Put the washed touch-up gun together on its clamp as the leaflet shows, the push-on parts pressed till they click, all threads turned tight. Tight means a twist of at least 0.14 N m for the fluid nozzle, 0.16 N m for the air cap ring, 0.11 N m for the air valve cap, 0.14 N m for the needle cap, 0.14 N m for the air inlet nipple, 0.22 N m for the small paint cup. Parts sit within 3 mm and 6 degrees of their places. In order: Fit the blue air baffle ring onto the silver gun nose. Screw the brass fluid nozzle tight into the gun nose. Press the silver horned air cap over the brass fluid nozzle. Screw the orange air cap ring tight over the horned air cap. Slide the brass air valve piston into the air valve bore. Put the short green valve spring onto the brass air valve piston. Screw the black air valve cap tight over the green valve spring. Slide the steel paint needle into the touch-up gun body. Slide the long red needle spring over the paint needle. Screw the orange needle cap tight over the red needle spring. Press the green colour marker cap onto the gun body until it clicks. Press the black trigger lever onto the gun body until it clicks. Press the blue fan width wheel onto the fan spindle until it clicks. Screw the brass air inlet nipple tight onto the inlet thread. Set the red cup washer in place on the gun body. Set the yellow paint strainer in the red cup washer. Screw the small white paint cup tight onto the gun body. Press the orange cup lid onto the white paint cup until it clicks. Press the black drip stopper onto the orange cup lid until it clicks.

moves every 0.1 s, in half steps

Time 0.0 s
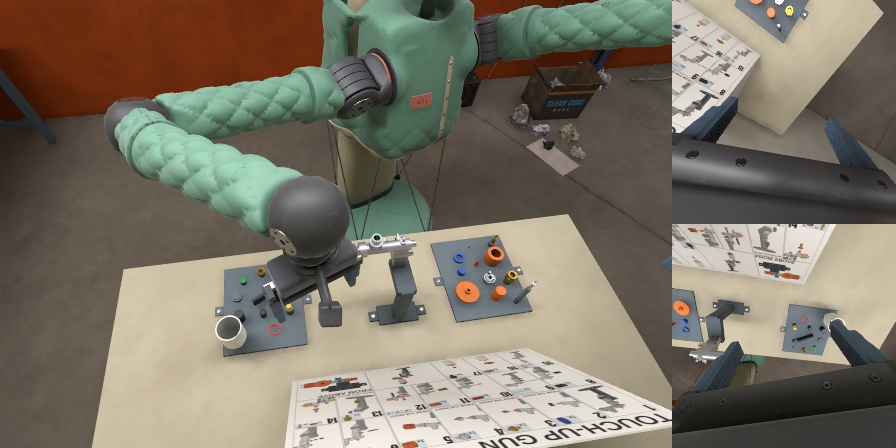C556 R494640311500600500413500451110e408626394 L640630327500600500587500549110e689594443

R500496504 L500498504
R502494504 L502494504
R502488504e508486494 L502488504e489502483
R502478504e506476495 L502480504e489492483
R500470504e506468495 L500472504e490482485
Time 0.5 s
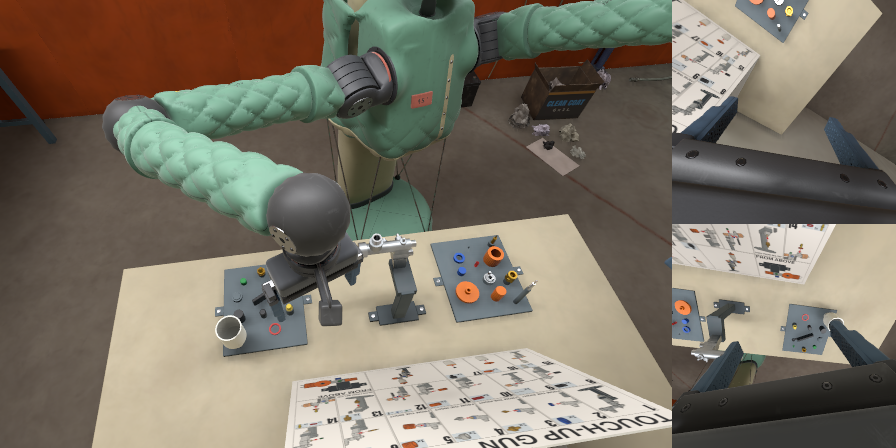C556 R494638311500600500413500451110e408624394 L641628327500600501587500549110e689592443

R500464504e506462495 L500464504e489476483
R500456504e508454494 L500456504e488470484
R501448502e510450493 L502448504e487466482
R501442502e510446493 L502444504e485464483
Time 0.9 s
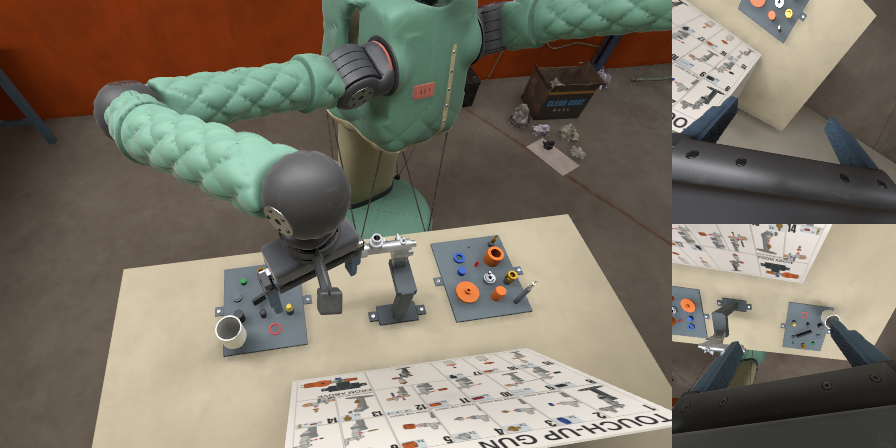C556 R494629311500600500413500451110e408616394 L640619327500600500587500549110e689584443

R502444504e510446493 L502444504e485464483
R500452504e508452494 L500454504e487470482
R500458504e508454494 L502458504e489472483
R502458504e508454494 L501458502e489470483
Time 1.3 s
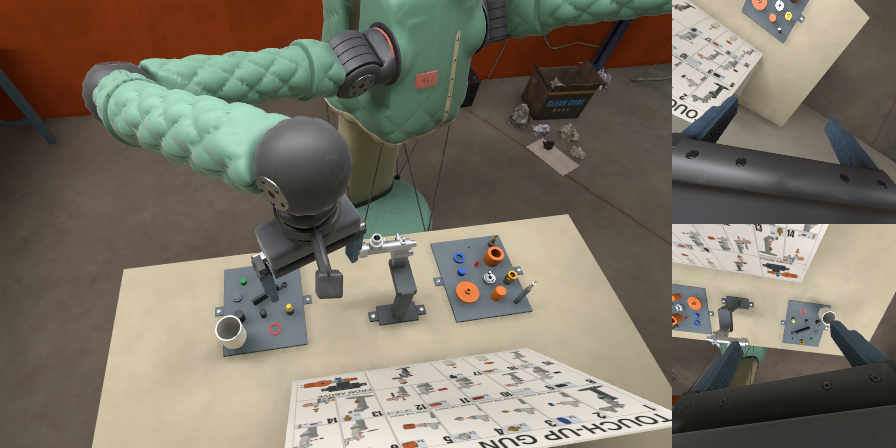C556 R494619311500600500413500451110e408606394 L641609327500600500587500549110e689575443

R502454504e507452492 L502454504e489468483
R502452504e508452494 L500454504e489466483
R500452504e508450494 L500452504e488466484
R500454504e508450494 L500454504e487466482
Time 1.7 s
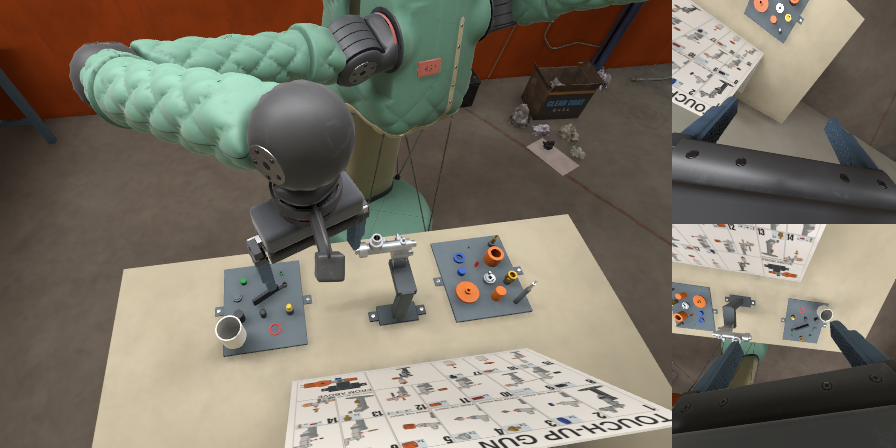C556 R494610311500600500413500451110e408597394 L641599327500600500587500549110e689565443

R500458504e508454494 L500458504e489470483
R502454504e508450494 L502456504e488468481
R502452504e508448494 L502454504e487466482
R502452504e508448494 L502452504e487466482
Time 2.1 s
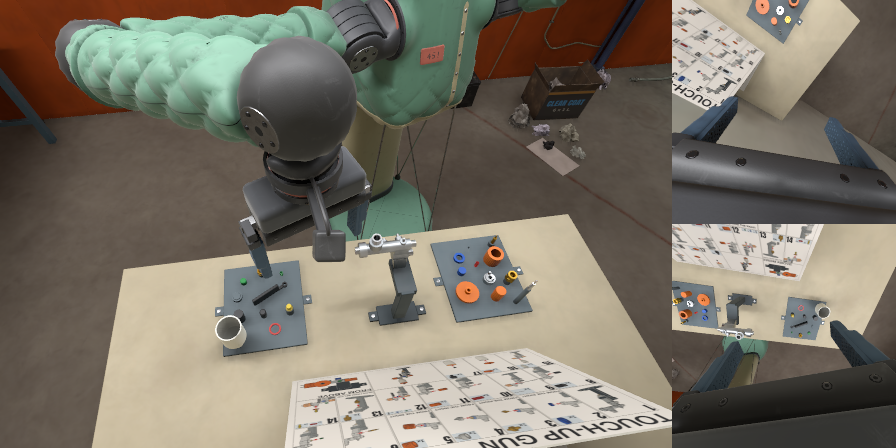C556 R494601311500600500413500451110e408588394 L641591327500600501587500549110e689557443

R500450504e508450494 L500452504e487466482
R500456504e507454492 L500458504e488470481
R502450504e510448493 L502450504e487466482
R502454504e508450494 L502454504e487468482
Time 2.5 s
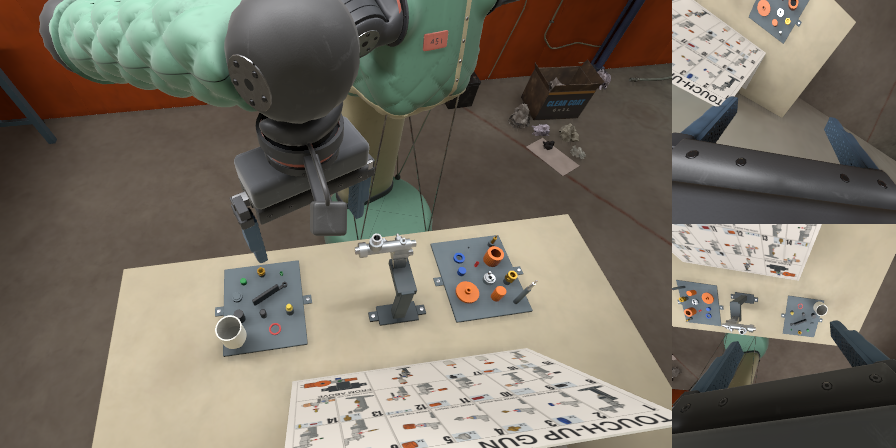C556 R494592311500600500413500451110e408579394 L641581327500600500587500549110e689547443

R502452504e508450494 L500454504e487466482
R500452504e508450494 L501454506e487466482
R500454504e508450494 L503454505e487470482
R500456504e508452494 L502456504e486472480
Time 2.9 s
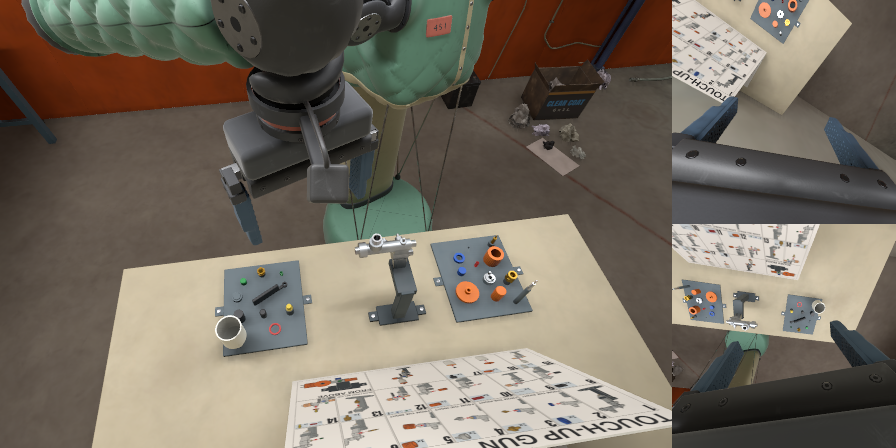C556 R494582311500600500413500451110e408569394 L641572327500600500587500549110e689538444

R502458504e510454493 L500458504e486472480
R502458504e509454491 L500460504e486472480
R502454504e510450493 L502456504e486470480
R501454506e508450494 L502456504e486470480
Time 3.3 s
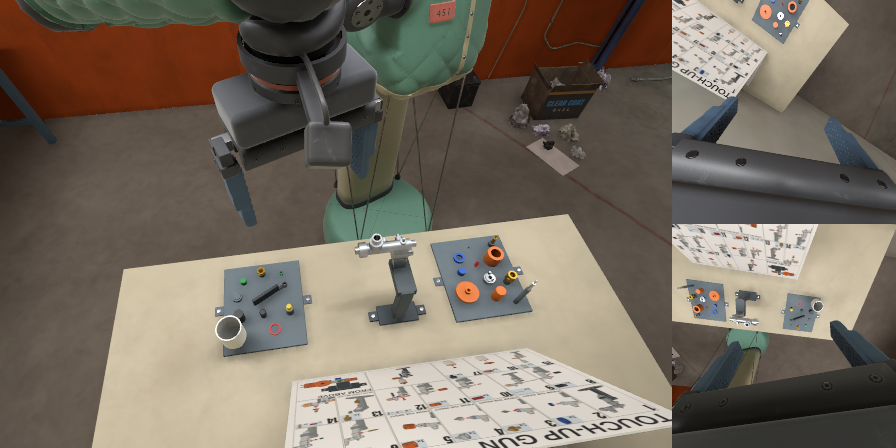C556 R494574311500600500413500451110e408561394 L641563327500600501587500549110e689529444

R501460506e508454494 L500460504e486472480
R500464504e507456492 L500464504e488472481
R500472504e507462492 L501472506e490478480
R502480504e507472492 L502482504e488490481
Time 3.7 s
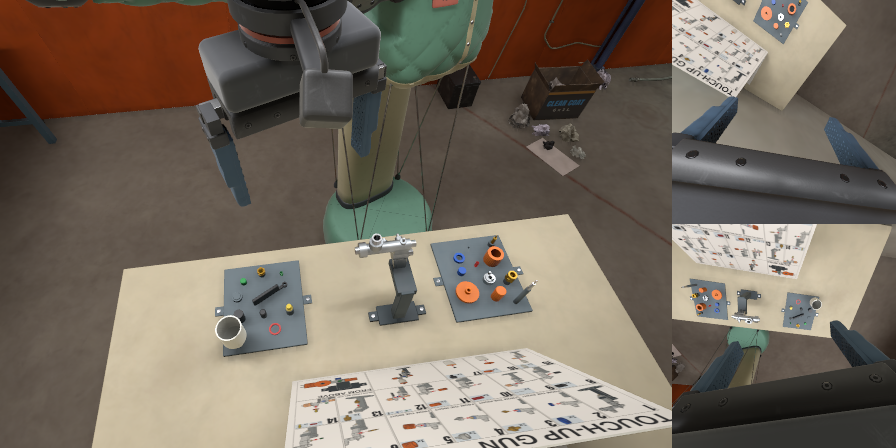C556 R494567311500600500413500451110e408553394 L640556327500600500587500549110e689521444

hold
hold
hold
hold
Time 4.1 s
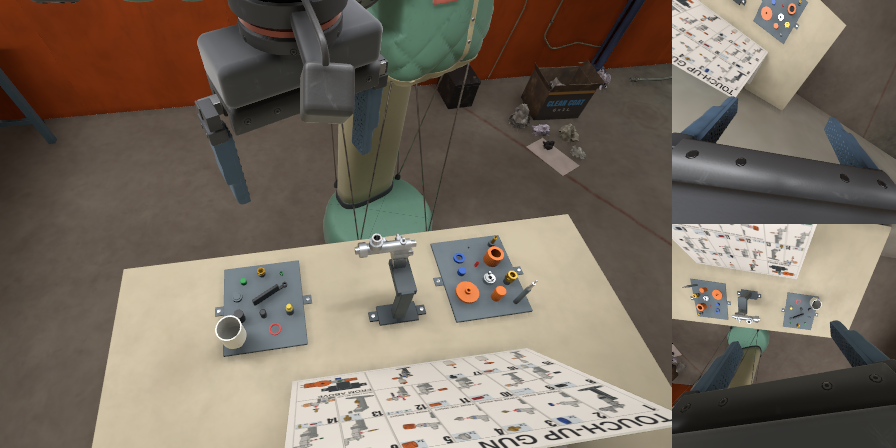C556 R494566311500600500413500451110e408552394 L641556327500600501587500549110e689520443

L501494506
hold
B497497496
B493490489
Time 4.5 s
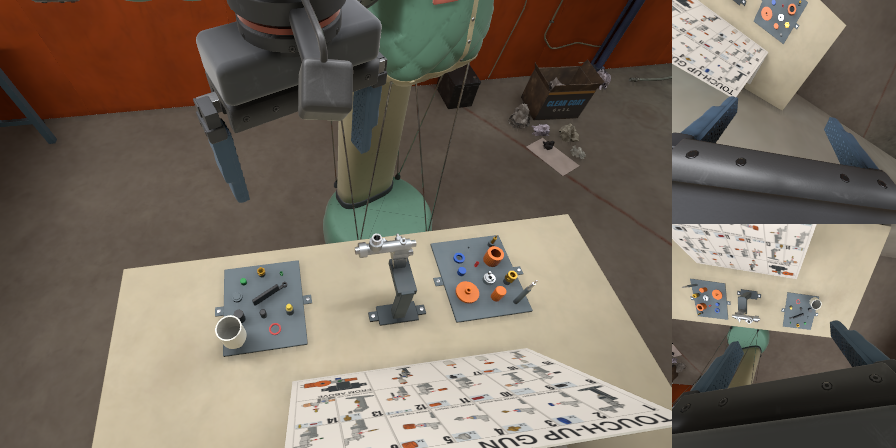C556 R493566311500600500413500451110e406552395 L640556326500600500587500549110e689520443

B487482481
B481475473
B477470466
B473465460
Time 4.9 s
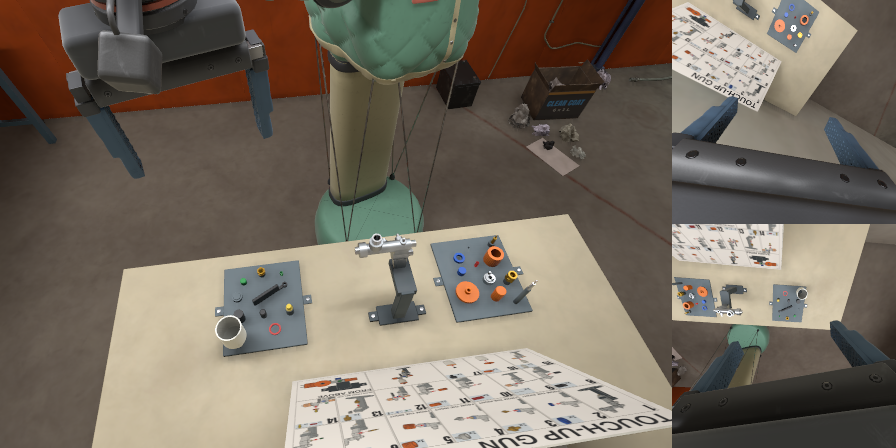C556 R470566317500600500410500457110e384554409 L617556323500600501590500543110e669520435

B470461455
B467458452
B468459453
B469460454
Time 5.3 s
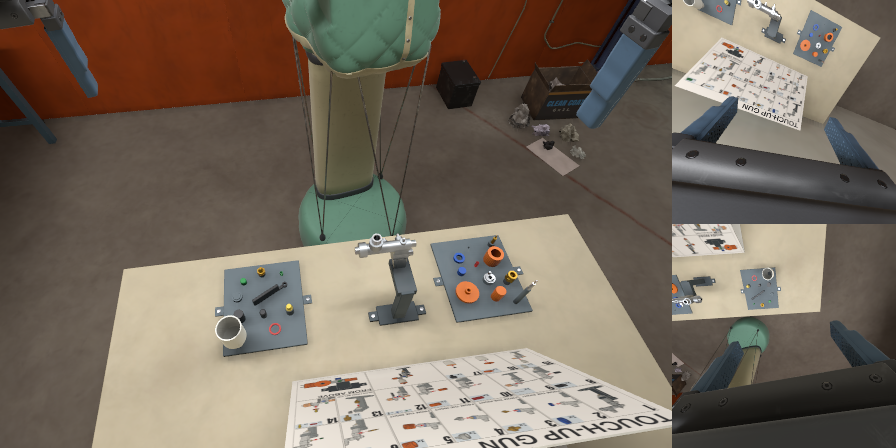C556 R416566336500600500404500471110e350553437 L563556320500600500596499529110e636520424

B471463456
B473465460
B478471467
B483478475
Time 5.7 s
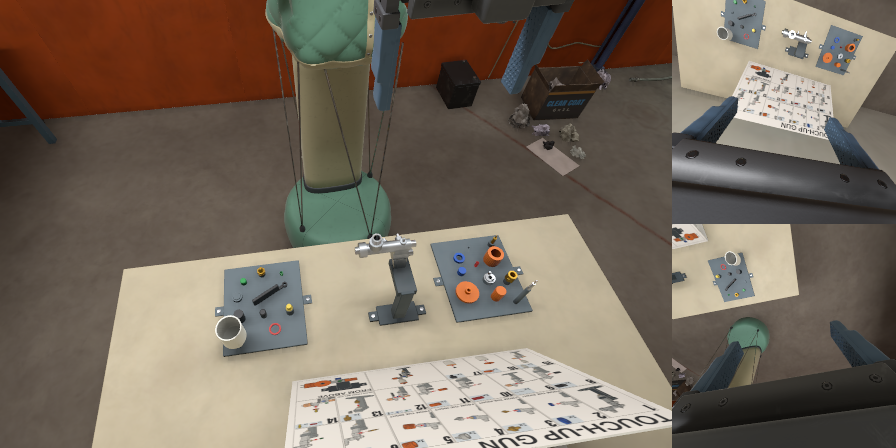C556 R378566357500600500402500482110e325552463 L522555324501600500598499518110e608520418

B488485482
B494492491
hold
hold
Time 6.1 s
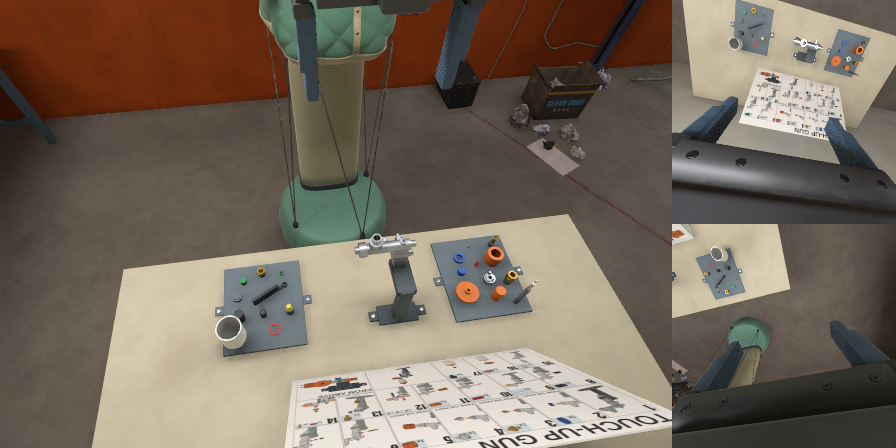C556 R368566363500600500401500485110e318551471 L511556326500600500599500515110e599521417

hold
hold
hold
hold
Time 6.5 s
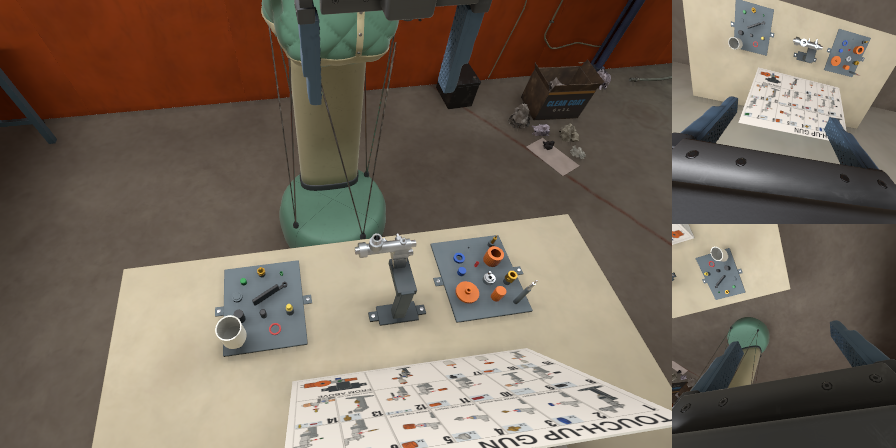C556 R368566363500600500401500485110e317553472 L511556325500600500599500515110e598520417

hold
hold
hold
hold
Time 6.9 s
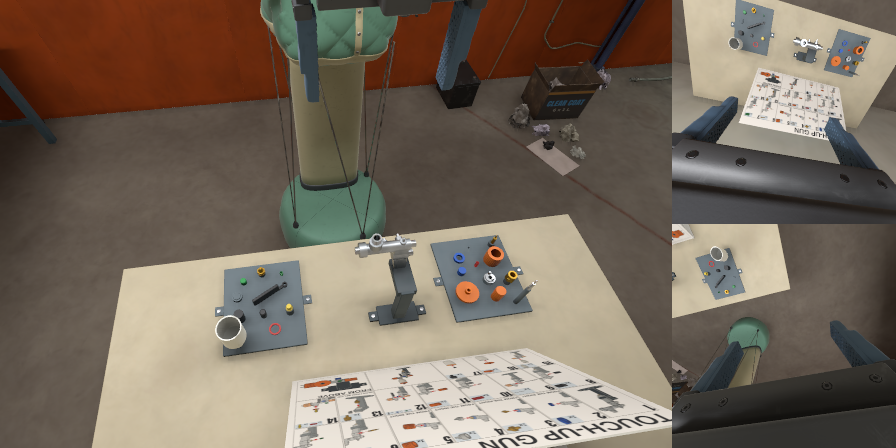C556 R369566363500600500401500485110e318552472 L511556325500600500599500515110e599520417

R528516506500502500460e504508480
R555534511500506500460e504520471
R577550511500508500460e507518465 L498496505
R589554509500510500464e512500465
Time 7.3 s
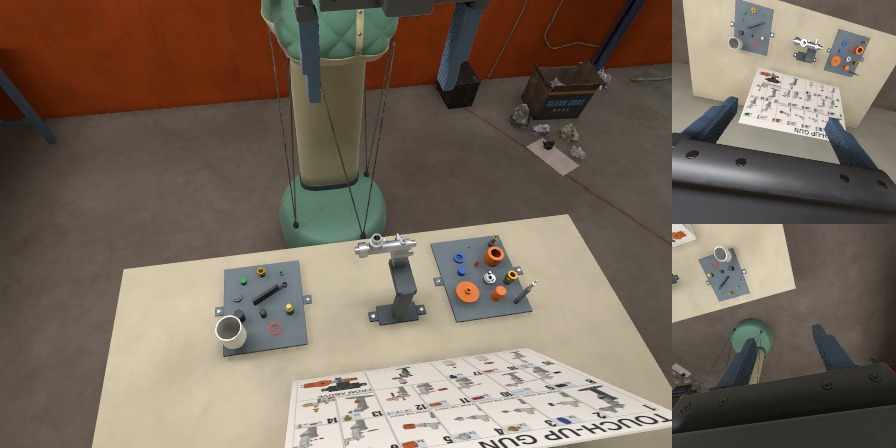C556 R378573364500600500401500489062e318556468 L511556326500600500599500515110e598520417

R599560511500510500500e516486465
R609564513500510500500e522474463
R614568513499510498500e526470458
R614570513499512498500e531466451
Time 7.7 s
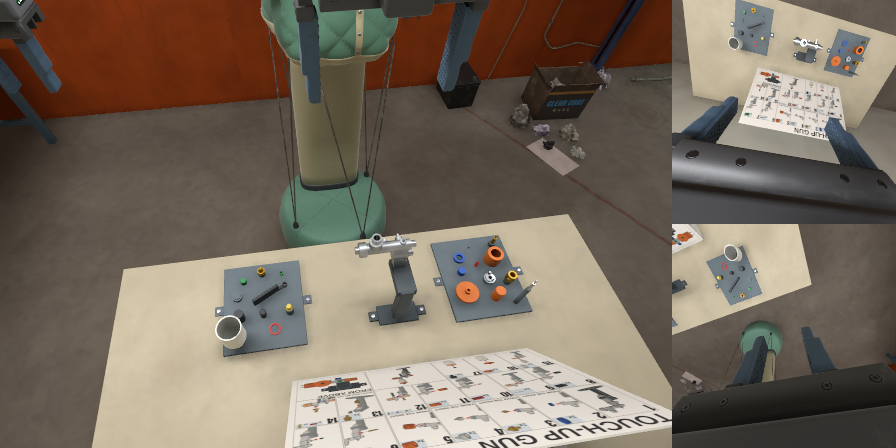C556 R400587365499600500400499496044e321552462 L511556325500600500599500515110e599520417

R614572513499512498500e539464443
R614572513499512498500e546460435
R614572513499512498500e553462427
R613570511500512500500e559460421
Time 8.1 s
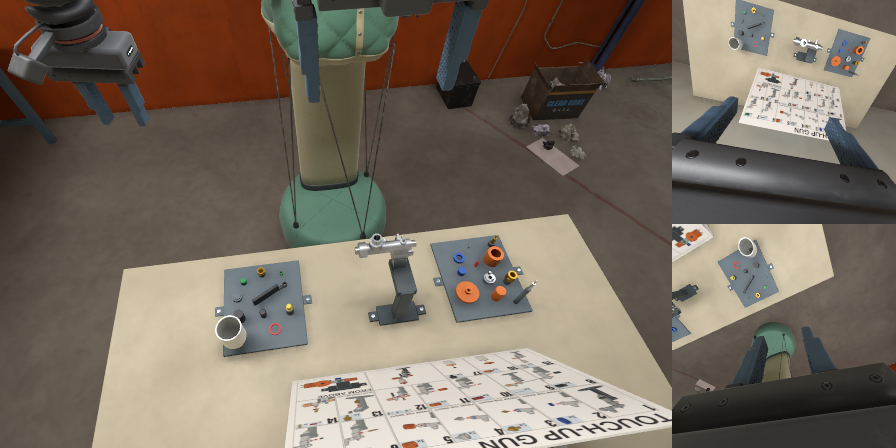C556 R424603367499600500400499505044e329544451 L511556325500600500599500515110e598520417

R615572512500512500500e567464415
R615570512499510498500e574466414
R614570513499510498500e579470412
R615572512499512498500e590474406
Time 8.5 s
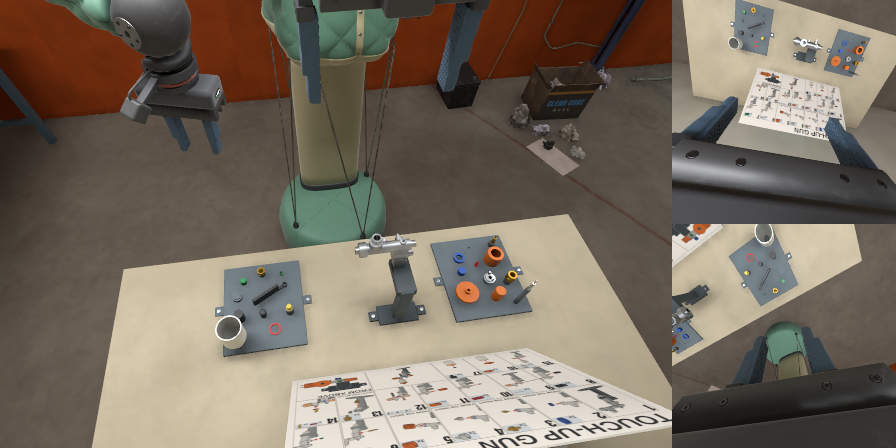C556 R448619369499600500401499513044e344536434 L511556325500600500599500515110e598520417

R613572511499512498500e596484406
R614572513499512498500e602490405
R615572512499512498500e607498405
R614572510499512498500e615504407
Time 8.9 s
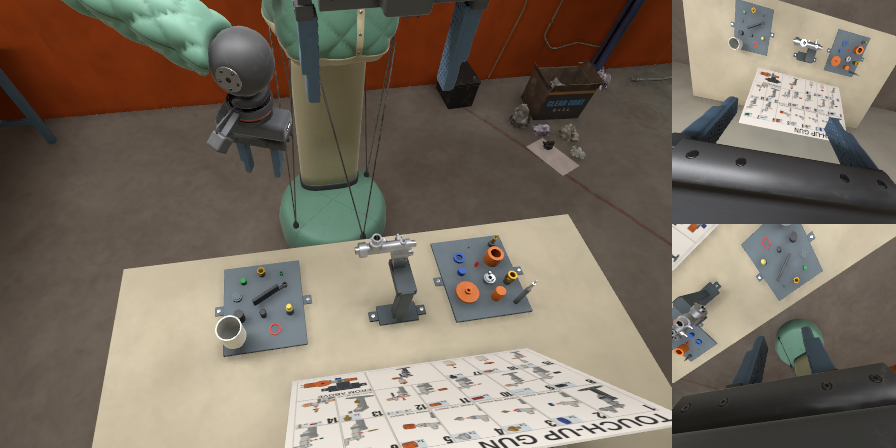C556 R469633371499600500402499521044e364532415 L511556325500600500599500515110e598520417

R614570510499512498500e619512412
R615570512499512498500e625520414
R613570511500512500500e625528420
R613572511500512500500e628534425
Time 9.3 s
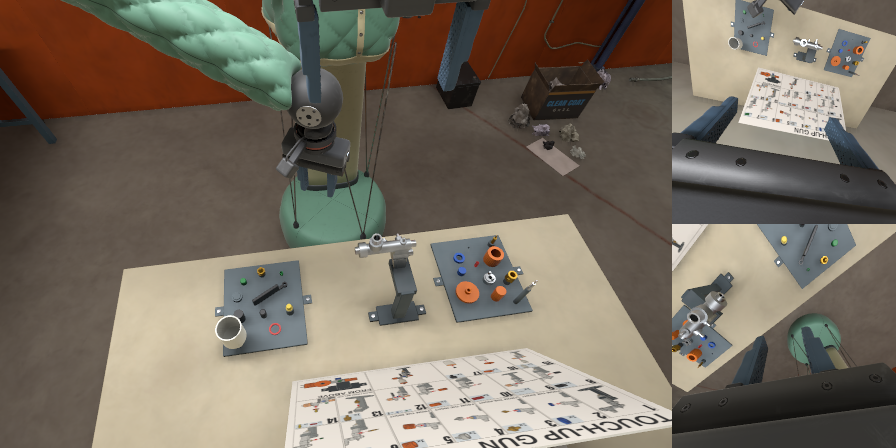C556 R496651372499600501405499531044e389534399 L511556325500600500599500515110e598520417

R613572511497510499500e629542432
R614572510497510499500e630548438
R615574512499512498500e633554445
R614572510499512498500e629558454
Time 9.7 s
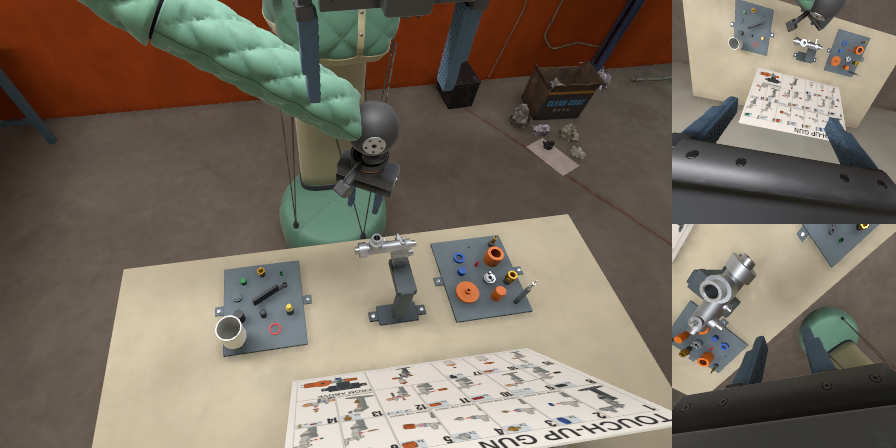C556 R519667374499600501408499539044e416541386 L511556325500600500599500515110e598520417

R616572509499512498500e630564460
R614572510497512499500
R612570509497512499500
R613572511498512501500
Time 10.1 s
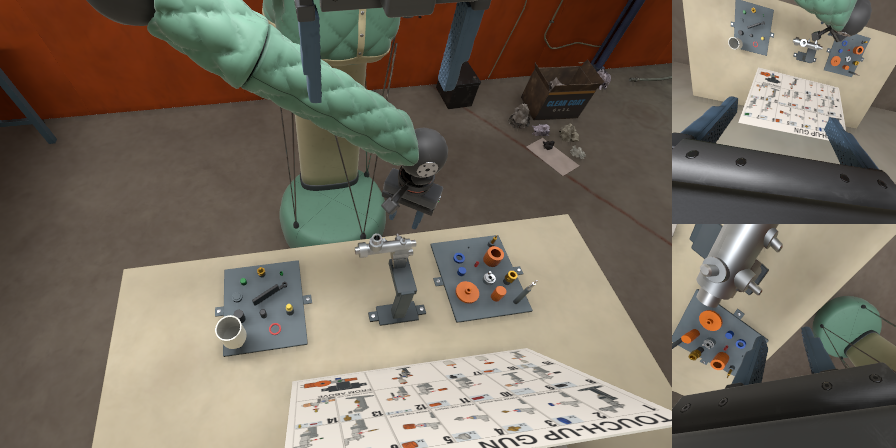C556 R544683376500600500412500547044e442552380 L511556326500600500599500515110e597520417

R613574511500510500500e621582487
R612570509499510498500e616580496
R614572508497512499500
R609572508497512499500
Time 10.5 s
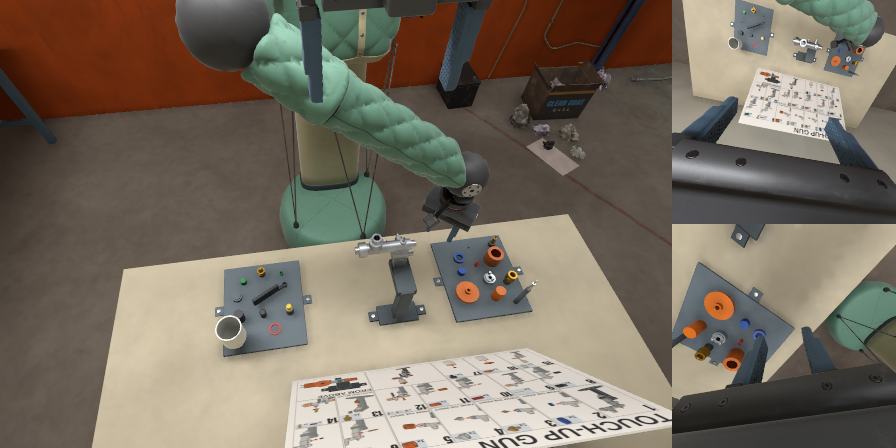C556 R568699378499600501416499554044e467567379 L512556326500600500599500515110e598520417

R601578510499510498500
R581586507499508498500
R554584505497506499500
R525568501e523596506 Le485516483
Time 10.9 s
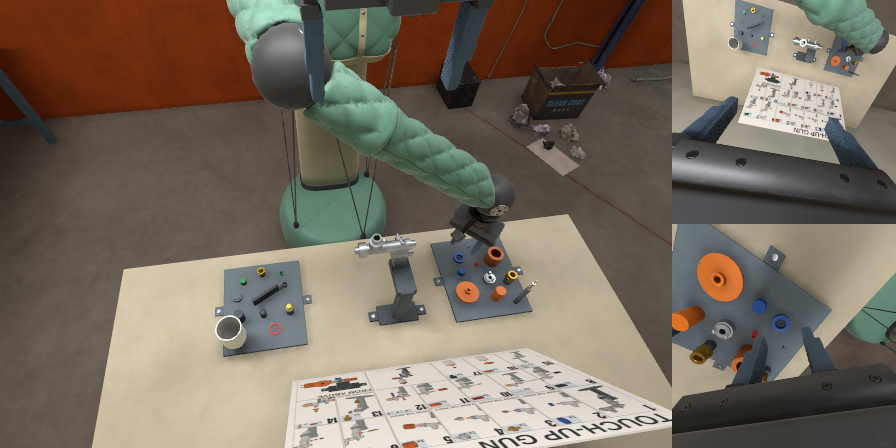C556 R586717379499600501419499559044e485585382 L512556326500600500599500515110e597520417

R506542499e500578500
R497518499e493548499
hold
hold
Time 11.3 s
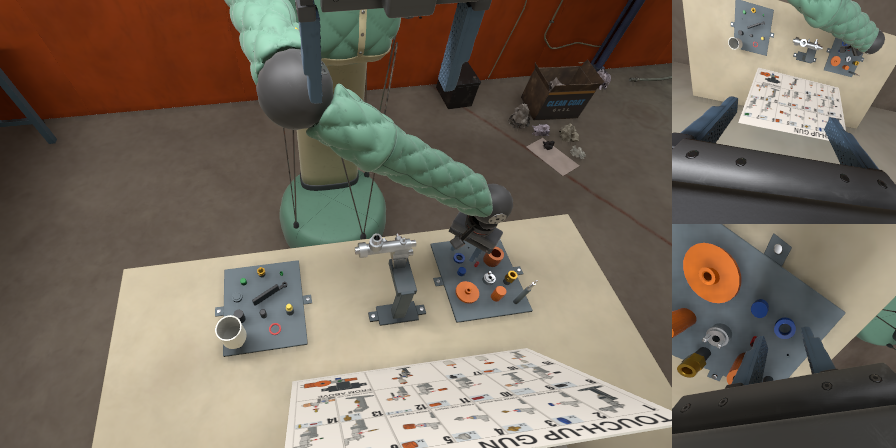C556 R587723379499600500419499559044e485593381 L511556326500600500599500515110e598520417

hold
hold
hold
R495494503
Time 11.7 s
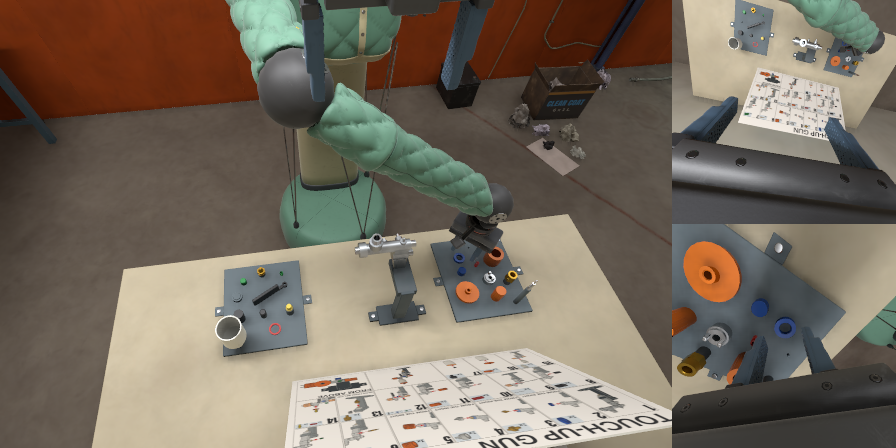C556 R587723379499600500419500559044e485593381 L512556326500600500599500515110e598520417

hold
R496494502
hold
hold
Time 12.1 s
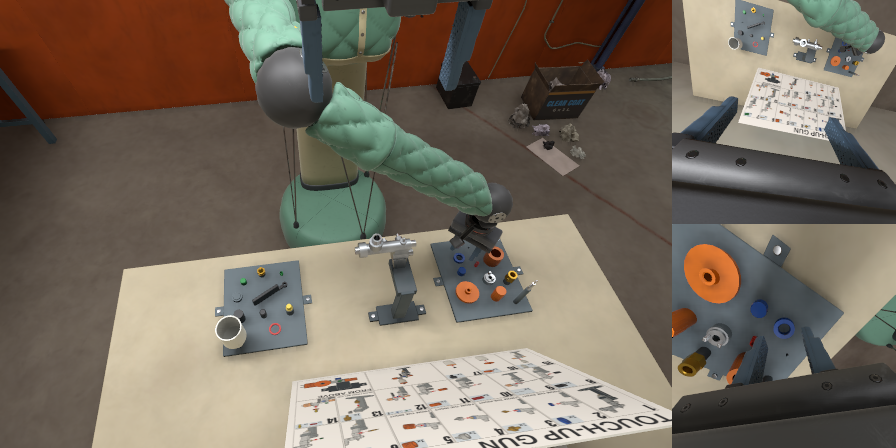C556 R586723379499600500419500559044e484592381 L512556326500600500599500515110e598520417

R498512501
R496526502
R496532502
R498526501e492552502
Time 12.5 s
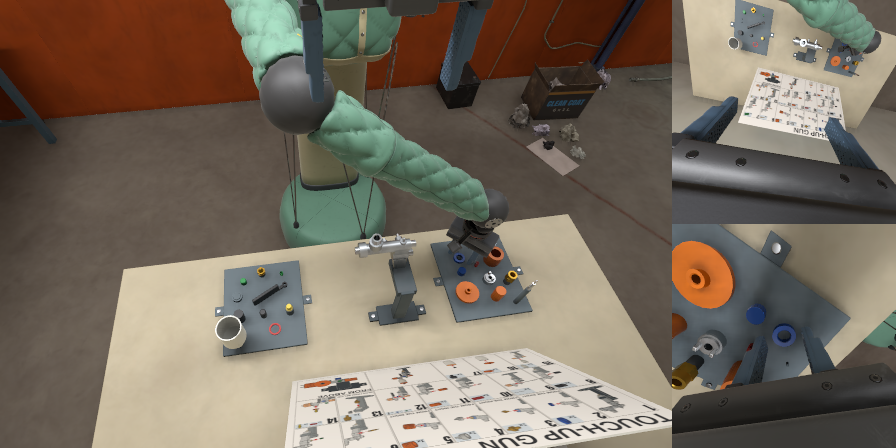C556 R586728379499600500419499559044e485596382 L512556326500600500599500515110e598520417

R498514501
R496502502
hold
R497496504499500498460
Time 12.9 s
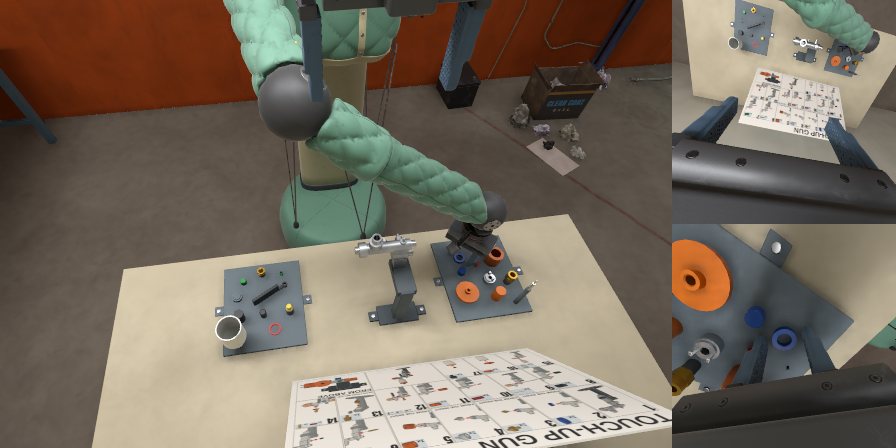C556 R586730379500600500419500559044e484600382 L512556326500600500599500515110e598520417

R499498503499500498460
R498498501500500500462
hold
hold
hold
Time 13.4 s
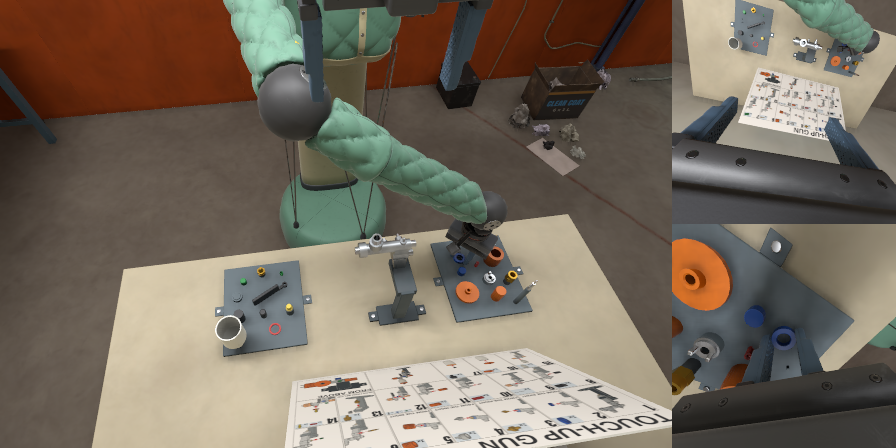C556 R586730379500600500419500559029e484600382 L512556326500600500599500515110e598520417

R496466502
R491434504501504497500
R474414515502514490500
R452412528505524479500
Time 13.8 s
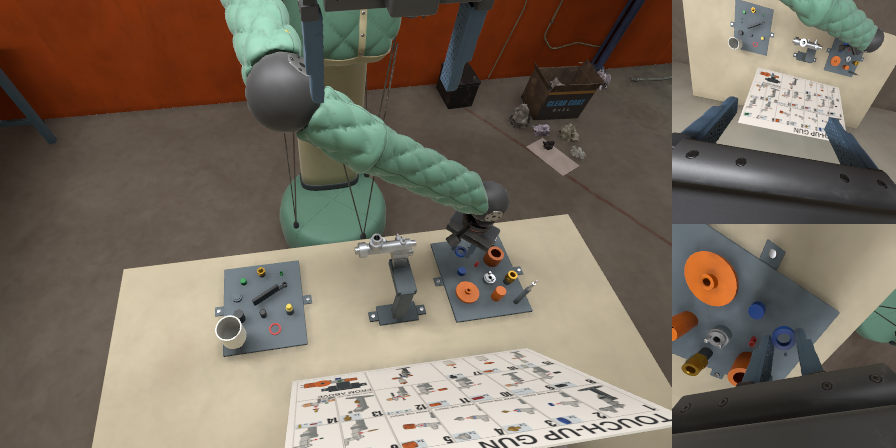C556 R584719380503600500422502563029e478592379 L512556326500600500599500515110e597520417

R425420537510536471500
R409432545514546464500
R405438552517548462500e336486485
R405440552522546463500e326500495
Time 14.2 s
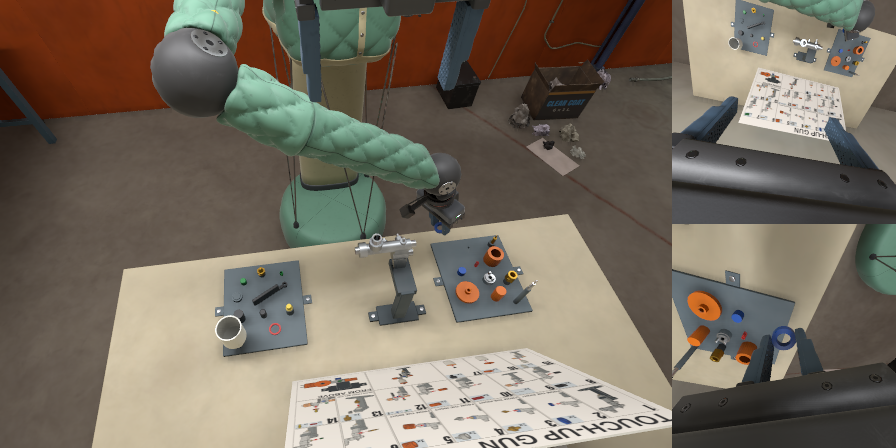C556 R567704389528596503447512584029e447581375 L511556326500600500599500515110e597520417

R409442550527542464500e318522506
R410444547530540465500e319532518
R411448537533538468500e332528530
R410446527539538465500e329526542
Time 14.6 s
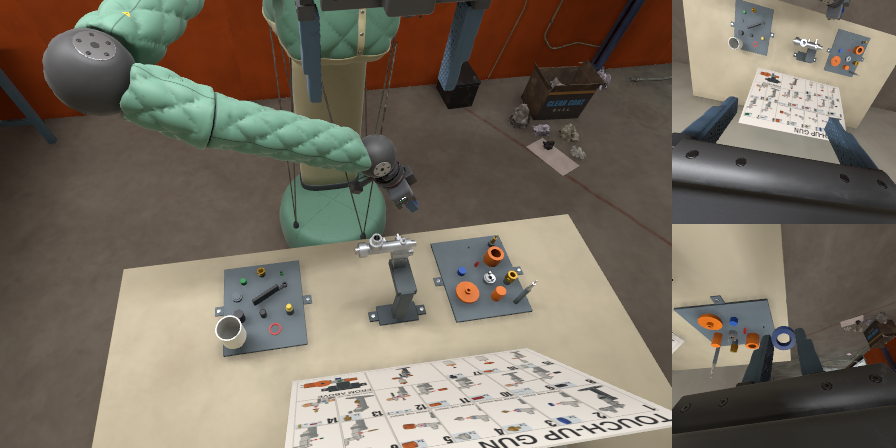C556 R547692398553584510477503597029e409584379 L511556326500600500599500515110e598520417

R417450512541536466500
R422454492542534468500
R428462480542534468500
R437468467539530470500e366596580
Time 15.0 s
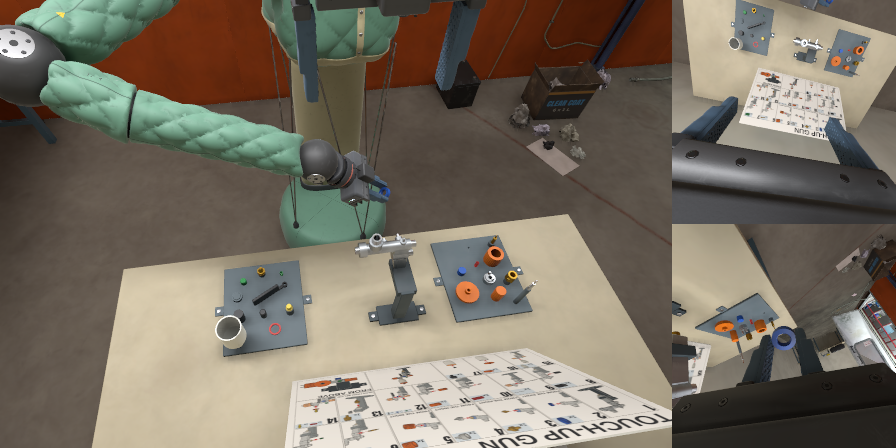C556 R530682397575565516500476597029e376591392 L511556326500600500599500515110e598520417

R444476454538526472500e384612582
R450478444536524473500e408614579
R453480436536524473500e427606574
R454484425539522474500e449596563
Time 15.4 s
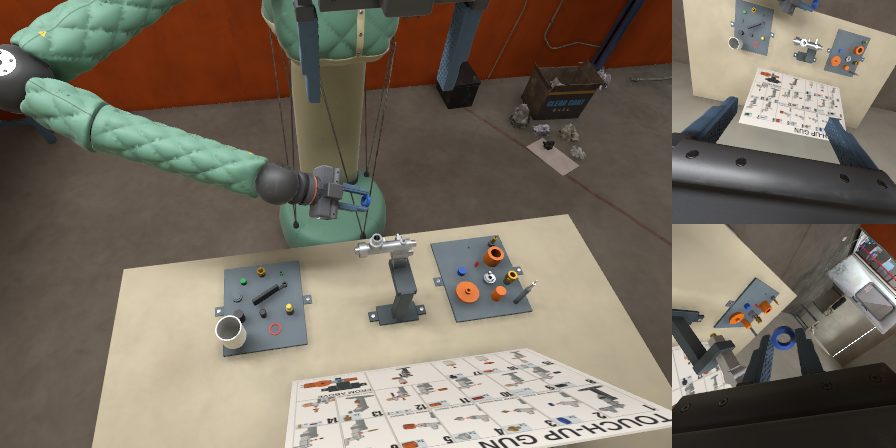C556 R518677386588545516510450586029e355609408 L511556325500600500599500515110e598520417

R450484409544520472500e466600557
R450484400547516468500e483598546
R449486393550514466500
R457486392553510467500
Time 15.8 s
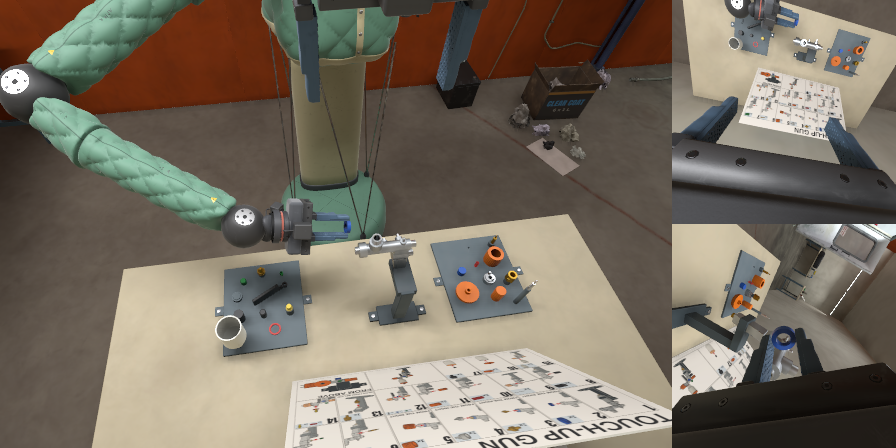C556 R507674365597519515505422563029e350627418 L511556326500600500599500515110e598520417

R478486406548506470500
R513488440532504480500
R538494477515502490500
R534496501
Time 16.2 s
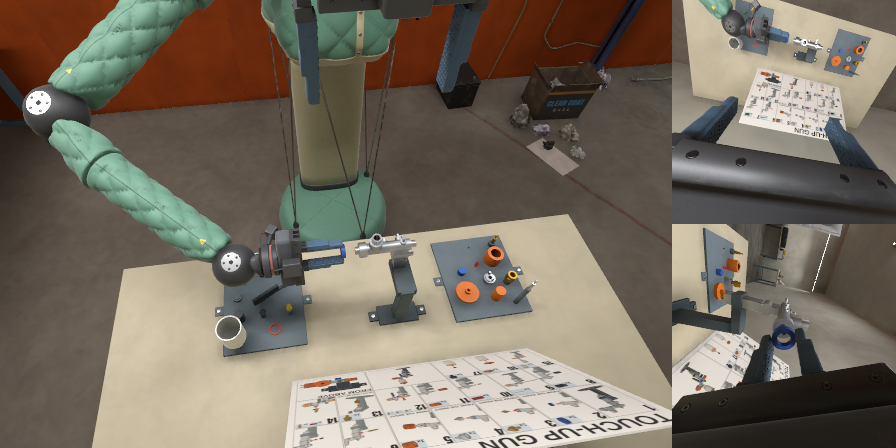C556 R507672351599500515494410542029e356636417 L511556325500600500599500515110e598520417

hold
hold
R501498502
hold
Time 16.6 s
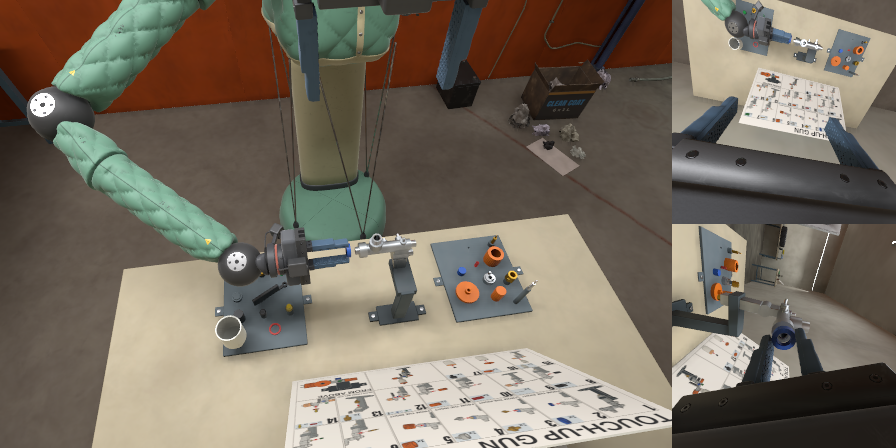C556 R508672351599500515494409542029e356637416 L511556326500600500599500515110e598520417

hold
R505498502
R508498503
hold
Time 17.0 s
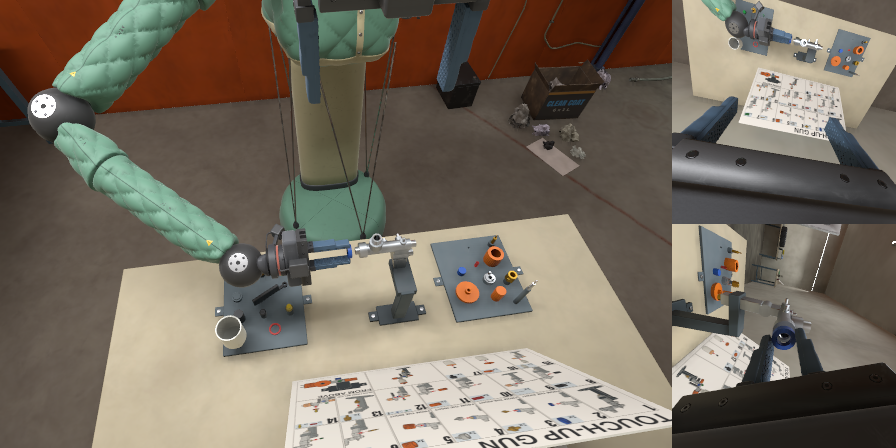C556 R509673351599500515494409542029e357637416 L511556325500600500599500515110e598520417

hold
hold
R510496502
R517496503
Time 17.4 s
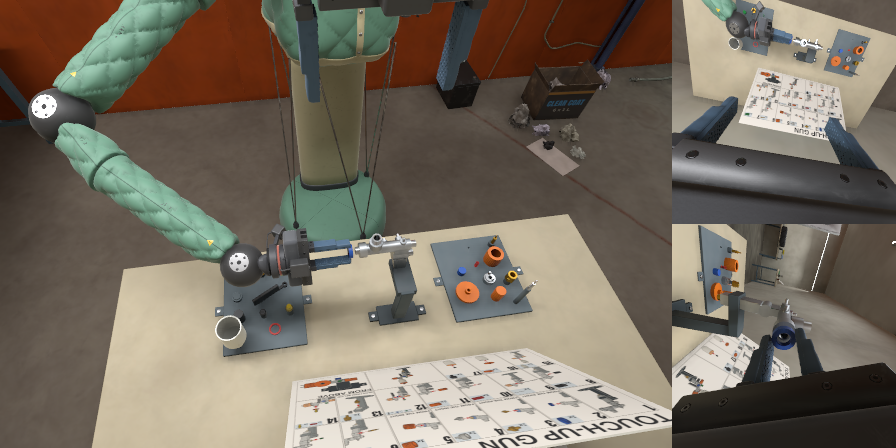C556 R510673351599500515494409542029e358637416 L511556326500600500599500515110e598520417

R522498505e522504482
R519498506
R512498505
hold
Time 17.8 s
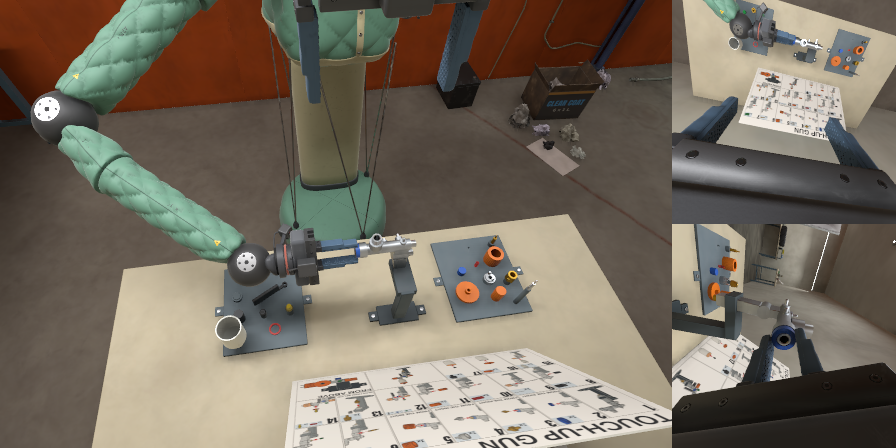C556 R513673351599500515494409542029e359637414 L511556325500600500599500515110e598520417

hold
hold
R502498504500500500510
hold
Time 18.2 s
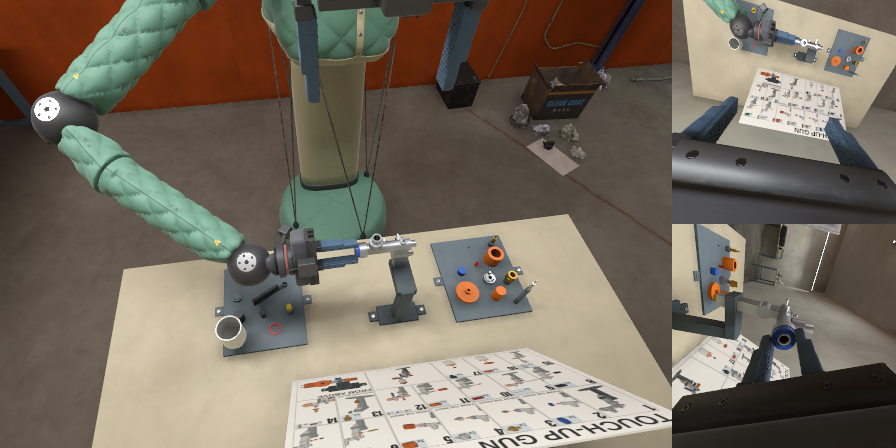C556 R513673351599500515494409542031e359637414 L511556326500600500599500515110e598520417

hold
hold
hold
hold
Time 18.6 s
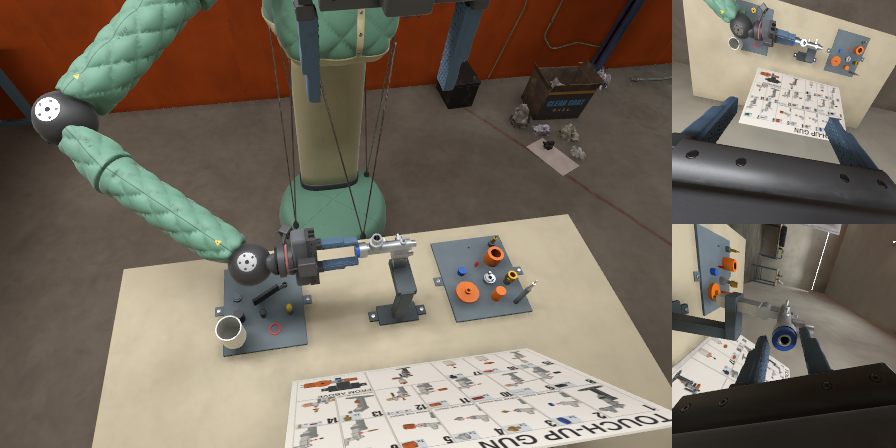C556 R513673351599500515494409542039e359637414 L511556326500600500599500515110e598520417

hold
hold
R501494502
hold
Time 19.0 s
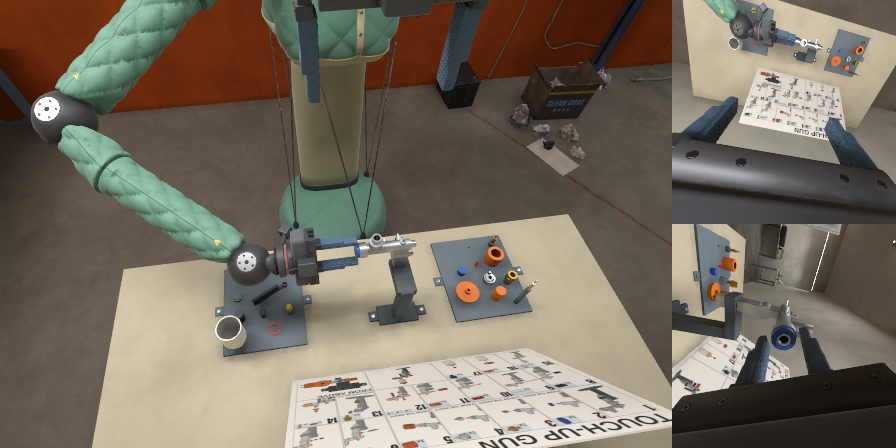C556 R513672351599500515494409542039e359637414 L511556326500600500599500515110e598520417

R500496504
hold
hold
R475498499498500501500
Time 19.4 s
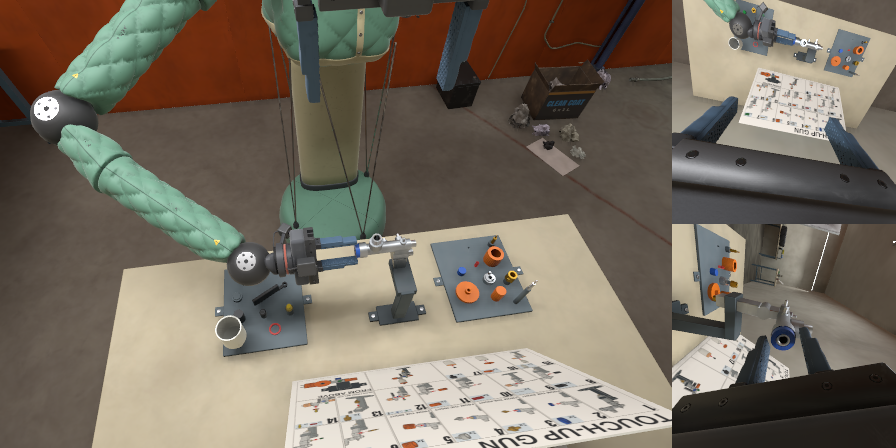C556 R512672352599500515494409542039e359637414 L511556326500600500599500515110e598520417

R445504498492498506500
R427520505469496522500
R429534515446494536494
R430544521434488546500
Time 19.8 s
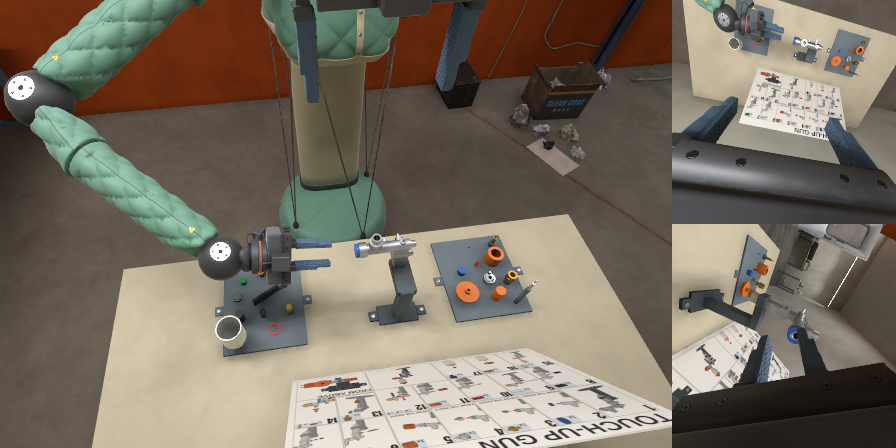C556 R497678353596522515507424565033e350628419 L511556326500600500599500515110e598520417

R435550526430480553500e476410492
R434550524429470555500e488406484
R431550523434464555500e496412482
R431548523438458555500
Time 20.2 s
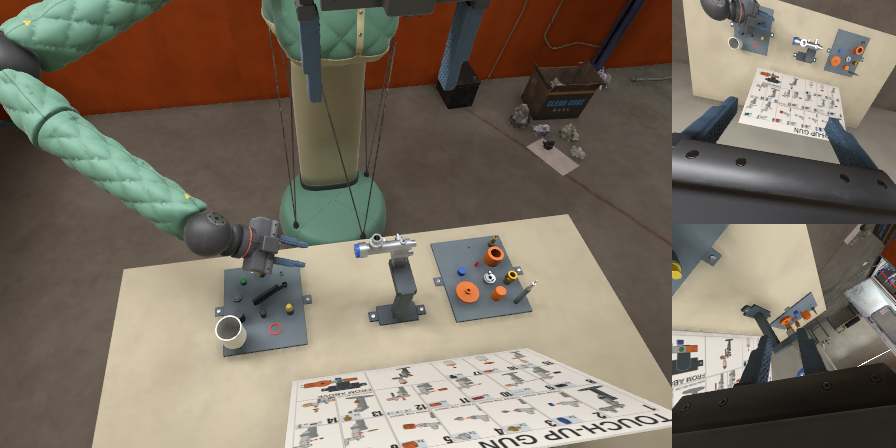C556 R483690358576564512510470595033e344609418 L511556326500600500599500515110e598520417

R429546524443452555500
R427546525451446558500
R426546526454442561500
R426542526463440561500e532460466
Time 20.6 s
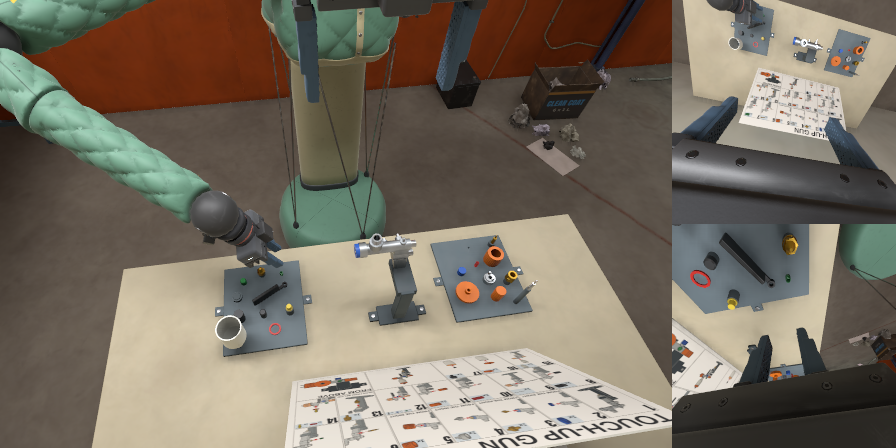C556 R466700363539592506475504597033e345596416 L511556326500600500599500515110e598520417

R427544525469438560500e540466460
R437558522480444554500e548482454
R449572519487454546500e556502450
R470566511493470530500e546518462 Le479512486
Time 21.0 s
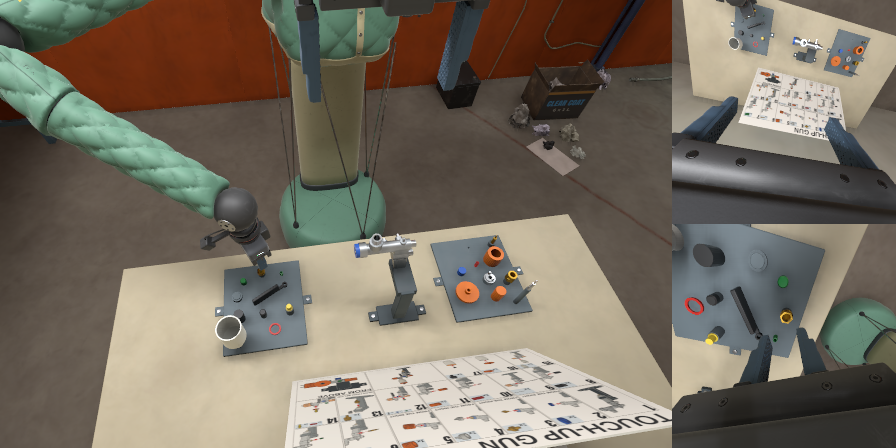C556 R454713366503600500440502580033e352591409 L511556325500600500599500515110e598520417

R487550506497488513500e526540480
R496528506500496504500
R501510506
hold
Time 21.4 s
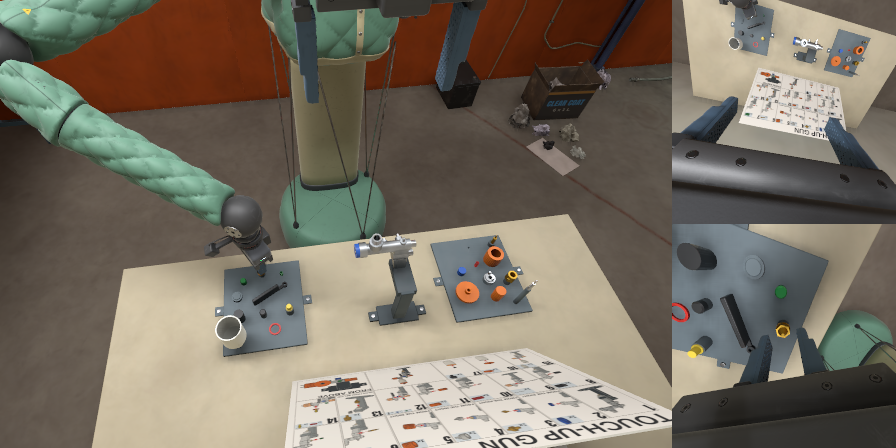C556 R453719367500600500437500578033e354595407 L511556326500600500599500515110e598519417

hold
hold
hold
R504512503
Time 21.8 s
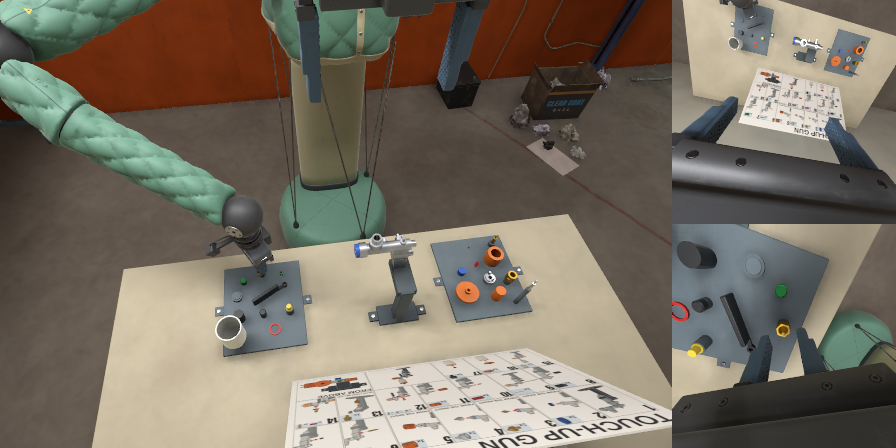C556 R453719367500600500438500578033e354595407 L511556326500600500599500515110e598520417

R504524503
R504530503
R504526503
R504516503
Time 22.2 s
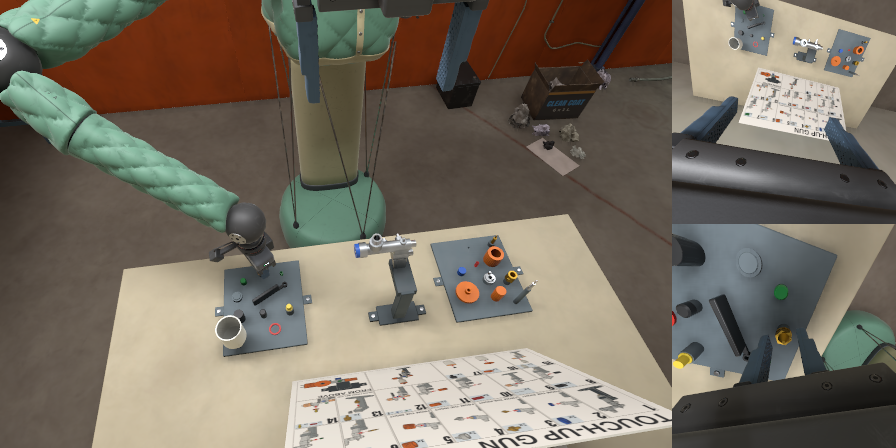C556 R454726367500600500438500578033e356598406 L511556325500600500599500515110e598520417

hold
hold
R502496504500500500468
hold
hold
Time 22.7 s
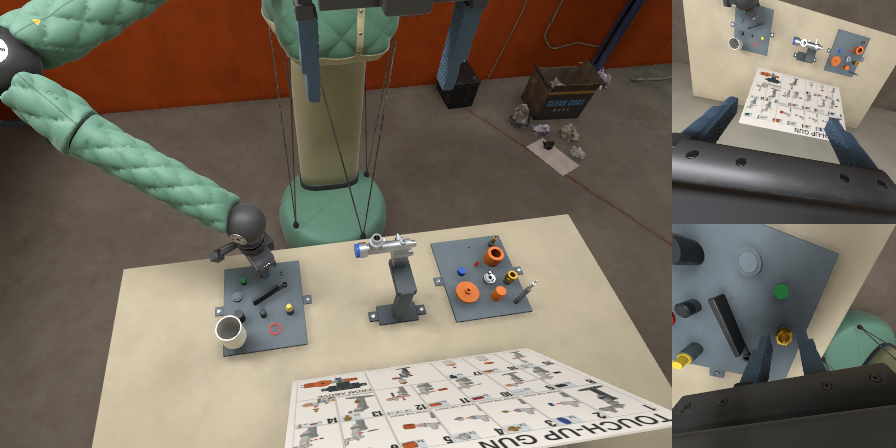C556 R454726367500600500438500578032e357599405 L511556326500600500599500515110e598519417

hold
hold
hold
R501484502
R501470502
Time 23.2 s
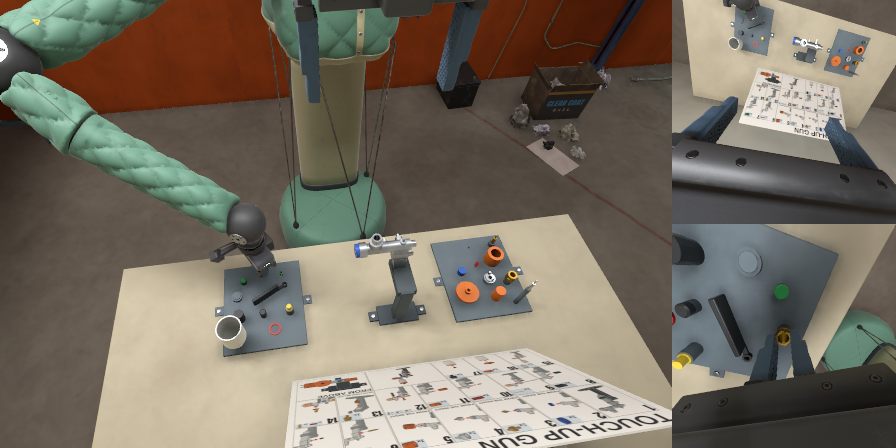C556 R454725367500600500438500578017e356598406 L511556325500600500599500515110e598520417

R501458502
R503450501499500498500
R514432497502500486500e484478512
R530416494505498473500e473480522
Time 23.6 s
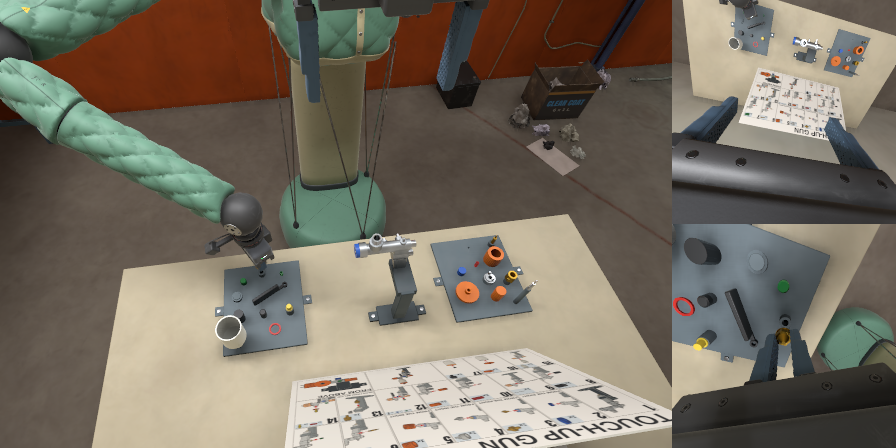C556 R455714366504600500438502578017e353594409 L511556326500600500599500515110e598520417

R548420485507494456500e466500530
R562434481509492442500e467522532
R567444478507492434500e472542529
R568446475506494432500e478556527
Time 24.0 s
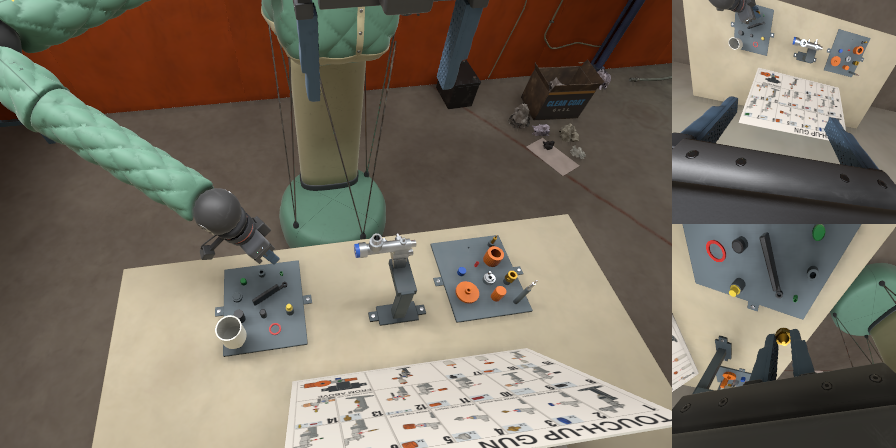C556 R467699362541591507438522575017e345596416 L511555326500600500599500515110e598520417

R566448476506494432500e485572523
R564444475504494431500e495582518
R562446476503496434500e504592513
R558446478504498436500e513596509
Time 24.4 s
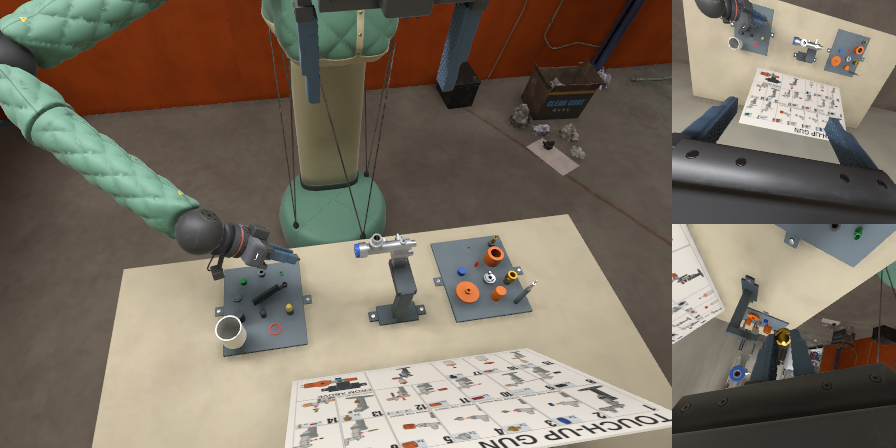C556 R480688356578561513452546574017e342610421 L511556325500600500599500515110e598520417

R556446479504498436500e521602507
R556446479504498436500e531612505
R564448480503500438500e545618500
R576450482502500441500e561620492
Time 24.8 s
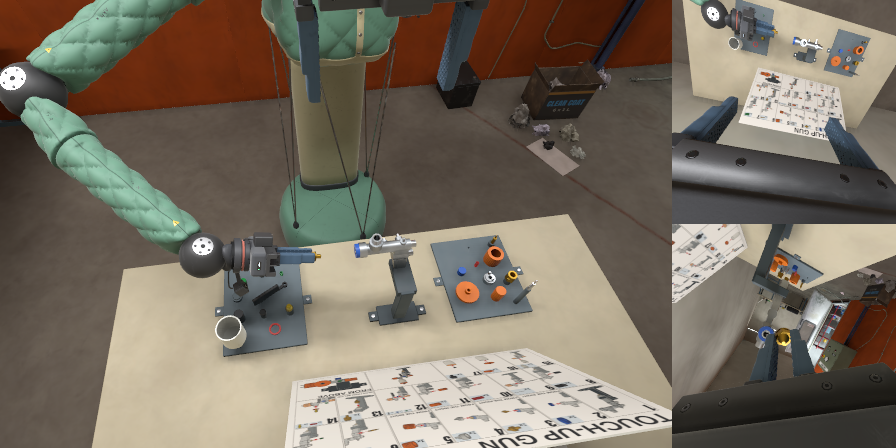C556 R492677351597521515475562575017e346630423 L511556326500600500599500515110e598520417

R577464493500500455500e563598487
R566482503501502475500
R546490506
hold
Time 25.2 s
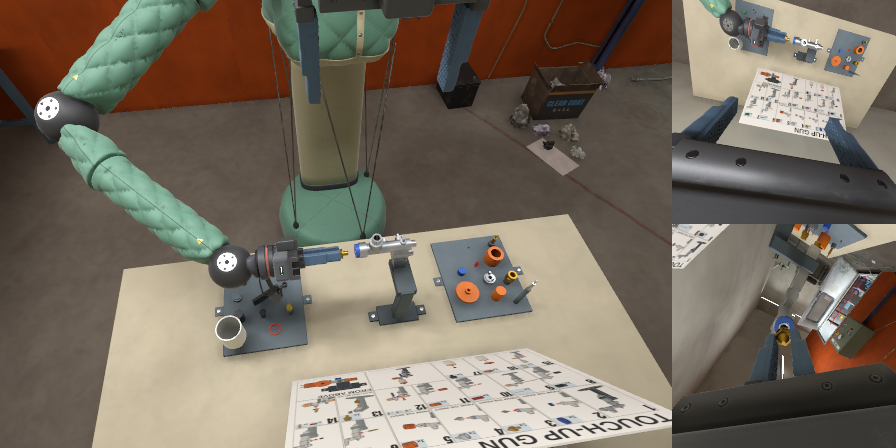C556 R505672350599500514489565575017e355643421 L511556325500600500599500515110e598520417

R504496503
hold
hold
hold
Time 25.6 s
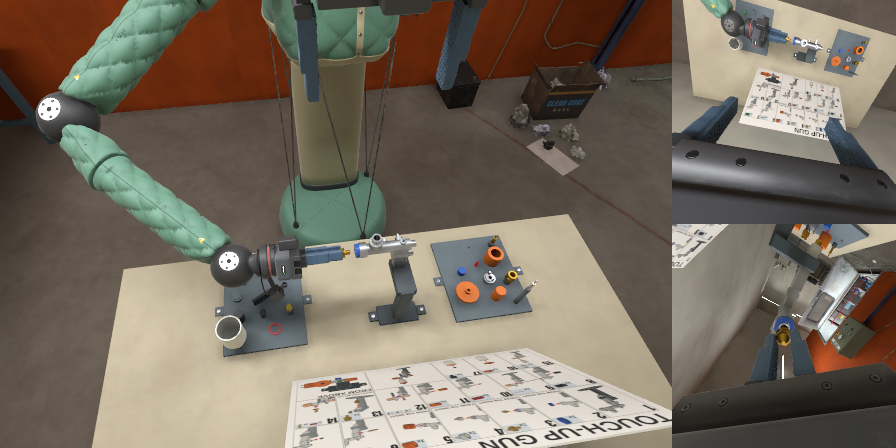C556 R505672350599500514489565575017e355643421 L511556326500600500599500515110e598520417

R504498503
R505498502
hold
hold
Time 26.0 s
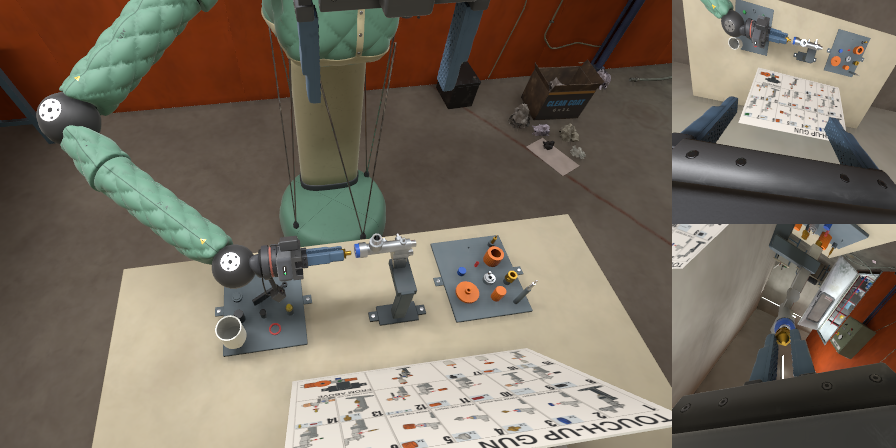C556 R505673350599500514489565575017e356643421 L511556326500600500599500515110e598520417

hold
R509496505500498500500
R516496505
R520496508502500499500
R519496506
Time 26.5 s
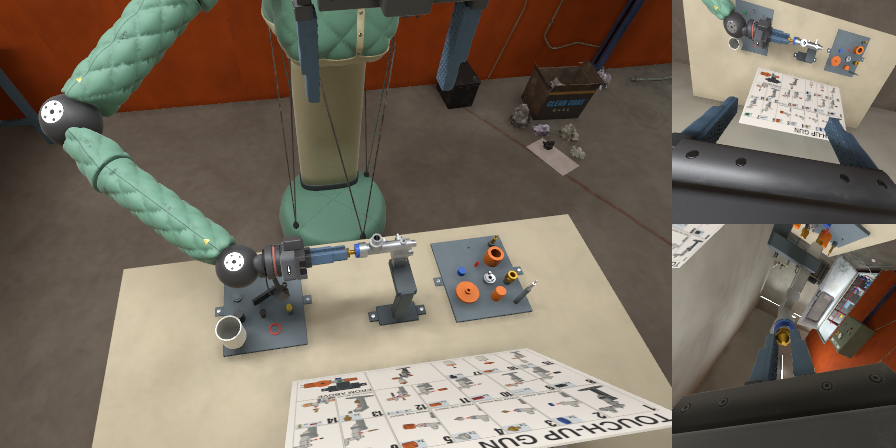C556 R508672351599500515489565575017e357644420 L511556325500600500599500515110e598520417

R516496505
R521496505
hold
R510498502
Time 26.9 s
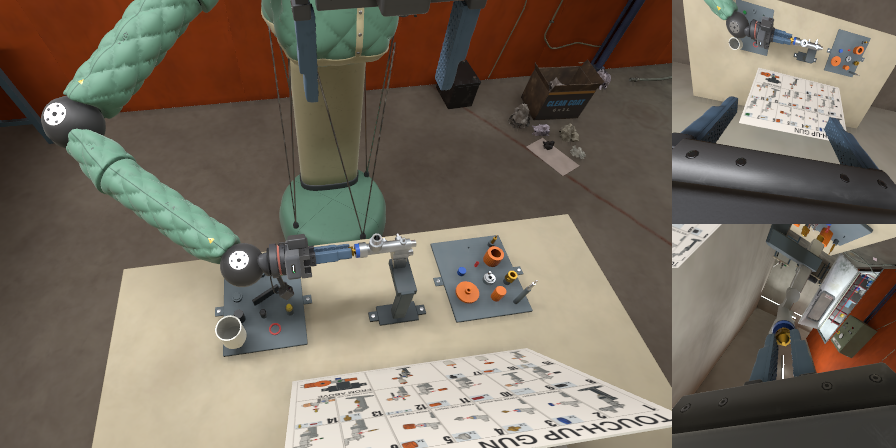C556 R509672351599499515489564576017e358645419 L511556326500600500599500515110e598520417

hold
hold
R507498501546500508500e510480479
R505498502595500516500
R504498500616500518500e508450467
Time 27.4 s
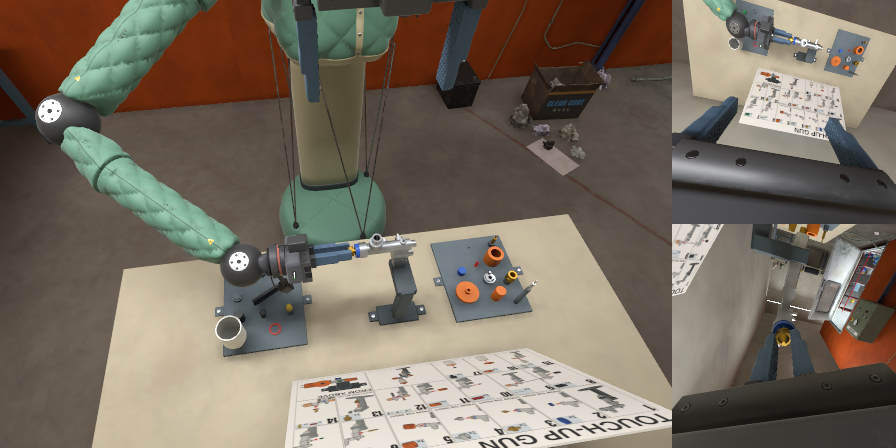C556 R509672351599499515486536592017e358640417 L511556326500600500599500515110e598520417

R505498502619500519500
R505498502620500521500e514448464
R505498502617500520500
R505498502617498520500e520448463
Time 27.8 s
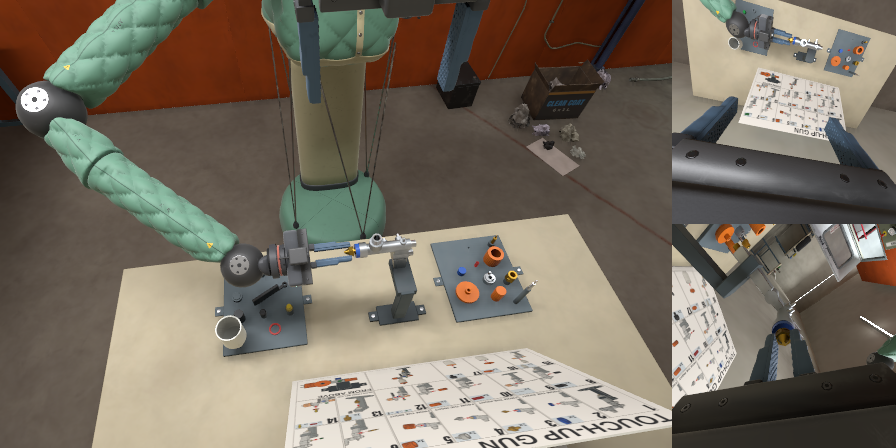C556 R509672351599499514487451586017e358629412 L511556325500600500599500515110e598520417

R505498502617498520500
R505498502617500520500e526446463
R505498502617500520500
R505498502617500520500e528450466
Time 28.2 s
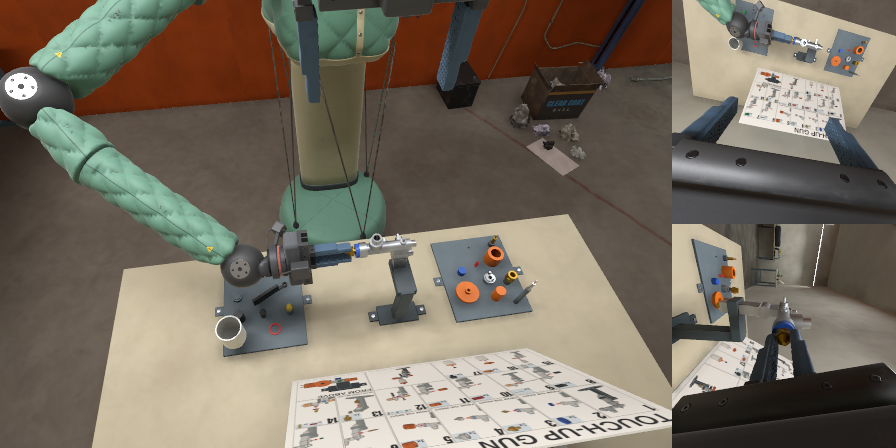C556 R510672351599499515497402519017e360617406 L511556325500600500599500515110e598520417

R504498503617500520500
R504498504617500520500e532446466
R504498504619500519500
R504498504619498519500e542446463
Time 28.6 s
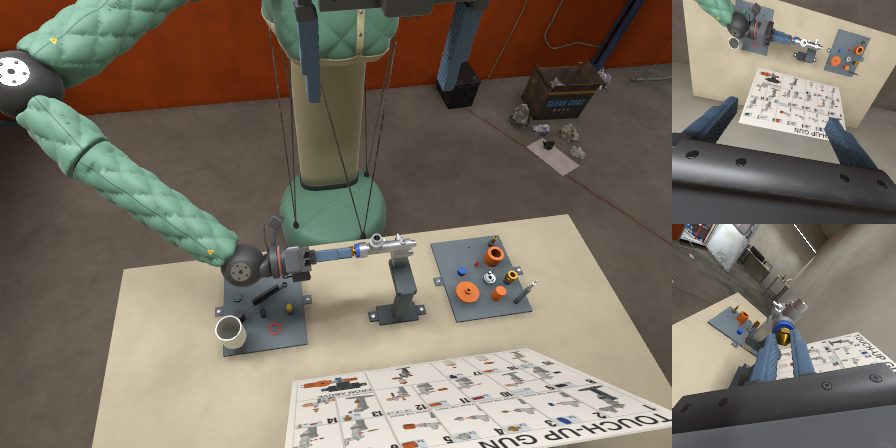C556 R510673351599500514509422438017e364606401 L511556325500600500599500515110e598520417

R504496504619498519500
R504496504617498520500e546448466
R504496504617500520500e550450466
R504496504617500520500 Le479514486
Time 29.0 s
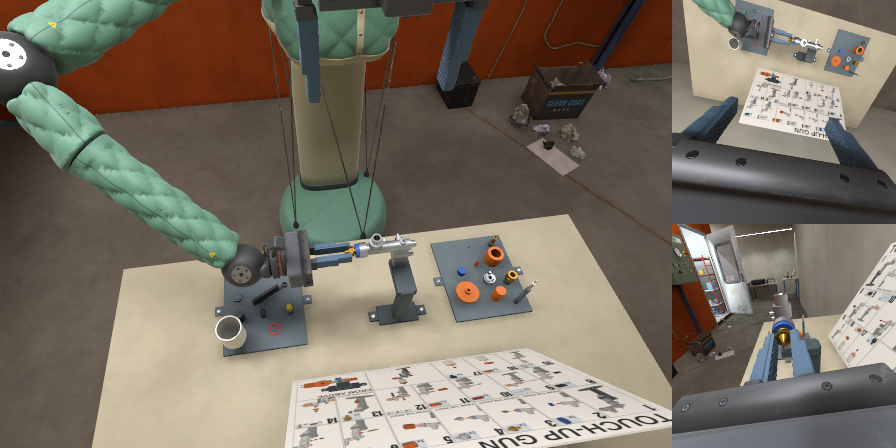C556 R510673351599500514514499401017e370594395 L511556325500600500599500515110e599519417

R504496503616498518500e557452467 Le478518487
R504496503616498518500
R505496502619500519500e566450467
R505496502616500518500
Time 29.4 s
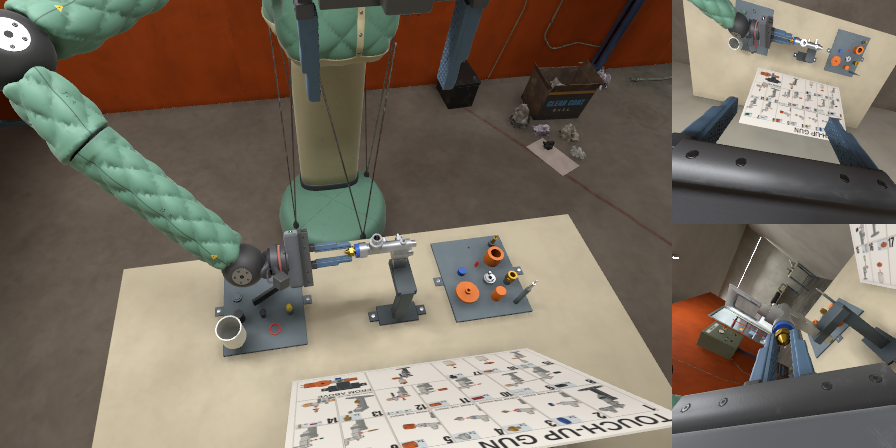C556 R510673351599500515510576436017e379582390 L511556326500600500599500515110e598520418

R505496502609500517500
R505496502568500511500
R504496500527500505500
R503496501505500502500
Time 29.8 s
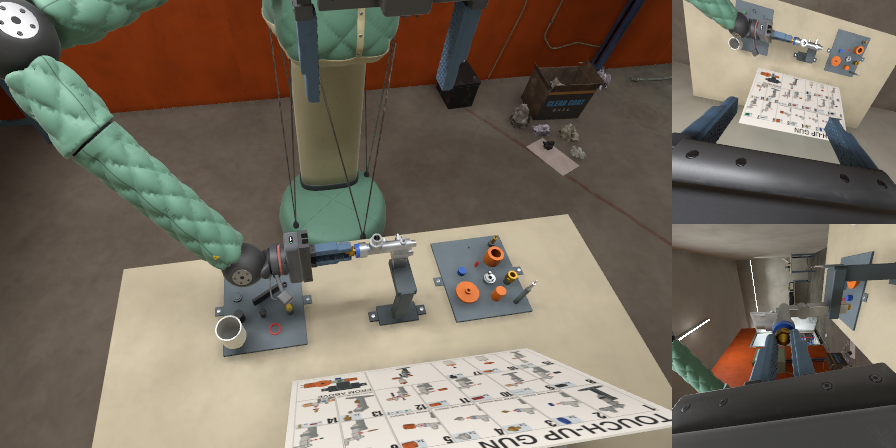C556 R510673351599500515503598482017e384577388 L511556326500600500599500515110e598520418

hold
R503496501500500500511
hold
Re504520496
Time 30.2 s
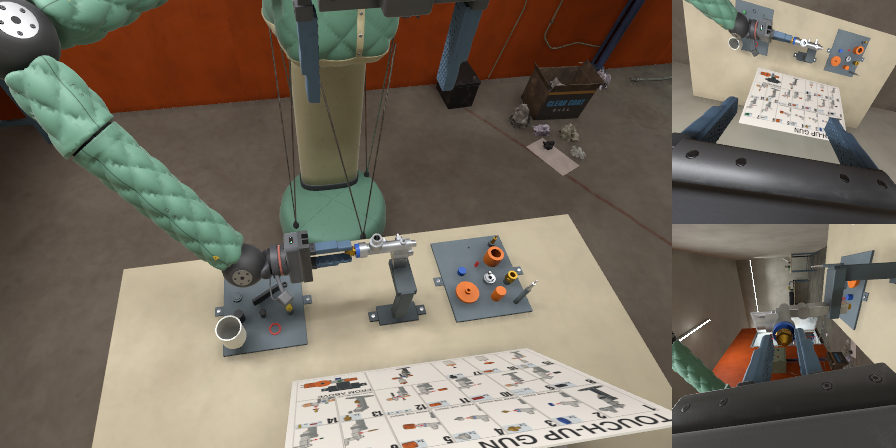C556 R510672351599500515503598483028e384577388 L511556325500600500599500515110e598520418

R501498502
hold
hold
R502496504493500499500e501522497
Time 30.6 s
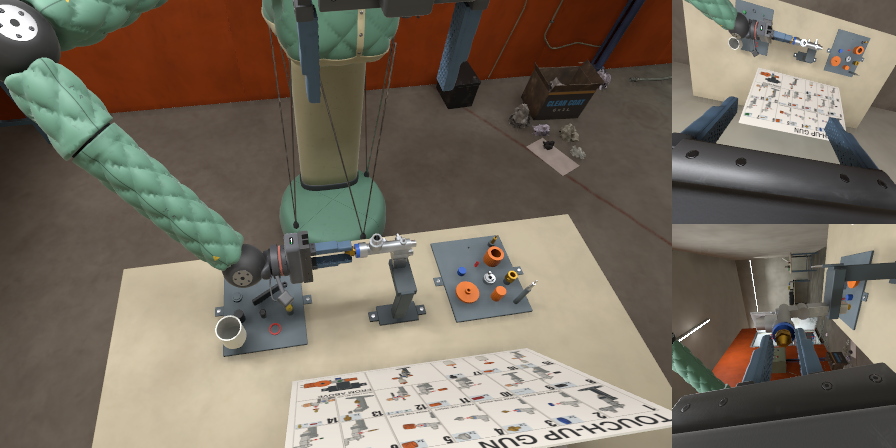C556 R510673351599500515503598483028e383578389 L511556326500600500599500515110e598519418

R502498504456500493500e468564512
R499500503418500487500
R496500502394502484500
R501496502386500483500
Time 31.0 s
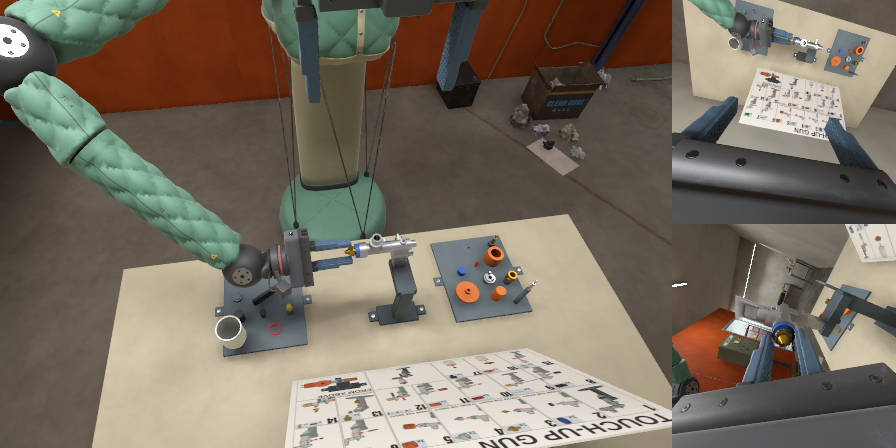C556 R510673351599500515510576436028e373589393 L511556326500600500599500515110e598519417

R503498501384500482500
R503498501384500482500e479564517
R501498502384500482500
R501496502384502482500e484562517
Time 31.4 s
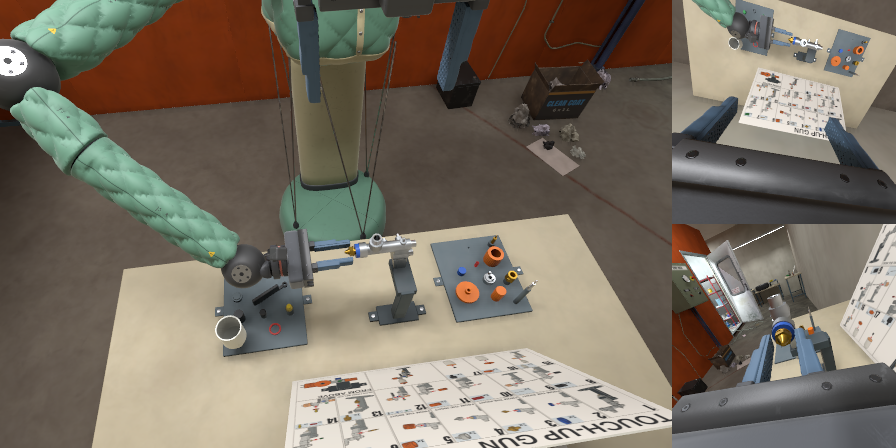C556 R510673351599500516516500401028e366601399 L511556326500600500599500515110e598519417

R501498502384502482500
R501496502386500481500e492558515
R501496502384500482500
R503496501384500482500
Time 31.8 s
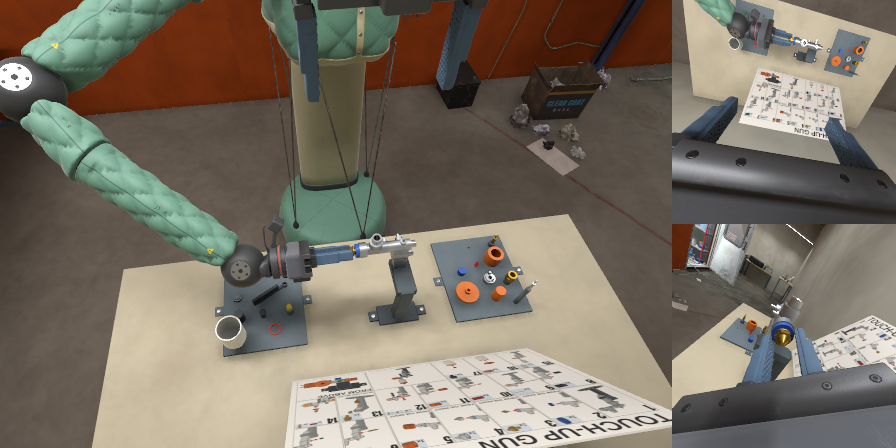C556 R510672350599500515510423437028e361613404 L511556326500600500599500515110e598519418

R502498504386500481500e497562517
R502496504386500481500
R502496504383500480500
R501496502383500480500e503560519
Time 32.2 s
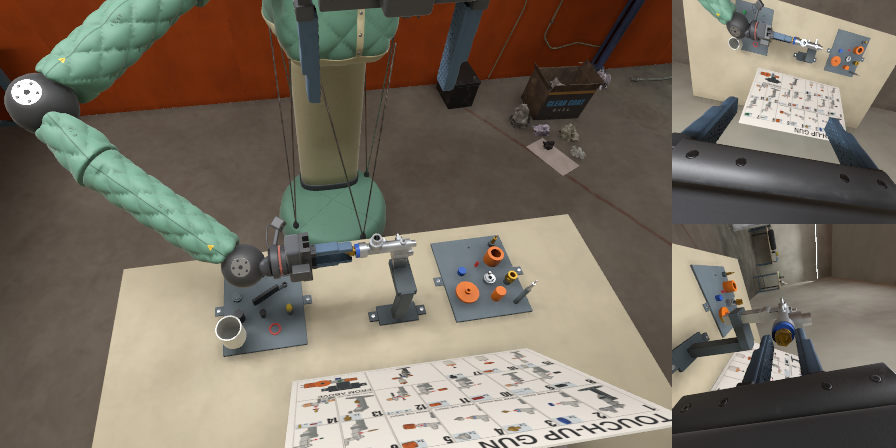C556 R510672351599500515497402518028e358625409 L511556325500600500599500515110e598520418

R501496502386502481500
R502496504386502481500
R503498505384500482500e510560520
R502496504386500481500
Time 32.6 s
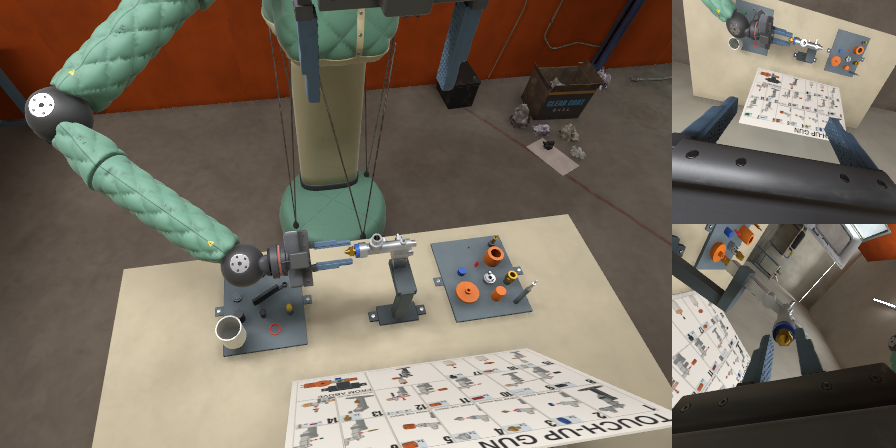C556 R510672351599500515487451586028e357636415 L511556326500600500599500515110e598520418

R504496503386500481500e514558520
R502498504386500481500
R502496504384500482500e517558521
R500500504388500482472
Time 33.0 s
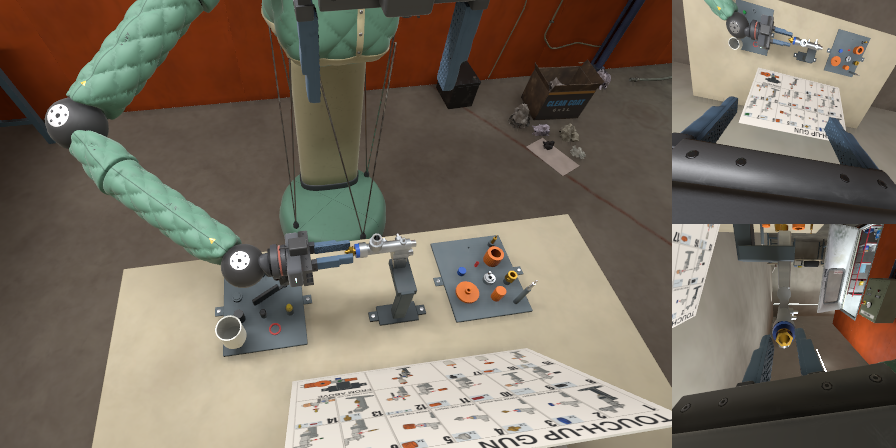C556 R510672351599500515486534593028e358648421 L511556326500600500599500515110e598520417

R502496504422500487500
R504498503468500494500
R502496504
hold
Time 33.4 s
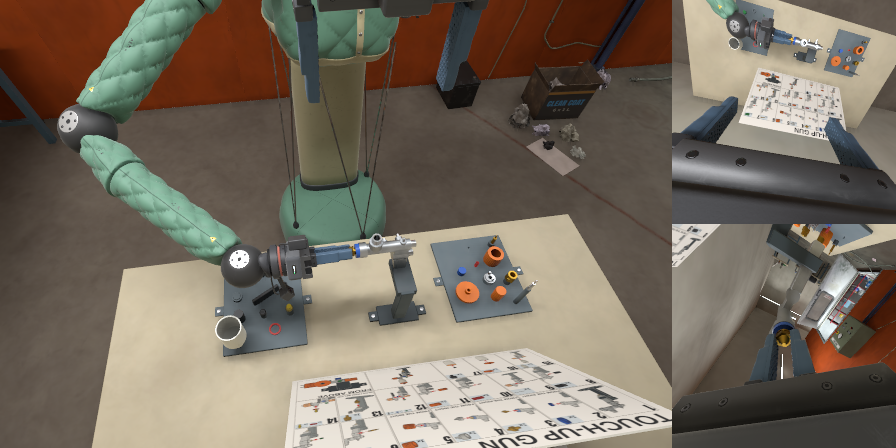C556 R510672351599499515489565575017e360653423 L511556325500600500599500515110e598520417

hold
R502496504503500501500
R504496503539500507500e506482481
R504496503585500514500
R504496503610500519500e503450465
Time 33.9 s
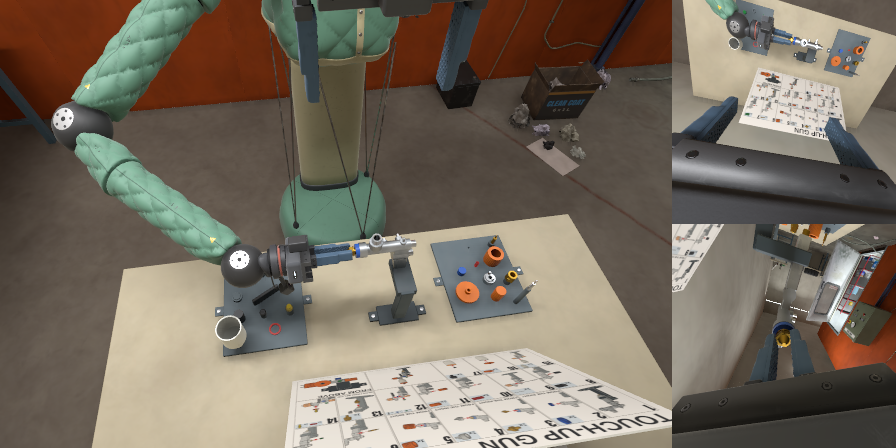C556 R510672351599499515486539591017e359649421 L511556326500600500599500515110e598519417

R503496501617500520500
R503496501616500518500e506448463
R503496501616500518500
R503496501616500518500
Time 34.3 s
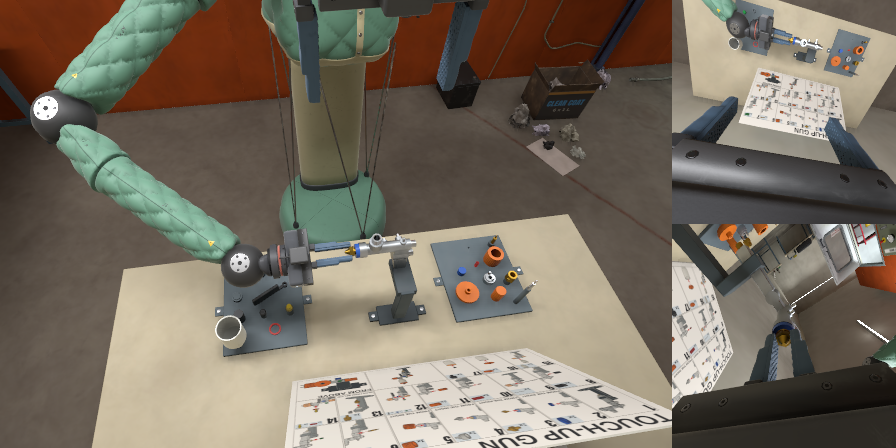C556 R510672351599499515486455588017e358637415 L511556326500600500599500515110e598520418

R503496501617500520500e514450466
R503496501614500519500
R504496500614500519500e520448463
R504498500616500518500
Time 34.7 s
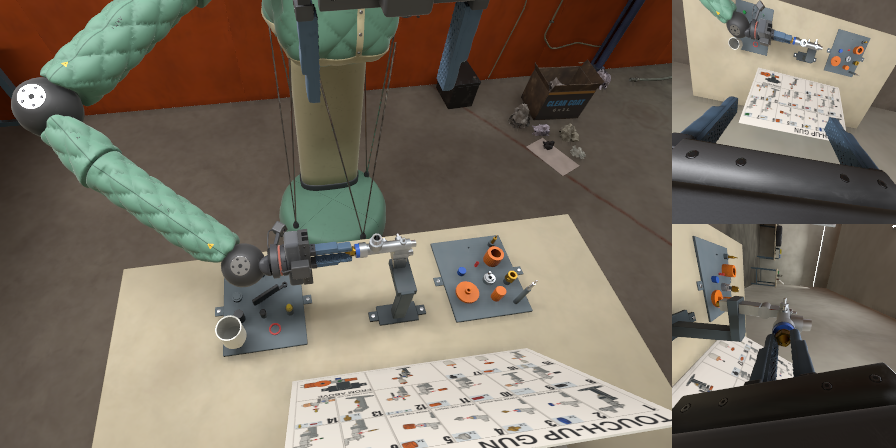C556 R510672351599499515495405532017e358625410 L511556326500600500599500515110e598520418

R504498500614500519500e523450466
R503498501617500520500
R503498501616500518500e528448466
R503498501614500519500
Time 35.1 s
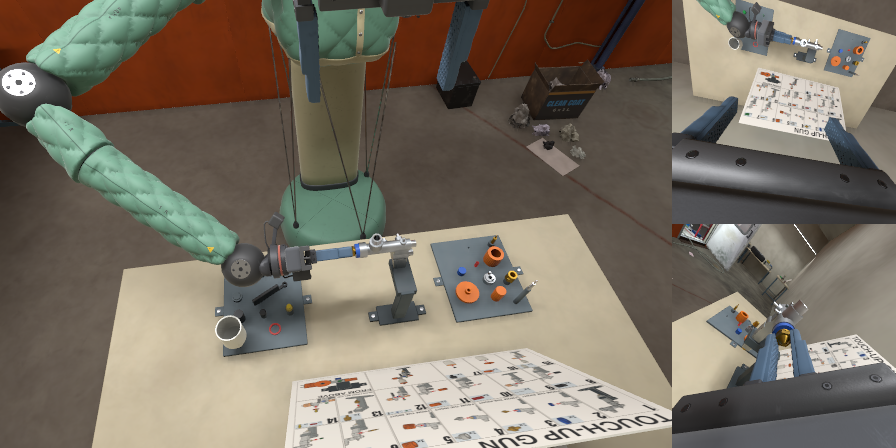C556 R510673351599499514508421440017e361614404 L511556326500600500599500515110e598520417

R503498501614498519500
R504498503617500520500e537450466
R504498503617500520500
R504498503615498521500e545448464
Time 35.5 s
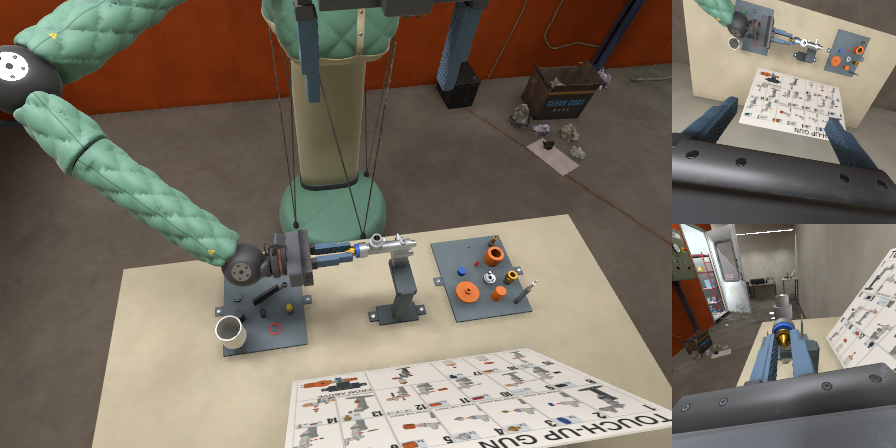C556 R510673351599500514514495401017e365602399 L511556325500600500599500515110e598519417

R504498503614498519500e548450465
R504498503614500519500e550452466
R504498503616500518500
R504498503616500518500
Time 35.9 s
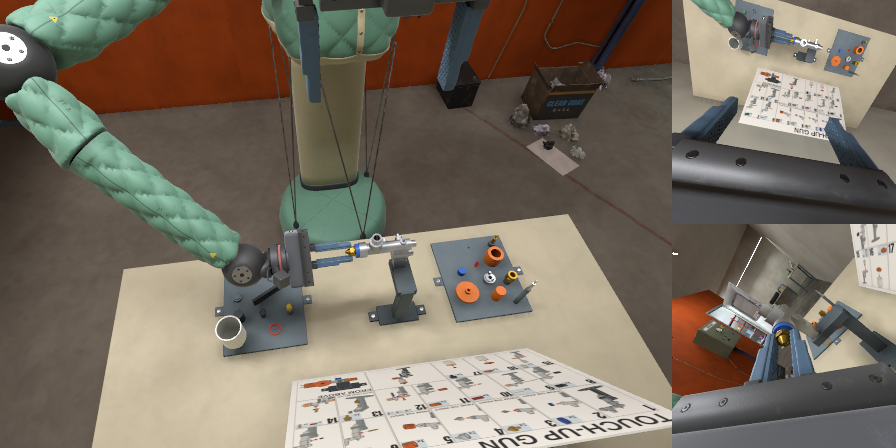C556 R510673351599500515511566425017e372591394 L511556325500600500599500515110e598519417

R504498503612498518500e560454468 Le480514487
R502498504578498513500
hold
R502498504505500502500
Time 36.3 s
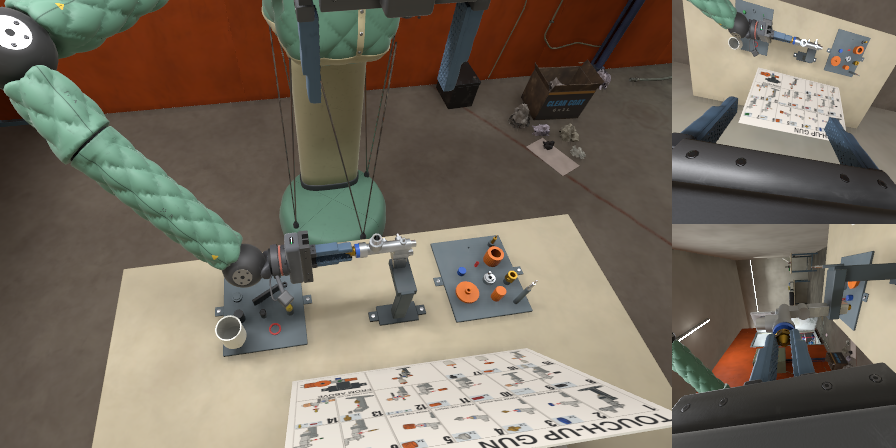C556 R510673351599500515503598482017e378583391 L511556325500600500599500515110e598519418

hold
hold
R502498504498500501511
hold
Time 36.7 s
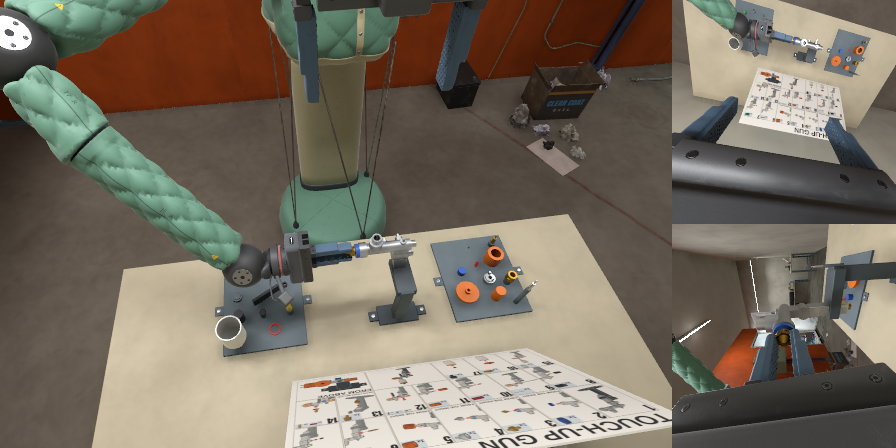C556 R510673351599500515503598483017e378583391 L511556325500600500599500515110e598519418

hold
hold
hold
hold
R502496504497500499500
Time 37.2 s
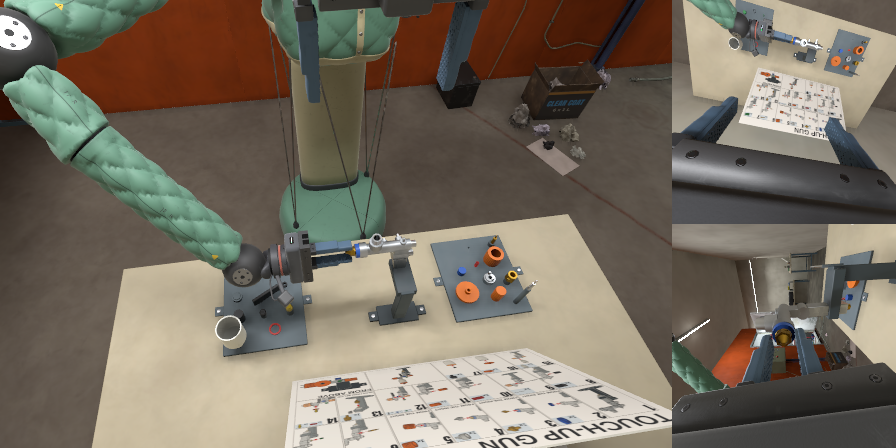C556 R510673351599500515503598482028e378583391 L511556326500600500599500515110e598519418

R504496503462500495500
R503498501416500488500e486544507 Le479516486
R501500502391500483500
R499498503386500481500e478558513
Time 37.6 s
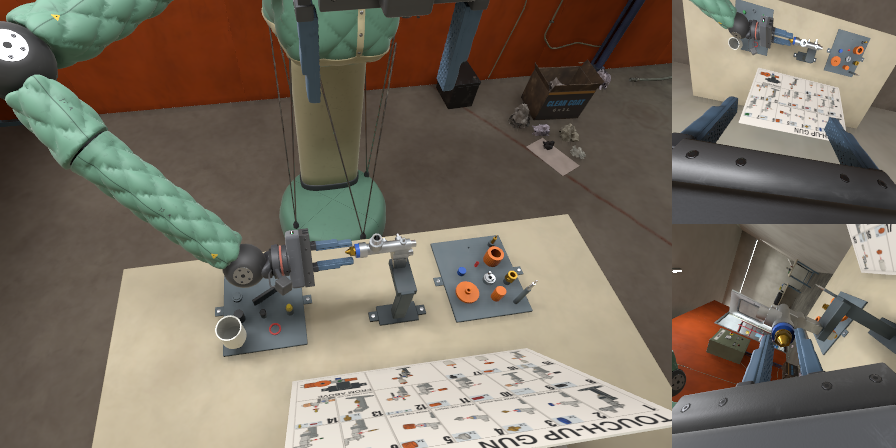C556 R510673351599500515511569428028e373590393 L511556326500600500599500515110e598519418

R501496502386500481500
R503498501384500482500
R501498502384500482500e483560515
R501498502384502482500
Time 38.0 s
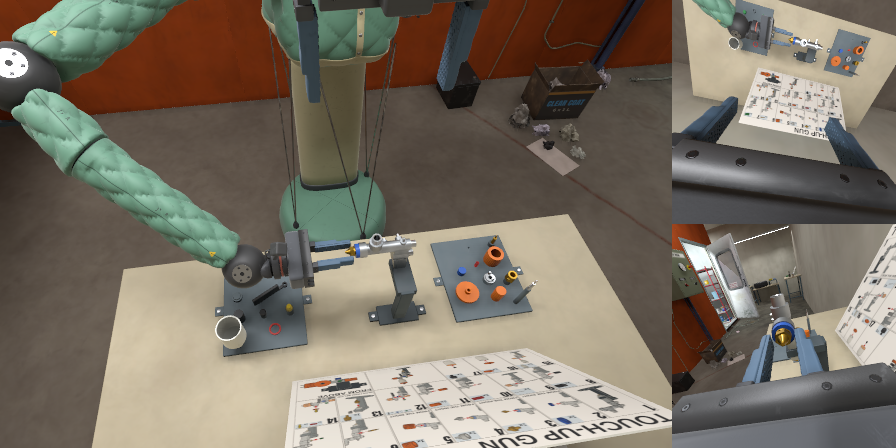C556 R510673351599500515515489402028e367601398 L511556326500600500599500515110e598519418

R503496501383502480500e487562518
R501496502384500482500
R501496502384500482500
R501498502381500481500e494564519
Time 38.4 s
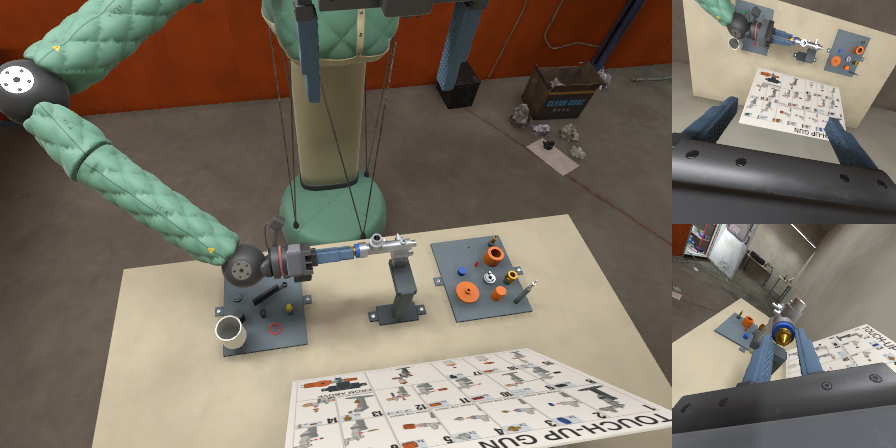C556 R510673351599500515508417445028e361613404 L511556326500600500599500515110e598519418

R501496502386500481500
R502496504384502482500e498560519
R502498504386502481500
R502496504383500480500e503560519
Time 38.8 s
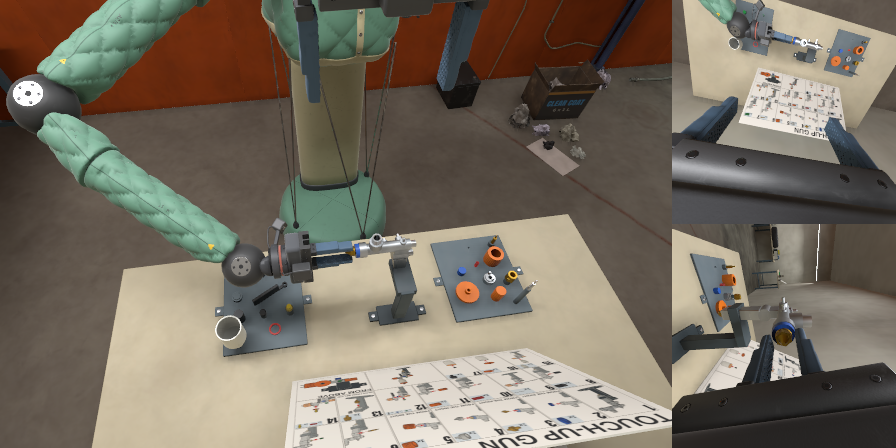C556 R510672351599500515496404528028e359624409 L511556326500600500599500515110e598519418

R502496504383500480500
R501494502384500482500
R502496504386500481500e510560520
R502496504383500480500
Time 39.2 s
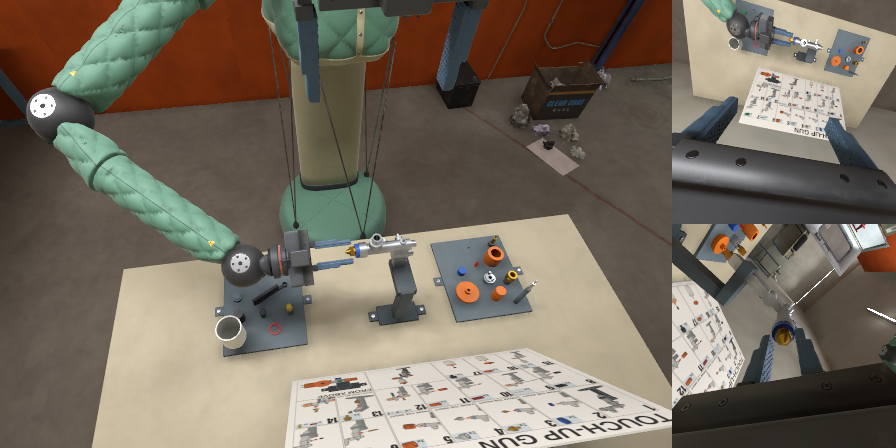C556 R510672351599499515486459590028e358636415 L511556326500600500599500515110e598519418

R502498504384500482500e512560521
R502498504384502482500
R502496504386500481500e517560521
R502498504388500482472
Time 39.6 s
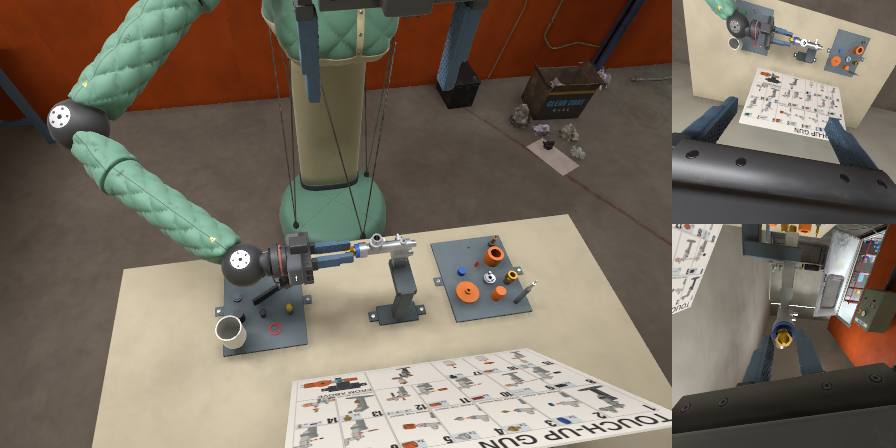C556 R510672351599500515486544589028e358648421 L511556326500600500599500515110e598519418

R502498504420500488500
R502498504468500494500
hold
hold
hold
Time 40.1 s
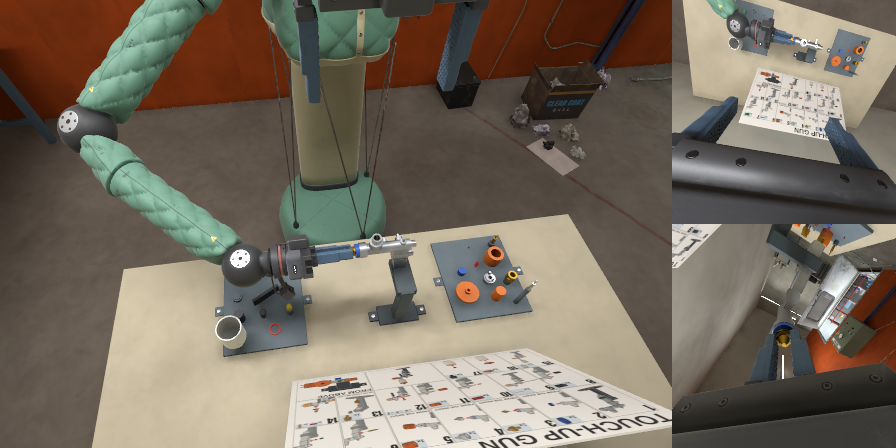C556 R510672351599500515489565575017e360653423 L511556325500600500599500515110e598519418

R502496504503500501500
R502496504538500505500e506480481
R502496504585500514500
R503496501609500517500
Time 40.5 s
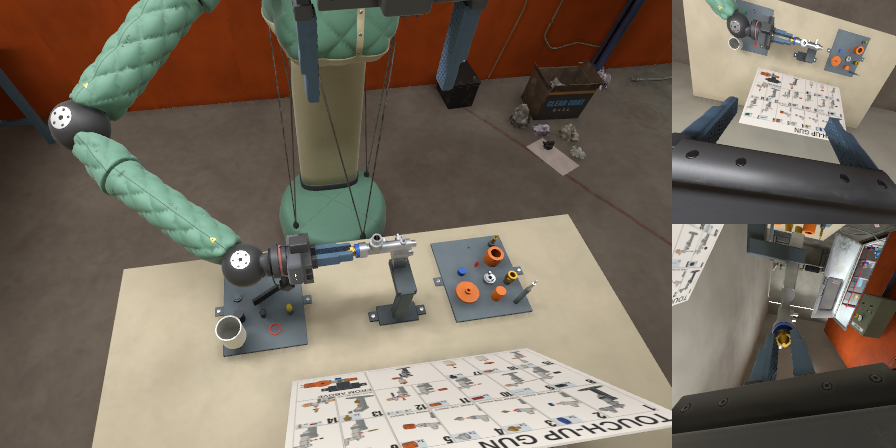C556 R510672351599499515486529595017e359648421 L511556326500600500599500515110e598519418

R503496501617500520500e505450464
R503496501616498518500
R503496501619500519500e509448464
R503496501616500518500
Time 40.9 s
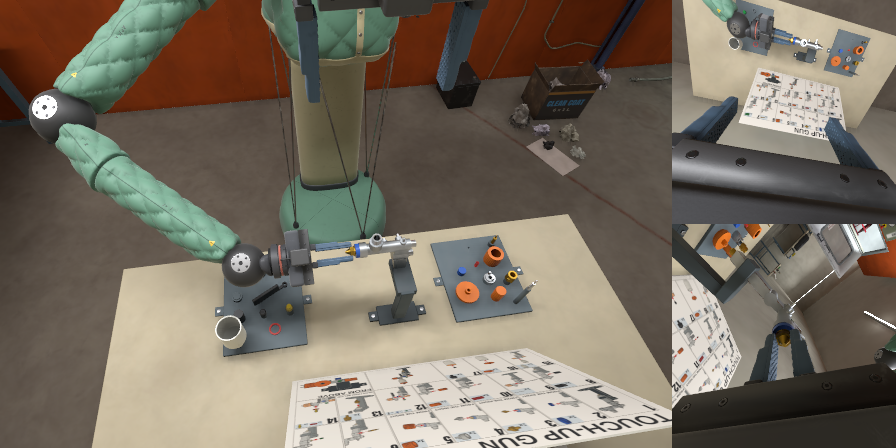C556 R510672351599499515487445583017e358637415 L511556326500600500599500515110e598519418

R503496501614500519500e514446464
R503496501617500520500
R503496501617500520500e520446463
R503498501614500519500
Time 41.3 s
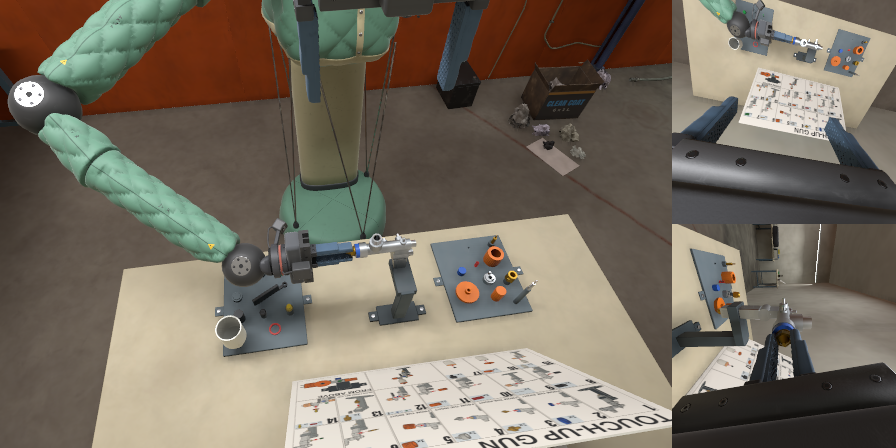C556 R510672351599500514498401511017e358625410 L511556326500600500599500515110e598519418

R503498501614500519500e523452466
R503498501614500519500
R503498501614500519500e530450465
R503498501616500518500
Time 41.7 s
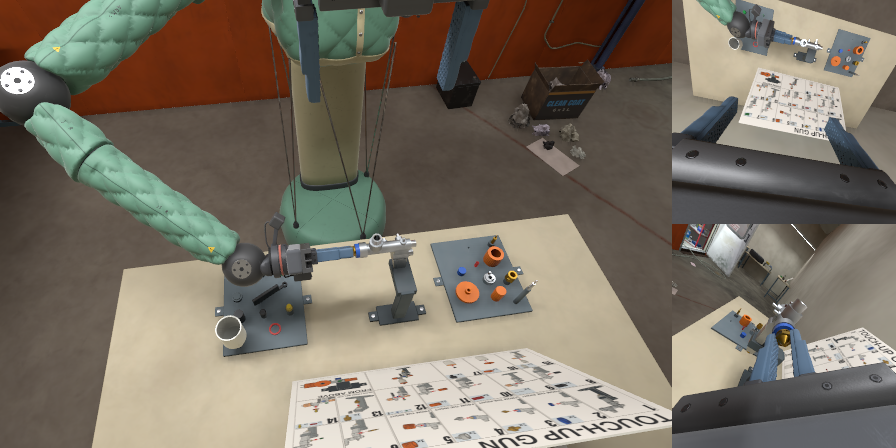C556 R510673351599500514510427432017e361614404 L511556326500600500599500515110e598519418

R503498501616498518500e536448464
R503498501616498518500 Le485522483
R503498501614500519500e542444463
R504498503615500521500
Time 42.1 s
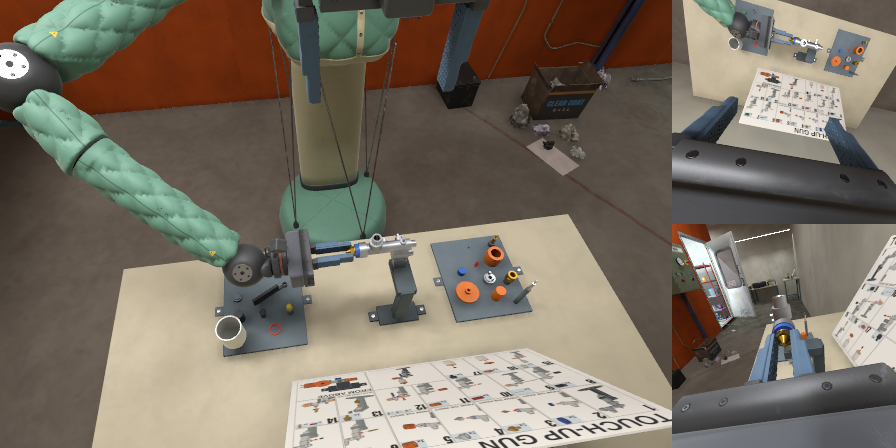C556 R510673351599499515515506401017e366602399 L511556325500600500599500515110e598520417

R504498503615498521500
R502498504614498519500e550452466
R502498504614500519500 Le484514486
R502498504614500519500
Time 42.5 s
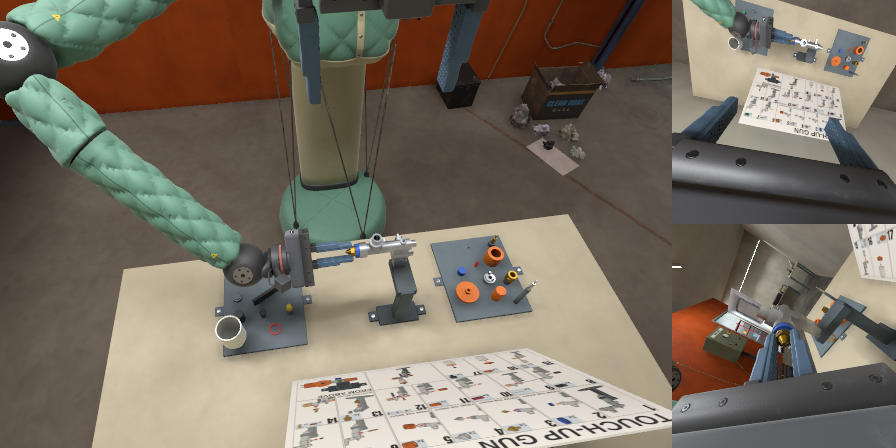C556 R510673351599500515509580441017e373590393 L511556325500600500599500515110e598521417

R502498504614498519500
R502498504578498513500
hold
R502498504505500502500
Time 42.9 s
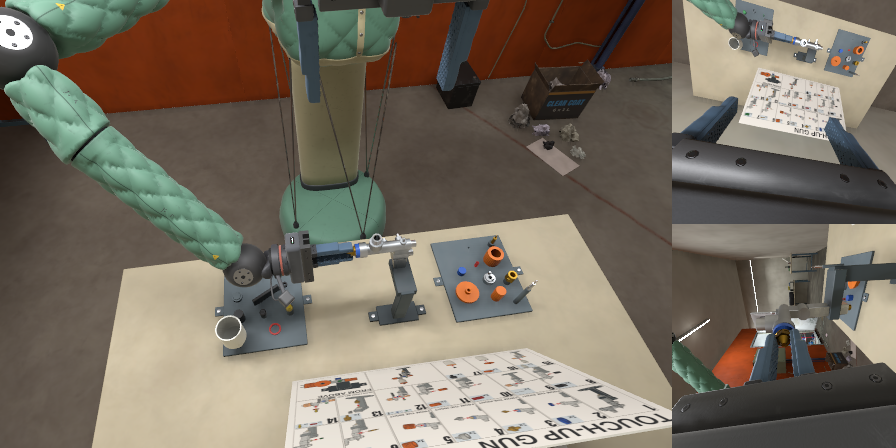C556 R510673351599500515503598482017e378583391 L511556326500600500599500515110e598520417

hold
R502498504498500501511
hold
hold
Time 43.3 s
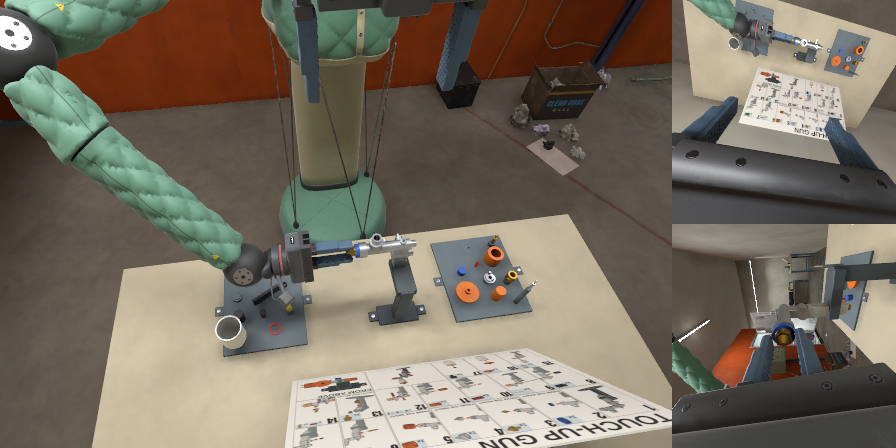C556 R510673351599500515503598482028e379583391 L511556325500600500599500515110e598520417

hold
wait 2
R501496502497500499500
R501496502462500495500
R502498504416500488500e487542506 Le481516485
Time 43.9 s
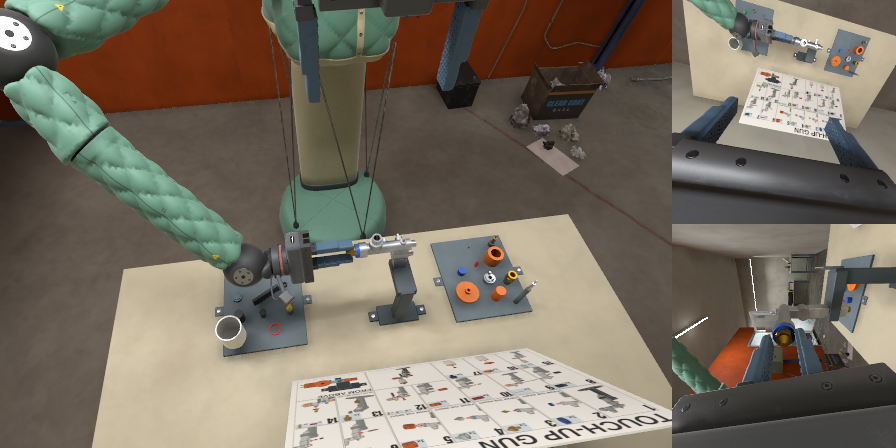C556 R510673351599500515504596472028e377584391 L511556326500600500599500515110e598520417

R502498504389500484500
R501498502386500481500e476558514
R501498502384500482500
R501498502381500481500
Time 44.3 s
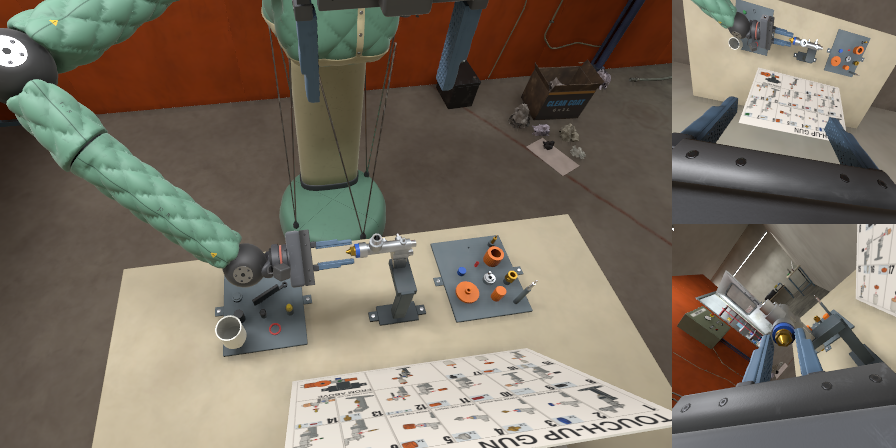C556 R510673351599500515513542410028e370595396 L511556326500600500599500515110e598520417

R501498502386500481500e487560513
R503498501386500481500
R503496501384500482500
R501496502382502483500e486564521
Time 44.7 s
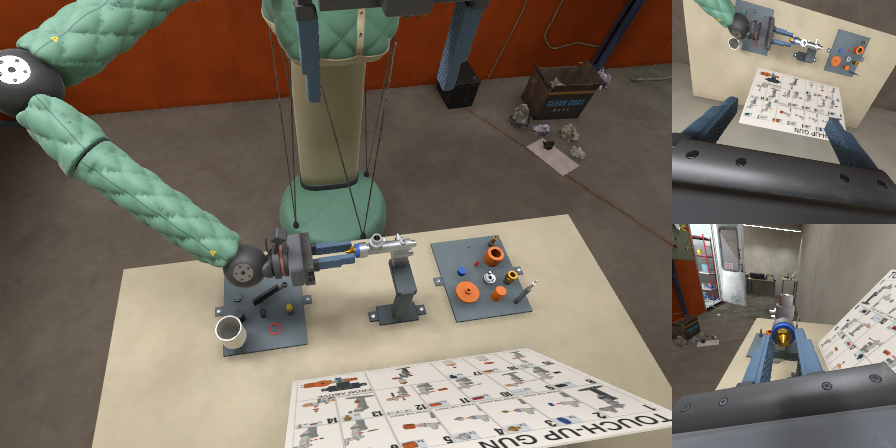C556 R511673351599500515514458411028e364607401 L511556326500600500599500515110e598520417

R501494502384502482500
R501496502386500481500e496558515
R501498502384500482500
R503496501386500481500
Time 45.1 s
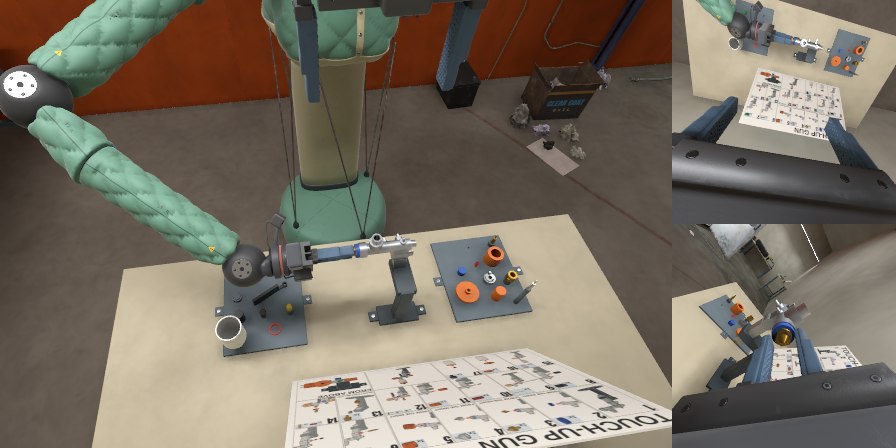C556 R510672351599500515504403475028e360618406 L511556326500600500599500515110e598520417

R502496504386500481500e501562520
R502496504386500481500
R502496504384500482500e504558518
R502498504384500482500
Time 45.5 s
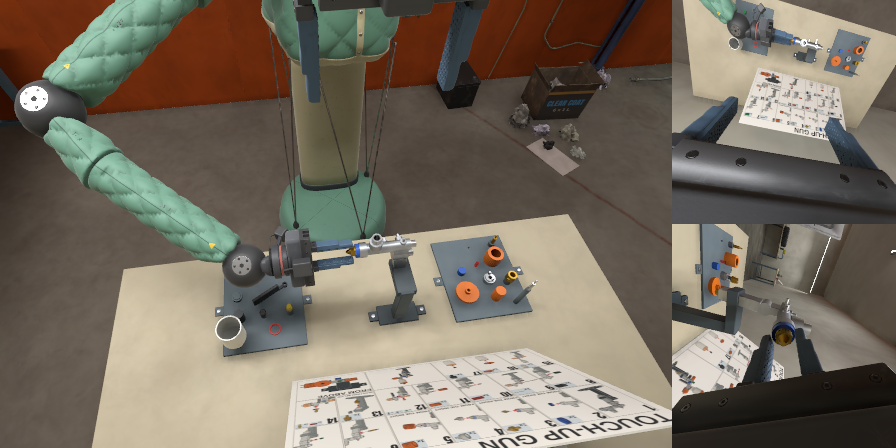C556 R511672351599500515491418557028e358630412 L511556326500600500599500515110e598520417

R501496502386500481500e508560521
R502496504386500481472
R502496504424500486500
R502498504470500493500
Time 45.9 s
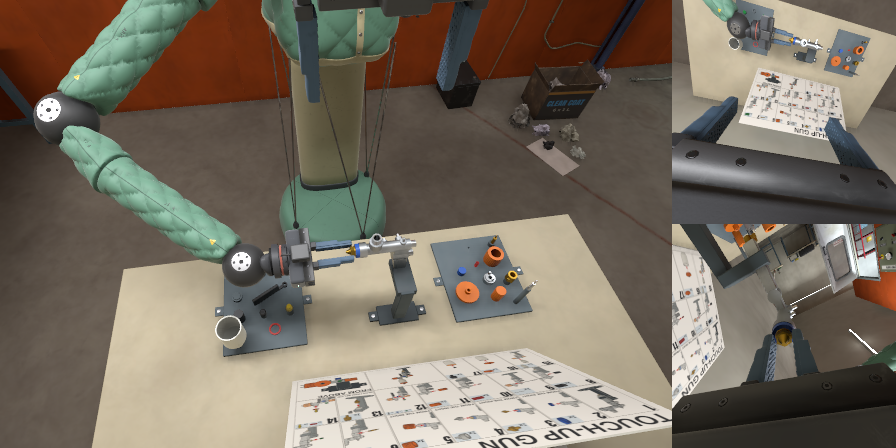C556 R510672351599500515485481597018e358641417 L511556326500600500599500515110e598520417

R501496502495500498500
hold
hold
R501496502503500501500
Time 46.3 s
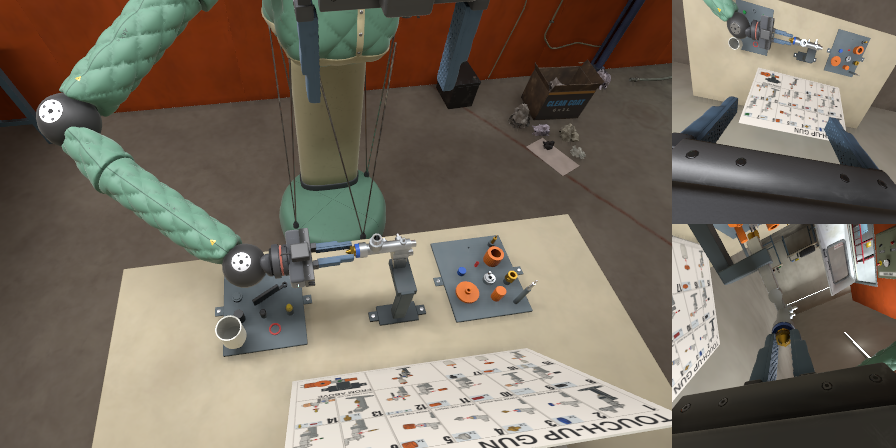C556 R510672351599499515485483597017e358641417 L511556325500600500599500515110e598520417

R501496502537500506500e509482482
R501496502580500514500
R503498501606500516500e511454468
R503498501609500517500
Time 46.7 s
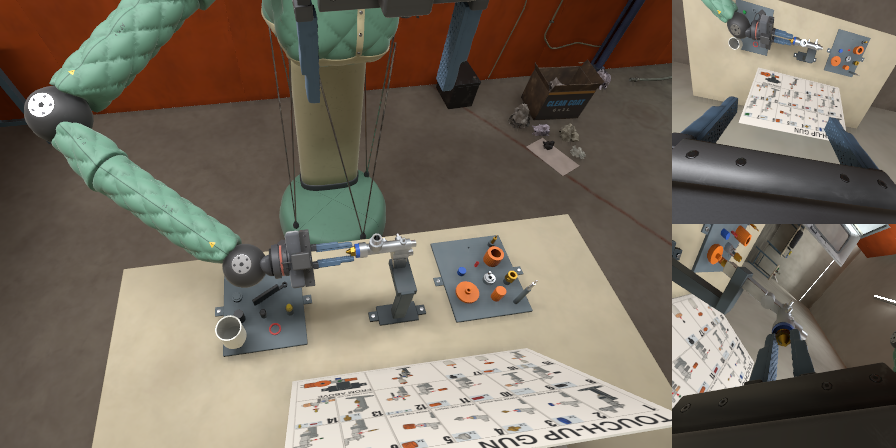C556 R510672351599499515489431571017e358634414 L511556326500600500599500515110e598520417

R503498501613500520500
R503498501613500520500e517450467
R501498502612500518500
R501498502610500519500e522448467
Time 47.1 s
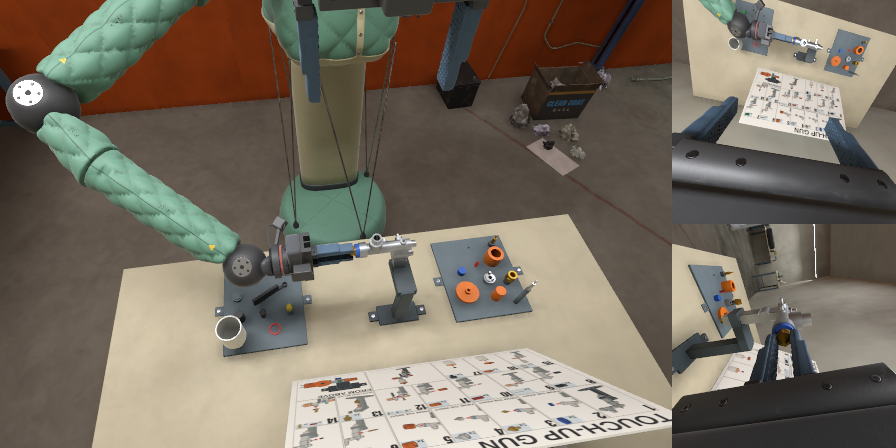C556 R511673351599499514500400496017e359624409 L511556326500600500599500515110e598520417

R501498502610500519500
R503498501607498518500e528450466
R501498502609498517500
R501498502613500520500e531450467
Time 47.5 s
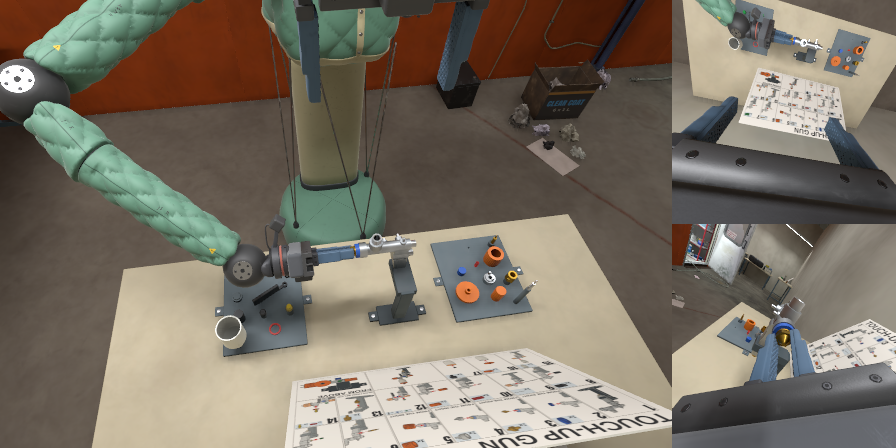C556 R511673351599499515511435425017e362612403 L511556326500600500599500515110e598520417

R501498502613500520500e536446464
R501498502612500518500
R502498504610500519500
R502498504610498519500e546450466
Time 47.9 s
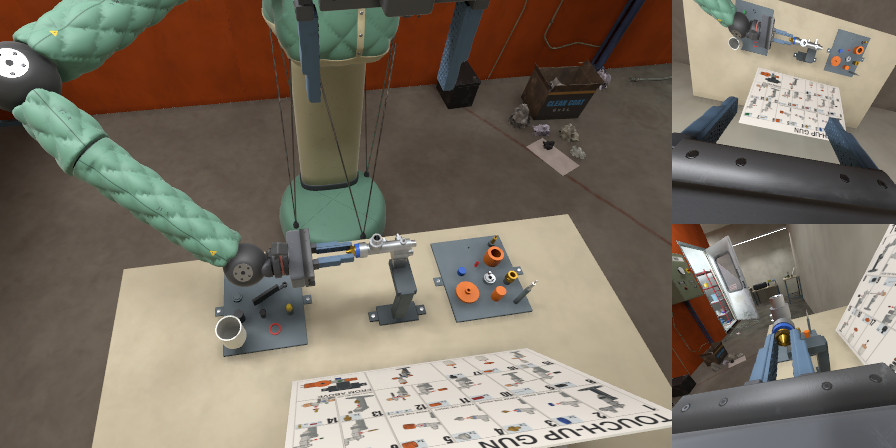C556 R511673351599500515514514402017e366601398 L511556325500600500599500515110e598520417

R502498504610498519500
R502496504606500516500e549454469 Le484514486
R501496502575500512500
hold
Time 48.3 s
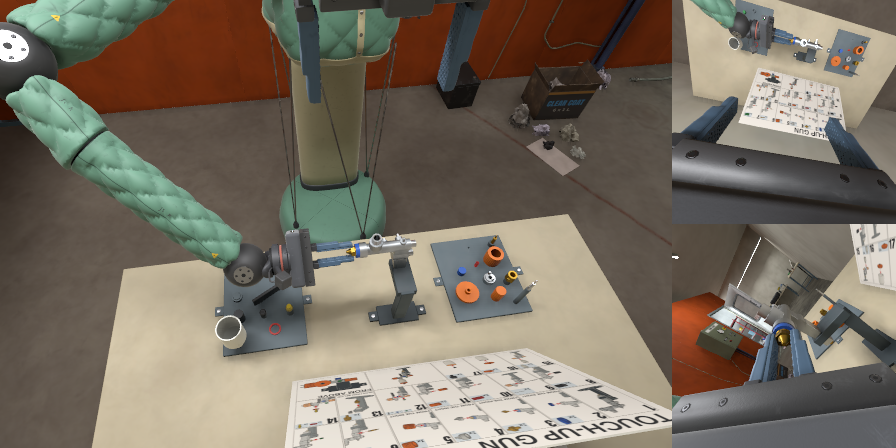C556 R511673351599500515511569429017e373591394 L511556325500600500599500515110e598520417

R501498502508500503500
hold
hold
R501498502503500501511
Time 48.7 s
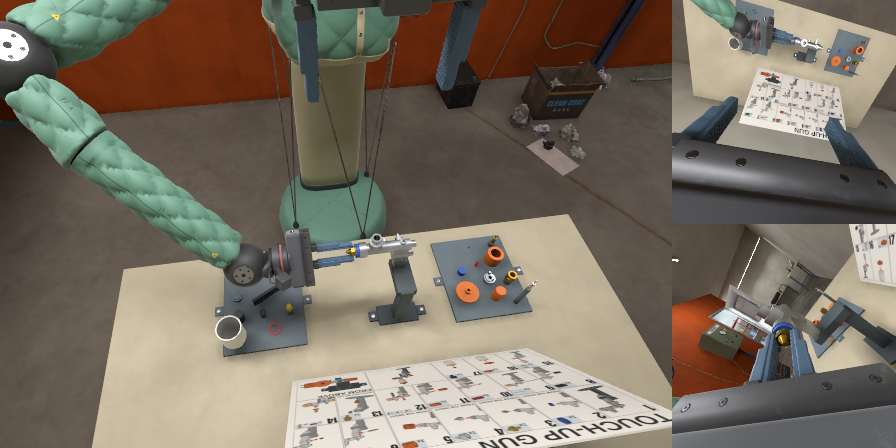C556 R511673351599500515511570429017e373590393 L511556326500600500599500515110e598520417

hold
hold
hold
hold
hold
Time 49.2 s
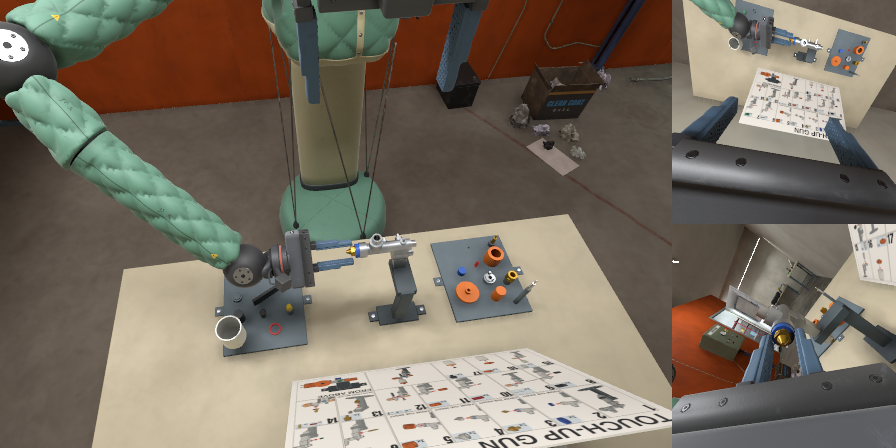C556 R510673351599500515511571430028e373590393 L511556325500600500599500515110e598520417

hold
hold
R502496504
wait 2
R470496499497500499500e481524512 Le481514485
R449492496489500501500e452540530
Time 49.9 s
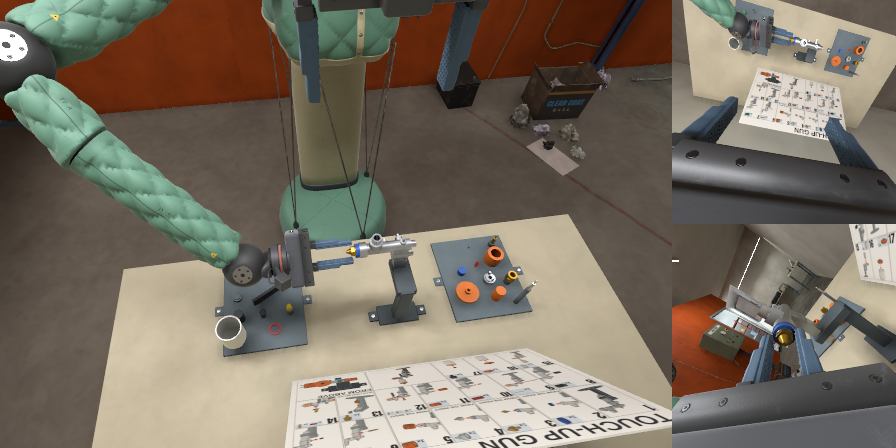C556 R510672351599500515511570430028e371591395 L511556325500600500599500515110e598520417

R468472498457498503500e456524528
R509448505419494507516
R545432509397490509500
R563430509391486509500
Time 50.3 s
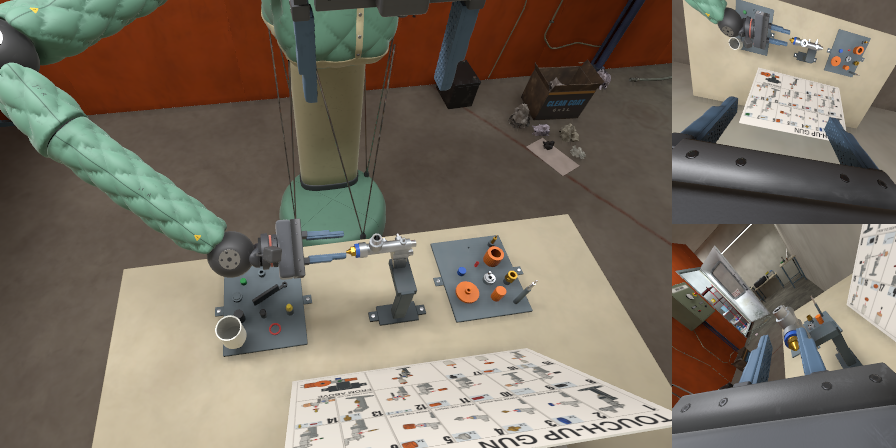C556 R508664351598512516512528405043e363590400 L511556326500600500599500515110e598521418

R568434511391480509500
R565432510391474509500
R563432514393468509500e547436472
R560436513399462508500e556436470
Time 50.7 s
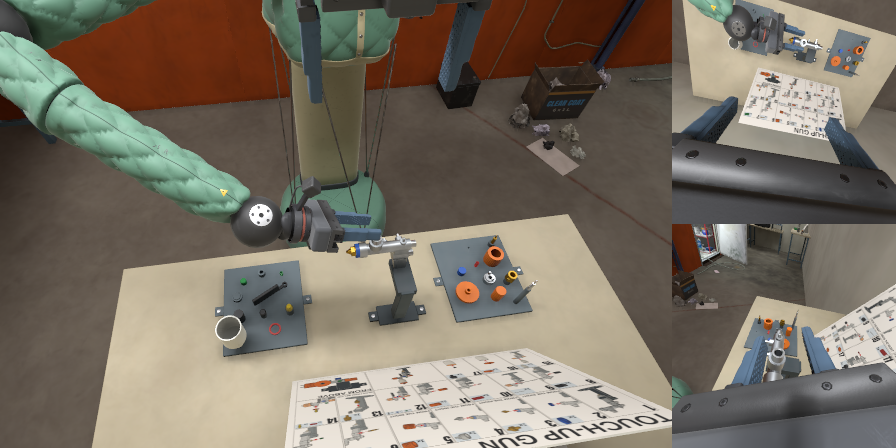C556 R521650353593532516530452417044e368578397 L511556325500600501599500515110e598520417

R563446514402454509500e566442467
R565460515402448509500e579446465
R566472512403444508500e582450466
R563490511407444506500e578466468
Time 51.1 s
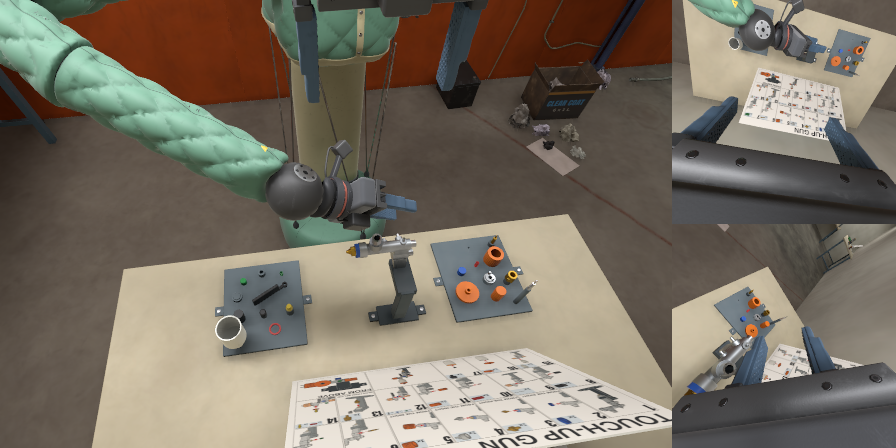C556 R534642355584550519553417484044e381564392 L511556326500600500599500515110e598520417

R563504511405440507500
R562518512408438508500
R562534512413438510500
R563548509416436510500
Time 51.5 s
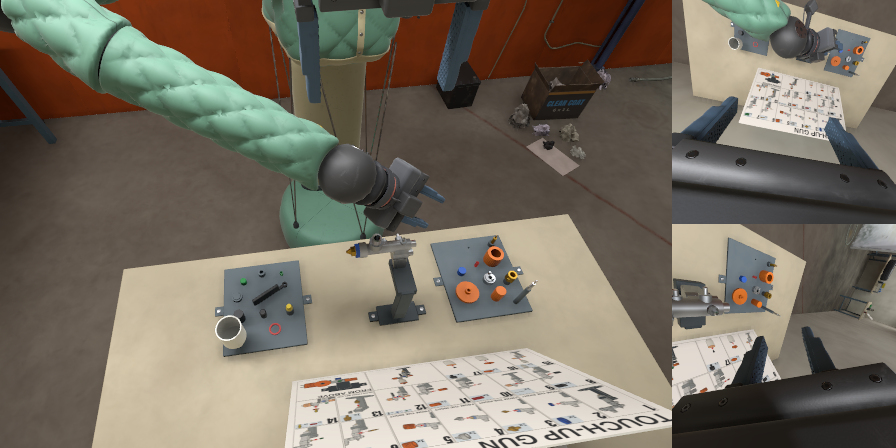C556 R548646356573567515546436562044e399556386 L511556326500600500599500515110e598520417

R563560509419430511500
R566568512421422512500
R564572513427416514500e610538470
R562570512432414516500e607546474
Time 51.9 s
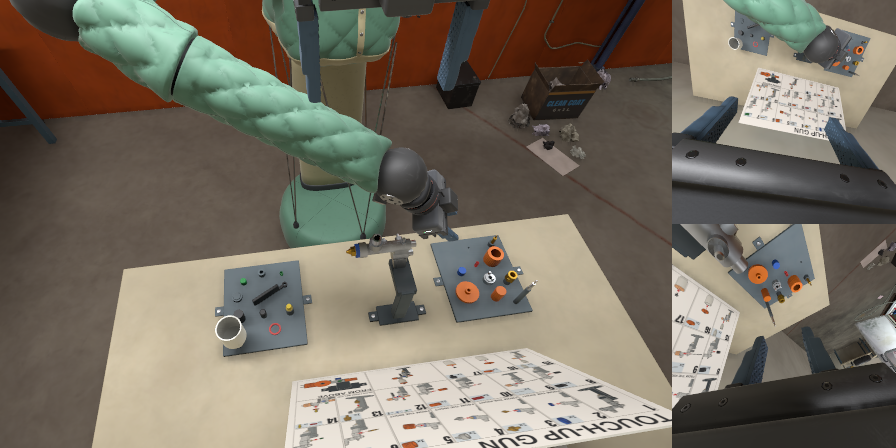C556 R561660358559580510500488599044e420557380 L511556325500600500599500515110e598520417

R562570512436410516500e607554476
R562570512442408518500e608562480
R562568512446406518500e606566485
R563570514449402519500e606572490
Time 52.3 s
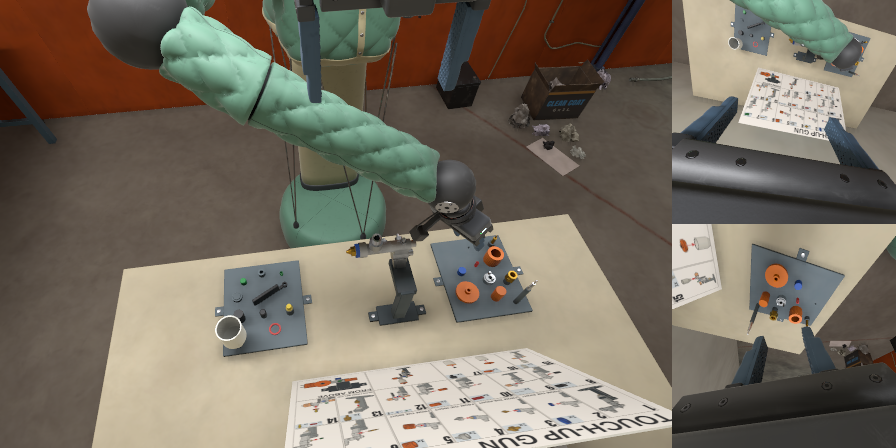C556 R575676359542591507436524573044e442565377 L511556326500600500599500515110e598520417

R561568510456400520500e609576495
R559568511461398521500e610578501
R559568511466398521500e614576508
R557566512470398521500e613574516
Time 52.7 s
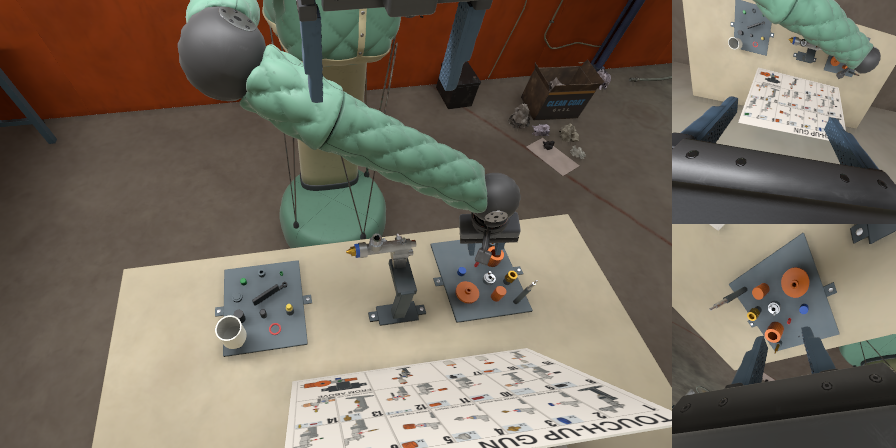C556 R588691361523597504403523502044e465577377 L512556326500600500599500515110e598520417

R559566511477394520500e614582522
R557568512482396522500e613586529 Le486516485
R547578510487412520500e604592533
R536586509492428515500
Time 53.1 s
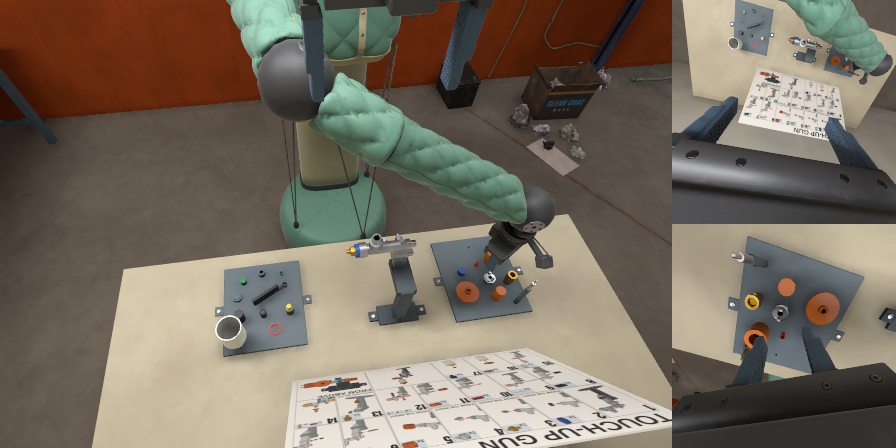C556 R600708363505600502426504433044e488591382 L512556326500600500599500515110e598520417

R518574505495458509500e548594525
R504556503497482504500e523590515
R497528499498496501500e507562510
R496506502
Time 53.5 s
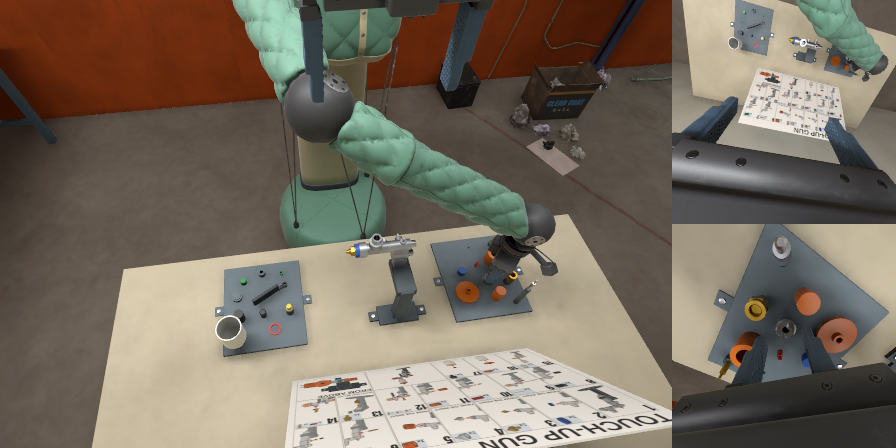C556 R603720363500600500441500419044e493605385 L512556325500600500599500515110e597520417

hold
hold
hold
hold
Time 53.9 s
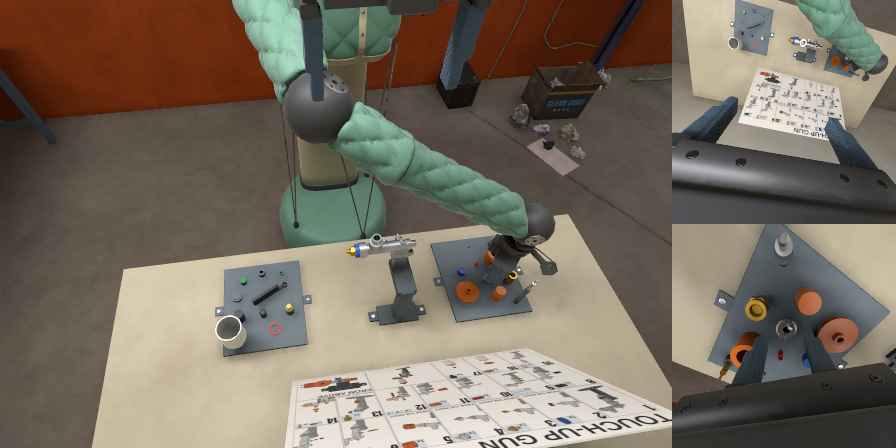C556 R603720363500600500441500419044e493605385 L512556326500600500599500515110e598520417

R496496500
R492496497
hold
hold
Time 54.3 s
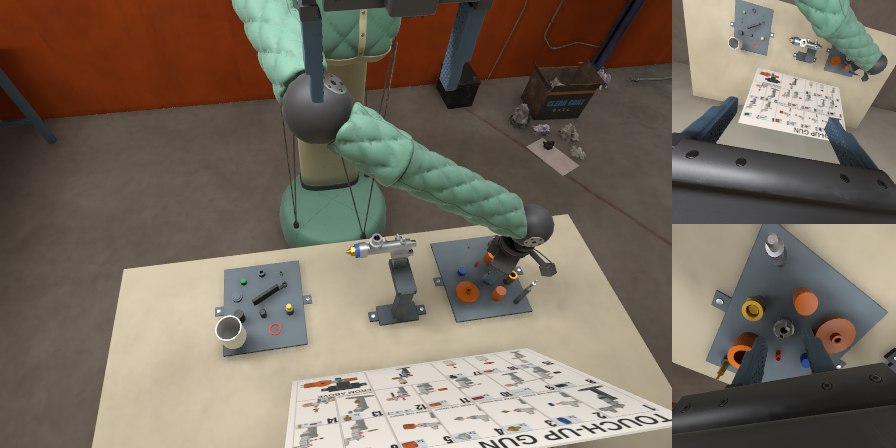C556 R602720363500600500441500420044e492605385 L512556326500600500599500515110e597520417

hold
R499508503
R499522503
R497528504
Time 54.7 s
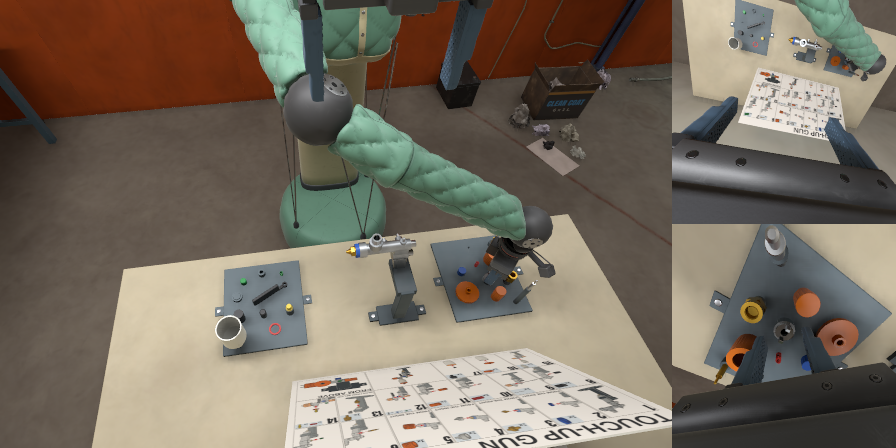C556 R603723363500600500441500420044e493607386 L512556326500600500599500515110e598520417

R496526502
R498524501
R499520503
R497512504
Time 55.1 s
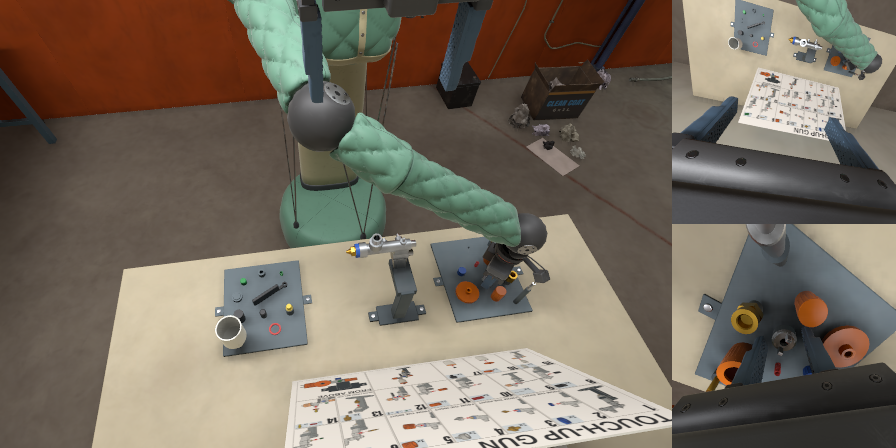C556 R603729363500600500441500420044e494611387 L512556326500600500599500515110e597520417

hold
hold
R498496501500500500460
R498496501500500500460
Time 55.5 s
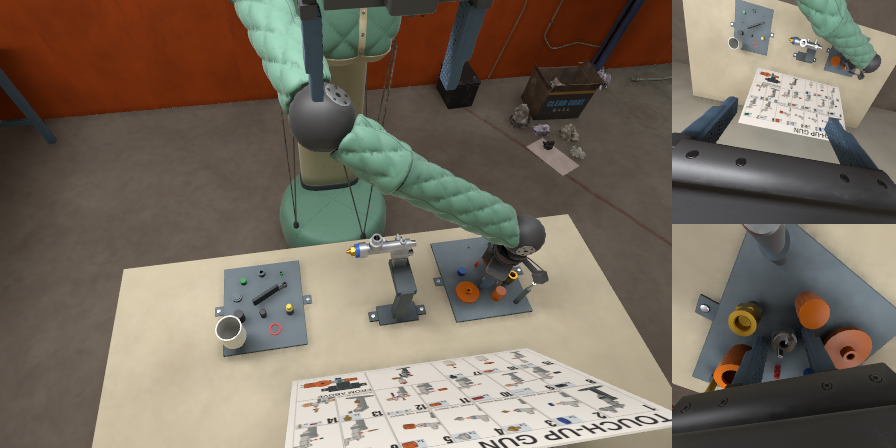C556 R602730363500600500441500420044e494612387 L512556326500600500599500515110e597520417

R498496501500500500460
R499496503499500498460
hold
hold
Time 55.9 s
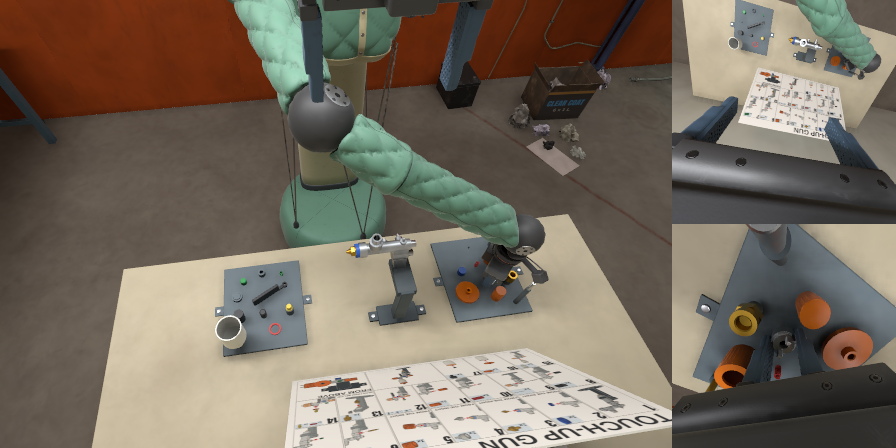C556 R603730363500600500441500419028e494612387 L512556326500600500599500515110e597520417

hold
hold
R496464502
R491432504499504498500
R471412514502520490500
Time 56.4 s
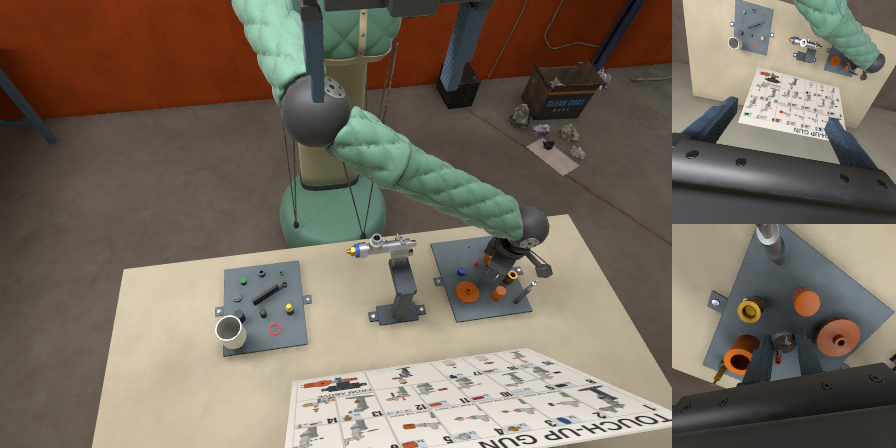C556 R602723363501600499440500420028e492606385 L512556325500600500599500515110e597520417

R445416529506538481500
R420428542512556474500e372456458
R404440550518568469500e350464463
R398446555523574466500
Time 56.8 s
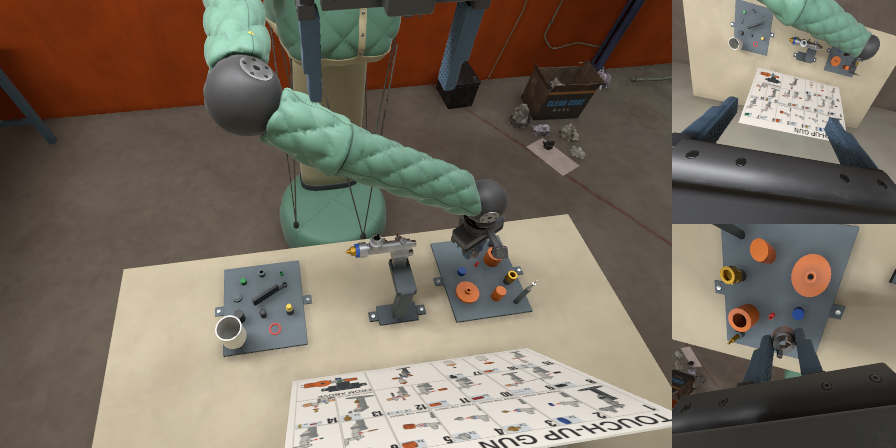C556 R585707372522597503413521455028e466593377 L511556326500600500599500515110e597520417

R398448555528574466500
R397446558533572468500
R397446558539570467500
R397446558544566467500e322534519
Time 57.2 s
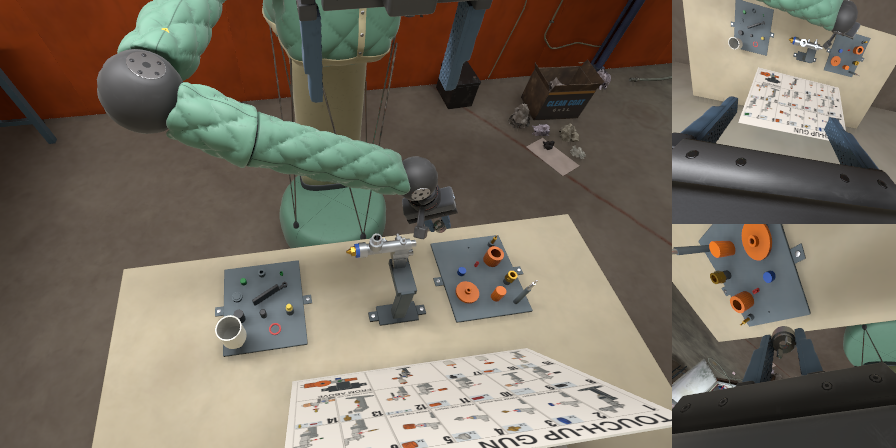C556 R566697383545589507411545503028e429590375 L512556326500600500599500515110e598520417

R393448555549564469500
R393448546557560472500
R393450535564558472500e317558564
R395452514571556472500
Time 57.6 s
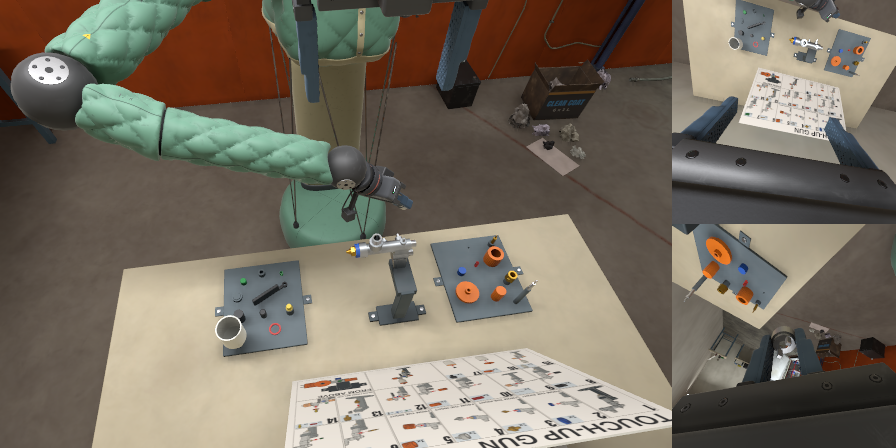C556 R541684392570570515440546565028e390598385 L511556326500600500599500515110e598520417

R399456494575556472500
R408464472573552473500
R420472455567544473500
R427478443564540475500
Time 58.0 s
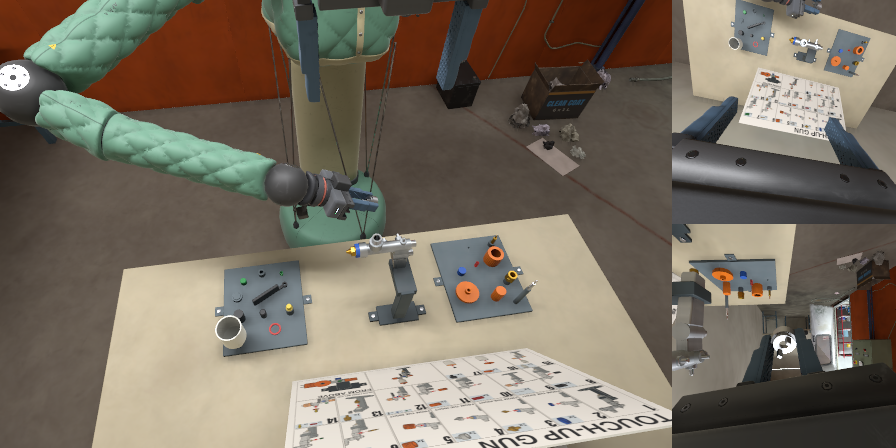C556 R524678387585549517472516595028e359614406 L511556326500600500599500515110e598520417

R431484429564534477500
R434486417567530478500
R433488406571526476500
R429486397575522476500e495562534
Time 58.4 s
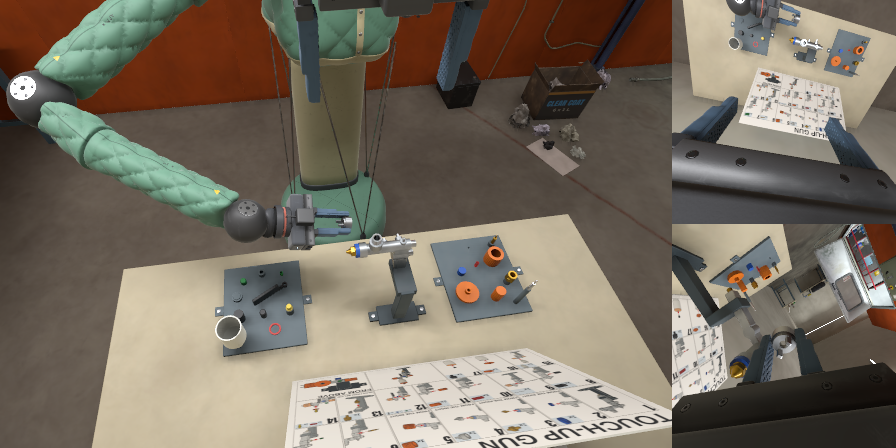C556 R507674367596523516493465593028e349630421 L511556326500600500599500515110e598520417

R436488398577516475500e511550513
R452486403575510476500e525544497
R490490436556506481500e538538481
R529494472529502490500
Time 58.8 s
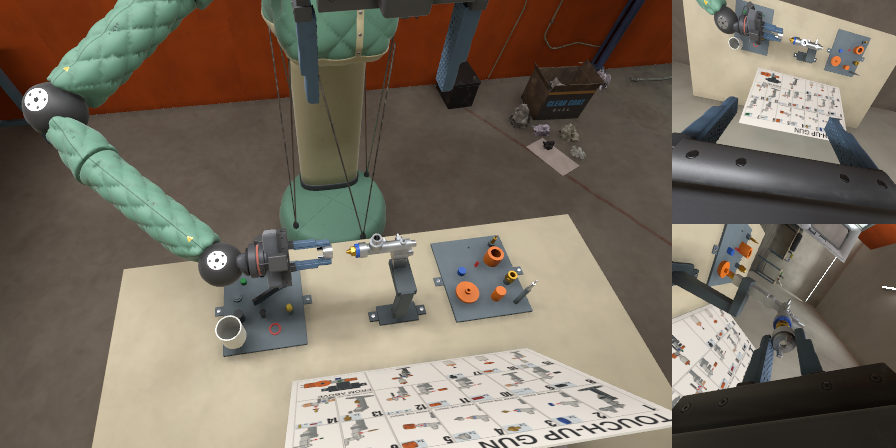C556 R500672350599501515490428569028e351638422 L511556325500600500599500515110e598520417

R537496497509502496500
hold
R504498503
hold
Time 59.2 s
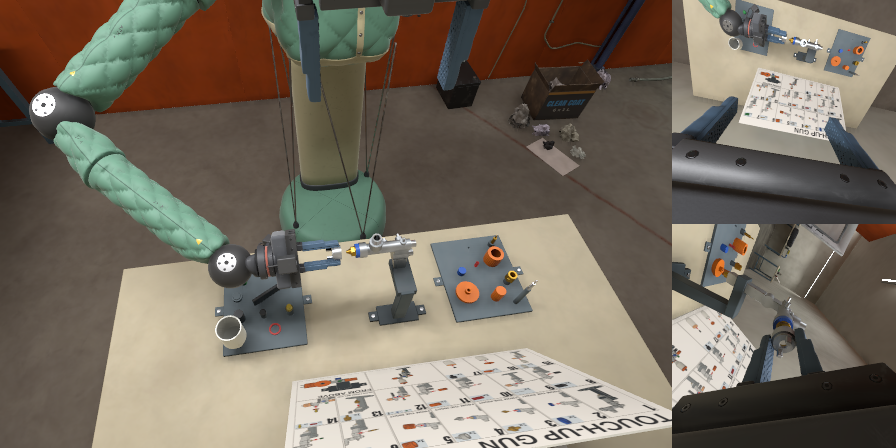C556 R504672350599500515490427567028e354640420 L511556326500600500599500515110e598520417

R501498502
hold
hold
R506498504
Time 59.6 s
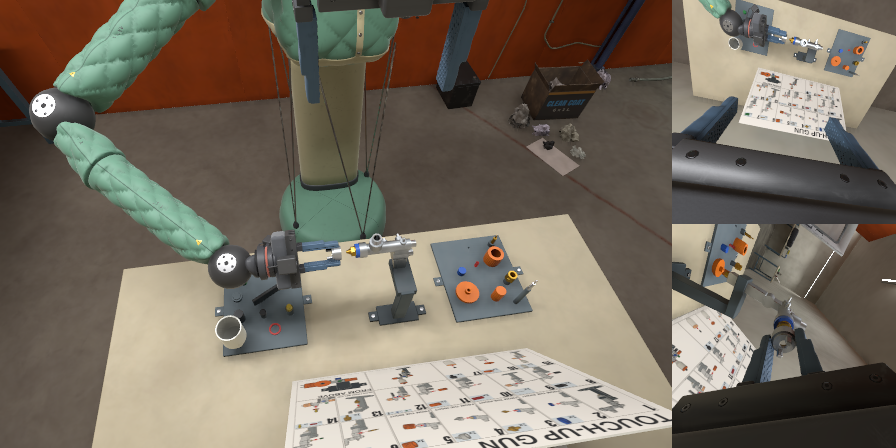C556 R504673350599500515490427567028e354640420 L511556325500600500599500515110e598520417

hold
hold
R501496502
hold
R503496501
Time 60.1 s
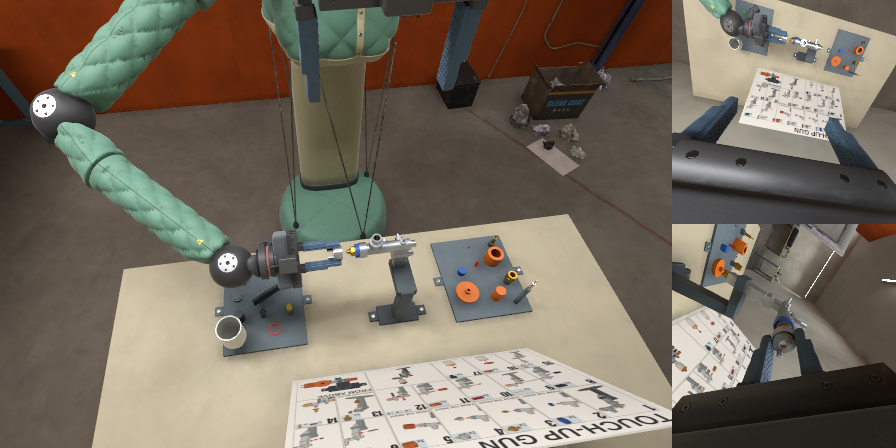C556 R504673350599500515490427568028e355640420 L511556326500600500599500515110e598520417

R510496502
R518496505498498501500
R523496506
R525496505
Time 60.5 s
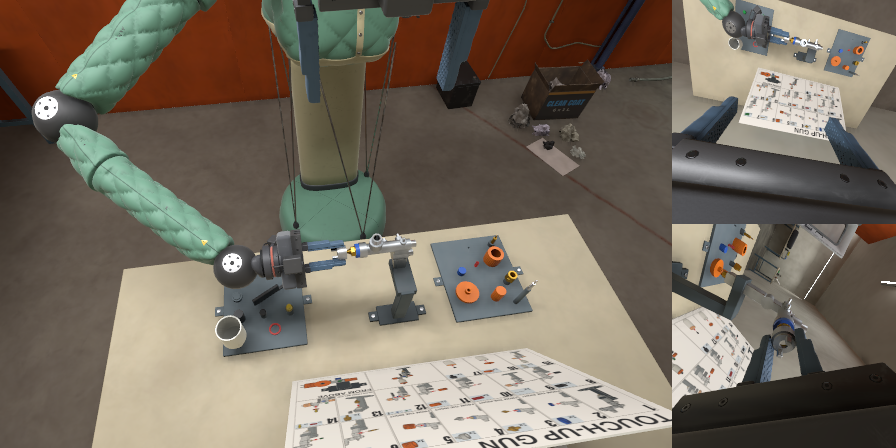C556 R507672350599500515489427568028e356641418 L511556325500600500599500515110e598520417

R521498505
R516496505
R509496505
hold
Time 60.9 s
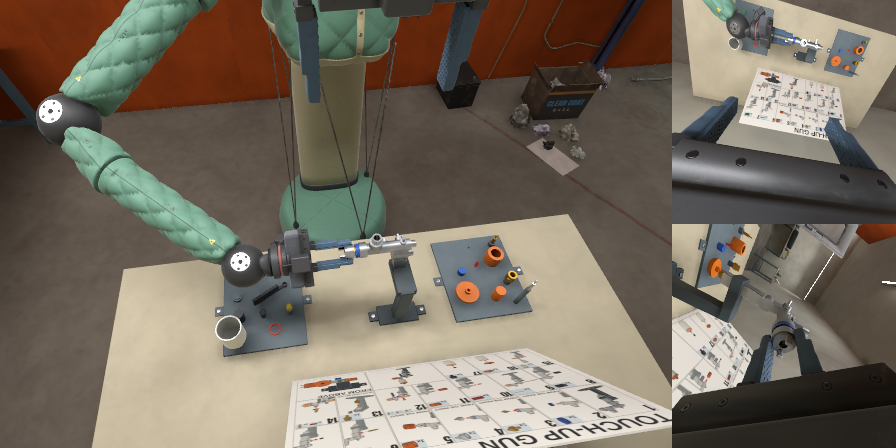C556 R510672351599500516489427568028e358641417 L511556326500600500599500515110e598520417

hold
R509498505
R516498505
R518498505
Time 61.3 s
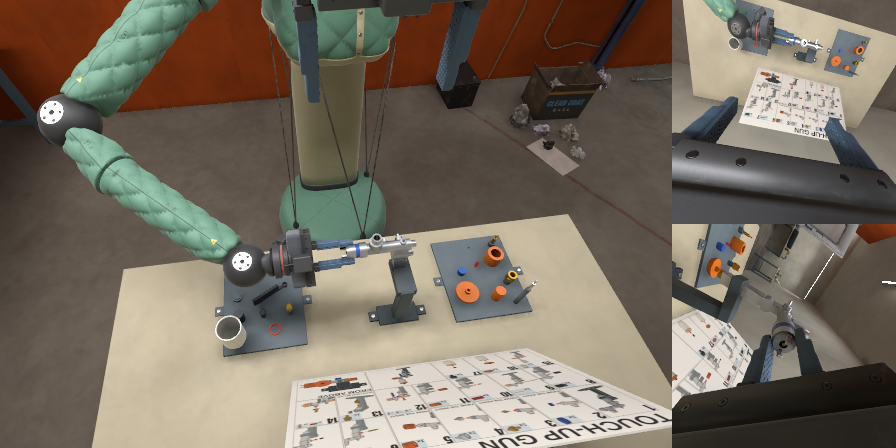C556 R511672351599500515490427568028e358642417 L511556325500600500599500515110e598520417

R521496505
R522496505
hold
R521496505
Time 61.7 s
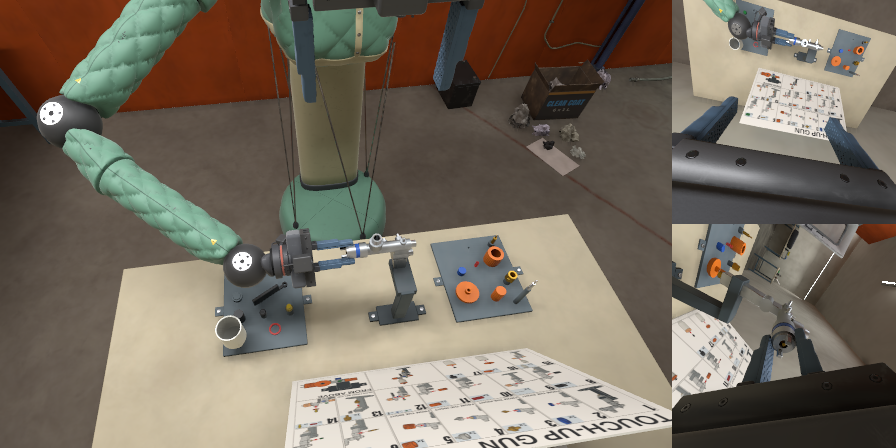C556 R511672351599500515489427568028e359642417 L510556326500600500599500515110e598520417

hold
R518496505
R506496504
R494496501
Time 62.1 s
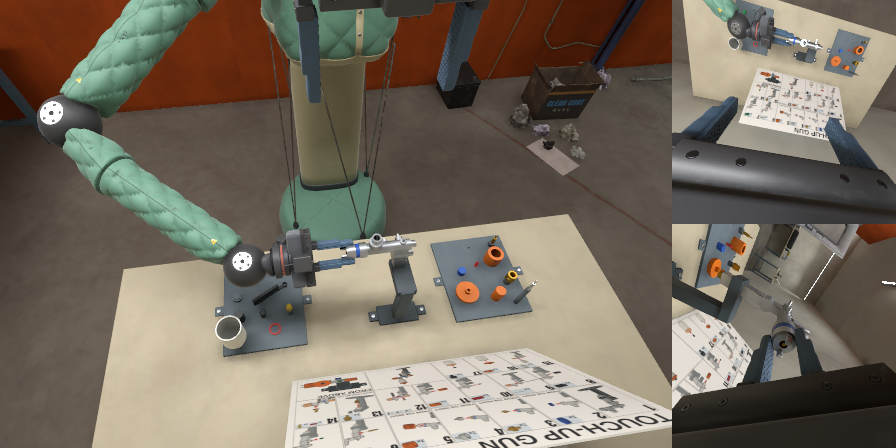C556 R511672351599500516489427568028e359642417 L511556325500600500599500515110e599520417

R494496501
R494496501
hold
hold
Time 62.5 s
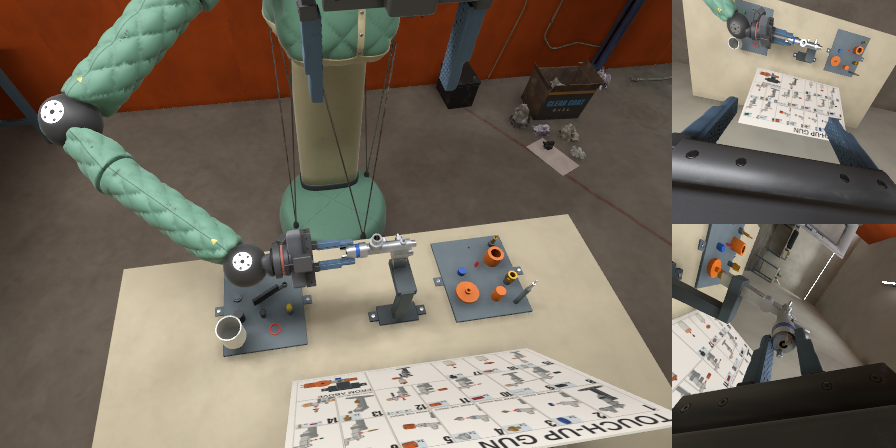C556 R511672351599500516489427568028e358642417 L511556326500600500599500515110e598520417

R499496503
R501496502500500500510
R501496502
hold
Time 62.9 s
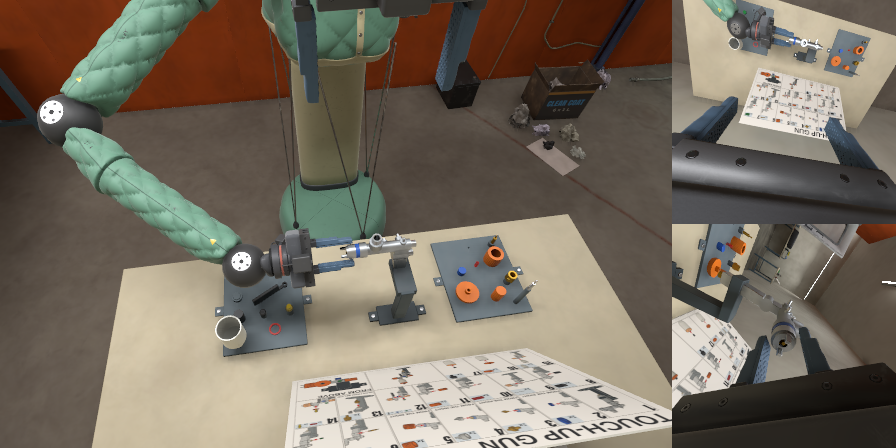C556 R510672351599500515490427568038e358642417 L511556326500600500599500515110e598520417

R504498503
hold
hold
hold
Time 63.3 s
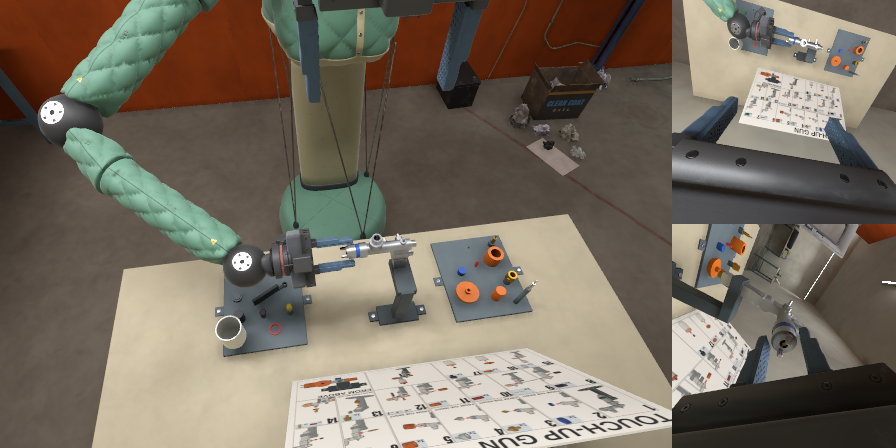C556 R511672351599500515489427568038e358642417 L511556325500600500599500515110e598520417

hold
hold
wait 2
R502496504e510500493
Re510500493
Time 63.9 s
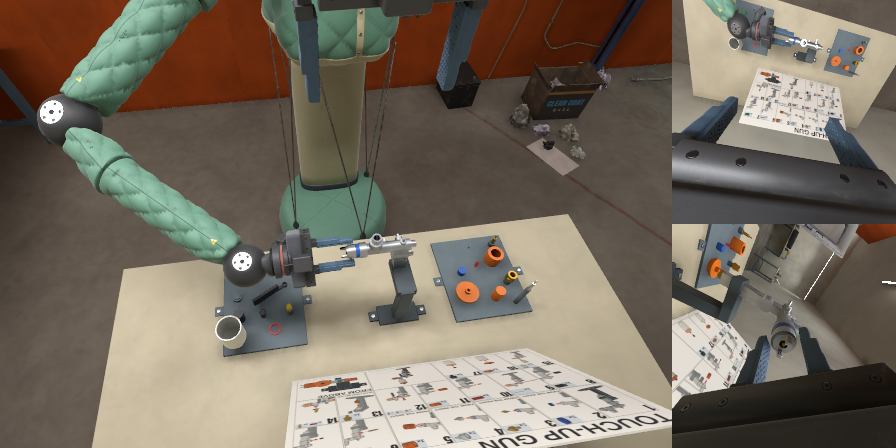C556 R511672351599500515489427568038e358642417 L511556326500600500599500515110e598520417

hold
hold
hold
R468498498
R442498500496500502500
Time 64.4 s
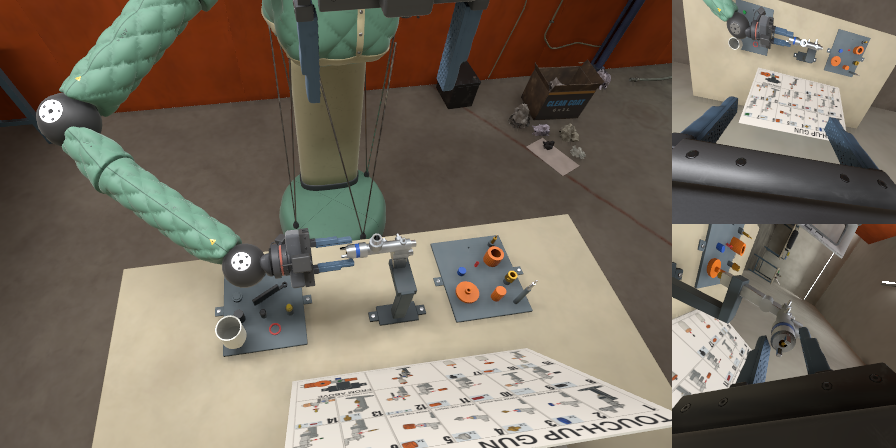C556 R508672351599500515490427568038e357641418 L511556325500600500599500515110e598520417

R452498528473500509500
R491498567449496514518e469470513
R530498597432492520500
R557500610425488524500
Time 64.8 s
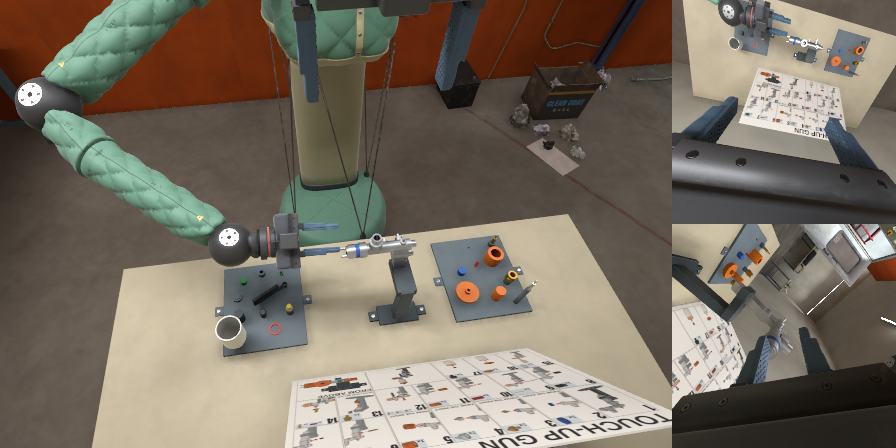C556 R505673363598515515494452588042e349634422 L511556326500600500599500515110e598520417

R563500609427482523500
R561500606429476524500
R559502591436474523500e538424437
R557504579441470520500
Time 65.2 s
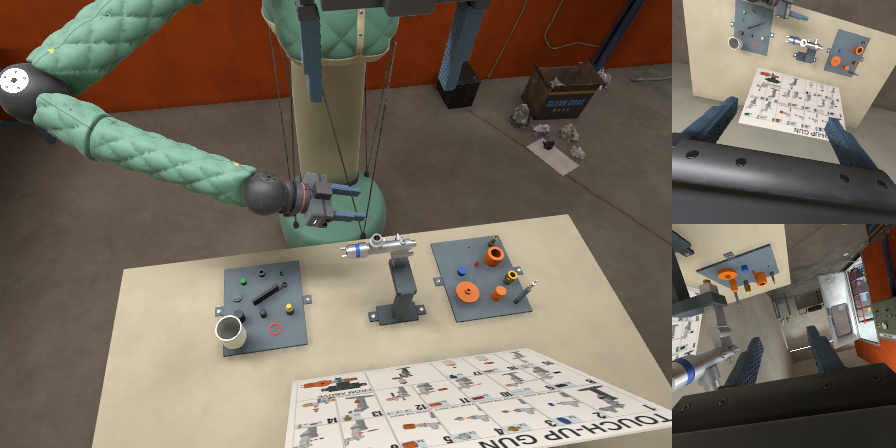C556 R518674384591539515483499599056e352620414 L511556326500600500599500515110e598520417

R557506570447468520500
R562512558448466521500e582448426
R574516550443462524500e605450419
R584520543438456524500e624452416
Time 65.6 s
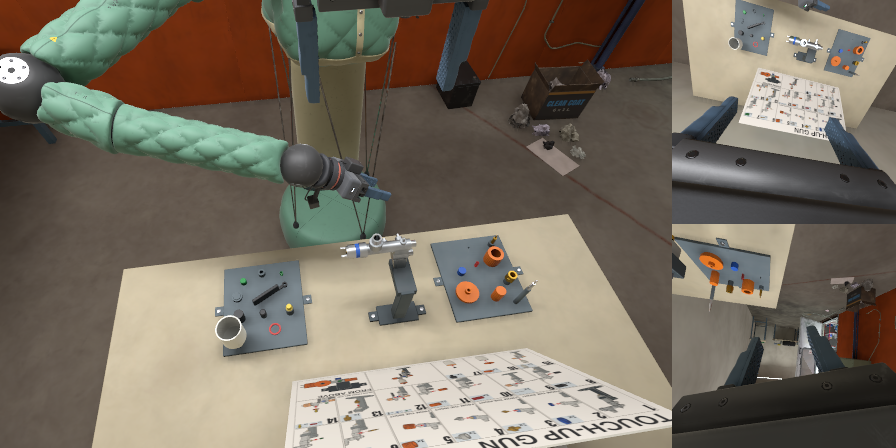C556 R531677396579558518457532584056e369605397 L511556325500600500599500515110e598520417

R596528526433450527500e637498425
R609538508430444530500e645566441
R615542490436442529500e660554445
R612542474444442528500
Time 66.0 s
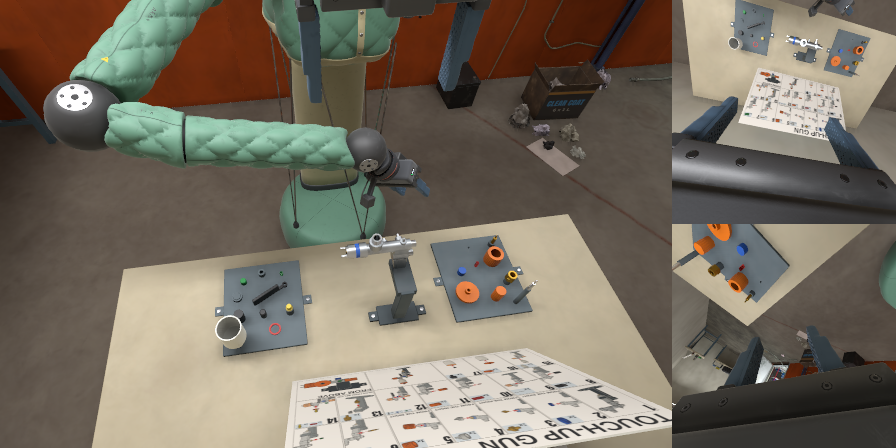C556 R553684398559580512423551539056e399610383 L511556325500600500599500515110e598520417

R611542467451438527500
R610542465456436528500
R612542465462434532500
R612542465467430532500
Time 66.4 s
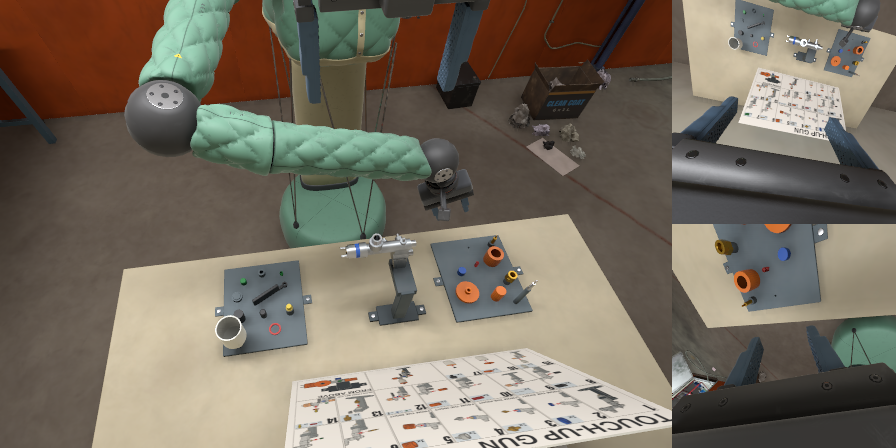C556 R577694389536593506409536482056e439602375 L511556325500600500599500515110e598520417

R607542465471430532500
R606540465477430534500
R599548466482432531500
R586560471489442528500
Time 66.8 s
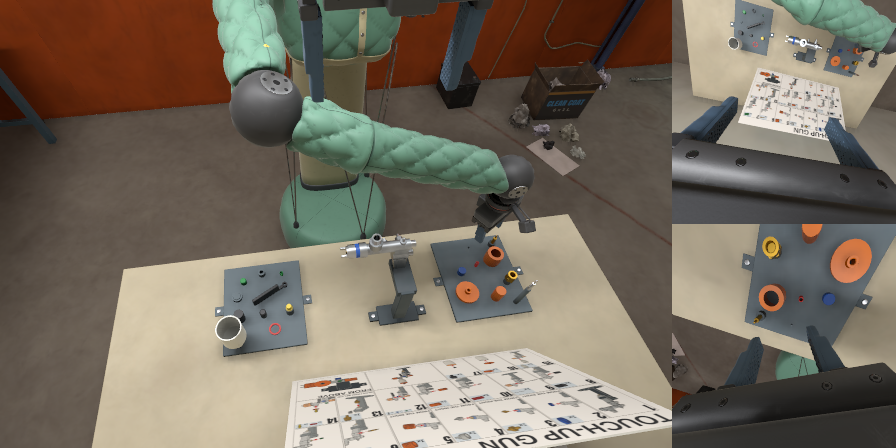C556 R600704381510599502426509434056e477601380 L512556326500600500599500515110e598520417

R559568480492458520500
R530564489496476511500
R504544496
R496520500
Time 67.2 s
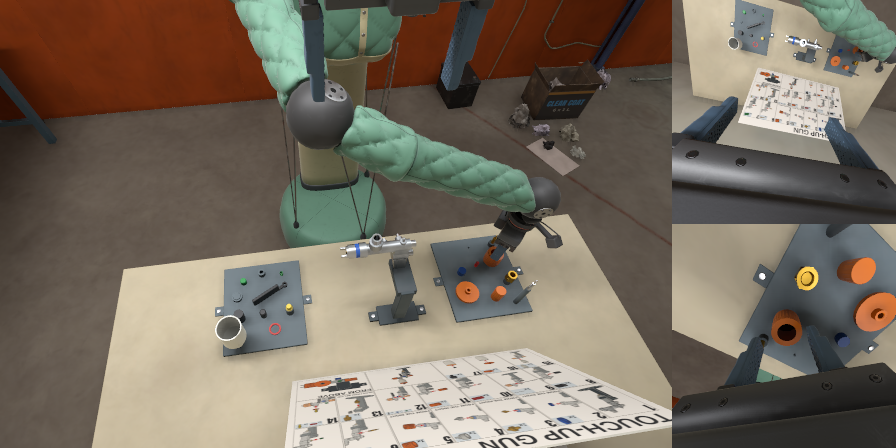C556 R609718378499600501441500419056e493610386 L512556326500600500599500515110e597520417

hold
hold
hold
hold
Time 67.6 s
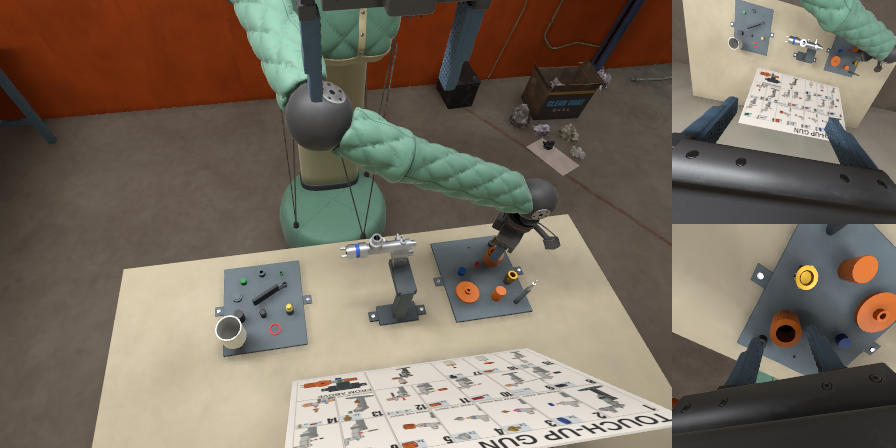C556 R608718378500600500441500420056e493610386 L512556326500600500599500515110e598520417

R498498501
R496498500
hold
R496496500
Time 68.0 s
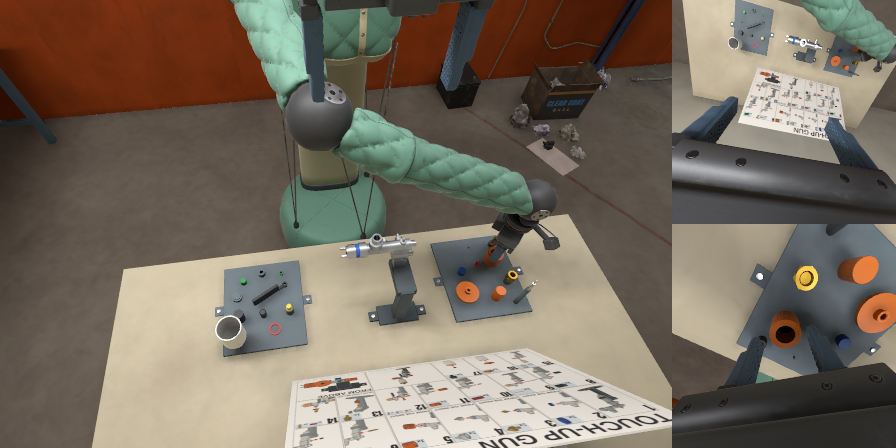C556 R608718378500600500440500420056e493610386 L512556326500600500599500515110e597520417

hold
hold
R498510501
R498526501
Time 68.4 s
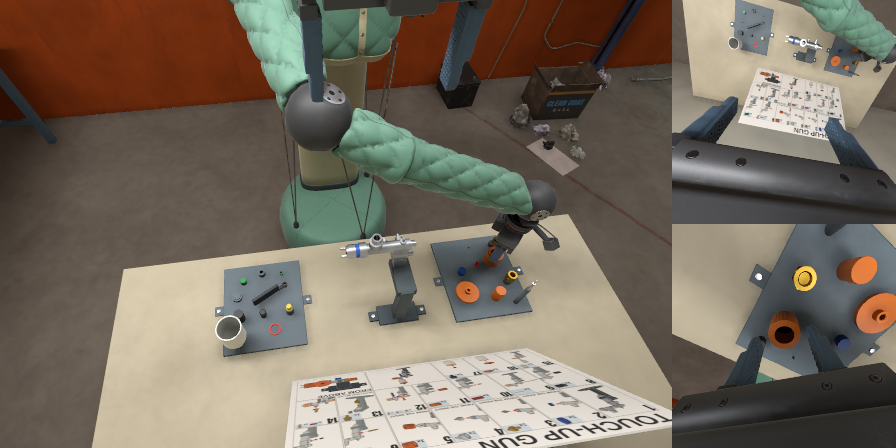C556 R608719378500600500440500420056e493611386 L512556326500600500599500515110e597520417

R496532502
R496526502
R496514502
hold
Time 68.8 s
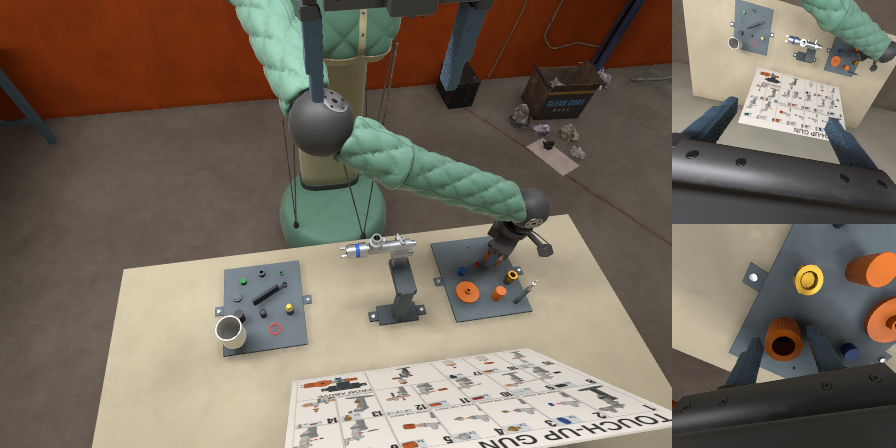C556 R608726378500600501440500420056e494615387 L512556326500600500599500515110e597520417

R498496501
R498496501498500501460
R498498501498500501460
R499496503500500500460
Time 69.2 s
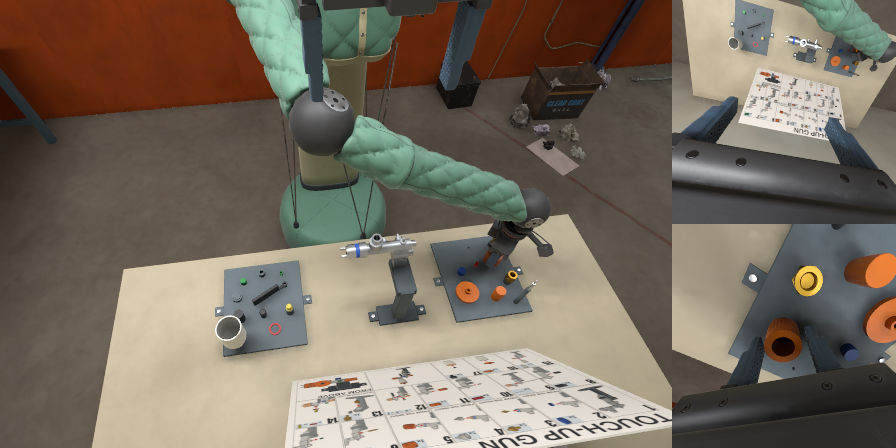C556 R608726378500600500440500420042e494615388 L512556326500600500599500515110e597520417

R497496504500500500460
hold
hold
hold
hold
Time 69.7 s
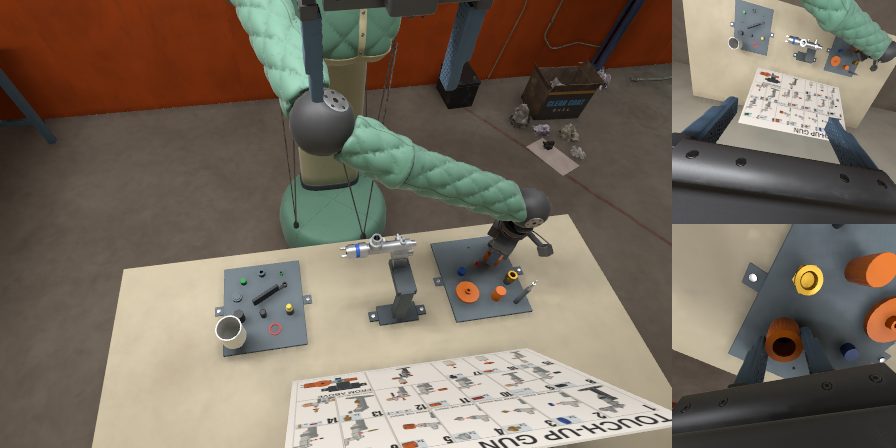C556 R608726378499600500440500420041e494615387 L512556326500600500599500515110e597520417

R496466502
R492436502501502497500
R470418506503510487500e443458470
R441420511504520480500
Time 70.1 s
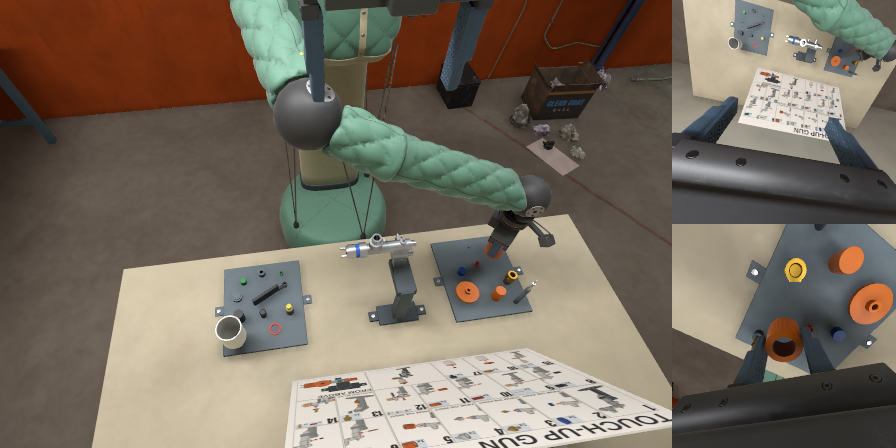C556 R604713378505600500436503423042e488607384 L512556326500600500599500515110e597520417

R414432516509528473500
R401450520513534467500
R390456521515538463500
R386458523518538464500
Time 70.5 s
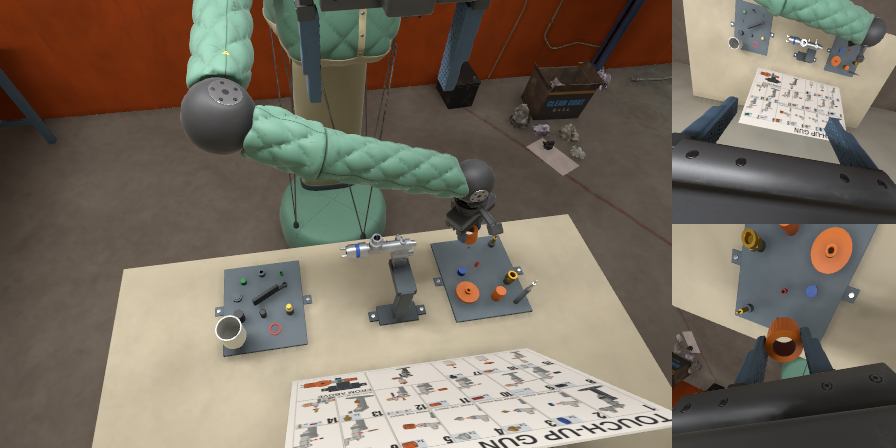C556 R583702382529596504423526442041e455602376 L511556325500600500599500515110e597520417

R389458524521536465500
R386456523522536464500
R385456521527534464500e312538531
R386456518532532466500
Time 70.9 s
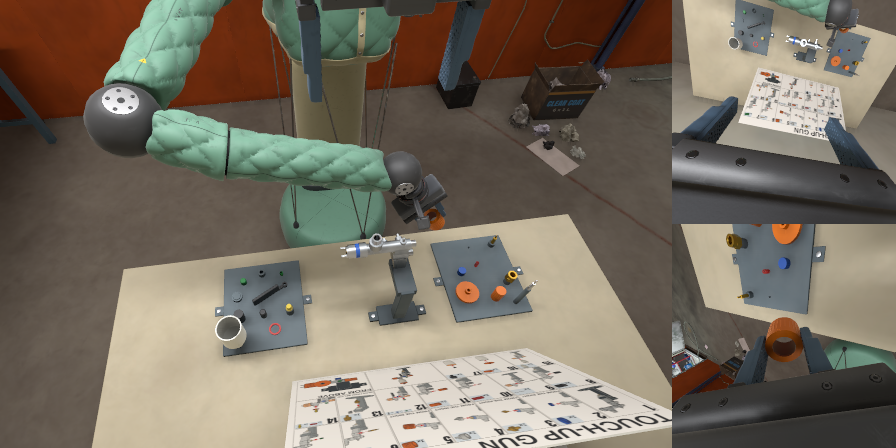C556 R559693387554584509422554469041e415606378 L511556326500600500599500515110e598520417

R384456509536530464500
R386458499538530463500
R386460483540530464500
R390462472540528464500
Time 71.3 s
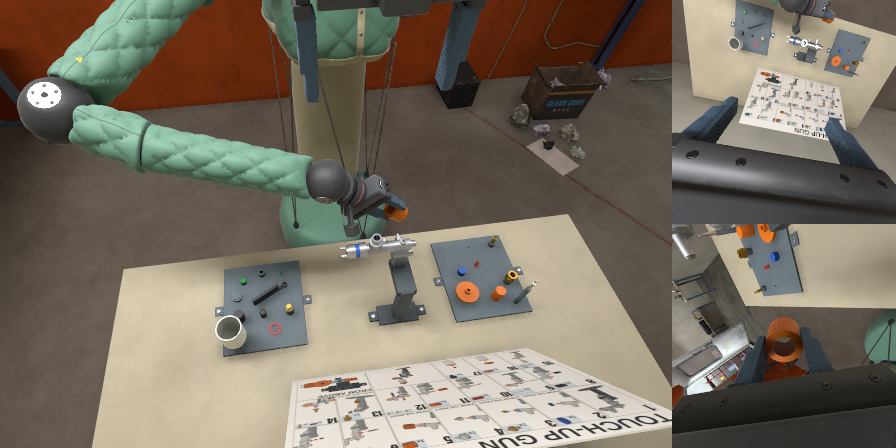C556 R534684385576563515435576504041e377615394 L511556326500600500599500515110e598520417

R396466458540526464500
R400470447540524464500
R405472434541522466500
R406476424541522466500e446580585
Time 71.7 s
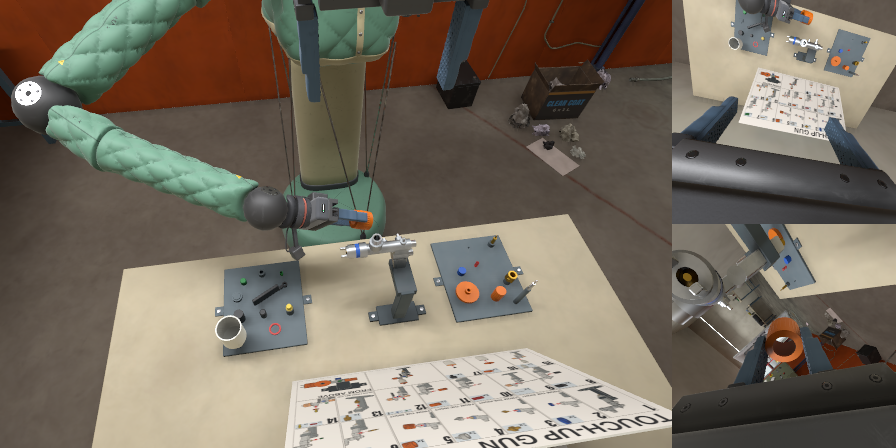C556 R513678372591538516459583537041e354630416 L511556326500600500599500515110e598520417

R409478416543518465500e467572568
R412478412544514467500
R421478412546508466500
R437478418544506467500
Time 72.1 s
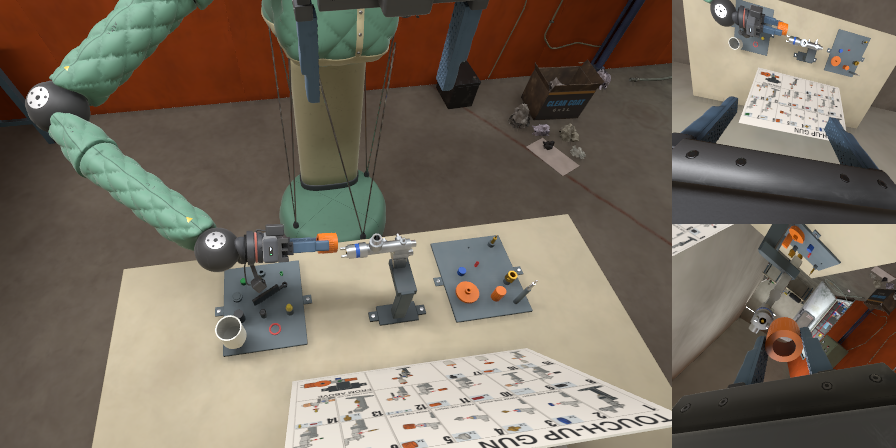C556 R495673354598510516482574565041e348642428 L511556326500600500599500515110e598520417

R477484444532504475500
R522492478516502488500
R534496497
hold
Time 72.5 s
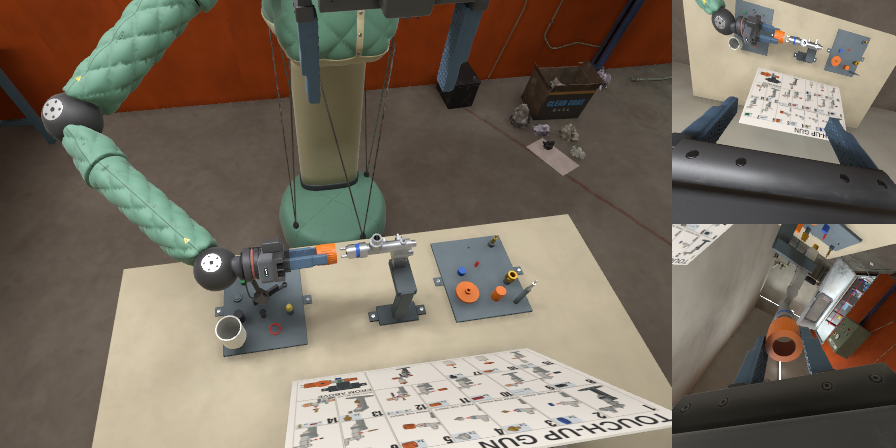C556 R497672349599500515489567573041e352648427 L511556325500600500599500515110e598520417

hold
hold
hold
hold
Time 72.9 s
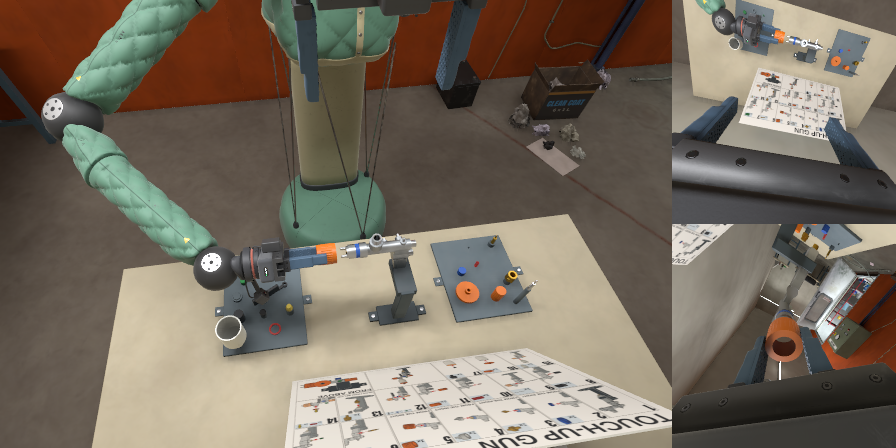C556 R497672349599500515489567573041e352648427 L511556326500600500599500515110e598520417

R506498504
hold
hold
hold
hold
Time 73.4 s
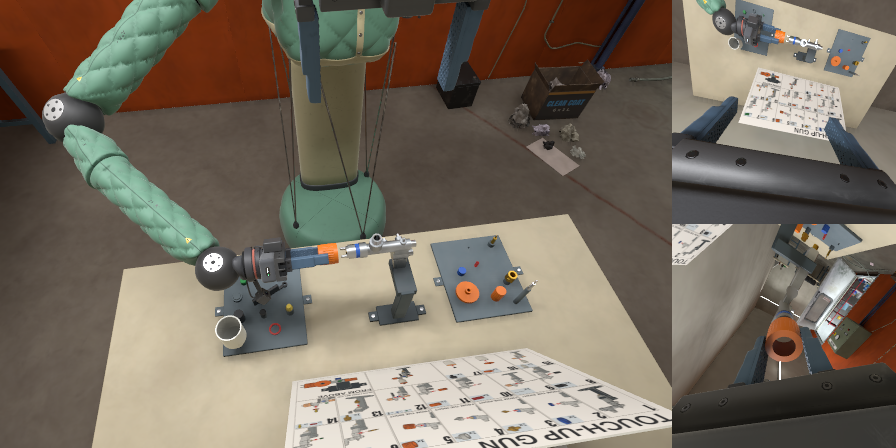C556 R497672349599500515489567573041e353649427 L511556325500600500599500515110e598520417

R511498504495500498500e516506488
R521498505490500498500
R528498506
R529496505497500499500
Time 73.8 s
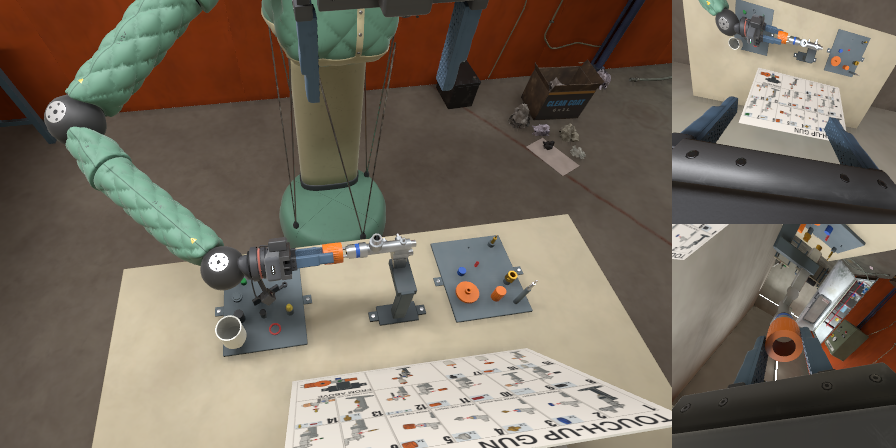C556 R501673350599500515489570570041e354649426 L511556325500600500599500515110e598520417

R525496505
R521496505
R518496505
R518496505
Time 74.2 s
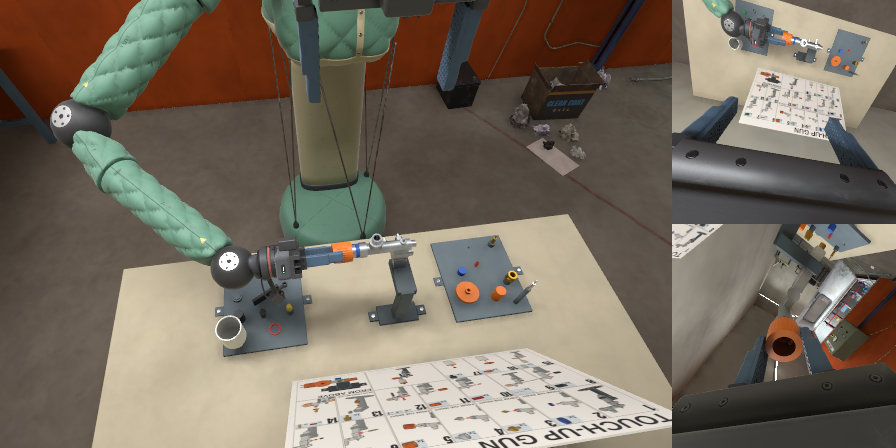C556 R505673350599499515490570570041e357651424 L511556325500600500599500515110e598520417

R518496505
R519496506
R519498506
R519498506
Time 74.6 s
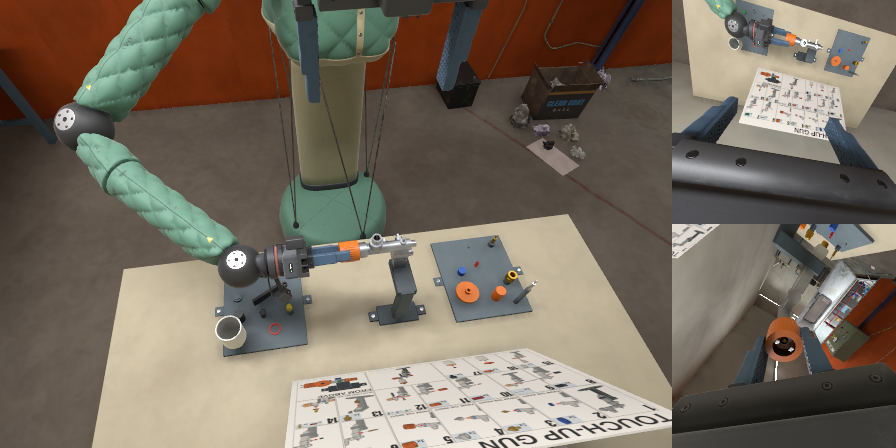C556 R509673351599499515490570570041e359652423 L511556326500600500599500515110e598520417

R518496505
R518496505
hold
hold
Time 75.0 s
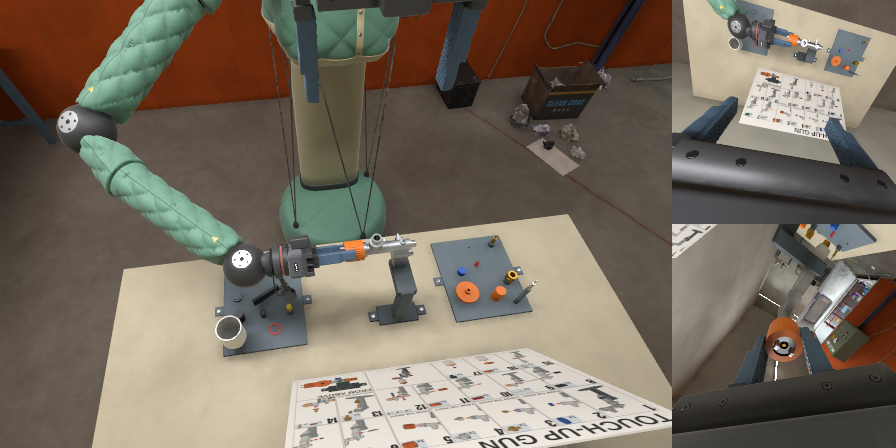C556 R511673351599499515490570570041e360653423 L511556326500600500599500515110e598520417

hold
hold
R506496504546500508500e507478479
R506496504595500516500
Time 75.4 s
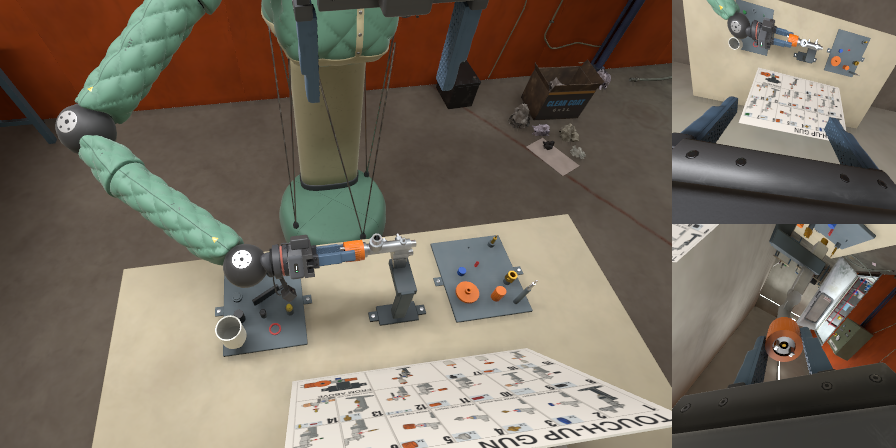C556 R511673351599499515488561578041e360650421 L511556326500600500599500515110e598520417

R506496504616500518500e505448464
R506496504616500518500
R506496504617500520500
R506496504617500520500e511448463
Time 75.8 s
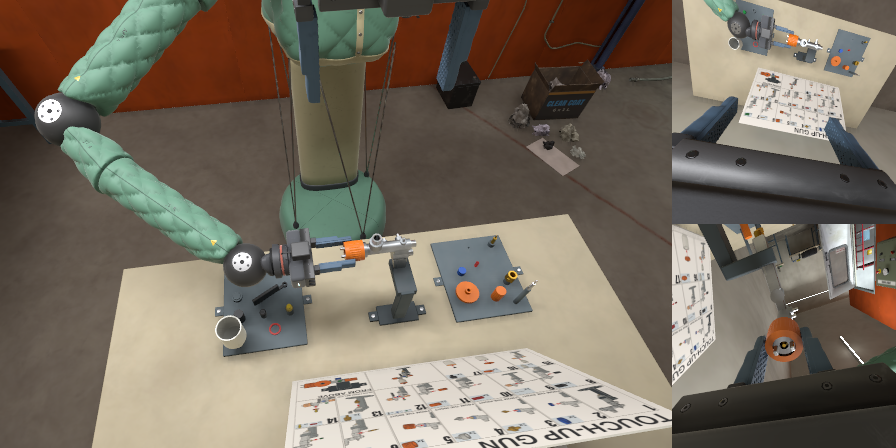C556 R511673351599499515486480597041e358639416 L511556325500600500599500515110e598520417

R506496504619498519500
R506496504616498518500e514450466
R506496504616500518500
R506496504619498519500e522446463
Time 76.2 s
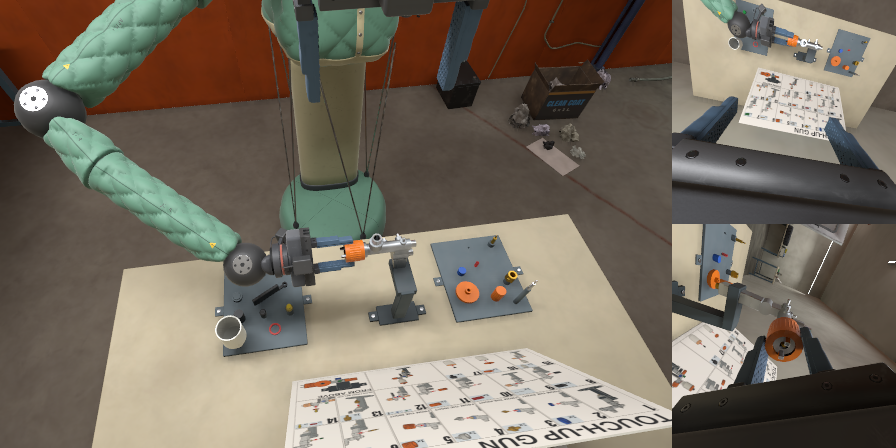C556 R511673351599500514493412547041e359627410 L511556326500600500599500515110e598520417

R506496504619498519500
R506496504617500520500e527448464
R506496504619500519500
R506496504616500518500e531448464
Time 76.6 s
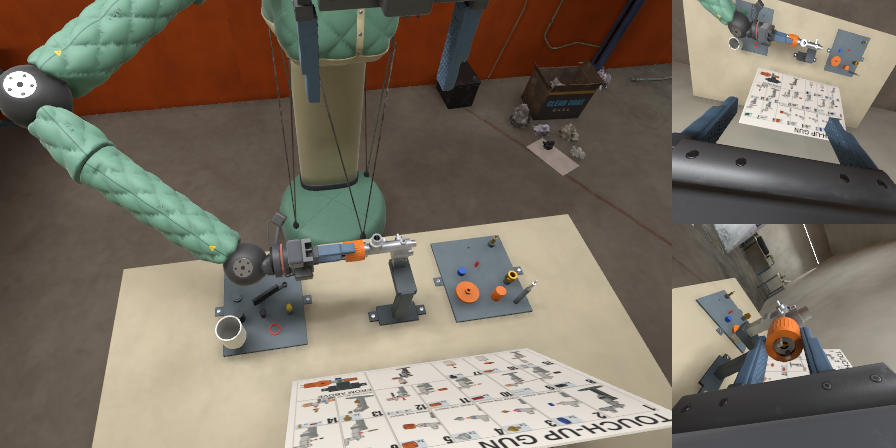C556 R511672351599500514504404473041e361615405 L511556325500600500599500515110e598520417

R506496504616500518500
R506496504619500519500e539446463
R506496504619500519500
R506496504616498518500
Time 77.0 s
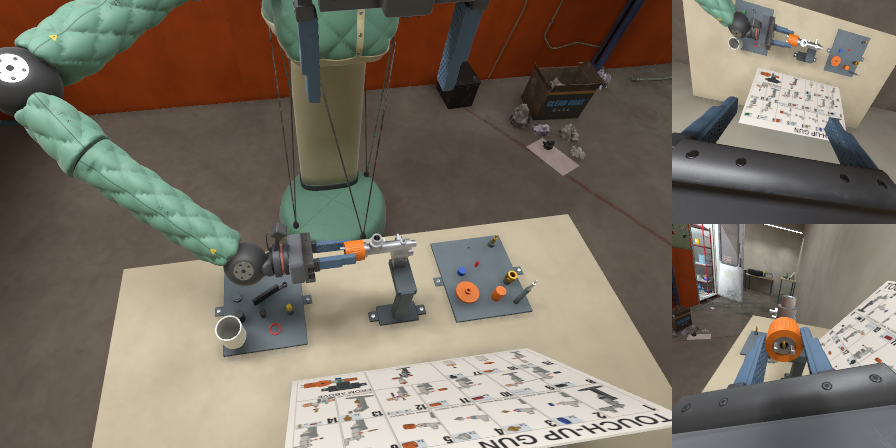C556 R511672351599500514514469406041e365603399 L511556325500600500599500515110e598520417

R506496504616498518500e548450465
R506496504616500518500
R506496504616498518500e555452466 Le481516485
R505496502619498519500
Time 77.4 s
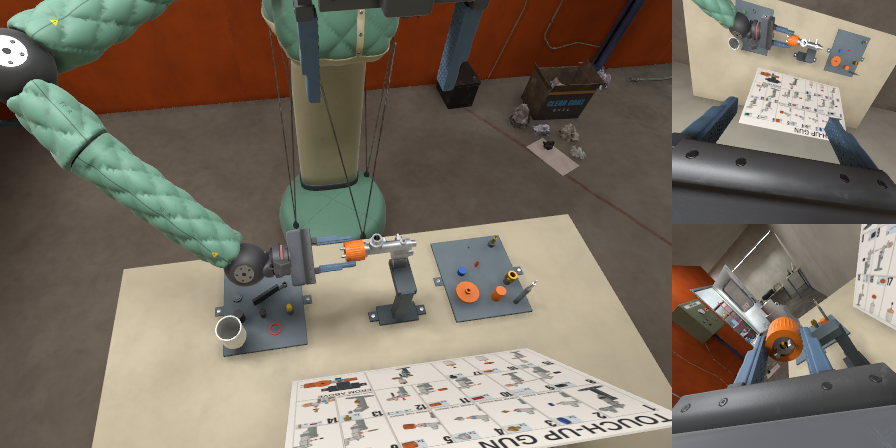C556 R511672351599500515513543411041e372592394 L511556325500600500599500515110e598520417

R506496504619498519500e560454468 Le481516485
R506496504609500517500
R505496502568500511500
hold
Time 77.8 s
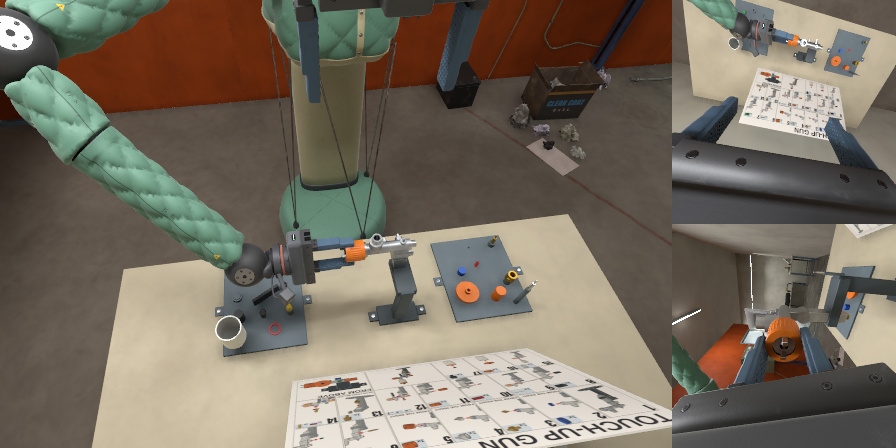C556 R511672351599500515504596472041e379583390 L511556325500600500599500515110e598520417

hold
hold
R504496503500500500510
hold
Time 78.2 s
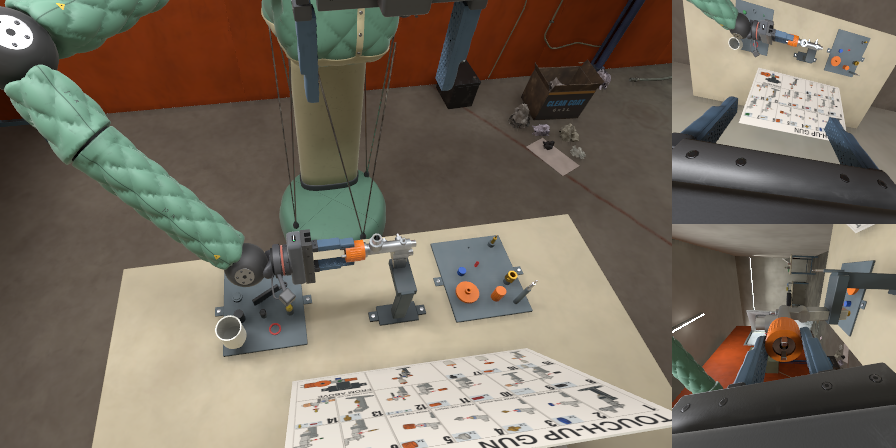C556 R511672351599500515504597474043e379583390 L511556326500600500599500515110e598520417

Re511514495
Le479512486
Re509516496
Le482506487
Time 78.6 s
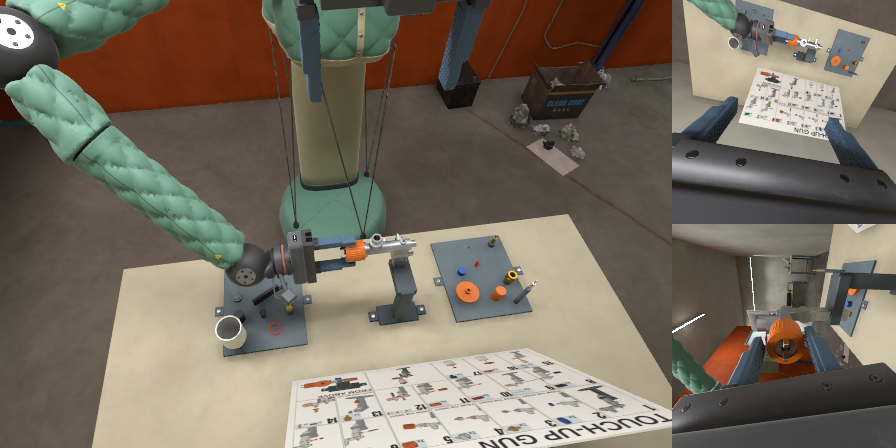C556 R512672351599500515504596474051e379583390 L511555325500600500599500515110e598520418

R500502504495500498500e503528496
R503492501456500493500e485540505 Le488506484
R500502504418500487500
R499498503396500484500
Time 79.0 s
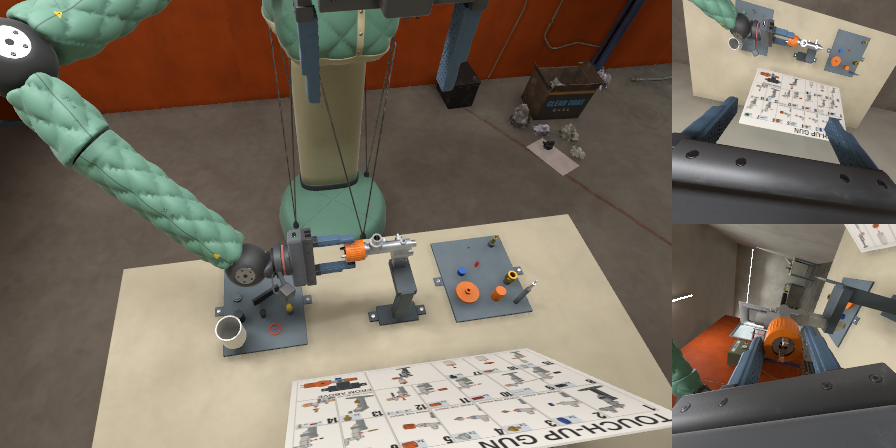C556 R511673351599500515508584446051e374590393 L511556326500600500599500515110e598520417

R501494502386500483500e475558517
R502498504386500483500
R502496504384500482500e483560515
R500498504384500482500
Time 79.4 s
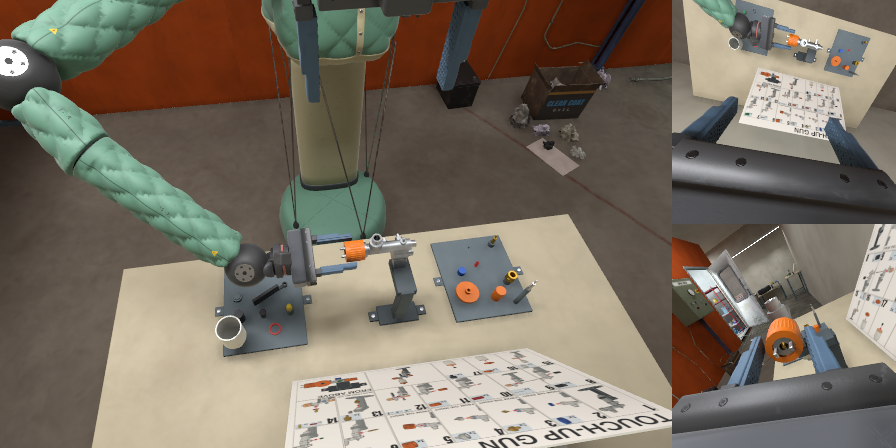C556 R511672351599500515515513402051e367601398 L511556326500600500599500515110e598519417

R502496504386500481500e489558514
R501496502383500480500
R504498503383500480500
R501498502386502481500e492562520
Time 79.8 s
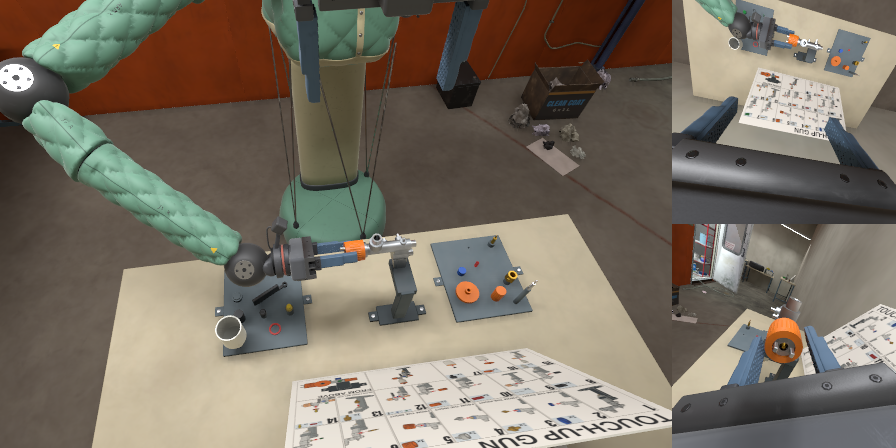C556 R511672351599500515511432427051e362613403 L511556326500600500599500515110e598520417

R499498503386502481500
R502496504384500482500
R502498504384500482500e501564520
R501498502383500480500
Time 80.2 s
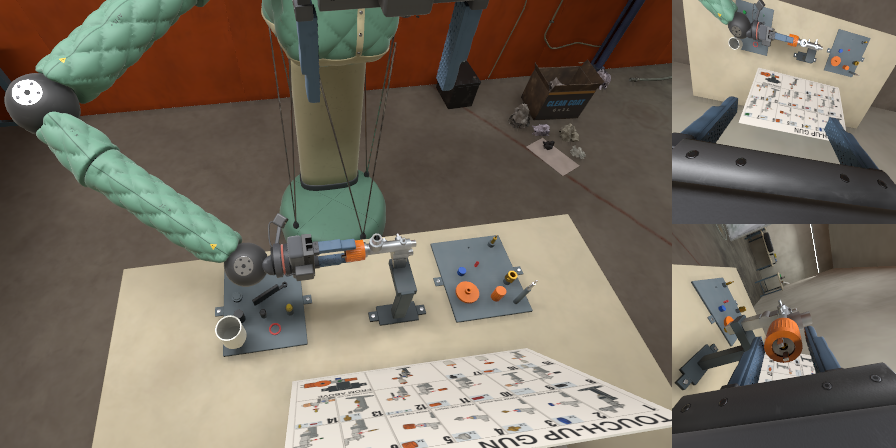C556 R511672351599500515500400503051e359624409 L511556326500600500599500515110e598520417

R501500502383500480500e505562520
R501498502383502480500
R503496501384502482500e510560520
R502498504386500483500
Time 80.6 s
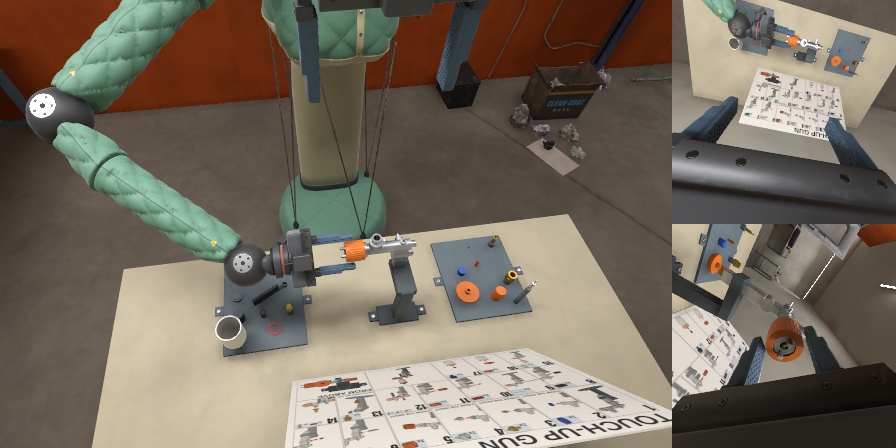C556 R511673351599500515488438578051e358636415 L511556325500600500599500515110e598520417

R504496503384500482500e514560520
R502498504383500480500
R503496501383500480500e519562520
R503498501383500480500
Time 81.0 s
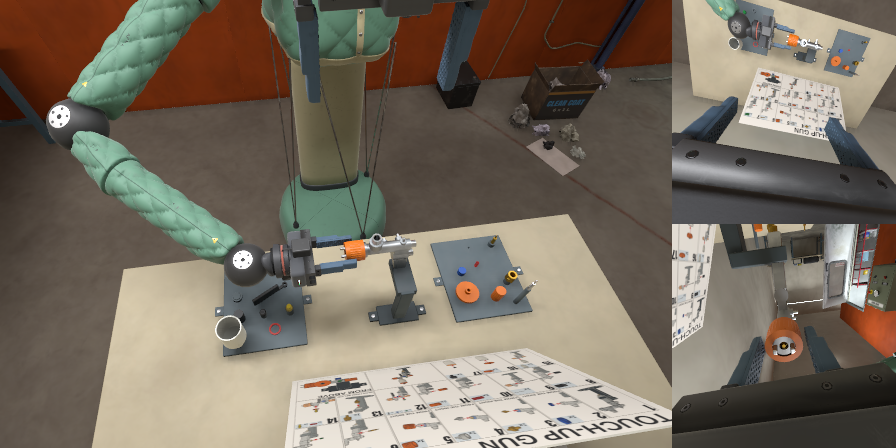C556 R511673351599500515486522597051e359648420 L511556326500600500599500515110e598520417

R503496501388500482460
R502498504423500489460e520540513
R502496504469500495460
R502494504495500498460
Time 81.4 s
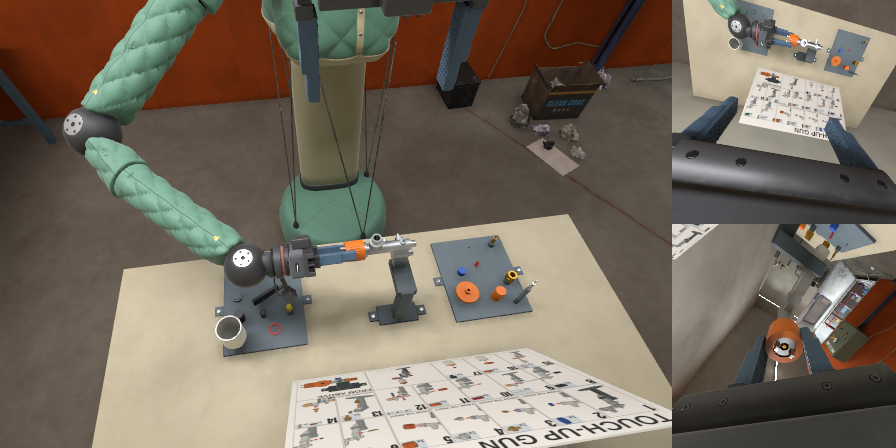C556 R511673351599500515489571570041e361656424 L511556325500600500599500515110e598520417

R502496504500500500490
R502496504500500500490
R502496504504500500490
R502496504540500505500
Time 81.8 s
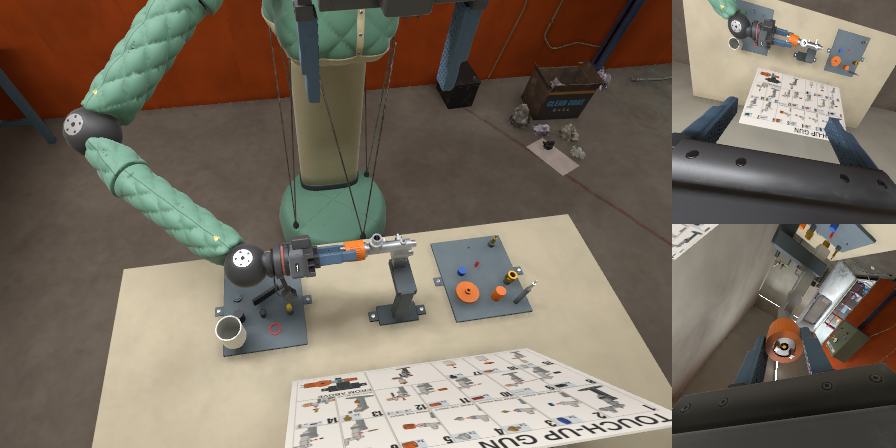C556 R511673351599500515489568573041e361656424 L511556326500600500599500515110e598520417

R502496504585500514500e502466472
R502496504609500517500
R502496504618500517500e502448463
R502494504616500518500
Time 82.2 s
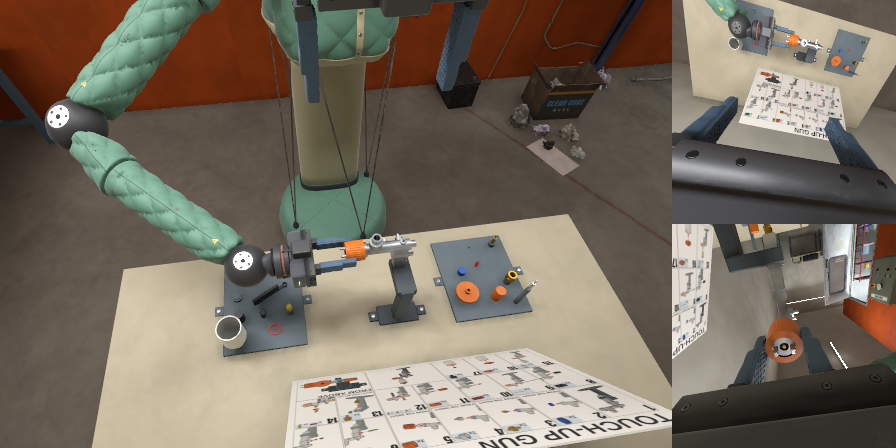C556 R511673351599499515485494599041e359646419 L511556326500600500599500515110e598520417

R502494504616500518500
R504494503616500518500e510450466
R504494503614500519500
R503494501616500518500
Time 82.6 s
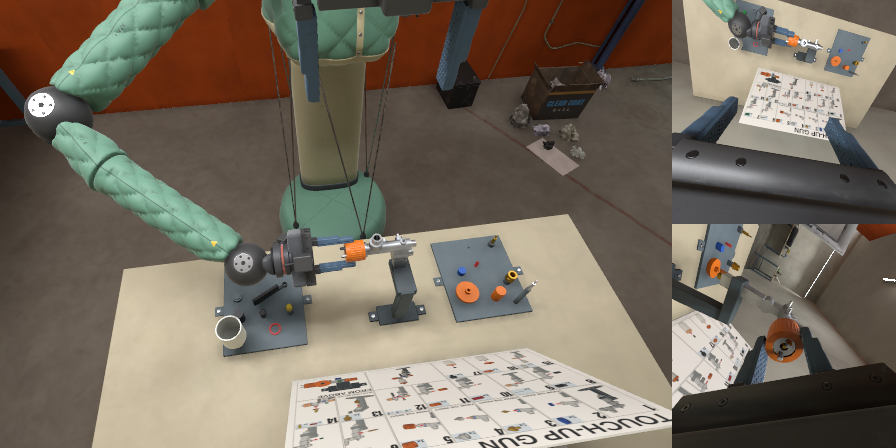C556 R511673351599499514491419558041e358634414 L511556326500600500599500515110e598520417

R503496501617498520500e516448465
R503496501614498519500
R503496501616500518500e519446466
R503496501616500518500
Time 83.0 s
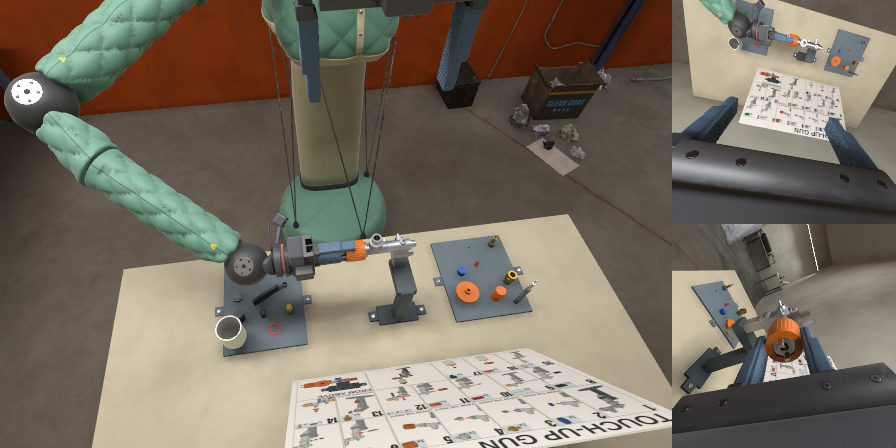C556 R511672351599500515503403476041e360622408 L511556326500600500599500515110e598520417

R503496501614500519500
R503496501614500519500e528448466
R503498501614500519500
R503498501617500520500e536446464
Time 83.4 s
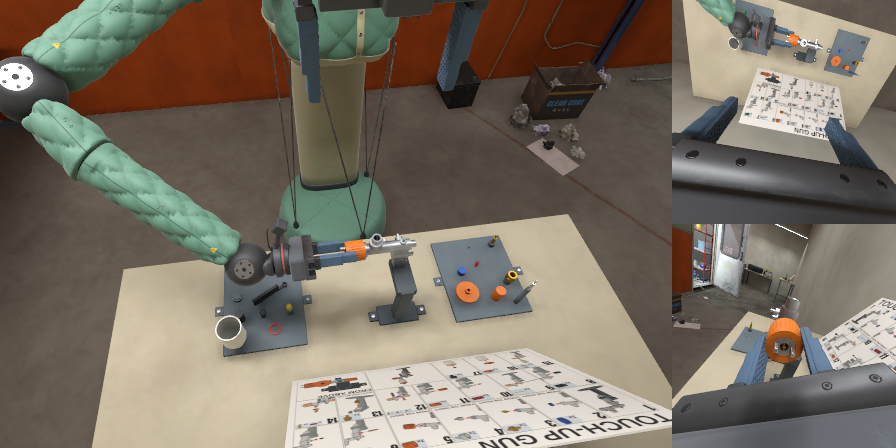C556 R511672351599500515513455411041e363611402 L511556326500600500599500515110e598520417

R503498501617500520500
R503498501617498520500e541450466
R504498503614498519500e544452467
R504498503616498518500e551448463
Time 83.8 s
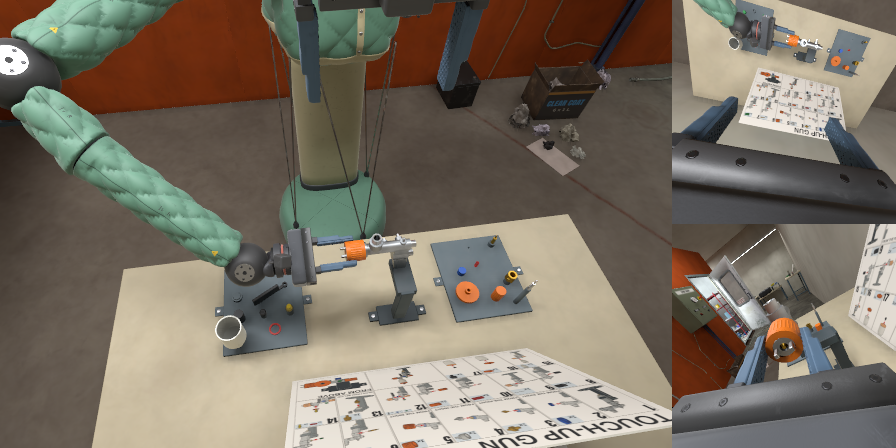C556 R511672351599500515513541410041e368599397 L511556325500600500599500515110e598519417

R504498503614498519500
R502498504614498519500e553452467
R502498504612498518500
R502498504576498514500
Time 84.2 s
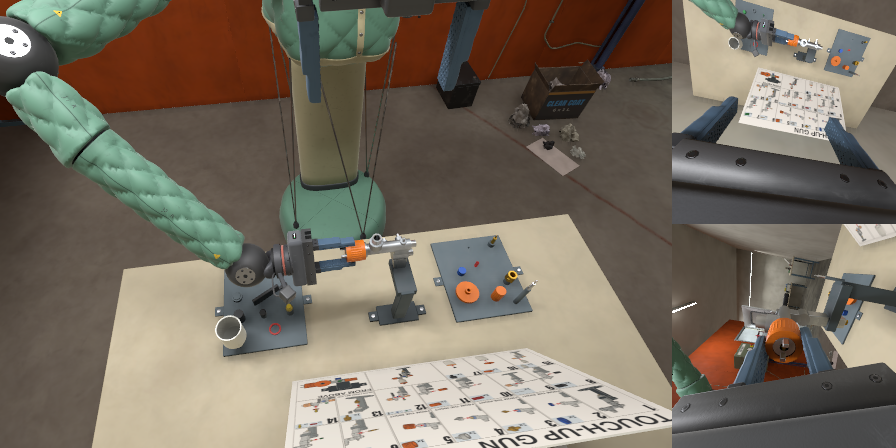C556 R512672351599500515505595469041e376587392 L511556325500600500599500515110e598519417

R502496504532498506500
hold
hold
R502496504498500501510
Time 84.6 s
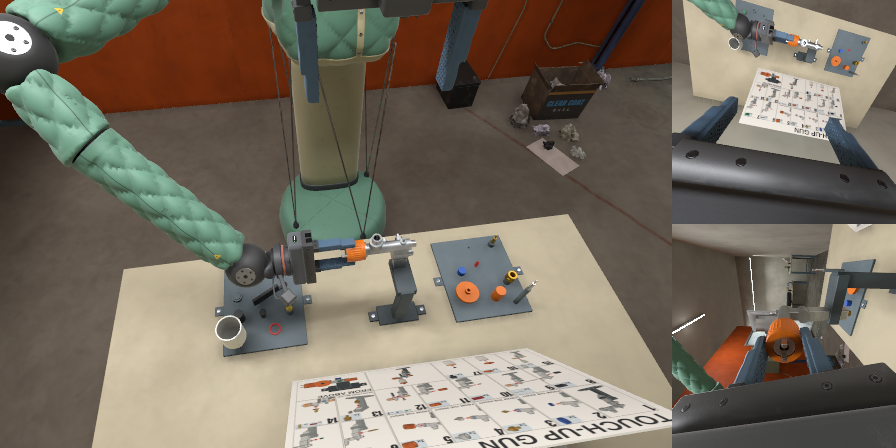C556 R512672351599500515504597475041e377585391 L511556325500600500599500515110e598519417

hold
hold
hold
hold
hold
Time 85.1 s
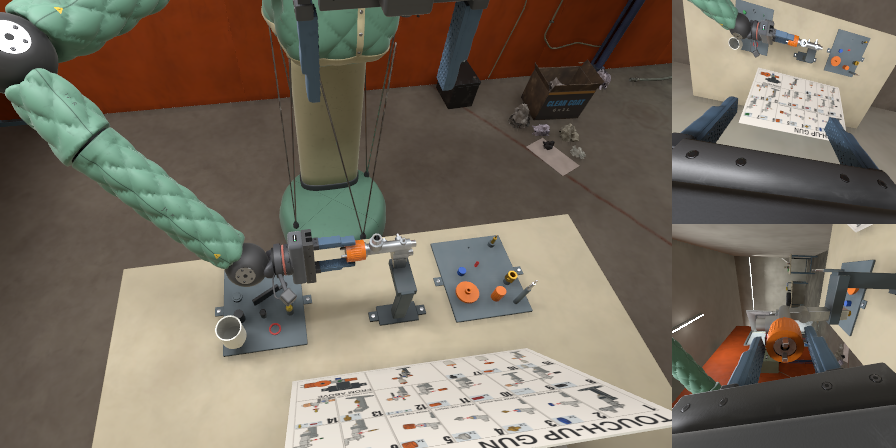C556 R512672351599500515503597475051e377585391 L511556326500600500599500515110e598520417

R502498504497500499500
R502498504461500493500e504524498 Le481516485
R502498504415500486500
R499496503391500483500
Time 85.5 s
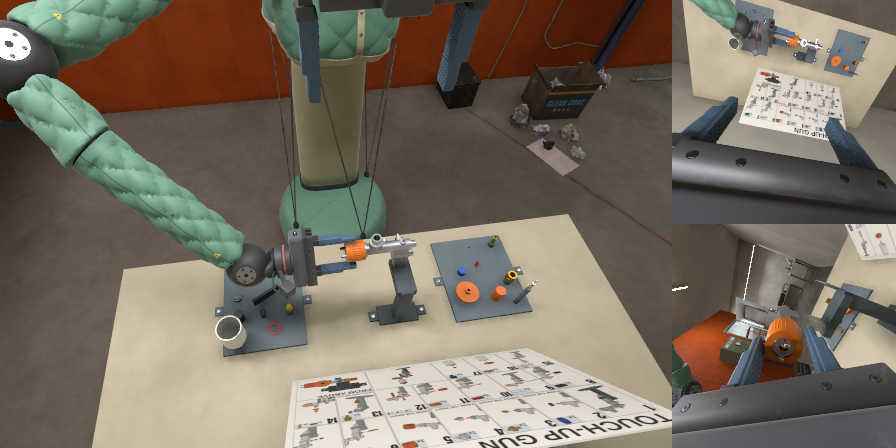C556 R512672351599500515509578438051e375589393 L511556325500600500599500515110e598520417

R499496503384500482500e475562517
R501496502384500482500
R504498503384500482500e483558515
R502500504386500481500
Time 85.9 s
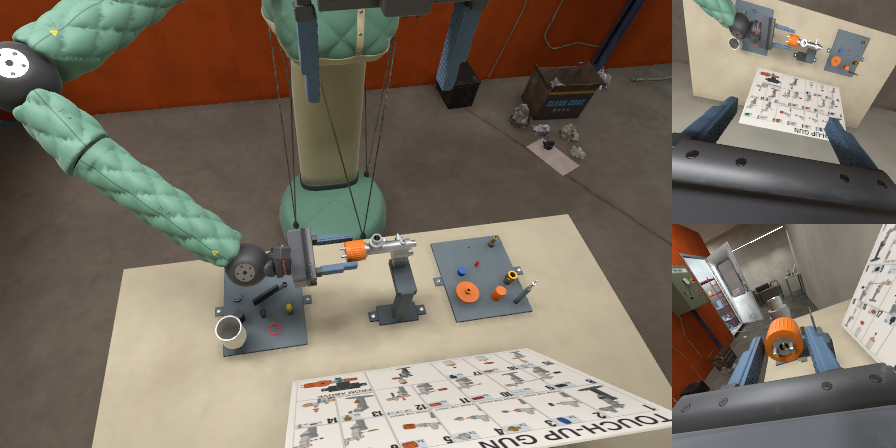C556 R512672351599500515515502401051e367601398 L511556326500600500599500515110e598519417

R502496504386500481500e487558515
R499496503386500481500
R502496504384500482500
R502498504384502482500e494562519
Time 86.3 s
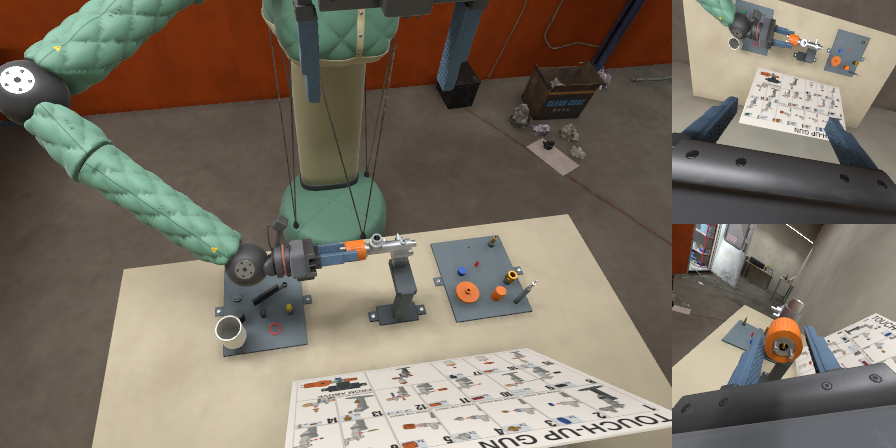C556 R512672351599500515510425434051e362613403 L511556326500600500599500515110e598520418

R502498504384502482500
R502498504386500481500
R501498502383500480500e501566520
R501498502386500481500
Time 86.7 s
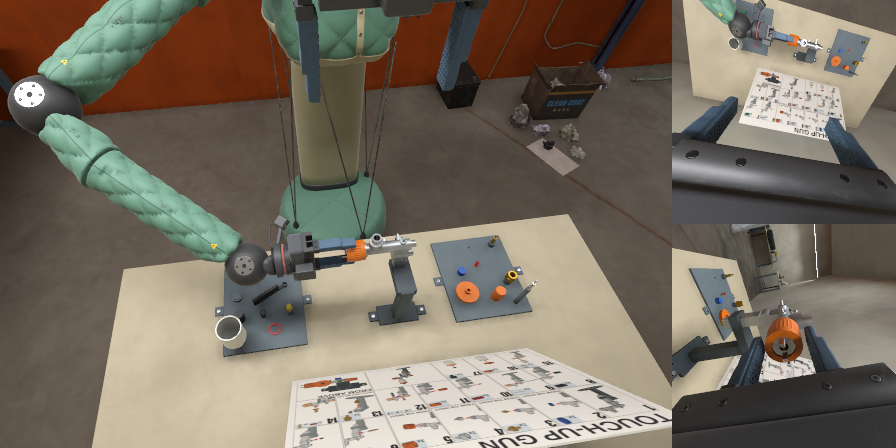C556 R512672351599500515498401515051e359624409 L511556326500600500599500515110e598520417

R501498502386500481500
R501498502386500481500e507560519
R502496504386500481500
R504496503384500482500
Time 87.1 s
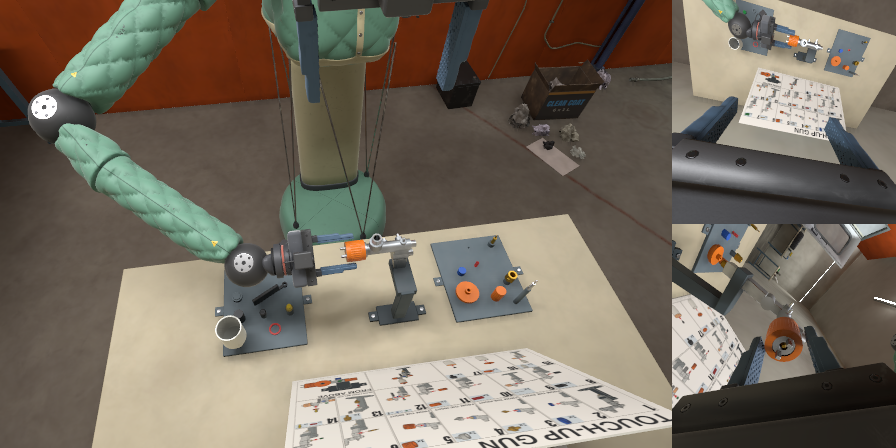C556 R511672351599500515487447584051e358636414 L511556326500600500599500515110e598520417

R503498501386500481500e514560520
R501498502383500480500
R501498502386500481500e518560522
R504498503383500480500
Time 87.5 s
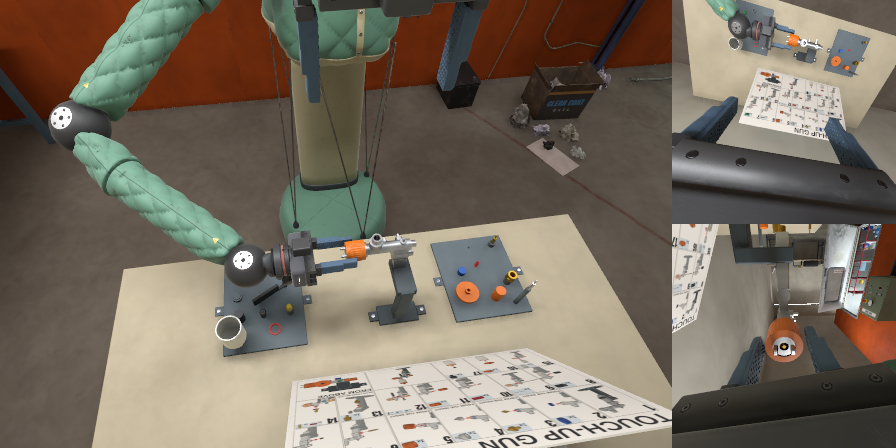C556 R511673351599500515485532594051e359648420 L511556326500600500599500515110e598520417

R504496503386500481460e523560520
R502498504425502488460
R501496502471500495460
R503496501493500499460
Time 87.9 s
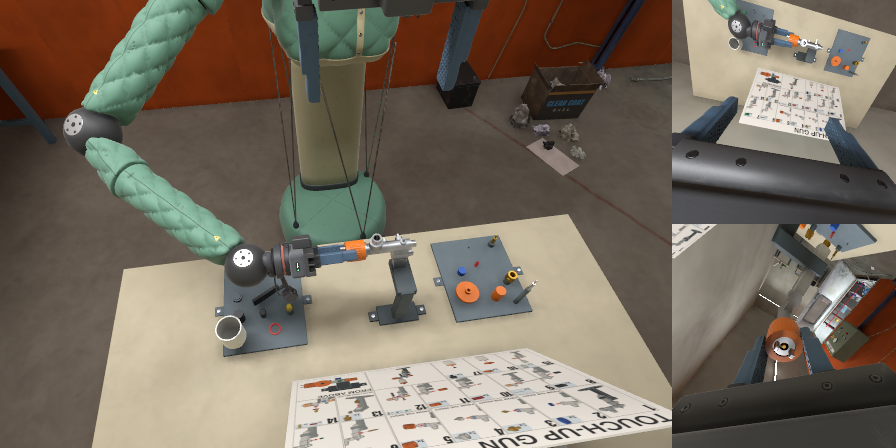C556 R511673351599500515489571570041e361656424 L511556326500600500599500515110e598520417

R503496501500500500490
R503496501502500499490
R501496502504500500490
R504496503539500507500
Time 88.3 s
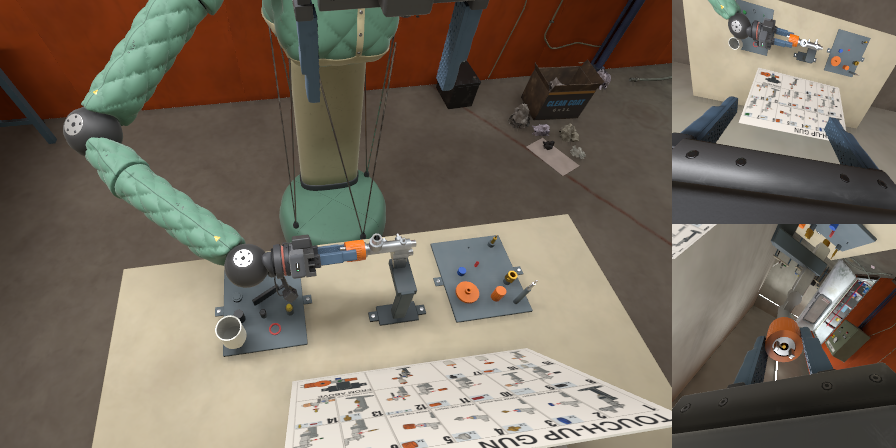C556 R511673351599500515489568573041e361656424 L511556326500600500599500515110e598520417

R504496503585500514500e502464472
R504496503609500517500
R502496504616500518500e501448466
R502496504616500518500
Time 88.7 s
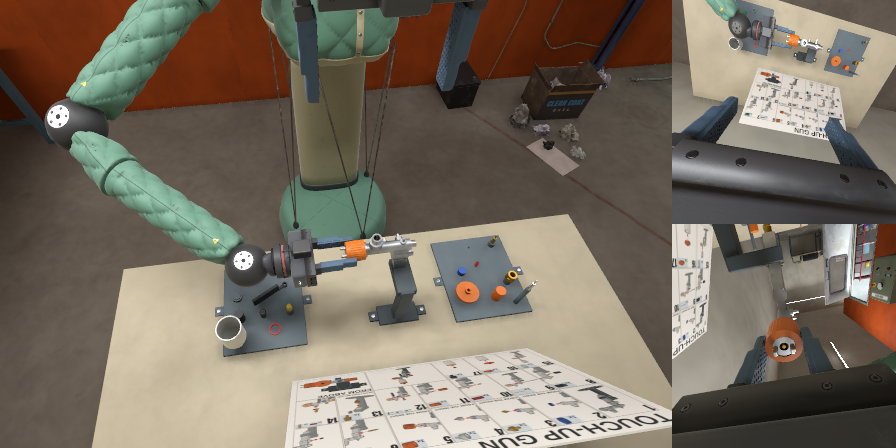C556 R511673351599499515485493599041e359646419 L511556325500600500599500515110e598520417

R504496503614500519500
R504496503614500519500e510452466
R504496503614500519500
R504496503614498519500e514446464
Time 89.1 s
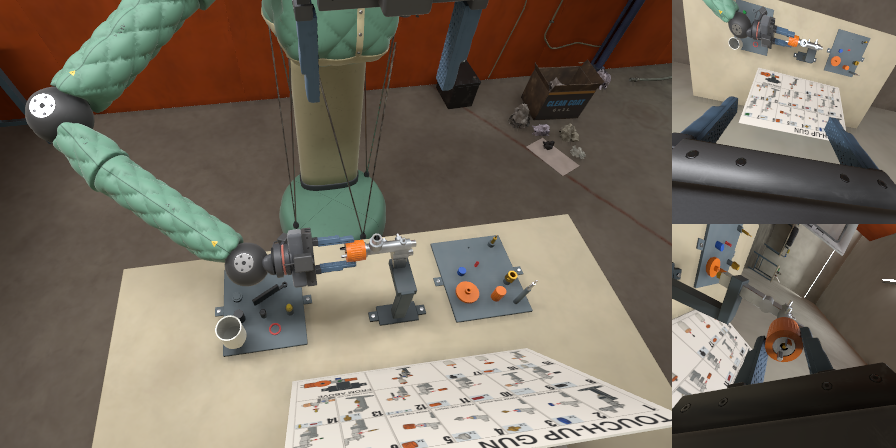C556 R512673351599499514491420559041e358635414 L511556326500600500599500515110e598520417

R504496503619498519500
R504496503614500519500e518446464
R504496503614500519500
R504496503616498518500
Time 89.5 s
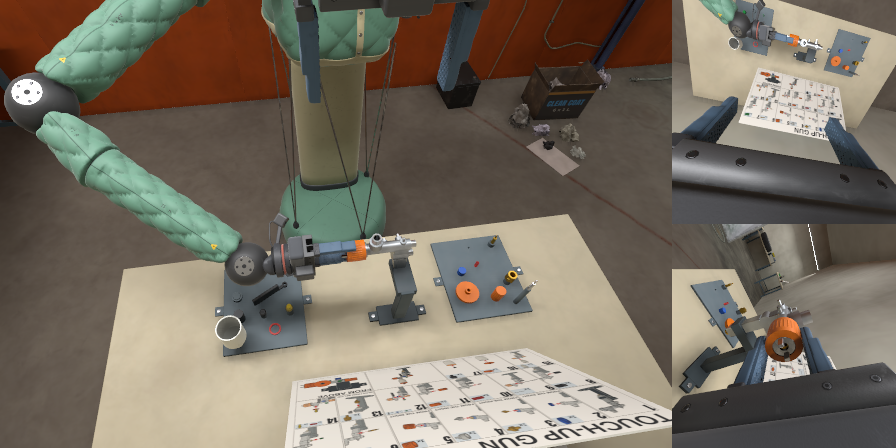C556 R512672351599500514503403476041e360622408 L511556325500600500599500515110e598520417

R504496503616500518500e529446463
R504496503614500519500
R504496503614498519500
R504496503616500518500e533452468
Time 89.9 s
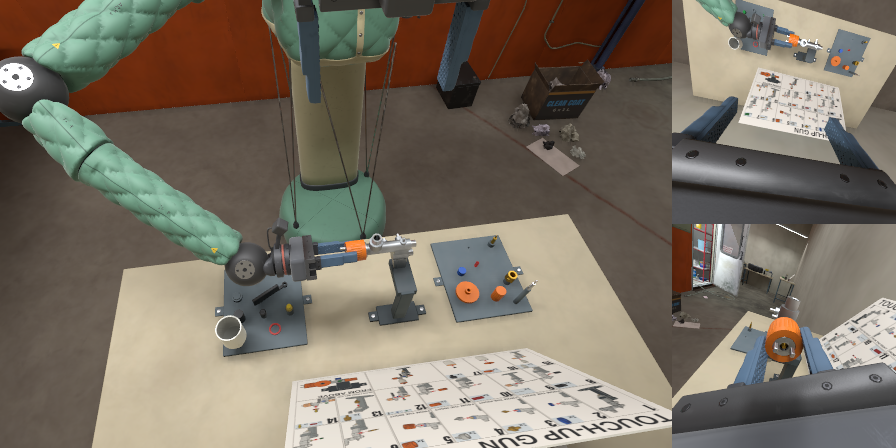C556 R512672351599500514513455411041e363610402 L511556325500600500599500515110e598520417

R504496503617500520500
R504496503616498518500
R504496503614498519500e544452467
R504496503614498519500e551446463
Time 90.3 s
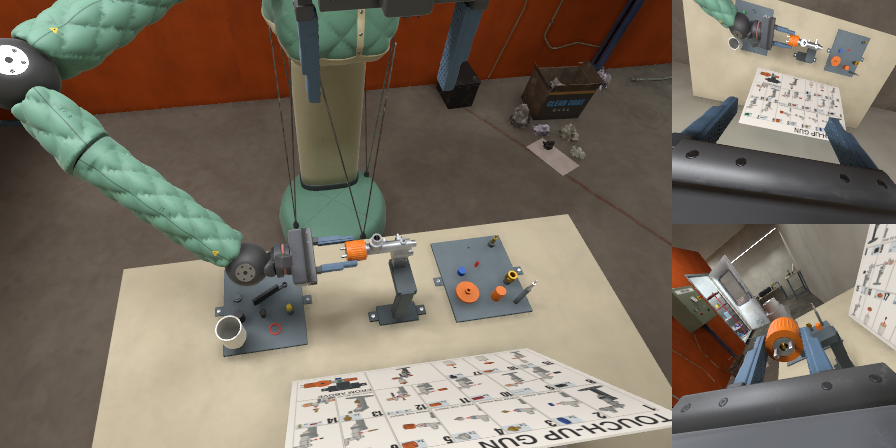C556 R512672351599500515513541410041e368599397 L511556325500600500599500515110e598520417

R504496503614498519500
R504496503614500517500e553456467
R504496503614500517500
R504496503578498513500
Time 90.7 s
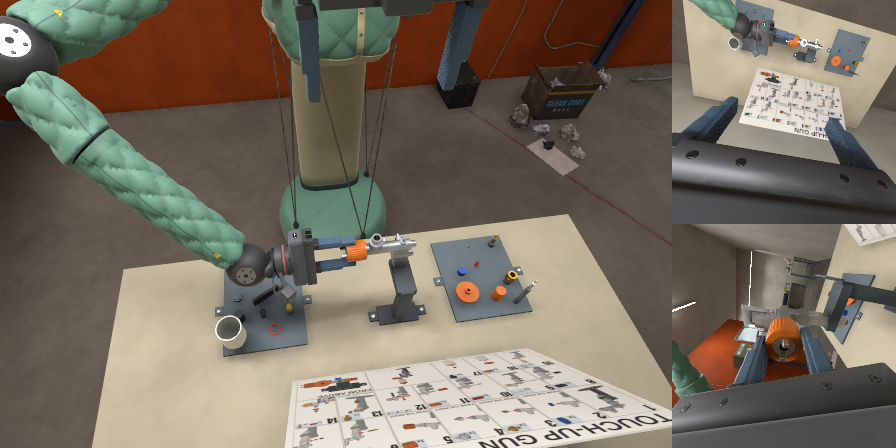C556 R512672351599500515506592461041e376587392 L511556325500600500599500515110e598520417

R504496503534500505500
hold
hold
hold
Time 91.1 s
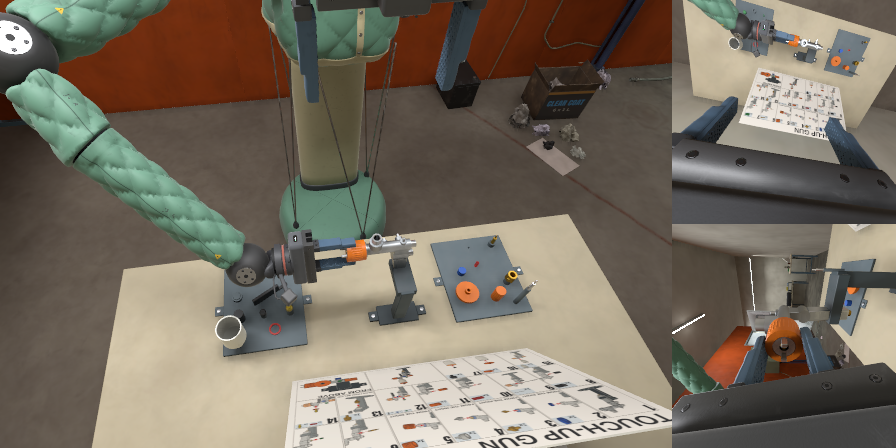C556 R512672351599500515504597475041e377585391 L511556326500600500599500515110e598520417

hold
hold
R504494503
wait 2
R504494503499500498510
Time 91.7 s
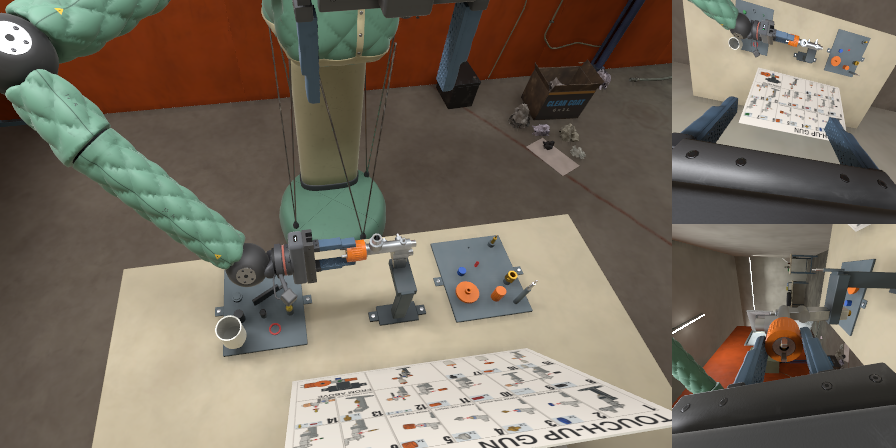C556 R512672351599500515504597475041e377585391 L511556325500600500599500515110e598520417

R504494503499500498509
hold
hold
R502498504500500500500
hold
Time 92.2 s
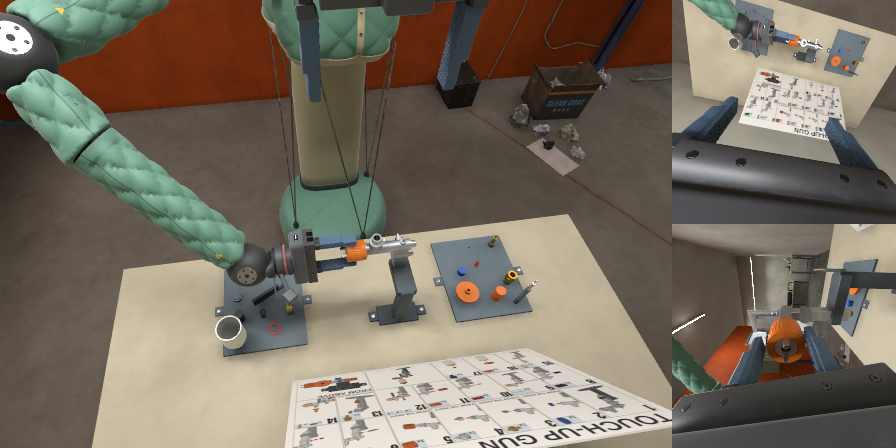C556 R512672351599500515504597475050e378585391 L511556326500600500599500515110e598520417

R501498502481500498500
R499498503437500491500e492534502
R500498504398500484500
R500496504384500482500e479556512
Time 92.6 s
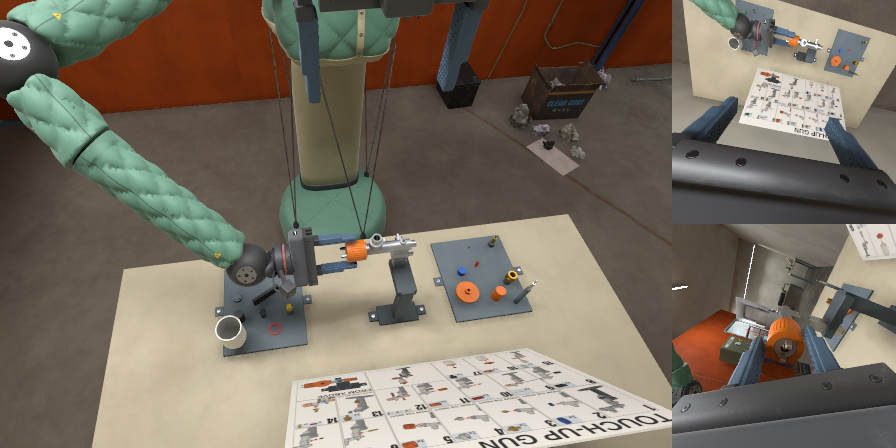C556 R512672351599500515510578438050e373591393 L511556325500600500599500515110e598520417

R500498504382500483500
R501496502381500481500
R502498504383500480500e480568519
R502498504383500480500
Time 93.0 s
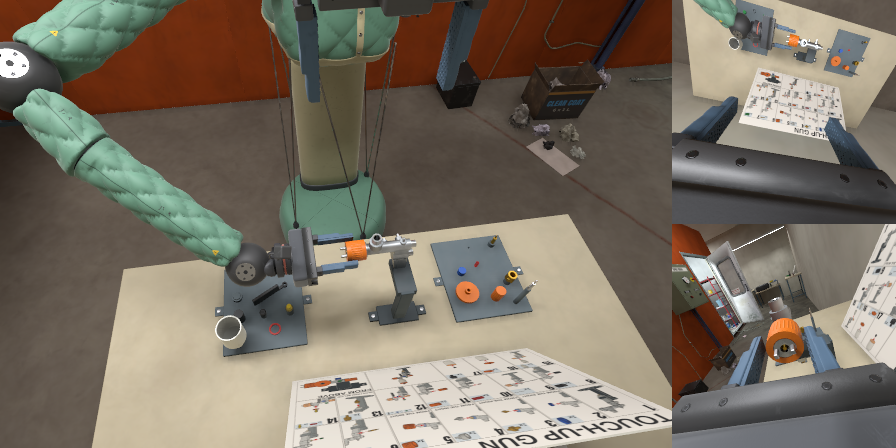C556 R512672351599500515515501401050e367602398 L511556326500600500599500515110e598520417

R502498504381500481500e488562517
R501498502384502482500
R501496502383502480500e495560516
R499498503381500481500
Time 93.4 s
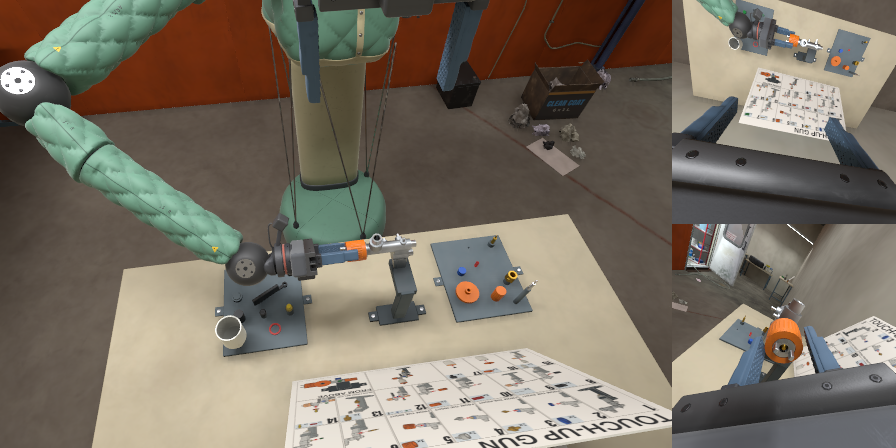C556 R512672351599500515509423437050e362614404 L511556326500600500599500515110e598520417

R504496503381500481500
R504498503381500481500
R502498504383500480500e501560520
R501498502383502480500
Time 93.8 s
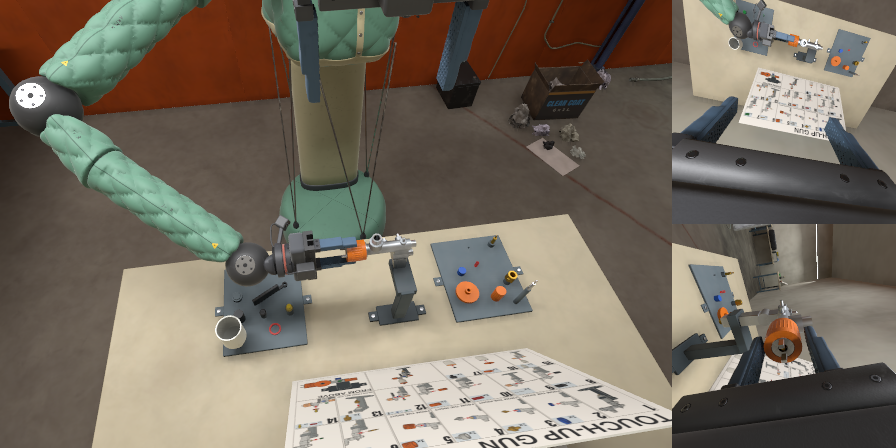C556 R512672351599500515497402519050e359626409 L511556326500600500599500515110e598520417

R501498502380502479500
R502498504381500481500e509566522
R501496502384500482500
R503496501381500481500e513556518
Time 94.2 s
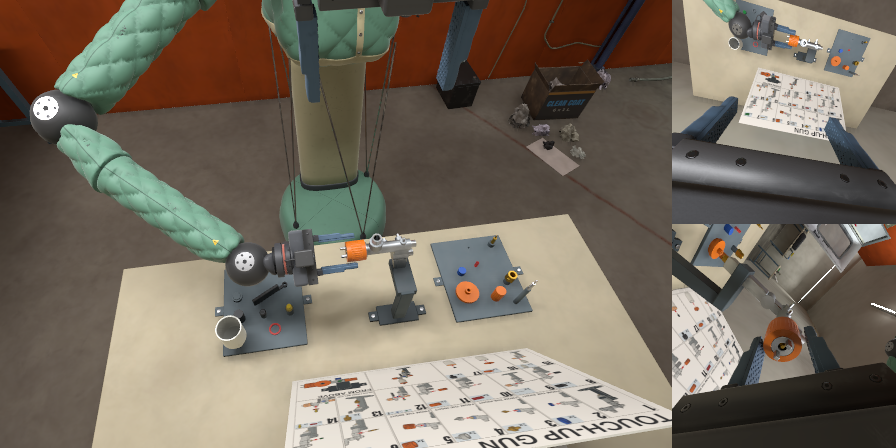C556 R512672351599500515487454588050e359639415 L511556326500600500599500515110e598520417

R502500504383500480500
R504496503381500481500
R501498502403500484460e518554518
R501496502444500490460
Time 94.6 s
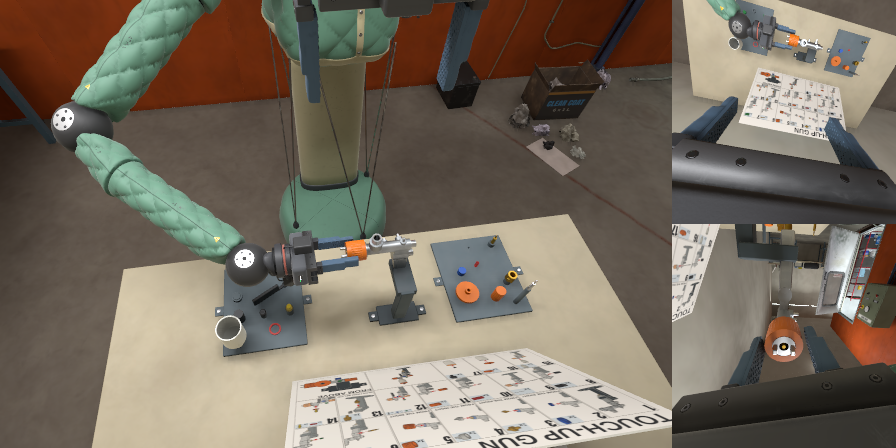C556 R512672351599500515486535593050e360650421 L511556326500600500599500515110e598520417

R501496502483500497460
R503496501500500500460
R504496503500500500490
R504496503500500500490
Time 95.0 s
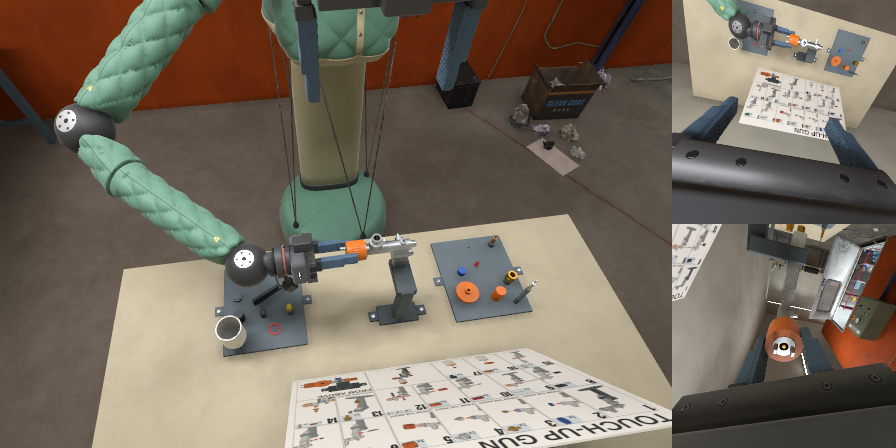C556 R512672351599500516486542590040e360651421 L511556326500600500599500515110e598520417

R503496501500500500490
hold
R504496503519500502500
R504496503561500510500
R504496503597500516500e503456470
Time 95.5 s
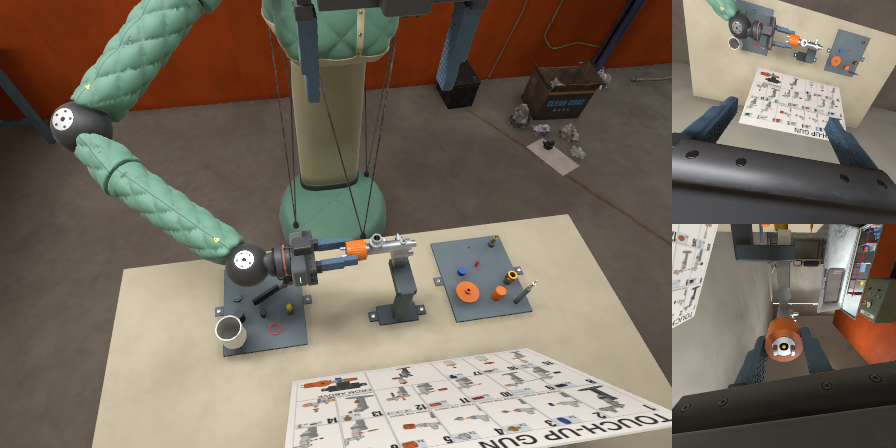C556 R512672351599499515485514598040e360649420 L511556325500600500599500515110e598520417

R504496503612500518500
R504496503614500519500
R502496504614500519500e508448467
R503496505614500519500
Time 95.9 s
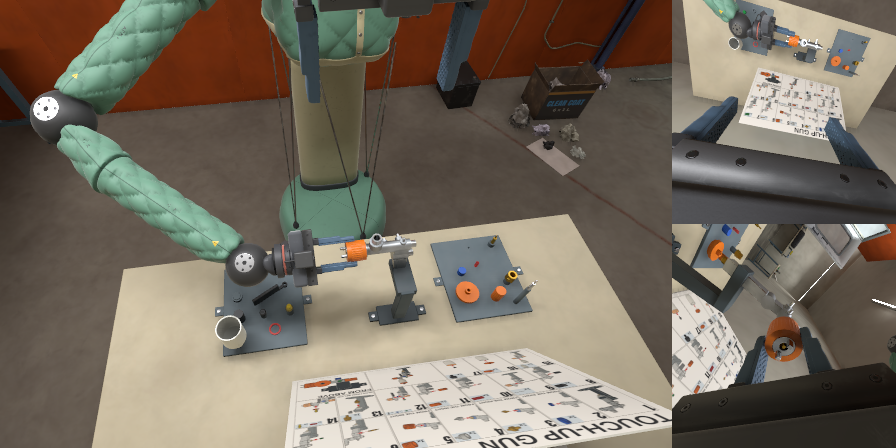C556 R512672351599499514489434574040e359637415 L511556325500600500599500515110e598520417

R503496505613500520500
R503496505614498519500e516450465
R503496505614498519500
R503494505614498519500e522444463
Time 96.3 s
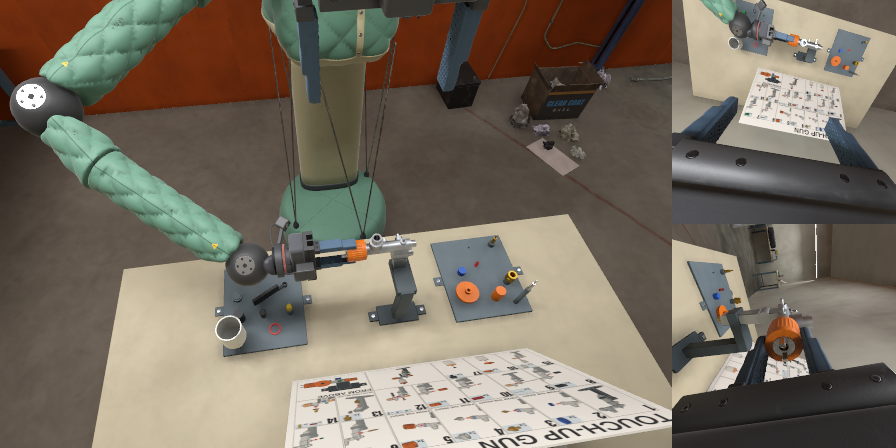C556 R512672351599500514500400499040e359626409 L511556325500600500599500515110e598520417

R503494505612498518500
R503494505614498517500
R503494505614498519500e530446465
R503494505614498517500
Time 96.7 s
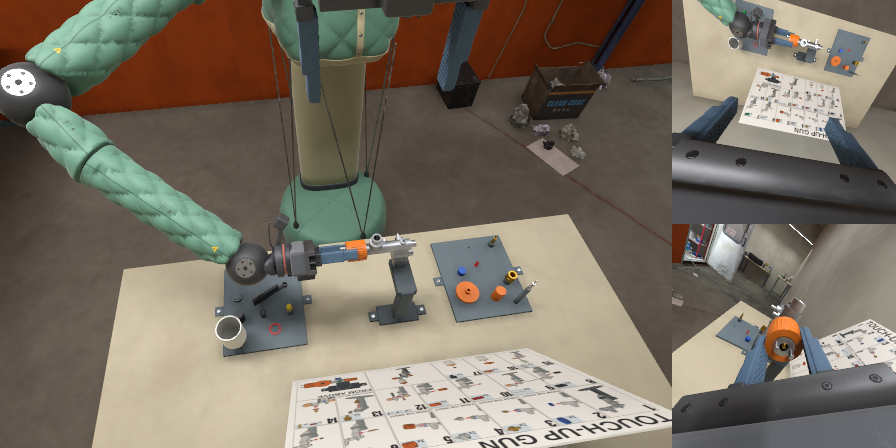C556 R512673351599500514511434425040e362614404 L511556325500600500599500515110e598520418

R503494505614498517500e536446464
R503492505616498518500
R502492504615498516500e541450466
R504496503620500516490e544454467
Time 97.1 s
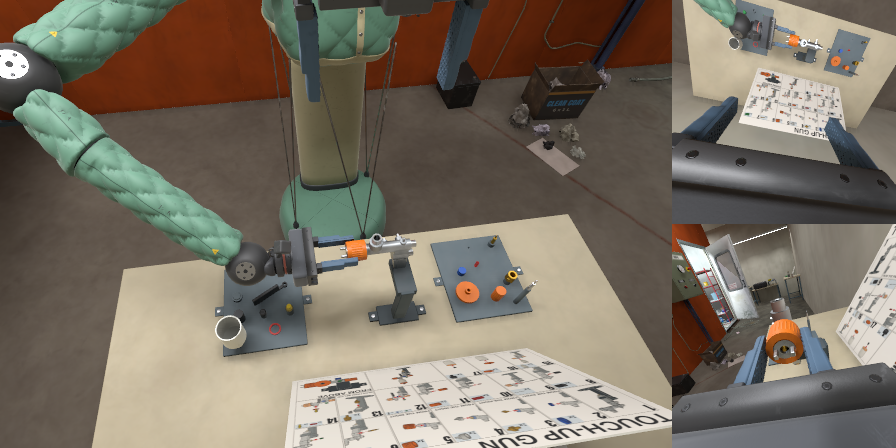C556 R512672351599500515514513402041e366602398 L511555326500600500599500515110e598519417

R504500503619500519490
R503502505617498520490e552452465
R503500505619498519490
R504496504599498516500
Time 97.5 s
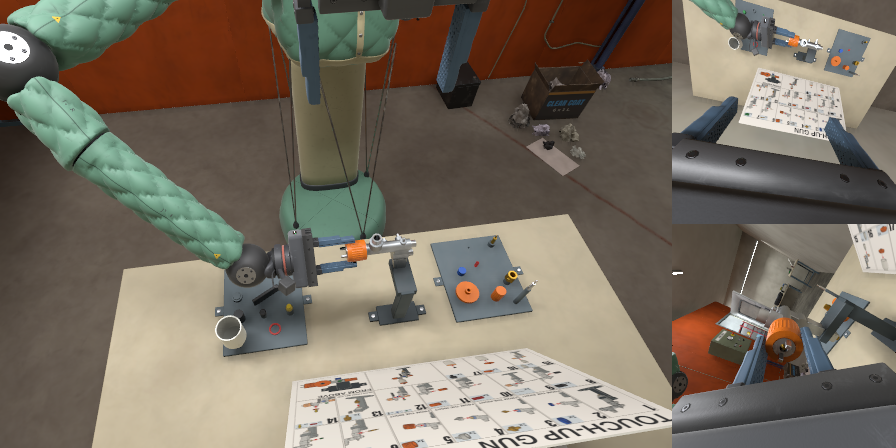C556 R512672351599500515508583445042e374591393 L511556325500600500599500515110e598520417

R504496504556500510500e535482480
hold
R504496507504500500500
hold
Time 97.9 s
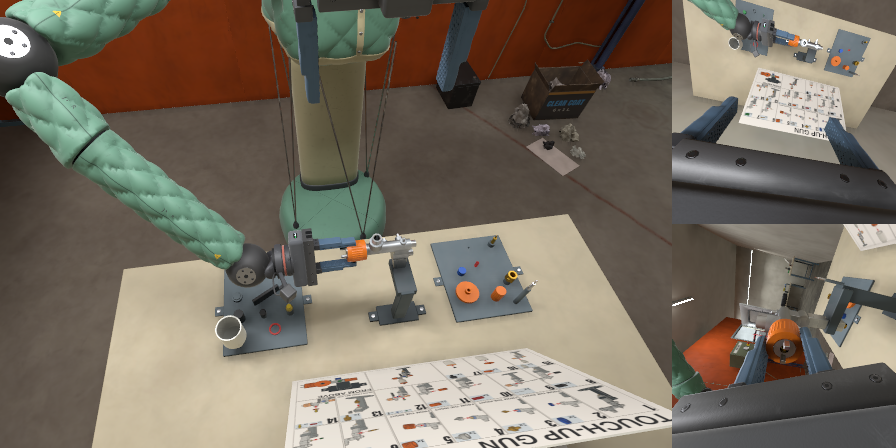C556 R512672351599500515506590457040e376587392 L511556325500600500599500515110e599519417

hold
hold
R504496507503498501510
hold
hold
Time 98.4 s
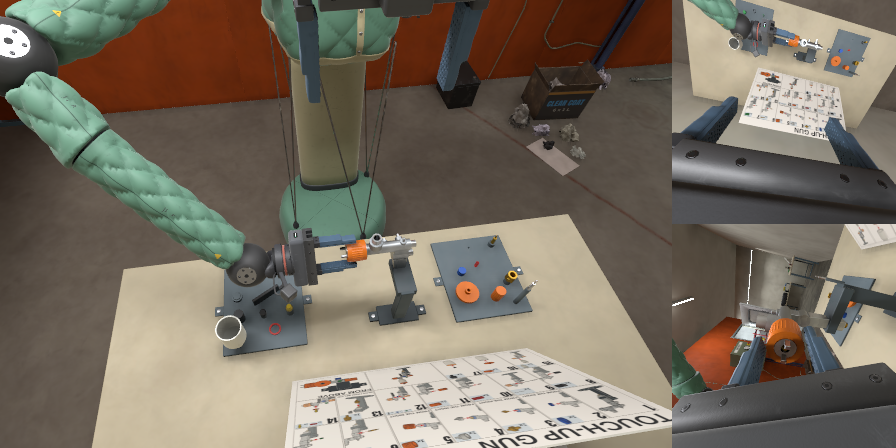C556 R512672351599500515506590458050e376587392 L511556326500600500599500515110e599519417

hold
hold
hold
hold
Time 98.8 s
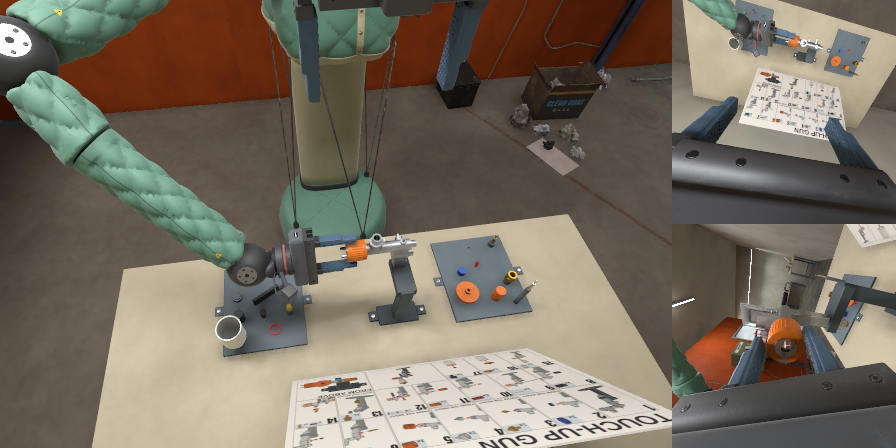C556 R512672351599500516506591458050e376587392 L511556326500600500599500515110e598519417

hold
R500498504
hold
hold
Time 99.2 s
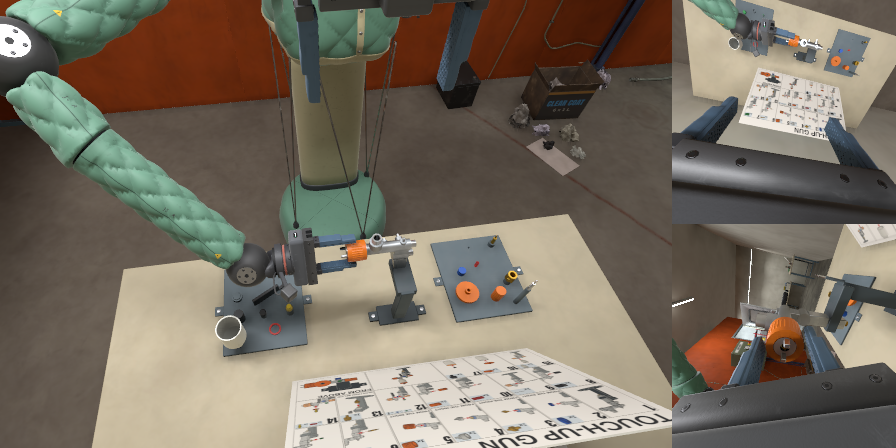C556 R512672351599500516506591458050e376587392 L511556326500600500599500515110e598519417

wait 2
L502498504
L502502504500498500500
L500506504497496499500
L498510505497494499500
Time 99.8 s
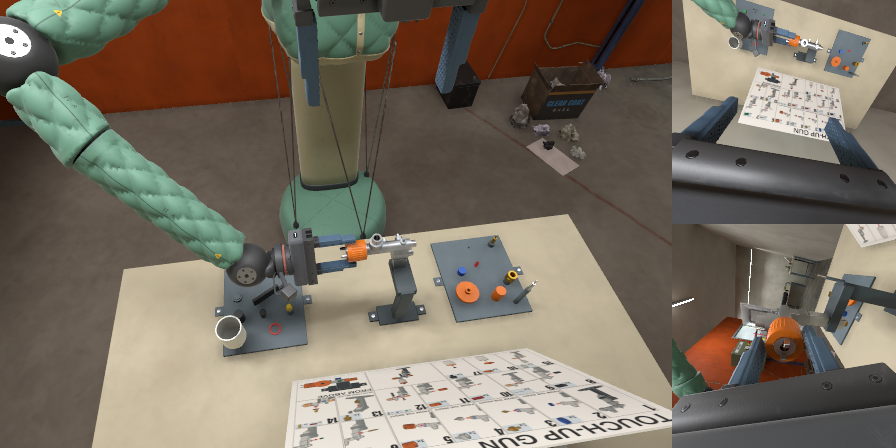C556 R512672351599500516506591458050e376587392 L511557325501600500599499516110e599519417

L496516504497490499500
L495522503497488499500
L493528504496486497500e485528478
L491534504495484498500e489530478
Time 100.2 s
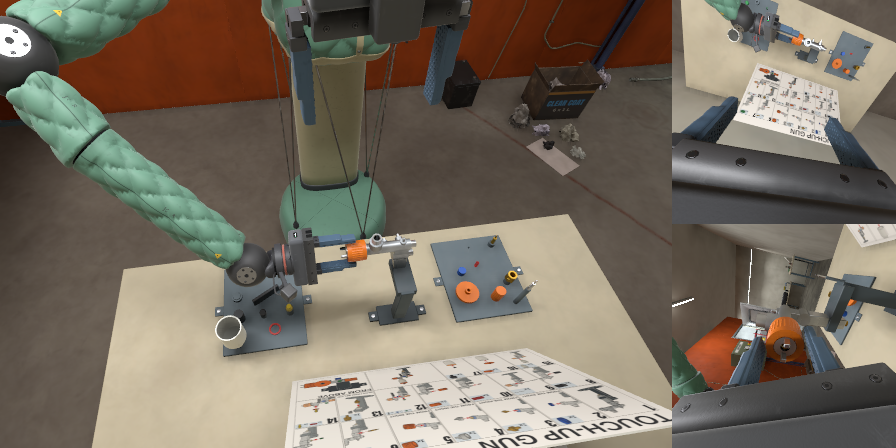C556 R512672351599500516506591458050e376587392 L509561326502600498597499523110e599521416

L491540504493482499500e489530478
L489544505493478499500e490530480
L487548506491478500500e491532478
L485556505489476501500e494534479
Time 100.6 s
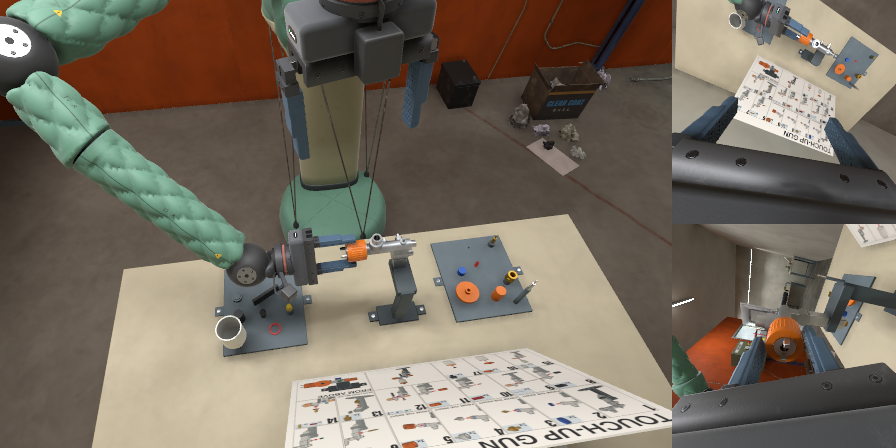C556 R512672351599500516506591458050e376587392 L506572326504600493592499539110e600524415

L483564502487474504500e498540479
L483572497481476512500
L486574489478482518500
L493566481475490521500e530548488
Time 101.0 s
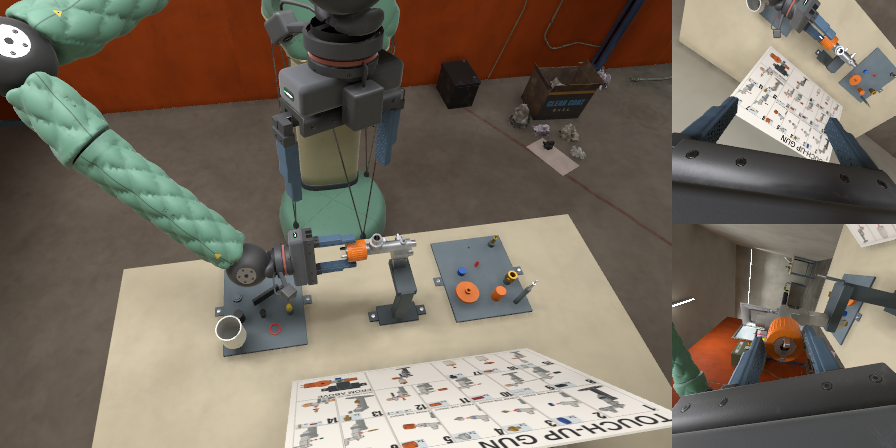C556 R512672351599500516506591458050e376587392 L502587324499598480584512553110e605530413

L498552474474500524500e537546493
L503534470472510525500e543546497
L506522468470518526500e547546499
L510514466467522528500e551546504
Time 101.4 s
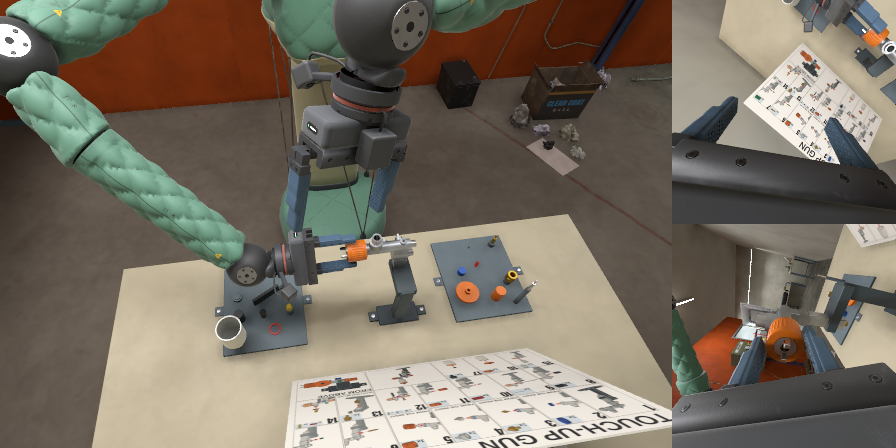C556 R512672351599500516506591458050e376587392 L502597318480591463582536544110e615537414

L512506470466524526500e552548506
L514502473463524525500e550550506
L514496479462524523500e552548510
L516490488461526524500e554550514
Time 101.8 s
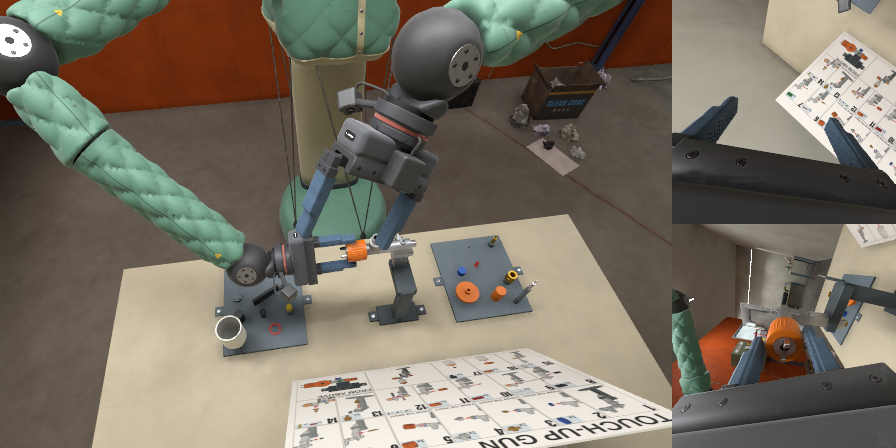C556 R512672351599500516506591458050e376587392 L504598311457573447579559518110e628543418

R501496502 L517484498461528524500e555552515
L520482508458528523500e555556517
L524478517455526522500e557556521
L531482527453526521500e562566525
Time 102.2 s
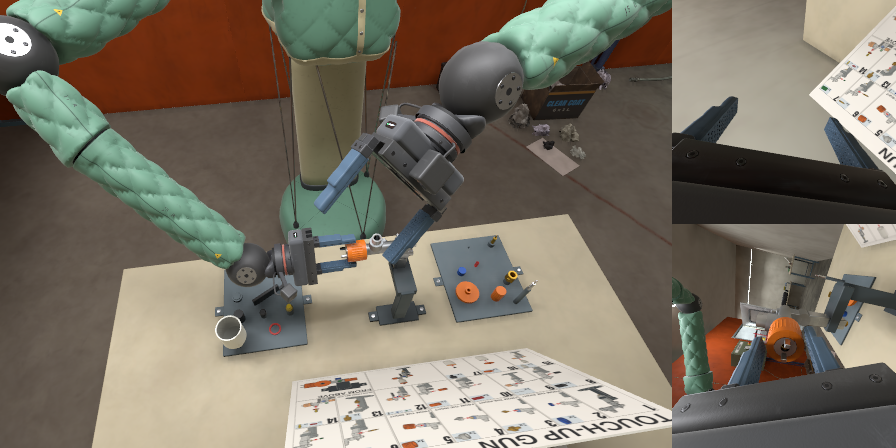C556 R512672351599500516506591458050e376587392 L508595312435546440568572483110e642551425

L545486536449528519500e565568532
L560494540445524511500e566570539
L571502540446520504500
L574514546447518497500
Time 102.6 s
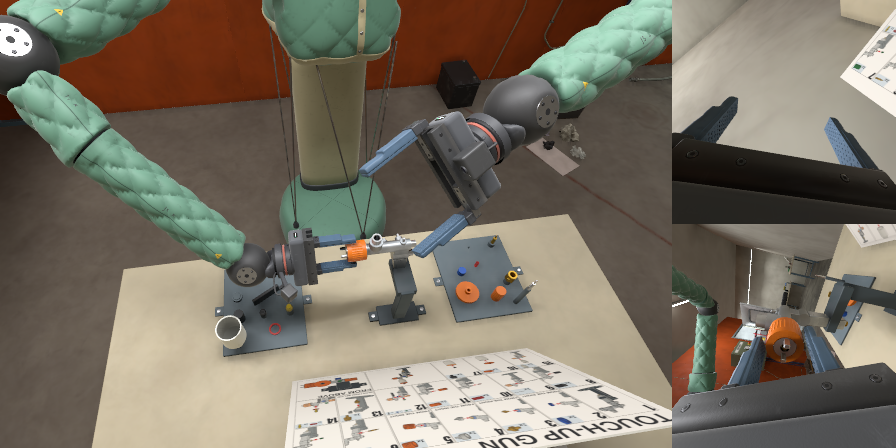C556 R512672351599500516506591458050e376587392 L520593318422517440556563445110e658567435

L575518543452514493500
L571524540456510488500
L570528541457508486500e540548545
L569534544459508485500e539552548
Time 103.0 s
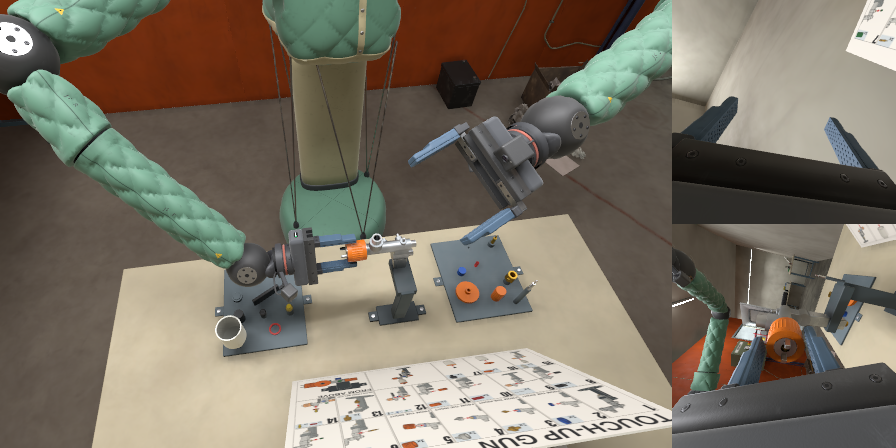C556 R512672351599500516506591458050e376587392 L536599327418504444554535424110e671580447

L564536549462510483500e534546546
L562536549464510482500e532542547
Re513508491 L559538551466508481500e530540548
L555540553470508479500
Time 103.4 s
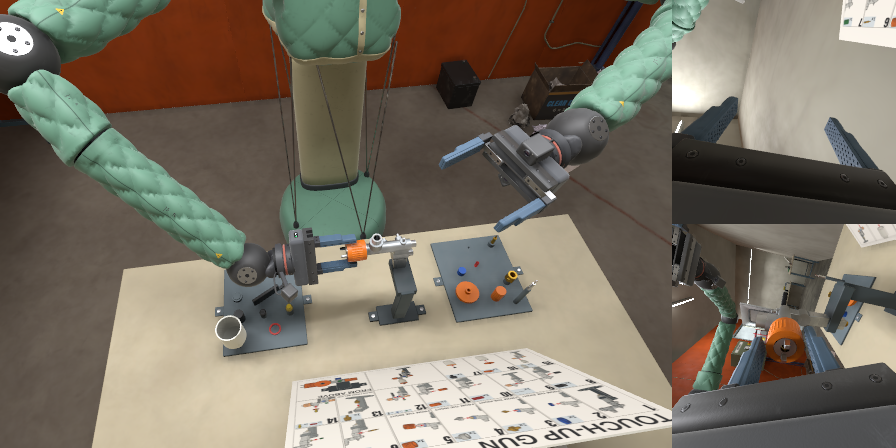C556 R512672351599500516506591458050e376587392 L549607337414500449551506414110e680589460

L551540553472508480500
Re513508491 L547540550472508480500e522540545
L542542548475508481500e519544542
L541540547479508479500e513532536
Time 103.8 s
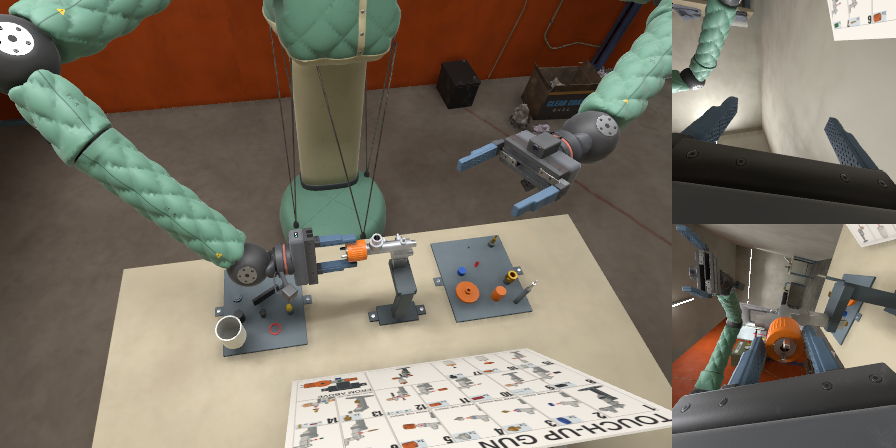C556 R512672351599500516506591458050e376587392 L559615346412503453546484413110e686595473

L537534544481508480500e512520532
L535538543482508482500e511520530
L528532539485508483500e507516523
L524528535488506484500e505514520
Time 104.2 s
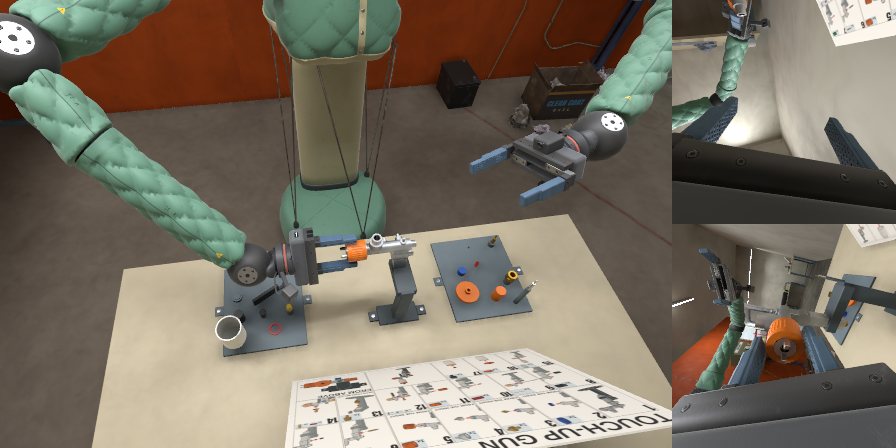C556 R512672351599500516506591458050e376587392 L568625356410509458537464414110e690598483

L521524530488504486500e503514514
L519524529489504487500e502514513
L516518523492504488500
L513512518494504492500
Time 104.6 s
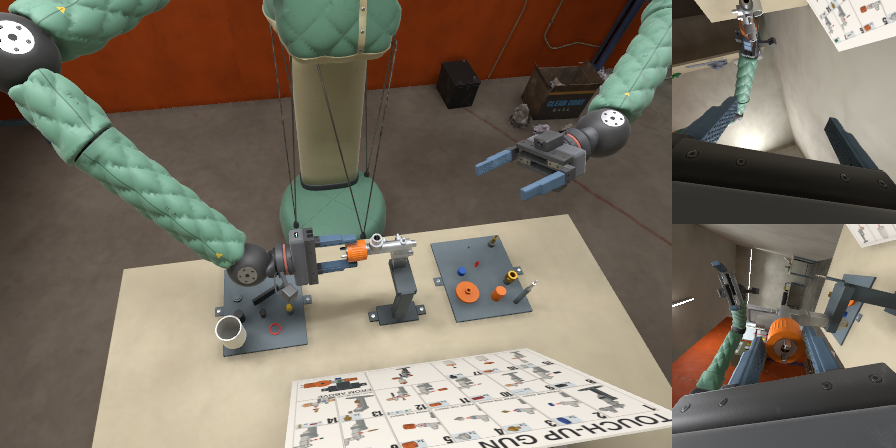C556 R512672351599500516506591458050e377587391 L573630362410515459531455416110e691599489

L506508513496504496500
L502506508498502496500
L500500504
hold
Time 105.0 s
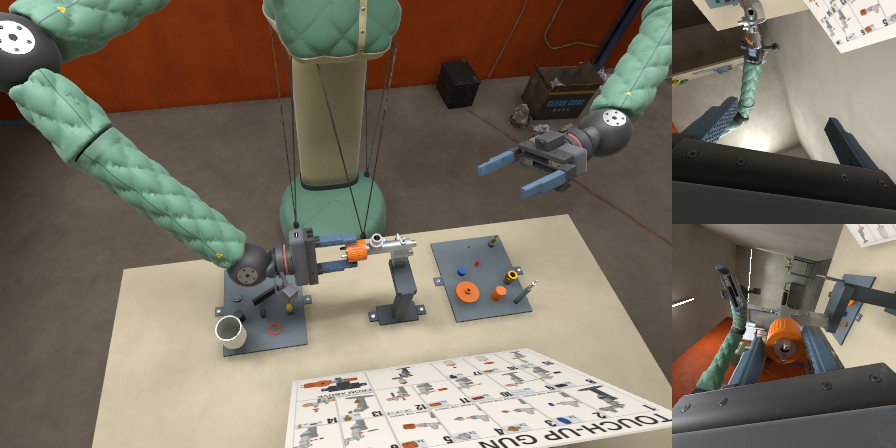C556 R512672351599500516506591458050e377587391 L575632363410516460528452417110e692599490

hold
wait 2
L495494503
L493494504
hold
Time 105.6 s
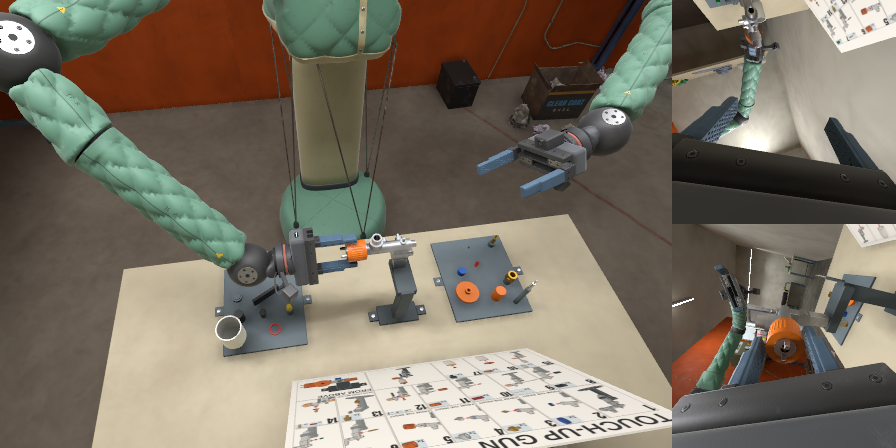C556 R512672351599500516506591458050e377587391 L574632364410516460528452417110e692599490

L497496504
hold
hold
R467498496e476528514 L507520510489504483460
R432498494496500500500e444540532 L518546518480508463460
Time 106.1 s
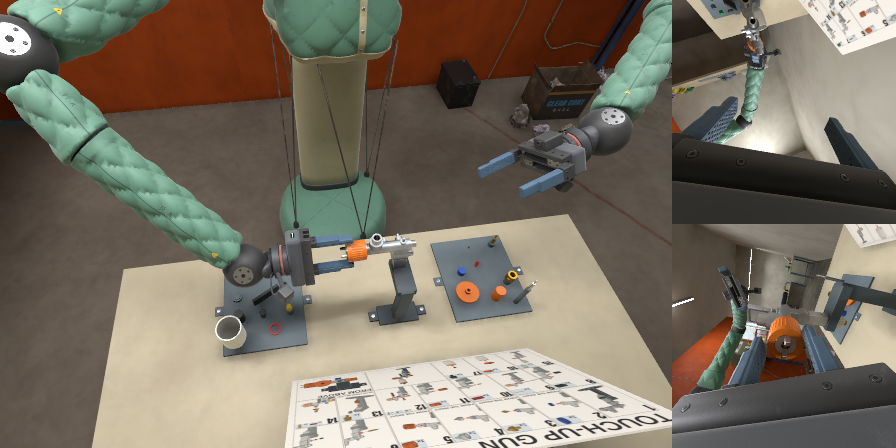C556 R511672351599500516506591458050e374588393 L575633364410519461525449418110e692598491

R402502495473500504500e418538554 L527570527471516441460
R392500502445498511500e406532567 L537590533464524427460
R390500508423492516500e413508568 L543594537462532423460
R397508513412486521500 L549606540466538423465
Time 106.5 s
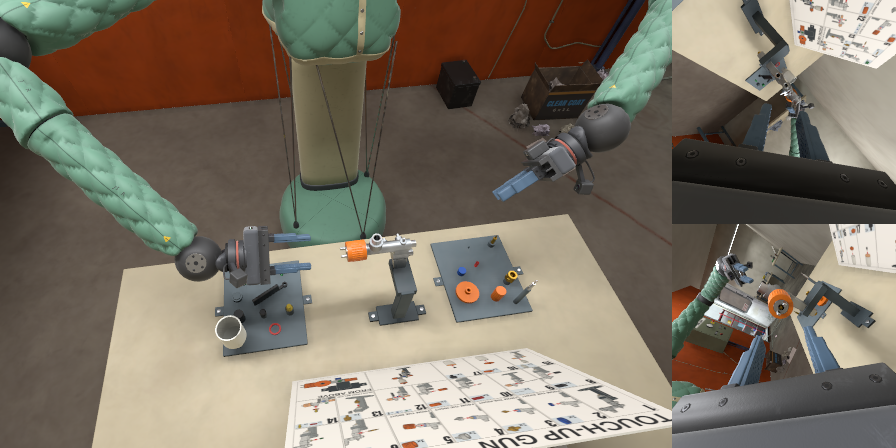C556 R486673352597517515501565424050e353593408 L584654372424555467474427437022e693591493

R398500510402478524500 L554602538470548421500
R390504512396470525500 L558612540474558417500
R384504513397460526500 L561614541479568417500
R383504516402454527500e455458554 L562610543485574420500e481486438
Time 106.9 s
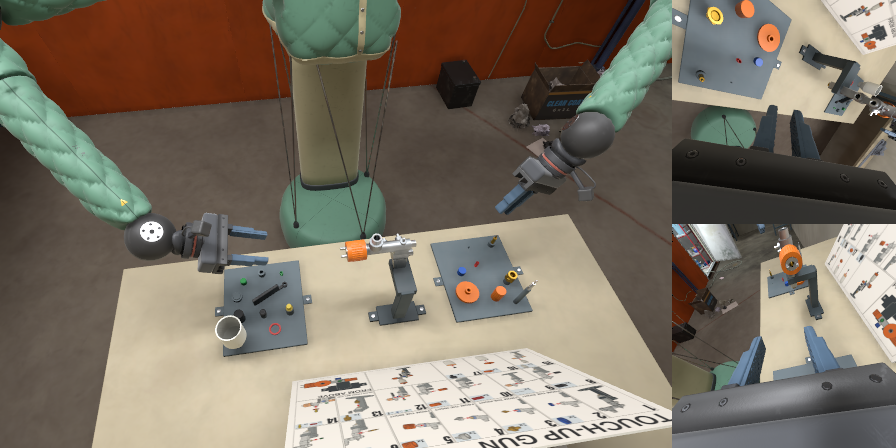C556 R462675354588546514517496402050e339585423 L597679380455587481416451477018e692587489

R382502514404446527500 L561608546494578425500e474488426
R380502515410438529500 L561606546503580429500e470492417
R380502515414432529500e460496558 L553606539509570442500e467512416
R387500516423428529500e456526564 L536598527511550459500e474538430
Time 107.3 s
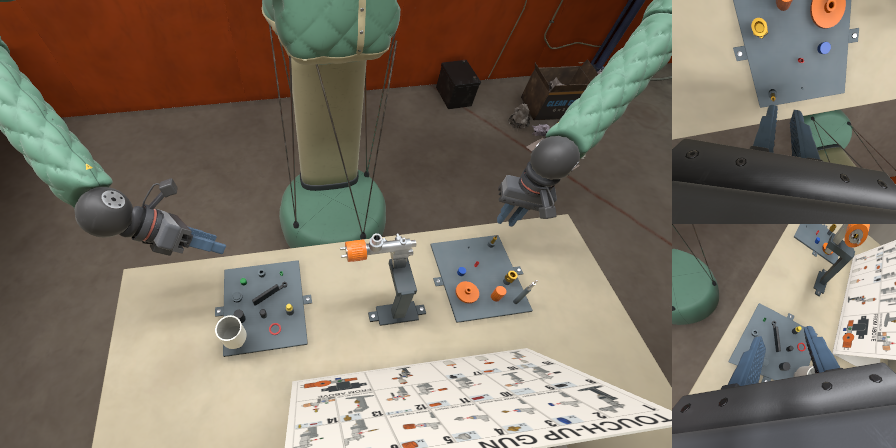C556 R437676357570571511562448441050e328580438 L609702388492600496404494527018e687586476

R384502518428424531500 L521586519508530476500
R382500514433418531500 L510564511504514489500
R378496516436408534500 L505540506502506495500
R379496517444404536500e481500538 L502518504
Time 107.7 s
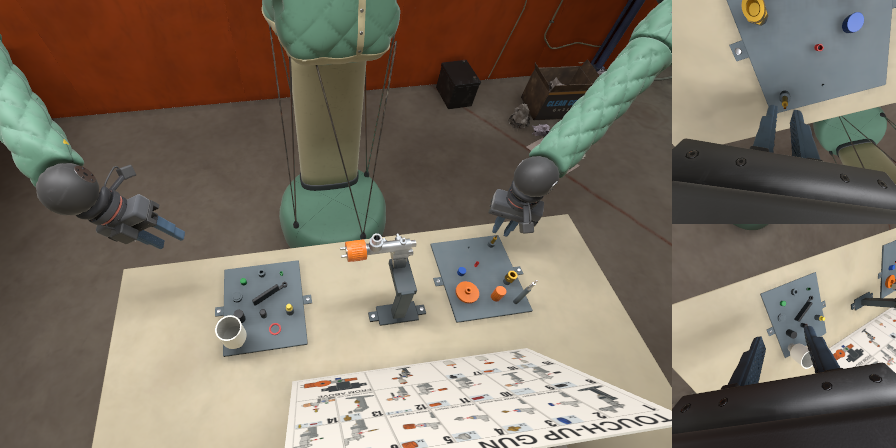C556 R411676360544589507588455516050e319584453 L610714390501600500407501537018e684592469

R378496516453402537500e484500535 L501502502500500500500
R377496514461400537500e486502534
R380498515469400537500e488504530
R395494514478408536500e493502521
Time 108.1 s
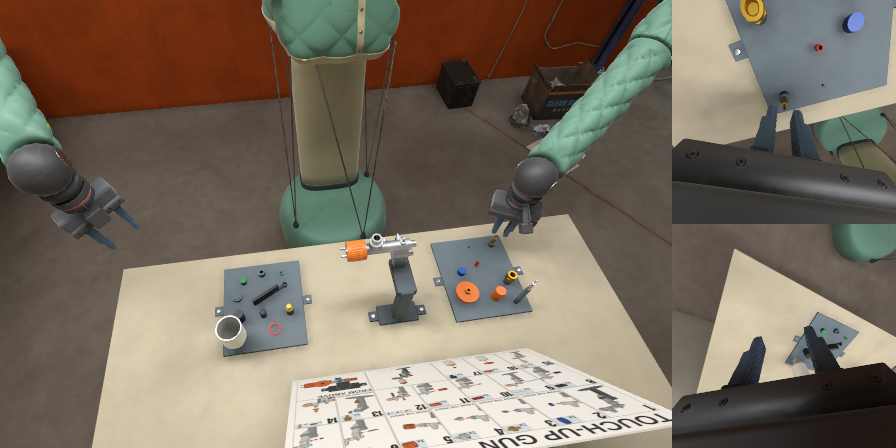C556 R385676362515599502559489580050e315585465 L610714390501600500407501536018e684592469

R414494511486424531500e494506514
R440494510494446523500e496508506
R466496508498468514500
R488496504
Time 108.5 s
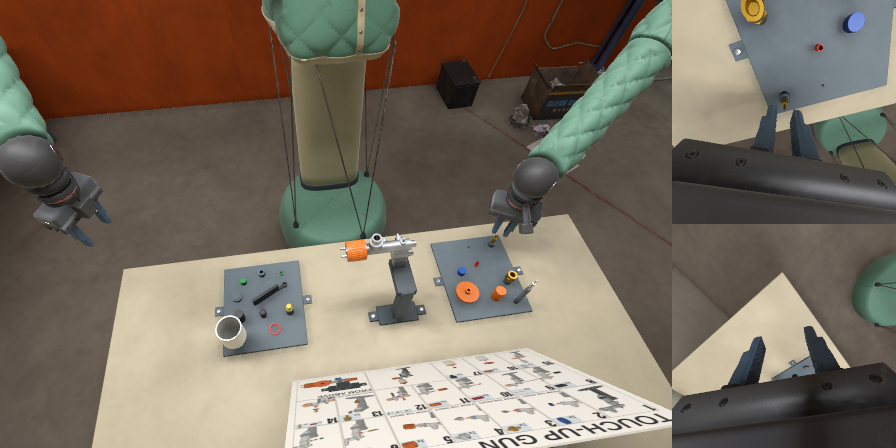C556 R374675364501600500528500596050e313587470 L610714390501600500407501536018e684592469

hold
hold
hold
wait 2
R502494504 L504498503
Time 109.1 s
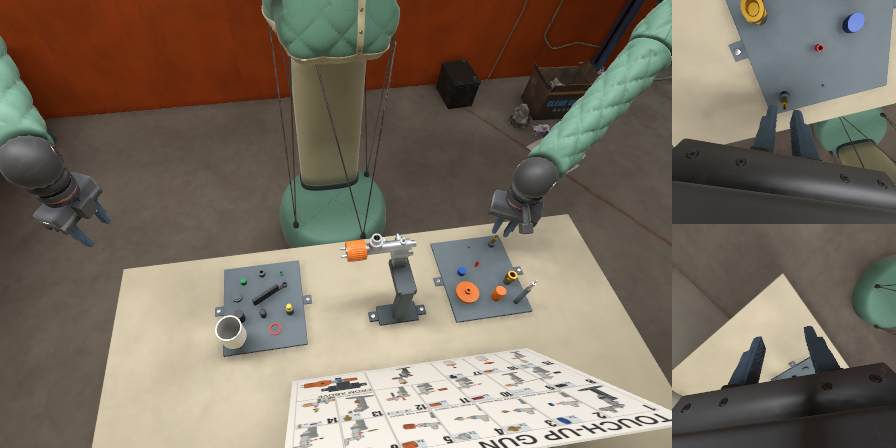C556 R374676364500600500528500596050e313587470 L610714390501600500407501536018e684592469

L505498502
R502496504
hold
hold
L499514503
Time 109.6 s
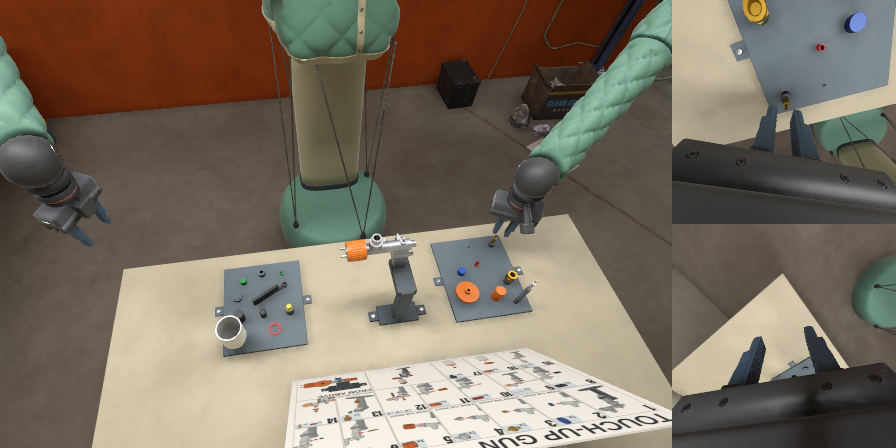C556 R374675364500600500528500596050e313587470 L611714390501600500407501536018e684592469

L497528504
L498532505
L499528503
L501516502
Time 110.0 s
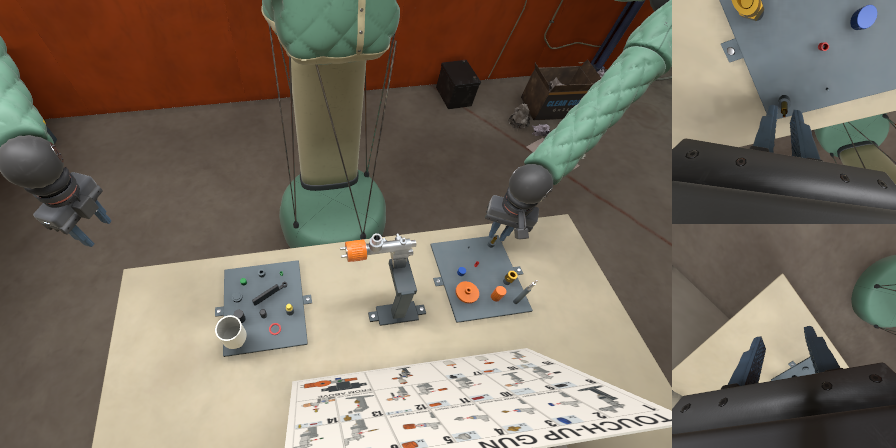C556 R374676364500600500528500596050e313587470 L610720390501600500407500536018e683596467

hold
hold
L501498502500500500482
hold
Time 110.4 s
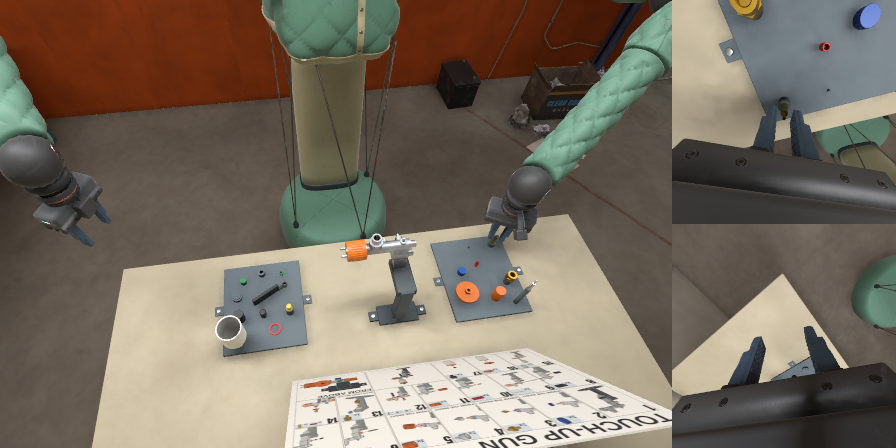C556 R374675364500600500528500596050e313587471 L610721390501600500407501536018e683596467

hold
hold
hold
hold
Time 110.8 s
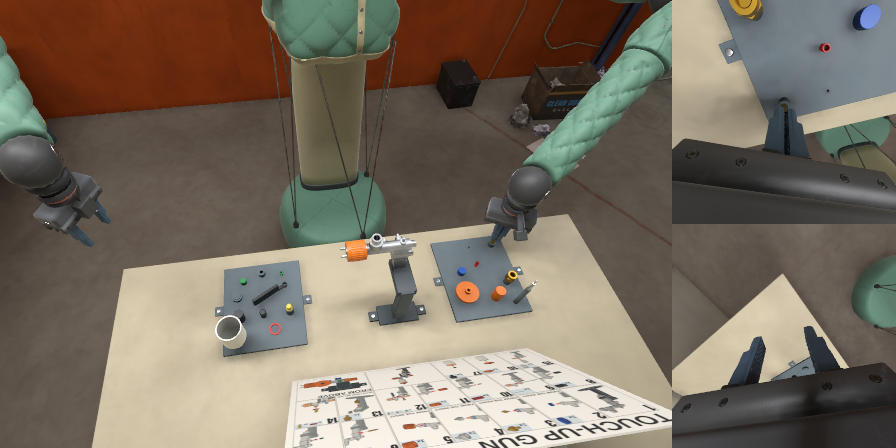C556 R374676364500600500528500596050e313587470 L610721390501600500407501536003e683596467

L502484504
L502472504
L501462502
L500454500499498503500e501484502
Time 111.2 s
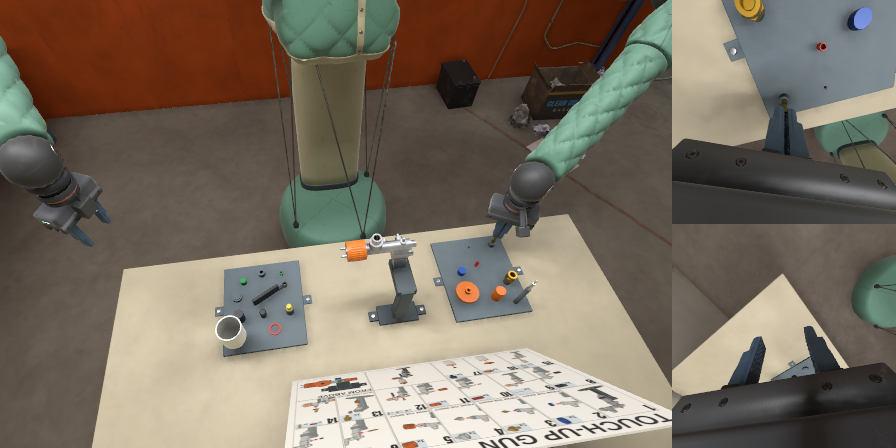C556 R374676364500600500528500596050e313587471 L610718390501600500407501536003e684594468

L488434495499486512500e505480511
L475420486499470525500e512480523
L454430471503448546500
L438452461506430562500
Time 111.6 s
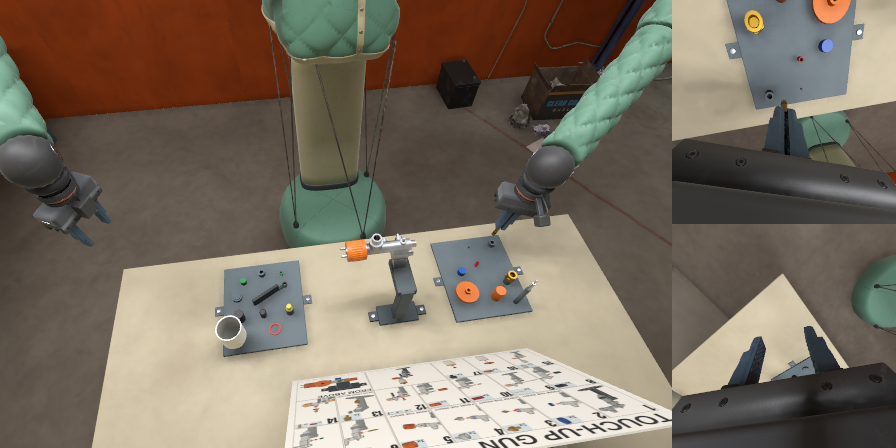C556 R374675364501600500528500596050e313587470 L604702386483598498403483515003e687591474

L429466455515422571500
L429468452523424573500
L430468454533430575500
L430466454543434577500
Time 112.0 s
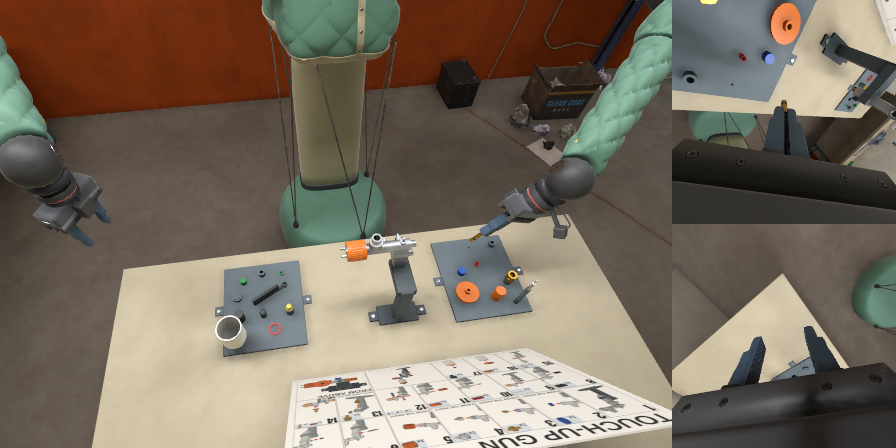C556 R374675364500600500528500596050e313587470 L589695377438578492431441459003e687600477

L433464455549442576500
L435462454555450580500
L438462455561460579500e469590469
L436462456564468580500e462588459
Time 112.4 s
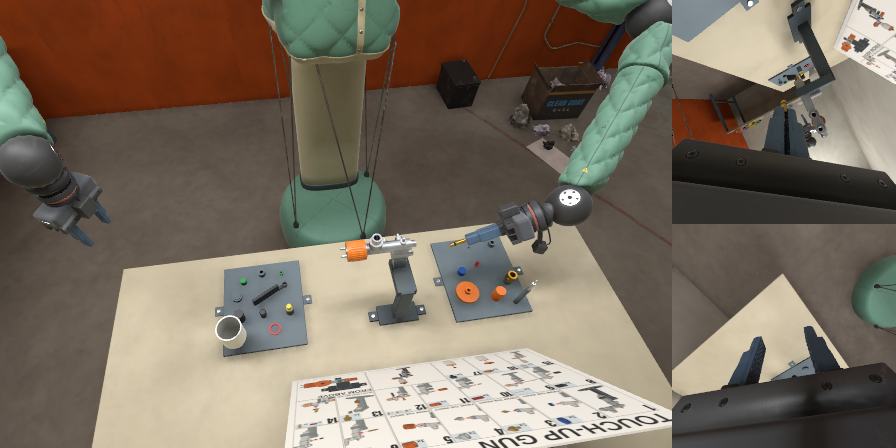C556 R374675364500600500528500596050e313587470 L575688367409539488487445418003e684615474

L428464458561478574500e454588452
L422470460553488563500
L429482473534494541500
L442492486516498519500
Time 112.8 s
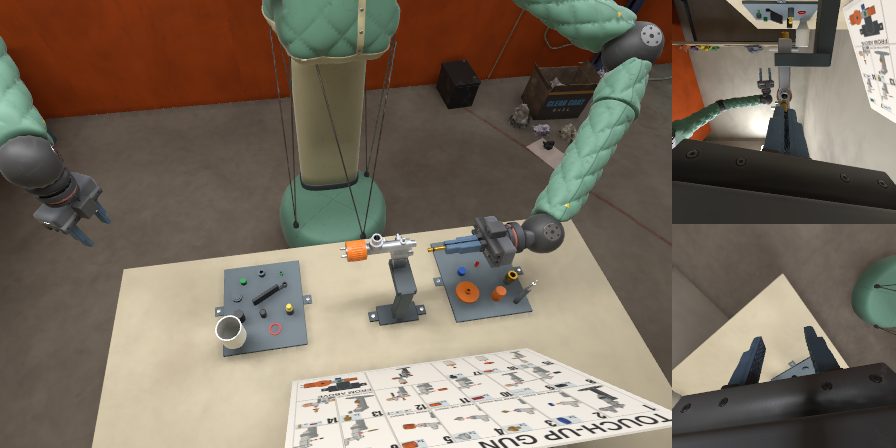C556 R374676364501600500528500596050e313587470 L560682358401503485514480403003e675630466

L467494496
hold
hold
L502500504
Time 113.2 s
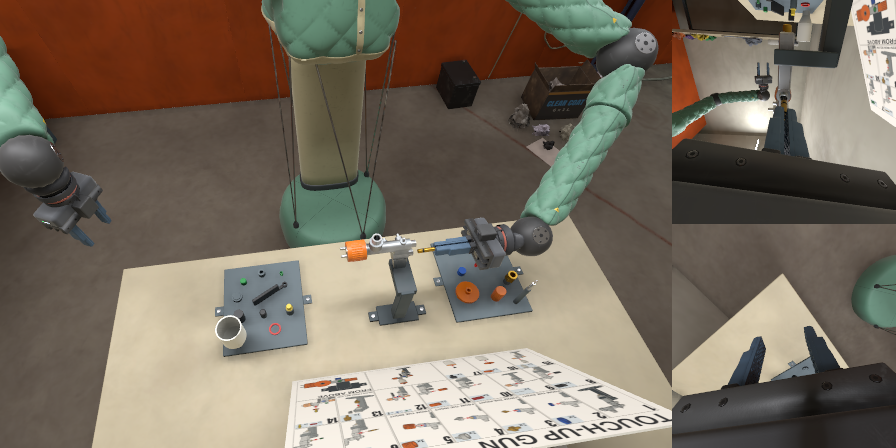C556 R374675364500600500528500596050e313587471 L555681358401501485514483403003e674632464

hold
hold
hold
L501498502
hold
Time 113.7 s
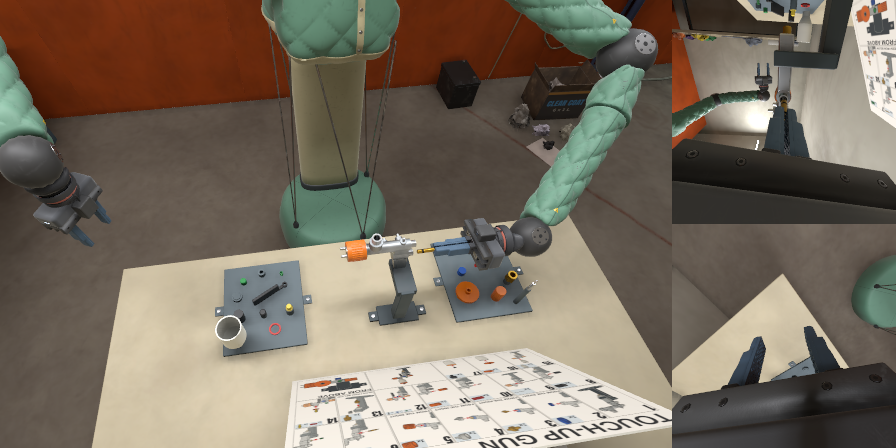C556 R374676364501600500528500596050e313587471 L555682358401501485514483403003e673632464

hold
L495500503499498498500
L487502502500498496500
L483502502500498496500
L484500499
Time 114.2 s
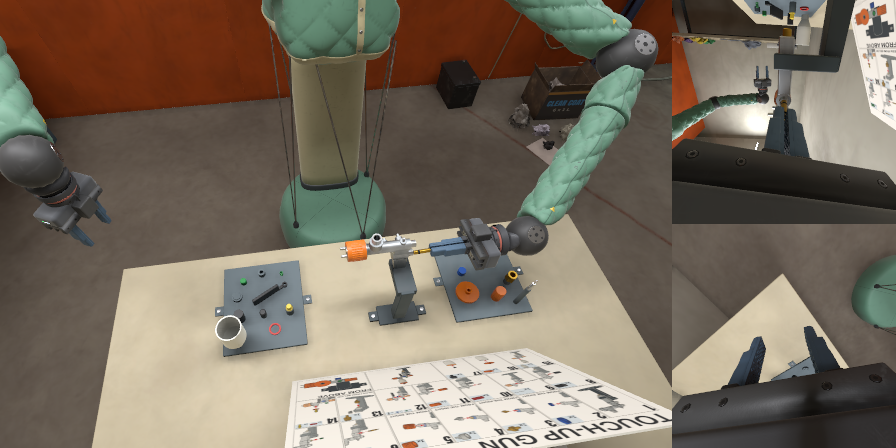C556 R374675364500600500528500596050e313587470 L553682357401503484515482403003e673632463

hold
hold
hold
hold
L496498500
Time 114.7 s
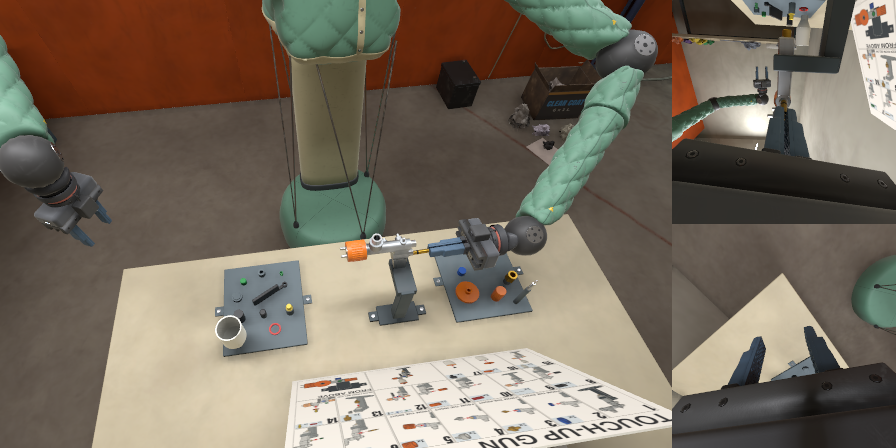C556 R374675364500600500528500596050e313587470 L553683357401503484515482403003e673632463

L497498499
hold
L496500502
L496498504
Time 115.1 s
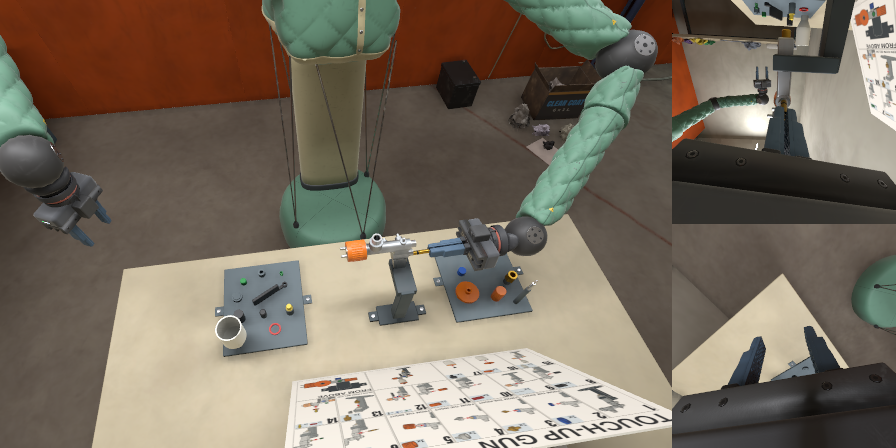C556 R374675364500600500528500596050e313587470 L553683357401503484515482403003e673632463

hold
L496496504
hold
L496494504
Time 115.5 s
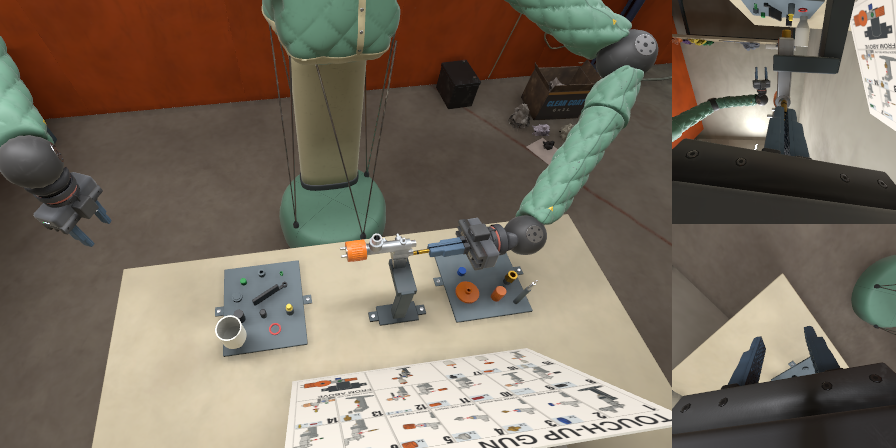C556 R374676364500600500528500596050e313587471 L553683357401503484516482403003e673632463

L496494502500502500500
hold
L497496499
hold
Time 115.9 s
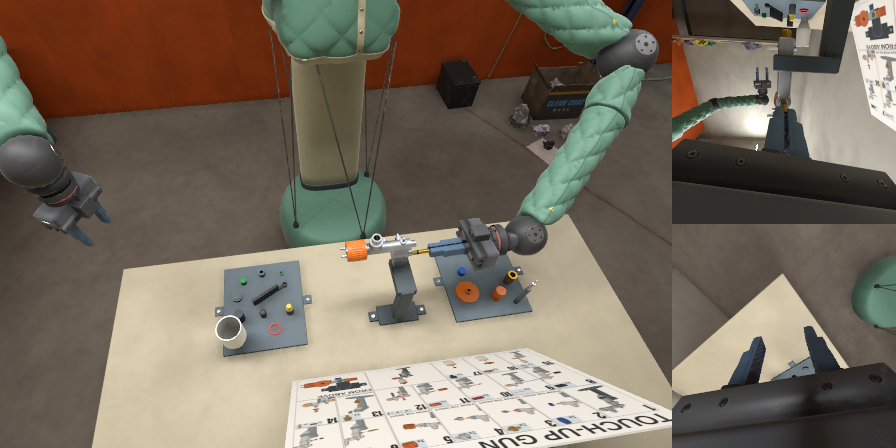C556 R374675364500600500528500596050e313587471 L553683357401504484515482403003e673631463

L497498499
L496498502
hold
L495496503
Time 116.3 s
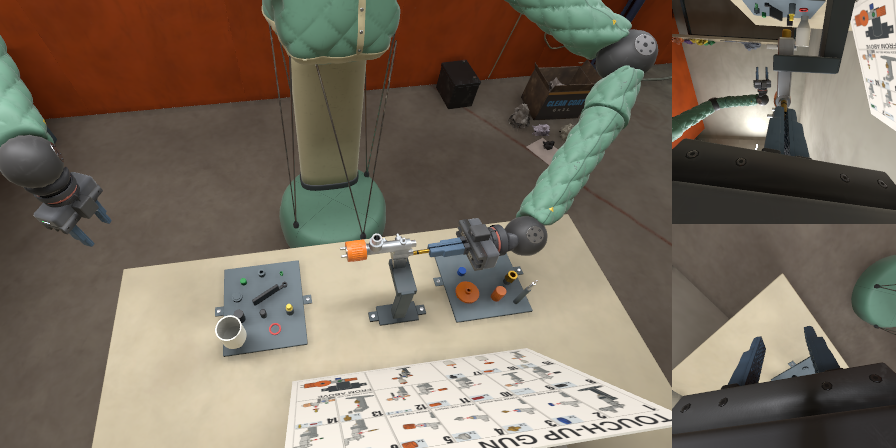C556 R374675364500600500528500596050e313587470 L553683357401504484515482403003e673632463

hold
hold
L506496504
L516496505
L516498505
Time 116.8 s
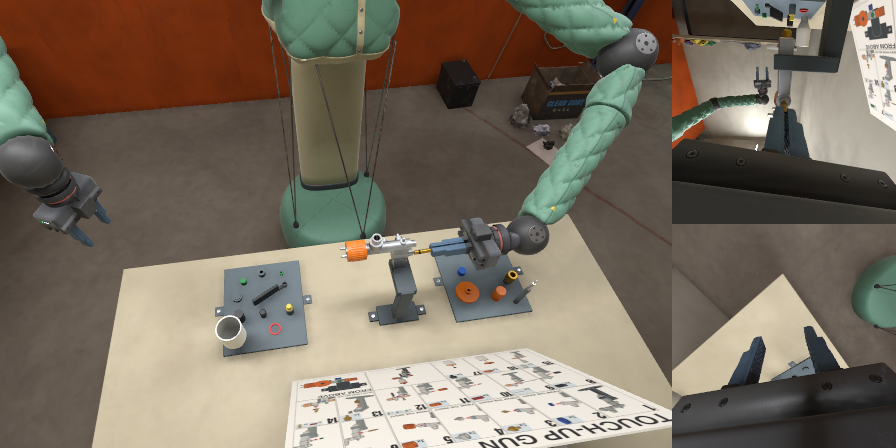C556 R374676364501600500528500596050e313587471 L554682358401504484515482403003e673631463

hold
hold
hold
hold
L501496502
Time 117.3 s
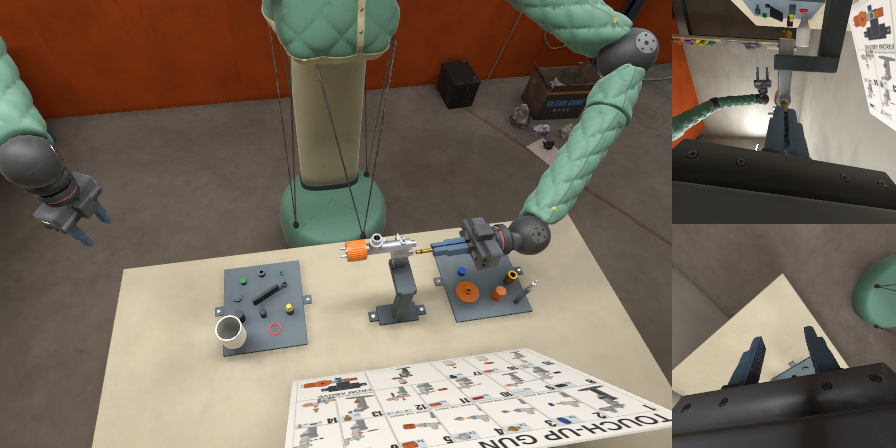C556 R374675364500600500528500596050e313587470 L555683358401504484515482403003e674631464

L501494502
hold
hold
hold
L498498501
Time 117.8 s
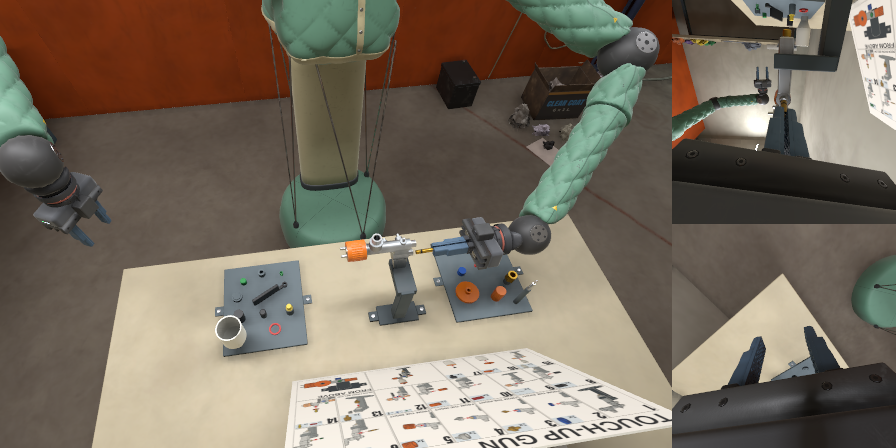C556 R374675364500600500528500596050e313587471 L555682358401504484515482403003e674631464

L496498500
L496498502
L499498503
hold
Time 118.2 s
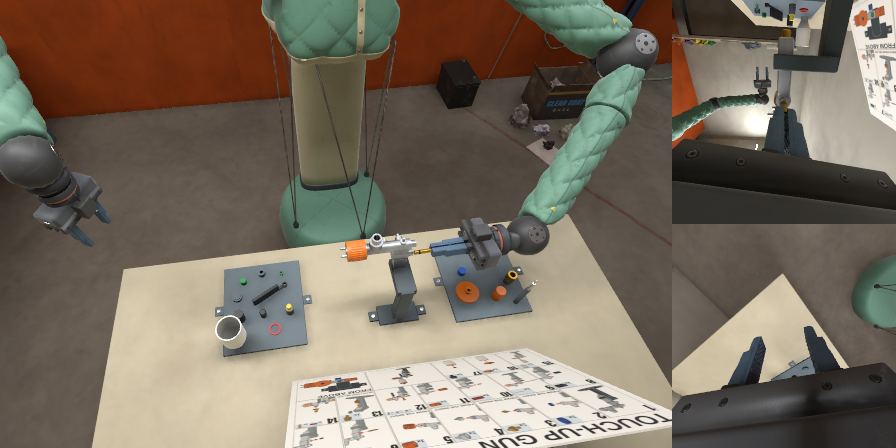C556 R374676364500600500528500596050e313587470 L554682357401504484515482403003e673632463

hold
L501498502
L496498502
L492498502
L489498501
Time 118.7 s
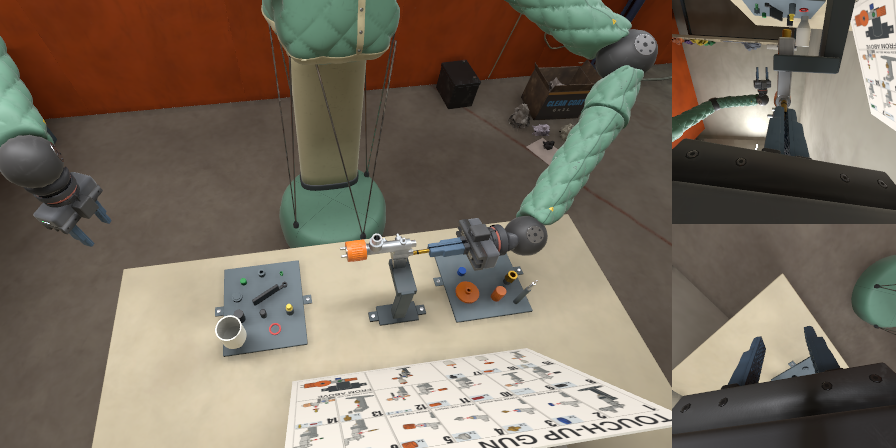C556 R374675364500600500528500596050e313587471 L553683357401503484515482403003e673632463

L492496502
hold
hold
hold
L496498500
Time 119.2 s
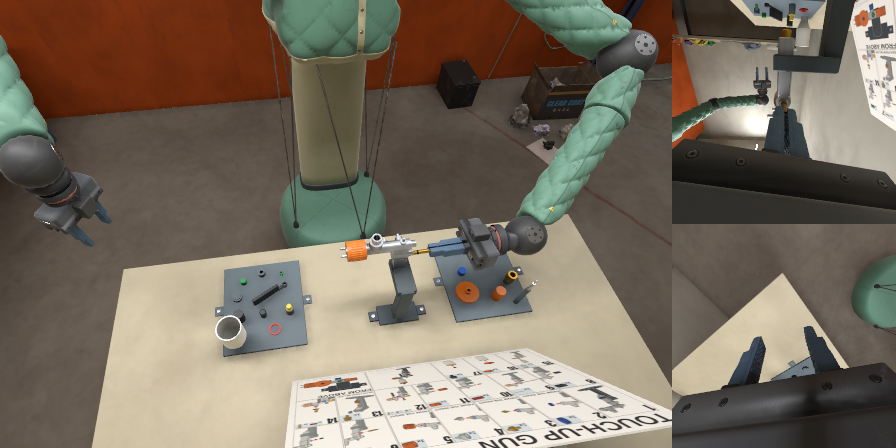C556 R374675364500600500528500596050e313587470 L553683357401504484515482403003e673632463

L497498499
L498498501
L496500502
L497500504
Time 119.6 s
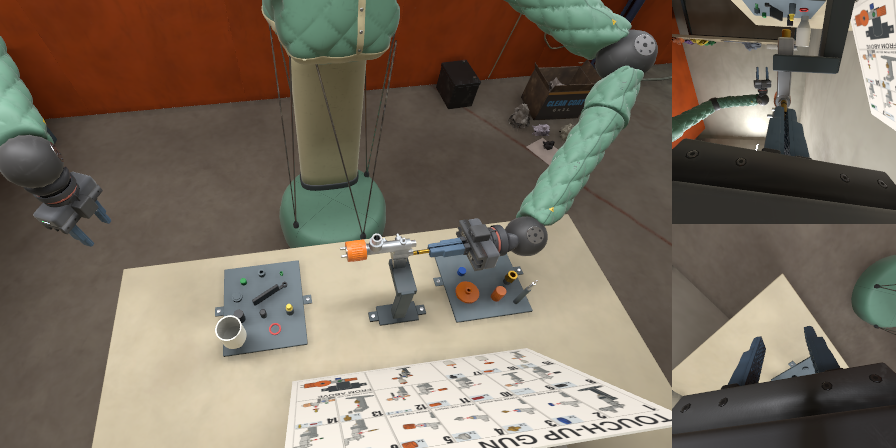C556 R374675364501600500528500596050e313587471 L553683357401503485515482403003e673632463

L496498504
L496496504
hold
L497494504
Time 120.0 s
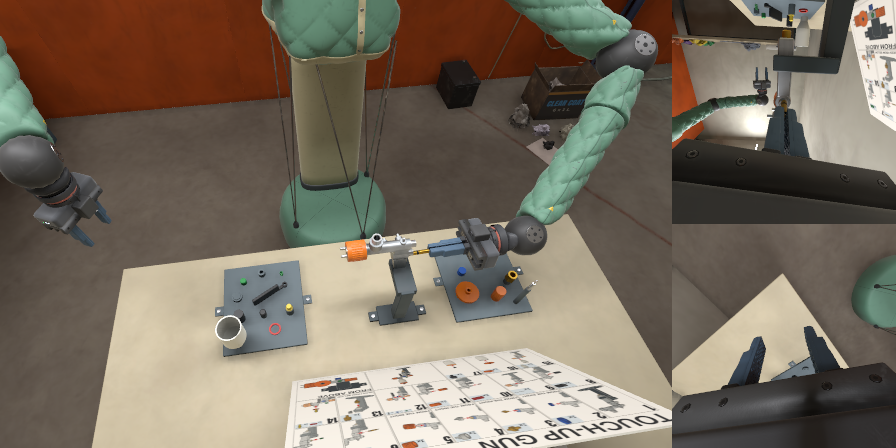C556 R374676364500600500528500596050e313587471 L553683357401504484515482403003e673632463

L496494502
hold
L497496499
hold
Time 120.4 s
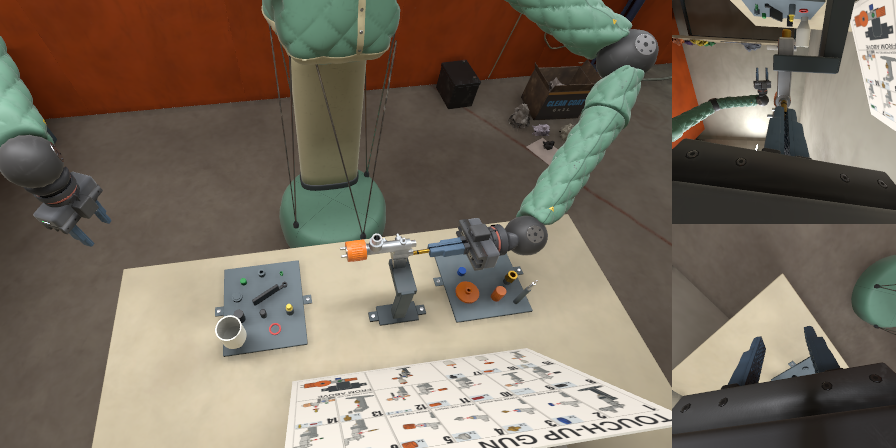C556 R374675364500600500528500596050e313587471 L553683357401504485515482403003e673632463

L497498499
L496498502
hold
L495498503
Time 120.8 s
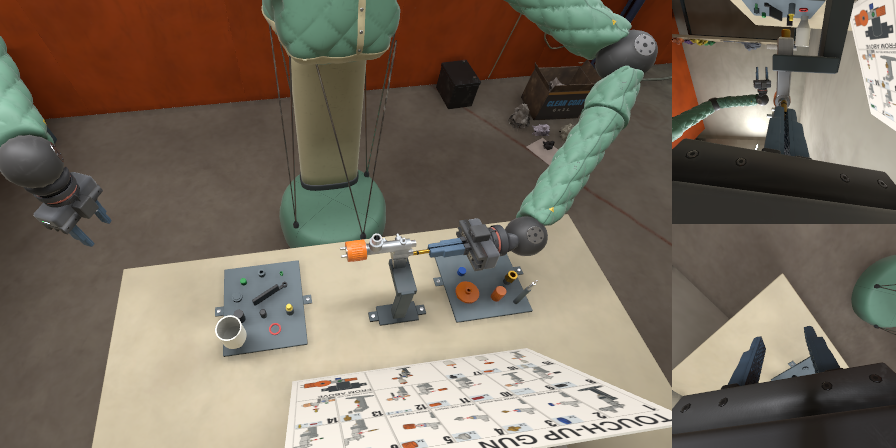C556 R374675364500600500528500596050e313587470 L553683357401503484515482403003e673632463

L493498504
hold
L492496502
hold
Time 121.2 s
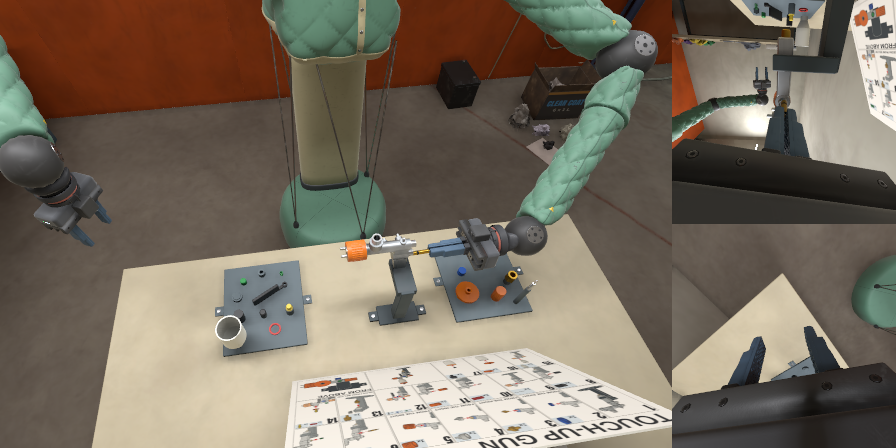C556 R374675364500600500528500596050e313587470 L553683357401504484515482403003e673632463

hold
L504498504
L514496506
L514496506
hold
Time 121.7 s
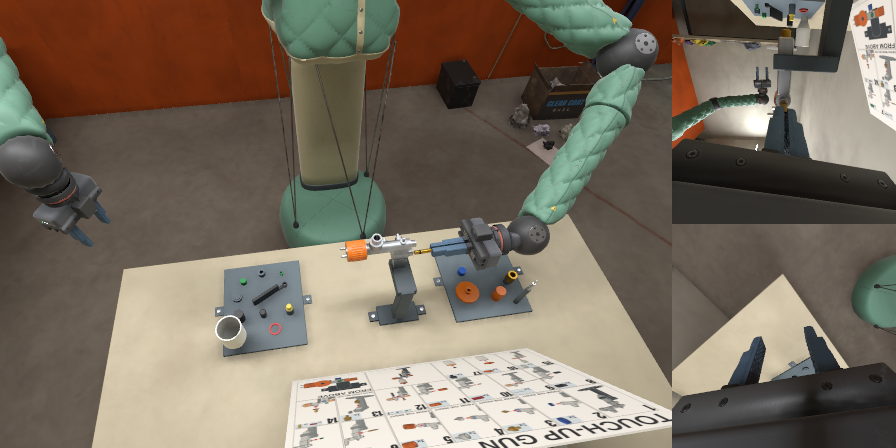C556 R373676364501600500528500596050e312587471 L554682357401504484515482403003e674632464

L504498503
hold
hold
hold
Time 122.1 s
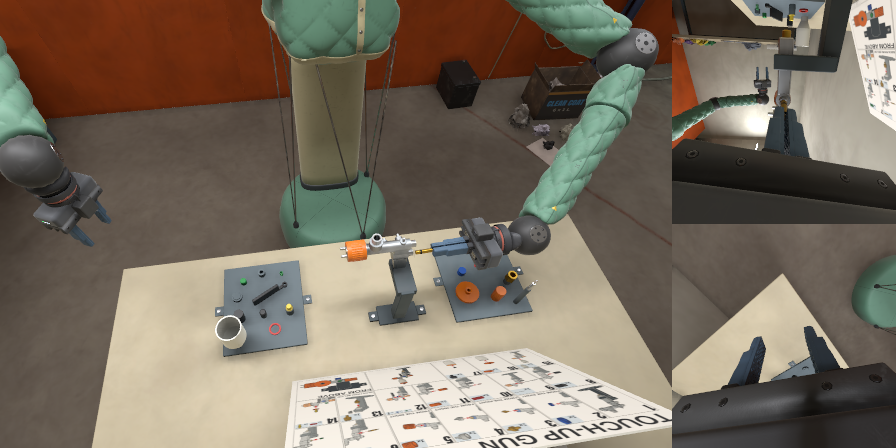C556 R374675364500600500528500596050e313587470 L554682358401503484515482403003e674632464

L499496503
hold
L499496503
L501496502
hold
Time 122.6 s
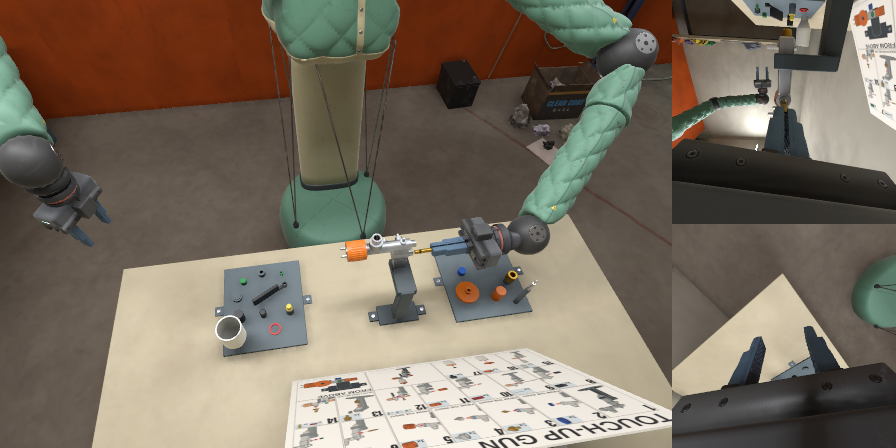C556 R374675364500600500528500596050e313587471 L554682358401504484515482403003e674632464

hold
L499498503
L496496502
L492496502
L489496501
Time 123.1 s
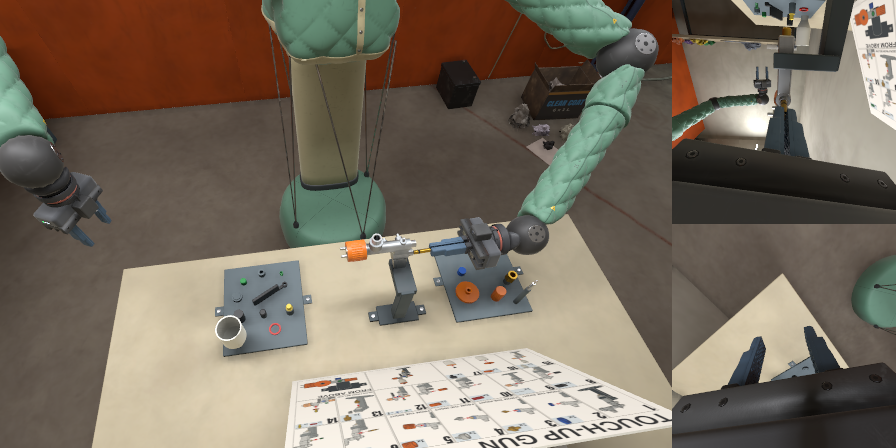C556 R374675364500600500528500596050e313587471 L553682357401504484515482403003e673632463

L494498501
hold
hold
L489500501
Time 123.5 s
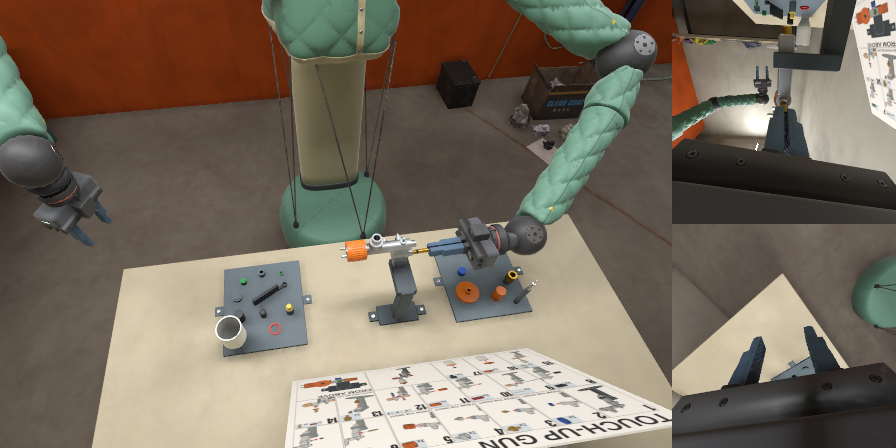C556 R374675364500600500528500596050e313587470 L552682357401503485515482403003e673632463

L479500499
L474498497e485500474
L479498499e487500478
L479496499
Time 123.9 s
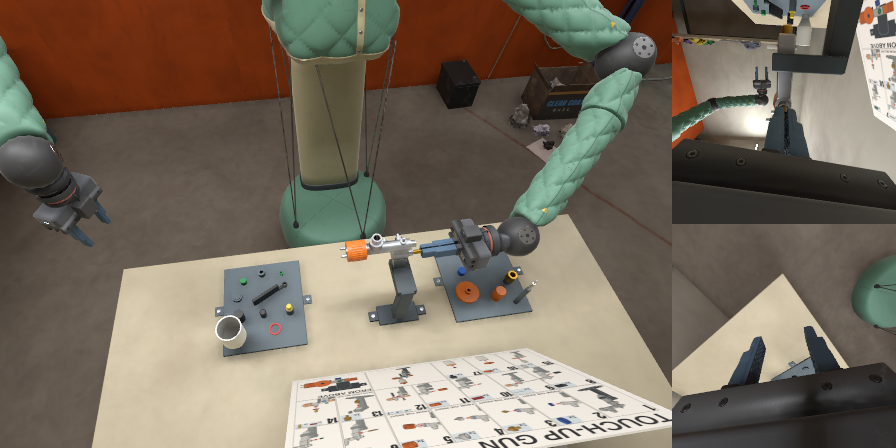C556 R374676364501600500528500596050e313587470 L547682357401503484515482403003e671632460

L482496500
L489498501
hold
hold
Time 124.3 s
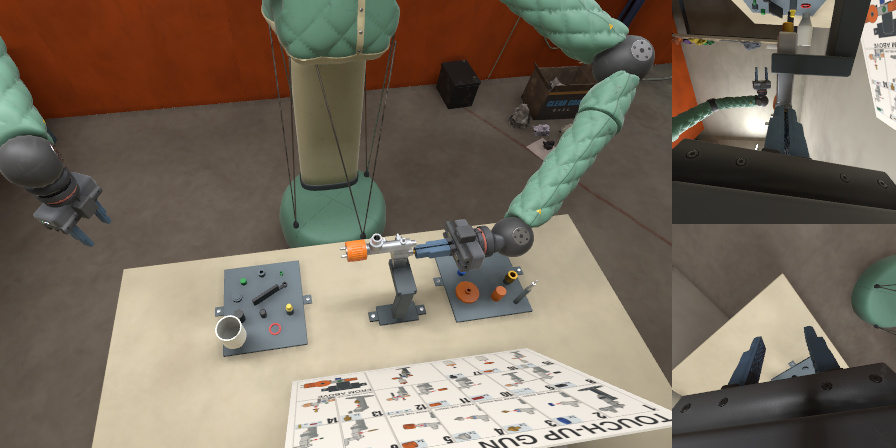C556 R374675364500600500528500596050e313587470 L545682356401503484515482403003e670633459

hold
L501498502500500500510
hold
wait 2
L502496504
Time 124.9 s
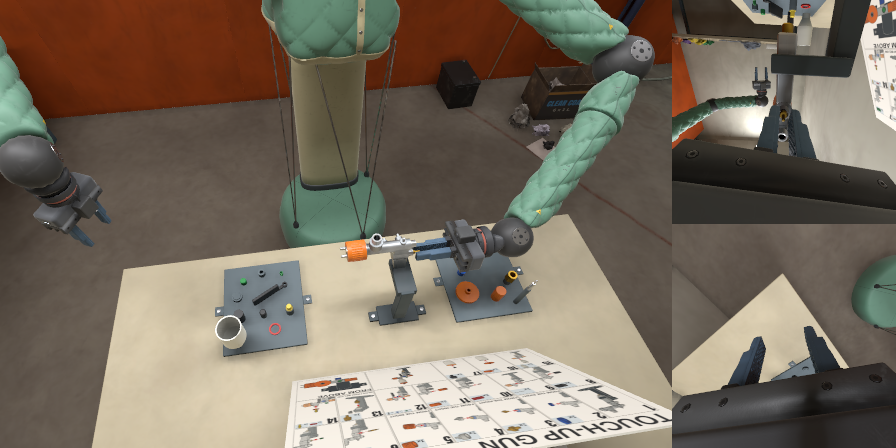C556 R374676364500600500528500596050e313587471 L545682356401503484515482403013e670633459

hold
hold
hold
L531496509496500497500
L554494523488500495500
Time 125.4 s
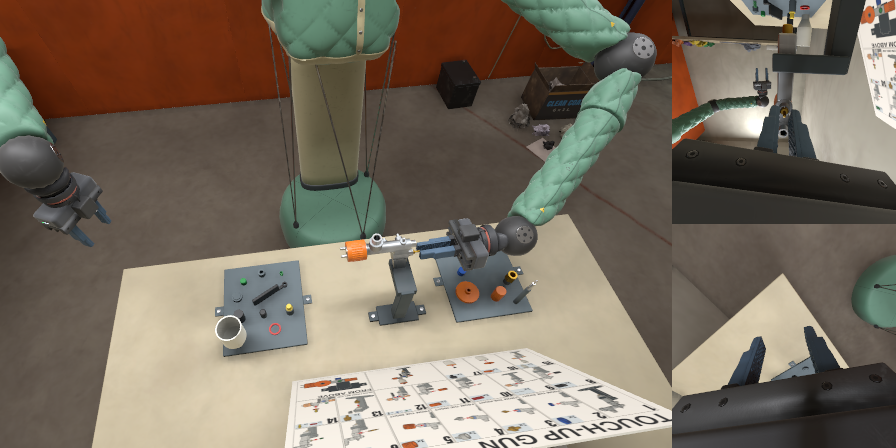C556 R374676364501600500528500596050e313587470 L549682357401505484515480403013e671632460

L528496551460504478500
L476498579429510460510
L442496594408518450500
L432496596404524447500
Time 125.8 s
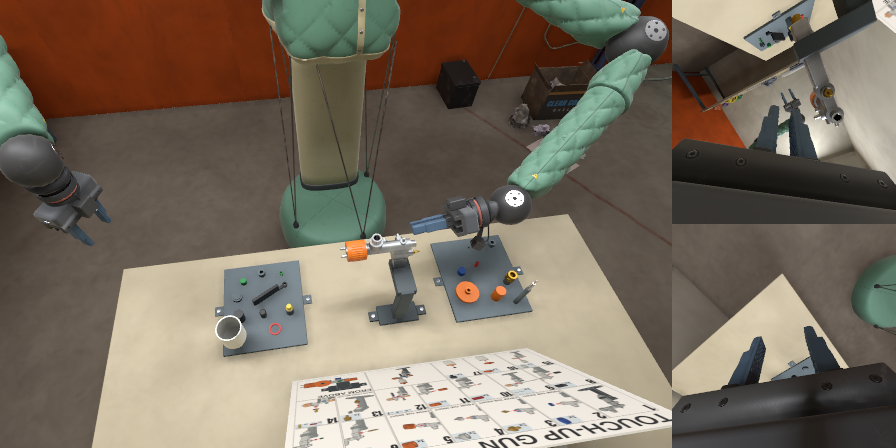C556 R374675364500600500528500596050e312587471 L543682373404525485494432427022e678627468

L436498587413530451500
L440498581421534454500e497430459
L446500571431538460500e487422442
L450500561439542463500e473422428
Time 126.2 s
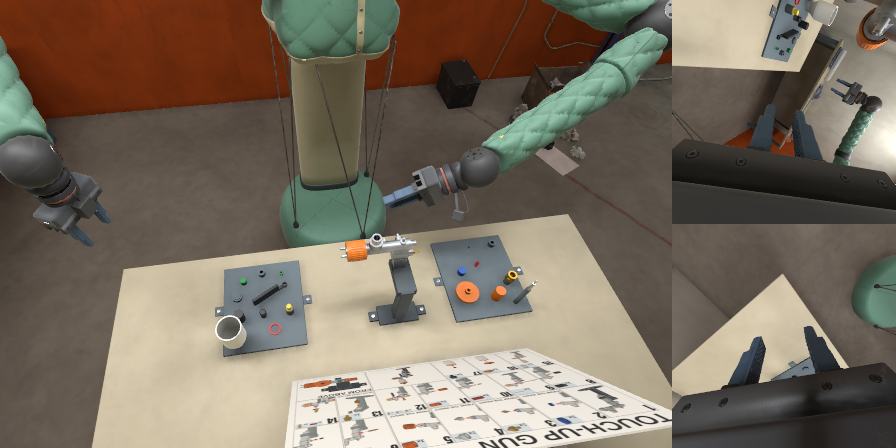C556 R374676364500600500528500596050e313587470 L530682390412546488456412481023e678612462

L450504552442544464500
L444508545441550462500
L441512534438556461500
L437516522438560460500
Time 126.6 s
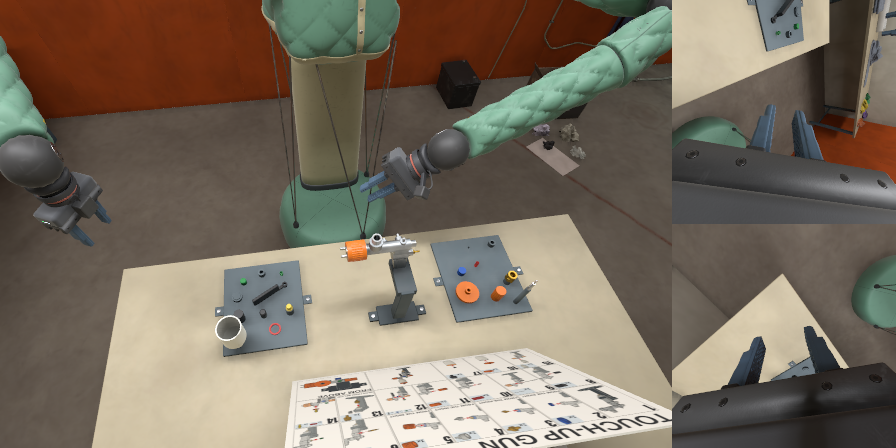C556 R374675364500600500528500596050e313587470 L519684397422562494439427532023e667591442

L436522507438562460500e382414380
L433524495438568460500e397480404
Re505496482 L430534477438574457500e416560425
L426538459438580455500e414600431
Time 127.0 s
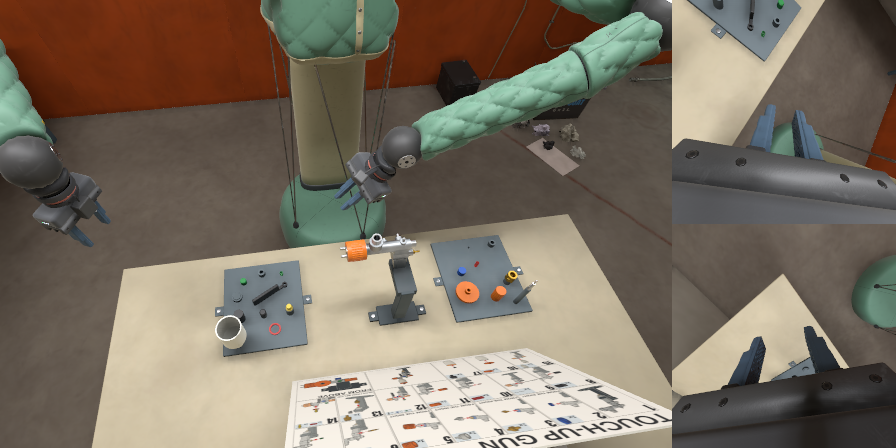C556 R374676364501600500528500596050e313587470 L505690396442581495454472584023e646585422

L428540449448580459500e391572425
L431538447459578462500e381548427
L428538444465584461500e368530427
L429540446472588462500e362518432
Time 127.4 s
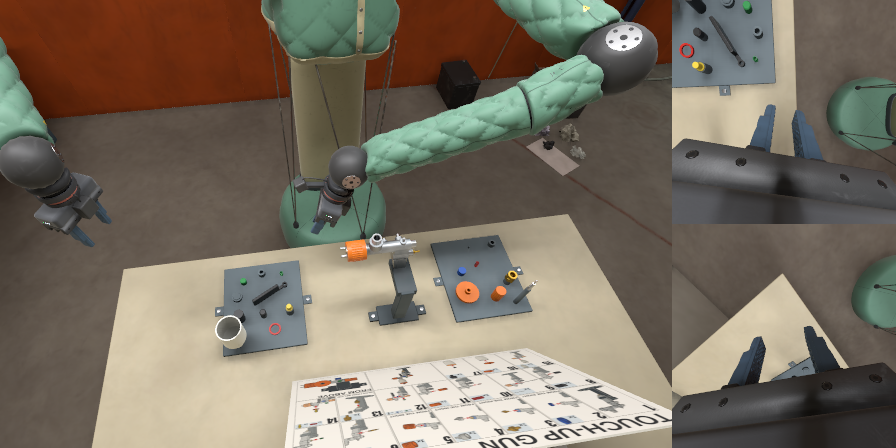C556 R374676364500600500528500596050e313587470 L489700384464593495511510599023e623597407

L427534443477592462500e345502436
L430538443483594461500
L432542444489592465500
L443558452494582470500
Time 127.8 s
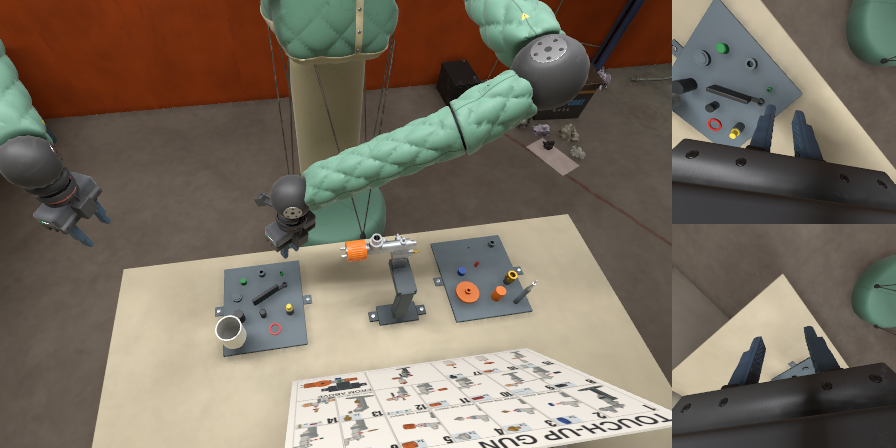C556 R374676364501600500528500596050e313587470 L471710370491600499579507561023e590596396

L455566462497566477500
L477562480498536487500
L492548493500514496500
L503526501
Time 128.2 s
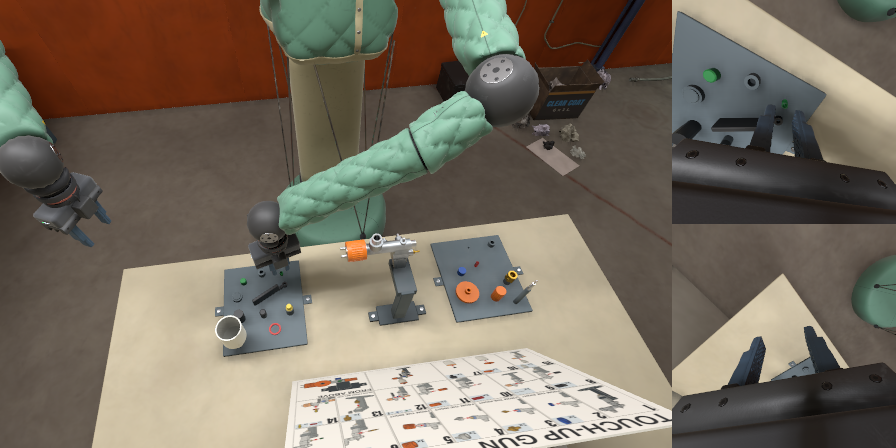C556 R374676364500600500528500596050e313587470 L466723366500600501592499540023e573603394

L503504501498500501500
L502498504
hold
hold
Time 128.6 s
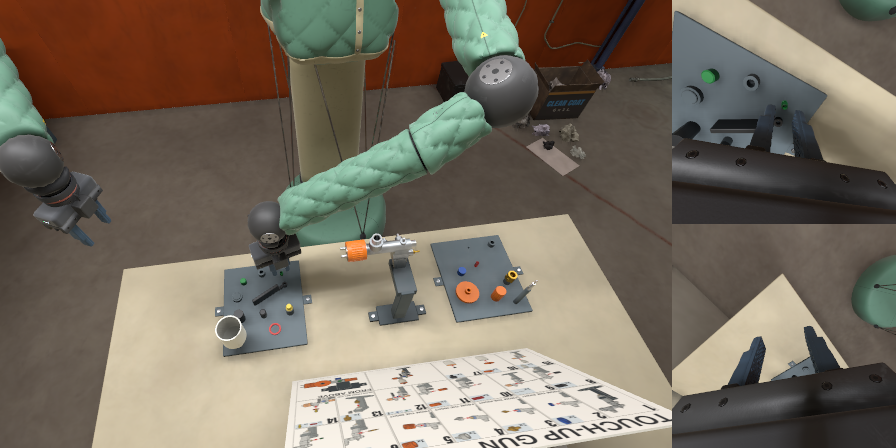C556 R374675364500600500528500596050e313587471 L466723366500600500592500540023e573604394

L502512504
L500526504
L501532506
L503524505
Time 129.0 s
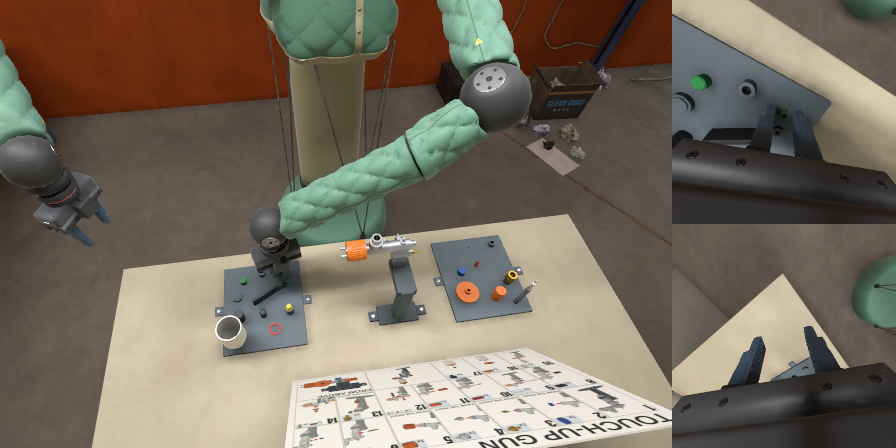C556 R374676364500600500528500596050e313587470 L466729366500600500592500540023e572608394

L502512504
hold
L501498502
L502498504500500500477
hold
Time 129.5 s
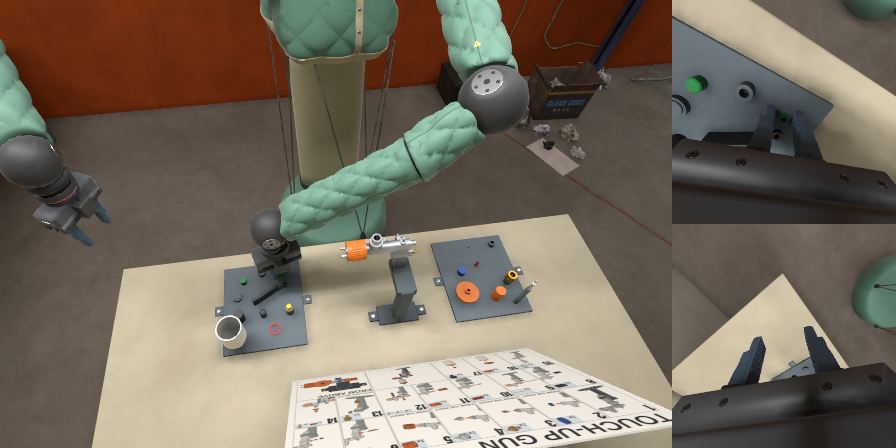C556 R374675364500600500528500596050e313587470 L466730367500600500592500540023e572609394

hold
hold
hold
hold
L504464503e494484496
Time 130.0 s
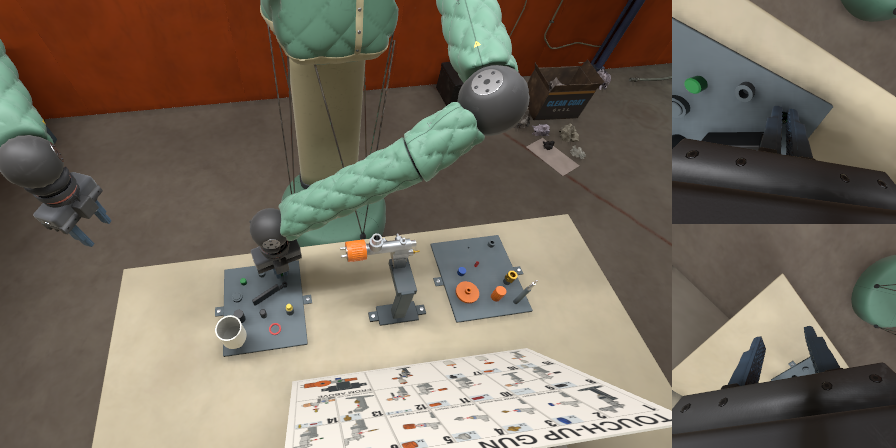C556 R374676364500600500528500596050e313587470 L466730367500600500592500540007e572609394

L506430508499502503500
L522412527498512510500
L541416551495524518500
L561424573491534527500
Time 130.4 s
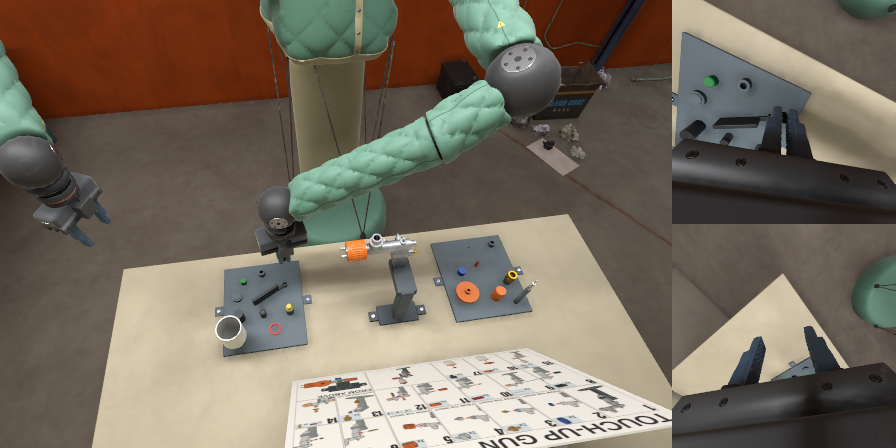C556 R374676364501600500528500596050e313587471 L470715372493600498595507532007e584597394

L572436587489540532500
L574446591487542533500
L574446591485542532500e637486551
L576444594483542533500
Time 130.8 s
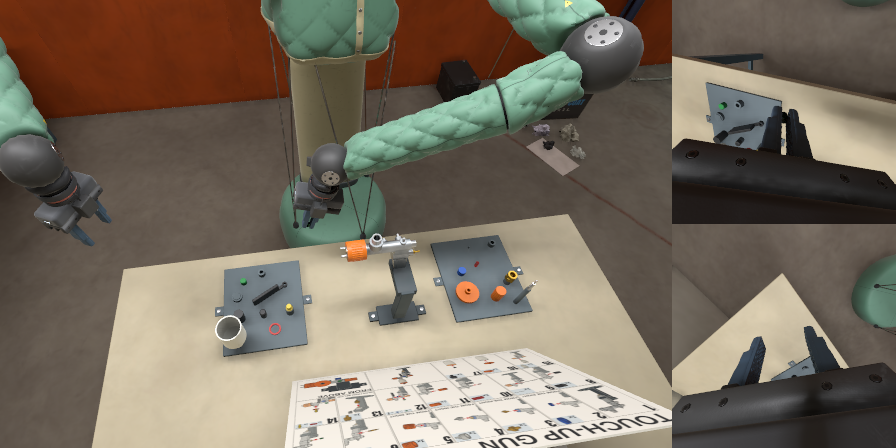C556 R374675364500600500528500596050e313587471 L486702390469595494595531501007e615591403

L575442592478542533500
L579444588472540534500
L585442581466540535500e645494602
L591448558460540536500e629474608
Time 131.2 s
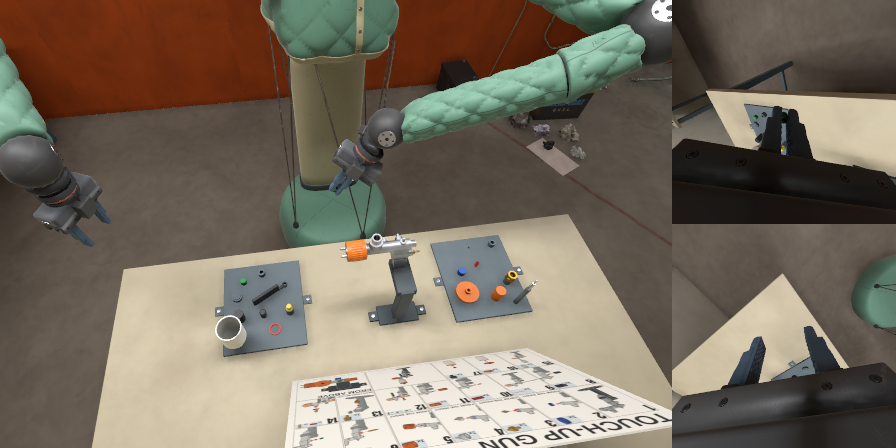C556 R374675364501600500528500596050e313587471 L503690408444582489580549466007e648591423

L596452533456542537500
L597462499452542539500e586430593
L596472464450540538500
L592482434451536536500
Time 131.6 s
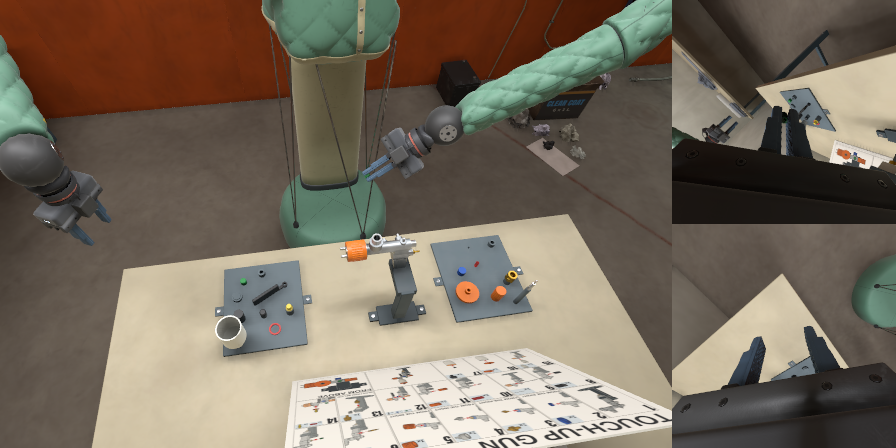C556 R374675364500600500528500596050e313587471 L523681408420558485550549428007e668580444

L588490412453530532500
L582498399455524531500
L578502396454518529500
L579502394452514530500
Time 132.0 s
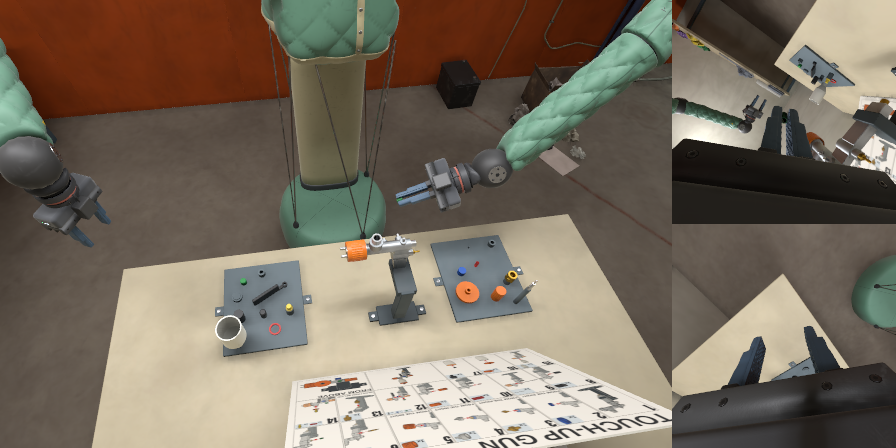C556 R374676364501600500528500596050e313587470 L540681387407533486524529408007e671578448

L579500394452510530500
L569500396452506528500
L551500396453504528500e479588475
L520500414464502522500e464574460
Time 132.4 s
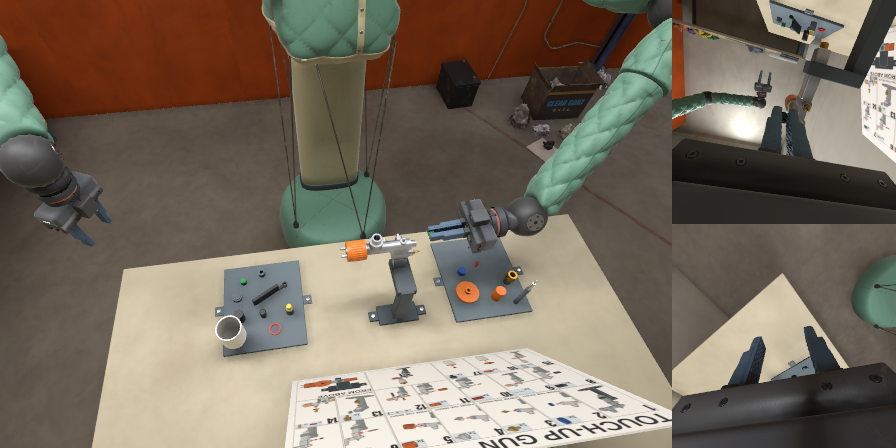C556 R374675364500600500528500596050e313587471 L555682364401508486514499401007e671595447

L479498448480498514500
L464498478492498506500
L479498495
hold
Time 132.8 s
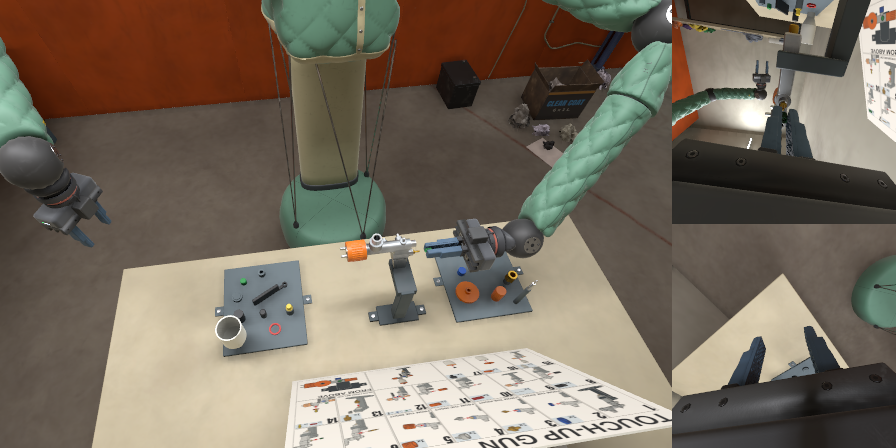C556 R374676364501600500528500596050e313587471 L551682357401500485515491401007e667602443

L502496504
hold
L496498502
L489500501
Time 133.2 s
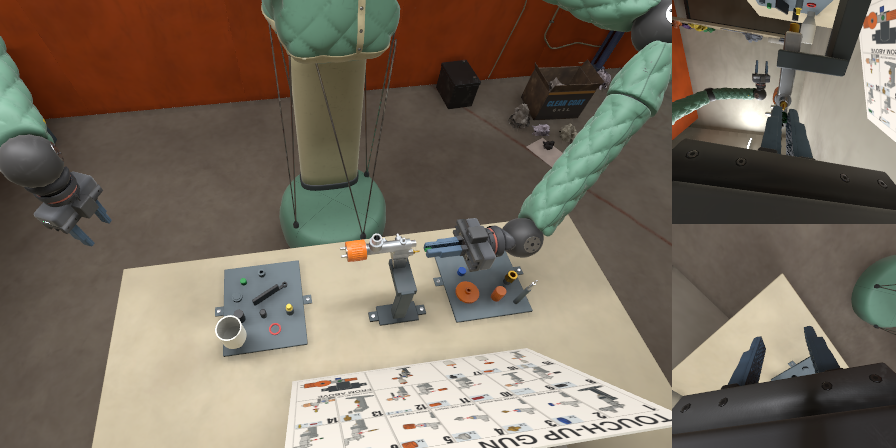C556 R374675364500600500528500596050e313587470 L550682357401500485515491401007e667602443

L487500502
hold
hold
hold
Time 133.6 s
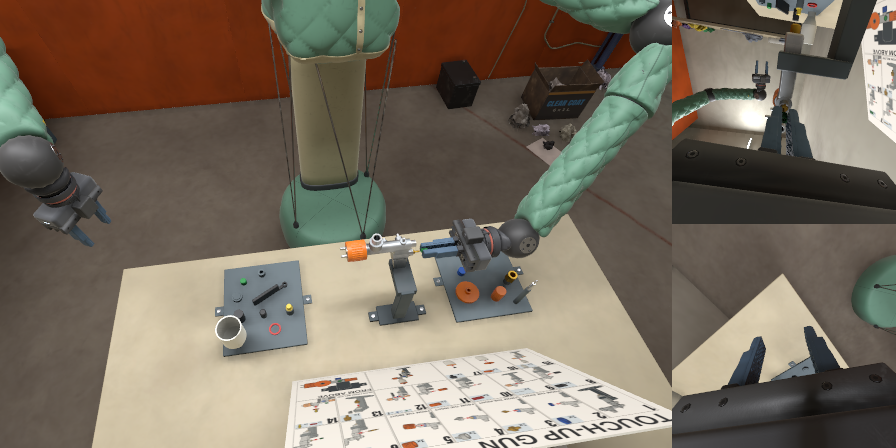C556 R374675364500600500528500596050e313587470 L549682357401500485515491401007e666602442

hold
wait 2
L502500504
hold
hold
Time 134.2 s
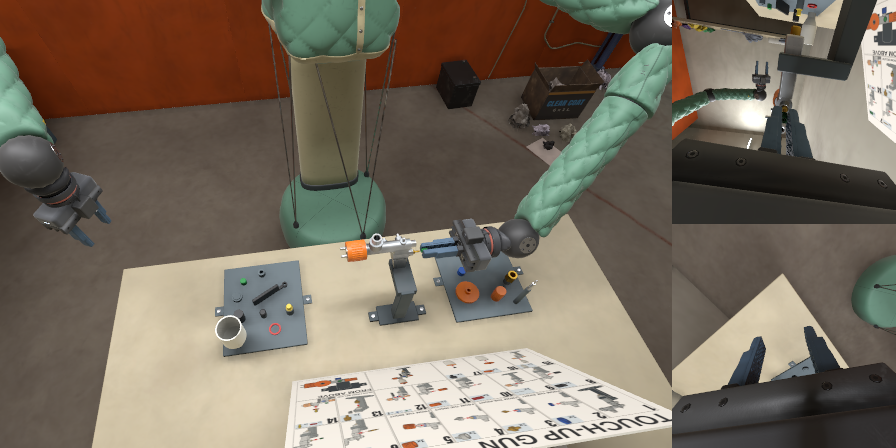C556 R374675364500600500528500596050e313587470 L549682357401500485515491401007e666603442

hold
L501496502
L498494501
L493494499
L489496501
L492498502
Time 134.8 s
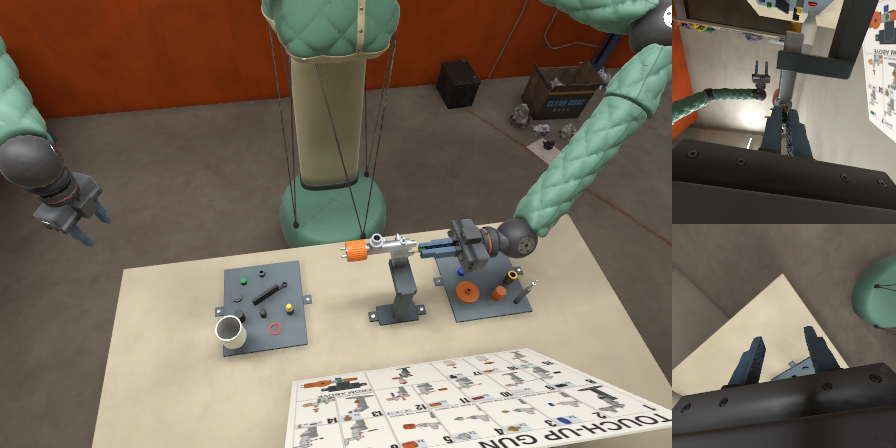C556 R374675364500600500528500596050e313587470 L547682357401500485515491401007e665603441

hold
hold
hold
hold
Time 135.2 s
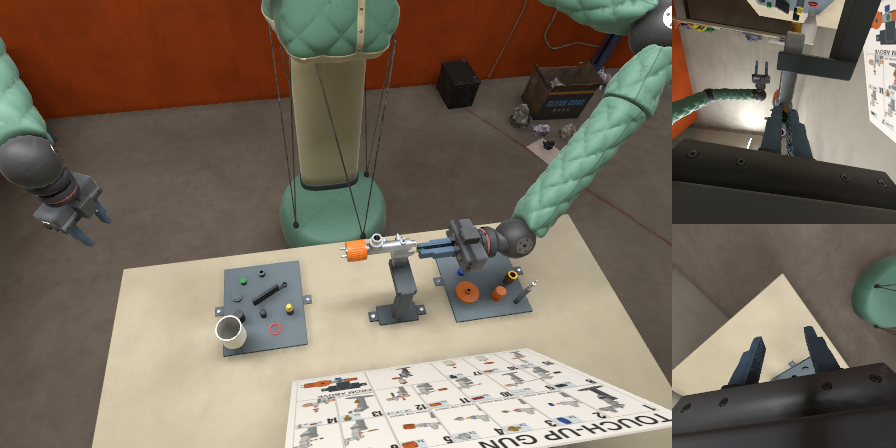C556 R374675364500600500528500596050e313587470 L547682357401500485515491401007e665603441

hold
hold
L494498501
L489498501
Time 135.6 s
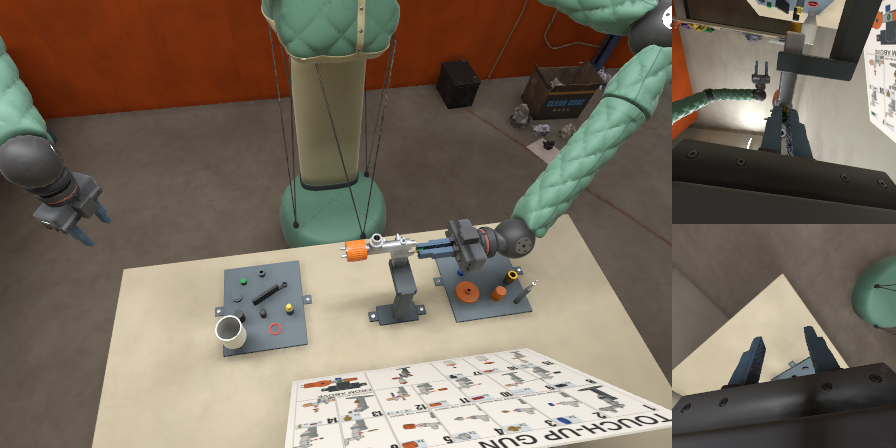C556 R374675364500600500528500596050e313587470 L546682357401500485515491401007e665603441

hold
L499496503
L501496502
hold
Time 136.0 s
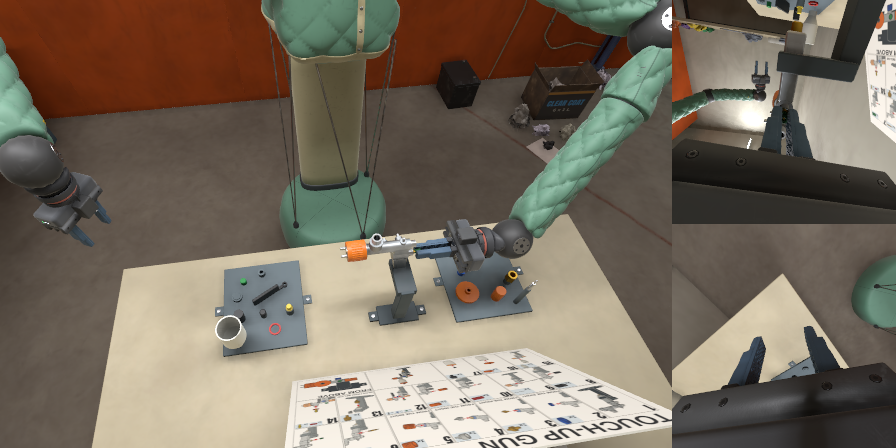C556 R374675364500600500528500596050e313587470 L545682356401500485515491401007e665603441

hold
L502498504500498500510
L502498504500498500509
hold
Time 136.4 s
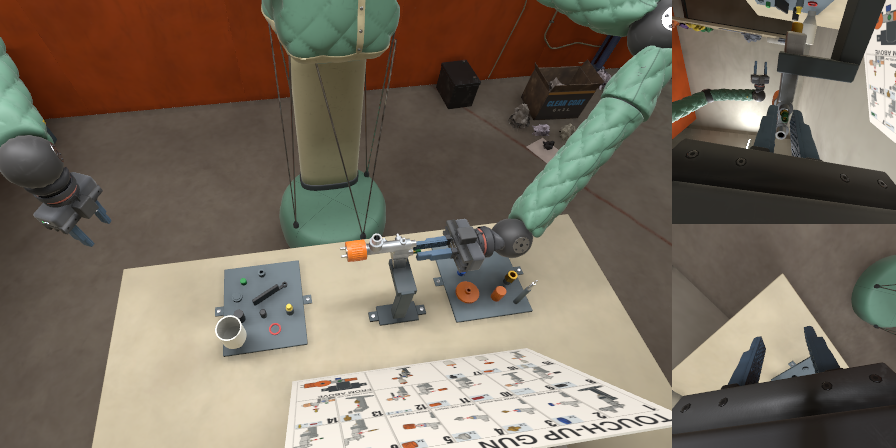C556 R374675364500600500528500596050e313587470 L545682357401500484515491402016e665604441

L503496501
hold
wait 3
L502496499501498502500
L504492494505494502500
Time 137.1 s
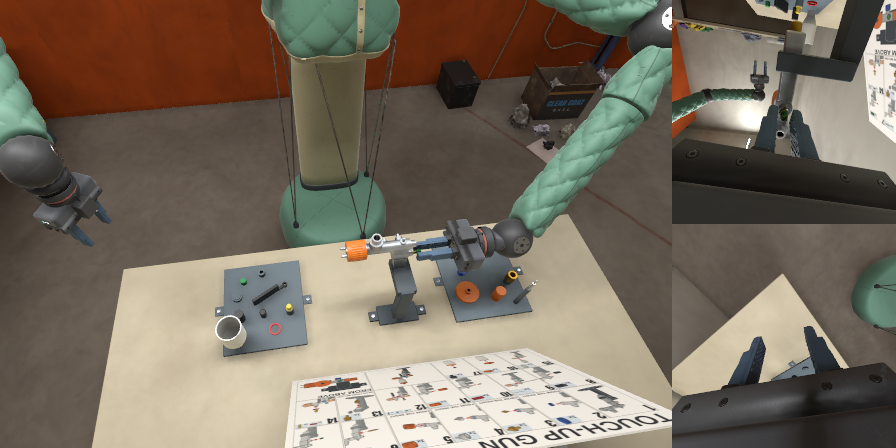C556 R374676364500600500528500596050e313587470 L545682356401500484516492402016e665604441

L507488488511490504500
L511484481516486505500
L517482476521482507500e499504498
L522476464525478510500e504500504
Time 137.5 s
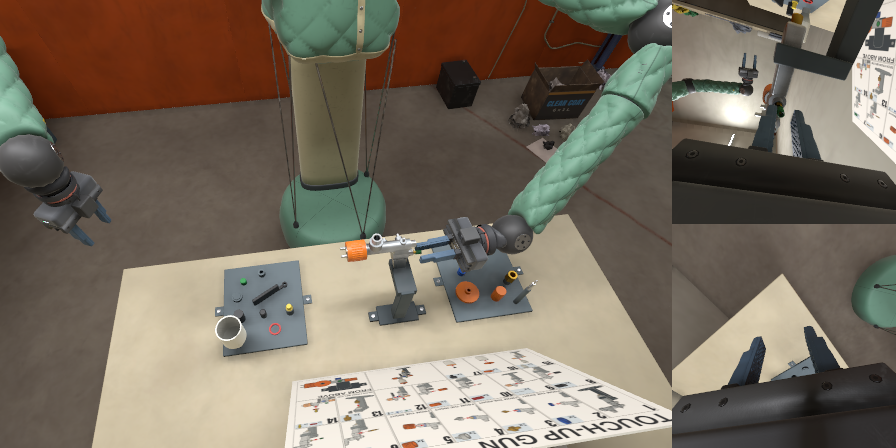C556 R374675364501600500528500596050e313587470 L546680354403499476524504403020e667604443

L531470449529472513500e506506508
L538470437534466514500e512504516
L535484454542466517500
L540480464546466520500
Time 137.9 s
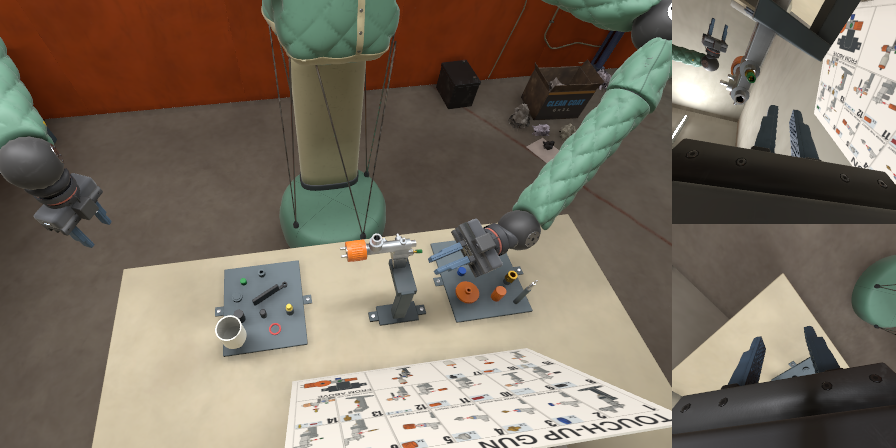C556 R374676363500600500528500596050e313588470 L552676345409499459539527412016e670603447

L547476472549466523500
L549480478551468526500
L552486479555468531500
L553492480562468534500
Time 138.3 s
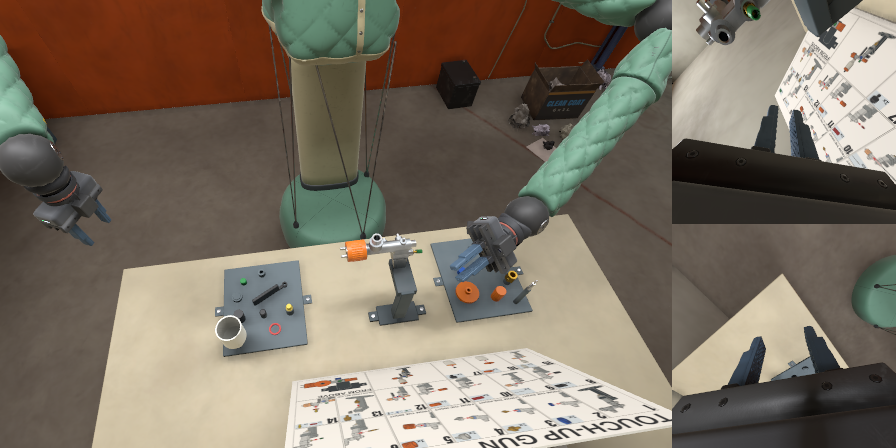C556 R374675364501600500528500596050e312588471 L563672337423505436549568446016e676604455

L553496489562468536500
L551496499563470538500
L545496509568472542500
L539494516567474545500
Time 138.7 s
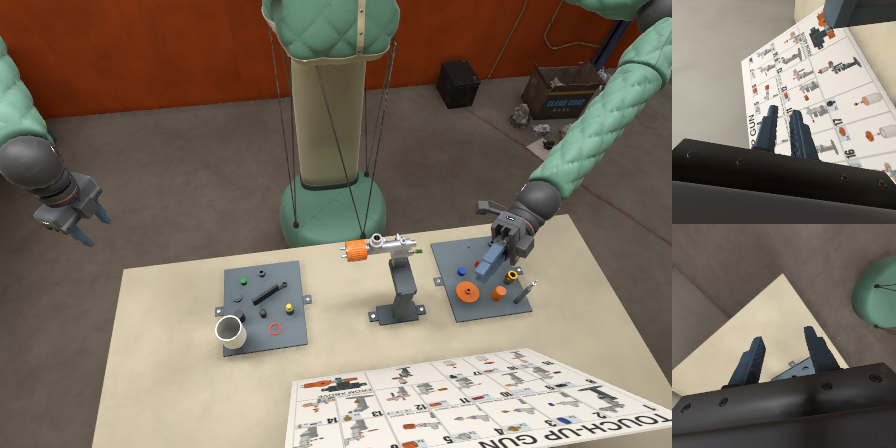C556 R374676364500600500528500596050e312588471 L573672336435519426532595496016e681604465

L532492524567476549500
L525486528568476551500e515496530
L517480530566478552500e511502526
L506472530565482555500e511508526
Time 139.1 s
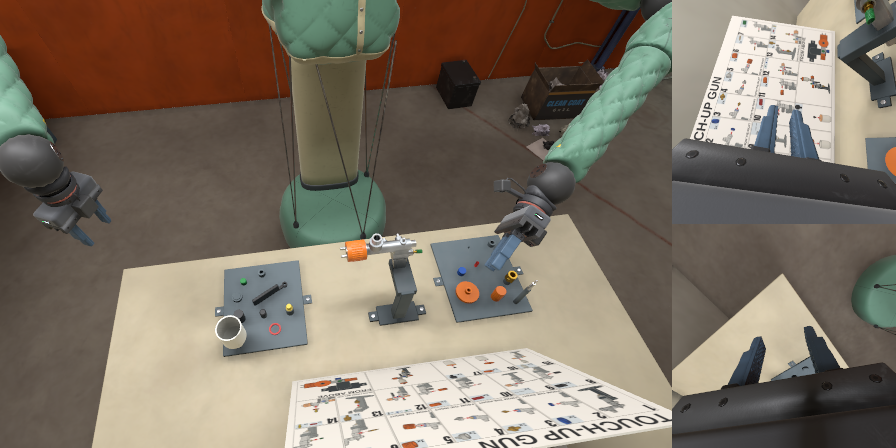C556 R374675364501600500528500596050e313587470 L579669341438533428493588546016e685602472

L503468534564484557500e512510528
L499462534561486555500e510510524
L495454536559488556500e506514521
L493450535558490554500e504512518
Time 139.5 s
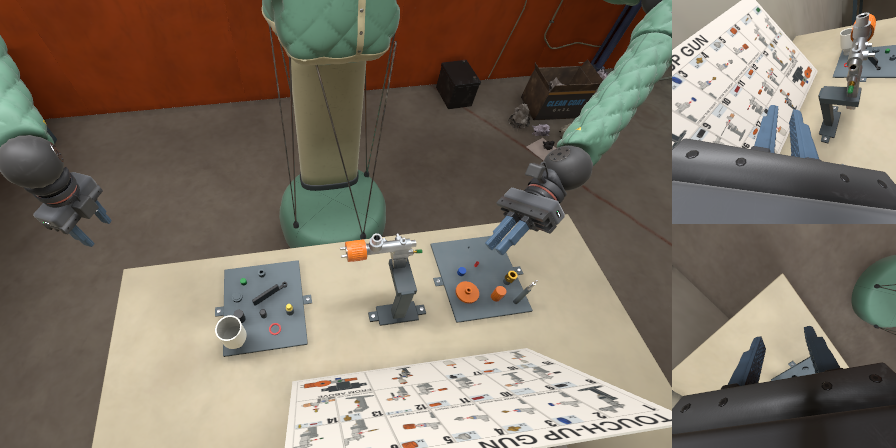C556 R374675364501600500528500596050e313588471 L579662348431537438456547577016e688602479

L491444536554492551500
L489442537551494548500
L489440537547496546500
L492440533542498544500
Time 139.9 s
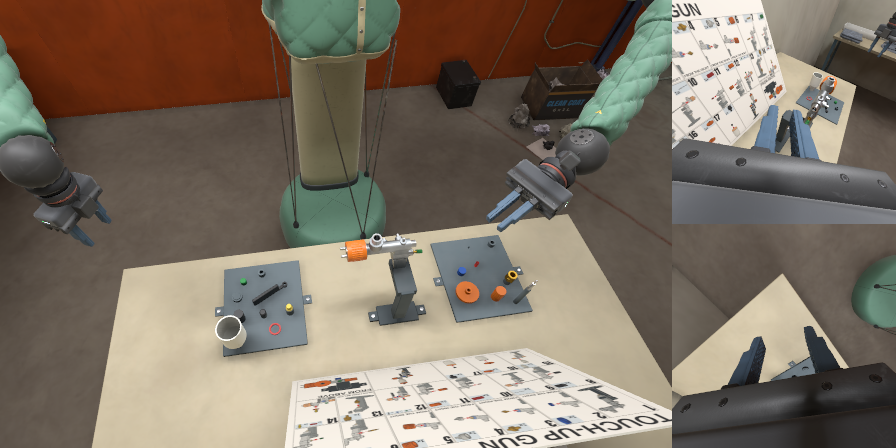C556 R374676364500600500528500596050e313587470 L576650355421533448444497583016e690601485

L493440530537500539500
L494444528533502535500
L496450524529502531500
L498454523525502528500
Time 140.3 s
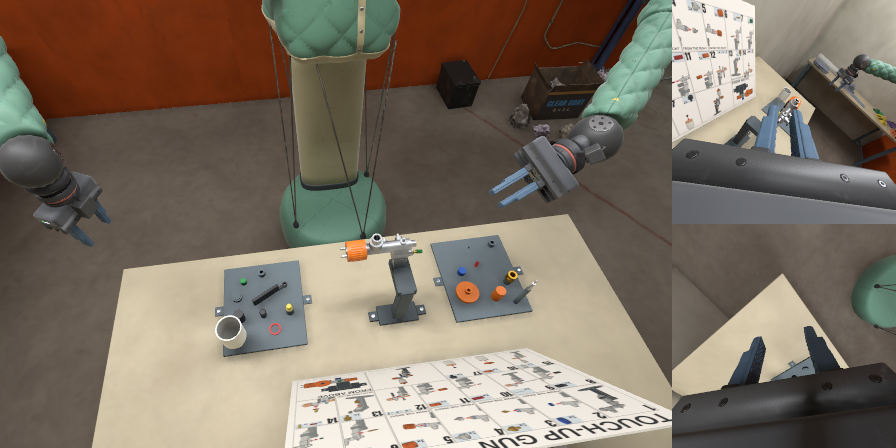C556 R374675364501600500528500596050e313587470 L575639361414524456450461577016e691601489

L499462521520502522500
L499468516515504517500
L499478512510502511500
L502486508506502508500
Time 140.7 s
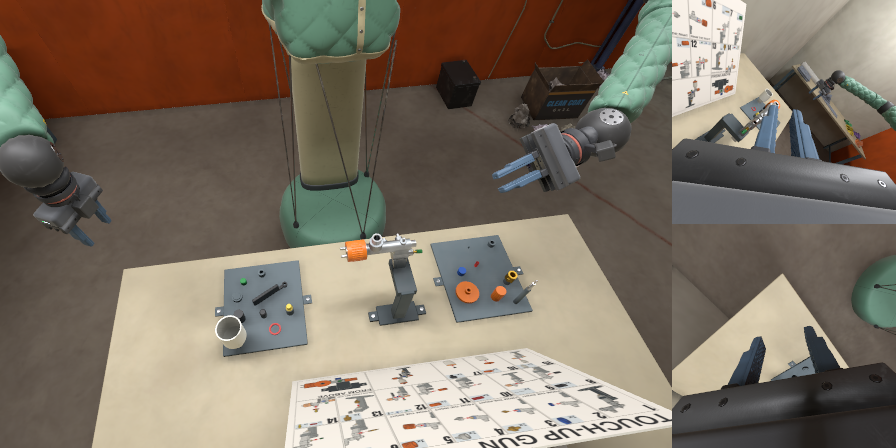C556 R374675364500600500528500596050e313587470 L574633364410518460457446572016e692601491

L502492504
hold
hold
L502498504
L500500504503500501500
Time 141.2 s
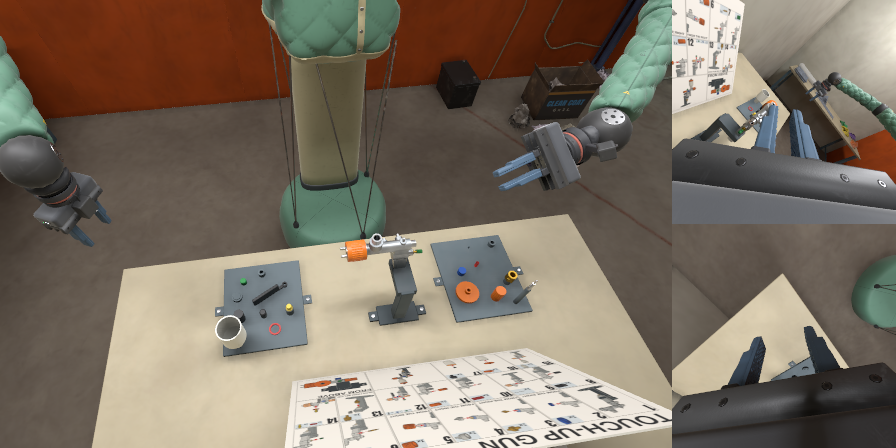C556 R374676364500600500528500596050e313587470 L574632364410517460458445572016e692601491

L496514502521498510500
L488532499542496522500
L479554495569496535500e486510453
L474570493591496544500
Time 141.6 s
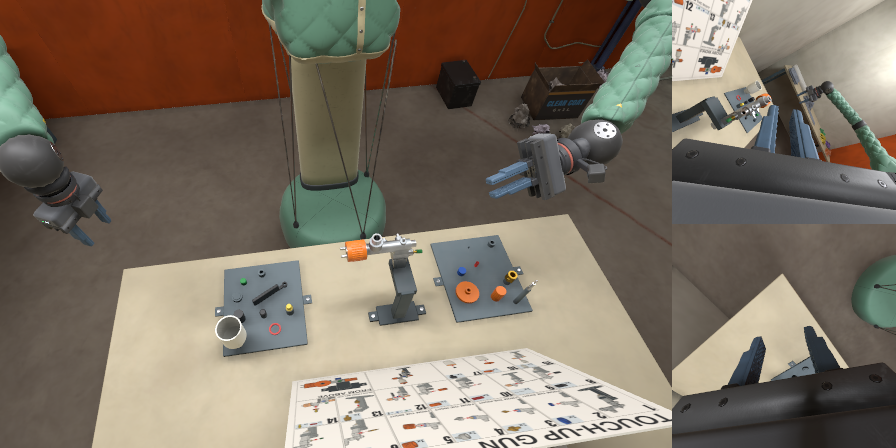C556 R374675364500600500528500596050e313587470 L571639363408515464467420550016e690603486

L475574490598498545500
L472578494603500545500
L471582495608500542500e467514425
L471580495609502540500e463510420
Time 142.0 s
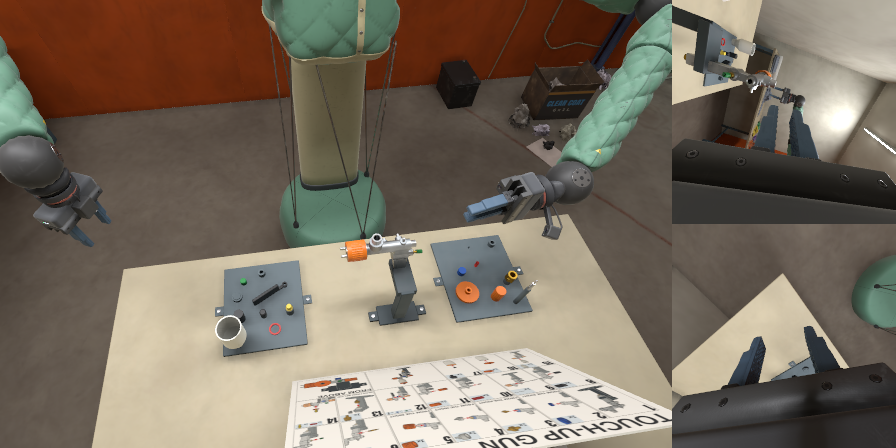C556 R374676364500600500528500596050e313588470 L565656361404509472497403478016e685606474

L472578494607504536500e460510419
L472580494608504533500e457510418
L470578493610506533500e450510413
L468568494601508528500e447510417
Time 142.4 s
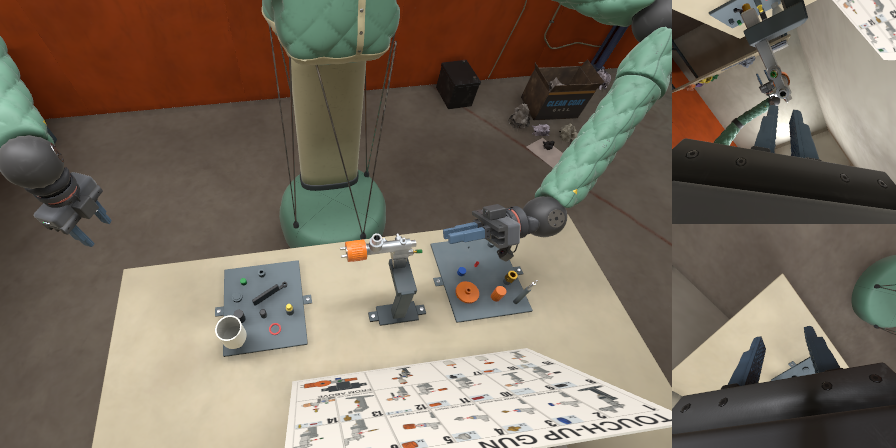C556 R374676364500600500528500596050e313588471 L559673359402503480516450415016e677608459

L456514506555508506500
L446444518490506480521
L442400527452506466500
L443390533436510460500
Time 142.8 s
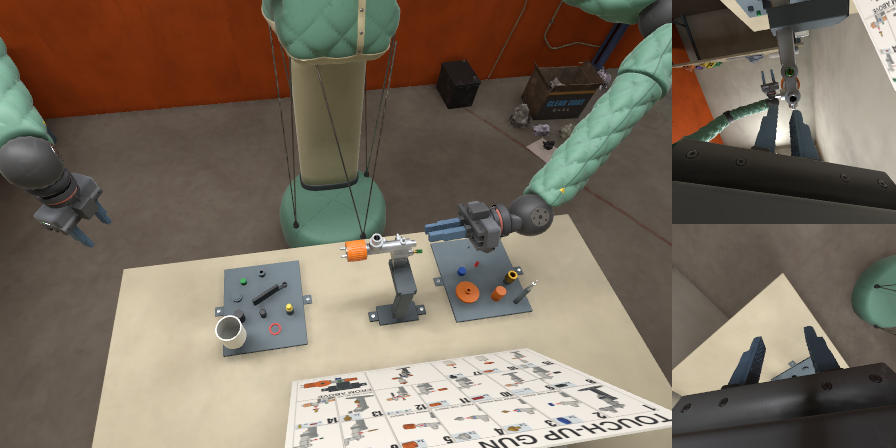C556 R374676364500600500528500596050e312587471 L548667361402512485508457410025e675599454

Re506496481 L445388529431514460500e497406490
L445388525432518462500e489396483
L444386526432522462500e477384476
L446390527435526463500e474386479
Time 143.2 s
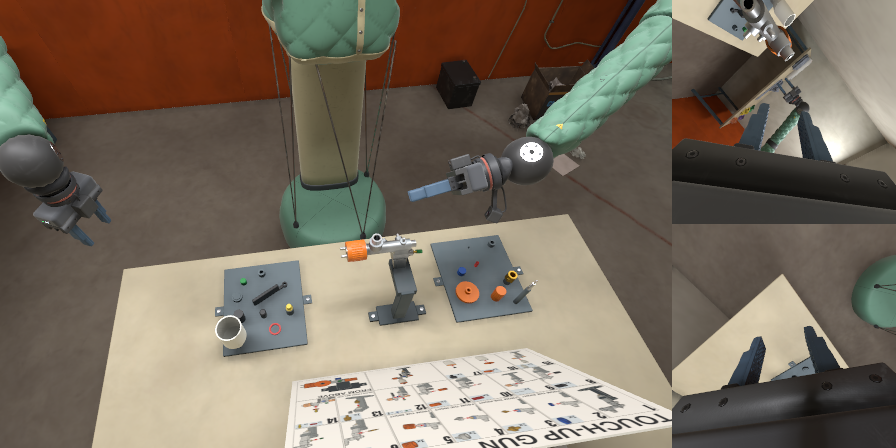C556 R374676364500600500528500596050e313588471 L535644367406532486481420443037e674577453

L443392528436532460500e463384474
L438398528433540460500e444376463
L427420520428550458500e421370448
L417446508423558453500e397374433
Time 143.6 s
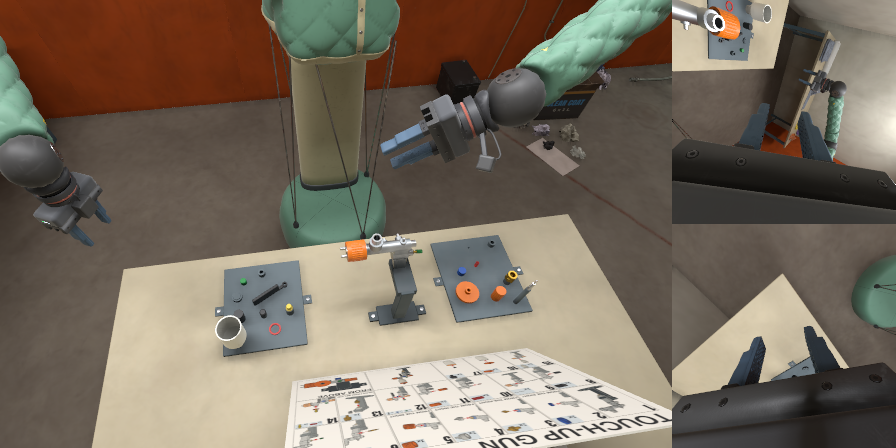C556 R374675364500600500528500596050e312587471 L522624372415552490448415497037e664550448

L409492492422564451500e375398415
L408534476425566452500e361424404
L414568467436562456500
L421586461443558461500
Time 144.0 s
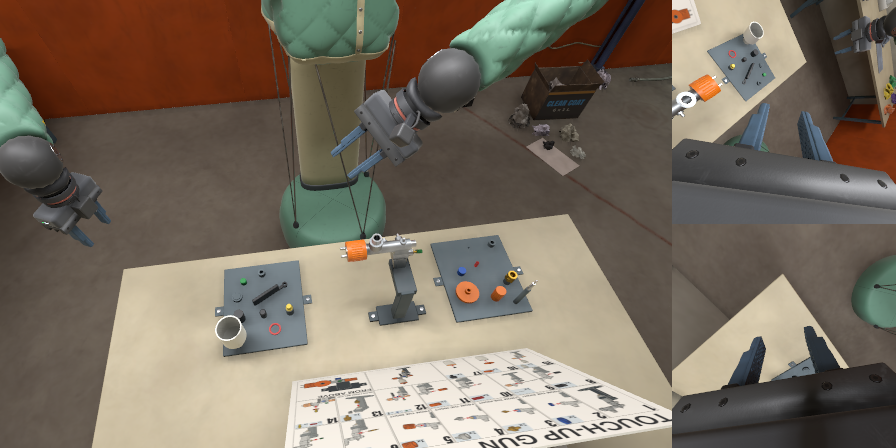C556 R374676364501600500528500596050e313587470 L504627369431572492438447558037e636531430

L429596464454558467500
L431598465459560467500
L432598462464560469500
L430598463467562469500
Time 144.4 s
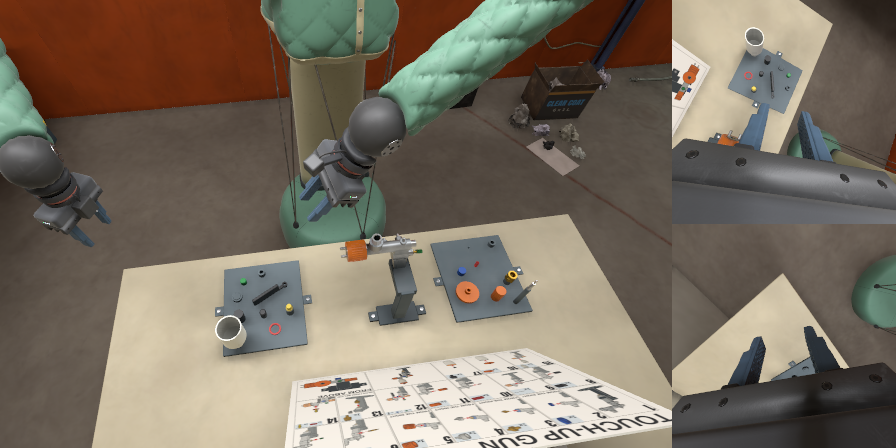C556 R374675364500600500528500596050e313587470 L486650358450586493470490595037e610535413

R502496504 L429600464470564470500e371576425
L429598464473566469500
L430596463476566470500
L430598463479570470500
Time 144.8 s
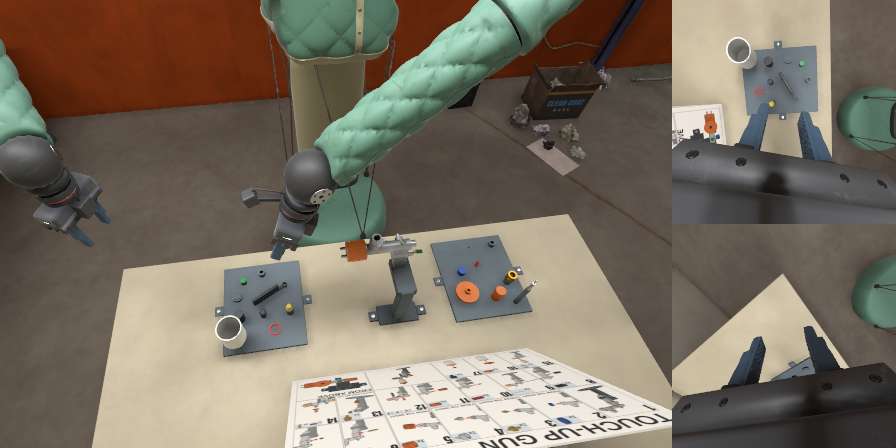C556 R374676364501600500528500596050e313587471 L470672350467594495519512597037e584550400

L432598462483570470500
L429598461488572470500e366618468
L430596463491572473500e362622479
L430598463494572474500
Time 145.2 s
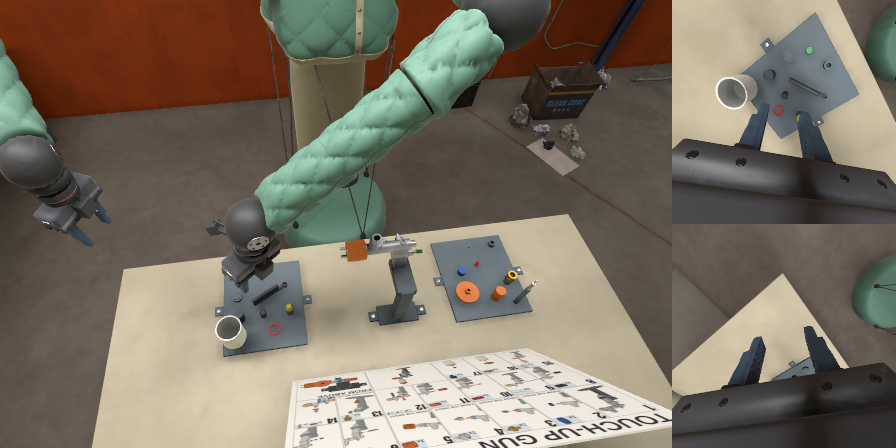C556 R374675364500600500528500596050e313587471 L455693341487599499569510571037e558571393

L443598470497560477500
L455602477500548482500
L476586487499528489500
L494568496498514496500e459600511
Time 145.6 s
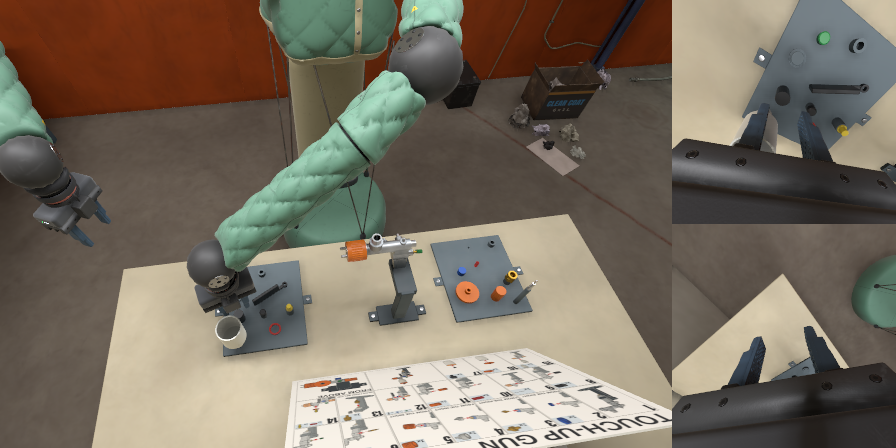C556 R374676364501600500528500596050e313587470 L444714336500600501591500542037e538594395

L503538501e484576508
Le487546506
hold
hold
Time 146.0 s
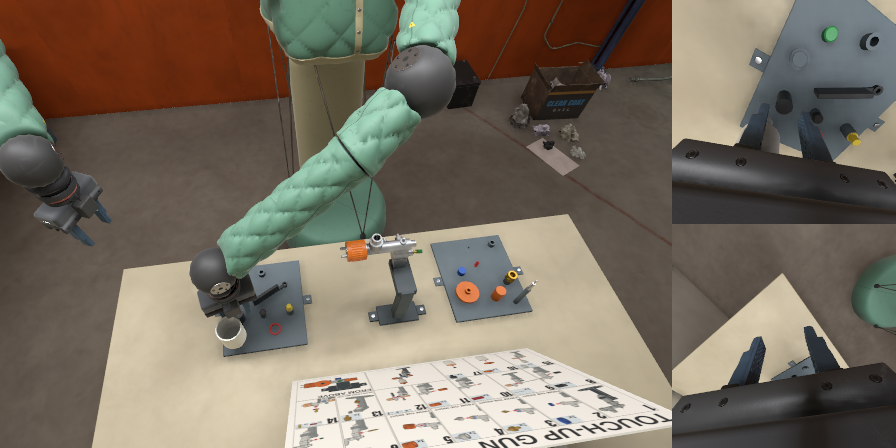C556 R374675364500600500528500596050e313587471 L444719335500600500592500540037e538600395

hold
L503498501
hold
hold
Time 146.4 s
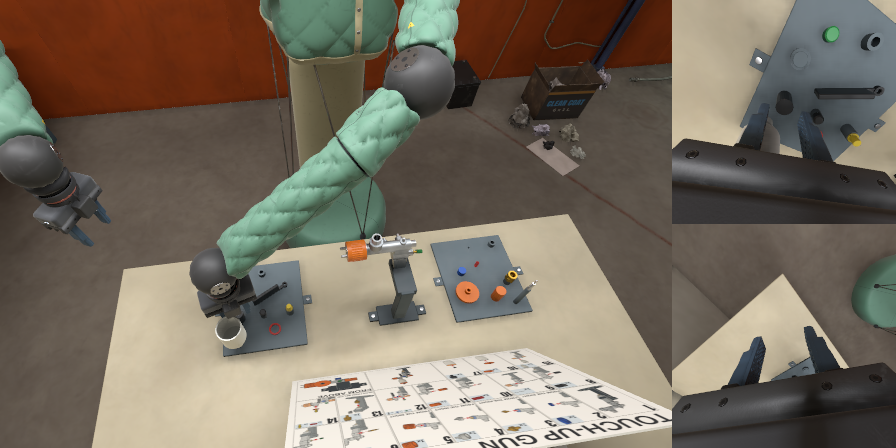C556 R374676364501600500528500596050e313587470 L444719335500600500592500540037e538601395

L503496501
hold
hold
L500510504e486548507
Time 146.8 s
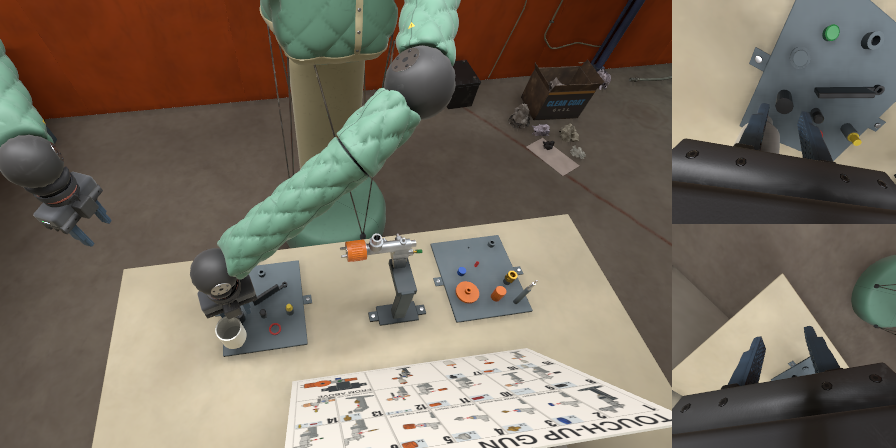C556 R374675364500600500528500596050e313587470 L444719335500600500592500540037e538601395

L499524507e489568510
L500532509e490578512
L501524506e488566512
L501514506e486550512
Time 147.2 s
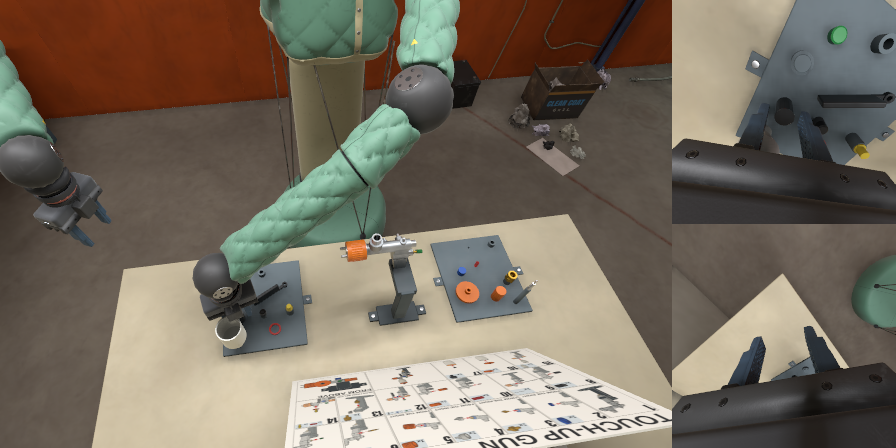C556 R374676364500600500528500596050e313587470 L444725336500600500592500540037e540611396

Le479530508
hold
L501496502500500500463
hold
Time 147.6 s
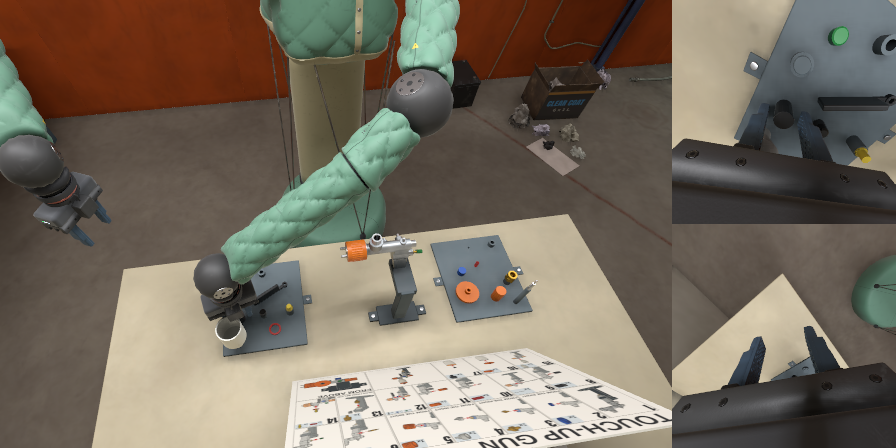C556 R374675364500600500528500596050e313587471 L444726336500600500592500540037e540612396

hold
L502496504
hold
hold
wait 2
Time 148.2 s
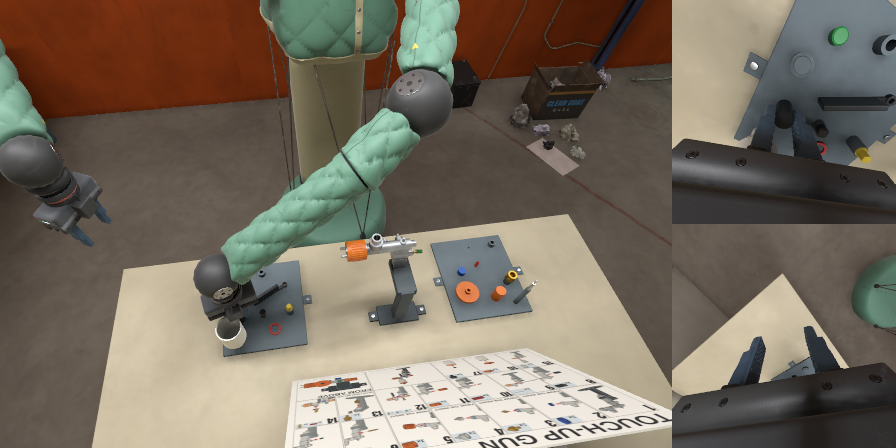C556 R374675364500600500528500596050e313587470 L444726336500600500592500540022e541612396

hold
hold
L500496504
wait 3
L502464504
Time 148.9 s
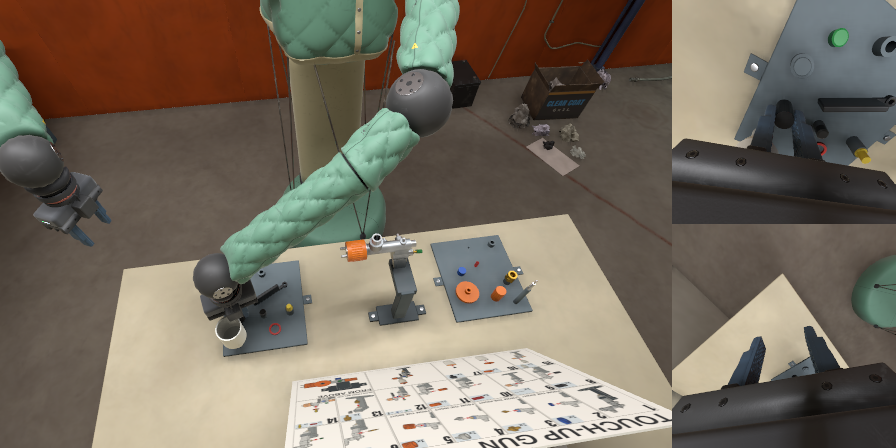C556 R374675364500600500528500596050e313587470 L443726336500600500592500540022e540612396

L506432508498494501500
L523416524499470507500
L543422546501444515500
L554440560504426521500
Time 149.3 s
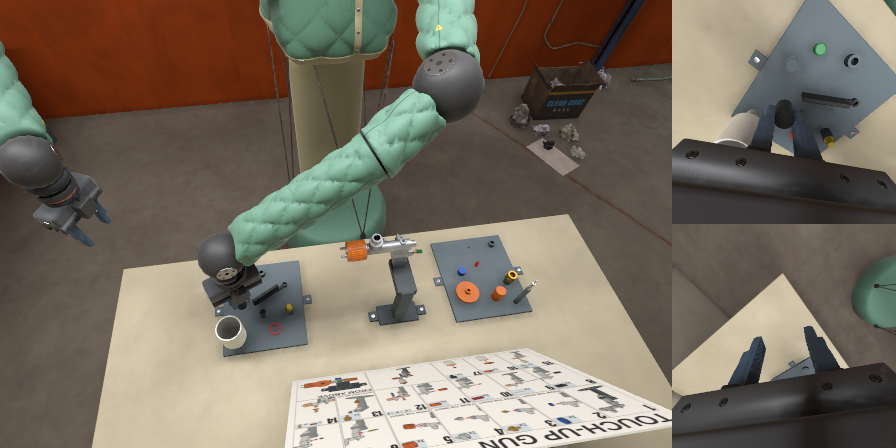C556 R374676364501600500528500596050e313587470 L448712341495600499581505559022e554599393

L560458566505416524500
L561468570511414526500e604476502
L560470571515414526500
L560470571517414525500
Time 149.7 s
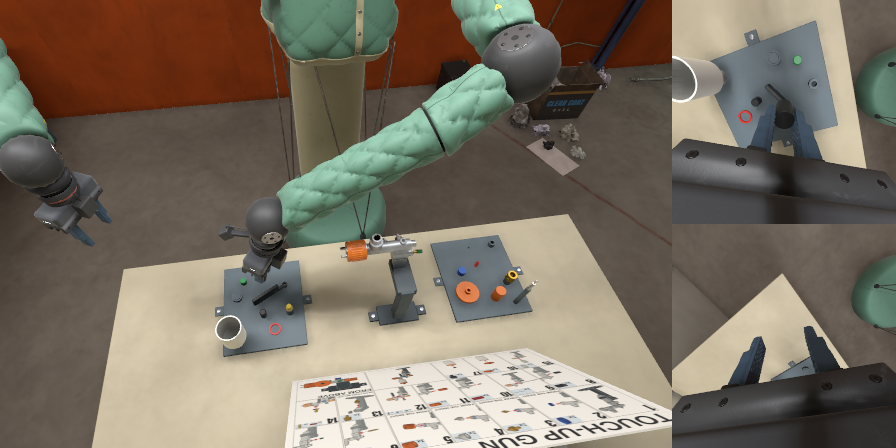C556 R374676364500600500528500596050e312588471 L460704355478598497530510595022e578590393

L561466570520414526500
L563468574525416528500
L564468571528418529500
L565468573532418529500e612514536
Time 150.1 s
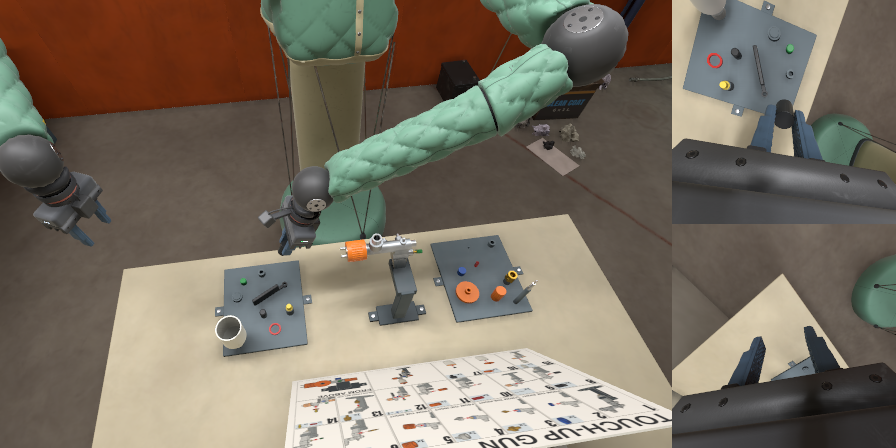C556 R374675364501600500528500596050e312588471 L473697370462592494468493594022e603586399

L566468574536416531500e618526544
L567466576541416533500e627544558
L569466580548416534500e634564572
L570462583554416536500e635574587
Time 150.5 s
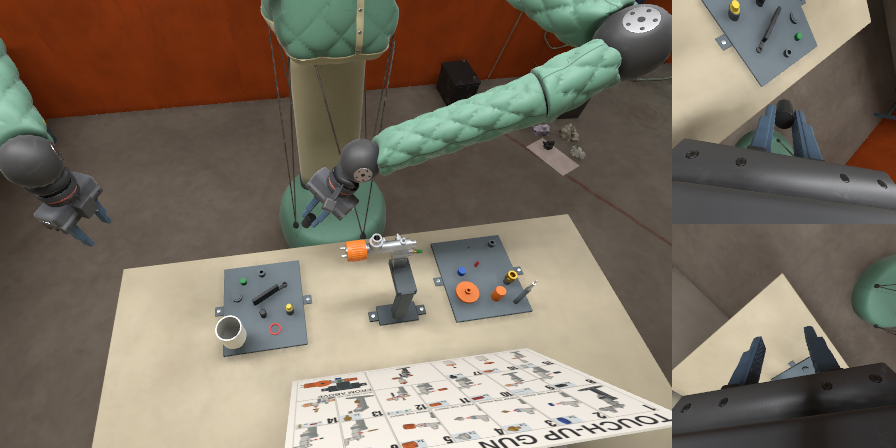C556 R374675364501600500528500596050e313587471 L487690385446584492426457552022e631593411

L577460587562414539500e638586608
L578460584569418540500e628578618
L578464575573424540500e613558620
L578470557578430540500e596542617
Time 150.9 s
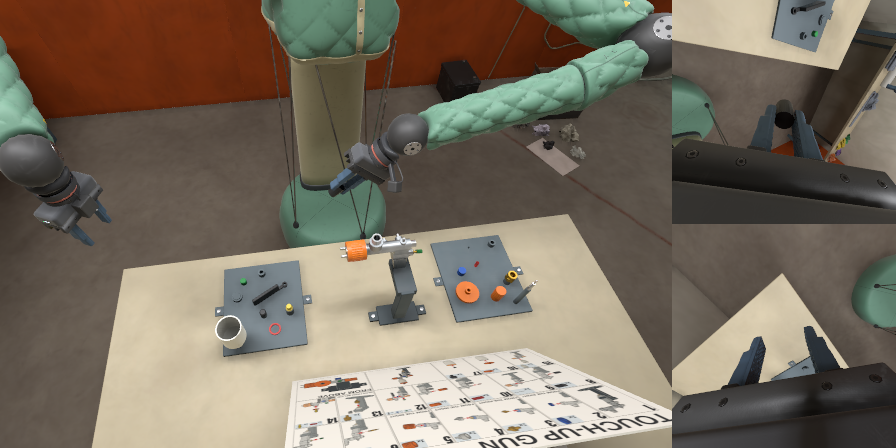C556 R374675364500600500528500596050e312587471 L504682402429570491433430476022e661608437

L576474536582432540500e583532613
L575480512584436539500
L576486491586438538500
L576492469584442539500
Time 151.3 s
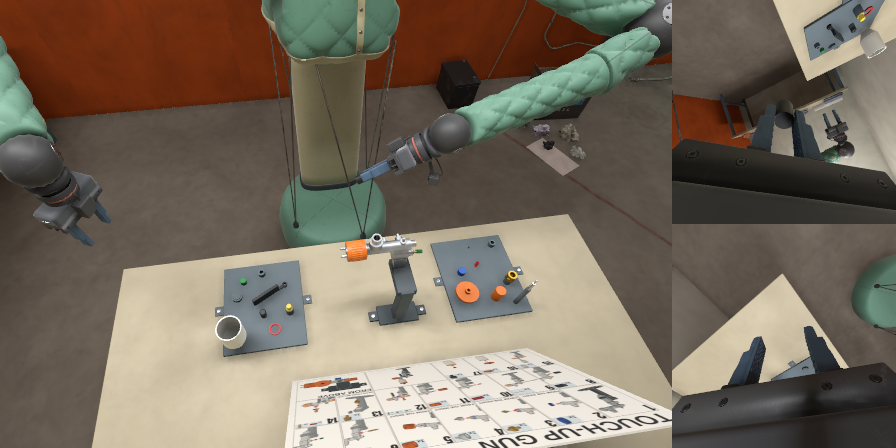C556 R374675364501600500528500596050e313587470 L520678406416553492479453414022e677614461

L574496452582444540500
L574500437582450540500
L578504423587456540500
L580508413592462541500
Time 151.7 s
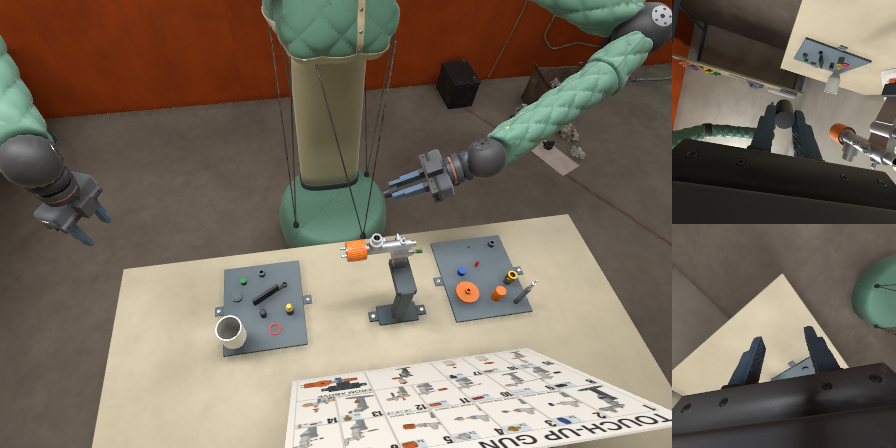C556 R374675364501600500528500596050e313587470 L534678395408538487517506402022e682624476

L579508412596468544500
L580506409599474547500
L583506407602478548500
L569504414595484542500
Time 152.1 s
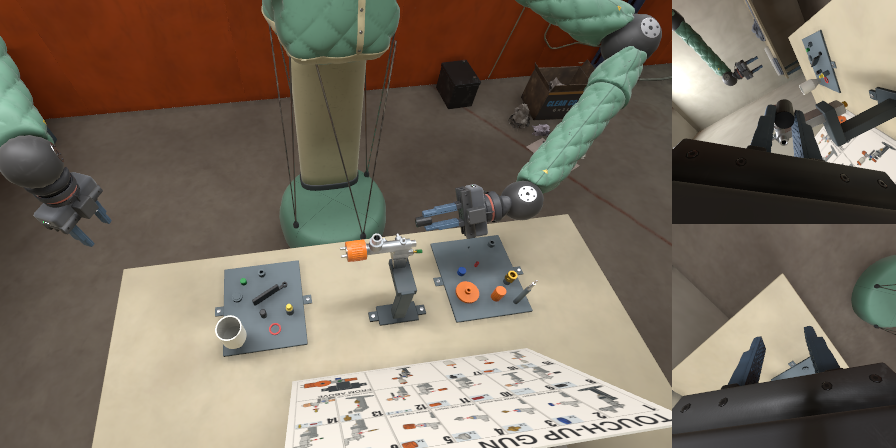C556 R374676364500600500528500596050e313587470 L554680372402514486520582446022e680631476

L548504421588490539500
L513502440563496529500
L476500465533498517500
L466498486512498505500
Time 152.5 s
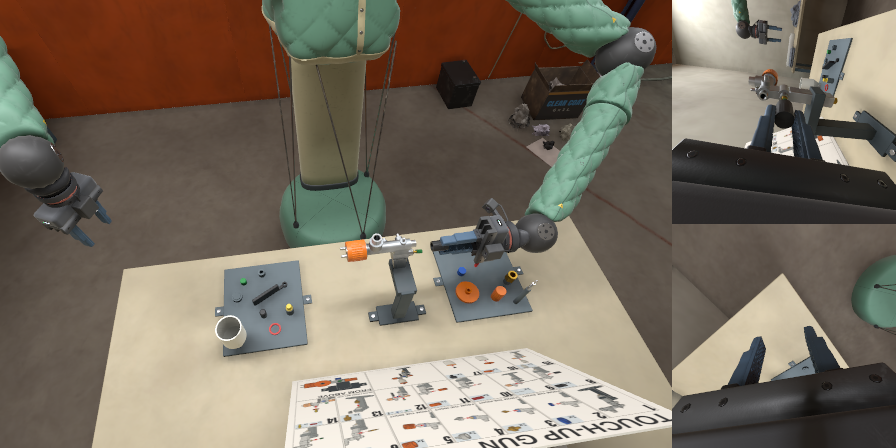C556 R374676364500600500528500596050e313588471 L557681359401500485502600491022e675634467

hold
hold
hold
hold
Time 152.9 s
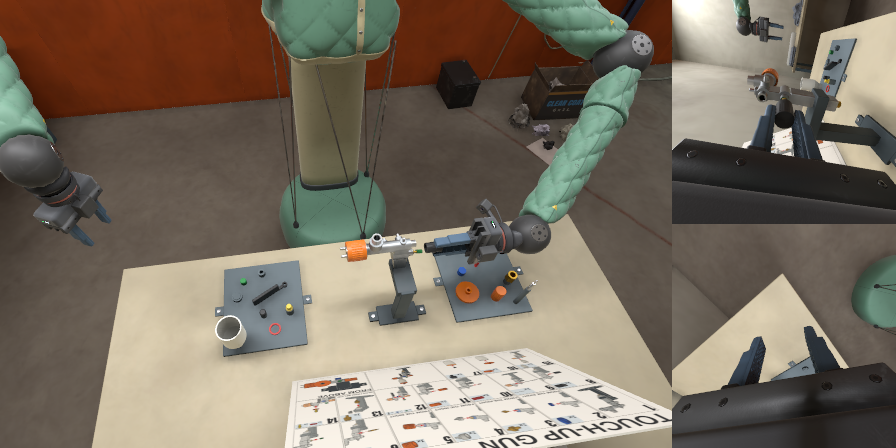C556 R374675364501600500528500596050e313588471 L555681358401500484502600492022e674634466

hold
hold
L498498501
hold
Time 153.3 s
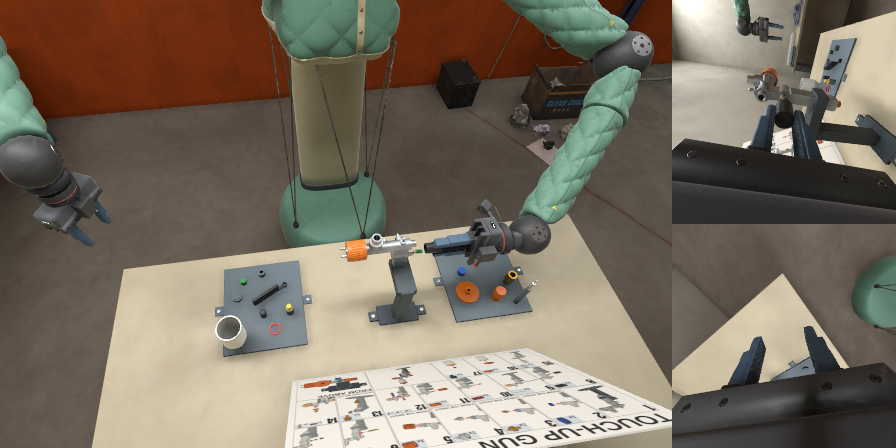C556 R374676364500600500528500596050e313588471 L555681358401500485502600492022e674634466

L501498502
hold
hold
hold
Le493490481
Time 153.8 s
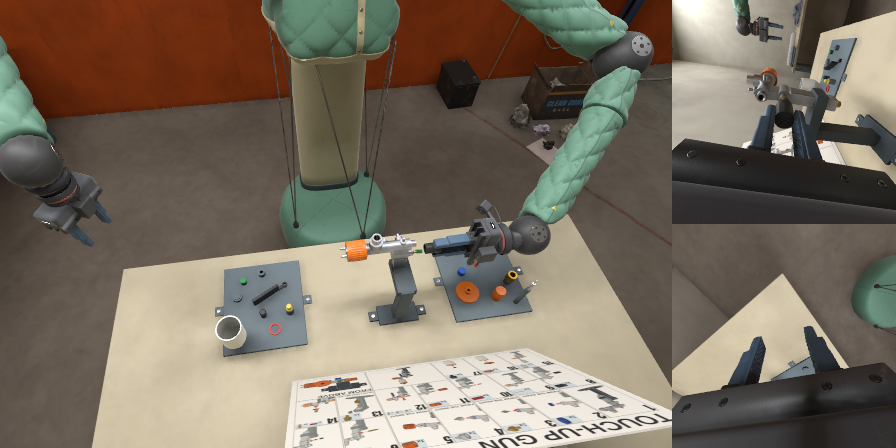C556 R374675364500600500528500596050e313588471 L555682358401500485502600492022e674634466

Le495472471
Le495464467
Le495462467
Le492464466
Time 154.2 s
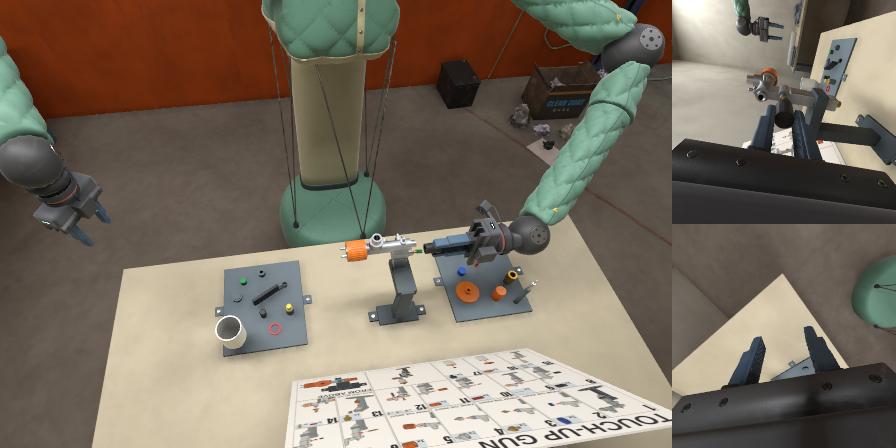C556 R374676364500600500528500596050e313587470 L555682358401500484502600492022e674627462

Le490468467
Le489464465
Le488462463
Le486464462
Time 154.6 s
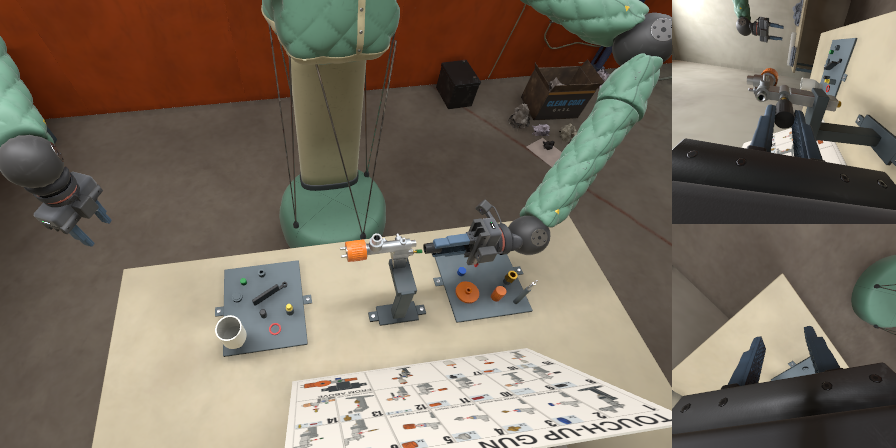C556 R374675364500600500528500596050e313587471 L555682358401500484502600492022e673618457

Le485468465
hold
hold
hold
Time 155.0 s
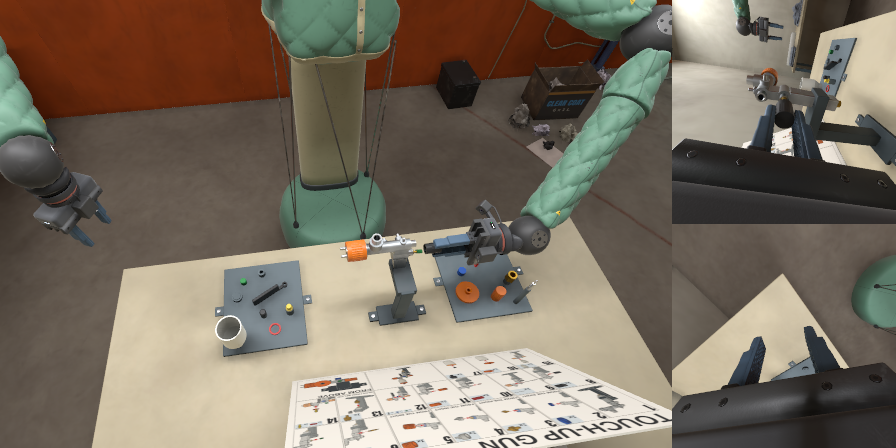C556 R374676364500600500528500596050e313587470 L555682358401500485502600492022e673614454

hold
L498498501515500504500
L495498498529502505500
L491498495532502506500
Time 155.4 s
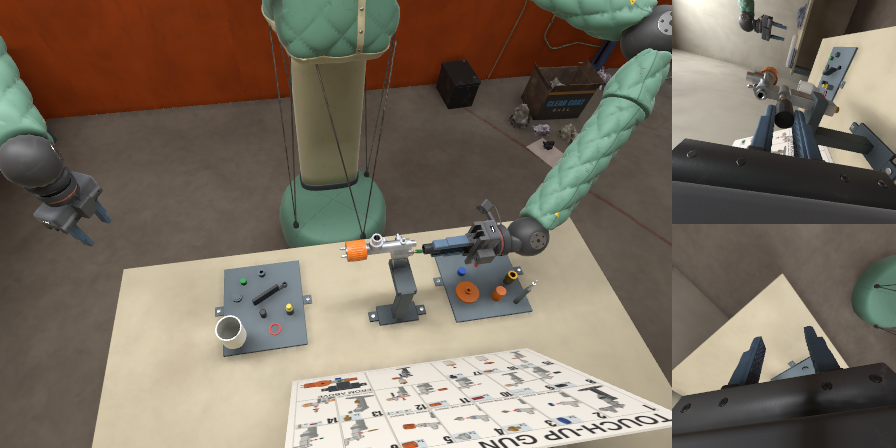C556 R374675364500600500528500596050e313587471 L554682358401500485499600505022e672613452

L489498496529500505500
L482500500520500504500
L475496499
L475496499
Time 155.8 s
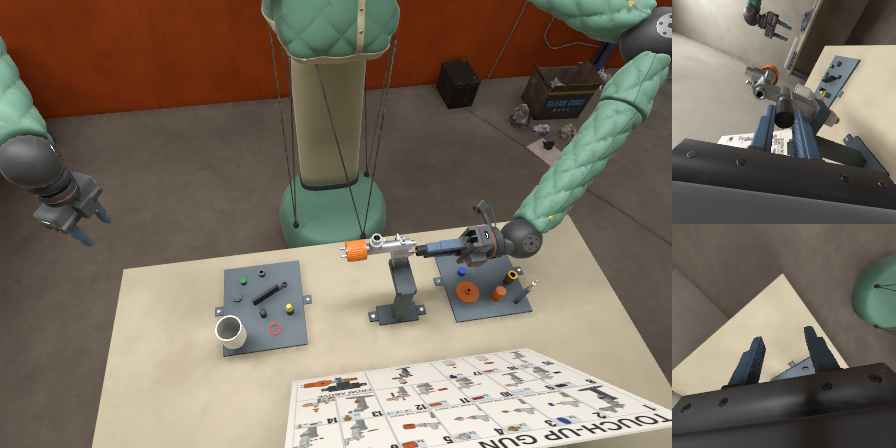C556 R374675364500600500528500596050e313587471 L549682357401500486497598517022e670612449

L479498499
L484498499
L487496500e486500480
L489498501
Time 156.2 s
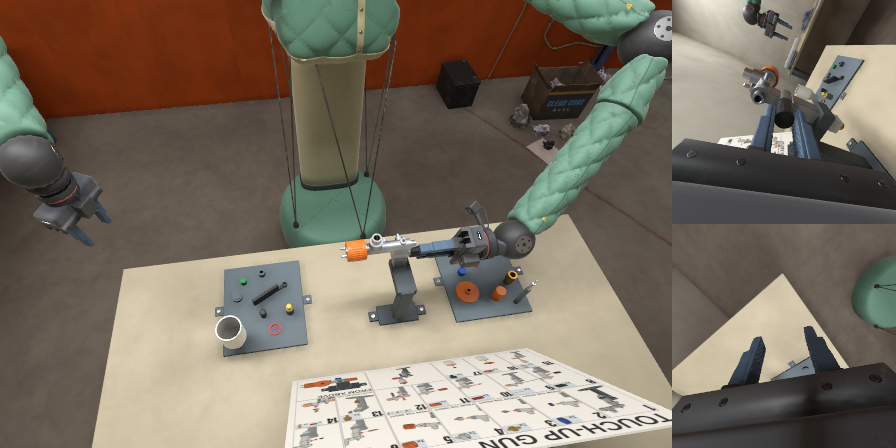C556 R374676364500600500528500596050e313587471 L546682356401500485497598517022e668613447

L496498502
hold
hold
L499498503452500493500
L499496503403500485500
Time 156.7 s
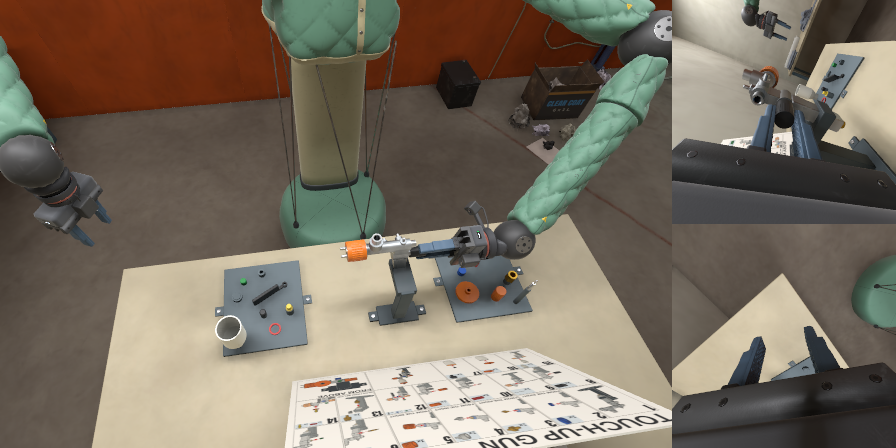C556 R374675364500600500528500596050e313588471 L546682356401500485498599514022e668614447

L499496503384500482500
L499496503384500482500
L497498504381500481500
L497498504384500482500e494552519
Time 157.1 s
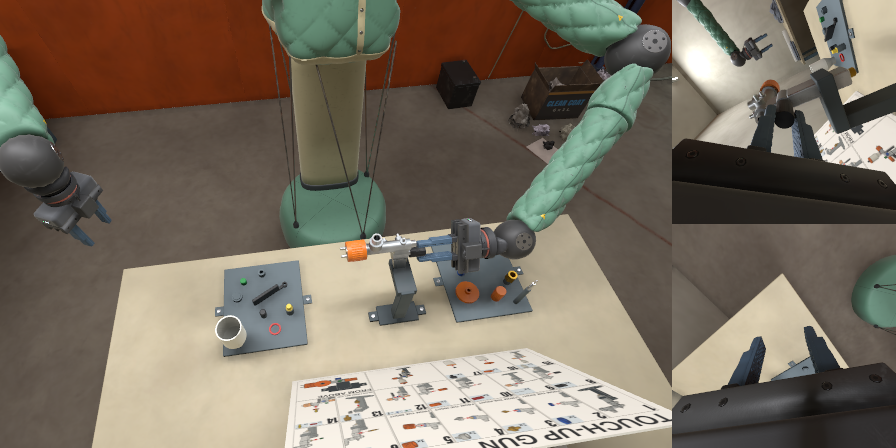C556 R374675364500600500528500596050e312588471 L546681356401500486510569428022e670625454

L497498504381500481500
L497498504381500481500
L497498504379500482500
L497498504382500483500e487556520
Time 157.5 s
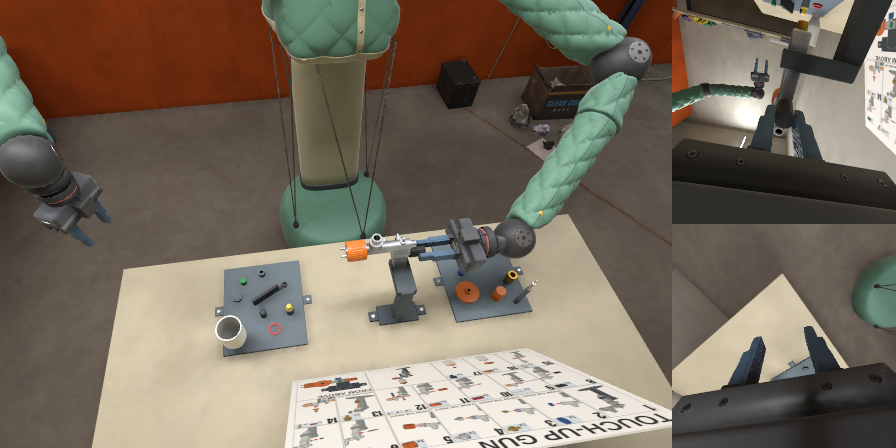C556 R374675364501600500528500596050e313587471 L546681356401500486514487402022e670636461

L497498504384500482500
L497498504384500482500
L497500504382500483500
L497500504382500483500e477558516
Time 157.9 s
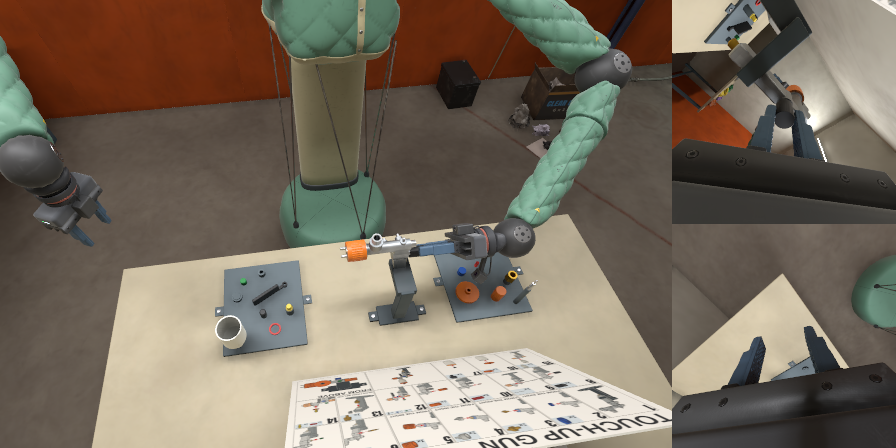C556 R374675364501600500528500596050e313587471 L546681357401500485508416446022e668647467

L497500504382500483500
L499500503382500483500
L498500501382500483500
L498498501382500483500e468558512
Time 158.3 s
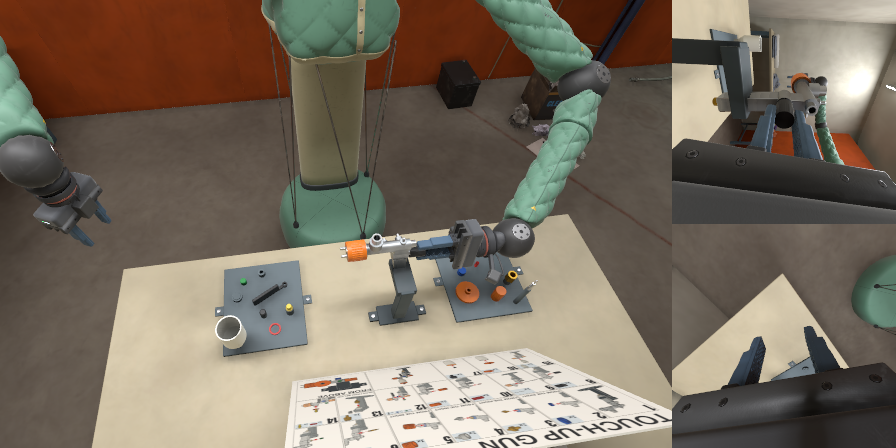C556 R374675364501600500528500596050e313587471 L546682357401500485495404529022e664658472

L498498501382500483500
L498498501381500481500
L498498501382500483500
L498498501382500483500
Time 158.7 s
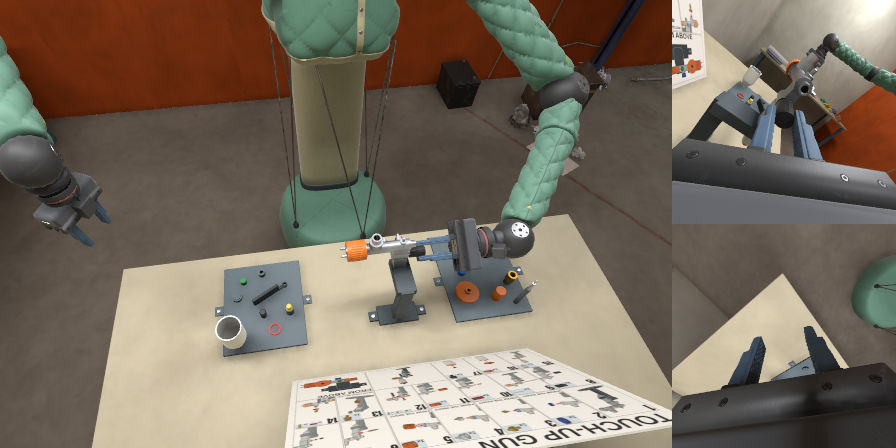C556 R374675364501600500528500596050e313587471 L546682357401500485487451586022e658670477

L498498501379500482500e455554509
L498498501389500484500
L499498503432502489500
L499498503474502497500
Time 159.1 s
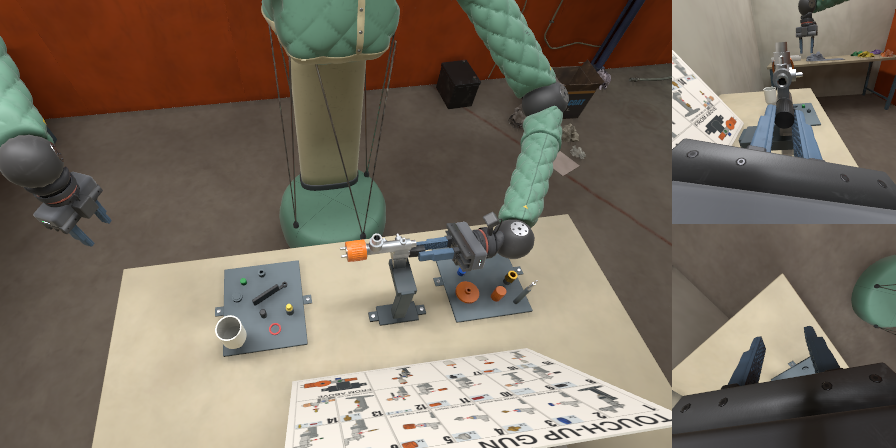C556 R374675364501600500528500596050e313587470 L546682356401500485486532594022e652679480

hold
hold
L499498503500500500510
L500498504
hold
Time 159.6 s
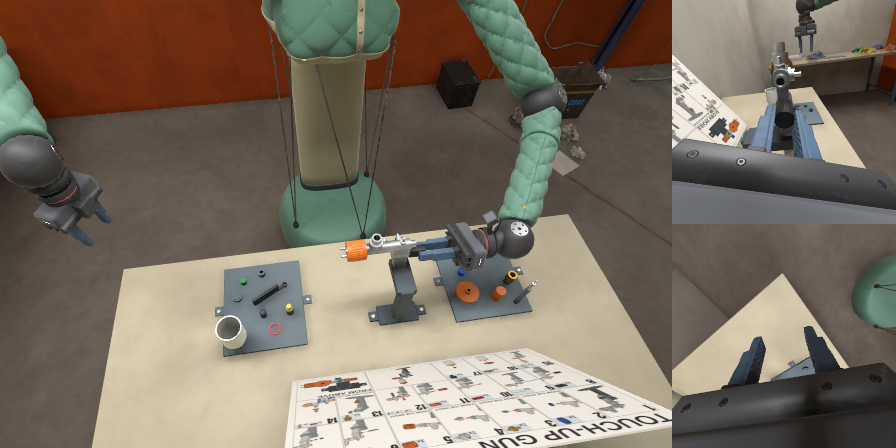C556 R374675364500600500528500596050e313587470 L546682356401500485486535593026e651679481

L502498504507500501500
L504496503548500507500
L502496504592502515500
L502496504609500517500
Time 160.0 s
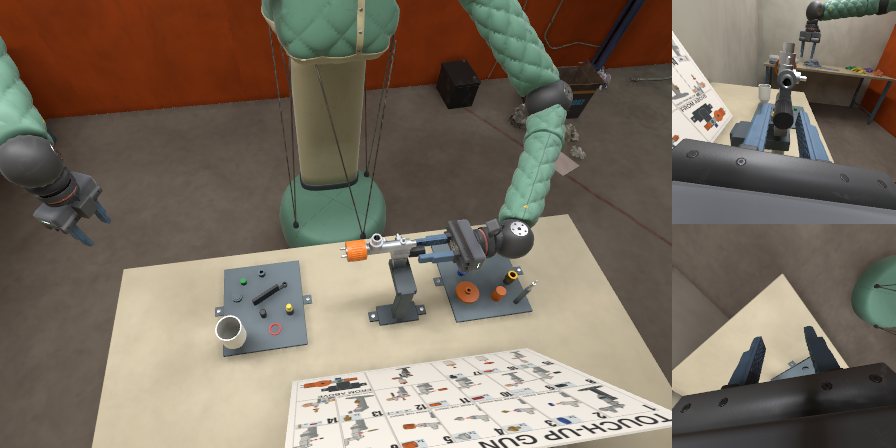C556 R374675364500600500528500596050e313587470 L545682357401500486486501599032e654675479

L504498503616500518500e530448470
L502498504619500519500
L504496503616500518500
L502496504616500518500
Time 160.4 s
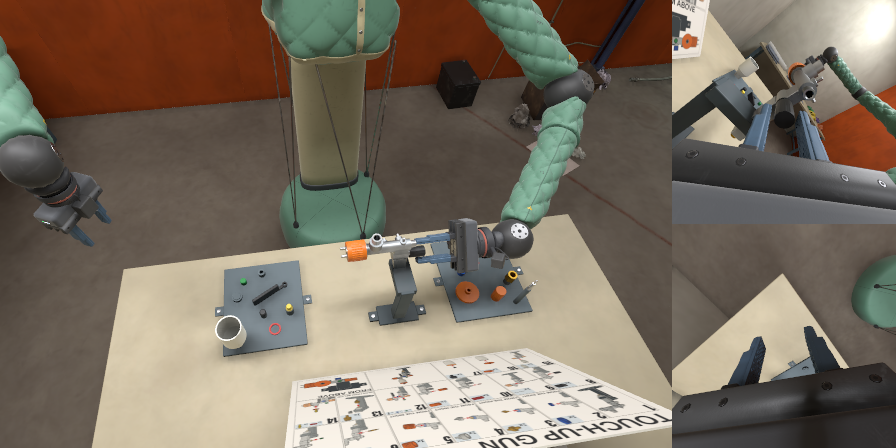C556 R374675364500600500528500596050e313587470 L545682357401499485490431572032e661664475

L502496504616500518500e521444465
L502496504614500517500
L503496501615502516500
L501496502616502518500
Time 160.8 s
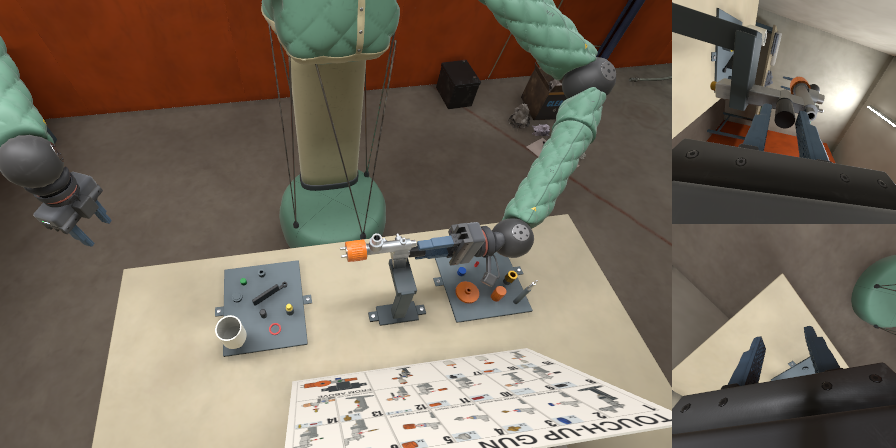C556 R374675364500600500528500596050e313587470 L545682357401500485503401484032e666652469

L503496501618500517500
L503496501616500518500
L501494502616500518500e505446460
L501496502614502517500
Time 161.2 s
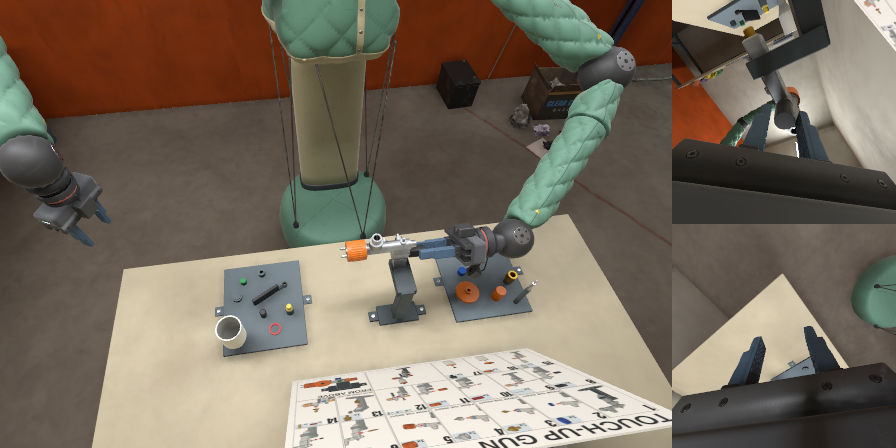C556 R374675364500600500528500596050e313587470 L545682357401500485513449415032e669641464

L503496501616502518500
L503498501618500517500
L503498501615500516500
L501498502616500518500
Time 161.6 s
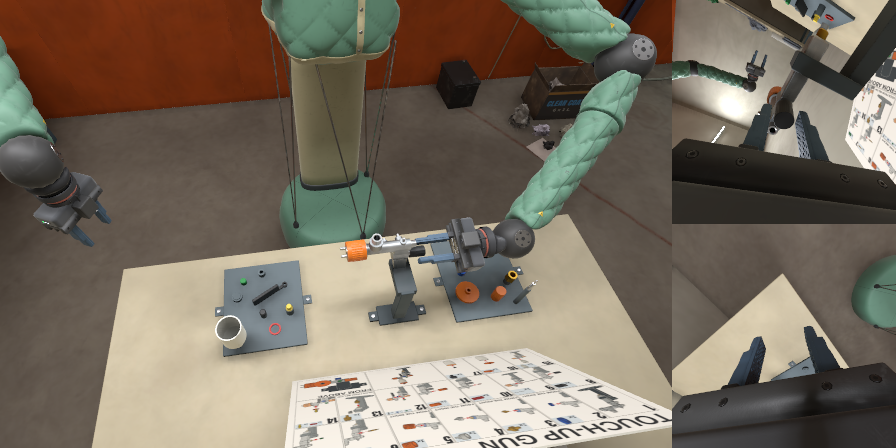C556 R374675364500600500528500596050e313587470 L546681356401500485514533407032e670630458

L501498502616500518500e489448456
L501498502616502518500
L501496502614502519500
L501500502614500519500
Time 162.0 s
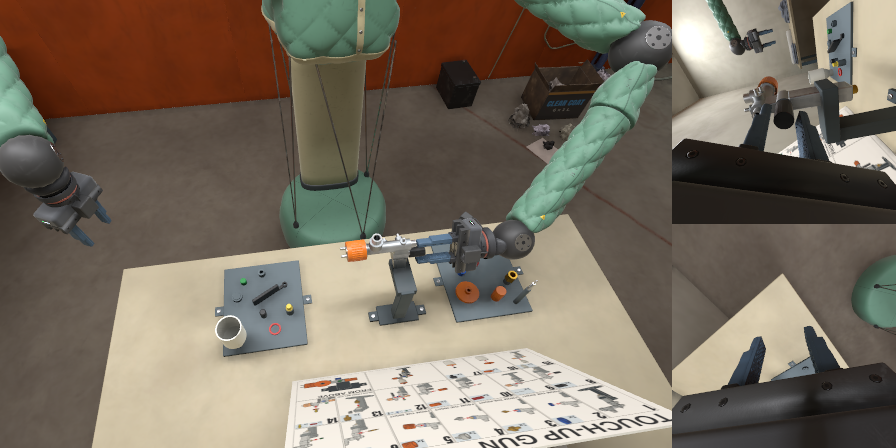C556 R374675364500600500528500596050e313587471 L546682356401500485505594465032e669619451

L502498504609500517468
L502498504570500510500
L502498504524502504500
hold
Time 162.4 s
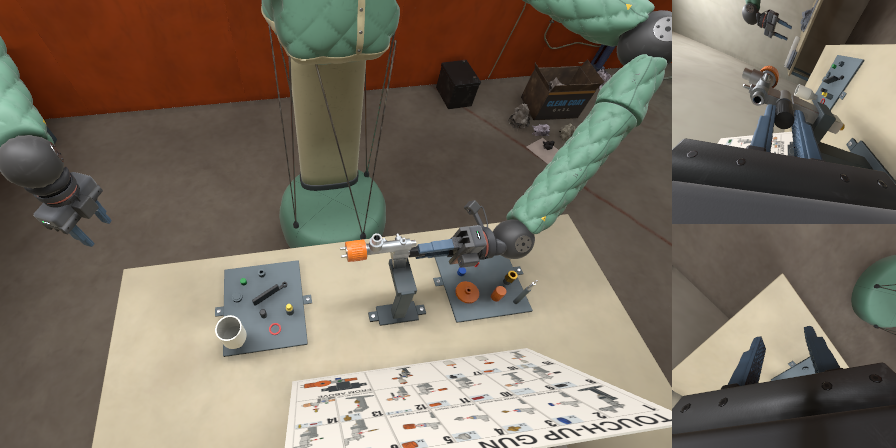C556 R374675364500600500528500596050e313587471 L546682356401500485497598517022e668613447

hold
hold
L501498502492500497500
L501498502452500493500e496520500
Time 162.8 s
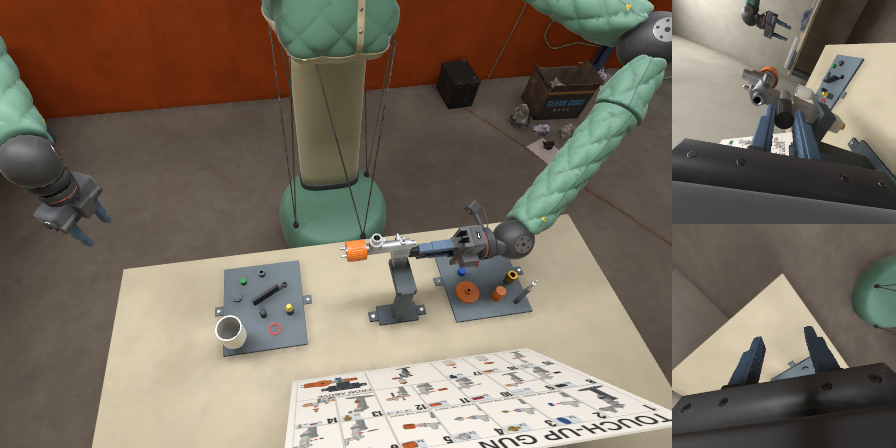C556 R374675364500600500528500596050e313587471 L546682356401500486498599511022e668613447

L501498502408500485500
L501496502386500483500
L502496504386500481500
L502496504384498482500
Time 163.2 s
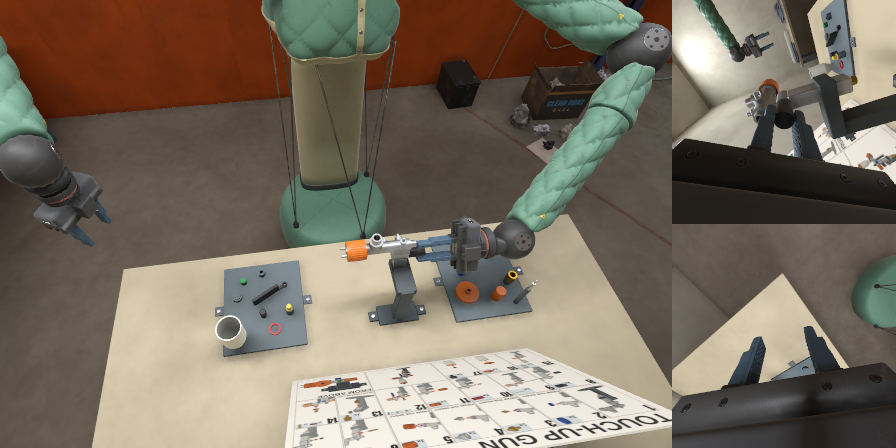C556 R374675364500600500528500596050e313588471 L546682356401500486510575435022e670622452

L502496504382500483500e495554521
L500496504384500482500
L500496504385500484500
L500498504382500483500
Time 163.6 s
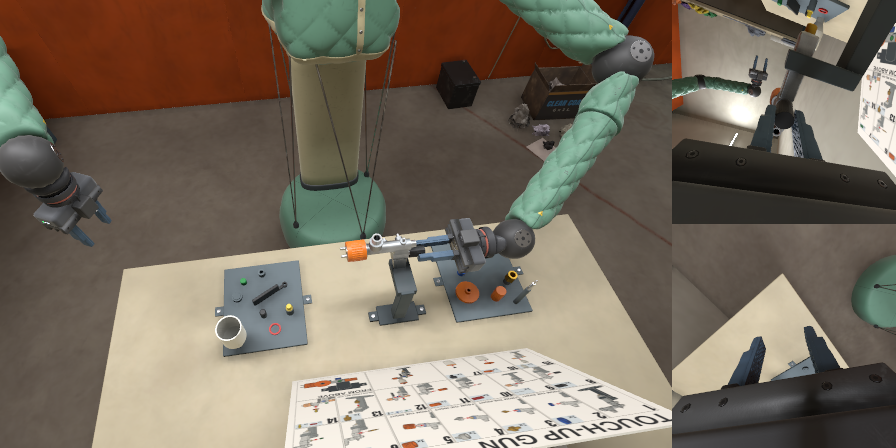C556 R374676364501600500528500596050e313587471 L546681356401500486514508401022e670633459

L500498504385500484500
L500498504382500483500e484556517
L500498504384500482500
L500498504385500484500
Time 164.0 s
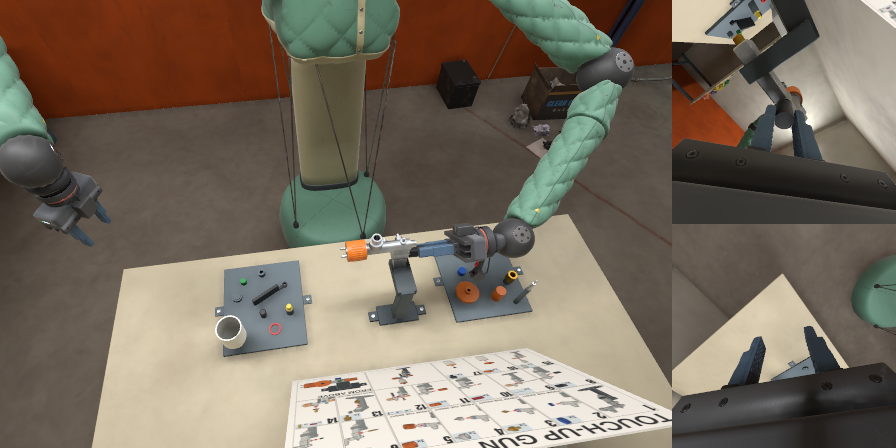C556 R374675364501600500528500596050e313587471 L545682356401500485509422438022e669644465

L500498504385500484500
L500498504385500484500e476556514
L500498504385500484500
L500500504382500483500
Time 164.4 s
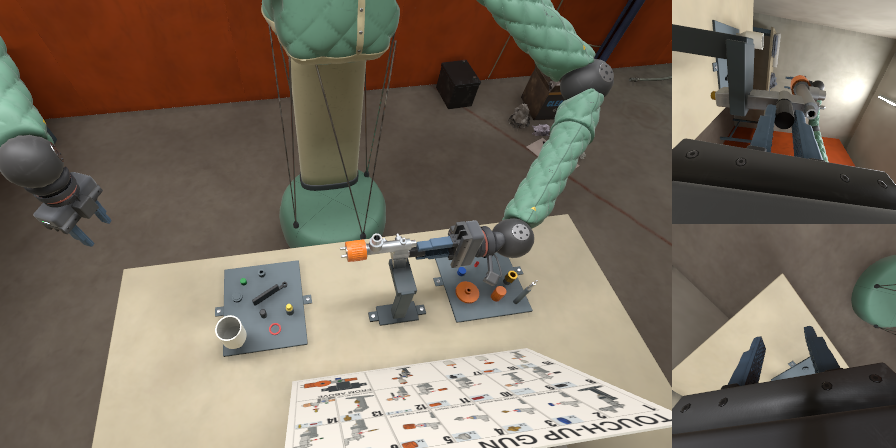C556 R374675364501600500528500596050e312587471 L545682357401500485497402519022e665655471

L500500504382502483500
L499500503384502482500
L499500503386500483500e463554512
L499500503385500484500
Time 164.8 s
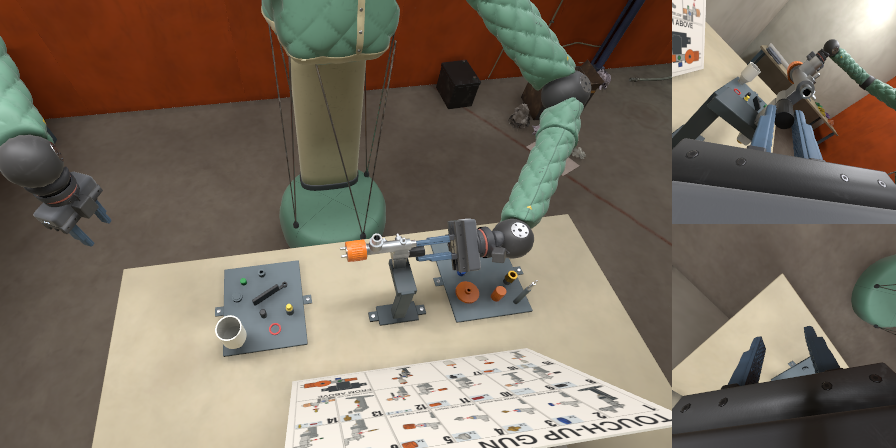C556 R374675364501600500528500596050e313587471 L545682356401500485488442581022e660667476

L501500502382500483500
L501498502385500484500e457554508
L501498502391500483500
L501498502432500489500
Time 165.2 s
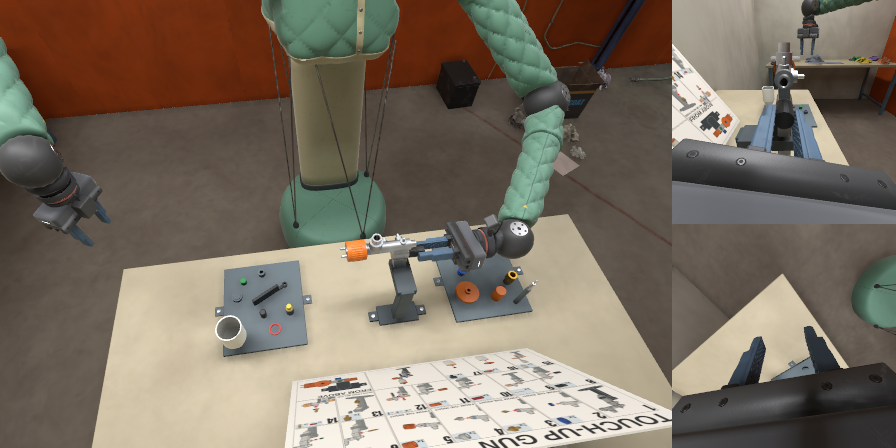C556 R374676364501600500528500596050e313587470 L545682356401500485486530594022e652678480

hold
hold
hold
L502500504500500500510
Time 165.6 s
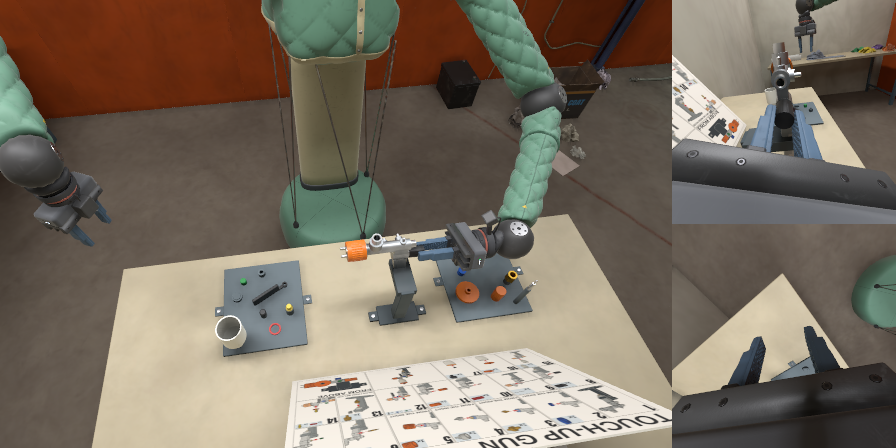C556 R374675364500600500528500596050e313587470 L545682356401500485486534593022e651679480

hold
hold
hold
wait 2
L501496502508502503500
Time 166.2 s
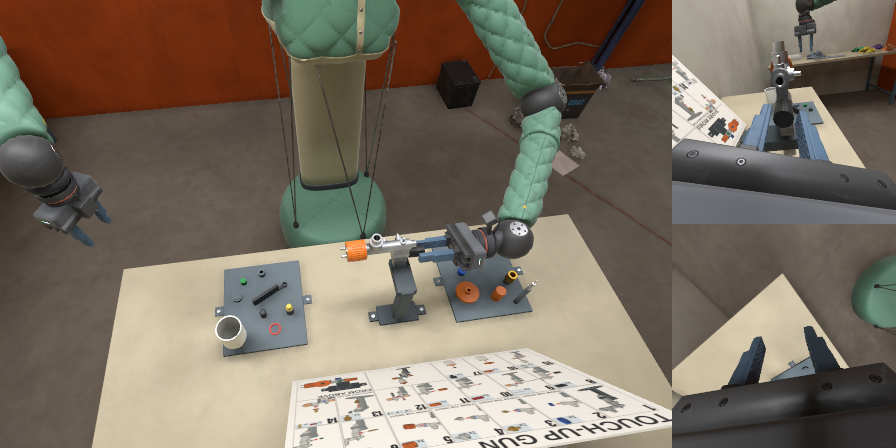C556 R374675364500600500528500596050e313587470 L545682356401500485486534593032e651679481

L501496502546502508500
L501496502589500514500
L502496504611500516500
L503498505616500518500e531446471
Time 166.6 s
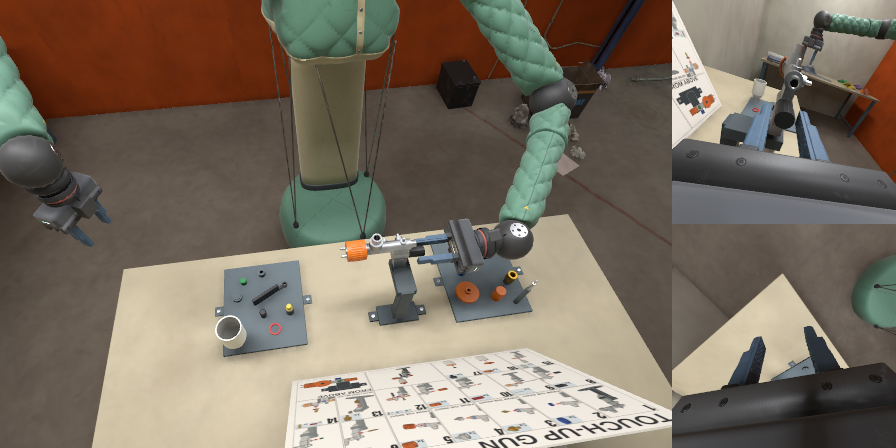C556 R374675364500600500528500596050e313587470 L545682356401500486486479597032e656673478

L503496505616500518500
L504496503618500517500
L502498504616500518500
L501496502616500518500
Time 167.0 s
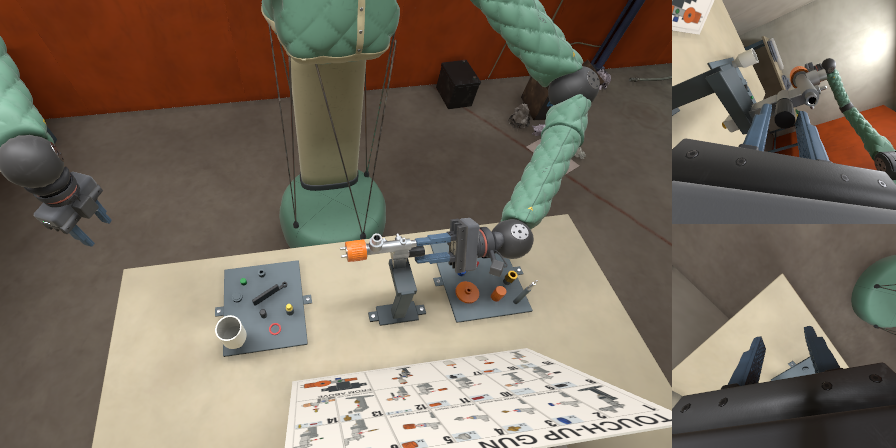C556 R374675364500600500528500596050e313587470 L545682357401500485492417555032e662661473

L501496502615500516500e518446464
L504496503614500517500
L502494504616500518500
L501496502614500517500
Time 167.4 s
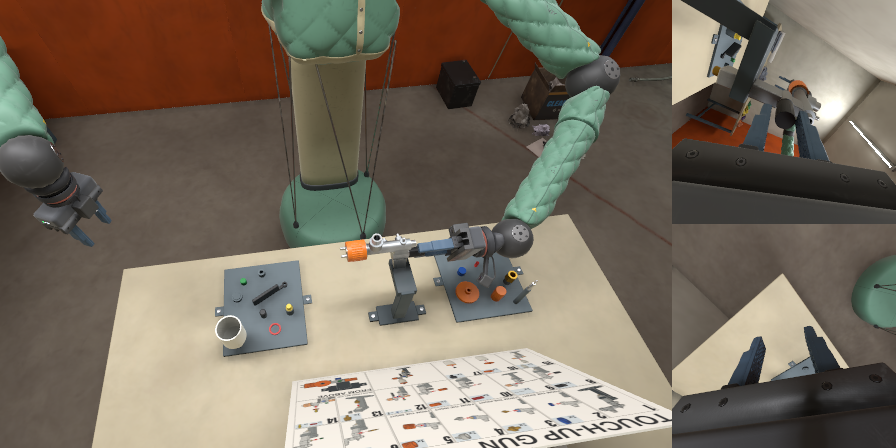C556 R374675364500600500528500596050e313587470 L545682357401500485506407463032e667650468

L503496501616502518500e506444459
L501496502619502519500
L503496501618500517500
L501498502614500517500
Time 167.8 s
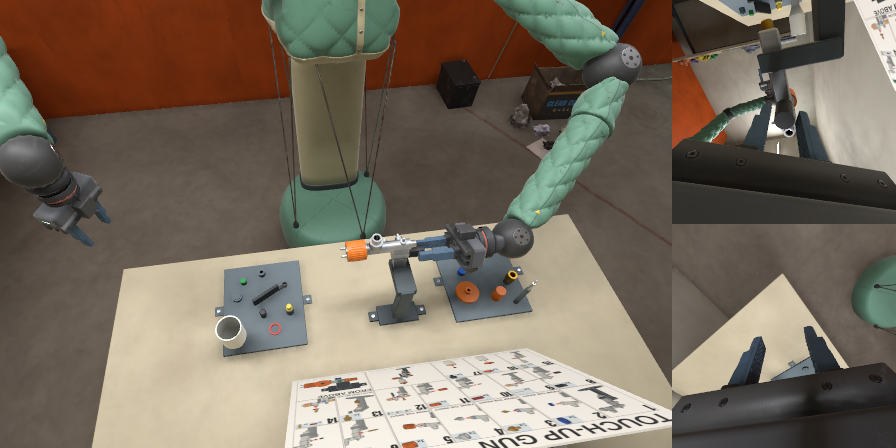C556 R374676364500600500528500596050e313587470 L545682356401500485514469406032e669639462

L503496501616500518500
L503496501616502518500
L503498501614502517500e492448457
L501498502616500518500
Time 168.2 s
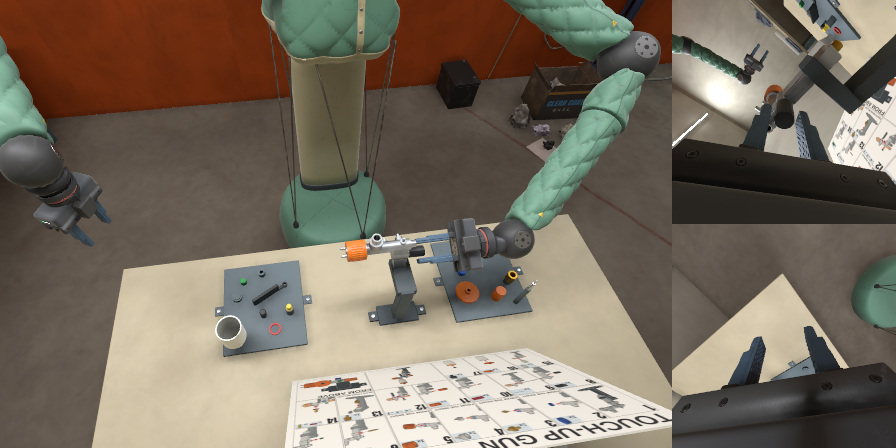C556 R374675364500600500528500596050e313587471 L545682356401500485512553416032e670628456

L501498502618500517500
L501498502614502517500
L501498502616502518500
L501500502606500516468e481454458
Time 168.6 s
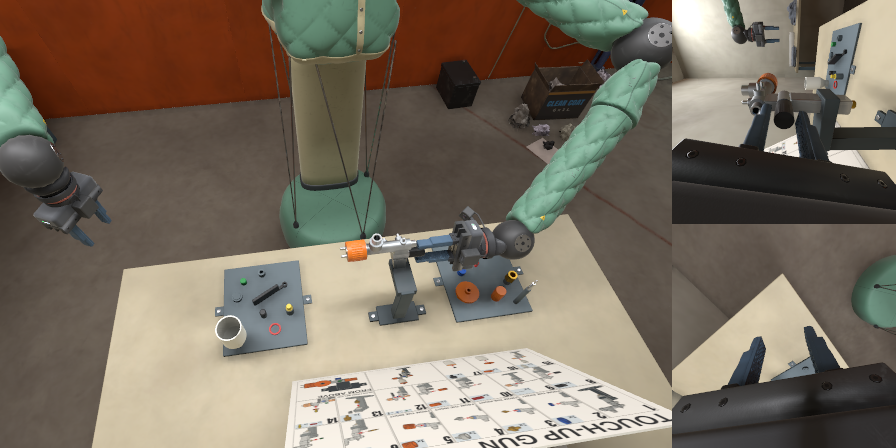C556 R374675364500600500528500596050e313587471 L545682356401500486502599487032e669617449

L501498502566500512500
L502496504524500504500
L502498504
hold
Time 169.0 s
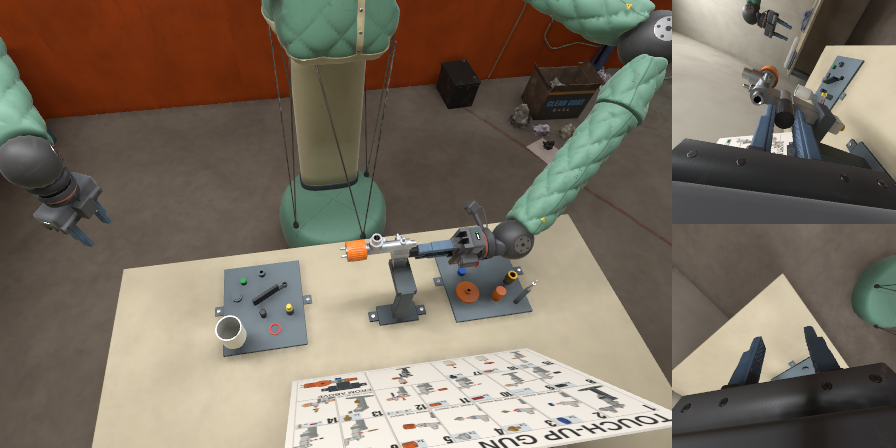C556 R374675364500600500528500596050e313587471 L545682356401500485497598518022e668612446

hold
hold
hold
L502498504490500498500
L502498504452500493500
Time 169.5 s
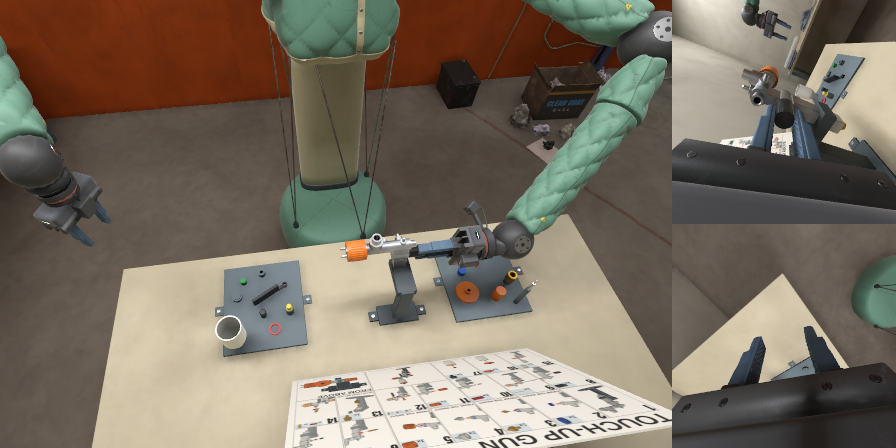C556 R374675364501600500528500596050e313587471 L545682356401500485498599510022e668613447

L502496504410500485500
L502496504389500484500
L502496504384500482500
L502498504384500482500e496552520
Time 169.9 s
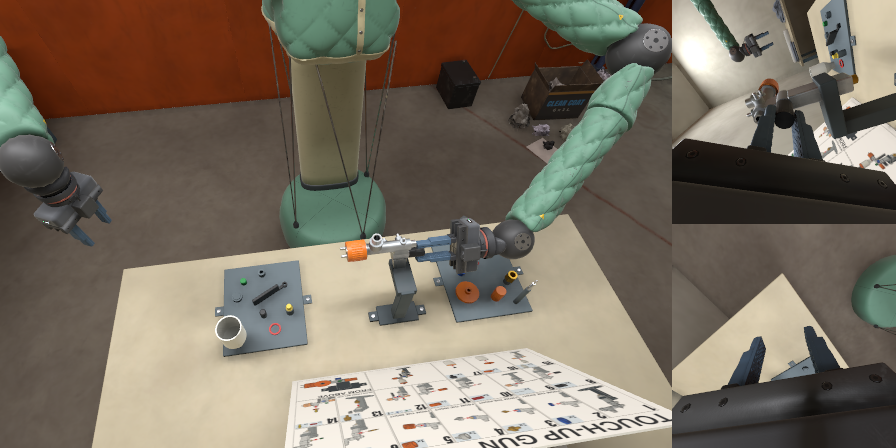C556 R374675364500600500528500596050e313587471 L545681356401500485510575435022e670623453

L502498504384500482500
L500498504384500482500
L500498504386500483500
L500498504386500483500
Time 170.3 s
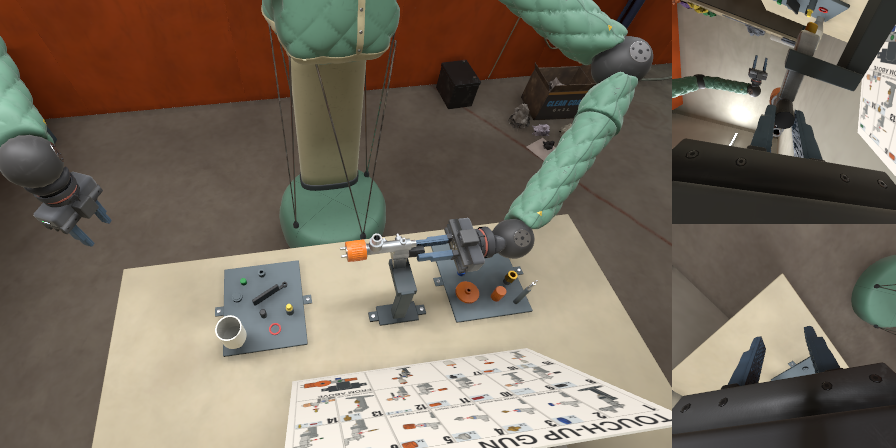C556 R374675364501600500528500596050e313587471 L545681356401500485515498401022e670634459

L502498504385500484500e488550517
L502498504384500482500
L502500504384500482500
L502500504384500482500
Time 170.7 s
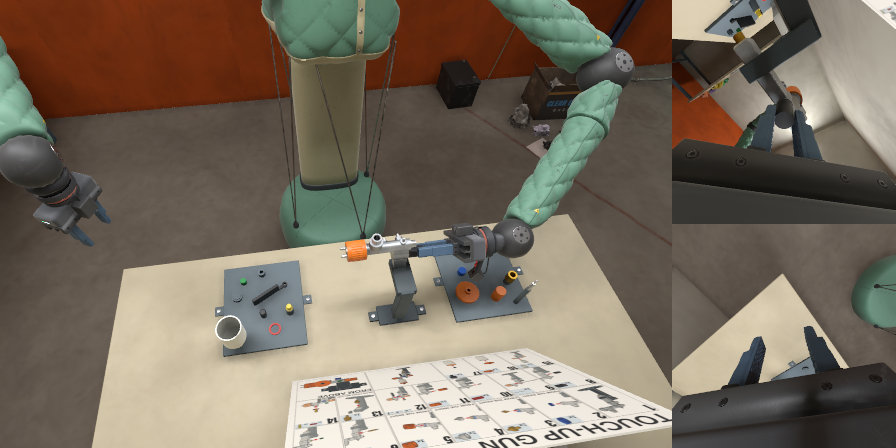C556 R374675364501600500528500596050e313587471 L545681357401500485509422438022e668644465

L502500504382500483500
L502500504384500482500
L501500502385500484500e474556515
L501500502382500483500
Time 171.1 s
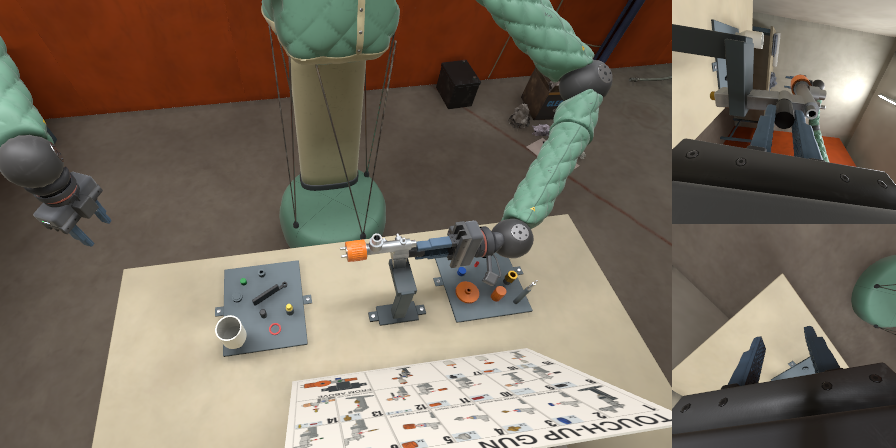C556 R374675364501600500528500596050e313587470 L545682357401500485497402519022e665656470

L501500502384500482500
L501498502382500483500
L501498502382500483500
L501498502385500484500e461552511
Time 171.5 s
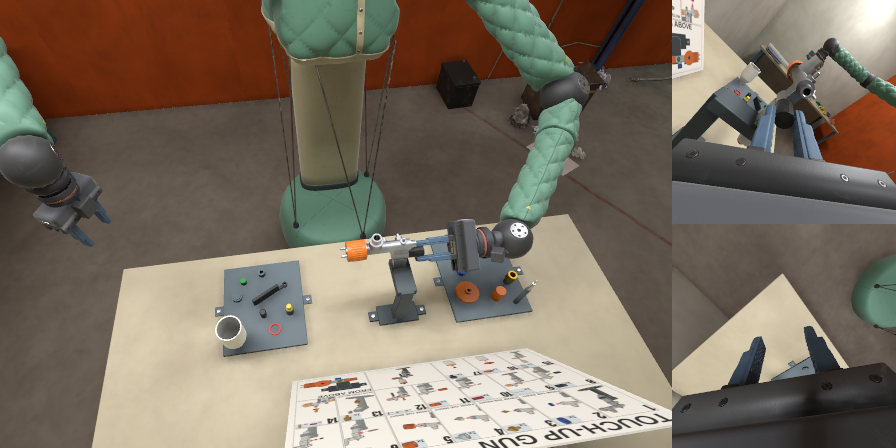C556 R374675364501600500528500596050e313588470 L545682356401500485487452587022e659668476

L501498502386500483500
L501498502384500482500
L501498502392500484500
L501498502430500490500
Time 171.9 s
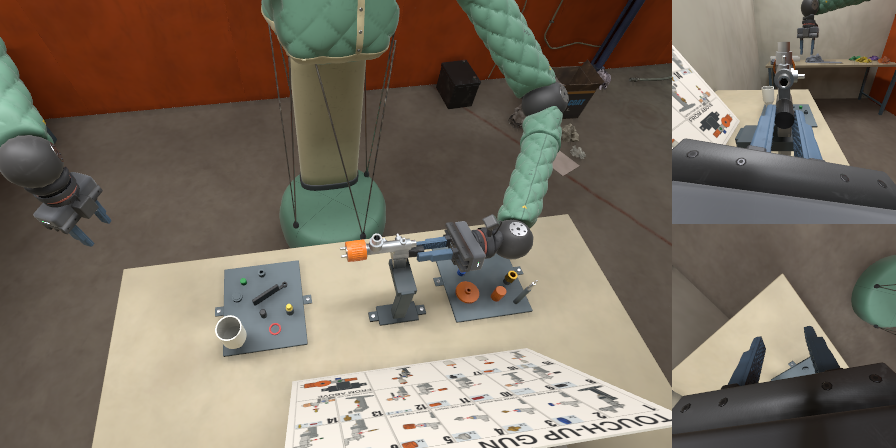C556 R374676364501600500528500596050e313587470 L545682356401500485486530594022e652678480

L502498504474500497500
L502498504
hold
L502498504500500500510
hold
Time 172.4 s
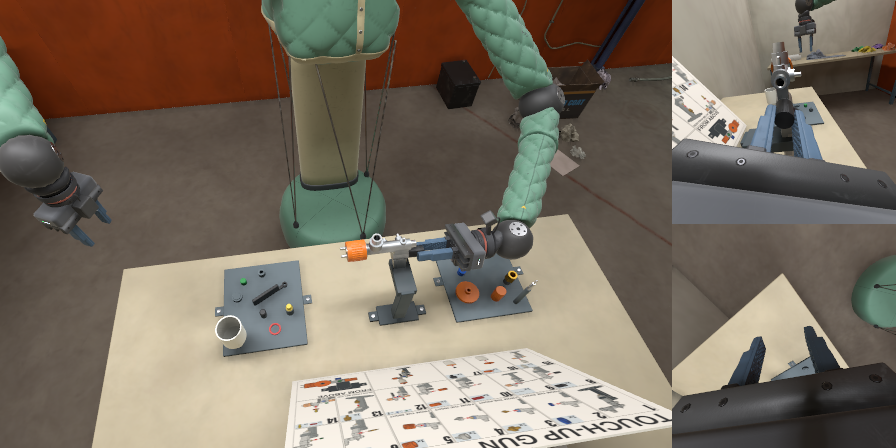C556 R374675364500600500528500596050e313587470 L545682356401500485486535593022e650680481

hold
L502498504503500501500
hold
hold
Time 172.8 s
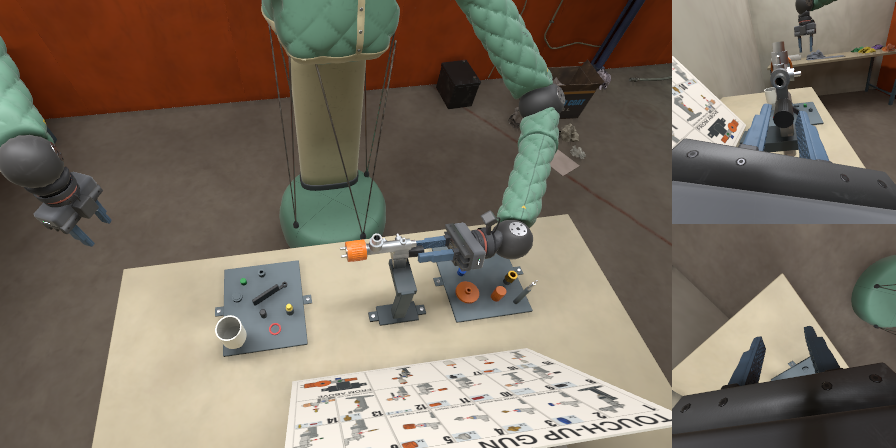C556 R374675364500600500528500596050e313587470 L545682356401500485486534593032e650680481

L501496502507500501500
L502496504546500508500
L502498504590500515500e527460473
L502496504612502518500
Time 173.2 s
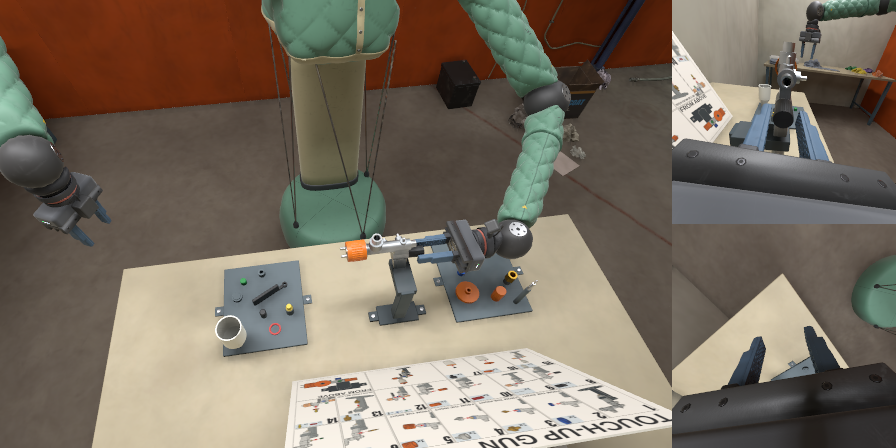C556 R374675364500600500528500596050e313587470 L545682356401499485485501599032e654676479

L504496503616500518500
L502496504618500517500
L502496504618500517500
L502496504616500518500e523446466
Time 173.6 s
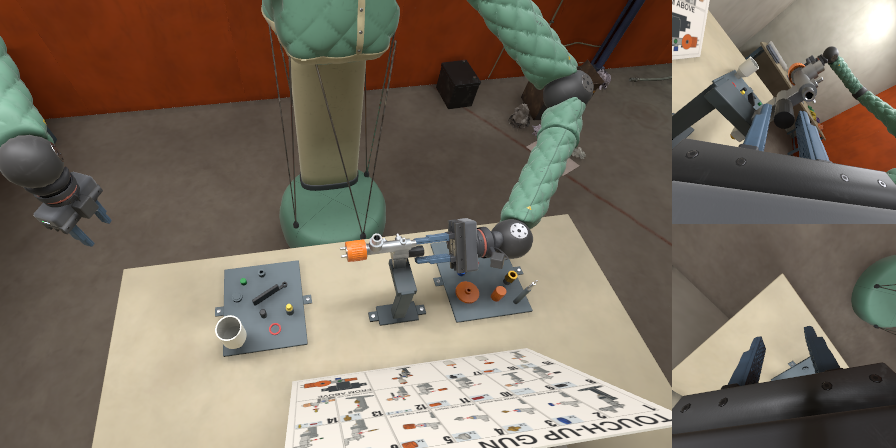C556 R374675364500600500528500596050e313587470 L545682356401500485490424564032e661665474

L502496504616500518500
L501496502614500517500
L501496502616500518500
L502496504614500519500
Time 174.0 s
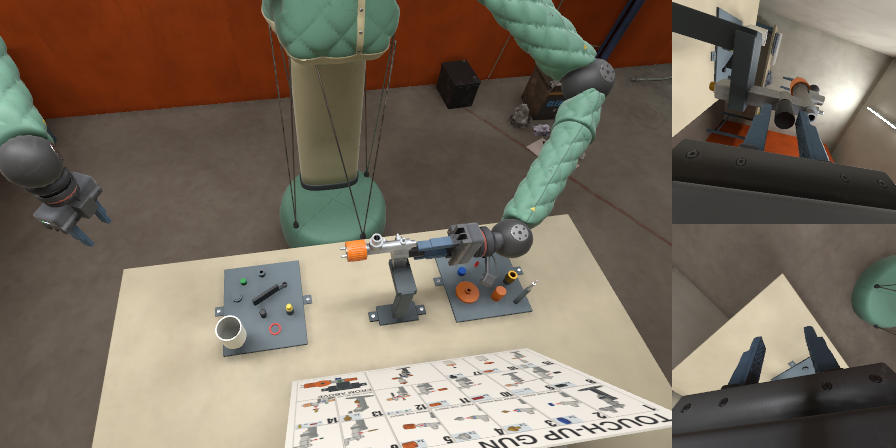C556 R374675364500600500528500596050e313588470 L545682357401500485503401483032e666653469

L504496503616502518500e510444462
L503496501618502517500
L502496499616500518500
L501498502614500517500
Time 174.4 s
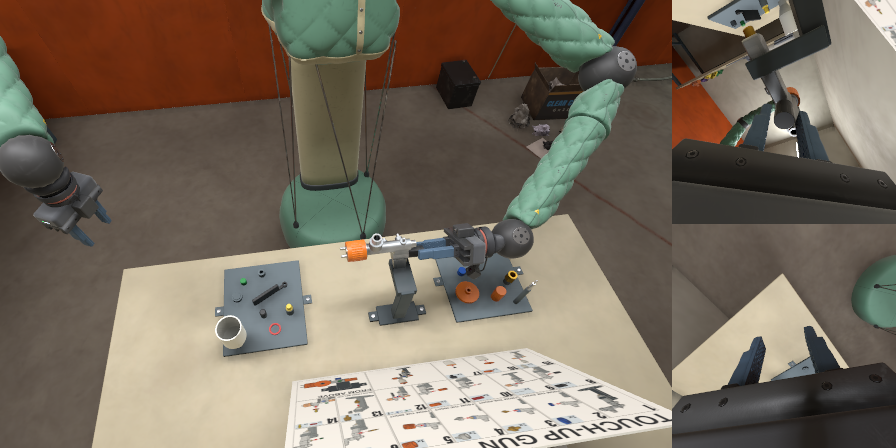C556 R374675364500600500528500596050e313587470 L545682356401500485513450415032e669642463

L501496502616502518500
L501496502616502518500e497446459
L503498501614500517500
L503498501615500516500
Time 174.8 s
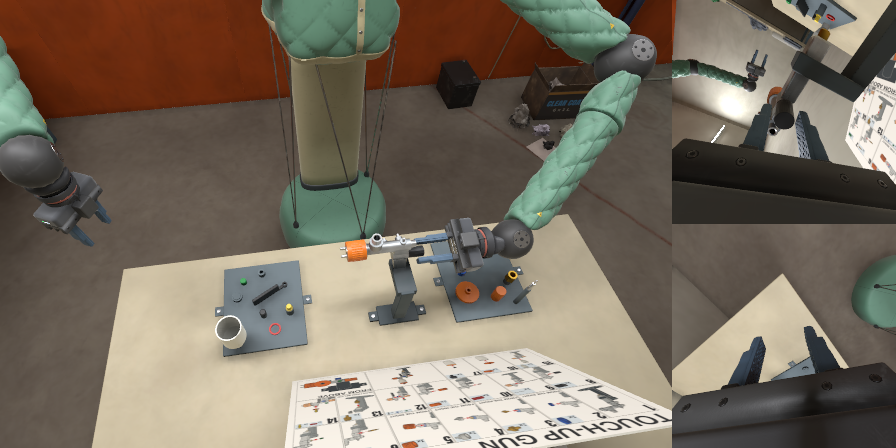C556 R374675364500600500528500596050e313587471 L545681356401500485514534407032e670630457

L501498502616502518500
L501496502614502519500
L501498502616500518500e485450456
L501498502615500516500
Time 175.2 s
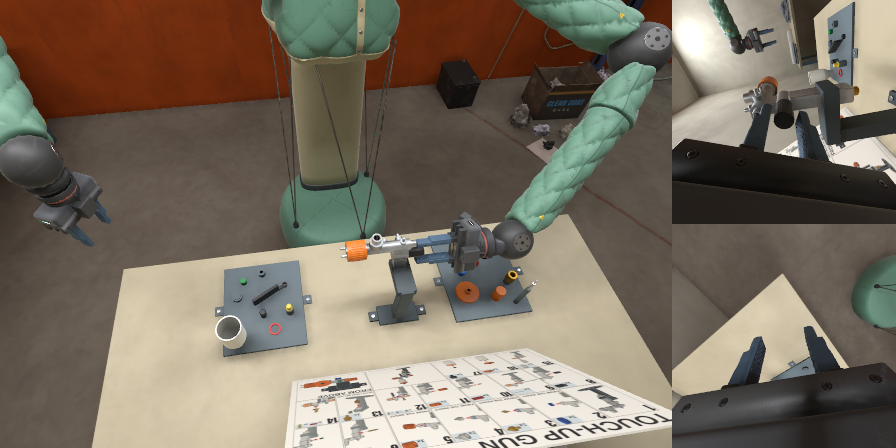C556 R374675364500600500528500596050e313587471 L545682356401500485505594466032e669619450

L501498502606500516468
L502498504568500511500
L502498504527500505500
hold
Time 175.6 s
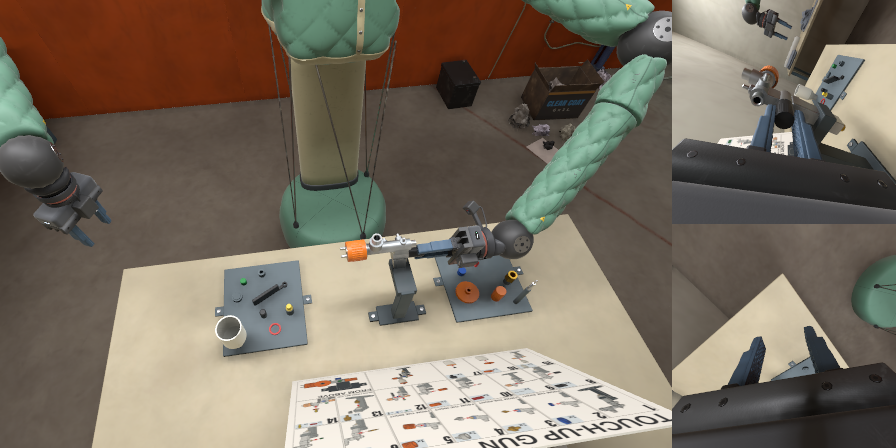C556 R374676364501600500528500596050e313588471 L545682356401500485497598517022e668613447

hold
hold
L502498504490502498500
L502498504452502493500
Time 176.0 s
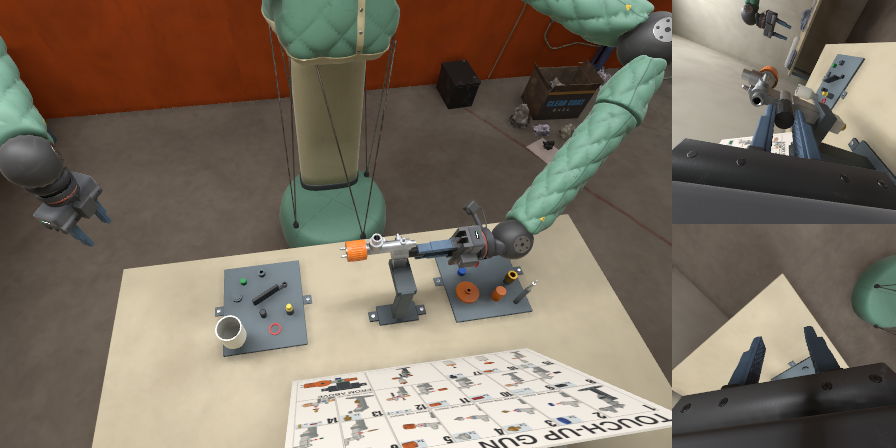C556 R374675364500600500528500596050e313588471 L545682356401500485498599511022e668613447

L502496504408500485500
L502496504386500483500
L502496504384500482500e498550519
L502496504382500483500
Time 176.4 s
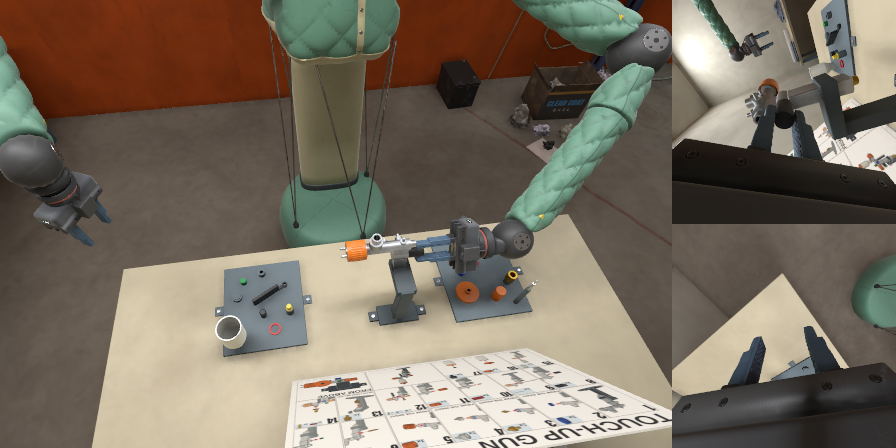C556 R374675364500600500528500596050e312587471 L545681356401500485510576436022e670622452

L502498504382500483500
L502498504382500483500
L502498504386500483500
L500498504384500482500e489552519
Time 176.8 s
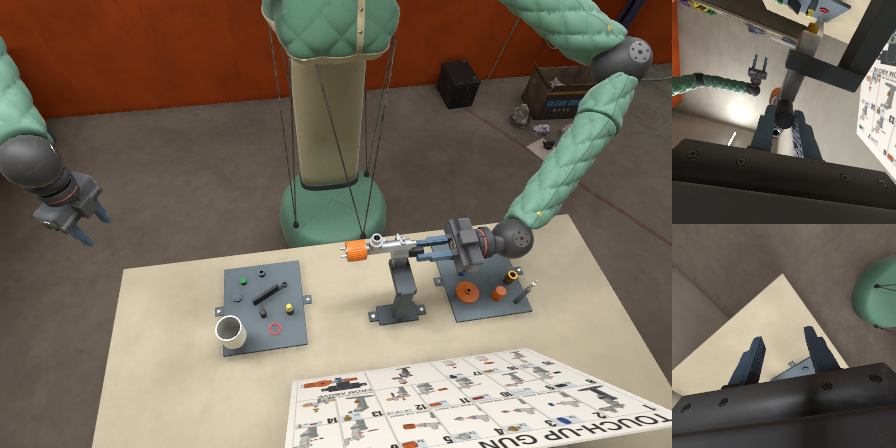C556 R374675364501600500528500596050e313587471 L545681356401500485515498401022e670634459

L500498504381500481500
L502498504384500482500
L502498504384500482500
L502498504384500482500
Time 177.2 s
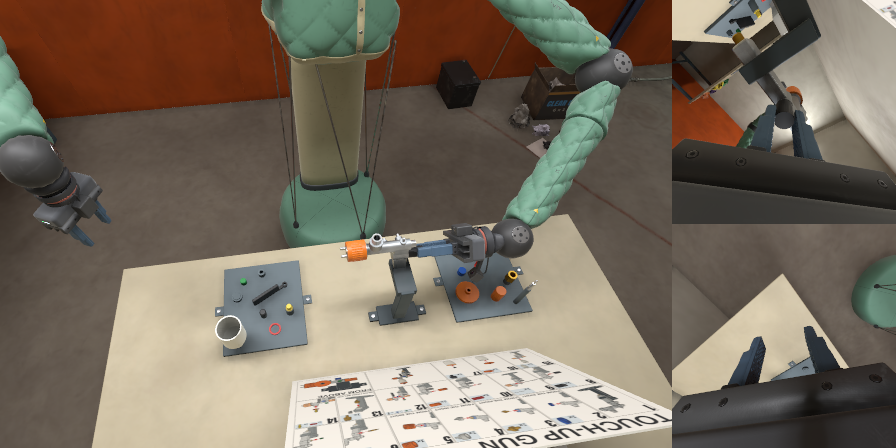C556 R374676364501600500528500596050e313587471 L545681356401500485509422439022e668645465

L502500504384500482500e478554515
L502500504385500484500
L502500504385500484500
L502500504384500482500
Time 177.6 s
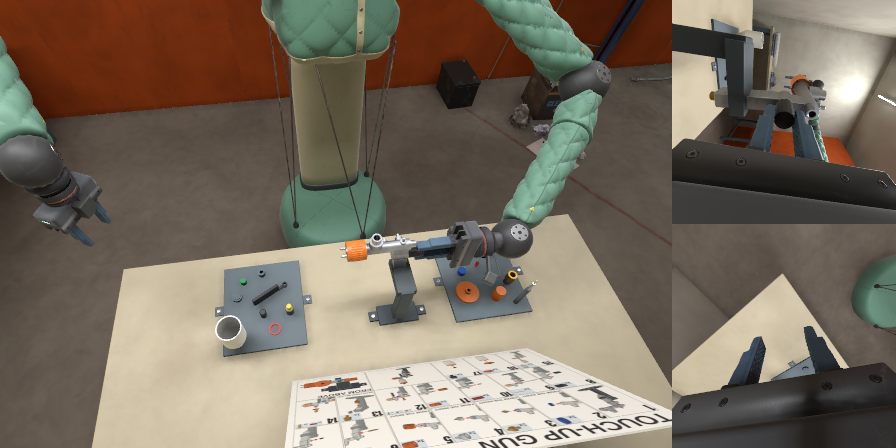C556 R374675364501600500528500596050e313587470 L545682357401500485497402518023e665656471

L501500502382500483500e469554513
L501498502379500482500
L501498502381500481500
L501498502379500482500
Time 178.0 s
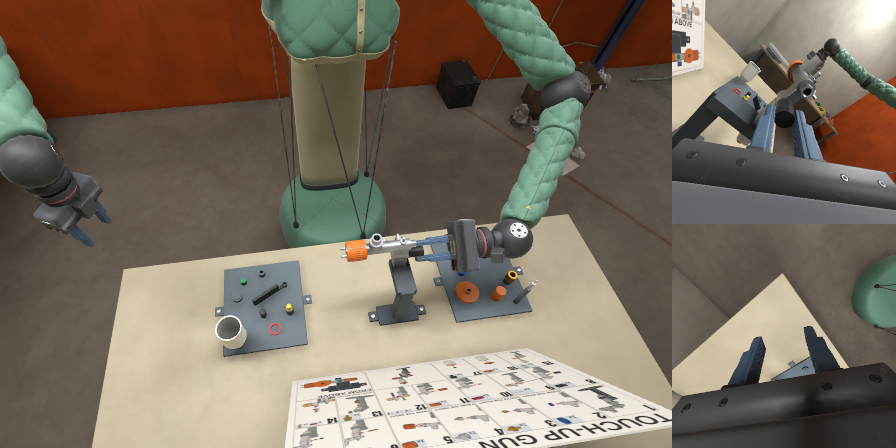C556 R374676364501600500528500596050e313587470 L545682356401501485487451586023e659667476

L501498502382500483500
L501496502382500483500e455554509
L501496502387500484500
L499496503430500490500
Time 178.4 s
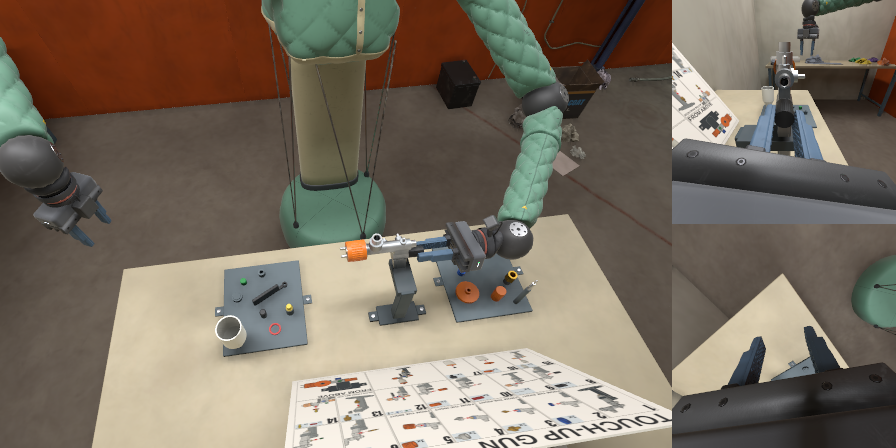C556 R374675364501600500528500596050e313587470 L545682356401500485485529595022e652678480

L499498503471500496500
hold
hold
L500496504500500500510
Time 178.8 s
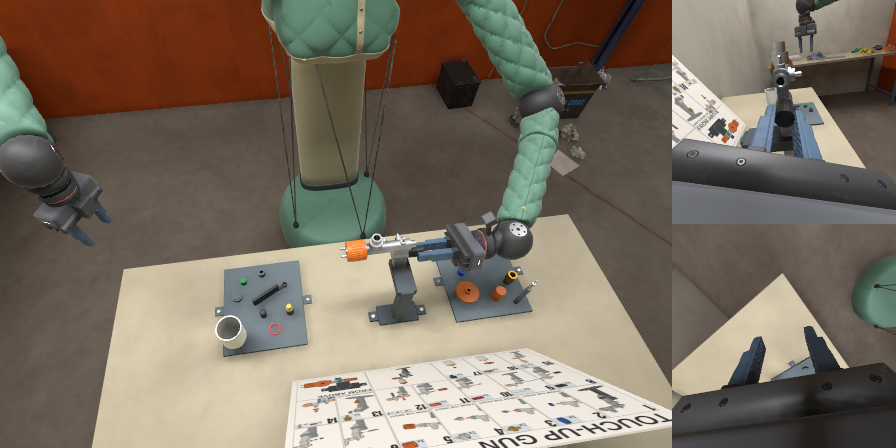C556 R374675364500600500528500596050e313587470 L545682356401500485486534593022e650680481

hold
hold
hold
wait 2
L501498502507502501500
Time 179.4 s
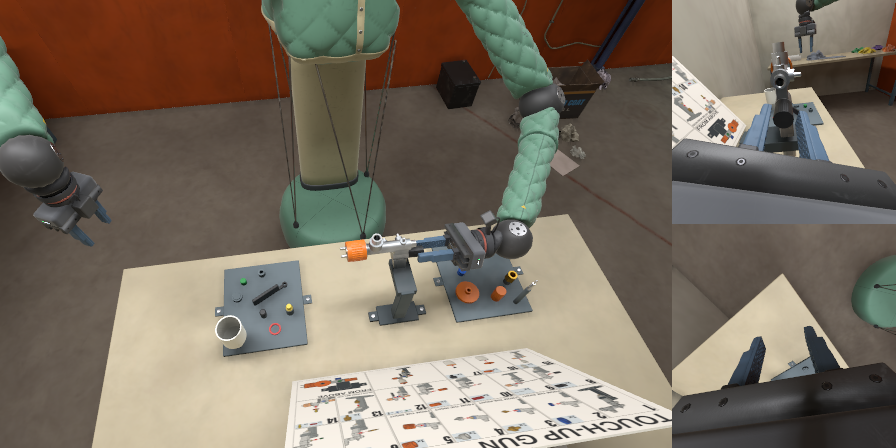C556 R374675364500600500528500596050e313587470 L545682356401500485486534593032e650680481

L501498502546502506500
L502496504587500513500
L502494504606500516500e531452473
L502496504612500518500
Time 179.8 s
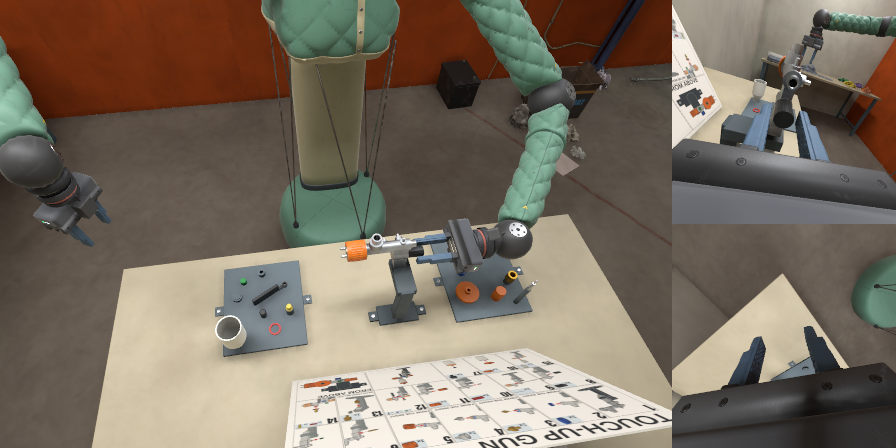C556 R374675364500600500528500596050e313587470 L545682356401500486486482597032e655673478

L504496503612500518500
L502498504614500517500
L502496504611500516500e524448468
L502496504613500516500
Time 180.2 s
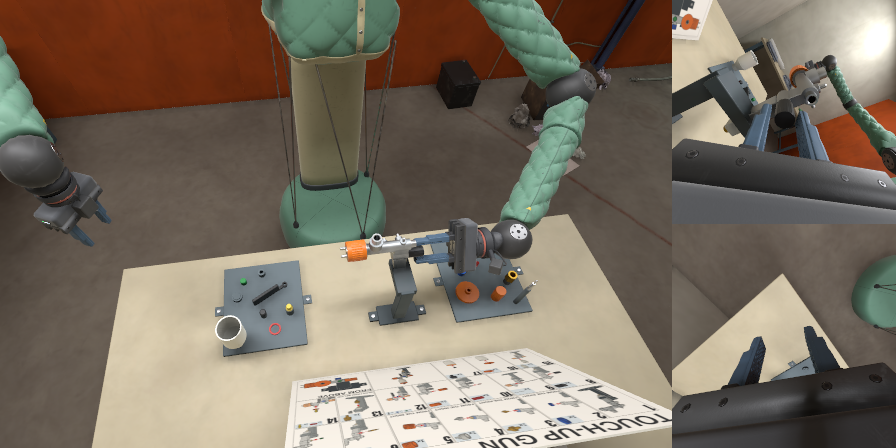C556 R374675364500600500528500596050e313587470 L545682357401500485493414551032e662663473

L502496504611500516500
L504496503604500516468
L504496503565500510500
hold
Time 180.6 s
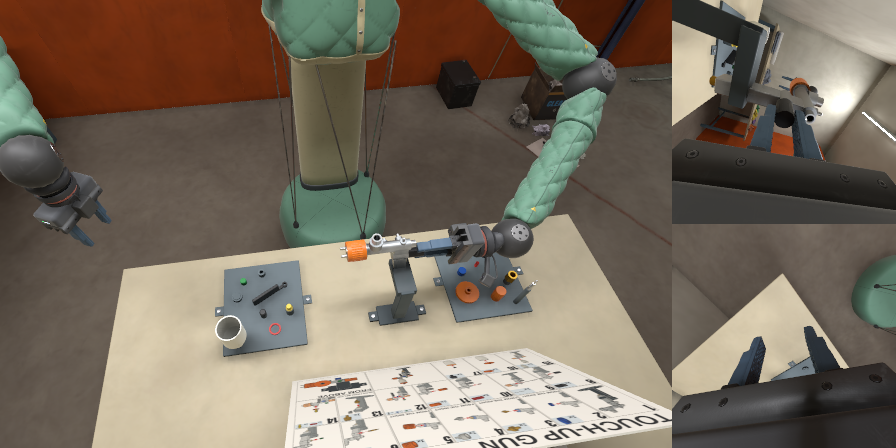C556 R374675364500600500528500596050e313587470 L545682357401500485502401487022e666653469

L501498502503500501500
hold
hold
L501498502493500499500
L501498502454500494500e487520500
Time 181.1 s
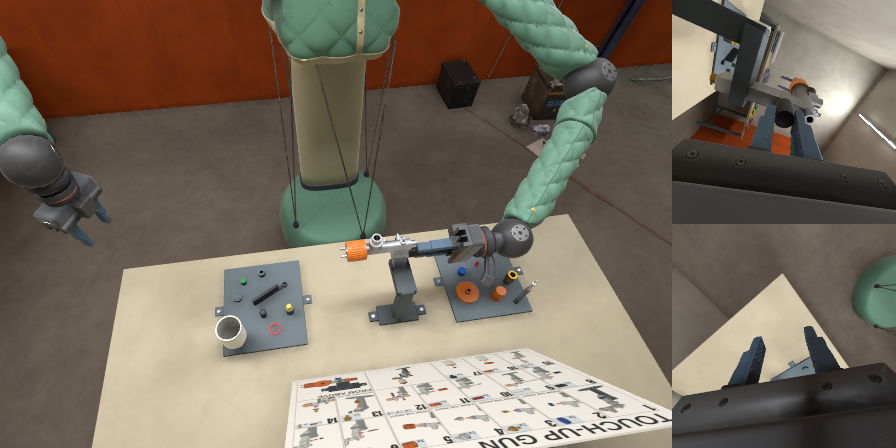C556 R374675364500600500528500596050e313587470 L545682357401500485502401485022e666654469

L501500502411500486500
L501500502389500484500
L501500502388500482500
L499500503386500483500e467554514
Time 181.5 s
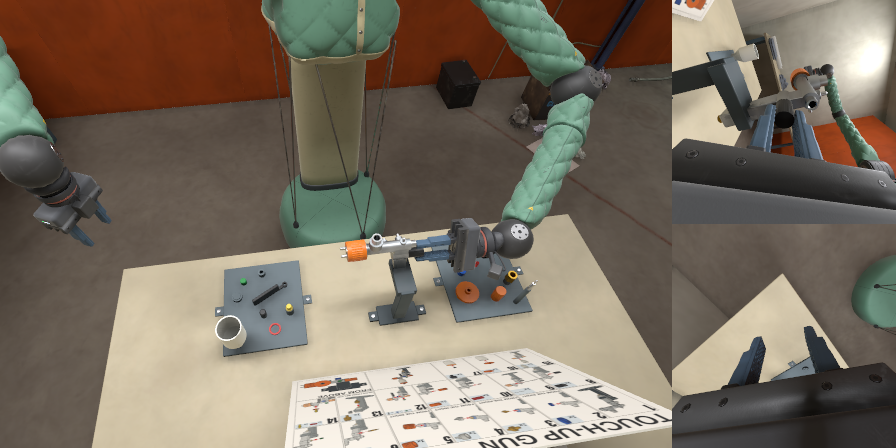C556 R374675364501600500528500596050e313587470 L545682357401500486492415553023e662663473

L501498502385500484500
L500498500385500484500
L500498500385500484500
L499498503385500484500e456552511
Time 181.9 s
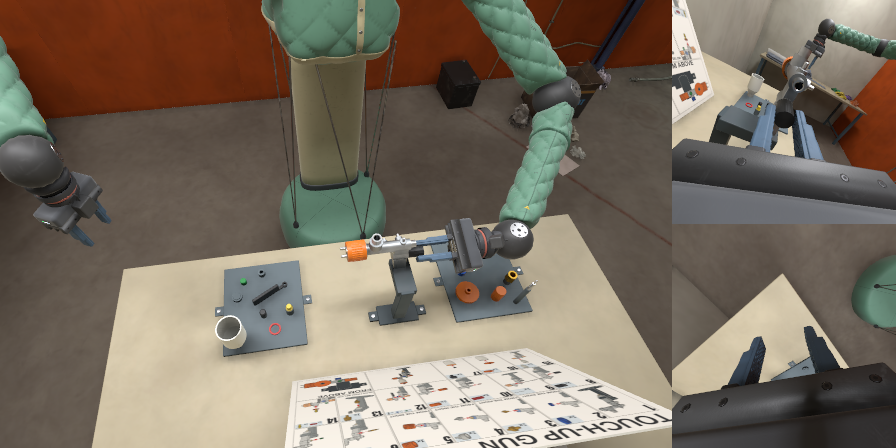C556 R374675364501600500528500596050e313587470 L545682356401500485486484598022e655674478

L499498503395500485500
L499496503432500489500
L499496503473500495500
hold
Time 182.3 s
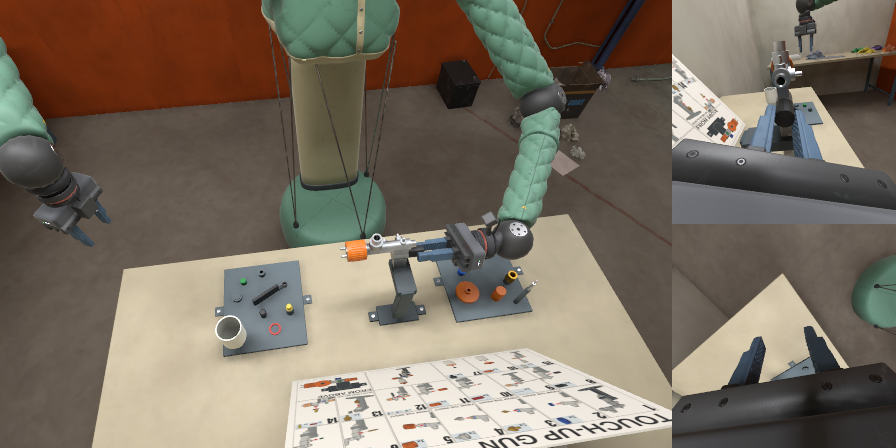C556 R374675364500600500528500596050e313587470 L545682356401500485486534593022e650680480

hold
L500496504498500501510
hold
hold
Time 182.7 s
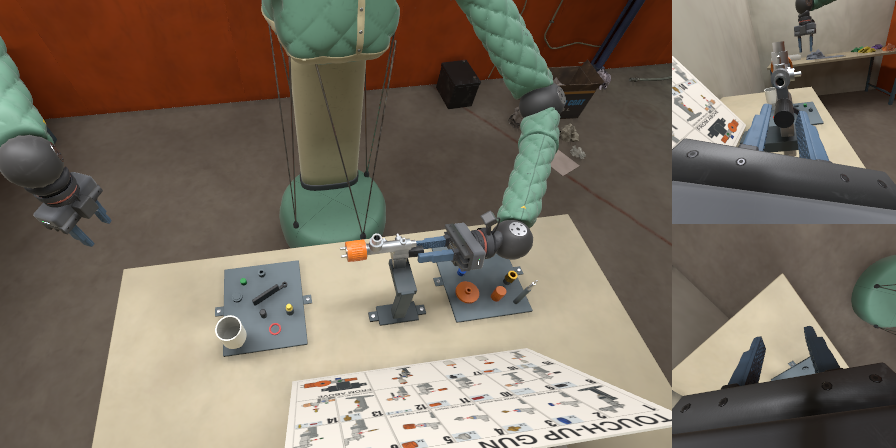C556 R374675364501600500528500596050e313587470 L545682356401500485486535593032e650680481

hold
hold
hold
hold
L529498505
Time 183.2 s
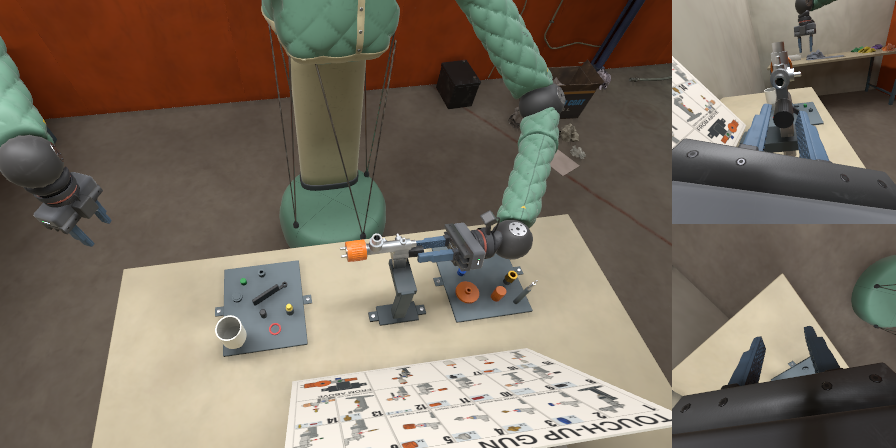C556 R374676364500600500528500596050e313587470 L545682356401500485486535593032e650680481

L561498510505500497500
L583500506528498484500
L588500501550496471486
L589502494567490460500
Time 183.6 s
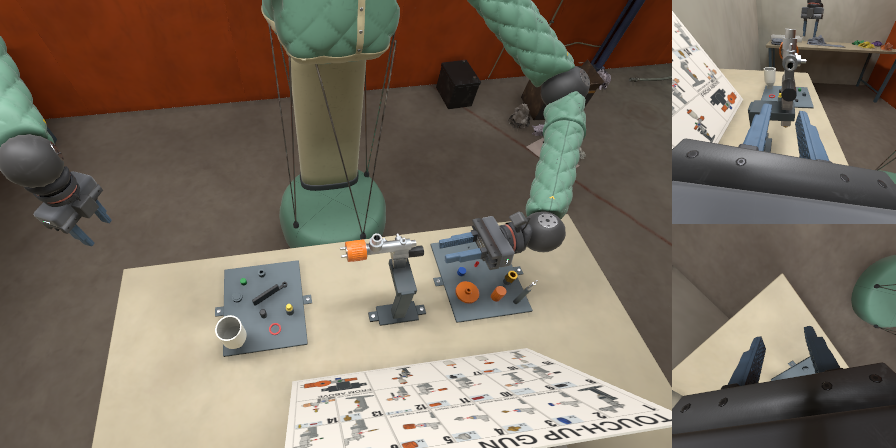C556 R374675364500600500528500596050e313587470 L562683357403518485487512598032e662668482

L581506491575482454500
L576506487574474452500
L579502488574466450500
L581502489571460449500
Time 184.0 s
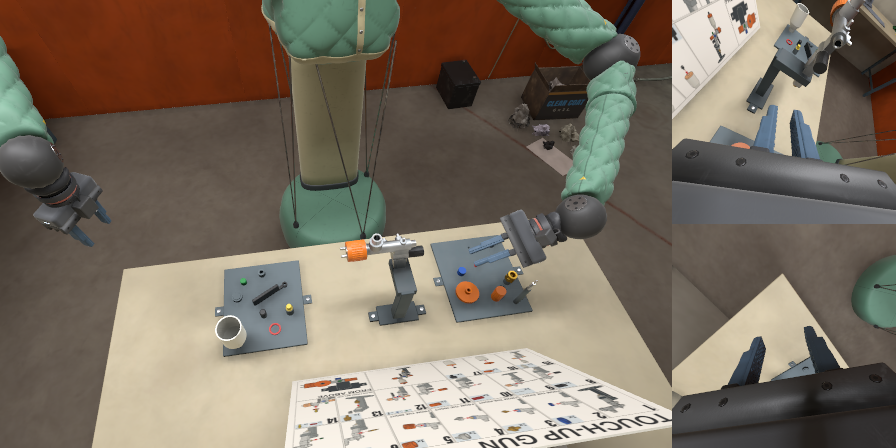C556 R374676364500600500528500596050e313587470 L578685354419558488464468587018e675642476

L587502490566452449500
L589502490561444447500
L590500489557436445500
L589498490549432442500
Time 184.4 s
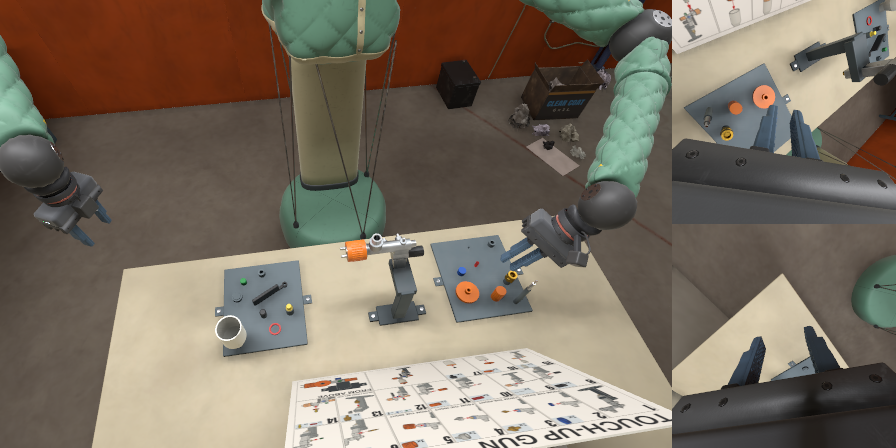C556 R374675364500600500528500596050e313587470 L597686351453588492419461544018e679624469

L592496488541426439500
L586506489531428442500
L579526492523434446500
L558544496514450460500
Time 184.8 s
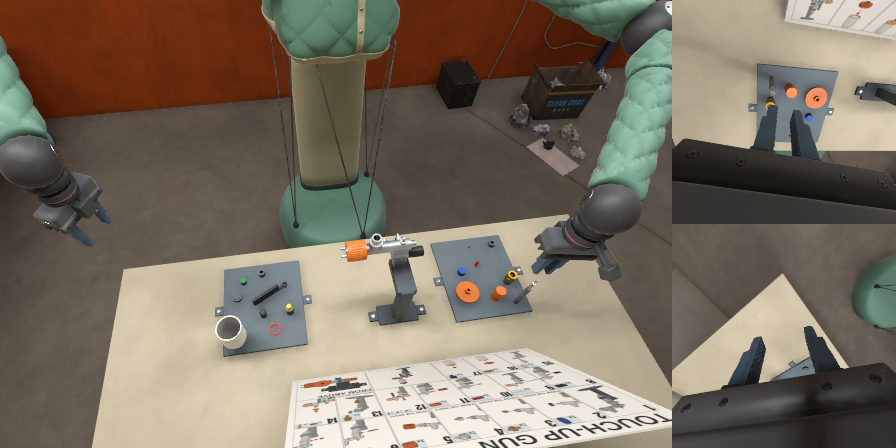C556 R374676364500600500528500596050e313587470 L615689348494600499400494493018e677615461

L529550499507474479500e479508466
L510540502503492492500e484510477
Le488512486
hold
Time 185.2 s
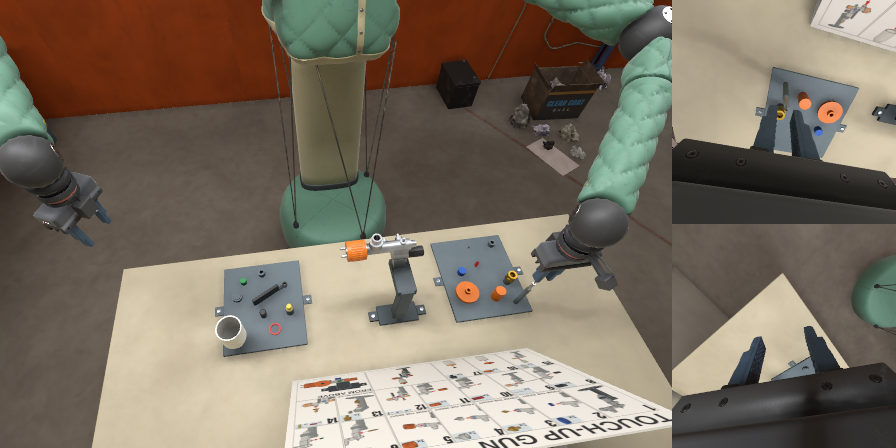C556 R374675364500600500528500596050e313588471 L617696348500600500401500485018e675616458

hold
hold
L498514501
L496530502
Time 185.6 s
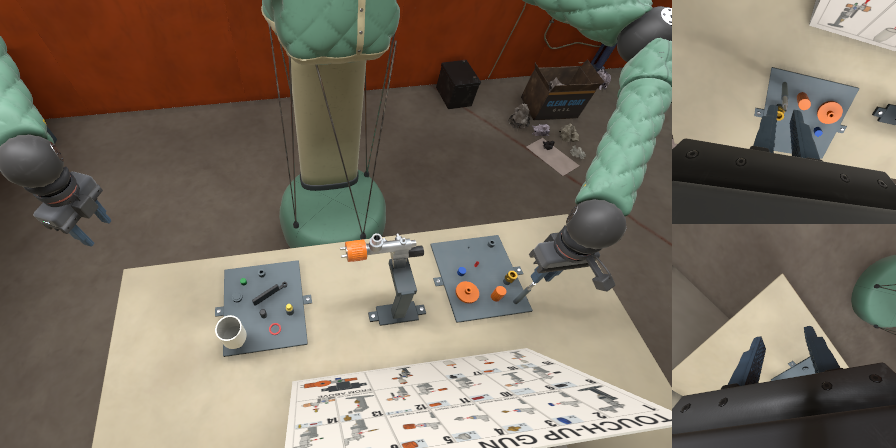C556 R374675364501600500528500596050e312588471 L617698348500600500401500486018e675617458

L496534504500498500500
L497528504
L499518503
hold
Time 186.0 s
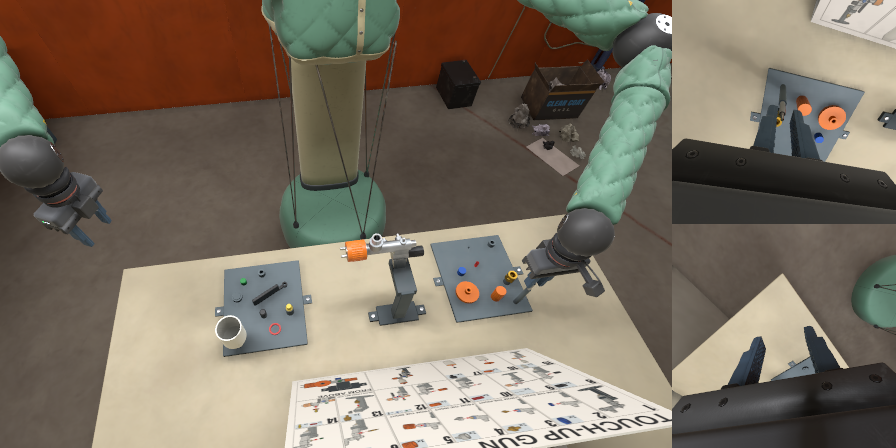C556 R374675364500600500528500596050e312588471 L616703348500600501401500485018e674620457

hold
L502496504498500501482
hold
hold
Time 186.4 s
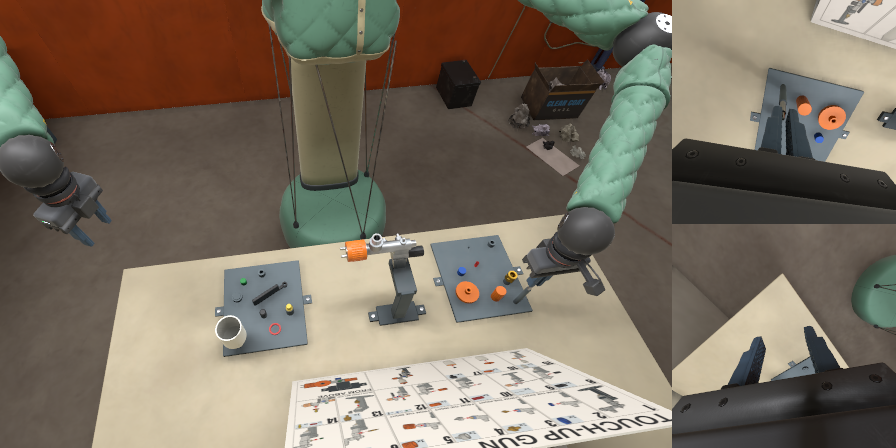C556 R374675364500600500528500596050e312588471 L616703348500600500401500485003e674620458

hold
hold
hold
L501478502
L501458502
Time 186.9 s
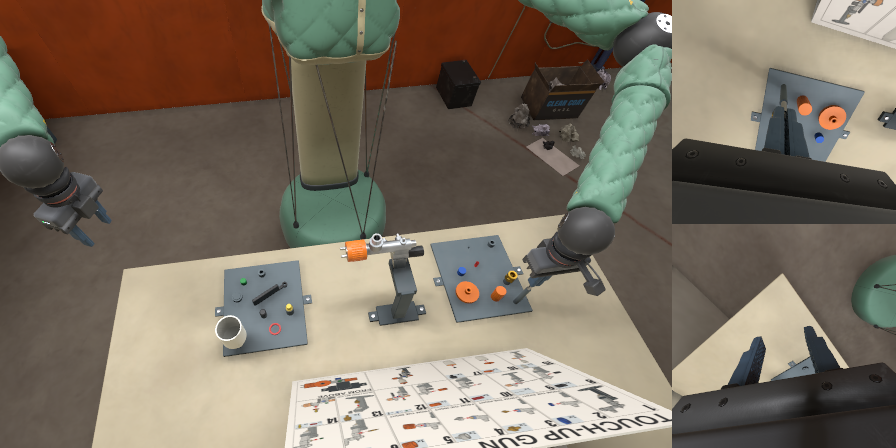C556 R374676364500600500528500596050e313588471 L616702348500600500401500485002e674619458

L499446503
L499446503
L499446503
L501448502
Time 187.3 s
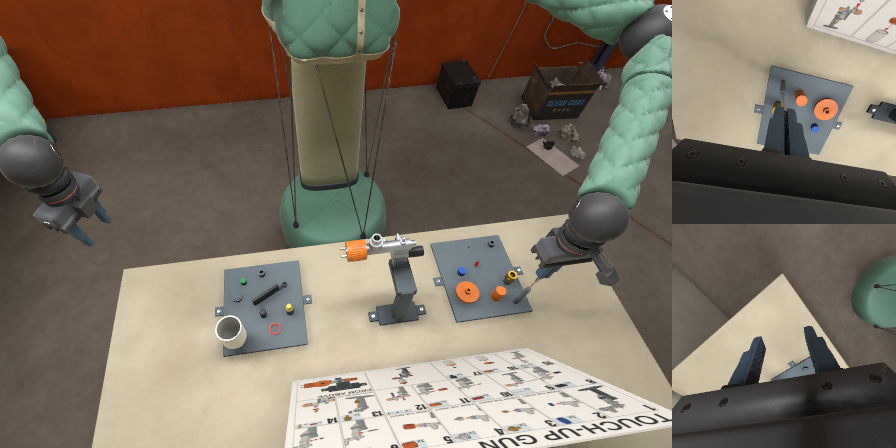C556 R374675364501600500528500596050e312588471 L616691348500600500401500485002e676615459

L502448504
L501444502e497480490
L497434504499498507500e502474495
L490426507499492516500e505480502
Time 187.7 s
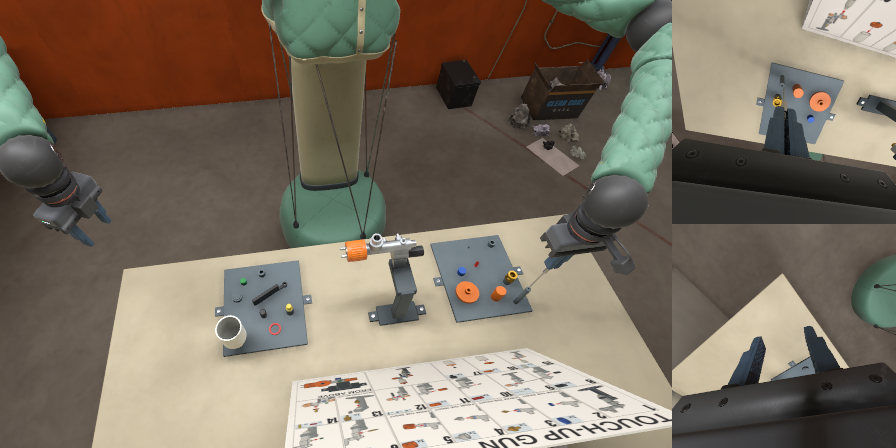C556 R374675364501600500528500596050e313587471 L616679348498600499401498484003e677610459

L471444514498480537500
L454466520497470557500
L449490523500464567500
L448504521503464570500
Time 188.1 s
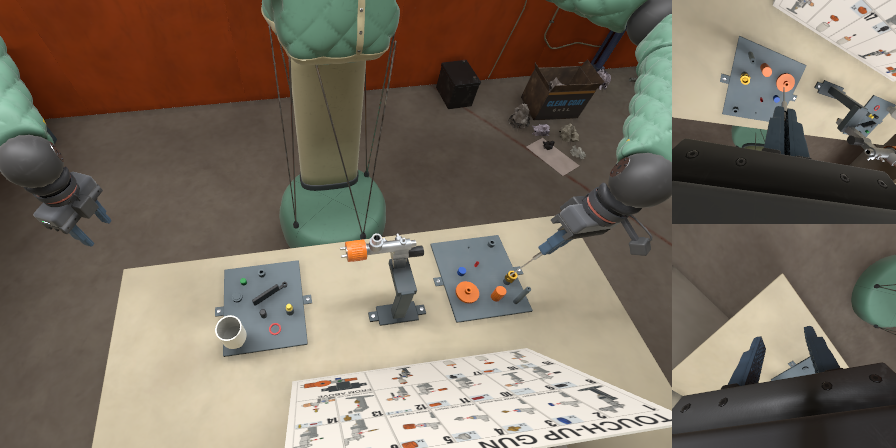C556 R374675364501600500528500596050e312588471 L607671351464593495413465466003e682613469

L446508522508466574500
L447506524512470574500
L449504523516472573500
L451504522519476573500
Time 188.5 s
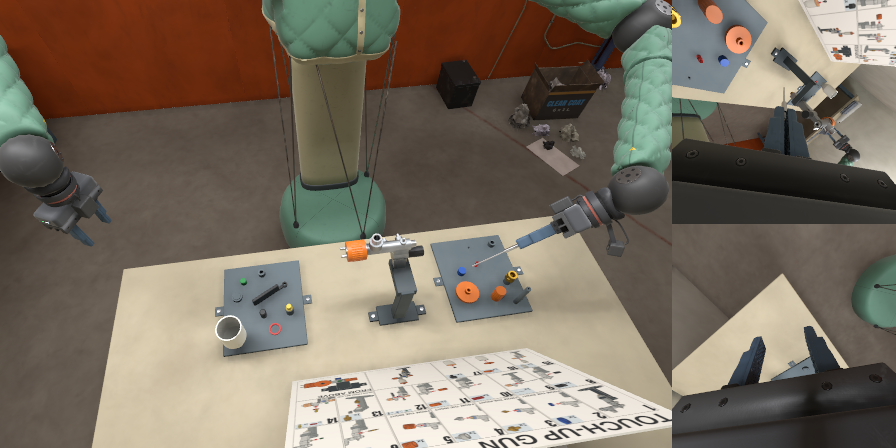C556 R374675364501600500528500596050e312588471 L595672356424564489450433445003e684624479

L453504523522480576500
L452502524523484578500
L441502520523488573500
L432502516522494563500
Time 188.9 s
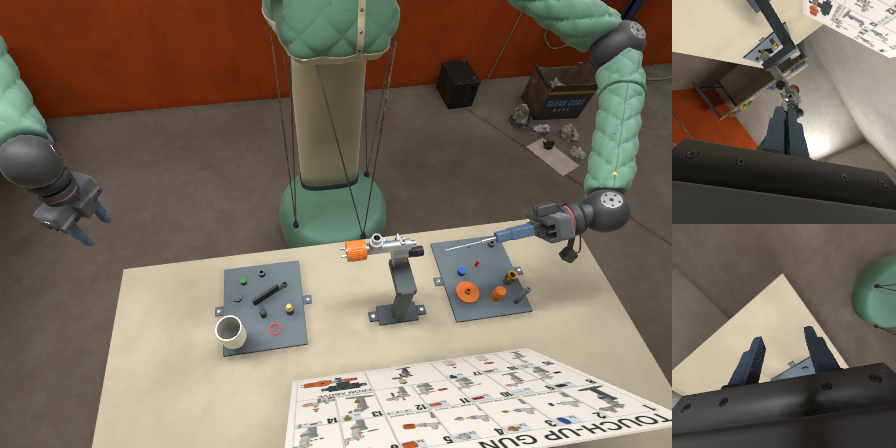C556 R374675364501600500528500596050e312588471 L584672360403519486496429429003e680641486

L433502509515496544500
L443500502507498523500
L469498500
L490498503
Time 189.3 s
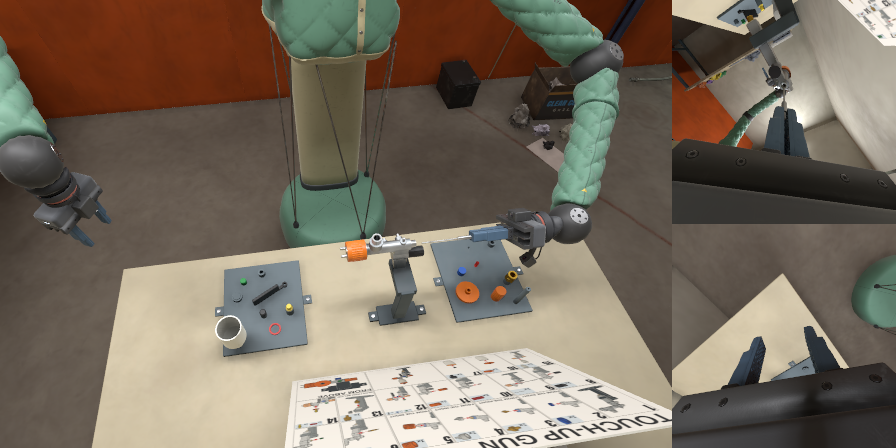C556 R374676364501600500528500596050e313588470 L573673360401500485512436424003e674651485

hold
L502500504
hold
hold
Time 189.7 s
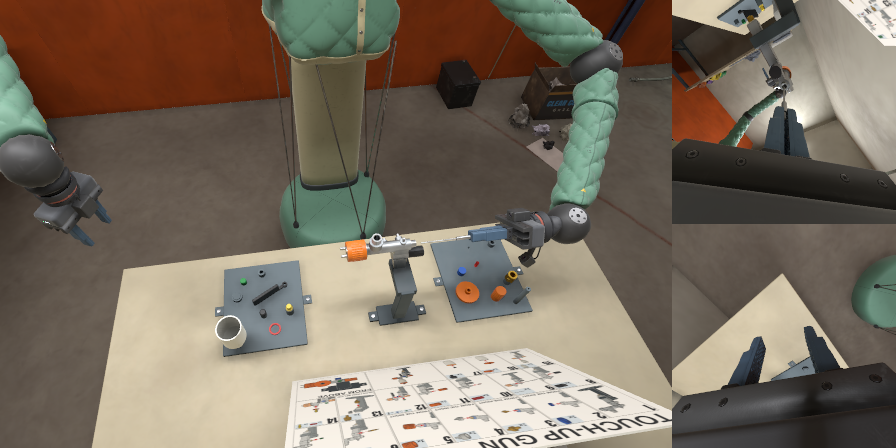C556 R374675364500600500528500596050e313588470 L573673361401500485512436424003e674651485

L494498501
L485496501e491500482
L472496498
L462496496
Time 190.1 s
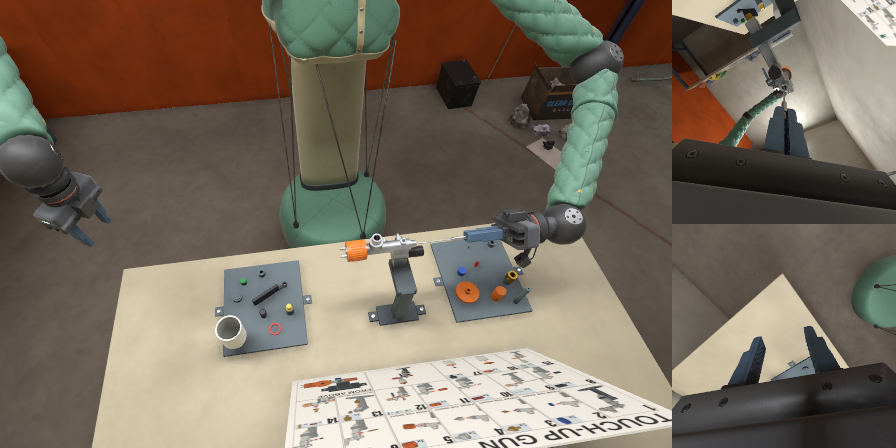C556 R374675364500600500528500596050e313587470 L570673360401500485511436424003e674651483

L454498496
L451496495
L448496494
L451498495
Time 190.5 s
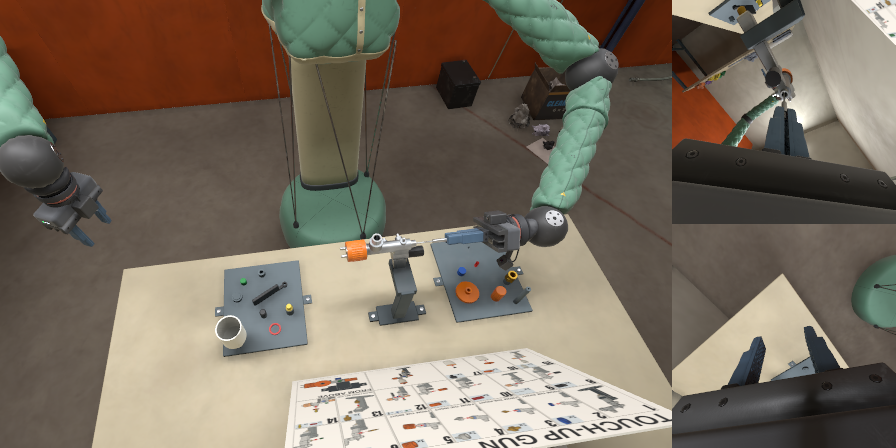C556 R374676364500600500528500596050e313587470 L559673358401500485511436424002e670654478

L457498494
L462498496
L474498497
L482496500
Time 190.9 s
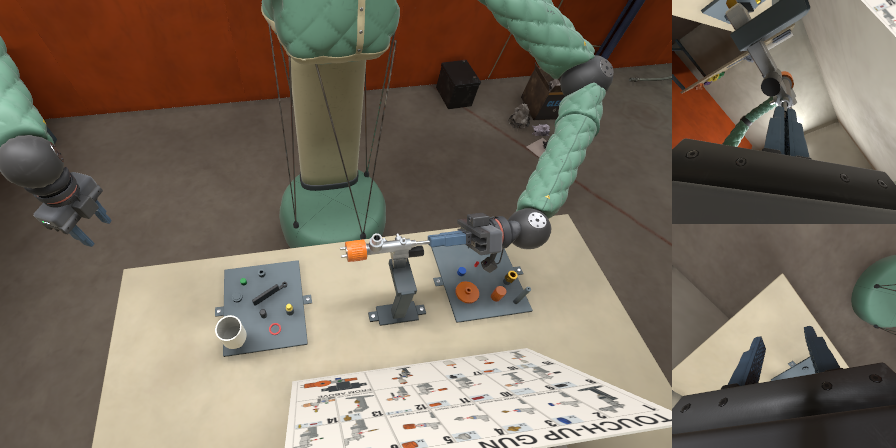C556 R374675364500600500528500596050e313587470 L550673357401500485512435424002e667656475

L490498503
hold
hold
hold
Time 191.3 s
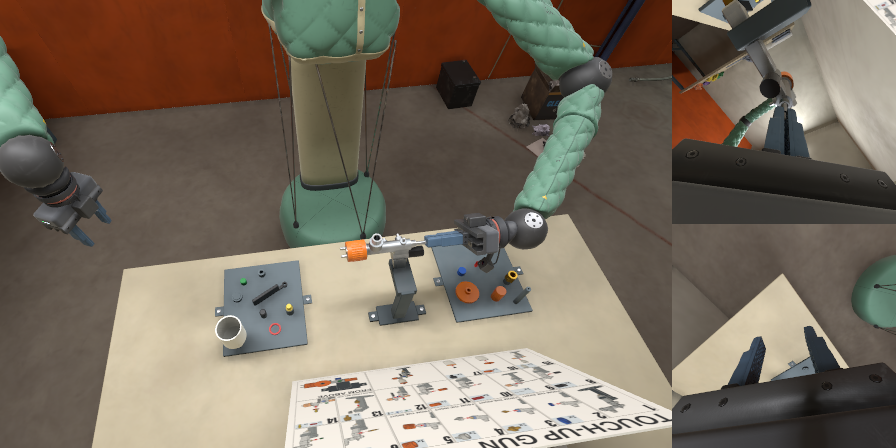C556 R374675364500600500528500596050e313587470 L549673357401500485512436424003e666656474

L492498502
L482498500
L477498498
L479498499
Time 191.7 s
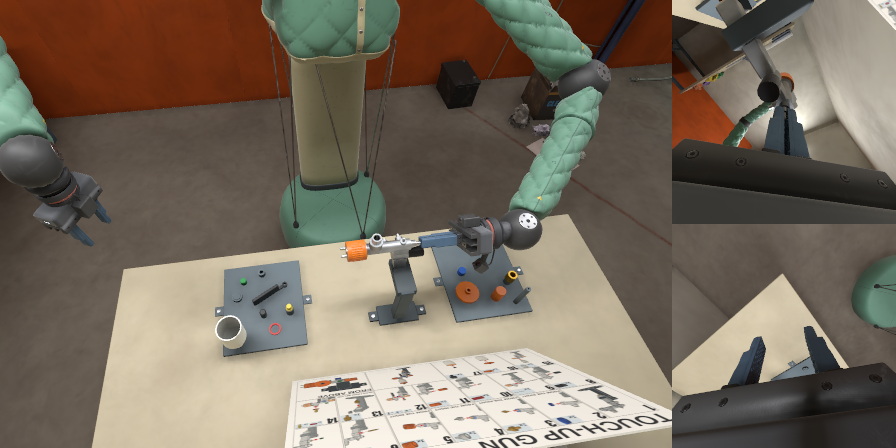C556 R374675364500600500528500596050e313587470 L545673356401500485512435424003e665657473

L487498500
hold
hold
L499498503500500500510
hold
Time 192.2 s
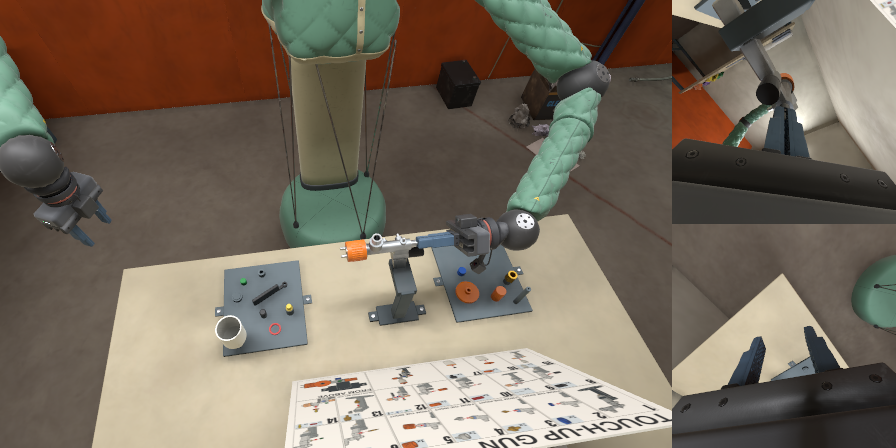C556 R374675364500600500528500596050e313587470 L544673356401500485512436424003e664657472

hold
hold
hold
hold
hold
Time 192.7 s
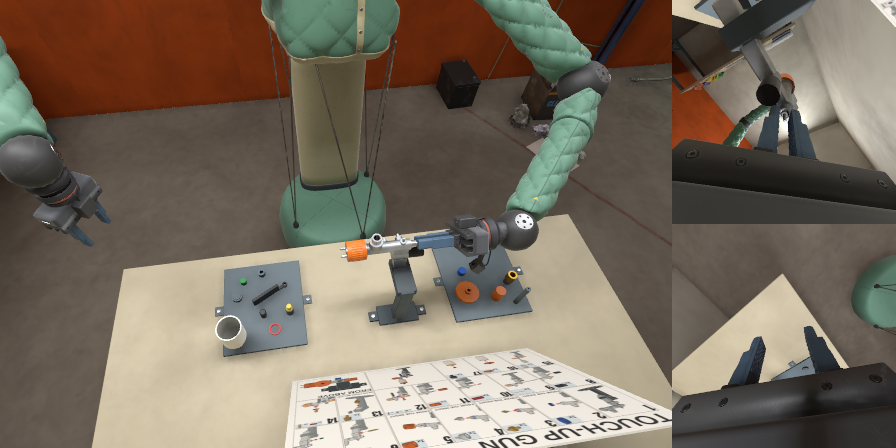C556 R374675364500600500528500596050e313587470 L544673356401500485511436424012e664657472

hold
L504498503
hold
hold
L502496504
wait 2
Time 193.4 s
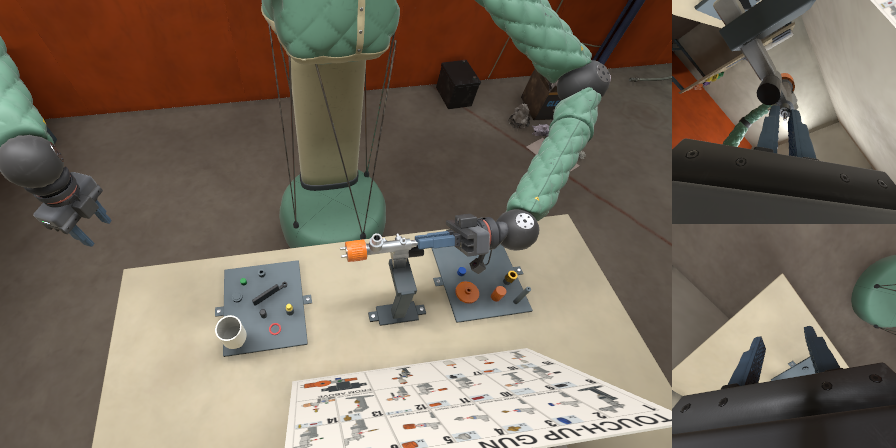C556 R374675364500600500528500596050e313587470 L544673356401500485511436424012e665657472

L530498507
L558502514499500494500
L574520519495500476500
L573536522489502456510
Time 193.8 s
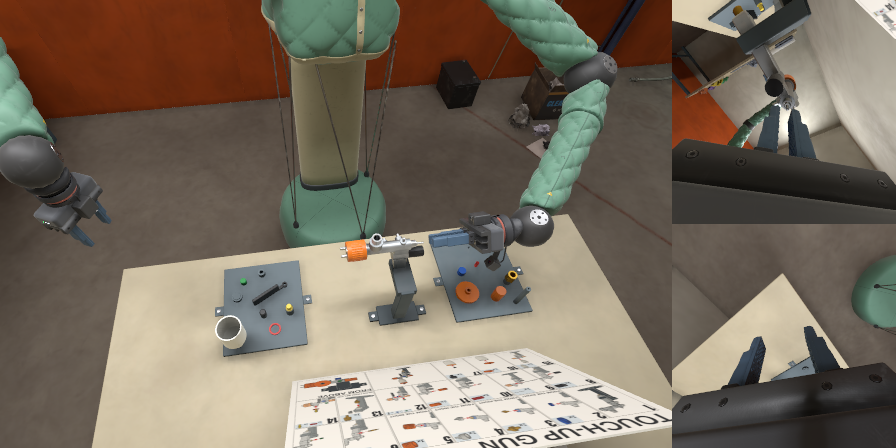C556 R374675364500600500528500596050e313587470 L554675359401507485506434425012e670652476

L567548523487506442500
L561554523488508435500
L554556524489510434500
L559556524489512432500
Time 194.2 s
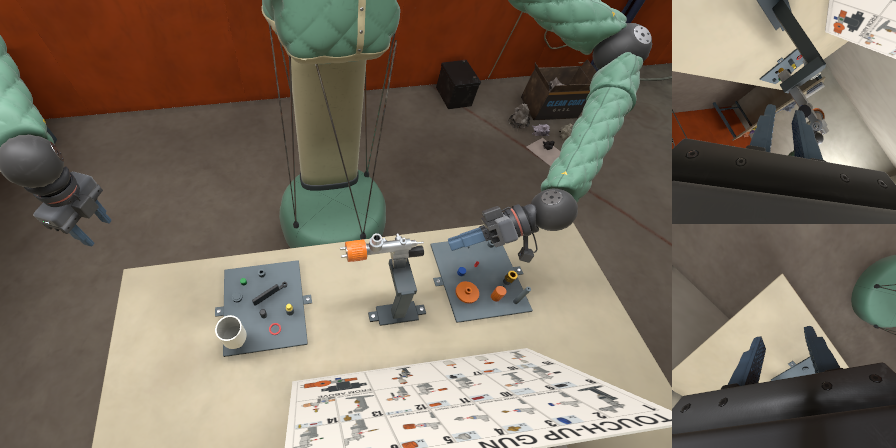C556 R374675364500600500528500596050e313587470 L567687363413548487472432433022e679633476

L559554524489516434500
L562552525492518435500
L562550525496518433500
L563550524498520432500
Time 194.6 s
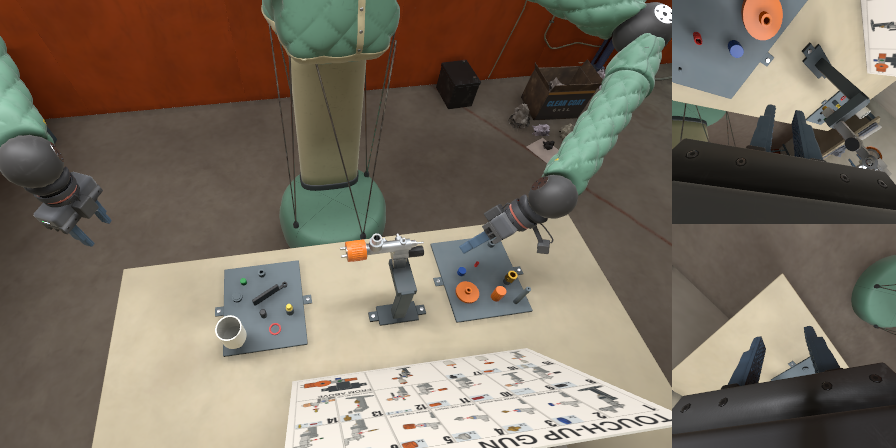C556 R374675364500600500528500596050e313587470 L580698368444582492435450442022e682621473

L563550524500524433500
L563552524503524434500
L558564523505522442500e473496446
L547574519506518453500e473504451
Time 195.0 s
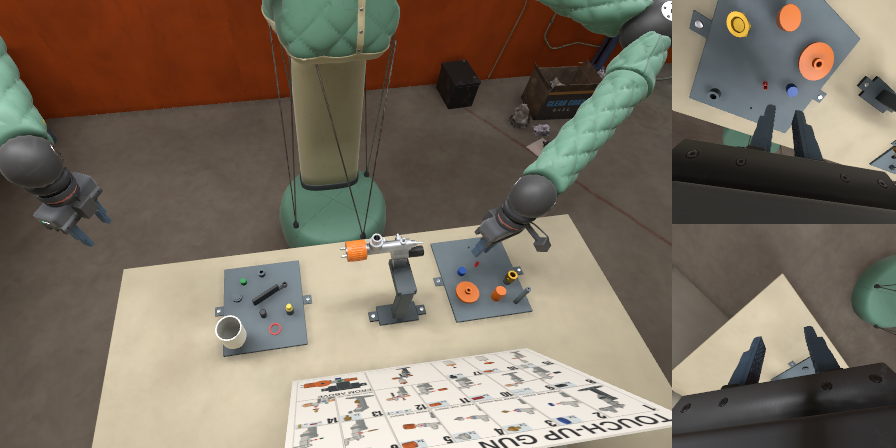C556 R374676364500600500528500596050e313587470 L593710372486599498412486455022e679616465

L528570515503512470500
L512552507502506486500
L503530505
hold
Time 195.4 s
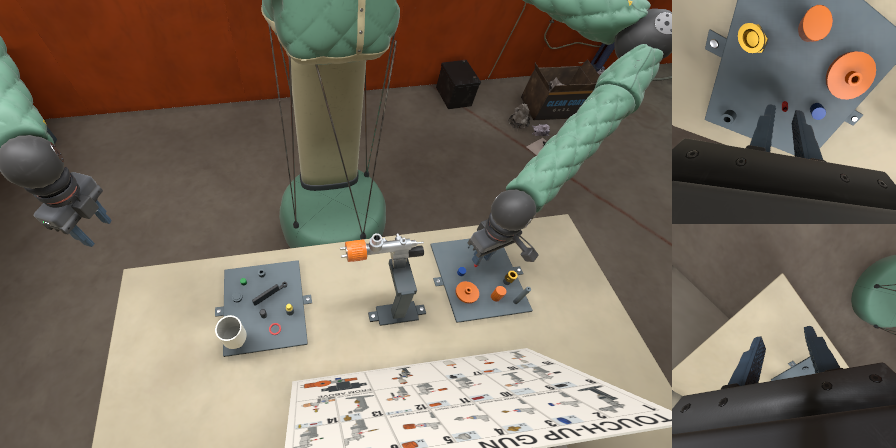C556 R374675364500600500528500596050e313587471 L597722374500600500408500460022e676619461

hold
hold
hold
hold
L501500502
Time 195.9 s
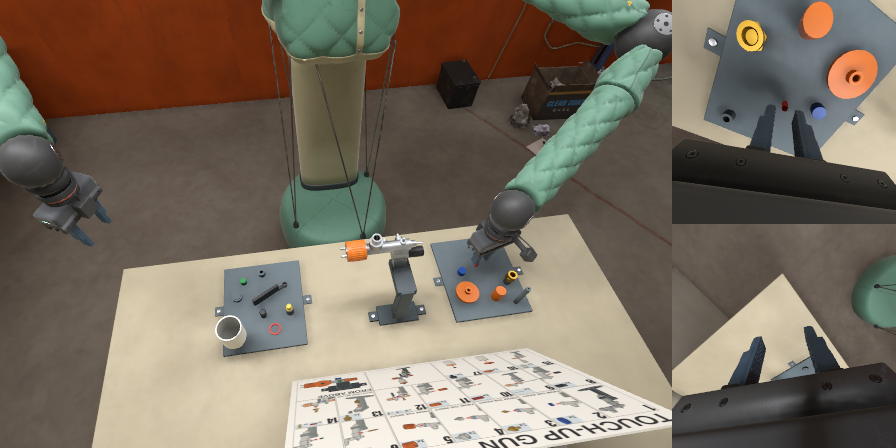C556 R374675364501600500528500596050e313587471 L596722374500600500408500460022e676619461

hold
hold
L501498502
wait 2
L501512502
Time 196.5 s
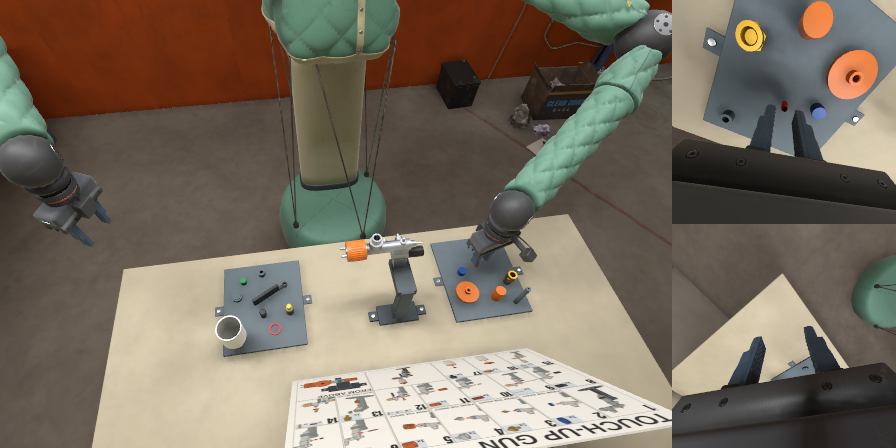C556 R374675364501600500528500596050e313587471 L596723374500600500408500460022e676619461

L501526502
L501530502
L500524500
L500514500
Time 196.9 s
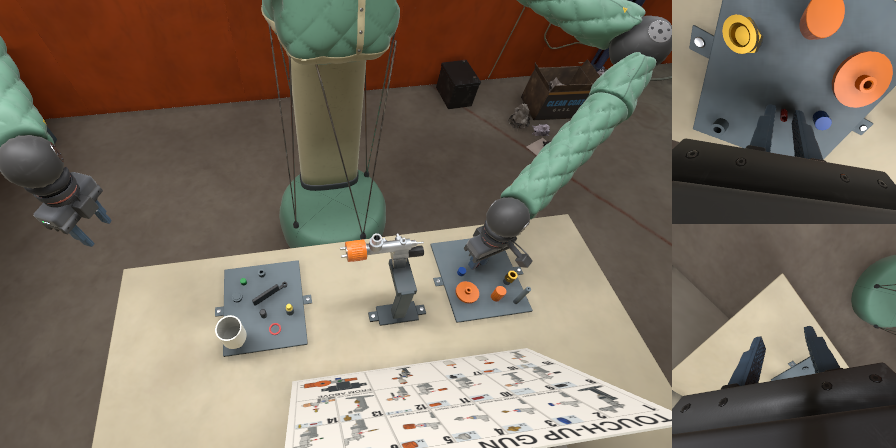C556 R374675364500600500528500596050e313587470 L596729373500600500408500460022e674622460

L501504502
hold
L502498504500500500477
hold
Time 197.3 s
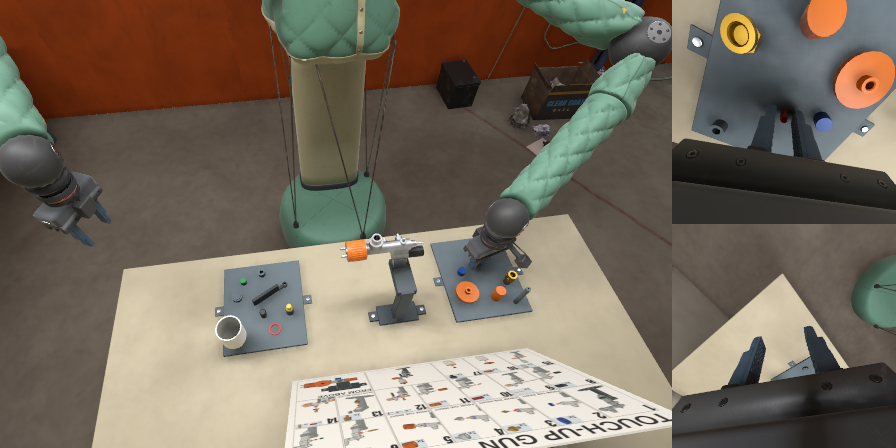C556 R374675364500600500528500596050e313587471 L596729374500600500408500460010e674623460

hold
hold
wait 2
L501486502
L501470502
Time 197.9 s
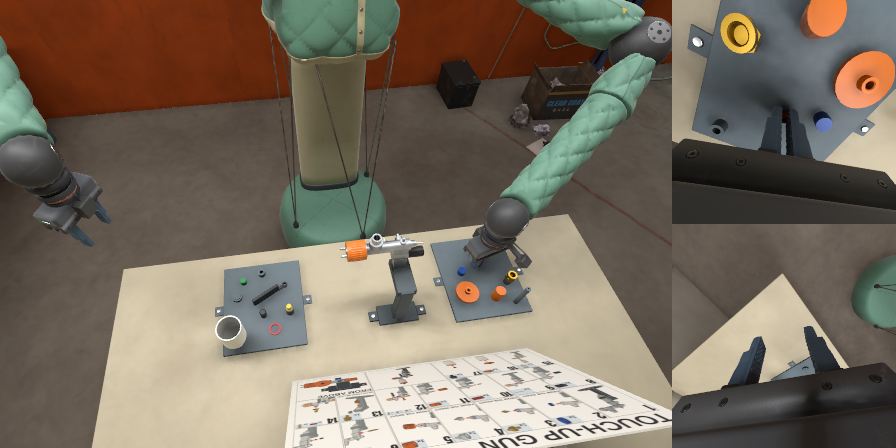C556 R374675364500600500528500596050e313587471 L596728373500600500408500460007e674622460

L501454502498498501500
L496442500498496505500e507478501
L484424495497488521500e512476512
L468414489497480539500
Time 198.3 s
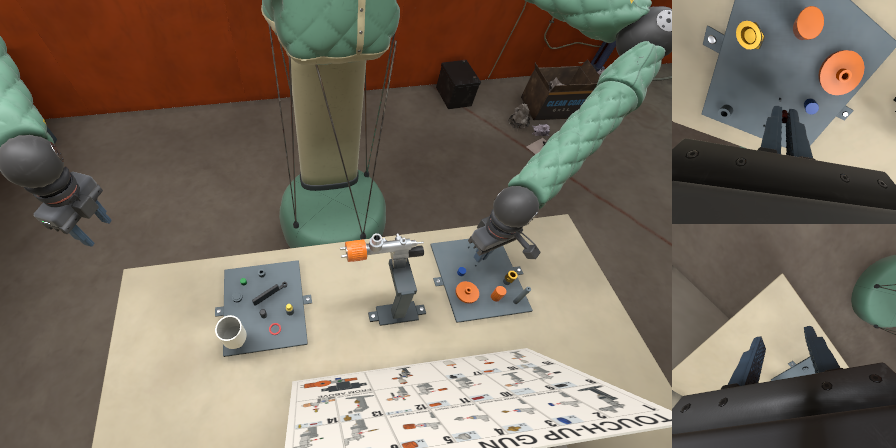C556 R374675364501600500528500596050e313587471 L595717373494600499410494456007e677618463

L457422486498472555500
L451438482500468563500
L447444479504466567500
L449442478507468568500
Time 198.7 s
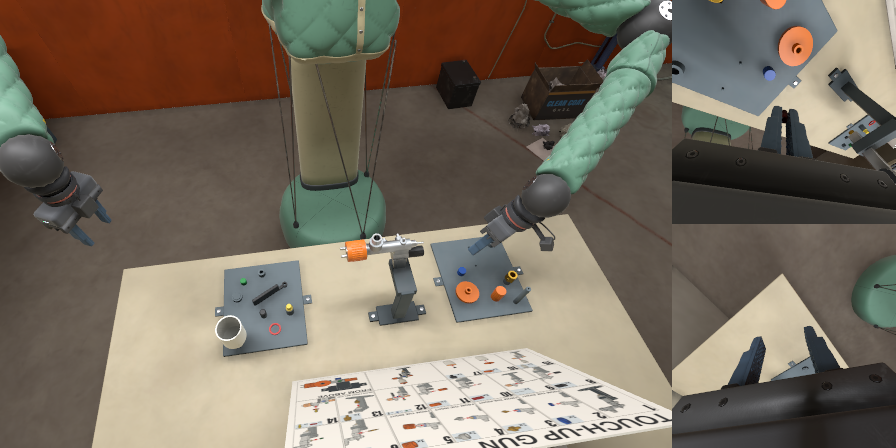C556 R374675364500600500528500596050e313587470 L584702369454589494432460438007e681619471

L449442478509472567500
L450440480512472570500
L453438481517476570500
L454438480519478571500
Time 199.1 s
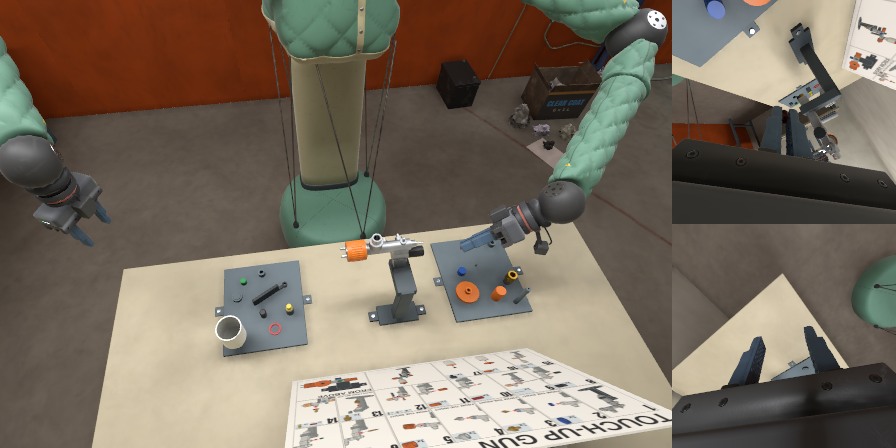C556 R374675364501600500528500596050e313587470 L573690364420558489470443423007e681628477

L454436480522482572500
L454438480521488570500
L445442478521492565500
L433452482519494556500
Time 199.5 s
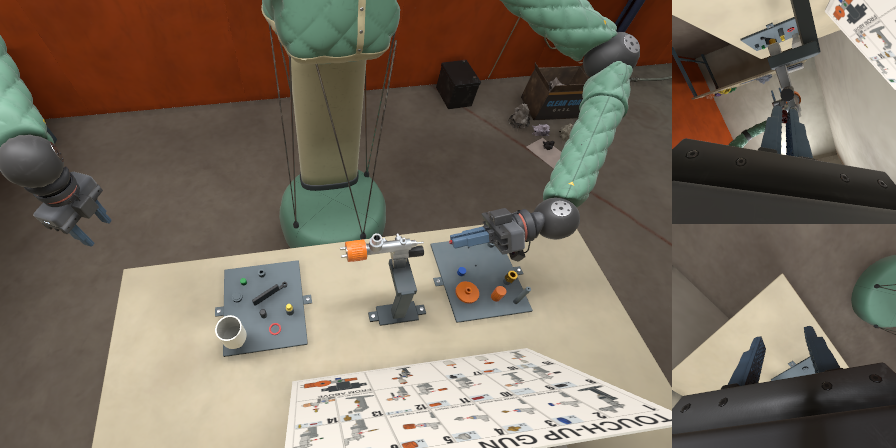C556 R374675364500600500528500596050e313587470 L563677360402516486504451413007e675644477

L435468485512496537500
L451484491504498518500
L471492496
hold
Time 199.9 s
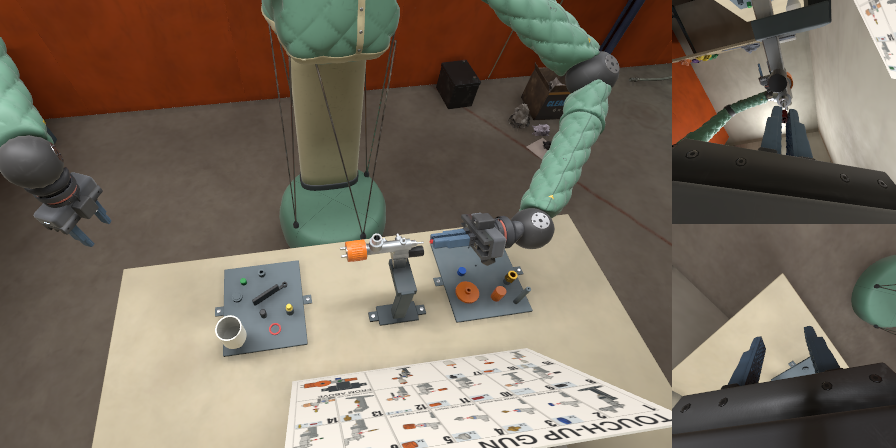C556 R374676364501600500528500596050e313587470 L552673357401500485513458410007e669653474

hold
hold
L494498501
L485498501
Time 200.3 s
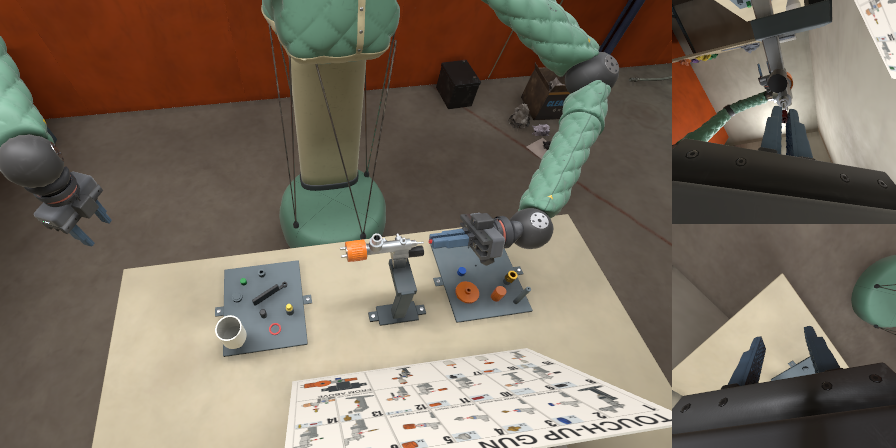C556 R374675364500600500528500596050e313587470 L551673357401500485514458410007e668653474

L487498502
hold
hold
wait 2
L499498503
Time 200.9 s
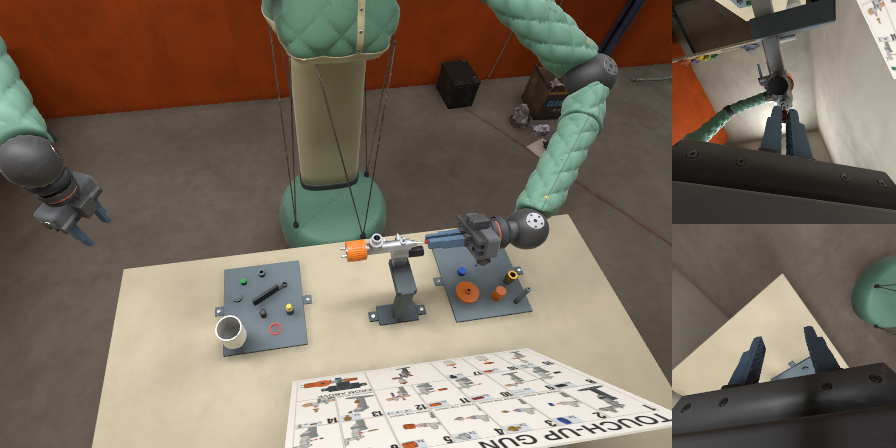C556 R374675364500600500528500596050e313587470 L550673357401500485514458410007e668653473

L496496502
L492496502
L489496501
hold
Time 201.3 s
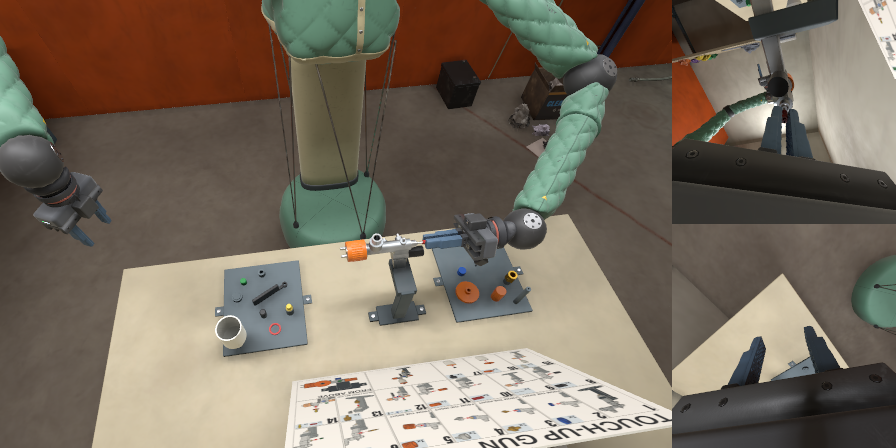C556 R374675364500600500528500596050e313587470 L548673357401500485513458410007e667654473

hold
hold
hold
L492498502e489504483
L484498499e488504479
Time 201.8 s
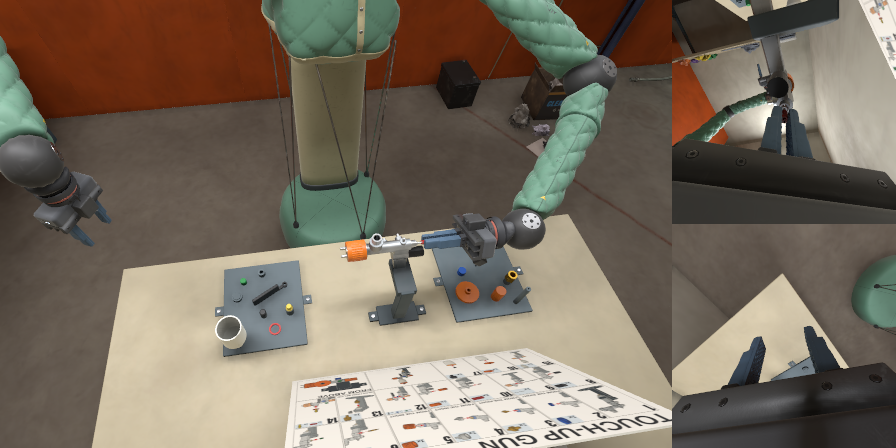C556 R374675364500600500528500596050e313587470 L547673357401500485513458410007e667654472

Le489504483
hold
hold
L499498503499500503510
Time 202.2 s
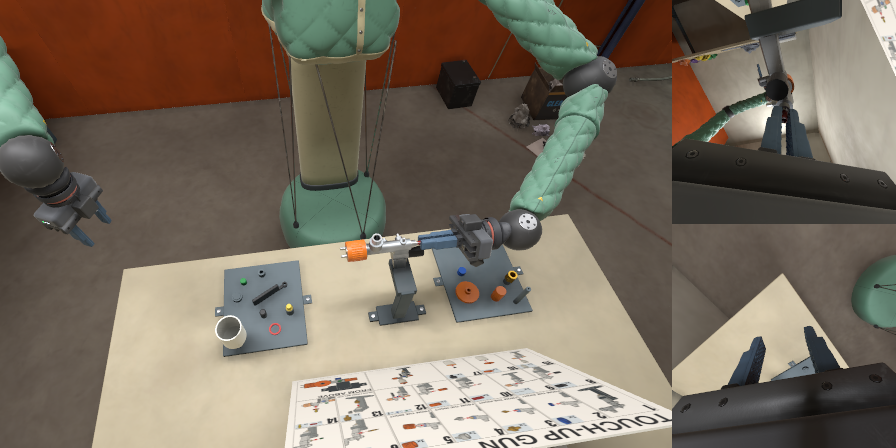C556 R374675364500600500528500596050e313587470 L546673356401500485513458410007e667654471

L499498503499500503509
L499498503500500500500
hold
hold
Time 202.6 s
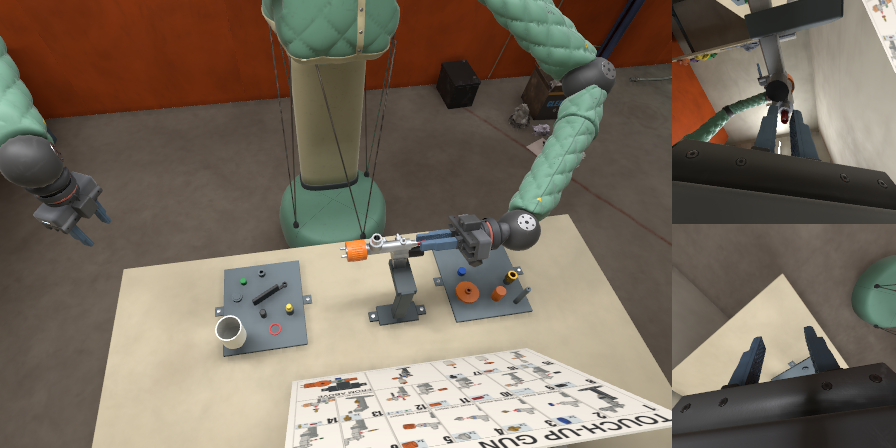C556 R374675364501600500528500596050e313587470 L545673356401500485514458411016e666654471

hold
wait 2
L504496503
hold
hold
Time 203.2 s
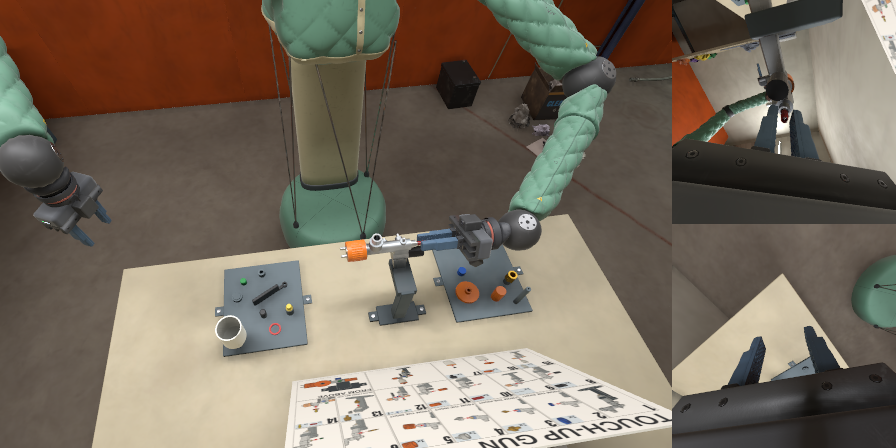C556 R374675364500600500528500596050e313587470 L545673356401500485514458410016e666654471

hold
L530498507
L559500511503500496500
L580514507513500480500
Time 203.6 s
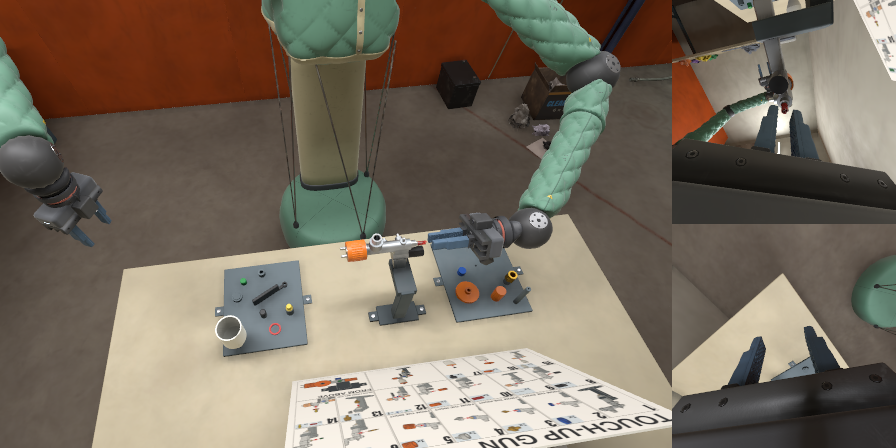C556 R374675364501600500528500596050e313587470 L553674358401503485512459410016e669652474

L580530503523498462523
L574540497531496451500e535408480
L566542494533494446500e522420473
L563544491535490440500e515416463
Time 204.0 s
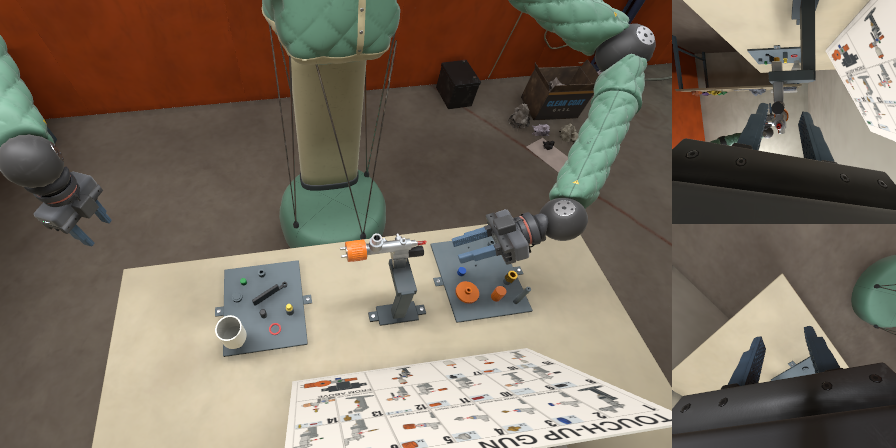C556 R374675364500600500528500596050e313587471 L568683356410541487504478403039e677634473

L565546492535486440500
L570544492532484439500
L571542494531482440500
L571540494528478439500
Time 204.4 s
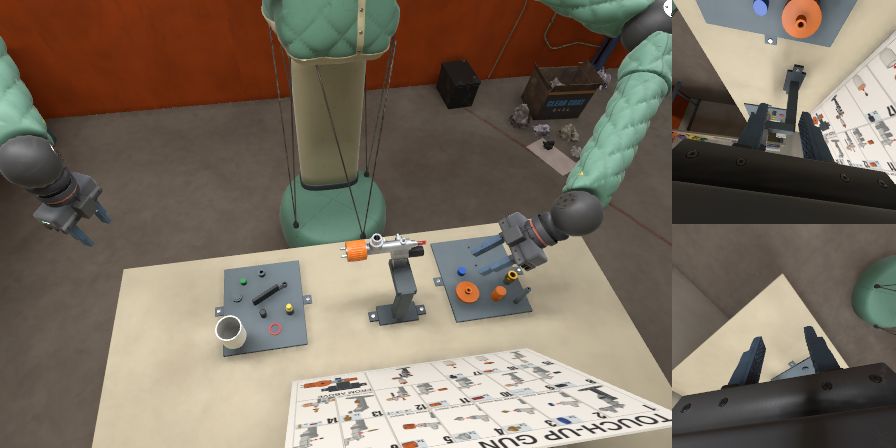C556 R374675364500600500528500596050e313588471 L583693354438578491512498401039e679616465

L571540494527476437500
L572540493523474437500
L575542494520474437500
L567554496515476441500
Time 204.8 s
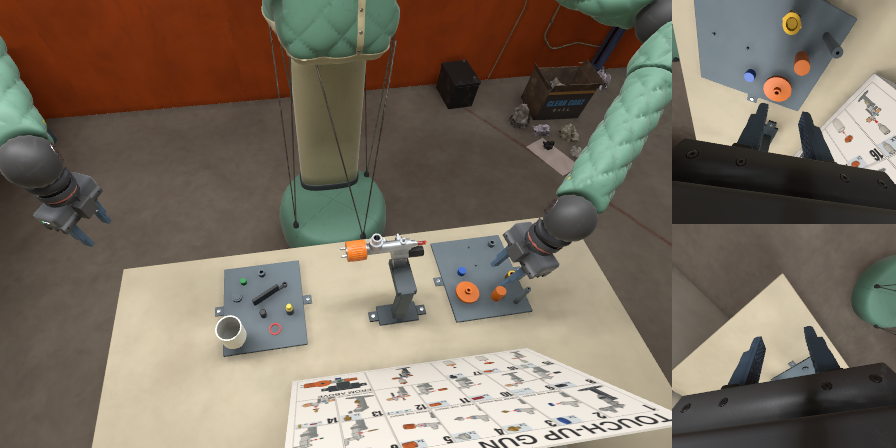C556 R374675364500600500528500596050e313588471 L597701352473596495529503404039e676605456

L558568496513478449500
L536568500508486467500e460512446
L516554501504494485500e470516461
L504532504502498495500
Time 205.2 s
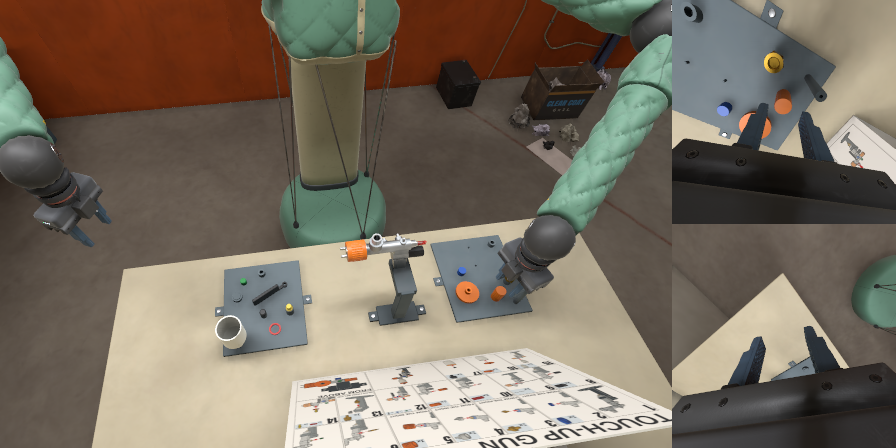C556 R374676364500600500528500596050e313587471 L605715351499600500540500408039e670605447

hold
hold
hold
hold
hold
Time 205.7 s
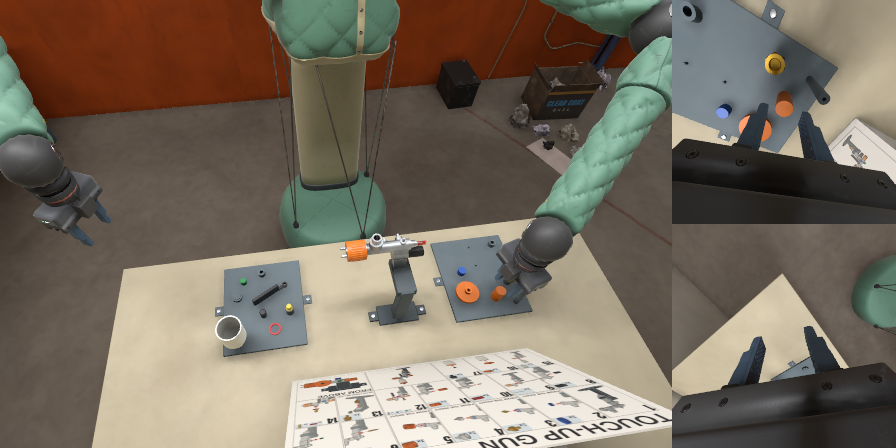C556 R374675364501600500528500596050e312588471 L605716351500600500540500408039e669605447

L500500500
hold
L499498503
hold
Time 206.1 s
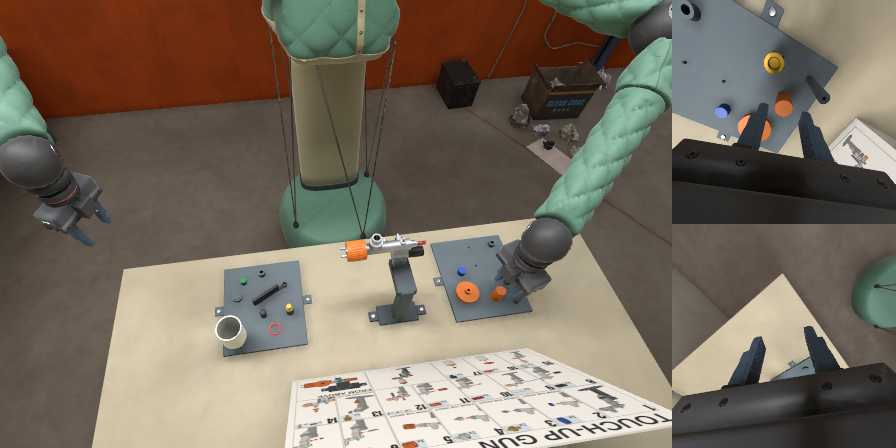C556 R374675364500600500528500596050e312588471 L605716351500600500540500408039e669605446

hold
hold
L501512502
L500526500
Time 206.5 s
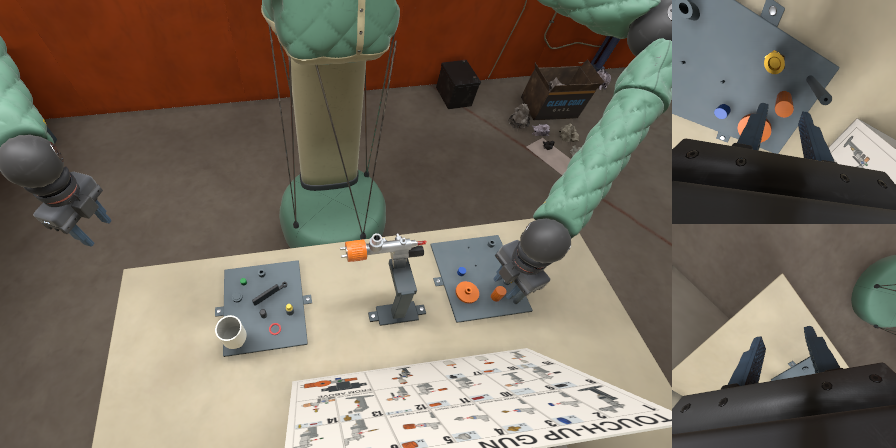C556 R374675364501600500528500596050e312588471 L605718351500600500540500408039e669606446

L501530502
L501526502
L501514502
hold
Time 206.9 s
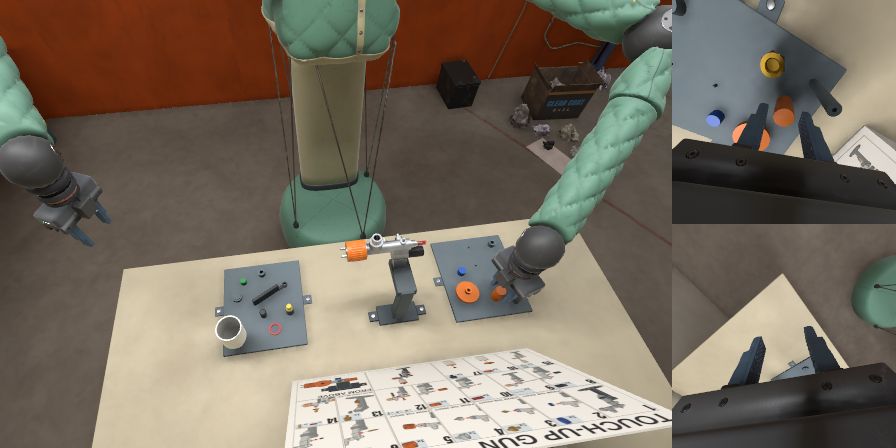C556 R374675364500600500528500596050e312588471 L605722351500600500540500408039e668609445

L501498502
L501498502498500501461
hold
L502498504500500500500
hold
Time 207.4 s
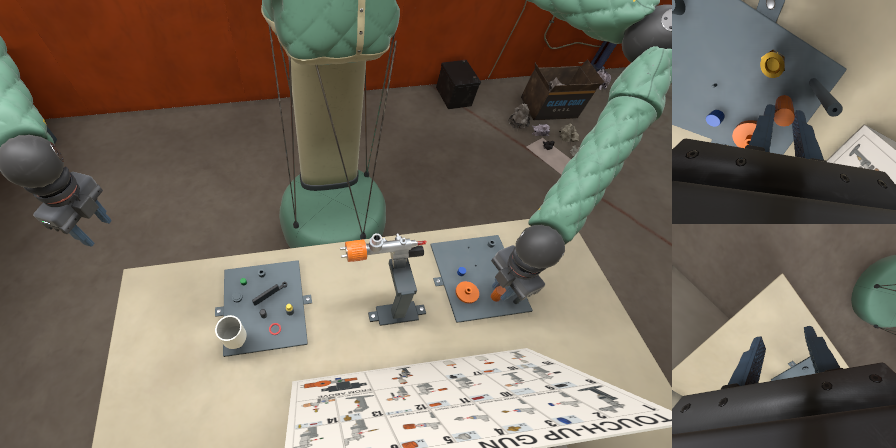C556 R374675364500600500528500596050e312588471 L604722351499600500540500408023e668609445

L501498502
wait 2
L501470502
L497438504499498503500
L485416505498486519500
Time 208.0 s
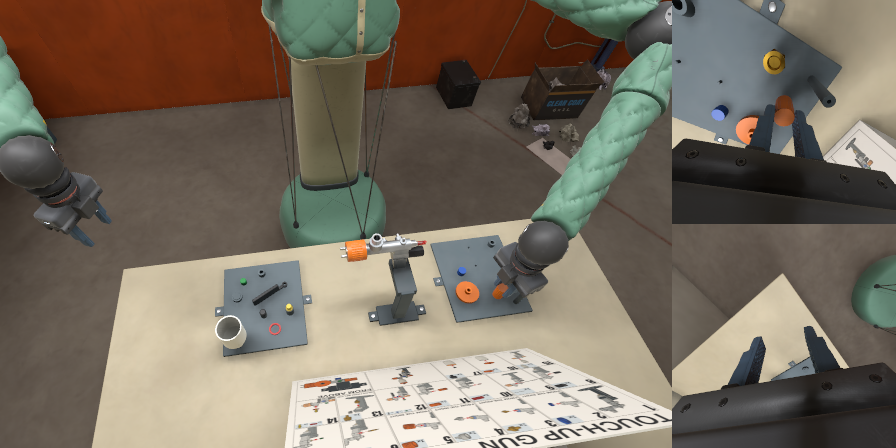C556 R374676364500600500528500596050e312588471 L604716351499600500541500409023e669606447

L470416511496474538500e527492536
L458428514498466555500e529510546
L451442513502460564500e527530549
L448452512507460568500e522544549
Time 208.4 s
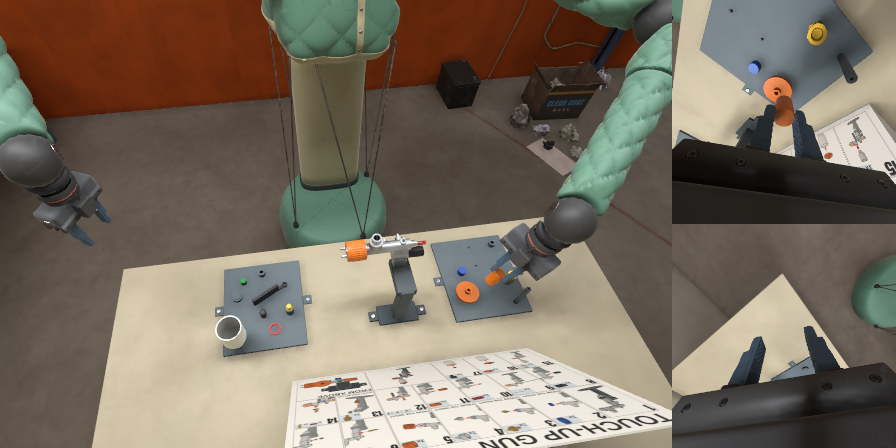C556 R374675364501600500528500596050e312587471 L595701353466594495558517420023e677607458

L448452512510462569500e519544547
L449450514514464569500e511552541
L449446514519466571500e507558537
L451444513522470572500e501564533
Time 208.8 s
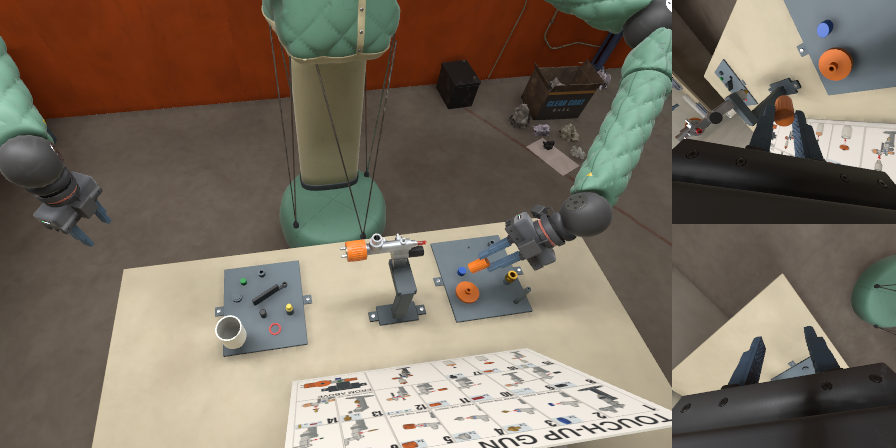C556 R374675364500600500528500596050e312587471 L584691356427568490559555441023e681615469

L452444515525474573500
L454444516528480571500
L455446513530484570500
L443448511529488568500
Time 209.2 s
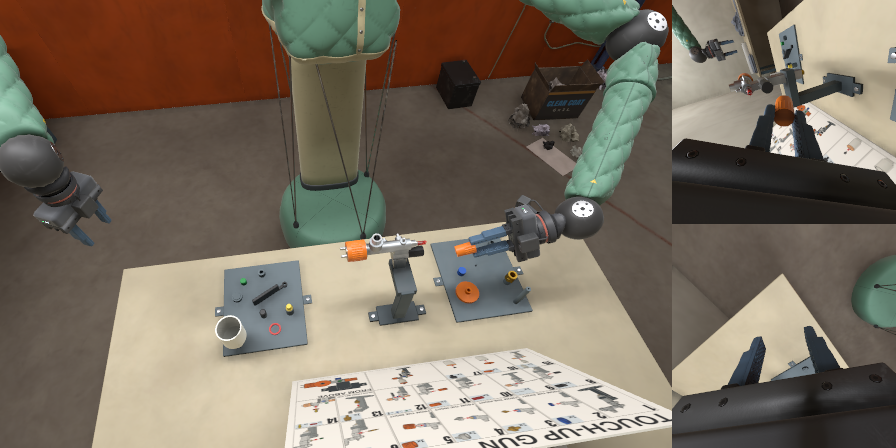C556 R374675364501600500528500596050e313587471 L574679358405527486530588464023e680629475

L432454507525494559500
L434470502515498539500
L445484498507498519500
L470494499
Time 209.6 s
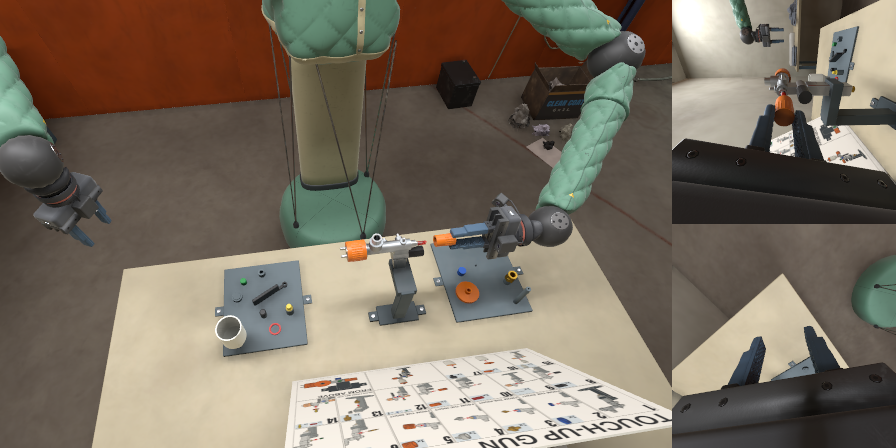C556 R374676364501600500528500596050e313587470 L561673359401501485504597477023e675640474

L492498502501500502500
L502498504
hold
hold
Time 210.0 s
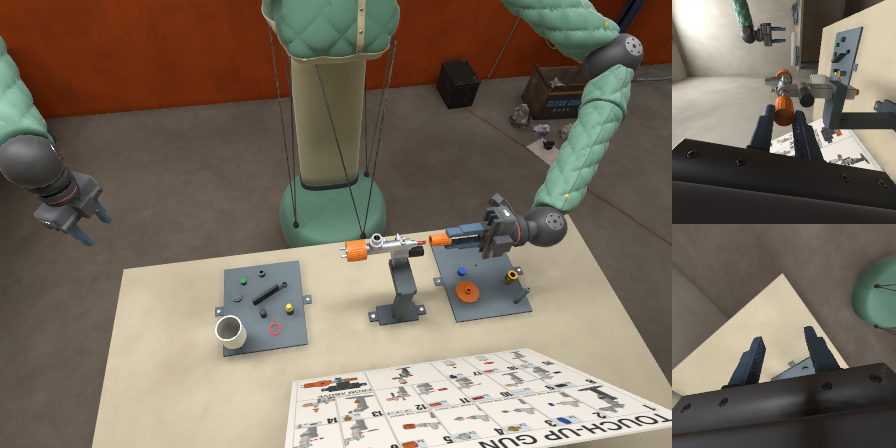C556 R374675364500600500528500596050e313587470 L560673359401500485503597477023e675640473

Le498488483
Le501470475
Le504458471
Le501460470
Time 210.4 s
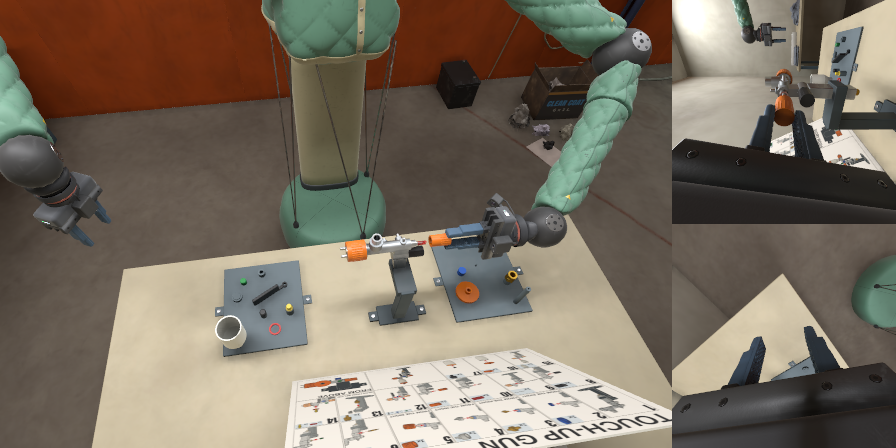C556 R374675364500600500528500596050e313587470 L559673358401500485503597477023e676634471

Le500458469
Le498460470
Le497458468
Le496462469
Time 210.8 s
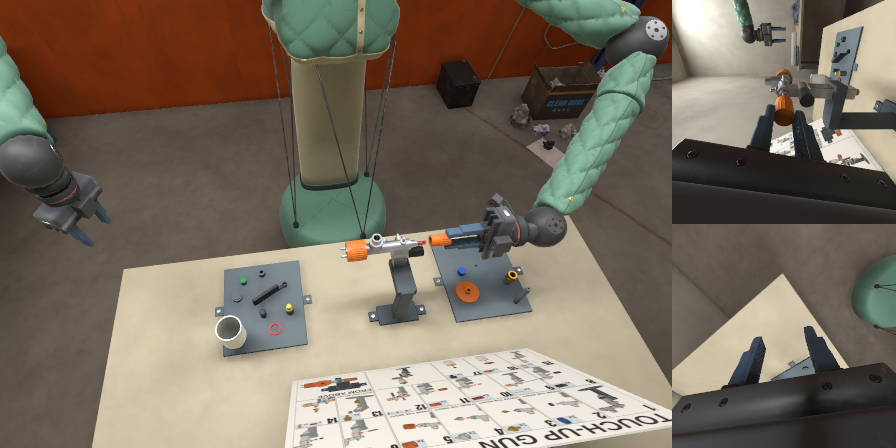C556 R374675364500600500528500596050e313587471 L560673359401500485503597477023e677625466

Le493462468
Le493460468
Le489462465
Le489460465
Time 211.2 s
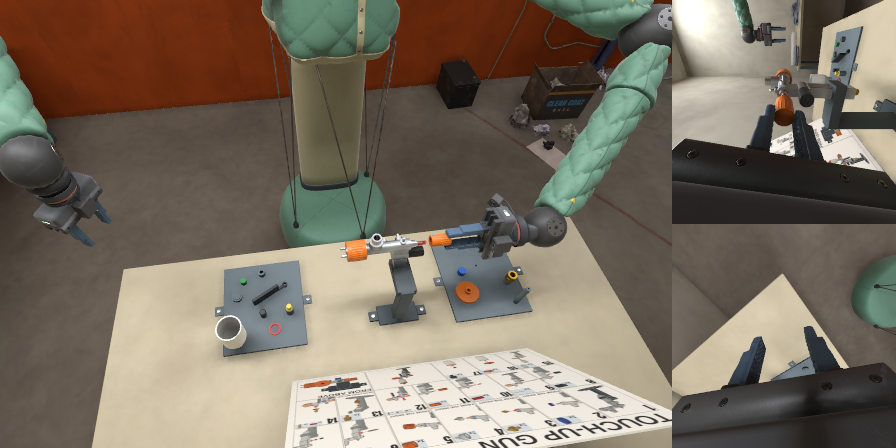C556 R374676364500600500528500596050e313587471 L560673359401500485503597477023e677616461

Le489456465
Le487460464
Le484460463
Le480460461
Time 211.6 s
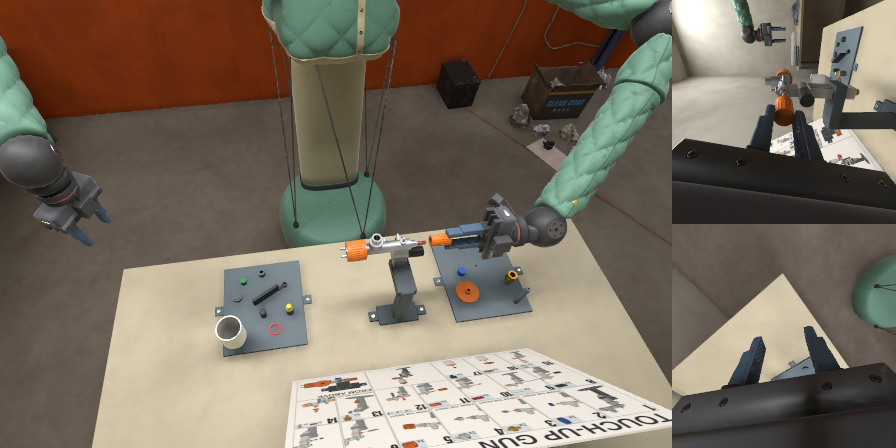C556 R374675364500600500528500596050e313587471 L560673358401500485503597477023e676606456

Le481458462
Le478462460
Le481466467
Re506494481
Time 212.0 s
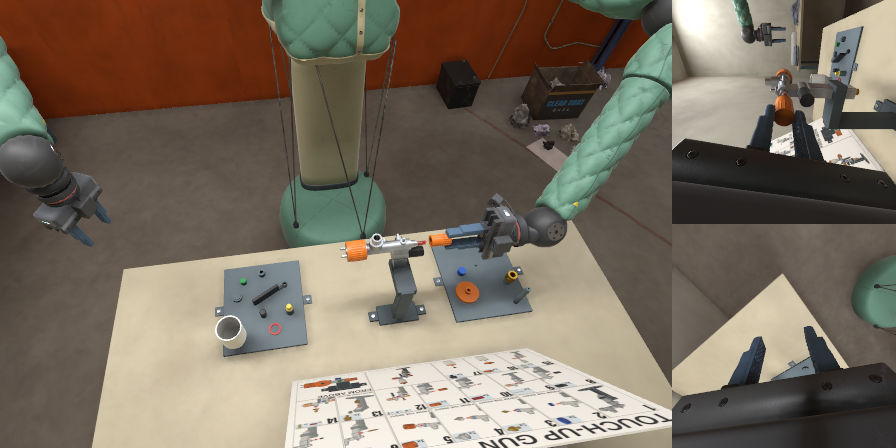C556 R374675364500600500528500596050e312588471 L560673358401500485503597477023e673597450

hold
hold
hold
hold
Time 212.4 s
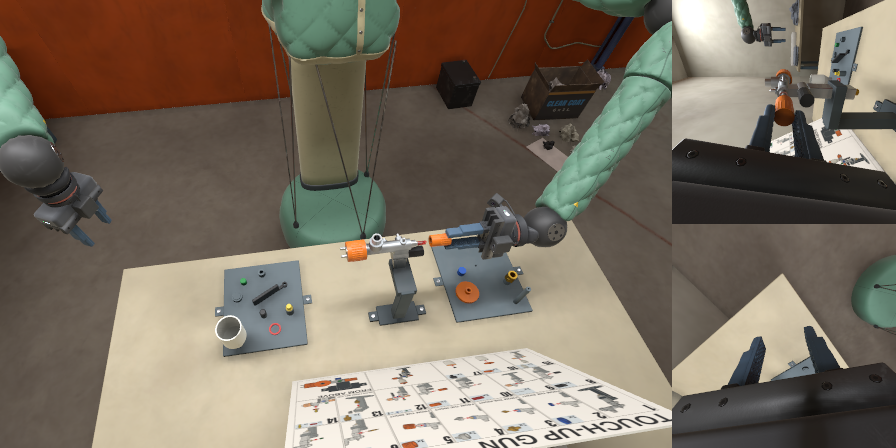C556 R374675364500600500528500596050e313587471 L560673359401500485503597477023e673596450

L501498502515500504500e495510494
L498498501531498505500e496518496
L496498502537498506500
L496496502537500506500
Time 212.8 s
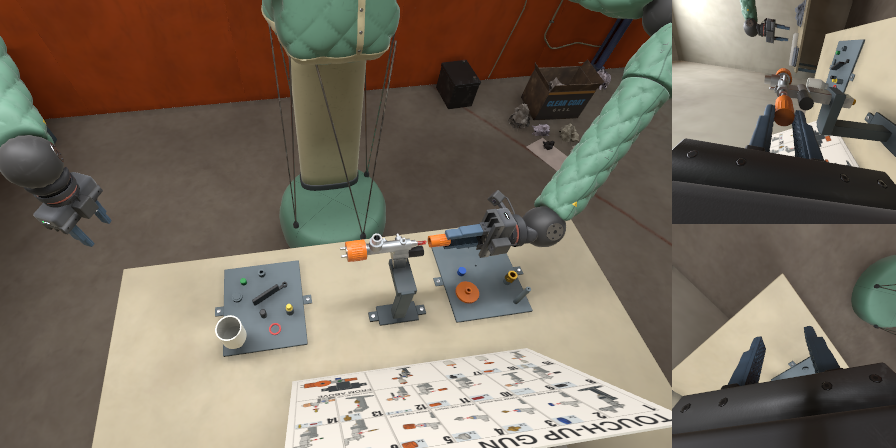C556 R374675364500600500528500596050e312587471 L559673358401500485501600495023e673597450

L497496499537500506500
L496498500536500505500
L492500502529500505500
L487496500522500505500
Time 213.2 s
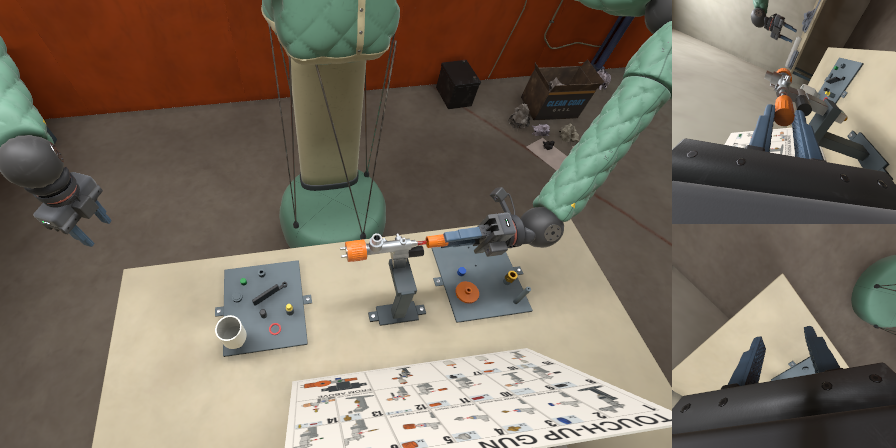C556 R374676364501600500528500596050e313587471 L558673358401500485497598520023e671595448

L479496499513500503500
L475496499
L475498499
L479498497
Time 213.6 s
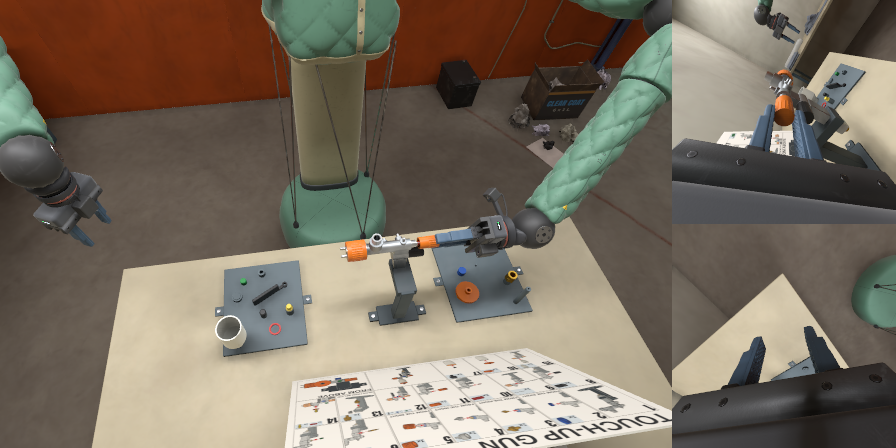C556 R374675364500600500528500596050e313587471 L553673357401500485496596526023e669595445

L481496498
L485496501
L490498503
hold
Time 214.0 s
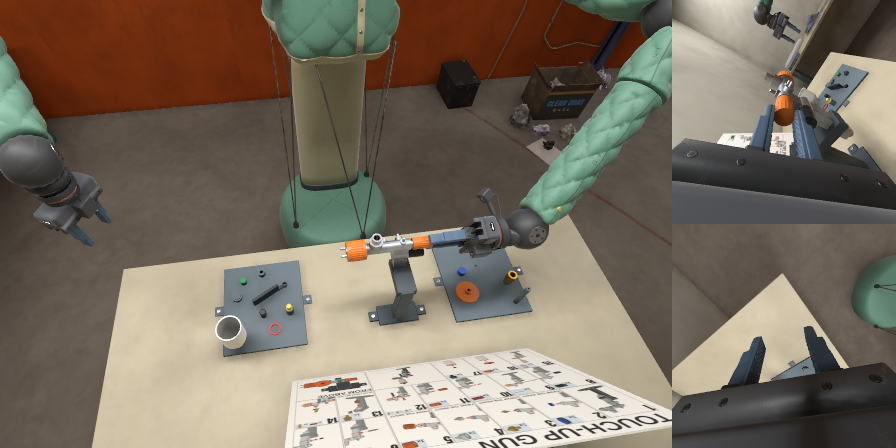C556 R374675364500600500528500596050e313587471 L550673357401500484496596526023e668596444

hold
hold
L498498501454500492500e497522499
L498498501405500484500
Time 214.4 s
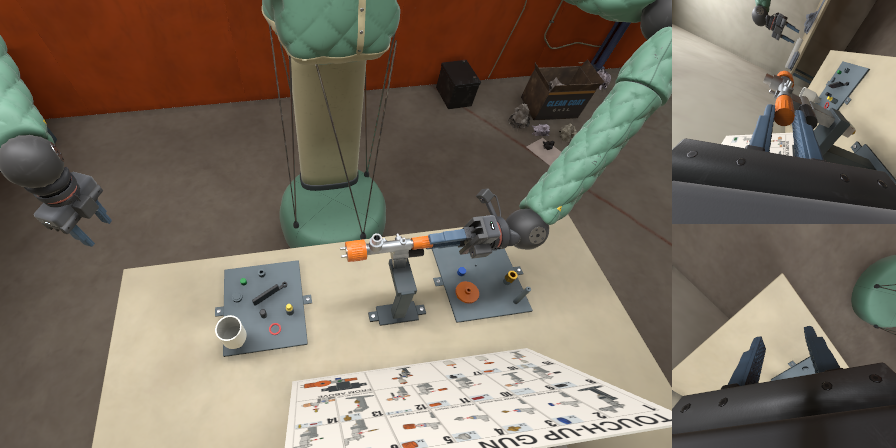C556 R374675364501600500528500596050e313587470 L550673357401500485498599513023e669597444

L499498503386498481500
L499498503381498481500e508556521
L498498501381500481500
L498498501381500481500
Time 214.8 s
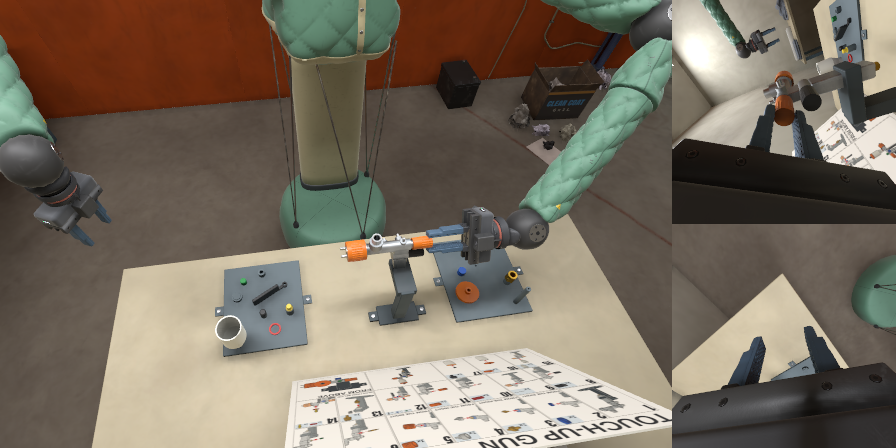C556 R374675364500600500528500596050e312587471 L550673357401500485510575435023e672608450

L498498501381498481500
L498498501384498482500e497558517
L498498501381498481500
L498498501384498482500
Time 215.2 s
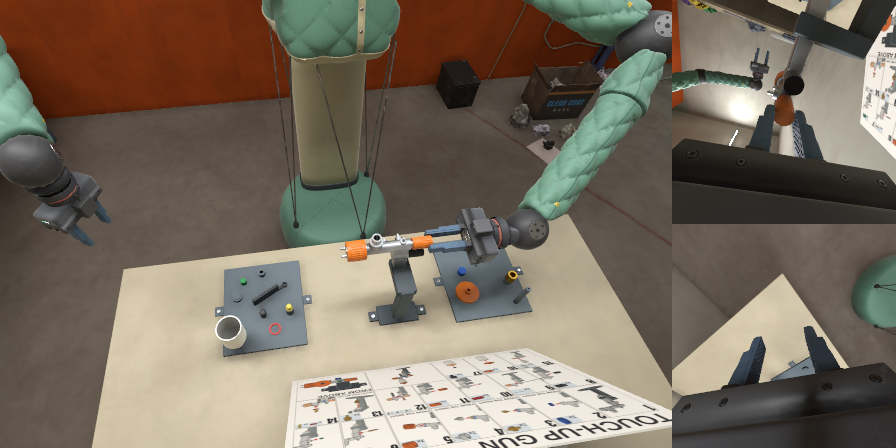C556 R374675364501600500528500596050e313587470 L550673357401500485515498401023e673619457

L498498501381498481500
L499498503381498481500e492554515
L498498501384500482500
L498498501384500482500
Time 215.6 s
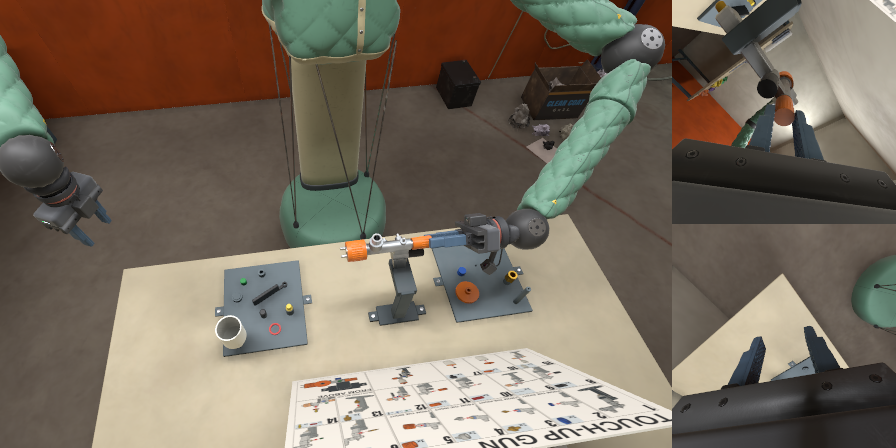C556 R374675364501600500528500596050e313587470 L549673357401500486509422438023e673629462

L498500501381498481500
L498500501382498483500e485556514
L498500501382500483500
L498500501381500481500
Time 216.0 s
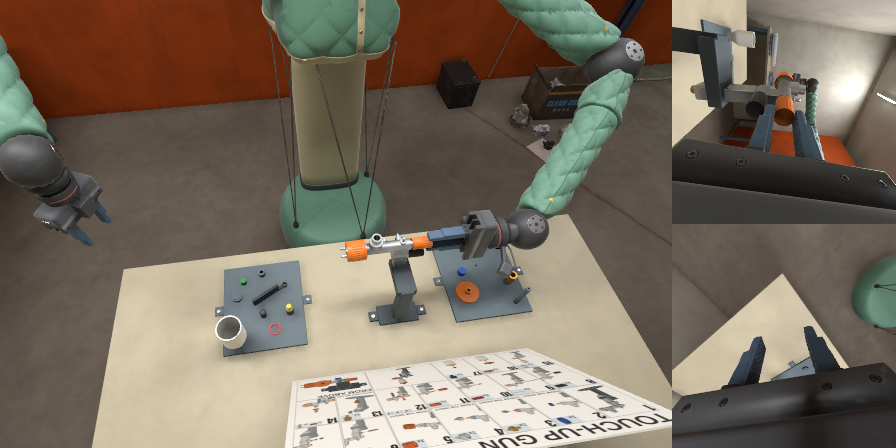C556 R374675364501600500528500596050e313587470 L549673357401500486497402520023e672640467

L498500501384500482500
L498500501382498483500e476558514
L498500501379498482500
L498500501384500482500
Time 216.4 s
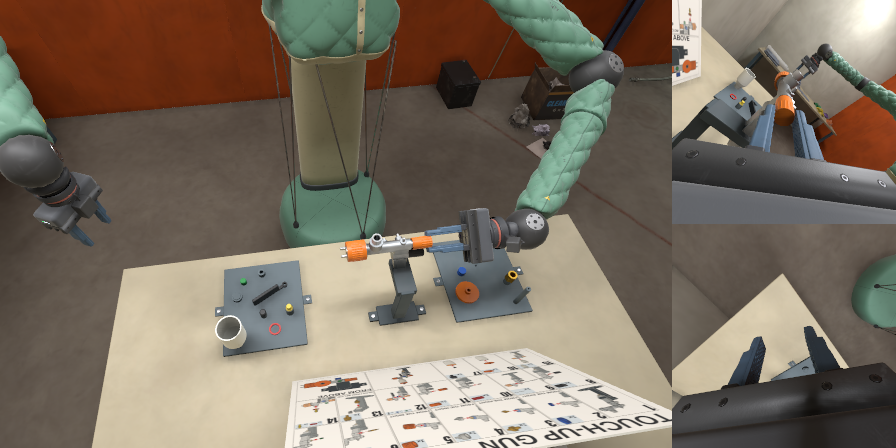C556 R374675364501600500528500596050e313587470 L549673357401500485487452587023e668652472

L498500501383500480500
L498500501391498483500
L498500501430498490500e477536503
hold
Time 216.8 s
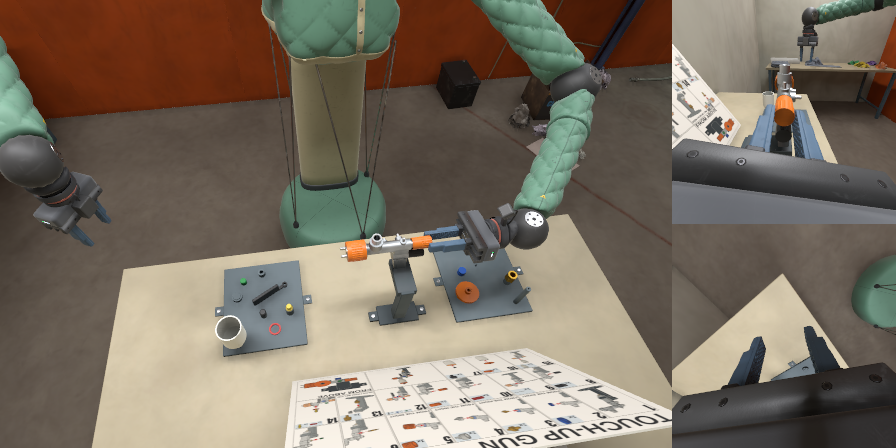C556 R374675364501600500528500596050e313587470 L549673357401500485485523596023e664662476

hold
hold
L501500502500500500510
L504500503500500500509
hold
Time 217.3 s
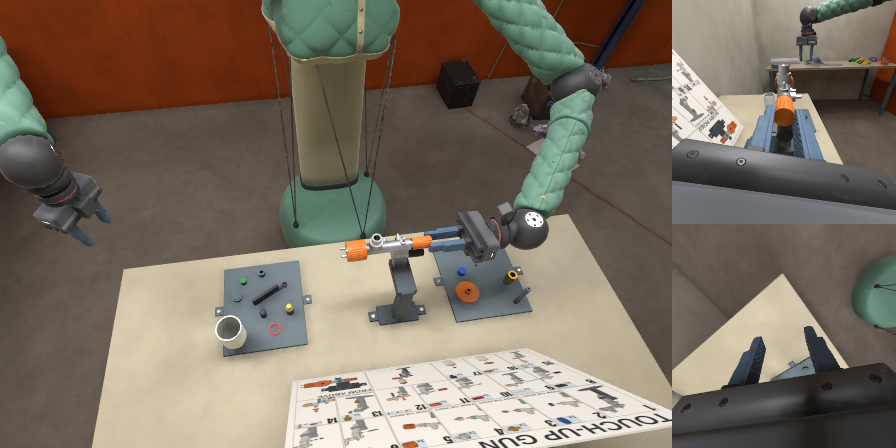C556 R374676364501600500528500596050e313587470 L549673357401500485485525596025e664662476

L504500503507500501500
L504496503548500507500
L504496503589500514500
L502496504612500518500
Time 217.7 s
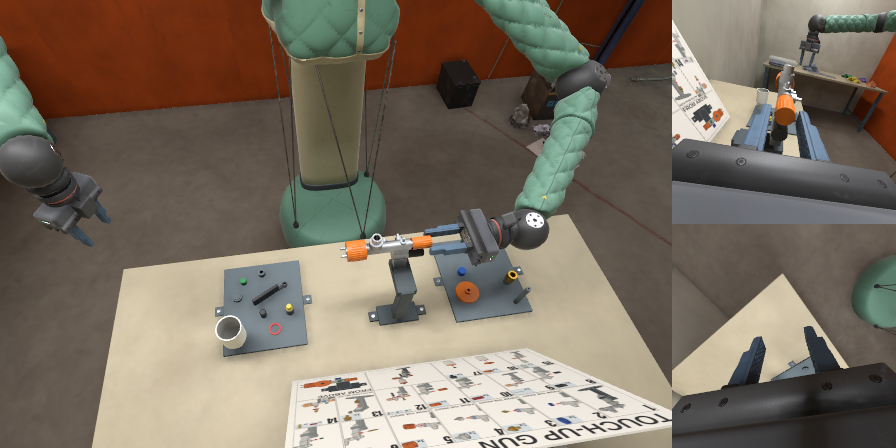C556 R374675364500600500528500596050e313587470 L550673357401500485485491598032e666658475

L502498504616500518500e518446469
L502496504618500517500
L502496504616500518500
L502496504617500520500e509450469
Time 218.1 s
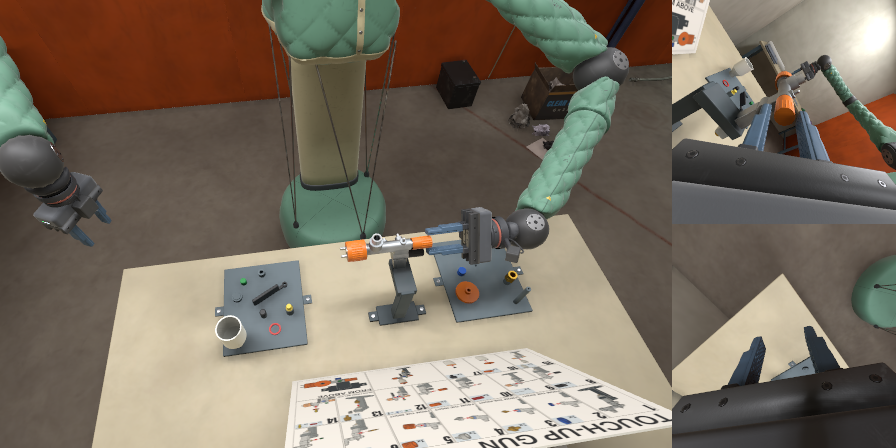C556 R374675364500600500528500596050e313588470 L550673357401500485491418556032e670646470

L502498504614500519500
L504496503616500518500
L502498504616502518500
L501496502617502520500e501446462
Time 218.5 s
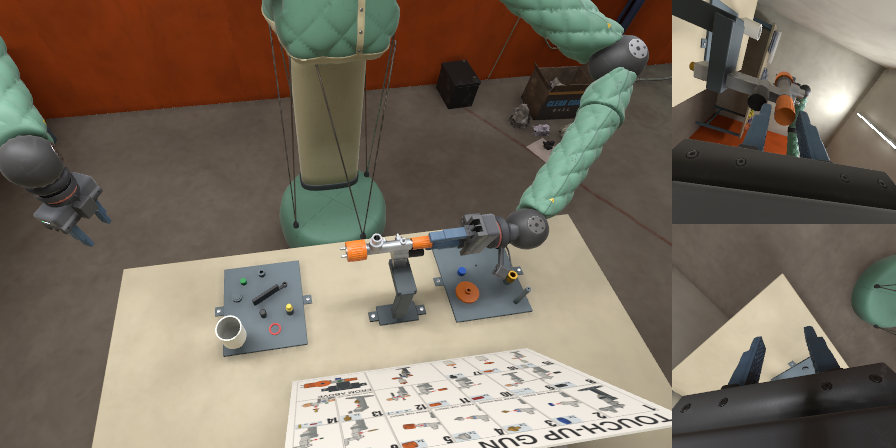C556 R374675364500600500528500596050e313587470 L550673357401500485504404474032e673636465

L501496502614500519500
L503496501615500516500
L501498502615502516500
L501496502616502518500
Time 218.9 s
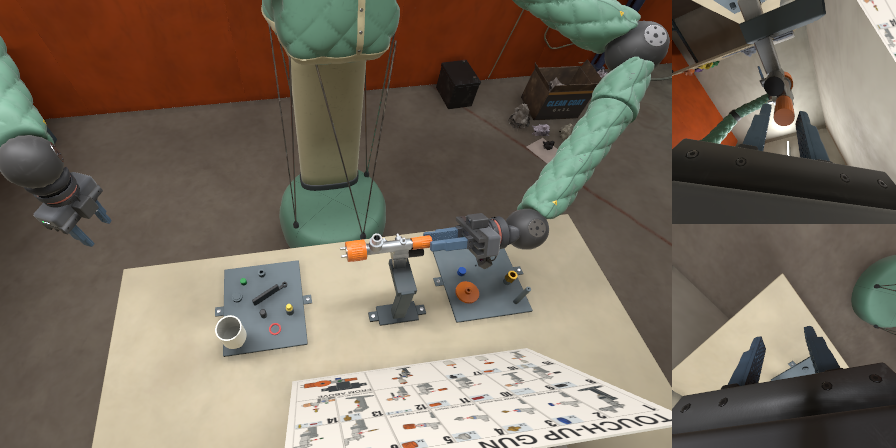C556 R374675364500600500528500596050e313587471 L550673357401500485513448415032e674624460

L503496501616500518500e490452462
L503498501614500519500
L501498502614500519500e488448461
L502498504614500517500
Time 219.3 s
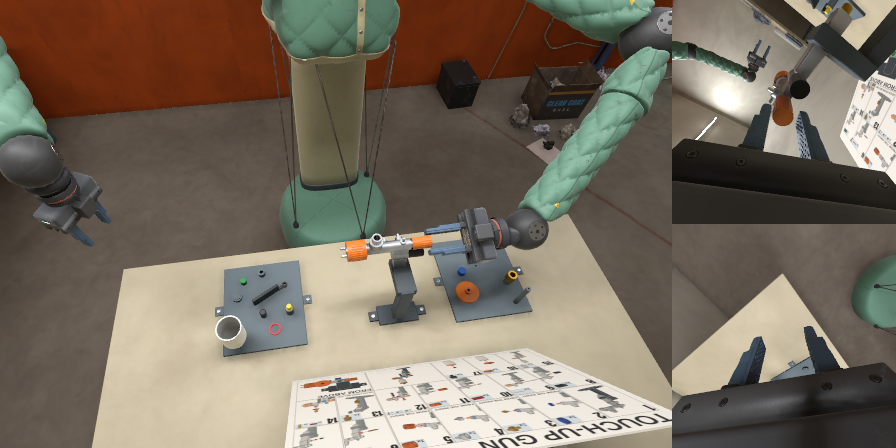C556 R374676364500600500528500596050e313587471 L550673357401499484514544411032e673613454

L501496502614500517500
L501498502614502519500
L501498502615502521500e477450458
L502498504617500520500
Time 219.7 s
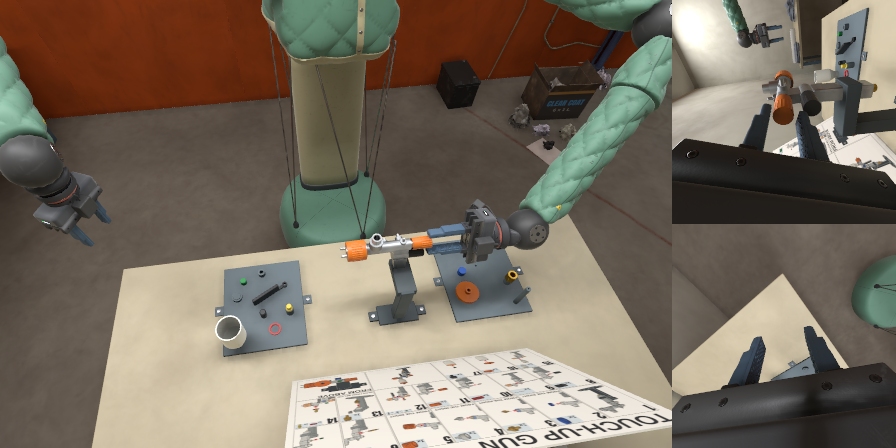C556 R374675364500600500528500596050e313587471 L550673357401499484503597474032e671602448

L502498504609500517468
L502498504567500509500
L499498503524500504500
L502498504
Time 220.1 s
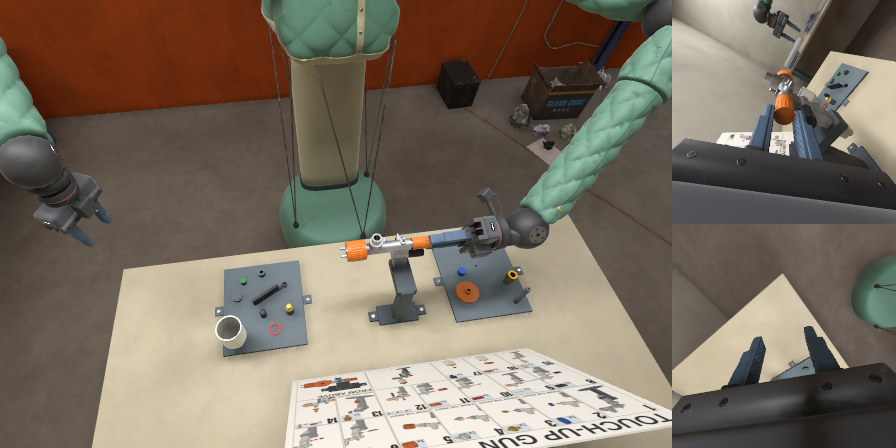C556 R374675364501600500528500596050e313587471 L550673357401500484496596527024e668596444

hold
hold
hold
hold
L502498504490502498500
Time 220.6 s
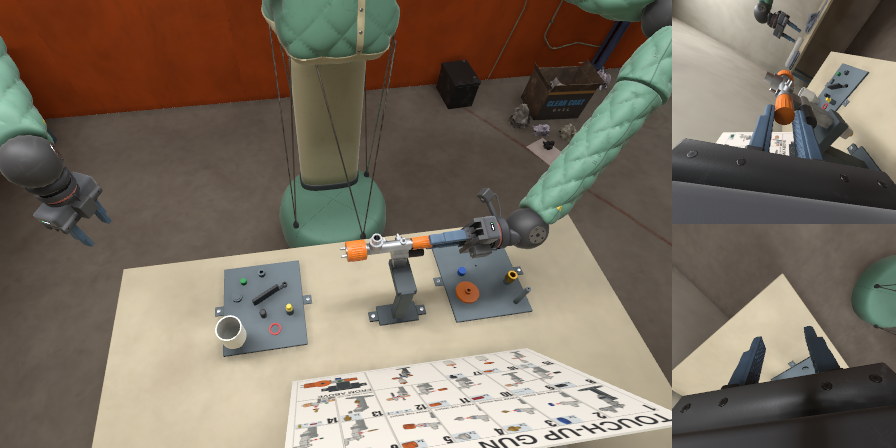C556 R374675364500600500528500596050e313587471 L550673357401500484496596526024e668596444

L502498504452502493500e497524499
L501498502410500485500
L502498504388500482500e506556517
L502498504384500482500
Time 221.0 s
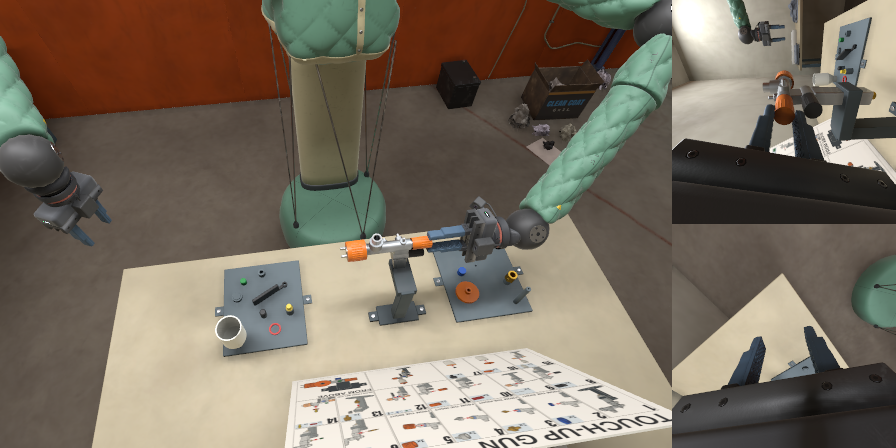C556 R374675364500600500528500596050e313587471 L550673357401500485506592462024e671603448

L502498504381500481500
L501500502381500481500e503556519
L502500504384498482500
L499500503383498480500
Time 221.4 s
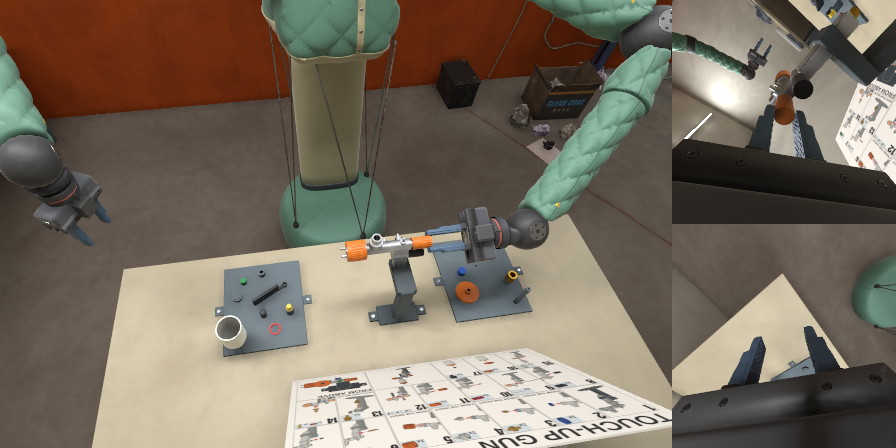C556 R374675364501600500528500596050e313587471 L550672357401499485514540409024e673614454

L501500502383500480500e497554517
L501500502383500480500
L501500502384498482500e495552518
L501500502384498482500
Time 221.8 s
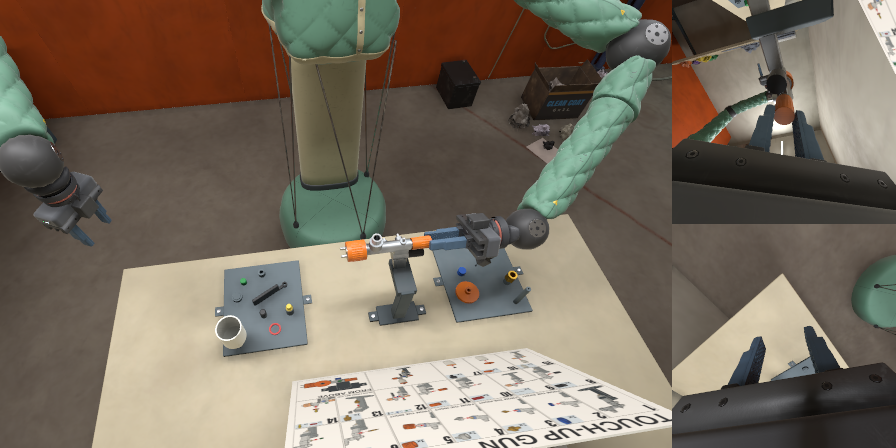C556 R374675364501600500528500596050e313587470 L550672357401500485513445417024e674625460

L501500502384500482500
L501500502384498482500
L501500502384498482500e487554515
L501500502384498482500
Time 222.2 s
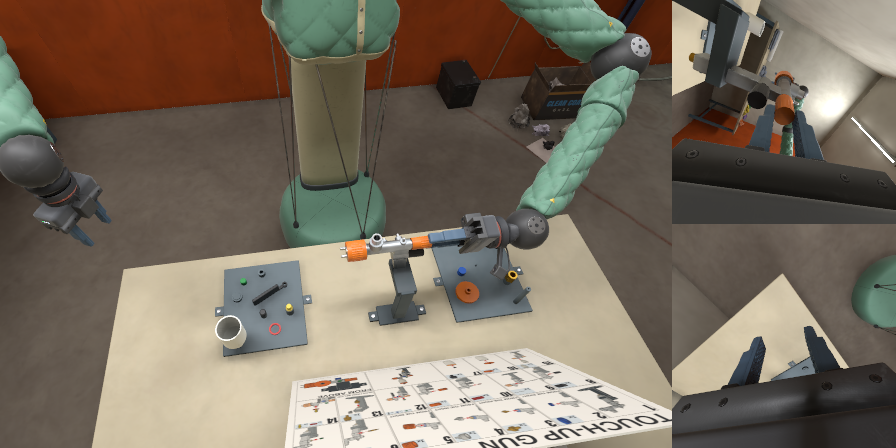C556 R374675364501600500528500596050e313587470 L549673357401500486502401488024e673635465

L501500502381500481500
L501500502384500482500
L500500500384498482500e478554513
L500498500382498483500
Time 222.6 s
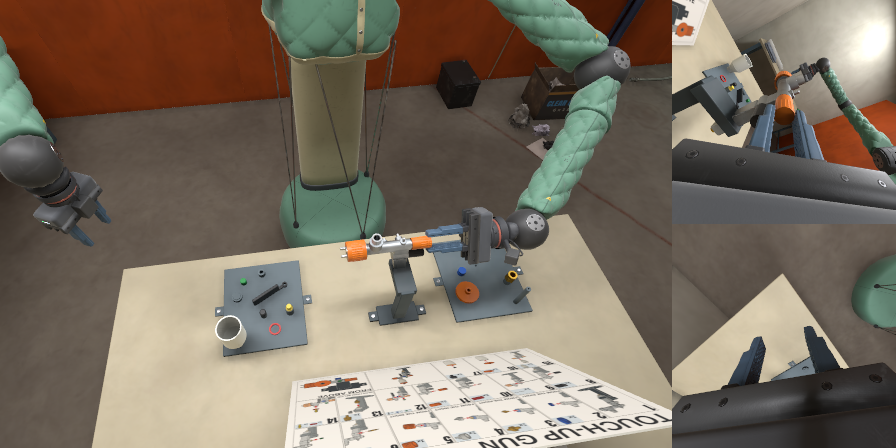C556 R374675364501600500528500596050e313587470 L549673357401500485490427568024e670647470

L500498500384498482500
L501498502384498482500e473558513
L501498502381500481500
L501498502391500483500
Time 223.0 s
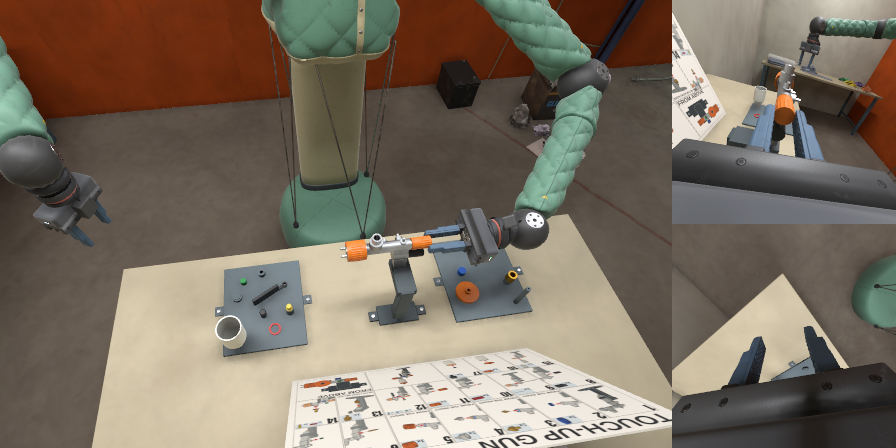C556 R374676364501600500528500596050e313587470 L549673357401501485485505599024e666658475

L501498502432498489500
hold
L501498502496500500500
hold
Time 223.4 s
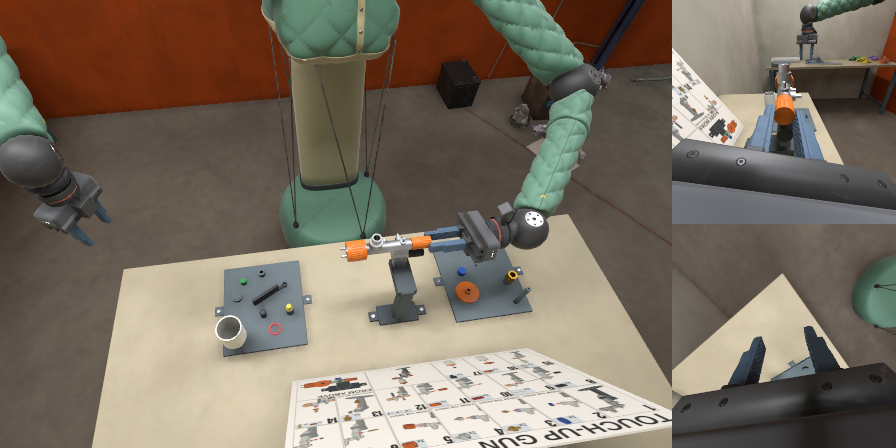C556 R374675364500600500528500596050e313587470 L549673357401500485486525596024e664663477

hold
L502498504500500500510
L504498503500500500508
hold
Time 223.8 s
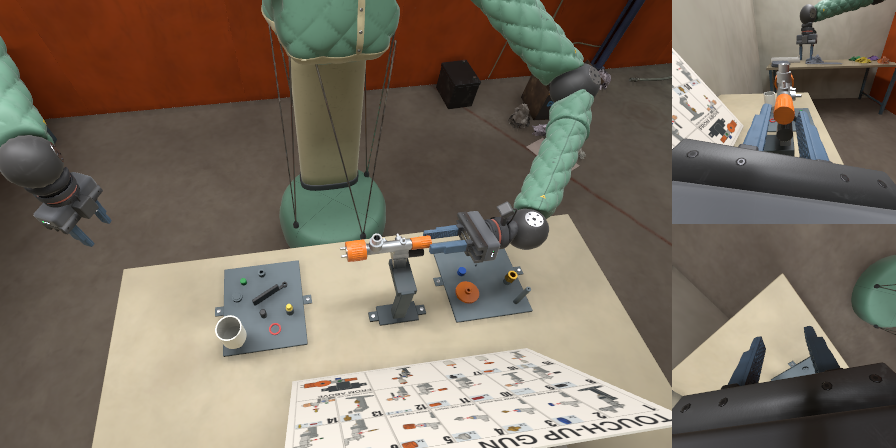C556 R374676364500600500528500596050e313587470 L550673357401501485486525596032e664663477

L504496503508500503500
L502496504546500508500e507478483
L502498504590500515500
L503496501614500517500
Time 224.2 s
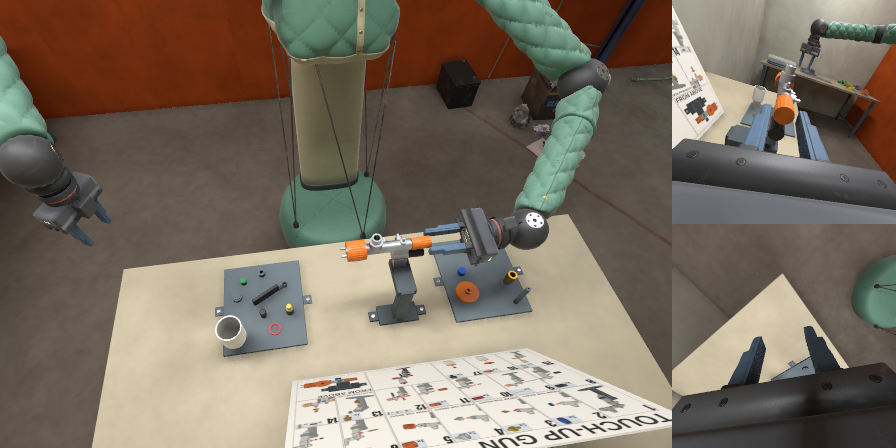C556 R374675364500600500528500596050e313587470 L549673357401500485485480597032e666658475

L502498504618500517500e518446469
L502496504616500518500
L502496504617500520500e513448467
L504496503614500519500
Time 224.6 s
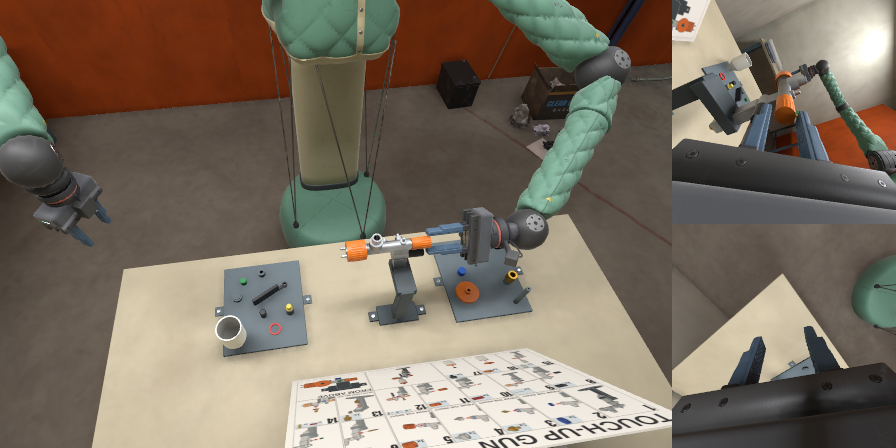C556 R374675364500600500528500596050e313587470 L550673357401500485493412546032e670646470

L503496501616500518500
L501496502614500517500
L502496504616500518500e503448465
L502496504614502519500
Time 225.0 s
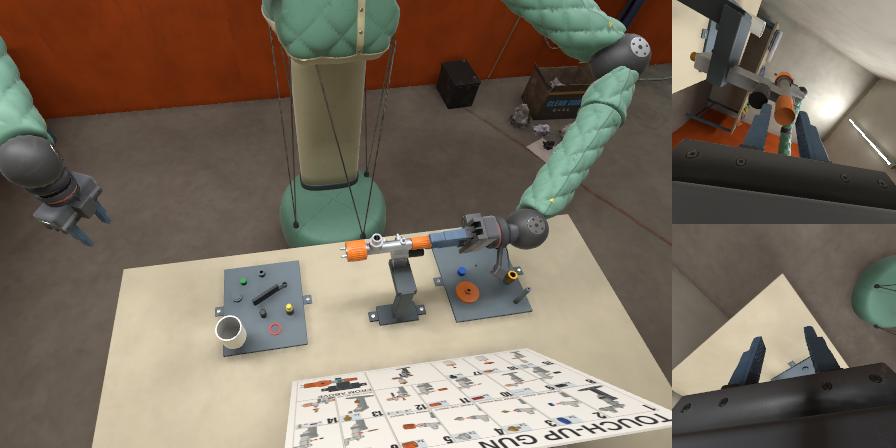C556 R374675364500600500528500596050e313587470 L550673357401499485506407464032e673636465

L501496502616502518500
L501498502615500516500e498450465
L503496501616500518500
L503496501614500519500
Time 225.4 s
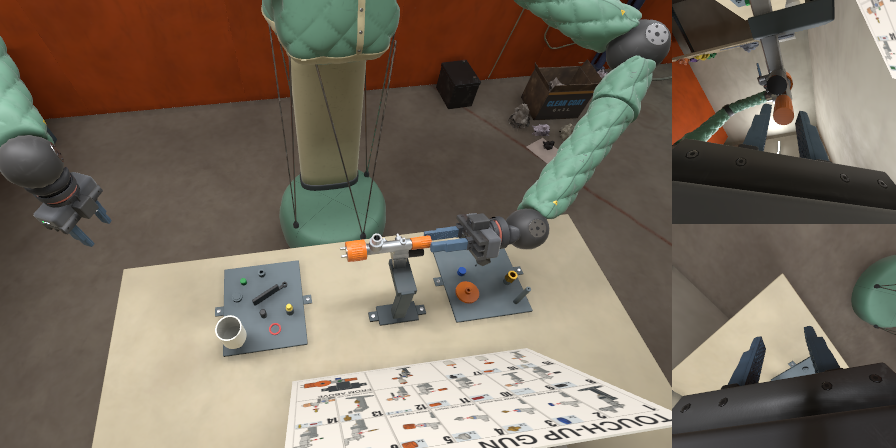C556 R374675364500600500528500596050e313587470 L550673357401499485515469406032e674625460

L501498502616500518500e489452459
L502498504614502519500
L502498504614502519500
L501498502616500518500e484450459
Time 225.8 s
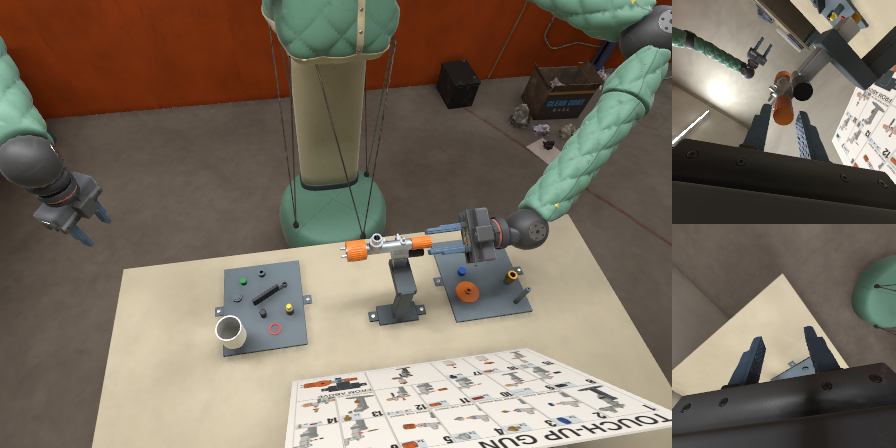C556 R374676364500600500528500596050e313587471 L550673357401499485513553416032e673614454

L501496502614500517500
L501498502614500519500
L501498502614500519500e476450456
L502498504614502519500
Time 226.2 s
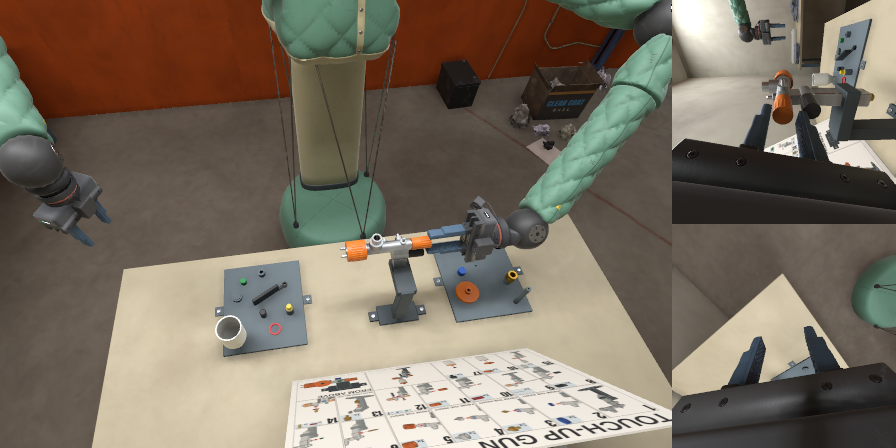C556 R374675364500600500528500596050e313587471 L550673357401500484502599485032e671603448

L501496502609502517468
L502498504568500511500
L501498502524500504500
L502500504
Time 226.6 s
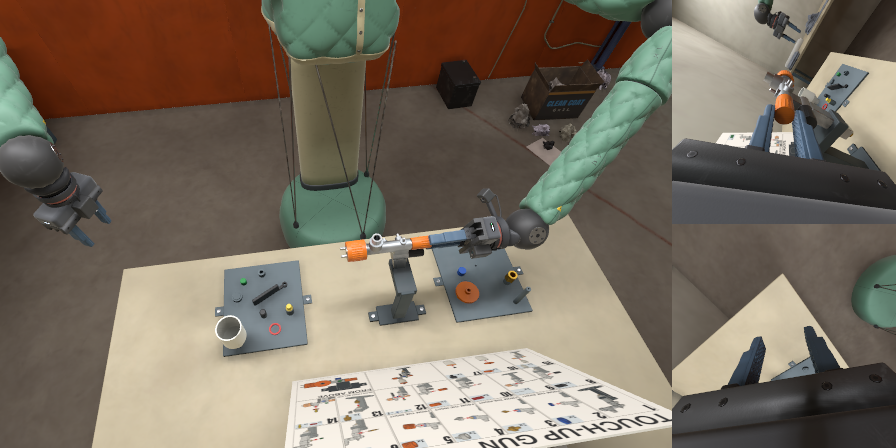C556 R374675364500600500528500596050e313588471 L550673357401500484496596527024e668596444

hold
hold
L502498504490500498500
L502498504451500491500
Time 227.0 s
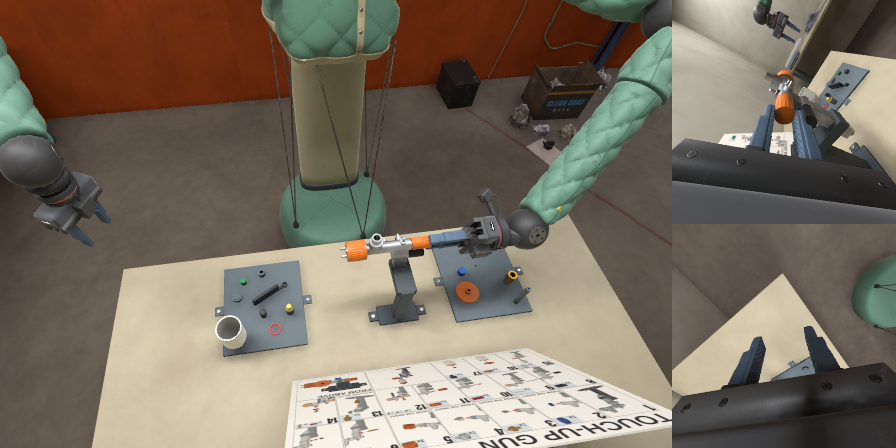C556 R374675364500600500528500596050e313588471 L550673357401500484497598520023e668596444

L502498504408500485500e507540514
L502498504388500482500
L502498504381500481500
L502500504381500481500
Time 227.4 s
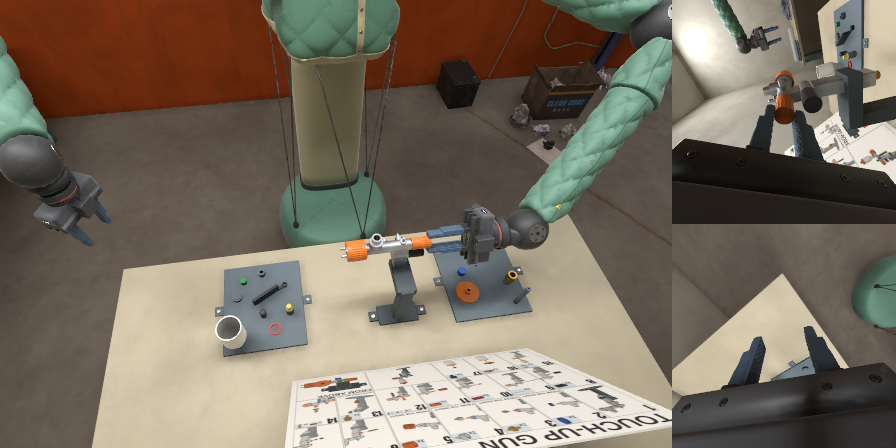C556 R374675364500600500528500596050e313587471 L550672357401499485508582443023e671606450

L502500504386500481500e503554519
L502500504383500480500
L502500504381498481500
L502500504381498481500e498556519
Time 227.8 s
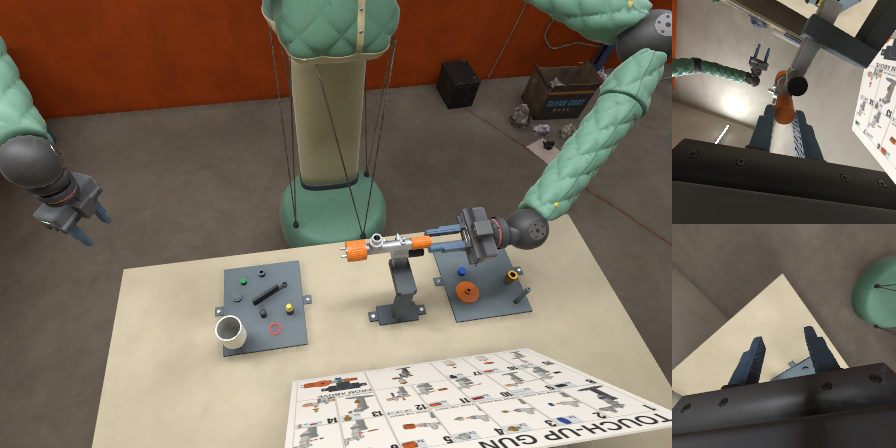C556 R374676364501600500528500596050e313587470 L550672357401499485515509401023e673617456

L502500504381498481500
L501500502383498480500
L501500502386498481500
L501500502383498480500e490554516
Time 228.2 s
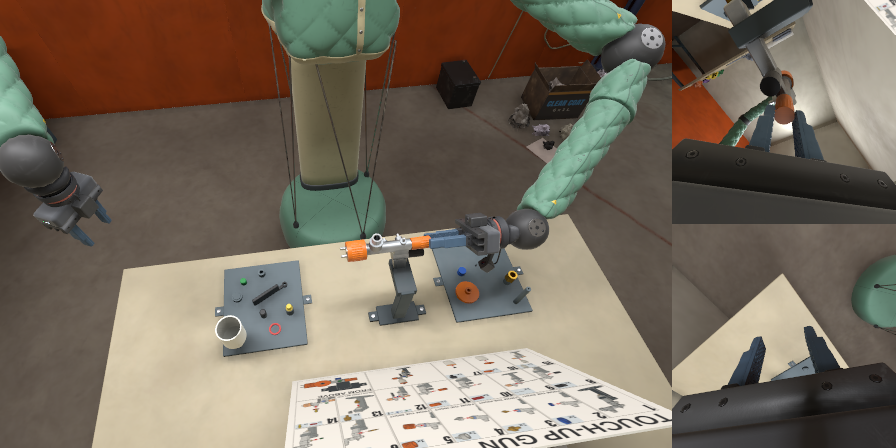C556 R374675364501600500528500596050e313587470 L549672357401499486511429430023e673628461

L501500502383498480500
L501500502381498481500
L501500502382500483500e485556514
L503500501386500481500
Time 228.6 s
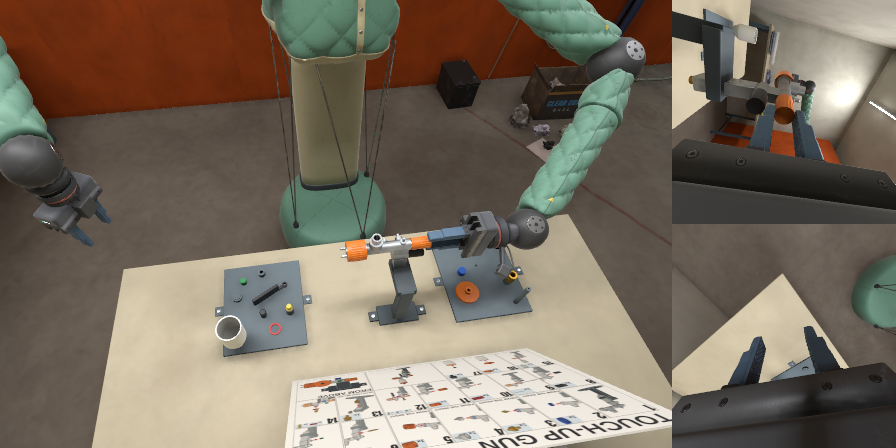C556 R374675364501600500528500596050e313587470 L549673357401500486499400509023e672638466

L501500502386500481500
L503500501384498482500
L503498501382498483500e476556514
L501498502381500481500
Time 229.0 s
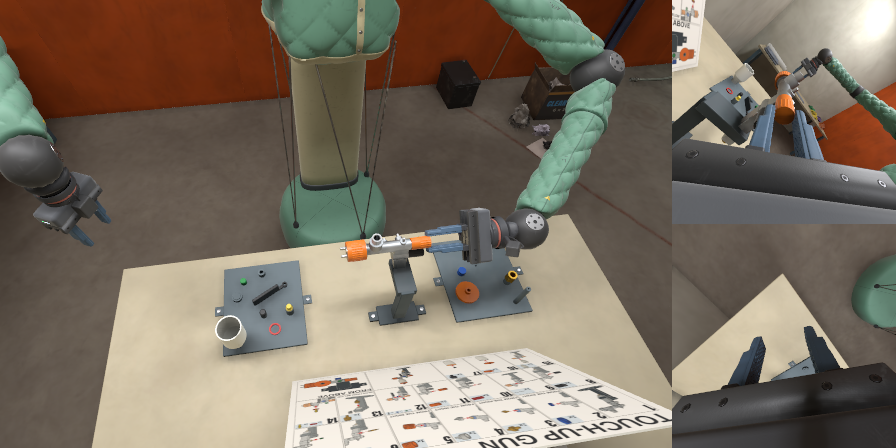C556 R374675364501600500528500596050e313587470 L549673357401500485488444582023e669650472

L501498502383500480500
L501498502384500482500e469560513
L501498502390500485500
L501498502430500490500
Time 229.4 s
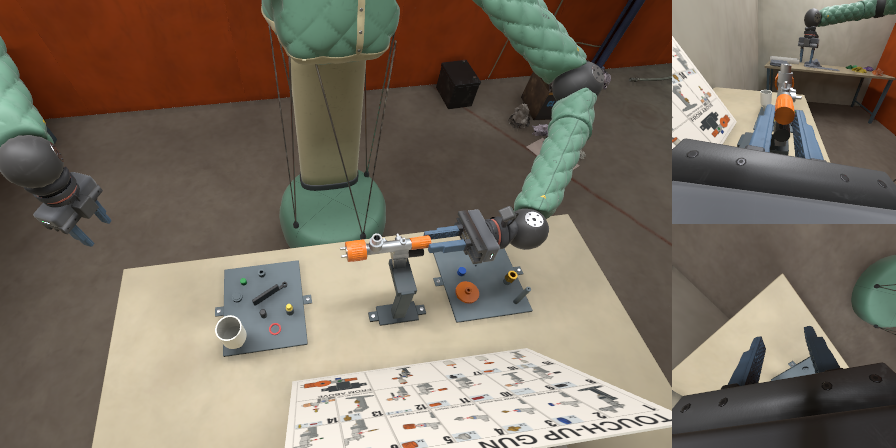C556 R374675364501600500528500596050e313587470 L549673357401500485485521597023e664661476

hold
hold
hold
L504498503500500500510
L504498503500500500509
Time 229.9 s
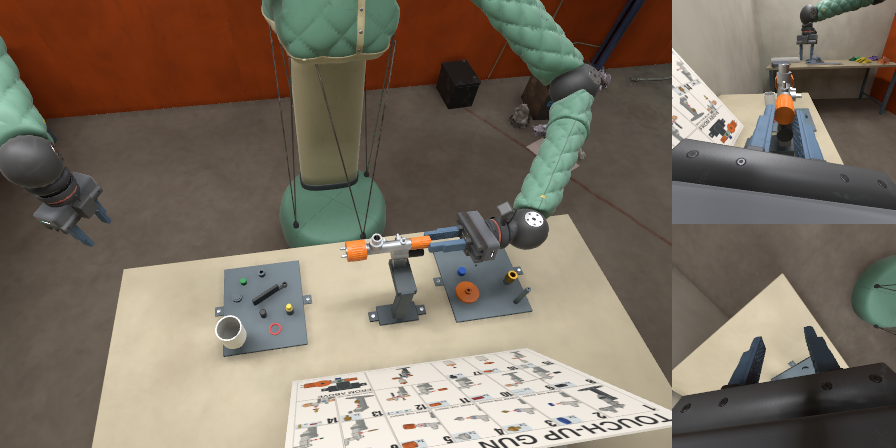C556 R374675364500600500528500596050e313587470 L549673357401501485485525596030e663663477

hold
L502496504508500503500
L502496504546500508500e507478483
L502498504590500515500
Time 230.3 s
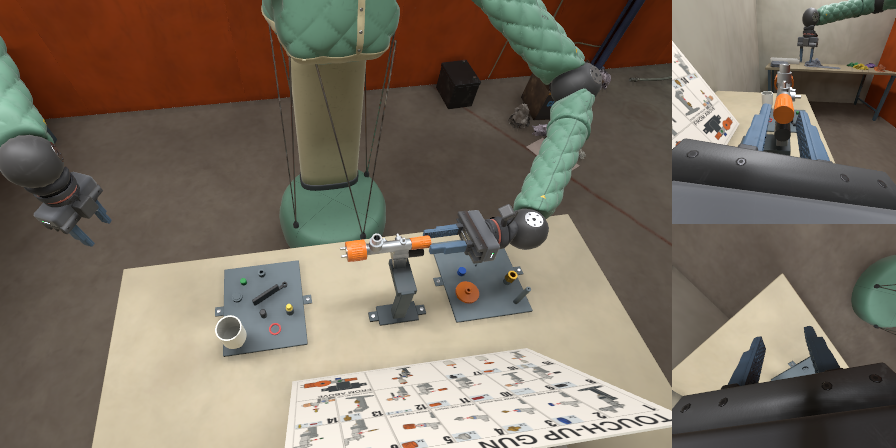C556 R374675364500600500528500596050e313587470 L549673357401500485485518597032e665660476

L503496501612500518500
L504498503616500518500e518446469
L504496503614500517500
L502496504614500519500
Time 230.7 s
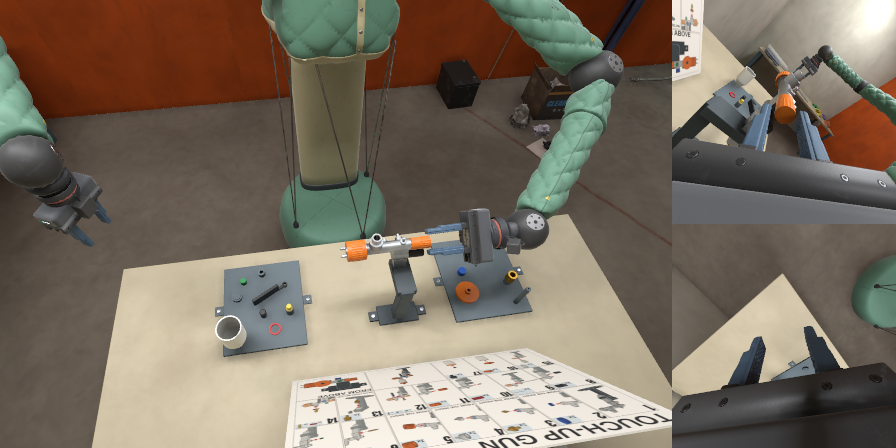C556 R374675364500600500528500596050e313587470 L550673357401500485489432573032e669649471

L502496504616500518500e508452467
L501496502616500518500
L501494502616500518500e505448464
L502498504614502519500
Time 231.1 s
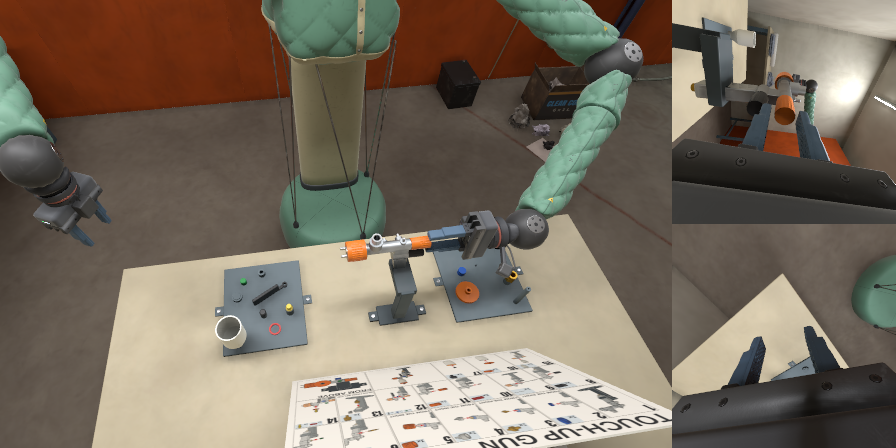C556 R374675364500600500528500596050e313587470 L549673357401500485501400496032e672638467

L504496503616502518500
L502498504614500517500e500450464
L501496502614500517500
L501496502616500518500
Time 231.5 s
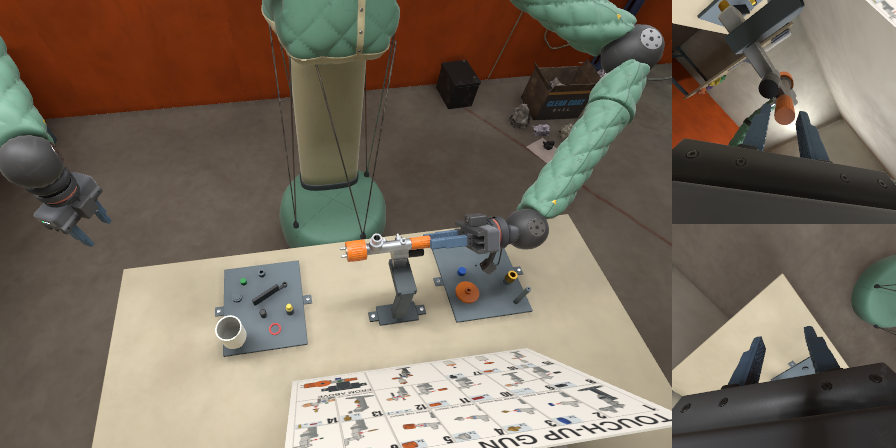C556 R374675364500600500528500596050e313587471 L550673357401500485512439421032e674627461

L501496502616500518500
L503496501617500520500e491446460
L503498501614500519500
L501498502614502519500
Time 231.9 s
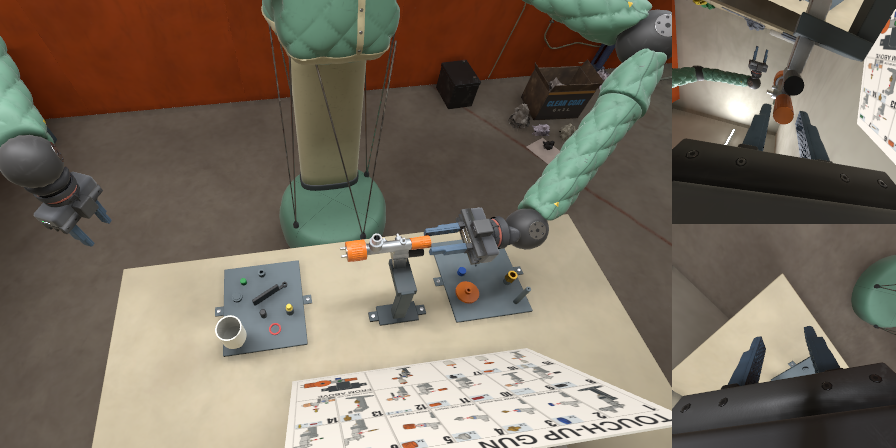C556 R374675364500600500528500596050e313588471 L550673357401499484515522404032e673616455

L501498502616502518500
L501498502614502517500
L502498504616500518500e480450459
L502498504614500519500
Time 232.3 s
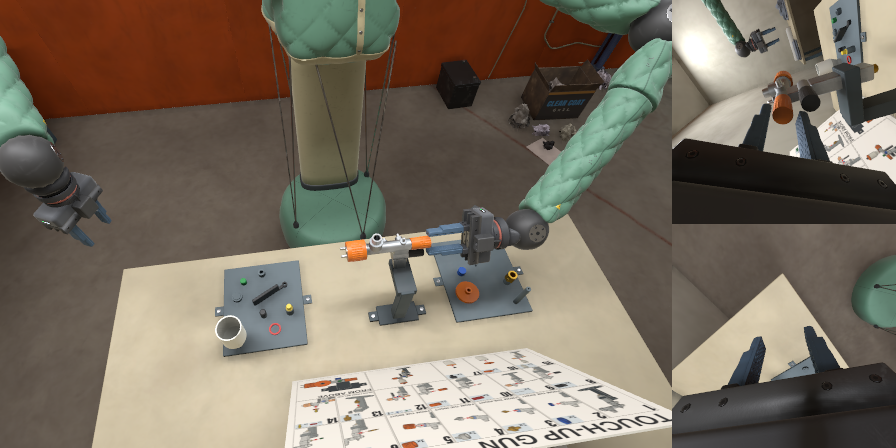C556 R374675364500600500528500596050e313587471 L550673357401500484507589455032e671605449

L501496502616500518500
L501498502606500516467e472452456
L501496502569500513500
hold
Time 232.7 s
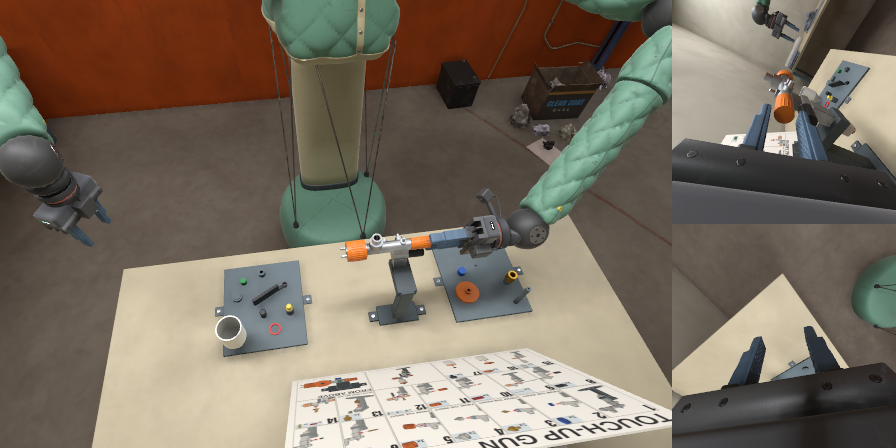C556 R374676364500600500528500596050e313588471 L550673357401500484496597525028e668595444

L502498504503500501500
hold
hold
hold
hold
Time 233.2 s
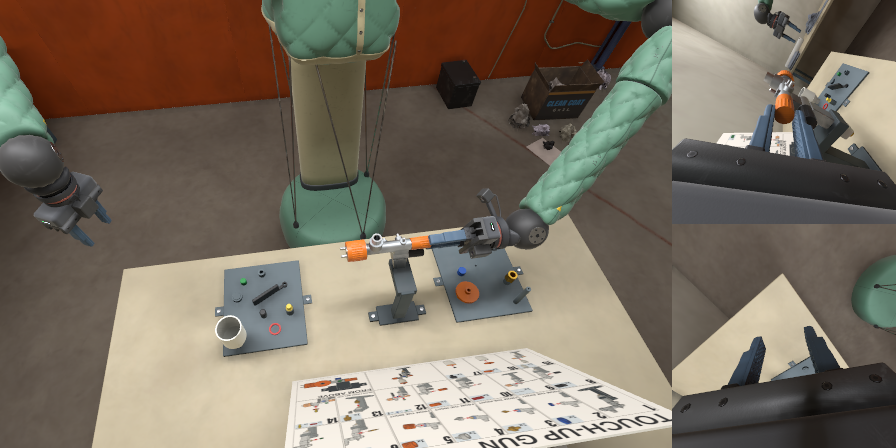C556 R374675364500600500528500596050e312588471 L550673357401500484496596526023e668595443

L502498504492500497500
L502498504454500492500
L502498504410500485500
L502498504386500481500
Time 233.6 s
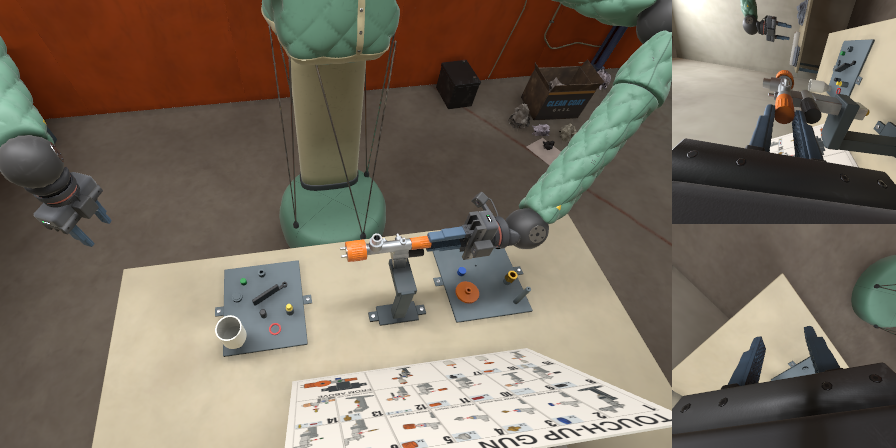C556 R374675364501600500528500596050e313588471 L550673357401500484503598482023e670600447

L502498504383500480500e504558518
L502500504386500481500
L502500504383500480500
L502500504383500480500e503552519
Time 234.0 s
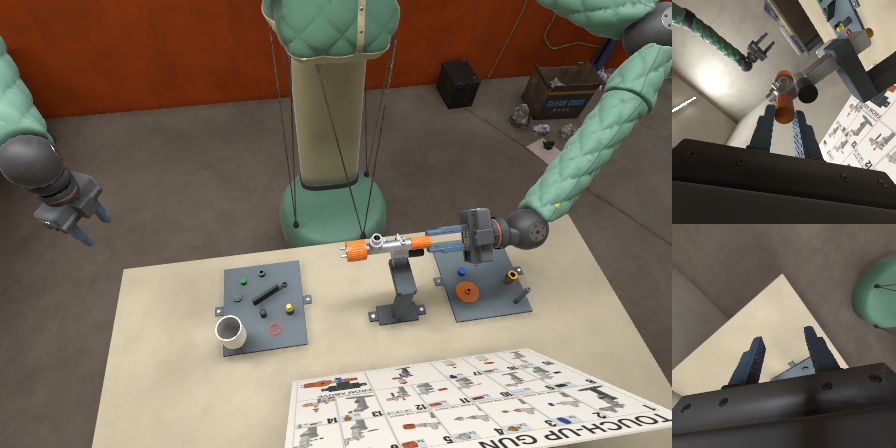C556 R374676364501600500528500596050e313587470 L549672357401499485513549414023e673611453

L502500504381500481500
L502500504384498482500
L502500504384498482500e495554518
L504500503386498481500
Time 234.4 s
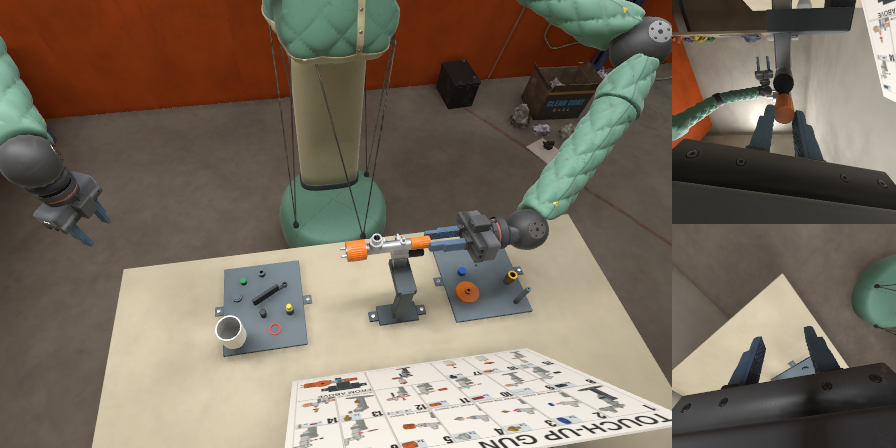C556 R374675364501600500528500596050e313587470 L549672357401499485514464408023e674622458

L501500502383498480500
L503500501386498481500
L503500501381498481500e488556517
L503500501381498481500
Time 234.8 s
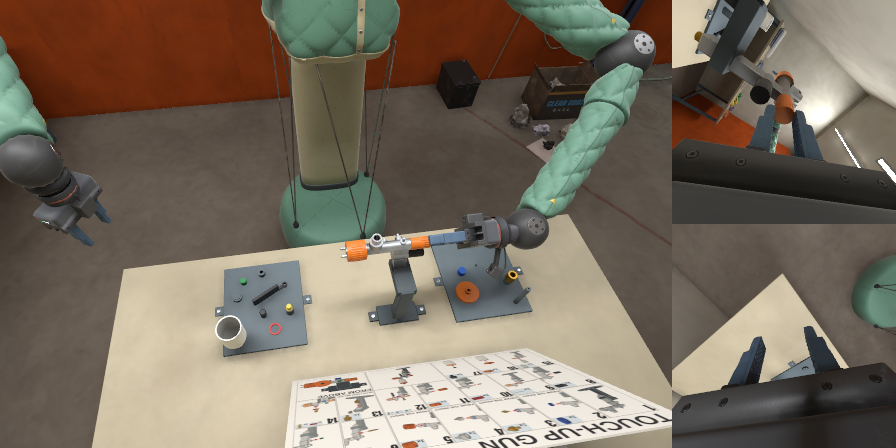C556 R374675364501600500528500596050e313587470 L549673357401500485505406468023e673633464

L503500501384500482500
L502498504384500482500e483556515
L502498504382500483500
L502500504384500482500
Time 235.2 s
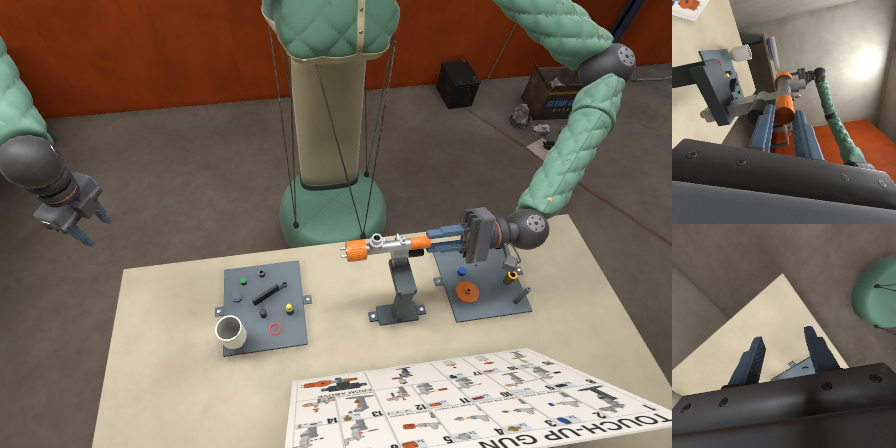C556 R374675364501600500528500596050e313587470 L549673357401500485493413549024e671644469

L501500502381500481500e478556513
L501500502379500482500
L501498502379500482500
L501498502382498483500e470556512
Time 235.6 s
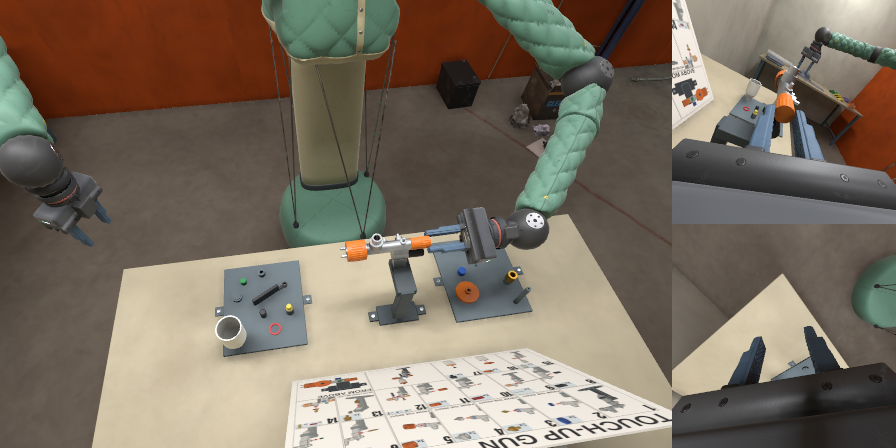C556 R374675364501600500528500596050e313587470 L550673357401500485485483597024e667656474

L501496502388500482500
L501496502432500489500
L501496502474500497500
hold
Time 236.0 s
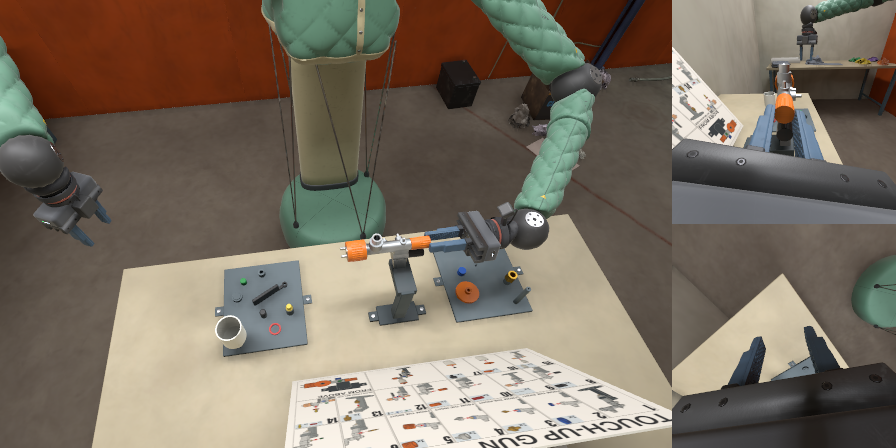C556 R374675364501600500528500596050e313587471 L550673357401500485485525596023e664662477

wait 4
L499496503
hold
hold
L499496503497500499510
L499496503497500499509
hold
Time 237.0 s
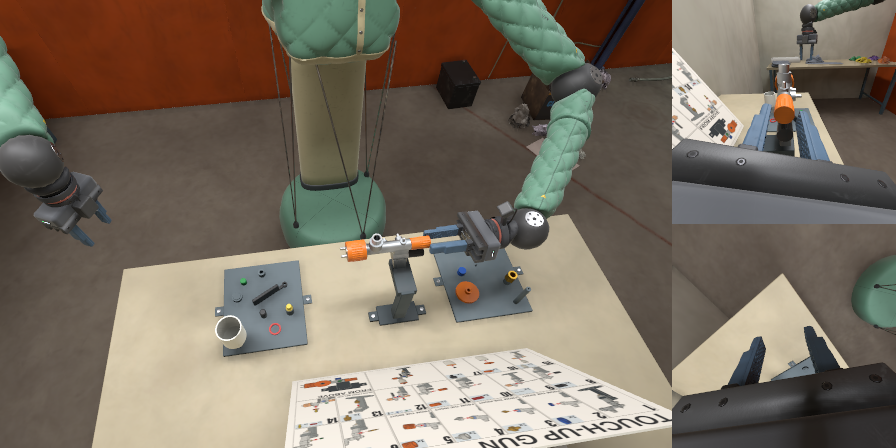C556 R374675364500600500528500596050e313587471 L549673357401501485485525596033e664662476

L502496504
hold
hold
L504498503524500504500
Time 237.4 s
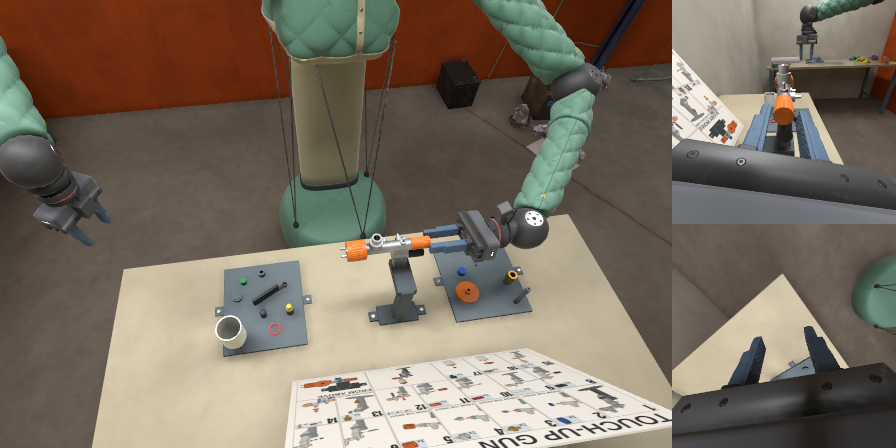C556 R374675364500600500528500596050e313587470 L549673357401501485485526596032e664662477

L504498503566500512500
L504496503595500516500
L502498504605500517500e515452472
L503496501606498516500
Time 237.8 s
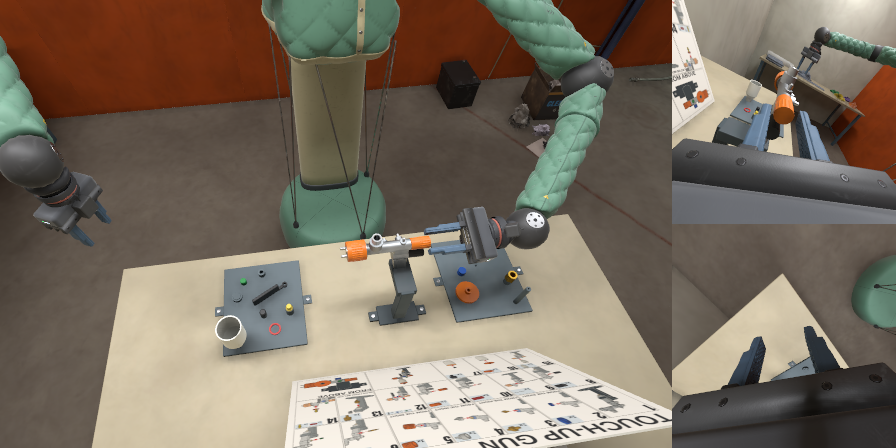C556 R374675364500600500528500596050e313587470 L550673357401500485486464592032e668654473

L503498501605498517500
L502498504607500518500
L502498504606500516500e509452469
L501496502605500517500
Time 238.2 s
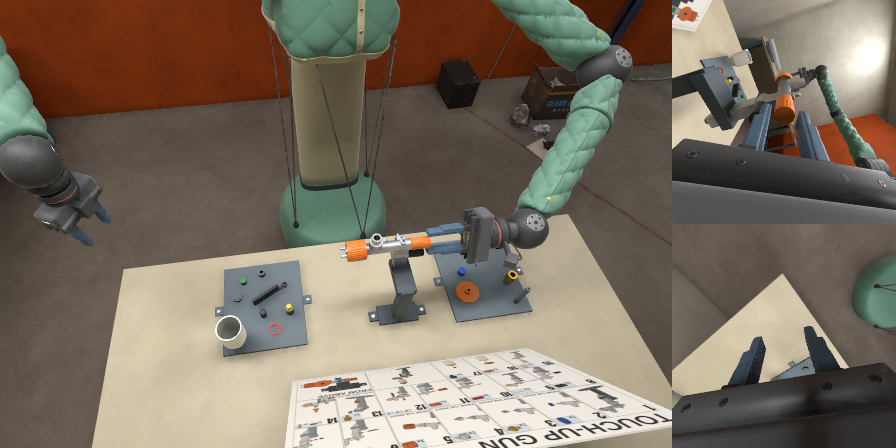C556 R374675364500600500528500596050e313587470 L550673357401500485494408538032e671644469

L501496502606500516500
L502498504606500516500e504452467
L504496503605500517500
L504498503605500517500
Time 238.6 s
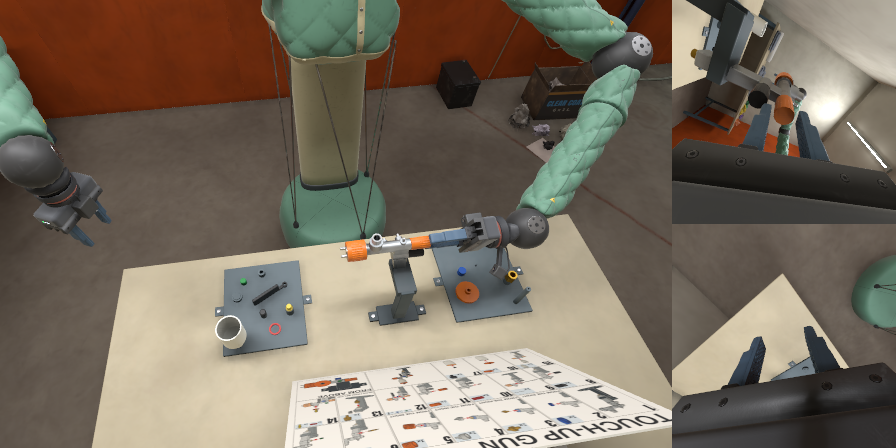C556 R374675364500600500528500596050e313587470 L550673357401500484506408462032e673634465

L502498504607500518500e498454465
L501496502605500517500
L501496502605500517500
L501498502605502517500
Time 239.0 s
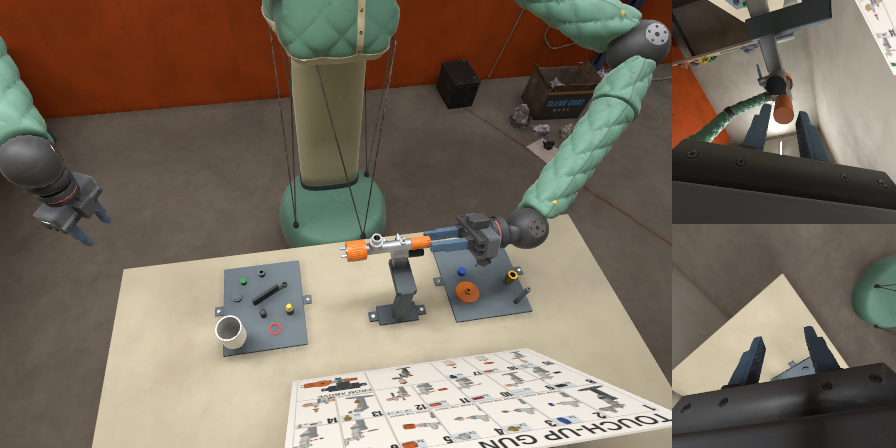C556 R374675364500600500528500596050e313588471 L550673357401500484514455412032e674624460

L502498504606502516500e490450462
L502496504606500516500
L501496502606500516500
L499498503585500514500
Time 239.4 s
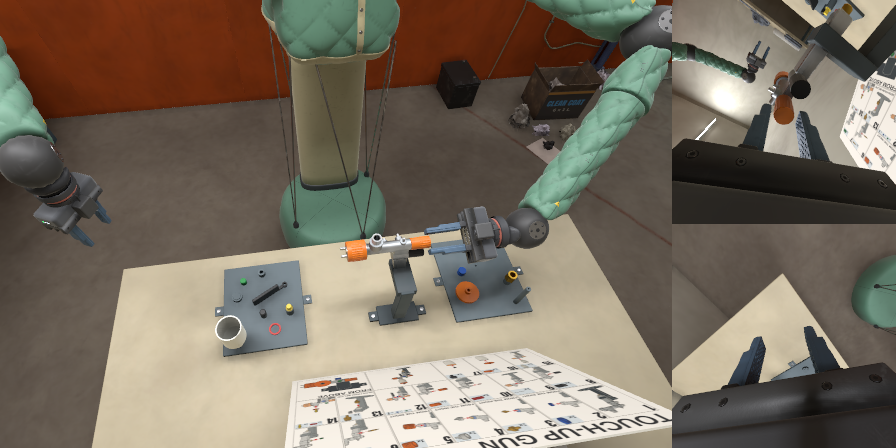C556 R374675364500600500528500596050e313587471 L550673357401500484514543411032e673613454

L494496501538500505500
L489498501510500502500
L487498502
L492498502498500501468
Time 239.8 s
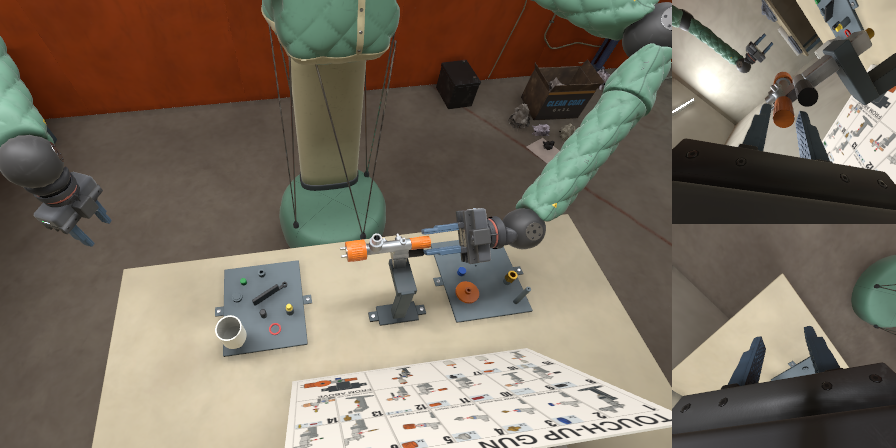C556 R374675364500600500528500596050e313587471 L548673357401500484513558420032e672612452

hold
hold
hold
hold
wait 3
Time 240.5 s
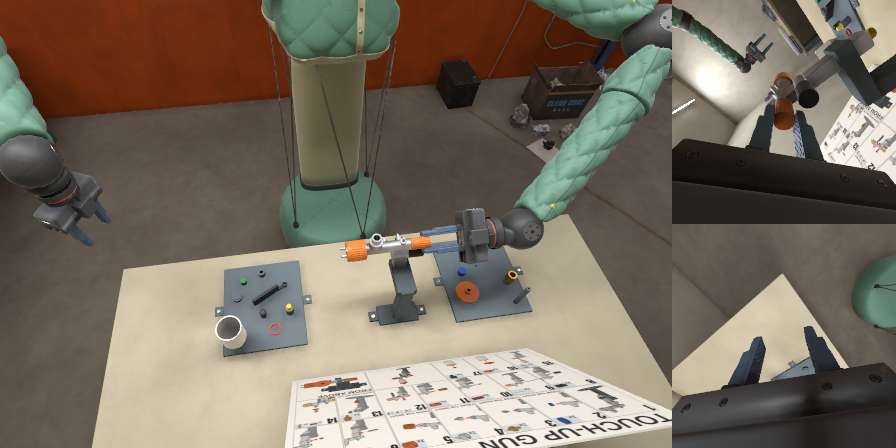C556 R374675364500600500528500596050e313587471 L547673357401500484513558419024e672612452

L501498502480500496500
L501498502444500490500e496522502
L501498502410500485500
L501496502393500482500
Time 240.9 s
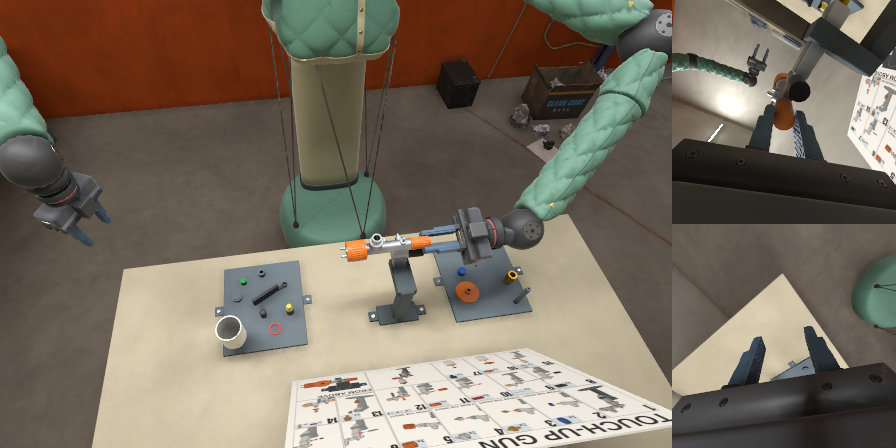C556 R374675364501600500528500596050e313588471 L547673357401501485515514402024e672616454

L501496502383500480500
L502496504382500483500e493556517
L504498503408500485500
L502498504454500494500
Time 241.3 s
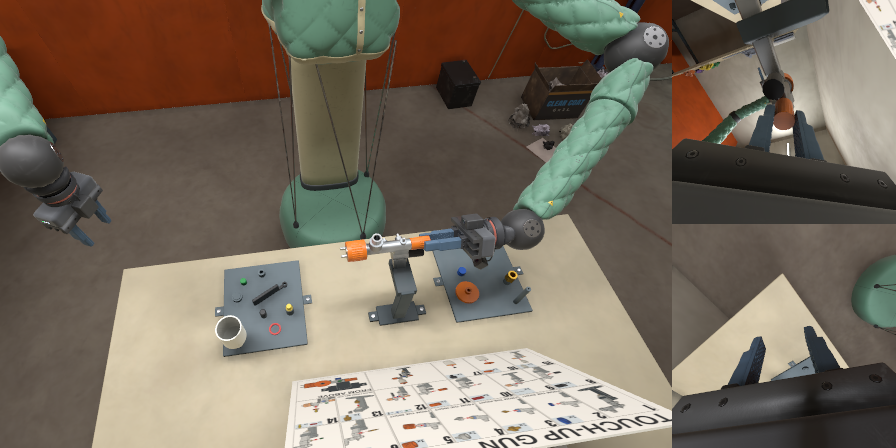C556 R374675364501600500528500596050e313587471 L547673356401501485513449415024e673626459

hold
hold
L502498504500500500510
L502498504500500500509
hold
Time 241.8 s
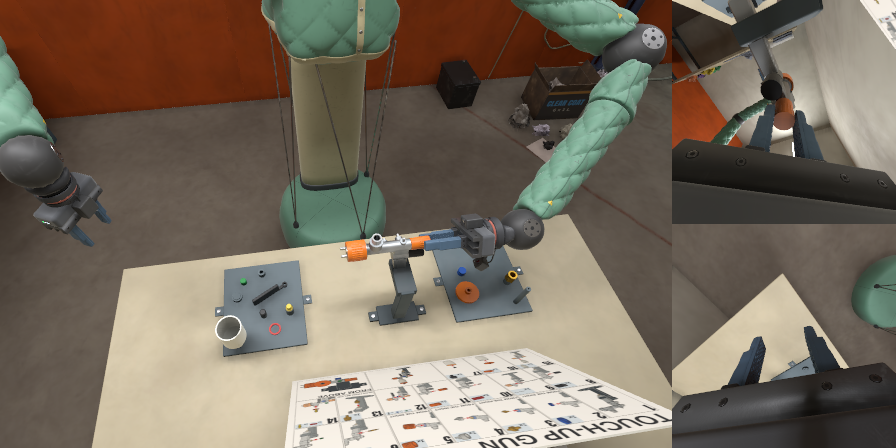C556 R374675364500600500528500596050e313587470 L547673356401500485512444418025e673627460

hold
hold
hold
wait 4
R525508501500490500480 L532496506497500499500
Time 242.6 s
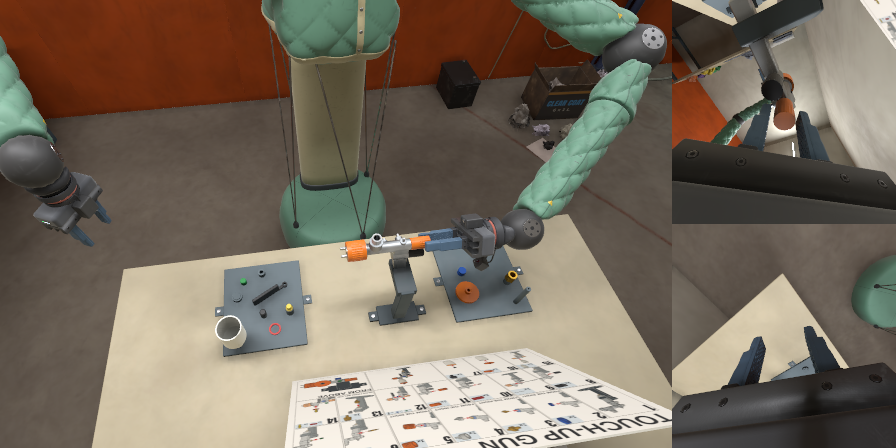C556 R374675364500600500528500596050e313587470 L547673357401500485512444418032e673627460

R552522501500480500500 L562498512495500494500
R578534499500470500500 L580506518485502474500
R594544500500462500500 L580514521474504453500
R599548498498460501500 L571516521467510438500
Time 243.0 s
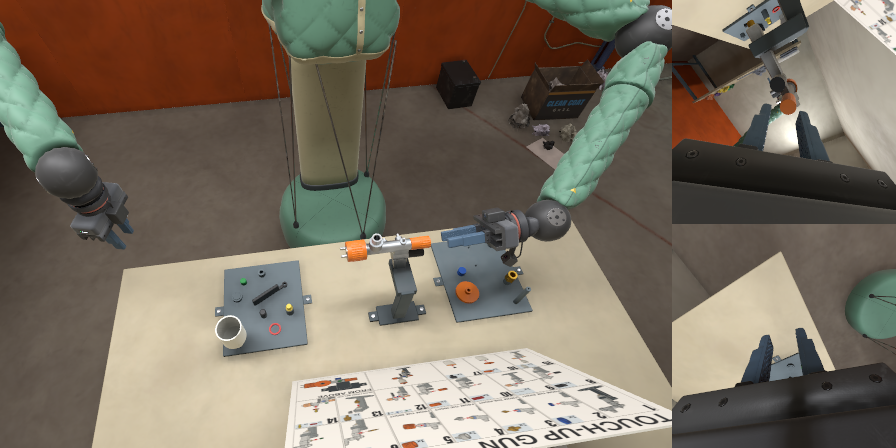C556 R389683363500600501508499600030e317586459 L561675359402516485500434425032e679617466

R597550499498460501500e546492404 L561518519466514432500
R593546499500462500500e550494404 L556516519467518434500
R594544500499462498500e554500406 L558516518470524435500
R597546501499462498500e561502403 L561516519473528433500e492400470
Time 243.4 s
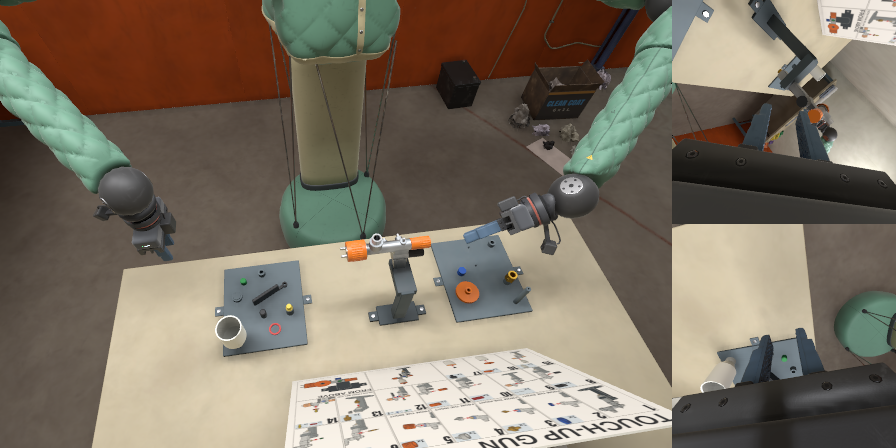C556 R409694362500600500479500598030e325585441 L574679363419557488458427446032e683596467

R597546499500462500500 L561514519476532434500e482396464
R601548497500460500500 L566512521480538432500e476402461
R602554499499460498500 L567514523483542430500e480442468
R593558499499462498500 L569510522488546430500e480472470
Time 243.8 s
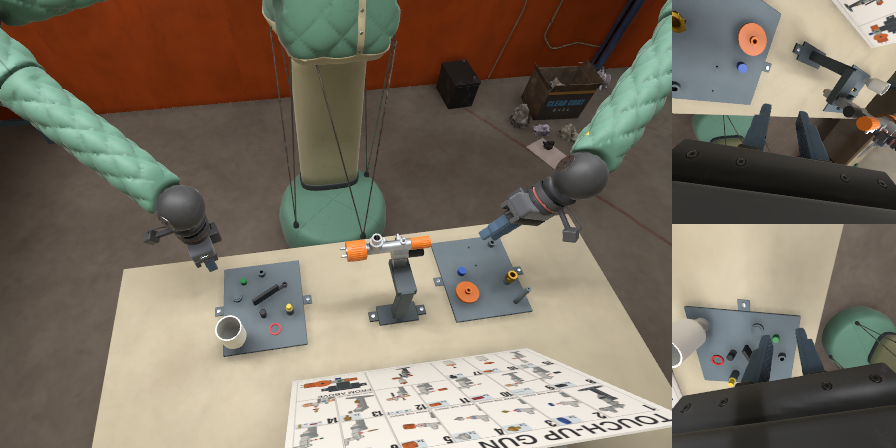C556 R430705361500600500452500587030e339586422 L588682367452587493416452474032e681577464

R576570500498470501500 L570512523494548429500e481488467
R550570502498480501500e557546445 L563508520498546438500e480498465
R525558501499490498500e530556474 L548502516503536452500
R506540504499496498500e513552491 L531502514504524467500
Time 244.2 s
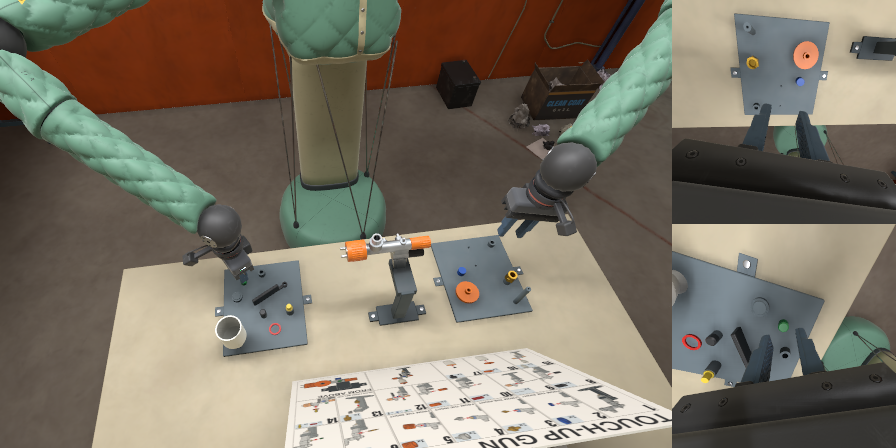C556 R442720361500600500438499578030e349595411 L602685370492600499400492505032e678574460

R499514503e505530497 L511496508503512483500
Re508512494
hold
hold
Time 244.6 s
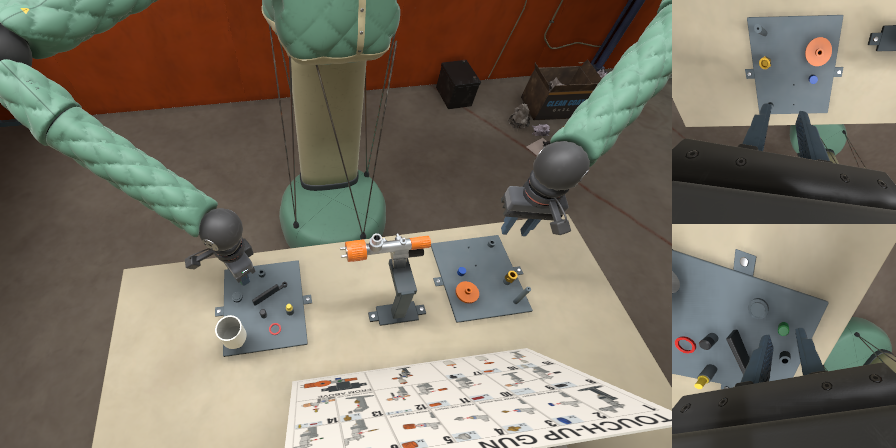C556 R442722361500600500437500578030e349598412 L603685371500600500401500510032e677573458

hold
R498498501
R497498499 L499500503
hold
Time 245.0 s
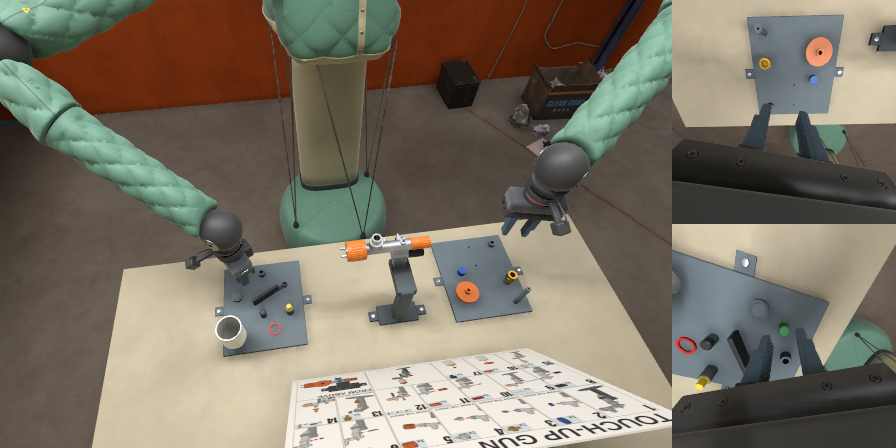C556 R442723360500600500437500578030e349598412 L603685371500600500401500510032e677573458

R498498501
hold
hold
R499510503
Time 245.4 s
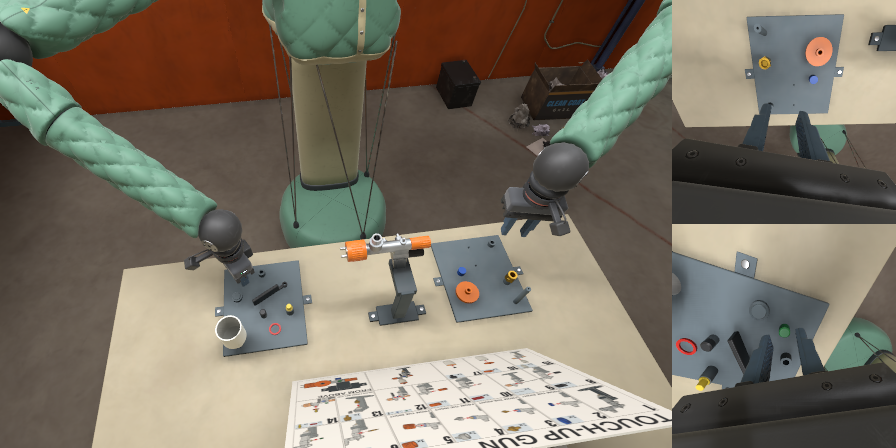C556 R442723360500600500437500578030e349598412 L603685371500600500401500510032e677573458

R500524504
R500532504
R502528504
R501514502
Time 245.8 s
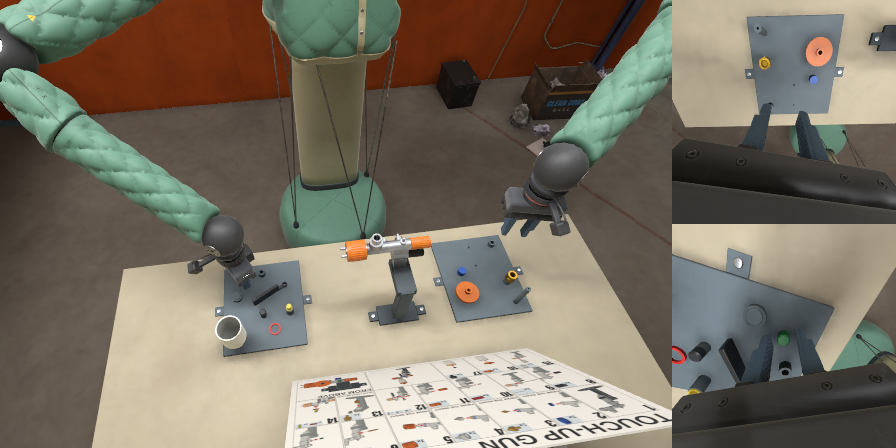C556 R442728361500600500437500578030e351601411 L603685371500600500401500510032e677573458

hold
hold
R499498503500500500470
hold
R501498502
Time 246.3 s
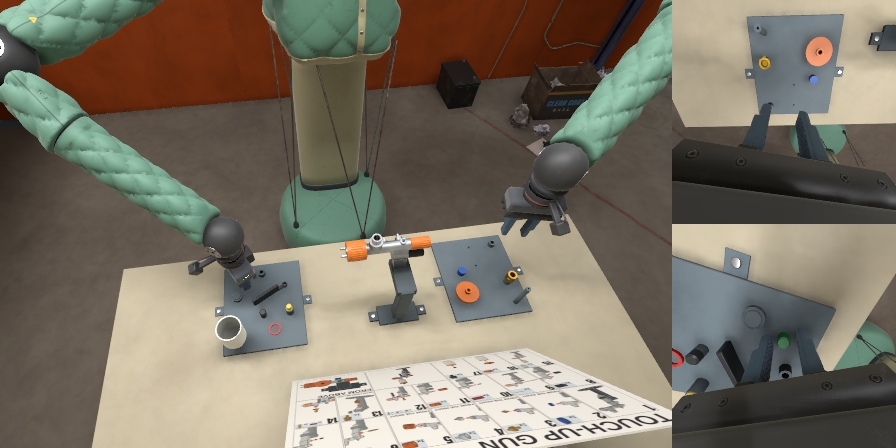C556 R442730361500600500437500578030e351601411 L603685371500600500401500510032e677573458

hold
hold
hold
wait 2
R501466502
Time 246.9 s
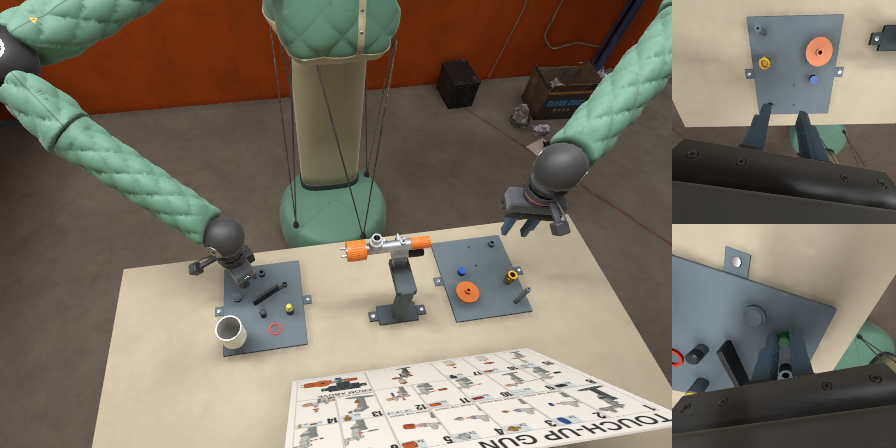C556 R442730361500600500437500578015e351601411 L603685371500600500401500510032e677573458

R504434504
R524412508e502464495
R549408514e519462479
R576412518
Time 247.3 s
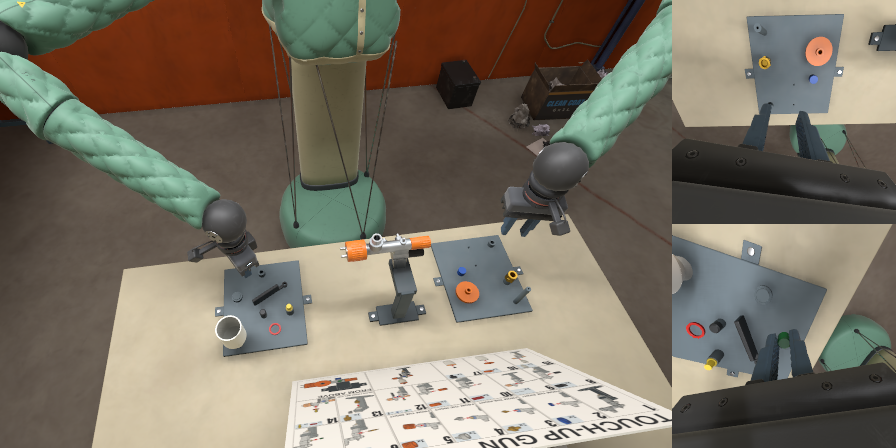C556 R447714362500600499437501578015e350594411 L603685371500600500401500510032e677573458

R596418522
R603424523
R601430524e564478448
R602428525e570470447
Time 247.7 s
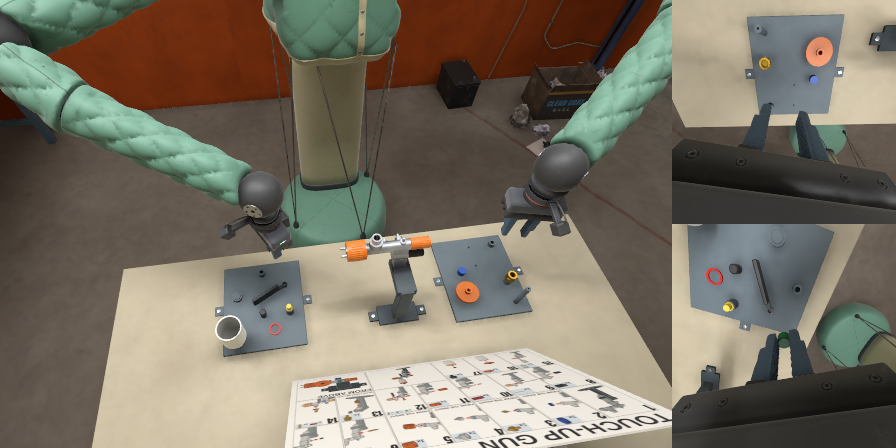C556 R466699366500600500437500578015e359589403 L603685371500600500401500510032e677573458

R601426524
R601426524
R602428516
R604426507e592470452
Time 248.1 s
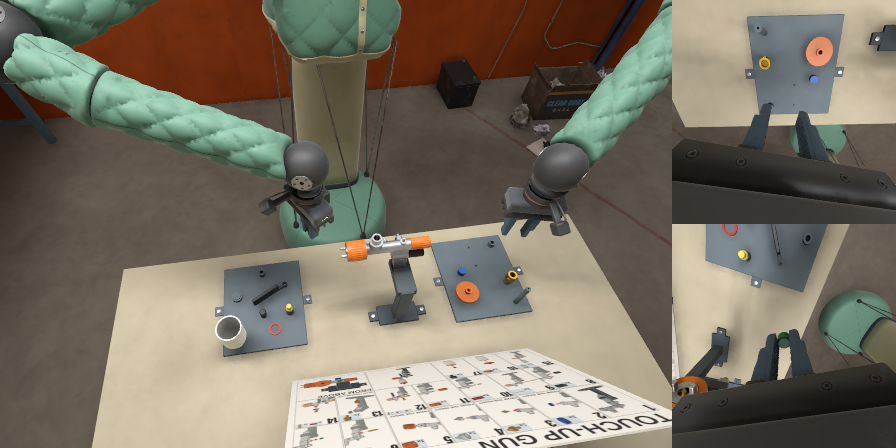C556 R488684370500600500437500578015e374582393 L603685371500600500401500510032e677573458

R604428498e596468455
R601430488e596472459
R603428478
R598432469
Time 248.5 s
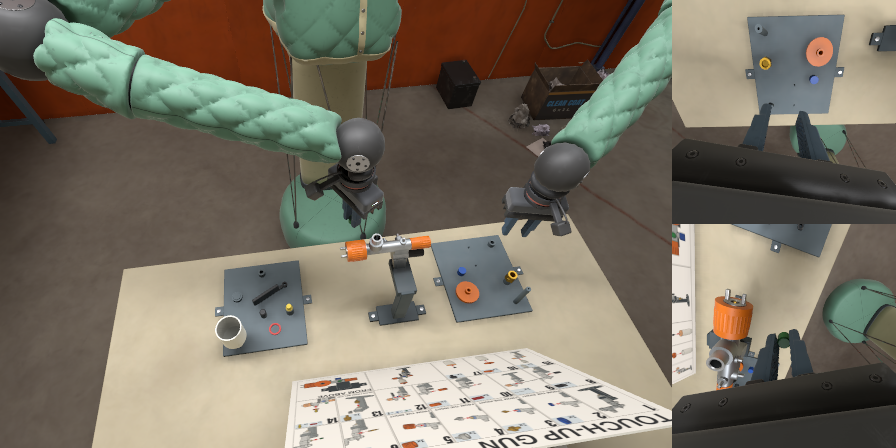C556 R510669368499600500437500578015e394574384 L604685371500600500401500510032e677573458

R595438462
R596450455
R585474456 L496496502
R554508469e572516482
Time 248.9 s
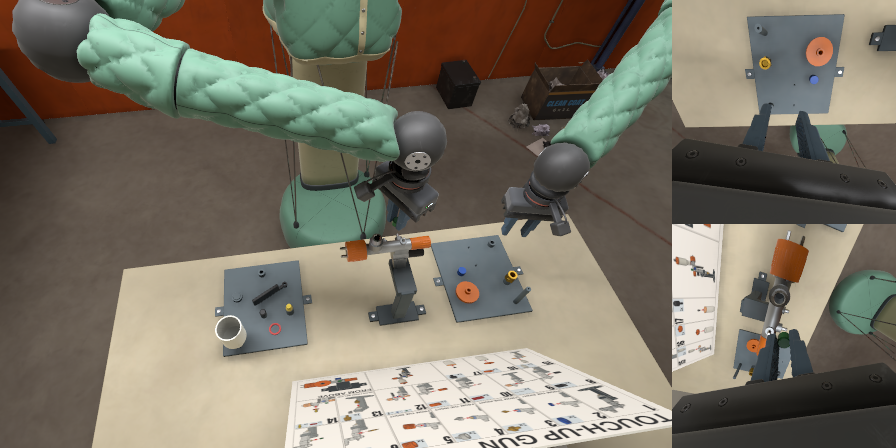C556 R534658358499600500437499578015e412571379 L603685371500600500401500510032e677573458

R522532485
R503526496
R496508502
hold
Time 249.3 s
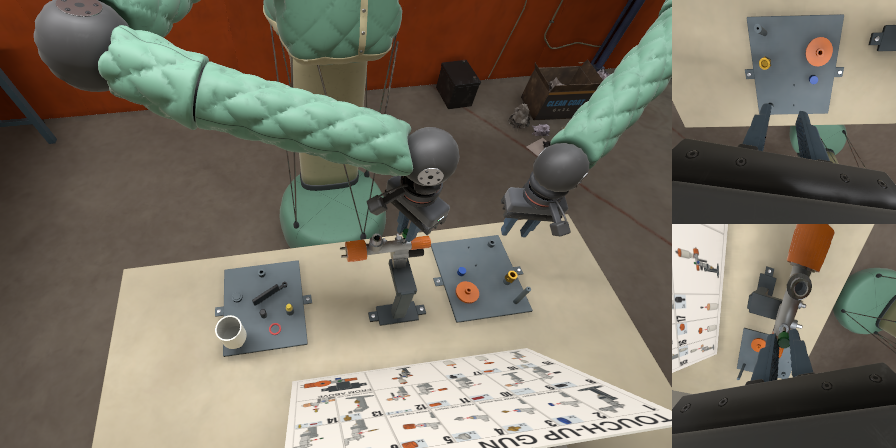C556 R537663355500600500437500578015e416573378 L603685371500600500401500510032e677573458

hold
R498506501
R496514500
R496516500
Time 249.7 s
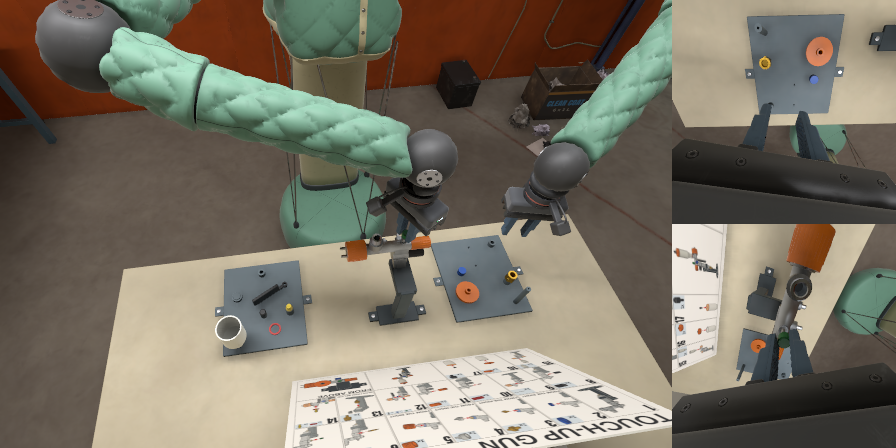C556 R537664355500600500437500578015e416575378 L604685371500600500401500510032e677573458

R496514502
hold
R497504504
hold
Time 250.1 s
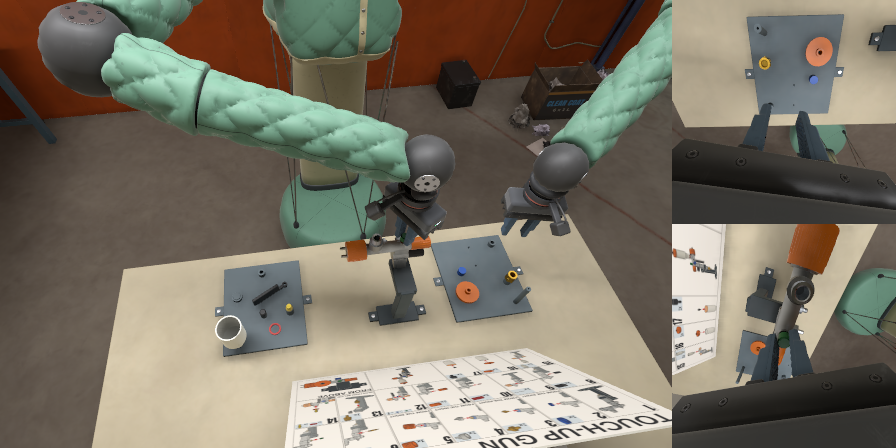C556 R536666355500600500437500578015e416576378 L603685371500600500401500510032e677573458

hold
R497504504
R497512504
R497516504
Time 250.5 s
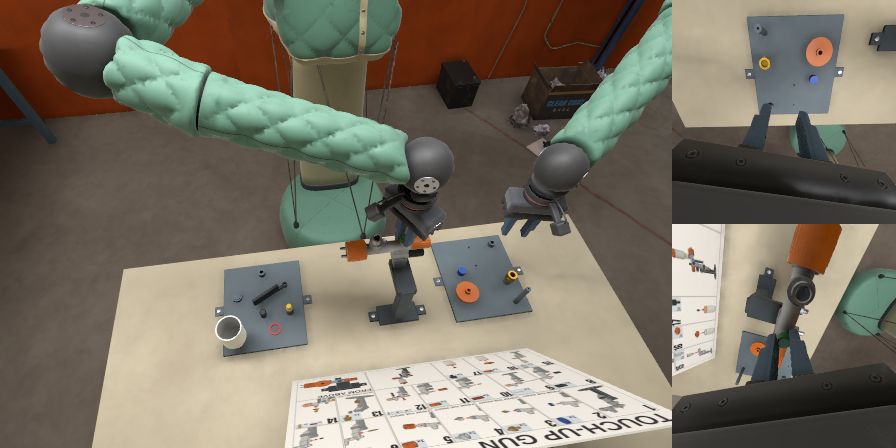C556 R536668355500600500437500578015e416576378 L603685371500600500401500510032e677573458

R497516504
hold
R497518504
hold
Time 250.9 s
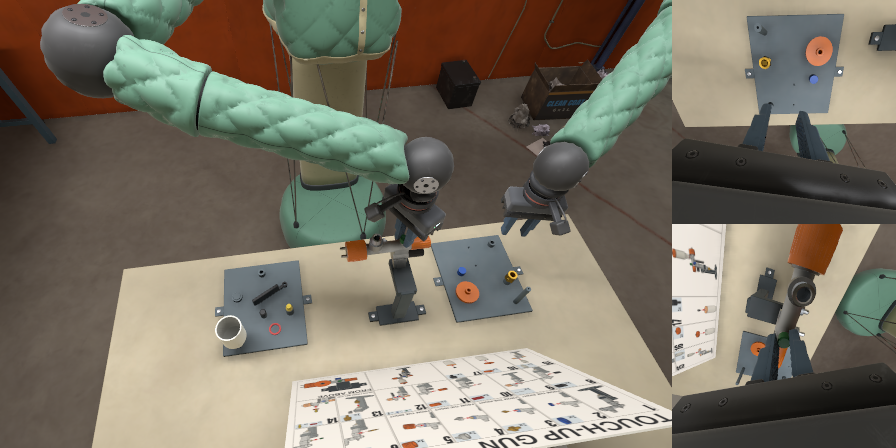C556 R536668355500600499437500578015e417577377 L603685371500600500401500510032e677573457

hold
R497504504
R497492504
R497490504
hold
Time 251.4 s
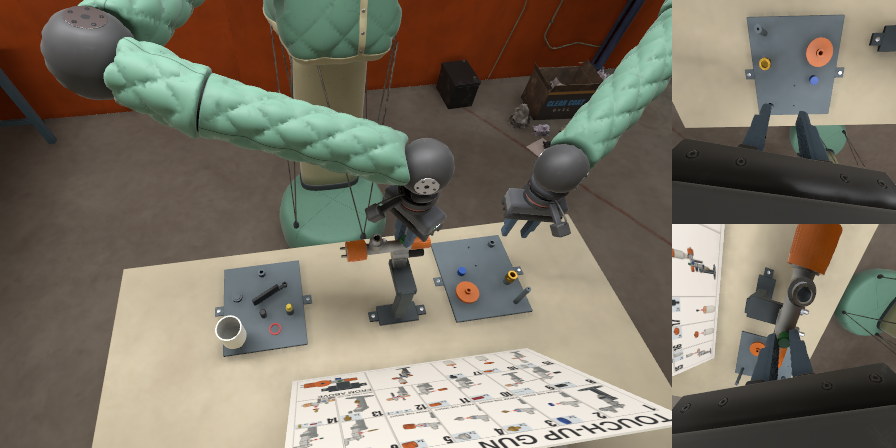C556 R536668355500600500437500578015e416577378 L604686371500600500401500510032e677573458

R498488505
hold
R498490505
R497492504
R497496504500500500510
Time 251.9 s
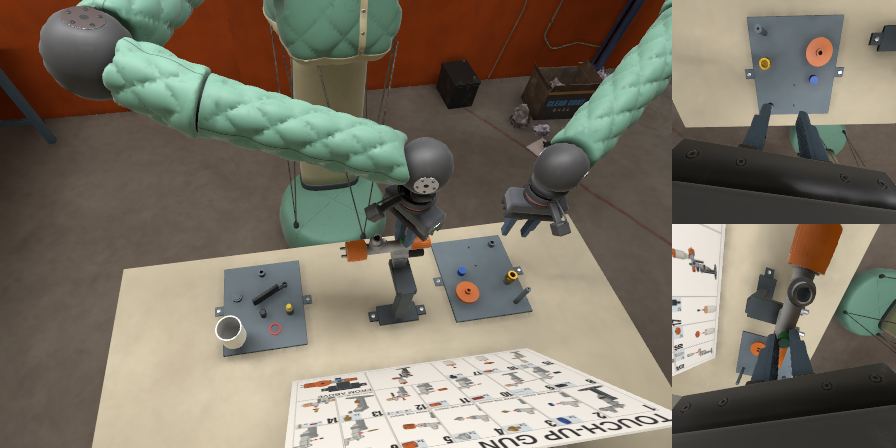C556 R536668355500600499437500578015e416577378 L603685371500600500401500510032e677573458

R497496504500500500509
hold
R498498501
R498500501
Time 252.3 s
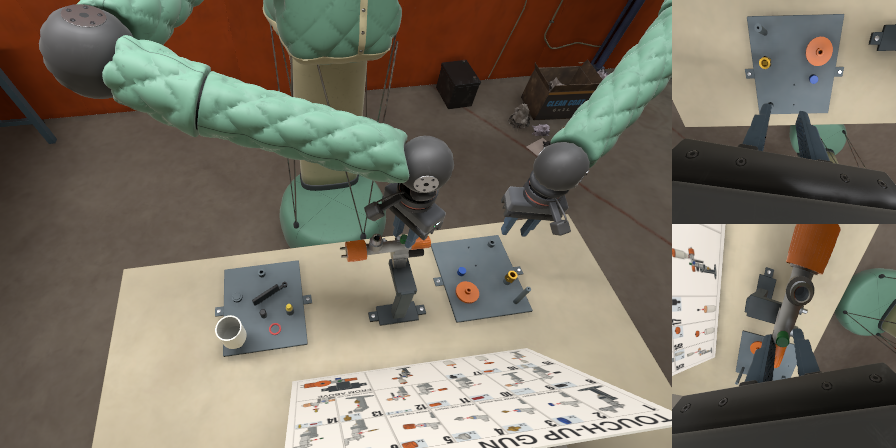C556 R536667355500600499437501578024e416577378 L603685371500600500401500510032e677573458

hold
hold
hold
hold
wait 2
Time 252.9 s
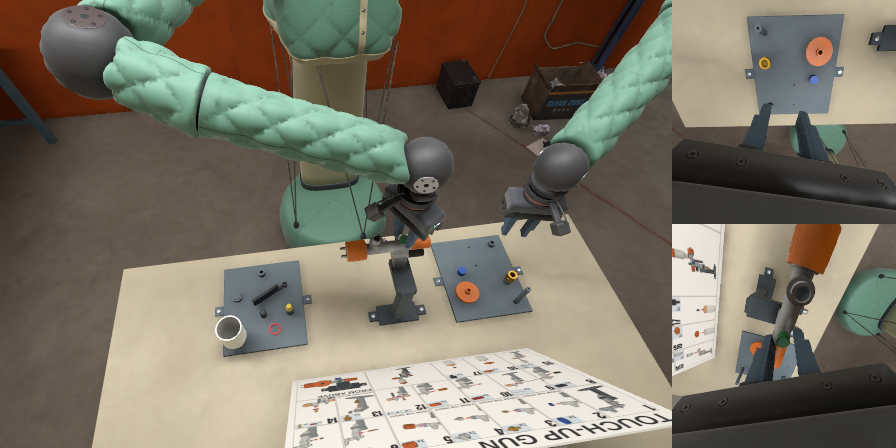C556 R536668355500600500437500578024e416577378 L603685371500600500401500510032e677573458

R496496502
hold
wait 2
R495468503
R486442507e493478504
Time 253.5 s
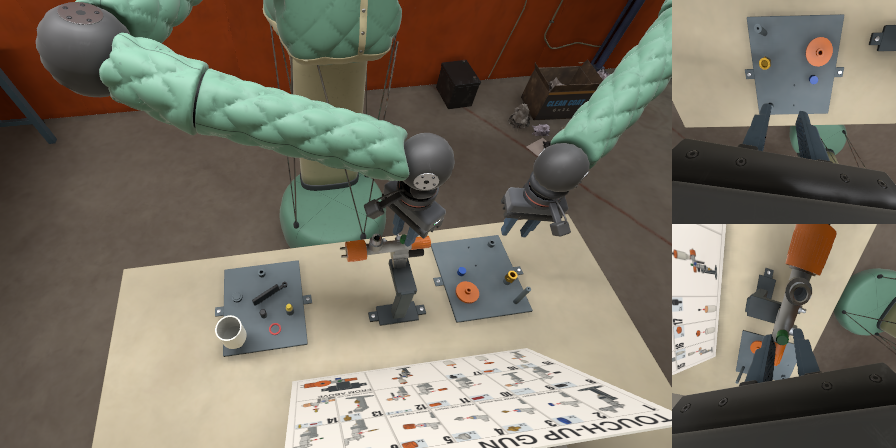C556 R536663355500600499437500578024e416576378 L603685371500600500401500510032e677573458

R452446524e459476511
R414472543502500499497e425488519
R390498543e408504526
R381520534501502502500e407516528
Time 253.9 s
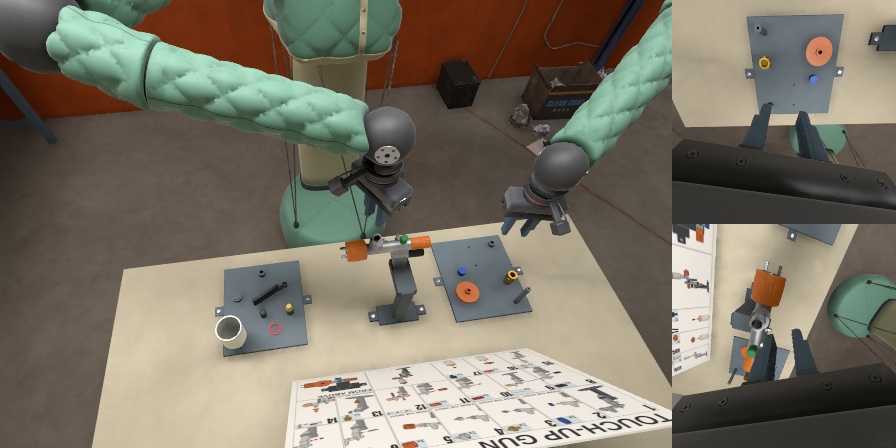C556 R518659363500600500437501578021e400570383 L603685371500600500401500510032e677573458

R381544521501502502500e408532530
R389558506e415534531
R400568492e431542528
R406576482500502500500e444546526
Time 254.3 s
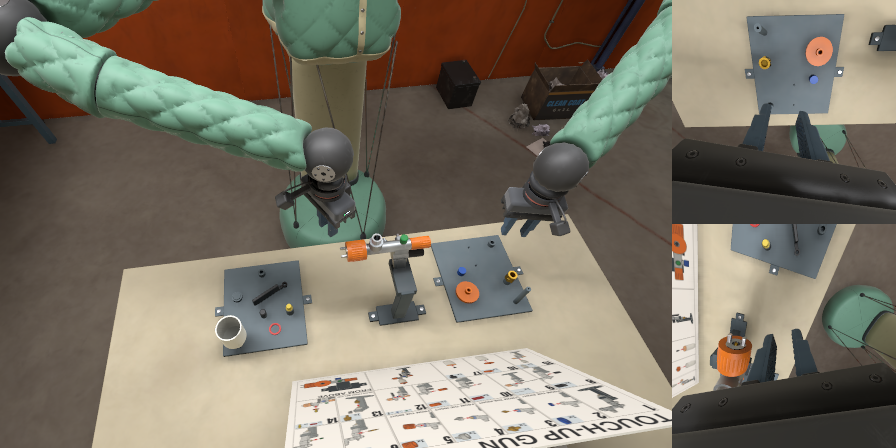C556 R495673363500600500438500578021e380576390 L603685371500600500401500510032e677573458

R407580475500502500500e450546525
R408582472e453548523
R410580471e460544522 Le492502484
R410582471500502500500e465544520
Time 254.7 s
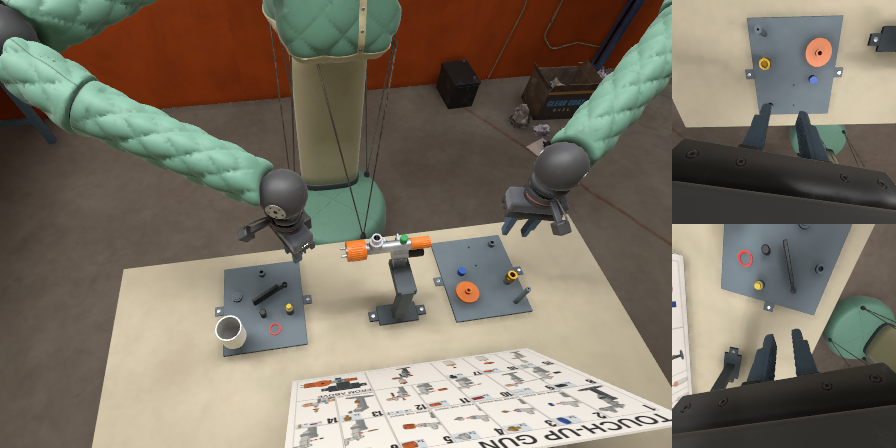C556 R476691357500600500439500579021e368584397 L603685371500600500401500510032e677572458

R412586472e471546519
R414584471
R430588477
R447590484
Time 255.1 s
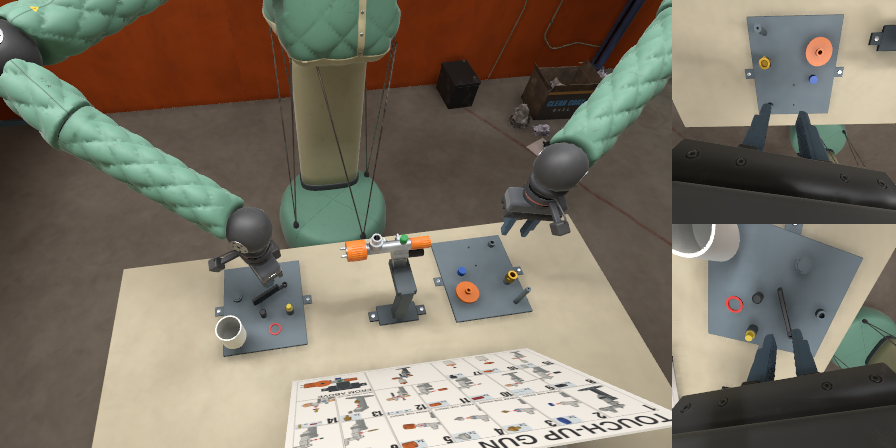C556 R460710351500600501439500579021e360594402 L603685371500600500401500510032e677574458

R471576492
R487556497e522528487
R498526501e517514489
Re515508490
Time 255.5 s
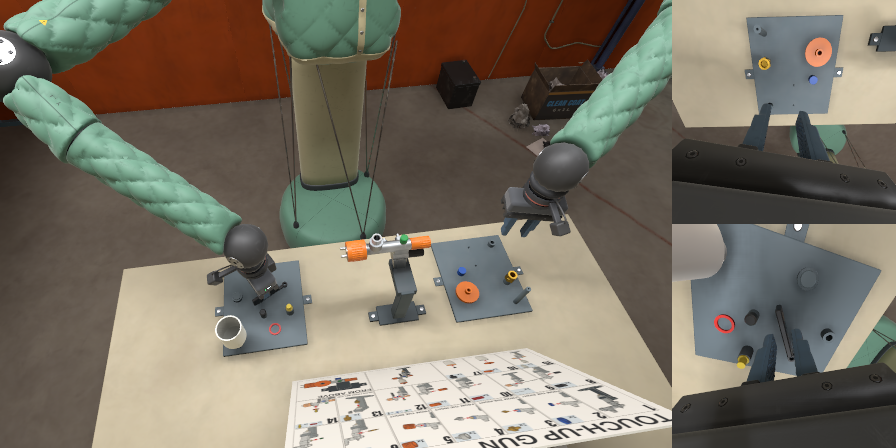C556 R457721350500600500439500579021e361599402 L603685371500600500401500510032e677573458

hold
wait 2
R498498501
hold
R501498502
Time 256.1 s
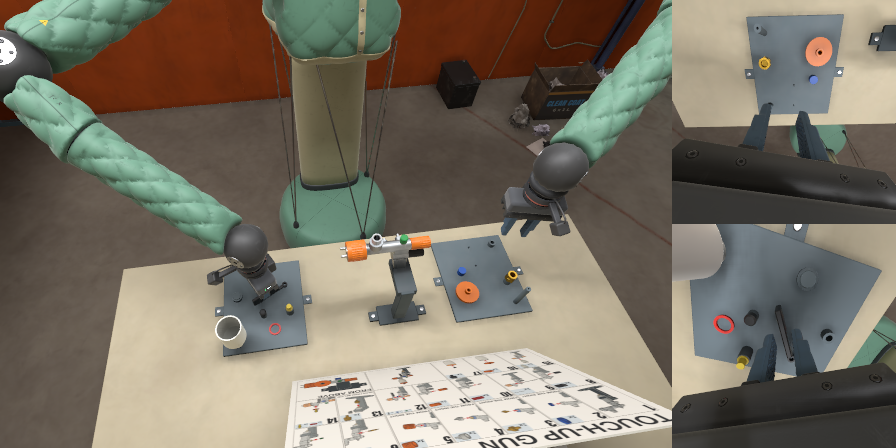C556 R457721350500600500439500579021e362599402 L603685371500600500401500510032e677573458

R501498502
hold
hold
R499512503500502500500
R501526502
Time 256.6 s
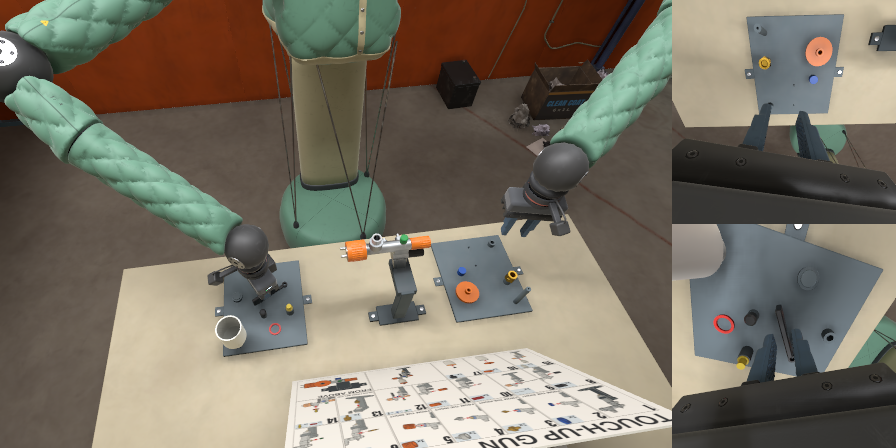C556 R457722350500600500440500580021e362600401 L603685371500600500401500510032e677573458

R502530504500502500500
R502526504
R500516504498502501500
R499504503
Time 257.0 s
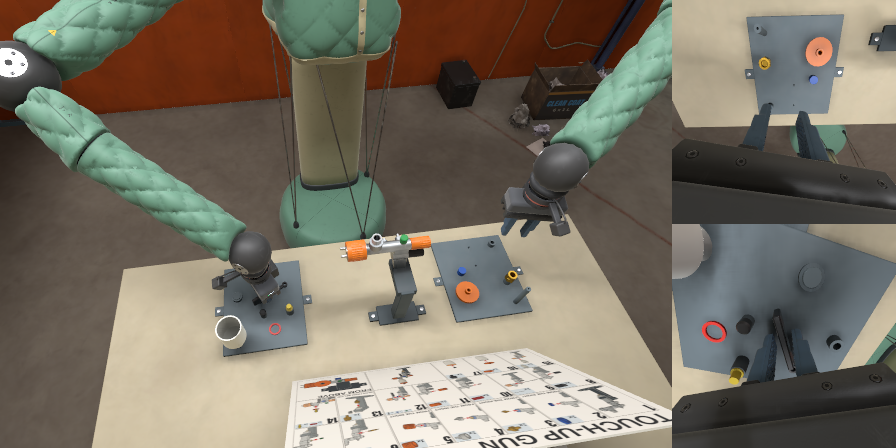C556 R458728350500600500441500581021e364603401 L603685371500600500401500510032e677573458

hold
R498496501499500498479
hold
hold
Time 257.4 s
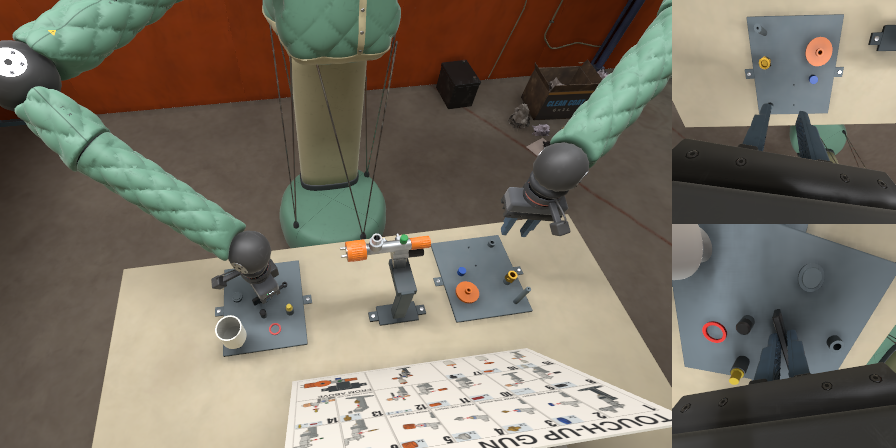C556 R457728350500600500441500581007e363603401 L603685371500600500401500510032e677573458

hold
hold
hold
R501468502 L481498507497526504496
R505438506503500496500 L460498513494556505500
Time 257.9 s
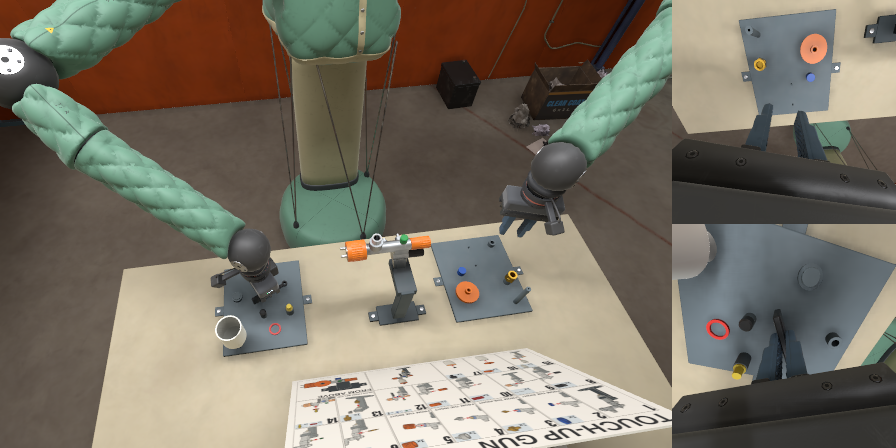C556 R458724350500600500441501581007e363602401 L601685371498600499403498523028e677574458

R523426520514502484500 L438498519488582508500e493510486
R545430536525502470500 L424498522483600511500e488510481
R563448547532502457500e488520512 L419498525480610510500e488512481
R570468552538500450500e493542512 L418498523478612509500e488514479
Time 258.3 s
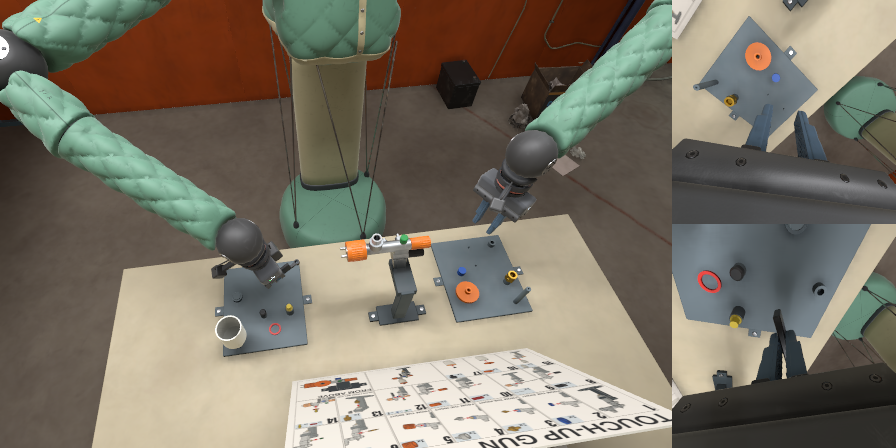C556 R468711358524596518442499581007e357601405 L585685376488599492444500583028e677575457

R575476552540500446500e499562512 L418498523474610506500e488514481
R576476554540502446500 L418500523470610503500e486516476
R574474555540502446500 L416498524465610502500e485508474
R571472554540502446500 L417496526462610499500e480504470
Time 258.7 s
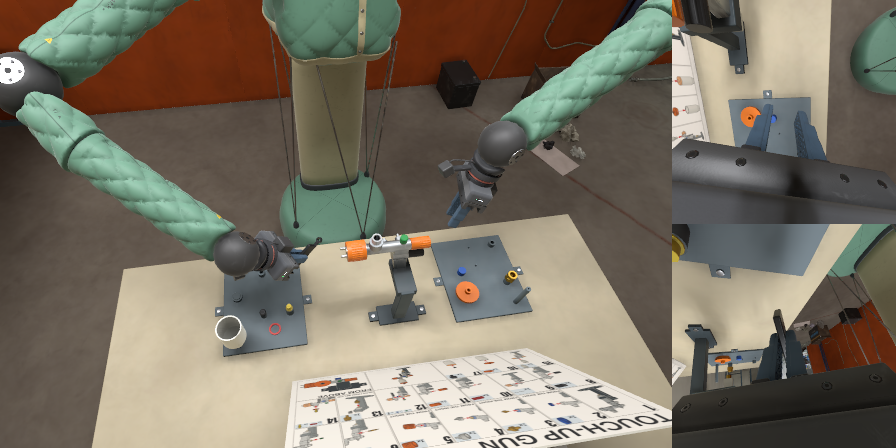C556 R484706369556571542442498581007e356613409 L567686381476596484522522595028e675576454

R572470551542502446500 L419496527460608495500e480506468
R570470552541502448500 L420498524457604494500e475504463
R570468550541502448500 L419498522454604494500e471500459
R566470548540502449500 L419498525451604491500e466492454
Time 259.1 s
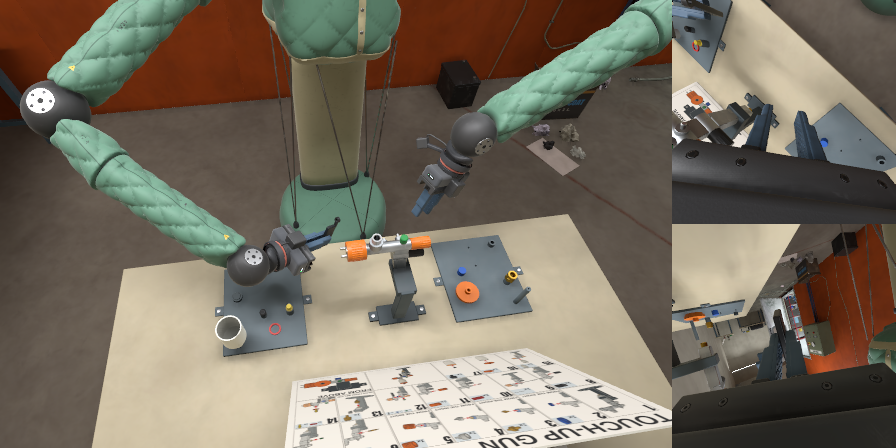C556 R499700379576531557441495581007e359631412 L550685385464590477581543540028e671576448

R553476539532502457500 L419498527447600488500e460492451
R538480528524502468500 L419496525445598487500e468512458
R521488516513500482500 L421496526443594484500e472530462
L427498523443586484500e474540466
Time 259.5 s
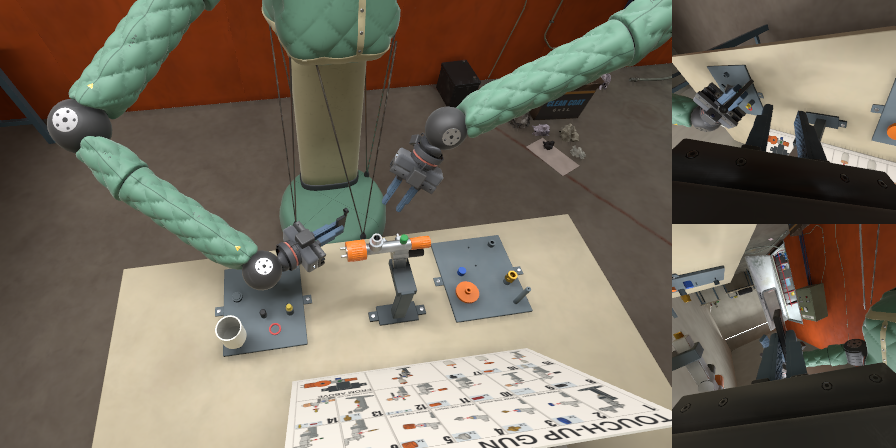C556 R505697383580507559441495580007e363644415 L533685390454584470586533461028e665578440

R503496505502500499500 L420496515443582484500e469540460
R502498504 L415496504447574484500e459548453
R501498502 L424492491463548489500e453526450
L443494479482522495500e452506452
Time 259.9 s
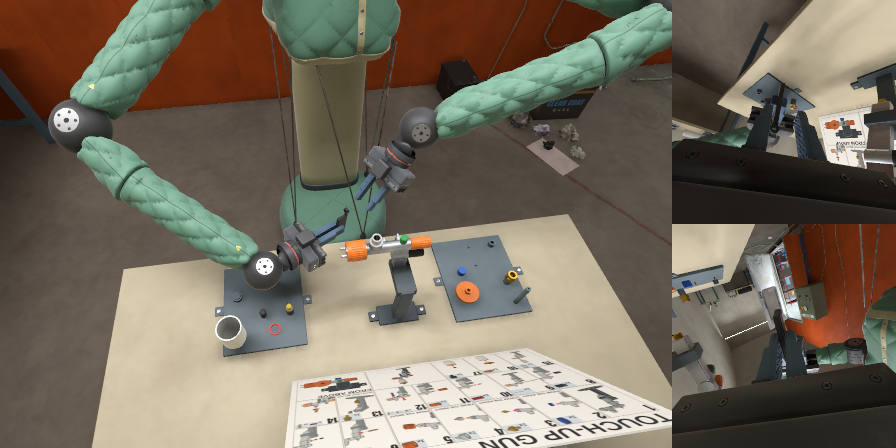C556 R505697383580507559441495580007e363644415 L516685390447578466560506421028e657586431

L467494483e467502469
L488496495e484502486
hold
hold
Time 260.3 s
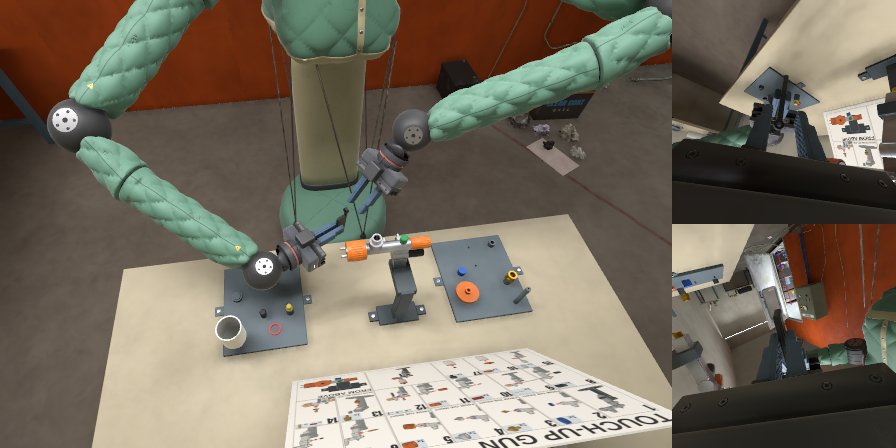C556 R505696383580507559441495580007e363643415 L513684388447578466559505420028e654586428

hold
hold
hold
R504498503 L503496501
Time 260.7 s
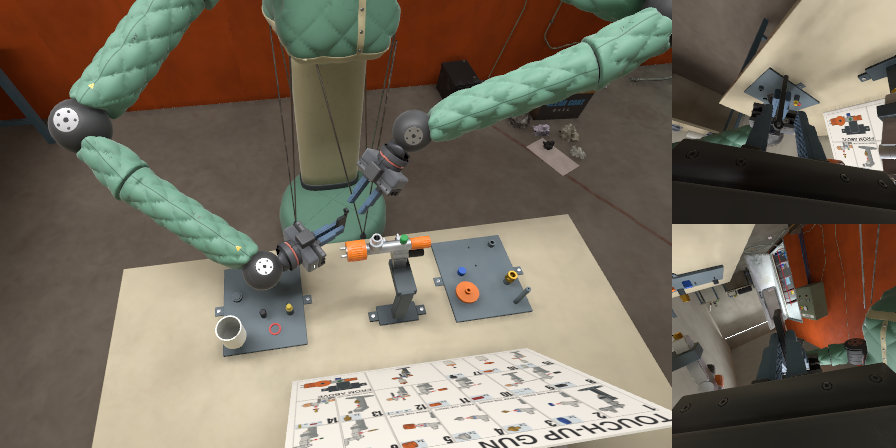C556 R505697383580507559441495580007e363644415 L513685388447578466559505420028e654586428

hold
hold
R501496502
hold
L496498502
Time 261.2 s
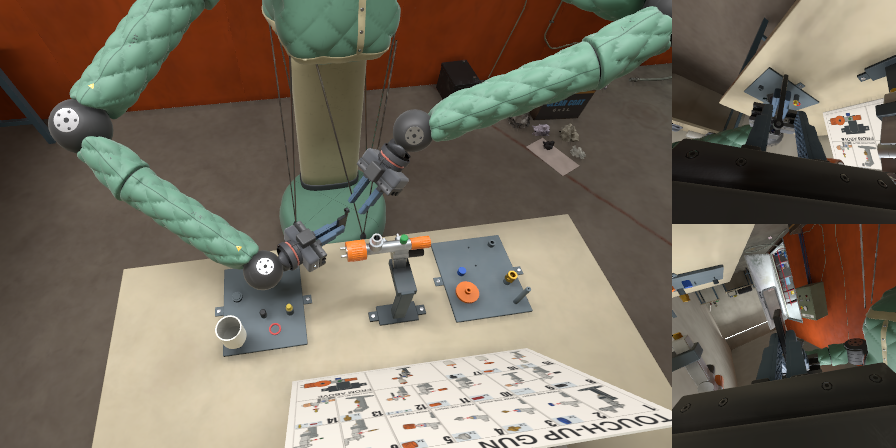C556 R505697383580507559441495580007e363644415 L514684388447578466559505420028e654586428

L487498497
L480498492
L479498490
L483498493
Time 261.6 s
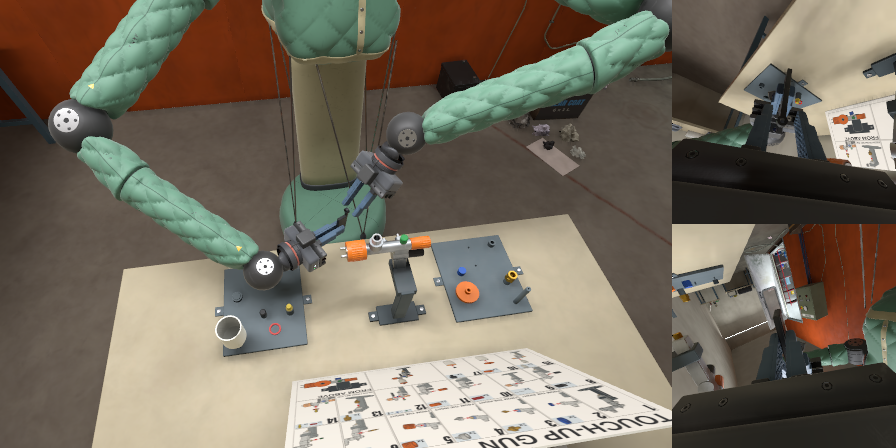C556 R505697383580507559441495580007e364644415 L510684386447578466559505420028e651587425

L492498497
hold
L502498504500500500472
hold
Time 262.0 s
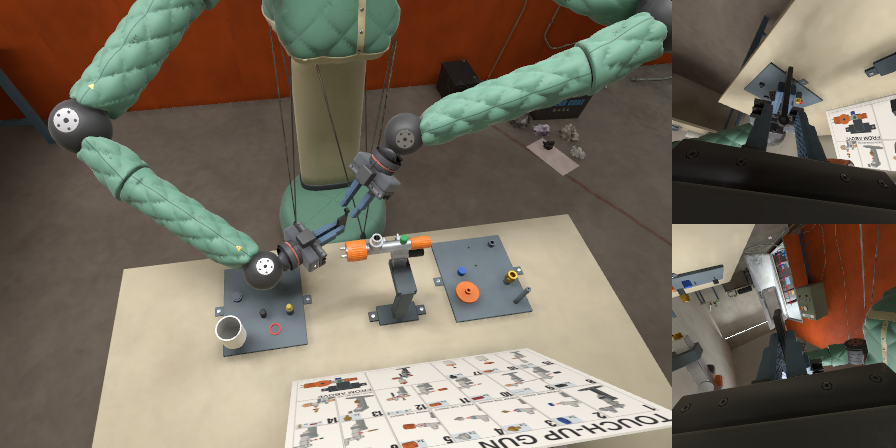C556 R505697383580507559441495580007e364644415 L509684385447578466559505420018e650587424

hold
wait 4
R502496504500500500515
hold
hold
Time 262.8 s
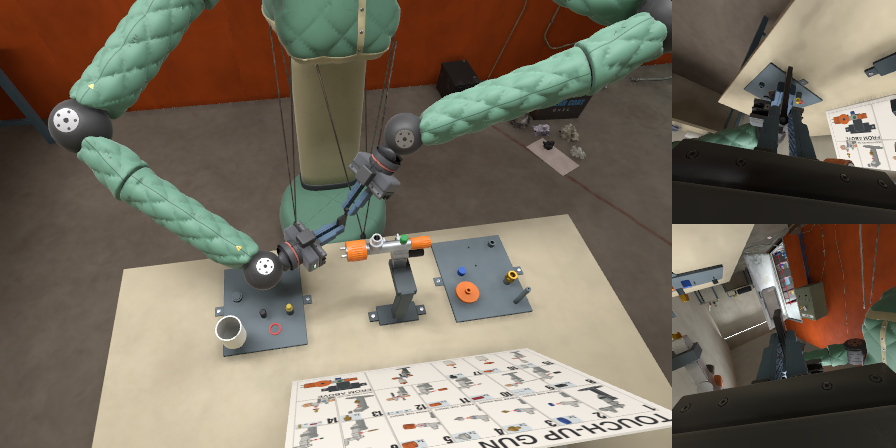C556 R505697383580507560441495580007e363644415 L509684385447578466560505420013e650587424

hold
hold
hold
R479496484 L523496511502492499500
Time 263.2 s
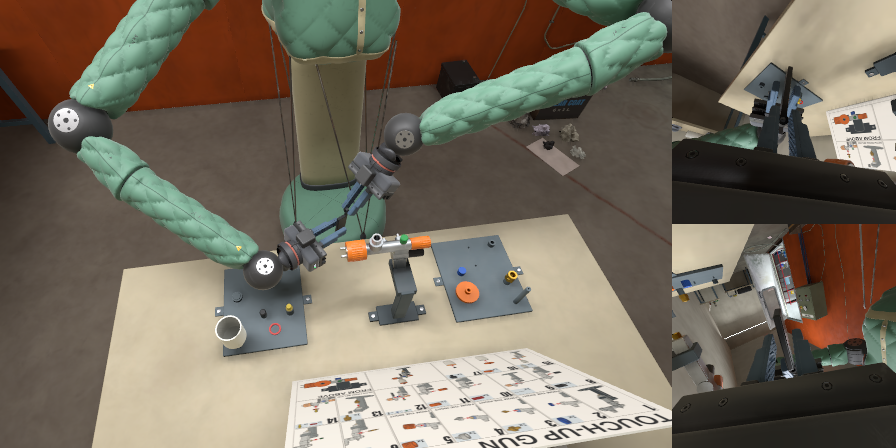C556 R505697383580506560441495580022e363644415 L509685385447578466560505420013e649587424

R454494465499500507500 L543492514505480497500
R437490453501504529500 L547484492509452491500e511512508
R430486448501506551500 L540474464512424488500e479512481
R430486448501512569500e490450480 L533470450509410487500e460516464
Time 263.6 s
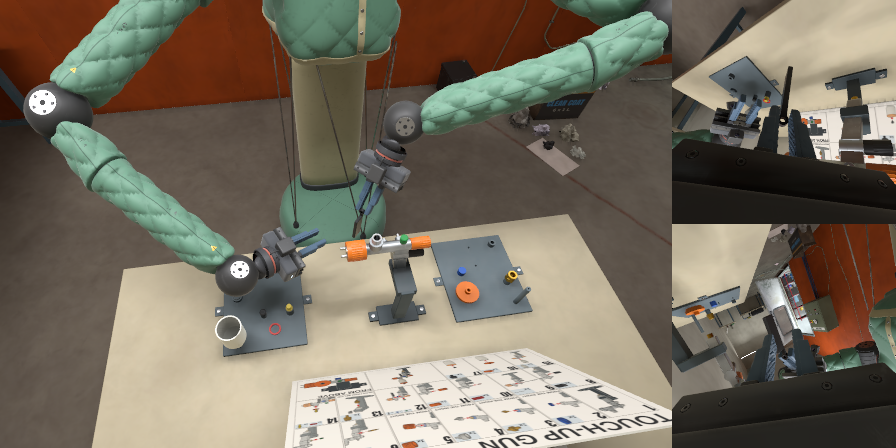C556 R491695373578526557446480582022e357634414 L518681382469583454587506451013e652589426

R433486451501516578500e479404481 L535466445504404489500e449516456
R435486454497524580500e483384475 L534466443496410491500
R433480446493530581500e492378470 L532468444490422494500
R432482449493536580500e497390477 L526480449491448495500
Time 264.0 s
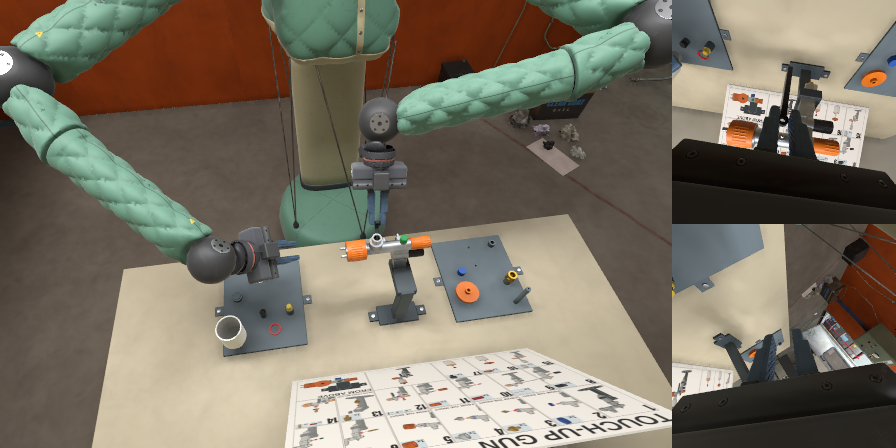C556 R477693362560567543482459589022e352612412 L525675369505583444600501509013e642591419

R434480452490538574500 L517488458495476498500
R431476447485542572500 L508494476
R431476447481546570500 L503496492
R430476450477550565500
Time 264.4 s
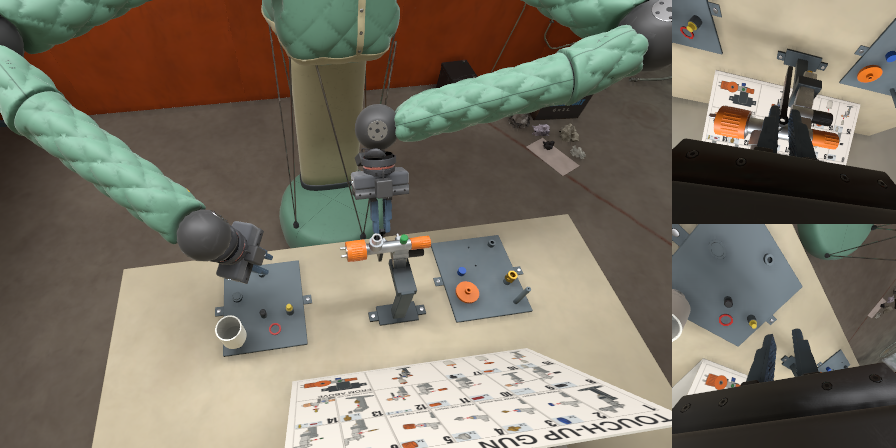C556 R462689350528594520531472591022e351591410 L526674364508582443599500515013e640591417

R430476450474550560500
R446478460476540546500e530452476
R461482470481530534500e528462480 L501496502500498500500
R480490487489516519500
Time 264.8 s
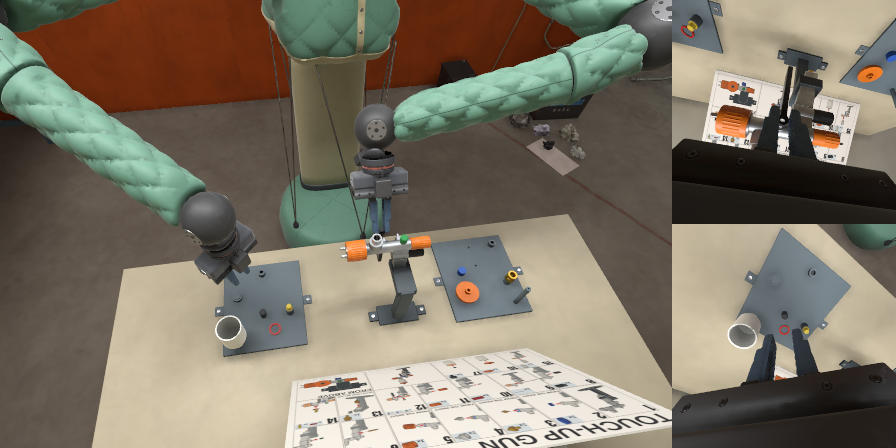C556 R451685342502600500559499581022e354578408 L526675364509582444599500515013e640591417

hold
L501494502
hold
L502498504
hold
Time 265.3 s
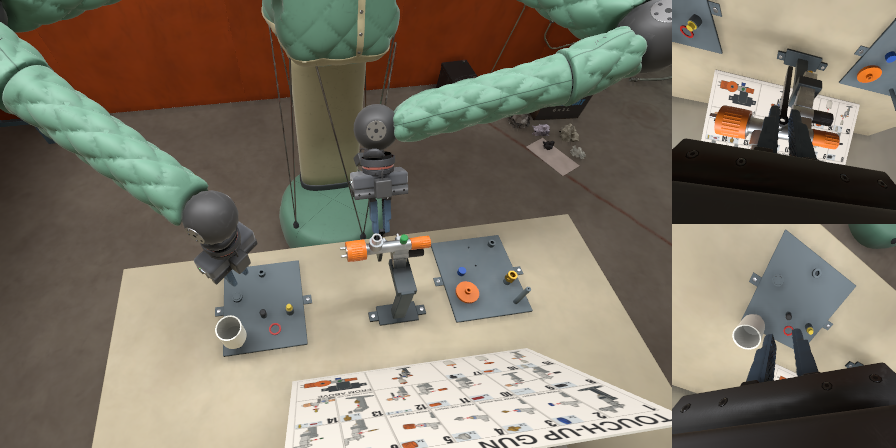C556 R450685342500600500560500580022e354578408 L526674364509582443599500515013e640592417

R504498503
R504498504 L504498504
hold
hold
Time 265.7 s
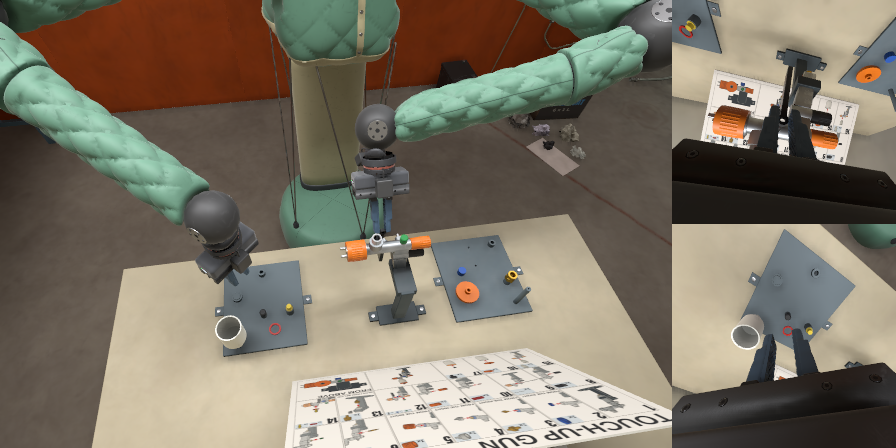C556 R451685342500600500560500580022e354578407 L527674364509582443599500515013e640592417

hold
L499496498
L501496493503500501500
L502496490
L504496489
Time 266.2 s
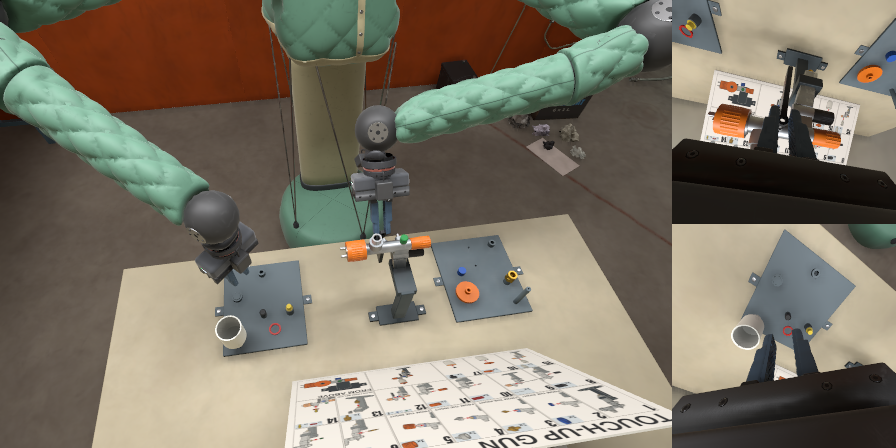C556 R451685342500600500560500580022e354578407 L526674363509583445599500515013e640591417

hold
hold
hold
L501498502
L501500497
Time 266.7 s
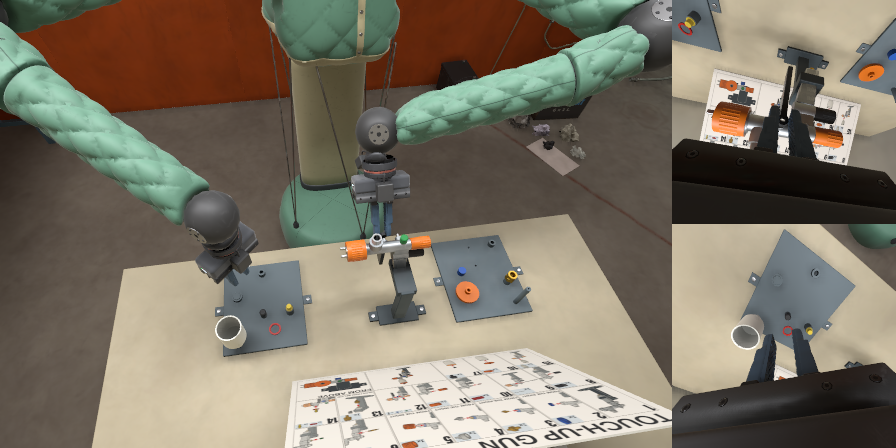C556 R451685342500600500560500580022e354578407 L527674362509583445599500515013e640591417

L503500492
L504498489
L504496494
hold
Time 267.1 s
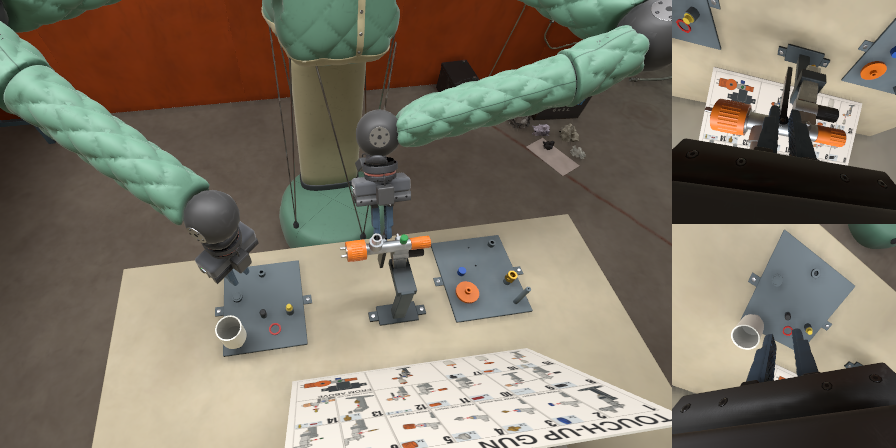C556 R451685343500600500560500580022e354578407 L527674360509583445599500515013e640591417

hold
hold
L502498499
L502500495
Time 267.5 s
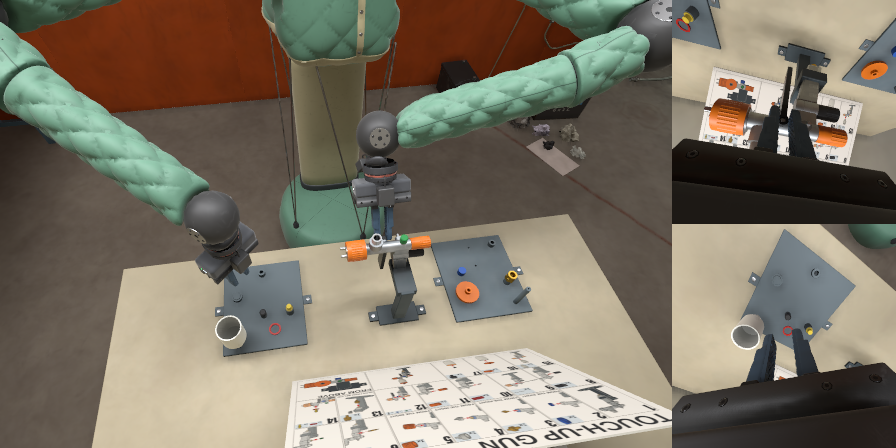C556 R451685342500600500560500580022e354578407 L527674360509583445599500515013e640591417

L503502492
L503502487
hold
hold
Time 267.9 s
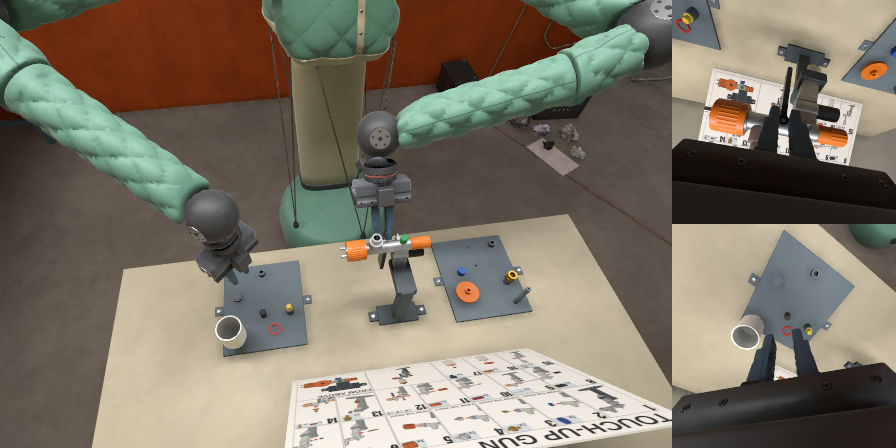C556 R451685343500600500560500580022e355578407 L527674359509583445599500515013e639591417

L502500499
L502498508
L501496511
hold
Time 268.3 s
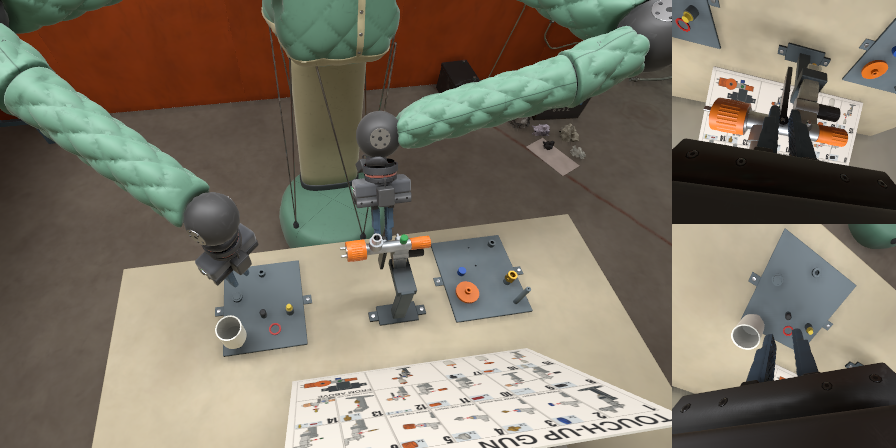C556 R451686342500600500560500580022e355578407 L527674359509583444599500515013e640591417

hold
L501498506
L500498504500500500510
L500498504500500500509
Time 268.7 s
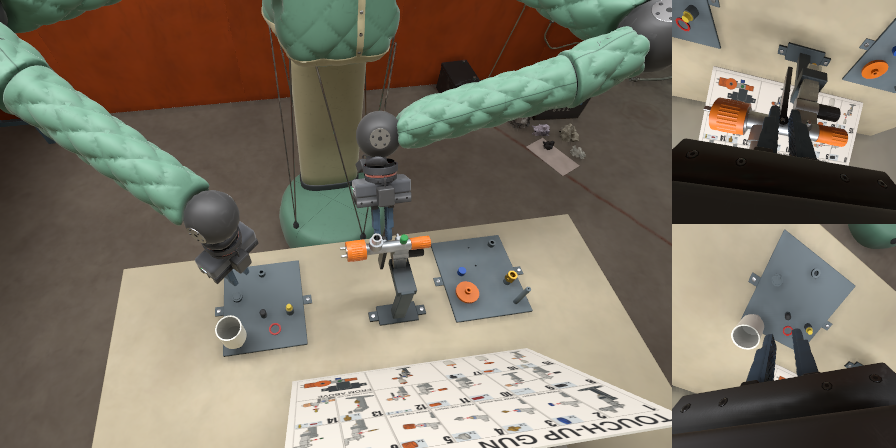C556 R451685342500600500560500580022e354578408 L527674359509583444599500515013e640591417

R501498502
hold
hold
hold
hold
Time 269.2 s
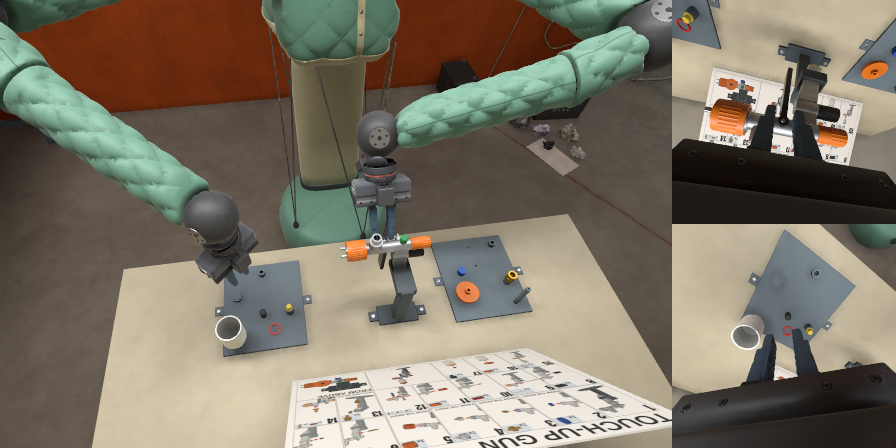C556 R451685342500600500560500580022e354578407 L527674360509583444599500515022e640591417

hold
L501474520
L503452538504498503500
Re509506491 L525450564515496513500e544476534
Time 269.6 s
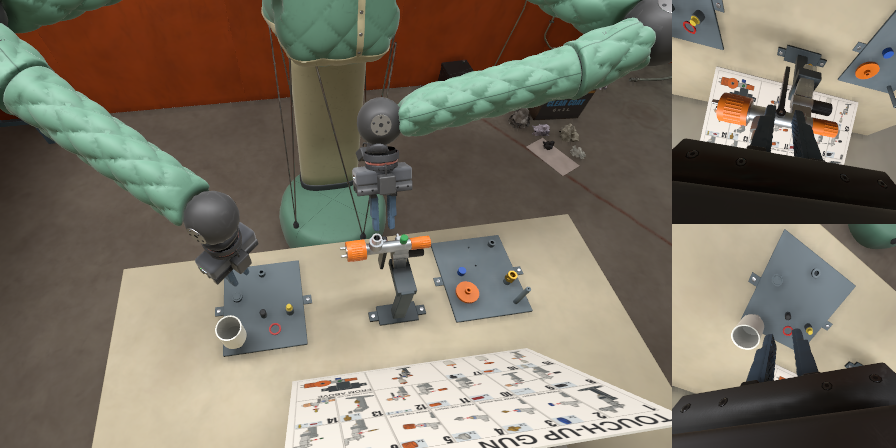C556 R451685342500600500560500580022e354578407 L527669365508584446599501516022e641589418

L556468577529492522512
L587498575542486531500
L599530560551482535500
L597558530553482534500
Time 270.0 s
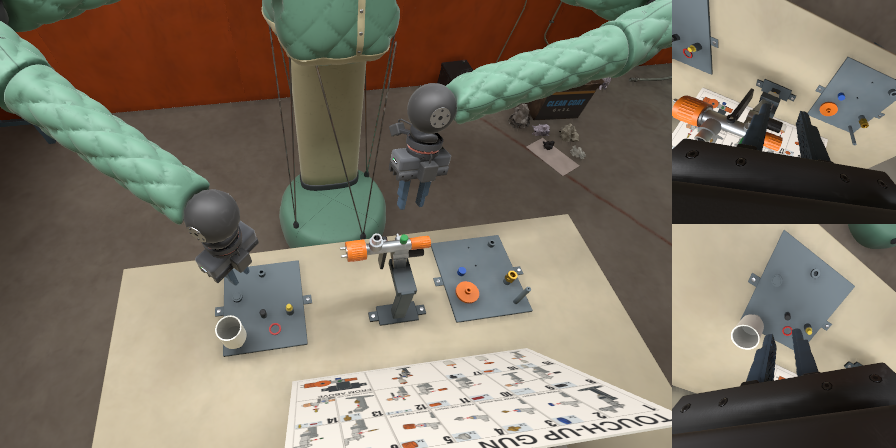C556 R451685343500600500560500580022e354578407 L545670378492597475594516529034e662590436

L591574504553484530500
L583582488551484526500e529550541
L581584482552482523500e514548524
L581582482552484519500
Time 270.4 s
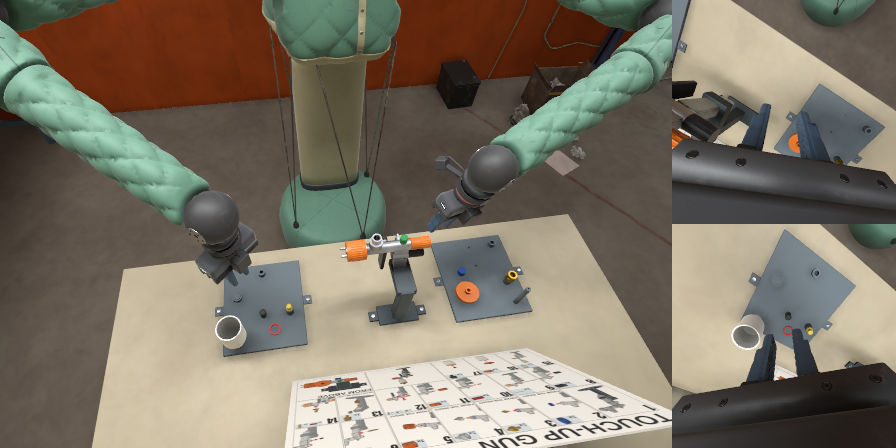C556 R451685342500600500560500580022e354578407 L563688375475596511586518547034e671600447

L579580483551486517500
L581582482553486516500
L578580481551486513500
L564586486542490508500
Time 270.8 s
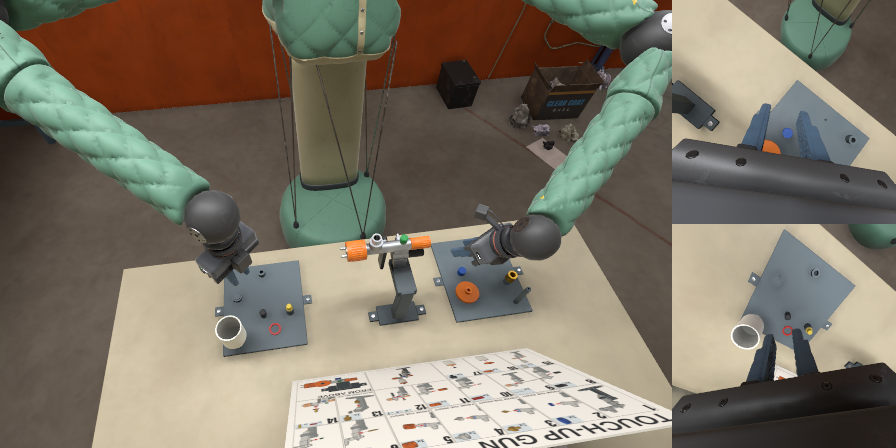C556 R451685342500600500560500580022e354577407 L580706371462582542579506560034e668612446

L547590492531494505500e455560464
L525574497517496503500e460548469
L511554499e468538476
L504526503
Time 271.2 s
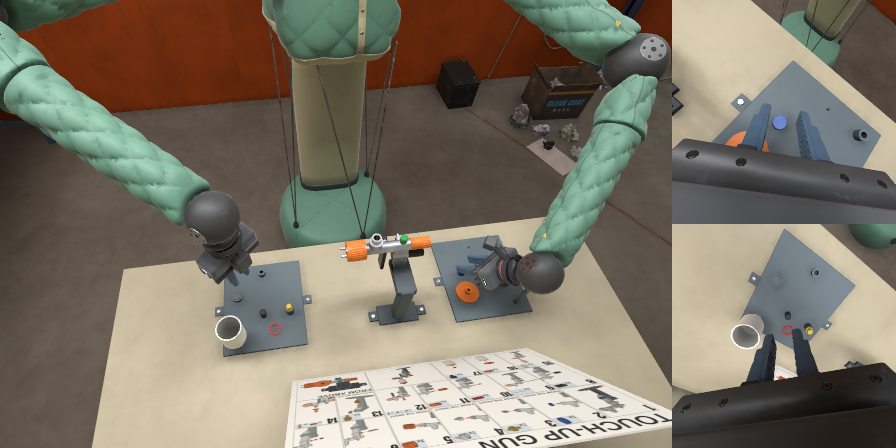C556 R451685342500600500560500580022e354577407 L585721370459576550578500563034e662621442

L499506503
hold
hold
hold
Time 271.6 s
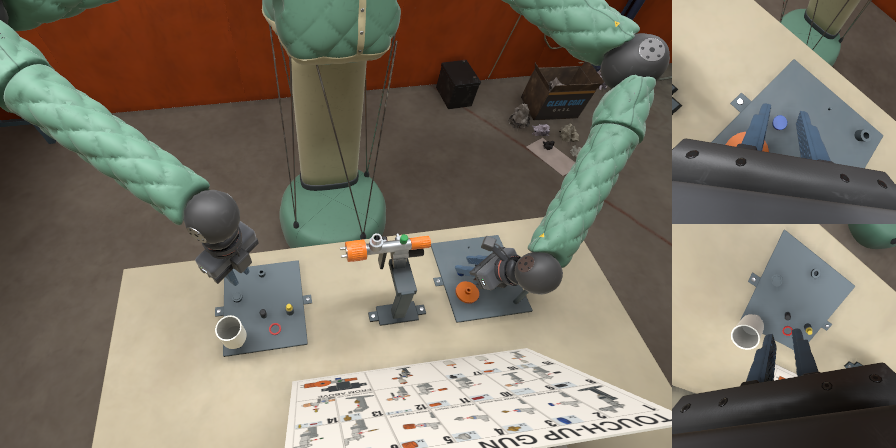C556 R451685343500600500560500580022e354577407 L584721370460577550578500563034e662622442

hold
L500498500
L498498501
L498498501
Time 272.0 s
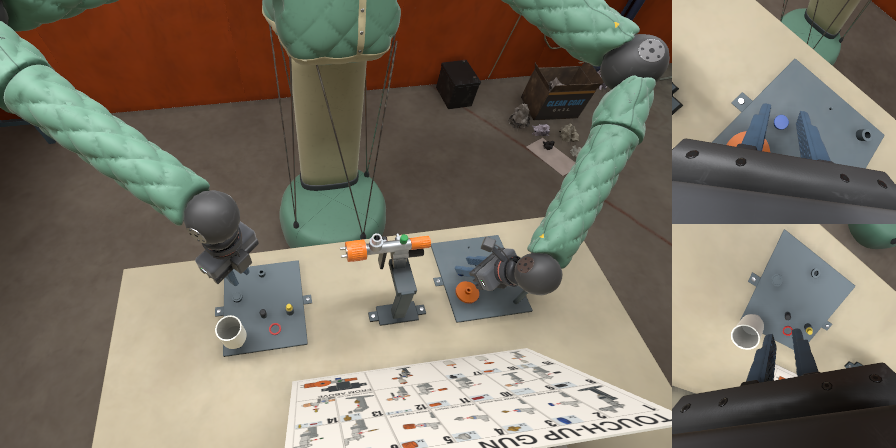C556 R451685342500600500560500580022e354577407 L584722369460577550578500563034e662622442

hold
hold
hold
L501512502
L502526504
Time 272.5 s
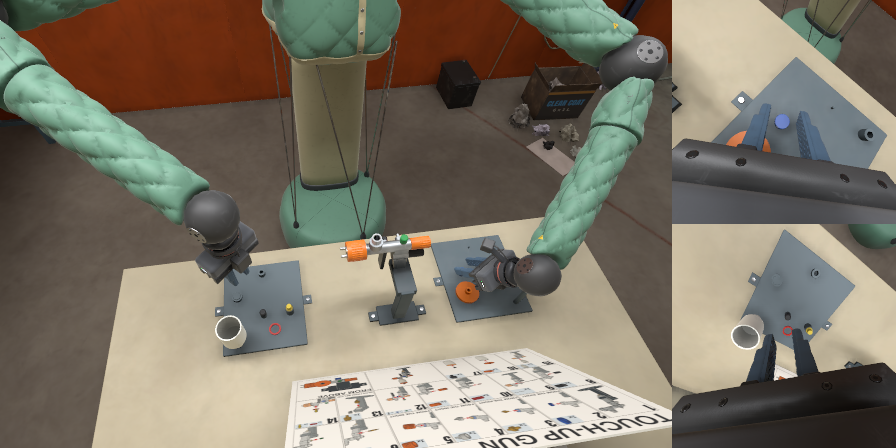C556 R451685342500600500560500580022e354577407 L584724369460577550578500563034e661622442

L500532504
L501526502
L501514502
hold
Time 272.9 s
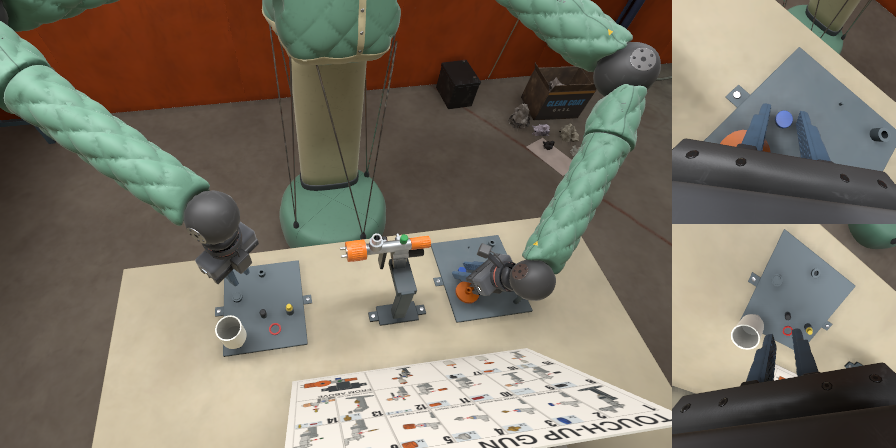C556 R451685342500600500560500580022e354577407 L584729369460577550578500563034e660626441

hold
L501498502502500499466
L501498502
L501498502500500500500
hold
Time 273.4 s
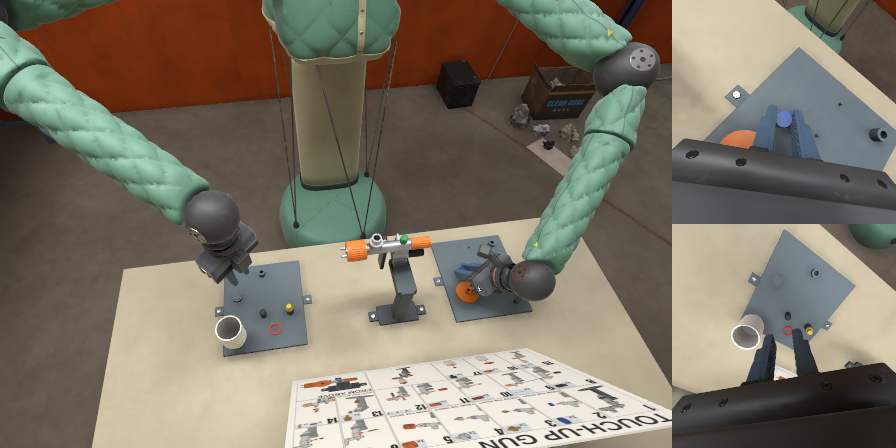C556 R451685342500600500560500580022e354577407 L584729369460576550578500563019e659626441

hold
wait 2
L499466503
L496436504496502500500
L481420516479506495500e525452510
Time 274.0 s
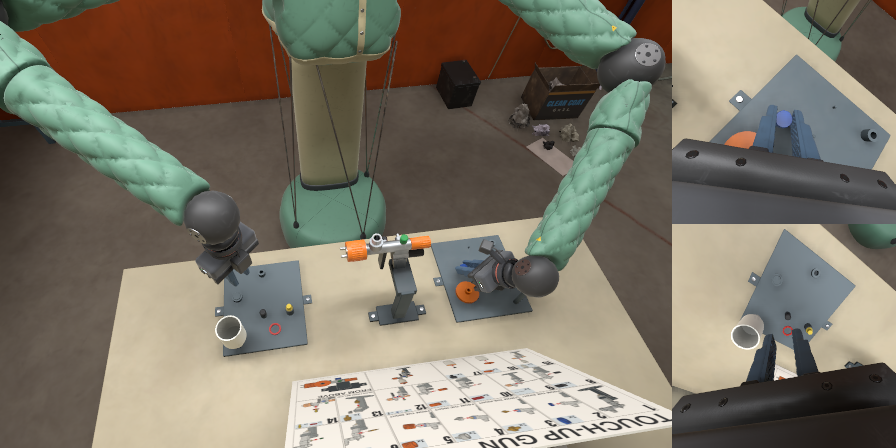C556 R451685342500600500560500580022e354577407 L584722370460577550578500562019e662623442

L461418530463510489500
L444430541449516483500
L435446548440520478500
L429450546437524471500
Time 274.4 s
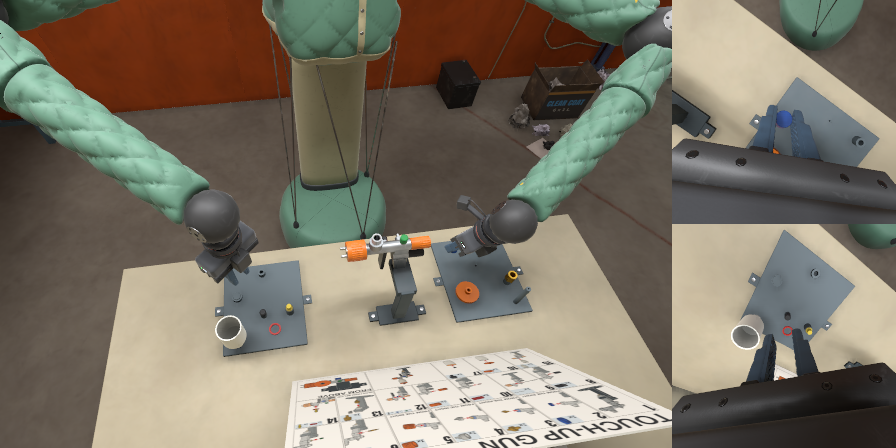C556 R451685343500600500560500580022e354578408 L573708377475594523585511551019e670609449

L428450540441524467500
L427446527442526464500
L427444516443526461500
L427438505443524457500e434472417
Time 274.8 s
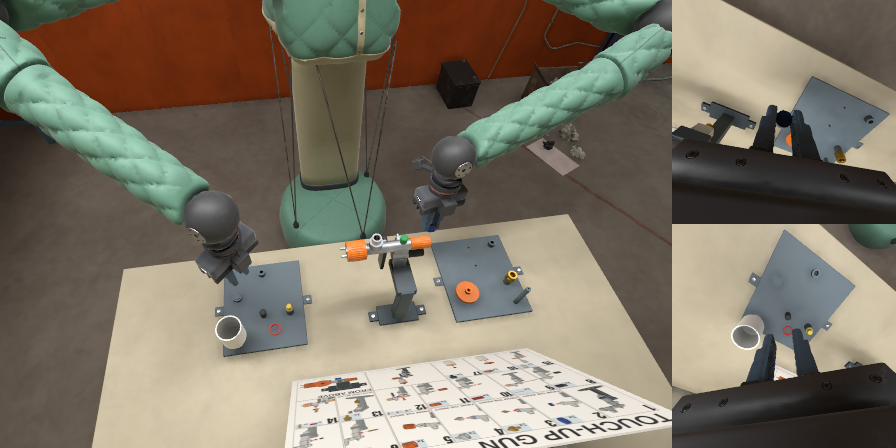C556 R451685342500600500560500580022e354578407 L558698384500598482595505530018e667601442

L424432495443524457500e414470402
L423428485445524456500
L423426476446522453500
L431428456453518454500
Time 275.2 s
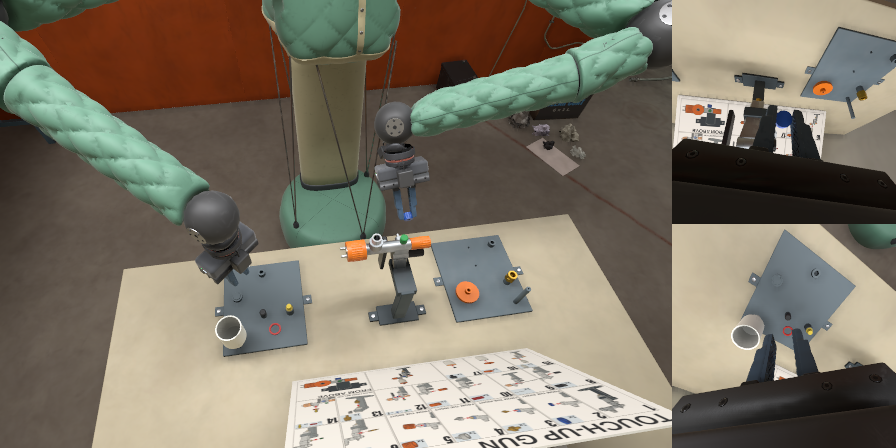C556 R451685342500600500560500580022e355578407 L542683381522579443597483515018e647595422

L445438438461512457500
L472460436475506472500
L495482449489504487500
L506492472
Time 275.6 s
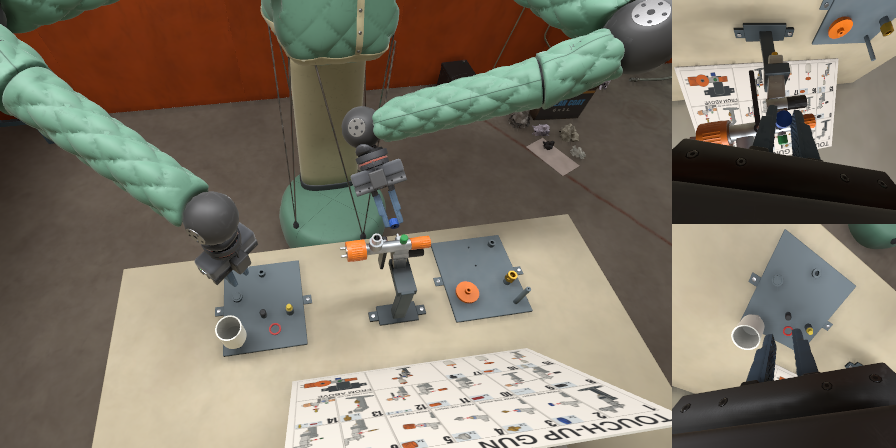C556 R451686342500600500560500580022e355577407 L534675368533561428593466514018e630588411

hold
hold
hold
L498498501
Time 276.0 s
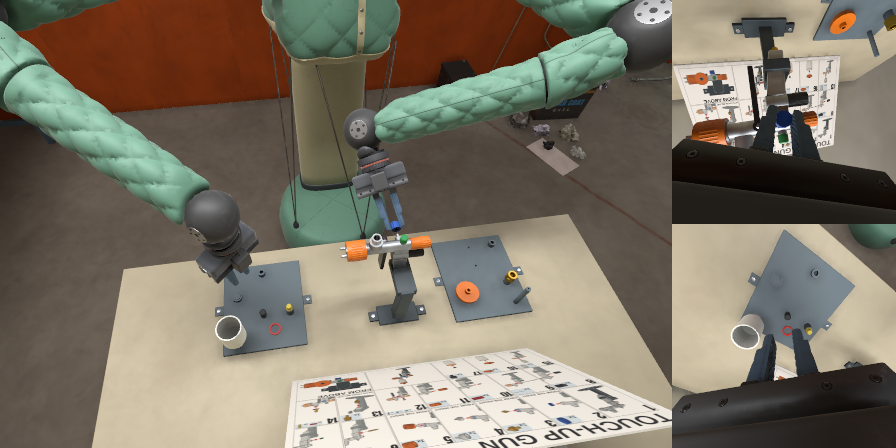C556 R451685343500600500560500580022e354577407 L534674367533560427593466514018e630588410

hold
L502498499
L504498494
L504496489
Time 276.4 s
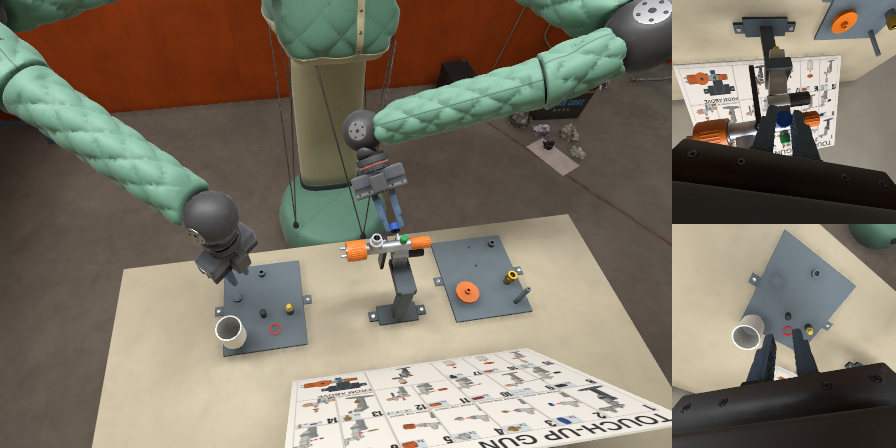C556 R451685342500600500560500580022e355577407 L534674366533561428593466514018e630587410

L503496487
L503496487
L502496490
L502496490
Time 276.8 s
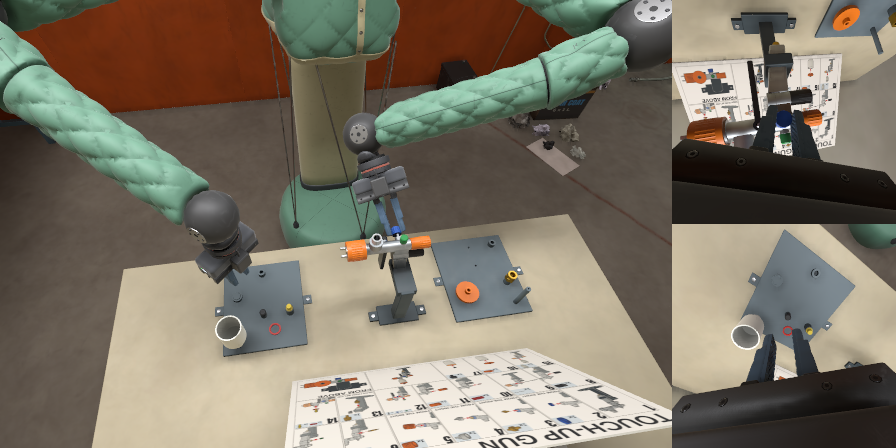C556 R451685343500600500560500580022e355577407 L534674363533561428593466514018e630587410

hold
L501498493
hold
hold
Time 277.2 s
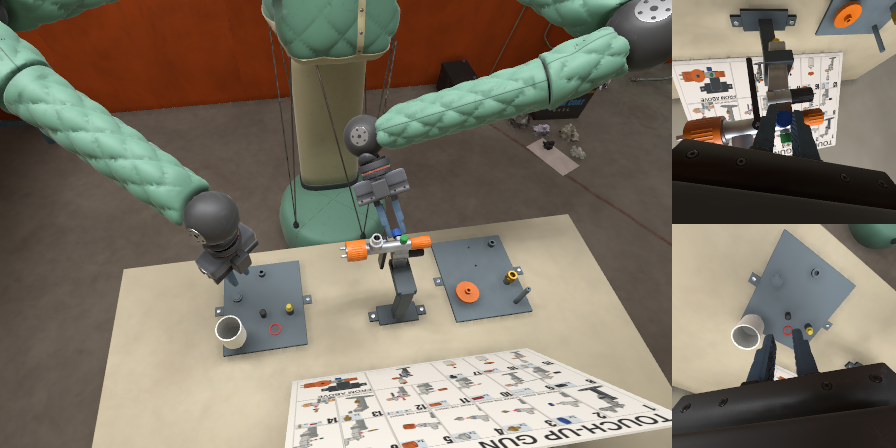C556 R451685342500600500560500580022e355577407 L535674362534560428593466514018e630587410

L501498497
L502500490
L503502487
L504502485
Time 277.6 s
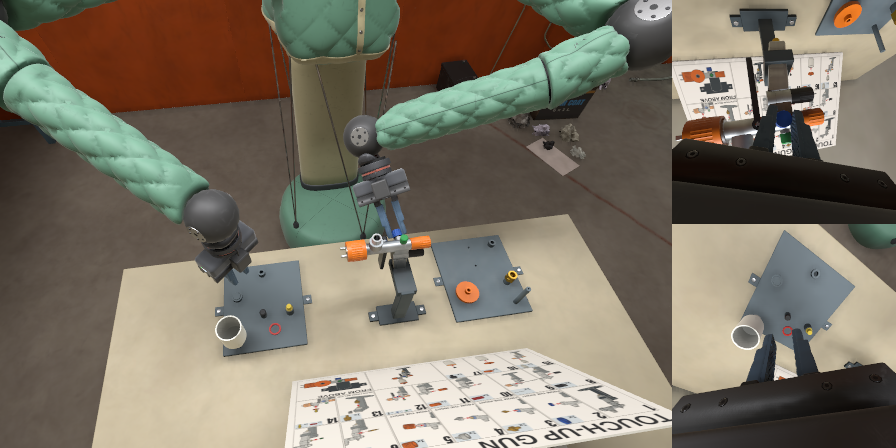C556 R451685343500600500560500580022e355577407 L535674362534561428593465514018e630587410

L503502483
L504504485
hold
hold
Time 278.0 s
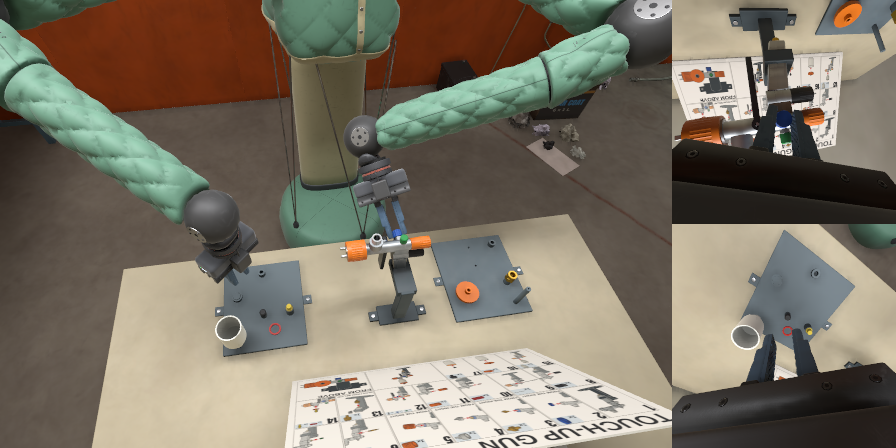C556 R451685343500600500560500580022e355578407 L535674361534561428593465514019e630587410

L500500496
L498496505
L496496506
hold
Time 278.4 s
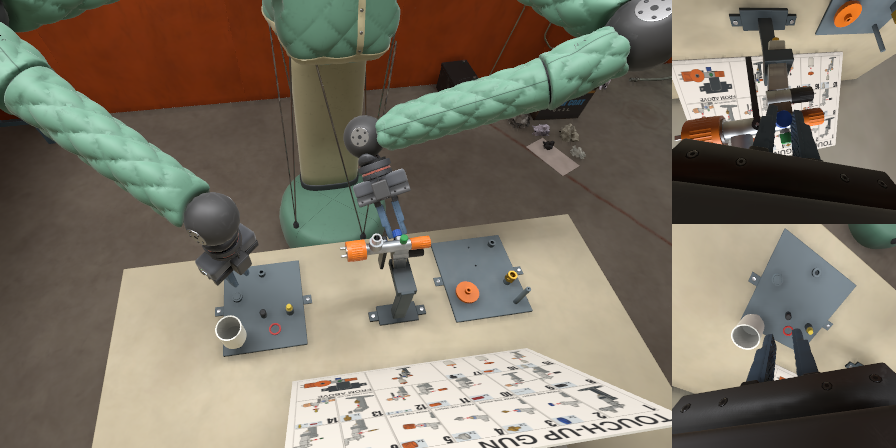C556 R451686342500600500560500580022e355578407 L535674361534560428593465514018e630587410

L496496506
hold
hold
L497496504
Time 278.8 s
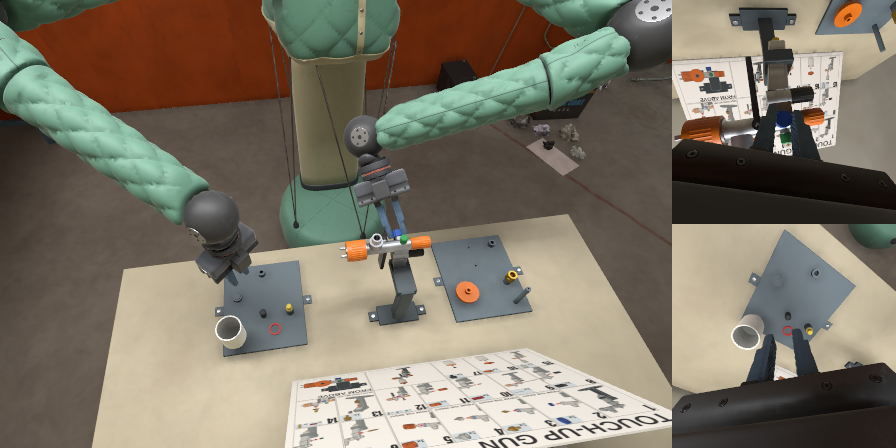C556 R451685342500600500560500580022e354577407 L535674361534560428593465514018e630587410

L498498501500500500510
hold
hold
hold
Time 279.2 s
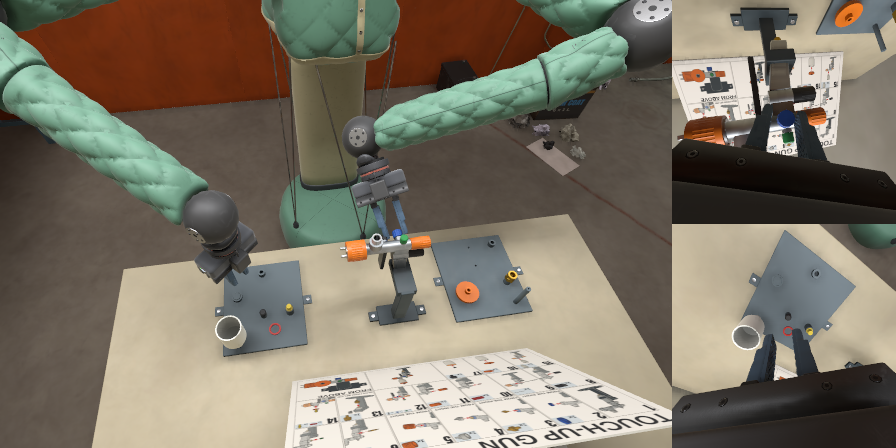C556 R450685342500600500560500580022e354577407 L534674361534560428593465514028e629587410

hold
hold
hold
hold
L502496504
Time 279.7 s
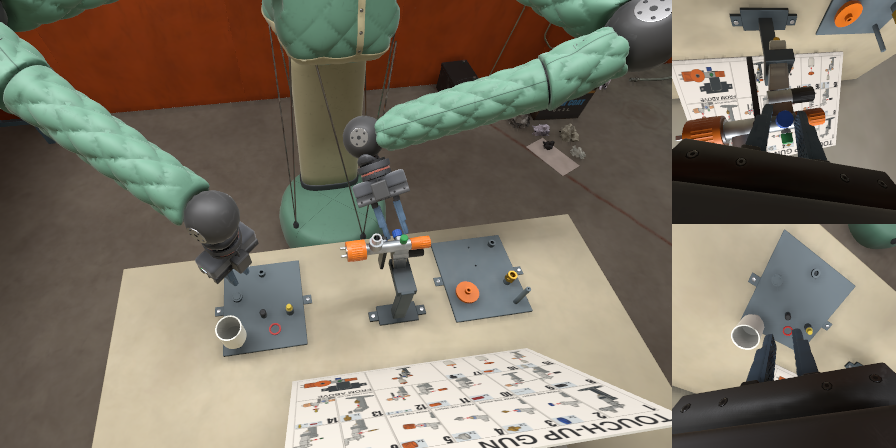C556 R451685342500600500560500580022e355577407 L535674361534560428593465514028e630587410

hold
L504498503
hold
L502498504
L499494507
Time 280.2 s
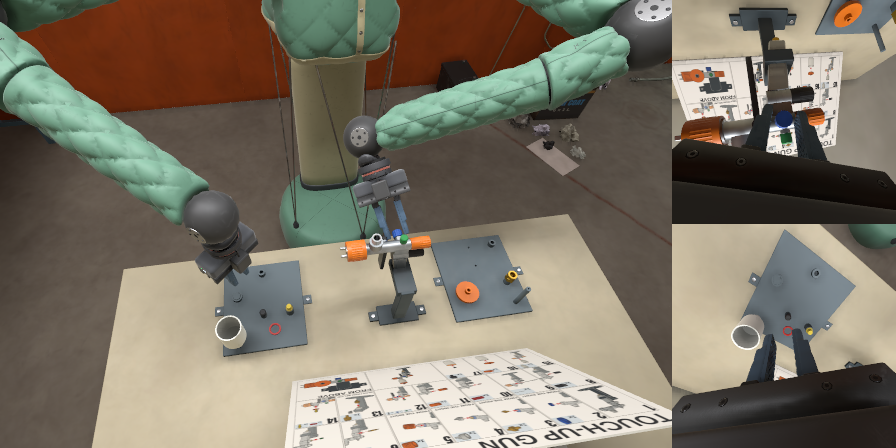C556 R451685342500600500560500580022e355577407 L535674361534560428593465514028e630587410

L490478525
L487466542501500506500
L512480539504498527500e537464524
L544504525509496549508e585464558
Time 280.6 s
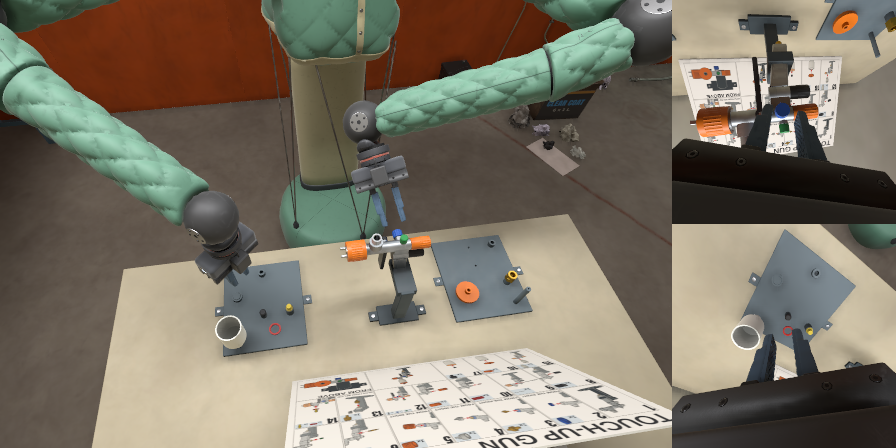C556 R451685342500600500560500580022e355577407 L534670368529564429595473514028e633582413

L564520513514492560500e619488586
L575534503519490564500e633518606
L578538495523490564500
L586548493532486569500
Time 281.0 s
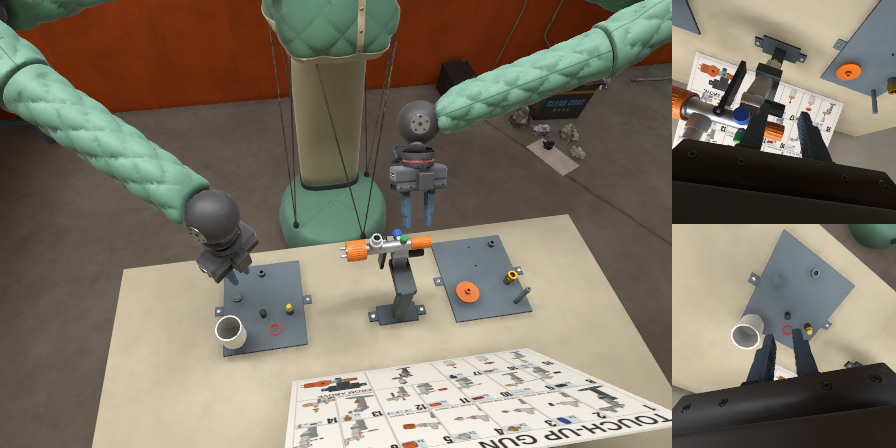C556 R451685342500600500560500580022e355577407 L548677368501580440597514520036e660583434

L590548493538484573500
L586542493537484566500
L571530494533486553500
Re513506489 L563528496534486546500e532522551
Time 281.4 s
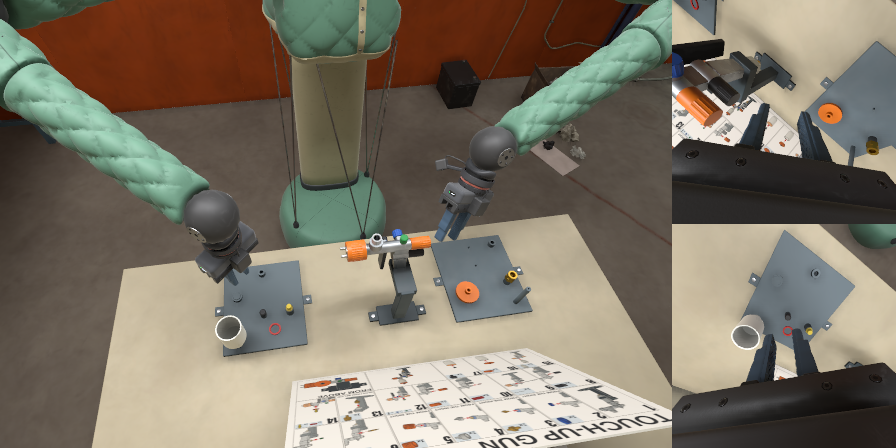C556 R451685343500600500560500580022e354577407 L565686367468586461579547539036e677589456

L563528496537486542500e527552549
L563528496539488539500e520578544
L562524498539490539500e510578533
Re511512490 L567526500544490539500
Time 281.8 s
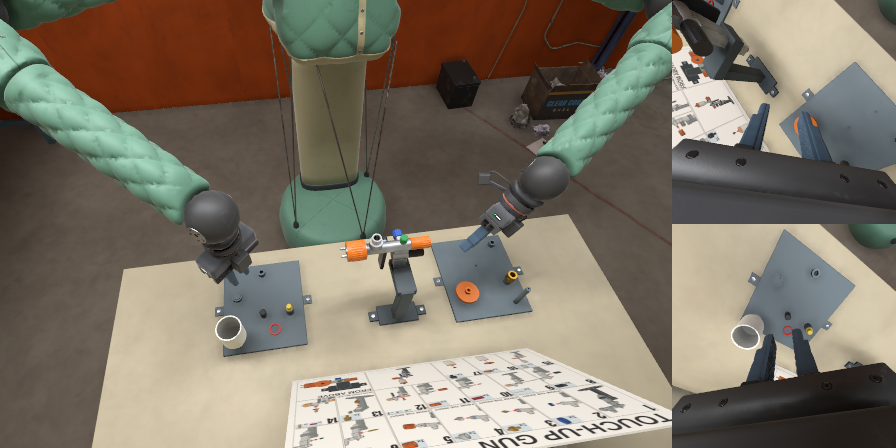C556 R451685342500600500560500580022e355577407 L579692365446582480559553560036e683601468

L578530499554488540500
L581532498562488540500
L591532495573490540500
L600538495579494539500e452562435
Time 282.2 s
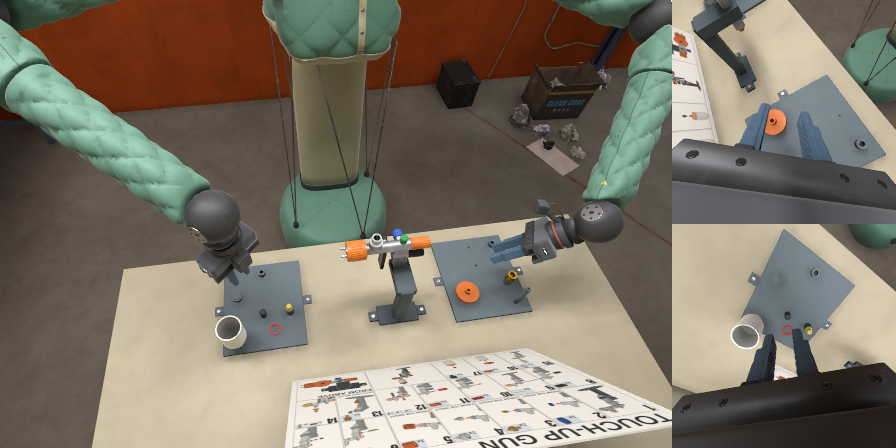C556 R451685343500600500560500580022e354578407 L597699364425566509540533585036e681613468

L588550497571498530500e441562422
L566562498556502519500e433566419
L538562501537502511500e440560434
L513550505515502504500
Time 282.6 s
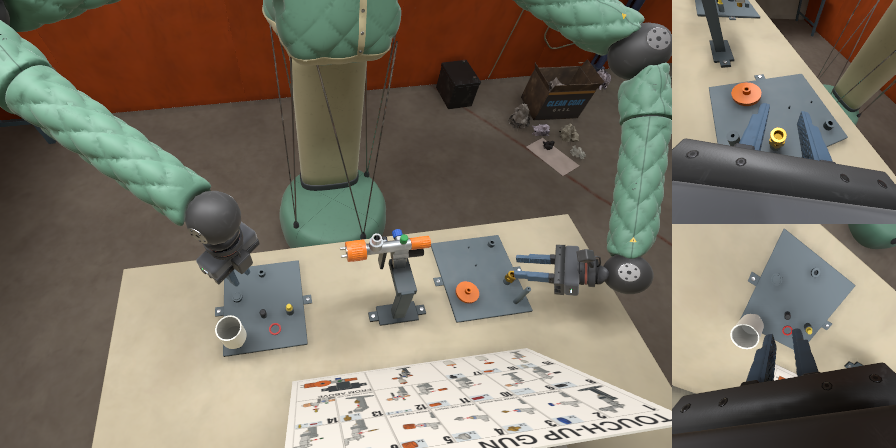C556 R451685342500600500560500580022e354578407 L613712363415543532536502593036e671624456

L501528506504502500500
L497508504
hold
hold
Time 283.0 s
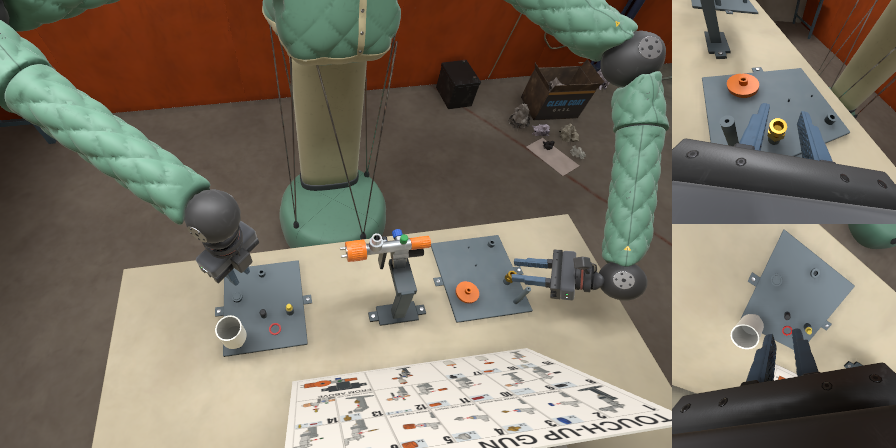C556 R451685343500600500560500580022e354578408 L613716363415542533537500593036e669627454

hold
hold
hold
L496496500
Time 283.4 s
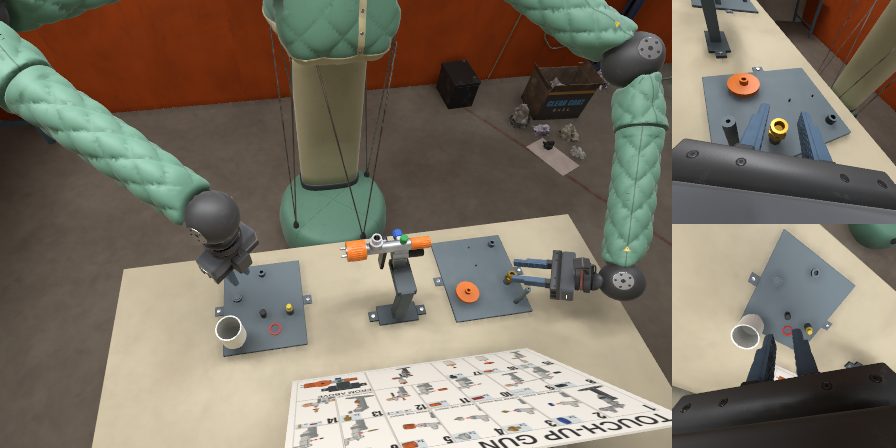C556 R451685342500600500560500580022e354578408 L613716363416542533537500593036e669627454

hold
hold
hold
L499512503
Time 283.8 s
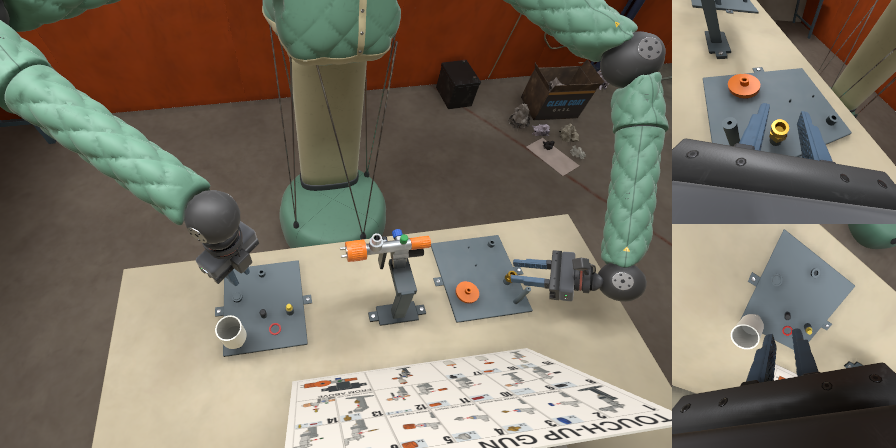C556 R451685342500600500560500580022e354578408 L613716363416542533537500593036e669627454

L499526503
L498532501
L498530501
L496528502
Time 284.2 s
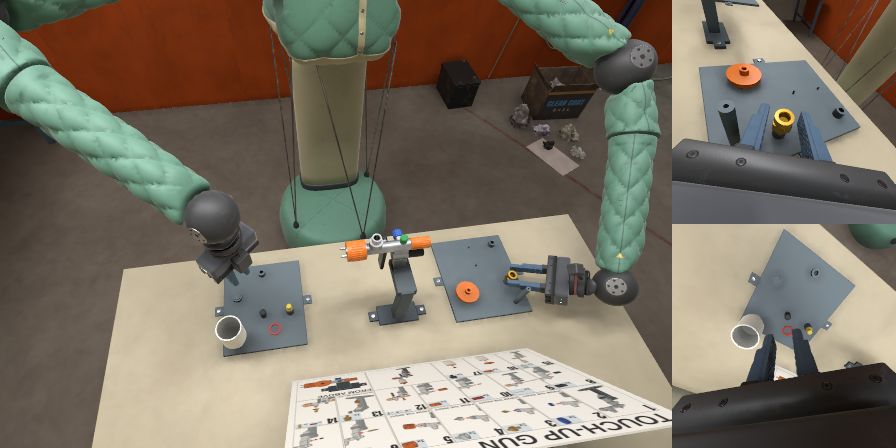C556 R451685342500600500560500580022e354578408 L613723362416542533537500593036e666631452

L499526503
L500514504
hold
L498496501
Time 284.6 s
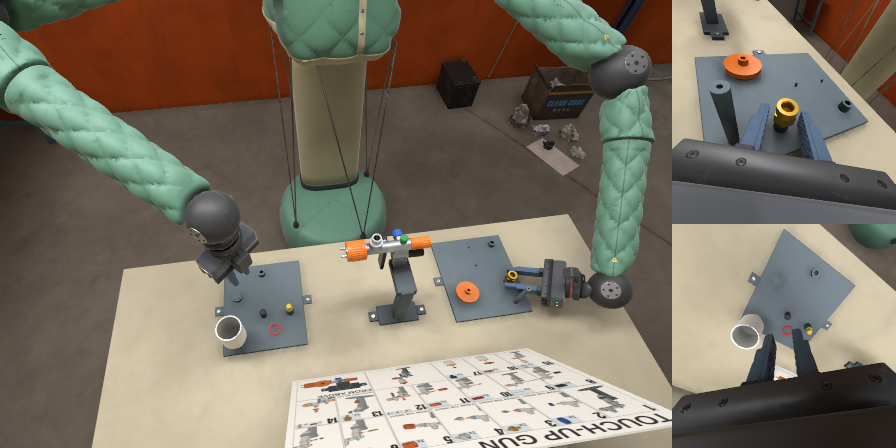C556 R451685342500600500560500580022e354578408 L613727363416542533537500593036e665633452

L498498501499500498463
hold
hold
hold
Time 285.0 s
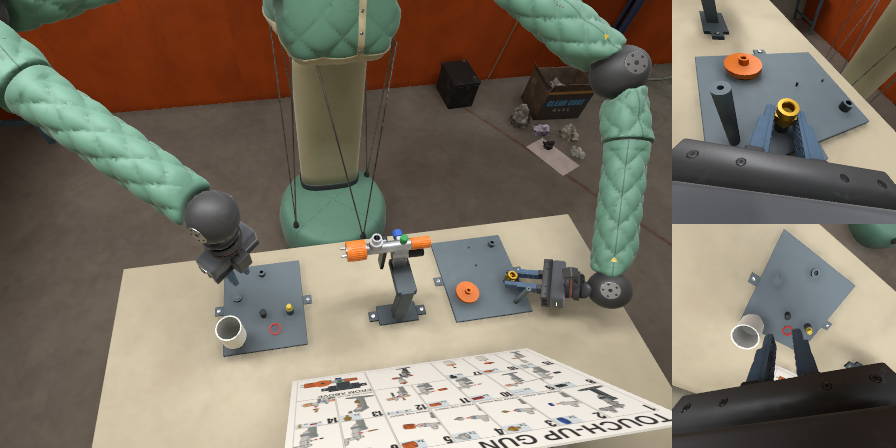C556 R451685342500600500560500580022e354578408 L612727362416543533537500593022e665633451

hold
hold
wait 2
L499484503
L499472503e494492487
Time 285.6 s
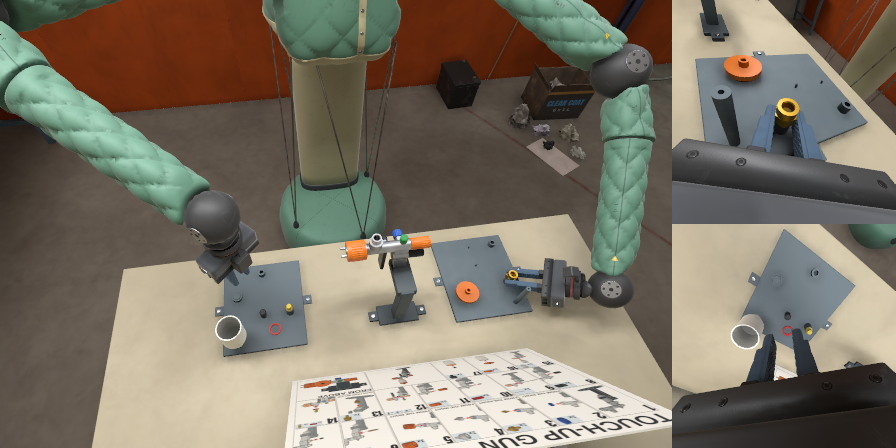C556 R451685342500600500560500580022e354578408 L612725362416543533537500593022e665633452

L501466502e495488489
L499464503e496492491
L494450501501498502500e501486493
L485434501
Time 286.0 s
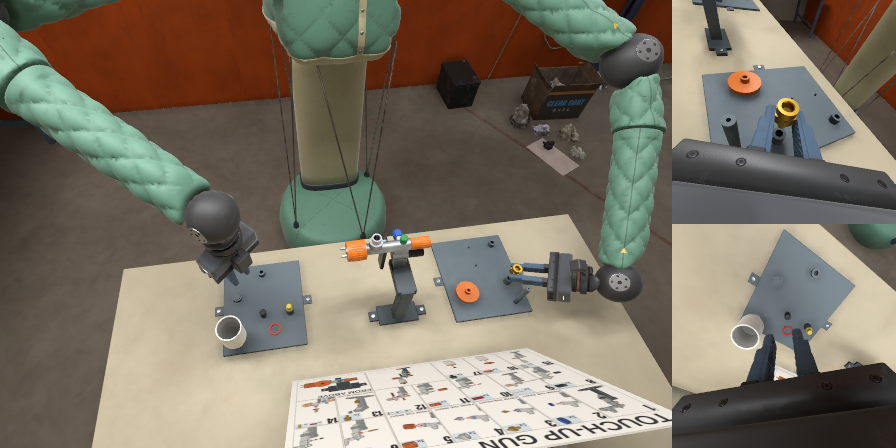C556 R451685342500600500560500580022e354578408 L612716362415542533536500593022e668628453

L462426499500496500500
L430428494500492500500
L401444493500488500500
L385466492500486500500e489496483
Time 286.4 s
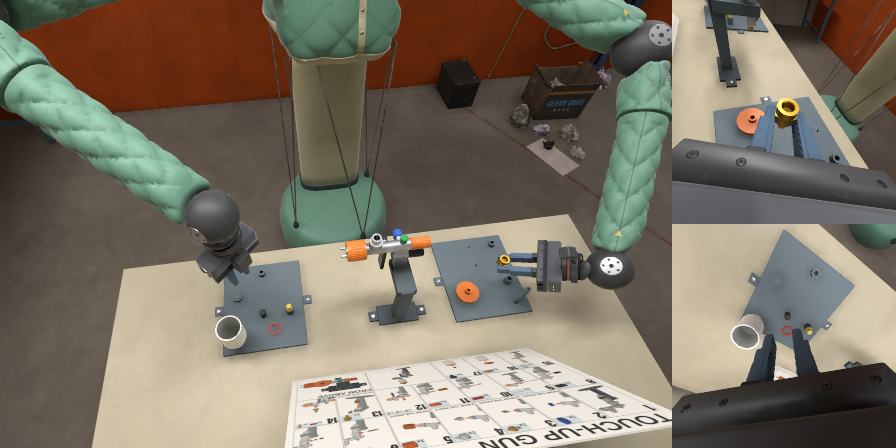C556 R451685343500600500560500580022e354578408 L596704361414543527530500595022e672622456

L376488492500484500500
L377506490500484500500
L380528492500484500500e466536468
L385542492498484501500e459540462
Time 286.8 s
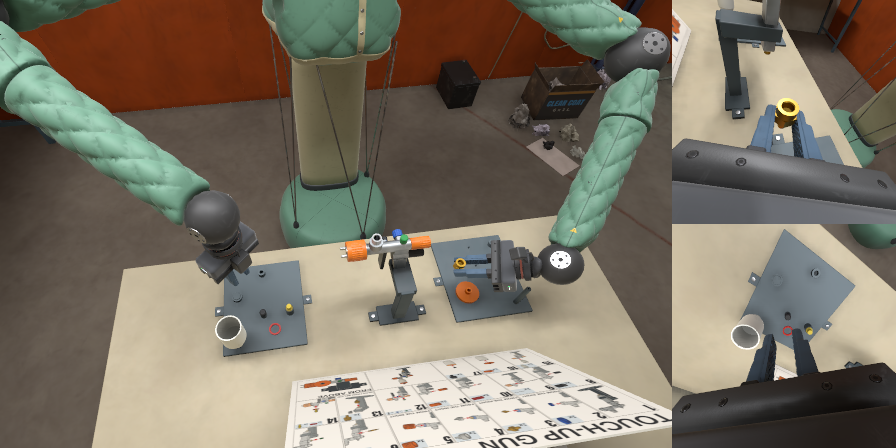C556 R451685342500600500560500580022e354578407 L570707359411543518519500598022e669624453

L388546491498484501500e454546460
L388542491500486500500e449546456
L393528491e447538452
L401512489500496500500e446530451
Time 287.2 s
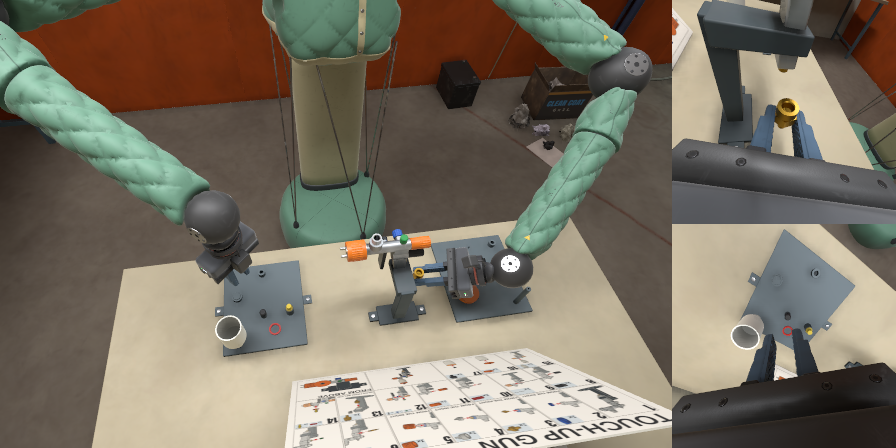C556 R451685342500600500560500580022e354578408 L547714357410542511512500599022e661631446

L420500491e452522457
L445496494e463514467
L472496498
hold
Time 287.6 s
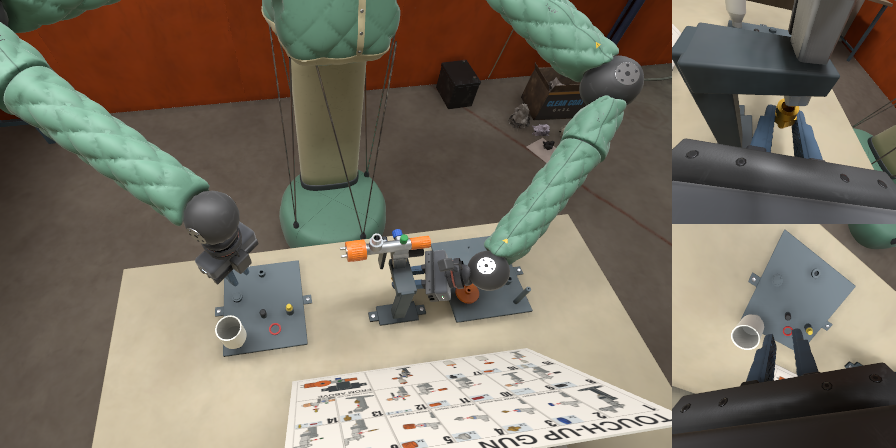C556 R451685342500600500560500580022e354578408 L537714355410543510511499599022e655633440

hold
hold
hold
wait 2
L504498503
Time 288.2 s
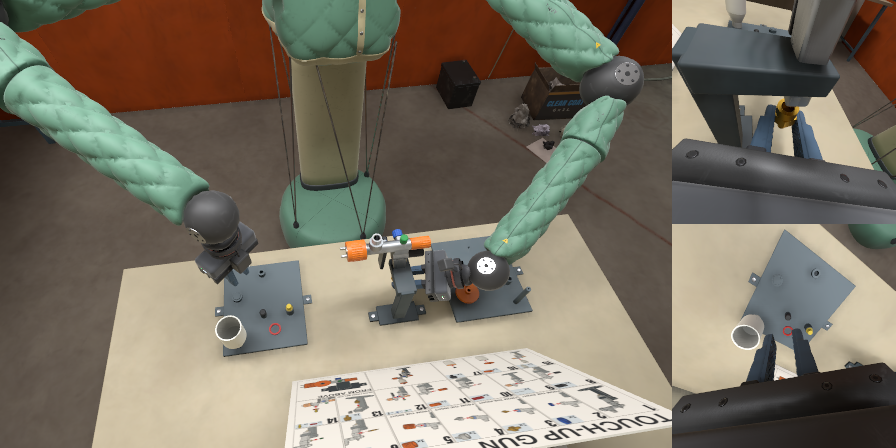C556 R451685342500600500560500580022e354578408 L537714355410542510511500599022e655633440

hold
hold
hold
L502490504
L502482504
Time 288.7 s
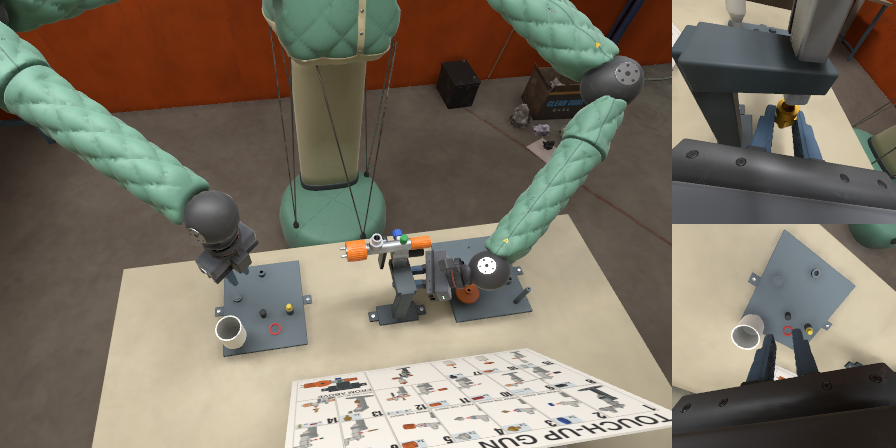C556 R451685342500600500560500580022e354578408 L537714356410542510511499599022e656633440

L502480504
L501482502
L501486502
L504488503498500501500
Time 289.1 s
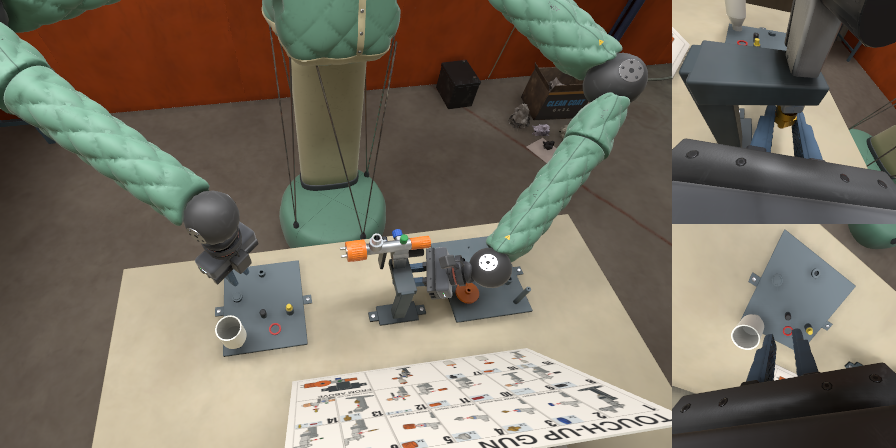C556 R451685342500600500560500580022e354578408 L537712356410543510511500599022e657631440

L504492503
hold
L504492503500494500500
L503494501498466501500
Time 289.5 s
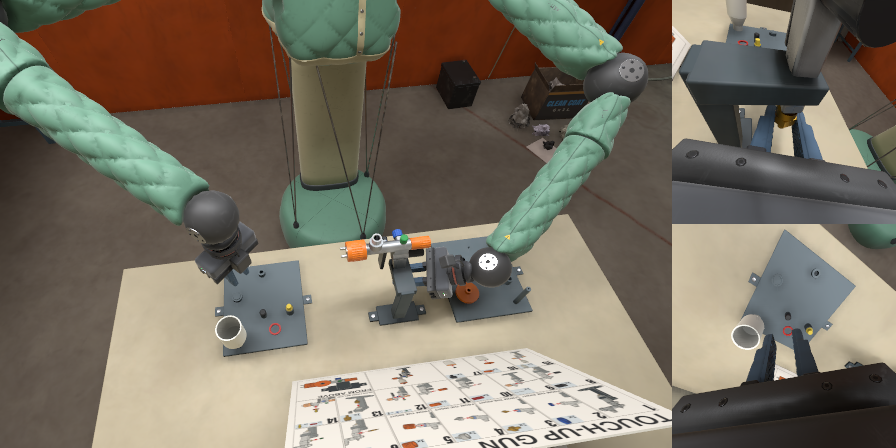C556 R451685342500600500560500580022e354578408 L537712356410543510511500599022e657631441

L504496498498436501500
L505496497498424501500
L505496497498428501500
L505496497500428500500
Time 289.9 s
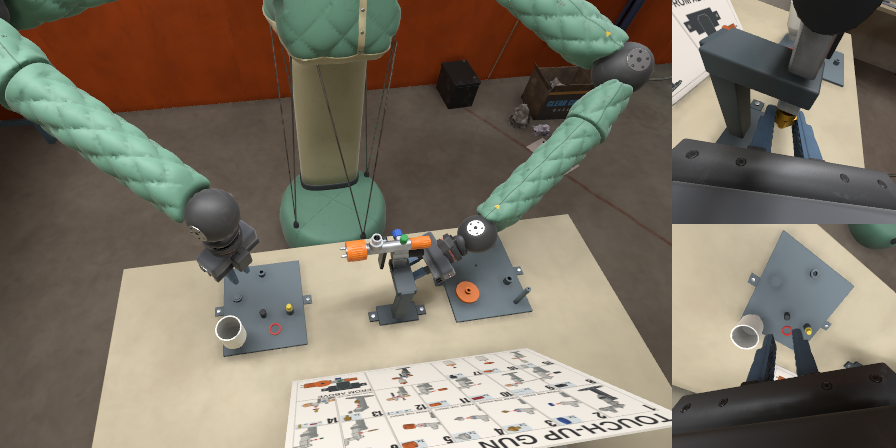C556 R451685343500600500560500580022e354578408 L537712355417543463460500591022e666631452

L504496498498428501500e502494499
L503494496498428501500e491528504
L504496498500428500500e479572517
L505496497500428500500
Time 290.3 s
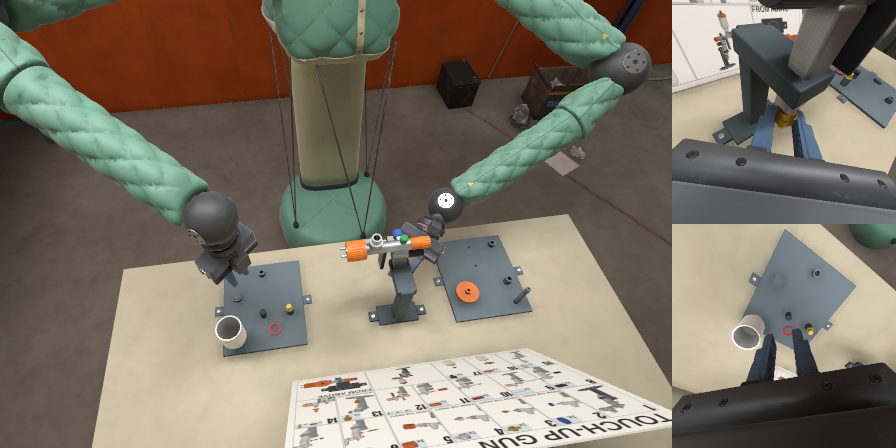C556 R451685342500600500560500580022e354578407 L538712354443543430422500563022e665636454

L506496499500426500500
L506496499499422498500
L506496499499420498500
L507496501499418498500
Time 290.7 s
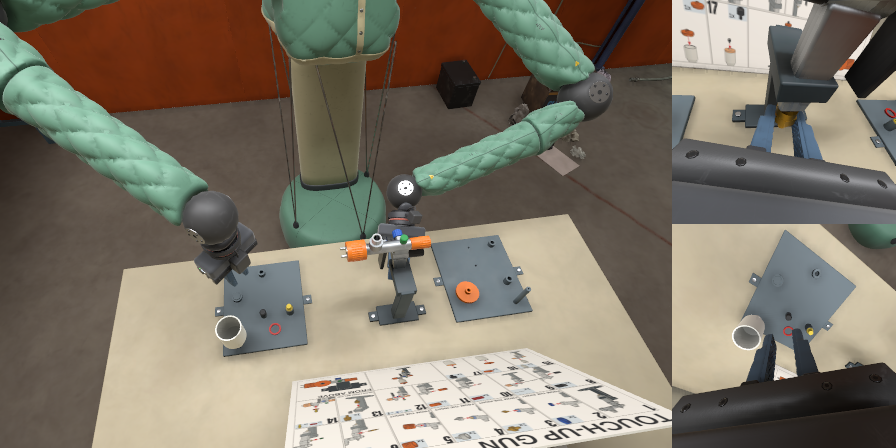C556 R450685342500600500560500580022e354578408 L539712353497543410400500504022e653654451

L507496501500414500500
L508496503500408500510
L506496504499434498500
L504496504501472497500
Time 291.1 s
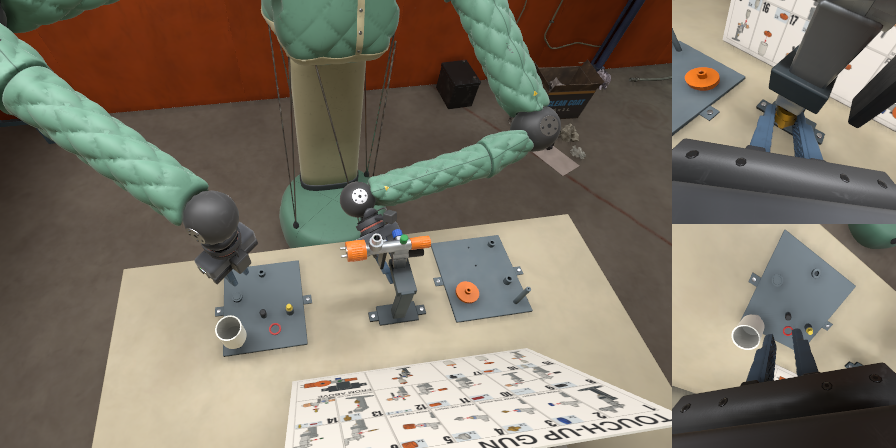C556 R451685342500600500559500580022e355578407 L541711354548543423416499446031e630671445

hold
hold
hold
hold
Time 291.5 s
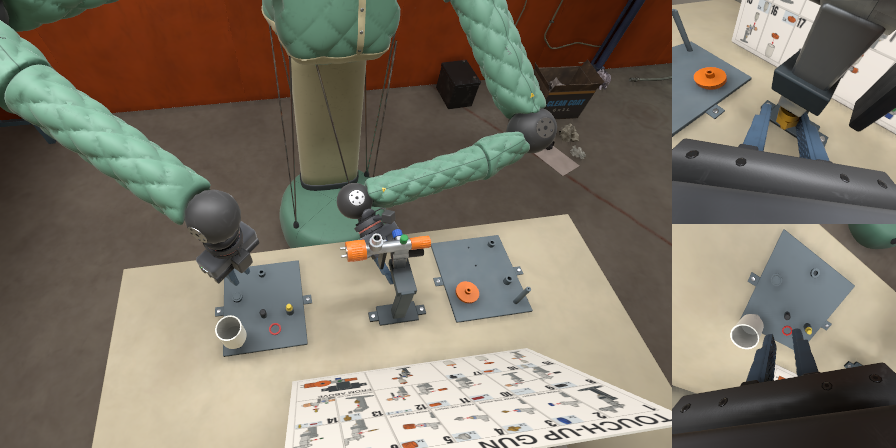C556 R451685343500600500560500580022e355578407 L541711354550543425417500444032e628672444

L498498496498528501500
L498498496498566501500
L500496500500586500500
L498496505500590500500e613408533
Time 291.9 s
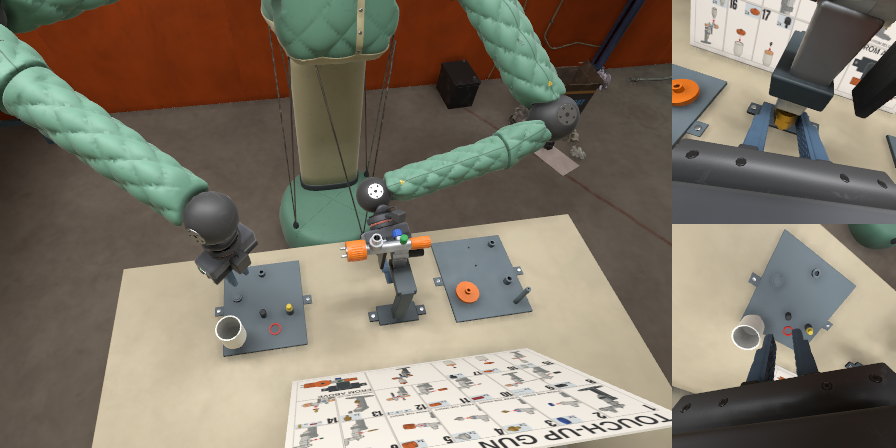C556 R451685342500600500560500580022e355578407 L540711353519542412402500479032e644662449

L496496504500588500500
L495498503500584500500
L495498503501584502500
L496498504503584501500
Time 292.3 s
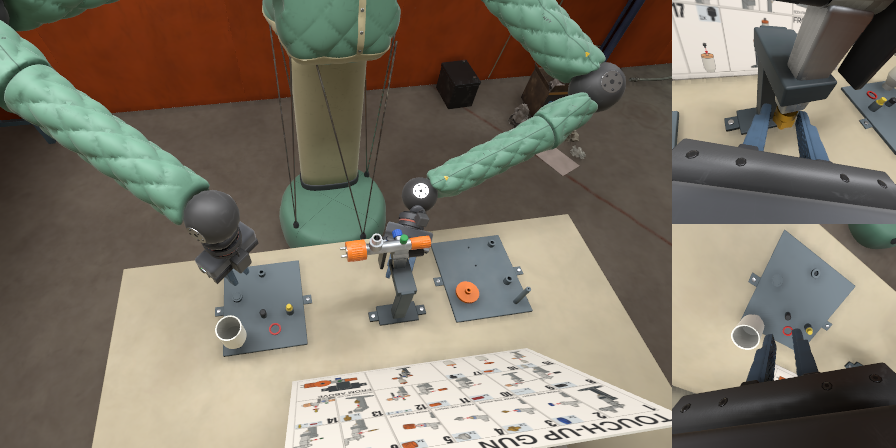C556 R451685342500600500560500580022e354578407 L538712353465542416408500538032e662644455

L497496508500584500500
L497496508500582500500
L500498509500580500500
L499496507503580501500
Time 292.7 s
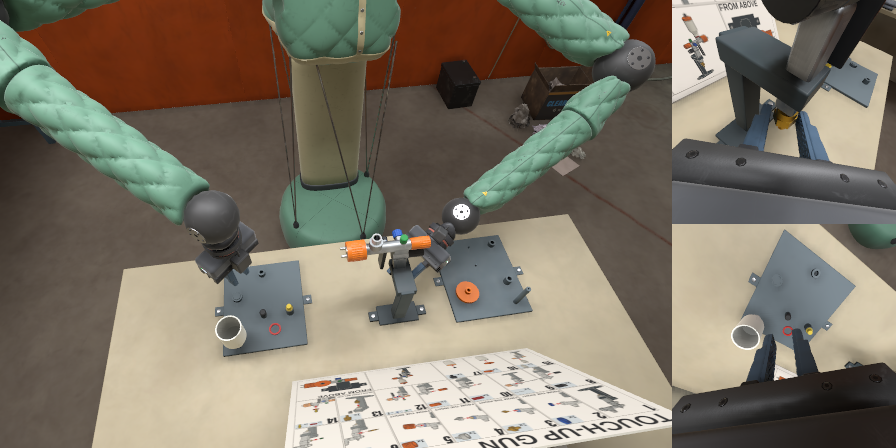C556 R451685342500600500560500580022e354578407 L537711354429542444439501579032e667631453

L500498509502582499500e463474438
L502496508500580500468e451478428
L504496507500552500500e461490448
Le478502473
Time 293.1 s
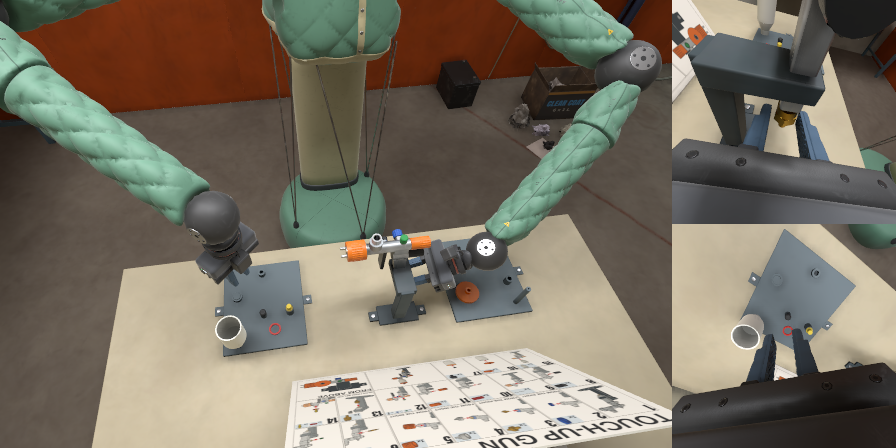C556 R451685342500600500560500580022e354578407 L537712355410542490489501599032e661626443

hold
hold
L499496503500502500500
L499496503
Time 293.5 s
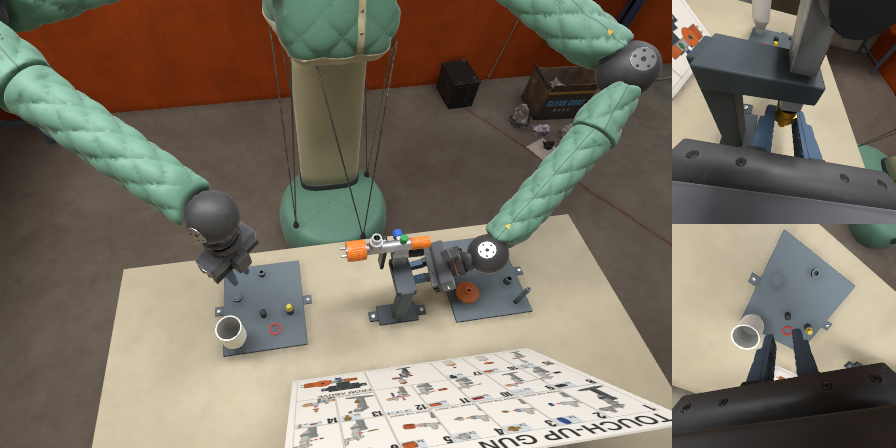C556 R451685343500600500560500580022e354578408 L537712355410542494493500600022e660625442

hold
L499496503500494500500
L498496501500466500500e513524527
L499496498500436500500
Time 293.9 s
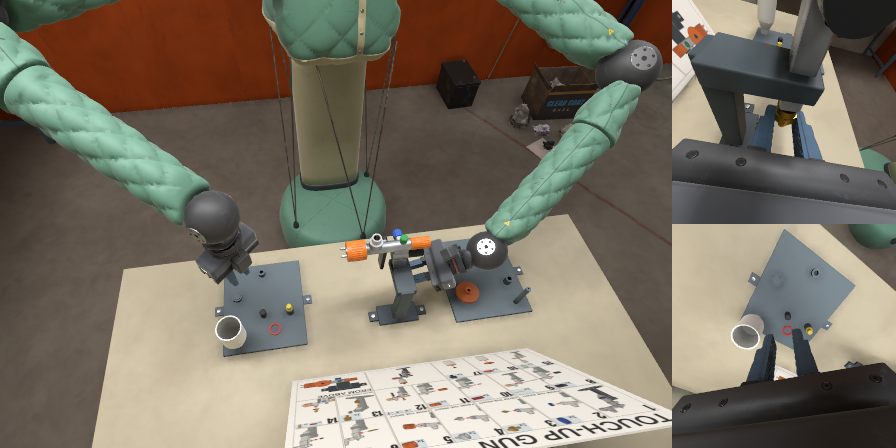C556 R451685342500600500559500580022e354578407 L538712355411543485483500599022e663626445

L501496497500422500500
L503496496498424501500
L502496495498424501500
L502496495498424501500e486572525
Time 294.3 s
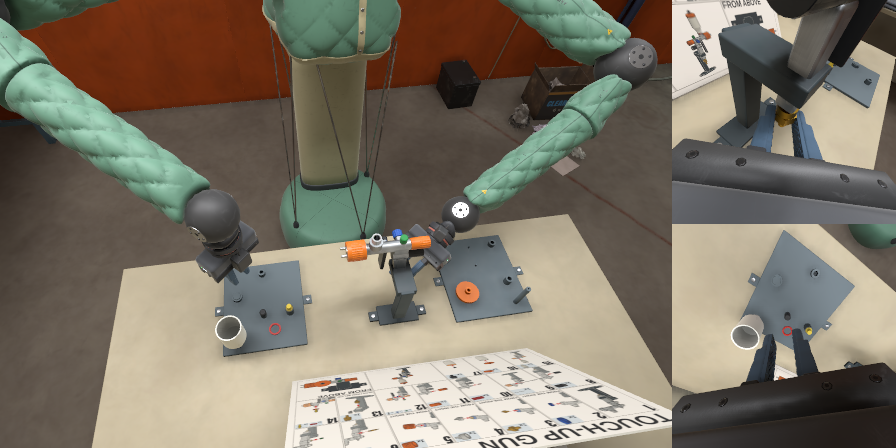C556 R451685343500600500560500580022e354578407 L538712354434543438432500573022e667632453

L502496495498424501500
L503496496498424501500
L504496496500424500500
L504496496500422500500
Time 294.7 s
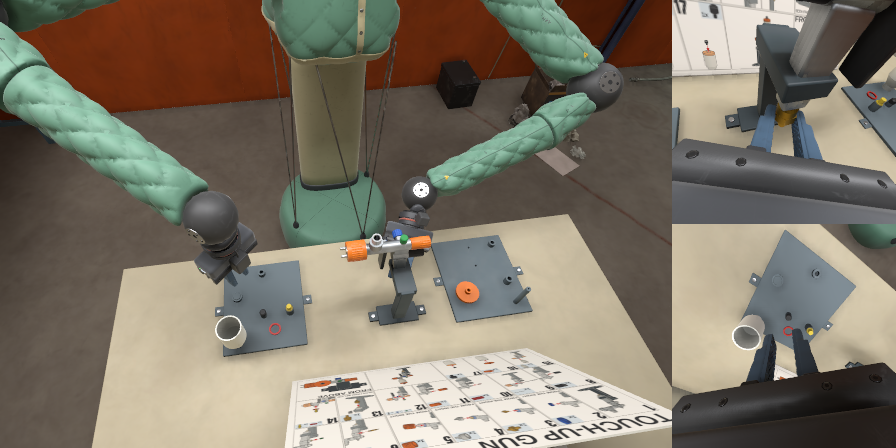C556 R450685342500600500560500580022e354578407 L539712354479543412403500523022e659650455

L506496495499420498500
L507496496499416498500
L510496497499412498500e370582449
L509494500499420498500e379566453
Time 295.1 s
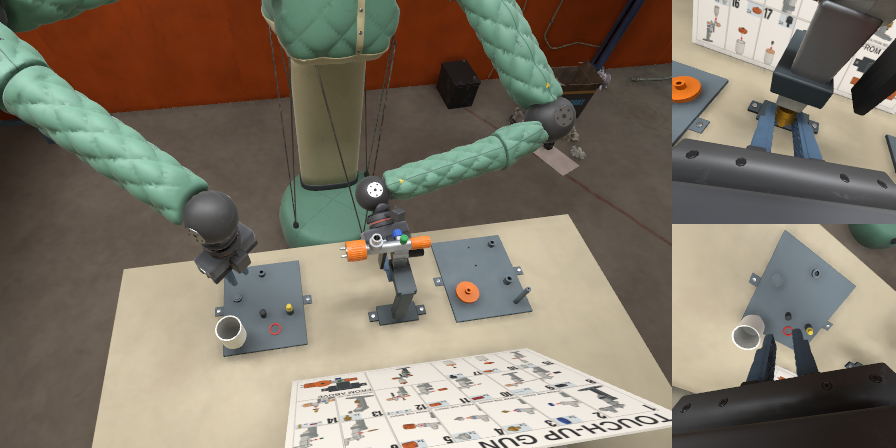C556 R450685342500600500560500580022e354578407 L540712354534543416408500462022e636669448

L506494499499456498500
hold
hold
hold
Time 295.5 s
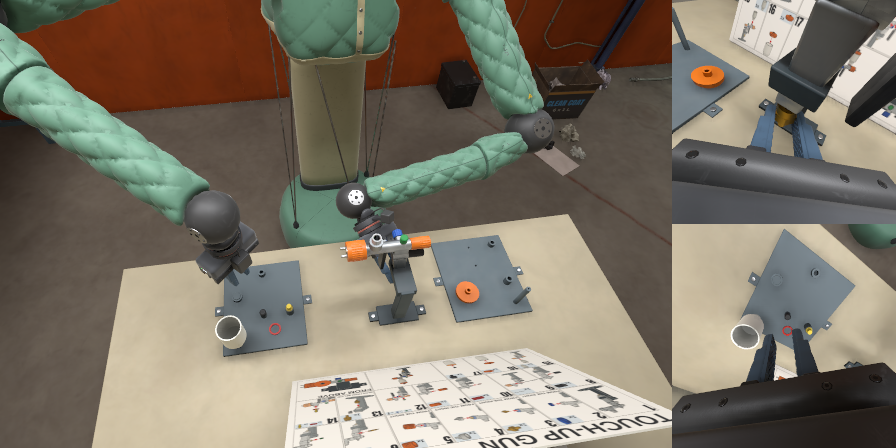C556 R451685343500600500560500580022e355577407 L540712354549543424416500445022e628673445

L506496499500498500510
hold
hold
L504496500
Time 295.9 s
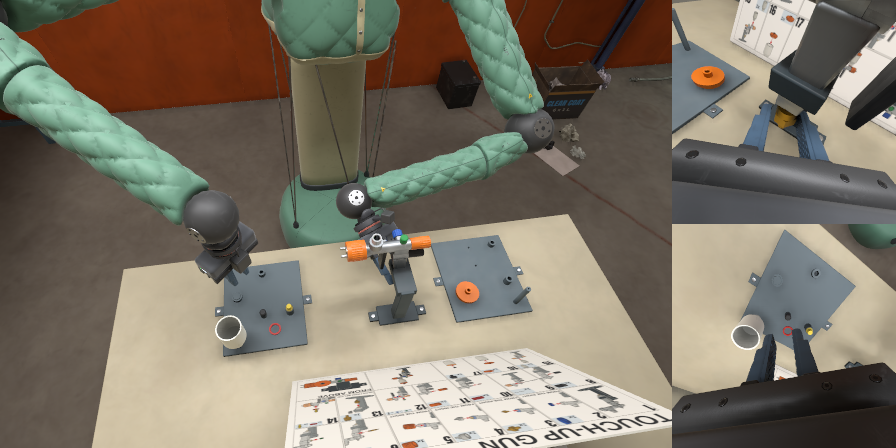C556 R451685342500600500560500580022e355578407 L541711354550543425417500445032e628673445

hold
hold
L501496502500514500500
L499496498499550498500
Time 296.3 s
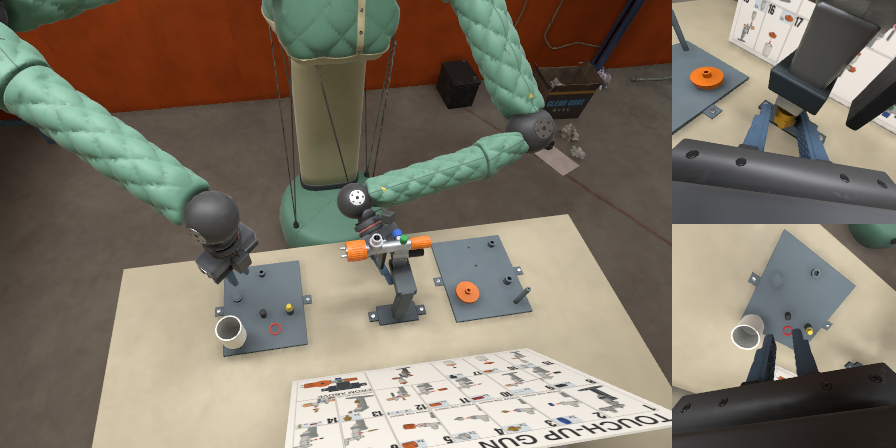C556 R451685342500600500560500580022e355578407 L540711354547543423415500448032e630672446

L499498498500578500500
L498498501500588500500
L496496504500590500500
L493496504501586502500e588408525
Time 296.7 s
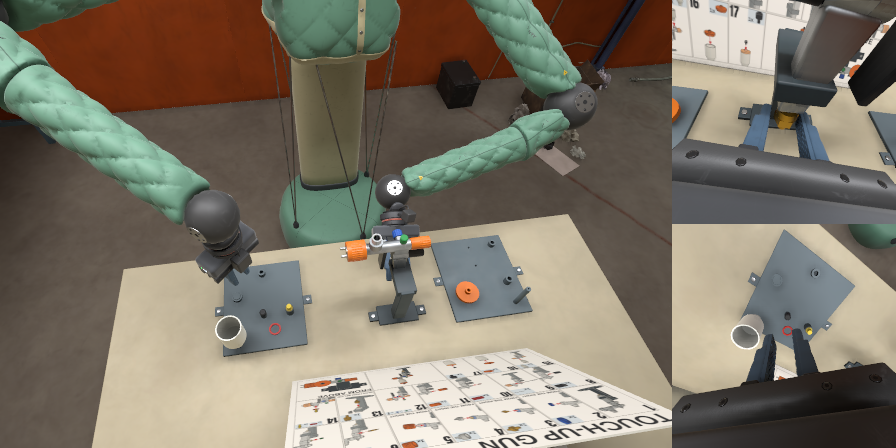C556 R451685343500600500560500580022e354578407 L539711353497542409400501504032e652657453

L495498503501584502500e575406516
L496498504501582502500
L496496506501580502500
L498496505500582500500
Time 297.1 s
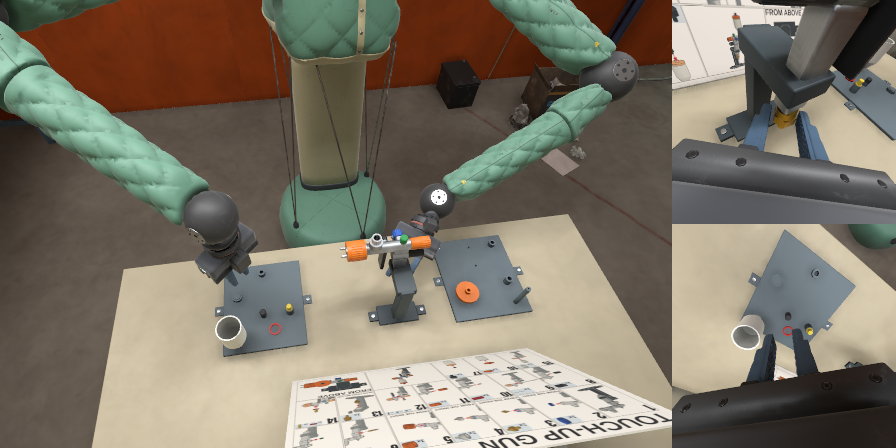C556 R451685342500600500560500580022e354578407 L538711354446542427419500559032e666639456

L499496507500582500500
L499496507500582500500
L499496507502582499500
L499496507502582499468e451470424
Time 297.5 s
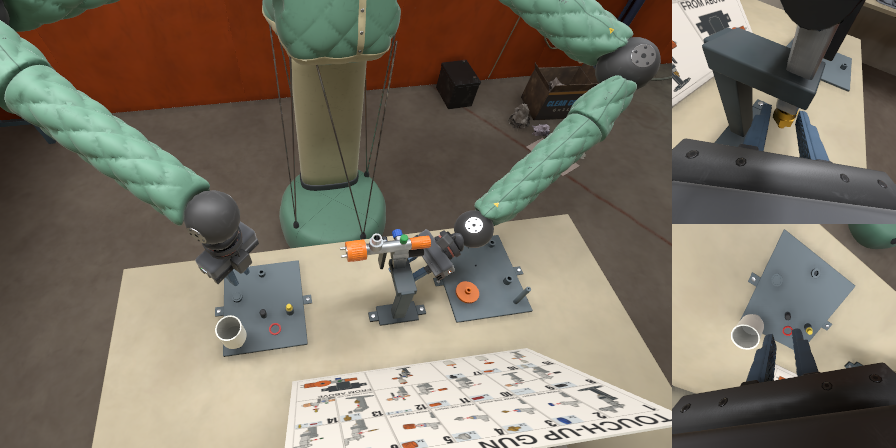C556 R451685342500600500560500580022e354578407 L537712355415542469466501594032e665628449

L503494505502564499500
hold
L502494504500506500500
hold
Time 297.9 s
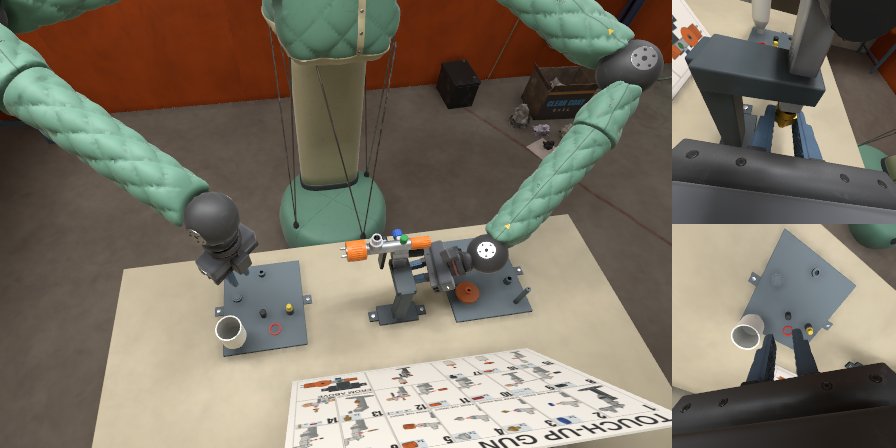C556 R451685342500600500560500580022e354578408 L537712355410543494493500600022e660625442

hold
hold
L501494502500480500500
L501494497500448500500
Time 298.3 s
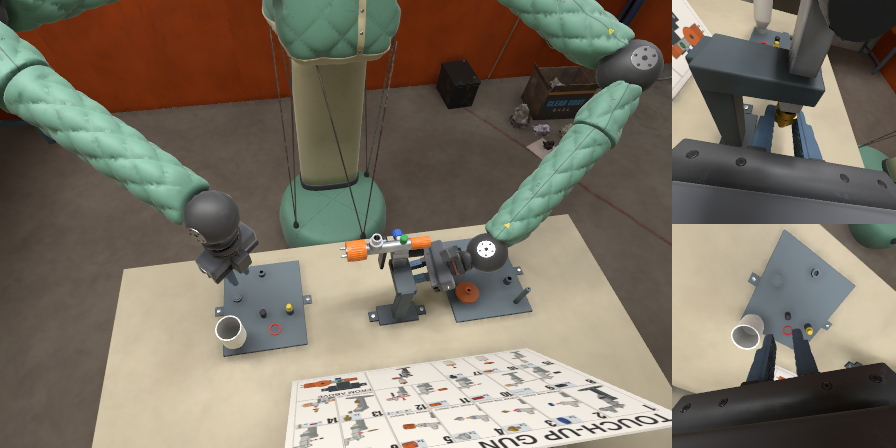C556 R451685342500600500560500580022e354578408 L537712355410543489488500599022e661625443

L503494496500426500500
L505494497499422503500
L504494496499422503500
L503494496498424501500
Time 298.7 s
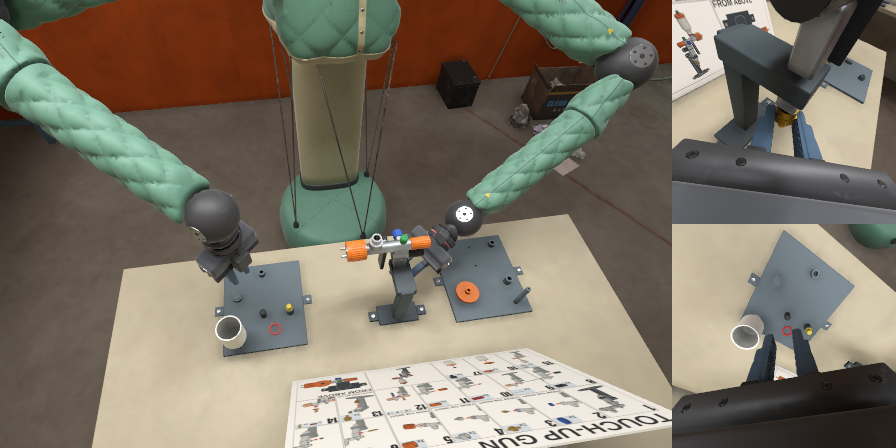C556 R451685343500600500560500580022e354578408 L538712354426543448442500582022e667631453

L503494496498422501500
L504494496498424501500
L505494497498424501500
L505494497499422498500
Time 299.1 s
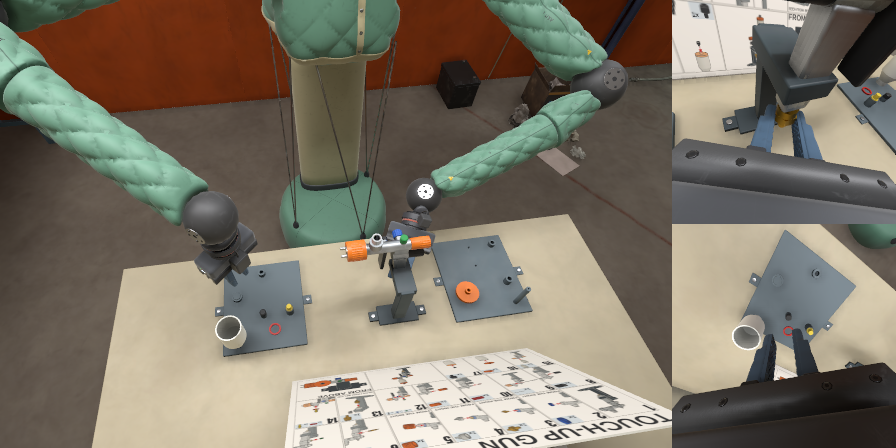C556 R450685342500600500560500580022e354578408 L539712354474543413404499529022e660648456

L505494497499420498500
L506494499499418498500
L508494498499412498500
L509494500499414498510
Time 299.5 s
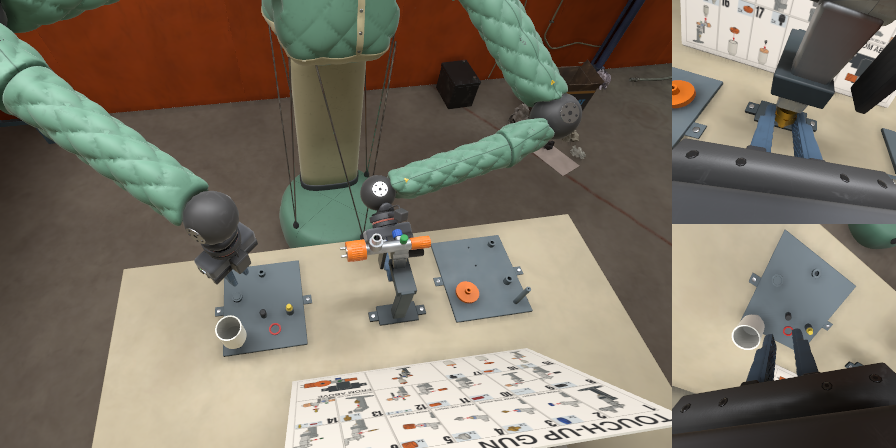C556 R451685342500600500560500580022e354578407 L540712354528543414405499469022e639667449

L508494503499440498500
hold
L504498503500496500500
hold
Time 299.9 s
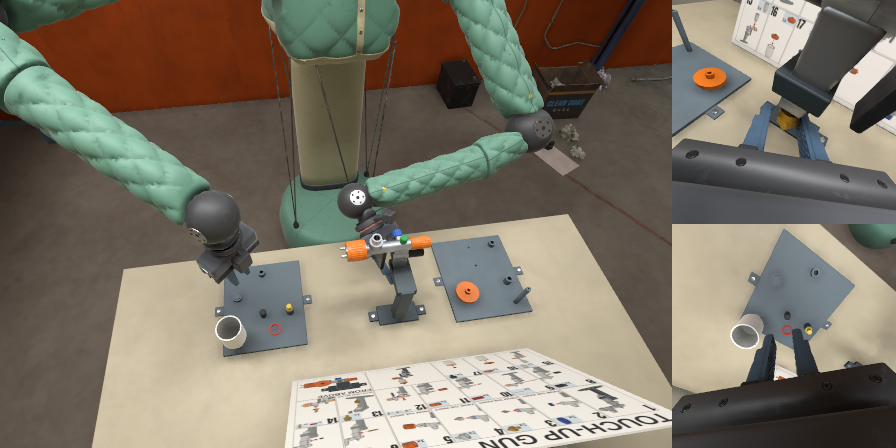C556 R451685343500600500559500580022e355578407 L541711354550543425417500444032e629674446

hold
L498496501500504500500
L497496499500536500500
L497498499500572500500e599434524
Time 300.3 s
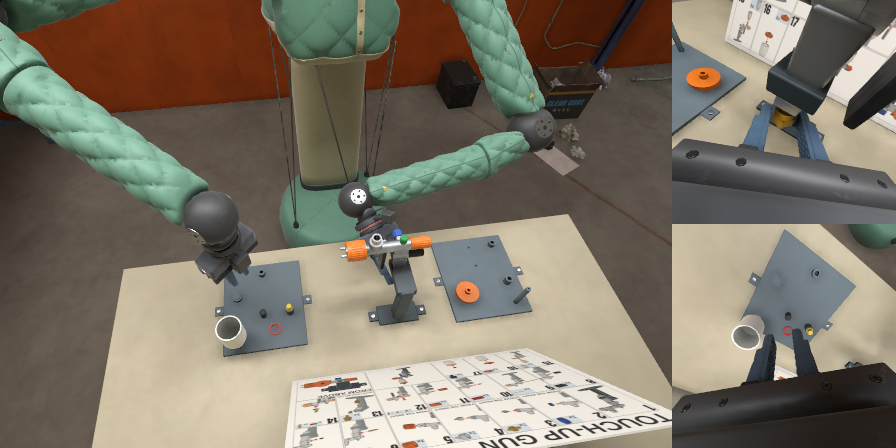C556 R450686342500600500560500580022e355578407 L540711353542543420412500453032e632671447

L501498502500586500500
L499496503500588500500
L495498503500586500500
L495498503500586500500
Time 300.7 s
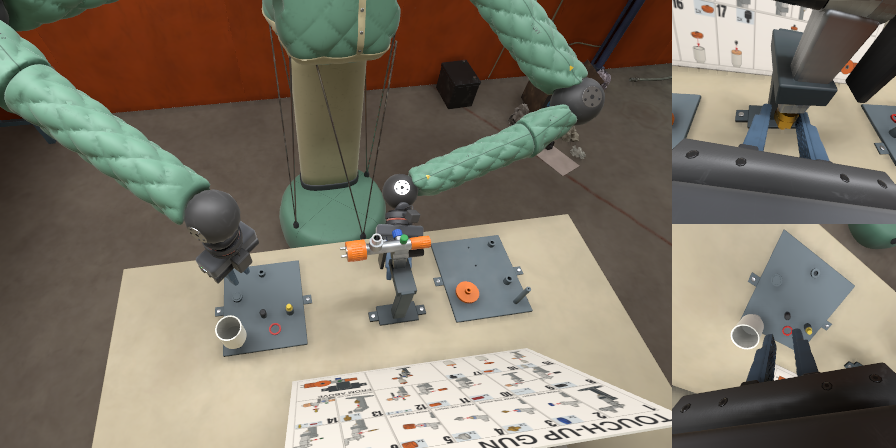C556 R451685343500600500560500580022e354578407 L539711353489542410401501513032e655654454

L494498505501584502500e564410513
L496498506501582502500
L499498507501580502500
L499496507501580502500
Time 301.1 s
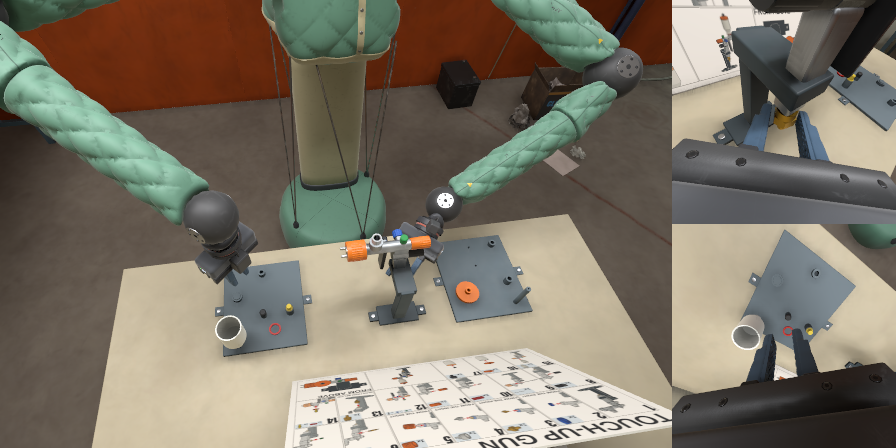C556 R451685342500600500560500580022e354578407 L537711354440542432425500566032e666637456

L499496507502580499500
L499496507502582499500
L499496507502582499500e458468429
L502496508500576500468e450474426
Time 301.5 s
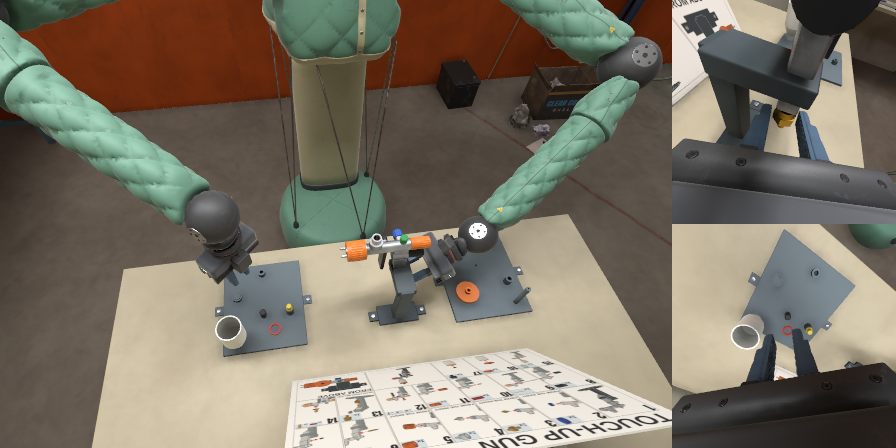C556 R451685342500600500560500580022e354578407 L537711355413543477475500597032e664626446

L503494505500544500500
hold
hold
hold
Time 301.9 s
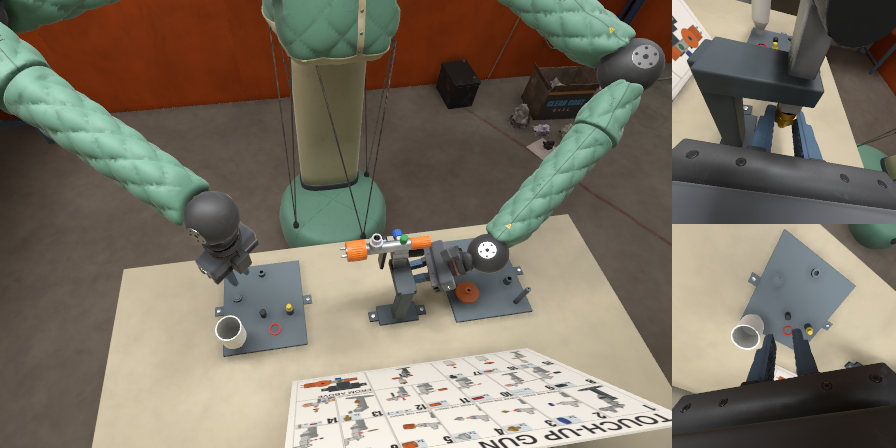C556 R451685342500600500560500580022e354578408 L537711355410543494493500600022e660623441

hold
hold
hold
L501498502500490500500
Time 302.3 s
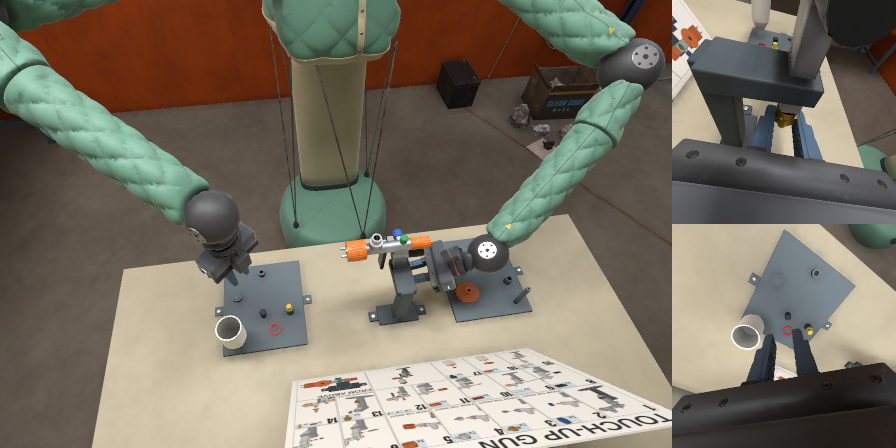C556 R451685342500600500560500580022e354578408 L537711355410542493493500600022e660623441

L500498500500460500500
L501498497500432500500
L503498496500422500500
L503498496500424500500
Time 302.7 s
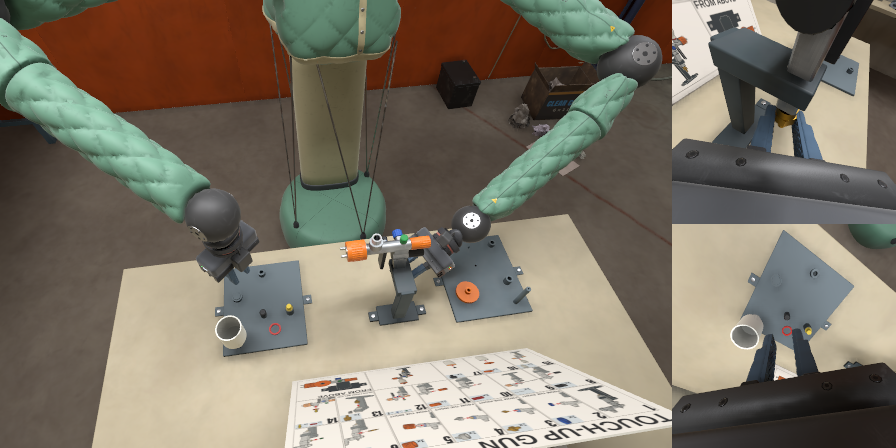C556 R451685343500600500560500580022e354578407 L538711354424543452446500584022e666628450

L503498496498426501500
L503498496498424501500
L504498496500424500500
L504498496500422500500
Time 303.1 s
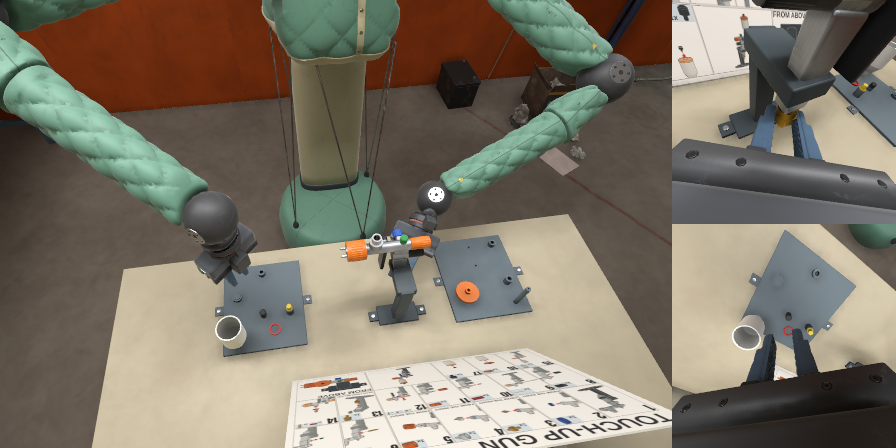C556 R450685342500600500560500580022e354578407 L538711354456543421412500548022e664643457

L504498496499422498500e431578469
L505498497499420498500
L505498497500418500500
L508498498500414500500
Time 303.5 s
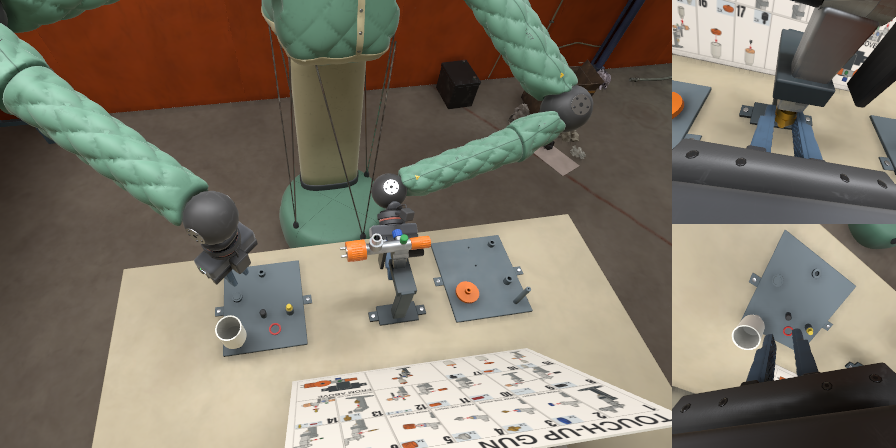C556 R450685342500600500560500580022e354578407 L539711354515542411401499483022e649661452

L509498500502408499500
L507496501502426499500e385562457
L505496502499466498500
L507496501499492498500
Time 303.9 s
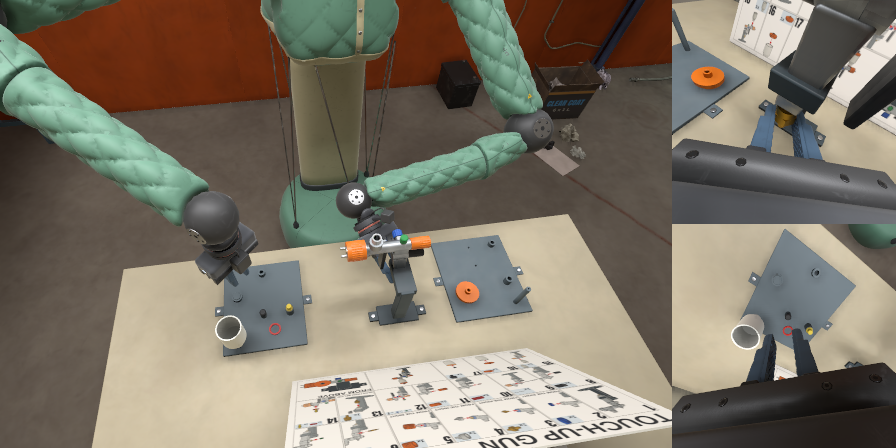C556 R451685342500600500559500580022e355578407 L540711354550543424416500445022e629674446

hold
hold
L505496502500498500510
hold
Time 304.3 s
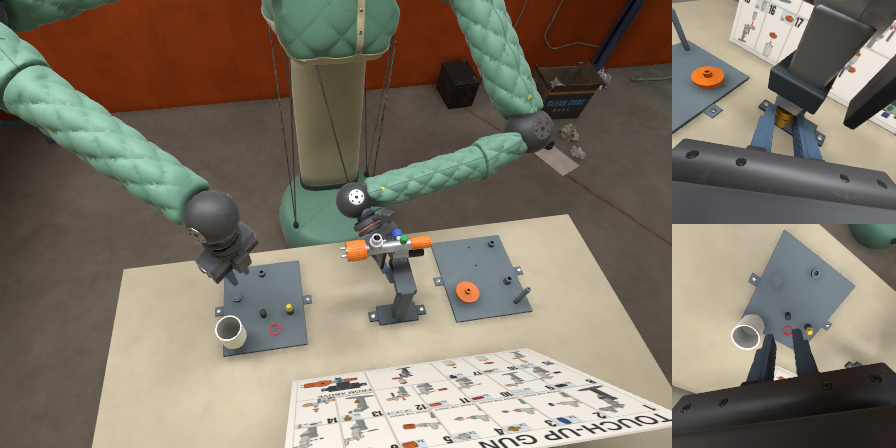C556 R451685342500600500560500580022e355578407 L540711354550543424416500445022e628674446

hold
hold
hold
hold
hold
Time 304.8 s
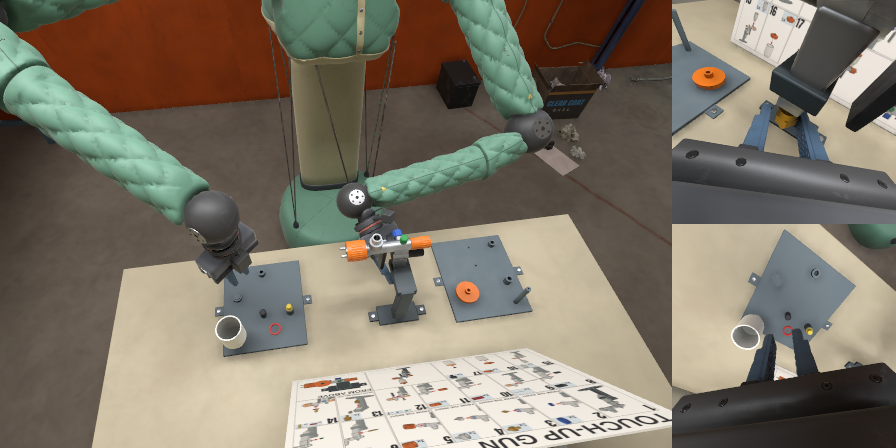C556 R451685342500600500560500580022e355578407 L541711354550543425417500445032e628674446

hold
hold
hold
L500498500500520500500
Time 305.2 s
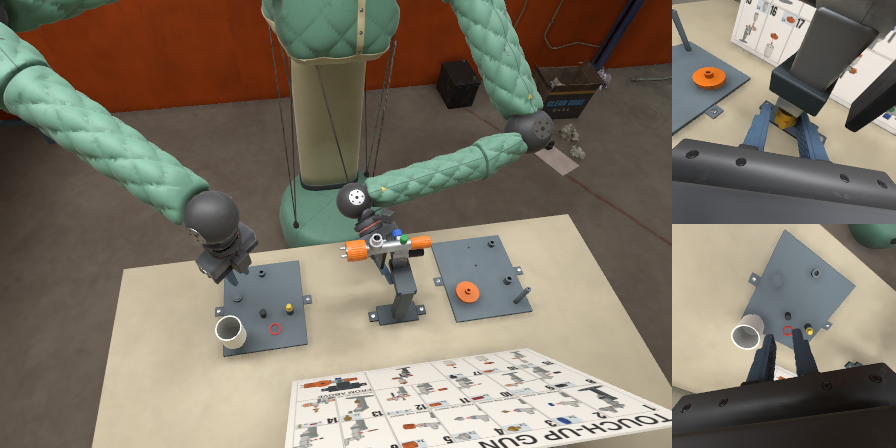C556 R451685342500600500560500580022e355578407 L541711354550543425417500444032e628674445

L498498496500558500500
L499498498500584500500
L499496503500590500500e619408537
L496496504500588500500
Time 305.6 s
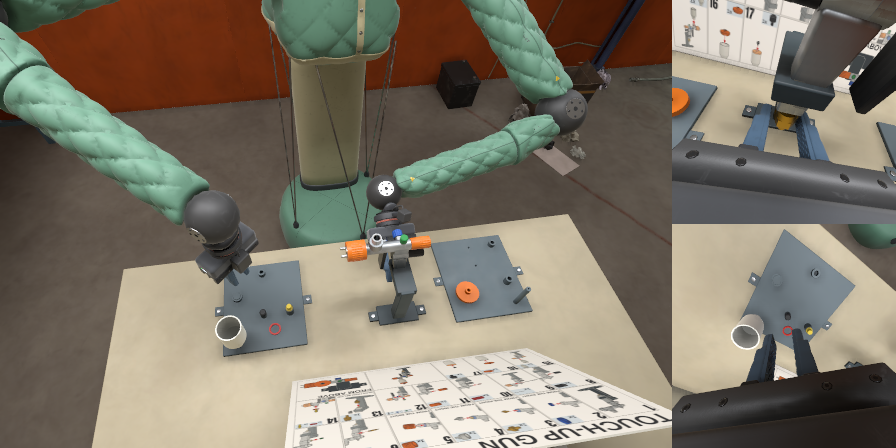C556 R451685343500600500560500580022e355578407 L540711353507543410400500492032e648660452

L493498504500584500500
L494500505501582502500
L496498504501582502500
L498496505501582502500
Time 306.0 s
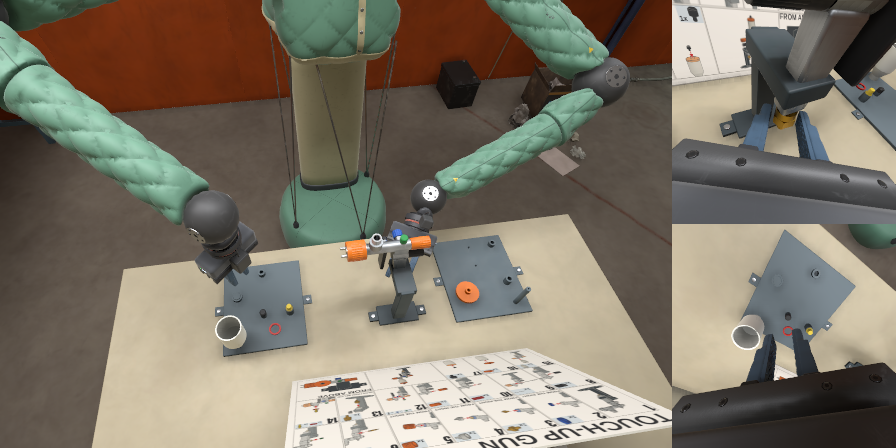C556 R451685342500600500560500580022e354578407 L538711353456543421413501549032e664643457

L497496508501582502500
L500496509500584500500
L500496509500582500500
L499496507502584499500
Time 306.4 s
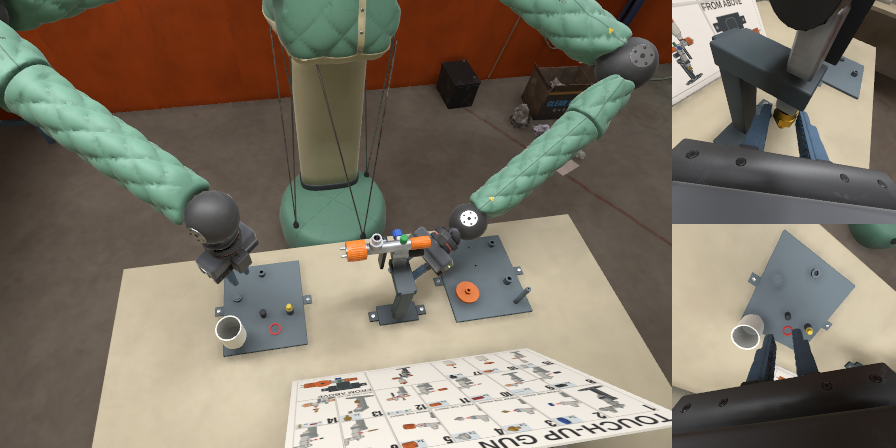C556 R451685342500600500560500580022e354578407 L537711354419542459455501589032e666628451

L500498509502582499468e450468422
L503496505500556500500e457482441
L503496505500524500500
hold
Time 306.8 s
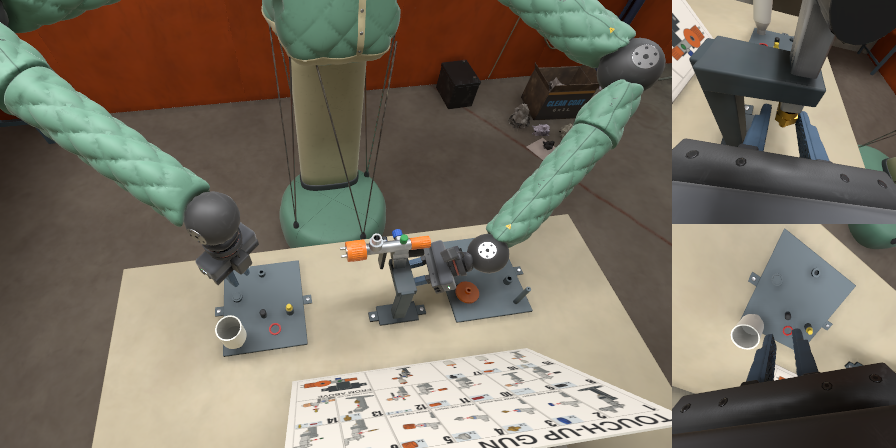C556 R451686342500600500559500580022e354578407 L537711355410542494493500600032e660623441

hold
hold
hold
hold
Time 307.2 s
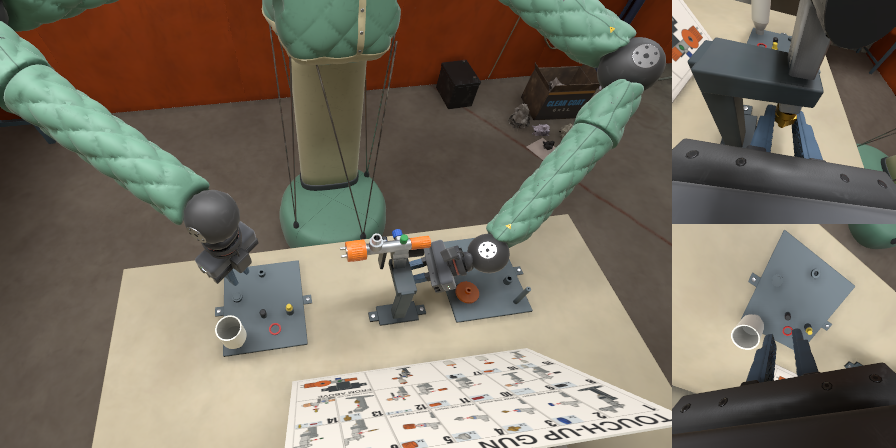C556 R451685343500600500560500580022e354578408 L537711355410542494494501600022e660623441

hold
hold
L499498503502498499500
L498498501500474500500e512522523
L499498498500440500500
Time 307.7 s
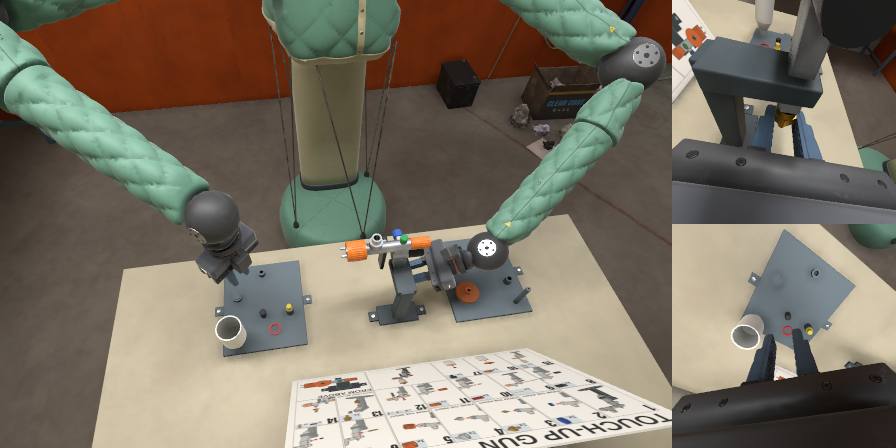C556 R451685342500600500559500580022e354578407 L537711355411543487485500599022e662624443

L503498496500424500500
L503498496500424500500
L503498496498424501500
L502498495498424501500
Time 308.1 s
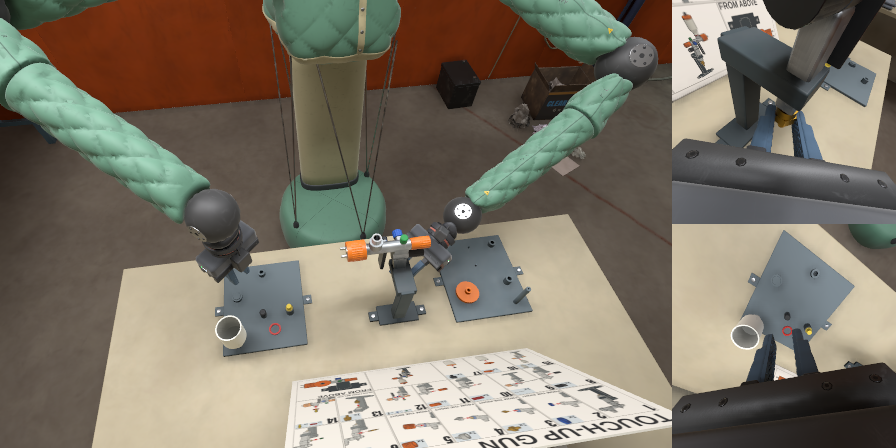C556 R451685343500600500560500580022e354578407 L538711354428543445439500579022e667632454

L503498496500424500500
L503498496500424500500e454586498
L503498496500424500500
L504498496500422500500
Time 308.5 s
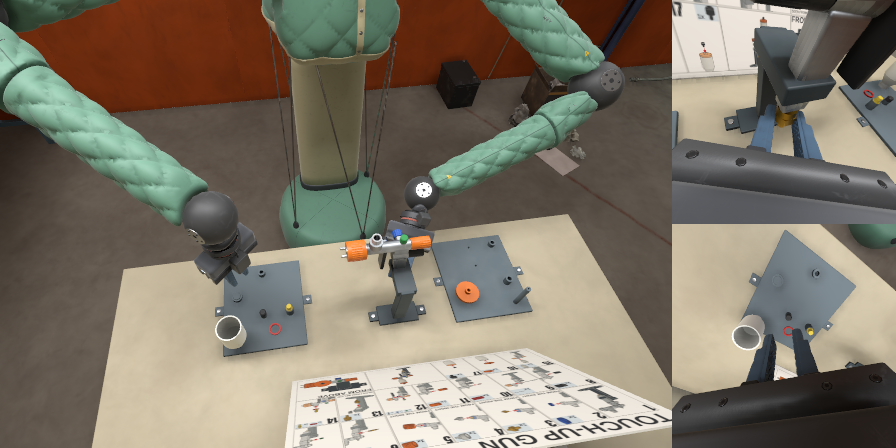C556 R450685342500600500560500580022e354578407 L539711354476543413403500526022e660650456

L504498496499420498500
L507498496499416498500
L508498498500412500500e371584448
L509498500500416500510
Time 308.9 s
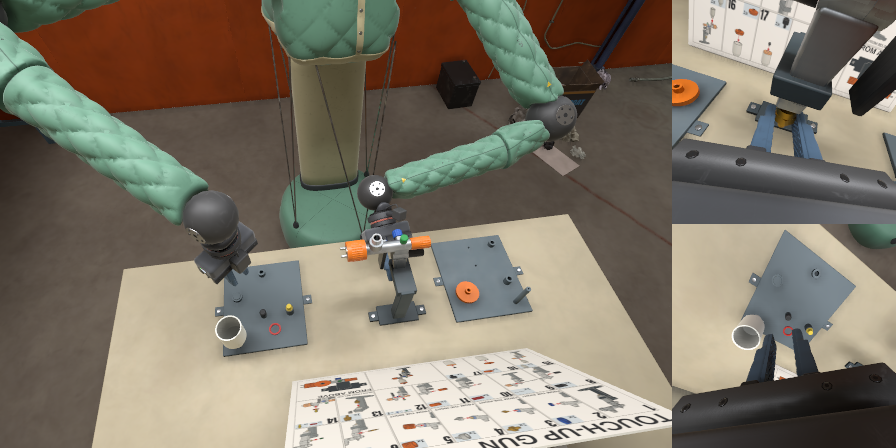C556 R450685342500600500560500580022e354578407 L540711354524542413404499473022e638669449

L507496501502450499500
L506496499502484499500
L504496500
hold
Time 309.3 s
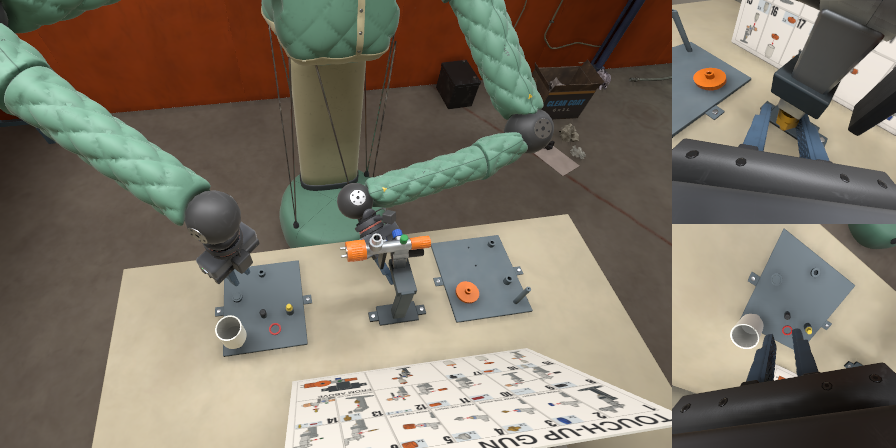C556 R451685342500600500559500580022e355578407 L541711354550543425417500444032e629674446

hold
L496496502499508498500
L497498499500542500500
L498498496500576500500
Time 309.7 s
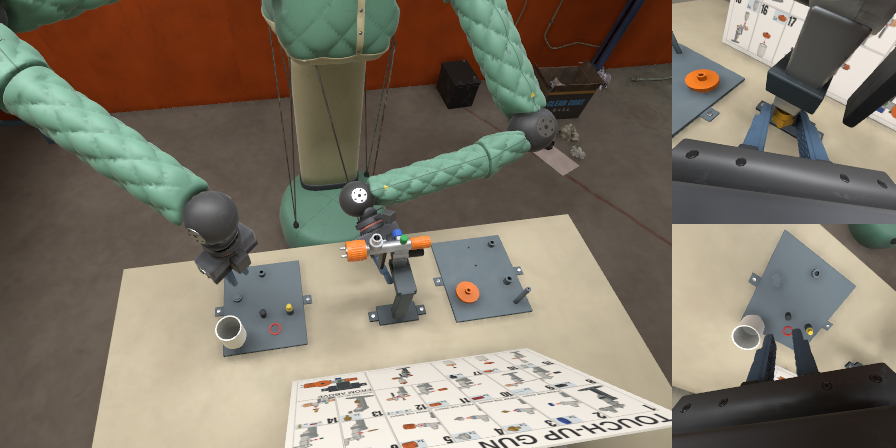C556 R451685342500600500560500580022e355578407 L540711354546542422413500450032e633671447

L501496502498588501500
L498496505498590501500
L494498505501588502500e594404527
L493498504503582501500
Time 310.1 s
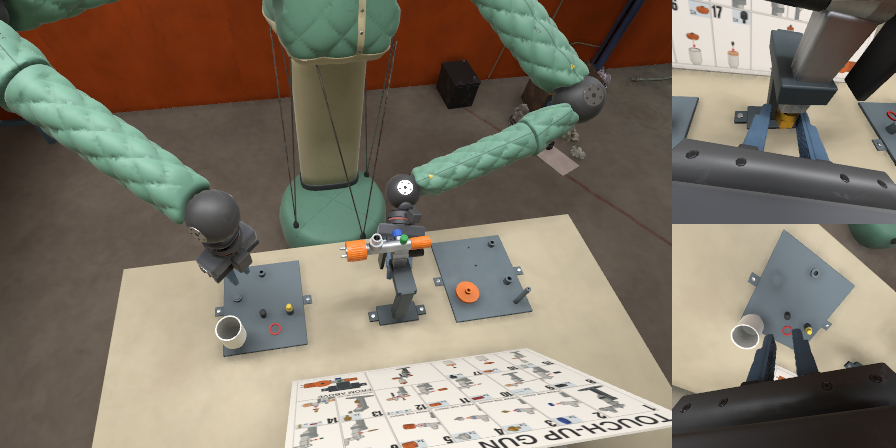C556 R451685343500600500560500580022e354578407 L539711353485542410401500517032e656653455

L495498503502582499500
L496500506501582502500
L499496507501582502500
L499496507500582500500
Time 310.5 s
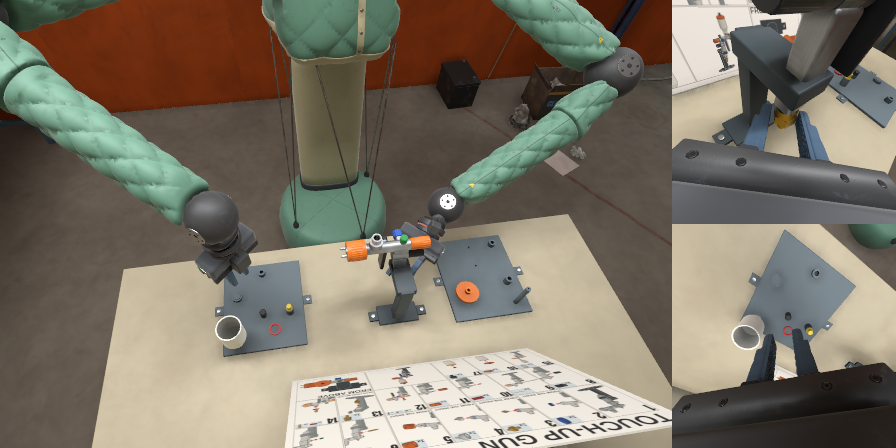C556 R451685342500600500560500580022e354578407 L538711354438542434427500569032e667636456

L499496507500580500500
L499496507502582499500
L500496509502582499500
L501496506502570499468e448478427
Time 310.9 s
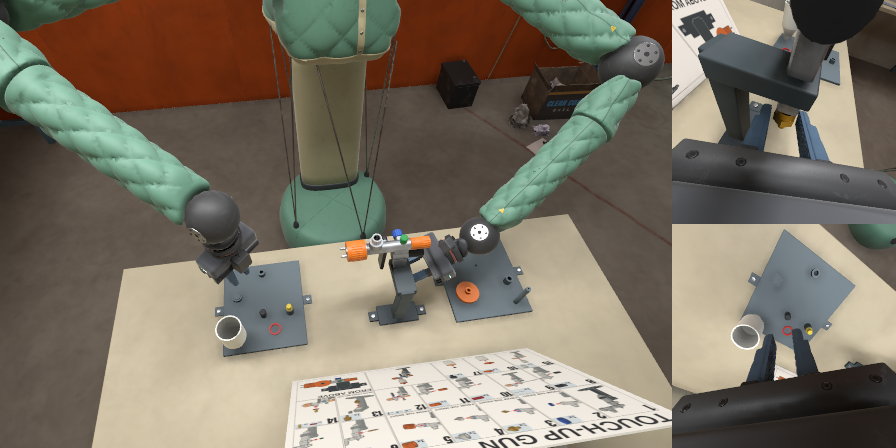C556 R451685342500600500560500580022e354578407 L537711355412543479477501597032e663625446

L501498506502538499500
hold
hold
hold
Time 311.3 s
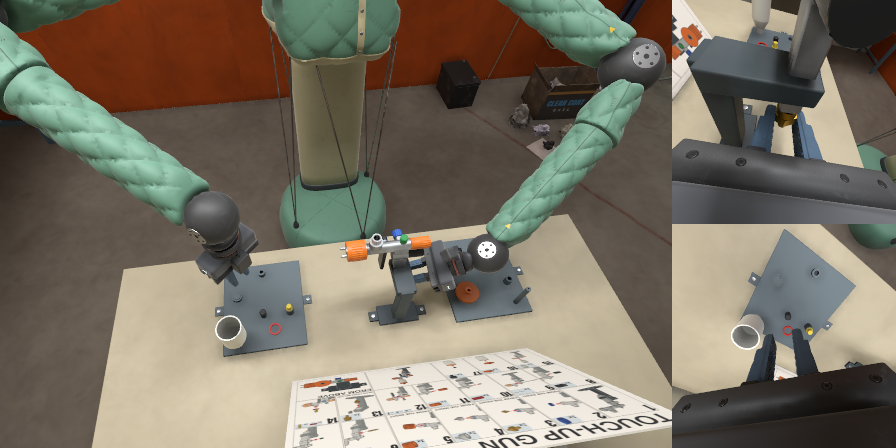C556 R451685342500600500560500580022e354578408 L537711355410543494493500600022e660623441

hold
L501496502500486500500
L499494498498454501500
L501494497498430501500
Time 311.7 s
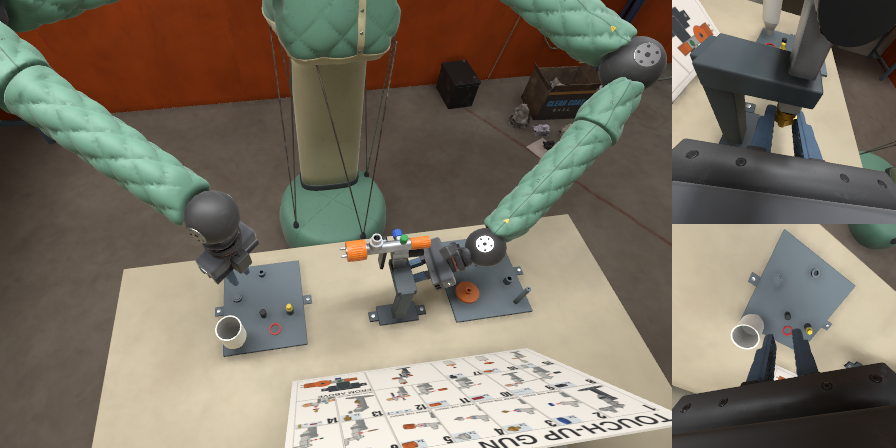C556 R451685342500600500559500580022e354578407 L537711355412543481479500598022e663624445

L503494496498420501500
L505494497498422501500
L503494496498424501500
L503494496498424501500
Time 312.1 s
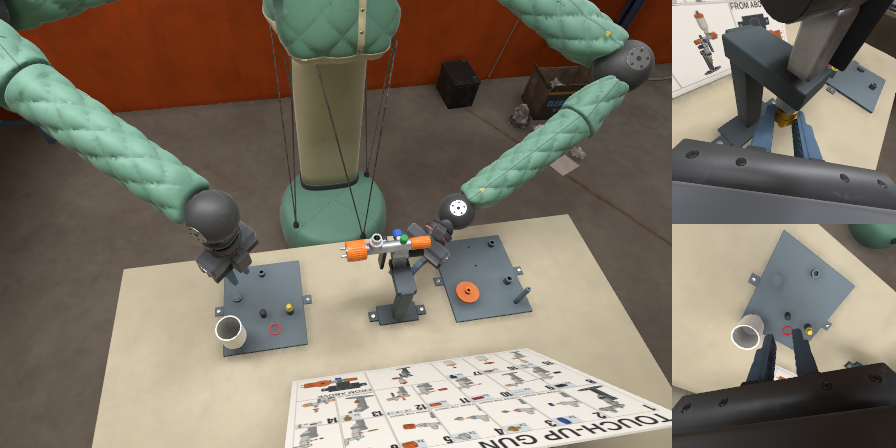C556 R451685343500600500560500580022e354578408 L538711354437543435428500570022e667634455

L503494496498422501500
L504494496497424499500
L505494497499422498500
L505494497499420498500
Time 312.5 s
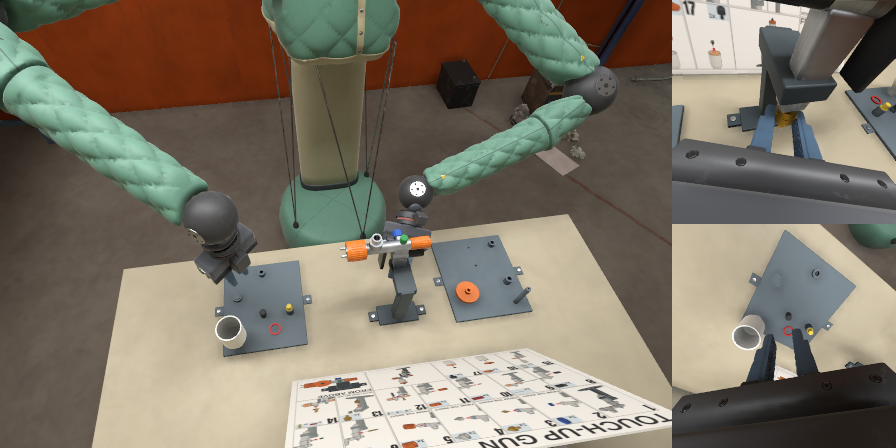C556 R450685342500600500560500580022e354578408 L539711354484543411402500518022e657653455

L506494499499418498500
L508494498499414498500
L509494500499410498500
L508494503499432498500
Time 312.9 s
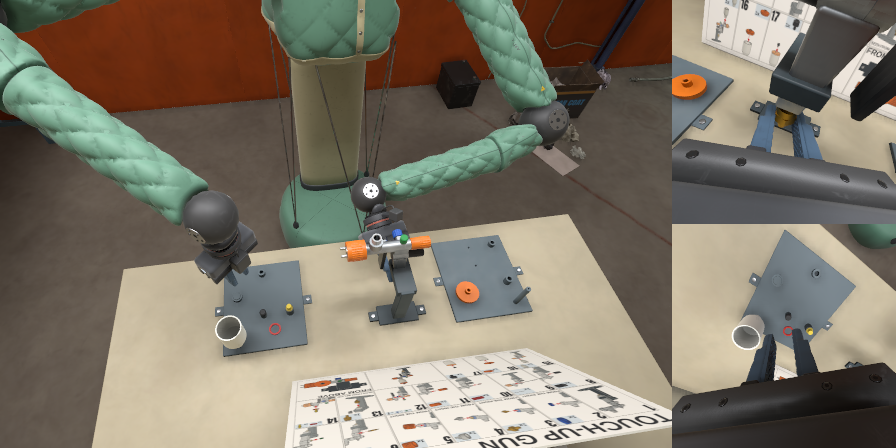C556 R451685342500600500560500580022e354578407 L540711354540543419410500456022e633672448

L505494502499470498500
hold
hold
L505494502499498498510
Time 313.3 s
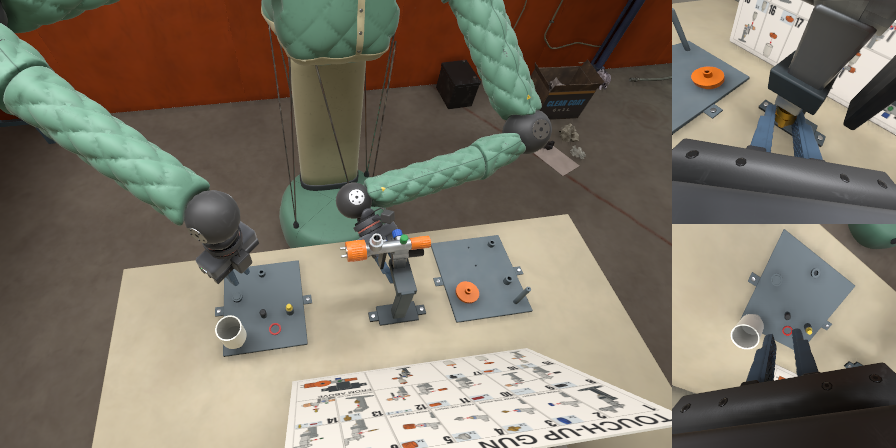C556 R451685343500600500560500580022e355578407 L540711354550543424416500445022e628675447

hold
hold
hold
L501500502500500500500
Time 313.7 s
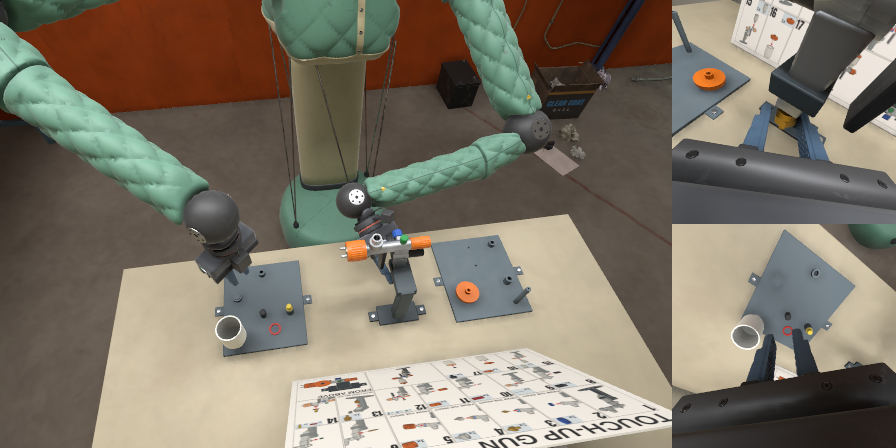C556 R451685343500600500560500580022e355578407 L541711354550542425417500444032e628675446

hold
L502498504500502500500
L500496500500528500500
L499496498500564500500
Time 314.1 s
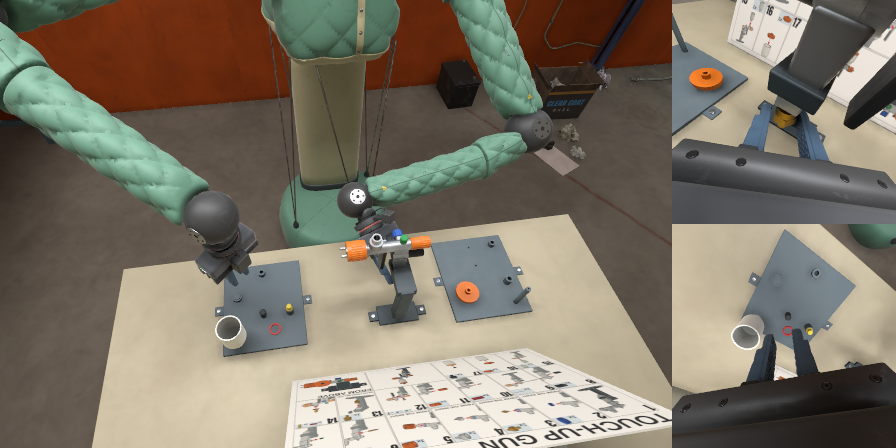C556 R451685342500600500560500580022e355578407 L540711354545543421413500451032e631673447

L499496498500586500500e621414532
L499496503500590500500
L495496503500588500500
L495498503501586502500
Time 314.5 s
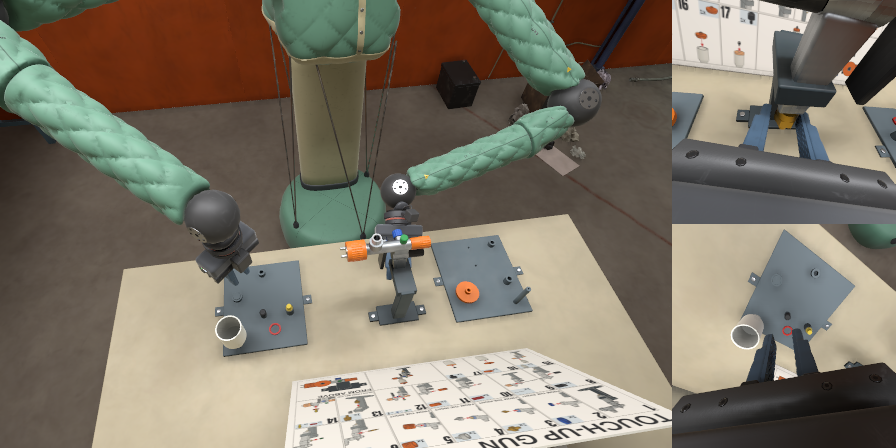C556 R451685343500600500560500580022e354578407 L539711353491542410401501511032e655655455

L493498504501582502500
L496496504501580502500
L498496505500580500500
L499496507500580500500
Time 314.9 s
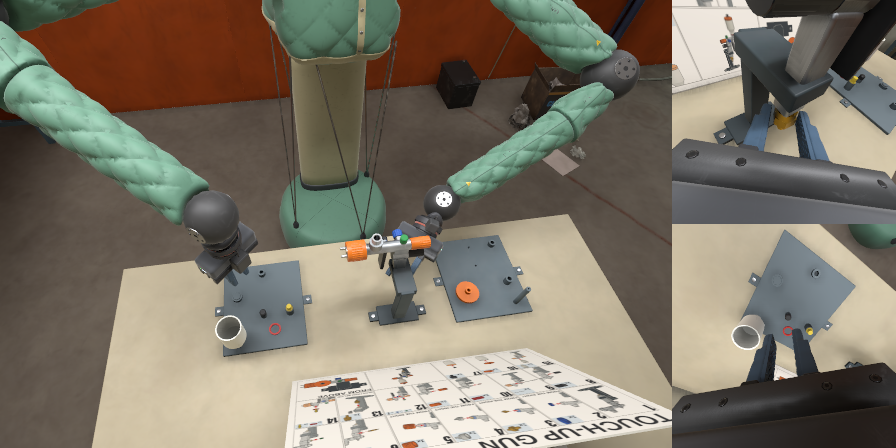C556 R451685342500600500560500580022e354578407 L538711354442542430423501564032e666638457

L499496507501580502500
L499494507501582502500
L500496509502584499500
L500496509501578497468e449464420
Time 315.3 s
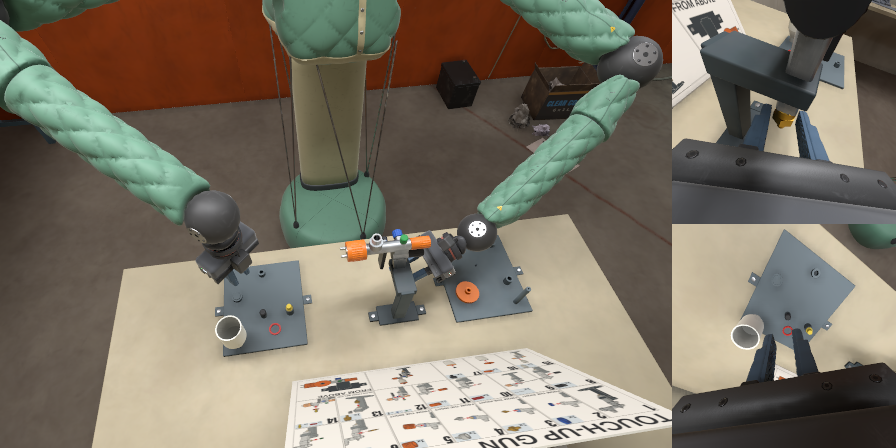C556 R451685342500600500560500580022e354578407 L537711355415542467464500593032e664626447

L503494505502552499500e456480439
hold
hold
hold
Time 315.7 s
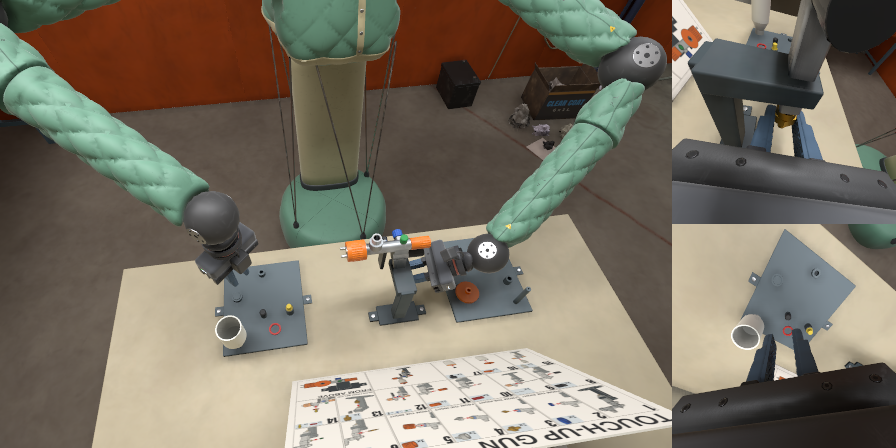C556 R451685342500600500560500580022e354578408 L537711355410542494493500600022e660622441

hold
L501498502500496500500
L500498500500468500500
L501498497500436500500
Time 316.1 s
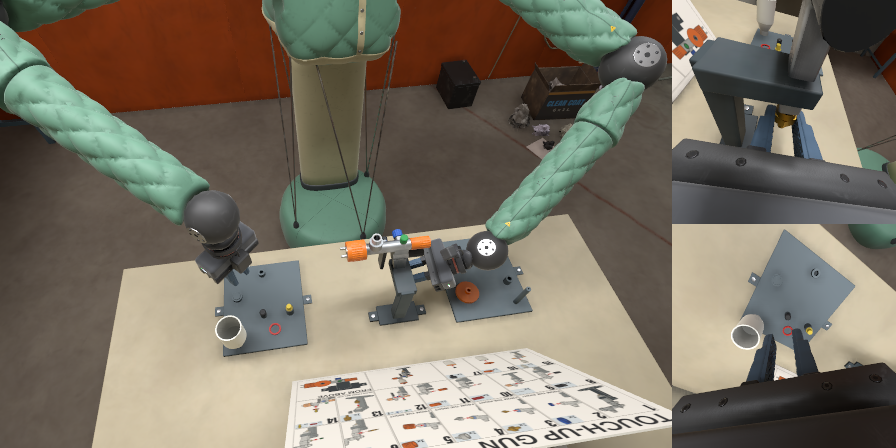C556 R451685342500600500559500580022e354578407 L537711355411543485484500599022e662623443

L503498496498422501500
L505498497498422501500
L505498497500424500500
L503498496500424500500
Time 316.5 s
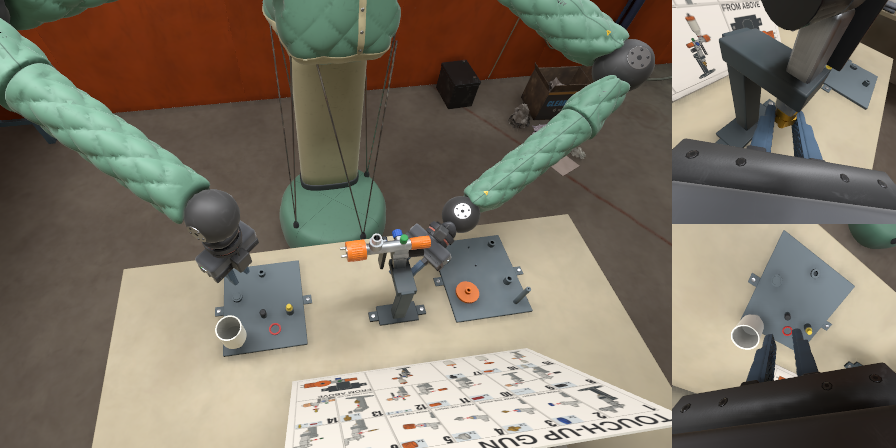C556 R451685343500600500560500580022e354578407 L538711354433542439432500573022e667634455

L503498496499422498500
L505498497499424498500
L505498497500422500500e435580477
L505498497500420500500
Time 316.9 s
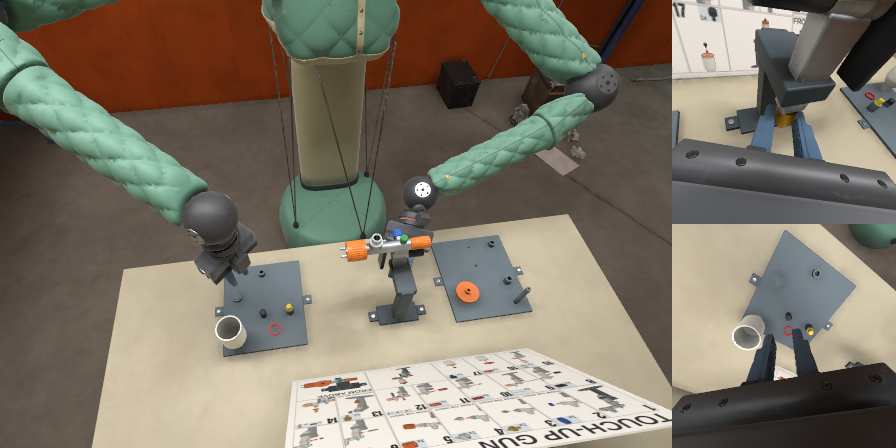C556 R450685342500600500560500580022e354578407 L539711354478542412403499524022e659652457

L506498499502418499500
L508498498502418499500
L509498500499412498500
L508496503499420498510
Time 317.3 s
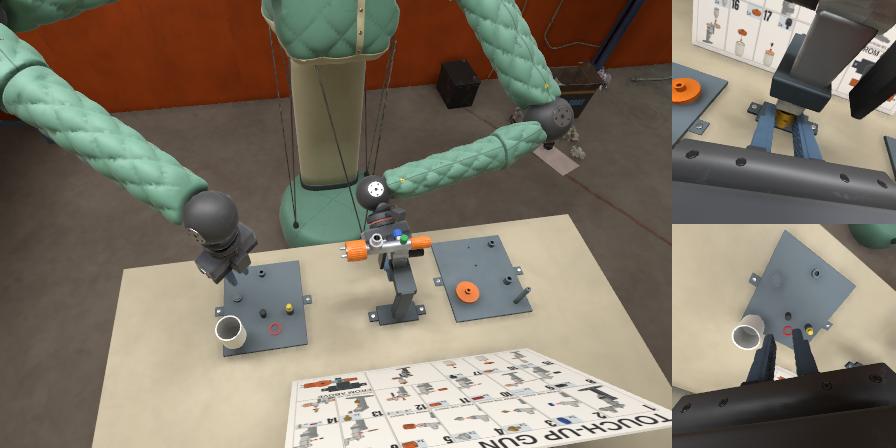C556 R451685342500600500560500580022e354578407 L540711354527543414405499470022e636671450

L505496502502456499500
hold
L504498503500500500500
hold
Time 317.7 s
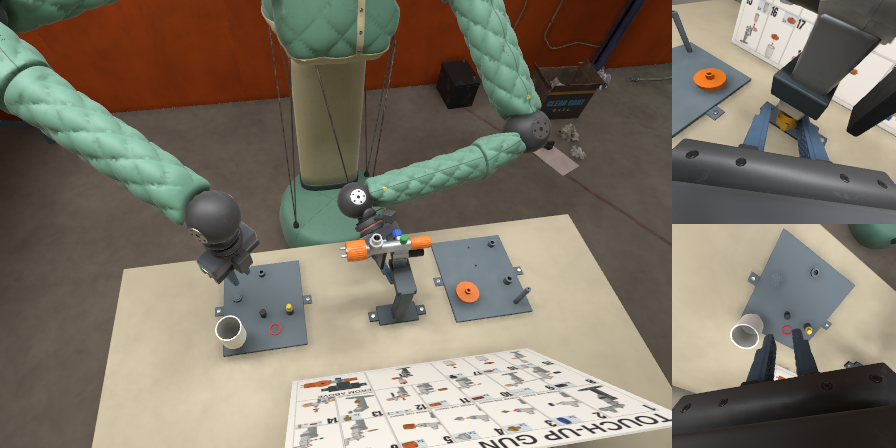C556 R451685343500600500559500580022e355578407 L541711354550543425417500444032e628675447

hold
L497498499499514498500
L497498499499550498500e572454514
L498496501500580500500
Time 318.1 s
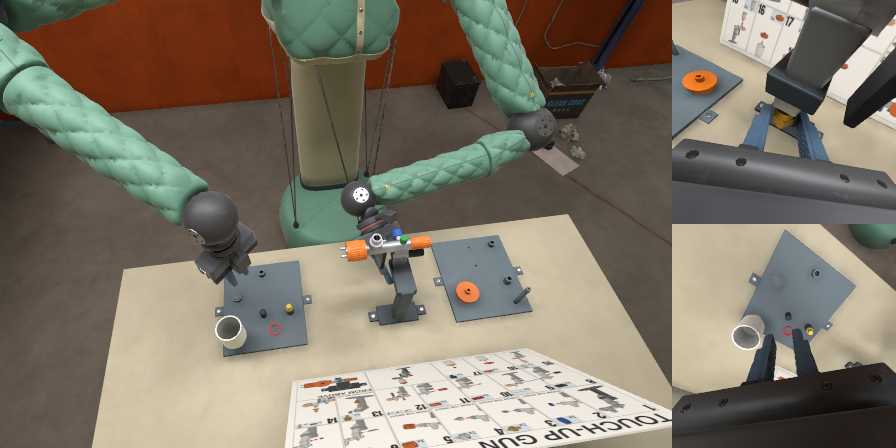C556 R450685342500600500560500580022e355578407 L540711353544542421412500452032e634672449

L501494502501590502500
L497496504501590502500
L493498504501584502500
L493498504500584500500e572408515
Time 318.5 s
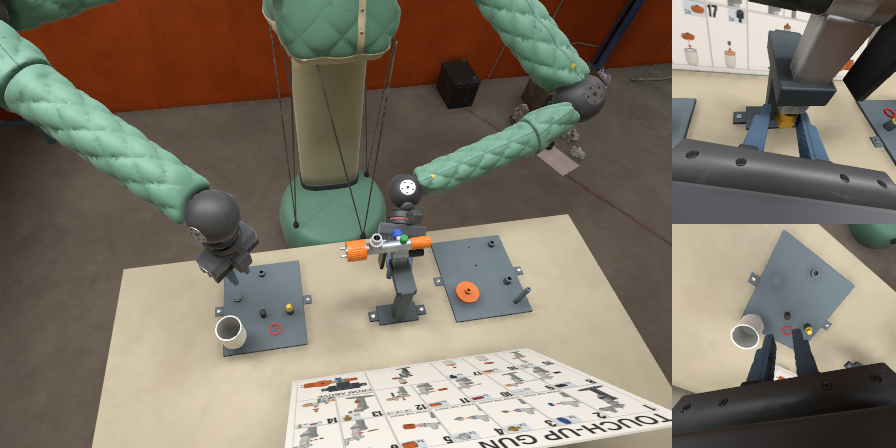C556 R451685343500600500560500580022e354578407 L539711353489543410401500512032e657654456

L495496503500582500500e557408503
L496496504501580502500
L497496508501582502500
L500496509501582502500
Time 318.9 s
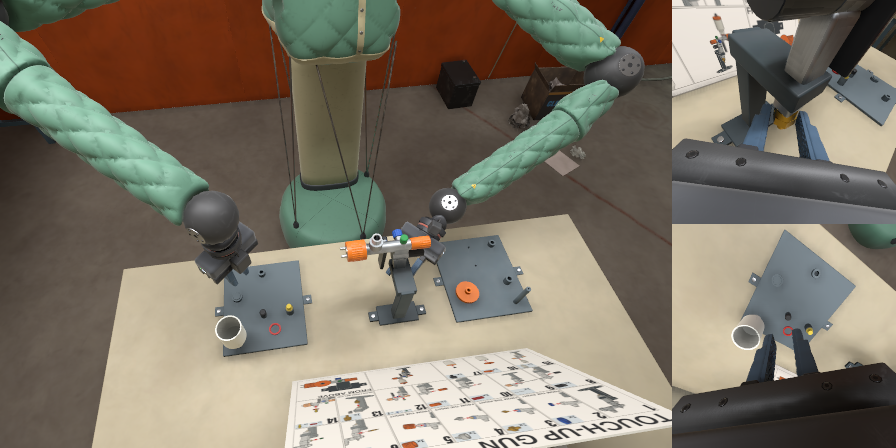C556 R451685342500600500560500580022e354578407 L537711354437543435429501570032e667636456

L501494506500584500500
L499496507500586500500
L499496507502584499468
L503496505502560499500
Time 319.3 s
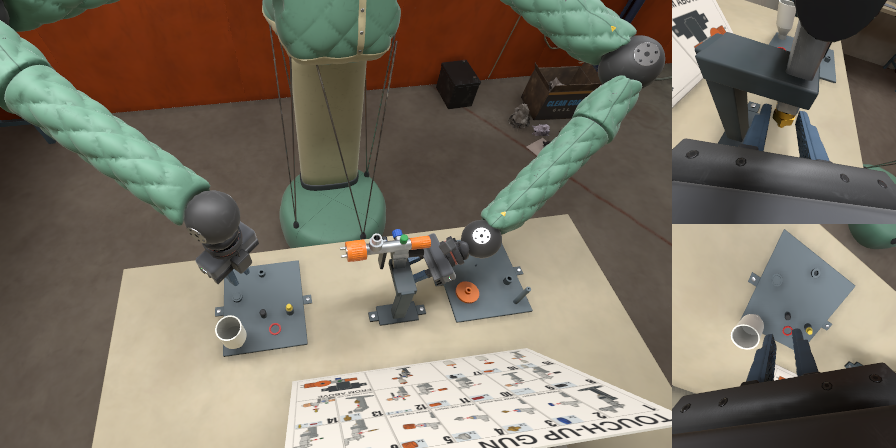C556 R451685342500600500560500580022e354578407 L537711355411542483481501598032e663624444

L502494504502528499500
hold
hold
hold
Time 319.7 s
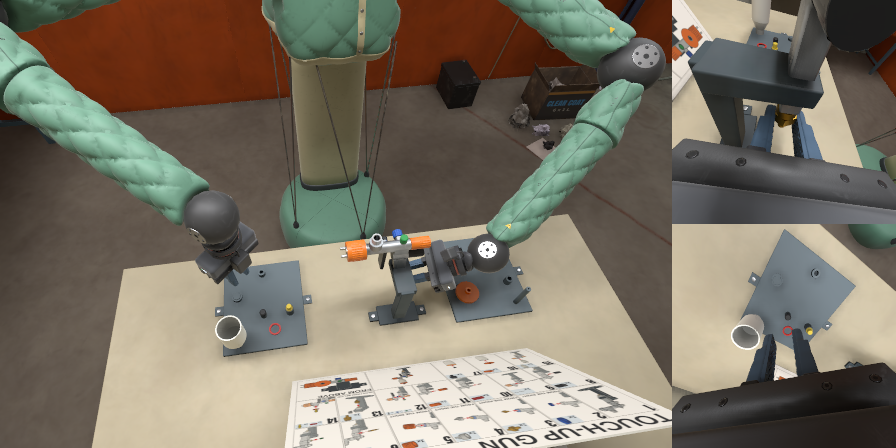C556 R451685342500600500560500580022e354578408 L537711355410543494493500600022e660623441

hold
L500496500500476500500
L499496498500444500500
L503496496498424501500
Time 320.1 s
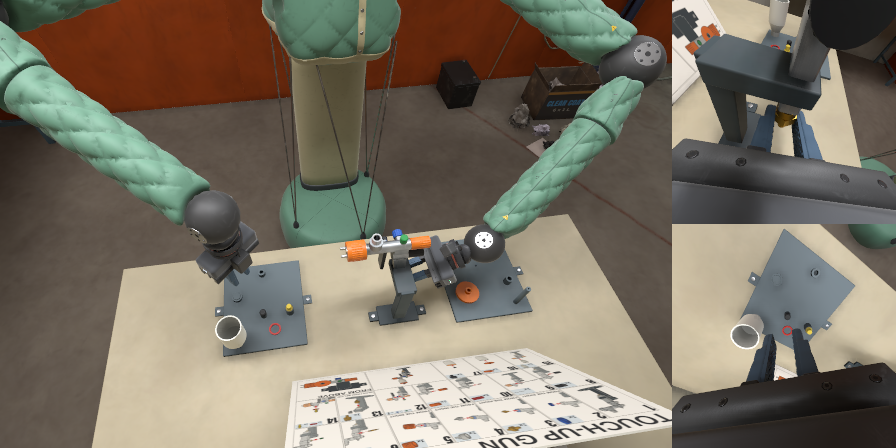C556 R451685342500600500559500580022e354578407 L537711355411543482480499598022e664624446

L503496496498424501500
L503496496498422501500
L503496496498424501500
L503496496499424498500
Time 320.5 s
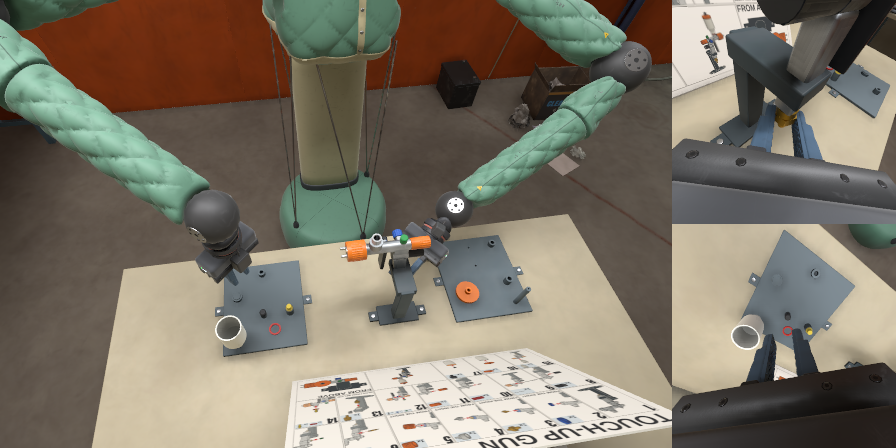C556 R451685343500600500560500580022e354578407 L538711354440543432425499566022e667636456

L504496496499424498500
L504496496499424498500
L505496497498422501500
L505496497500418500500
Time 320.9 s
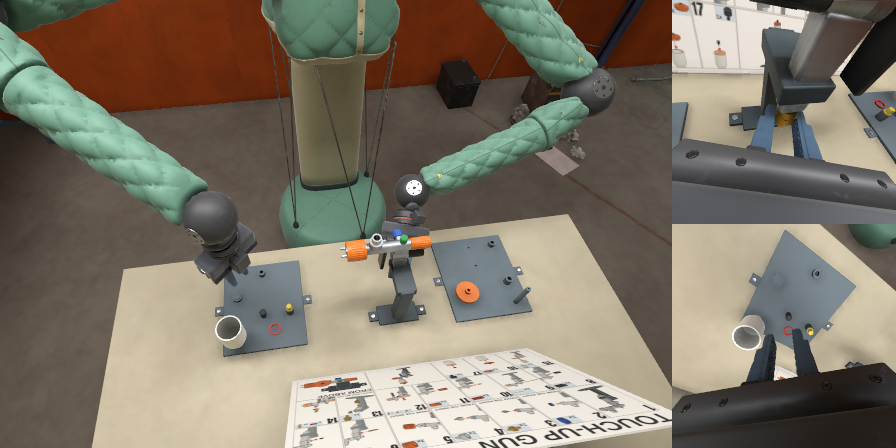C556 R450685342500600500560500580022e354578408 L539711354487543410401499514022e656654455

L508496498499416498500
L508496498499410498500e371586448
L509496500499416498500
L507496501499446498500
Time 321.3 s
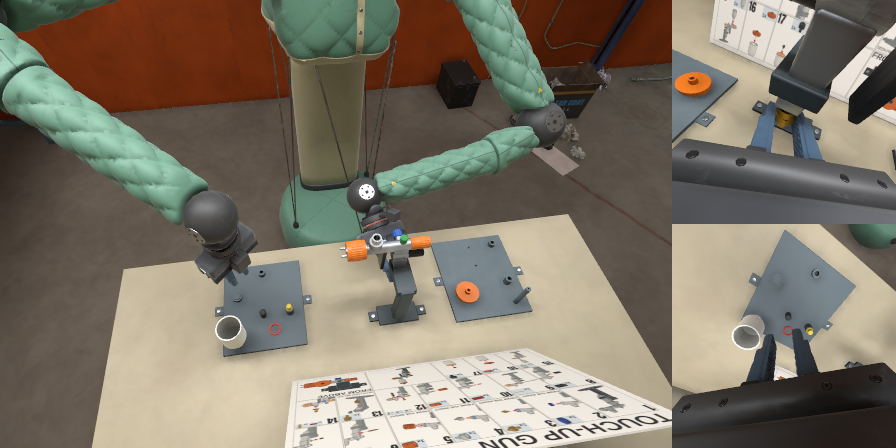C556 R451685342500600500560500580022e355578407 L540711354543543421412499452022e632672447

L505496502499480498500
hold
hold
L505496502500498500510
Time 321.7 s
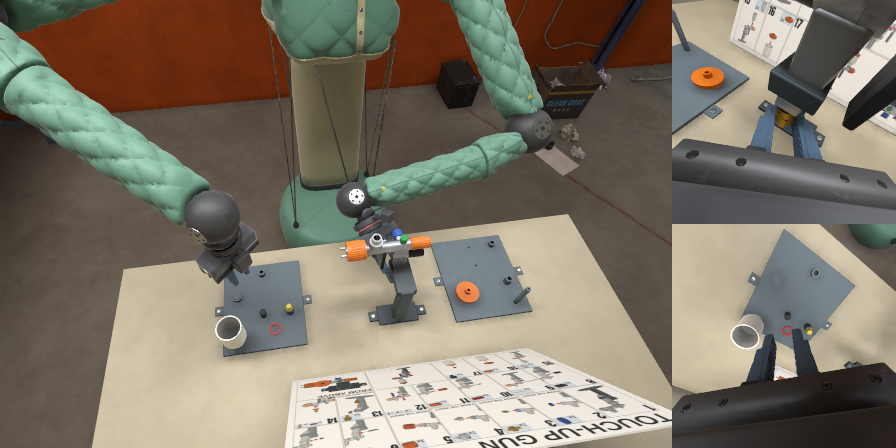C556 R451685343500600500560500580022e355578407 L540711354549543424416500445022e628674446

hold
hold
L503496501
hold
hold
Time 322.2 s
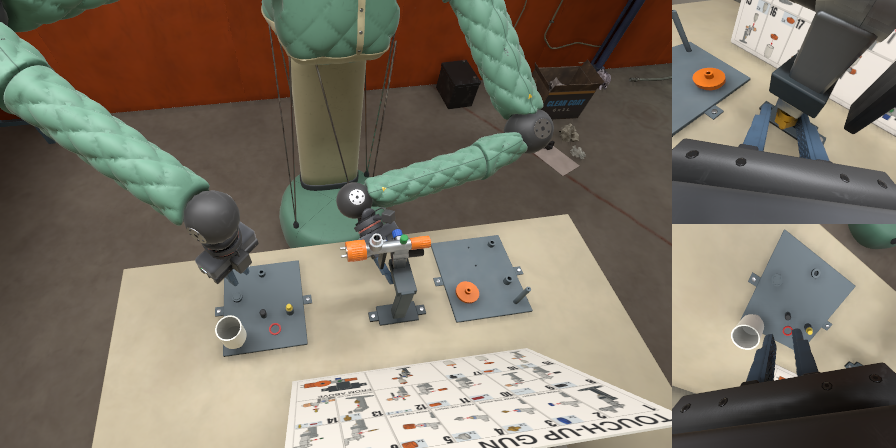C556 R451685342500600500560500580022e355578407 L541711354550543425417500444032e628674446

L501496502499506498500
L499496498499538498500
L496498497500574500500
L501498502500590500500
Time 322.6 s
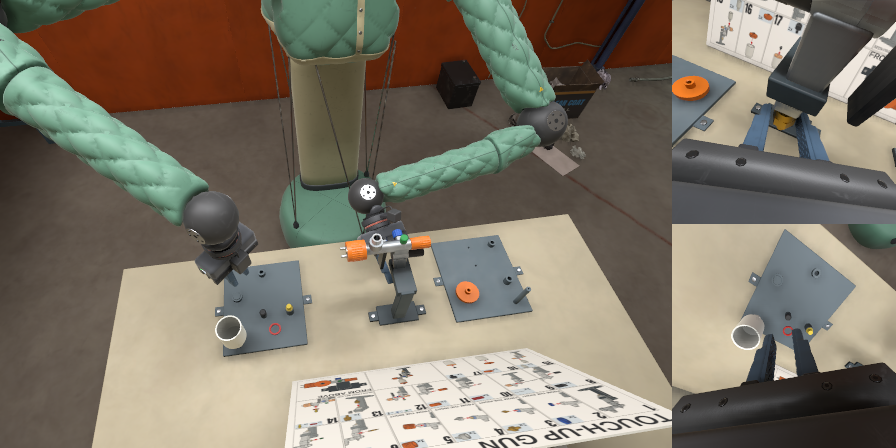C556 R451685342500600500560500580022e355578407 L540711353529542414405501469032e639667449

L498498505501588502500
L496498504501586502500e597406528
L493498504501582502500
L493498504500582500500
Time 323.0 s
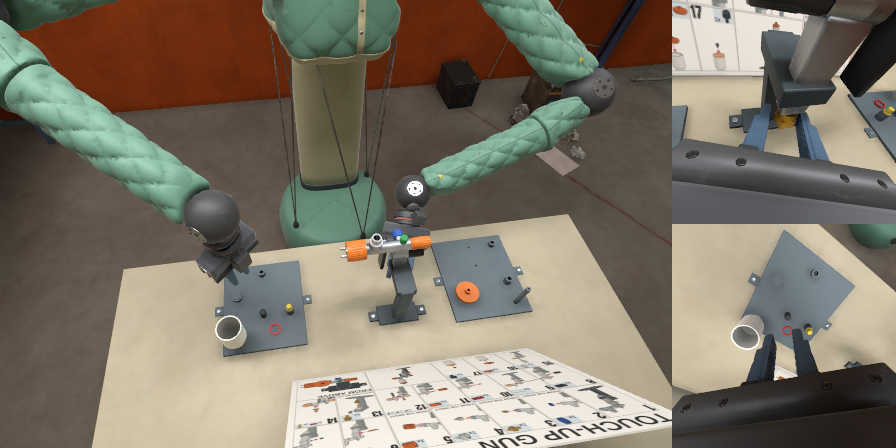C556 R451685343500600500560500580022e354578408 L539711353474542413404500529032e660649456

L495498507500582500500
L497498508502582499500
L499496507503582501500
L499496507501582502500
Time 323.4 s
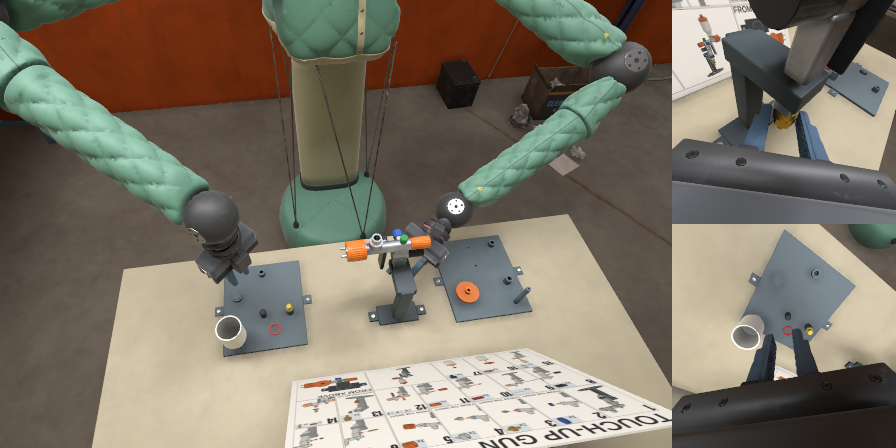C556 R451685342500600500560500580022e354578407 L537711354430543442437501577032e667632454

L500496509500582500500
L500496509502582499500
L501496506502570499468e450470426
L503496505502542499500
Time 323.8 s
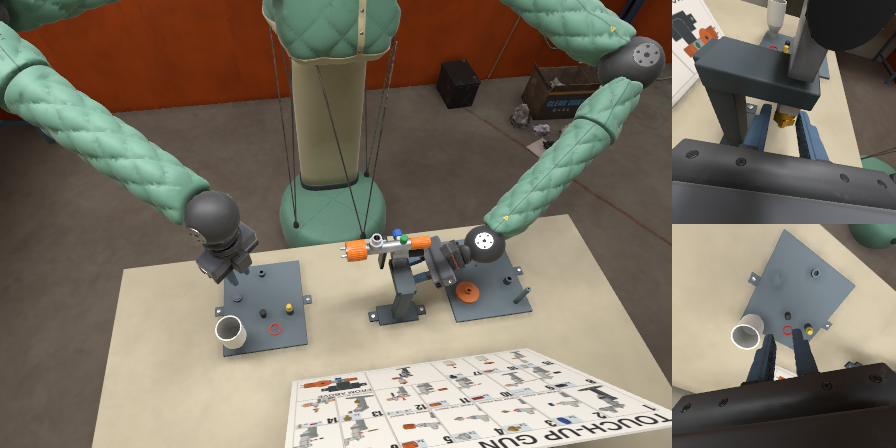C556 R451685342500600500560500580022e354578407 L537711355410543488487500599028e662624443

hold
hold
hold
hold
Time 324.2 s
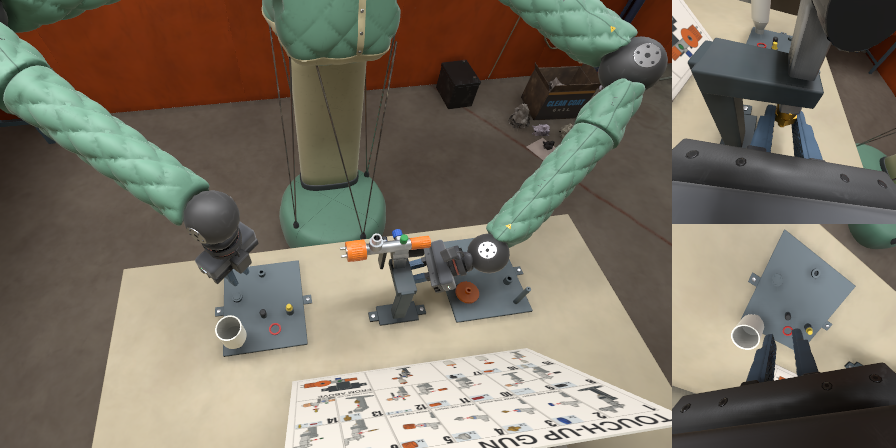C556 R451685342500600500560500580022e354578408 L537711355410543494494500600022e660622440

L501494502500488500500
L500494500500456500500
L501494497498430501500
L503494496498422501500
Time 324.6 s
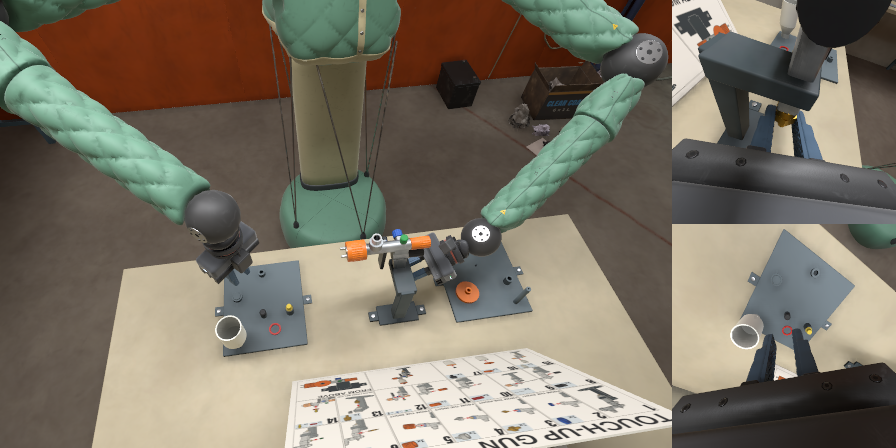C556 R451685343500600500559500580022e354578408 L537711355416543468464500593022e665625448

L505494497498422501500
L503494496498422501500
L503494496498424501500
L503494496498424501500
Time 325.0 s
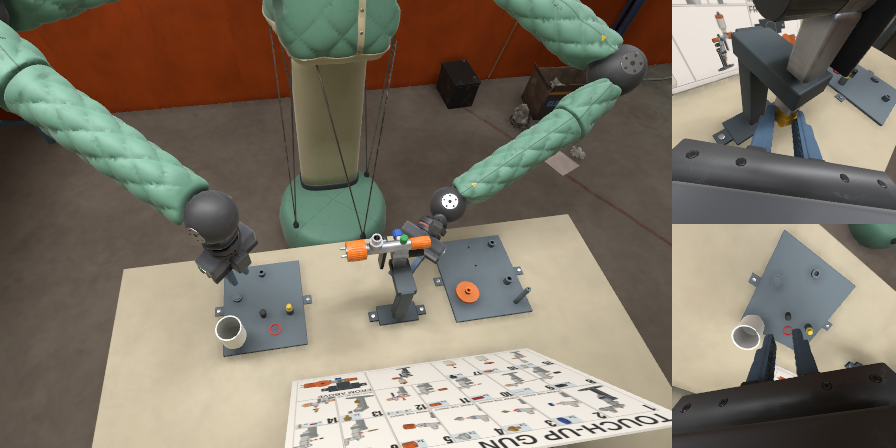C556 R451685342500600500560500580022e354578408 L538711354447543427419500559022e666639457

L504494496497422499500
L505494497497422499500
L505494497499422498500
L506494499499416498500e394586452
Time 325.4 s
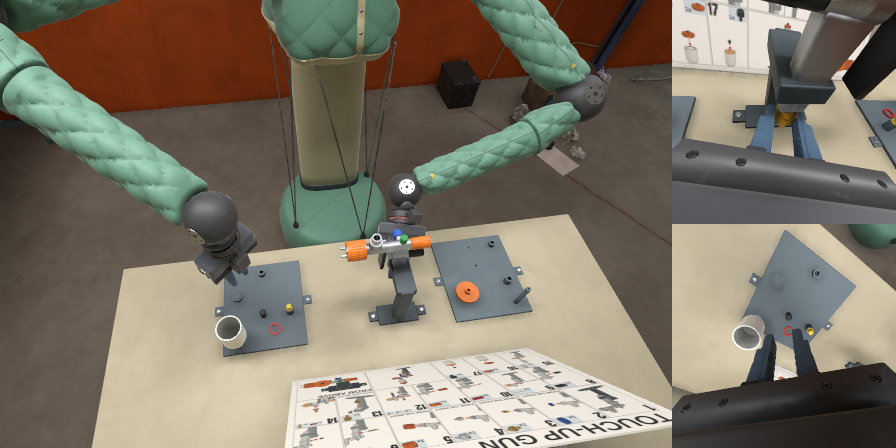C556 R450685342500600500560500580022e354578408 L539711354496543410400500504022e653658455

L508494498499412498500
L509494500499410498500
L508494503499428498500
L505494502499466498500
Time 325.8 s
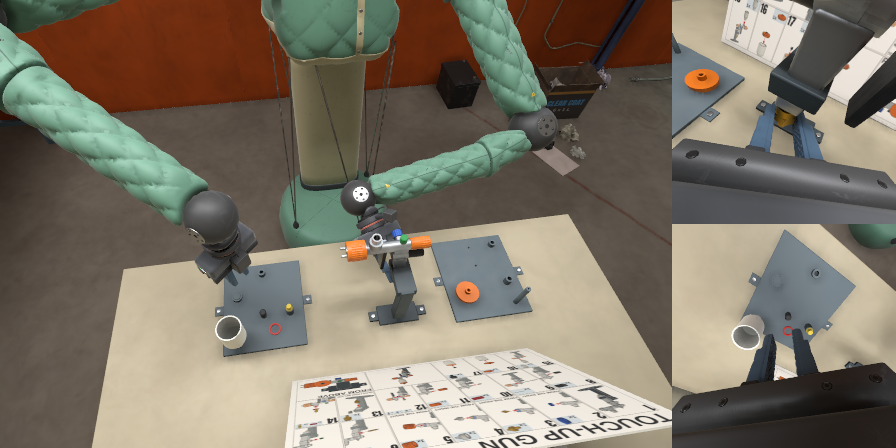C556 R451685342500600500560500580022e355578407 L540711354547543423415500448023e630674447

hold
hold
L507496501500494500511
hold
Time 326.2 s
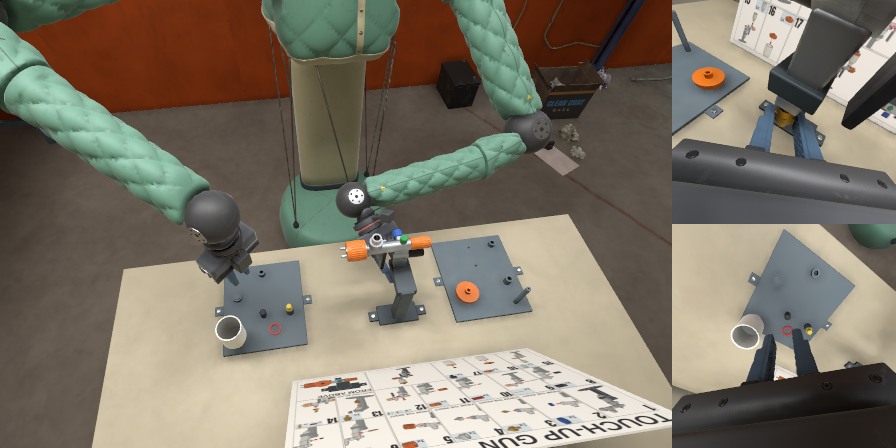C556 R451685343500600500560500580022e355578407 L540711354550543425416500445023e628675446

hold
hold
hold
hold
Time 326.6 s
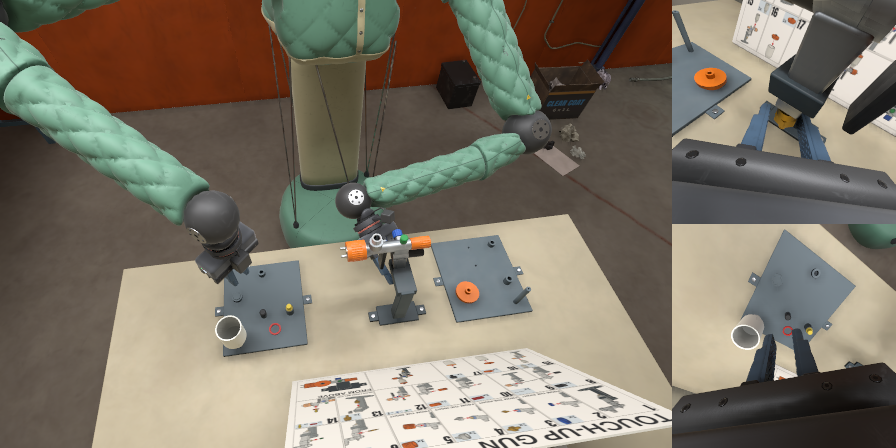C556 R451685342500600500560500580022e355578407 L541711354551543426418500443034e627675446

R503500501500498500521 L499494507
R509516496500492500500 L486482525
R517538489500484500500 L475470548
R527564482500474500500 L493464566508500507500
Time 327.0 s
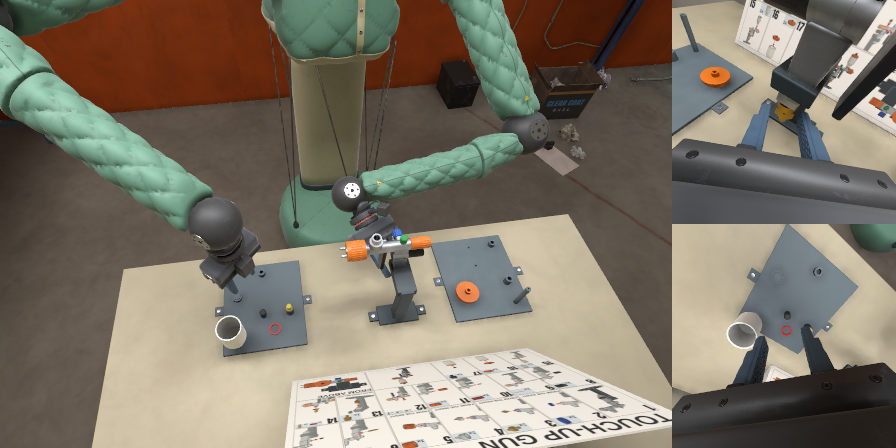C556 R452690341500600500555500584043e357580405 L538707359551543426418500443034e626676446

R532580475500466500500 L523460573521500514500
R539590472498462501500e571550449 L567462563530500521500e573478544
R541594471498462501500e575552449 L601464550537500526500
R538588472498464501500 L621468536542498531500e604456567
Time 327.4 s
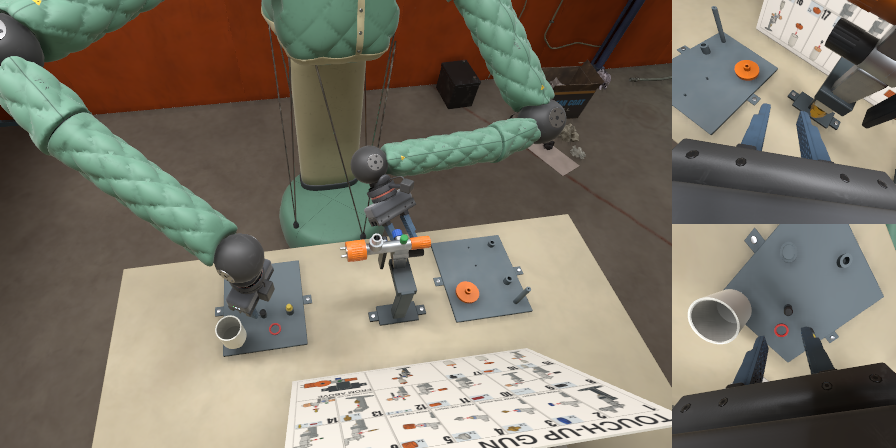C556 R460709334500600500531500595043e369589396 L549700371544564436417500443034e641672456

R532576475500468500500 L621468527545498531500
R524556481499474498500 L621462514545500531500
R515544490497482499500 L618468504546500533500
R506516495 L615464490545500531500
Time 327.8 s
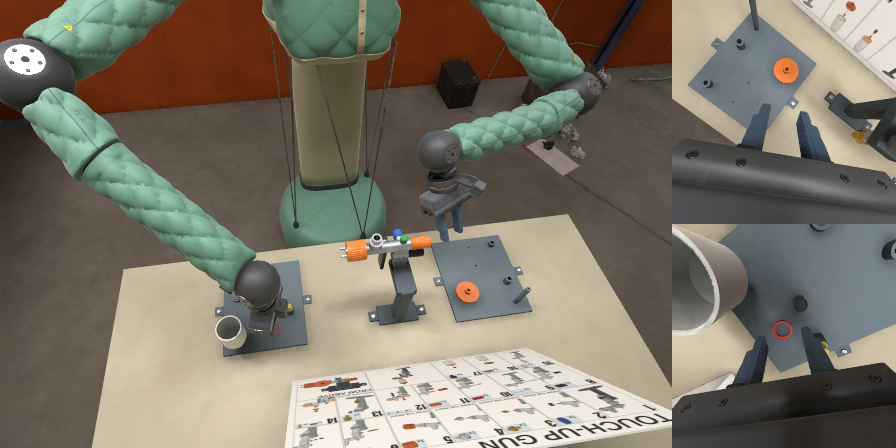C556 R465722330500600501513499599043e378597391 L571695375528586458417500444034e661660469

L613464480544500530500
R498498501500500500500 L606466470540500527500
L597468465537500526500
L571474472528500520500
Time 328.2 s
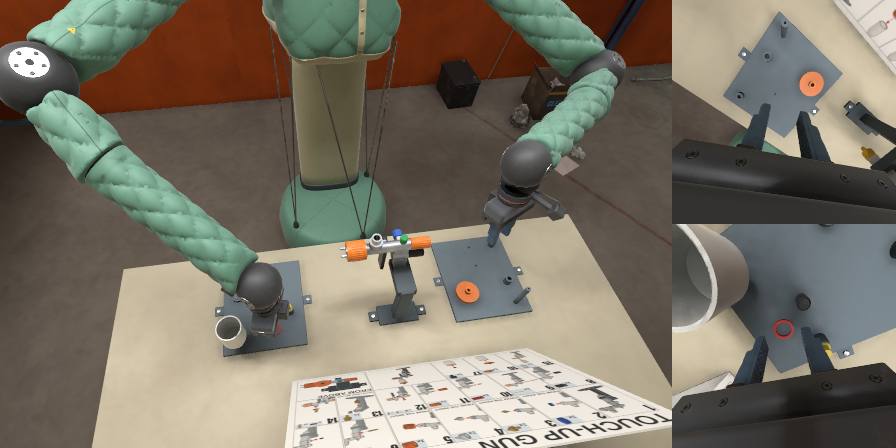C556 R465723330500600500511500599043e379597391 L598687368506599491417500444034e670649473

R499496503 L547482483518498513500
L523488493510500506500
hold
L496498502500500500500
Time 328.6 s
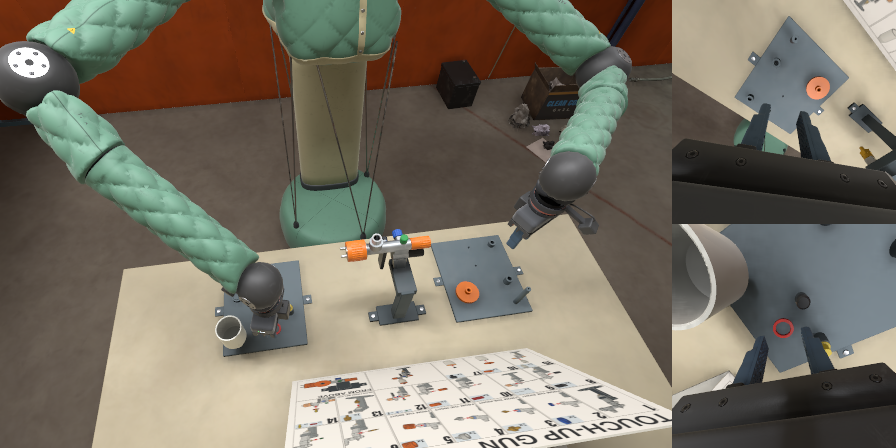C556 R466723330500600500511500599043e379597391 L604685365500600500417500444034e671647472

L498498501
hold
hold
R498498501
R496498500 L496496502
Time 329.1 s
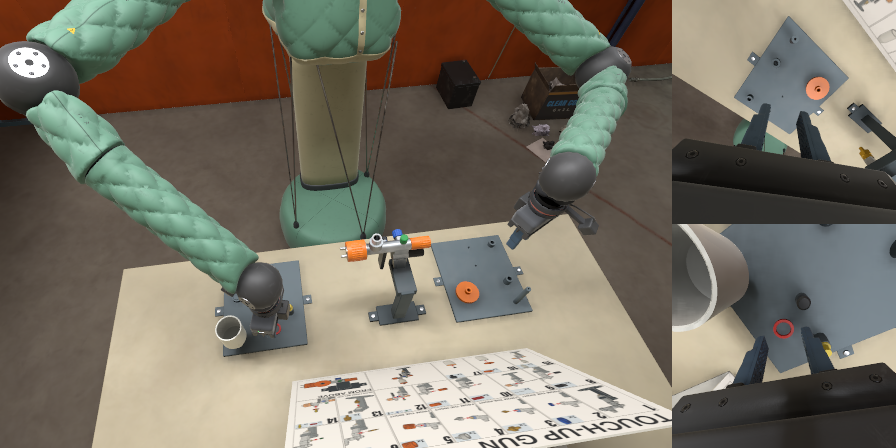C556 R465723330500600500511500599043e379597391 L604685365500600500418500443034e671647472

hold
hold
hold
R499510503
R499524503
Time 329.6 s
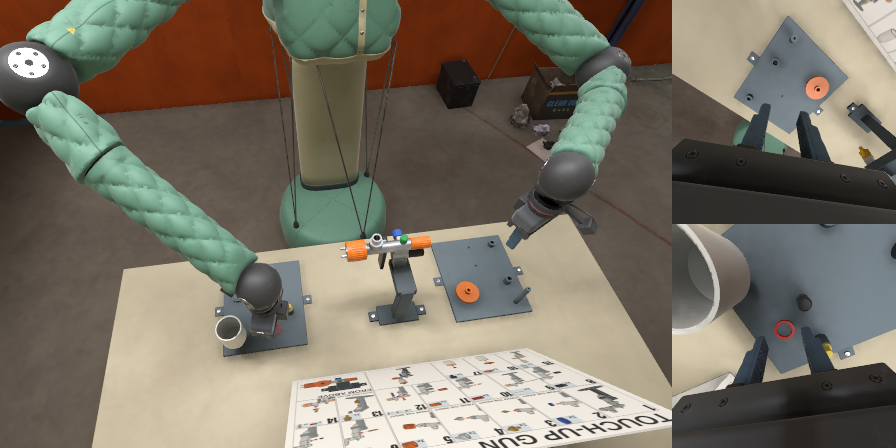C556 R465724329500600500511500599043e379598391 L604685365500600500418500443034e671647472

R499532503 L498498501
R498528501
R499516503
hold
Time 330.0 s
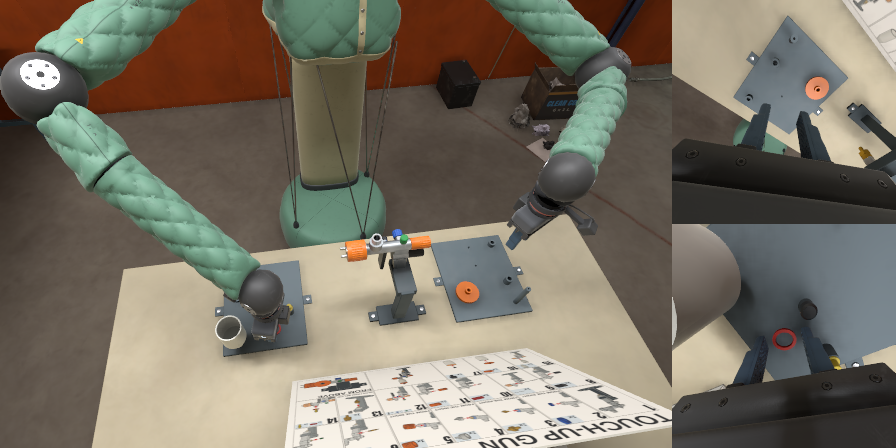C556 R465730330500600500511500599043e380601390 L604685365500600500418500443034e671647472

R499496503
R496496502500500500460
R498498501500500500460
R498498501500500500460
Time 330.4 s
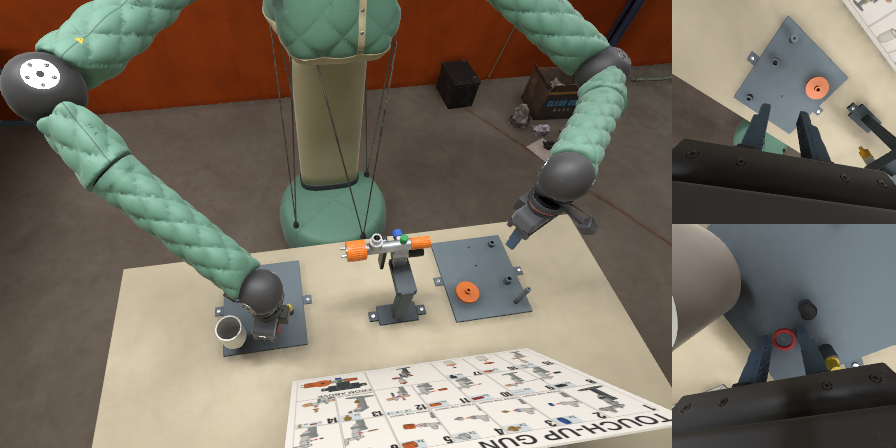C556 R465730330500600500511500599028e380601390 L604685365500600500418500443034e671647472

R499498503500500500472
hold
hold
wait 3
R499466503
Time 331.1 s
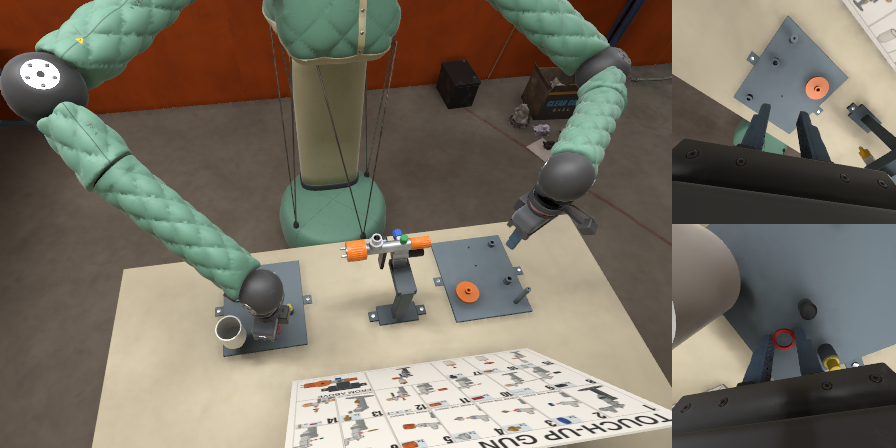C556 R465730330500600500511500599028e380601390 L604685365500600500418500443034e671647472

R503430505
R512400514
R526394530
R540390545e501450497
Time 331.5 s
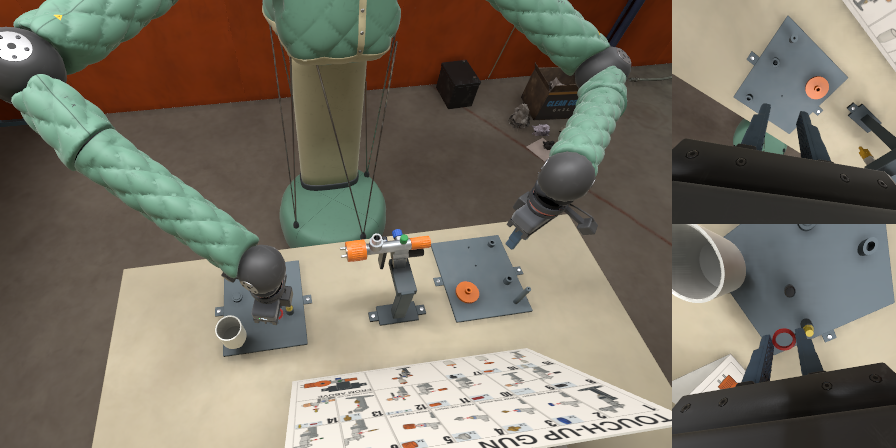C556 R469709334500600500511500599028e375592392 L604685365500600500418500443034e671647472

R552392555e509448496 Le492504488
R555394557e511452495
R555396557e517454494 Le488510488
R562392557e522452491
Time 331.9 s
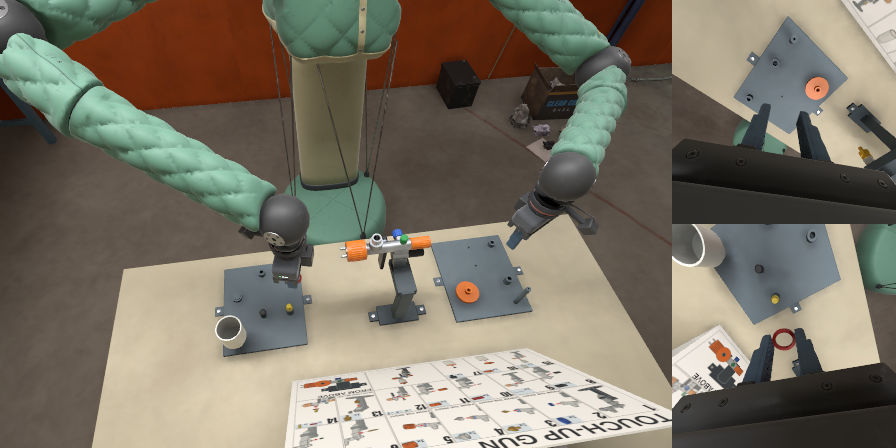C556 R481687346500600499511501599028e375579393 L604685365500600500418500443034e671647472

R566396552e536454487
R576398540
R583404532
R594408523
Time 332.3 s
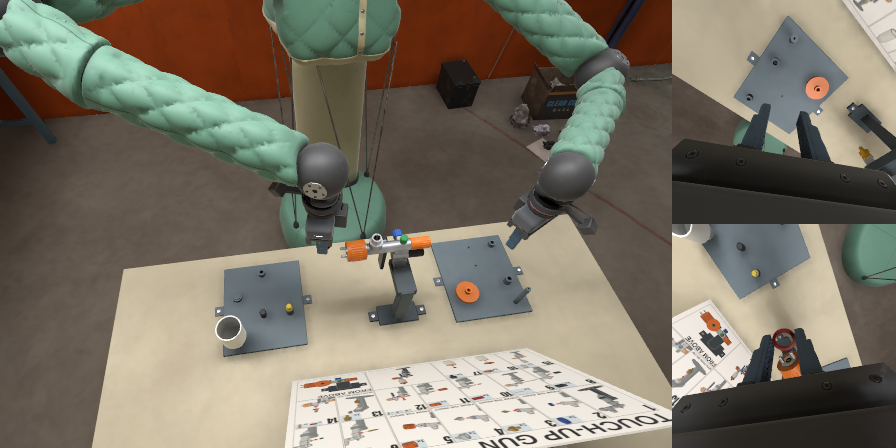C556 R498666353500600500511500599028e383569390 L604685365500600500418500443034e670648472

R600416513e587464468
R605434504
R603454496
R570498497
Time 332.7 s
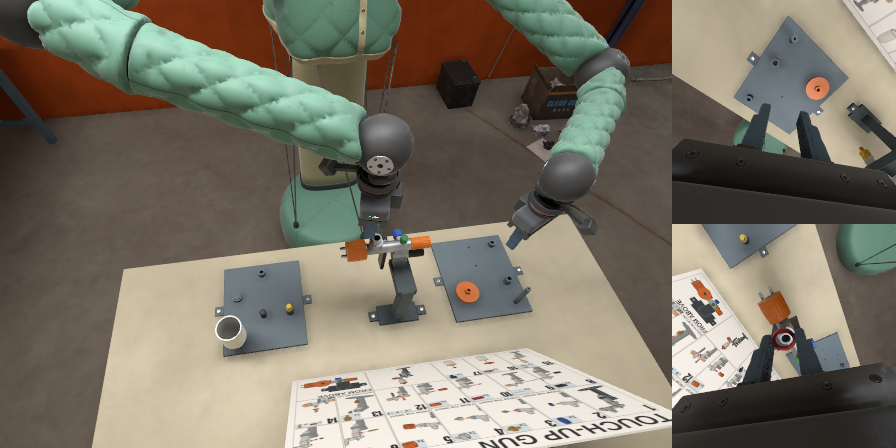C556 R520654353499600500511500599028e401562384 L604686365500600500418500443034e670648472

R529530499
R503530501
hold
hold
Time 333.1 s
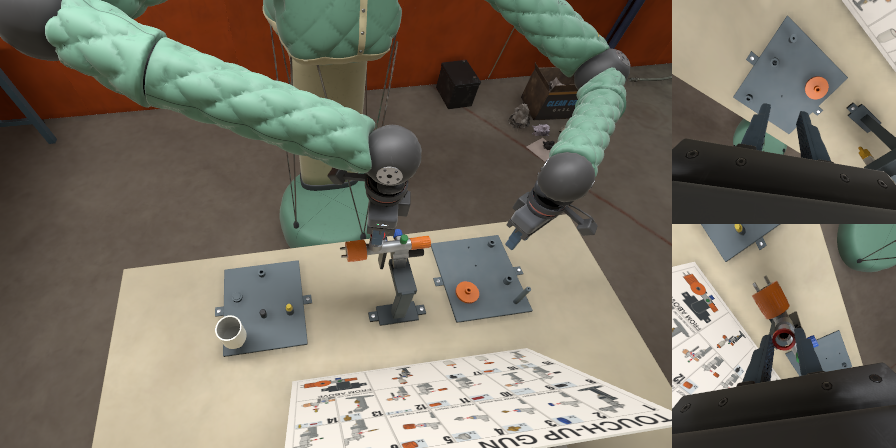C556 R522659353500600500511500599028e404564382 L604685365500600500418500443034e670648472

hold
hold
hold
R498506501
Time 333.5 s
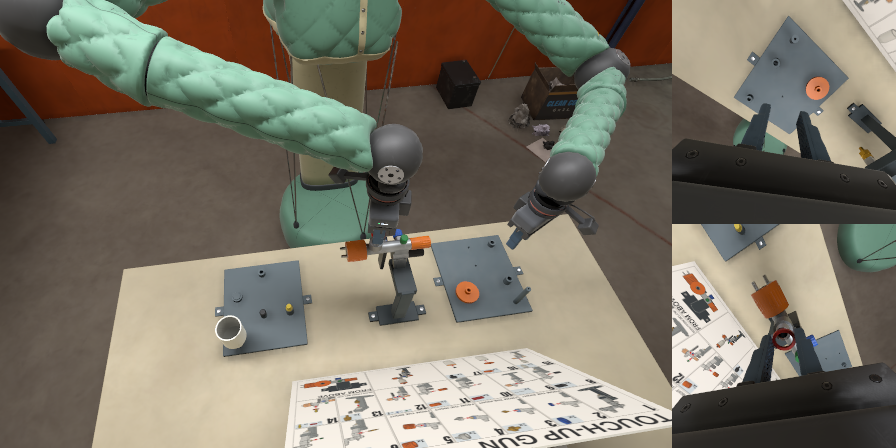C556 R522659353500600500511500599028e405564382 L604685365500600500418500443034e670648472

R498514501
R496518502
R496514502
Re515508495
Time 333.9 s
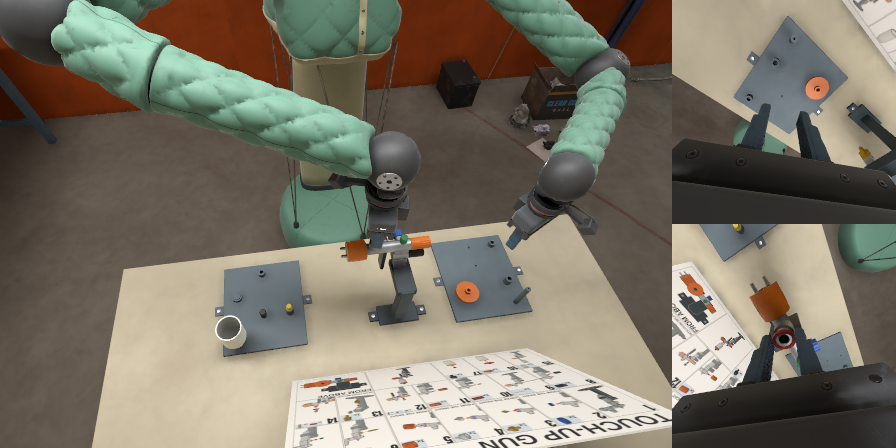C556 R522663353500600500511500599028e405566382 L604685365500600500418500443034e670648472

R499504503
hold
hold
R499504503
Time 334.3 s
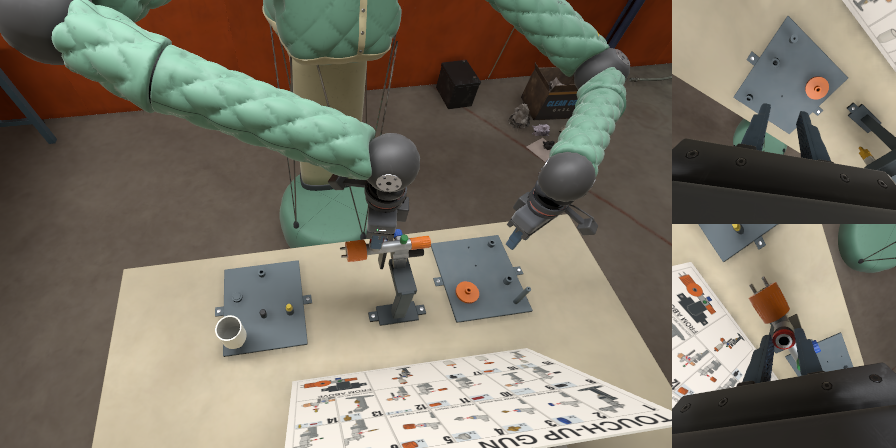C556 R522663353499600500511500599028e406566382 L604685365500600500418500443034e670648472

R499512503
R499510503
hold
R499500503
hold
R499500503500500500510
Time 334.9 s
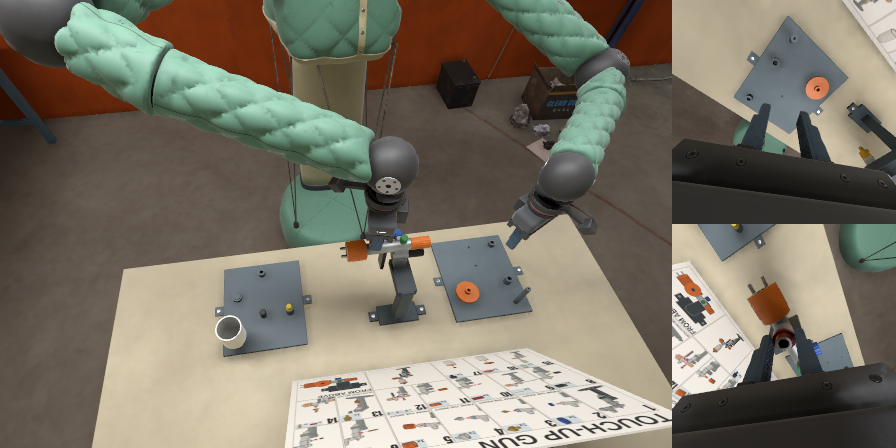C556 R522665353500600500511500599028e406567381 L604685365500600500418500443034e670648472

hold
hold
hold
hold
hold
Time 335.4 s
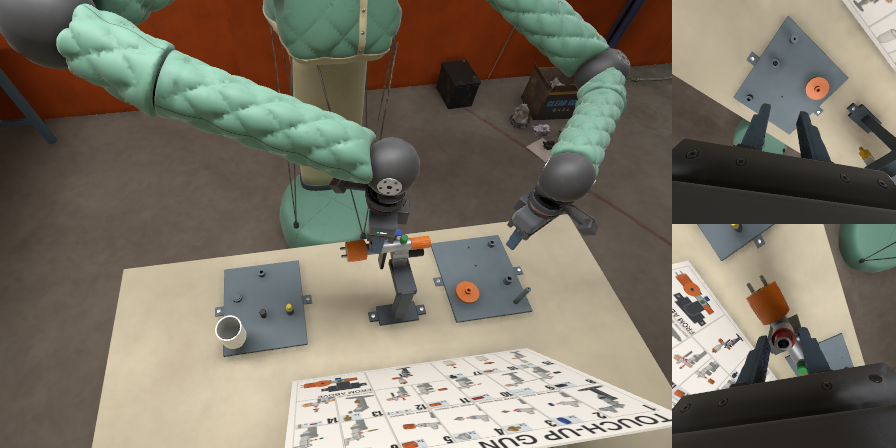C556 R522666353500600500511500599038e406567381 L604685365500600500418500443034e670648472

hold
hold
R496496502
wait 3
R489470505
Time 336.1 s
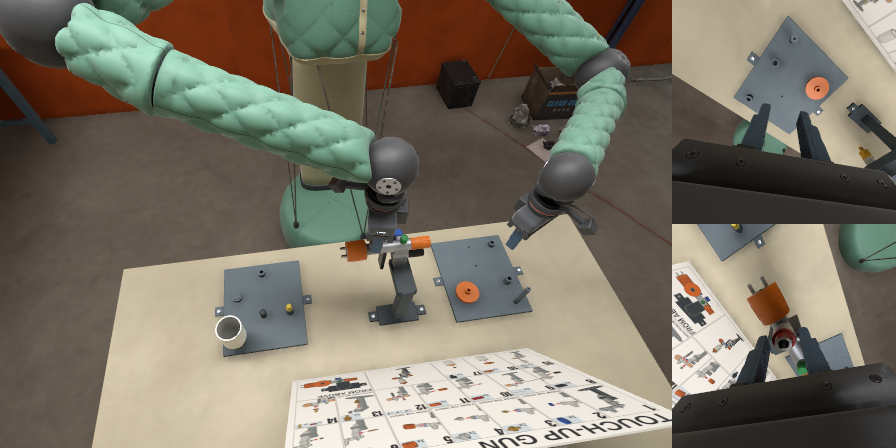C556 R522665353500600500511500599038e406567381 L604685365500600500418500443034e670648472

R476450510499500498488
R442472518
R405514525500500500500e428512522
R392546520e425526524
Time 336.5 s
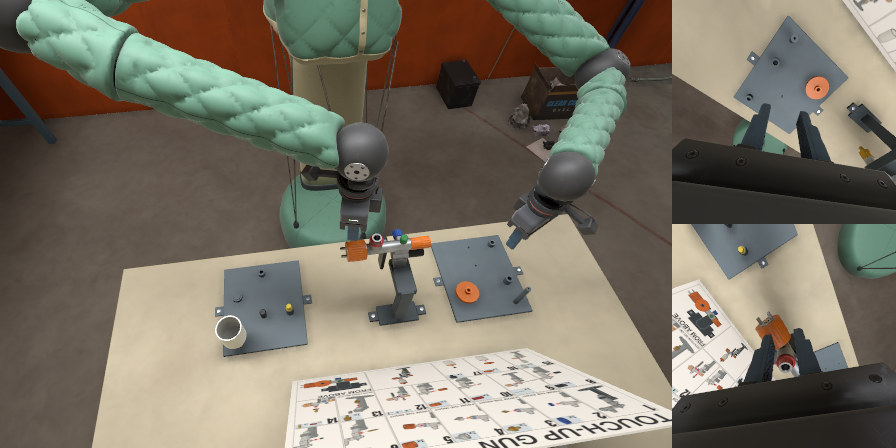C556 R508663357500600500511500599026e394565386 L604685365500600500418500443034e670648472

R396560507e433536522
R407574493e446546518
R418582478e455554513
R428592467e474556506
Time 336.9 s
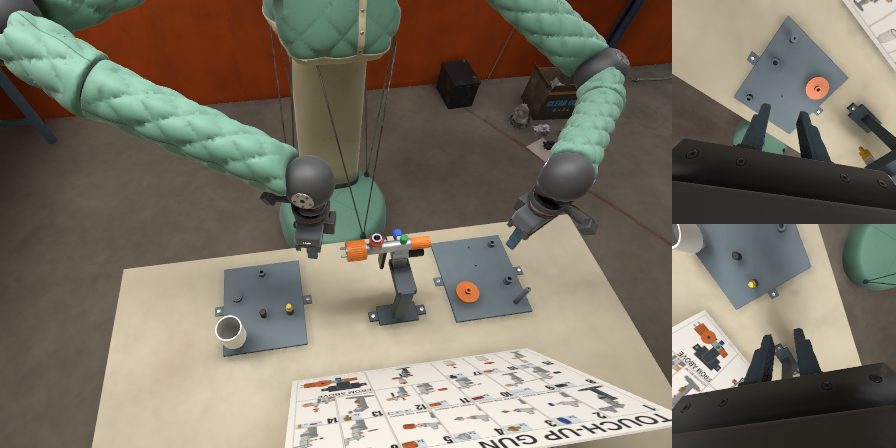C556 R488680354500600500511500599026e379573391 L604685365500600500418500443034e670648472

R438592457
R440596452
R446594453
R455598462e511560490
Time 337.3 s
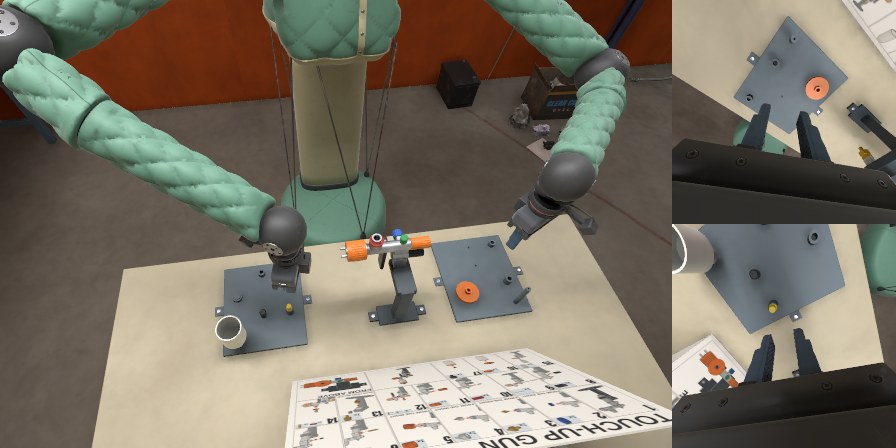C556 R477701344500600501511499599026e375584392 L604685365500600500418500443034e671648472

R469594473e524554486
R484576486 Le492504488
R494556496
R497524499
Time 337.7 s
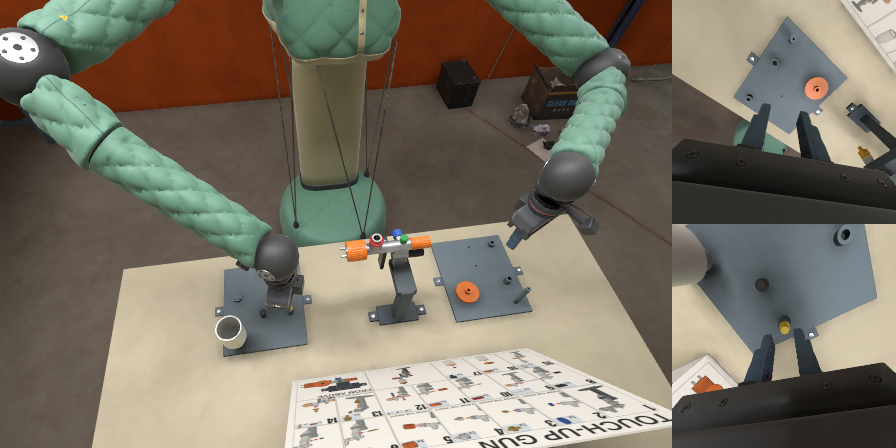C556 R473716341500600500511500599026e378591391 L604685365500600500418500443034e671647472

hold
hold
hold
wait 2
R501498502
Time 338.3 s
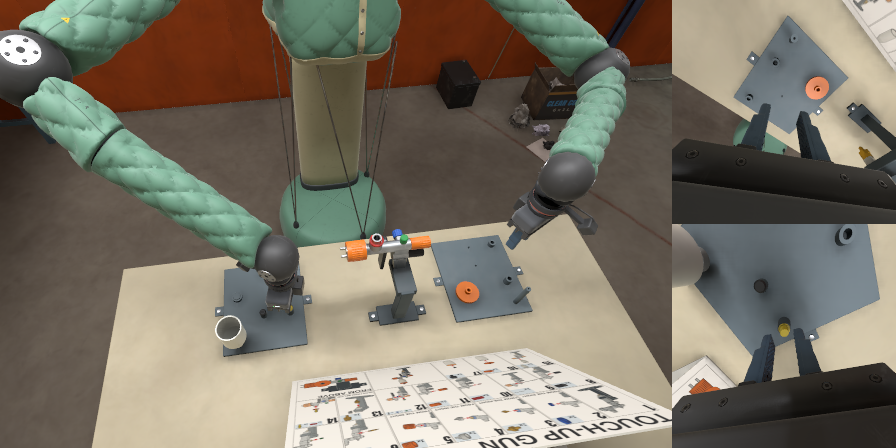C556 R473717341500600500511500599026e378592391 L604685365500600500418500443034e671648472

R503498501
hold
hold
hold
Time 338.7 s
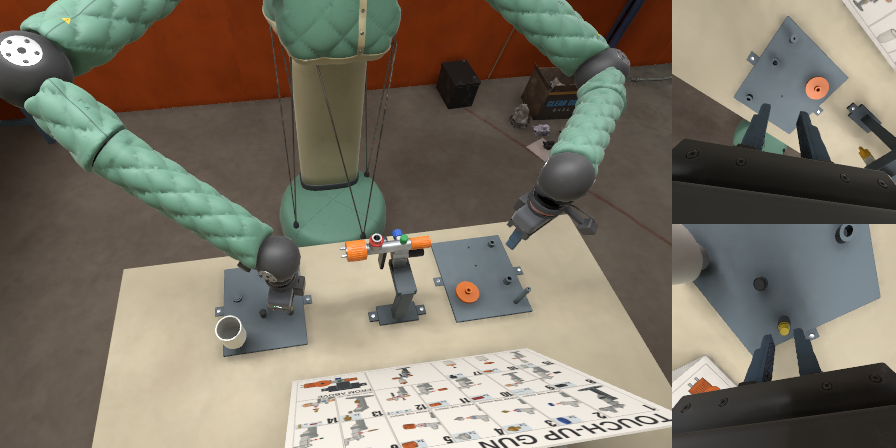C556 R474717341500600500511500599026e379592390 L604685365500600500418500443034e671648472

R497512504
R497526504
R497532504
R499528503
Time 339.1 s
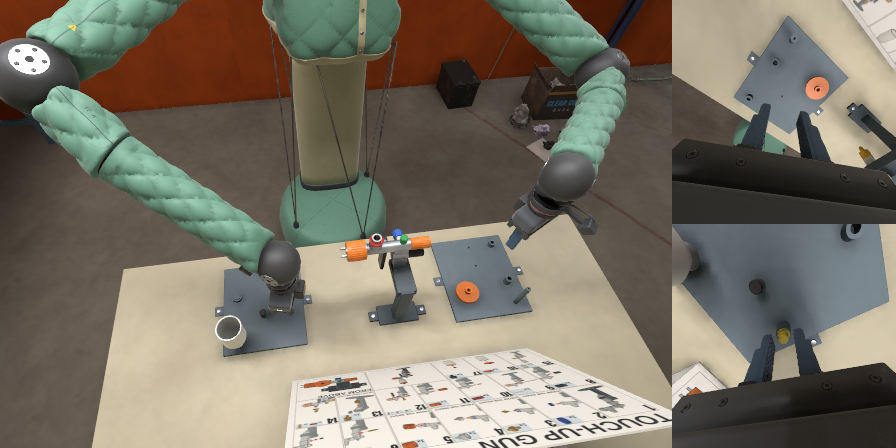C556 R474722341500600500511500599026e380595390 L604685365500600500418500443034e671648472

R498514501
R498504501
hold
R499498503500500500475
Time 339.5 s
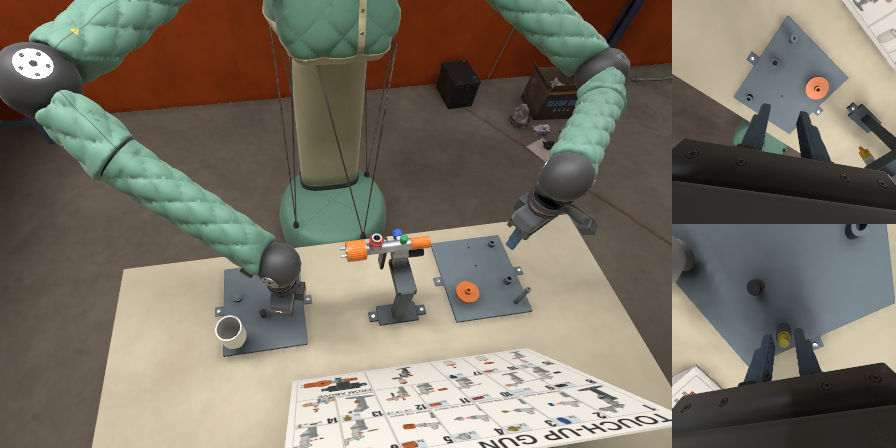C556 R474724341500600500511500599026e380597390 L604685365500600500418500443034e671648472

hold
hold
hold
hold
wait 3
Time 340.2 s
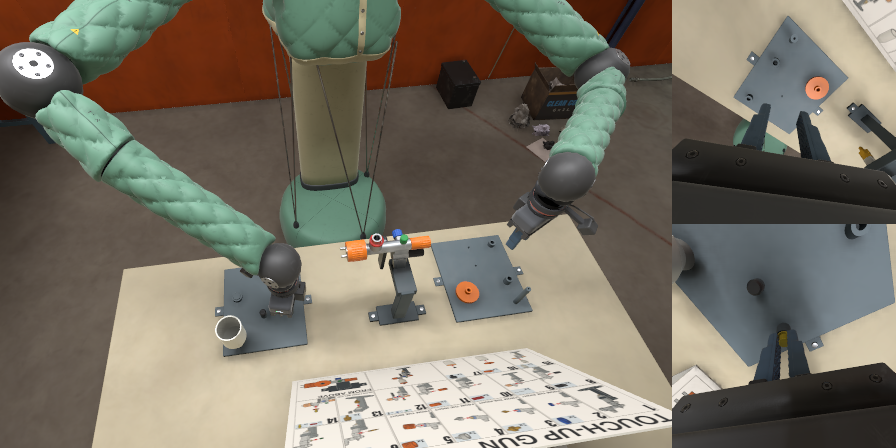C556 R474724341500600500511500599011e381597390 L604685365500600500418500443034e671648472

R498484501
R498472501
R499466503
R497466504
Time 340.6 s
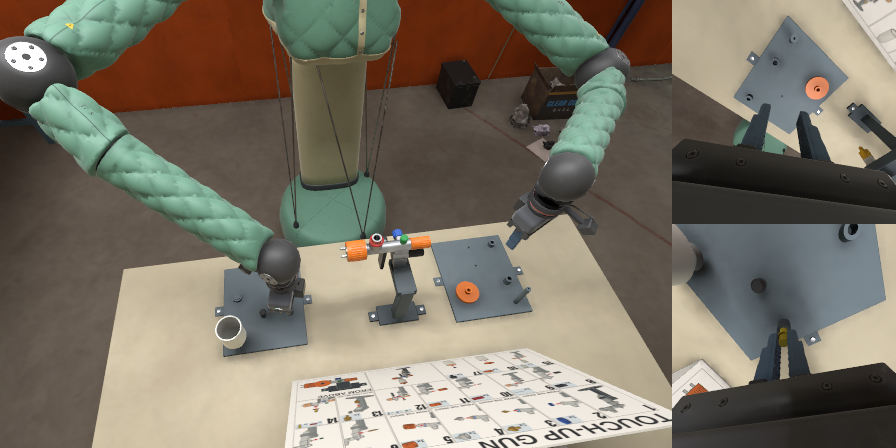C556 R474719341500600500511500599011e379595390 L604685365500600500418500443034e671648472

R499458503
R502446504500502500500
R507426510500506500500
R513404518500512500500e496458502 Le492502488
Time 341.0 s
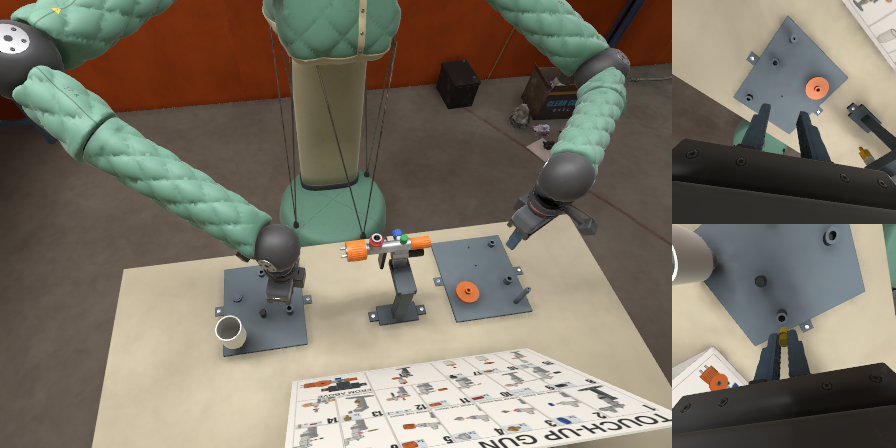C556 R475706342500600500514500599011e376589392 L604685365500600500418500443034e671648472

R527396531500522500500e502454499
R540392540500530500500e510452497 Le490506489
R547392546500534500500e513454496
R549398549502534499500e521458494
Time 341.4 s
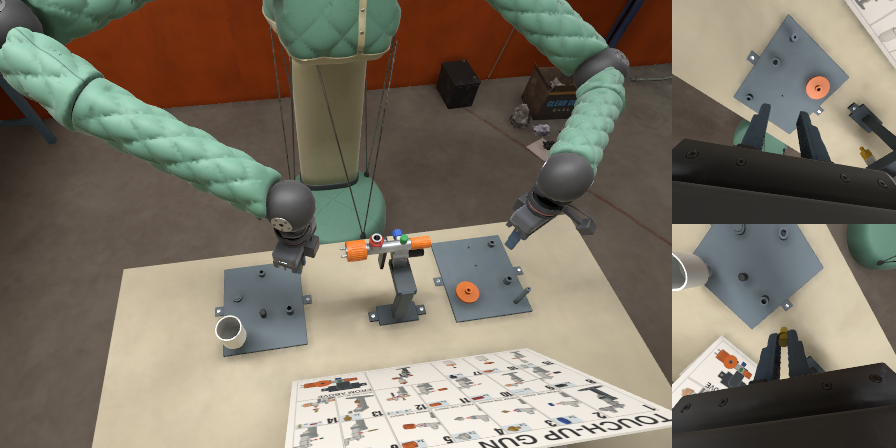C556 R483684350500600499535501594011e375578393 L604686365500600500418500443034e670648472

R554392545502536499500
R557398543503538501500
R565400532500538500500
R574402519500538500500e563454478
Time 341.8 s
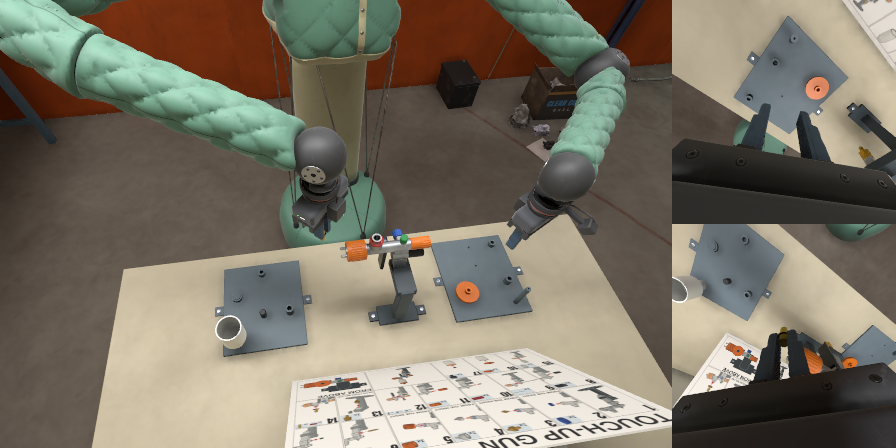C556 R497662358500600499560500580011e380567392 L604685365500600500418500443034e670648472

R584414503502538499500e578458473
R592424492502538499500
R594446482500536500500
R585474478500532500500
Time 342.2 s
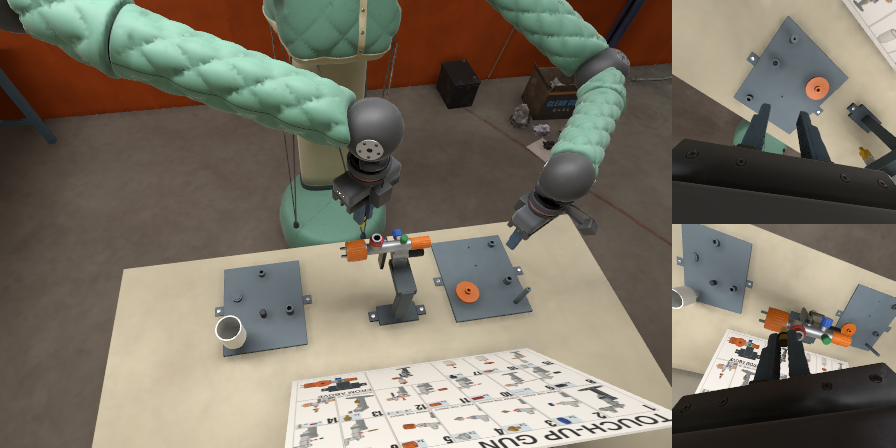C556 R514649356500600500578500563011e396558386 L604685365500600500418500443034e670648472

R555508484500520500500
R521530494497510499500
R500526500
R495506503499500498500
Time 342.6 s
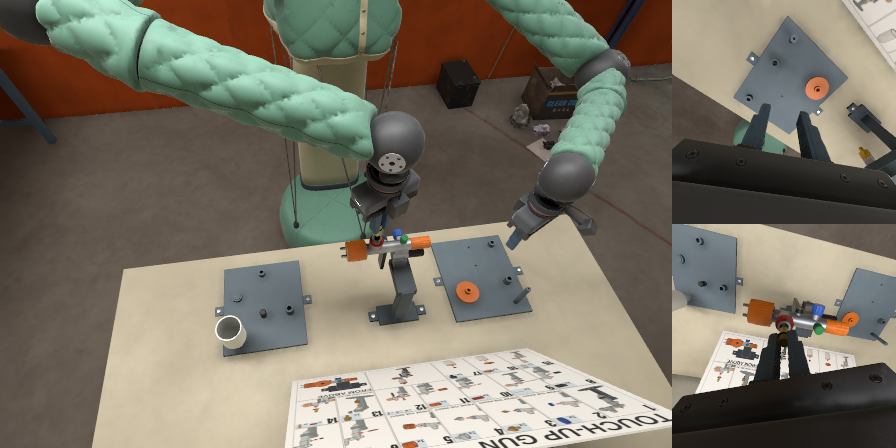C556 R522653353500600500584500555011e404560383 L604685365500600500418500443034e670648472

hold
hold
R503506501
R502514499
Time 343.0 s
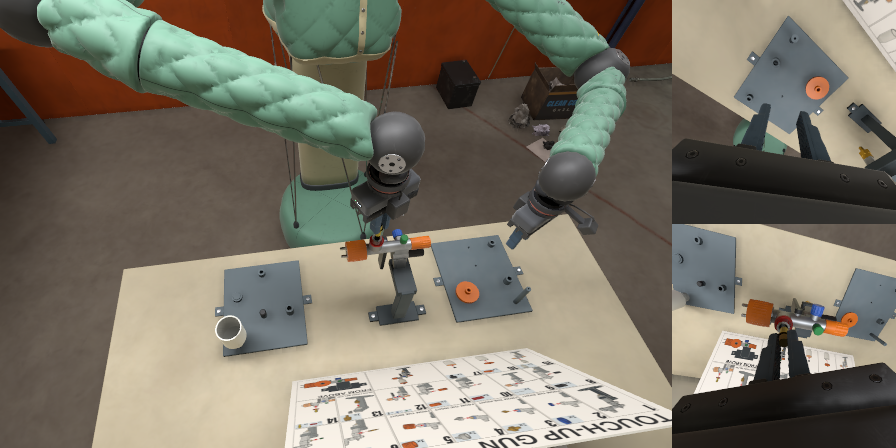C556 R523654353500600500583500555011e405560383 L604685365500600500418500443034e670648472

R498516501
R496514502e513512494
hold
hold
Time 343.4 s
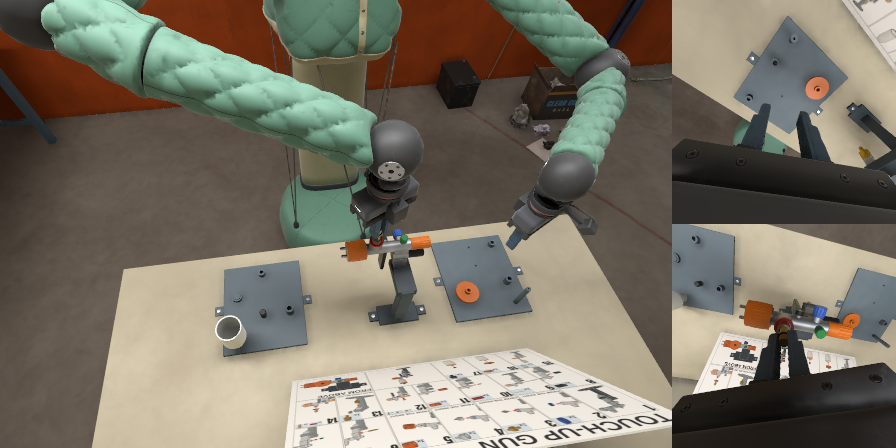C556 R522657353500600500583500555011e405561383 L604685365500600500418500443034e670648472

R499500503
hold
hold
R499504503
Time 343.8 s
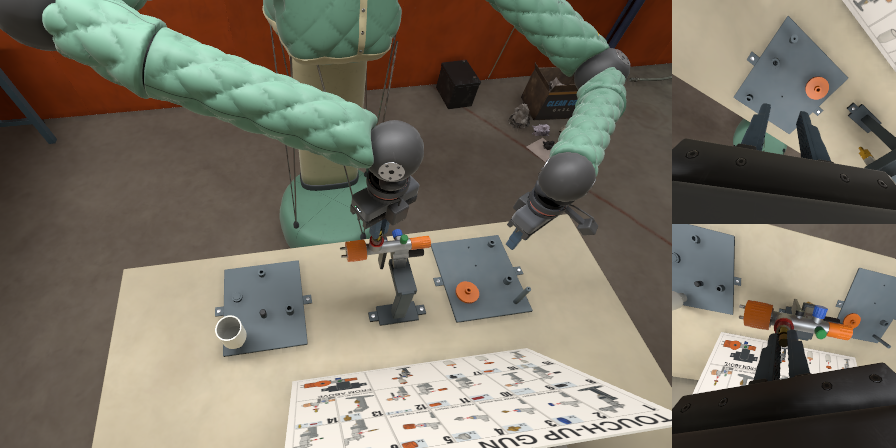C556 R522657353500600500583500555011e406561382 L604685365500600500418500443034e670648472

R497514504
R497518504
R499516503
R498508501
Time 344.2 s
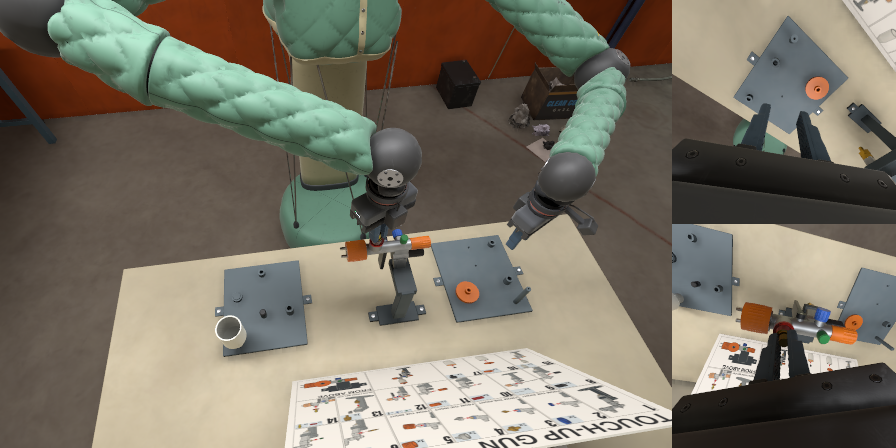C556 R522661353500600500583500555011e406563382 L604685365500600500418500443034e670648472

hold
hold
R497498504500500500510
R497498504500500500509
hold
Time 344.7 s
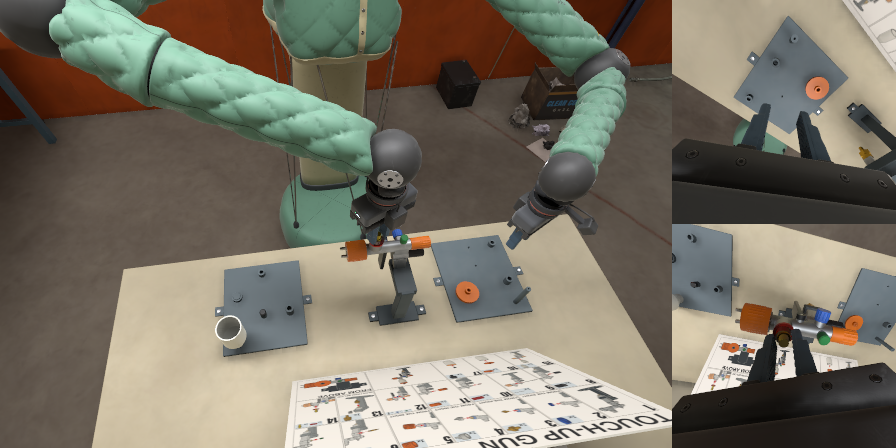C556 R522661353500600500583500555021e406564382 L604685365500600500418500443034e670648472

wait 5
R496496502
hold
hold
hold
R494466501500498500500
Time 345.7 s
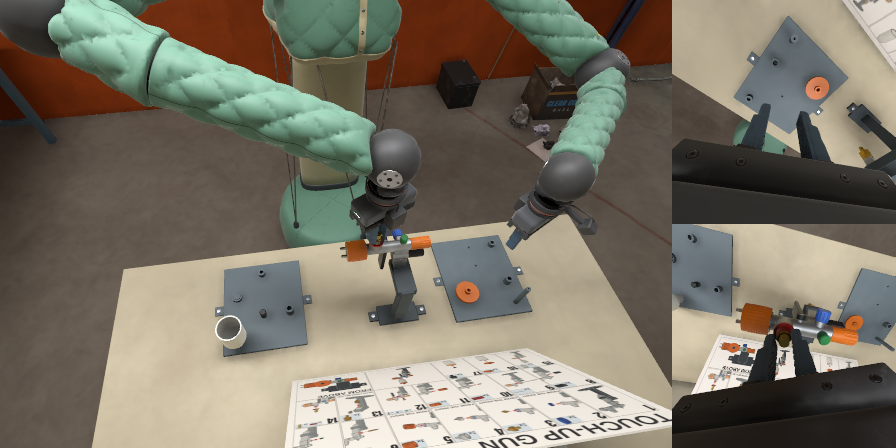C556 R522661353500600500583500555020e406564382 L604685365500600500418500443034e670648472

R485444496500492500500
R449466483500472500500
R412512470500450500540e440526514
R391542460500438500540e430540517
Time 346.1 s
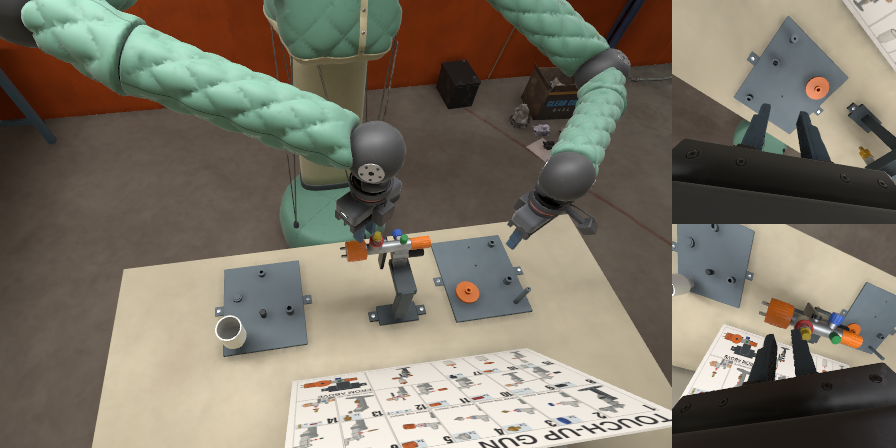C556 R512656349500600500570500571020e396562385 L604685365499600500418500443034e670648472

R389552457500434500540e433546518
R389556457500434500540e440546519
R389556457500432500525e439546521
R393552459500432500500e444548521
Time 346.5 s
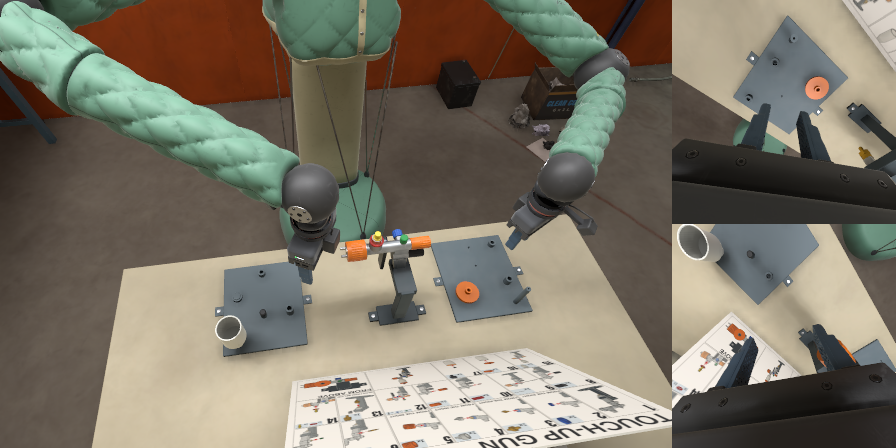C556 R489669340500600500528500596070e380571391 L604685365500600500418500443034e670648472

R388552459500434500500e450544520
R386556458500432500500e450540525
R387554458497432499500e456538524
R393554459498434501500e463542520
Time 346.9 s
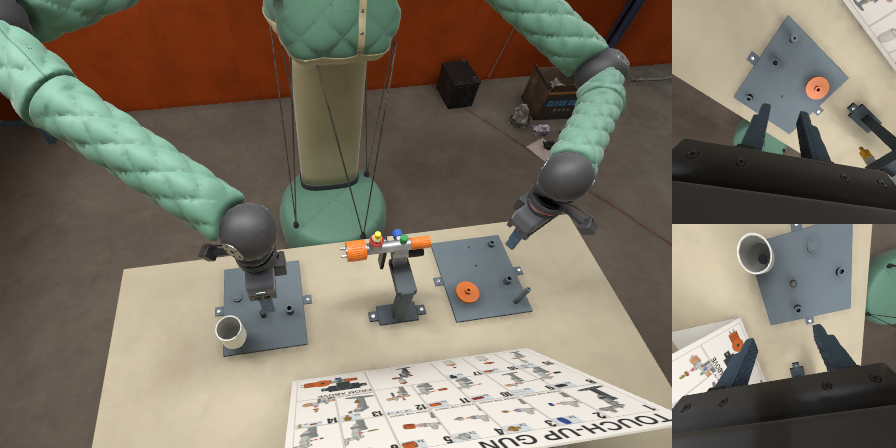C556 R465681331500600500479500598070e367578398 L604686365500600500418500443034e671648472

R395554459500436500500e470538517
R406568464500444500500e486544507
R429576475498458501500e501544497
R457572486498472501500
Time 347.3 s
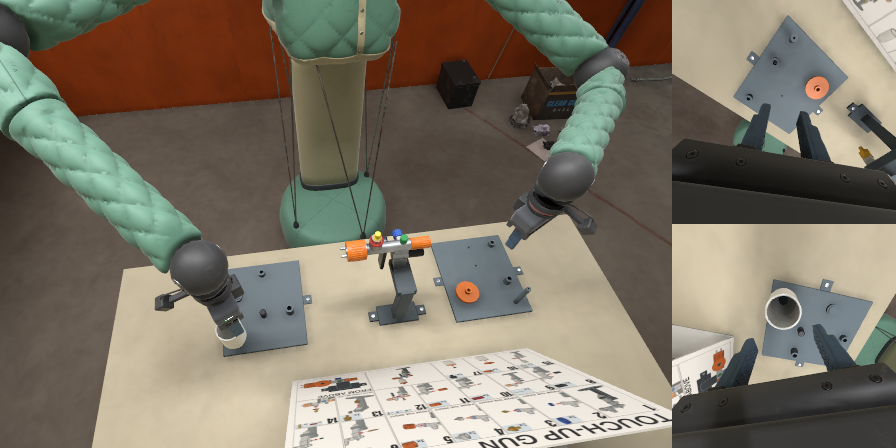C556 R446695323500600500442500582070e361585402 L604685365500600500418500443034e670648472

R482554495
R496530502
hold
R501496502500500500500
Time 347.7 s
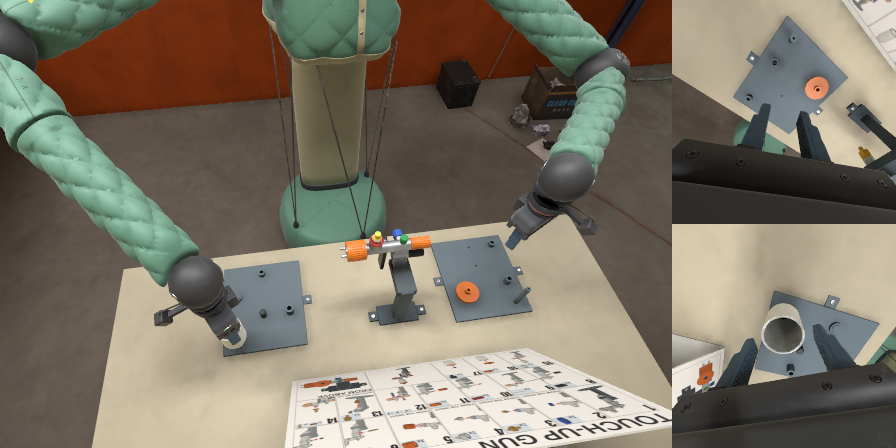C556 R443703322500600500438500579070e361589401 L604685365500600500418500443034e670648472

hold
hold
hold
hold
R502496504
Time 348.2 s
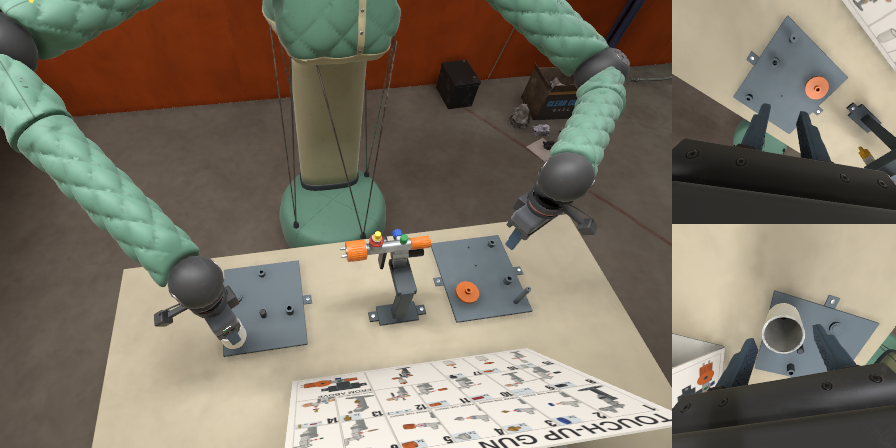C556 R443703322500600500438500578070e362589401 L604685365500600500418500443034e670648472

R504496503
hold
hold
hold
R499510503
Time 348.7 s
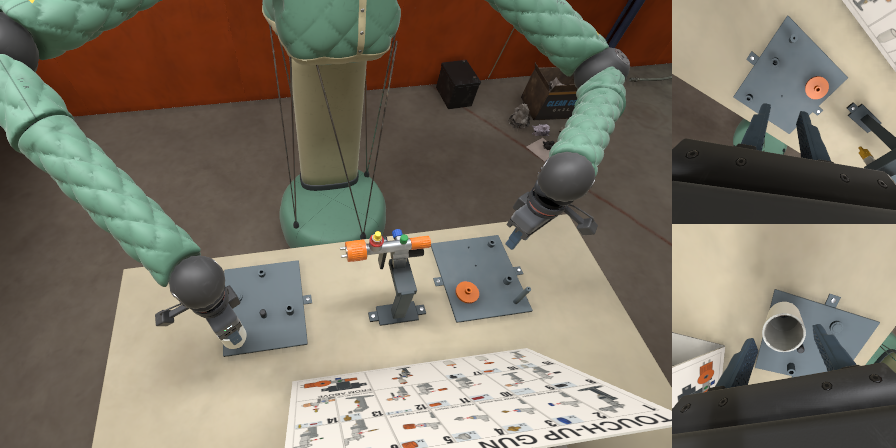C556 R444703322500600500438500578070e362589401 L604685365500600500418500443034e670648472

R499524503
R499530503
R500528500
R498526501
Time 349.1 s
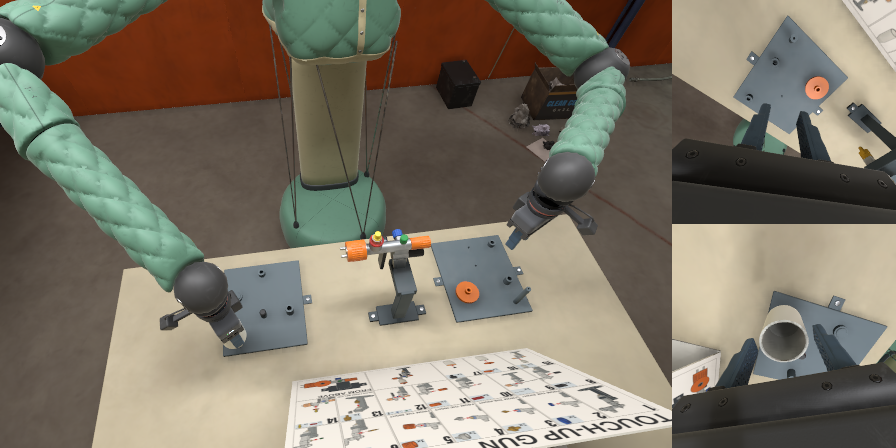C556 R444709322500600500438500578070e363593400 L604685365500600500418500443034e670648472

R499522503
R500512504
hold
hold
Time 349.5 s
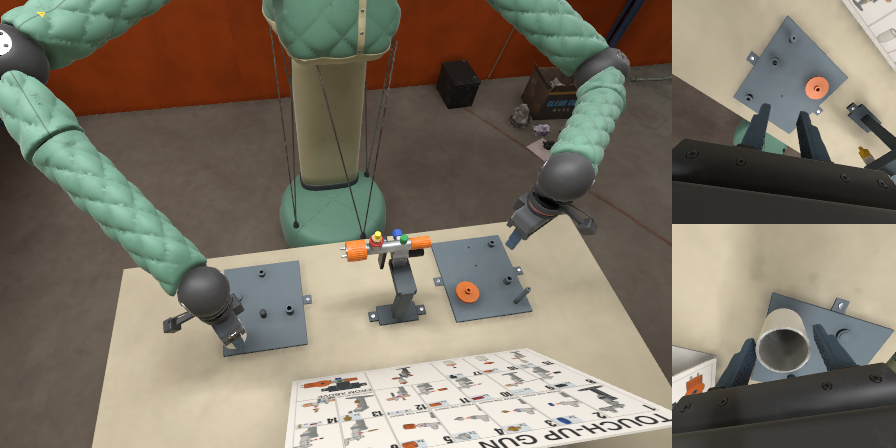C556 R444713322500600500438500578070e364594400 L604685365500600500418500443034e670648472

R500496500500498500460
R500496500500498500460
R499498503500500500460
R499498503498500501460
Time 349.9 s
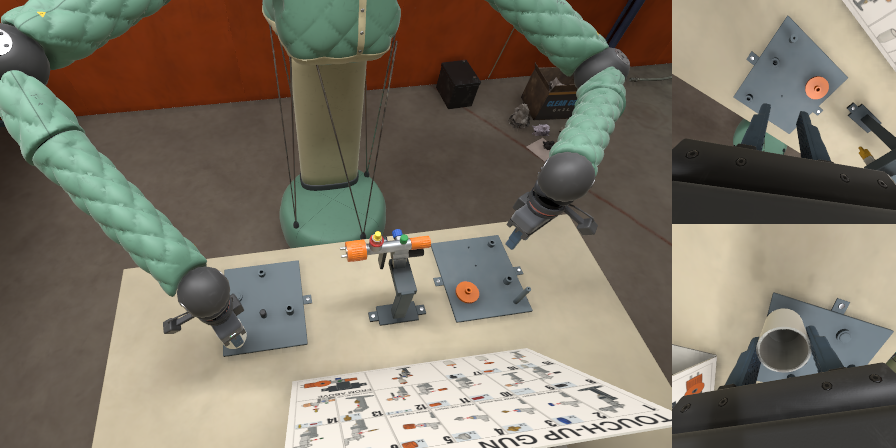C556 R444713322500600500438500578055e364595399 L604685365500600500418500443034e670648472

R499498503500500500490
R499498503500500500490
R499498503500500500490
hold
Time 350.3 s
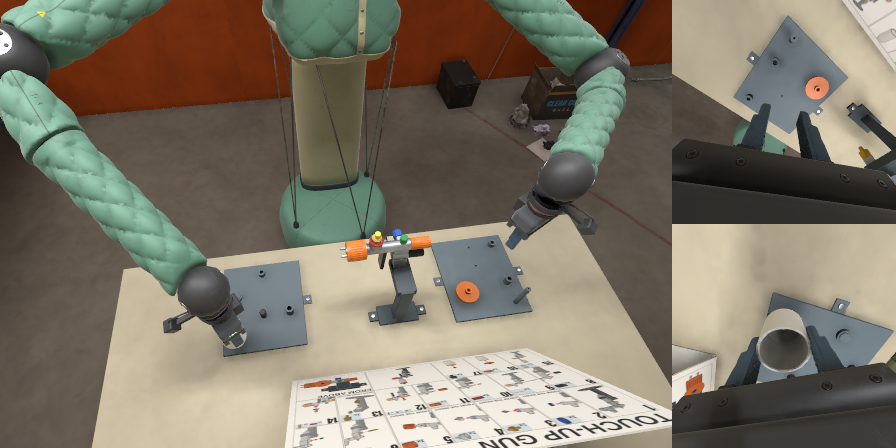C556 R444713322500600500437500578055e364594400 L604685365500600500418500443034e670648472

hold
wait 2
R501484502
R501468502
R501448502e506480495
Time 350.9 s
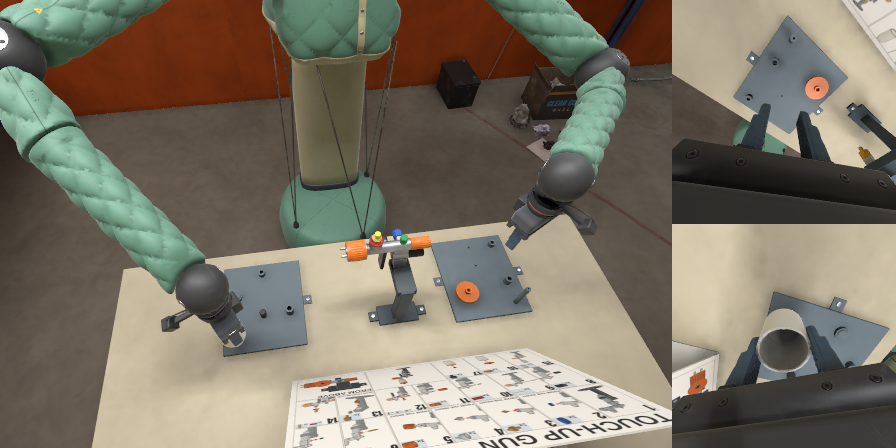C556 R444710322500600500437500578055e363593400 L604685365500600500418500443034e670648472

R507432505500496500500
R524414513500484500500
R546402522500470500500
R571400530500456500500e527462482
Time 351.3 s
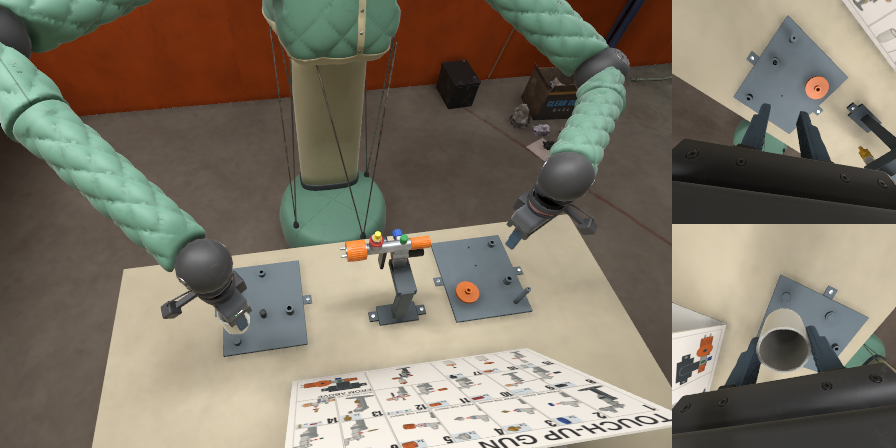C556 R449693324500600499429501570055e362585401 L604685365500600500418500443034e671648472

R588410537501446502500e542464472
R596414540501440502500e549468469
R596414540500440500500e548468472
R595414542502440499500e549466473
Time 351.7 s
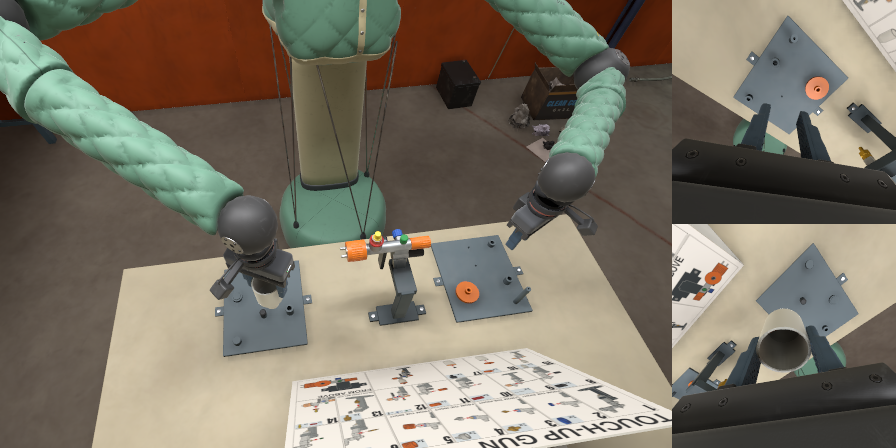C556 R471673333500600499404500529055e368576397 L604685365500600500418500443034e670648472

R595412542502440499500e555468471
R591414540500442500500e559468471
R595412542500440500500
R591418540500442500500
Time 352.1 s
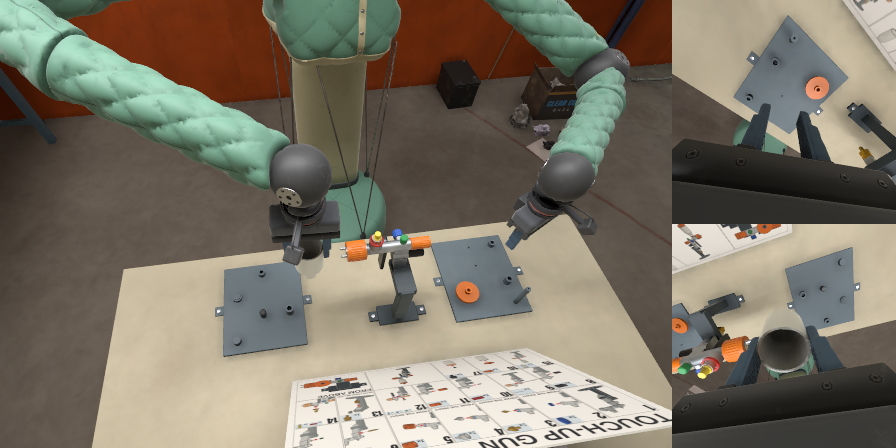C556 R491655341500600500401500485055e378567393 L604685365500600500418500443034e670648472

R593416539502442499500
R594414541502440499500e573466473
R592416541500440500500
R592426541500440500500
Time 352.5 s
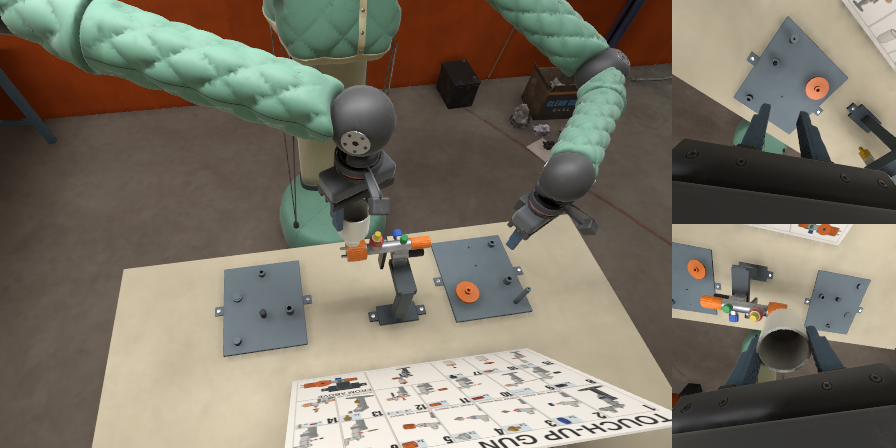C556 R509639348500600500414500449055e391559388 L604685365500600500418500443034e670648472

R583448537500446500500
R554492524500464500500
R521528512499484498500
R503530505e515520490
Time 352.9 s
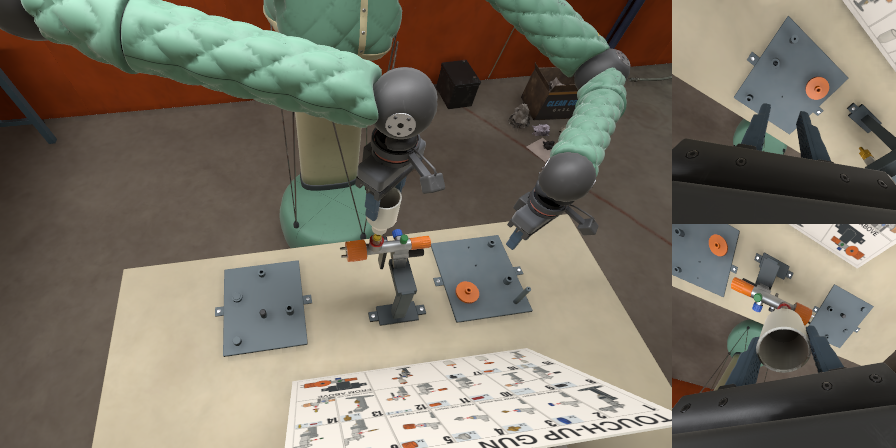C556 R522638353500600500432500427055e401559384 L604685365500600500418500443034e670648472

hold
hold
R497496504500500500500
hold
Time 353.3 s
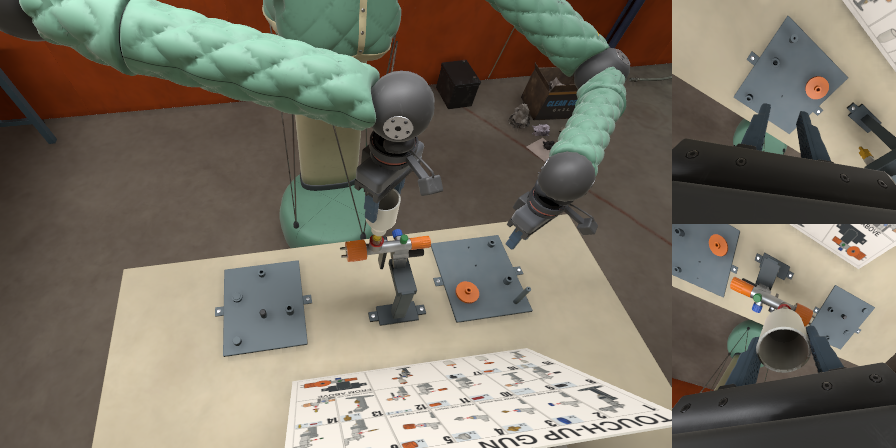C556 R522638353500600500432500427055e401559384 L604685365500600500418500443034e670648472

R496504502
R496512502
R495518503
R496522502
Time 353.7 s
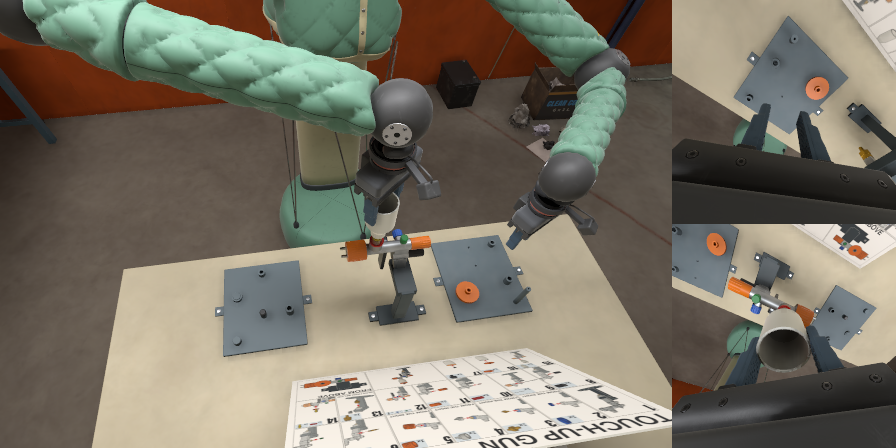C556 R522641353500600500432500427055e401560384 L604685365500600500418500443034e670648472

R496520502
R497516504
R497512504
R499510503
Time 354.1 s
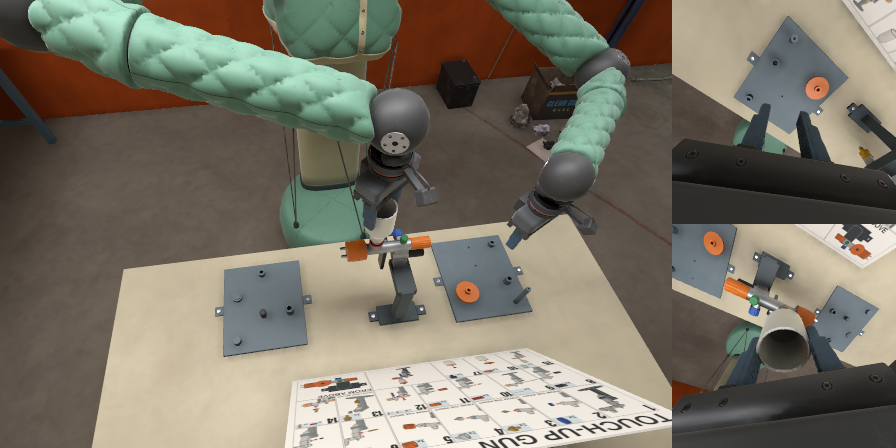C556 R522644353500600500432500427055e401562384 L604685365500600500418500443034e670648472

R498510501
hold
hold
R497506499
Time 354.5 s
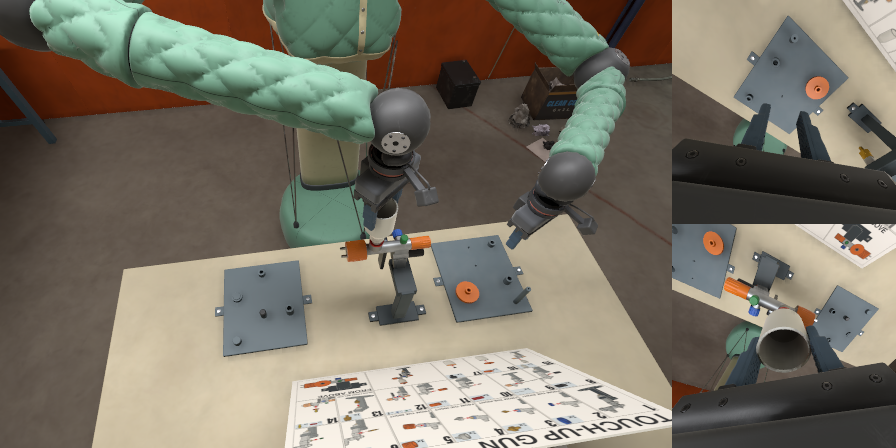C556 R522644353500600500432500427055e402563383 L604685365500600500418500443034e670648472

R497502499
R498502501
R499502503
R499496507
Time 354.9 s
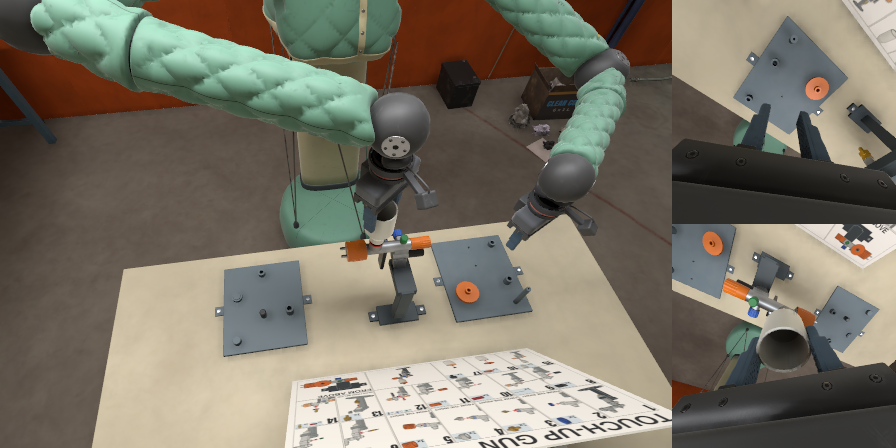C556 R522645353500600500432500427055e402563383 L604686365500600500418500443034e670648472

hold
R496494506
hold
R496496504
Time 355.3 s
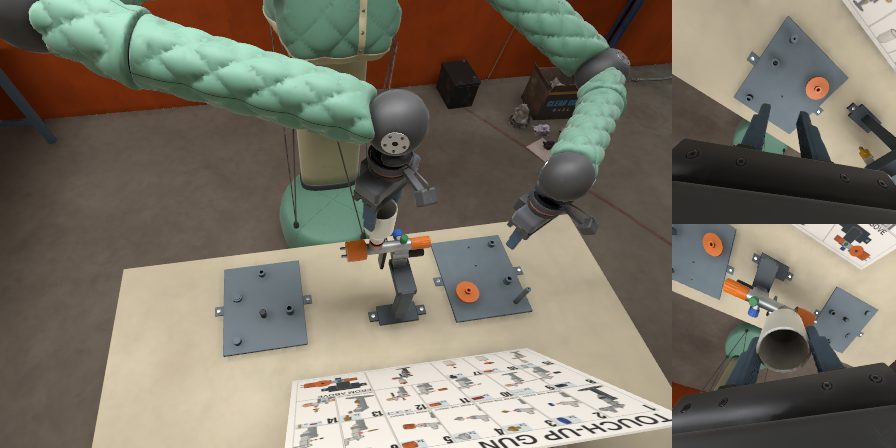C556 R522645353500600499432499427055e401563384 L604685365500600500418500443034e670648472

R495496503
hold
R496496502503500501500
R498496501
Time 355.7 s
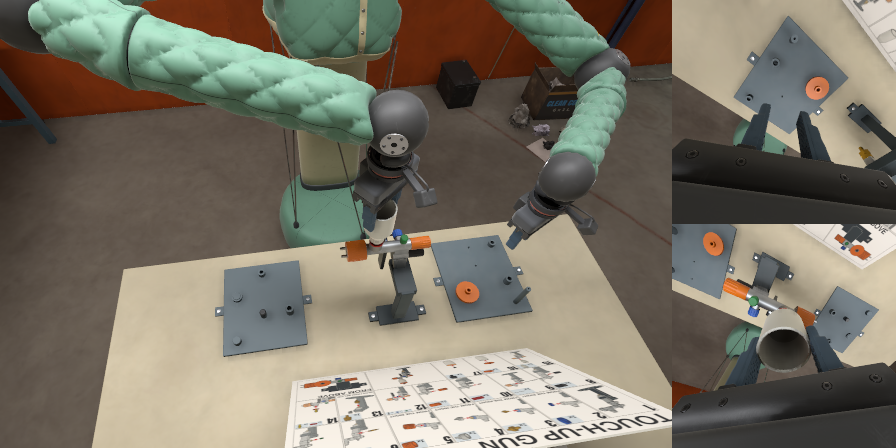C556 R522645353500600500432500427055e401563384 L604685365500600500418500443034e670648472

R500496500
R499496503
R498498505
R497500504
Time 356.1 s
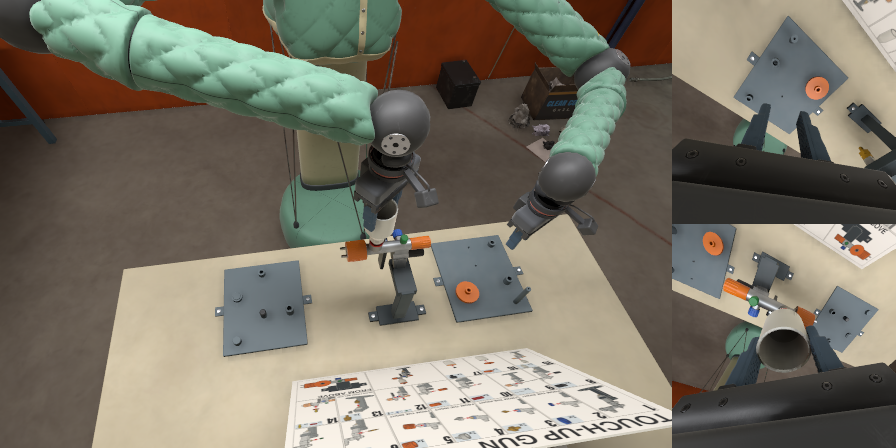C556 R522645353500600499432499427055e401563383 L604685365500600500418500443034e670648472

R497502504
R497502504
hold
hold
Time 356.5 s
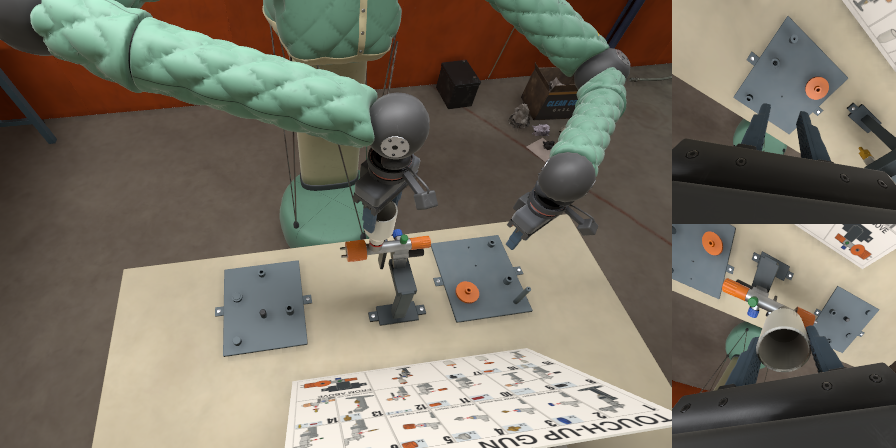C556 R522646353500600500432499427055e401563383 L604685365500600500418500443034e670648472

hold
R498498505
R498500505
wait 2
R498500505502546499500e512500496
R498500505502592499500
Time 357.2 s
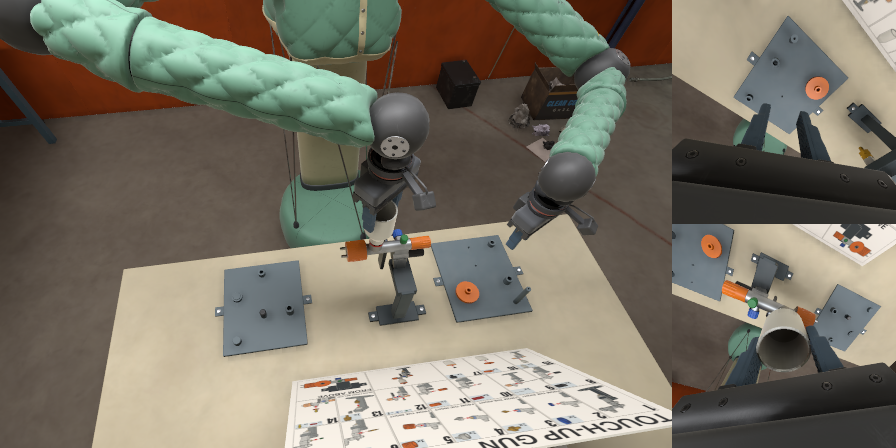C556 R522646353500600500424500436055e402562383 L604685365500600500418500443034e670648472

R498500505502610499500
R500500504502614499500e516494496
R500500504500616500500
R500500504500612500500e514492497
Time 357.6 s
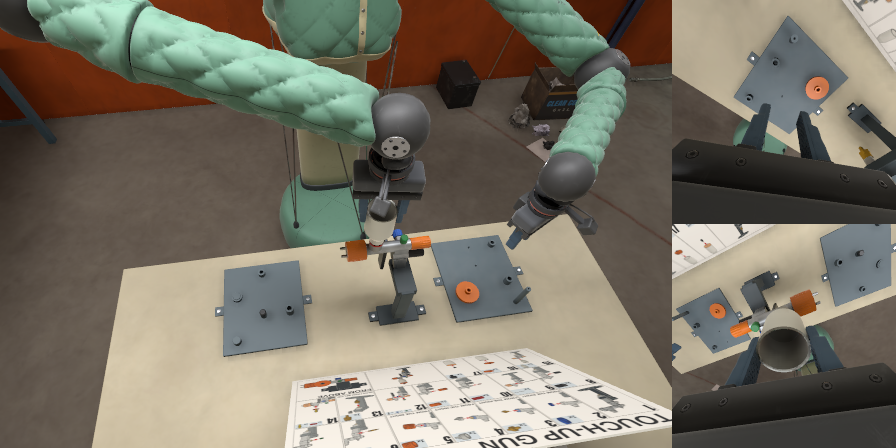C556 R522646353500600500401500512055e403558384 L604685365500600500418500443034e670648472

R500500504499614498500
R499500503499612498500e519490497
R499500503500614500500
R499500503499614498500e517488498
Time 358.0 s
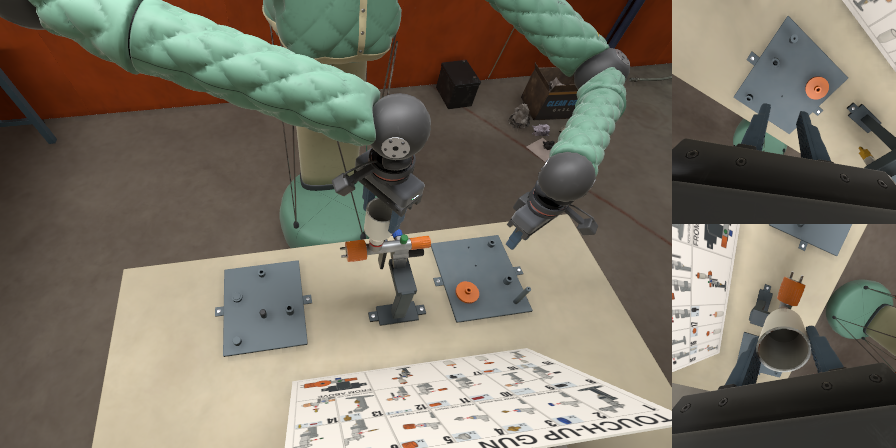C556 R522646353500600500442500581055e405554384 L604685365500600500418500443034e670648472

R497500504499612498500
R497500504500614500500e521486498
R497500504500614500500
R497500504500614500500
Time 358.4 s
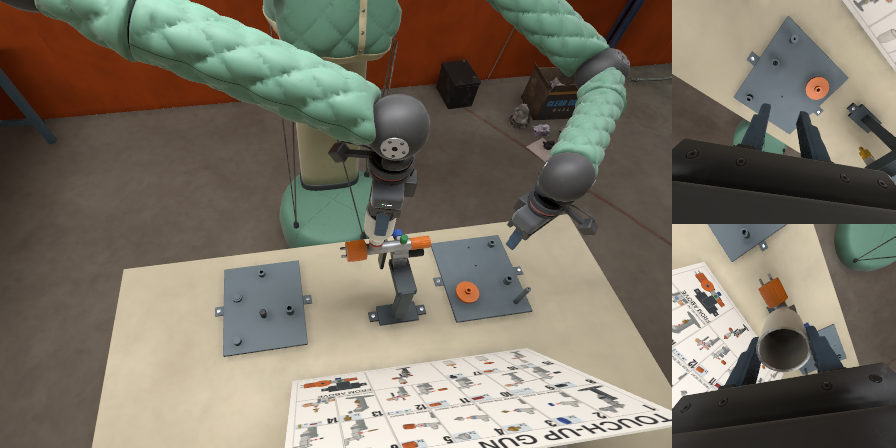C556 R522646353500600500522500598055e406549385 L604685365500600500418500443034e670648472

R497500504500612500500e524482499
R497500504500612500500
R497500504500610500500
R497500504500612500500e525482501
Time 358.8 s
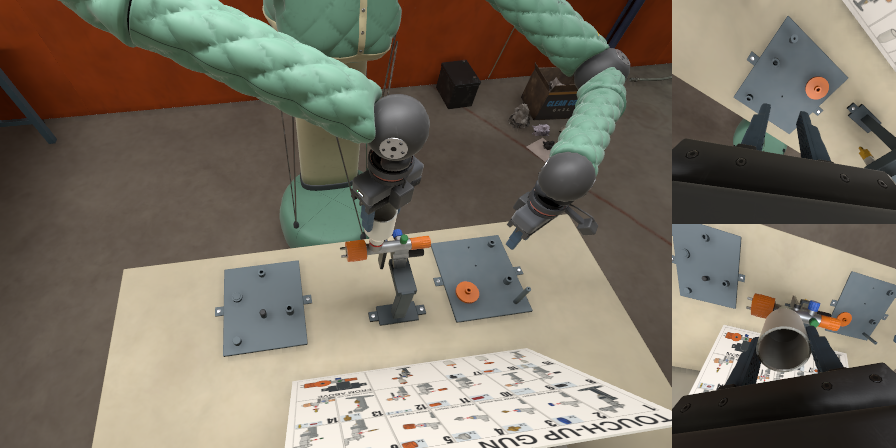C556 R522646353500600500581500559055e409544387 L604685365500600500418500443034e670648472

R497500504500614500500
R496500504500614500500
R496500504500612500500e532476502
R496500504500614500500
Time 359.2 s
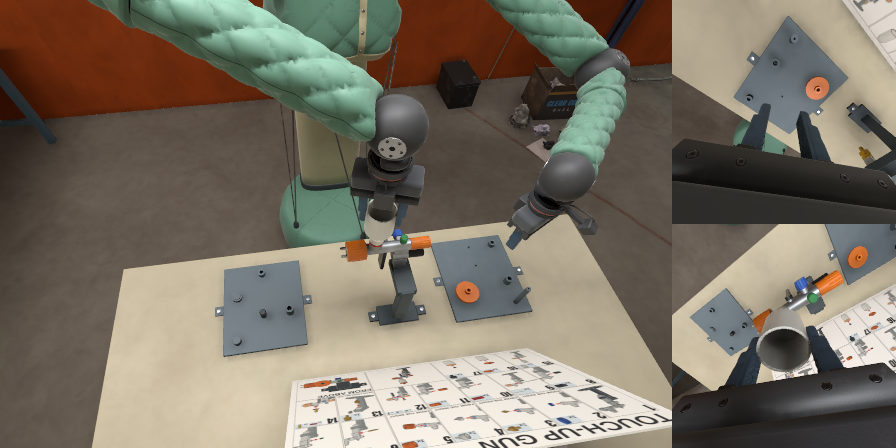C556 R522646353500600500598500480055e412536389 L604685365500600500418500443034e670648472

R496500506500614500500
R496500506501614502500
R496500506500610500500e541472506
R498500505500574500500
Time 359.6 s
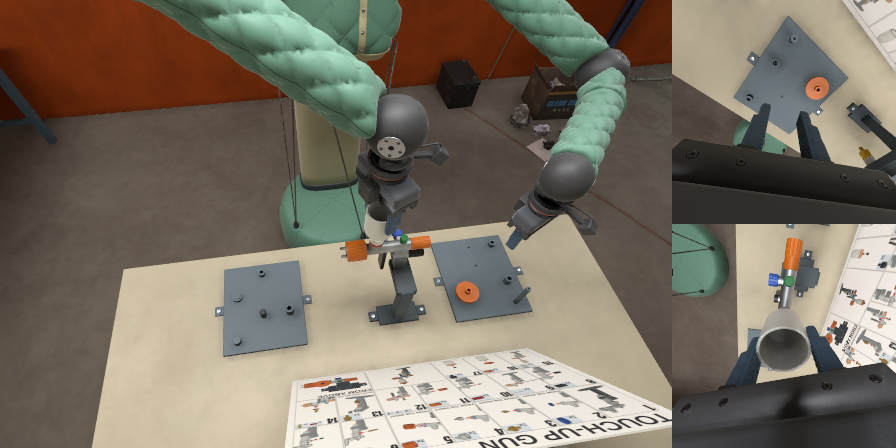C556 R522646353500600500542500409055e418528392 L604685365500600500418500443034e670648472

R498500505501530502500
hold
hold
R497498504500500500510
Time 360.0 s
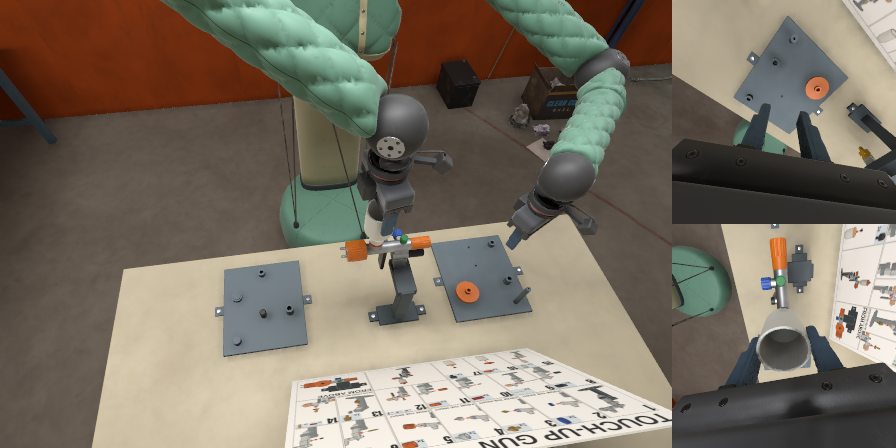C556 R522646353500600500529500404055e419526392 L604685365500600500418500443034e670648472

hold
hold
R497496504500498500500
hold
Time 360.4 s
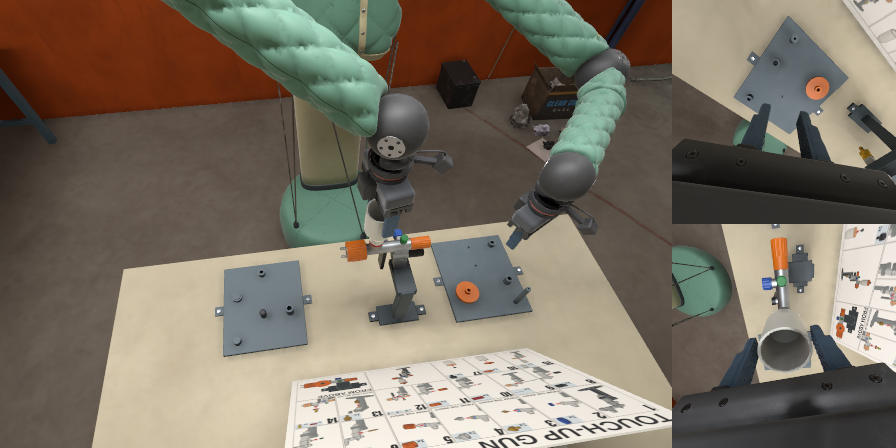C556 R522646353500600500530500404065e419526392 L604685365500600500418500443034e670648472

hold
R496498502500478500500
R498498501500432500500
R498498501500396500500
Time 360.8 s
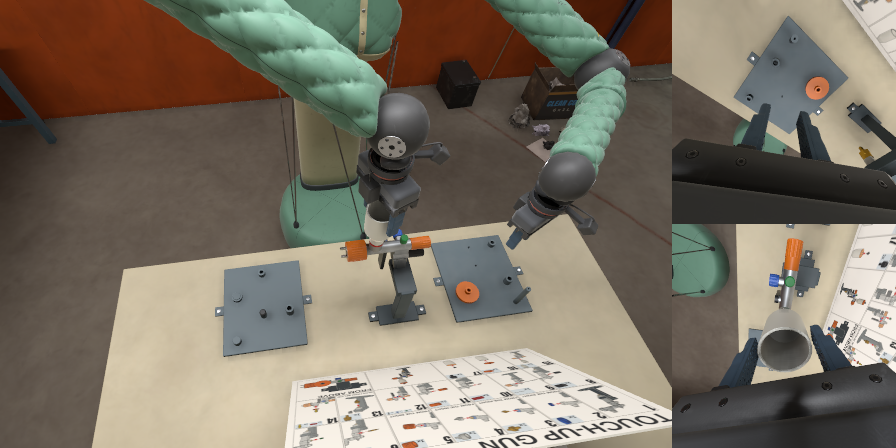C556 R522646353500600500559500419065e417528391 L604685365500600500418500443034e670648472

R496498502500388500500e486556476
R498498501500388500500
R499498503500386500500
R500498504500386500500e491548482
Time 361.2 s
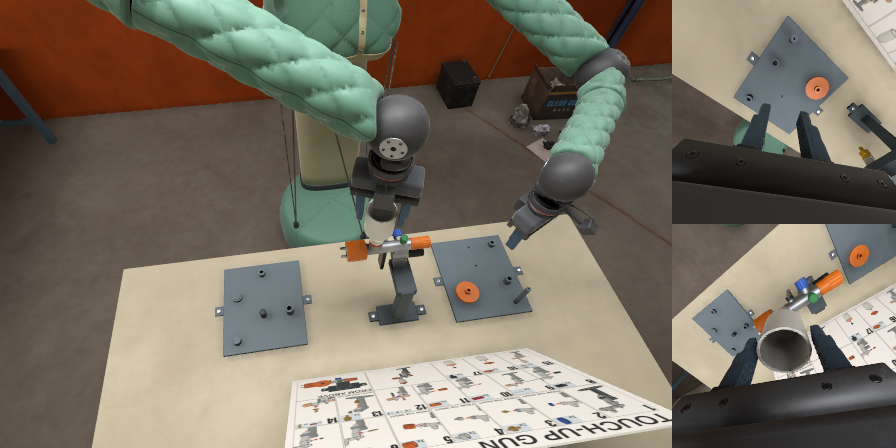C556 R522646353500600500598500479065e412538388 L604685365500600500418500443034e670648472

R499496503499388498500
R499498503500388500500e495544485
R496498502500388500500
R499498503500390500500e498538487
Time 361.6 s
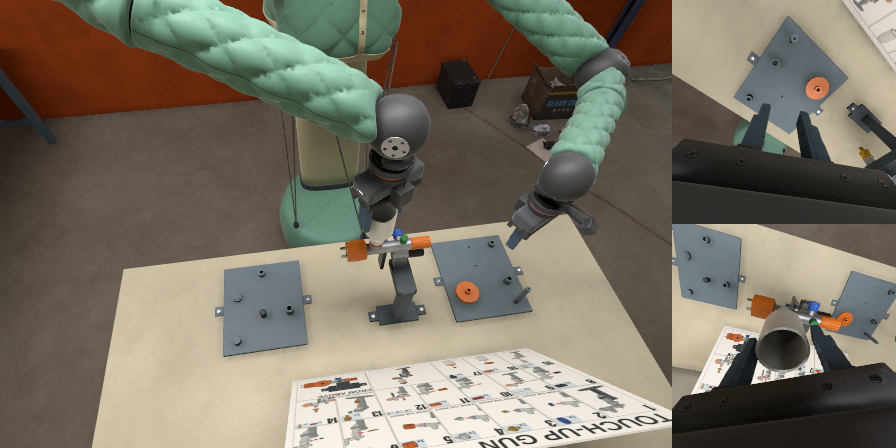C556 R522646353500600500575500566065e408545386 L604685365500600500418500443034e670648472

R496498502500388500500
R497498504500390500500
R497498504500386500500e496538488
R499496503500386500500
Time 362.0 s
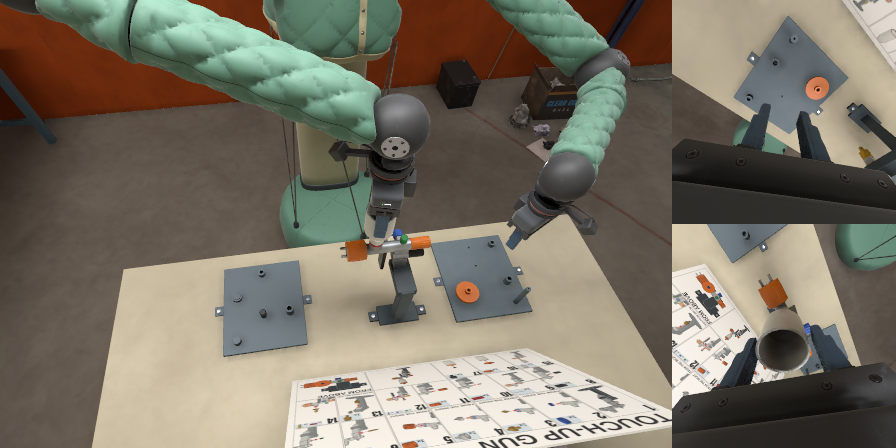C556 R522646353500600500502500600065e406550385 L604685365500600500418500443034e670648472

R499498503502386499500e504532489
R497498504502386499500
R497498504500390500500
R497498504499388498500e503532492
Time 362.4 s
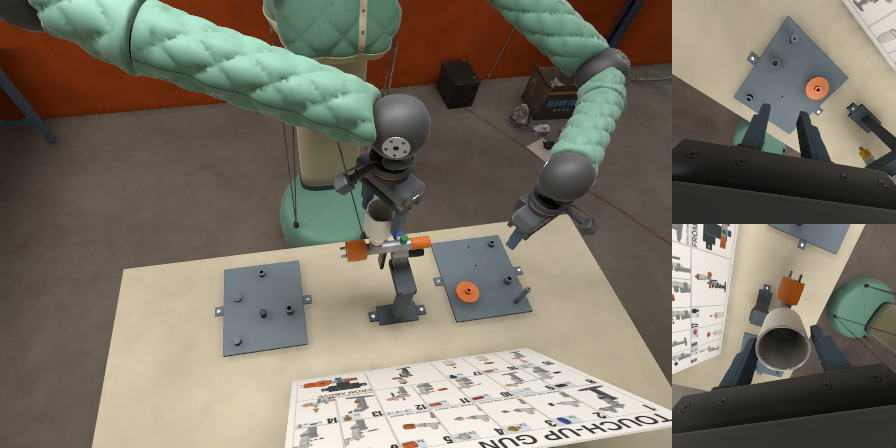C556 R522646353500600500427500569065e404556384 L604685365500600500418500443034e670648472

R496498502500386500500
R496496502500388500500
R497498504500388500500e503528492
R496498502500390500500
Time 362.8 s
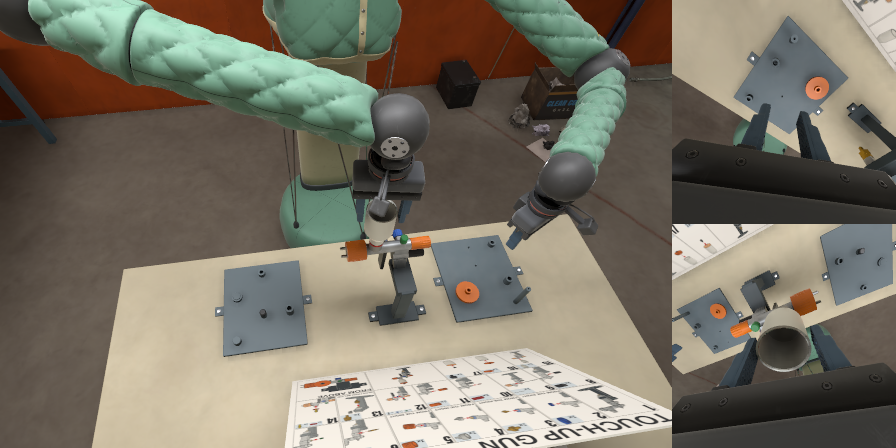C556 R522646353500600500400500493065e402560384 L604685365500600500418500443034e670648472

R496496502500388500500e505524493
R496498502500388500500
R496496502500406500460
R496498502500446500460e511512495
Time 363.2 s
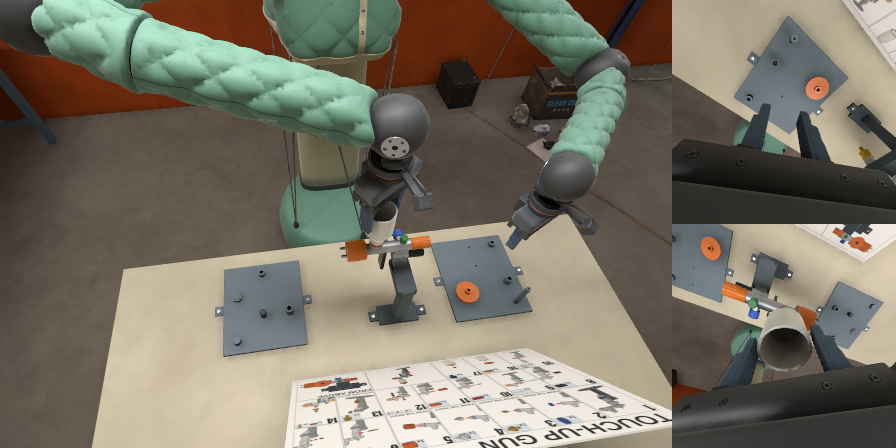C556 R522646353500600500430500428065e401564383 L604685365500600500418500443034e670648472

R496498502500484500460
R499496503500498500460
R499496503500500500490
R497496504500500500490
R497496504500502500490
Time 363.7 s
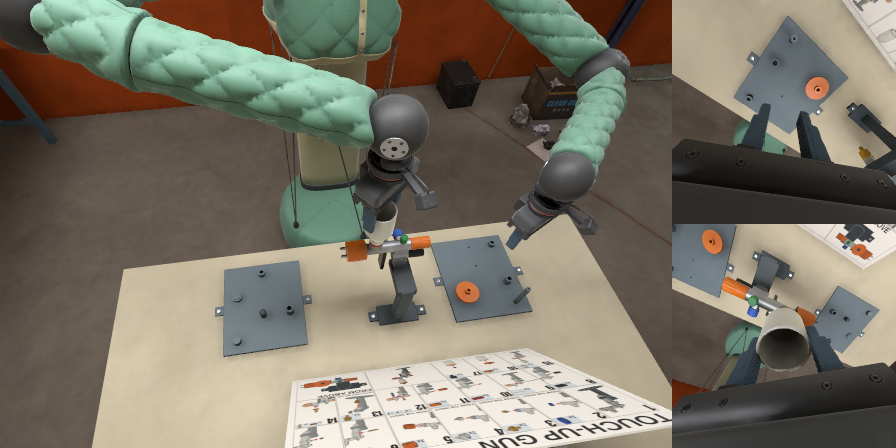C556 R522646353500600500433500426055e402563383 L604685365500600500418500443034e670648472

hold
R499496503500518500500
R500498504500560500500
R500498504500596500500
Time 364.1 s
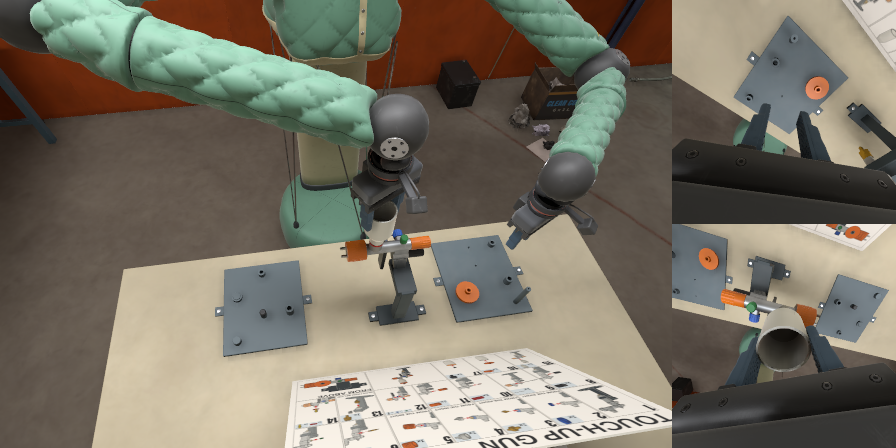C556 R522646353500600500414500449055e402563383 L604685365500600500418500443034e670648472

R500498504500610500500e516492496
R499498503500612500500
R499498503500614500500e519488497
R499498503500612500500
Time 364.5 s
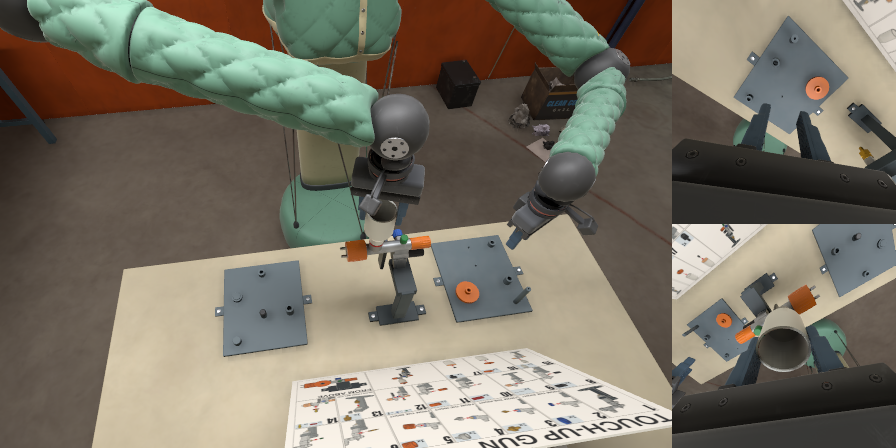C556 R522646353500600500404500528055e403559384 L604685365500600500418500443034e670648472

R499498503500612500500
R499498503500612500500e519488497
R497498504500612500500
R497498504500612500500
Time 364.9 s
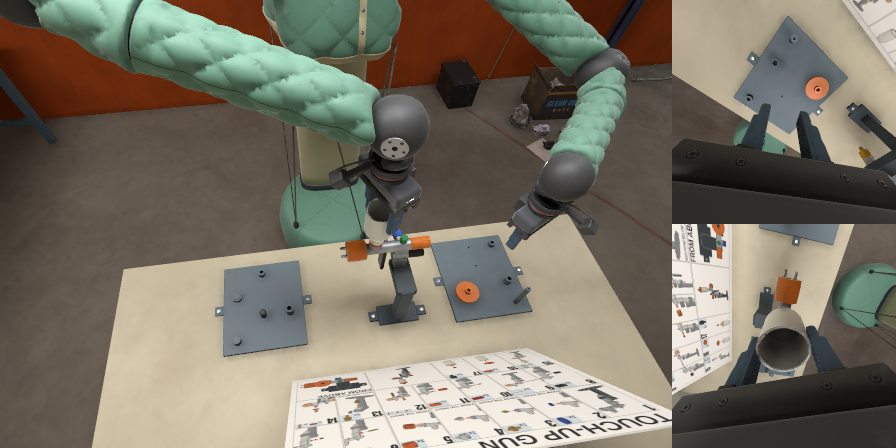C556 R522646353500600500456500590055e404555384 L604685365500600500418500443034e670648472

R496498502500614500500e517488498
R496498502500612500500
R497498504500612500500e521484498
R497498504500614500500
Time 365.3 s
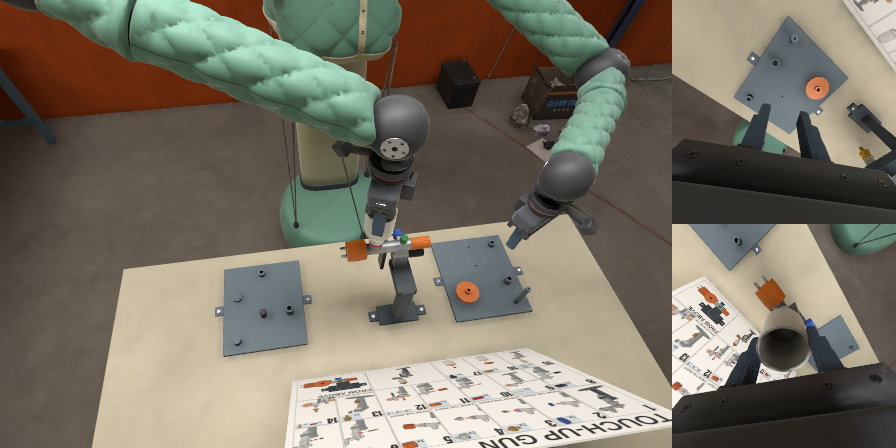C556 R522646353500600500538500593055e406550385 L604685365500600500418500443034e670648472

R496498504500612500500e522482500
R496498504500610500500
R496498504500612500500
R496498504500614500500e525480501
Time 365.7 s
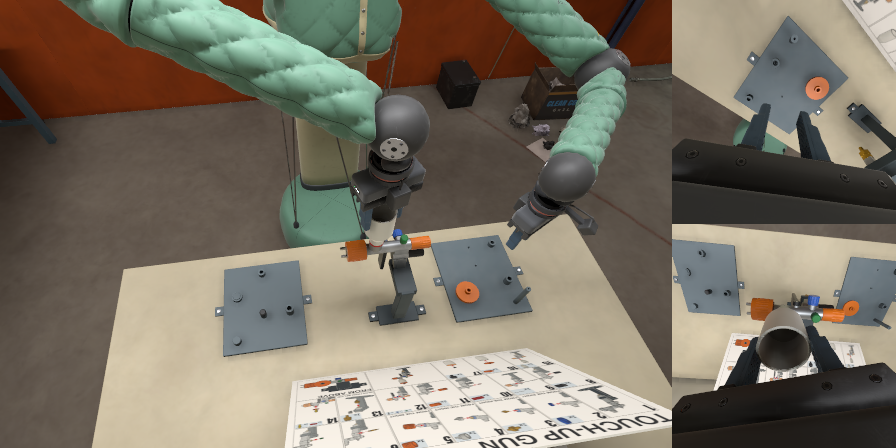C556 R522646352500600499594500535055e409544387 L604685365500600500418500443034e670648472

R496498506500612500500
R496498506500612500500e530478501
R496498506500614500500
R496498506500612500500e532478502
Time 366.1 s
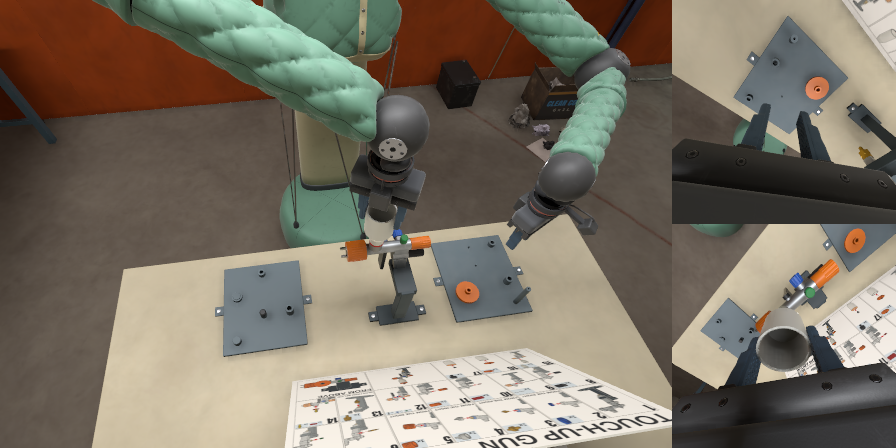C556 R522646352500600499593500464055e412536389 L604685365500600500418500443034e670648472

R496498506500612500500
R496498506500616500500e537472506
R498496505500604500500
R498496505500558500500
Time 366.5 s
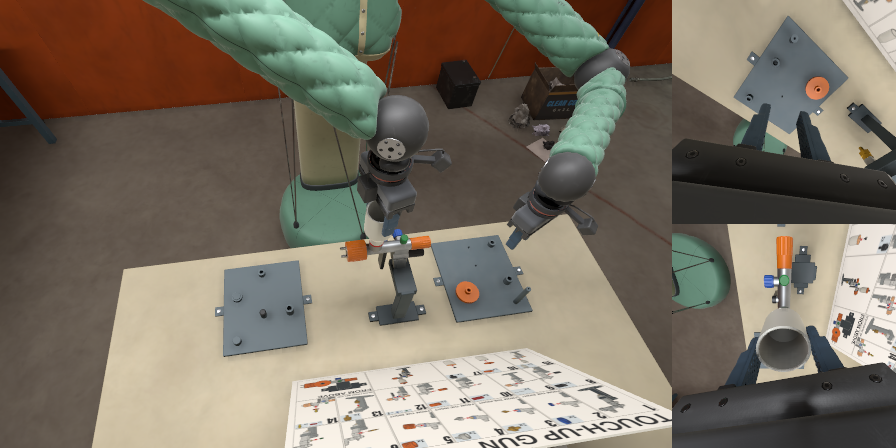C556 R522646353500600500533500405055e418528391 L604685365500600500418500443034e670648472

R498496505500520500500
hold
hold
R498496505500498500510
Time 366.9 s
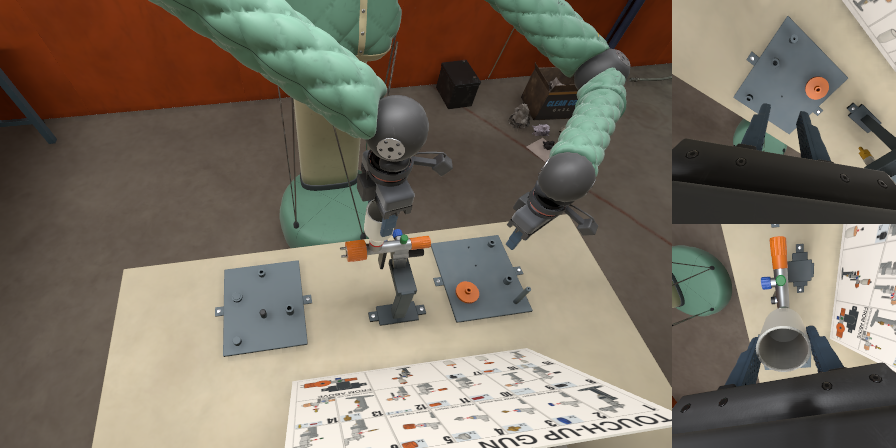C556 R522646353500600500529500404055e418527392 L604685365500600500418500443034e670648472

hold
hold
hold
hold
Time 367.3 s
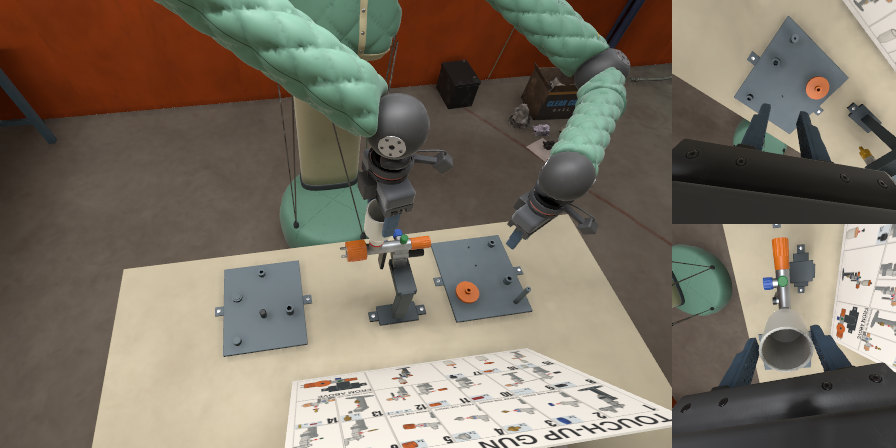C556 R522646353500600500530500405065e418527392 L604685365500600500418500443034e670648472

hold
R498498501500486500500
R498498501500442500500
R496498502500404500500e487550478
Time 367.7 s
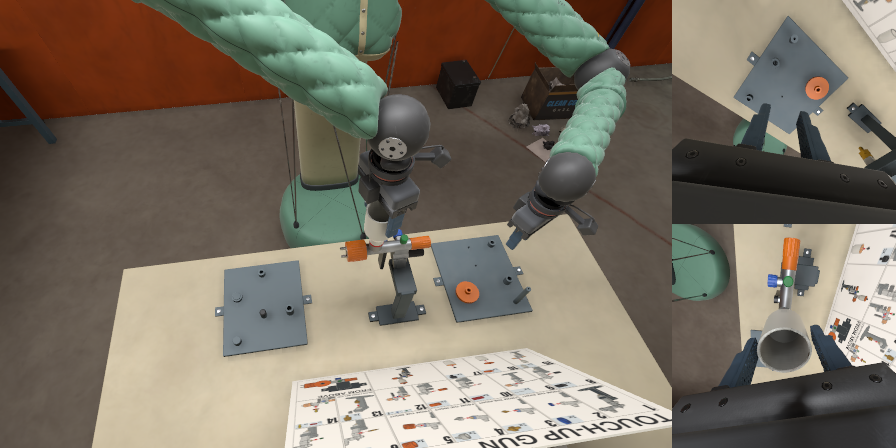C556 R522646353500600500555500416065e417529391 L604685365500600500418500443034e670648472

R496498502500388500500
R499498503499384498500e488550479
R498498501499388498500
R499496503500388500500
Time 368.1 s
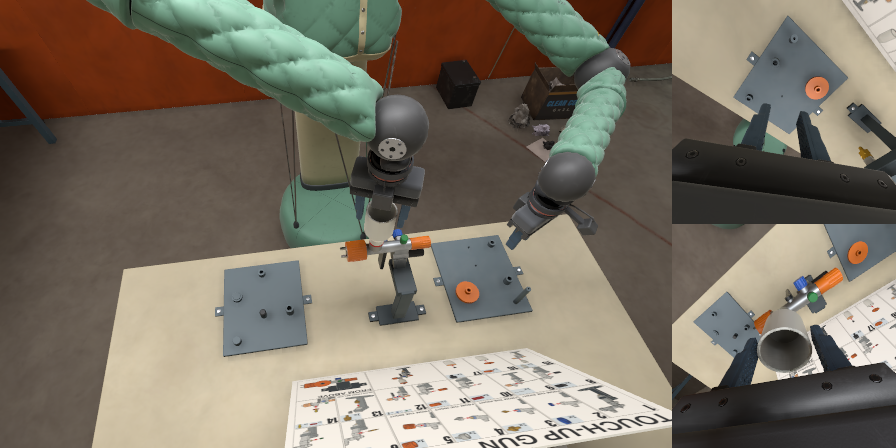C556 R522646353500600500599500486065e412537388 L604685365500600500418500443034e670648472

R499496503500388500500e495546485
R499498503500390500500
R499498503500388500500
R497498504500390500500e497540486
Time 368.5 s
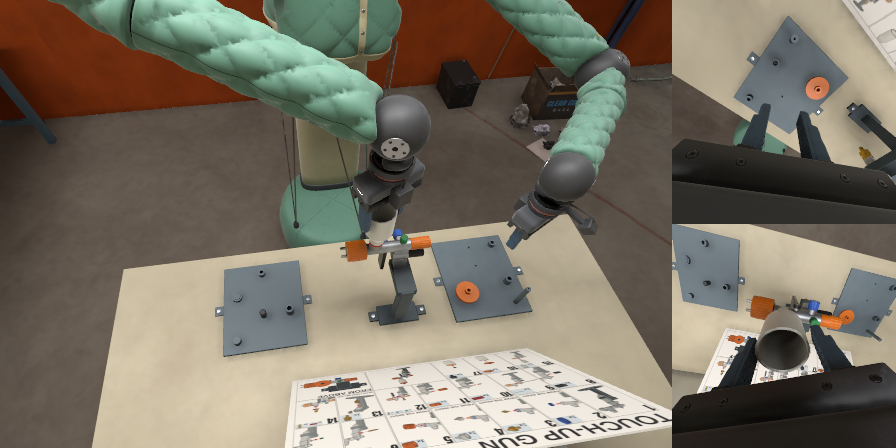C556 R522646353500600500577500563065e408545386 L604685365500600500418500443034e670648472

R496498502500388500500
R497498504500390500500e501536488
R497498504500390500500
R499496503499386498500e499536489
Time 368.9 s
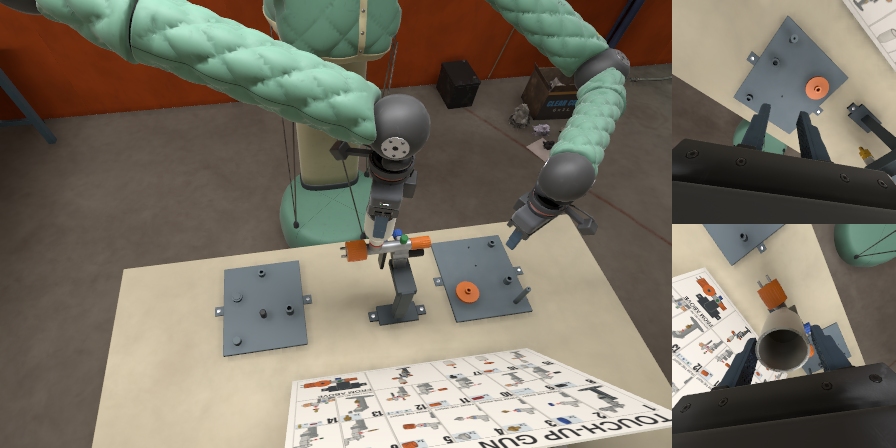C556 R522646353500600500506500600065e406550385 L604685365500600500418500443034e670648472

R499498503502388499500
R497496504500386500500e502534490
R497498504500386500500
R497498504500388500500e503530492
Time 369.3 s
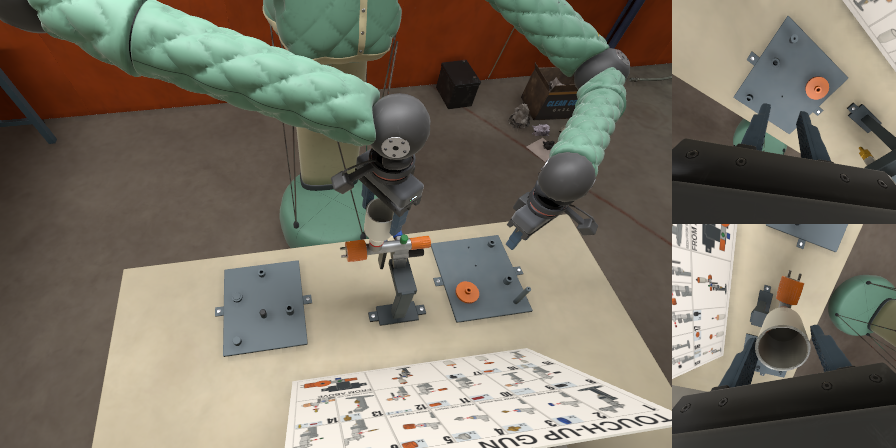C556 R522646353500600500430500571065e404556384 L604685365500600500418500443034e670648472

R496498502500388500500
R496496502500390500500e503530492
R496498502500388500500e507526492
R497498504500388500500
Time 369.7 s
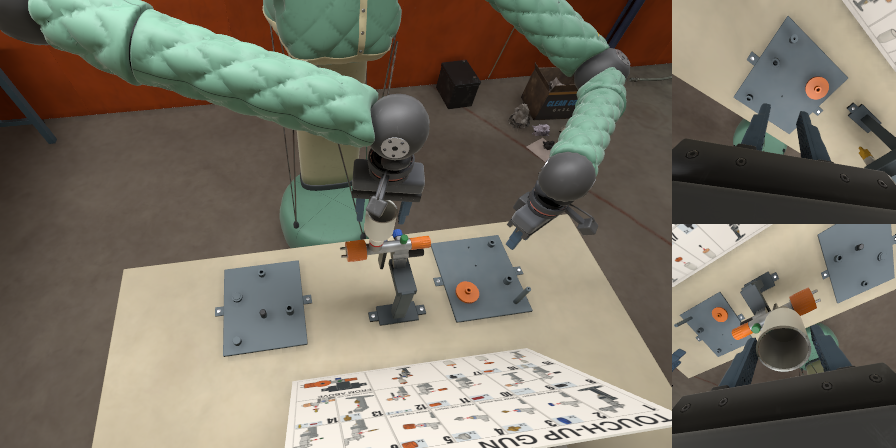C556 R522646353500600500400500497065e403560384 L604685365500600500418500443034e670648472

R497498504500386500500e505526493
R496498502500386500500
R496496502500398500460
R496496502500438500460
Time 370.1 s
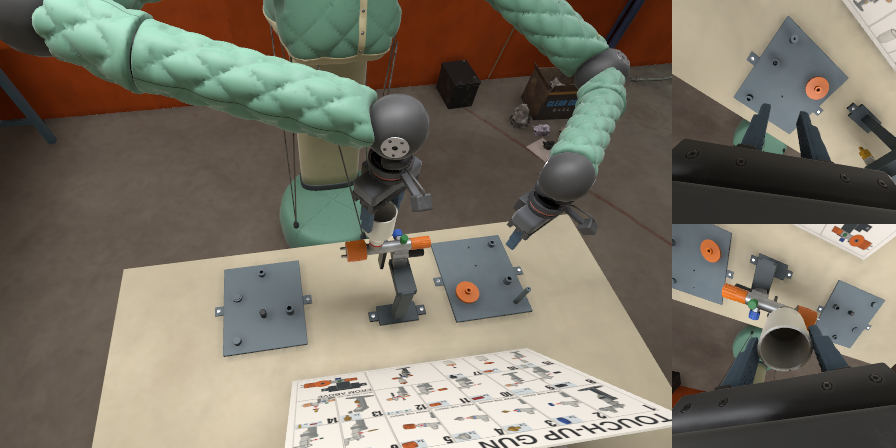C556 R522646353500600500430500429055e401564383 L604685365500600500418500443034e670648472

R496498502500478500460
R499498503500498500490
R499498503500500500490e513502496
R499498503500500500490
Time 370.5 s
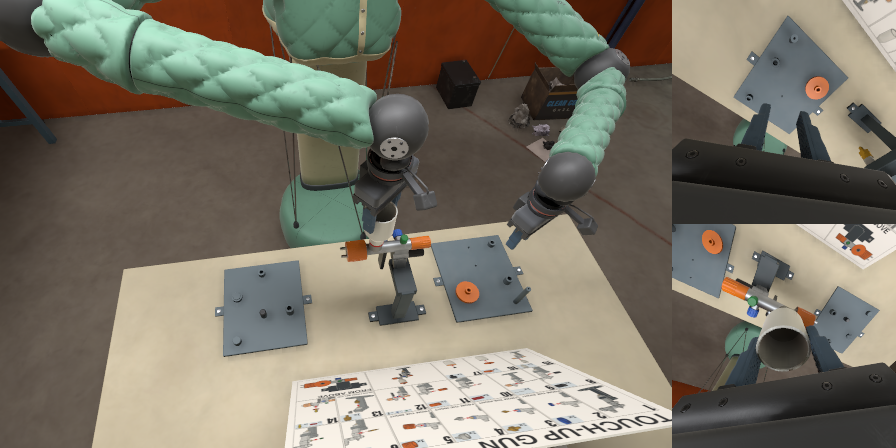C556 R522646353500600500433500426055e401564383 L604685365500600500418500443034e670648472

R499498503500512500500
R500498504500552500500
R500498504500592500500e513498496
R500498504500610500500
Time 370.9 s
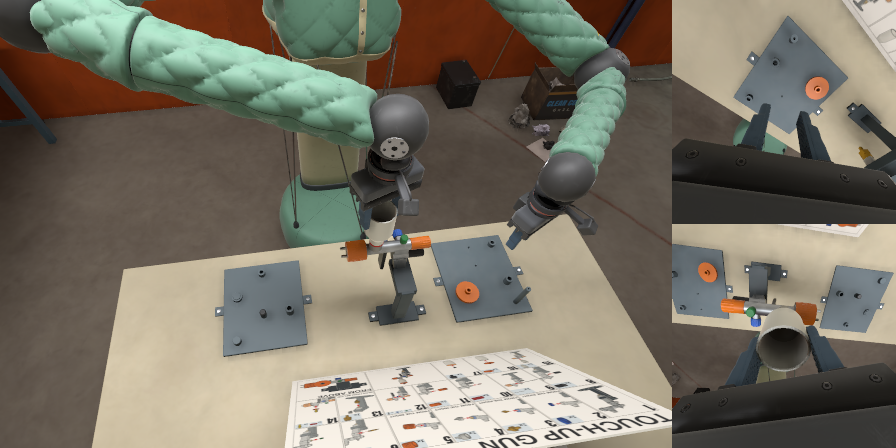C556 R522646353500600500407500463055e402562383 L604685365500600500418500443034e670648472

R499498503500614500500e514492497
R499498503500612500500
R499498503500614500500e517488498
R499498503500612500500
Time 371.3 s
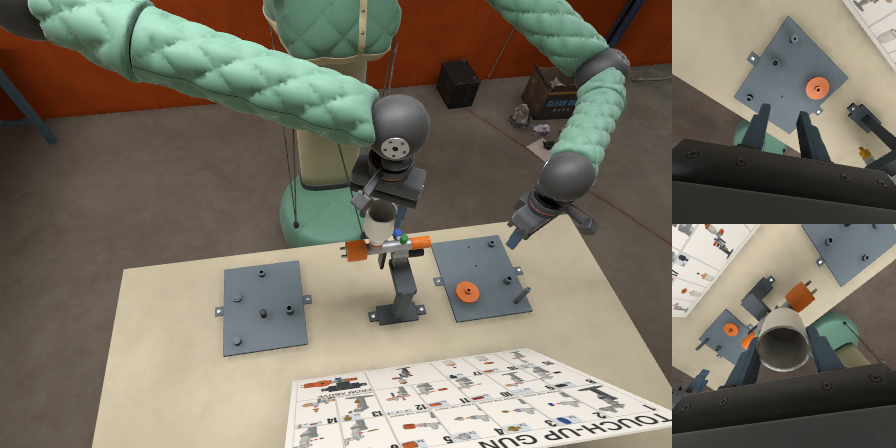C556 R522646353500600500410500543055e403559384 L604685365500600500418500443034e670648472

R499498503500612500500
R499498503500614500500e519486497
R497498504500612500500
R496498502500612500500
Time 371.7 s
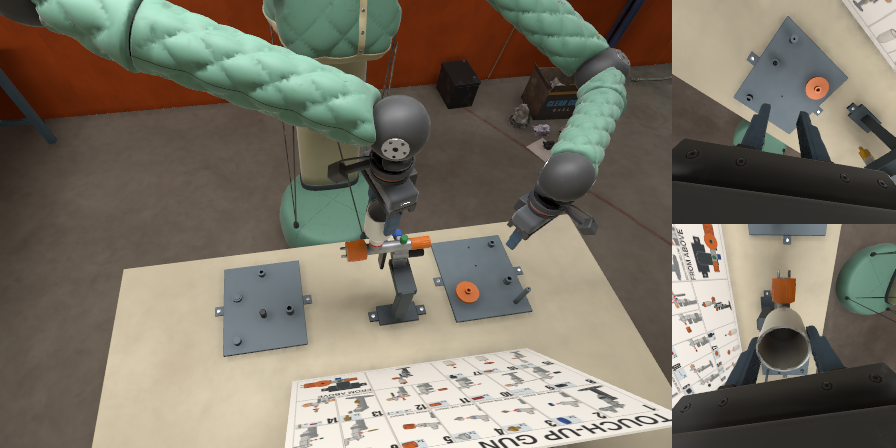C556 R523646353500600500472500596055e405554384 L604685365500600500418500443034e670648472

R496498502500612500500e515488499
R496498502500612500500
R496498504500610500500
R496498504500610500500e522482500
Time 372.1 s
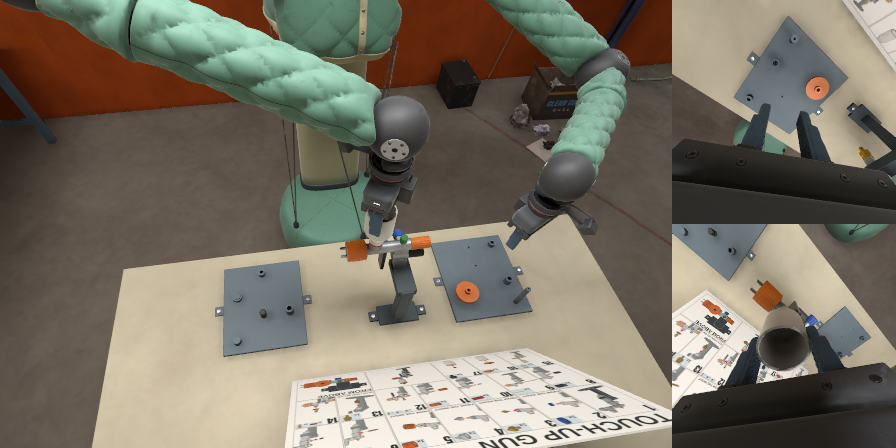C556 R522646353500600500552500585055e406550385 L604685365500600500418500443034e670648472

R496498504500614500500
R496498504500612500500
R496498504500610500500e524482499
R496498504500614500500
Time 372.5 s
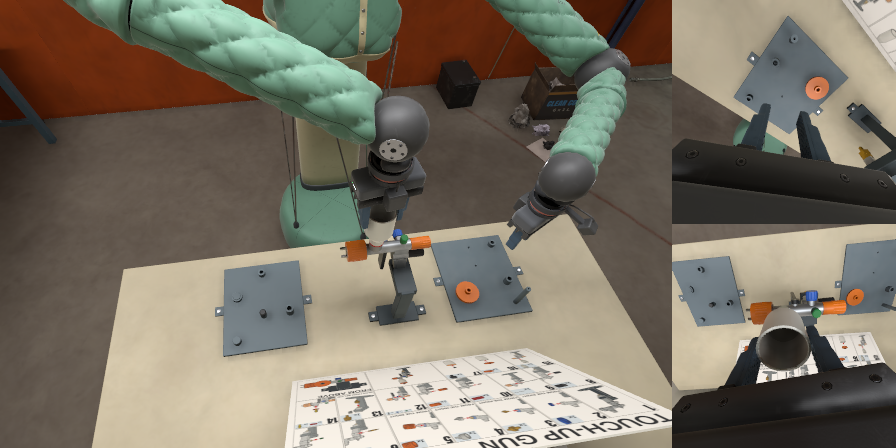C556 R522646352500600500598500520055e409543387 L604685365500600500418500443034e670648472

R496498506500612500500
R496498506500614500500e530478503
R496498506500612500500
R496498506500612500500
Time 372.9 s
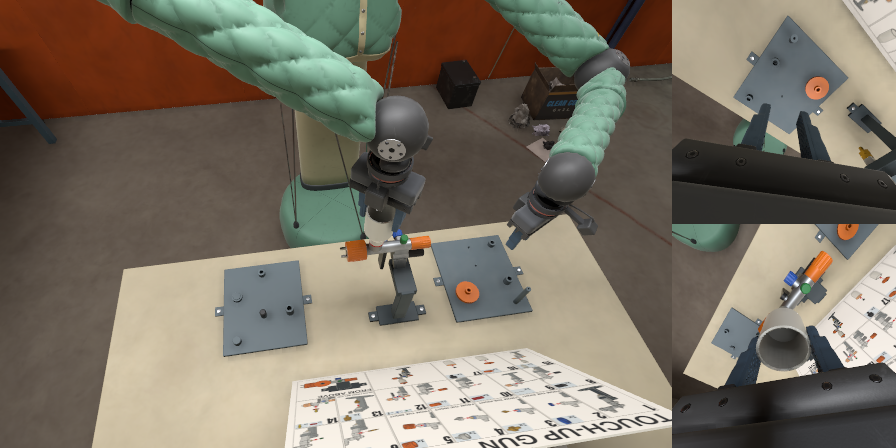C556 R522646352500600500580500439055e413536389 L604685365500600500418500443034e670648472

R497498508500614500500e536472505
R499498507500606500500
R498498505500568500500
R498498505
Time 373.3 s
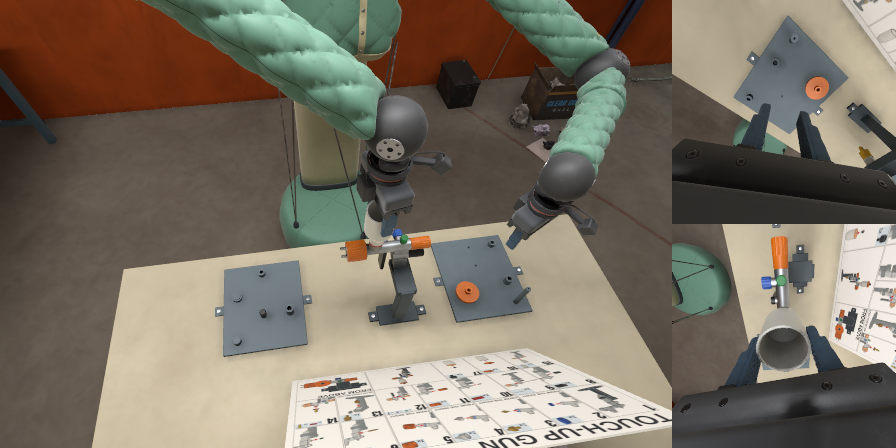C556 R522647353500600500530500405055e417528391 L604685365500600500418500443034e670648472

hold
hold
R498498505500500500510
R498498505500500500509
hold
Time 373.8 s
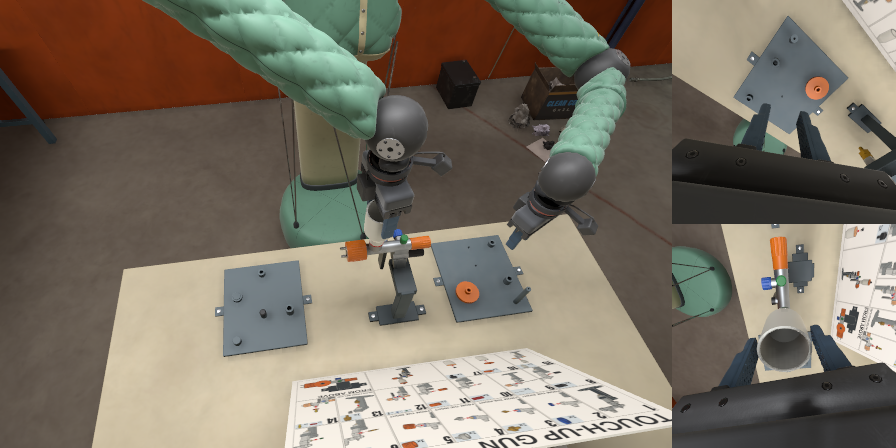C556 R522647353500600500529500404064e418528391 L604685365500600500418500443034e670648472

hold
hold
hold
R498498501500474500500
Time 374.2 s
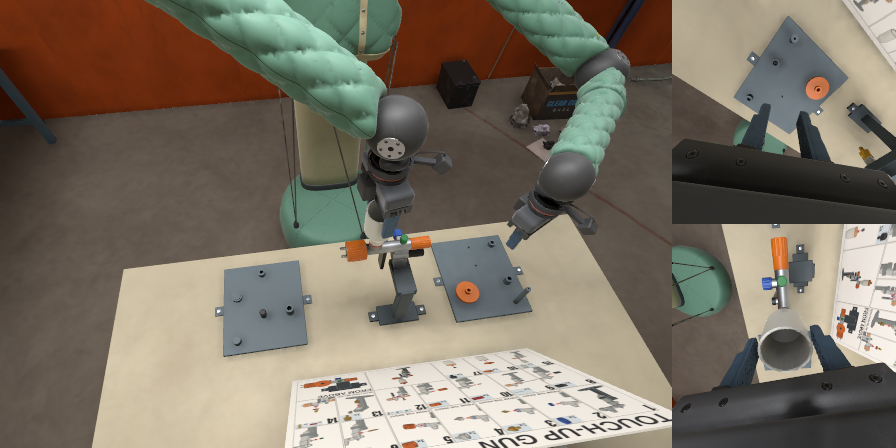C556 R522647353500600500530500404064e418528391 L604685365500600500418500443034e670648472

R498496501500428500500
R498496501500396500500
R496498502500386500500e488550479
R496498502500384500500
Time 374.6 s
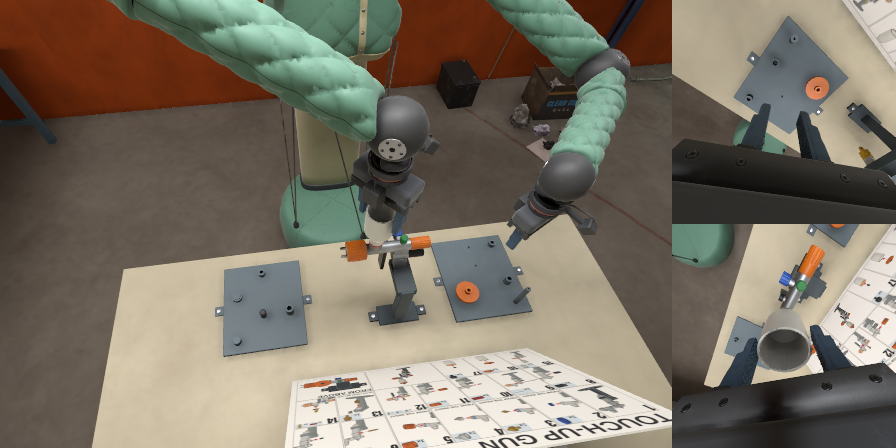C556 R522647353500600500582500443064e413535389 L604685365500600500418500443034e670648472

R499498503500386500500
R499498503500386500500e494548483
R499498503500384500500
R499496503499384498500e496542487
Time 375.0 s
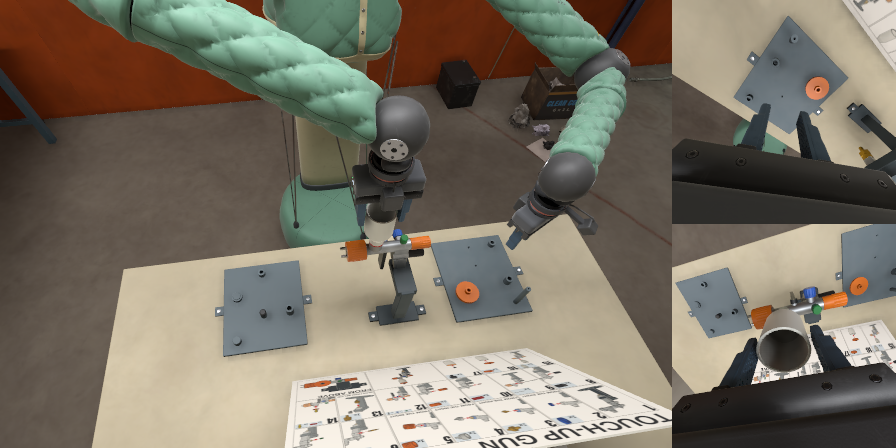C556 R522646353500600500597500525064e409543387 L604685365500600500418500443034e670648472

R497498504499388498500
R499496503500390500500
R499498503500388500500e503536487
R499498503500390500500
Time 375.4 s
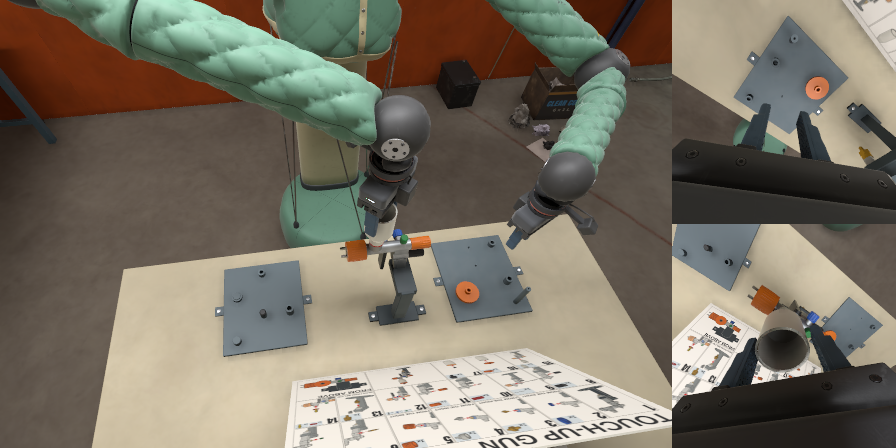C556 R522647353500600500547500588064e407549385 L604685365500600500418500443034e670648472

R497498504500390500500
R497498504500392500500e497536490
R496496502500392500500
R496498502500390500500e505530491
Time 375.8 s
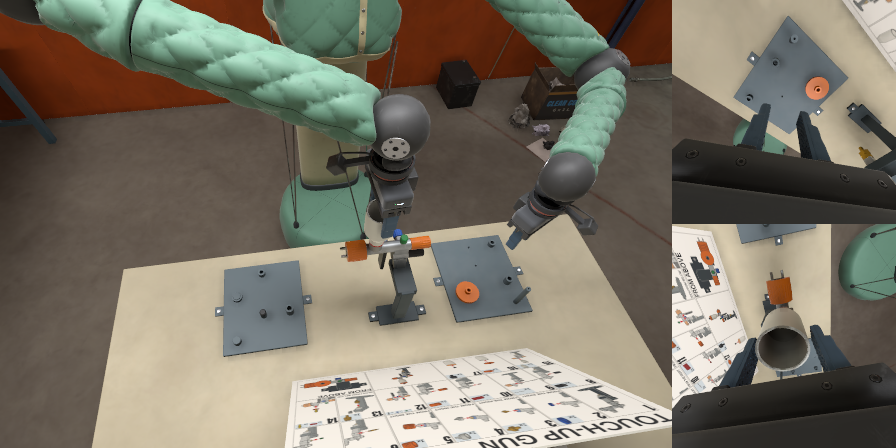C556 R522646353500600500469500595064e405554384 L604685365500600500418500443034e670648472

R497498504502388499500
R497496504500390500500e503530492
R497498504500388500500
R497498504500388500500e503528492
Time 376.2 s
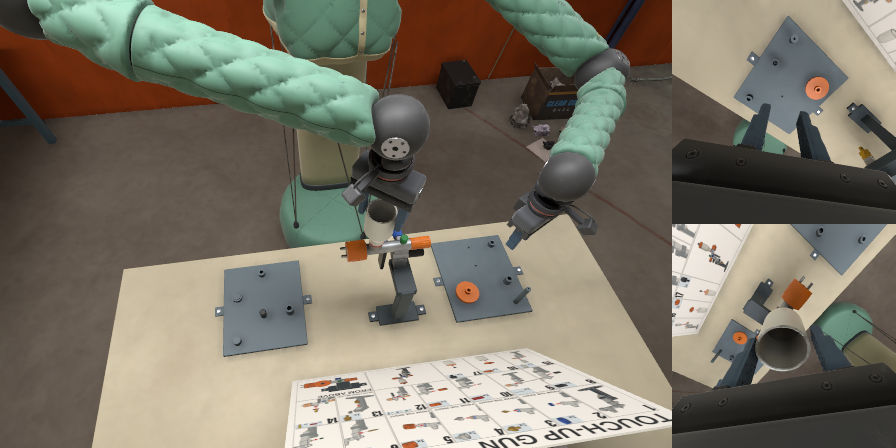C556 R522646353500600500410500543064e403559384 L604685365500600500418500443034e670648472

R496498502500388500500
R496496502500394500460e504522494
R496500502500428500460
R498496501500470500460
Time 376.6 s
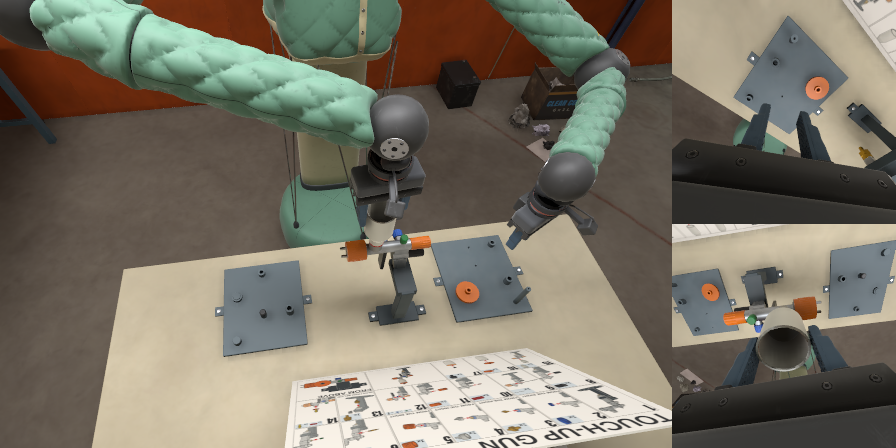C556 R522647353500600500404500473055e402562383 L604685365500600500418500443034e670648472

R499498503500494500490
R499498503500500500490
R499498503500500500490
R499498503500504500500
R499498503500538500500
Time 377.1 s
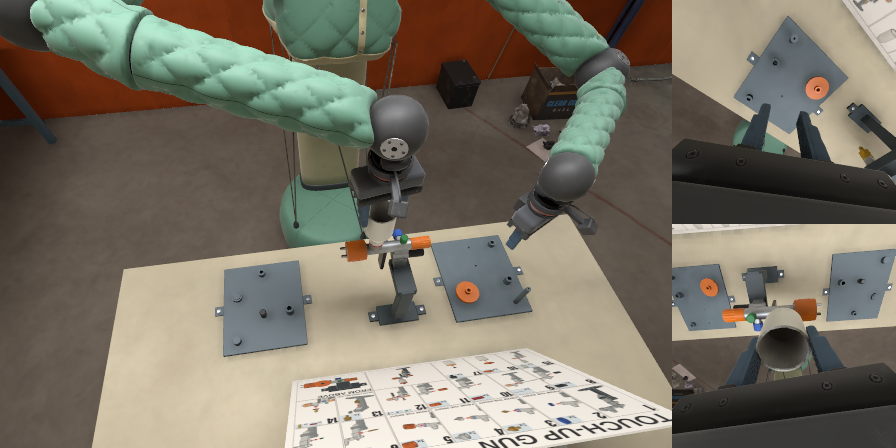C556 R522647353500600500404500471055e402562383 L604685365500600500418500443034e670648472

R499498503500582500500e516494496
R499498503500606500500
R499498503500612500500
R498498501500610500500e514492497
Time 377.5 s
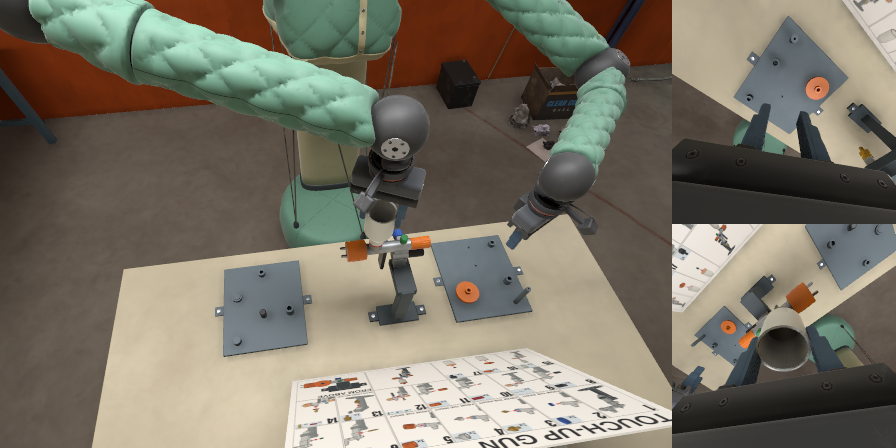C556 R522647353500600500408500539055e403559384 L604685365500600500418500443034e670648472

R498498501500610500500
R496498502500614500500e517488498
R496498502500614500500
R496498502500614500500e515486499
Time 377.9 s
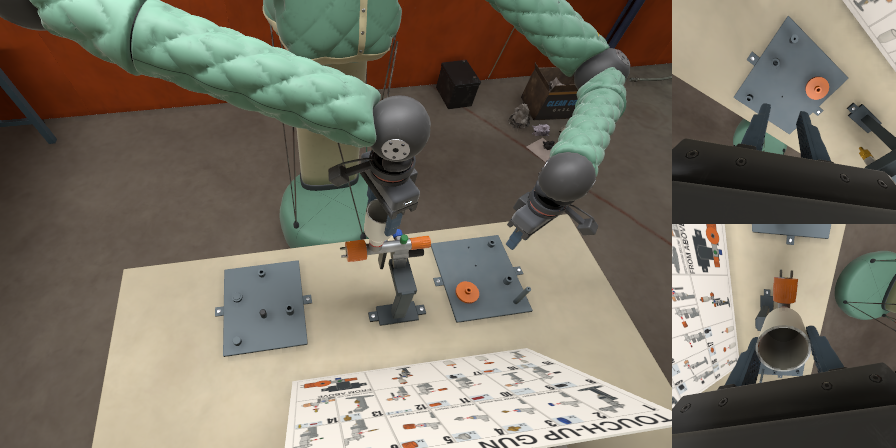C556 R523647353500600500466500594055e405555384 L604685365500600500418500443034e670648472

R496498502500612500500
R495498503500614500500e520484499
R495498503500612500500
R496498504500614500500
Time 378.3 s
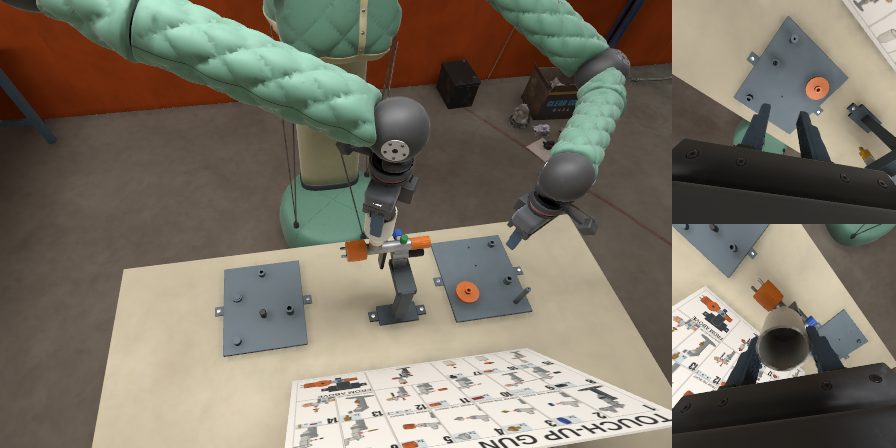C556 R523647353500600500548500588055e407549385 L604685365500600500418500443034e670648472

R496498504500610500500e522482500
R496498504500614500500
R496498506500612500500
R495498507500612500500e525480501
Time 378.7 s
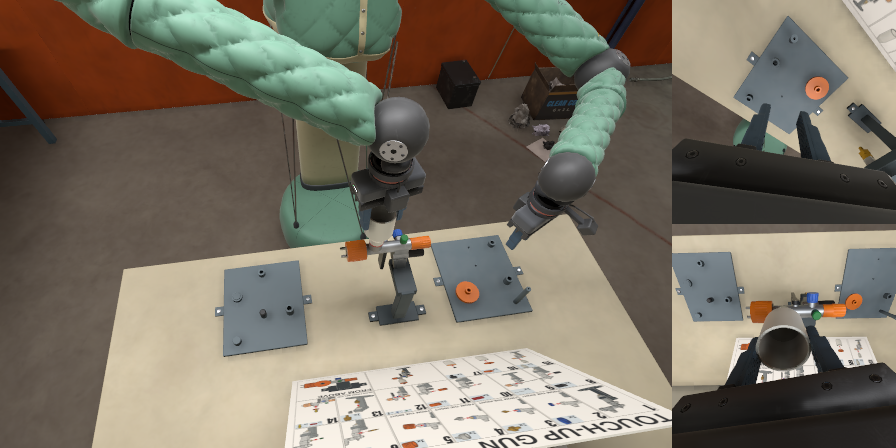C556 R522647352500600500597500525055e409544387 L604685365500600500418500443034e670648472

R495496507500612500500
R496496506500614500500
R496496506500616500500
R496496504500616500500e533474504
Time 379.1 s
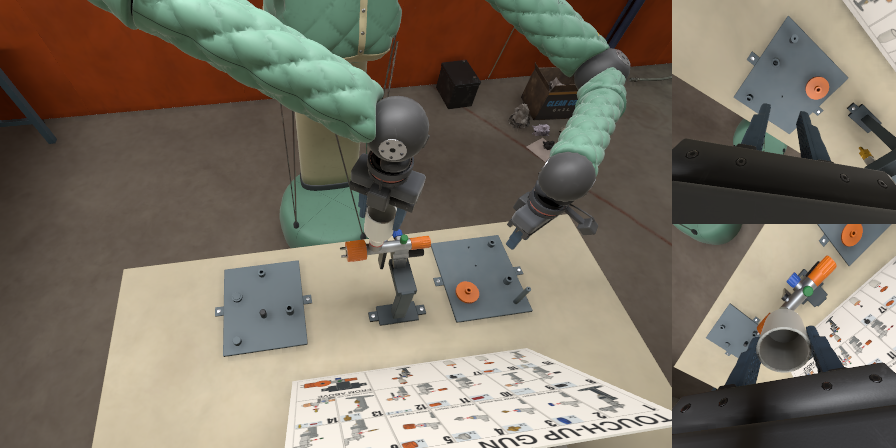C556 R522647353500600500585500447055e413537388 L604685365500600500418500443034e670648472

R495496503500580500500
R494496501500540500500
R492496502500512500500
L496496502
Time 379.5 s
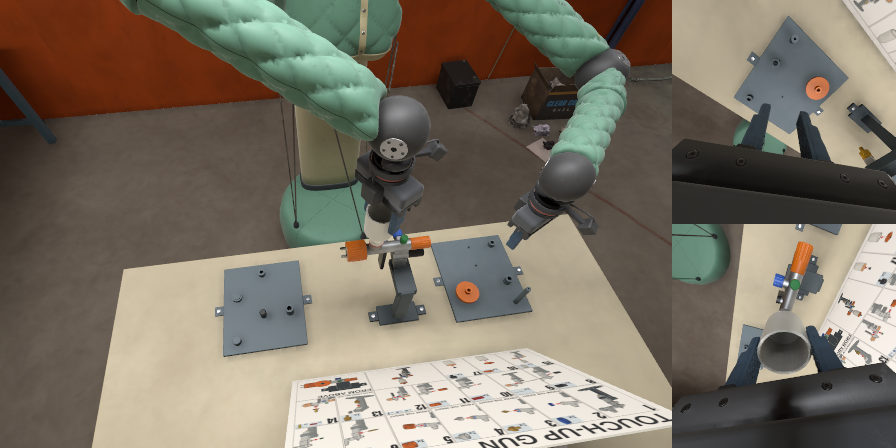C556 R523647353500600500562500422055e415533390 L604685365500600500418500443034e670648472

R494496501500504500510
hold
hold
hold
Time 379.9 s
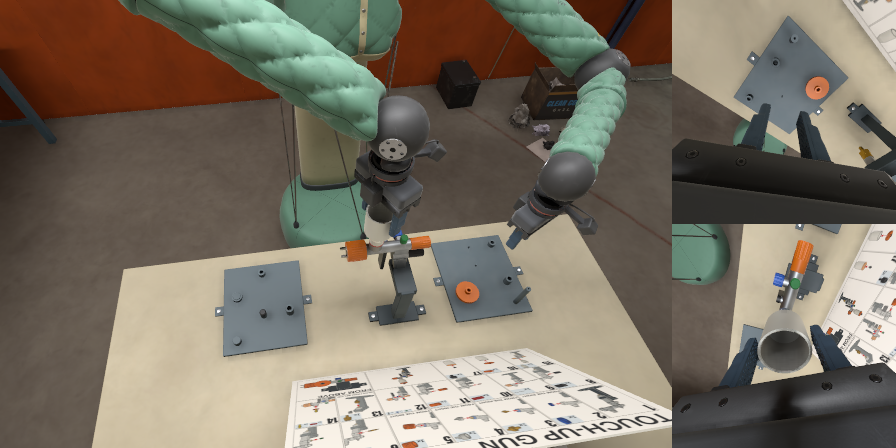C556 R522647353500600500561500421065e415533390 L604685365500600500418500443034e670648472

R496498502
hold
hold
hold
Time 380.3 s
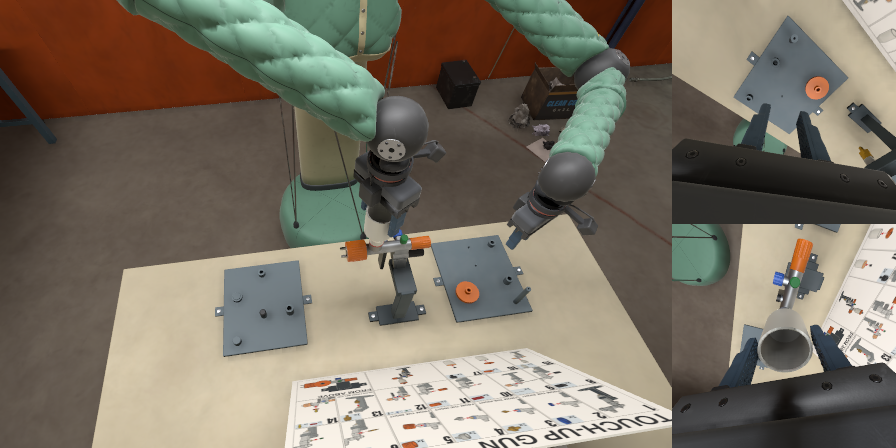C556 R522647353500600500561500421065e415533390 L604685365500600500418500443034e670648472

hold
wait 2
R496496502
R495496503
hold
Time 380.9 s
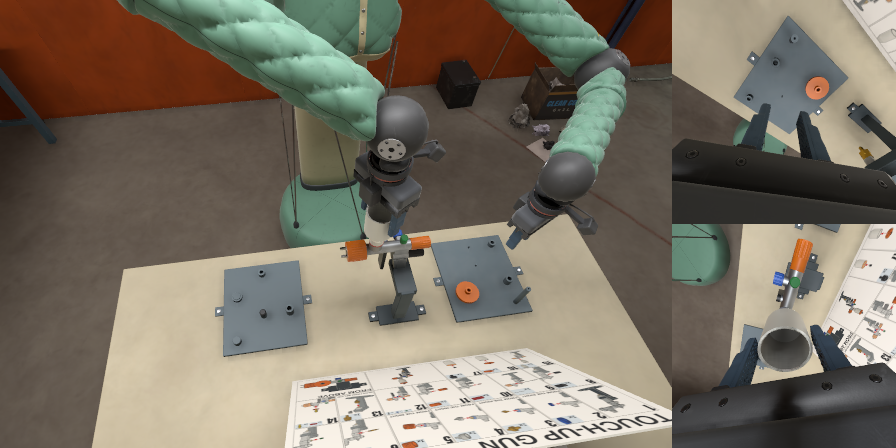C556 R522647353500600500561500421065e414533390 L604685365500600500418500443034e670648472

hold
R496498502
hold
R496486502 L493506499500494500495
R498460501 L481530489500484500500
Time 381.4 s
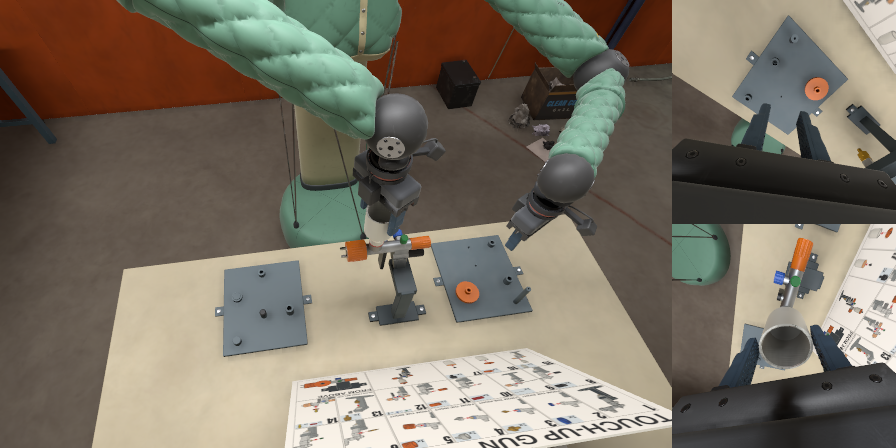C556 R521646353500600500561500421065e414532390 L604686365500600500419500442034e670648472

R487442500500496500500 L466558481499470498500
R462444496500486500500 L452584470499456498500
R434466493500474500500 L443600466500450500500
R406504486500462500500e426530508 L439606463500448500500
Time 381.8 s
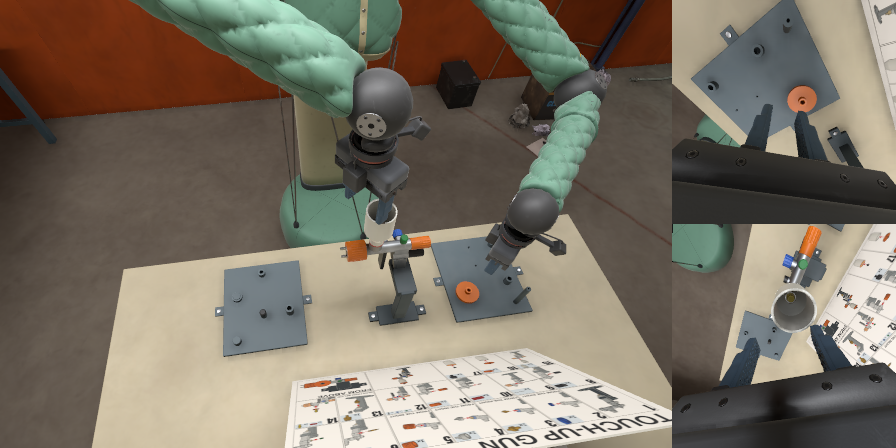C556 R514636352500600500568500427065e405530394 L595703359500600500438500421029e660659466

R390540485500454500500e421550503 L448594468499452498500
R387556484500450500500e419558504 L461572475499462498500
R394558488500452500500e411588502 L477542485498476501500
R398562488500452500500e414598502 L489518496498490501500
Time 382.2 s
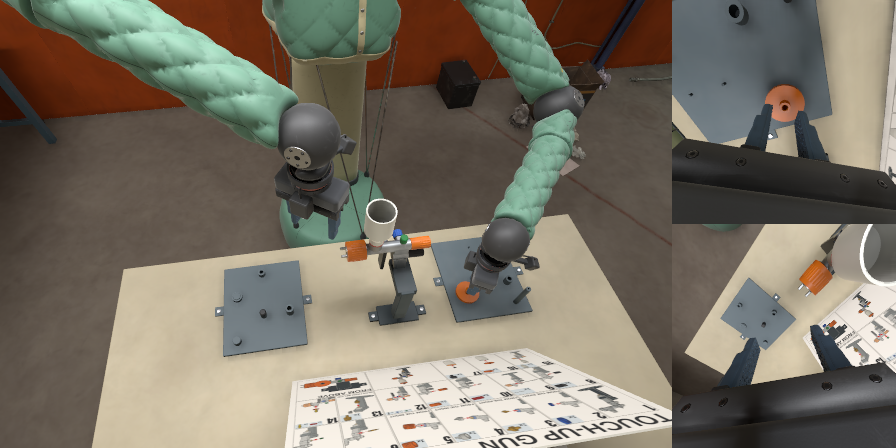C556 R489648348500600500591500459065e385541397 L586720353500600500464500407029e650668463

R398570488500452500500e424586509
R404574487500452500500e443566511
R407580488500452500500e453560510
R413582487498452501500 L500496500
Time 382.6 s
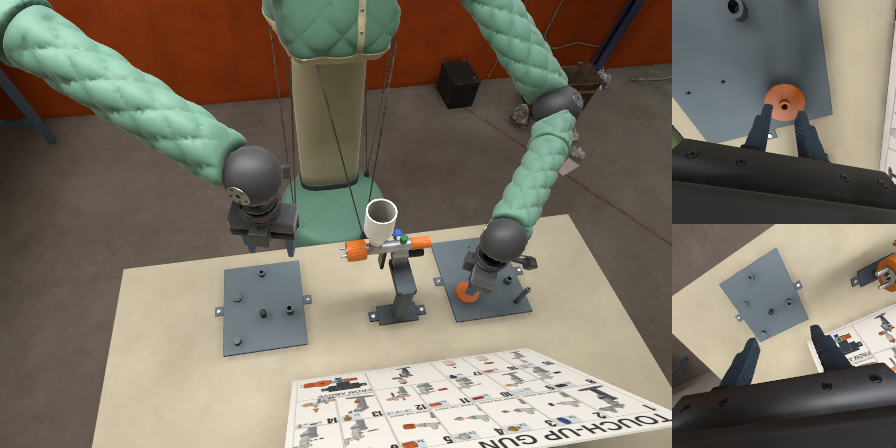C556 R471663345500600500599500489065e369555401 L586720353500600500463500407029e650669463

R416584488498452501500e458572510
R421582490500456500500e458590510
R433570491500462500500e463578512
R451552495498472501500e477568507
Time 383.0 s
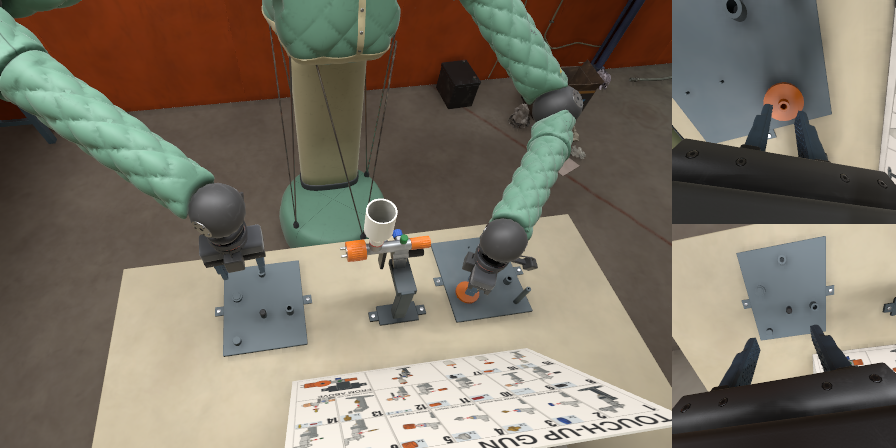C556 R453682343500600500597500525065e358570405 L586720353500600500463500407029e650669463

R470530497498482501500e485550505
R487512500e500532496
R499498503500498500500
hold
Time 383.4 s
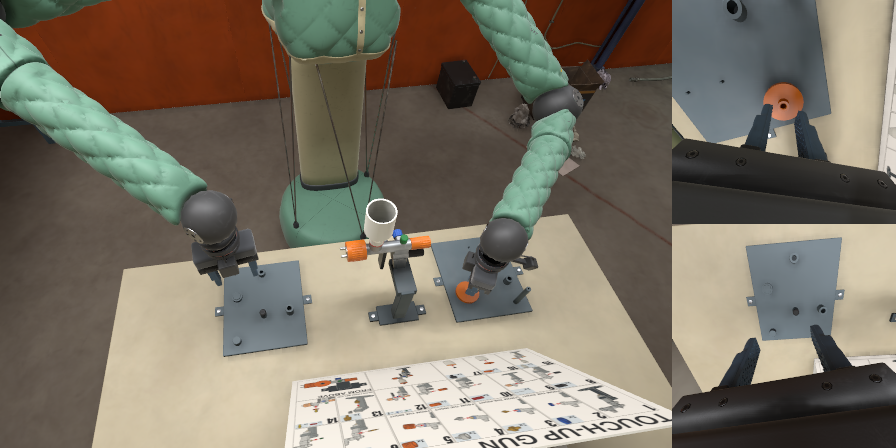C556 R450685342500600500595500530065e354576407 L586720353500600500463500407029e650668463

hold
hold
hold
R505496502 L504496503
hold
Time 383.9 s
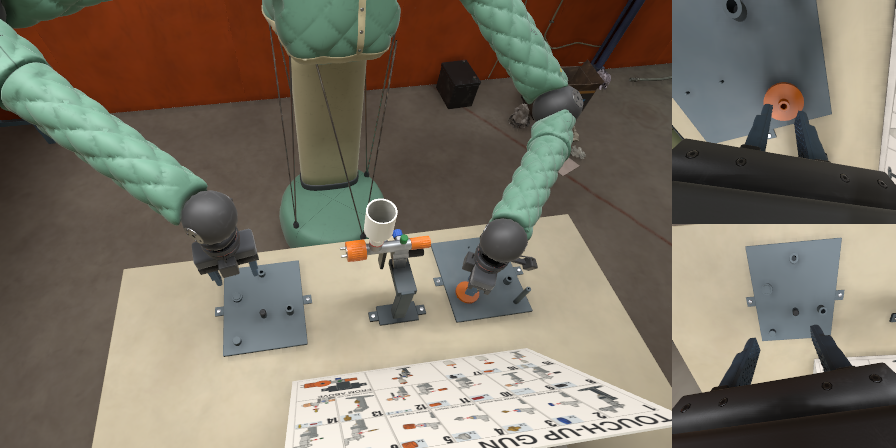C556 R450685342500600500595500530065e355576407 L586720353500600500463500407029e650668463

hold
hold
L501512502
L501526502
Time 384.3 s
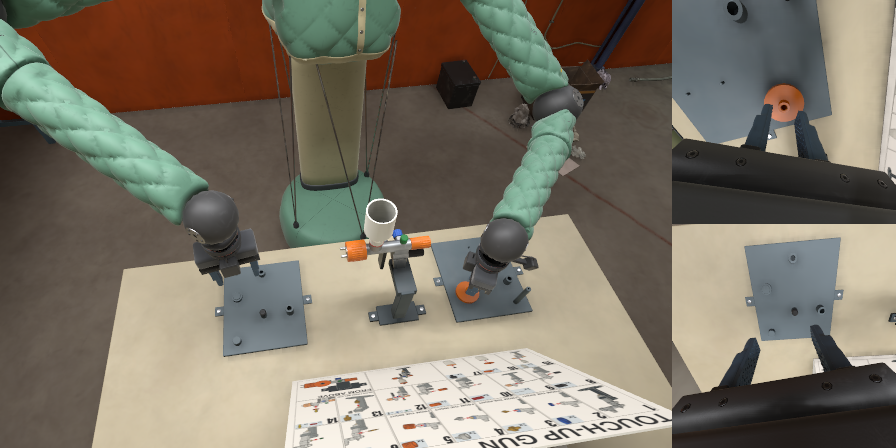C556 R450685342500600500595500530065e355576407 L586720353500600500463500407029e650669463

L499534503
L499528503
L501516502
hold
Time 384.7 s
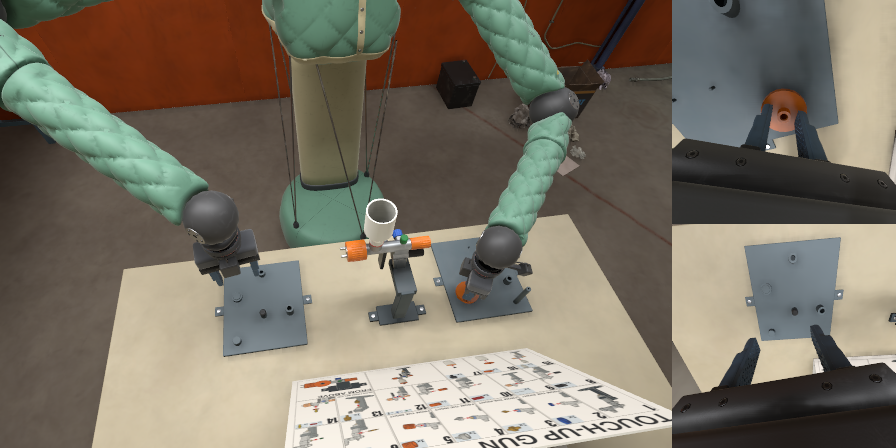C556 R450685342500600500595500530065e355576407 L586727353500600500463500407029e649670464

hold
L502498504500498500471
hold
L501498502500500500500
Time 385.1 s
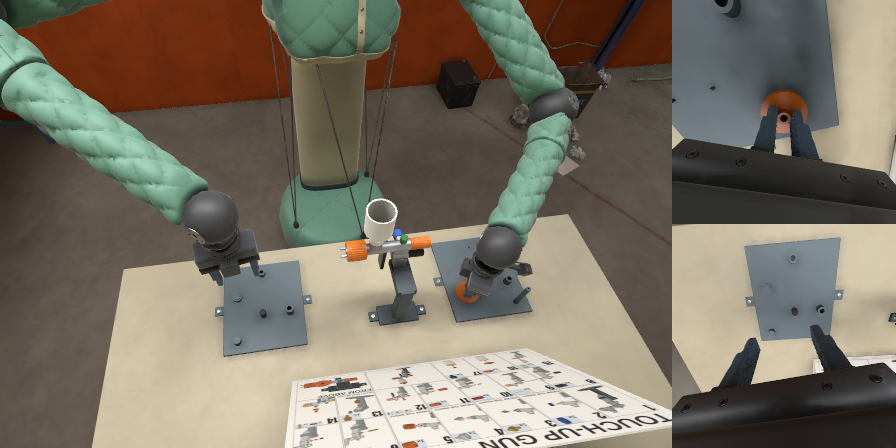C556 R450685342500600500595500530065e355576407 L586727353500600500464500407015e649671464

L501496502
hold
hold
hold
L501468502
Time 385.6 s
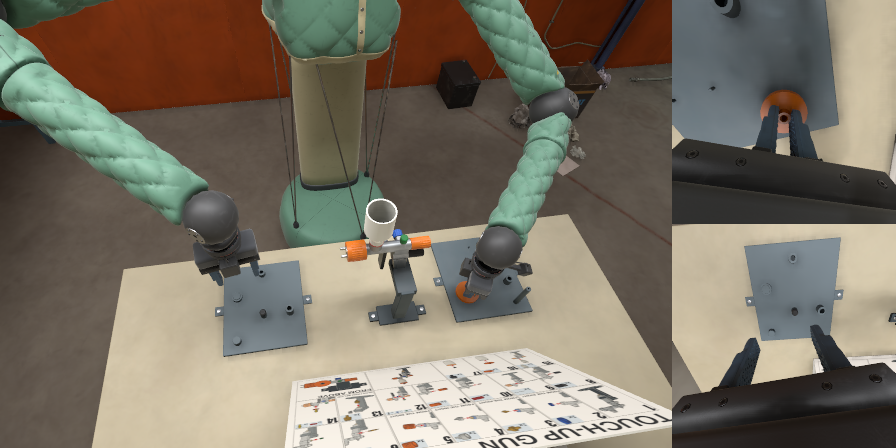C556 R450685342500600500595500530065e355576407 L586726353500600500464500407015e649671464

L499436503
L490410503500506500500
L479398502500510500500
L464384500500516500500
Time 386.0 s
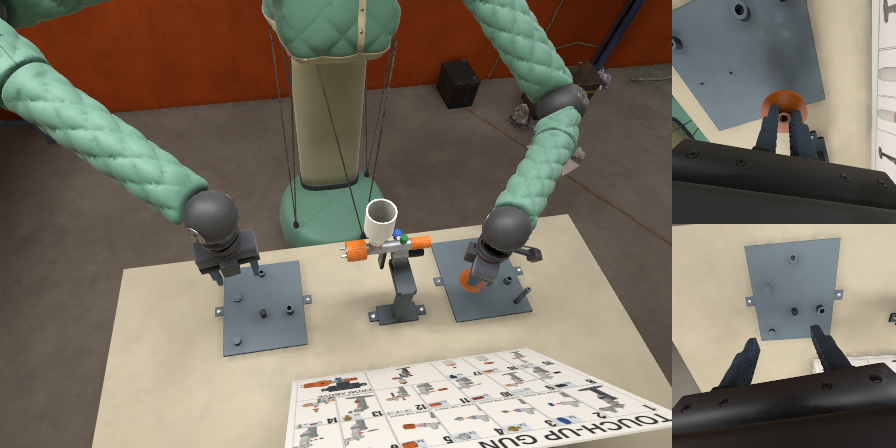C556 R451685342500600500595500530065e355576407 L583707353500600500459500409015e651665461

L453388501500522500500
L448384499500524500500
L449384501501524502500
L447382502501526502500
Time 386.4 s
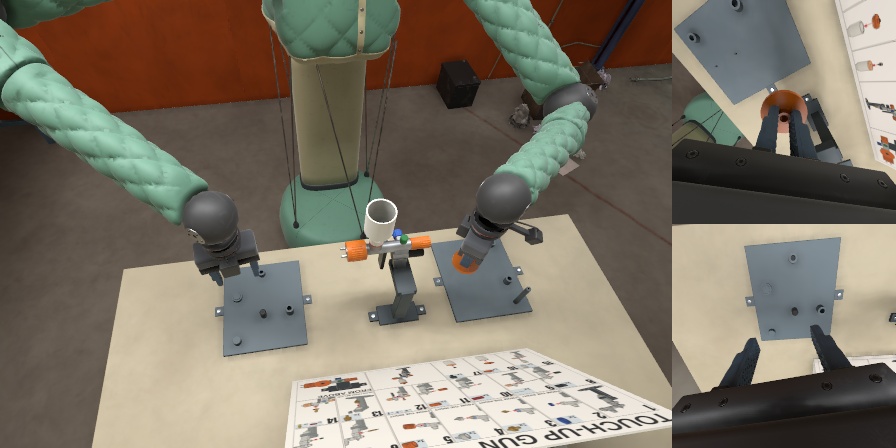C556 R450685342500600500595500530065e355576407 L572683353500600500444500417015e649658451

L449384501500526500500
L447384502500524500500e465466435
L450388503500524500500e464466435
L448386503500526500500
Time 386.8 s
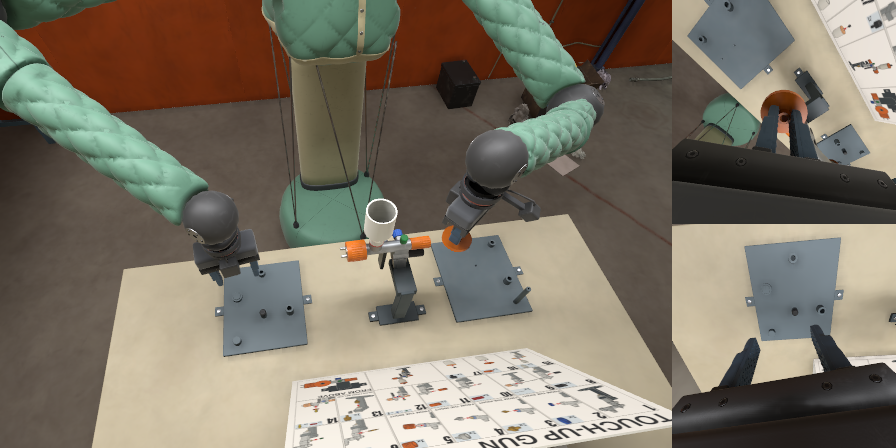C556 R450685342500600500595500530065e355576407 L561659353500600499429500429015e644650439

L450384503502524499500e472434434
R504496503 L449382501503524501500e481410434
L451384500501524502500e485398438
L448384503499526503500e483398444
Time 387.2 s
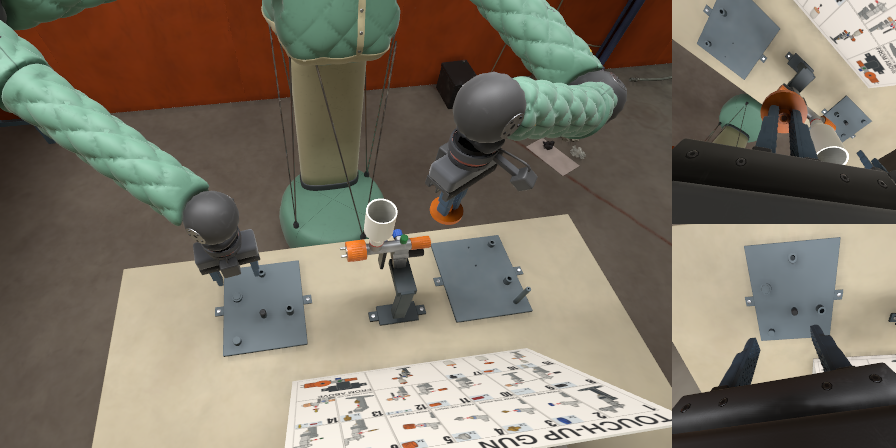C556 R451685342500600500595500530065e355576407 L549635353500600500417500444015e640633426

L442390504498526501500e474396444
L423418502500526500500e465392444
L404454501500528500500e461394448
L400502501501526502500e461408457
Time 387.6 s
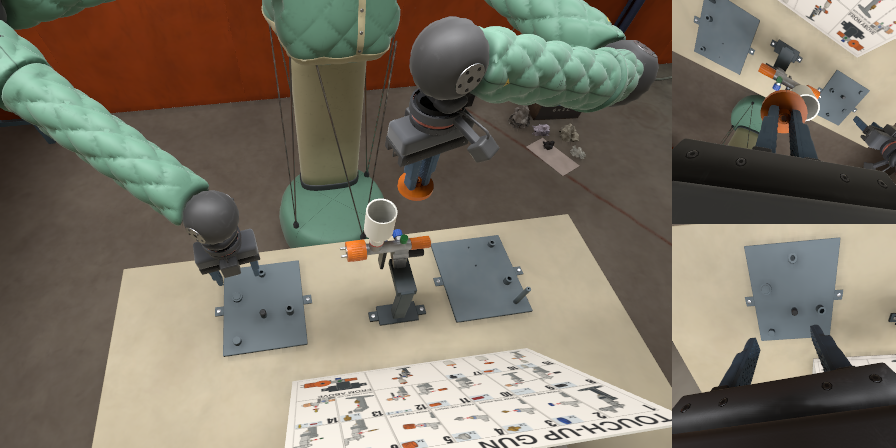C556 R451685342500600500595500530065e355576407 L531621353501600500408501462015e634609415

L418544501501518502500e473428473
L452558502499510503500e487452487
L483550502e498472496
L500528504e496494497
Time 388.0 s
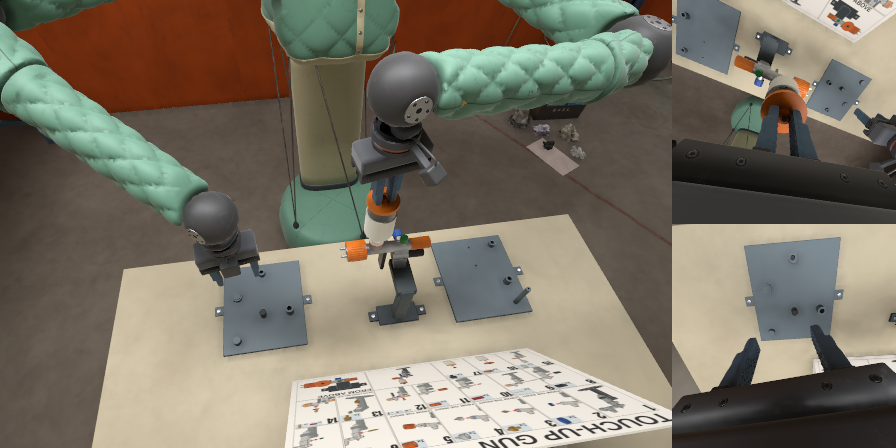C556 R451685342500600500595500530065e355576407 L522632353500600500405500468015e632596412

L503508505e494504496
Le491506495
hold
L501500502
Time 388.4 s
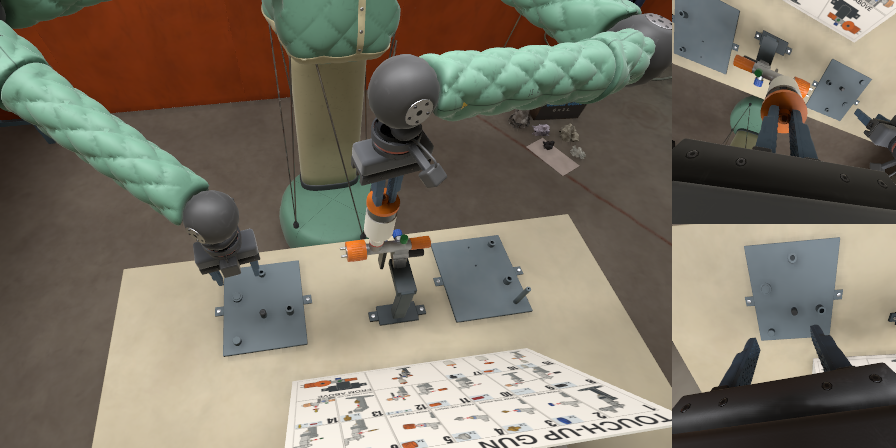C556 R451685342500600500595500530065e355576407 L522632353500600500405500467015e632596412

L501506502
L503510501
L504514503
L502514504
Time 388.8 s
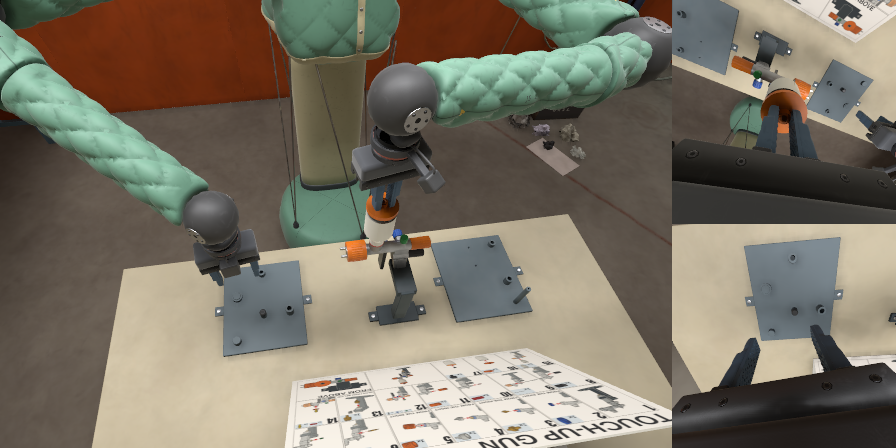C556 R451685342500600500595500530065e355576407 L522635353500600500405500467015e633597412

L502512504
L502510504
L502506504
L501500502
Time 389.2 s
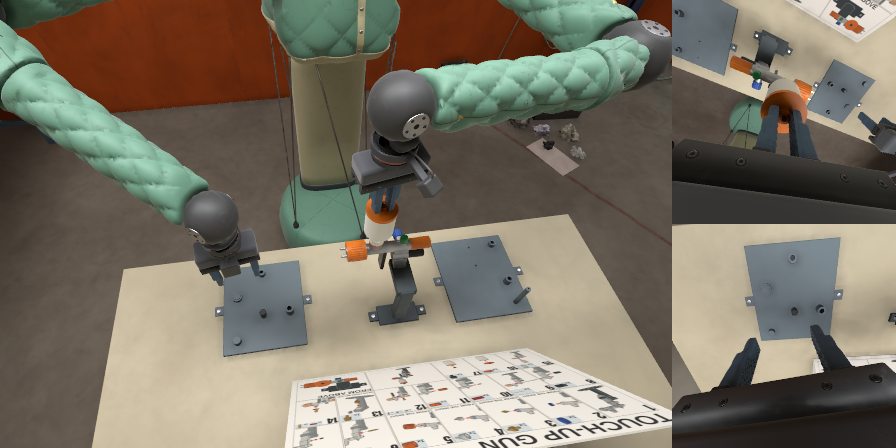C556 R451685342500600500595500530065e355576407 L522637353500600500405500467015e633599413

hold
L501498502500500500500
hold
L501504502
L501510502
L502516504
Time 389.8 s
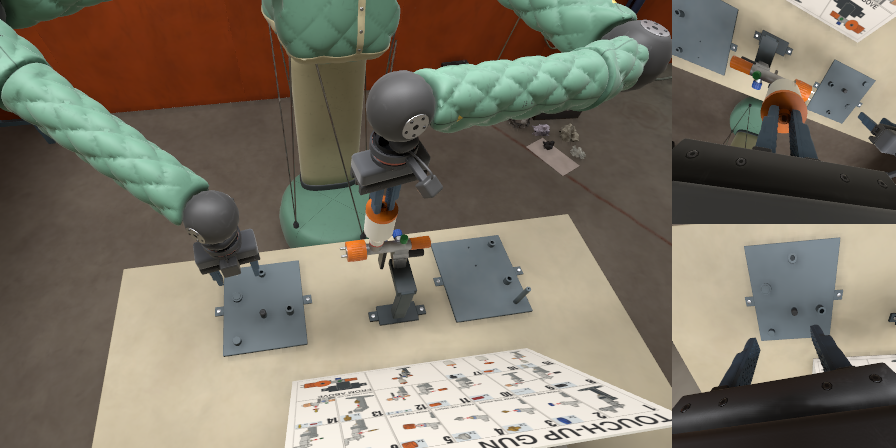C556 R451685342500600500595500530065e355576407 L522637353500600500405500467015e632599412

L502520504
L501520502
hold
hold
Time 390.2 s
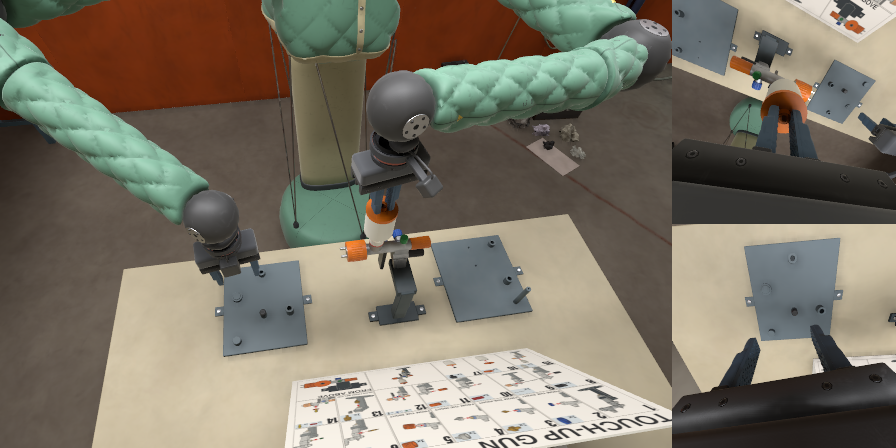C556 R451685342500600500595500530065e355576407 L522638353500600500405500467015e632599412

L501506502
L501494502
L501490502
hold
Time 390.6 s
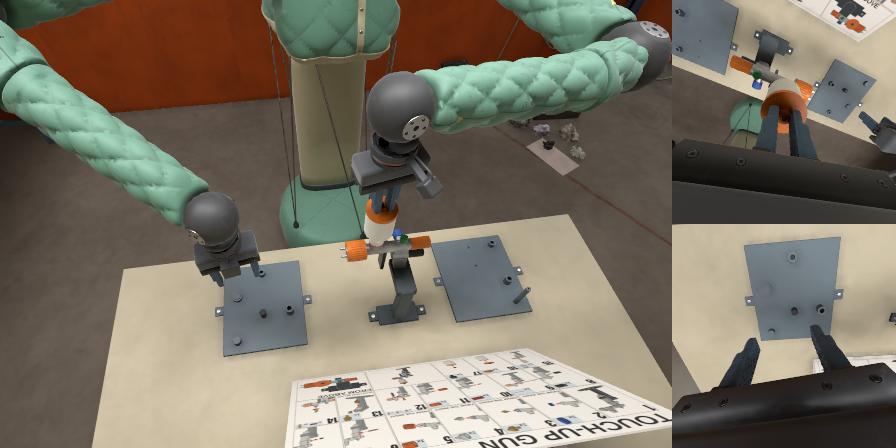C556 R451685342500600500595500530065e355576407 L522638353500600501405500468015e632599412

hold
hold
L501494502
L501498502500500500510
L501498502500500500509
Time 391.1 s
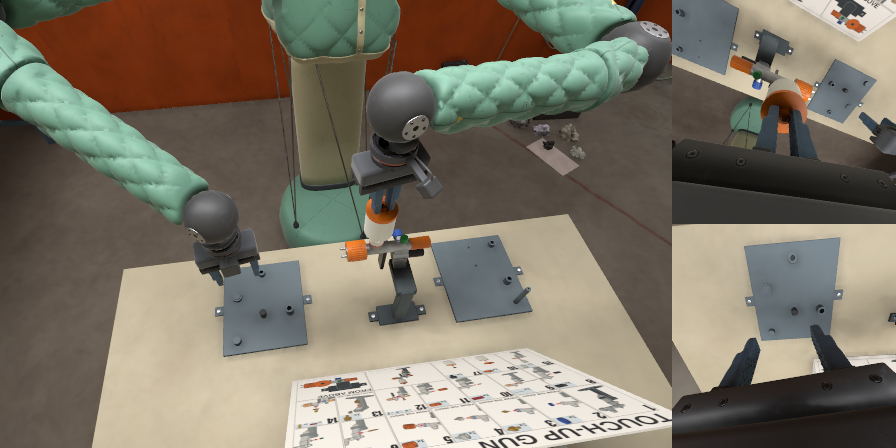C556 R451685342500600500595500530065e355576407 L522638353500600501405500468015e632599412

hold
hold
hold
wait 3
L503498505
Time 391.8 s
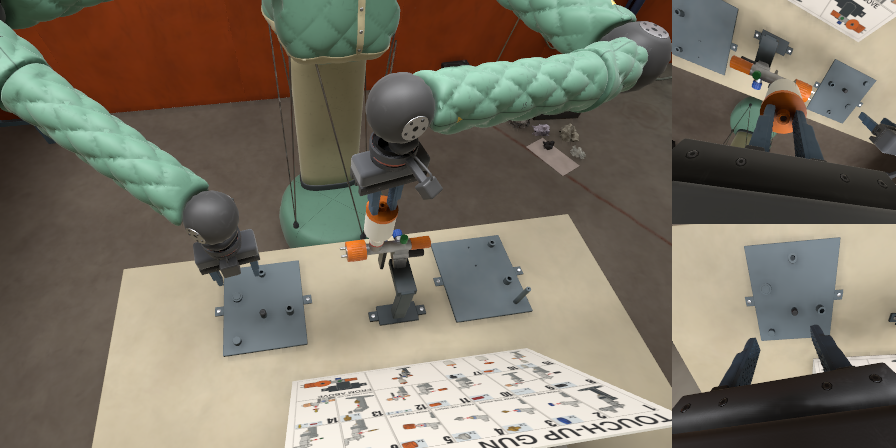C556 R451685342500600500595500530065e355576407 L522638353500600501405500468024e632599412

hold
hold
hold
R506522499500520500466 L507468505500498500500
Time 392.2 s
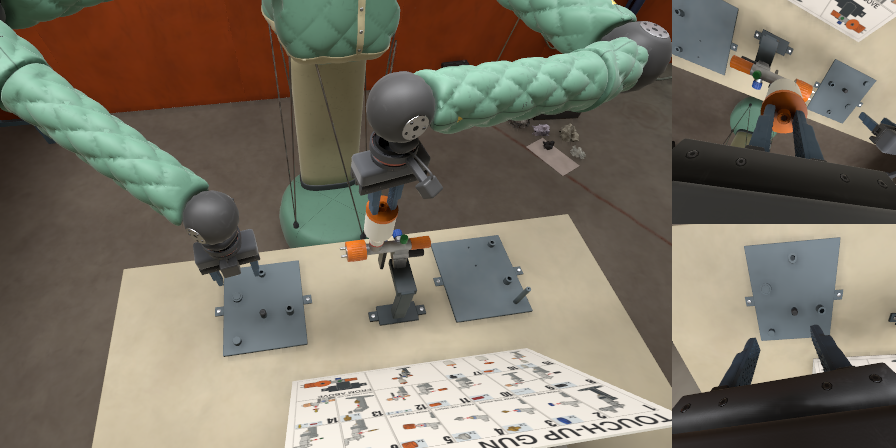C556 R451685342500600500596500528065e355576407 L522637353500600501405500467024e632599413

R512550496500542500500 L519444511500494500500
R518580496500564500500 L553458525498476501500e538484523
R522600491498580501500e553556458 L591496544500460500500e571504549
R525608492498586501500e558560455 L618518553500450500500e590520569
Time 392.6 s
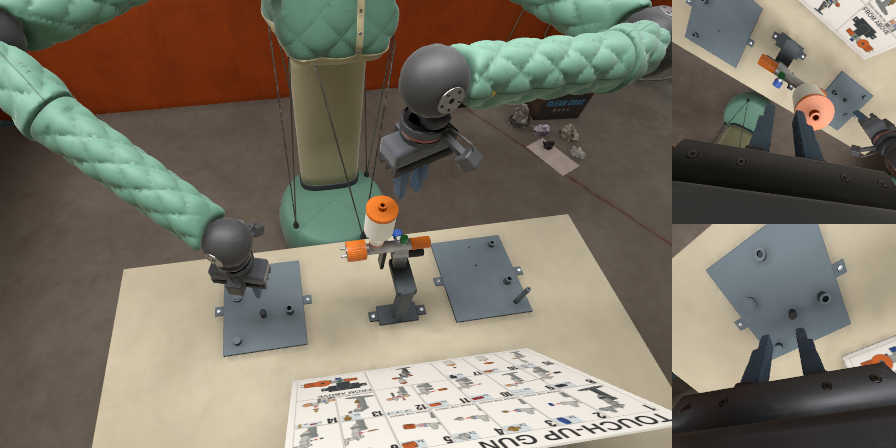C556 R454704340500600500598500479031e361584401 L536632359500600500414500449024e642596419

R524596490498580501500e555560462 L621526554500448500500e589522576
R517576494500562500500e544554472 L617532556500448500500e585522581
R510552497500544500500 L615532557500448500500e584522588
R503522501497522499500 L613528556500448500500e579520592
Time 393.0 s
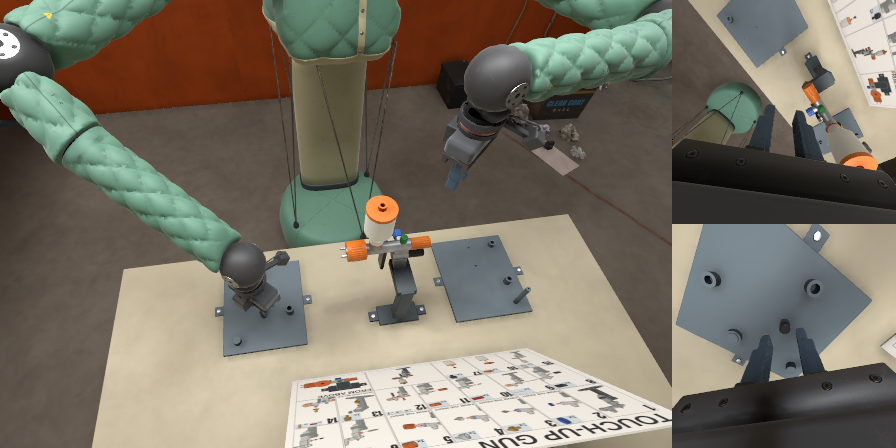C556 R457719338500600500581500441031e368593397 L560639370500600499440499420024e662599437

L615530557502448499500e574516595
R501496502500500500500 L617530556502448499500e569512600
L616532554501448502500e561512601
L609530549500452500500e556508599
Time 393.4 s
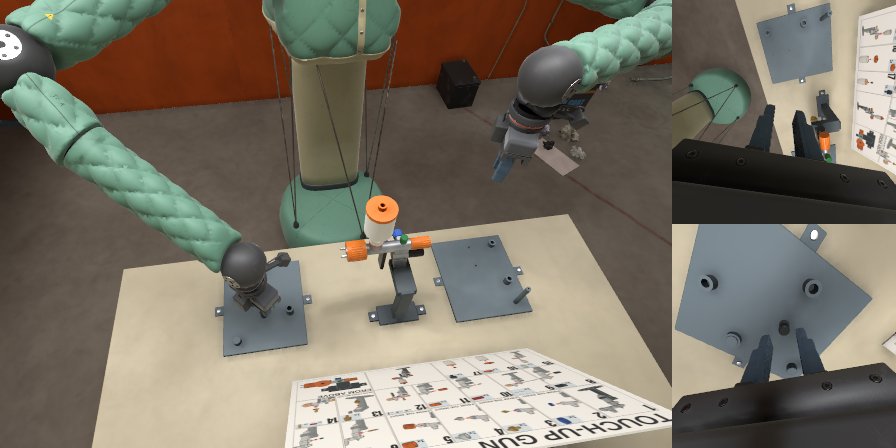C556 R458719339500600500581500441031e369593396 L585646381500600500475499403024e679601461

L601528546502456499500
L577520538502464499500
L552512528500476500500
L525506514500488500500
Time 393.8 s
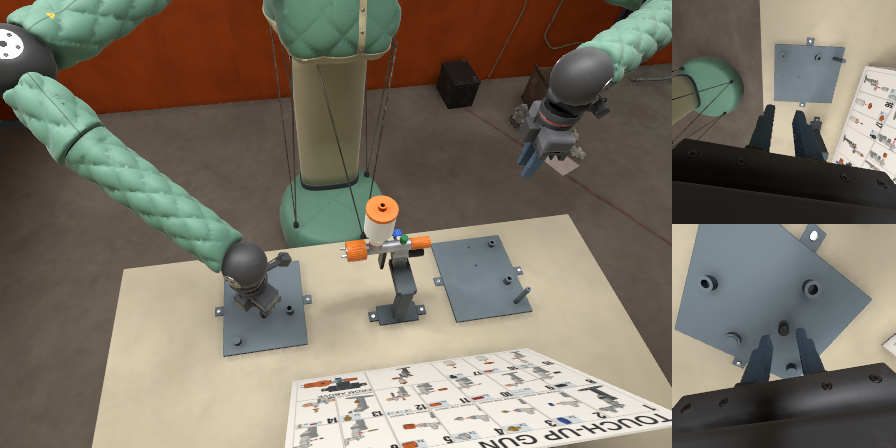C556 R458719339500600500581500441031e369593396 L600650388500600500496500400024e688602478

hold
hold
hold
hold
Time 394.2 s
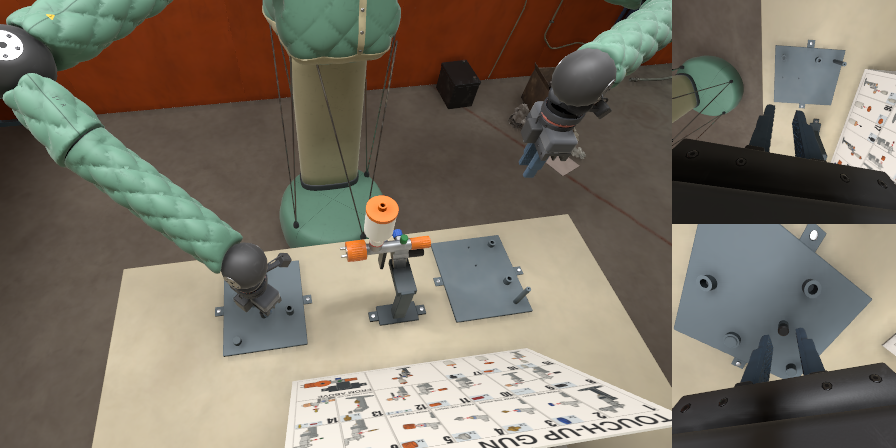C556 R458719338500600500581500441031e369594396 L601651388500600500498500400024e688602480

hold
R497498504 L496494502
R495498503 L494494501
hold
hold
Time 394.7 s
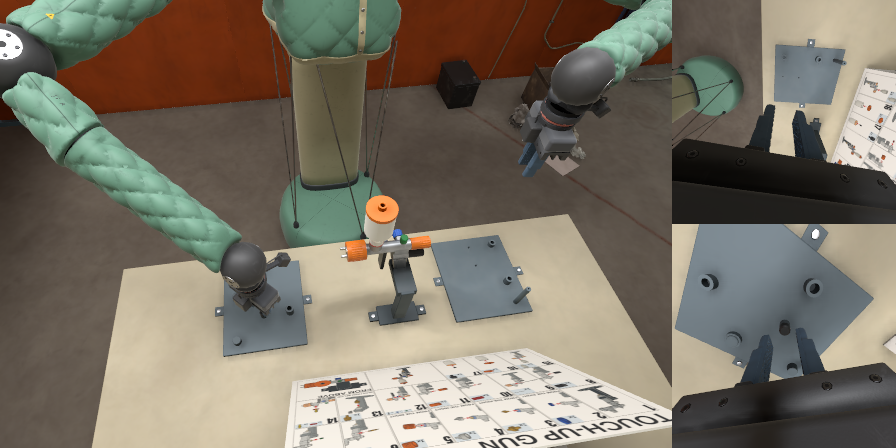C556 R457719339500600500581500441031e369593396 L600650388500600500498500400024e688602479

hold
R499512503
R499526503
R498534501
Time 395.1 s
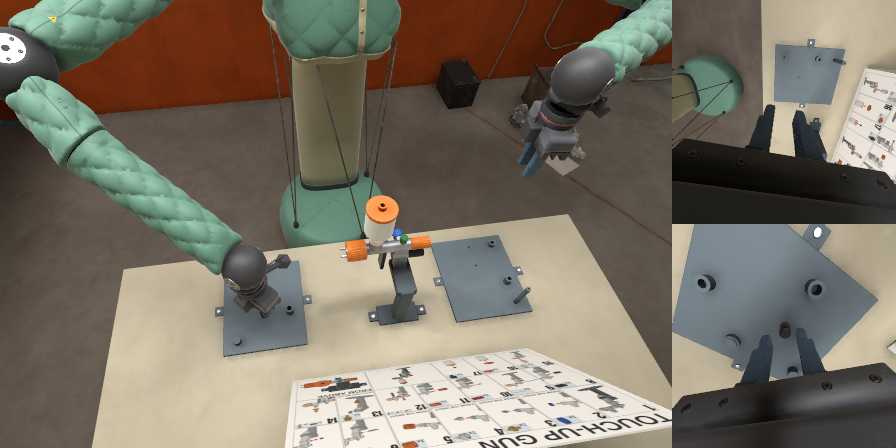C556 R457722339500600500581500441031e369595396 L600650388500600500498500400024e688602479

R499528498
R498516501
hold
hold
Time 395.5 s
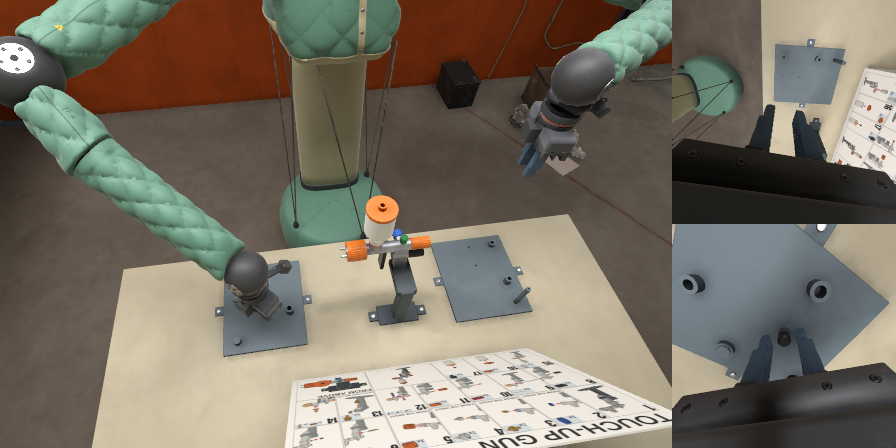C556 R457727338500600500581500441031e371598395 L600650388500600500498500400024e688602479

R499496503500500500470
hold
R498498501
hold
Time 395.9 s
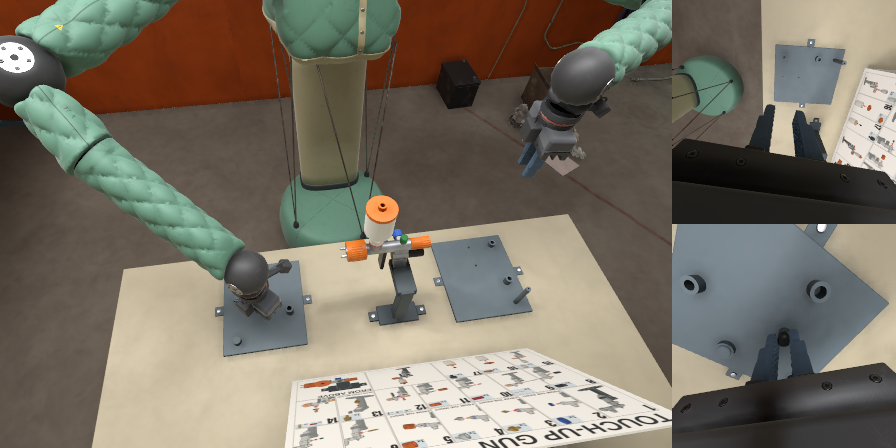C556 R457727338500600500581500441015e371598395 L600650388500600500498500400024e688602479

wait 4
R498500501
hold
hold
R498486501
R498472501
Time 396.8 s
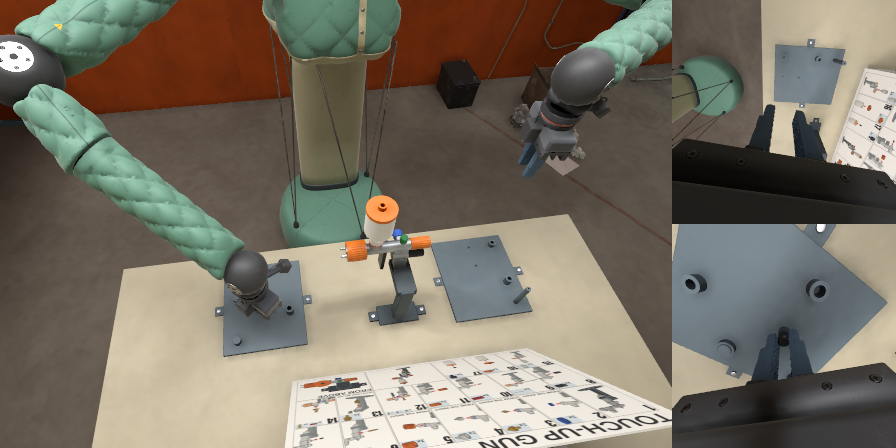C556 R457725338500600500581500441014e370598395 L600650388500600500498500400024e688602479

R498458501
R499446503500498500500e501474497
R507424505500490500500 Le496500488
R521402507500480500500
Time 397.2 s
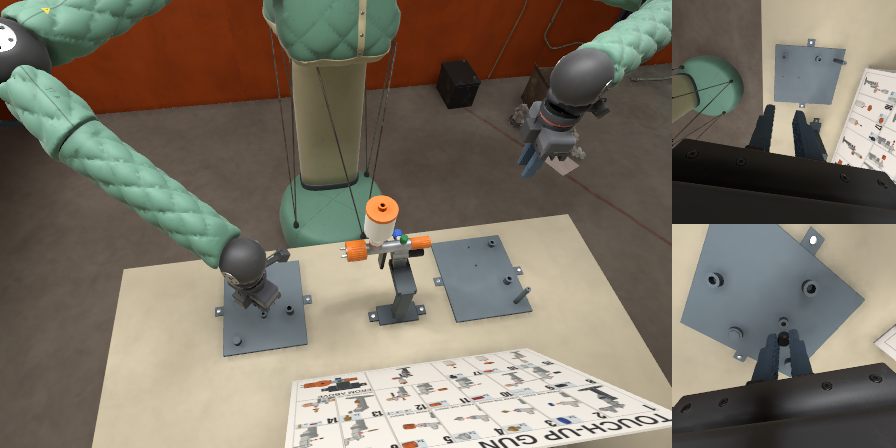C556 R459712338500600500583500445014e368591397 L600650388500600500498500400024e688602479

R536386509500466500500
R548390516500450500500
R557388516500442500500
R562388516500440500500
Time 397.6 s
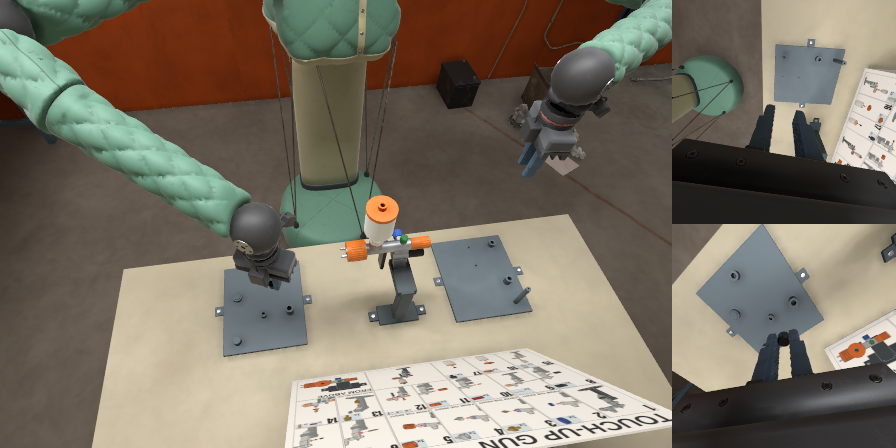C556 R468691341500600499596500473014e368580397 L600650388500600500498500400024e688601479

R563388515502438499500e534454483
R562388516502438499500e539450483
R562390516500440500500
R566394521500438500500
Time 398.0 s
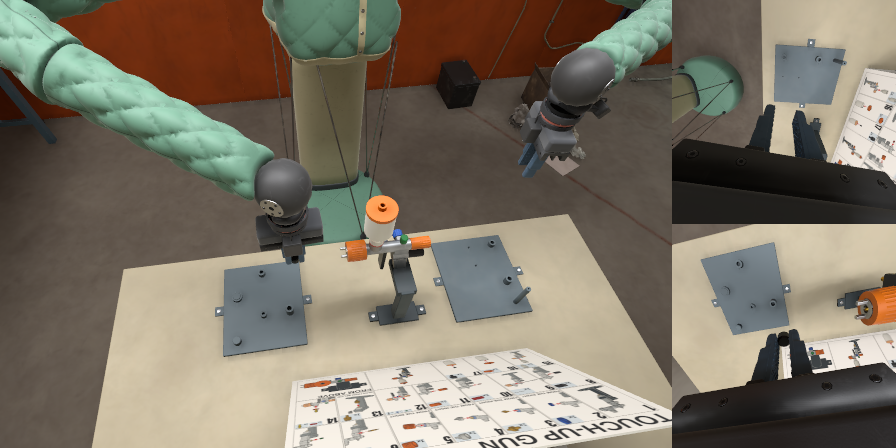C556 R482668344500600500598500519014e374568395 L600650388500600500498500400024e688601479

R570394519500438500500
R572396520500438500500e558458478
R572400520500438500500
R577400520500438500500
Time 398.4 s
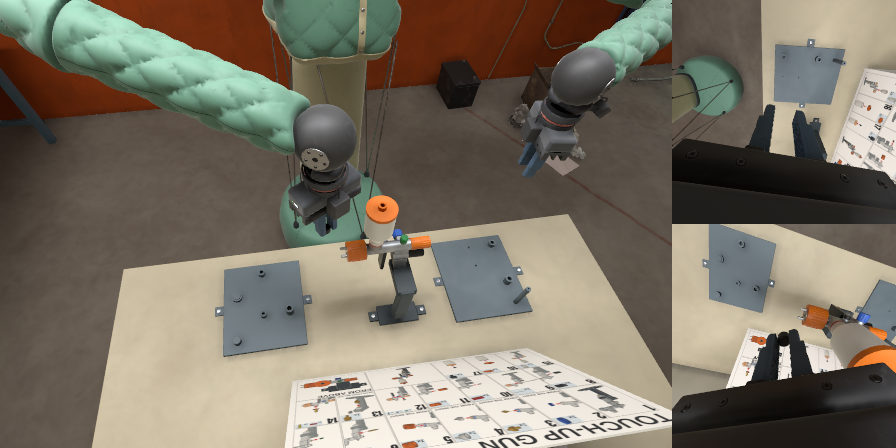C556 R499644348500600500576500565014e383558392 L600650388500600500498500400024e688601479

R580402521500438500500
R580408521500440500500
R580424523502440499500
R573446522502444499500e573488477
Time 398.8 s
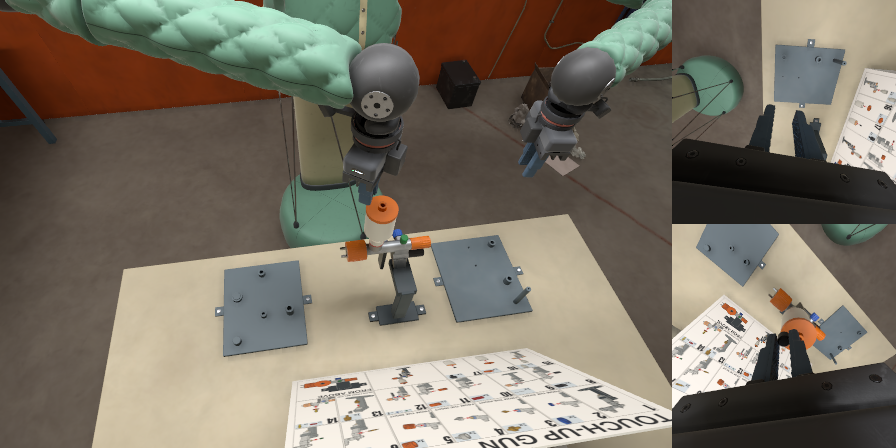C556 R517626352500600500540500592014e395552389 L601650388500600500498500400024e688601479

R550488515500462500500
R520524508500484500500
R502528504
R496508502499500498500
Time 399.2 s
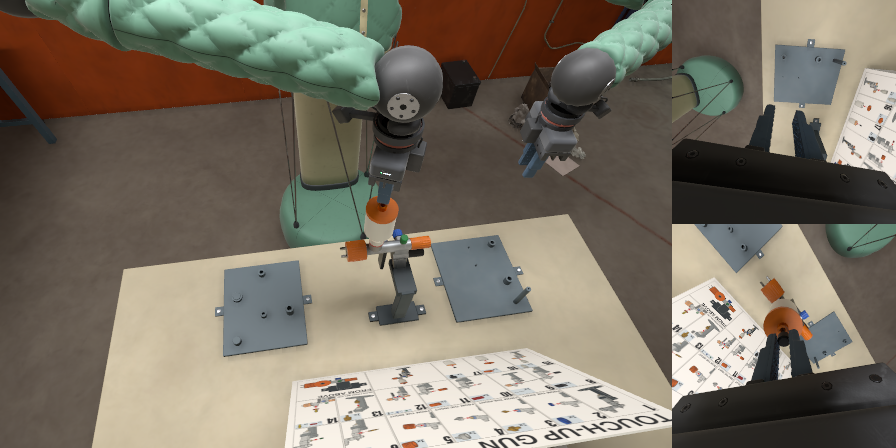C556 R522629353500600500528500596014e401552386 L600650388500600500498500400024e688601479

hold
R497496504
hold
hold
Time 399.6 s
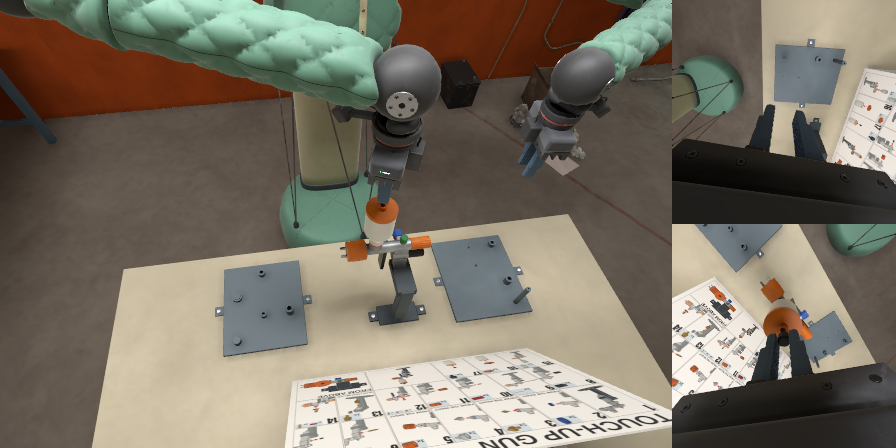C556 R522629353500600500528500596014e401552386 L600650388500600500498500400024e688601479

R498504501
R497510499
hold
hold
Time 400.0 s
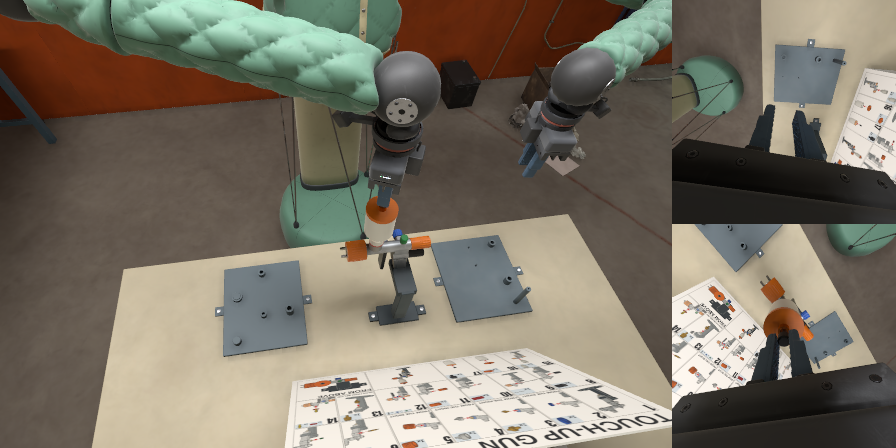C556 R522631353500600500528500596014e401553386 L600650388500600500498500400024e688601479

hold
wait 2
R496500502
R496502502
R496508502
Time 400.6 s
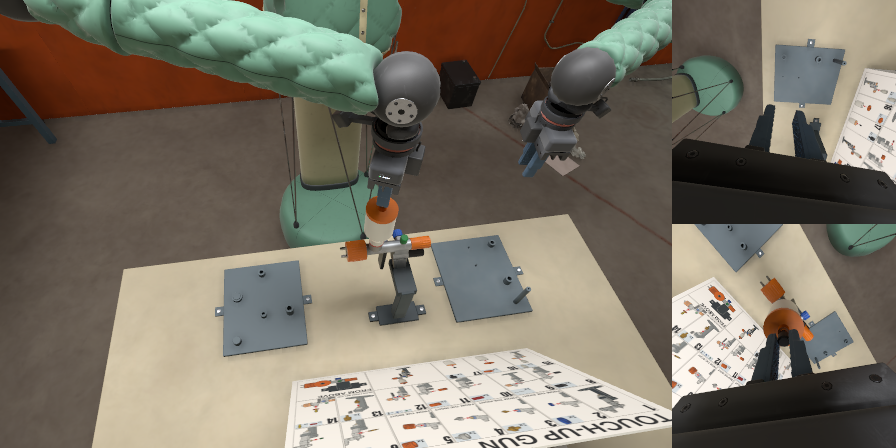C556 R522631353500600500528500596014e401553386 L600650388500600500498500400024e688601479

R496510502
R497506504
R499500503
hold
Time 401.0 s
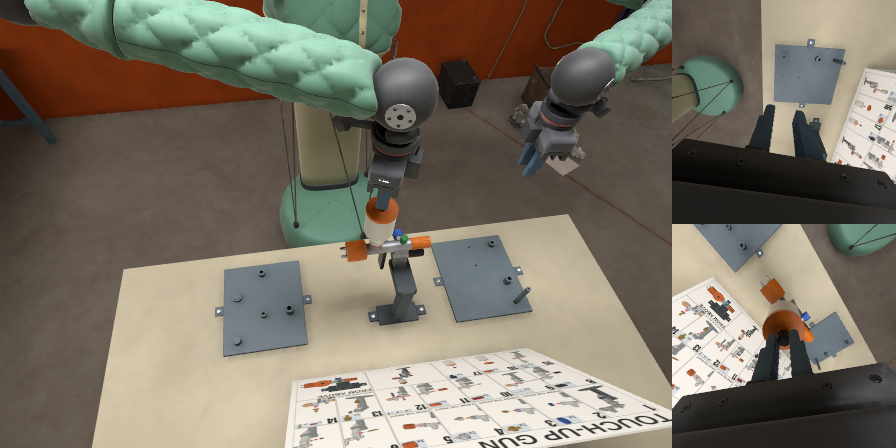C556 R522633353500600500528500596014e401554385 L600650388500600500498500400024e688601479

hold
R496504502
R496512502
R496516502
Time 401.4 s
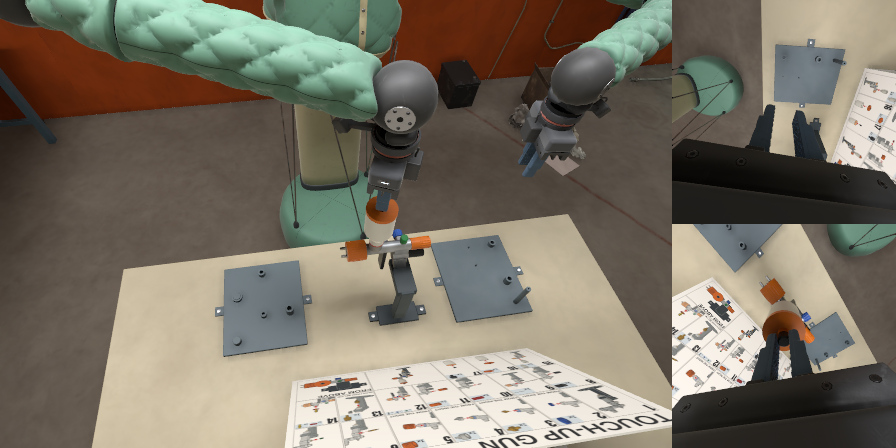C556 R522634353500600500528500596014e401555385 L600650388500600500498500400024e688601479

R497518504
hold
R499516503
hold
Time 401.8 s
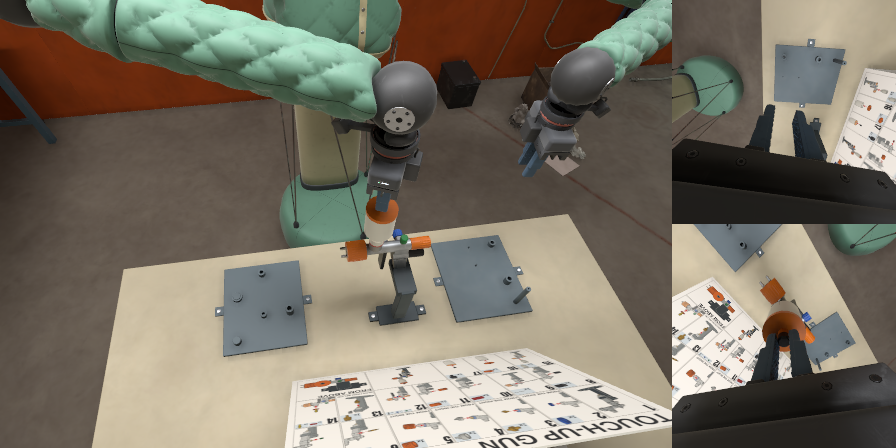C556 R522634353500600500528500596014e402555385 L600650388500600500498500400024e688601479

hold
R499504503
R499492503
R499490503
hold
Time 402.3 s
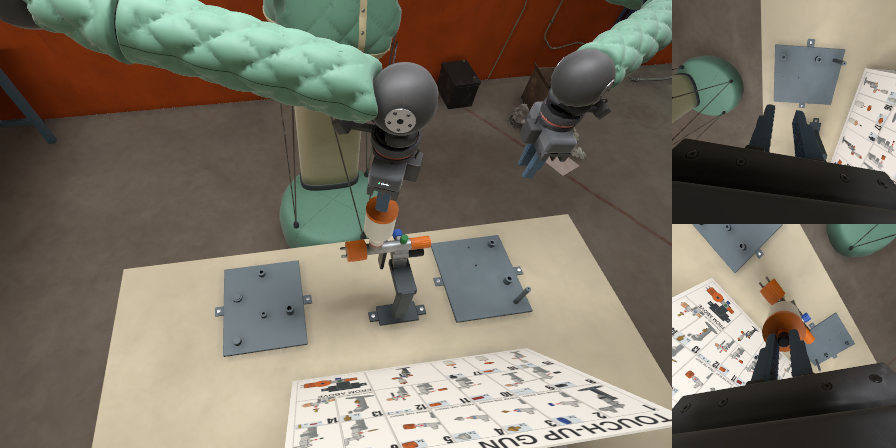C556 R522634353500600501528500596015e402555385 L600651387500600500498500400024e688601479

hold
hold
R499494503
R499498503500500500510
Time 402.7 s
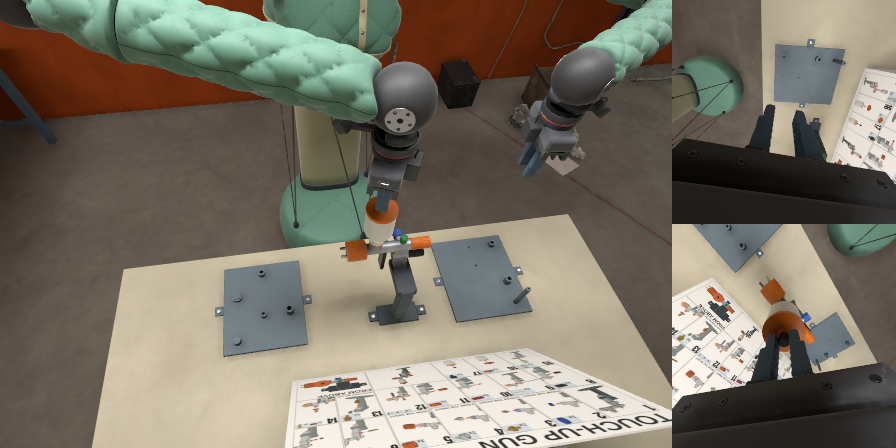C556 R522634353500600500528500596015e401555385 L600650388500600500498500400024e688601479

hold
hold
hold
hold
hold
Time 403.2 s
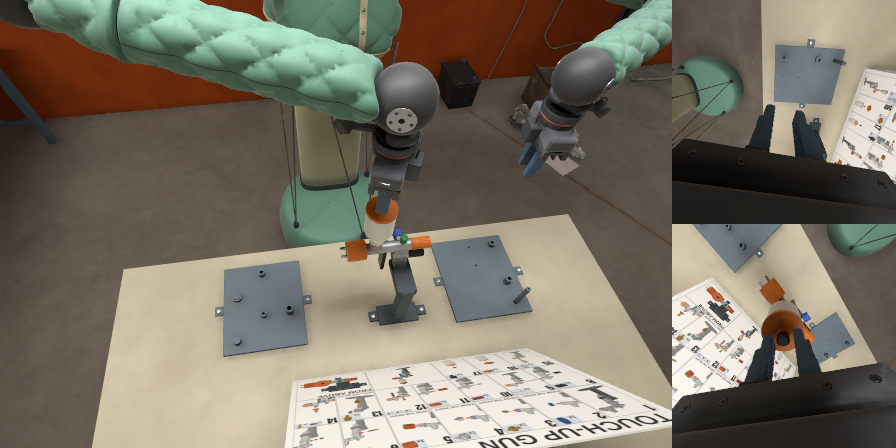C556 R522634353500600500528500596025e402555385 L601650388500600500498500400024e688601479

hold
hold
R495496503
hold
hold
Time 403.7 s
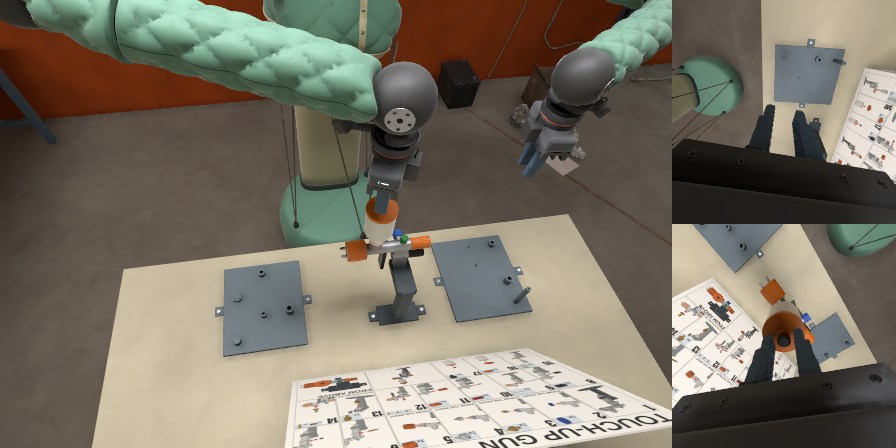C556 R522634353500600500528500596025e401555385 L600650388500600500498500400024e688601479

hold
R493466504e507488501
R483438506e495474509
R450434516
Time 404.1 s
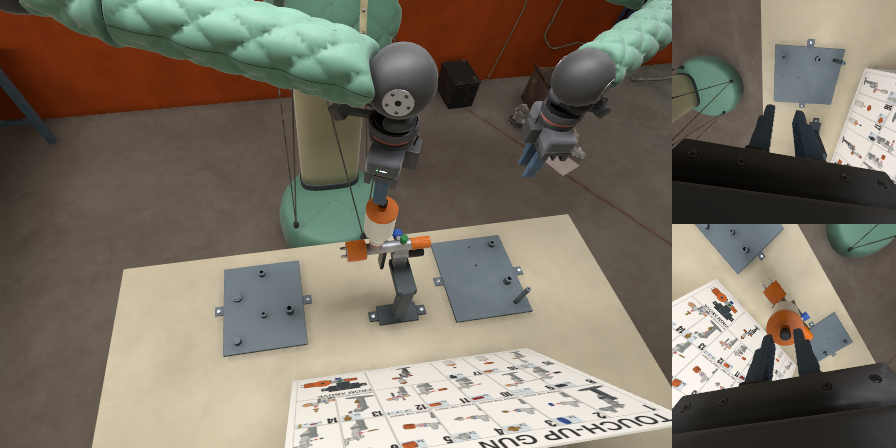C556 R520626354500600500528500596025e400551387 L601650388500600500498500400024e688601479

R415454527500500500536
R394468530
R394478530e416504537
R414484525e434504533
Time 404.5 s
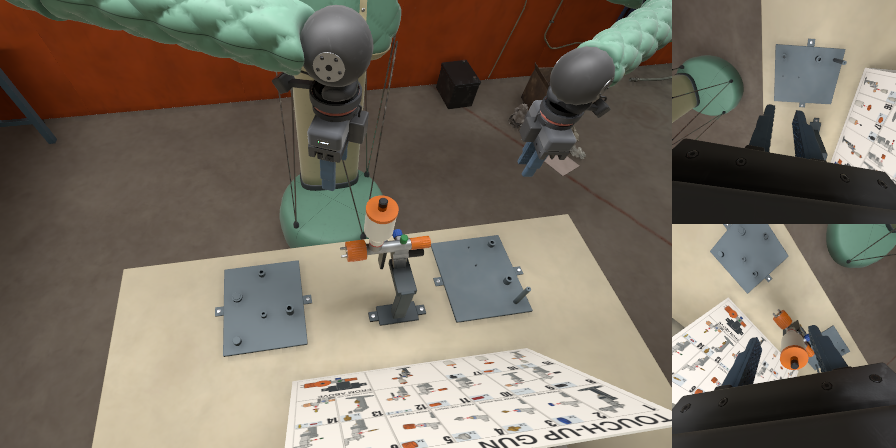C556 R499620360500600500528500596061e380550396 L600650388500600500498500400024e688601479

R438488519e453508523
R468494512e482506509
Re501504497
R498498501
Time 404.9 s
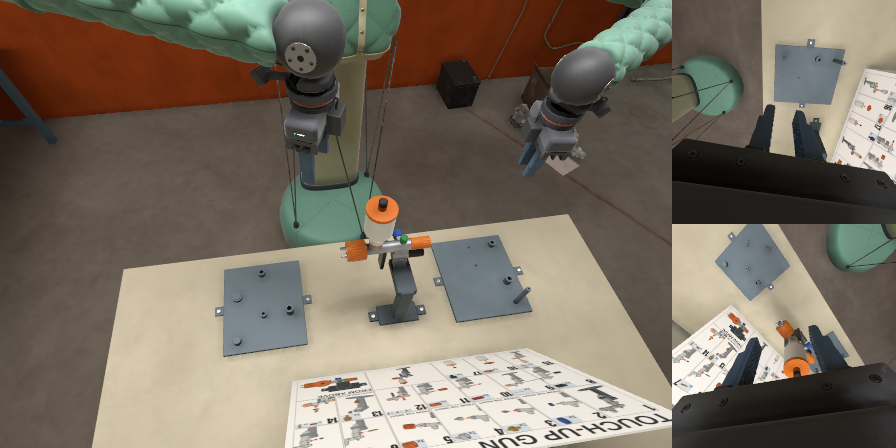C556 R493620361500600500528500596061e373550400 L601650388500600500498500400024e688601479

hold
hold
hold
hold
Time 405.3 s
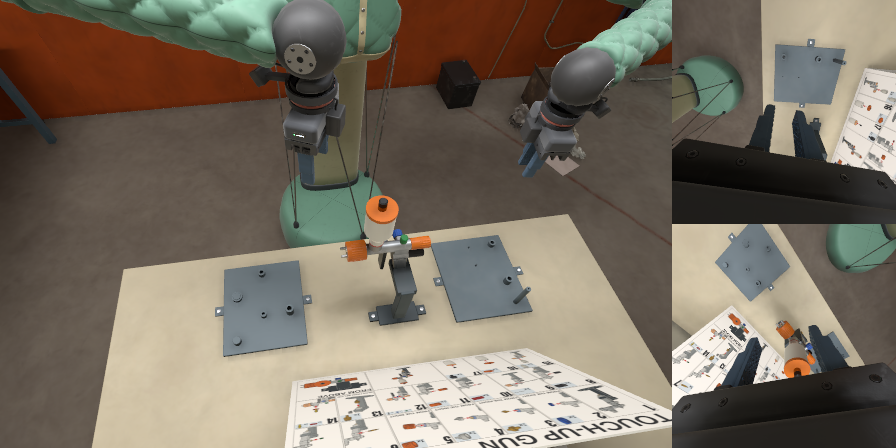C556 R493620361499600500528500596061e373550400 L600650388500600500498500400024e688601479

R496496502
hold
hold
hold
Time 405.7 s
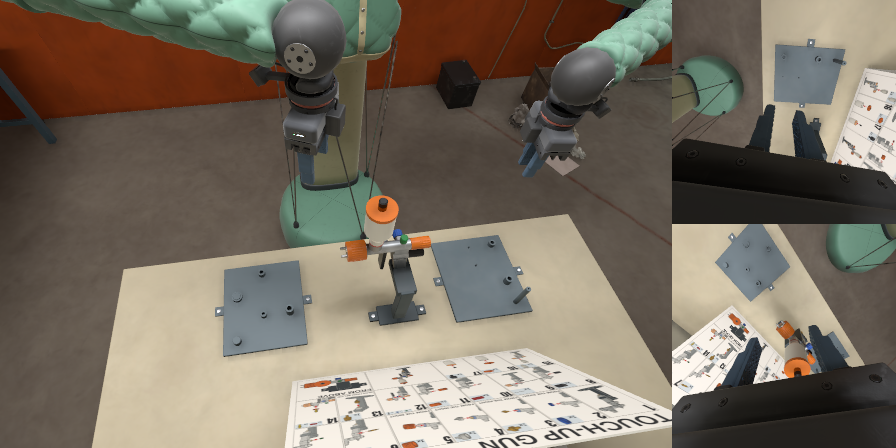C556 R493619361499600500528500596061e373550400 L600650388500600500498500400024e688601479

hold
hold
hold
hold
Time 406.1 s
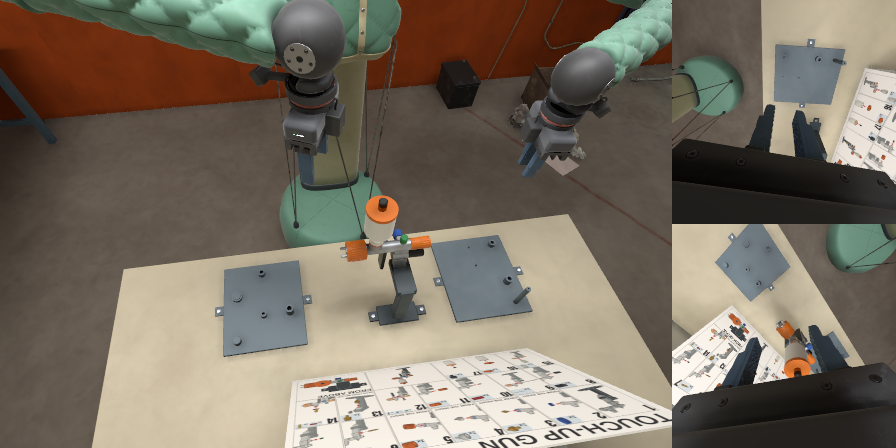C556 R493619361499600500528500596061e373550400 L600650388500600500498500400024e688601479

hold
hold
hold
hold
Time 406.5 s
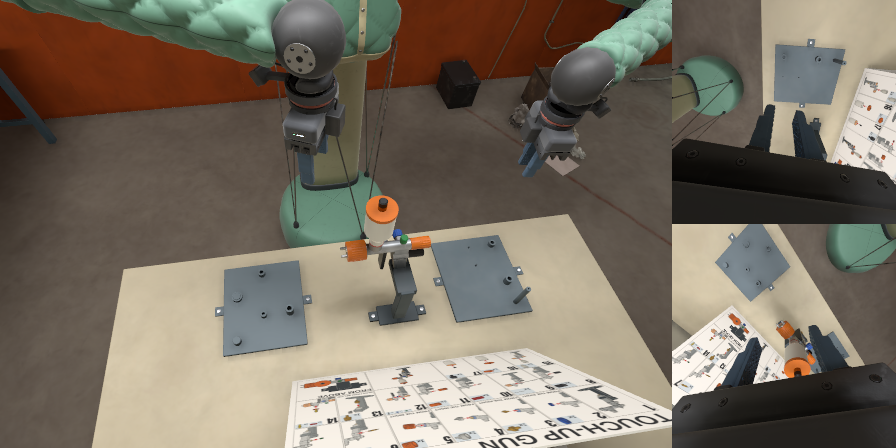C556 R493619361499600500528500596061e373550400 L600650388500600500498500400024e688601479

done
